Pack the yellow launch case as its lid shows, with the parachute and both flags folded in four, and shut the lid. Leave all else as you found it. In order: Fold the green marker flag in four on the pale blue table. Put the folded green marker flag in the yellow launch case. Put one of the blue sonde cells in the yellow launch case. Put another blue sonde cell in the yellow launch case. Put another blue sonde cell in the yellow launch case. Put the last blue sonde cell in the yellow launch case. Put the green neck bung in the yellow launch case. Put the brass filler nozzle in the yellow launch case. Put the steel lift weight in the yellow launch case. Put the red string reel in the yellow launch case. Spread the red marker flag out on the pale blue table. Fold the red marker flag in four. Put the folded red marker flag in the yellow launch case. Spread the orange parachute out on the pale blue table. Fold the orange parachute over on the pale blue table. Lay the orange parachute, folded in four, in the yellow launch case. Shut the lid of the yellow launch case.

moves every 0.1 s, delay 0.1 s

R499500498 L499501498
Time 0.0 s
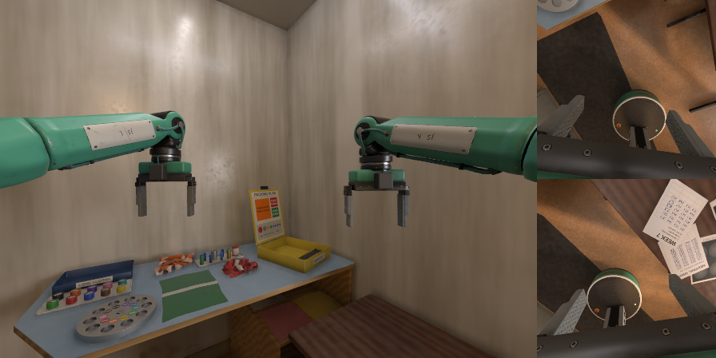C501 R565530371501600500600499497110e592503286 L438524377501600501600500497110e409504293 E501500

B501501499
B504501500
B509500503
B514499506
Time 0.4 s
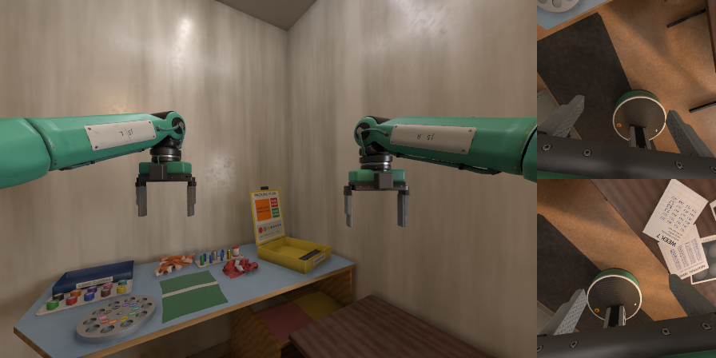C500 R564530371500600500600500497110e591503287 L437523378500600501600500497110e408504293 E501500

B520498508
B525496510
B531495512
R498502501 B535495514
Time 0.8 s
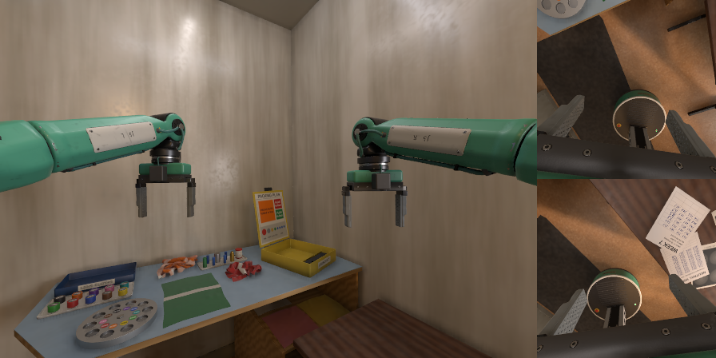C500 R564530372500600500600500497110e590504289 L437524379500600501600500497110e408505296 E501500

B539495516
B542495517
B546495518
B549494519
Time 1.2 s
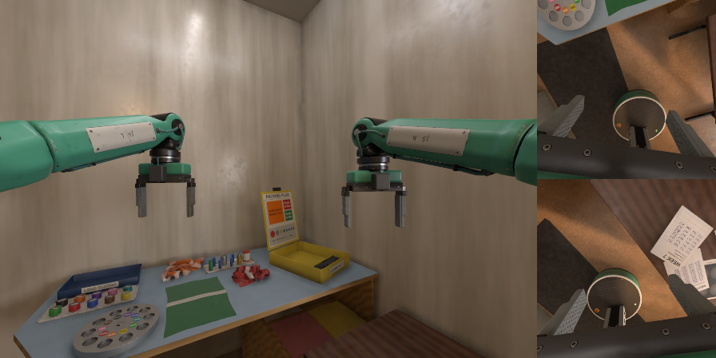C500 R563530372500600500600500497110e590504289 L437523379500600501600500497110e408504295 E501500

B552494521
B555494522
B558494523
B560493523
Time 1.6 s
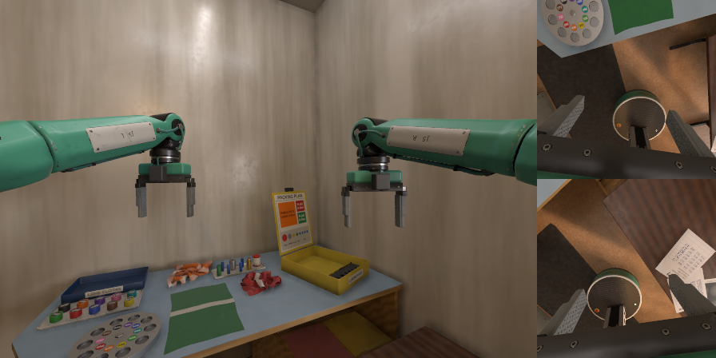C500 R564531372500600500600500497110e590504285 L437523379500600501600500497110e408504293 E501500

B561494524
B562495525
B563494525
B563493525
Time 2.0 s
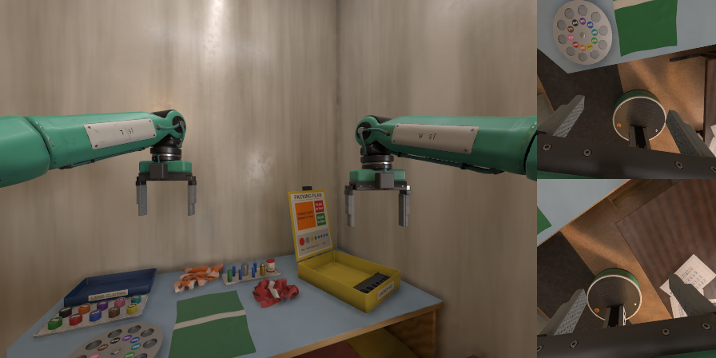C501 R565530370501600499600499497110e594503280 L438524377501600500600499497110e411503289 E501500

B563493525
B563493524
B562493524
B561493524
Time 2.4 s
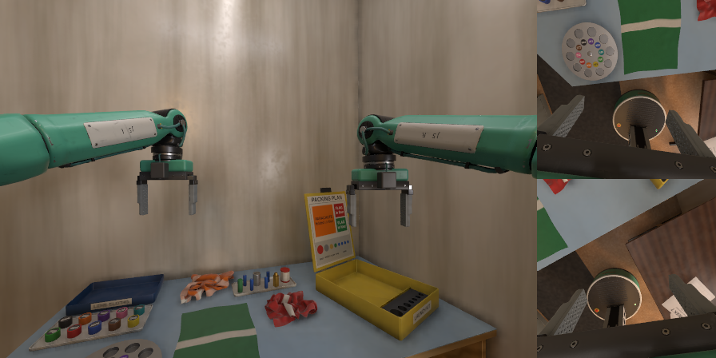C501 R566530370500600500600500497110e594503280 L439523376500600500600500497110e410502288 E501500

B559494523
B556494522
B553495521
B551495520
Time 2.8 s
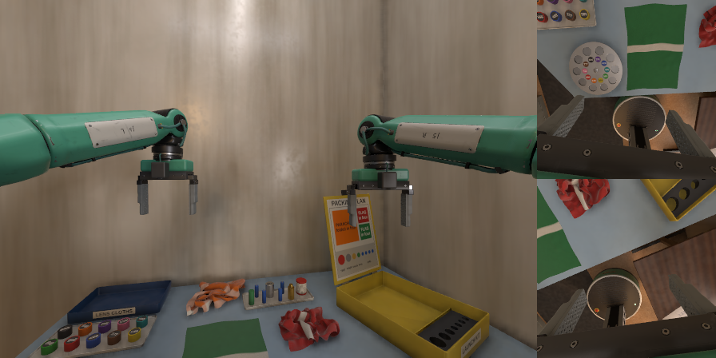C500 R566529370501600500600499497110e596503283 L439523377501600501600499497110e413502291 E501500

B548494519
B545494517
B541495516
B537496514
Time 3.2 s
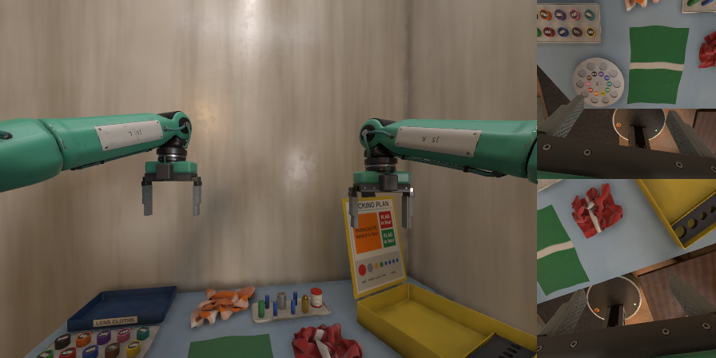C501 R568531372500600499600500497110e596504285 L441524378500600500600500497110e415503293 E501500

B532496513
B528496511
B523497509
B518498507
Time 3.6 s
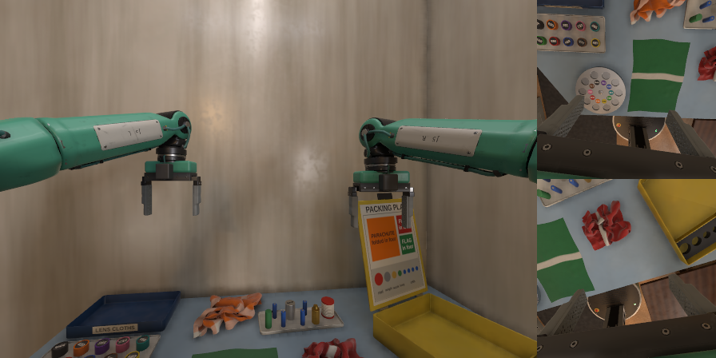C500 R568530372501600500600499497110e597504286 L441523378501600501600499497110e415503294 E501500

B513499505
B508499503
hold
hold
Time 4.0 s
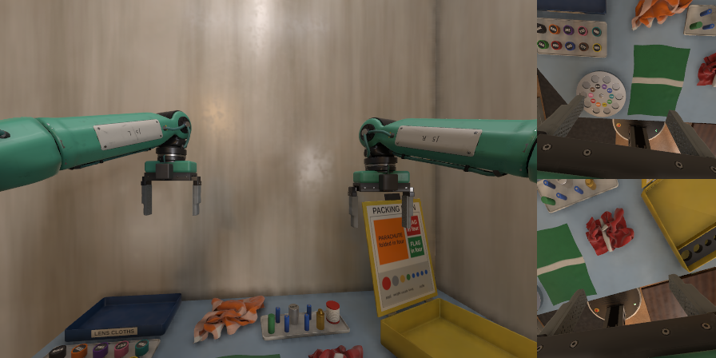C500 R568530371501600500600499497110e597504287 L441523378501600500600499497110e415503294 E501500

hold
E496510
E485536
E471570
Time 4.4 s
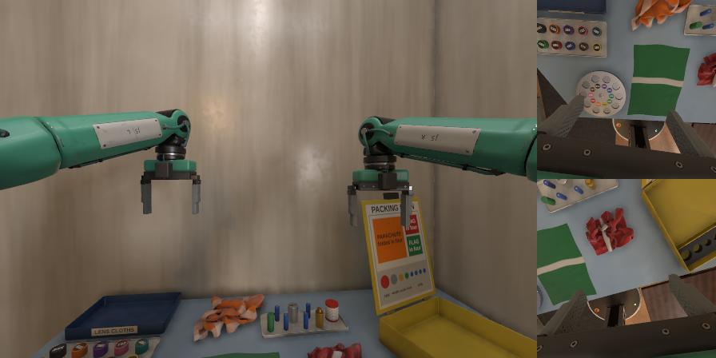C501 R567530372501600500600499498110e596503289 L440523378501600501600499498110e415503295 E501501

E458600
E451616
E453611
E463587
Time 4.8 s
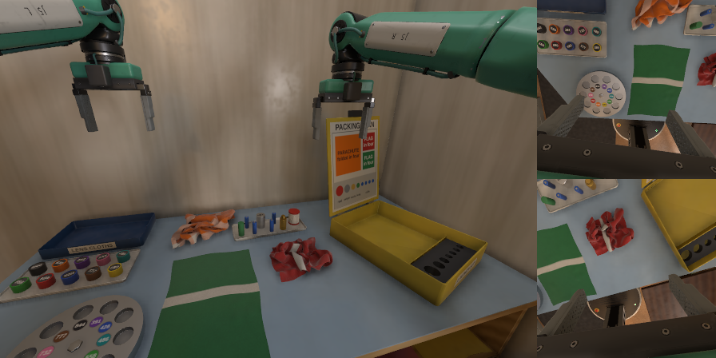C524 R542520380501600500599499514110e585494302 L415513365500600501599500514110e405493278 E492523

hold
hold
hold
hold
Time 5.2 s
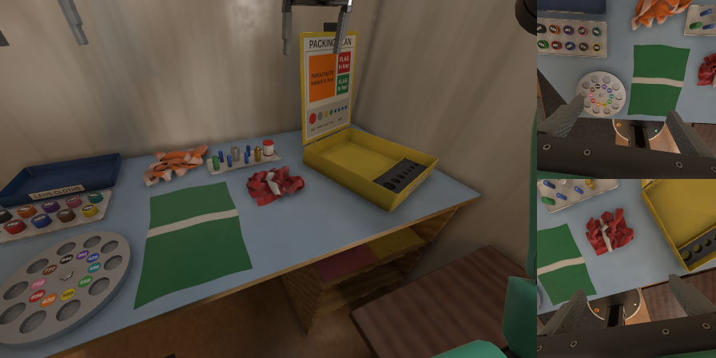C538 R526515385501600500597499524110e577488312 L402508357500600501597500524110e400488270 E486537

hold
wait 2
R496500494 L500501499
R491501489500500500496e501502502 L500504500500500500496e496506505
R482503480500499500500e501500499 L501509501500499500500e492510507
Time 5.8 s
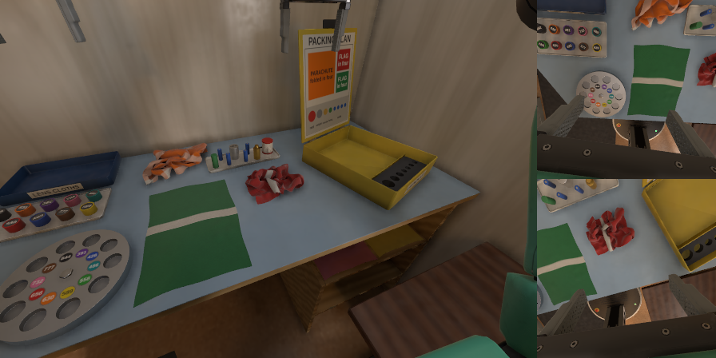C538 R525515383501600500597499524110e577488312 L402508357500600501597500524110e400488269 E486537

R474505473500499500496e499496495 L500514503500499500492e489512507
R467508465500499500500e497492492 L500518504500499500500e490511507
R463510461500499500496e495492492 L500520504500499500495e490511506
R463512461500498500500e493493493 L501521504500498500500
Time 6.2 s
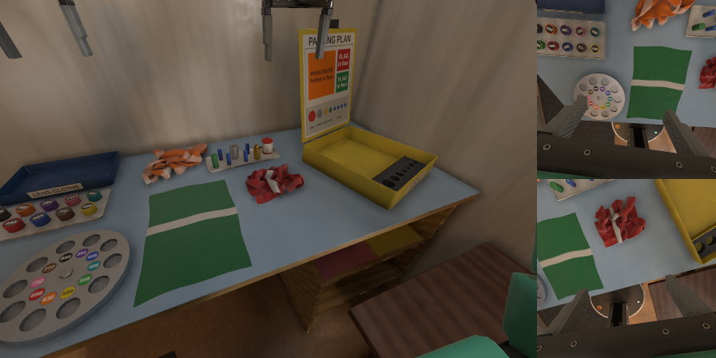C538 R511519370501600500597499526098e577485308 L402516359500600500597500526097e394492271 E486537

R464513462500498501495e491494494 L501523505500498500496
R465515463e489494495 L501523506
R466517464499499500496e487495496 L501523505500499500496
R466518465499498500500e485495498 L501524504500498500500
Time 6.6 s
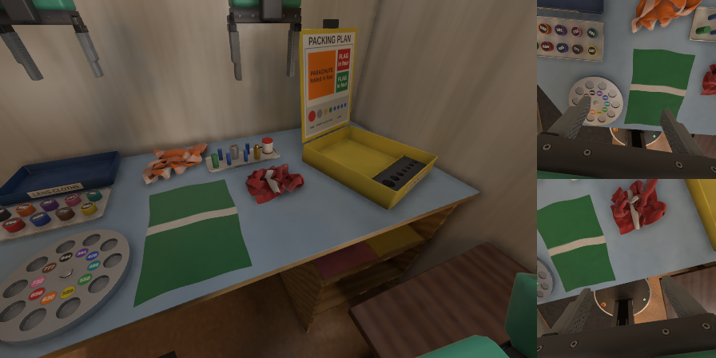C538 R496525355501600500596499528089e573482305 L402525361500600500596500528089e391495272 E486537

R467519466500498500496e484496498 L501525504500498500496e491512506
R468520467e483497498 L501525505
R469522468500499501496e482498499 L501526505500499500496
R470523469499498501500e481498500 L502526504500498500500
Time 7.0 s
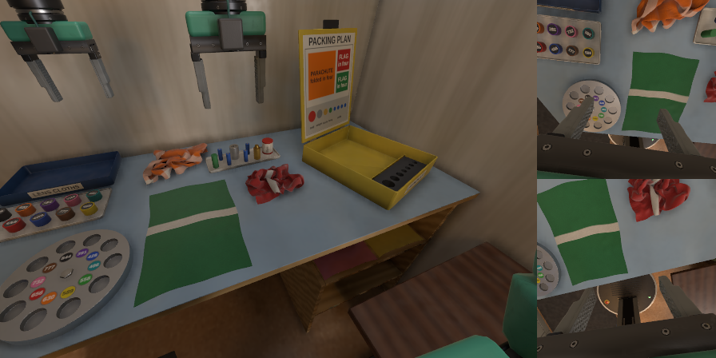C538 R484533344501600501595499530081e569480303 L402535364500600500595500530081e389498273 E486537

R471523470499498501496e479499500 L502526504500498500496e491514507
R471524471 L502527504
R471525472500499500496 L501529505500499500495
R473526473500498500500 L502528505
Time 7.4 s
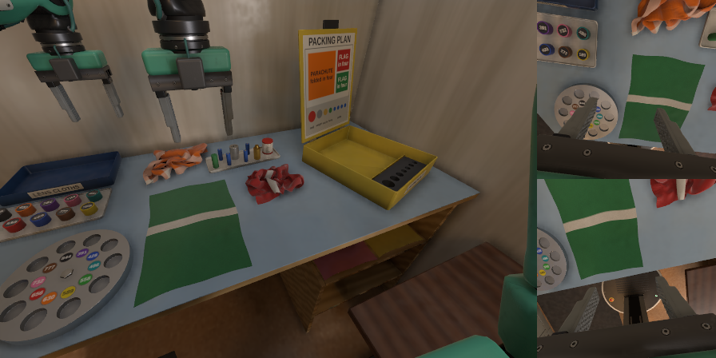C538 R472543332500600500595500532073e561479302 L403547366500600500595500532072e385503275 E486537

R474527474500498501495e475502500 L502528504500498500496e491519509
R475527475e474502499 L503528504e491520509
R475528475500499500496e472504499 L502529504501499500496
R476528476500498500500e472506501 L502529504501499500500
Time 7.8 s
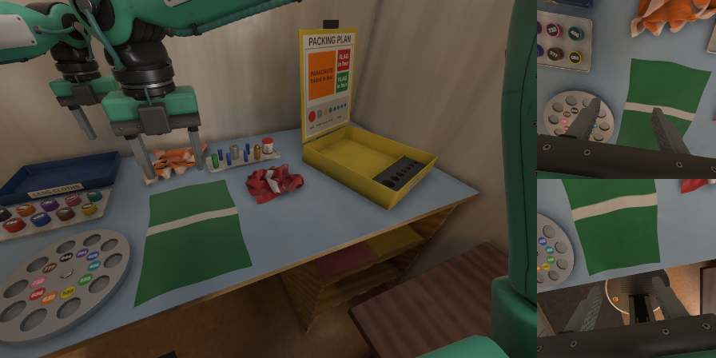C538 R460554321500600500594500534064e551479302 L403559368500600500594500534064e382509278 E486537

R477529478500498501496e472507502 L502530504500498500496
R478529479e472508502 L502529505
R478530480500499500500e471509501 L503530505500499501500
R479531481e470510501 L503531504
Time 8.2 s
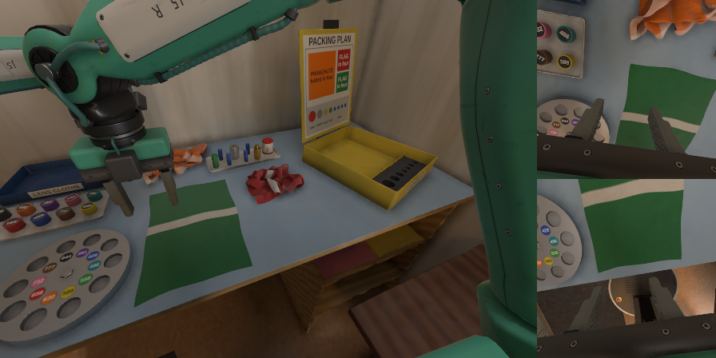C538 R450567312500600500593500536060e539481302 L404572371500600500593500536060e380514280 E486537

R480533482500500500495e470511501 L503532503500499500495
R481536483500500501500e470513501 L502532504
R482539484e469515501 L502534504
R483542484e469518502 L502535504
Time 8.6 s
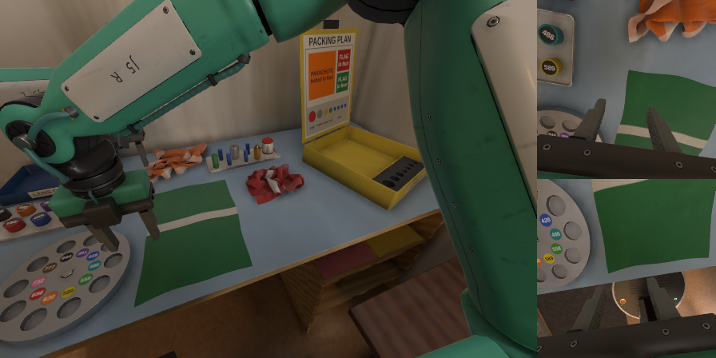C538 R441582305500600500593500536055e527485301 L404586373500600500593500537055e380519283 E486537

R484542485500500500496e470523508 L503535503500500500496
R486540487e476529517 L503532503e497522509
R489534490e482532522 L503528503e495525508
R492525493e489526519 L502520502e496520506
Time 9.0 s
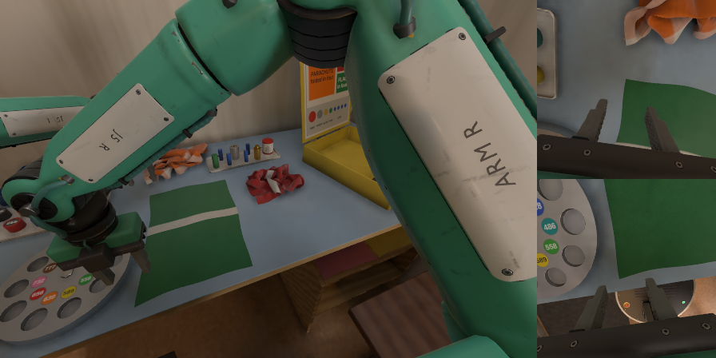C538 R435599300501600500593499537051e515494304 L405600374500600500593500537051e379526287 E486537

R496515496e493518512 L502511501
R499506497 L502504499
hold
L501498499
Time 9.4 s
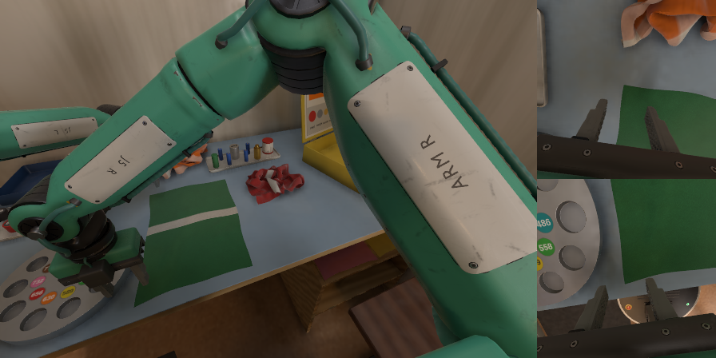C538 R433605298501600500593499536051e511501308 L405605375500600500593500537051e378531288 E486537

hold
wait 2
L501498499
R502498499 L502497499
hold
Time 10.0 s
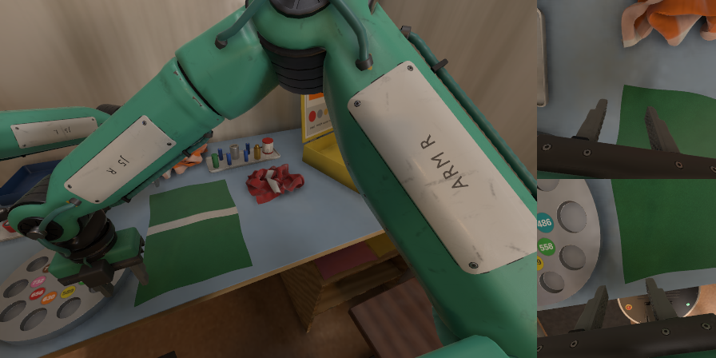C538 R433605298500600500593500536051e511501308 L405605375500600500593500537051e378531288 E486537

hold
L501499499
R501499500
R501500500 L501500499
R501501500 L501501499
R502504499 L501504500
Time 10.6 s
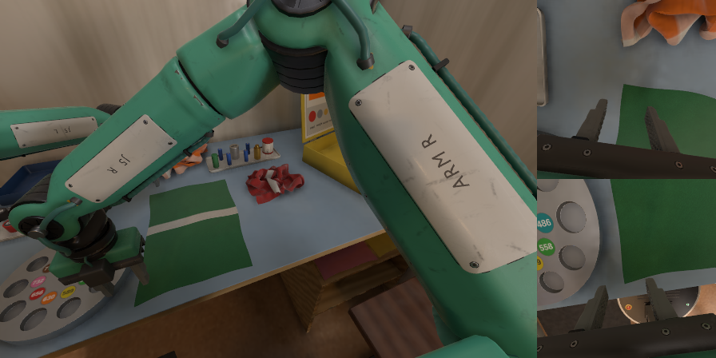C538 R433605299500600500593500536051e512501309 L405605375500600500593500537051e378531288 E486537

R502508499e499509508 L501507500
R502511499e499514513 L501511500
R502513500e499516513 L501513500
R502514500e498516512 L501514500
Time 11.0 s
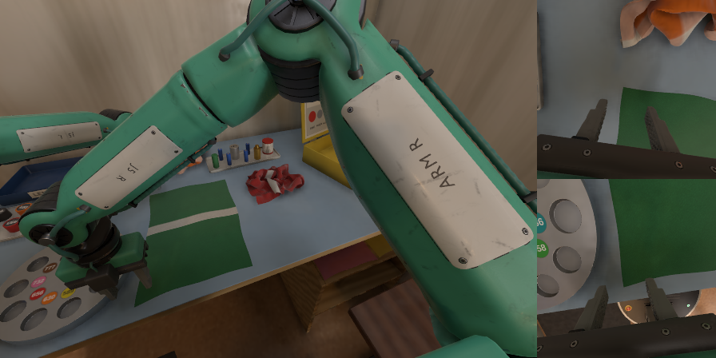C538 R433609298500600500593500536051e511504311 L405609375500600500593500537051e378533289 E486537

R502514500e499518514 L501514500
R502513500e499517513 L501513500
R502512500 L501512501
R502509499 L500509500
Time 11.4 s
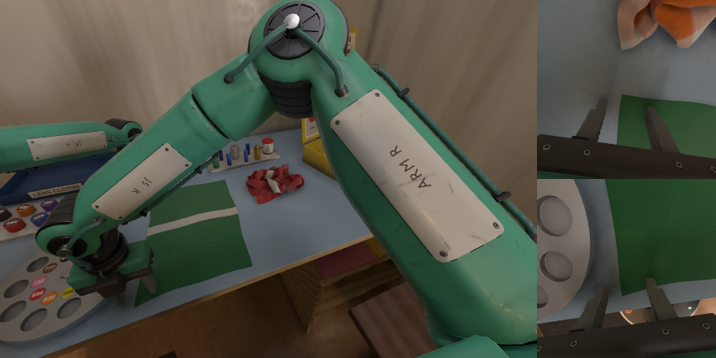C538 R434616299500600500593500536051e510512316 L405616376500600500593500537051e378536290 E486537

R502506499 L500505500
L500504499
R501501500
hold
hold
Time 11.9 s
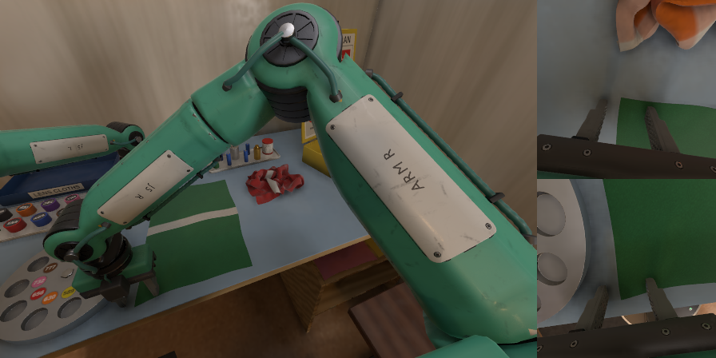C538 R434617299500600500593500536051e510512317 L405616376501600500593499537051e378537291 E486537

R502501501500500500491 L502504500500500501491
R504501501500500501480 L503503500500500501480
R505501501 L503503500
R504501501500500500490 L502503500499500501490
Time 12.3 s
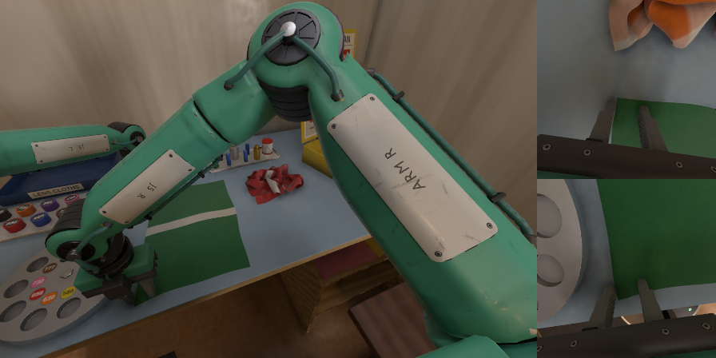C538 R434617299500600500593500537030e510512317 L406616377501600501593499537031e378537291 E486537

R506501502 L504503500499500501490
R505501501499500500490 L504503500499500501490
R506501502499500501490 L505502501499500501490
R505501501500500501495 L504502501499500501494
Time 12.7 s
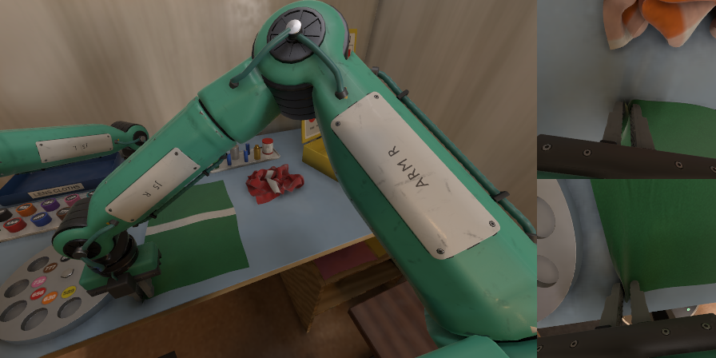C538 R436617300500600500593500537010e511512318 L408616377501600501593499537010e379537292 E486537

R506501502500500500495 L505502501500500500495
R505501501 L505502501500500500500
hold
hold
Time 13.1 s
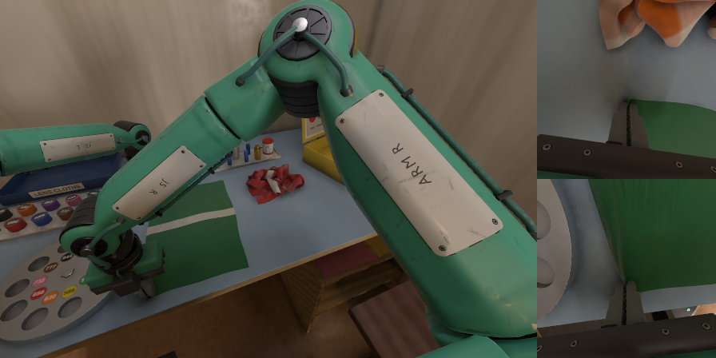C538 R438617301500600500593500537002e513511319 L409616378500600500593500537002e380537292 E486537

hold
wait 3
R503498500 L503499500
R504494501 L504494500500500501500
R505486501499500502500 L506486501499500502500
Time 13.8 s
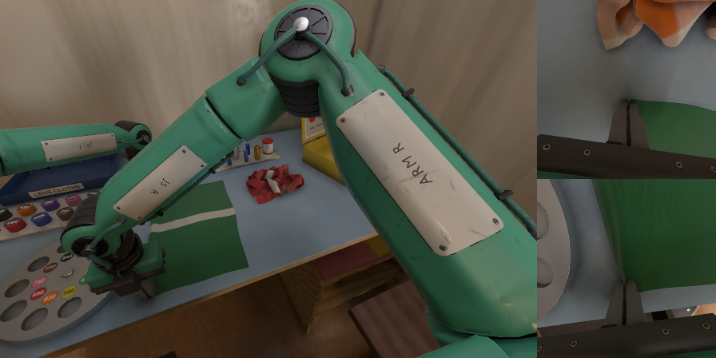C538 R438617300500600500593500537002e514511318 L409616378500600500593500537002e381537293 E486537

R507478501499500503500 L507478501499500502500
R510475501499500503500 L509475502499500503500
R512476503499500503500e522488503 L512476503499500504500e517488507
R515478505498500504500 L516478505498500505500
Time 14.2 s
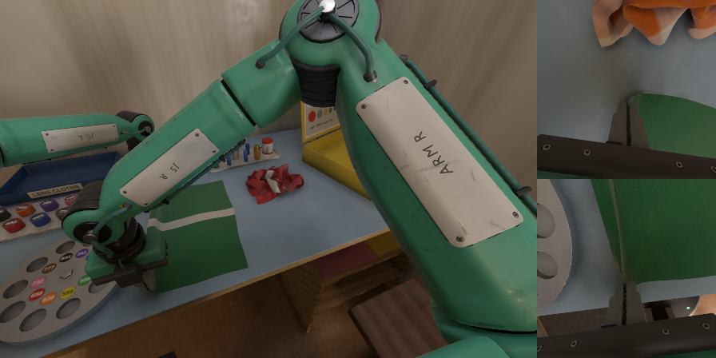C538 R440610301497600499593503537002e520507319 L411609378497600499593503537002e383534293 E486537

R518480506498500505500 L518479507498500505500
R521482507498500506500 L522481508498500505500
R524483509498500506500 L525482508498500506500
R526485509498500505500 L528485509498500506500
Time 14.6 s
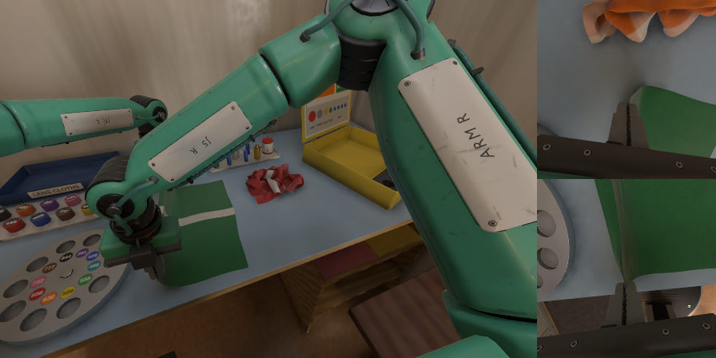C538 R447601304490599496592511537002e533503322 L418601381490599496592510537002e392529297 E486537

R527489509498500505500e540499509 L529488510498500506500
R527493509497500506500e540502509 L528493509498501506500
R527497509497500506500 L527497509498501507500
R527502510497500507500 L527502509498500507500
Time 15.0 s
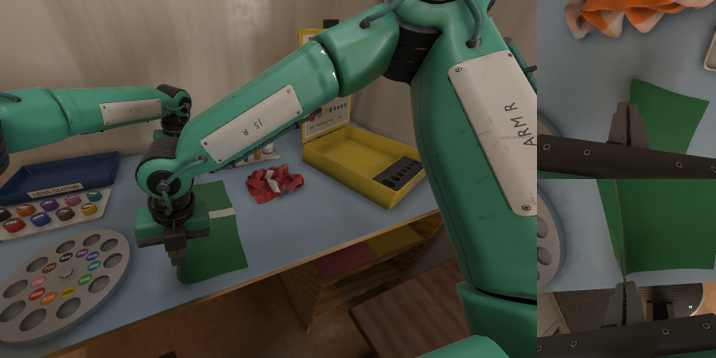C538 R459597308481598492591521536002e554502326 L431596386481598492591521535002e410529305 E486537

R527507510497500508500 L527507509497500508500
R526511509497500508500 L526511508497500508500
R525513508497500508500 L526513508497500508500
R522515507497500507500e533519507 L522514507498500508500
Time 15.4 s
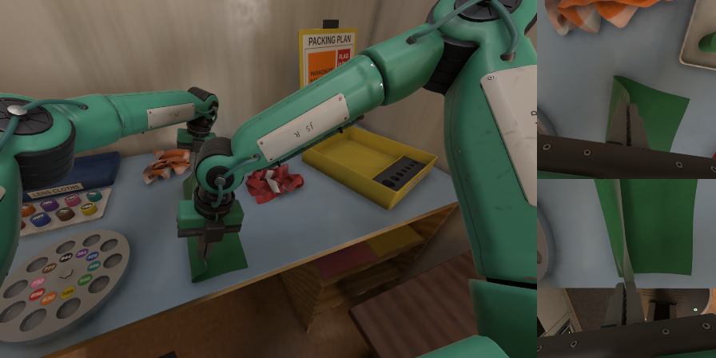C538 R468599312471595489588531535002e567507329 L441599389471595489589531535002e422534309 E486537

R519517507498501506500 L519516507498500507500
R514518505499500504500 L515517505499500505500
R511518503499500503500 L512518503499500503500
R507514502499500502500 L507514501
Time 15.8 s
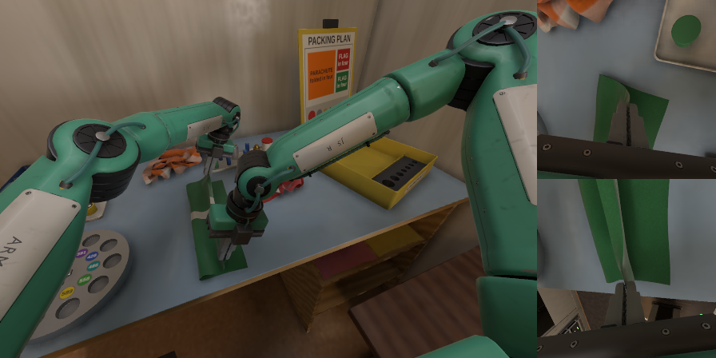C538 R476606315463592486585540534002e579513331 L449606392463592485585540534002e437543313 E486537

R504509501 L503509500500501501500
hold
L499500498
hold
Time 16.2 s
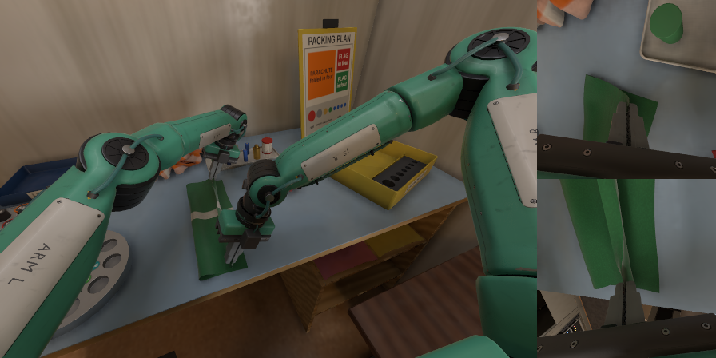C538 R479611316461591484584542533002e581517333 L451610393461591485585542533002e442548314 E486537

hold
hold
hold
R498500498
L497499497
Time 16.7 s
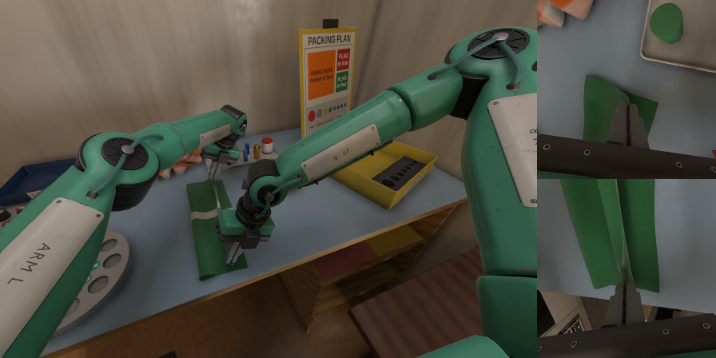C538 R479611316461591485584542533002e581517333 L451610393461591485585542533002e442548314 E486537

R498500499
L498499498500499500500
hold
hold
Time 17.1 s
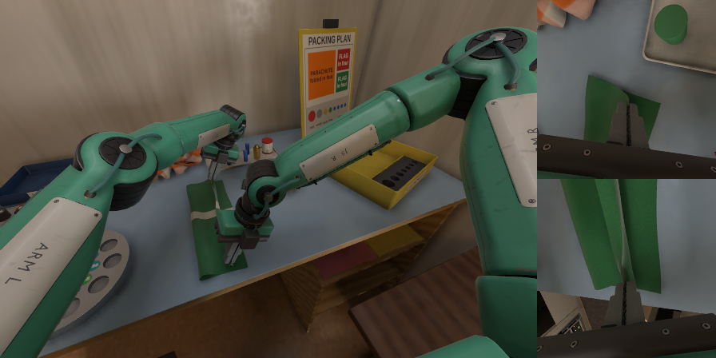C538 R478611316461591485585542533002e581517333 L450610393461591485584542533002e441548314 E486537

hold
hold
hold
hold
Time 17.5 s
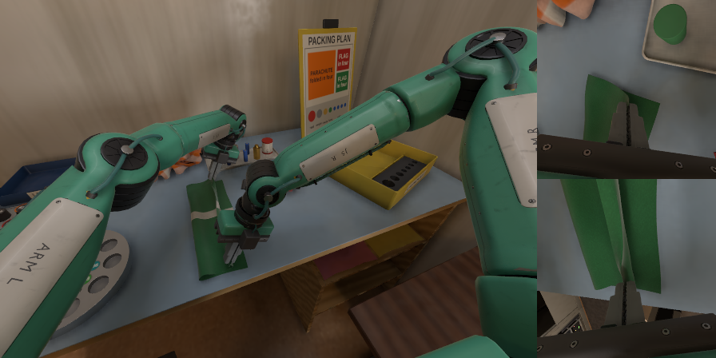C538 R478611316461591485584542533002e581517333 L450610393461591484584542533002e441548314 E486537

hold
R499501498 L499501498
R498503498 L499503498
R498505498 L498504497
R499505499500500500507 L498504498500500500507
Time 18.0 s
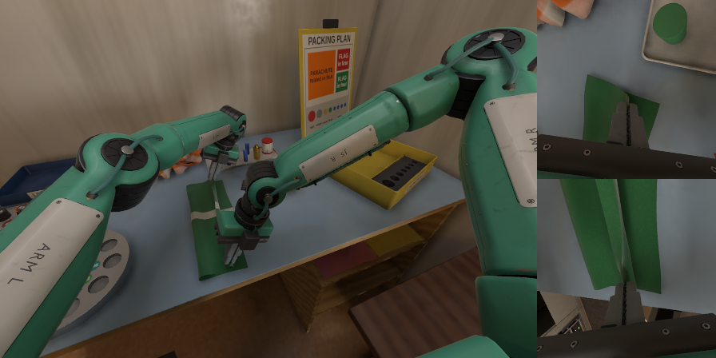C538 R478612315461591485584542533002e580517333 L450611393461591485584542533002e441548314 E486537

L499502498
R501500499500500500514 L502501498500500500521
R503499500 L504499499
R505499501500500500507 L505498500500500500507
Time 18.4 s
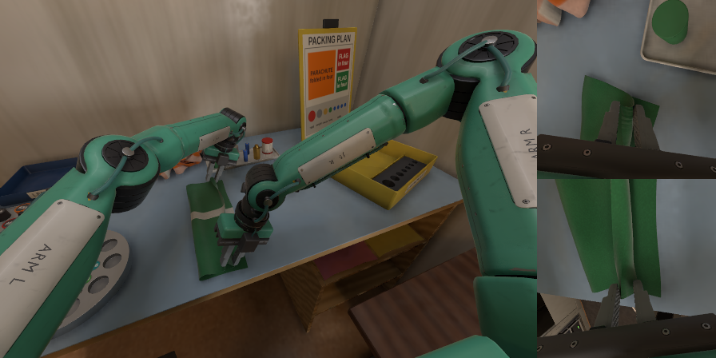C538 R478613315461591484584542533023e580518333 L450612393461591484584542533023e441549314 E486537

R505499501 L505498500
R504499501 L504498500
hold
hold
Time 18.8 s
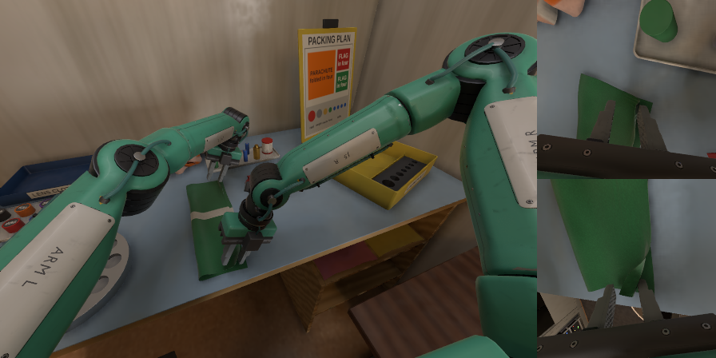C538 R480613316461591484584542533030e583519333 L453612394461591484584542533030e445551314 E486537

hold
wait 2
L500499497
hold
hold
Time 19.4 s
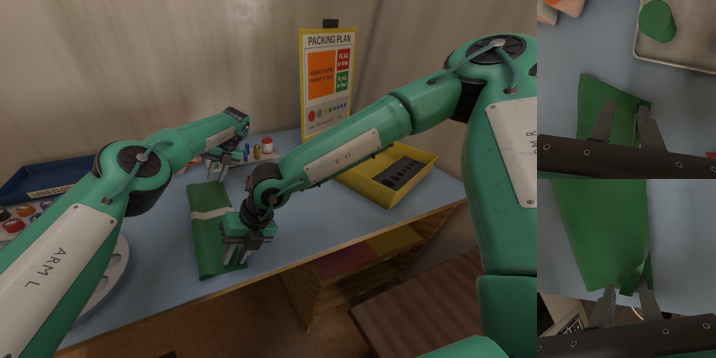C538 R480613316461591484584542533030e582519333 L453612394461591484584542533030e445551314 E486537

hold
R500499499501500499500 L500499498501500499500
R501500499502500497500 L501499498502500497500
R503501500503500493500e487489498 L502500499502500494500
R505501501504500490500 L504501500503500491500
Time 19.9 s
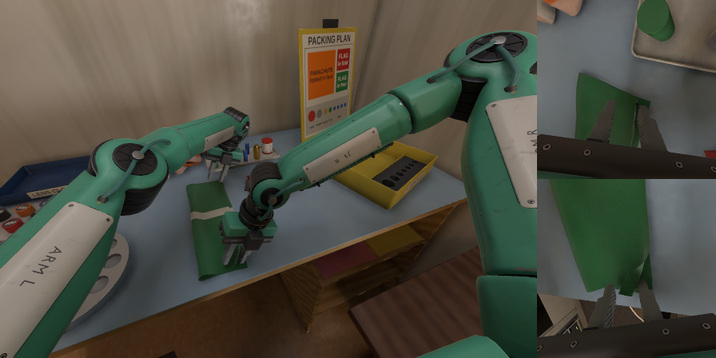C538 R480613316462591485585540534030e581517333 L453612394462591485585541534030e443550314 E486537

R508501502505500487500 L507502501504500489500
R511502503505500486500 L509501502505500488500
R513502504505500487500 L513501503505500487500
R516502505505500488500e485487494 L516501504505500487500
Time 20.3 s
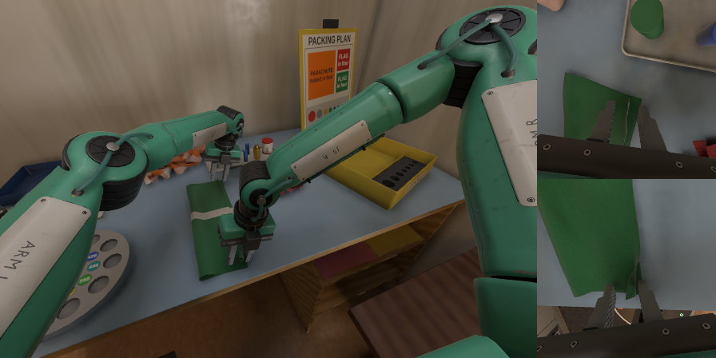C538 R484614318478597491590523536030e574511331 L456613395475596490590526535030e437547314 E486537

R519501507505500489500e490488493 L518501506505500488500
R521501508504500490500e495491494 L519500506505500488500
R520500507503501491500e498494496 L516499505504499490500
R516497505503503493503 L511497503503497492503
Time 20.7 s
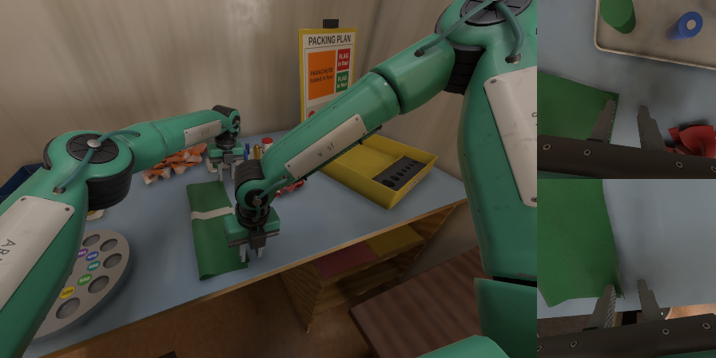C538 R493615321495600498593505536030e570505327 L464613398495600498593506537030e432547314 E486537

R512491504502505496500 L506492501502495496500
R509484503501507499500 L503486499501493498504
R507480502500507500500 L503481498501493500500
R505479502500506500500 L502481498500494500500
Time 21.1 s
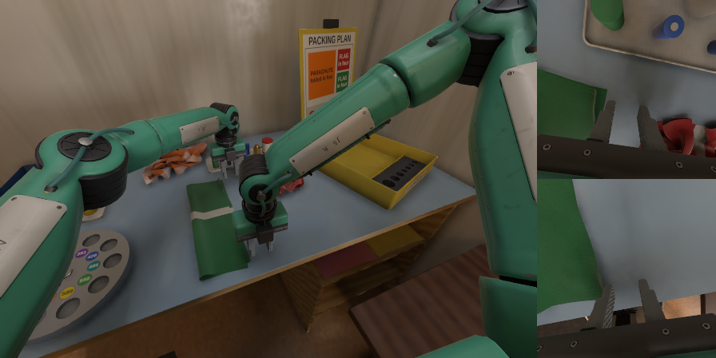C538 R497611323500600500595500530033e573502325 L467611399500600500590500543030e431546313 E486537

R502484501500504500500 L500485498500496500500
R500489500500503500500 L500491498500497500500
L499495498
hold
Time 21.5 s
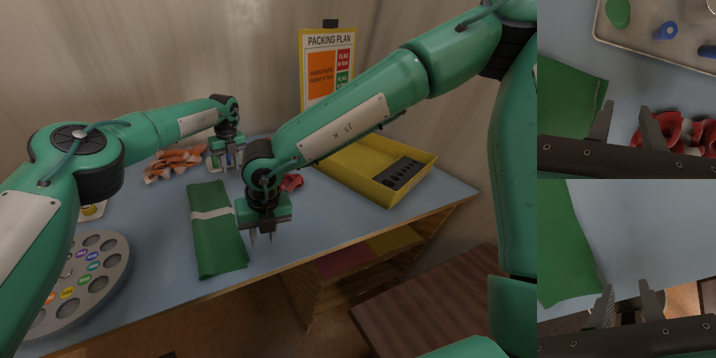C538 R498605324500600500597500524033e577500323 L467605399500600500587500549034e431543313 E486537

hold
hold
hold
R501497500500501500503 L499498498500498500500
R503495501500503500504 L497496498500496500503
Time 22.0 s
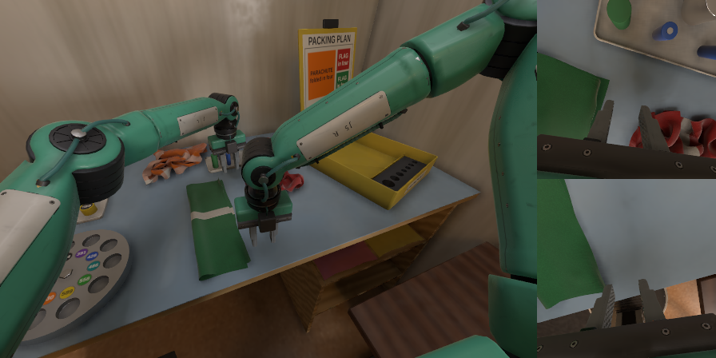C538 R499605324500600500597500523033e577500323 L467605399500600500587500549034e431543313 E486537

R506492503500507500500e505495495 L495494497500493500500
R508489504500510500500e509495494 L493493496500490500500
R510486505500512500500e516501497 L492492495500487500500
R512485506500513500505e522508500 L491492495500484500504
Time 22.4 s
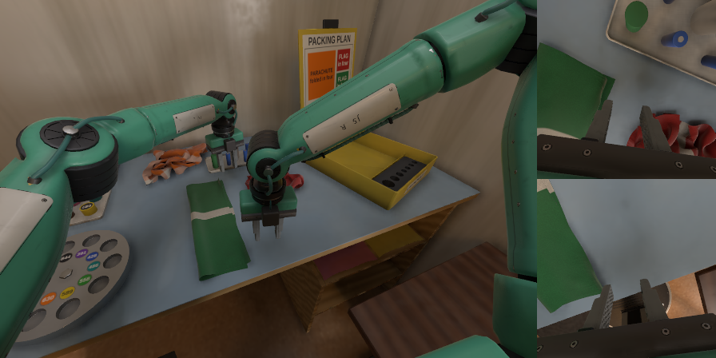C538 R501601326500600500599500512037e580498321 L465603398500600500581500559037e430541313 E486537

R513485507500514499500e521505497 L490492495500484500500
R513485507500515499500e517501494 L490492495500484500500
R513485507500515500500e518504496 L490492495501484500500
R513486507500514500504e521508499 L491493495500484500504
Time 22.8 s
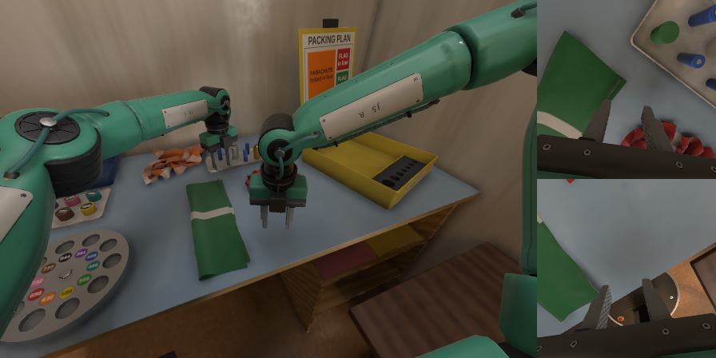C538 R507595329500600500600500492042e588499319 L462599397500600500565500576041e426538311 E486537

R514488507500514500500e518507498 L491494496500484500500
R513489507500514500500e515503495 L491496496500484500500
R513489506500514499500e515506497 L490496496500484500500
R513490506500514499504e517511500 L490497495500484500504
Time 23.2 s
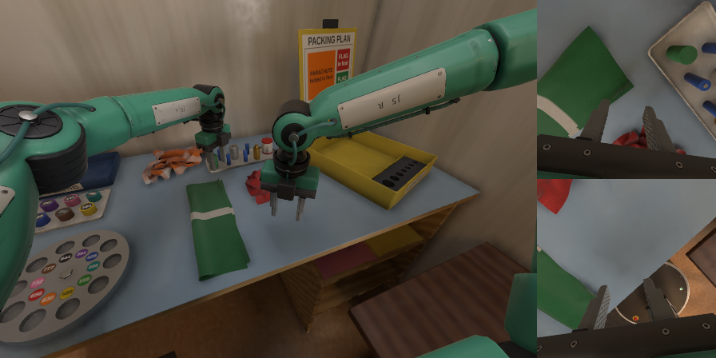C538 R512591332499600500596500472046e597501317 L458598396500600500546500589045e422535310 E486537

R513491507501515500500e516509498 L491497496500484500500
R513492507501515500500 L491498496500484500500
R513492506500515500500e513506497 L491498496500485500500
R513493506500515500500e515512500 L491499496500485500500
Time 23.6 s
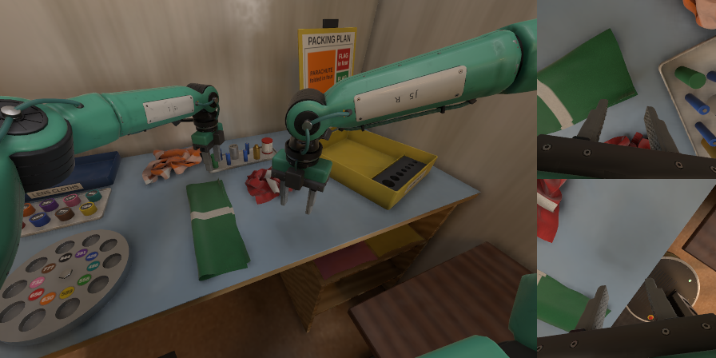C538 R518587335500600500588500452050e604504315 L454597394500600500524500597049e419533309 E486537

R514494507500516499500e513510499 L491500496500486500500
R514494507500516499500e511505496 L491502496500486500500
R513493507500516500500e512507497 L491501496501486500500
R513494506500516500500e514512500 L492502496501486500500
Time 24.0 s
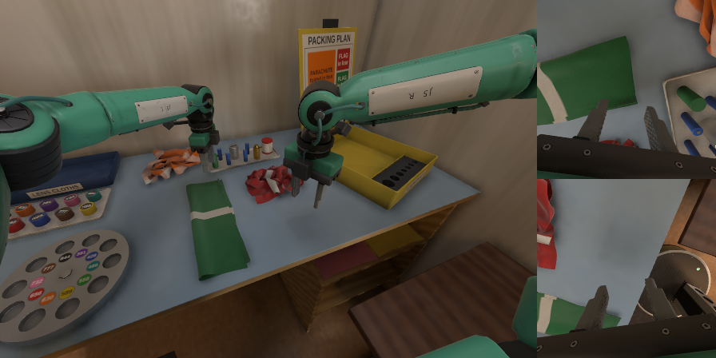C538 R524585338500600500575500433050e610507313 L451598393500600500503500600049e416532308 E486537

R514495506500516500500e512511499 L492502497500486500500
R513495507500516500500e510507497 L492504497500486500500
R513495507500516499500e510509498 L491504497500486500500
R513496506500516499500e511513500 L491504497500486500500
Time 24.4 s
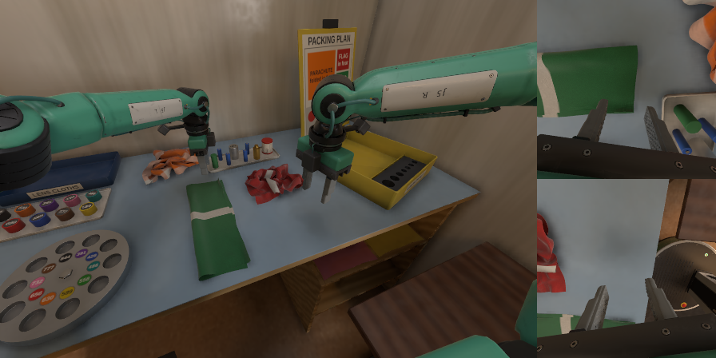C538 R530583342500600500557500418050e616511312 L448599393500600500483500599049e413531307 E486537

R513497506500514500500e510511499 L493505497500487500500
R511498505501512500500 L494505497500489500500
R507498503501509500500 L495503497500493500500
R504499501500506499500 L496501498500496500500
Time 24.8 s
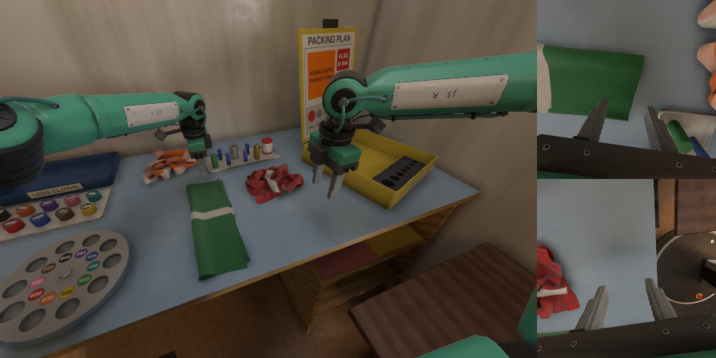C538 R535582344500600500540500408050e620515310 L445602392500600500466500594049e411531306 E486537

L498500499500498500500
hold
hold
hold
hold
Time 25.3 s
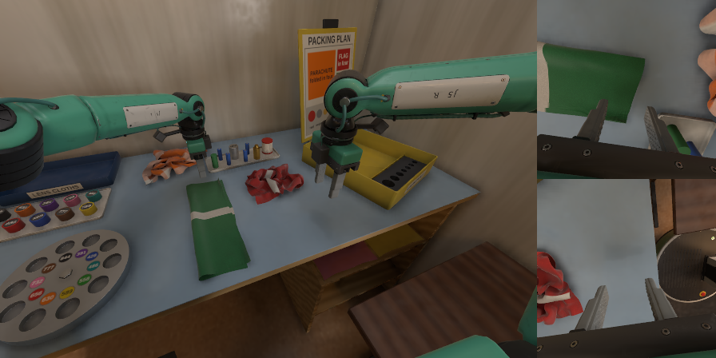C538 R536582345500600500537500407050e621515310 L445602392500600500464500593049e411531306 E486537

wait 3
L499501500
L499503500
L499507500
L498510500499500500500
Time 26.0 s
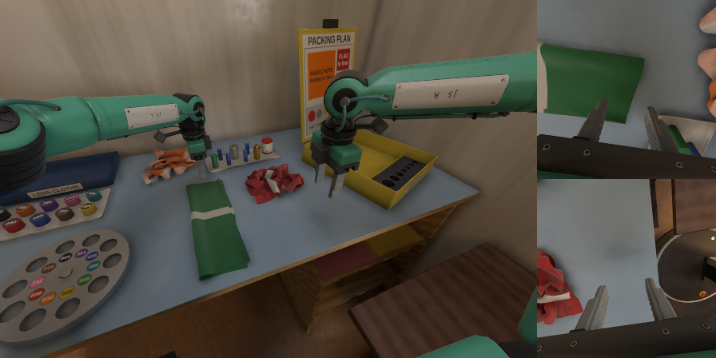C538 R536582345500600500537500407050e621515310 L444604392500600500464500593049e411532307 E486537

L498514500
L498516500498500499500
L498517501
L498517501498500499500
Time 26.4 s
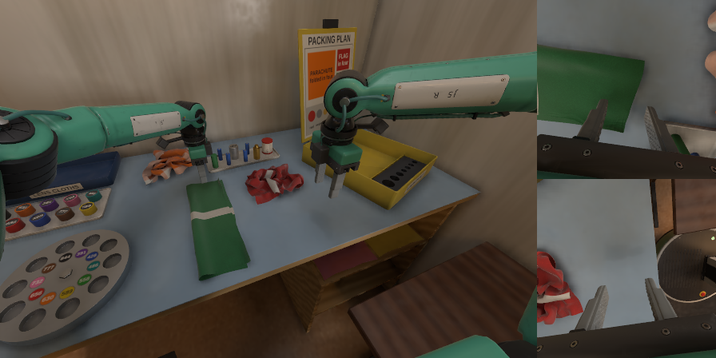C538 R536582345500600500537500407050e621515310 L444609393501600497464503593049e412536308 E486537

L498515501
L498512500499500499500
L498508499
L499504499
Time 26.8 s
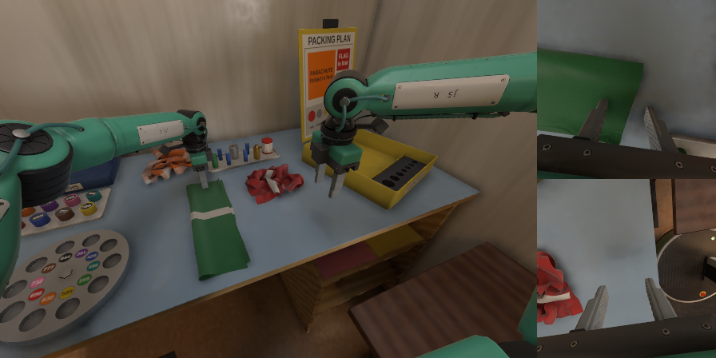C538 R536582345500600500537500407050e621515310 L443616394502600495464505593049e413541309 E486537

L499502499
hold
hold
L500502497499500500493
L501502495499500500482
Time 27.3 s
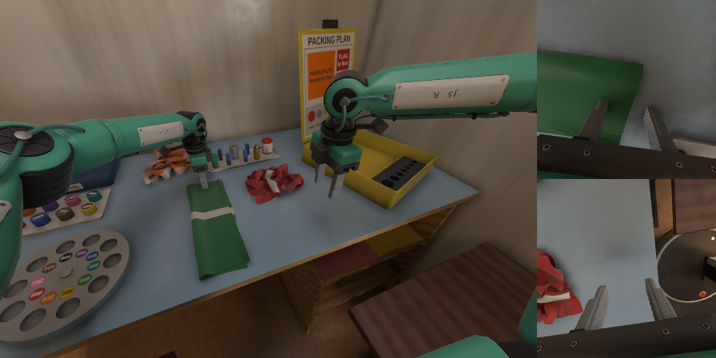C538 R536582345500600500537500407050e621515310 L443616394502600496464505593049e413542310 E486537

L502502493
L503502491499500500487
L503502491
L502501492500500500490
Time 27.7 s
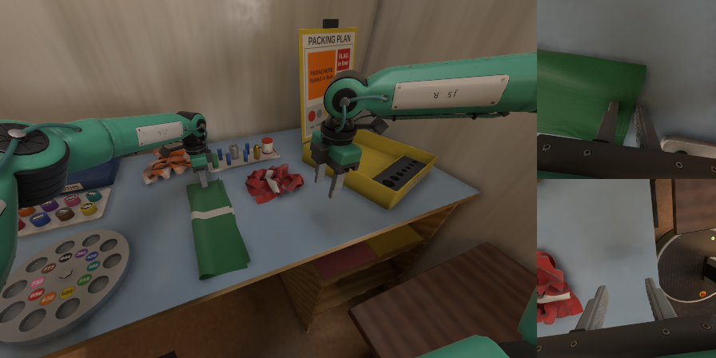C538 R536582345500600500537500407050e621515310 L444616393502600496463505593019e412541309 E486537

L502502492
L502502492499500500495
L502502492499500500495
L502504493
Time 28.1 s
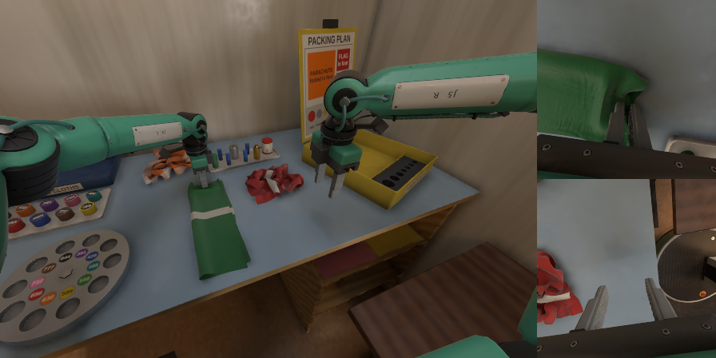C538 R536582345500600500537500407050e621515310 L444615391502600496463504593006e410539308 E486537

hold
L500504496
L500504497499500500490
L500504497
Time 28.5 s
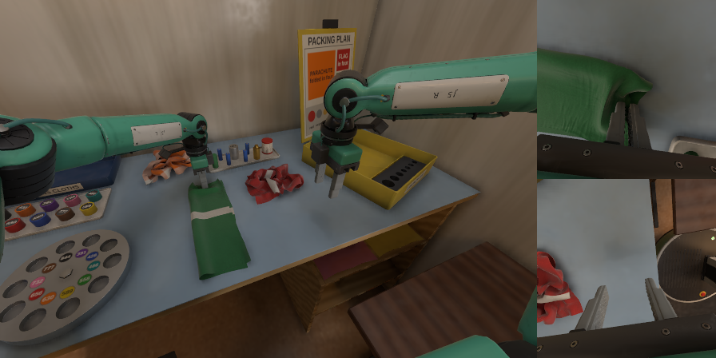C538 R536582345500600500537500407050e621515310 L445615390502600496463505593006e409538308 E486537

hold
L500505497500501500504
L500504497
L500501497501500500512
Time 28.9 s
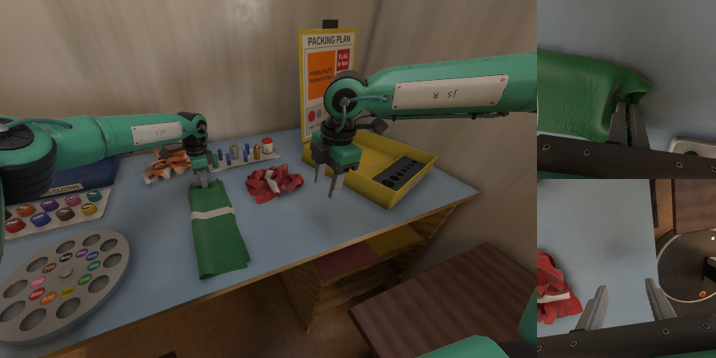C538 R536582345500600500537500407050e621515310 L445615390502600495463505593006e409538308 E486537

L500494498
L499491499502500501511
L500488499502500501500
L500488498502500501512
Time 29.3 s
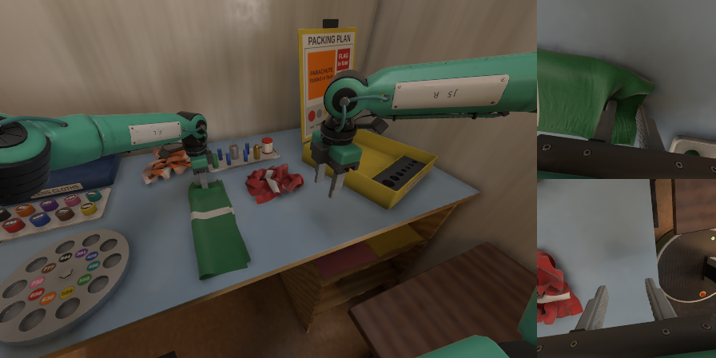C538 R536582345500600500537500407050e621515310 L445614389501600497463504593029e409537307 E486537

L500488497
L500489496502500500505
L500491497
L500493497501500500500
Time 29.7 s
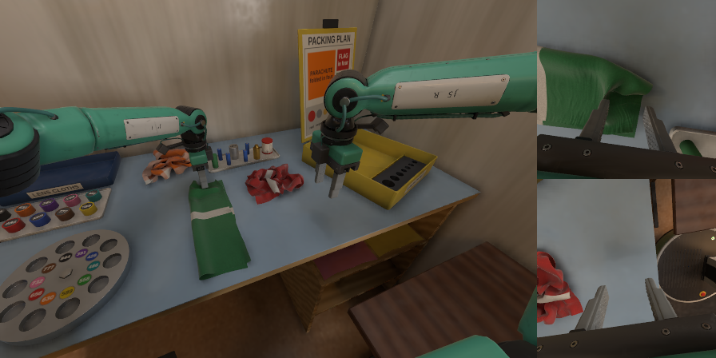C538 R536582345500600500537500407050e621515310 L445610388500600499463501593046e408533306 E486537

hold
hold
hold
L499500498
L500502498
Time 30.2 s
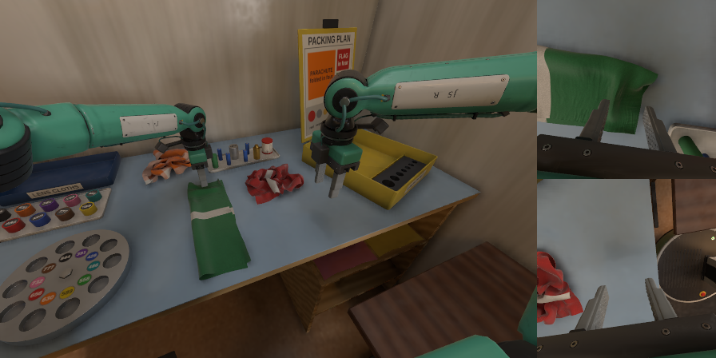C538 R536582345500600500537500407050e621515310 L446608388500600500463500593046e407532305 E486537

L500506497
L501509496
L500511496
L500512496
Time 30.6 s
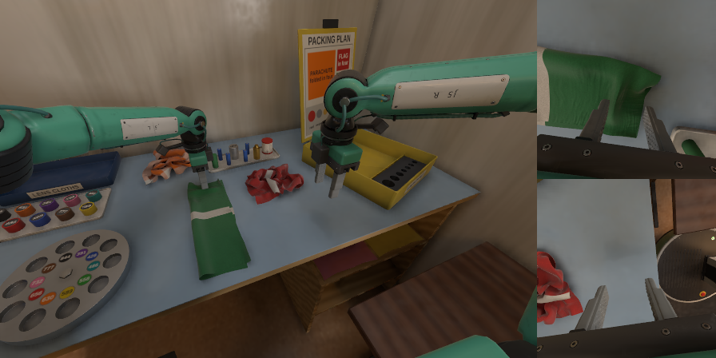C538 R536582345500600500537500407050e621515310 L446611387500600500464500593046e407533305 E486537

L500511496
L500509496
L500506497
L500504497
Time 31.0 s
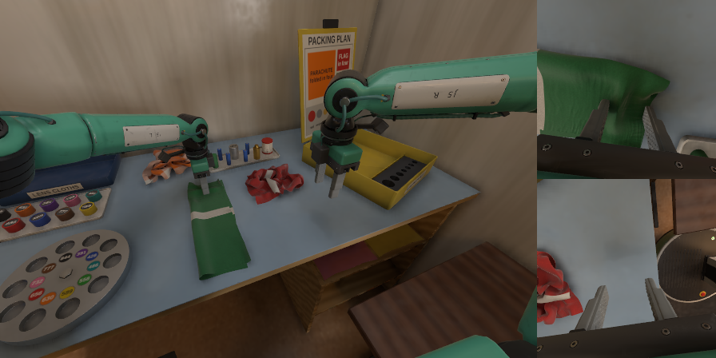C538 R536582345500600500537500407050e621515310 L446615386500600500463500593046e406535306 E486537

hold
hold
hold
L500503498499500500490
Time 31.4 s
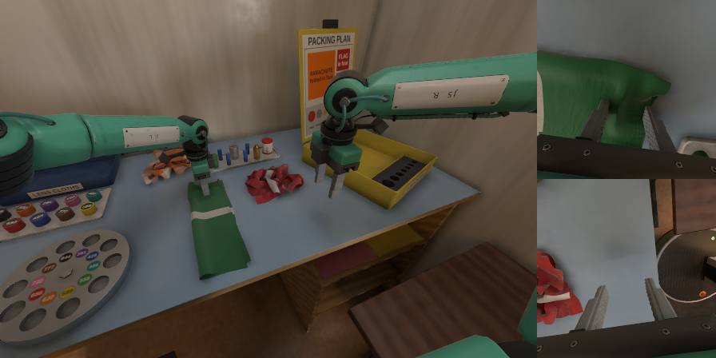C538 R536582345500600500537500407050e621515310 L446616386500600501463499593046e406535306 E486537

L500503498499500500490
L499503498499500500490
L499503498499500500490
L500503498499500500490
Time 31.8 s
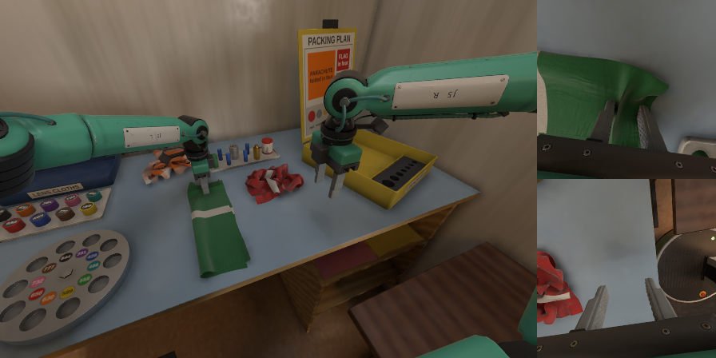C538 R536582345500600500537500407050e621515310 L446616386500600501463499593027e406535306 E486537

L500503497499500500490
L500503497499500500490
L499503498499500499491
L499503499500500499494
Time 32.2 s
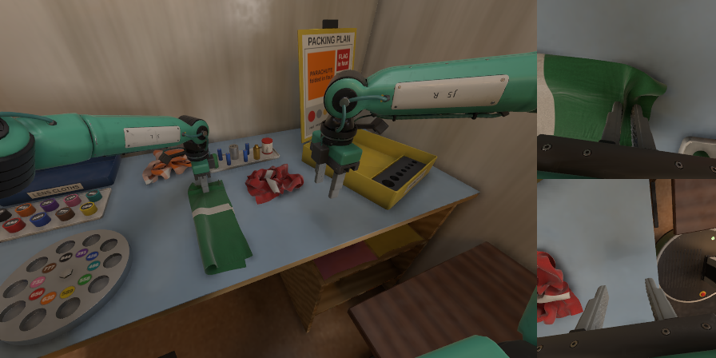C538 R536582345500600500537500407050e621515310 L446616386500600500463499593009e406535306 E486537

L499503498500500500500
L499503498499500500495
L500503498499500500500
hold
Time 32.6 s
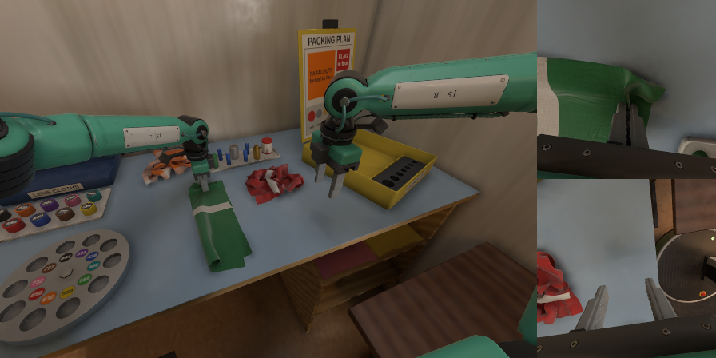C538 R536582345500600500537500407050e621515310 L446616386500600500463500593002e406535306 E486537

hold
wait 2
R493500497
R486502495500500500494
R473505490
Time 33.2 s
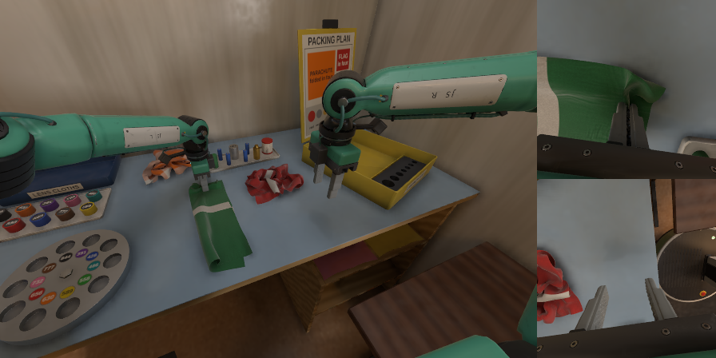C538 R534582345500600500537500407050e620514311 L446616386500600501463499593002e406535306 E486537

R462508487500500500493
R453510484e459486520
R451513483500500500494e454486520
R451514483e452489520
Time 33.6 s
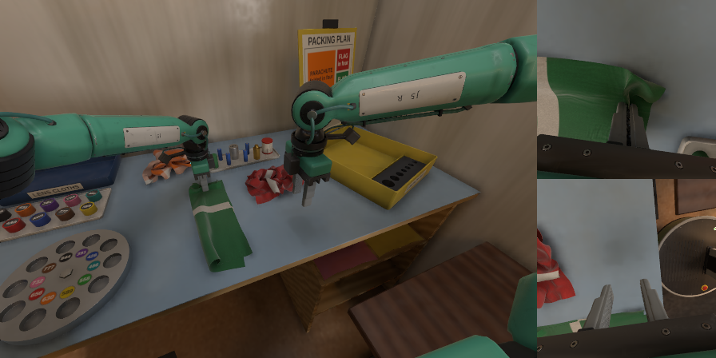C538 R516587339501600500537500407031e603508319 L446616386500600501463499593002e406535306 E486537

R454515484500500501493e454494519
R458515486e456497517
R462516487500500501494e458500515
R465516488
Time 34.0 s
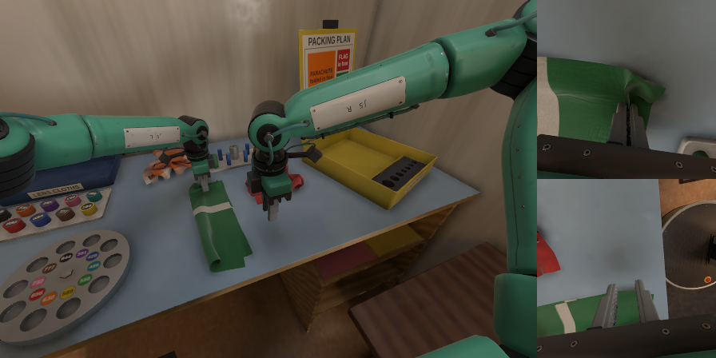C538 R500593334500600500537500407018e589507324 L446616386500600501463499593002e406535306 E486537

R468517489500500500493
R472518491
R475519492500500500497
R478521492
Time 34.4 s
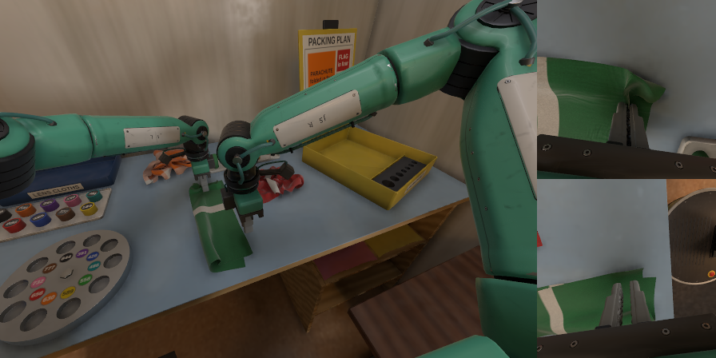C538 R488601330501600500536500407005e573508329 L447616386500600501464499593002e406535306 E486537

R480522493500500501495
R485521495e478508505
R491519496e483507504
R496517498
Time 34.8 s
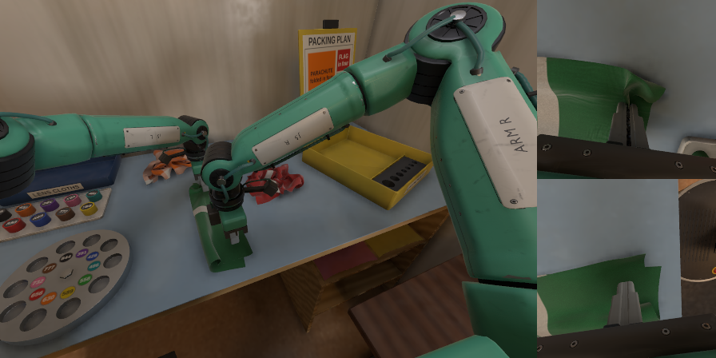C538 R480609327500600500536500407000e563511332 L447616386500600501464499593002e406535306 E486537

R499515499
R500512499
R500509499
R500506499
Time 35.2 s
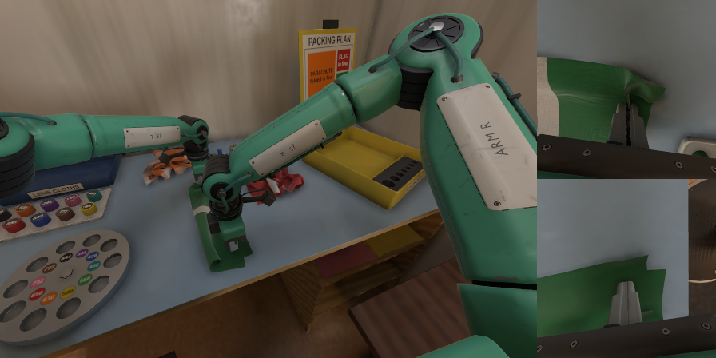C538 R479616327500600500536500407000e559514334 L447616386500600501464499593002e406535306 E486537

R500503499
hold
hold
R500500498 L500503498499500500510
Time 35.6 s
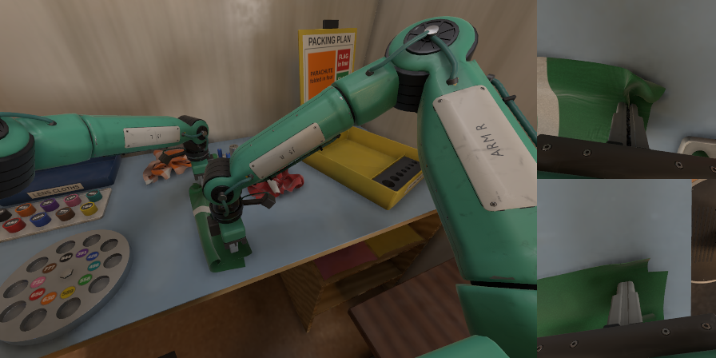C538 R479617327500600500537500407000e559514334 L447616386500600501464499593002e406535306 E486537

R500500496 L500503498499500500515
R500500494
R499500493 L499503499500500500511
R499500492
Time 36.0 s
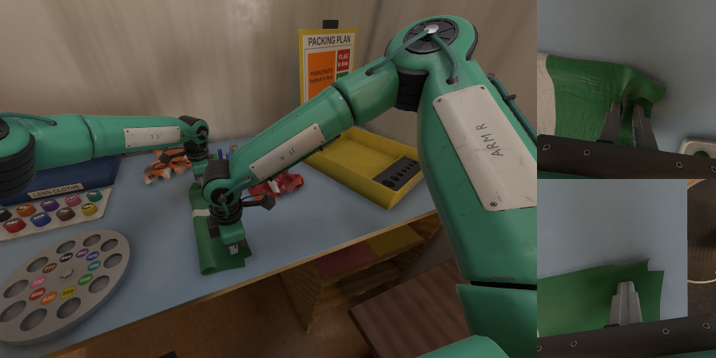C538 R479617325500600500537500407000e558514334 L447616386500600500464500593027e406535306 E486537

R499500492 L499503499500500500511
R499500491 L499502499
R499500492 L499502499499500500506
R500500493
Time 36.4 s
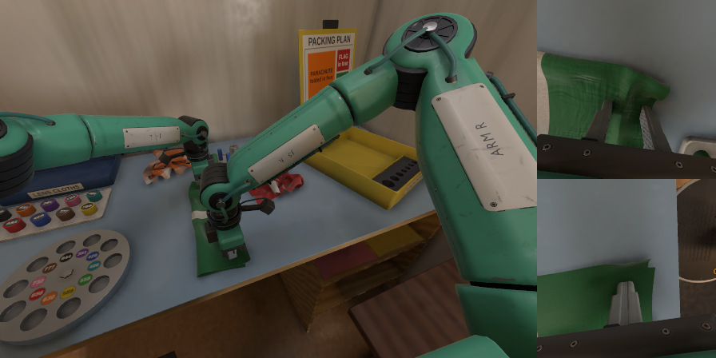C538 R479617322500600500537500407000e557513334 L447616386500600501464499593043e406535306 E486537

R500500495
R500500496
hold
hold
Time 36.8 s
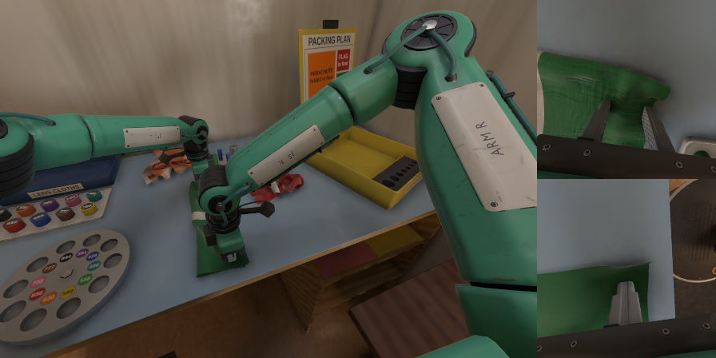C538 R479617321500600500537500407000e556513333 L447616386500600500464500593043e406535306 E486537

R500500500
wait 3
R500498499 L499501499
R500496500 L499499500499499500503
R500492500 L499495500
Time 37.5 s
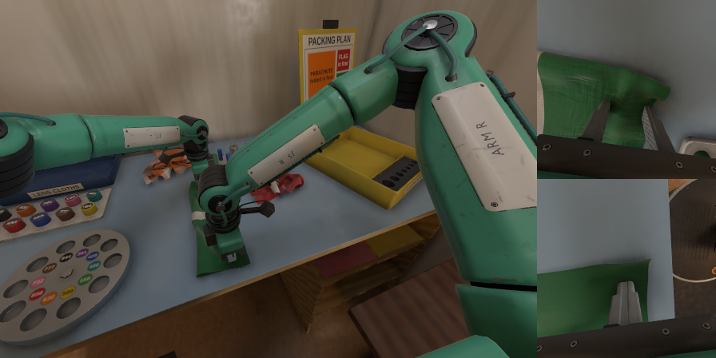C538 R479617321500600500537500407000e557513333 L447616386500600500464500593044e406535306 E486537

R501488500 L499491500499500500503
R502484499 L500489500
R504482500500500500510 L500490501499500500503
R508482503500500500508e513492495 L499494502
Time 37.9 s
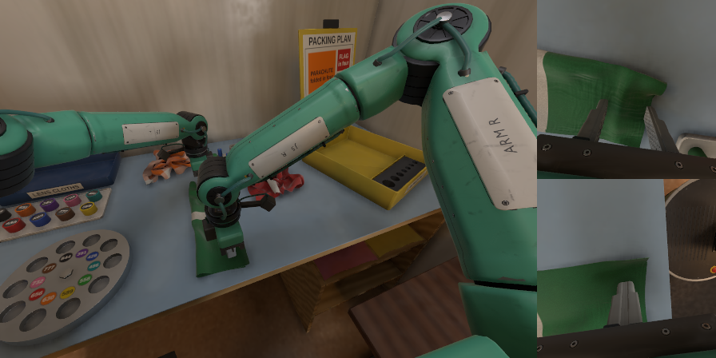C538 R480610321500600500537500407006e560510332 L446613386500600499463501593052e407534306 E486537

R514482506500500500506 L499497504
R522481509 L498499504500500499500
R528480512500500500508 L498499505500500499504
R532481515 L498499505
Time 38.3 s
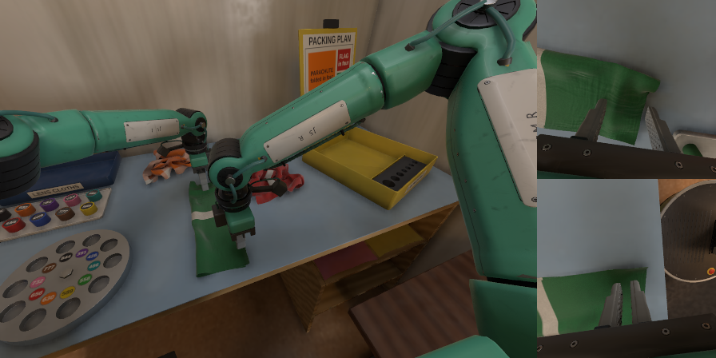C538 R488603325500600500537500407017e571507329 L445612388501600498463502593056e408536306 E486537

R533483516500500499506 L499500504
R531484515e534500492 L499500503499500500500
R528485513501500500506e531500491 L499500501
R525487512e528501492 L499501499
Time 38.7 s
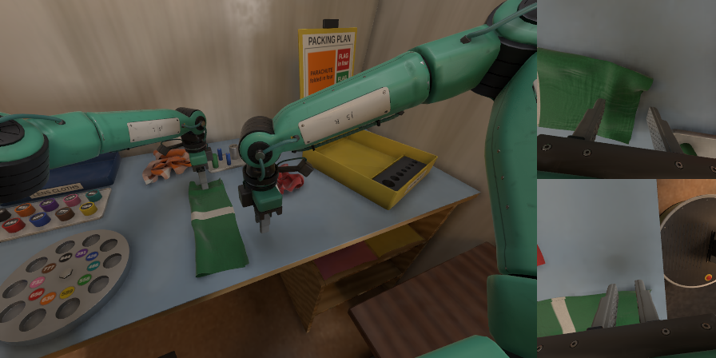C538 R499597330500600500537500407029e583507326 L445612390501600497463503593056e409537307 E486537

R525488512500500500505e526503492 L499503498
R524489512 L500506499
R523489513500500499504 L500507499
R520491511 L500506499
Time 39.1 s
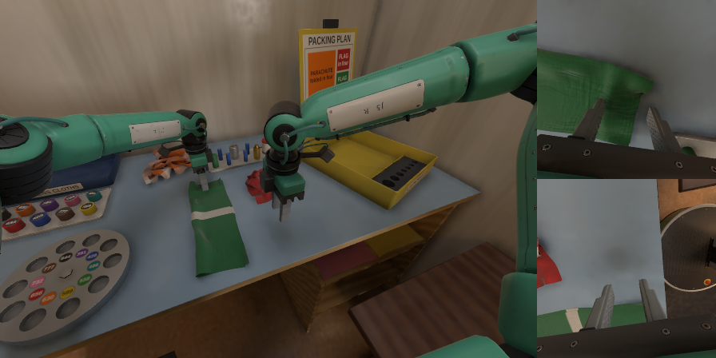C538 R511592336500600500537500407038e598508322 L445614390501600497463503593056e409538308 E486537

R517493509 L499506499
R512495506 L499505499
R507496504 L500503499
R503498501
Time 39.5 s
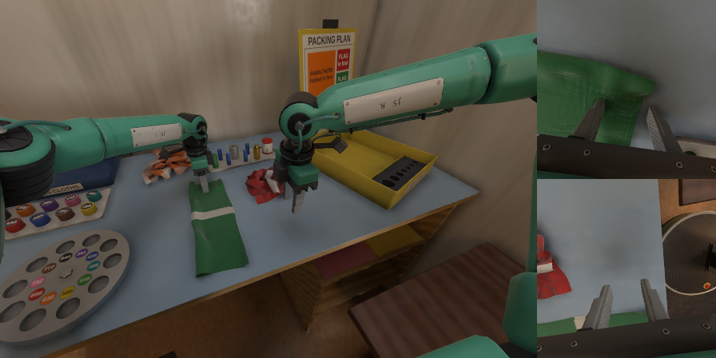C538 R516590340500600500537500407038e603510320 L445616390501600497463503593056e409539308 E486537

hold
hold
hold
L500502497499500500496
L501502496499500500488
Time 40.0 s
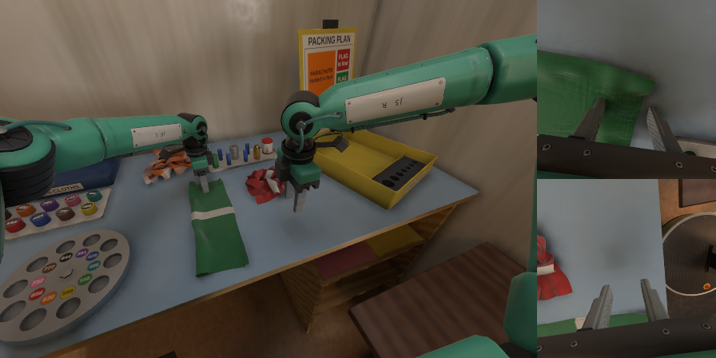C538 R516590340500600500537500407038e603510320 L445616390501600498463503593056e409539308 E486537

L502502494
L502502492498501499492
L502502491
L502502492498500499492
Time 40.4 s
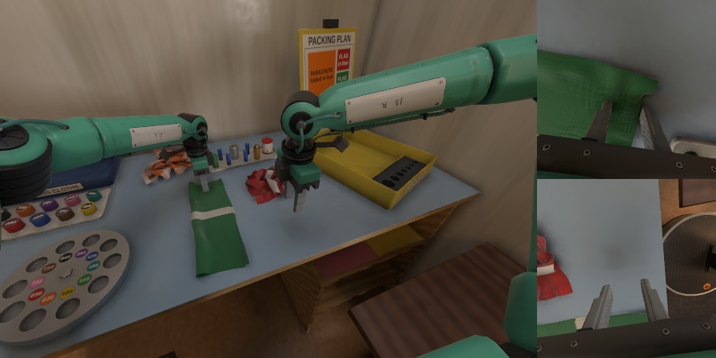C538 R516590340500600500537500407038e603510320 L445616389501600497463503593038e408539307 E486537

L502502492
L502502493498500500500
hold
hold
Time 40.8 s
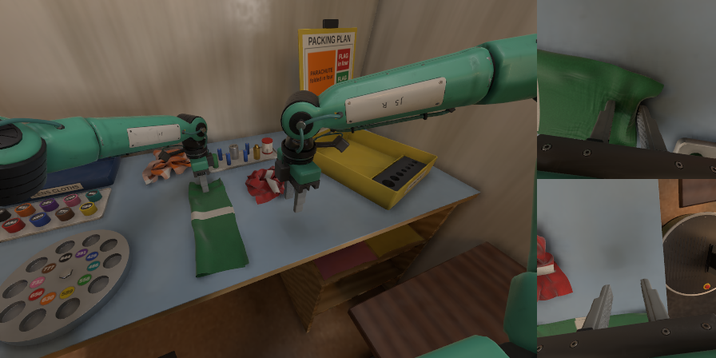C538 R516590340500600500537500407038e603510320 L446616388502600497463504593030e407538307 E486537

hold
L501502495497501499493
L502502494496501498490
L502502493496500498490
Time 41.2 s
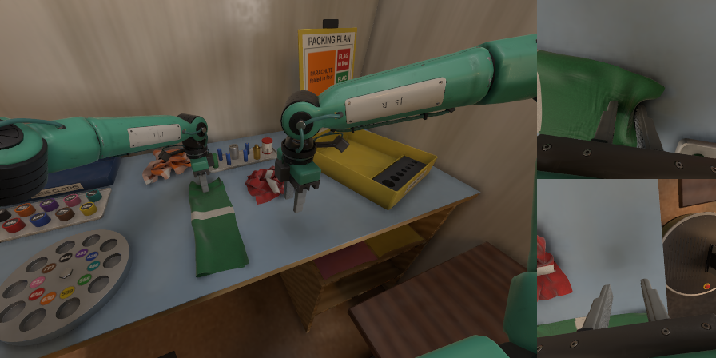C538 R516590340500600500537500407038e603510320 L446616387502600495464505593021e408538307 E486537

L502502492495500499490
L502502492495500499492
L502502493496500498494
L502502494496500498500
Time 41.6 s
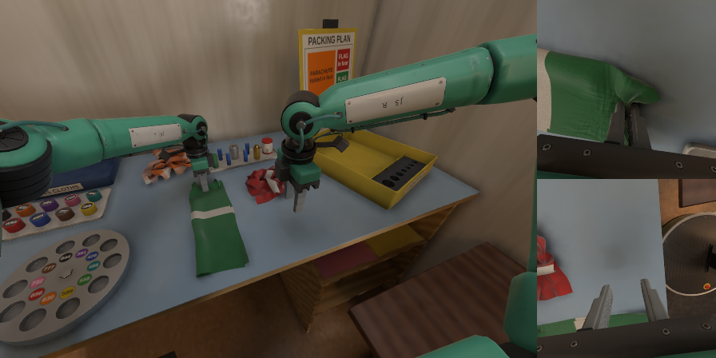C538 R516590340500600500537500407038e603510320 L446616385504599490463511592005e408540308 E486537

L502501494
R500499499
L501502496498500500500
hold
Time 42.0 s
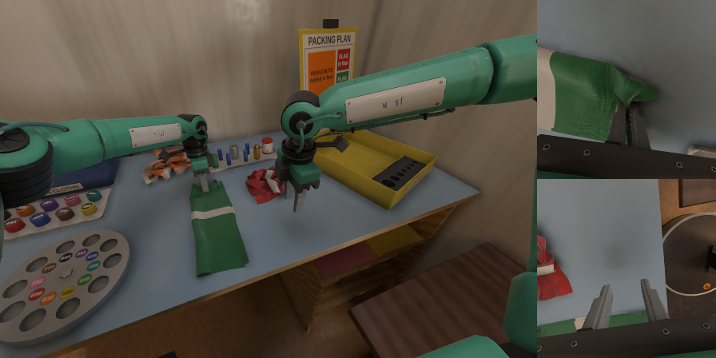C538 R516590340500600500537500407038e603510320 L447616385505599488463513592004e408540308 E486537

hold
hold
L501498496
L501494495500501500500
L501485494501501500495e500488497
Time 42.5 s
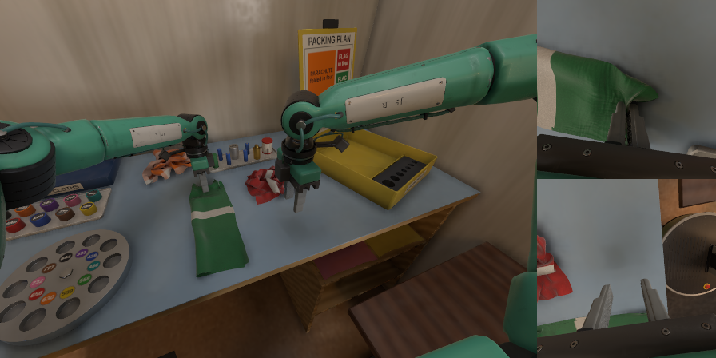C538 R516590340500600500537500407038e604510320 L447616384505599486463514592004e408540308 E486537

L501476494502500500500e499482495
L503471491e497482494
L504471488502500501500
L504473486503500502500
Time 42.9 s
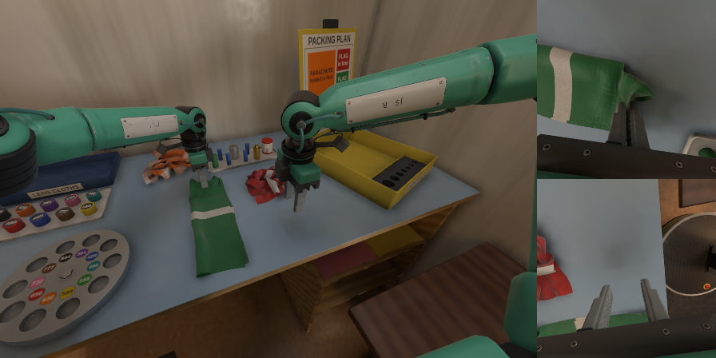C538 R516590340500600500537500407038e603510320 L448608382505599488464512592003e407533305 E486537

L505476483504500502500
L507477480505500501500
L508478477505500502500
L508478474505500502500
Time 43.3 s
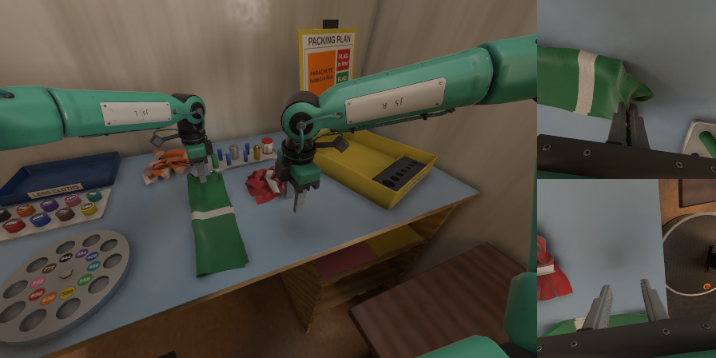C538 R516590340500600500537500407038e603510320 L450598375502600494464506593003e403523300 E486537

L509480471505500502500
L510483470505499502500
L510486469505499502500e496478483
L510490470505500502500e497479483
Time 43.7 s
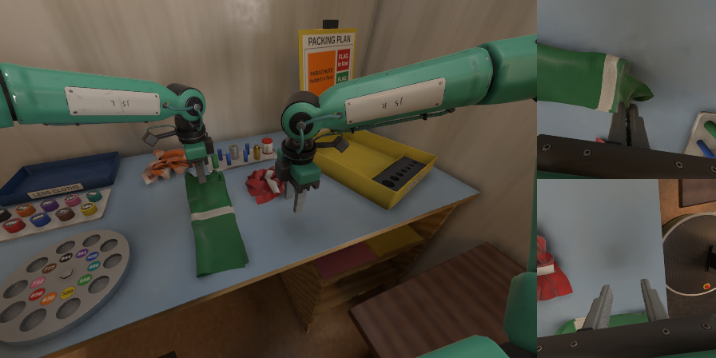C538 R516590340500600500537500407038e603510320 L455590364499600502463498593003e398513293 E486537

L510494470506500502500
L510498470507500503500
L510502470508500503500
L510506469509500504500
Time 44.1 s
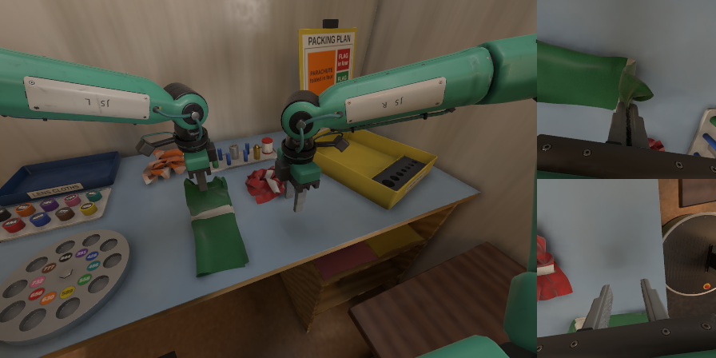C538 R516589340500600500537500407038e603510320 L459587352496599511464488592003e397504285 E486537

L510509469510500504500
L510511469509500504500e513481490
L510512471509500503500e517482492
L509514474509500503500
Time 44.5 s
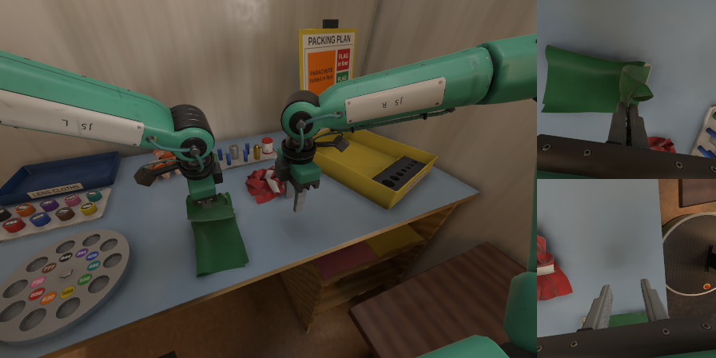C538 R516590340500600500537500407038e603510320 L463591340490597524465474590003e400496280 E486537

L508516476508500503500
L507519479508500503500
L507522481507500503500
L506523483506500503500
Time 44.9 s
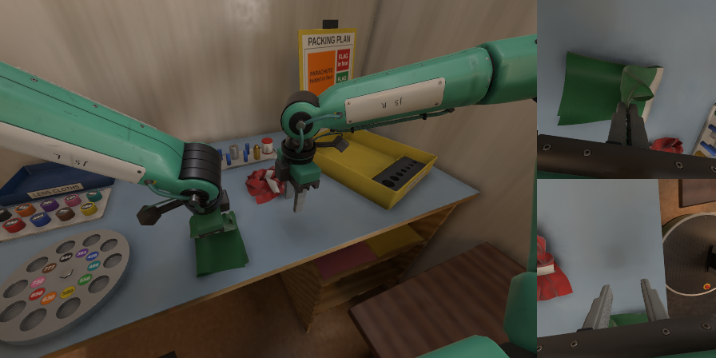C538 R516590340500600500537500407038e603510320 L467598330486592536466462586003e409490278 E486537

L504521486505500502500
L502516491504500501500
L501510494503500501500
L500504497
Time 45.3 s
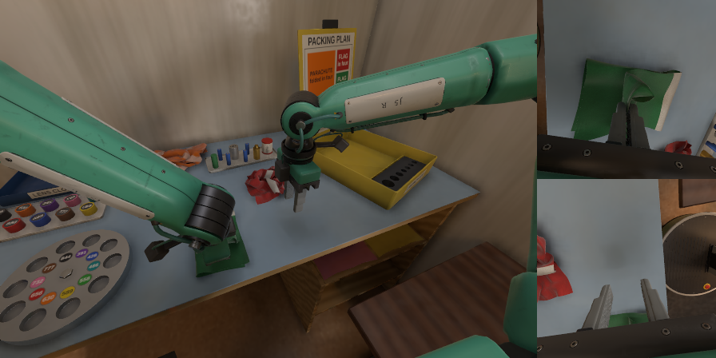C538 R516590340500600500537500407038e603510320 L469607325483589543467454583003e419490283 E486537

L500501498
hold
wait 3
L499502499e504501502
L499505499500500500510
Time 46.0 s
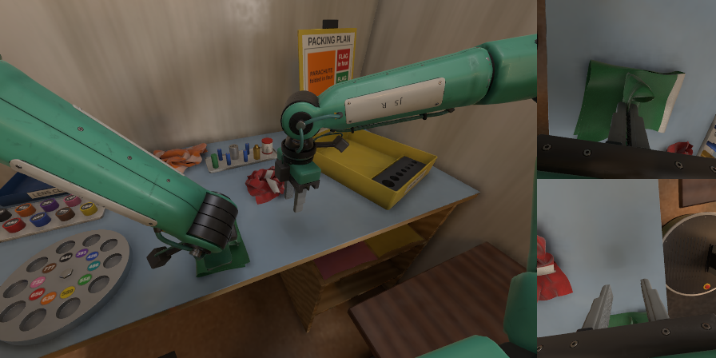C538 R516590340500600500537500407038e603510320 L469608324483588543468453582003e420491283 E486537

L500507499500500500504
L500506499500500500513
L500503497499500499500
L501500495497500498523
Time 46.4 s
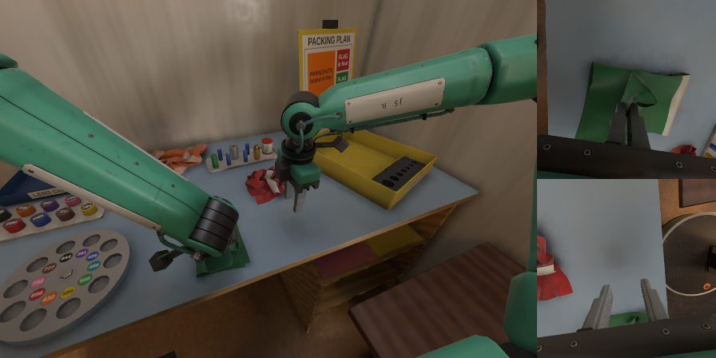C538 R516590340500600500537500407038e603510320 L469611324483589543468454582012e421492284 E486537

L502500493494500498500
L503500491492500497500
L505502488490500496500
L507503486487500495500
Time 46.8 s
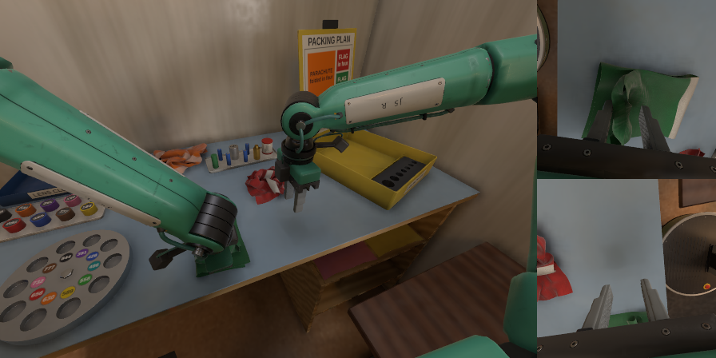C538 R516590340500600500537500407038e603510320 L470612322485592536466461586035e418493285 E486537

L508504484486500494500e483513506
L508503482487500494500
L509502480489500495500
L509502478490500496500
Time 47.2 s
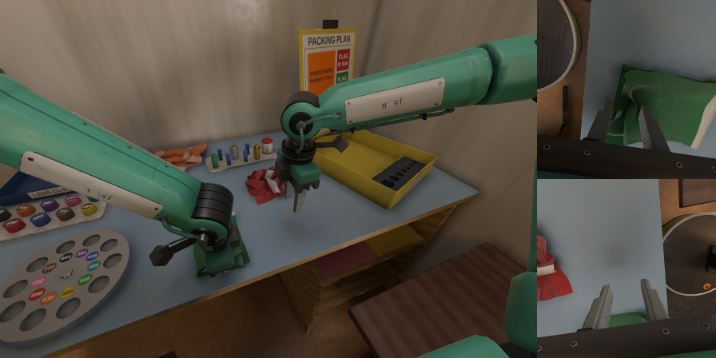C538 R516590340500600500537500407038e603510320 L474613316493598519464480591035e411497287 E486537

L508502479490500496500
L508500481491500496500
L506498486493500497500
L503493491495500498500
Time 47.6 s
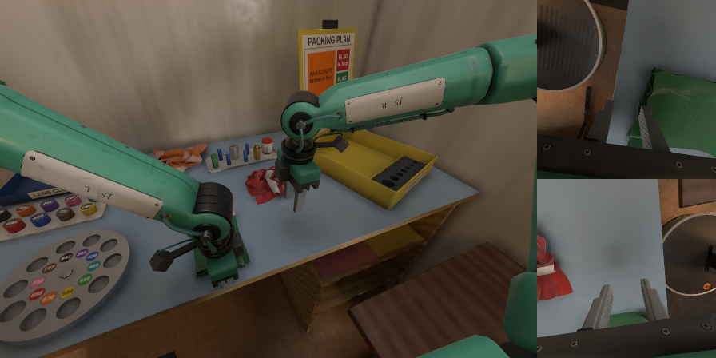C538 R516590340500600500537500407038e603510320 L477614308498600505463495593035e407502289 E486537

L502483495
L501474496
L501473497e493490488
L500478498e495492490
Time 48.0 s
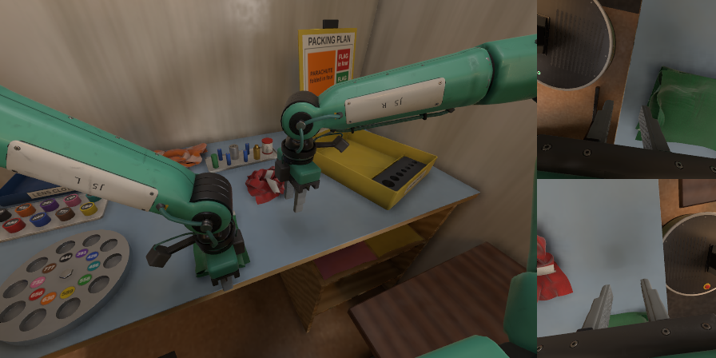C538 R516590340500600500537500407038e603510320 L478608305500600500463500593035e404501287 E486537

L499488499e497496495
hold
hold
hold
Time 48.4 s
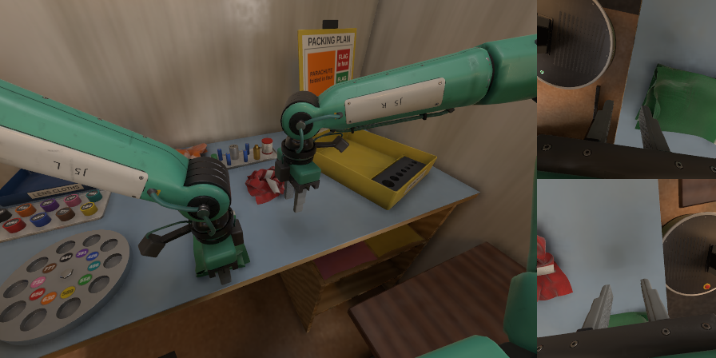C538 R516590340500600500537500407038e603510320 L478602305500600500463500593035e402499284 E486537

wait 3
L500500499
hold
hold
L500499499
hold
R499499500500500500503 L498498499500501500500
R498499501 L494497499500502500500
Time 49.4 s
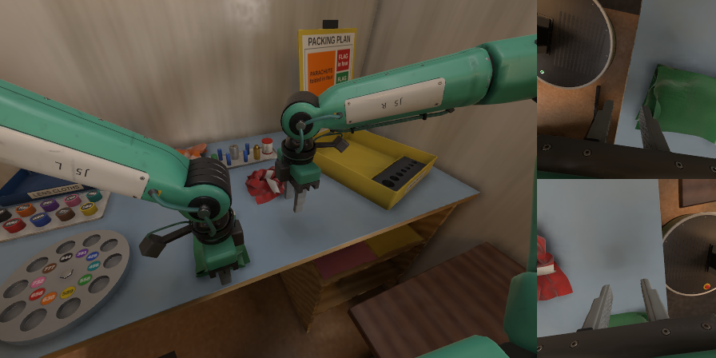C538 R516590340500600500537500407041e603510320 L478602305500600500464500593035e402499284 E486537

R497499502 L486494498500505500503
R494499504 L478490497500509500500
R491499506500500500503 L470486497500513500504
R488499508 L464484497500515500500
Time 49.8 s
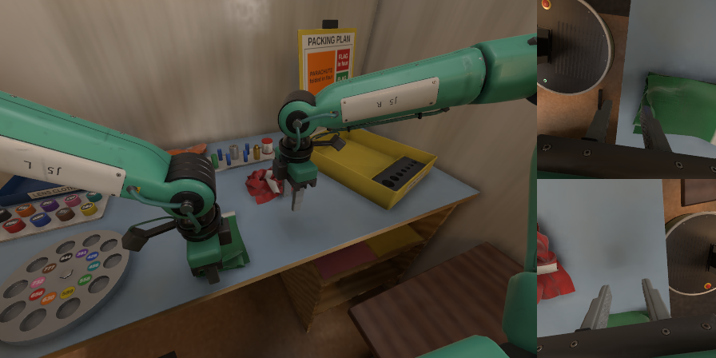C538 R515590342500600500537500407044e602510321 L472599305500600500473500596042e396499281 E486537

R486499508 L461484498500516499503e458509473
R484499507 L460484499499516499500e460511471
R483499506501500500505 L460484500499516500503
R482500506e480498507 L460483501500516501500
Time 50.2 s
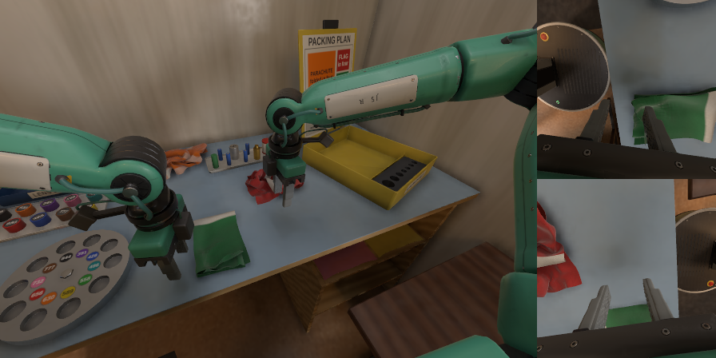C538 R509590345500600500537500407049e597510324 L456593304501600500495500600048e379503270 E486537

R481500507e479498507 L459483502500516500500
R480500506e478499508 L459483502500515500500
R477500506499500500500e475501509 L459484504500514500500
R473501505 L459483507500513501500
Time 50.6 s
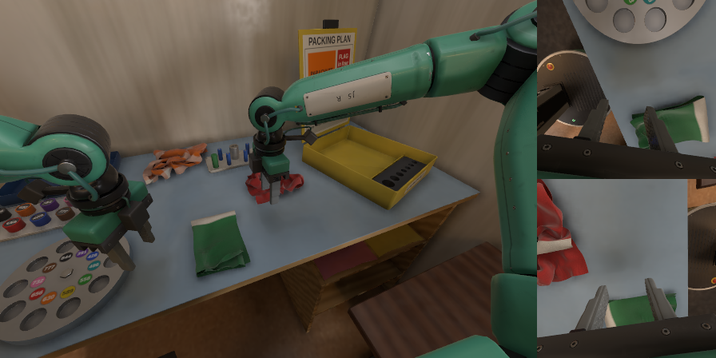C538 R501590348501600500537500407049e589509326 L439586305501600500517500598048e365509257 E486537

R469504504499500500503 L458483509500513500503
R466505503499500500500 L457482510500513500500e482514477
R464507502498500500500 L457483510500512500500e486512479
R463508501 L457484511500512501500e488512482
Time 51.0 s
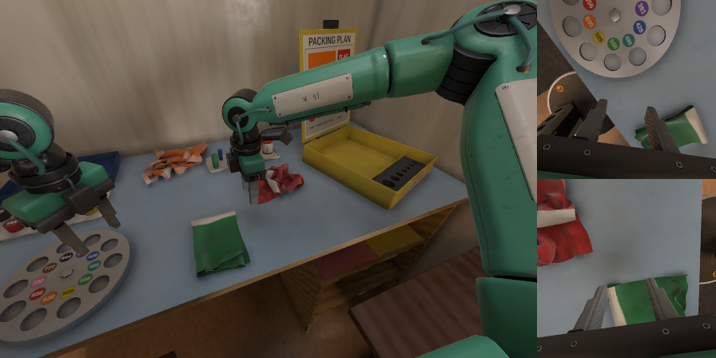C538 R488592350501600498537497407052e576510330 L421579309501600500535500594051e356516246 E486537

R464510500499500500500 L457485510500513501500e489513485
R465509500499500500500 L456486510500513501500e490512486
R468511499499500500503 L456487508500512500500e491512487
R471513499499500500500 L456489507500510500500e492512488
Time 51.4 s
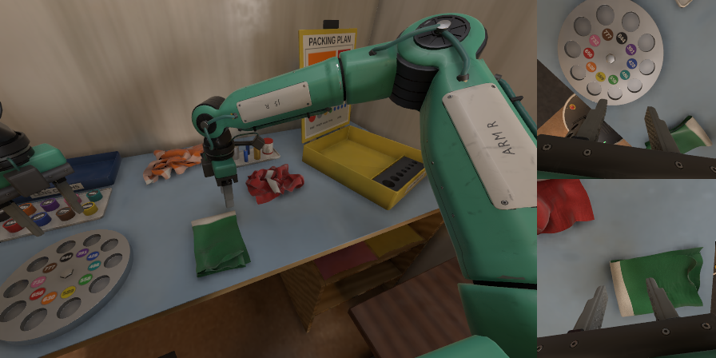C538 R471597351502600495537495407055e557514334 L400573314501600500553500585051e350523236 E486537

R474515499499500500500 L458491505500508501500e493511489
R478516499499500500500 L463493503500506501500e495508491
R484514499 L471495502500505501500
R490510499500500500500 L481496501
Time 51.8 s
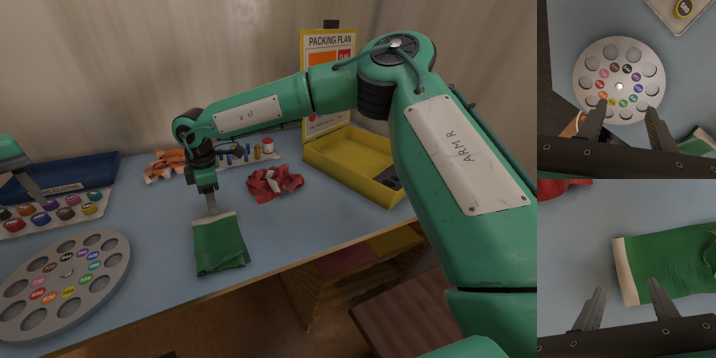C538 R462602351503600494537493407055e549518335 L385570316500600500560500580051e348526232 E486537

R496505499 L491498500500502500500
L497498499
hold
hold
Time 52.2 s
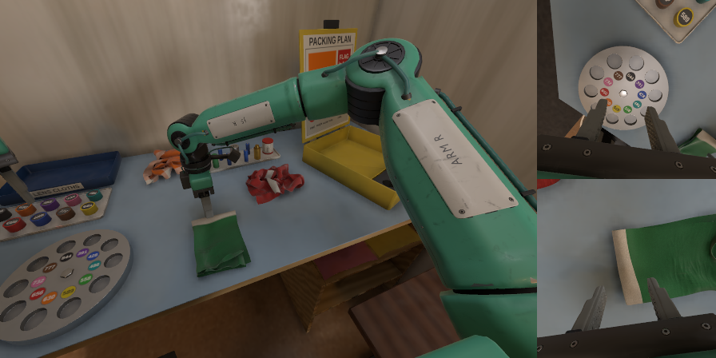C538 R460605351503600494537493407055e545520336 L381570316501600500562500578051e347527231 E486537

hold
hold
hold
R502499500 L503498500
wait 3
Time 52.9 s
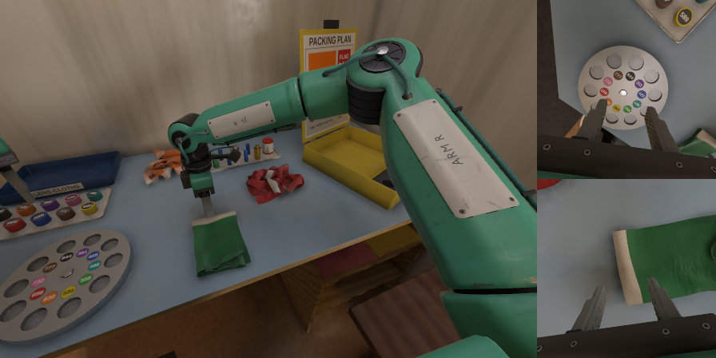C538 R460605351503600494537493407055e545520336 L381570316500600500562500578051e347527231 E486537

hold
R502501499
R502503499
R502506500
R501508500
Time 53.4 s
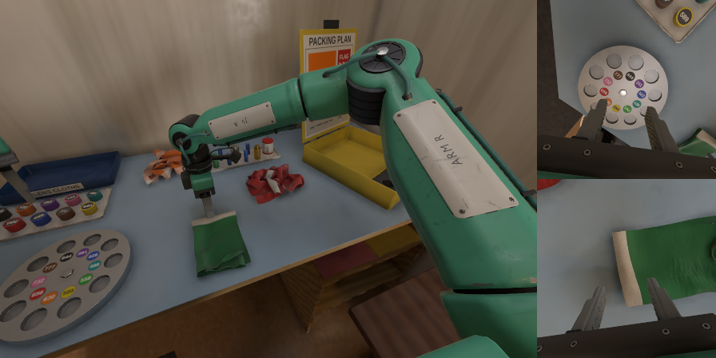C538 R460605351503600494537493407055e545521336 L381570316500600500562500578051e347527231 E486537

R501511499
R501513499
R502514499
R502514500
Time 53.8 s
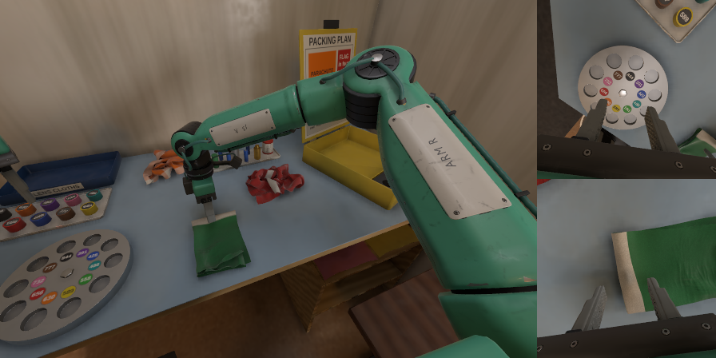C538 R461610351503600494536493407055e545523337 L381570316500600500562500578051e347527231 E486537

R502513500
R501511500
R501507499
R501504499
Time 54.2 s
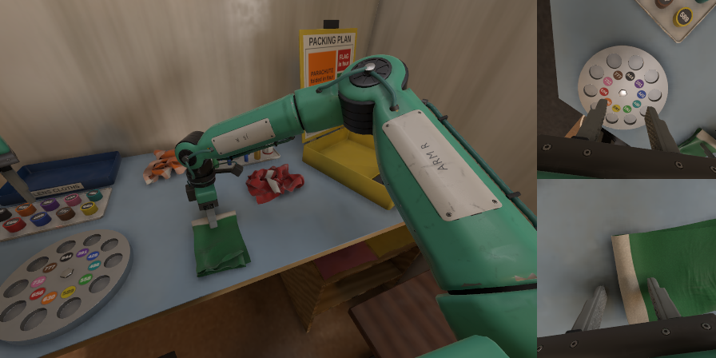C538 R461616351503600494537493407055e544527338 L381570316500600500562500578051e347527231 E486537

hold
hold
hold
R502501498498500499491e497502500
R503500496497500499478e497502500
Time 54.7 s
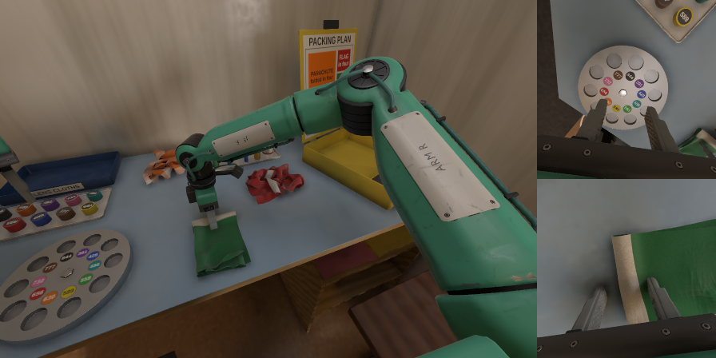C538 R461617351503600494536494407055e544527338 L381570316500600500562500578051e347527231 E486537

R503500494496500499500
R504500492496500499488
R504500491495500498500
R504500492495500498490
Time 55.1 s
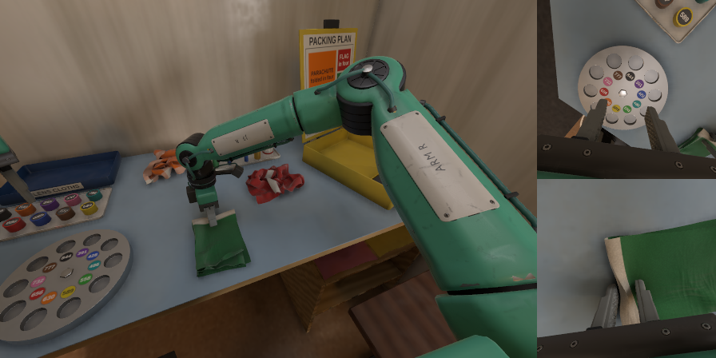C538 R461616350504599490536489407022e544526338 L381569316500600500562500578051e347527231 E486537

R503500492495500498490
R503500493496500499494
R503500493496500499494
R503500494496500499500
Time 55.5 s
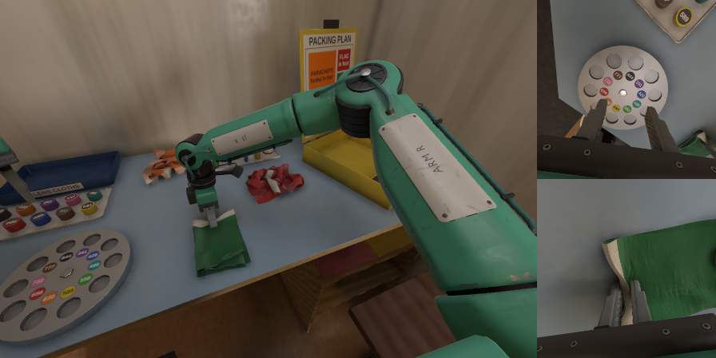C538 R462616347507598484536483408009e544528339 L381569316500600500562500578051e347527231 E486537

hold
hold
hold
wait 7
R502498498
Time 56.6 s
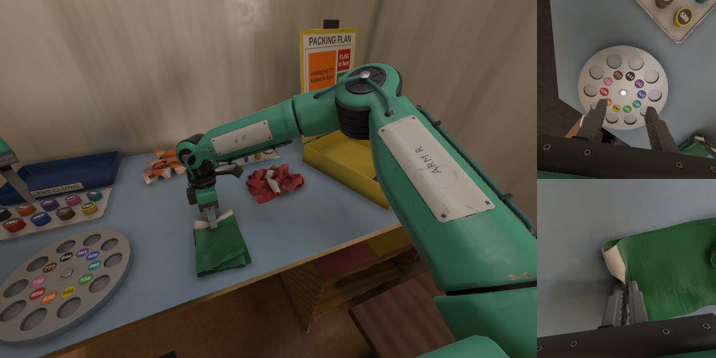C538 R463616346507598481536479409007e544529339 L381569316500600500562500578051e347527231 E486537

R503494496
R504486494501500500500
R504478492
R504472491502500501495
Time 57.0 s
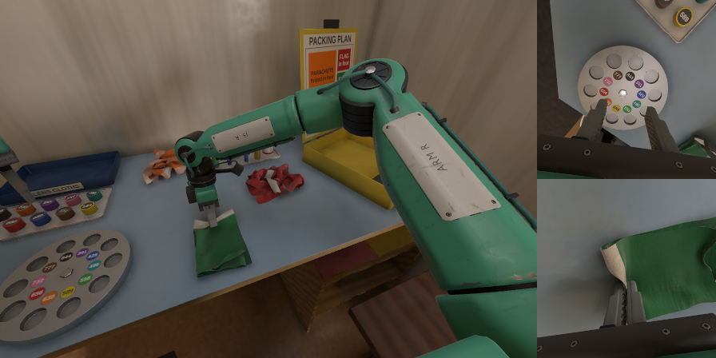C538 R464611344508598481536480409004e546526338 L381569316500600500562500578051e347527231 E486537

R505469489
R506467488e508479492
R506466487501500500500
R508465485503500501500
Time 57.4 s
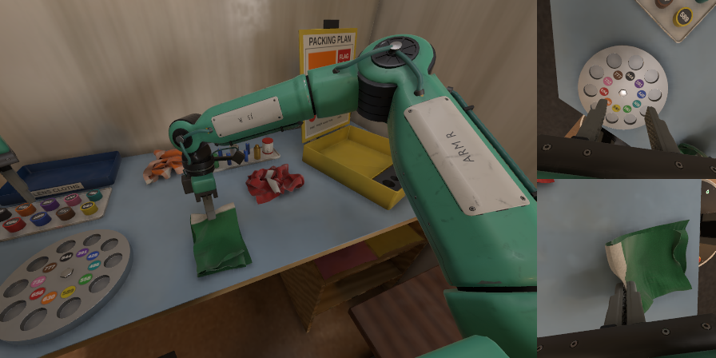C538 R465600340507598483536482408003e549519336 L381570316500600500562500578051e347527231 E486537

R510464483503500501500
R512462482503500502500
R514462482503500501500
R516462483503500501500e519476485
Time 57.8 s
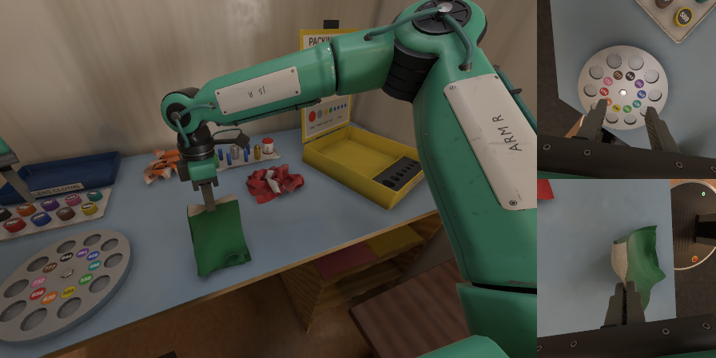C538 R470583332505599488536488408003e557507330 L381570316500600500562500578051e347527231 E486537

R517464484503500501500
R517468487503500501500
R518473491503499501500
R522477497503498501500
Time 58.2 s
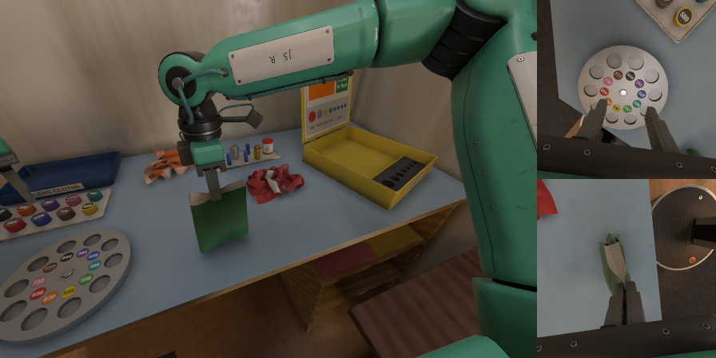C538 R475571328503600492536492407003e564500325 L381570316500600500562500578051e347527231 E486537

R527479502502497501500
R534480505501497501500e534497492
R541481509502497501500e539499490
R547482511502497501500e544503490
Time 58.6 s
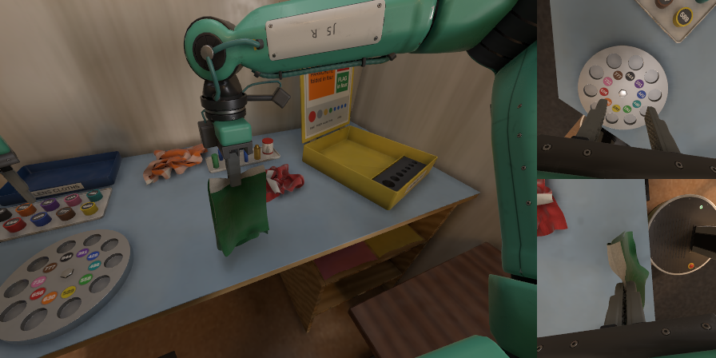C538 R487563329502600495540495409003e576498321 L381570316500600500562500578051e347527231 E486537

R551483513502497500500e547508490
R553486515501497500500e547511490
R553488517502497500500e546514489
R552491518502497501500e544516488
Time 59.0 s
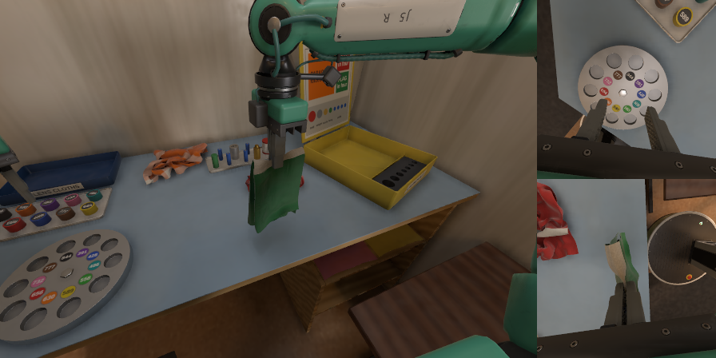C538 R508557335501600498544498410003e596500317 L381570316500600500562500578051e347527231 E486537

R551493517502497500500e541518488
R548496517501497500500e536518489
R545498516501497500500e531518490
R544500517500497500500e529519490
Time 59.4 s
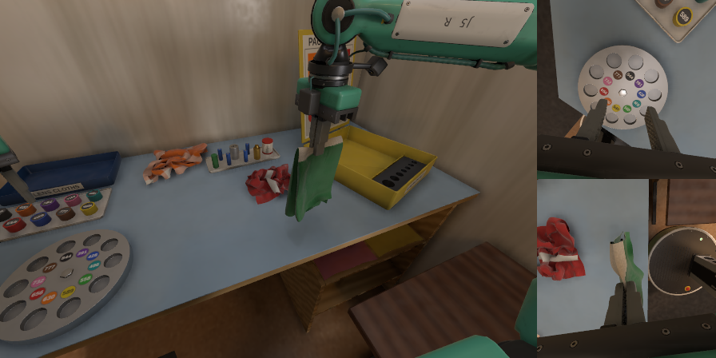C538 R528555342500600500548500412003e613507311 L381570316500600500562500578051e347527231 E486537

R544500516500497499500e526519490
R544499517500497499500e524519490
R544498517501497500500e523518489
R544499517501497500500e522518489
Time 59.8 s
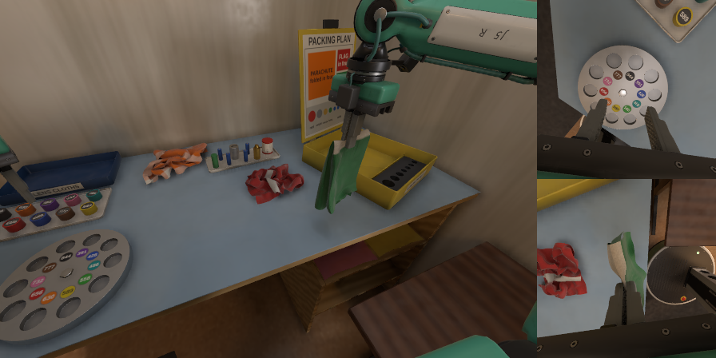C538 R546554349500600500552500414003e625515307 L381569316500600500562500578051e347527231 E486537

R545499516501497500500e520517489
R545499516500497499500
R544499517500497499500
R544500517500497500500
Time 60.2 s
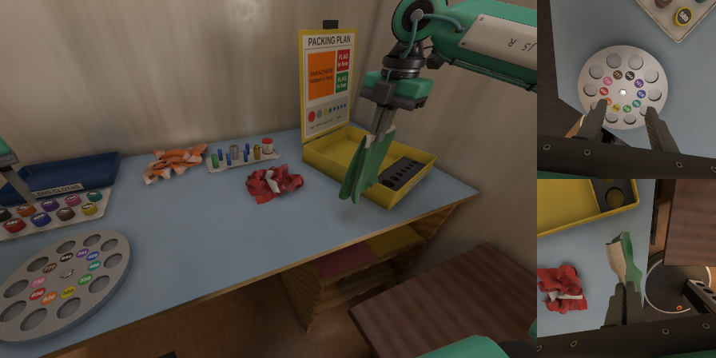C538 R565555356500600500555500417003e634523302 L381570316500600500562500578051e347527231 E486537

R544499516501497500500e512513491
R541499515e510511492
R535498513501498499500e506507495
R525500509e504505497
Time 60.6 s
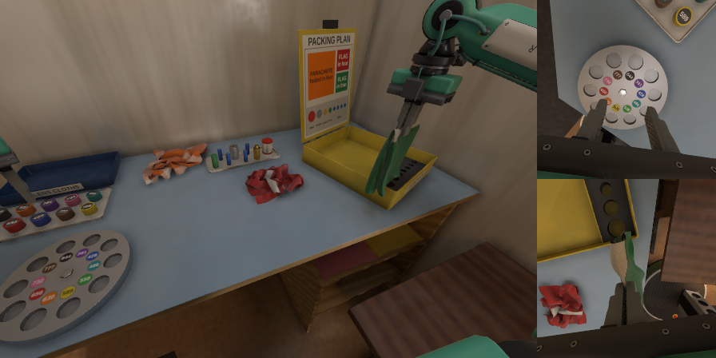C538 R582555363499600500558500419003e640529298 L381570316500600500562500578051e346527231 E486537

R515499505500499500500
hold
R502499499
R500499499
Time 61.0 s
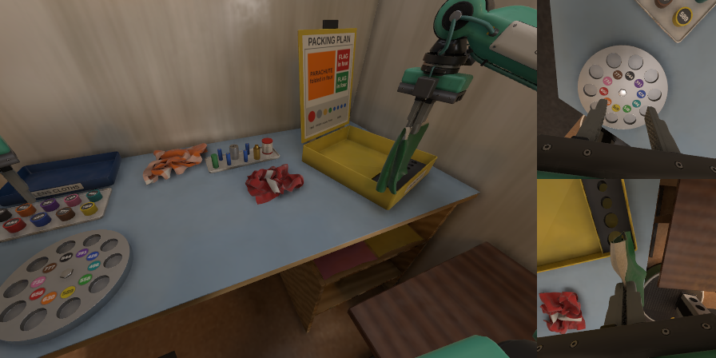C538 R588555366500600500559500419003e641531296 L381570316500600500562500578051e347527231 E486537

hold
hold
hold
hold
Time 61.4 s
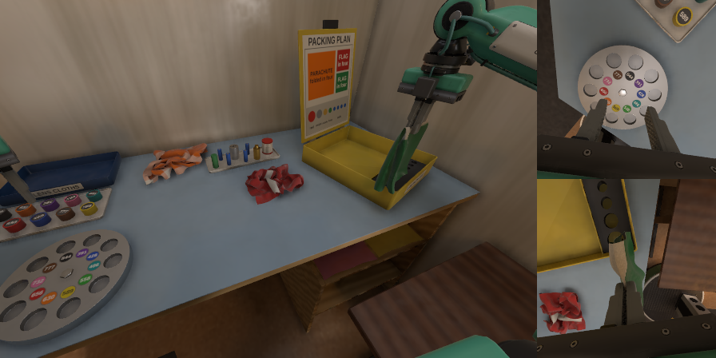C538 R588555366500600500559500419003e641531296 L381570316500600500562500578051e347527231 E486537

B502500500
B509501502
B522504504
B536506506
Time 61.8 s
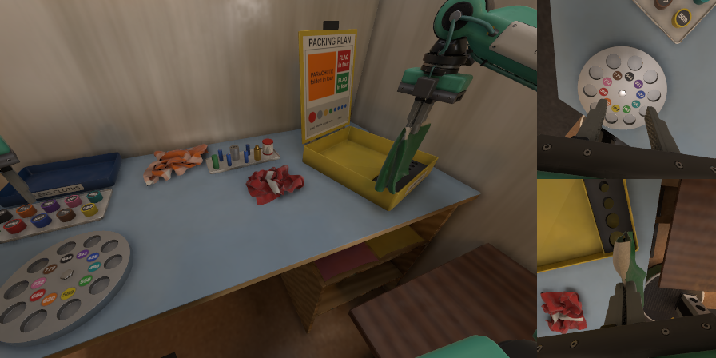C537 R587554366499600500559501419003e640531298 L381569317500600500562500578051e346527233 E486537

L498502503500500500500 B546508508
B553509510
B554509510
B551508509
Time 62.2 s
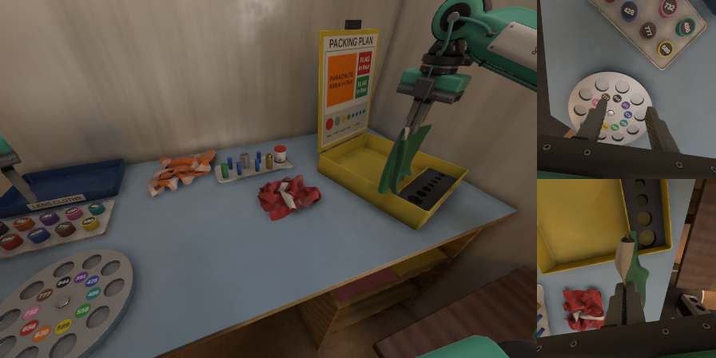C538 R587555366500600500559500419003e642531293 L381570317500600500562500578051e348527229 E486537

B543507507
B532505506
B516503503
hold
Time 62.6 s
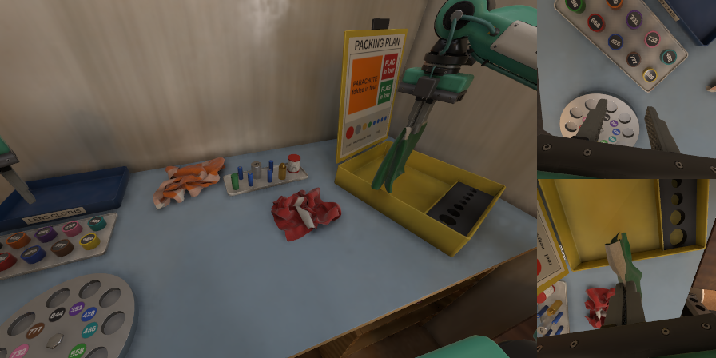C538 R588555365500600500559500419003e642531294 L381570316500600500562500578051e347527229 E486537

hold
hold
hold
hold
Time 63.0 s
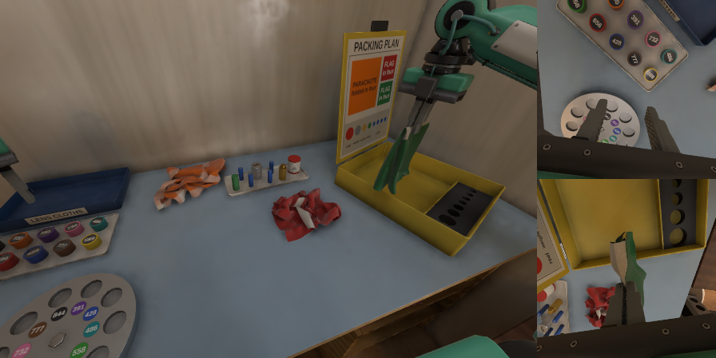C538 R588555366500600500559500419003e641531297 L381569317500600500562500578051e346527231 E486537

hold
hold
hold
hold
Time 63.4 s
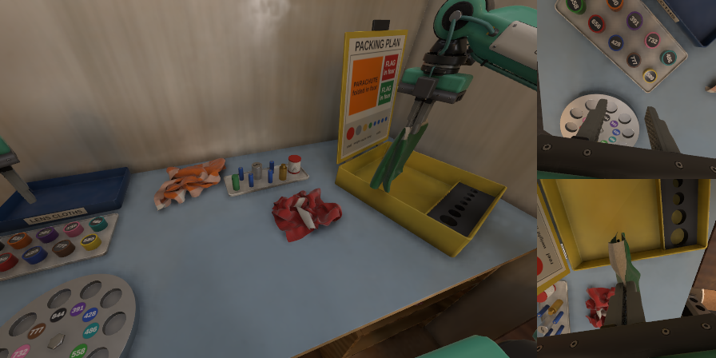C538 R588555366500600500559500419003e641531296 L381569317500600500562500578051e347527231 E486537

hold
hold
hold
hold
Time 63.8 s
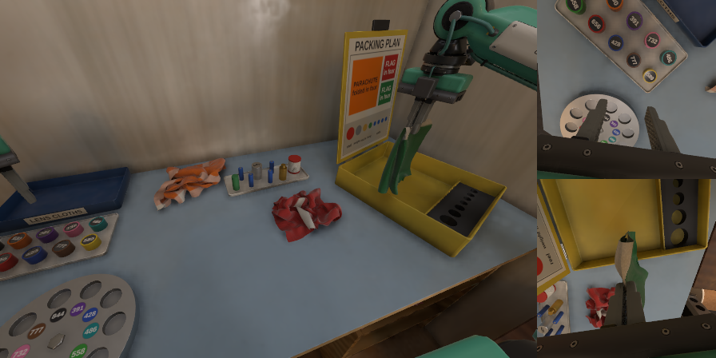C538 R588555366500600500559500419003e641531296 L381570317500600500562500578051e347527231 E486537

hold
hold
hold
hold
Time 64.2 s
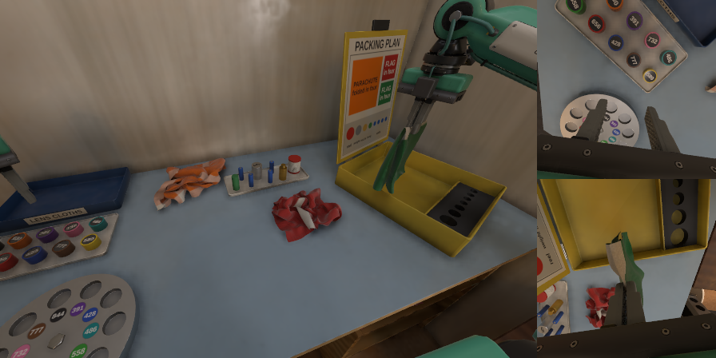C538 R588555366500600500559500419003e641531296 L381570317500600500562500578051e347527231 E486537

hold
hold
hold
hold
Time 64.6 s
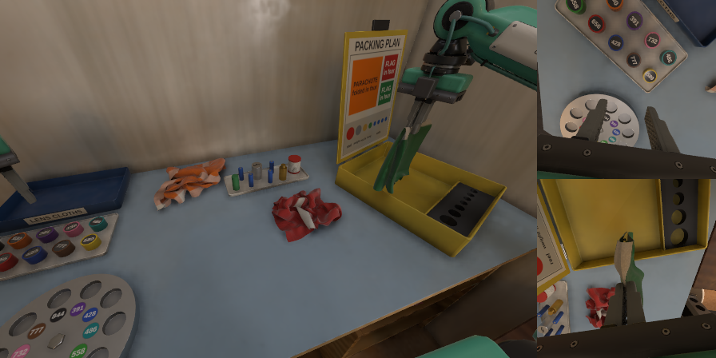C538 R588555366500600500559500419003e641531296 L381570317500600500562500578051e347527231 E486537

hold
hold
hold
hold
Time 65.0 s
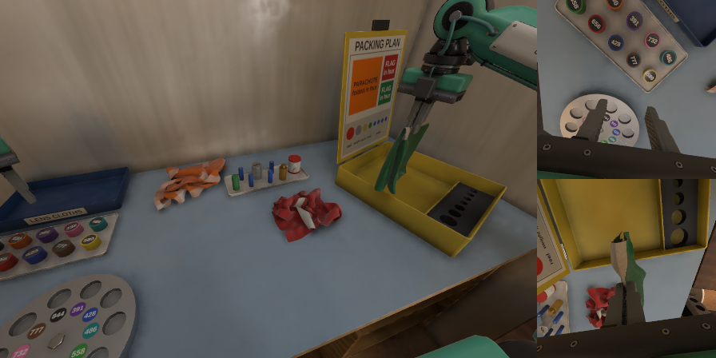C538 R588555366500600500559500419003e641531296 L381570317500600500562500578051e347527231 E486537

hold
hold
hold
hold
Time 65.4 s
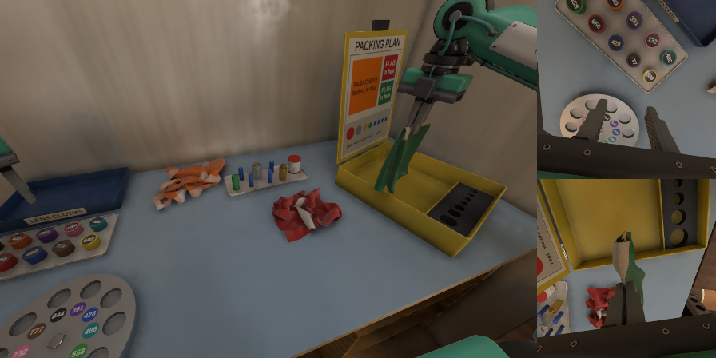C538 R588555366500600500559500419003e641531296 L381570317500600500562500578051e347527231 E486537

hold
hold
hold
hold
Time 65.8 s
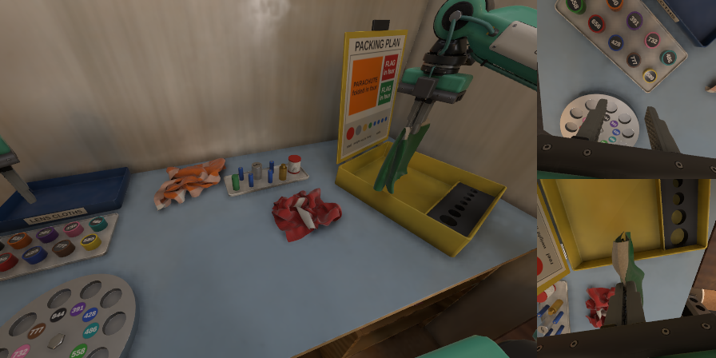C538 R588555366500600500559500419003e641531296 L381570317500600500562500578051e347527231 E486537

hold
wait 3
R505499498
R510499497
R520499496
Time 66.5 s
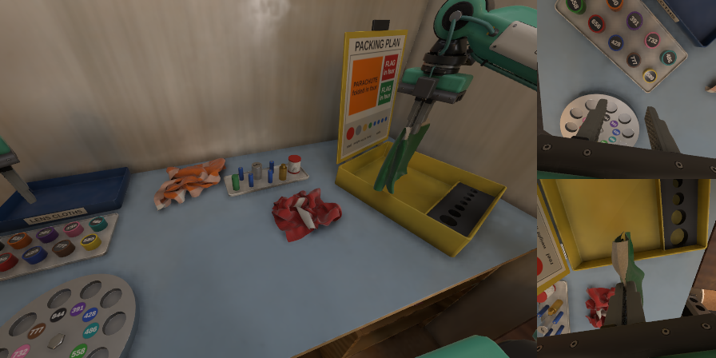C538 R588555366500600500559500419003e642531296 L381570317500600500562500578051e347527231 E486537

R529499495
R537499495
R540499495
R541499496
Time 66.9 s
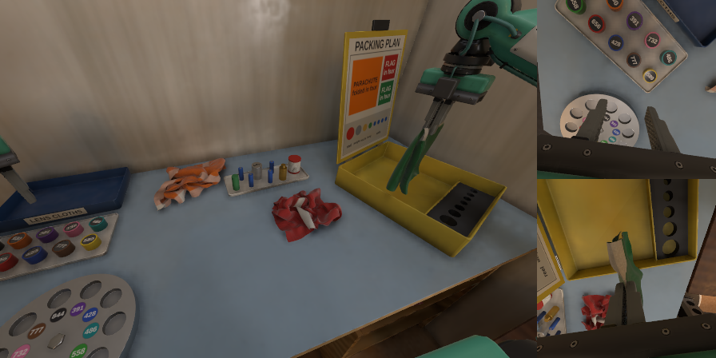C538 R599555364499600500559500419003e646536292 L381570317500600500562500578051e347527231 E486537

R540499497e508507487
R539499498e507501486
R538499500e505499488
R539500502e504499490
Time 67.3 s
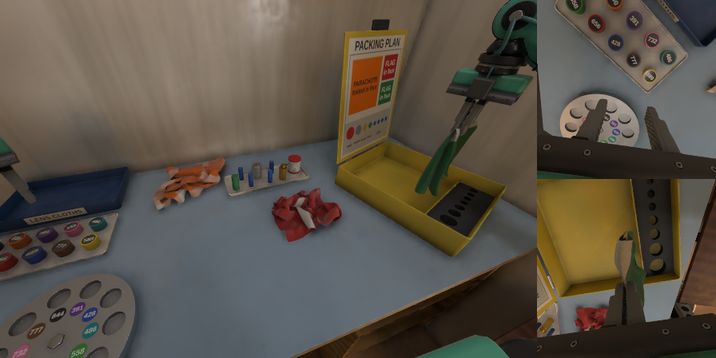C538 R618555363499600500559500419003e650540285 L381570317500600500562500578051e346527231 E486537

R539502504e503501493
R540503505e502501496
R542505506
R541506507
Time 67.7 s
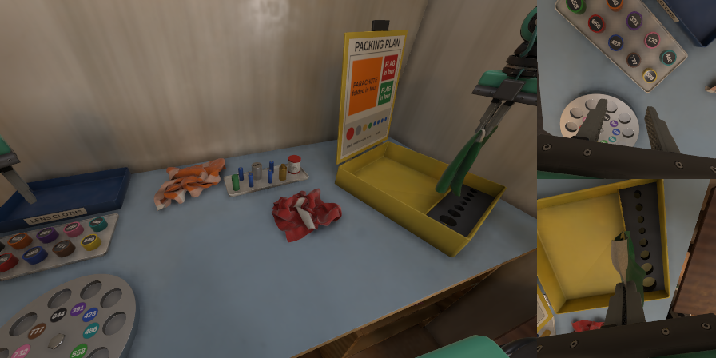C538 R632556365499600500559500419003e651541283 L381570317500600500562500578051e346527231 E486537

R539508507e500508504
R532510506501500499500e500508505
R525512504e500506504
R514511503
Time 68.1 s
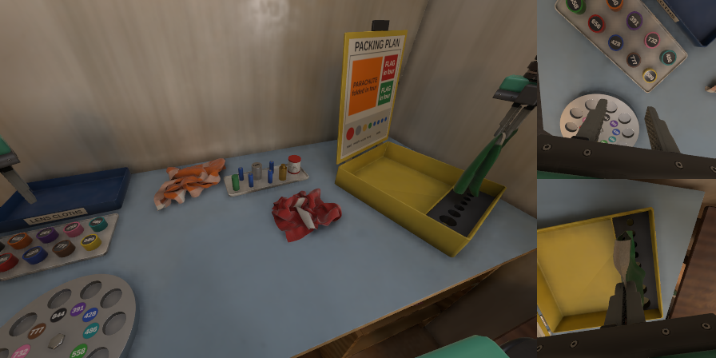C538 R648560368499600500559500419003e651544284 L381570317500600500562500578051e346527231 E486537

R505513503
R498516506
R495519510
R494519512
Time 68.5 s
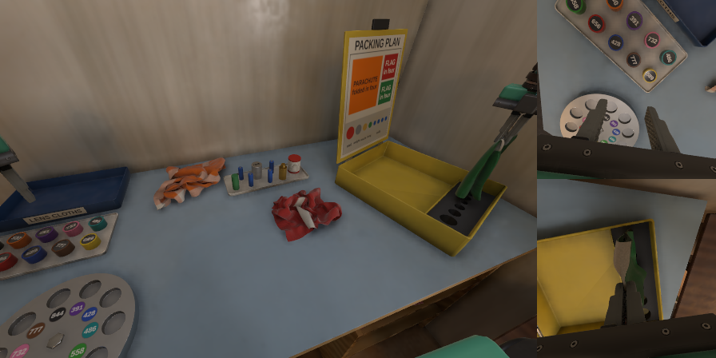C538 R652565370500600500559500419003e651545284 L381569317500600500562500578051e346527231 E486537

R493517512499500499500
R491515513
R489513514498500499500
R488513514498500498500
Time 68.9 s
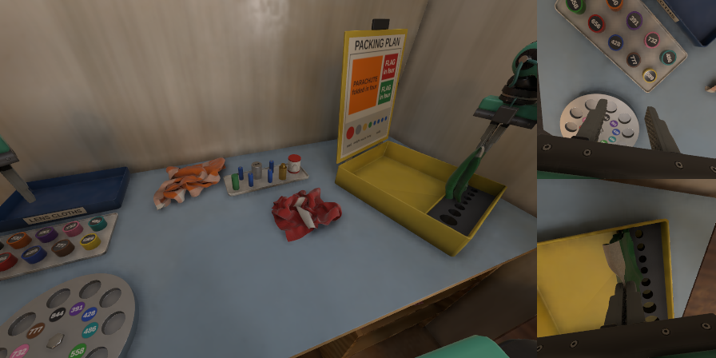C538 R649574377501600498559498419003e649543289 L381569317500600500562500578051e346527231 E486537

R487512514498500498500
R487513513498500498500
R488514513498500498500
R488515514498500498500
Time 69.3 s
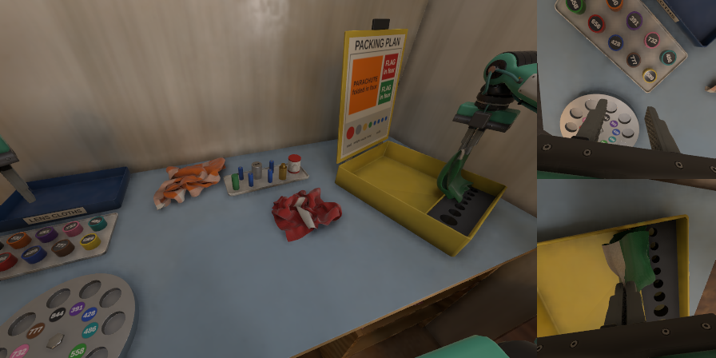C538 R644580383504600494559493419003e645541295 L381569317500600500562500578051e346527231 E486537

R488516515498500499500
R488516515498500498500
R488516514498500498500
R488515514498500498500
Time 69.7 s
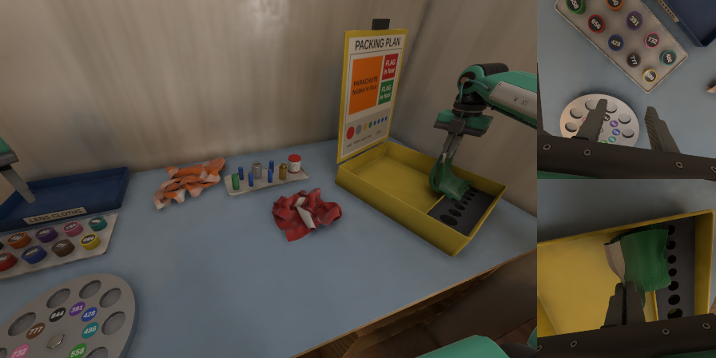C538 R640586389506599491558490420003e641539300 L381569317500600500562500578051e347527231 E486537

R489515514498500498500
R488516514498500498500
R489517514497500498500
R488516514497500498500
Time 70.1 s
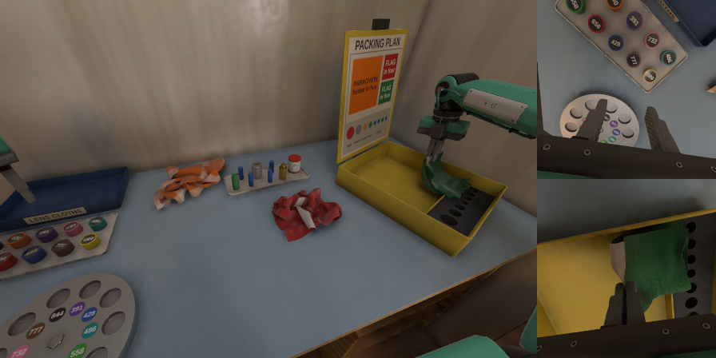C538 R634594396509599487558485420003e633539311 L381569316500600500562500578051e347527231 E486537

R488516514497499498500
R489516514498499498500
R489516514498500498500
R489516513498500498500
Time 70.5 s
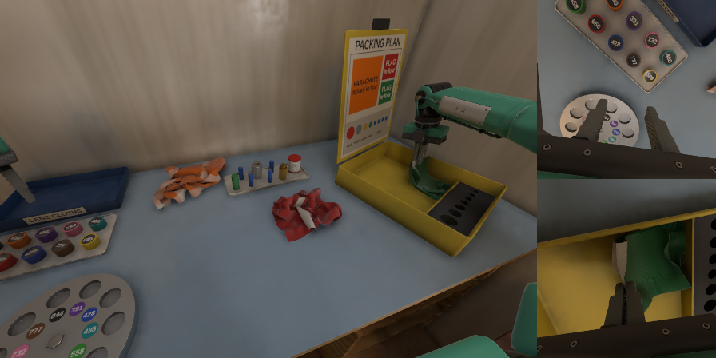C538 R630602402512598483558479421003e625541319 L381569316500600500562500578051e347527231 E486537

R489515512498500498500
R491513511498500498500
R492511509
R495508506499500499500
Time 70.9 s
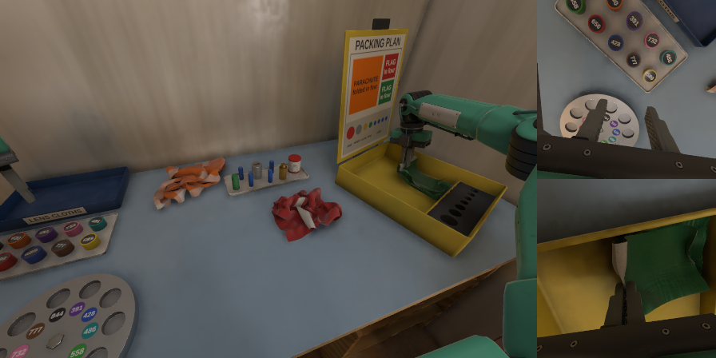C538 R626607407514597480557475422003e619544325 L381569316500600500562500578051e347527231 E486537

R497504503
hold
R499499499
hold
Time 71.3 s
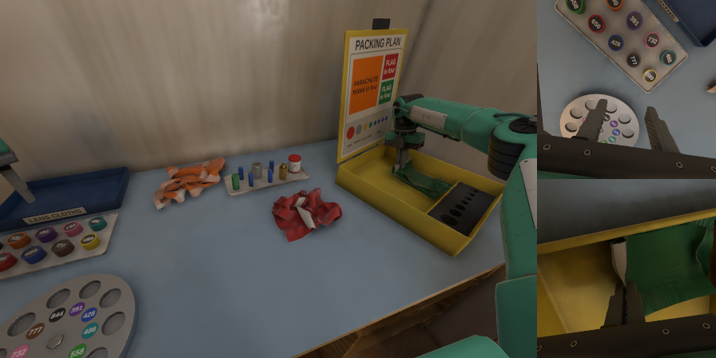C538 R625610409515597479557474422003e616545328 L381569316500600500562500578051e347527231 E486537

hold
R500499499
hold
R500502499502500501500
R499504499503500502512
R499503499505500504500
R499501501506500505526
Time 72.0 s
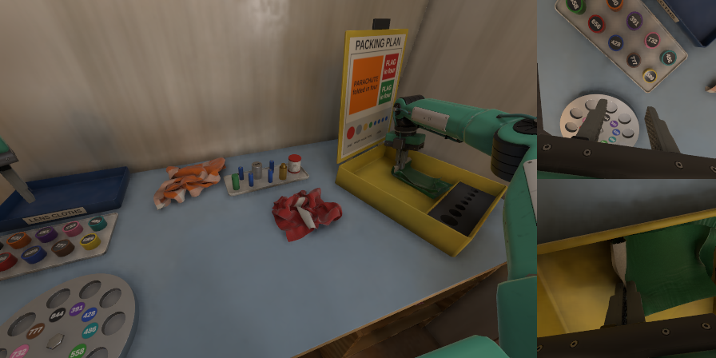C538 R625611409514597481557477421004e618546327 L381569316500600500562500578051e347527231 E486537

R498499503507500505500
R495497505507500505500
R492497508507500505500
R491498511507500505500
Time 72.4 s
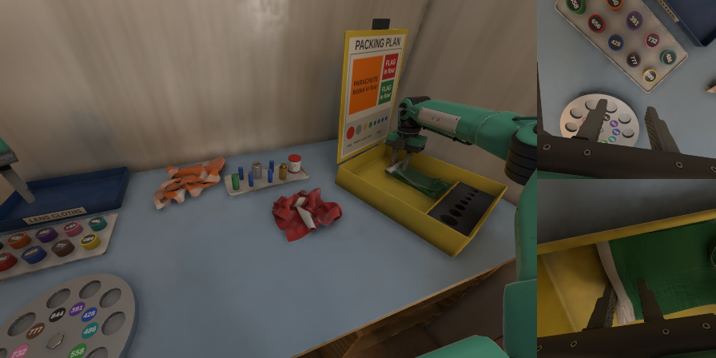C538 R624611411507599490558488420030e622546323 L381569316500600500562500578051e347527231 E486537

R493495509507500505500
R496489504505500504500
R500477498503500502500
R502468495501500501497
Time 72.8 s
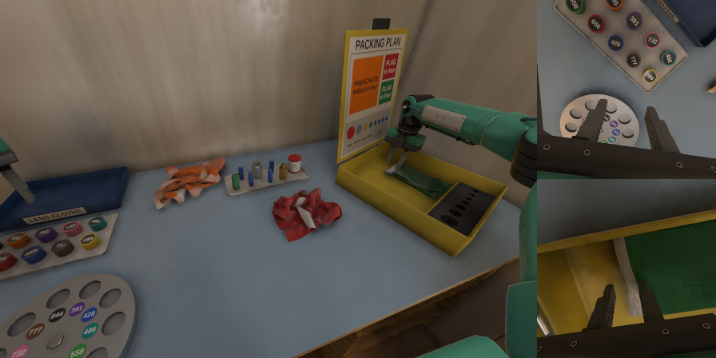C538 R621610414500600499559499419030e624546322 L381569316500600500562500578051e347527231 E486537

R504471493
R507482490500500500496
R513492485
R520495480500500499496
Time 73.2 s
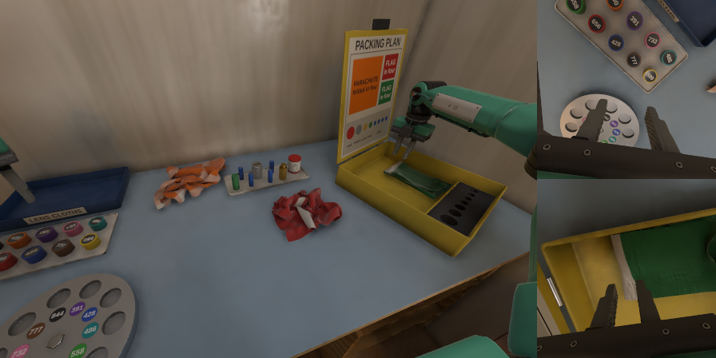C538 R623599412500600500559500419025e627542319 L381569316500600500562500578051e347527231 E486537

R526497474e521498479
R529497471500500500500e523500475
R527498473
R521499478
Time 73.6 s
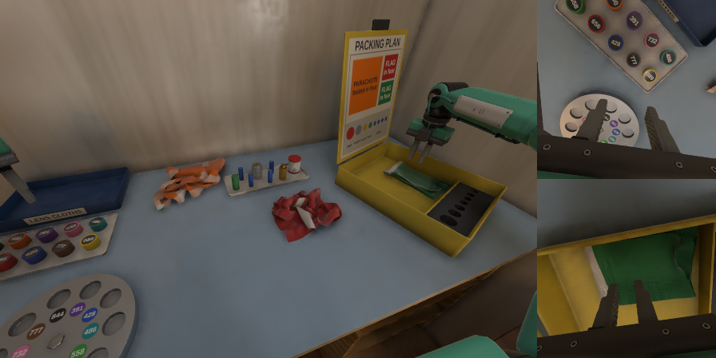C538 R632599403500600500559500419021e636542309 L381569316500600500562500578051e347527231 E486537

R511499488
hold
hold
hold
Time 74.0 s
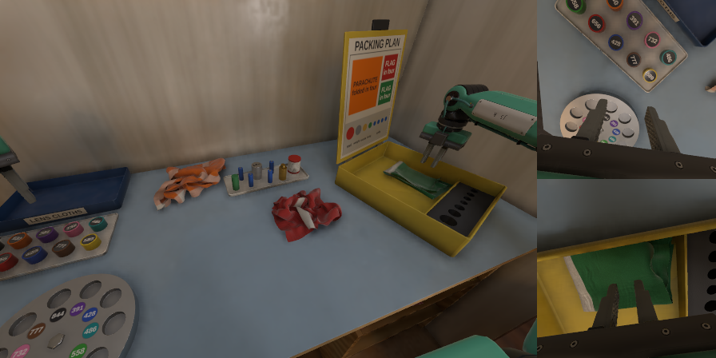C538 R638599397500600500559500419021e640544304 L381569317500600500562500578051e346527231 E486537

hold
hold
R499498498
hold
hold
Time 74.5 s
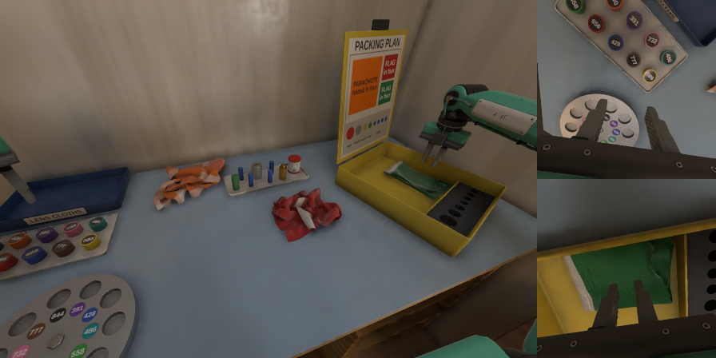C538 R638599397500600500559500419021e640544304 L381569316500600500562500578051e346527231 E486537

hold
R502506499500500500495
R505514500500500500488
R508522500
R509525501500500500491
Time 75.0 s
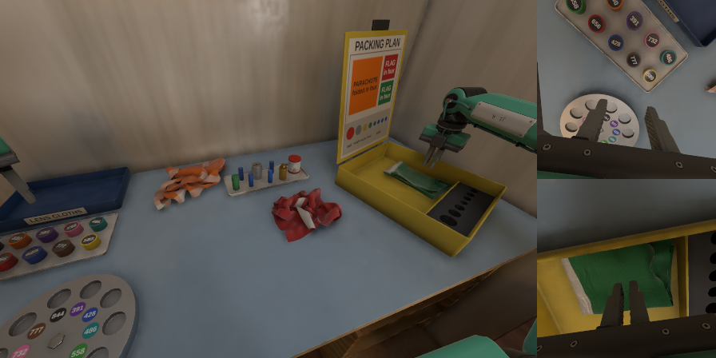C538 R639601397500600500559500419009e640545304 L381569317500600500562500578051e347527231 E486537

R509523500
R508517499
R508510495
R507504492
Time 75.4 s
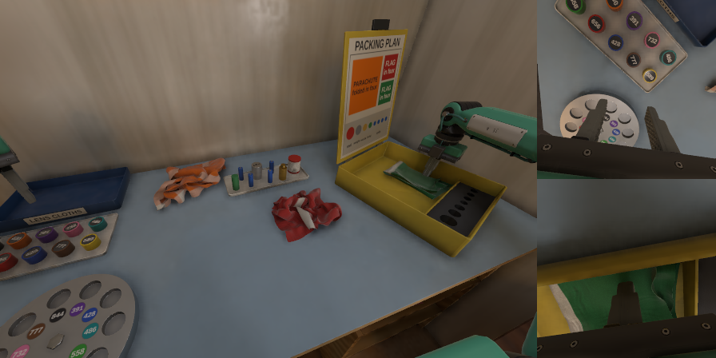C538 R642611397500600499559500419000e640548305 L381569316500600500562500578051e346527231 E486537

R508501488
R508500487
R508501486
R507501487
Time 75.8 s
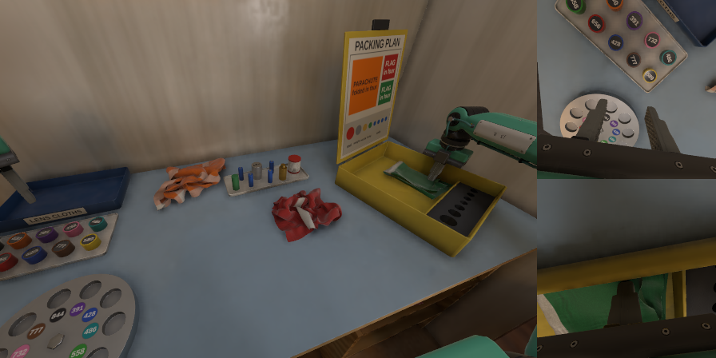C538 R646613393500600500559500419000e644550300 L381569316500600500562500578051e346527231 E486537

R507501488
R506500490
R506500490
R505499491
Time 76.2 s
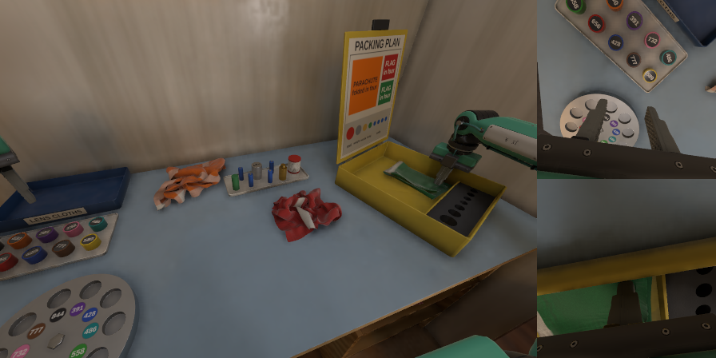C538 R649614389500600500559500419000e646552296 L381569317500600500562500578051e346527231 E486537

R504499492
R503499494
R502499497
hold
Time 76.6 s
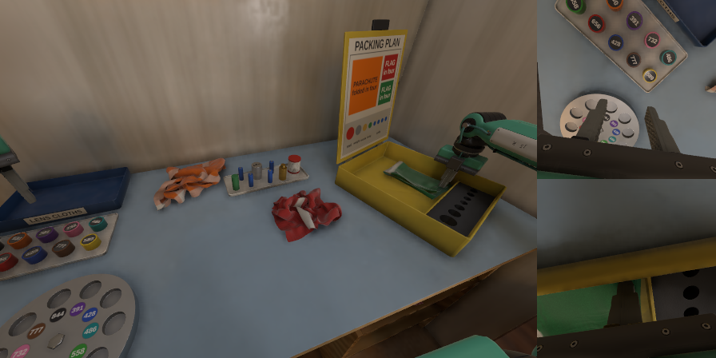C538 R651614386500600500559500419000e648553293 L381569317500600500562500578051e346527231 E486537

hold
hold
R499496499
R499493499
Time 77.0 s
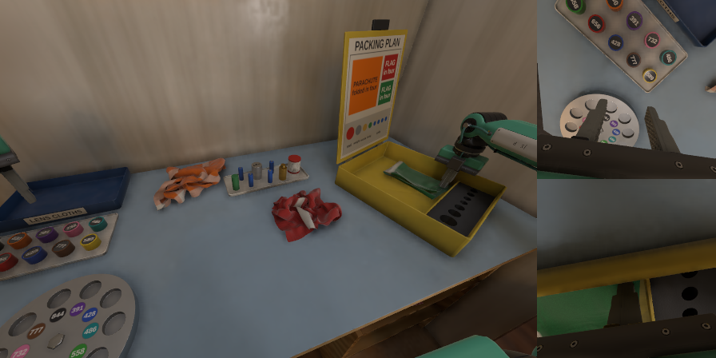C538 R651614386500600500559500419000e648553293 L381569317500600500562500578051e346527231 E486537

R499486499
R500481498
R500476499
R499473498500500500510
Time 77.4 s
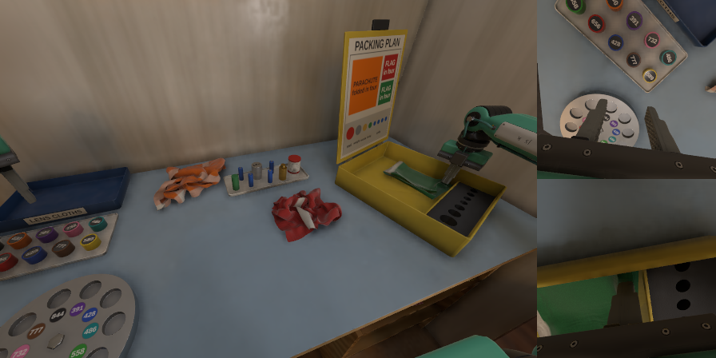C538 R651609386500600500559500419000e648552293 L381569317500600500562500578051e346527231 E486537

R497471496500500500507
R495470493
R492470487500500500503
R488470481500500500506
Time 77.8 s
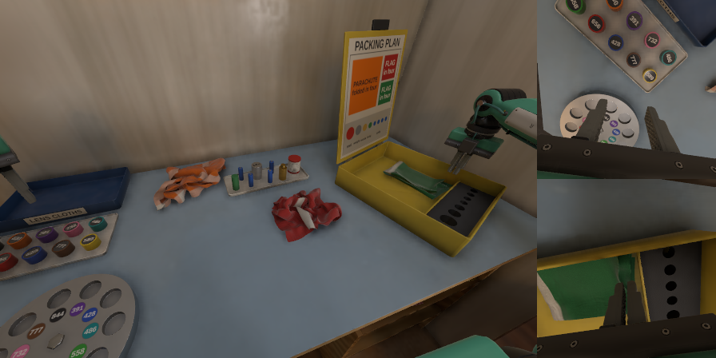C538 R650597384500600500559500419004e648551292 L381569317500600500562500578051e346527231 E486537

R486473478
R485476479
R489483483
R493488489
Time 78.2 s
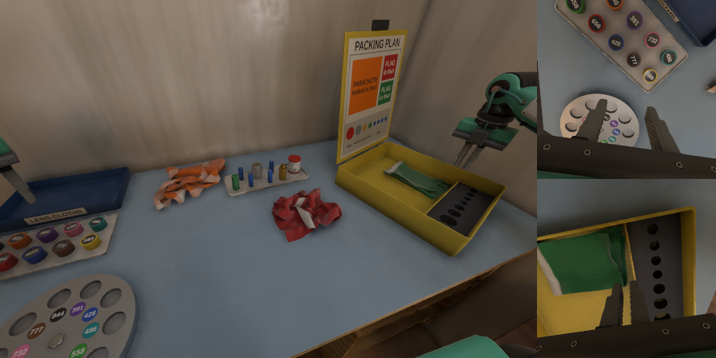C538 R644587377500600500559500419010e651552286 L381569317500600500562500578051e346527231 E486537

R497494494
hold
hold
hold
R494498497
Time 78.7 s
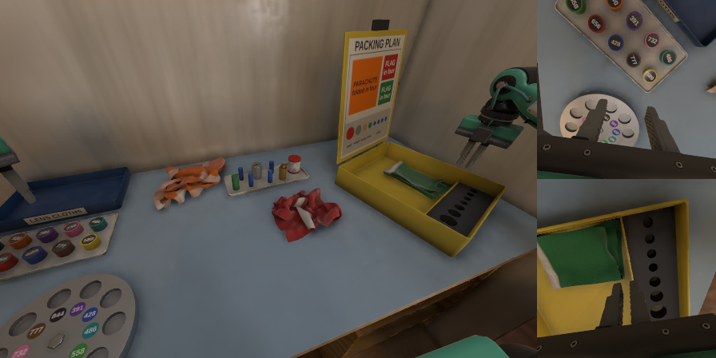C538 R643585374500600500558500419010e652553285 L381569317500600500562500578051e346527231 E486537

R486498495500500500503
R475496491
R464495487500500500505
R455495484
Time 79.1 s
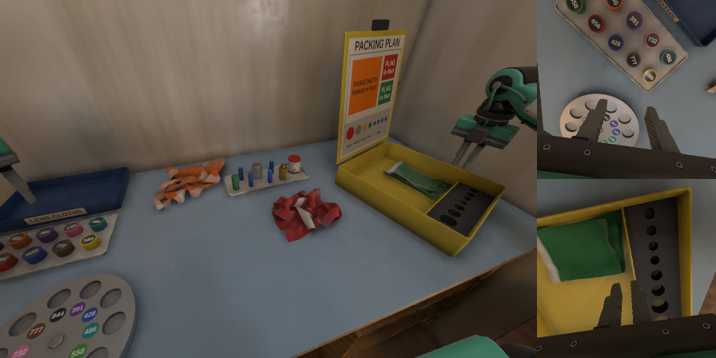C538 R638584373500600500558500419013e652553284 L381569317500600500562500578051e346527231 E486537

R450495483e499496501
R448494483e498492503
R449494484500500500505
R450495485
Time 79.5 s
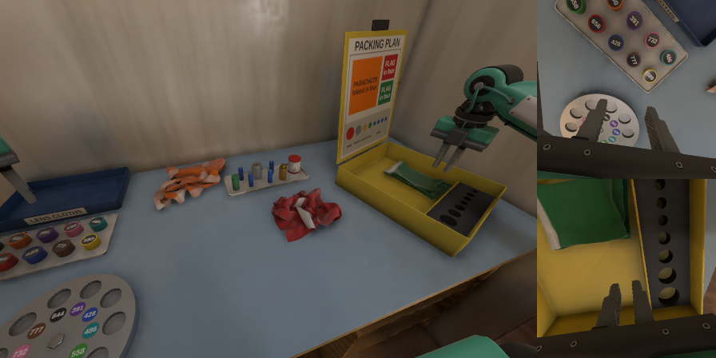C538 R618582367500600500558500419016e652552284 L381569317500600500562500578051e346527231 E486537

R450495486500499501503
R451495487
R453496488500500501503
R455497489e489483516
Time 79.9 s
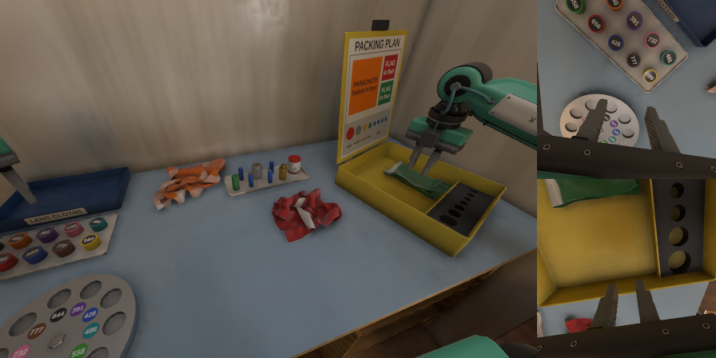C538 R598581361500600501559500419024e650549288 L381570317500600500562500578051e346527231 E486537

R455497489e487480517
R456497490
R457498491499500500505
R458499494
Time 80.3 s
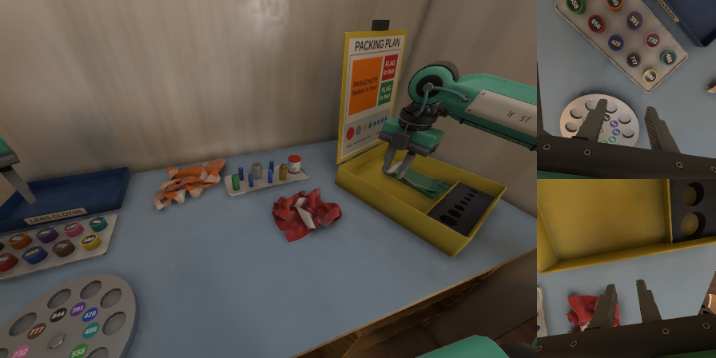C538 R579580357500600501559500419027e646542295 L381570317500600500562500578051e347527231 E486537

R457499498500500501503
R456499505e474479526
R455499511500500501503e468477530
R454499518e462478533
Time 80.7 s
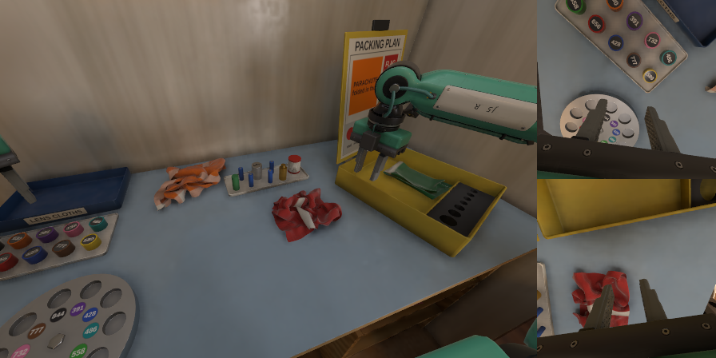C538 R559580358500600500559500419038e634532307 L381569317500600500562500578051e347527231 E486537

R453499523500500500503
R453500527
R454499529501500501503
R456499530501500501500
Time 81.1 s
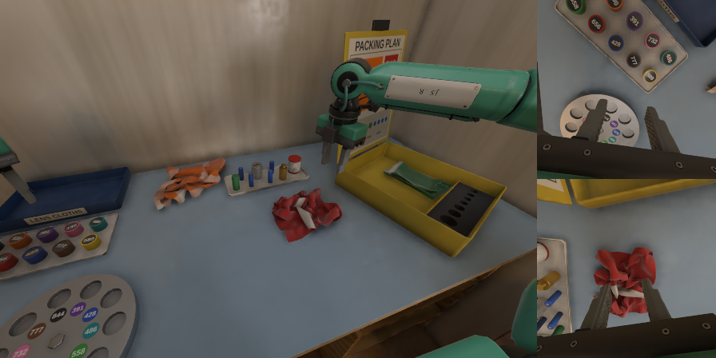C538 R542580366501600499559499419041e621526318 L381570317500600500562500578051e347527231 E486537

R458499531e454493526
R460501531e453495524
R462502530e454499522
R465504531e454503521
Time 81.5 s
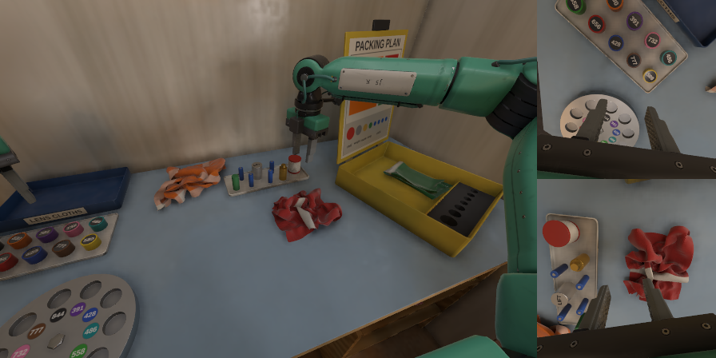C538 R524580379500600500559500419044e602523329 L381570316500600500562500578051e347527231 E486537

R467507532
R471508531
R475508528
R483506520
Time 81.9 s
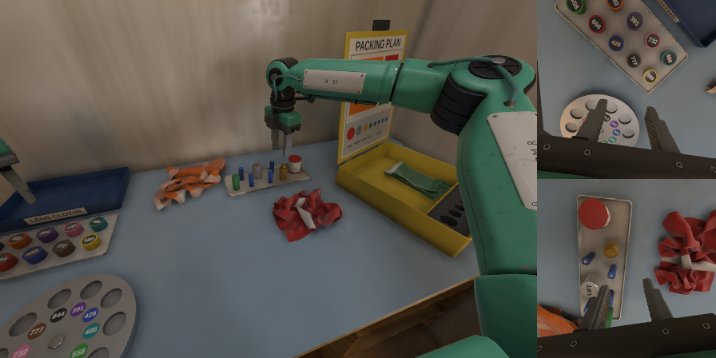C538 R508583394500600500559499419044e580527338 L381570316500600500562500578051e347527231 E486537

R491503512
R498501505
R501499501
hold
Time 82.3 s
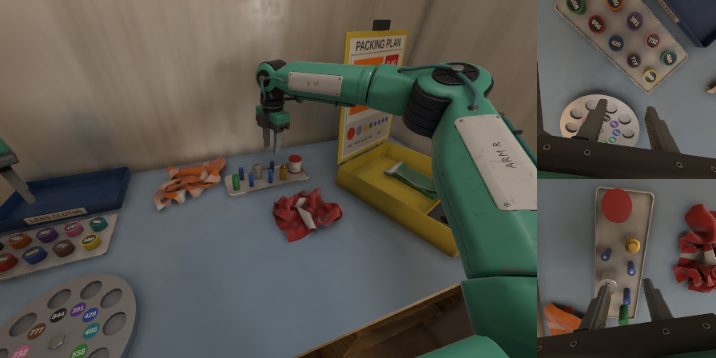C538 R504585399500600500559500419044e576528339 L381570316500600500562500578051e347527231 E486537

hold
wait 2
R502499500
hold
hold
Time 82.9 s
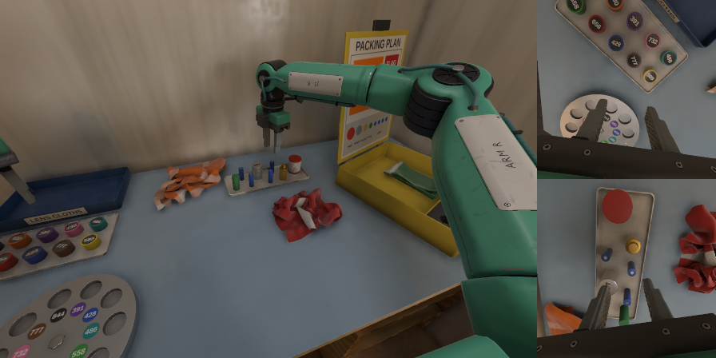C538 R505585399500600500559500419044e576528339 L381570316500600500562500578051e347527231 E486537

hold
R501503498
R501507497500500500495
R500514494
R499519492500500500494
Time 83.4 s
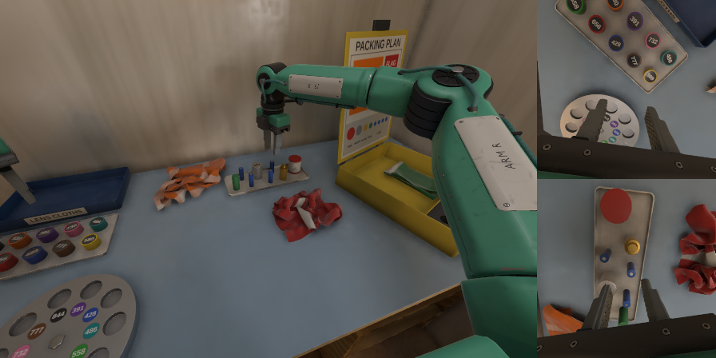C538 R504588398500600500559500419039e577529339 L381570316500600500562500578051e347527231 E486537

R499523492
R499524493e499508503
R500523496
R501521498
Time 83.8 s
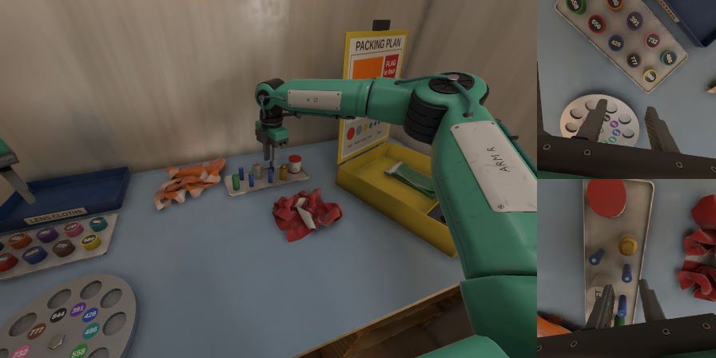C538 R504598395500600500559500419033e578532340 L381570316500600500562500578051e347527231 E486537

R501520499
R501518499
R501514499
R501511499
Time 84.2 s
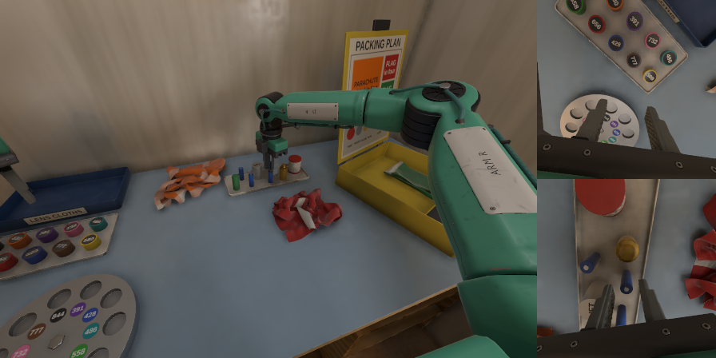C538 R504605395500600500559500419033e578535341 L381570316500600500562500578051e347527231 E486537

R501507499
R501504499
hold
hold
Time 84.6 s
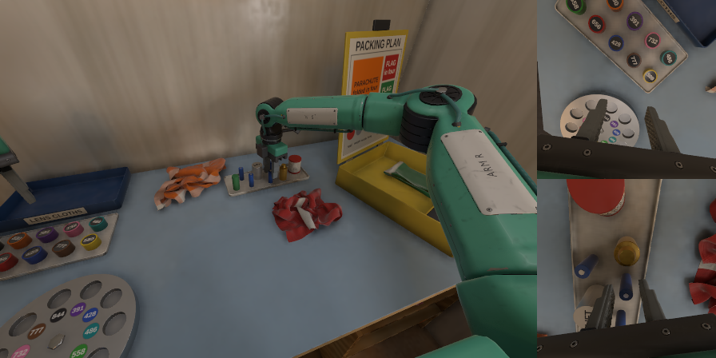C538 R504608395500600500559500419033e578537341 L381570316500600500562500578051e347527231 E486537

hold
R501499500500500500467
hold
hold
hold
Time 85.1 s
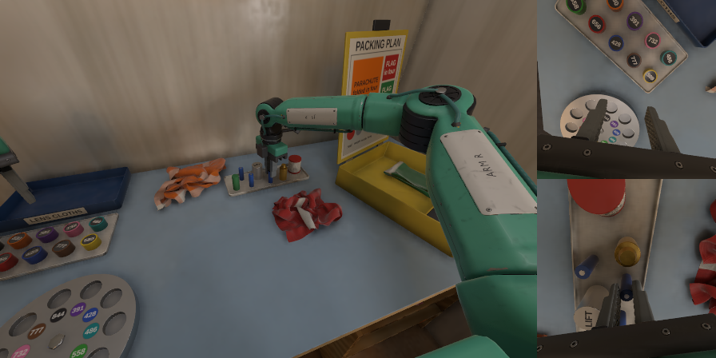C538 R504608395500600500559500419016e578537341 L381570316500600500562500578051e347527231 E486537

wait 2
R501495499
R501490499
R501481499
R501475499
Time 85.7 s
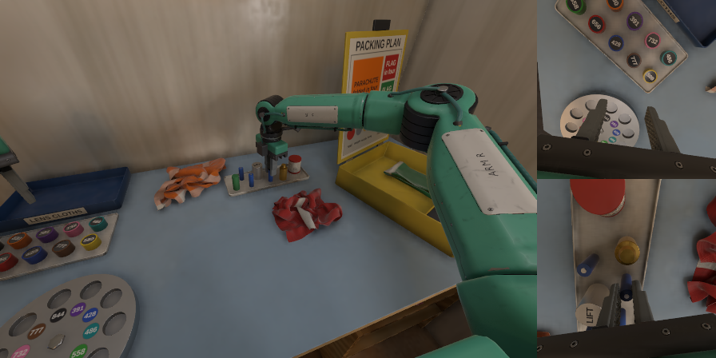C538 R504606395501600500559500419016e578536341 L381570316500600500562500578051e347527231 E486537

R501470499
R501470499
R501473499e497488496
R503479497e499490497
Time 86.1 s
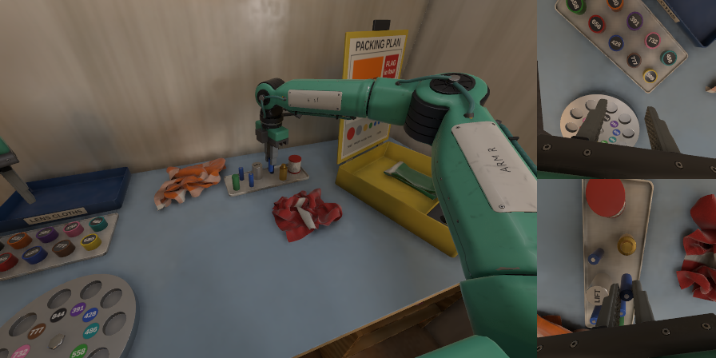C538 R504593395500600500559500419016e578530340 L381570316500600500562500578051e347527231 E486537

R509483492e508491495
R517486486
R526488479
R533488474
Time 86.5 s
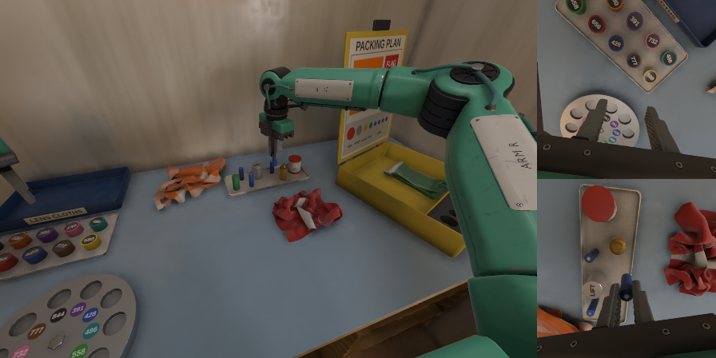C538 R508587391500600500559500419016e582527337 L381570316500600500562500578051e347527231 E486537

R540489470
R543491467
R544493466e546498477
R544494467e545500475
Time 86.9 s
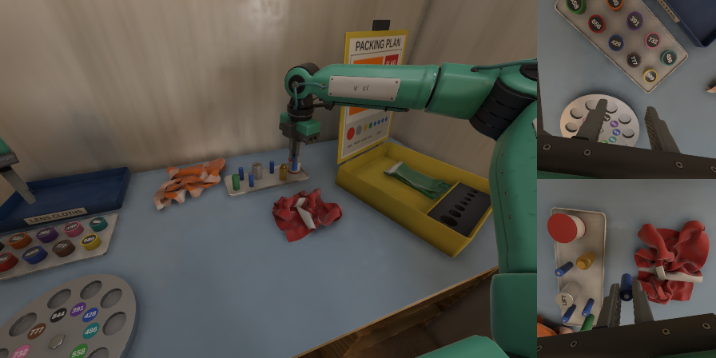C538 R524584379500600501559501419016e600525330 L381570316500600500562500578051e347527231 E486537

R542495469e542504475
R541497472e539508476
R539499473e536510476
R539499473e535510474
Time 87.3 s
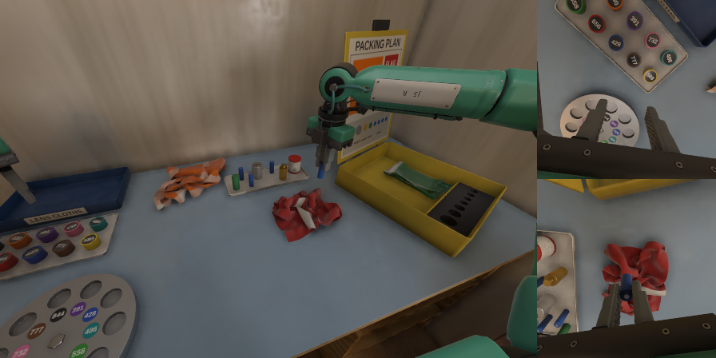C538 R541582367500600500559500419016e619527320 L381570316500600500562500578051e347527231 E486537

R539500471
R540499471
R541499471
R541499473
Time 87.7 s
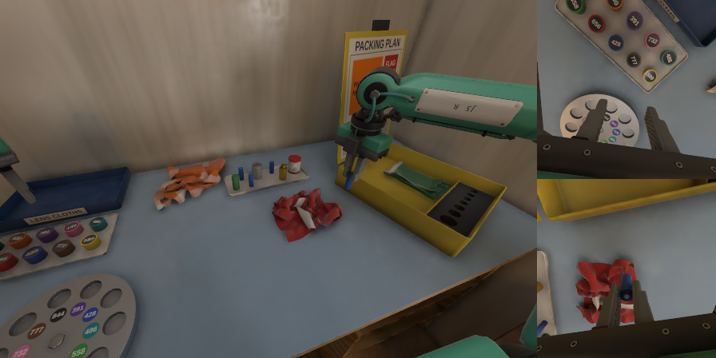C538 R557582355500600500559500419016e634532308 L381570316500600500562500578051e347527231 E486537

R541499476
R540499479
R539499484
R538499490
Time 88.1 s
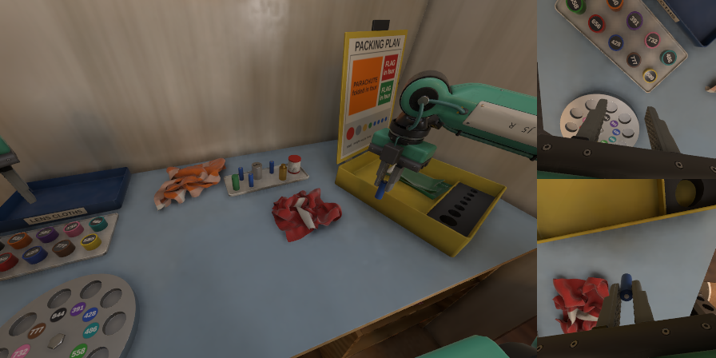C538 R576582346500600500559500419016e649546291 L381569317500600500562500578051e347527231 E486537

R537499497
R536499504
R537499509
R540500513
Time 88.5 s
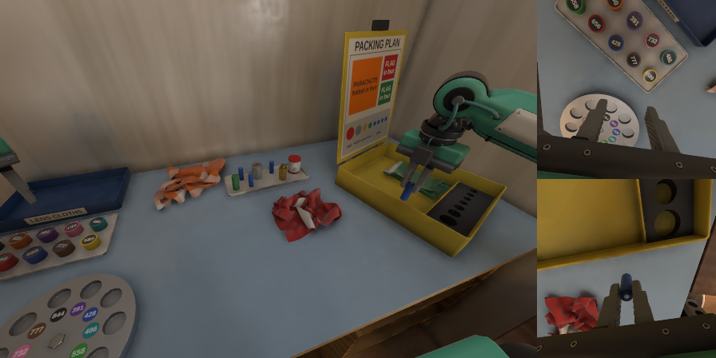C538 R589582346500600500559500419016e652552284 L381569317500600500562500578051e347527231 E486537

R544500515
R547499516
R549499517
R551500518
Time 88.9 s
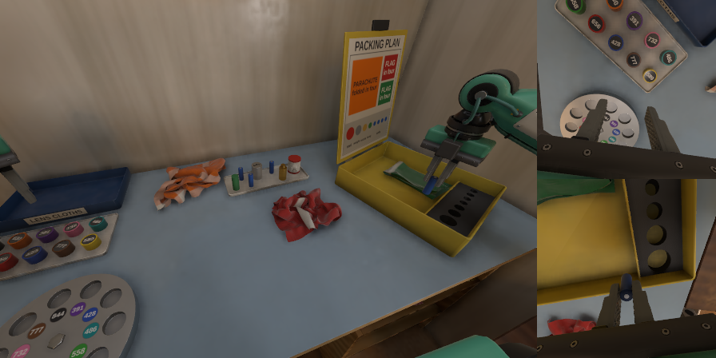C538 R608583352500600499559500419016e655557279 L381569317500600500562500578051e346527231 E486537

R552500519
R553500519
R552501518
R551501518
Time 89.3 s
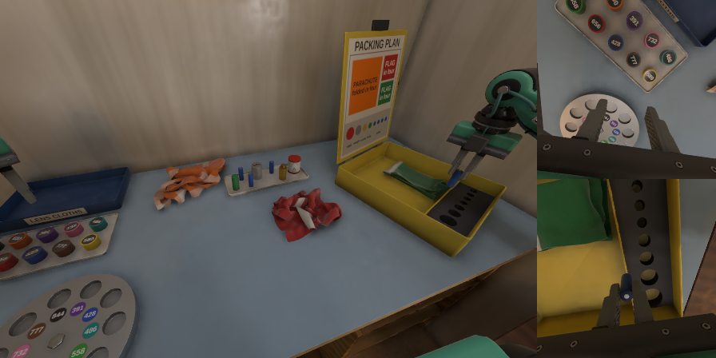C538 R632583361499600499558500419016e655559277 L381569317500600500562500578051e346527231 E486537

R549500518
R546500517
R542501516e497490508 Le500500500
R538501514e496489509
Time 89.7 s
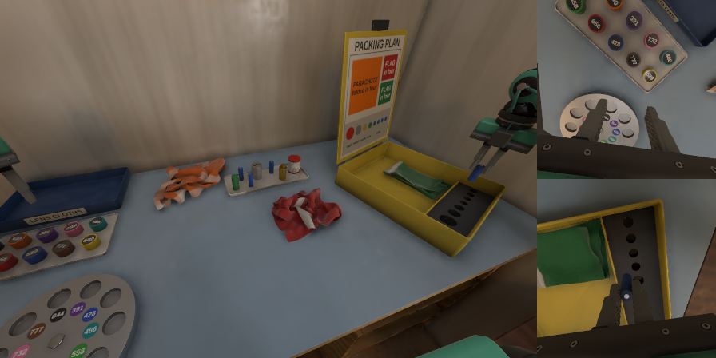C538 R651585368499600499559499419016e654557280 L381569317500600500562500578051e346527231 E486537

R533500513502500499500e495488509
R527502511e496492510
R520501508e496493509
R514502505
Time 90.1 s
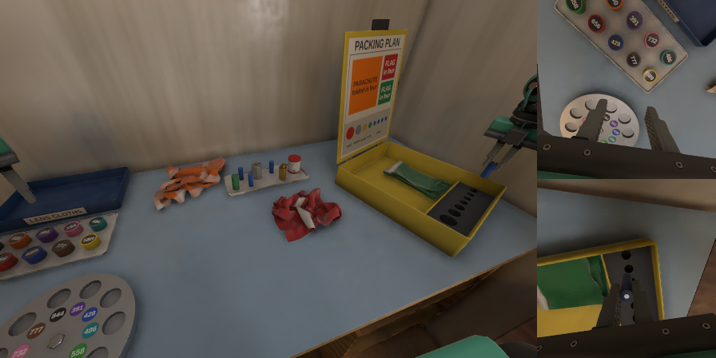C538 R663586372500600500559500419016e653554282 L381569317500600500562500578051e346527231 E486537

R508504503
R503508501
R501514500
R500518500
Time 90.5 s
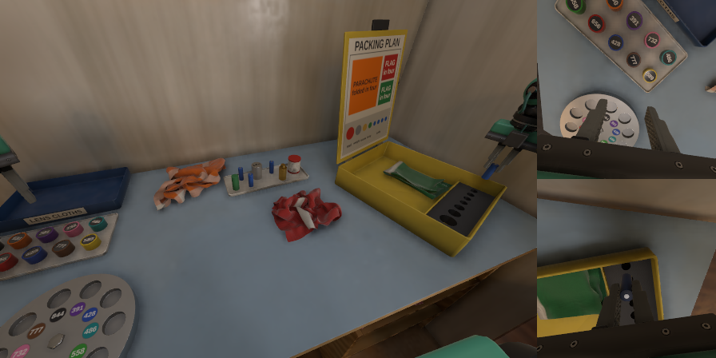C538 R666589374500600500559500419016e652553284 L381569317500600500562500578051e346527231 E486537

R500519499
R500518499
R500513499
R499507499
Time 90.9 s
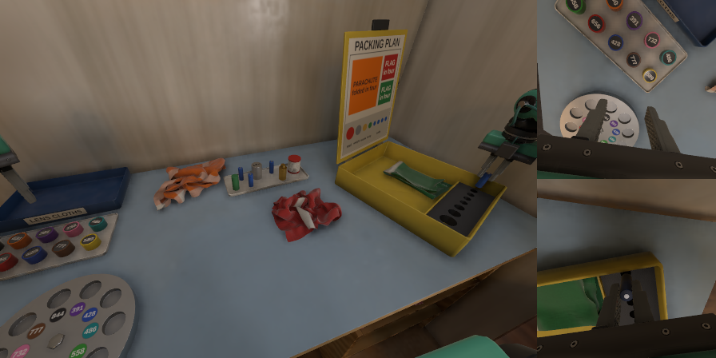C538 R666597374500600500559500419016e653555283 L381569317500600500562500578051e346527231 E486537

R499502499
hold
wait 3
R498498499
R497497499
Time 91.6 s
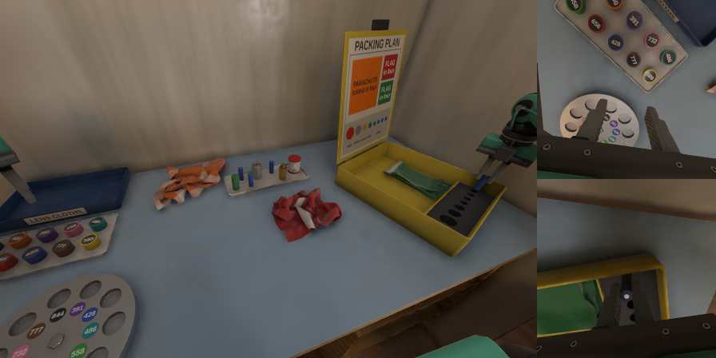C538 R666598374500600500559500419016e653556283 L381569317500600500562500578051e346527231 E486537

hold
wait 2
R499500499
R499501499
R500502499
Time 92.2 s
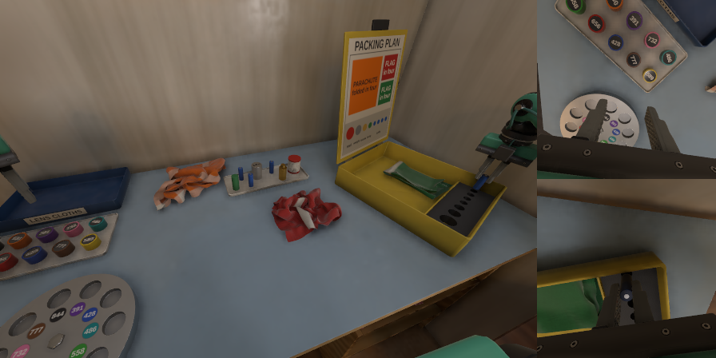C538 R665598374500600500559500419016e653556283 L381569317500600500562500578051e346527231 E486537

R500503498
R499505498
R499506499
R500507499
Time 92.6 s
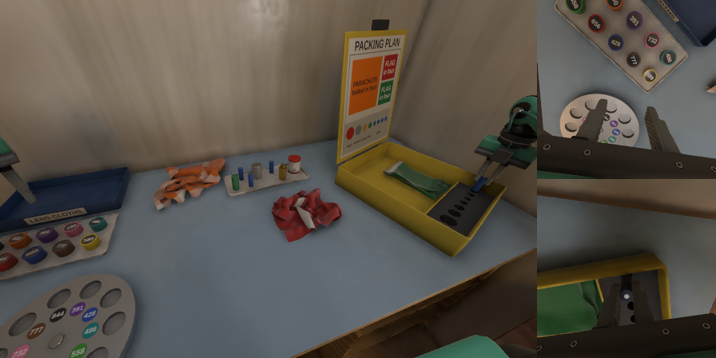C538 R665600374500600500559500419016e653556282 L381569317500600500562500578051e346527231 E486537

R500508499
R500512499
R500517499
R501520498
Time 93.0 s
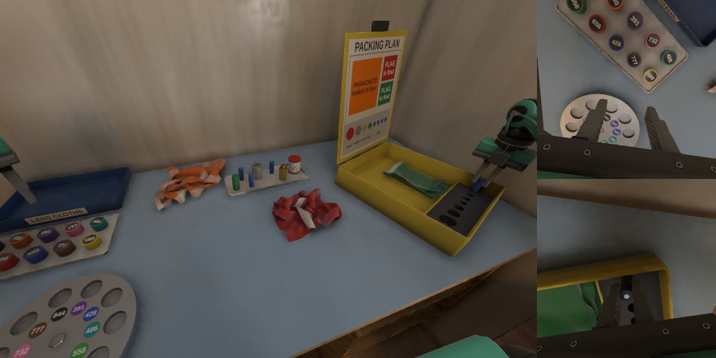C538 R666601375501600501559500419016e654556283 L381570317500600500562500578051e347527232 E486537

R501521498
hold
hold
hold
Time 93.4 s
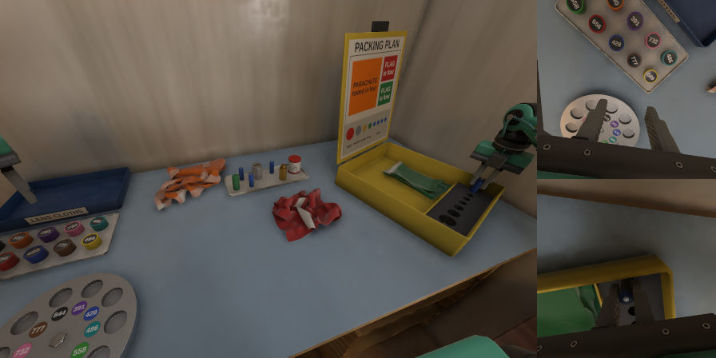C538 R666604375501600501559500419016e654557283 L381570317500600500562500578051e347527232 E486537

R501511498
R501508498
R501504498
R501500498
R500497498
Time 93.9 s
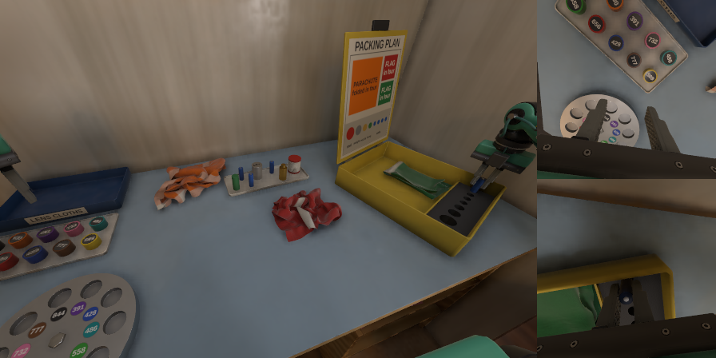C538 R665603374500600500559500419016e654557283 L381569317500600500562500578051e347527232 E486537

R500494499
hold
hold
hold
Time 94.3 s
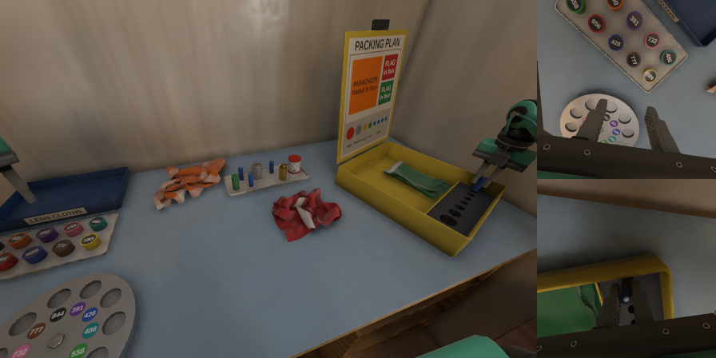C538 R665602374500600500559500419016e653557282 L381569317500600500562500578051e346527231 E486537

hold
hold
hold
R500499498
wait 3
R500499500
R501500501
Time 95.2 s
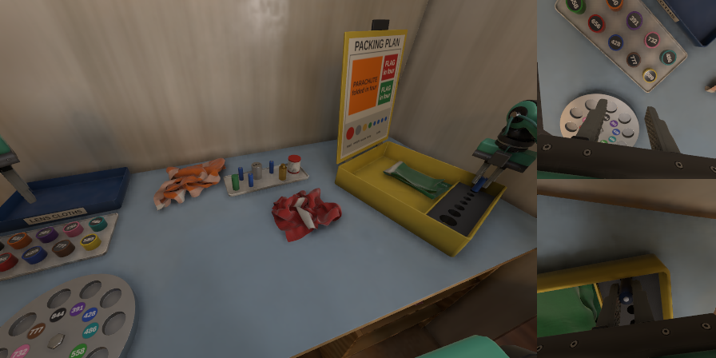C538 R666602374500600500559500419016e653557282 L381569317500600500562500578051e346527231 E486537

R501502500
R500504499
R499505499
R499504499
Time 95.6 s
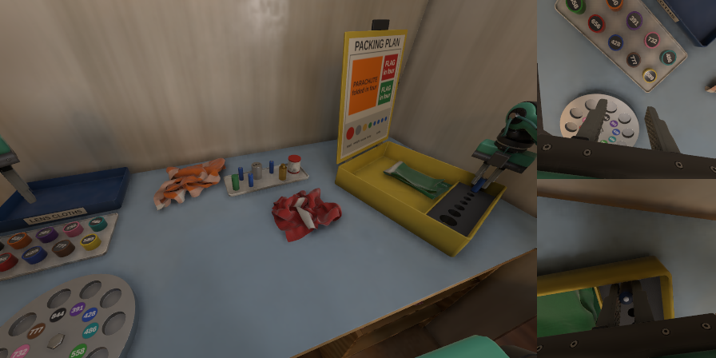C538 R666604374500600500559500419016e653557282 L381569317500600500562500578051e346527231 E486537

R499502499
hold
hold
hold
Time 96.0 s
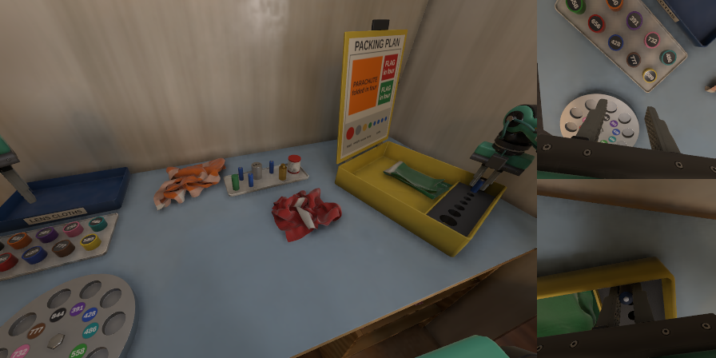C538 R666605375500600500559500419016e653557282 L381569317500600500562500578051e346527231 E486537

R500501499
R500504499
R500505499
R499505499
hold
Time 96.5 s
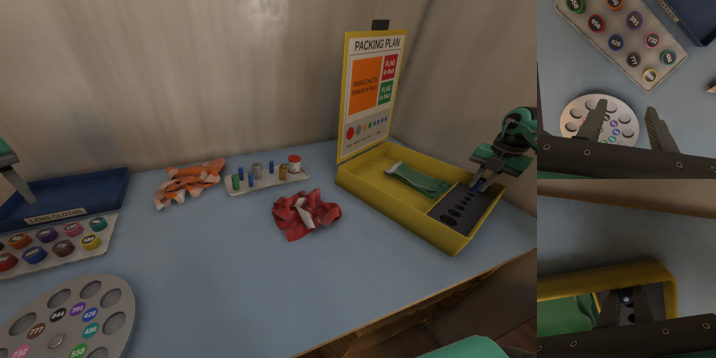C538 R666607375500600500559500419016e653557282 L381569317500600500562500578051e346527231 E486537

hold
hold
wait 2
R500499499500500500514
hold
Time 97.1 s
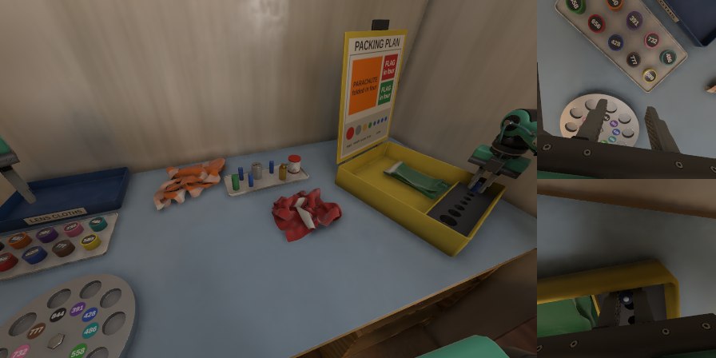C538 R666608375500600500559500419016e653557282 L381569317500600500562500578051e346527231 E486537

hold
R499498499
hold
hold
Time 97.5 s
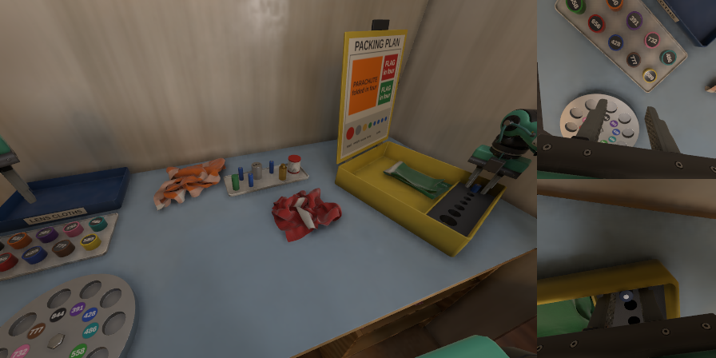C538 R666608375500600500559500419030e653557282 L381569317500600500562500578051e346527231 E486537

hold
R499493499
R499486498
R499475498
R499466498
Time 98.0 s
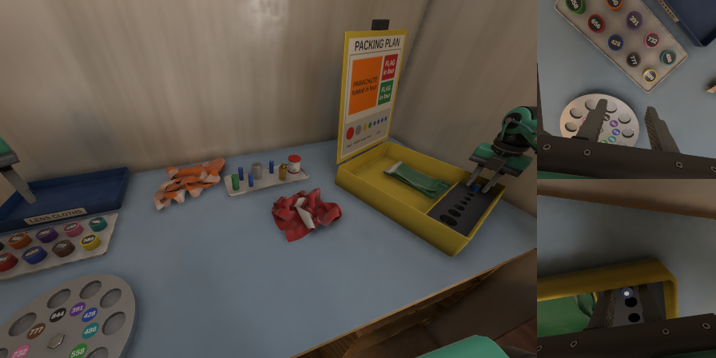C538 R666606375500600500559500419030e653557282 L381569317500600500562500578051e346527231 E486537

R493459496
R484458493
R473466489
R464476485
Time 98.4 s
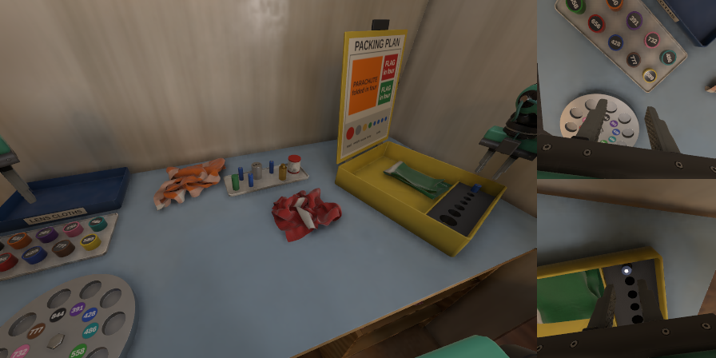C538 R663591373500600500559500419030e653555283 L381569317500600500562500578051e346527231 E486537

R459486484
R457493484
R455497484
R453498484
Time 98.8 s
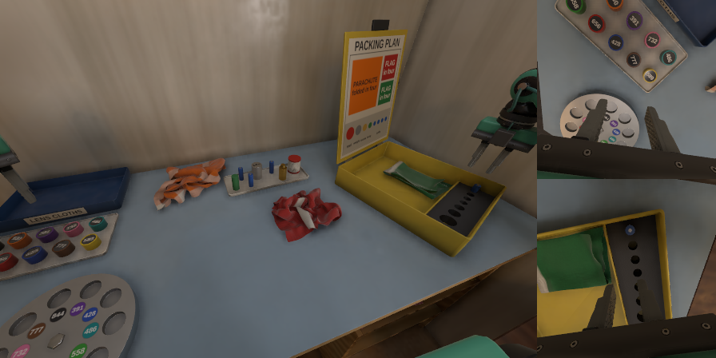C538 R645584367501600501559500419030e655558279 L381569317500600500562500578051e346527231 E486537

R451497484
R449497483
R448498483
R448499483499500501500e497493506
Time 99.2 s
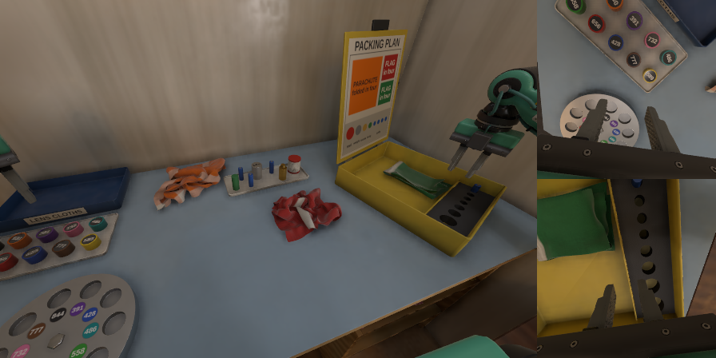C538 R628583362501600501559500419030e655558278 L381569317500600500562500578051e346527231 E486537

R448499484e497489508 Le501498501
R448498484
R449498484
R449499485
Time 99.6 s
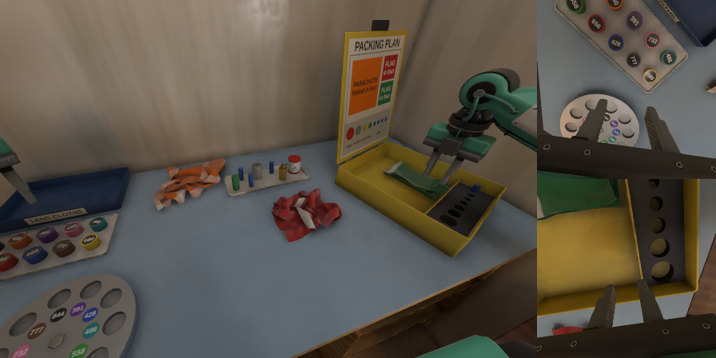C538 R607582355501600500559500419030e654555280 L381570317500600500562500578051e347527231 E486537

R451500486
R453500487
R456499489e489480518
R457499492e486478521
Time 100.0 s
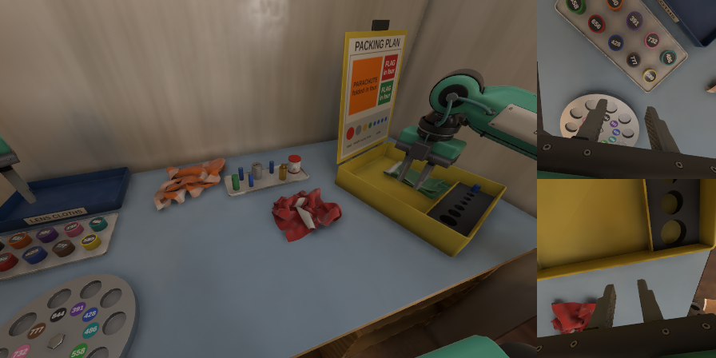C538 R587582350501600500558500419030e651550287 L381569317500600500562500578051e347527231 E486537

R456499497e482475525
R454501504
R452500513
R451500519
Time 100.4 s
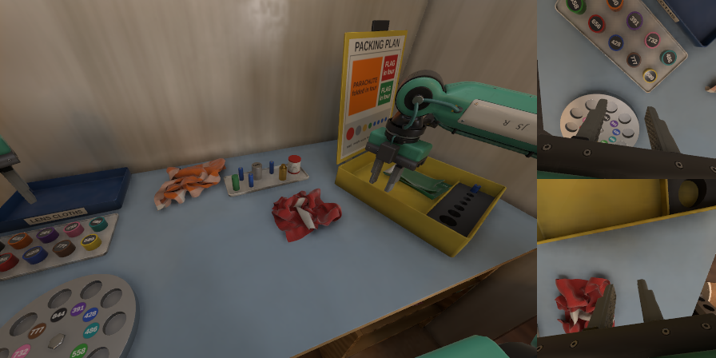C538 R566583350501600500559500419030e641537301 L381570317500600500562500578051e347527231 E486537

R450500524e460474538
R451501527
R454501529
R458501531
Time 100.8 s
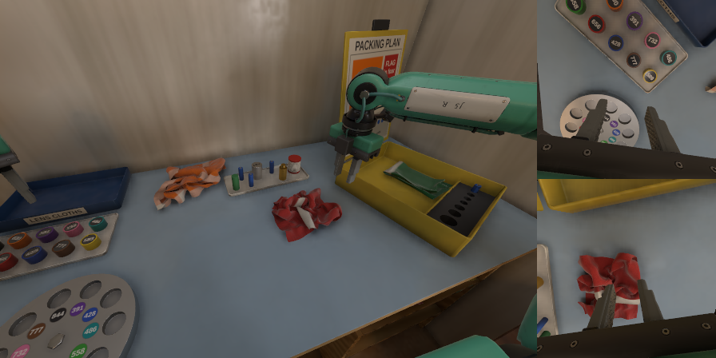C538 R548583359501600500559499419030e628529312 L381569317500600500562500578051e347527231 E486537

R464501530
R469501529e463493524
R473502530e465495521
R474503531e465499520
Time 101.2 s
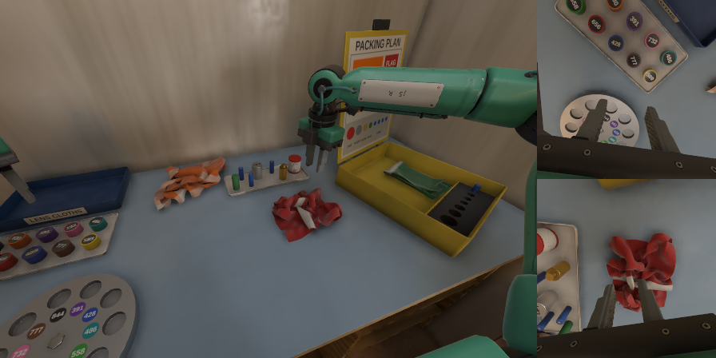C538 R532584371500600500559499419030e612526324 L381570316500600500562500578051e347527231 E486537

R474505533e464503520
R474505534e462504520
R475507535e461507519
R476508535e460509518
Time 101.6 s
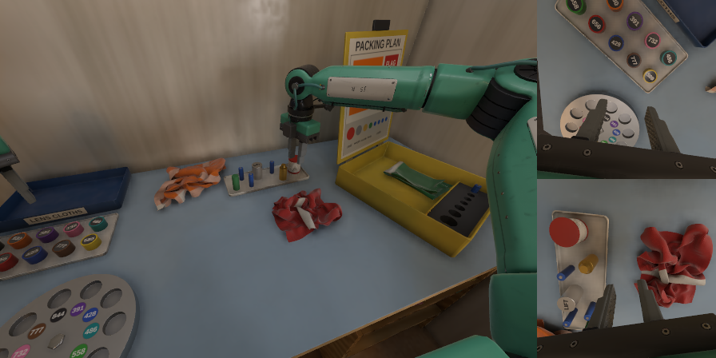C538 R521586385500600500559499419030e597526332 L381570316500600500562500578051e347527231 E486537

R478509534e461511516
R480510532e462513515
R482511529e464514513
R484511526e466514511
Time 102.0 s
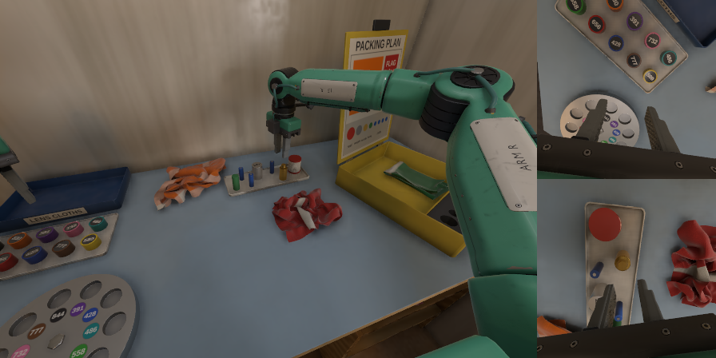C538 R511590399500600499559499419030e582530338 L381570316500600500562500578051e347527231 E486537

R488512521e471512508
R492513516e478513506
R496513510
R498514505
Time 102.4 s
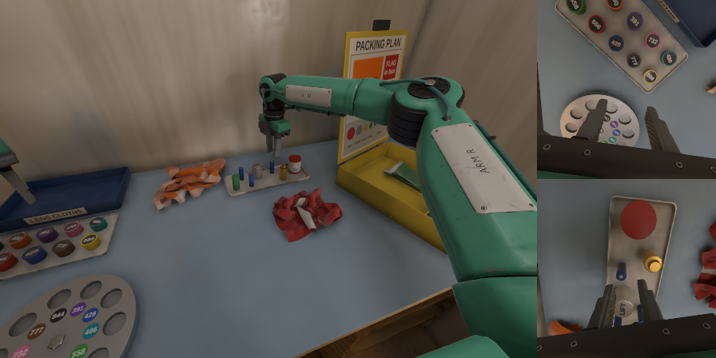C538 R506595408500600500559499419030e571534342 L381570316500600500562500578051e347527231 E486537

R500516501
R501518499
R502519499
R501517499
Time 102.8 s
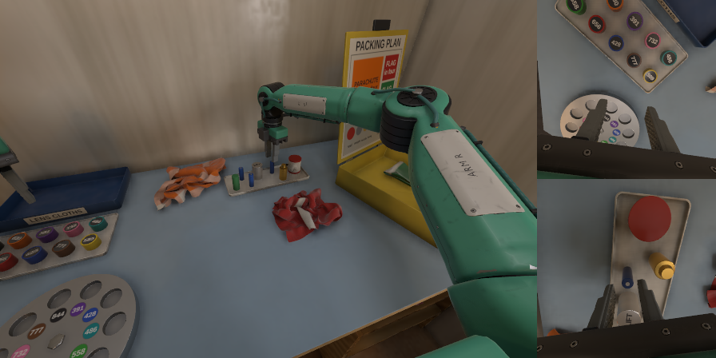C538 R505602410500600500559500419030e569538343 L381570316500600500562500578051e347527231 E486537

R501512499
R501507499
hold
R501500499
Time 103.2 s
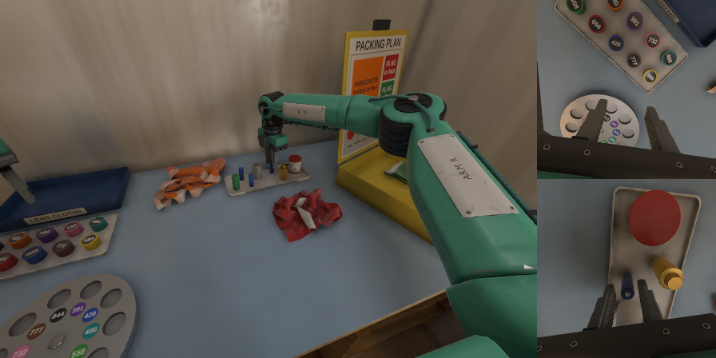C538 R505608410500600500559500419030e570541343 L381570316500600500562500578051e347527231 E486537

hold
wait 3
R502499500
hold
hold
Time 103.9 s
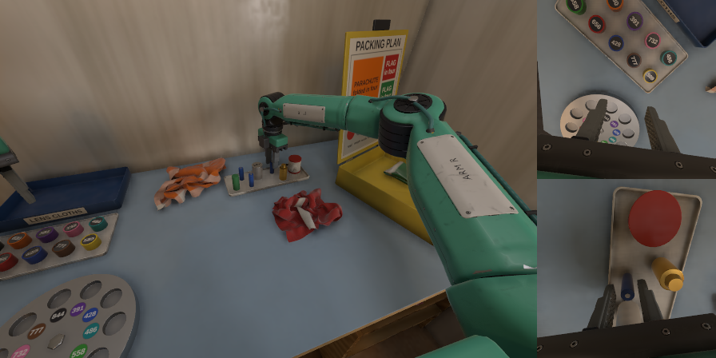C538 R505608410500600500559500419030e570541344 L381570316500600500562500578051e347527231 E486537

hold
R501499499500500500470
hold
hold
hold
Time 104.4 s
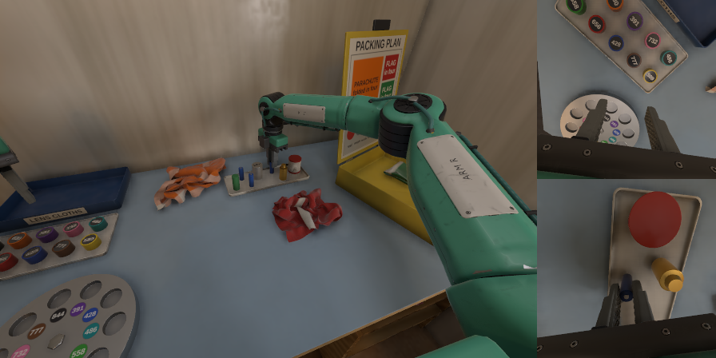C538 R505608410500600500559500419016e570541344 L381570316500600500562500578051e347527231 E486537

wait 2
R501495499
R501490499
R501481499
R501474499
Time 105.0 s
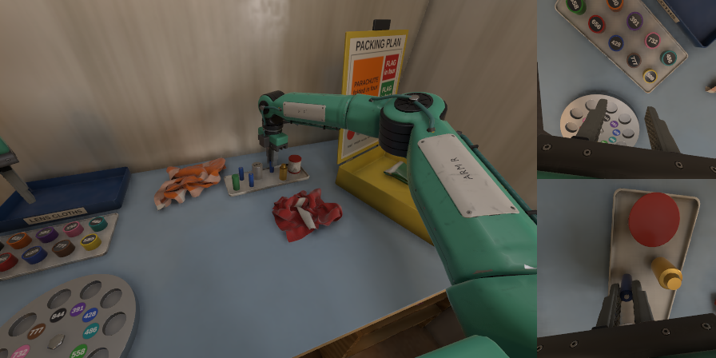C538 R505606410500600500559500419016e570540343 L381570316500600500562500578051e347527231 E486537

R501470499
R501469499
R502474498
R503480496
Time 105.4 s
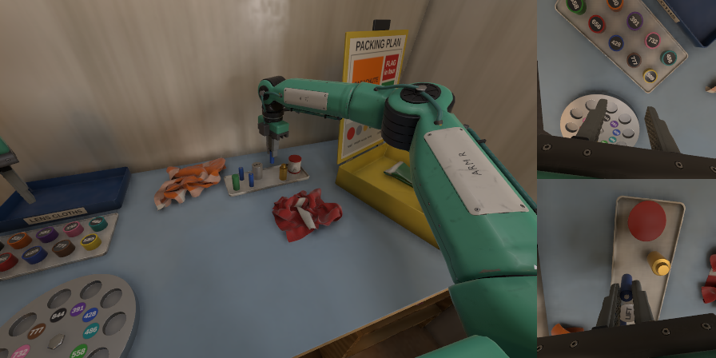C538 R505594410500600500559500419016e569535342 L381570316500600500562500578051e347527231 E486537

R507485491e507490496
R512487483
R519488475
R525489468
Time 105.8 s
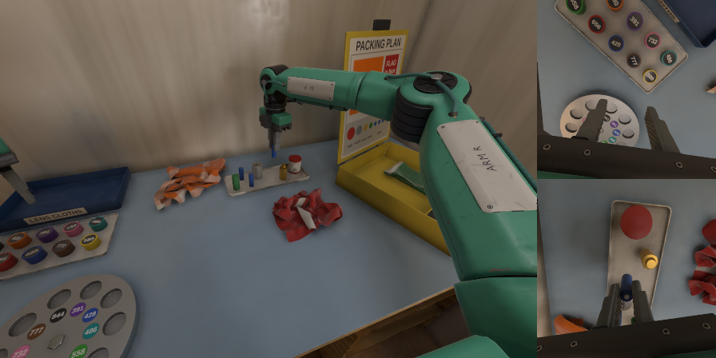C538 R507588407500600500559500419016e574531340 L381570316500600500562500578051e347527231 E486537

R529490463
R532491458
R535493456e547492480
R536493455e547494477
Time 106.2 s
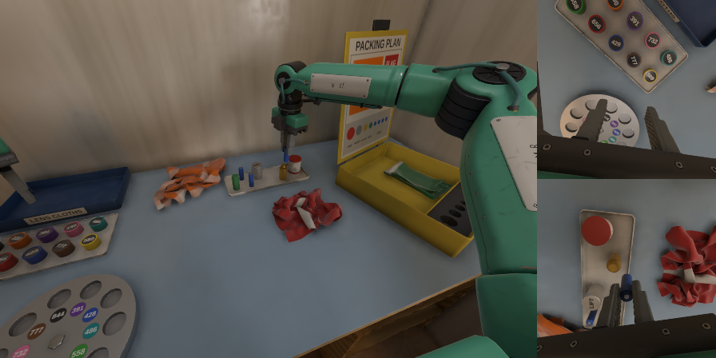C538 R518585392500600501559501419016e592527334 L381570316500600500562500578051e347527231 E486537

R537495456e544498477
R536496459e543502476
R535497464e538504477
R534498467
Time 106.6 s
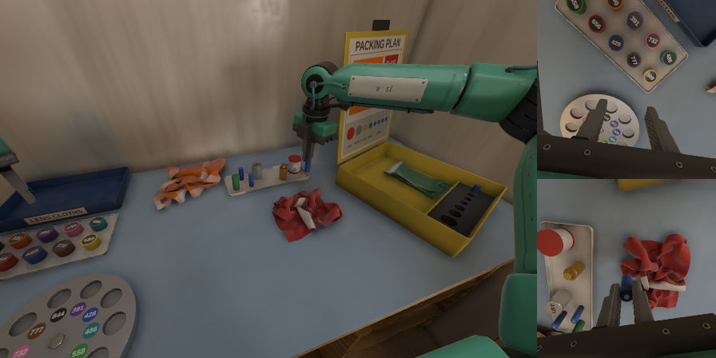C538 R533583375500600501559501419016e611525324 L381570316500600500562500578051e347527231 E486537

R535499469
R536499470
R538499470
R540499470
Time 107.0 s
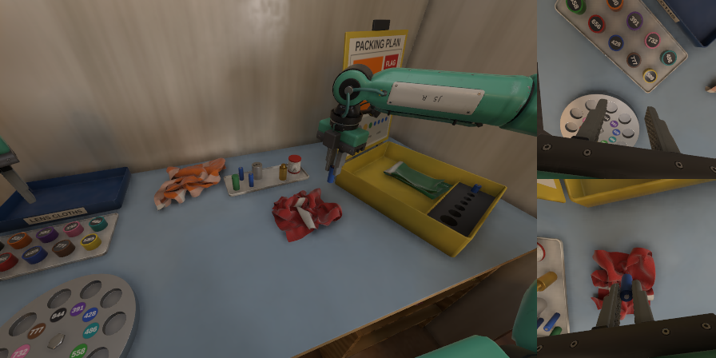C538 R547582362500600501559501419016e627529314 L381569316500600500562500578051e347527231 E486537

R542500471e534518467
R543499474e532520466
R543499477e529524467
R542499481e525525469
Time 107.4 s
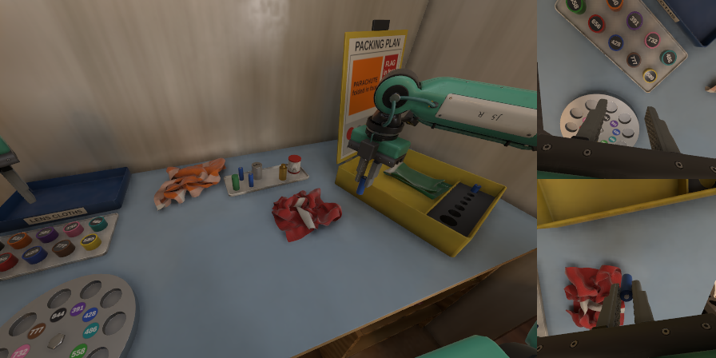C538 R563582350500600501559501419016e641537300 L381569317500600500562500578051e347527231 E486537

R541499487
R540499493
R538499500
R537499506
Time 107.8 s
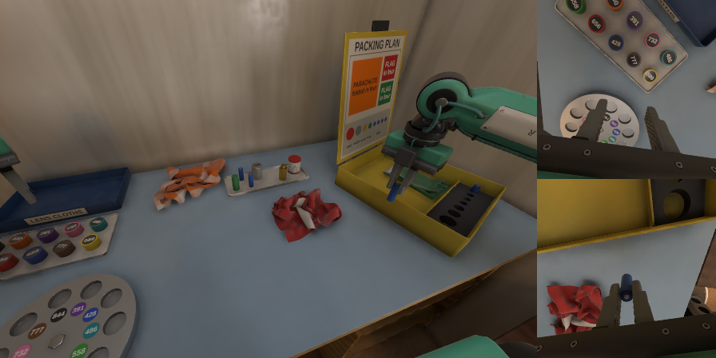C538 R580583345500600500559500419016e651548287 L381570317500600500562500578051e347527231 E486537

R539500511
R542500513
R546499515
R549499516
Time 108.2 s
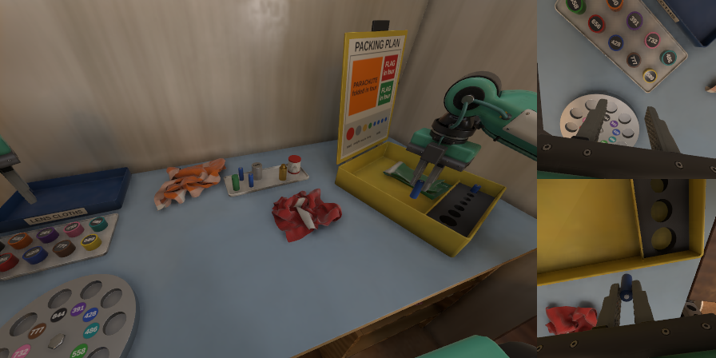C538 R599583349500600500559500419016e655556280 L381570317500600500562500578051e347527231 E486537

R552500516
R553501517
R554501518
R553501518
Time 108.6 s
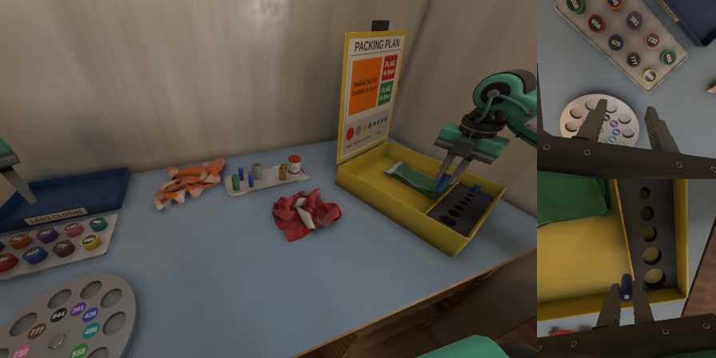C538 R618583356499600499559500419016e656559277 L381570317500600500562500578051e347527231 E486537

R552500517
R549500516
R546501515
R542501515
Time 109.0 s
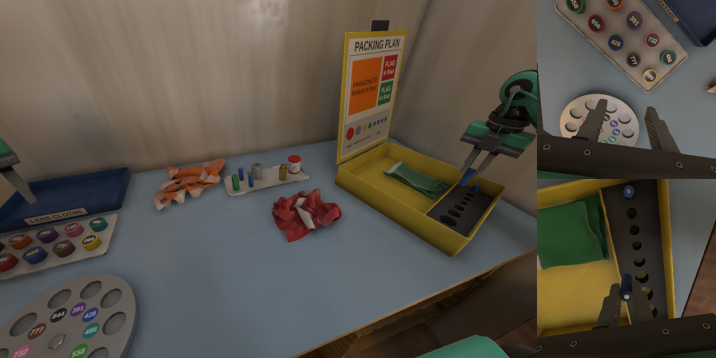C538 R639584363499600499558500419016e655559277 L381570317500600500562500578051e347527231 E486537

R536502513
R530502511
R522502508
R516502505e498494504 Le501500502
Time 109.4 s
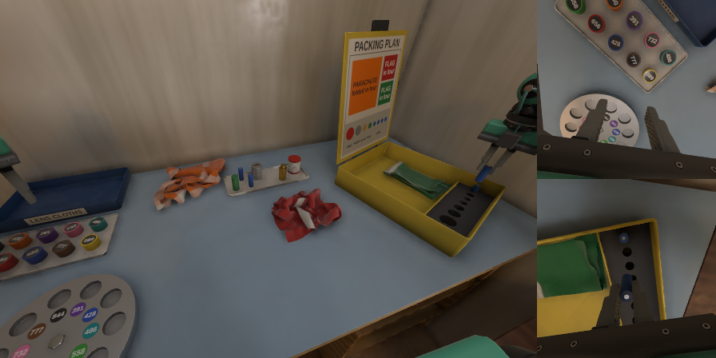C538 R655585368499600499559500419016e654557280 L381570317500600500562500578051e346527231 E486537

R509505502e499496501
R504507501
R501514500
R500518500
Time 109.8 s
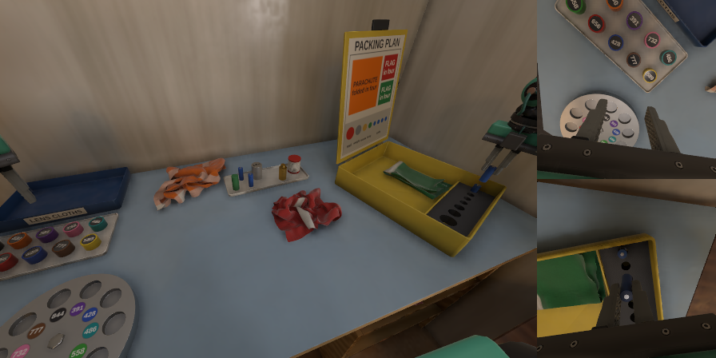C538 R660589370500600499559499419016e654556280 L381569317500600500562500578051e347527231 E486537

R500520500501500500500
R500518500
R500513499
R499507499
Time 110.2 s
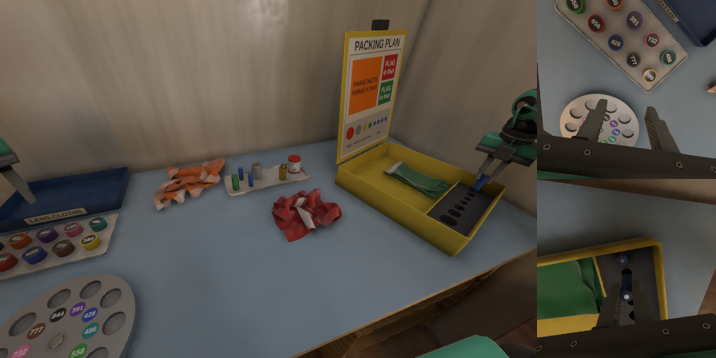C538 R660596370500600500559500419016e655558279 L381569317500600500562500578051e347527231 E486537

R499502499
hold
hold
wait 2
R498498498
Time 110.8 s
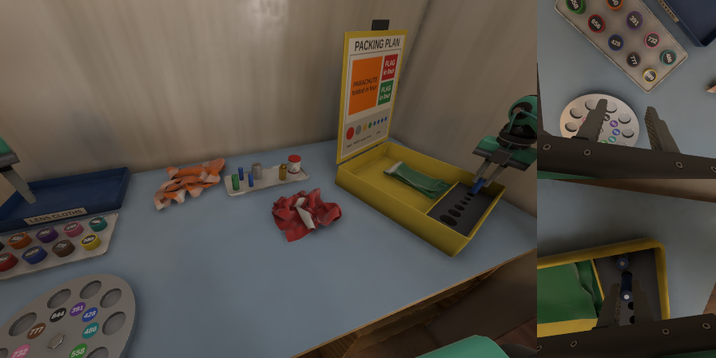C538 R660598370500600500559500419016e655559279 L381569317500600500562500578051e347527231 E486537

hold
hold
R499498499
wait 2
R499500499
R500501500
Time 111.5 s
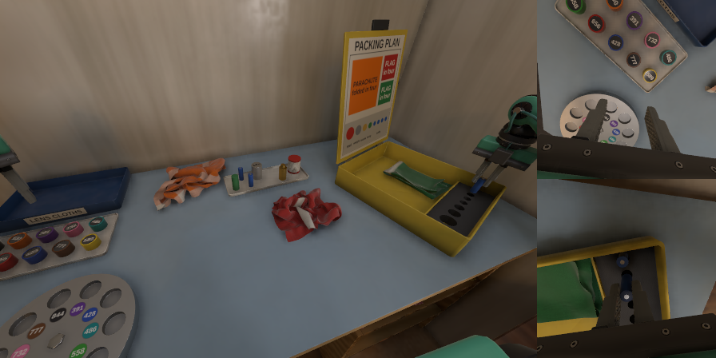C538 R660598370500600500559500419016e655559278 L381569317500600500562500578051e347527231 E486537

R500503500
R500504499
R499505498
R499504498
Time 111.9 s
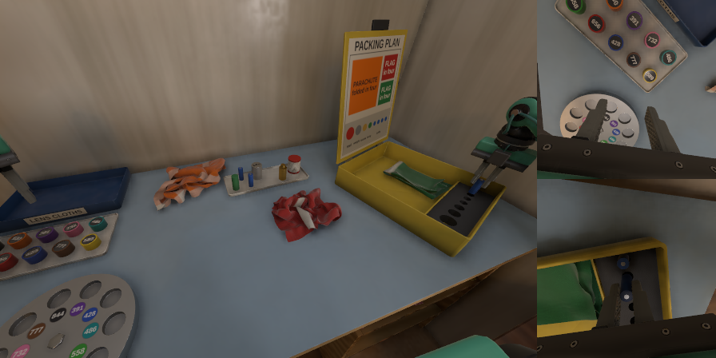C538 R660600370500600500559500419016e655559278 L381569317500600500562500578051e347527231 E486537

R499504499
R500503499
R500502499
hold
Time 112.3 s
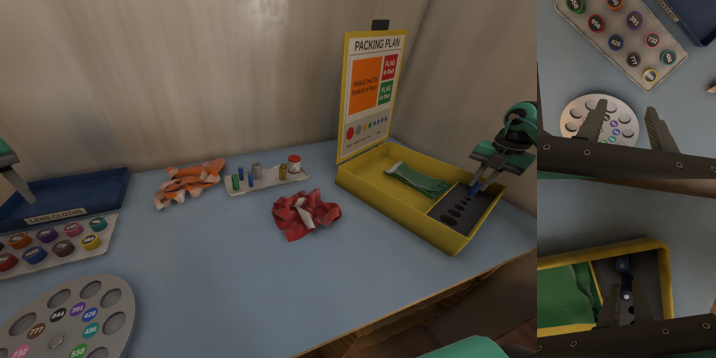C538 R660602370500600500559500419016e655559278 L381569317500600500562500578051e347527231 E486537

hold
hold
R499501499
R499504499
R500507499
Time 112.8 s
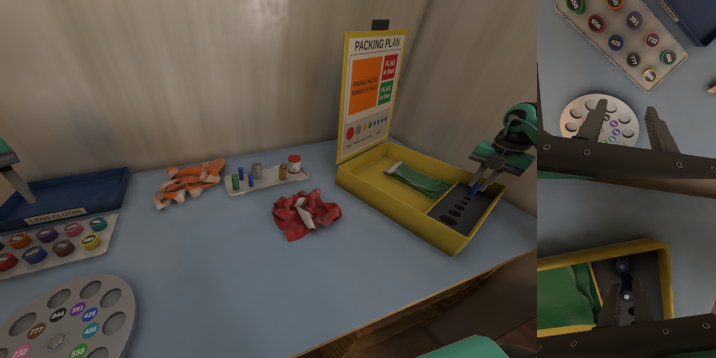C538 R660603370500600500559500419016e655560278 L381569317500600500562500578051e347527231 E486537

R500508499
R500507499
R499506499
hold
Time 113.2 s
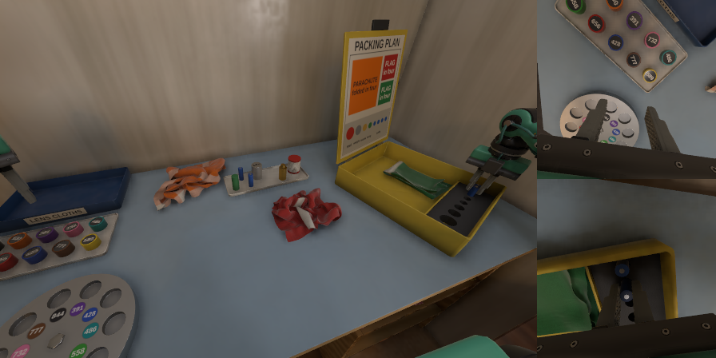C538 R660606370500600500559500419016e655560278 L381569317500600500562500578051e347527231 E486537

hold
hold
R500499499500500500515
hold
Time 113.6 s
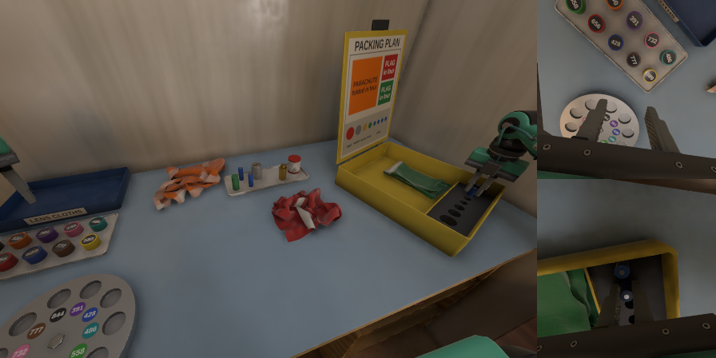C538 R660608370500600500559500419017e655560278 L381569317500600500562500578051e347527231 E486537

hold
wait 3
R499493499
R499485499
R499474499
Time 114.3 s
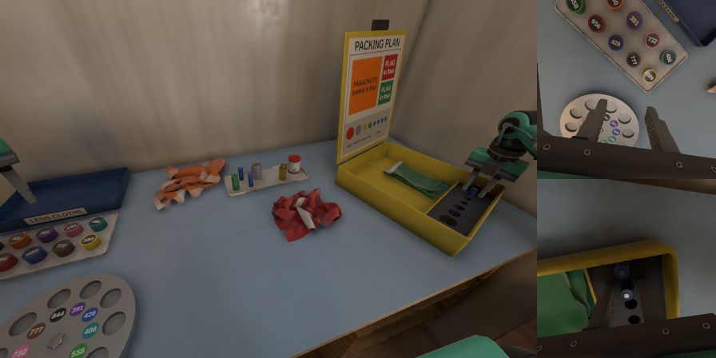C538 R660607370500600500559500419031e655560278 L381569317500600500562500578051e347527231 E486537

R498466498
R492460495
R483458492
R472466488
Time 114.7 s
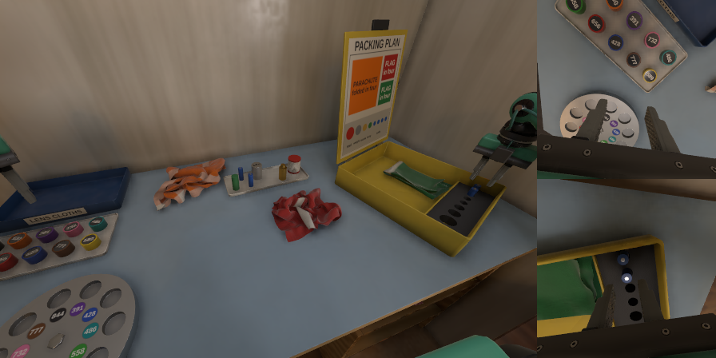C538 R658592369500600500559500419031e655558279 L381569317500600500562500578051e347527231 E486537

R463477485
R458488484
R456493485
R455496485
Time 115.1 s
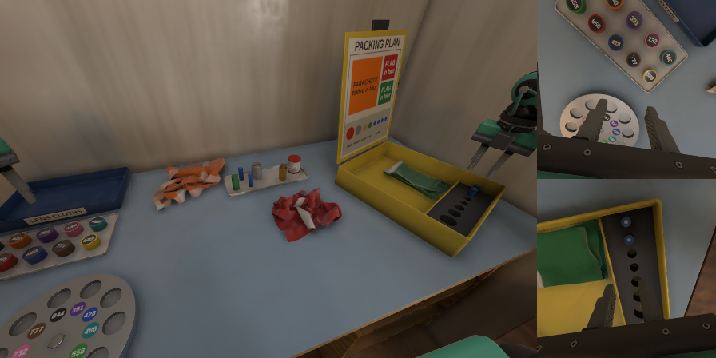C538 R643584364500600501559500419031e655559277 L381569317500600500562500578051e347527231 E486537

R453497485
R451497485
R449497485
R448498485
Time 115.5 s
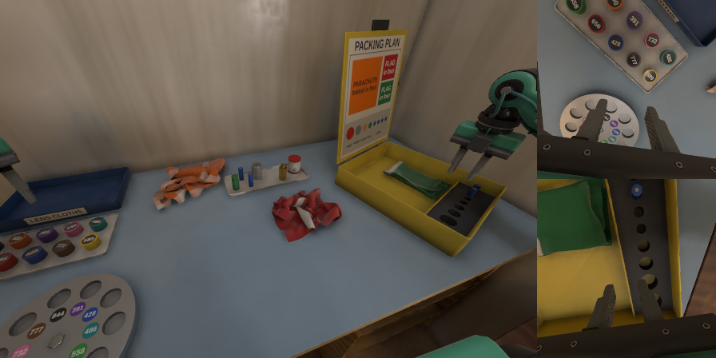C538 R626583359501600501559500419031e656559277 L381569317500600500562500578051e347527231 E486537

R448499485499500501500e496488510 Le500500501
R447499485
R448497486
R448499486
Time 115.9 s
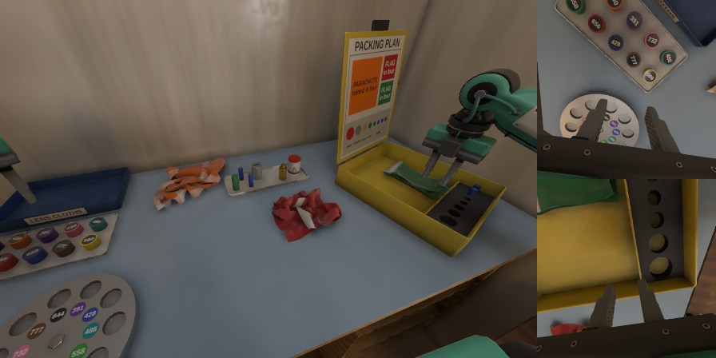C538 R605582354500600500559500419031e654556280 L381570317500600500562500578051e347527231 E486537

R450499488
R452500489e488478520
R454500490
R454499493
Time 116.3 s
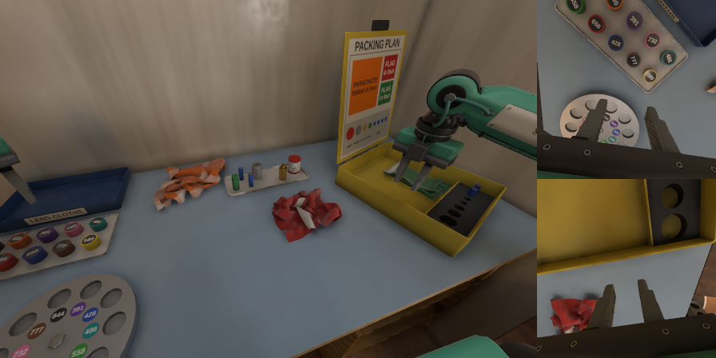C538 R584582349501600500559500419031e651549287 L381570317500600500562500578051e347527231 E486537

R454499498
R453500504
R452500509e470472533
R451500514
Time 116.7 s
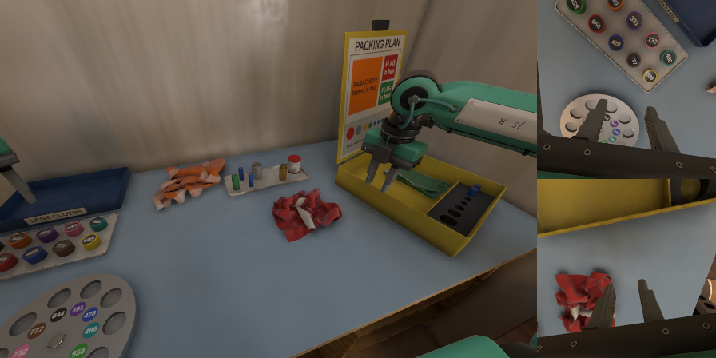C538 R563582349500600500559500419031e639536302 L381569317500600500562500578051e347527231 E486537

R451499518
R451500521
R451500523e456481534
R452501525e454484532
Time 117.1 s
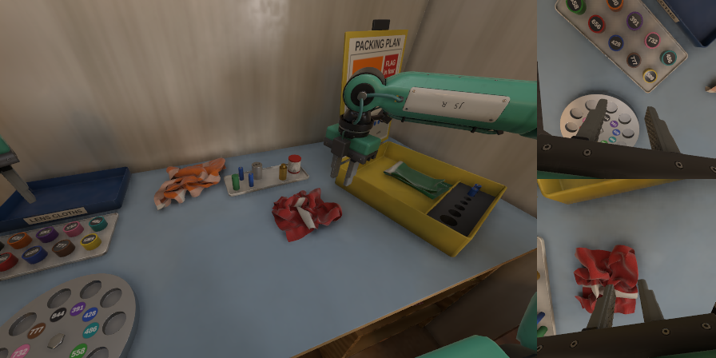C538 R545582355500600500559500419031e627529313 L381569317500600500562500578051e347527231 E486537

R454501525e454489530
R457501525e455493527
R459500524e457495524
R462501522e459498521
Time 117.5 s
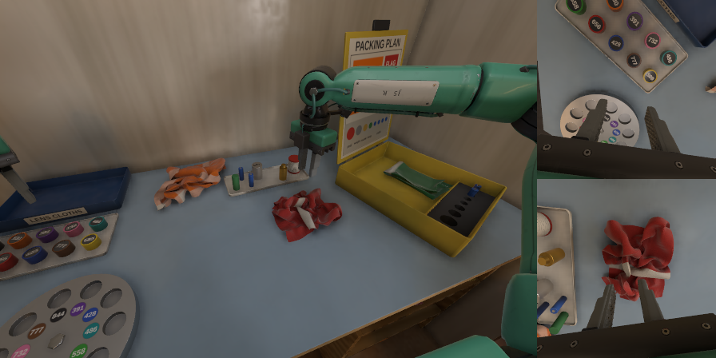C538 R526583366500600500559500419031e609523325 L381570316500600500562500578051e347527231 E486537

R464502520e460499518
R465505520
R464506521
R464509521
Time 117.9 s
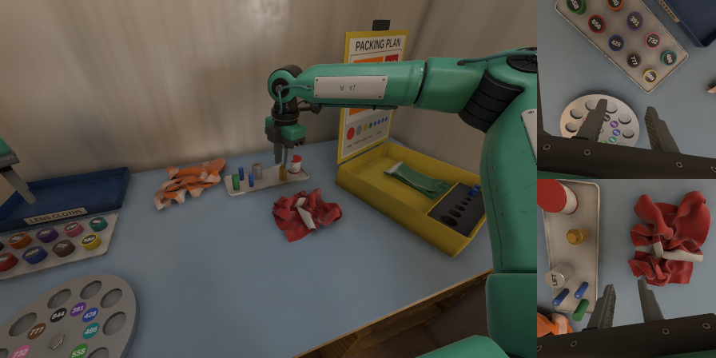C538 R510584375500600500559500419031e592522333 L381570316500600500562500578051e347527231 E486537

R465511521
R468514520
R472515518
R477515515
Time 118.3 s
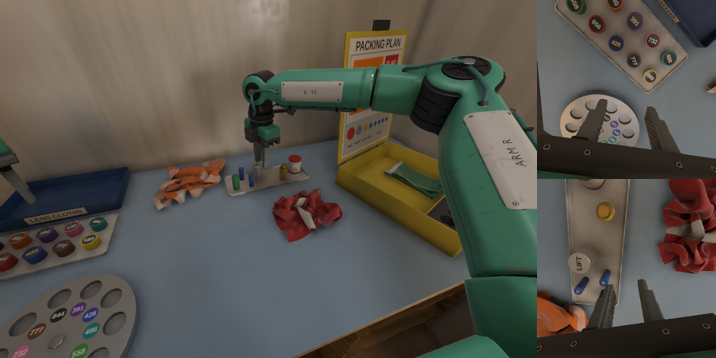C538 R495589384500600500559500419031e576526338 L381570316500600500562500578051e347527231 E486537

R482515512
R489516508
R496516504
R500518500e495508503
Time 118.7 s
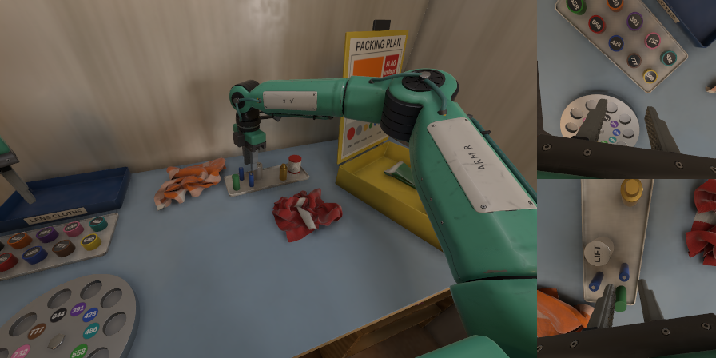C538 R487596390500600500559500419031e566531341 L381570316500600500562500578051e347527231 E486537

R501519499e496508503
R501518499e497509503
R501516499e498510503
R501512499e498508502
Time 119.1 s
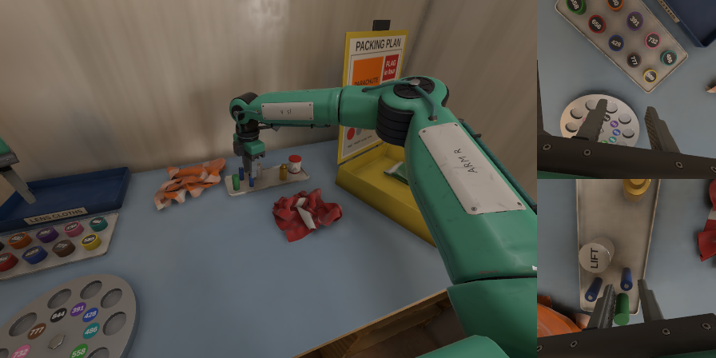C538 R487604390500600500559500419031e565534342 L381570316500600500562500578051e347527231 E486537

R501507499
hold
R501500500
hold
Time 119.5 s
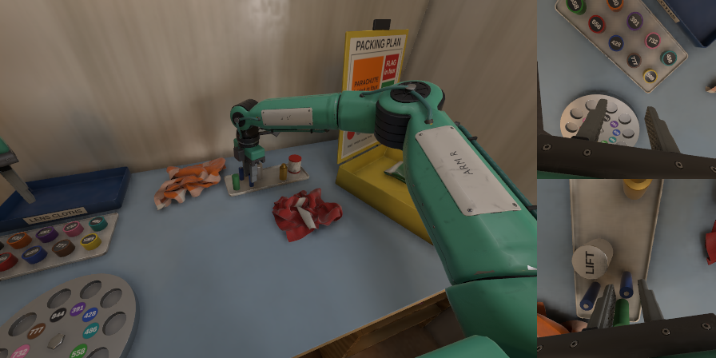C538 R486608390500600500559500419031e565536343 L381569316500600500562500578051e347527231 E486537

hold
R502499499
hold
R501499499500500500470
hold
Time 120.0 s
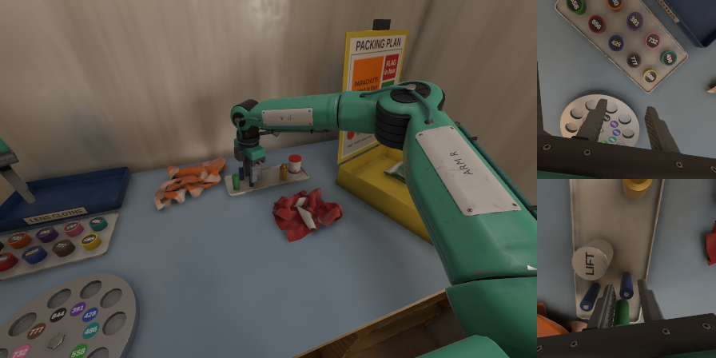C538 R487608390500600500559500419031e566536343 L381569316500600500562500578051e347527231 E486537

hold
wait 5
R503500499
hold
hold
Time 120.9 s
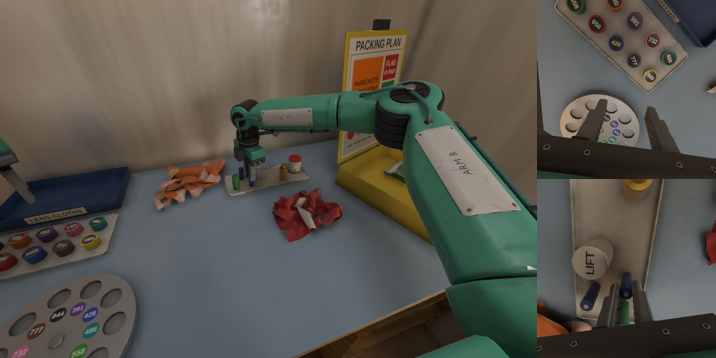C538 R487608390500600500559500419016e565536343 L381569316500600500562500578051e347527231 E486537

hold
R502496500
R502490500
R501481500
R500473499
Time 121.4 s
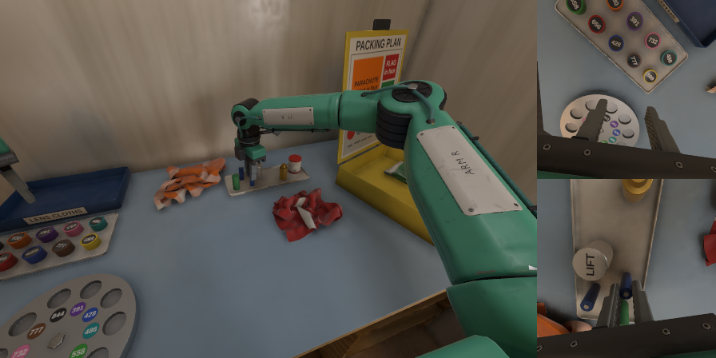C538 R487606390500600500559500419016e566535342 L381569316500600500562500578051e347527231 E486537

R500469498
R501469498
R503474499
R505479498
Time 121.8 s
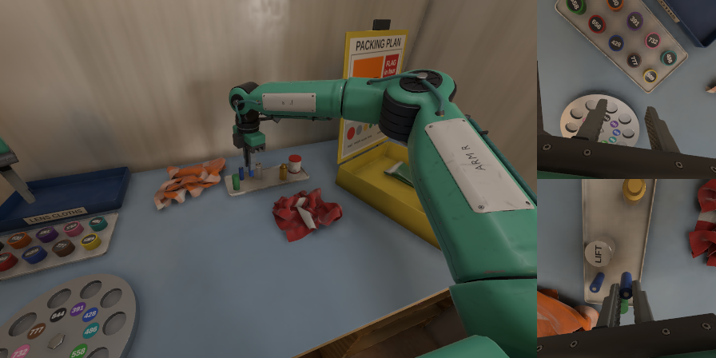C538 R487595390500600500559500419016e566530341 L381569316500600500562500578051e347527231 E486537

R512484493
R521486487e520488494
R531487480
R538487476
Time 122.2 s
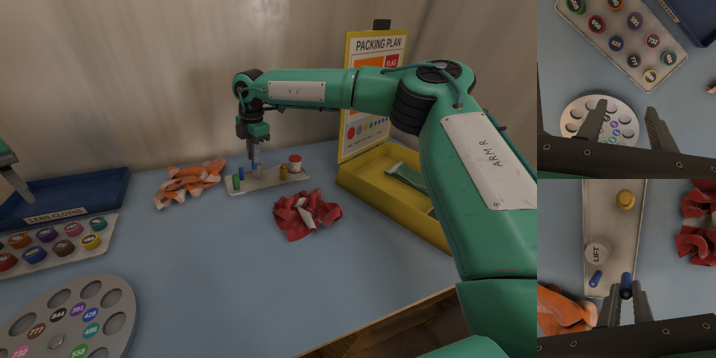C538 R491588387500600500559500419016e571526339 L381569316500600500562500578051e347527231 E486537

R544490473
R548492471
R550493471
R550494472
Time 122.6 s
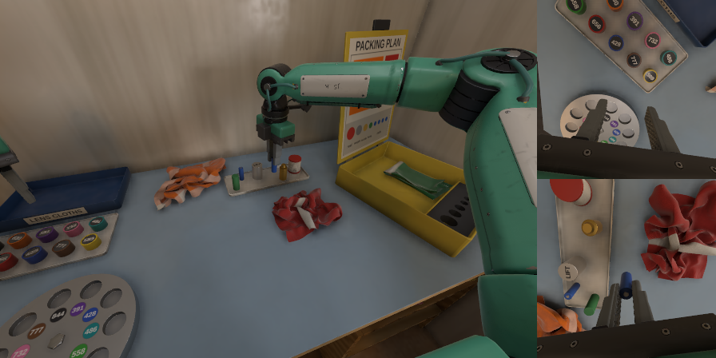C538 R508584377500600501559501419016e591523333 L381569316500600500562500578051e347527231 E486537

R547496474e545502479
R544498477e540503479
R543499478e538506478
R543499478e538510477
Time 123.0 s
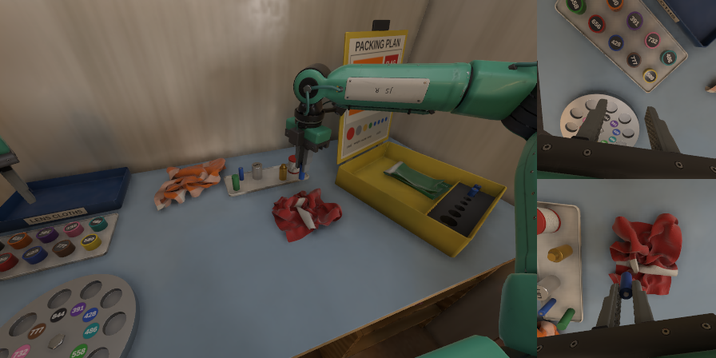C538 R527583366500600501559501419016e610523324 L381570316500600500562500578051e347527231 E486537

R543499477e538511475
R543499476
R543499476
R543499477
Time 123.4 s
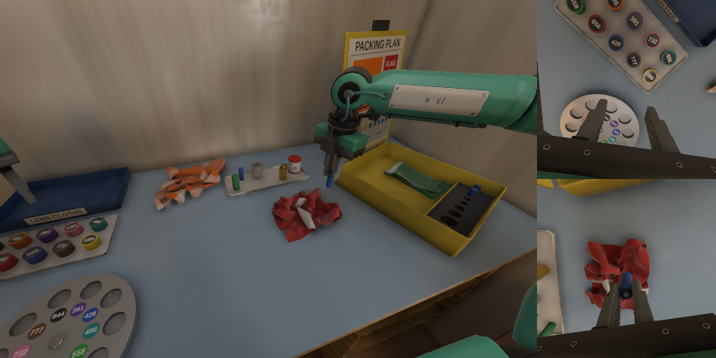C538 R545583357500600500559501419016e627528313 L381570316500600500562500578051e347527231 E486537

R544499479
R544500481
R543499484
R542499486
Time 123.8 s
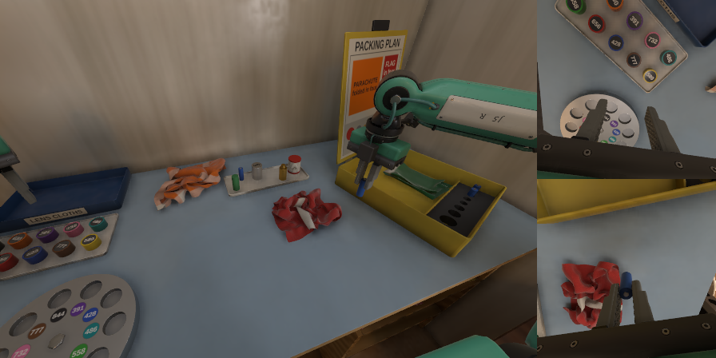C538 R562583348499600500559501419016e641538300 L381570317500600500562500578051e347527231 E486537

R542499490
R541499495
R540499501
R540499505
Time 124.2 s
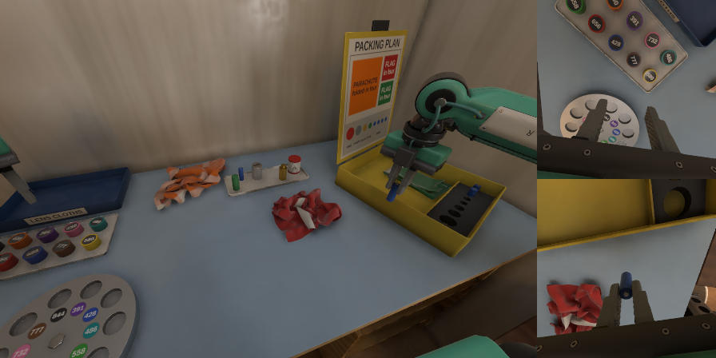C538 R580583345499600500559500419016e650549288 L381570317500600500562500578051e347527231 E486537

R542500509
R545500512
R550500514
R553500515
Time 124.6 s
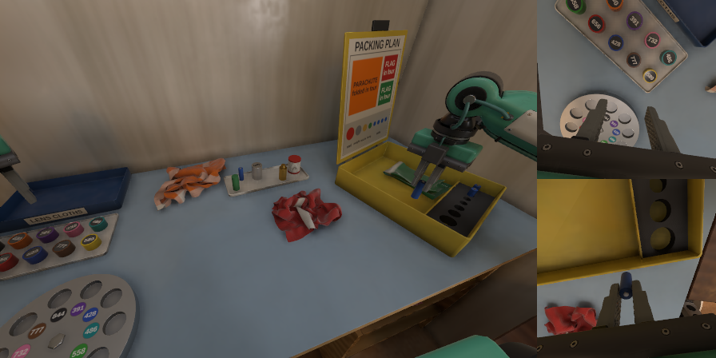C538 R597583348499600500559500419016e654556280 L381570317500600500562500578051e347527231 E486537

R554500515
R554500516
R554501516
R553501516
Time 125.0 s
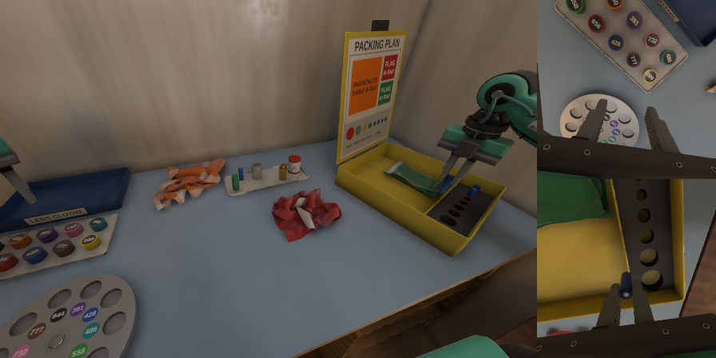C538 R619583355499600499559500419016e656560276 L381570317500600500562500578051e347527231 E486537

R550501515
R546501514501500499500
R540502513
R534502512
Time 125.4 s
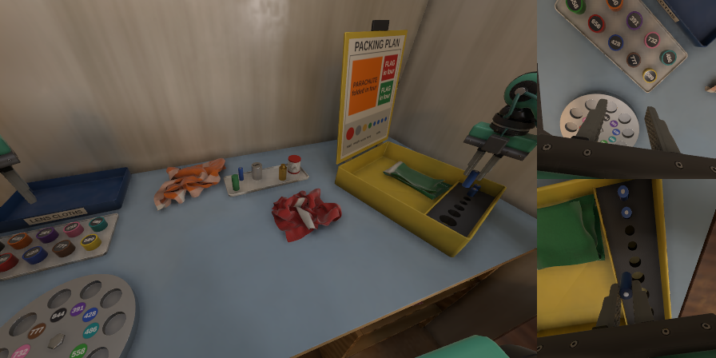C538 R640584361499600499559500419016e656561275 L381570317500600500562500578051e346527231 E486537

R526502509
R518503506
R510505503
R505508501
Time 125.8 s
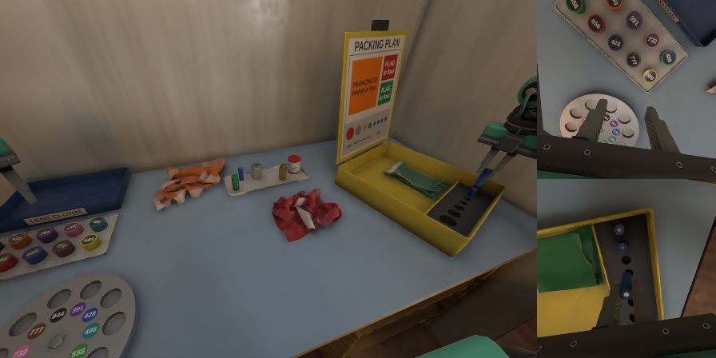C538 R652586365500600499559500419016e656560277 L381570317500600500562500578051e346527231 E486537

R502514500
R501518500
R500520500
R499518499
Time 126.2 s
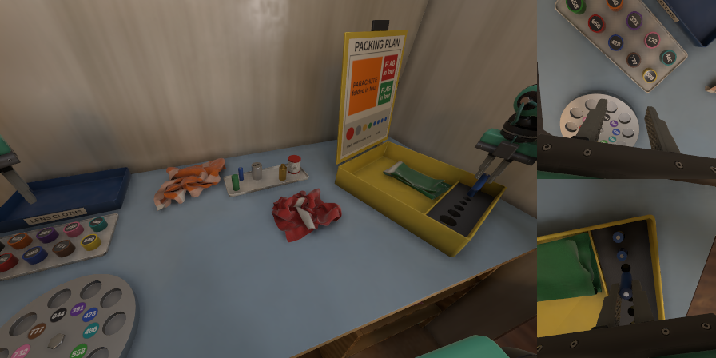C538 R654592365500600500559500419016e656561276 L381570317500600500562500578051e346527231 E486537

R499513499
R499507499
R499503499
hold
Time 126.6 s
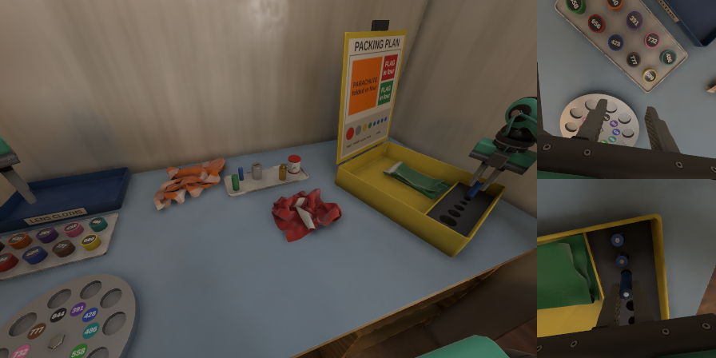C538 R654598366500600500559500419016e656562275 L381570317500600500562500578051e346527231 E486537

hold
R500498499
hold
hold
R498498499
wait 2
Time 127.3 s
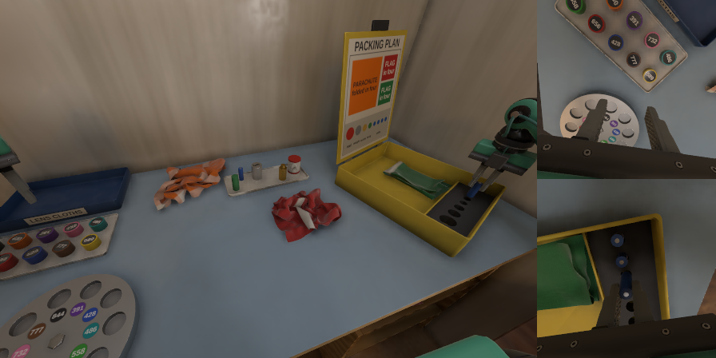C538 R654599366500600500559500419016e656562275 L381570317500600500562500578051e346527231 E486537

hold
R499500498
R499501498
R499503498
R500504499
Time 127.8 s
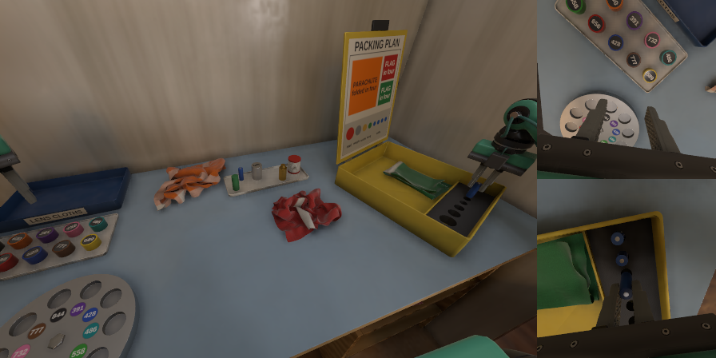C538 R653599365500600500559500419016e656562274 L381570317500600500562500578051e347527231 E486537

R500504499
R499504499
R499504499
R500504499
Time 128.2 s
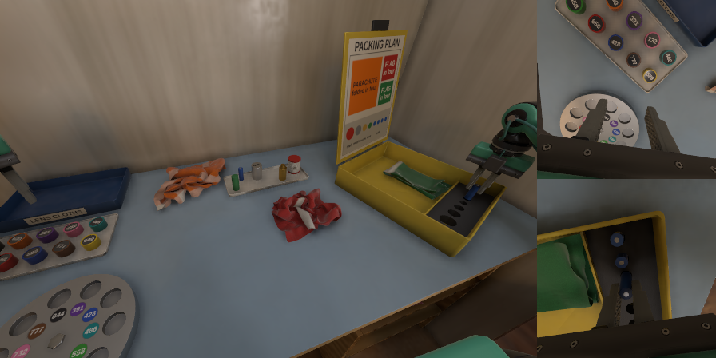C538 R653601365500600500559500419016e656562274 L381570317500600500562500578051e346527231 E486537

R500502499
hold
hold
R499501499
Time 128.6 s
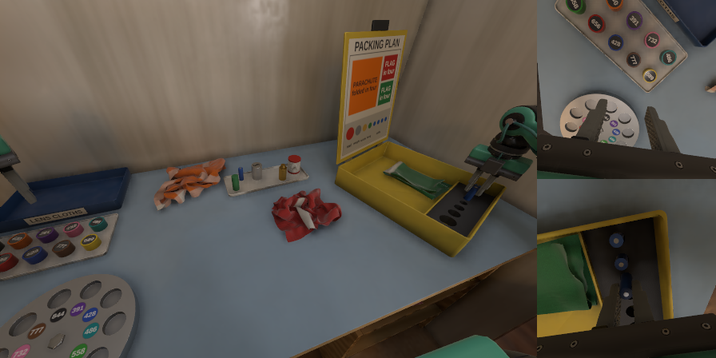C538 R653603365500600500559500419016e656562274 L381570317500600500562500578051e346527231 E486537

R499505499
R500507499
R500508499
R499507499
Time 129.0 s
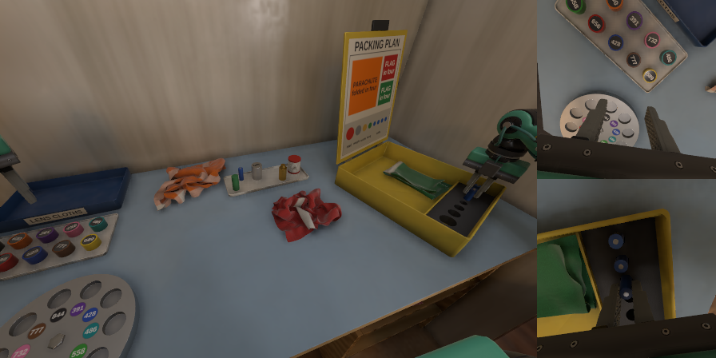C538 R653605365500600500559500419016e656562273 L381570317500600500562500578051e346527231 E486537

R499506499
hold
R500500499
hold
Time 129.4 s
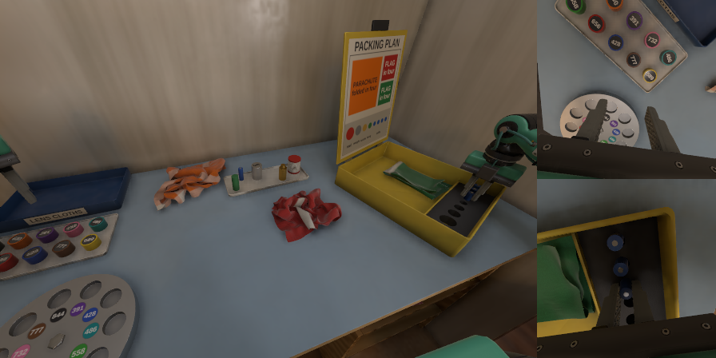C538 R653608365500600500559500419016e657563273 L381570317500600500562500578051e346527231 E486537

hold
R499499499500500500515
hold
hold
hold
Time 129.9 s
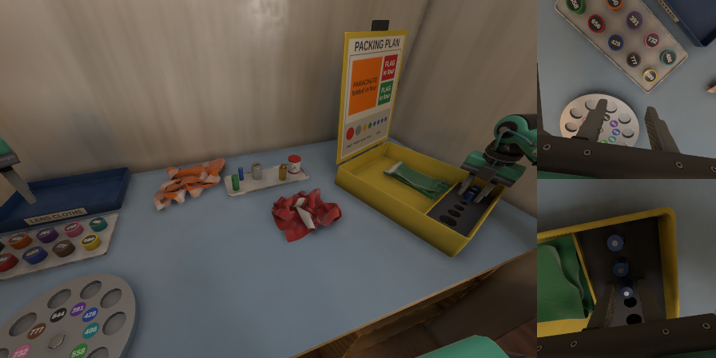C538 R653608365500600500559500419031e657563273 L381570317500600500562500578051e347527231 E486537

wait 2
R500493499
R500486499
R499475499
R498466498
R492459495
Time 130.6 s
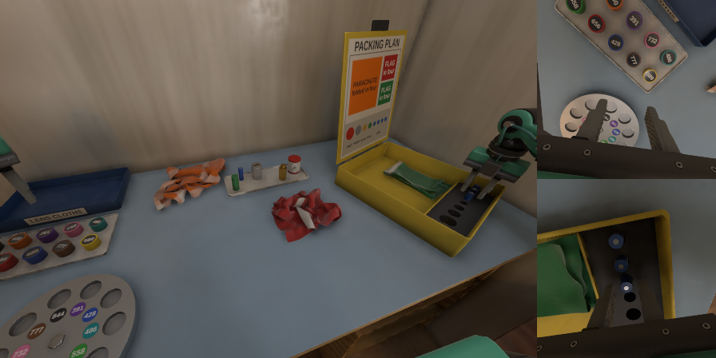C538 R653603365500600500559500419031e656562274 L381570317500600500562500578051e346527231 E486537

R484458492
R472466488
R463477485
R458487485
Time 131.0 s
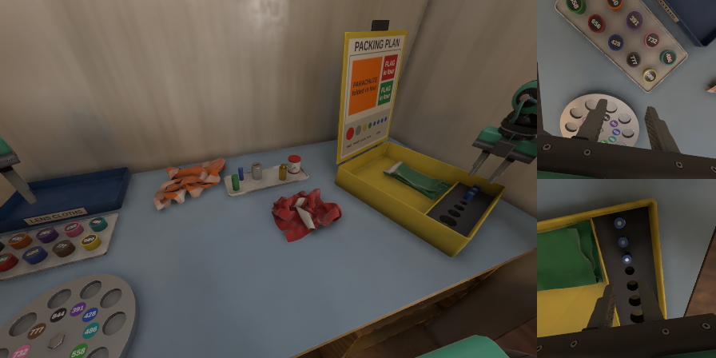C538 R647587363500600500559500419031e656561275 L381570317500600500562500578051e347527231 E486537

R456493486
R454496486
R452497486
R450497486
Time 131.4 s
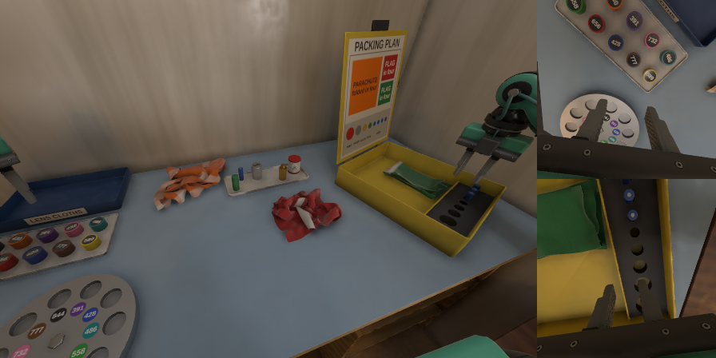C538 R629584357501600500559500419031e656561274 L381570317500600500562500578051e347527231 E486537

R448498487
R447498488
R447498489
R448498489e492485519 Le500500501
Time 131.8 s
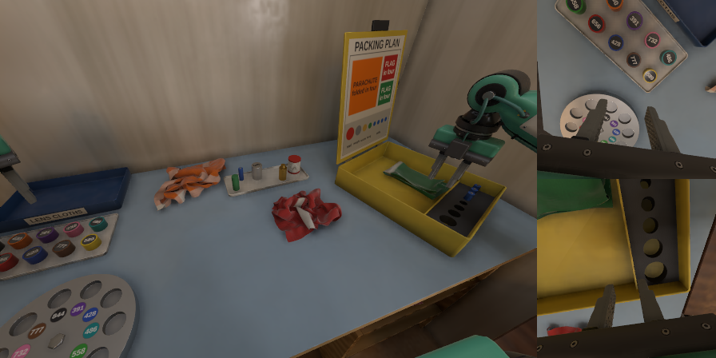C538 R608583352501600500559500419031e655559278 L381570317500600500562500578051e347527231 E486537

R449498490
R450498491
R451500492
R453499495
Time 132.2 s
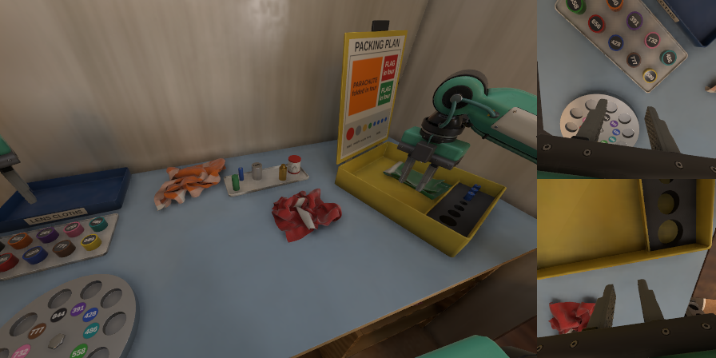C538 R587583349501600500559500419031e651553287 L381570317500600500562500578051e347527231 E486537

R455499498
R454500502e478479531
R453500507
R451499512
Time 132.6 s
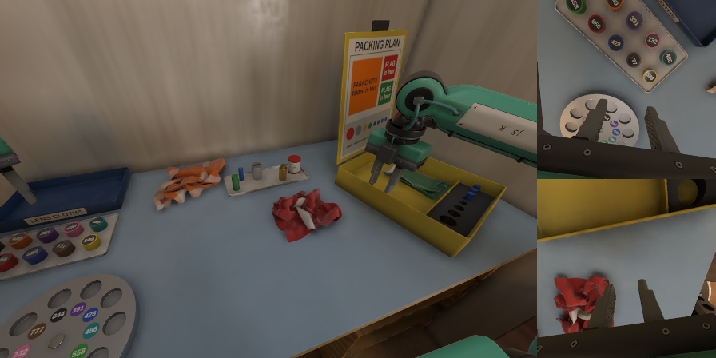C538 R568583348500600500559500419031e644546299 L381570317500600500562500578051e347527231 E486537

R451500515
R451500519
R451500521
R451500523e456485534
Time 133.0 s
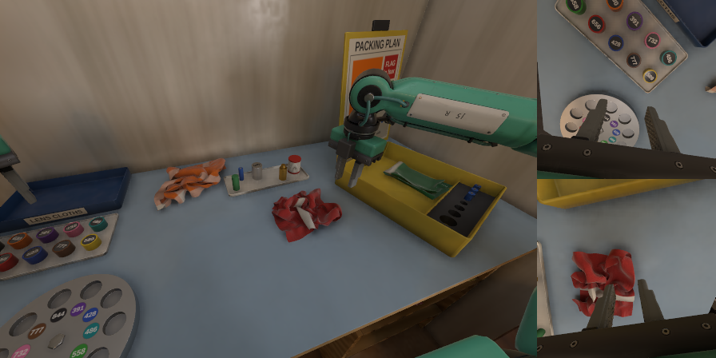C538 R548583354501600500559500419031e630538314 L381570317500600500562500578051e347527231 E486537

R453500524
R456500524
R458501523
R461501522
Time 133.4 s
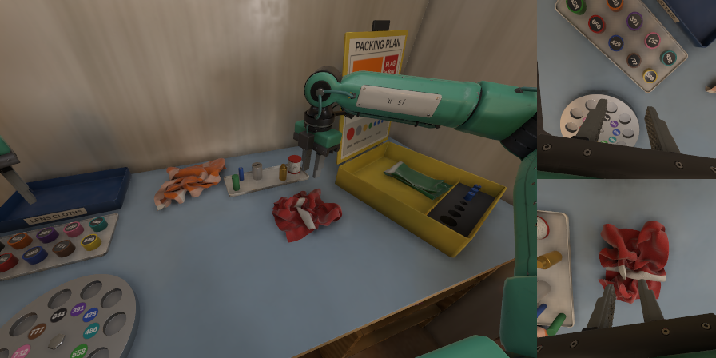C538 R528583365501600500559500419031e613533327 L381570316500600500562500578051e347527231 E486537

R463501521
R465502521e461497516
R465503522
R464504523
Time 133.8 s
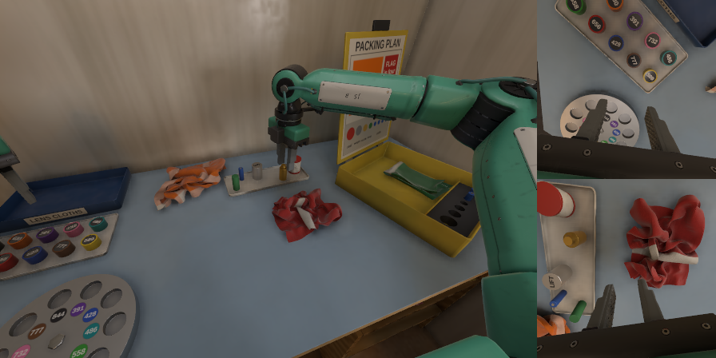C538 R510584375500600500559500419031e592531336 L381570316500600500562500578051e347527231 E486537

R464506524
R465507525
R466508525
R467509524
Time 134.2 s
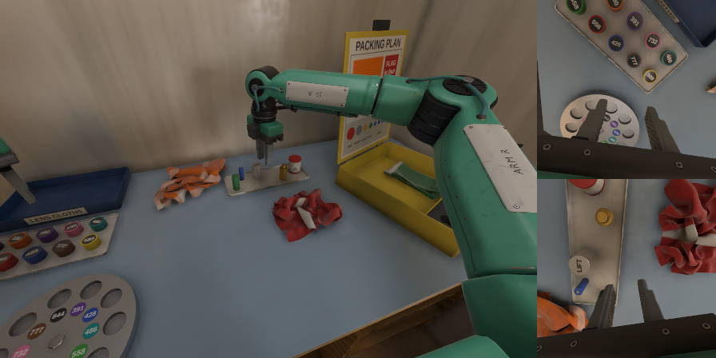C538 R497587384500600500559499419031e579533340 L381570316500600500562500578051e347527231 E486537

R470510523
R474511521
R478512518
R482512514
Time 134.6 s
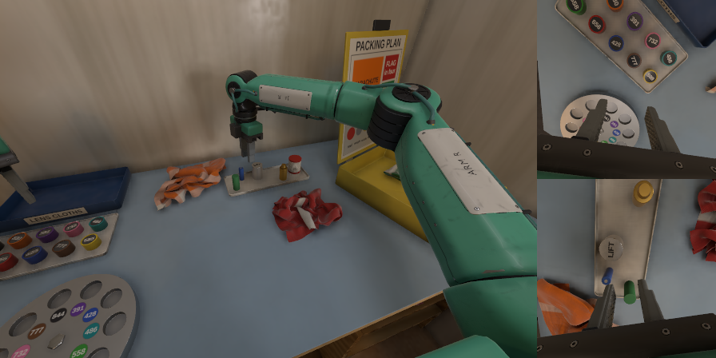C538 R484591394500600500559499419031e562537343 L381570316500600500562500578051e347527231 E486537

R487512511
R492513507
R497514503
R500517500
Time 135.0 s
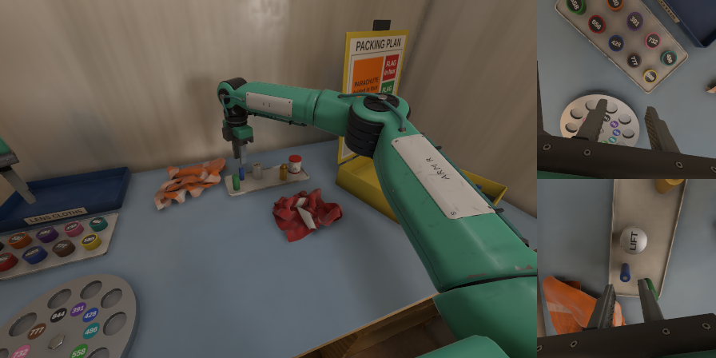C538 R477596399500600500559500419031e553541344 L381570316500600500562500578051e347527231 E486537

R501518499
R502518499
R502516499
R501512500
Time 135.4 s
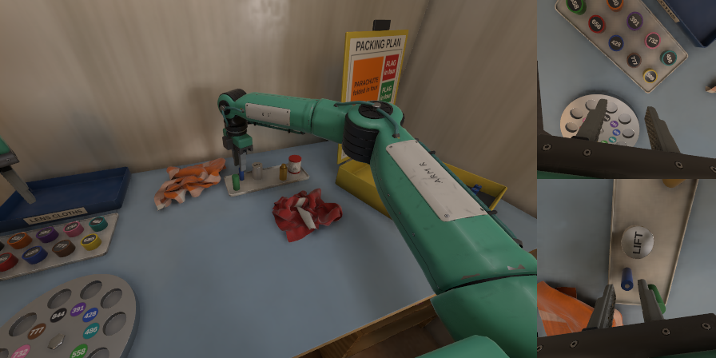C538 R477604399500600500559500419031e553545344 L381570316500600500562500578051e347527231 E486537

R501507499e495503501
R501503499e496500500
hold
hold
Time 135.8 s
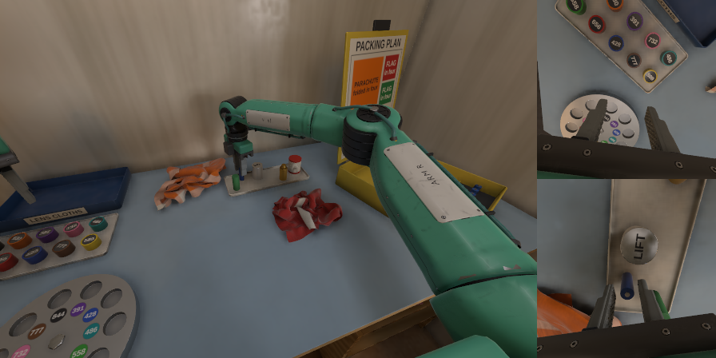C538 R477608399501600500559500419031e553546345 L381570316500600500562500578051e347527231 E486537

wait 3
R502499499
R503499499
hold
hold
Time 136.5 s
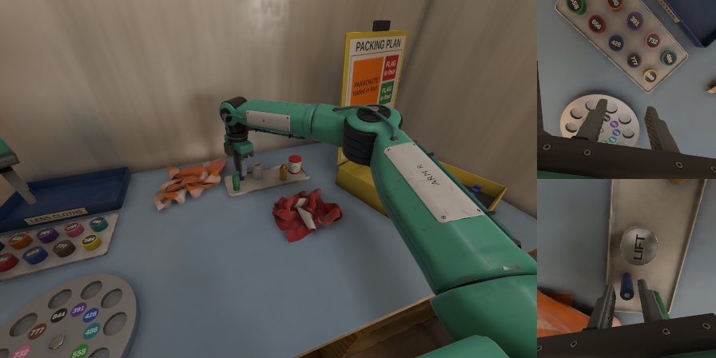C538 R478608399500600500559500419031e553546345 L381570316500600500562500578051e347527231 E486537

hold
R501499499500500500470
hold
hold
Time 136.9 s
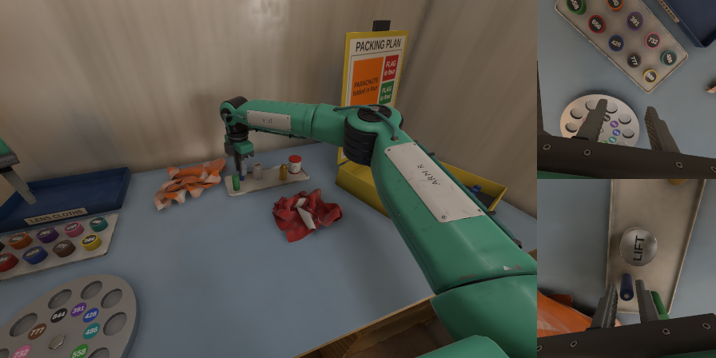C538 R478608399500600500559500419016e553546345 L381570316500600500562500578051e347527231 E486537

hold
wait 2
R501495499
R501490499
R501481499
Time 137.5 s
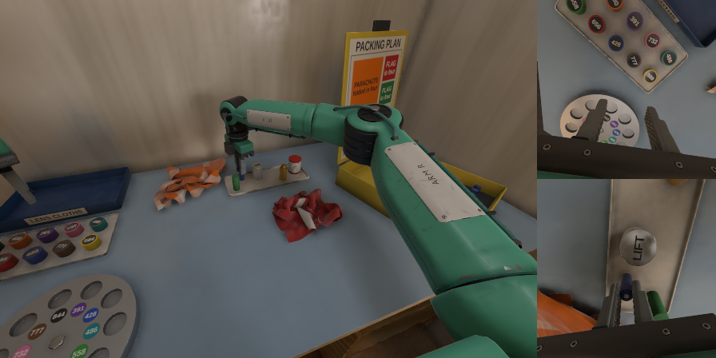C538 R478607399500600500559500419016e553546344 L381570316500600500562500578051e347527231 E486537

R501474499
R501469499
R501469499
R502474499
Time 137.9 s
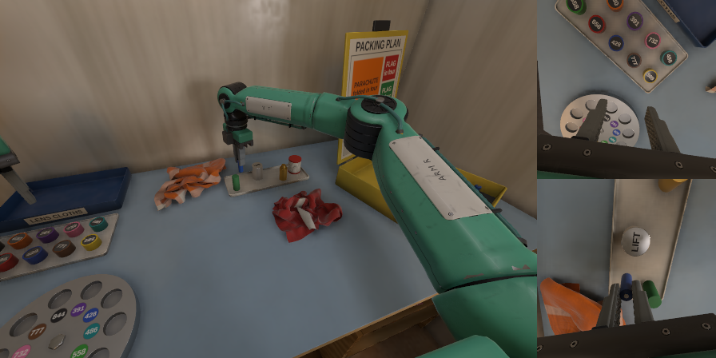C538 R478597399500600500559500419016e553542344 L381570316500600500562500578051e347527231 E486537

R504480498
R510485493
R517487488
R525489481
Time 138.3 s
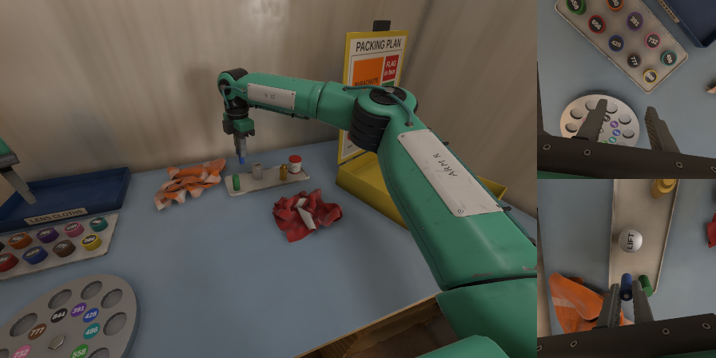C538 R480589398500600500559500419016e554537343 L381570316500600500562500578051e347527231 E486537

R532489477
R538490473
R542491470499500500500
R546492468e552493488
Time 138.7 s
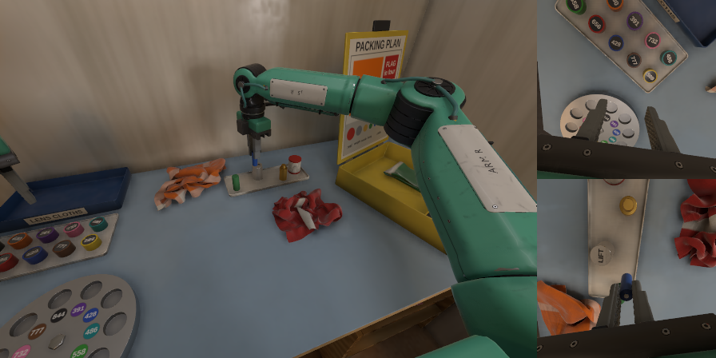C538 R493585388500600501559501419016e571534342 L381570316500600500562500578051e347527231 E486537

R548494467e552493485
R548495468
R547495469
R546497472
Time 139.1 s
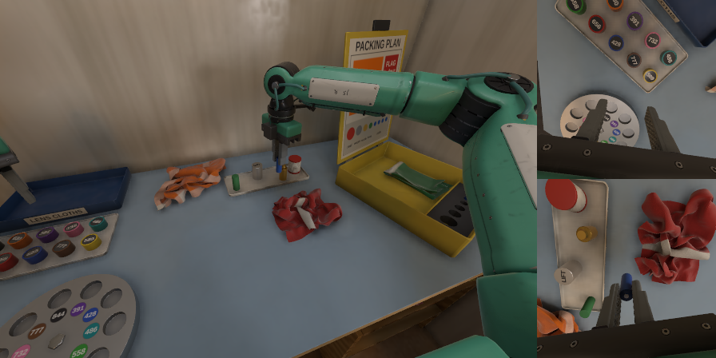C538 R512583375500600501559501419016e593531336 L381570316500600500562500578051e347527231 E486537

R543498475
R541499477
R541499478
R542499477
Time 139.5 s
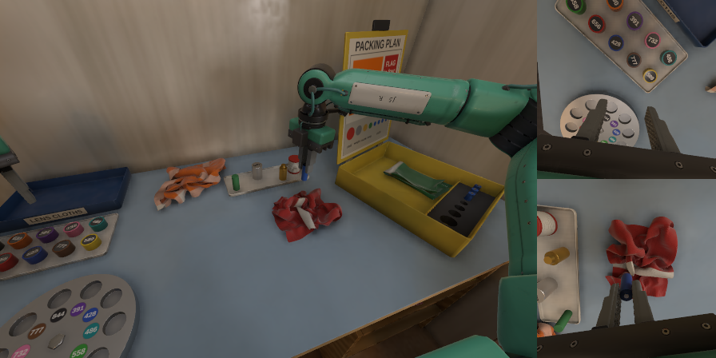C538 R529582365500600500559500419016e611533327 L381570316500600500562500578051e347527231 E486537

R542499477e536507474
R542499477e536508472
R542499478e534510471
R543499478
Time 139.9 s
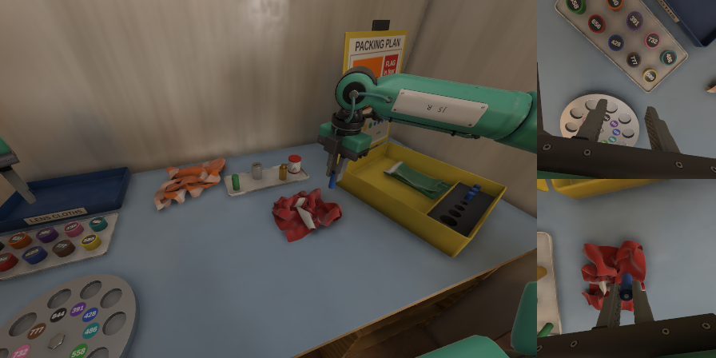C538 R546582356500600500559500419016e627536316 L381570316500600500562500578051e347527231 E486537

R543500480
R543499482
R542499484
R542499487
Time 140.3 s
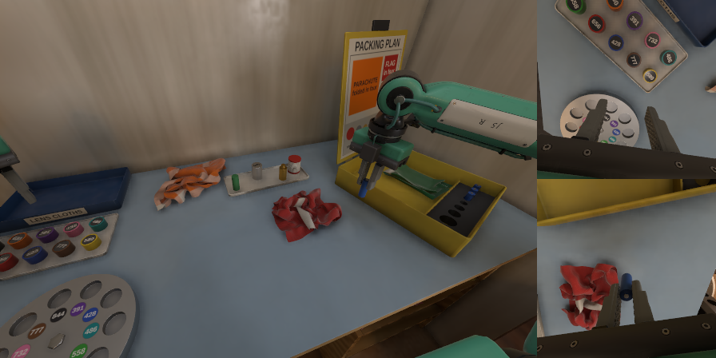C538 R564582348500600500559500419016e641543303 L381570317500600500562500578051e347527231 E486537

R541499490
R541499494
R540499498
R541499503
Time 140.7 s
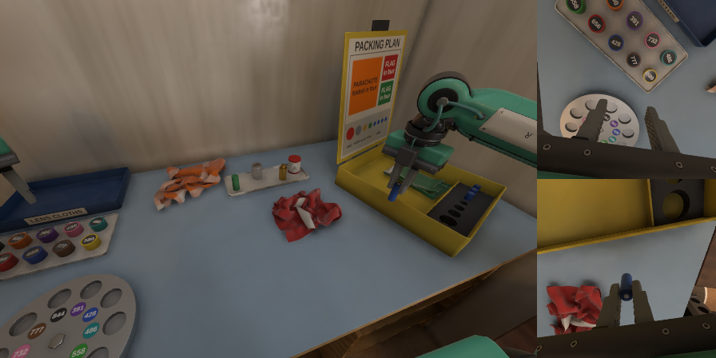C538 R581582345500600500559500419016e650551290 L381570317500600500562500578051e347527231 E486537

R542500506
R545500509
R548500511
R553500512
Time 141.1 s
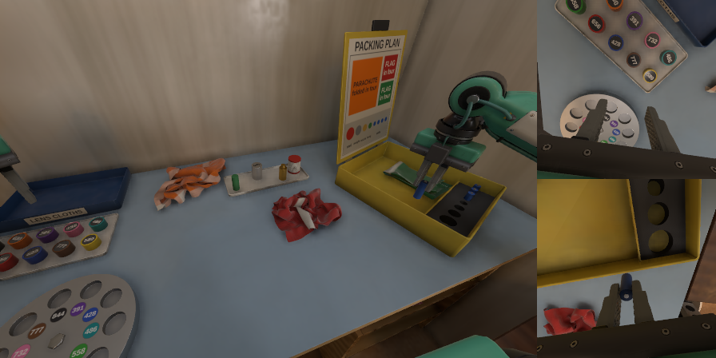C538 R602583349500600499559500419016e655558279 L381570317500600500562500578051e347527231 E486537

R555501513
R555501514
R553501514
R551501514501500499500
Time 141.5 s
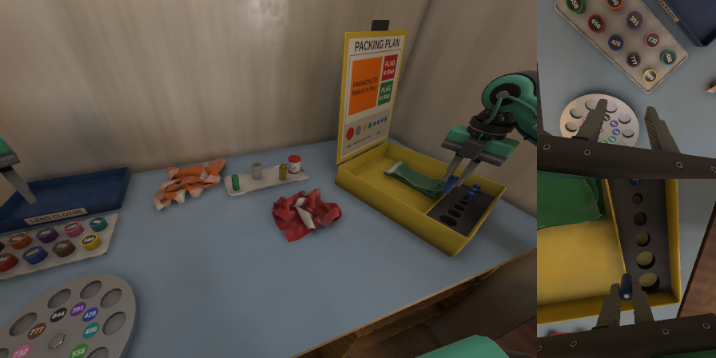C538 R621583354499600499559500419016e656561275 L381570317500600500562500578051e347527231 E486537

R548502513
R542502511
R535503510
R527503508
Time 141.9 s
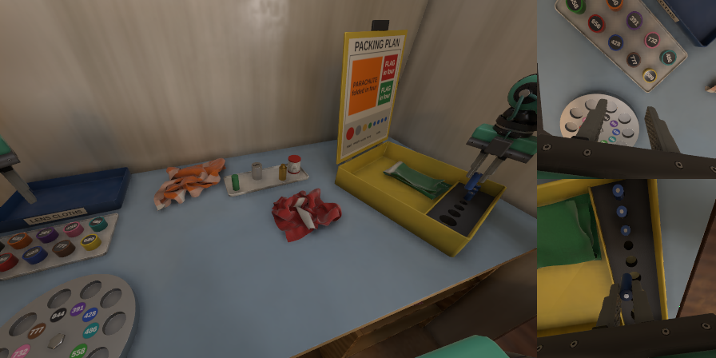C538 R641585359500600499559500419016e657561273 L381570317500600500562500578051e346527231 E486537

R518503506
R510505503
R505508501
R502514500
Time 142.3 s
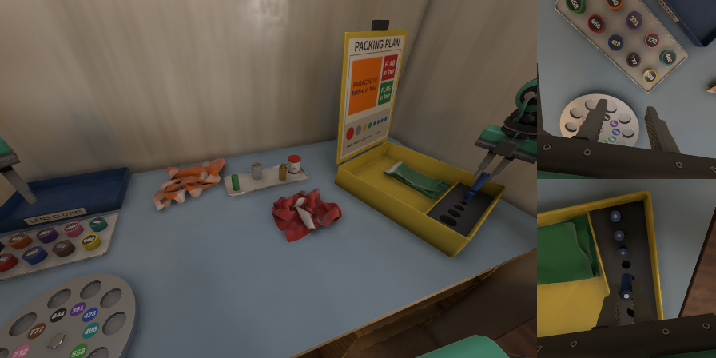C538 R648587361500600500559500419016e656561273 L381570317500600500562500578051e346527231 E486537

R500518500
R500520499
R500518499
R500513499
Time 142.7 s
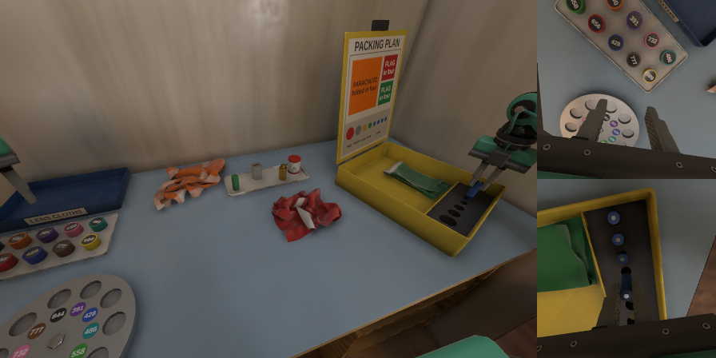C538 R648596361500600500559500419016e657562271 L381570317500600500562500578051e346527231 E486537

R499508499
hold
hold
hold
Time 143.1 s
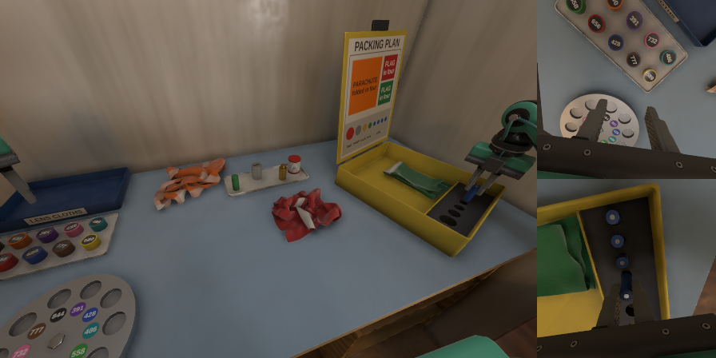C538 R648598361500600500559500419016e657563271 L381570317500600500562500578051e346527231 E486537

hold
hold
R498499499
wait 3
R500500499
R500501499
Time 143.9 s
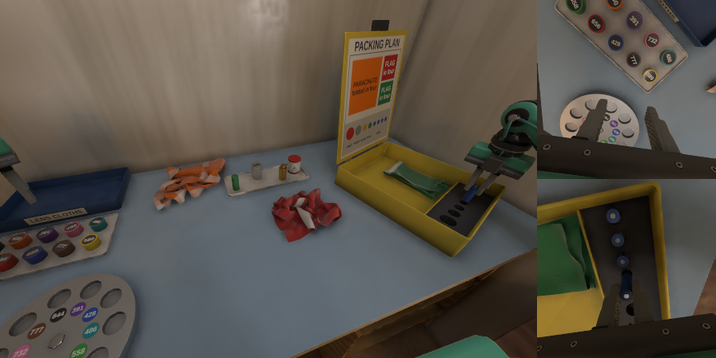C538 R648598361500600500559500419016e657563271 L381570317500600500562500578051e347527231 E486537

R500503499
R499504499
R499504499
R499504499
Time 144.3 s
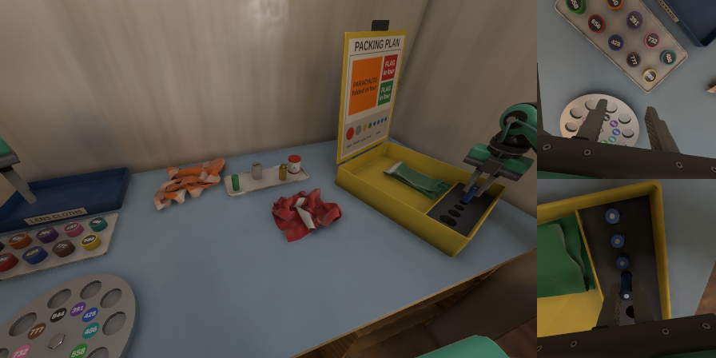C538 R648600361500600500559500419016e657563271 L381570317500600500562500578051e346527231 E486537

R500504499
R500504499
hold
hold
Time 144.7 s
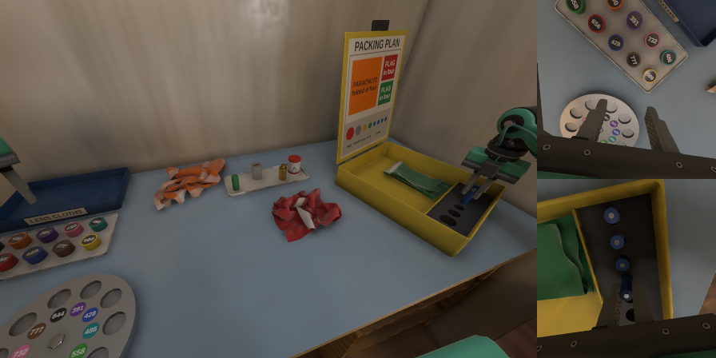C538 R648602361500600500559500419016e657563270 L381570317500600500562500578051e347527231 E486537

hold
R499502499
R499505499
R500507499
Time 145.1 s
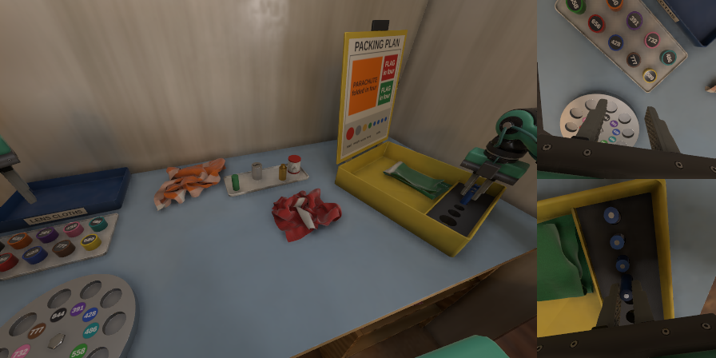C538 R648603361500600500559500419016e657563270 L381570317500600500562500578051e347527231 E486537

R500508499
R500508498
R499506499
R499503499
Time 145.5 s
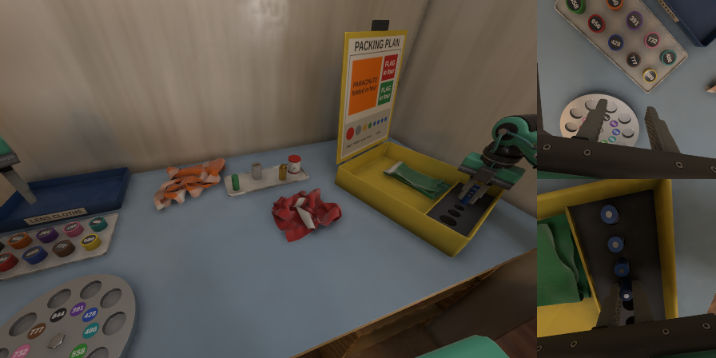C538 R648607361500600500559500419016e657563270 L381570317500600500562500578051e346527231 E486537

hold
hold
R500498499
R500498499500500500515
hold
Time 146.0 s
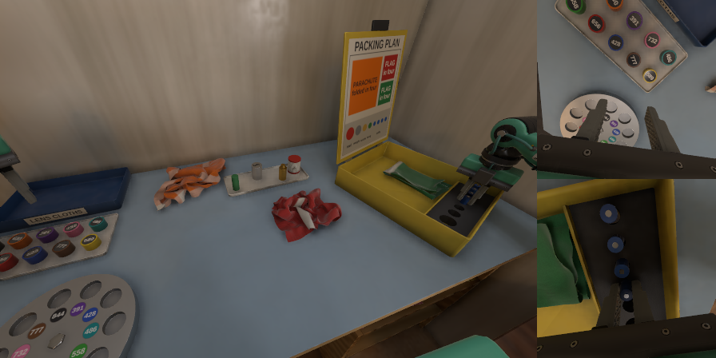C538 R648608361500600500559500419016e658563270 L381570317500600500562500578051e347527231 E486537

hold
hold
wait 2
R500493499
R500486499
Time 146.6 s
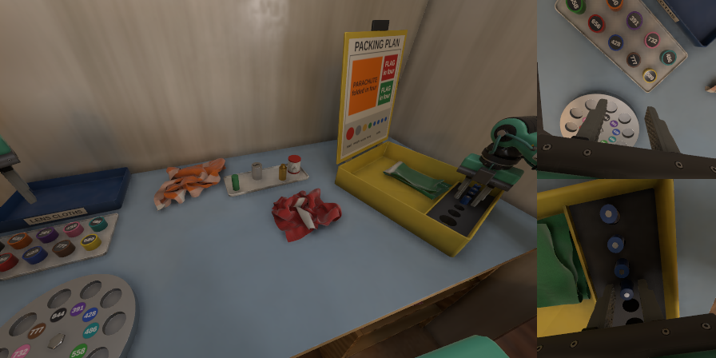C538 R648608361500600500559500419031e657563270 L381570317500600500562500578051e346527231 E486537

R499476499
R498467499
R492460496
R484459492
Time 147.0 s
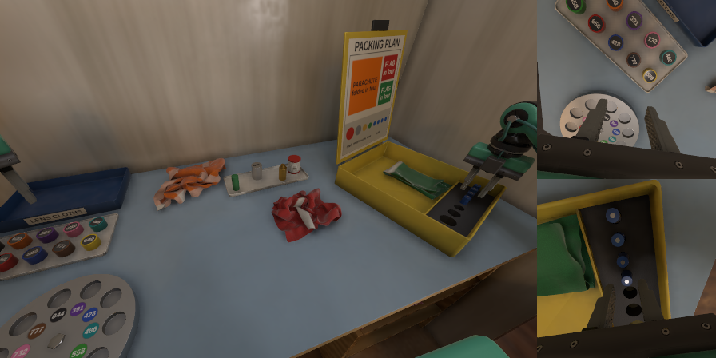C538 R647597361500600500559500419031e657562271 L381570317500600500562500578051e346527231 E486537

R473466488
R464476486
R458487485
R457493486
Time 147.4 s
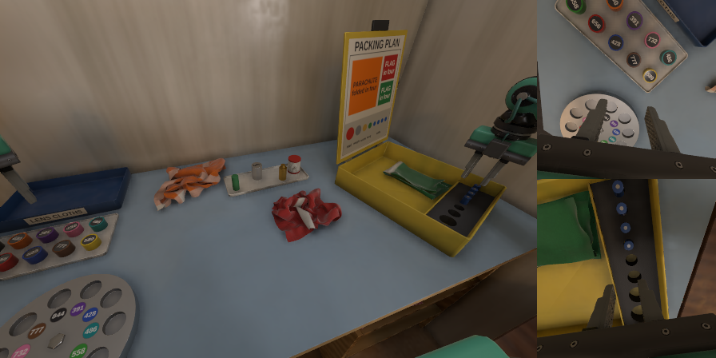C538 R633584356501600500559500419031e657561272 L381570317500600500562500578051e347527231 E486537

R454496487
R452496488
R450497489
R449497490
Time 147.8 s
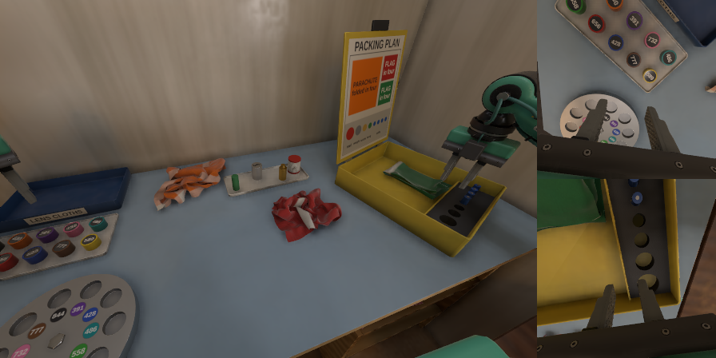C538 R616583352501600500559500419031e656561274 L381570317500600500562500578051e347527231 E486537

R448498491
R448498491e491491522
R449498492e489487524
R449498493
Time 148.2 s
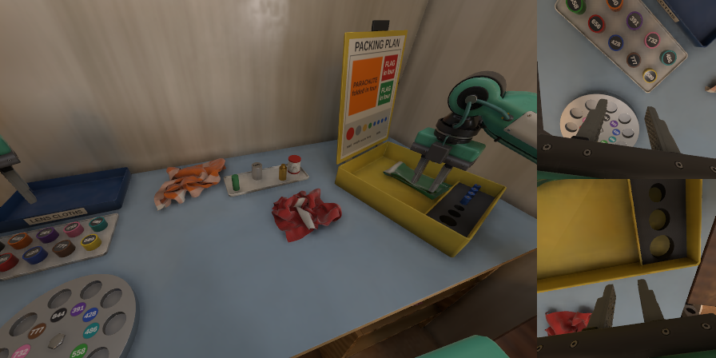C538 R593583348501600500559500419031e653557284 L381570317500600500562500578051e347527231 E486537

R450498494
R452499495
R453499497
R453500500
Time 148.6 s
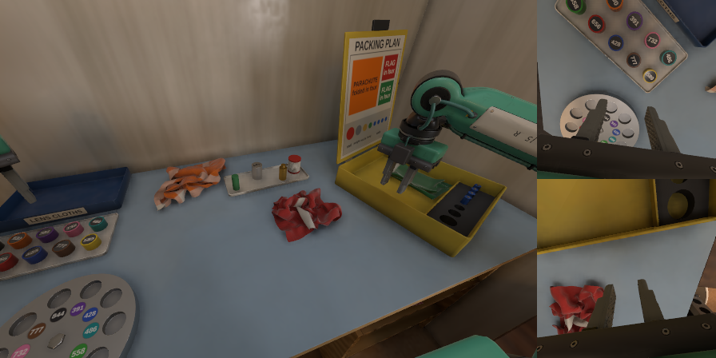C538 R575582347501600500559500419031e648552293 L381569317500600500562500578051e347527231 E486537

R452500504
R451500507e471486537
R451499511e467484537
R451499513e464484536
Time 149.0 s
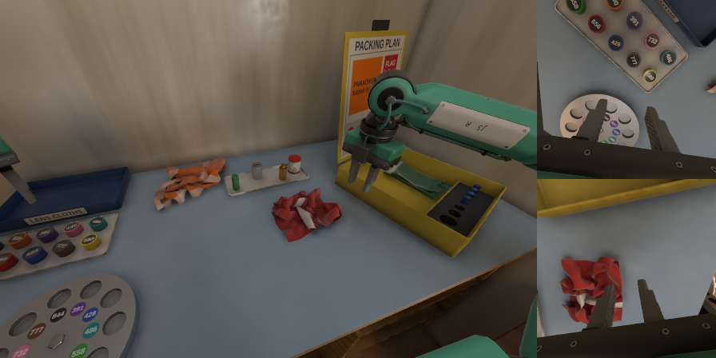C538 R552583350501600500559500419031e635545311 L381570317500600500562500578051e347527231 E486537

R451500515
R451500517
R452500518
R452500519
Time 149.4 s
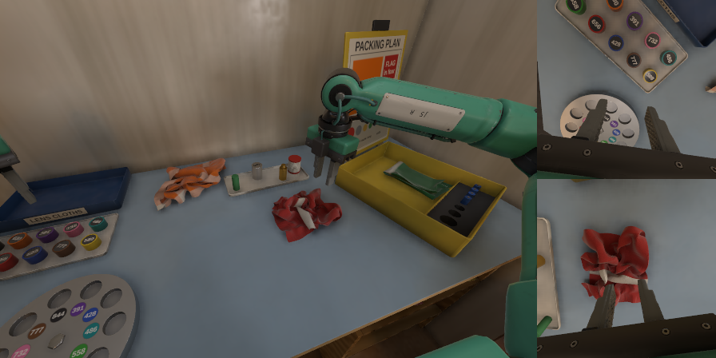C538 R532583357501600500559499419031e618541325 L381570316500600500562500578051e347527231 E486537

R454501519
R456501519e458494522
R459501518
R461500517
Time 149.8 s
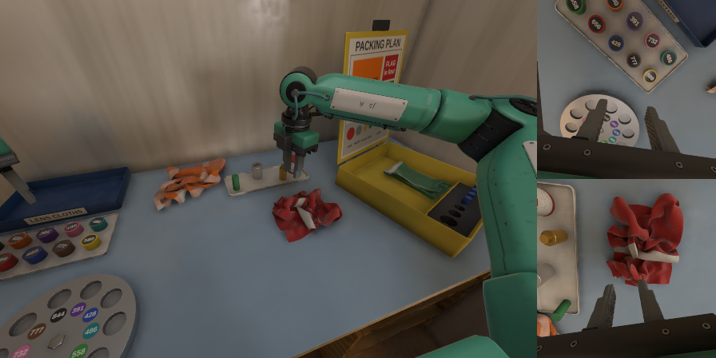C538 R515583364501600500559499419031e604539333 L381570316500600500562500578051e347527231 E486537

R463502517
R464503517500500501503
R464506518
R463508519
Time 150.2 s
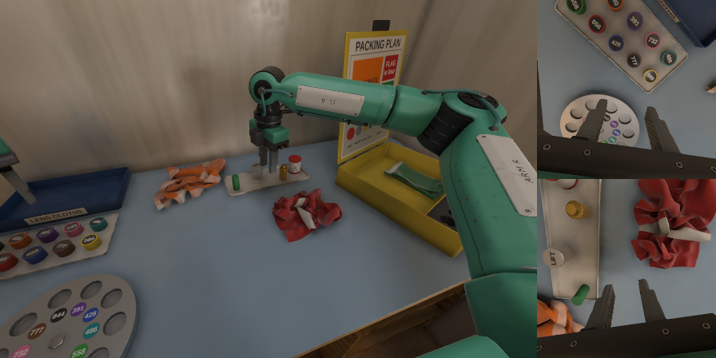C538 R498585373500600499559499419034e584539341 L381570316500600500562500578051e347527231 E486537

R463510519
R465511518
R468513517
R472514516501500500503
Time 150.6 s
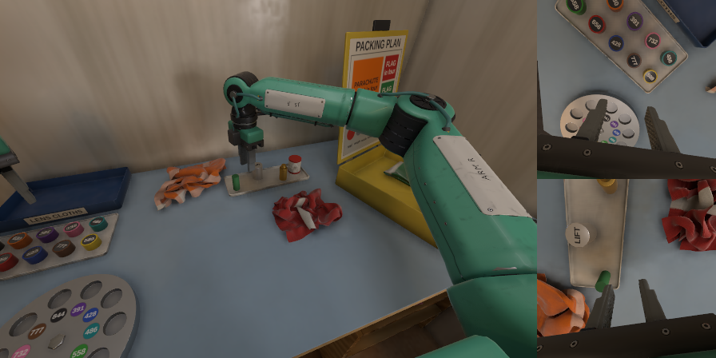C538 R484589380500600499559499419034e571541343 L381570316500600500562500578051e347527231 E486537

R478515513
R483515510
R490515506
R496516503
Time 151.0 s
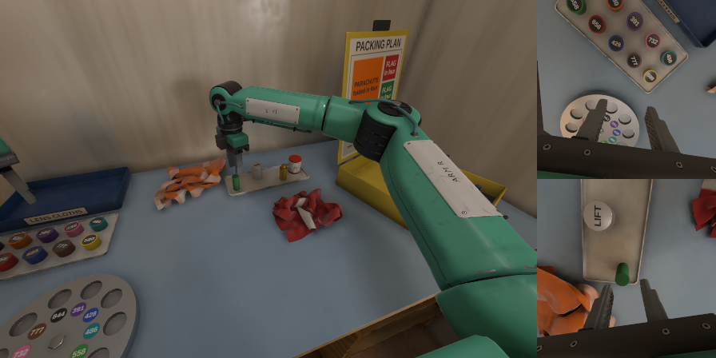C538 R475596385501600500559499419037e559544345 L381570316500600500562500578051e347527231 E486537

R500517501e497507501
R501518499
R501517499
R501516499
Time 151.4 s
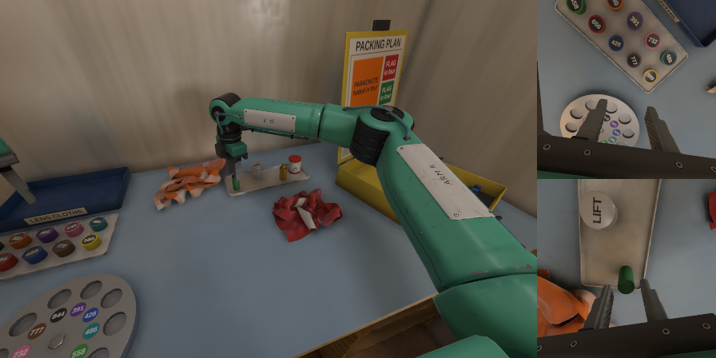C538 R474603386501600500559500419037e558547345 L381570316500600500562500578051e347527231 E486537

R501512500
R501507499
hold
hold
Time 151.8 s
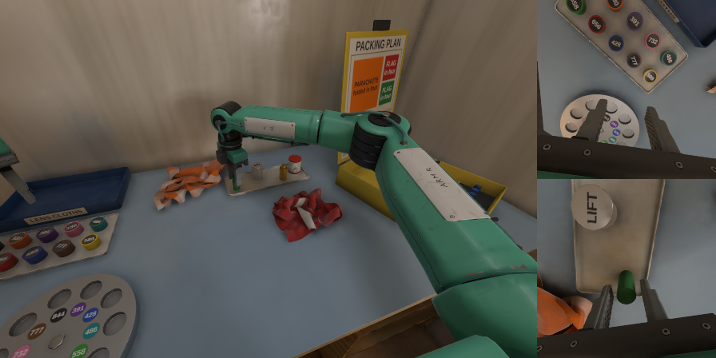C538 R474608386500600500559500419037e558550345 L381570316500600500562500578051e347527231 E486537

hold
hold
R502499500
R503500500
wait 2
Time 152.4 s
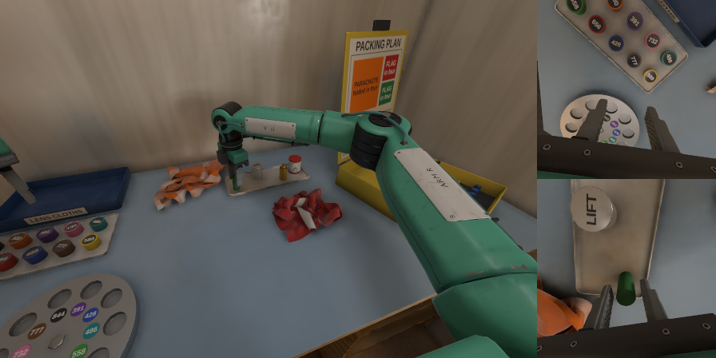C538 R475608386500600500559500419037e558550345 L381570316500600500562500578051e347527231 E486537

hold
R501499499500500500464
hold
hold
hold
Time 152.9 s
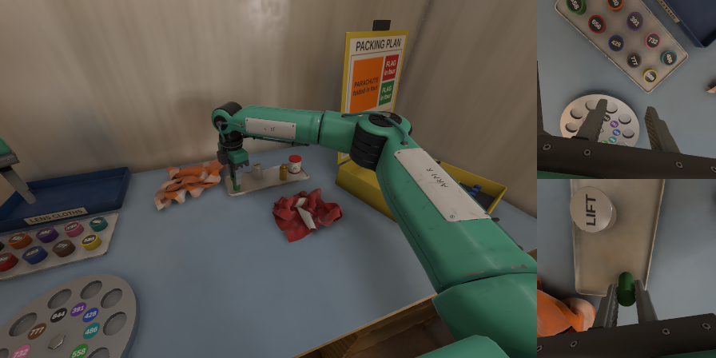C538 R475608386501600500559500419021e558550345 L381570316500600500562500578051e347527231 E486537

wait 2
R501495499
R501489499
R501481499
R501474499
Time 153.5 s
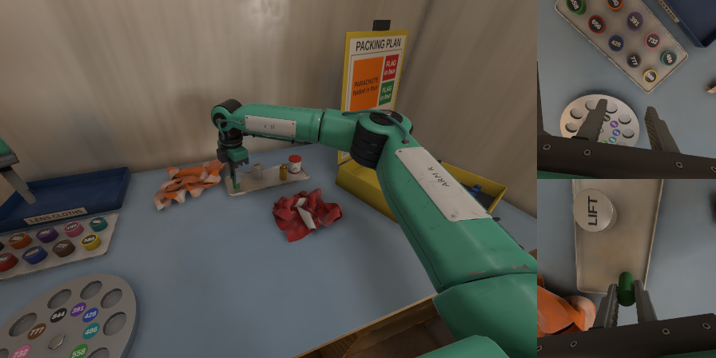C538 R475606386501600500559500419021e558549345 L381570316500600500562500578051e347527231 E486537

R501469500
R502469499
R502474499
R504479497
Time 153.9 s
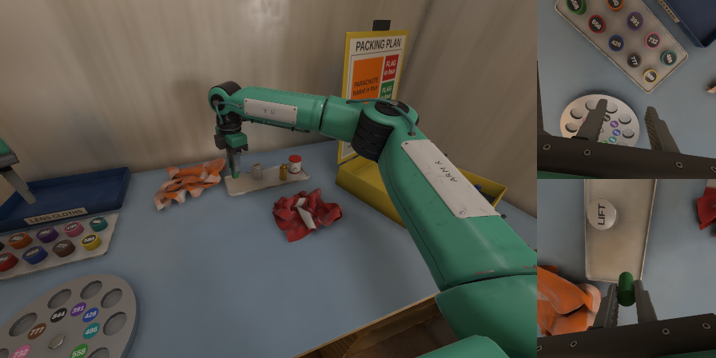C538 R475594386501600500559500419021e558544345 L381570316500600500562500578051e347527231 E486537

R511484493
R520486489
R530488484
R537488480
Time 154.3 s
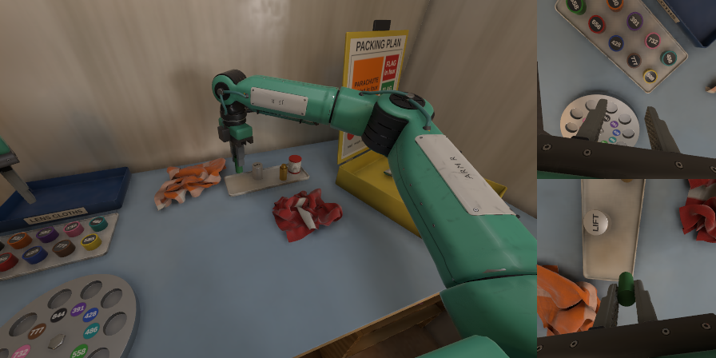C538 R480588383500600500559500419021e563540344 L381570316500600500562500578051e347527231 E486537

R544489476
R548490473e550495490
R550493473e551496487
R551494474
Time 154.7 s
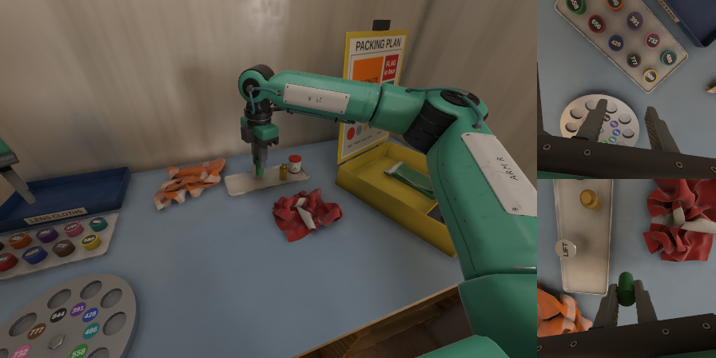C538 R498584373500600501559500419021e582538341 L381570316500600500562500578051e347527231 E486537

R549496476
R547497477
R544498479
R542498481
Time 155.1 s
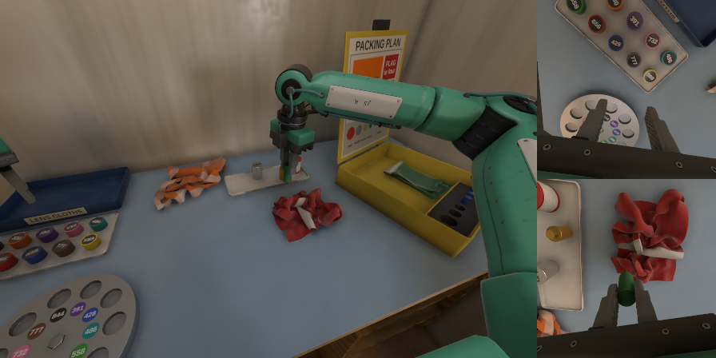C538 R519582362500600500559500419021e607539332 L381569316500600500562500578051e347527231 E486537

R542499482
R543500481e537506477
R543500480e537505474
R543499480
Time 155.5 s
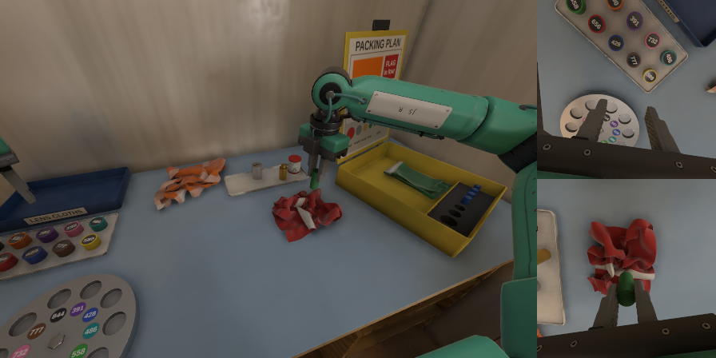C538 R534583356500600500559500419021e619541325 L381570316500600500562500578051e347527231 E486537

R543499481
R543499482
R543499483
R543499485
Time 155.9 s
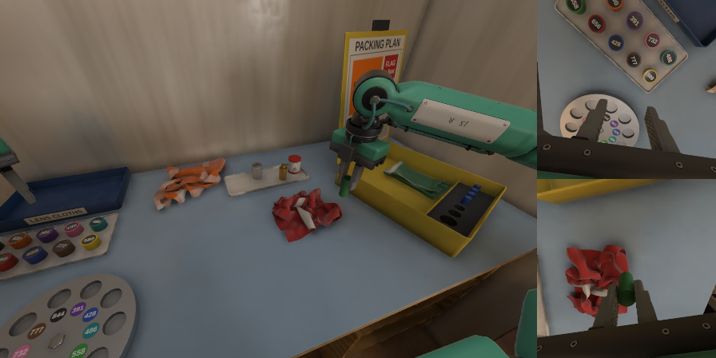C538 R552583348500600500559500419021e633545313 L381570316500600500562500578051e347527231 E486537

R543499487
R543499488
R543499491
R542499494
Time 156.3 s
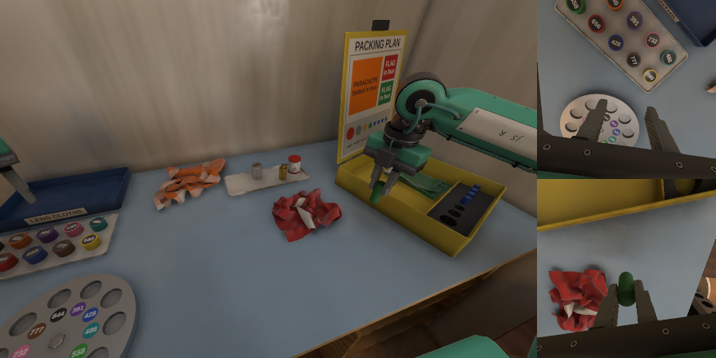C538 R570582343500600500559500419021e645551298 L381570317500600500562500578051e347527231 E486537

R541499498
R541499500
R542499504
R544499507
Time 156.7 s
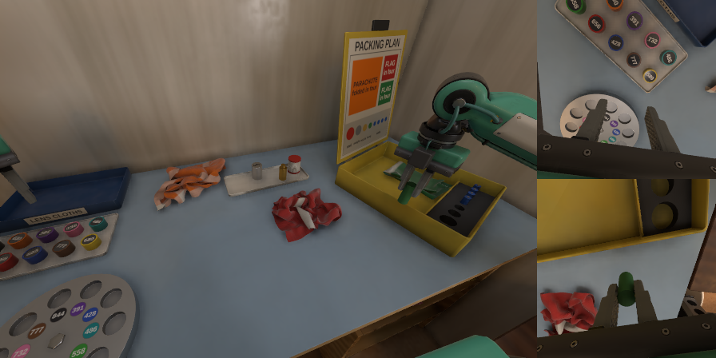C538 R587582343500600500559500419021e652556286 L381570317500600500562500578051e347527231 E486537

R548500509
R551501511501500500500
R554501512
R555501513
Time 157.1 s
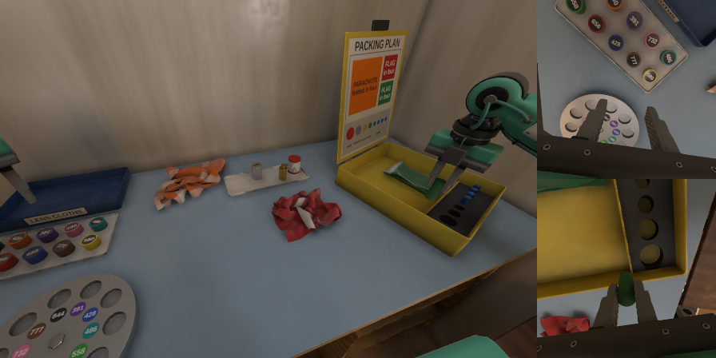C538 R607583347500600500559500419021e656560276 L381570317500600500562500578051e347527231 E486537

R553501513
R550502513
R545503511
R539503510
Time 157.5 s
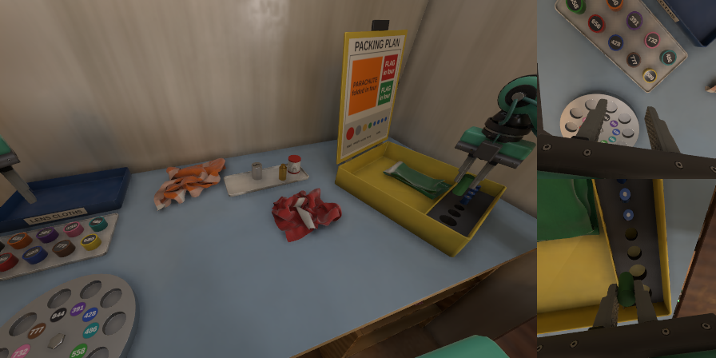C538 R629584353499600499559500419021e657562271 L381570317500600500562500578051e347527231 E486537

R530503508
R521504506
R511506503
R505509501
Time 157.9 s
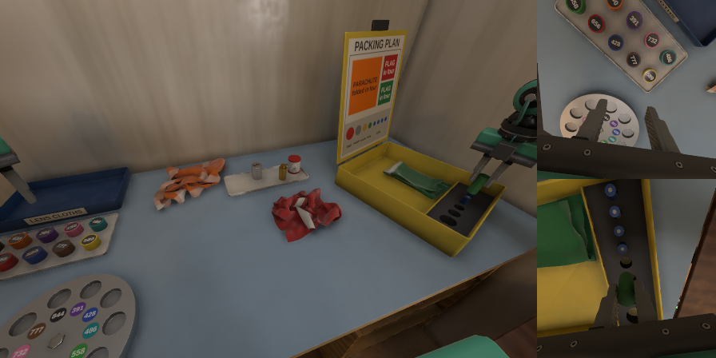C538 R641586356500600500559500419021e657562270 L381570317500600500562500578051e346527231 E486537

R502514500e500505498 Le500500501
R500518500
R500519500
R500518499
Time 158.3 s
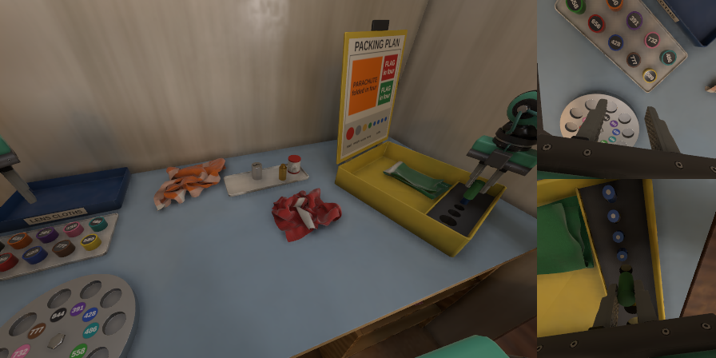C538 R642593356500600500559500419021e658563269 L381570317500600500562500578051e346527231 E486537

R500513499
R499507499
R499503499
hold
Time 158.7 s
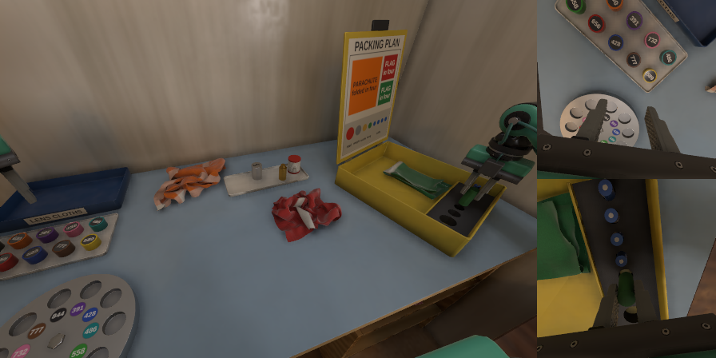C538 R642598356500600500559500419021e658564267 L381570317500600500562500578051e346527231 E486537

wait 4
R498498499
hold
hold
hold
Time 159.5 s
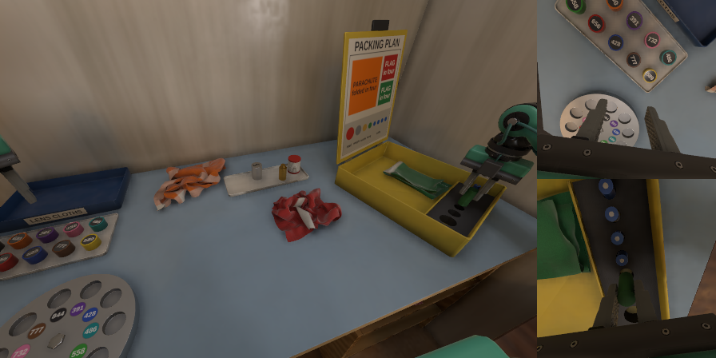C538 R641598356500600500559500419021e658564267 L381570317500600500562500578051e347527231 E486537

R499500499
R499502498
R500503498
R500504499
R500504499
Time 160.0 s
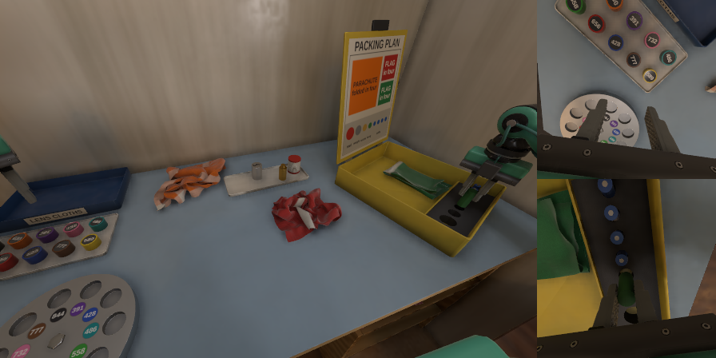C538 R641599356500600500559500419021e658564267 L381570317500600500562500578051e347527231 E486537

R499505499
R499505499
R499504499
hold
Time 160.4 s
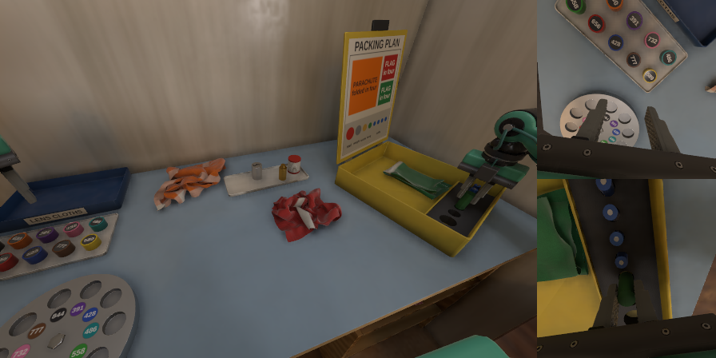C538 R641602356500600500559500419021e658564267 L381570317500600500562500578051e347527231 E486537

hold
R500499499
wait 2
R500502499
R500505499
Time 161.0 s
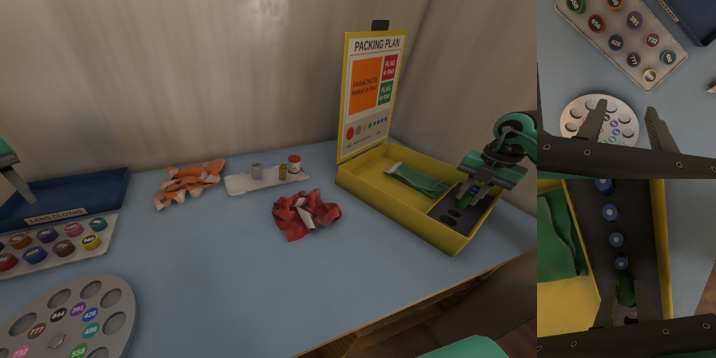C538 R641603356500600500559500419021e658564266 L381570317500600500562500578051e346527231 E486537

R500507499
R499507499
R499507499
R500506499
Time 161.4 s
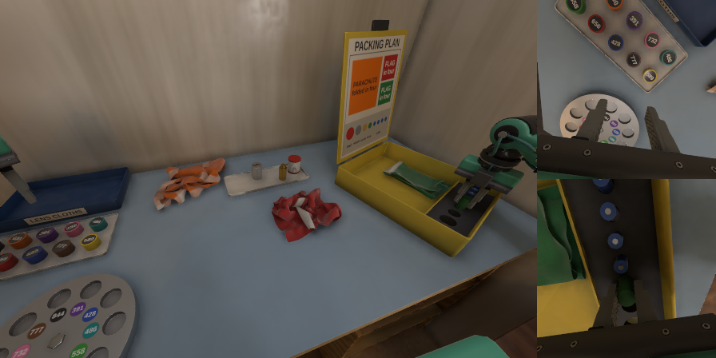C538 R641606356500600500559500419021e658564266 L381570317500600500562500578051e346527231 E486537

R500503499
hold
hold
R500499499500500500514
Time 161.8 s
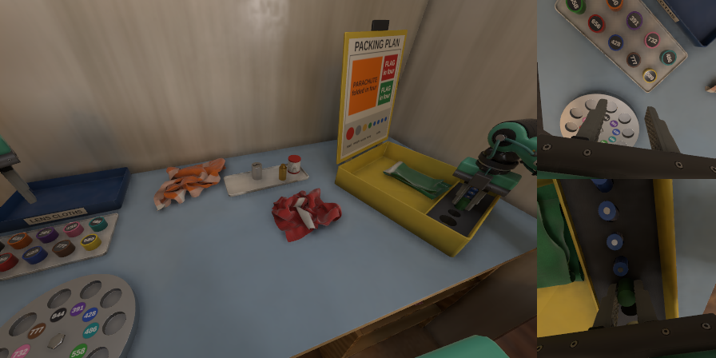C538 R641608356500600500559500419021e658564266 L381570317500600500562500578051e346527231 E486537

hold
hold
hold
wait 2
R499493499
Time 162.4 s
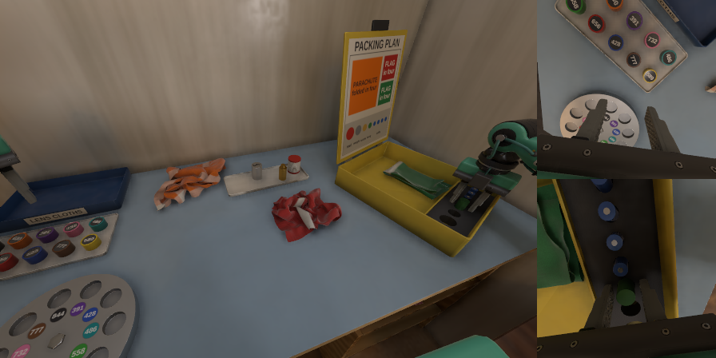C538 R641608356500600500559500419035e658564266 L381570317500600500562500578051e347527231 E486537

R499486498
R499475499
R498466498
R491459496
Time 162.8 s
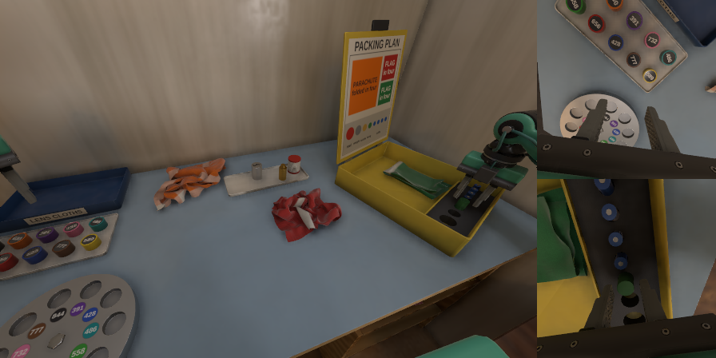C538 R641601356500600500559500419035e658564266 L381570317500600500562500578051e346527231 E486537

R482458492
R471466488
R463478486
R457488486
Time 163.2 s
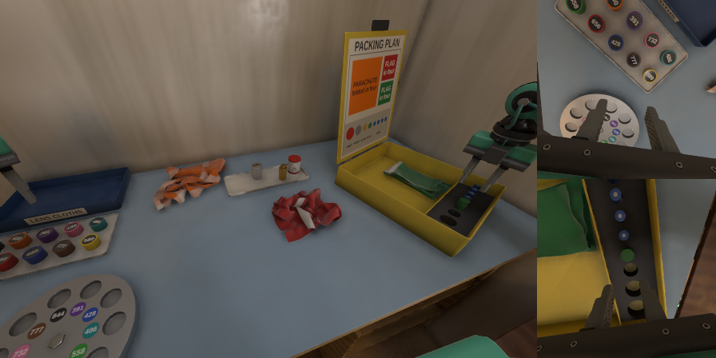C538 R633586353500600500559500419035e658563269 L381570317500600500562500578051e347527231 E486537

R454493488
R450495490
R448496491
R446497493
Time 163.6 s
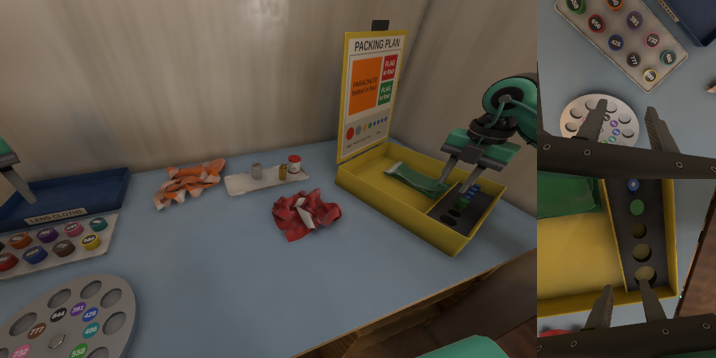C538 R613583349500600500559500419035e657561272 L381570317500600500562500578051e347527231 E486537

R446497494
R446498496e488487529
R447498498e486484531
R450498500
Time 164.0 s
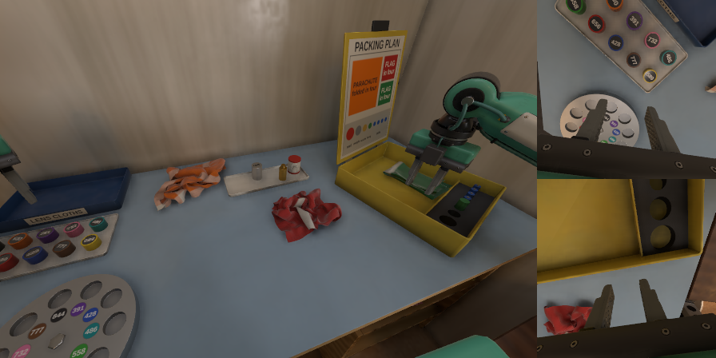C538 R591583347500600500559500419035e653558283 L381570317500600500562500578051e347527231 E486537

R453499502
R453499506
R453500511
R452500516
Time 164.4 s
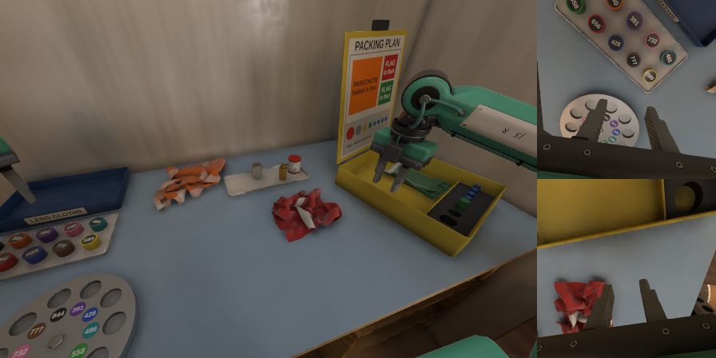C538 R568582350500600500559500419035e644550301 L381569317500600500562500578051e347527231 E486537

R451500520e466483541
R451500524
R452500527
R455501529
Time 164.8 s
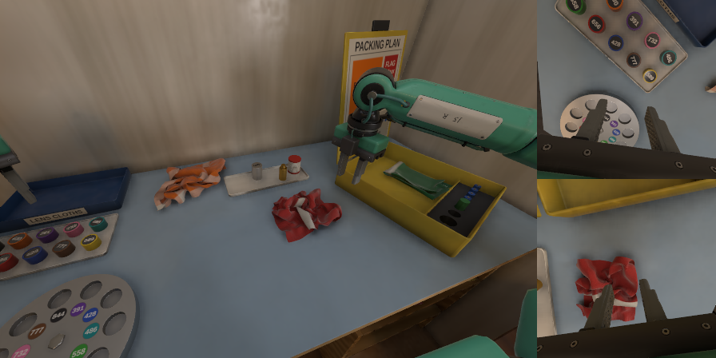C538 R548583360500600500559500419035e629544317 L381570317500600500562500578051e347527231 E486537

R458501531
R464501531
R469501530500500500503
R474503531e466495520
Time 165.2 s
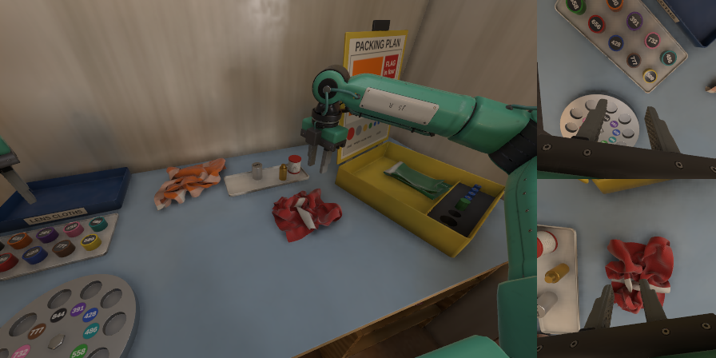C538 R534584371500600500559500419036e617542327 L381570316500600500562500578051e347527231 E486537

R476505532e467497518
R478508534
R478511534
R480514534
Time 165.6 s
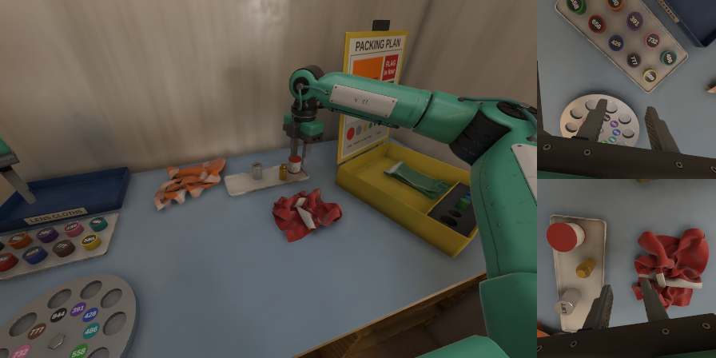C538 R522587387500600499559499419038e600542336 L381570316500600500562500578051e347527231 E486537

R482516532501500500503
R485517528
R489518522
R494518514
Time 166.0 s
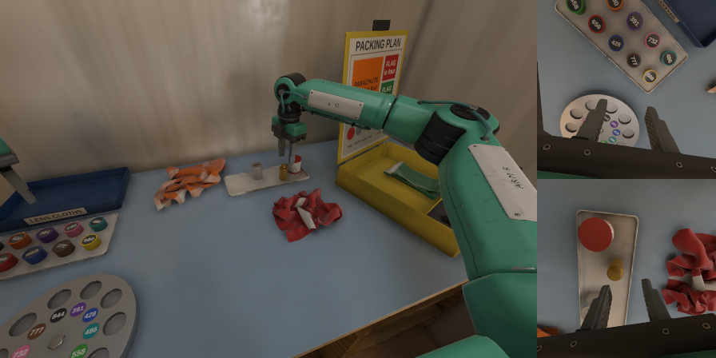C538 R516593397501600499559499419041e590544340 L381570316500600500562500578051e347527231 E486537

R497517507501500501500
R500518502
R501519500
R501519499
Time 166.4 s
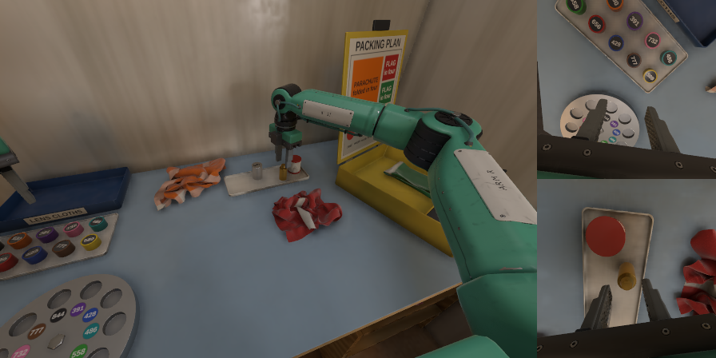C538 R515602401500600500559500419041e587549342 L381570316500600500562500578051e347527231 E486537

R501516499
R501512499
R501507499
R501503499
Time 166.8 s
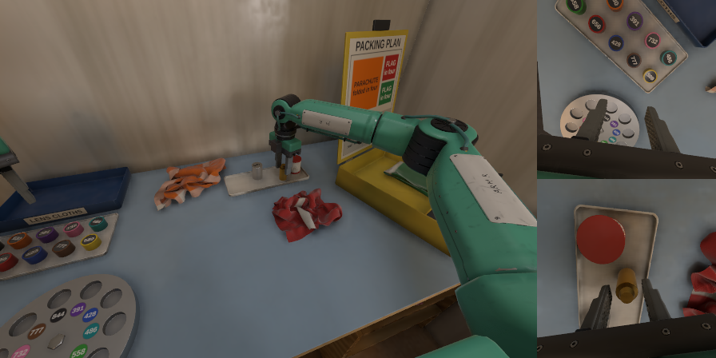C538 R515608400500600500559500419041e587552342 L381570316500600500562500578051e347527231 E486537

hold
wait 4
R502499500
hold
hold
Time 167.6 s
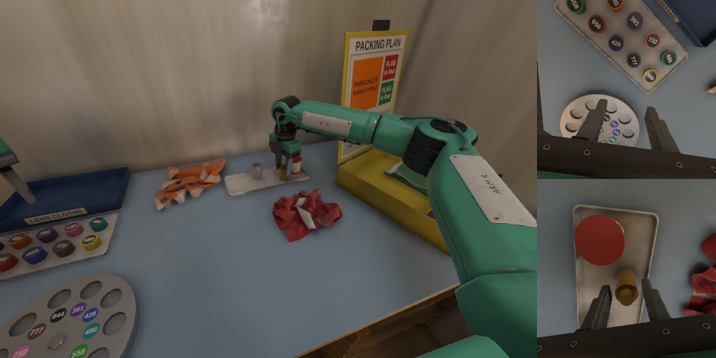C538 R515608401500600500559500419041e587552342 L381570316500600500562500578051e347527231 E486537

hold
R501499499500500500460
hold
hold
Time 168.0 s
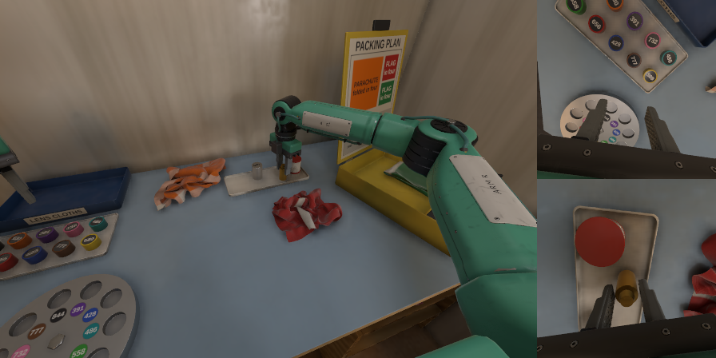C538 R515608401500600500559500419027e588552342 L381570316500600500562500578051e347527231 E486537

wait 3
R500495499
R500490499
R500481499
R501474499
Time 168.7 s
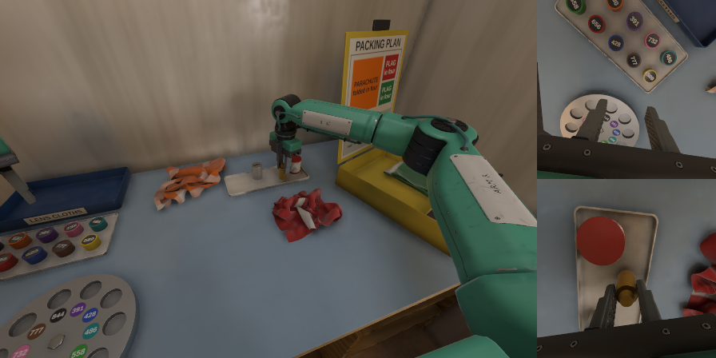C538 R515606401500600500559500419027e587551342 L381570316500600500562500578051e347527231 E486537

R501468499e496485499
R501468499e495483499
R501473498
R503478495
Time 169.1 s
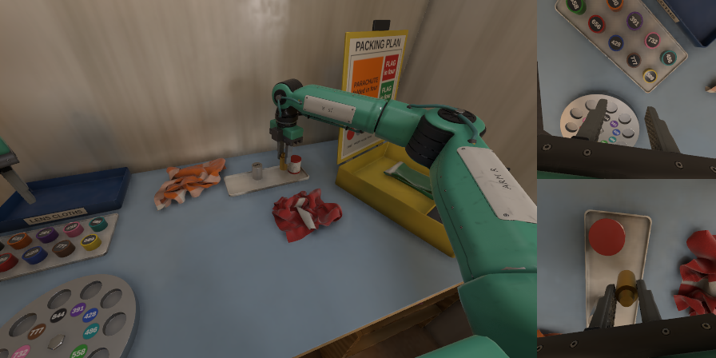C538 R515595401500600500559500419027e587546341 L381570316500600500562500578051e347527231 E486537

R509482487
R515484478
R522486468
R528487461
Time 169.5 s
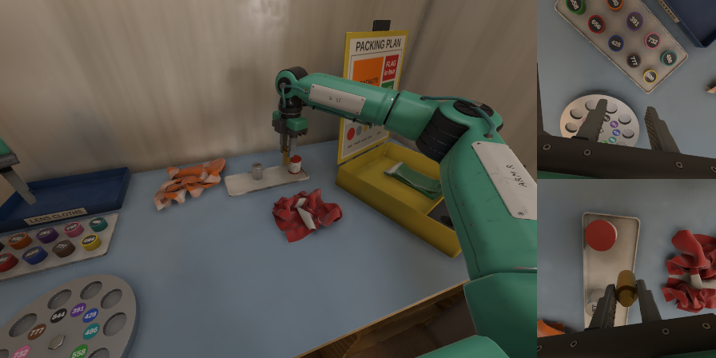C538 R519587394500600500559500419027e595542338 L381570316500600500562500578051e347527231 E486537

R532489457
R534491455
R534493456
R533494460e537501476
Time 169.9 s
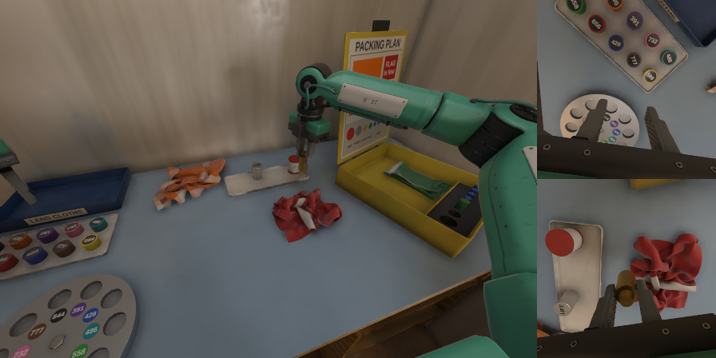C538 R530584379500600501559501419027e609542331 L381570316500600500562500578051e347527231 E486537

R533497464e533500476
R533498468
R535499470
R537499471
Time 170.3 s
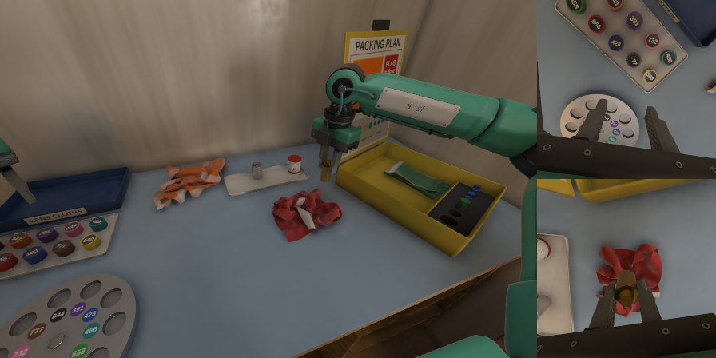C538 R543582364500600500559500419027e624543321 L381570316500600500562500578051e347527231 E486537

R539499471
R540499472
R541499475
R542499477
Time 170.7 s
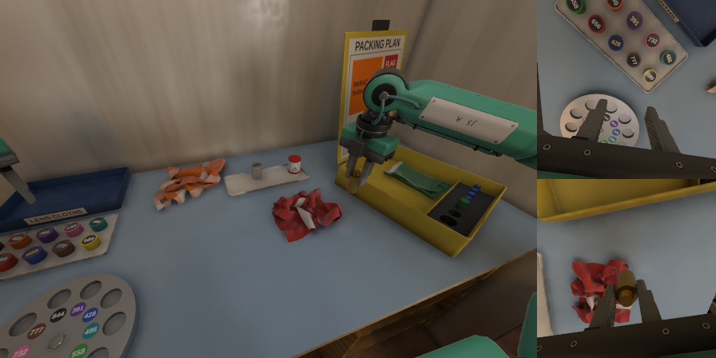C538 R559582353500600500559500419027e638547308 L381570316500600500562500578051e347527231 E486537

R542499480
R542499483
R541498488
R540498493
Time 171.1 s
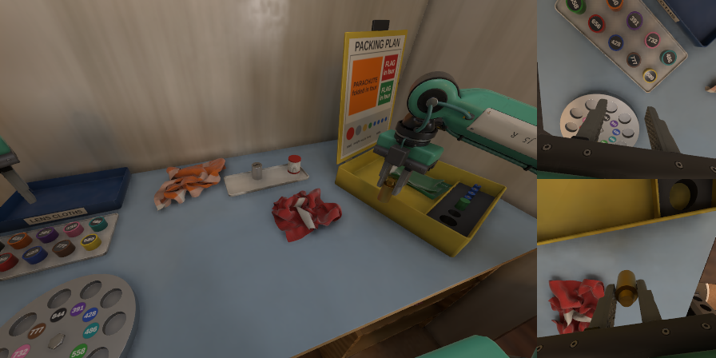C538 R576583344500600500559500419027e649553292 L381570317500600500562500578051e347527231 E486537

R542499498
R544500501
R549500504
R553500507
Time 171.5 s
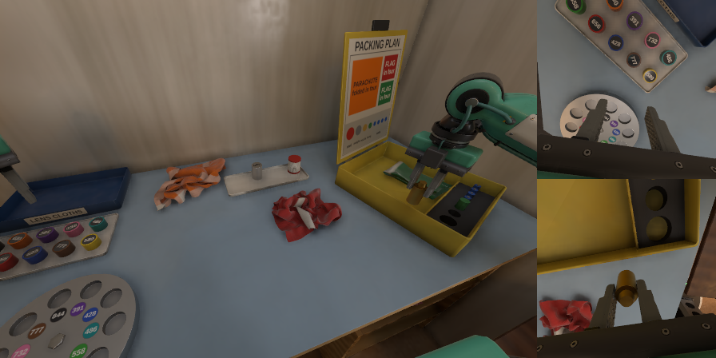C538 R594583343500600500559500419027e654558280 L381570317500600500562500578051e347527231 E486537

R555501509
R554502509501500499500
R551503509
R546503509
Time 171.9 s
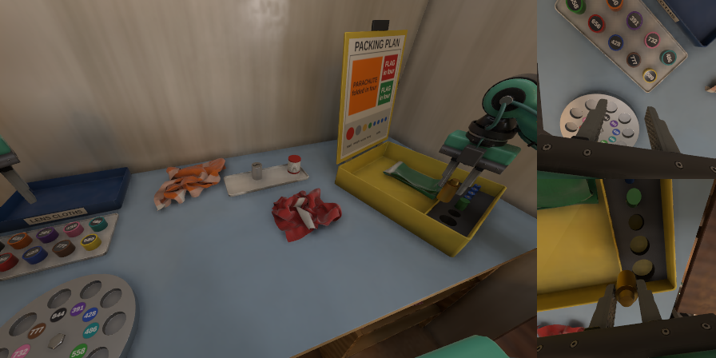C538 R616584347500600500559500419027e657562271 L381570317500600500562500578051e346527231 E486537

R536503508
R526504505e500505498 Le500500501
R514506503
R506508502
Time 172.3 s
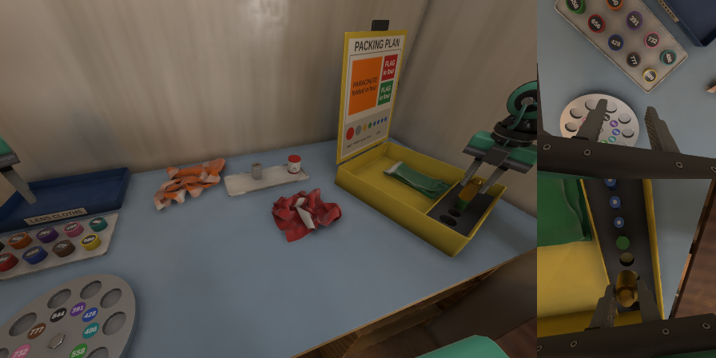C538 R632586350500600500559500419027e658563267 L381570317500600500562500578051e346527231 E486537

R501514500
R500518499
R500519499
R500518500
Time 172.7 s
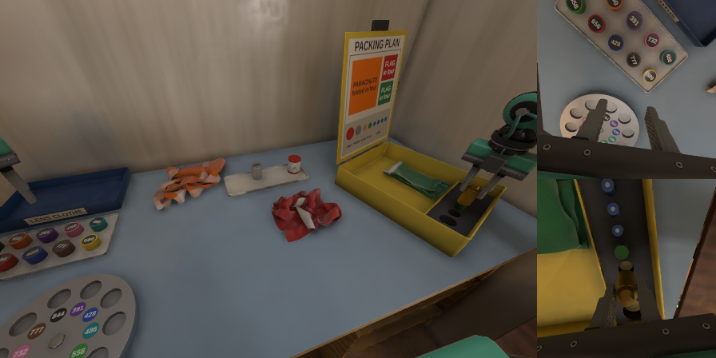C538 R634592351500600500559500419027e658565265 L381570317500600500562500578051e346527231 E486537

R500513500
R500507499
R500502499
R499499499
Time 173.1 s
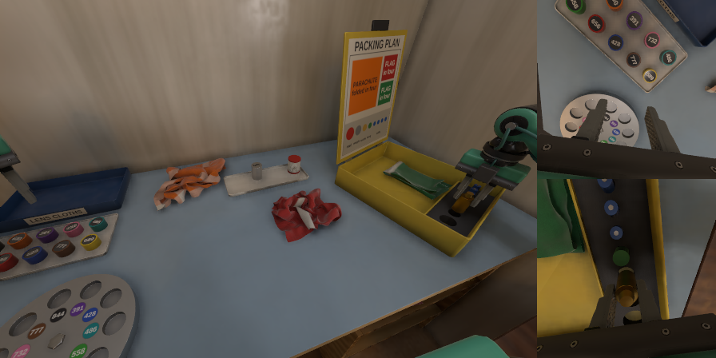C538 R634598351500600500559500419027e659565264 L381570317500600500562500578051e346527231 E486537

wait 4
R499498499
hold
hold
hold
R499500498
R498501498
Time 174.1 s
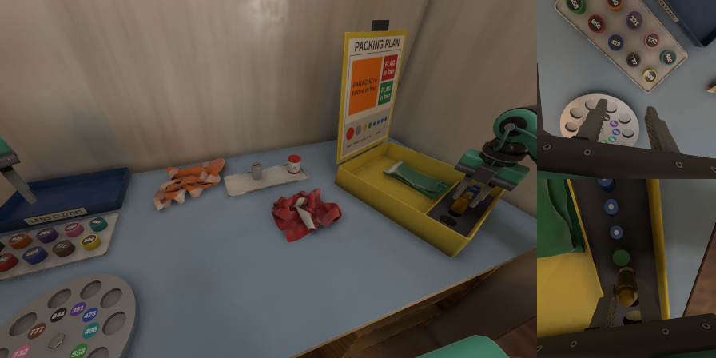C538 R633598351500600500559500419027e659565264 L381570317500600500562500578051e346527231 E486537

R499503498
R499503499
R500504499
R499504499
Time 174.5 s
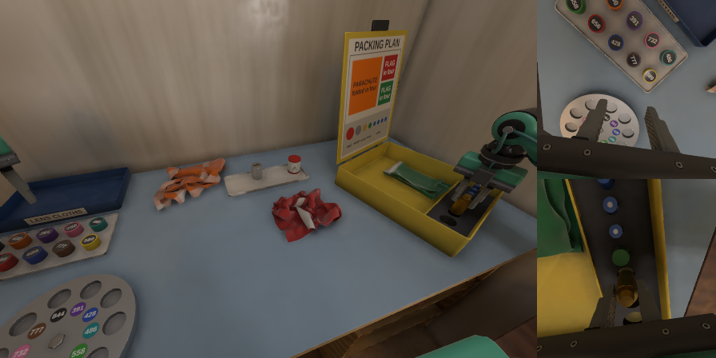C538 R633600351500600500559500419027e659565264 L381570317500600500562500578051e346527231 E486537

R500505498
R500504499
hold
R499499499
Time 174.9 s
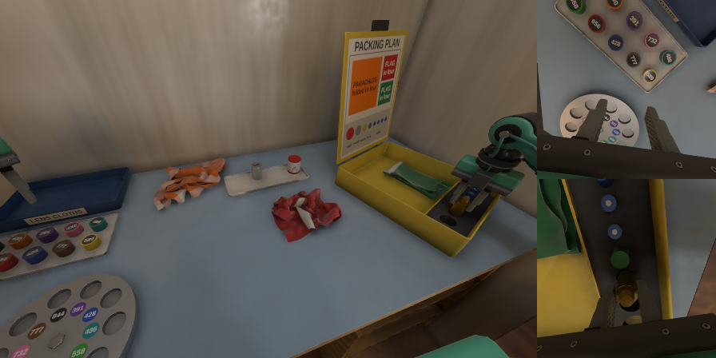C538 R633602350500600500559500419027e659565263 L381570317500600500562500578051e346527231 E486537

hold
hold
R500501499
R500504499
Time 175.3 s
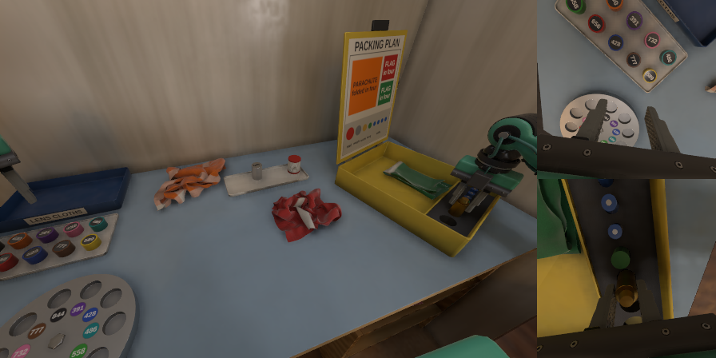C538 R633603350500600500559500419027e659565263 L381570317500600500562500578051e346527231 E486537

R500507499
R499508499
R499507499
R500506499
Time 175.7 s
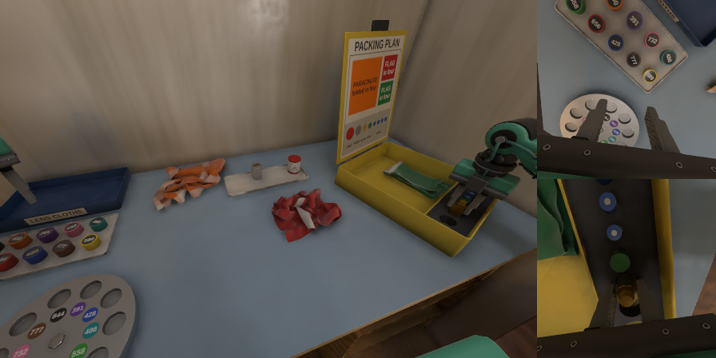C538 R633606351500600500559500419027e659565262 L381570317500600500562500578051e346527231 E486537

hold
hold
hold
R499499499500500500513
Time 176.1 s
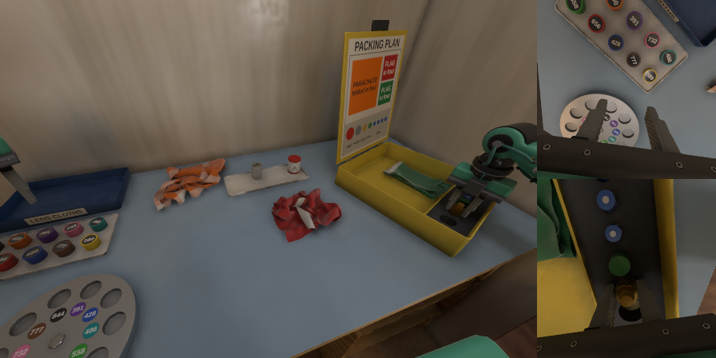C538 R633608351500600500559500419027e659565262 L381570317500600500562500578051e346527231 E486537

hold
hold
hold
hold
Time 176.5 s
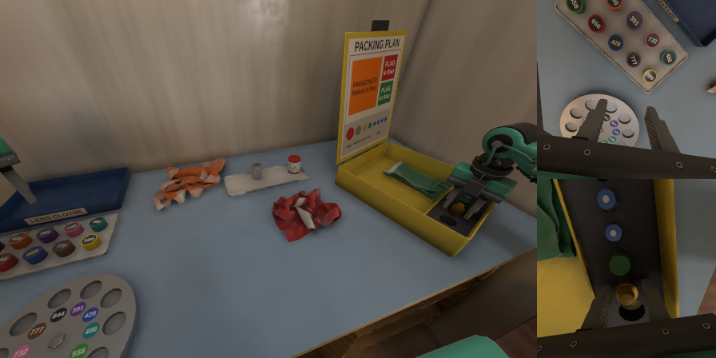C538 R633608351500600500559500419040e659565262 L381570317500600500562500578051e346527232 E486537

hold
R500493499
R500486499
R500475499
R498466498
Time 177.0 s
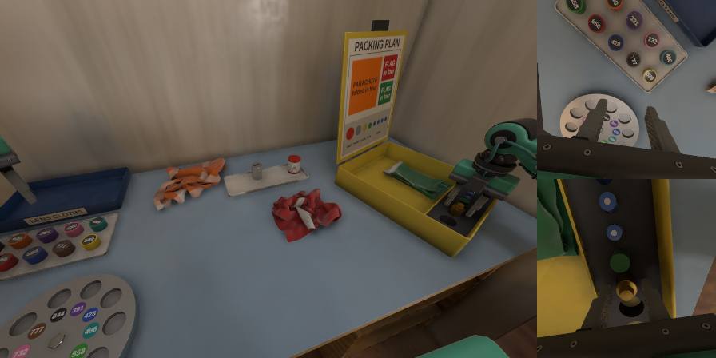C538 R633604351500600500559500419040e659565263 L381570317500600500562500578051e346527231 E486537

R492460495
R484460492
R472467489
R463476486
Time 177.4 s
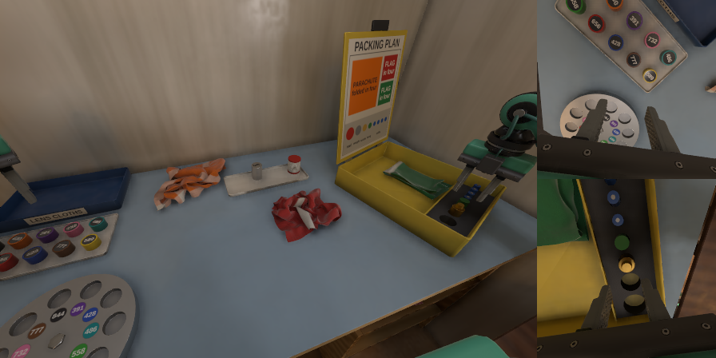C538 R629589349500600500559500419040e658564265 L381570317500600500562500578051e346527232 E486537

R457486487
R454492490
R452496492
R449496494
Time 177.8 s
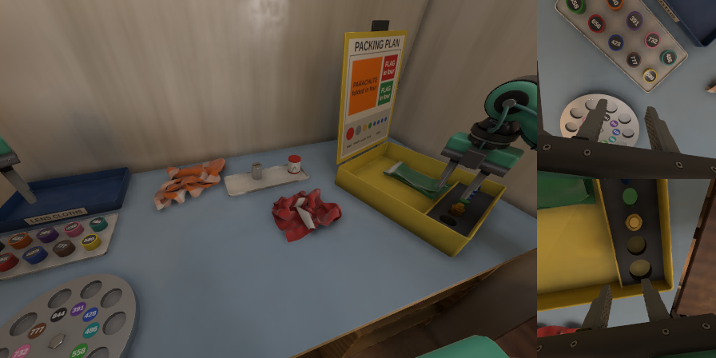C538 R611584344501600500559500419040e657562270 L381570317500600500562500578051e347527232 E486537

R447497496
R447497498e488487532
R448498500e486484533
R450498502
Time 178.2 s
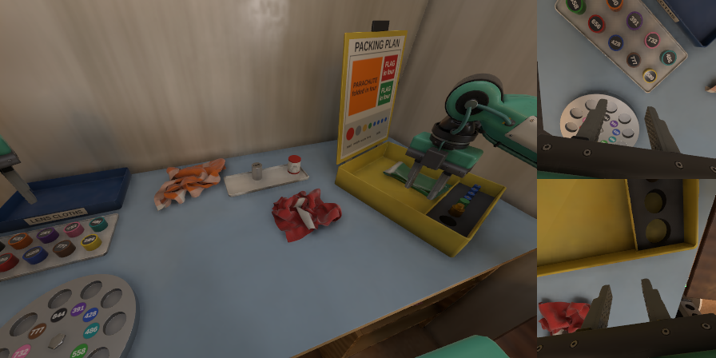C538 R587583344501600500559500419040e653556285 L381570317500600500562500578051e347527231 E486537

R452498503
R453499505
R453500508
R452500512
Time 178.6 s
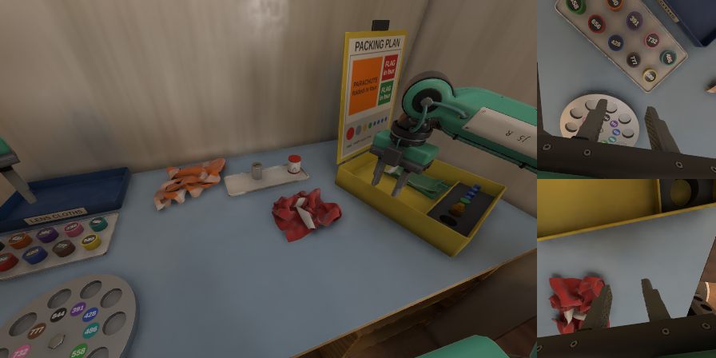C538 R569582345501600500559500419040e647551296 L381570317500600500562500578051e347527231 E486537

R452499516e467483540
R451500519
R452500522
R453501523
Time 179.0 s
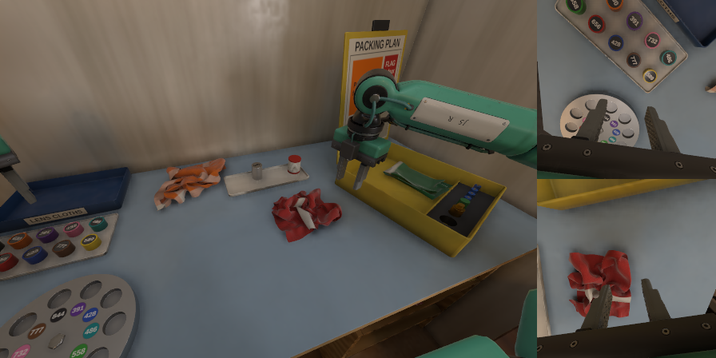C538 R549583353501600500559500419040e634545312 L381570317500600500562500578051e347527231 E486537

R454500525
R456500526e458491530
R459501526e459492526
R462501525
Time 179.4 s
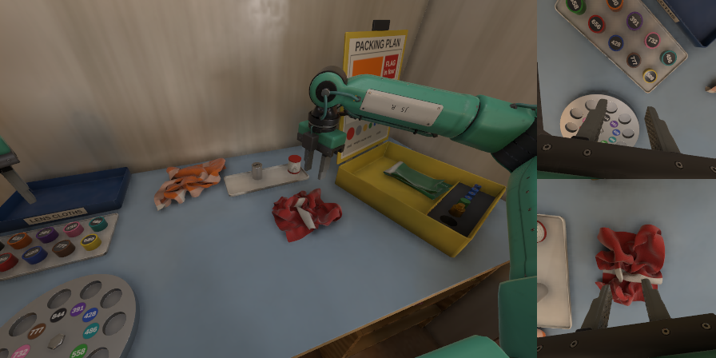C538 R528583365501600500559500419040e613540329 L381570316500600500562500578051e347527231 E486537

R466501525
R469501526500500501503
R471503527
R471505528
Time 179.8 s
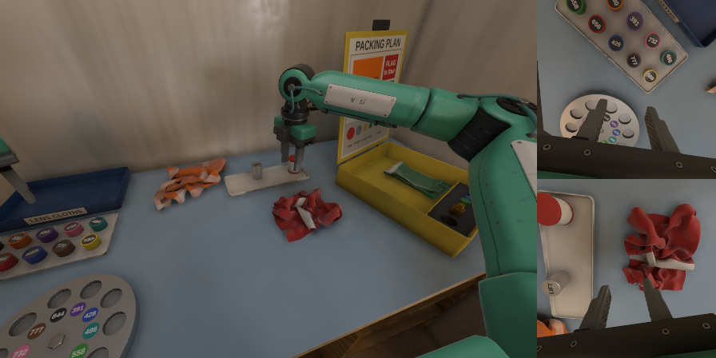C538 R516584375500600499559499419043e601540335 L381569316500600500562500578051e347527231 E486537

R471507530
R471508531501500500504
R472510531
R474511530e461505509
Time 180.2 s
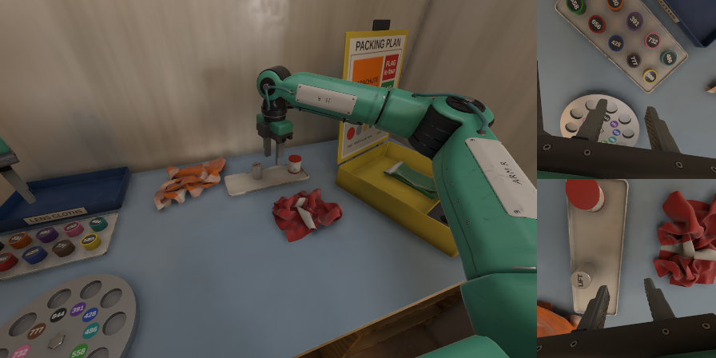C538 R504587387500600499559499419047e586541341 L381570316500600500562500578051e347527231 E486537

R477512528e461505508
R481512525501500500504
R484513521
R488514516
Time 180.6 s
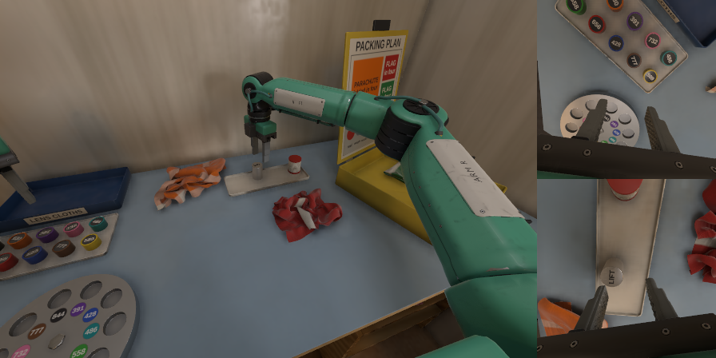C538 R494592399501600499559499419051e571543344 L381570316500600500562500578051e347527231 E486537

R494515509
R498515504
R500516501
R501519500
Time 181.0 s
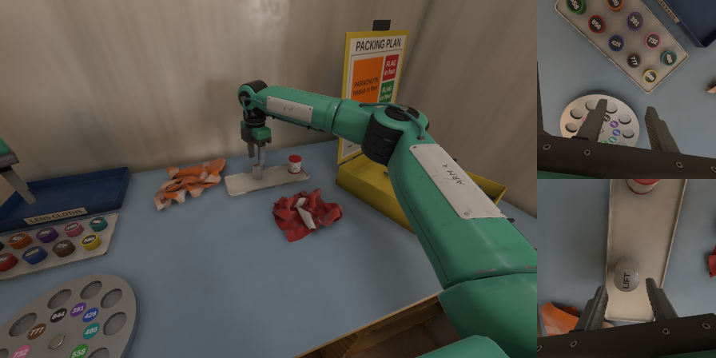C538 R491599403501600500559500419051e564547345 L381570316500600500562500578051e347527231 E486537

R502519499
R502516499
R501511499
R501507499
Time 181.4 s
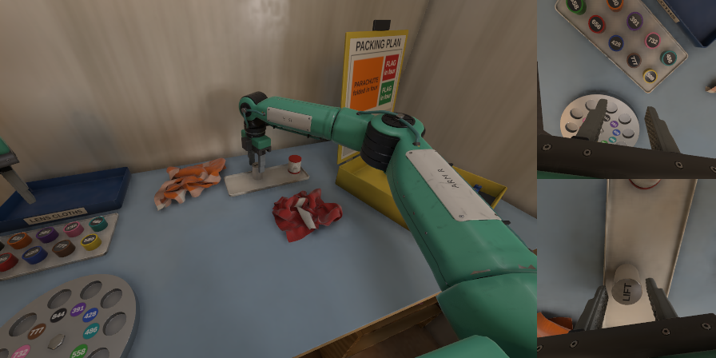C538 R491607403501600500559500419051e565551345 L381570316500600500562500578051e347527231 E486537

hold
R501500499
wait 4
R502499500
hold
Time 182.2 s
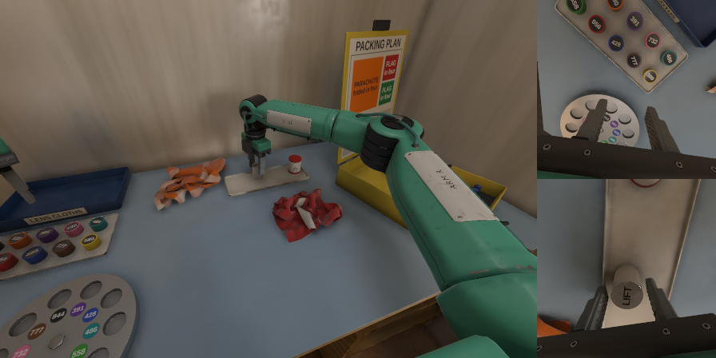C538 R491608403501600500559500419051e565552346 L381570316500600500562500578051e347527231 E486537

R502500499
hold
hold
R501499499500500501460
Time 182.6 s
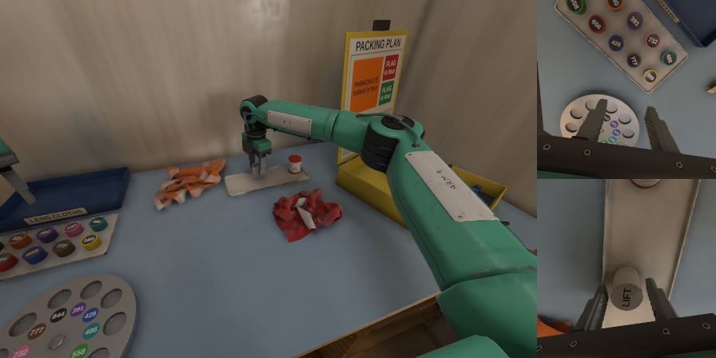C538 R492608403501600500559500419051e565552346 L381570316500600500562500578051e347527231 E486537

R501499499500500501460
R501499499500500500461
hold
hold
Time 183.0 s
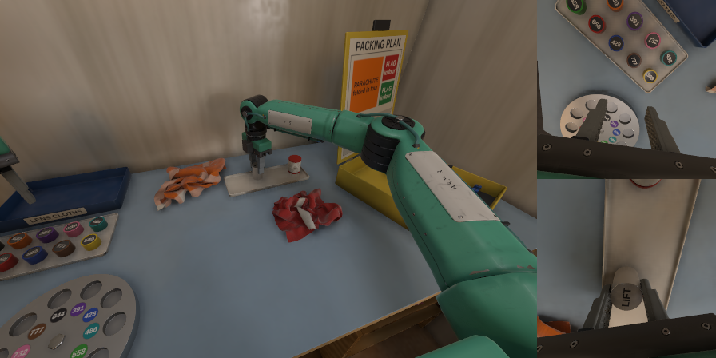C538 R492608403500600500559500419037e565552346 L381570316500600500562500578051e347527231 E486537

hold
R501495500
R501489500
R501479499
R501471498
R502465499
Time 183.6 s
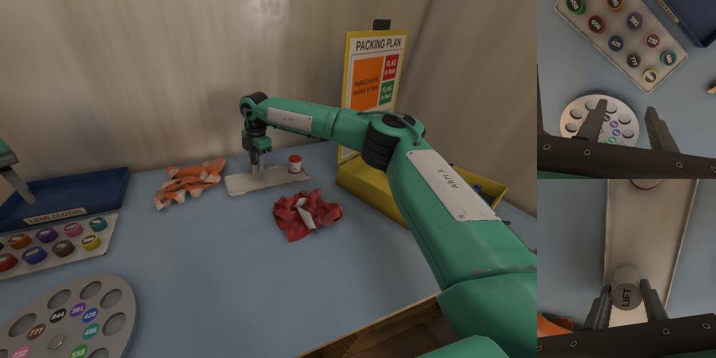C538 R492603403500600500559500419037e565549345 L381570316500600500562500578051e347527230 E486537

R501466499
R502471498
R504479496
R510483491
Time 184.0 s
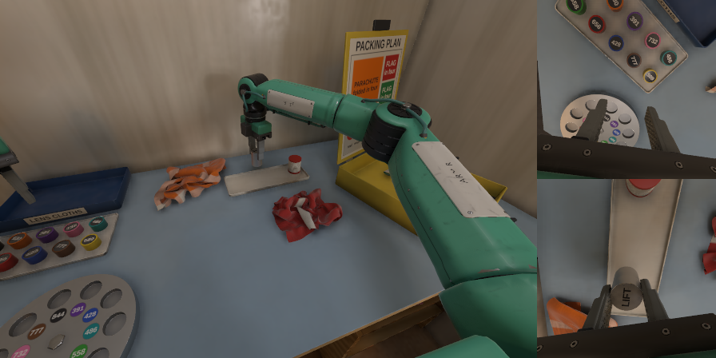C538 R492593403500600500559500419037e564544344 L381570316500600500562500578051e347527231 E486537

R516486483
R524486475
R531487469e540492493
R536488465e545493490
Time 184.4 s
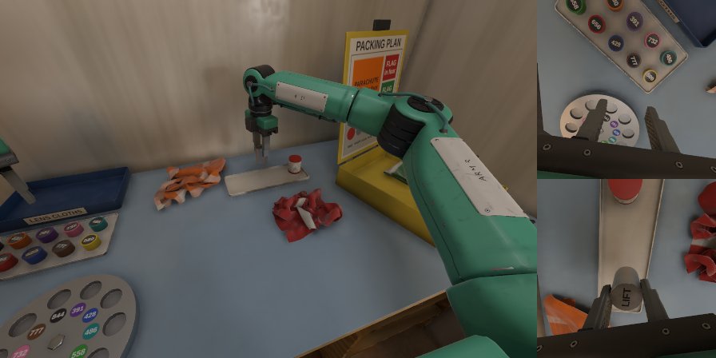C538 R497587396500600500559500419037e574541343 L381570316500600500562500578051e347527230 E486537

R539490461e548496487
R542491460e550499484
R543492460e549500482
R542493462e546500480
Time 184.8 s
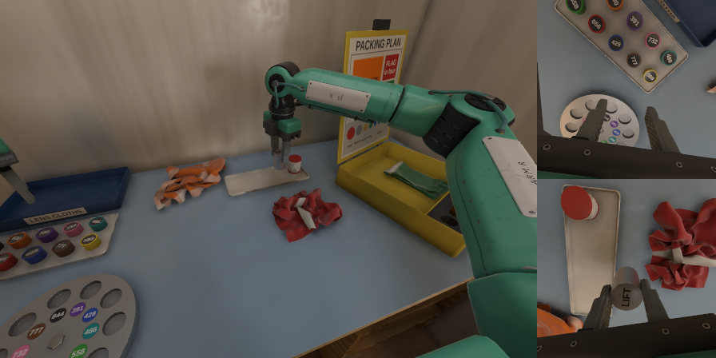C538 R515583380500600501559501419037e599539335 L381570316500600500562500578051e347527231 E486537

R541496465
R539497469
R538497472
R538498474
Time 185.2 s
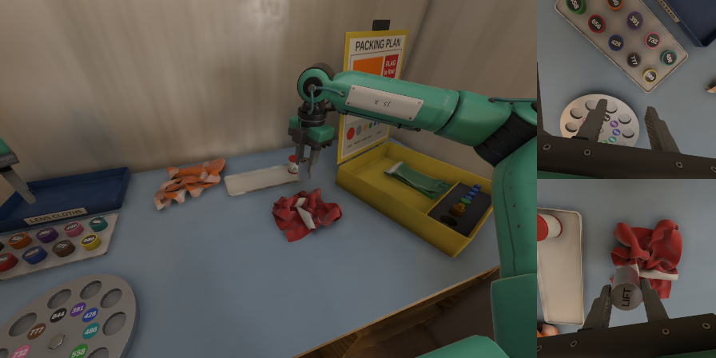C538 R529582367500600501558501419037e613540329 L381570316500600500562500578051e347527231 E486537

R539498475
R540498475
R540498476
R541498477
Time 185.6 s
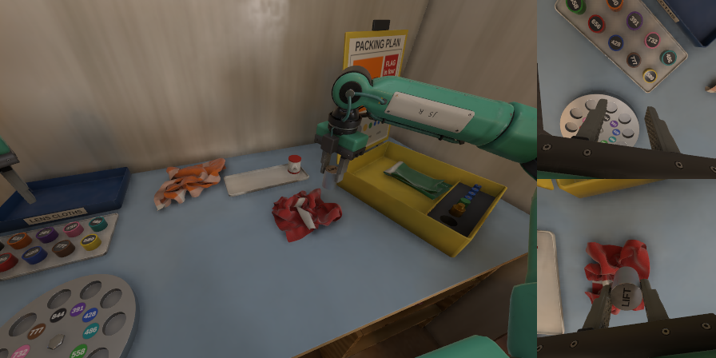C538 R545582357500600500558500419037e628544318 L381570316500600500562500578051e347527231 E486537

R542497479e531509467
R543497480e529508465
R542498482
R542498484
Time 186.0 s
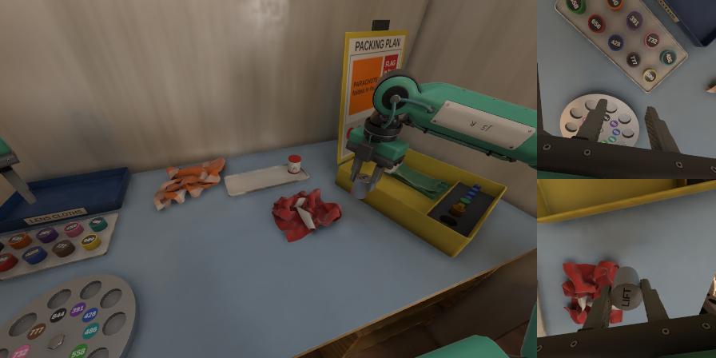C538 R562582348500600500559500419037e641548304 L381570316500600500562500578051e347527231 E486537

R542498486
R542498489
R542498491
R545498494
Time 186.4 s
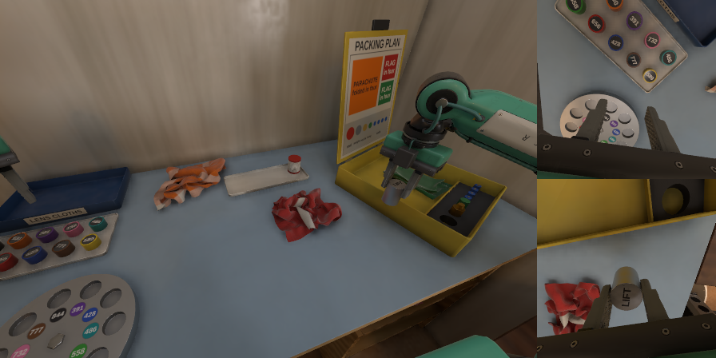C538 R579582343500600500559500419037e650554289 L381569317500600500562500578051e347527231 E486537

R548499497
R553500500
R555500502
R554501503
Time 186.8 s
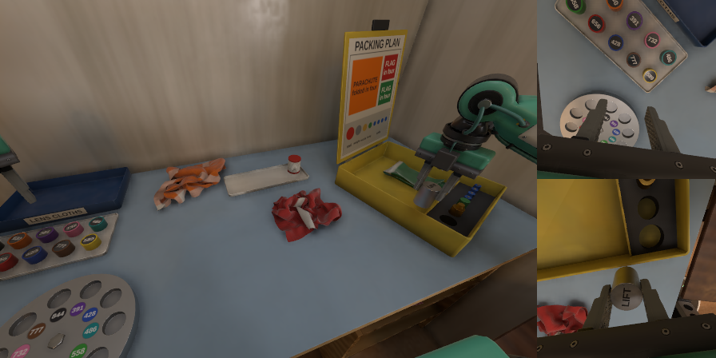C538 R599583342500600500559500419037e656560276 L381569317500600500562500578051e347527231 E486537

R549502503
R541503503
R531504502
R517506502
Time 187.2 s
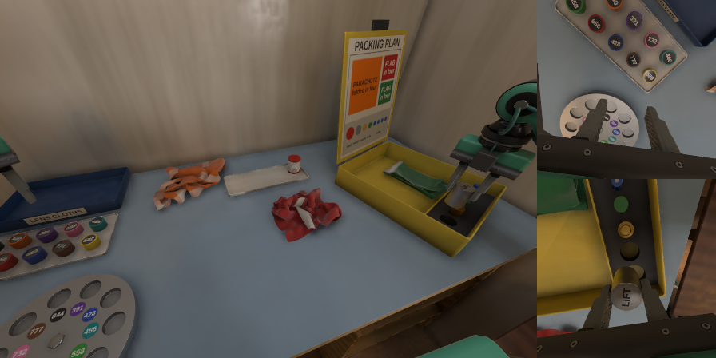C538 R619585343500600499558500419037e658563266 L381569317500600500562500578051e346527231 E486537

R507508501
R501513500e500504497
R500516500e500506496
R500518500
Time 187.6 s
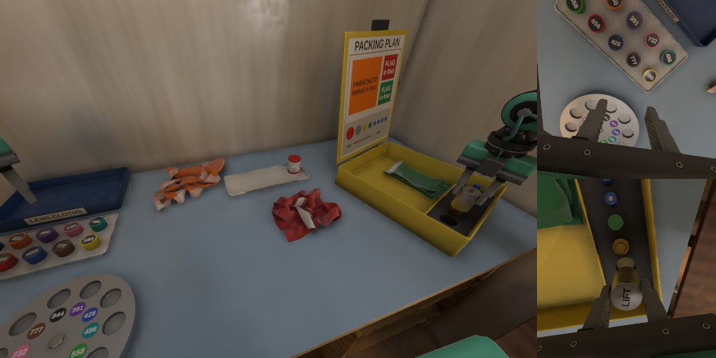C538 R624589344500600499559500419037e659564263 L381569317500600500562500578051e346527231 E486537

R500516500
R500512499
R499506499
R499501499
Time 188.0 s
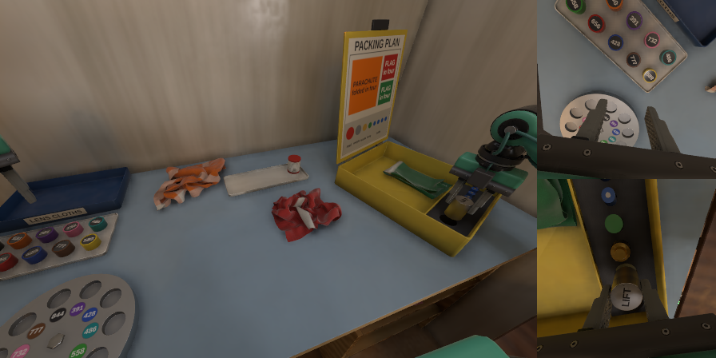C538 R625597344500600499558500419037e659566261 L381569317500600500562500578051e346527231 E486537

hold
hold
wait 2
R498497499
R497497498
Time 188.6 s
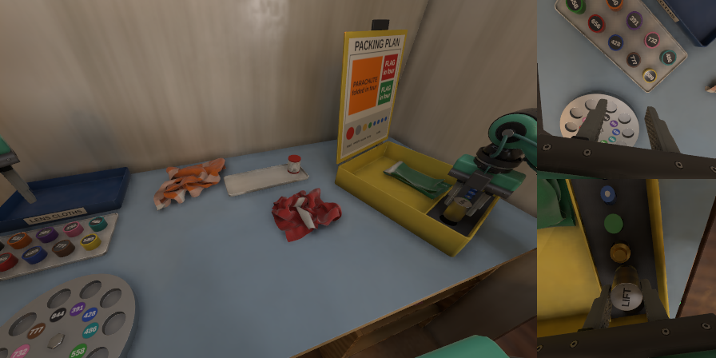C538 R625598344500600499558500419037e659566261 L381569317500600500562500578051e346527231 E486537

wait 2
R500497499
hold
R500498499
R499499499
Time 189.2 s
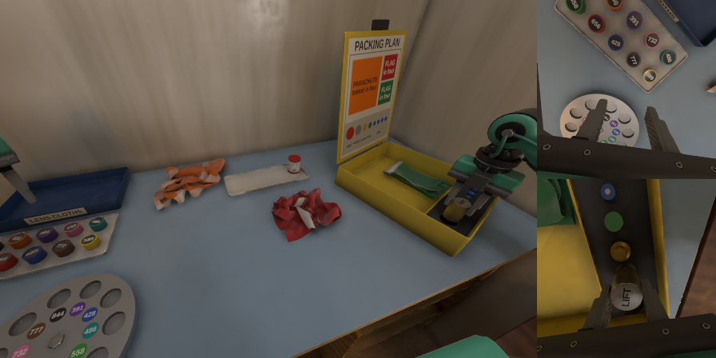C538 R624598344500600499558500419037e659566261 L381569317500600500562500578051e346527231 E486537

R499501498
R499502498
R500503499
R500503499
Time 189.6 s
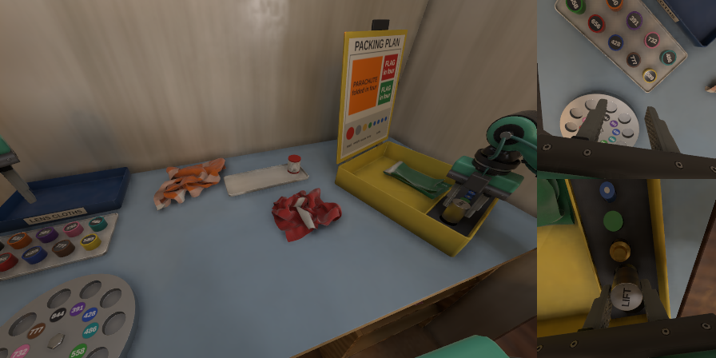C538 R624599344500600500559500419037e659566261 L381569317500600500562500578051e346527231 E486537

R500503499
R499503499
R499502499
hold
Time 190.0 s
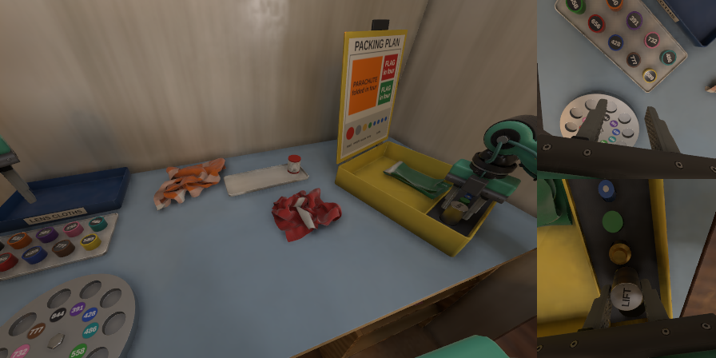C538 R624602344500600500559500419037e659566260 L381569317500600500562500578051e346527231 E486537

hold
hold
R499500498
R500503498
R500506499
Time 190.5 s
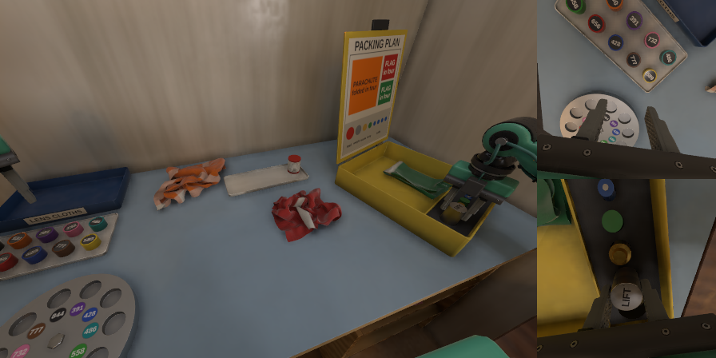C538 R624603344500600500559500419037e659566260 L381569317500600500562500578051e346527231 E486537

R500506499
R499506499
R499504499
R499502499
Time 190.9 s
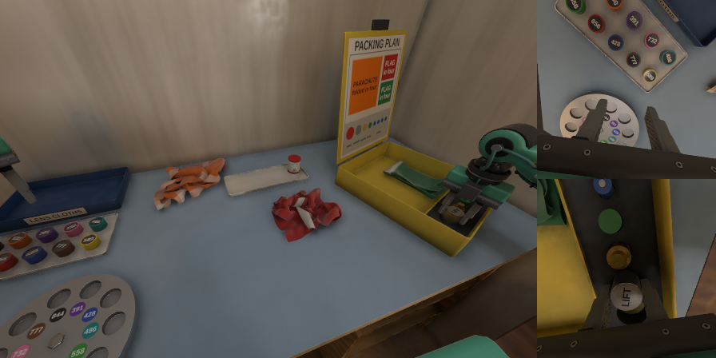C538 R624606344500600499559500419037e659566259 L381569317500600500562500578051e346527231 E486537

hold
hold
hold
R500498499501500500513
hold
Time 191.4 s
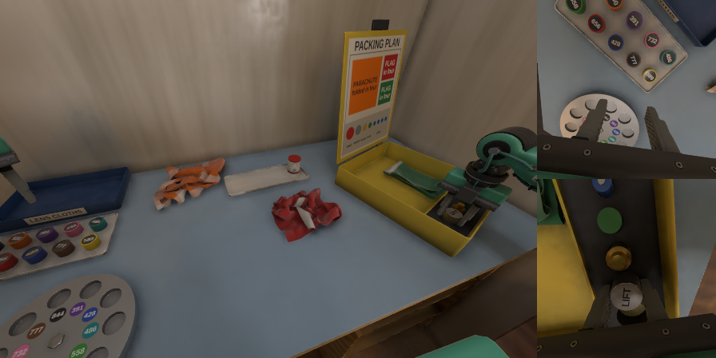C538 R624608344500600500559500419037e659566259 L381569317500600500562500578051e346527231 E486537

hold
hold
hold
hold
hold
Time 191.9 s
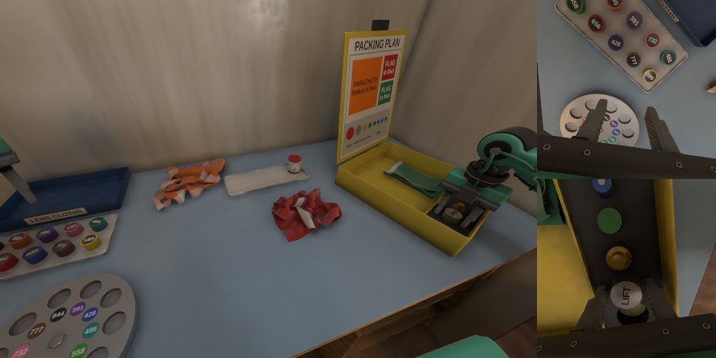C538 R624607344500600500559500419050e659566259 L381569317500600500562500578051e347527232 E486537

hold
R500500499
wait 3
R500493499
R500486499
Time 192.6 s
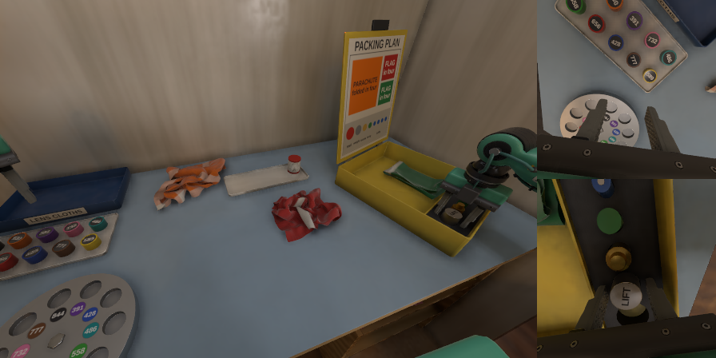C538 R624608344500600500559500419050e659566259 L381569317500600500562500578051e347527232 E486537

R499475499
R498467499
R493461496
R485460493
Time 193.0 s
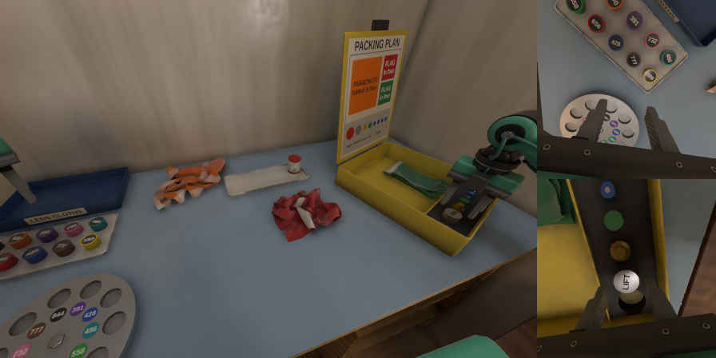C538 R624597344500600500558500419050e659566261 L381569317500600500562500578051e347527232 E486537

R473466489
R464476487500500499500
R457486489501499498500
R454492493501500497500
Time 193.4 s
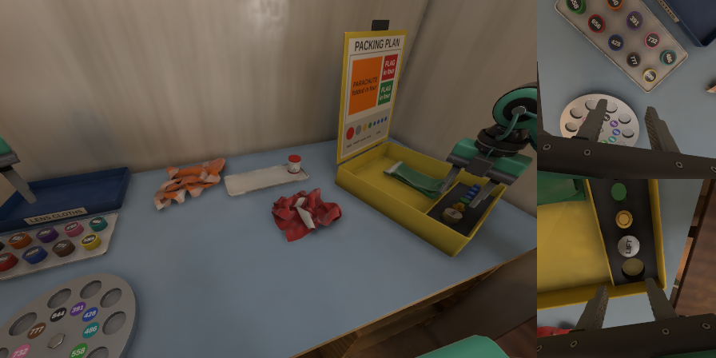C538 R612585340501600501558500419050e658564266 L381569317500600500562500578051e347527232 E486537

R451495497501500497500
R448496501502500498500
R447497505502500498500e485482540
R448497507502500498500e482480543
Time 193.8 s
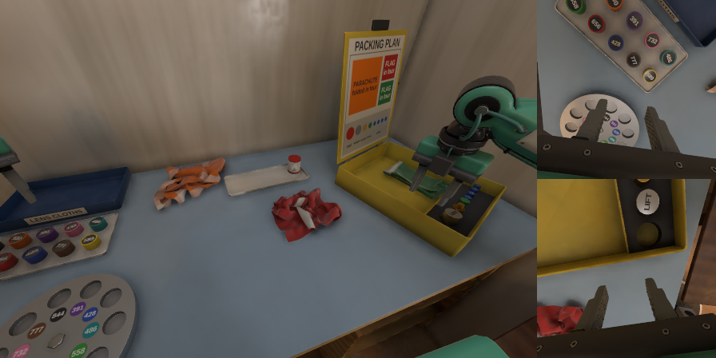C538 R591583340505600504559500419050e655559278 L381569317500600500562500578051e347527232 E486537

R452497509502500497500e478479544
R455499511502500498500e476482542
R456499515502500498500e473482542
R456500519503500498500e468482543
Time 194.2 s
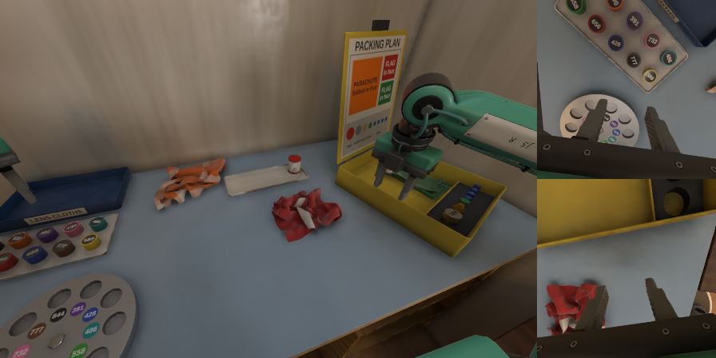C538 R572582344509599506559500419050e647551295 L381570317500600500562500578051e347527231 E486537

R456500523503500497500
R455500526502500497500
R455500528502500497500
R456500531503500497500
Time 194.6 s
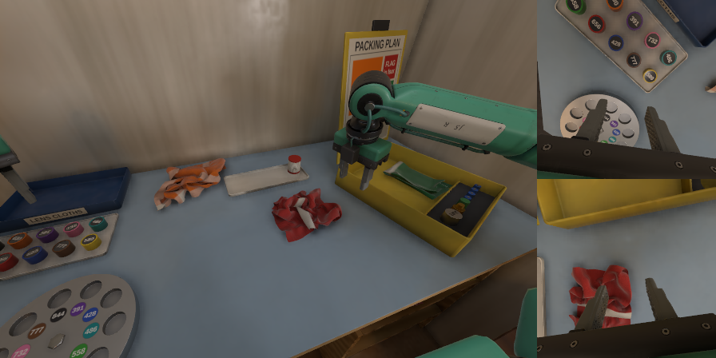C538 R551583356515599509558499419050e628543317 L381570317500600500562500578051e347527231 E486537

R459501533503499497500
R463501534503499498500e458490528
R468501535503500498500
R474500535503500497500
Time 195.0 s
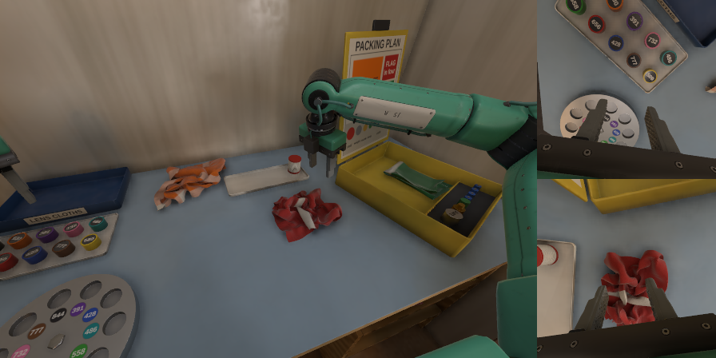C538 R536583368518598512559499419050e615540327 L381570316500600500562500578051e347527231 E486537

R481501535
R487502535502500499503
R492505538
R495507540
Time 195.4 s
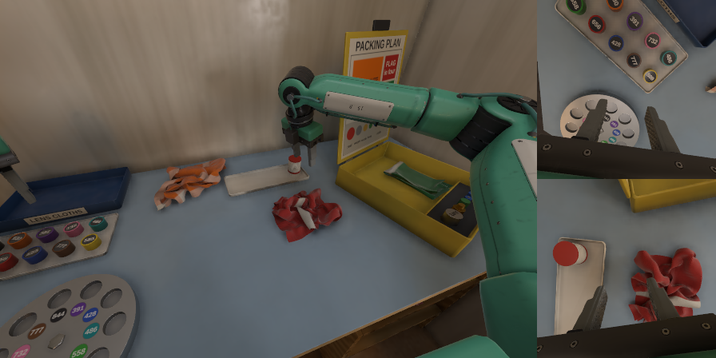C538 R528584383521597514558499419053e602539335 L381570316500600500562500578051e347527231 E486537

R497510541501500500503
R498512540501500500505
R499513539
R500514535
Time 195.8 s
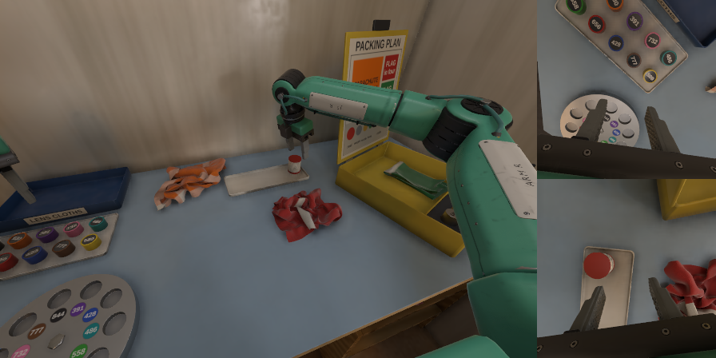C538 R526589400521597515558499419058e592541339 L381570316500600500562500578051e347527231 E486537

R502515530
R502515523501499500504
R502516514
R502516507
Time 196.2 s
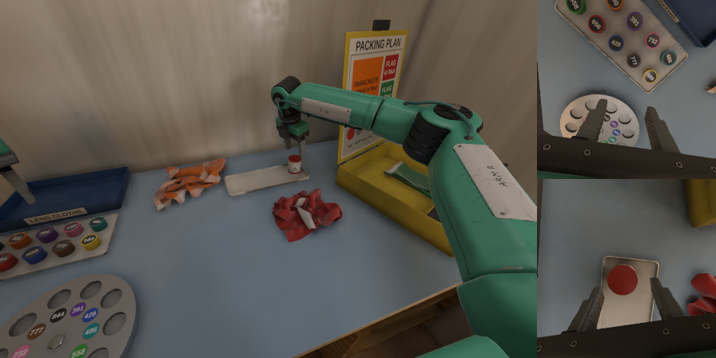C538 R526595412521597515559499419062e585545342 L381570316500600500562500578051e347527231 E486537

R502518502
R501518500
R501518499e499507501
R501516499e498505501
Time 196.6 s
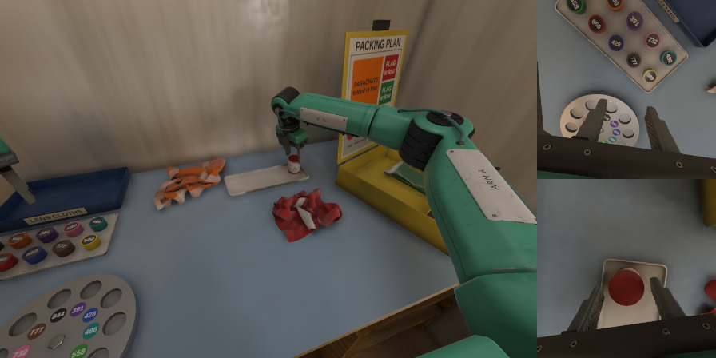C538 R526604413521596515559500419062e584549342 L381570316500600500562500578051e347527231 E486537

R501511499
R500507499
hold
hold
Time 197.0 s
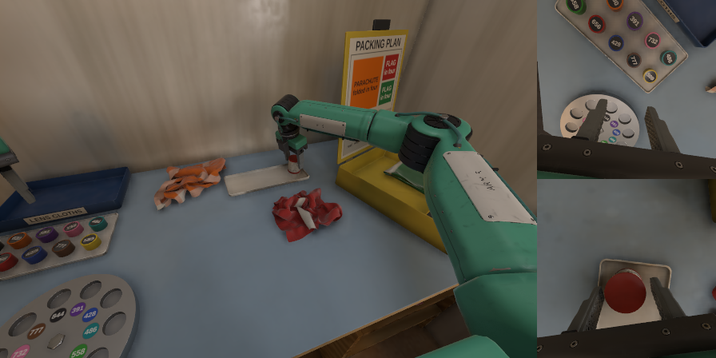C538 R526608413521596515559500419062e584550343 L381569316500600500562500578051e347527231 E486537

hold
hold
hold
R502499499
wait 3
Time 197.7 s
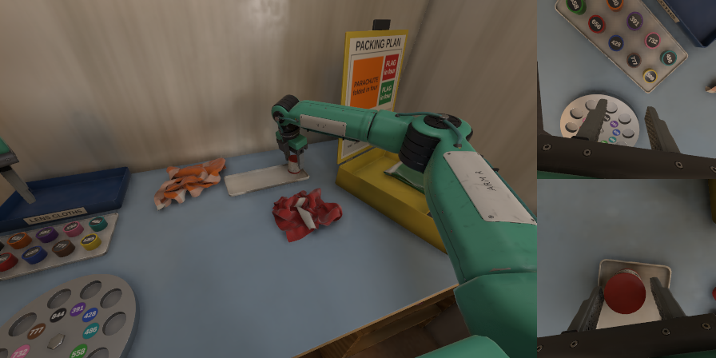C538 R527608413521596515559500419062e585550343 L381569316500600500562500578051e347527231 E486537

R501499500500500501460
R501499500500500501460
R501499499500500500460
R501499499500500500490
R501499499500500500490
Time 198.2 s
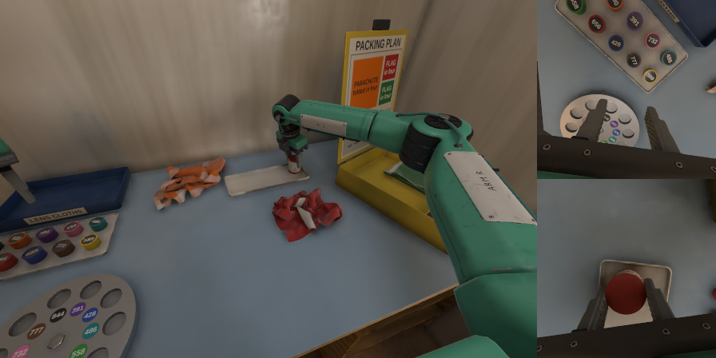C538 R527608413521597515559500419046e585550342 L381569316500600500562500578051e347527231 E486537

R501499499500501500490
hold
R500499499500500500500
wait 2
R501499499
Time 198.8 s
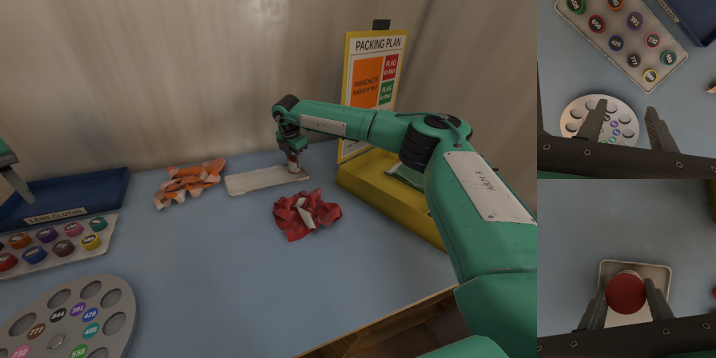C538 R527608413521597515559500419046e584550343 L381569316500600500562500578051e347527231 E486537

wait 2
R501495499
R501490499
R501481499
R501475499
R500470499
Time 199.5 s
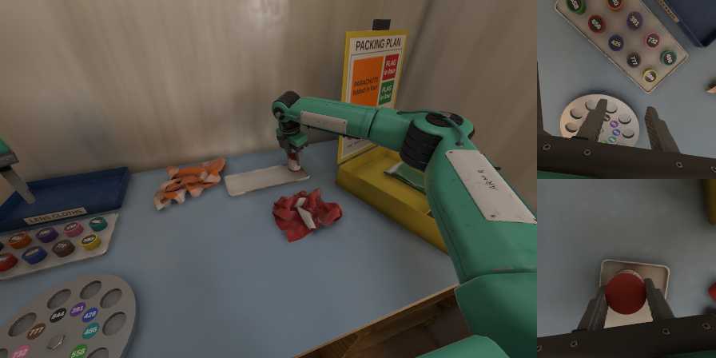C538 R527604413521597515559500419046e585548342 L381569316500600500562500578051e347527231 E486537

R500470499
R501474498
R502479496
R504483487
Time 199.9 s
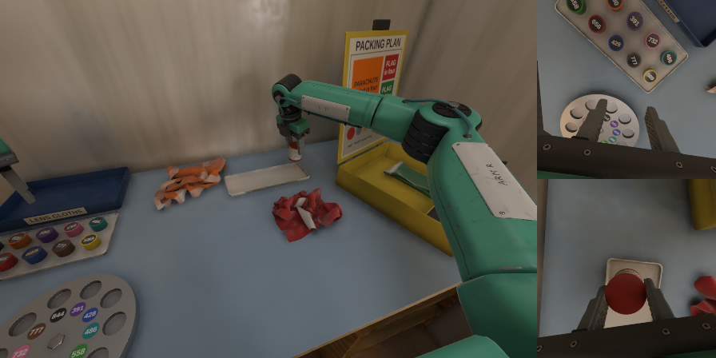C538 R527593413521597515559500419046e584543342 L381569316500600500562500578051e347527231 E486537

R507486477
R510487466
R512488458
R514490451
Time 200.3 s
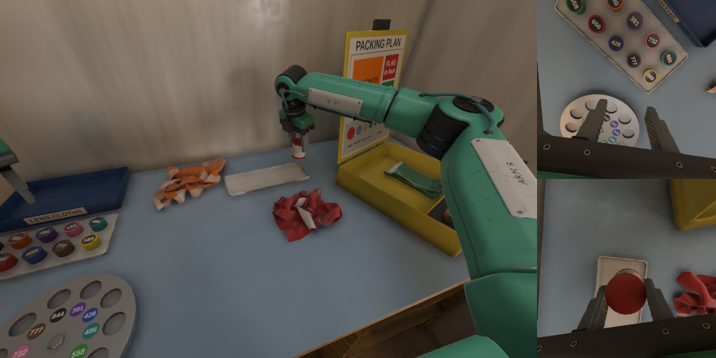C538 R529586405521597516559500419046e591540339 L381569316500600500562500578051e347527231 E486537

R515491447
R515492446e531497485
R515494448e529496484
R515496452
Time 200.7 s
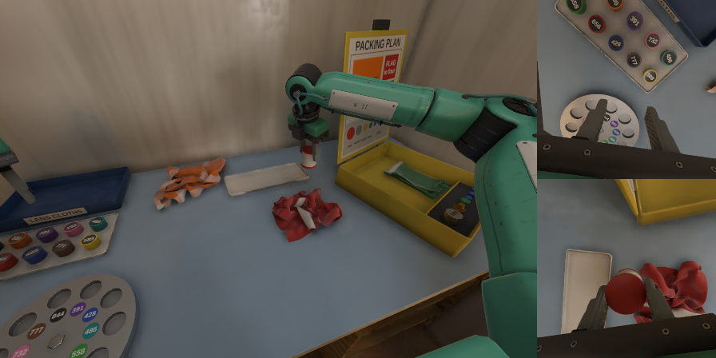C538 R534583384521596516559501419046e605539333 L381569316500600500562500578051e347527231 E486537

R516499457
R519499462
R523499465
R528499466
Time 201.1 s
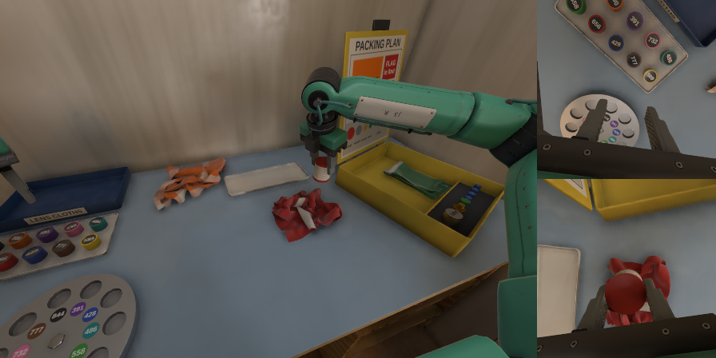C538 R542582365521597516559501419046e619540324 L381569316500600500562500578051e347527231 E486537

R532499468
R536499471e532507473
R539499473e533507469
R541500475
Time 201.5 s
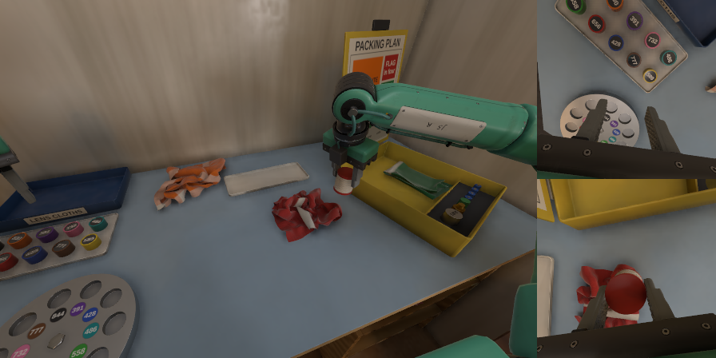C538 R553582353521597516559501419046e629542316 L381570316500600500562500578051e347527231 E486537

R542500476
R542499479
R542499481
R541499483
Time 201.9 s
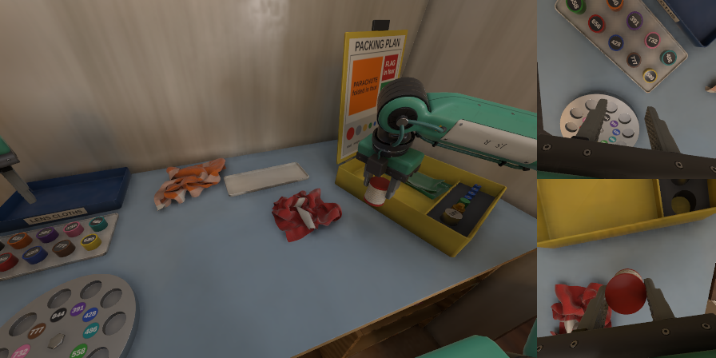C538 R570582344521597516559501419046e643548301 L381570317500600500562500578051e347527231 E486537

R541499485
R544500489
R548501491
R552503493
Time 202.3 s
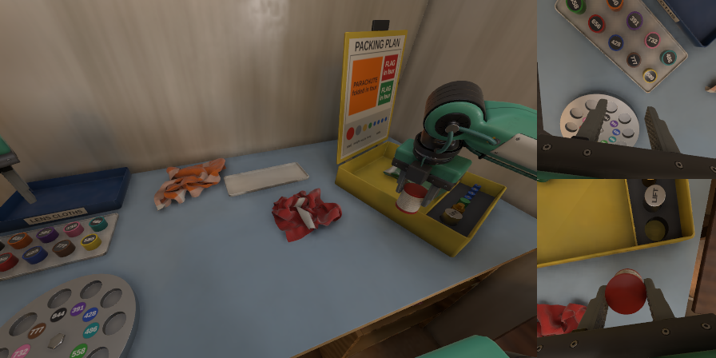C538 R587583338520597515559500419046e653556284 L381570317500600500562500578051e347527231 E486537

R551504495
R544505496
R534506498
R520508499e502510485
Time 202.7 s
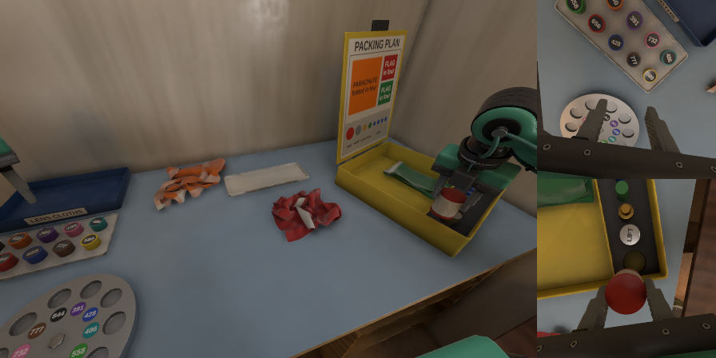C538 R609585336520597515559500419046e659565264 L381569317500600500562500578051e346527232 E486537

R509511500
R502514500
R501518500
R500519500
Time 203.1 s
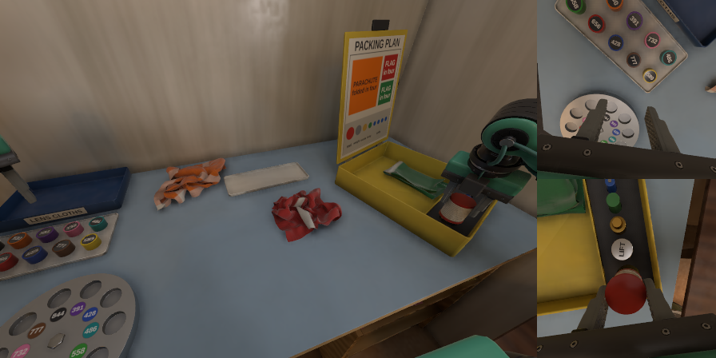C538 R613590336521597515559500419046e659567261 L381569317500600500562500578051e347527232 E486537

R500518499
R500513499
R500507499
R500503499
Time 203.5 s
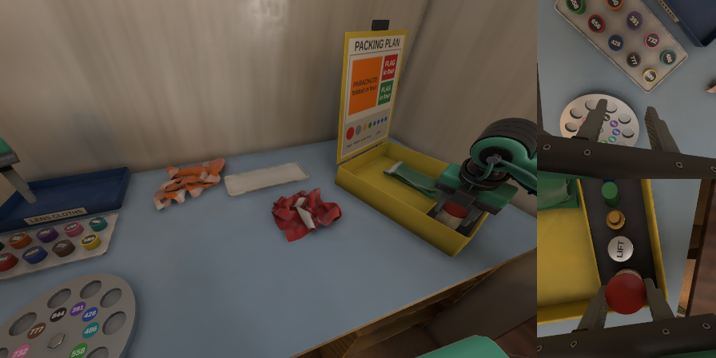C538 R614597336521597515559500419046e659567259 L381569317500600500562500578051e347527232 E486537

hold
hold
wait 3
R499499499
R498499499
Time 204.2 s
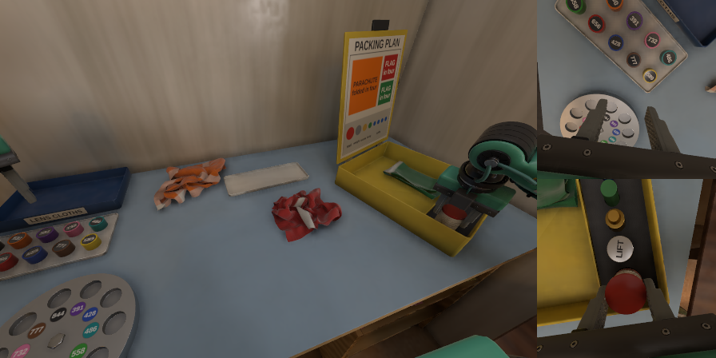C538 R614598336521597515559500419046e659567259 L381569317500600500562500578051e347527232 E486537

hold
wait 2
R501500499
R501502499
R500503499
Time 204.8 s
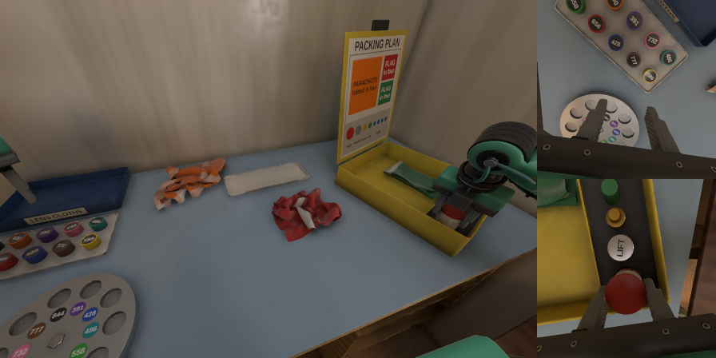C538 R613598336521597515559500419046e659567259 L381569317500600500562500578051e347527232 E486537

R500504499
R500505499
R500505499
R500505499
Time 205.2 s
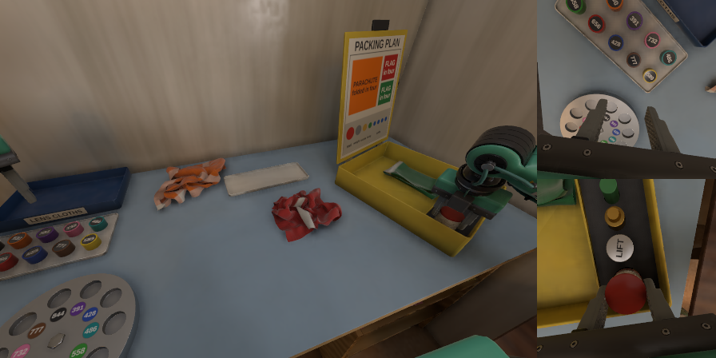C538 R613600336521597515559500419046e660567258 L381569317500600500562500578051e347527232 E486537

R500504499
hold
hold
R500499499
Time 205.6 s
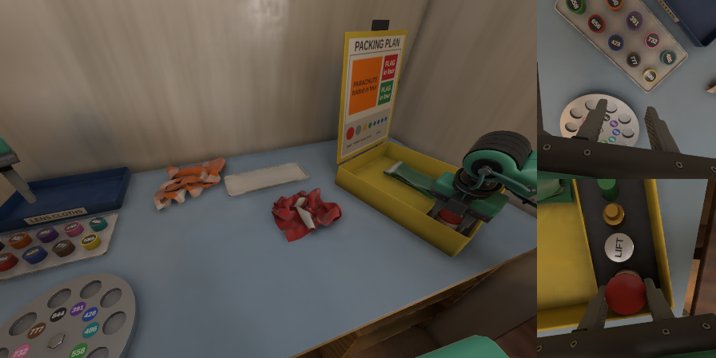C538 R613602336521597515559500419046e660567258 L381569317500600500562500578051e347527232 E486537

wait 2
R500502499
R500505499
R500507499
R500508499
R500508499
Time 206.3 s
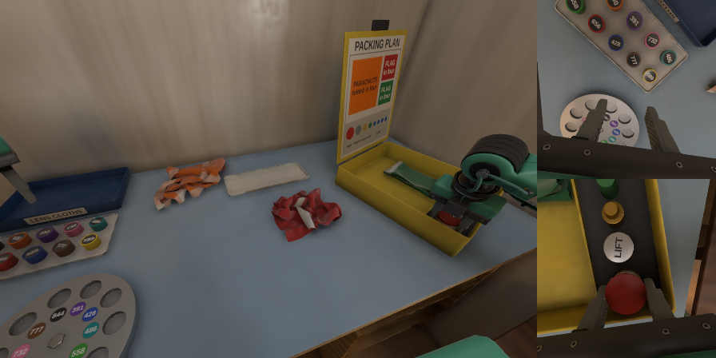C538 R613604336521597515559500419046e660567257 L381569317500600500562500578051e347527232 E486537

R500507499
hold
hold
hold
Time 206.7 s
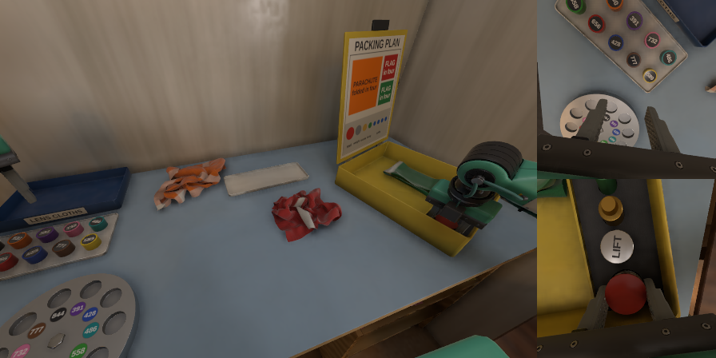C538 R614607336521597515559500419046e660567256 L381569317500600500562500578051e347527232 E486537

R500499499500500500512
hold
hold
hold
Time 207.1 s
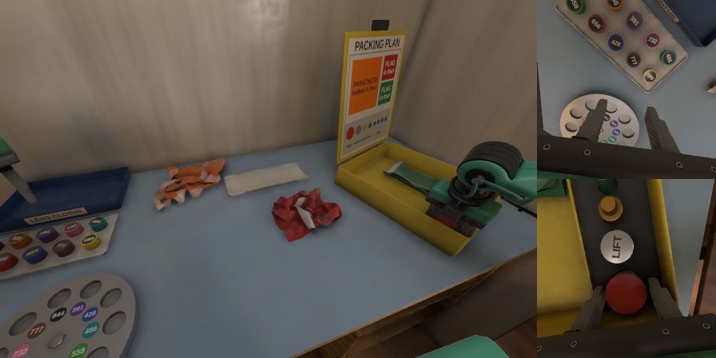C538 R614607336521597515559500419058e660567256 L381569317500600500562500578051e347527232 E486537

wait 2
R499495499e500503502
R499489499
R499480499
R499473499
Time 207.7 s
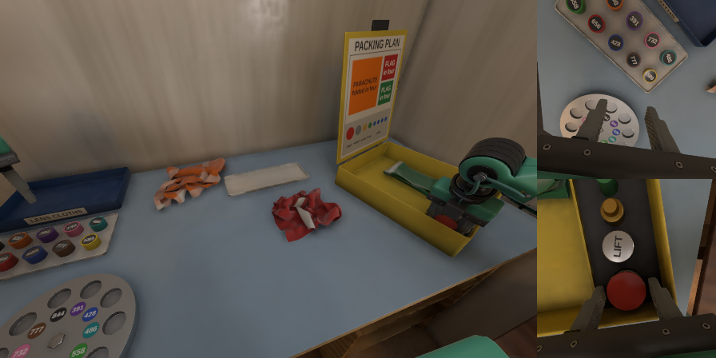C538 R613603336521597515559500419058e659568258 L381569317500600500562500578051e347527232 E486537

R498470498
R496470498500499500506
R490473498498494500500
R484477498495488501511
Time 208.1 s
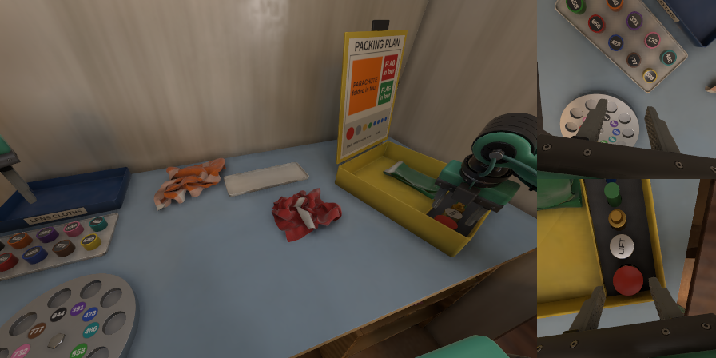C538 R611591336520597515561499421064e659566262 L381569317500600500562500578051e347527232 E486537

R475480498493485501500
R468482498493485502506
R462485499493485502500
R461488499493485502504
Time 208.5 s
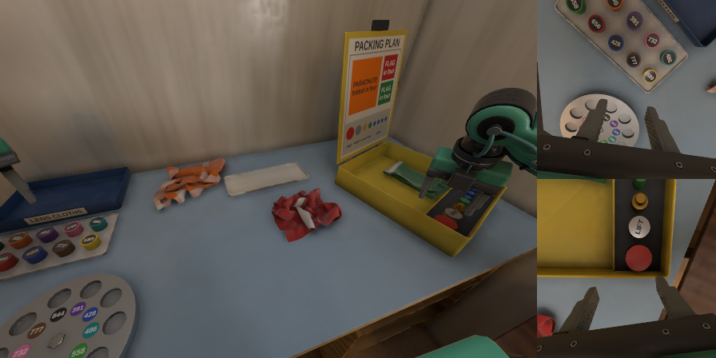C538 R601585335516598510575494434077e658562270 L381569317500600500562500578051e347527232 E486537

R462493500494484501500
R465496500495484502500
R467499500496484502500e489485524
R468499500498484503503
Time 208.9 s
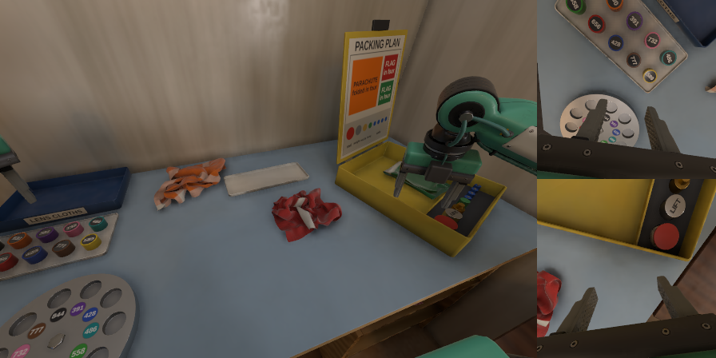C538 R586582336512599505588491454081e653557283 L381570317500600500562500578051e347527231 E486537

R468499500498484503500
R468500501498483503500
R468500502498483503500
R468499502498484502503
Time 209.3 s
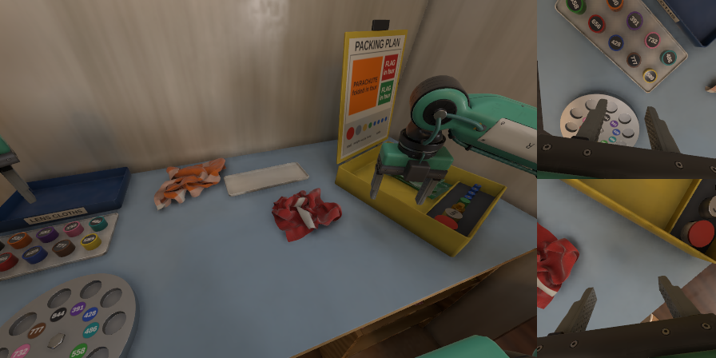C538 R572582337508600504597493476084e649551292 L381569317500600500562500578051e347527231 E486537

R468499501498484502500
R468499502498483503500
R468499502498483503500
R468499502498484503503
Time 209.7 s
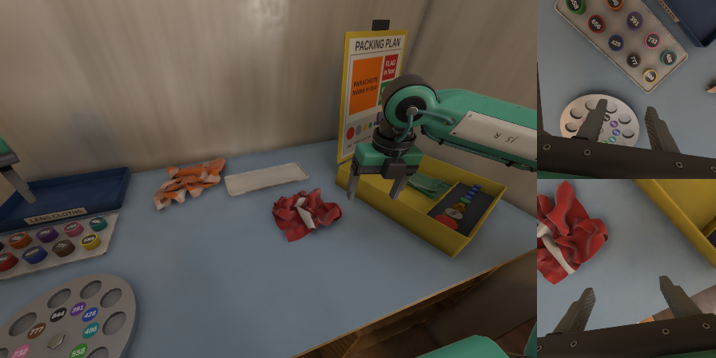C538 R557582338504600502600496503087e640546305 L381569317500600500562500578051e347527231 E486537

R471499502499485503500e482490520
R476499502499487502500
R483499501499491501500
R489500501499495501500
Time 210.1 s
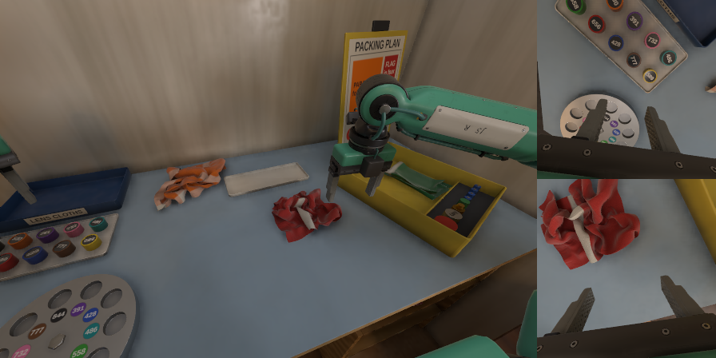C538 R548583339501600500598499521090e635544311 L381570317500600500562500578051e347527231 E486537

R495500500500498501500
hold
R501499499
hold
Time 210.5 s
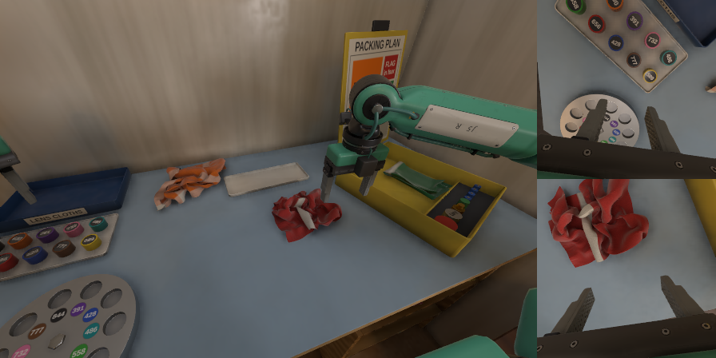C538 R546583339500600500597500523090e633544313 L381570317500600500562500578051e347527231 E486537

hold
hold
hold
R501499499
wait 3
R497502499500499500500 L506500501500501500500
R492505499500499500492 L512501504
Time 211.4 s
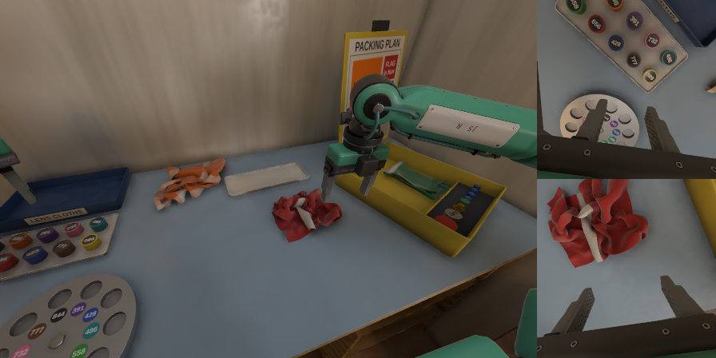C538 R545583339500600500597500524090e633544313 L382570317500600500563500578051e347527232 E486537

R485510498500499500500 L523503509500503500500
R479513498500498500491 L533505513500505500500
R474516498 L541506516500506500500e514486530
R472519498500498500491 L545507518500506500500e517484533
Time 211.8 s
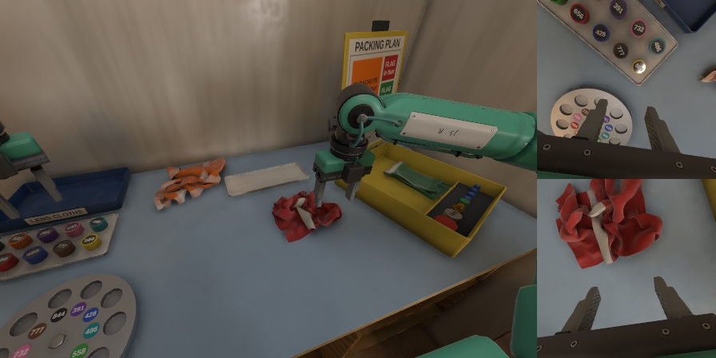C538 R539587339500600500597500526072e629544317 L392572321500600500567500575051e349525238 E486537

R472519497500497501500 L545507518501507500500e518486534
R474518497500497501491 L543508517501507500500e518491535
R477517497500497500500 L540508516500507499500e519493534
R479516497500497500495 L539508516500507499500e520494533
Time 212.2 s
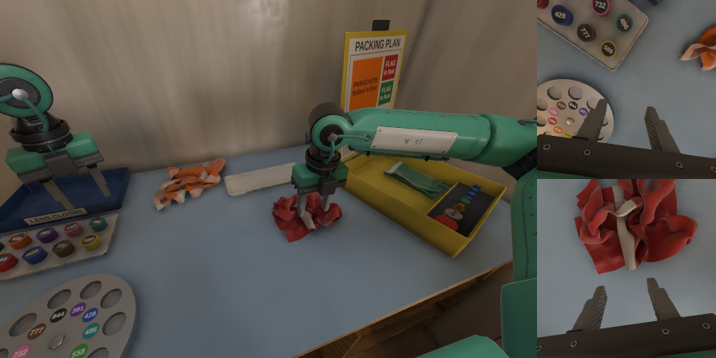C538 R527595338500600500596500529054e620544325 L410575329499600500573500568051e356519251 E486537

R481515497 L537508517501506500500e520495532
R483515496501499501500 L535509516501505500500e520497531
R485514496 L533509515500505500500e520498529
R486513496 L531509514500505500500e520500528
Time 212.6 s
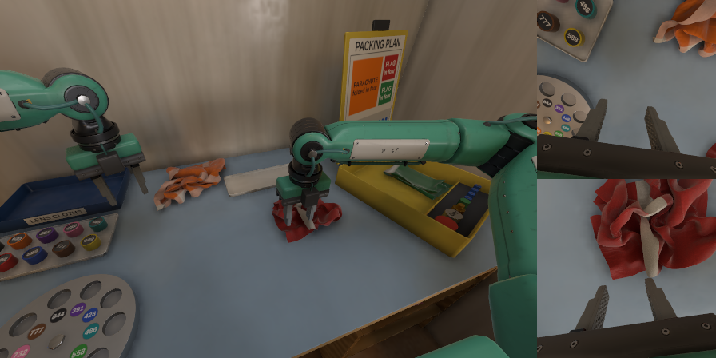C538 R520602337500600500595500532049e613546330 L425579336500600500579500561051e364516264 E486537

R489512497500500500500 L529508514500505499500e519501526
R492513498 L527508512501505499500
R496514499 L524506511501504500500
R498515499 L522505509500504500500
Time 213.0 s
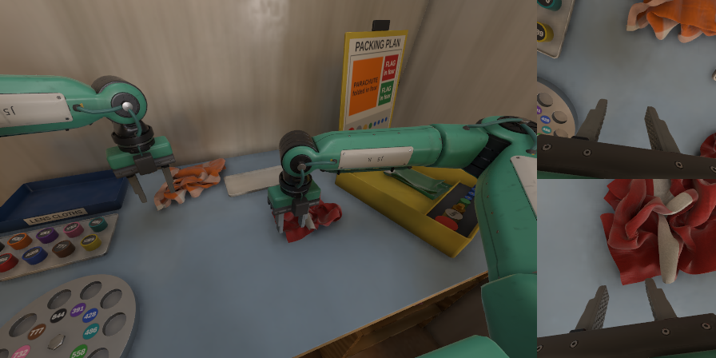C538 R515608336500600500595500532049e608548333 L437583342500600500583500555051e372516274 E486537

R500515498 L521504509500504500500
R500515499500500499500e497503502 L519503508500504500500
R500514499e496503502 L516502506501504500500e513501512
R499511499 L511502504501503500500e510500509
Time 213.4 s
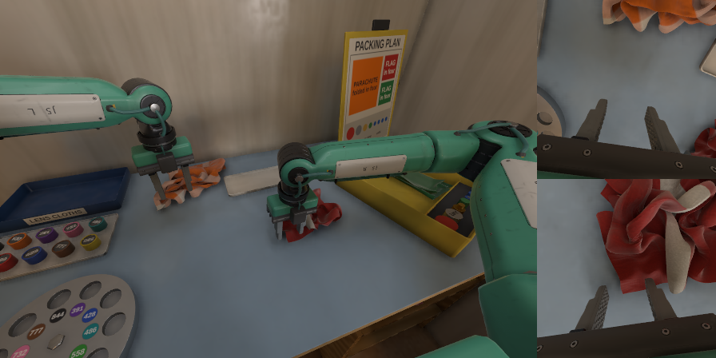C538 R515614336501600500595499532049e607550334 L445584346500600500586501551051e379517281 E486537

R500508498501500500500 L507501502500502500500e507499506
R500506498 L504500501e504502505
L502499500e502502503
hold
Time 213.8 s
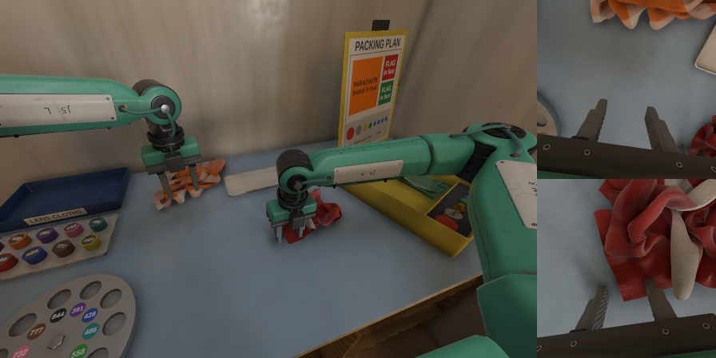C538 R515617336501600501595499532050e606551334 L448585347500600500587500548051e382517284 E486537

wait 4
L499499499
hold
hold
L499500499
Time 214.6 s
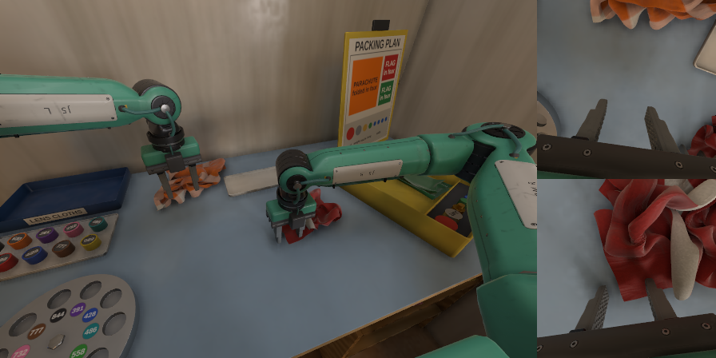C538 R515617336502600501595498532049e606551335 L448585347500600500587500549051e382517284 E486537

hold
R500501499500500500491
R501501500 L500499499
R502501500500500500488
R504501501
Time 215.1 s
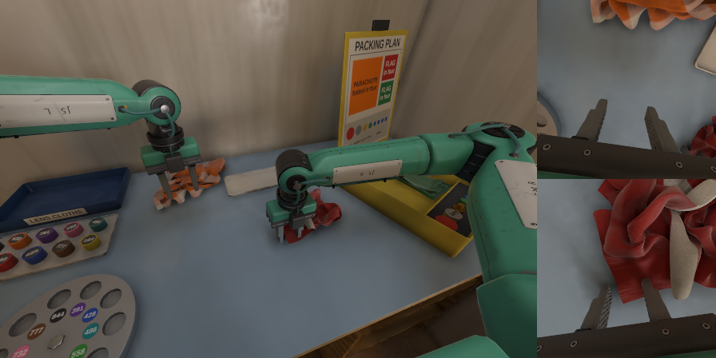C538 R515617336502600501595498532041e606551335 L448585347500600500587500549051e382517284 E486537

R504501501500500500490
R506501501500500499500
R505502501500500499490
R506502501500500499500 L500499499
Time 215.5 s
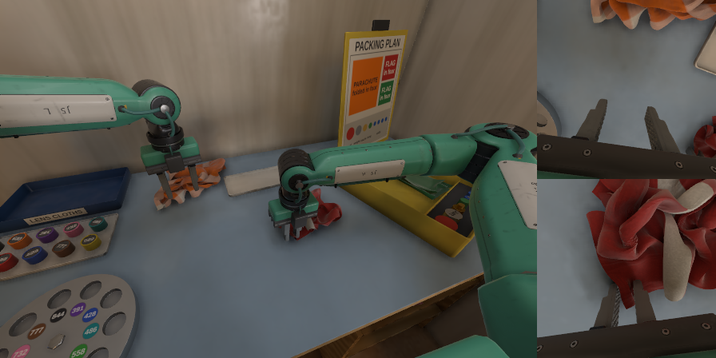C538 R517617337503600501595497532019e607551334 L448585347500600500587500549051e382517284 E486537

R505502501500500499495
R506502501
R505502501501500499500
hold
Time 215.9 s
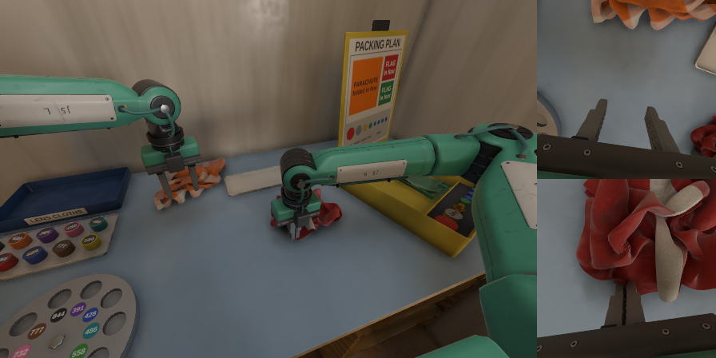C538 R519617338504600501595496532002e609551333 L448585347500600500587500549051e382517284 E486537

R503502500
hold
hold
R502501499 L503500500500501500500
R502500498 L507500501
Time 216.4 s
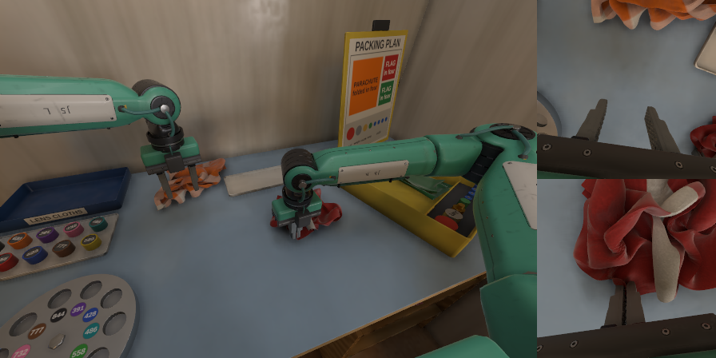C538 R519617338504600502595495532002e609551333 L448585347500600500587500549051e382517284 E486537

R502497496 L513501503
R501495493 L517502505501501500500
R499492491 L522503506501502500500
R498492490 L524503507
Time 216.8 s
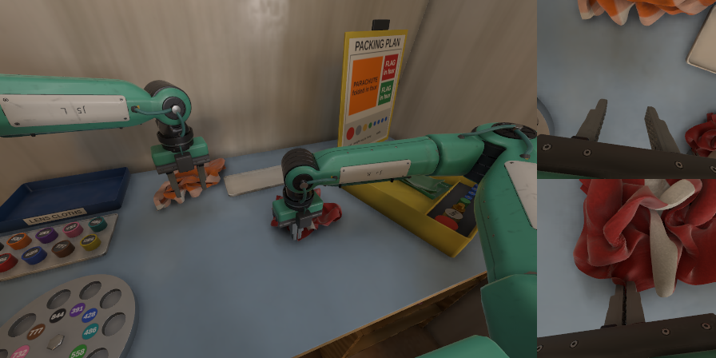C538 R520616336505600502595495532002e609551333 L453586349500600500588500547051e385517286 E486537

R499493489 L525504508500502499500e522502516
R499494488 L526505508500503499500
R499494486 L526505507500503500500
R498495486 L525505507500503500500
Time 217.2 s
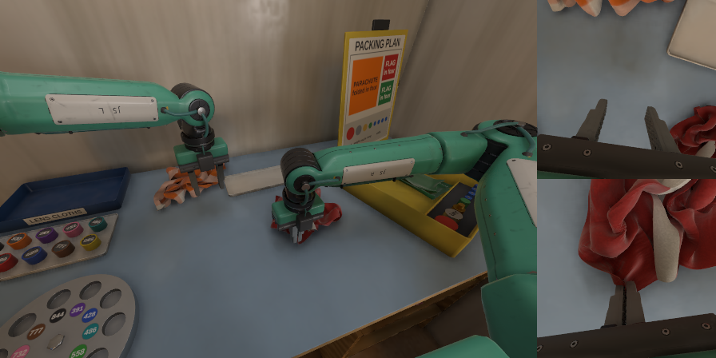C538 R519614332505600502595495532002e608549333 L464588352500600500590500544051e393518292 E486537

R498496485 L525505508501503500500
R498497484 L525506508501504500500
R498497483 L525505507500504500500
R498497481 L525505507500504500500
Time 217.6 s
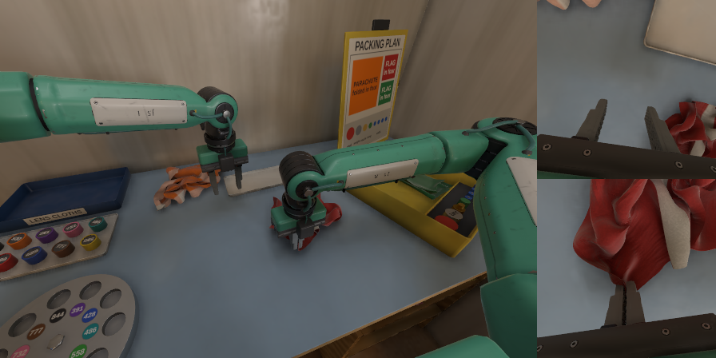C538 R518612326505600502595495532002e608549333 L475591356500600500592500539051e402520298 E486537

R498497481 L525506507500504499500e524506512
R498497480 L524507507501503499500
R499498481499500500500e494494501 L522506507501503500500
R499499483e494495501 L519505506500503500500
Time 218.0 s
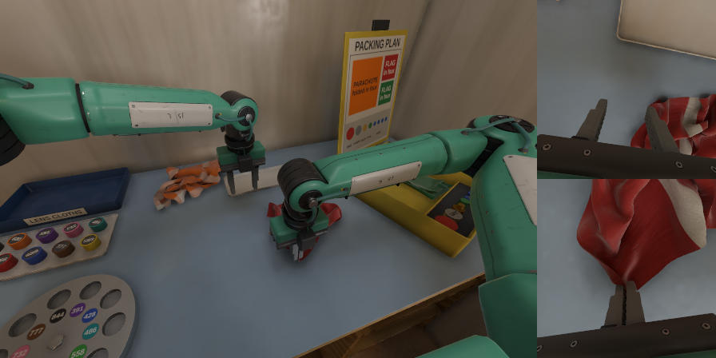C538 R518611318505600502595495532002e606548334 L485594359500600500594500535051e412522303 E486537

R499499487e495498501 L513503503500502500500
R498499492e497503502 L508502501
R499499496e499503501 L503500500
hold
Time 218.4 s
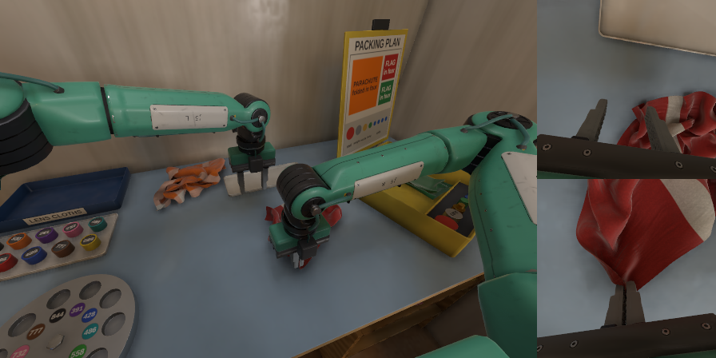C538 R517611314505600501595495532002e604546334 L490595361500600500595500533051e418524305 E486537

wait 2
R499499499
hold
R498499498
R498499498
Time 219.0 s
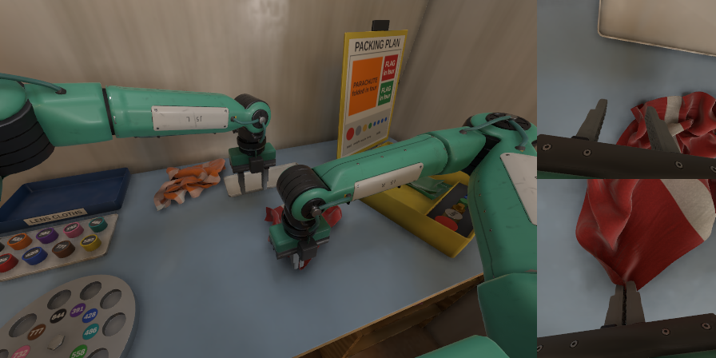C538 R517612314505600501595495532002e604547335 L490595361500600500595500533051e418524306 E486537

hold
R499499499
hold
L500500499500501500497
R500499499501500500500 L503502498499500499497
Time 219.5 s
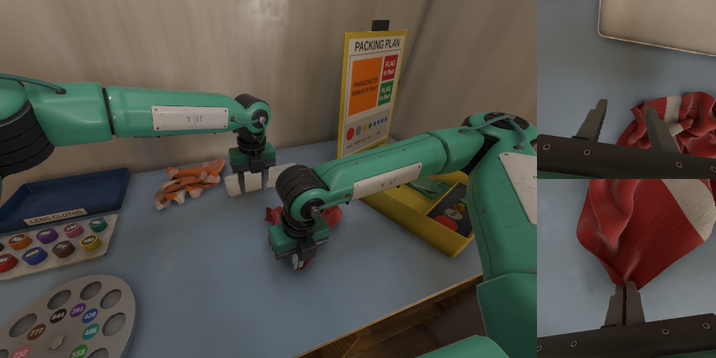C538 R517612313505600501595495532002e603547335 L490595361500600500595500533050e418524305 E486537

R500499498502500500500 L507504496497499499500
R500498497504500501500 L513509493493498498500
R500498496506500502500 L518514490490498497495
R500498497507500502500 L519518490487498495500
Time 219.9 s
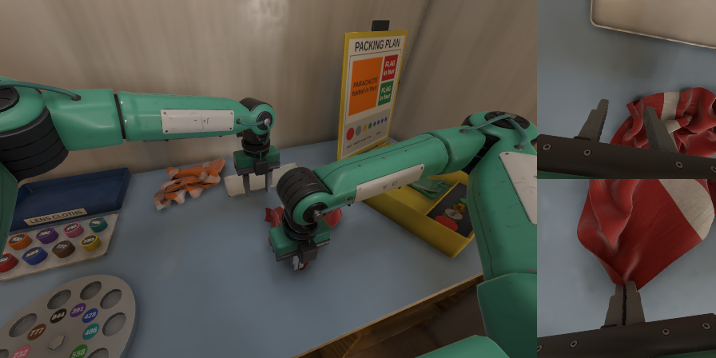C538 R517611313504600505595495532002e603546335 L495598360502600493594501534043e420527307 E486537

R500498497507500502500 L516519491486497495500
R499499498506500502500 L510519494489498496500
L504518496494499498500
L501517497
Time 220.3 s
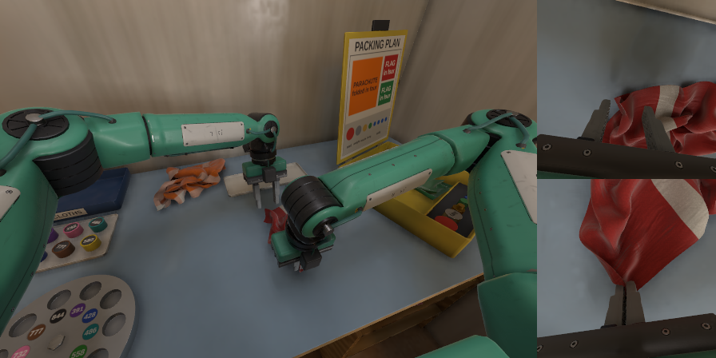C538 R517611312501599514595495532002e603545335 L500607357508597476593501536043e425537311 E486537

L500517497
R500499499 L500515498
L499512499
L499508499
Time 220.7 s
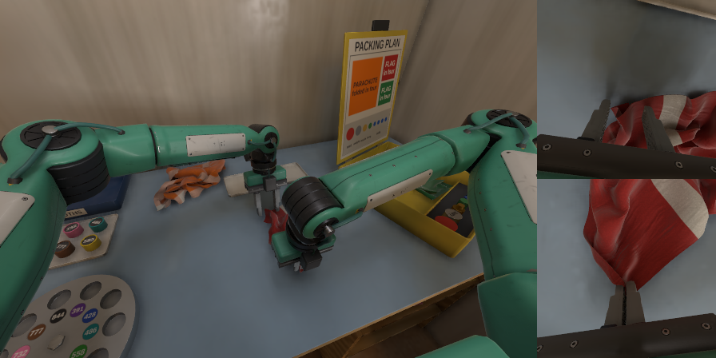C538 R517611312500599514595495532002e603545335 L501614356508597475593501537043e425542312 E486537

R499499499501500500500 L499504499
hold
hold
hold
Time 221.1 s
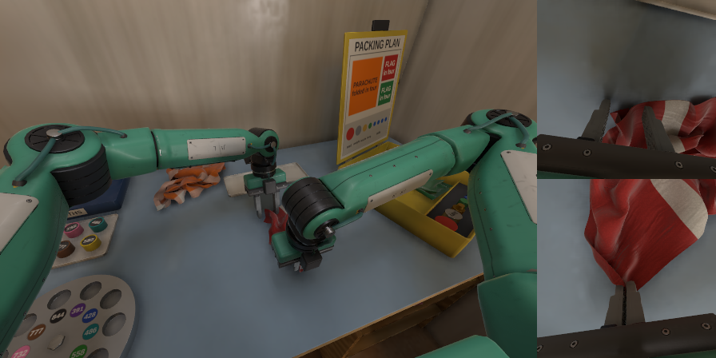C538 R517611312500599515595495531002e603545335 L500616357508597475593501537043e425543313 E486537

L500500499501499502500
L500502499502498503500
L500502499503498504500
L499503500503498504500
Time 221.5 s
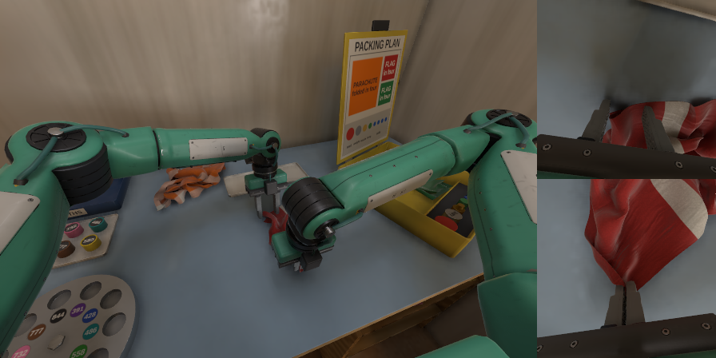C538 R517611312500599515595495531002e603545335 L501616357506597477592503538043e426543313 E486537

hold
hold
hold
L501503501500500501508
L502503502500500501519
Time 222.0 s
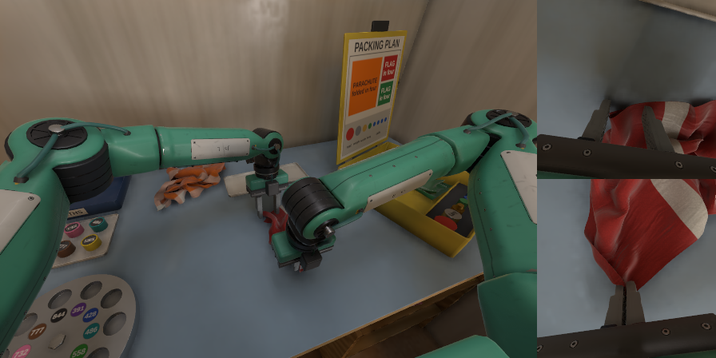C538 R517611313500599515595495532002e603546335 L501616357504598479592505539043e427541313 E486537

L504503503
L506504503500499500511
L507504503
L507504502500500500512e510503501
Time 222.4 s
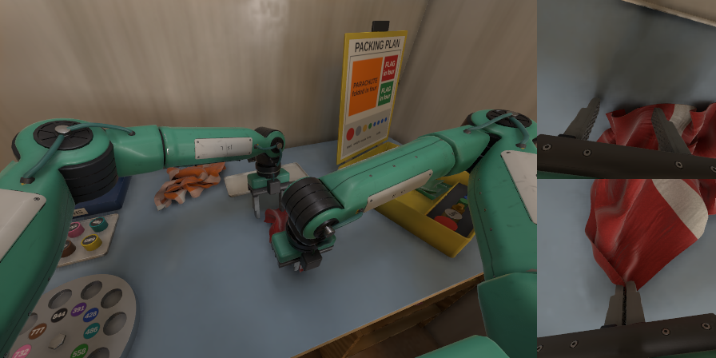C538 R517611313500599515595495531002e604546335 L502616358504598479592505540070e429542313 E486537

L507504502
L506504502500500501509
R500499499 L506504502
L505504502
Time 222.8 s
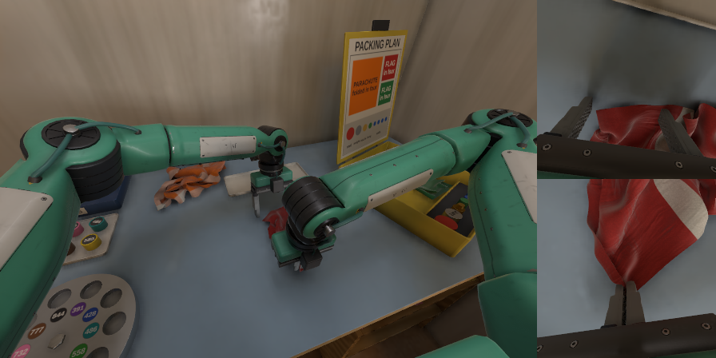C538 R517611313500599515595495532002e604545335 L504615360504598480592504540089e432541313 E486537

hold
L502504499
hold
hold
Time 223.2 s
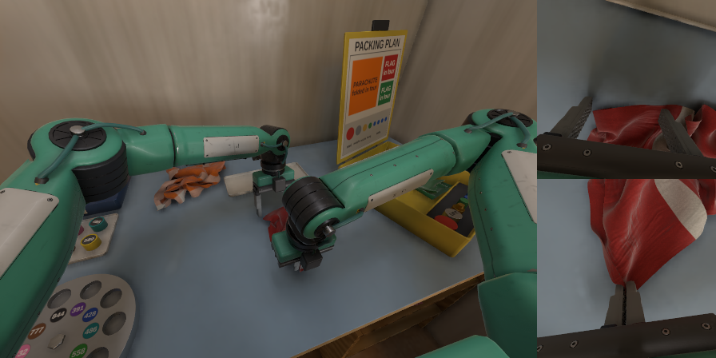C538 R517611313500599515595495531002e604545335 L505615360504598480592504540089e433542313 E486537

L501501499
L501498499499500501495
L500492498
L498485497500500501492
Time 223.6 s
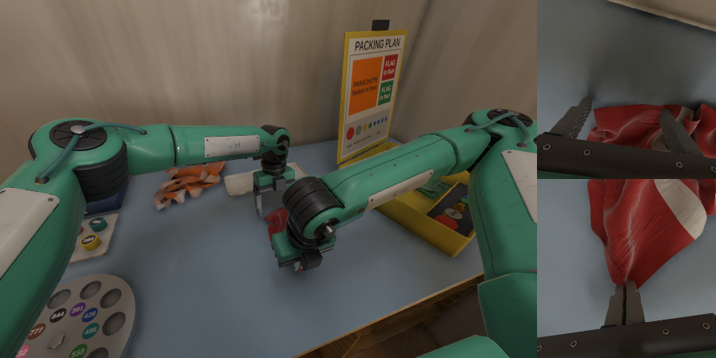C538 R517611312500599515595495531002e603545335 L506615360504598480591505540084e434542313 E486537

L497484496
L495488494501500499484
L491494488501498499500
L486498481502496498488
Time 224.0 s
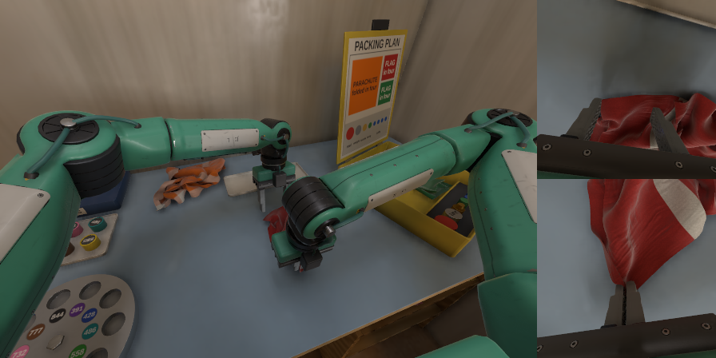C538 R517611312500599515595495532002e603545335 L505610359504598480592505540060e432539312 E486537

L486500480503496498500
L489500484503497499500
L494504491
L498509495e499504501
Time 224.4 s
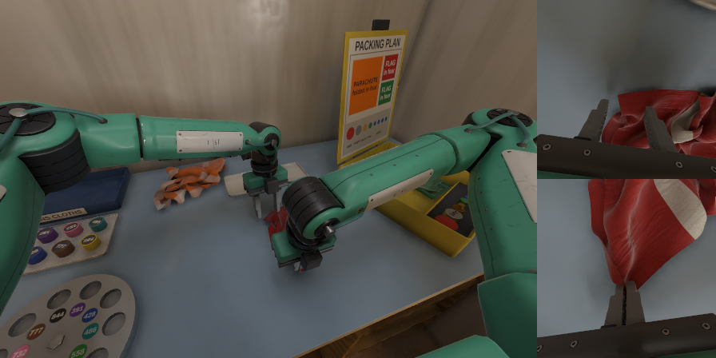C538 R517611312500599515595495532002e603545335 L500610352507598484589501545048e422535310 E486537

L499513498e501507502
L500514498e502507502
L499511498
L499506498
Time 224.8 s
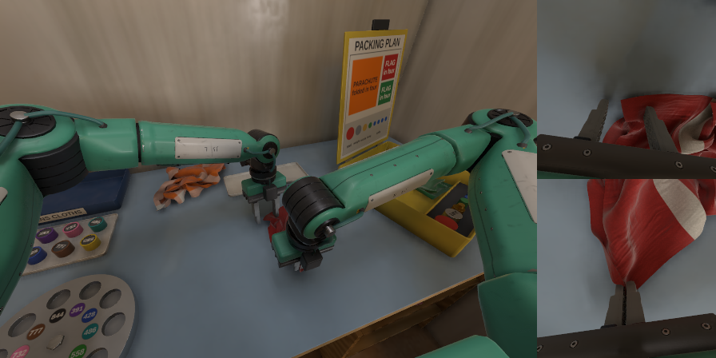C538 R517611312500599515595495531002e603545335 L500615351507598484589501545048e421536310 E486537

L499504499
hold
hold
L501503500500500500492
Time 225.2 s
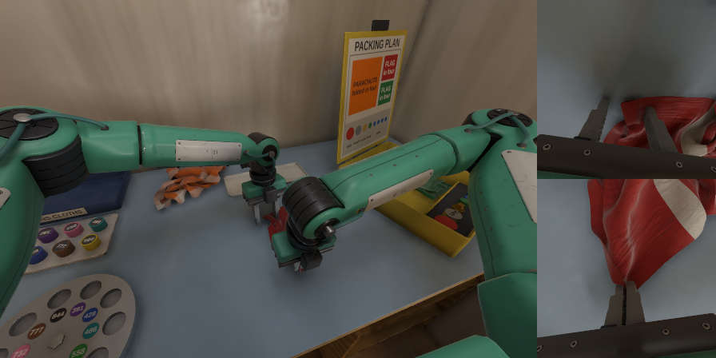C538 R517611312500599515595495532002e603545335 L500616351507599485589501545048e421537311 E486537

L502503500500500500482
L503503501500500499500
L502503500500500500490
L504503501500500499500
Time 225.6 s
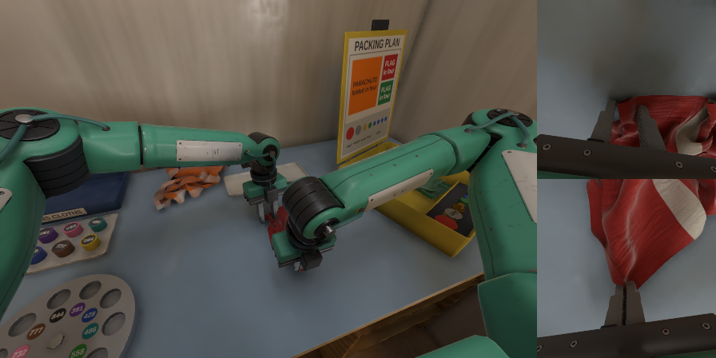C538 R517611312500599515595495531002e603545335 L501616352509598485589499545021e421537311 E486537

L504503501500500500490
L505503502500500499500
L505503502500500499495
L505503502500500499495
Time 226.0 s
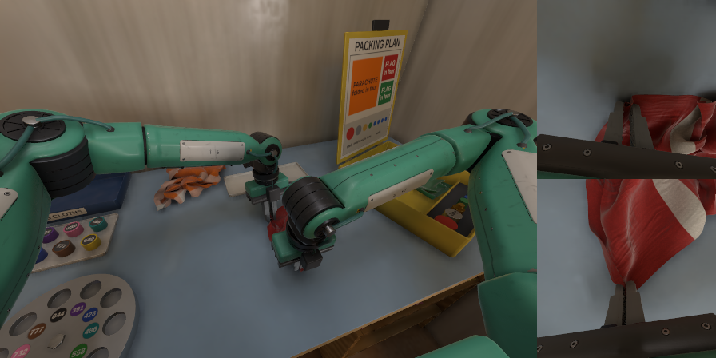C538 R517611313500599515595495532002e603545335 L503616353510598485589498545003e423538311 E486537

L504503501500500499500
hold
hold
L502503500
hold
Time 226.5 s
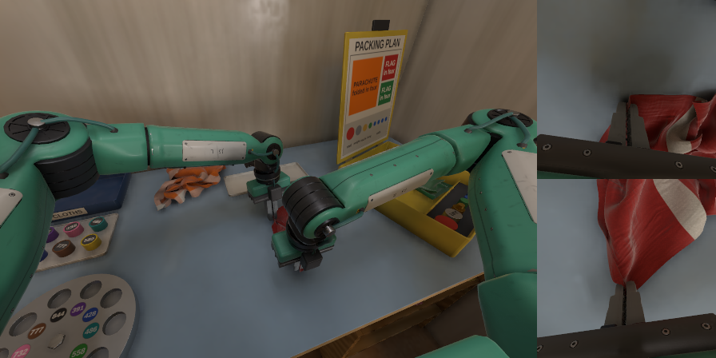C538 R518611313500599515595495531002e604545335 L504616353510598485589498545003e424539312 E486537

hold
hold
R500496500 L501499500
R500492500 L501493500501501499500
R501484499499500499500 L500483502
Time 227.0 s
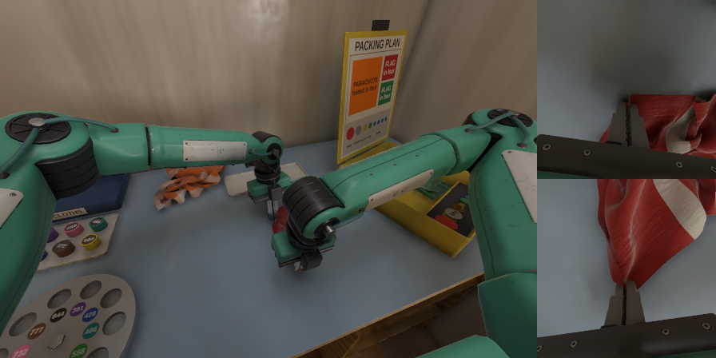C538 R518610313500599515595495532002e604545335 L504616354510598485589498545003e424539312 E486537

R501476498499500498500e501484496 L499472503501502498500
R501469499499500498500e502480494 L499464504501502498500
R502466500499500498500e503479492 L498460504501502498500
R503464501499500498500e503482492 L499459504501502498500
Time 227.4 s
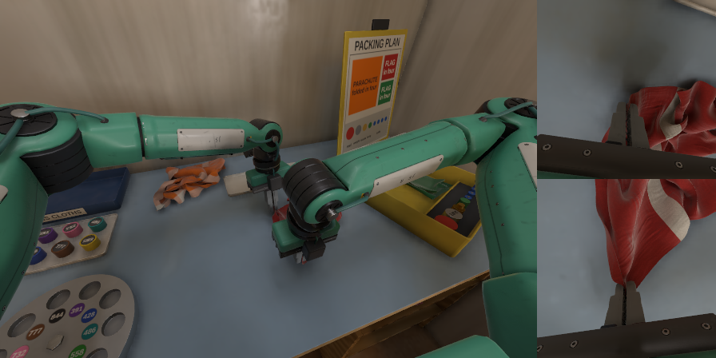C538 R518600313503599513595493532002e605537332 L504604355512598486590495543003e423533310 E486537

R504464500500500497500 L500459504501502497500
R503464500500500496500 L501459505502502496500
R504464500501500494500 L502459506504502496500e500484494
R504463501501501494500 L503459506505501495500e499483493
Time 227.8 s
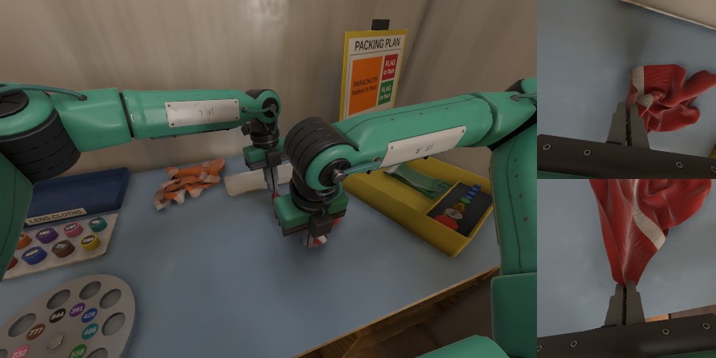C538 R520587313506599513594490532002e605531330 L504589357515598487591491540003e422528308 E486537

R505462501502501494500 L504459505505501495500e501485494
R505463501502500494500 L505459506504501495500e502488495
R505462501501500494500e498473488 L506460506504501495500
R506462501501500494500e500464480 L507460506505501495500
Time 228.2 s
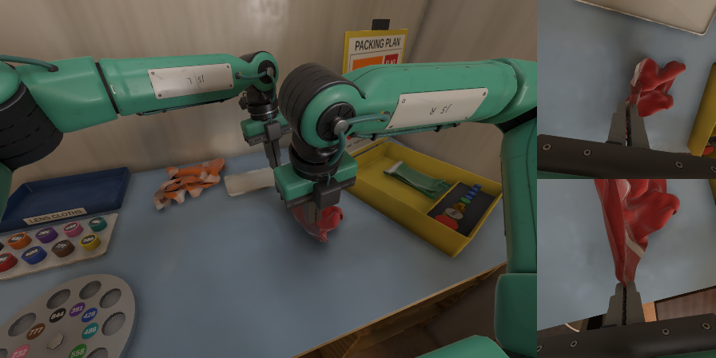C538 R522571314514598515593481531002e604522327 L506572360522597493591482538003e422521305 E486537

R507462501502500494500e502460474 L506460505505501495500
R507461500502501494500e501460471 L507459504504501495500
R506460501501501494500e499462470 L507459504504501495500
R507460501501500494500e498464469 L507460504505500495500
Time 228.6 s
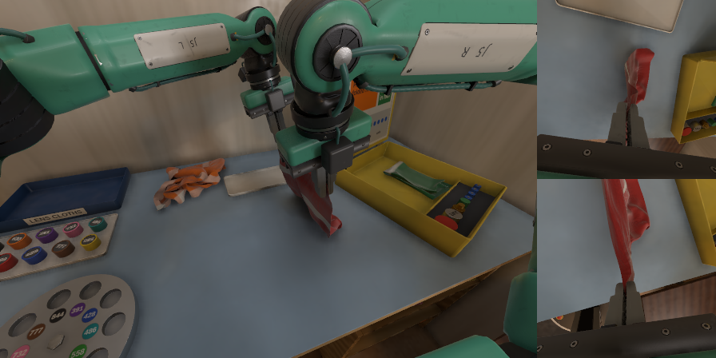C538 R525556315522596517592473530002e604506317 L509556362529596499590474535003e424516303 E486537

R507460501501500493500e497467469 L506460504505500495500
R508460501501501493500e496475476 L507460504505500495500
R508460502501501494500e495483483 L508460504504501494500
R508464502501500494500e496482481 L507463504504501495500
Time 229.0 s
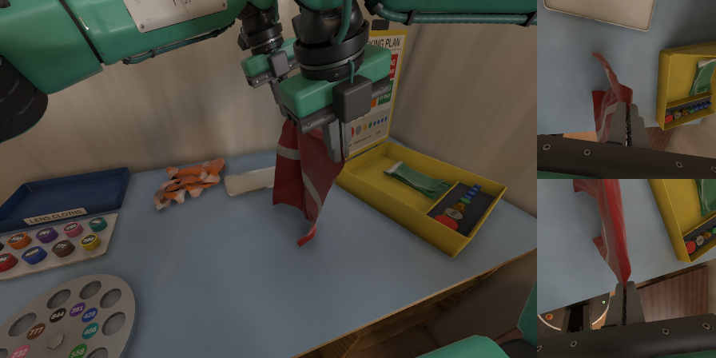C538 R528539316531593518589465529002e603493305 L512539364535594504588465533003e427511301 E486537

R507469501501500495500e495483481 L506469503504500496500
R505477499501500496500e495487485 L504478501503500497500
R503485499500500497500e497491490 L502486501502500498500
R501493500
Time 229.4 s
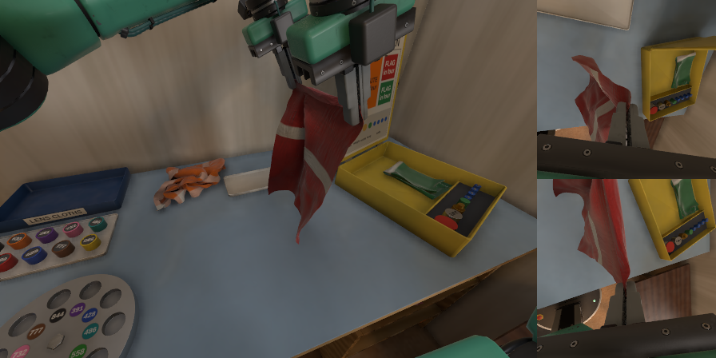C538 R531527317537591518587459528002e602487297 L515526365541591508586459530003e431507299 E486537

L499498501
hold
hold
hold
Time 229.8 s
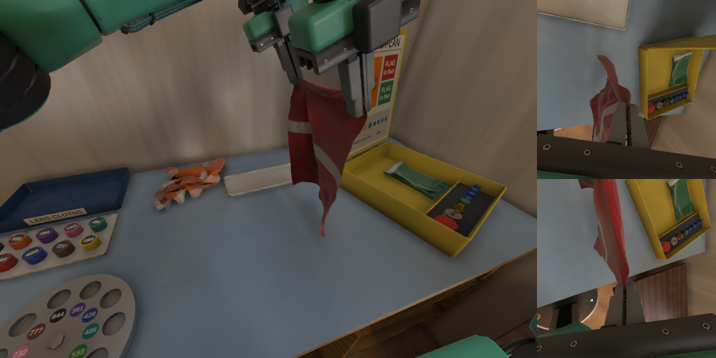C538 R532525317538591518586458528002e602485295 L515525366542591508586458530003e432507299 E486537

hold
hold
hold
hold
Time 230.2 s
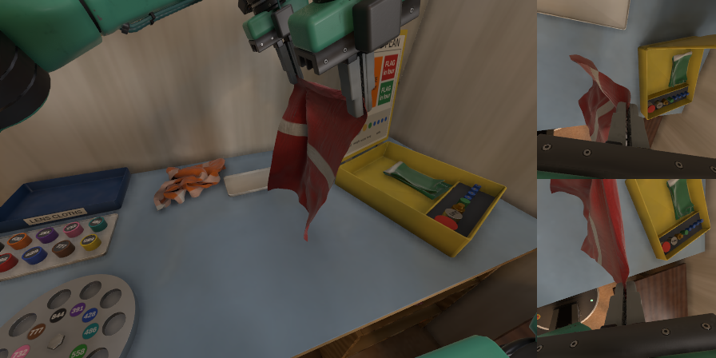C538 R532525317538591518586458528002e602485295 L515525366542591508586458530003e432507299 E486537

hold
hold
hold
hold
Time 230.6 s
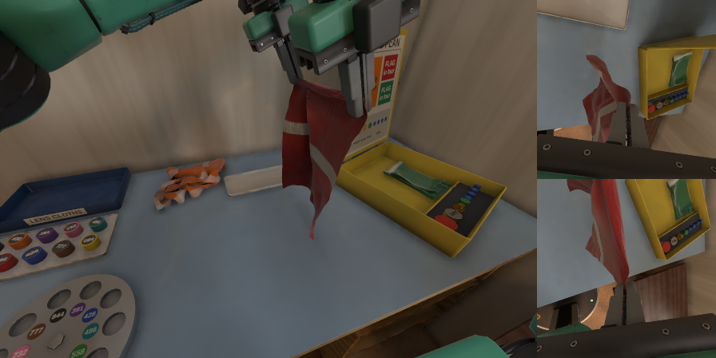C538 R532525317538591518586458528002e602485295 L515525366542591508586458530003e432507299 E486537

hold
hold
hold
hold
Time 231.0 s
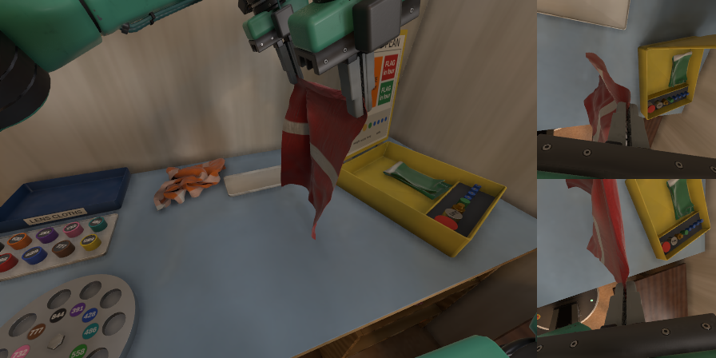C538 R532525317538591518586458528002e602485295 L515525366542591508586458530003e432507299 E486537

hold
hold
hold
hold
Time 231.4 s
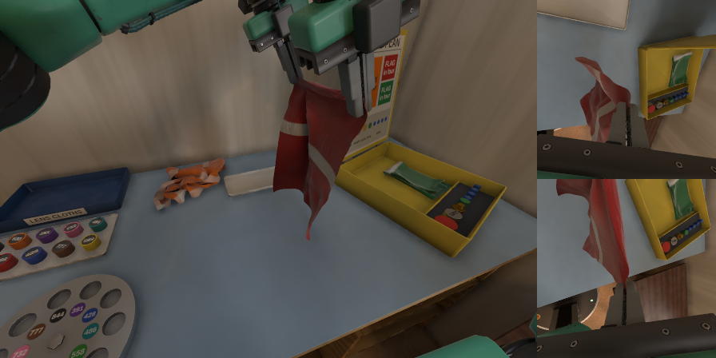C538 R532525317538591518586458528002e602485295 L515525366542591508586458530003e432507299 E486537

hold
hold
hold
hold
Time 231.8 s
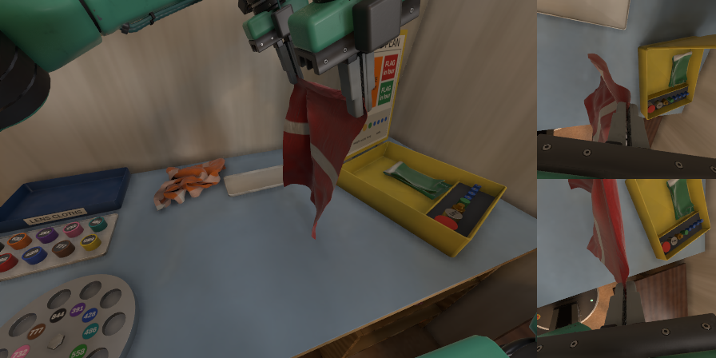C538 R532525317538591518586458528002e602485295 L515525366542591508586458530003e432507299 E486537

hold
hold
hold
hold
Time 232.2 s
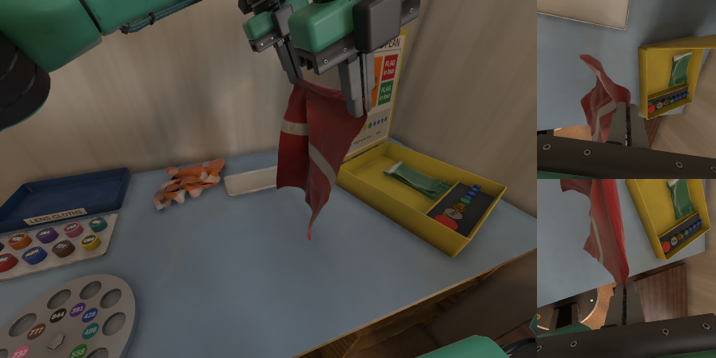C538 R532525317538591518586458528002e602485295 L515525366542591508586458530003e432507299 E486537

hold
hold
hold
hold
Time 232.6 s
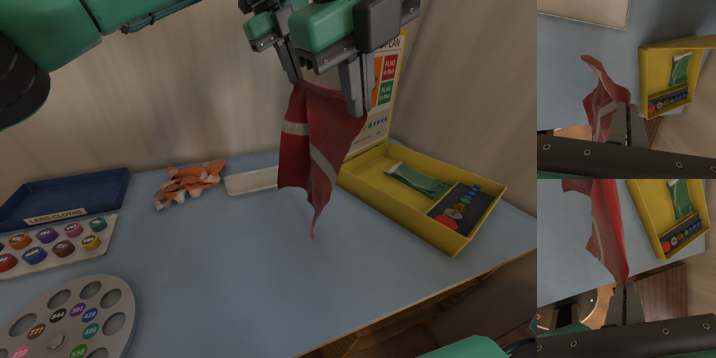C538 R532525317538591518586458528002e602485295 L515525366542591508586458530003e432507299 E486537

hold
hold
hold
hold
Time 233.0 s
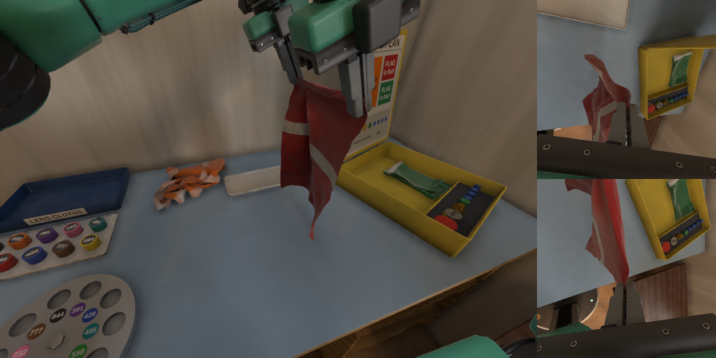C538 R532525317538591518586458528002e602485295 L515525366542591508586458530003e432507299 E486537

hold
hold
hold
hold
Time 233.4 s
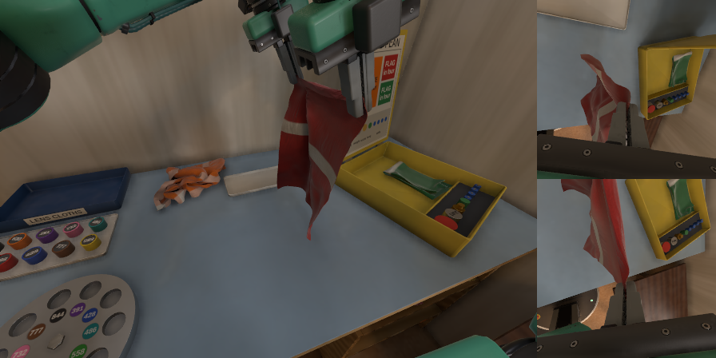C538 R532525317538591518586458528002e602485295 L515525366542591508586458530003e432507299 E486537

hold
hold
hold
hold
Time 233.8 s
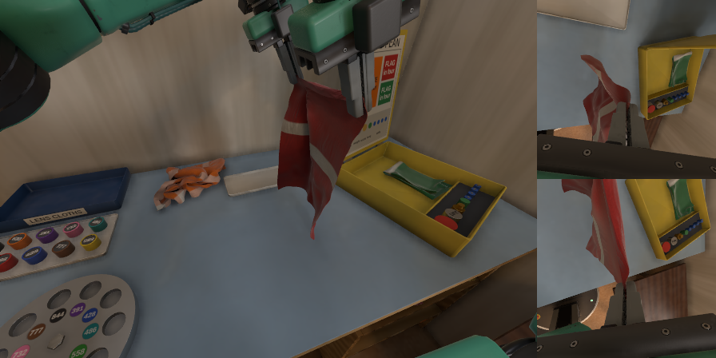C538 R532525317538591518586458528002e602485295 L515525366542591508586458530003e432507299 E486537

hold
hold
hold
hold
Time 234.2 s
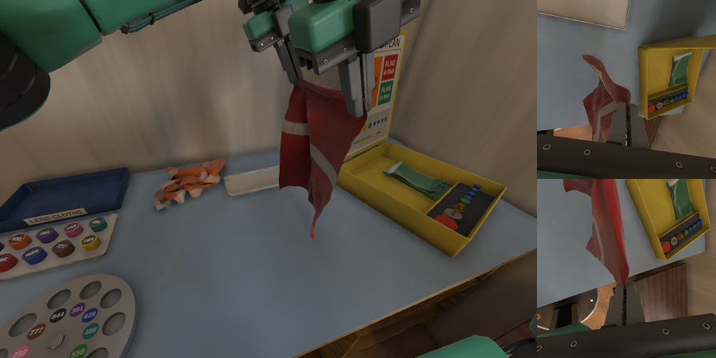C538 R532525317538591518586458528002e602485295 L515525366542591508586458530003e432507299 E486537

hold
hold
hold
hold
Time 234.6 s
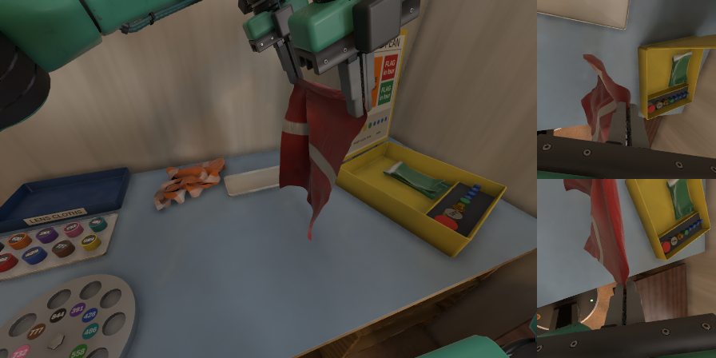C538 R532525317538591518586458528002e602485295 L515525366542591508586458530003e432507299 E486537

hold
R505502500 L504502502
R512505503e510506500 L511504505
R522509507e519511498 L522508509
R529512508e525515498 L528512512
R531516508e527519501 L529516512
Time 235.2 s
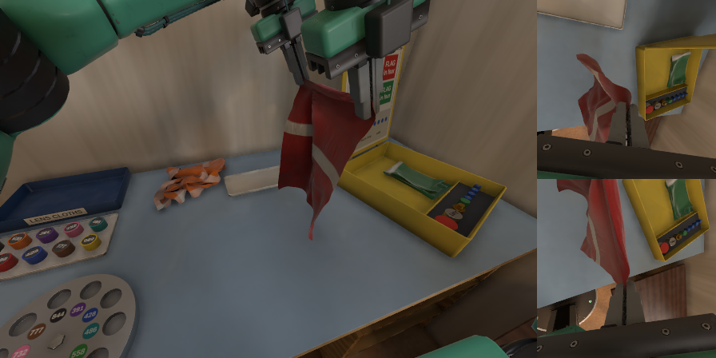C538 R538527320538591518586458528002e609489294 L522527368542591508586458530003e441509300 E486537

R527518507e524519503 L524518512
R517520505e517516504 L515519509
R506520501 L505519505
R492520495 L490519499
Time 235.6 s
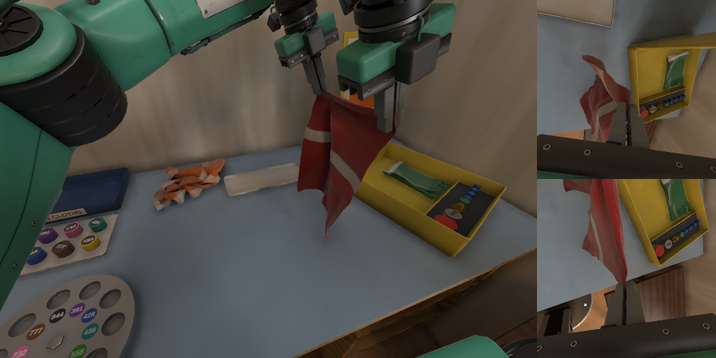C538 R547535323538591518586458528002e616495295 L531534372542591508586458530003e448513302 E486537

R481520491 L478520494
R471520488 L468521491
R467521486e471488511 L465521490
R468520487e469487510 L466519490
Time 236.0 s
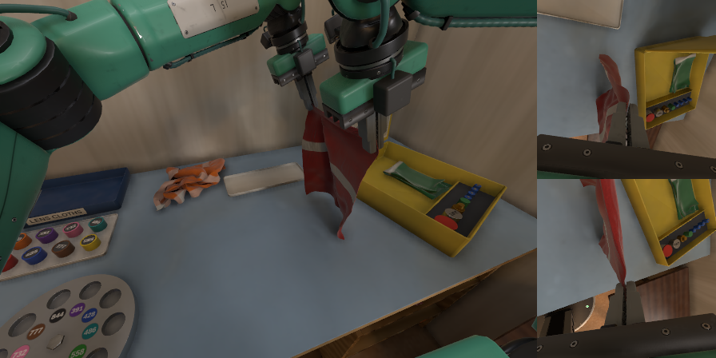C538 R539543320538591518586458528002e608492299 L523542369542590508586458530003e431515303 E486537

R470518487e470489510 L468518490
R471517487e469491511 L469517490
R470518487e467492511 L468518490
R469518487 L468518491
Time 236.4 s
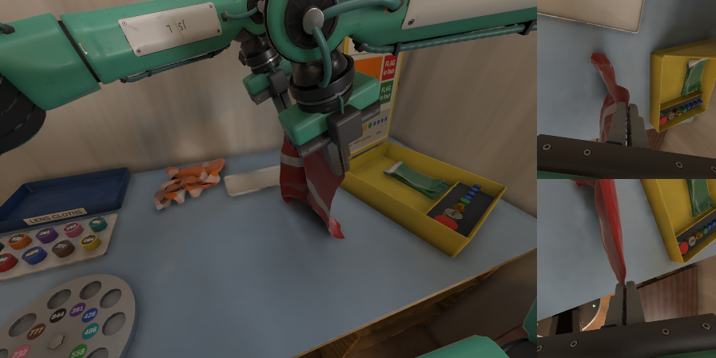C538 R527550316538590519586458528002e596487302 L511549365542590508586458530003e416516301 E486537

R469519487 L468519491
R470521487 L468521490
R470523487e462496510 L468523490e467509491
R470526486 L468525490e468510490
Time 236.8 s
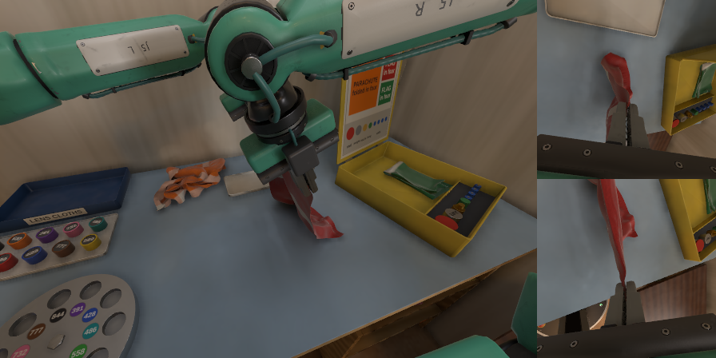C538 R515558312538590519586458528002e581484306 L499557361542590508585458530003e402520298 E486537

R470527486 L468526490e468512490
R470528487 L468528490e469514490
R470529487 L468529490
R470530487 L468530490
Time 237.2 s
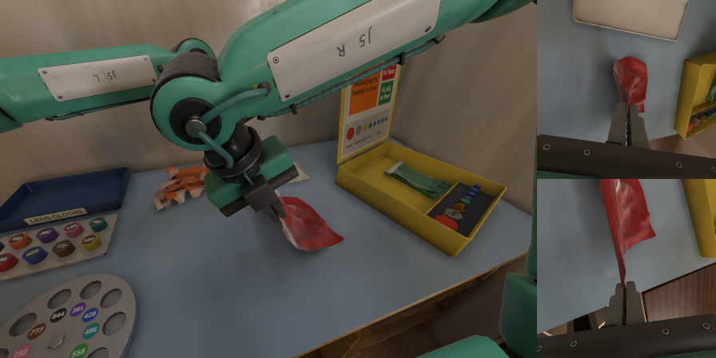C538 R504567309538590519586457528002e569484308 L488566358542590509585457530003e393523295 E486537

R471530486 L469529490
R471530486e456509507 L469529490
R471529486 L470530490
R471529487500501500500 L470529490
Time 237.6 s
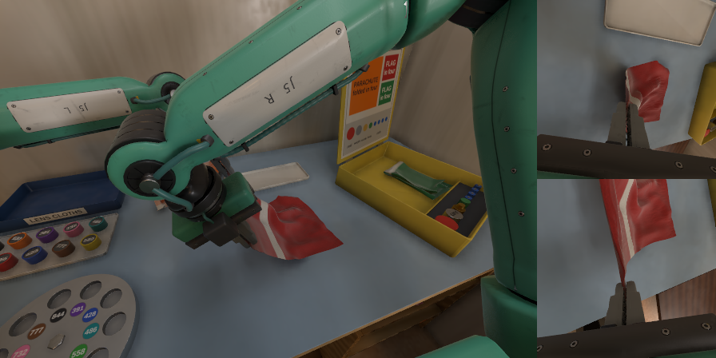C538 R492579304539590519586457528002e551487311 L476578353542590508586458530003e381529290 E486537

R472530487 L470530490
R472531487e459517503 L470530491e478515485
R473530487e461518502 L472529490500500500500e479514484
R474529487e463518501 L473528490
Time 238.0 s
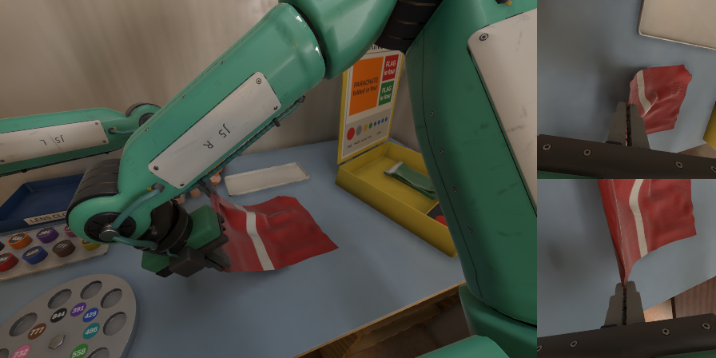C538 R480591300539590519586457527002e534492312 L464590350542590509586458530003e371536284 E486537

R475528487e465519501 L474527491
R476527488e467520500 L474527492
R477526488e469521500 L476526492
R480524489 L479523493
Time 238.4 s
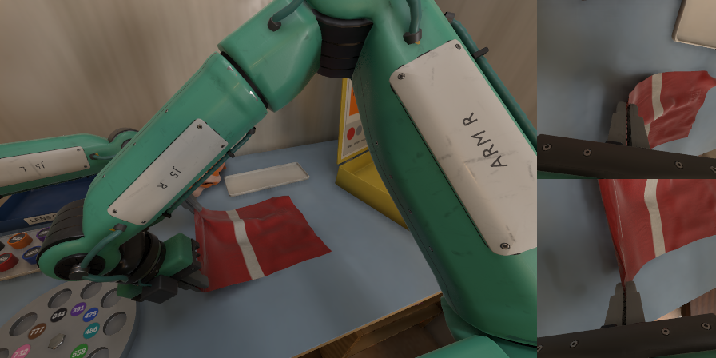C538 R469602297539590519586457527002e519499311 L453601346542590508585458530003e364542277 E486537

R484520490e479523506 L483519493
R489514492e488522510 L488513496
R494509494e494519511 L493509498
R498505495
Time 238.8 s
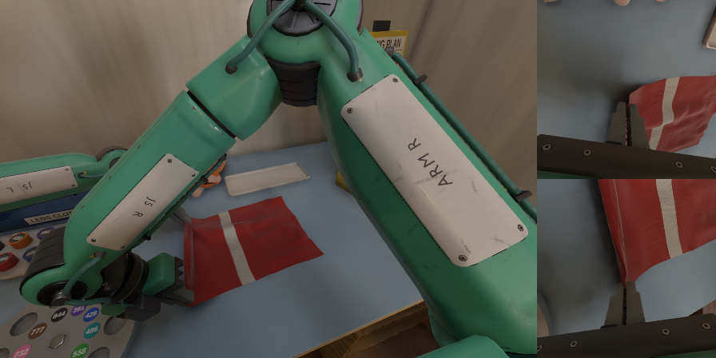C538 R462610294539590519586457527002e511506313 L446609343542590508585458530003e359546273 E486537

L499501499
hold
hold
R501503498 L500502500
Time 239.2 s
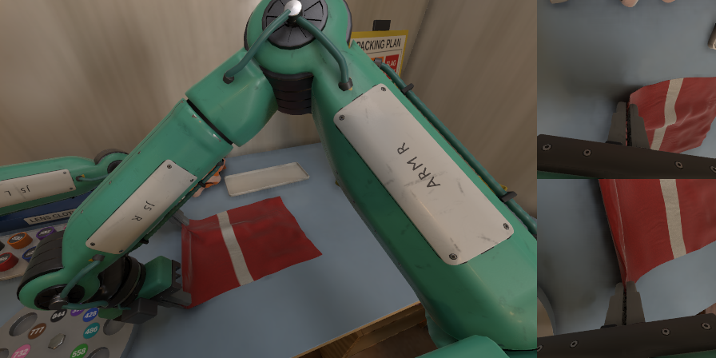C538 R461611294539590519586457527002e510509314 L444610343542590508586458530003e359546272 E486537

R500506499499500500506 L500505500501499500505
R499506499499500501500 L500505499500499501500
R499505500499500502515 L500504498500500501514
R498502499499500502500 L499501498500501502500
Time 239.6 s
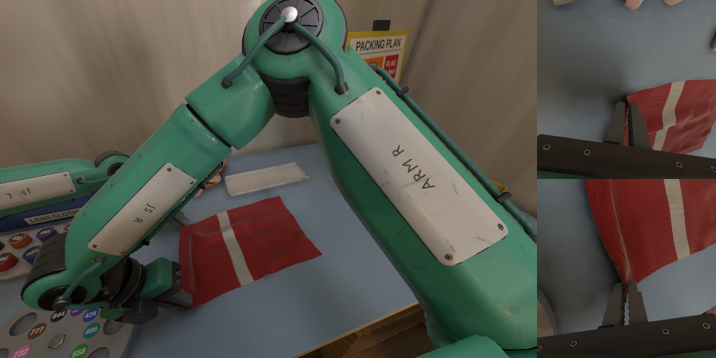C538 R461613294539590519586458527006e509510314 L444612343542591509585458531006e359547272 E486537

R497500498499499503510 L497500497499500503510
R494499497498499505500 L495499497498500506500
R493499497497500508500 L493500496498500508500
R491501496496500511500 L491501496497501511500
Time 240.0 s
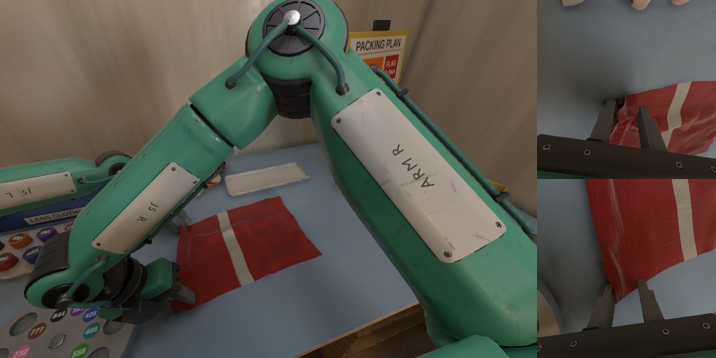C538 R459613294534592517588462529030e510510316 L442612342537592507587462531030e359546272 E486537

R489502495496500513500 L488502495495500513500
R486503494496500514500 L486502494495500514500
R484502493496500513500 L484502493496500513500
R482502492496499512500e504505506 L481501493496501512500e506488504
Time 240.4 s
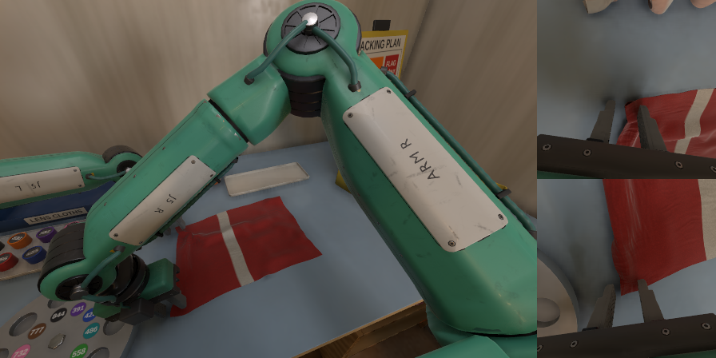C538 R454614292518598512593479530030e515511319 L437613341521598502592479532030e362541275 E486537

R480502492496499511500e502505505 L480501492496501511500
R484500494496500510500 L484499494497500510500
R490496496497500508503 L490497495498500508503
R495487498 L495487498
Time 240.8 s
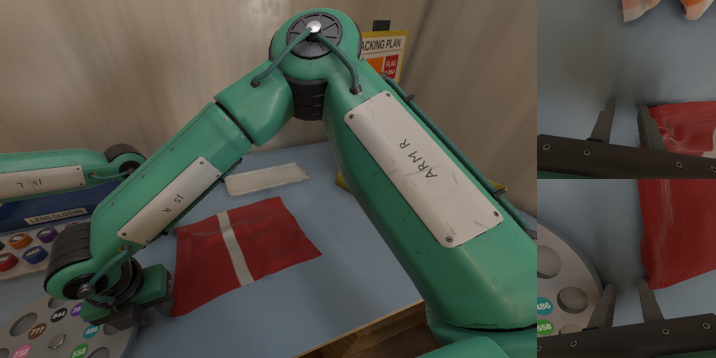C538 R446615289502600506595496532030e516513321 L430614338506600497595496532030e364537276 E486537

R497477498 L498477498499500502500
R497473498 L499474498
R498476498 L500479498
R501487499 L501488500
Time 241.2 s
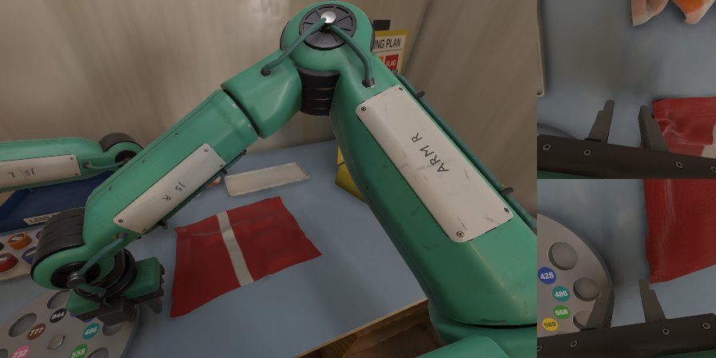C538 R444608289499600505595499532033e519511321 L428607337502600495595500532033e364533274 E486537

hold
hold
L501499499
hold
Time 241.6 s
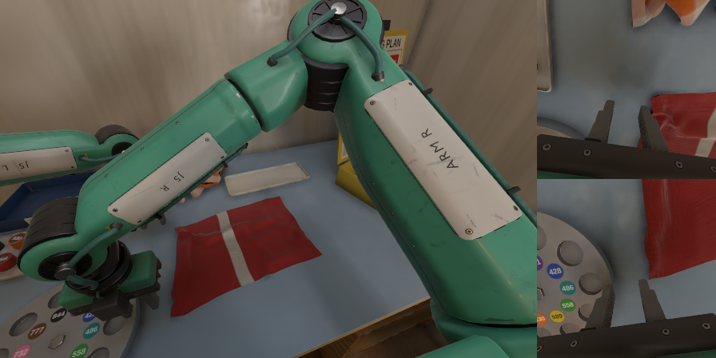C538 R444605289499600505595500532033e520510321 L428604337502600495595500532033e364532274 E486537

R501499499
R502499500 L502499499
R503499500
hold
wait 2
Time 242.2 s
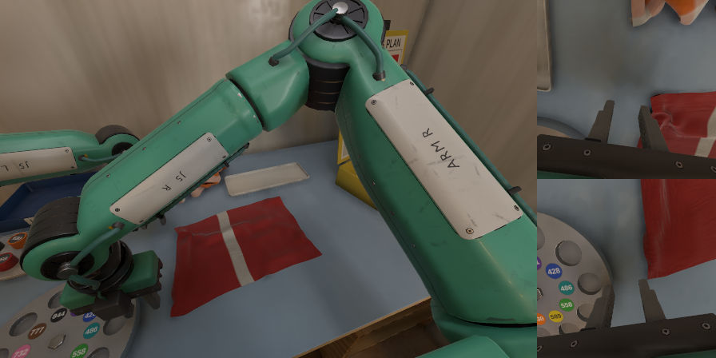C538 R445605289499600505595500532033e521510321 L428604337502600495595500532033e364532274 E486537

R505497502500502501503 L502498500500499500503
R510494506500504501504 L502496500500496500504
R518490514500508500500e521492505 L503494500501492501500
R526486520499511500500e530490506 L503493501501489501500
R532483525499514500500e539489508 L504492501501487501500
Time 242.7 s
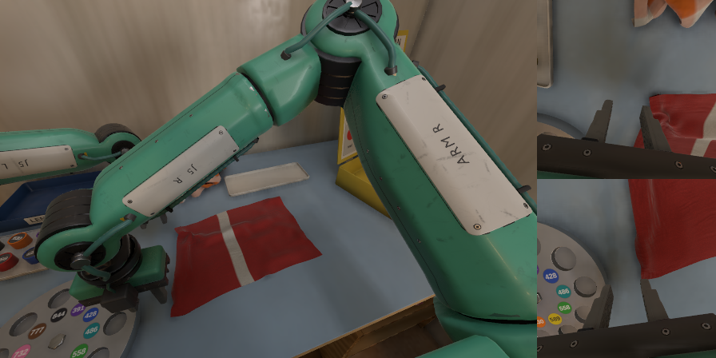C538 R450602293499600505597500524037e529506323 L429603337502600496592500540037e365531274 E486537

R535482528499516500505e544491508 L505492502501485501504
R535482530499516500500e544492506 L505492502501483501500
R534484530499516500500e543494505 L504493501501483501503
R532486530499517499500e541496504 L504493501501483501500
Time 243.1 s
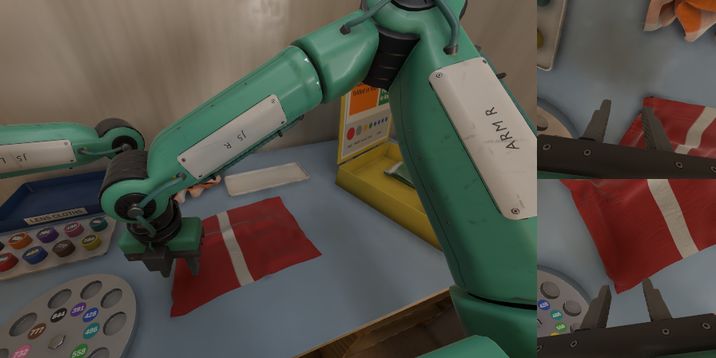C538 R461596303499600503600501505042e543503325 L430600338501600497583500557041e366529274 E486537

R531488530499517499504e538498502 L504494501501483501500
R530490530498517500500e536499501 L504495502501483501500
R528492530499516500500 L505496502501484501504
R527495530499516500500 L505497502501484501500
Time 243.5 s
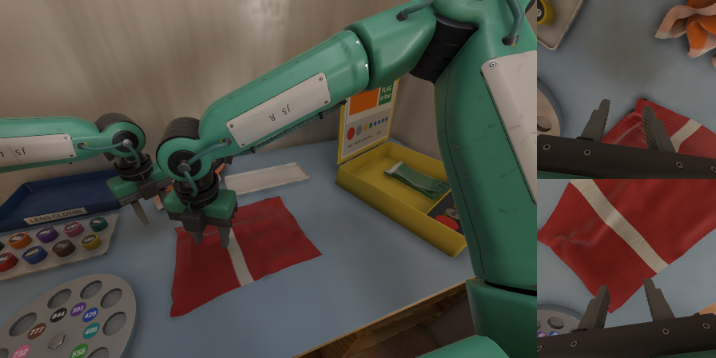C538 R474591316500600501598500481046e560501326 L431598339501600499566500575044e367526274 E486537

R525497529499517500500 L505498502501484501500e507493504
R523499529500517500500 L505499502501483501500
R522500529500517499500 L505499502501483501500
R521501530500516499500 L505500502500483500500
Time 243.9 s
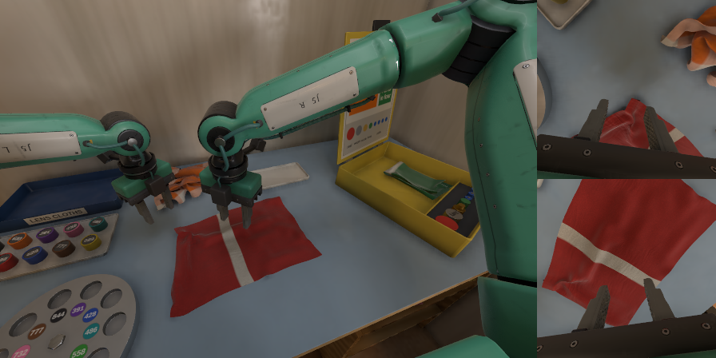C538 R484590328500600500591500458046e571502326 L433598340500600500547500588048e369524275 E486537

R521502530500516500500e515503499 L505500503500484500500
R520503530501517500500 L505500503500484500500
R519503530501517500500 L505500502500483500500
R517505530501517500500 L505501502500483500500
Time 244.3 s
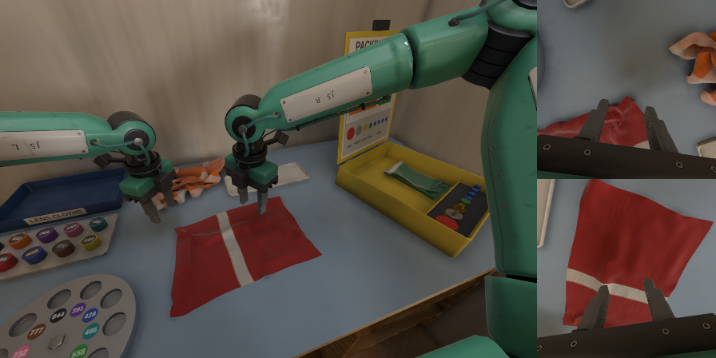C538 R493591341500600500578500438046e578503325 L435598342500600500524500597048e371523277 E486537

R517507531500516500500 L506503503500484501500e508496506
R516509530500516500500 L506503503500484501500e509495506
R515510530500517500500e508520511 L505503502501483500500
R513511530501517500500e506521512 L505504502501483500500
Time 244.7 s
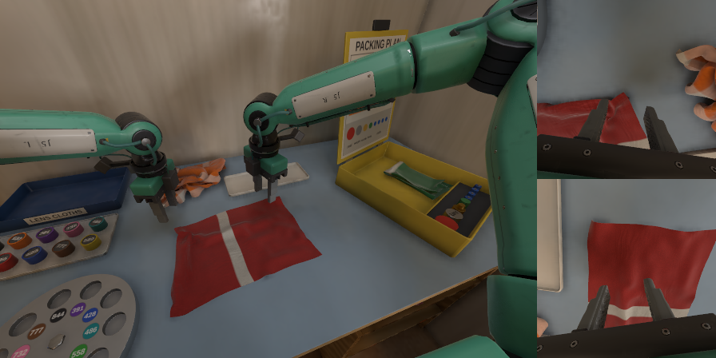C538 R500594354500600499561500421046e583506326 L437599343500600499500501600048e374521279 E486537

R511512530501516499500e501518511 L505505503500484500500
R509512528501515500500e500517510 L505505503500485500500
R508512523500513500500e502521511 L504504502500487500500
R506509516500509500500e501517509 L504503501500491500500
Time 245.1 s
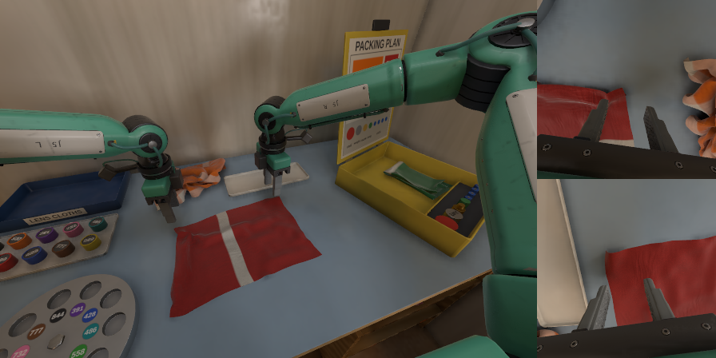C538 R505600366500600500541500409046e585514330 L439601345500600500477500597048e376520281 E486537

R503506509500505500500 L503501500500495500500
R500501504 L501500499
R500499500501501500500 L500500499500499500500
hold
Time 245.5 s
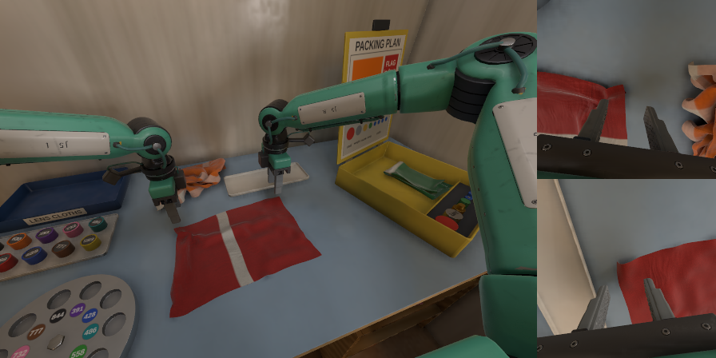C538 R506603372500600499532499405046e585518332 L440603345500600500468500595048e378520282 E486537

L500499499
hold
hold
R499499499 L499499499
hold
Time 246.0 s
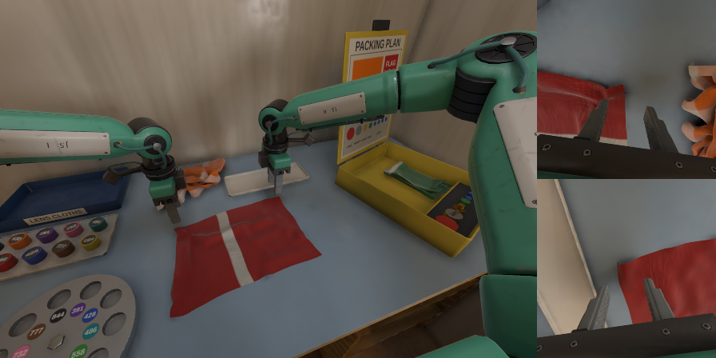C538 R506603372500600500532500405046e585518332 L440603345500600500468500595048e378520282 E486537

hold
hold
R500501499 L501501498
R500504499500499500500 L501503498500499500500
R500508500 L503507499500498500500
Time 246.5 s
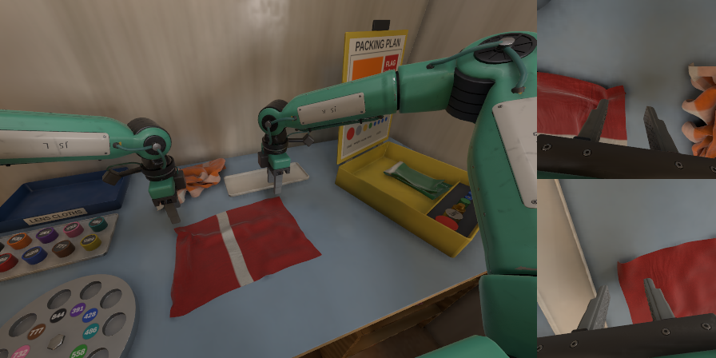C538 R506603372500600500532500405046e585518333 L440603345500600500467500595048e377520282 E486537

R500511500500498500500 L504511499500498500500
R500514501499498500500 L505514499500497500500
R499516501499498500500 L506515498500497500500
R499517501500498500500 L506516498500496500500
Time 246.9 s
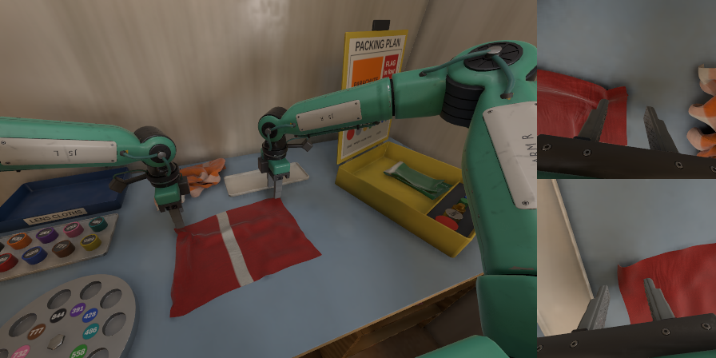C538 R506608372500600499535499406046e585521334 L441608345500600499464501593048e378522284 E486537

R499517501500498500500 L506516499500496500500
R500515501500498500500 L505515499500497500500
R500514501500498500500 L505512499500498500500
R500509500 L503509498500498500500
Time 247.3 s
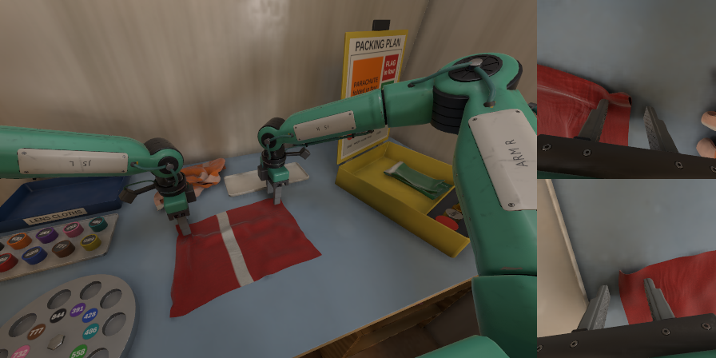C538 R505615373500600499537499407046e583525336 L444615345500600499460501592048e380524286 E486537

R500505499500499500500 L502505499
R500502499 L501502499
R500501499500500500503
R500501499500500500503
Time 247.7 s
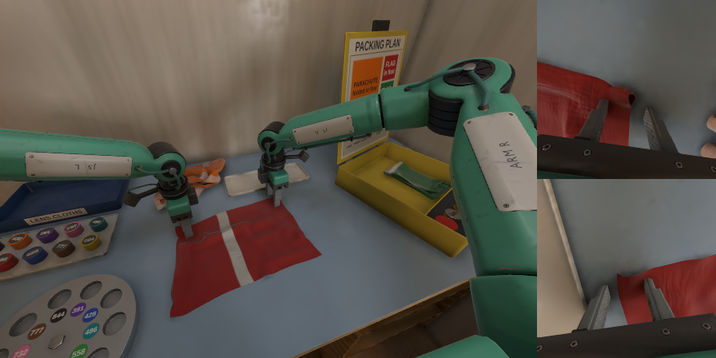C538 R505617373500600499539499408047e583526337 L444616345500600499458501591048e381526288 E486537

hold
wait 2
R501501497500500500491 L501502497500500500492
R502501496499500500480 L502502496499500500481
R502501495499500500500 L503502494
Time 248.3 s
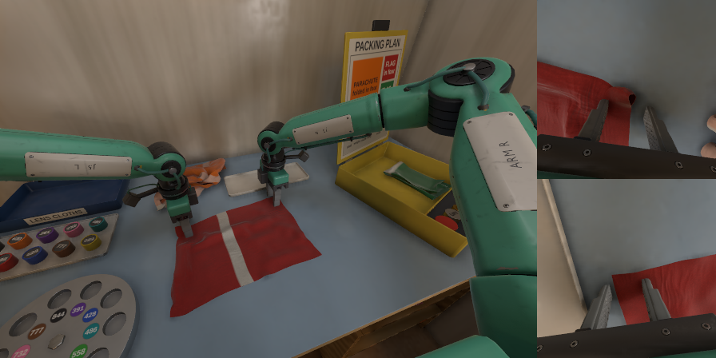C538 R505617373501600498539498408031e583526337 L444616344501600499458502591039e381526288 E486537

R502501495499500500490e499499500 L502502496499500500489
R503501494 L502502494
R503501495499500500491 L502502494499500499490
R504501493 L503502492
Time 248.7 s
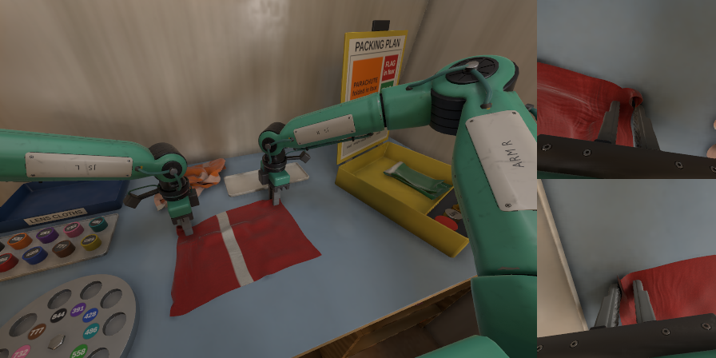C538 R506617371501600497539497408011e583526337 L445616343501600497458503591012e381526288 E486537

R503501494499500499495 L503502492499500500494
R503501493499500499495 L503502492498500500494
R502501494 L503505492
R502501496499500500500 L502506495
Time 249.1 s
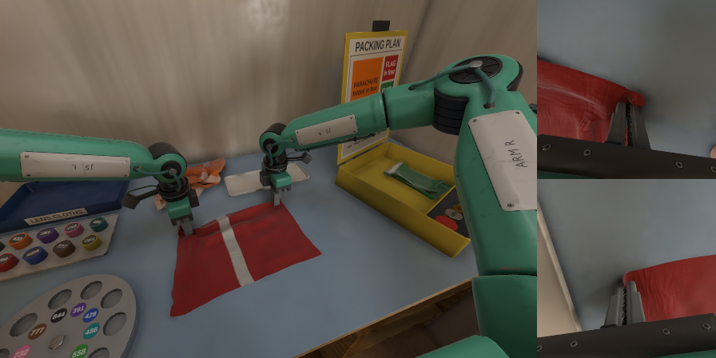C538 R507617369502600496539496408003e584525337 L446616341501600496458504591002e380525288 E486537

hold
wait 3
R501498498 L502499498
R502494497501500500500 L502495497e502496499
R502486496502500501500 L503488495502500500500
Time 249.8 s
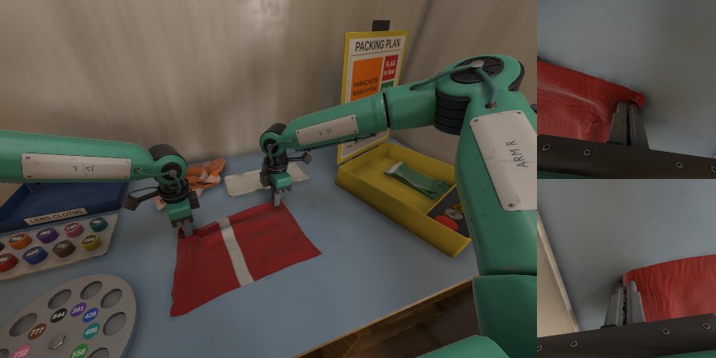C538 R507617368502600495539495408002e585525336 L447616340501600495458505591002e381524287 E486537

R503479493503500501500 L503480493503500501500
R504477490503500501500 L503476490504500501500
R505477488504500501500e509485490 L504477488504500501500
R506479485504501501500 L506478485504500501500
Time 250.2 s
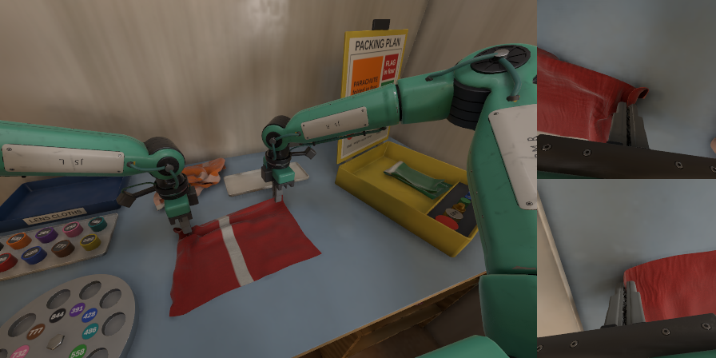C538 R508610366500600499539499408002e588521333 L447609337500600499458501591002e380520284 E486537

R508480481504500501500 L507479482504500502500
R509482477505500502500 L508481478505500502500
R510483476505500502500 L510483476505500502500
R511486474505500502500e523499489 L510485475505500502500e503482489
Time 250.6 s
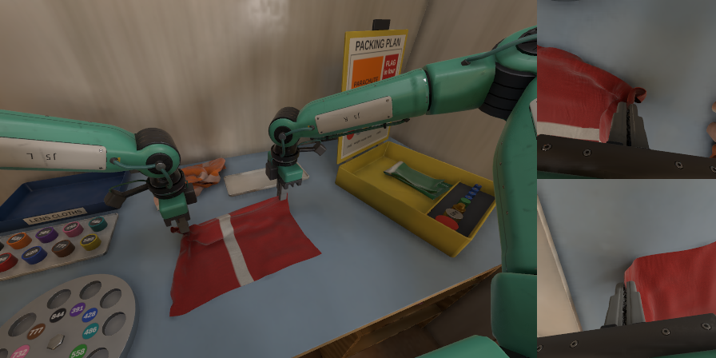C538 R511602359498600505539506408002e595515327 L450601330498600505458494591002e380513279 E486537

R512489474505500501500e524504491 L510489475505500502500e505483490
R512494474505500501500 L510494475505500502500e505485492
R511498474506500502500 L511498475506500502500
R511503474506500502500 L511503474506500502500
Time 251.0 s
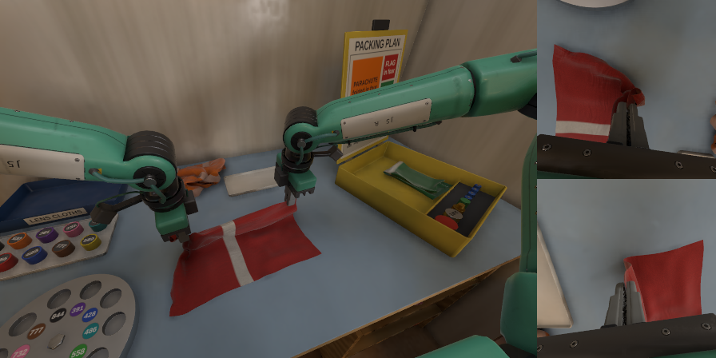C538 R516598349496599513538513409002e604514322 L454597321495599513458486590002e381506274 E486537

R512507474507500502500 L511507473506500502500
R511510475507500502500 L511511474507500502500
R510513476507500502500e516517500 L510513476507500503500
R510515479506500502500 L509515478506500502500
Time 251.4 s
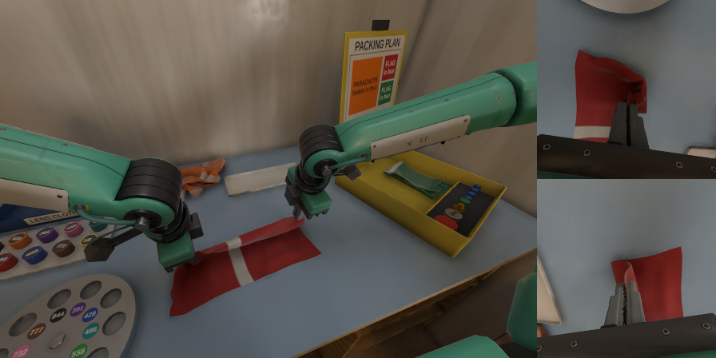C538 R520600338492597523538524411002e611514318 L459599310493597522459477588002e386501274 E486537

R509517482505500502500 L508516481505500502500
R506517484504500501500 L506518484504500502500e521498514
R504517487503500501500e503515506 L504518488504500501500e519501514
R503513492502500501500e504519507 L502514492e513503512
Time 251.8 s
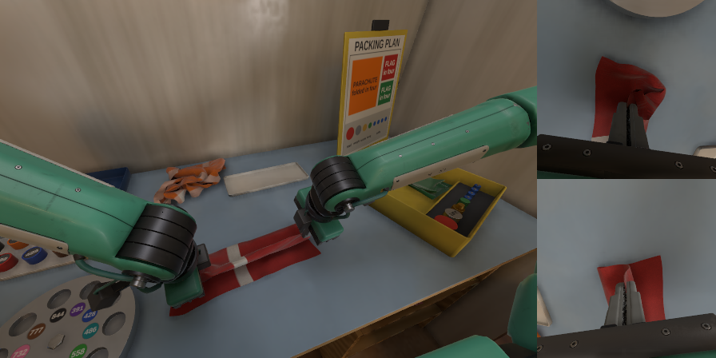C538 R524607331490595530537532413002e615521319 L463606302490595530460469586002e395498279 E486537

R502509495e504517506 L501508495501500500500e507504508
R500503497501500500500e501509504 L500504497
hold
hold
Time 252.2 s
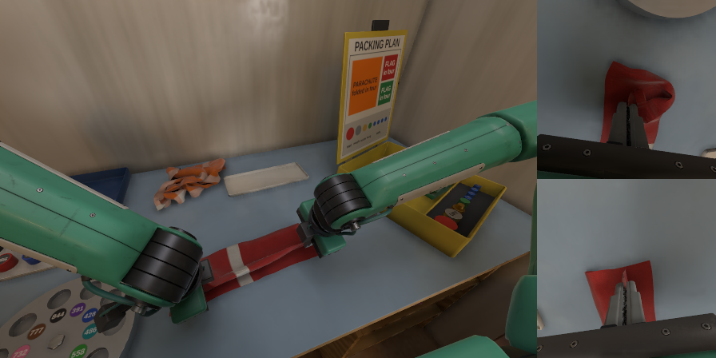C538 R525612328489594532537534413002e616527321 L464611300489594532460467585002e399499282 E486537

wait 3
R500500499
L499500499
hold
hold
L499499499501500501500
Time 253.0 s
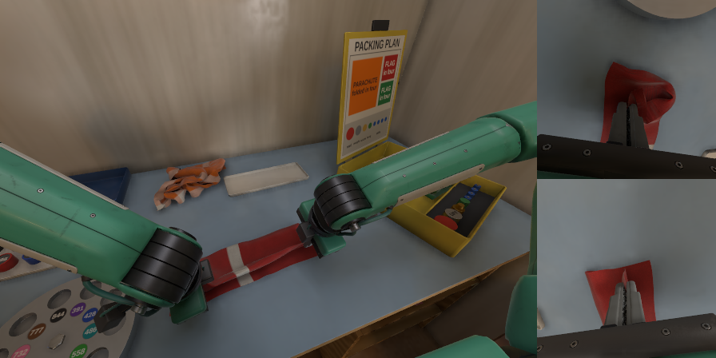C538 R525612328489594532537534413002e617527321 L463611300489594532460467585002e399500283 E486537

hold
R500500500 L499501500
R499503501 L499503501
R499505502500500500508 L499504501499500499509
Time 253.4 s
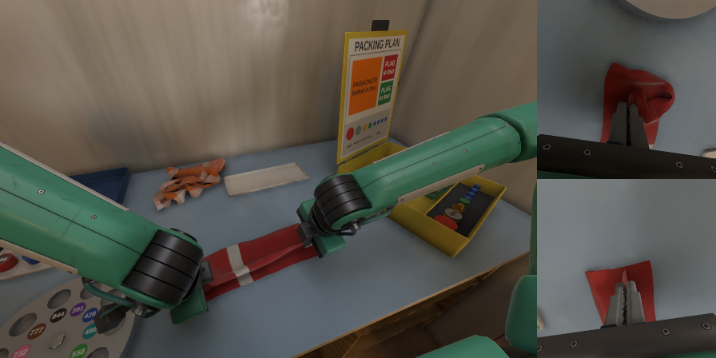C538 R525612328489594532537534413002e617527321 L463611301489594533460466585002e399500283 E486537

R499504501499500499500 L499503500498500499500
R500501498498500499524 L500501498497500499519
R501499494496500499500 L501500495497500499500
R503499491494500498500 L503500491494500498500
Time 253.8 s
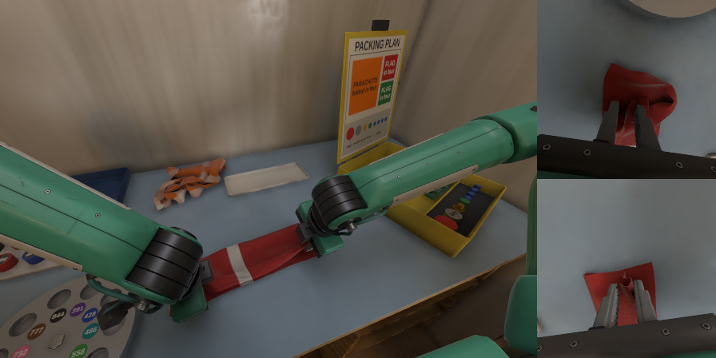C538 R525614329490595530537532413030e616528322 L463613301490595530460469586030e398501283 E486537

R504500488491500497500 L504501487491500497500
R505502485489500496500 L504502484489500496500
R506503483488500496500 L503503482489500496500
R508503480489500496500e500499499 L504503479489500496500e490509500
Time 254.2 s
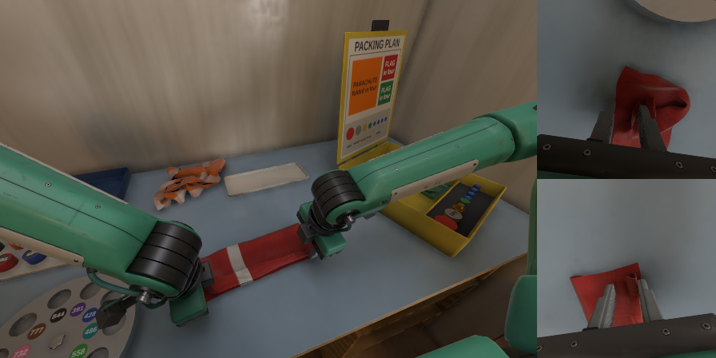C538 R526614325493598519538520410030e616528322 L465613296493598519459480589030e395503284 E486537

R509502478490500496500 L505502476490500496500e493508501
R509500479492500497500 L505501478491500497500e494507502
R506499485493500497500 L503500484493500497500
R503493492495500498504 L502493491495500498503
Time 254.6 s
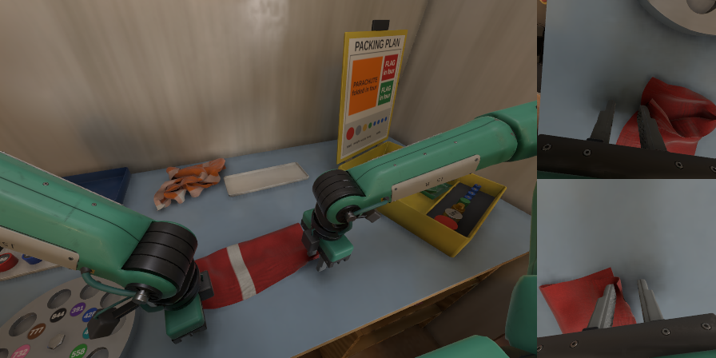C538 R530615317498600505539505408030e617527321 L467614288498600505458495591030e392506284 E486537

R500483496497500499500 L501482496497500499500
R500476498 L500476498
R500475498 L500476499
R500482499 L500483499
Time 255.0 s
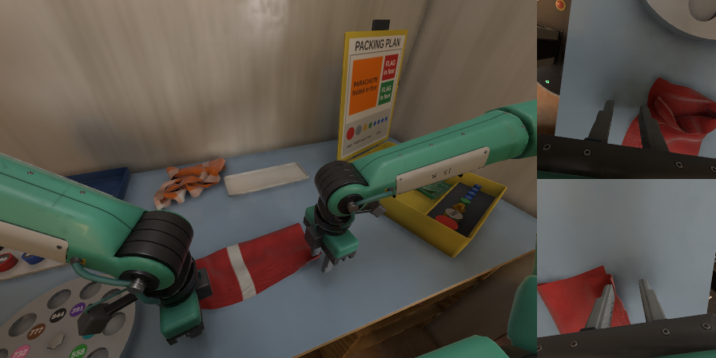C538 R531608315500600500538500408034e619525318 L467607286500600500458500591033e387505279 E486537

L500492500
R499498500 L499498500500500500503
hold
hold
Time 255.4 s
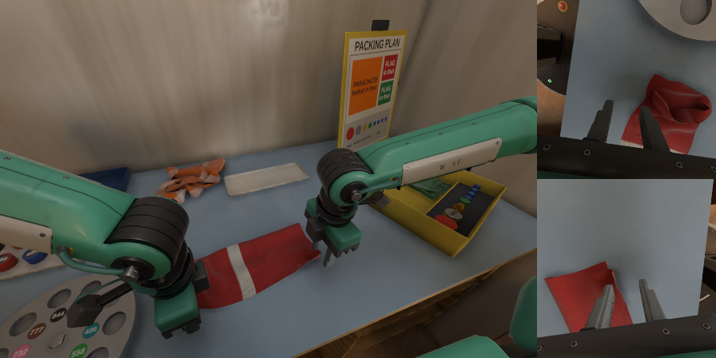C538 R531605315500600500538500408034e620524317 L467604286500600500458500591036e387504278 E486537

hold
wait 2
R501498500500499500500 L499499500500502500500
R502497501500498500503 L498498501500504500500
R504494504500496500500 L496496502500507500500
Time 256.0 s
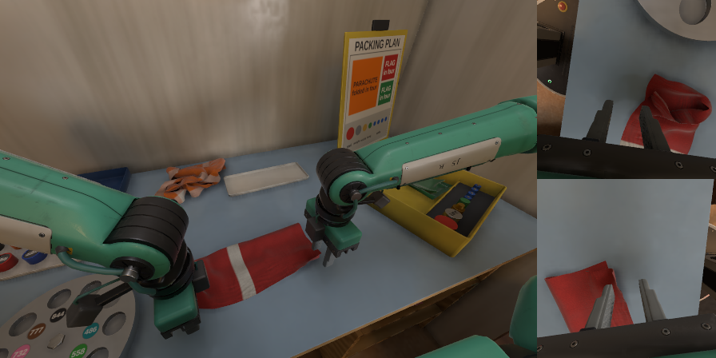C538 R531605315500600500539500408034e620524317 L467604286500600500459500591036e386504278 E486537

R505492506500494500500 L495494503500511500500e492503496
R506490508500492500500 L493493505500514500500e489504494
R507490509500491500500e508500492 L492493506500516500500e487506494
R508489510501490500500 L492493506500517500500e487508495
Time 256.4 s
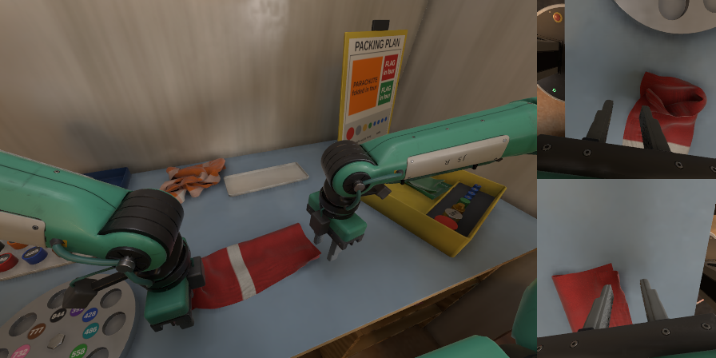C538 R533602317500600500546500411037e623525315 L465602288500600500473500596036e383505276 E486537

R507489510501490500500 L492493507500517500503e487508496
R507490510500490500500 L492494507500517499500e488508496
R507491510500491500503 L493495507500517499500e489509497
R507491511500491500500 L493496506500517500500
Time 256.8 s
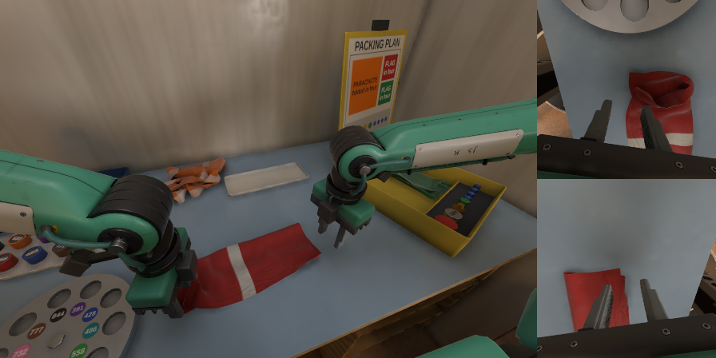C538 R536598322500600500558500419037e627526312 L462600291500600500497500600039e378509274 E486537

R507490510500491500500 L493496506500516500500
R507491510500490500500 L493496507500516500500
R506491510501490500500 L493497507500517500500
R506492510500490500500 L494498507500517500500
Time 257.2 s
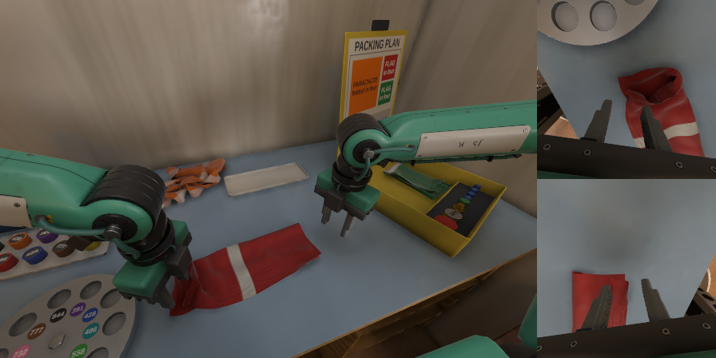C538 R540594327500600500570500429040e630528309 L458598294500600500524500597039e373513273 E486537

R506492510500489499503 L494499507500517500503e495507499
R506493511500487499500 L495500507500517500500e495506500
R506492511501485500500 L495500507500517500500e494508501
R506492511501485500500 L495500507500517500500e495509502
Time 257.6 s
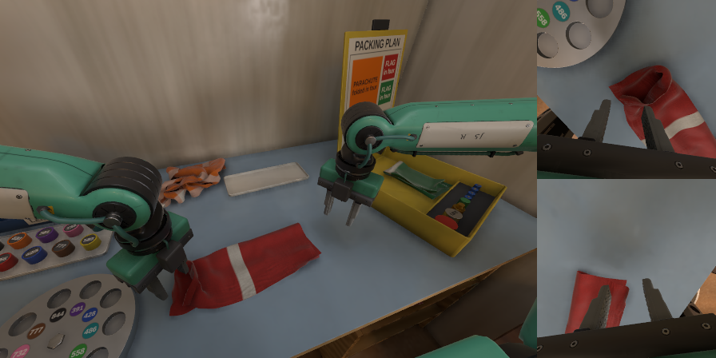C538 R542591331500600500580500440043e631529309 L456598297500600500544500590042e372515273 E486537

R506493510500485500503 L494500507500516499503e496509500
R506493511500485500500 L494500507500516499500
R506493511500485500500 L494501507500517500500
R505494511500485500500 L495501507501517500500
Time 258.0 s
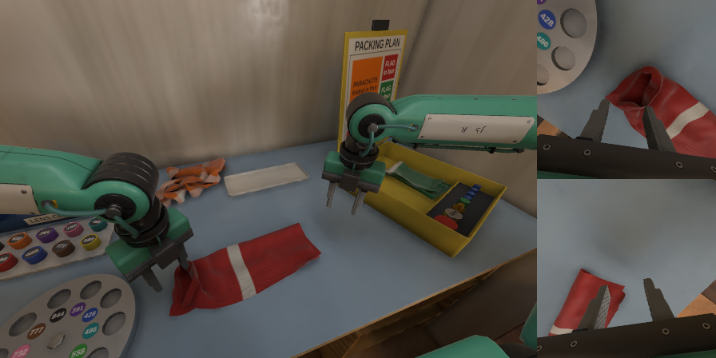C538 R545589336500600500591500459046e633530308 L454598301500600500564500577045e369519273 E486537

R505494510500485500503 L496501507500517500503
R505494511501485500500e500499500 L496502507500517500500
R505494511501486500500 L496503507500516500500
R505495510500487500500 L496503506500515500500
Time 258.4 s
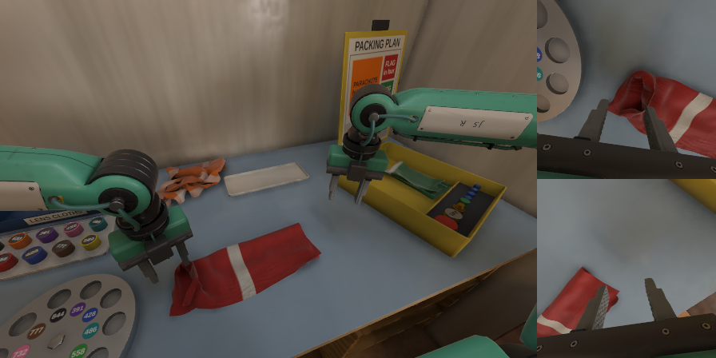C538 R547587341500600500598500480049e633532307 L452599304500600500581500558048e368522274 E486537

R504496508500489500500 L496502506500513500500e497504500
R502497506500492500500 L497501504500509499500
R501497503501495500500 L499501502500505500500
L500500500501503500500
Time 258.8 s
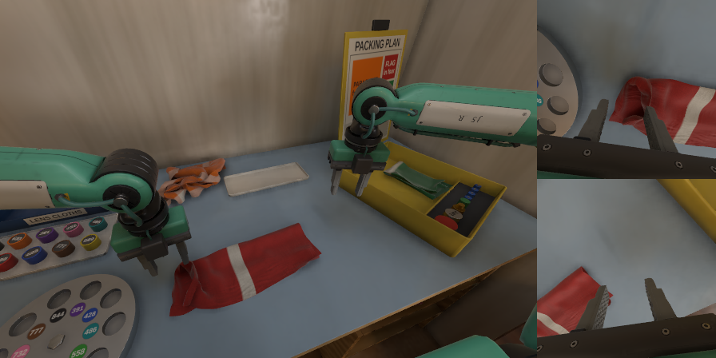C538 R549585345500600500600500495049e633532307 L451600307500600500591500542048e367524274 E486537

L500500499
L499500499500500500500
L499500499
L500499499
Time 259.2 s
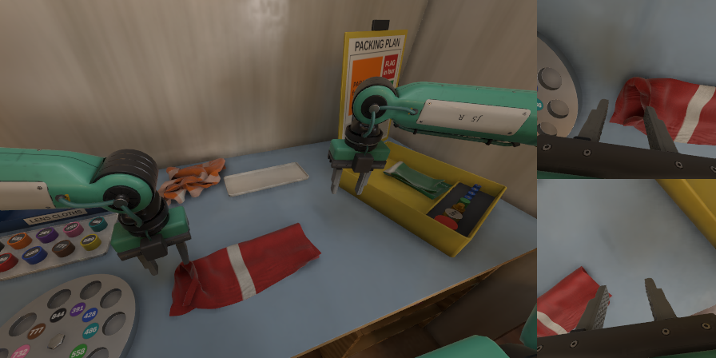C538 R549585346500600500600500497049e634532307 L451600307500600500592500540048e367525274 E486537

L501499499500498500500
L503499499500496500500
L505499499500492500500
L508499499501489500497
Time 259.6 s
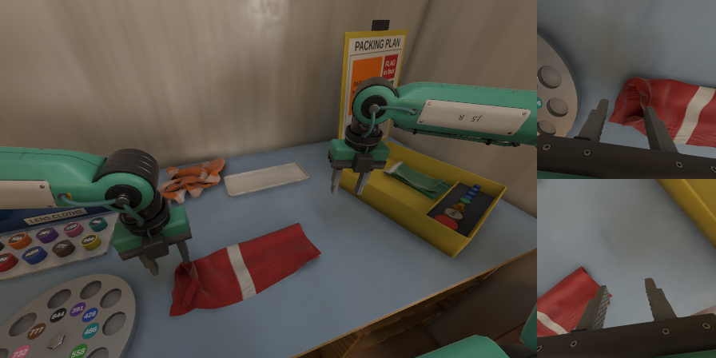C538 R549585346500600500600500497049e634532307 L452600307500600500590500544048e368524275 E486537

L509500499501486500500
L510500499500484500500
L511500499500483500500e511492507
L511500499500483500500
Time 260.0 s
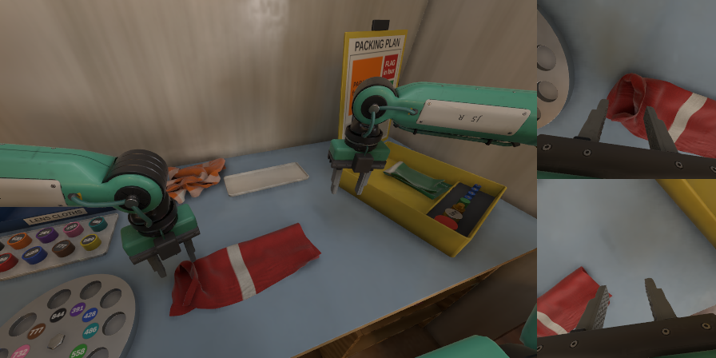C538 R549585346500600500600500497049e634532307 L455600307500600500581500559048e371523277 E486537

R500499499 L510499499500483500495
L509499499500483500492
L509500499501483500500
L509501499501483500497
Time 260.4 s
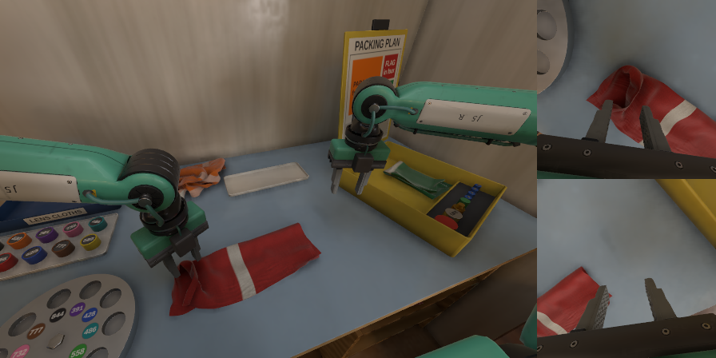C538 R549585346500600500600500497049e634532307 L460600307500600500561500579037e376519280 E486537

L509501499500483500500
L508500499500483500500e511493505
L508500499500483500500
L508500499501483500496
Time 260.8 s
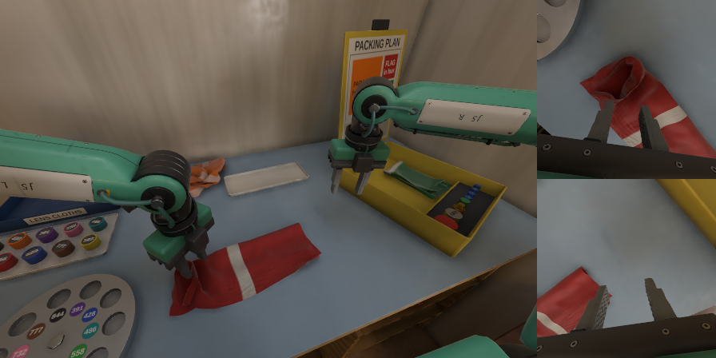C538 R549585346500600500600500497049e634532307 L464601307500600500540500592034e380516282 E486537

L507501499500483500500
L506501499500483500500
L506502499500483500500
L506504499501483500500
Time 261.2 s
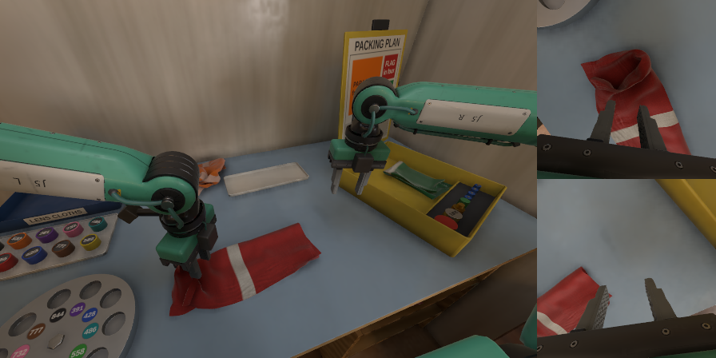C538 R549585346500600500600500497049e634532307 L467601307500600500519500598030e383515284 E486537

L506506499501483500500e511494505
L507507499500484500500
L506508499500484500500
L505510499500483500497
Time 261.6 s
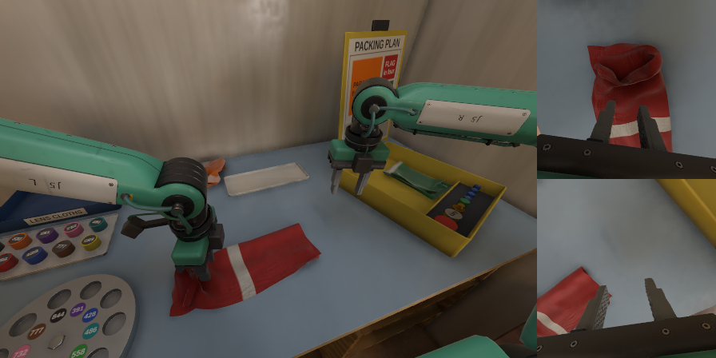C538 R549585346500600500600500497049e633532307 L470605307500600500492500600030e388513286 E486537

L504511499501483500500
L503511498501484500500
L501512498500487500500
L498512498500490500500
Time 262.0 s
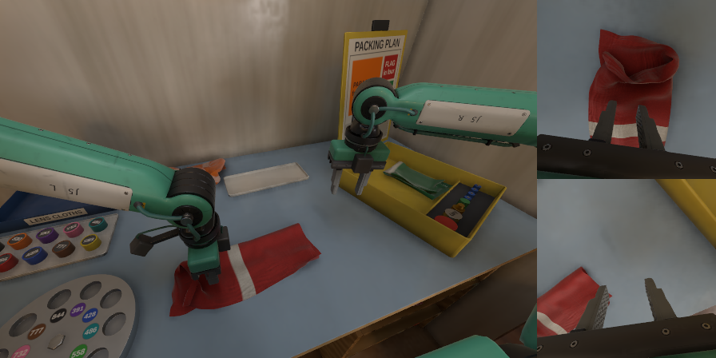C538 R549585346500600500600500497049e633532307 L472609307500600500471500596027e391512288 E486537

L493513497
L488513495e495504498
L486508494
L485503493
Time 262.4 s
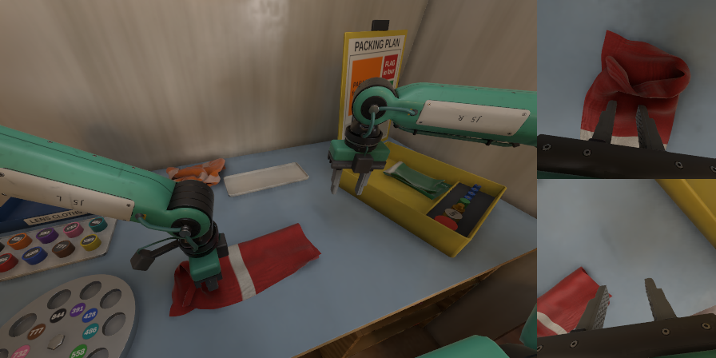C538 R549585345500600500600500497049e633532307 L469615306500600500463500593027e390514288 E486537

L484500493
L482500492
L481499492
L480499492
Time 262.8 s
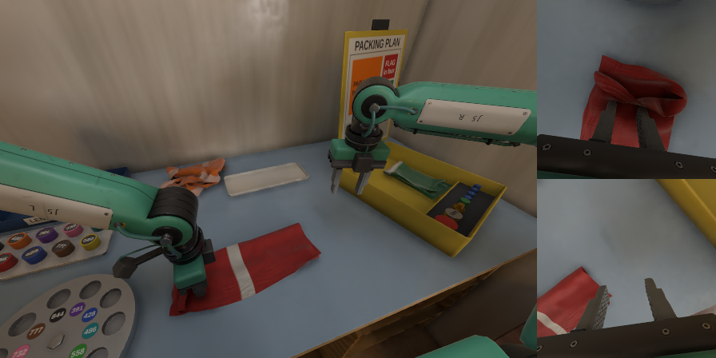C538 R549585346500600500600500497049e633532307 L463615304500600500463500593027e385514285 E486537

L480499492
L480500491
L478500490e482501483
L476499490e480501480
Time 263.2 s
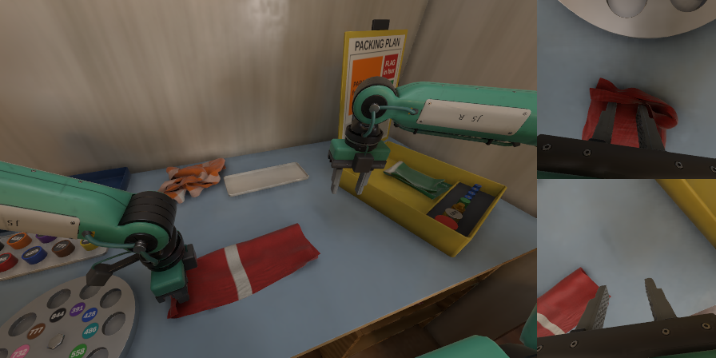C538 R549585346500600500600500497049e634532307 L455615301500600500463500593027e377515278 E486537

L476499490e479503479
L477499490
L480500491
L485498494e483511486
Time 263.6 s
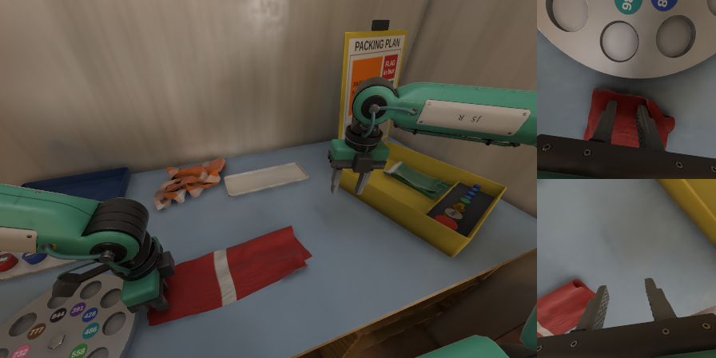C538 R549585346500600500600500497049e634532307 L445615297500600500463500593027e368516270 E486537

L491491496e485513488
L495483498e489506488
L498474498e494495487
L499469499e497489486
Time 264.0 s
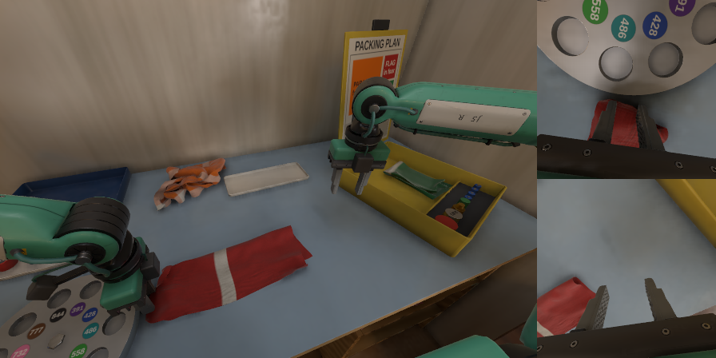C538 R549585346500600500600500497049e634532307 L441611295500600500463500593027e362519262 E486537

L500474499e499490489
L500484499e500494493
L500492499
hold
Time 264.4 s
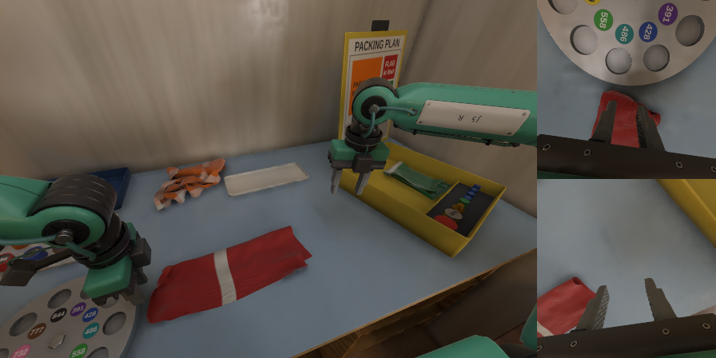C538 R549585346500600500600500497049e634532308 L440602295500600500463500593027e361516259 E486537

hold
hold
R496501496500498500497 L501500501500501500500
R491504493500497500500 L504500502500502500492
R483508489500495500487 L508501505500504500500
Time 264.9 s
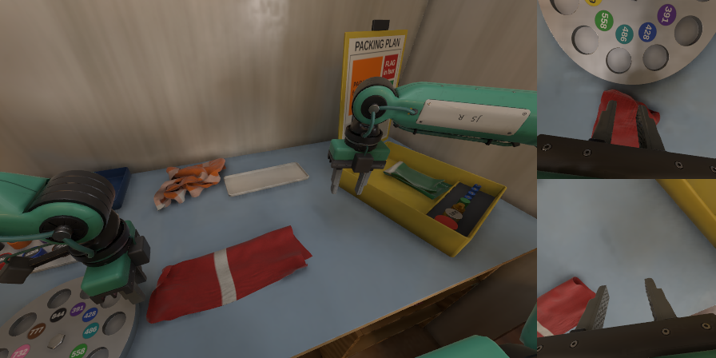C538 R548585345500600500600500499046e633532308 L441601296500600500464500593027e362515259 E486537

R475511484500492500471e483492514 L511501507500507500488
R469515481500490500500e478490518 L514502508500509500500
R466518479500489500483e475492521 L515503508500510499491
R466519480500488500500e473495523 L514504508500510499500
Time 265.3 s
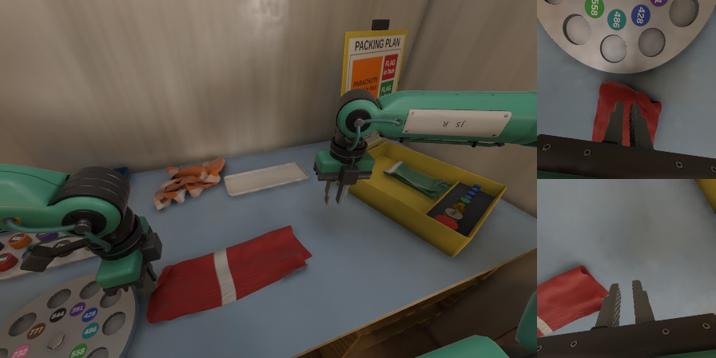C538 R539590340500600500600500509017e628529313 L445602298500600500472500596009e365515264 E486537

R467520481500488500500e471496523 L513505508500510500500
R467521481500491500500e469497523 L512507507500508500500
R467522481500494500500e467500524 L512509506500506500500
R468523482500496501500e465500522 L511511505500504500500
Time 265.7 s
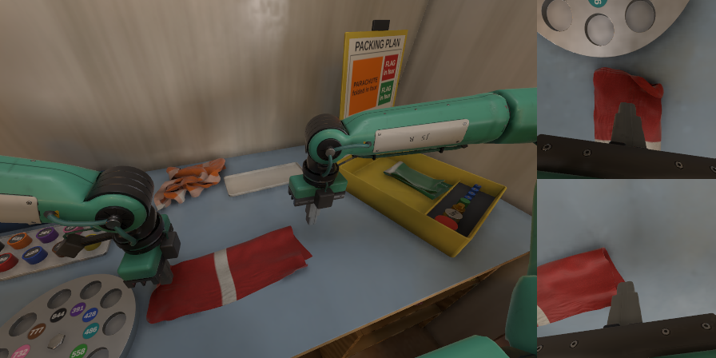C538 R523600331501600500597499525000e612527325 L451605302500600500486500599000e371516273 E486537

R469524483500496501500 L510512505501504500500
R476523487500496501500 L508513504501504499500
R483520491500496500500 L505513502500503499500
R491517495 L503513500500502500500
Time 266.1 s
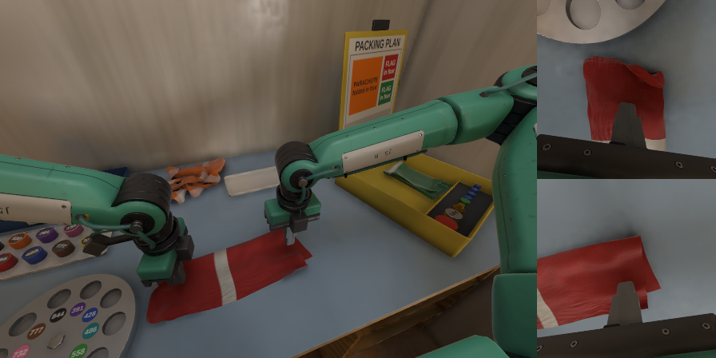C538 R512610325500600500595500531000e600529332 L455610305500600500492500600000e375519278 E486537

R497515498 L502512499
R501512499 L501509499
R501508499 L500507499
R500505499 L499505499
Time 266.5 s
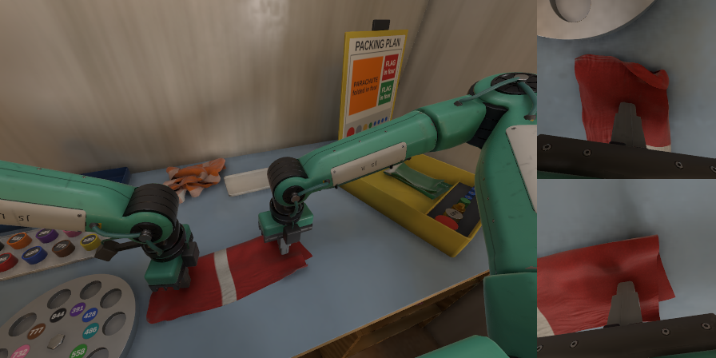C538 R511616325500600500595500532000e598531334 L456615305500600500493500600000e376521281 E486537

R499503499 L499503499e501499501
L500501499
hold
hold
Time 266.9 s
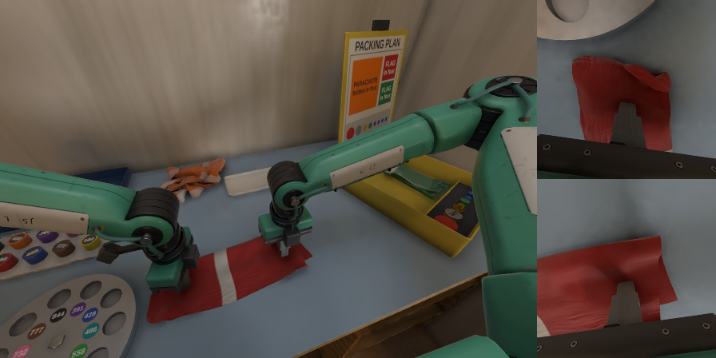C538 R511617325500600500595500532000e597532334 L456616305500600500493500600000e376521281 E486537

R501500502 L501500501
R502500504 L502500503
R504500507 L504501506
R505500509 L505501507
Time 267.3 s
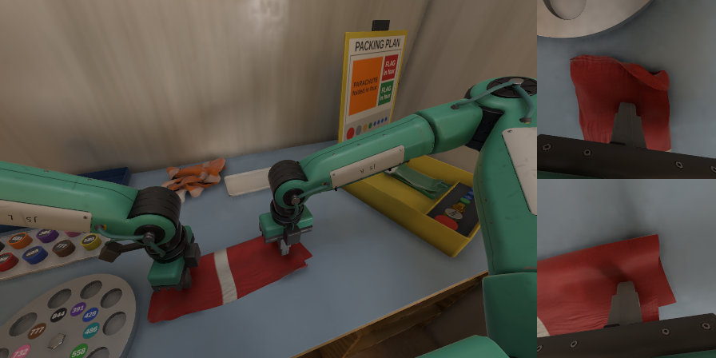C538 R511617326500600500595500532000e598532334 L456616306500600500493500600000e377521282 E486537

R505500511 L505500508
R504500511 L505501509
R504500509e503499498 L504501507
R503500506 L503501505
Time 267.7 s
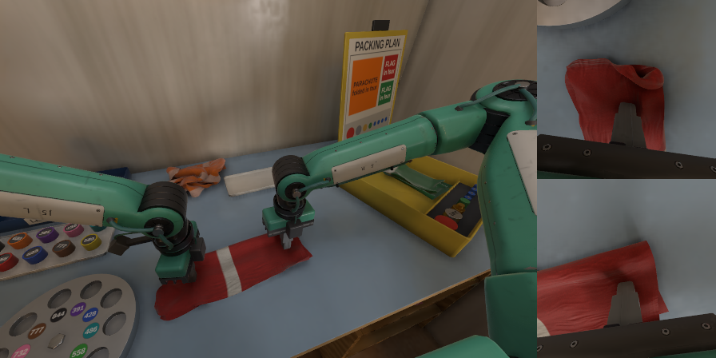C538 R513617330500600500595500532000e600533333 L458616309500600500493500600000e378521284 E486537

L502501503
hold
hold
hold
R500496499500500500510 L500495499500500500510
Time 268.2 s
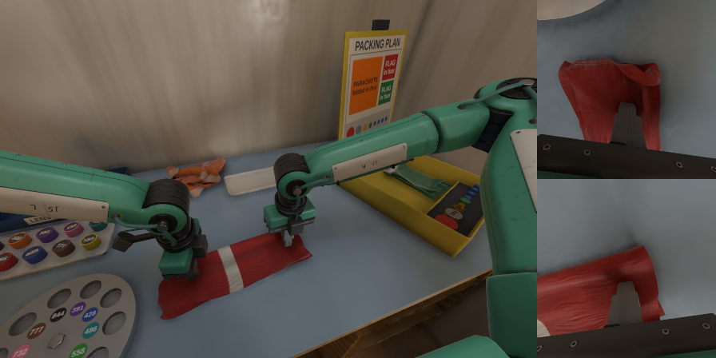C538 R513617331500600500595500532000e601532333 L459616310500600500493500600000e379521285 E486537

R501492500500500500513 L500488499
R501484500 L499477499
R502479499500500500507 L497468498501501500506
R502480499500499501500 L492466499500505500500e490487483
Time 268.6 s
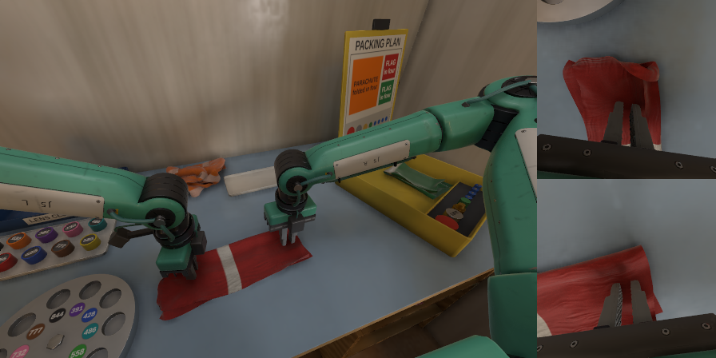C538 R514614331500600500595500532013e602531332 L458611310500600500493500600010e378519282 E486537

R503485499500499501507 L484469499500510500508e485492479
R504490499500498500500 L473473502500514500500e476499474
R504492499500498500506 L462477503500515499508e470506468
R504492499 L453479504500515499500
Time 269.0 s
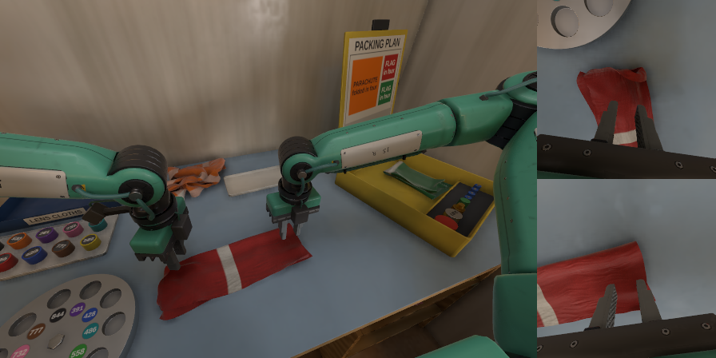C538 R515608331499600500594501533027e604529330 L452599310500600500506500600024e371516273 E486537

R506494499500498501506 L449481504500515500507
R506495498 L448481505500515500500
R506497499500498500507 L449482504499515500504e476513466
R506498499 L452482503500514501500e481511469
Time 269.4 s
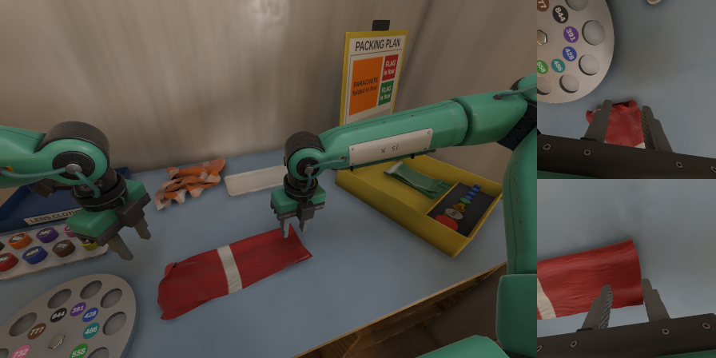C538 R517605331498600500593502536039e608529328 L432591312501600501527499596039e358521257 E486537

R506500500500499501506 L454482503500514501504e484510472
R506500500 L456482503500513500500e486511474
R505501500500499501504 L457482502500513500500e489510477
R505502499 L461485501500511501500e491509481
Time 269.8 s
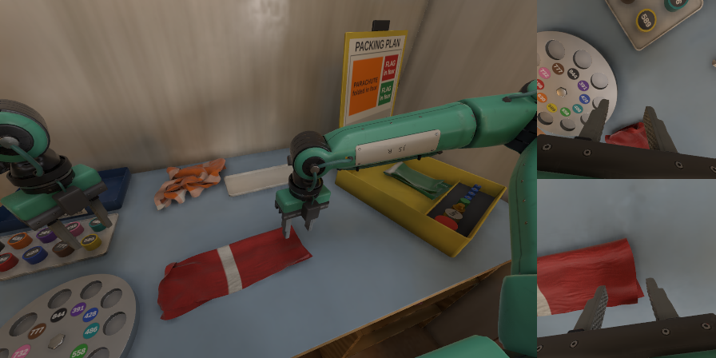C538 R519605332498600500593502537052e611530326 L412584314501600500546500589047e350526244 E486537

R504502499 L466487501500510501503e493508485
R503501500 L476491501500507500500e496505491
R503501500500499500500 L485494500500504500500
L493497500500502501500
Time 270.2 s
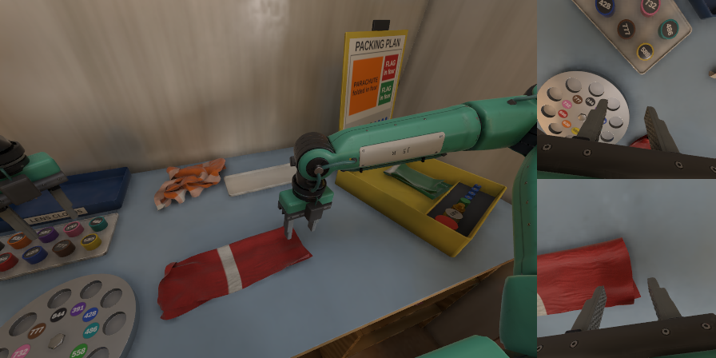C538 R521606332497600500592503538056e613531326 L397578315501600500558500582050e347530237 E486537

R501500499500500500503
L501499499
hold
hold
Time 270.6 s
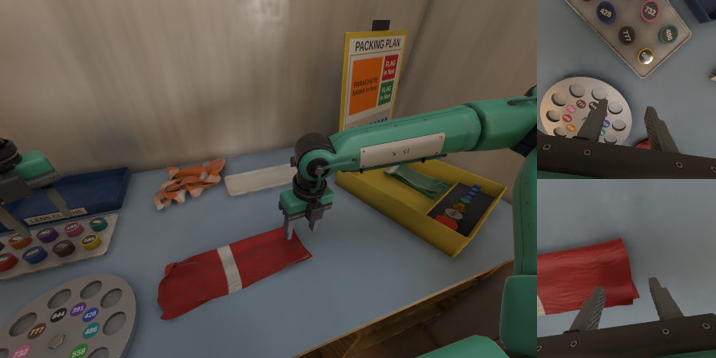C538 R521606332497600499592503538059e613531326 L395578315500600500559500581050e347530236 E486537

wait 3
L501499499
hold
hold
R501501499 L501499500
R500503499
R499506499 L501499499
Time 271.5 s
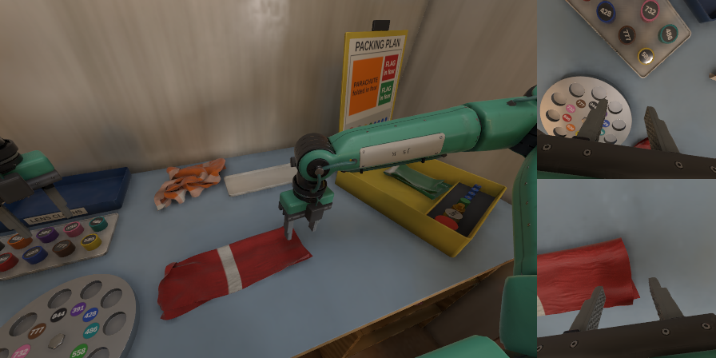C538 R521607332497600499592503538059e613531326 L396578315500600500559500581050e347530236 E486537

R499509499
R498511499
R498513499e494503505
R498514499
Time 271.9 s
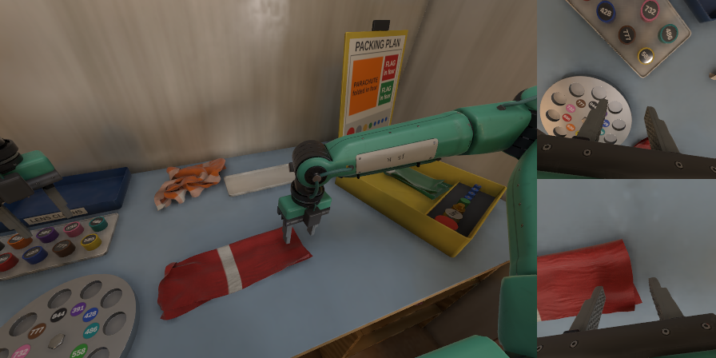C538 R520612332497600499592503538059e611533328 L396578315500600500559500581050e347530236 E486537

R498513498
R498512499
R498510499
R499507499
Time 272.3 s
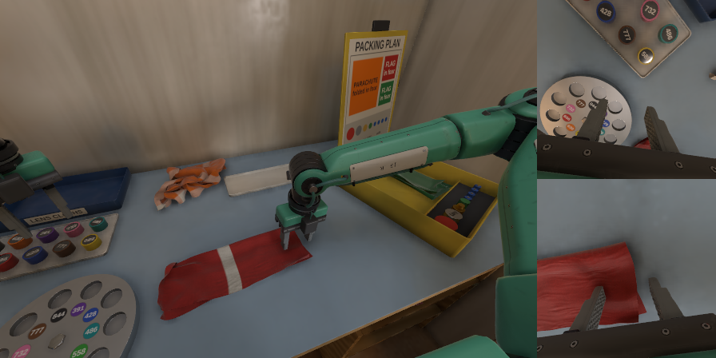C538 R519617331497600499592503538059e610535329 L396578315500600500559500581050e347530236 E486537

R500504499
hold
R500503499
R500503499499500501500
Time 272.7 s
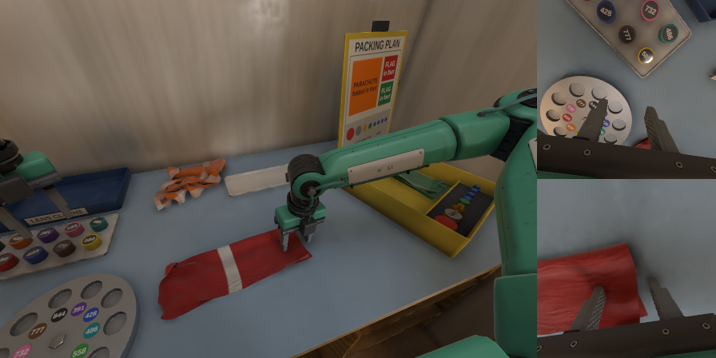C538 R519618332498600500592502538059e609535330 L396578315500600500559500581050e347530237 E486537

hold
R500503499499500501493
R499503499
R497503498499500502485
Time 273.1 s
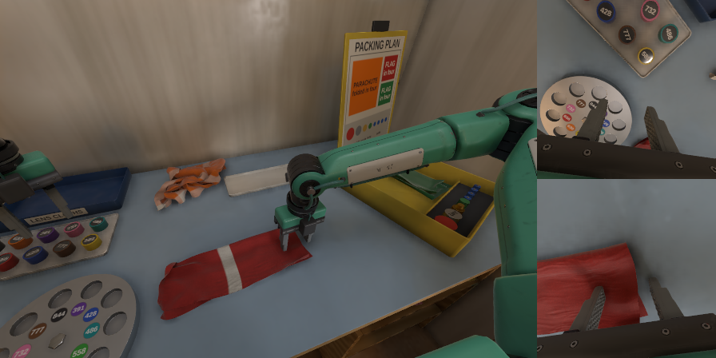C538 R519618332498600499592502538054e609535330 L396578315500600500559500581050e347530237 E486537

R495503497
R494503496499500502491
R493503496
R494503496499499503492
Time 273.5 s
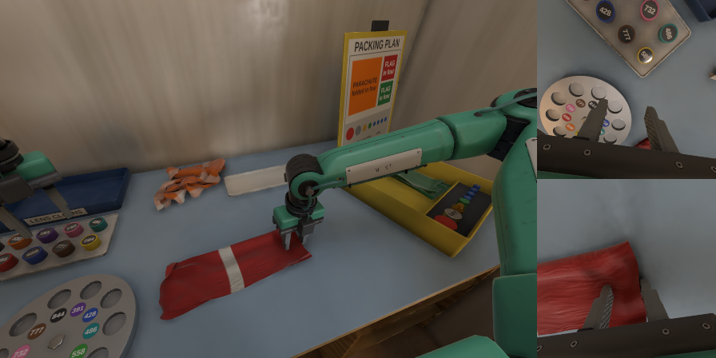C538 R518617331498600499592503538038e608535330 L396578315500600500559500581050e347530237 E486537

R494503496
R495503497
R495503497499500502500
hold
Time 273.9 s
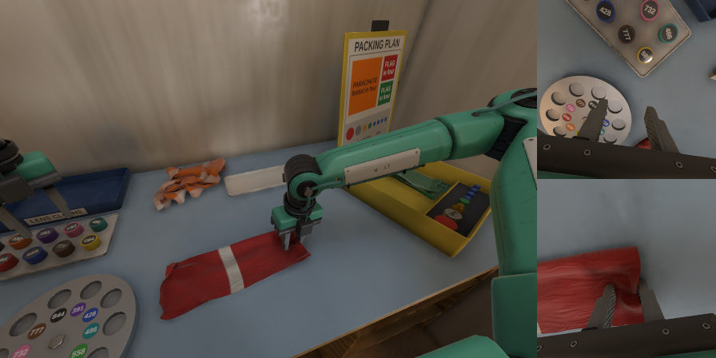C538 R516617331497600499592503539031e607535331 L396578315500600500559500581050e347530237 E486537

hold
hold
R496503497499500503492
R495503496498500505490
R494503496498500506490
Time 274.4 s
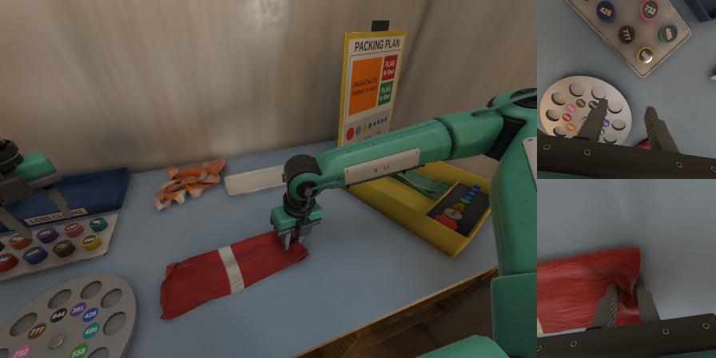C538 R516617330495600498592505538023e607536331 L396578315500600500559500581050e347530237 E486537

R494503496498500506490
R493503496498500505492
R493503496498500505493
R493503496498500506495
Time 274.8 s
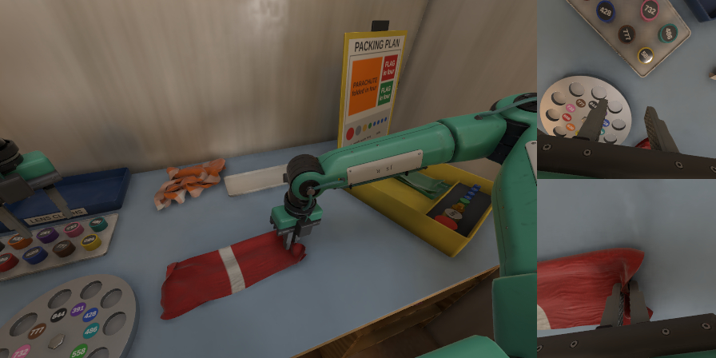C538 R514617330490599496592511538005e609538330 L396578315500600500559500581050e347530237 E486537

R494503497
R495503497499500504500e501502500
hold
hold
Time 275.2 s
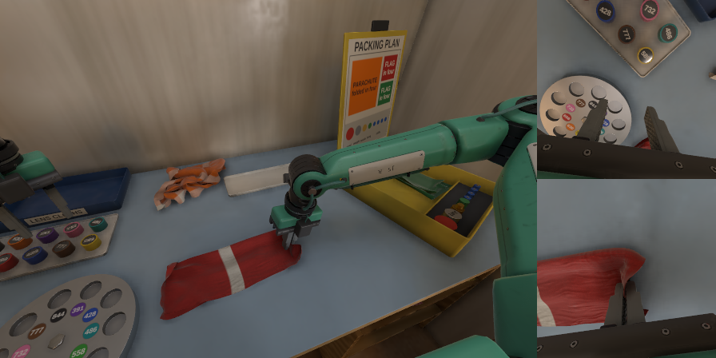C538 R513617329487599495591514538003e610538330 L396578315500600500559500581050e346530236 E486537

R496499497
R496495497500500501500
R495485497500500499500
R495476497501500498500
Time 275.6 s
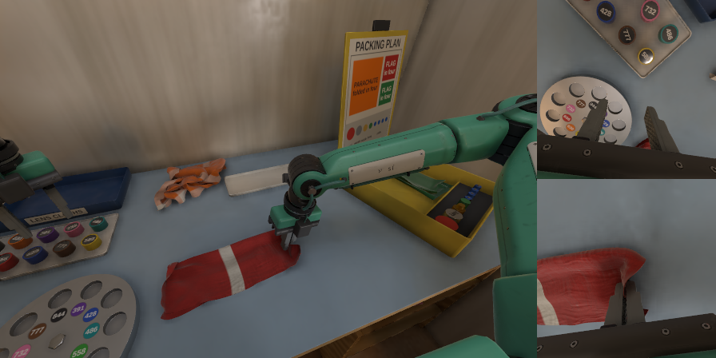C538 R513616329486599495591514539003e610537330 L396578315500600500559500581050e347530236 E486537

R492472496501500498500
R489472495501500498500
R486474493501500496500e478478503
R483477492502500495500
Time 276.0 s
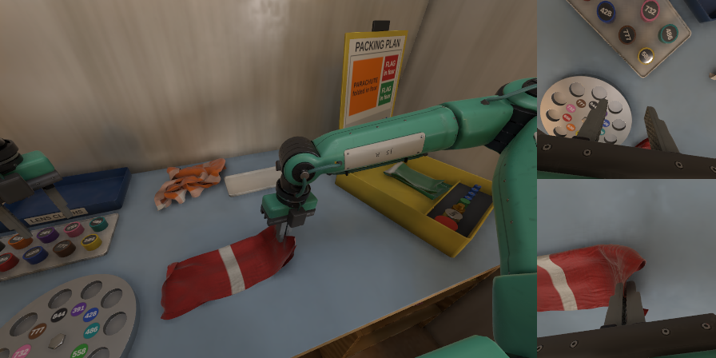C538 R509605327490599496592511539003e606532330 L396578315500600500559500581050e347530236 E486537

R479478490502500494500
R476479489502500494500
R473481488502500494500
R472484487502500495500e456480503
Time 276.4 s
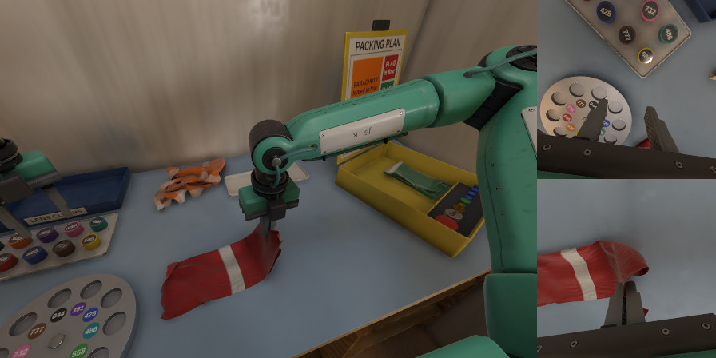C538 R500596323498600499592502539003e593522332 L396578315500600500559500581050e347530236 E486537

R471486486502500495500
R471489486502500494500
R471495487502500493500
R471499488503500493500
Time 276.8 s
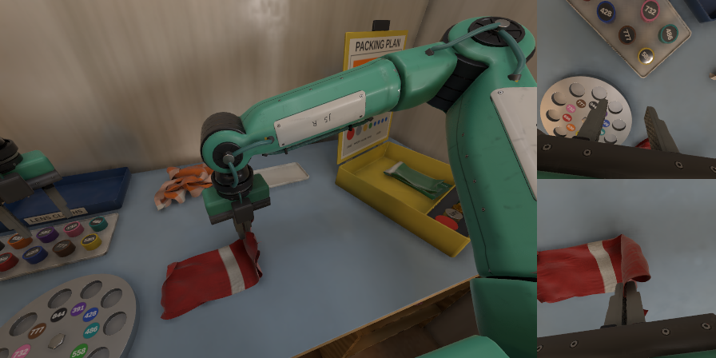C538 R487591318507600502592492539003e574514333 L396578315500600500559500581050e347530236 E486537

R472503487503500492500e448491496
R472506486503500491500e445493494
R472510486503500491500e444498493
R472513487503500491500
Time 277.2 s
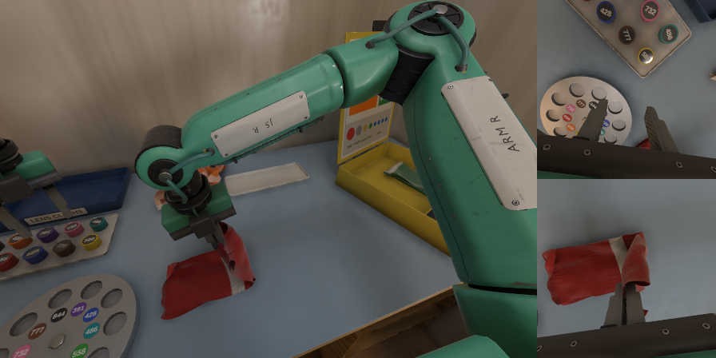C538 R475593313520598506590479538003e552510332 L396578315500600500559500581050e347530236 E486537

R474514488503500491500
R475514489503500492500
R478517489503500493500
R480520490503500494500
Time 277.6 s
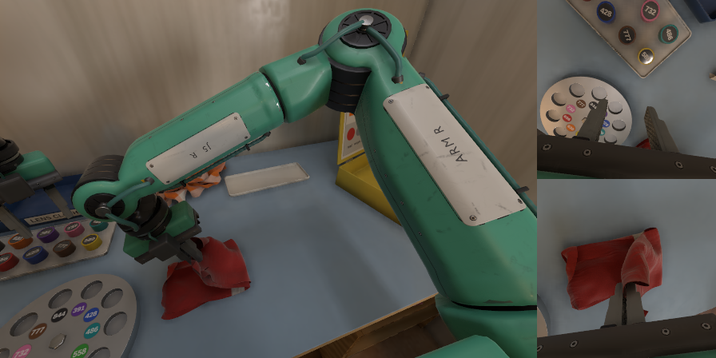C538 R464599308532594510587467537003e531512328 L396578315500600500559500581050e347530237 E486537

R483521491502500495500
R487520493502500496500e471513491
R492515495501499497500e479509493
R495508497501499498500
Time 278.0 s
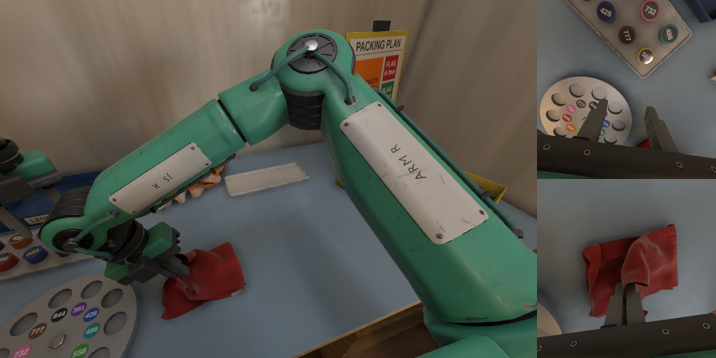C538 R457608305540591513584458536003e515518323 L396578315500600500559500581050e348530237 E486537

R498503499
hold
hold
hold
hold
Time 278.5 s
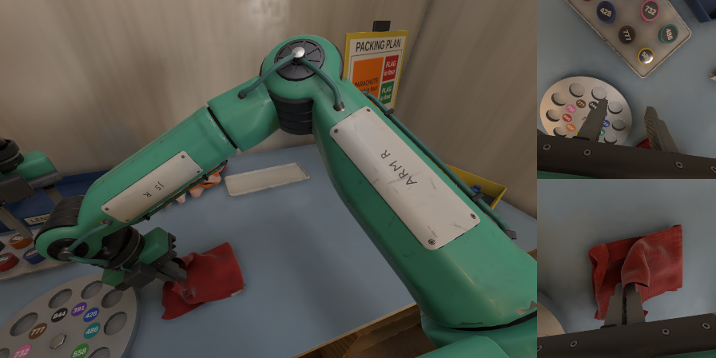C538 R456609305540591514583458536003e513519323 L396578315500600500559500581050e348530237 E486537

hold
R502499499
hold
R502500500
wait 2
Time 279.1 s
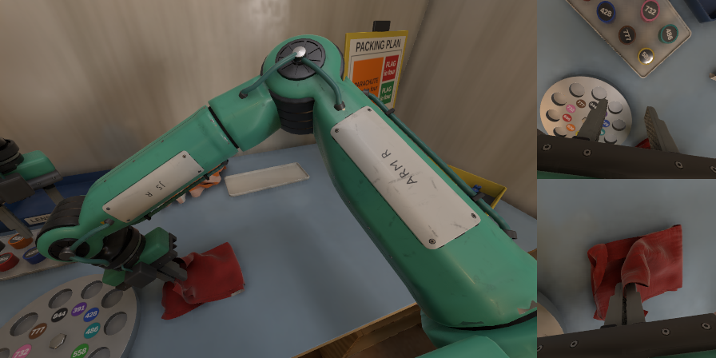C538 R456610305540591514583458536003e513519323 L396578315500600500559500581050e347530237 E486537

R501502499
R501505499500500500505
R501507499
R501506499500500501519
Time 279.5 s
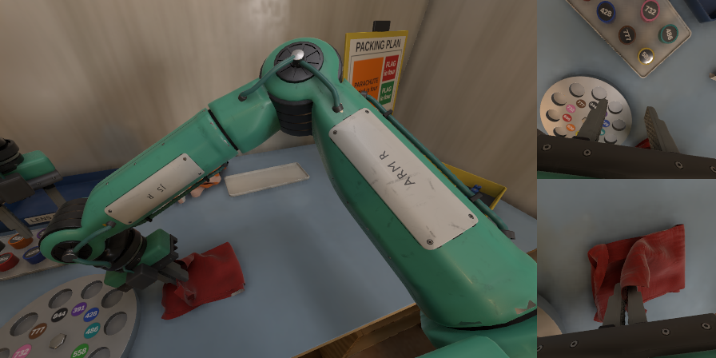C538 R456611305540590514583458536005e513520323 L396578315500600500559500581050e347530237 E486537

R499503498499500503500
R497500497499501505506
R494499497498501508500
R491500495496500511500
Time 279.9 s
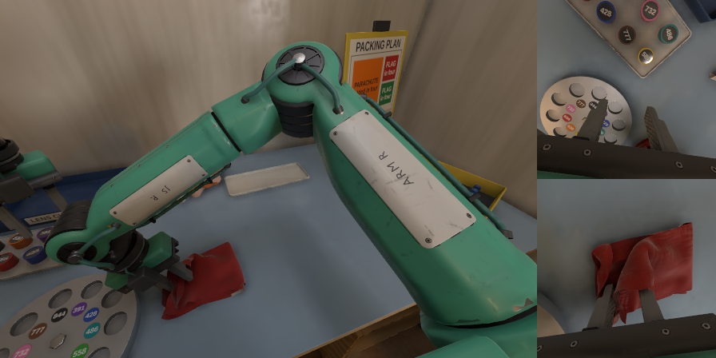C538 R455613304536592512585462536030e514521324 L396578315500600500559500581050e348530237 E486537

R488502494495500513500
R485504494495500514500
R482504492496500514500
R481503491496500513500
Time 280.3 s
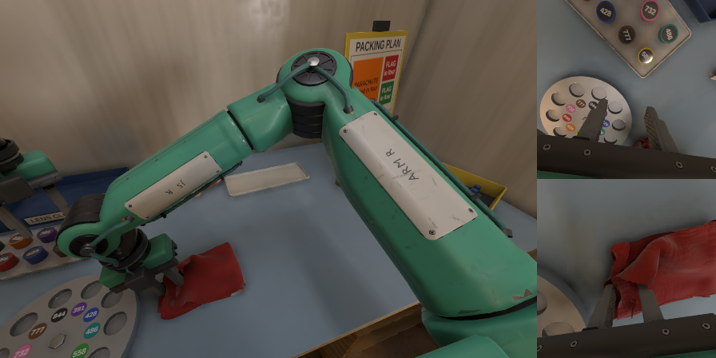C538 R449614302518598506591481538030e518523328 L396578315500600500559500581050e347530237 E486537

R481502491496500512500
R484501492496500511500e503506504
R491496495498500508500
R497490498499500504504
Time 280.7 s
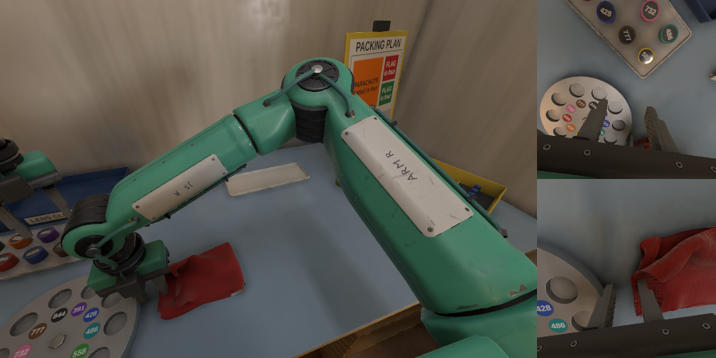C538 R441615299502600501592498539030e520526330 L396578315500600500559500581050e347530236 E486537

R500479500
R501471500
R501470499
R502477499
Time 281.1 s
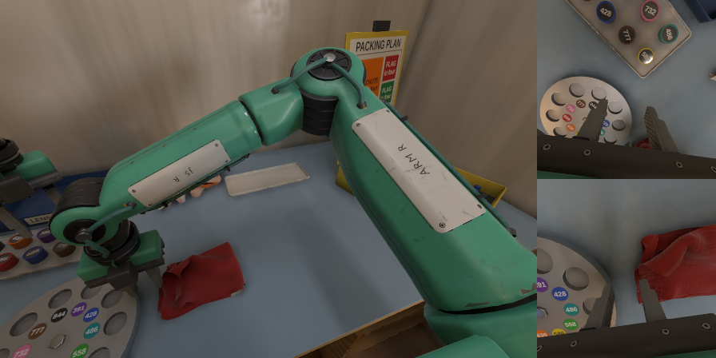C538 R441606299500600500592500539034e523523330 L396578315500600500559500581050e347530237 E486537

R501487500
R501495500
hold
hold
R505498500500500500503
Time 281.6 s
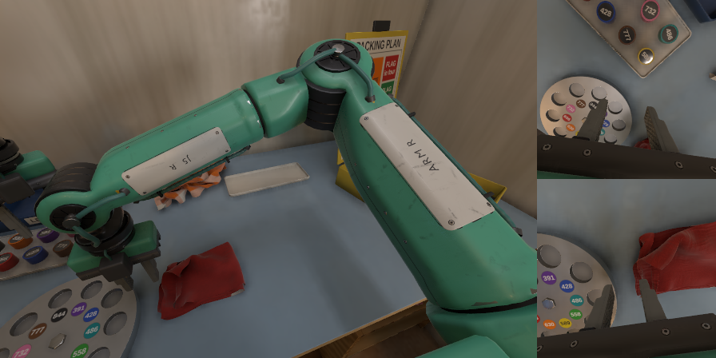C538 R441601299500600500592500539034e524520330 L396578315500600500559500581050e347530237 E486537

R510496503500500501507
R519493508
R527491512500499501507e530495508
R534492514499499502500e537495509
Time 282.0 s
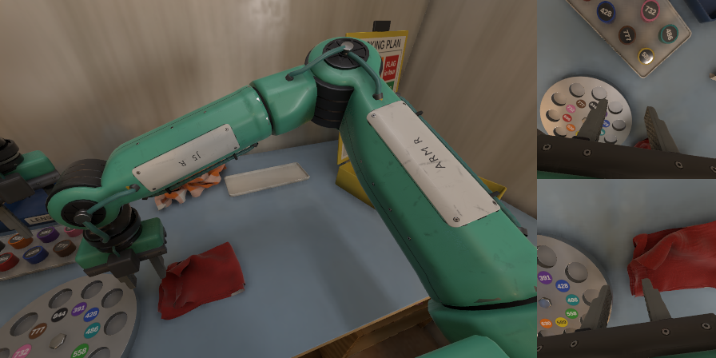C538 R445600301499600500592501539041e529519331 L396578315500600500559500581050e348530237 E486537

R538494516499499502503
R540496516499499502500
R539500516
R539504516500499501500
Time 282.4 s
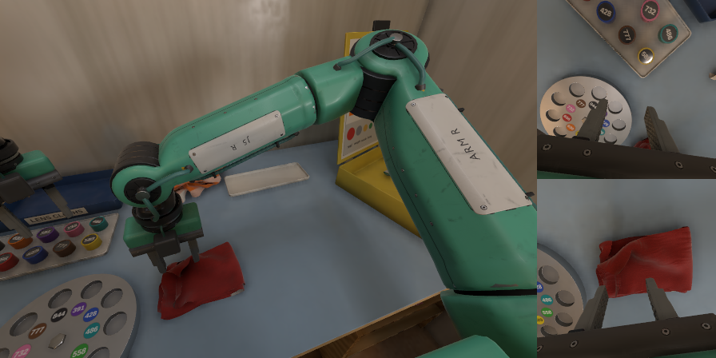C538 R459598307497600499592504540051e546518335 L396578315500600500559500581050e347530236 E486537

R538508515500499502503e542507505
R536510513e539507504
R531511512500499501500e533508503
R522509508
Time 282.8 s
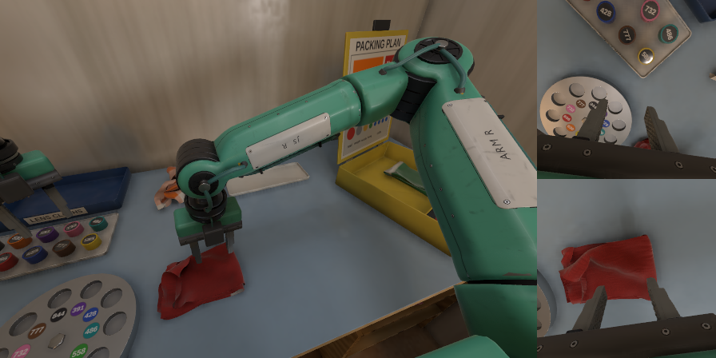C538 R474601313494600498591506541054e564520337 L396578315500600500559500581050e347530236 E486537

R514506505
R507502502500500500500
R503501500
hold
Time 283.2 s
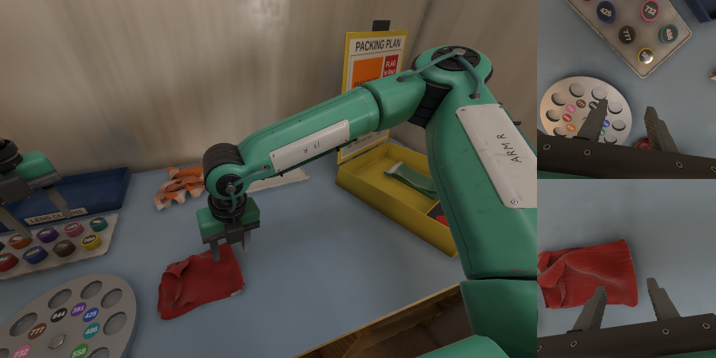C538 R481604316494600498591507542054e571522338 L396578315500600500559500581050e347530236 E486537

hold
R501500499 L504500499500499499500
R501502499 L507501498500497499500
R501505499 L511503497500494498500
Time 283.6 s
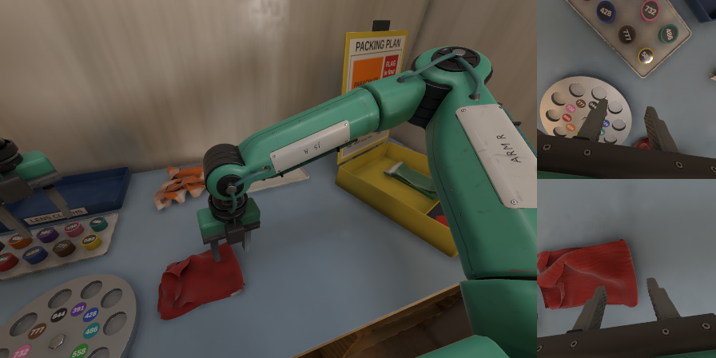C538 R481604316494600498591507542054e571523338 L396578315500600500559500581050e347530236 E486537

R501508499 L516505496501492497500
R501510500 L520507495501490496500
R500512499 L522508494501489496503
R500512499 L523509494500488495500
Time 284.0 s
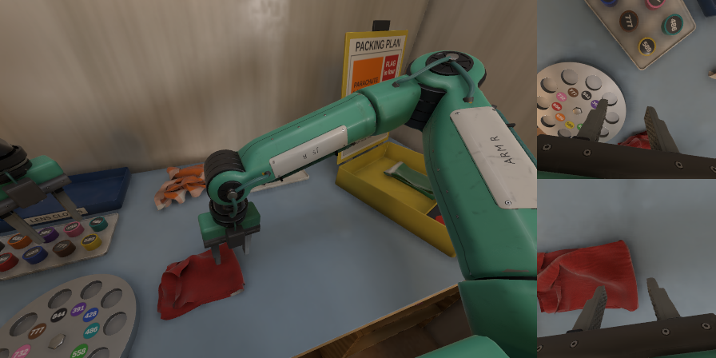C538 R481607316494600498591507542054e570524339 L402580313505600501550497587050e347530237 E486537

R501513499 L523509494500488495500
R501513500 L523508494501488495500
R501512500 L523508494501488496500e501498502
R501510499e497504502 L521507494501489496500
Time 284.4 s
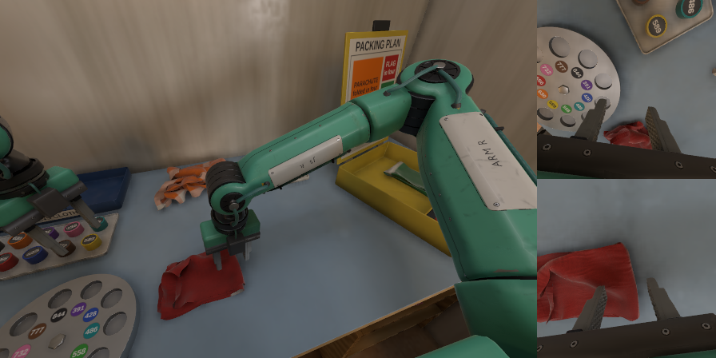C538 R481613316494600498591507542054e569527340 L411584311511599503534494594053e347531238 E486537

R501509499e496503501 L518506495500491496500
R501507499 L513504496500494497500
R501504499 L508503498500496498500
R501502499 L505500499
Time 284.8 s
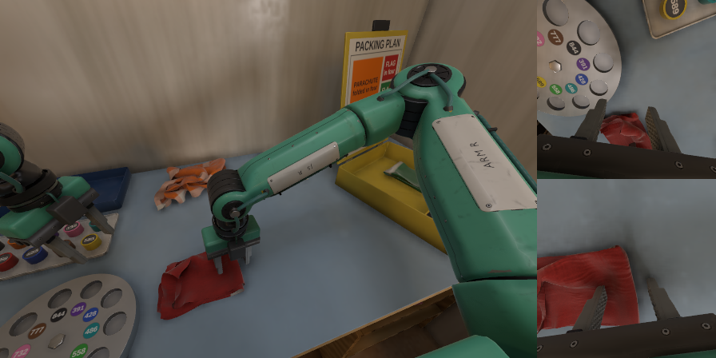C538 R481617316494600498591507542054e567529340 L418587309516599505521492597053e347531238 E486537

hold
hold
hold
R499502499499500502492
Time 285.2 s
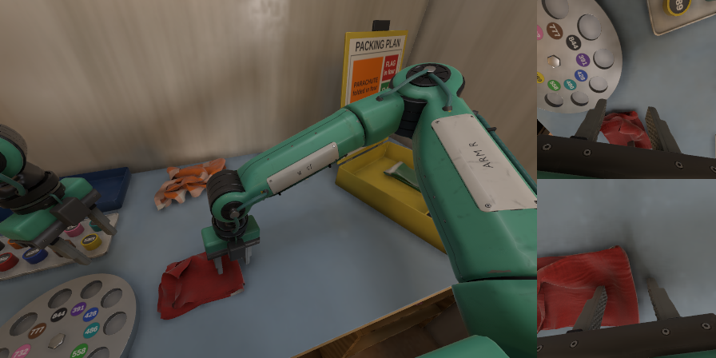C538 R481617316494600498591506542054e567528341 L419588309517598505519491598053e347531238 E486537

R497502498499500503479
R494501496498500505500
R493501496498500505488
R493501496498500506500
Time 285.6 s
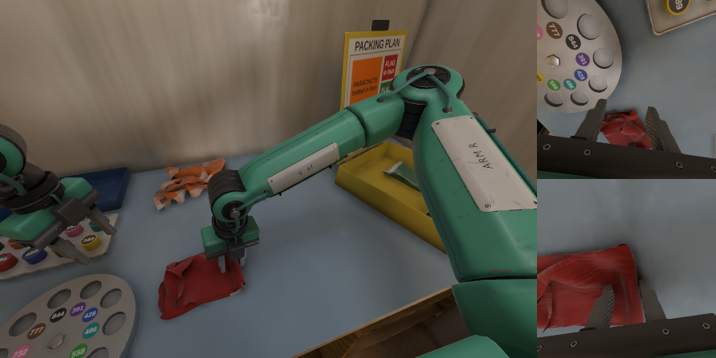C538 R479617316491600497590510542024e567529341 L419588309517598505519492598053e347531238 E486537

R493501496498500506490
R494502496498500505490
R494501497499500505493
R494501497499500505494
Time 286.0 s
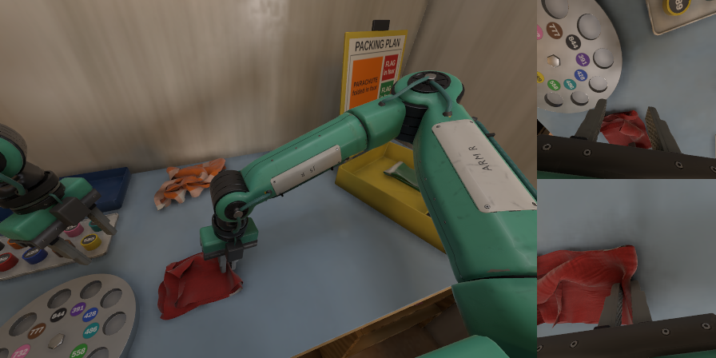C538 R477617315485599494590516541006e569531341 L419588309517598505519492598053e347531238 E486537

R495501497499500504500
hold
hold
hold
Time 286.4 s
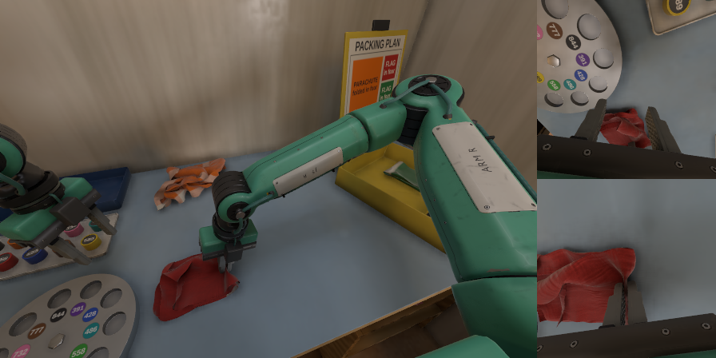C538 R476617314481598493589520541005e570533342 L419588309517598505519492598053e347531238 E486537

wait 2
R499501499500500502500 L504500499500498499500
R500501499499500503500 L510500498500496498497
R503500501498500505500 L519501496499494497500
R505499502498501506500 L526502494499491495500
R507498503498501508500 L533504494499488493500
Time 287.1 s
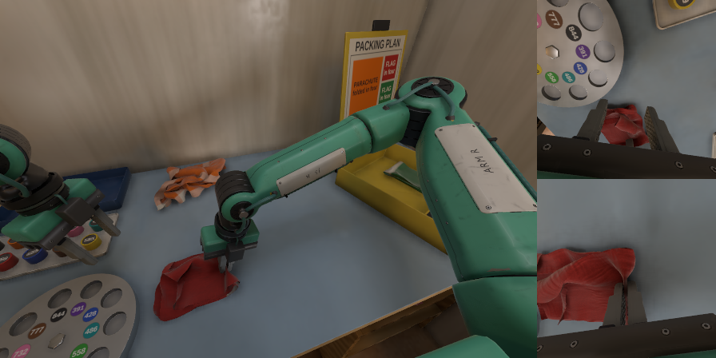C538 R476617314478597492588523541005e573534342 L423588309519598506514492599050e348530240 E486537

R508497503498500508500 L536506494498486492496e506494513
R508497503498500509500 L537508495498486492500
R507497502497500509500 L536509496498486492500
R506497501497500508495 L534511498498486492500
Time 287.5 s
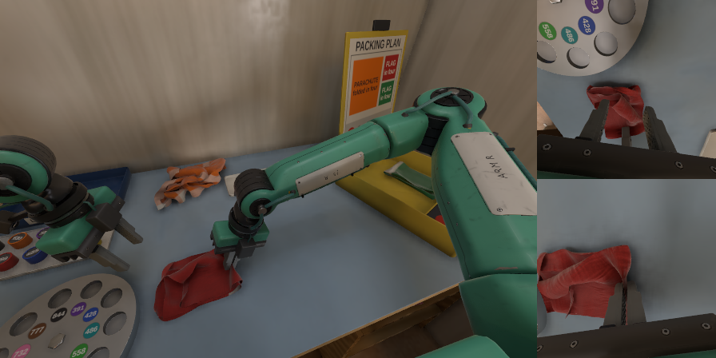C538 R479616315466593489584536540004e586540341 L438591307529595508492494599046e350528246 E486537

R504497501497500508500e521510496 L533512499498486492496
R503498500497500508500 L531513500499486492500
R503500500498500507500 L530513501499488493500e510496520
R502500500499500505500 L531516503499492495500e515494528
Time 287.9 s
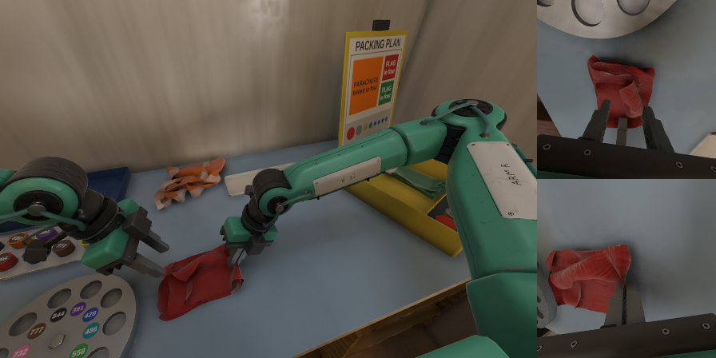C538 R480615316456589485580546538003e592543339 L450596306537592512474498597042e353528252 E486537

L531520504499496498500
L529523505499497499500
L523524504
L513521501500499500500
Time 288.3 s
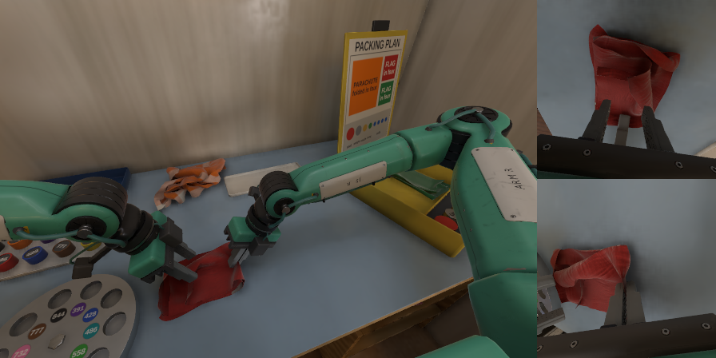C538 R480615316452586484578550538003e595545339 L463604308540591513466501594042e360526265 E486537

R500499499 L504517498
L497514497
L493511496e497505498
L490506495499500503500
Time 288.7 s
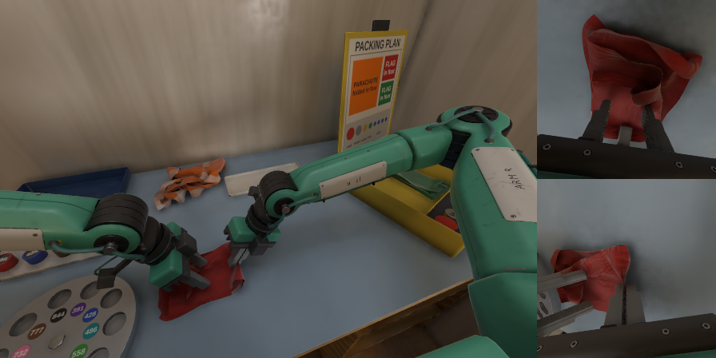C538 R480615316452586484578550538003e595545339 L466612309540591513465502594042e363528271 E486537

L488502495498500505500
L485501494498500507500
L482500494498500507500
L481500493498500507500
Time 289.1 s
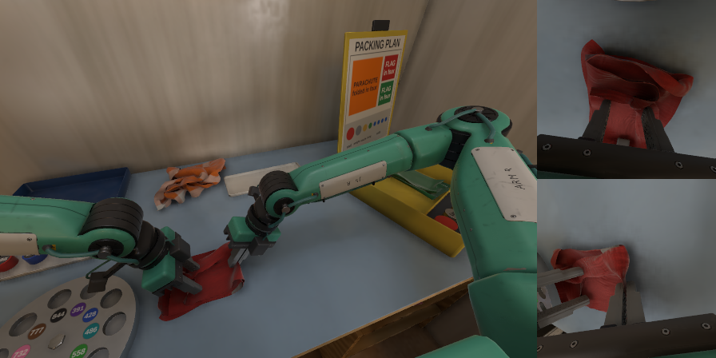C538 R480615316452586484578550538003e595545339 L460614307535593512465501594042e362527269 E486537

L481500493498500507500
L481500493497500508500
L481500493497500508500e500493494
L481500494498500507500e499493493
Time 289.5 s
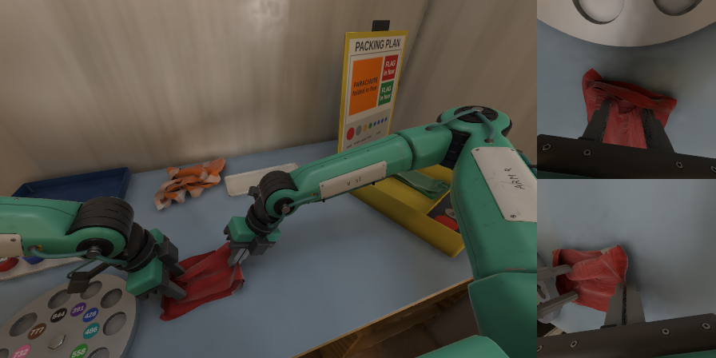C538 R480615316452586484578550538003e595545339 L453614304525596508465501594042e361526266 E486537

L481500493498500507500
L481500493497500507500
L482500494497500507500
L484500495498500508500
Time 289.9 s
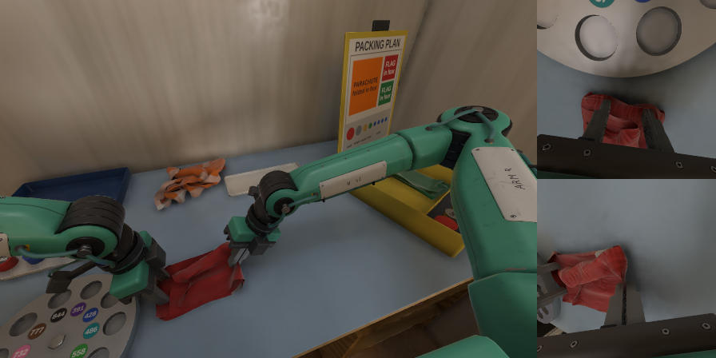C538 R480615316452586484578550538003e595545339 L444615302514599504465501594042e359523262 E486537

L487498496498500508500e500501501
L490489497498502506500e497504498
L492480498498504505500e497499494
L494471500499504504500e500491492
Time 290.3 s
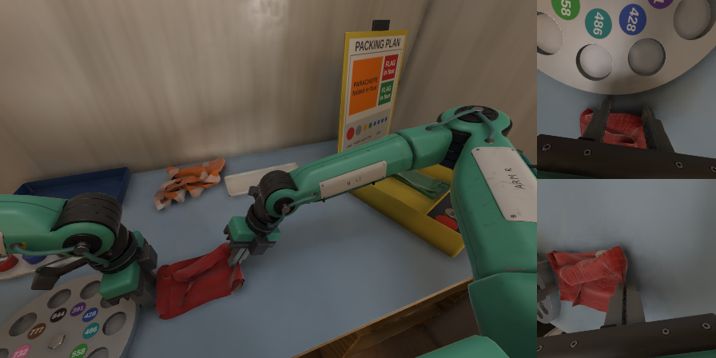C538 R480615316452586484578550538003e595545339 L439613300506600502466500594042e359523261 E486537

L496468501499504504500e502487492
L498474501e502489494
L499484500
L500493499500501501500
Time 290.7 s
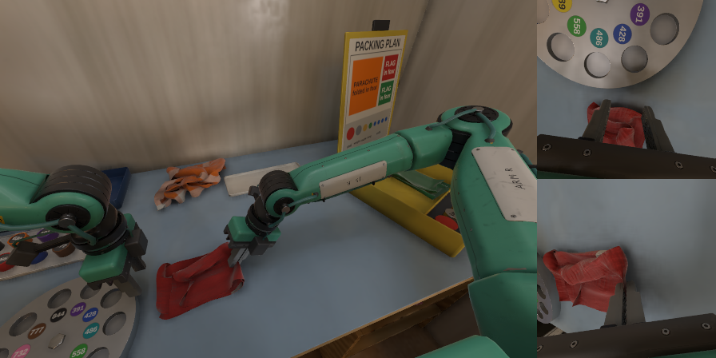C538 R480615316452587484578550538003e595545339 L436602301501600500471500596042e359519257 E486537

L500497499
hold
hold
hold
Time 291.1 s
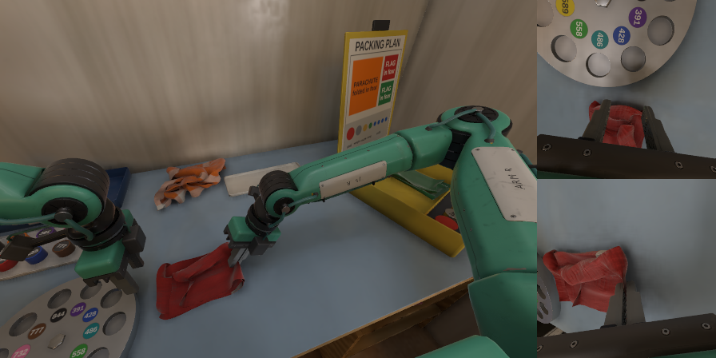C538 R480615316452587484578550538003e595545339 L436600301500600500471500596042e359518257 E486537

hold
R500500499
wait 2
R500500499 L502500499500498499500
L505500500501497498493
L509500500502495497500
L513500499503492496487
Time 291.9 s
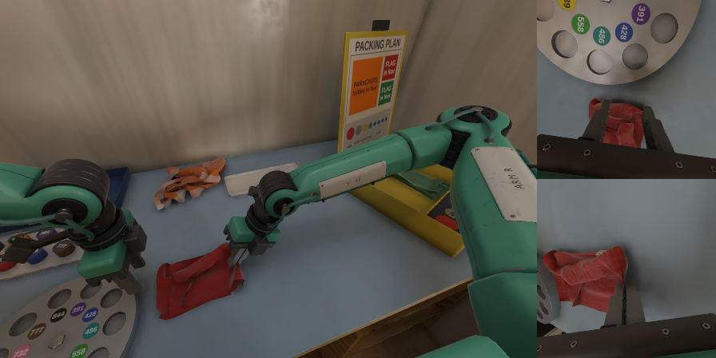C538 R480615316452587484578550538003e595545339 L437600301502600501469500595035e359518257 E486537

R500500499 L517500499504489494500
L519501500504488493493
L519503500504488493500
L519504500505488493493e504498505
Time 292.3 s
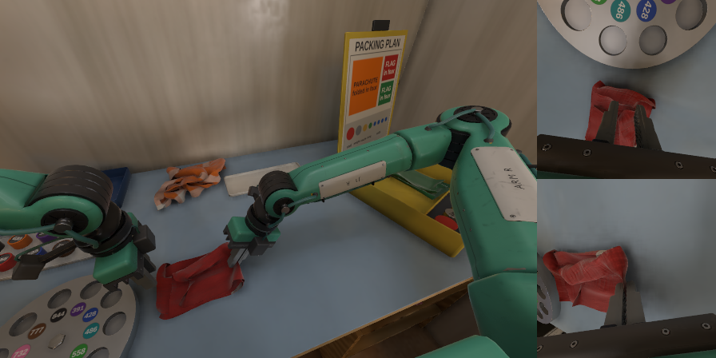C538 R480615316452587484578550538003e595545339 L444601301510599507454498589022e360519258 E486537

L520504499505488493500
L520505500505488493494
L520506500505488493500
L519507500504488493500
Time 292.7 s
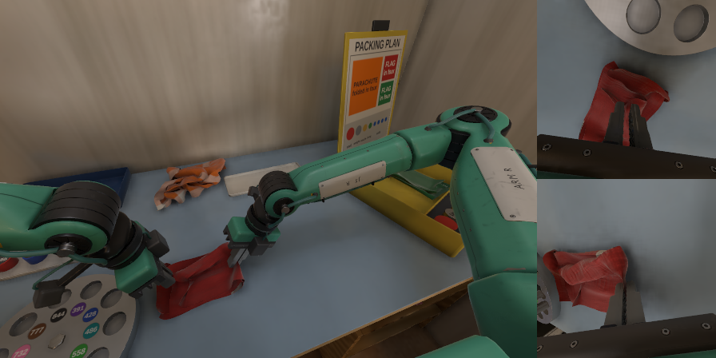C538 R480615316452587484578550538003e595545339 L452603301518597516439498580008e362518261 E486537

L519509500504488493500
L519511500504490494500
L518515500503494496500e514502521
L515519500501498499503
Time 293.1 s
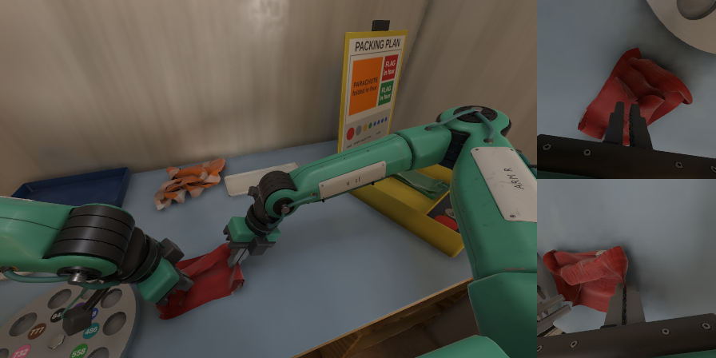C538 R480615316453587484578550538003e595545339 L460607302523594524428500569008e365519266 E486537

L511516500500499500503
L507511499500500500496
L503505499
hold
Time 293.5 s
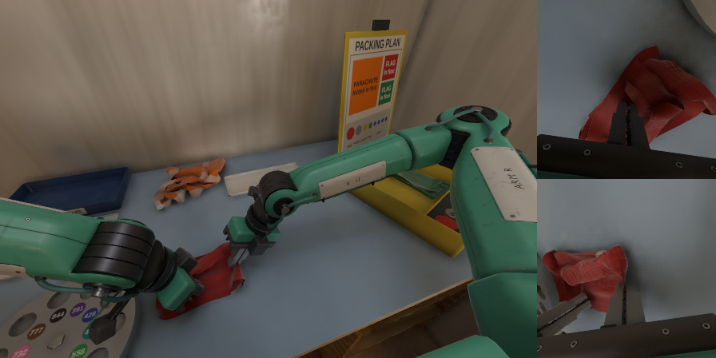C538 R480615316452587484578550538003e595545339 L464614302523594525427500569003e370520274 E486537

hold
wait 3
L499499501
L497499502
L494500504
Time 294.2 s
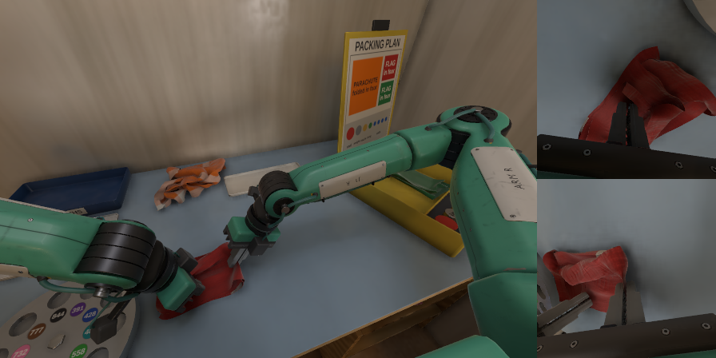C538 R480615316452587484578550538003e595545339 L464614302523594525427500569003e370521275 E486537

L491500506
L489500509
L487499510
L487499511e492503491
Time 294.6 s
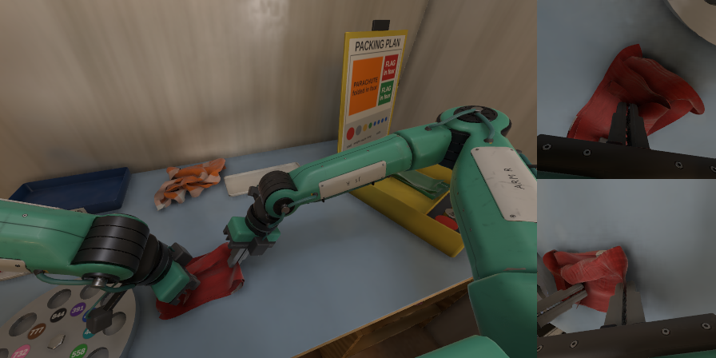C538 R480615316452587484578550538003e595545339 L460614305524594525427500569003e367522272 E486537

L487499511e493501491
L487500511e493502492
L487500511
L487500510
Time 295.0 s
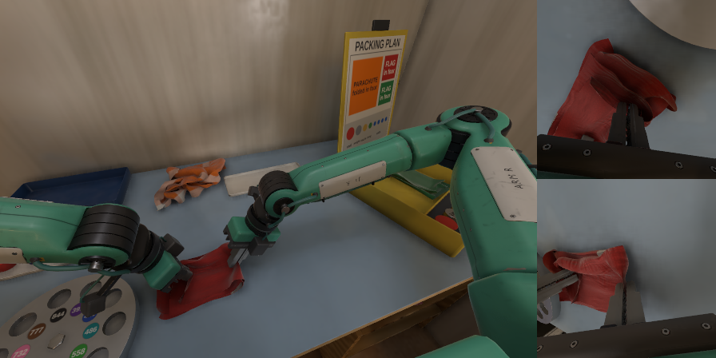C538 R480615316452586484578550538003e595545339 L455614310524594525427500569003e364523268 E486537

L487499511
L487499512
L487499512
L486499513
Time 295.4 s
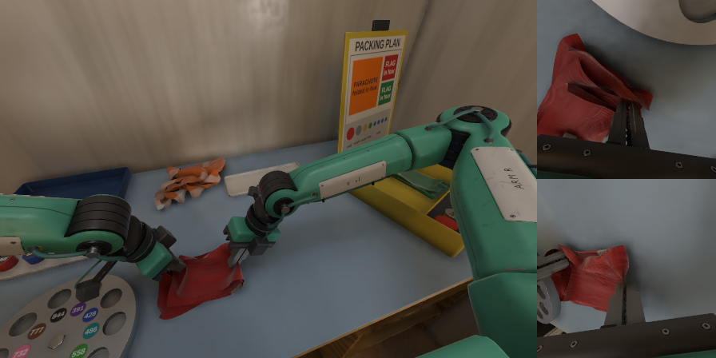C538 R480615316452587484578550538003e595545339 L449614315523594525427500569003e360525265 E486537

L487498512
L488497510e497501495
L490496507e496500494
L491494505e495500493
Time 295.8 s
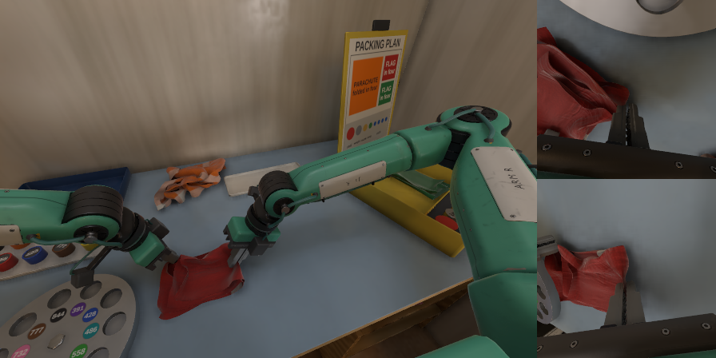C538 R480615316452587484578550538003e595545339 L444613320523594525427500569003e358526262 E486537

L492491503e496500493
L493487503e496497492
L493483502e496496490
L494482500e497496490
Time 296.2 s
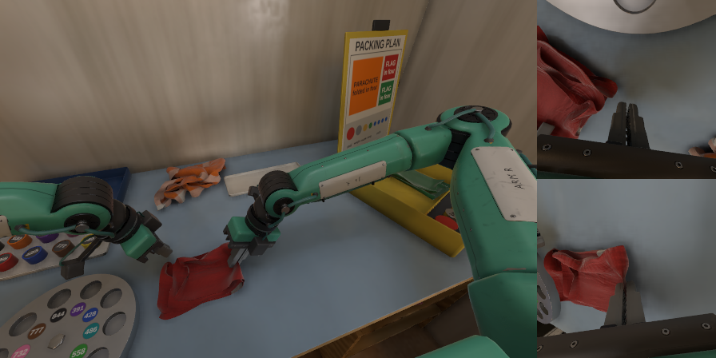C538 R480615316452587484578550538003e595545339 L440609322523594525427500569003e357526259 E486537

L496483499e498496492
L498487499
L499492499
L500496499
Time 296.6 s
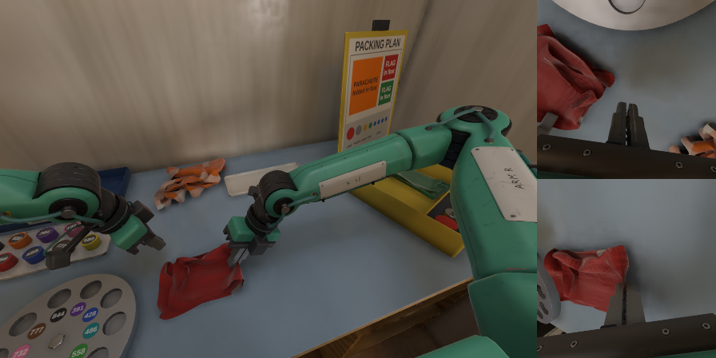C538 R480615316452587484578550538003e595545339 L438603322523594525427500569003e355524254 E486537

hold
hold
hold
R499498499500500499500 L499498500499501501500
R498496498500500498500 L498496500498503502505
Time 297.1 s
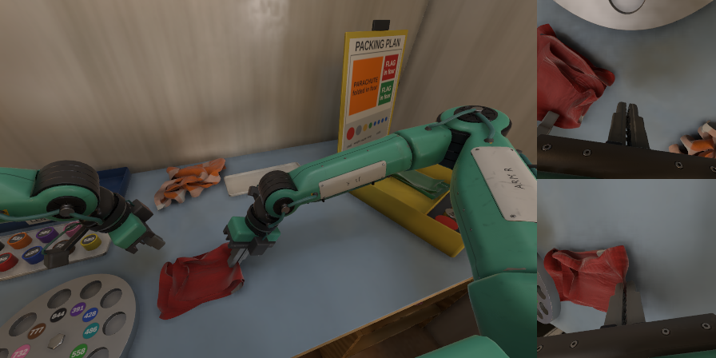C538 R480615316453587484578550538003e594545339 L438602322523594524428500569003e355524254 E486537

R495492497501501497500 L496493500497505504500
R493488496502501495500 L494491499495507506500
R492483496502501494500 L492489500494509508500
R493480496502501493500 L491488501493511510504
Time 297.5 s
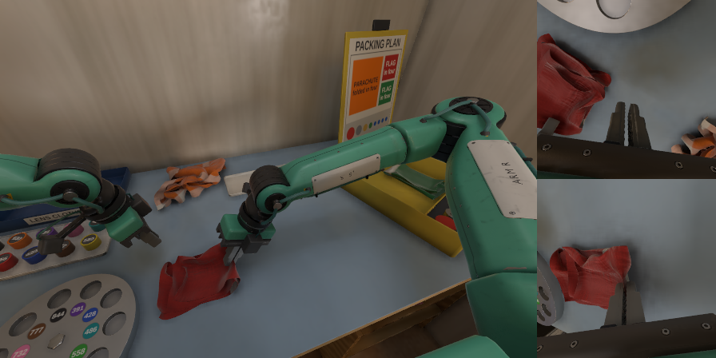C538 R478612315458589486581545537003e591541339 L436600322518597518433499574006e357522255 E486537

R493477497502501493500 L492487502492512510500
R494475497502501493500e480477498 L493486502492511510500
R495474497502501493500e482475496 L492486503493511509500
R496472497502502492500e483475495 L492486503494512508506
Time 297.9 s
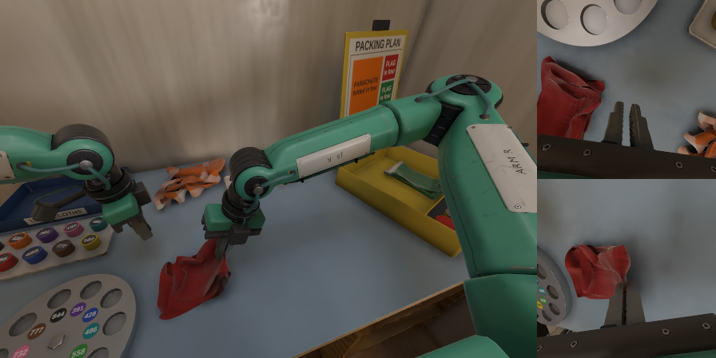C538 R475602314467594489586535537003e583532339 L433595323506600505446499584009e361518260 E486537

R497468498502503492500e484475493 L492486504496514505500
R498465499501505492500e486475492 L492485506499516503504
R498461500501506491500e486473490 L491485507500517501500
R498460499502506491500e484472489 L491484507500517500504
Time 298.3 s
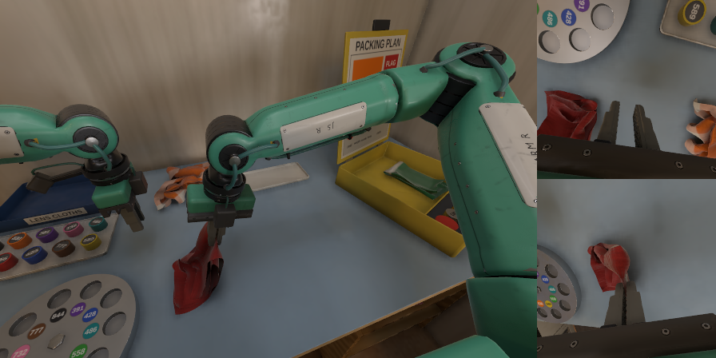C538 R473589314477597492591524533003e576521336 L429589326500600500465500594019e364516262 E486537

R498460500502506491500e485473488 L492486507500516499500
R499462500502506492500e486476488 L493486508500516500504
R502466502501507493500e490480488 L496489509500516500500
R505469504501508494500 L497490509500516500503
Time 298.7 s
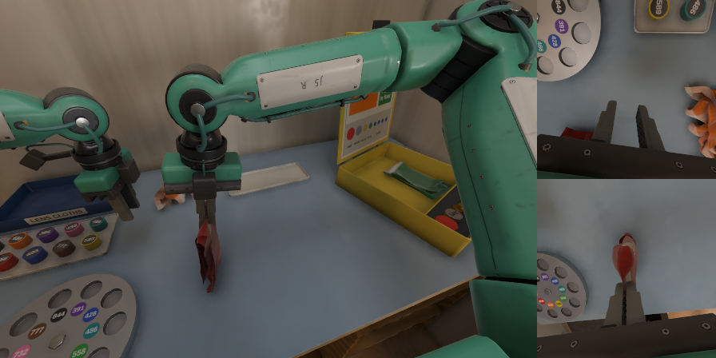C538 R473573314489599497596512525003e571510331 L425583329500600500488500599027e363517262 E486537

R514472508501510495500 L498491509501515500500e502500504
R522473511501511496500 L498492508500514500504e503499505
R532475516500511497500 L498493508500514500500
R539477519500511498500 L498493508500514500503
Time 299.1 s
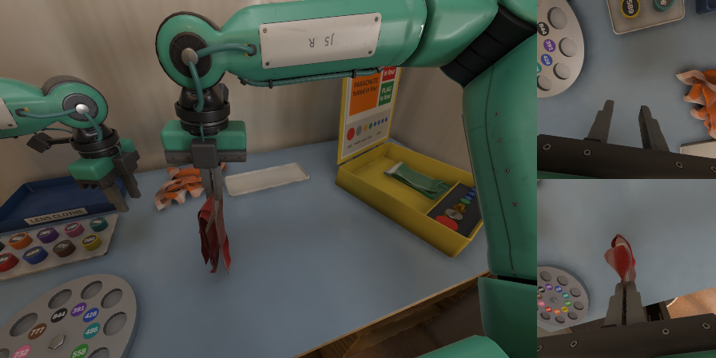C538 R479562318495600499599505511003e573503326 L424580333500600500510500600034e364517263 E486537

R543480521501511497500e537499489 L498494508500514500500
R544483520501511497500e535499488 L499494507500514500503
R541487519501511497500e533502489 L499495505501513500500
R539492519501511498500e531505491 L499496504501512500500
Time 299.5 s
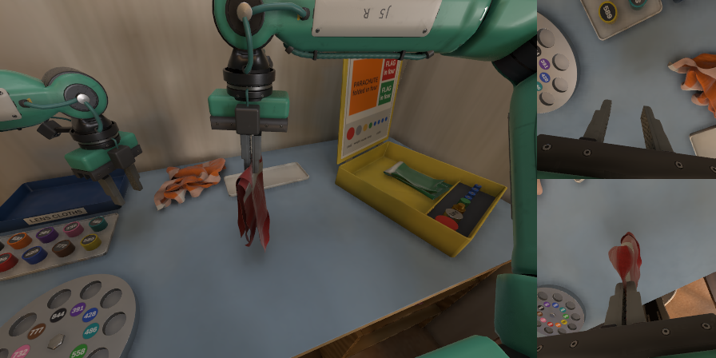C538 R496554327498600500600502495003e588502322 L423578336500600500530500595040e364518264 E486537

R538495517501510499500e531508492 L499497503500509500500
R538497517501509500500e533511492 L500497503500507500500
R539497516501509501500e533512490 L501498503500505500500
R539497516501508502500e533513489 L500498502500505500503
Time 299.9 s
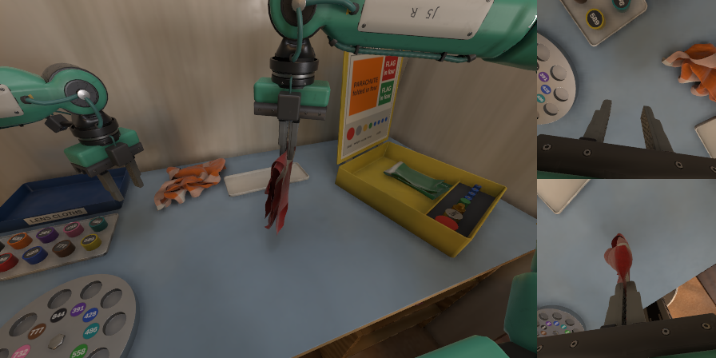C538 R512552334499600501598501481003e602505318 L422577338500600500542500591040e364518265 E486537

R539497515501508501500e532514488 L500497502500506500500
R540498515501509501500e530515488 L500497502500506500500
R540498516502509501500e530516487 L500498501500506500500
R541497517502509501500e528516487 L501498501500505500500
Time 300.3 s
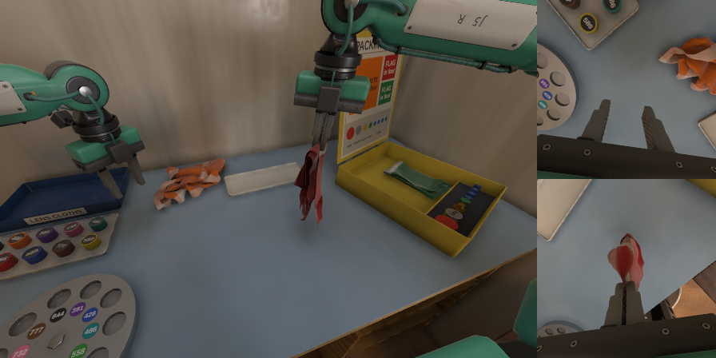C538 R528551341496600502595504469003e616511312 L422576339500600500549500587043e365519266 E486537

R541497516501508501500e526517487 L501498501500505500500
R541498516501508501500e525517487 L501497502500506500500
R541499516501509501500e523517487 L500498502500506500500
R541498516502509501500e521517487 L500498501500505500503
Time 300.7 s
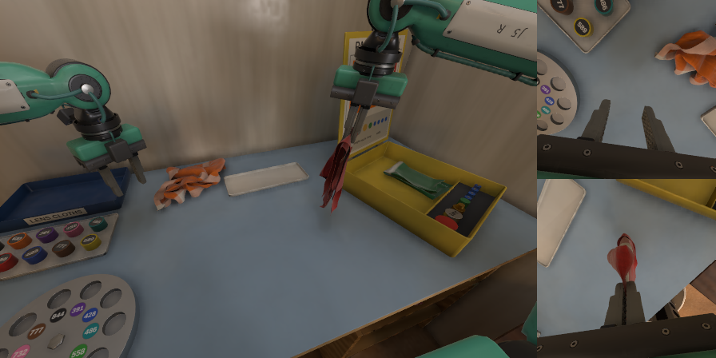C538 R545551348495600505591507458003e627518306 L423576340500600500556500583043e365519267 E486537

R540498516502509501500e519516487 L500499500500505500500
R539498516501509501500 L501498501500506500500
R538498516501508501500 L501499501500506500500
R538498516501508501500 L501499501500506500500
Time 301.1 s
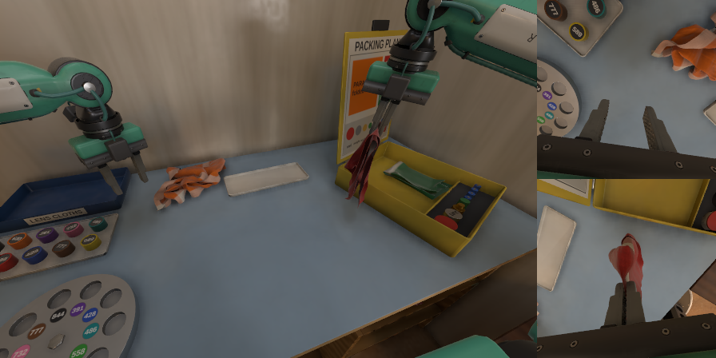C538 R562550355493600507584509447003e636525301 L423575341500600500562500578046e365519268 E486537

R538498516502509501500 L500499501501505500500
R536499516502509501500e509510492 L500498501501505500500
R534499517501509501500e507507493 L500499501500506500500
R533498517501508501500e506506494 L501499501500506500500
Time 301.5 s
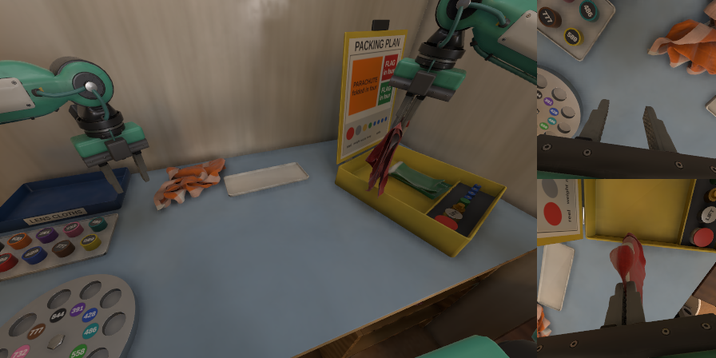C538 R578550362492599510577512437003e641531296 L423575342500600500568500573046e365520269 E486537

R532498518502507502500 L501499502500506500500
R531498520503506503500 L500499502500506500500
R529499524504505503500 L500499501500505500500
R528499528504504503500 L501500501500505500500
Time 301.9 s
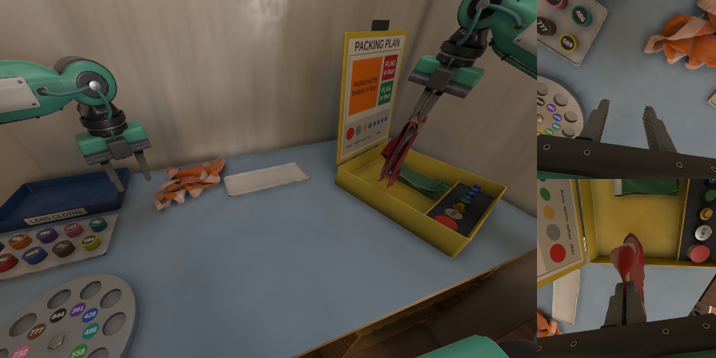C538 R591550371489599513570516430003e644535294 L423575343500600500574500567046e366520270 E486537

R526499533504504503500 L501500502500506499500
R524499536505504504500 L501500502500506499500
R522500539505504504500e491493511 L500499502500506500500
R521499541505504504500 L500499502501506500500
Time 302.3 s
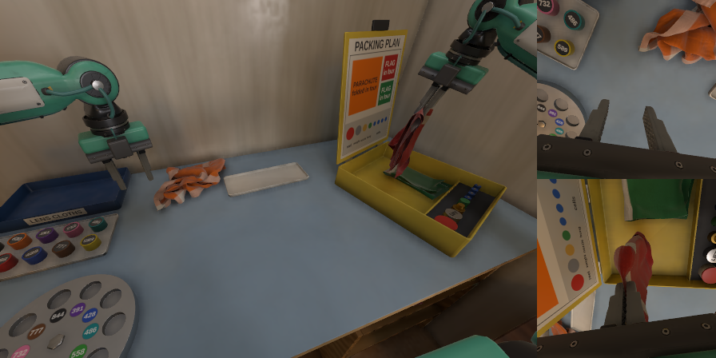C538 R602551385485597519565524428003e643536296 L424575344500600500580500561046e366521271 E486537

R519499541505504503500 L501499502501505500500
R516500541504504503500 L501499501500505500500
R514500540504504504500 L501499501500506500500
R512500539505504504500 L500499500500506500500e503499503
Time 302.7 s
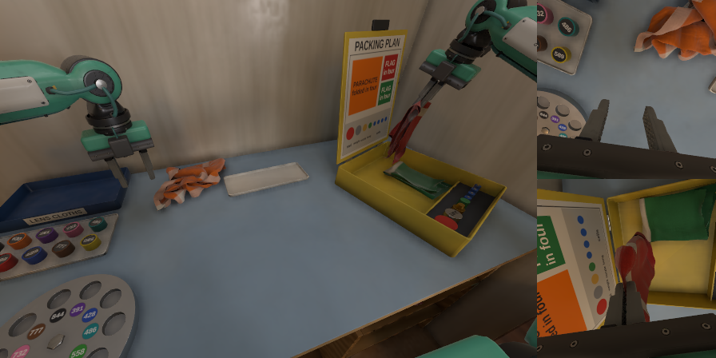C538 R610551402481595524559531426003e638533302 L425575345500600500584500554046e367522272 E486537

R509502536505504504500 L500500499500505500500
R506505532505503503500 L500499499500504500500
R503513527505501503500
R501519522505500503500
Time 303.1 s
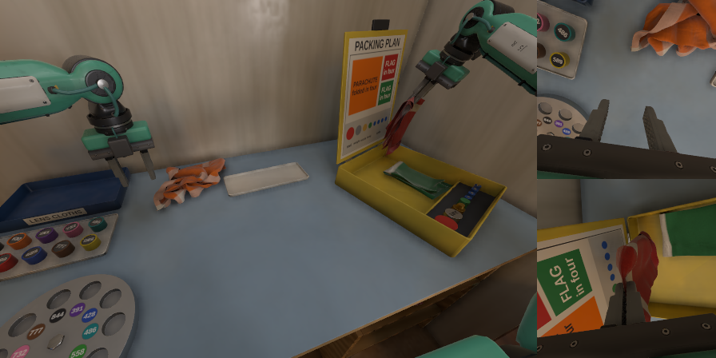C538 R615553417477592531554538425003e630532311 L425575346500600500588500548046e367521272 E486537

R500518515504500503500
R500511508
R499504502 L499499498
R498500499501500500500
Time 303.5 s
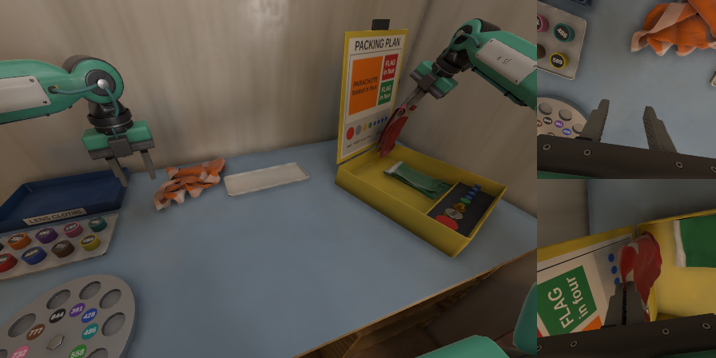C538 R615560423474590535553543427003e628535314 L425575346500600500588500548046e367521272 E486537

hold
hold
hold
R499498499
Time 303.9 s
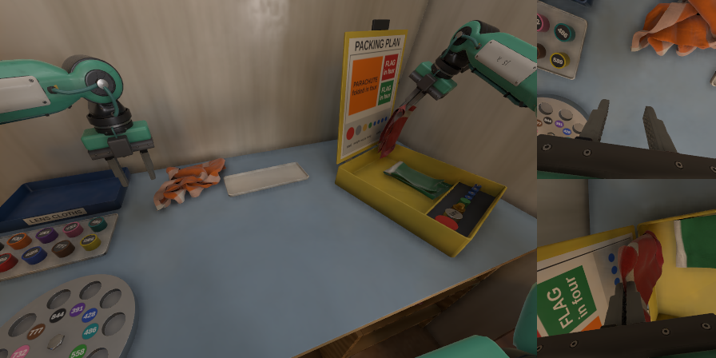C538 R615560423474590535553544427003e629536314 L425575346500600500588500548046e367521272 E486537

hold
L498500498
hold
hold
L499499499
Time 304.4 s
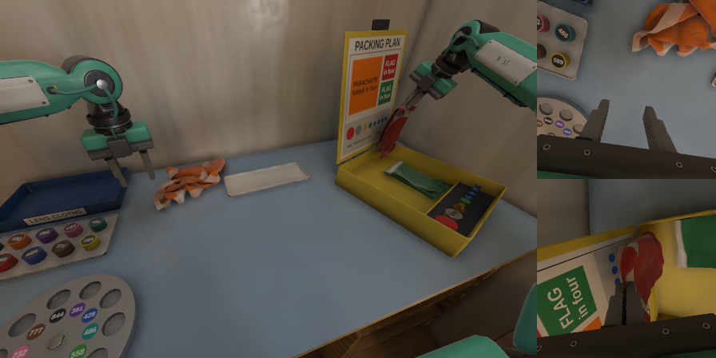C538 R615560423474590535553544427003e629535314 L424575345500600500588500548046e367522272 E486537

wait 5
R499501500
R499504501
R499510502501501501500
R500515502502501501500e502504501
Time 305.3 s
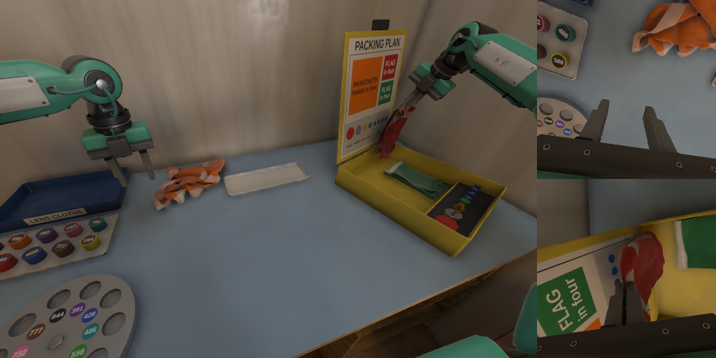C538 R615562424474590535553544427003e629536314 L424575346500600500588500548046e367522272 E486537

R501520502502500501500
R501521501502500501500
R503521497504500503500
R505520493505500504500
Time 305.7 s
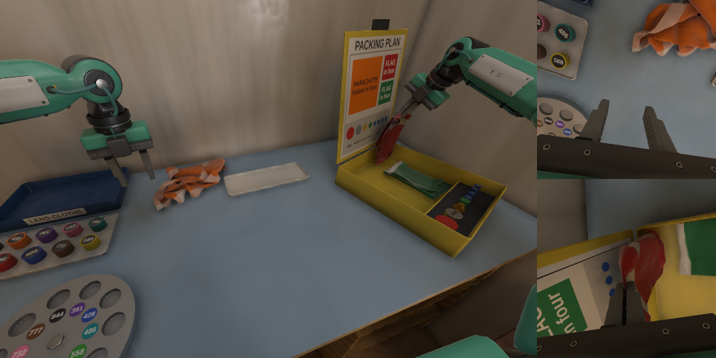C538 R615569425473589537552546428003e631539313 L424575345500600500588500548046e367521272 E486537

R507519489506500504500
R508518487506500504500
R509517486505500504500
R509517485503500503500
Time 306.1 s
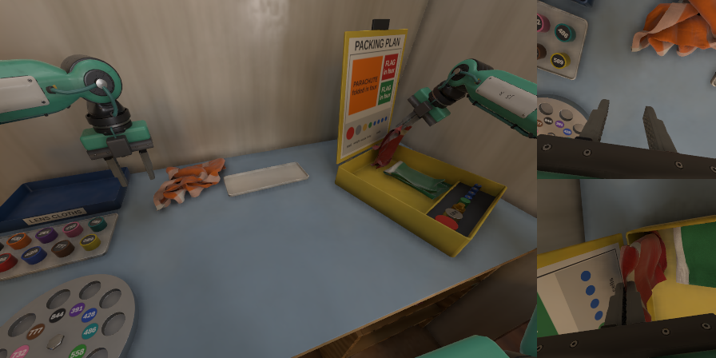C538 R618578422468584544549554432003e639545305 L424575345500600500588500548046e367521272 E486537

R509517485502500502500
R510516484502500501500
R510516484
R510516485500500500500
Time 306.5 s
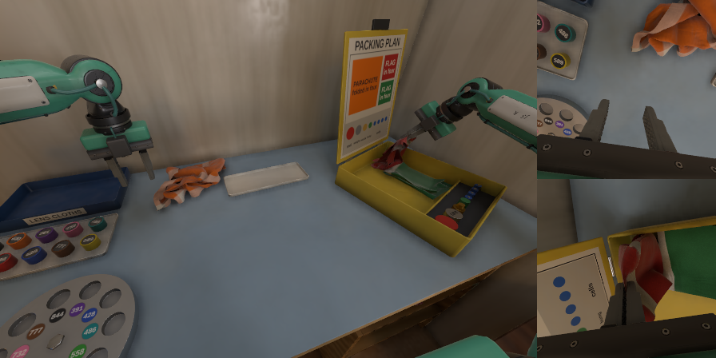C538 R622586416466581547548558434003e645551297 L424575346500600500588500548046e367522272 E486537

R509517485499500499500
R509516485498500499500
R510516484498500498500
R510516484497500498500
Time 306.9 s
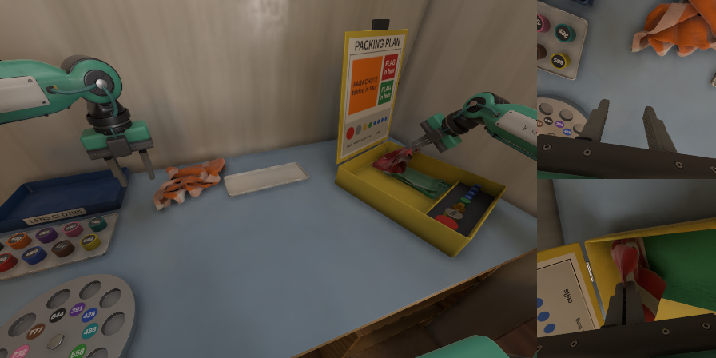C538 R626593410467582547548557434003e649555292 L424575346500600500588500548046e367522272 E486537

R510516485496500497500
R509516485495500497500
R509516485494500496500
R510515485493500495500
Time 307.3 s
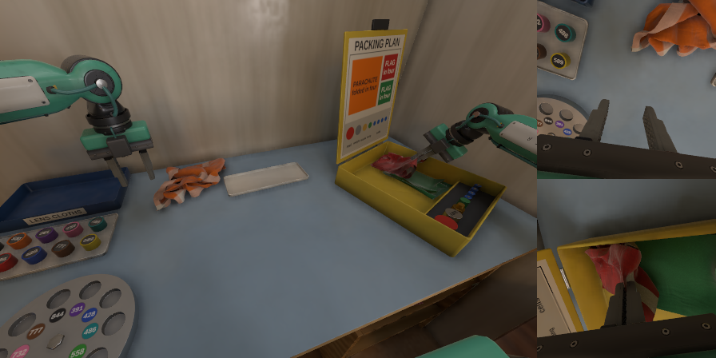C538 R631602404470586541550551430003e651557288 L424575346500600500588500548046e367522272 E486537

R509514486493500494500
R508512487493500495500
R505508490495500496500
R503504494497500497500
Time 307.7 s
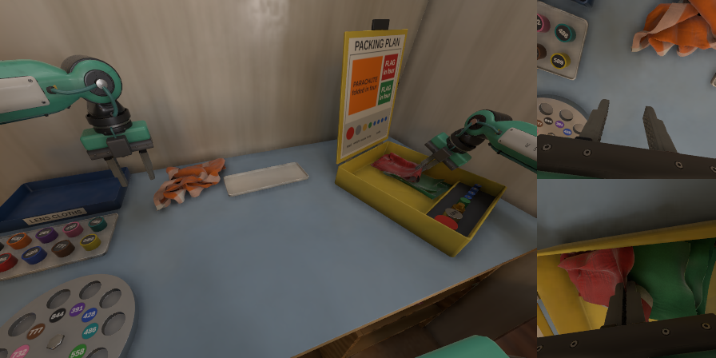C538 R635607399476591533553541426003e651557287 L424575346500600500588500548046e367522272 E486537

hold
R500499498499500500500
R499499499
hold
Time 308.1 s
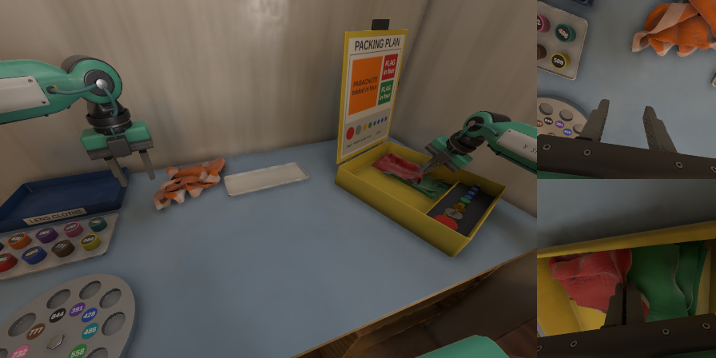C538 R636609398478593530554537425003e651557288 L424575346500600500588500548046e367522272 E486537

hold
hold
R499497499
hold
hold
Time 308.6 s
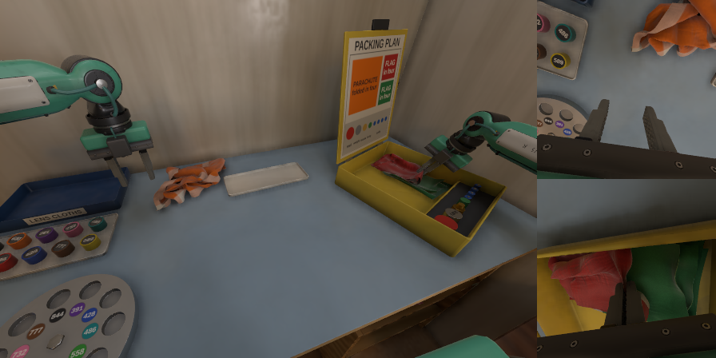C538 R636608398478593530554537425003e651557288 L424575346500600500588500548046e367522272 E486537

R499498498
hold
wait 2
R499500499500500499500
R500501498499500499500
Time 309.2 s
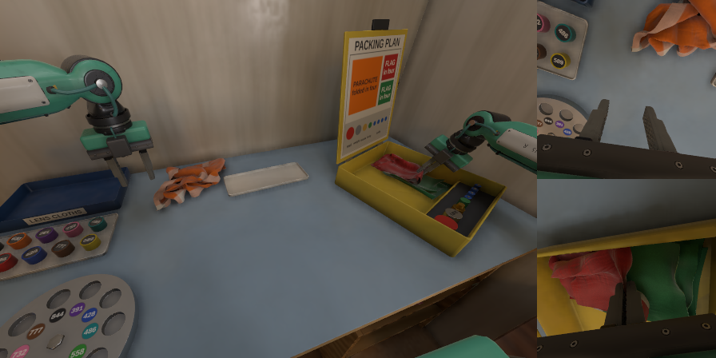C538 R635608398478593530554537425003e651557288 L424575346500600500588500548046e367522272 E486537

R500503498497500498500
R500504498496500497500e495494509
R500504498497500497500
R500501498498500498500
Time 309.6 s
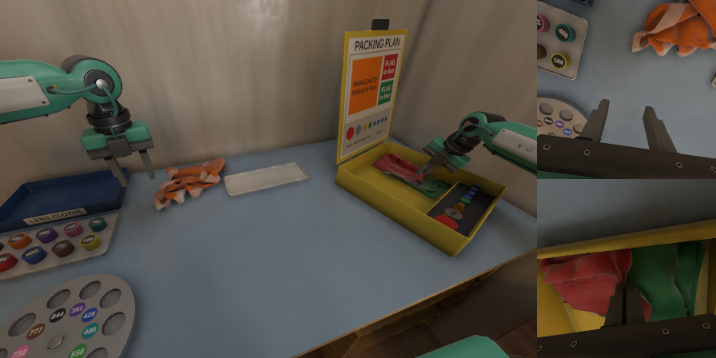C538 R636610397481595526555533423003e650556289 L424575346500600500588500548046e367522272 E486537

R500501498
hold
hold
hold
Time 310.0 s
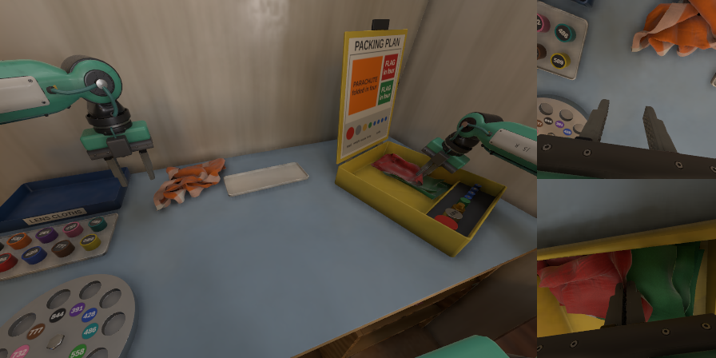C538 R636611397482595525556531423003e650556290 L424575346500600500588500548046e367522272 E486537

R499498499499500499510
R499498499498500499524
R499498499497500498500
R500498498497500497508
R500498499497500498500
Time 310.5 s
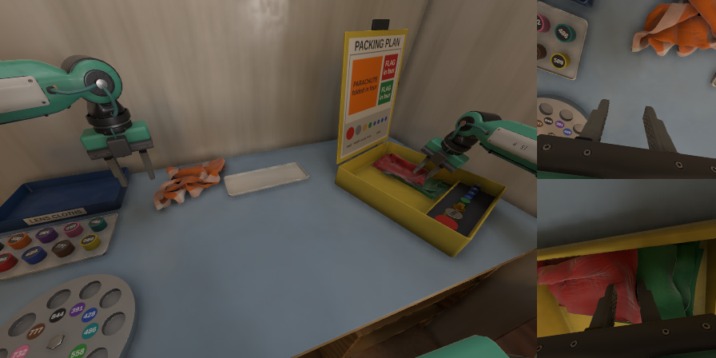C538 R636611397483596523556528422027e649555291 L424575346500600500588500548046e367522272 E486537

R499498499498500499500
R499499499499500499500
hold
hold
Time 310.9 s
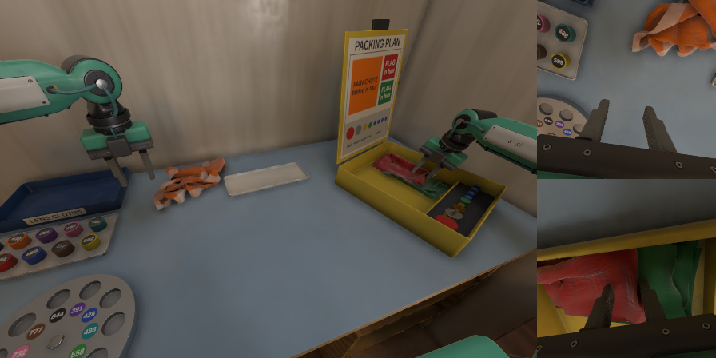C538 R636611397486597520557524421035e648555293 L424575346500600500588500548046e367522272 E486537

R500494497499500499500
R502487496497500498506
R503477494495499496500
R502468492493499494503
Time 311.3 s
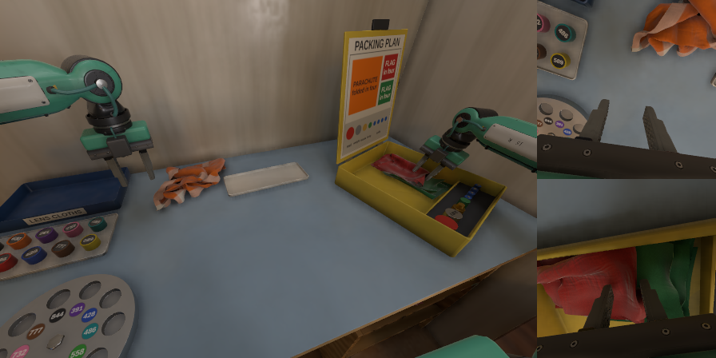C538 R636609396487598518557522421041e648554293 L424575346500600500588500548046e367522272 E486537

R498458487493498495500
R493452483495496496503
R487452480496495497500
R481457479497495497500e499487500
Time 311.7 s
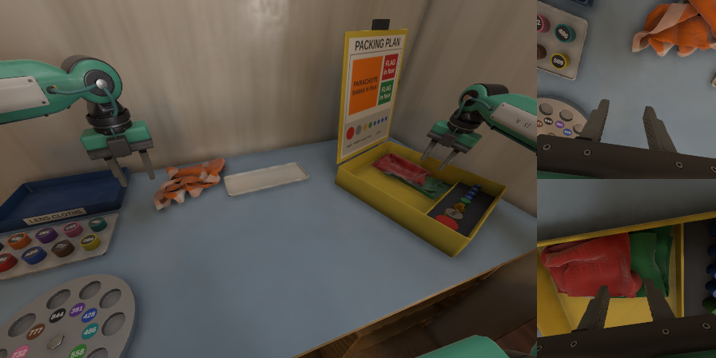C538 R635591391494599508562510422047e647549294 L424575346500600500588500548046e367522272 E486537

R476465482497495497500
R473474486497494497500
R468481487498493498500
R464483487499492499500
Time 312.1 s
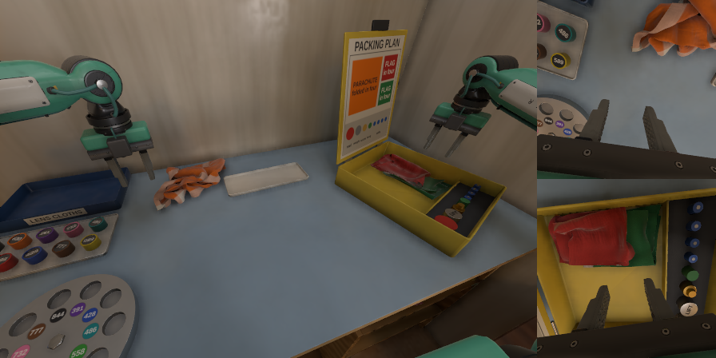C538 R627579385497600505567505426047e647546294 L424575346500600500588500548046e367522272 E486537

R460484485499491500500
R457486484499491500500
R454488483499492499500e494489506
R452488483499492499500
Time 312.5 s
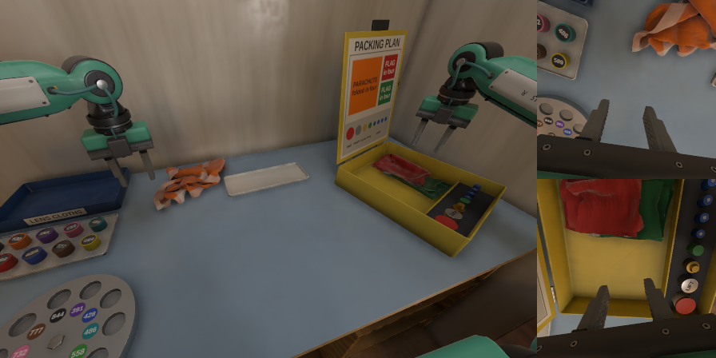C538 R611573380498600503576504435047e646545295 L424575346500600500588500548046e367522272 E486537

R450488482499492499500
R449491482499492500500
R449493482499491500500
R450494482499491500500
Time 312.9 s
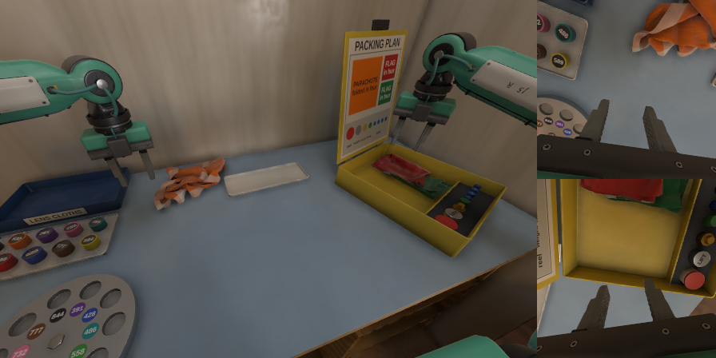C538 R591569373499600502583501444047e642540299 L424575346500600500588500548046e367522272 E486537

R450495482499492500500e484485516
R452496483499492500500e482482516
R453497484499490500500
R454499485500488500500
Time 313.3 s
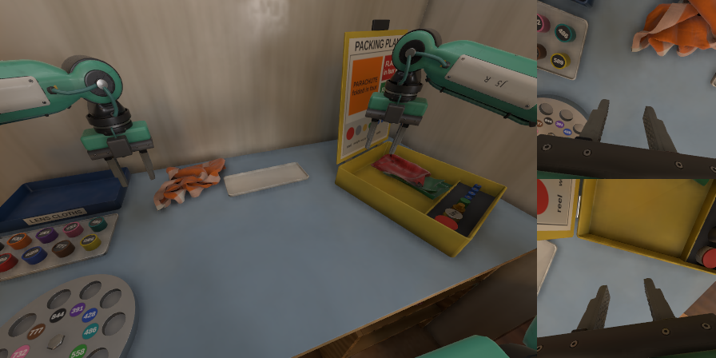C538 R571567366500600500589500454047e637534304 L424575346500600500588500548046e367522272 E486537

R454500487500488500500
R454499490500488500500
R453499492500488500500e472486521
R452499493500488501500e470486521
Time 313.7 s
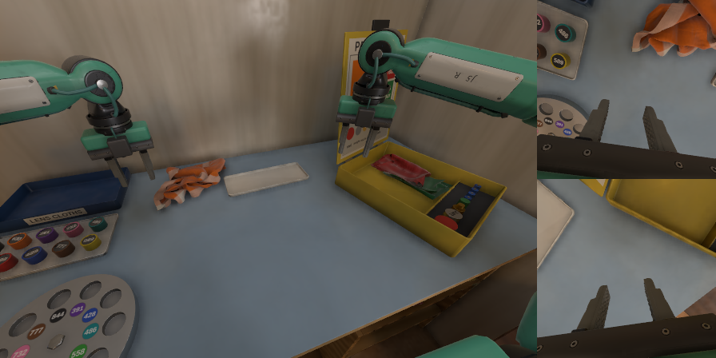C538 R552567361501600500595499470047e628530312 L424575346500600500588500548046e367522272 E486537

R452499494500488501500e467486521
R452499496500488501500
R452499498500488500500
R451499499500488500500
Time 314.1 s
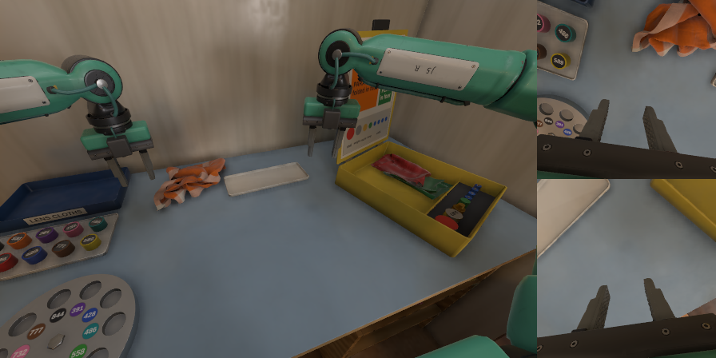C538 R532567359500600500599500487047e615524320 L424575346500600500588500548046e367522272 E486537

R450499499500488501500e458491520
R452500499500488501500
R456499500500489500500
R462499500500491500500
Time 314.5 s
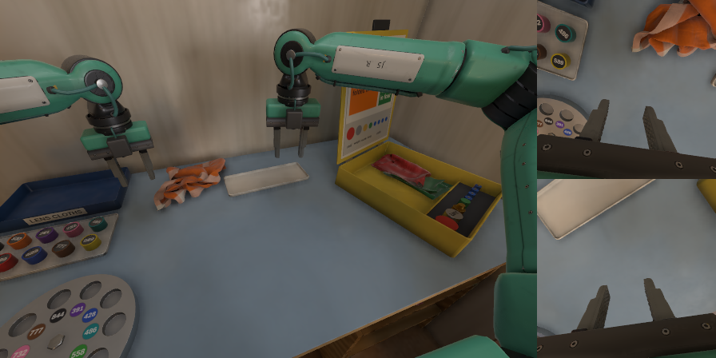C538 R512567360500600500600500504047e599520329 L425575346500600500588500548046e368522272 E486537

R473499500501494501500
R484499500501496501500
R494499499
hold
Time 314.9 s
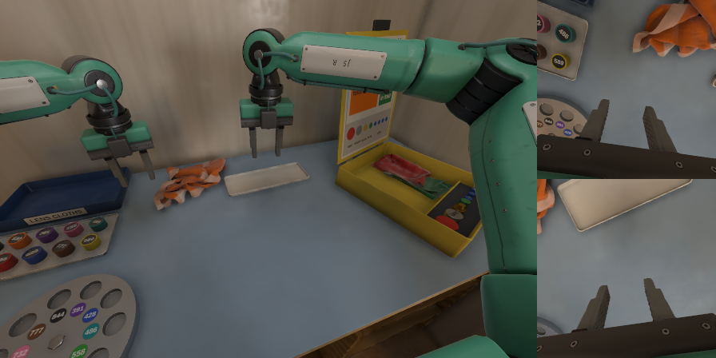C538 R500567360500600500599500514047e588520332 L425575345500600500588500548046e368522272 E486537

hold
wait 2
R501500500
R502500500
hold
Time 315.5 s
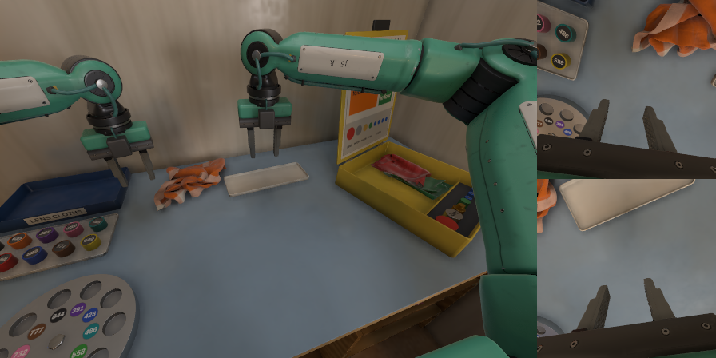C538 R499568360500600500599500515047e588520333 L425575345500600500588500548046e368522272 E486537

hold
hold
L500500500500498500500
L499502501500496500500
L498505502500493500500
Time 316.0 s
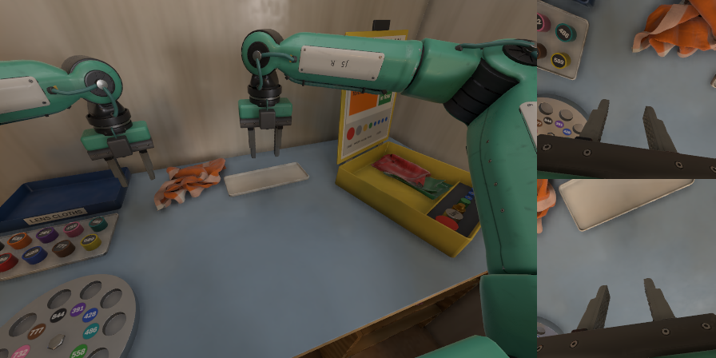C538 R499568360500600500599500515047e588520333 L424576346500600500586500551046e368522272 E486537

L496507503500490500500
L495508505500486500500
L494509506500484500500
L495510506500484500500
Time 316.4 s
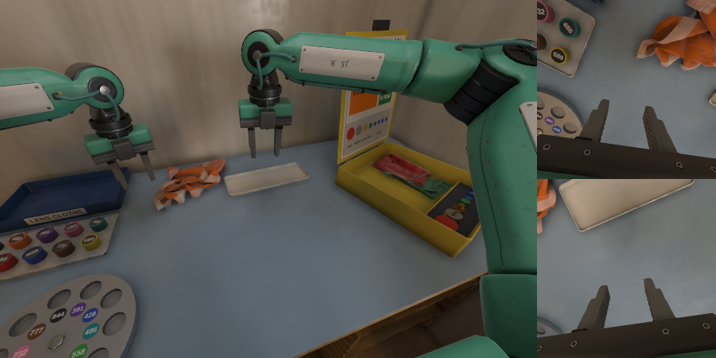C538 R499568360500600500599500515047e588520333 L423579348500600500578500563046e368523273 E486537

L495510506501484500500e503501504
L495509506501483501500
L496509505500483501500
L496509505500484500500
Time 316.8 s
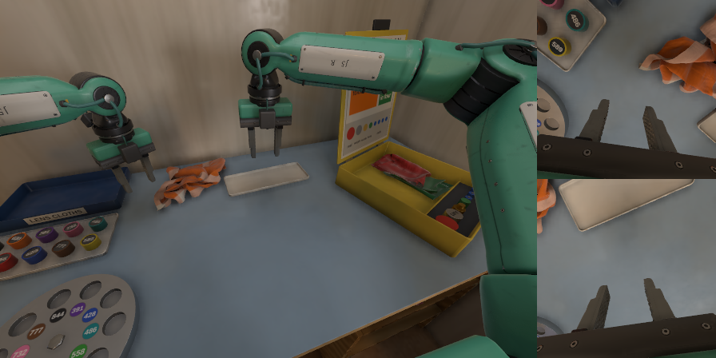C538 R499567360500600500599500515047e588520333 L420583351500600500560500580046e368523274 E486537

L496509505500484500500
L496508505501484500500
L497508504501484500500
L497508504500484500500
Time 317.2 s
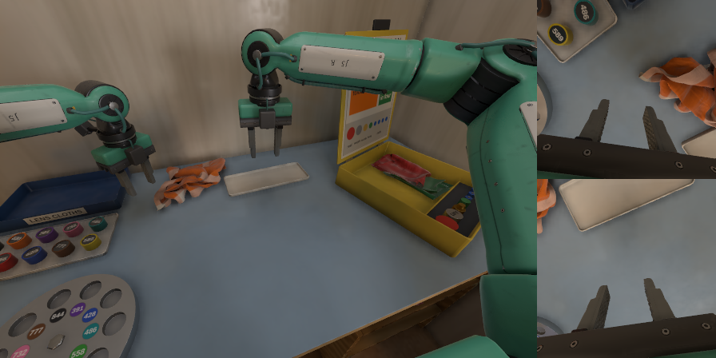C538 R499567360500600500599500515047e588520333 L419587353500600500540500592046e369524275 E486537

L497508504500484500500
L498507504500483501500e505499505
L498507503500483501500e505498505
L499506503500484500500
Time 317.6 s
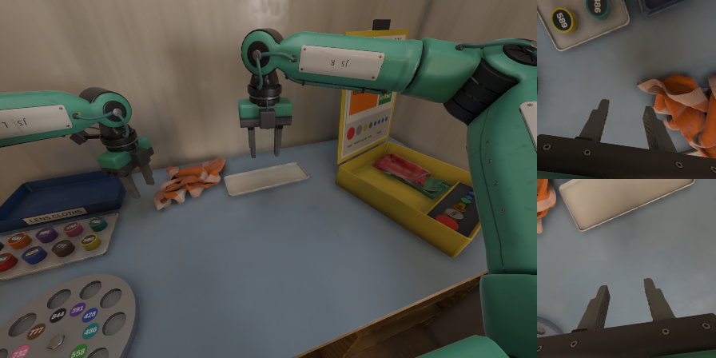C538 R499567360500600500599500515047e588520333 L418591355500600500517500599046e369525276 E486537

L499506503501484500500
L499506503501484500500
L499506502500484500500
L499506502500484500500
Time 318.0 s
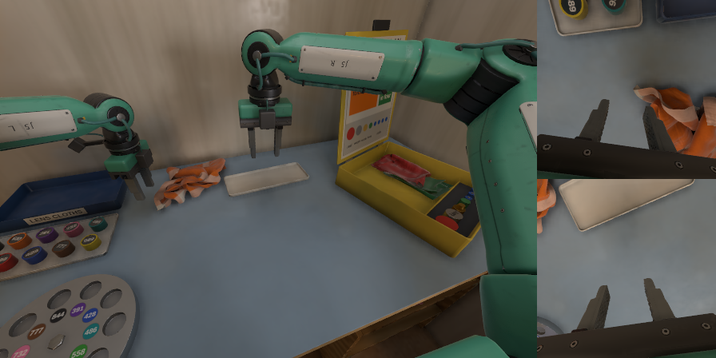C538 R499568360500600500599500515047e588520333 L417594357500600500494500600046e370525277 E486537

L500506502500484501500
L500505502500484501500
L500505502500483500500
L501504502500483500500e505499504
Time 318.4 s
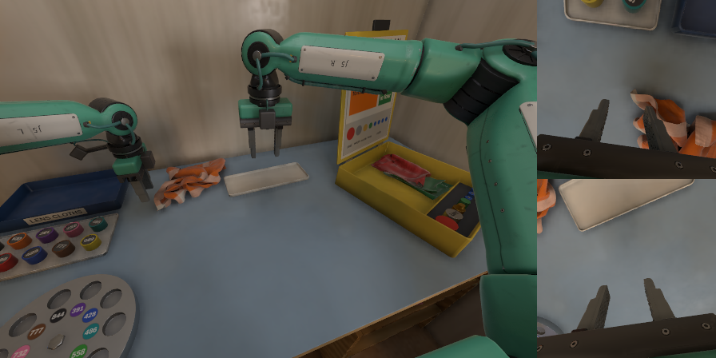C538 R499568360500600500599500515047e588520333 L417596358500600500471500596046e371525278 E486537

L501505502500484500500e506498505
L501504502501484500500
L501504501501484500500
L501503500500485501500
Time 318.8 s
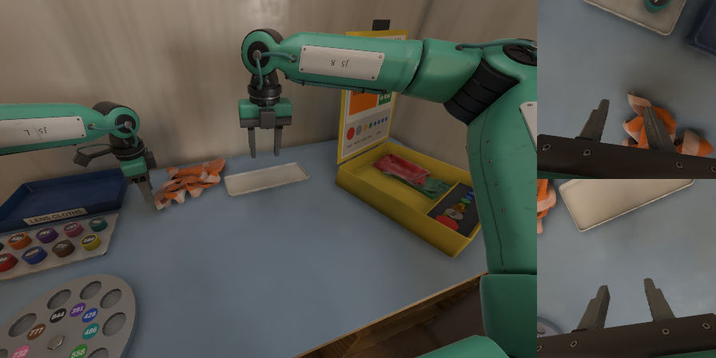C538 R499568360500600500599500515047e588520333 L417599359500600500449500586046e372524279 E486537

L501503500500488501500
L501502500500491500500
L501501500500494500500
hold
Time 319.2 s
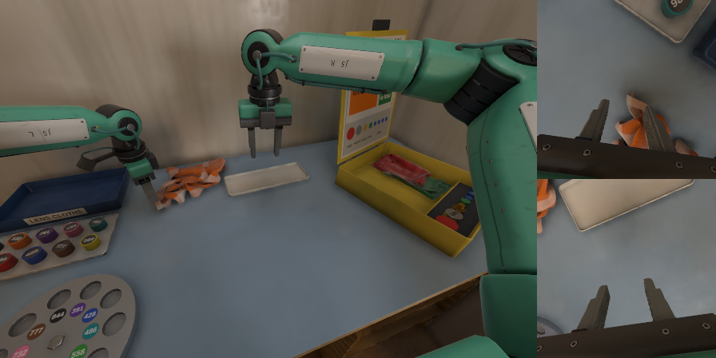C538 R499568360500600500599500515047e588520333 L417600359500600500435500576046e373524280 E486537

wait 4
L501498499
hold
hold
hold
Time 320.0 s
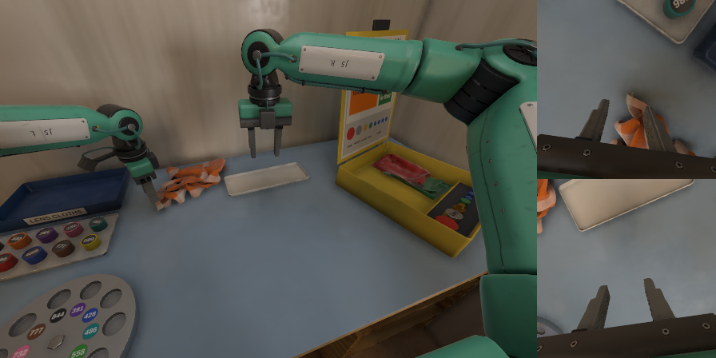C538 R499568360500600500599500515047e588520333 L417600360500600500435500576046e374524280 E486537

L500497501501502500500
L499495503501504500500
L498490507501507500500
L497487510502511501500
L496484513503514501500
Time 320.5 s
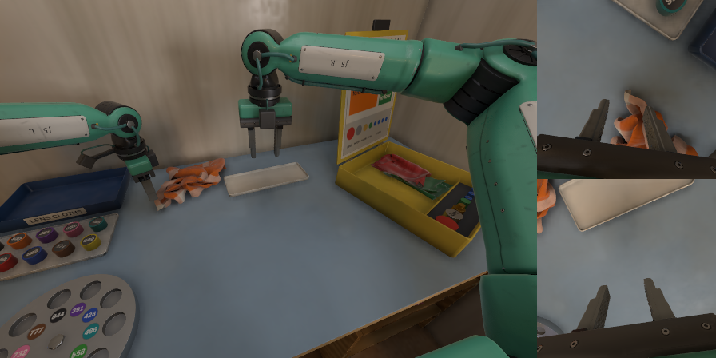C538 R499568360500600500599500515047e588520333 L417598361500600501439499579046e374524281 E486537

L495483515503516502500
L495485515502516502500
L495488515502516501500
L495491515502516501500e507502507
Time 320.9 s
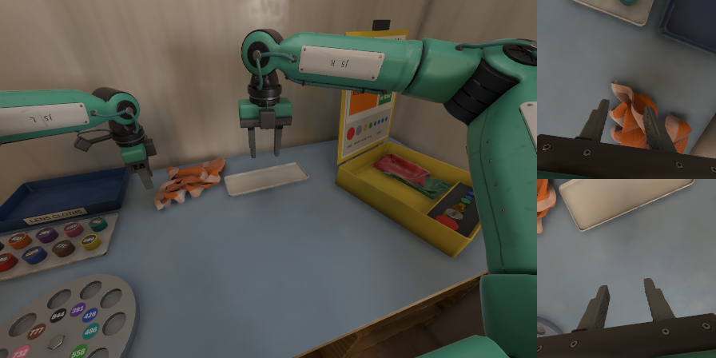C538 R499568360500600500599500515047e588520333 L415591368498600505460495591046e376524283 E486537

L495493516503516502500
L496494515503517503500
L496495514502517503500
L496496514502516503500
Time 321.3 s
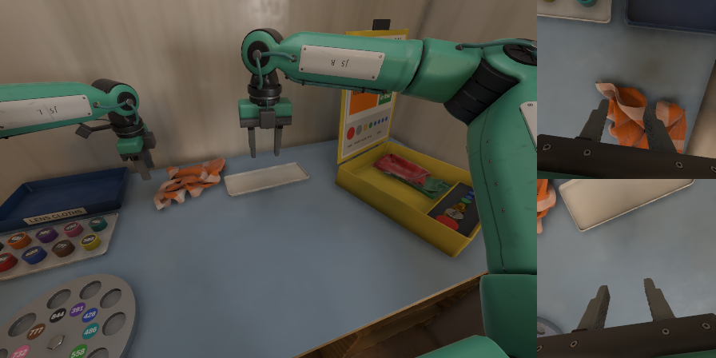C538 R499567360500600500599500515047e588520332 L412589375496600509483491598046e378525285 E486537

L496497515502516503500
L496497515502516503500
L497497515503516502500
L497498515503516502500
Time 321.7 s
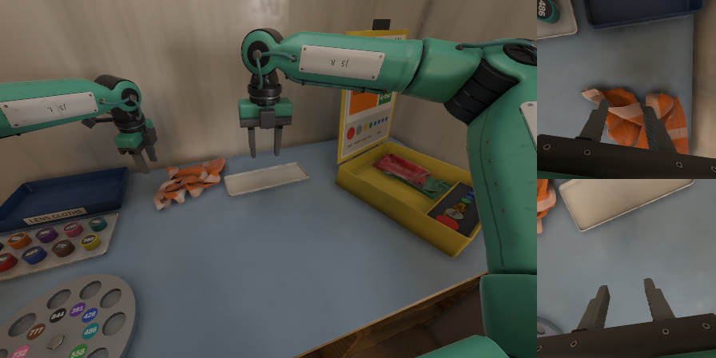C538 R499567360500600500599500515047e588520332 L411588380495599512504489599046e380526287 E486537

L496498515502516503500
L497499516502516503500
L497499517502517503500
L497501517502517504500
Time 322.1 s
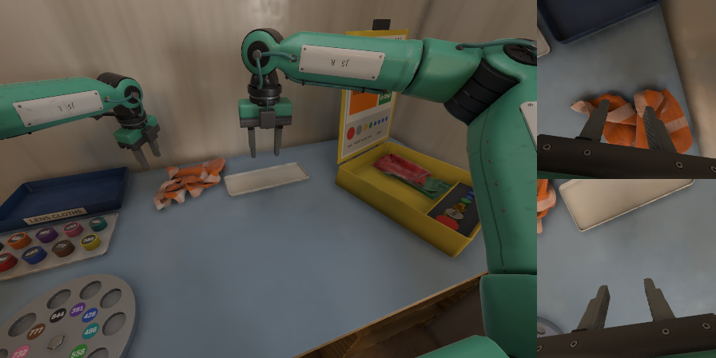C538 R499567360500600500599500515047e588520332 L409587388495598517530486594046e383529291 E486537

L498502518502516504500
L499503519502516504500
L499505519502516504500
L500505518502514504500e517508514
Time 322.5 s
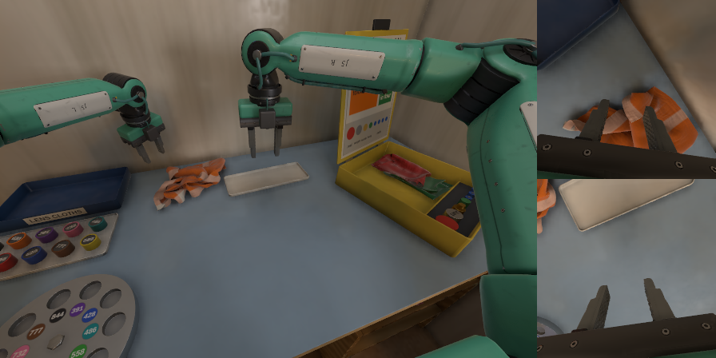C538 R499567360500600500599500515047e588520332 L408589395493598520550486586046e386532295 E486537

Re498498500 L500504515501512503500
L500502511501509503500
L500502506501505502500
L500500502501502501500
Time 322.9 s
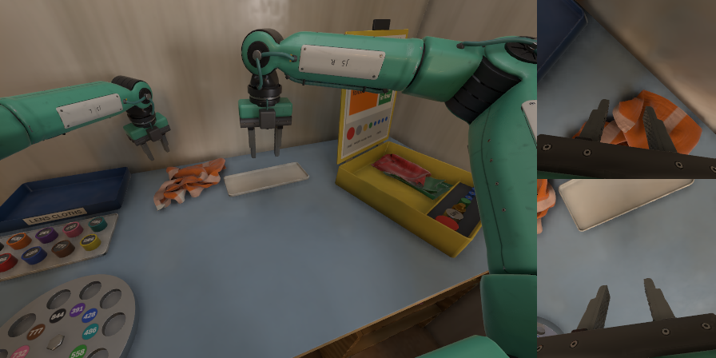C538 R499568360500600500599500515047e588519332 L408591402492597522565488575046e391535299 E486537

hold
hold
hold
R498500503500499500500 L500499499
R496501508501498500500
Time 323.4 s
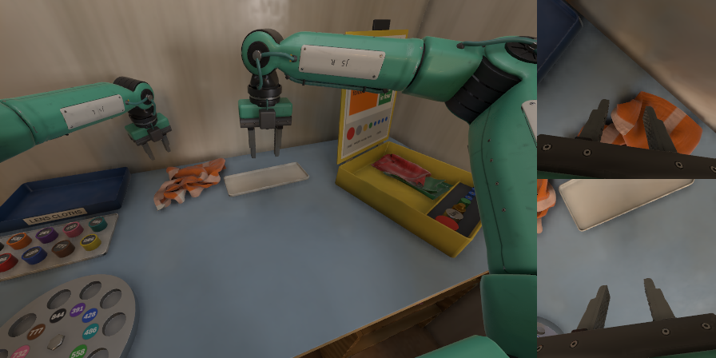C538 R499568360500600500599500515047e588519332 L408591403492597523566488574046e392535299 E486537

R492503517502497501500
R488506525503496502500
R484508532504495502500
R481510536505495502500e477509509
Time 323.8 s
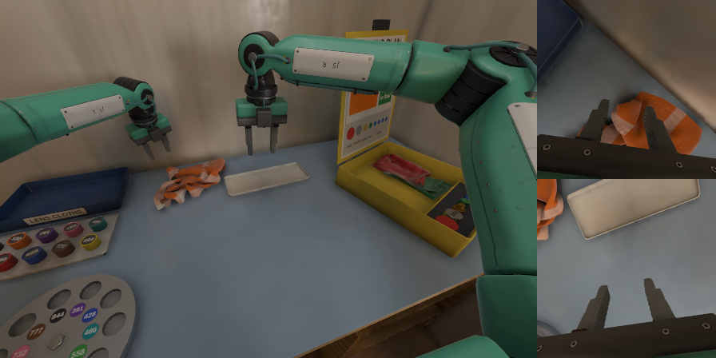C538 R496570369498600503598501520047e582522335 L408591403492597523566488574046e392535299 E486537

R480511537505494503500e475509509
R481512537505494503500
R481513535505494503500
R480514535506494503500
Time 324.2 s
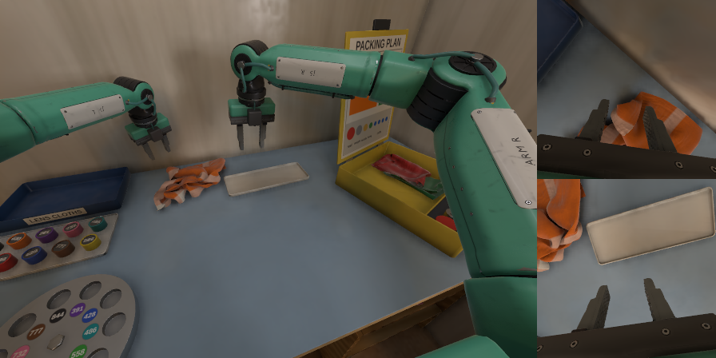C538 R489574382495600508596503527047e575525338 L408591403492597523566488574046e392535299 E486537

R480515534506493503500
R480516534506492503500
R479517533507491504500
R478519532507491504500
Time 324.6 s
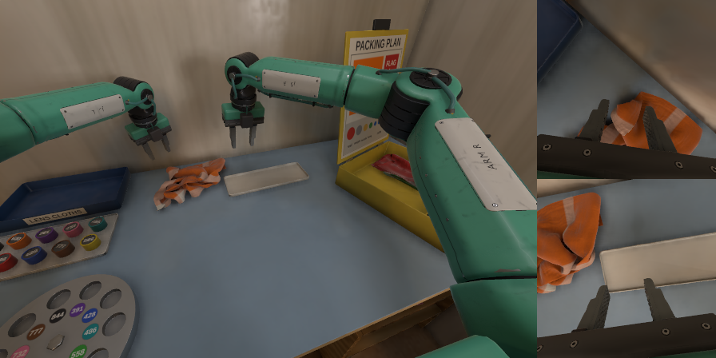C538 R480580397490599514593504537047e565531341 L408591403492597523566488574046e392535299 E486537

R478520531507491504500
R478520530507491504500
R480519527506492504500
R483518522505493503500
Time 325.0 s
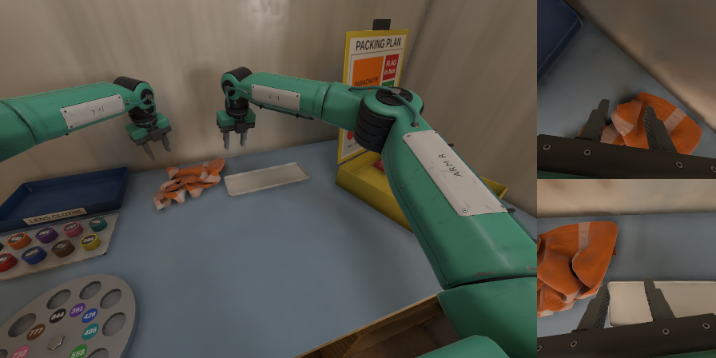C538 R471589410483596521587505549047e556539343 L408591403492597523566488574046e392535299 E486537

R488513515504495503500
R493507509503497502500
R497502504
hold
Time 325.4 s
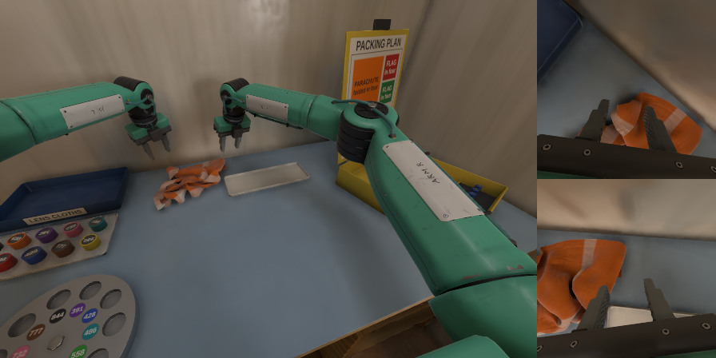C538 R466595418478594524583506556047e549545344 L408591403492597523566488574046e392535299 E486537

hold
hold
R502503500501501500500
R504508502501502499500
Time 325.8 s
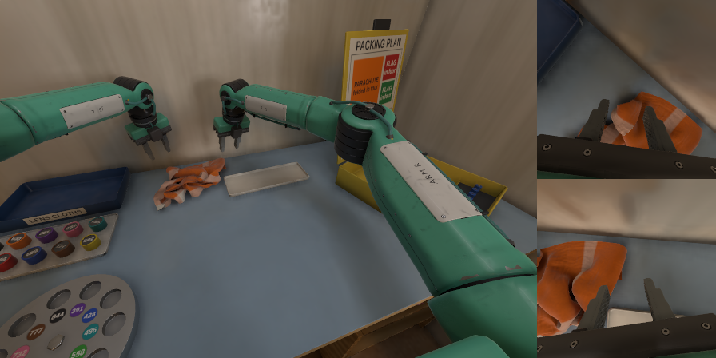C538 R465595418477594525583505556047e548545344 L408591403492597523566488574046e392535299 E486537

R507516505500505498500
R508521507500508497500
R506526508501510496500
R504528507501510496500
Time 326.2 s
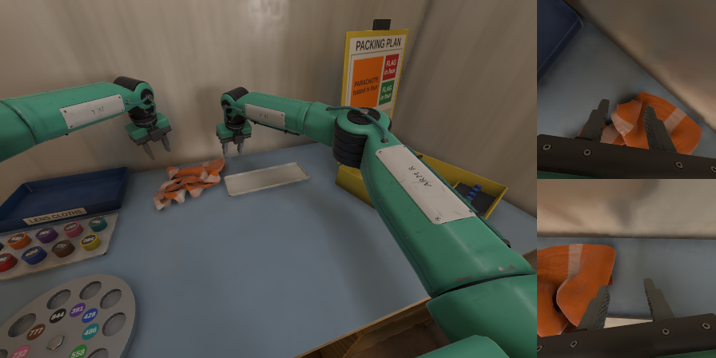C538 R468603421483595527587502549047e547548344 L408591403492597523566488574046e392535299 E486537

R500527504
R497525502500503499500
R493517499
R491508497
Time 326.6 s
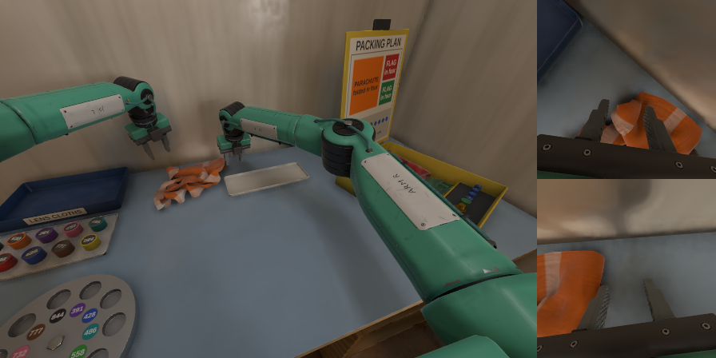C538 R467614423488595528591499542047e542553344 L408591403492597523566488574046e392535299 E486537

R489502495
R486500493
R485499493
R486499494
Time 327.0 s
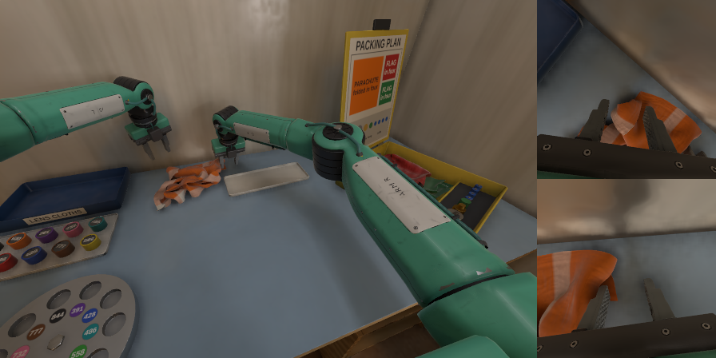C538 R462615422488595528591499542047e538555343 L408591403492597523566488574046e392535299 E486537

R490499495
R494499496
R497498497
hold
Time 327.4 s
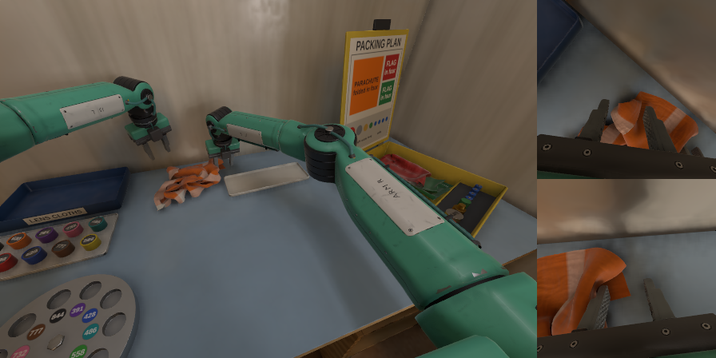C538 R458615420488595528591499542047e533555342 L408591403492597523566488574046e392535299 E486537

hold
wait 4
R502499498
hold
hold
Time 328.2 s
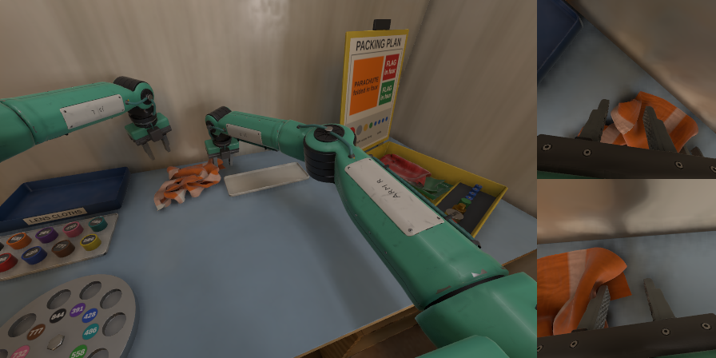C538 R458615420488595528591499542047e533555342 L408591403492597523566488574046e392535299 E486537

hold
R499499500501497499500
R498499501501494498500
R498501502501492497500
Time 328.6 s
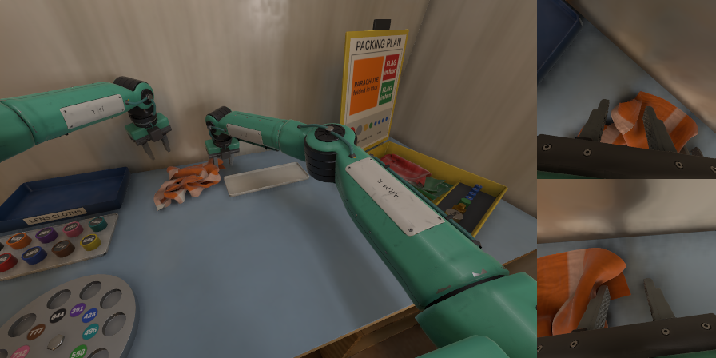C538 R457615420488595529590498543047e533555342 L408591403492597523566488574046e392535299 E486537

R500502502501492497500
R500503500
R501504499
hold
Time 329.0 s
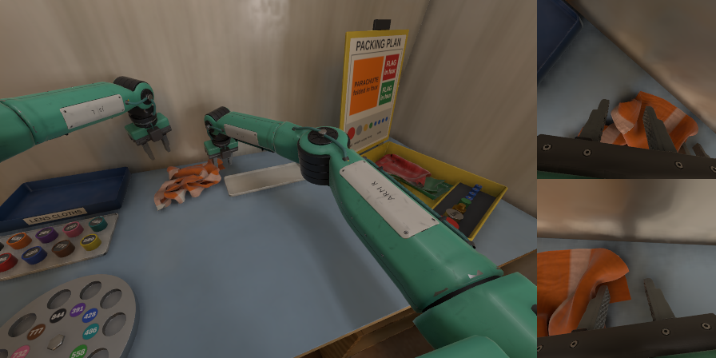C538 R456616422489595528586495551046e530557341 L408591403492597523566488574046e392535299 E486537

hold
R501504499499499501500
R501503499499499503500
R502503499498500504500
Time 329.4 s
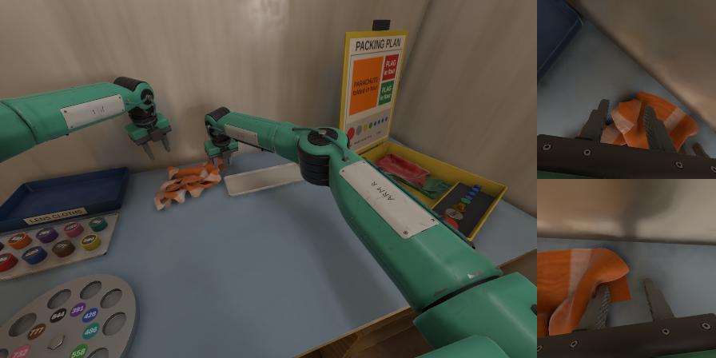C538 R456616422487595528585496552046e530557341 L408591403492597523566488574046e392535299 E486537

R501502499498500504500
R501502499
hold
hold
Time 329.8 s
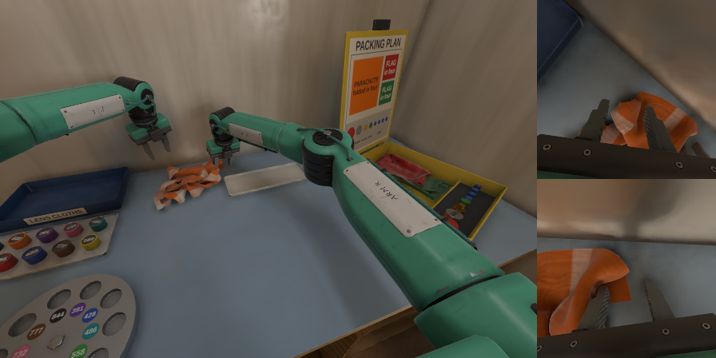C538 R456616422482595525585502553046e532558342 L408591403492597523566488574046e392535299 E486537

R500501498500500500492
R498501497499500501483
R497501496
R497501496500500501490
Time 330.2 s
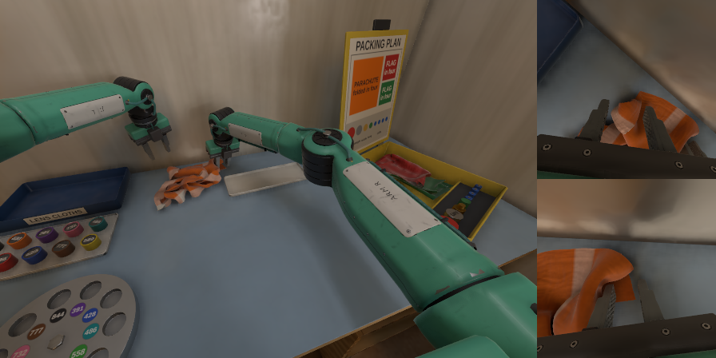C538 R456616421482595525585503553029e532558342 L408591403492597523566488574046e392535299 E486537

R496501495500500501500
R497502496499501501490
R496502495
R496502495499500501495
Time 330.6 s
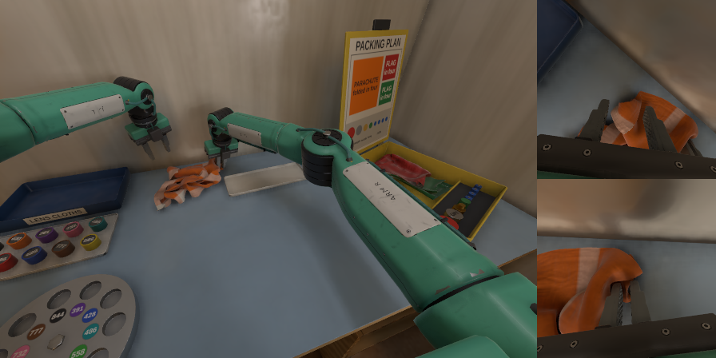C538 R454616420481595525585504552009e532558342 L408591403492597523566488574046e392535299 E486537

R495502495
R496502495499500502500
R496502495
hold
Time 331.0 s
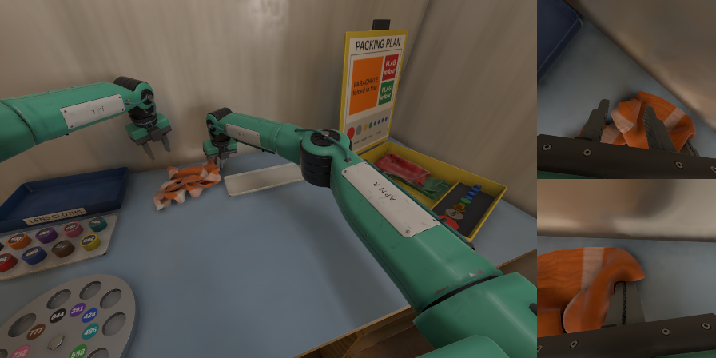C538 R453616419480595524585505552002e531558341 L408591403492597523566488574046e392535299 E486537

hold
hold
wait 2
R500500497 L499498498
R502498497500500500500 L498496496
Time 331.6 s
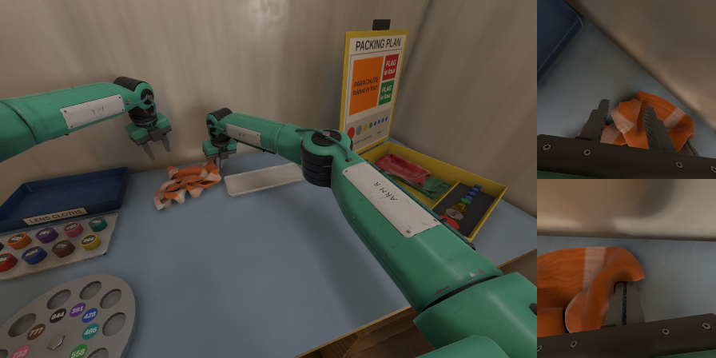C538 R453616419479595524585506552002e532558342 L408591403492597523566488574046e392535299 E486537

R506493498501501500500 L497492493
R510487499501502500500e508490501 L496488489
R513481500502503500500 L495485485
R513478498502503500500 L493484482500500500503
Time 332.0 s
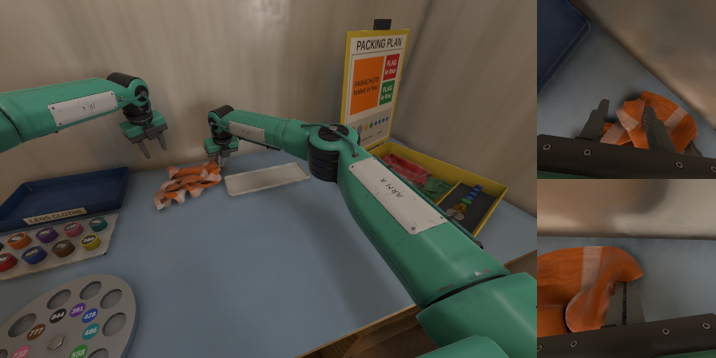C538 R455613419480595525586505551002e535555342 L406588400492597523566488574046e390533297 E486537

R511476497502503500500 L492484480
R507474496502502500500 L492484479499501500500
R504471494504502501500 L491482476
R503468492505502501500 L491480473498501499503
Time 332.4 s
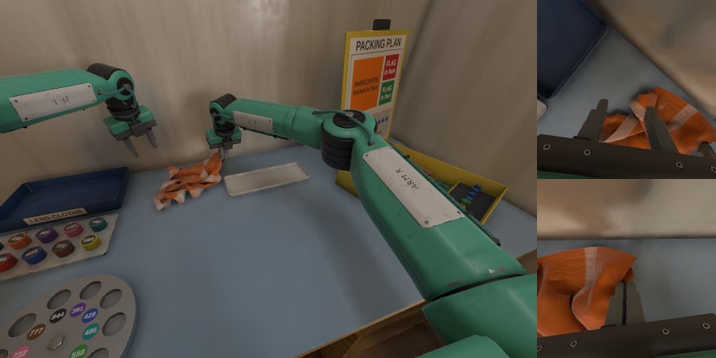C538 R459603418481594529588503548002e541548343 L403582392492597523567488573049e383528290 E486537

R504466491506502501500 L491479470498501499500
R504463490506501501500 L492480469498502500500
R505462490505501502500 L492482469
R504461490505501502500 L493483469498501500503
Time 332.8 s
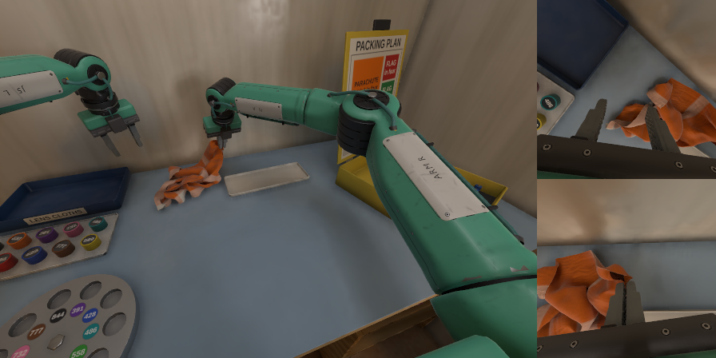C538 R460589415480590538589500546002e548539342 L399574380493597521568489572052e375524281 E486537

R503461490506501502500 L494486471498501500500
R502461488507501503500 L496488473
R501460488507500504500 L497490473499501500500e490494483
R499459487507500504500 L497489474498502500500
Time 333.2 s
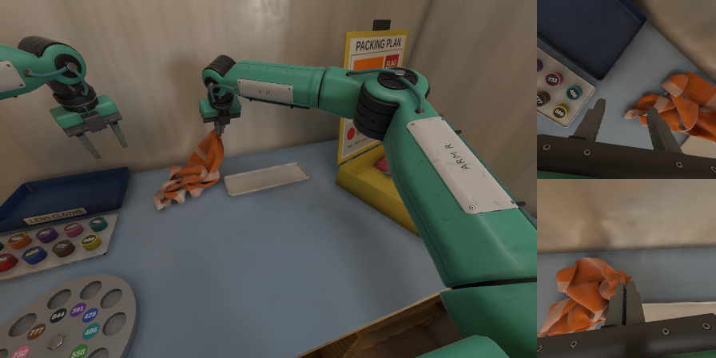C538 R461573411477586546590500545002e554530340 L396568368493598520569490572055e368521272 E486537

R498458486507500503500 L497490474
R497458485507500503500 L498491475499502499504
R496457485507500504500e505479491 L499492476499502499500
R496457485507500504500e504478490 L499493476
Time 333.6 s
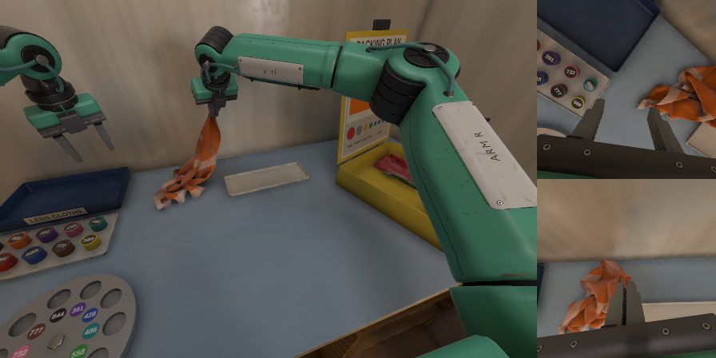C538 R459556405473579554589500545002e558521337 L395565358494598519571491570059e363519263 E486537

R497458484507500504500 L501494477498501501500
R498459483508500504500 L502494478
R500458484507500504500 L503495479499502500500
R501459484507500503500 L503495480
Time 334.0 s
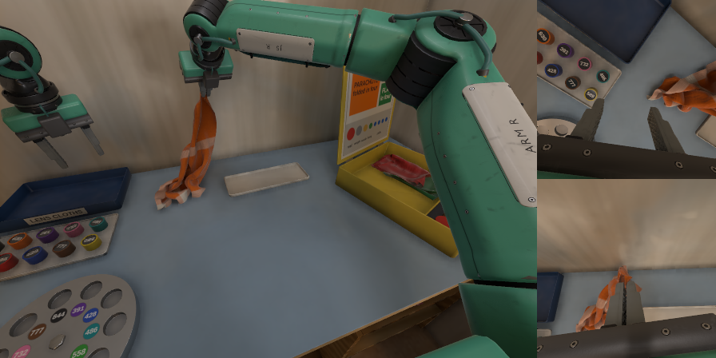C538 R457539399469571563589500545002e561512333 L395563349494598517572493569059e359519257 E486537

R500459482507500503500 L504496481499502500500
R501460481507500504500 L505496481499502500500
R502459481506500504500 L504497481500502500500
R502460480506500503500 L504497482500502501500e496499489
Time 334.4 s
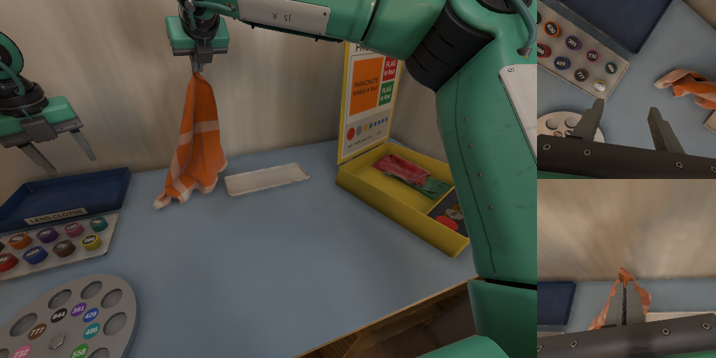C538 R457520391465563570589500545002e565503327 L396562340495598517574493566059e356520250 E486537

R502460479507500503500 L504497482500502501500e497498490
R504461479507500503500 L505496483500502500500e497500491
R505461479507500504500 L505497483499502500500e497501492
R505462478506500504500 L505497484499502500500
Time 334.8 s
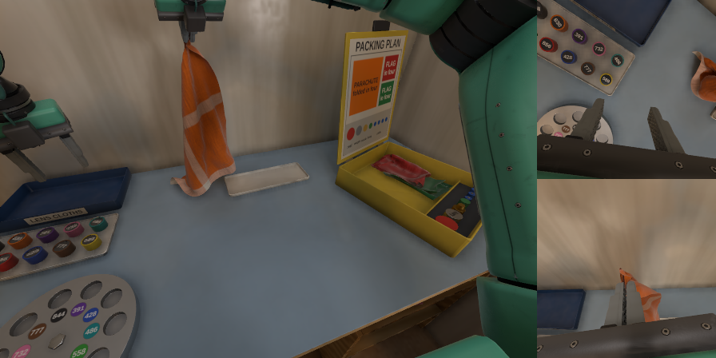C538 R458506384463555575589500545002e566498323 L397561334495598517576493564059e354519246 E486537

R507462478506500503500 L505497484500502500500
R508463478506500503500e507485485 L506497485500502500500
R509464477506500503500 L507497485501503499500
R511465476505500503500 L507497485501503497500
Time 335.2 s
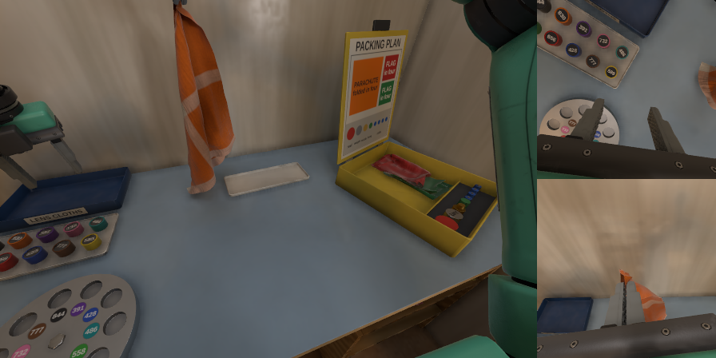C538 R460491375460546579589500545002e570492317 L399560328495598517578493562059e353520242 E486537

R513466476505500502500 L506497485501502497500
R514467476505500502500 L506497486501502497500
R516468476504500502500 L507497487501502497500
R517467475504500503500 L508497487501502496500
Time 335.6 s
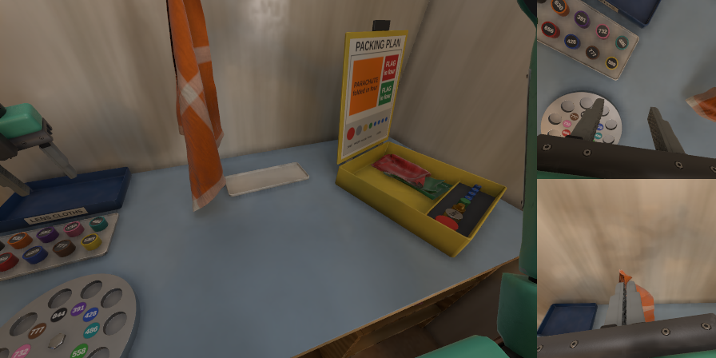C538 R465477365459540582589499545002e574487311 L401559323500598519580489559059e350522238 E486537

R518468474505500503500 L508497487501502496500
R520468473505500502500 L507497487501503497500
R521469473504500502500 L508497488501503497500
R522470474504500502500 L508497488502502497500e498502491
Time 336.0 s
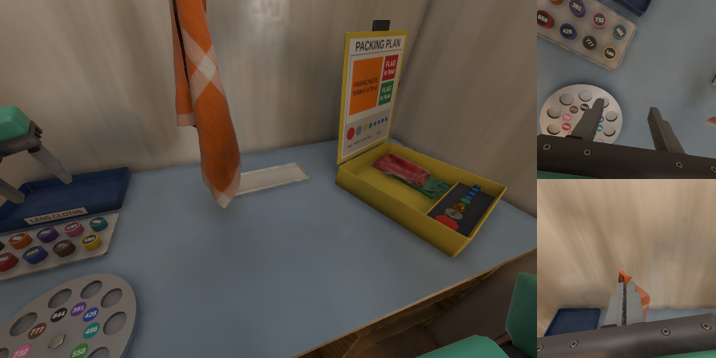C538 R472464355457533584589500545002e580483305 L404558318505598520581484556059e348525234 E486537

R521474476504500502500e515493484 L508497490502501497500
R519477478504500502500 L507497491501501497500
R514484484503500502500 L505498494500502498500
R509490490 L503499496
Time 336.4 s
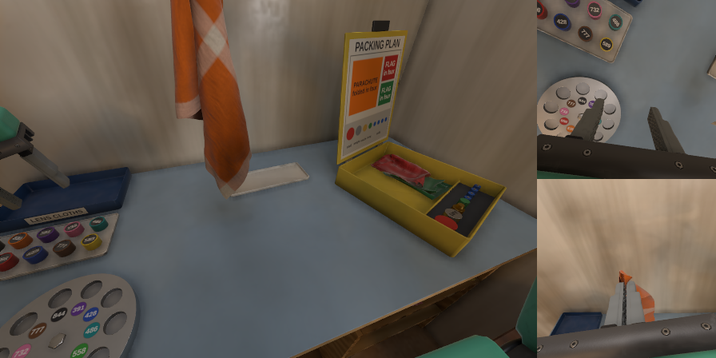C538 R480454345457527586589500545002e586480299 L406558314510597522582479554059e347526230 E486537

R505496496
hold
hold
hold
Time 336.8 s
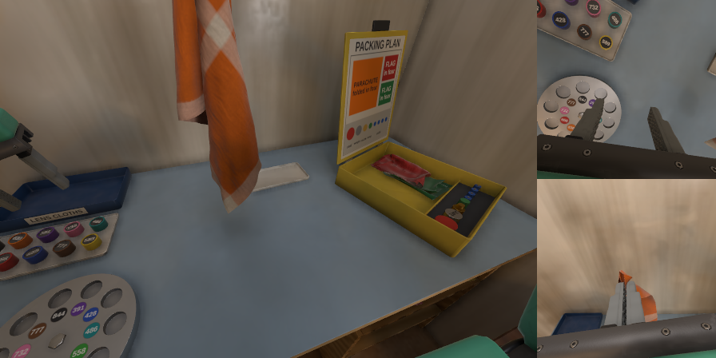C538 R481453344456526586589500545002e588480297 L407558313511597522582479553059e347526230 E486537

hold
hold
L502499500
hold
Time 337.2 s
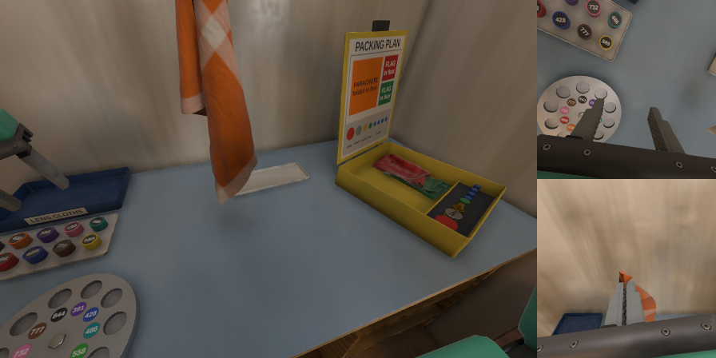C538 R481453344456526586589500545002e588480297 L407558313511597522582479553059e347526230 E486537

hold
hold
hold
hold
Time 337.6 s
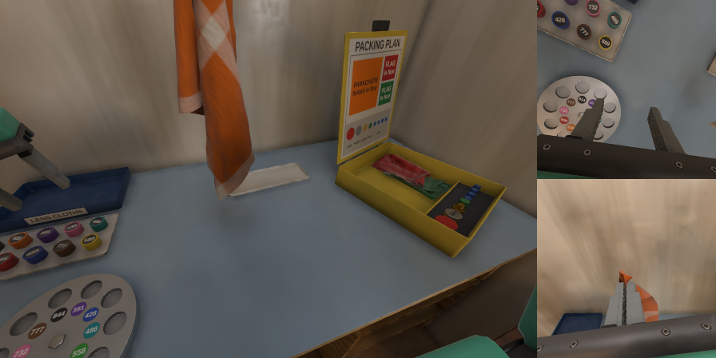C538 R481453344456526586589500545002e588480297 L407558313511597522582479553059e347526230 E486537

hold
hold
hold
hold
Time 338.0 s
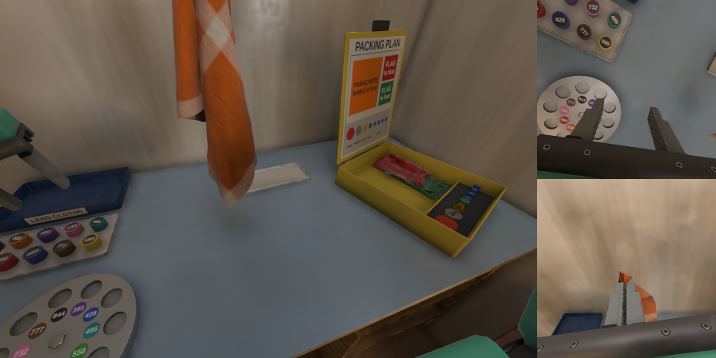C538 R481453344456526586589500545002e588480297 L407558313511597522582479553059e347526230 E486537

hold
hold
hold
hold
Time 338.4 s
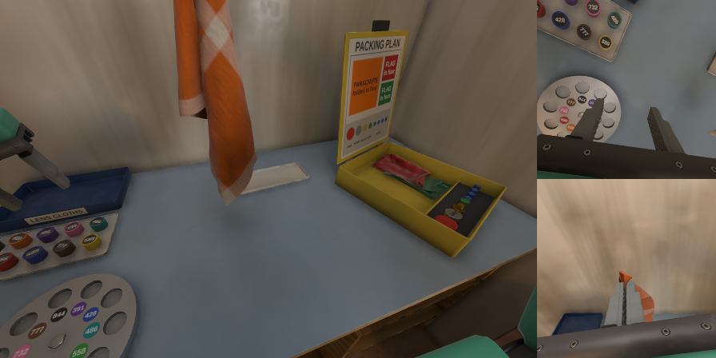C538 R481453344456526586589500545002e588480297 L407558313511597522582479553059e347526230 E486537

hold
hold
hold
hold
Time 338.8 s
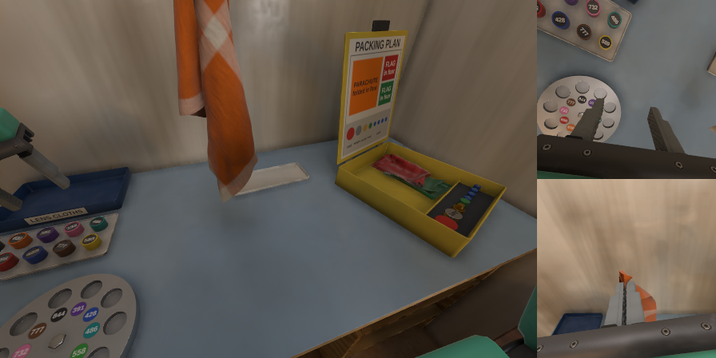C538 R481453344456526586589500545002e588480297 L407558313511597522582479553059e347526230 E486537

hold
hold
hold
hold
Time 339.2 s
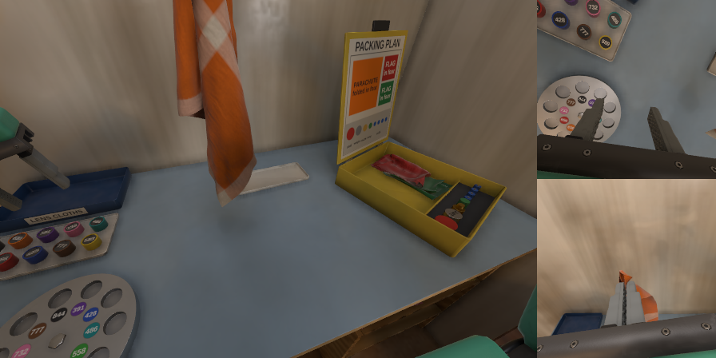C538 R481453344456526586589500545002e588480297 L407558313511597522582479553059e347526230 E486537

hold
hold
hold
hold
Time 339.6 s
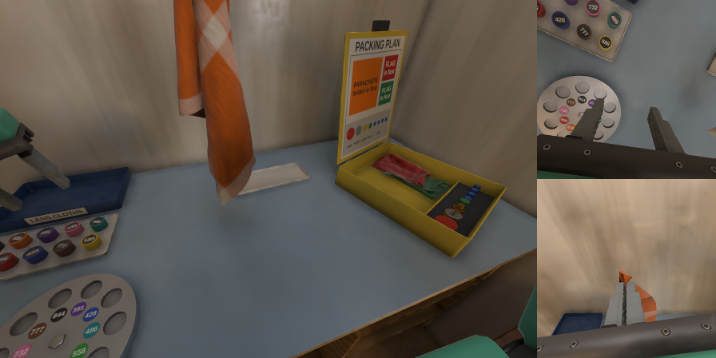C538 R481453344456526586589500545002e588480297 L407558313511597522582479553059e347526230 E486537

hold
hold
hold
hold
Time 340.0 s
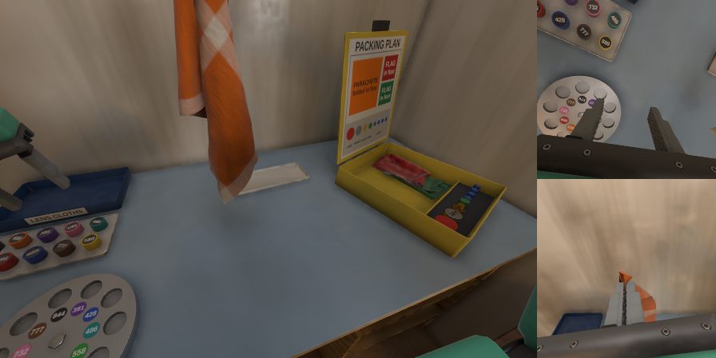C538 R481453344456526586589500545002e588480297 L407558313511597522582479553059e347526230 E486537

hold
hold
hold
hold
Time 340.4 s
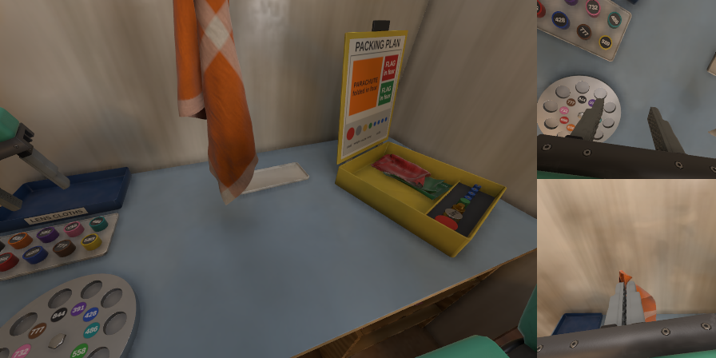C538 R481453344456526586589500545002e588480297 L407558313511597522582479553059e347526230 E486537

hold
hold
hold
hold
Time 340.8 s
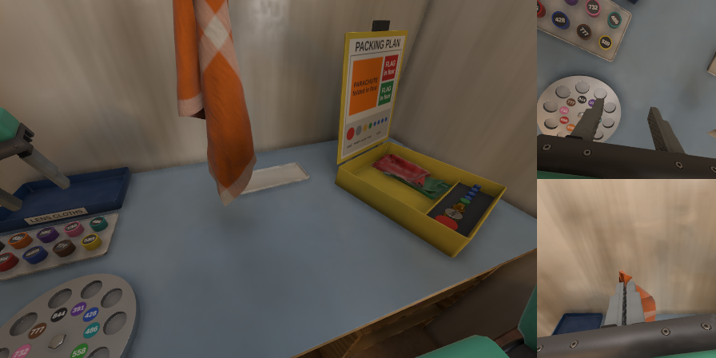C538 R481453344456526586589500545002e588480297 L407558313511597522582479553059e347526230 E486537

hold
hold
hold
hold
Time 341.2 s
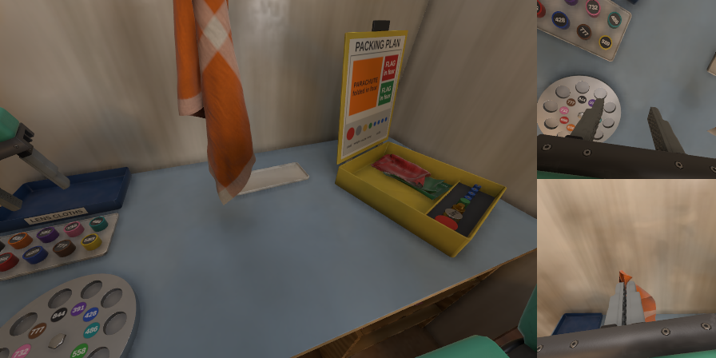C538 R481453344456526586589500545002e588480297 L407558313511597522582479553059e347526230 E486537

hold
hold
hold
hold
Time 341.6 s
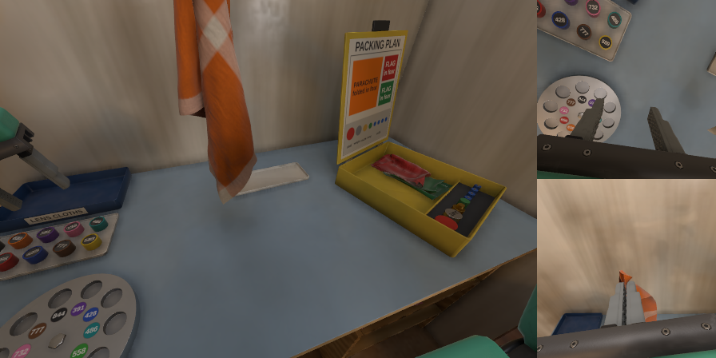C538 R481453344456526586589500545002e588480297 L407558313511597522582479553059e347526230 E486537

hold
hold
hold
L501499499500499499500
R502500499500499501500 L502499499499499499500
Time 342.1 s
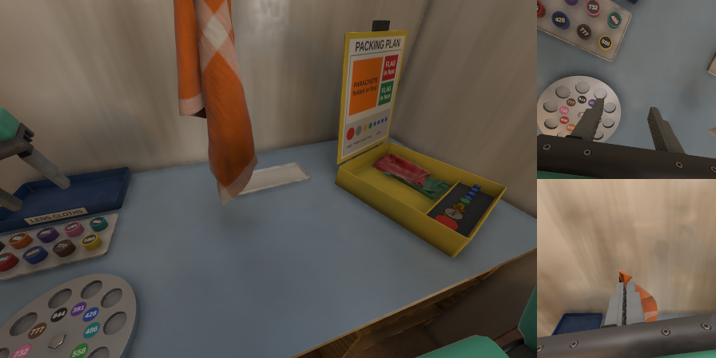C538 R481453344456526586589500545002e588480297 L407558313511597522582479554059e347526230 E486537

R502501499500498501500 L502499499498498498500
R502502499499496501500 L503500500497497498500
R503503499499495501500 L503501500495495497500
R503504499498493502500 L503501500494494496500
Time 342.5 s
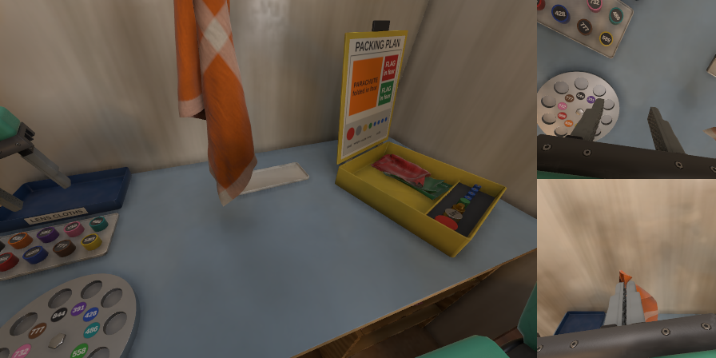C538 R481453344453527584587501549002e589481298 L407558314513597519579478557059e347526231 E486537

R503505499498492503500 L503501500493493494500
R503506500497491503500 L504501500491492493497
R502506499497490503500 L505501500490491493500
R503507500497489503500 L506501501490490493500
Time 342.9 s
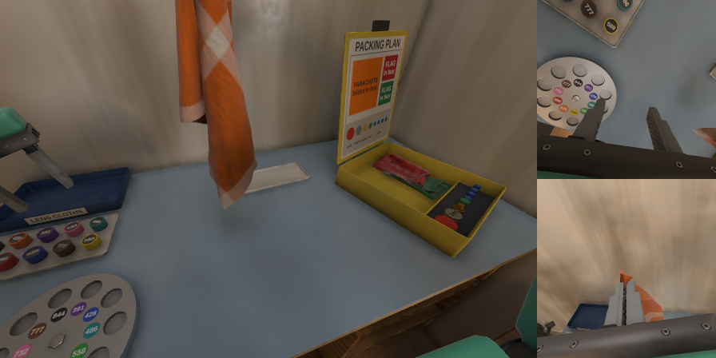C538 R482456344442528577581506558002e594486302 L408559314520598509571479567056e348526233 E486537

R503507499497488503500 L506502501490489492500
R503506499497489503500 L506502501490490492500e502498507
R503506499497489503500 L507502501490490492500
R502506499497489503500 L507502501490490493496
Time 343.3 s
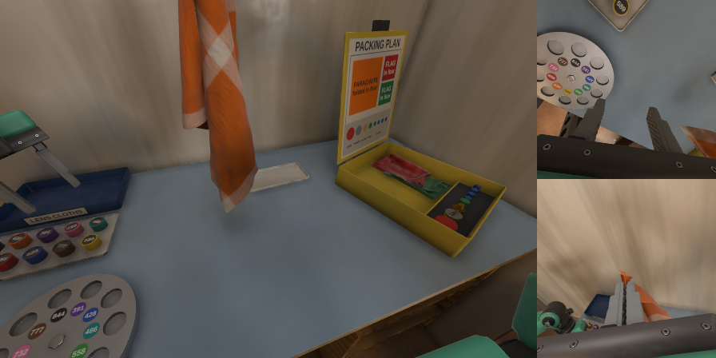C538 R482459344430528566570512570002e599492307 L410560315531595499558483580056e348526236 E486537

R503506499497488503500 L507503501490490493500
R502506500497488503500 L507502501490490492500
R503506500497489503500 L508501501490490492500
R503505499497489503500 L508502501490490492500
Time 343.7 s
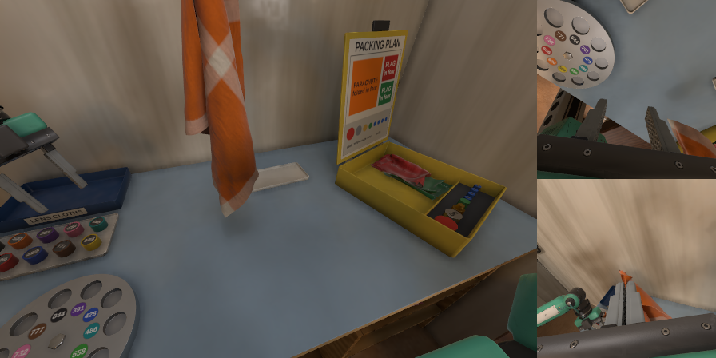C538 R483462344419528552557518580002e602500313 L413561315542590490544489589052e349527239 E486537

R503505499496489503500 L508502502490490492500
R503505499496489503500 L508502502491490492497
R502505499496489503500e502516511 L508502502493490491500
R502505499496489502500e500515510 L508502502496489489500
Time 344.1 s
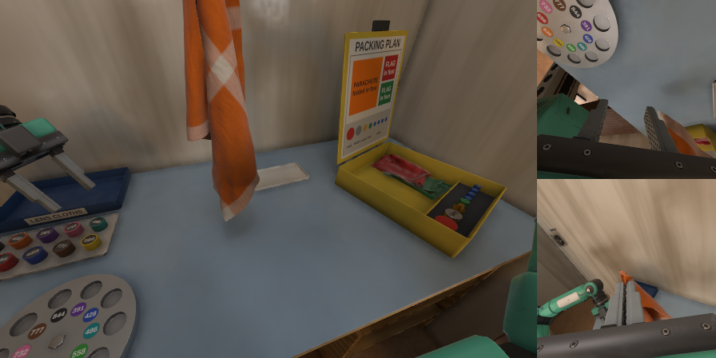C538 R484465344410526535542525587002e605509318 L417563317556582485528498596049e348529241 E486537

R502504498496488501500 L509502501498489488500e494510490
R502504498496488500500 L509502501500490488497
R503504498496489500500 L510502503501490488500
R504505497496489500500 L511503504501489487500
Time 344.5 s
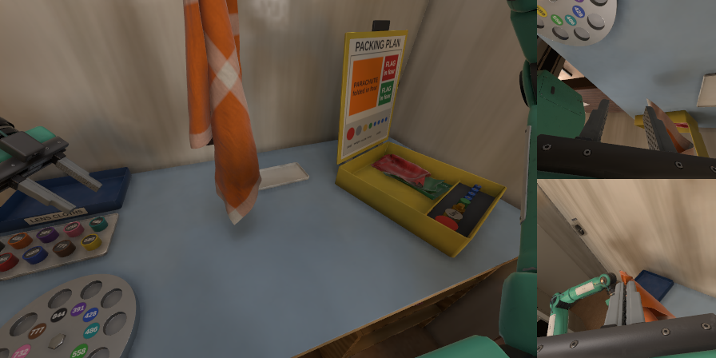C538 R484467344406528518527531591002e604514323 L420564318571571494513496599046e345534236 E486537

R503504497495489500500 L512502503500489487500
R503504497495489500500 L511502503500489487500
R503504496496489501500 L512502504501490488500
R504504495496488501500 L513502504501490488496
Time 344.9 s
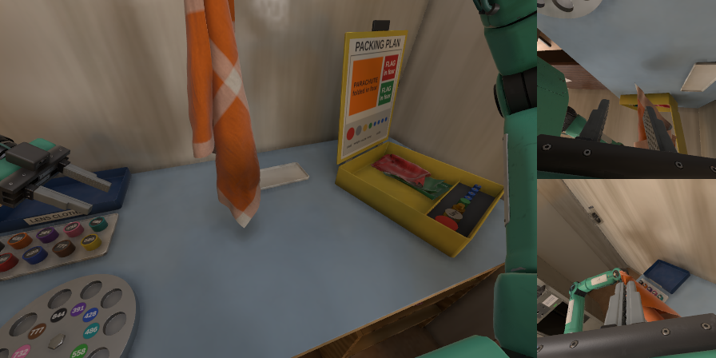C538 R485469343404528503514536592002e602518326 L424565319581558504498495600046e343539232 E486537

R504504496495488500500 L513502504500489487500
R504504496495489500500 L513502504500489487500
R503503495496490500500e485517514 L512502504501490488500
R503502495496490500500e480519516 L513502504501491489500
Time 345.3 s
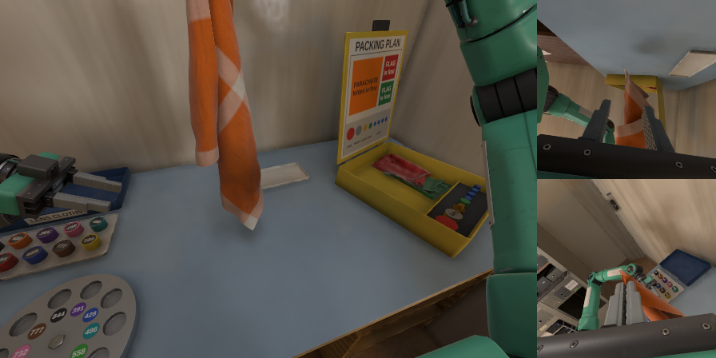C538 R486471342405528486499543590002e599524330 L429566322589543517483496598042e342545228 E486537

R503502497496491500500e481517514 L511502504500492490500
R503502497497492501500 L510502504500493492500
R503501497498494501500e489511508 L508500502500494494500
R503501497498495500500 L507500501500495495497
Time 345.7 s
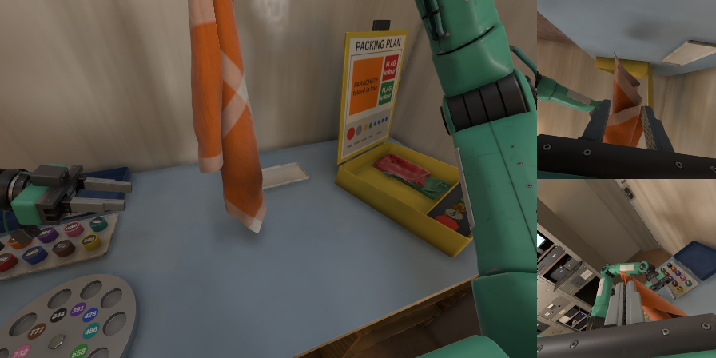C538 R487472341407526473488547587002e593530335 L434567324591530527472499596042e341549226 E486537

R502500497e489508506 L505500500500497496500
R501500498499498500500e491508505 L503500500
Re493506504 L502499500501500499500
hold
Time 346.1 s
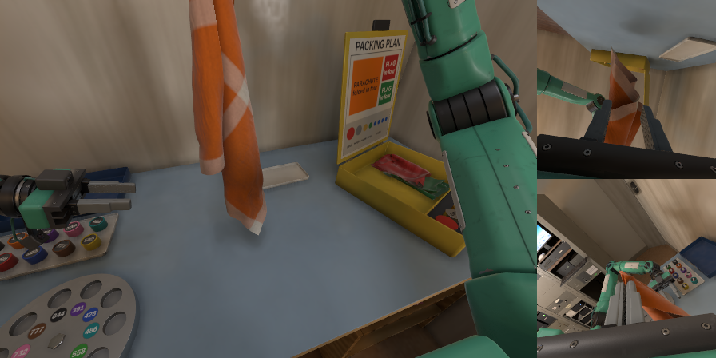C538 R487473341409526469484549586002e589533338 L435568324591526531468500595039e341550225 E486537

hold
L501499498
hold
hold
hold
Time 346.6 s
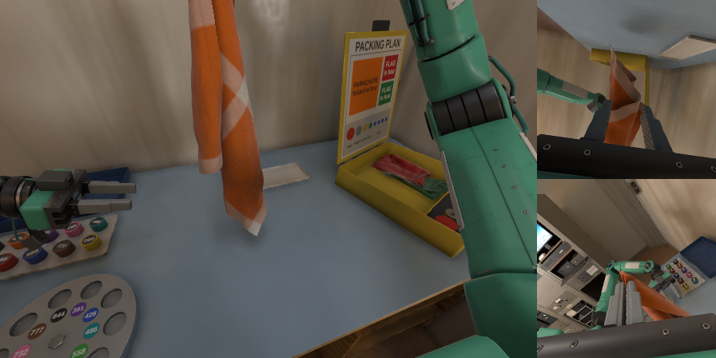C538 R487473341409526469484549586002e588534338 L435568324592526531468500595039e340551225 E486537

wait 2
L501499503500501500500
L501498508500503500500
L502497516500507500500e505493528
L503496523500511500500e508490539
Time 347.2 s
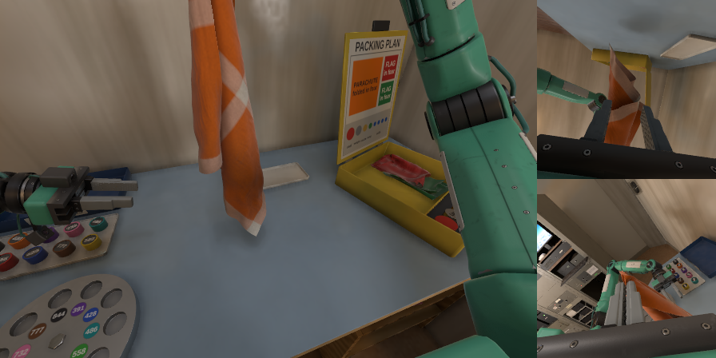C538 R487473341409526469485549586002e588534338 L435567326593526528471500596039e341550228 E486537

L505496529500514500500e512491549
R502499499 L507495531500516500500e517493556
L510495530500516500500
L512495528500516500500
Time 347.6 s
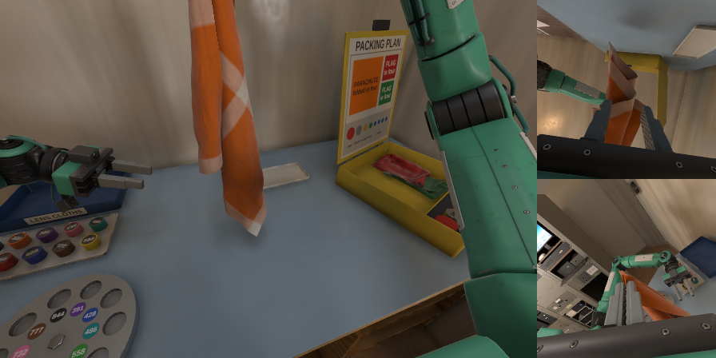C538 R488472340409526469485549586002e588533338 L437566338596526508492500600039e346546246 E486537

L514495525501516500500
L516496524501516500500
L518496523500516500500
L520496523500517500500e539499552
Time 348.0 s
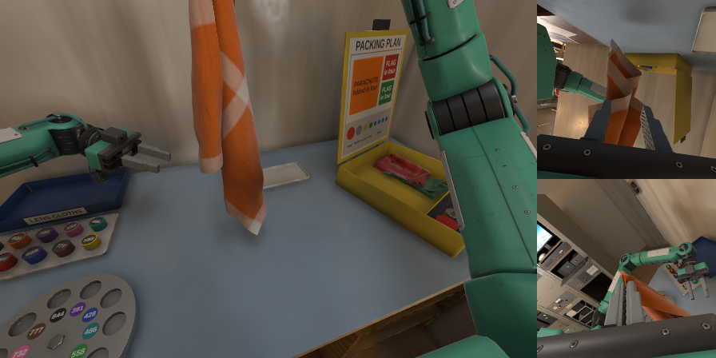C538 R488472340409526469485549586002e588533338 L443564350595526483518500598039e359546273 E486537

L523496522500517500500
L525496520500516500500
L525496517500514500500
L522497514501512500500
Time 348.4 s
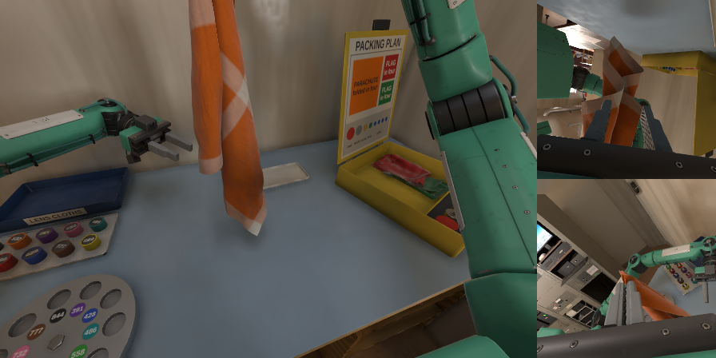C538 R488473340409526469485549586002e588533338 L452563358589526463538500592039e372546288 E486537

L516498508501509500500
L510498504500506500500
L504499501
hold
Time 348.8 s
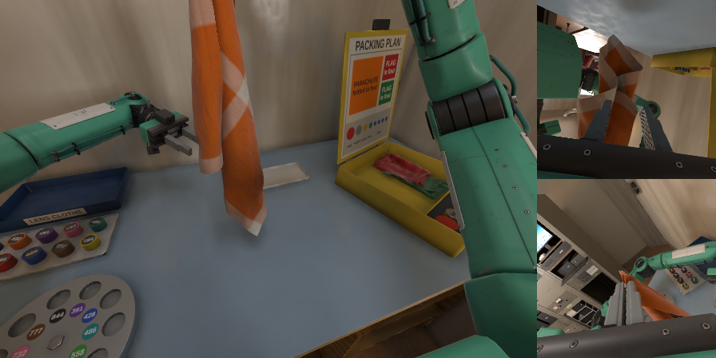C538 R488472340409526469484549586002e588533338 L457562362584526453549500587039e385547298 E486537

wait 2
L500499498
hold
L503498499
L506497500500500499504
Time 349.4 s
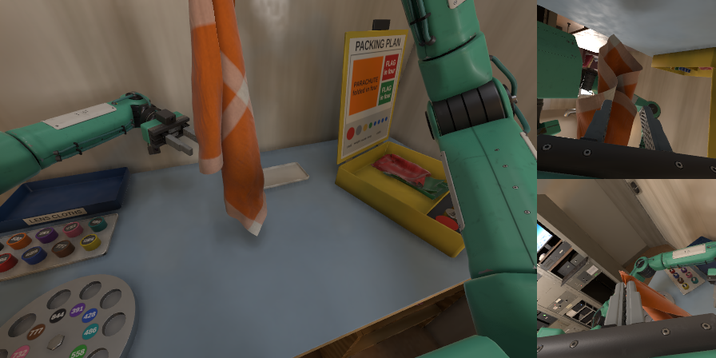C538 R488472340409526469484549586002e588533338 L458563362584526453549500587039e386547298 E486537

L512495501499501498500e512500507
L517494502499501498503
L522492502499502497500
L524492502498502497503
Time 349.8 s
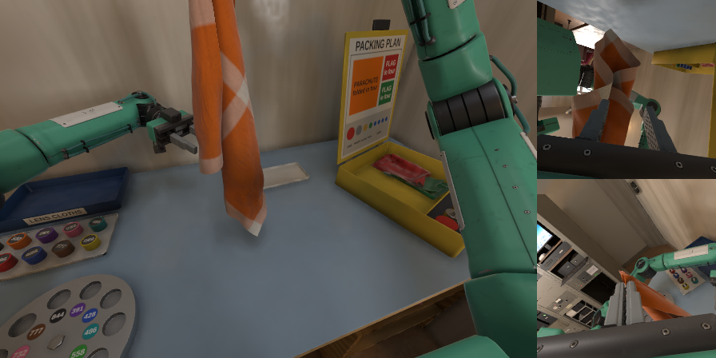C538 R488472340409526469484549586002e588533338 L462561363584524452550500587046e389547300 E486537

L524493502498501497500
L520493503499501497500
L514494501499501498500
L509496500499500499500
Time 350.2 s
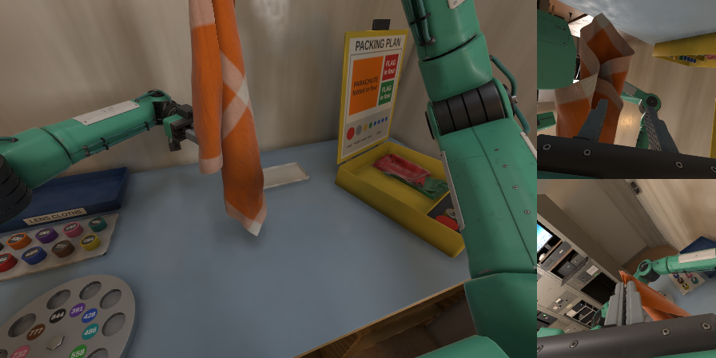C538 R488472340409526469484549586002e588533338 L472558365584519449552500585049e397548305 E486537

hold
L500498499500500499500
hold
L500499498
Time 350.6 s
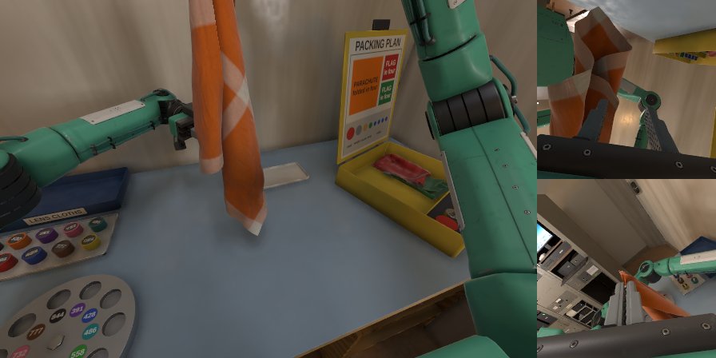C538 R488472340409526469484549586002e588533338 L474558365584517449552500586049e397549305 E486537

hold
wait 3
L499499499
L498499498
hold
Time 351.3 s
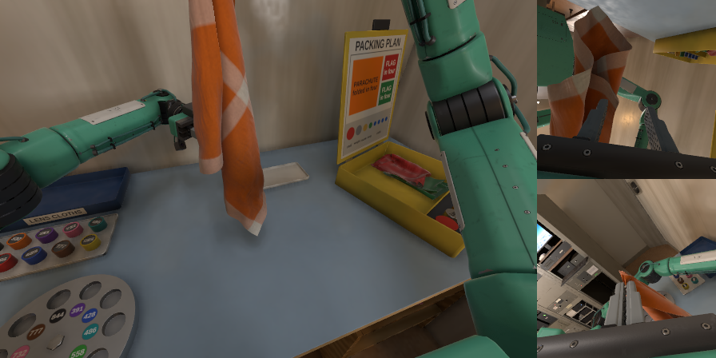C538 R488472340409526469484549586002e588533338 L474558365584517449552500585049e397549305 E486537

hold
hold
L502499498500501500500
L504500496500502500500
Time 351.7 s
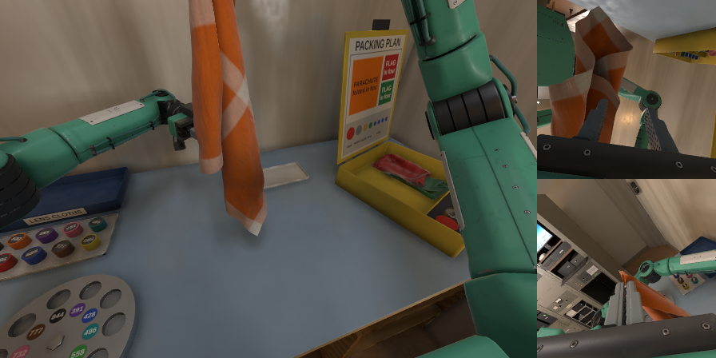C538 R488472340409526469484549586002e588533338 L473558365584517449552500585049e397549305 E486537

L507500492500504500500
L510500488500505500500e509499505
L511499485500506500500e507497502
L509499483500506500500
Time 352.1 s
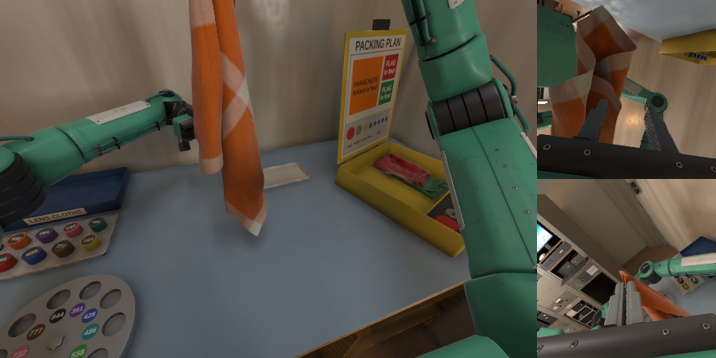C538 R488472340409526469484549586002e588533338 L477558362581517444557500582049e398549305 E486537

L507499482501505500500
L505499484501504500500
L503499488500503500500
L502499492
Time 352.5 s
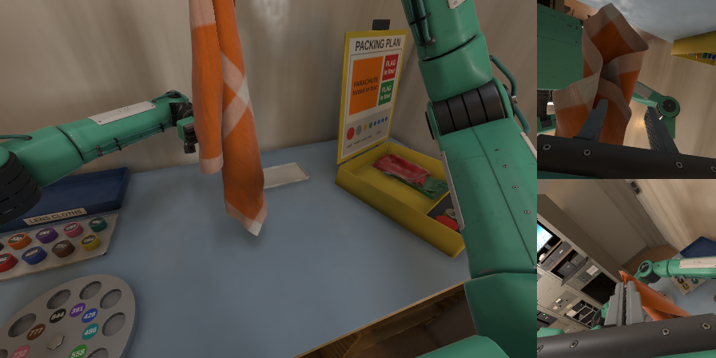C538 R488472340409526469484549586002e588533338 L480558356577518439562500578049e398547305 E486537

hold
L500499497
hold
hold
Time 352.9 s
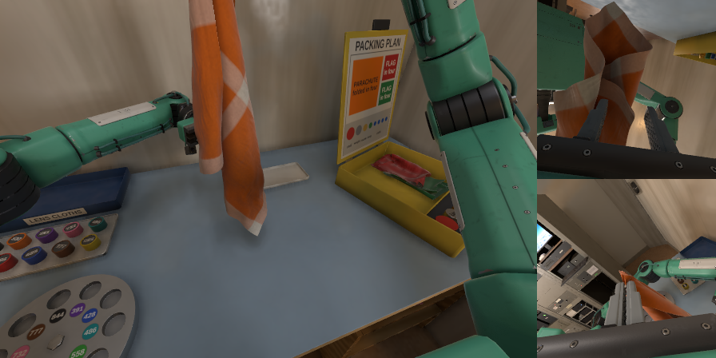C538 R488472340409526469484549586002e588533338 L480558354576517438563500578049e397547305 E486537

L499499498500500500491
L499499498500500500481
L498499498
L498499498500500500490
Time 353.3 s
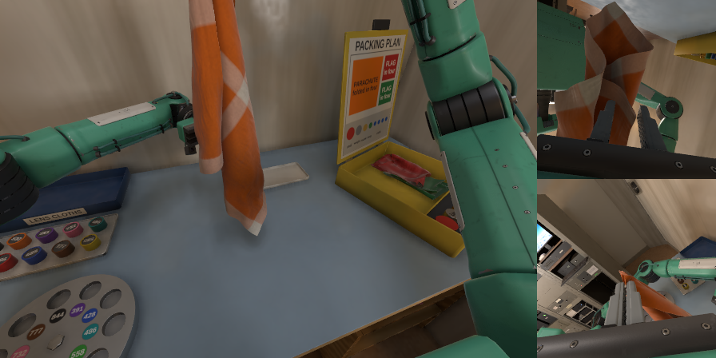C538 R488472340409526469484549586002e588533338 L480558354576517438563500578030e397548305 E486537

hold
L499499497500500500490
hold
L499499497501500500490
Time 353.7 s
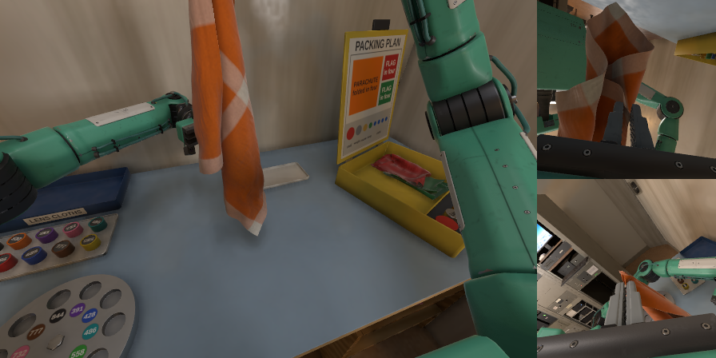C538 R488472340409526469484549586002e588533338 L479558354576517438563500578010e396547304 E486537

L499499497
hold
L499499498
hold
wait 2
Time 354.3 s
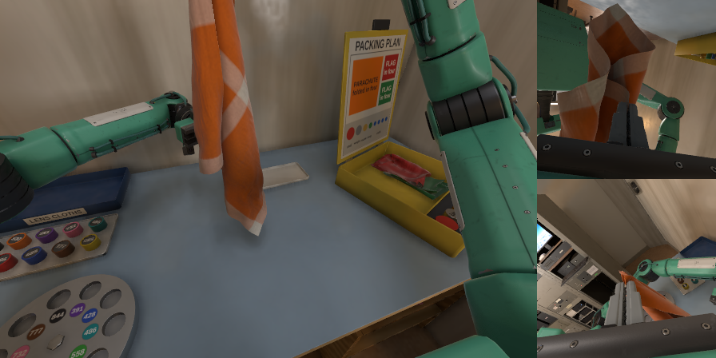C538 R488472340409526469484549586002e588533338 L479558353576518438563500578002e395547304 E486537

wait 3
R500499498501501500500 L499499498
R501499499 L498498497500499501500
R503497499502502500500 L496497496501497502500
R505497500503504499500 L494496495502495503500
R507496500504505499500 L492495493502493503500
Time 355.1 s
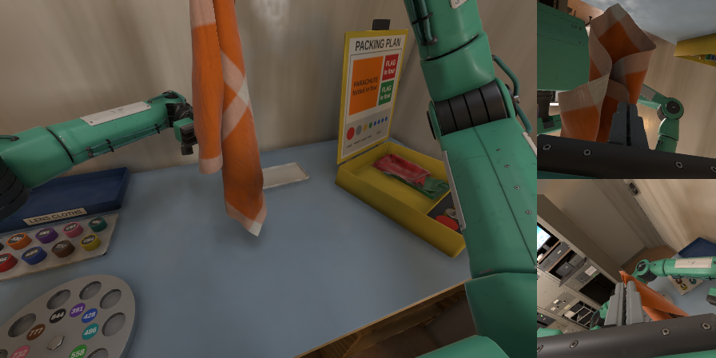C538 R489472340408527472487547587002e590532337 L478557352578520440561500579002e392546302 E486537

R508496500505506498500 L490493492502491504500
R510495501505508498500 L488491491503489506500e475482480
R511495502506509498500 L487490489504488507500e473478475
R513496502507510498500 L486488487505487507500
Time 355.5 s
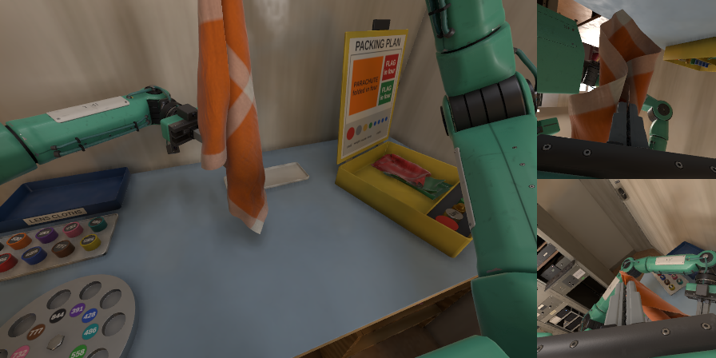C538 R492471341407530481495542591002e593530335 L475555350583526450552501586002e384541296 E486537

R514498502508511497500 L485488487504486507500
R514498502507511497500 L485487487505486508500
R515499501506511496500 L486486486506487510500
R515500500506511495500 L486486485506488510500
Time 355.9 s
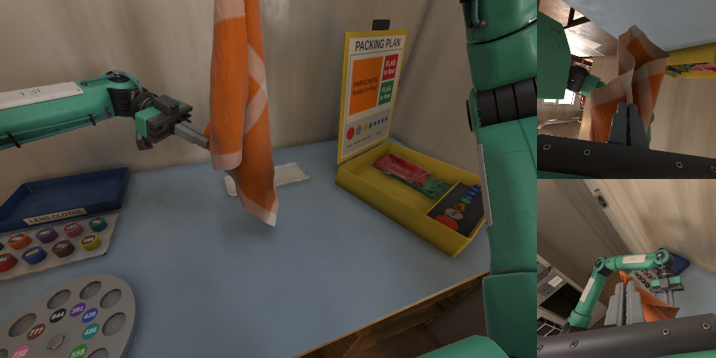C538 R498470343406535500512532594002e602526330 L468550344587539471532499595002e370529280 E486537

R516501498506511494500 L486485484506488510500
R516502497505511494500 L486485484506488511500e488473466
R515503496505510494500 L487484484506488511500e491472466
R515504496505510494500 L488484484506488511500
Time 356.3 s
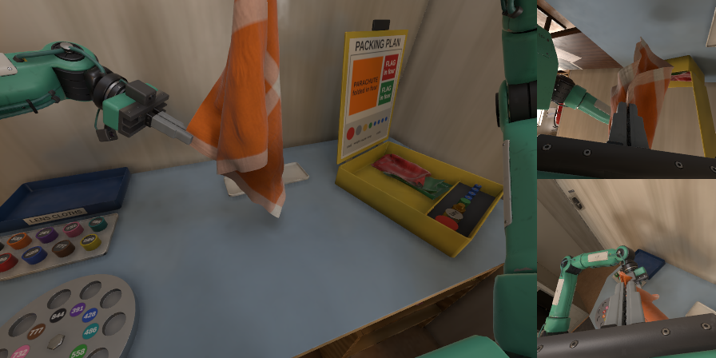C538 R504471343410541516527524593002e606523326 L463544339585552488517495598002e365521269 E486537

R515504496505511494500 L488484484506488511500
R515505496504511494500 L488484483506489511500
R515505496503511493500 L489484483506489511500
R514506496501511492500 L489483483506489512500
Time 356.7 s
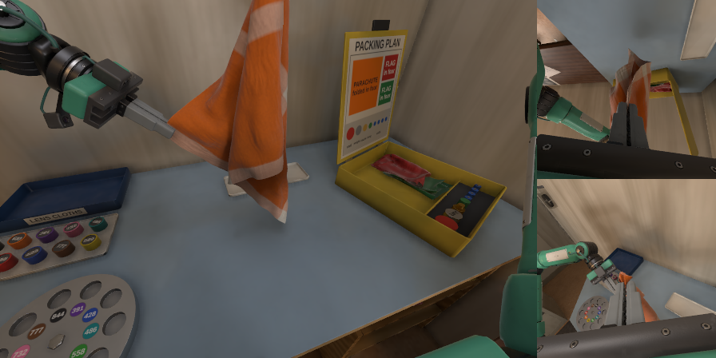C538 R510473342417547532543515589002e612521322 L459538333576564507501488599002e362511254 E486537

R513508496500511492500 L490482482505490513500
R513510495499511492500 L490482482504490513500e509473469
R513512495498511492500 L491482482504490513500e511475470
R513513495498511492500e505491490 L491482482505490513500e509481474
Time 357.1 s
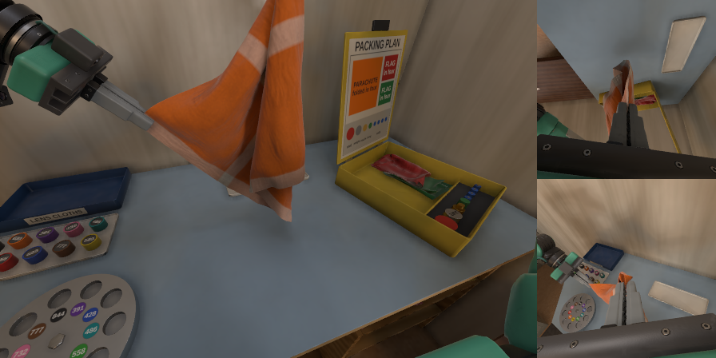C538 R517477341431556546559508580002e614516317 L454530325560576524488479597002e365499238 E486537

R512515494499511491500 L492482482505490513500e506487480
R511516494499512491500 L493483482505490513500e505489485
R511517493498512492500 L494484483504490513500e506490489
R511519493495512495500 L496486484504491513500e507492492
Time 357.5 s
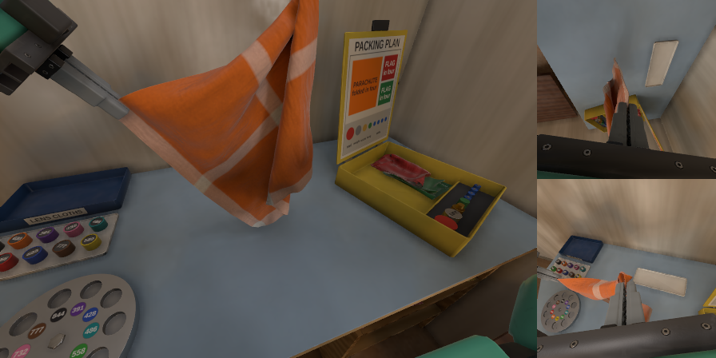C538 R521483339444564553571503571002e616514314 L451524319543583536480470593002e366495231 E486537

R511522492492512498500 L497486484504492512500e507493495
R510525492490513500500 L498486484504492512500e507493497
R509528491490513500500 L499487483503493511500e507492499
R509530491490512500500 L499489484503493511500e507493501
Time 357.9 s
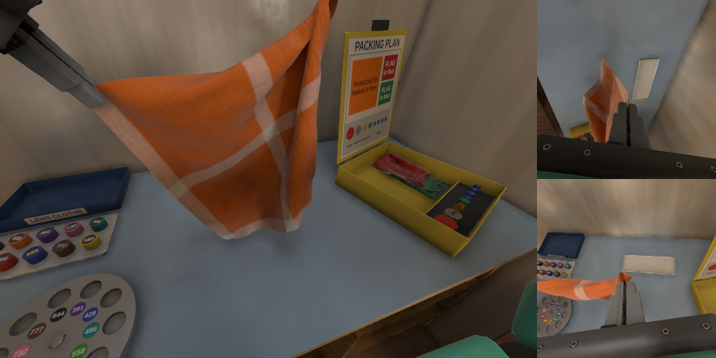C538 R525492337457571555582506556002e618514312 L449518313523586545474461588002e369492228 E486537

R509530491490511501500 L499490486503494510500e507494503
R507528491491510501500 L500491488502495509500e507494503
R505525492492508501500 L501493489502495507500e507494503
R504520494494507500500 L500494491502496506500e505496503
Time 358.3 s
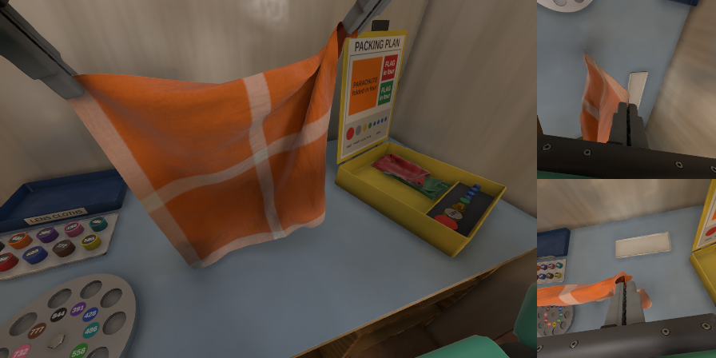C538 R529504333465578552590514541002e622517311 L449515307506587549473454584002e372489228 E486537

R503516495495505500500 L500495492501497505500e504498504
R502510496497503500500 L500497495e502499506
R501506497498502500500 L501498497501499502500e500501507
L500499498
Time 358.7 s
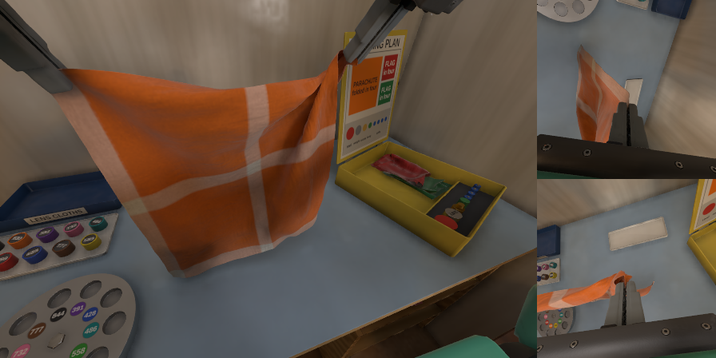C538 R530512332468581549593517533002e624519311 L449513304498586551472451582002e373488230 E486537

hold
R500499498
hold
hold
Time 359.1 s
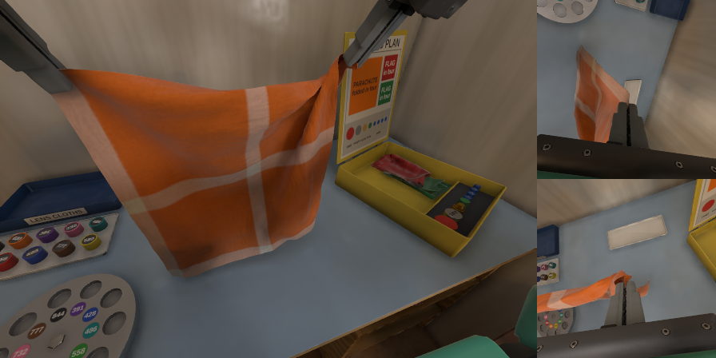C538 R530512331469582548593517532002e624519311 L449513304497586552472450582002e373488231 E486537

hold
R499499499
R498499499
hold
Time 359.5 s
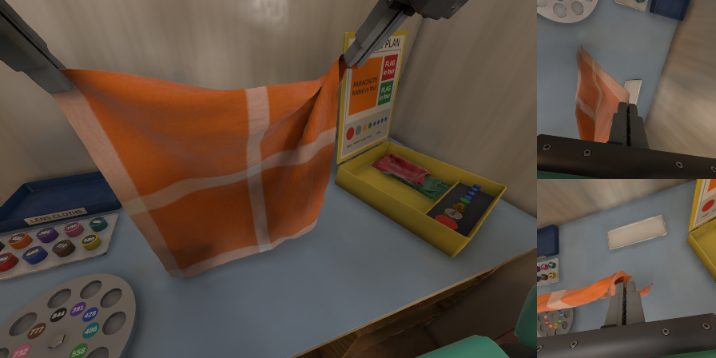C538 R530512331469582548593517532002e624519311 L449513304497586552472450582002e373488231 E486537

hold
hold
hold
hold
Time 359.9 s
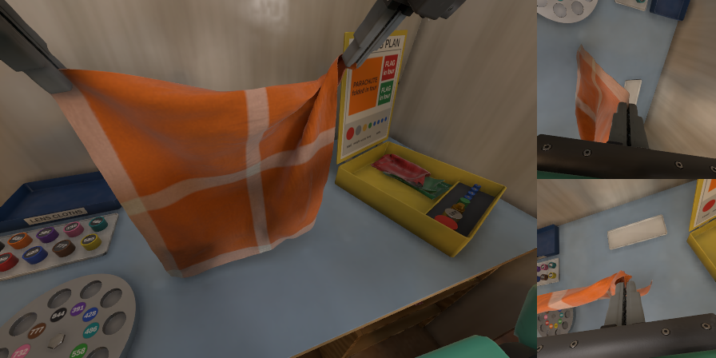C538 R530512331469582548593517532002e624519311 L449513304497586552472450582002e373488231 E486537

hold
R499499501 L499499501
R498499504501501500500 L498498503e498504511
R497498508502501501500 L496498508e496507517
R496496513 L494498513500500501500e498506517
R494496519503500501500 L492497519499499501500e501503514
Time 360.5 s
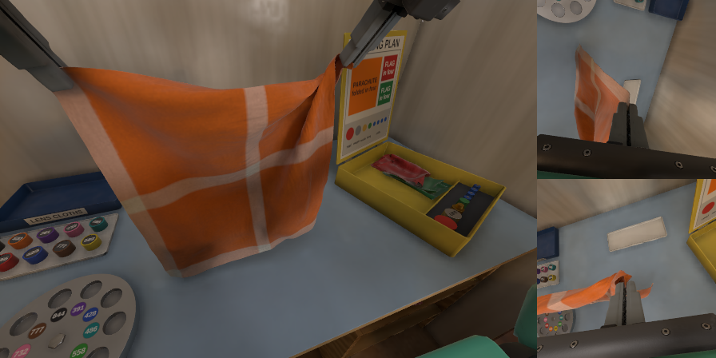C538 R529512334469581549593517531002e623519311 L448512306497586552472450582002e372490234 E486537

R492496524504500501500 L491495523e503501512
R491496527504501501500 L489496526500499501500
R490496529504501502500 L488496528
R490497530504501502500 L488497530500499502500
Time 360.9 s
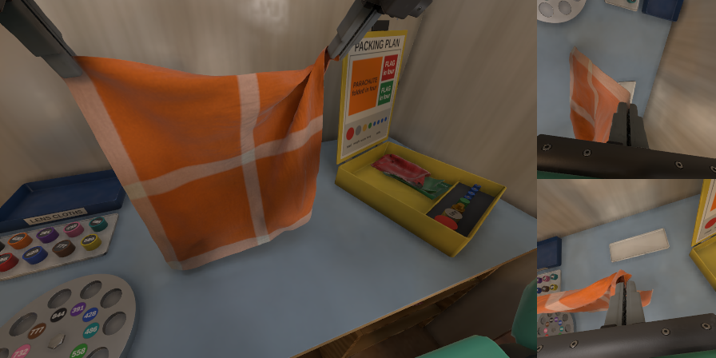C538 R526511343468579553593517532002e620519314 L445511315496586550472451582002e373490239 E486537

R490498530505501501500 L488498530
R490498530505501501500 L489499530500499502500
R489498530505501502500 L488499530e506501514
R488499533505501502500 L488500533501500501500e507501515
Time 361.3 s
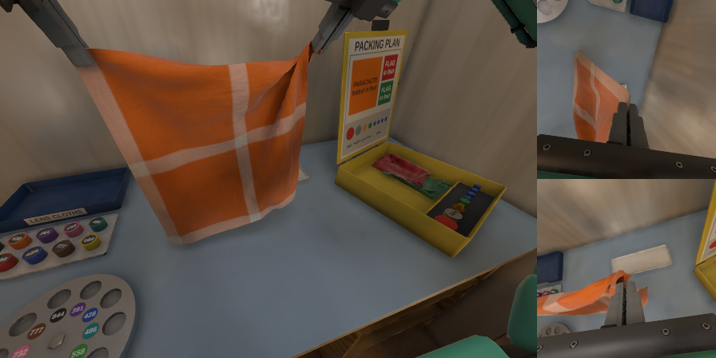C538 R522510356467575558593517531002e617520318 L440510328493587550472451582002e375491246 E486537

R487501536505501502500 L487500536502500501500
R487503537505501502500 L487502537503500501500
R488503535505501502500e490503509 L488504535
R491504525505501501500 L491505525502500500500
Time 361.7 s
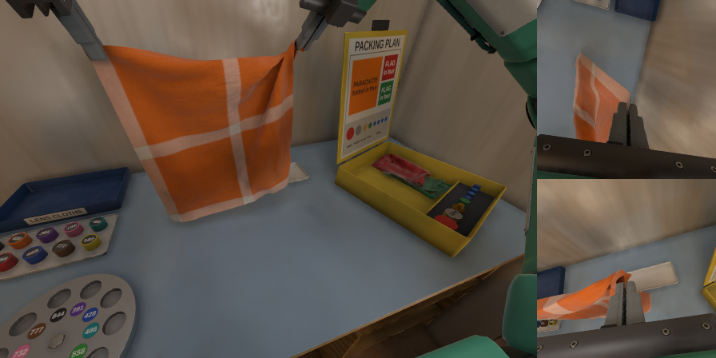C538 R517511371466570563593518531002e612522322 L435511343492586551473449582002e377492253 E486537

R495505514505501502500 L495506514503500501500
R498512504506501502500 L498512504504500501500
R500519499506501502500 L500518498503500501500
R502520494505501502500 L501520494503500501500
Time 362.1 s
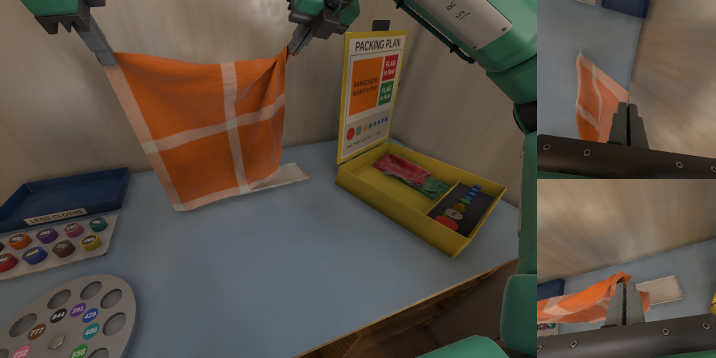C538 R515514379465564568593517531002e612525323 L432515351491584554473446580002e377495256 E486537

R503517492 L502517491
R504513487 L504513487
R504510484 L505510485501500500500e497500493
R505507484 L504507485
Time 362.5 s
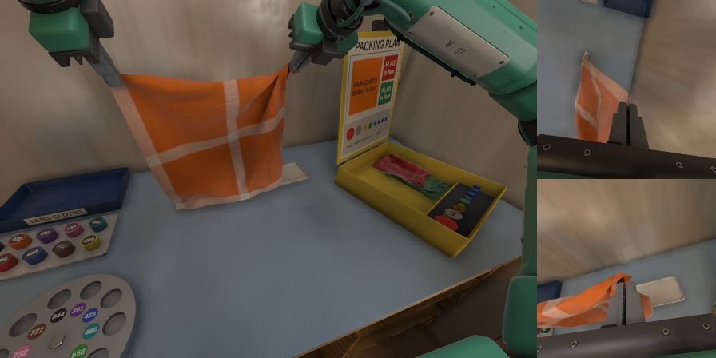C538 R515522376465561571593518531002e617529322 L433522348490582556474444578002e374497254 E486537

R504504486 L504504486
R503502490 L503502489
R502501494 L502502493
R501500496
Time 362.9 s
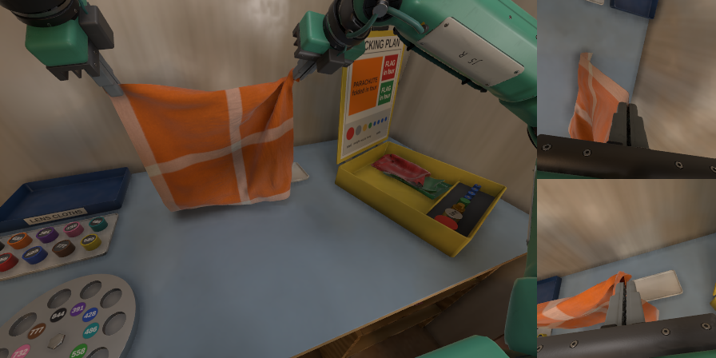C538 R517524371464561571593518531002e620530321 L435524343490582557474443578002e372496251 E486537

L500499498
hold
hold
hold
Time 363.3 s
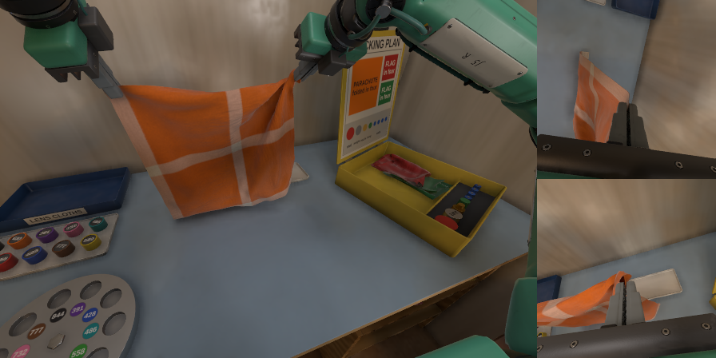C538 R517525370464561571593518531002e620530320 L435525343490582557474443578002e372496251 E486537

hold
hold
hold
hold
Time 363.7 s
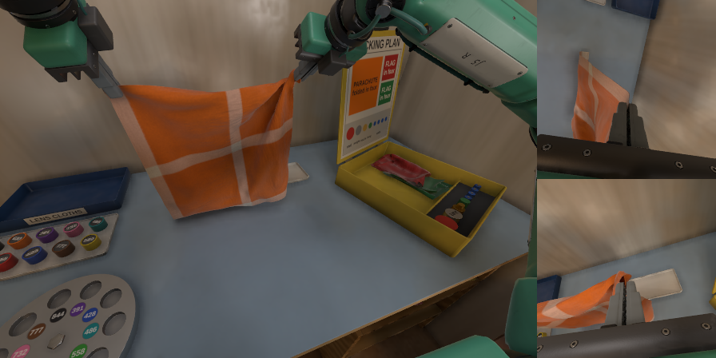C538 R517525370465561571593518531002e620530320 L435525343490582557474443578002e372496251 E486537

hold
hold
hold
hold
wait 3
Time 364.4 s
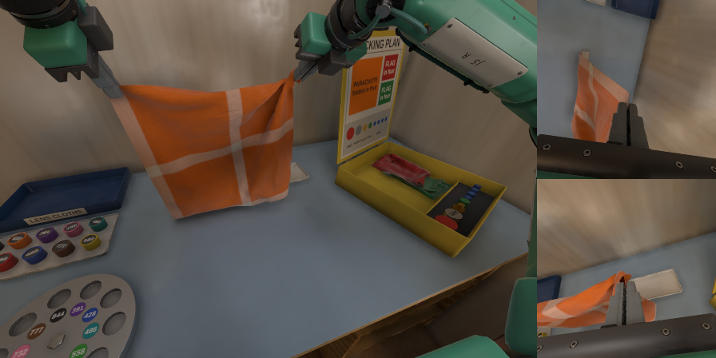C538 R517525370465561571593518531002e620530320 L435525343490582557474443578002e372496251 E486537

hold
hold
hold
hold
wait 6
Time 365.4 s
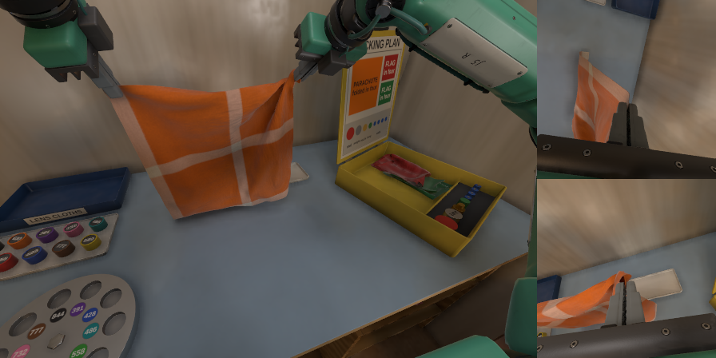C538 R517525370465561571593518531002e620530320 L435525343490582557474443578002e372496251 E486537

hold
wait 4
B493499500
B480498500
R501498497501500500500 B464497500
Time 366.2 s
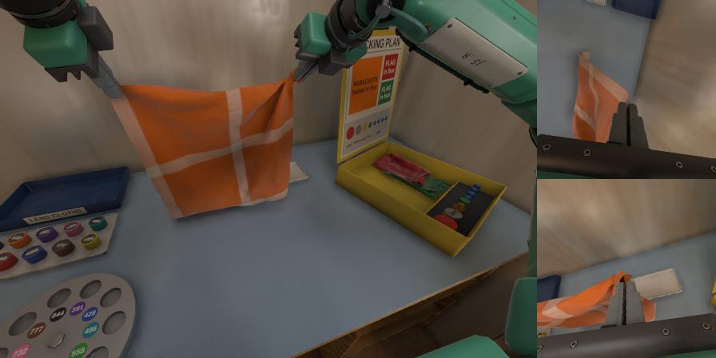C538 R517525370465561571593518531002e620530320 L435525342490582556474444578002e372496251 E486537

R502495493 B452497500
B444496500
B444495500
B451496500
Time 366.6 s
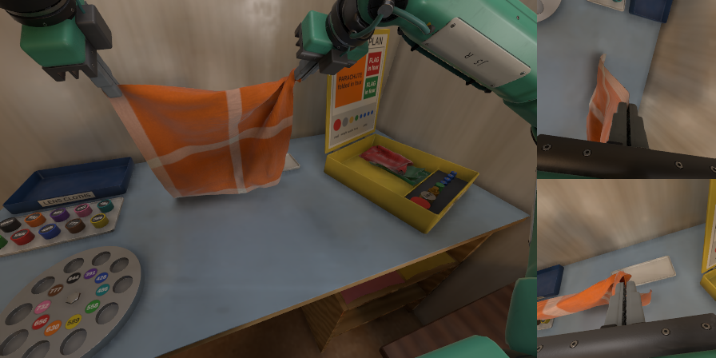C538 R517524370464560571593517532002e620530321 L435524342490582557474443578002e372496251 E486537

B463497500
B479498500
hold
hold
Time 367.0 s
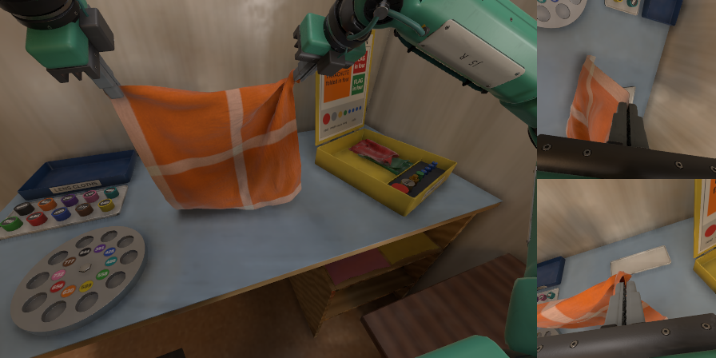C537 R517524371464560571593517532002e619531322 L435524343490582557474443578002e372497253 E486537

hold
hold
hold
hold
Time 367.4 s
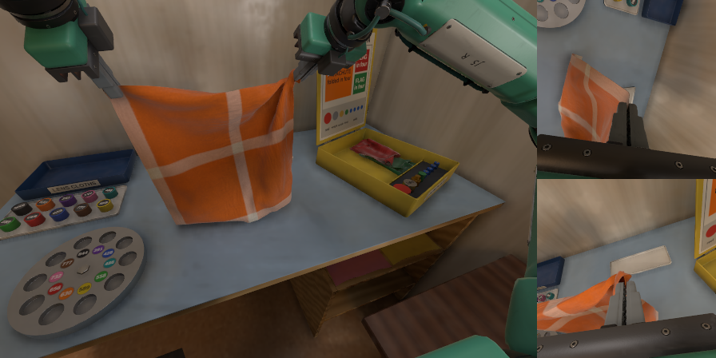C538 R517524370464560571593517532002e620530320 L435524343490582557474443578002e372496251 E486537

hold
hold
R500499499 L500499499
hold
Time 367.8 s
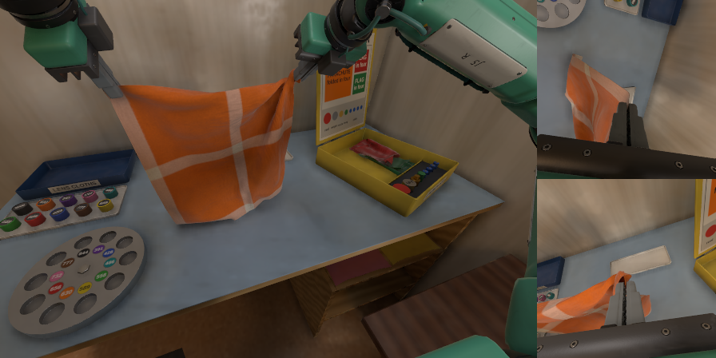C538 R517525371465561571593517532002e620530320 L435525343490582556474443578002e372496251 E486537

hold
hold
hold
hold
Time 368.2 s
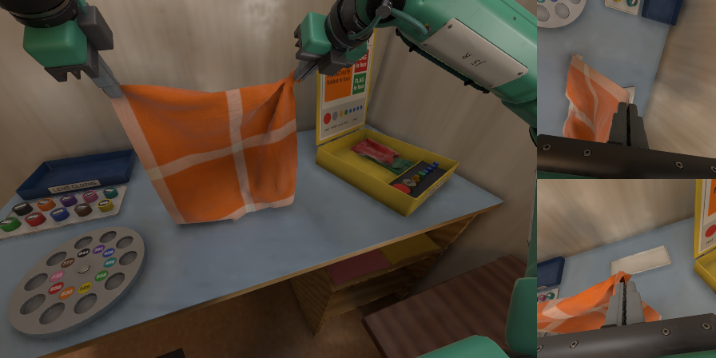C538 R517524370464561571593517532002e620530320 L435524343490582557474443578002e372496251 E486537

hold
hold
hold
hold
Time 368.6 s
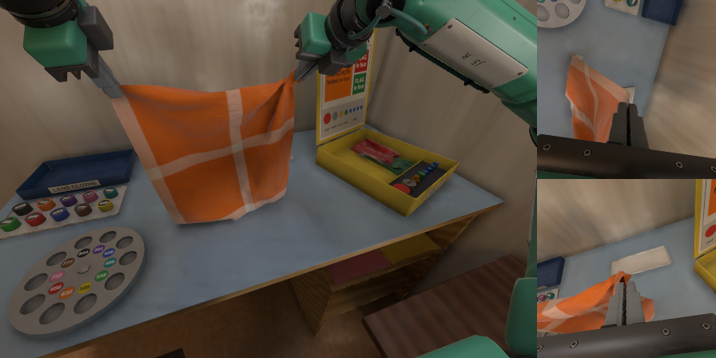C538 R517524370465561571593517532002e620530320 L435524343490582557474443578002e372496251 E486537

hold
hold
hold
hold
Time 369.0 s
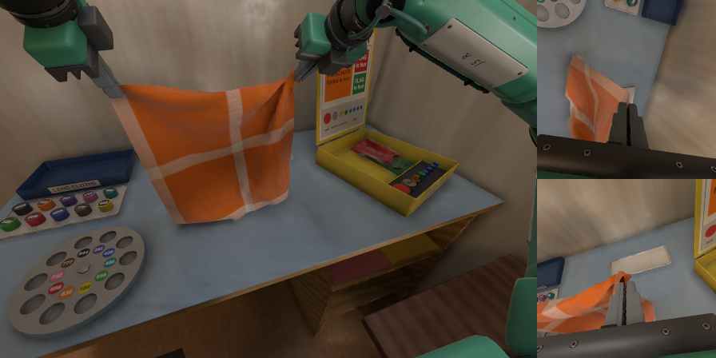C538 R517524370465561571593517532002e620530320 L435524343490582557474443578002e372496251 E486537

hold
hold
hold
hold
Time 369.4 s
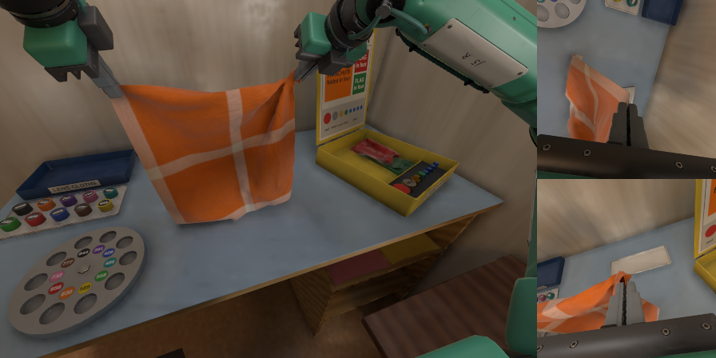C538 R517524370465561571593517532002e620530320 L435524343490582557474443578002e372496251 E486537

hold
hold
hold
hold
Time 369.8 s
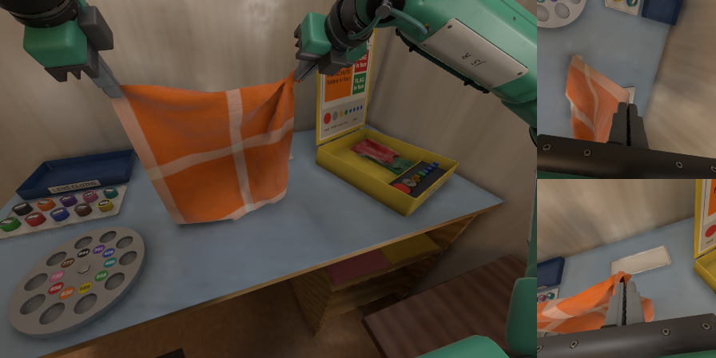C538 R517524370465561571593517532002e620530320 L435524343490582557474443578002e372496251 E486537

hold
hold
hold
hold
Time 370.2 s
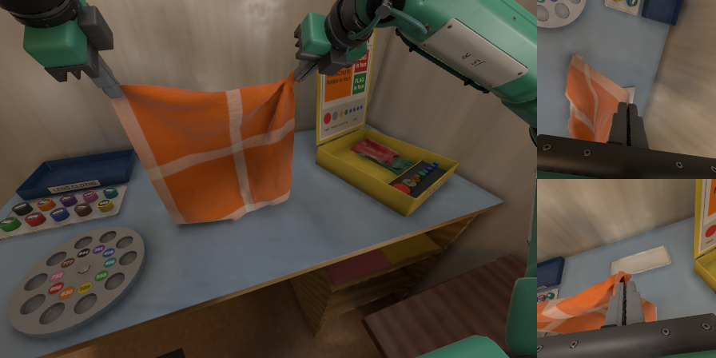C538 R517524370465561571593517532002e620530320 L435524343490582557474443578002e372496251 E486537

hold
hold
hold
hold
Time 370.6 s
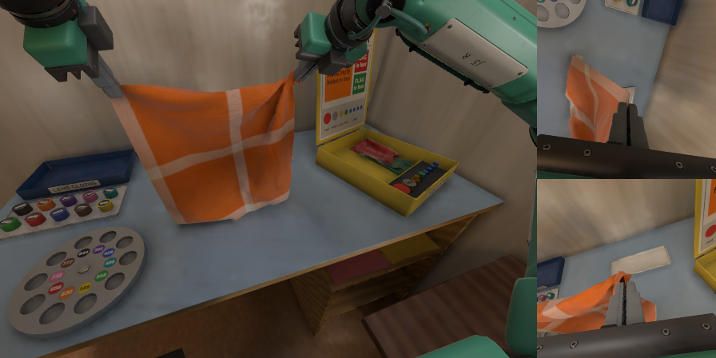C538 R517524370465561571593517532002e620530320 L435524343490582557474443578002e372496251 E486537

hold
hold
hold
hold
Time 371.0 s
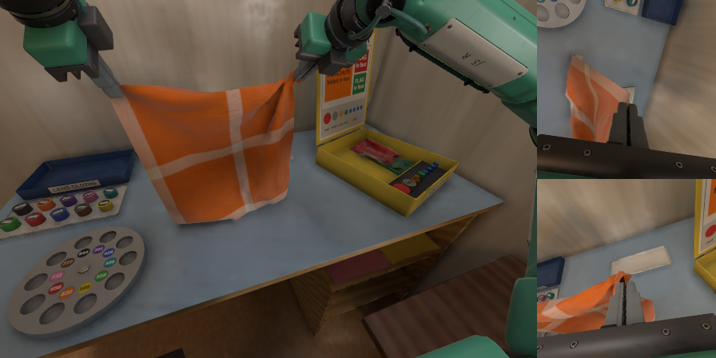C538 R517524370465561571593517532002e620530320 L435524343490582557474443578002e372496251 E486537

hold
hold
R499498499 L499497500
R499496501 L499493501
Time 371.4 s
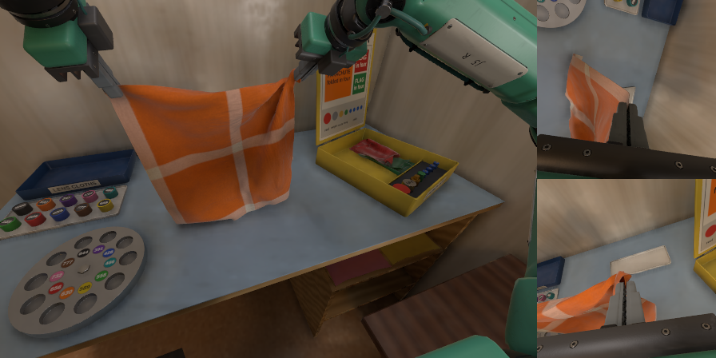C538 R517524370465561571593517532002e620530320 L435524343490582557474443578002e372496251 E486537

R498493504 L499488504
R497491507 L498484507
R496490512 L496483512
R494490517 L494484517
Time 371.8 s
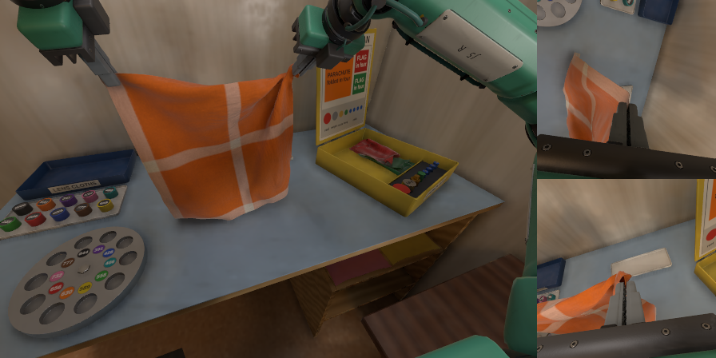C538 R516522373465561571593517532002e618530321 L434519345490582556474443578002e374496252 E486537

R491493524 L491489524
R489495530 L489494530
R488497535 L488497535e510502518
R487497537 L487497537
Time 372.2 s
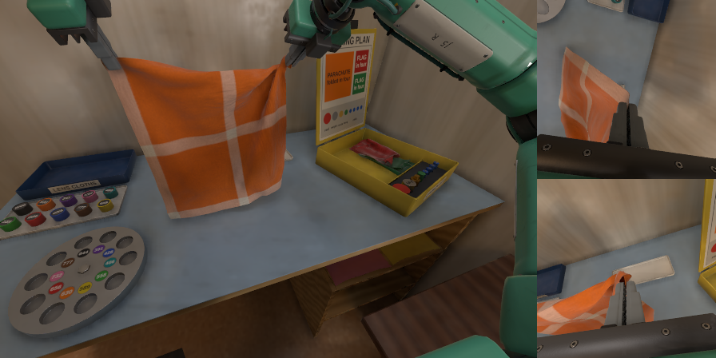C538 R513519384465561571593517532002e613529325 L431516356490582556474444578002e377496257 E486537

R487497537 L487497537
R487498536 L487498537
R486500538 L487500538
R486501538502500501500 L487502538
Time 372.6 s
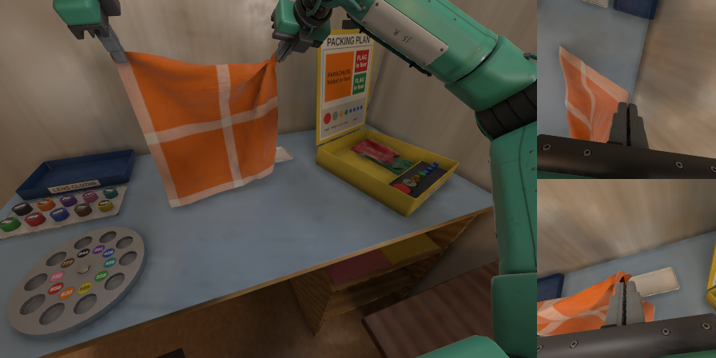C538 R507519400465561571593517532002e604528330 L425515372490582556474444578002e382497266 E486537

R488504534503501501500 L488504534
R491507526503501501500 L491506526
R495512512e497506503 L496512512
R500518500 L499519500
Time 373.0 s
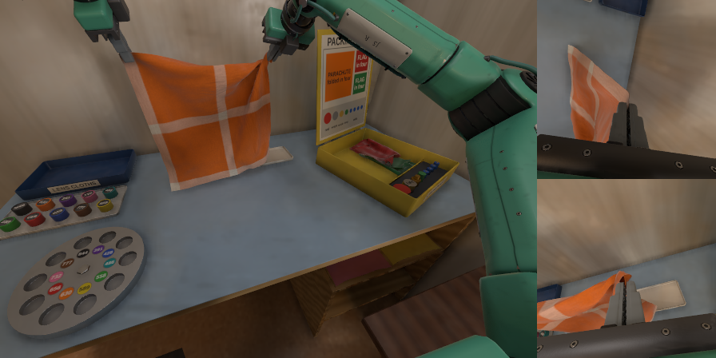C538 R503522413464559573593517532002e596530333 L421518385490582556473444578002e387501274 E486537

R503520491 L502521491e490504495
R504520487 L503520486501500500500
R506518481499500499500 L506518480
R508516476498499499500 L507516476
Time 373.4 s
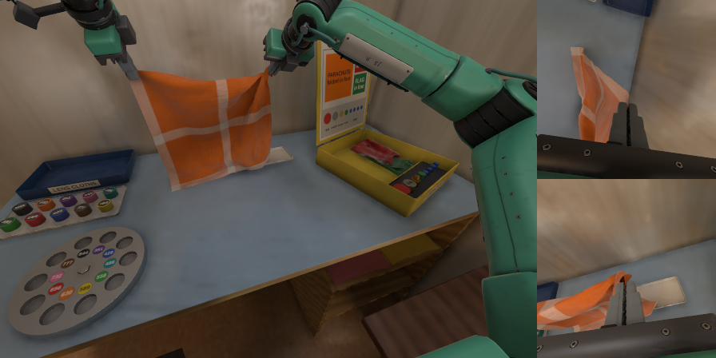C538 R504532409465559573593517532002e602534333 L422528381490581557474442577002e381503271 E486537

R509514472497499499500 L509514473
R510514471497500499500 L509514471499500500500
R510513470497500499500 L510513469498500499500
R510512469496499499500 L510512468498500499500
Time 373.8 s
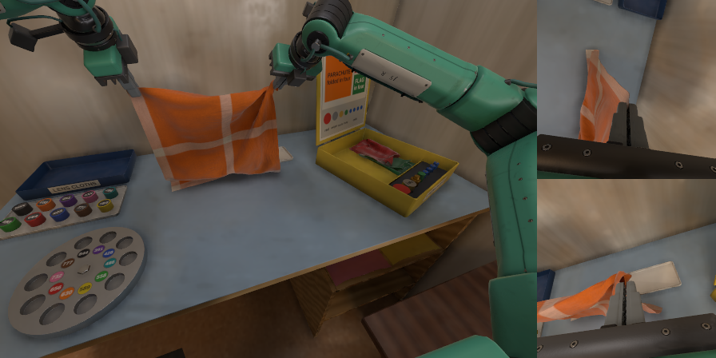C538 R508538398465562570593517531002e609537330 L426534370490582556474443578002e376503266 E486537

R510511467496499499500 L510511467498500499500
R511511467497499499500 L511512467498500500500e493498487
R511513468496499499500 L510513468498500499500e494498488
R510515469495499498500 L510514469497500499500
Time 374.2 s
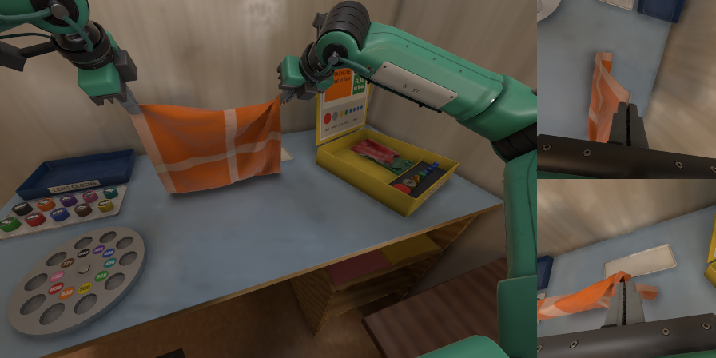C538 R512542386465565567593518532002e615538327 L430539358491583555474445579002e373503261 E486537

R509516471495499498500 L509516470496500499500
R509518471495499498500 L509518471496500499500
R510518471494499498500 L509519471497500499500
R510518471494499498500e510503492 L509519471497500499500
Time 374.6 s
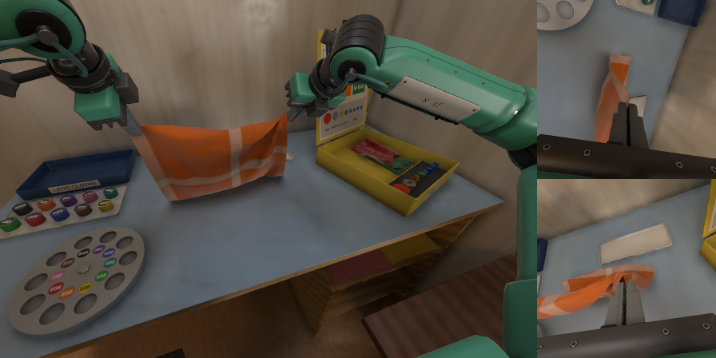C538 R517551373465571561593518532002e622541322 L434547345492586550473450582002e369504256 E486537

R509519471495499498500e511503491 L509519471496500499500
R509520472495499498500e511503491 L509519472496499498500
R509520472494499498500e510506493 L509520472496499498500
R509520472494499498500e510507493 L509520472496500499500
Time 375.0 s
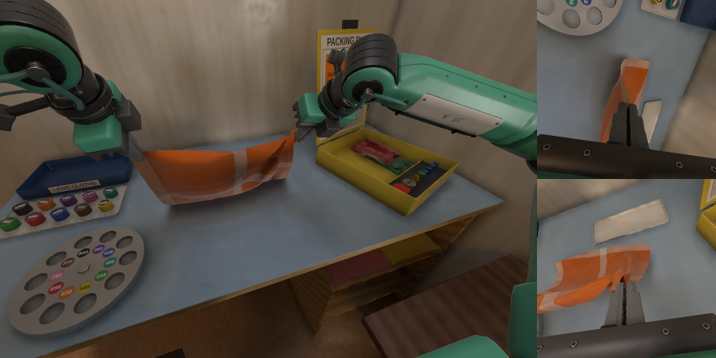C538 R520559362467577555593518532002e627542318 L438555334494589546471454584002e367505254 E486537

R509521472495499498500 L509521471496500499500
R510522472495499498500 L509521472496500499500e498502498
R509521473495499498500 L509521472496500498500e498502498
R509521474494499498500 L508521473496500498500e499503500
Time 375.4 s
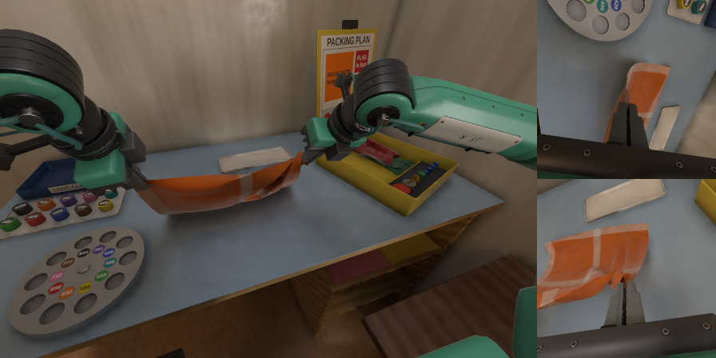C538 R524568351468581549593517532002e631545315 L442564323495591541471459586002e365505253 E486537

R508520475494499498500 L508520475496500498500e498504502
R507519477495500498500 L507520477495500499500e499503503
R506518479496500498500 L507518479496500499500
R506516482497499499500 L506516481496500499500
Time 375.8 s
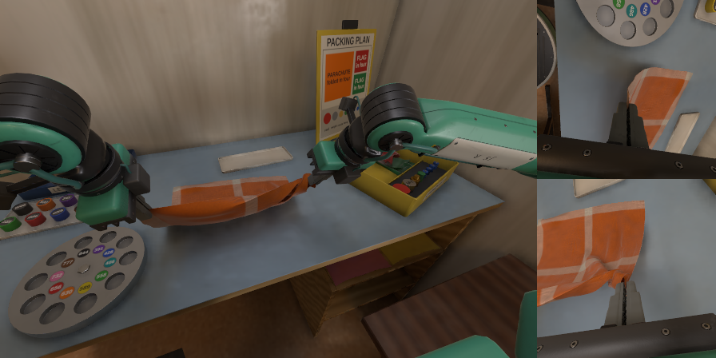C538 R527576342470585544593517531002e634547313 L445572314497593536470465589002e365506253 E486537

R505513485497499499500 L504512485497500499500
R504510488 L503510488497500499500
R502506492498500499500 L502507492
R501503495 L501504495499500499500
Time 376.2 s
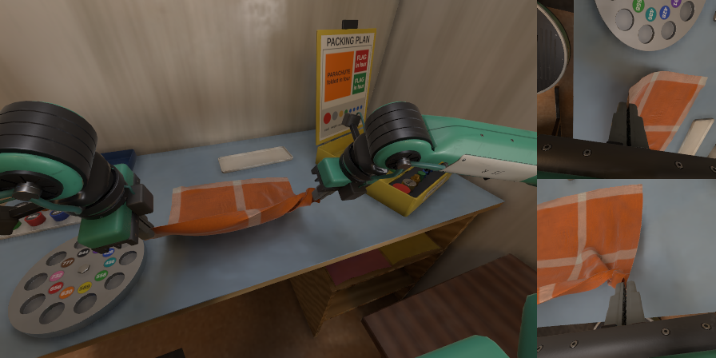C538 R529581337470587540593517532002e636550310 L447577309498595532469469590002e365508255 E486537

hold
L500500498
hold
hold
hold
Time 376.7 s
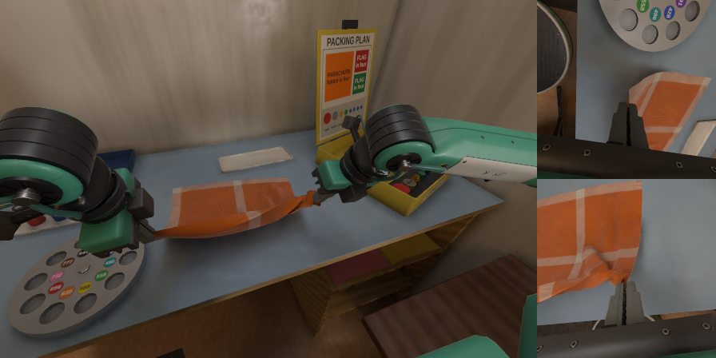C538 R529582336471587539593517532002e636550310 L447578308498595532469469590002e364508255 E486537

hold
L500499499
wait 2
R499500500 L499499501
R499499501501500500500 L498499503
R498499503502500500500 L495500507499500500500
R497498505504500501500 L493500511498501500500
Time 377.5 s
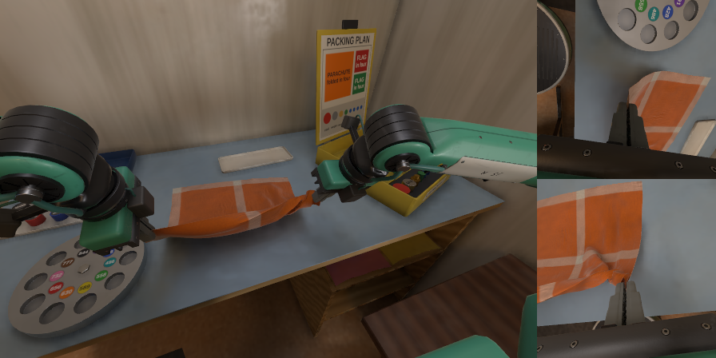C538 R529582337471587540593517532002e636550310 L446578309498595532469469590002e364508255 E486537

R495499508505499501500 L491500516497501500500e500504505
R494498511505499500500 L490500520497501501500
R493498513506500500500 L489500523497501501500
R492499515507500501500 L487501525497501500500
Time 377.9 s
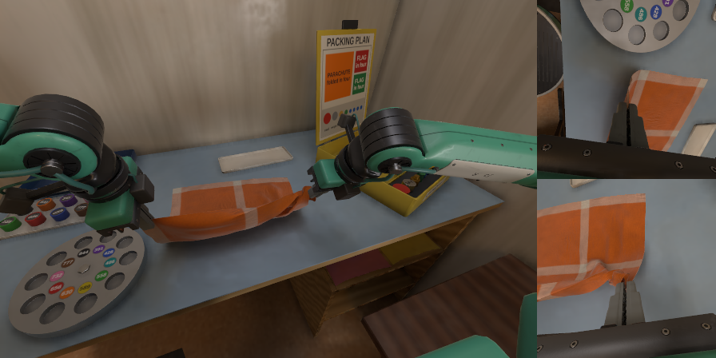C538 R527581341470584545593515534002e635550312 L443578317498596528471473592002e364510257 E486537

R491499516507499502500 L486501526496502500500
R491499516506499502500 L487501526495502499500
R491500517506499502500e495500505 L488501526494502498500e503507513
R491501518506499502500 L487501526493503498500e504507514
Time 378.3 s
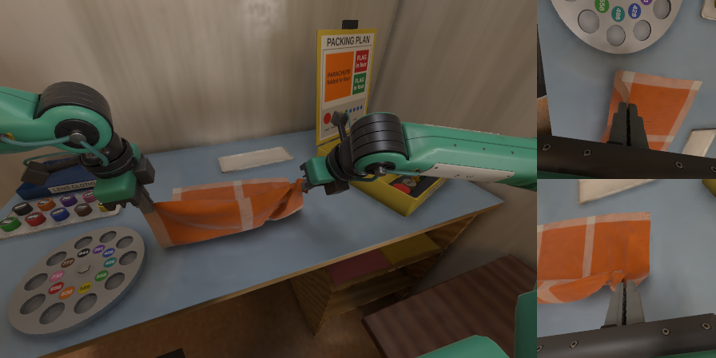C538 R523581348467579552592514536002e633551314 L437579328500598521473480594002e364514261 E486537

R491501519506499502500 L487502526493503498500e506508516
R490501520506498502500 L489503527493503498500
R491502521505498502500 L490503527493503498500
R492503522505499502500 L490504526492503498500
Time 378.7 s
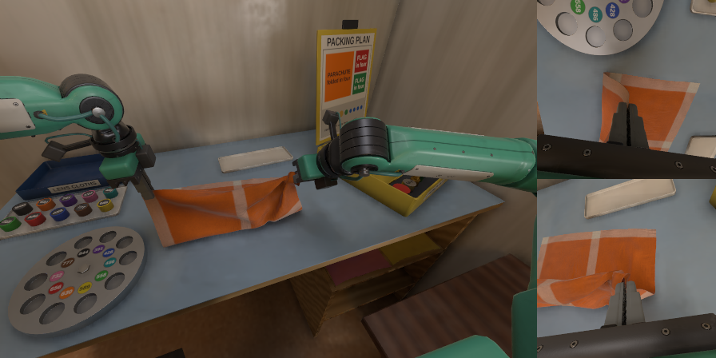C538 R519582356464573558591514539002e631552316 L432580340503599510477491597002e366517267 E486537

R493505523504499502500 L491506526492502499500
R494507524504498502500 L493508527492501499500
R495509525503498502500 L494510527491501498500
R496510525503498502500 L494512526491502498500
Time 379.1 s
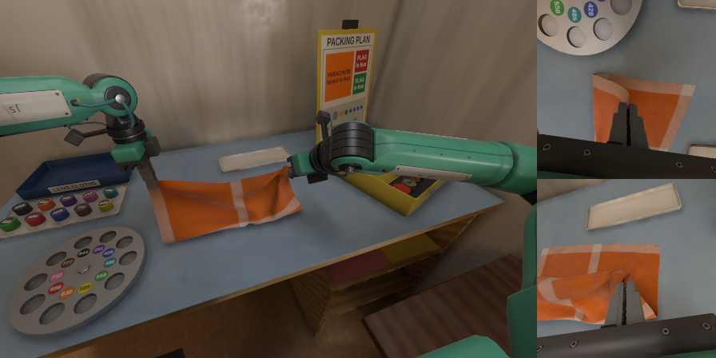C538 R517585367461569561590514542002e630555318 L429583351506600498479503598002e371521276 E486537

R495511524503498501500 L494513525492502498500e520513527
R496512523 L495514524492501499500
R496512522 L495515523493500499500
R496513522e493503507 L495516522493500499500
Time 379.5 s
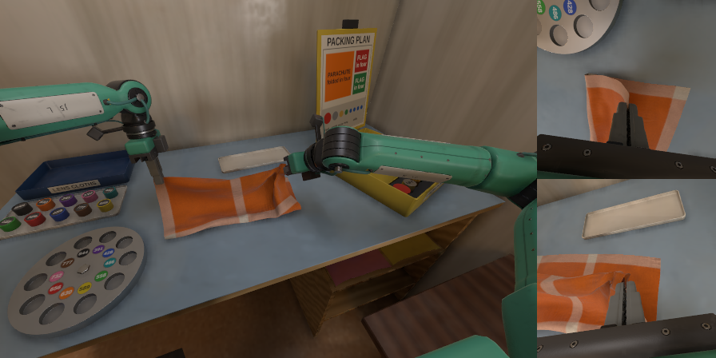C538 R515591378459567562589514544002e627559321 L426590363508598484482518597002e380529289 E486537

R496514521 L495518522494500499500
R497515520 L495519521494500499500
R497516519 L496520520495500499500
R497515518 L496520518496500499500
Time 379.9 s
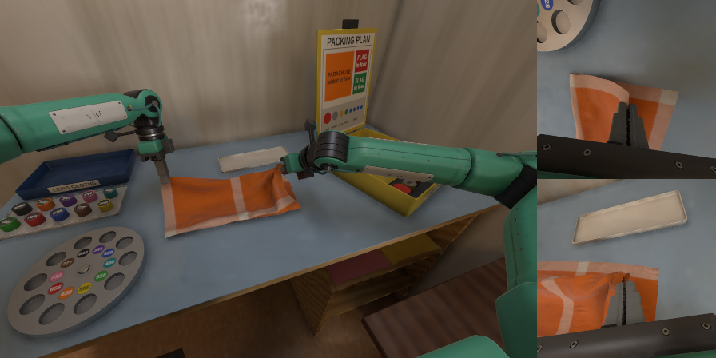C538 R513597386459567562589514544002e625560322 L424597371510596475482526595002e387535296 E486537

R497514516 L497521515
R497513513500500500500 L497520513499500500500
R498511510 L497516510499500500500
R499508508499500500500 L498513508
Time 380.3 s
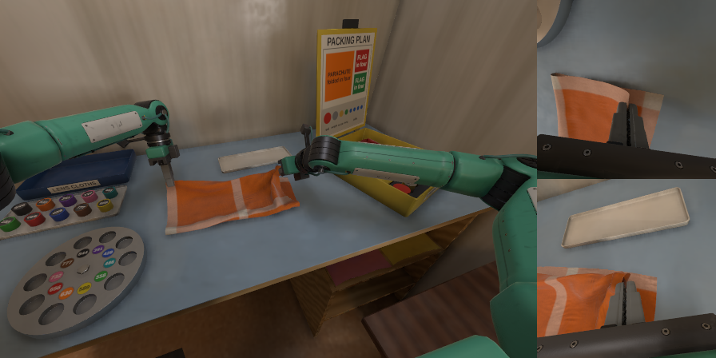C538 R512603393458567562588514545002e622563325 L423606378511595472482530594002e394543302 E486537

R499505505 L499508505499500500500
R499502502 L499505502
hold
hold
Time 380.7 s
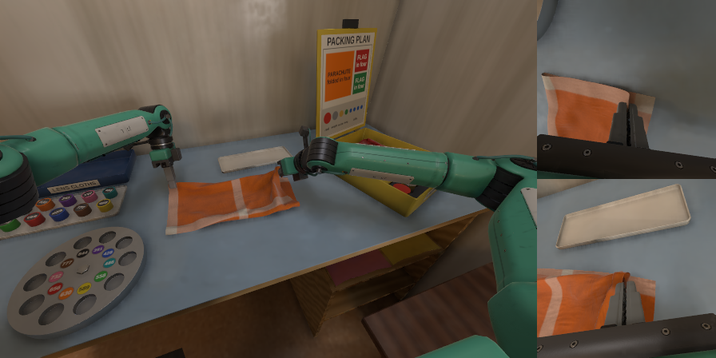C538 R512606395458568561588514544002e621564325 L423609380511595471482531593002e398547305 E486537

hold
hold
R500498497 L500498497
R500496494 L500495496501501500500
R501492490 L501490493502501500500
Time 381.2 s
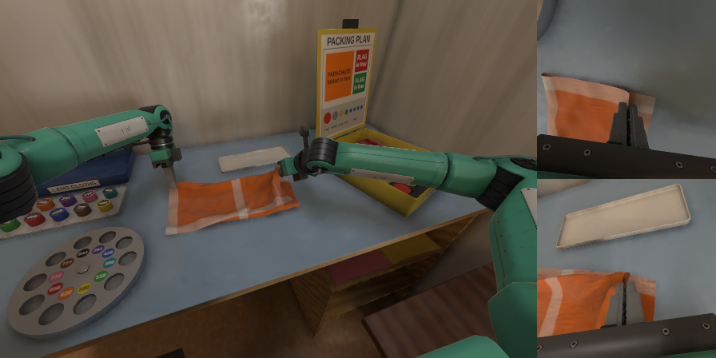C538 R512605394458568561588514544002e621564325 L423609380511595471482531593002e398547305 E486537

R501489486500501499500 L501486491503501500500
R502487480 L501482487503501500500
R502485476499501499500 L502479484504501500500e485481488
R503482472499501500500 L503476480504501501500
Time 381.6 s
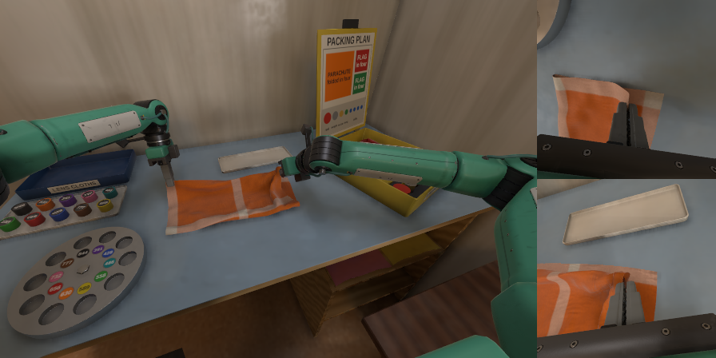C538 R513601388460568561589514543002e623563324 L424603376510596475484527595002e393542302 E486537

R504481470499502500500 L504475478505501501500
R505482468499502499500 L505476476505502501500
R504482468498502499500e506489495 L505477474506502500500
R504481467497502499500 L505478471506502500500
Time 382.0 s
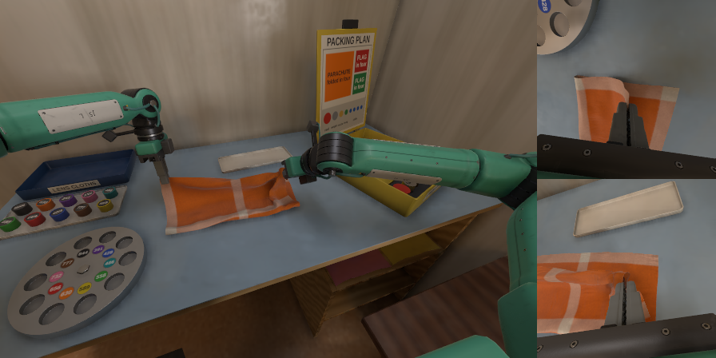C538 R515594376461569561590514541002e626560321 L426594367507598482486519597002e384532294 E486537

R505482466497502498500 L505479470507501500500
R506485466497502498500 L506481470507502501500
R506488468497501498500 L506484472507502501500
R506493470496501498500 L506488474506502501500
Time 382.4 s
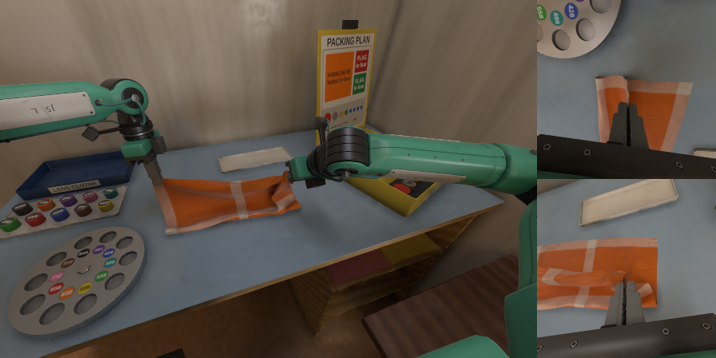C538 R517587363465572559592514538002e628556319 L428586356506600492488508599002e375525283 E486537

R506497470496502499500 L505491476505501500500e490490483
R506499470496502499500 L505492478504501500500
R506500470495501498500 L505493478504501500500
R505500472495501498500e502493498 L504494480505502501500
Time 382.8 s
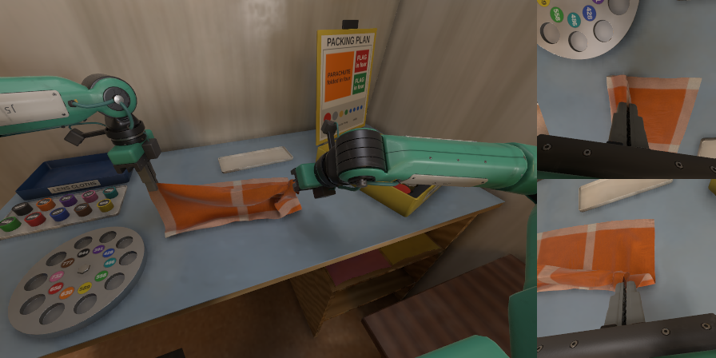C538 R520586350467576556593514535002e630554318 L430582346505600500489501599002e370521275 E486537

R504500476496501498500 L503496483505502501500
R503500483496501498500 L502497488504501500500
R502500491497501499500 L501498494502501500500
R499501503500501500500 L499500502499501500500
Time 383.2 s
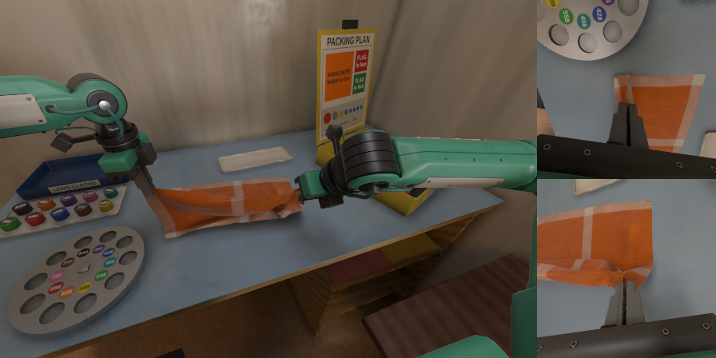C538 R522586342470580552593514533002e630551317 L432580340505600506491495599002e367519270 E486537

R497502513504500501500 L498501510496500500500
R494502522505499502500 L496503517495500499500
R494502526505499502500 L495504521495500499500
R494502527505498502500 L495505522494500500500
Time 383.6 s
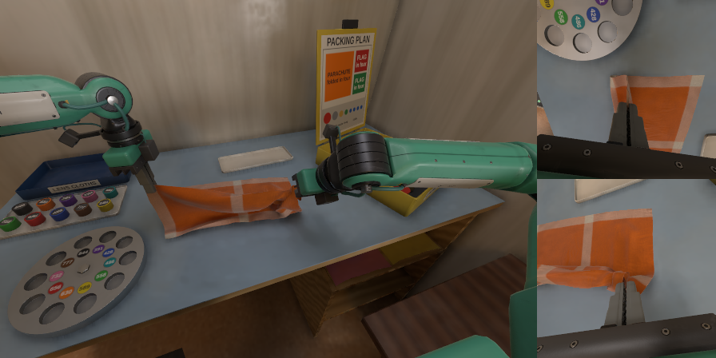C538 R520587349468577555593514534002e630553318 L431582346506600500492500600002e368520273 E486537

R494504526505498502500 L495506523494500500500
R496507526505498502500 L495510524493499499500e518508524
R496509526505498502500 L494513526493499499500
R496511526505498502500 L495515526493499500500
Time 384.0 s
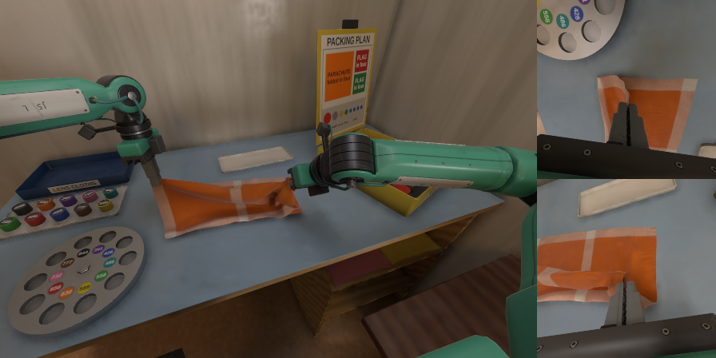C538 R518591361464572560592514538002e629557318 L428586357507599489491512599002e376525284 E486537

R496512525505498502500 L495517525493499500500
R496512523503498501500 L495517524494499499500
R496512522502498501500e495503504 L495518523494499499500
R496513520501498501500e496504504 L495519522494499500500
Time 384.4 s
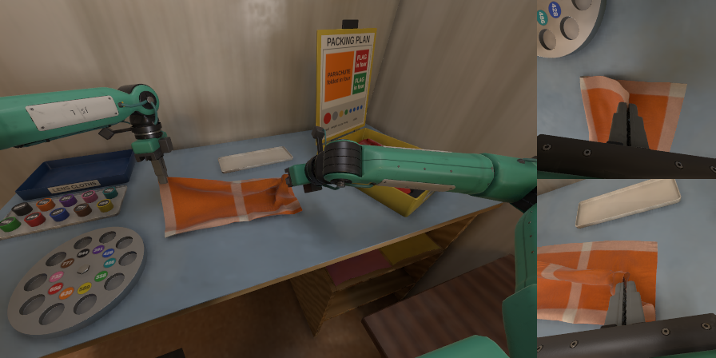C538 R516596370462569561590514541002e629560319 L426593366508598480490521597002e383530292 E486537

R497513519501498501500 L496520521494499500500
R498513516 L497520518496499500500
R498512514501499500500 L497520516498499500500
R498510511 L497518513499498500500
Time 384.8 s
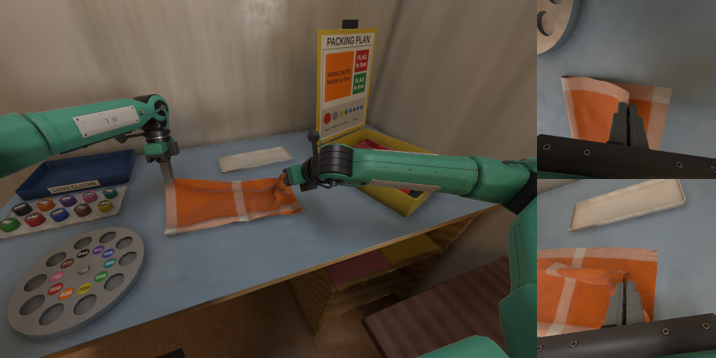C538 R515602379459568561589514543002e627563320 L425603376509596472488529595002e394541302 E486537

R498508509501499500500 L497517511499498500500
R498506506 L498514508499499500500
R499505504500499500500 L499511506499499500500
R500503502 L499507503
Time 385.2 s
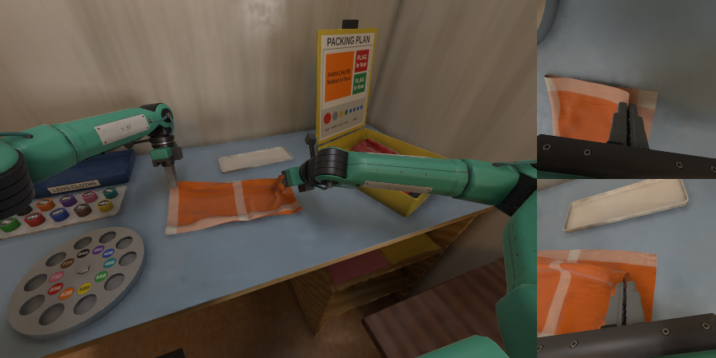C538 R515606382459568561588514545002e626564321 L424609380510595471486530594002e399546305 E486537

R500501501 L499504501
hold
hold
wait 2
R499498501 L499500499
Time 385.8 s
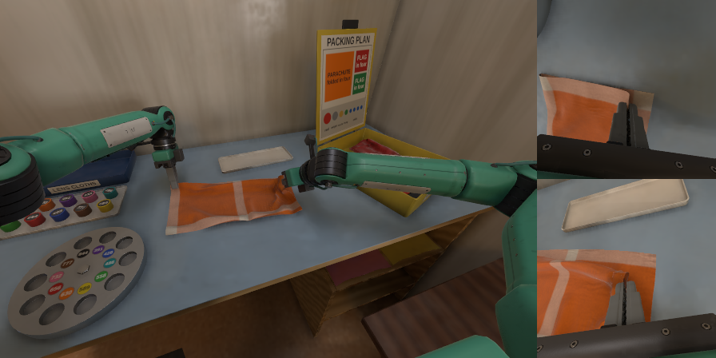C538 R515606383459568561588514545002e626564321 L424610381509595471485530594002e400547306 E486537

R499498503 L499501499
R500498506 L499502499
R500498509 L500503499
R500497510 L500504499
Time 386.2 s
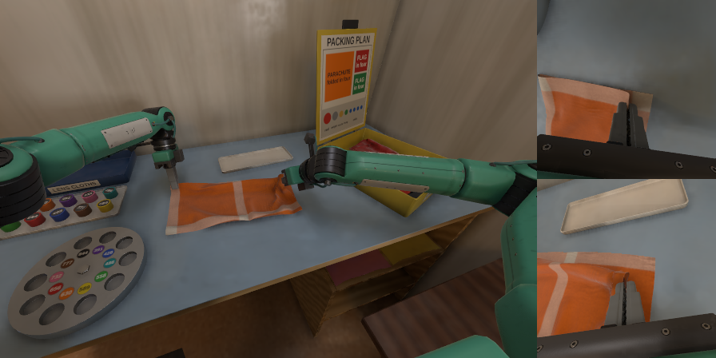C538 R515606385458568561588514545002e626564322 L424611381510595471485530594002e400548306 E486537

R500497509 L499504499
R500497507 L499502499
R500498505 L500501499
R500498502 L500500499
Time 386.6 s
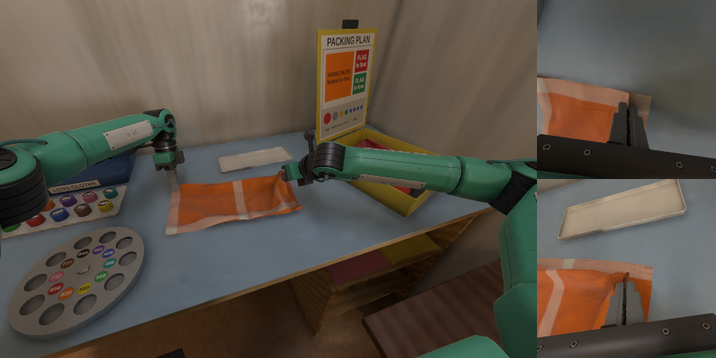C538 R515605389459568561588514545002e625564322 L424613381510595471485530594002e400549306 E486537

hold
hold
hold
R502499501500500500512 L499499500502500500513
R505499503500500500524 L499500502504500500525
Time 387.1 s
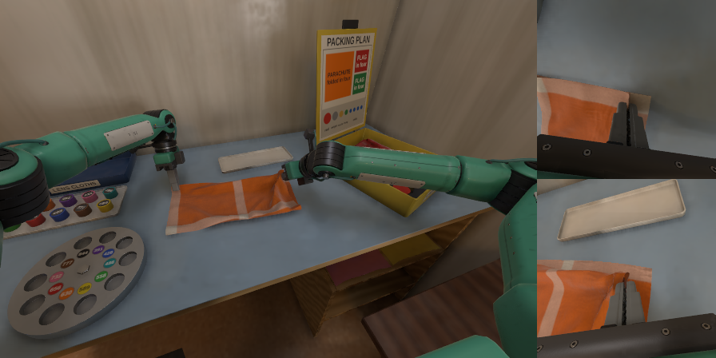C538 R515605390458568561588514545014e625564322 L424613382509595472485530594010e400549306 E486537

R508499504500501499500 L498500506507500501500
R508498505499501498500 L498501509510500502500
R506498506499501498500 L497502512511500502500
R505497506498501497504 L497503513511500502503
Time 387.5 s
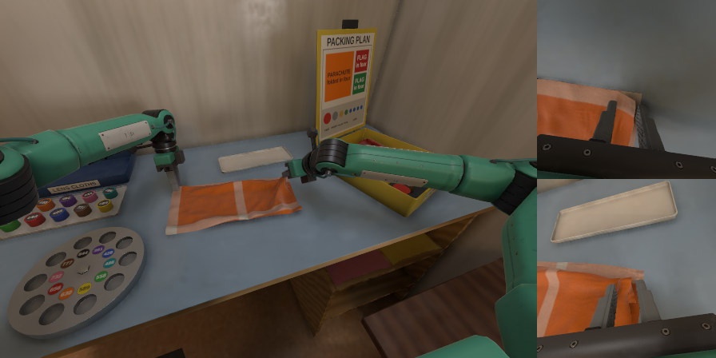C538 R518605392460569561589513544026e625564322 L423613385507598482485519597027e398547305 E486537

R505497504498502496500 L497502514511500503500
R507496504498502496500 L497500515511500503500
R509495503497502496500 L496499516509500503500
R512494504496502496505 L496499516508500503500
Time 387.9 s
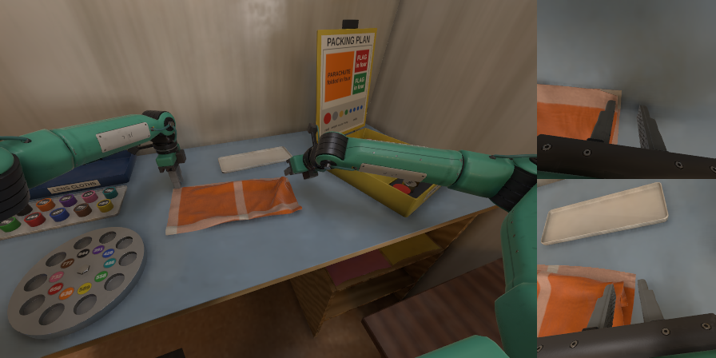C538 R521604394465573559591510541030e625562322 L422614392504600497485504599030e396546304 E486537

R512493504495501496500e498490502 L498499515507500503500e511498504
R512492503495501496500 L498498512507500503500e508498504
R509491501495502496500 L498496507505501502500
R508492500495502496500 L498496502504501501503
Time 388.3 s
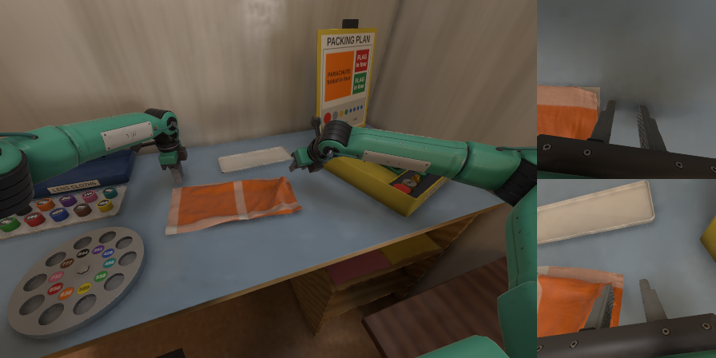C538 R526602396470578555592508539035e624558322 L421614398499600506485494599030e399545305 E486537

R507492499496502497500 L498492501
R507492497496502497503 L499488501502501500500
R508492495495502497500 L499484500502501500500
R507492494495501497500 L499482499503501500500
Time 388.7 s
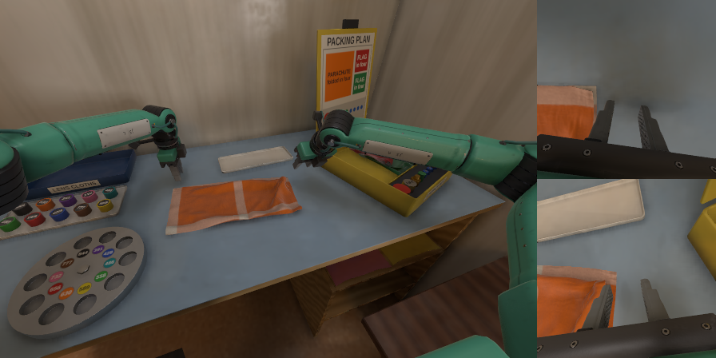C538 R530598395476584549593506535038e624555323 L421610399499600510487490599033e397542304 E486537

R507492493495502497500 L498480499503501500500
R506492492496502497500 L498479499502501500503
R504493493497502497500 L498481499502501500500
R502495494497501498503 L498486498
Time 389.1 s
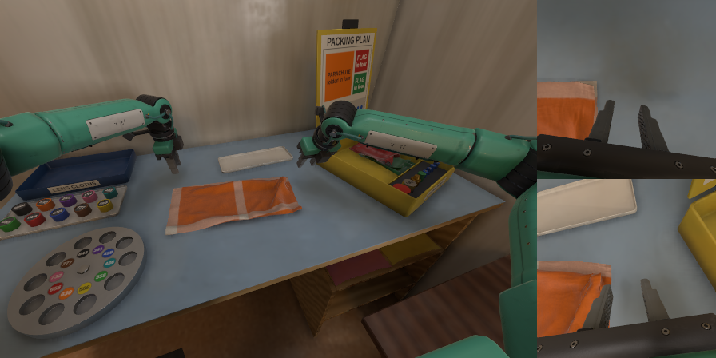C538 R532596393480587545594504533038e624554323 L420602399499599513488487598036e396539302 E486537

hold
R500498498 L499497499
L500499499
hold
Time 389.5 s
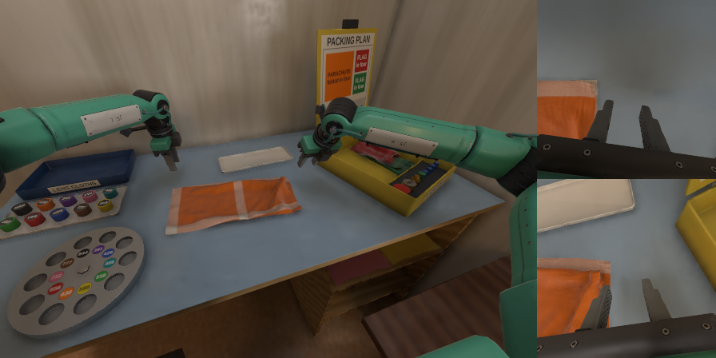C538 R533595392482588543595504532041e624553323 L420600399499599514488486598036e395537302 E486537

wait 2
R497499498499501499500
R494499497498503499500
R489500495495506499500
R485501493493509499500
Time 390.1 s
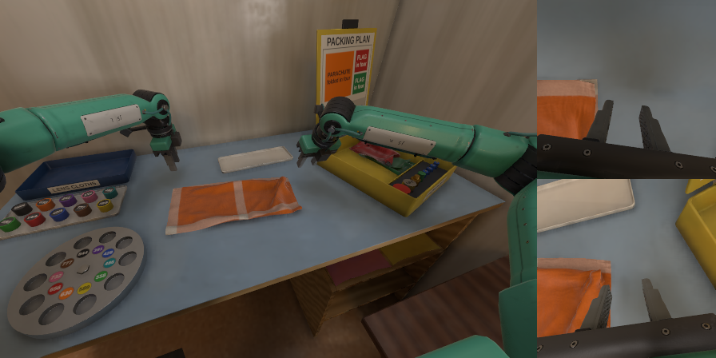C538 R532595392483589542595504530041e622552324 L420600399499599514488486598036e395537302 E486537

R481502492491511498500
R480503491490512498500
R480504492490513498500
R482505492490513498500
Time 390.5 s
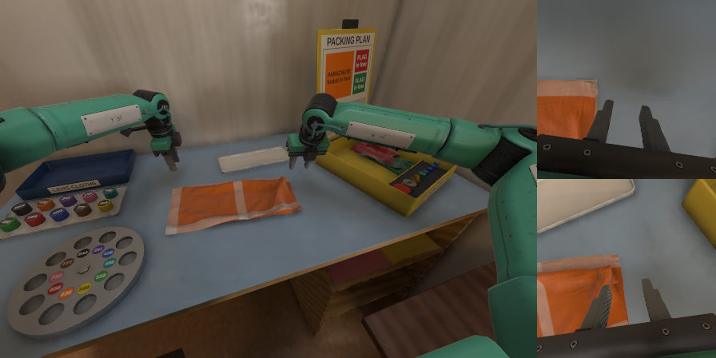C538 R525596389490594533599505516041e613551330 L420600399499599514488486598036e395537302 E486537

R483507492490513498500
R484509493489513498500
R484510494489513498500
R485511494490512498500e475502511
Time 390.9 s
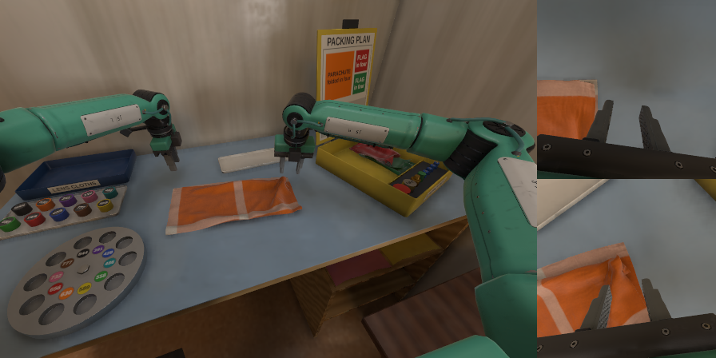C538 R518600387498598520600503496041e603550336 L420600399499599514488486598036e395537302 E486537

R486516494490512500500e479505509
R487521494490512501500
R492524496492510501500
R496522498495506501500
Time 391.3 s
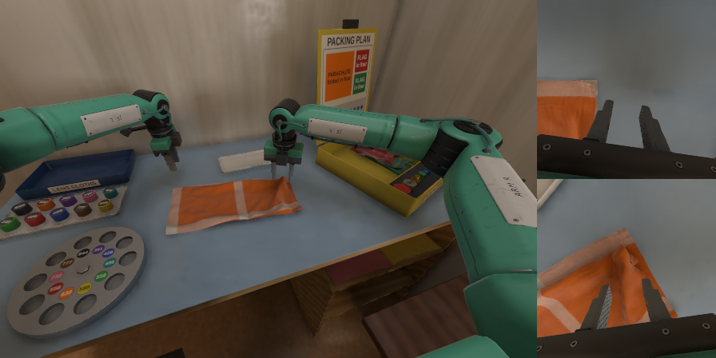C538 R512606385501600505598500478041e594552339 L420600399499599514488486598036e395537302 E486537

R499517498498503501500
R499513498
R499508499
R500504499500500500500
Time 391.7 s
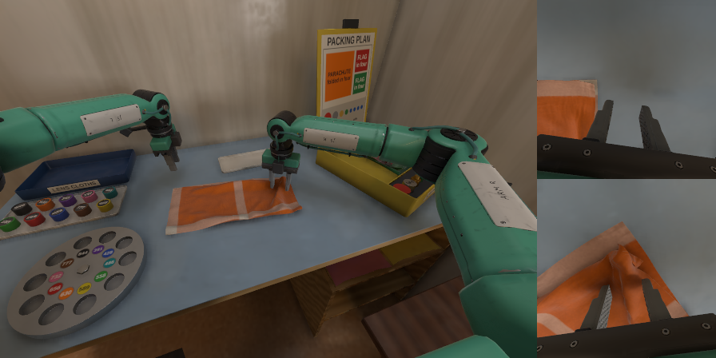C538 R511615384500600500596500472041e593556340 L420600399499599514488486598036e395537301 E486537

R500501499500500500497
hold
hold
hold
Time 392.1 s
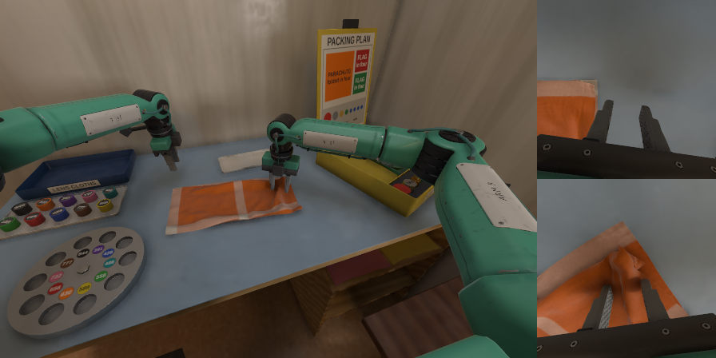C538 R511616384500600500596500472038e593557340 L420600399499599514488486598036e395537301 E486537

hold
R500499499500500500490
R500499499500500500490
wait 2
R500499499500500500490
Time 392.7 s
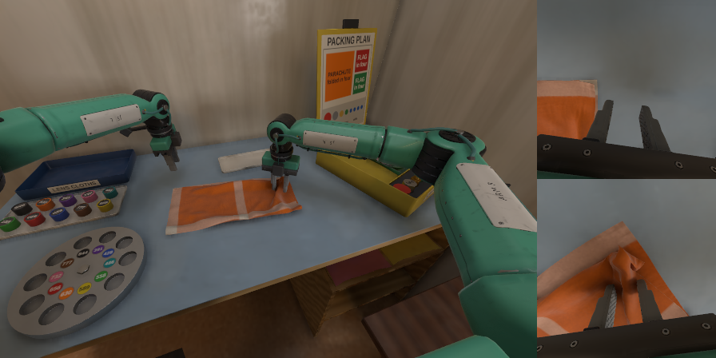C538 R511616384500600500596500472028e593557340 L420600399499599514488486598036e395537301 E486537

R500499499500500500490
hold
hold
R500499499500500500491
hold
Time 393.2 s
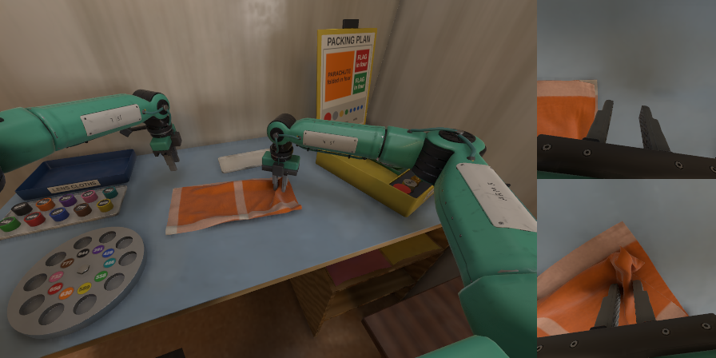C538 R511616384500600500596500472009e593557340 L420600399499599514488486598036e395537301 E486537

hold
hold
R500499499500500500495
hold
hold
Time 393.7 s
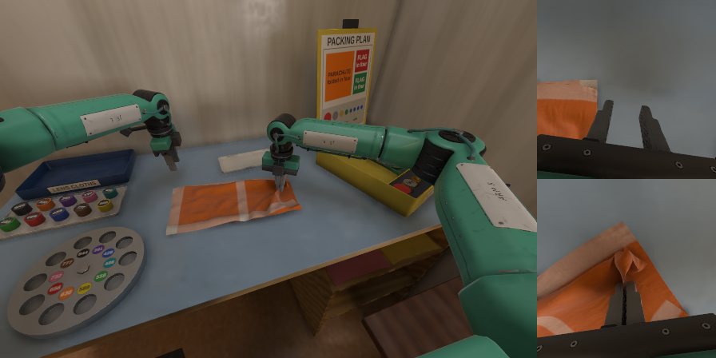C538 R511616384500600500596500472002e593557340 L420600399499599514488486598036e395537301 E486537

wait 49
R500497499501500500500
R500494499502500499500
R500490498504500499500
R500486497506500498500
R500483496508500498500
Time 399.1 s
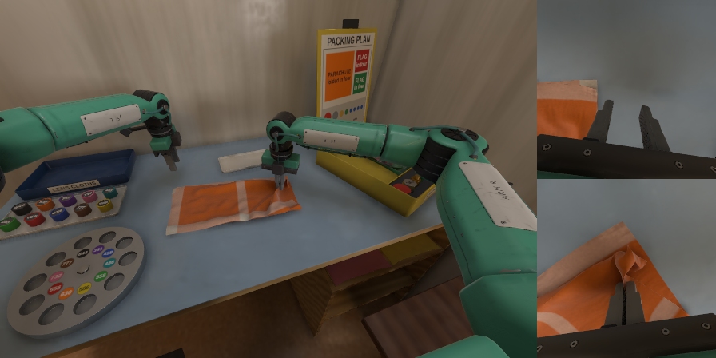C538 R511614384501600503596500472002e593556340 L420600399499599514488486598036e395537301 E486537

R500481495509500498500
R500482494510500497500
R500482493511500496500
R500482491512500496500
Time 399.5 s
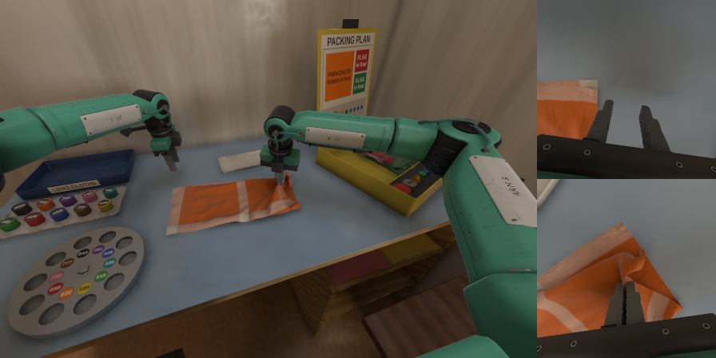C538 R511606382505598517596500472002e595551339 L420600399499599514488486598036e395537302 E486537

R500482490513500497500
R500485490512500497500
R500487490510500497500
R500491492507500497500
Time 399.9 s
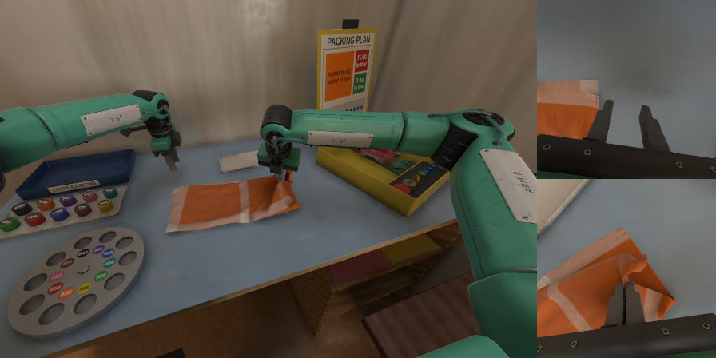C538 R511600379509594534596500472002e596546338 L420600399499599514488486598036e395537302 E486537

R500494495505500498500
R500497497
hold
hold
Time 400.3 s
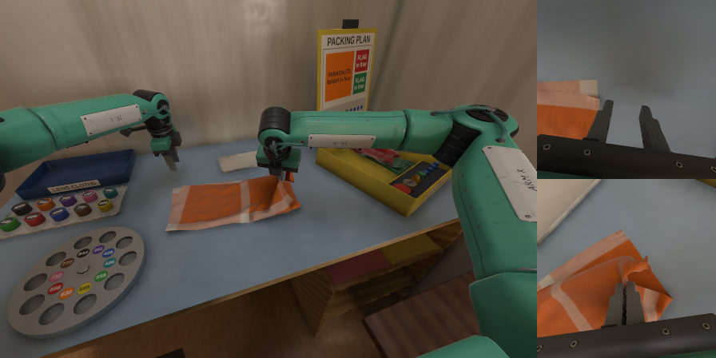C538 R511598377511591539596500472002e596544338 L420600399499599514488486598036e396537302 E486537

hold
R500500500501500501500
R499501502504500501500
R499504505507500502500
R498506507510500503500
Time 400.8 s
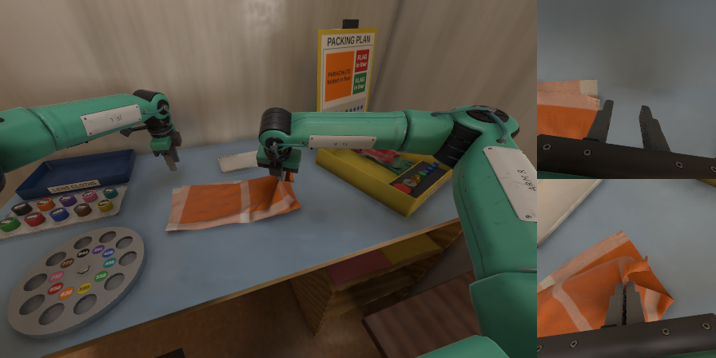C538 R511598377511591541596501472002e596545338 L420600399499599514488486598036e396537302 E486537

R498509508513500505500e504505499
R498509508515500505500
R499510506515500505500
R499511504514500505500
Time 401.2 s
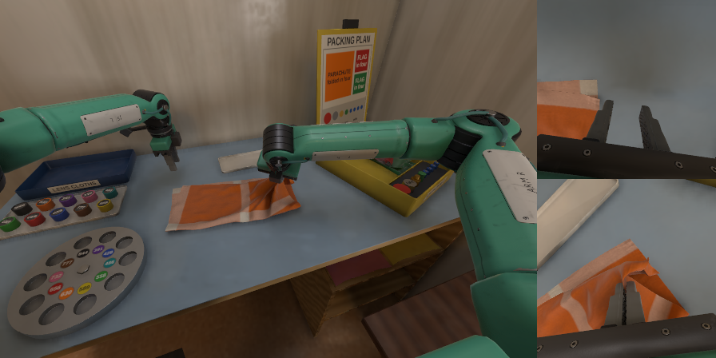C538 R510602381506583556596511473002e598547337 L420600399499599514488486598036e396537302 E486537

R499513502510500504500
R499514501506500502500
R499514500503500501500
R499513499502500501500
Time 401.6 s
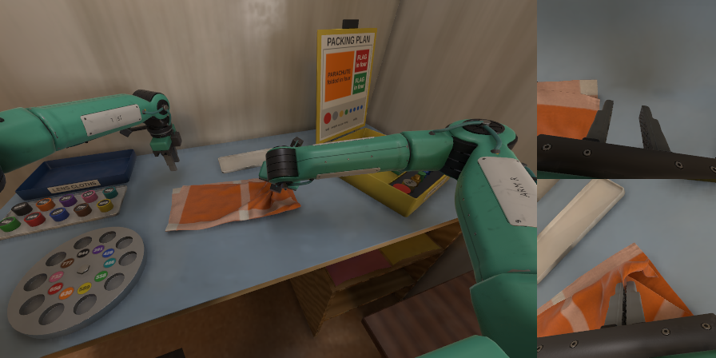C538 R510608383502574568595520476002e600551337 L420600399499599514488486598036e395537302 E486537

R501509496500500500500
R503507492
R504505488497500499500
R505504486496500499500
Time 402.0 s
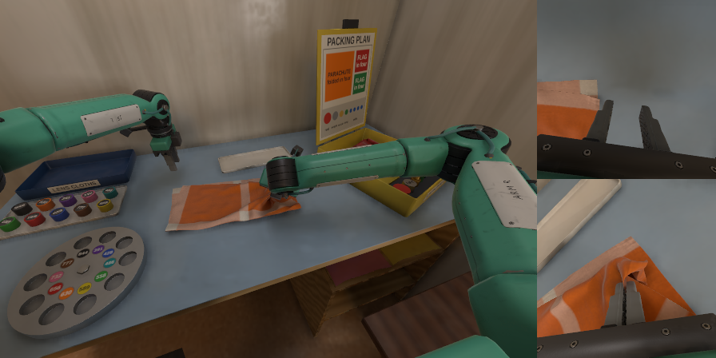C538 R510613381501573568595520476002e601554337 L420600399499599514488486598036e396537302 E486537

R505502486494500498500
R504501486492500497500
R503500486491500497500
R504500486490500497500
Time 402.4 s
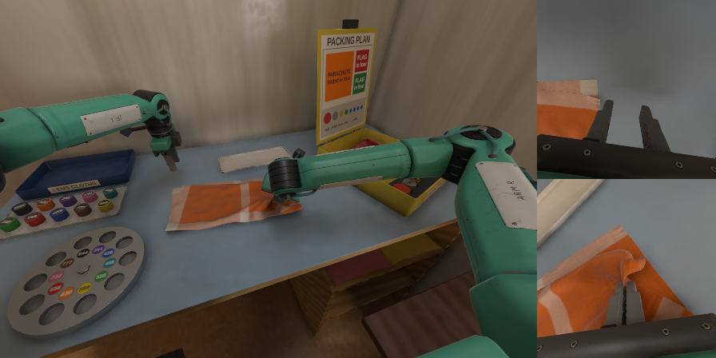C538 R512614376503578562595516474002e601553337 L420600399499599514488486598036e395537302 E486537

R504500487489500496500
R504499487487500495500
R503499487486500495500
R503499488486500495500
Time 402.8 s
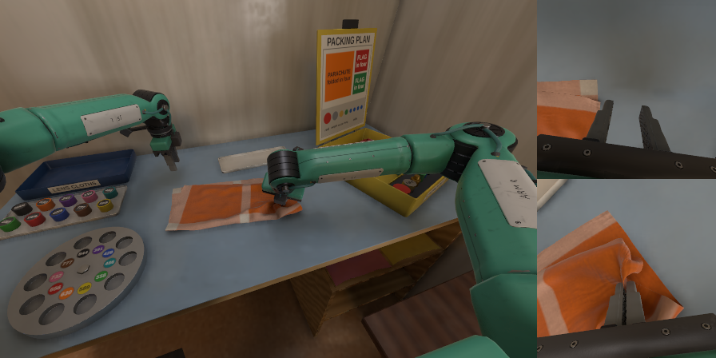C538 R514614371508587549596507473002e601552337 L420600399499599514488486598036e395537302 E486537

R503499490486500496500
R503499491488500496500
R502499493492500497500
R501499495495500498500
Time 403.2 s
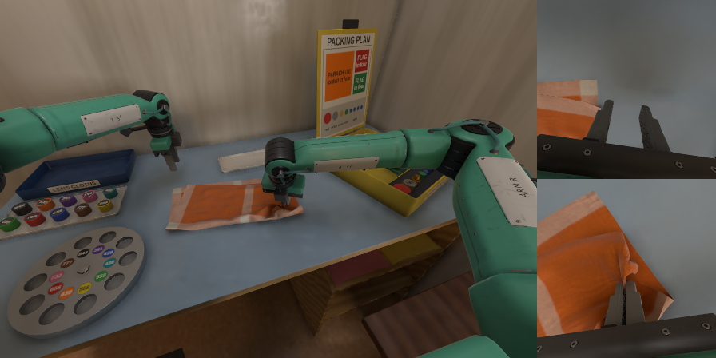C538 R515614366514594530596494473002e599551338 L420600399499599514488486598036e395537302 E486537

hold
hold
hold
hold
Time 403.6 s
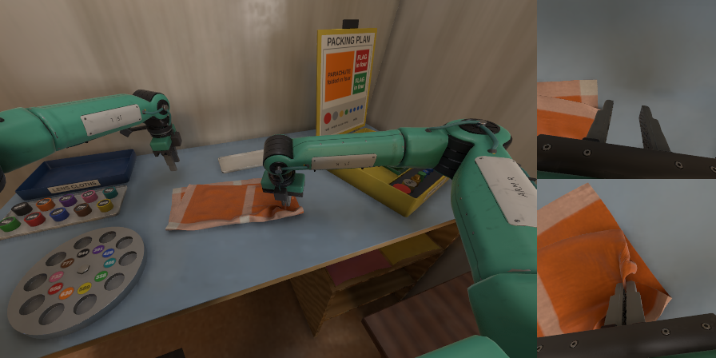C538 R515614366515595527596492473002e598551338 L420600399499599514488486598036e395537302 E486537

R500497500 L501499498500501501497
R499495501501500501500 L503500497500502500500
R499491504502499502500 L507500495499504500497
R498489506503498503500 L509501493498505500492
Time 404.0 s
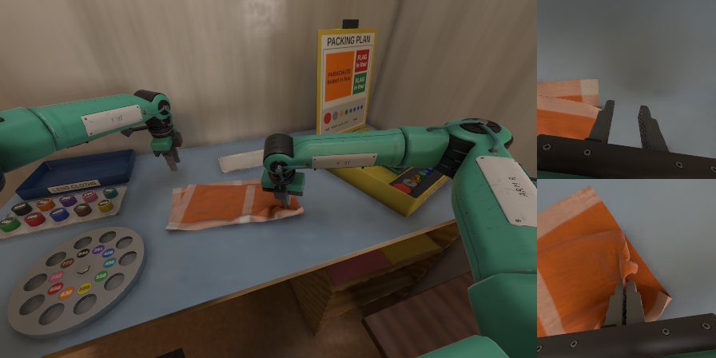C538 R515613366514595528596494473002e598551338 L421600398499599514490486599030e395537302 E486537

R497489508504498504500 L511501491498506500500
R496492510504498504500 L511502490498506500495
R496495512501498503500e499498500 L511503489498505500500
R496498514498497502500 L511503489498503500495
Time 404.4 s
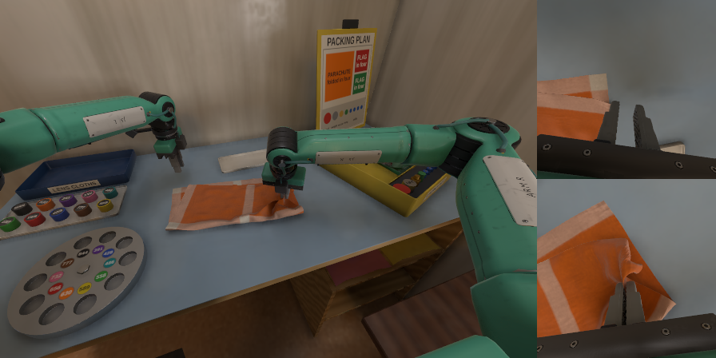C538 R514609370508594532597500476002e600550337 L425601395500599511498489599020e395537302 E486537

R496499515497497501500 L510504490498502500500
R496499515496497501500 L510504490498502500495
R495499516496497501500 L510504490498501499500
R495500516495497501500 L510504490498501499500
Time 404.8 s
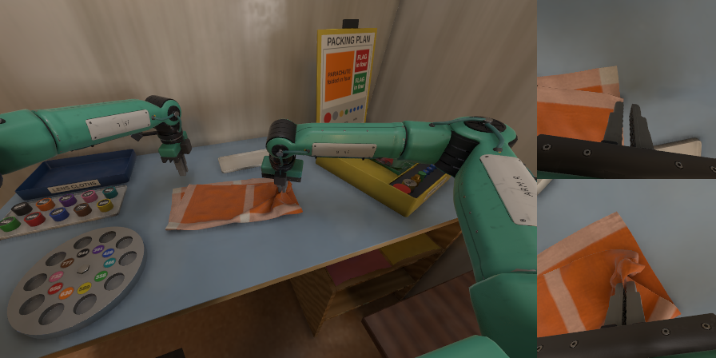C538 R512609377506596527598500480002e599550337 L430603391500600508502492600009e395537301 E486537

R496503516494498501500 L510505490498500500500
R496505516492498501500 L510505491498500500497
R497507512491498502500 L509506492497500500500
R498508507491498502500 L508507493497500500500
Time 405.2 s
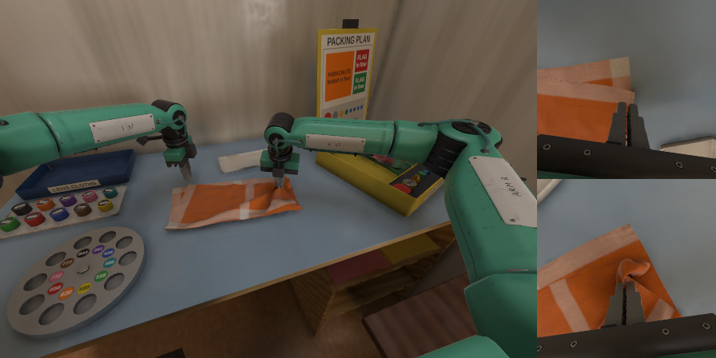C538 R511611384503598518599500483002e595551339 L434605388500600505502495600003e395537301 E486537

R500509501490498502500 L506508495497500500500
R500508496490498502500 L504507496498500500500
R500506495492499501500 L502506498498500500500
R501504495495499500500 L500504498
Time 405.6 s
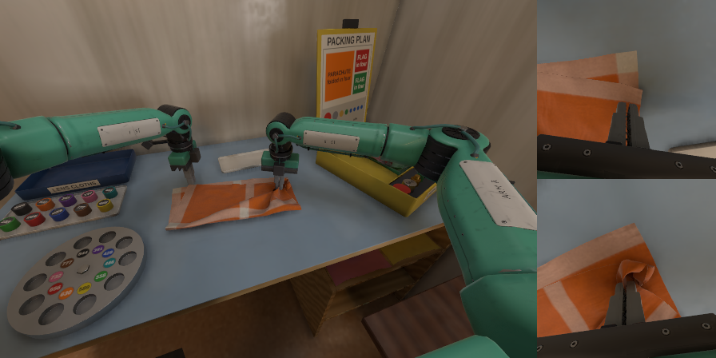C538 R511615384500600504599500486002e593555340 L436609386500600501502499600003e397538302 E486537

R500501497497500500500
hold
R500499499500500500500
R500499499 L500499499
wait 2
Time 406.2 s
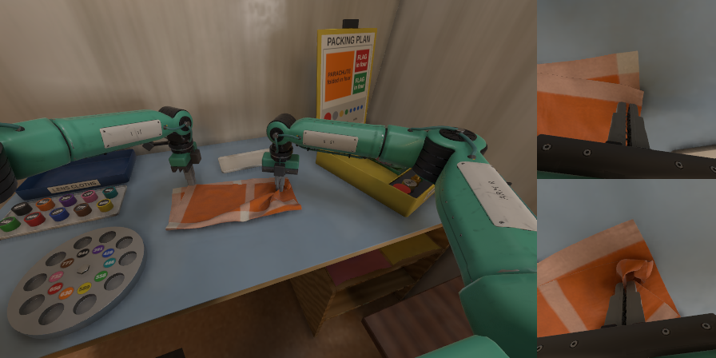C538 R511616384500600500599500486002e593556340 L436610386500600500502500600003e397539303 E486537

L500500499
R500499500500499500500 L500501498
R500499502500498500500 L500504498e503502502
R500499503500497500500 L499506498e504502503
R501499504500497500500 L499507499
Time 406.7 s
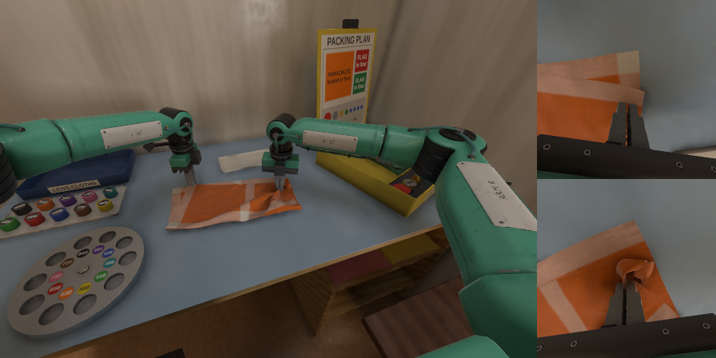C538 R511616384500600500599500487002e593556340 L436611386500600500502500600003e397539303 E486537

R501499505500496500500 L500508498
R501498505501496500500 L500508498
R500499504501497500500 L500507498
R500499503500498500500 L499504498
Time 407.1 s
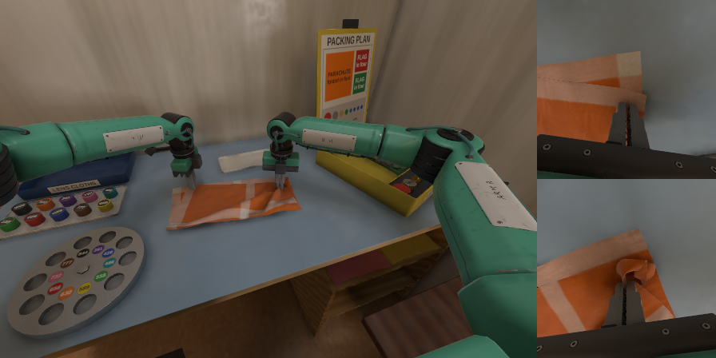C538 R511616387500600500600500493002e592556341 L436615386500600500502500600003e397541303 E486537

R500499501 L500502498
L499501499
hold
hold
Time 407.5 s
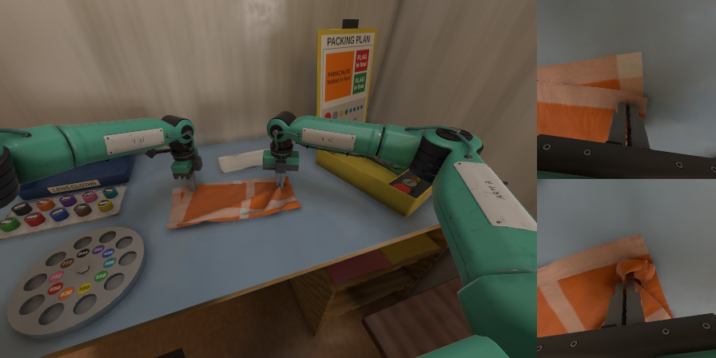C538 R511616387500600500600500494002e591556341 L436616386500600500502500600003e397541303 E486537

hold
L497501498500499500500
L495501497500498500500
L492501497500496500500
L490501496500495500500
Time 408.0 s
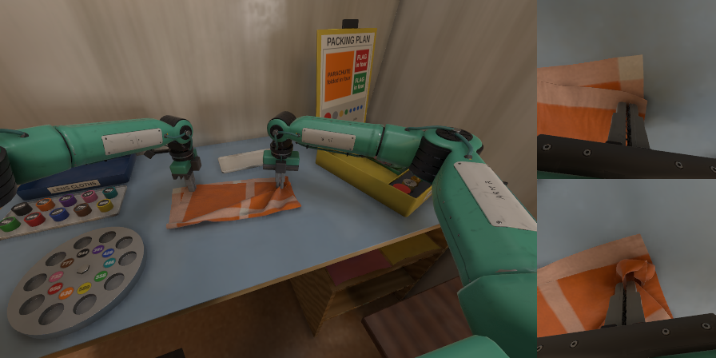C538 R511616387500600500600500494002e591556341 L435616386500600501500499600003e396541303 E486537

L489501496499495500500
L489501496499495501500
L489501496500494501500
L489501495500494500500
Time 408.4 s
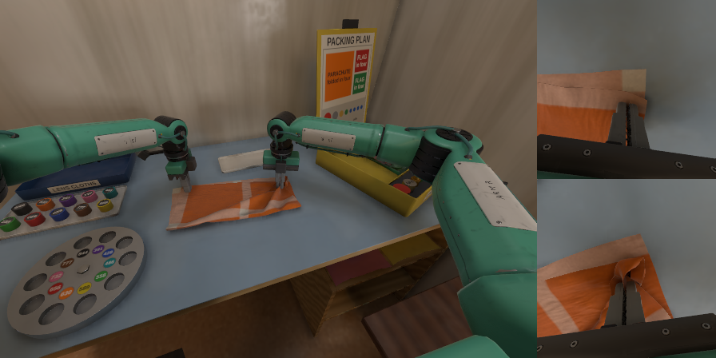C538 R511616387500600500600500494002e591556341 L431616385500600500493500600003e394541302 E486537

L488501495500495500500
L488501495500495500500
L489501496500495501500
L490501496499495501500
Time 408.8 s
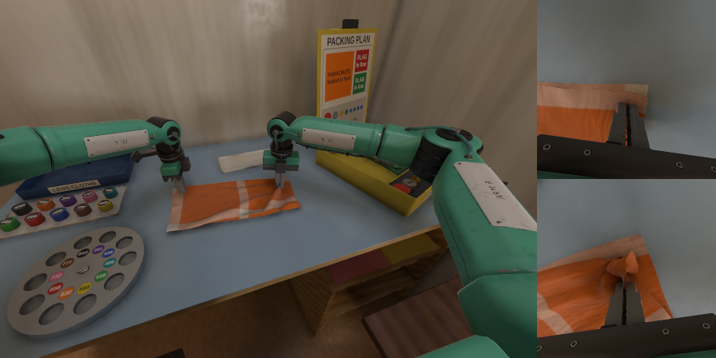C538 R511616387500600500600500494002e592556341 L427616383500600501485499599003e390540299 E486537

L491501496499496500500
L493501497500497500500
L495501497500498500500
hold
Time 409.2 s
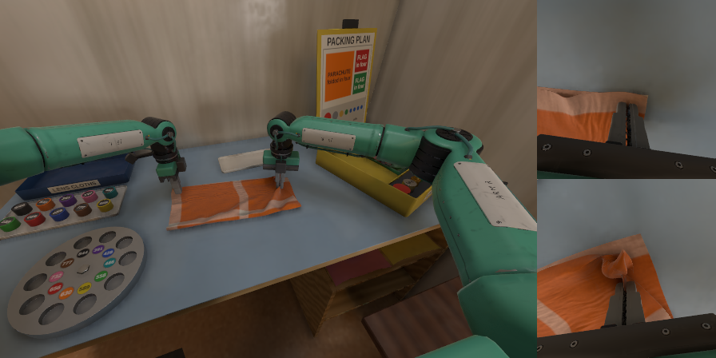C538 R511616387500600500600500494002e592556341 L425616383500600500481500598003e389540299 E486537

hold
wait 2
R500500499500499500500
R501502498500498500500
R501503498500497500500
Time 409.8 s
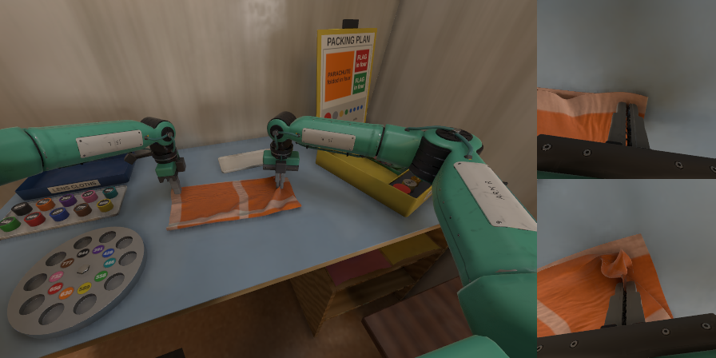C538 R511616387500600500600500495002e592557341 L424616382501600500480500598003e388540298 E486537

R501503497
R500502498500498500500
hold
hold
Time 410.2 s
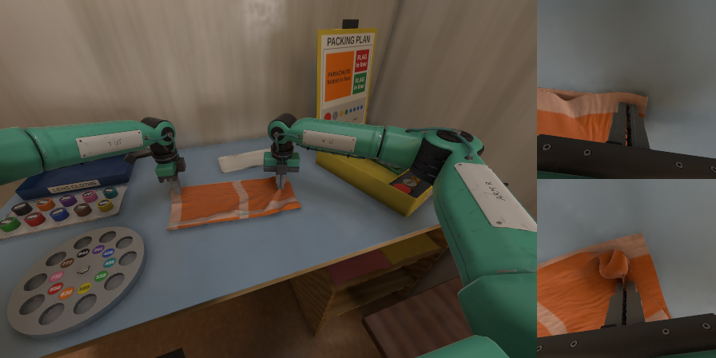C538 R512617387500600500600500498002e592557341 L424616382501600500480500598003e388540298 E486537

R502500499500500499506
R503500499500500499512
R504500499
R504500499501500500506
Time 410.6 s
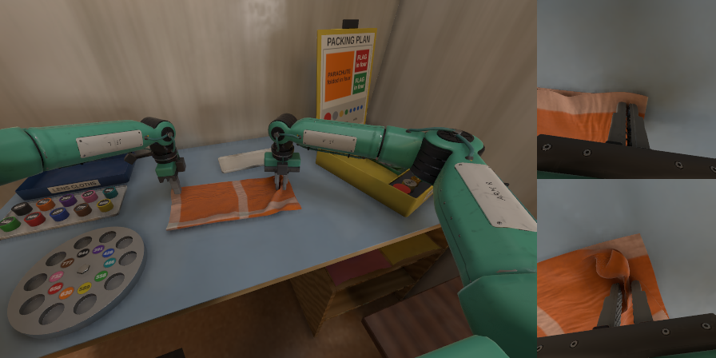C538 R512617387500600499600500498014e592557341 L424616382501600500480500598003e388540298 E486537

R504500499
R504500499500500500507
R504500499
R505500499500500500507
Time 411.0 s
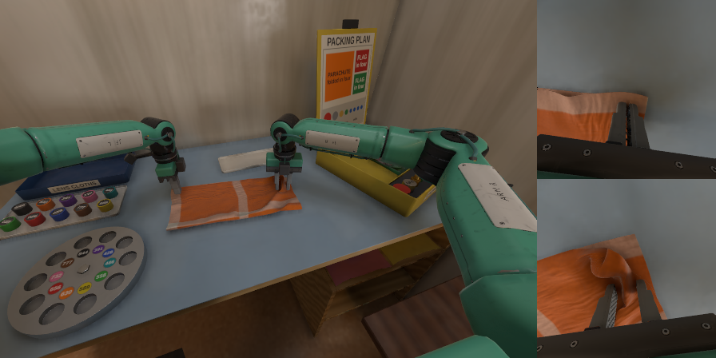C538 R514617387500600500600500498027e594557340 L424616382501600500480500598003e388540299 E486537

R505500499
R504500499
R502500499
hold
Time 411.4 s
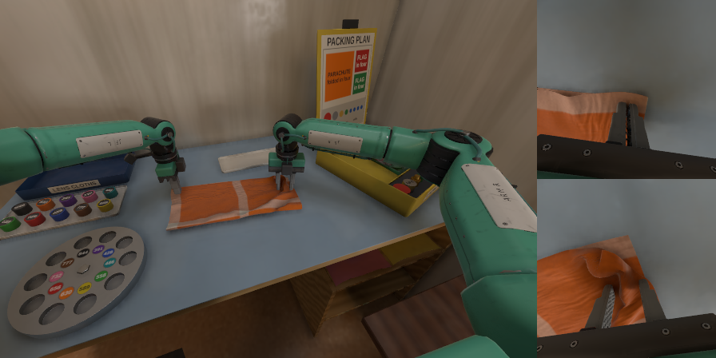C538 R516617387500600500600500498034e595557340 L424616382501600500480500598003e388540299 E486537

hold
R500497499
R501494499500500500503
R501488499
R500483499
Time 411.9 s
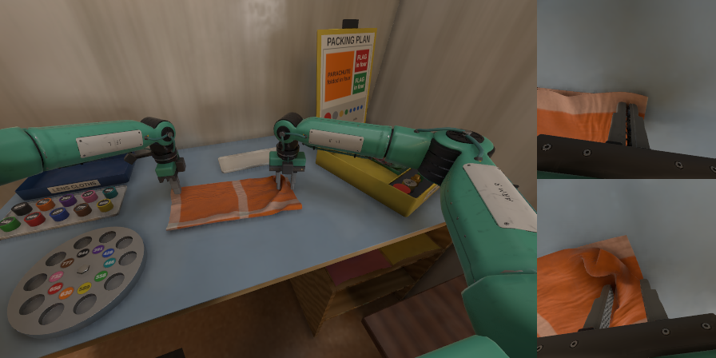C538 R516616387500600500600500498037e596557339 L424616382500600500480500598003e388540298 E486537

R501479500500499500500
R501477502500498500500e497488500
R501477505500497500500
R500478508500496500500
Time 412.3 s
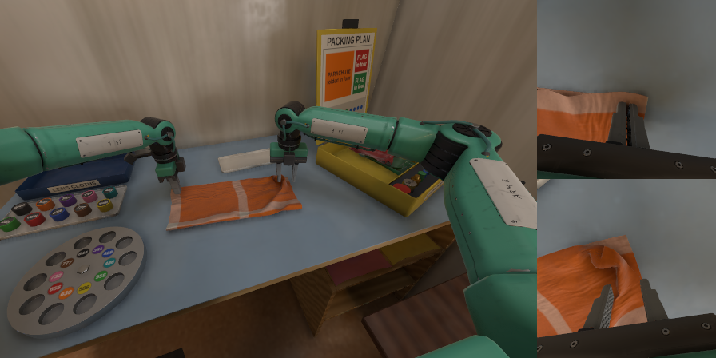C538 R517606388500600500600500501037e596551339 L424616382500600500480500598003e388540298 E486537

R500481511500496500500
R500483512500496500500
R500488509
R500492506500498500500
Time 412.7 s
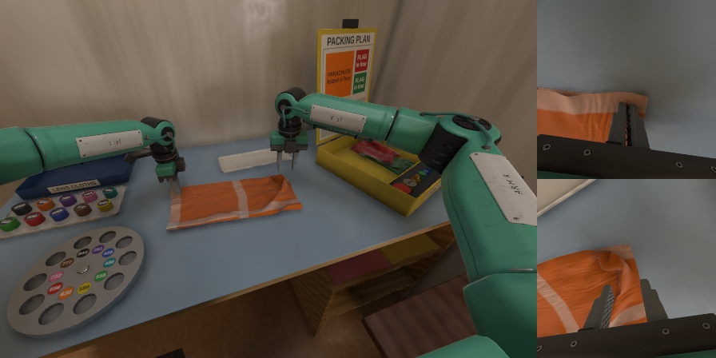C538 R517600392500600500600500506037e594549339 L424616382500600500480500598003e388540298 E486537

hold
hold
hold
R500500500502499500500
R501501500503497501500
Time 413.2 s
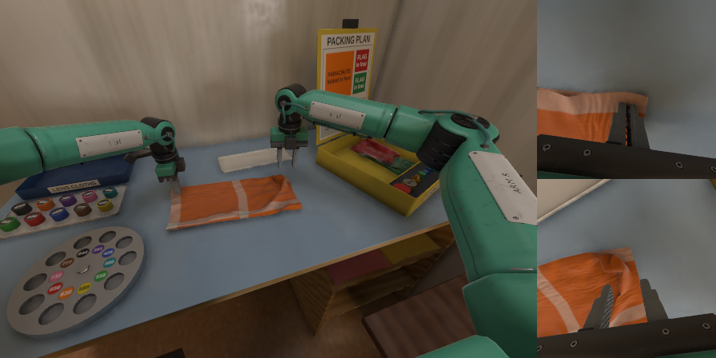C538 R517599393500600500600500507037e593549340 L424616382500600500480500598003e388540298 E486537

R502502501504495502500
R503502502506492503500
R505503503508490503500
R505504504509488504500
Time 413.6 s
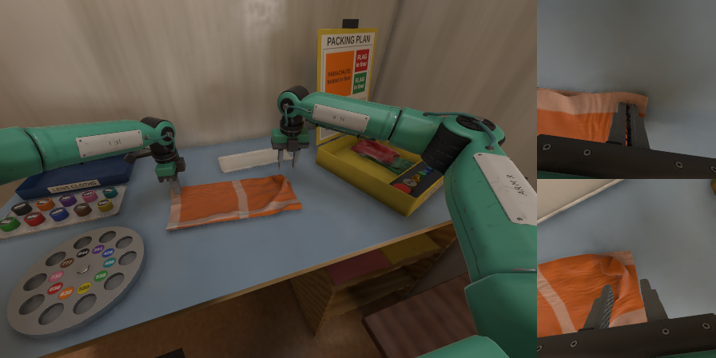C538 R518600394497600505599502514037e596550339 L424616382500600500480500598003e388540298 E486537

R505504505509487505500
R505504505509487505500
R506504504509488504500
R505505504509488504500
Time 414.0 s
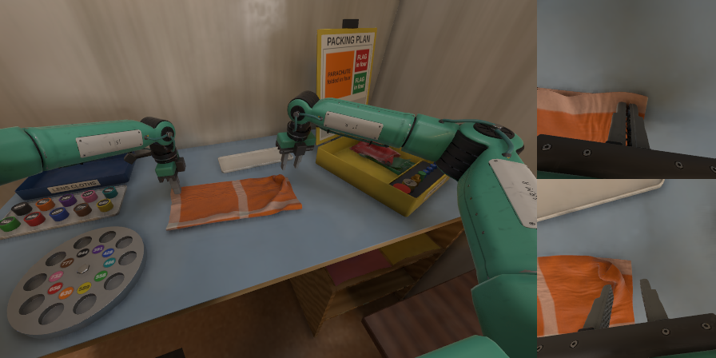C538 R520602396489598517595505532037e603552336 L424616382500600500480500598003e388540298 E486537

R505504504509488504500
R505504504509487504500
R505504504509487504500
R505504504509488505500
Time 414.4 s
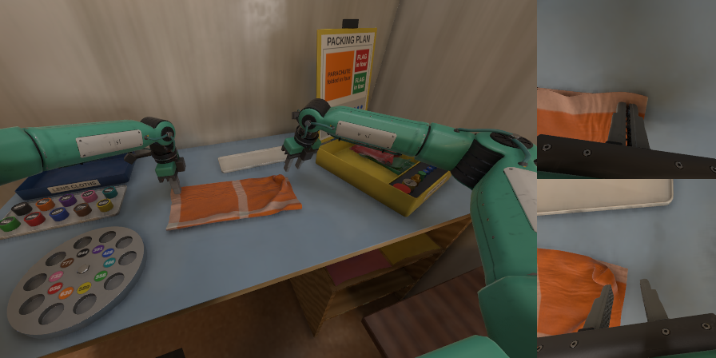C538 R522604399480594526587505549037e610556332 L424616382500600500480500598003e388540298 E486537

R505504504509488505500
R505505504509488504500
R504504504508489504500
R504503503507490503500
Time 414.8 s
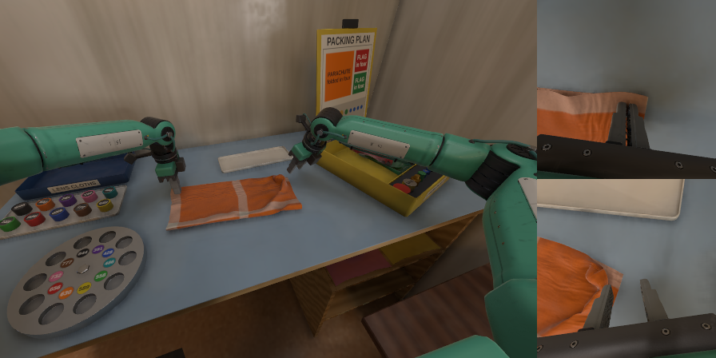C538 R524606401469589533576503564037e617560328 L424616382500600500480500598003e388540298 E486537

R502501502505493502500
R501500500503496501500e503501499
R500500499502498501500
hold
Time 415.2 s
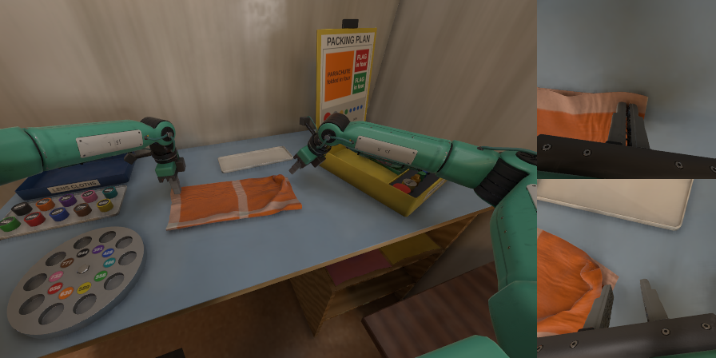C538 R526607402462585536569500572037e620562326 L424616382500600500480500598003e388540298 E486537

R500500499500500500500
hold
R499498499 L499500499500499500504
R499495498499501499500 L499497499500498500500
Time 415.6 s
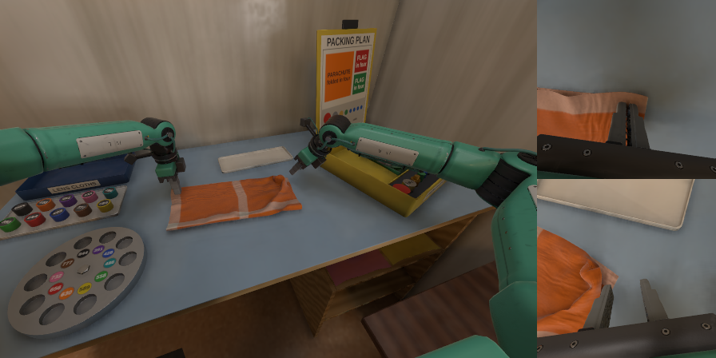C538 R526608402461585536568500573037e621562325 L424616382500600500480500598004e388540299 E486537

R499490496498503498503 L499493499500497500506
R498483492496505496500 L499484498500494500500
R496477487494507495503 L500478497500491500507
R493476482493509494500 L500476497500489500500
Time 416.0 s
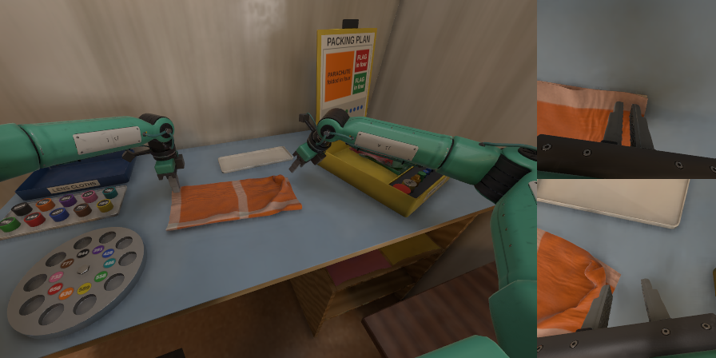C538 R525603400466588535572500569041e620560326 L424612382500600500474500596017e388538298 E486537

R491479479493510493503 L500478496500487500507
R486483476493509494500 L501481494500484501500
R482485473494508495500 L502483492500483501506
R478486469494507496500e480484510 L503486489500484500500
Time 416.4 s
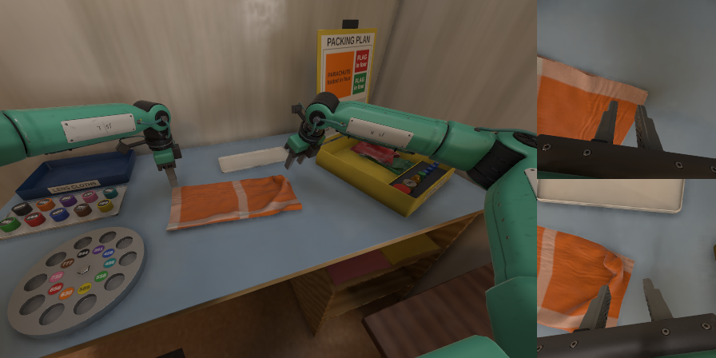C538 R521595391478593529581500559044e615554329 L424604381500600500455500589030e388533296 E486537

R476488466494507496505 L503487487500484500506e498488493
R473490465494507496500 L503490485500483500500e498487493
R472493464493506496500 L503490485500483500505
R472495464494506496500 L503493485500484500500
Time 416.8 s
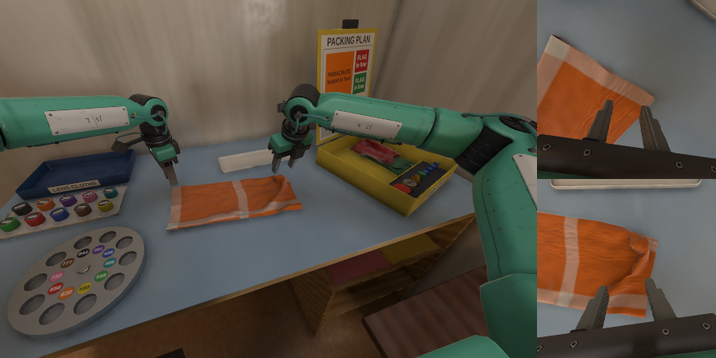C538 R511591378486596523587500550049e607547333 L426599376500600500435500576041e387527293 E486537

R471497464494506497504 L504495486500484500504
R471498464495506498500 L504497486500484500500
R470500463495505498500 L504497486500484500504
R469500462496504498500 L504497486500484500500
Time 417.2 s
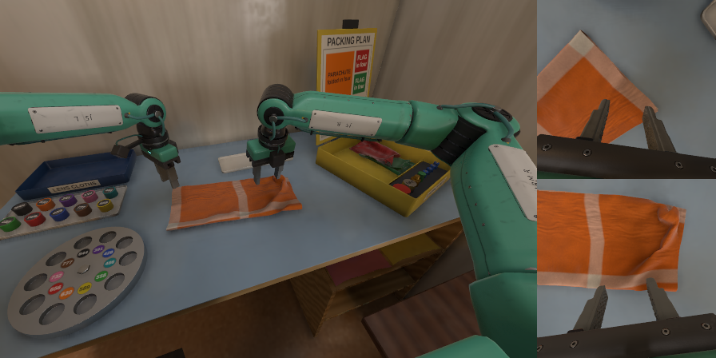C538 R497590361493598516591500542053e593543339 L428597369500600500417500556049e384523289 E486537

R468500461496504498503 L504497487500484500504
R467500461496504498500 L504498487500484500500
R467501462496504499500e463492506 L504498486500484500504
R466501463496504499500e462493505 L504498486500484500500
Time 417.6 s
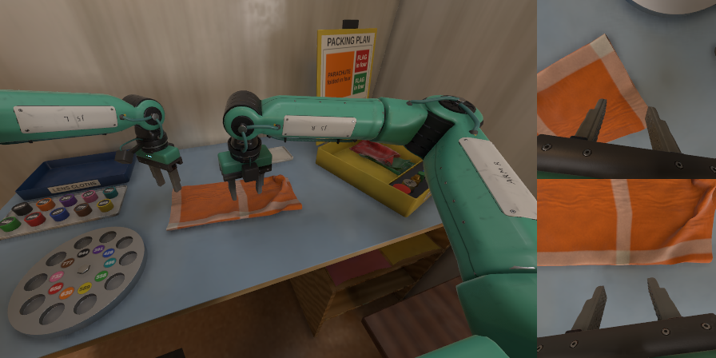C538 R485591348496599511593500537056e582541341 L429597365500600500408500538057e384520287 E486537

R466501463496504499500 L505498486500484500500
R466502464496503499500 L505499487500484500500
R466503466497503499503 L504499487500484501500e502491496
R466504467497503499500 L504500487500484501500e503490496
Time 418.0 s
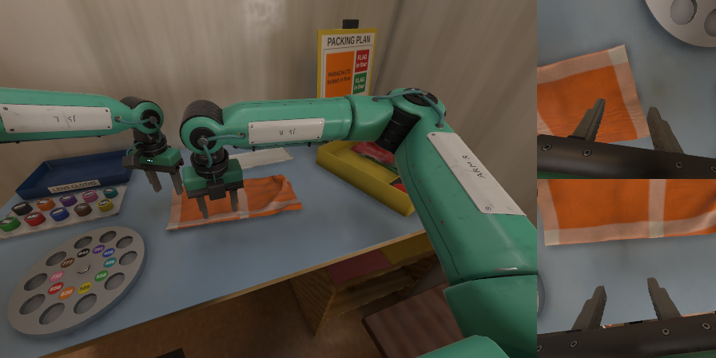C538 R471591333498600506595500532056e566539343 L431596360500600500401500516057e383517284 E486537

R465505467497502499500 L505500487500484500500e501494497
R465507468497502500500 L505500487500483500500e496501497
R465508469498502500500 L504501487500484500500e493506498
R468508472498503500500 L504501488500485500500e495504499
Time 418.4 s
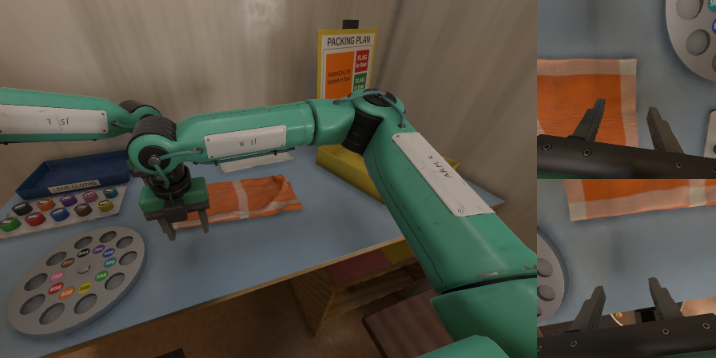C538 R456594320499600502596500528059e548539343 L433597355500600500400500492057e383514282 E486537

R472507476498502500500 L504501490500487500500
R481505483 L504500493500491500500
R489503490499501500500 L503500495500495500500
R496501495
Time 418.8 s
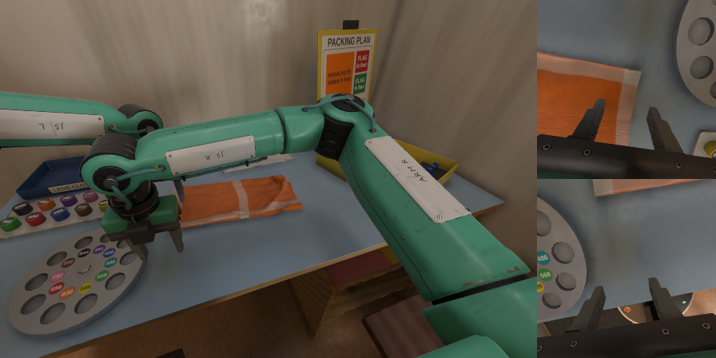C538 R446597312500600500597500526059e535540340 L434598351500600500403500476057e381514281 E486537

L501499499500499500500
hold
hold
hold
hold
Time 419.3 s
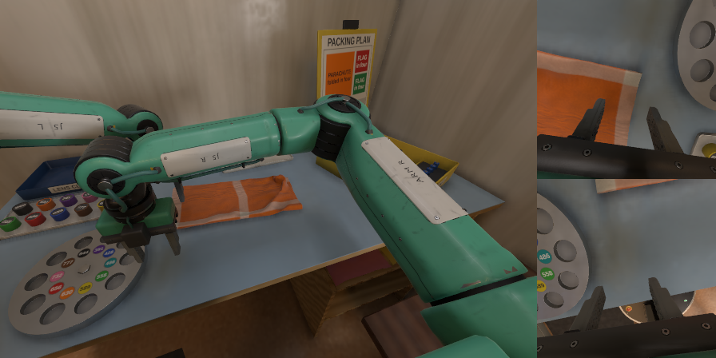C538 R445598311500600500597500525059e533540340 L434598351501600500403501474057e381514280 E486537

R502499500 L502499499
hold
R502499500
L502499500
hold
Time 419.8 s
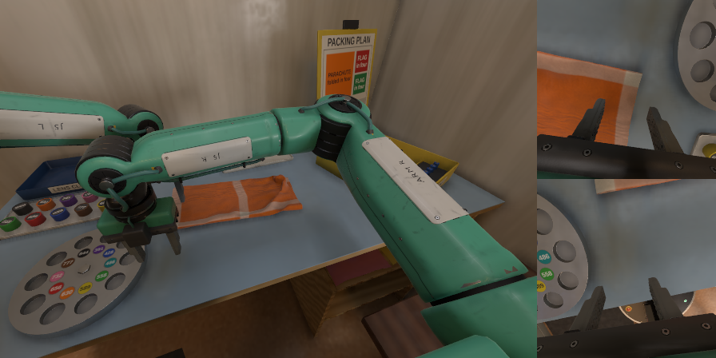C538 R445598311500600500597500525059e533540340 L434598351500600500403501474057e381514281 E486537

hold
B503500500
B512501500
B525502500
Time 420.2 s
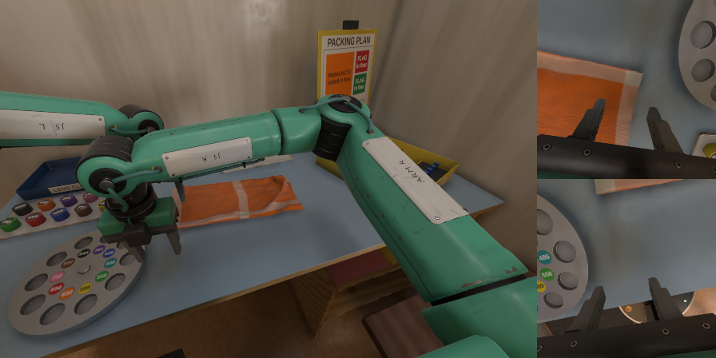C538 R445598311500600500597500525059e533540340 L435598351500600500403501474057e381514281 E486537

B537503500
B546503500
B550503500
L501498498 B549503500
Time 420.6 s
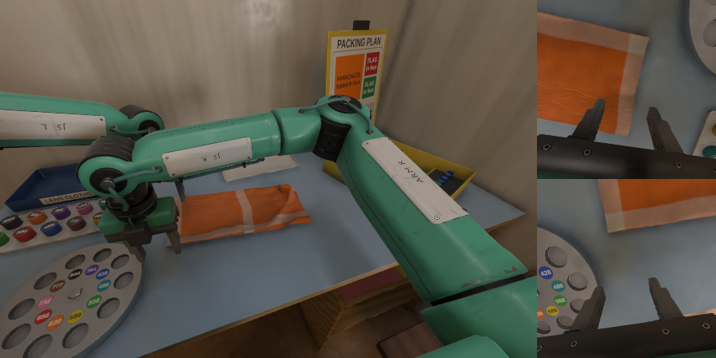C538 R445598312500600500597500525059e534541337 L435598352501600500403501474057e382514279 E486537

B543503500
B534502500
B522502500
hold
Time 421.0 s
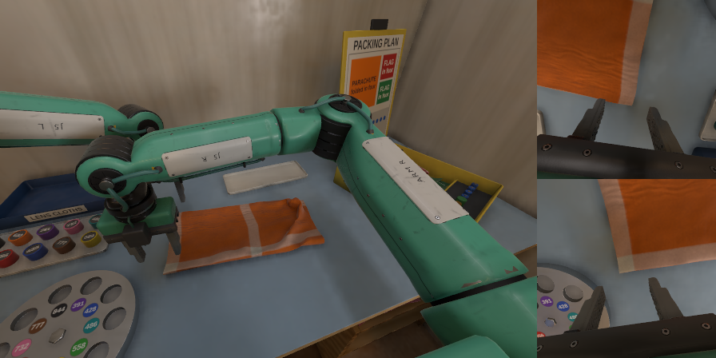C538 R446598311500600500597500525059e534540338 L435598351501600500403501474057e382513278 E486537

hold
hold
hold
hold
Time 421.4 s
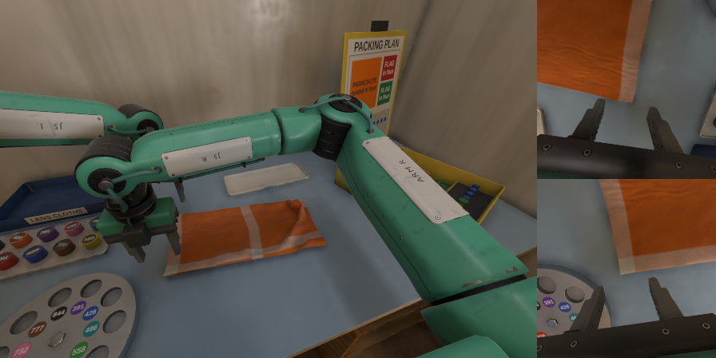C538 R445597311500600500597500525059e533540340 L435597351500600501403501474057e381513281 E486537

hold
hold
hold
hold
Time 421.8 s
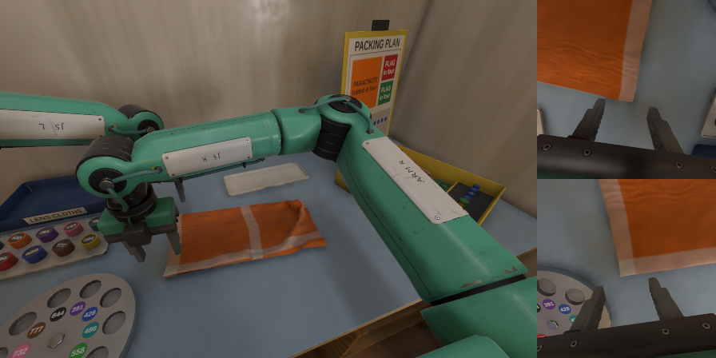C538 R445598311500600500597500525059e533540340 L435598351500600500403501474057e381514281 E486537

hold
R501504500 L501503500
R501509501 L501508499
R501518502500501499500 L500517499500500499500
R500524503 L500523500
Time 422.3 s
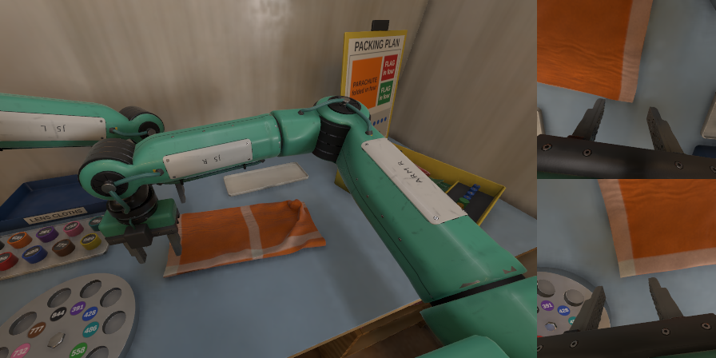C538 R445600311500600500597500525059e533541340 L434599351500600500403500474057e381514281 E486537

R500528503501501499500 L499527500500500499500
R500528503 L500526500501500499500e495520508
R501524502501500499500 L501522499e491525507
R501519500 L501518499e494520506
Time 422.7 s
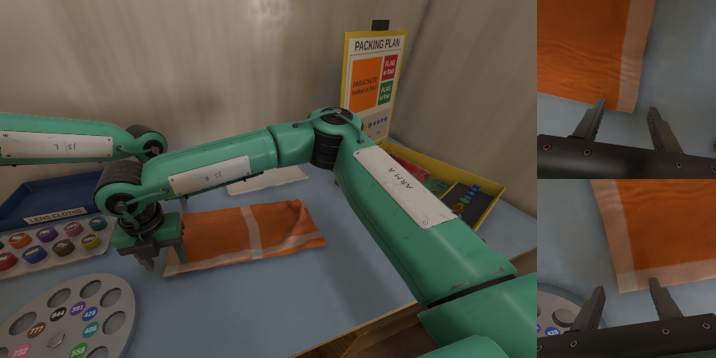C538 R445611313502600500597498524059e532547341 L434610351502600500403502474057e379520284 E486537

R500513499 L501513499
R501510499 L501509499
R502505499 L501505500
R501502499
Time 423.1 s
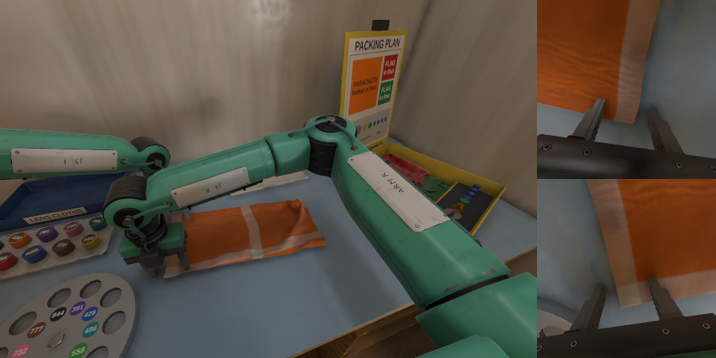C538 R445617313503600501597497524059e531550341 L434616351502600501403503474057e378525285 E486537

L501503499
hold
L501503499499500500500
hold
hold
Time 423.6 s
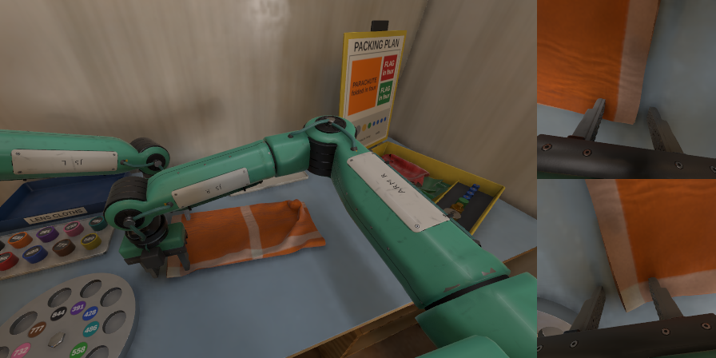C538 R445617313503600501597497524059e531551341 L434616352503600501403503474056e377526285 E486537

R502502500500500500492 L502503500500500500494
R504502500500500499485 L504503500500500499487
R506502501 L506503500
R507502501500500499492 L506503500500500499490
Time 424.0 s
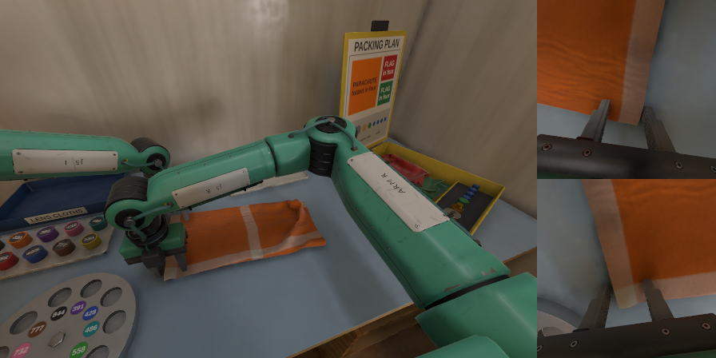C538 R445617314503600501597497524044e531551341 L434616352504600502403504474044e378526286 E486537

R508502502500500498500 L508503501500500499490
R508502502500500498490 L507503501500500499492
R508502502500501497500 L508503501500500498500
R508502502501501497490 L507503500500501498490
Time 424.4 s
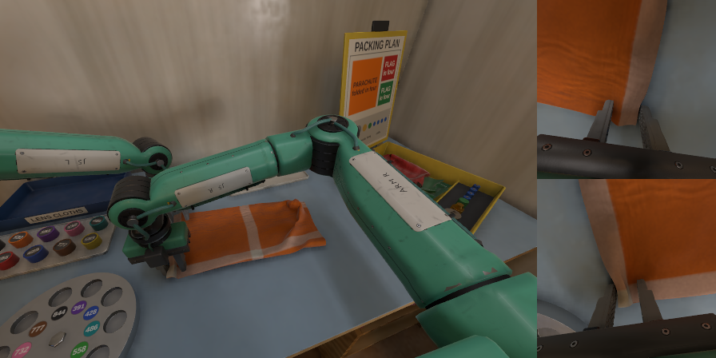C538 R447617314504600501597496524027e533550342 L436616353504600502404505474028e379526286 E486537

R508503501501500496490 L507503500500501497500
R507503501501500496491 L506503500500500496491
R508503501501500495500 L507503501501500495500
R508503501501500495494 L506503500501500496495
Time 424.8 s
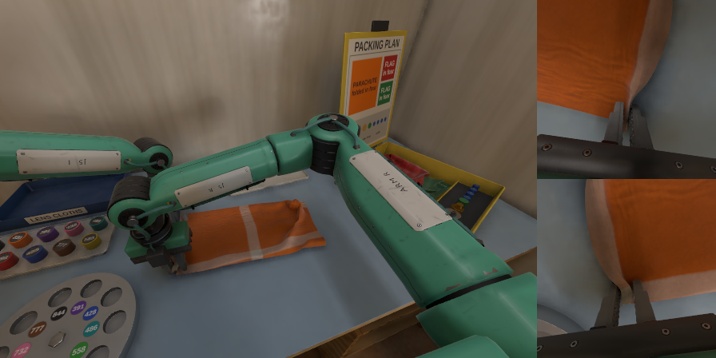C538 R449617314507600502597492524013e532550342 L438616353508600503404509475007e378527286 E486537

R507503501501500495500 L506503500501500496500
R508503501501500495500 L507503500500500496500
L506503500500500497500
hold
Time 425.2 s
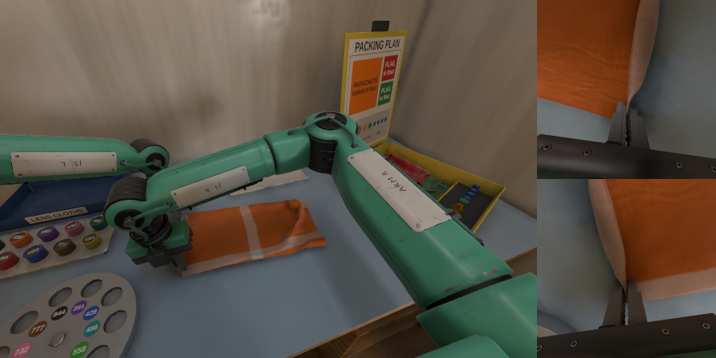C538 R451617315513599504596487524005e531548341 L439616354513599504404514474003e376529286 E486537

hold
R506502501 L506503500
R505501501 L505502500
R504500501500500498495 L505501500
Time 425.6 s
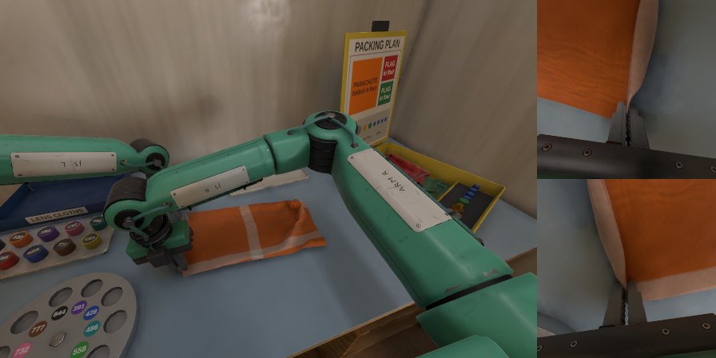C538 R451617315513599504596486524005e531548341 L440616354514599504404514474003e376529286 E486537

L504500500
R502499500
hold
hold
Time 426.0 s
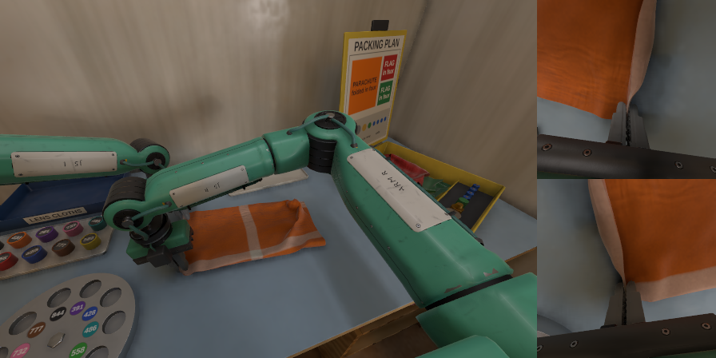C538 R451617315515599504596485524003e530548341 L440616353514599504404515474003e376529285 E486537

hold
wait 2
R502496500500500499500 L502497499501500499500
R502493500501500498500 L503493499501500497500
R503486500503499496500 L504486500503500495500
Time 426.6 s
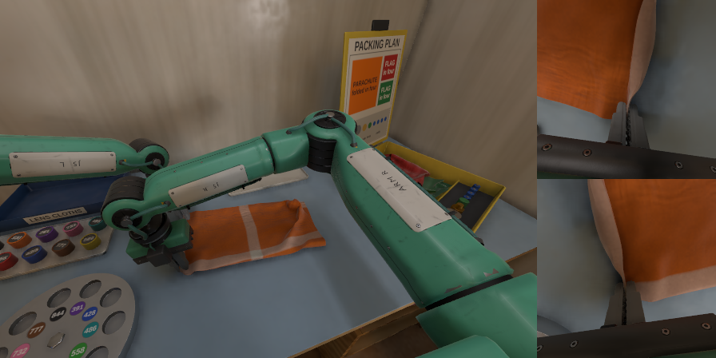C538 R452616315516599504596483524003e530548340 L440615353516599505405516475003e375529285 E486537

R505481501505499494500 L506480501504500494500
R507476502506498492500 L508475502505499492500
R509475503505498492500 L511474503505499492500
R512475503 L513474503
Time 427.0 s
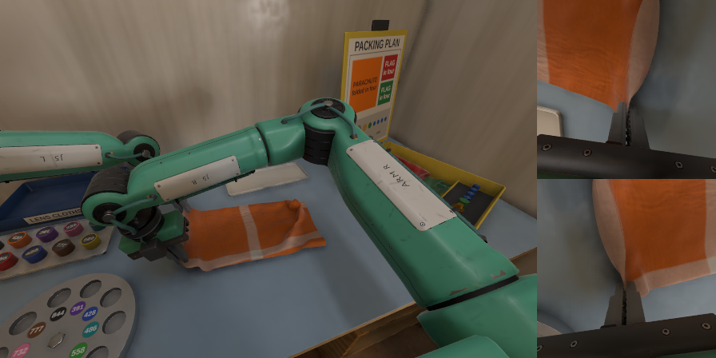C538 R454607316526596512593472525003e527540338 L443606354526596511407528475003e371528280 E486537

R516476503501500499500 L517475503501501500500e511487505
R519476504500501502500 L520476504500501502500
R521477504499501503500 L522477504500501503500
R522479504499501503500 L522480504499500503500
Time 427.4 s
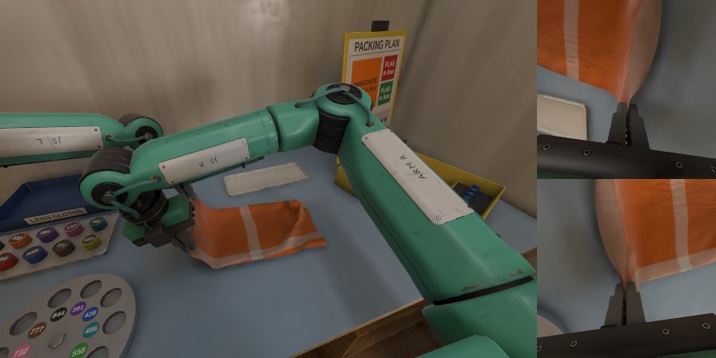C538 R461598318525596512593473524003e535534339 L450596356525596512407527477003e376523282 E486537

R523481503499501503500 L523482503499501503500
R523485503499501504500e531493504 L524484504499501504500
R523487504499501506500 L525486504499501506500
R524488504498501507500 L526488505499501508500
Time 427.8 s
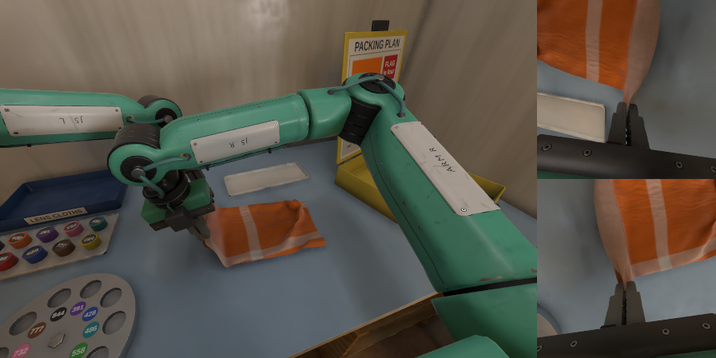C538 R470591319519598510595479523003e548531340 L460590358520598510405521477003e386518287 E486537

R526490504498502508500 L527490504498501509500
R526491504498502509500 L528491504498501509500
R526492504498501509500 L528492504498502509500
R525494504498501508500 L526493504499502508500
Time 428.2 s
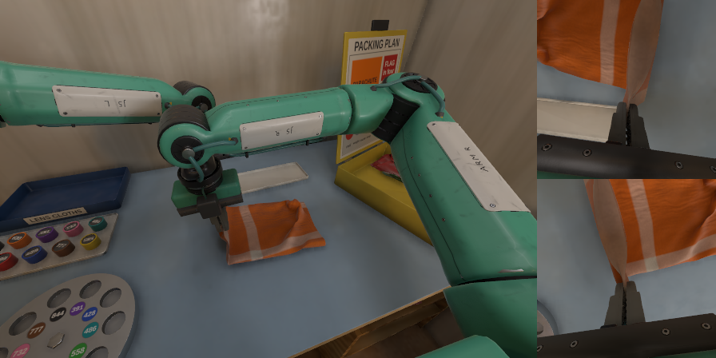C538 R479588321508599508597491522003e561532341 L470587359509599507403510478003e397514292 E486537

R522496503498501507500 L523495504499501507500
R515497502499501504500 L516497502499500505500e527497508
R509498501499501502500 L510499501500500503500
R503499499500500501500 L504499500
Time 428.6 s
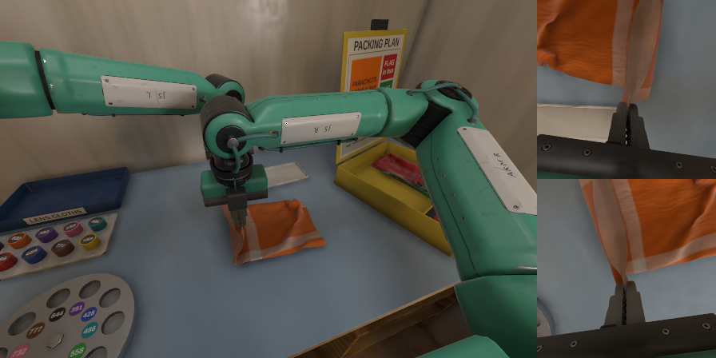C538 R487586322500600505598499520003e575535341 L478585361500600505402501479003e410511296 E486537

hold
L499499499500501500500
hold
hold
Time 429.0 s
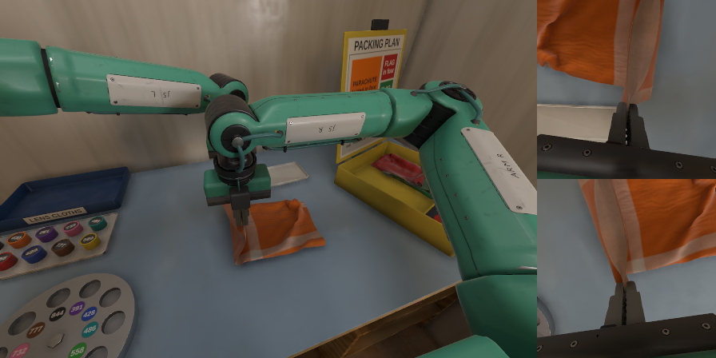C538 R487586322499600505598500521003e577535341 L479585361499600505402500480003e412511297 E486537

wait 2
R499499499
R498500499 L498499498
hold
L499499499
hold
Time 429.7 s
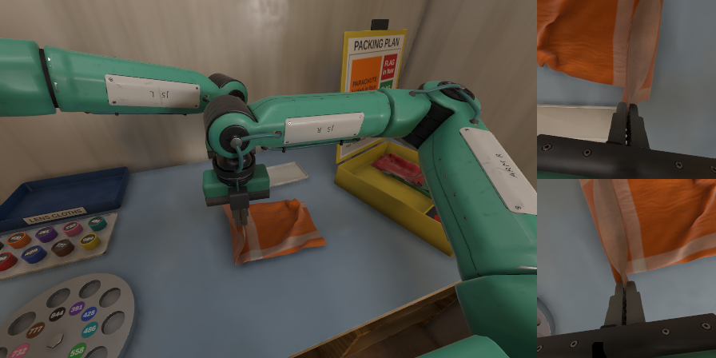C538 R487586322499600505598500521003e577535341 L478585361499600505402500480003e412511297 E486537

hold
hold
hold
Le495513507
L500500498e489525511
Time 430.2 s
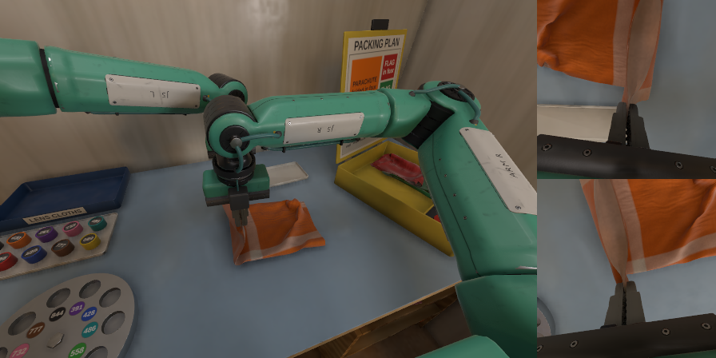C538 R487586322499600505598500521003e577535341 L478585361499600505402500480003e412511297 E486537

R500499499 Le486533513
L500500499e488535513
Le490536513
R501499499500500501500 L502499499500500501500e495531511
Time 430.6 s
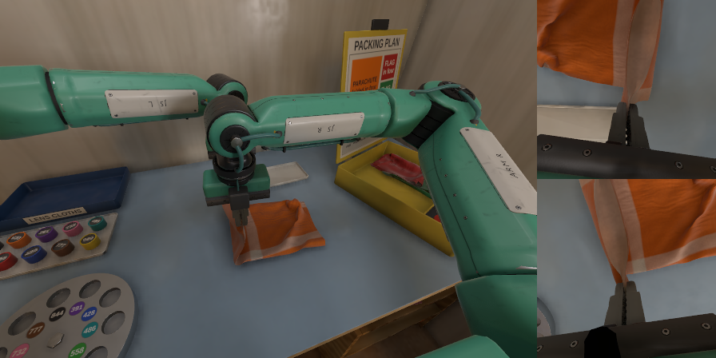C538 R487586322499600505598500521003e577535341 L478585361499600505402500480003e405525302 E486537

R503500499 L504500499e502518508
R508501500499501502500 L509501500499500503500
R514502501499501504500e523506497 L515502501499501504500
R520504502499501506500e532509494 L521503502499501506500
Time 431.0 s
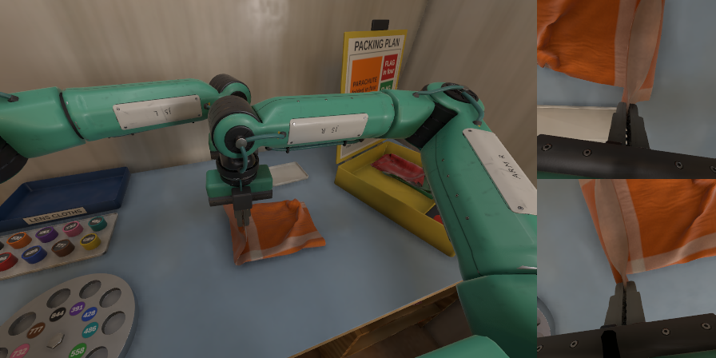C538 R489586323498600505598501520003e580536341 L480585361497600505402498479003e407530304 E486537

R523506502499501507500 L525505502499501507500
R525507502498501508500 L526507502499502508500
R524508502498501508500 L526508502499502508500
R523509502499502508500 L525509502499501508500
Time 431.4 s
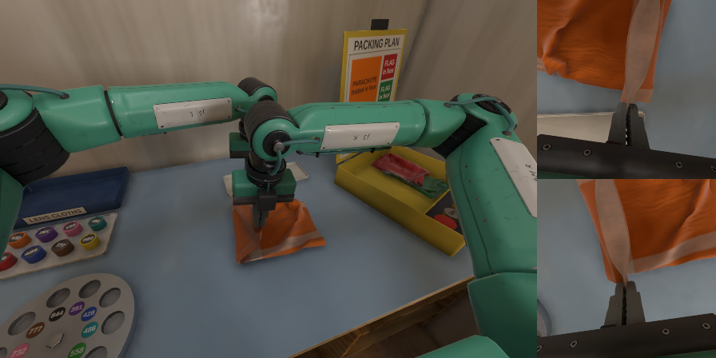C538 R497589324488599503598511519003e595541338 L489588363488599503402489481003e420529308 E486537

R522510501499502507500 L525510502499501507500
R522511501499501507500 L523512501499502507500
R522513501499501507500 L523514501500502507500
R521515500499501507500 L522515500500501507500
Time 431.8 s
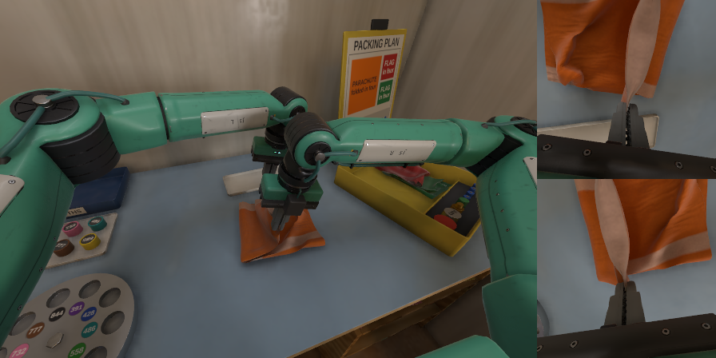C538 R507593325477597502596522516003e611549331 L500592364477597501404478484003e436532311 E486537

R520517500499502507500e533517477 L522516500499501507500
R519518500499502506500e532514476 L521517500499502506500
R517519499499501505500 L519518499500502505500
R515520499499501505500 L516518498500501504500
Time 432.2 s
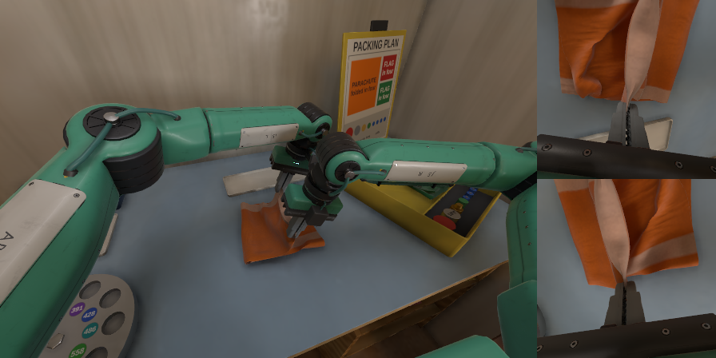C538 R515601325468595501594532514003e625556322 L509600365468595500406468486003e451537311 E486537

R512518499 L513515499500501504500e523521500
R509517499500501502500 L511513498e514534504
R505512499 L507509498e506540506
R503507499500500501500 L502505499500500501500e502535503
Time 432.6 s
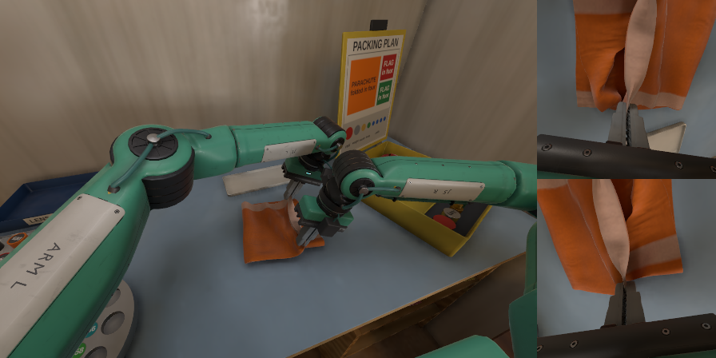C538 R521609325463593500592537513003e632561315 L515607365463593500408463488003e459546312 E486537

hold
hold
hold
hold
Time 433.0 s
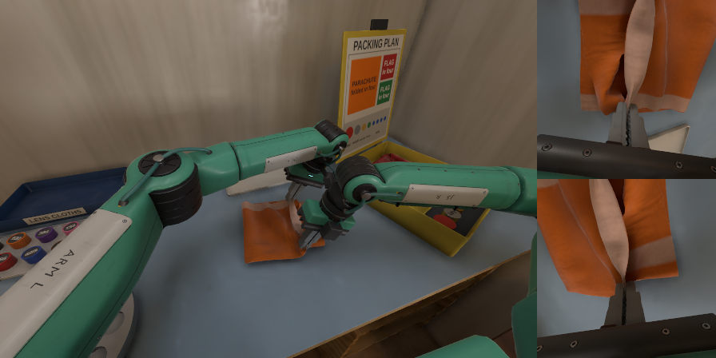C538 R522611325462593500592537513003e634562313 L516608365462592500408462487003e459554313 E486537

R500500499 L500500499e502505499
R501501499 L500501499e503511500
R502503499 L500503498
R502505500 L499504498
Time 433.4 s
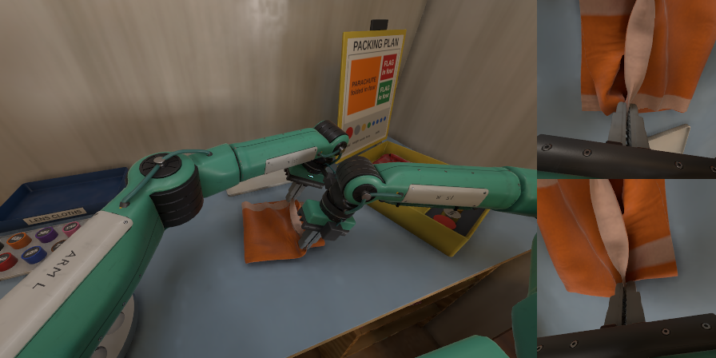C538 R522611325462593500592537513003e634562313 L516609365462593500408462487003e460556313 E486537

R502504500 L499502499
R502502499
R501501499
hold
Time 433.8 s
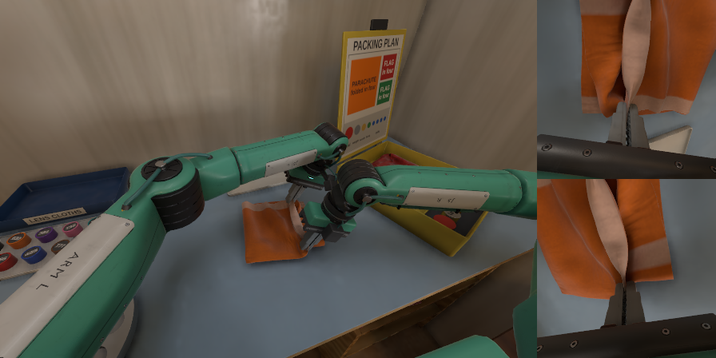C538 R523613325462593500592537513003e635563312 L516610365462592500408462487003e460557313 E486537

hold
hold
R501499499501500497513 L501500499501500496513
R504499499501500494526 L503500499501500493526
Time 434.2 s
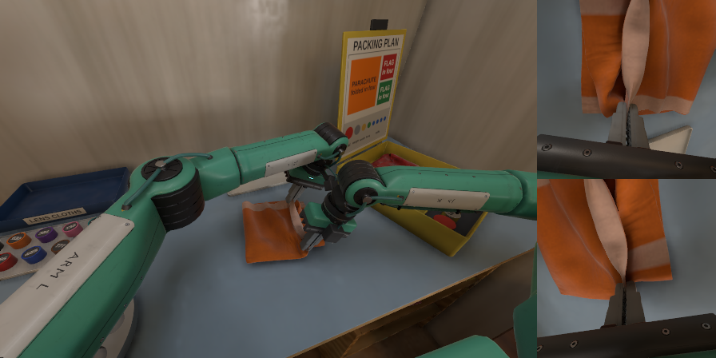C538 R524613326464593500592536513010e635563312 L516610365463593501408464487003e459557313 E486537

R507500500501500490500 L506501500501499490500e491500502
R510501501501500489500 L510502500501499489500
R512501501501500489500 L512502501501500489500
R513502501501500489500 L513503500501500489500
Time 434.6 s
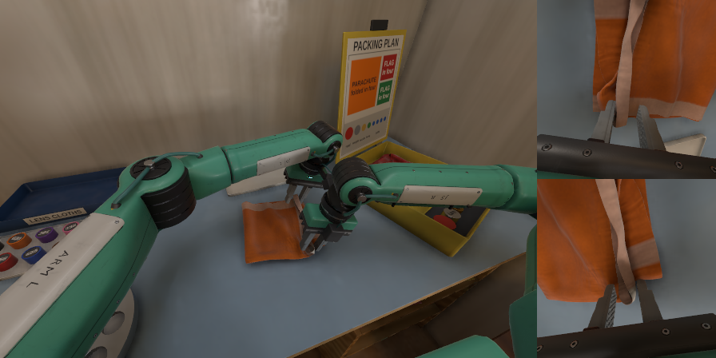C538 R527614326475597501596524513029e633561315 L520611365476597501404476486029e455557314 E486537

R514501501501500490500 L514502501501500490500
R514501501501500490500 L514502501500500490500
R515500501501500491500 L514501501500500491500
R515500501501500492500 L514500501501500492500
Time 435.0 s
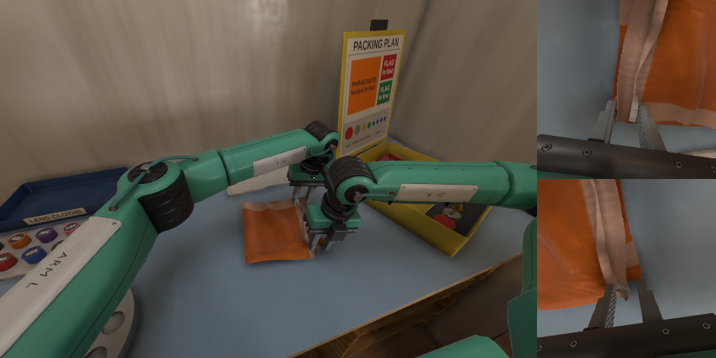C538 R533615327489599503599510513029e631560316 L526612366490599502401490486029e453560314 E486537

R516499501501500493500 L516500501501500494500
R517499501500500494500 L517500500501500494500
R516499501500500495500 L516500500501500494500
R514499501501500495500 L513499501501500495500
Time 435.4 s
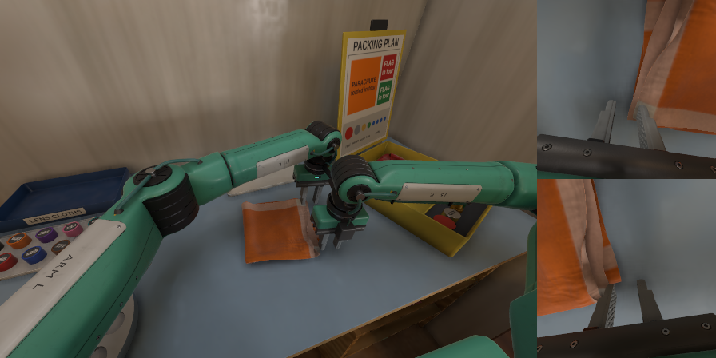C538 R541615328499600503599500513029e633559314 L533613367500600503401500486029e455562314 E486537

R509498500501500495500e501496499 L509498501501501496500
R505496500501500496500e499494501 L506496500501503497500
R502489500 L502490499501505498500
R501480499 L501482499501506499500
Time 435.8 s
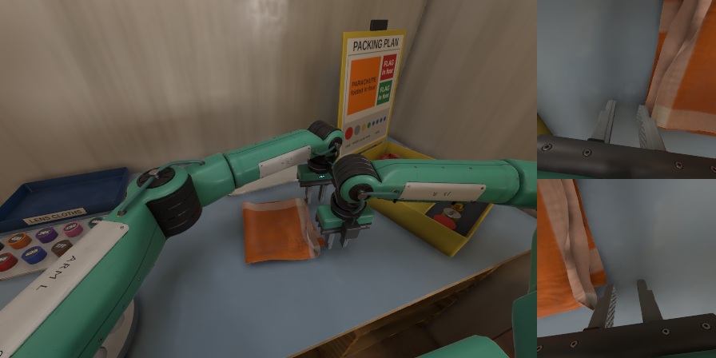C538 R544614328504600504599495513029e633558314 L536612368504600504401504489029e457562314 E486537

R500471499501500500500 L500473499501507499500
R500467499 L500469498501507500500
R500469499501500500500 L499472499501506500500
R500476499 L500478499501504500500
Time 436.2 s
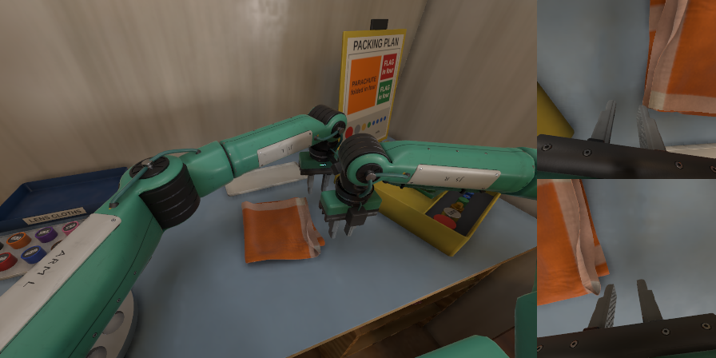C538 R544602328504600505599495513029e633554314 L536601367505600505400505499029e456557314 E486537

R499487499 L500488499500502500500
L499495499500501500500
R499499499 L499499499
hold
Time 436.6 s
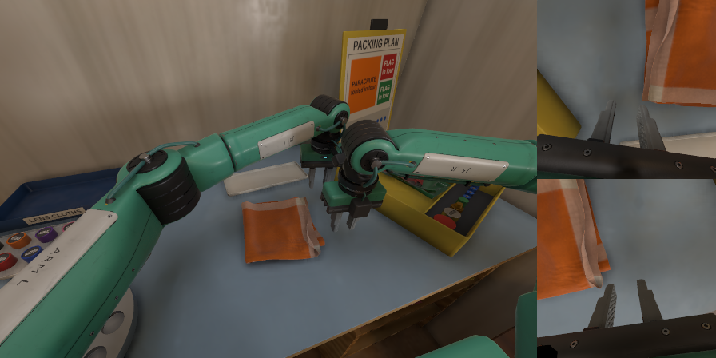C538 R544598328504600505599495513029e633552314 L537597368505600505400505502029e457554313 E486537

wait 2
R499498499500499500503 L495495498500501500503
L490490498499501500504
R498497499 L482482498499502501500
R496496499 L475476496499504502503
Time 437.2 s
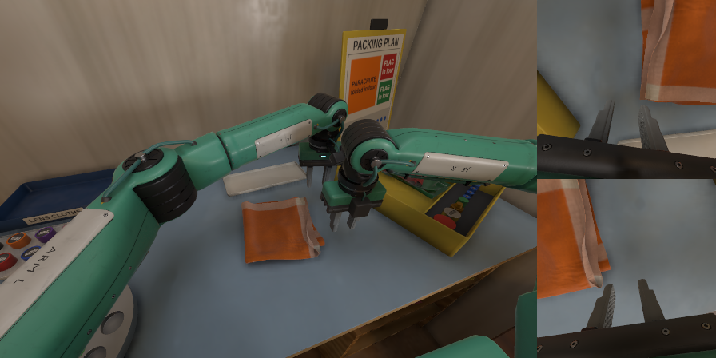C538 R544597328504600505599495514032e633552314 L535595367505600505400505502033e455553313 E486537

R495495500 L467471495499505502500
R494495500501500500503 L462470493498506502503
R493496500 L460471492497506502500e468478498
R492496500 L460474489497506502500e467478497
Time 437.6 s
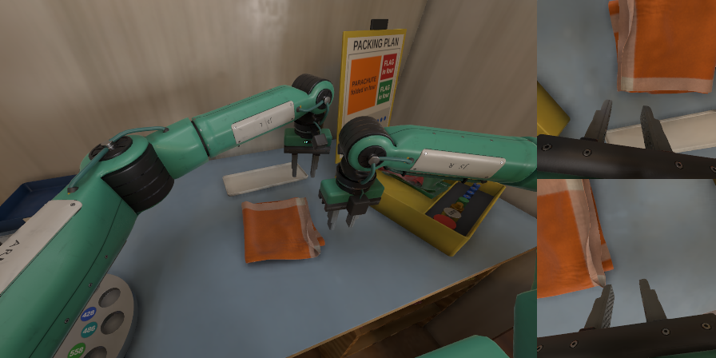C538 R543596329504600506599495514035e631551315 L523585366503600503400502509039e445548314 E486537

R491496500 L459478487498506502500
R490497500499500500504 L458482485499506502500e461489495
R489497500 L457485484499506501500e458487492
R488497500 L456485483500506500500e456480488
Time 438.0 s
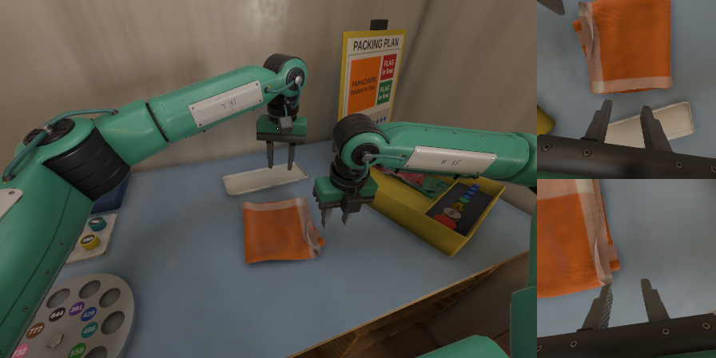C538 R539595329504600506599495514039e628550318 L506576361500600500402500518039e429540312 E486537

R487497500 L455487481500506500500e455484486
R485498501500499500505 L454487480499506500500e456491486
R483498501 L454490480499507500500e457496485
R482498501 L454490480499507500500e458488480
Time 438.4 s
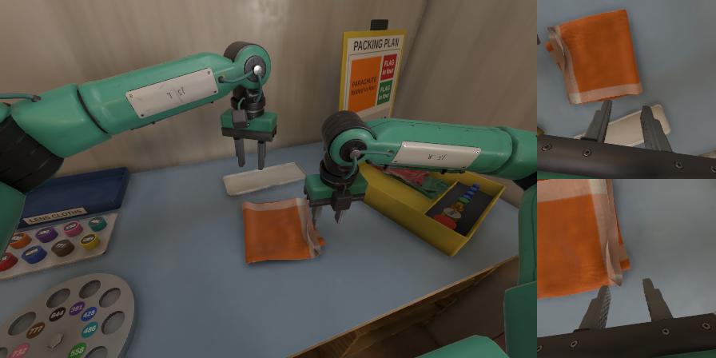C538 R534594330504600505599495514044e624549322 L488570354500600500404500526039e410534307 E486537

R482498501499500499500 L454492479500506500500e458489477
R481499502499500499504 L455492479500506500500e460496478
R478500502499499500500 L456494478499508500500e462503479
R474500503499499500503 L457495477499509500500
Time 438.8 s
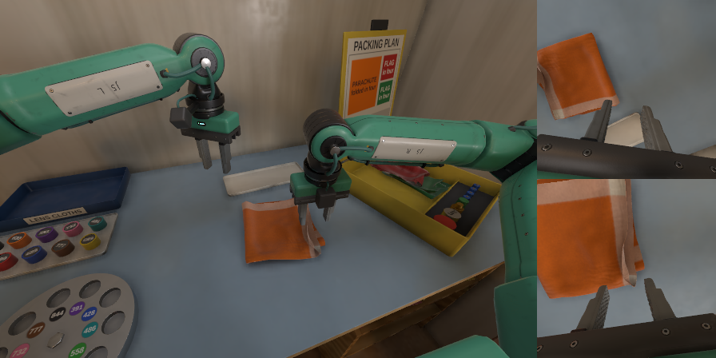C538 R527594331505600504599495515048e616547328 L469567346500600501407500536039e392530298 E486537

R471501503e471495516 L458495474500509500500e463497472
R468501504499500500500 L458495472500508500500e464492467
R467502504 L459495471499508500500e465495466
R467503505499499500505 L460496471499509500500
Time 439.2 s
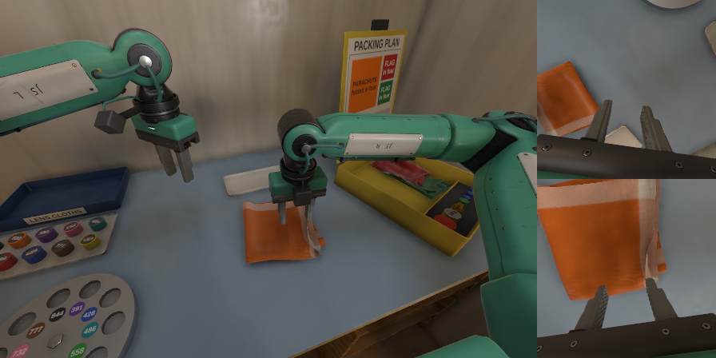C538 R516595333505600502599495516051e605546334 L452565336500600501412500547039e376529286 E486537

R468504506 L460497471499509500500
R470504505 L460498470500509500500
R473504504500500500500 L460499470500508500500
R475504505 L461499470500508500500
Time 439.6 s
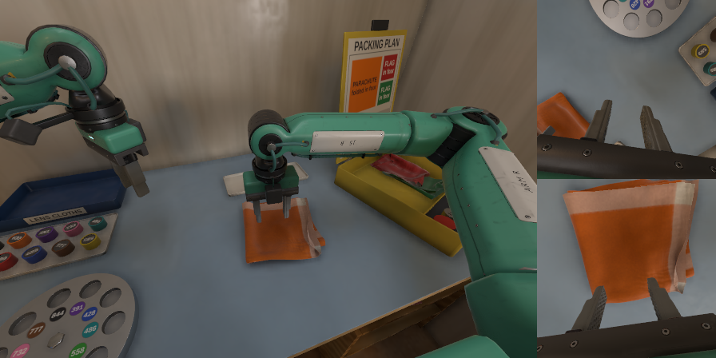C538 R502597335505600501598495517056e592546340 L435565324500600500419500558039e362532271 E486537

R476506506500500500500 L462499470499508500500
R477507505500500499500 L463499470499508500500
R480507505 L467499472500507500500e481510463
R484506504 L471499476500506500500e485507466
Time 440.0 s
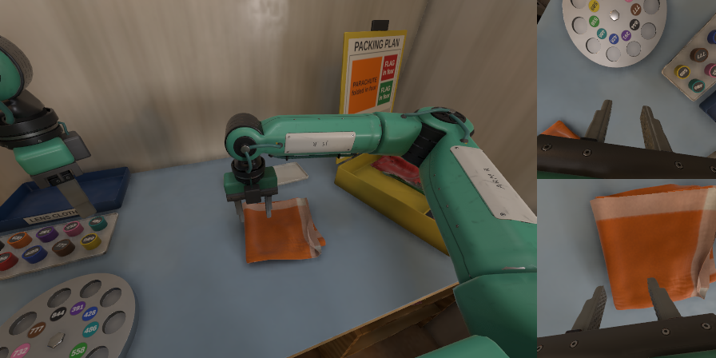C538 R492599338506600501598494517056e581547343 L419565312500600500426500567039e351538255 E486537

R490505503 L480498483e490507477
R494503501 L489498489499502501500e495505489
R498501501 L496499495
L500499498500501500500
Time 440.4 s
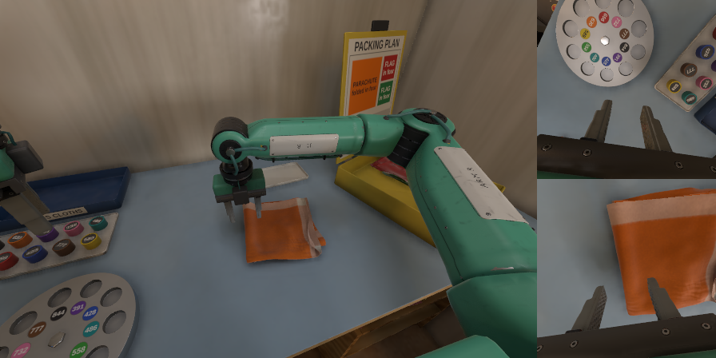C538 R487601340507600501598493517056e576548344 L410565304500600500430500571039e346540245 E486537

L501499499
hold
hold
hold
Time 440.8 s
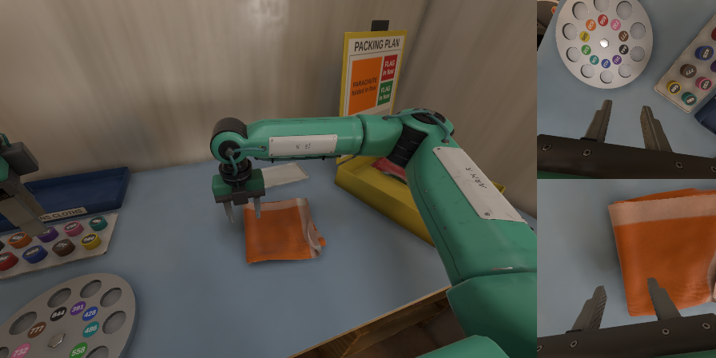C538 R487602340507600501598493517056e576548344 L409565304500600500431500572039e346541244 E486537

L502499500
R502499499 L503499500
hold
R502499500
hold
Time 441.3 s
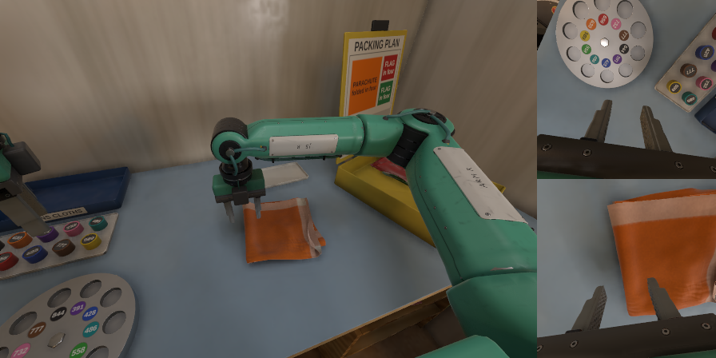C538 R487602340507600501598493517056e576548344 L409565304500600500431500572039e346541244 E486537

hold
R502503499
R502508500
R504515501
R505520501500501500500e503507500
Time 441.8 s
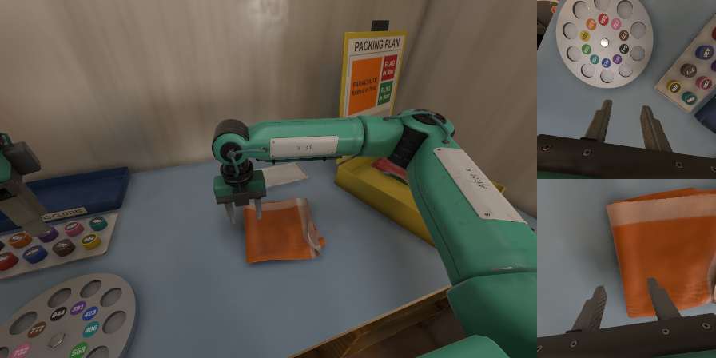C538 R487604340507600501598493517056e576550344 L409565304500600500431500572039e346541244 E486537

R505523500e502508500
R503521500500501500500e501510501
R501518500e499513502
R501516500e499509501
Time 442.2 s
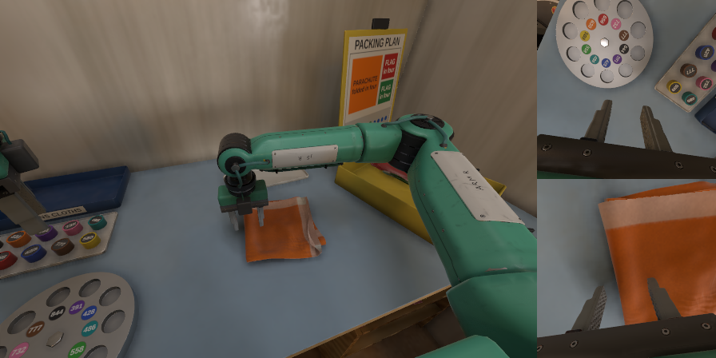C538 R489613341507600501599493516056e577553345 L409564304500600500431500572039e346540244 E486537

R501512499e499509501
R501507499e499506500
hold
R501503499
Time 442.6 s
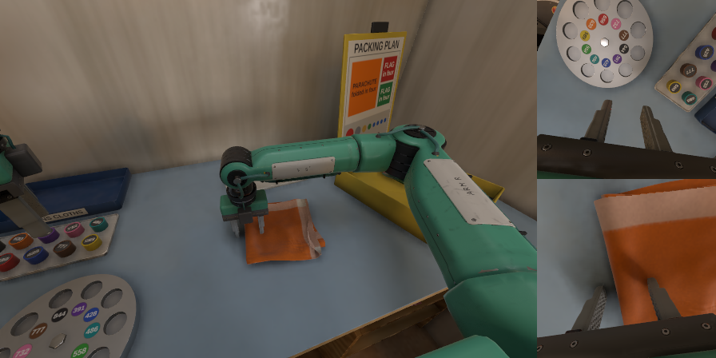C538 R488618341507600501599493516055e577556345 L409565304500600500431500572039e346541244 E486537

hold
hold
R501503499500500499500
hold
R502502499500500499491
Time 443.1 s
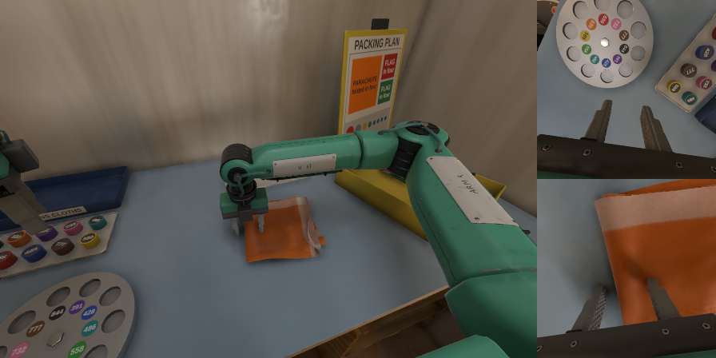C538 R488616341506600501599494515055e577555345 L409564304500600500431500572039e346540245 E486537

R503503500500500498500
R505502500500500496486
R507502500500500495500
R509502501501501495490
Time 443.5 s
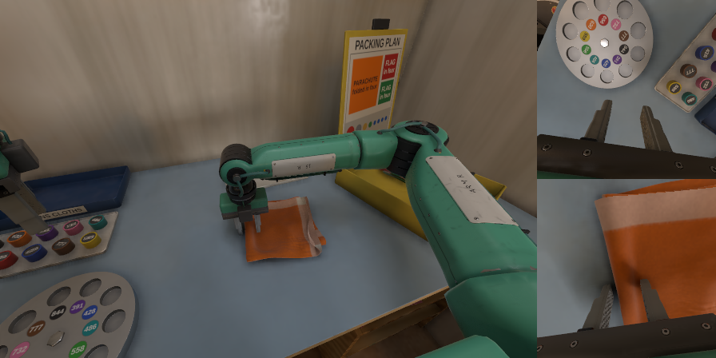C538 R489616341508600501598492516038e577554345 L410564304501600500431500572039e346540245 E486537

R509503501501501495500
R509503501500500495490
R509503501500500495500
R510503501501500495490
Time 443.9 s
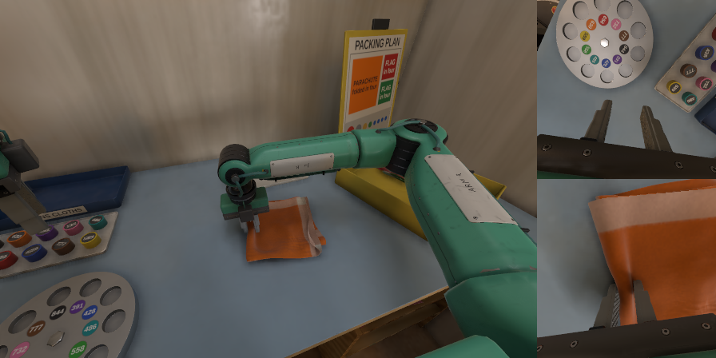C538 R490616341512599502598488516020e577553345 L410564304500600500431500572039e346540245 E486537

R510503501501501495500
R509503500500501495494
R509503500500500495494
R509503501500500495495
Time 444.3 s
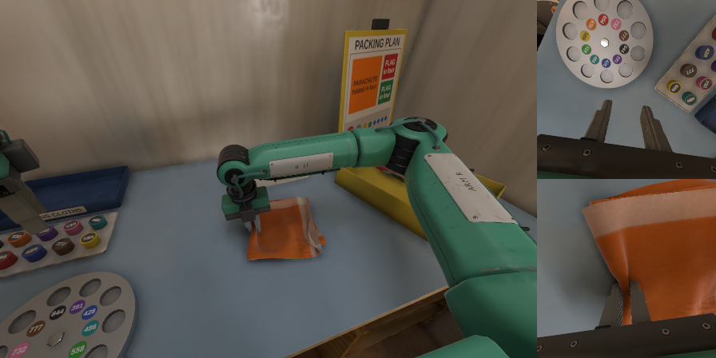C538 R492616342516599503597483515011e576553345 L410564304500600500431500572039e346540245 E486537

R508503500500500496495
R506503500500501497495
hold
hold
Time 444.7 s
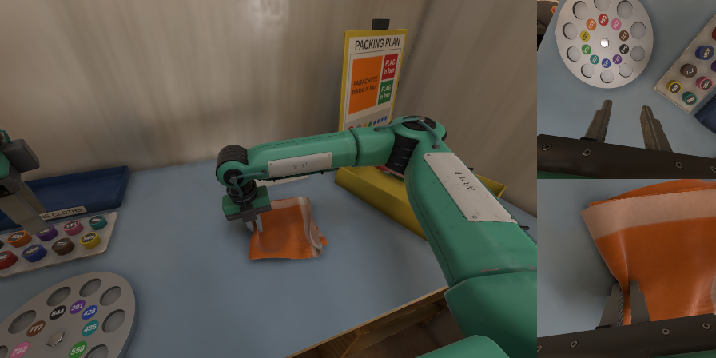C538 R494616342519598503597480515010e575552345 L410564304500600500431500572039e347540245 E486537

R504502500500500499500
R504501500
R504499500
R504498500
hold
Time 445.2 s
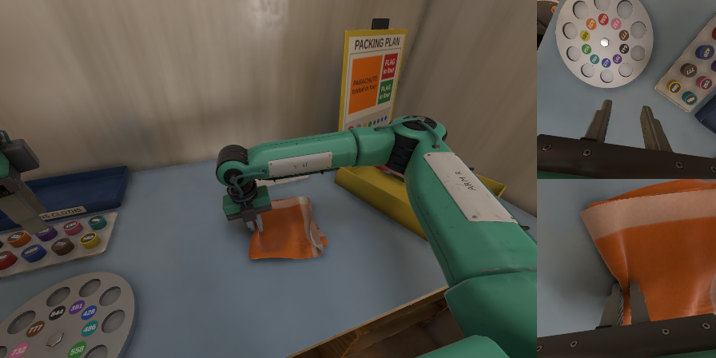C538 R494616342520598503597480515010e575552345 L410564304500600500431500572039e346540245 E486537

R501498499
hold
hold
R501498499500500499500
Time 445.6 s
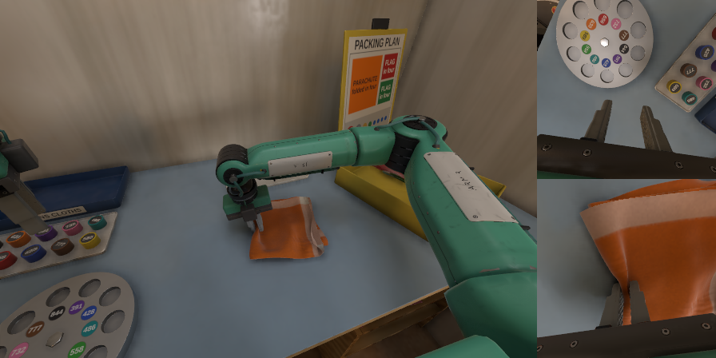C538 R494615342520598503597480515010e575552345 L409564304500600500431500572039e346540244 E486537

R501497499
R502496500501500498500
R503494500501500497500
R504490500501500496500
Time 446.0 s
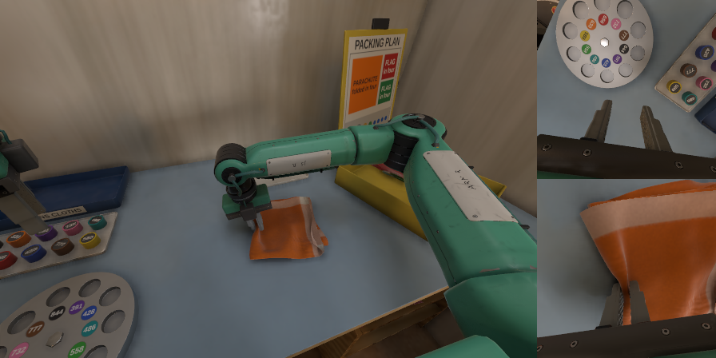C538 R494614342523597504596477515010e574551345 L409564304500600500431500572039e346540244 E486537

R505487500501500496500
R507484500501500496500
R508481500500500496500e499480498
R509478500500501498500e504471495
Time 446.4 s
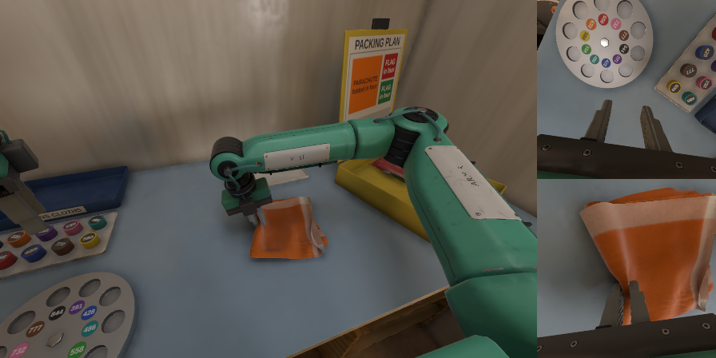C538 R497608342529596505595471515010e573546344 L409564304500600500431500572039e346540244 E486537

R510475500500501501500e511475494
R512474500499502503500e517486494
R513471502499502503500e519488494
R514471501500501503500
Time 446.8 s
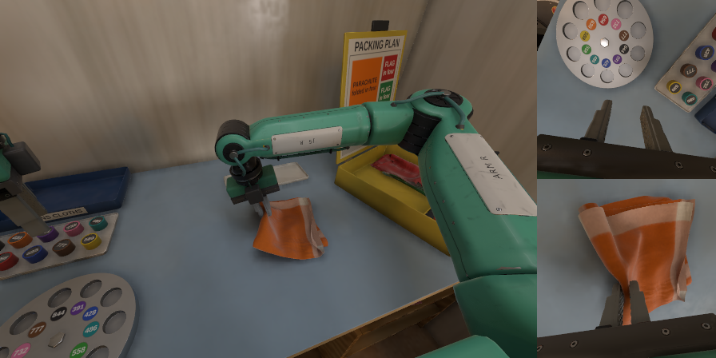C538 R501600342527596503595473513010e577539342 L409565304501600500431500572039e346541244 E486537

R514470501500501503500
R516470501500503504500
R517470501499505505500
R518471501499506505500
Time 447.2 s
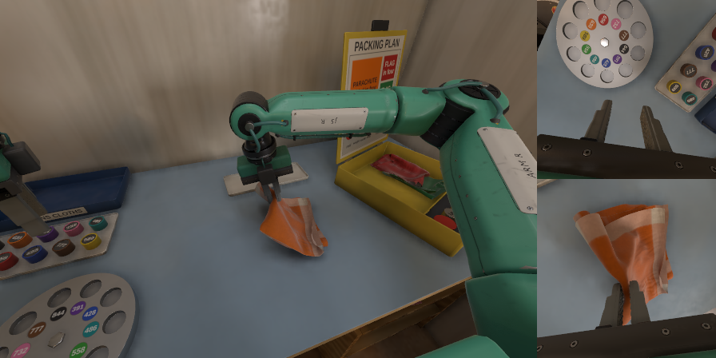C538 R506587343522598503597478510010e586534339 L409565304500600500431500572039e346541244 E486537

R518470502500506505500
R519471502500505505500
R520471502500506506500e525493487
R521472502500507505500e524493487
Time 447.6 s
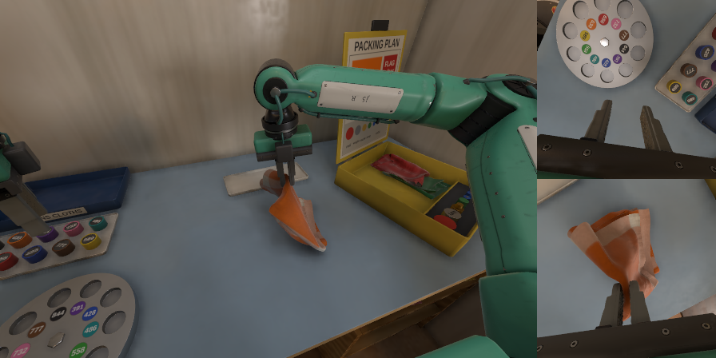C538 R515574344513599500599487501010e599531333 L409565304500600500431500572039e346541244 E486537

R521472502500509505500e522494487
R521474502500510504500e521492486
R523475503501511503500e521485482
R524475503501512503500e521486481
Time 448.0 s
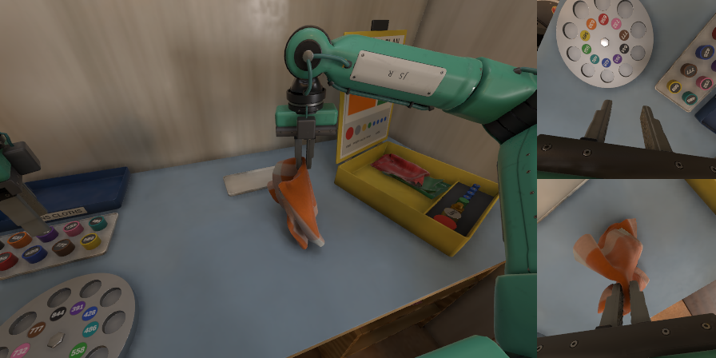C538 R522565345507600499599493489010e606528329 L409565304500600500431500572039e346541244 E486537

R524475503501512503500e520492483
R523477503501511503500
R521480503500510503500
R518484503500508503500
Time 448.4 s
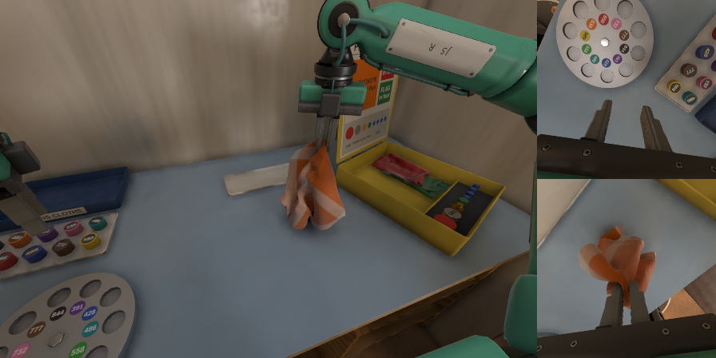C538 R533554347502600500596498471010e617524320 L409564304500600500431500572039e346541244 E486537

R515487502500506502500
R510491501501504501500
R506495500501503500500
R503498499
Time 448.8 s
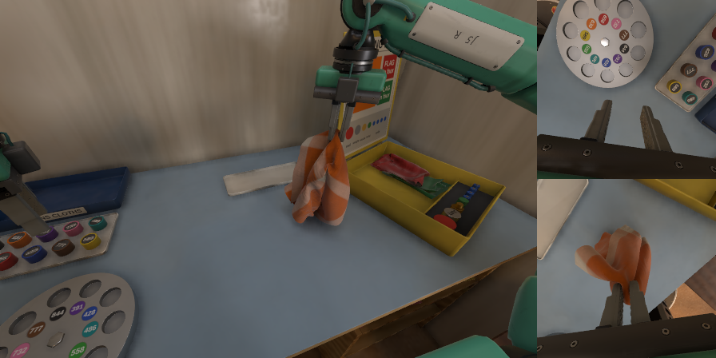C538 R537550348500600500594500465010e620525318 L409564304500600500431500572039e346541244 E486537

hold
R500499499
hold
hold
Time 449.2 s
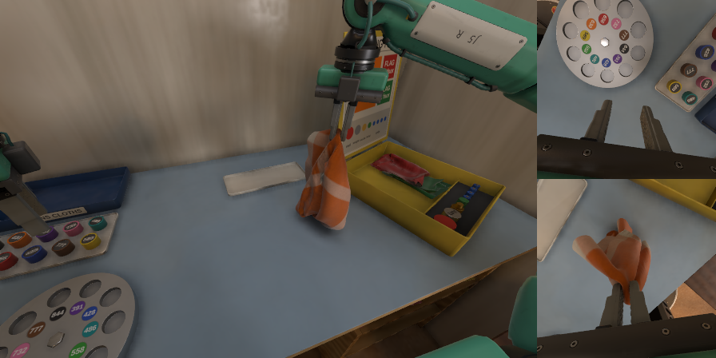C538 R537550348500600500593500464010e620525318 L409564304500600500431500572039e346541244 E486537

hold
hold
hold
hold
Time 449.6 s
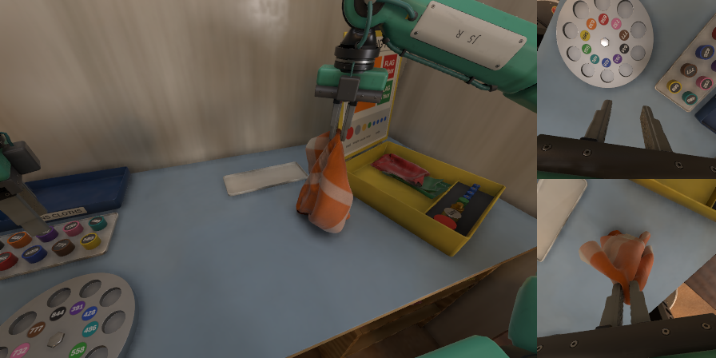C538 R537550348500600500593500464010e620525318 L409564304500600500431500572039e346541244 E486537

hold
hold
hold
hold
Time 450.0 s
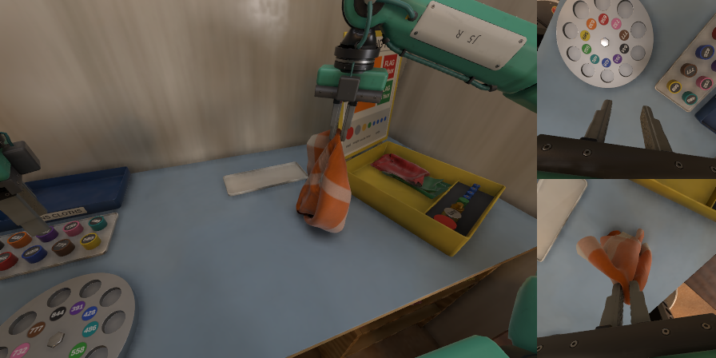C538 R537550348500600500593500464010e620525318 L409564304500600500431500572039e346541244 E486537

hold
hold
hold
hold
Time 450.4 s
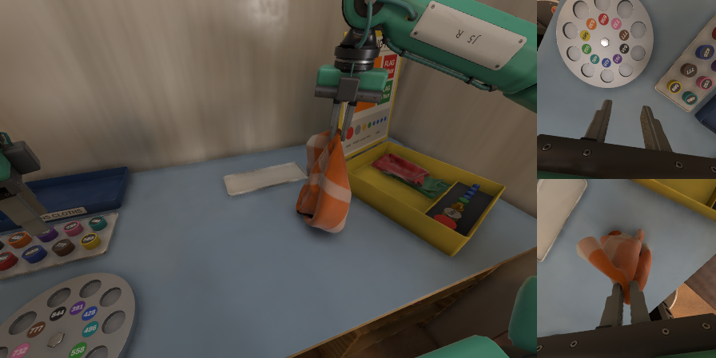C538 R537550348500600500593500464010e620525318 L409564304500600500431500572039e346541244 E486537

hold
R499498498
R498496498501499500500
R495493498502498500500
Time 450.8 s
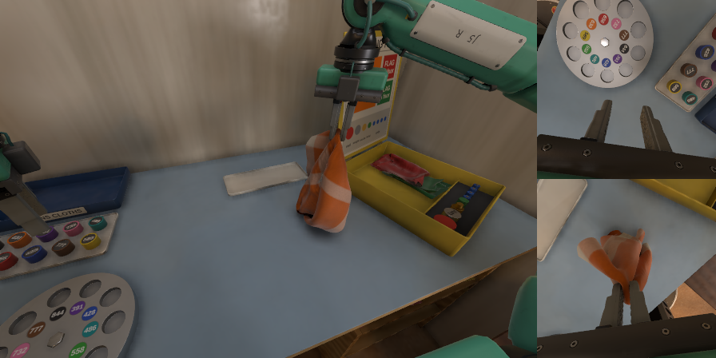C538 R537550348500600500593500464010e620524318 L409564304500600500431500572039e346541244 E486537

R493490498502497500500
R491486497503497499500e491484499
R488483497504496499500e489476495
R485479496506495499500e486477497
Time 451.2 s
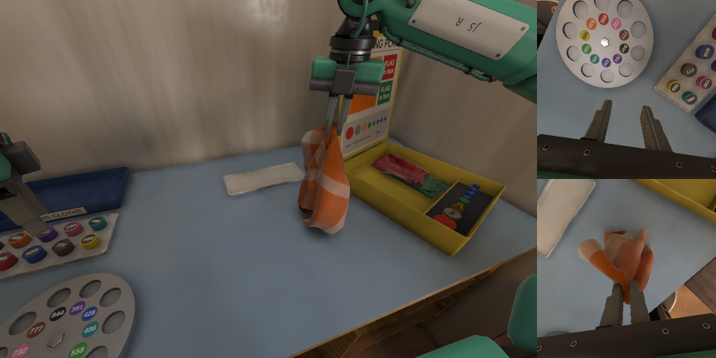C538 R534546347501600504595500468010e617521318 L409565304500600500431500572039e346541244 E486537

R482478496506494498500e483480500
R480476496507493498500e480474496
R478476495507493498500e480472494
R477476494508493499500e480476496
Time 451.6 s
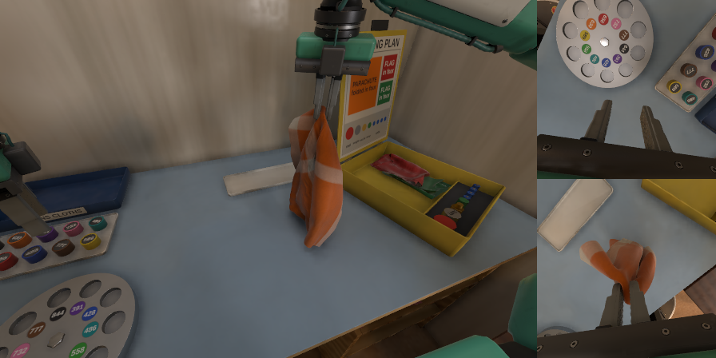C538 R526537346503599513597500477010e611511316 L409565304500600500431500572039e346541244 E486537

R477477494508493499500
R476478495508493499500
R476478495508494500500
R475479495509494500500
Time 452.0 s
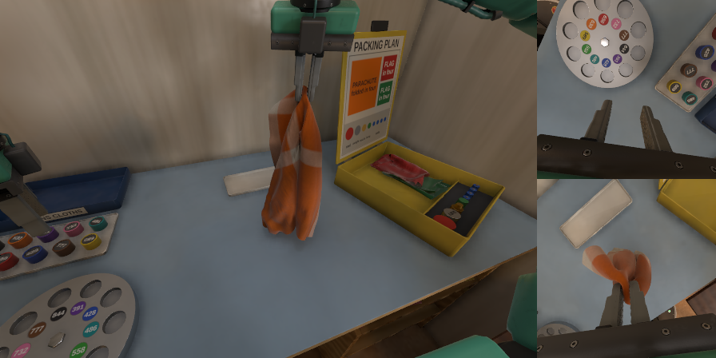C538 R516528344503597524599500486010e603502315 L409565304500600500431500572039e346541244 E486537

R475479494509494500500
R474480494509494500500e477484496 L501499499
R473480494509494500500e477484495
R474482494508494499500e478486496
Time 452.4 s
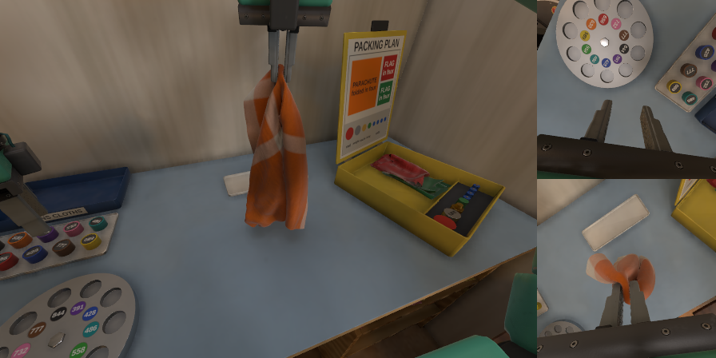C538 R505519343501593536600501495010e594496314 L409565304500600500431500572039e346541244 E486537

R476483494508494500500e479489497
R479487495507495500500e482491497
R482489496506495500500
R485491496504496500500
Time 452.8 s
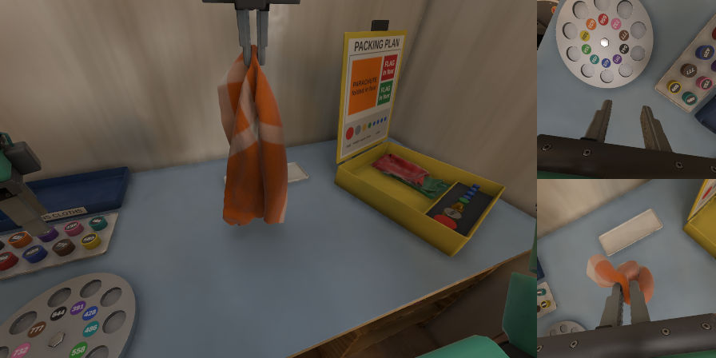C538 R495513341498589546600500503010e586491312 L409565304500600500431500572039e346541244 E486537

R489493497503497500500
R493495498503498500500
R497496498
hold
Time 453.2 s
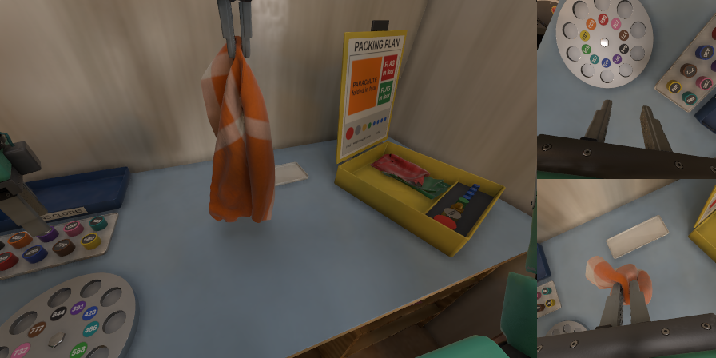C538 R490510340497587550600500507010e581489311 L409565304500600500431500572039e346541244 E486537

R501499499
hold
hold
hold
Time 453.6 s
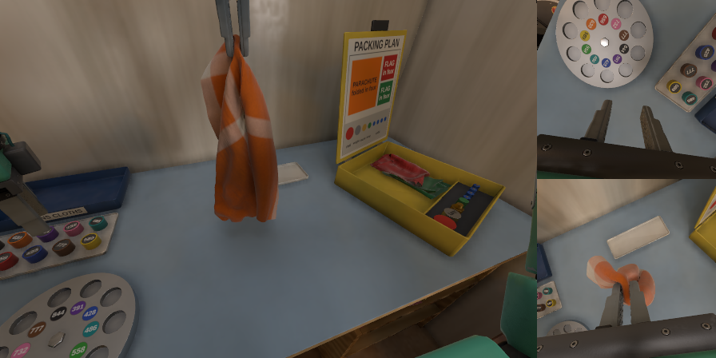C538 R490510340497587550600500507010e581488311 L409565304500600500431500572039e346541244 E486537

hold
R502499499
hold
R502499499
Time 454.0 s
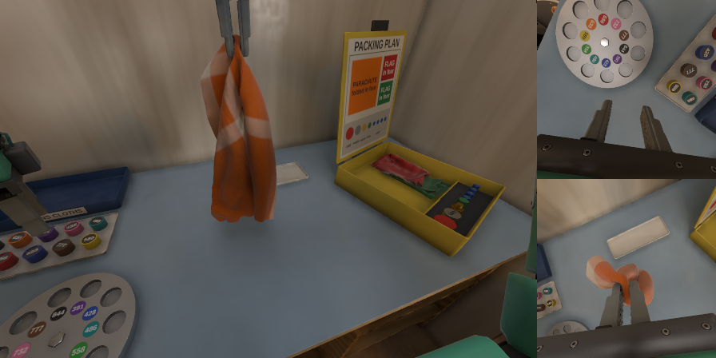C538 R490510340497587550600500507010e581488311 L409565304500600500431500572039e346541244 E486537

hold
hold
hold
hold
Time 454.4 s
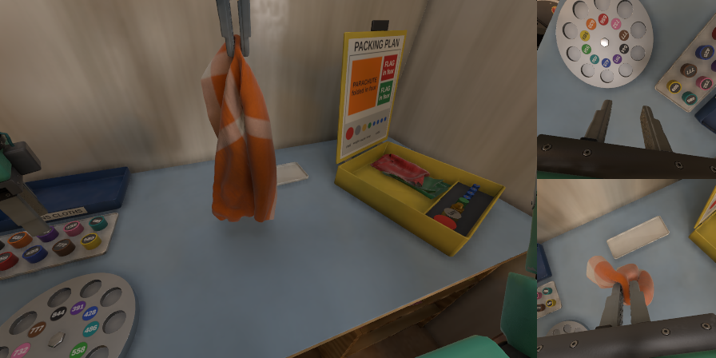C538 R490510340497587550600500507010e581488311 L409565304500600500431500572039e346541244 E486537

hold
hold
hold
hold
hold
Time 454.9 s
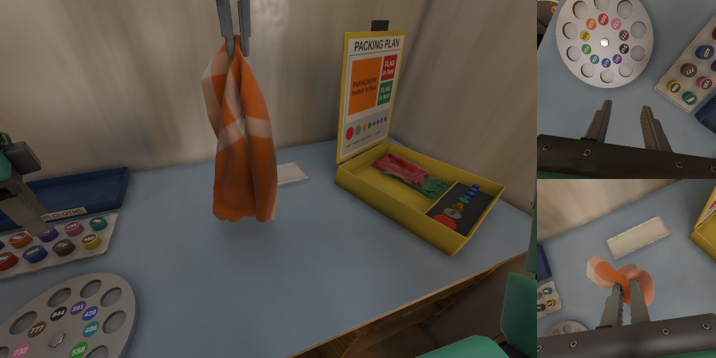C538 R490510340497587550600500507010e581488311 L409565304500600500431500572039e346541244 E486537

hold
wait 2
R502498499 L501498499
R502494499e500495500 L501494499e501494501
R502488499e500488500 L501488499e501487501
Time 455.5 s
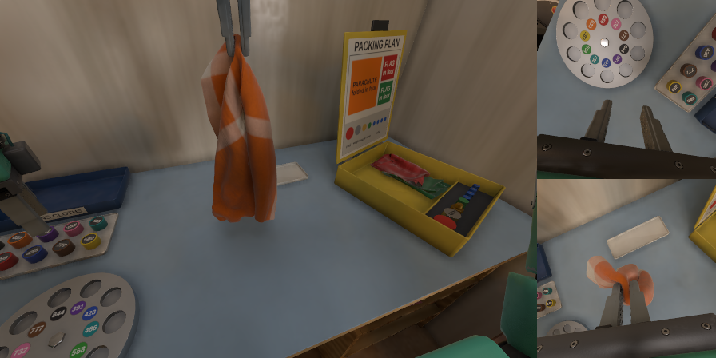C538 R490510340497587550600500507010e581488311 L409564304500600500431500572039e346541244 E486537

R501481498e499482501 L502481499e501481502
R501476498e498479501 L502475499e501478503
R501473499e498478500 L501472499e501477503
R502475500e499479500 L501475499e501478502
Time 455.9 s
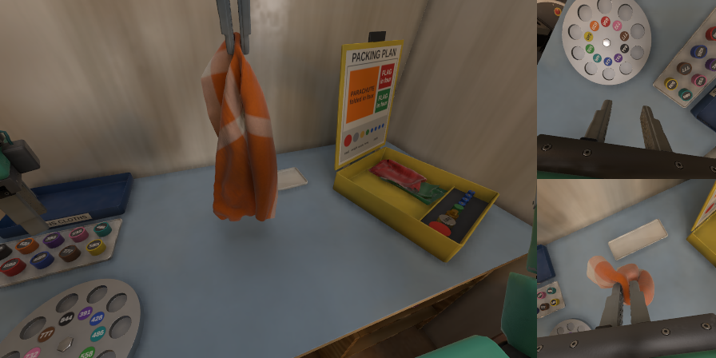C538 R490509340497587550600500507010e581489311 L410564304500600500431500572039e346541245 E486537

R502477499e499480501 L501477499e501479502
R501478499e499480502 L501478500e501479502
R501478499e499479502 L501478500e500478502
R501477499e499478501 L501477499e500477502
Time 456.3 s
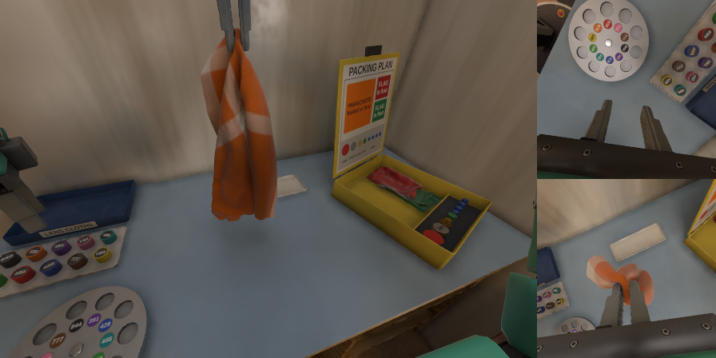C538 R490508340497587550600500507010e581488310 L409563304500600500431500572039e346540245 E486537

R502477499e499478501 L501477498e500478501
R502477499e499478501 L501476499e501478502
R502477499e499479501 L501477499e501478502
R501478499e499479501 L502478499e501478502
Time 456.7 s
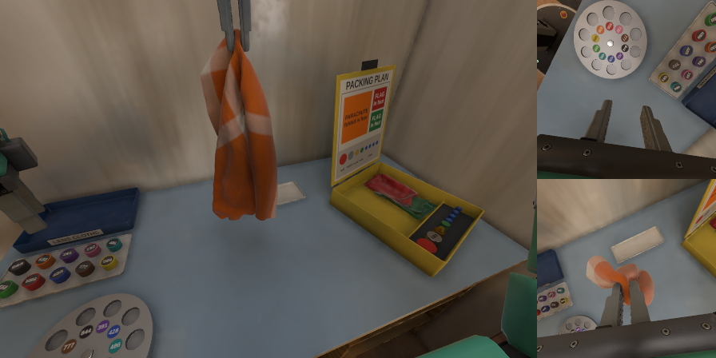C538 R490509340497587550600500507010e581489310 L409563304500600500431500572039e346541245 E486537

R501479499e499479501 L502478499e500478501
R501480499e499480502 L501479499e500479501
R502483499e500481503 L501483499e500481501
R502490499e501487503 L501490499e500488501
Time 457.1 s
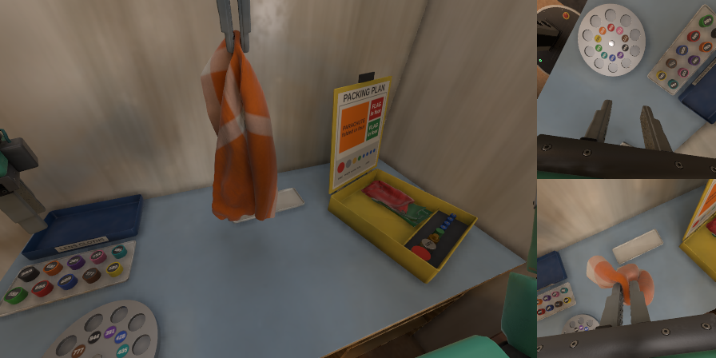C538 R490509340497587550600500507010e581489310 L409563304500600500431500572039e346541244 E486537

hold
hold
hold
hold
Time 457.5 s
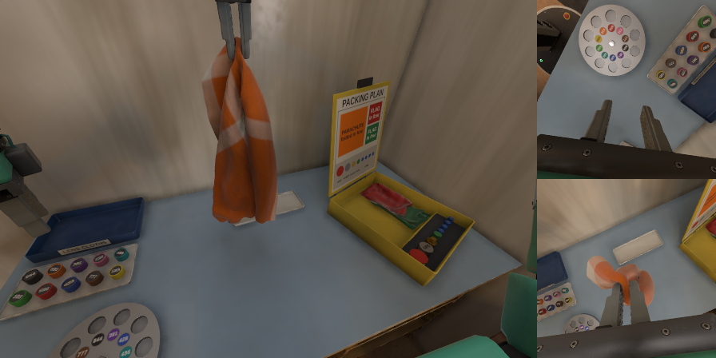C538 R490511340497587550600500507010e582488311 L409565304500600500431500572039e346541244 E486537

hold
L503500500501500499500
L504501501502501498503
L506504503504502495500
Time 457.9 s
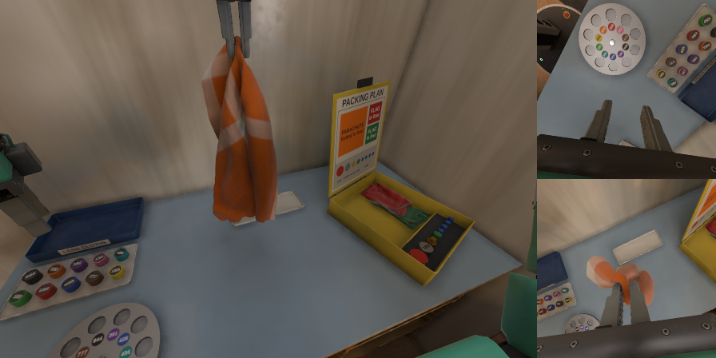C538 R490511340497587550600500507010e581488311 L410565304501600501431500572039e346541244 E486537

L508506505506503492500
L510509507508504490500
L512510508509505488500
L513510509510505487500
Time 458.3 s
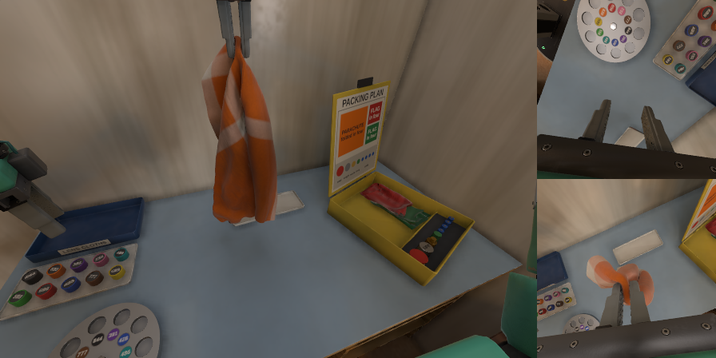C538 R490511340497587550600500507010e582488311 L413569307513599510435501576042e344545241 E486537

L513510509510504488500
L514510509510504488500
L515511509509505488503
L515511510509505487500
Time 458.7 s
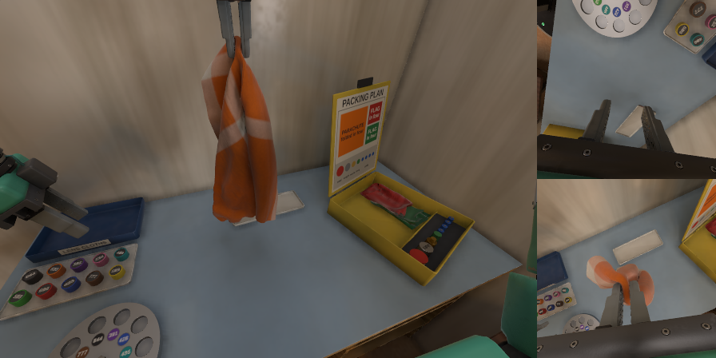C538 R490511340497587550600500507010e582488311 L418573311531593521440502580042e342551236 E486537

L515511511509505487500
L515511511510504488500
L516511510510504488500
L517510510509505487500
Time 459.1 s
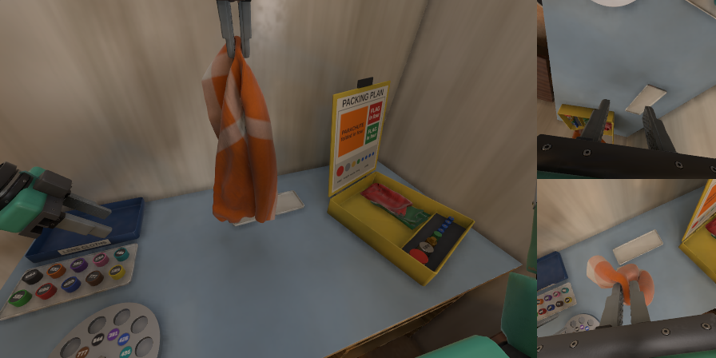C538 R490511340497587550600500507010e582488311 L424578316548582530446500584045e341557231 E486537

L517511511508505486500
L517511512507504486500e499511500
L517512512506504486500e501510503
L519511513506505486500
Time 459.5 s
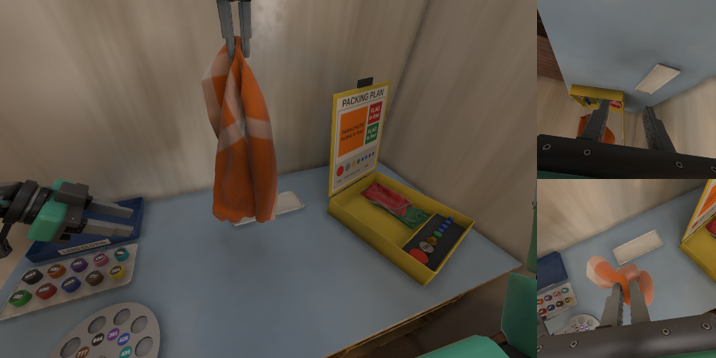C538 R490510340497587550600500507010e582488311 L431584322567565535453501588045e340563229 E486537

L520511513507505486500
L520511513507505486500
L520512513507505486500
L521512513507505486500
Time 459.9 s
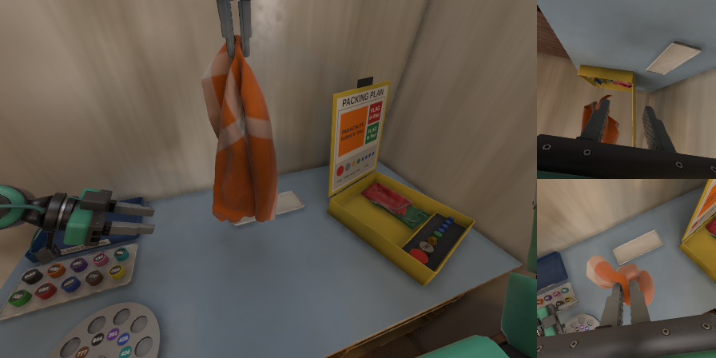C538 R490510340497587550600500507010e581488311 L438588327580550534460502591045e341568232 E486537

L520512514506504487500
L519511513505504488500
L517508511505503489500
L513506507504502492500
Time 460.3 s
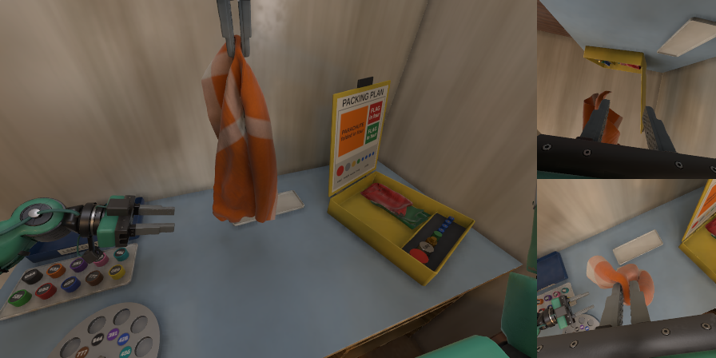C538 R490510340497587550600500507010e581488311 L446594333589531532466501594045e343578238 E486537

L509503503503501495500
L504501501
L502500500
hold
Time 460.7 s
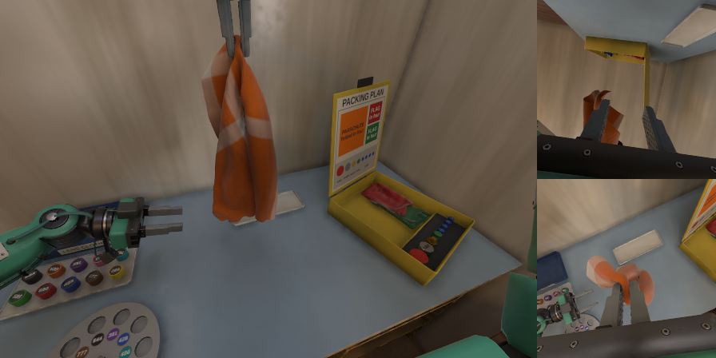C538 R490510340497587550600500507010e581488311 L448595335592524532467500594045e345584241 E486537

hold
hold
hold
hold
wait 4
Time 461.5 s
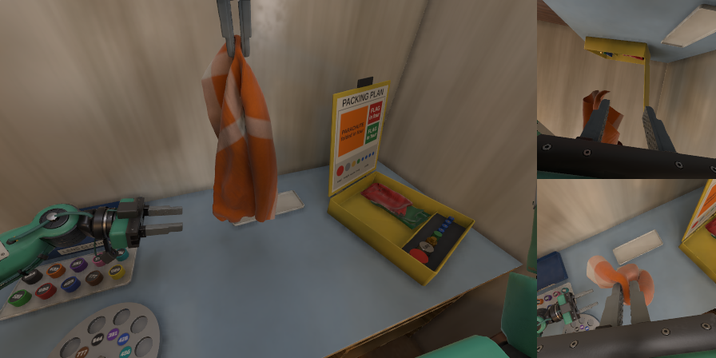C538 R490510340497587550600500507010e581488311 L448595335592525532467500594045e345584241 E486537

L503498498
L506497498
L511496496500499501500
L516495495499497501500
L519494494499496502500
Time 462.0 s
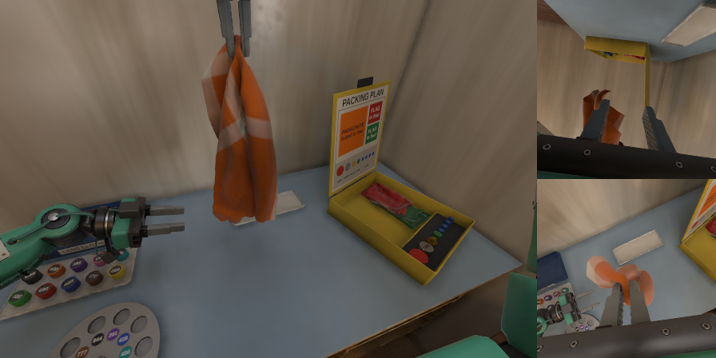C538 R490510340497587550600500507010e582488311 L450594334591525532467500594045e345584242 E486537

L521494493499496502500e500487509
L520494493500497502500e500485510
L517494494500497501500e501485510
L512496496e501489508
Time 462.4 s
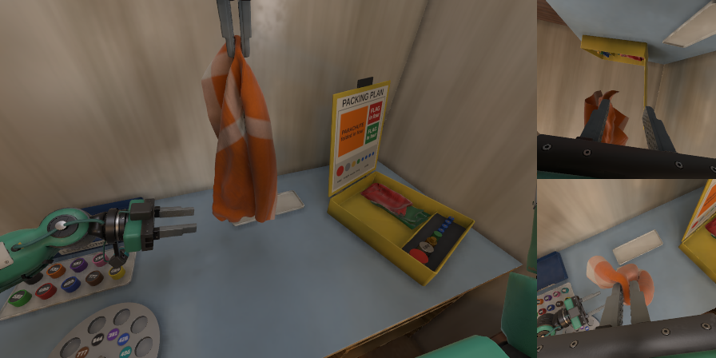C538 R490510340497587550600500507010e581488311 L458592332589527537462500592045e345579245 E486537

L508497497500499501500e501493506
L505498498e501499504
hold
hold
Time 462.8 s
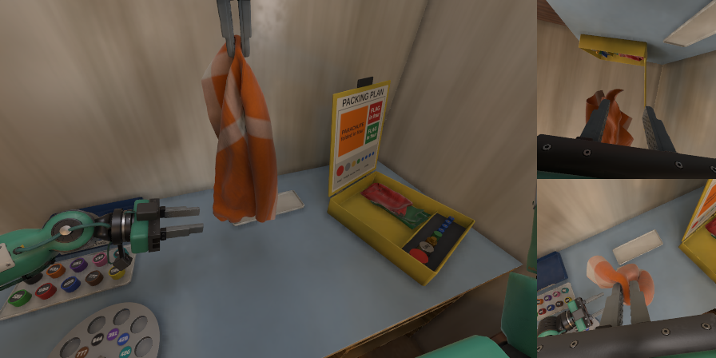C538 R490510340497587550600500507010e581488311 L461591331588528539460499592045e345575247 E486537

hold
L504499499500500499500
L507499499501502498500
L512498499501504497500
L516497500502506496500
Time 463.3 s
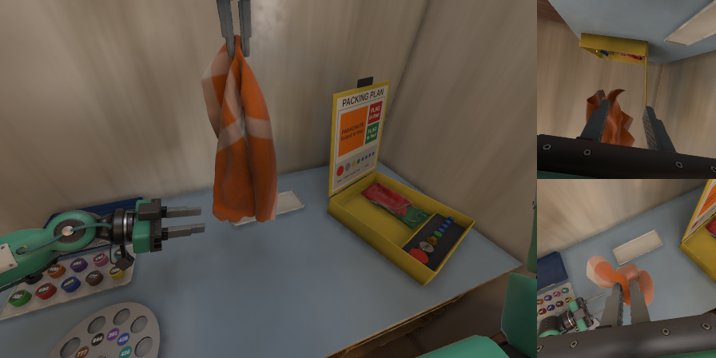C538 R490510340497587550600500507010e581488311 L463591331589527538461500592045e346576247 E486537

L521497501502507495500
L523499502502507496500
L523500502501506497500
L520500502501504498500
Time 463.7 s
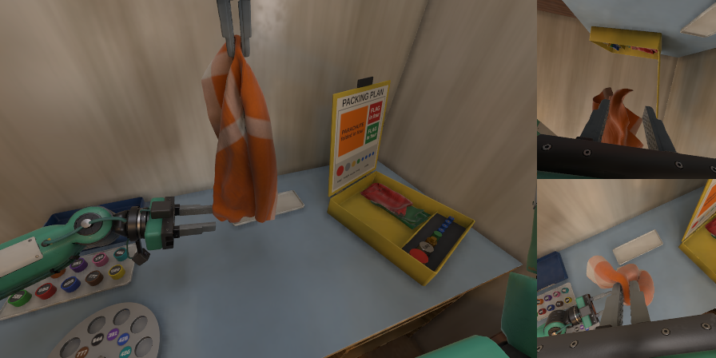C538 R490510340497587550600500507010e581488311 L470591331593521530470500595045e350584254 E486537

L514500501500503498500
L508500501
L504500500
L502499499501500500500
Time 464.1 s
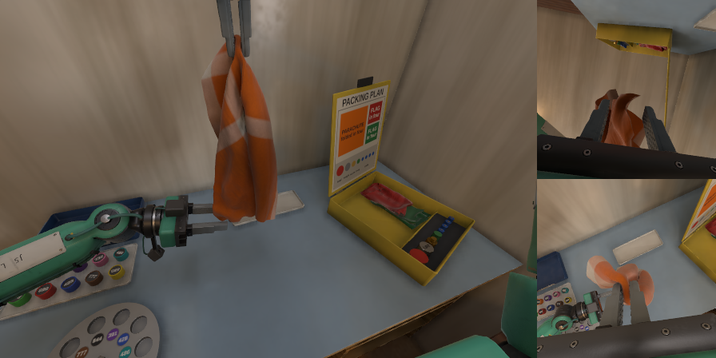C538 R490510340497587550600500507010e581488311 L476591333595518525474500597045e353587259 E486537

hold
L501499499500500500500
hold
L501499499500500500491
hold
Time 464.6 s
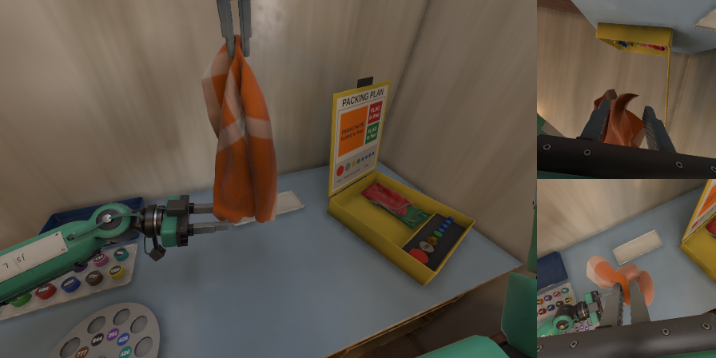C538 R490510340497587550600500507010e581488311 L476591333595518525474500597045e353588259 E486537

hold
hold
L501500499500500500491
hold
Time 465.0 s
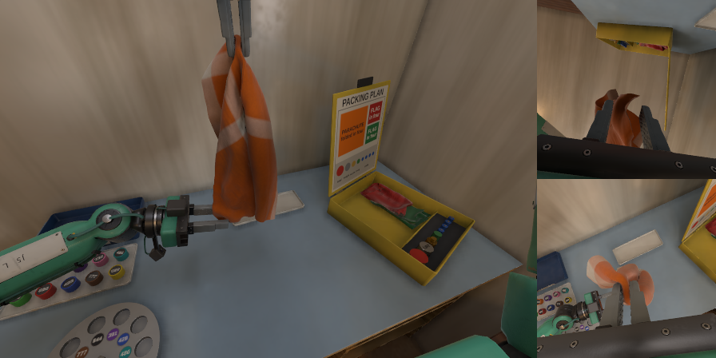C538 R490510340497587550600500507010e581488311 L476591332595518525474500597036e353588259 E486537

hold
L501499500500500500491
hold
L501499499
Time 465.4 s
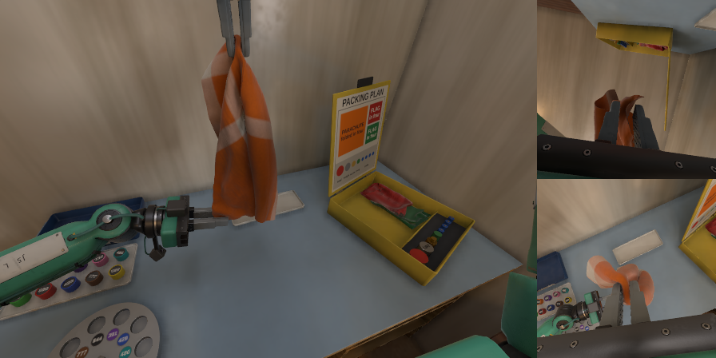C538 R490510340497587550600500507010e581488311 L476591333595518525474500597018e353588259 E486537

L501499499500500500491
hold
L500499499500500500495
hold
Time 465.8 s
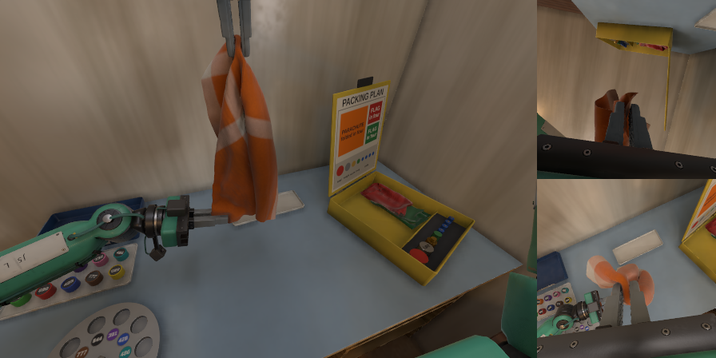C538 R490510340497587550600500507010e581488311 L476591333595517525474500597007e353588259 E486537

hold
hold
hold
R505500500500501500500 L499496498500500502500
R509502502499501500500 L495492496500500503500
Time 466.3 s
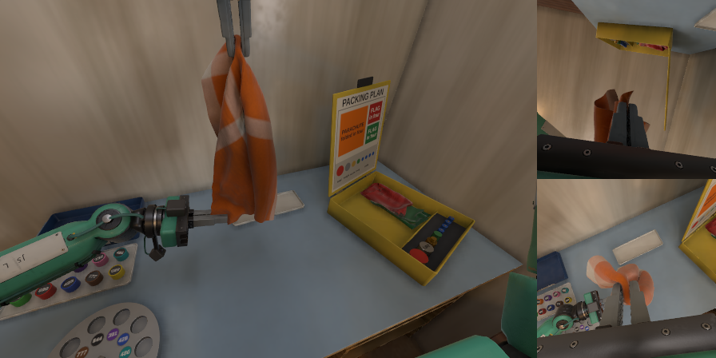C538 R490510340497587550600500507010e581488311 L476591333595518525474500597002e353588259 E486537

R517506506498502500500 L490486494501499506500
R523510509497503500500 L486480492501499509500
R528513511496504500500 L482474490500499511500
R530514512495505500500 L480471489500499512500e490458488
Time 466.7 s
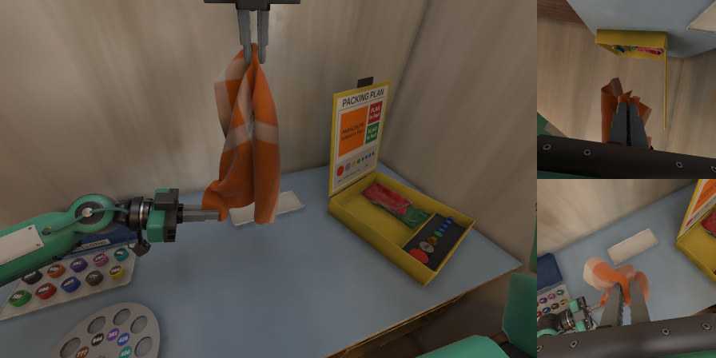C538 R499514344499589546600500502010e588492312 L470583330592528527473497596002e349575255 E486537

R528516511495505500500 L480469489501498512500
R525517510496505500500 L480468490501498512500
R522518508496504500500 L482468490500499513500
R518519506495505500500e513512502 L484467491500499513500
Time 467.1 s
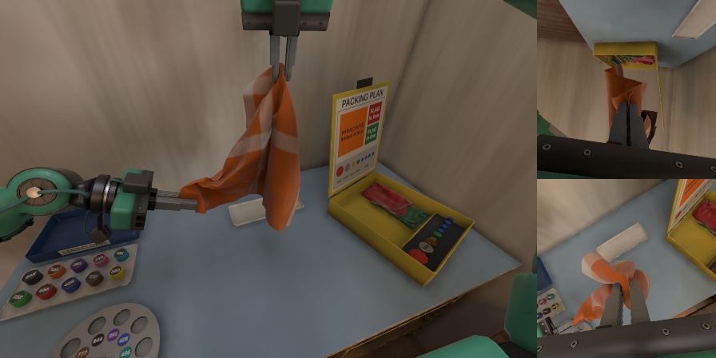C538 R508521348501591541600500496010e595497314 L462573326586542529472492596002e346564251 E486537

R513519504495505500500 L487466493500498513500
R509519502495505500500 L489466493501498512500
R505520500495506501500 L491465493501498512500e504470501
R502522499493507502500 L492466494500498513500
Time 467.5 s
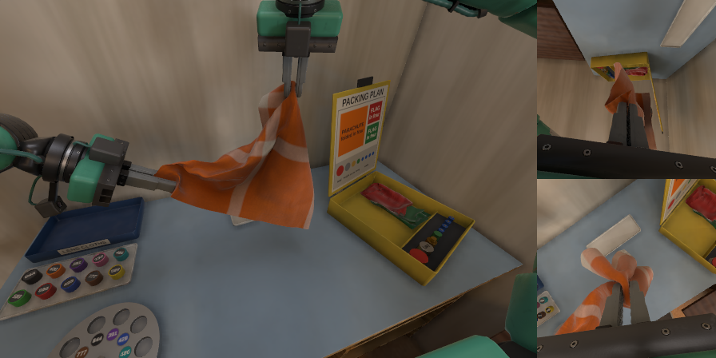C538 R513529350504594534599500489010e599501315 L457558323576556532471486595002e346551248 E486537

R500522498492507502500 L493465494500497513500
R499523498492508502500 L494464495500496513500
R497524497492508502500 L494463495501496513500
R496524495492508503500e497508507 L494463495501497513500
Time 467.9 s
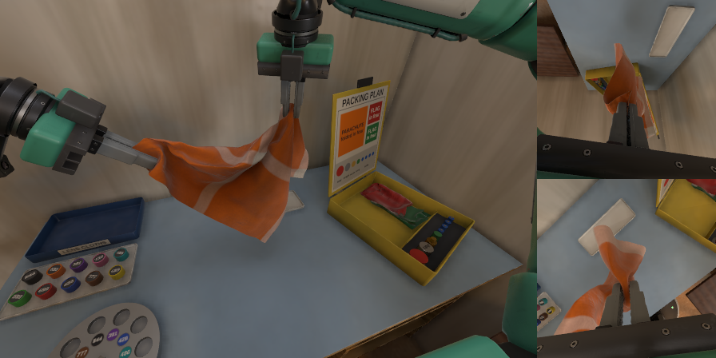C538 R513539349504597523598501478010e599505318 L453544321563569535469481593002e348539250 E486537

R494525494492508503500 L495462495501497513500e514466506
R492526493493508503500 L496462495500496513500e516465506
R489527492492508502500 L497461495500496513500e518465507
R487528492492508502500 L498462496500497513500e519467507
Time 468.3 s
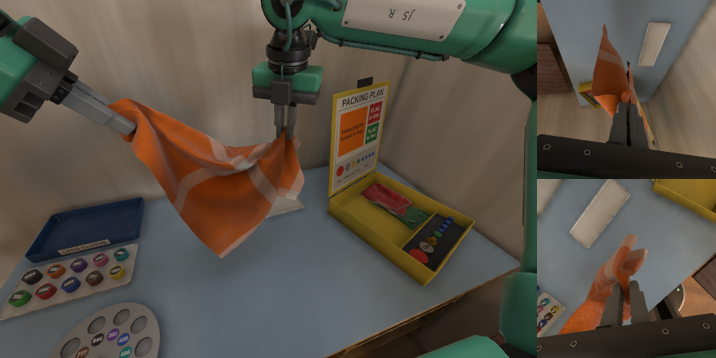C538 R509550347502599512594502467010e598508321 L451529319548579538469475592002e354525252 E486537

R485525491493507502500 L499464497500497512500
R486522491494506502500 L499470497501497510500
R489516492496505502500 L500478497501498507500
R493510494497503501500 L500486498501499504500
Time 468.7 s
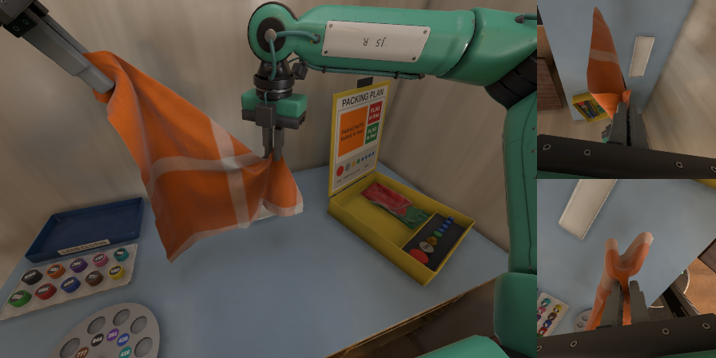C538 R503561344500600501590500457010e594512326 L450514318532586540469469590002e362511254 E486537

L501493499
hold
R500499499 L501499499500500500500
hold
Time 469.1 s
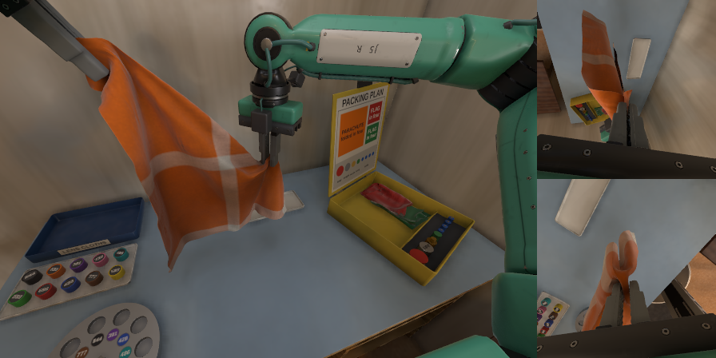C538 R502562343500600500590500456010e593513327 L450513318531586540469469590002e364510255 E486537

hold
hold
L500499498
L499500498
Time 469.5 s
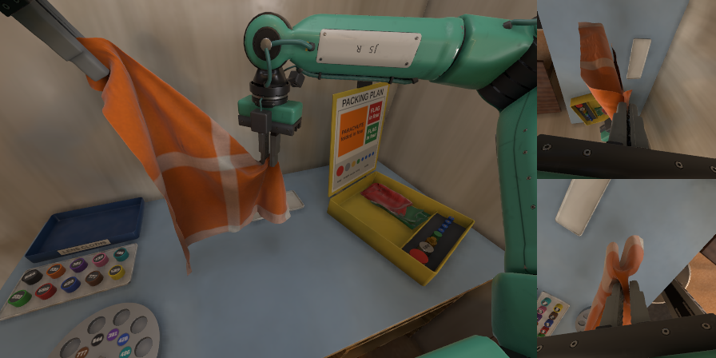C538 R502562343500600500590500456010e593512327 L450513318531586540469469590002e364510255 E486537

hold
hold
hold
hold
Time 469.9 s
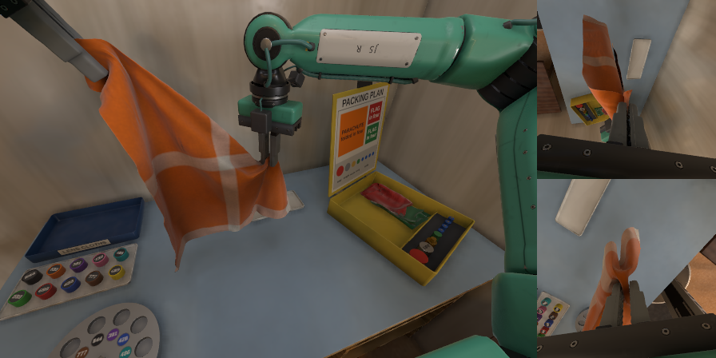C538 R502562343500600500590500456010e593512327 L450513318531586540469469590002e363510254 E486537

hold
hold
hold
hold
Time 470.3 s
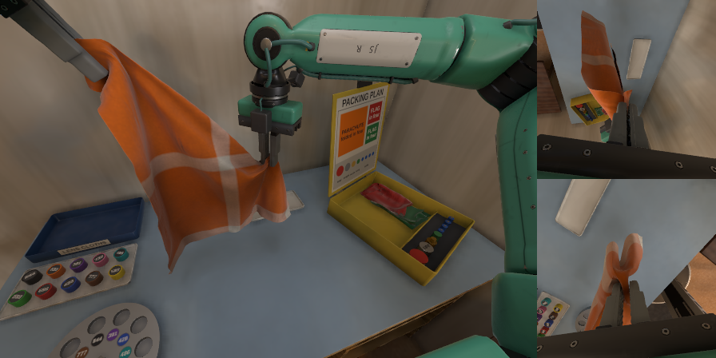C538 R502562343500600500590500456010e593512327 L450513318531586540469469590002e363510254 E486537

hold
hold
hold
hold
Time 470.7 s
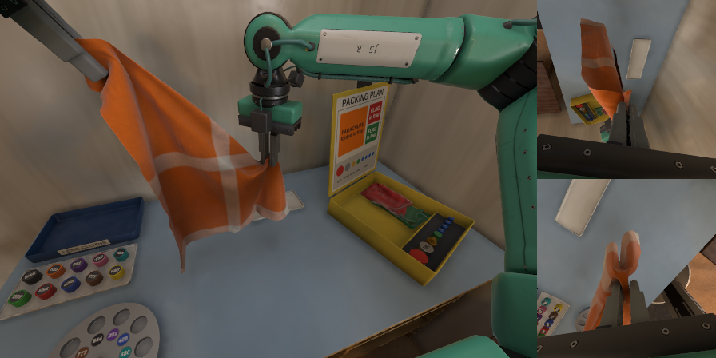C538 R502562343500600500590500456010e593512327 L450513318531586540469469590002e363510254 E486537

hold
hold
hold
hold
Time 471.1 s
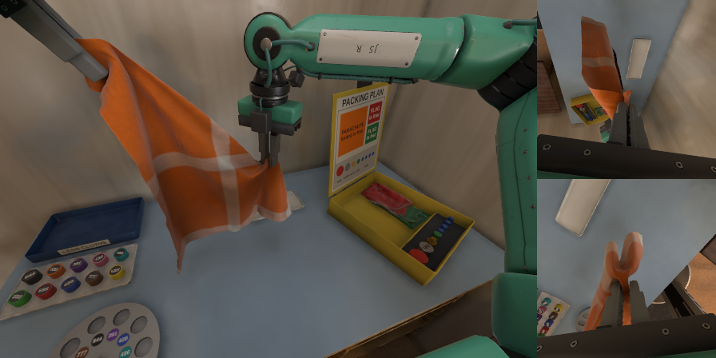C538 R502562343500600500590500456010e593512327 L450513318531586540469469590002e363510254 E486537

hold
hold
hold
hold
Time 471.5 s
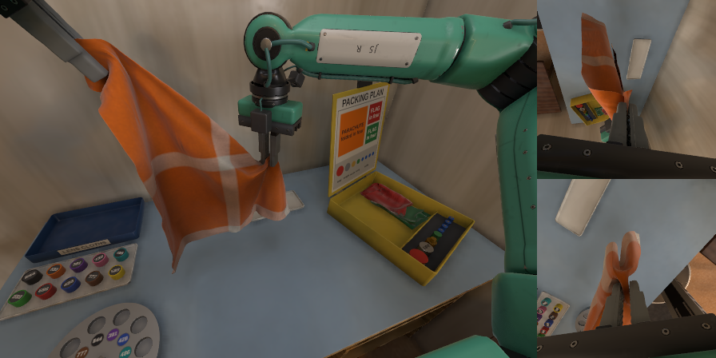C538 R502562343500600500590500456010e593512327 L450513318531586540469469590002e363510254 E486537

hold
hold
hold
hold
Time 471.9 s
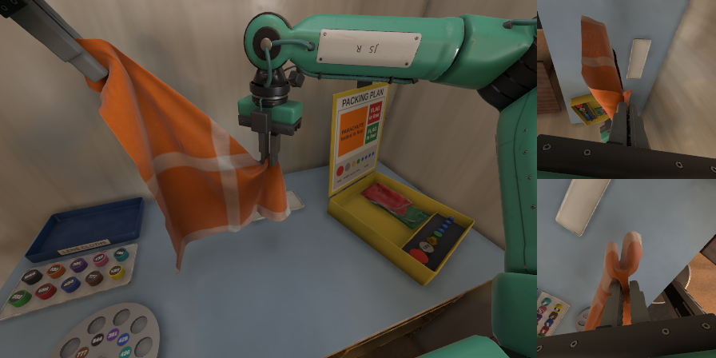C538 R502562343500600500590500456010e593512327 L450513318531586540469469590002e363510254 E486537

hold
hold
R497503497499501501500
R493508495498502501500
R486516492497503502500
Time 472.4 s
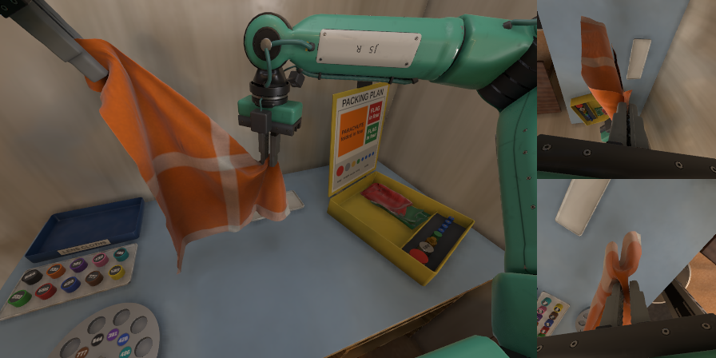C538 R501563343500600499590500455010e593513327 L450513318531586540469469590002e363510255 E486537

R480522489495504503500
R476527487494505504500
R475527487493505505500e485512511
R478524487492506505500
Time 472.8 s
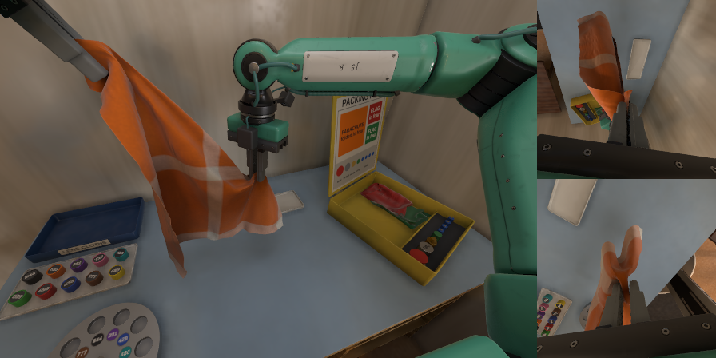C538 R492573339495600492586500450010e587517332 L450513318531586540469469590002e363510254 E486537

R481520489492506505500
R485516492492506505500
R489512494492506506527
R493508496492507506500
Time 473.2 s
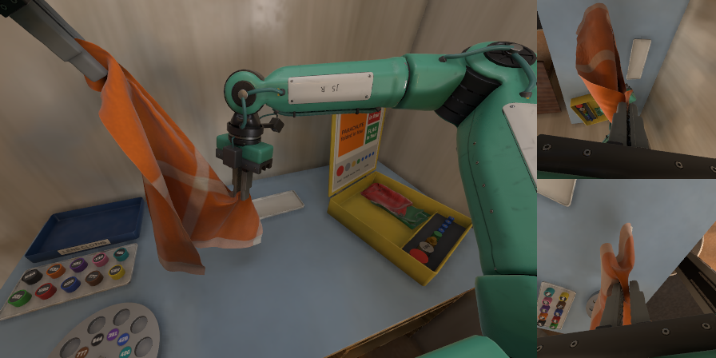C538 R485581335488598482583500444010e584522335 L450513318531586540469469590002e364510255 E486537

R496505497493508506533
R499502498493508507500
R501500499492508508500
R505499501492507508503
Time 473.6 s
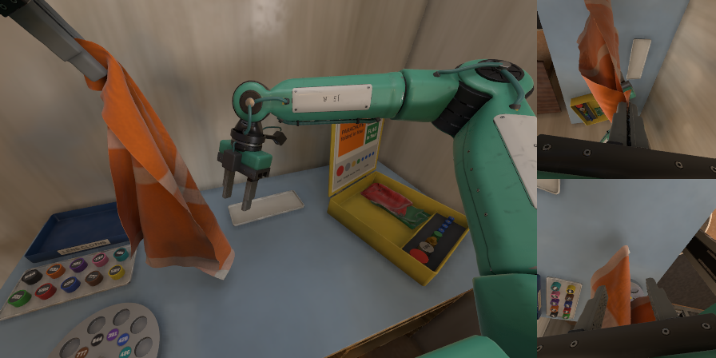C538 R483583334477594474576500435052e587527336 L450513318531586540469469590002e364510254 E486537

R508498502492507508505
R510497502492507508500 L501499499
R511497502492507508503
R510497502492506508500
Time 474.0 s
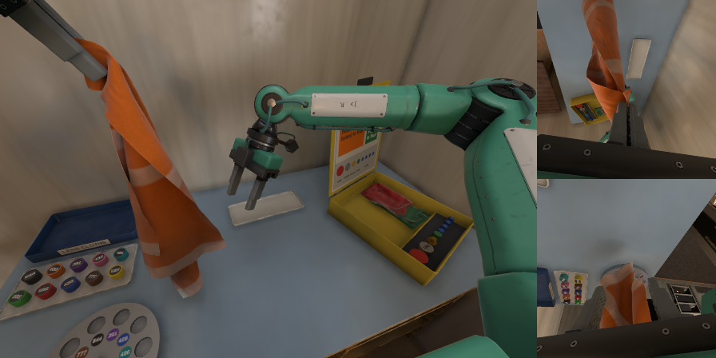C538 R485583335463587466569501427057e597534335 L450513318531586540469469590002e363510254 E486537

R509498502492506509500e522515494
R507499502493506510500
R506500501494506510500
R505501500494506510500
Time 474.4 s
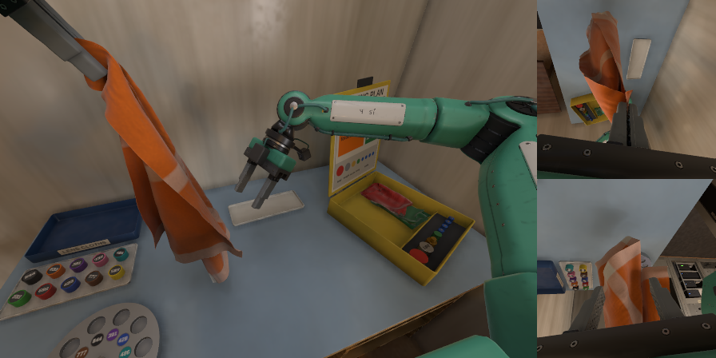C538 R489583336448576461561501421060e608542332 L450513318531586540469469590002e363510254 E486537

R505502499494506510500
R505503499494506510500
R505504499495506510500
R505505499494506510500
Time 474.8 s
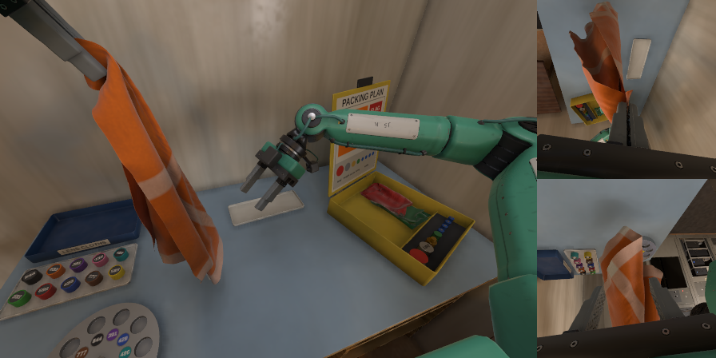C538 R491583337436565460554502416060e614548329 L450513318531586540469469590002e363510254 E486537

R505506499494506510500
R504507498494506510500
R504508498495506510500
R503509498494506510500
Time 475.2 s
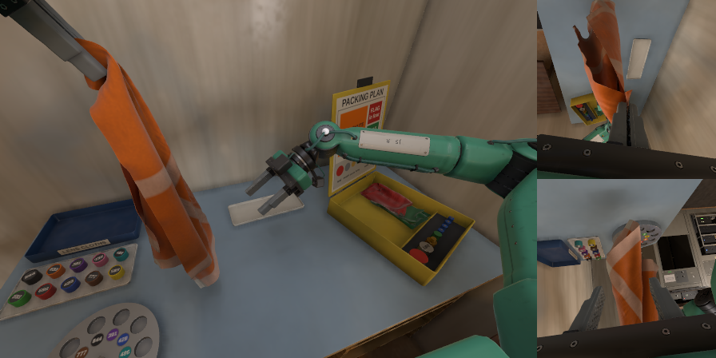C538 R493586337424552461547502412060e621556325 L450513318531586540469469590002e363510254 E486537

R503510498494506510500
R502509497495506510500
R501508497496505508500
R501505498497503506500
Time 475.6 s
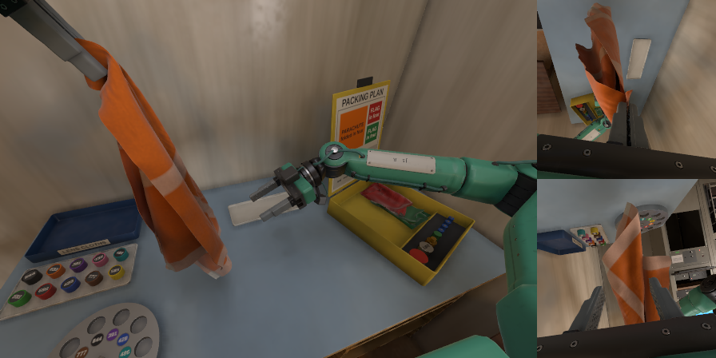C538 R494590336414537465539501408060e627565321 L450513318531586540469469590002e363510254 E486537

R500504498498502504500
Re500500500
hold
hold
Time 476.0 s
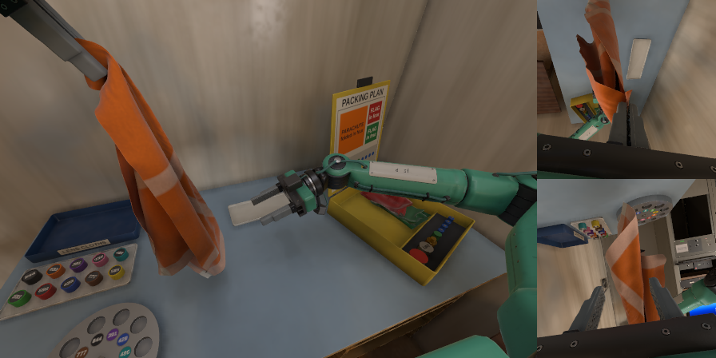C538 R494592336411531467535500406060e629568319 L450513318531586540469469590002e363510255 E486537

hold
hold
hold
hold
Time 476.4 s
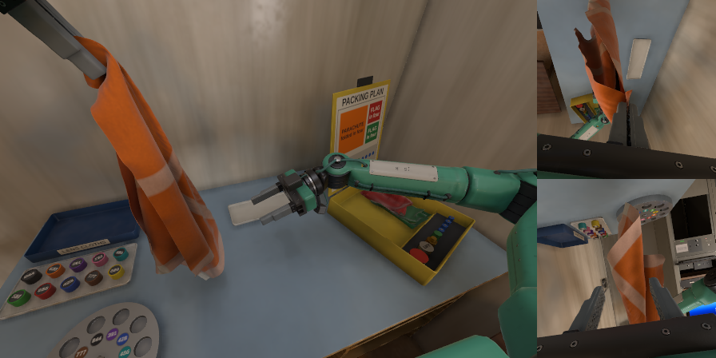C538 R494592336411531467535500406060e629567319 L450512318531586540469469590002e363510255 E486537

R499499499
hold
hold
hold
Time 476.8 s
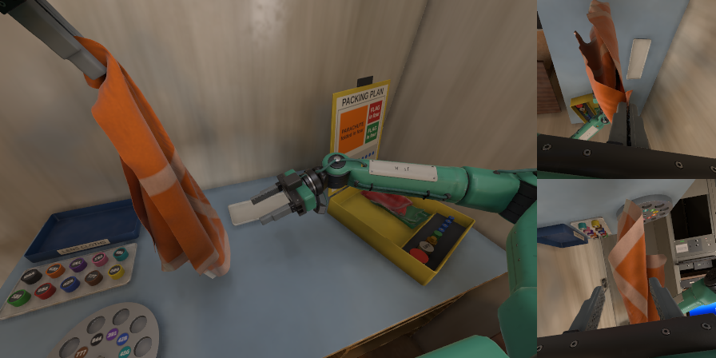C538 R494592336411531467535500406060e628567319 L450512318531586540469469590002e363510255 E486537

hold
hold
hold
hold
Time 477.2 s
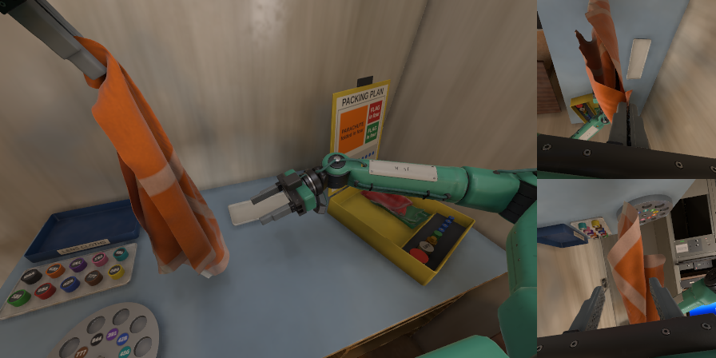C538 R494592336411531467535500406060e628567319 L450512318531586540469469590002e363510255 E486537

hold
hold
hold
hold
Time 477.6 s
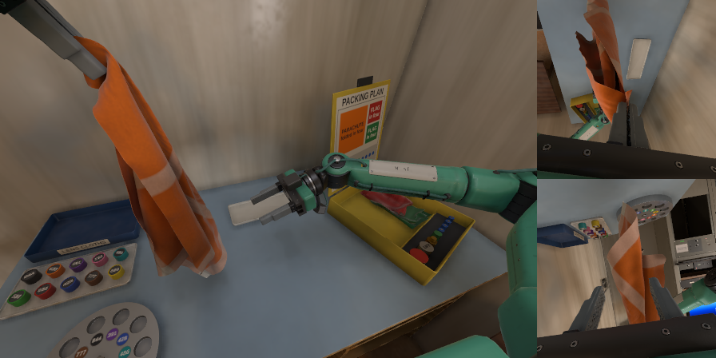C538 R494592336411531467535500406060e628567319 L450512318531586540469469590002e363510255 E486537

hold
hold
hold
hold
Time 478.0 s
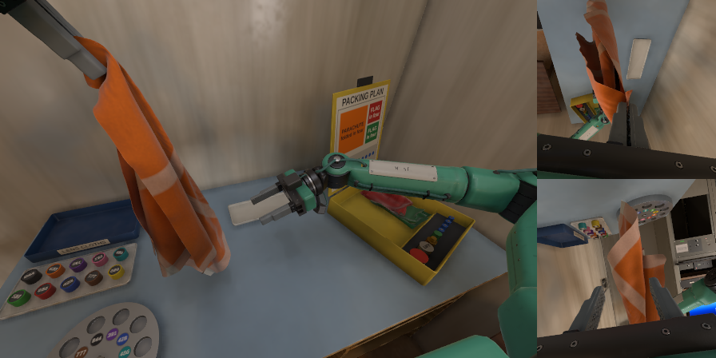C538 R494592336411531467535500406060e628567319 L450512318531586540469469590002e363510255 E486537

hold
hold
hold
hold
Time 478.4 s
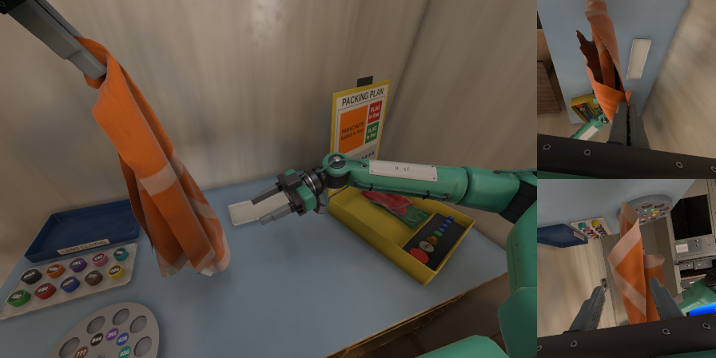C538 R494592336411531467535500406060e628567319 L450512318531586540469469590002e363510255 E486537

hold
hold
hold
hold
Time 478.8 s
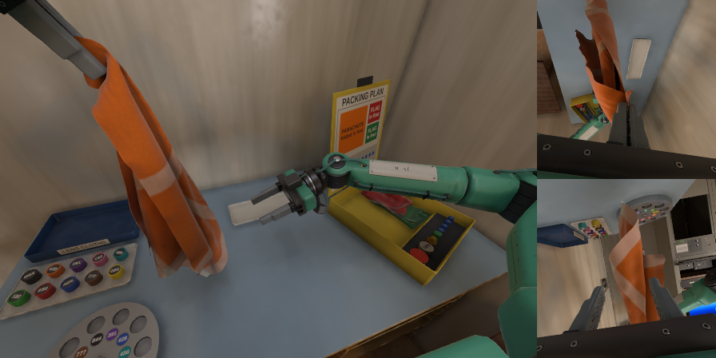C538 R494592336411531467535500406060e628567319 L450512318531586540469469590002e363510255 E486537

hold
hold
hold
hold
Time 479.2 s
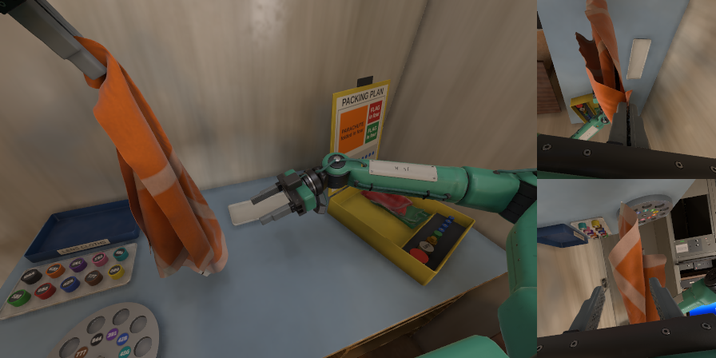C538 R494592336411531467535500406060e628567319 L450512318531586540469469590002e363510255 E486537

hold
hold
hold
hold
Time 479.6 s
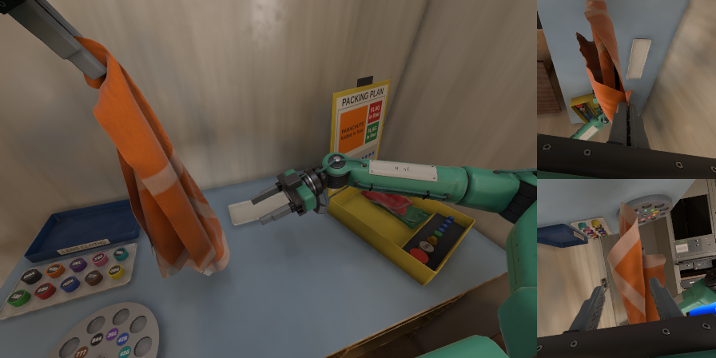C538 R494592336411531467535500406060e628567319 L450512318531586540469469590002e363510255 E486537

hold
hold
hold
hold
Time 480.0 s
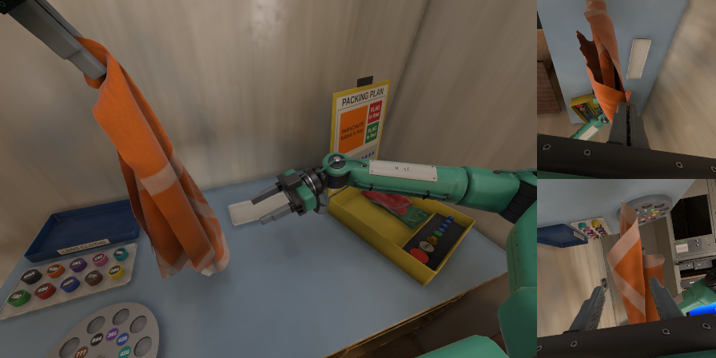C538 R494592336411531467535500406060e628567319 L450512318531586540469469590002e363510255 E486537

hold
hold
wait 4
L500499498500501501500
L500499498501502502500
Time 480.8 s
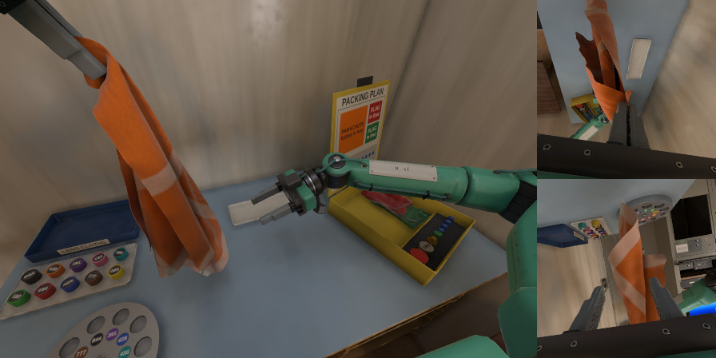C538 R494592336411531467535500406060e628567319 L450512318531586540470469590002e363510255 E486537

L500499499501505503500
L500499499502508504500
L500499499502511505500
L500499498503513506500e501499504
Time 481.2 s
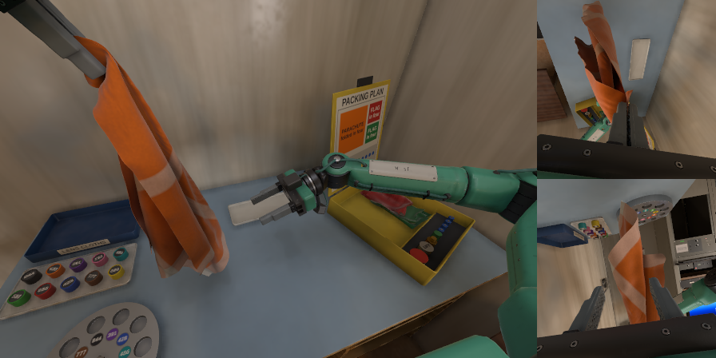C538 R494592336411531467535500406060e628567319 L450512318530587539479466592002e364510256 E486537

L500499498504515507500
L500499498504516508500
L500500499504516509500
L500499499504516509500
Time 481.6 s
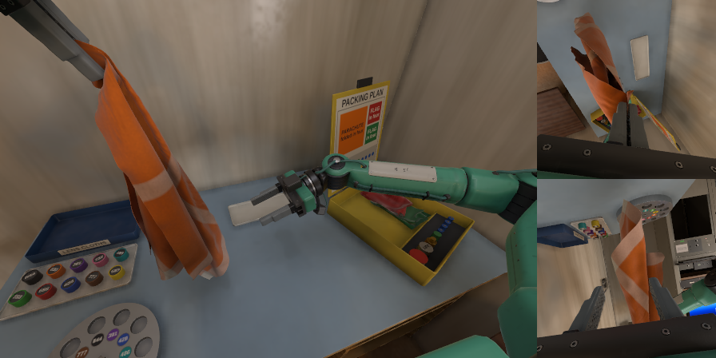C538 R494593336411531467535500406060e629568319 L450513318529588537503460592002e364510257 E486537

L500499499504517509500
L500499498503517509500
L500499498504517509500
L500500498504517509500
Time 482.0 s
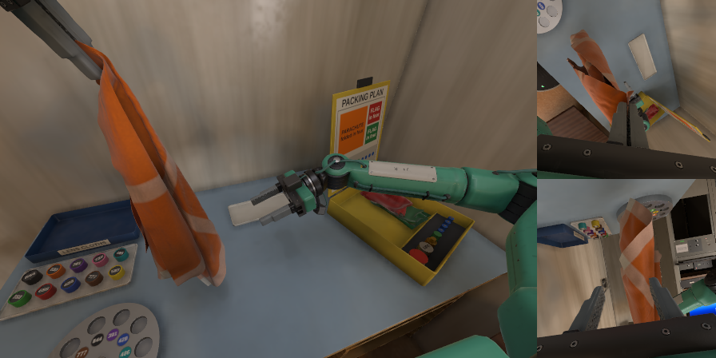C538 R494593336411531467535500406060e628568319 L450513318525590536533458584002e366511261 E486537

L500500499504517508500e504500505
L500499499503516508500
L499499498504516509500
L500499498504517509500
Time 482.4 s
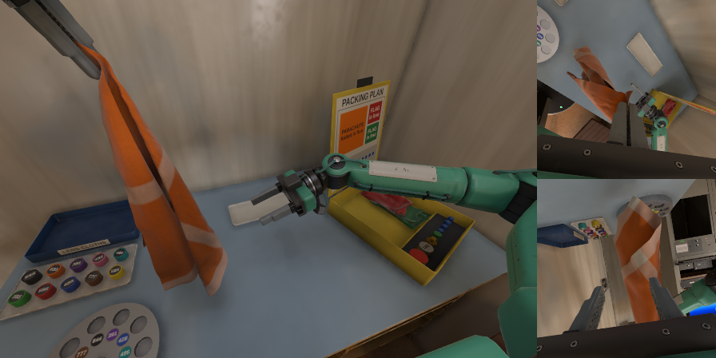C538 R494592336411531467535500406060e628568319 L450513318522591535554459573002e367510262 E486537

L500499499504517509500
L500499499503516508500
L500499498503517508500
L499499498503517508500
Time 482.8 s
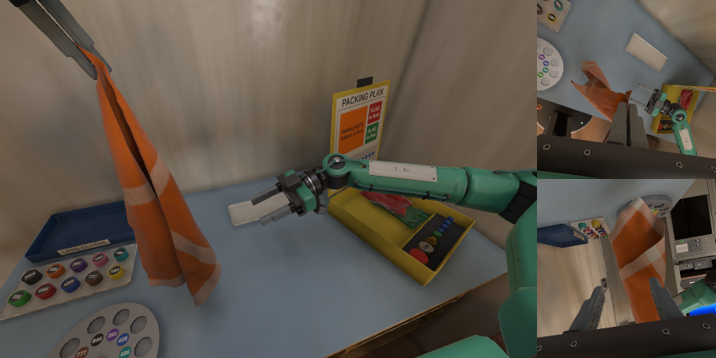C538 R494592336411531467535500406060e628567319 L450513318519592534577464553002e369511265 E486537

L499500498503517508500
L500500499502518507500e503501505
L500499498501518507500
L500499498501518507500e503496500
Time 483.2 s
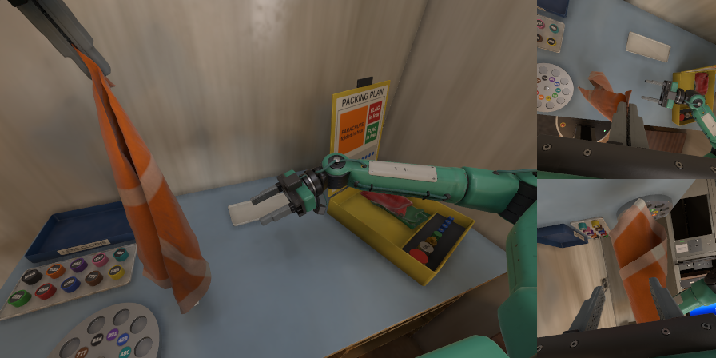C538 R494592336411531467535500406060e628567319 L450513318517593533590471533002e370512267 E486537

L500499498502517507500e502494497
L500498498502517507500e503494498
L499499499502518507500e503495498
L499499499502518507500e503493496
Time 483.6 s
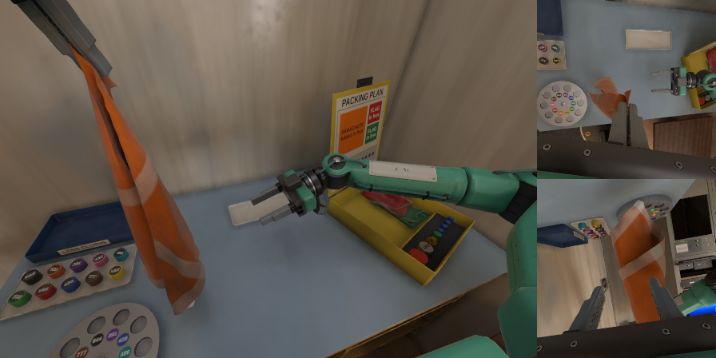C538 R494592336411531467535500406060e628567319 L450513318515594531598481509002e371510266 E486537

L499499499502517507500
L500499498501517507500e503498503
L500500498501518508500e503496501
L500499499501518508500e503493497
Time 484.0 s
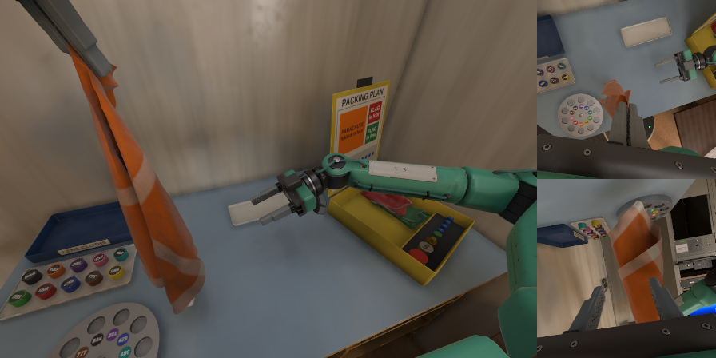C538 R494592336411531467535500406060e628568319 L450513318513595529598491483002e372508266 E486537

L500499498502518507500
L500499498502517507500
L499500499501516507500
R499499499 L499499499501515506500e503501504
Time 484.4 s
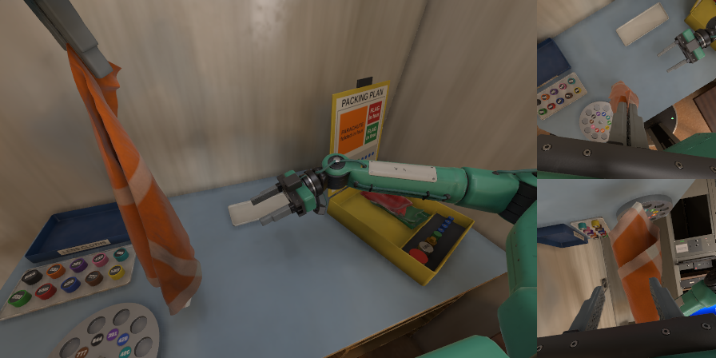C538 R494592336411531467535500406060e628568319 L450513318510595529591503459002e373506266 E486537

L500499499501513505500
L500499498501510504500
L500499498501506503500
L499499498501504502500
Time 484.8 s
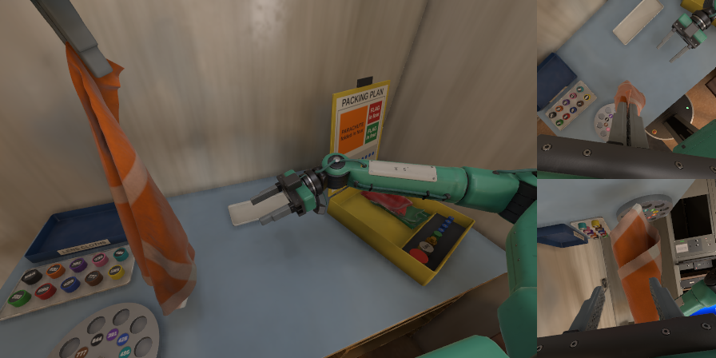C538 R494592336411531467535500406060e628567319 L450512318508596528583509444002e374506267 E486537

hold
hold
hold
hold
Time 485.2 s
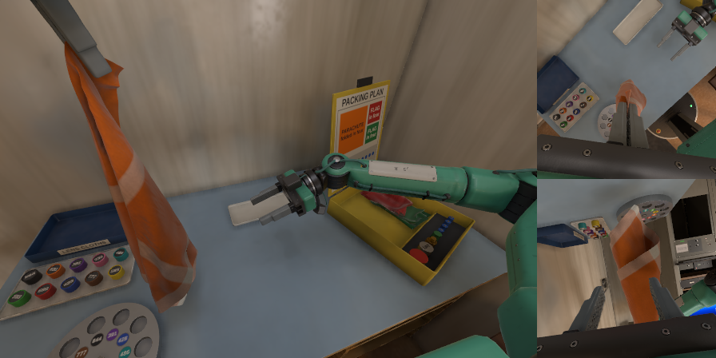C538 R494592336411531467535500406060e628567319 L450512318508596529581511443002e374506267 E486537

hold
hold
L499499498
hold
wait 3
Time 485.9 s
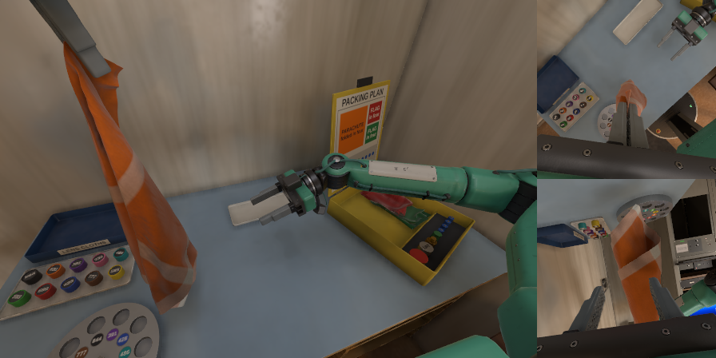C538 R494592336411531467535500406060e628567319 L450512318508596529581511443002e374506267 E486537

hold
hold
hold
hold
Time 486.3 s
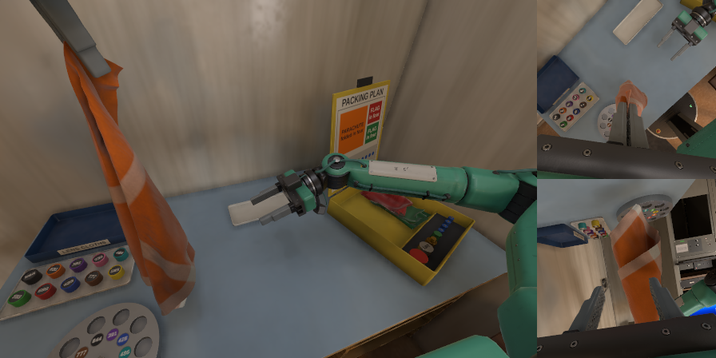C538 R494592336411531467535500406060e628567319 L450512318508596529581511443002e374506267 E486537

hold
hold
hold
hold
L499500499500499499500
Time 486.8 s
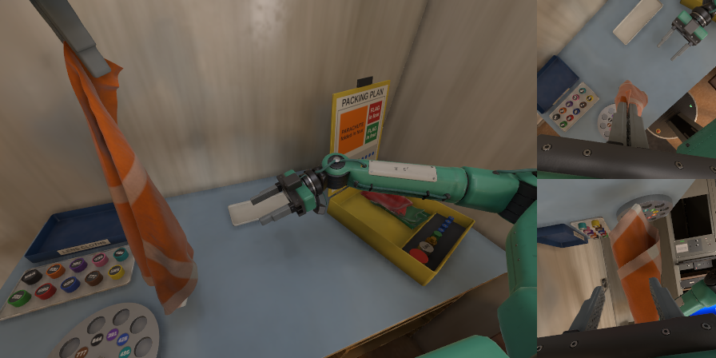C538 R494592336411531467535500406060e628567319 L450512318508596529581511443002e374506267 E486537

L499500499500497499500
L499499498499495498500
L500499498499492498500
L500499498500488497500
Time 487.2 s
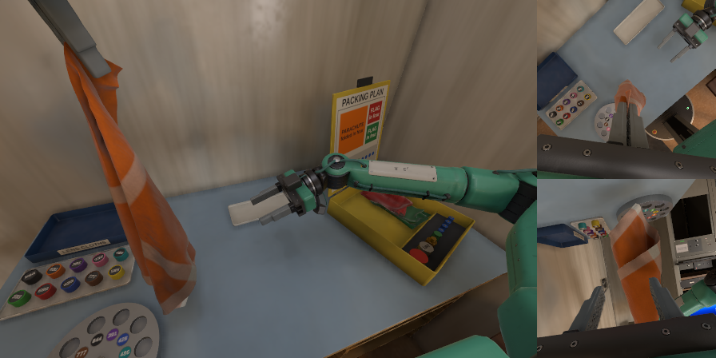C538 R494592336411531467535500406060e628567319 L450512318508596528584508447002e374506267 E486537

L500499499500485496500
L499499498499483495500e499496495
L499499498499482494500
L500499498499482494500
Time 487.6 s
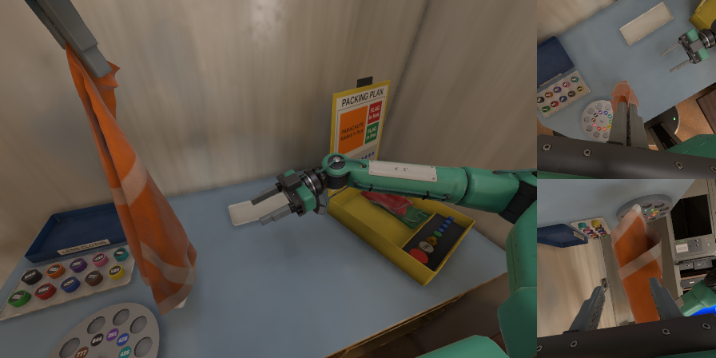C538 R494592335411531467535500406060e628568319 L450513318508595529594502467002e373505265 E486537

L500499499499482494500
L500499499499481495500
L499500499499481495500
L500500498499481494500e500495493
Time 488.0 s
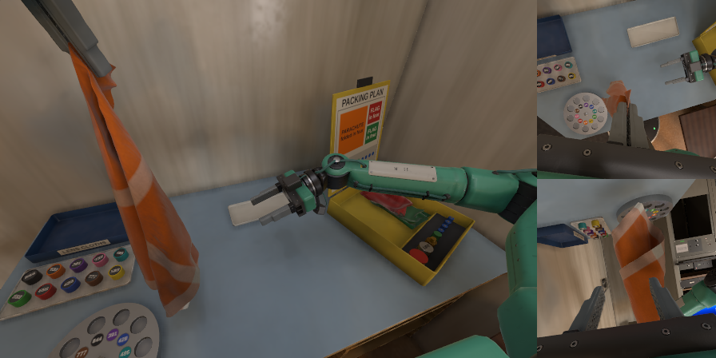C538 R494592336411531467535500406060e628568319 L450513318508595530600494493002e373504263 E486537

L500499498499481494500
L499498498500482494500
L499499499499482495500
L499500499499481495500
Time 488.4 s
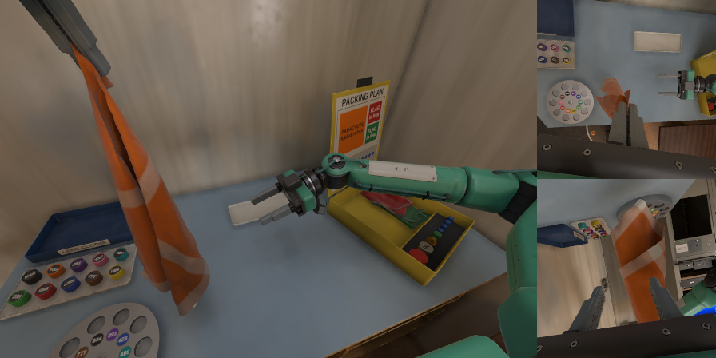C538 R494592336411531467535500406060e628567319 L450512318508595531597485519002e373502260 E486537

L500499498499481495500
L500499498499482494500
L500499498499482494500e501495494
L499499498499481494500
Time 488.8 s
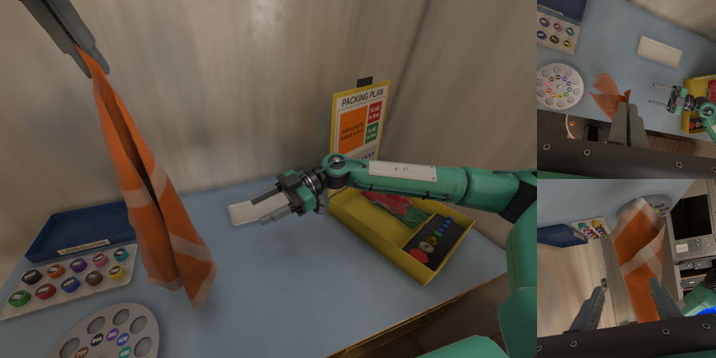C538 R494592336411531467535500406060e628567319 L450513318508595531587479544002e373500259 E486537

L500499498500481495500
L500500499500481495500
L500499499499482494500
L499499498499482494500
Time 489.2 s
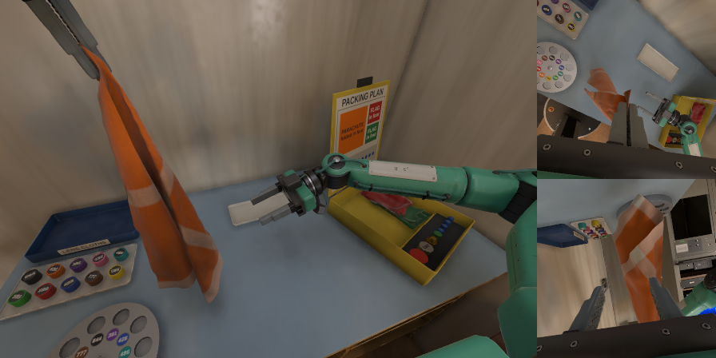C538 R494592336411531467535500406060e628567319 L450513318507595532570473566002e374498256 E486537

L499499498499481495500
L499499498500481495500e502494494
L500499499500481494500
L500499498500481494500
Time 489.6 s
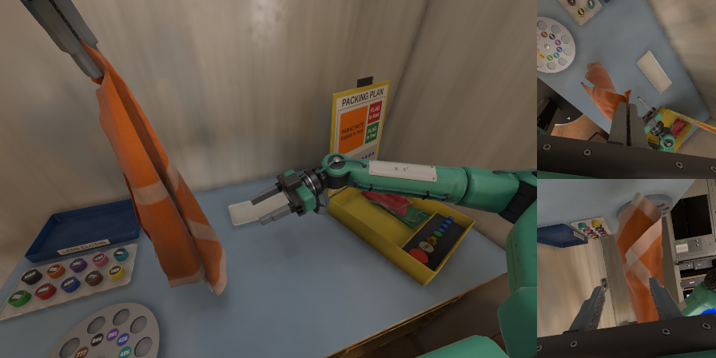C538 R494592336411531467535500406060e628567319 L450513318506594532547469582002e374496254 E486537

L499499498500482495500
L499499499500482495500
L500499499499481495500
L500499499499481494500e504493495
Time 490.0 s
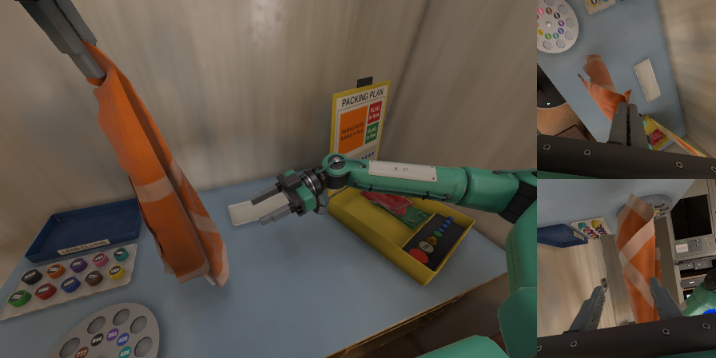C538 R494592336411531467535500406060e628567319 L450513318505594533521466592002e375494252 E486537

L500499498500481495500
L500499498500481495500
L500500498500481495500
L500499499500482494500
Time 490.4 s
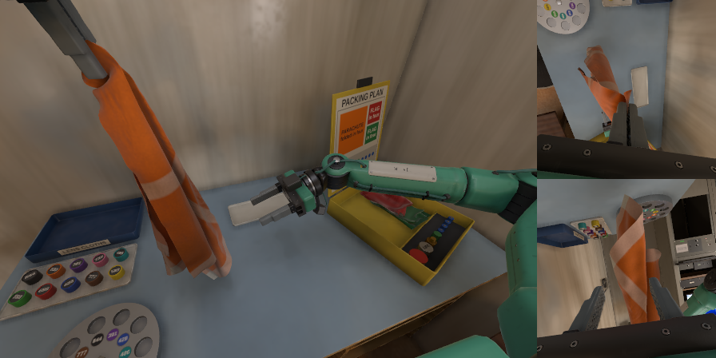C538 R494592336411531467535500406060e628568319 L450513318503594533489467594002e377491249 E486537

L499499499500482494500
L499499498500481495500
L499499498500481495500e506493494
L500499498500481495500
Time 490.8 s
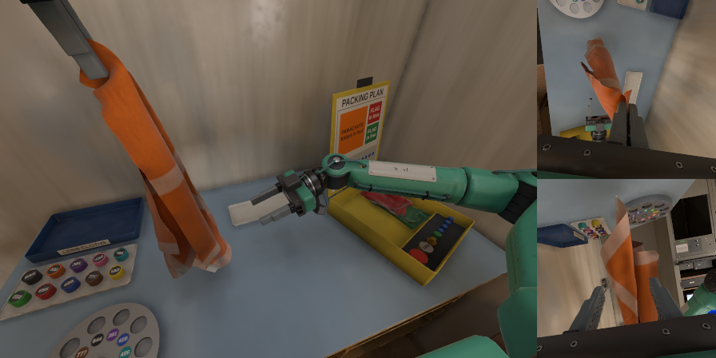C538 R494592336411531467535500406060e628568319 L450513318502594534465469588002e377490248 E486537

L500499498500481494500
L500499499500482494500
L499499499499482495500
L499499499499481495500
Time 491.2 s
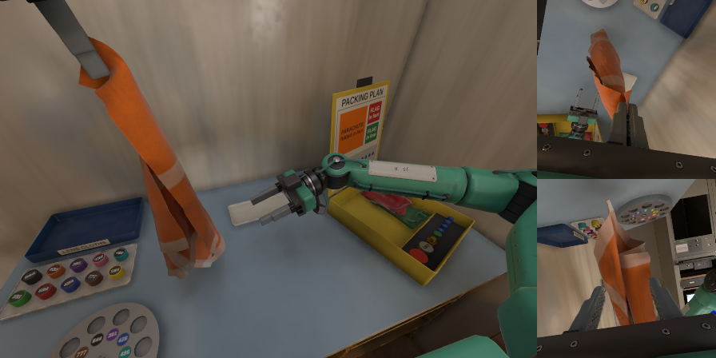C538 R494592336411531467535500406060e628567319 L450513318501594533441473576002e379487245 E486537

L500499498500481495500e506494495
L500499498501481494500
L499500498501482494500
L499500498501482494500
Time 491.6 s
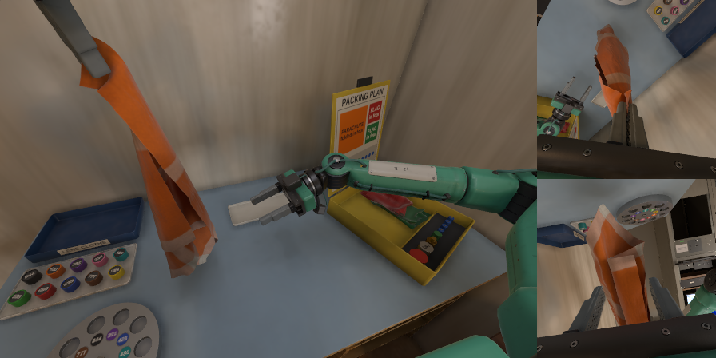C538 R493592336411531467535500406060e628567319 L450512318499594533420479557002e381485243 E486537

L499500499501481495500
L500499499501481495500e501499502
L500498498501482494500
L499499498501482494500
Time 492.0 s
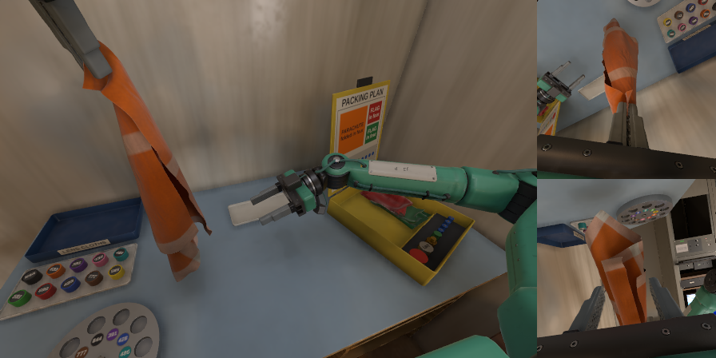C538 R493592336411531467535500406060e628568319 L450513318498594534406487531002e382484242 E486537

L499499498501481494500
L500499498501481495500e502499501
L500499499501481495500e498504508
L499500499501482494500
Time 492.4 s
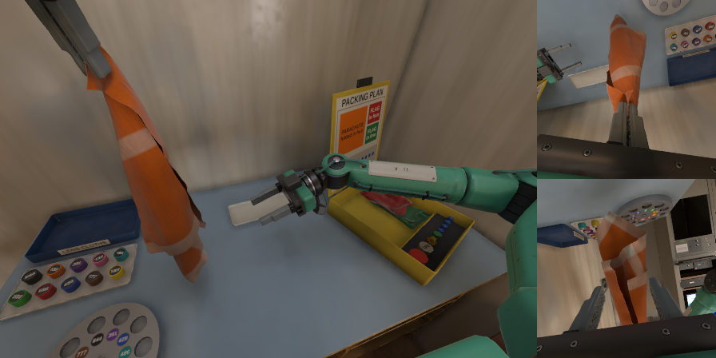C538 R494592336411531467535500406060e628568320 L450513318497594534400494507002e383483241 E486537

L499500499501482494500
L499499498501481494500
L501498497502481495500e502500502
L500499498501481495500e499504507
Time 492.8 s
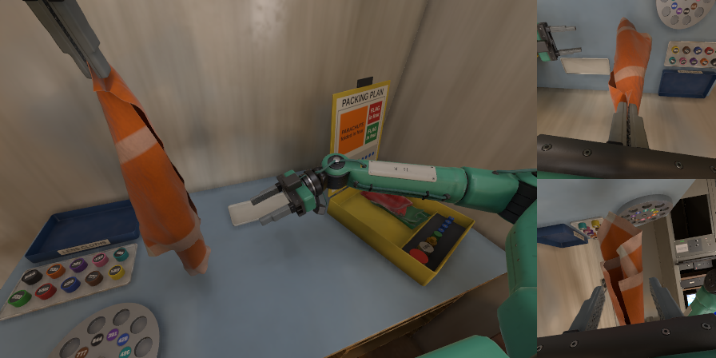C538 R494592336411531467535500406060e628568319 L450513318496594534402503480002e383483241 E486537

L499500499501482494500
L499499500501482494500
L499499498501482495500
L500499498501483495500e502499503
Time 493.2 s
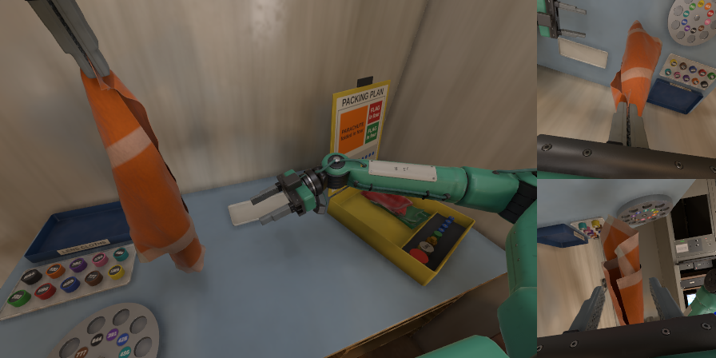C538 R494592336411531467535500406060e628567319 L450512318495594534411511456002e383483241 E486537

L500499498501484495500e498503508
L499500499501487496500
L499500499501490497500
L500499498501493498500
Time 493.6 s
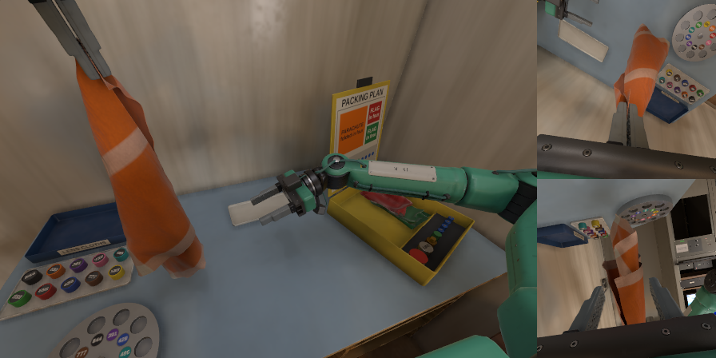C538 R494592336411531467535500406060e628568319 L450513318494594534423517438002e383483242 E486537

L500498497500495499500
hold
hold
hold
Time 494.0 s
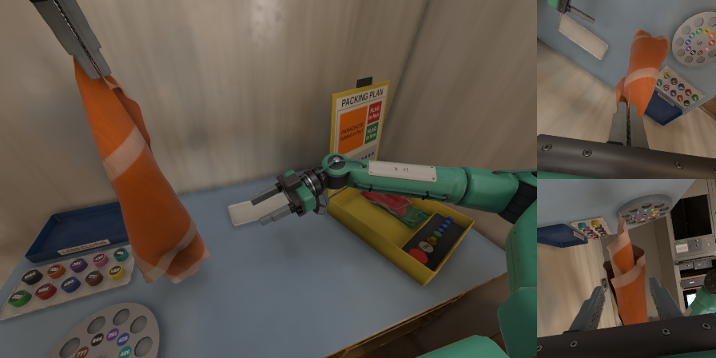C538 R494592336411531467535500406060e628568319 L450513318493594534427518434002e384483242 E486537

hold
hold
hold
hold
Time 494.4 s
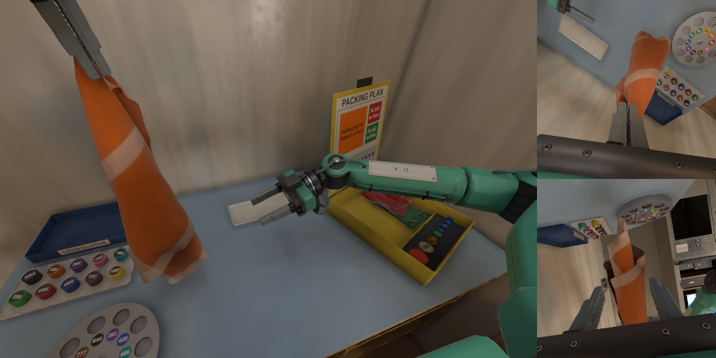C538 R494592336411531467535500406060e628568319 L450513318493594534427518434002e384483242 E486537

hold
hold
hold
hold
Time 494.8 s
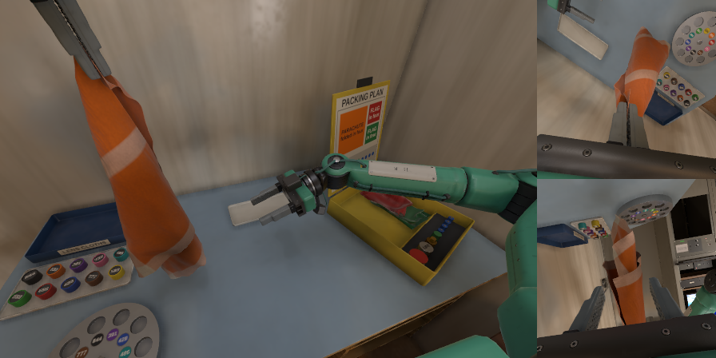C538 R494592336411531467535500406060e628568319 L450513318493594534427518434002e384483242 E486537

hold
hold
hold
R496500499
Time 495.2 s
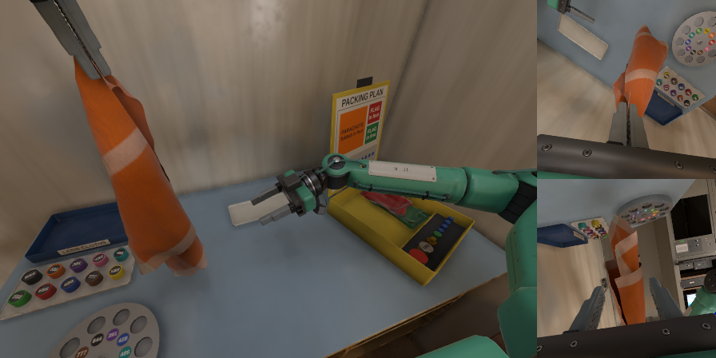C538 R494592336411531467535500406060e628568319 L450513318493594534427518434002e384483242 E486537

R491501499500500500495
R483502500500501500500
R476503502500502500495
R470505503500503500500
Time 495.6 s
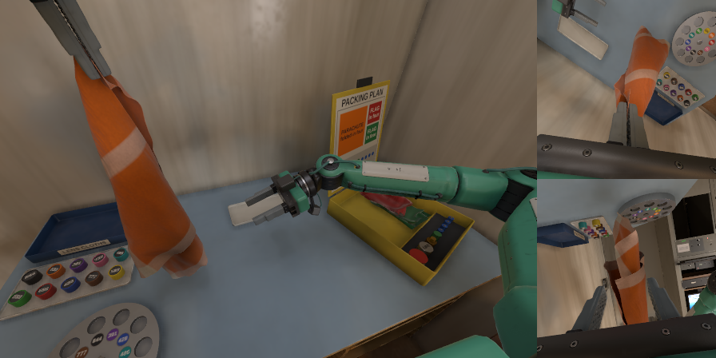C538 R487593336410530468534500406050e624568323 L450513318493594534427518434002e384483242 E486537

R466506502500504500495
R465506502500504500500
R464505502500504500496
R464505503500504499500
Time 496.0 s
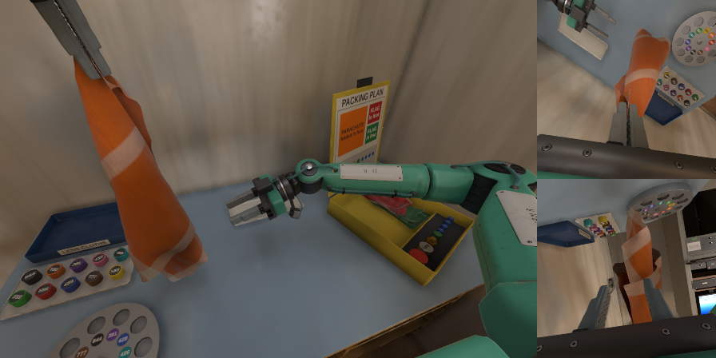C538 R475596338409530472530500405041e616569329 L450513318493594534427518434002e384483242 E486537

R465506502500503499496
R468505502501503500500
R473504502500503500500
R481503501500503500500
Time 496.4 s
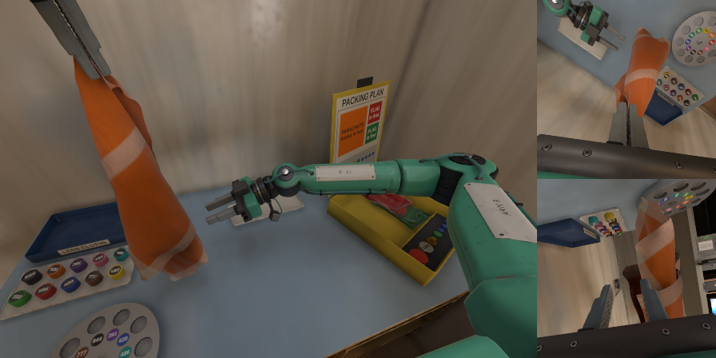C538 R460599339408531476525500403037e601568337 L450513318493594534427518434002e384483242 E486537

R488501500 L501499499
R495500499
hold
hold
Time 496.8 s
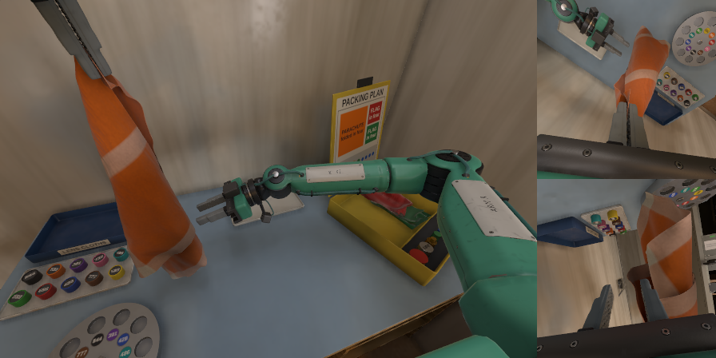C538 R457599339408531477524500403037e598568339 L450513318493594534427518434002e384483242 E486537

hold
hold
hold
hold
hold
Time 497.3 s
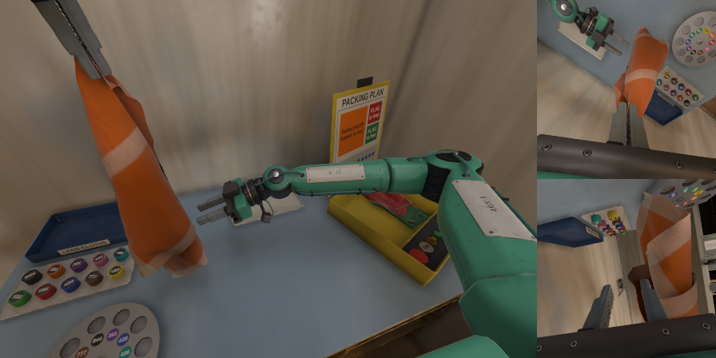C538 R457599339408531477524500403037e598568339 L450513318493594534427518434002e384483242 E486537

hold
hold
hold
hold
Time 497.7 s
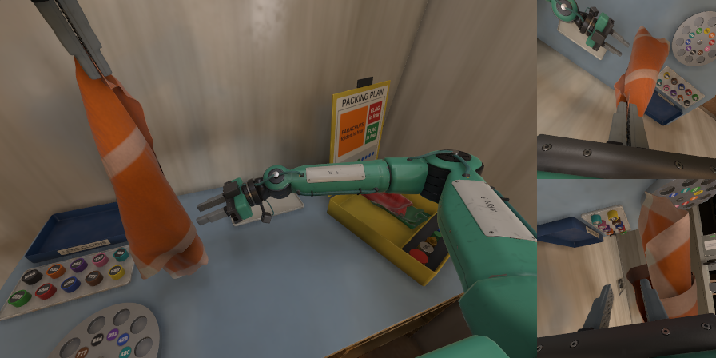C538 R457599339408531477524500403037e598568339 L450513318493594534427518434002e384483242 E486537

hold
hold
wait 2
R499500499500500501497
R498502498500500503496
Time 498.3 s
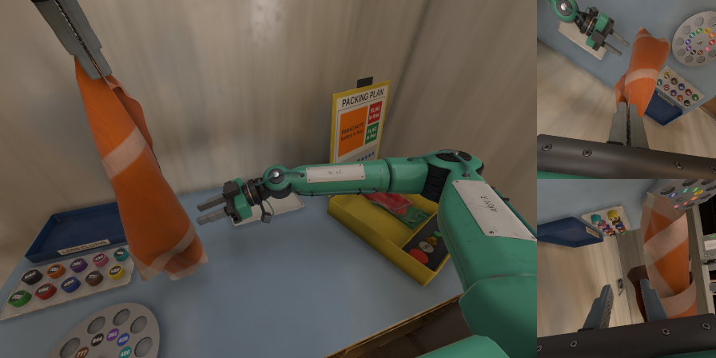C538 R457599339408531477524500403037e598568339 L450513318493594534427518434002e384483242 E486537

R495504497499499505500
R493506496498499506497
R490507496498498508500
R488507494498498510500
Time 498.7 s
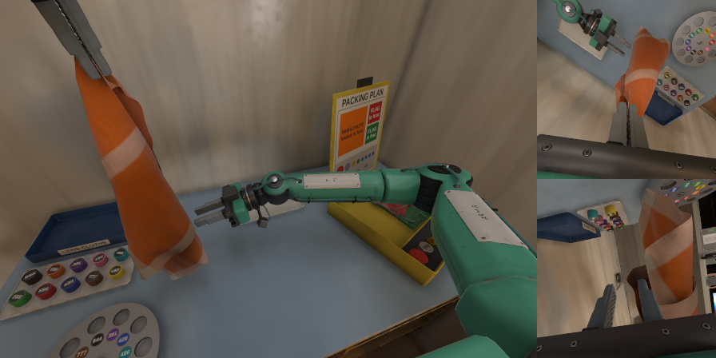C538 R454602339406524476525500403030e597576338 L450513318493594534427518434002e384483242 E486537

R485506493498498509500
R483504493498499508500
R481502492499499506500e482522499
R479502491499499504497
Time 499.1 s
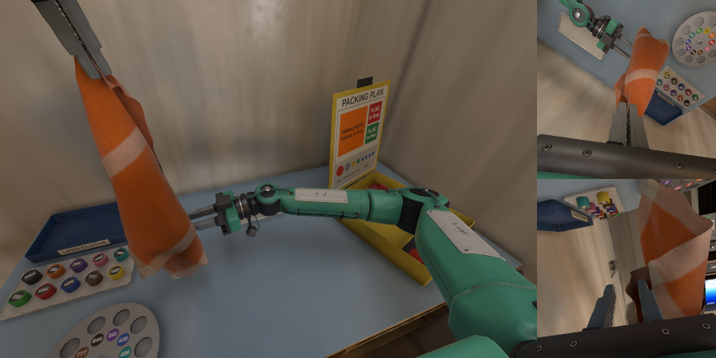C538 R448604336404511473528500404030e592592336 L450513318493594534427518434002e384483242 E486537

R479501491499499502500
R481501493499500502500
R486500494
R491499495500500501500
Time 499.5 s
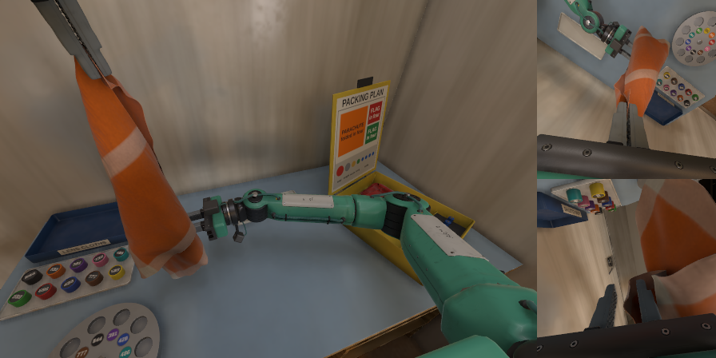C538 R440605333404507472529500404027e585597337 L450513318493594534427518434002e384483242 E486537

R496499498
R499499499
hold
hold
hold
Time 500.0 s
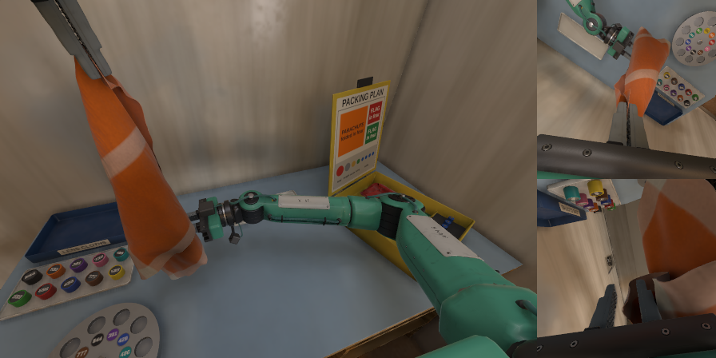C538 R438605333404507472529500404027e582598337 L450513318493594534427518434002e384483242 E486537

R498500498
R496501497500500500497
R495502496
R496502497500500500488
hold
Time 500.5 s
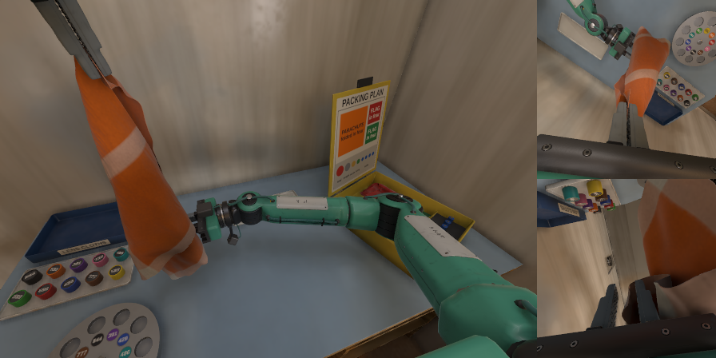C538 R436606332404507471529500404014e581599337 L450513318493594534427518434002e384483242 E486537

R500499498
R500499498500500500488
R500499498
hold
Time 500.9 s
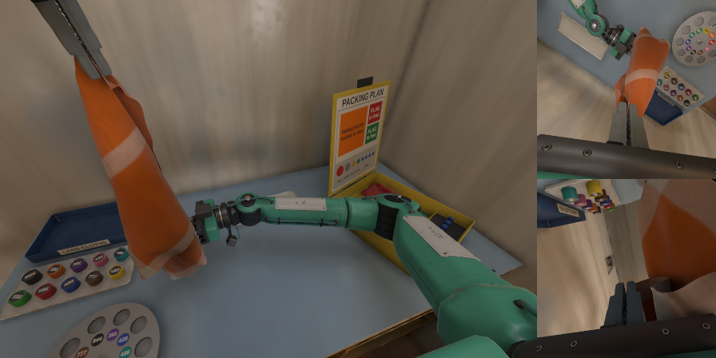C538 R436606332404507472529500404002e580599337 L450513318493594534427518434002e384483242 E486537

hold
hold
hold
hold
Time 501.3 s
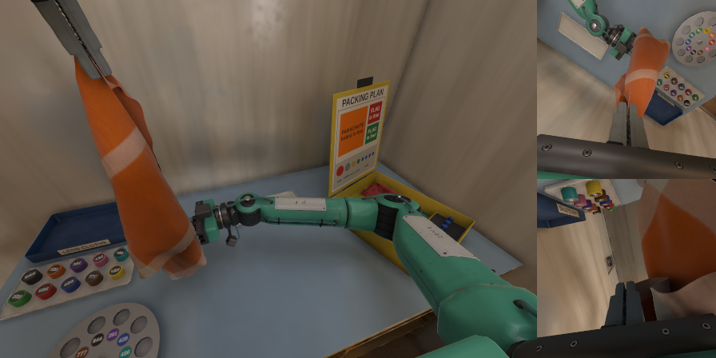C538 R436606332404507471529500404002e580599337 L450513318493594534427518434002e384483242 E486537

hold
hold
hold
R504499500501500499500 L500500498501499499500
R510498502501500498500 L500500498501498498500
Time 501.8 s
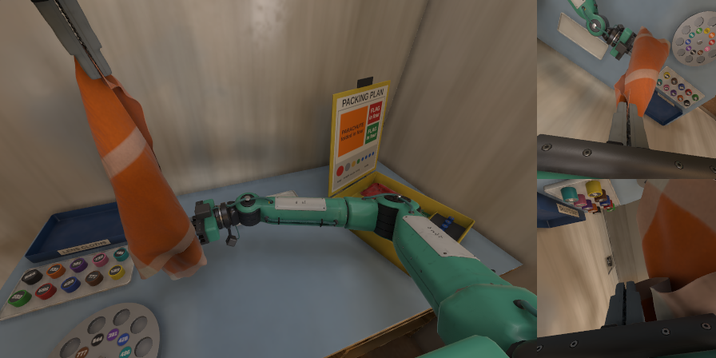C538 R436606332404507471529500404002e580599337 L450513318493594534427518434002e384483242 E486537

R518496505501500496500 L499501498501496497500
R526495508502500494500 L499501498500494497500
R532493510503500492500 L499502498501493496500
R536492511503499491500 L499503498501492495500
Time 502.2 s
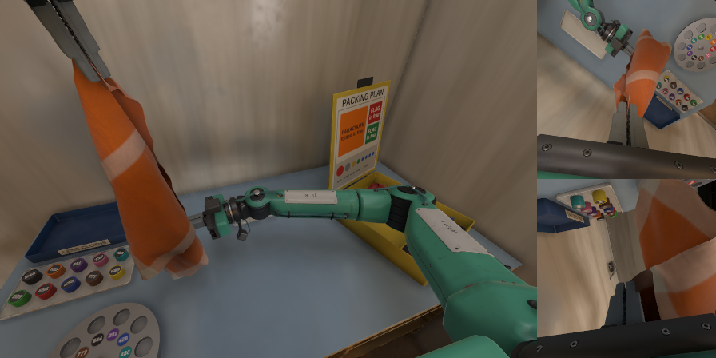C538 R444605334405514472528500404002e587592338 L449513317495594534432522430002e383483241 E486537

R536490511502499491500 L498504498501491494500e491508504
R536490511502500491500 L498504498501491494500e489512508
R535489511503500490500 L498505498501491494500e490510506
R534488511503500490500 L498505498501491494500
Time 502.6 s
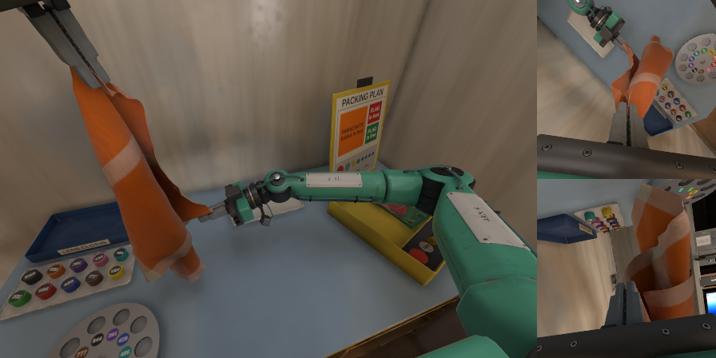C538 R459601340408527473528500404002e599577337 L448515317498593535444529422002e380486241 E486537

R533486510503499490500e520465493 L498504497501491495500
R533487509503500491500e520467491 L498504497501492495500e498501499
R533485509505500490500 L498505497499492494500e494505498
R533485508506500490500 L499506497498493492500
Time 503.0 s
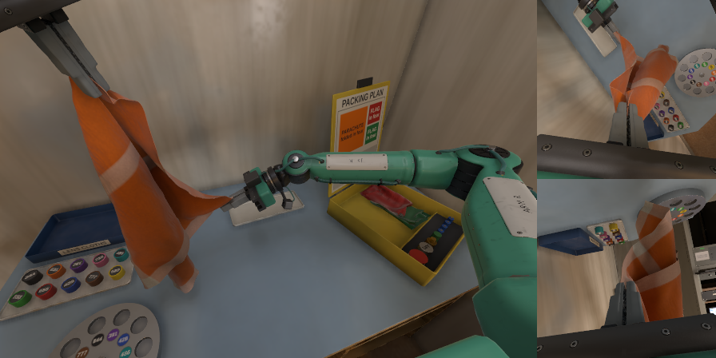C538 R473596344412541474528500404002e608562334 L447518317501593536456533416002e377487240 E486537

R534482506506500489500 L499506496497493492500
R535481504506500489500 L499506494497493492500
R535478502507500489500 L499506492497493493500
R534478501507500489500 L500506492497493493500
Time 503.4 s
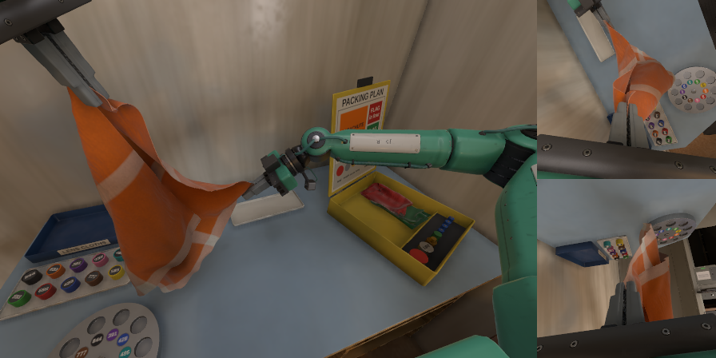C538 R489587347421558480528505404002e619547326 L447521315509594532470534411002e373490238 E486537

R534476500506500489500 L500506492497493492500
R534476498506500490500e516479481 L500507492497493492500
R532475497506500490500 L500507491497493492500
R530474495507500489500 L501507490497493493500
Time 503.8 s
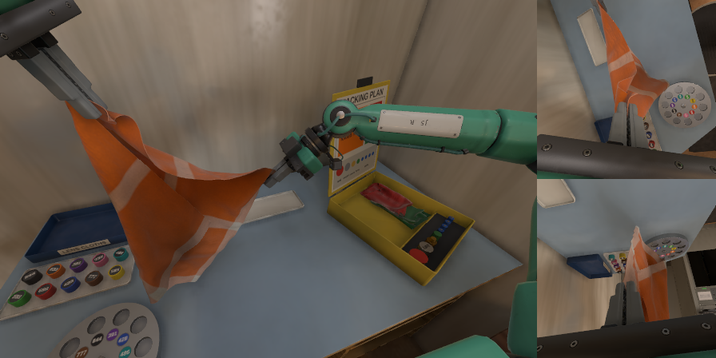C538 R503578347430570486529510405002e626538317 L447524312517594529483532407002e370493237 E486537

R528474494507501489500 L501507490497493493500
R526474494507501489500 L501508491497493492500
R525474493506501489500 L500509491497493493500
R522474492506501489500 L500509492498494494500
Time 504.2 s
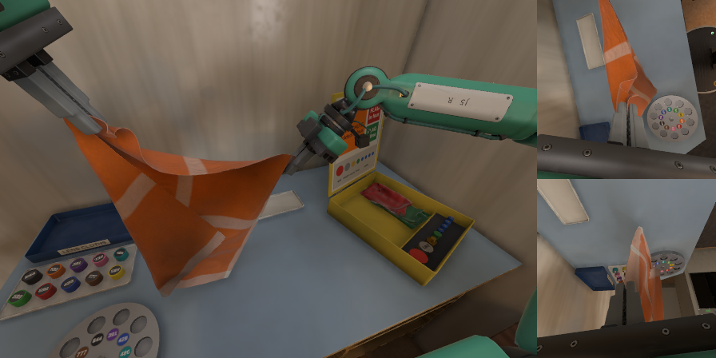C538 R513568346440580493529514405002e630534312 L447527309523593528495530405002e367495235 E486537

R522474490507501489500e504482487 L501510492499495495500
R521473488508501489500 L501510492500495495500
R521472485508502489500 L501511491499494496500
R521472484507502489500 L501512490499494496500
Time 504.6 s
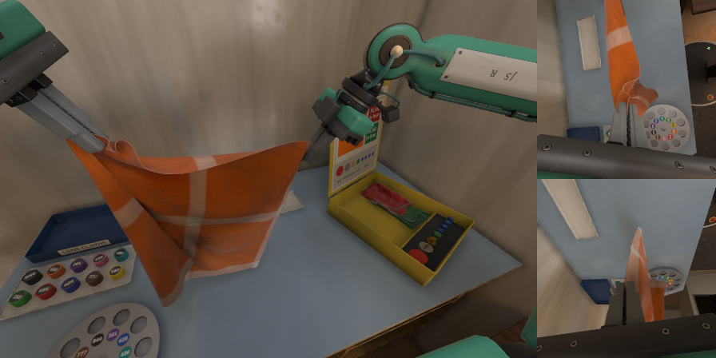C538 R522558342453588503530519407002e632527306 L448532307528592528504528404002e364498232 E486537

R520471483507502489500 L501512491499495496500
R518472483507502489500 L501512491500495495500
R516474482506502490500e498482488 L501512492500496496500
R513477484505501492500 L501510492500496497500
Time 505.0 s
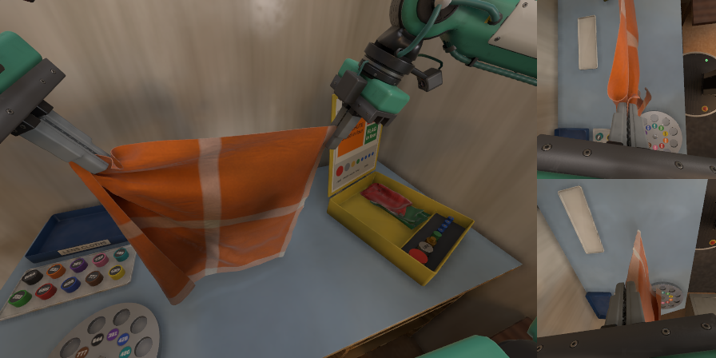C538 R531545334469594514530524408002e633519300 L448538303532590530514527405002e360502229 E486537

R509482488504501494500 L501507494499497497500
R505489492503500496500 L501504496
R502495496
L500500499
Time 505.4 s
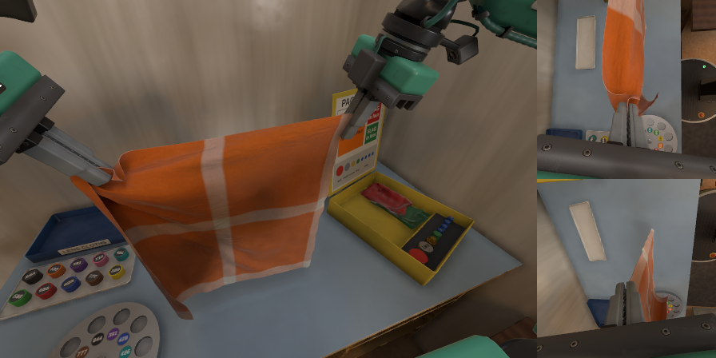C538 R534540331475595519531526409002e633516298 L449540302534589530517525405002e359504228 E486537

R501499499
hold
L500499498501499500500
hold
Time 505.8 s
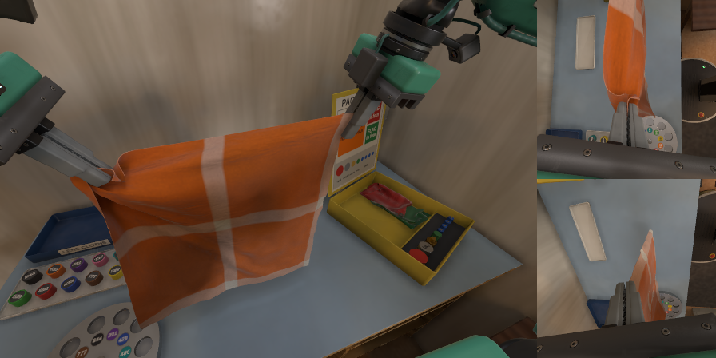C538 R534540331475595518531526409002e633516298 L449540302534589530517526405002e359504228 E486537

hold
hold
hold
hold
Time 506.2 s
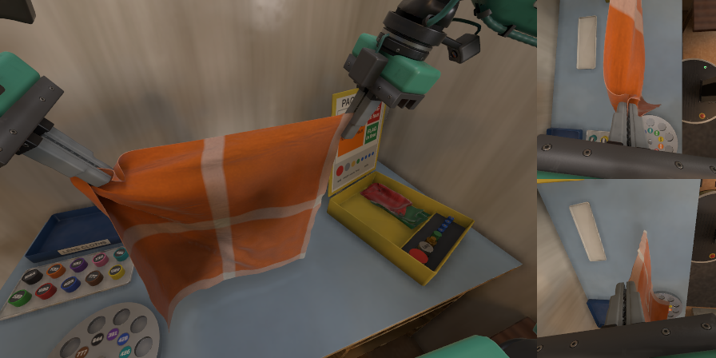C538 R534540331475595518531526409002e633516298 L449540302533589531518526405002e359504228 E486537

hold
hold
hold
hold
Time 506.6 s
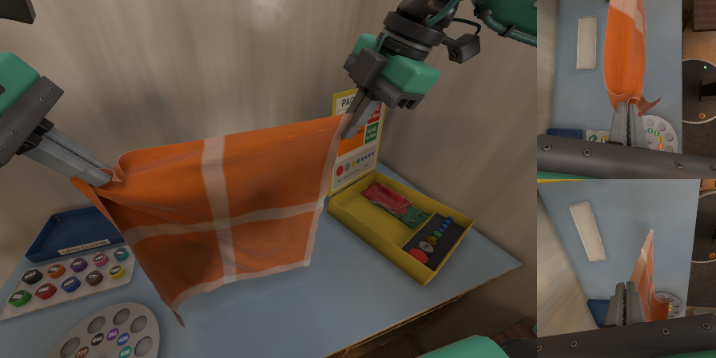C538 R534540331475595518531526409002e633516298 L449540302533589531518526405002e359504228 E486537

hold
hold
hold
hold
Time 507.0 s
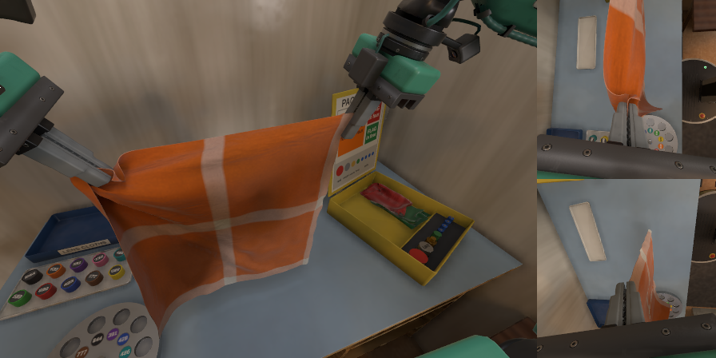C538 R534540331475595518531526409002e633516298 L449540302533589531518526405002e359504228 E486537

hold
hold
hold
hold
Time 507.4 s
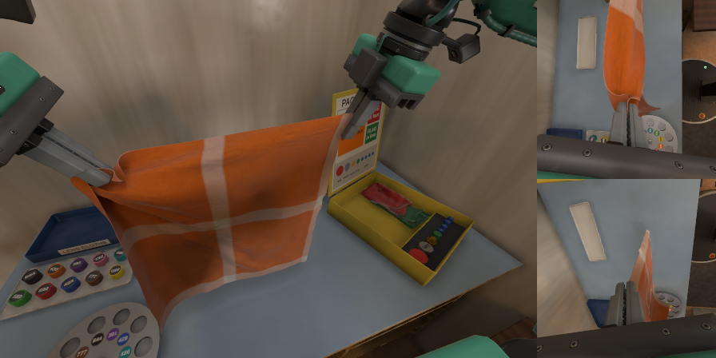C538 R534540331475595518531526409002e633516298 L449540302533589531518526405002e359504228 E486537

hold
hold
hold
hold
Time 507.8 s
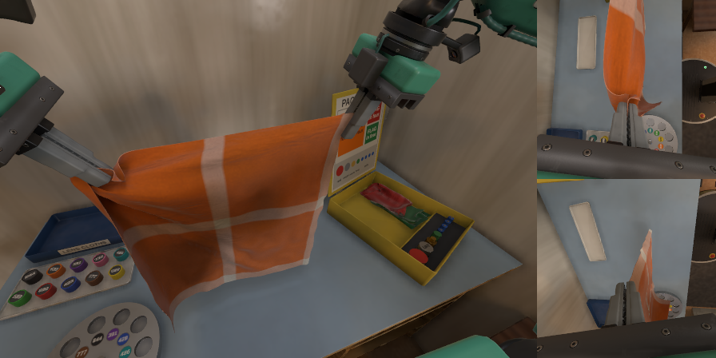C538 R534540331475595518531526409002e633516298 L449540302533589531518526405002e359504228 E486537

hold
hold
hold
hold
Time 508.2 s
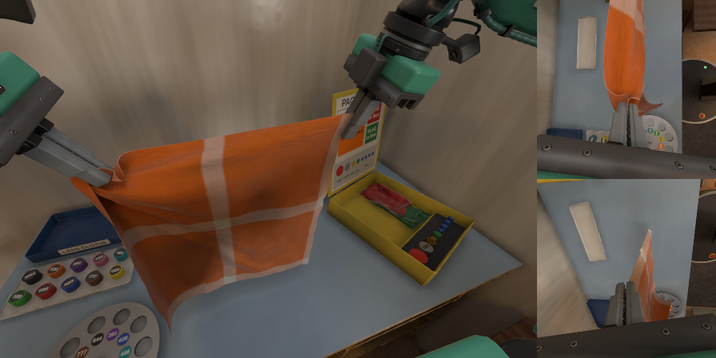C538 R534540331475595518531526409002e633516298 L449540302533589531518526405002e359504228 E486537

hold
hold
hold
hold
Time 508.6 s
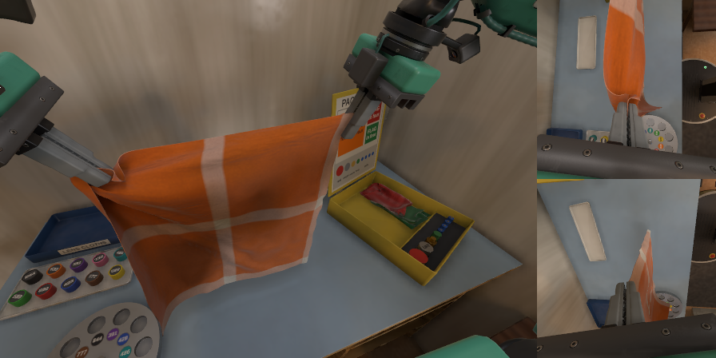C538 R534540331475595518531526409002e633516298 L449540302533589531518526405002e359504228 E486537

hold
hold
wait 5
R501500497 L500500498500500499500
R502501496500501499500 L501502496500501497500
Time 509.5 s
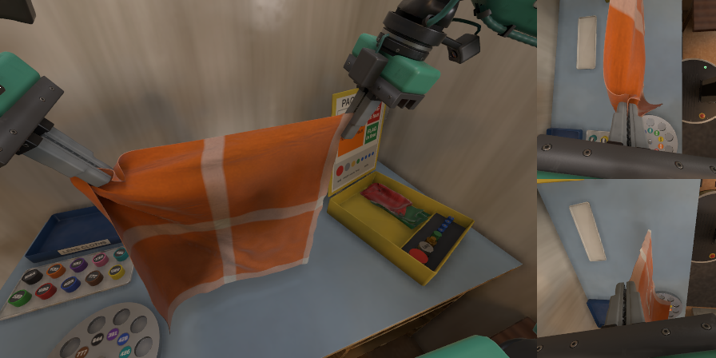C538 R534540331475595518531526409002e633516298 L449540302533589531518526405002e359504228 E486537

R503502493499501499500 L501505492499501495500
R503503492498500499500 L501507490499501493500e490513493
R504506491498500499500 L501510490500502490500e487519492
R505508492498500498500 L501512491500502489500
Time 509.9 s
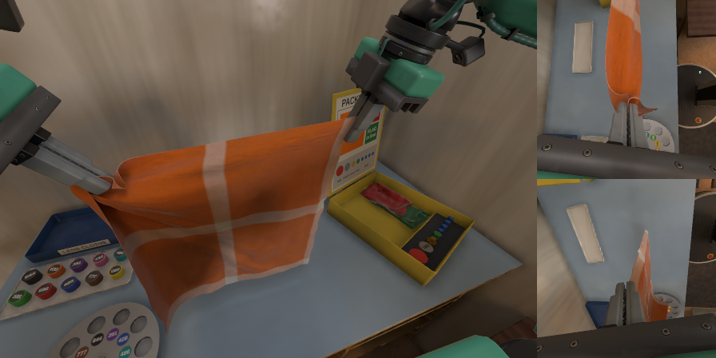C538 R535541329476596517531524408002e633517297 L449542300540587529518524405002e356507226 E486537

R504510494498500498500 L500514493499502488500
R503511496498500498500 L500515495499503488500
R502513498498500498500 L500516497499503488500
R501514498498500498500 L500516498499502489500
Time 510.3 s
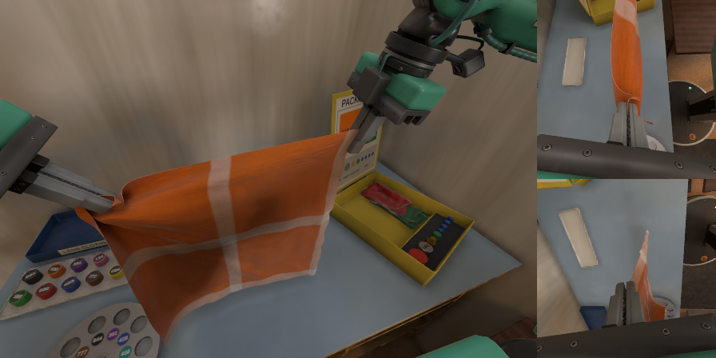C538 R537545327479597514531521407002e634518298 L449548297555579527518520404002e349518223 E486537

R501515500498500498500 L499517499500501492500
R500516502e499501502 L499518501500501495500
R499519506500501499500 L498520505
R497521509501501498500 L497521509
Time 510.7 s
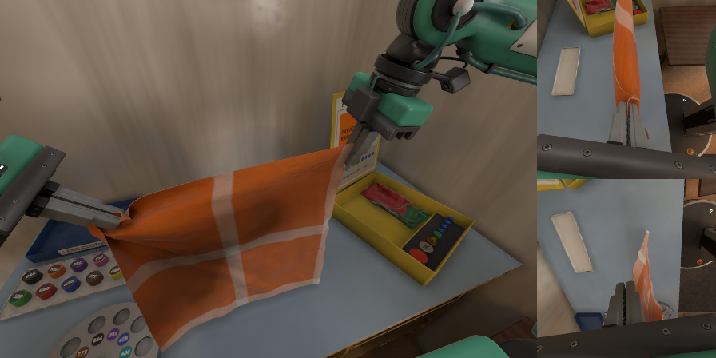C538 R537552327481598512532517407002e634519299 L449556298565572525518518403002e346527222 E486537

R496523512 L496522512
R495522514501500499500 L494523513
R495522514502500499500 L494523514
R495522514 L494522514e500502509
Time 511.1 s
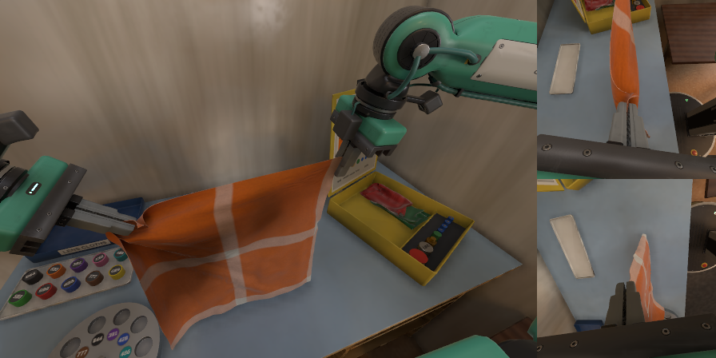C538 R535561332484598512532517407002e633521302 L448565302565572525518517403002e345530225 E486537

R495521515 L495521515501500500500
R495521517501500499500e492501510 L494521516502500501500
R494522518502501499500 L494521517
R493521519 L493521518
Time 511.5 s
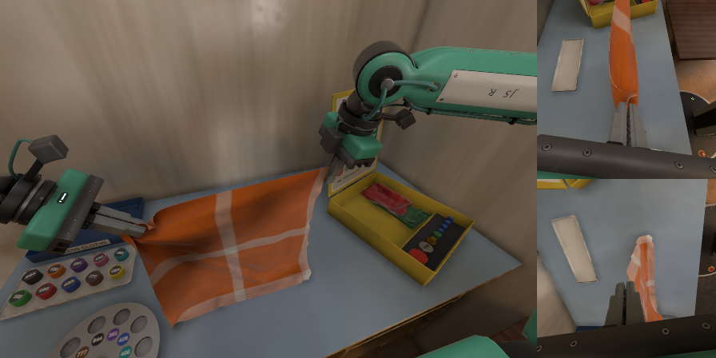C538 R533571339485598514532518407002e630522306 L445574309565571526518518403002e345532229 E486537

R494521519502500500500 L493521520501499500500
R494521520502500500500 L493521520
R494520520502500500500 L493520520502500501500
R493519520502500499500e487501513 L492519520
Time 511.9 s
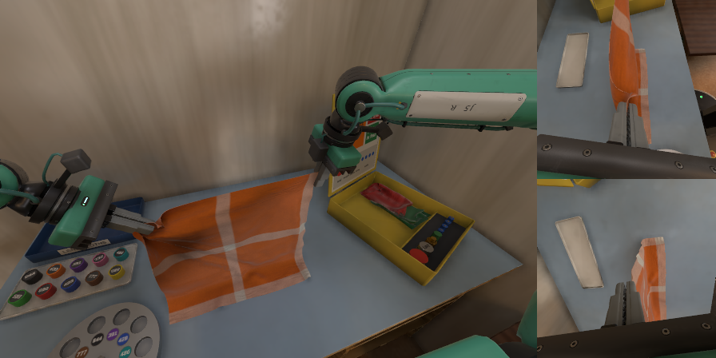C538 R529581349486598516531520407002e625524313 L442584319565571527518520404002e345534236 E486537

R493518521e487501513 L492518520501500501500
R493518521502500500500e487502513 L492518520501499502500
R493517521502500500500 L493517521
R493517522502500500500 L493516522501499502500
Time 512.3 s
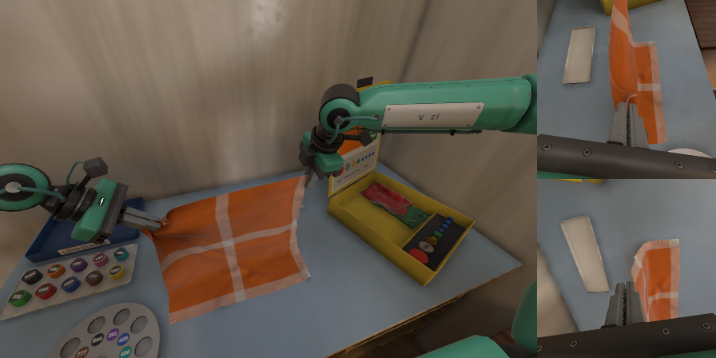C538 R527588357487598518532521407002e621525316 L439592327564572528518521404002e346536241 E486537

R492517523502501500500 L492516522502499502500
R492517523502501500500 L492516522502500502500
R492515522503500500500 L492516523501500502500
R492515522 L492515523501499502500e507502519
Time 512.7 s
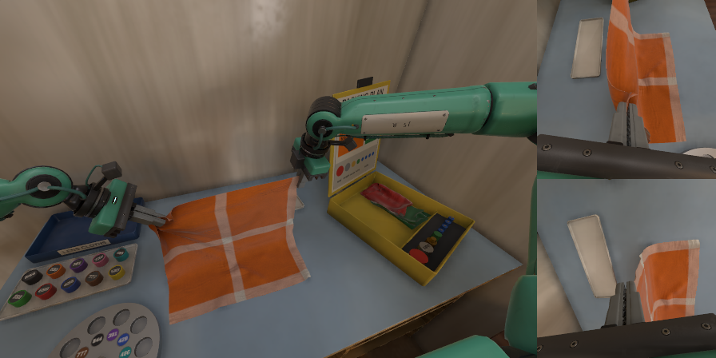C538 R523596366488597520531523408002e616527322 L436599336562573529518523404002e348538247 E486537

R492514523502500500500e482504513 L492514523501499502500
R493514523502501500500 L492512523502499502500
R492512523503500500500 L492512522
R493513523502500499500 L492512522502500502500
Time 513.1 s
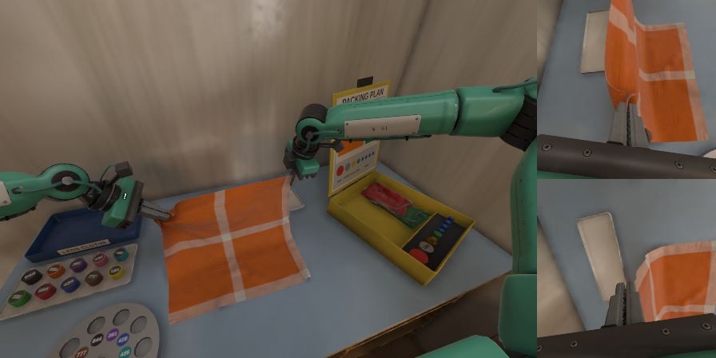C538 R520602376488597522531525408002e610529327 L432605346560574531518525405002e350539255 E486537

R492511523502500499500 L492511523
R492512522502501500500 L492511523501499502500
R493511522503501500500 L492511522501499502500
R493510523 L492509523502499502500
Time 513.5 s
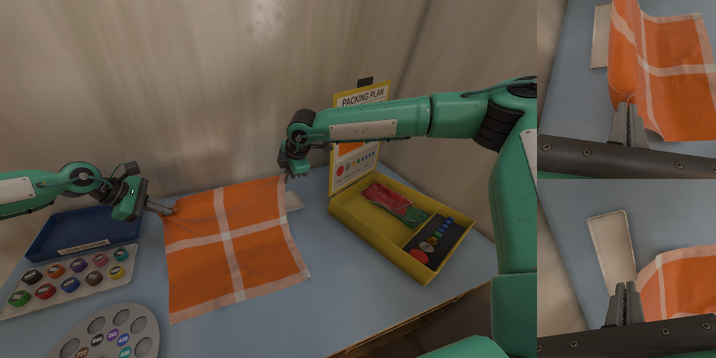C538 R517608386489596525531527409002e603532331 L429610356558575532517527405002e353542261 E486537

R493510523502500500500e481505510 L492509523502499502500
R492509522502500500500e482505509 L492509522
R493508520503500500500 L493508520502500501500
R494506517 L494506517502500501500
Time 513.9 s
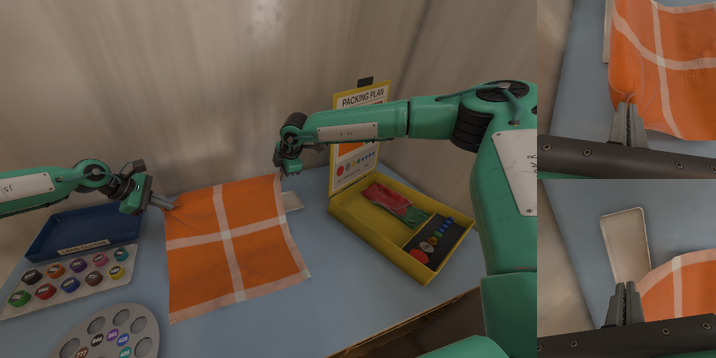C538 R513613397489596527531529409002e595535336 L425615367556576534517529406002e356546268 E486537

R496503512 L496503512
R497501507501500500500 L497501507
R499500503
L500499500500500501500
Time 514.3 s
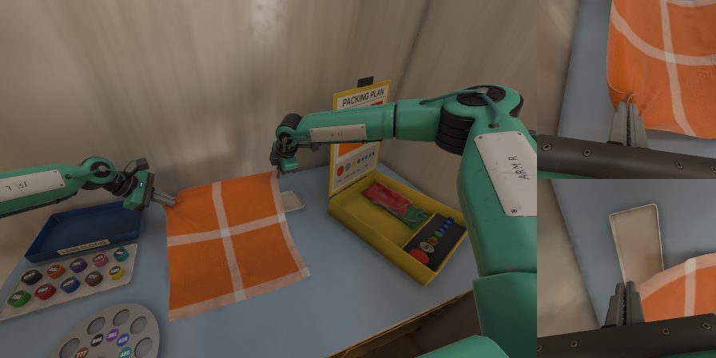C538 R511615401490595529531531410002e593536337 L423617372556576535517530406002e357548270 E486537

R501499499
hold
hold
hold
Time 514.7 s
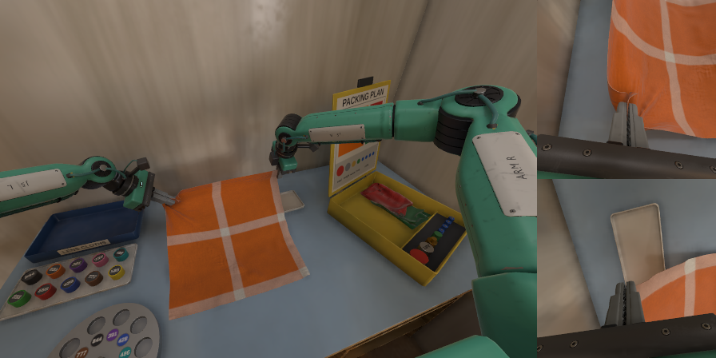C538 R511615402490595529531531410002e592536337 L424617372555576535517530406002e358548271 E486537

L501499499
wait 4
R501499496 L501499496
R502500492 L502500492501499500500
R504501485501501500500 L503502486501499501500
R505501478 L503505480501499501500
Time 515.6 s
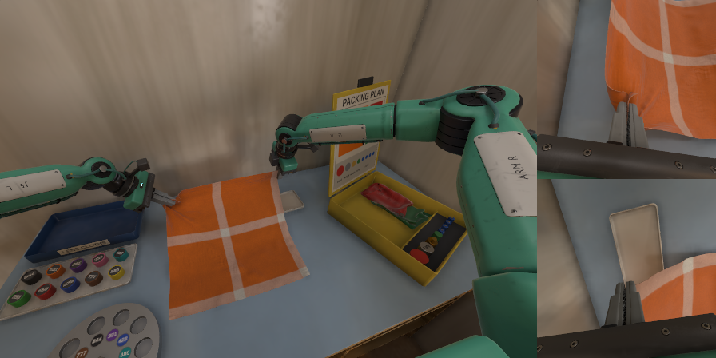C538 R511615401490595529531531410002e593536337 L424617371555576535517531406002e357547270 E486537

R506502473501500501500 L504506476501498501500
R507503471501500501500 L505507473501498501500
R508504470501501501500e511496494 L506507472501498502500
R508505469501501500500 L506507473
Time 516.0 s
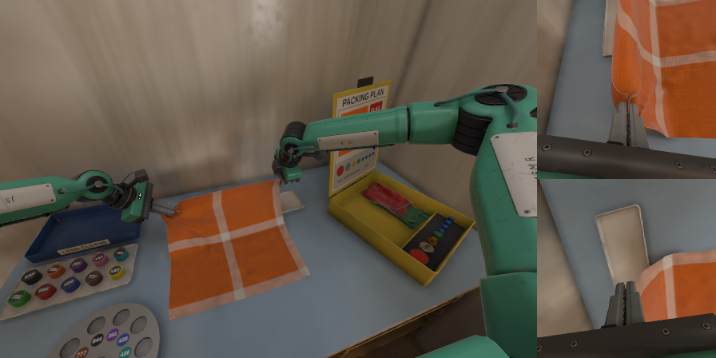C538 R514616391489594531530533410002e599535334 L426620362553576538519533407002e354545265 E486537

R507505469502501500500 L506507473501499502500
R508506469502501501500 L506508473502498502500e494498488
R509506470502500501500 L507507473502498503500e495500490
R509506469502500501500 L507507474502498504500e495501491
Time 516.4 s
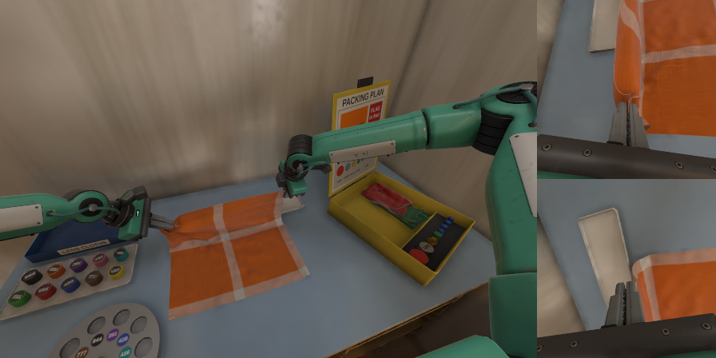C538 R516619378489594533528535411002e605533331 L428623351550576540520535409002e352542260 E486537

R508507469503501501500 L507507474502498504500e496501492
R509508469503501501500 L507508474502498504500e495506492
R508509471503501502500e515514495 L507507476503499504500e493512491
R507509473503500502500e516521496 L507508477503499504500e492519490
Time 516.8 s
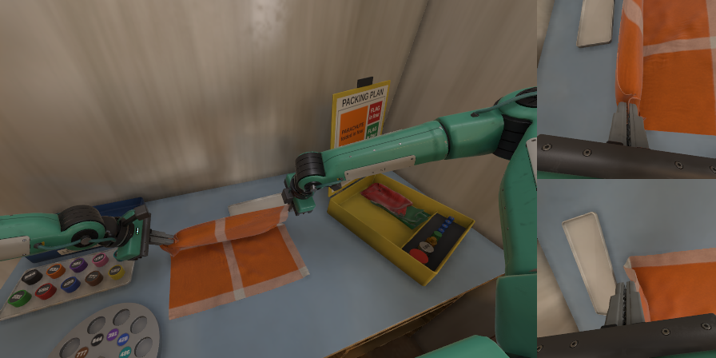C538 R520622366488592537527539412002e610535328 L431627341545578544521539410002e350542255 E486537

R508512474503500501500e512520497 L507510478502498504500e492524490
R507512476 L507511479501498504500e493526492
R506514478502500500500 L506512480501498504500e494526493
R505517479502500501500 L505514481502498503500e496529493
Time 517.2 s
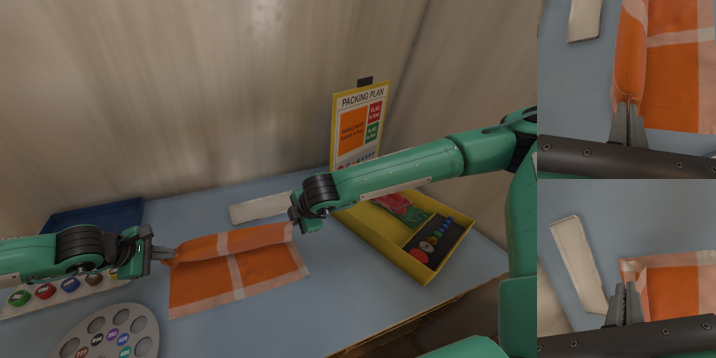C538 R522626356486590541526543414002e616541327 L433631332539579547521543412002e346551251 E486537

R506519479502500501500 L506515483502498503500e496529494
R506519481502500501500e502509502 L506514484502498503500e498527495
R505518484e502521502 L505513485501498503500e498525497
R504518485501500500500e506531500 L504514486501498503500e499526495
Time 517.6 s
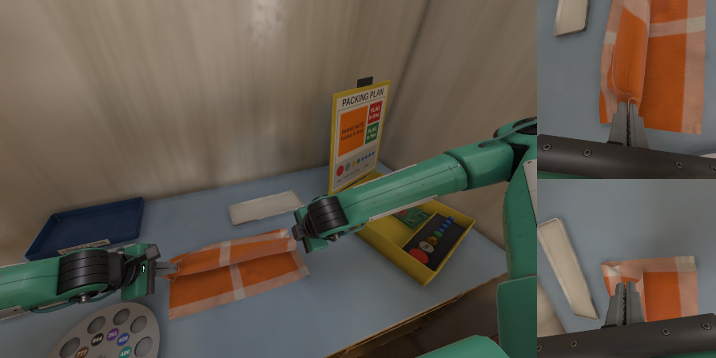C538 R525635347485589544525546415002e617549327 L436638325534579551521546414002e344566247 E486537

R504517487 L503514488e501527494
R504516488501500500500 L503512489500499502500e501525494
R503516488 L503512490500499502500e501523495
R503516489 L503512491500499502500e502522496
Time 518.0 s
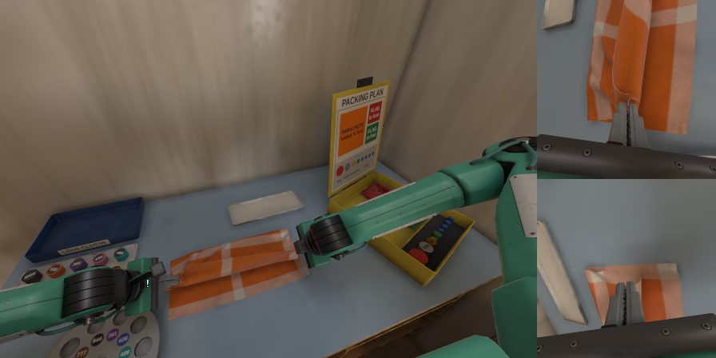C538 R526642342485588544525547415002e619557327 L437643320530580551522547414002e344576245 E486537

R503514492 L502510493500499502500e502518497
R502511494 L502508495500499502500e502515498
R501508496 L501505496e502511498
R501505497 L501503497
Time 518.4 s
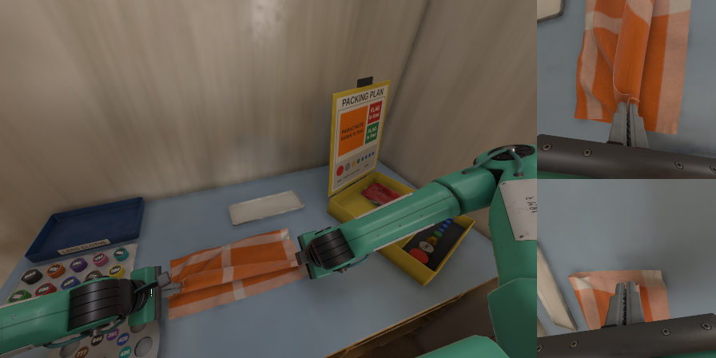C538 R527648339485588544525547415002e618560328 L438647318527581552522547415002e345581244 E486537

hold
L501500499
hold
hold
hold
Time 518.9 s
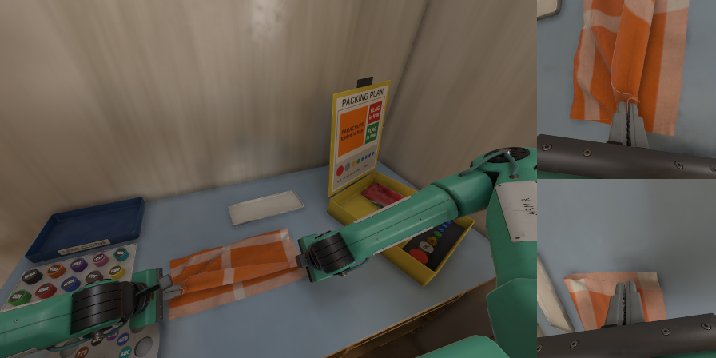C538 R527649338485588544525547415002e618561328 L438648317527581552522547415002e345583243 E486537

R500496502 L500497501
R499492505499500500500 L499494502499500500500e501502500
R497486510498500500500 L499490506499500499500e500504498
R495480515497500499500 L498486509499500497500e500503497
R493476520497500499500 L497483513499500497500e500502499
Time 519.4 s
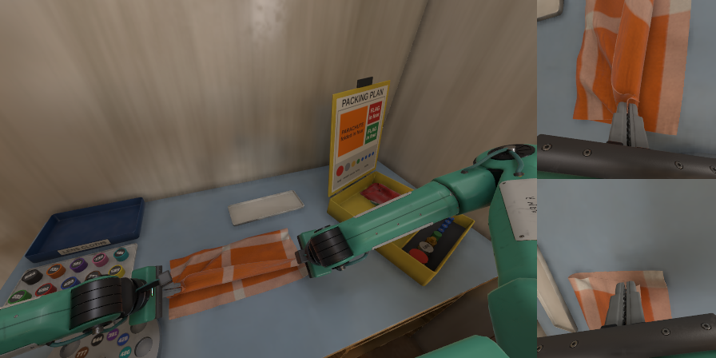C538 R527646341485589543525545415002e618558328 L437647319527582551522546414002e345583243 E486537

R493474523496500499500 L496481516498500496500
R493475525496500499500 L496482518498500496500
R492477526496500498500 L495483520499500496500
R492480527496500498500 L495484521499500497500
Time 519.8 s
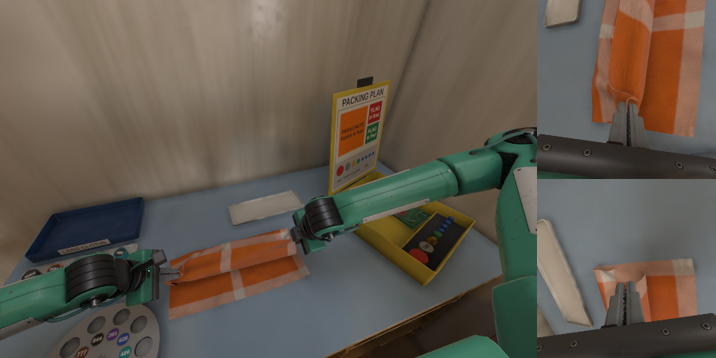C538 R524636350487592538526540412002e617550328 L436639325532581548524542413002e345582243 E486537

R492482527496500499500 L493486522498500497500
R491486530495500499500e485488507 L493488525497502497500
R490488533495500498500 L492489529497505497500
R489489538494500498500 L489490535497507497500
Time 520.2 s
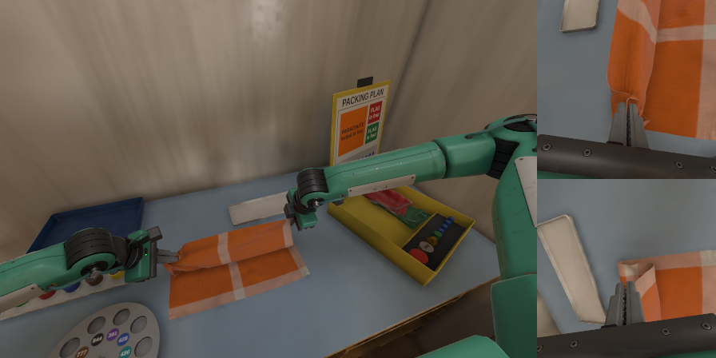C538 R520629362489594531527533410002e612545330 L433634335536581546525539411002e346579247 E486537

R488490540494500498500 L488490538497508497500e509496524
R488491541494500498500 L488490539497508498500e511497527
R488491539494500498500 L489491538497508498500e512499527
R490493533494500498500 L490493533497507498500e513501526
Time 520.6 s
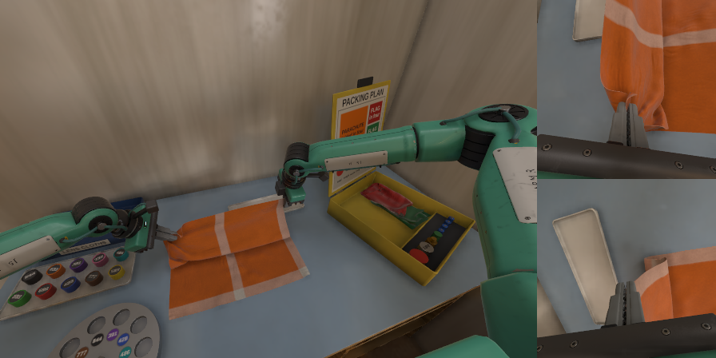C538 R516626378492597523528524407002e603543335 L428630350544582537516533407002e349578255 E486537

R492494525495500498500 L492494526497508498500e512503522
R496497514497500499500 L495496515499509499500e509502516
L498498505502509501500
R502500495502500500500 L502501496506509503500
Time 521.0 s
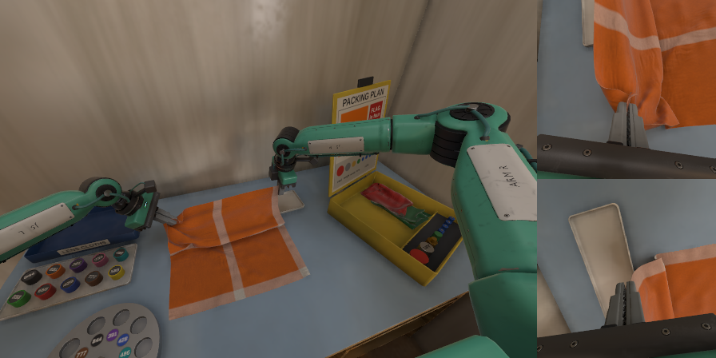C538 R512624389495599515529516405002e594544338 L425628361550582528506529405002e354578263 E486537

R504502489503500501500 L504503490508510504500
R506504484504500501500 L504506487509511504500
R507505481504500501500 L505507485509511505500
R506506479504500502500 L505508484509511505500
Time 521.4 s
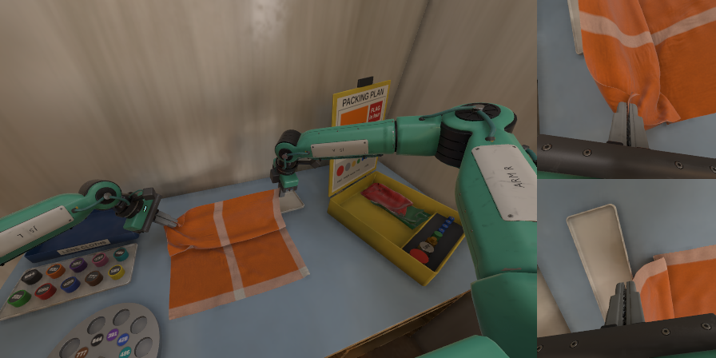C538 R513625386494598519528520406002e597543337 L426629359550581529491538408002e353579262 E486537

R506507479504500502500 L505507484508511505500
R507508478505500502500 L506507483508512505500
R507508477505500502500e510500495 L506507482507512505500
R507509475506500502500 L506507480507512505500
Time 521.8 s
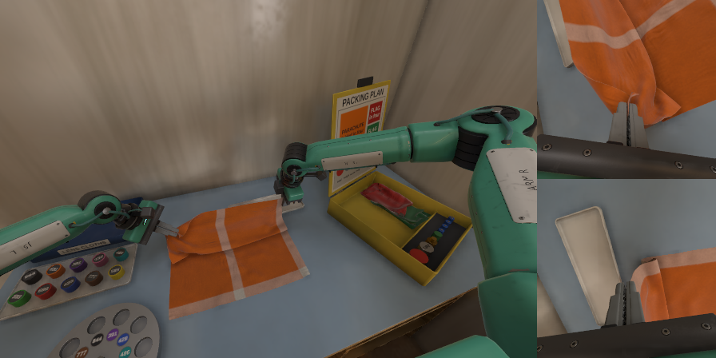C538 R516628378491596525528527408002e603544335 L428633352549582531473548416002e351580258 E486537

R508510474506500502500 L507507479506512505500
R508512473506500502500 L507507478506512506500
R508512475506500502500 L507508479506512506500
R507512476506500502500 L507508480506512505500
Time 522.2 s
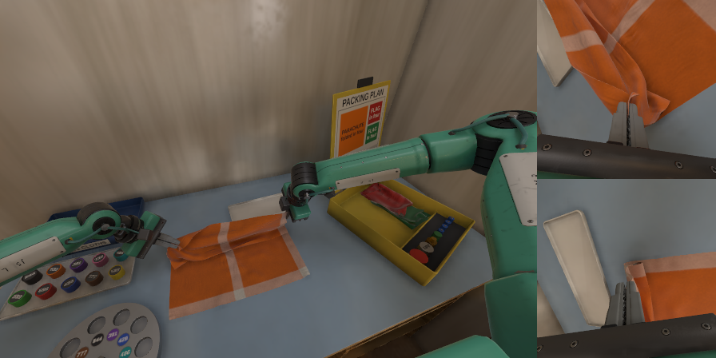C538 R518632368488594533527535410002e609546332 L430636344548583530456552427002e349581254 E486537

R507513477505500502500 L506509481505511504500
R506513478504500501500 L506509482504510504500
R506513479503500501500 L506509482503509504500
R506513481503500501500e503509499 L506510483503509504500
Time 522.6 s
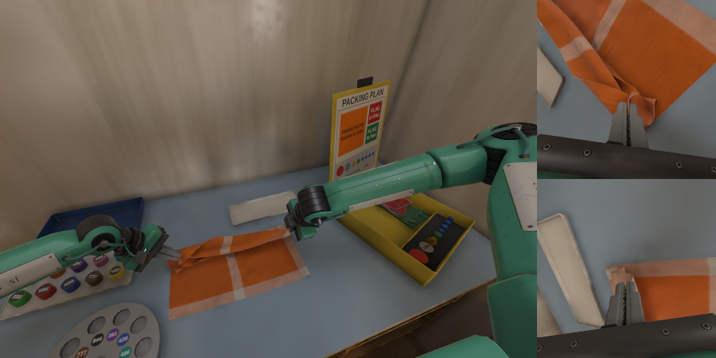C538 R521638358486590540526543413002e613550330 L433640337547584529441554439002e348582251 E486537

R507513481503500501500 L506510483502508503500
R506514482503500501500 L506510484502508503500
R506514483503501501500 L505510484502508504500
R505513485503500501500 L504510486502508504500
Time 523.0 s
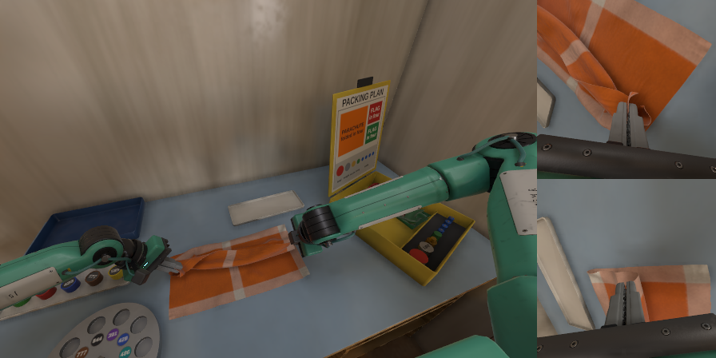C538 R523644351485588544525547415002e615555329 L435645330546585526432552449002e348583249 E486537

R504511487 L504509488502507503500
R503508490502500500500 L503506491502505502500e500499501
R502505494e503511499 L502503494501503501500
R501502497e502508500
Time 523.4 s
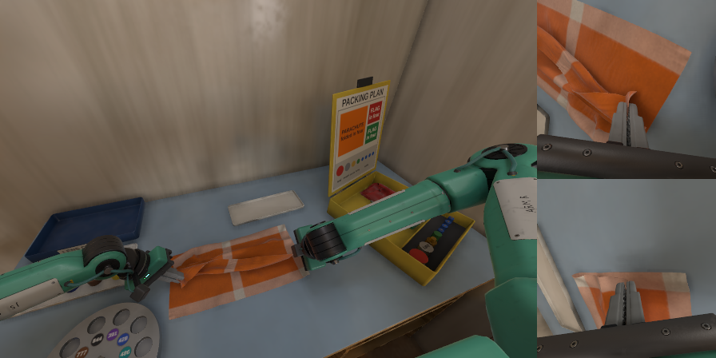C538 R525649346484587547525549417002e616560329 L437649326544586524425550457002e347584249 E486537

hold
hold
hold
hold
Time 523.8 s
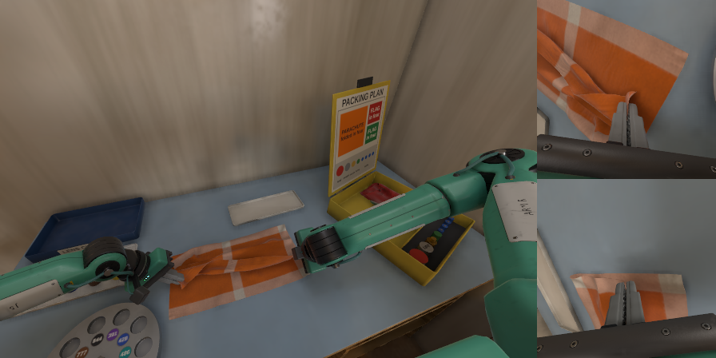C538 R525649345484587547525550417002e617562329 L437649325544587524424550458002e347583249 E486537

R501499500501500501500 L500499498501500501500
R501498500 L500498497
R502497499502500501500 L499496496502501503500
R502496498503500501500 L499494494503502504500
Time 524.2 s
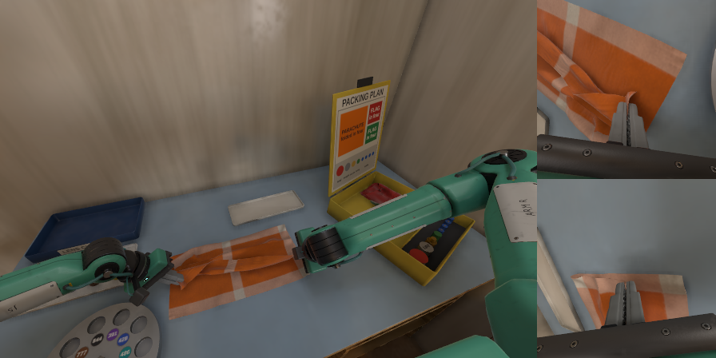C538 R525649345484586548524551417002e618562328 L437649324543587525424550459002e347583248 E486537

R502497497504500501500 L499494492503502505500
R502497496505500502500 L500494491503501505500
R503498496505500502500 L500496491503501506500
R503498496505500501500 L501498490504502506500
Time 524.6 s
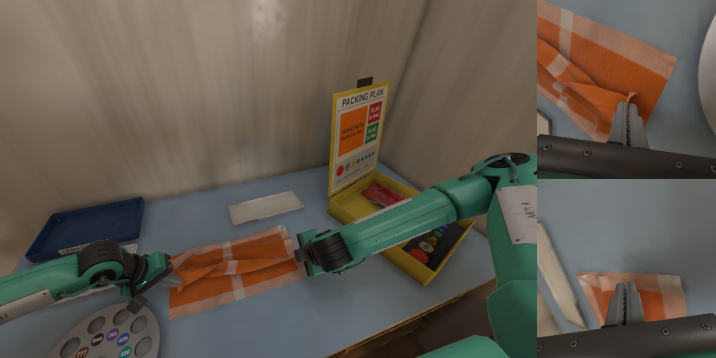C538 R526648344482583553523556420002e619563327 L436647322537588528420546462002e347582247 E486537

R502499495504500501500 L501499489504502505500
R502501494504500501500 L501500488504502505500
R503502493503500501500 L502502488504502505500
R501503492503500502500e505515495 L503503488504502505500
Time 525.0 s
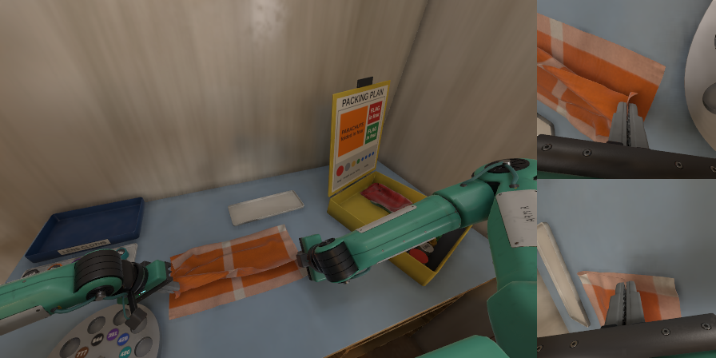C538 R527648343481579558522561424002e621566326 L437647317531589532415541467002e346582246 E486537

R498503491502499502500e514535485 L503504488503502504500
R501503493502500501500e520549475 L503504489503502503500
R505502497e517537477 L503503492502501502500
Re508517488 L502502494501501502500
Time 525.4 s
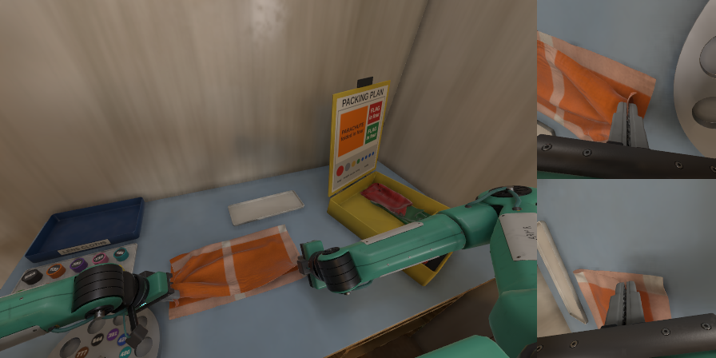C538 R528650340480578559521563425002e627582318 L438649313527589535412538471002e346583245 E486537

R500499500501500500500 L501501497
hold
hold
hold
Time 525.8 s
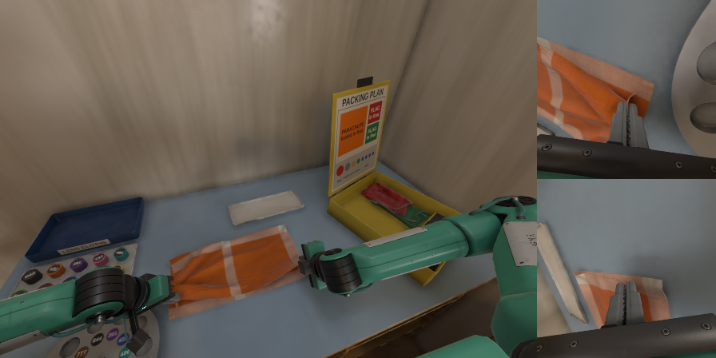C538 R528650340480577560521563426002e628583317 L438649312527590535412537472002e346584245 E486537

R501499499499500500500
R500499499497500499510 L500500499499500501510
R500499499495500498506 L500500499498500502506
R500499499493500497506 L500500499497500502500
R501499498491500497500 L500500498495500503506
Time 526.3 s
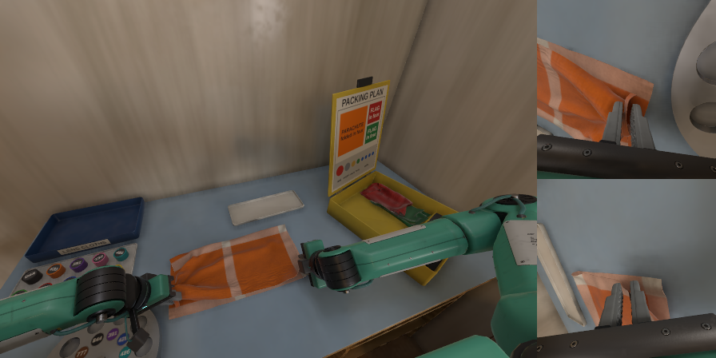C538 R528650340481580557522560423005e627582318 L438649312525591534411536471006e346584246 E486537

R501499497489500497508 L500500497494500504511
R500499497489500496500 L500500497494500504500
R500499496489500496506 L499501497495500504504
R502500493488500496500 L498501496495500504500
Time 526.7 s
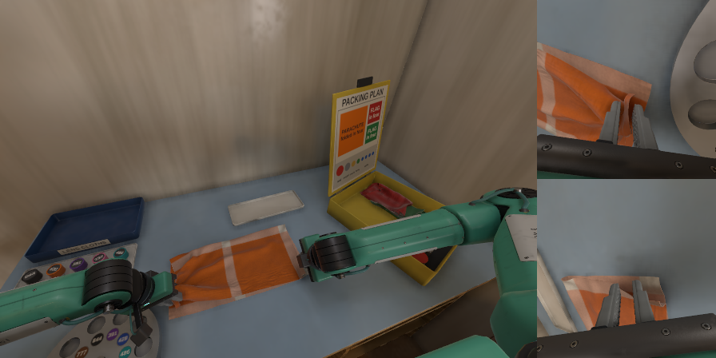C538 R528650339485588545525547415017e626578320 L438650312521594527410529469017e348583250 E486537

R503500490488500496506 L497501495494500504505
R504501487489500496500 L496500494494500504500
R505501485489500496500 L495500493494500504500
R505501483490500497500e499494502 L494500492496500503500e500494503
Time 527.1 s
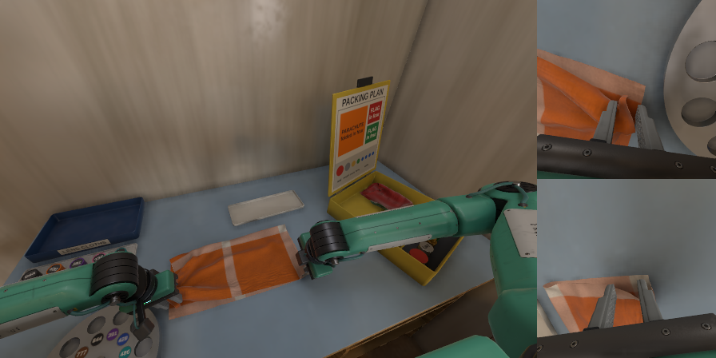C538 R529650336490595529527531409029e624576322 L437650310516597519408521466026e349583253 E486537

R505500482492500498500 L494500491498500502500
R506500481494500498500 L493499491499500500500
R507499481494500498500 L494498490499500500500
R506497484495500498500 L494496492499500500500
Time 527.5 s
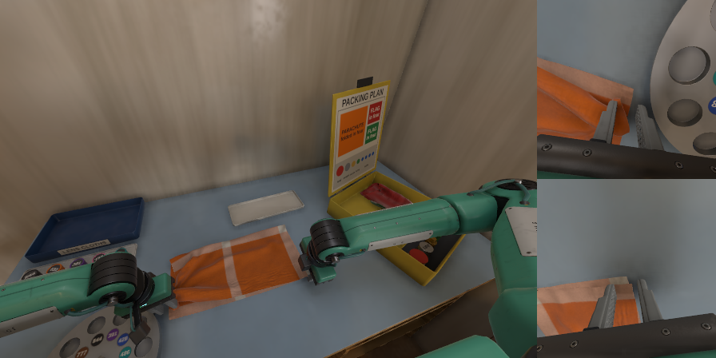C538 R532651328494598517528518406029e625575321 L434651306513598515408518466026e348581251 E486537

R504494488496500498500 L495493495499500500503
R503485491 L494484496
R501476493500500500505 L492475496499501501505
R500470496500502501500 L492469496500504501500
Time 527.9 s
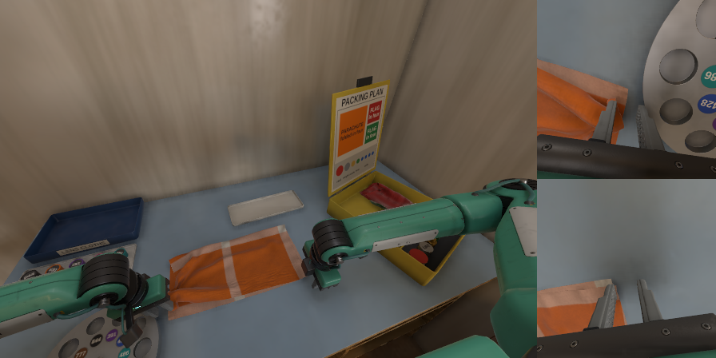C538 R533648323496599512528512405029e625574320 L432648305514598514408518466027e346579249 E486537

R500468500500505501503 L493468501501507501504
R500464506500506500500e501483501 L493466506501509502500
R500462509500506500500e499480502 L492464509501510502503
R499462510499506501500e500481501 L492464509501509501500e499481500
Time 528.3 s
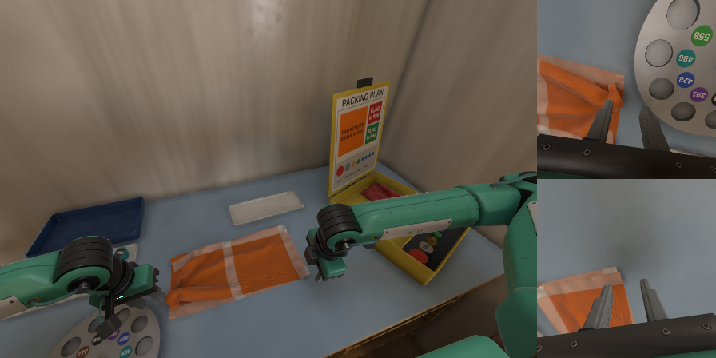C538 R533635324496599512523513404037e628568320 L429635306513598514405516474036e345573248 E486537

R499465509500505501503e501485500 L493466508501507501500
R499473507500503500500e499488501 L495474506501505501500e501490502
R500483505500502500500 L496484504e500493501
R500492503 L498493502500502500500e499496500
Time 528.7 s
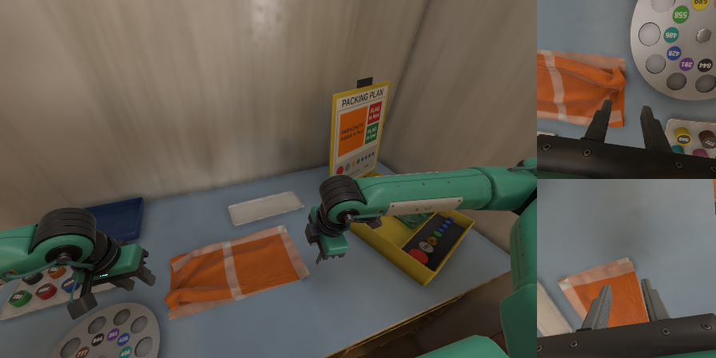C538 R533622328496599512516513402040e628562320 L426622309513598514402515484039e344567247 E486537

hold
R500498499 L501498499500500500500
hold
hold
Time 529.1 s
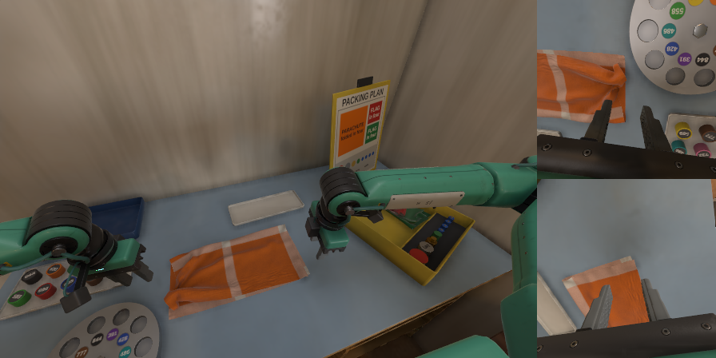C538 R533619329496599512515513402040e628561320 L426620310513598514402515486039e344565247 E486537

R498500500500501500500 L500500499500502500500
R494500501500502500500 L501501499501504501500
R489500503499504500500 L501501498501508502500
R484499505498506501497 L502501497501512502497
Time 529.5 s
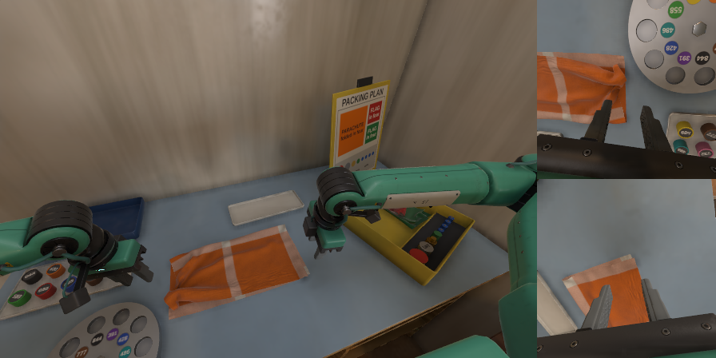C538 R531619329496599512513512402040e627561321 L426620310513598514402514490039e344566247 E486537

R480499506498508501500 L503501497501515502500
R477499506498509501500e475498518 L504502497502516502500
R476499506499509501500e474498518 L504502497502517503500
R476499506499509501496e475498516 L504502496502518503497
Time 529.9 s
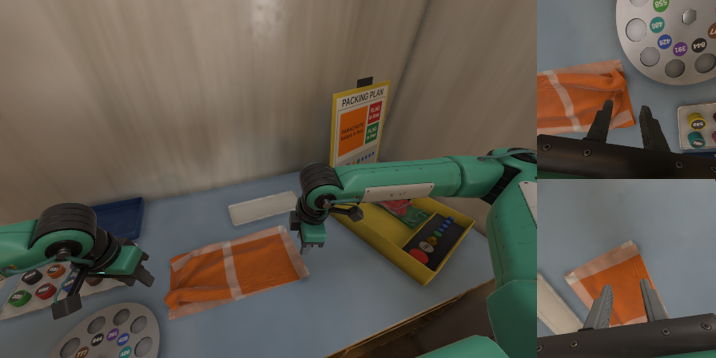C538 R523620332496600509502509400037e619561328 L427622309512598513401511511036e345566248 E486537

R477500506498509501500 L504503496502518503500
R477500506498509501500 L503503497502518503500
R476499505498508501500 L503502497502517503500
R477499505498508501496 L503502497501517503496
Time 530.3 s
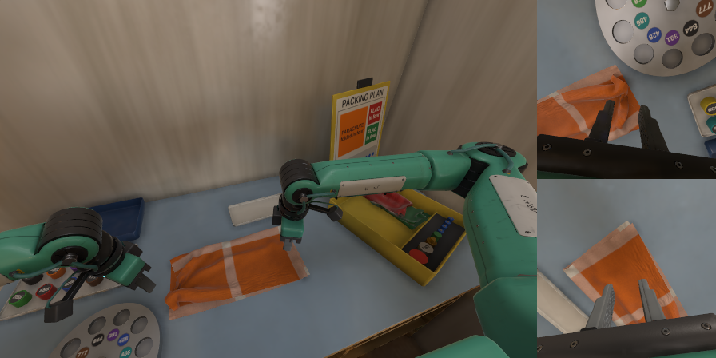C538 R513620335496600507489507401033e609561334 L429623308511599513407505537033e345566250 E486537

R477499505498509501500 L504502497501518503500
R478499504499509502500 L504503498502518503500
R478500504499509502500 L503503498502518503500
R478500504498509501496 L503502498502517503496
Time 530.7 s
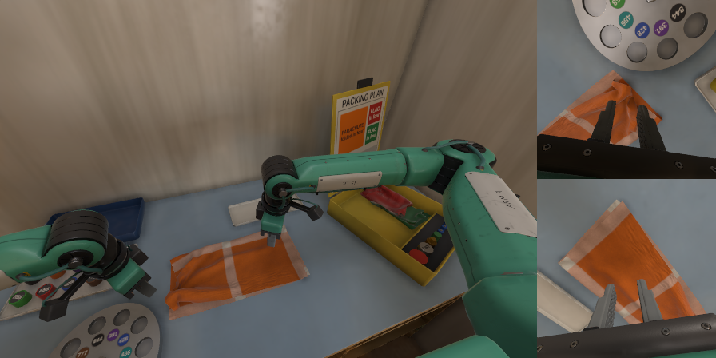C538 R503620337495600505476504403029e599562338 L430625307509599512419500559029e346567251 E486537

R478499503498509501500 L503502498502517503500
R478499503498509501500 L503503498502517503500
R478499503498509501500 L503503498502518503500e501498504
R479499502498508501497e480500506 L503503498501518503497
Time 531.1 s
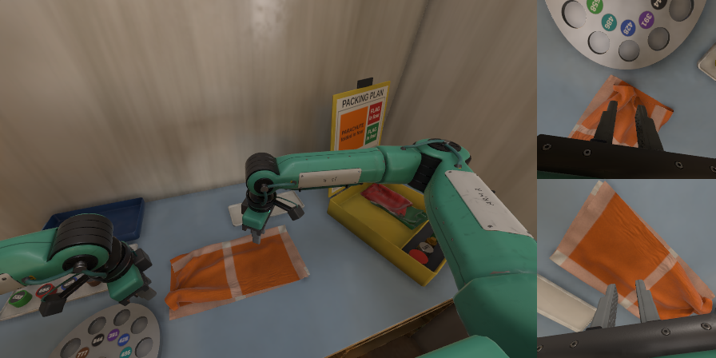C538 R493620339494600502462500407025e588563342 L431626307508599513439494579025e347567253 E486537

R480499501499508501500e480499505 L503503499501518503500
R479499501499509501500e480499505 L503502499502517503500
R479499501498509501500 L503503499502517503500
R480499500498509501496 L503503499501517503496
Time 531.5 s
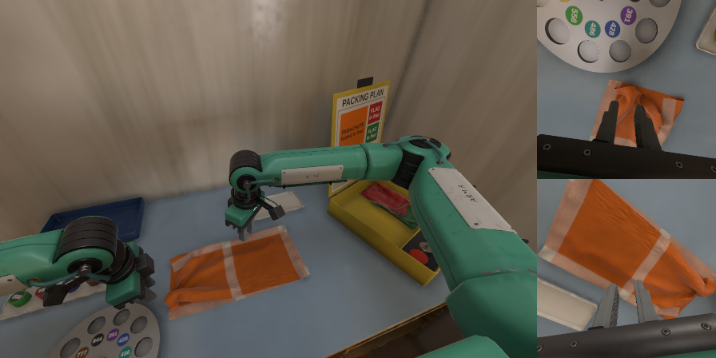C538 R484619340494600500451497413022e580562344 L432627306506599513461490592022e348566255 E486537

R479499500498508500500 L503503500501518503500
R479501500498508499500 L503503500501518503500
R478501499499508498500 L502503500500518503500
R478502498499508498497 L502503500500517503497
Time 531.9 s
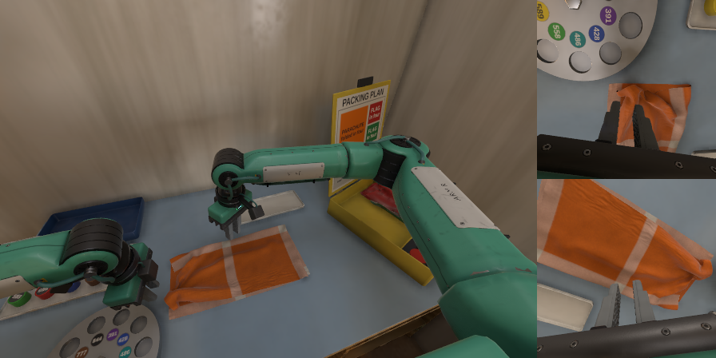C538 R476620341494600498442495419018e573563345 L433628307505599513484488598018e348567256 E486537

R477502498499508498500 L503503500500517503500
R477503499498508499500 L503503500500518503500e503496507
R477503499498508499500 L503503500500518504500
R477504499499508498497 L503502501500517504496
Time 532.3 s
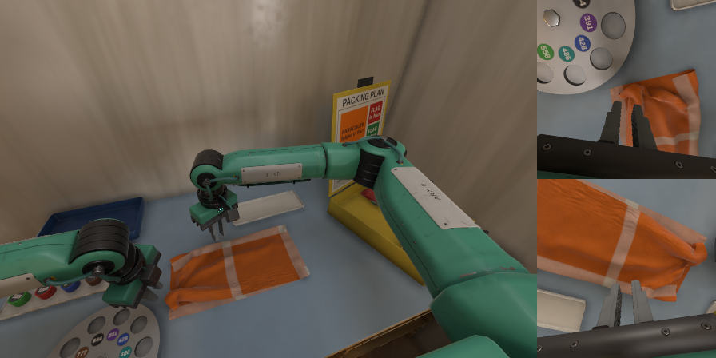C538 R466621340497600496433495426015e562563346 L433630307504599511509488599015e350566259 E486537

R477504498499507498500 L503503501500517503500
R477505498499507499500 L502503501500518503500
R477506498499508499500 L502503500501518503500
R478506498499508498497 L502503500501517503500
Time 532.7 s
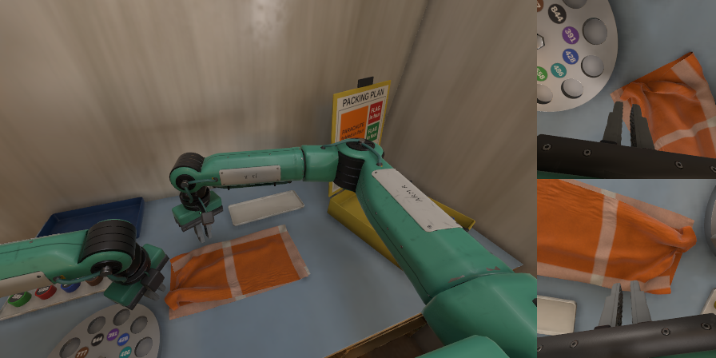C538 R456623340499600495425496434012e551565346 L434632308501599511535490593011e351566262 E486537

R479506497498508498500 L503503500500517503500
R480507497498508498500 L503504500500518503497
R481508497499508499500 L503504501500518503500
R481508498499508499500 L502504501500518503500
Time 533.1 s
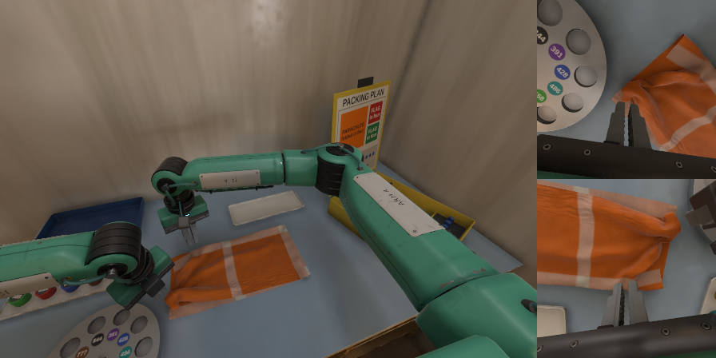C538 R447627339502600492418497443007e540567344 L435634308500599511558491581006e352566263 E486537

R482508498499508498500 L502504501500517504500
R484509497498508498503 L502504500500517504500e504498507
R485509497498507499503 L503505500500517503500e503497506
R487509497499507499490 L502505501500518503494
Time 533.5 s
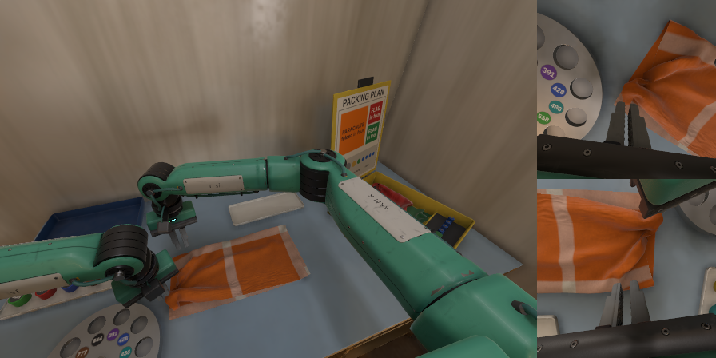C538 R439631338503599489412498453010e531569341 L435636309497599511576495564006e354566266 E486537

R489509498499508498500 L502506501500518503500
R490510497499508498500 L502506500501518503500
R492510497499508498500 L503506500501517503500
R494511497499507499500 L502507500500515503500
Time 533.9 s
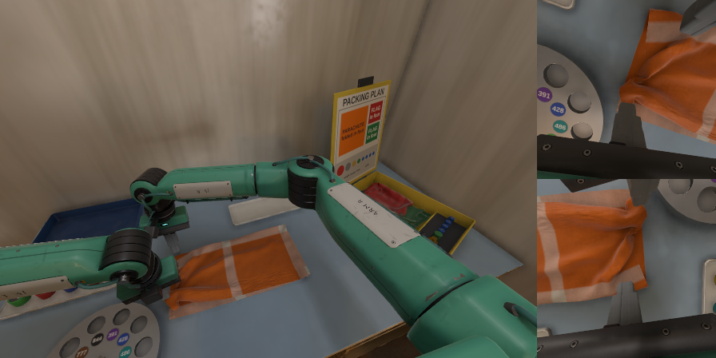C538 R434635338505599487407500463000e525571339 L436638309496599513591498542000e355565268 E486537

R496513498 L502509501500509502500
R497516498 L502510501
R498517497500500500500 L502511501
R499516498 L501510500
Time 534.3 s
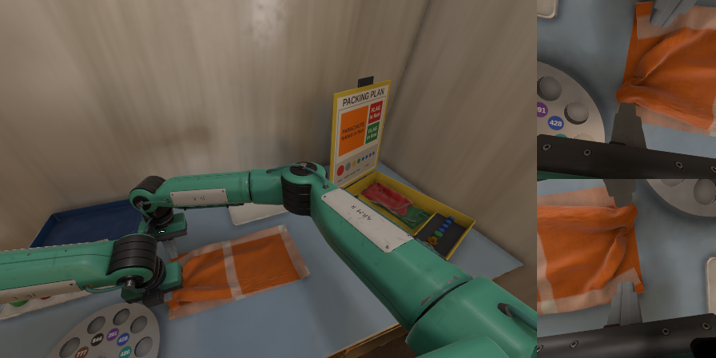C538 R432641337505599486405500468000e521575337 L436642310495599513595500532000e356567269 E486537

R500511499 L501508499
R501507499 L502504500
R501503498 L502501500
hold
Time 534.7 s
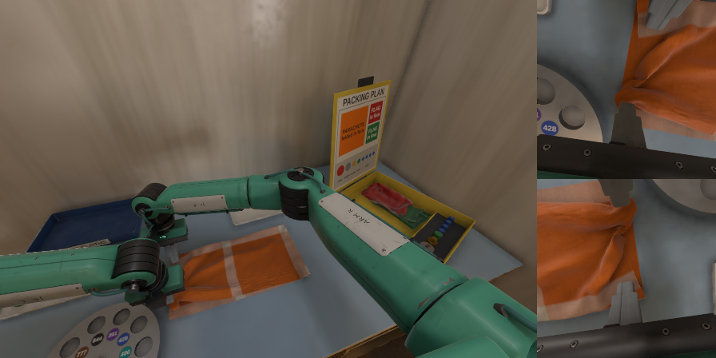C538 R431646337505599486405500468000e521578336 L437646310495599513595500532000e356569270 E486537

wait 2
L501499499
hold
R502498500
hold
R502499500
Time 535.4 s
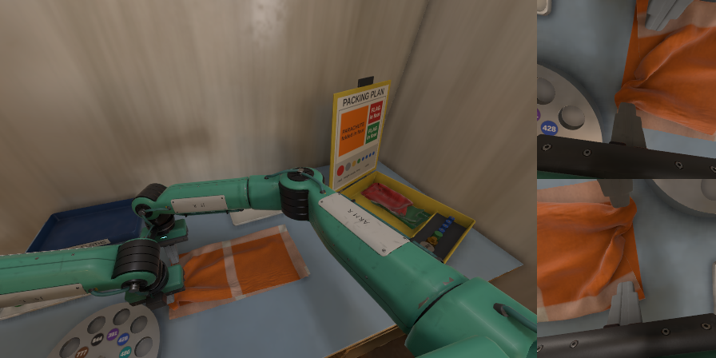C538 R431646337505599486405500468000e521578336 L437646310495599513595500532000e356569270 E486537

hold
hold
R501500499 L502501499
R501502499 L502502499
R501506499 L502505499
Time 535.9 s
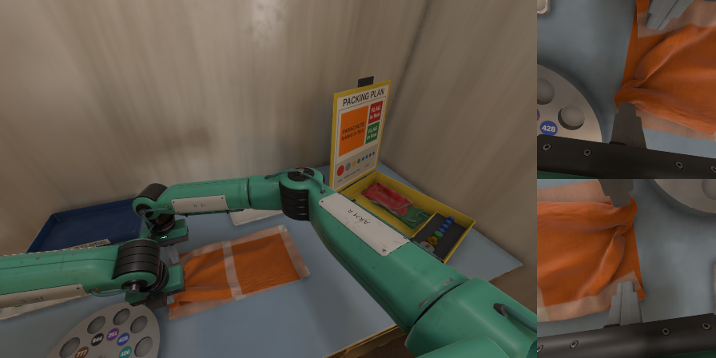C538 R432646337505599486405500468000e521578336 L437646310495599513595500532000e356569270 E486537

R501509499 L502508498
R501510500 L502509497
R501510500501500501500 L502509497
R501509500 L502509498
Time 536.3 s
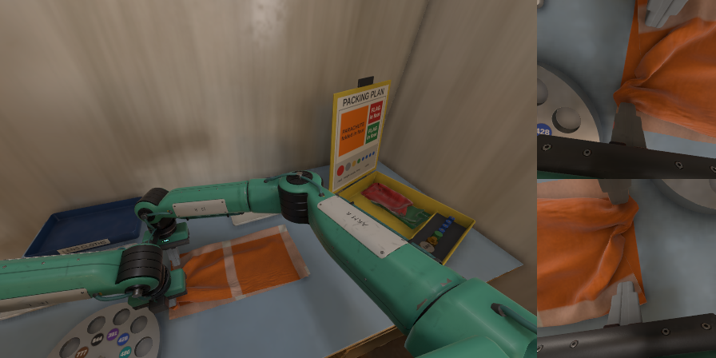C538 R431650337505599486405500468000e520580336 L437649309495599513595500532000e357571270 E486537

R501509500 L502508498e502503502
R501506500 L501506498e502500502
R501504500 L501503498e501500501
hold
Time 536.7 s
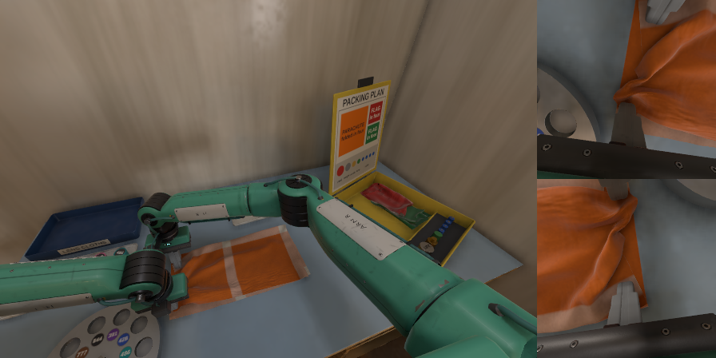C538 R431654337504599487405500468000e520582335 L437653309495599513595500532000e357573271 E486537

R500500500
R500499501 L501500498
R500499502 L501500498
R499499504 L501499497
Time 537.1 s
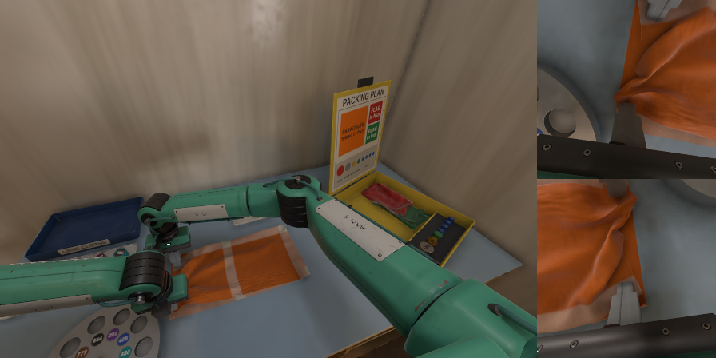C538 R431654338504599487405500468000e520582335 L437653308495599514595500532000e357573271 E486537

R498499505 L501499497
R497499505 L501500497
R496499506 L501500496
R496499508 L501499495
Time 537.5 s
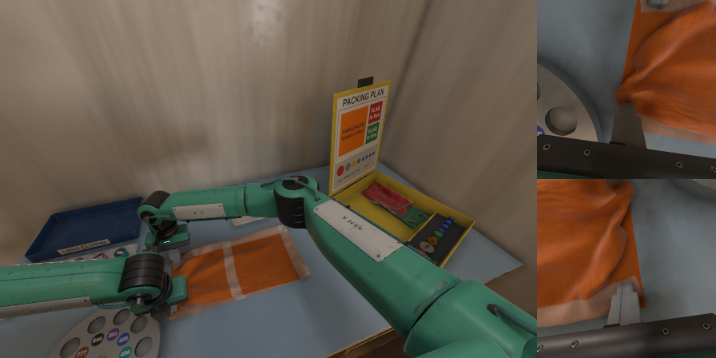C538 R429654340504599486405500468000e518582334 L437653307495599514595500532000e357573270 E486537

R495499509 L501499495
R495499508 L501500495
R495499508 L501500495
R497499506 L501499496
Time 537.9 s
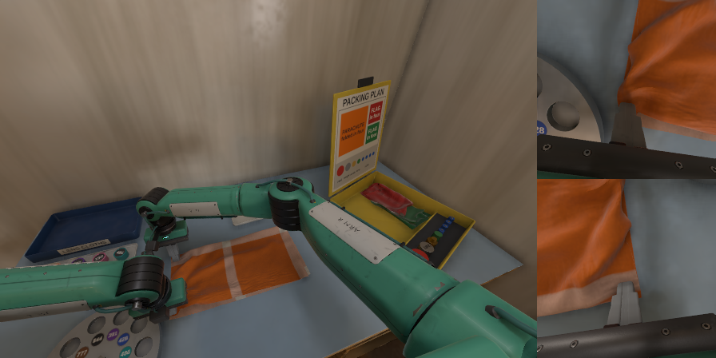C538 R427654343504599486405500468000e515582333 L437653306495599514595500533000e357573270 E486537

R498499503
R500499501
hold
hold
R501498499 L502498499
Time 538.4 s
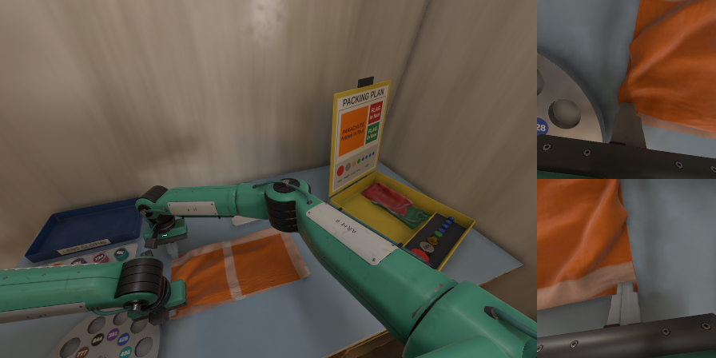C538 R426654345504599486405500468000e513582332 L437653305495599513595500532000e356573269 E486537

R501496499501500500500 L501497499499500500500
R501492499502500501500 L501494499498500500500
R502490500502500501513 L501492499498500499513
R501489499503500501500 L502490500497500498500
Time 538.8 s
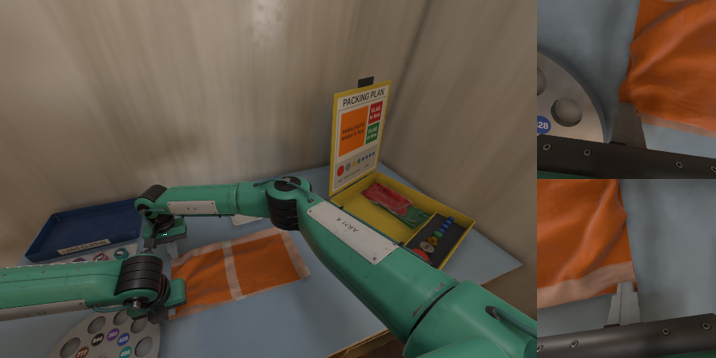C538 R426652345504599489405500468000e514581333 L438651305496599511595500532010e356572269 E486537

R501488497504500501540 L502489500496500498530
R500488494506500500500 L501488502495500497500
R500488493507500500524 L501489502495500497524
R499491493506500500500 L501491502495500497500
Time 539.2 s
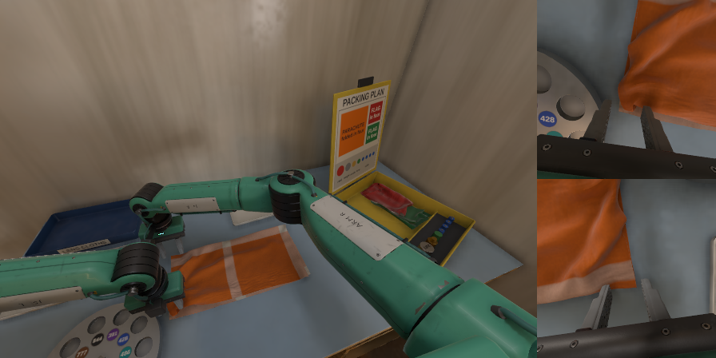C538 R426648344503600495405501468050e515578334 L438648306499600506595499532050e356570269 E486537

R500495495505500500500 L501494501496500497500
hold
R501498499
hold
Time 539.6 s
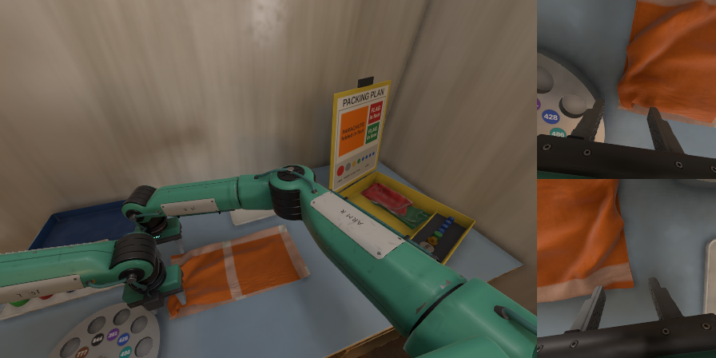C538 R426646342503600501405503468058e515575334 L438646306503600501595497532058e355569268 E486537

hold
hold
R502502499 L501502501
R503505499 L501505502
R503510498 L501509504
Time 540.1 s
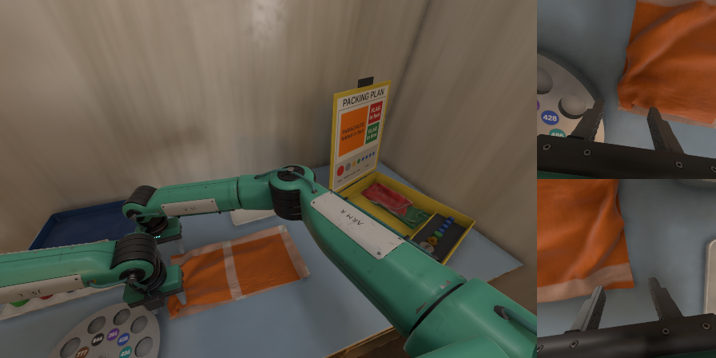C538 R426647342503600501405503468058e515575334 L438647307503600501595497532058e355569268 E486537

R503512498 L501512505
R503513498 L501512504
R503511499 L501511503
R502509499 L501509501
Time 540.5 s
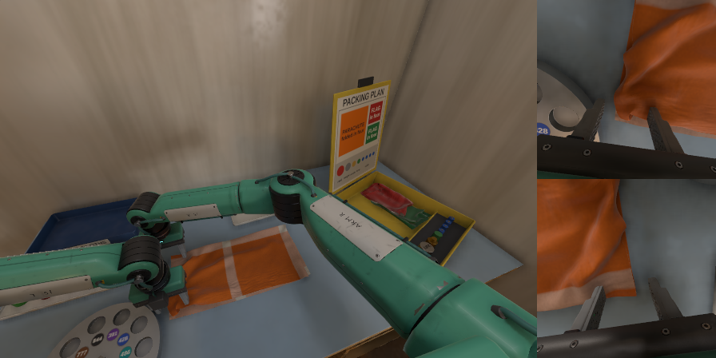C538 R427652342503600501405503468058e516578334 L438651309503600501595497532058e356572269 E486537

R501507499 L501507499
R501504499 L501504499
R501502499
hold
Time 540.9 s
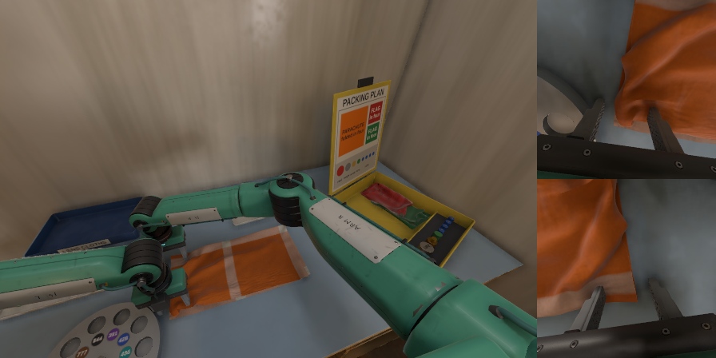C538 R427655342503600501405503468058e516580334 L438654309503600501595497532058e356573270 E486537

L501502500
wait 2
R502501500500500500494 L502502500500500500494
R504501501500500499485 L504502500500500500486
R506501501 L505502501
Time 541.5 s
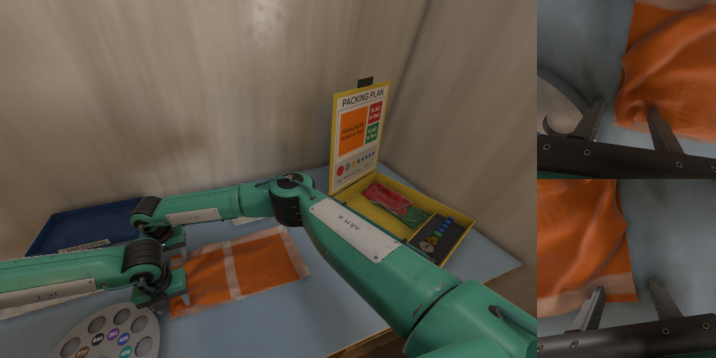C538 R427655342503600501405503468045e516580334 L438654309503600502595496532044e357574270 E486537

R506501501500500499492 L505502501500500499490
R507501501 L506502501
R507501501501500498490 L506502501500500499490
R508501502501500497500 L508502501501500498490
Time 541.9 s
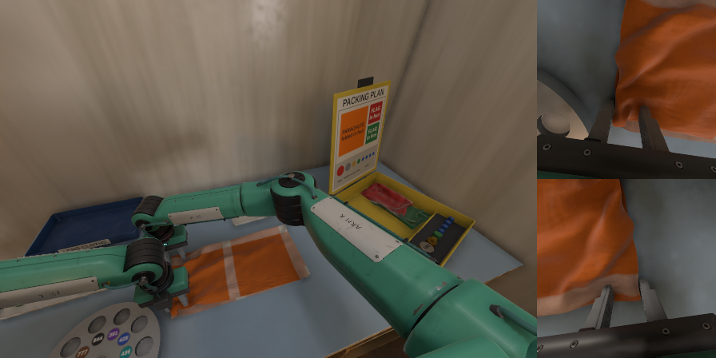C538 R429655343504600501405504468027e517579335 L440654310505600502594495532025e358574271 E486537

R507501502501500497490 L507502501501500498490
R509501502501500496500 L507502501501500497500
R509501503501500495492 L507502502501500496493
R509502503502500495500 L507502501501500495500
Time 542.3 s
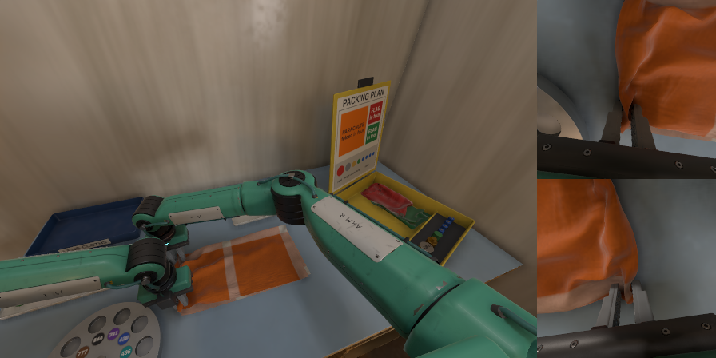C538 R430655343507600503406508468017e517579335 L442654311507600503594492532013e358575271 E486537

R507502502502500495495 L506502501501500495500
R507502502 L506502500501500496500e499500498
R505502502501500497500
hold
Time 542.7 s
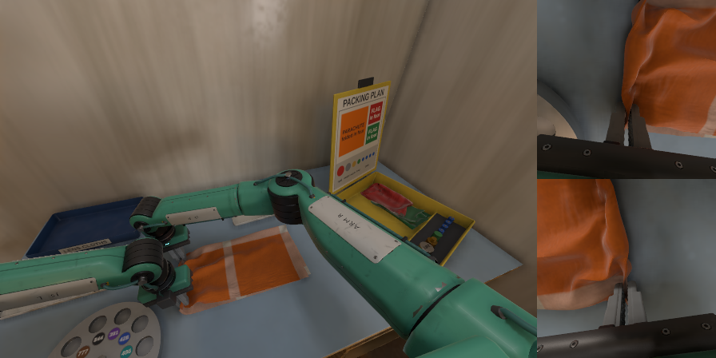C538 R432655344513599504406514468005e516578334 L443654312513599505594486532006e357575270 E486537

hold
hold
R504501502
R504499502 L504500500
R504495502 L504496500
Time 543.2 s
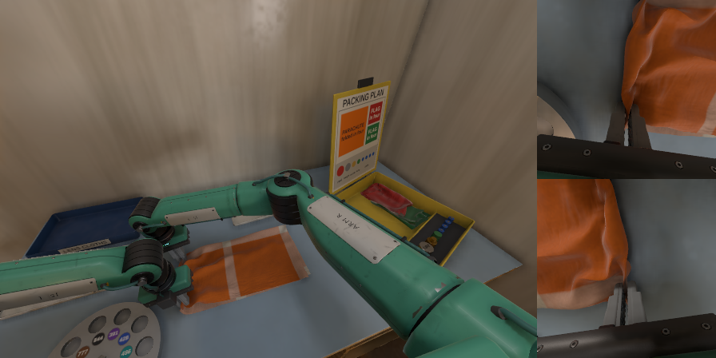C538 R433654344514599505407515468005e515578334 L443654311513599505594486532006e357575270 E486537

R503490501500500500490 L504492499500500499500
R503485501 L503487499500500499495
R503482500 L504484500
R505480501501501500500 L505481500500501500500
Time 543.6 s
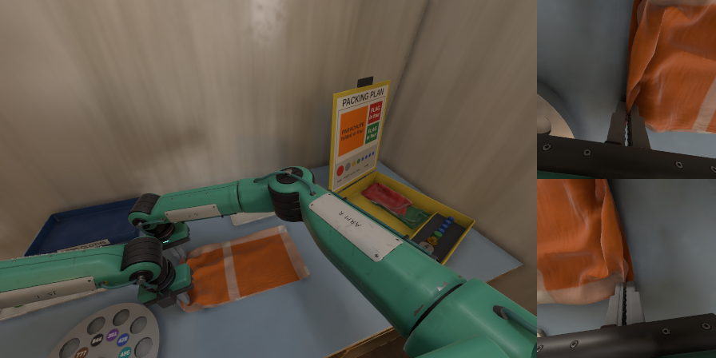C538 R433651344515599504407515468002e515576334 L444651311514599505594485532003e356573269 E486537

R507479501500502500500 L506480501
R509477502 L507478501500502501500
R510475502500502501500 L508476501
R512474502500502501500 L510474501500502501500
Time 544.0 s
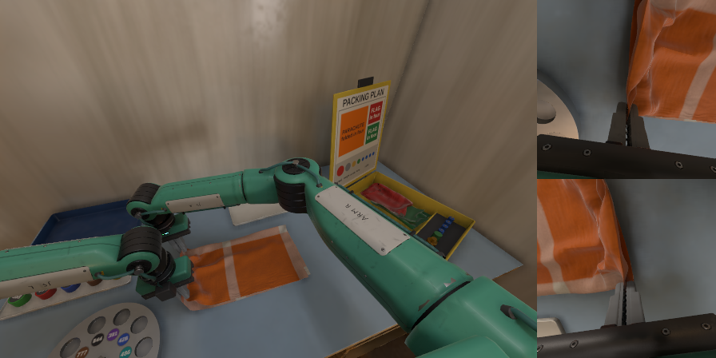C538 R435643345515599504406515469002e519571336 L446643312514599505594485531003e357570271 E486537

R513473503500502501500 L510474502
R513474503 L511474502500502501500
R512477502500502500500 L510477501499502500500
R510483502 L508482501
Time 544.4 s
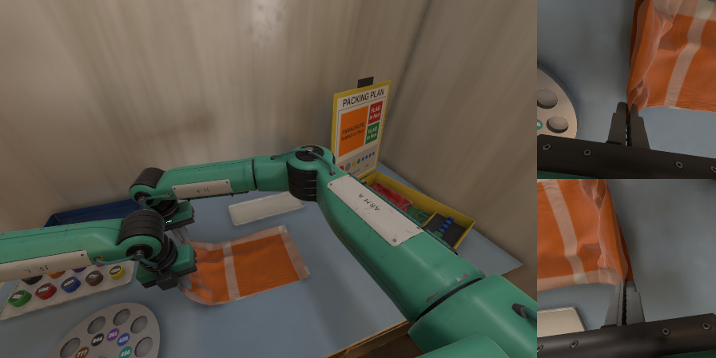C538 R440631346513599504405514472002e526564340 L450631313513599504595486528003e359564275 E486537

R506489501 L505489501500501500500e502492504
R503494500
L502498499
hold
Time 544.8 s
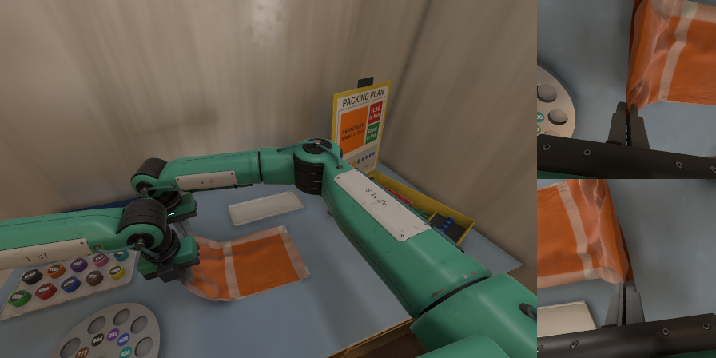C538 R442627347514599504405514473002e527562340 L452628313513599504595486527003e360562276 E486537

hold
R501499499500500501500 L501499499
R503496500 L503496500500500501500
R506492501500501501500 L505492501500501501500
R511485503500502502500 L509485502500502502500
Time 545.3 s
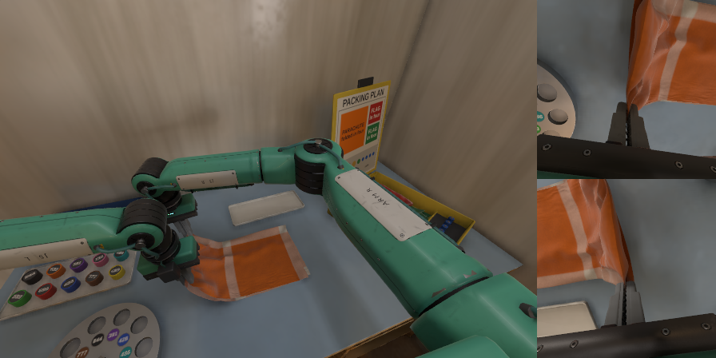C538 R443627347513599504405514473002e528562340 L452627313513599504595486527003e361561276 E486537

R515478504500503503500 L512478503500502503500
R519472505500503504500 L516472504501503504500
R521469506500503504500 L517470505501503504500
R522468506500504504500 L518468505500504505500
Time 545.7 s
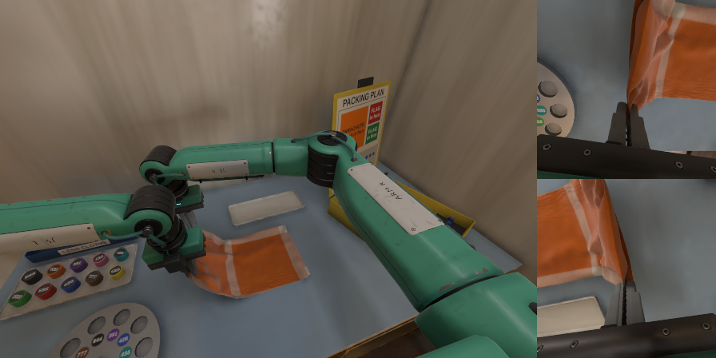C538 R448619349509600503403510476002e536558343 L456619315509599504597490524003e365556281 E486537

R522468506500504504500 L517468505500504505500
R522469506500504504500 L517469505500504504500e522477516
R521469506500503504500 L517470506500503504500
R521469506500504504500 L517469505501504504500
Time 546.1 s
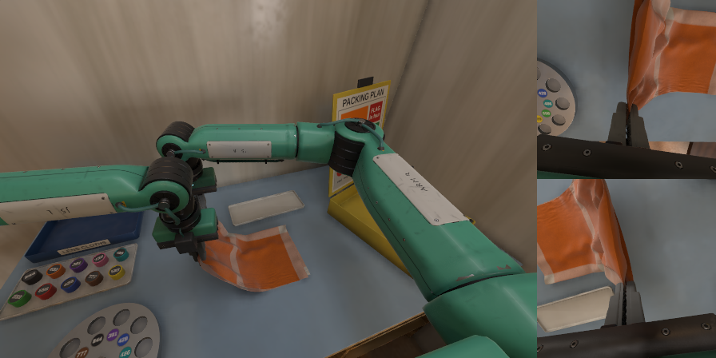C538 R457606351504600503402504481002e547552345 L463606317503600504598496519003e373547288 E486537

R521469506500504504500 L517469505501504504500
R521470506500504504500 L516470505501504504500
R521470506500504504500 L516471505501504505500
R522470507501504504500 L516470505501504505500
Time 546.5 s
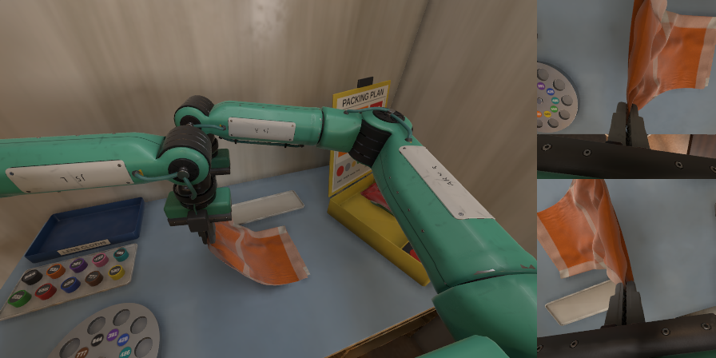C538 R465594354498600503401498487002e558547345 L470594319498600505599502513003e382539293 E486537

R522470507501504504500 L517471505501504504500
R522471507501505504500 L517471506502505503500e522480506
R522471507501506503500 L516471507502506504500
R522471507501505503500 L516470507502505504500
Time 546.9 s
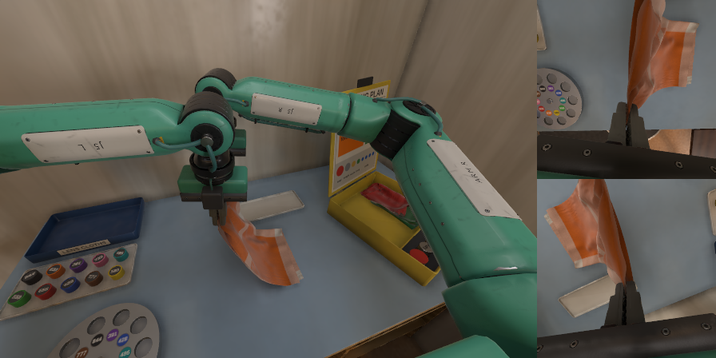C538 R474582357492600504401492493002e569543344 L476582322492599507599507507003e391530297 E486537

R522471507502505504500 L516471506502505504500
R521472506502505504500 L514472506502505504500
R520472506501505504500 L513473506502505504500
R518472506501505503500 L512473506502505503500e519476496
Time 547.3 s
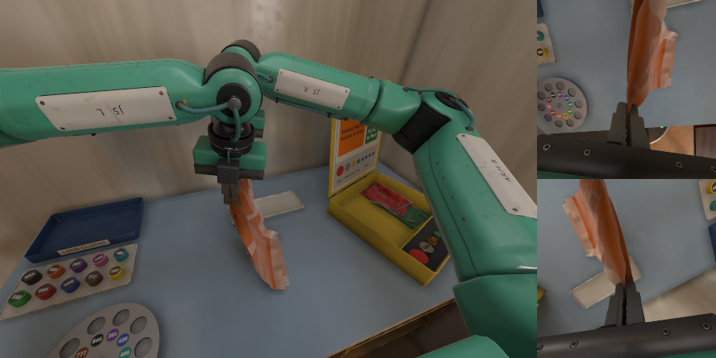C538 R483570360487599507401487500002e578539342 L483570325487599510599513500003e400523298 E486537

R516473505502505503500 L510473505502505503500e518470491
R514474504502505503500 L509473504502505503500e516473491
R514474503502505503500 L507475504503505503500e515476491
R512475503502505503500 L506476505503505503500e514476489
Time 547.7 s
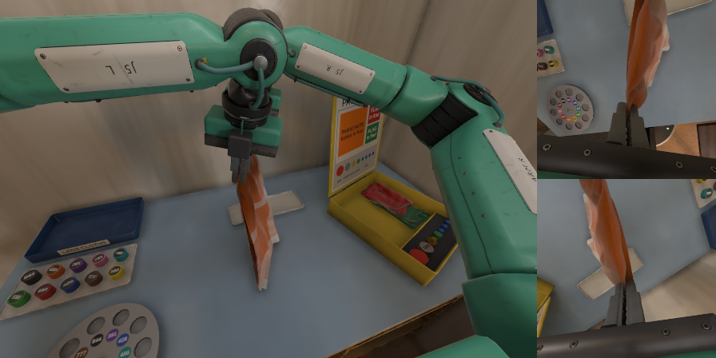C538 R490559363483598510402482507002e585535339 L487559328483598513598518493003e408512296 E486537

R511476503502505503500 L506476504503505503500e513480490
R511477503502505503500 L506476503503504503500e512486494
R510477503503504502500 L505477503503504502500e510489495
R508479503503504502500 L503479503503504502500e509486491
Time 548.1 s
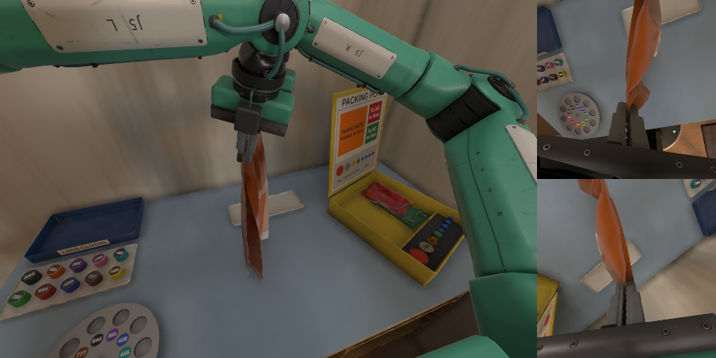C538 R495549365479597514403478513002e589532337 L490549330480596519597523488003e413503292 E486537

R505482502502504502500 L501483502503504502500e508483488
R503487500 L500487501502503502500e506487491
R502492499501501501500 L500491500e504494496
R500497499
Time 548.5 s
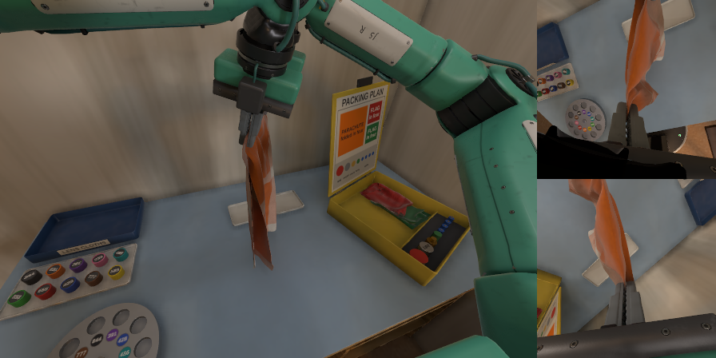C538 R498542366478596518405475517002e591529335 L491542331478595523595526484003e416496287 E486537

hold
hold
hold
hold
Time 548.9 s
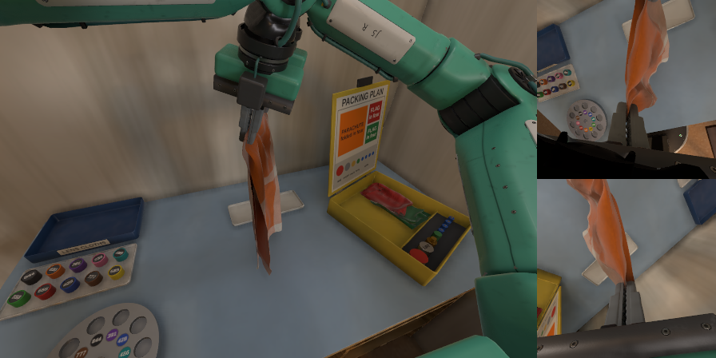C538 R498541366477596518405474517002e591529335 L491541332478595523595526483003e417496287 E486537

hold
L498499498
R497499498
L498499498
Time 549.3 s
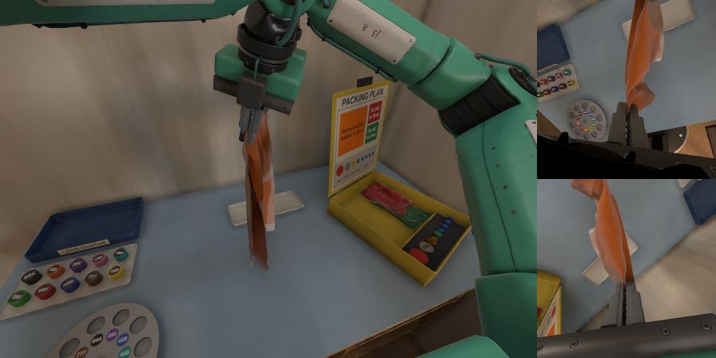C538 R498541366477596518405474517002e591529335 L491541332478595523595526483003e417496287 E486537

R498499498
hold
hold
hold
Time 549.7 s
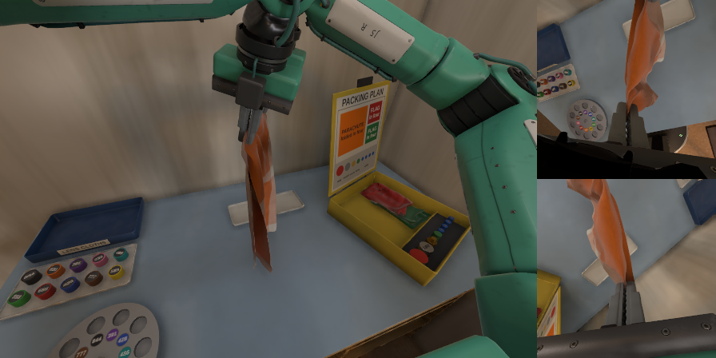C538 R498541366477596518405474517002e591529335 L491541332478595523595526483003e416496287 E486537

hold
hold
hold
L499499498
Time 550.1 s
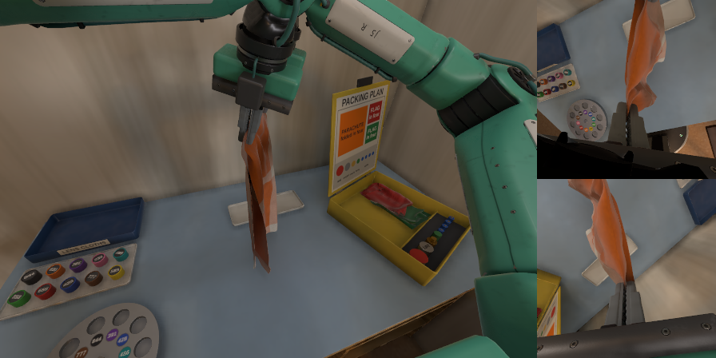C538 R498541366477596518405474517002e591529335 L491541332478595523595526483003e416496287 E486537

hold
hold
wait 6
B501500495
B502501484
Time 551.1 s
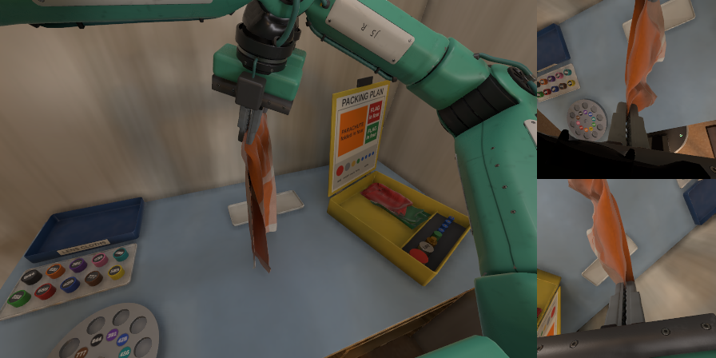C538 R498541366477596518405474517002e591529335 L491541331478595523595526483003e416496287 E486537

B504502472
B505503460
B507503449
B508503439
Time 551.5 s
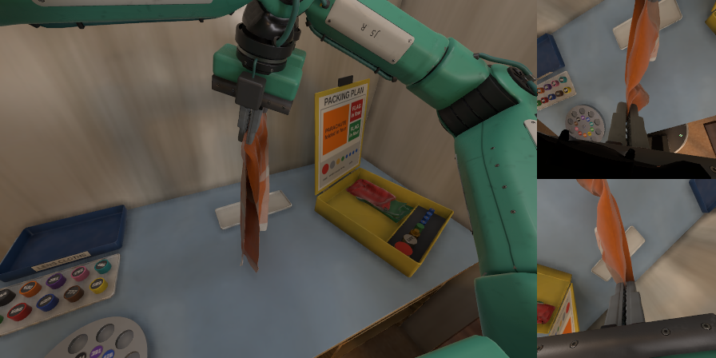C538 R498541366477596518405474517002e589529337 L491541332478595523595526483003e415496285 E486537

B509503432
B509504426
B510504421
B511504419
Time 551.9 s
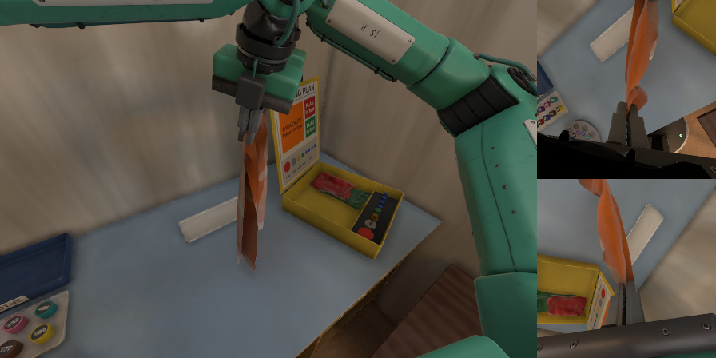C538 R498541366477596518405474517002e588529337 L491541331478595523595526483003e415496284 E486537

B511504419
R499499499500501500500 B510504421
R499499498 B510504424
B509504430
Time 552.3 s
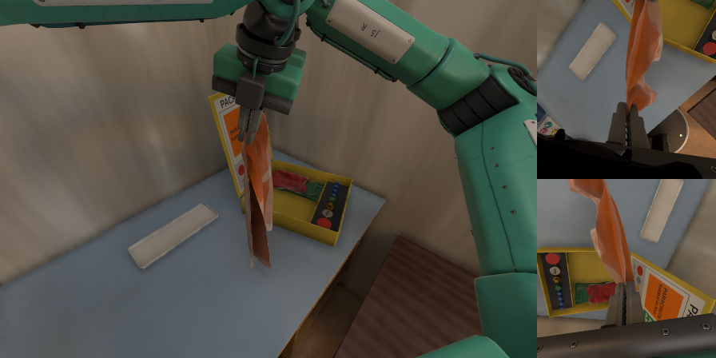C538 R498541366477596518405474518002e591529335 L491541331478595523595526483003e416496287 E486537

B508504438
B507503448
B506502458
B504502470
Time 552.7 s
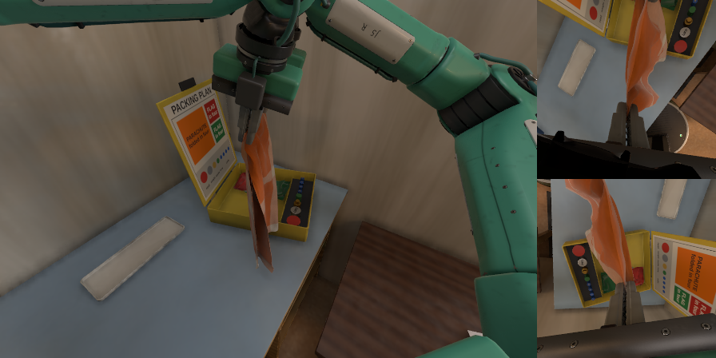C538 R498541366477596518405474518002e589529336 L491541331478595523595526483003e415496285 E486537

B502501482
hold
hold
hold
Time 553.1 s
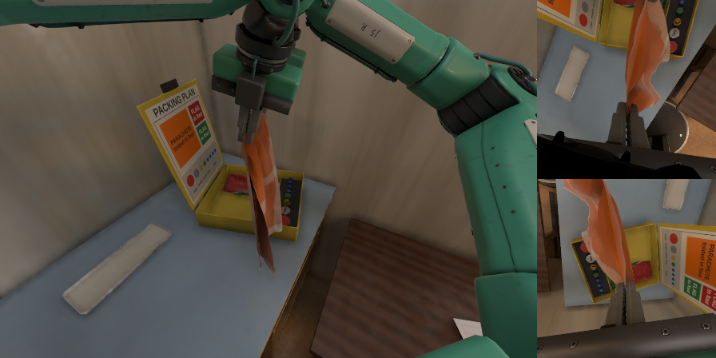C538 R498541366477596518405474518002e591529335 L491541331478595523595526483003e416496287 E486537

hold
hold
hold
hold
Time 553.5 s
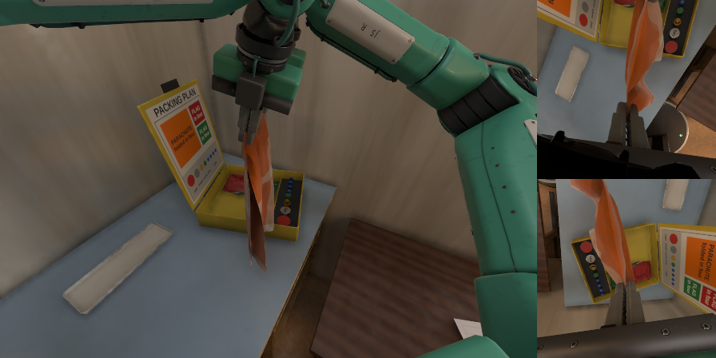C538 R498541366477596518405474518002e591529335 L491541331478595523595526483003e416496287 E486537

hold
hold
hold
hold
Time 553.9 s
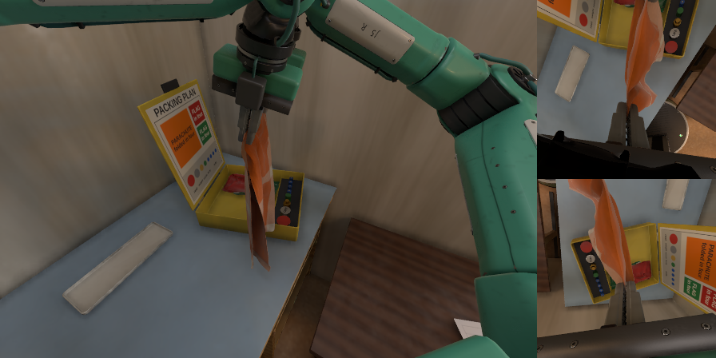C538 R498541366477596518405474518002e591529335 L491541331478595523595526483003e416496287 E486537

hold
hold
hold
hold
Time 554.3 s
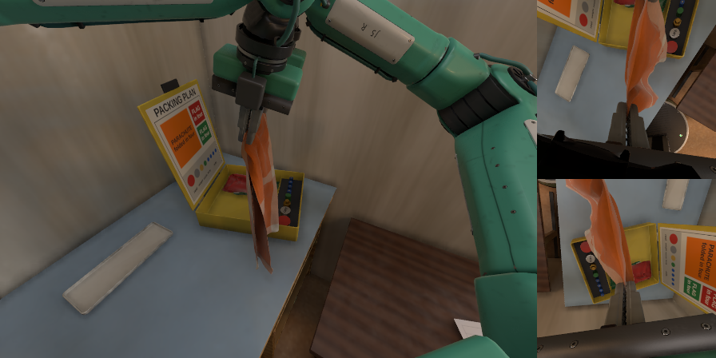C538 R498541366477596518405474518002e591529335 L491541331478595523595526483003e416496287 E486537

hold
hold
hold
hold
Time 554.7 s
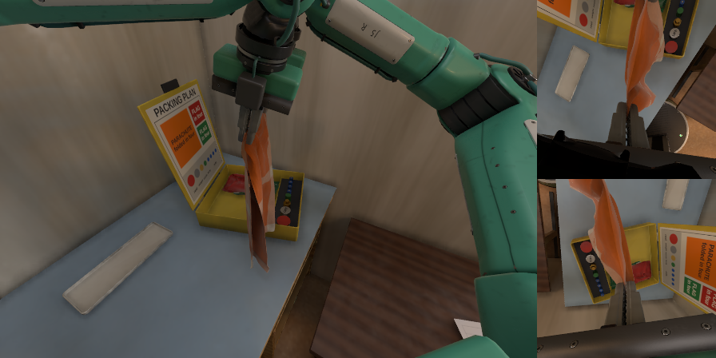C538 R498541366477596518405474518002e591529335 L491541331478595523595526483003e416496287 E486537

hold
hold
hold
hold
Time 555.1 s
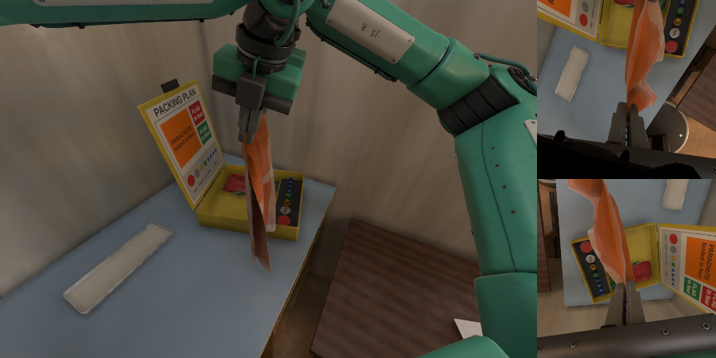C538 R498541366477596518405474518002e591529335 L491541331478595523595526483003e416496287 E486537

hold
hold
hold
hold
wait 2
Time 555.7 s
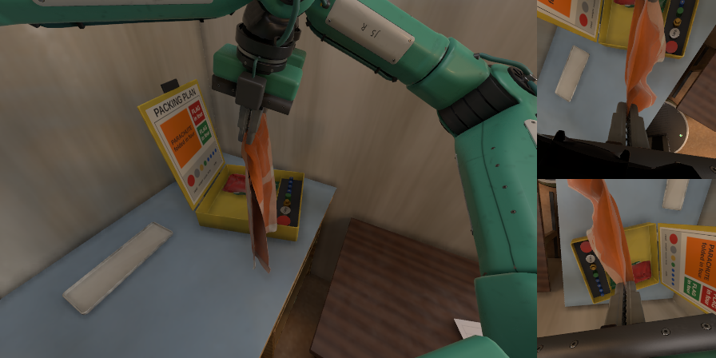C538 R498541366477596518405474518002e591529335 L491541331478595523595526483003e416496287 E486537

hold
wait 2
R499496499 L499498499
R499493499500500501500 L498496499501500501500
R497487499501500502500 L497492499501500502500
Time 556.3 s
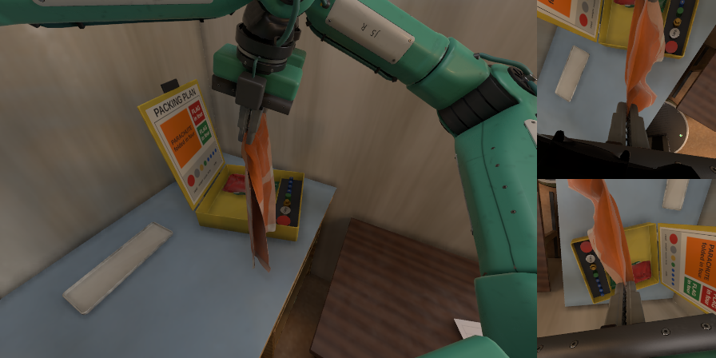C538 R498541366477596518405474518002e591528335 L491541332478595523595526483003e416496287 E486537

R497481499501500503500 L496489499501500503500
R495478500501500503500 L495488500502500503500e504493494
R494479501501500504500 L494488502502500503500e504490491
R493484502501500504500 L492490502502500503500e504489490
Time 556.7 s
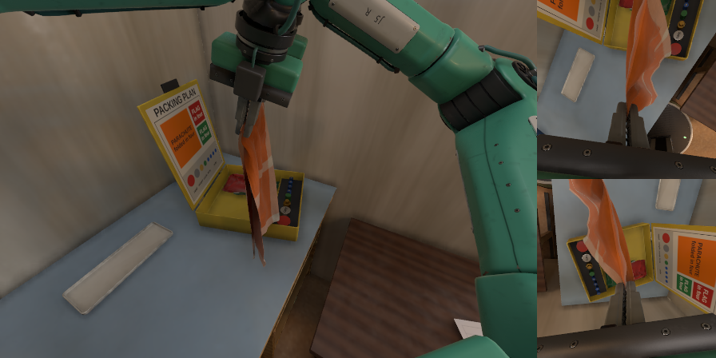C538 R497534366474595519406470517002e590526334 L490538332474593525594530484003e418494285 E486537

R493488503501500504500 L492494504502500503500e503491492
R493493508501500503500 L493497509502501503500e502496497
R494496514501500502500 L494498515502501502500
R495499522501500502500 L495498521502500502500
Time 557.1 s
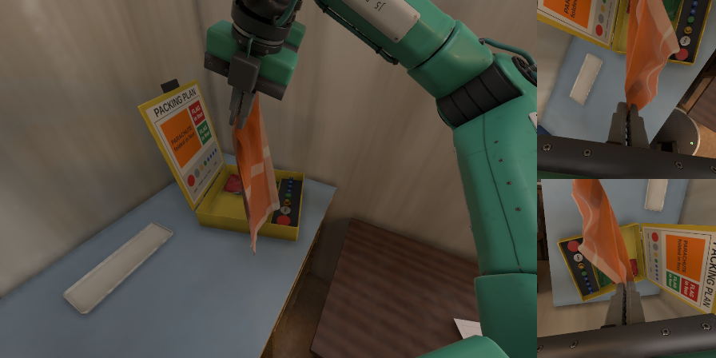C538 R494529370468593520408465517002e587525335 L487535336470591528592535484003e419490282 E486537

R496499527501500502500 L496499526502500502500
R498498531501500502500 L498499530502500502500
R498498532501500502500 L499499532503500502500
R499498532501500502500 L499498532503500502500
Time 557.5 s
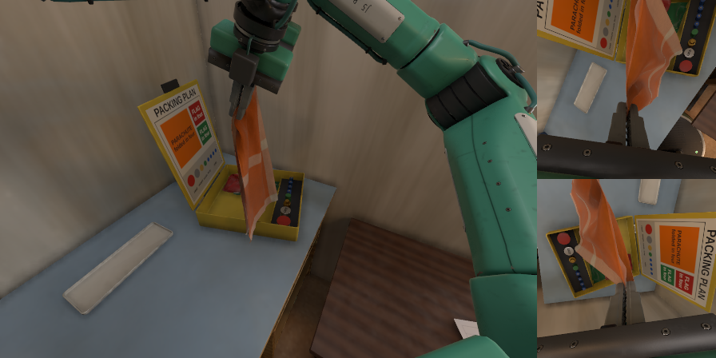C538 R493529380466592520409463516002e584526336 L486535345468590529592537485003e422492285 E486537

R499498531501500502500 L499499531503501502500
R499498528501500502500 L499499528
R499499525 L499499525e514507508
R499500524501501501500 L499500524501500500500
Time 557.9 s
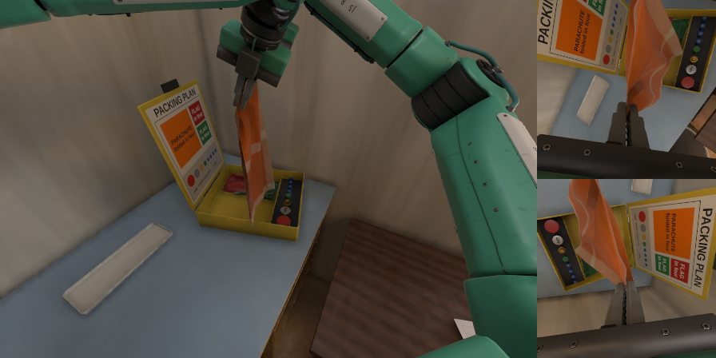C538 R493529393464591521410460516002e579526337 L486535359466588532591540486003e428496289 E486537

R499501525 L499501524
R499502525 L500502525
R499503524 L500503524
R500504522 L500504522
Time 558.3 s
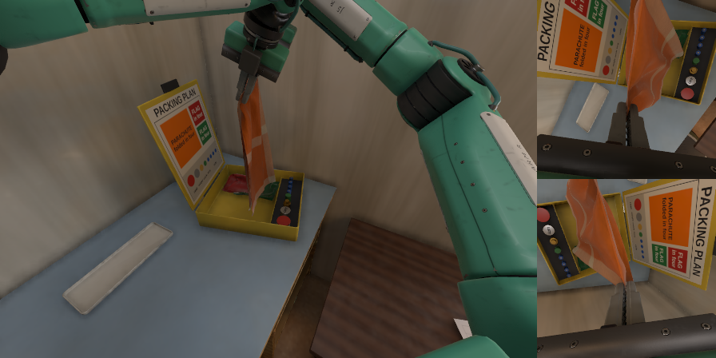C538 R493529404463590521410459516002e573526338 L486535370466588532591540487003e434499293 E486537

R501504520 L500504520
R500504516 L500504516
R500504512 L500505512
R499505507 L500505506
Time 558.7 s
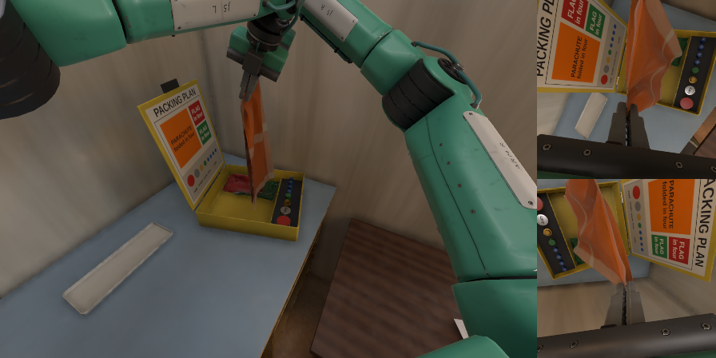C538 R493532413463590521410459516002e566526339 L486538379466588532591540487003e440503296 E486537

R499506502500500499500 L499506502500500500500
R499508499 L499508499498500499500
R499510498499500498500 L499510498497500498500
R499513499498500498500 L499512498497500498500
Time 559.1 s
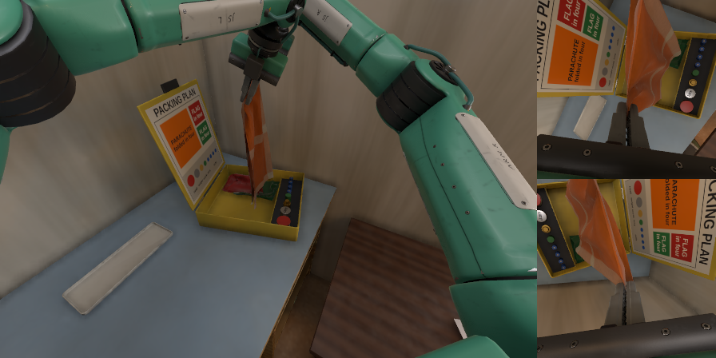C538 R493535416464591521410460516002e565527339 L486541381466589531591539486003e441506298 E486537

R499515498498500498500 L499514499497500498500
R499516498499500498500 L499517498497500498500
R500516498499500498500 L499518498497500499500
R500516498499500498500 L499516498497500499500
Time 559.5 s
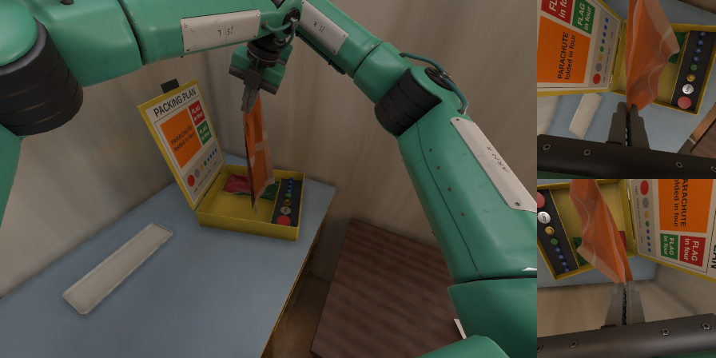C538 R493542416467592519408464517002e566531341 L486548381469591527592536485003e439510300 E486537

R499515498499500499500 L499515498
R499510498499500499500 L499511498498500499500
R499506498 L499506497
hold
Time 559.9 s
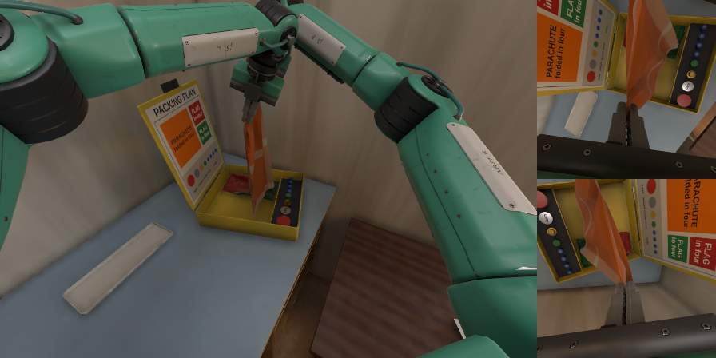C538 R493547416468593517408465517002e566533341 L486554381470592524592535484003e438512301 E486537

hold
hold
hold
hold
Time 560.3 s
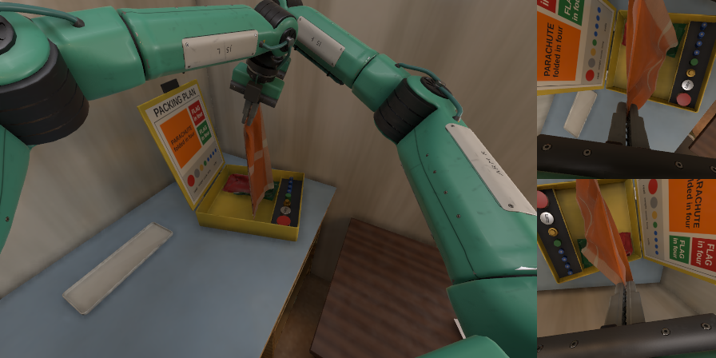C538 R493548416469593517408466517002e567534341 L486554381470592524592534483003e438512302 E486537

R499499498
hold
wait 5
R499499497 L501499498
R500499496 L502499496
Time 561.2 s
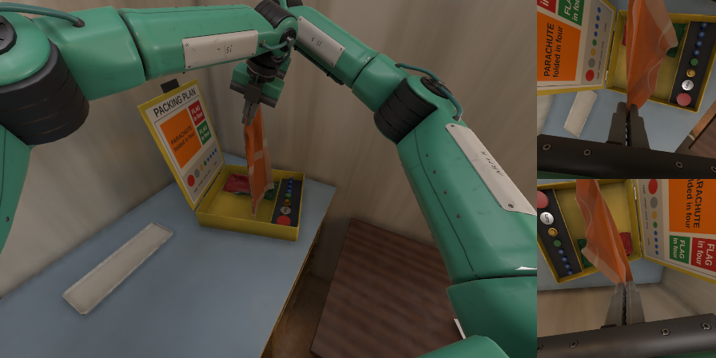C538 R493548416469593517408466517002e567534341 L486554381470592524592534483003e438512301 E486537

R500500495 L505500494
R500501495 L507500493
R500502494 L508500492
R500502494 L508500492
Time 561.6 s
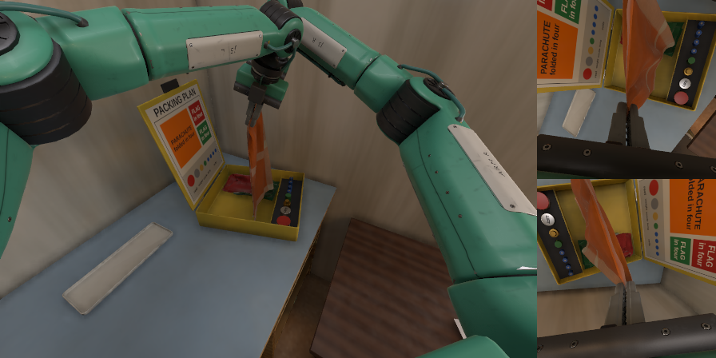C538 R493549414469593517408466517002e569534341 L489555379470592524592534483003e439512301 E486537

R499502494 L507501493
R498502495 L505501494
R499503496 L502502495
R499503497 L501502496500500499500
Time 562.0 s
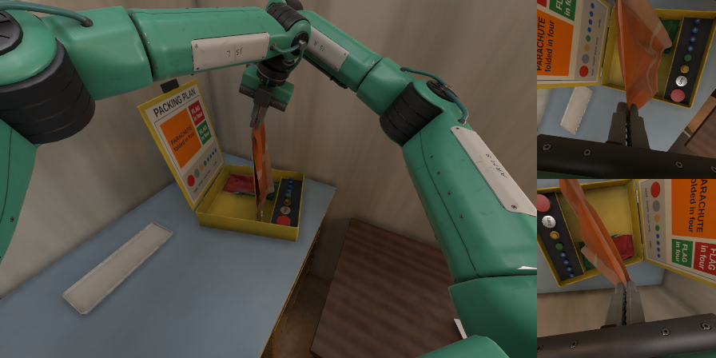C538 R493550413469593517408466517002e570535341 L492555377470592524592534483003e440512301 E486537

R499503498500500499500 L500503497
R498503499 L498503497500500499500
R497504499500500499500 L497505498500500499500
R497506499 L496506499
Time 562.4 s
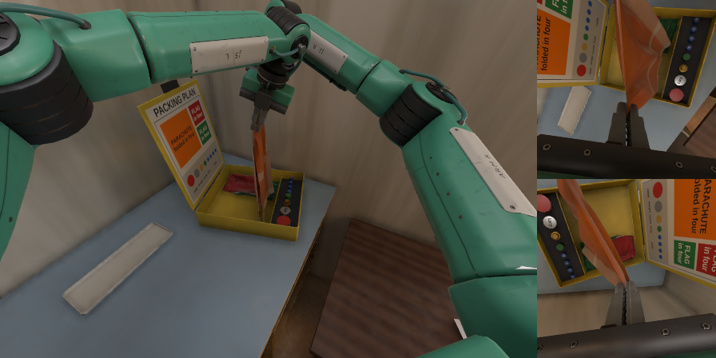C538 R493552413469594517407467517002e570536342 L492557377471593524593533484003e439512301 E486537

R496507499500500499500 L495508499499500499500
R495509500499500499500 L494509499
R493510500 L491510500499500499500
R491512500499500499500 L488511501499500499500
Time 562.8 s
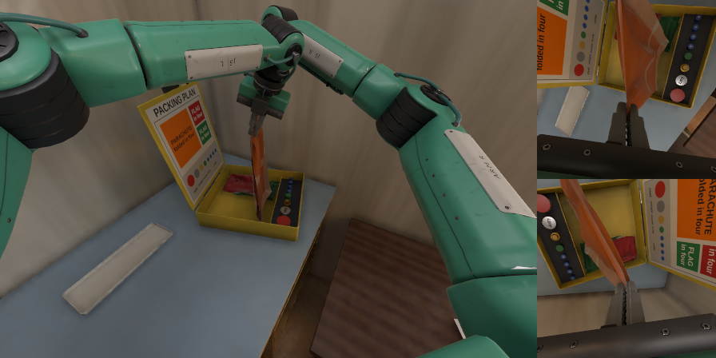C538 R492556413471594515407468517002e569537342 L490561377472593523593532483003e437513302 E486537

R490513501 L486513501e492506503
R489513501 L486514501499500500500
R488514501500500501500 L485514502499500501500
R487515501500500502500 L484515502498500502500
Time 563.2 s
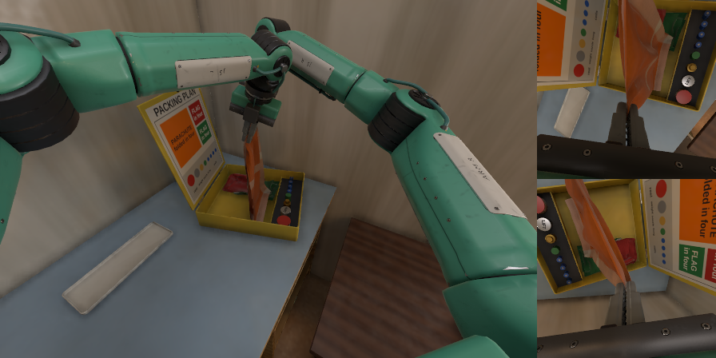C538 R488561414471595515407469517002e566539343 L485566379472594521593531483003e433515303 E486537

R484517502 L482516502
R483516502500500502500 L480516502499500502500
R482517501 L478517503499499502500
R482517501500500502500 L479517503499499502500
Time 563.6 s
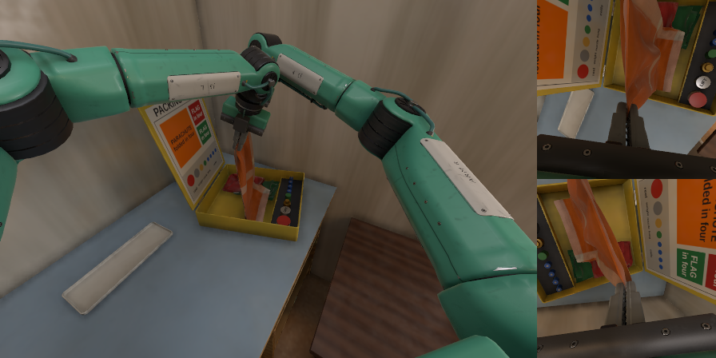C538 R481569415469594514407466517002e562543344 L477573380470593519593534483003e428518304 E486537

R483517502500500502500 L480517503499500502500
R483517502500500502500 L480517502499500502500
R483517502500500502500 L480517502499500502500
R482517502501501502500 L480516503499500503500
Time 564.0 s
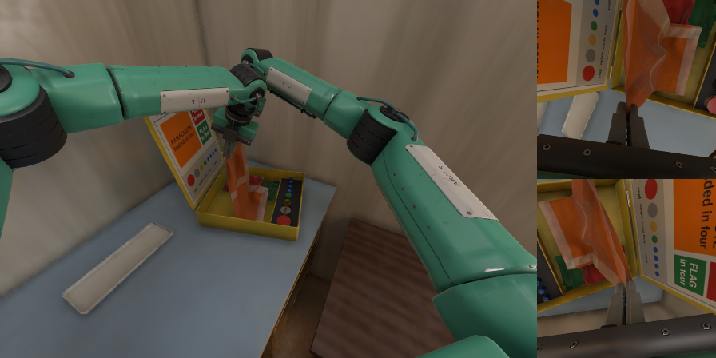C538 R474576417466593514408464517002e557547344 L469581382467593517592536483003e424521305 E486537

R482518502501501503500 L480516503500500503500
R482518502501500503500 L480517503500499503500
R483517503501500503500 L480517503500499503500
R482517502501500503500 L480517502500500503500
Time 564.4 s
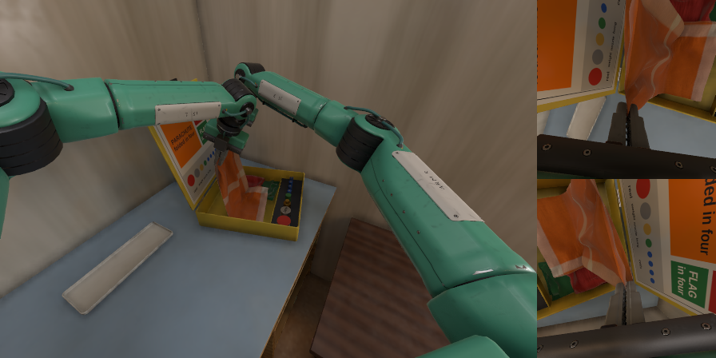C538 R467584419463592515410461517002e552551345 L461588384463591517590540483003e420525306 E486537

R483517502 L481517502500500503500
R483517501501500503500 L481517502
R485517501501500503500 L483517502500500502500
R487517502501500503500 L485517502500500503500
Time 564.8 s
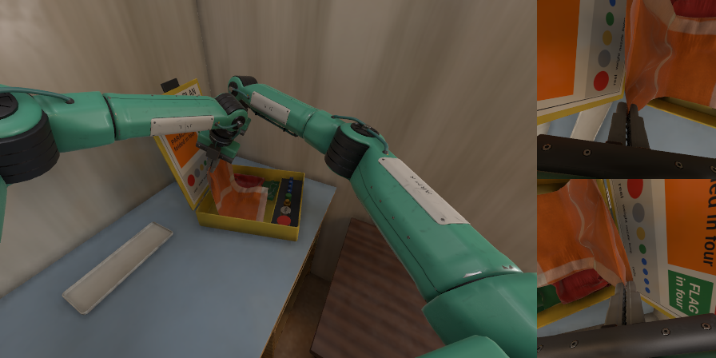C538 R459593420459590516412457517002e546557344 L452597386460590516589543484003e416529306 E486537

R488516501500500502500 L488517502500500503500
R489517501500500502500 L488516501500500503500
R490516500501500502500 L489515501e501508503
R491516500501500502500 L491516500500500502500
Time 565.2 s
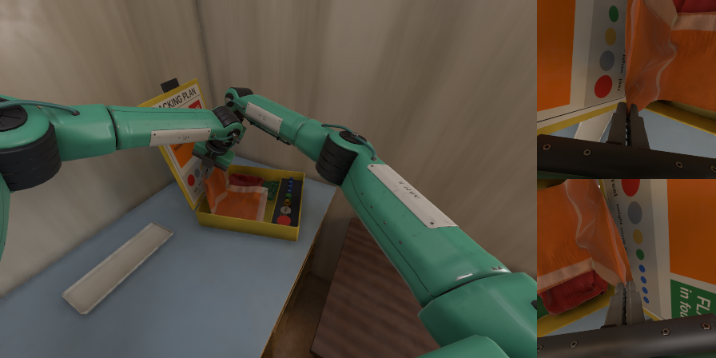C538 R455599421456589516413454516002e542560344 L448603387456588516587546483003e415532307 E486537

R493516500501500503500 L492516500501500502500
R493515500 L493516500501500502500
R495514499501500502500 L494513500500500502500
R496511498 L496511500500500502500
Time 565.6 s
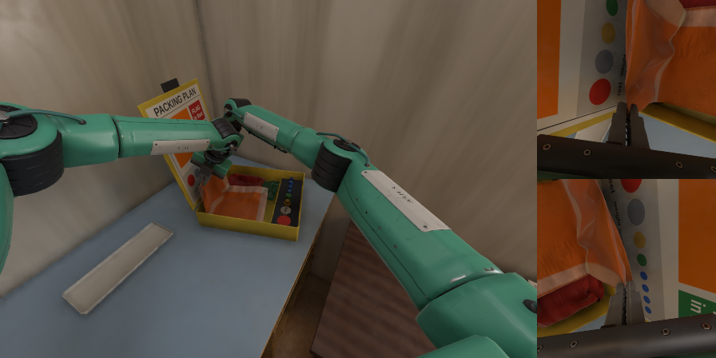C538 R452606422454587516414451516002e540564343 L445611387454587517586548484003e415535308 E486537

R498508499500500501500 L497508499
R499504499500500501500 L499504499
L499501499
hold
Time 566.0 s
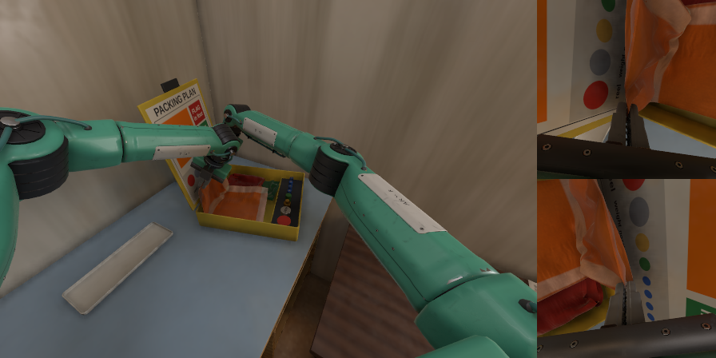C538 R451610422453586517415450516002e539567343 L444614388453587517585550484003e415537308 E486537

hold
hold
R500499498
hold
L501498499
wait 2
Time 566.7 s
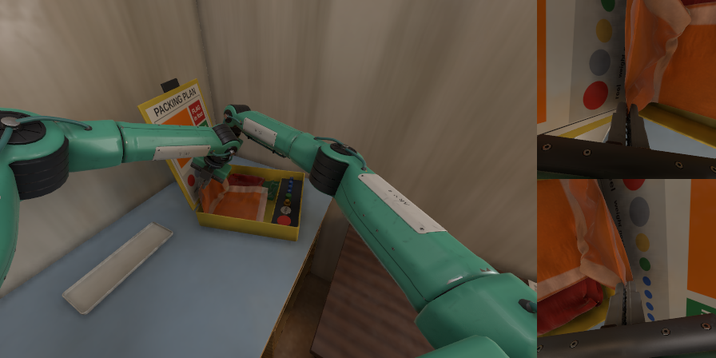C538 R451610422453586517415450515002e539567343 L444614388453587517585550484003e415537309 E486537

hold
R502499498 L502500499
R504500498500500499500 L504501498
R508502498 L508504497500500499500
R511504498499501498500 L511506497500500498500
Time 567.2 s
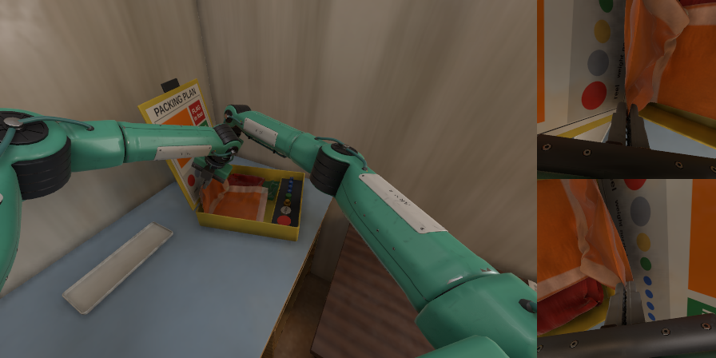C538 R451610422453587517414451515002e539567343 L445614388453587517585550484003e416537309 E486537

R514506498499501497500 L515509497499500497500
R515508497499500497500 L517510497499500496500
R517510497499499497500 L517512496
R518512497499499497500 L517513496500499497500
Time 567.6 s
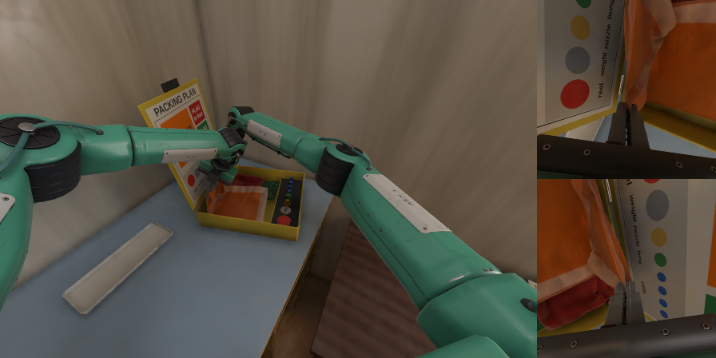C538 R456613422456589516413454516002e543568344 L450618387456589516587546484003e418540310 E486537

R517513496499499497500 L518515496500499497500
R518515497499499498500 L518516497500499497500
R518517496499499498500 L518517497
R519518497499499498500 L518517497500499498500
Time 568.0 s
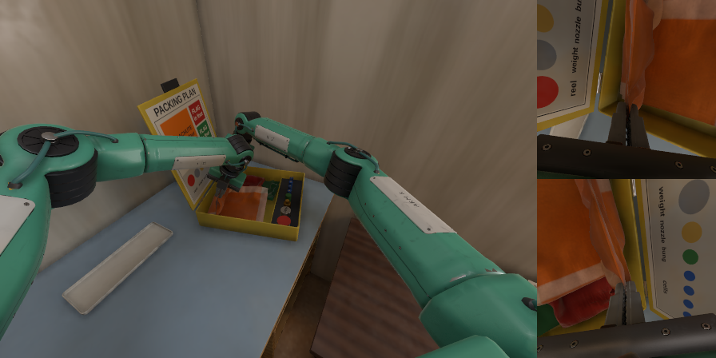C538 R463619421460590514411458516002e549570345 L458624386460590515589542485003e422544312 E486537

R517516496499498498500 L518517496500499497500
R518516497499498498500 L517516497501499497500
R517516496499499498500 L517516497501500497500
R517517497500499498500 L517516497500499498500
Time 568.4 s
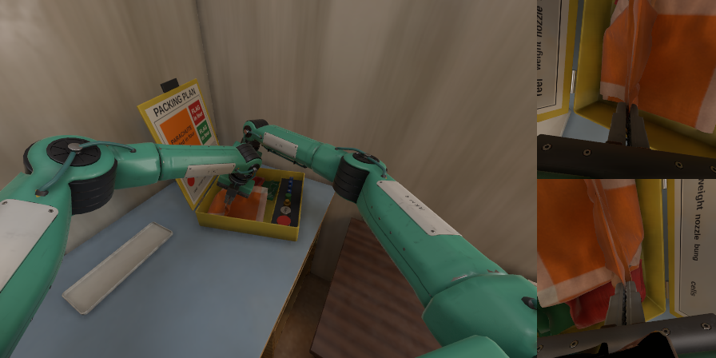C538 R471626420462592511409460514002e555574345 L465632385463592514591539486003e426549313 E486537

R516516497500499498500 L516516497500499498500
R516517497500499498500 L516517497500499498500
R516516497500499498500 L515516497500499498500
R516515497501499498500 L515515497500499498500
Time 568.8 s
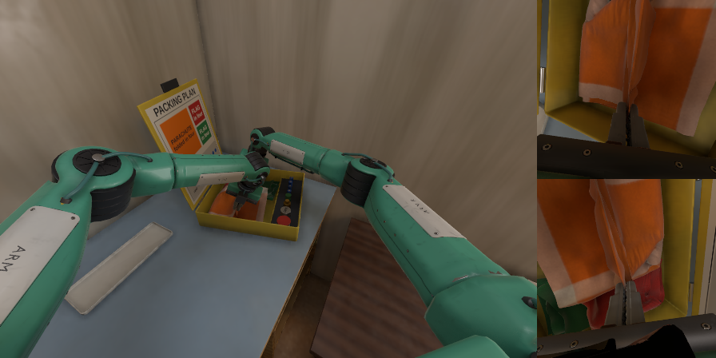C538 R478634420464593510408463513002e560577344 L472639385465593514592536487003e431555314 E486537

R515512498501499498500 L515512497501499498500
R514511497500499498500 L514510497501499498500
R513508497500500498500 L514508497500500498500
R513507497500500498500 L513506497
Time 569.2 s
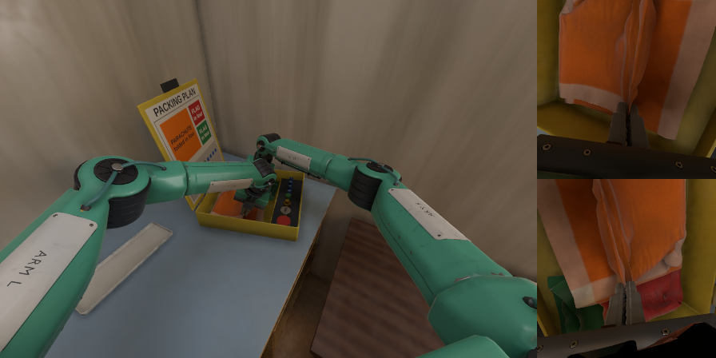C538 R485641419467594510407466512002e566580344 L479645384468594514593534489003e436560315 E486537

R513505497500500498500 L512505497500500498500
R513504498499500498500 L512504497500500498500
R511503498 L510502497500500498500
R508502497500500499500 L509501497
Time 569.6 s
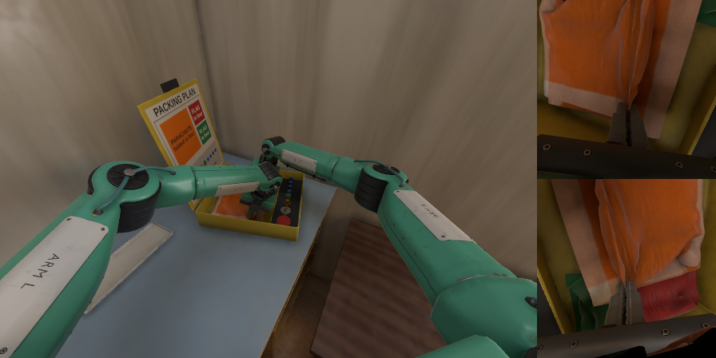C538 R490643419469595510406468512002e569581343 L484648384470594513594532489003e439562315 E486537

R505500498 L505500498500500499500
R503499499500500499500 L503500498
R502499499500500499500 L501499499
hold
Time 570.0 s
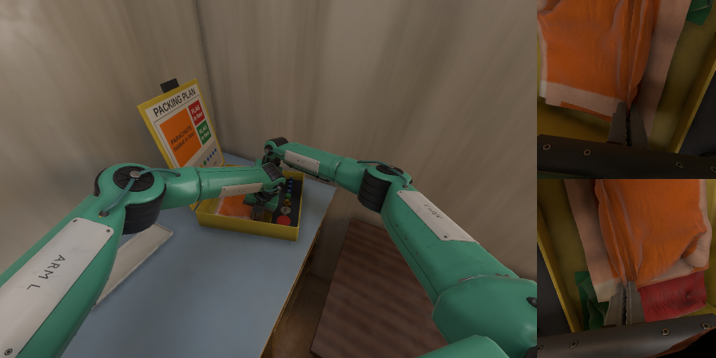C538 R492644418470595509406469512002e570581343 L487648383471595513595531489003e440563315 E486537

hold
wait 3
L499499498
R500498499 L498499498
hold
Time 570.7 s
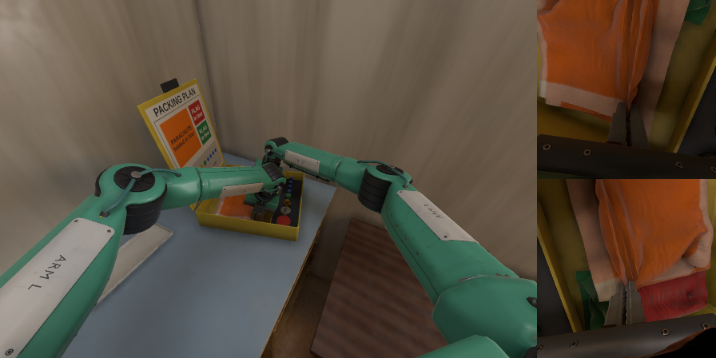C538 R493644418470595510406469512002e570581343 L487648383471595513595531489003e441563315 E486537

hold
hold
L501499498499500499500
R502499498500500499500
R504500498500500497500 L503500497500500498500
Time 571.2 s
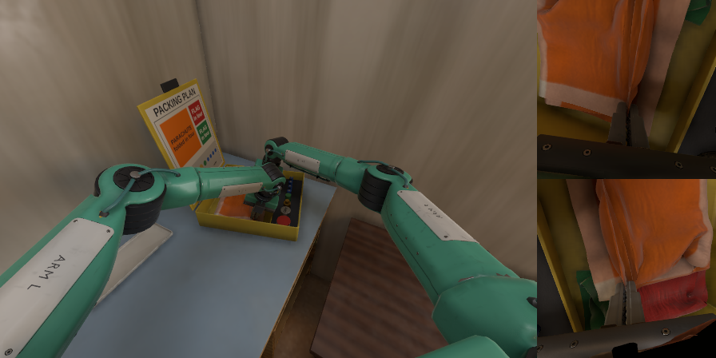C538 R493644418470595509406469512002e570581343 L487648383472595513595530488003e440563315 E486537

R505501498500500496510 L504501497500500497510
R504501498499500496505 L504501497499500495504
R504501499499500495513 L503501497499500494510
R503501498499500493500 L503501498499500493500
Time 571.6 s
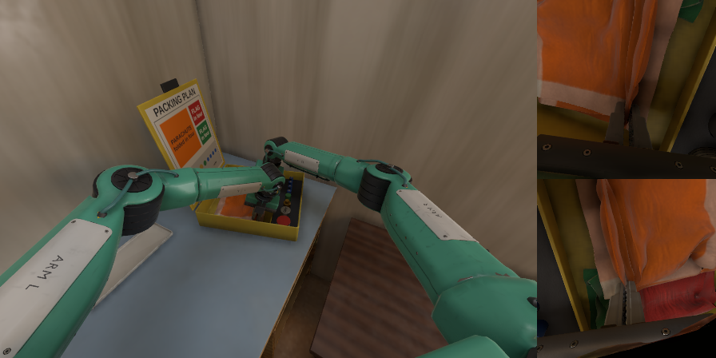C538 R495645418476597508404475512002e569580343 L489649383478597512596524488006e438564315 E486537

R502501498499500492518 L503500498498500493515
R503502497498500492500 L504500497498501493500
R505502497498501492504 L505500497499501492503
R507501497499501493500 L506501496499500493500
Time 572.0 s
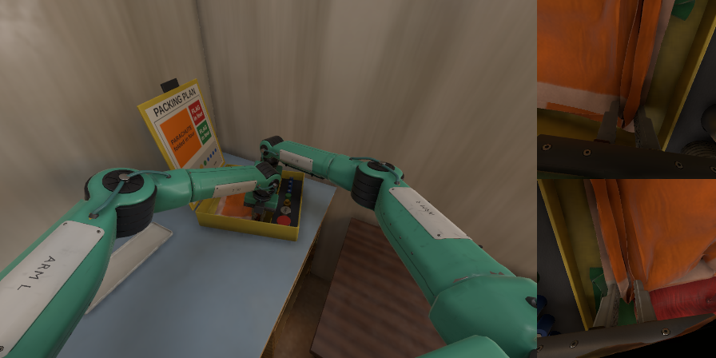C538 R497646418486599506402485513024e565579344 L490650382486599510598515487024e436565315 E486537

R508500498499500494500 L507501496499500493500
R510500498499500495500 L509500496499500495500
R510500497499500496500 L509499496499500496500
R508499497500500496500 L507499496499500497500
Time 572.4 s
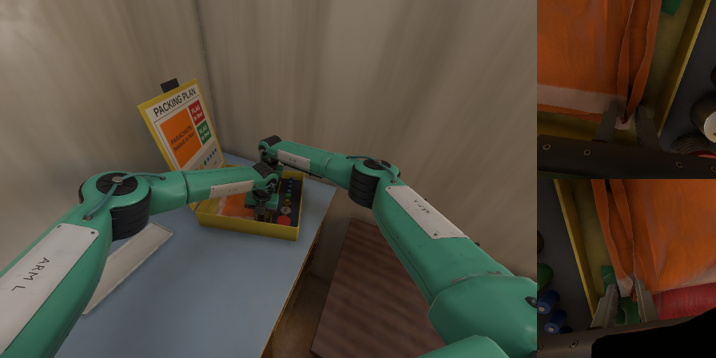C538 R500646417494600505401493513024e563578344 L494650381495600508599506487024e433566314 E486537

R505496498500500497500 L504497497500500497500
R501490498 L501490498500500498500
R500484498500500499503 L499483499500500499503
R500478498500500500500 L499478499
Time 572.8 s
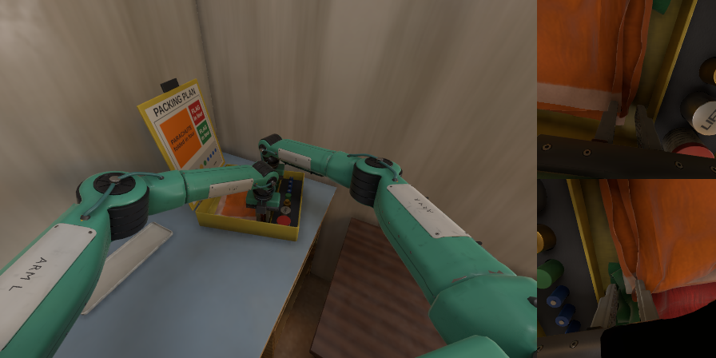C538 R502644417497600504401497513024e564576344 L495648381498600508599503487024e432566314 E486537

R500475499500499501503 L499476498501500501505
R500473499500498502500 L499473497502499502500e499481499
R500472498501498503503 L498472496503498502504
R502470498501498503500 L496469495503497502500
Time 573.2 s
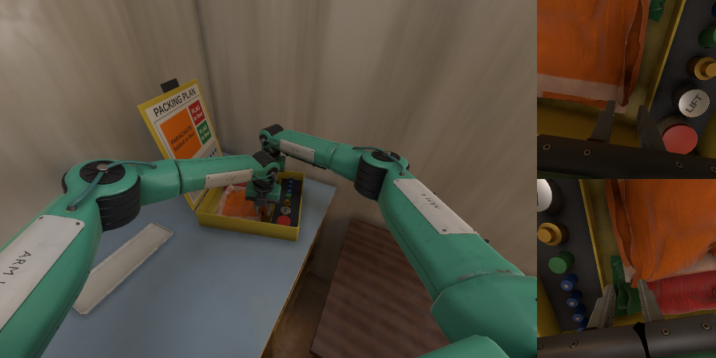C538 R502635417496600504401495512033e566572345 L495638380496599510599505488034e431560314 E486537

R503468499501498503504 L495468493503497503503
R503466499501498503500 L494465491503498503500
R504464499501498503500 L493464490503498503500
R504466499501498503500 L493465490502498502500
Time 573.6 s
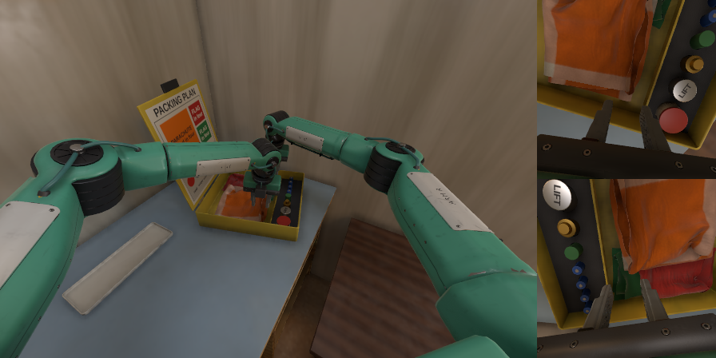C538 R504622417491599506401490509037e571567345 L493625377492599514599509491037e428550313 E486537

R503469499501498503503 L494468491502498502503
R502478499 L495476493
R501485499500499501500 L497485495501499501500
R500493499 L498493497
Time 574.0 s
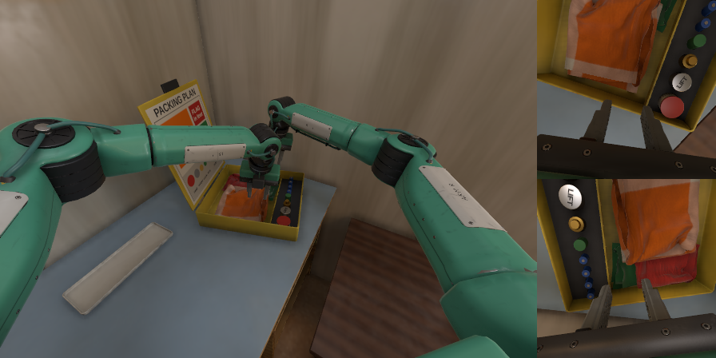C538 R505610418487599507401487506040e575561345 L491613375489598516599512494040e424540311 E486537

R500497499
L499499499
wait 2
L499499498500500499500
L498499498500498496500e496499499
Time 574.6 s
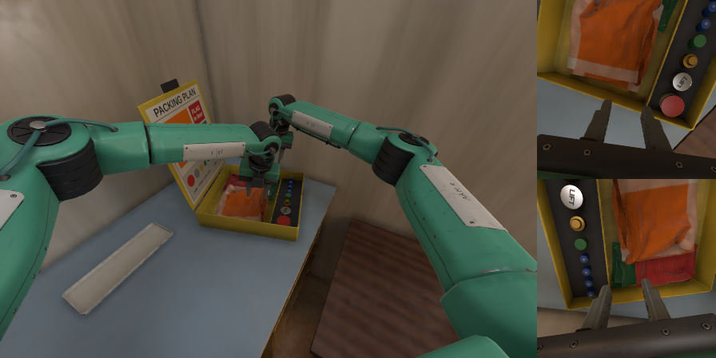C538 R505610418487599506401487506040e575561344 L491612374490598516599511495040e424540311 E486537

L497499497500496493500
L496498496500493489500e484496496
L495498495500491485500e477495494
L494495495500488482500e471496492
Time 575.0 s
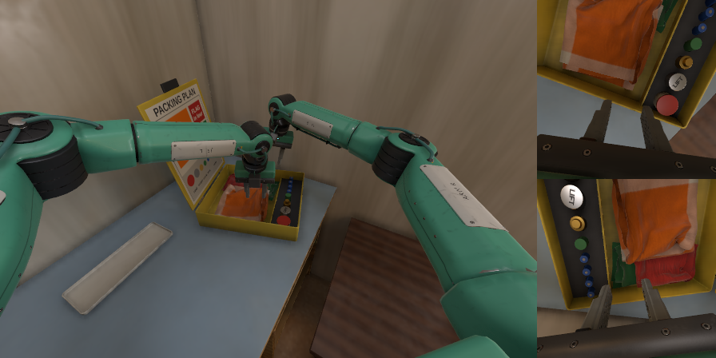C538 R505610418487599506401487506040e575561344 L490612374500599516600500502040e419538310 E486537

L493492494499486478500e465497489
L493488493498483475500e461495485
L492483492497479472500e457495482
L490477491496476469500e453497478
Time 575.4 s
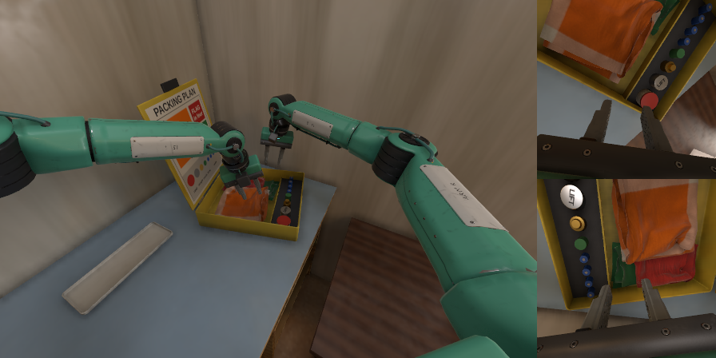C538 R505610418487599506401487506040e575561344 L488609371528594517592469523040e405535305 E486537

L487470492495474466500e451496473
L483465493494472464500e450497468
L479460494493470463500e450498464
L473456495493468462500e451502461
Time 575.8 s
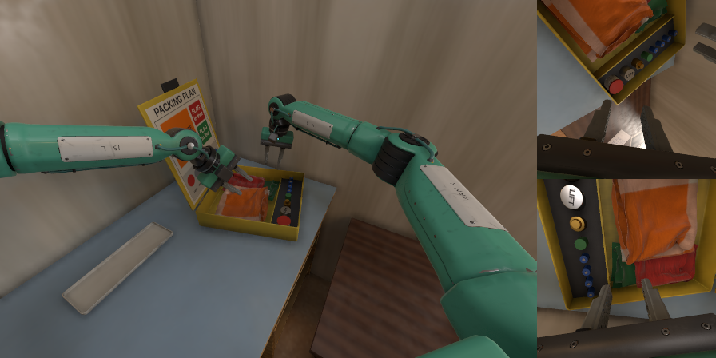C538 R505610418487599506401487506040e575561345 L482596369561573529552435556040e386531293 E486537

L467453496492467461500e452505458
L459453496491467460500e455509456
L453455496491467460500
L447459495491467461500
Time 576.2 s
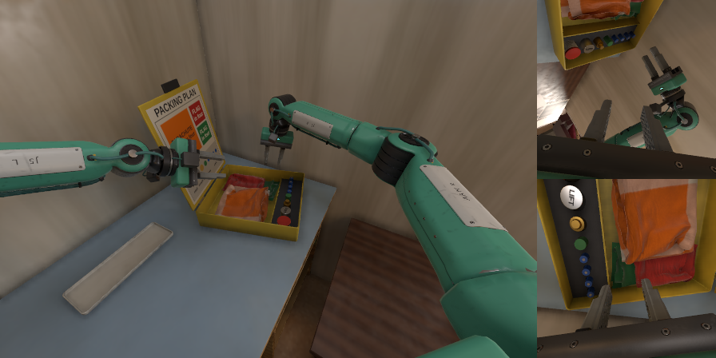C538 R505610418487599506401487506040e575561345 L467577367574539555481434572040e366531276 E486537

L444464493492469463500
L442470491492471465500
L442477488493473467500
L445483486494475470500
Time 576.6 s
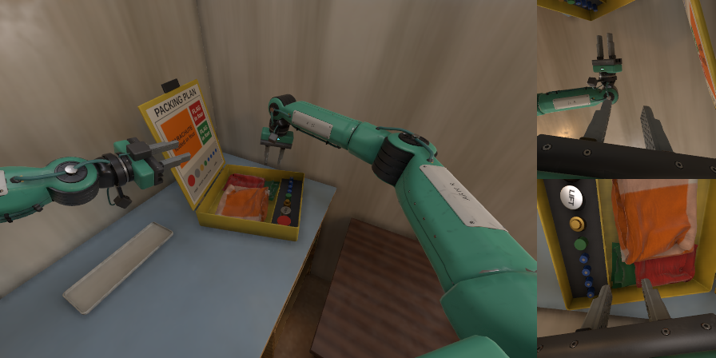C538 R506610418487599506401487506040e575561345 L440563364554509584420473554040e350535251 E486537

L450490484495477473500
L457494484495480477500
L464497485496484481500e492509477
L472498487497487486500e495506483
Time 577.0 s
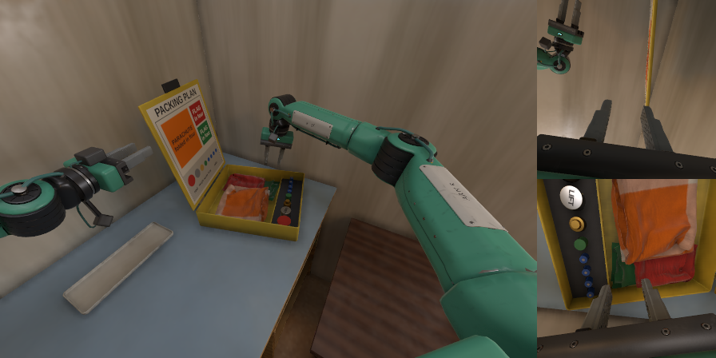C538 R506610418487599506401487506040e575561345 L423560358531501595405505531040e345540240 E486537

L480499490498491490500e497504488
L489499494499494494500
L496499497
hold
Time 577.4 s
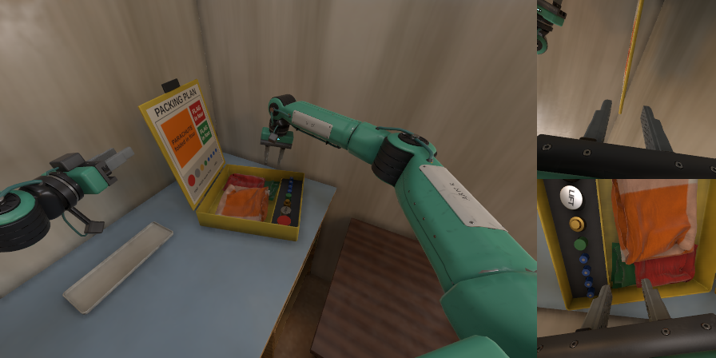C538 R506610418487599506401487506040e575561345 L415560355520500598404518520040e343542233 E486537

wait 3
L503499499
hold
L503499499
hold
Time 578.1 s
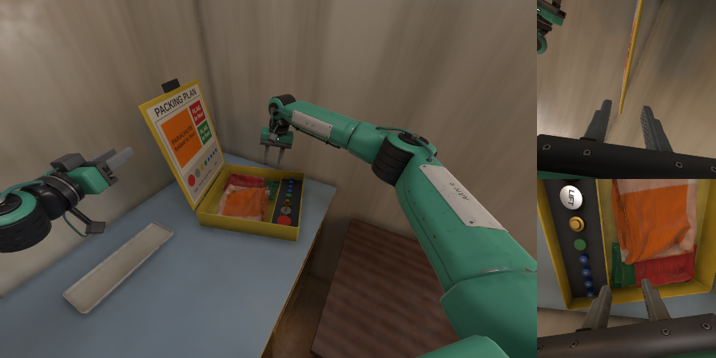C538 R505610418487599506401487506040e575561345 L416560355520500598404518520040e343542234 E486537

hold
R504496498 L501499502
R507493496500500500494 L502499505
R514487495 L504499511
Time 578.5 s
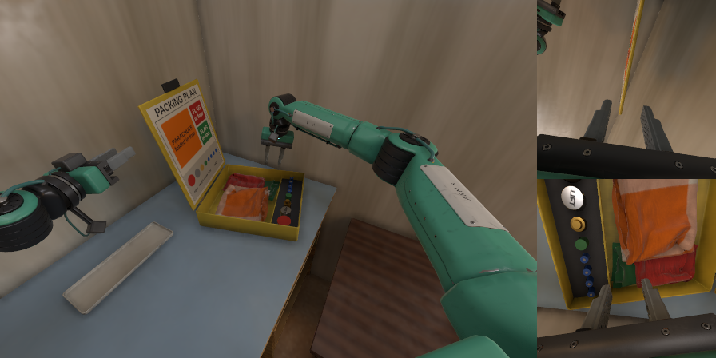C538 R506609418487599506401487506039e575561345 L416560355520500598404518520040e344541234 E486537

R520483493500500500495 L505498516500500500497
R525478492 L506498520
R528477490500500500494 L506498521
R529478490 L506499521
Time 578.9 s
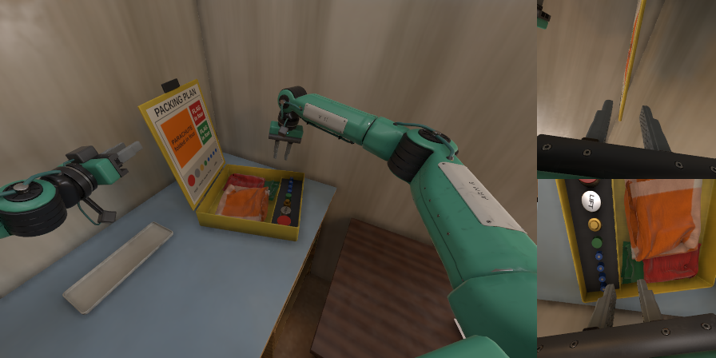C538 R514602415487599507401487506023e583558343 L418560363520500598404518520037e345540240 E486537

R529481490500500500496 L506499520
R530484490500499500500 L505499519
R531488489500498501496 L505499518
R531491489500496501500 L505499516e508496518
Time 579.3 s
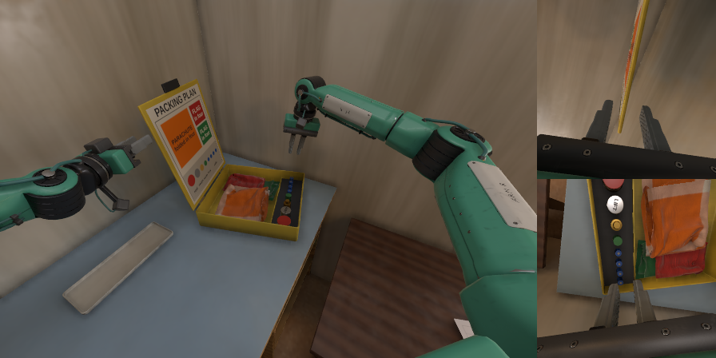C538 R528594410487599507401486505015e597556339 L420560373520500598404518520037e349539251 E486537

R531492490501495501496 L505499515501500500497e508496517
R532492490501495501500 L504499515e508498517
R532493490501495502500 L503499515e507501516
R532494490501495502500 L503499514
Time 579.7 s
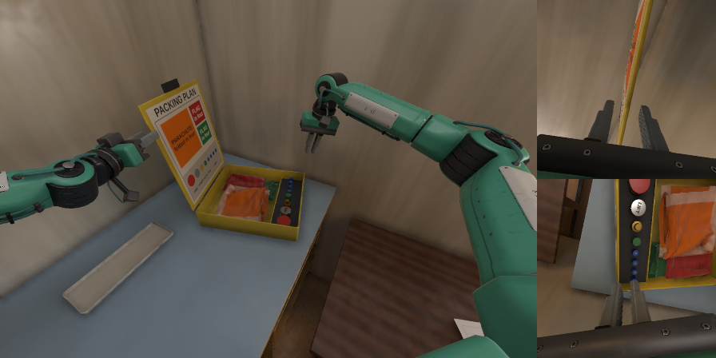C538 R539592407485599507401485499011e606556335 L421560379520500598404518520034e351538255 E486537

R532495490501495501496 L503499513
R533495490501494501500e522499486 L503499512500500501500
R532496490501494501495e522498484 L503499510
R530497491501495501500e519501486 L502499508
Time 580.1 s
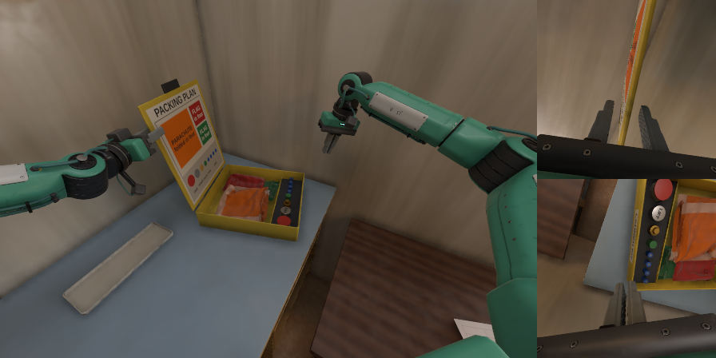C538 R554590403482598507402483489000e620555326 L423560385520500598404517520034e354537261 E486537

R526497492501496501500 L502499507
R519497494501497501500 L501498505
R511499496 L500500502
R504499498 L499499500
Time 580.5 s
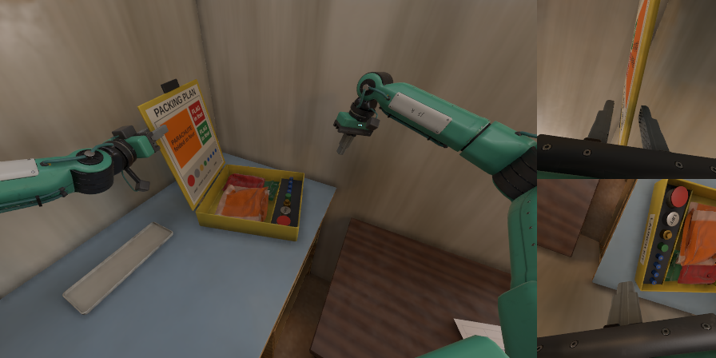C538 R563590401480598508403482485000e625557322 L423560388520500598404517520034e355537264 E486537

hold
hold
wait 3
L499499498
L498499498
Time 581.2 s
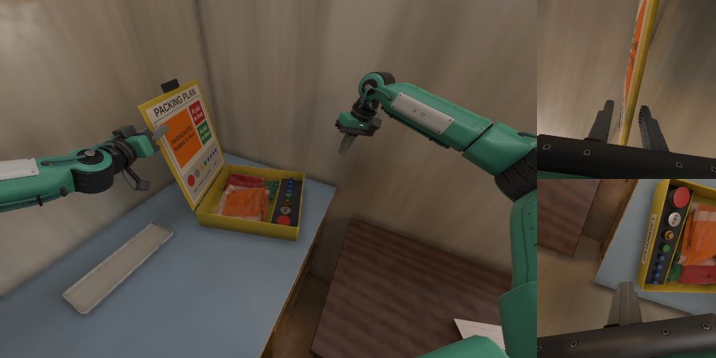C538 R563590401481598508403482485000e625557322 L423560388520500598404517520034e355537264 E486537

hold
hold
hold
L500499499500500500491
hold
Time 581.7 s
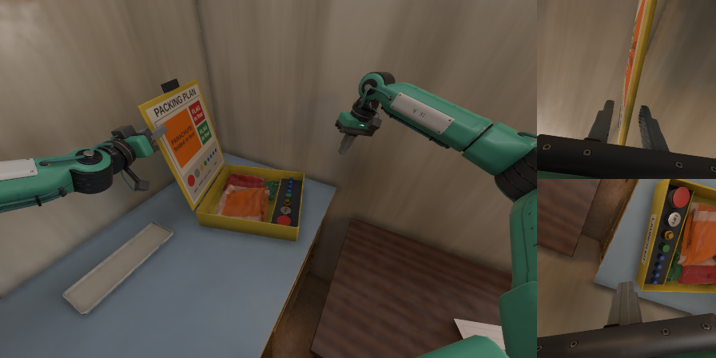C538 R563590401481598508403482485000e625557322 L423560388520500598404517520033e355538263 E486537

hold
hold
L501499498500500500490
L502499498500500501500
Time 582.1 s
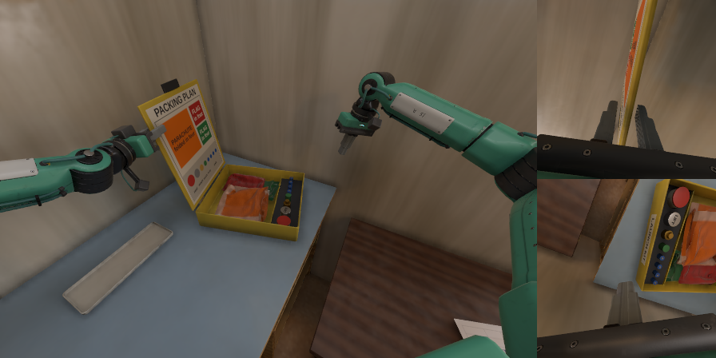C538 R563590401481598508403482485000e625556322 L423560388520500598404517520016e355537263 E486537

L505498497501500502500
L510497496501500504500
L514497496501500505500
L517497495501500507500
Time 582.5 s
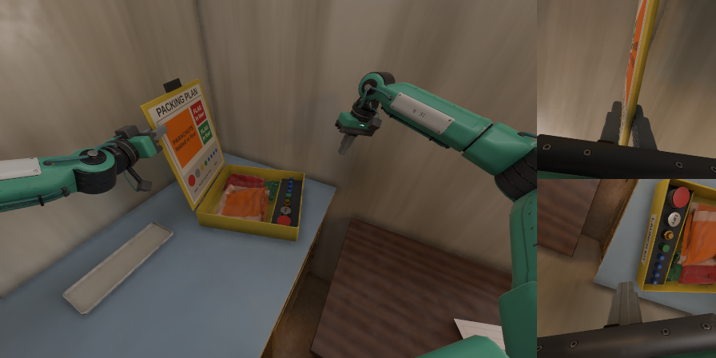C538 R563590401481598508403482485000e626556322 L427560387520500598403512520015e357535265 E486537

L520497495502500507500
L522497494502500508500
L522498494502500508500
L521498494502500508500
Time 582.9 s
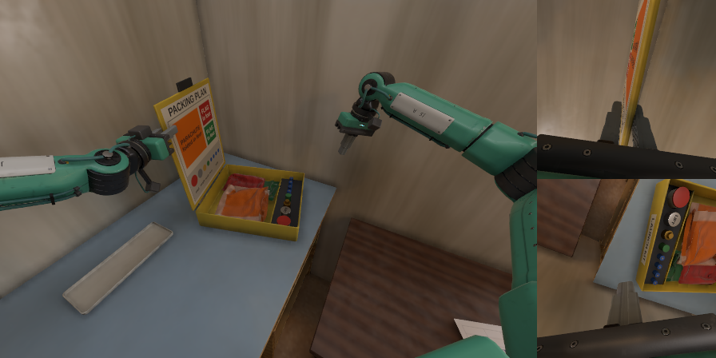C538 R563590401481598508403482485000e625557322 L434559385520500598402502520015e360532268 E486537

L521500494502500508500
L520500494501500508500e515487512
L520501494501500508500e516486512
L521501494502501508500
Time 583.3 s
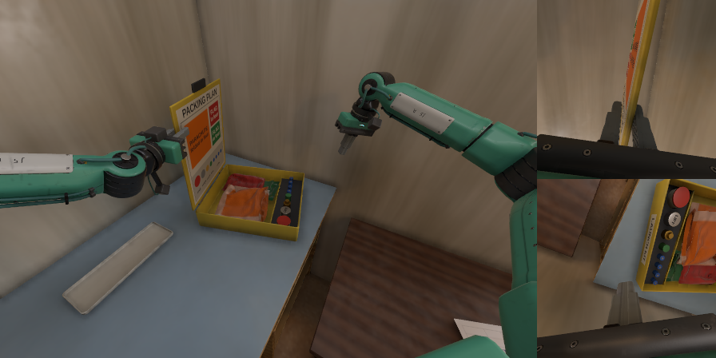C538 R563590401481598508403482485000e625556322 L443559383520500598402491520015e365527272 E486537

L521502494502501507500
L520502495502500507500
L519503495502500507500
L517503495501500507500
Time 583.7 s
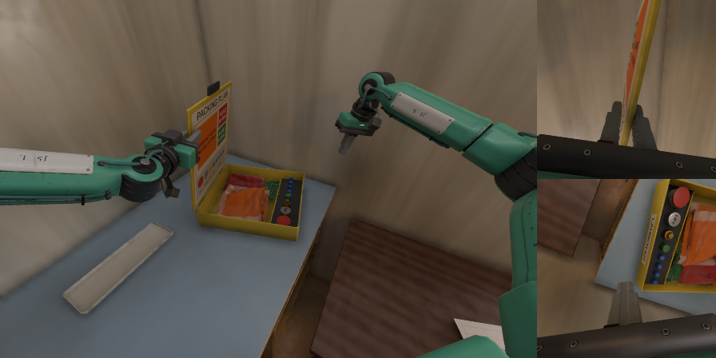C538 R563590401481598508403482485000e625556322 L452560382520500598404480520015e371523277 E486537

L513502495501500506500
L508501496
L503501497501500502500
hold
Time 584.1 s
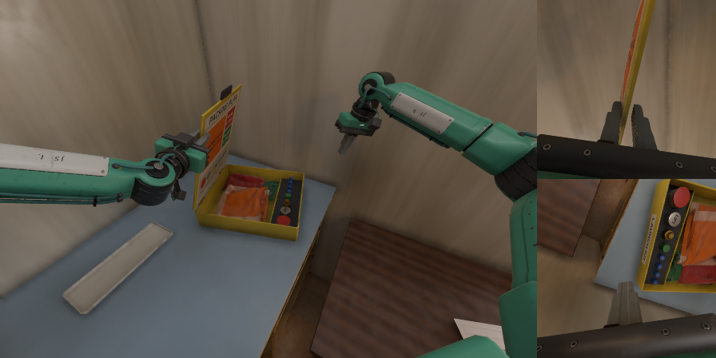C538 R563590401480598508403482485000e625556322 L457562380520500598406473519015e375521281 E486537

L499500499500500500500
L499499499
hold
L501499498
L504500498500500502500
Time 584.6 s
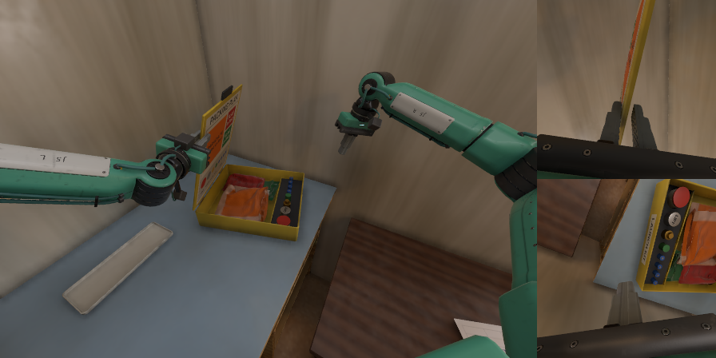C538 R563590401480598508403482485000e625556322 L457562380520500598406472519015e376521281 E486537

L509502497501500504500
L515504495502500506500
L521507494502500508500e522493515
L525510493502500510500
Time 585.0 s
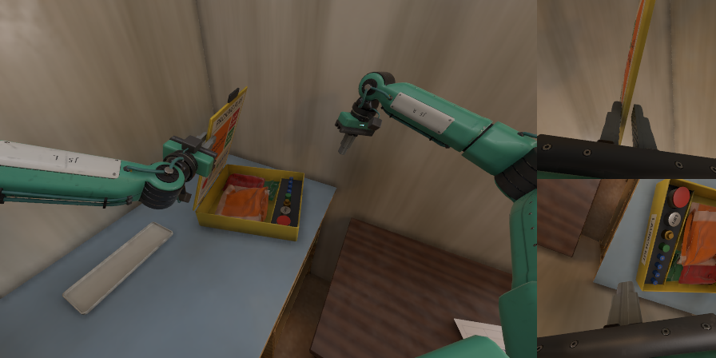C538 R563590401481598508403482485000e625556322 L462563379520500598408466519015e379520283 E486537

L527511493502500512500
R500499498 L526513493502500512500
L525513493503500511500
L525514493503500511500
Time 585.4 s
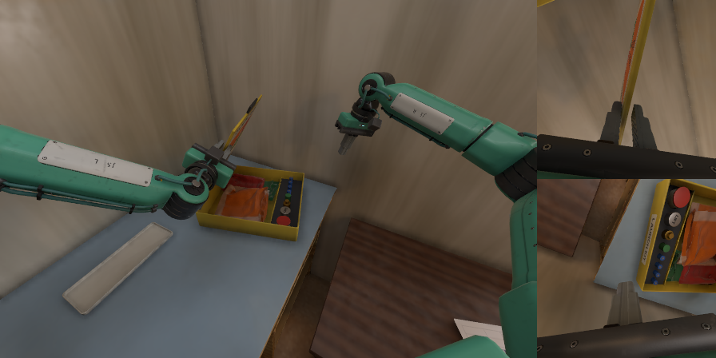C538 R563590401480598508403482485000e625557321 L474570377520500598416449517015e393517292 E486537

L524516493502500511500e526506517
L524517493502500511500e518514517
L523518493502500511500e520516517
L522519494503500511500e525510516
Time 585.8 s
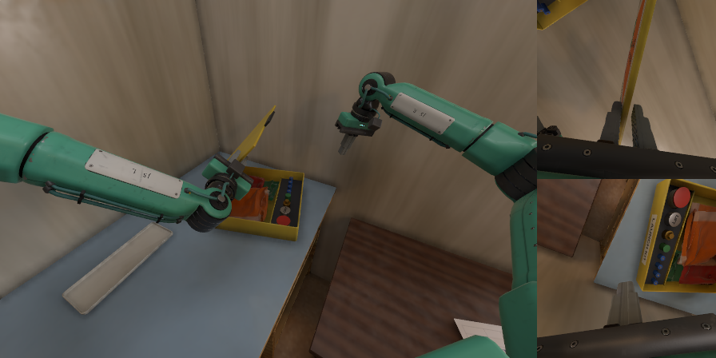C538 R563590401480598508403482485000e625557321 L483576375520500598424437516015e401519297 E486537

L521520494503501511500
L521521494503501511500
L519521494502500511500
L519522494502500511500e522520514
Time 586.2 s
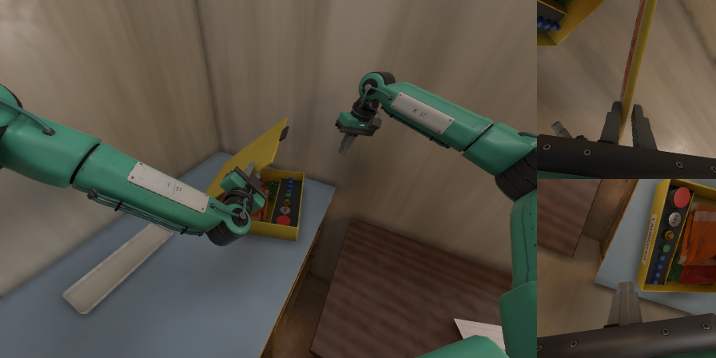C538 R563590401480598508403482485000e625556321 L493585373521500598435425513015e412523303 E486537

L518523494502500512500e516524513
L516525494502501512500
L515525494501501511500e517520510
L515525495501501511500e511526510
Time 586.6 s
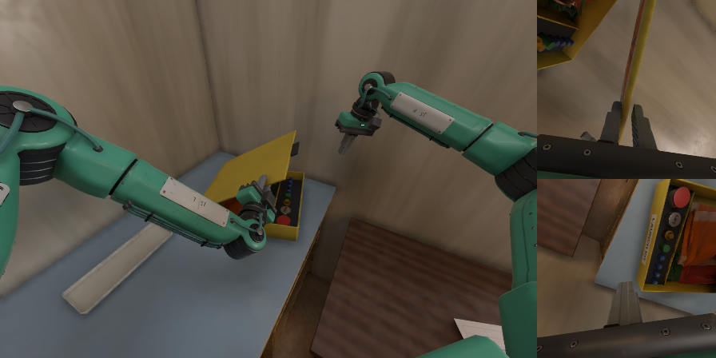C538 R563590401481598508403482485000e625556321 L500595371521501598449415511015e421530308 E486537

L514525495500501511500e508528509
L512526496500501511500e507528508
L510525496500501510500e505529507
L509525496500501510500e503531506
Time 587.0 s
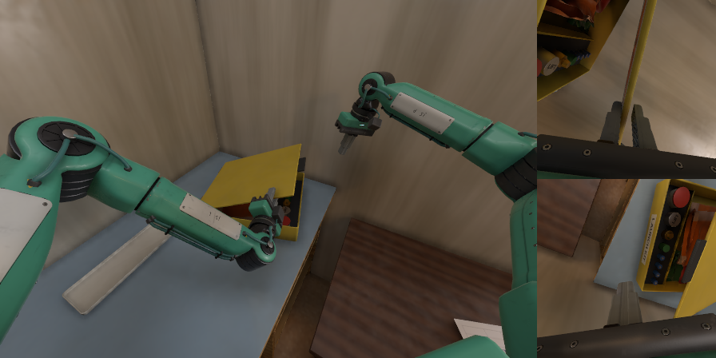C538 R563590401480598508403482485000e625557321 L506607370521504598463408512015e425541312 E486537

L508523496500501510500e499529504
L507522496500502510500e501529503
L505521496500501509500e501524502
L504520496500501508500e504520502
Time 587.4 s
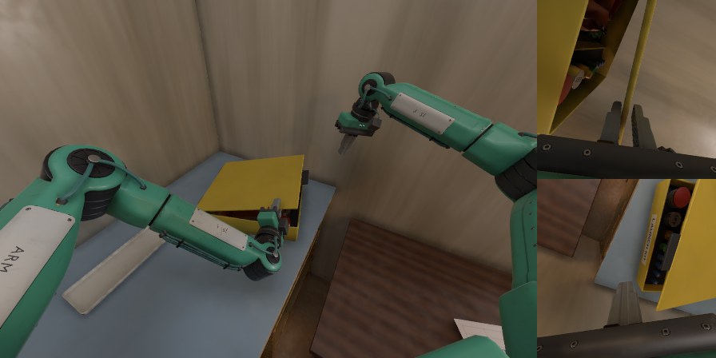C538 R563590401480598508403482485000e625557321 L509617369522507597477403512015e426553314 E486537

L503519496500501507500e500522501
L503517497500501507500e500519501
L502517497499500507503e503515501
L501512498500500506500
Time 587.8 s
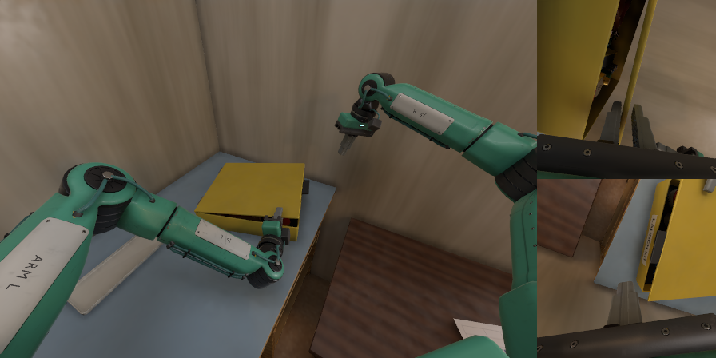C538 R563589401481598508403482485000e625556321 L511626369521510597489401513018e427562314 E486537

L501510497500500504500
L501508497499500503500
L500505498499500503500
L499503499
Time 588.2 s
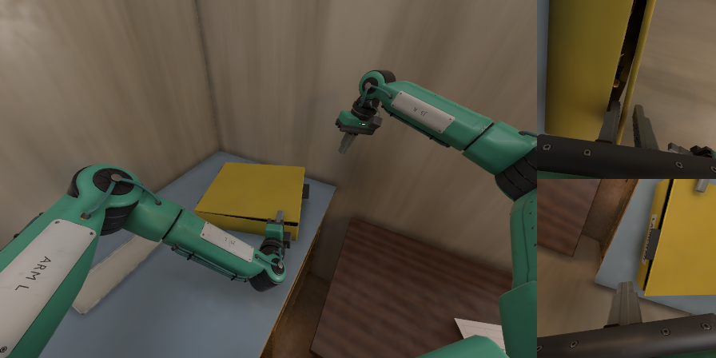C538 R563589401480598508403482485000e625556322 L511629368521512597494401514018e429563315 E486537

L499501499
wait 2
L499499498
L499500497
L498500495
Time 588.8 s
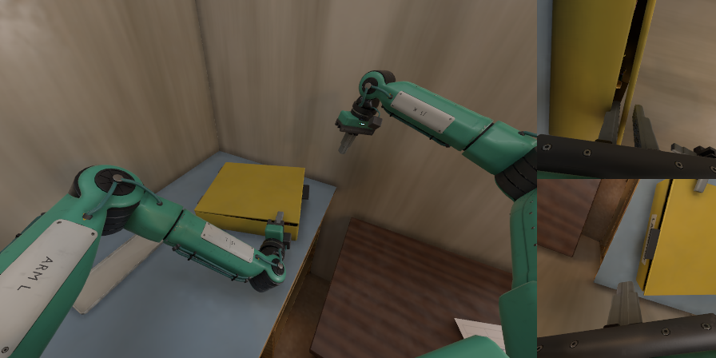C538 R563589401480598508403482485000e625556322 L511630368521512597495401514018e429563315 E486537

L498501493499500501500
L497501490
L497502489498500500500
L497503488
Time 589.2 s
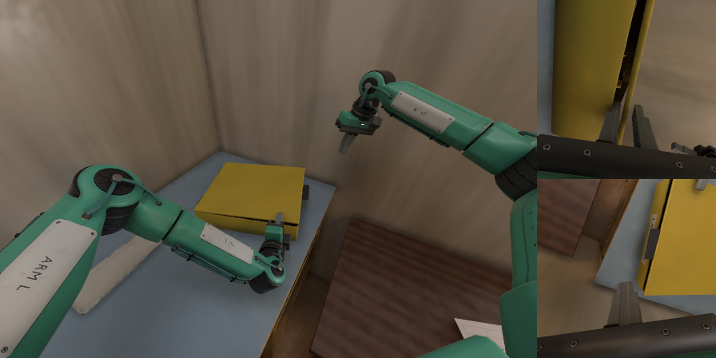C538 R563589401480598508403482485000e625556321 L511630367521512597496401514017e429563314 E486537

L497503488
L497504486
L497505485
L497505483498500501503
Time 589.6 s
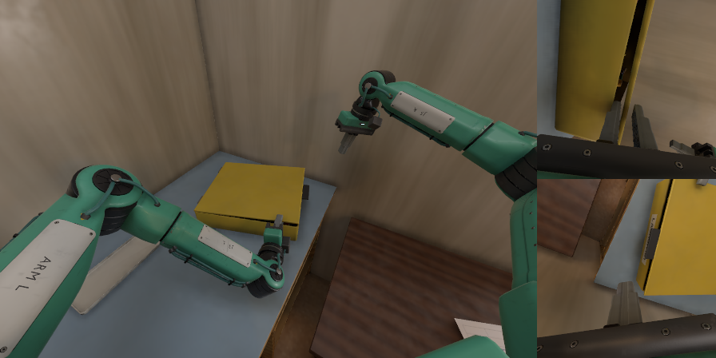C538 R563589400480598508403482485000e625556321 L510629364521512597495401513016e428563314 E486537

L496505481497500501506
L495505478
R499498499 L495499481
L496498481
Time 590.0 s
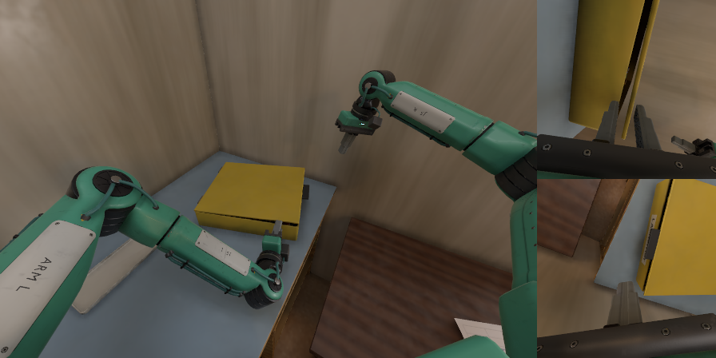C538 R563589401480598508403482485000e625556322 L509631358521514597496401515022e427564314 E486537

L496498482
L497498486
L498498490500500500503
hold
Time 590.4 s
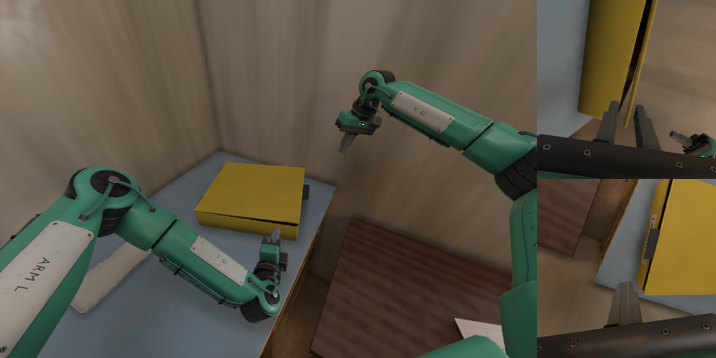C538 R563589401480598508403482485000e625556322 L508630352521514597496401515022e427564314 E486537

hold
L499499499
hold
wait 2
R495501498
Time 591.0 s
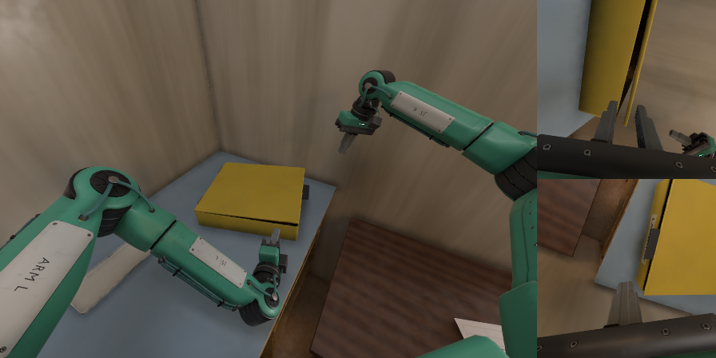C538 R563589401480598508403482485000e625556322 L507630351521514597496401515025e427564314 E486537

R489505498500500499500
R480511498499501498500
R472516499498501497500
R466520499498501496500e478501517
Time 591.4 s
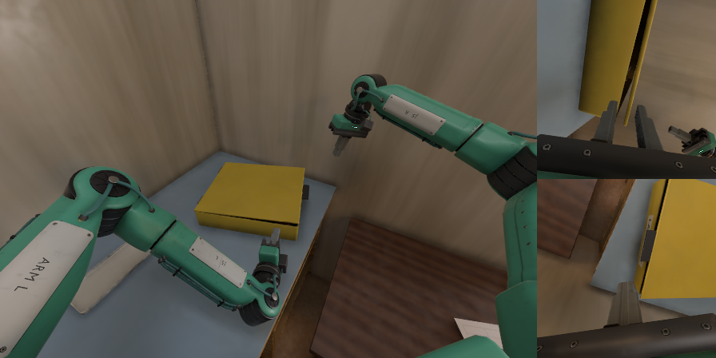C538 R557592401482598507402483486000e623557323 L507630351521514597496401515025e426564314 E486537

R464523498498501495500
R465524497498502495500
R469525498498502495500
R473523498498502496500
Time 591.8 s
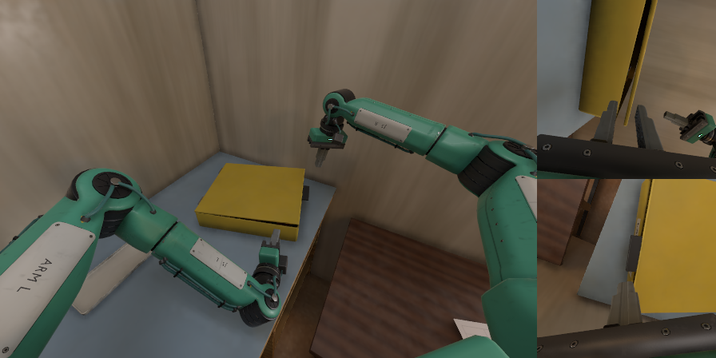C538 R543603400489599504401490488000e614559330 L508631351521514597496401515025e427565314 E486537

R476523498498502496500
R480523497498502496500
R483524497499501496500
R486525497500501497500
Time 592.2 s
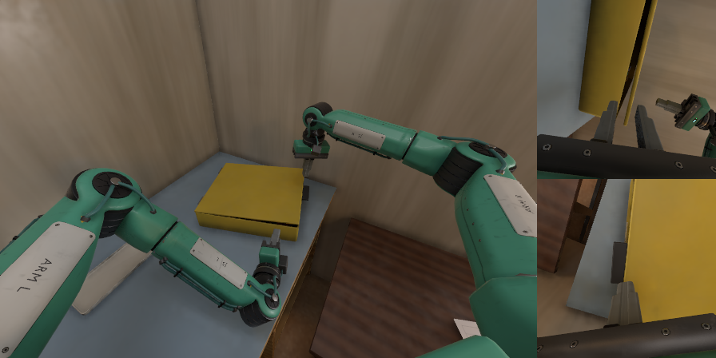C538 R533615400496600501400496491000e604563336 L508631351521514597496401515025e427565314 E486537

R487525497500501498500
R490524498500502498500
R491522498500502498500
R494518498
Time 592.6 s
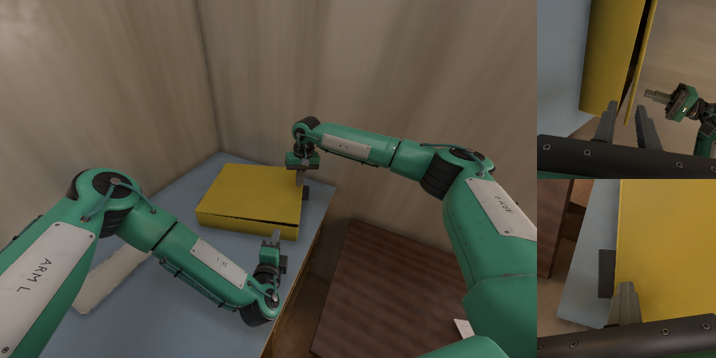C538 R529624400499600501400499493000e600566337 L508631351521514597496401515025e427565314 E486537

R497513498500501499500
R499509499500500499500
R499507498
R499507498
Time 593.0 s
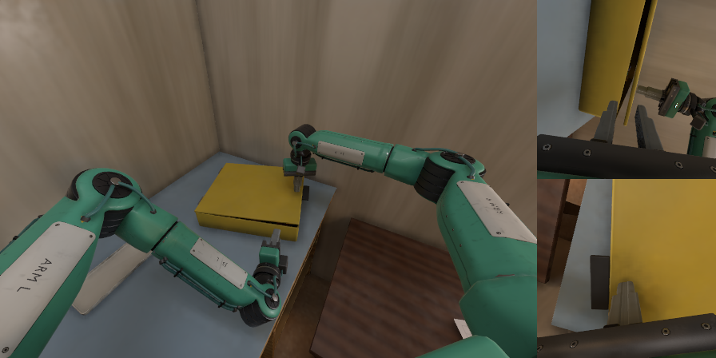C538 R528630399500600500400500494000e598569338 L508631351521514597496401515025e427565314 E486537

R499506499
R499506499
R499507499
R499507499
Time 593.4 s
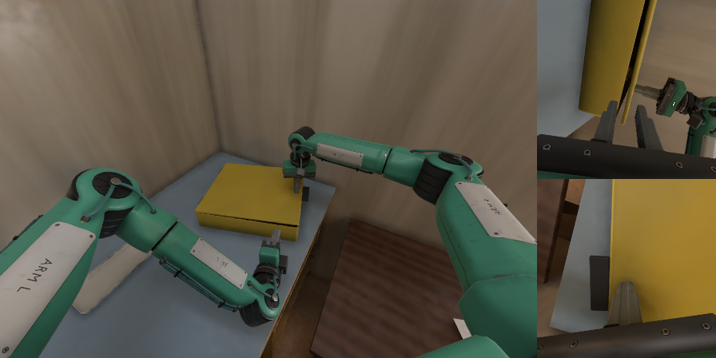C538 R528632400500600500400500494000e598570338 L508631351521514597496401515025e427565315 E486537

hold
R499506498
hold
hold
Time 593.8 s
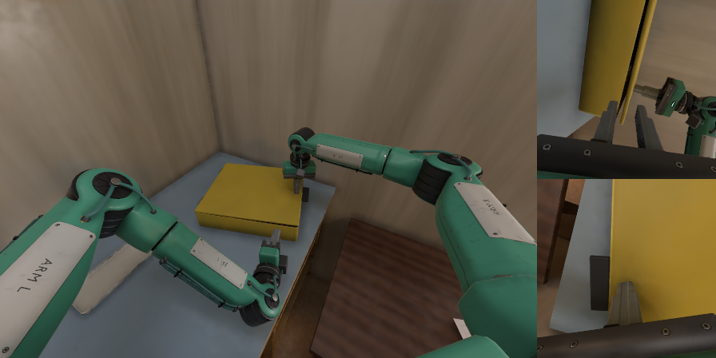C538 R528633400500600500400500494000e598570338 L508631351521514597496401515025e427565315 E486537

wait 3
R498505499
R498506499
R498507499
R499507499
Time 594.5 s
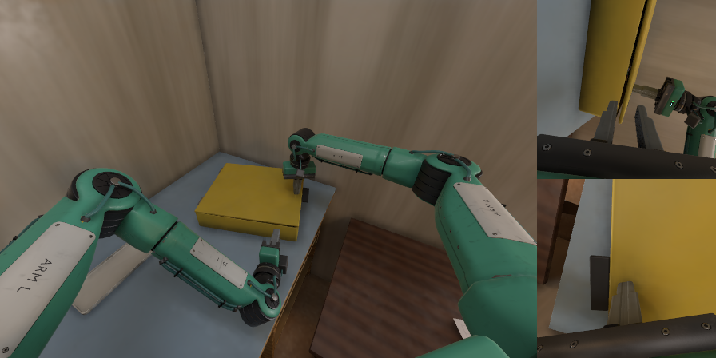C538 R528633400500600500400500494000e597570339 L508631351521514597496401515025e427565315 E486537

R499507499
R499507499
hold
hold
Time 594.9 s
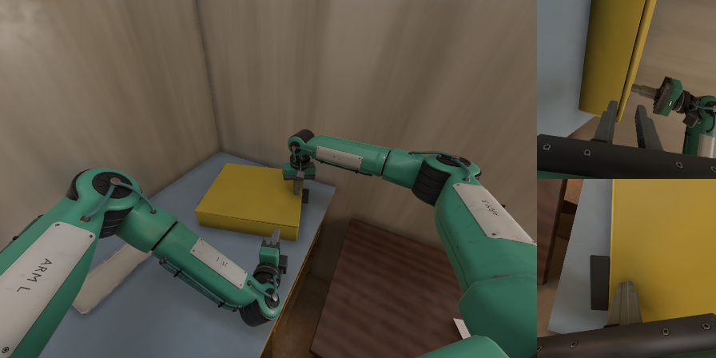C538 R528634400500600500400500494000e598571339 L508631351521514597496401515025e427565315 E486537

hold
R498505499
hold
R498507499
R498508499
hold
R498509499
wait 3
R498508499
R498506499
R498504499
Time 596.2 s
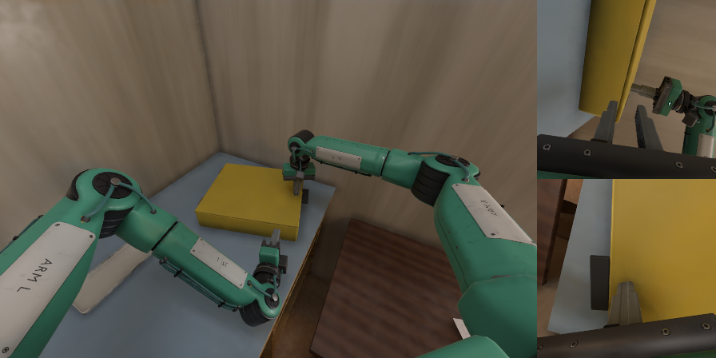C538 R528635400501600500400501494000e597571339 L508631351521514597496401515025e427565315 E486537

R498500499
R498497499
R498493499
R499488498
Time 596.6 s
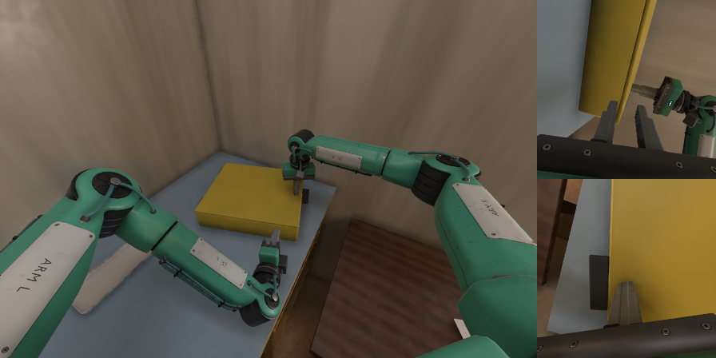C538 R528634400500600500400500494000e597571338 L508631351521514597496401516025e427565314 E486537

R501484498
R501483498
R501485498
R500489498
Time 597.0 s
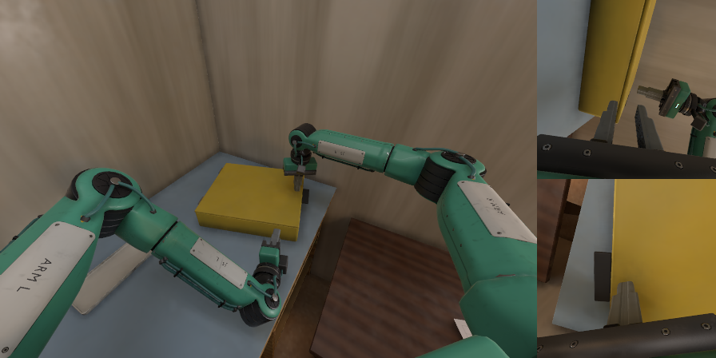C538 R528628399500600500400500494000e598569338 L508631351521514597496401515025e427565314 E486537

R500493499
hold
hold
hold
R500496498500500500510 L498497497500500498503
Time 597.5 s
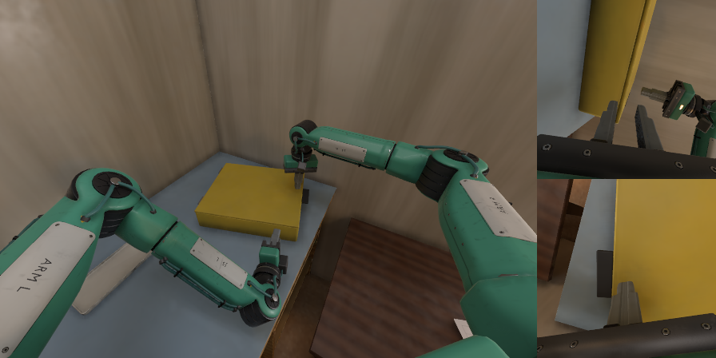C538 R529626399500600500400500494000e599568338 L508631351521514597496401515025e427565314 E486537

R501491497500500500520 L497495494500500497514
R503483496500500501500 L494490490499500495500
R506477496500500501520e507489497 L492485486499500493515
R508472495501500502500 L490481484498500490500
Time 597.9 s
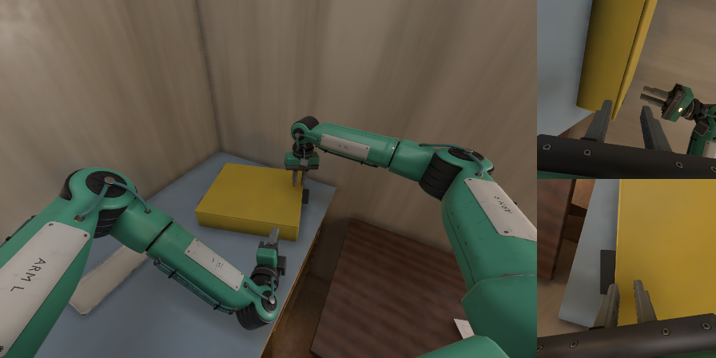C538 R530621398499600500400499494040e601565337 L506628347522514597489402517054e423564314 E486537

R509469493501500502514 L490478483498500489509
R511469492500500502500 L489476483498500489500
R511469492500500502507 L489475484498500489506
R512470492500499503500 L488475485498500489500
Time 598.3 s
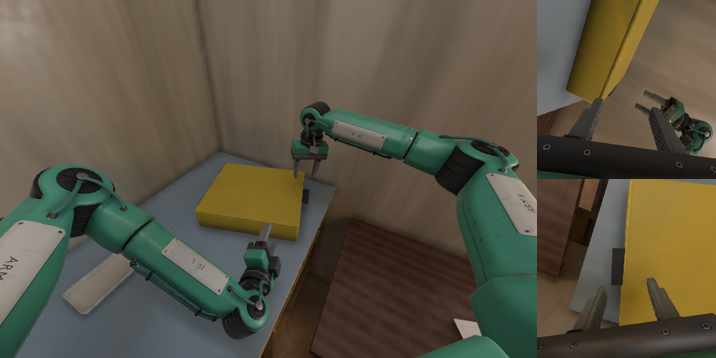C538 R534610396496600501400496494061e605561335 L502620341524514596476405520069e417562313 E486537

R512470491501499503507 L487474485499500490505
R514471490501499503500 L486473486499500490500
R514472489501498503508 L486472487498500490505
R515472490501498504500 L485472489498500490500
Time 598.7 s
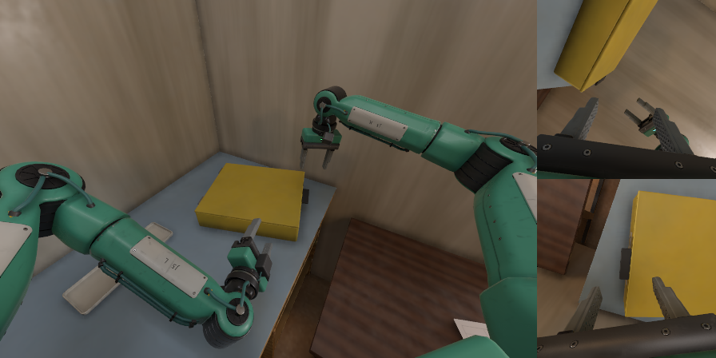C538 R540598393492600502401492492076e612557331 L497609336526513596462410522079e407558310 E486537

R515473489501499503507 L483472490498500490506
R516474488500499503500 L482470491499499490500
R515474487500499503505 L482470491499499491504
R515478488501499503500 L484472492498500492500
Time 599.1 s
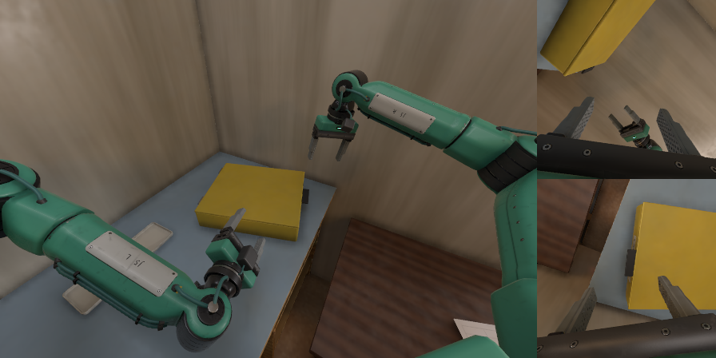C538 R546587389487599503401487490088e619555326 L490597332527512595450417524089e396554305 E486537

R513481490501499503500 L486475494498500492500
R510486493 L490482496499500494500
R506491495500499501500 L493489498500500497500
R502496497 L496494499
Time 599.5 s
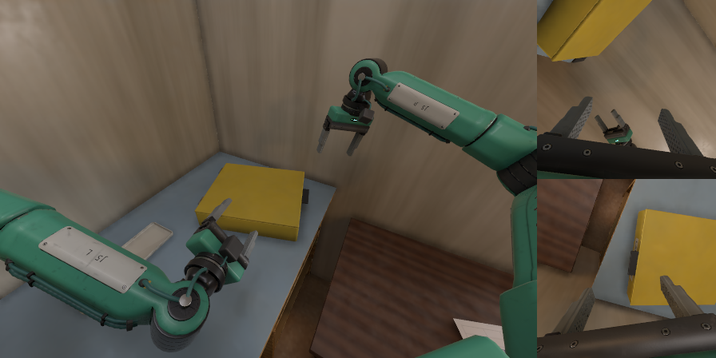C538 R552580386483599504402484489088e624554322 L485588330529511595442423527089e386549300 E486537

R500498498500500500503 L498497498500500499500
L500499498
hold
hold
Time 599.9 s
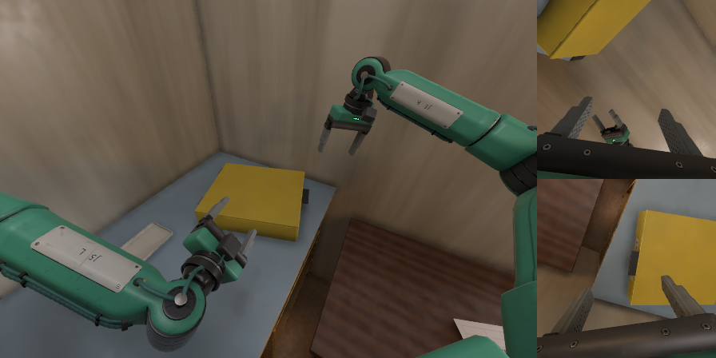C538 R552580385483598504402484489091e625553321 L485587330529511595441423527089e385548298 E486537

hold
hold
hold
hold
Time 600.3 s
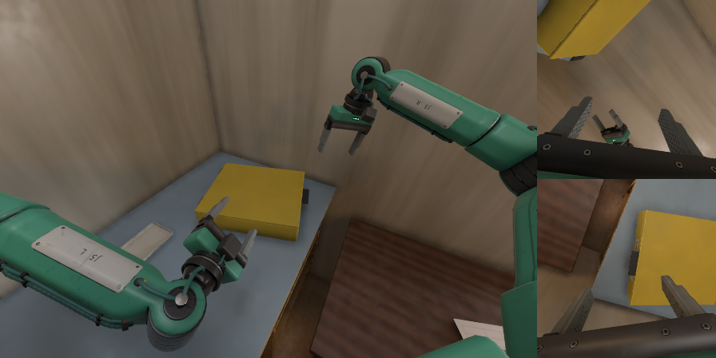C538 R552580385483598504402484489091e625553321 L485588330529511595441423527089e385548298 E486537

hold
hold
hold
hold
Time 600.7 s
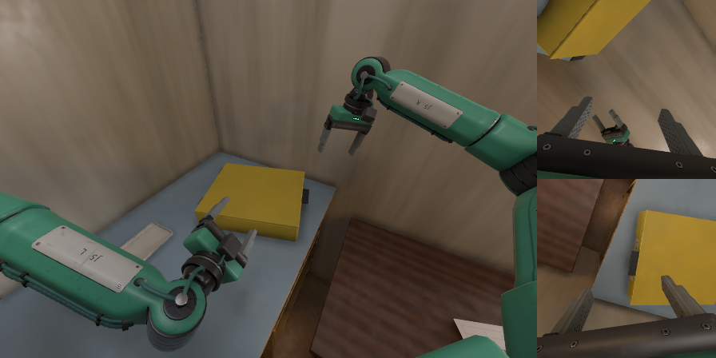C538 R552580385483598504402484489091e625553321 L485588330529511595442423527089e385548298 E486537

done
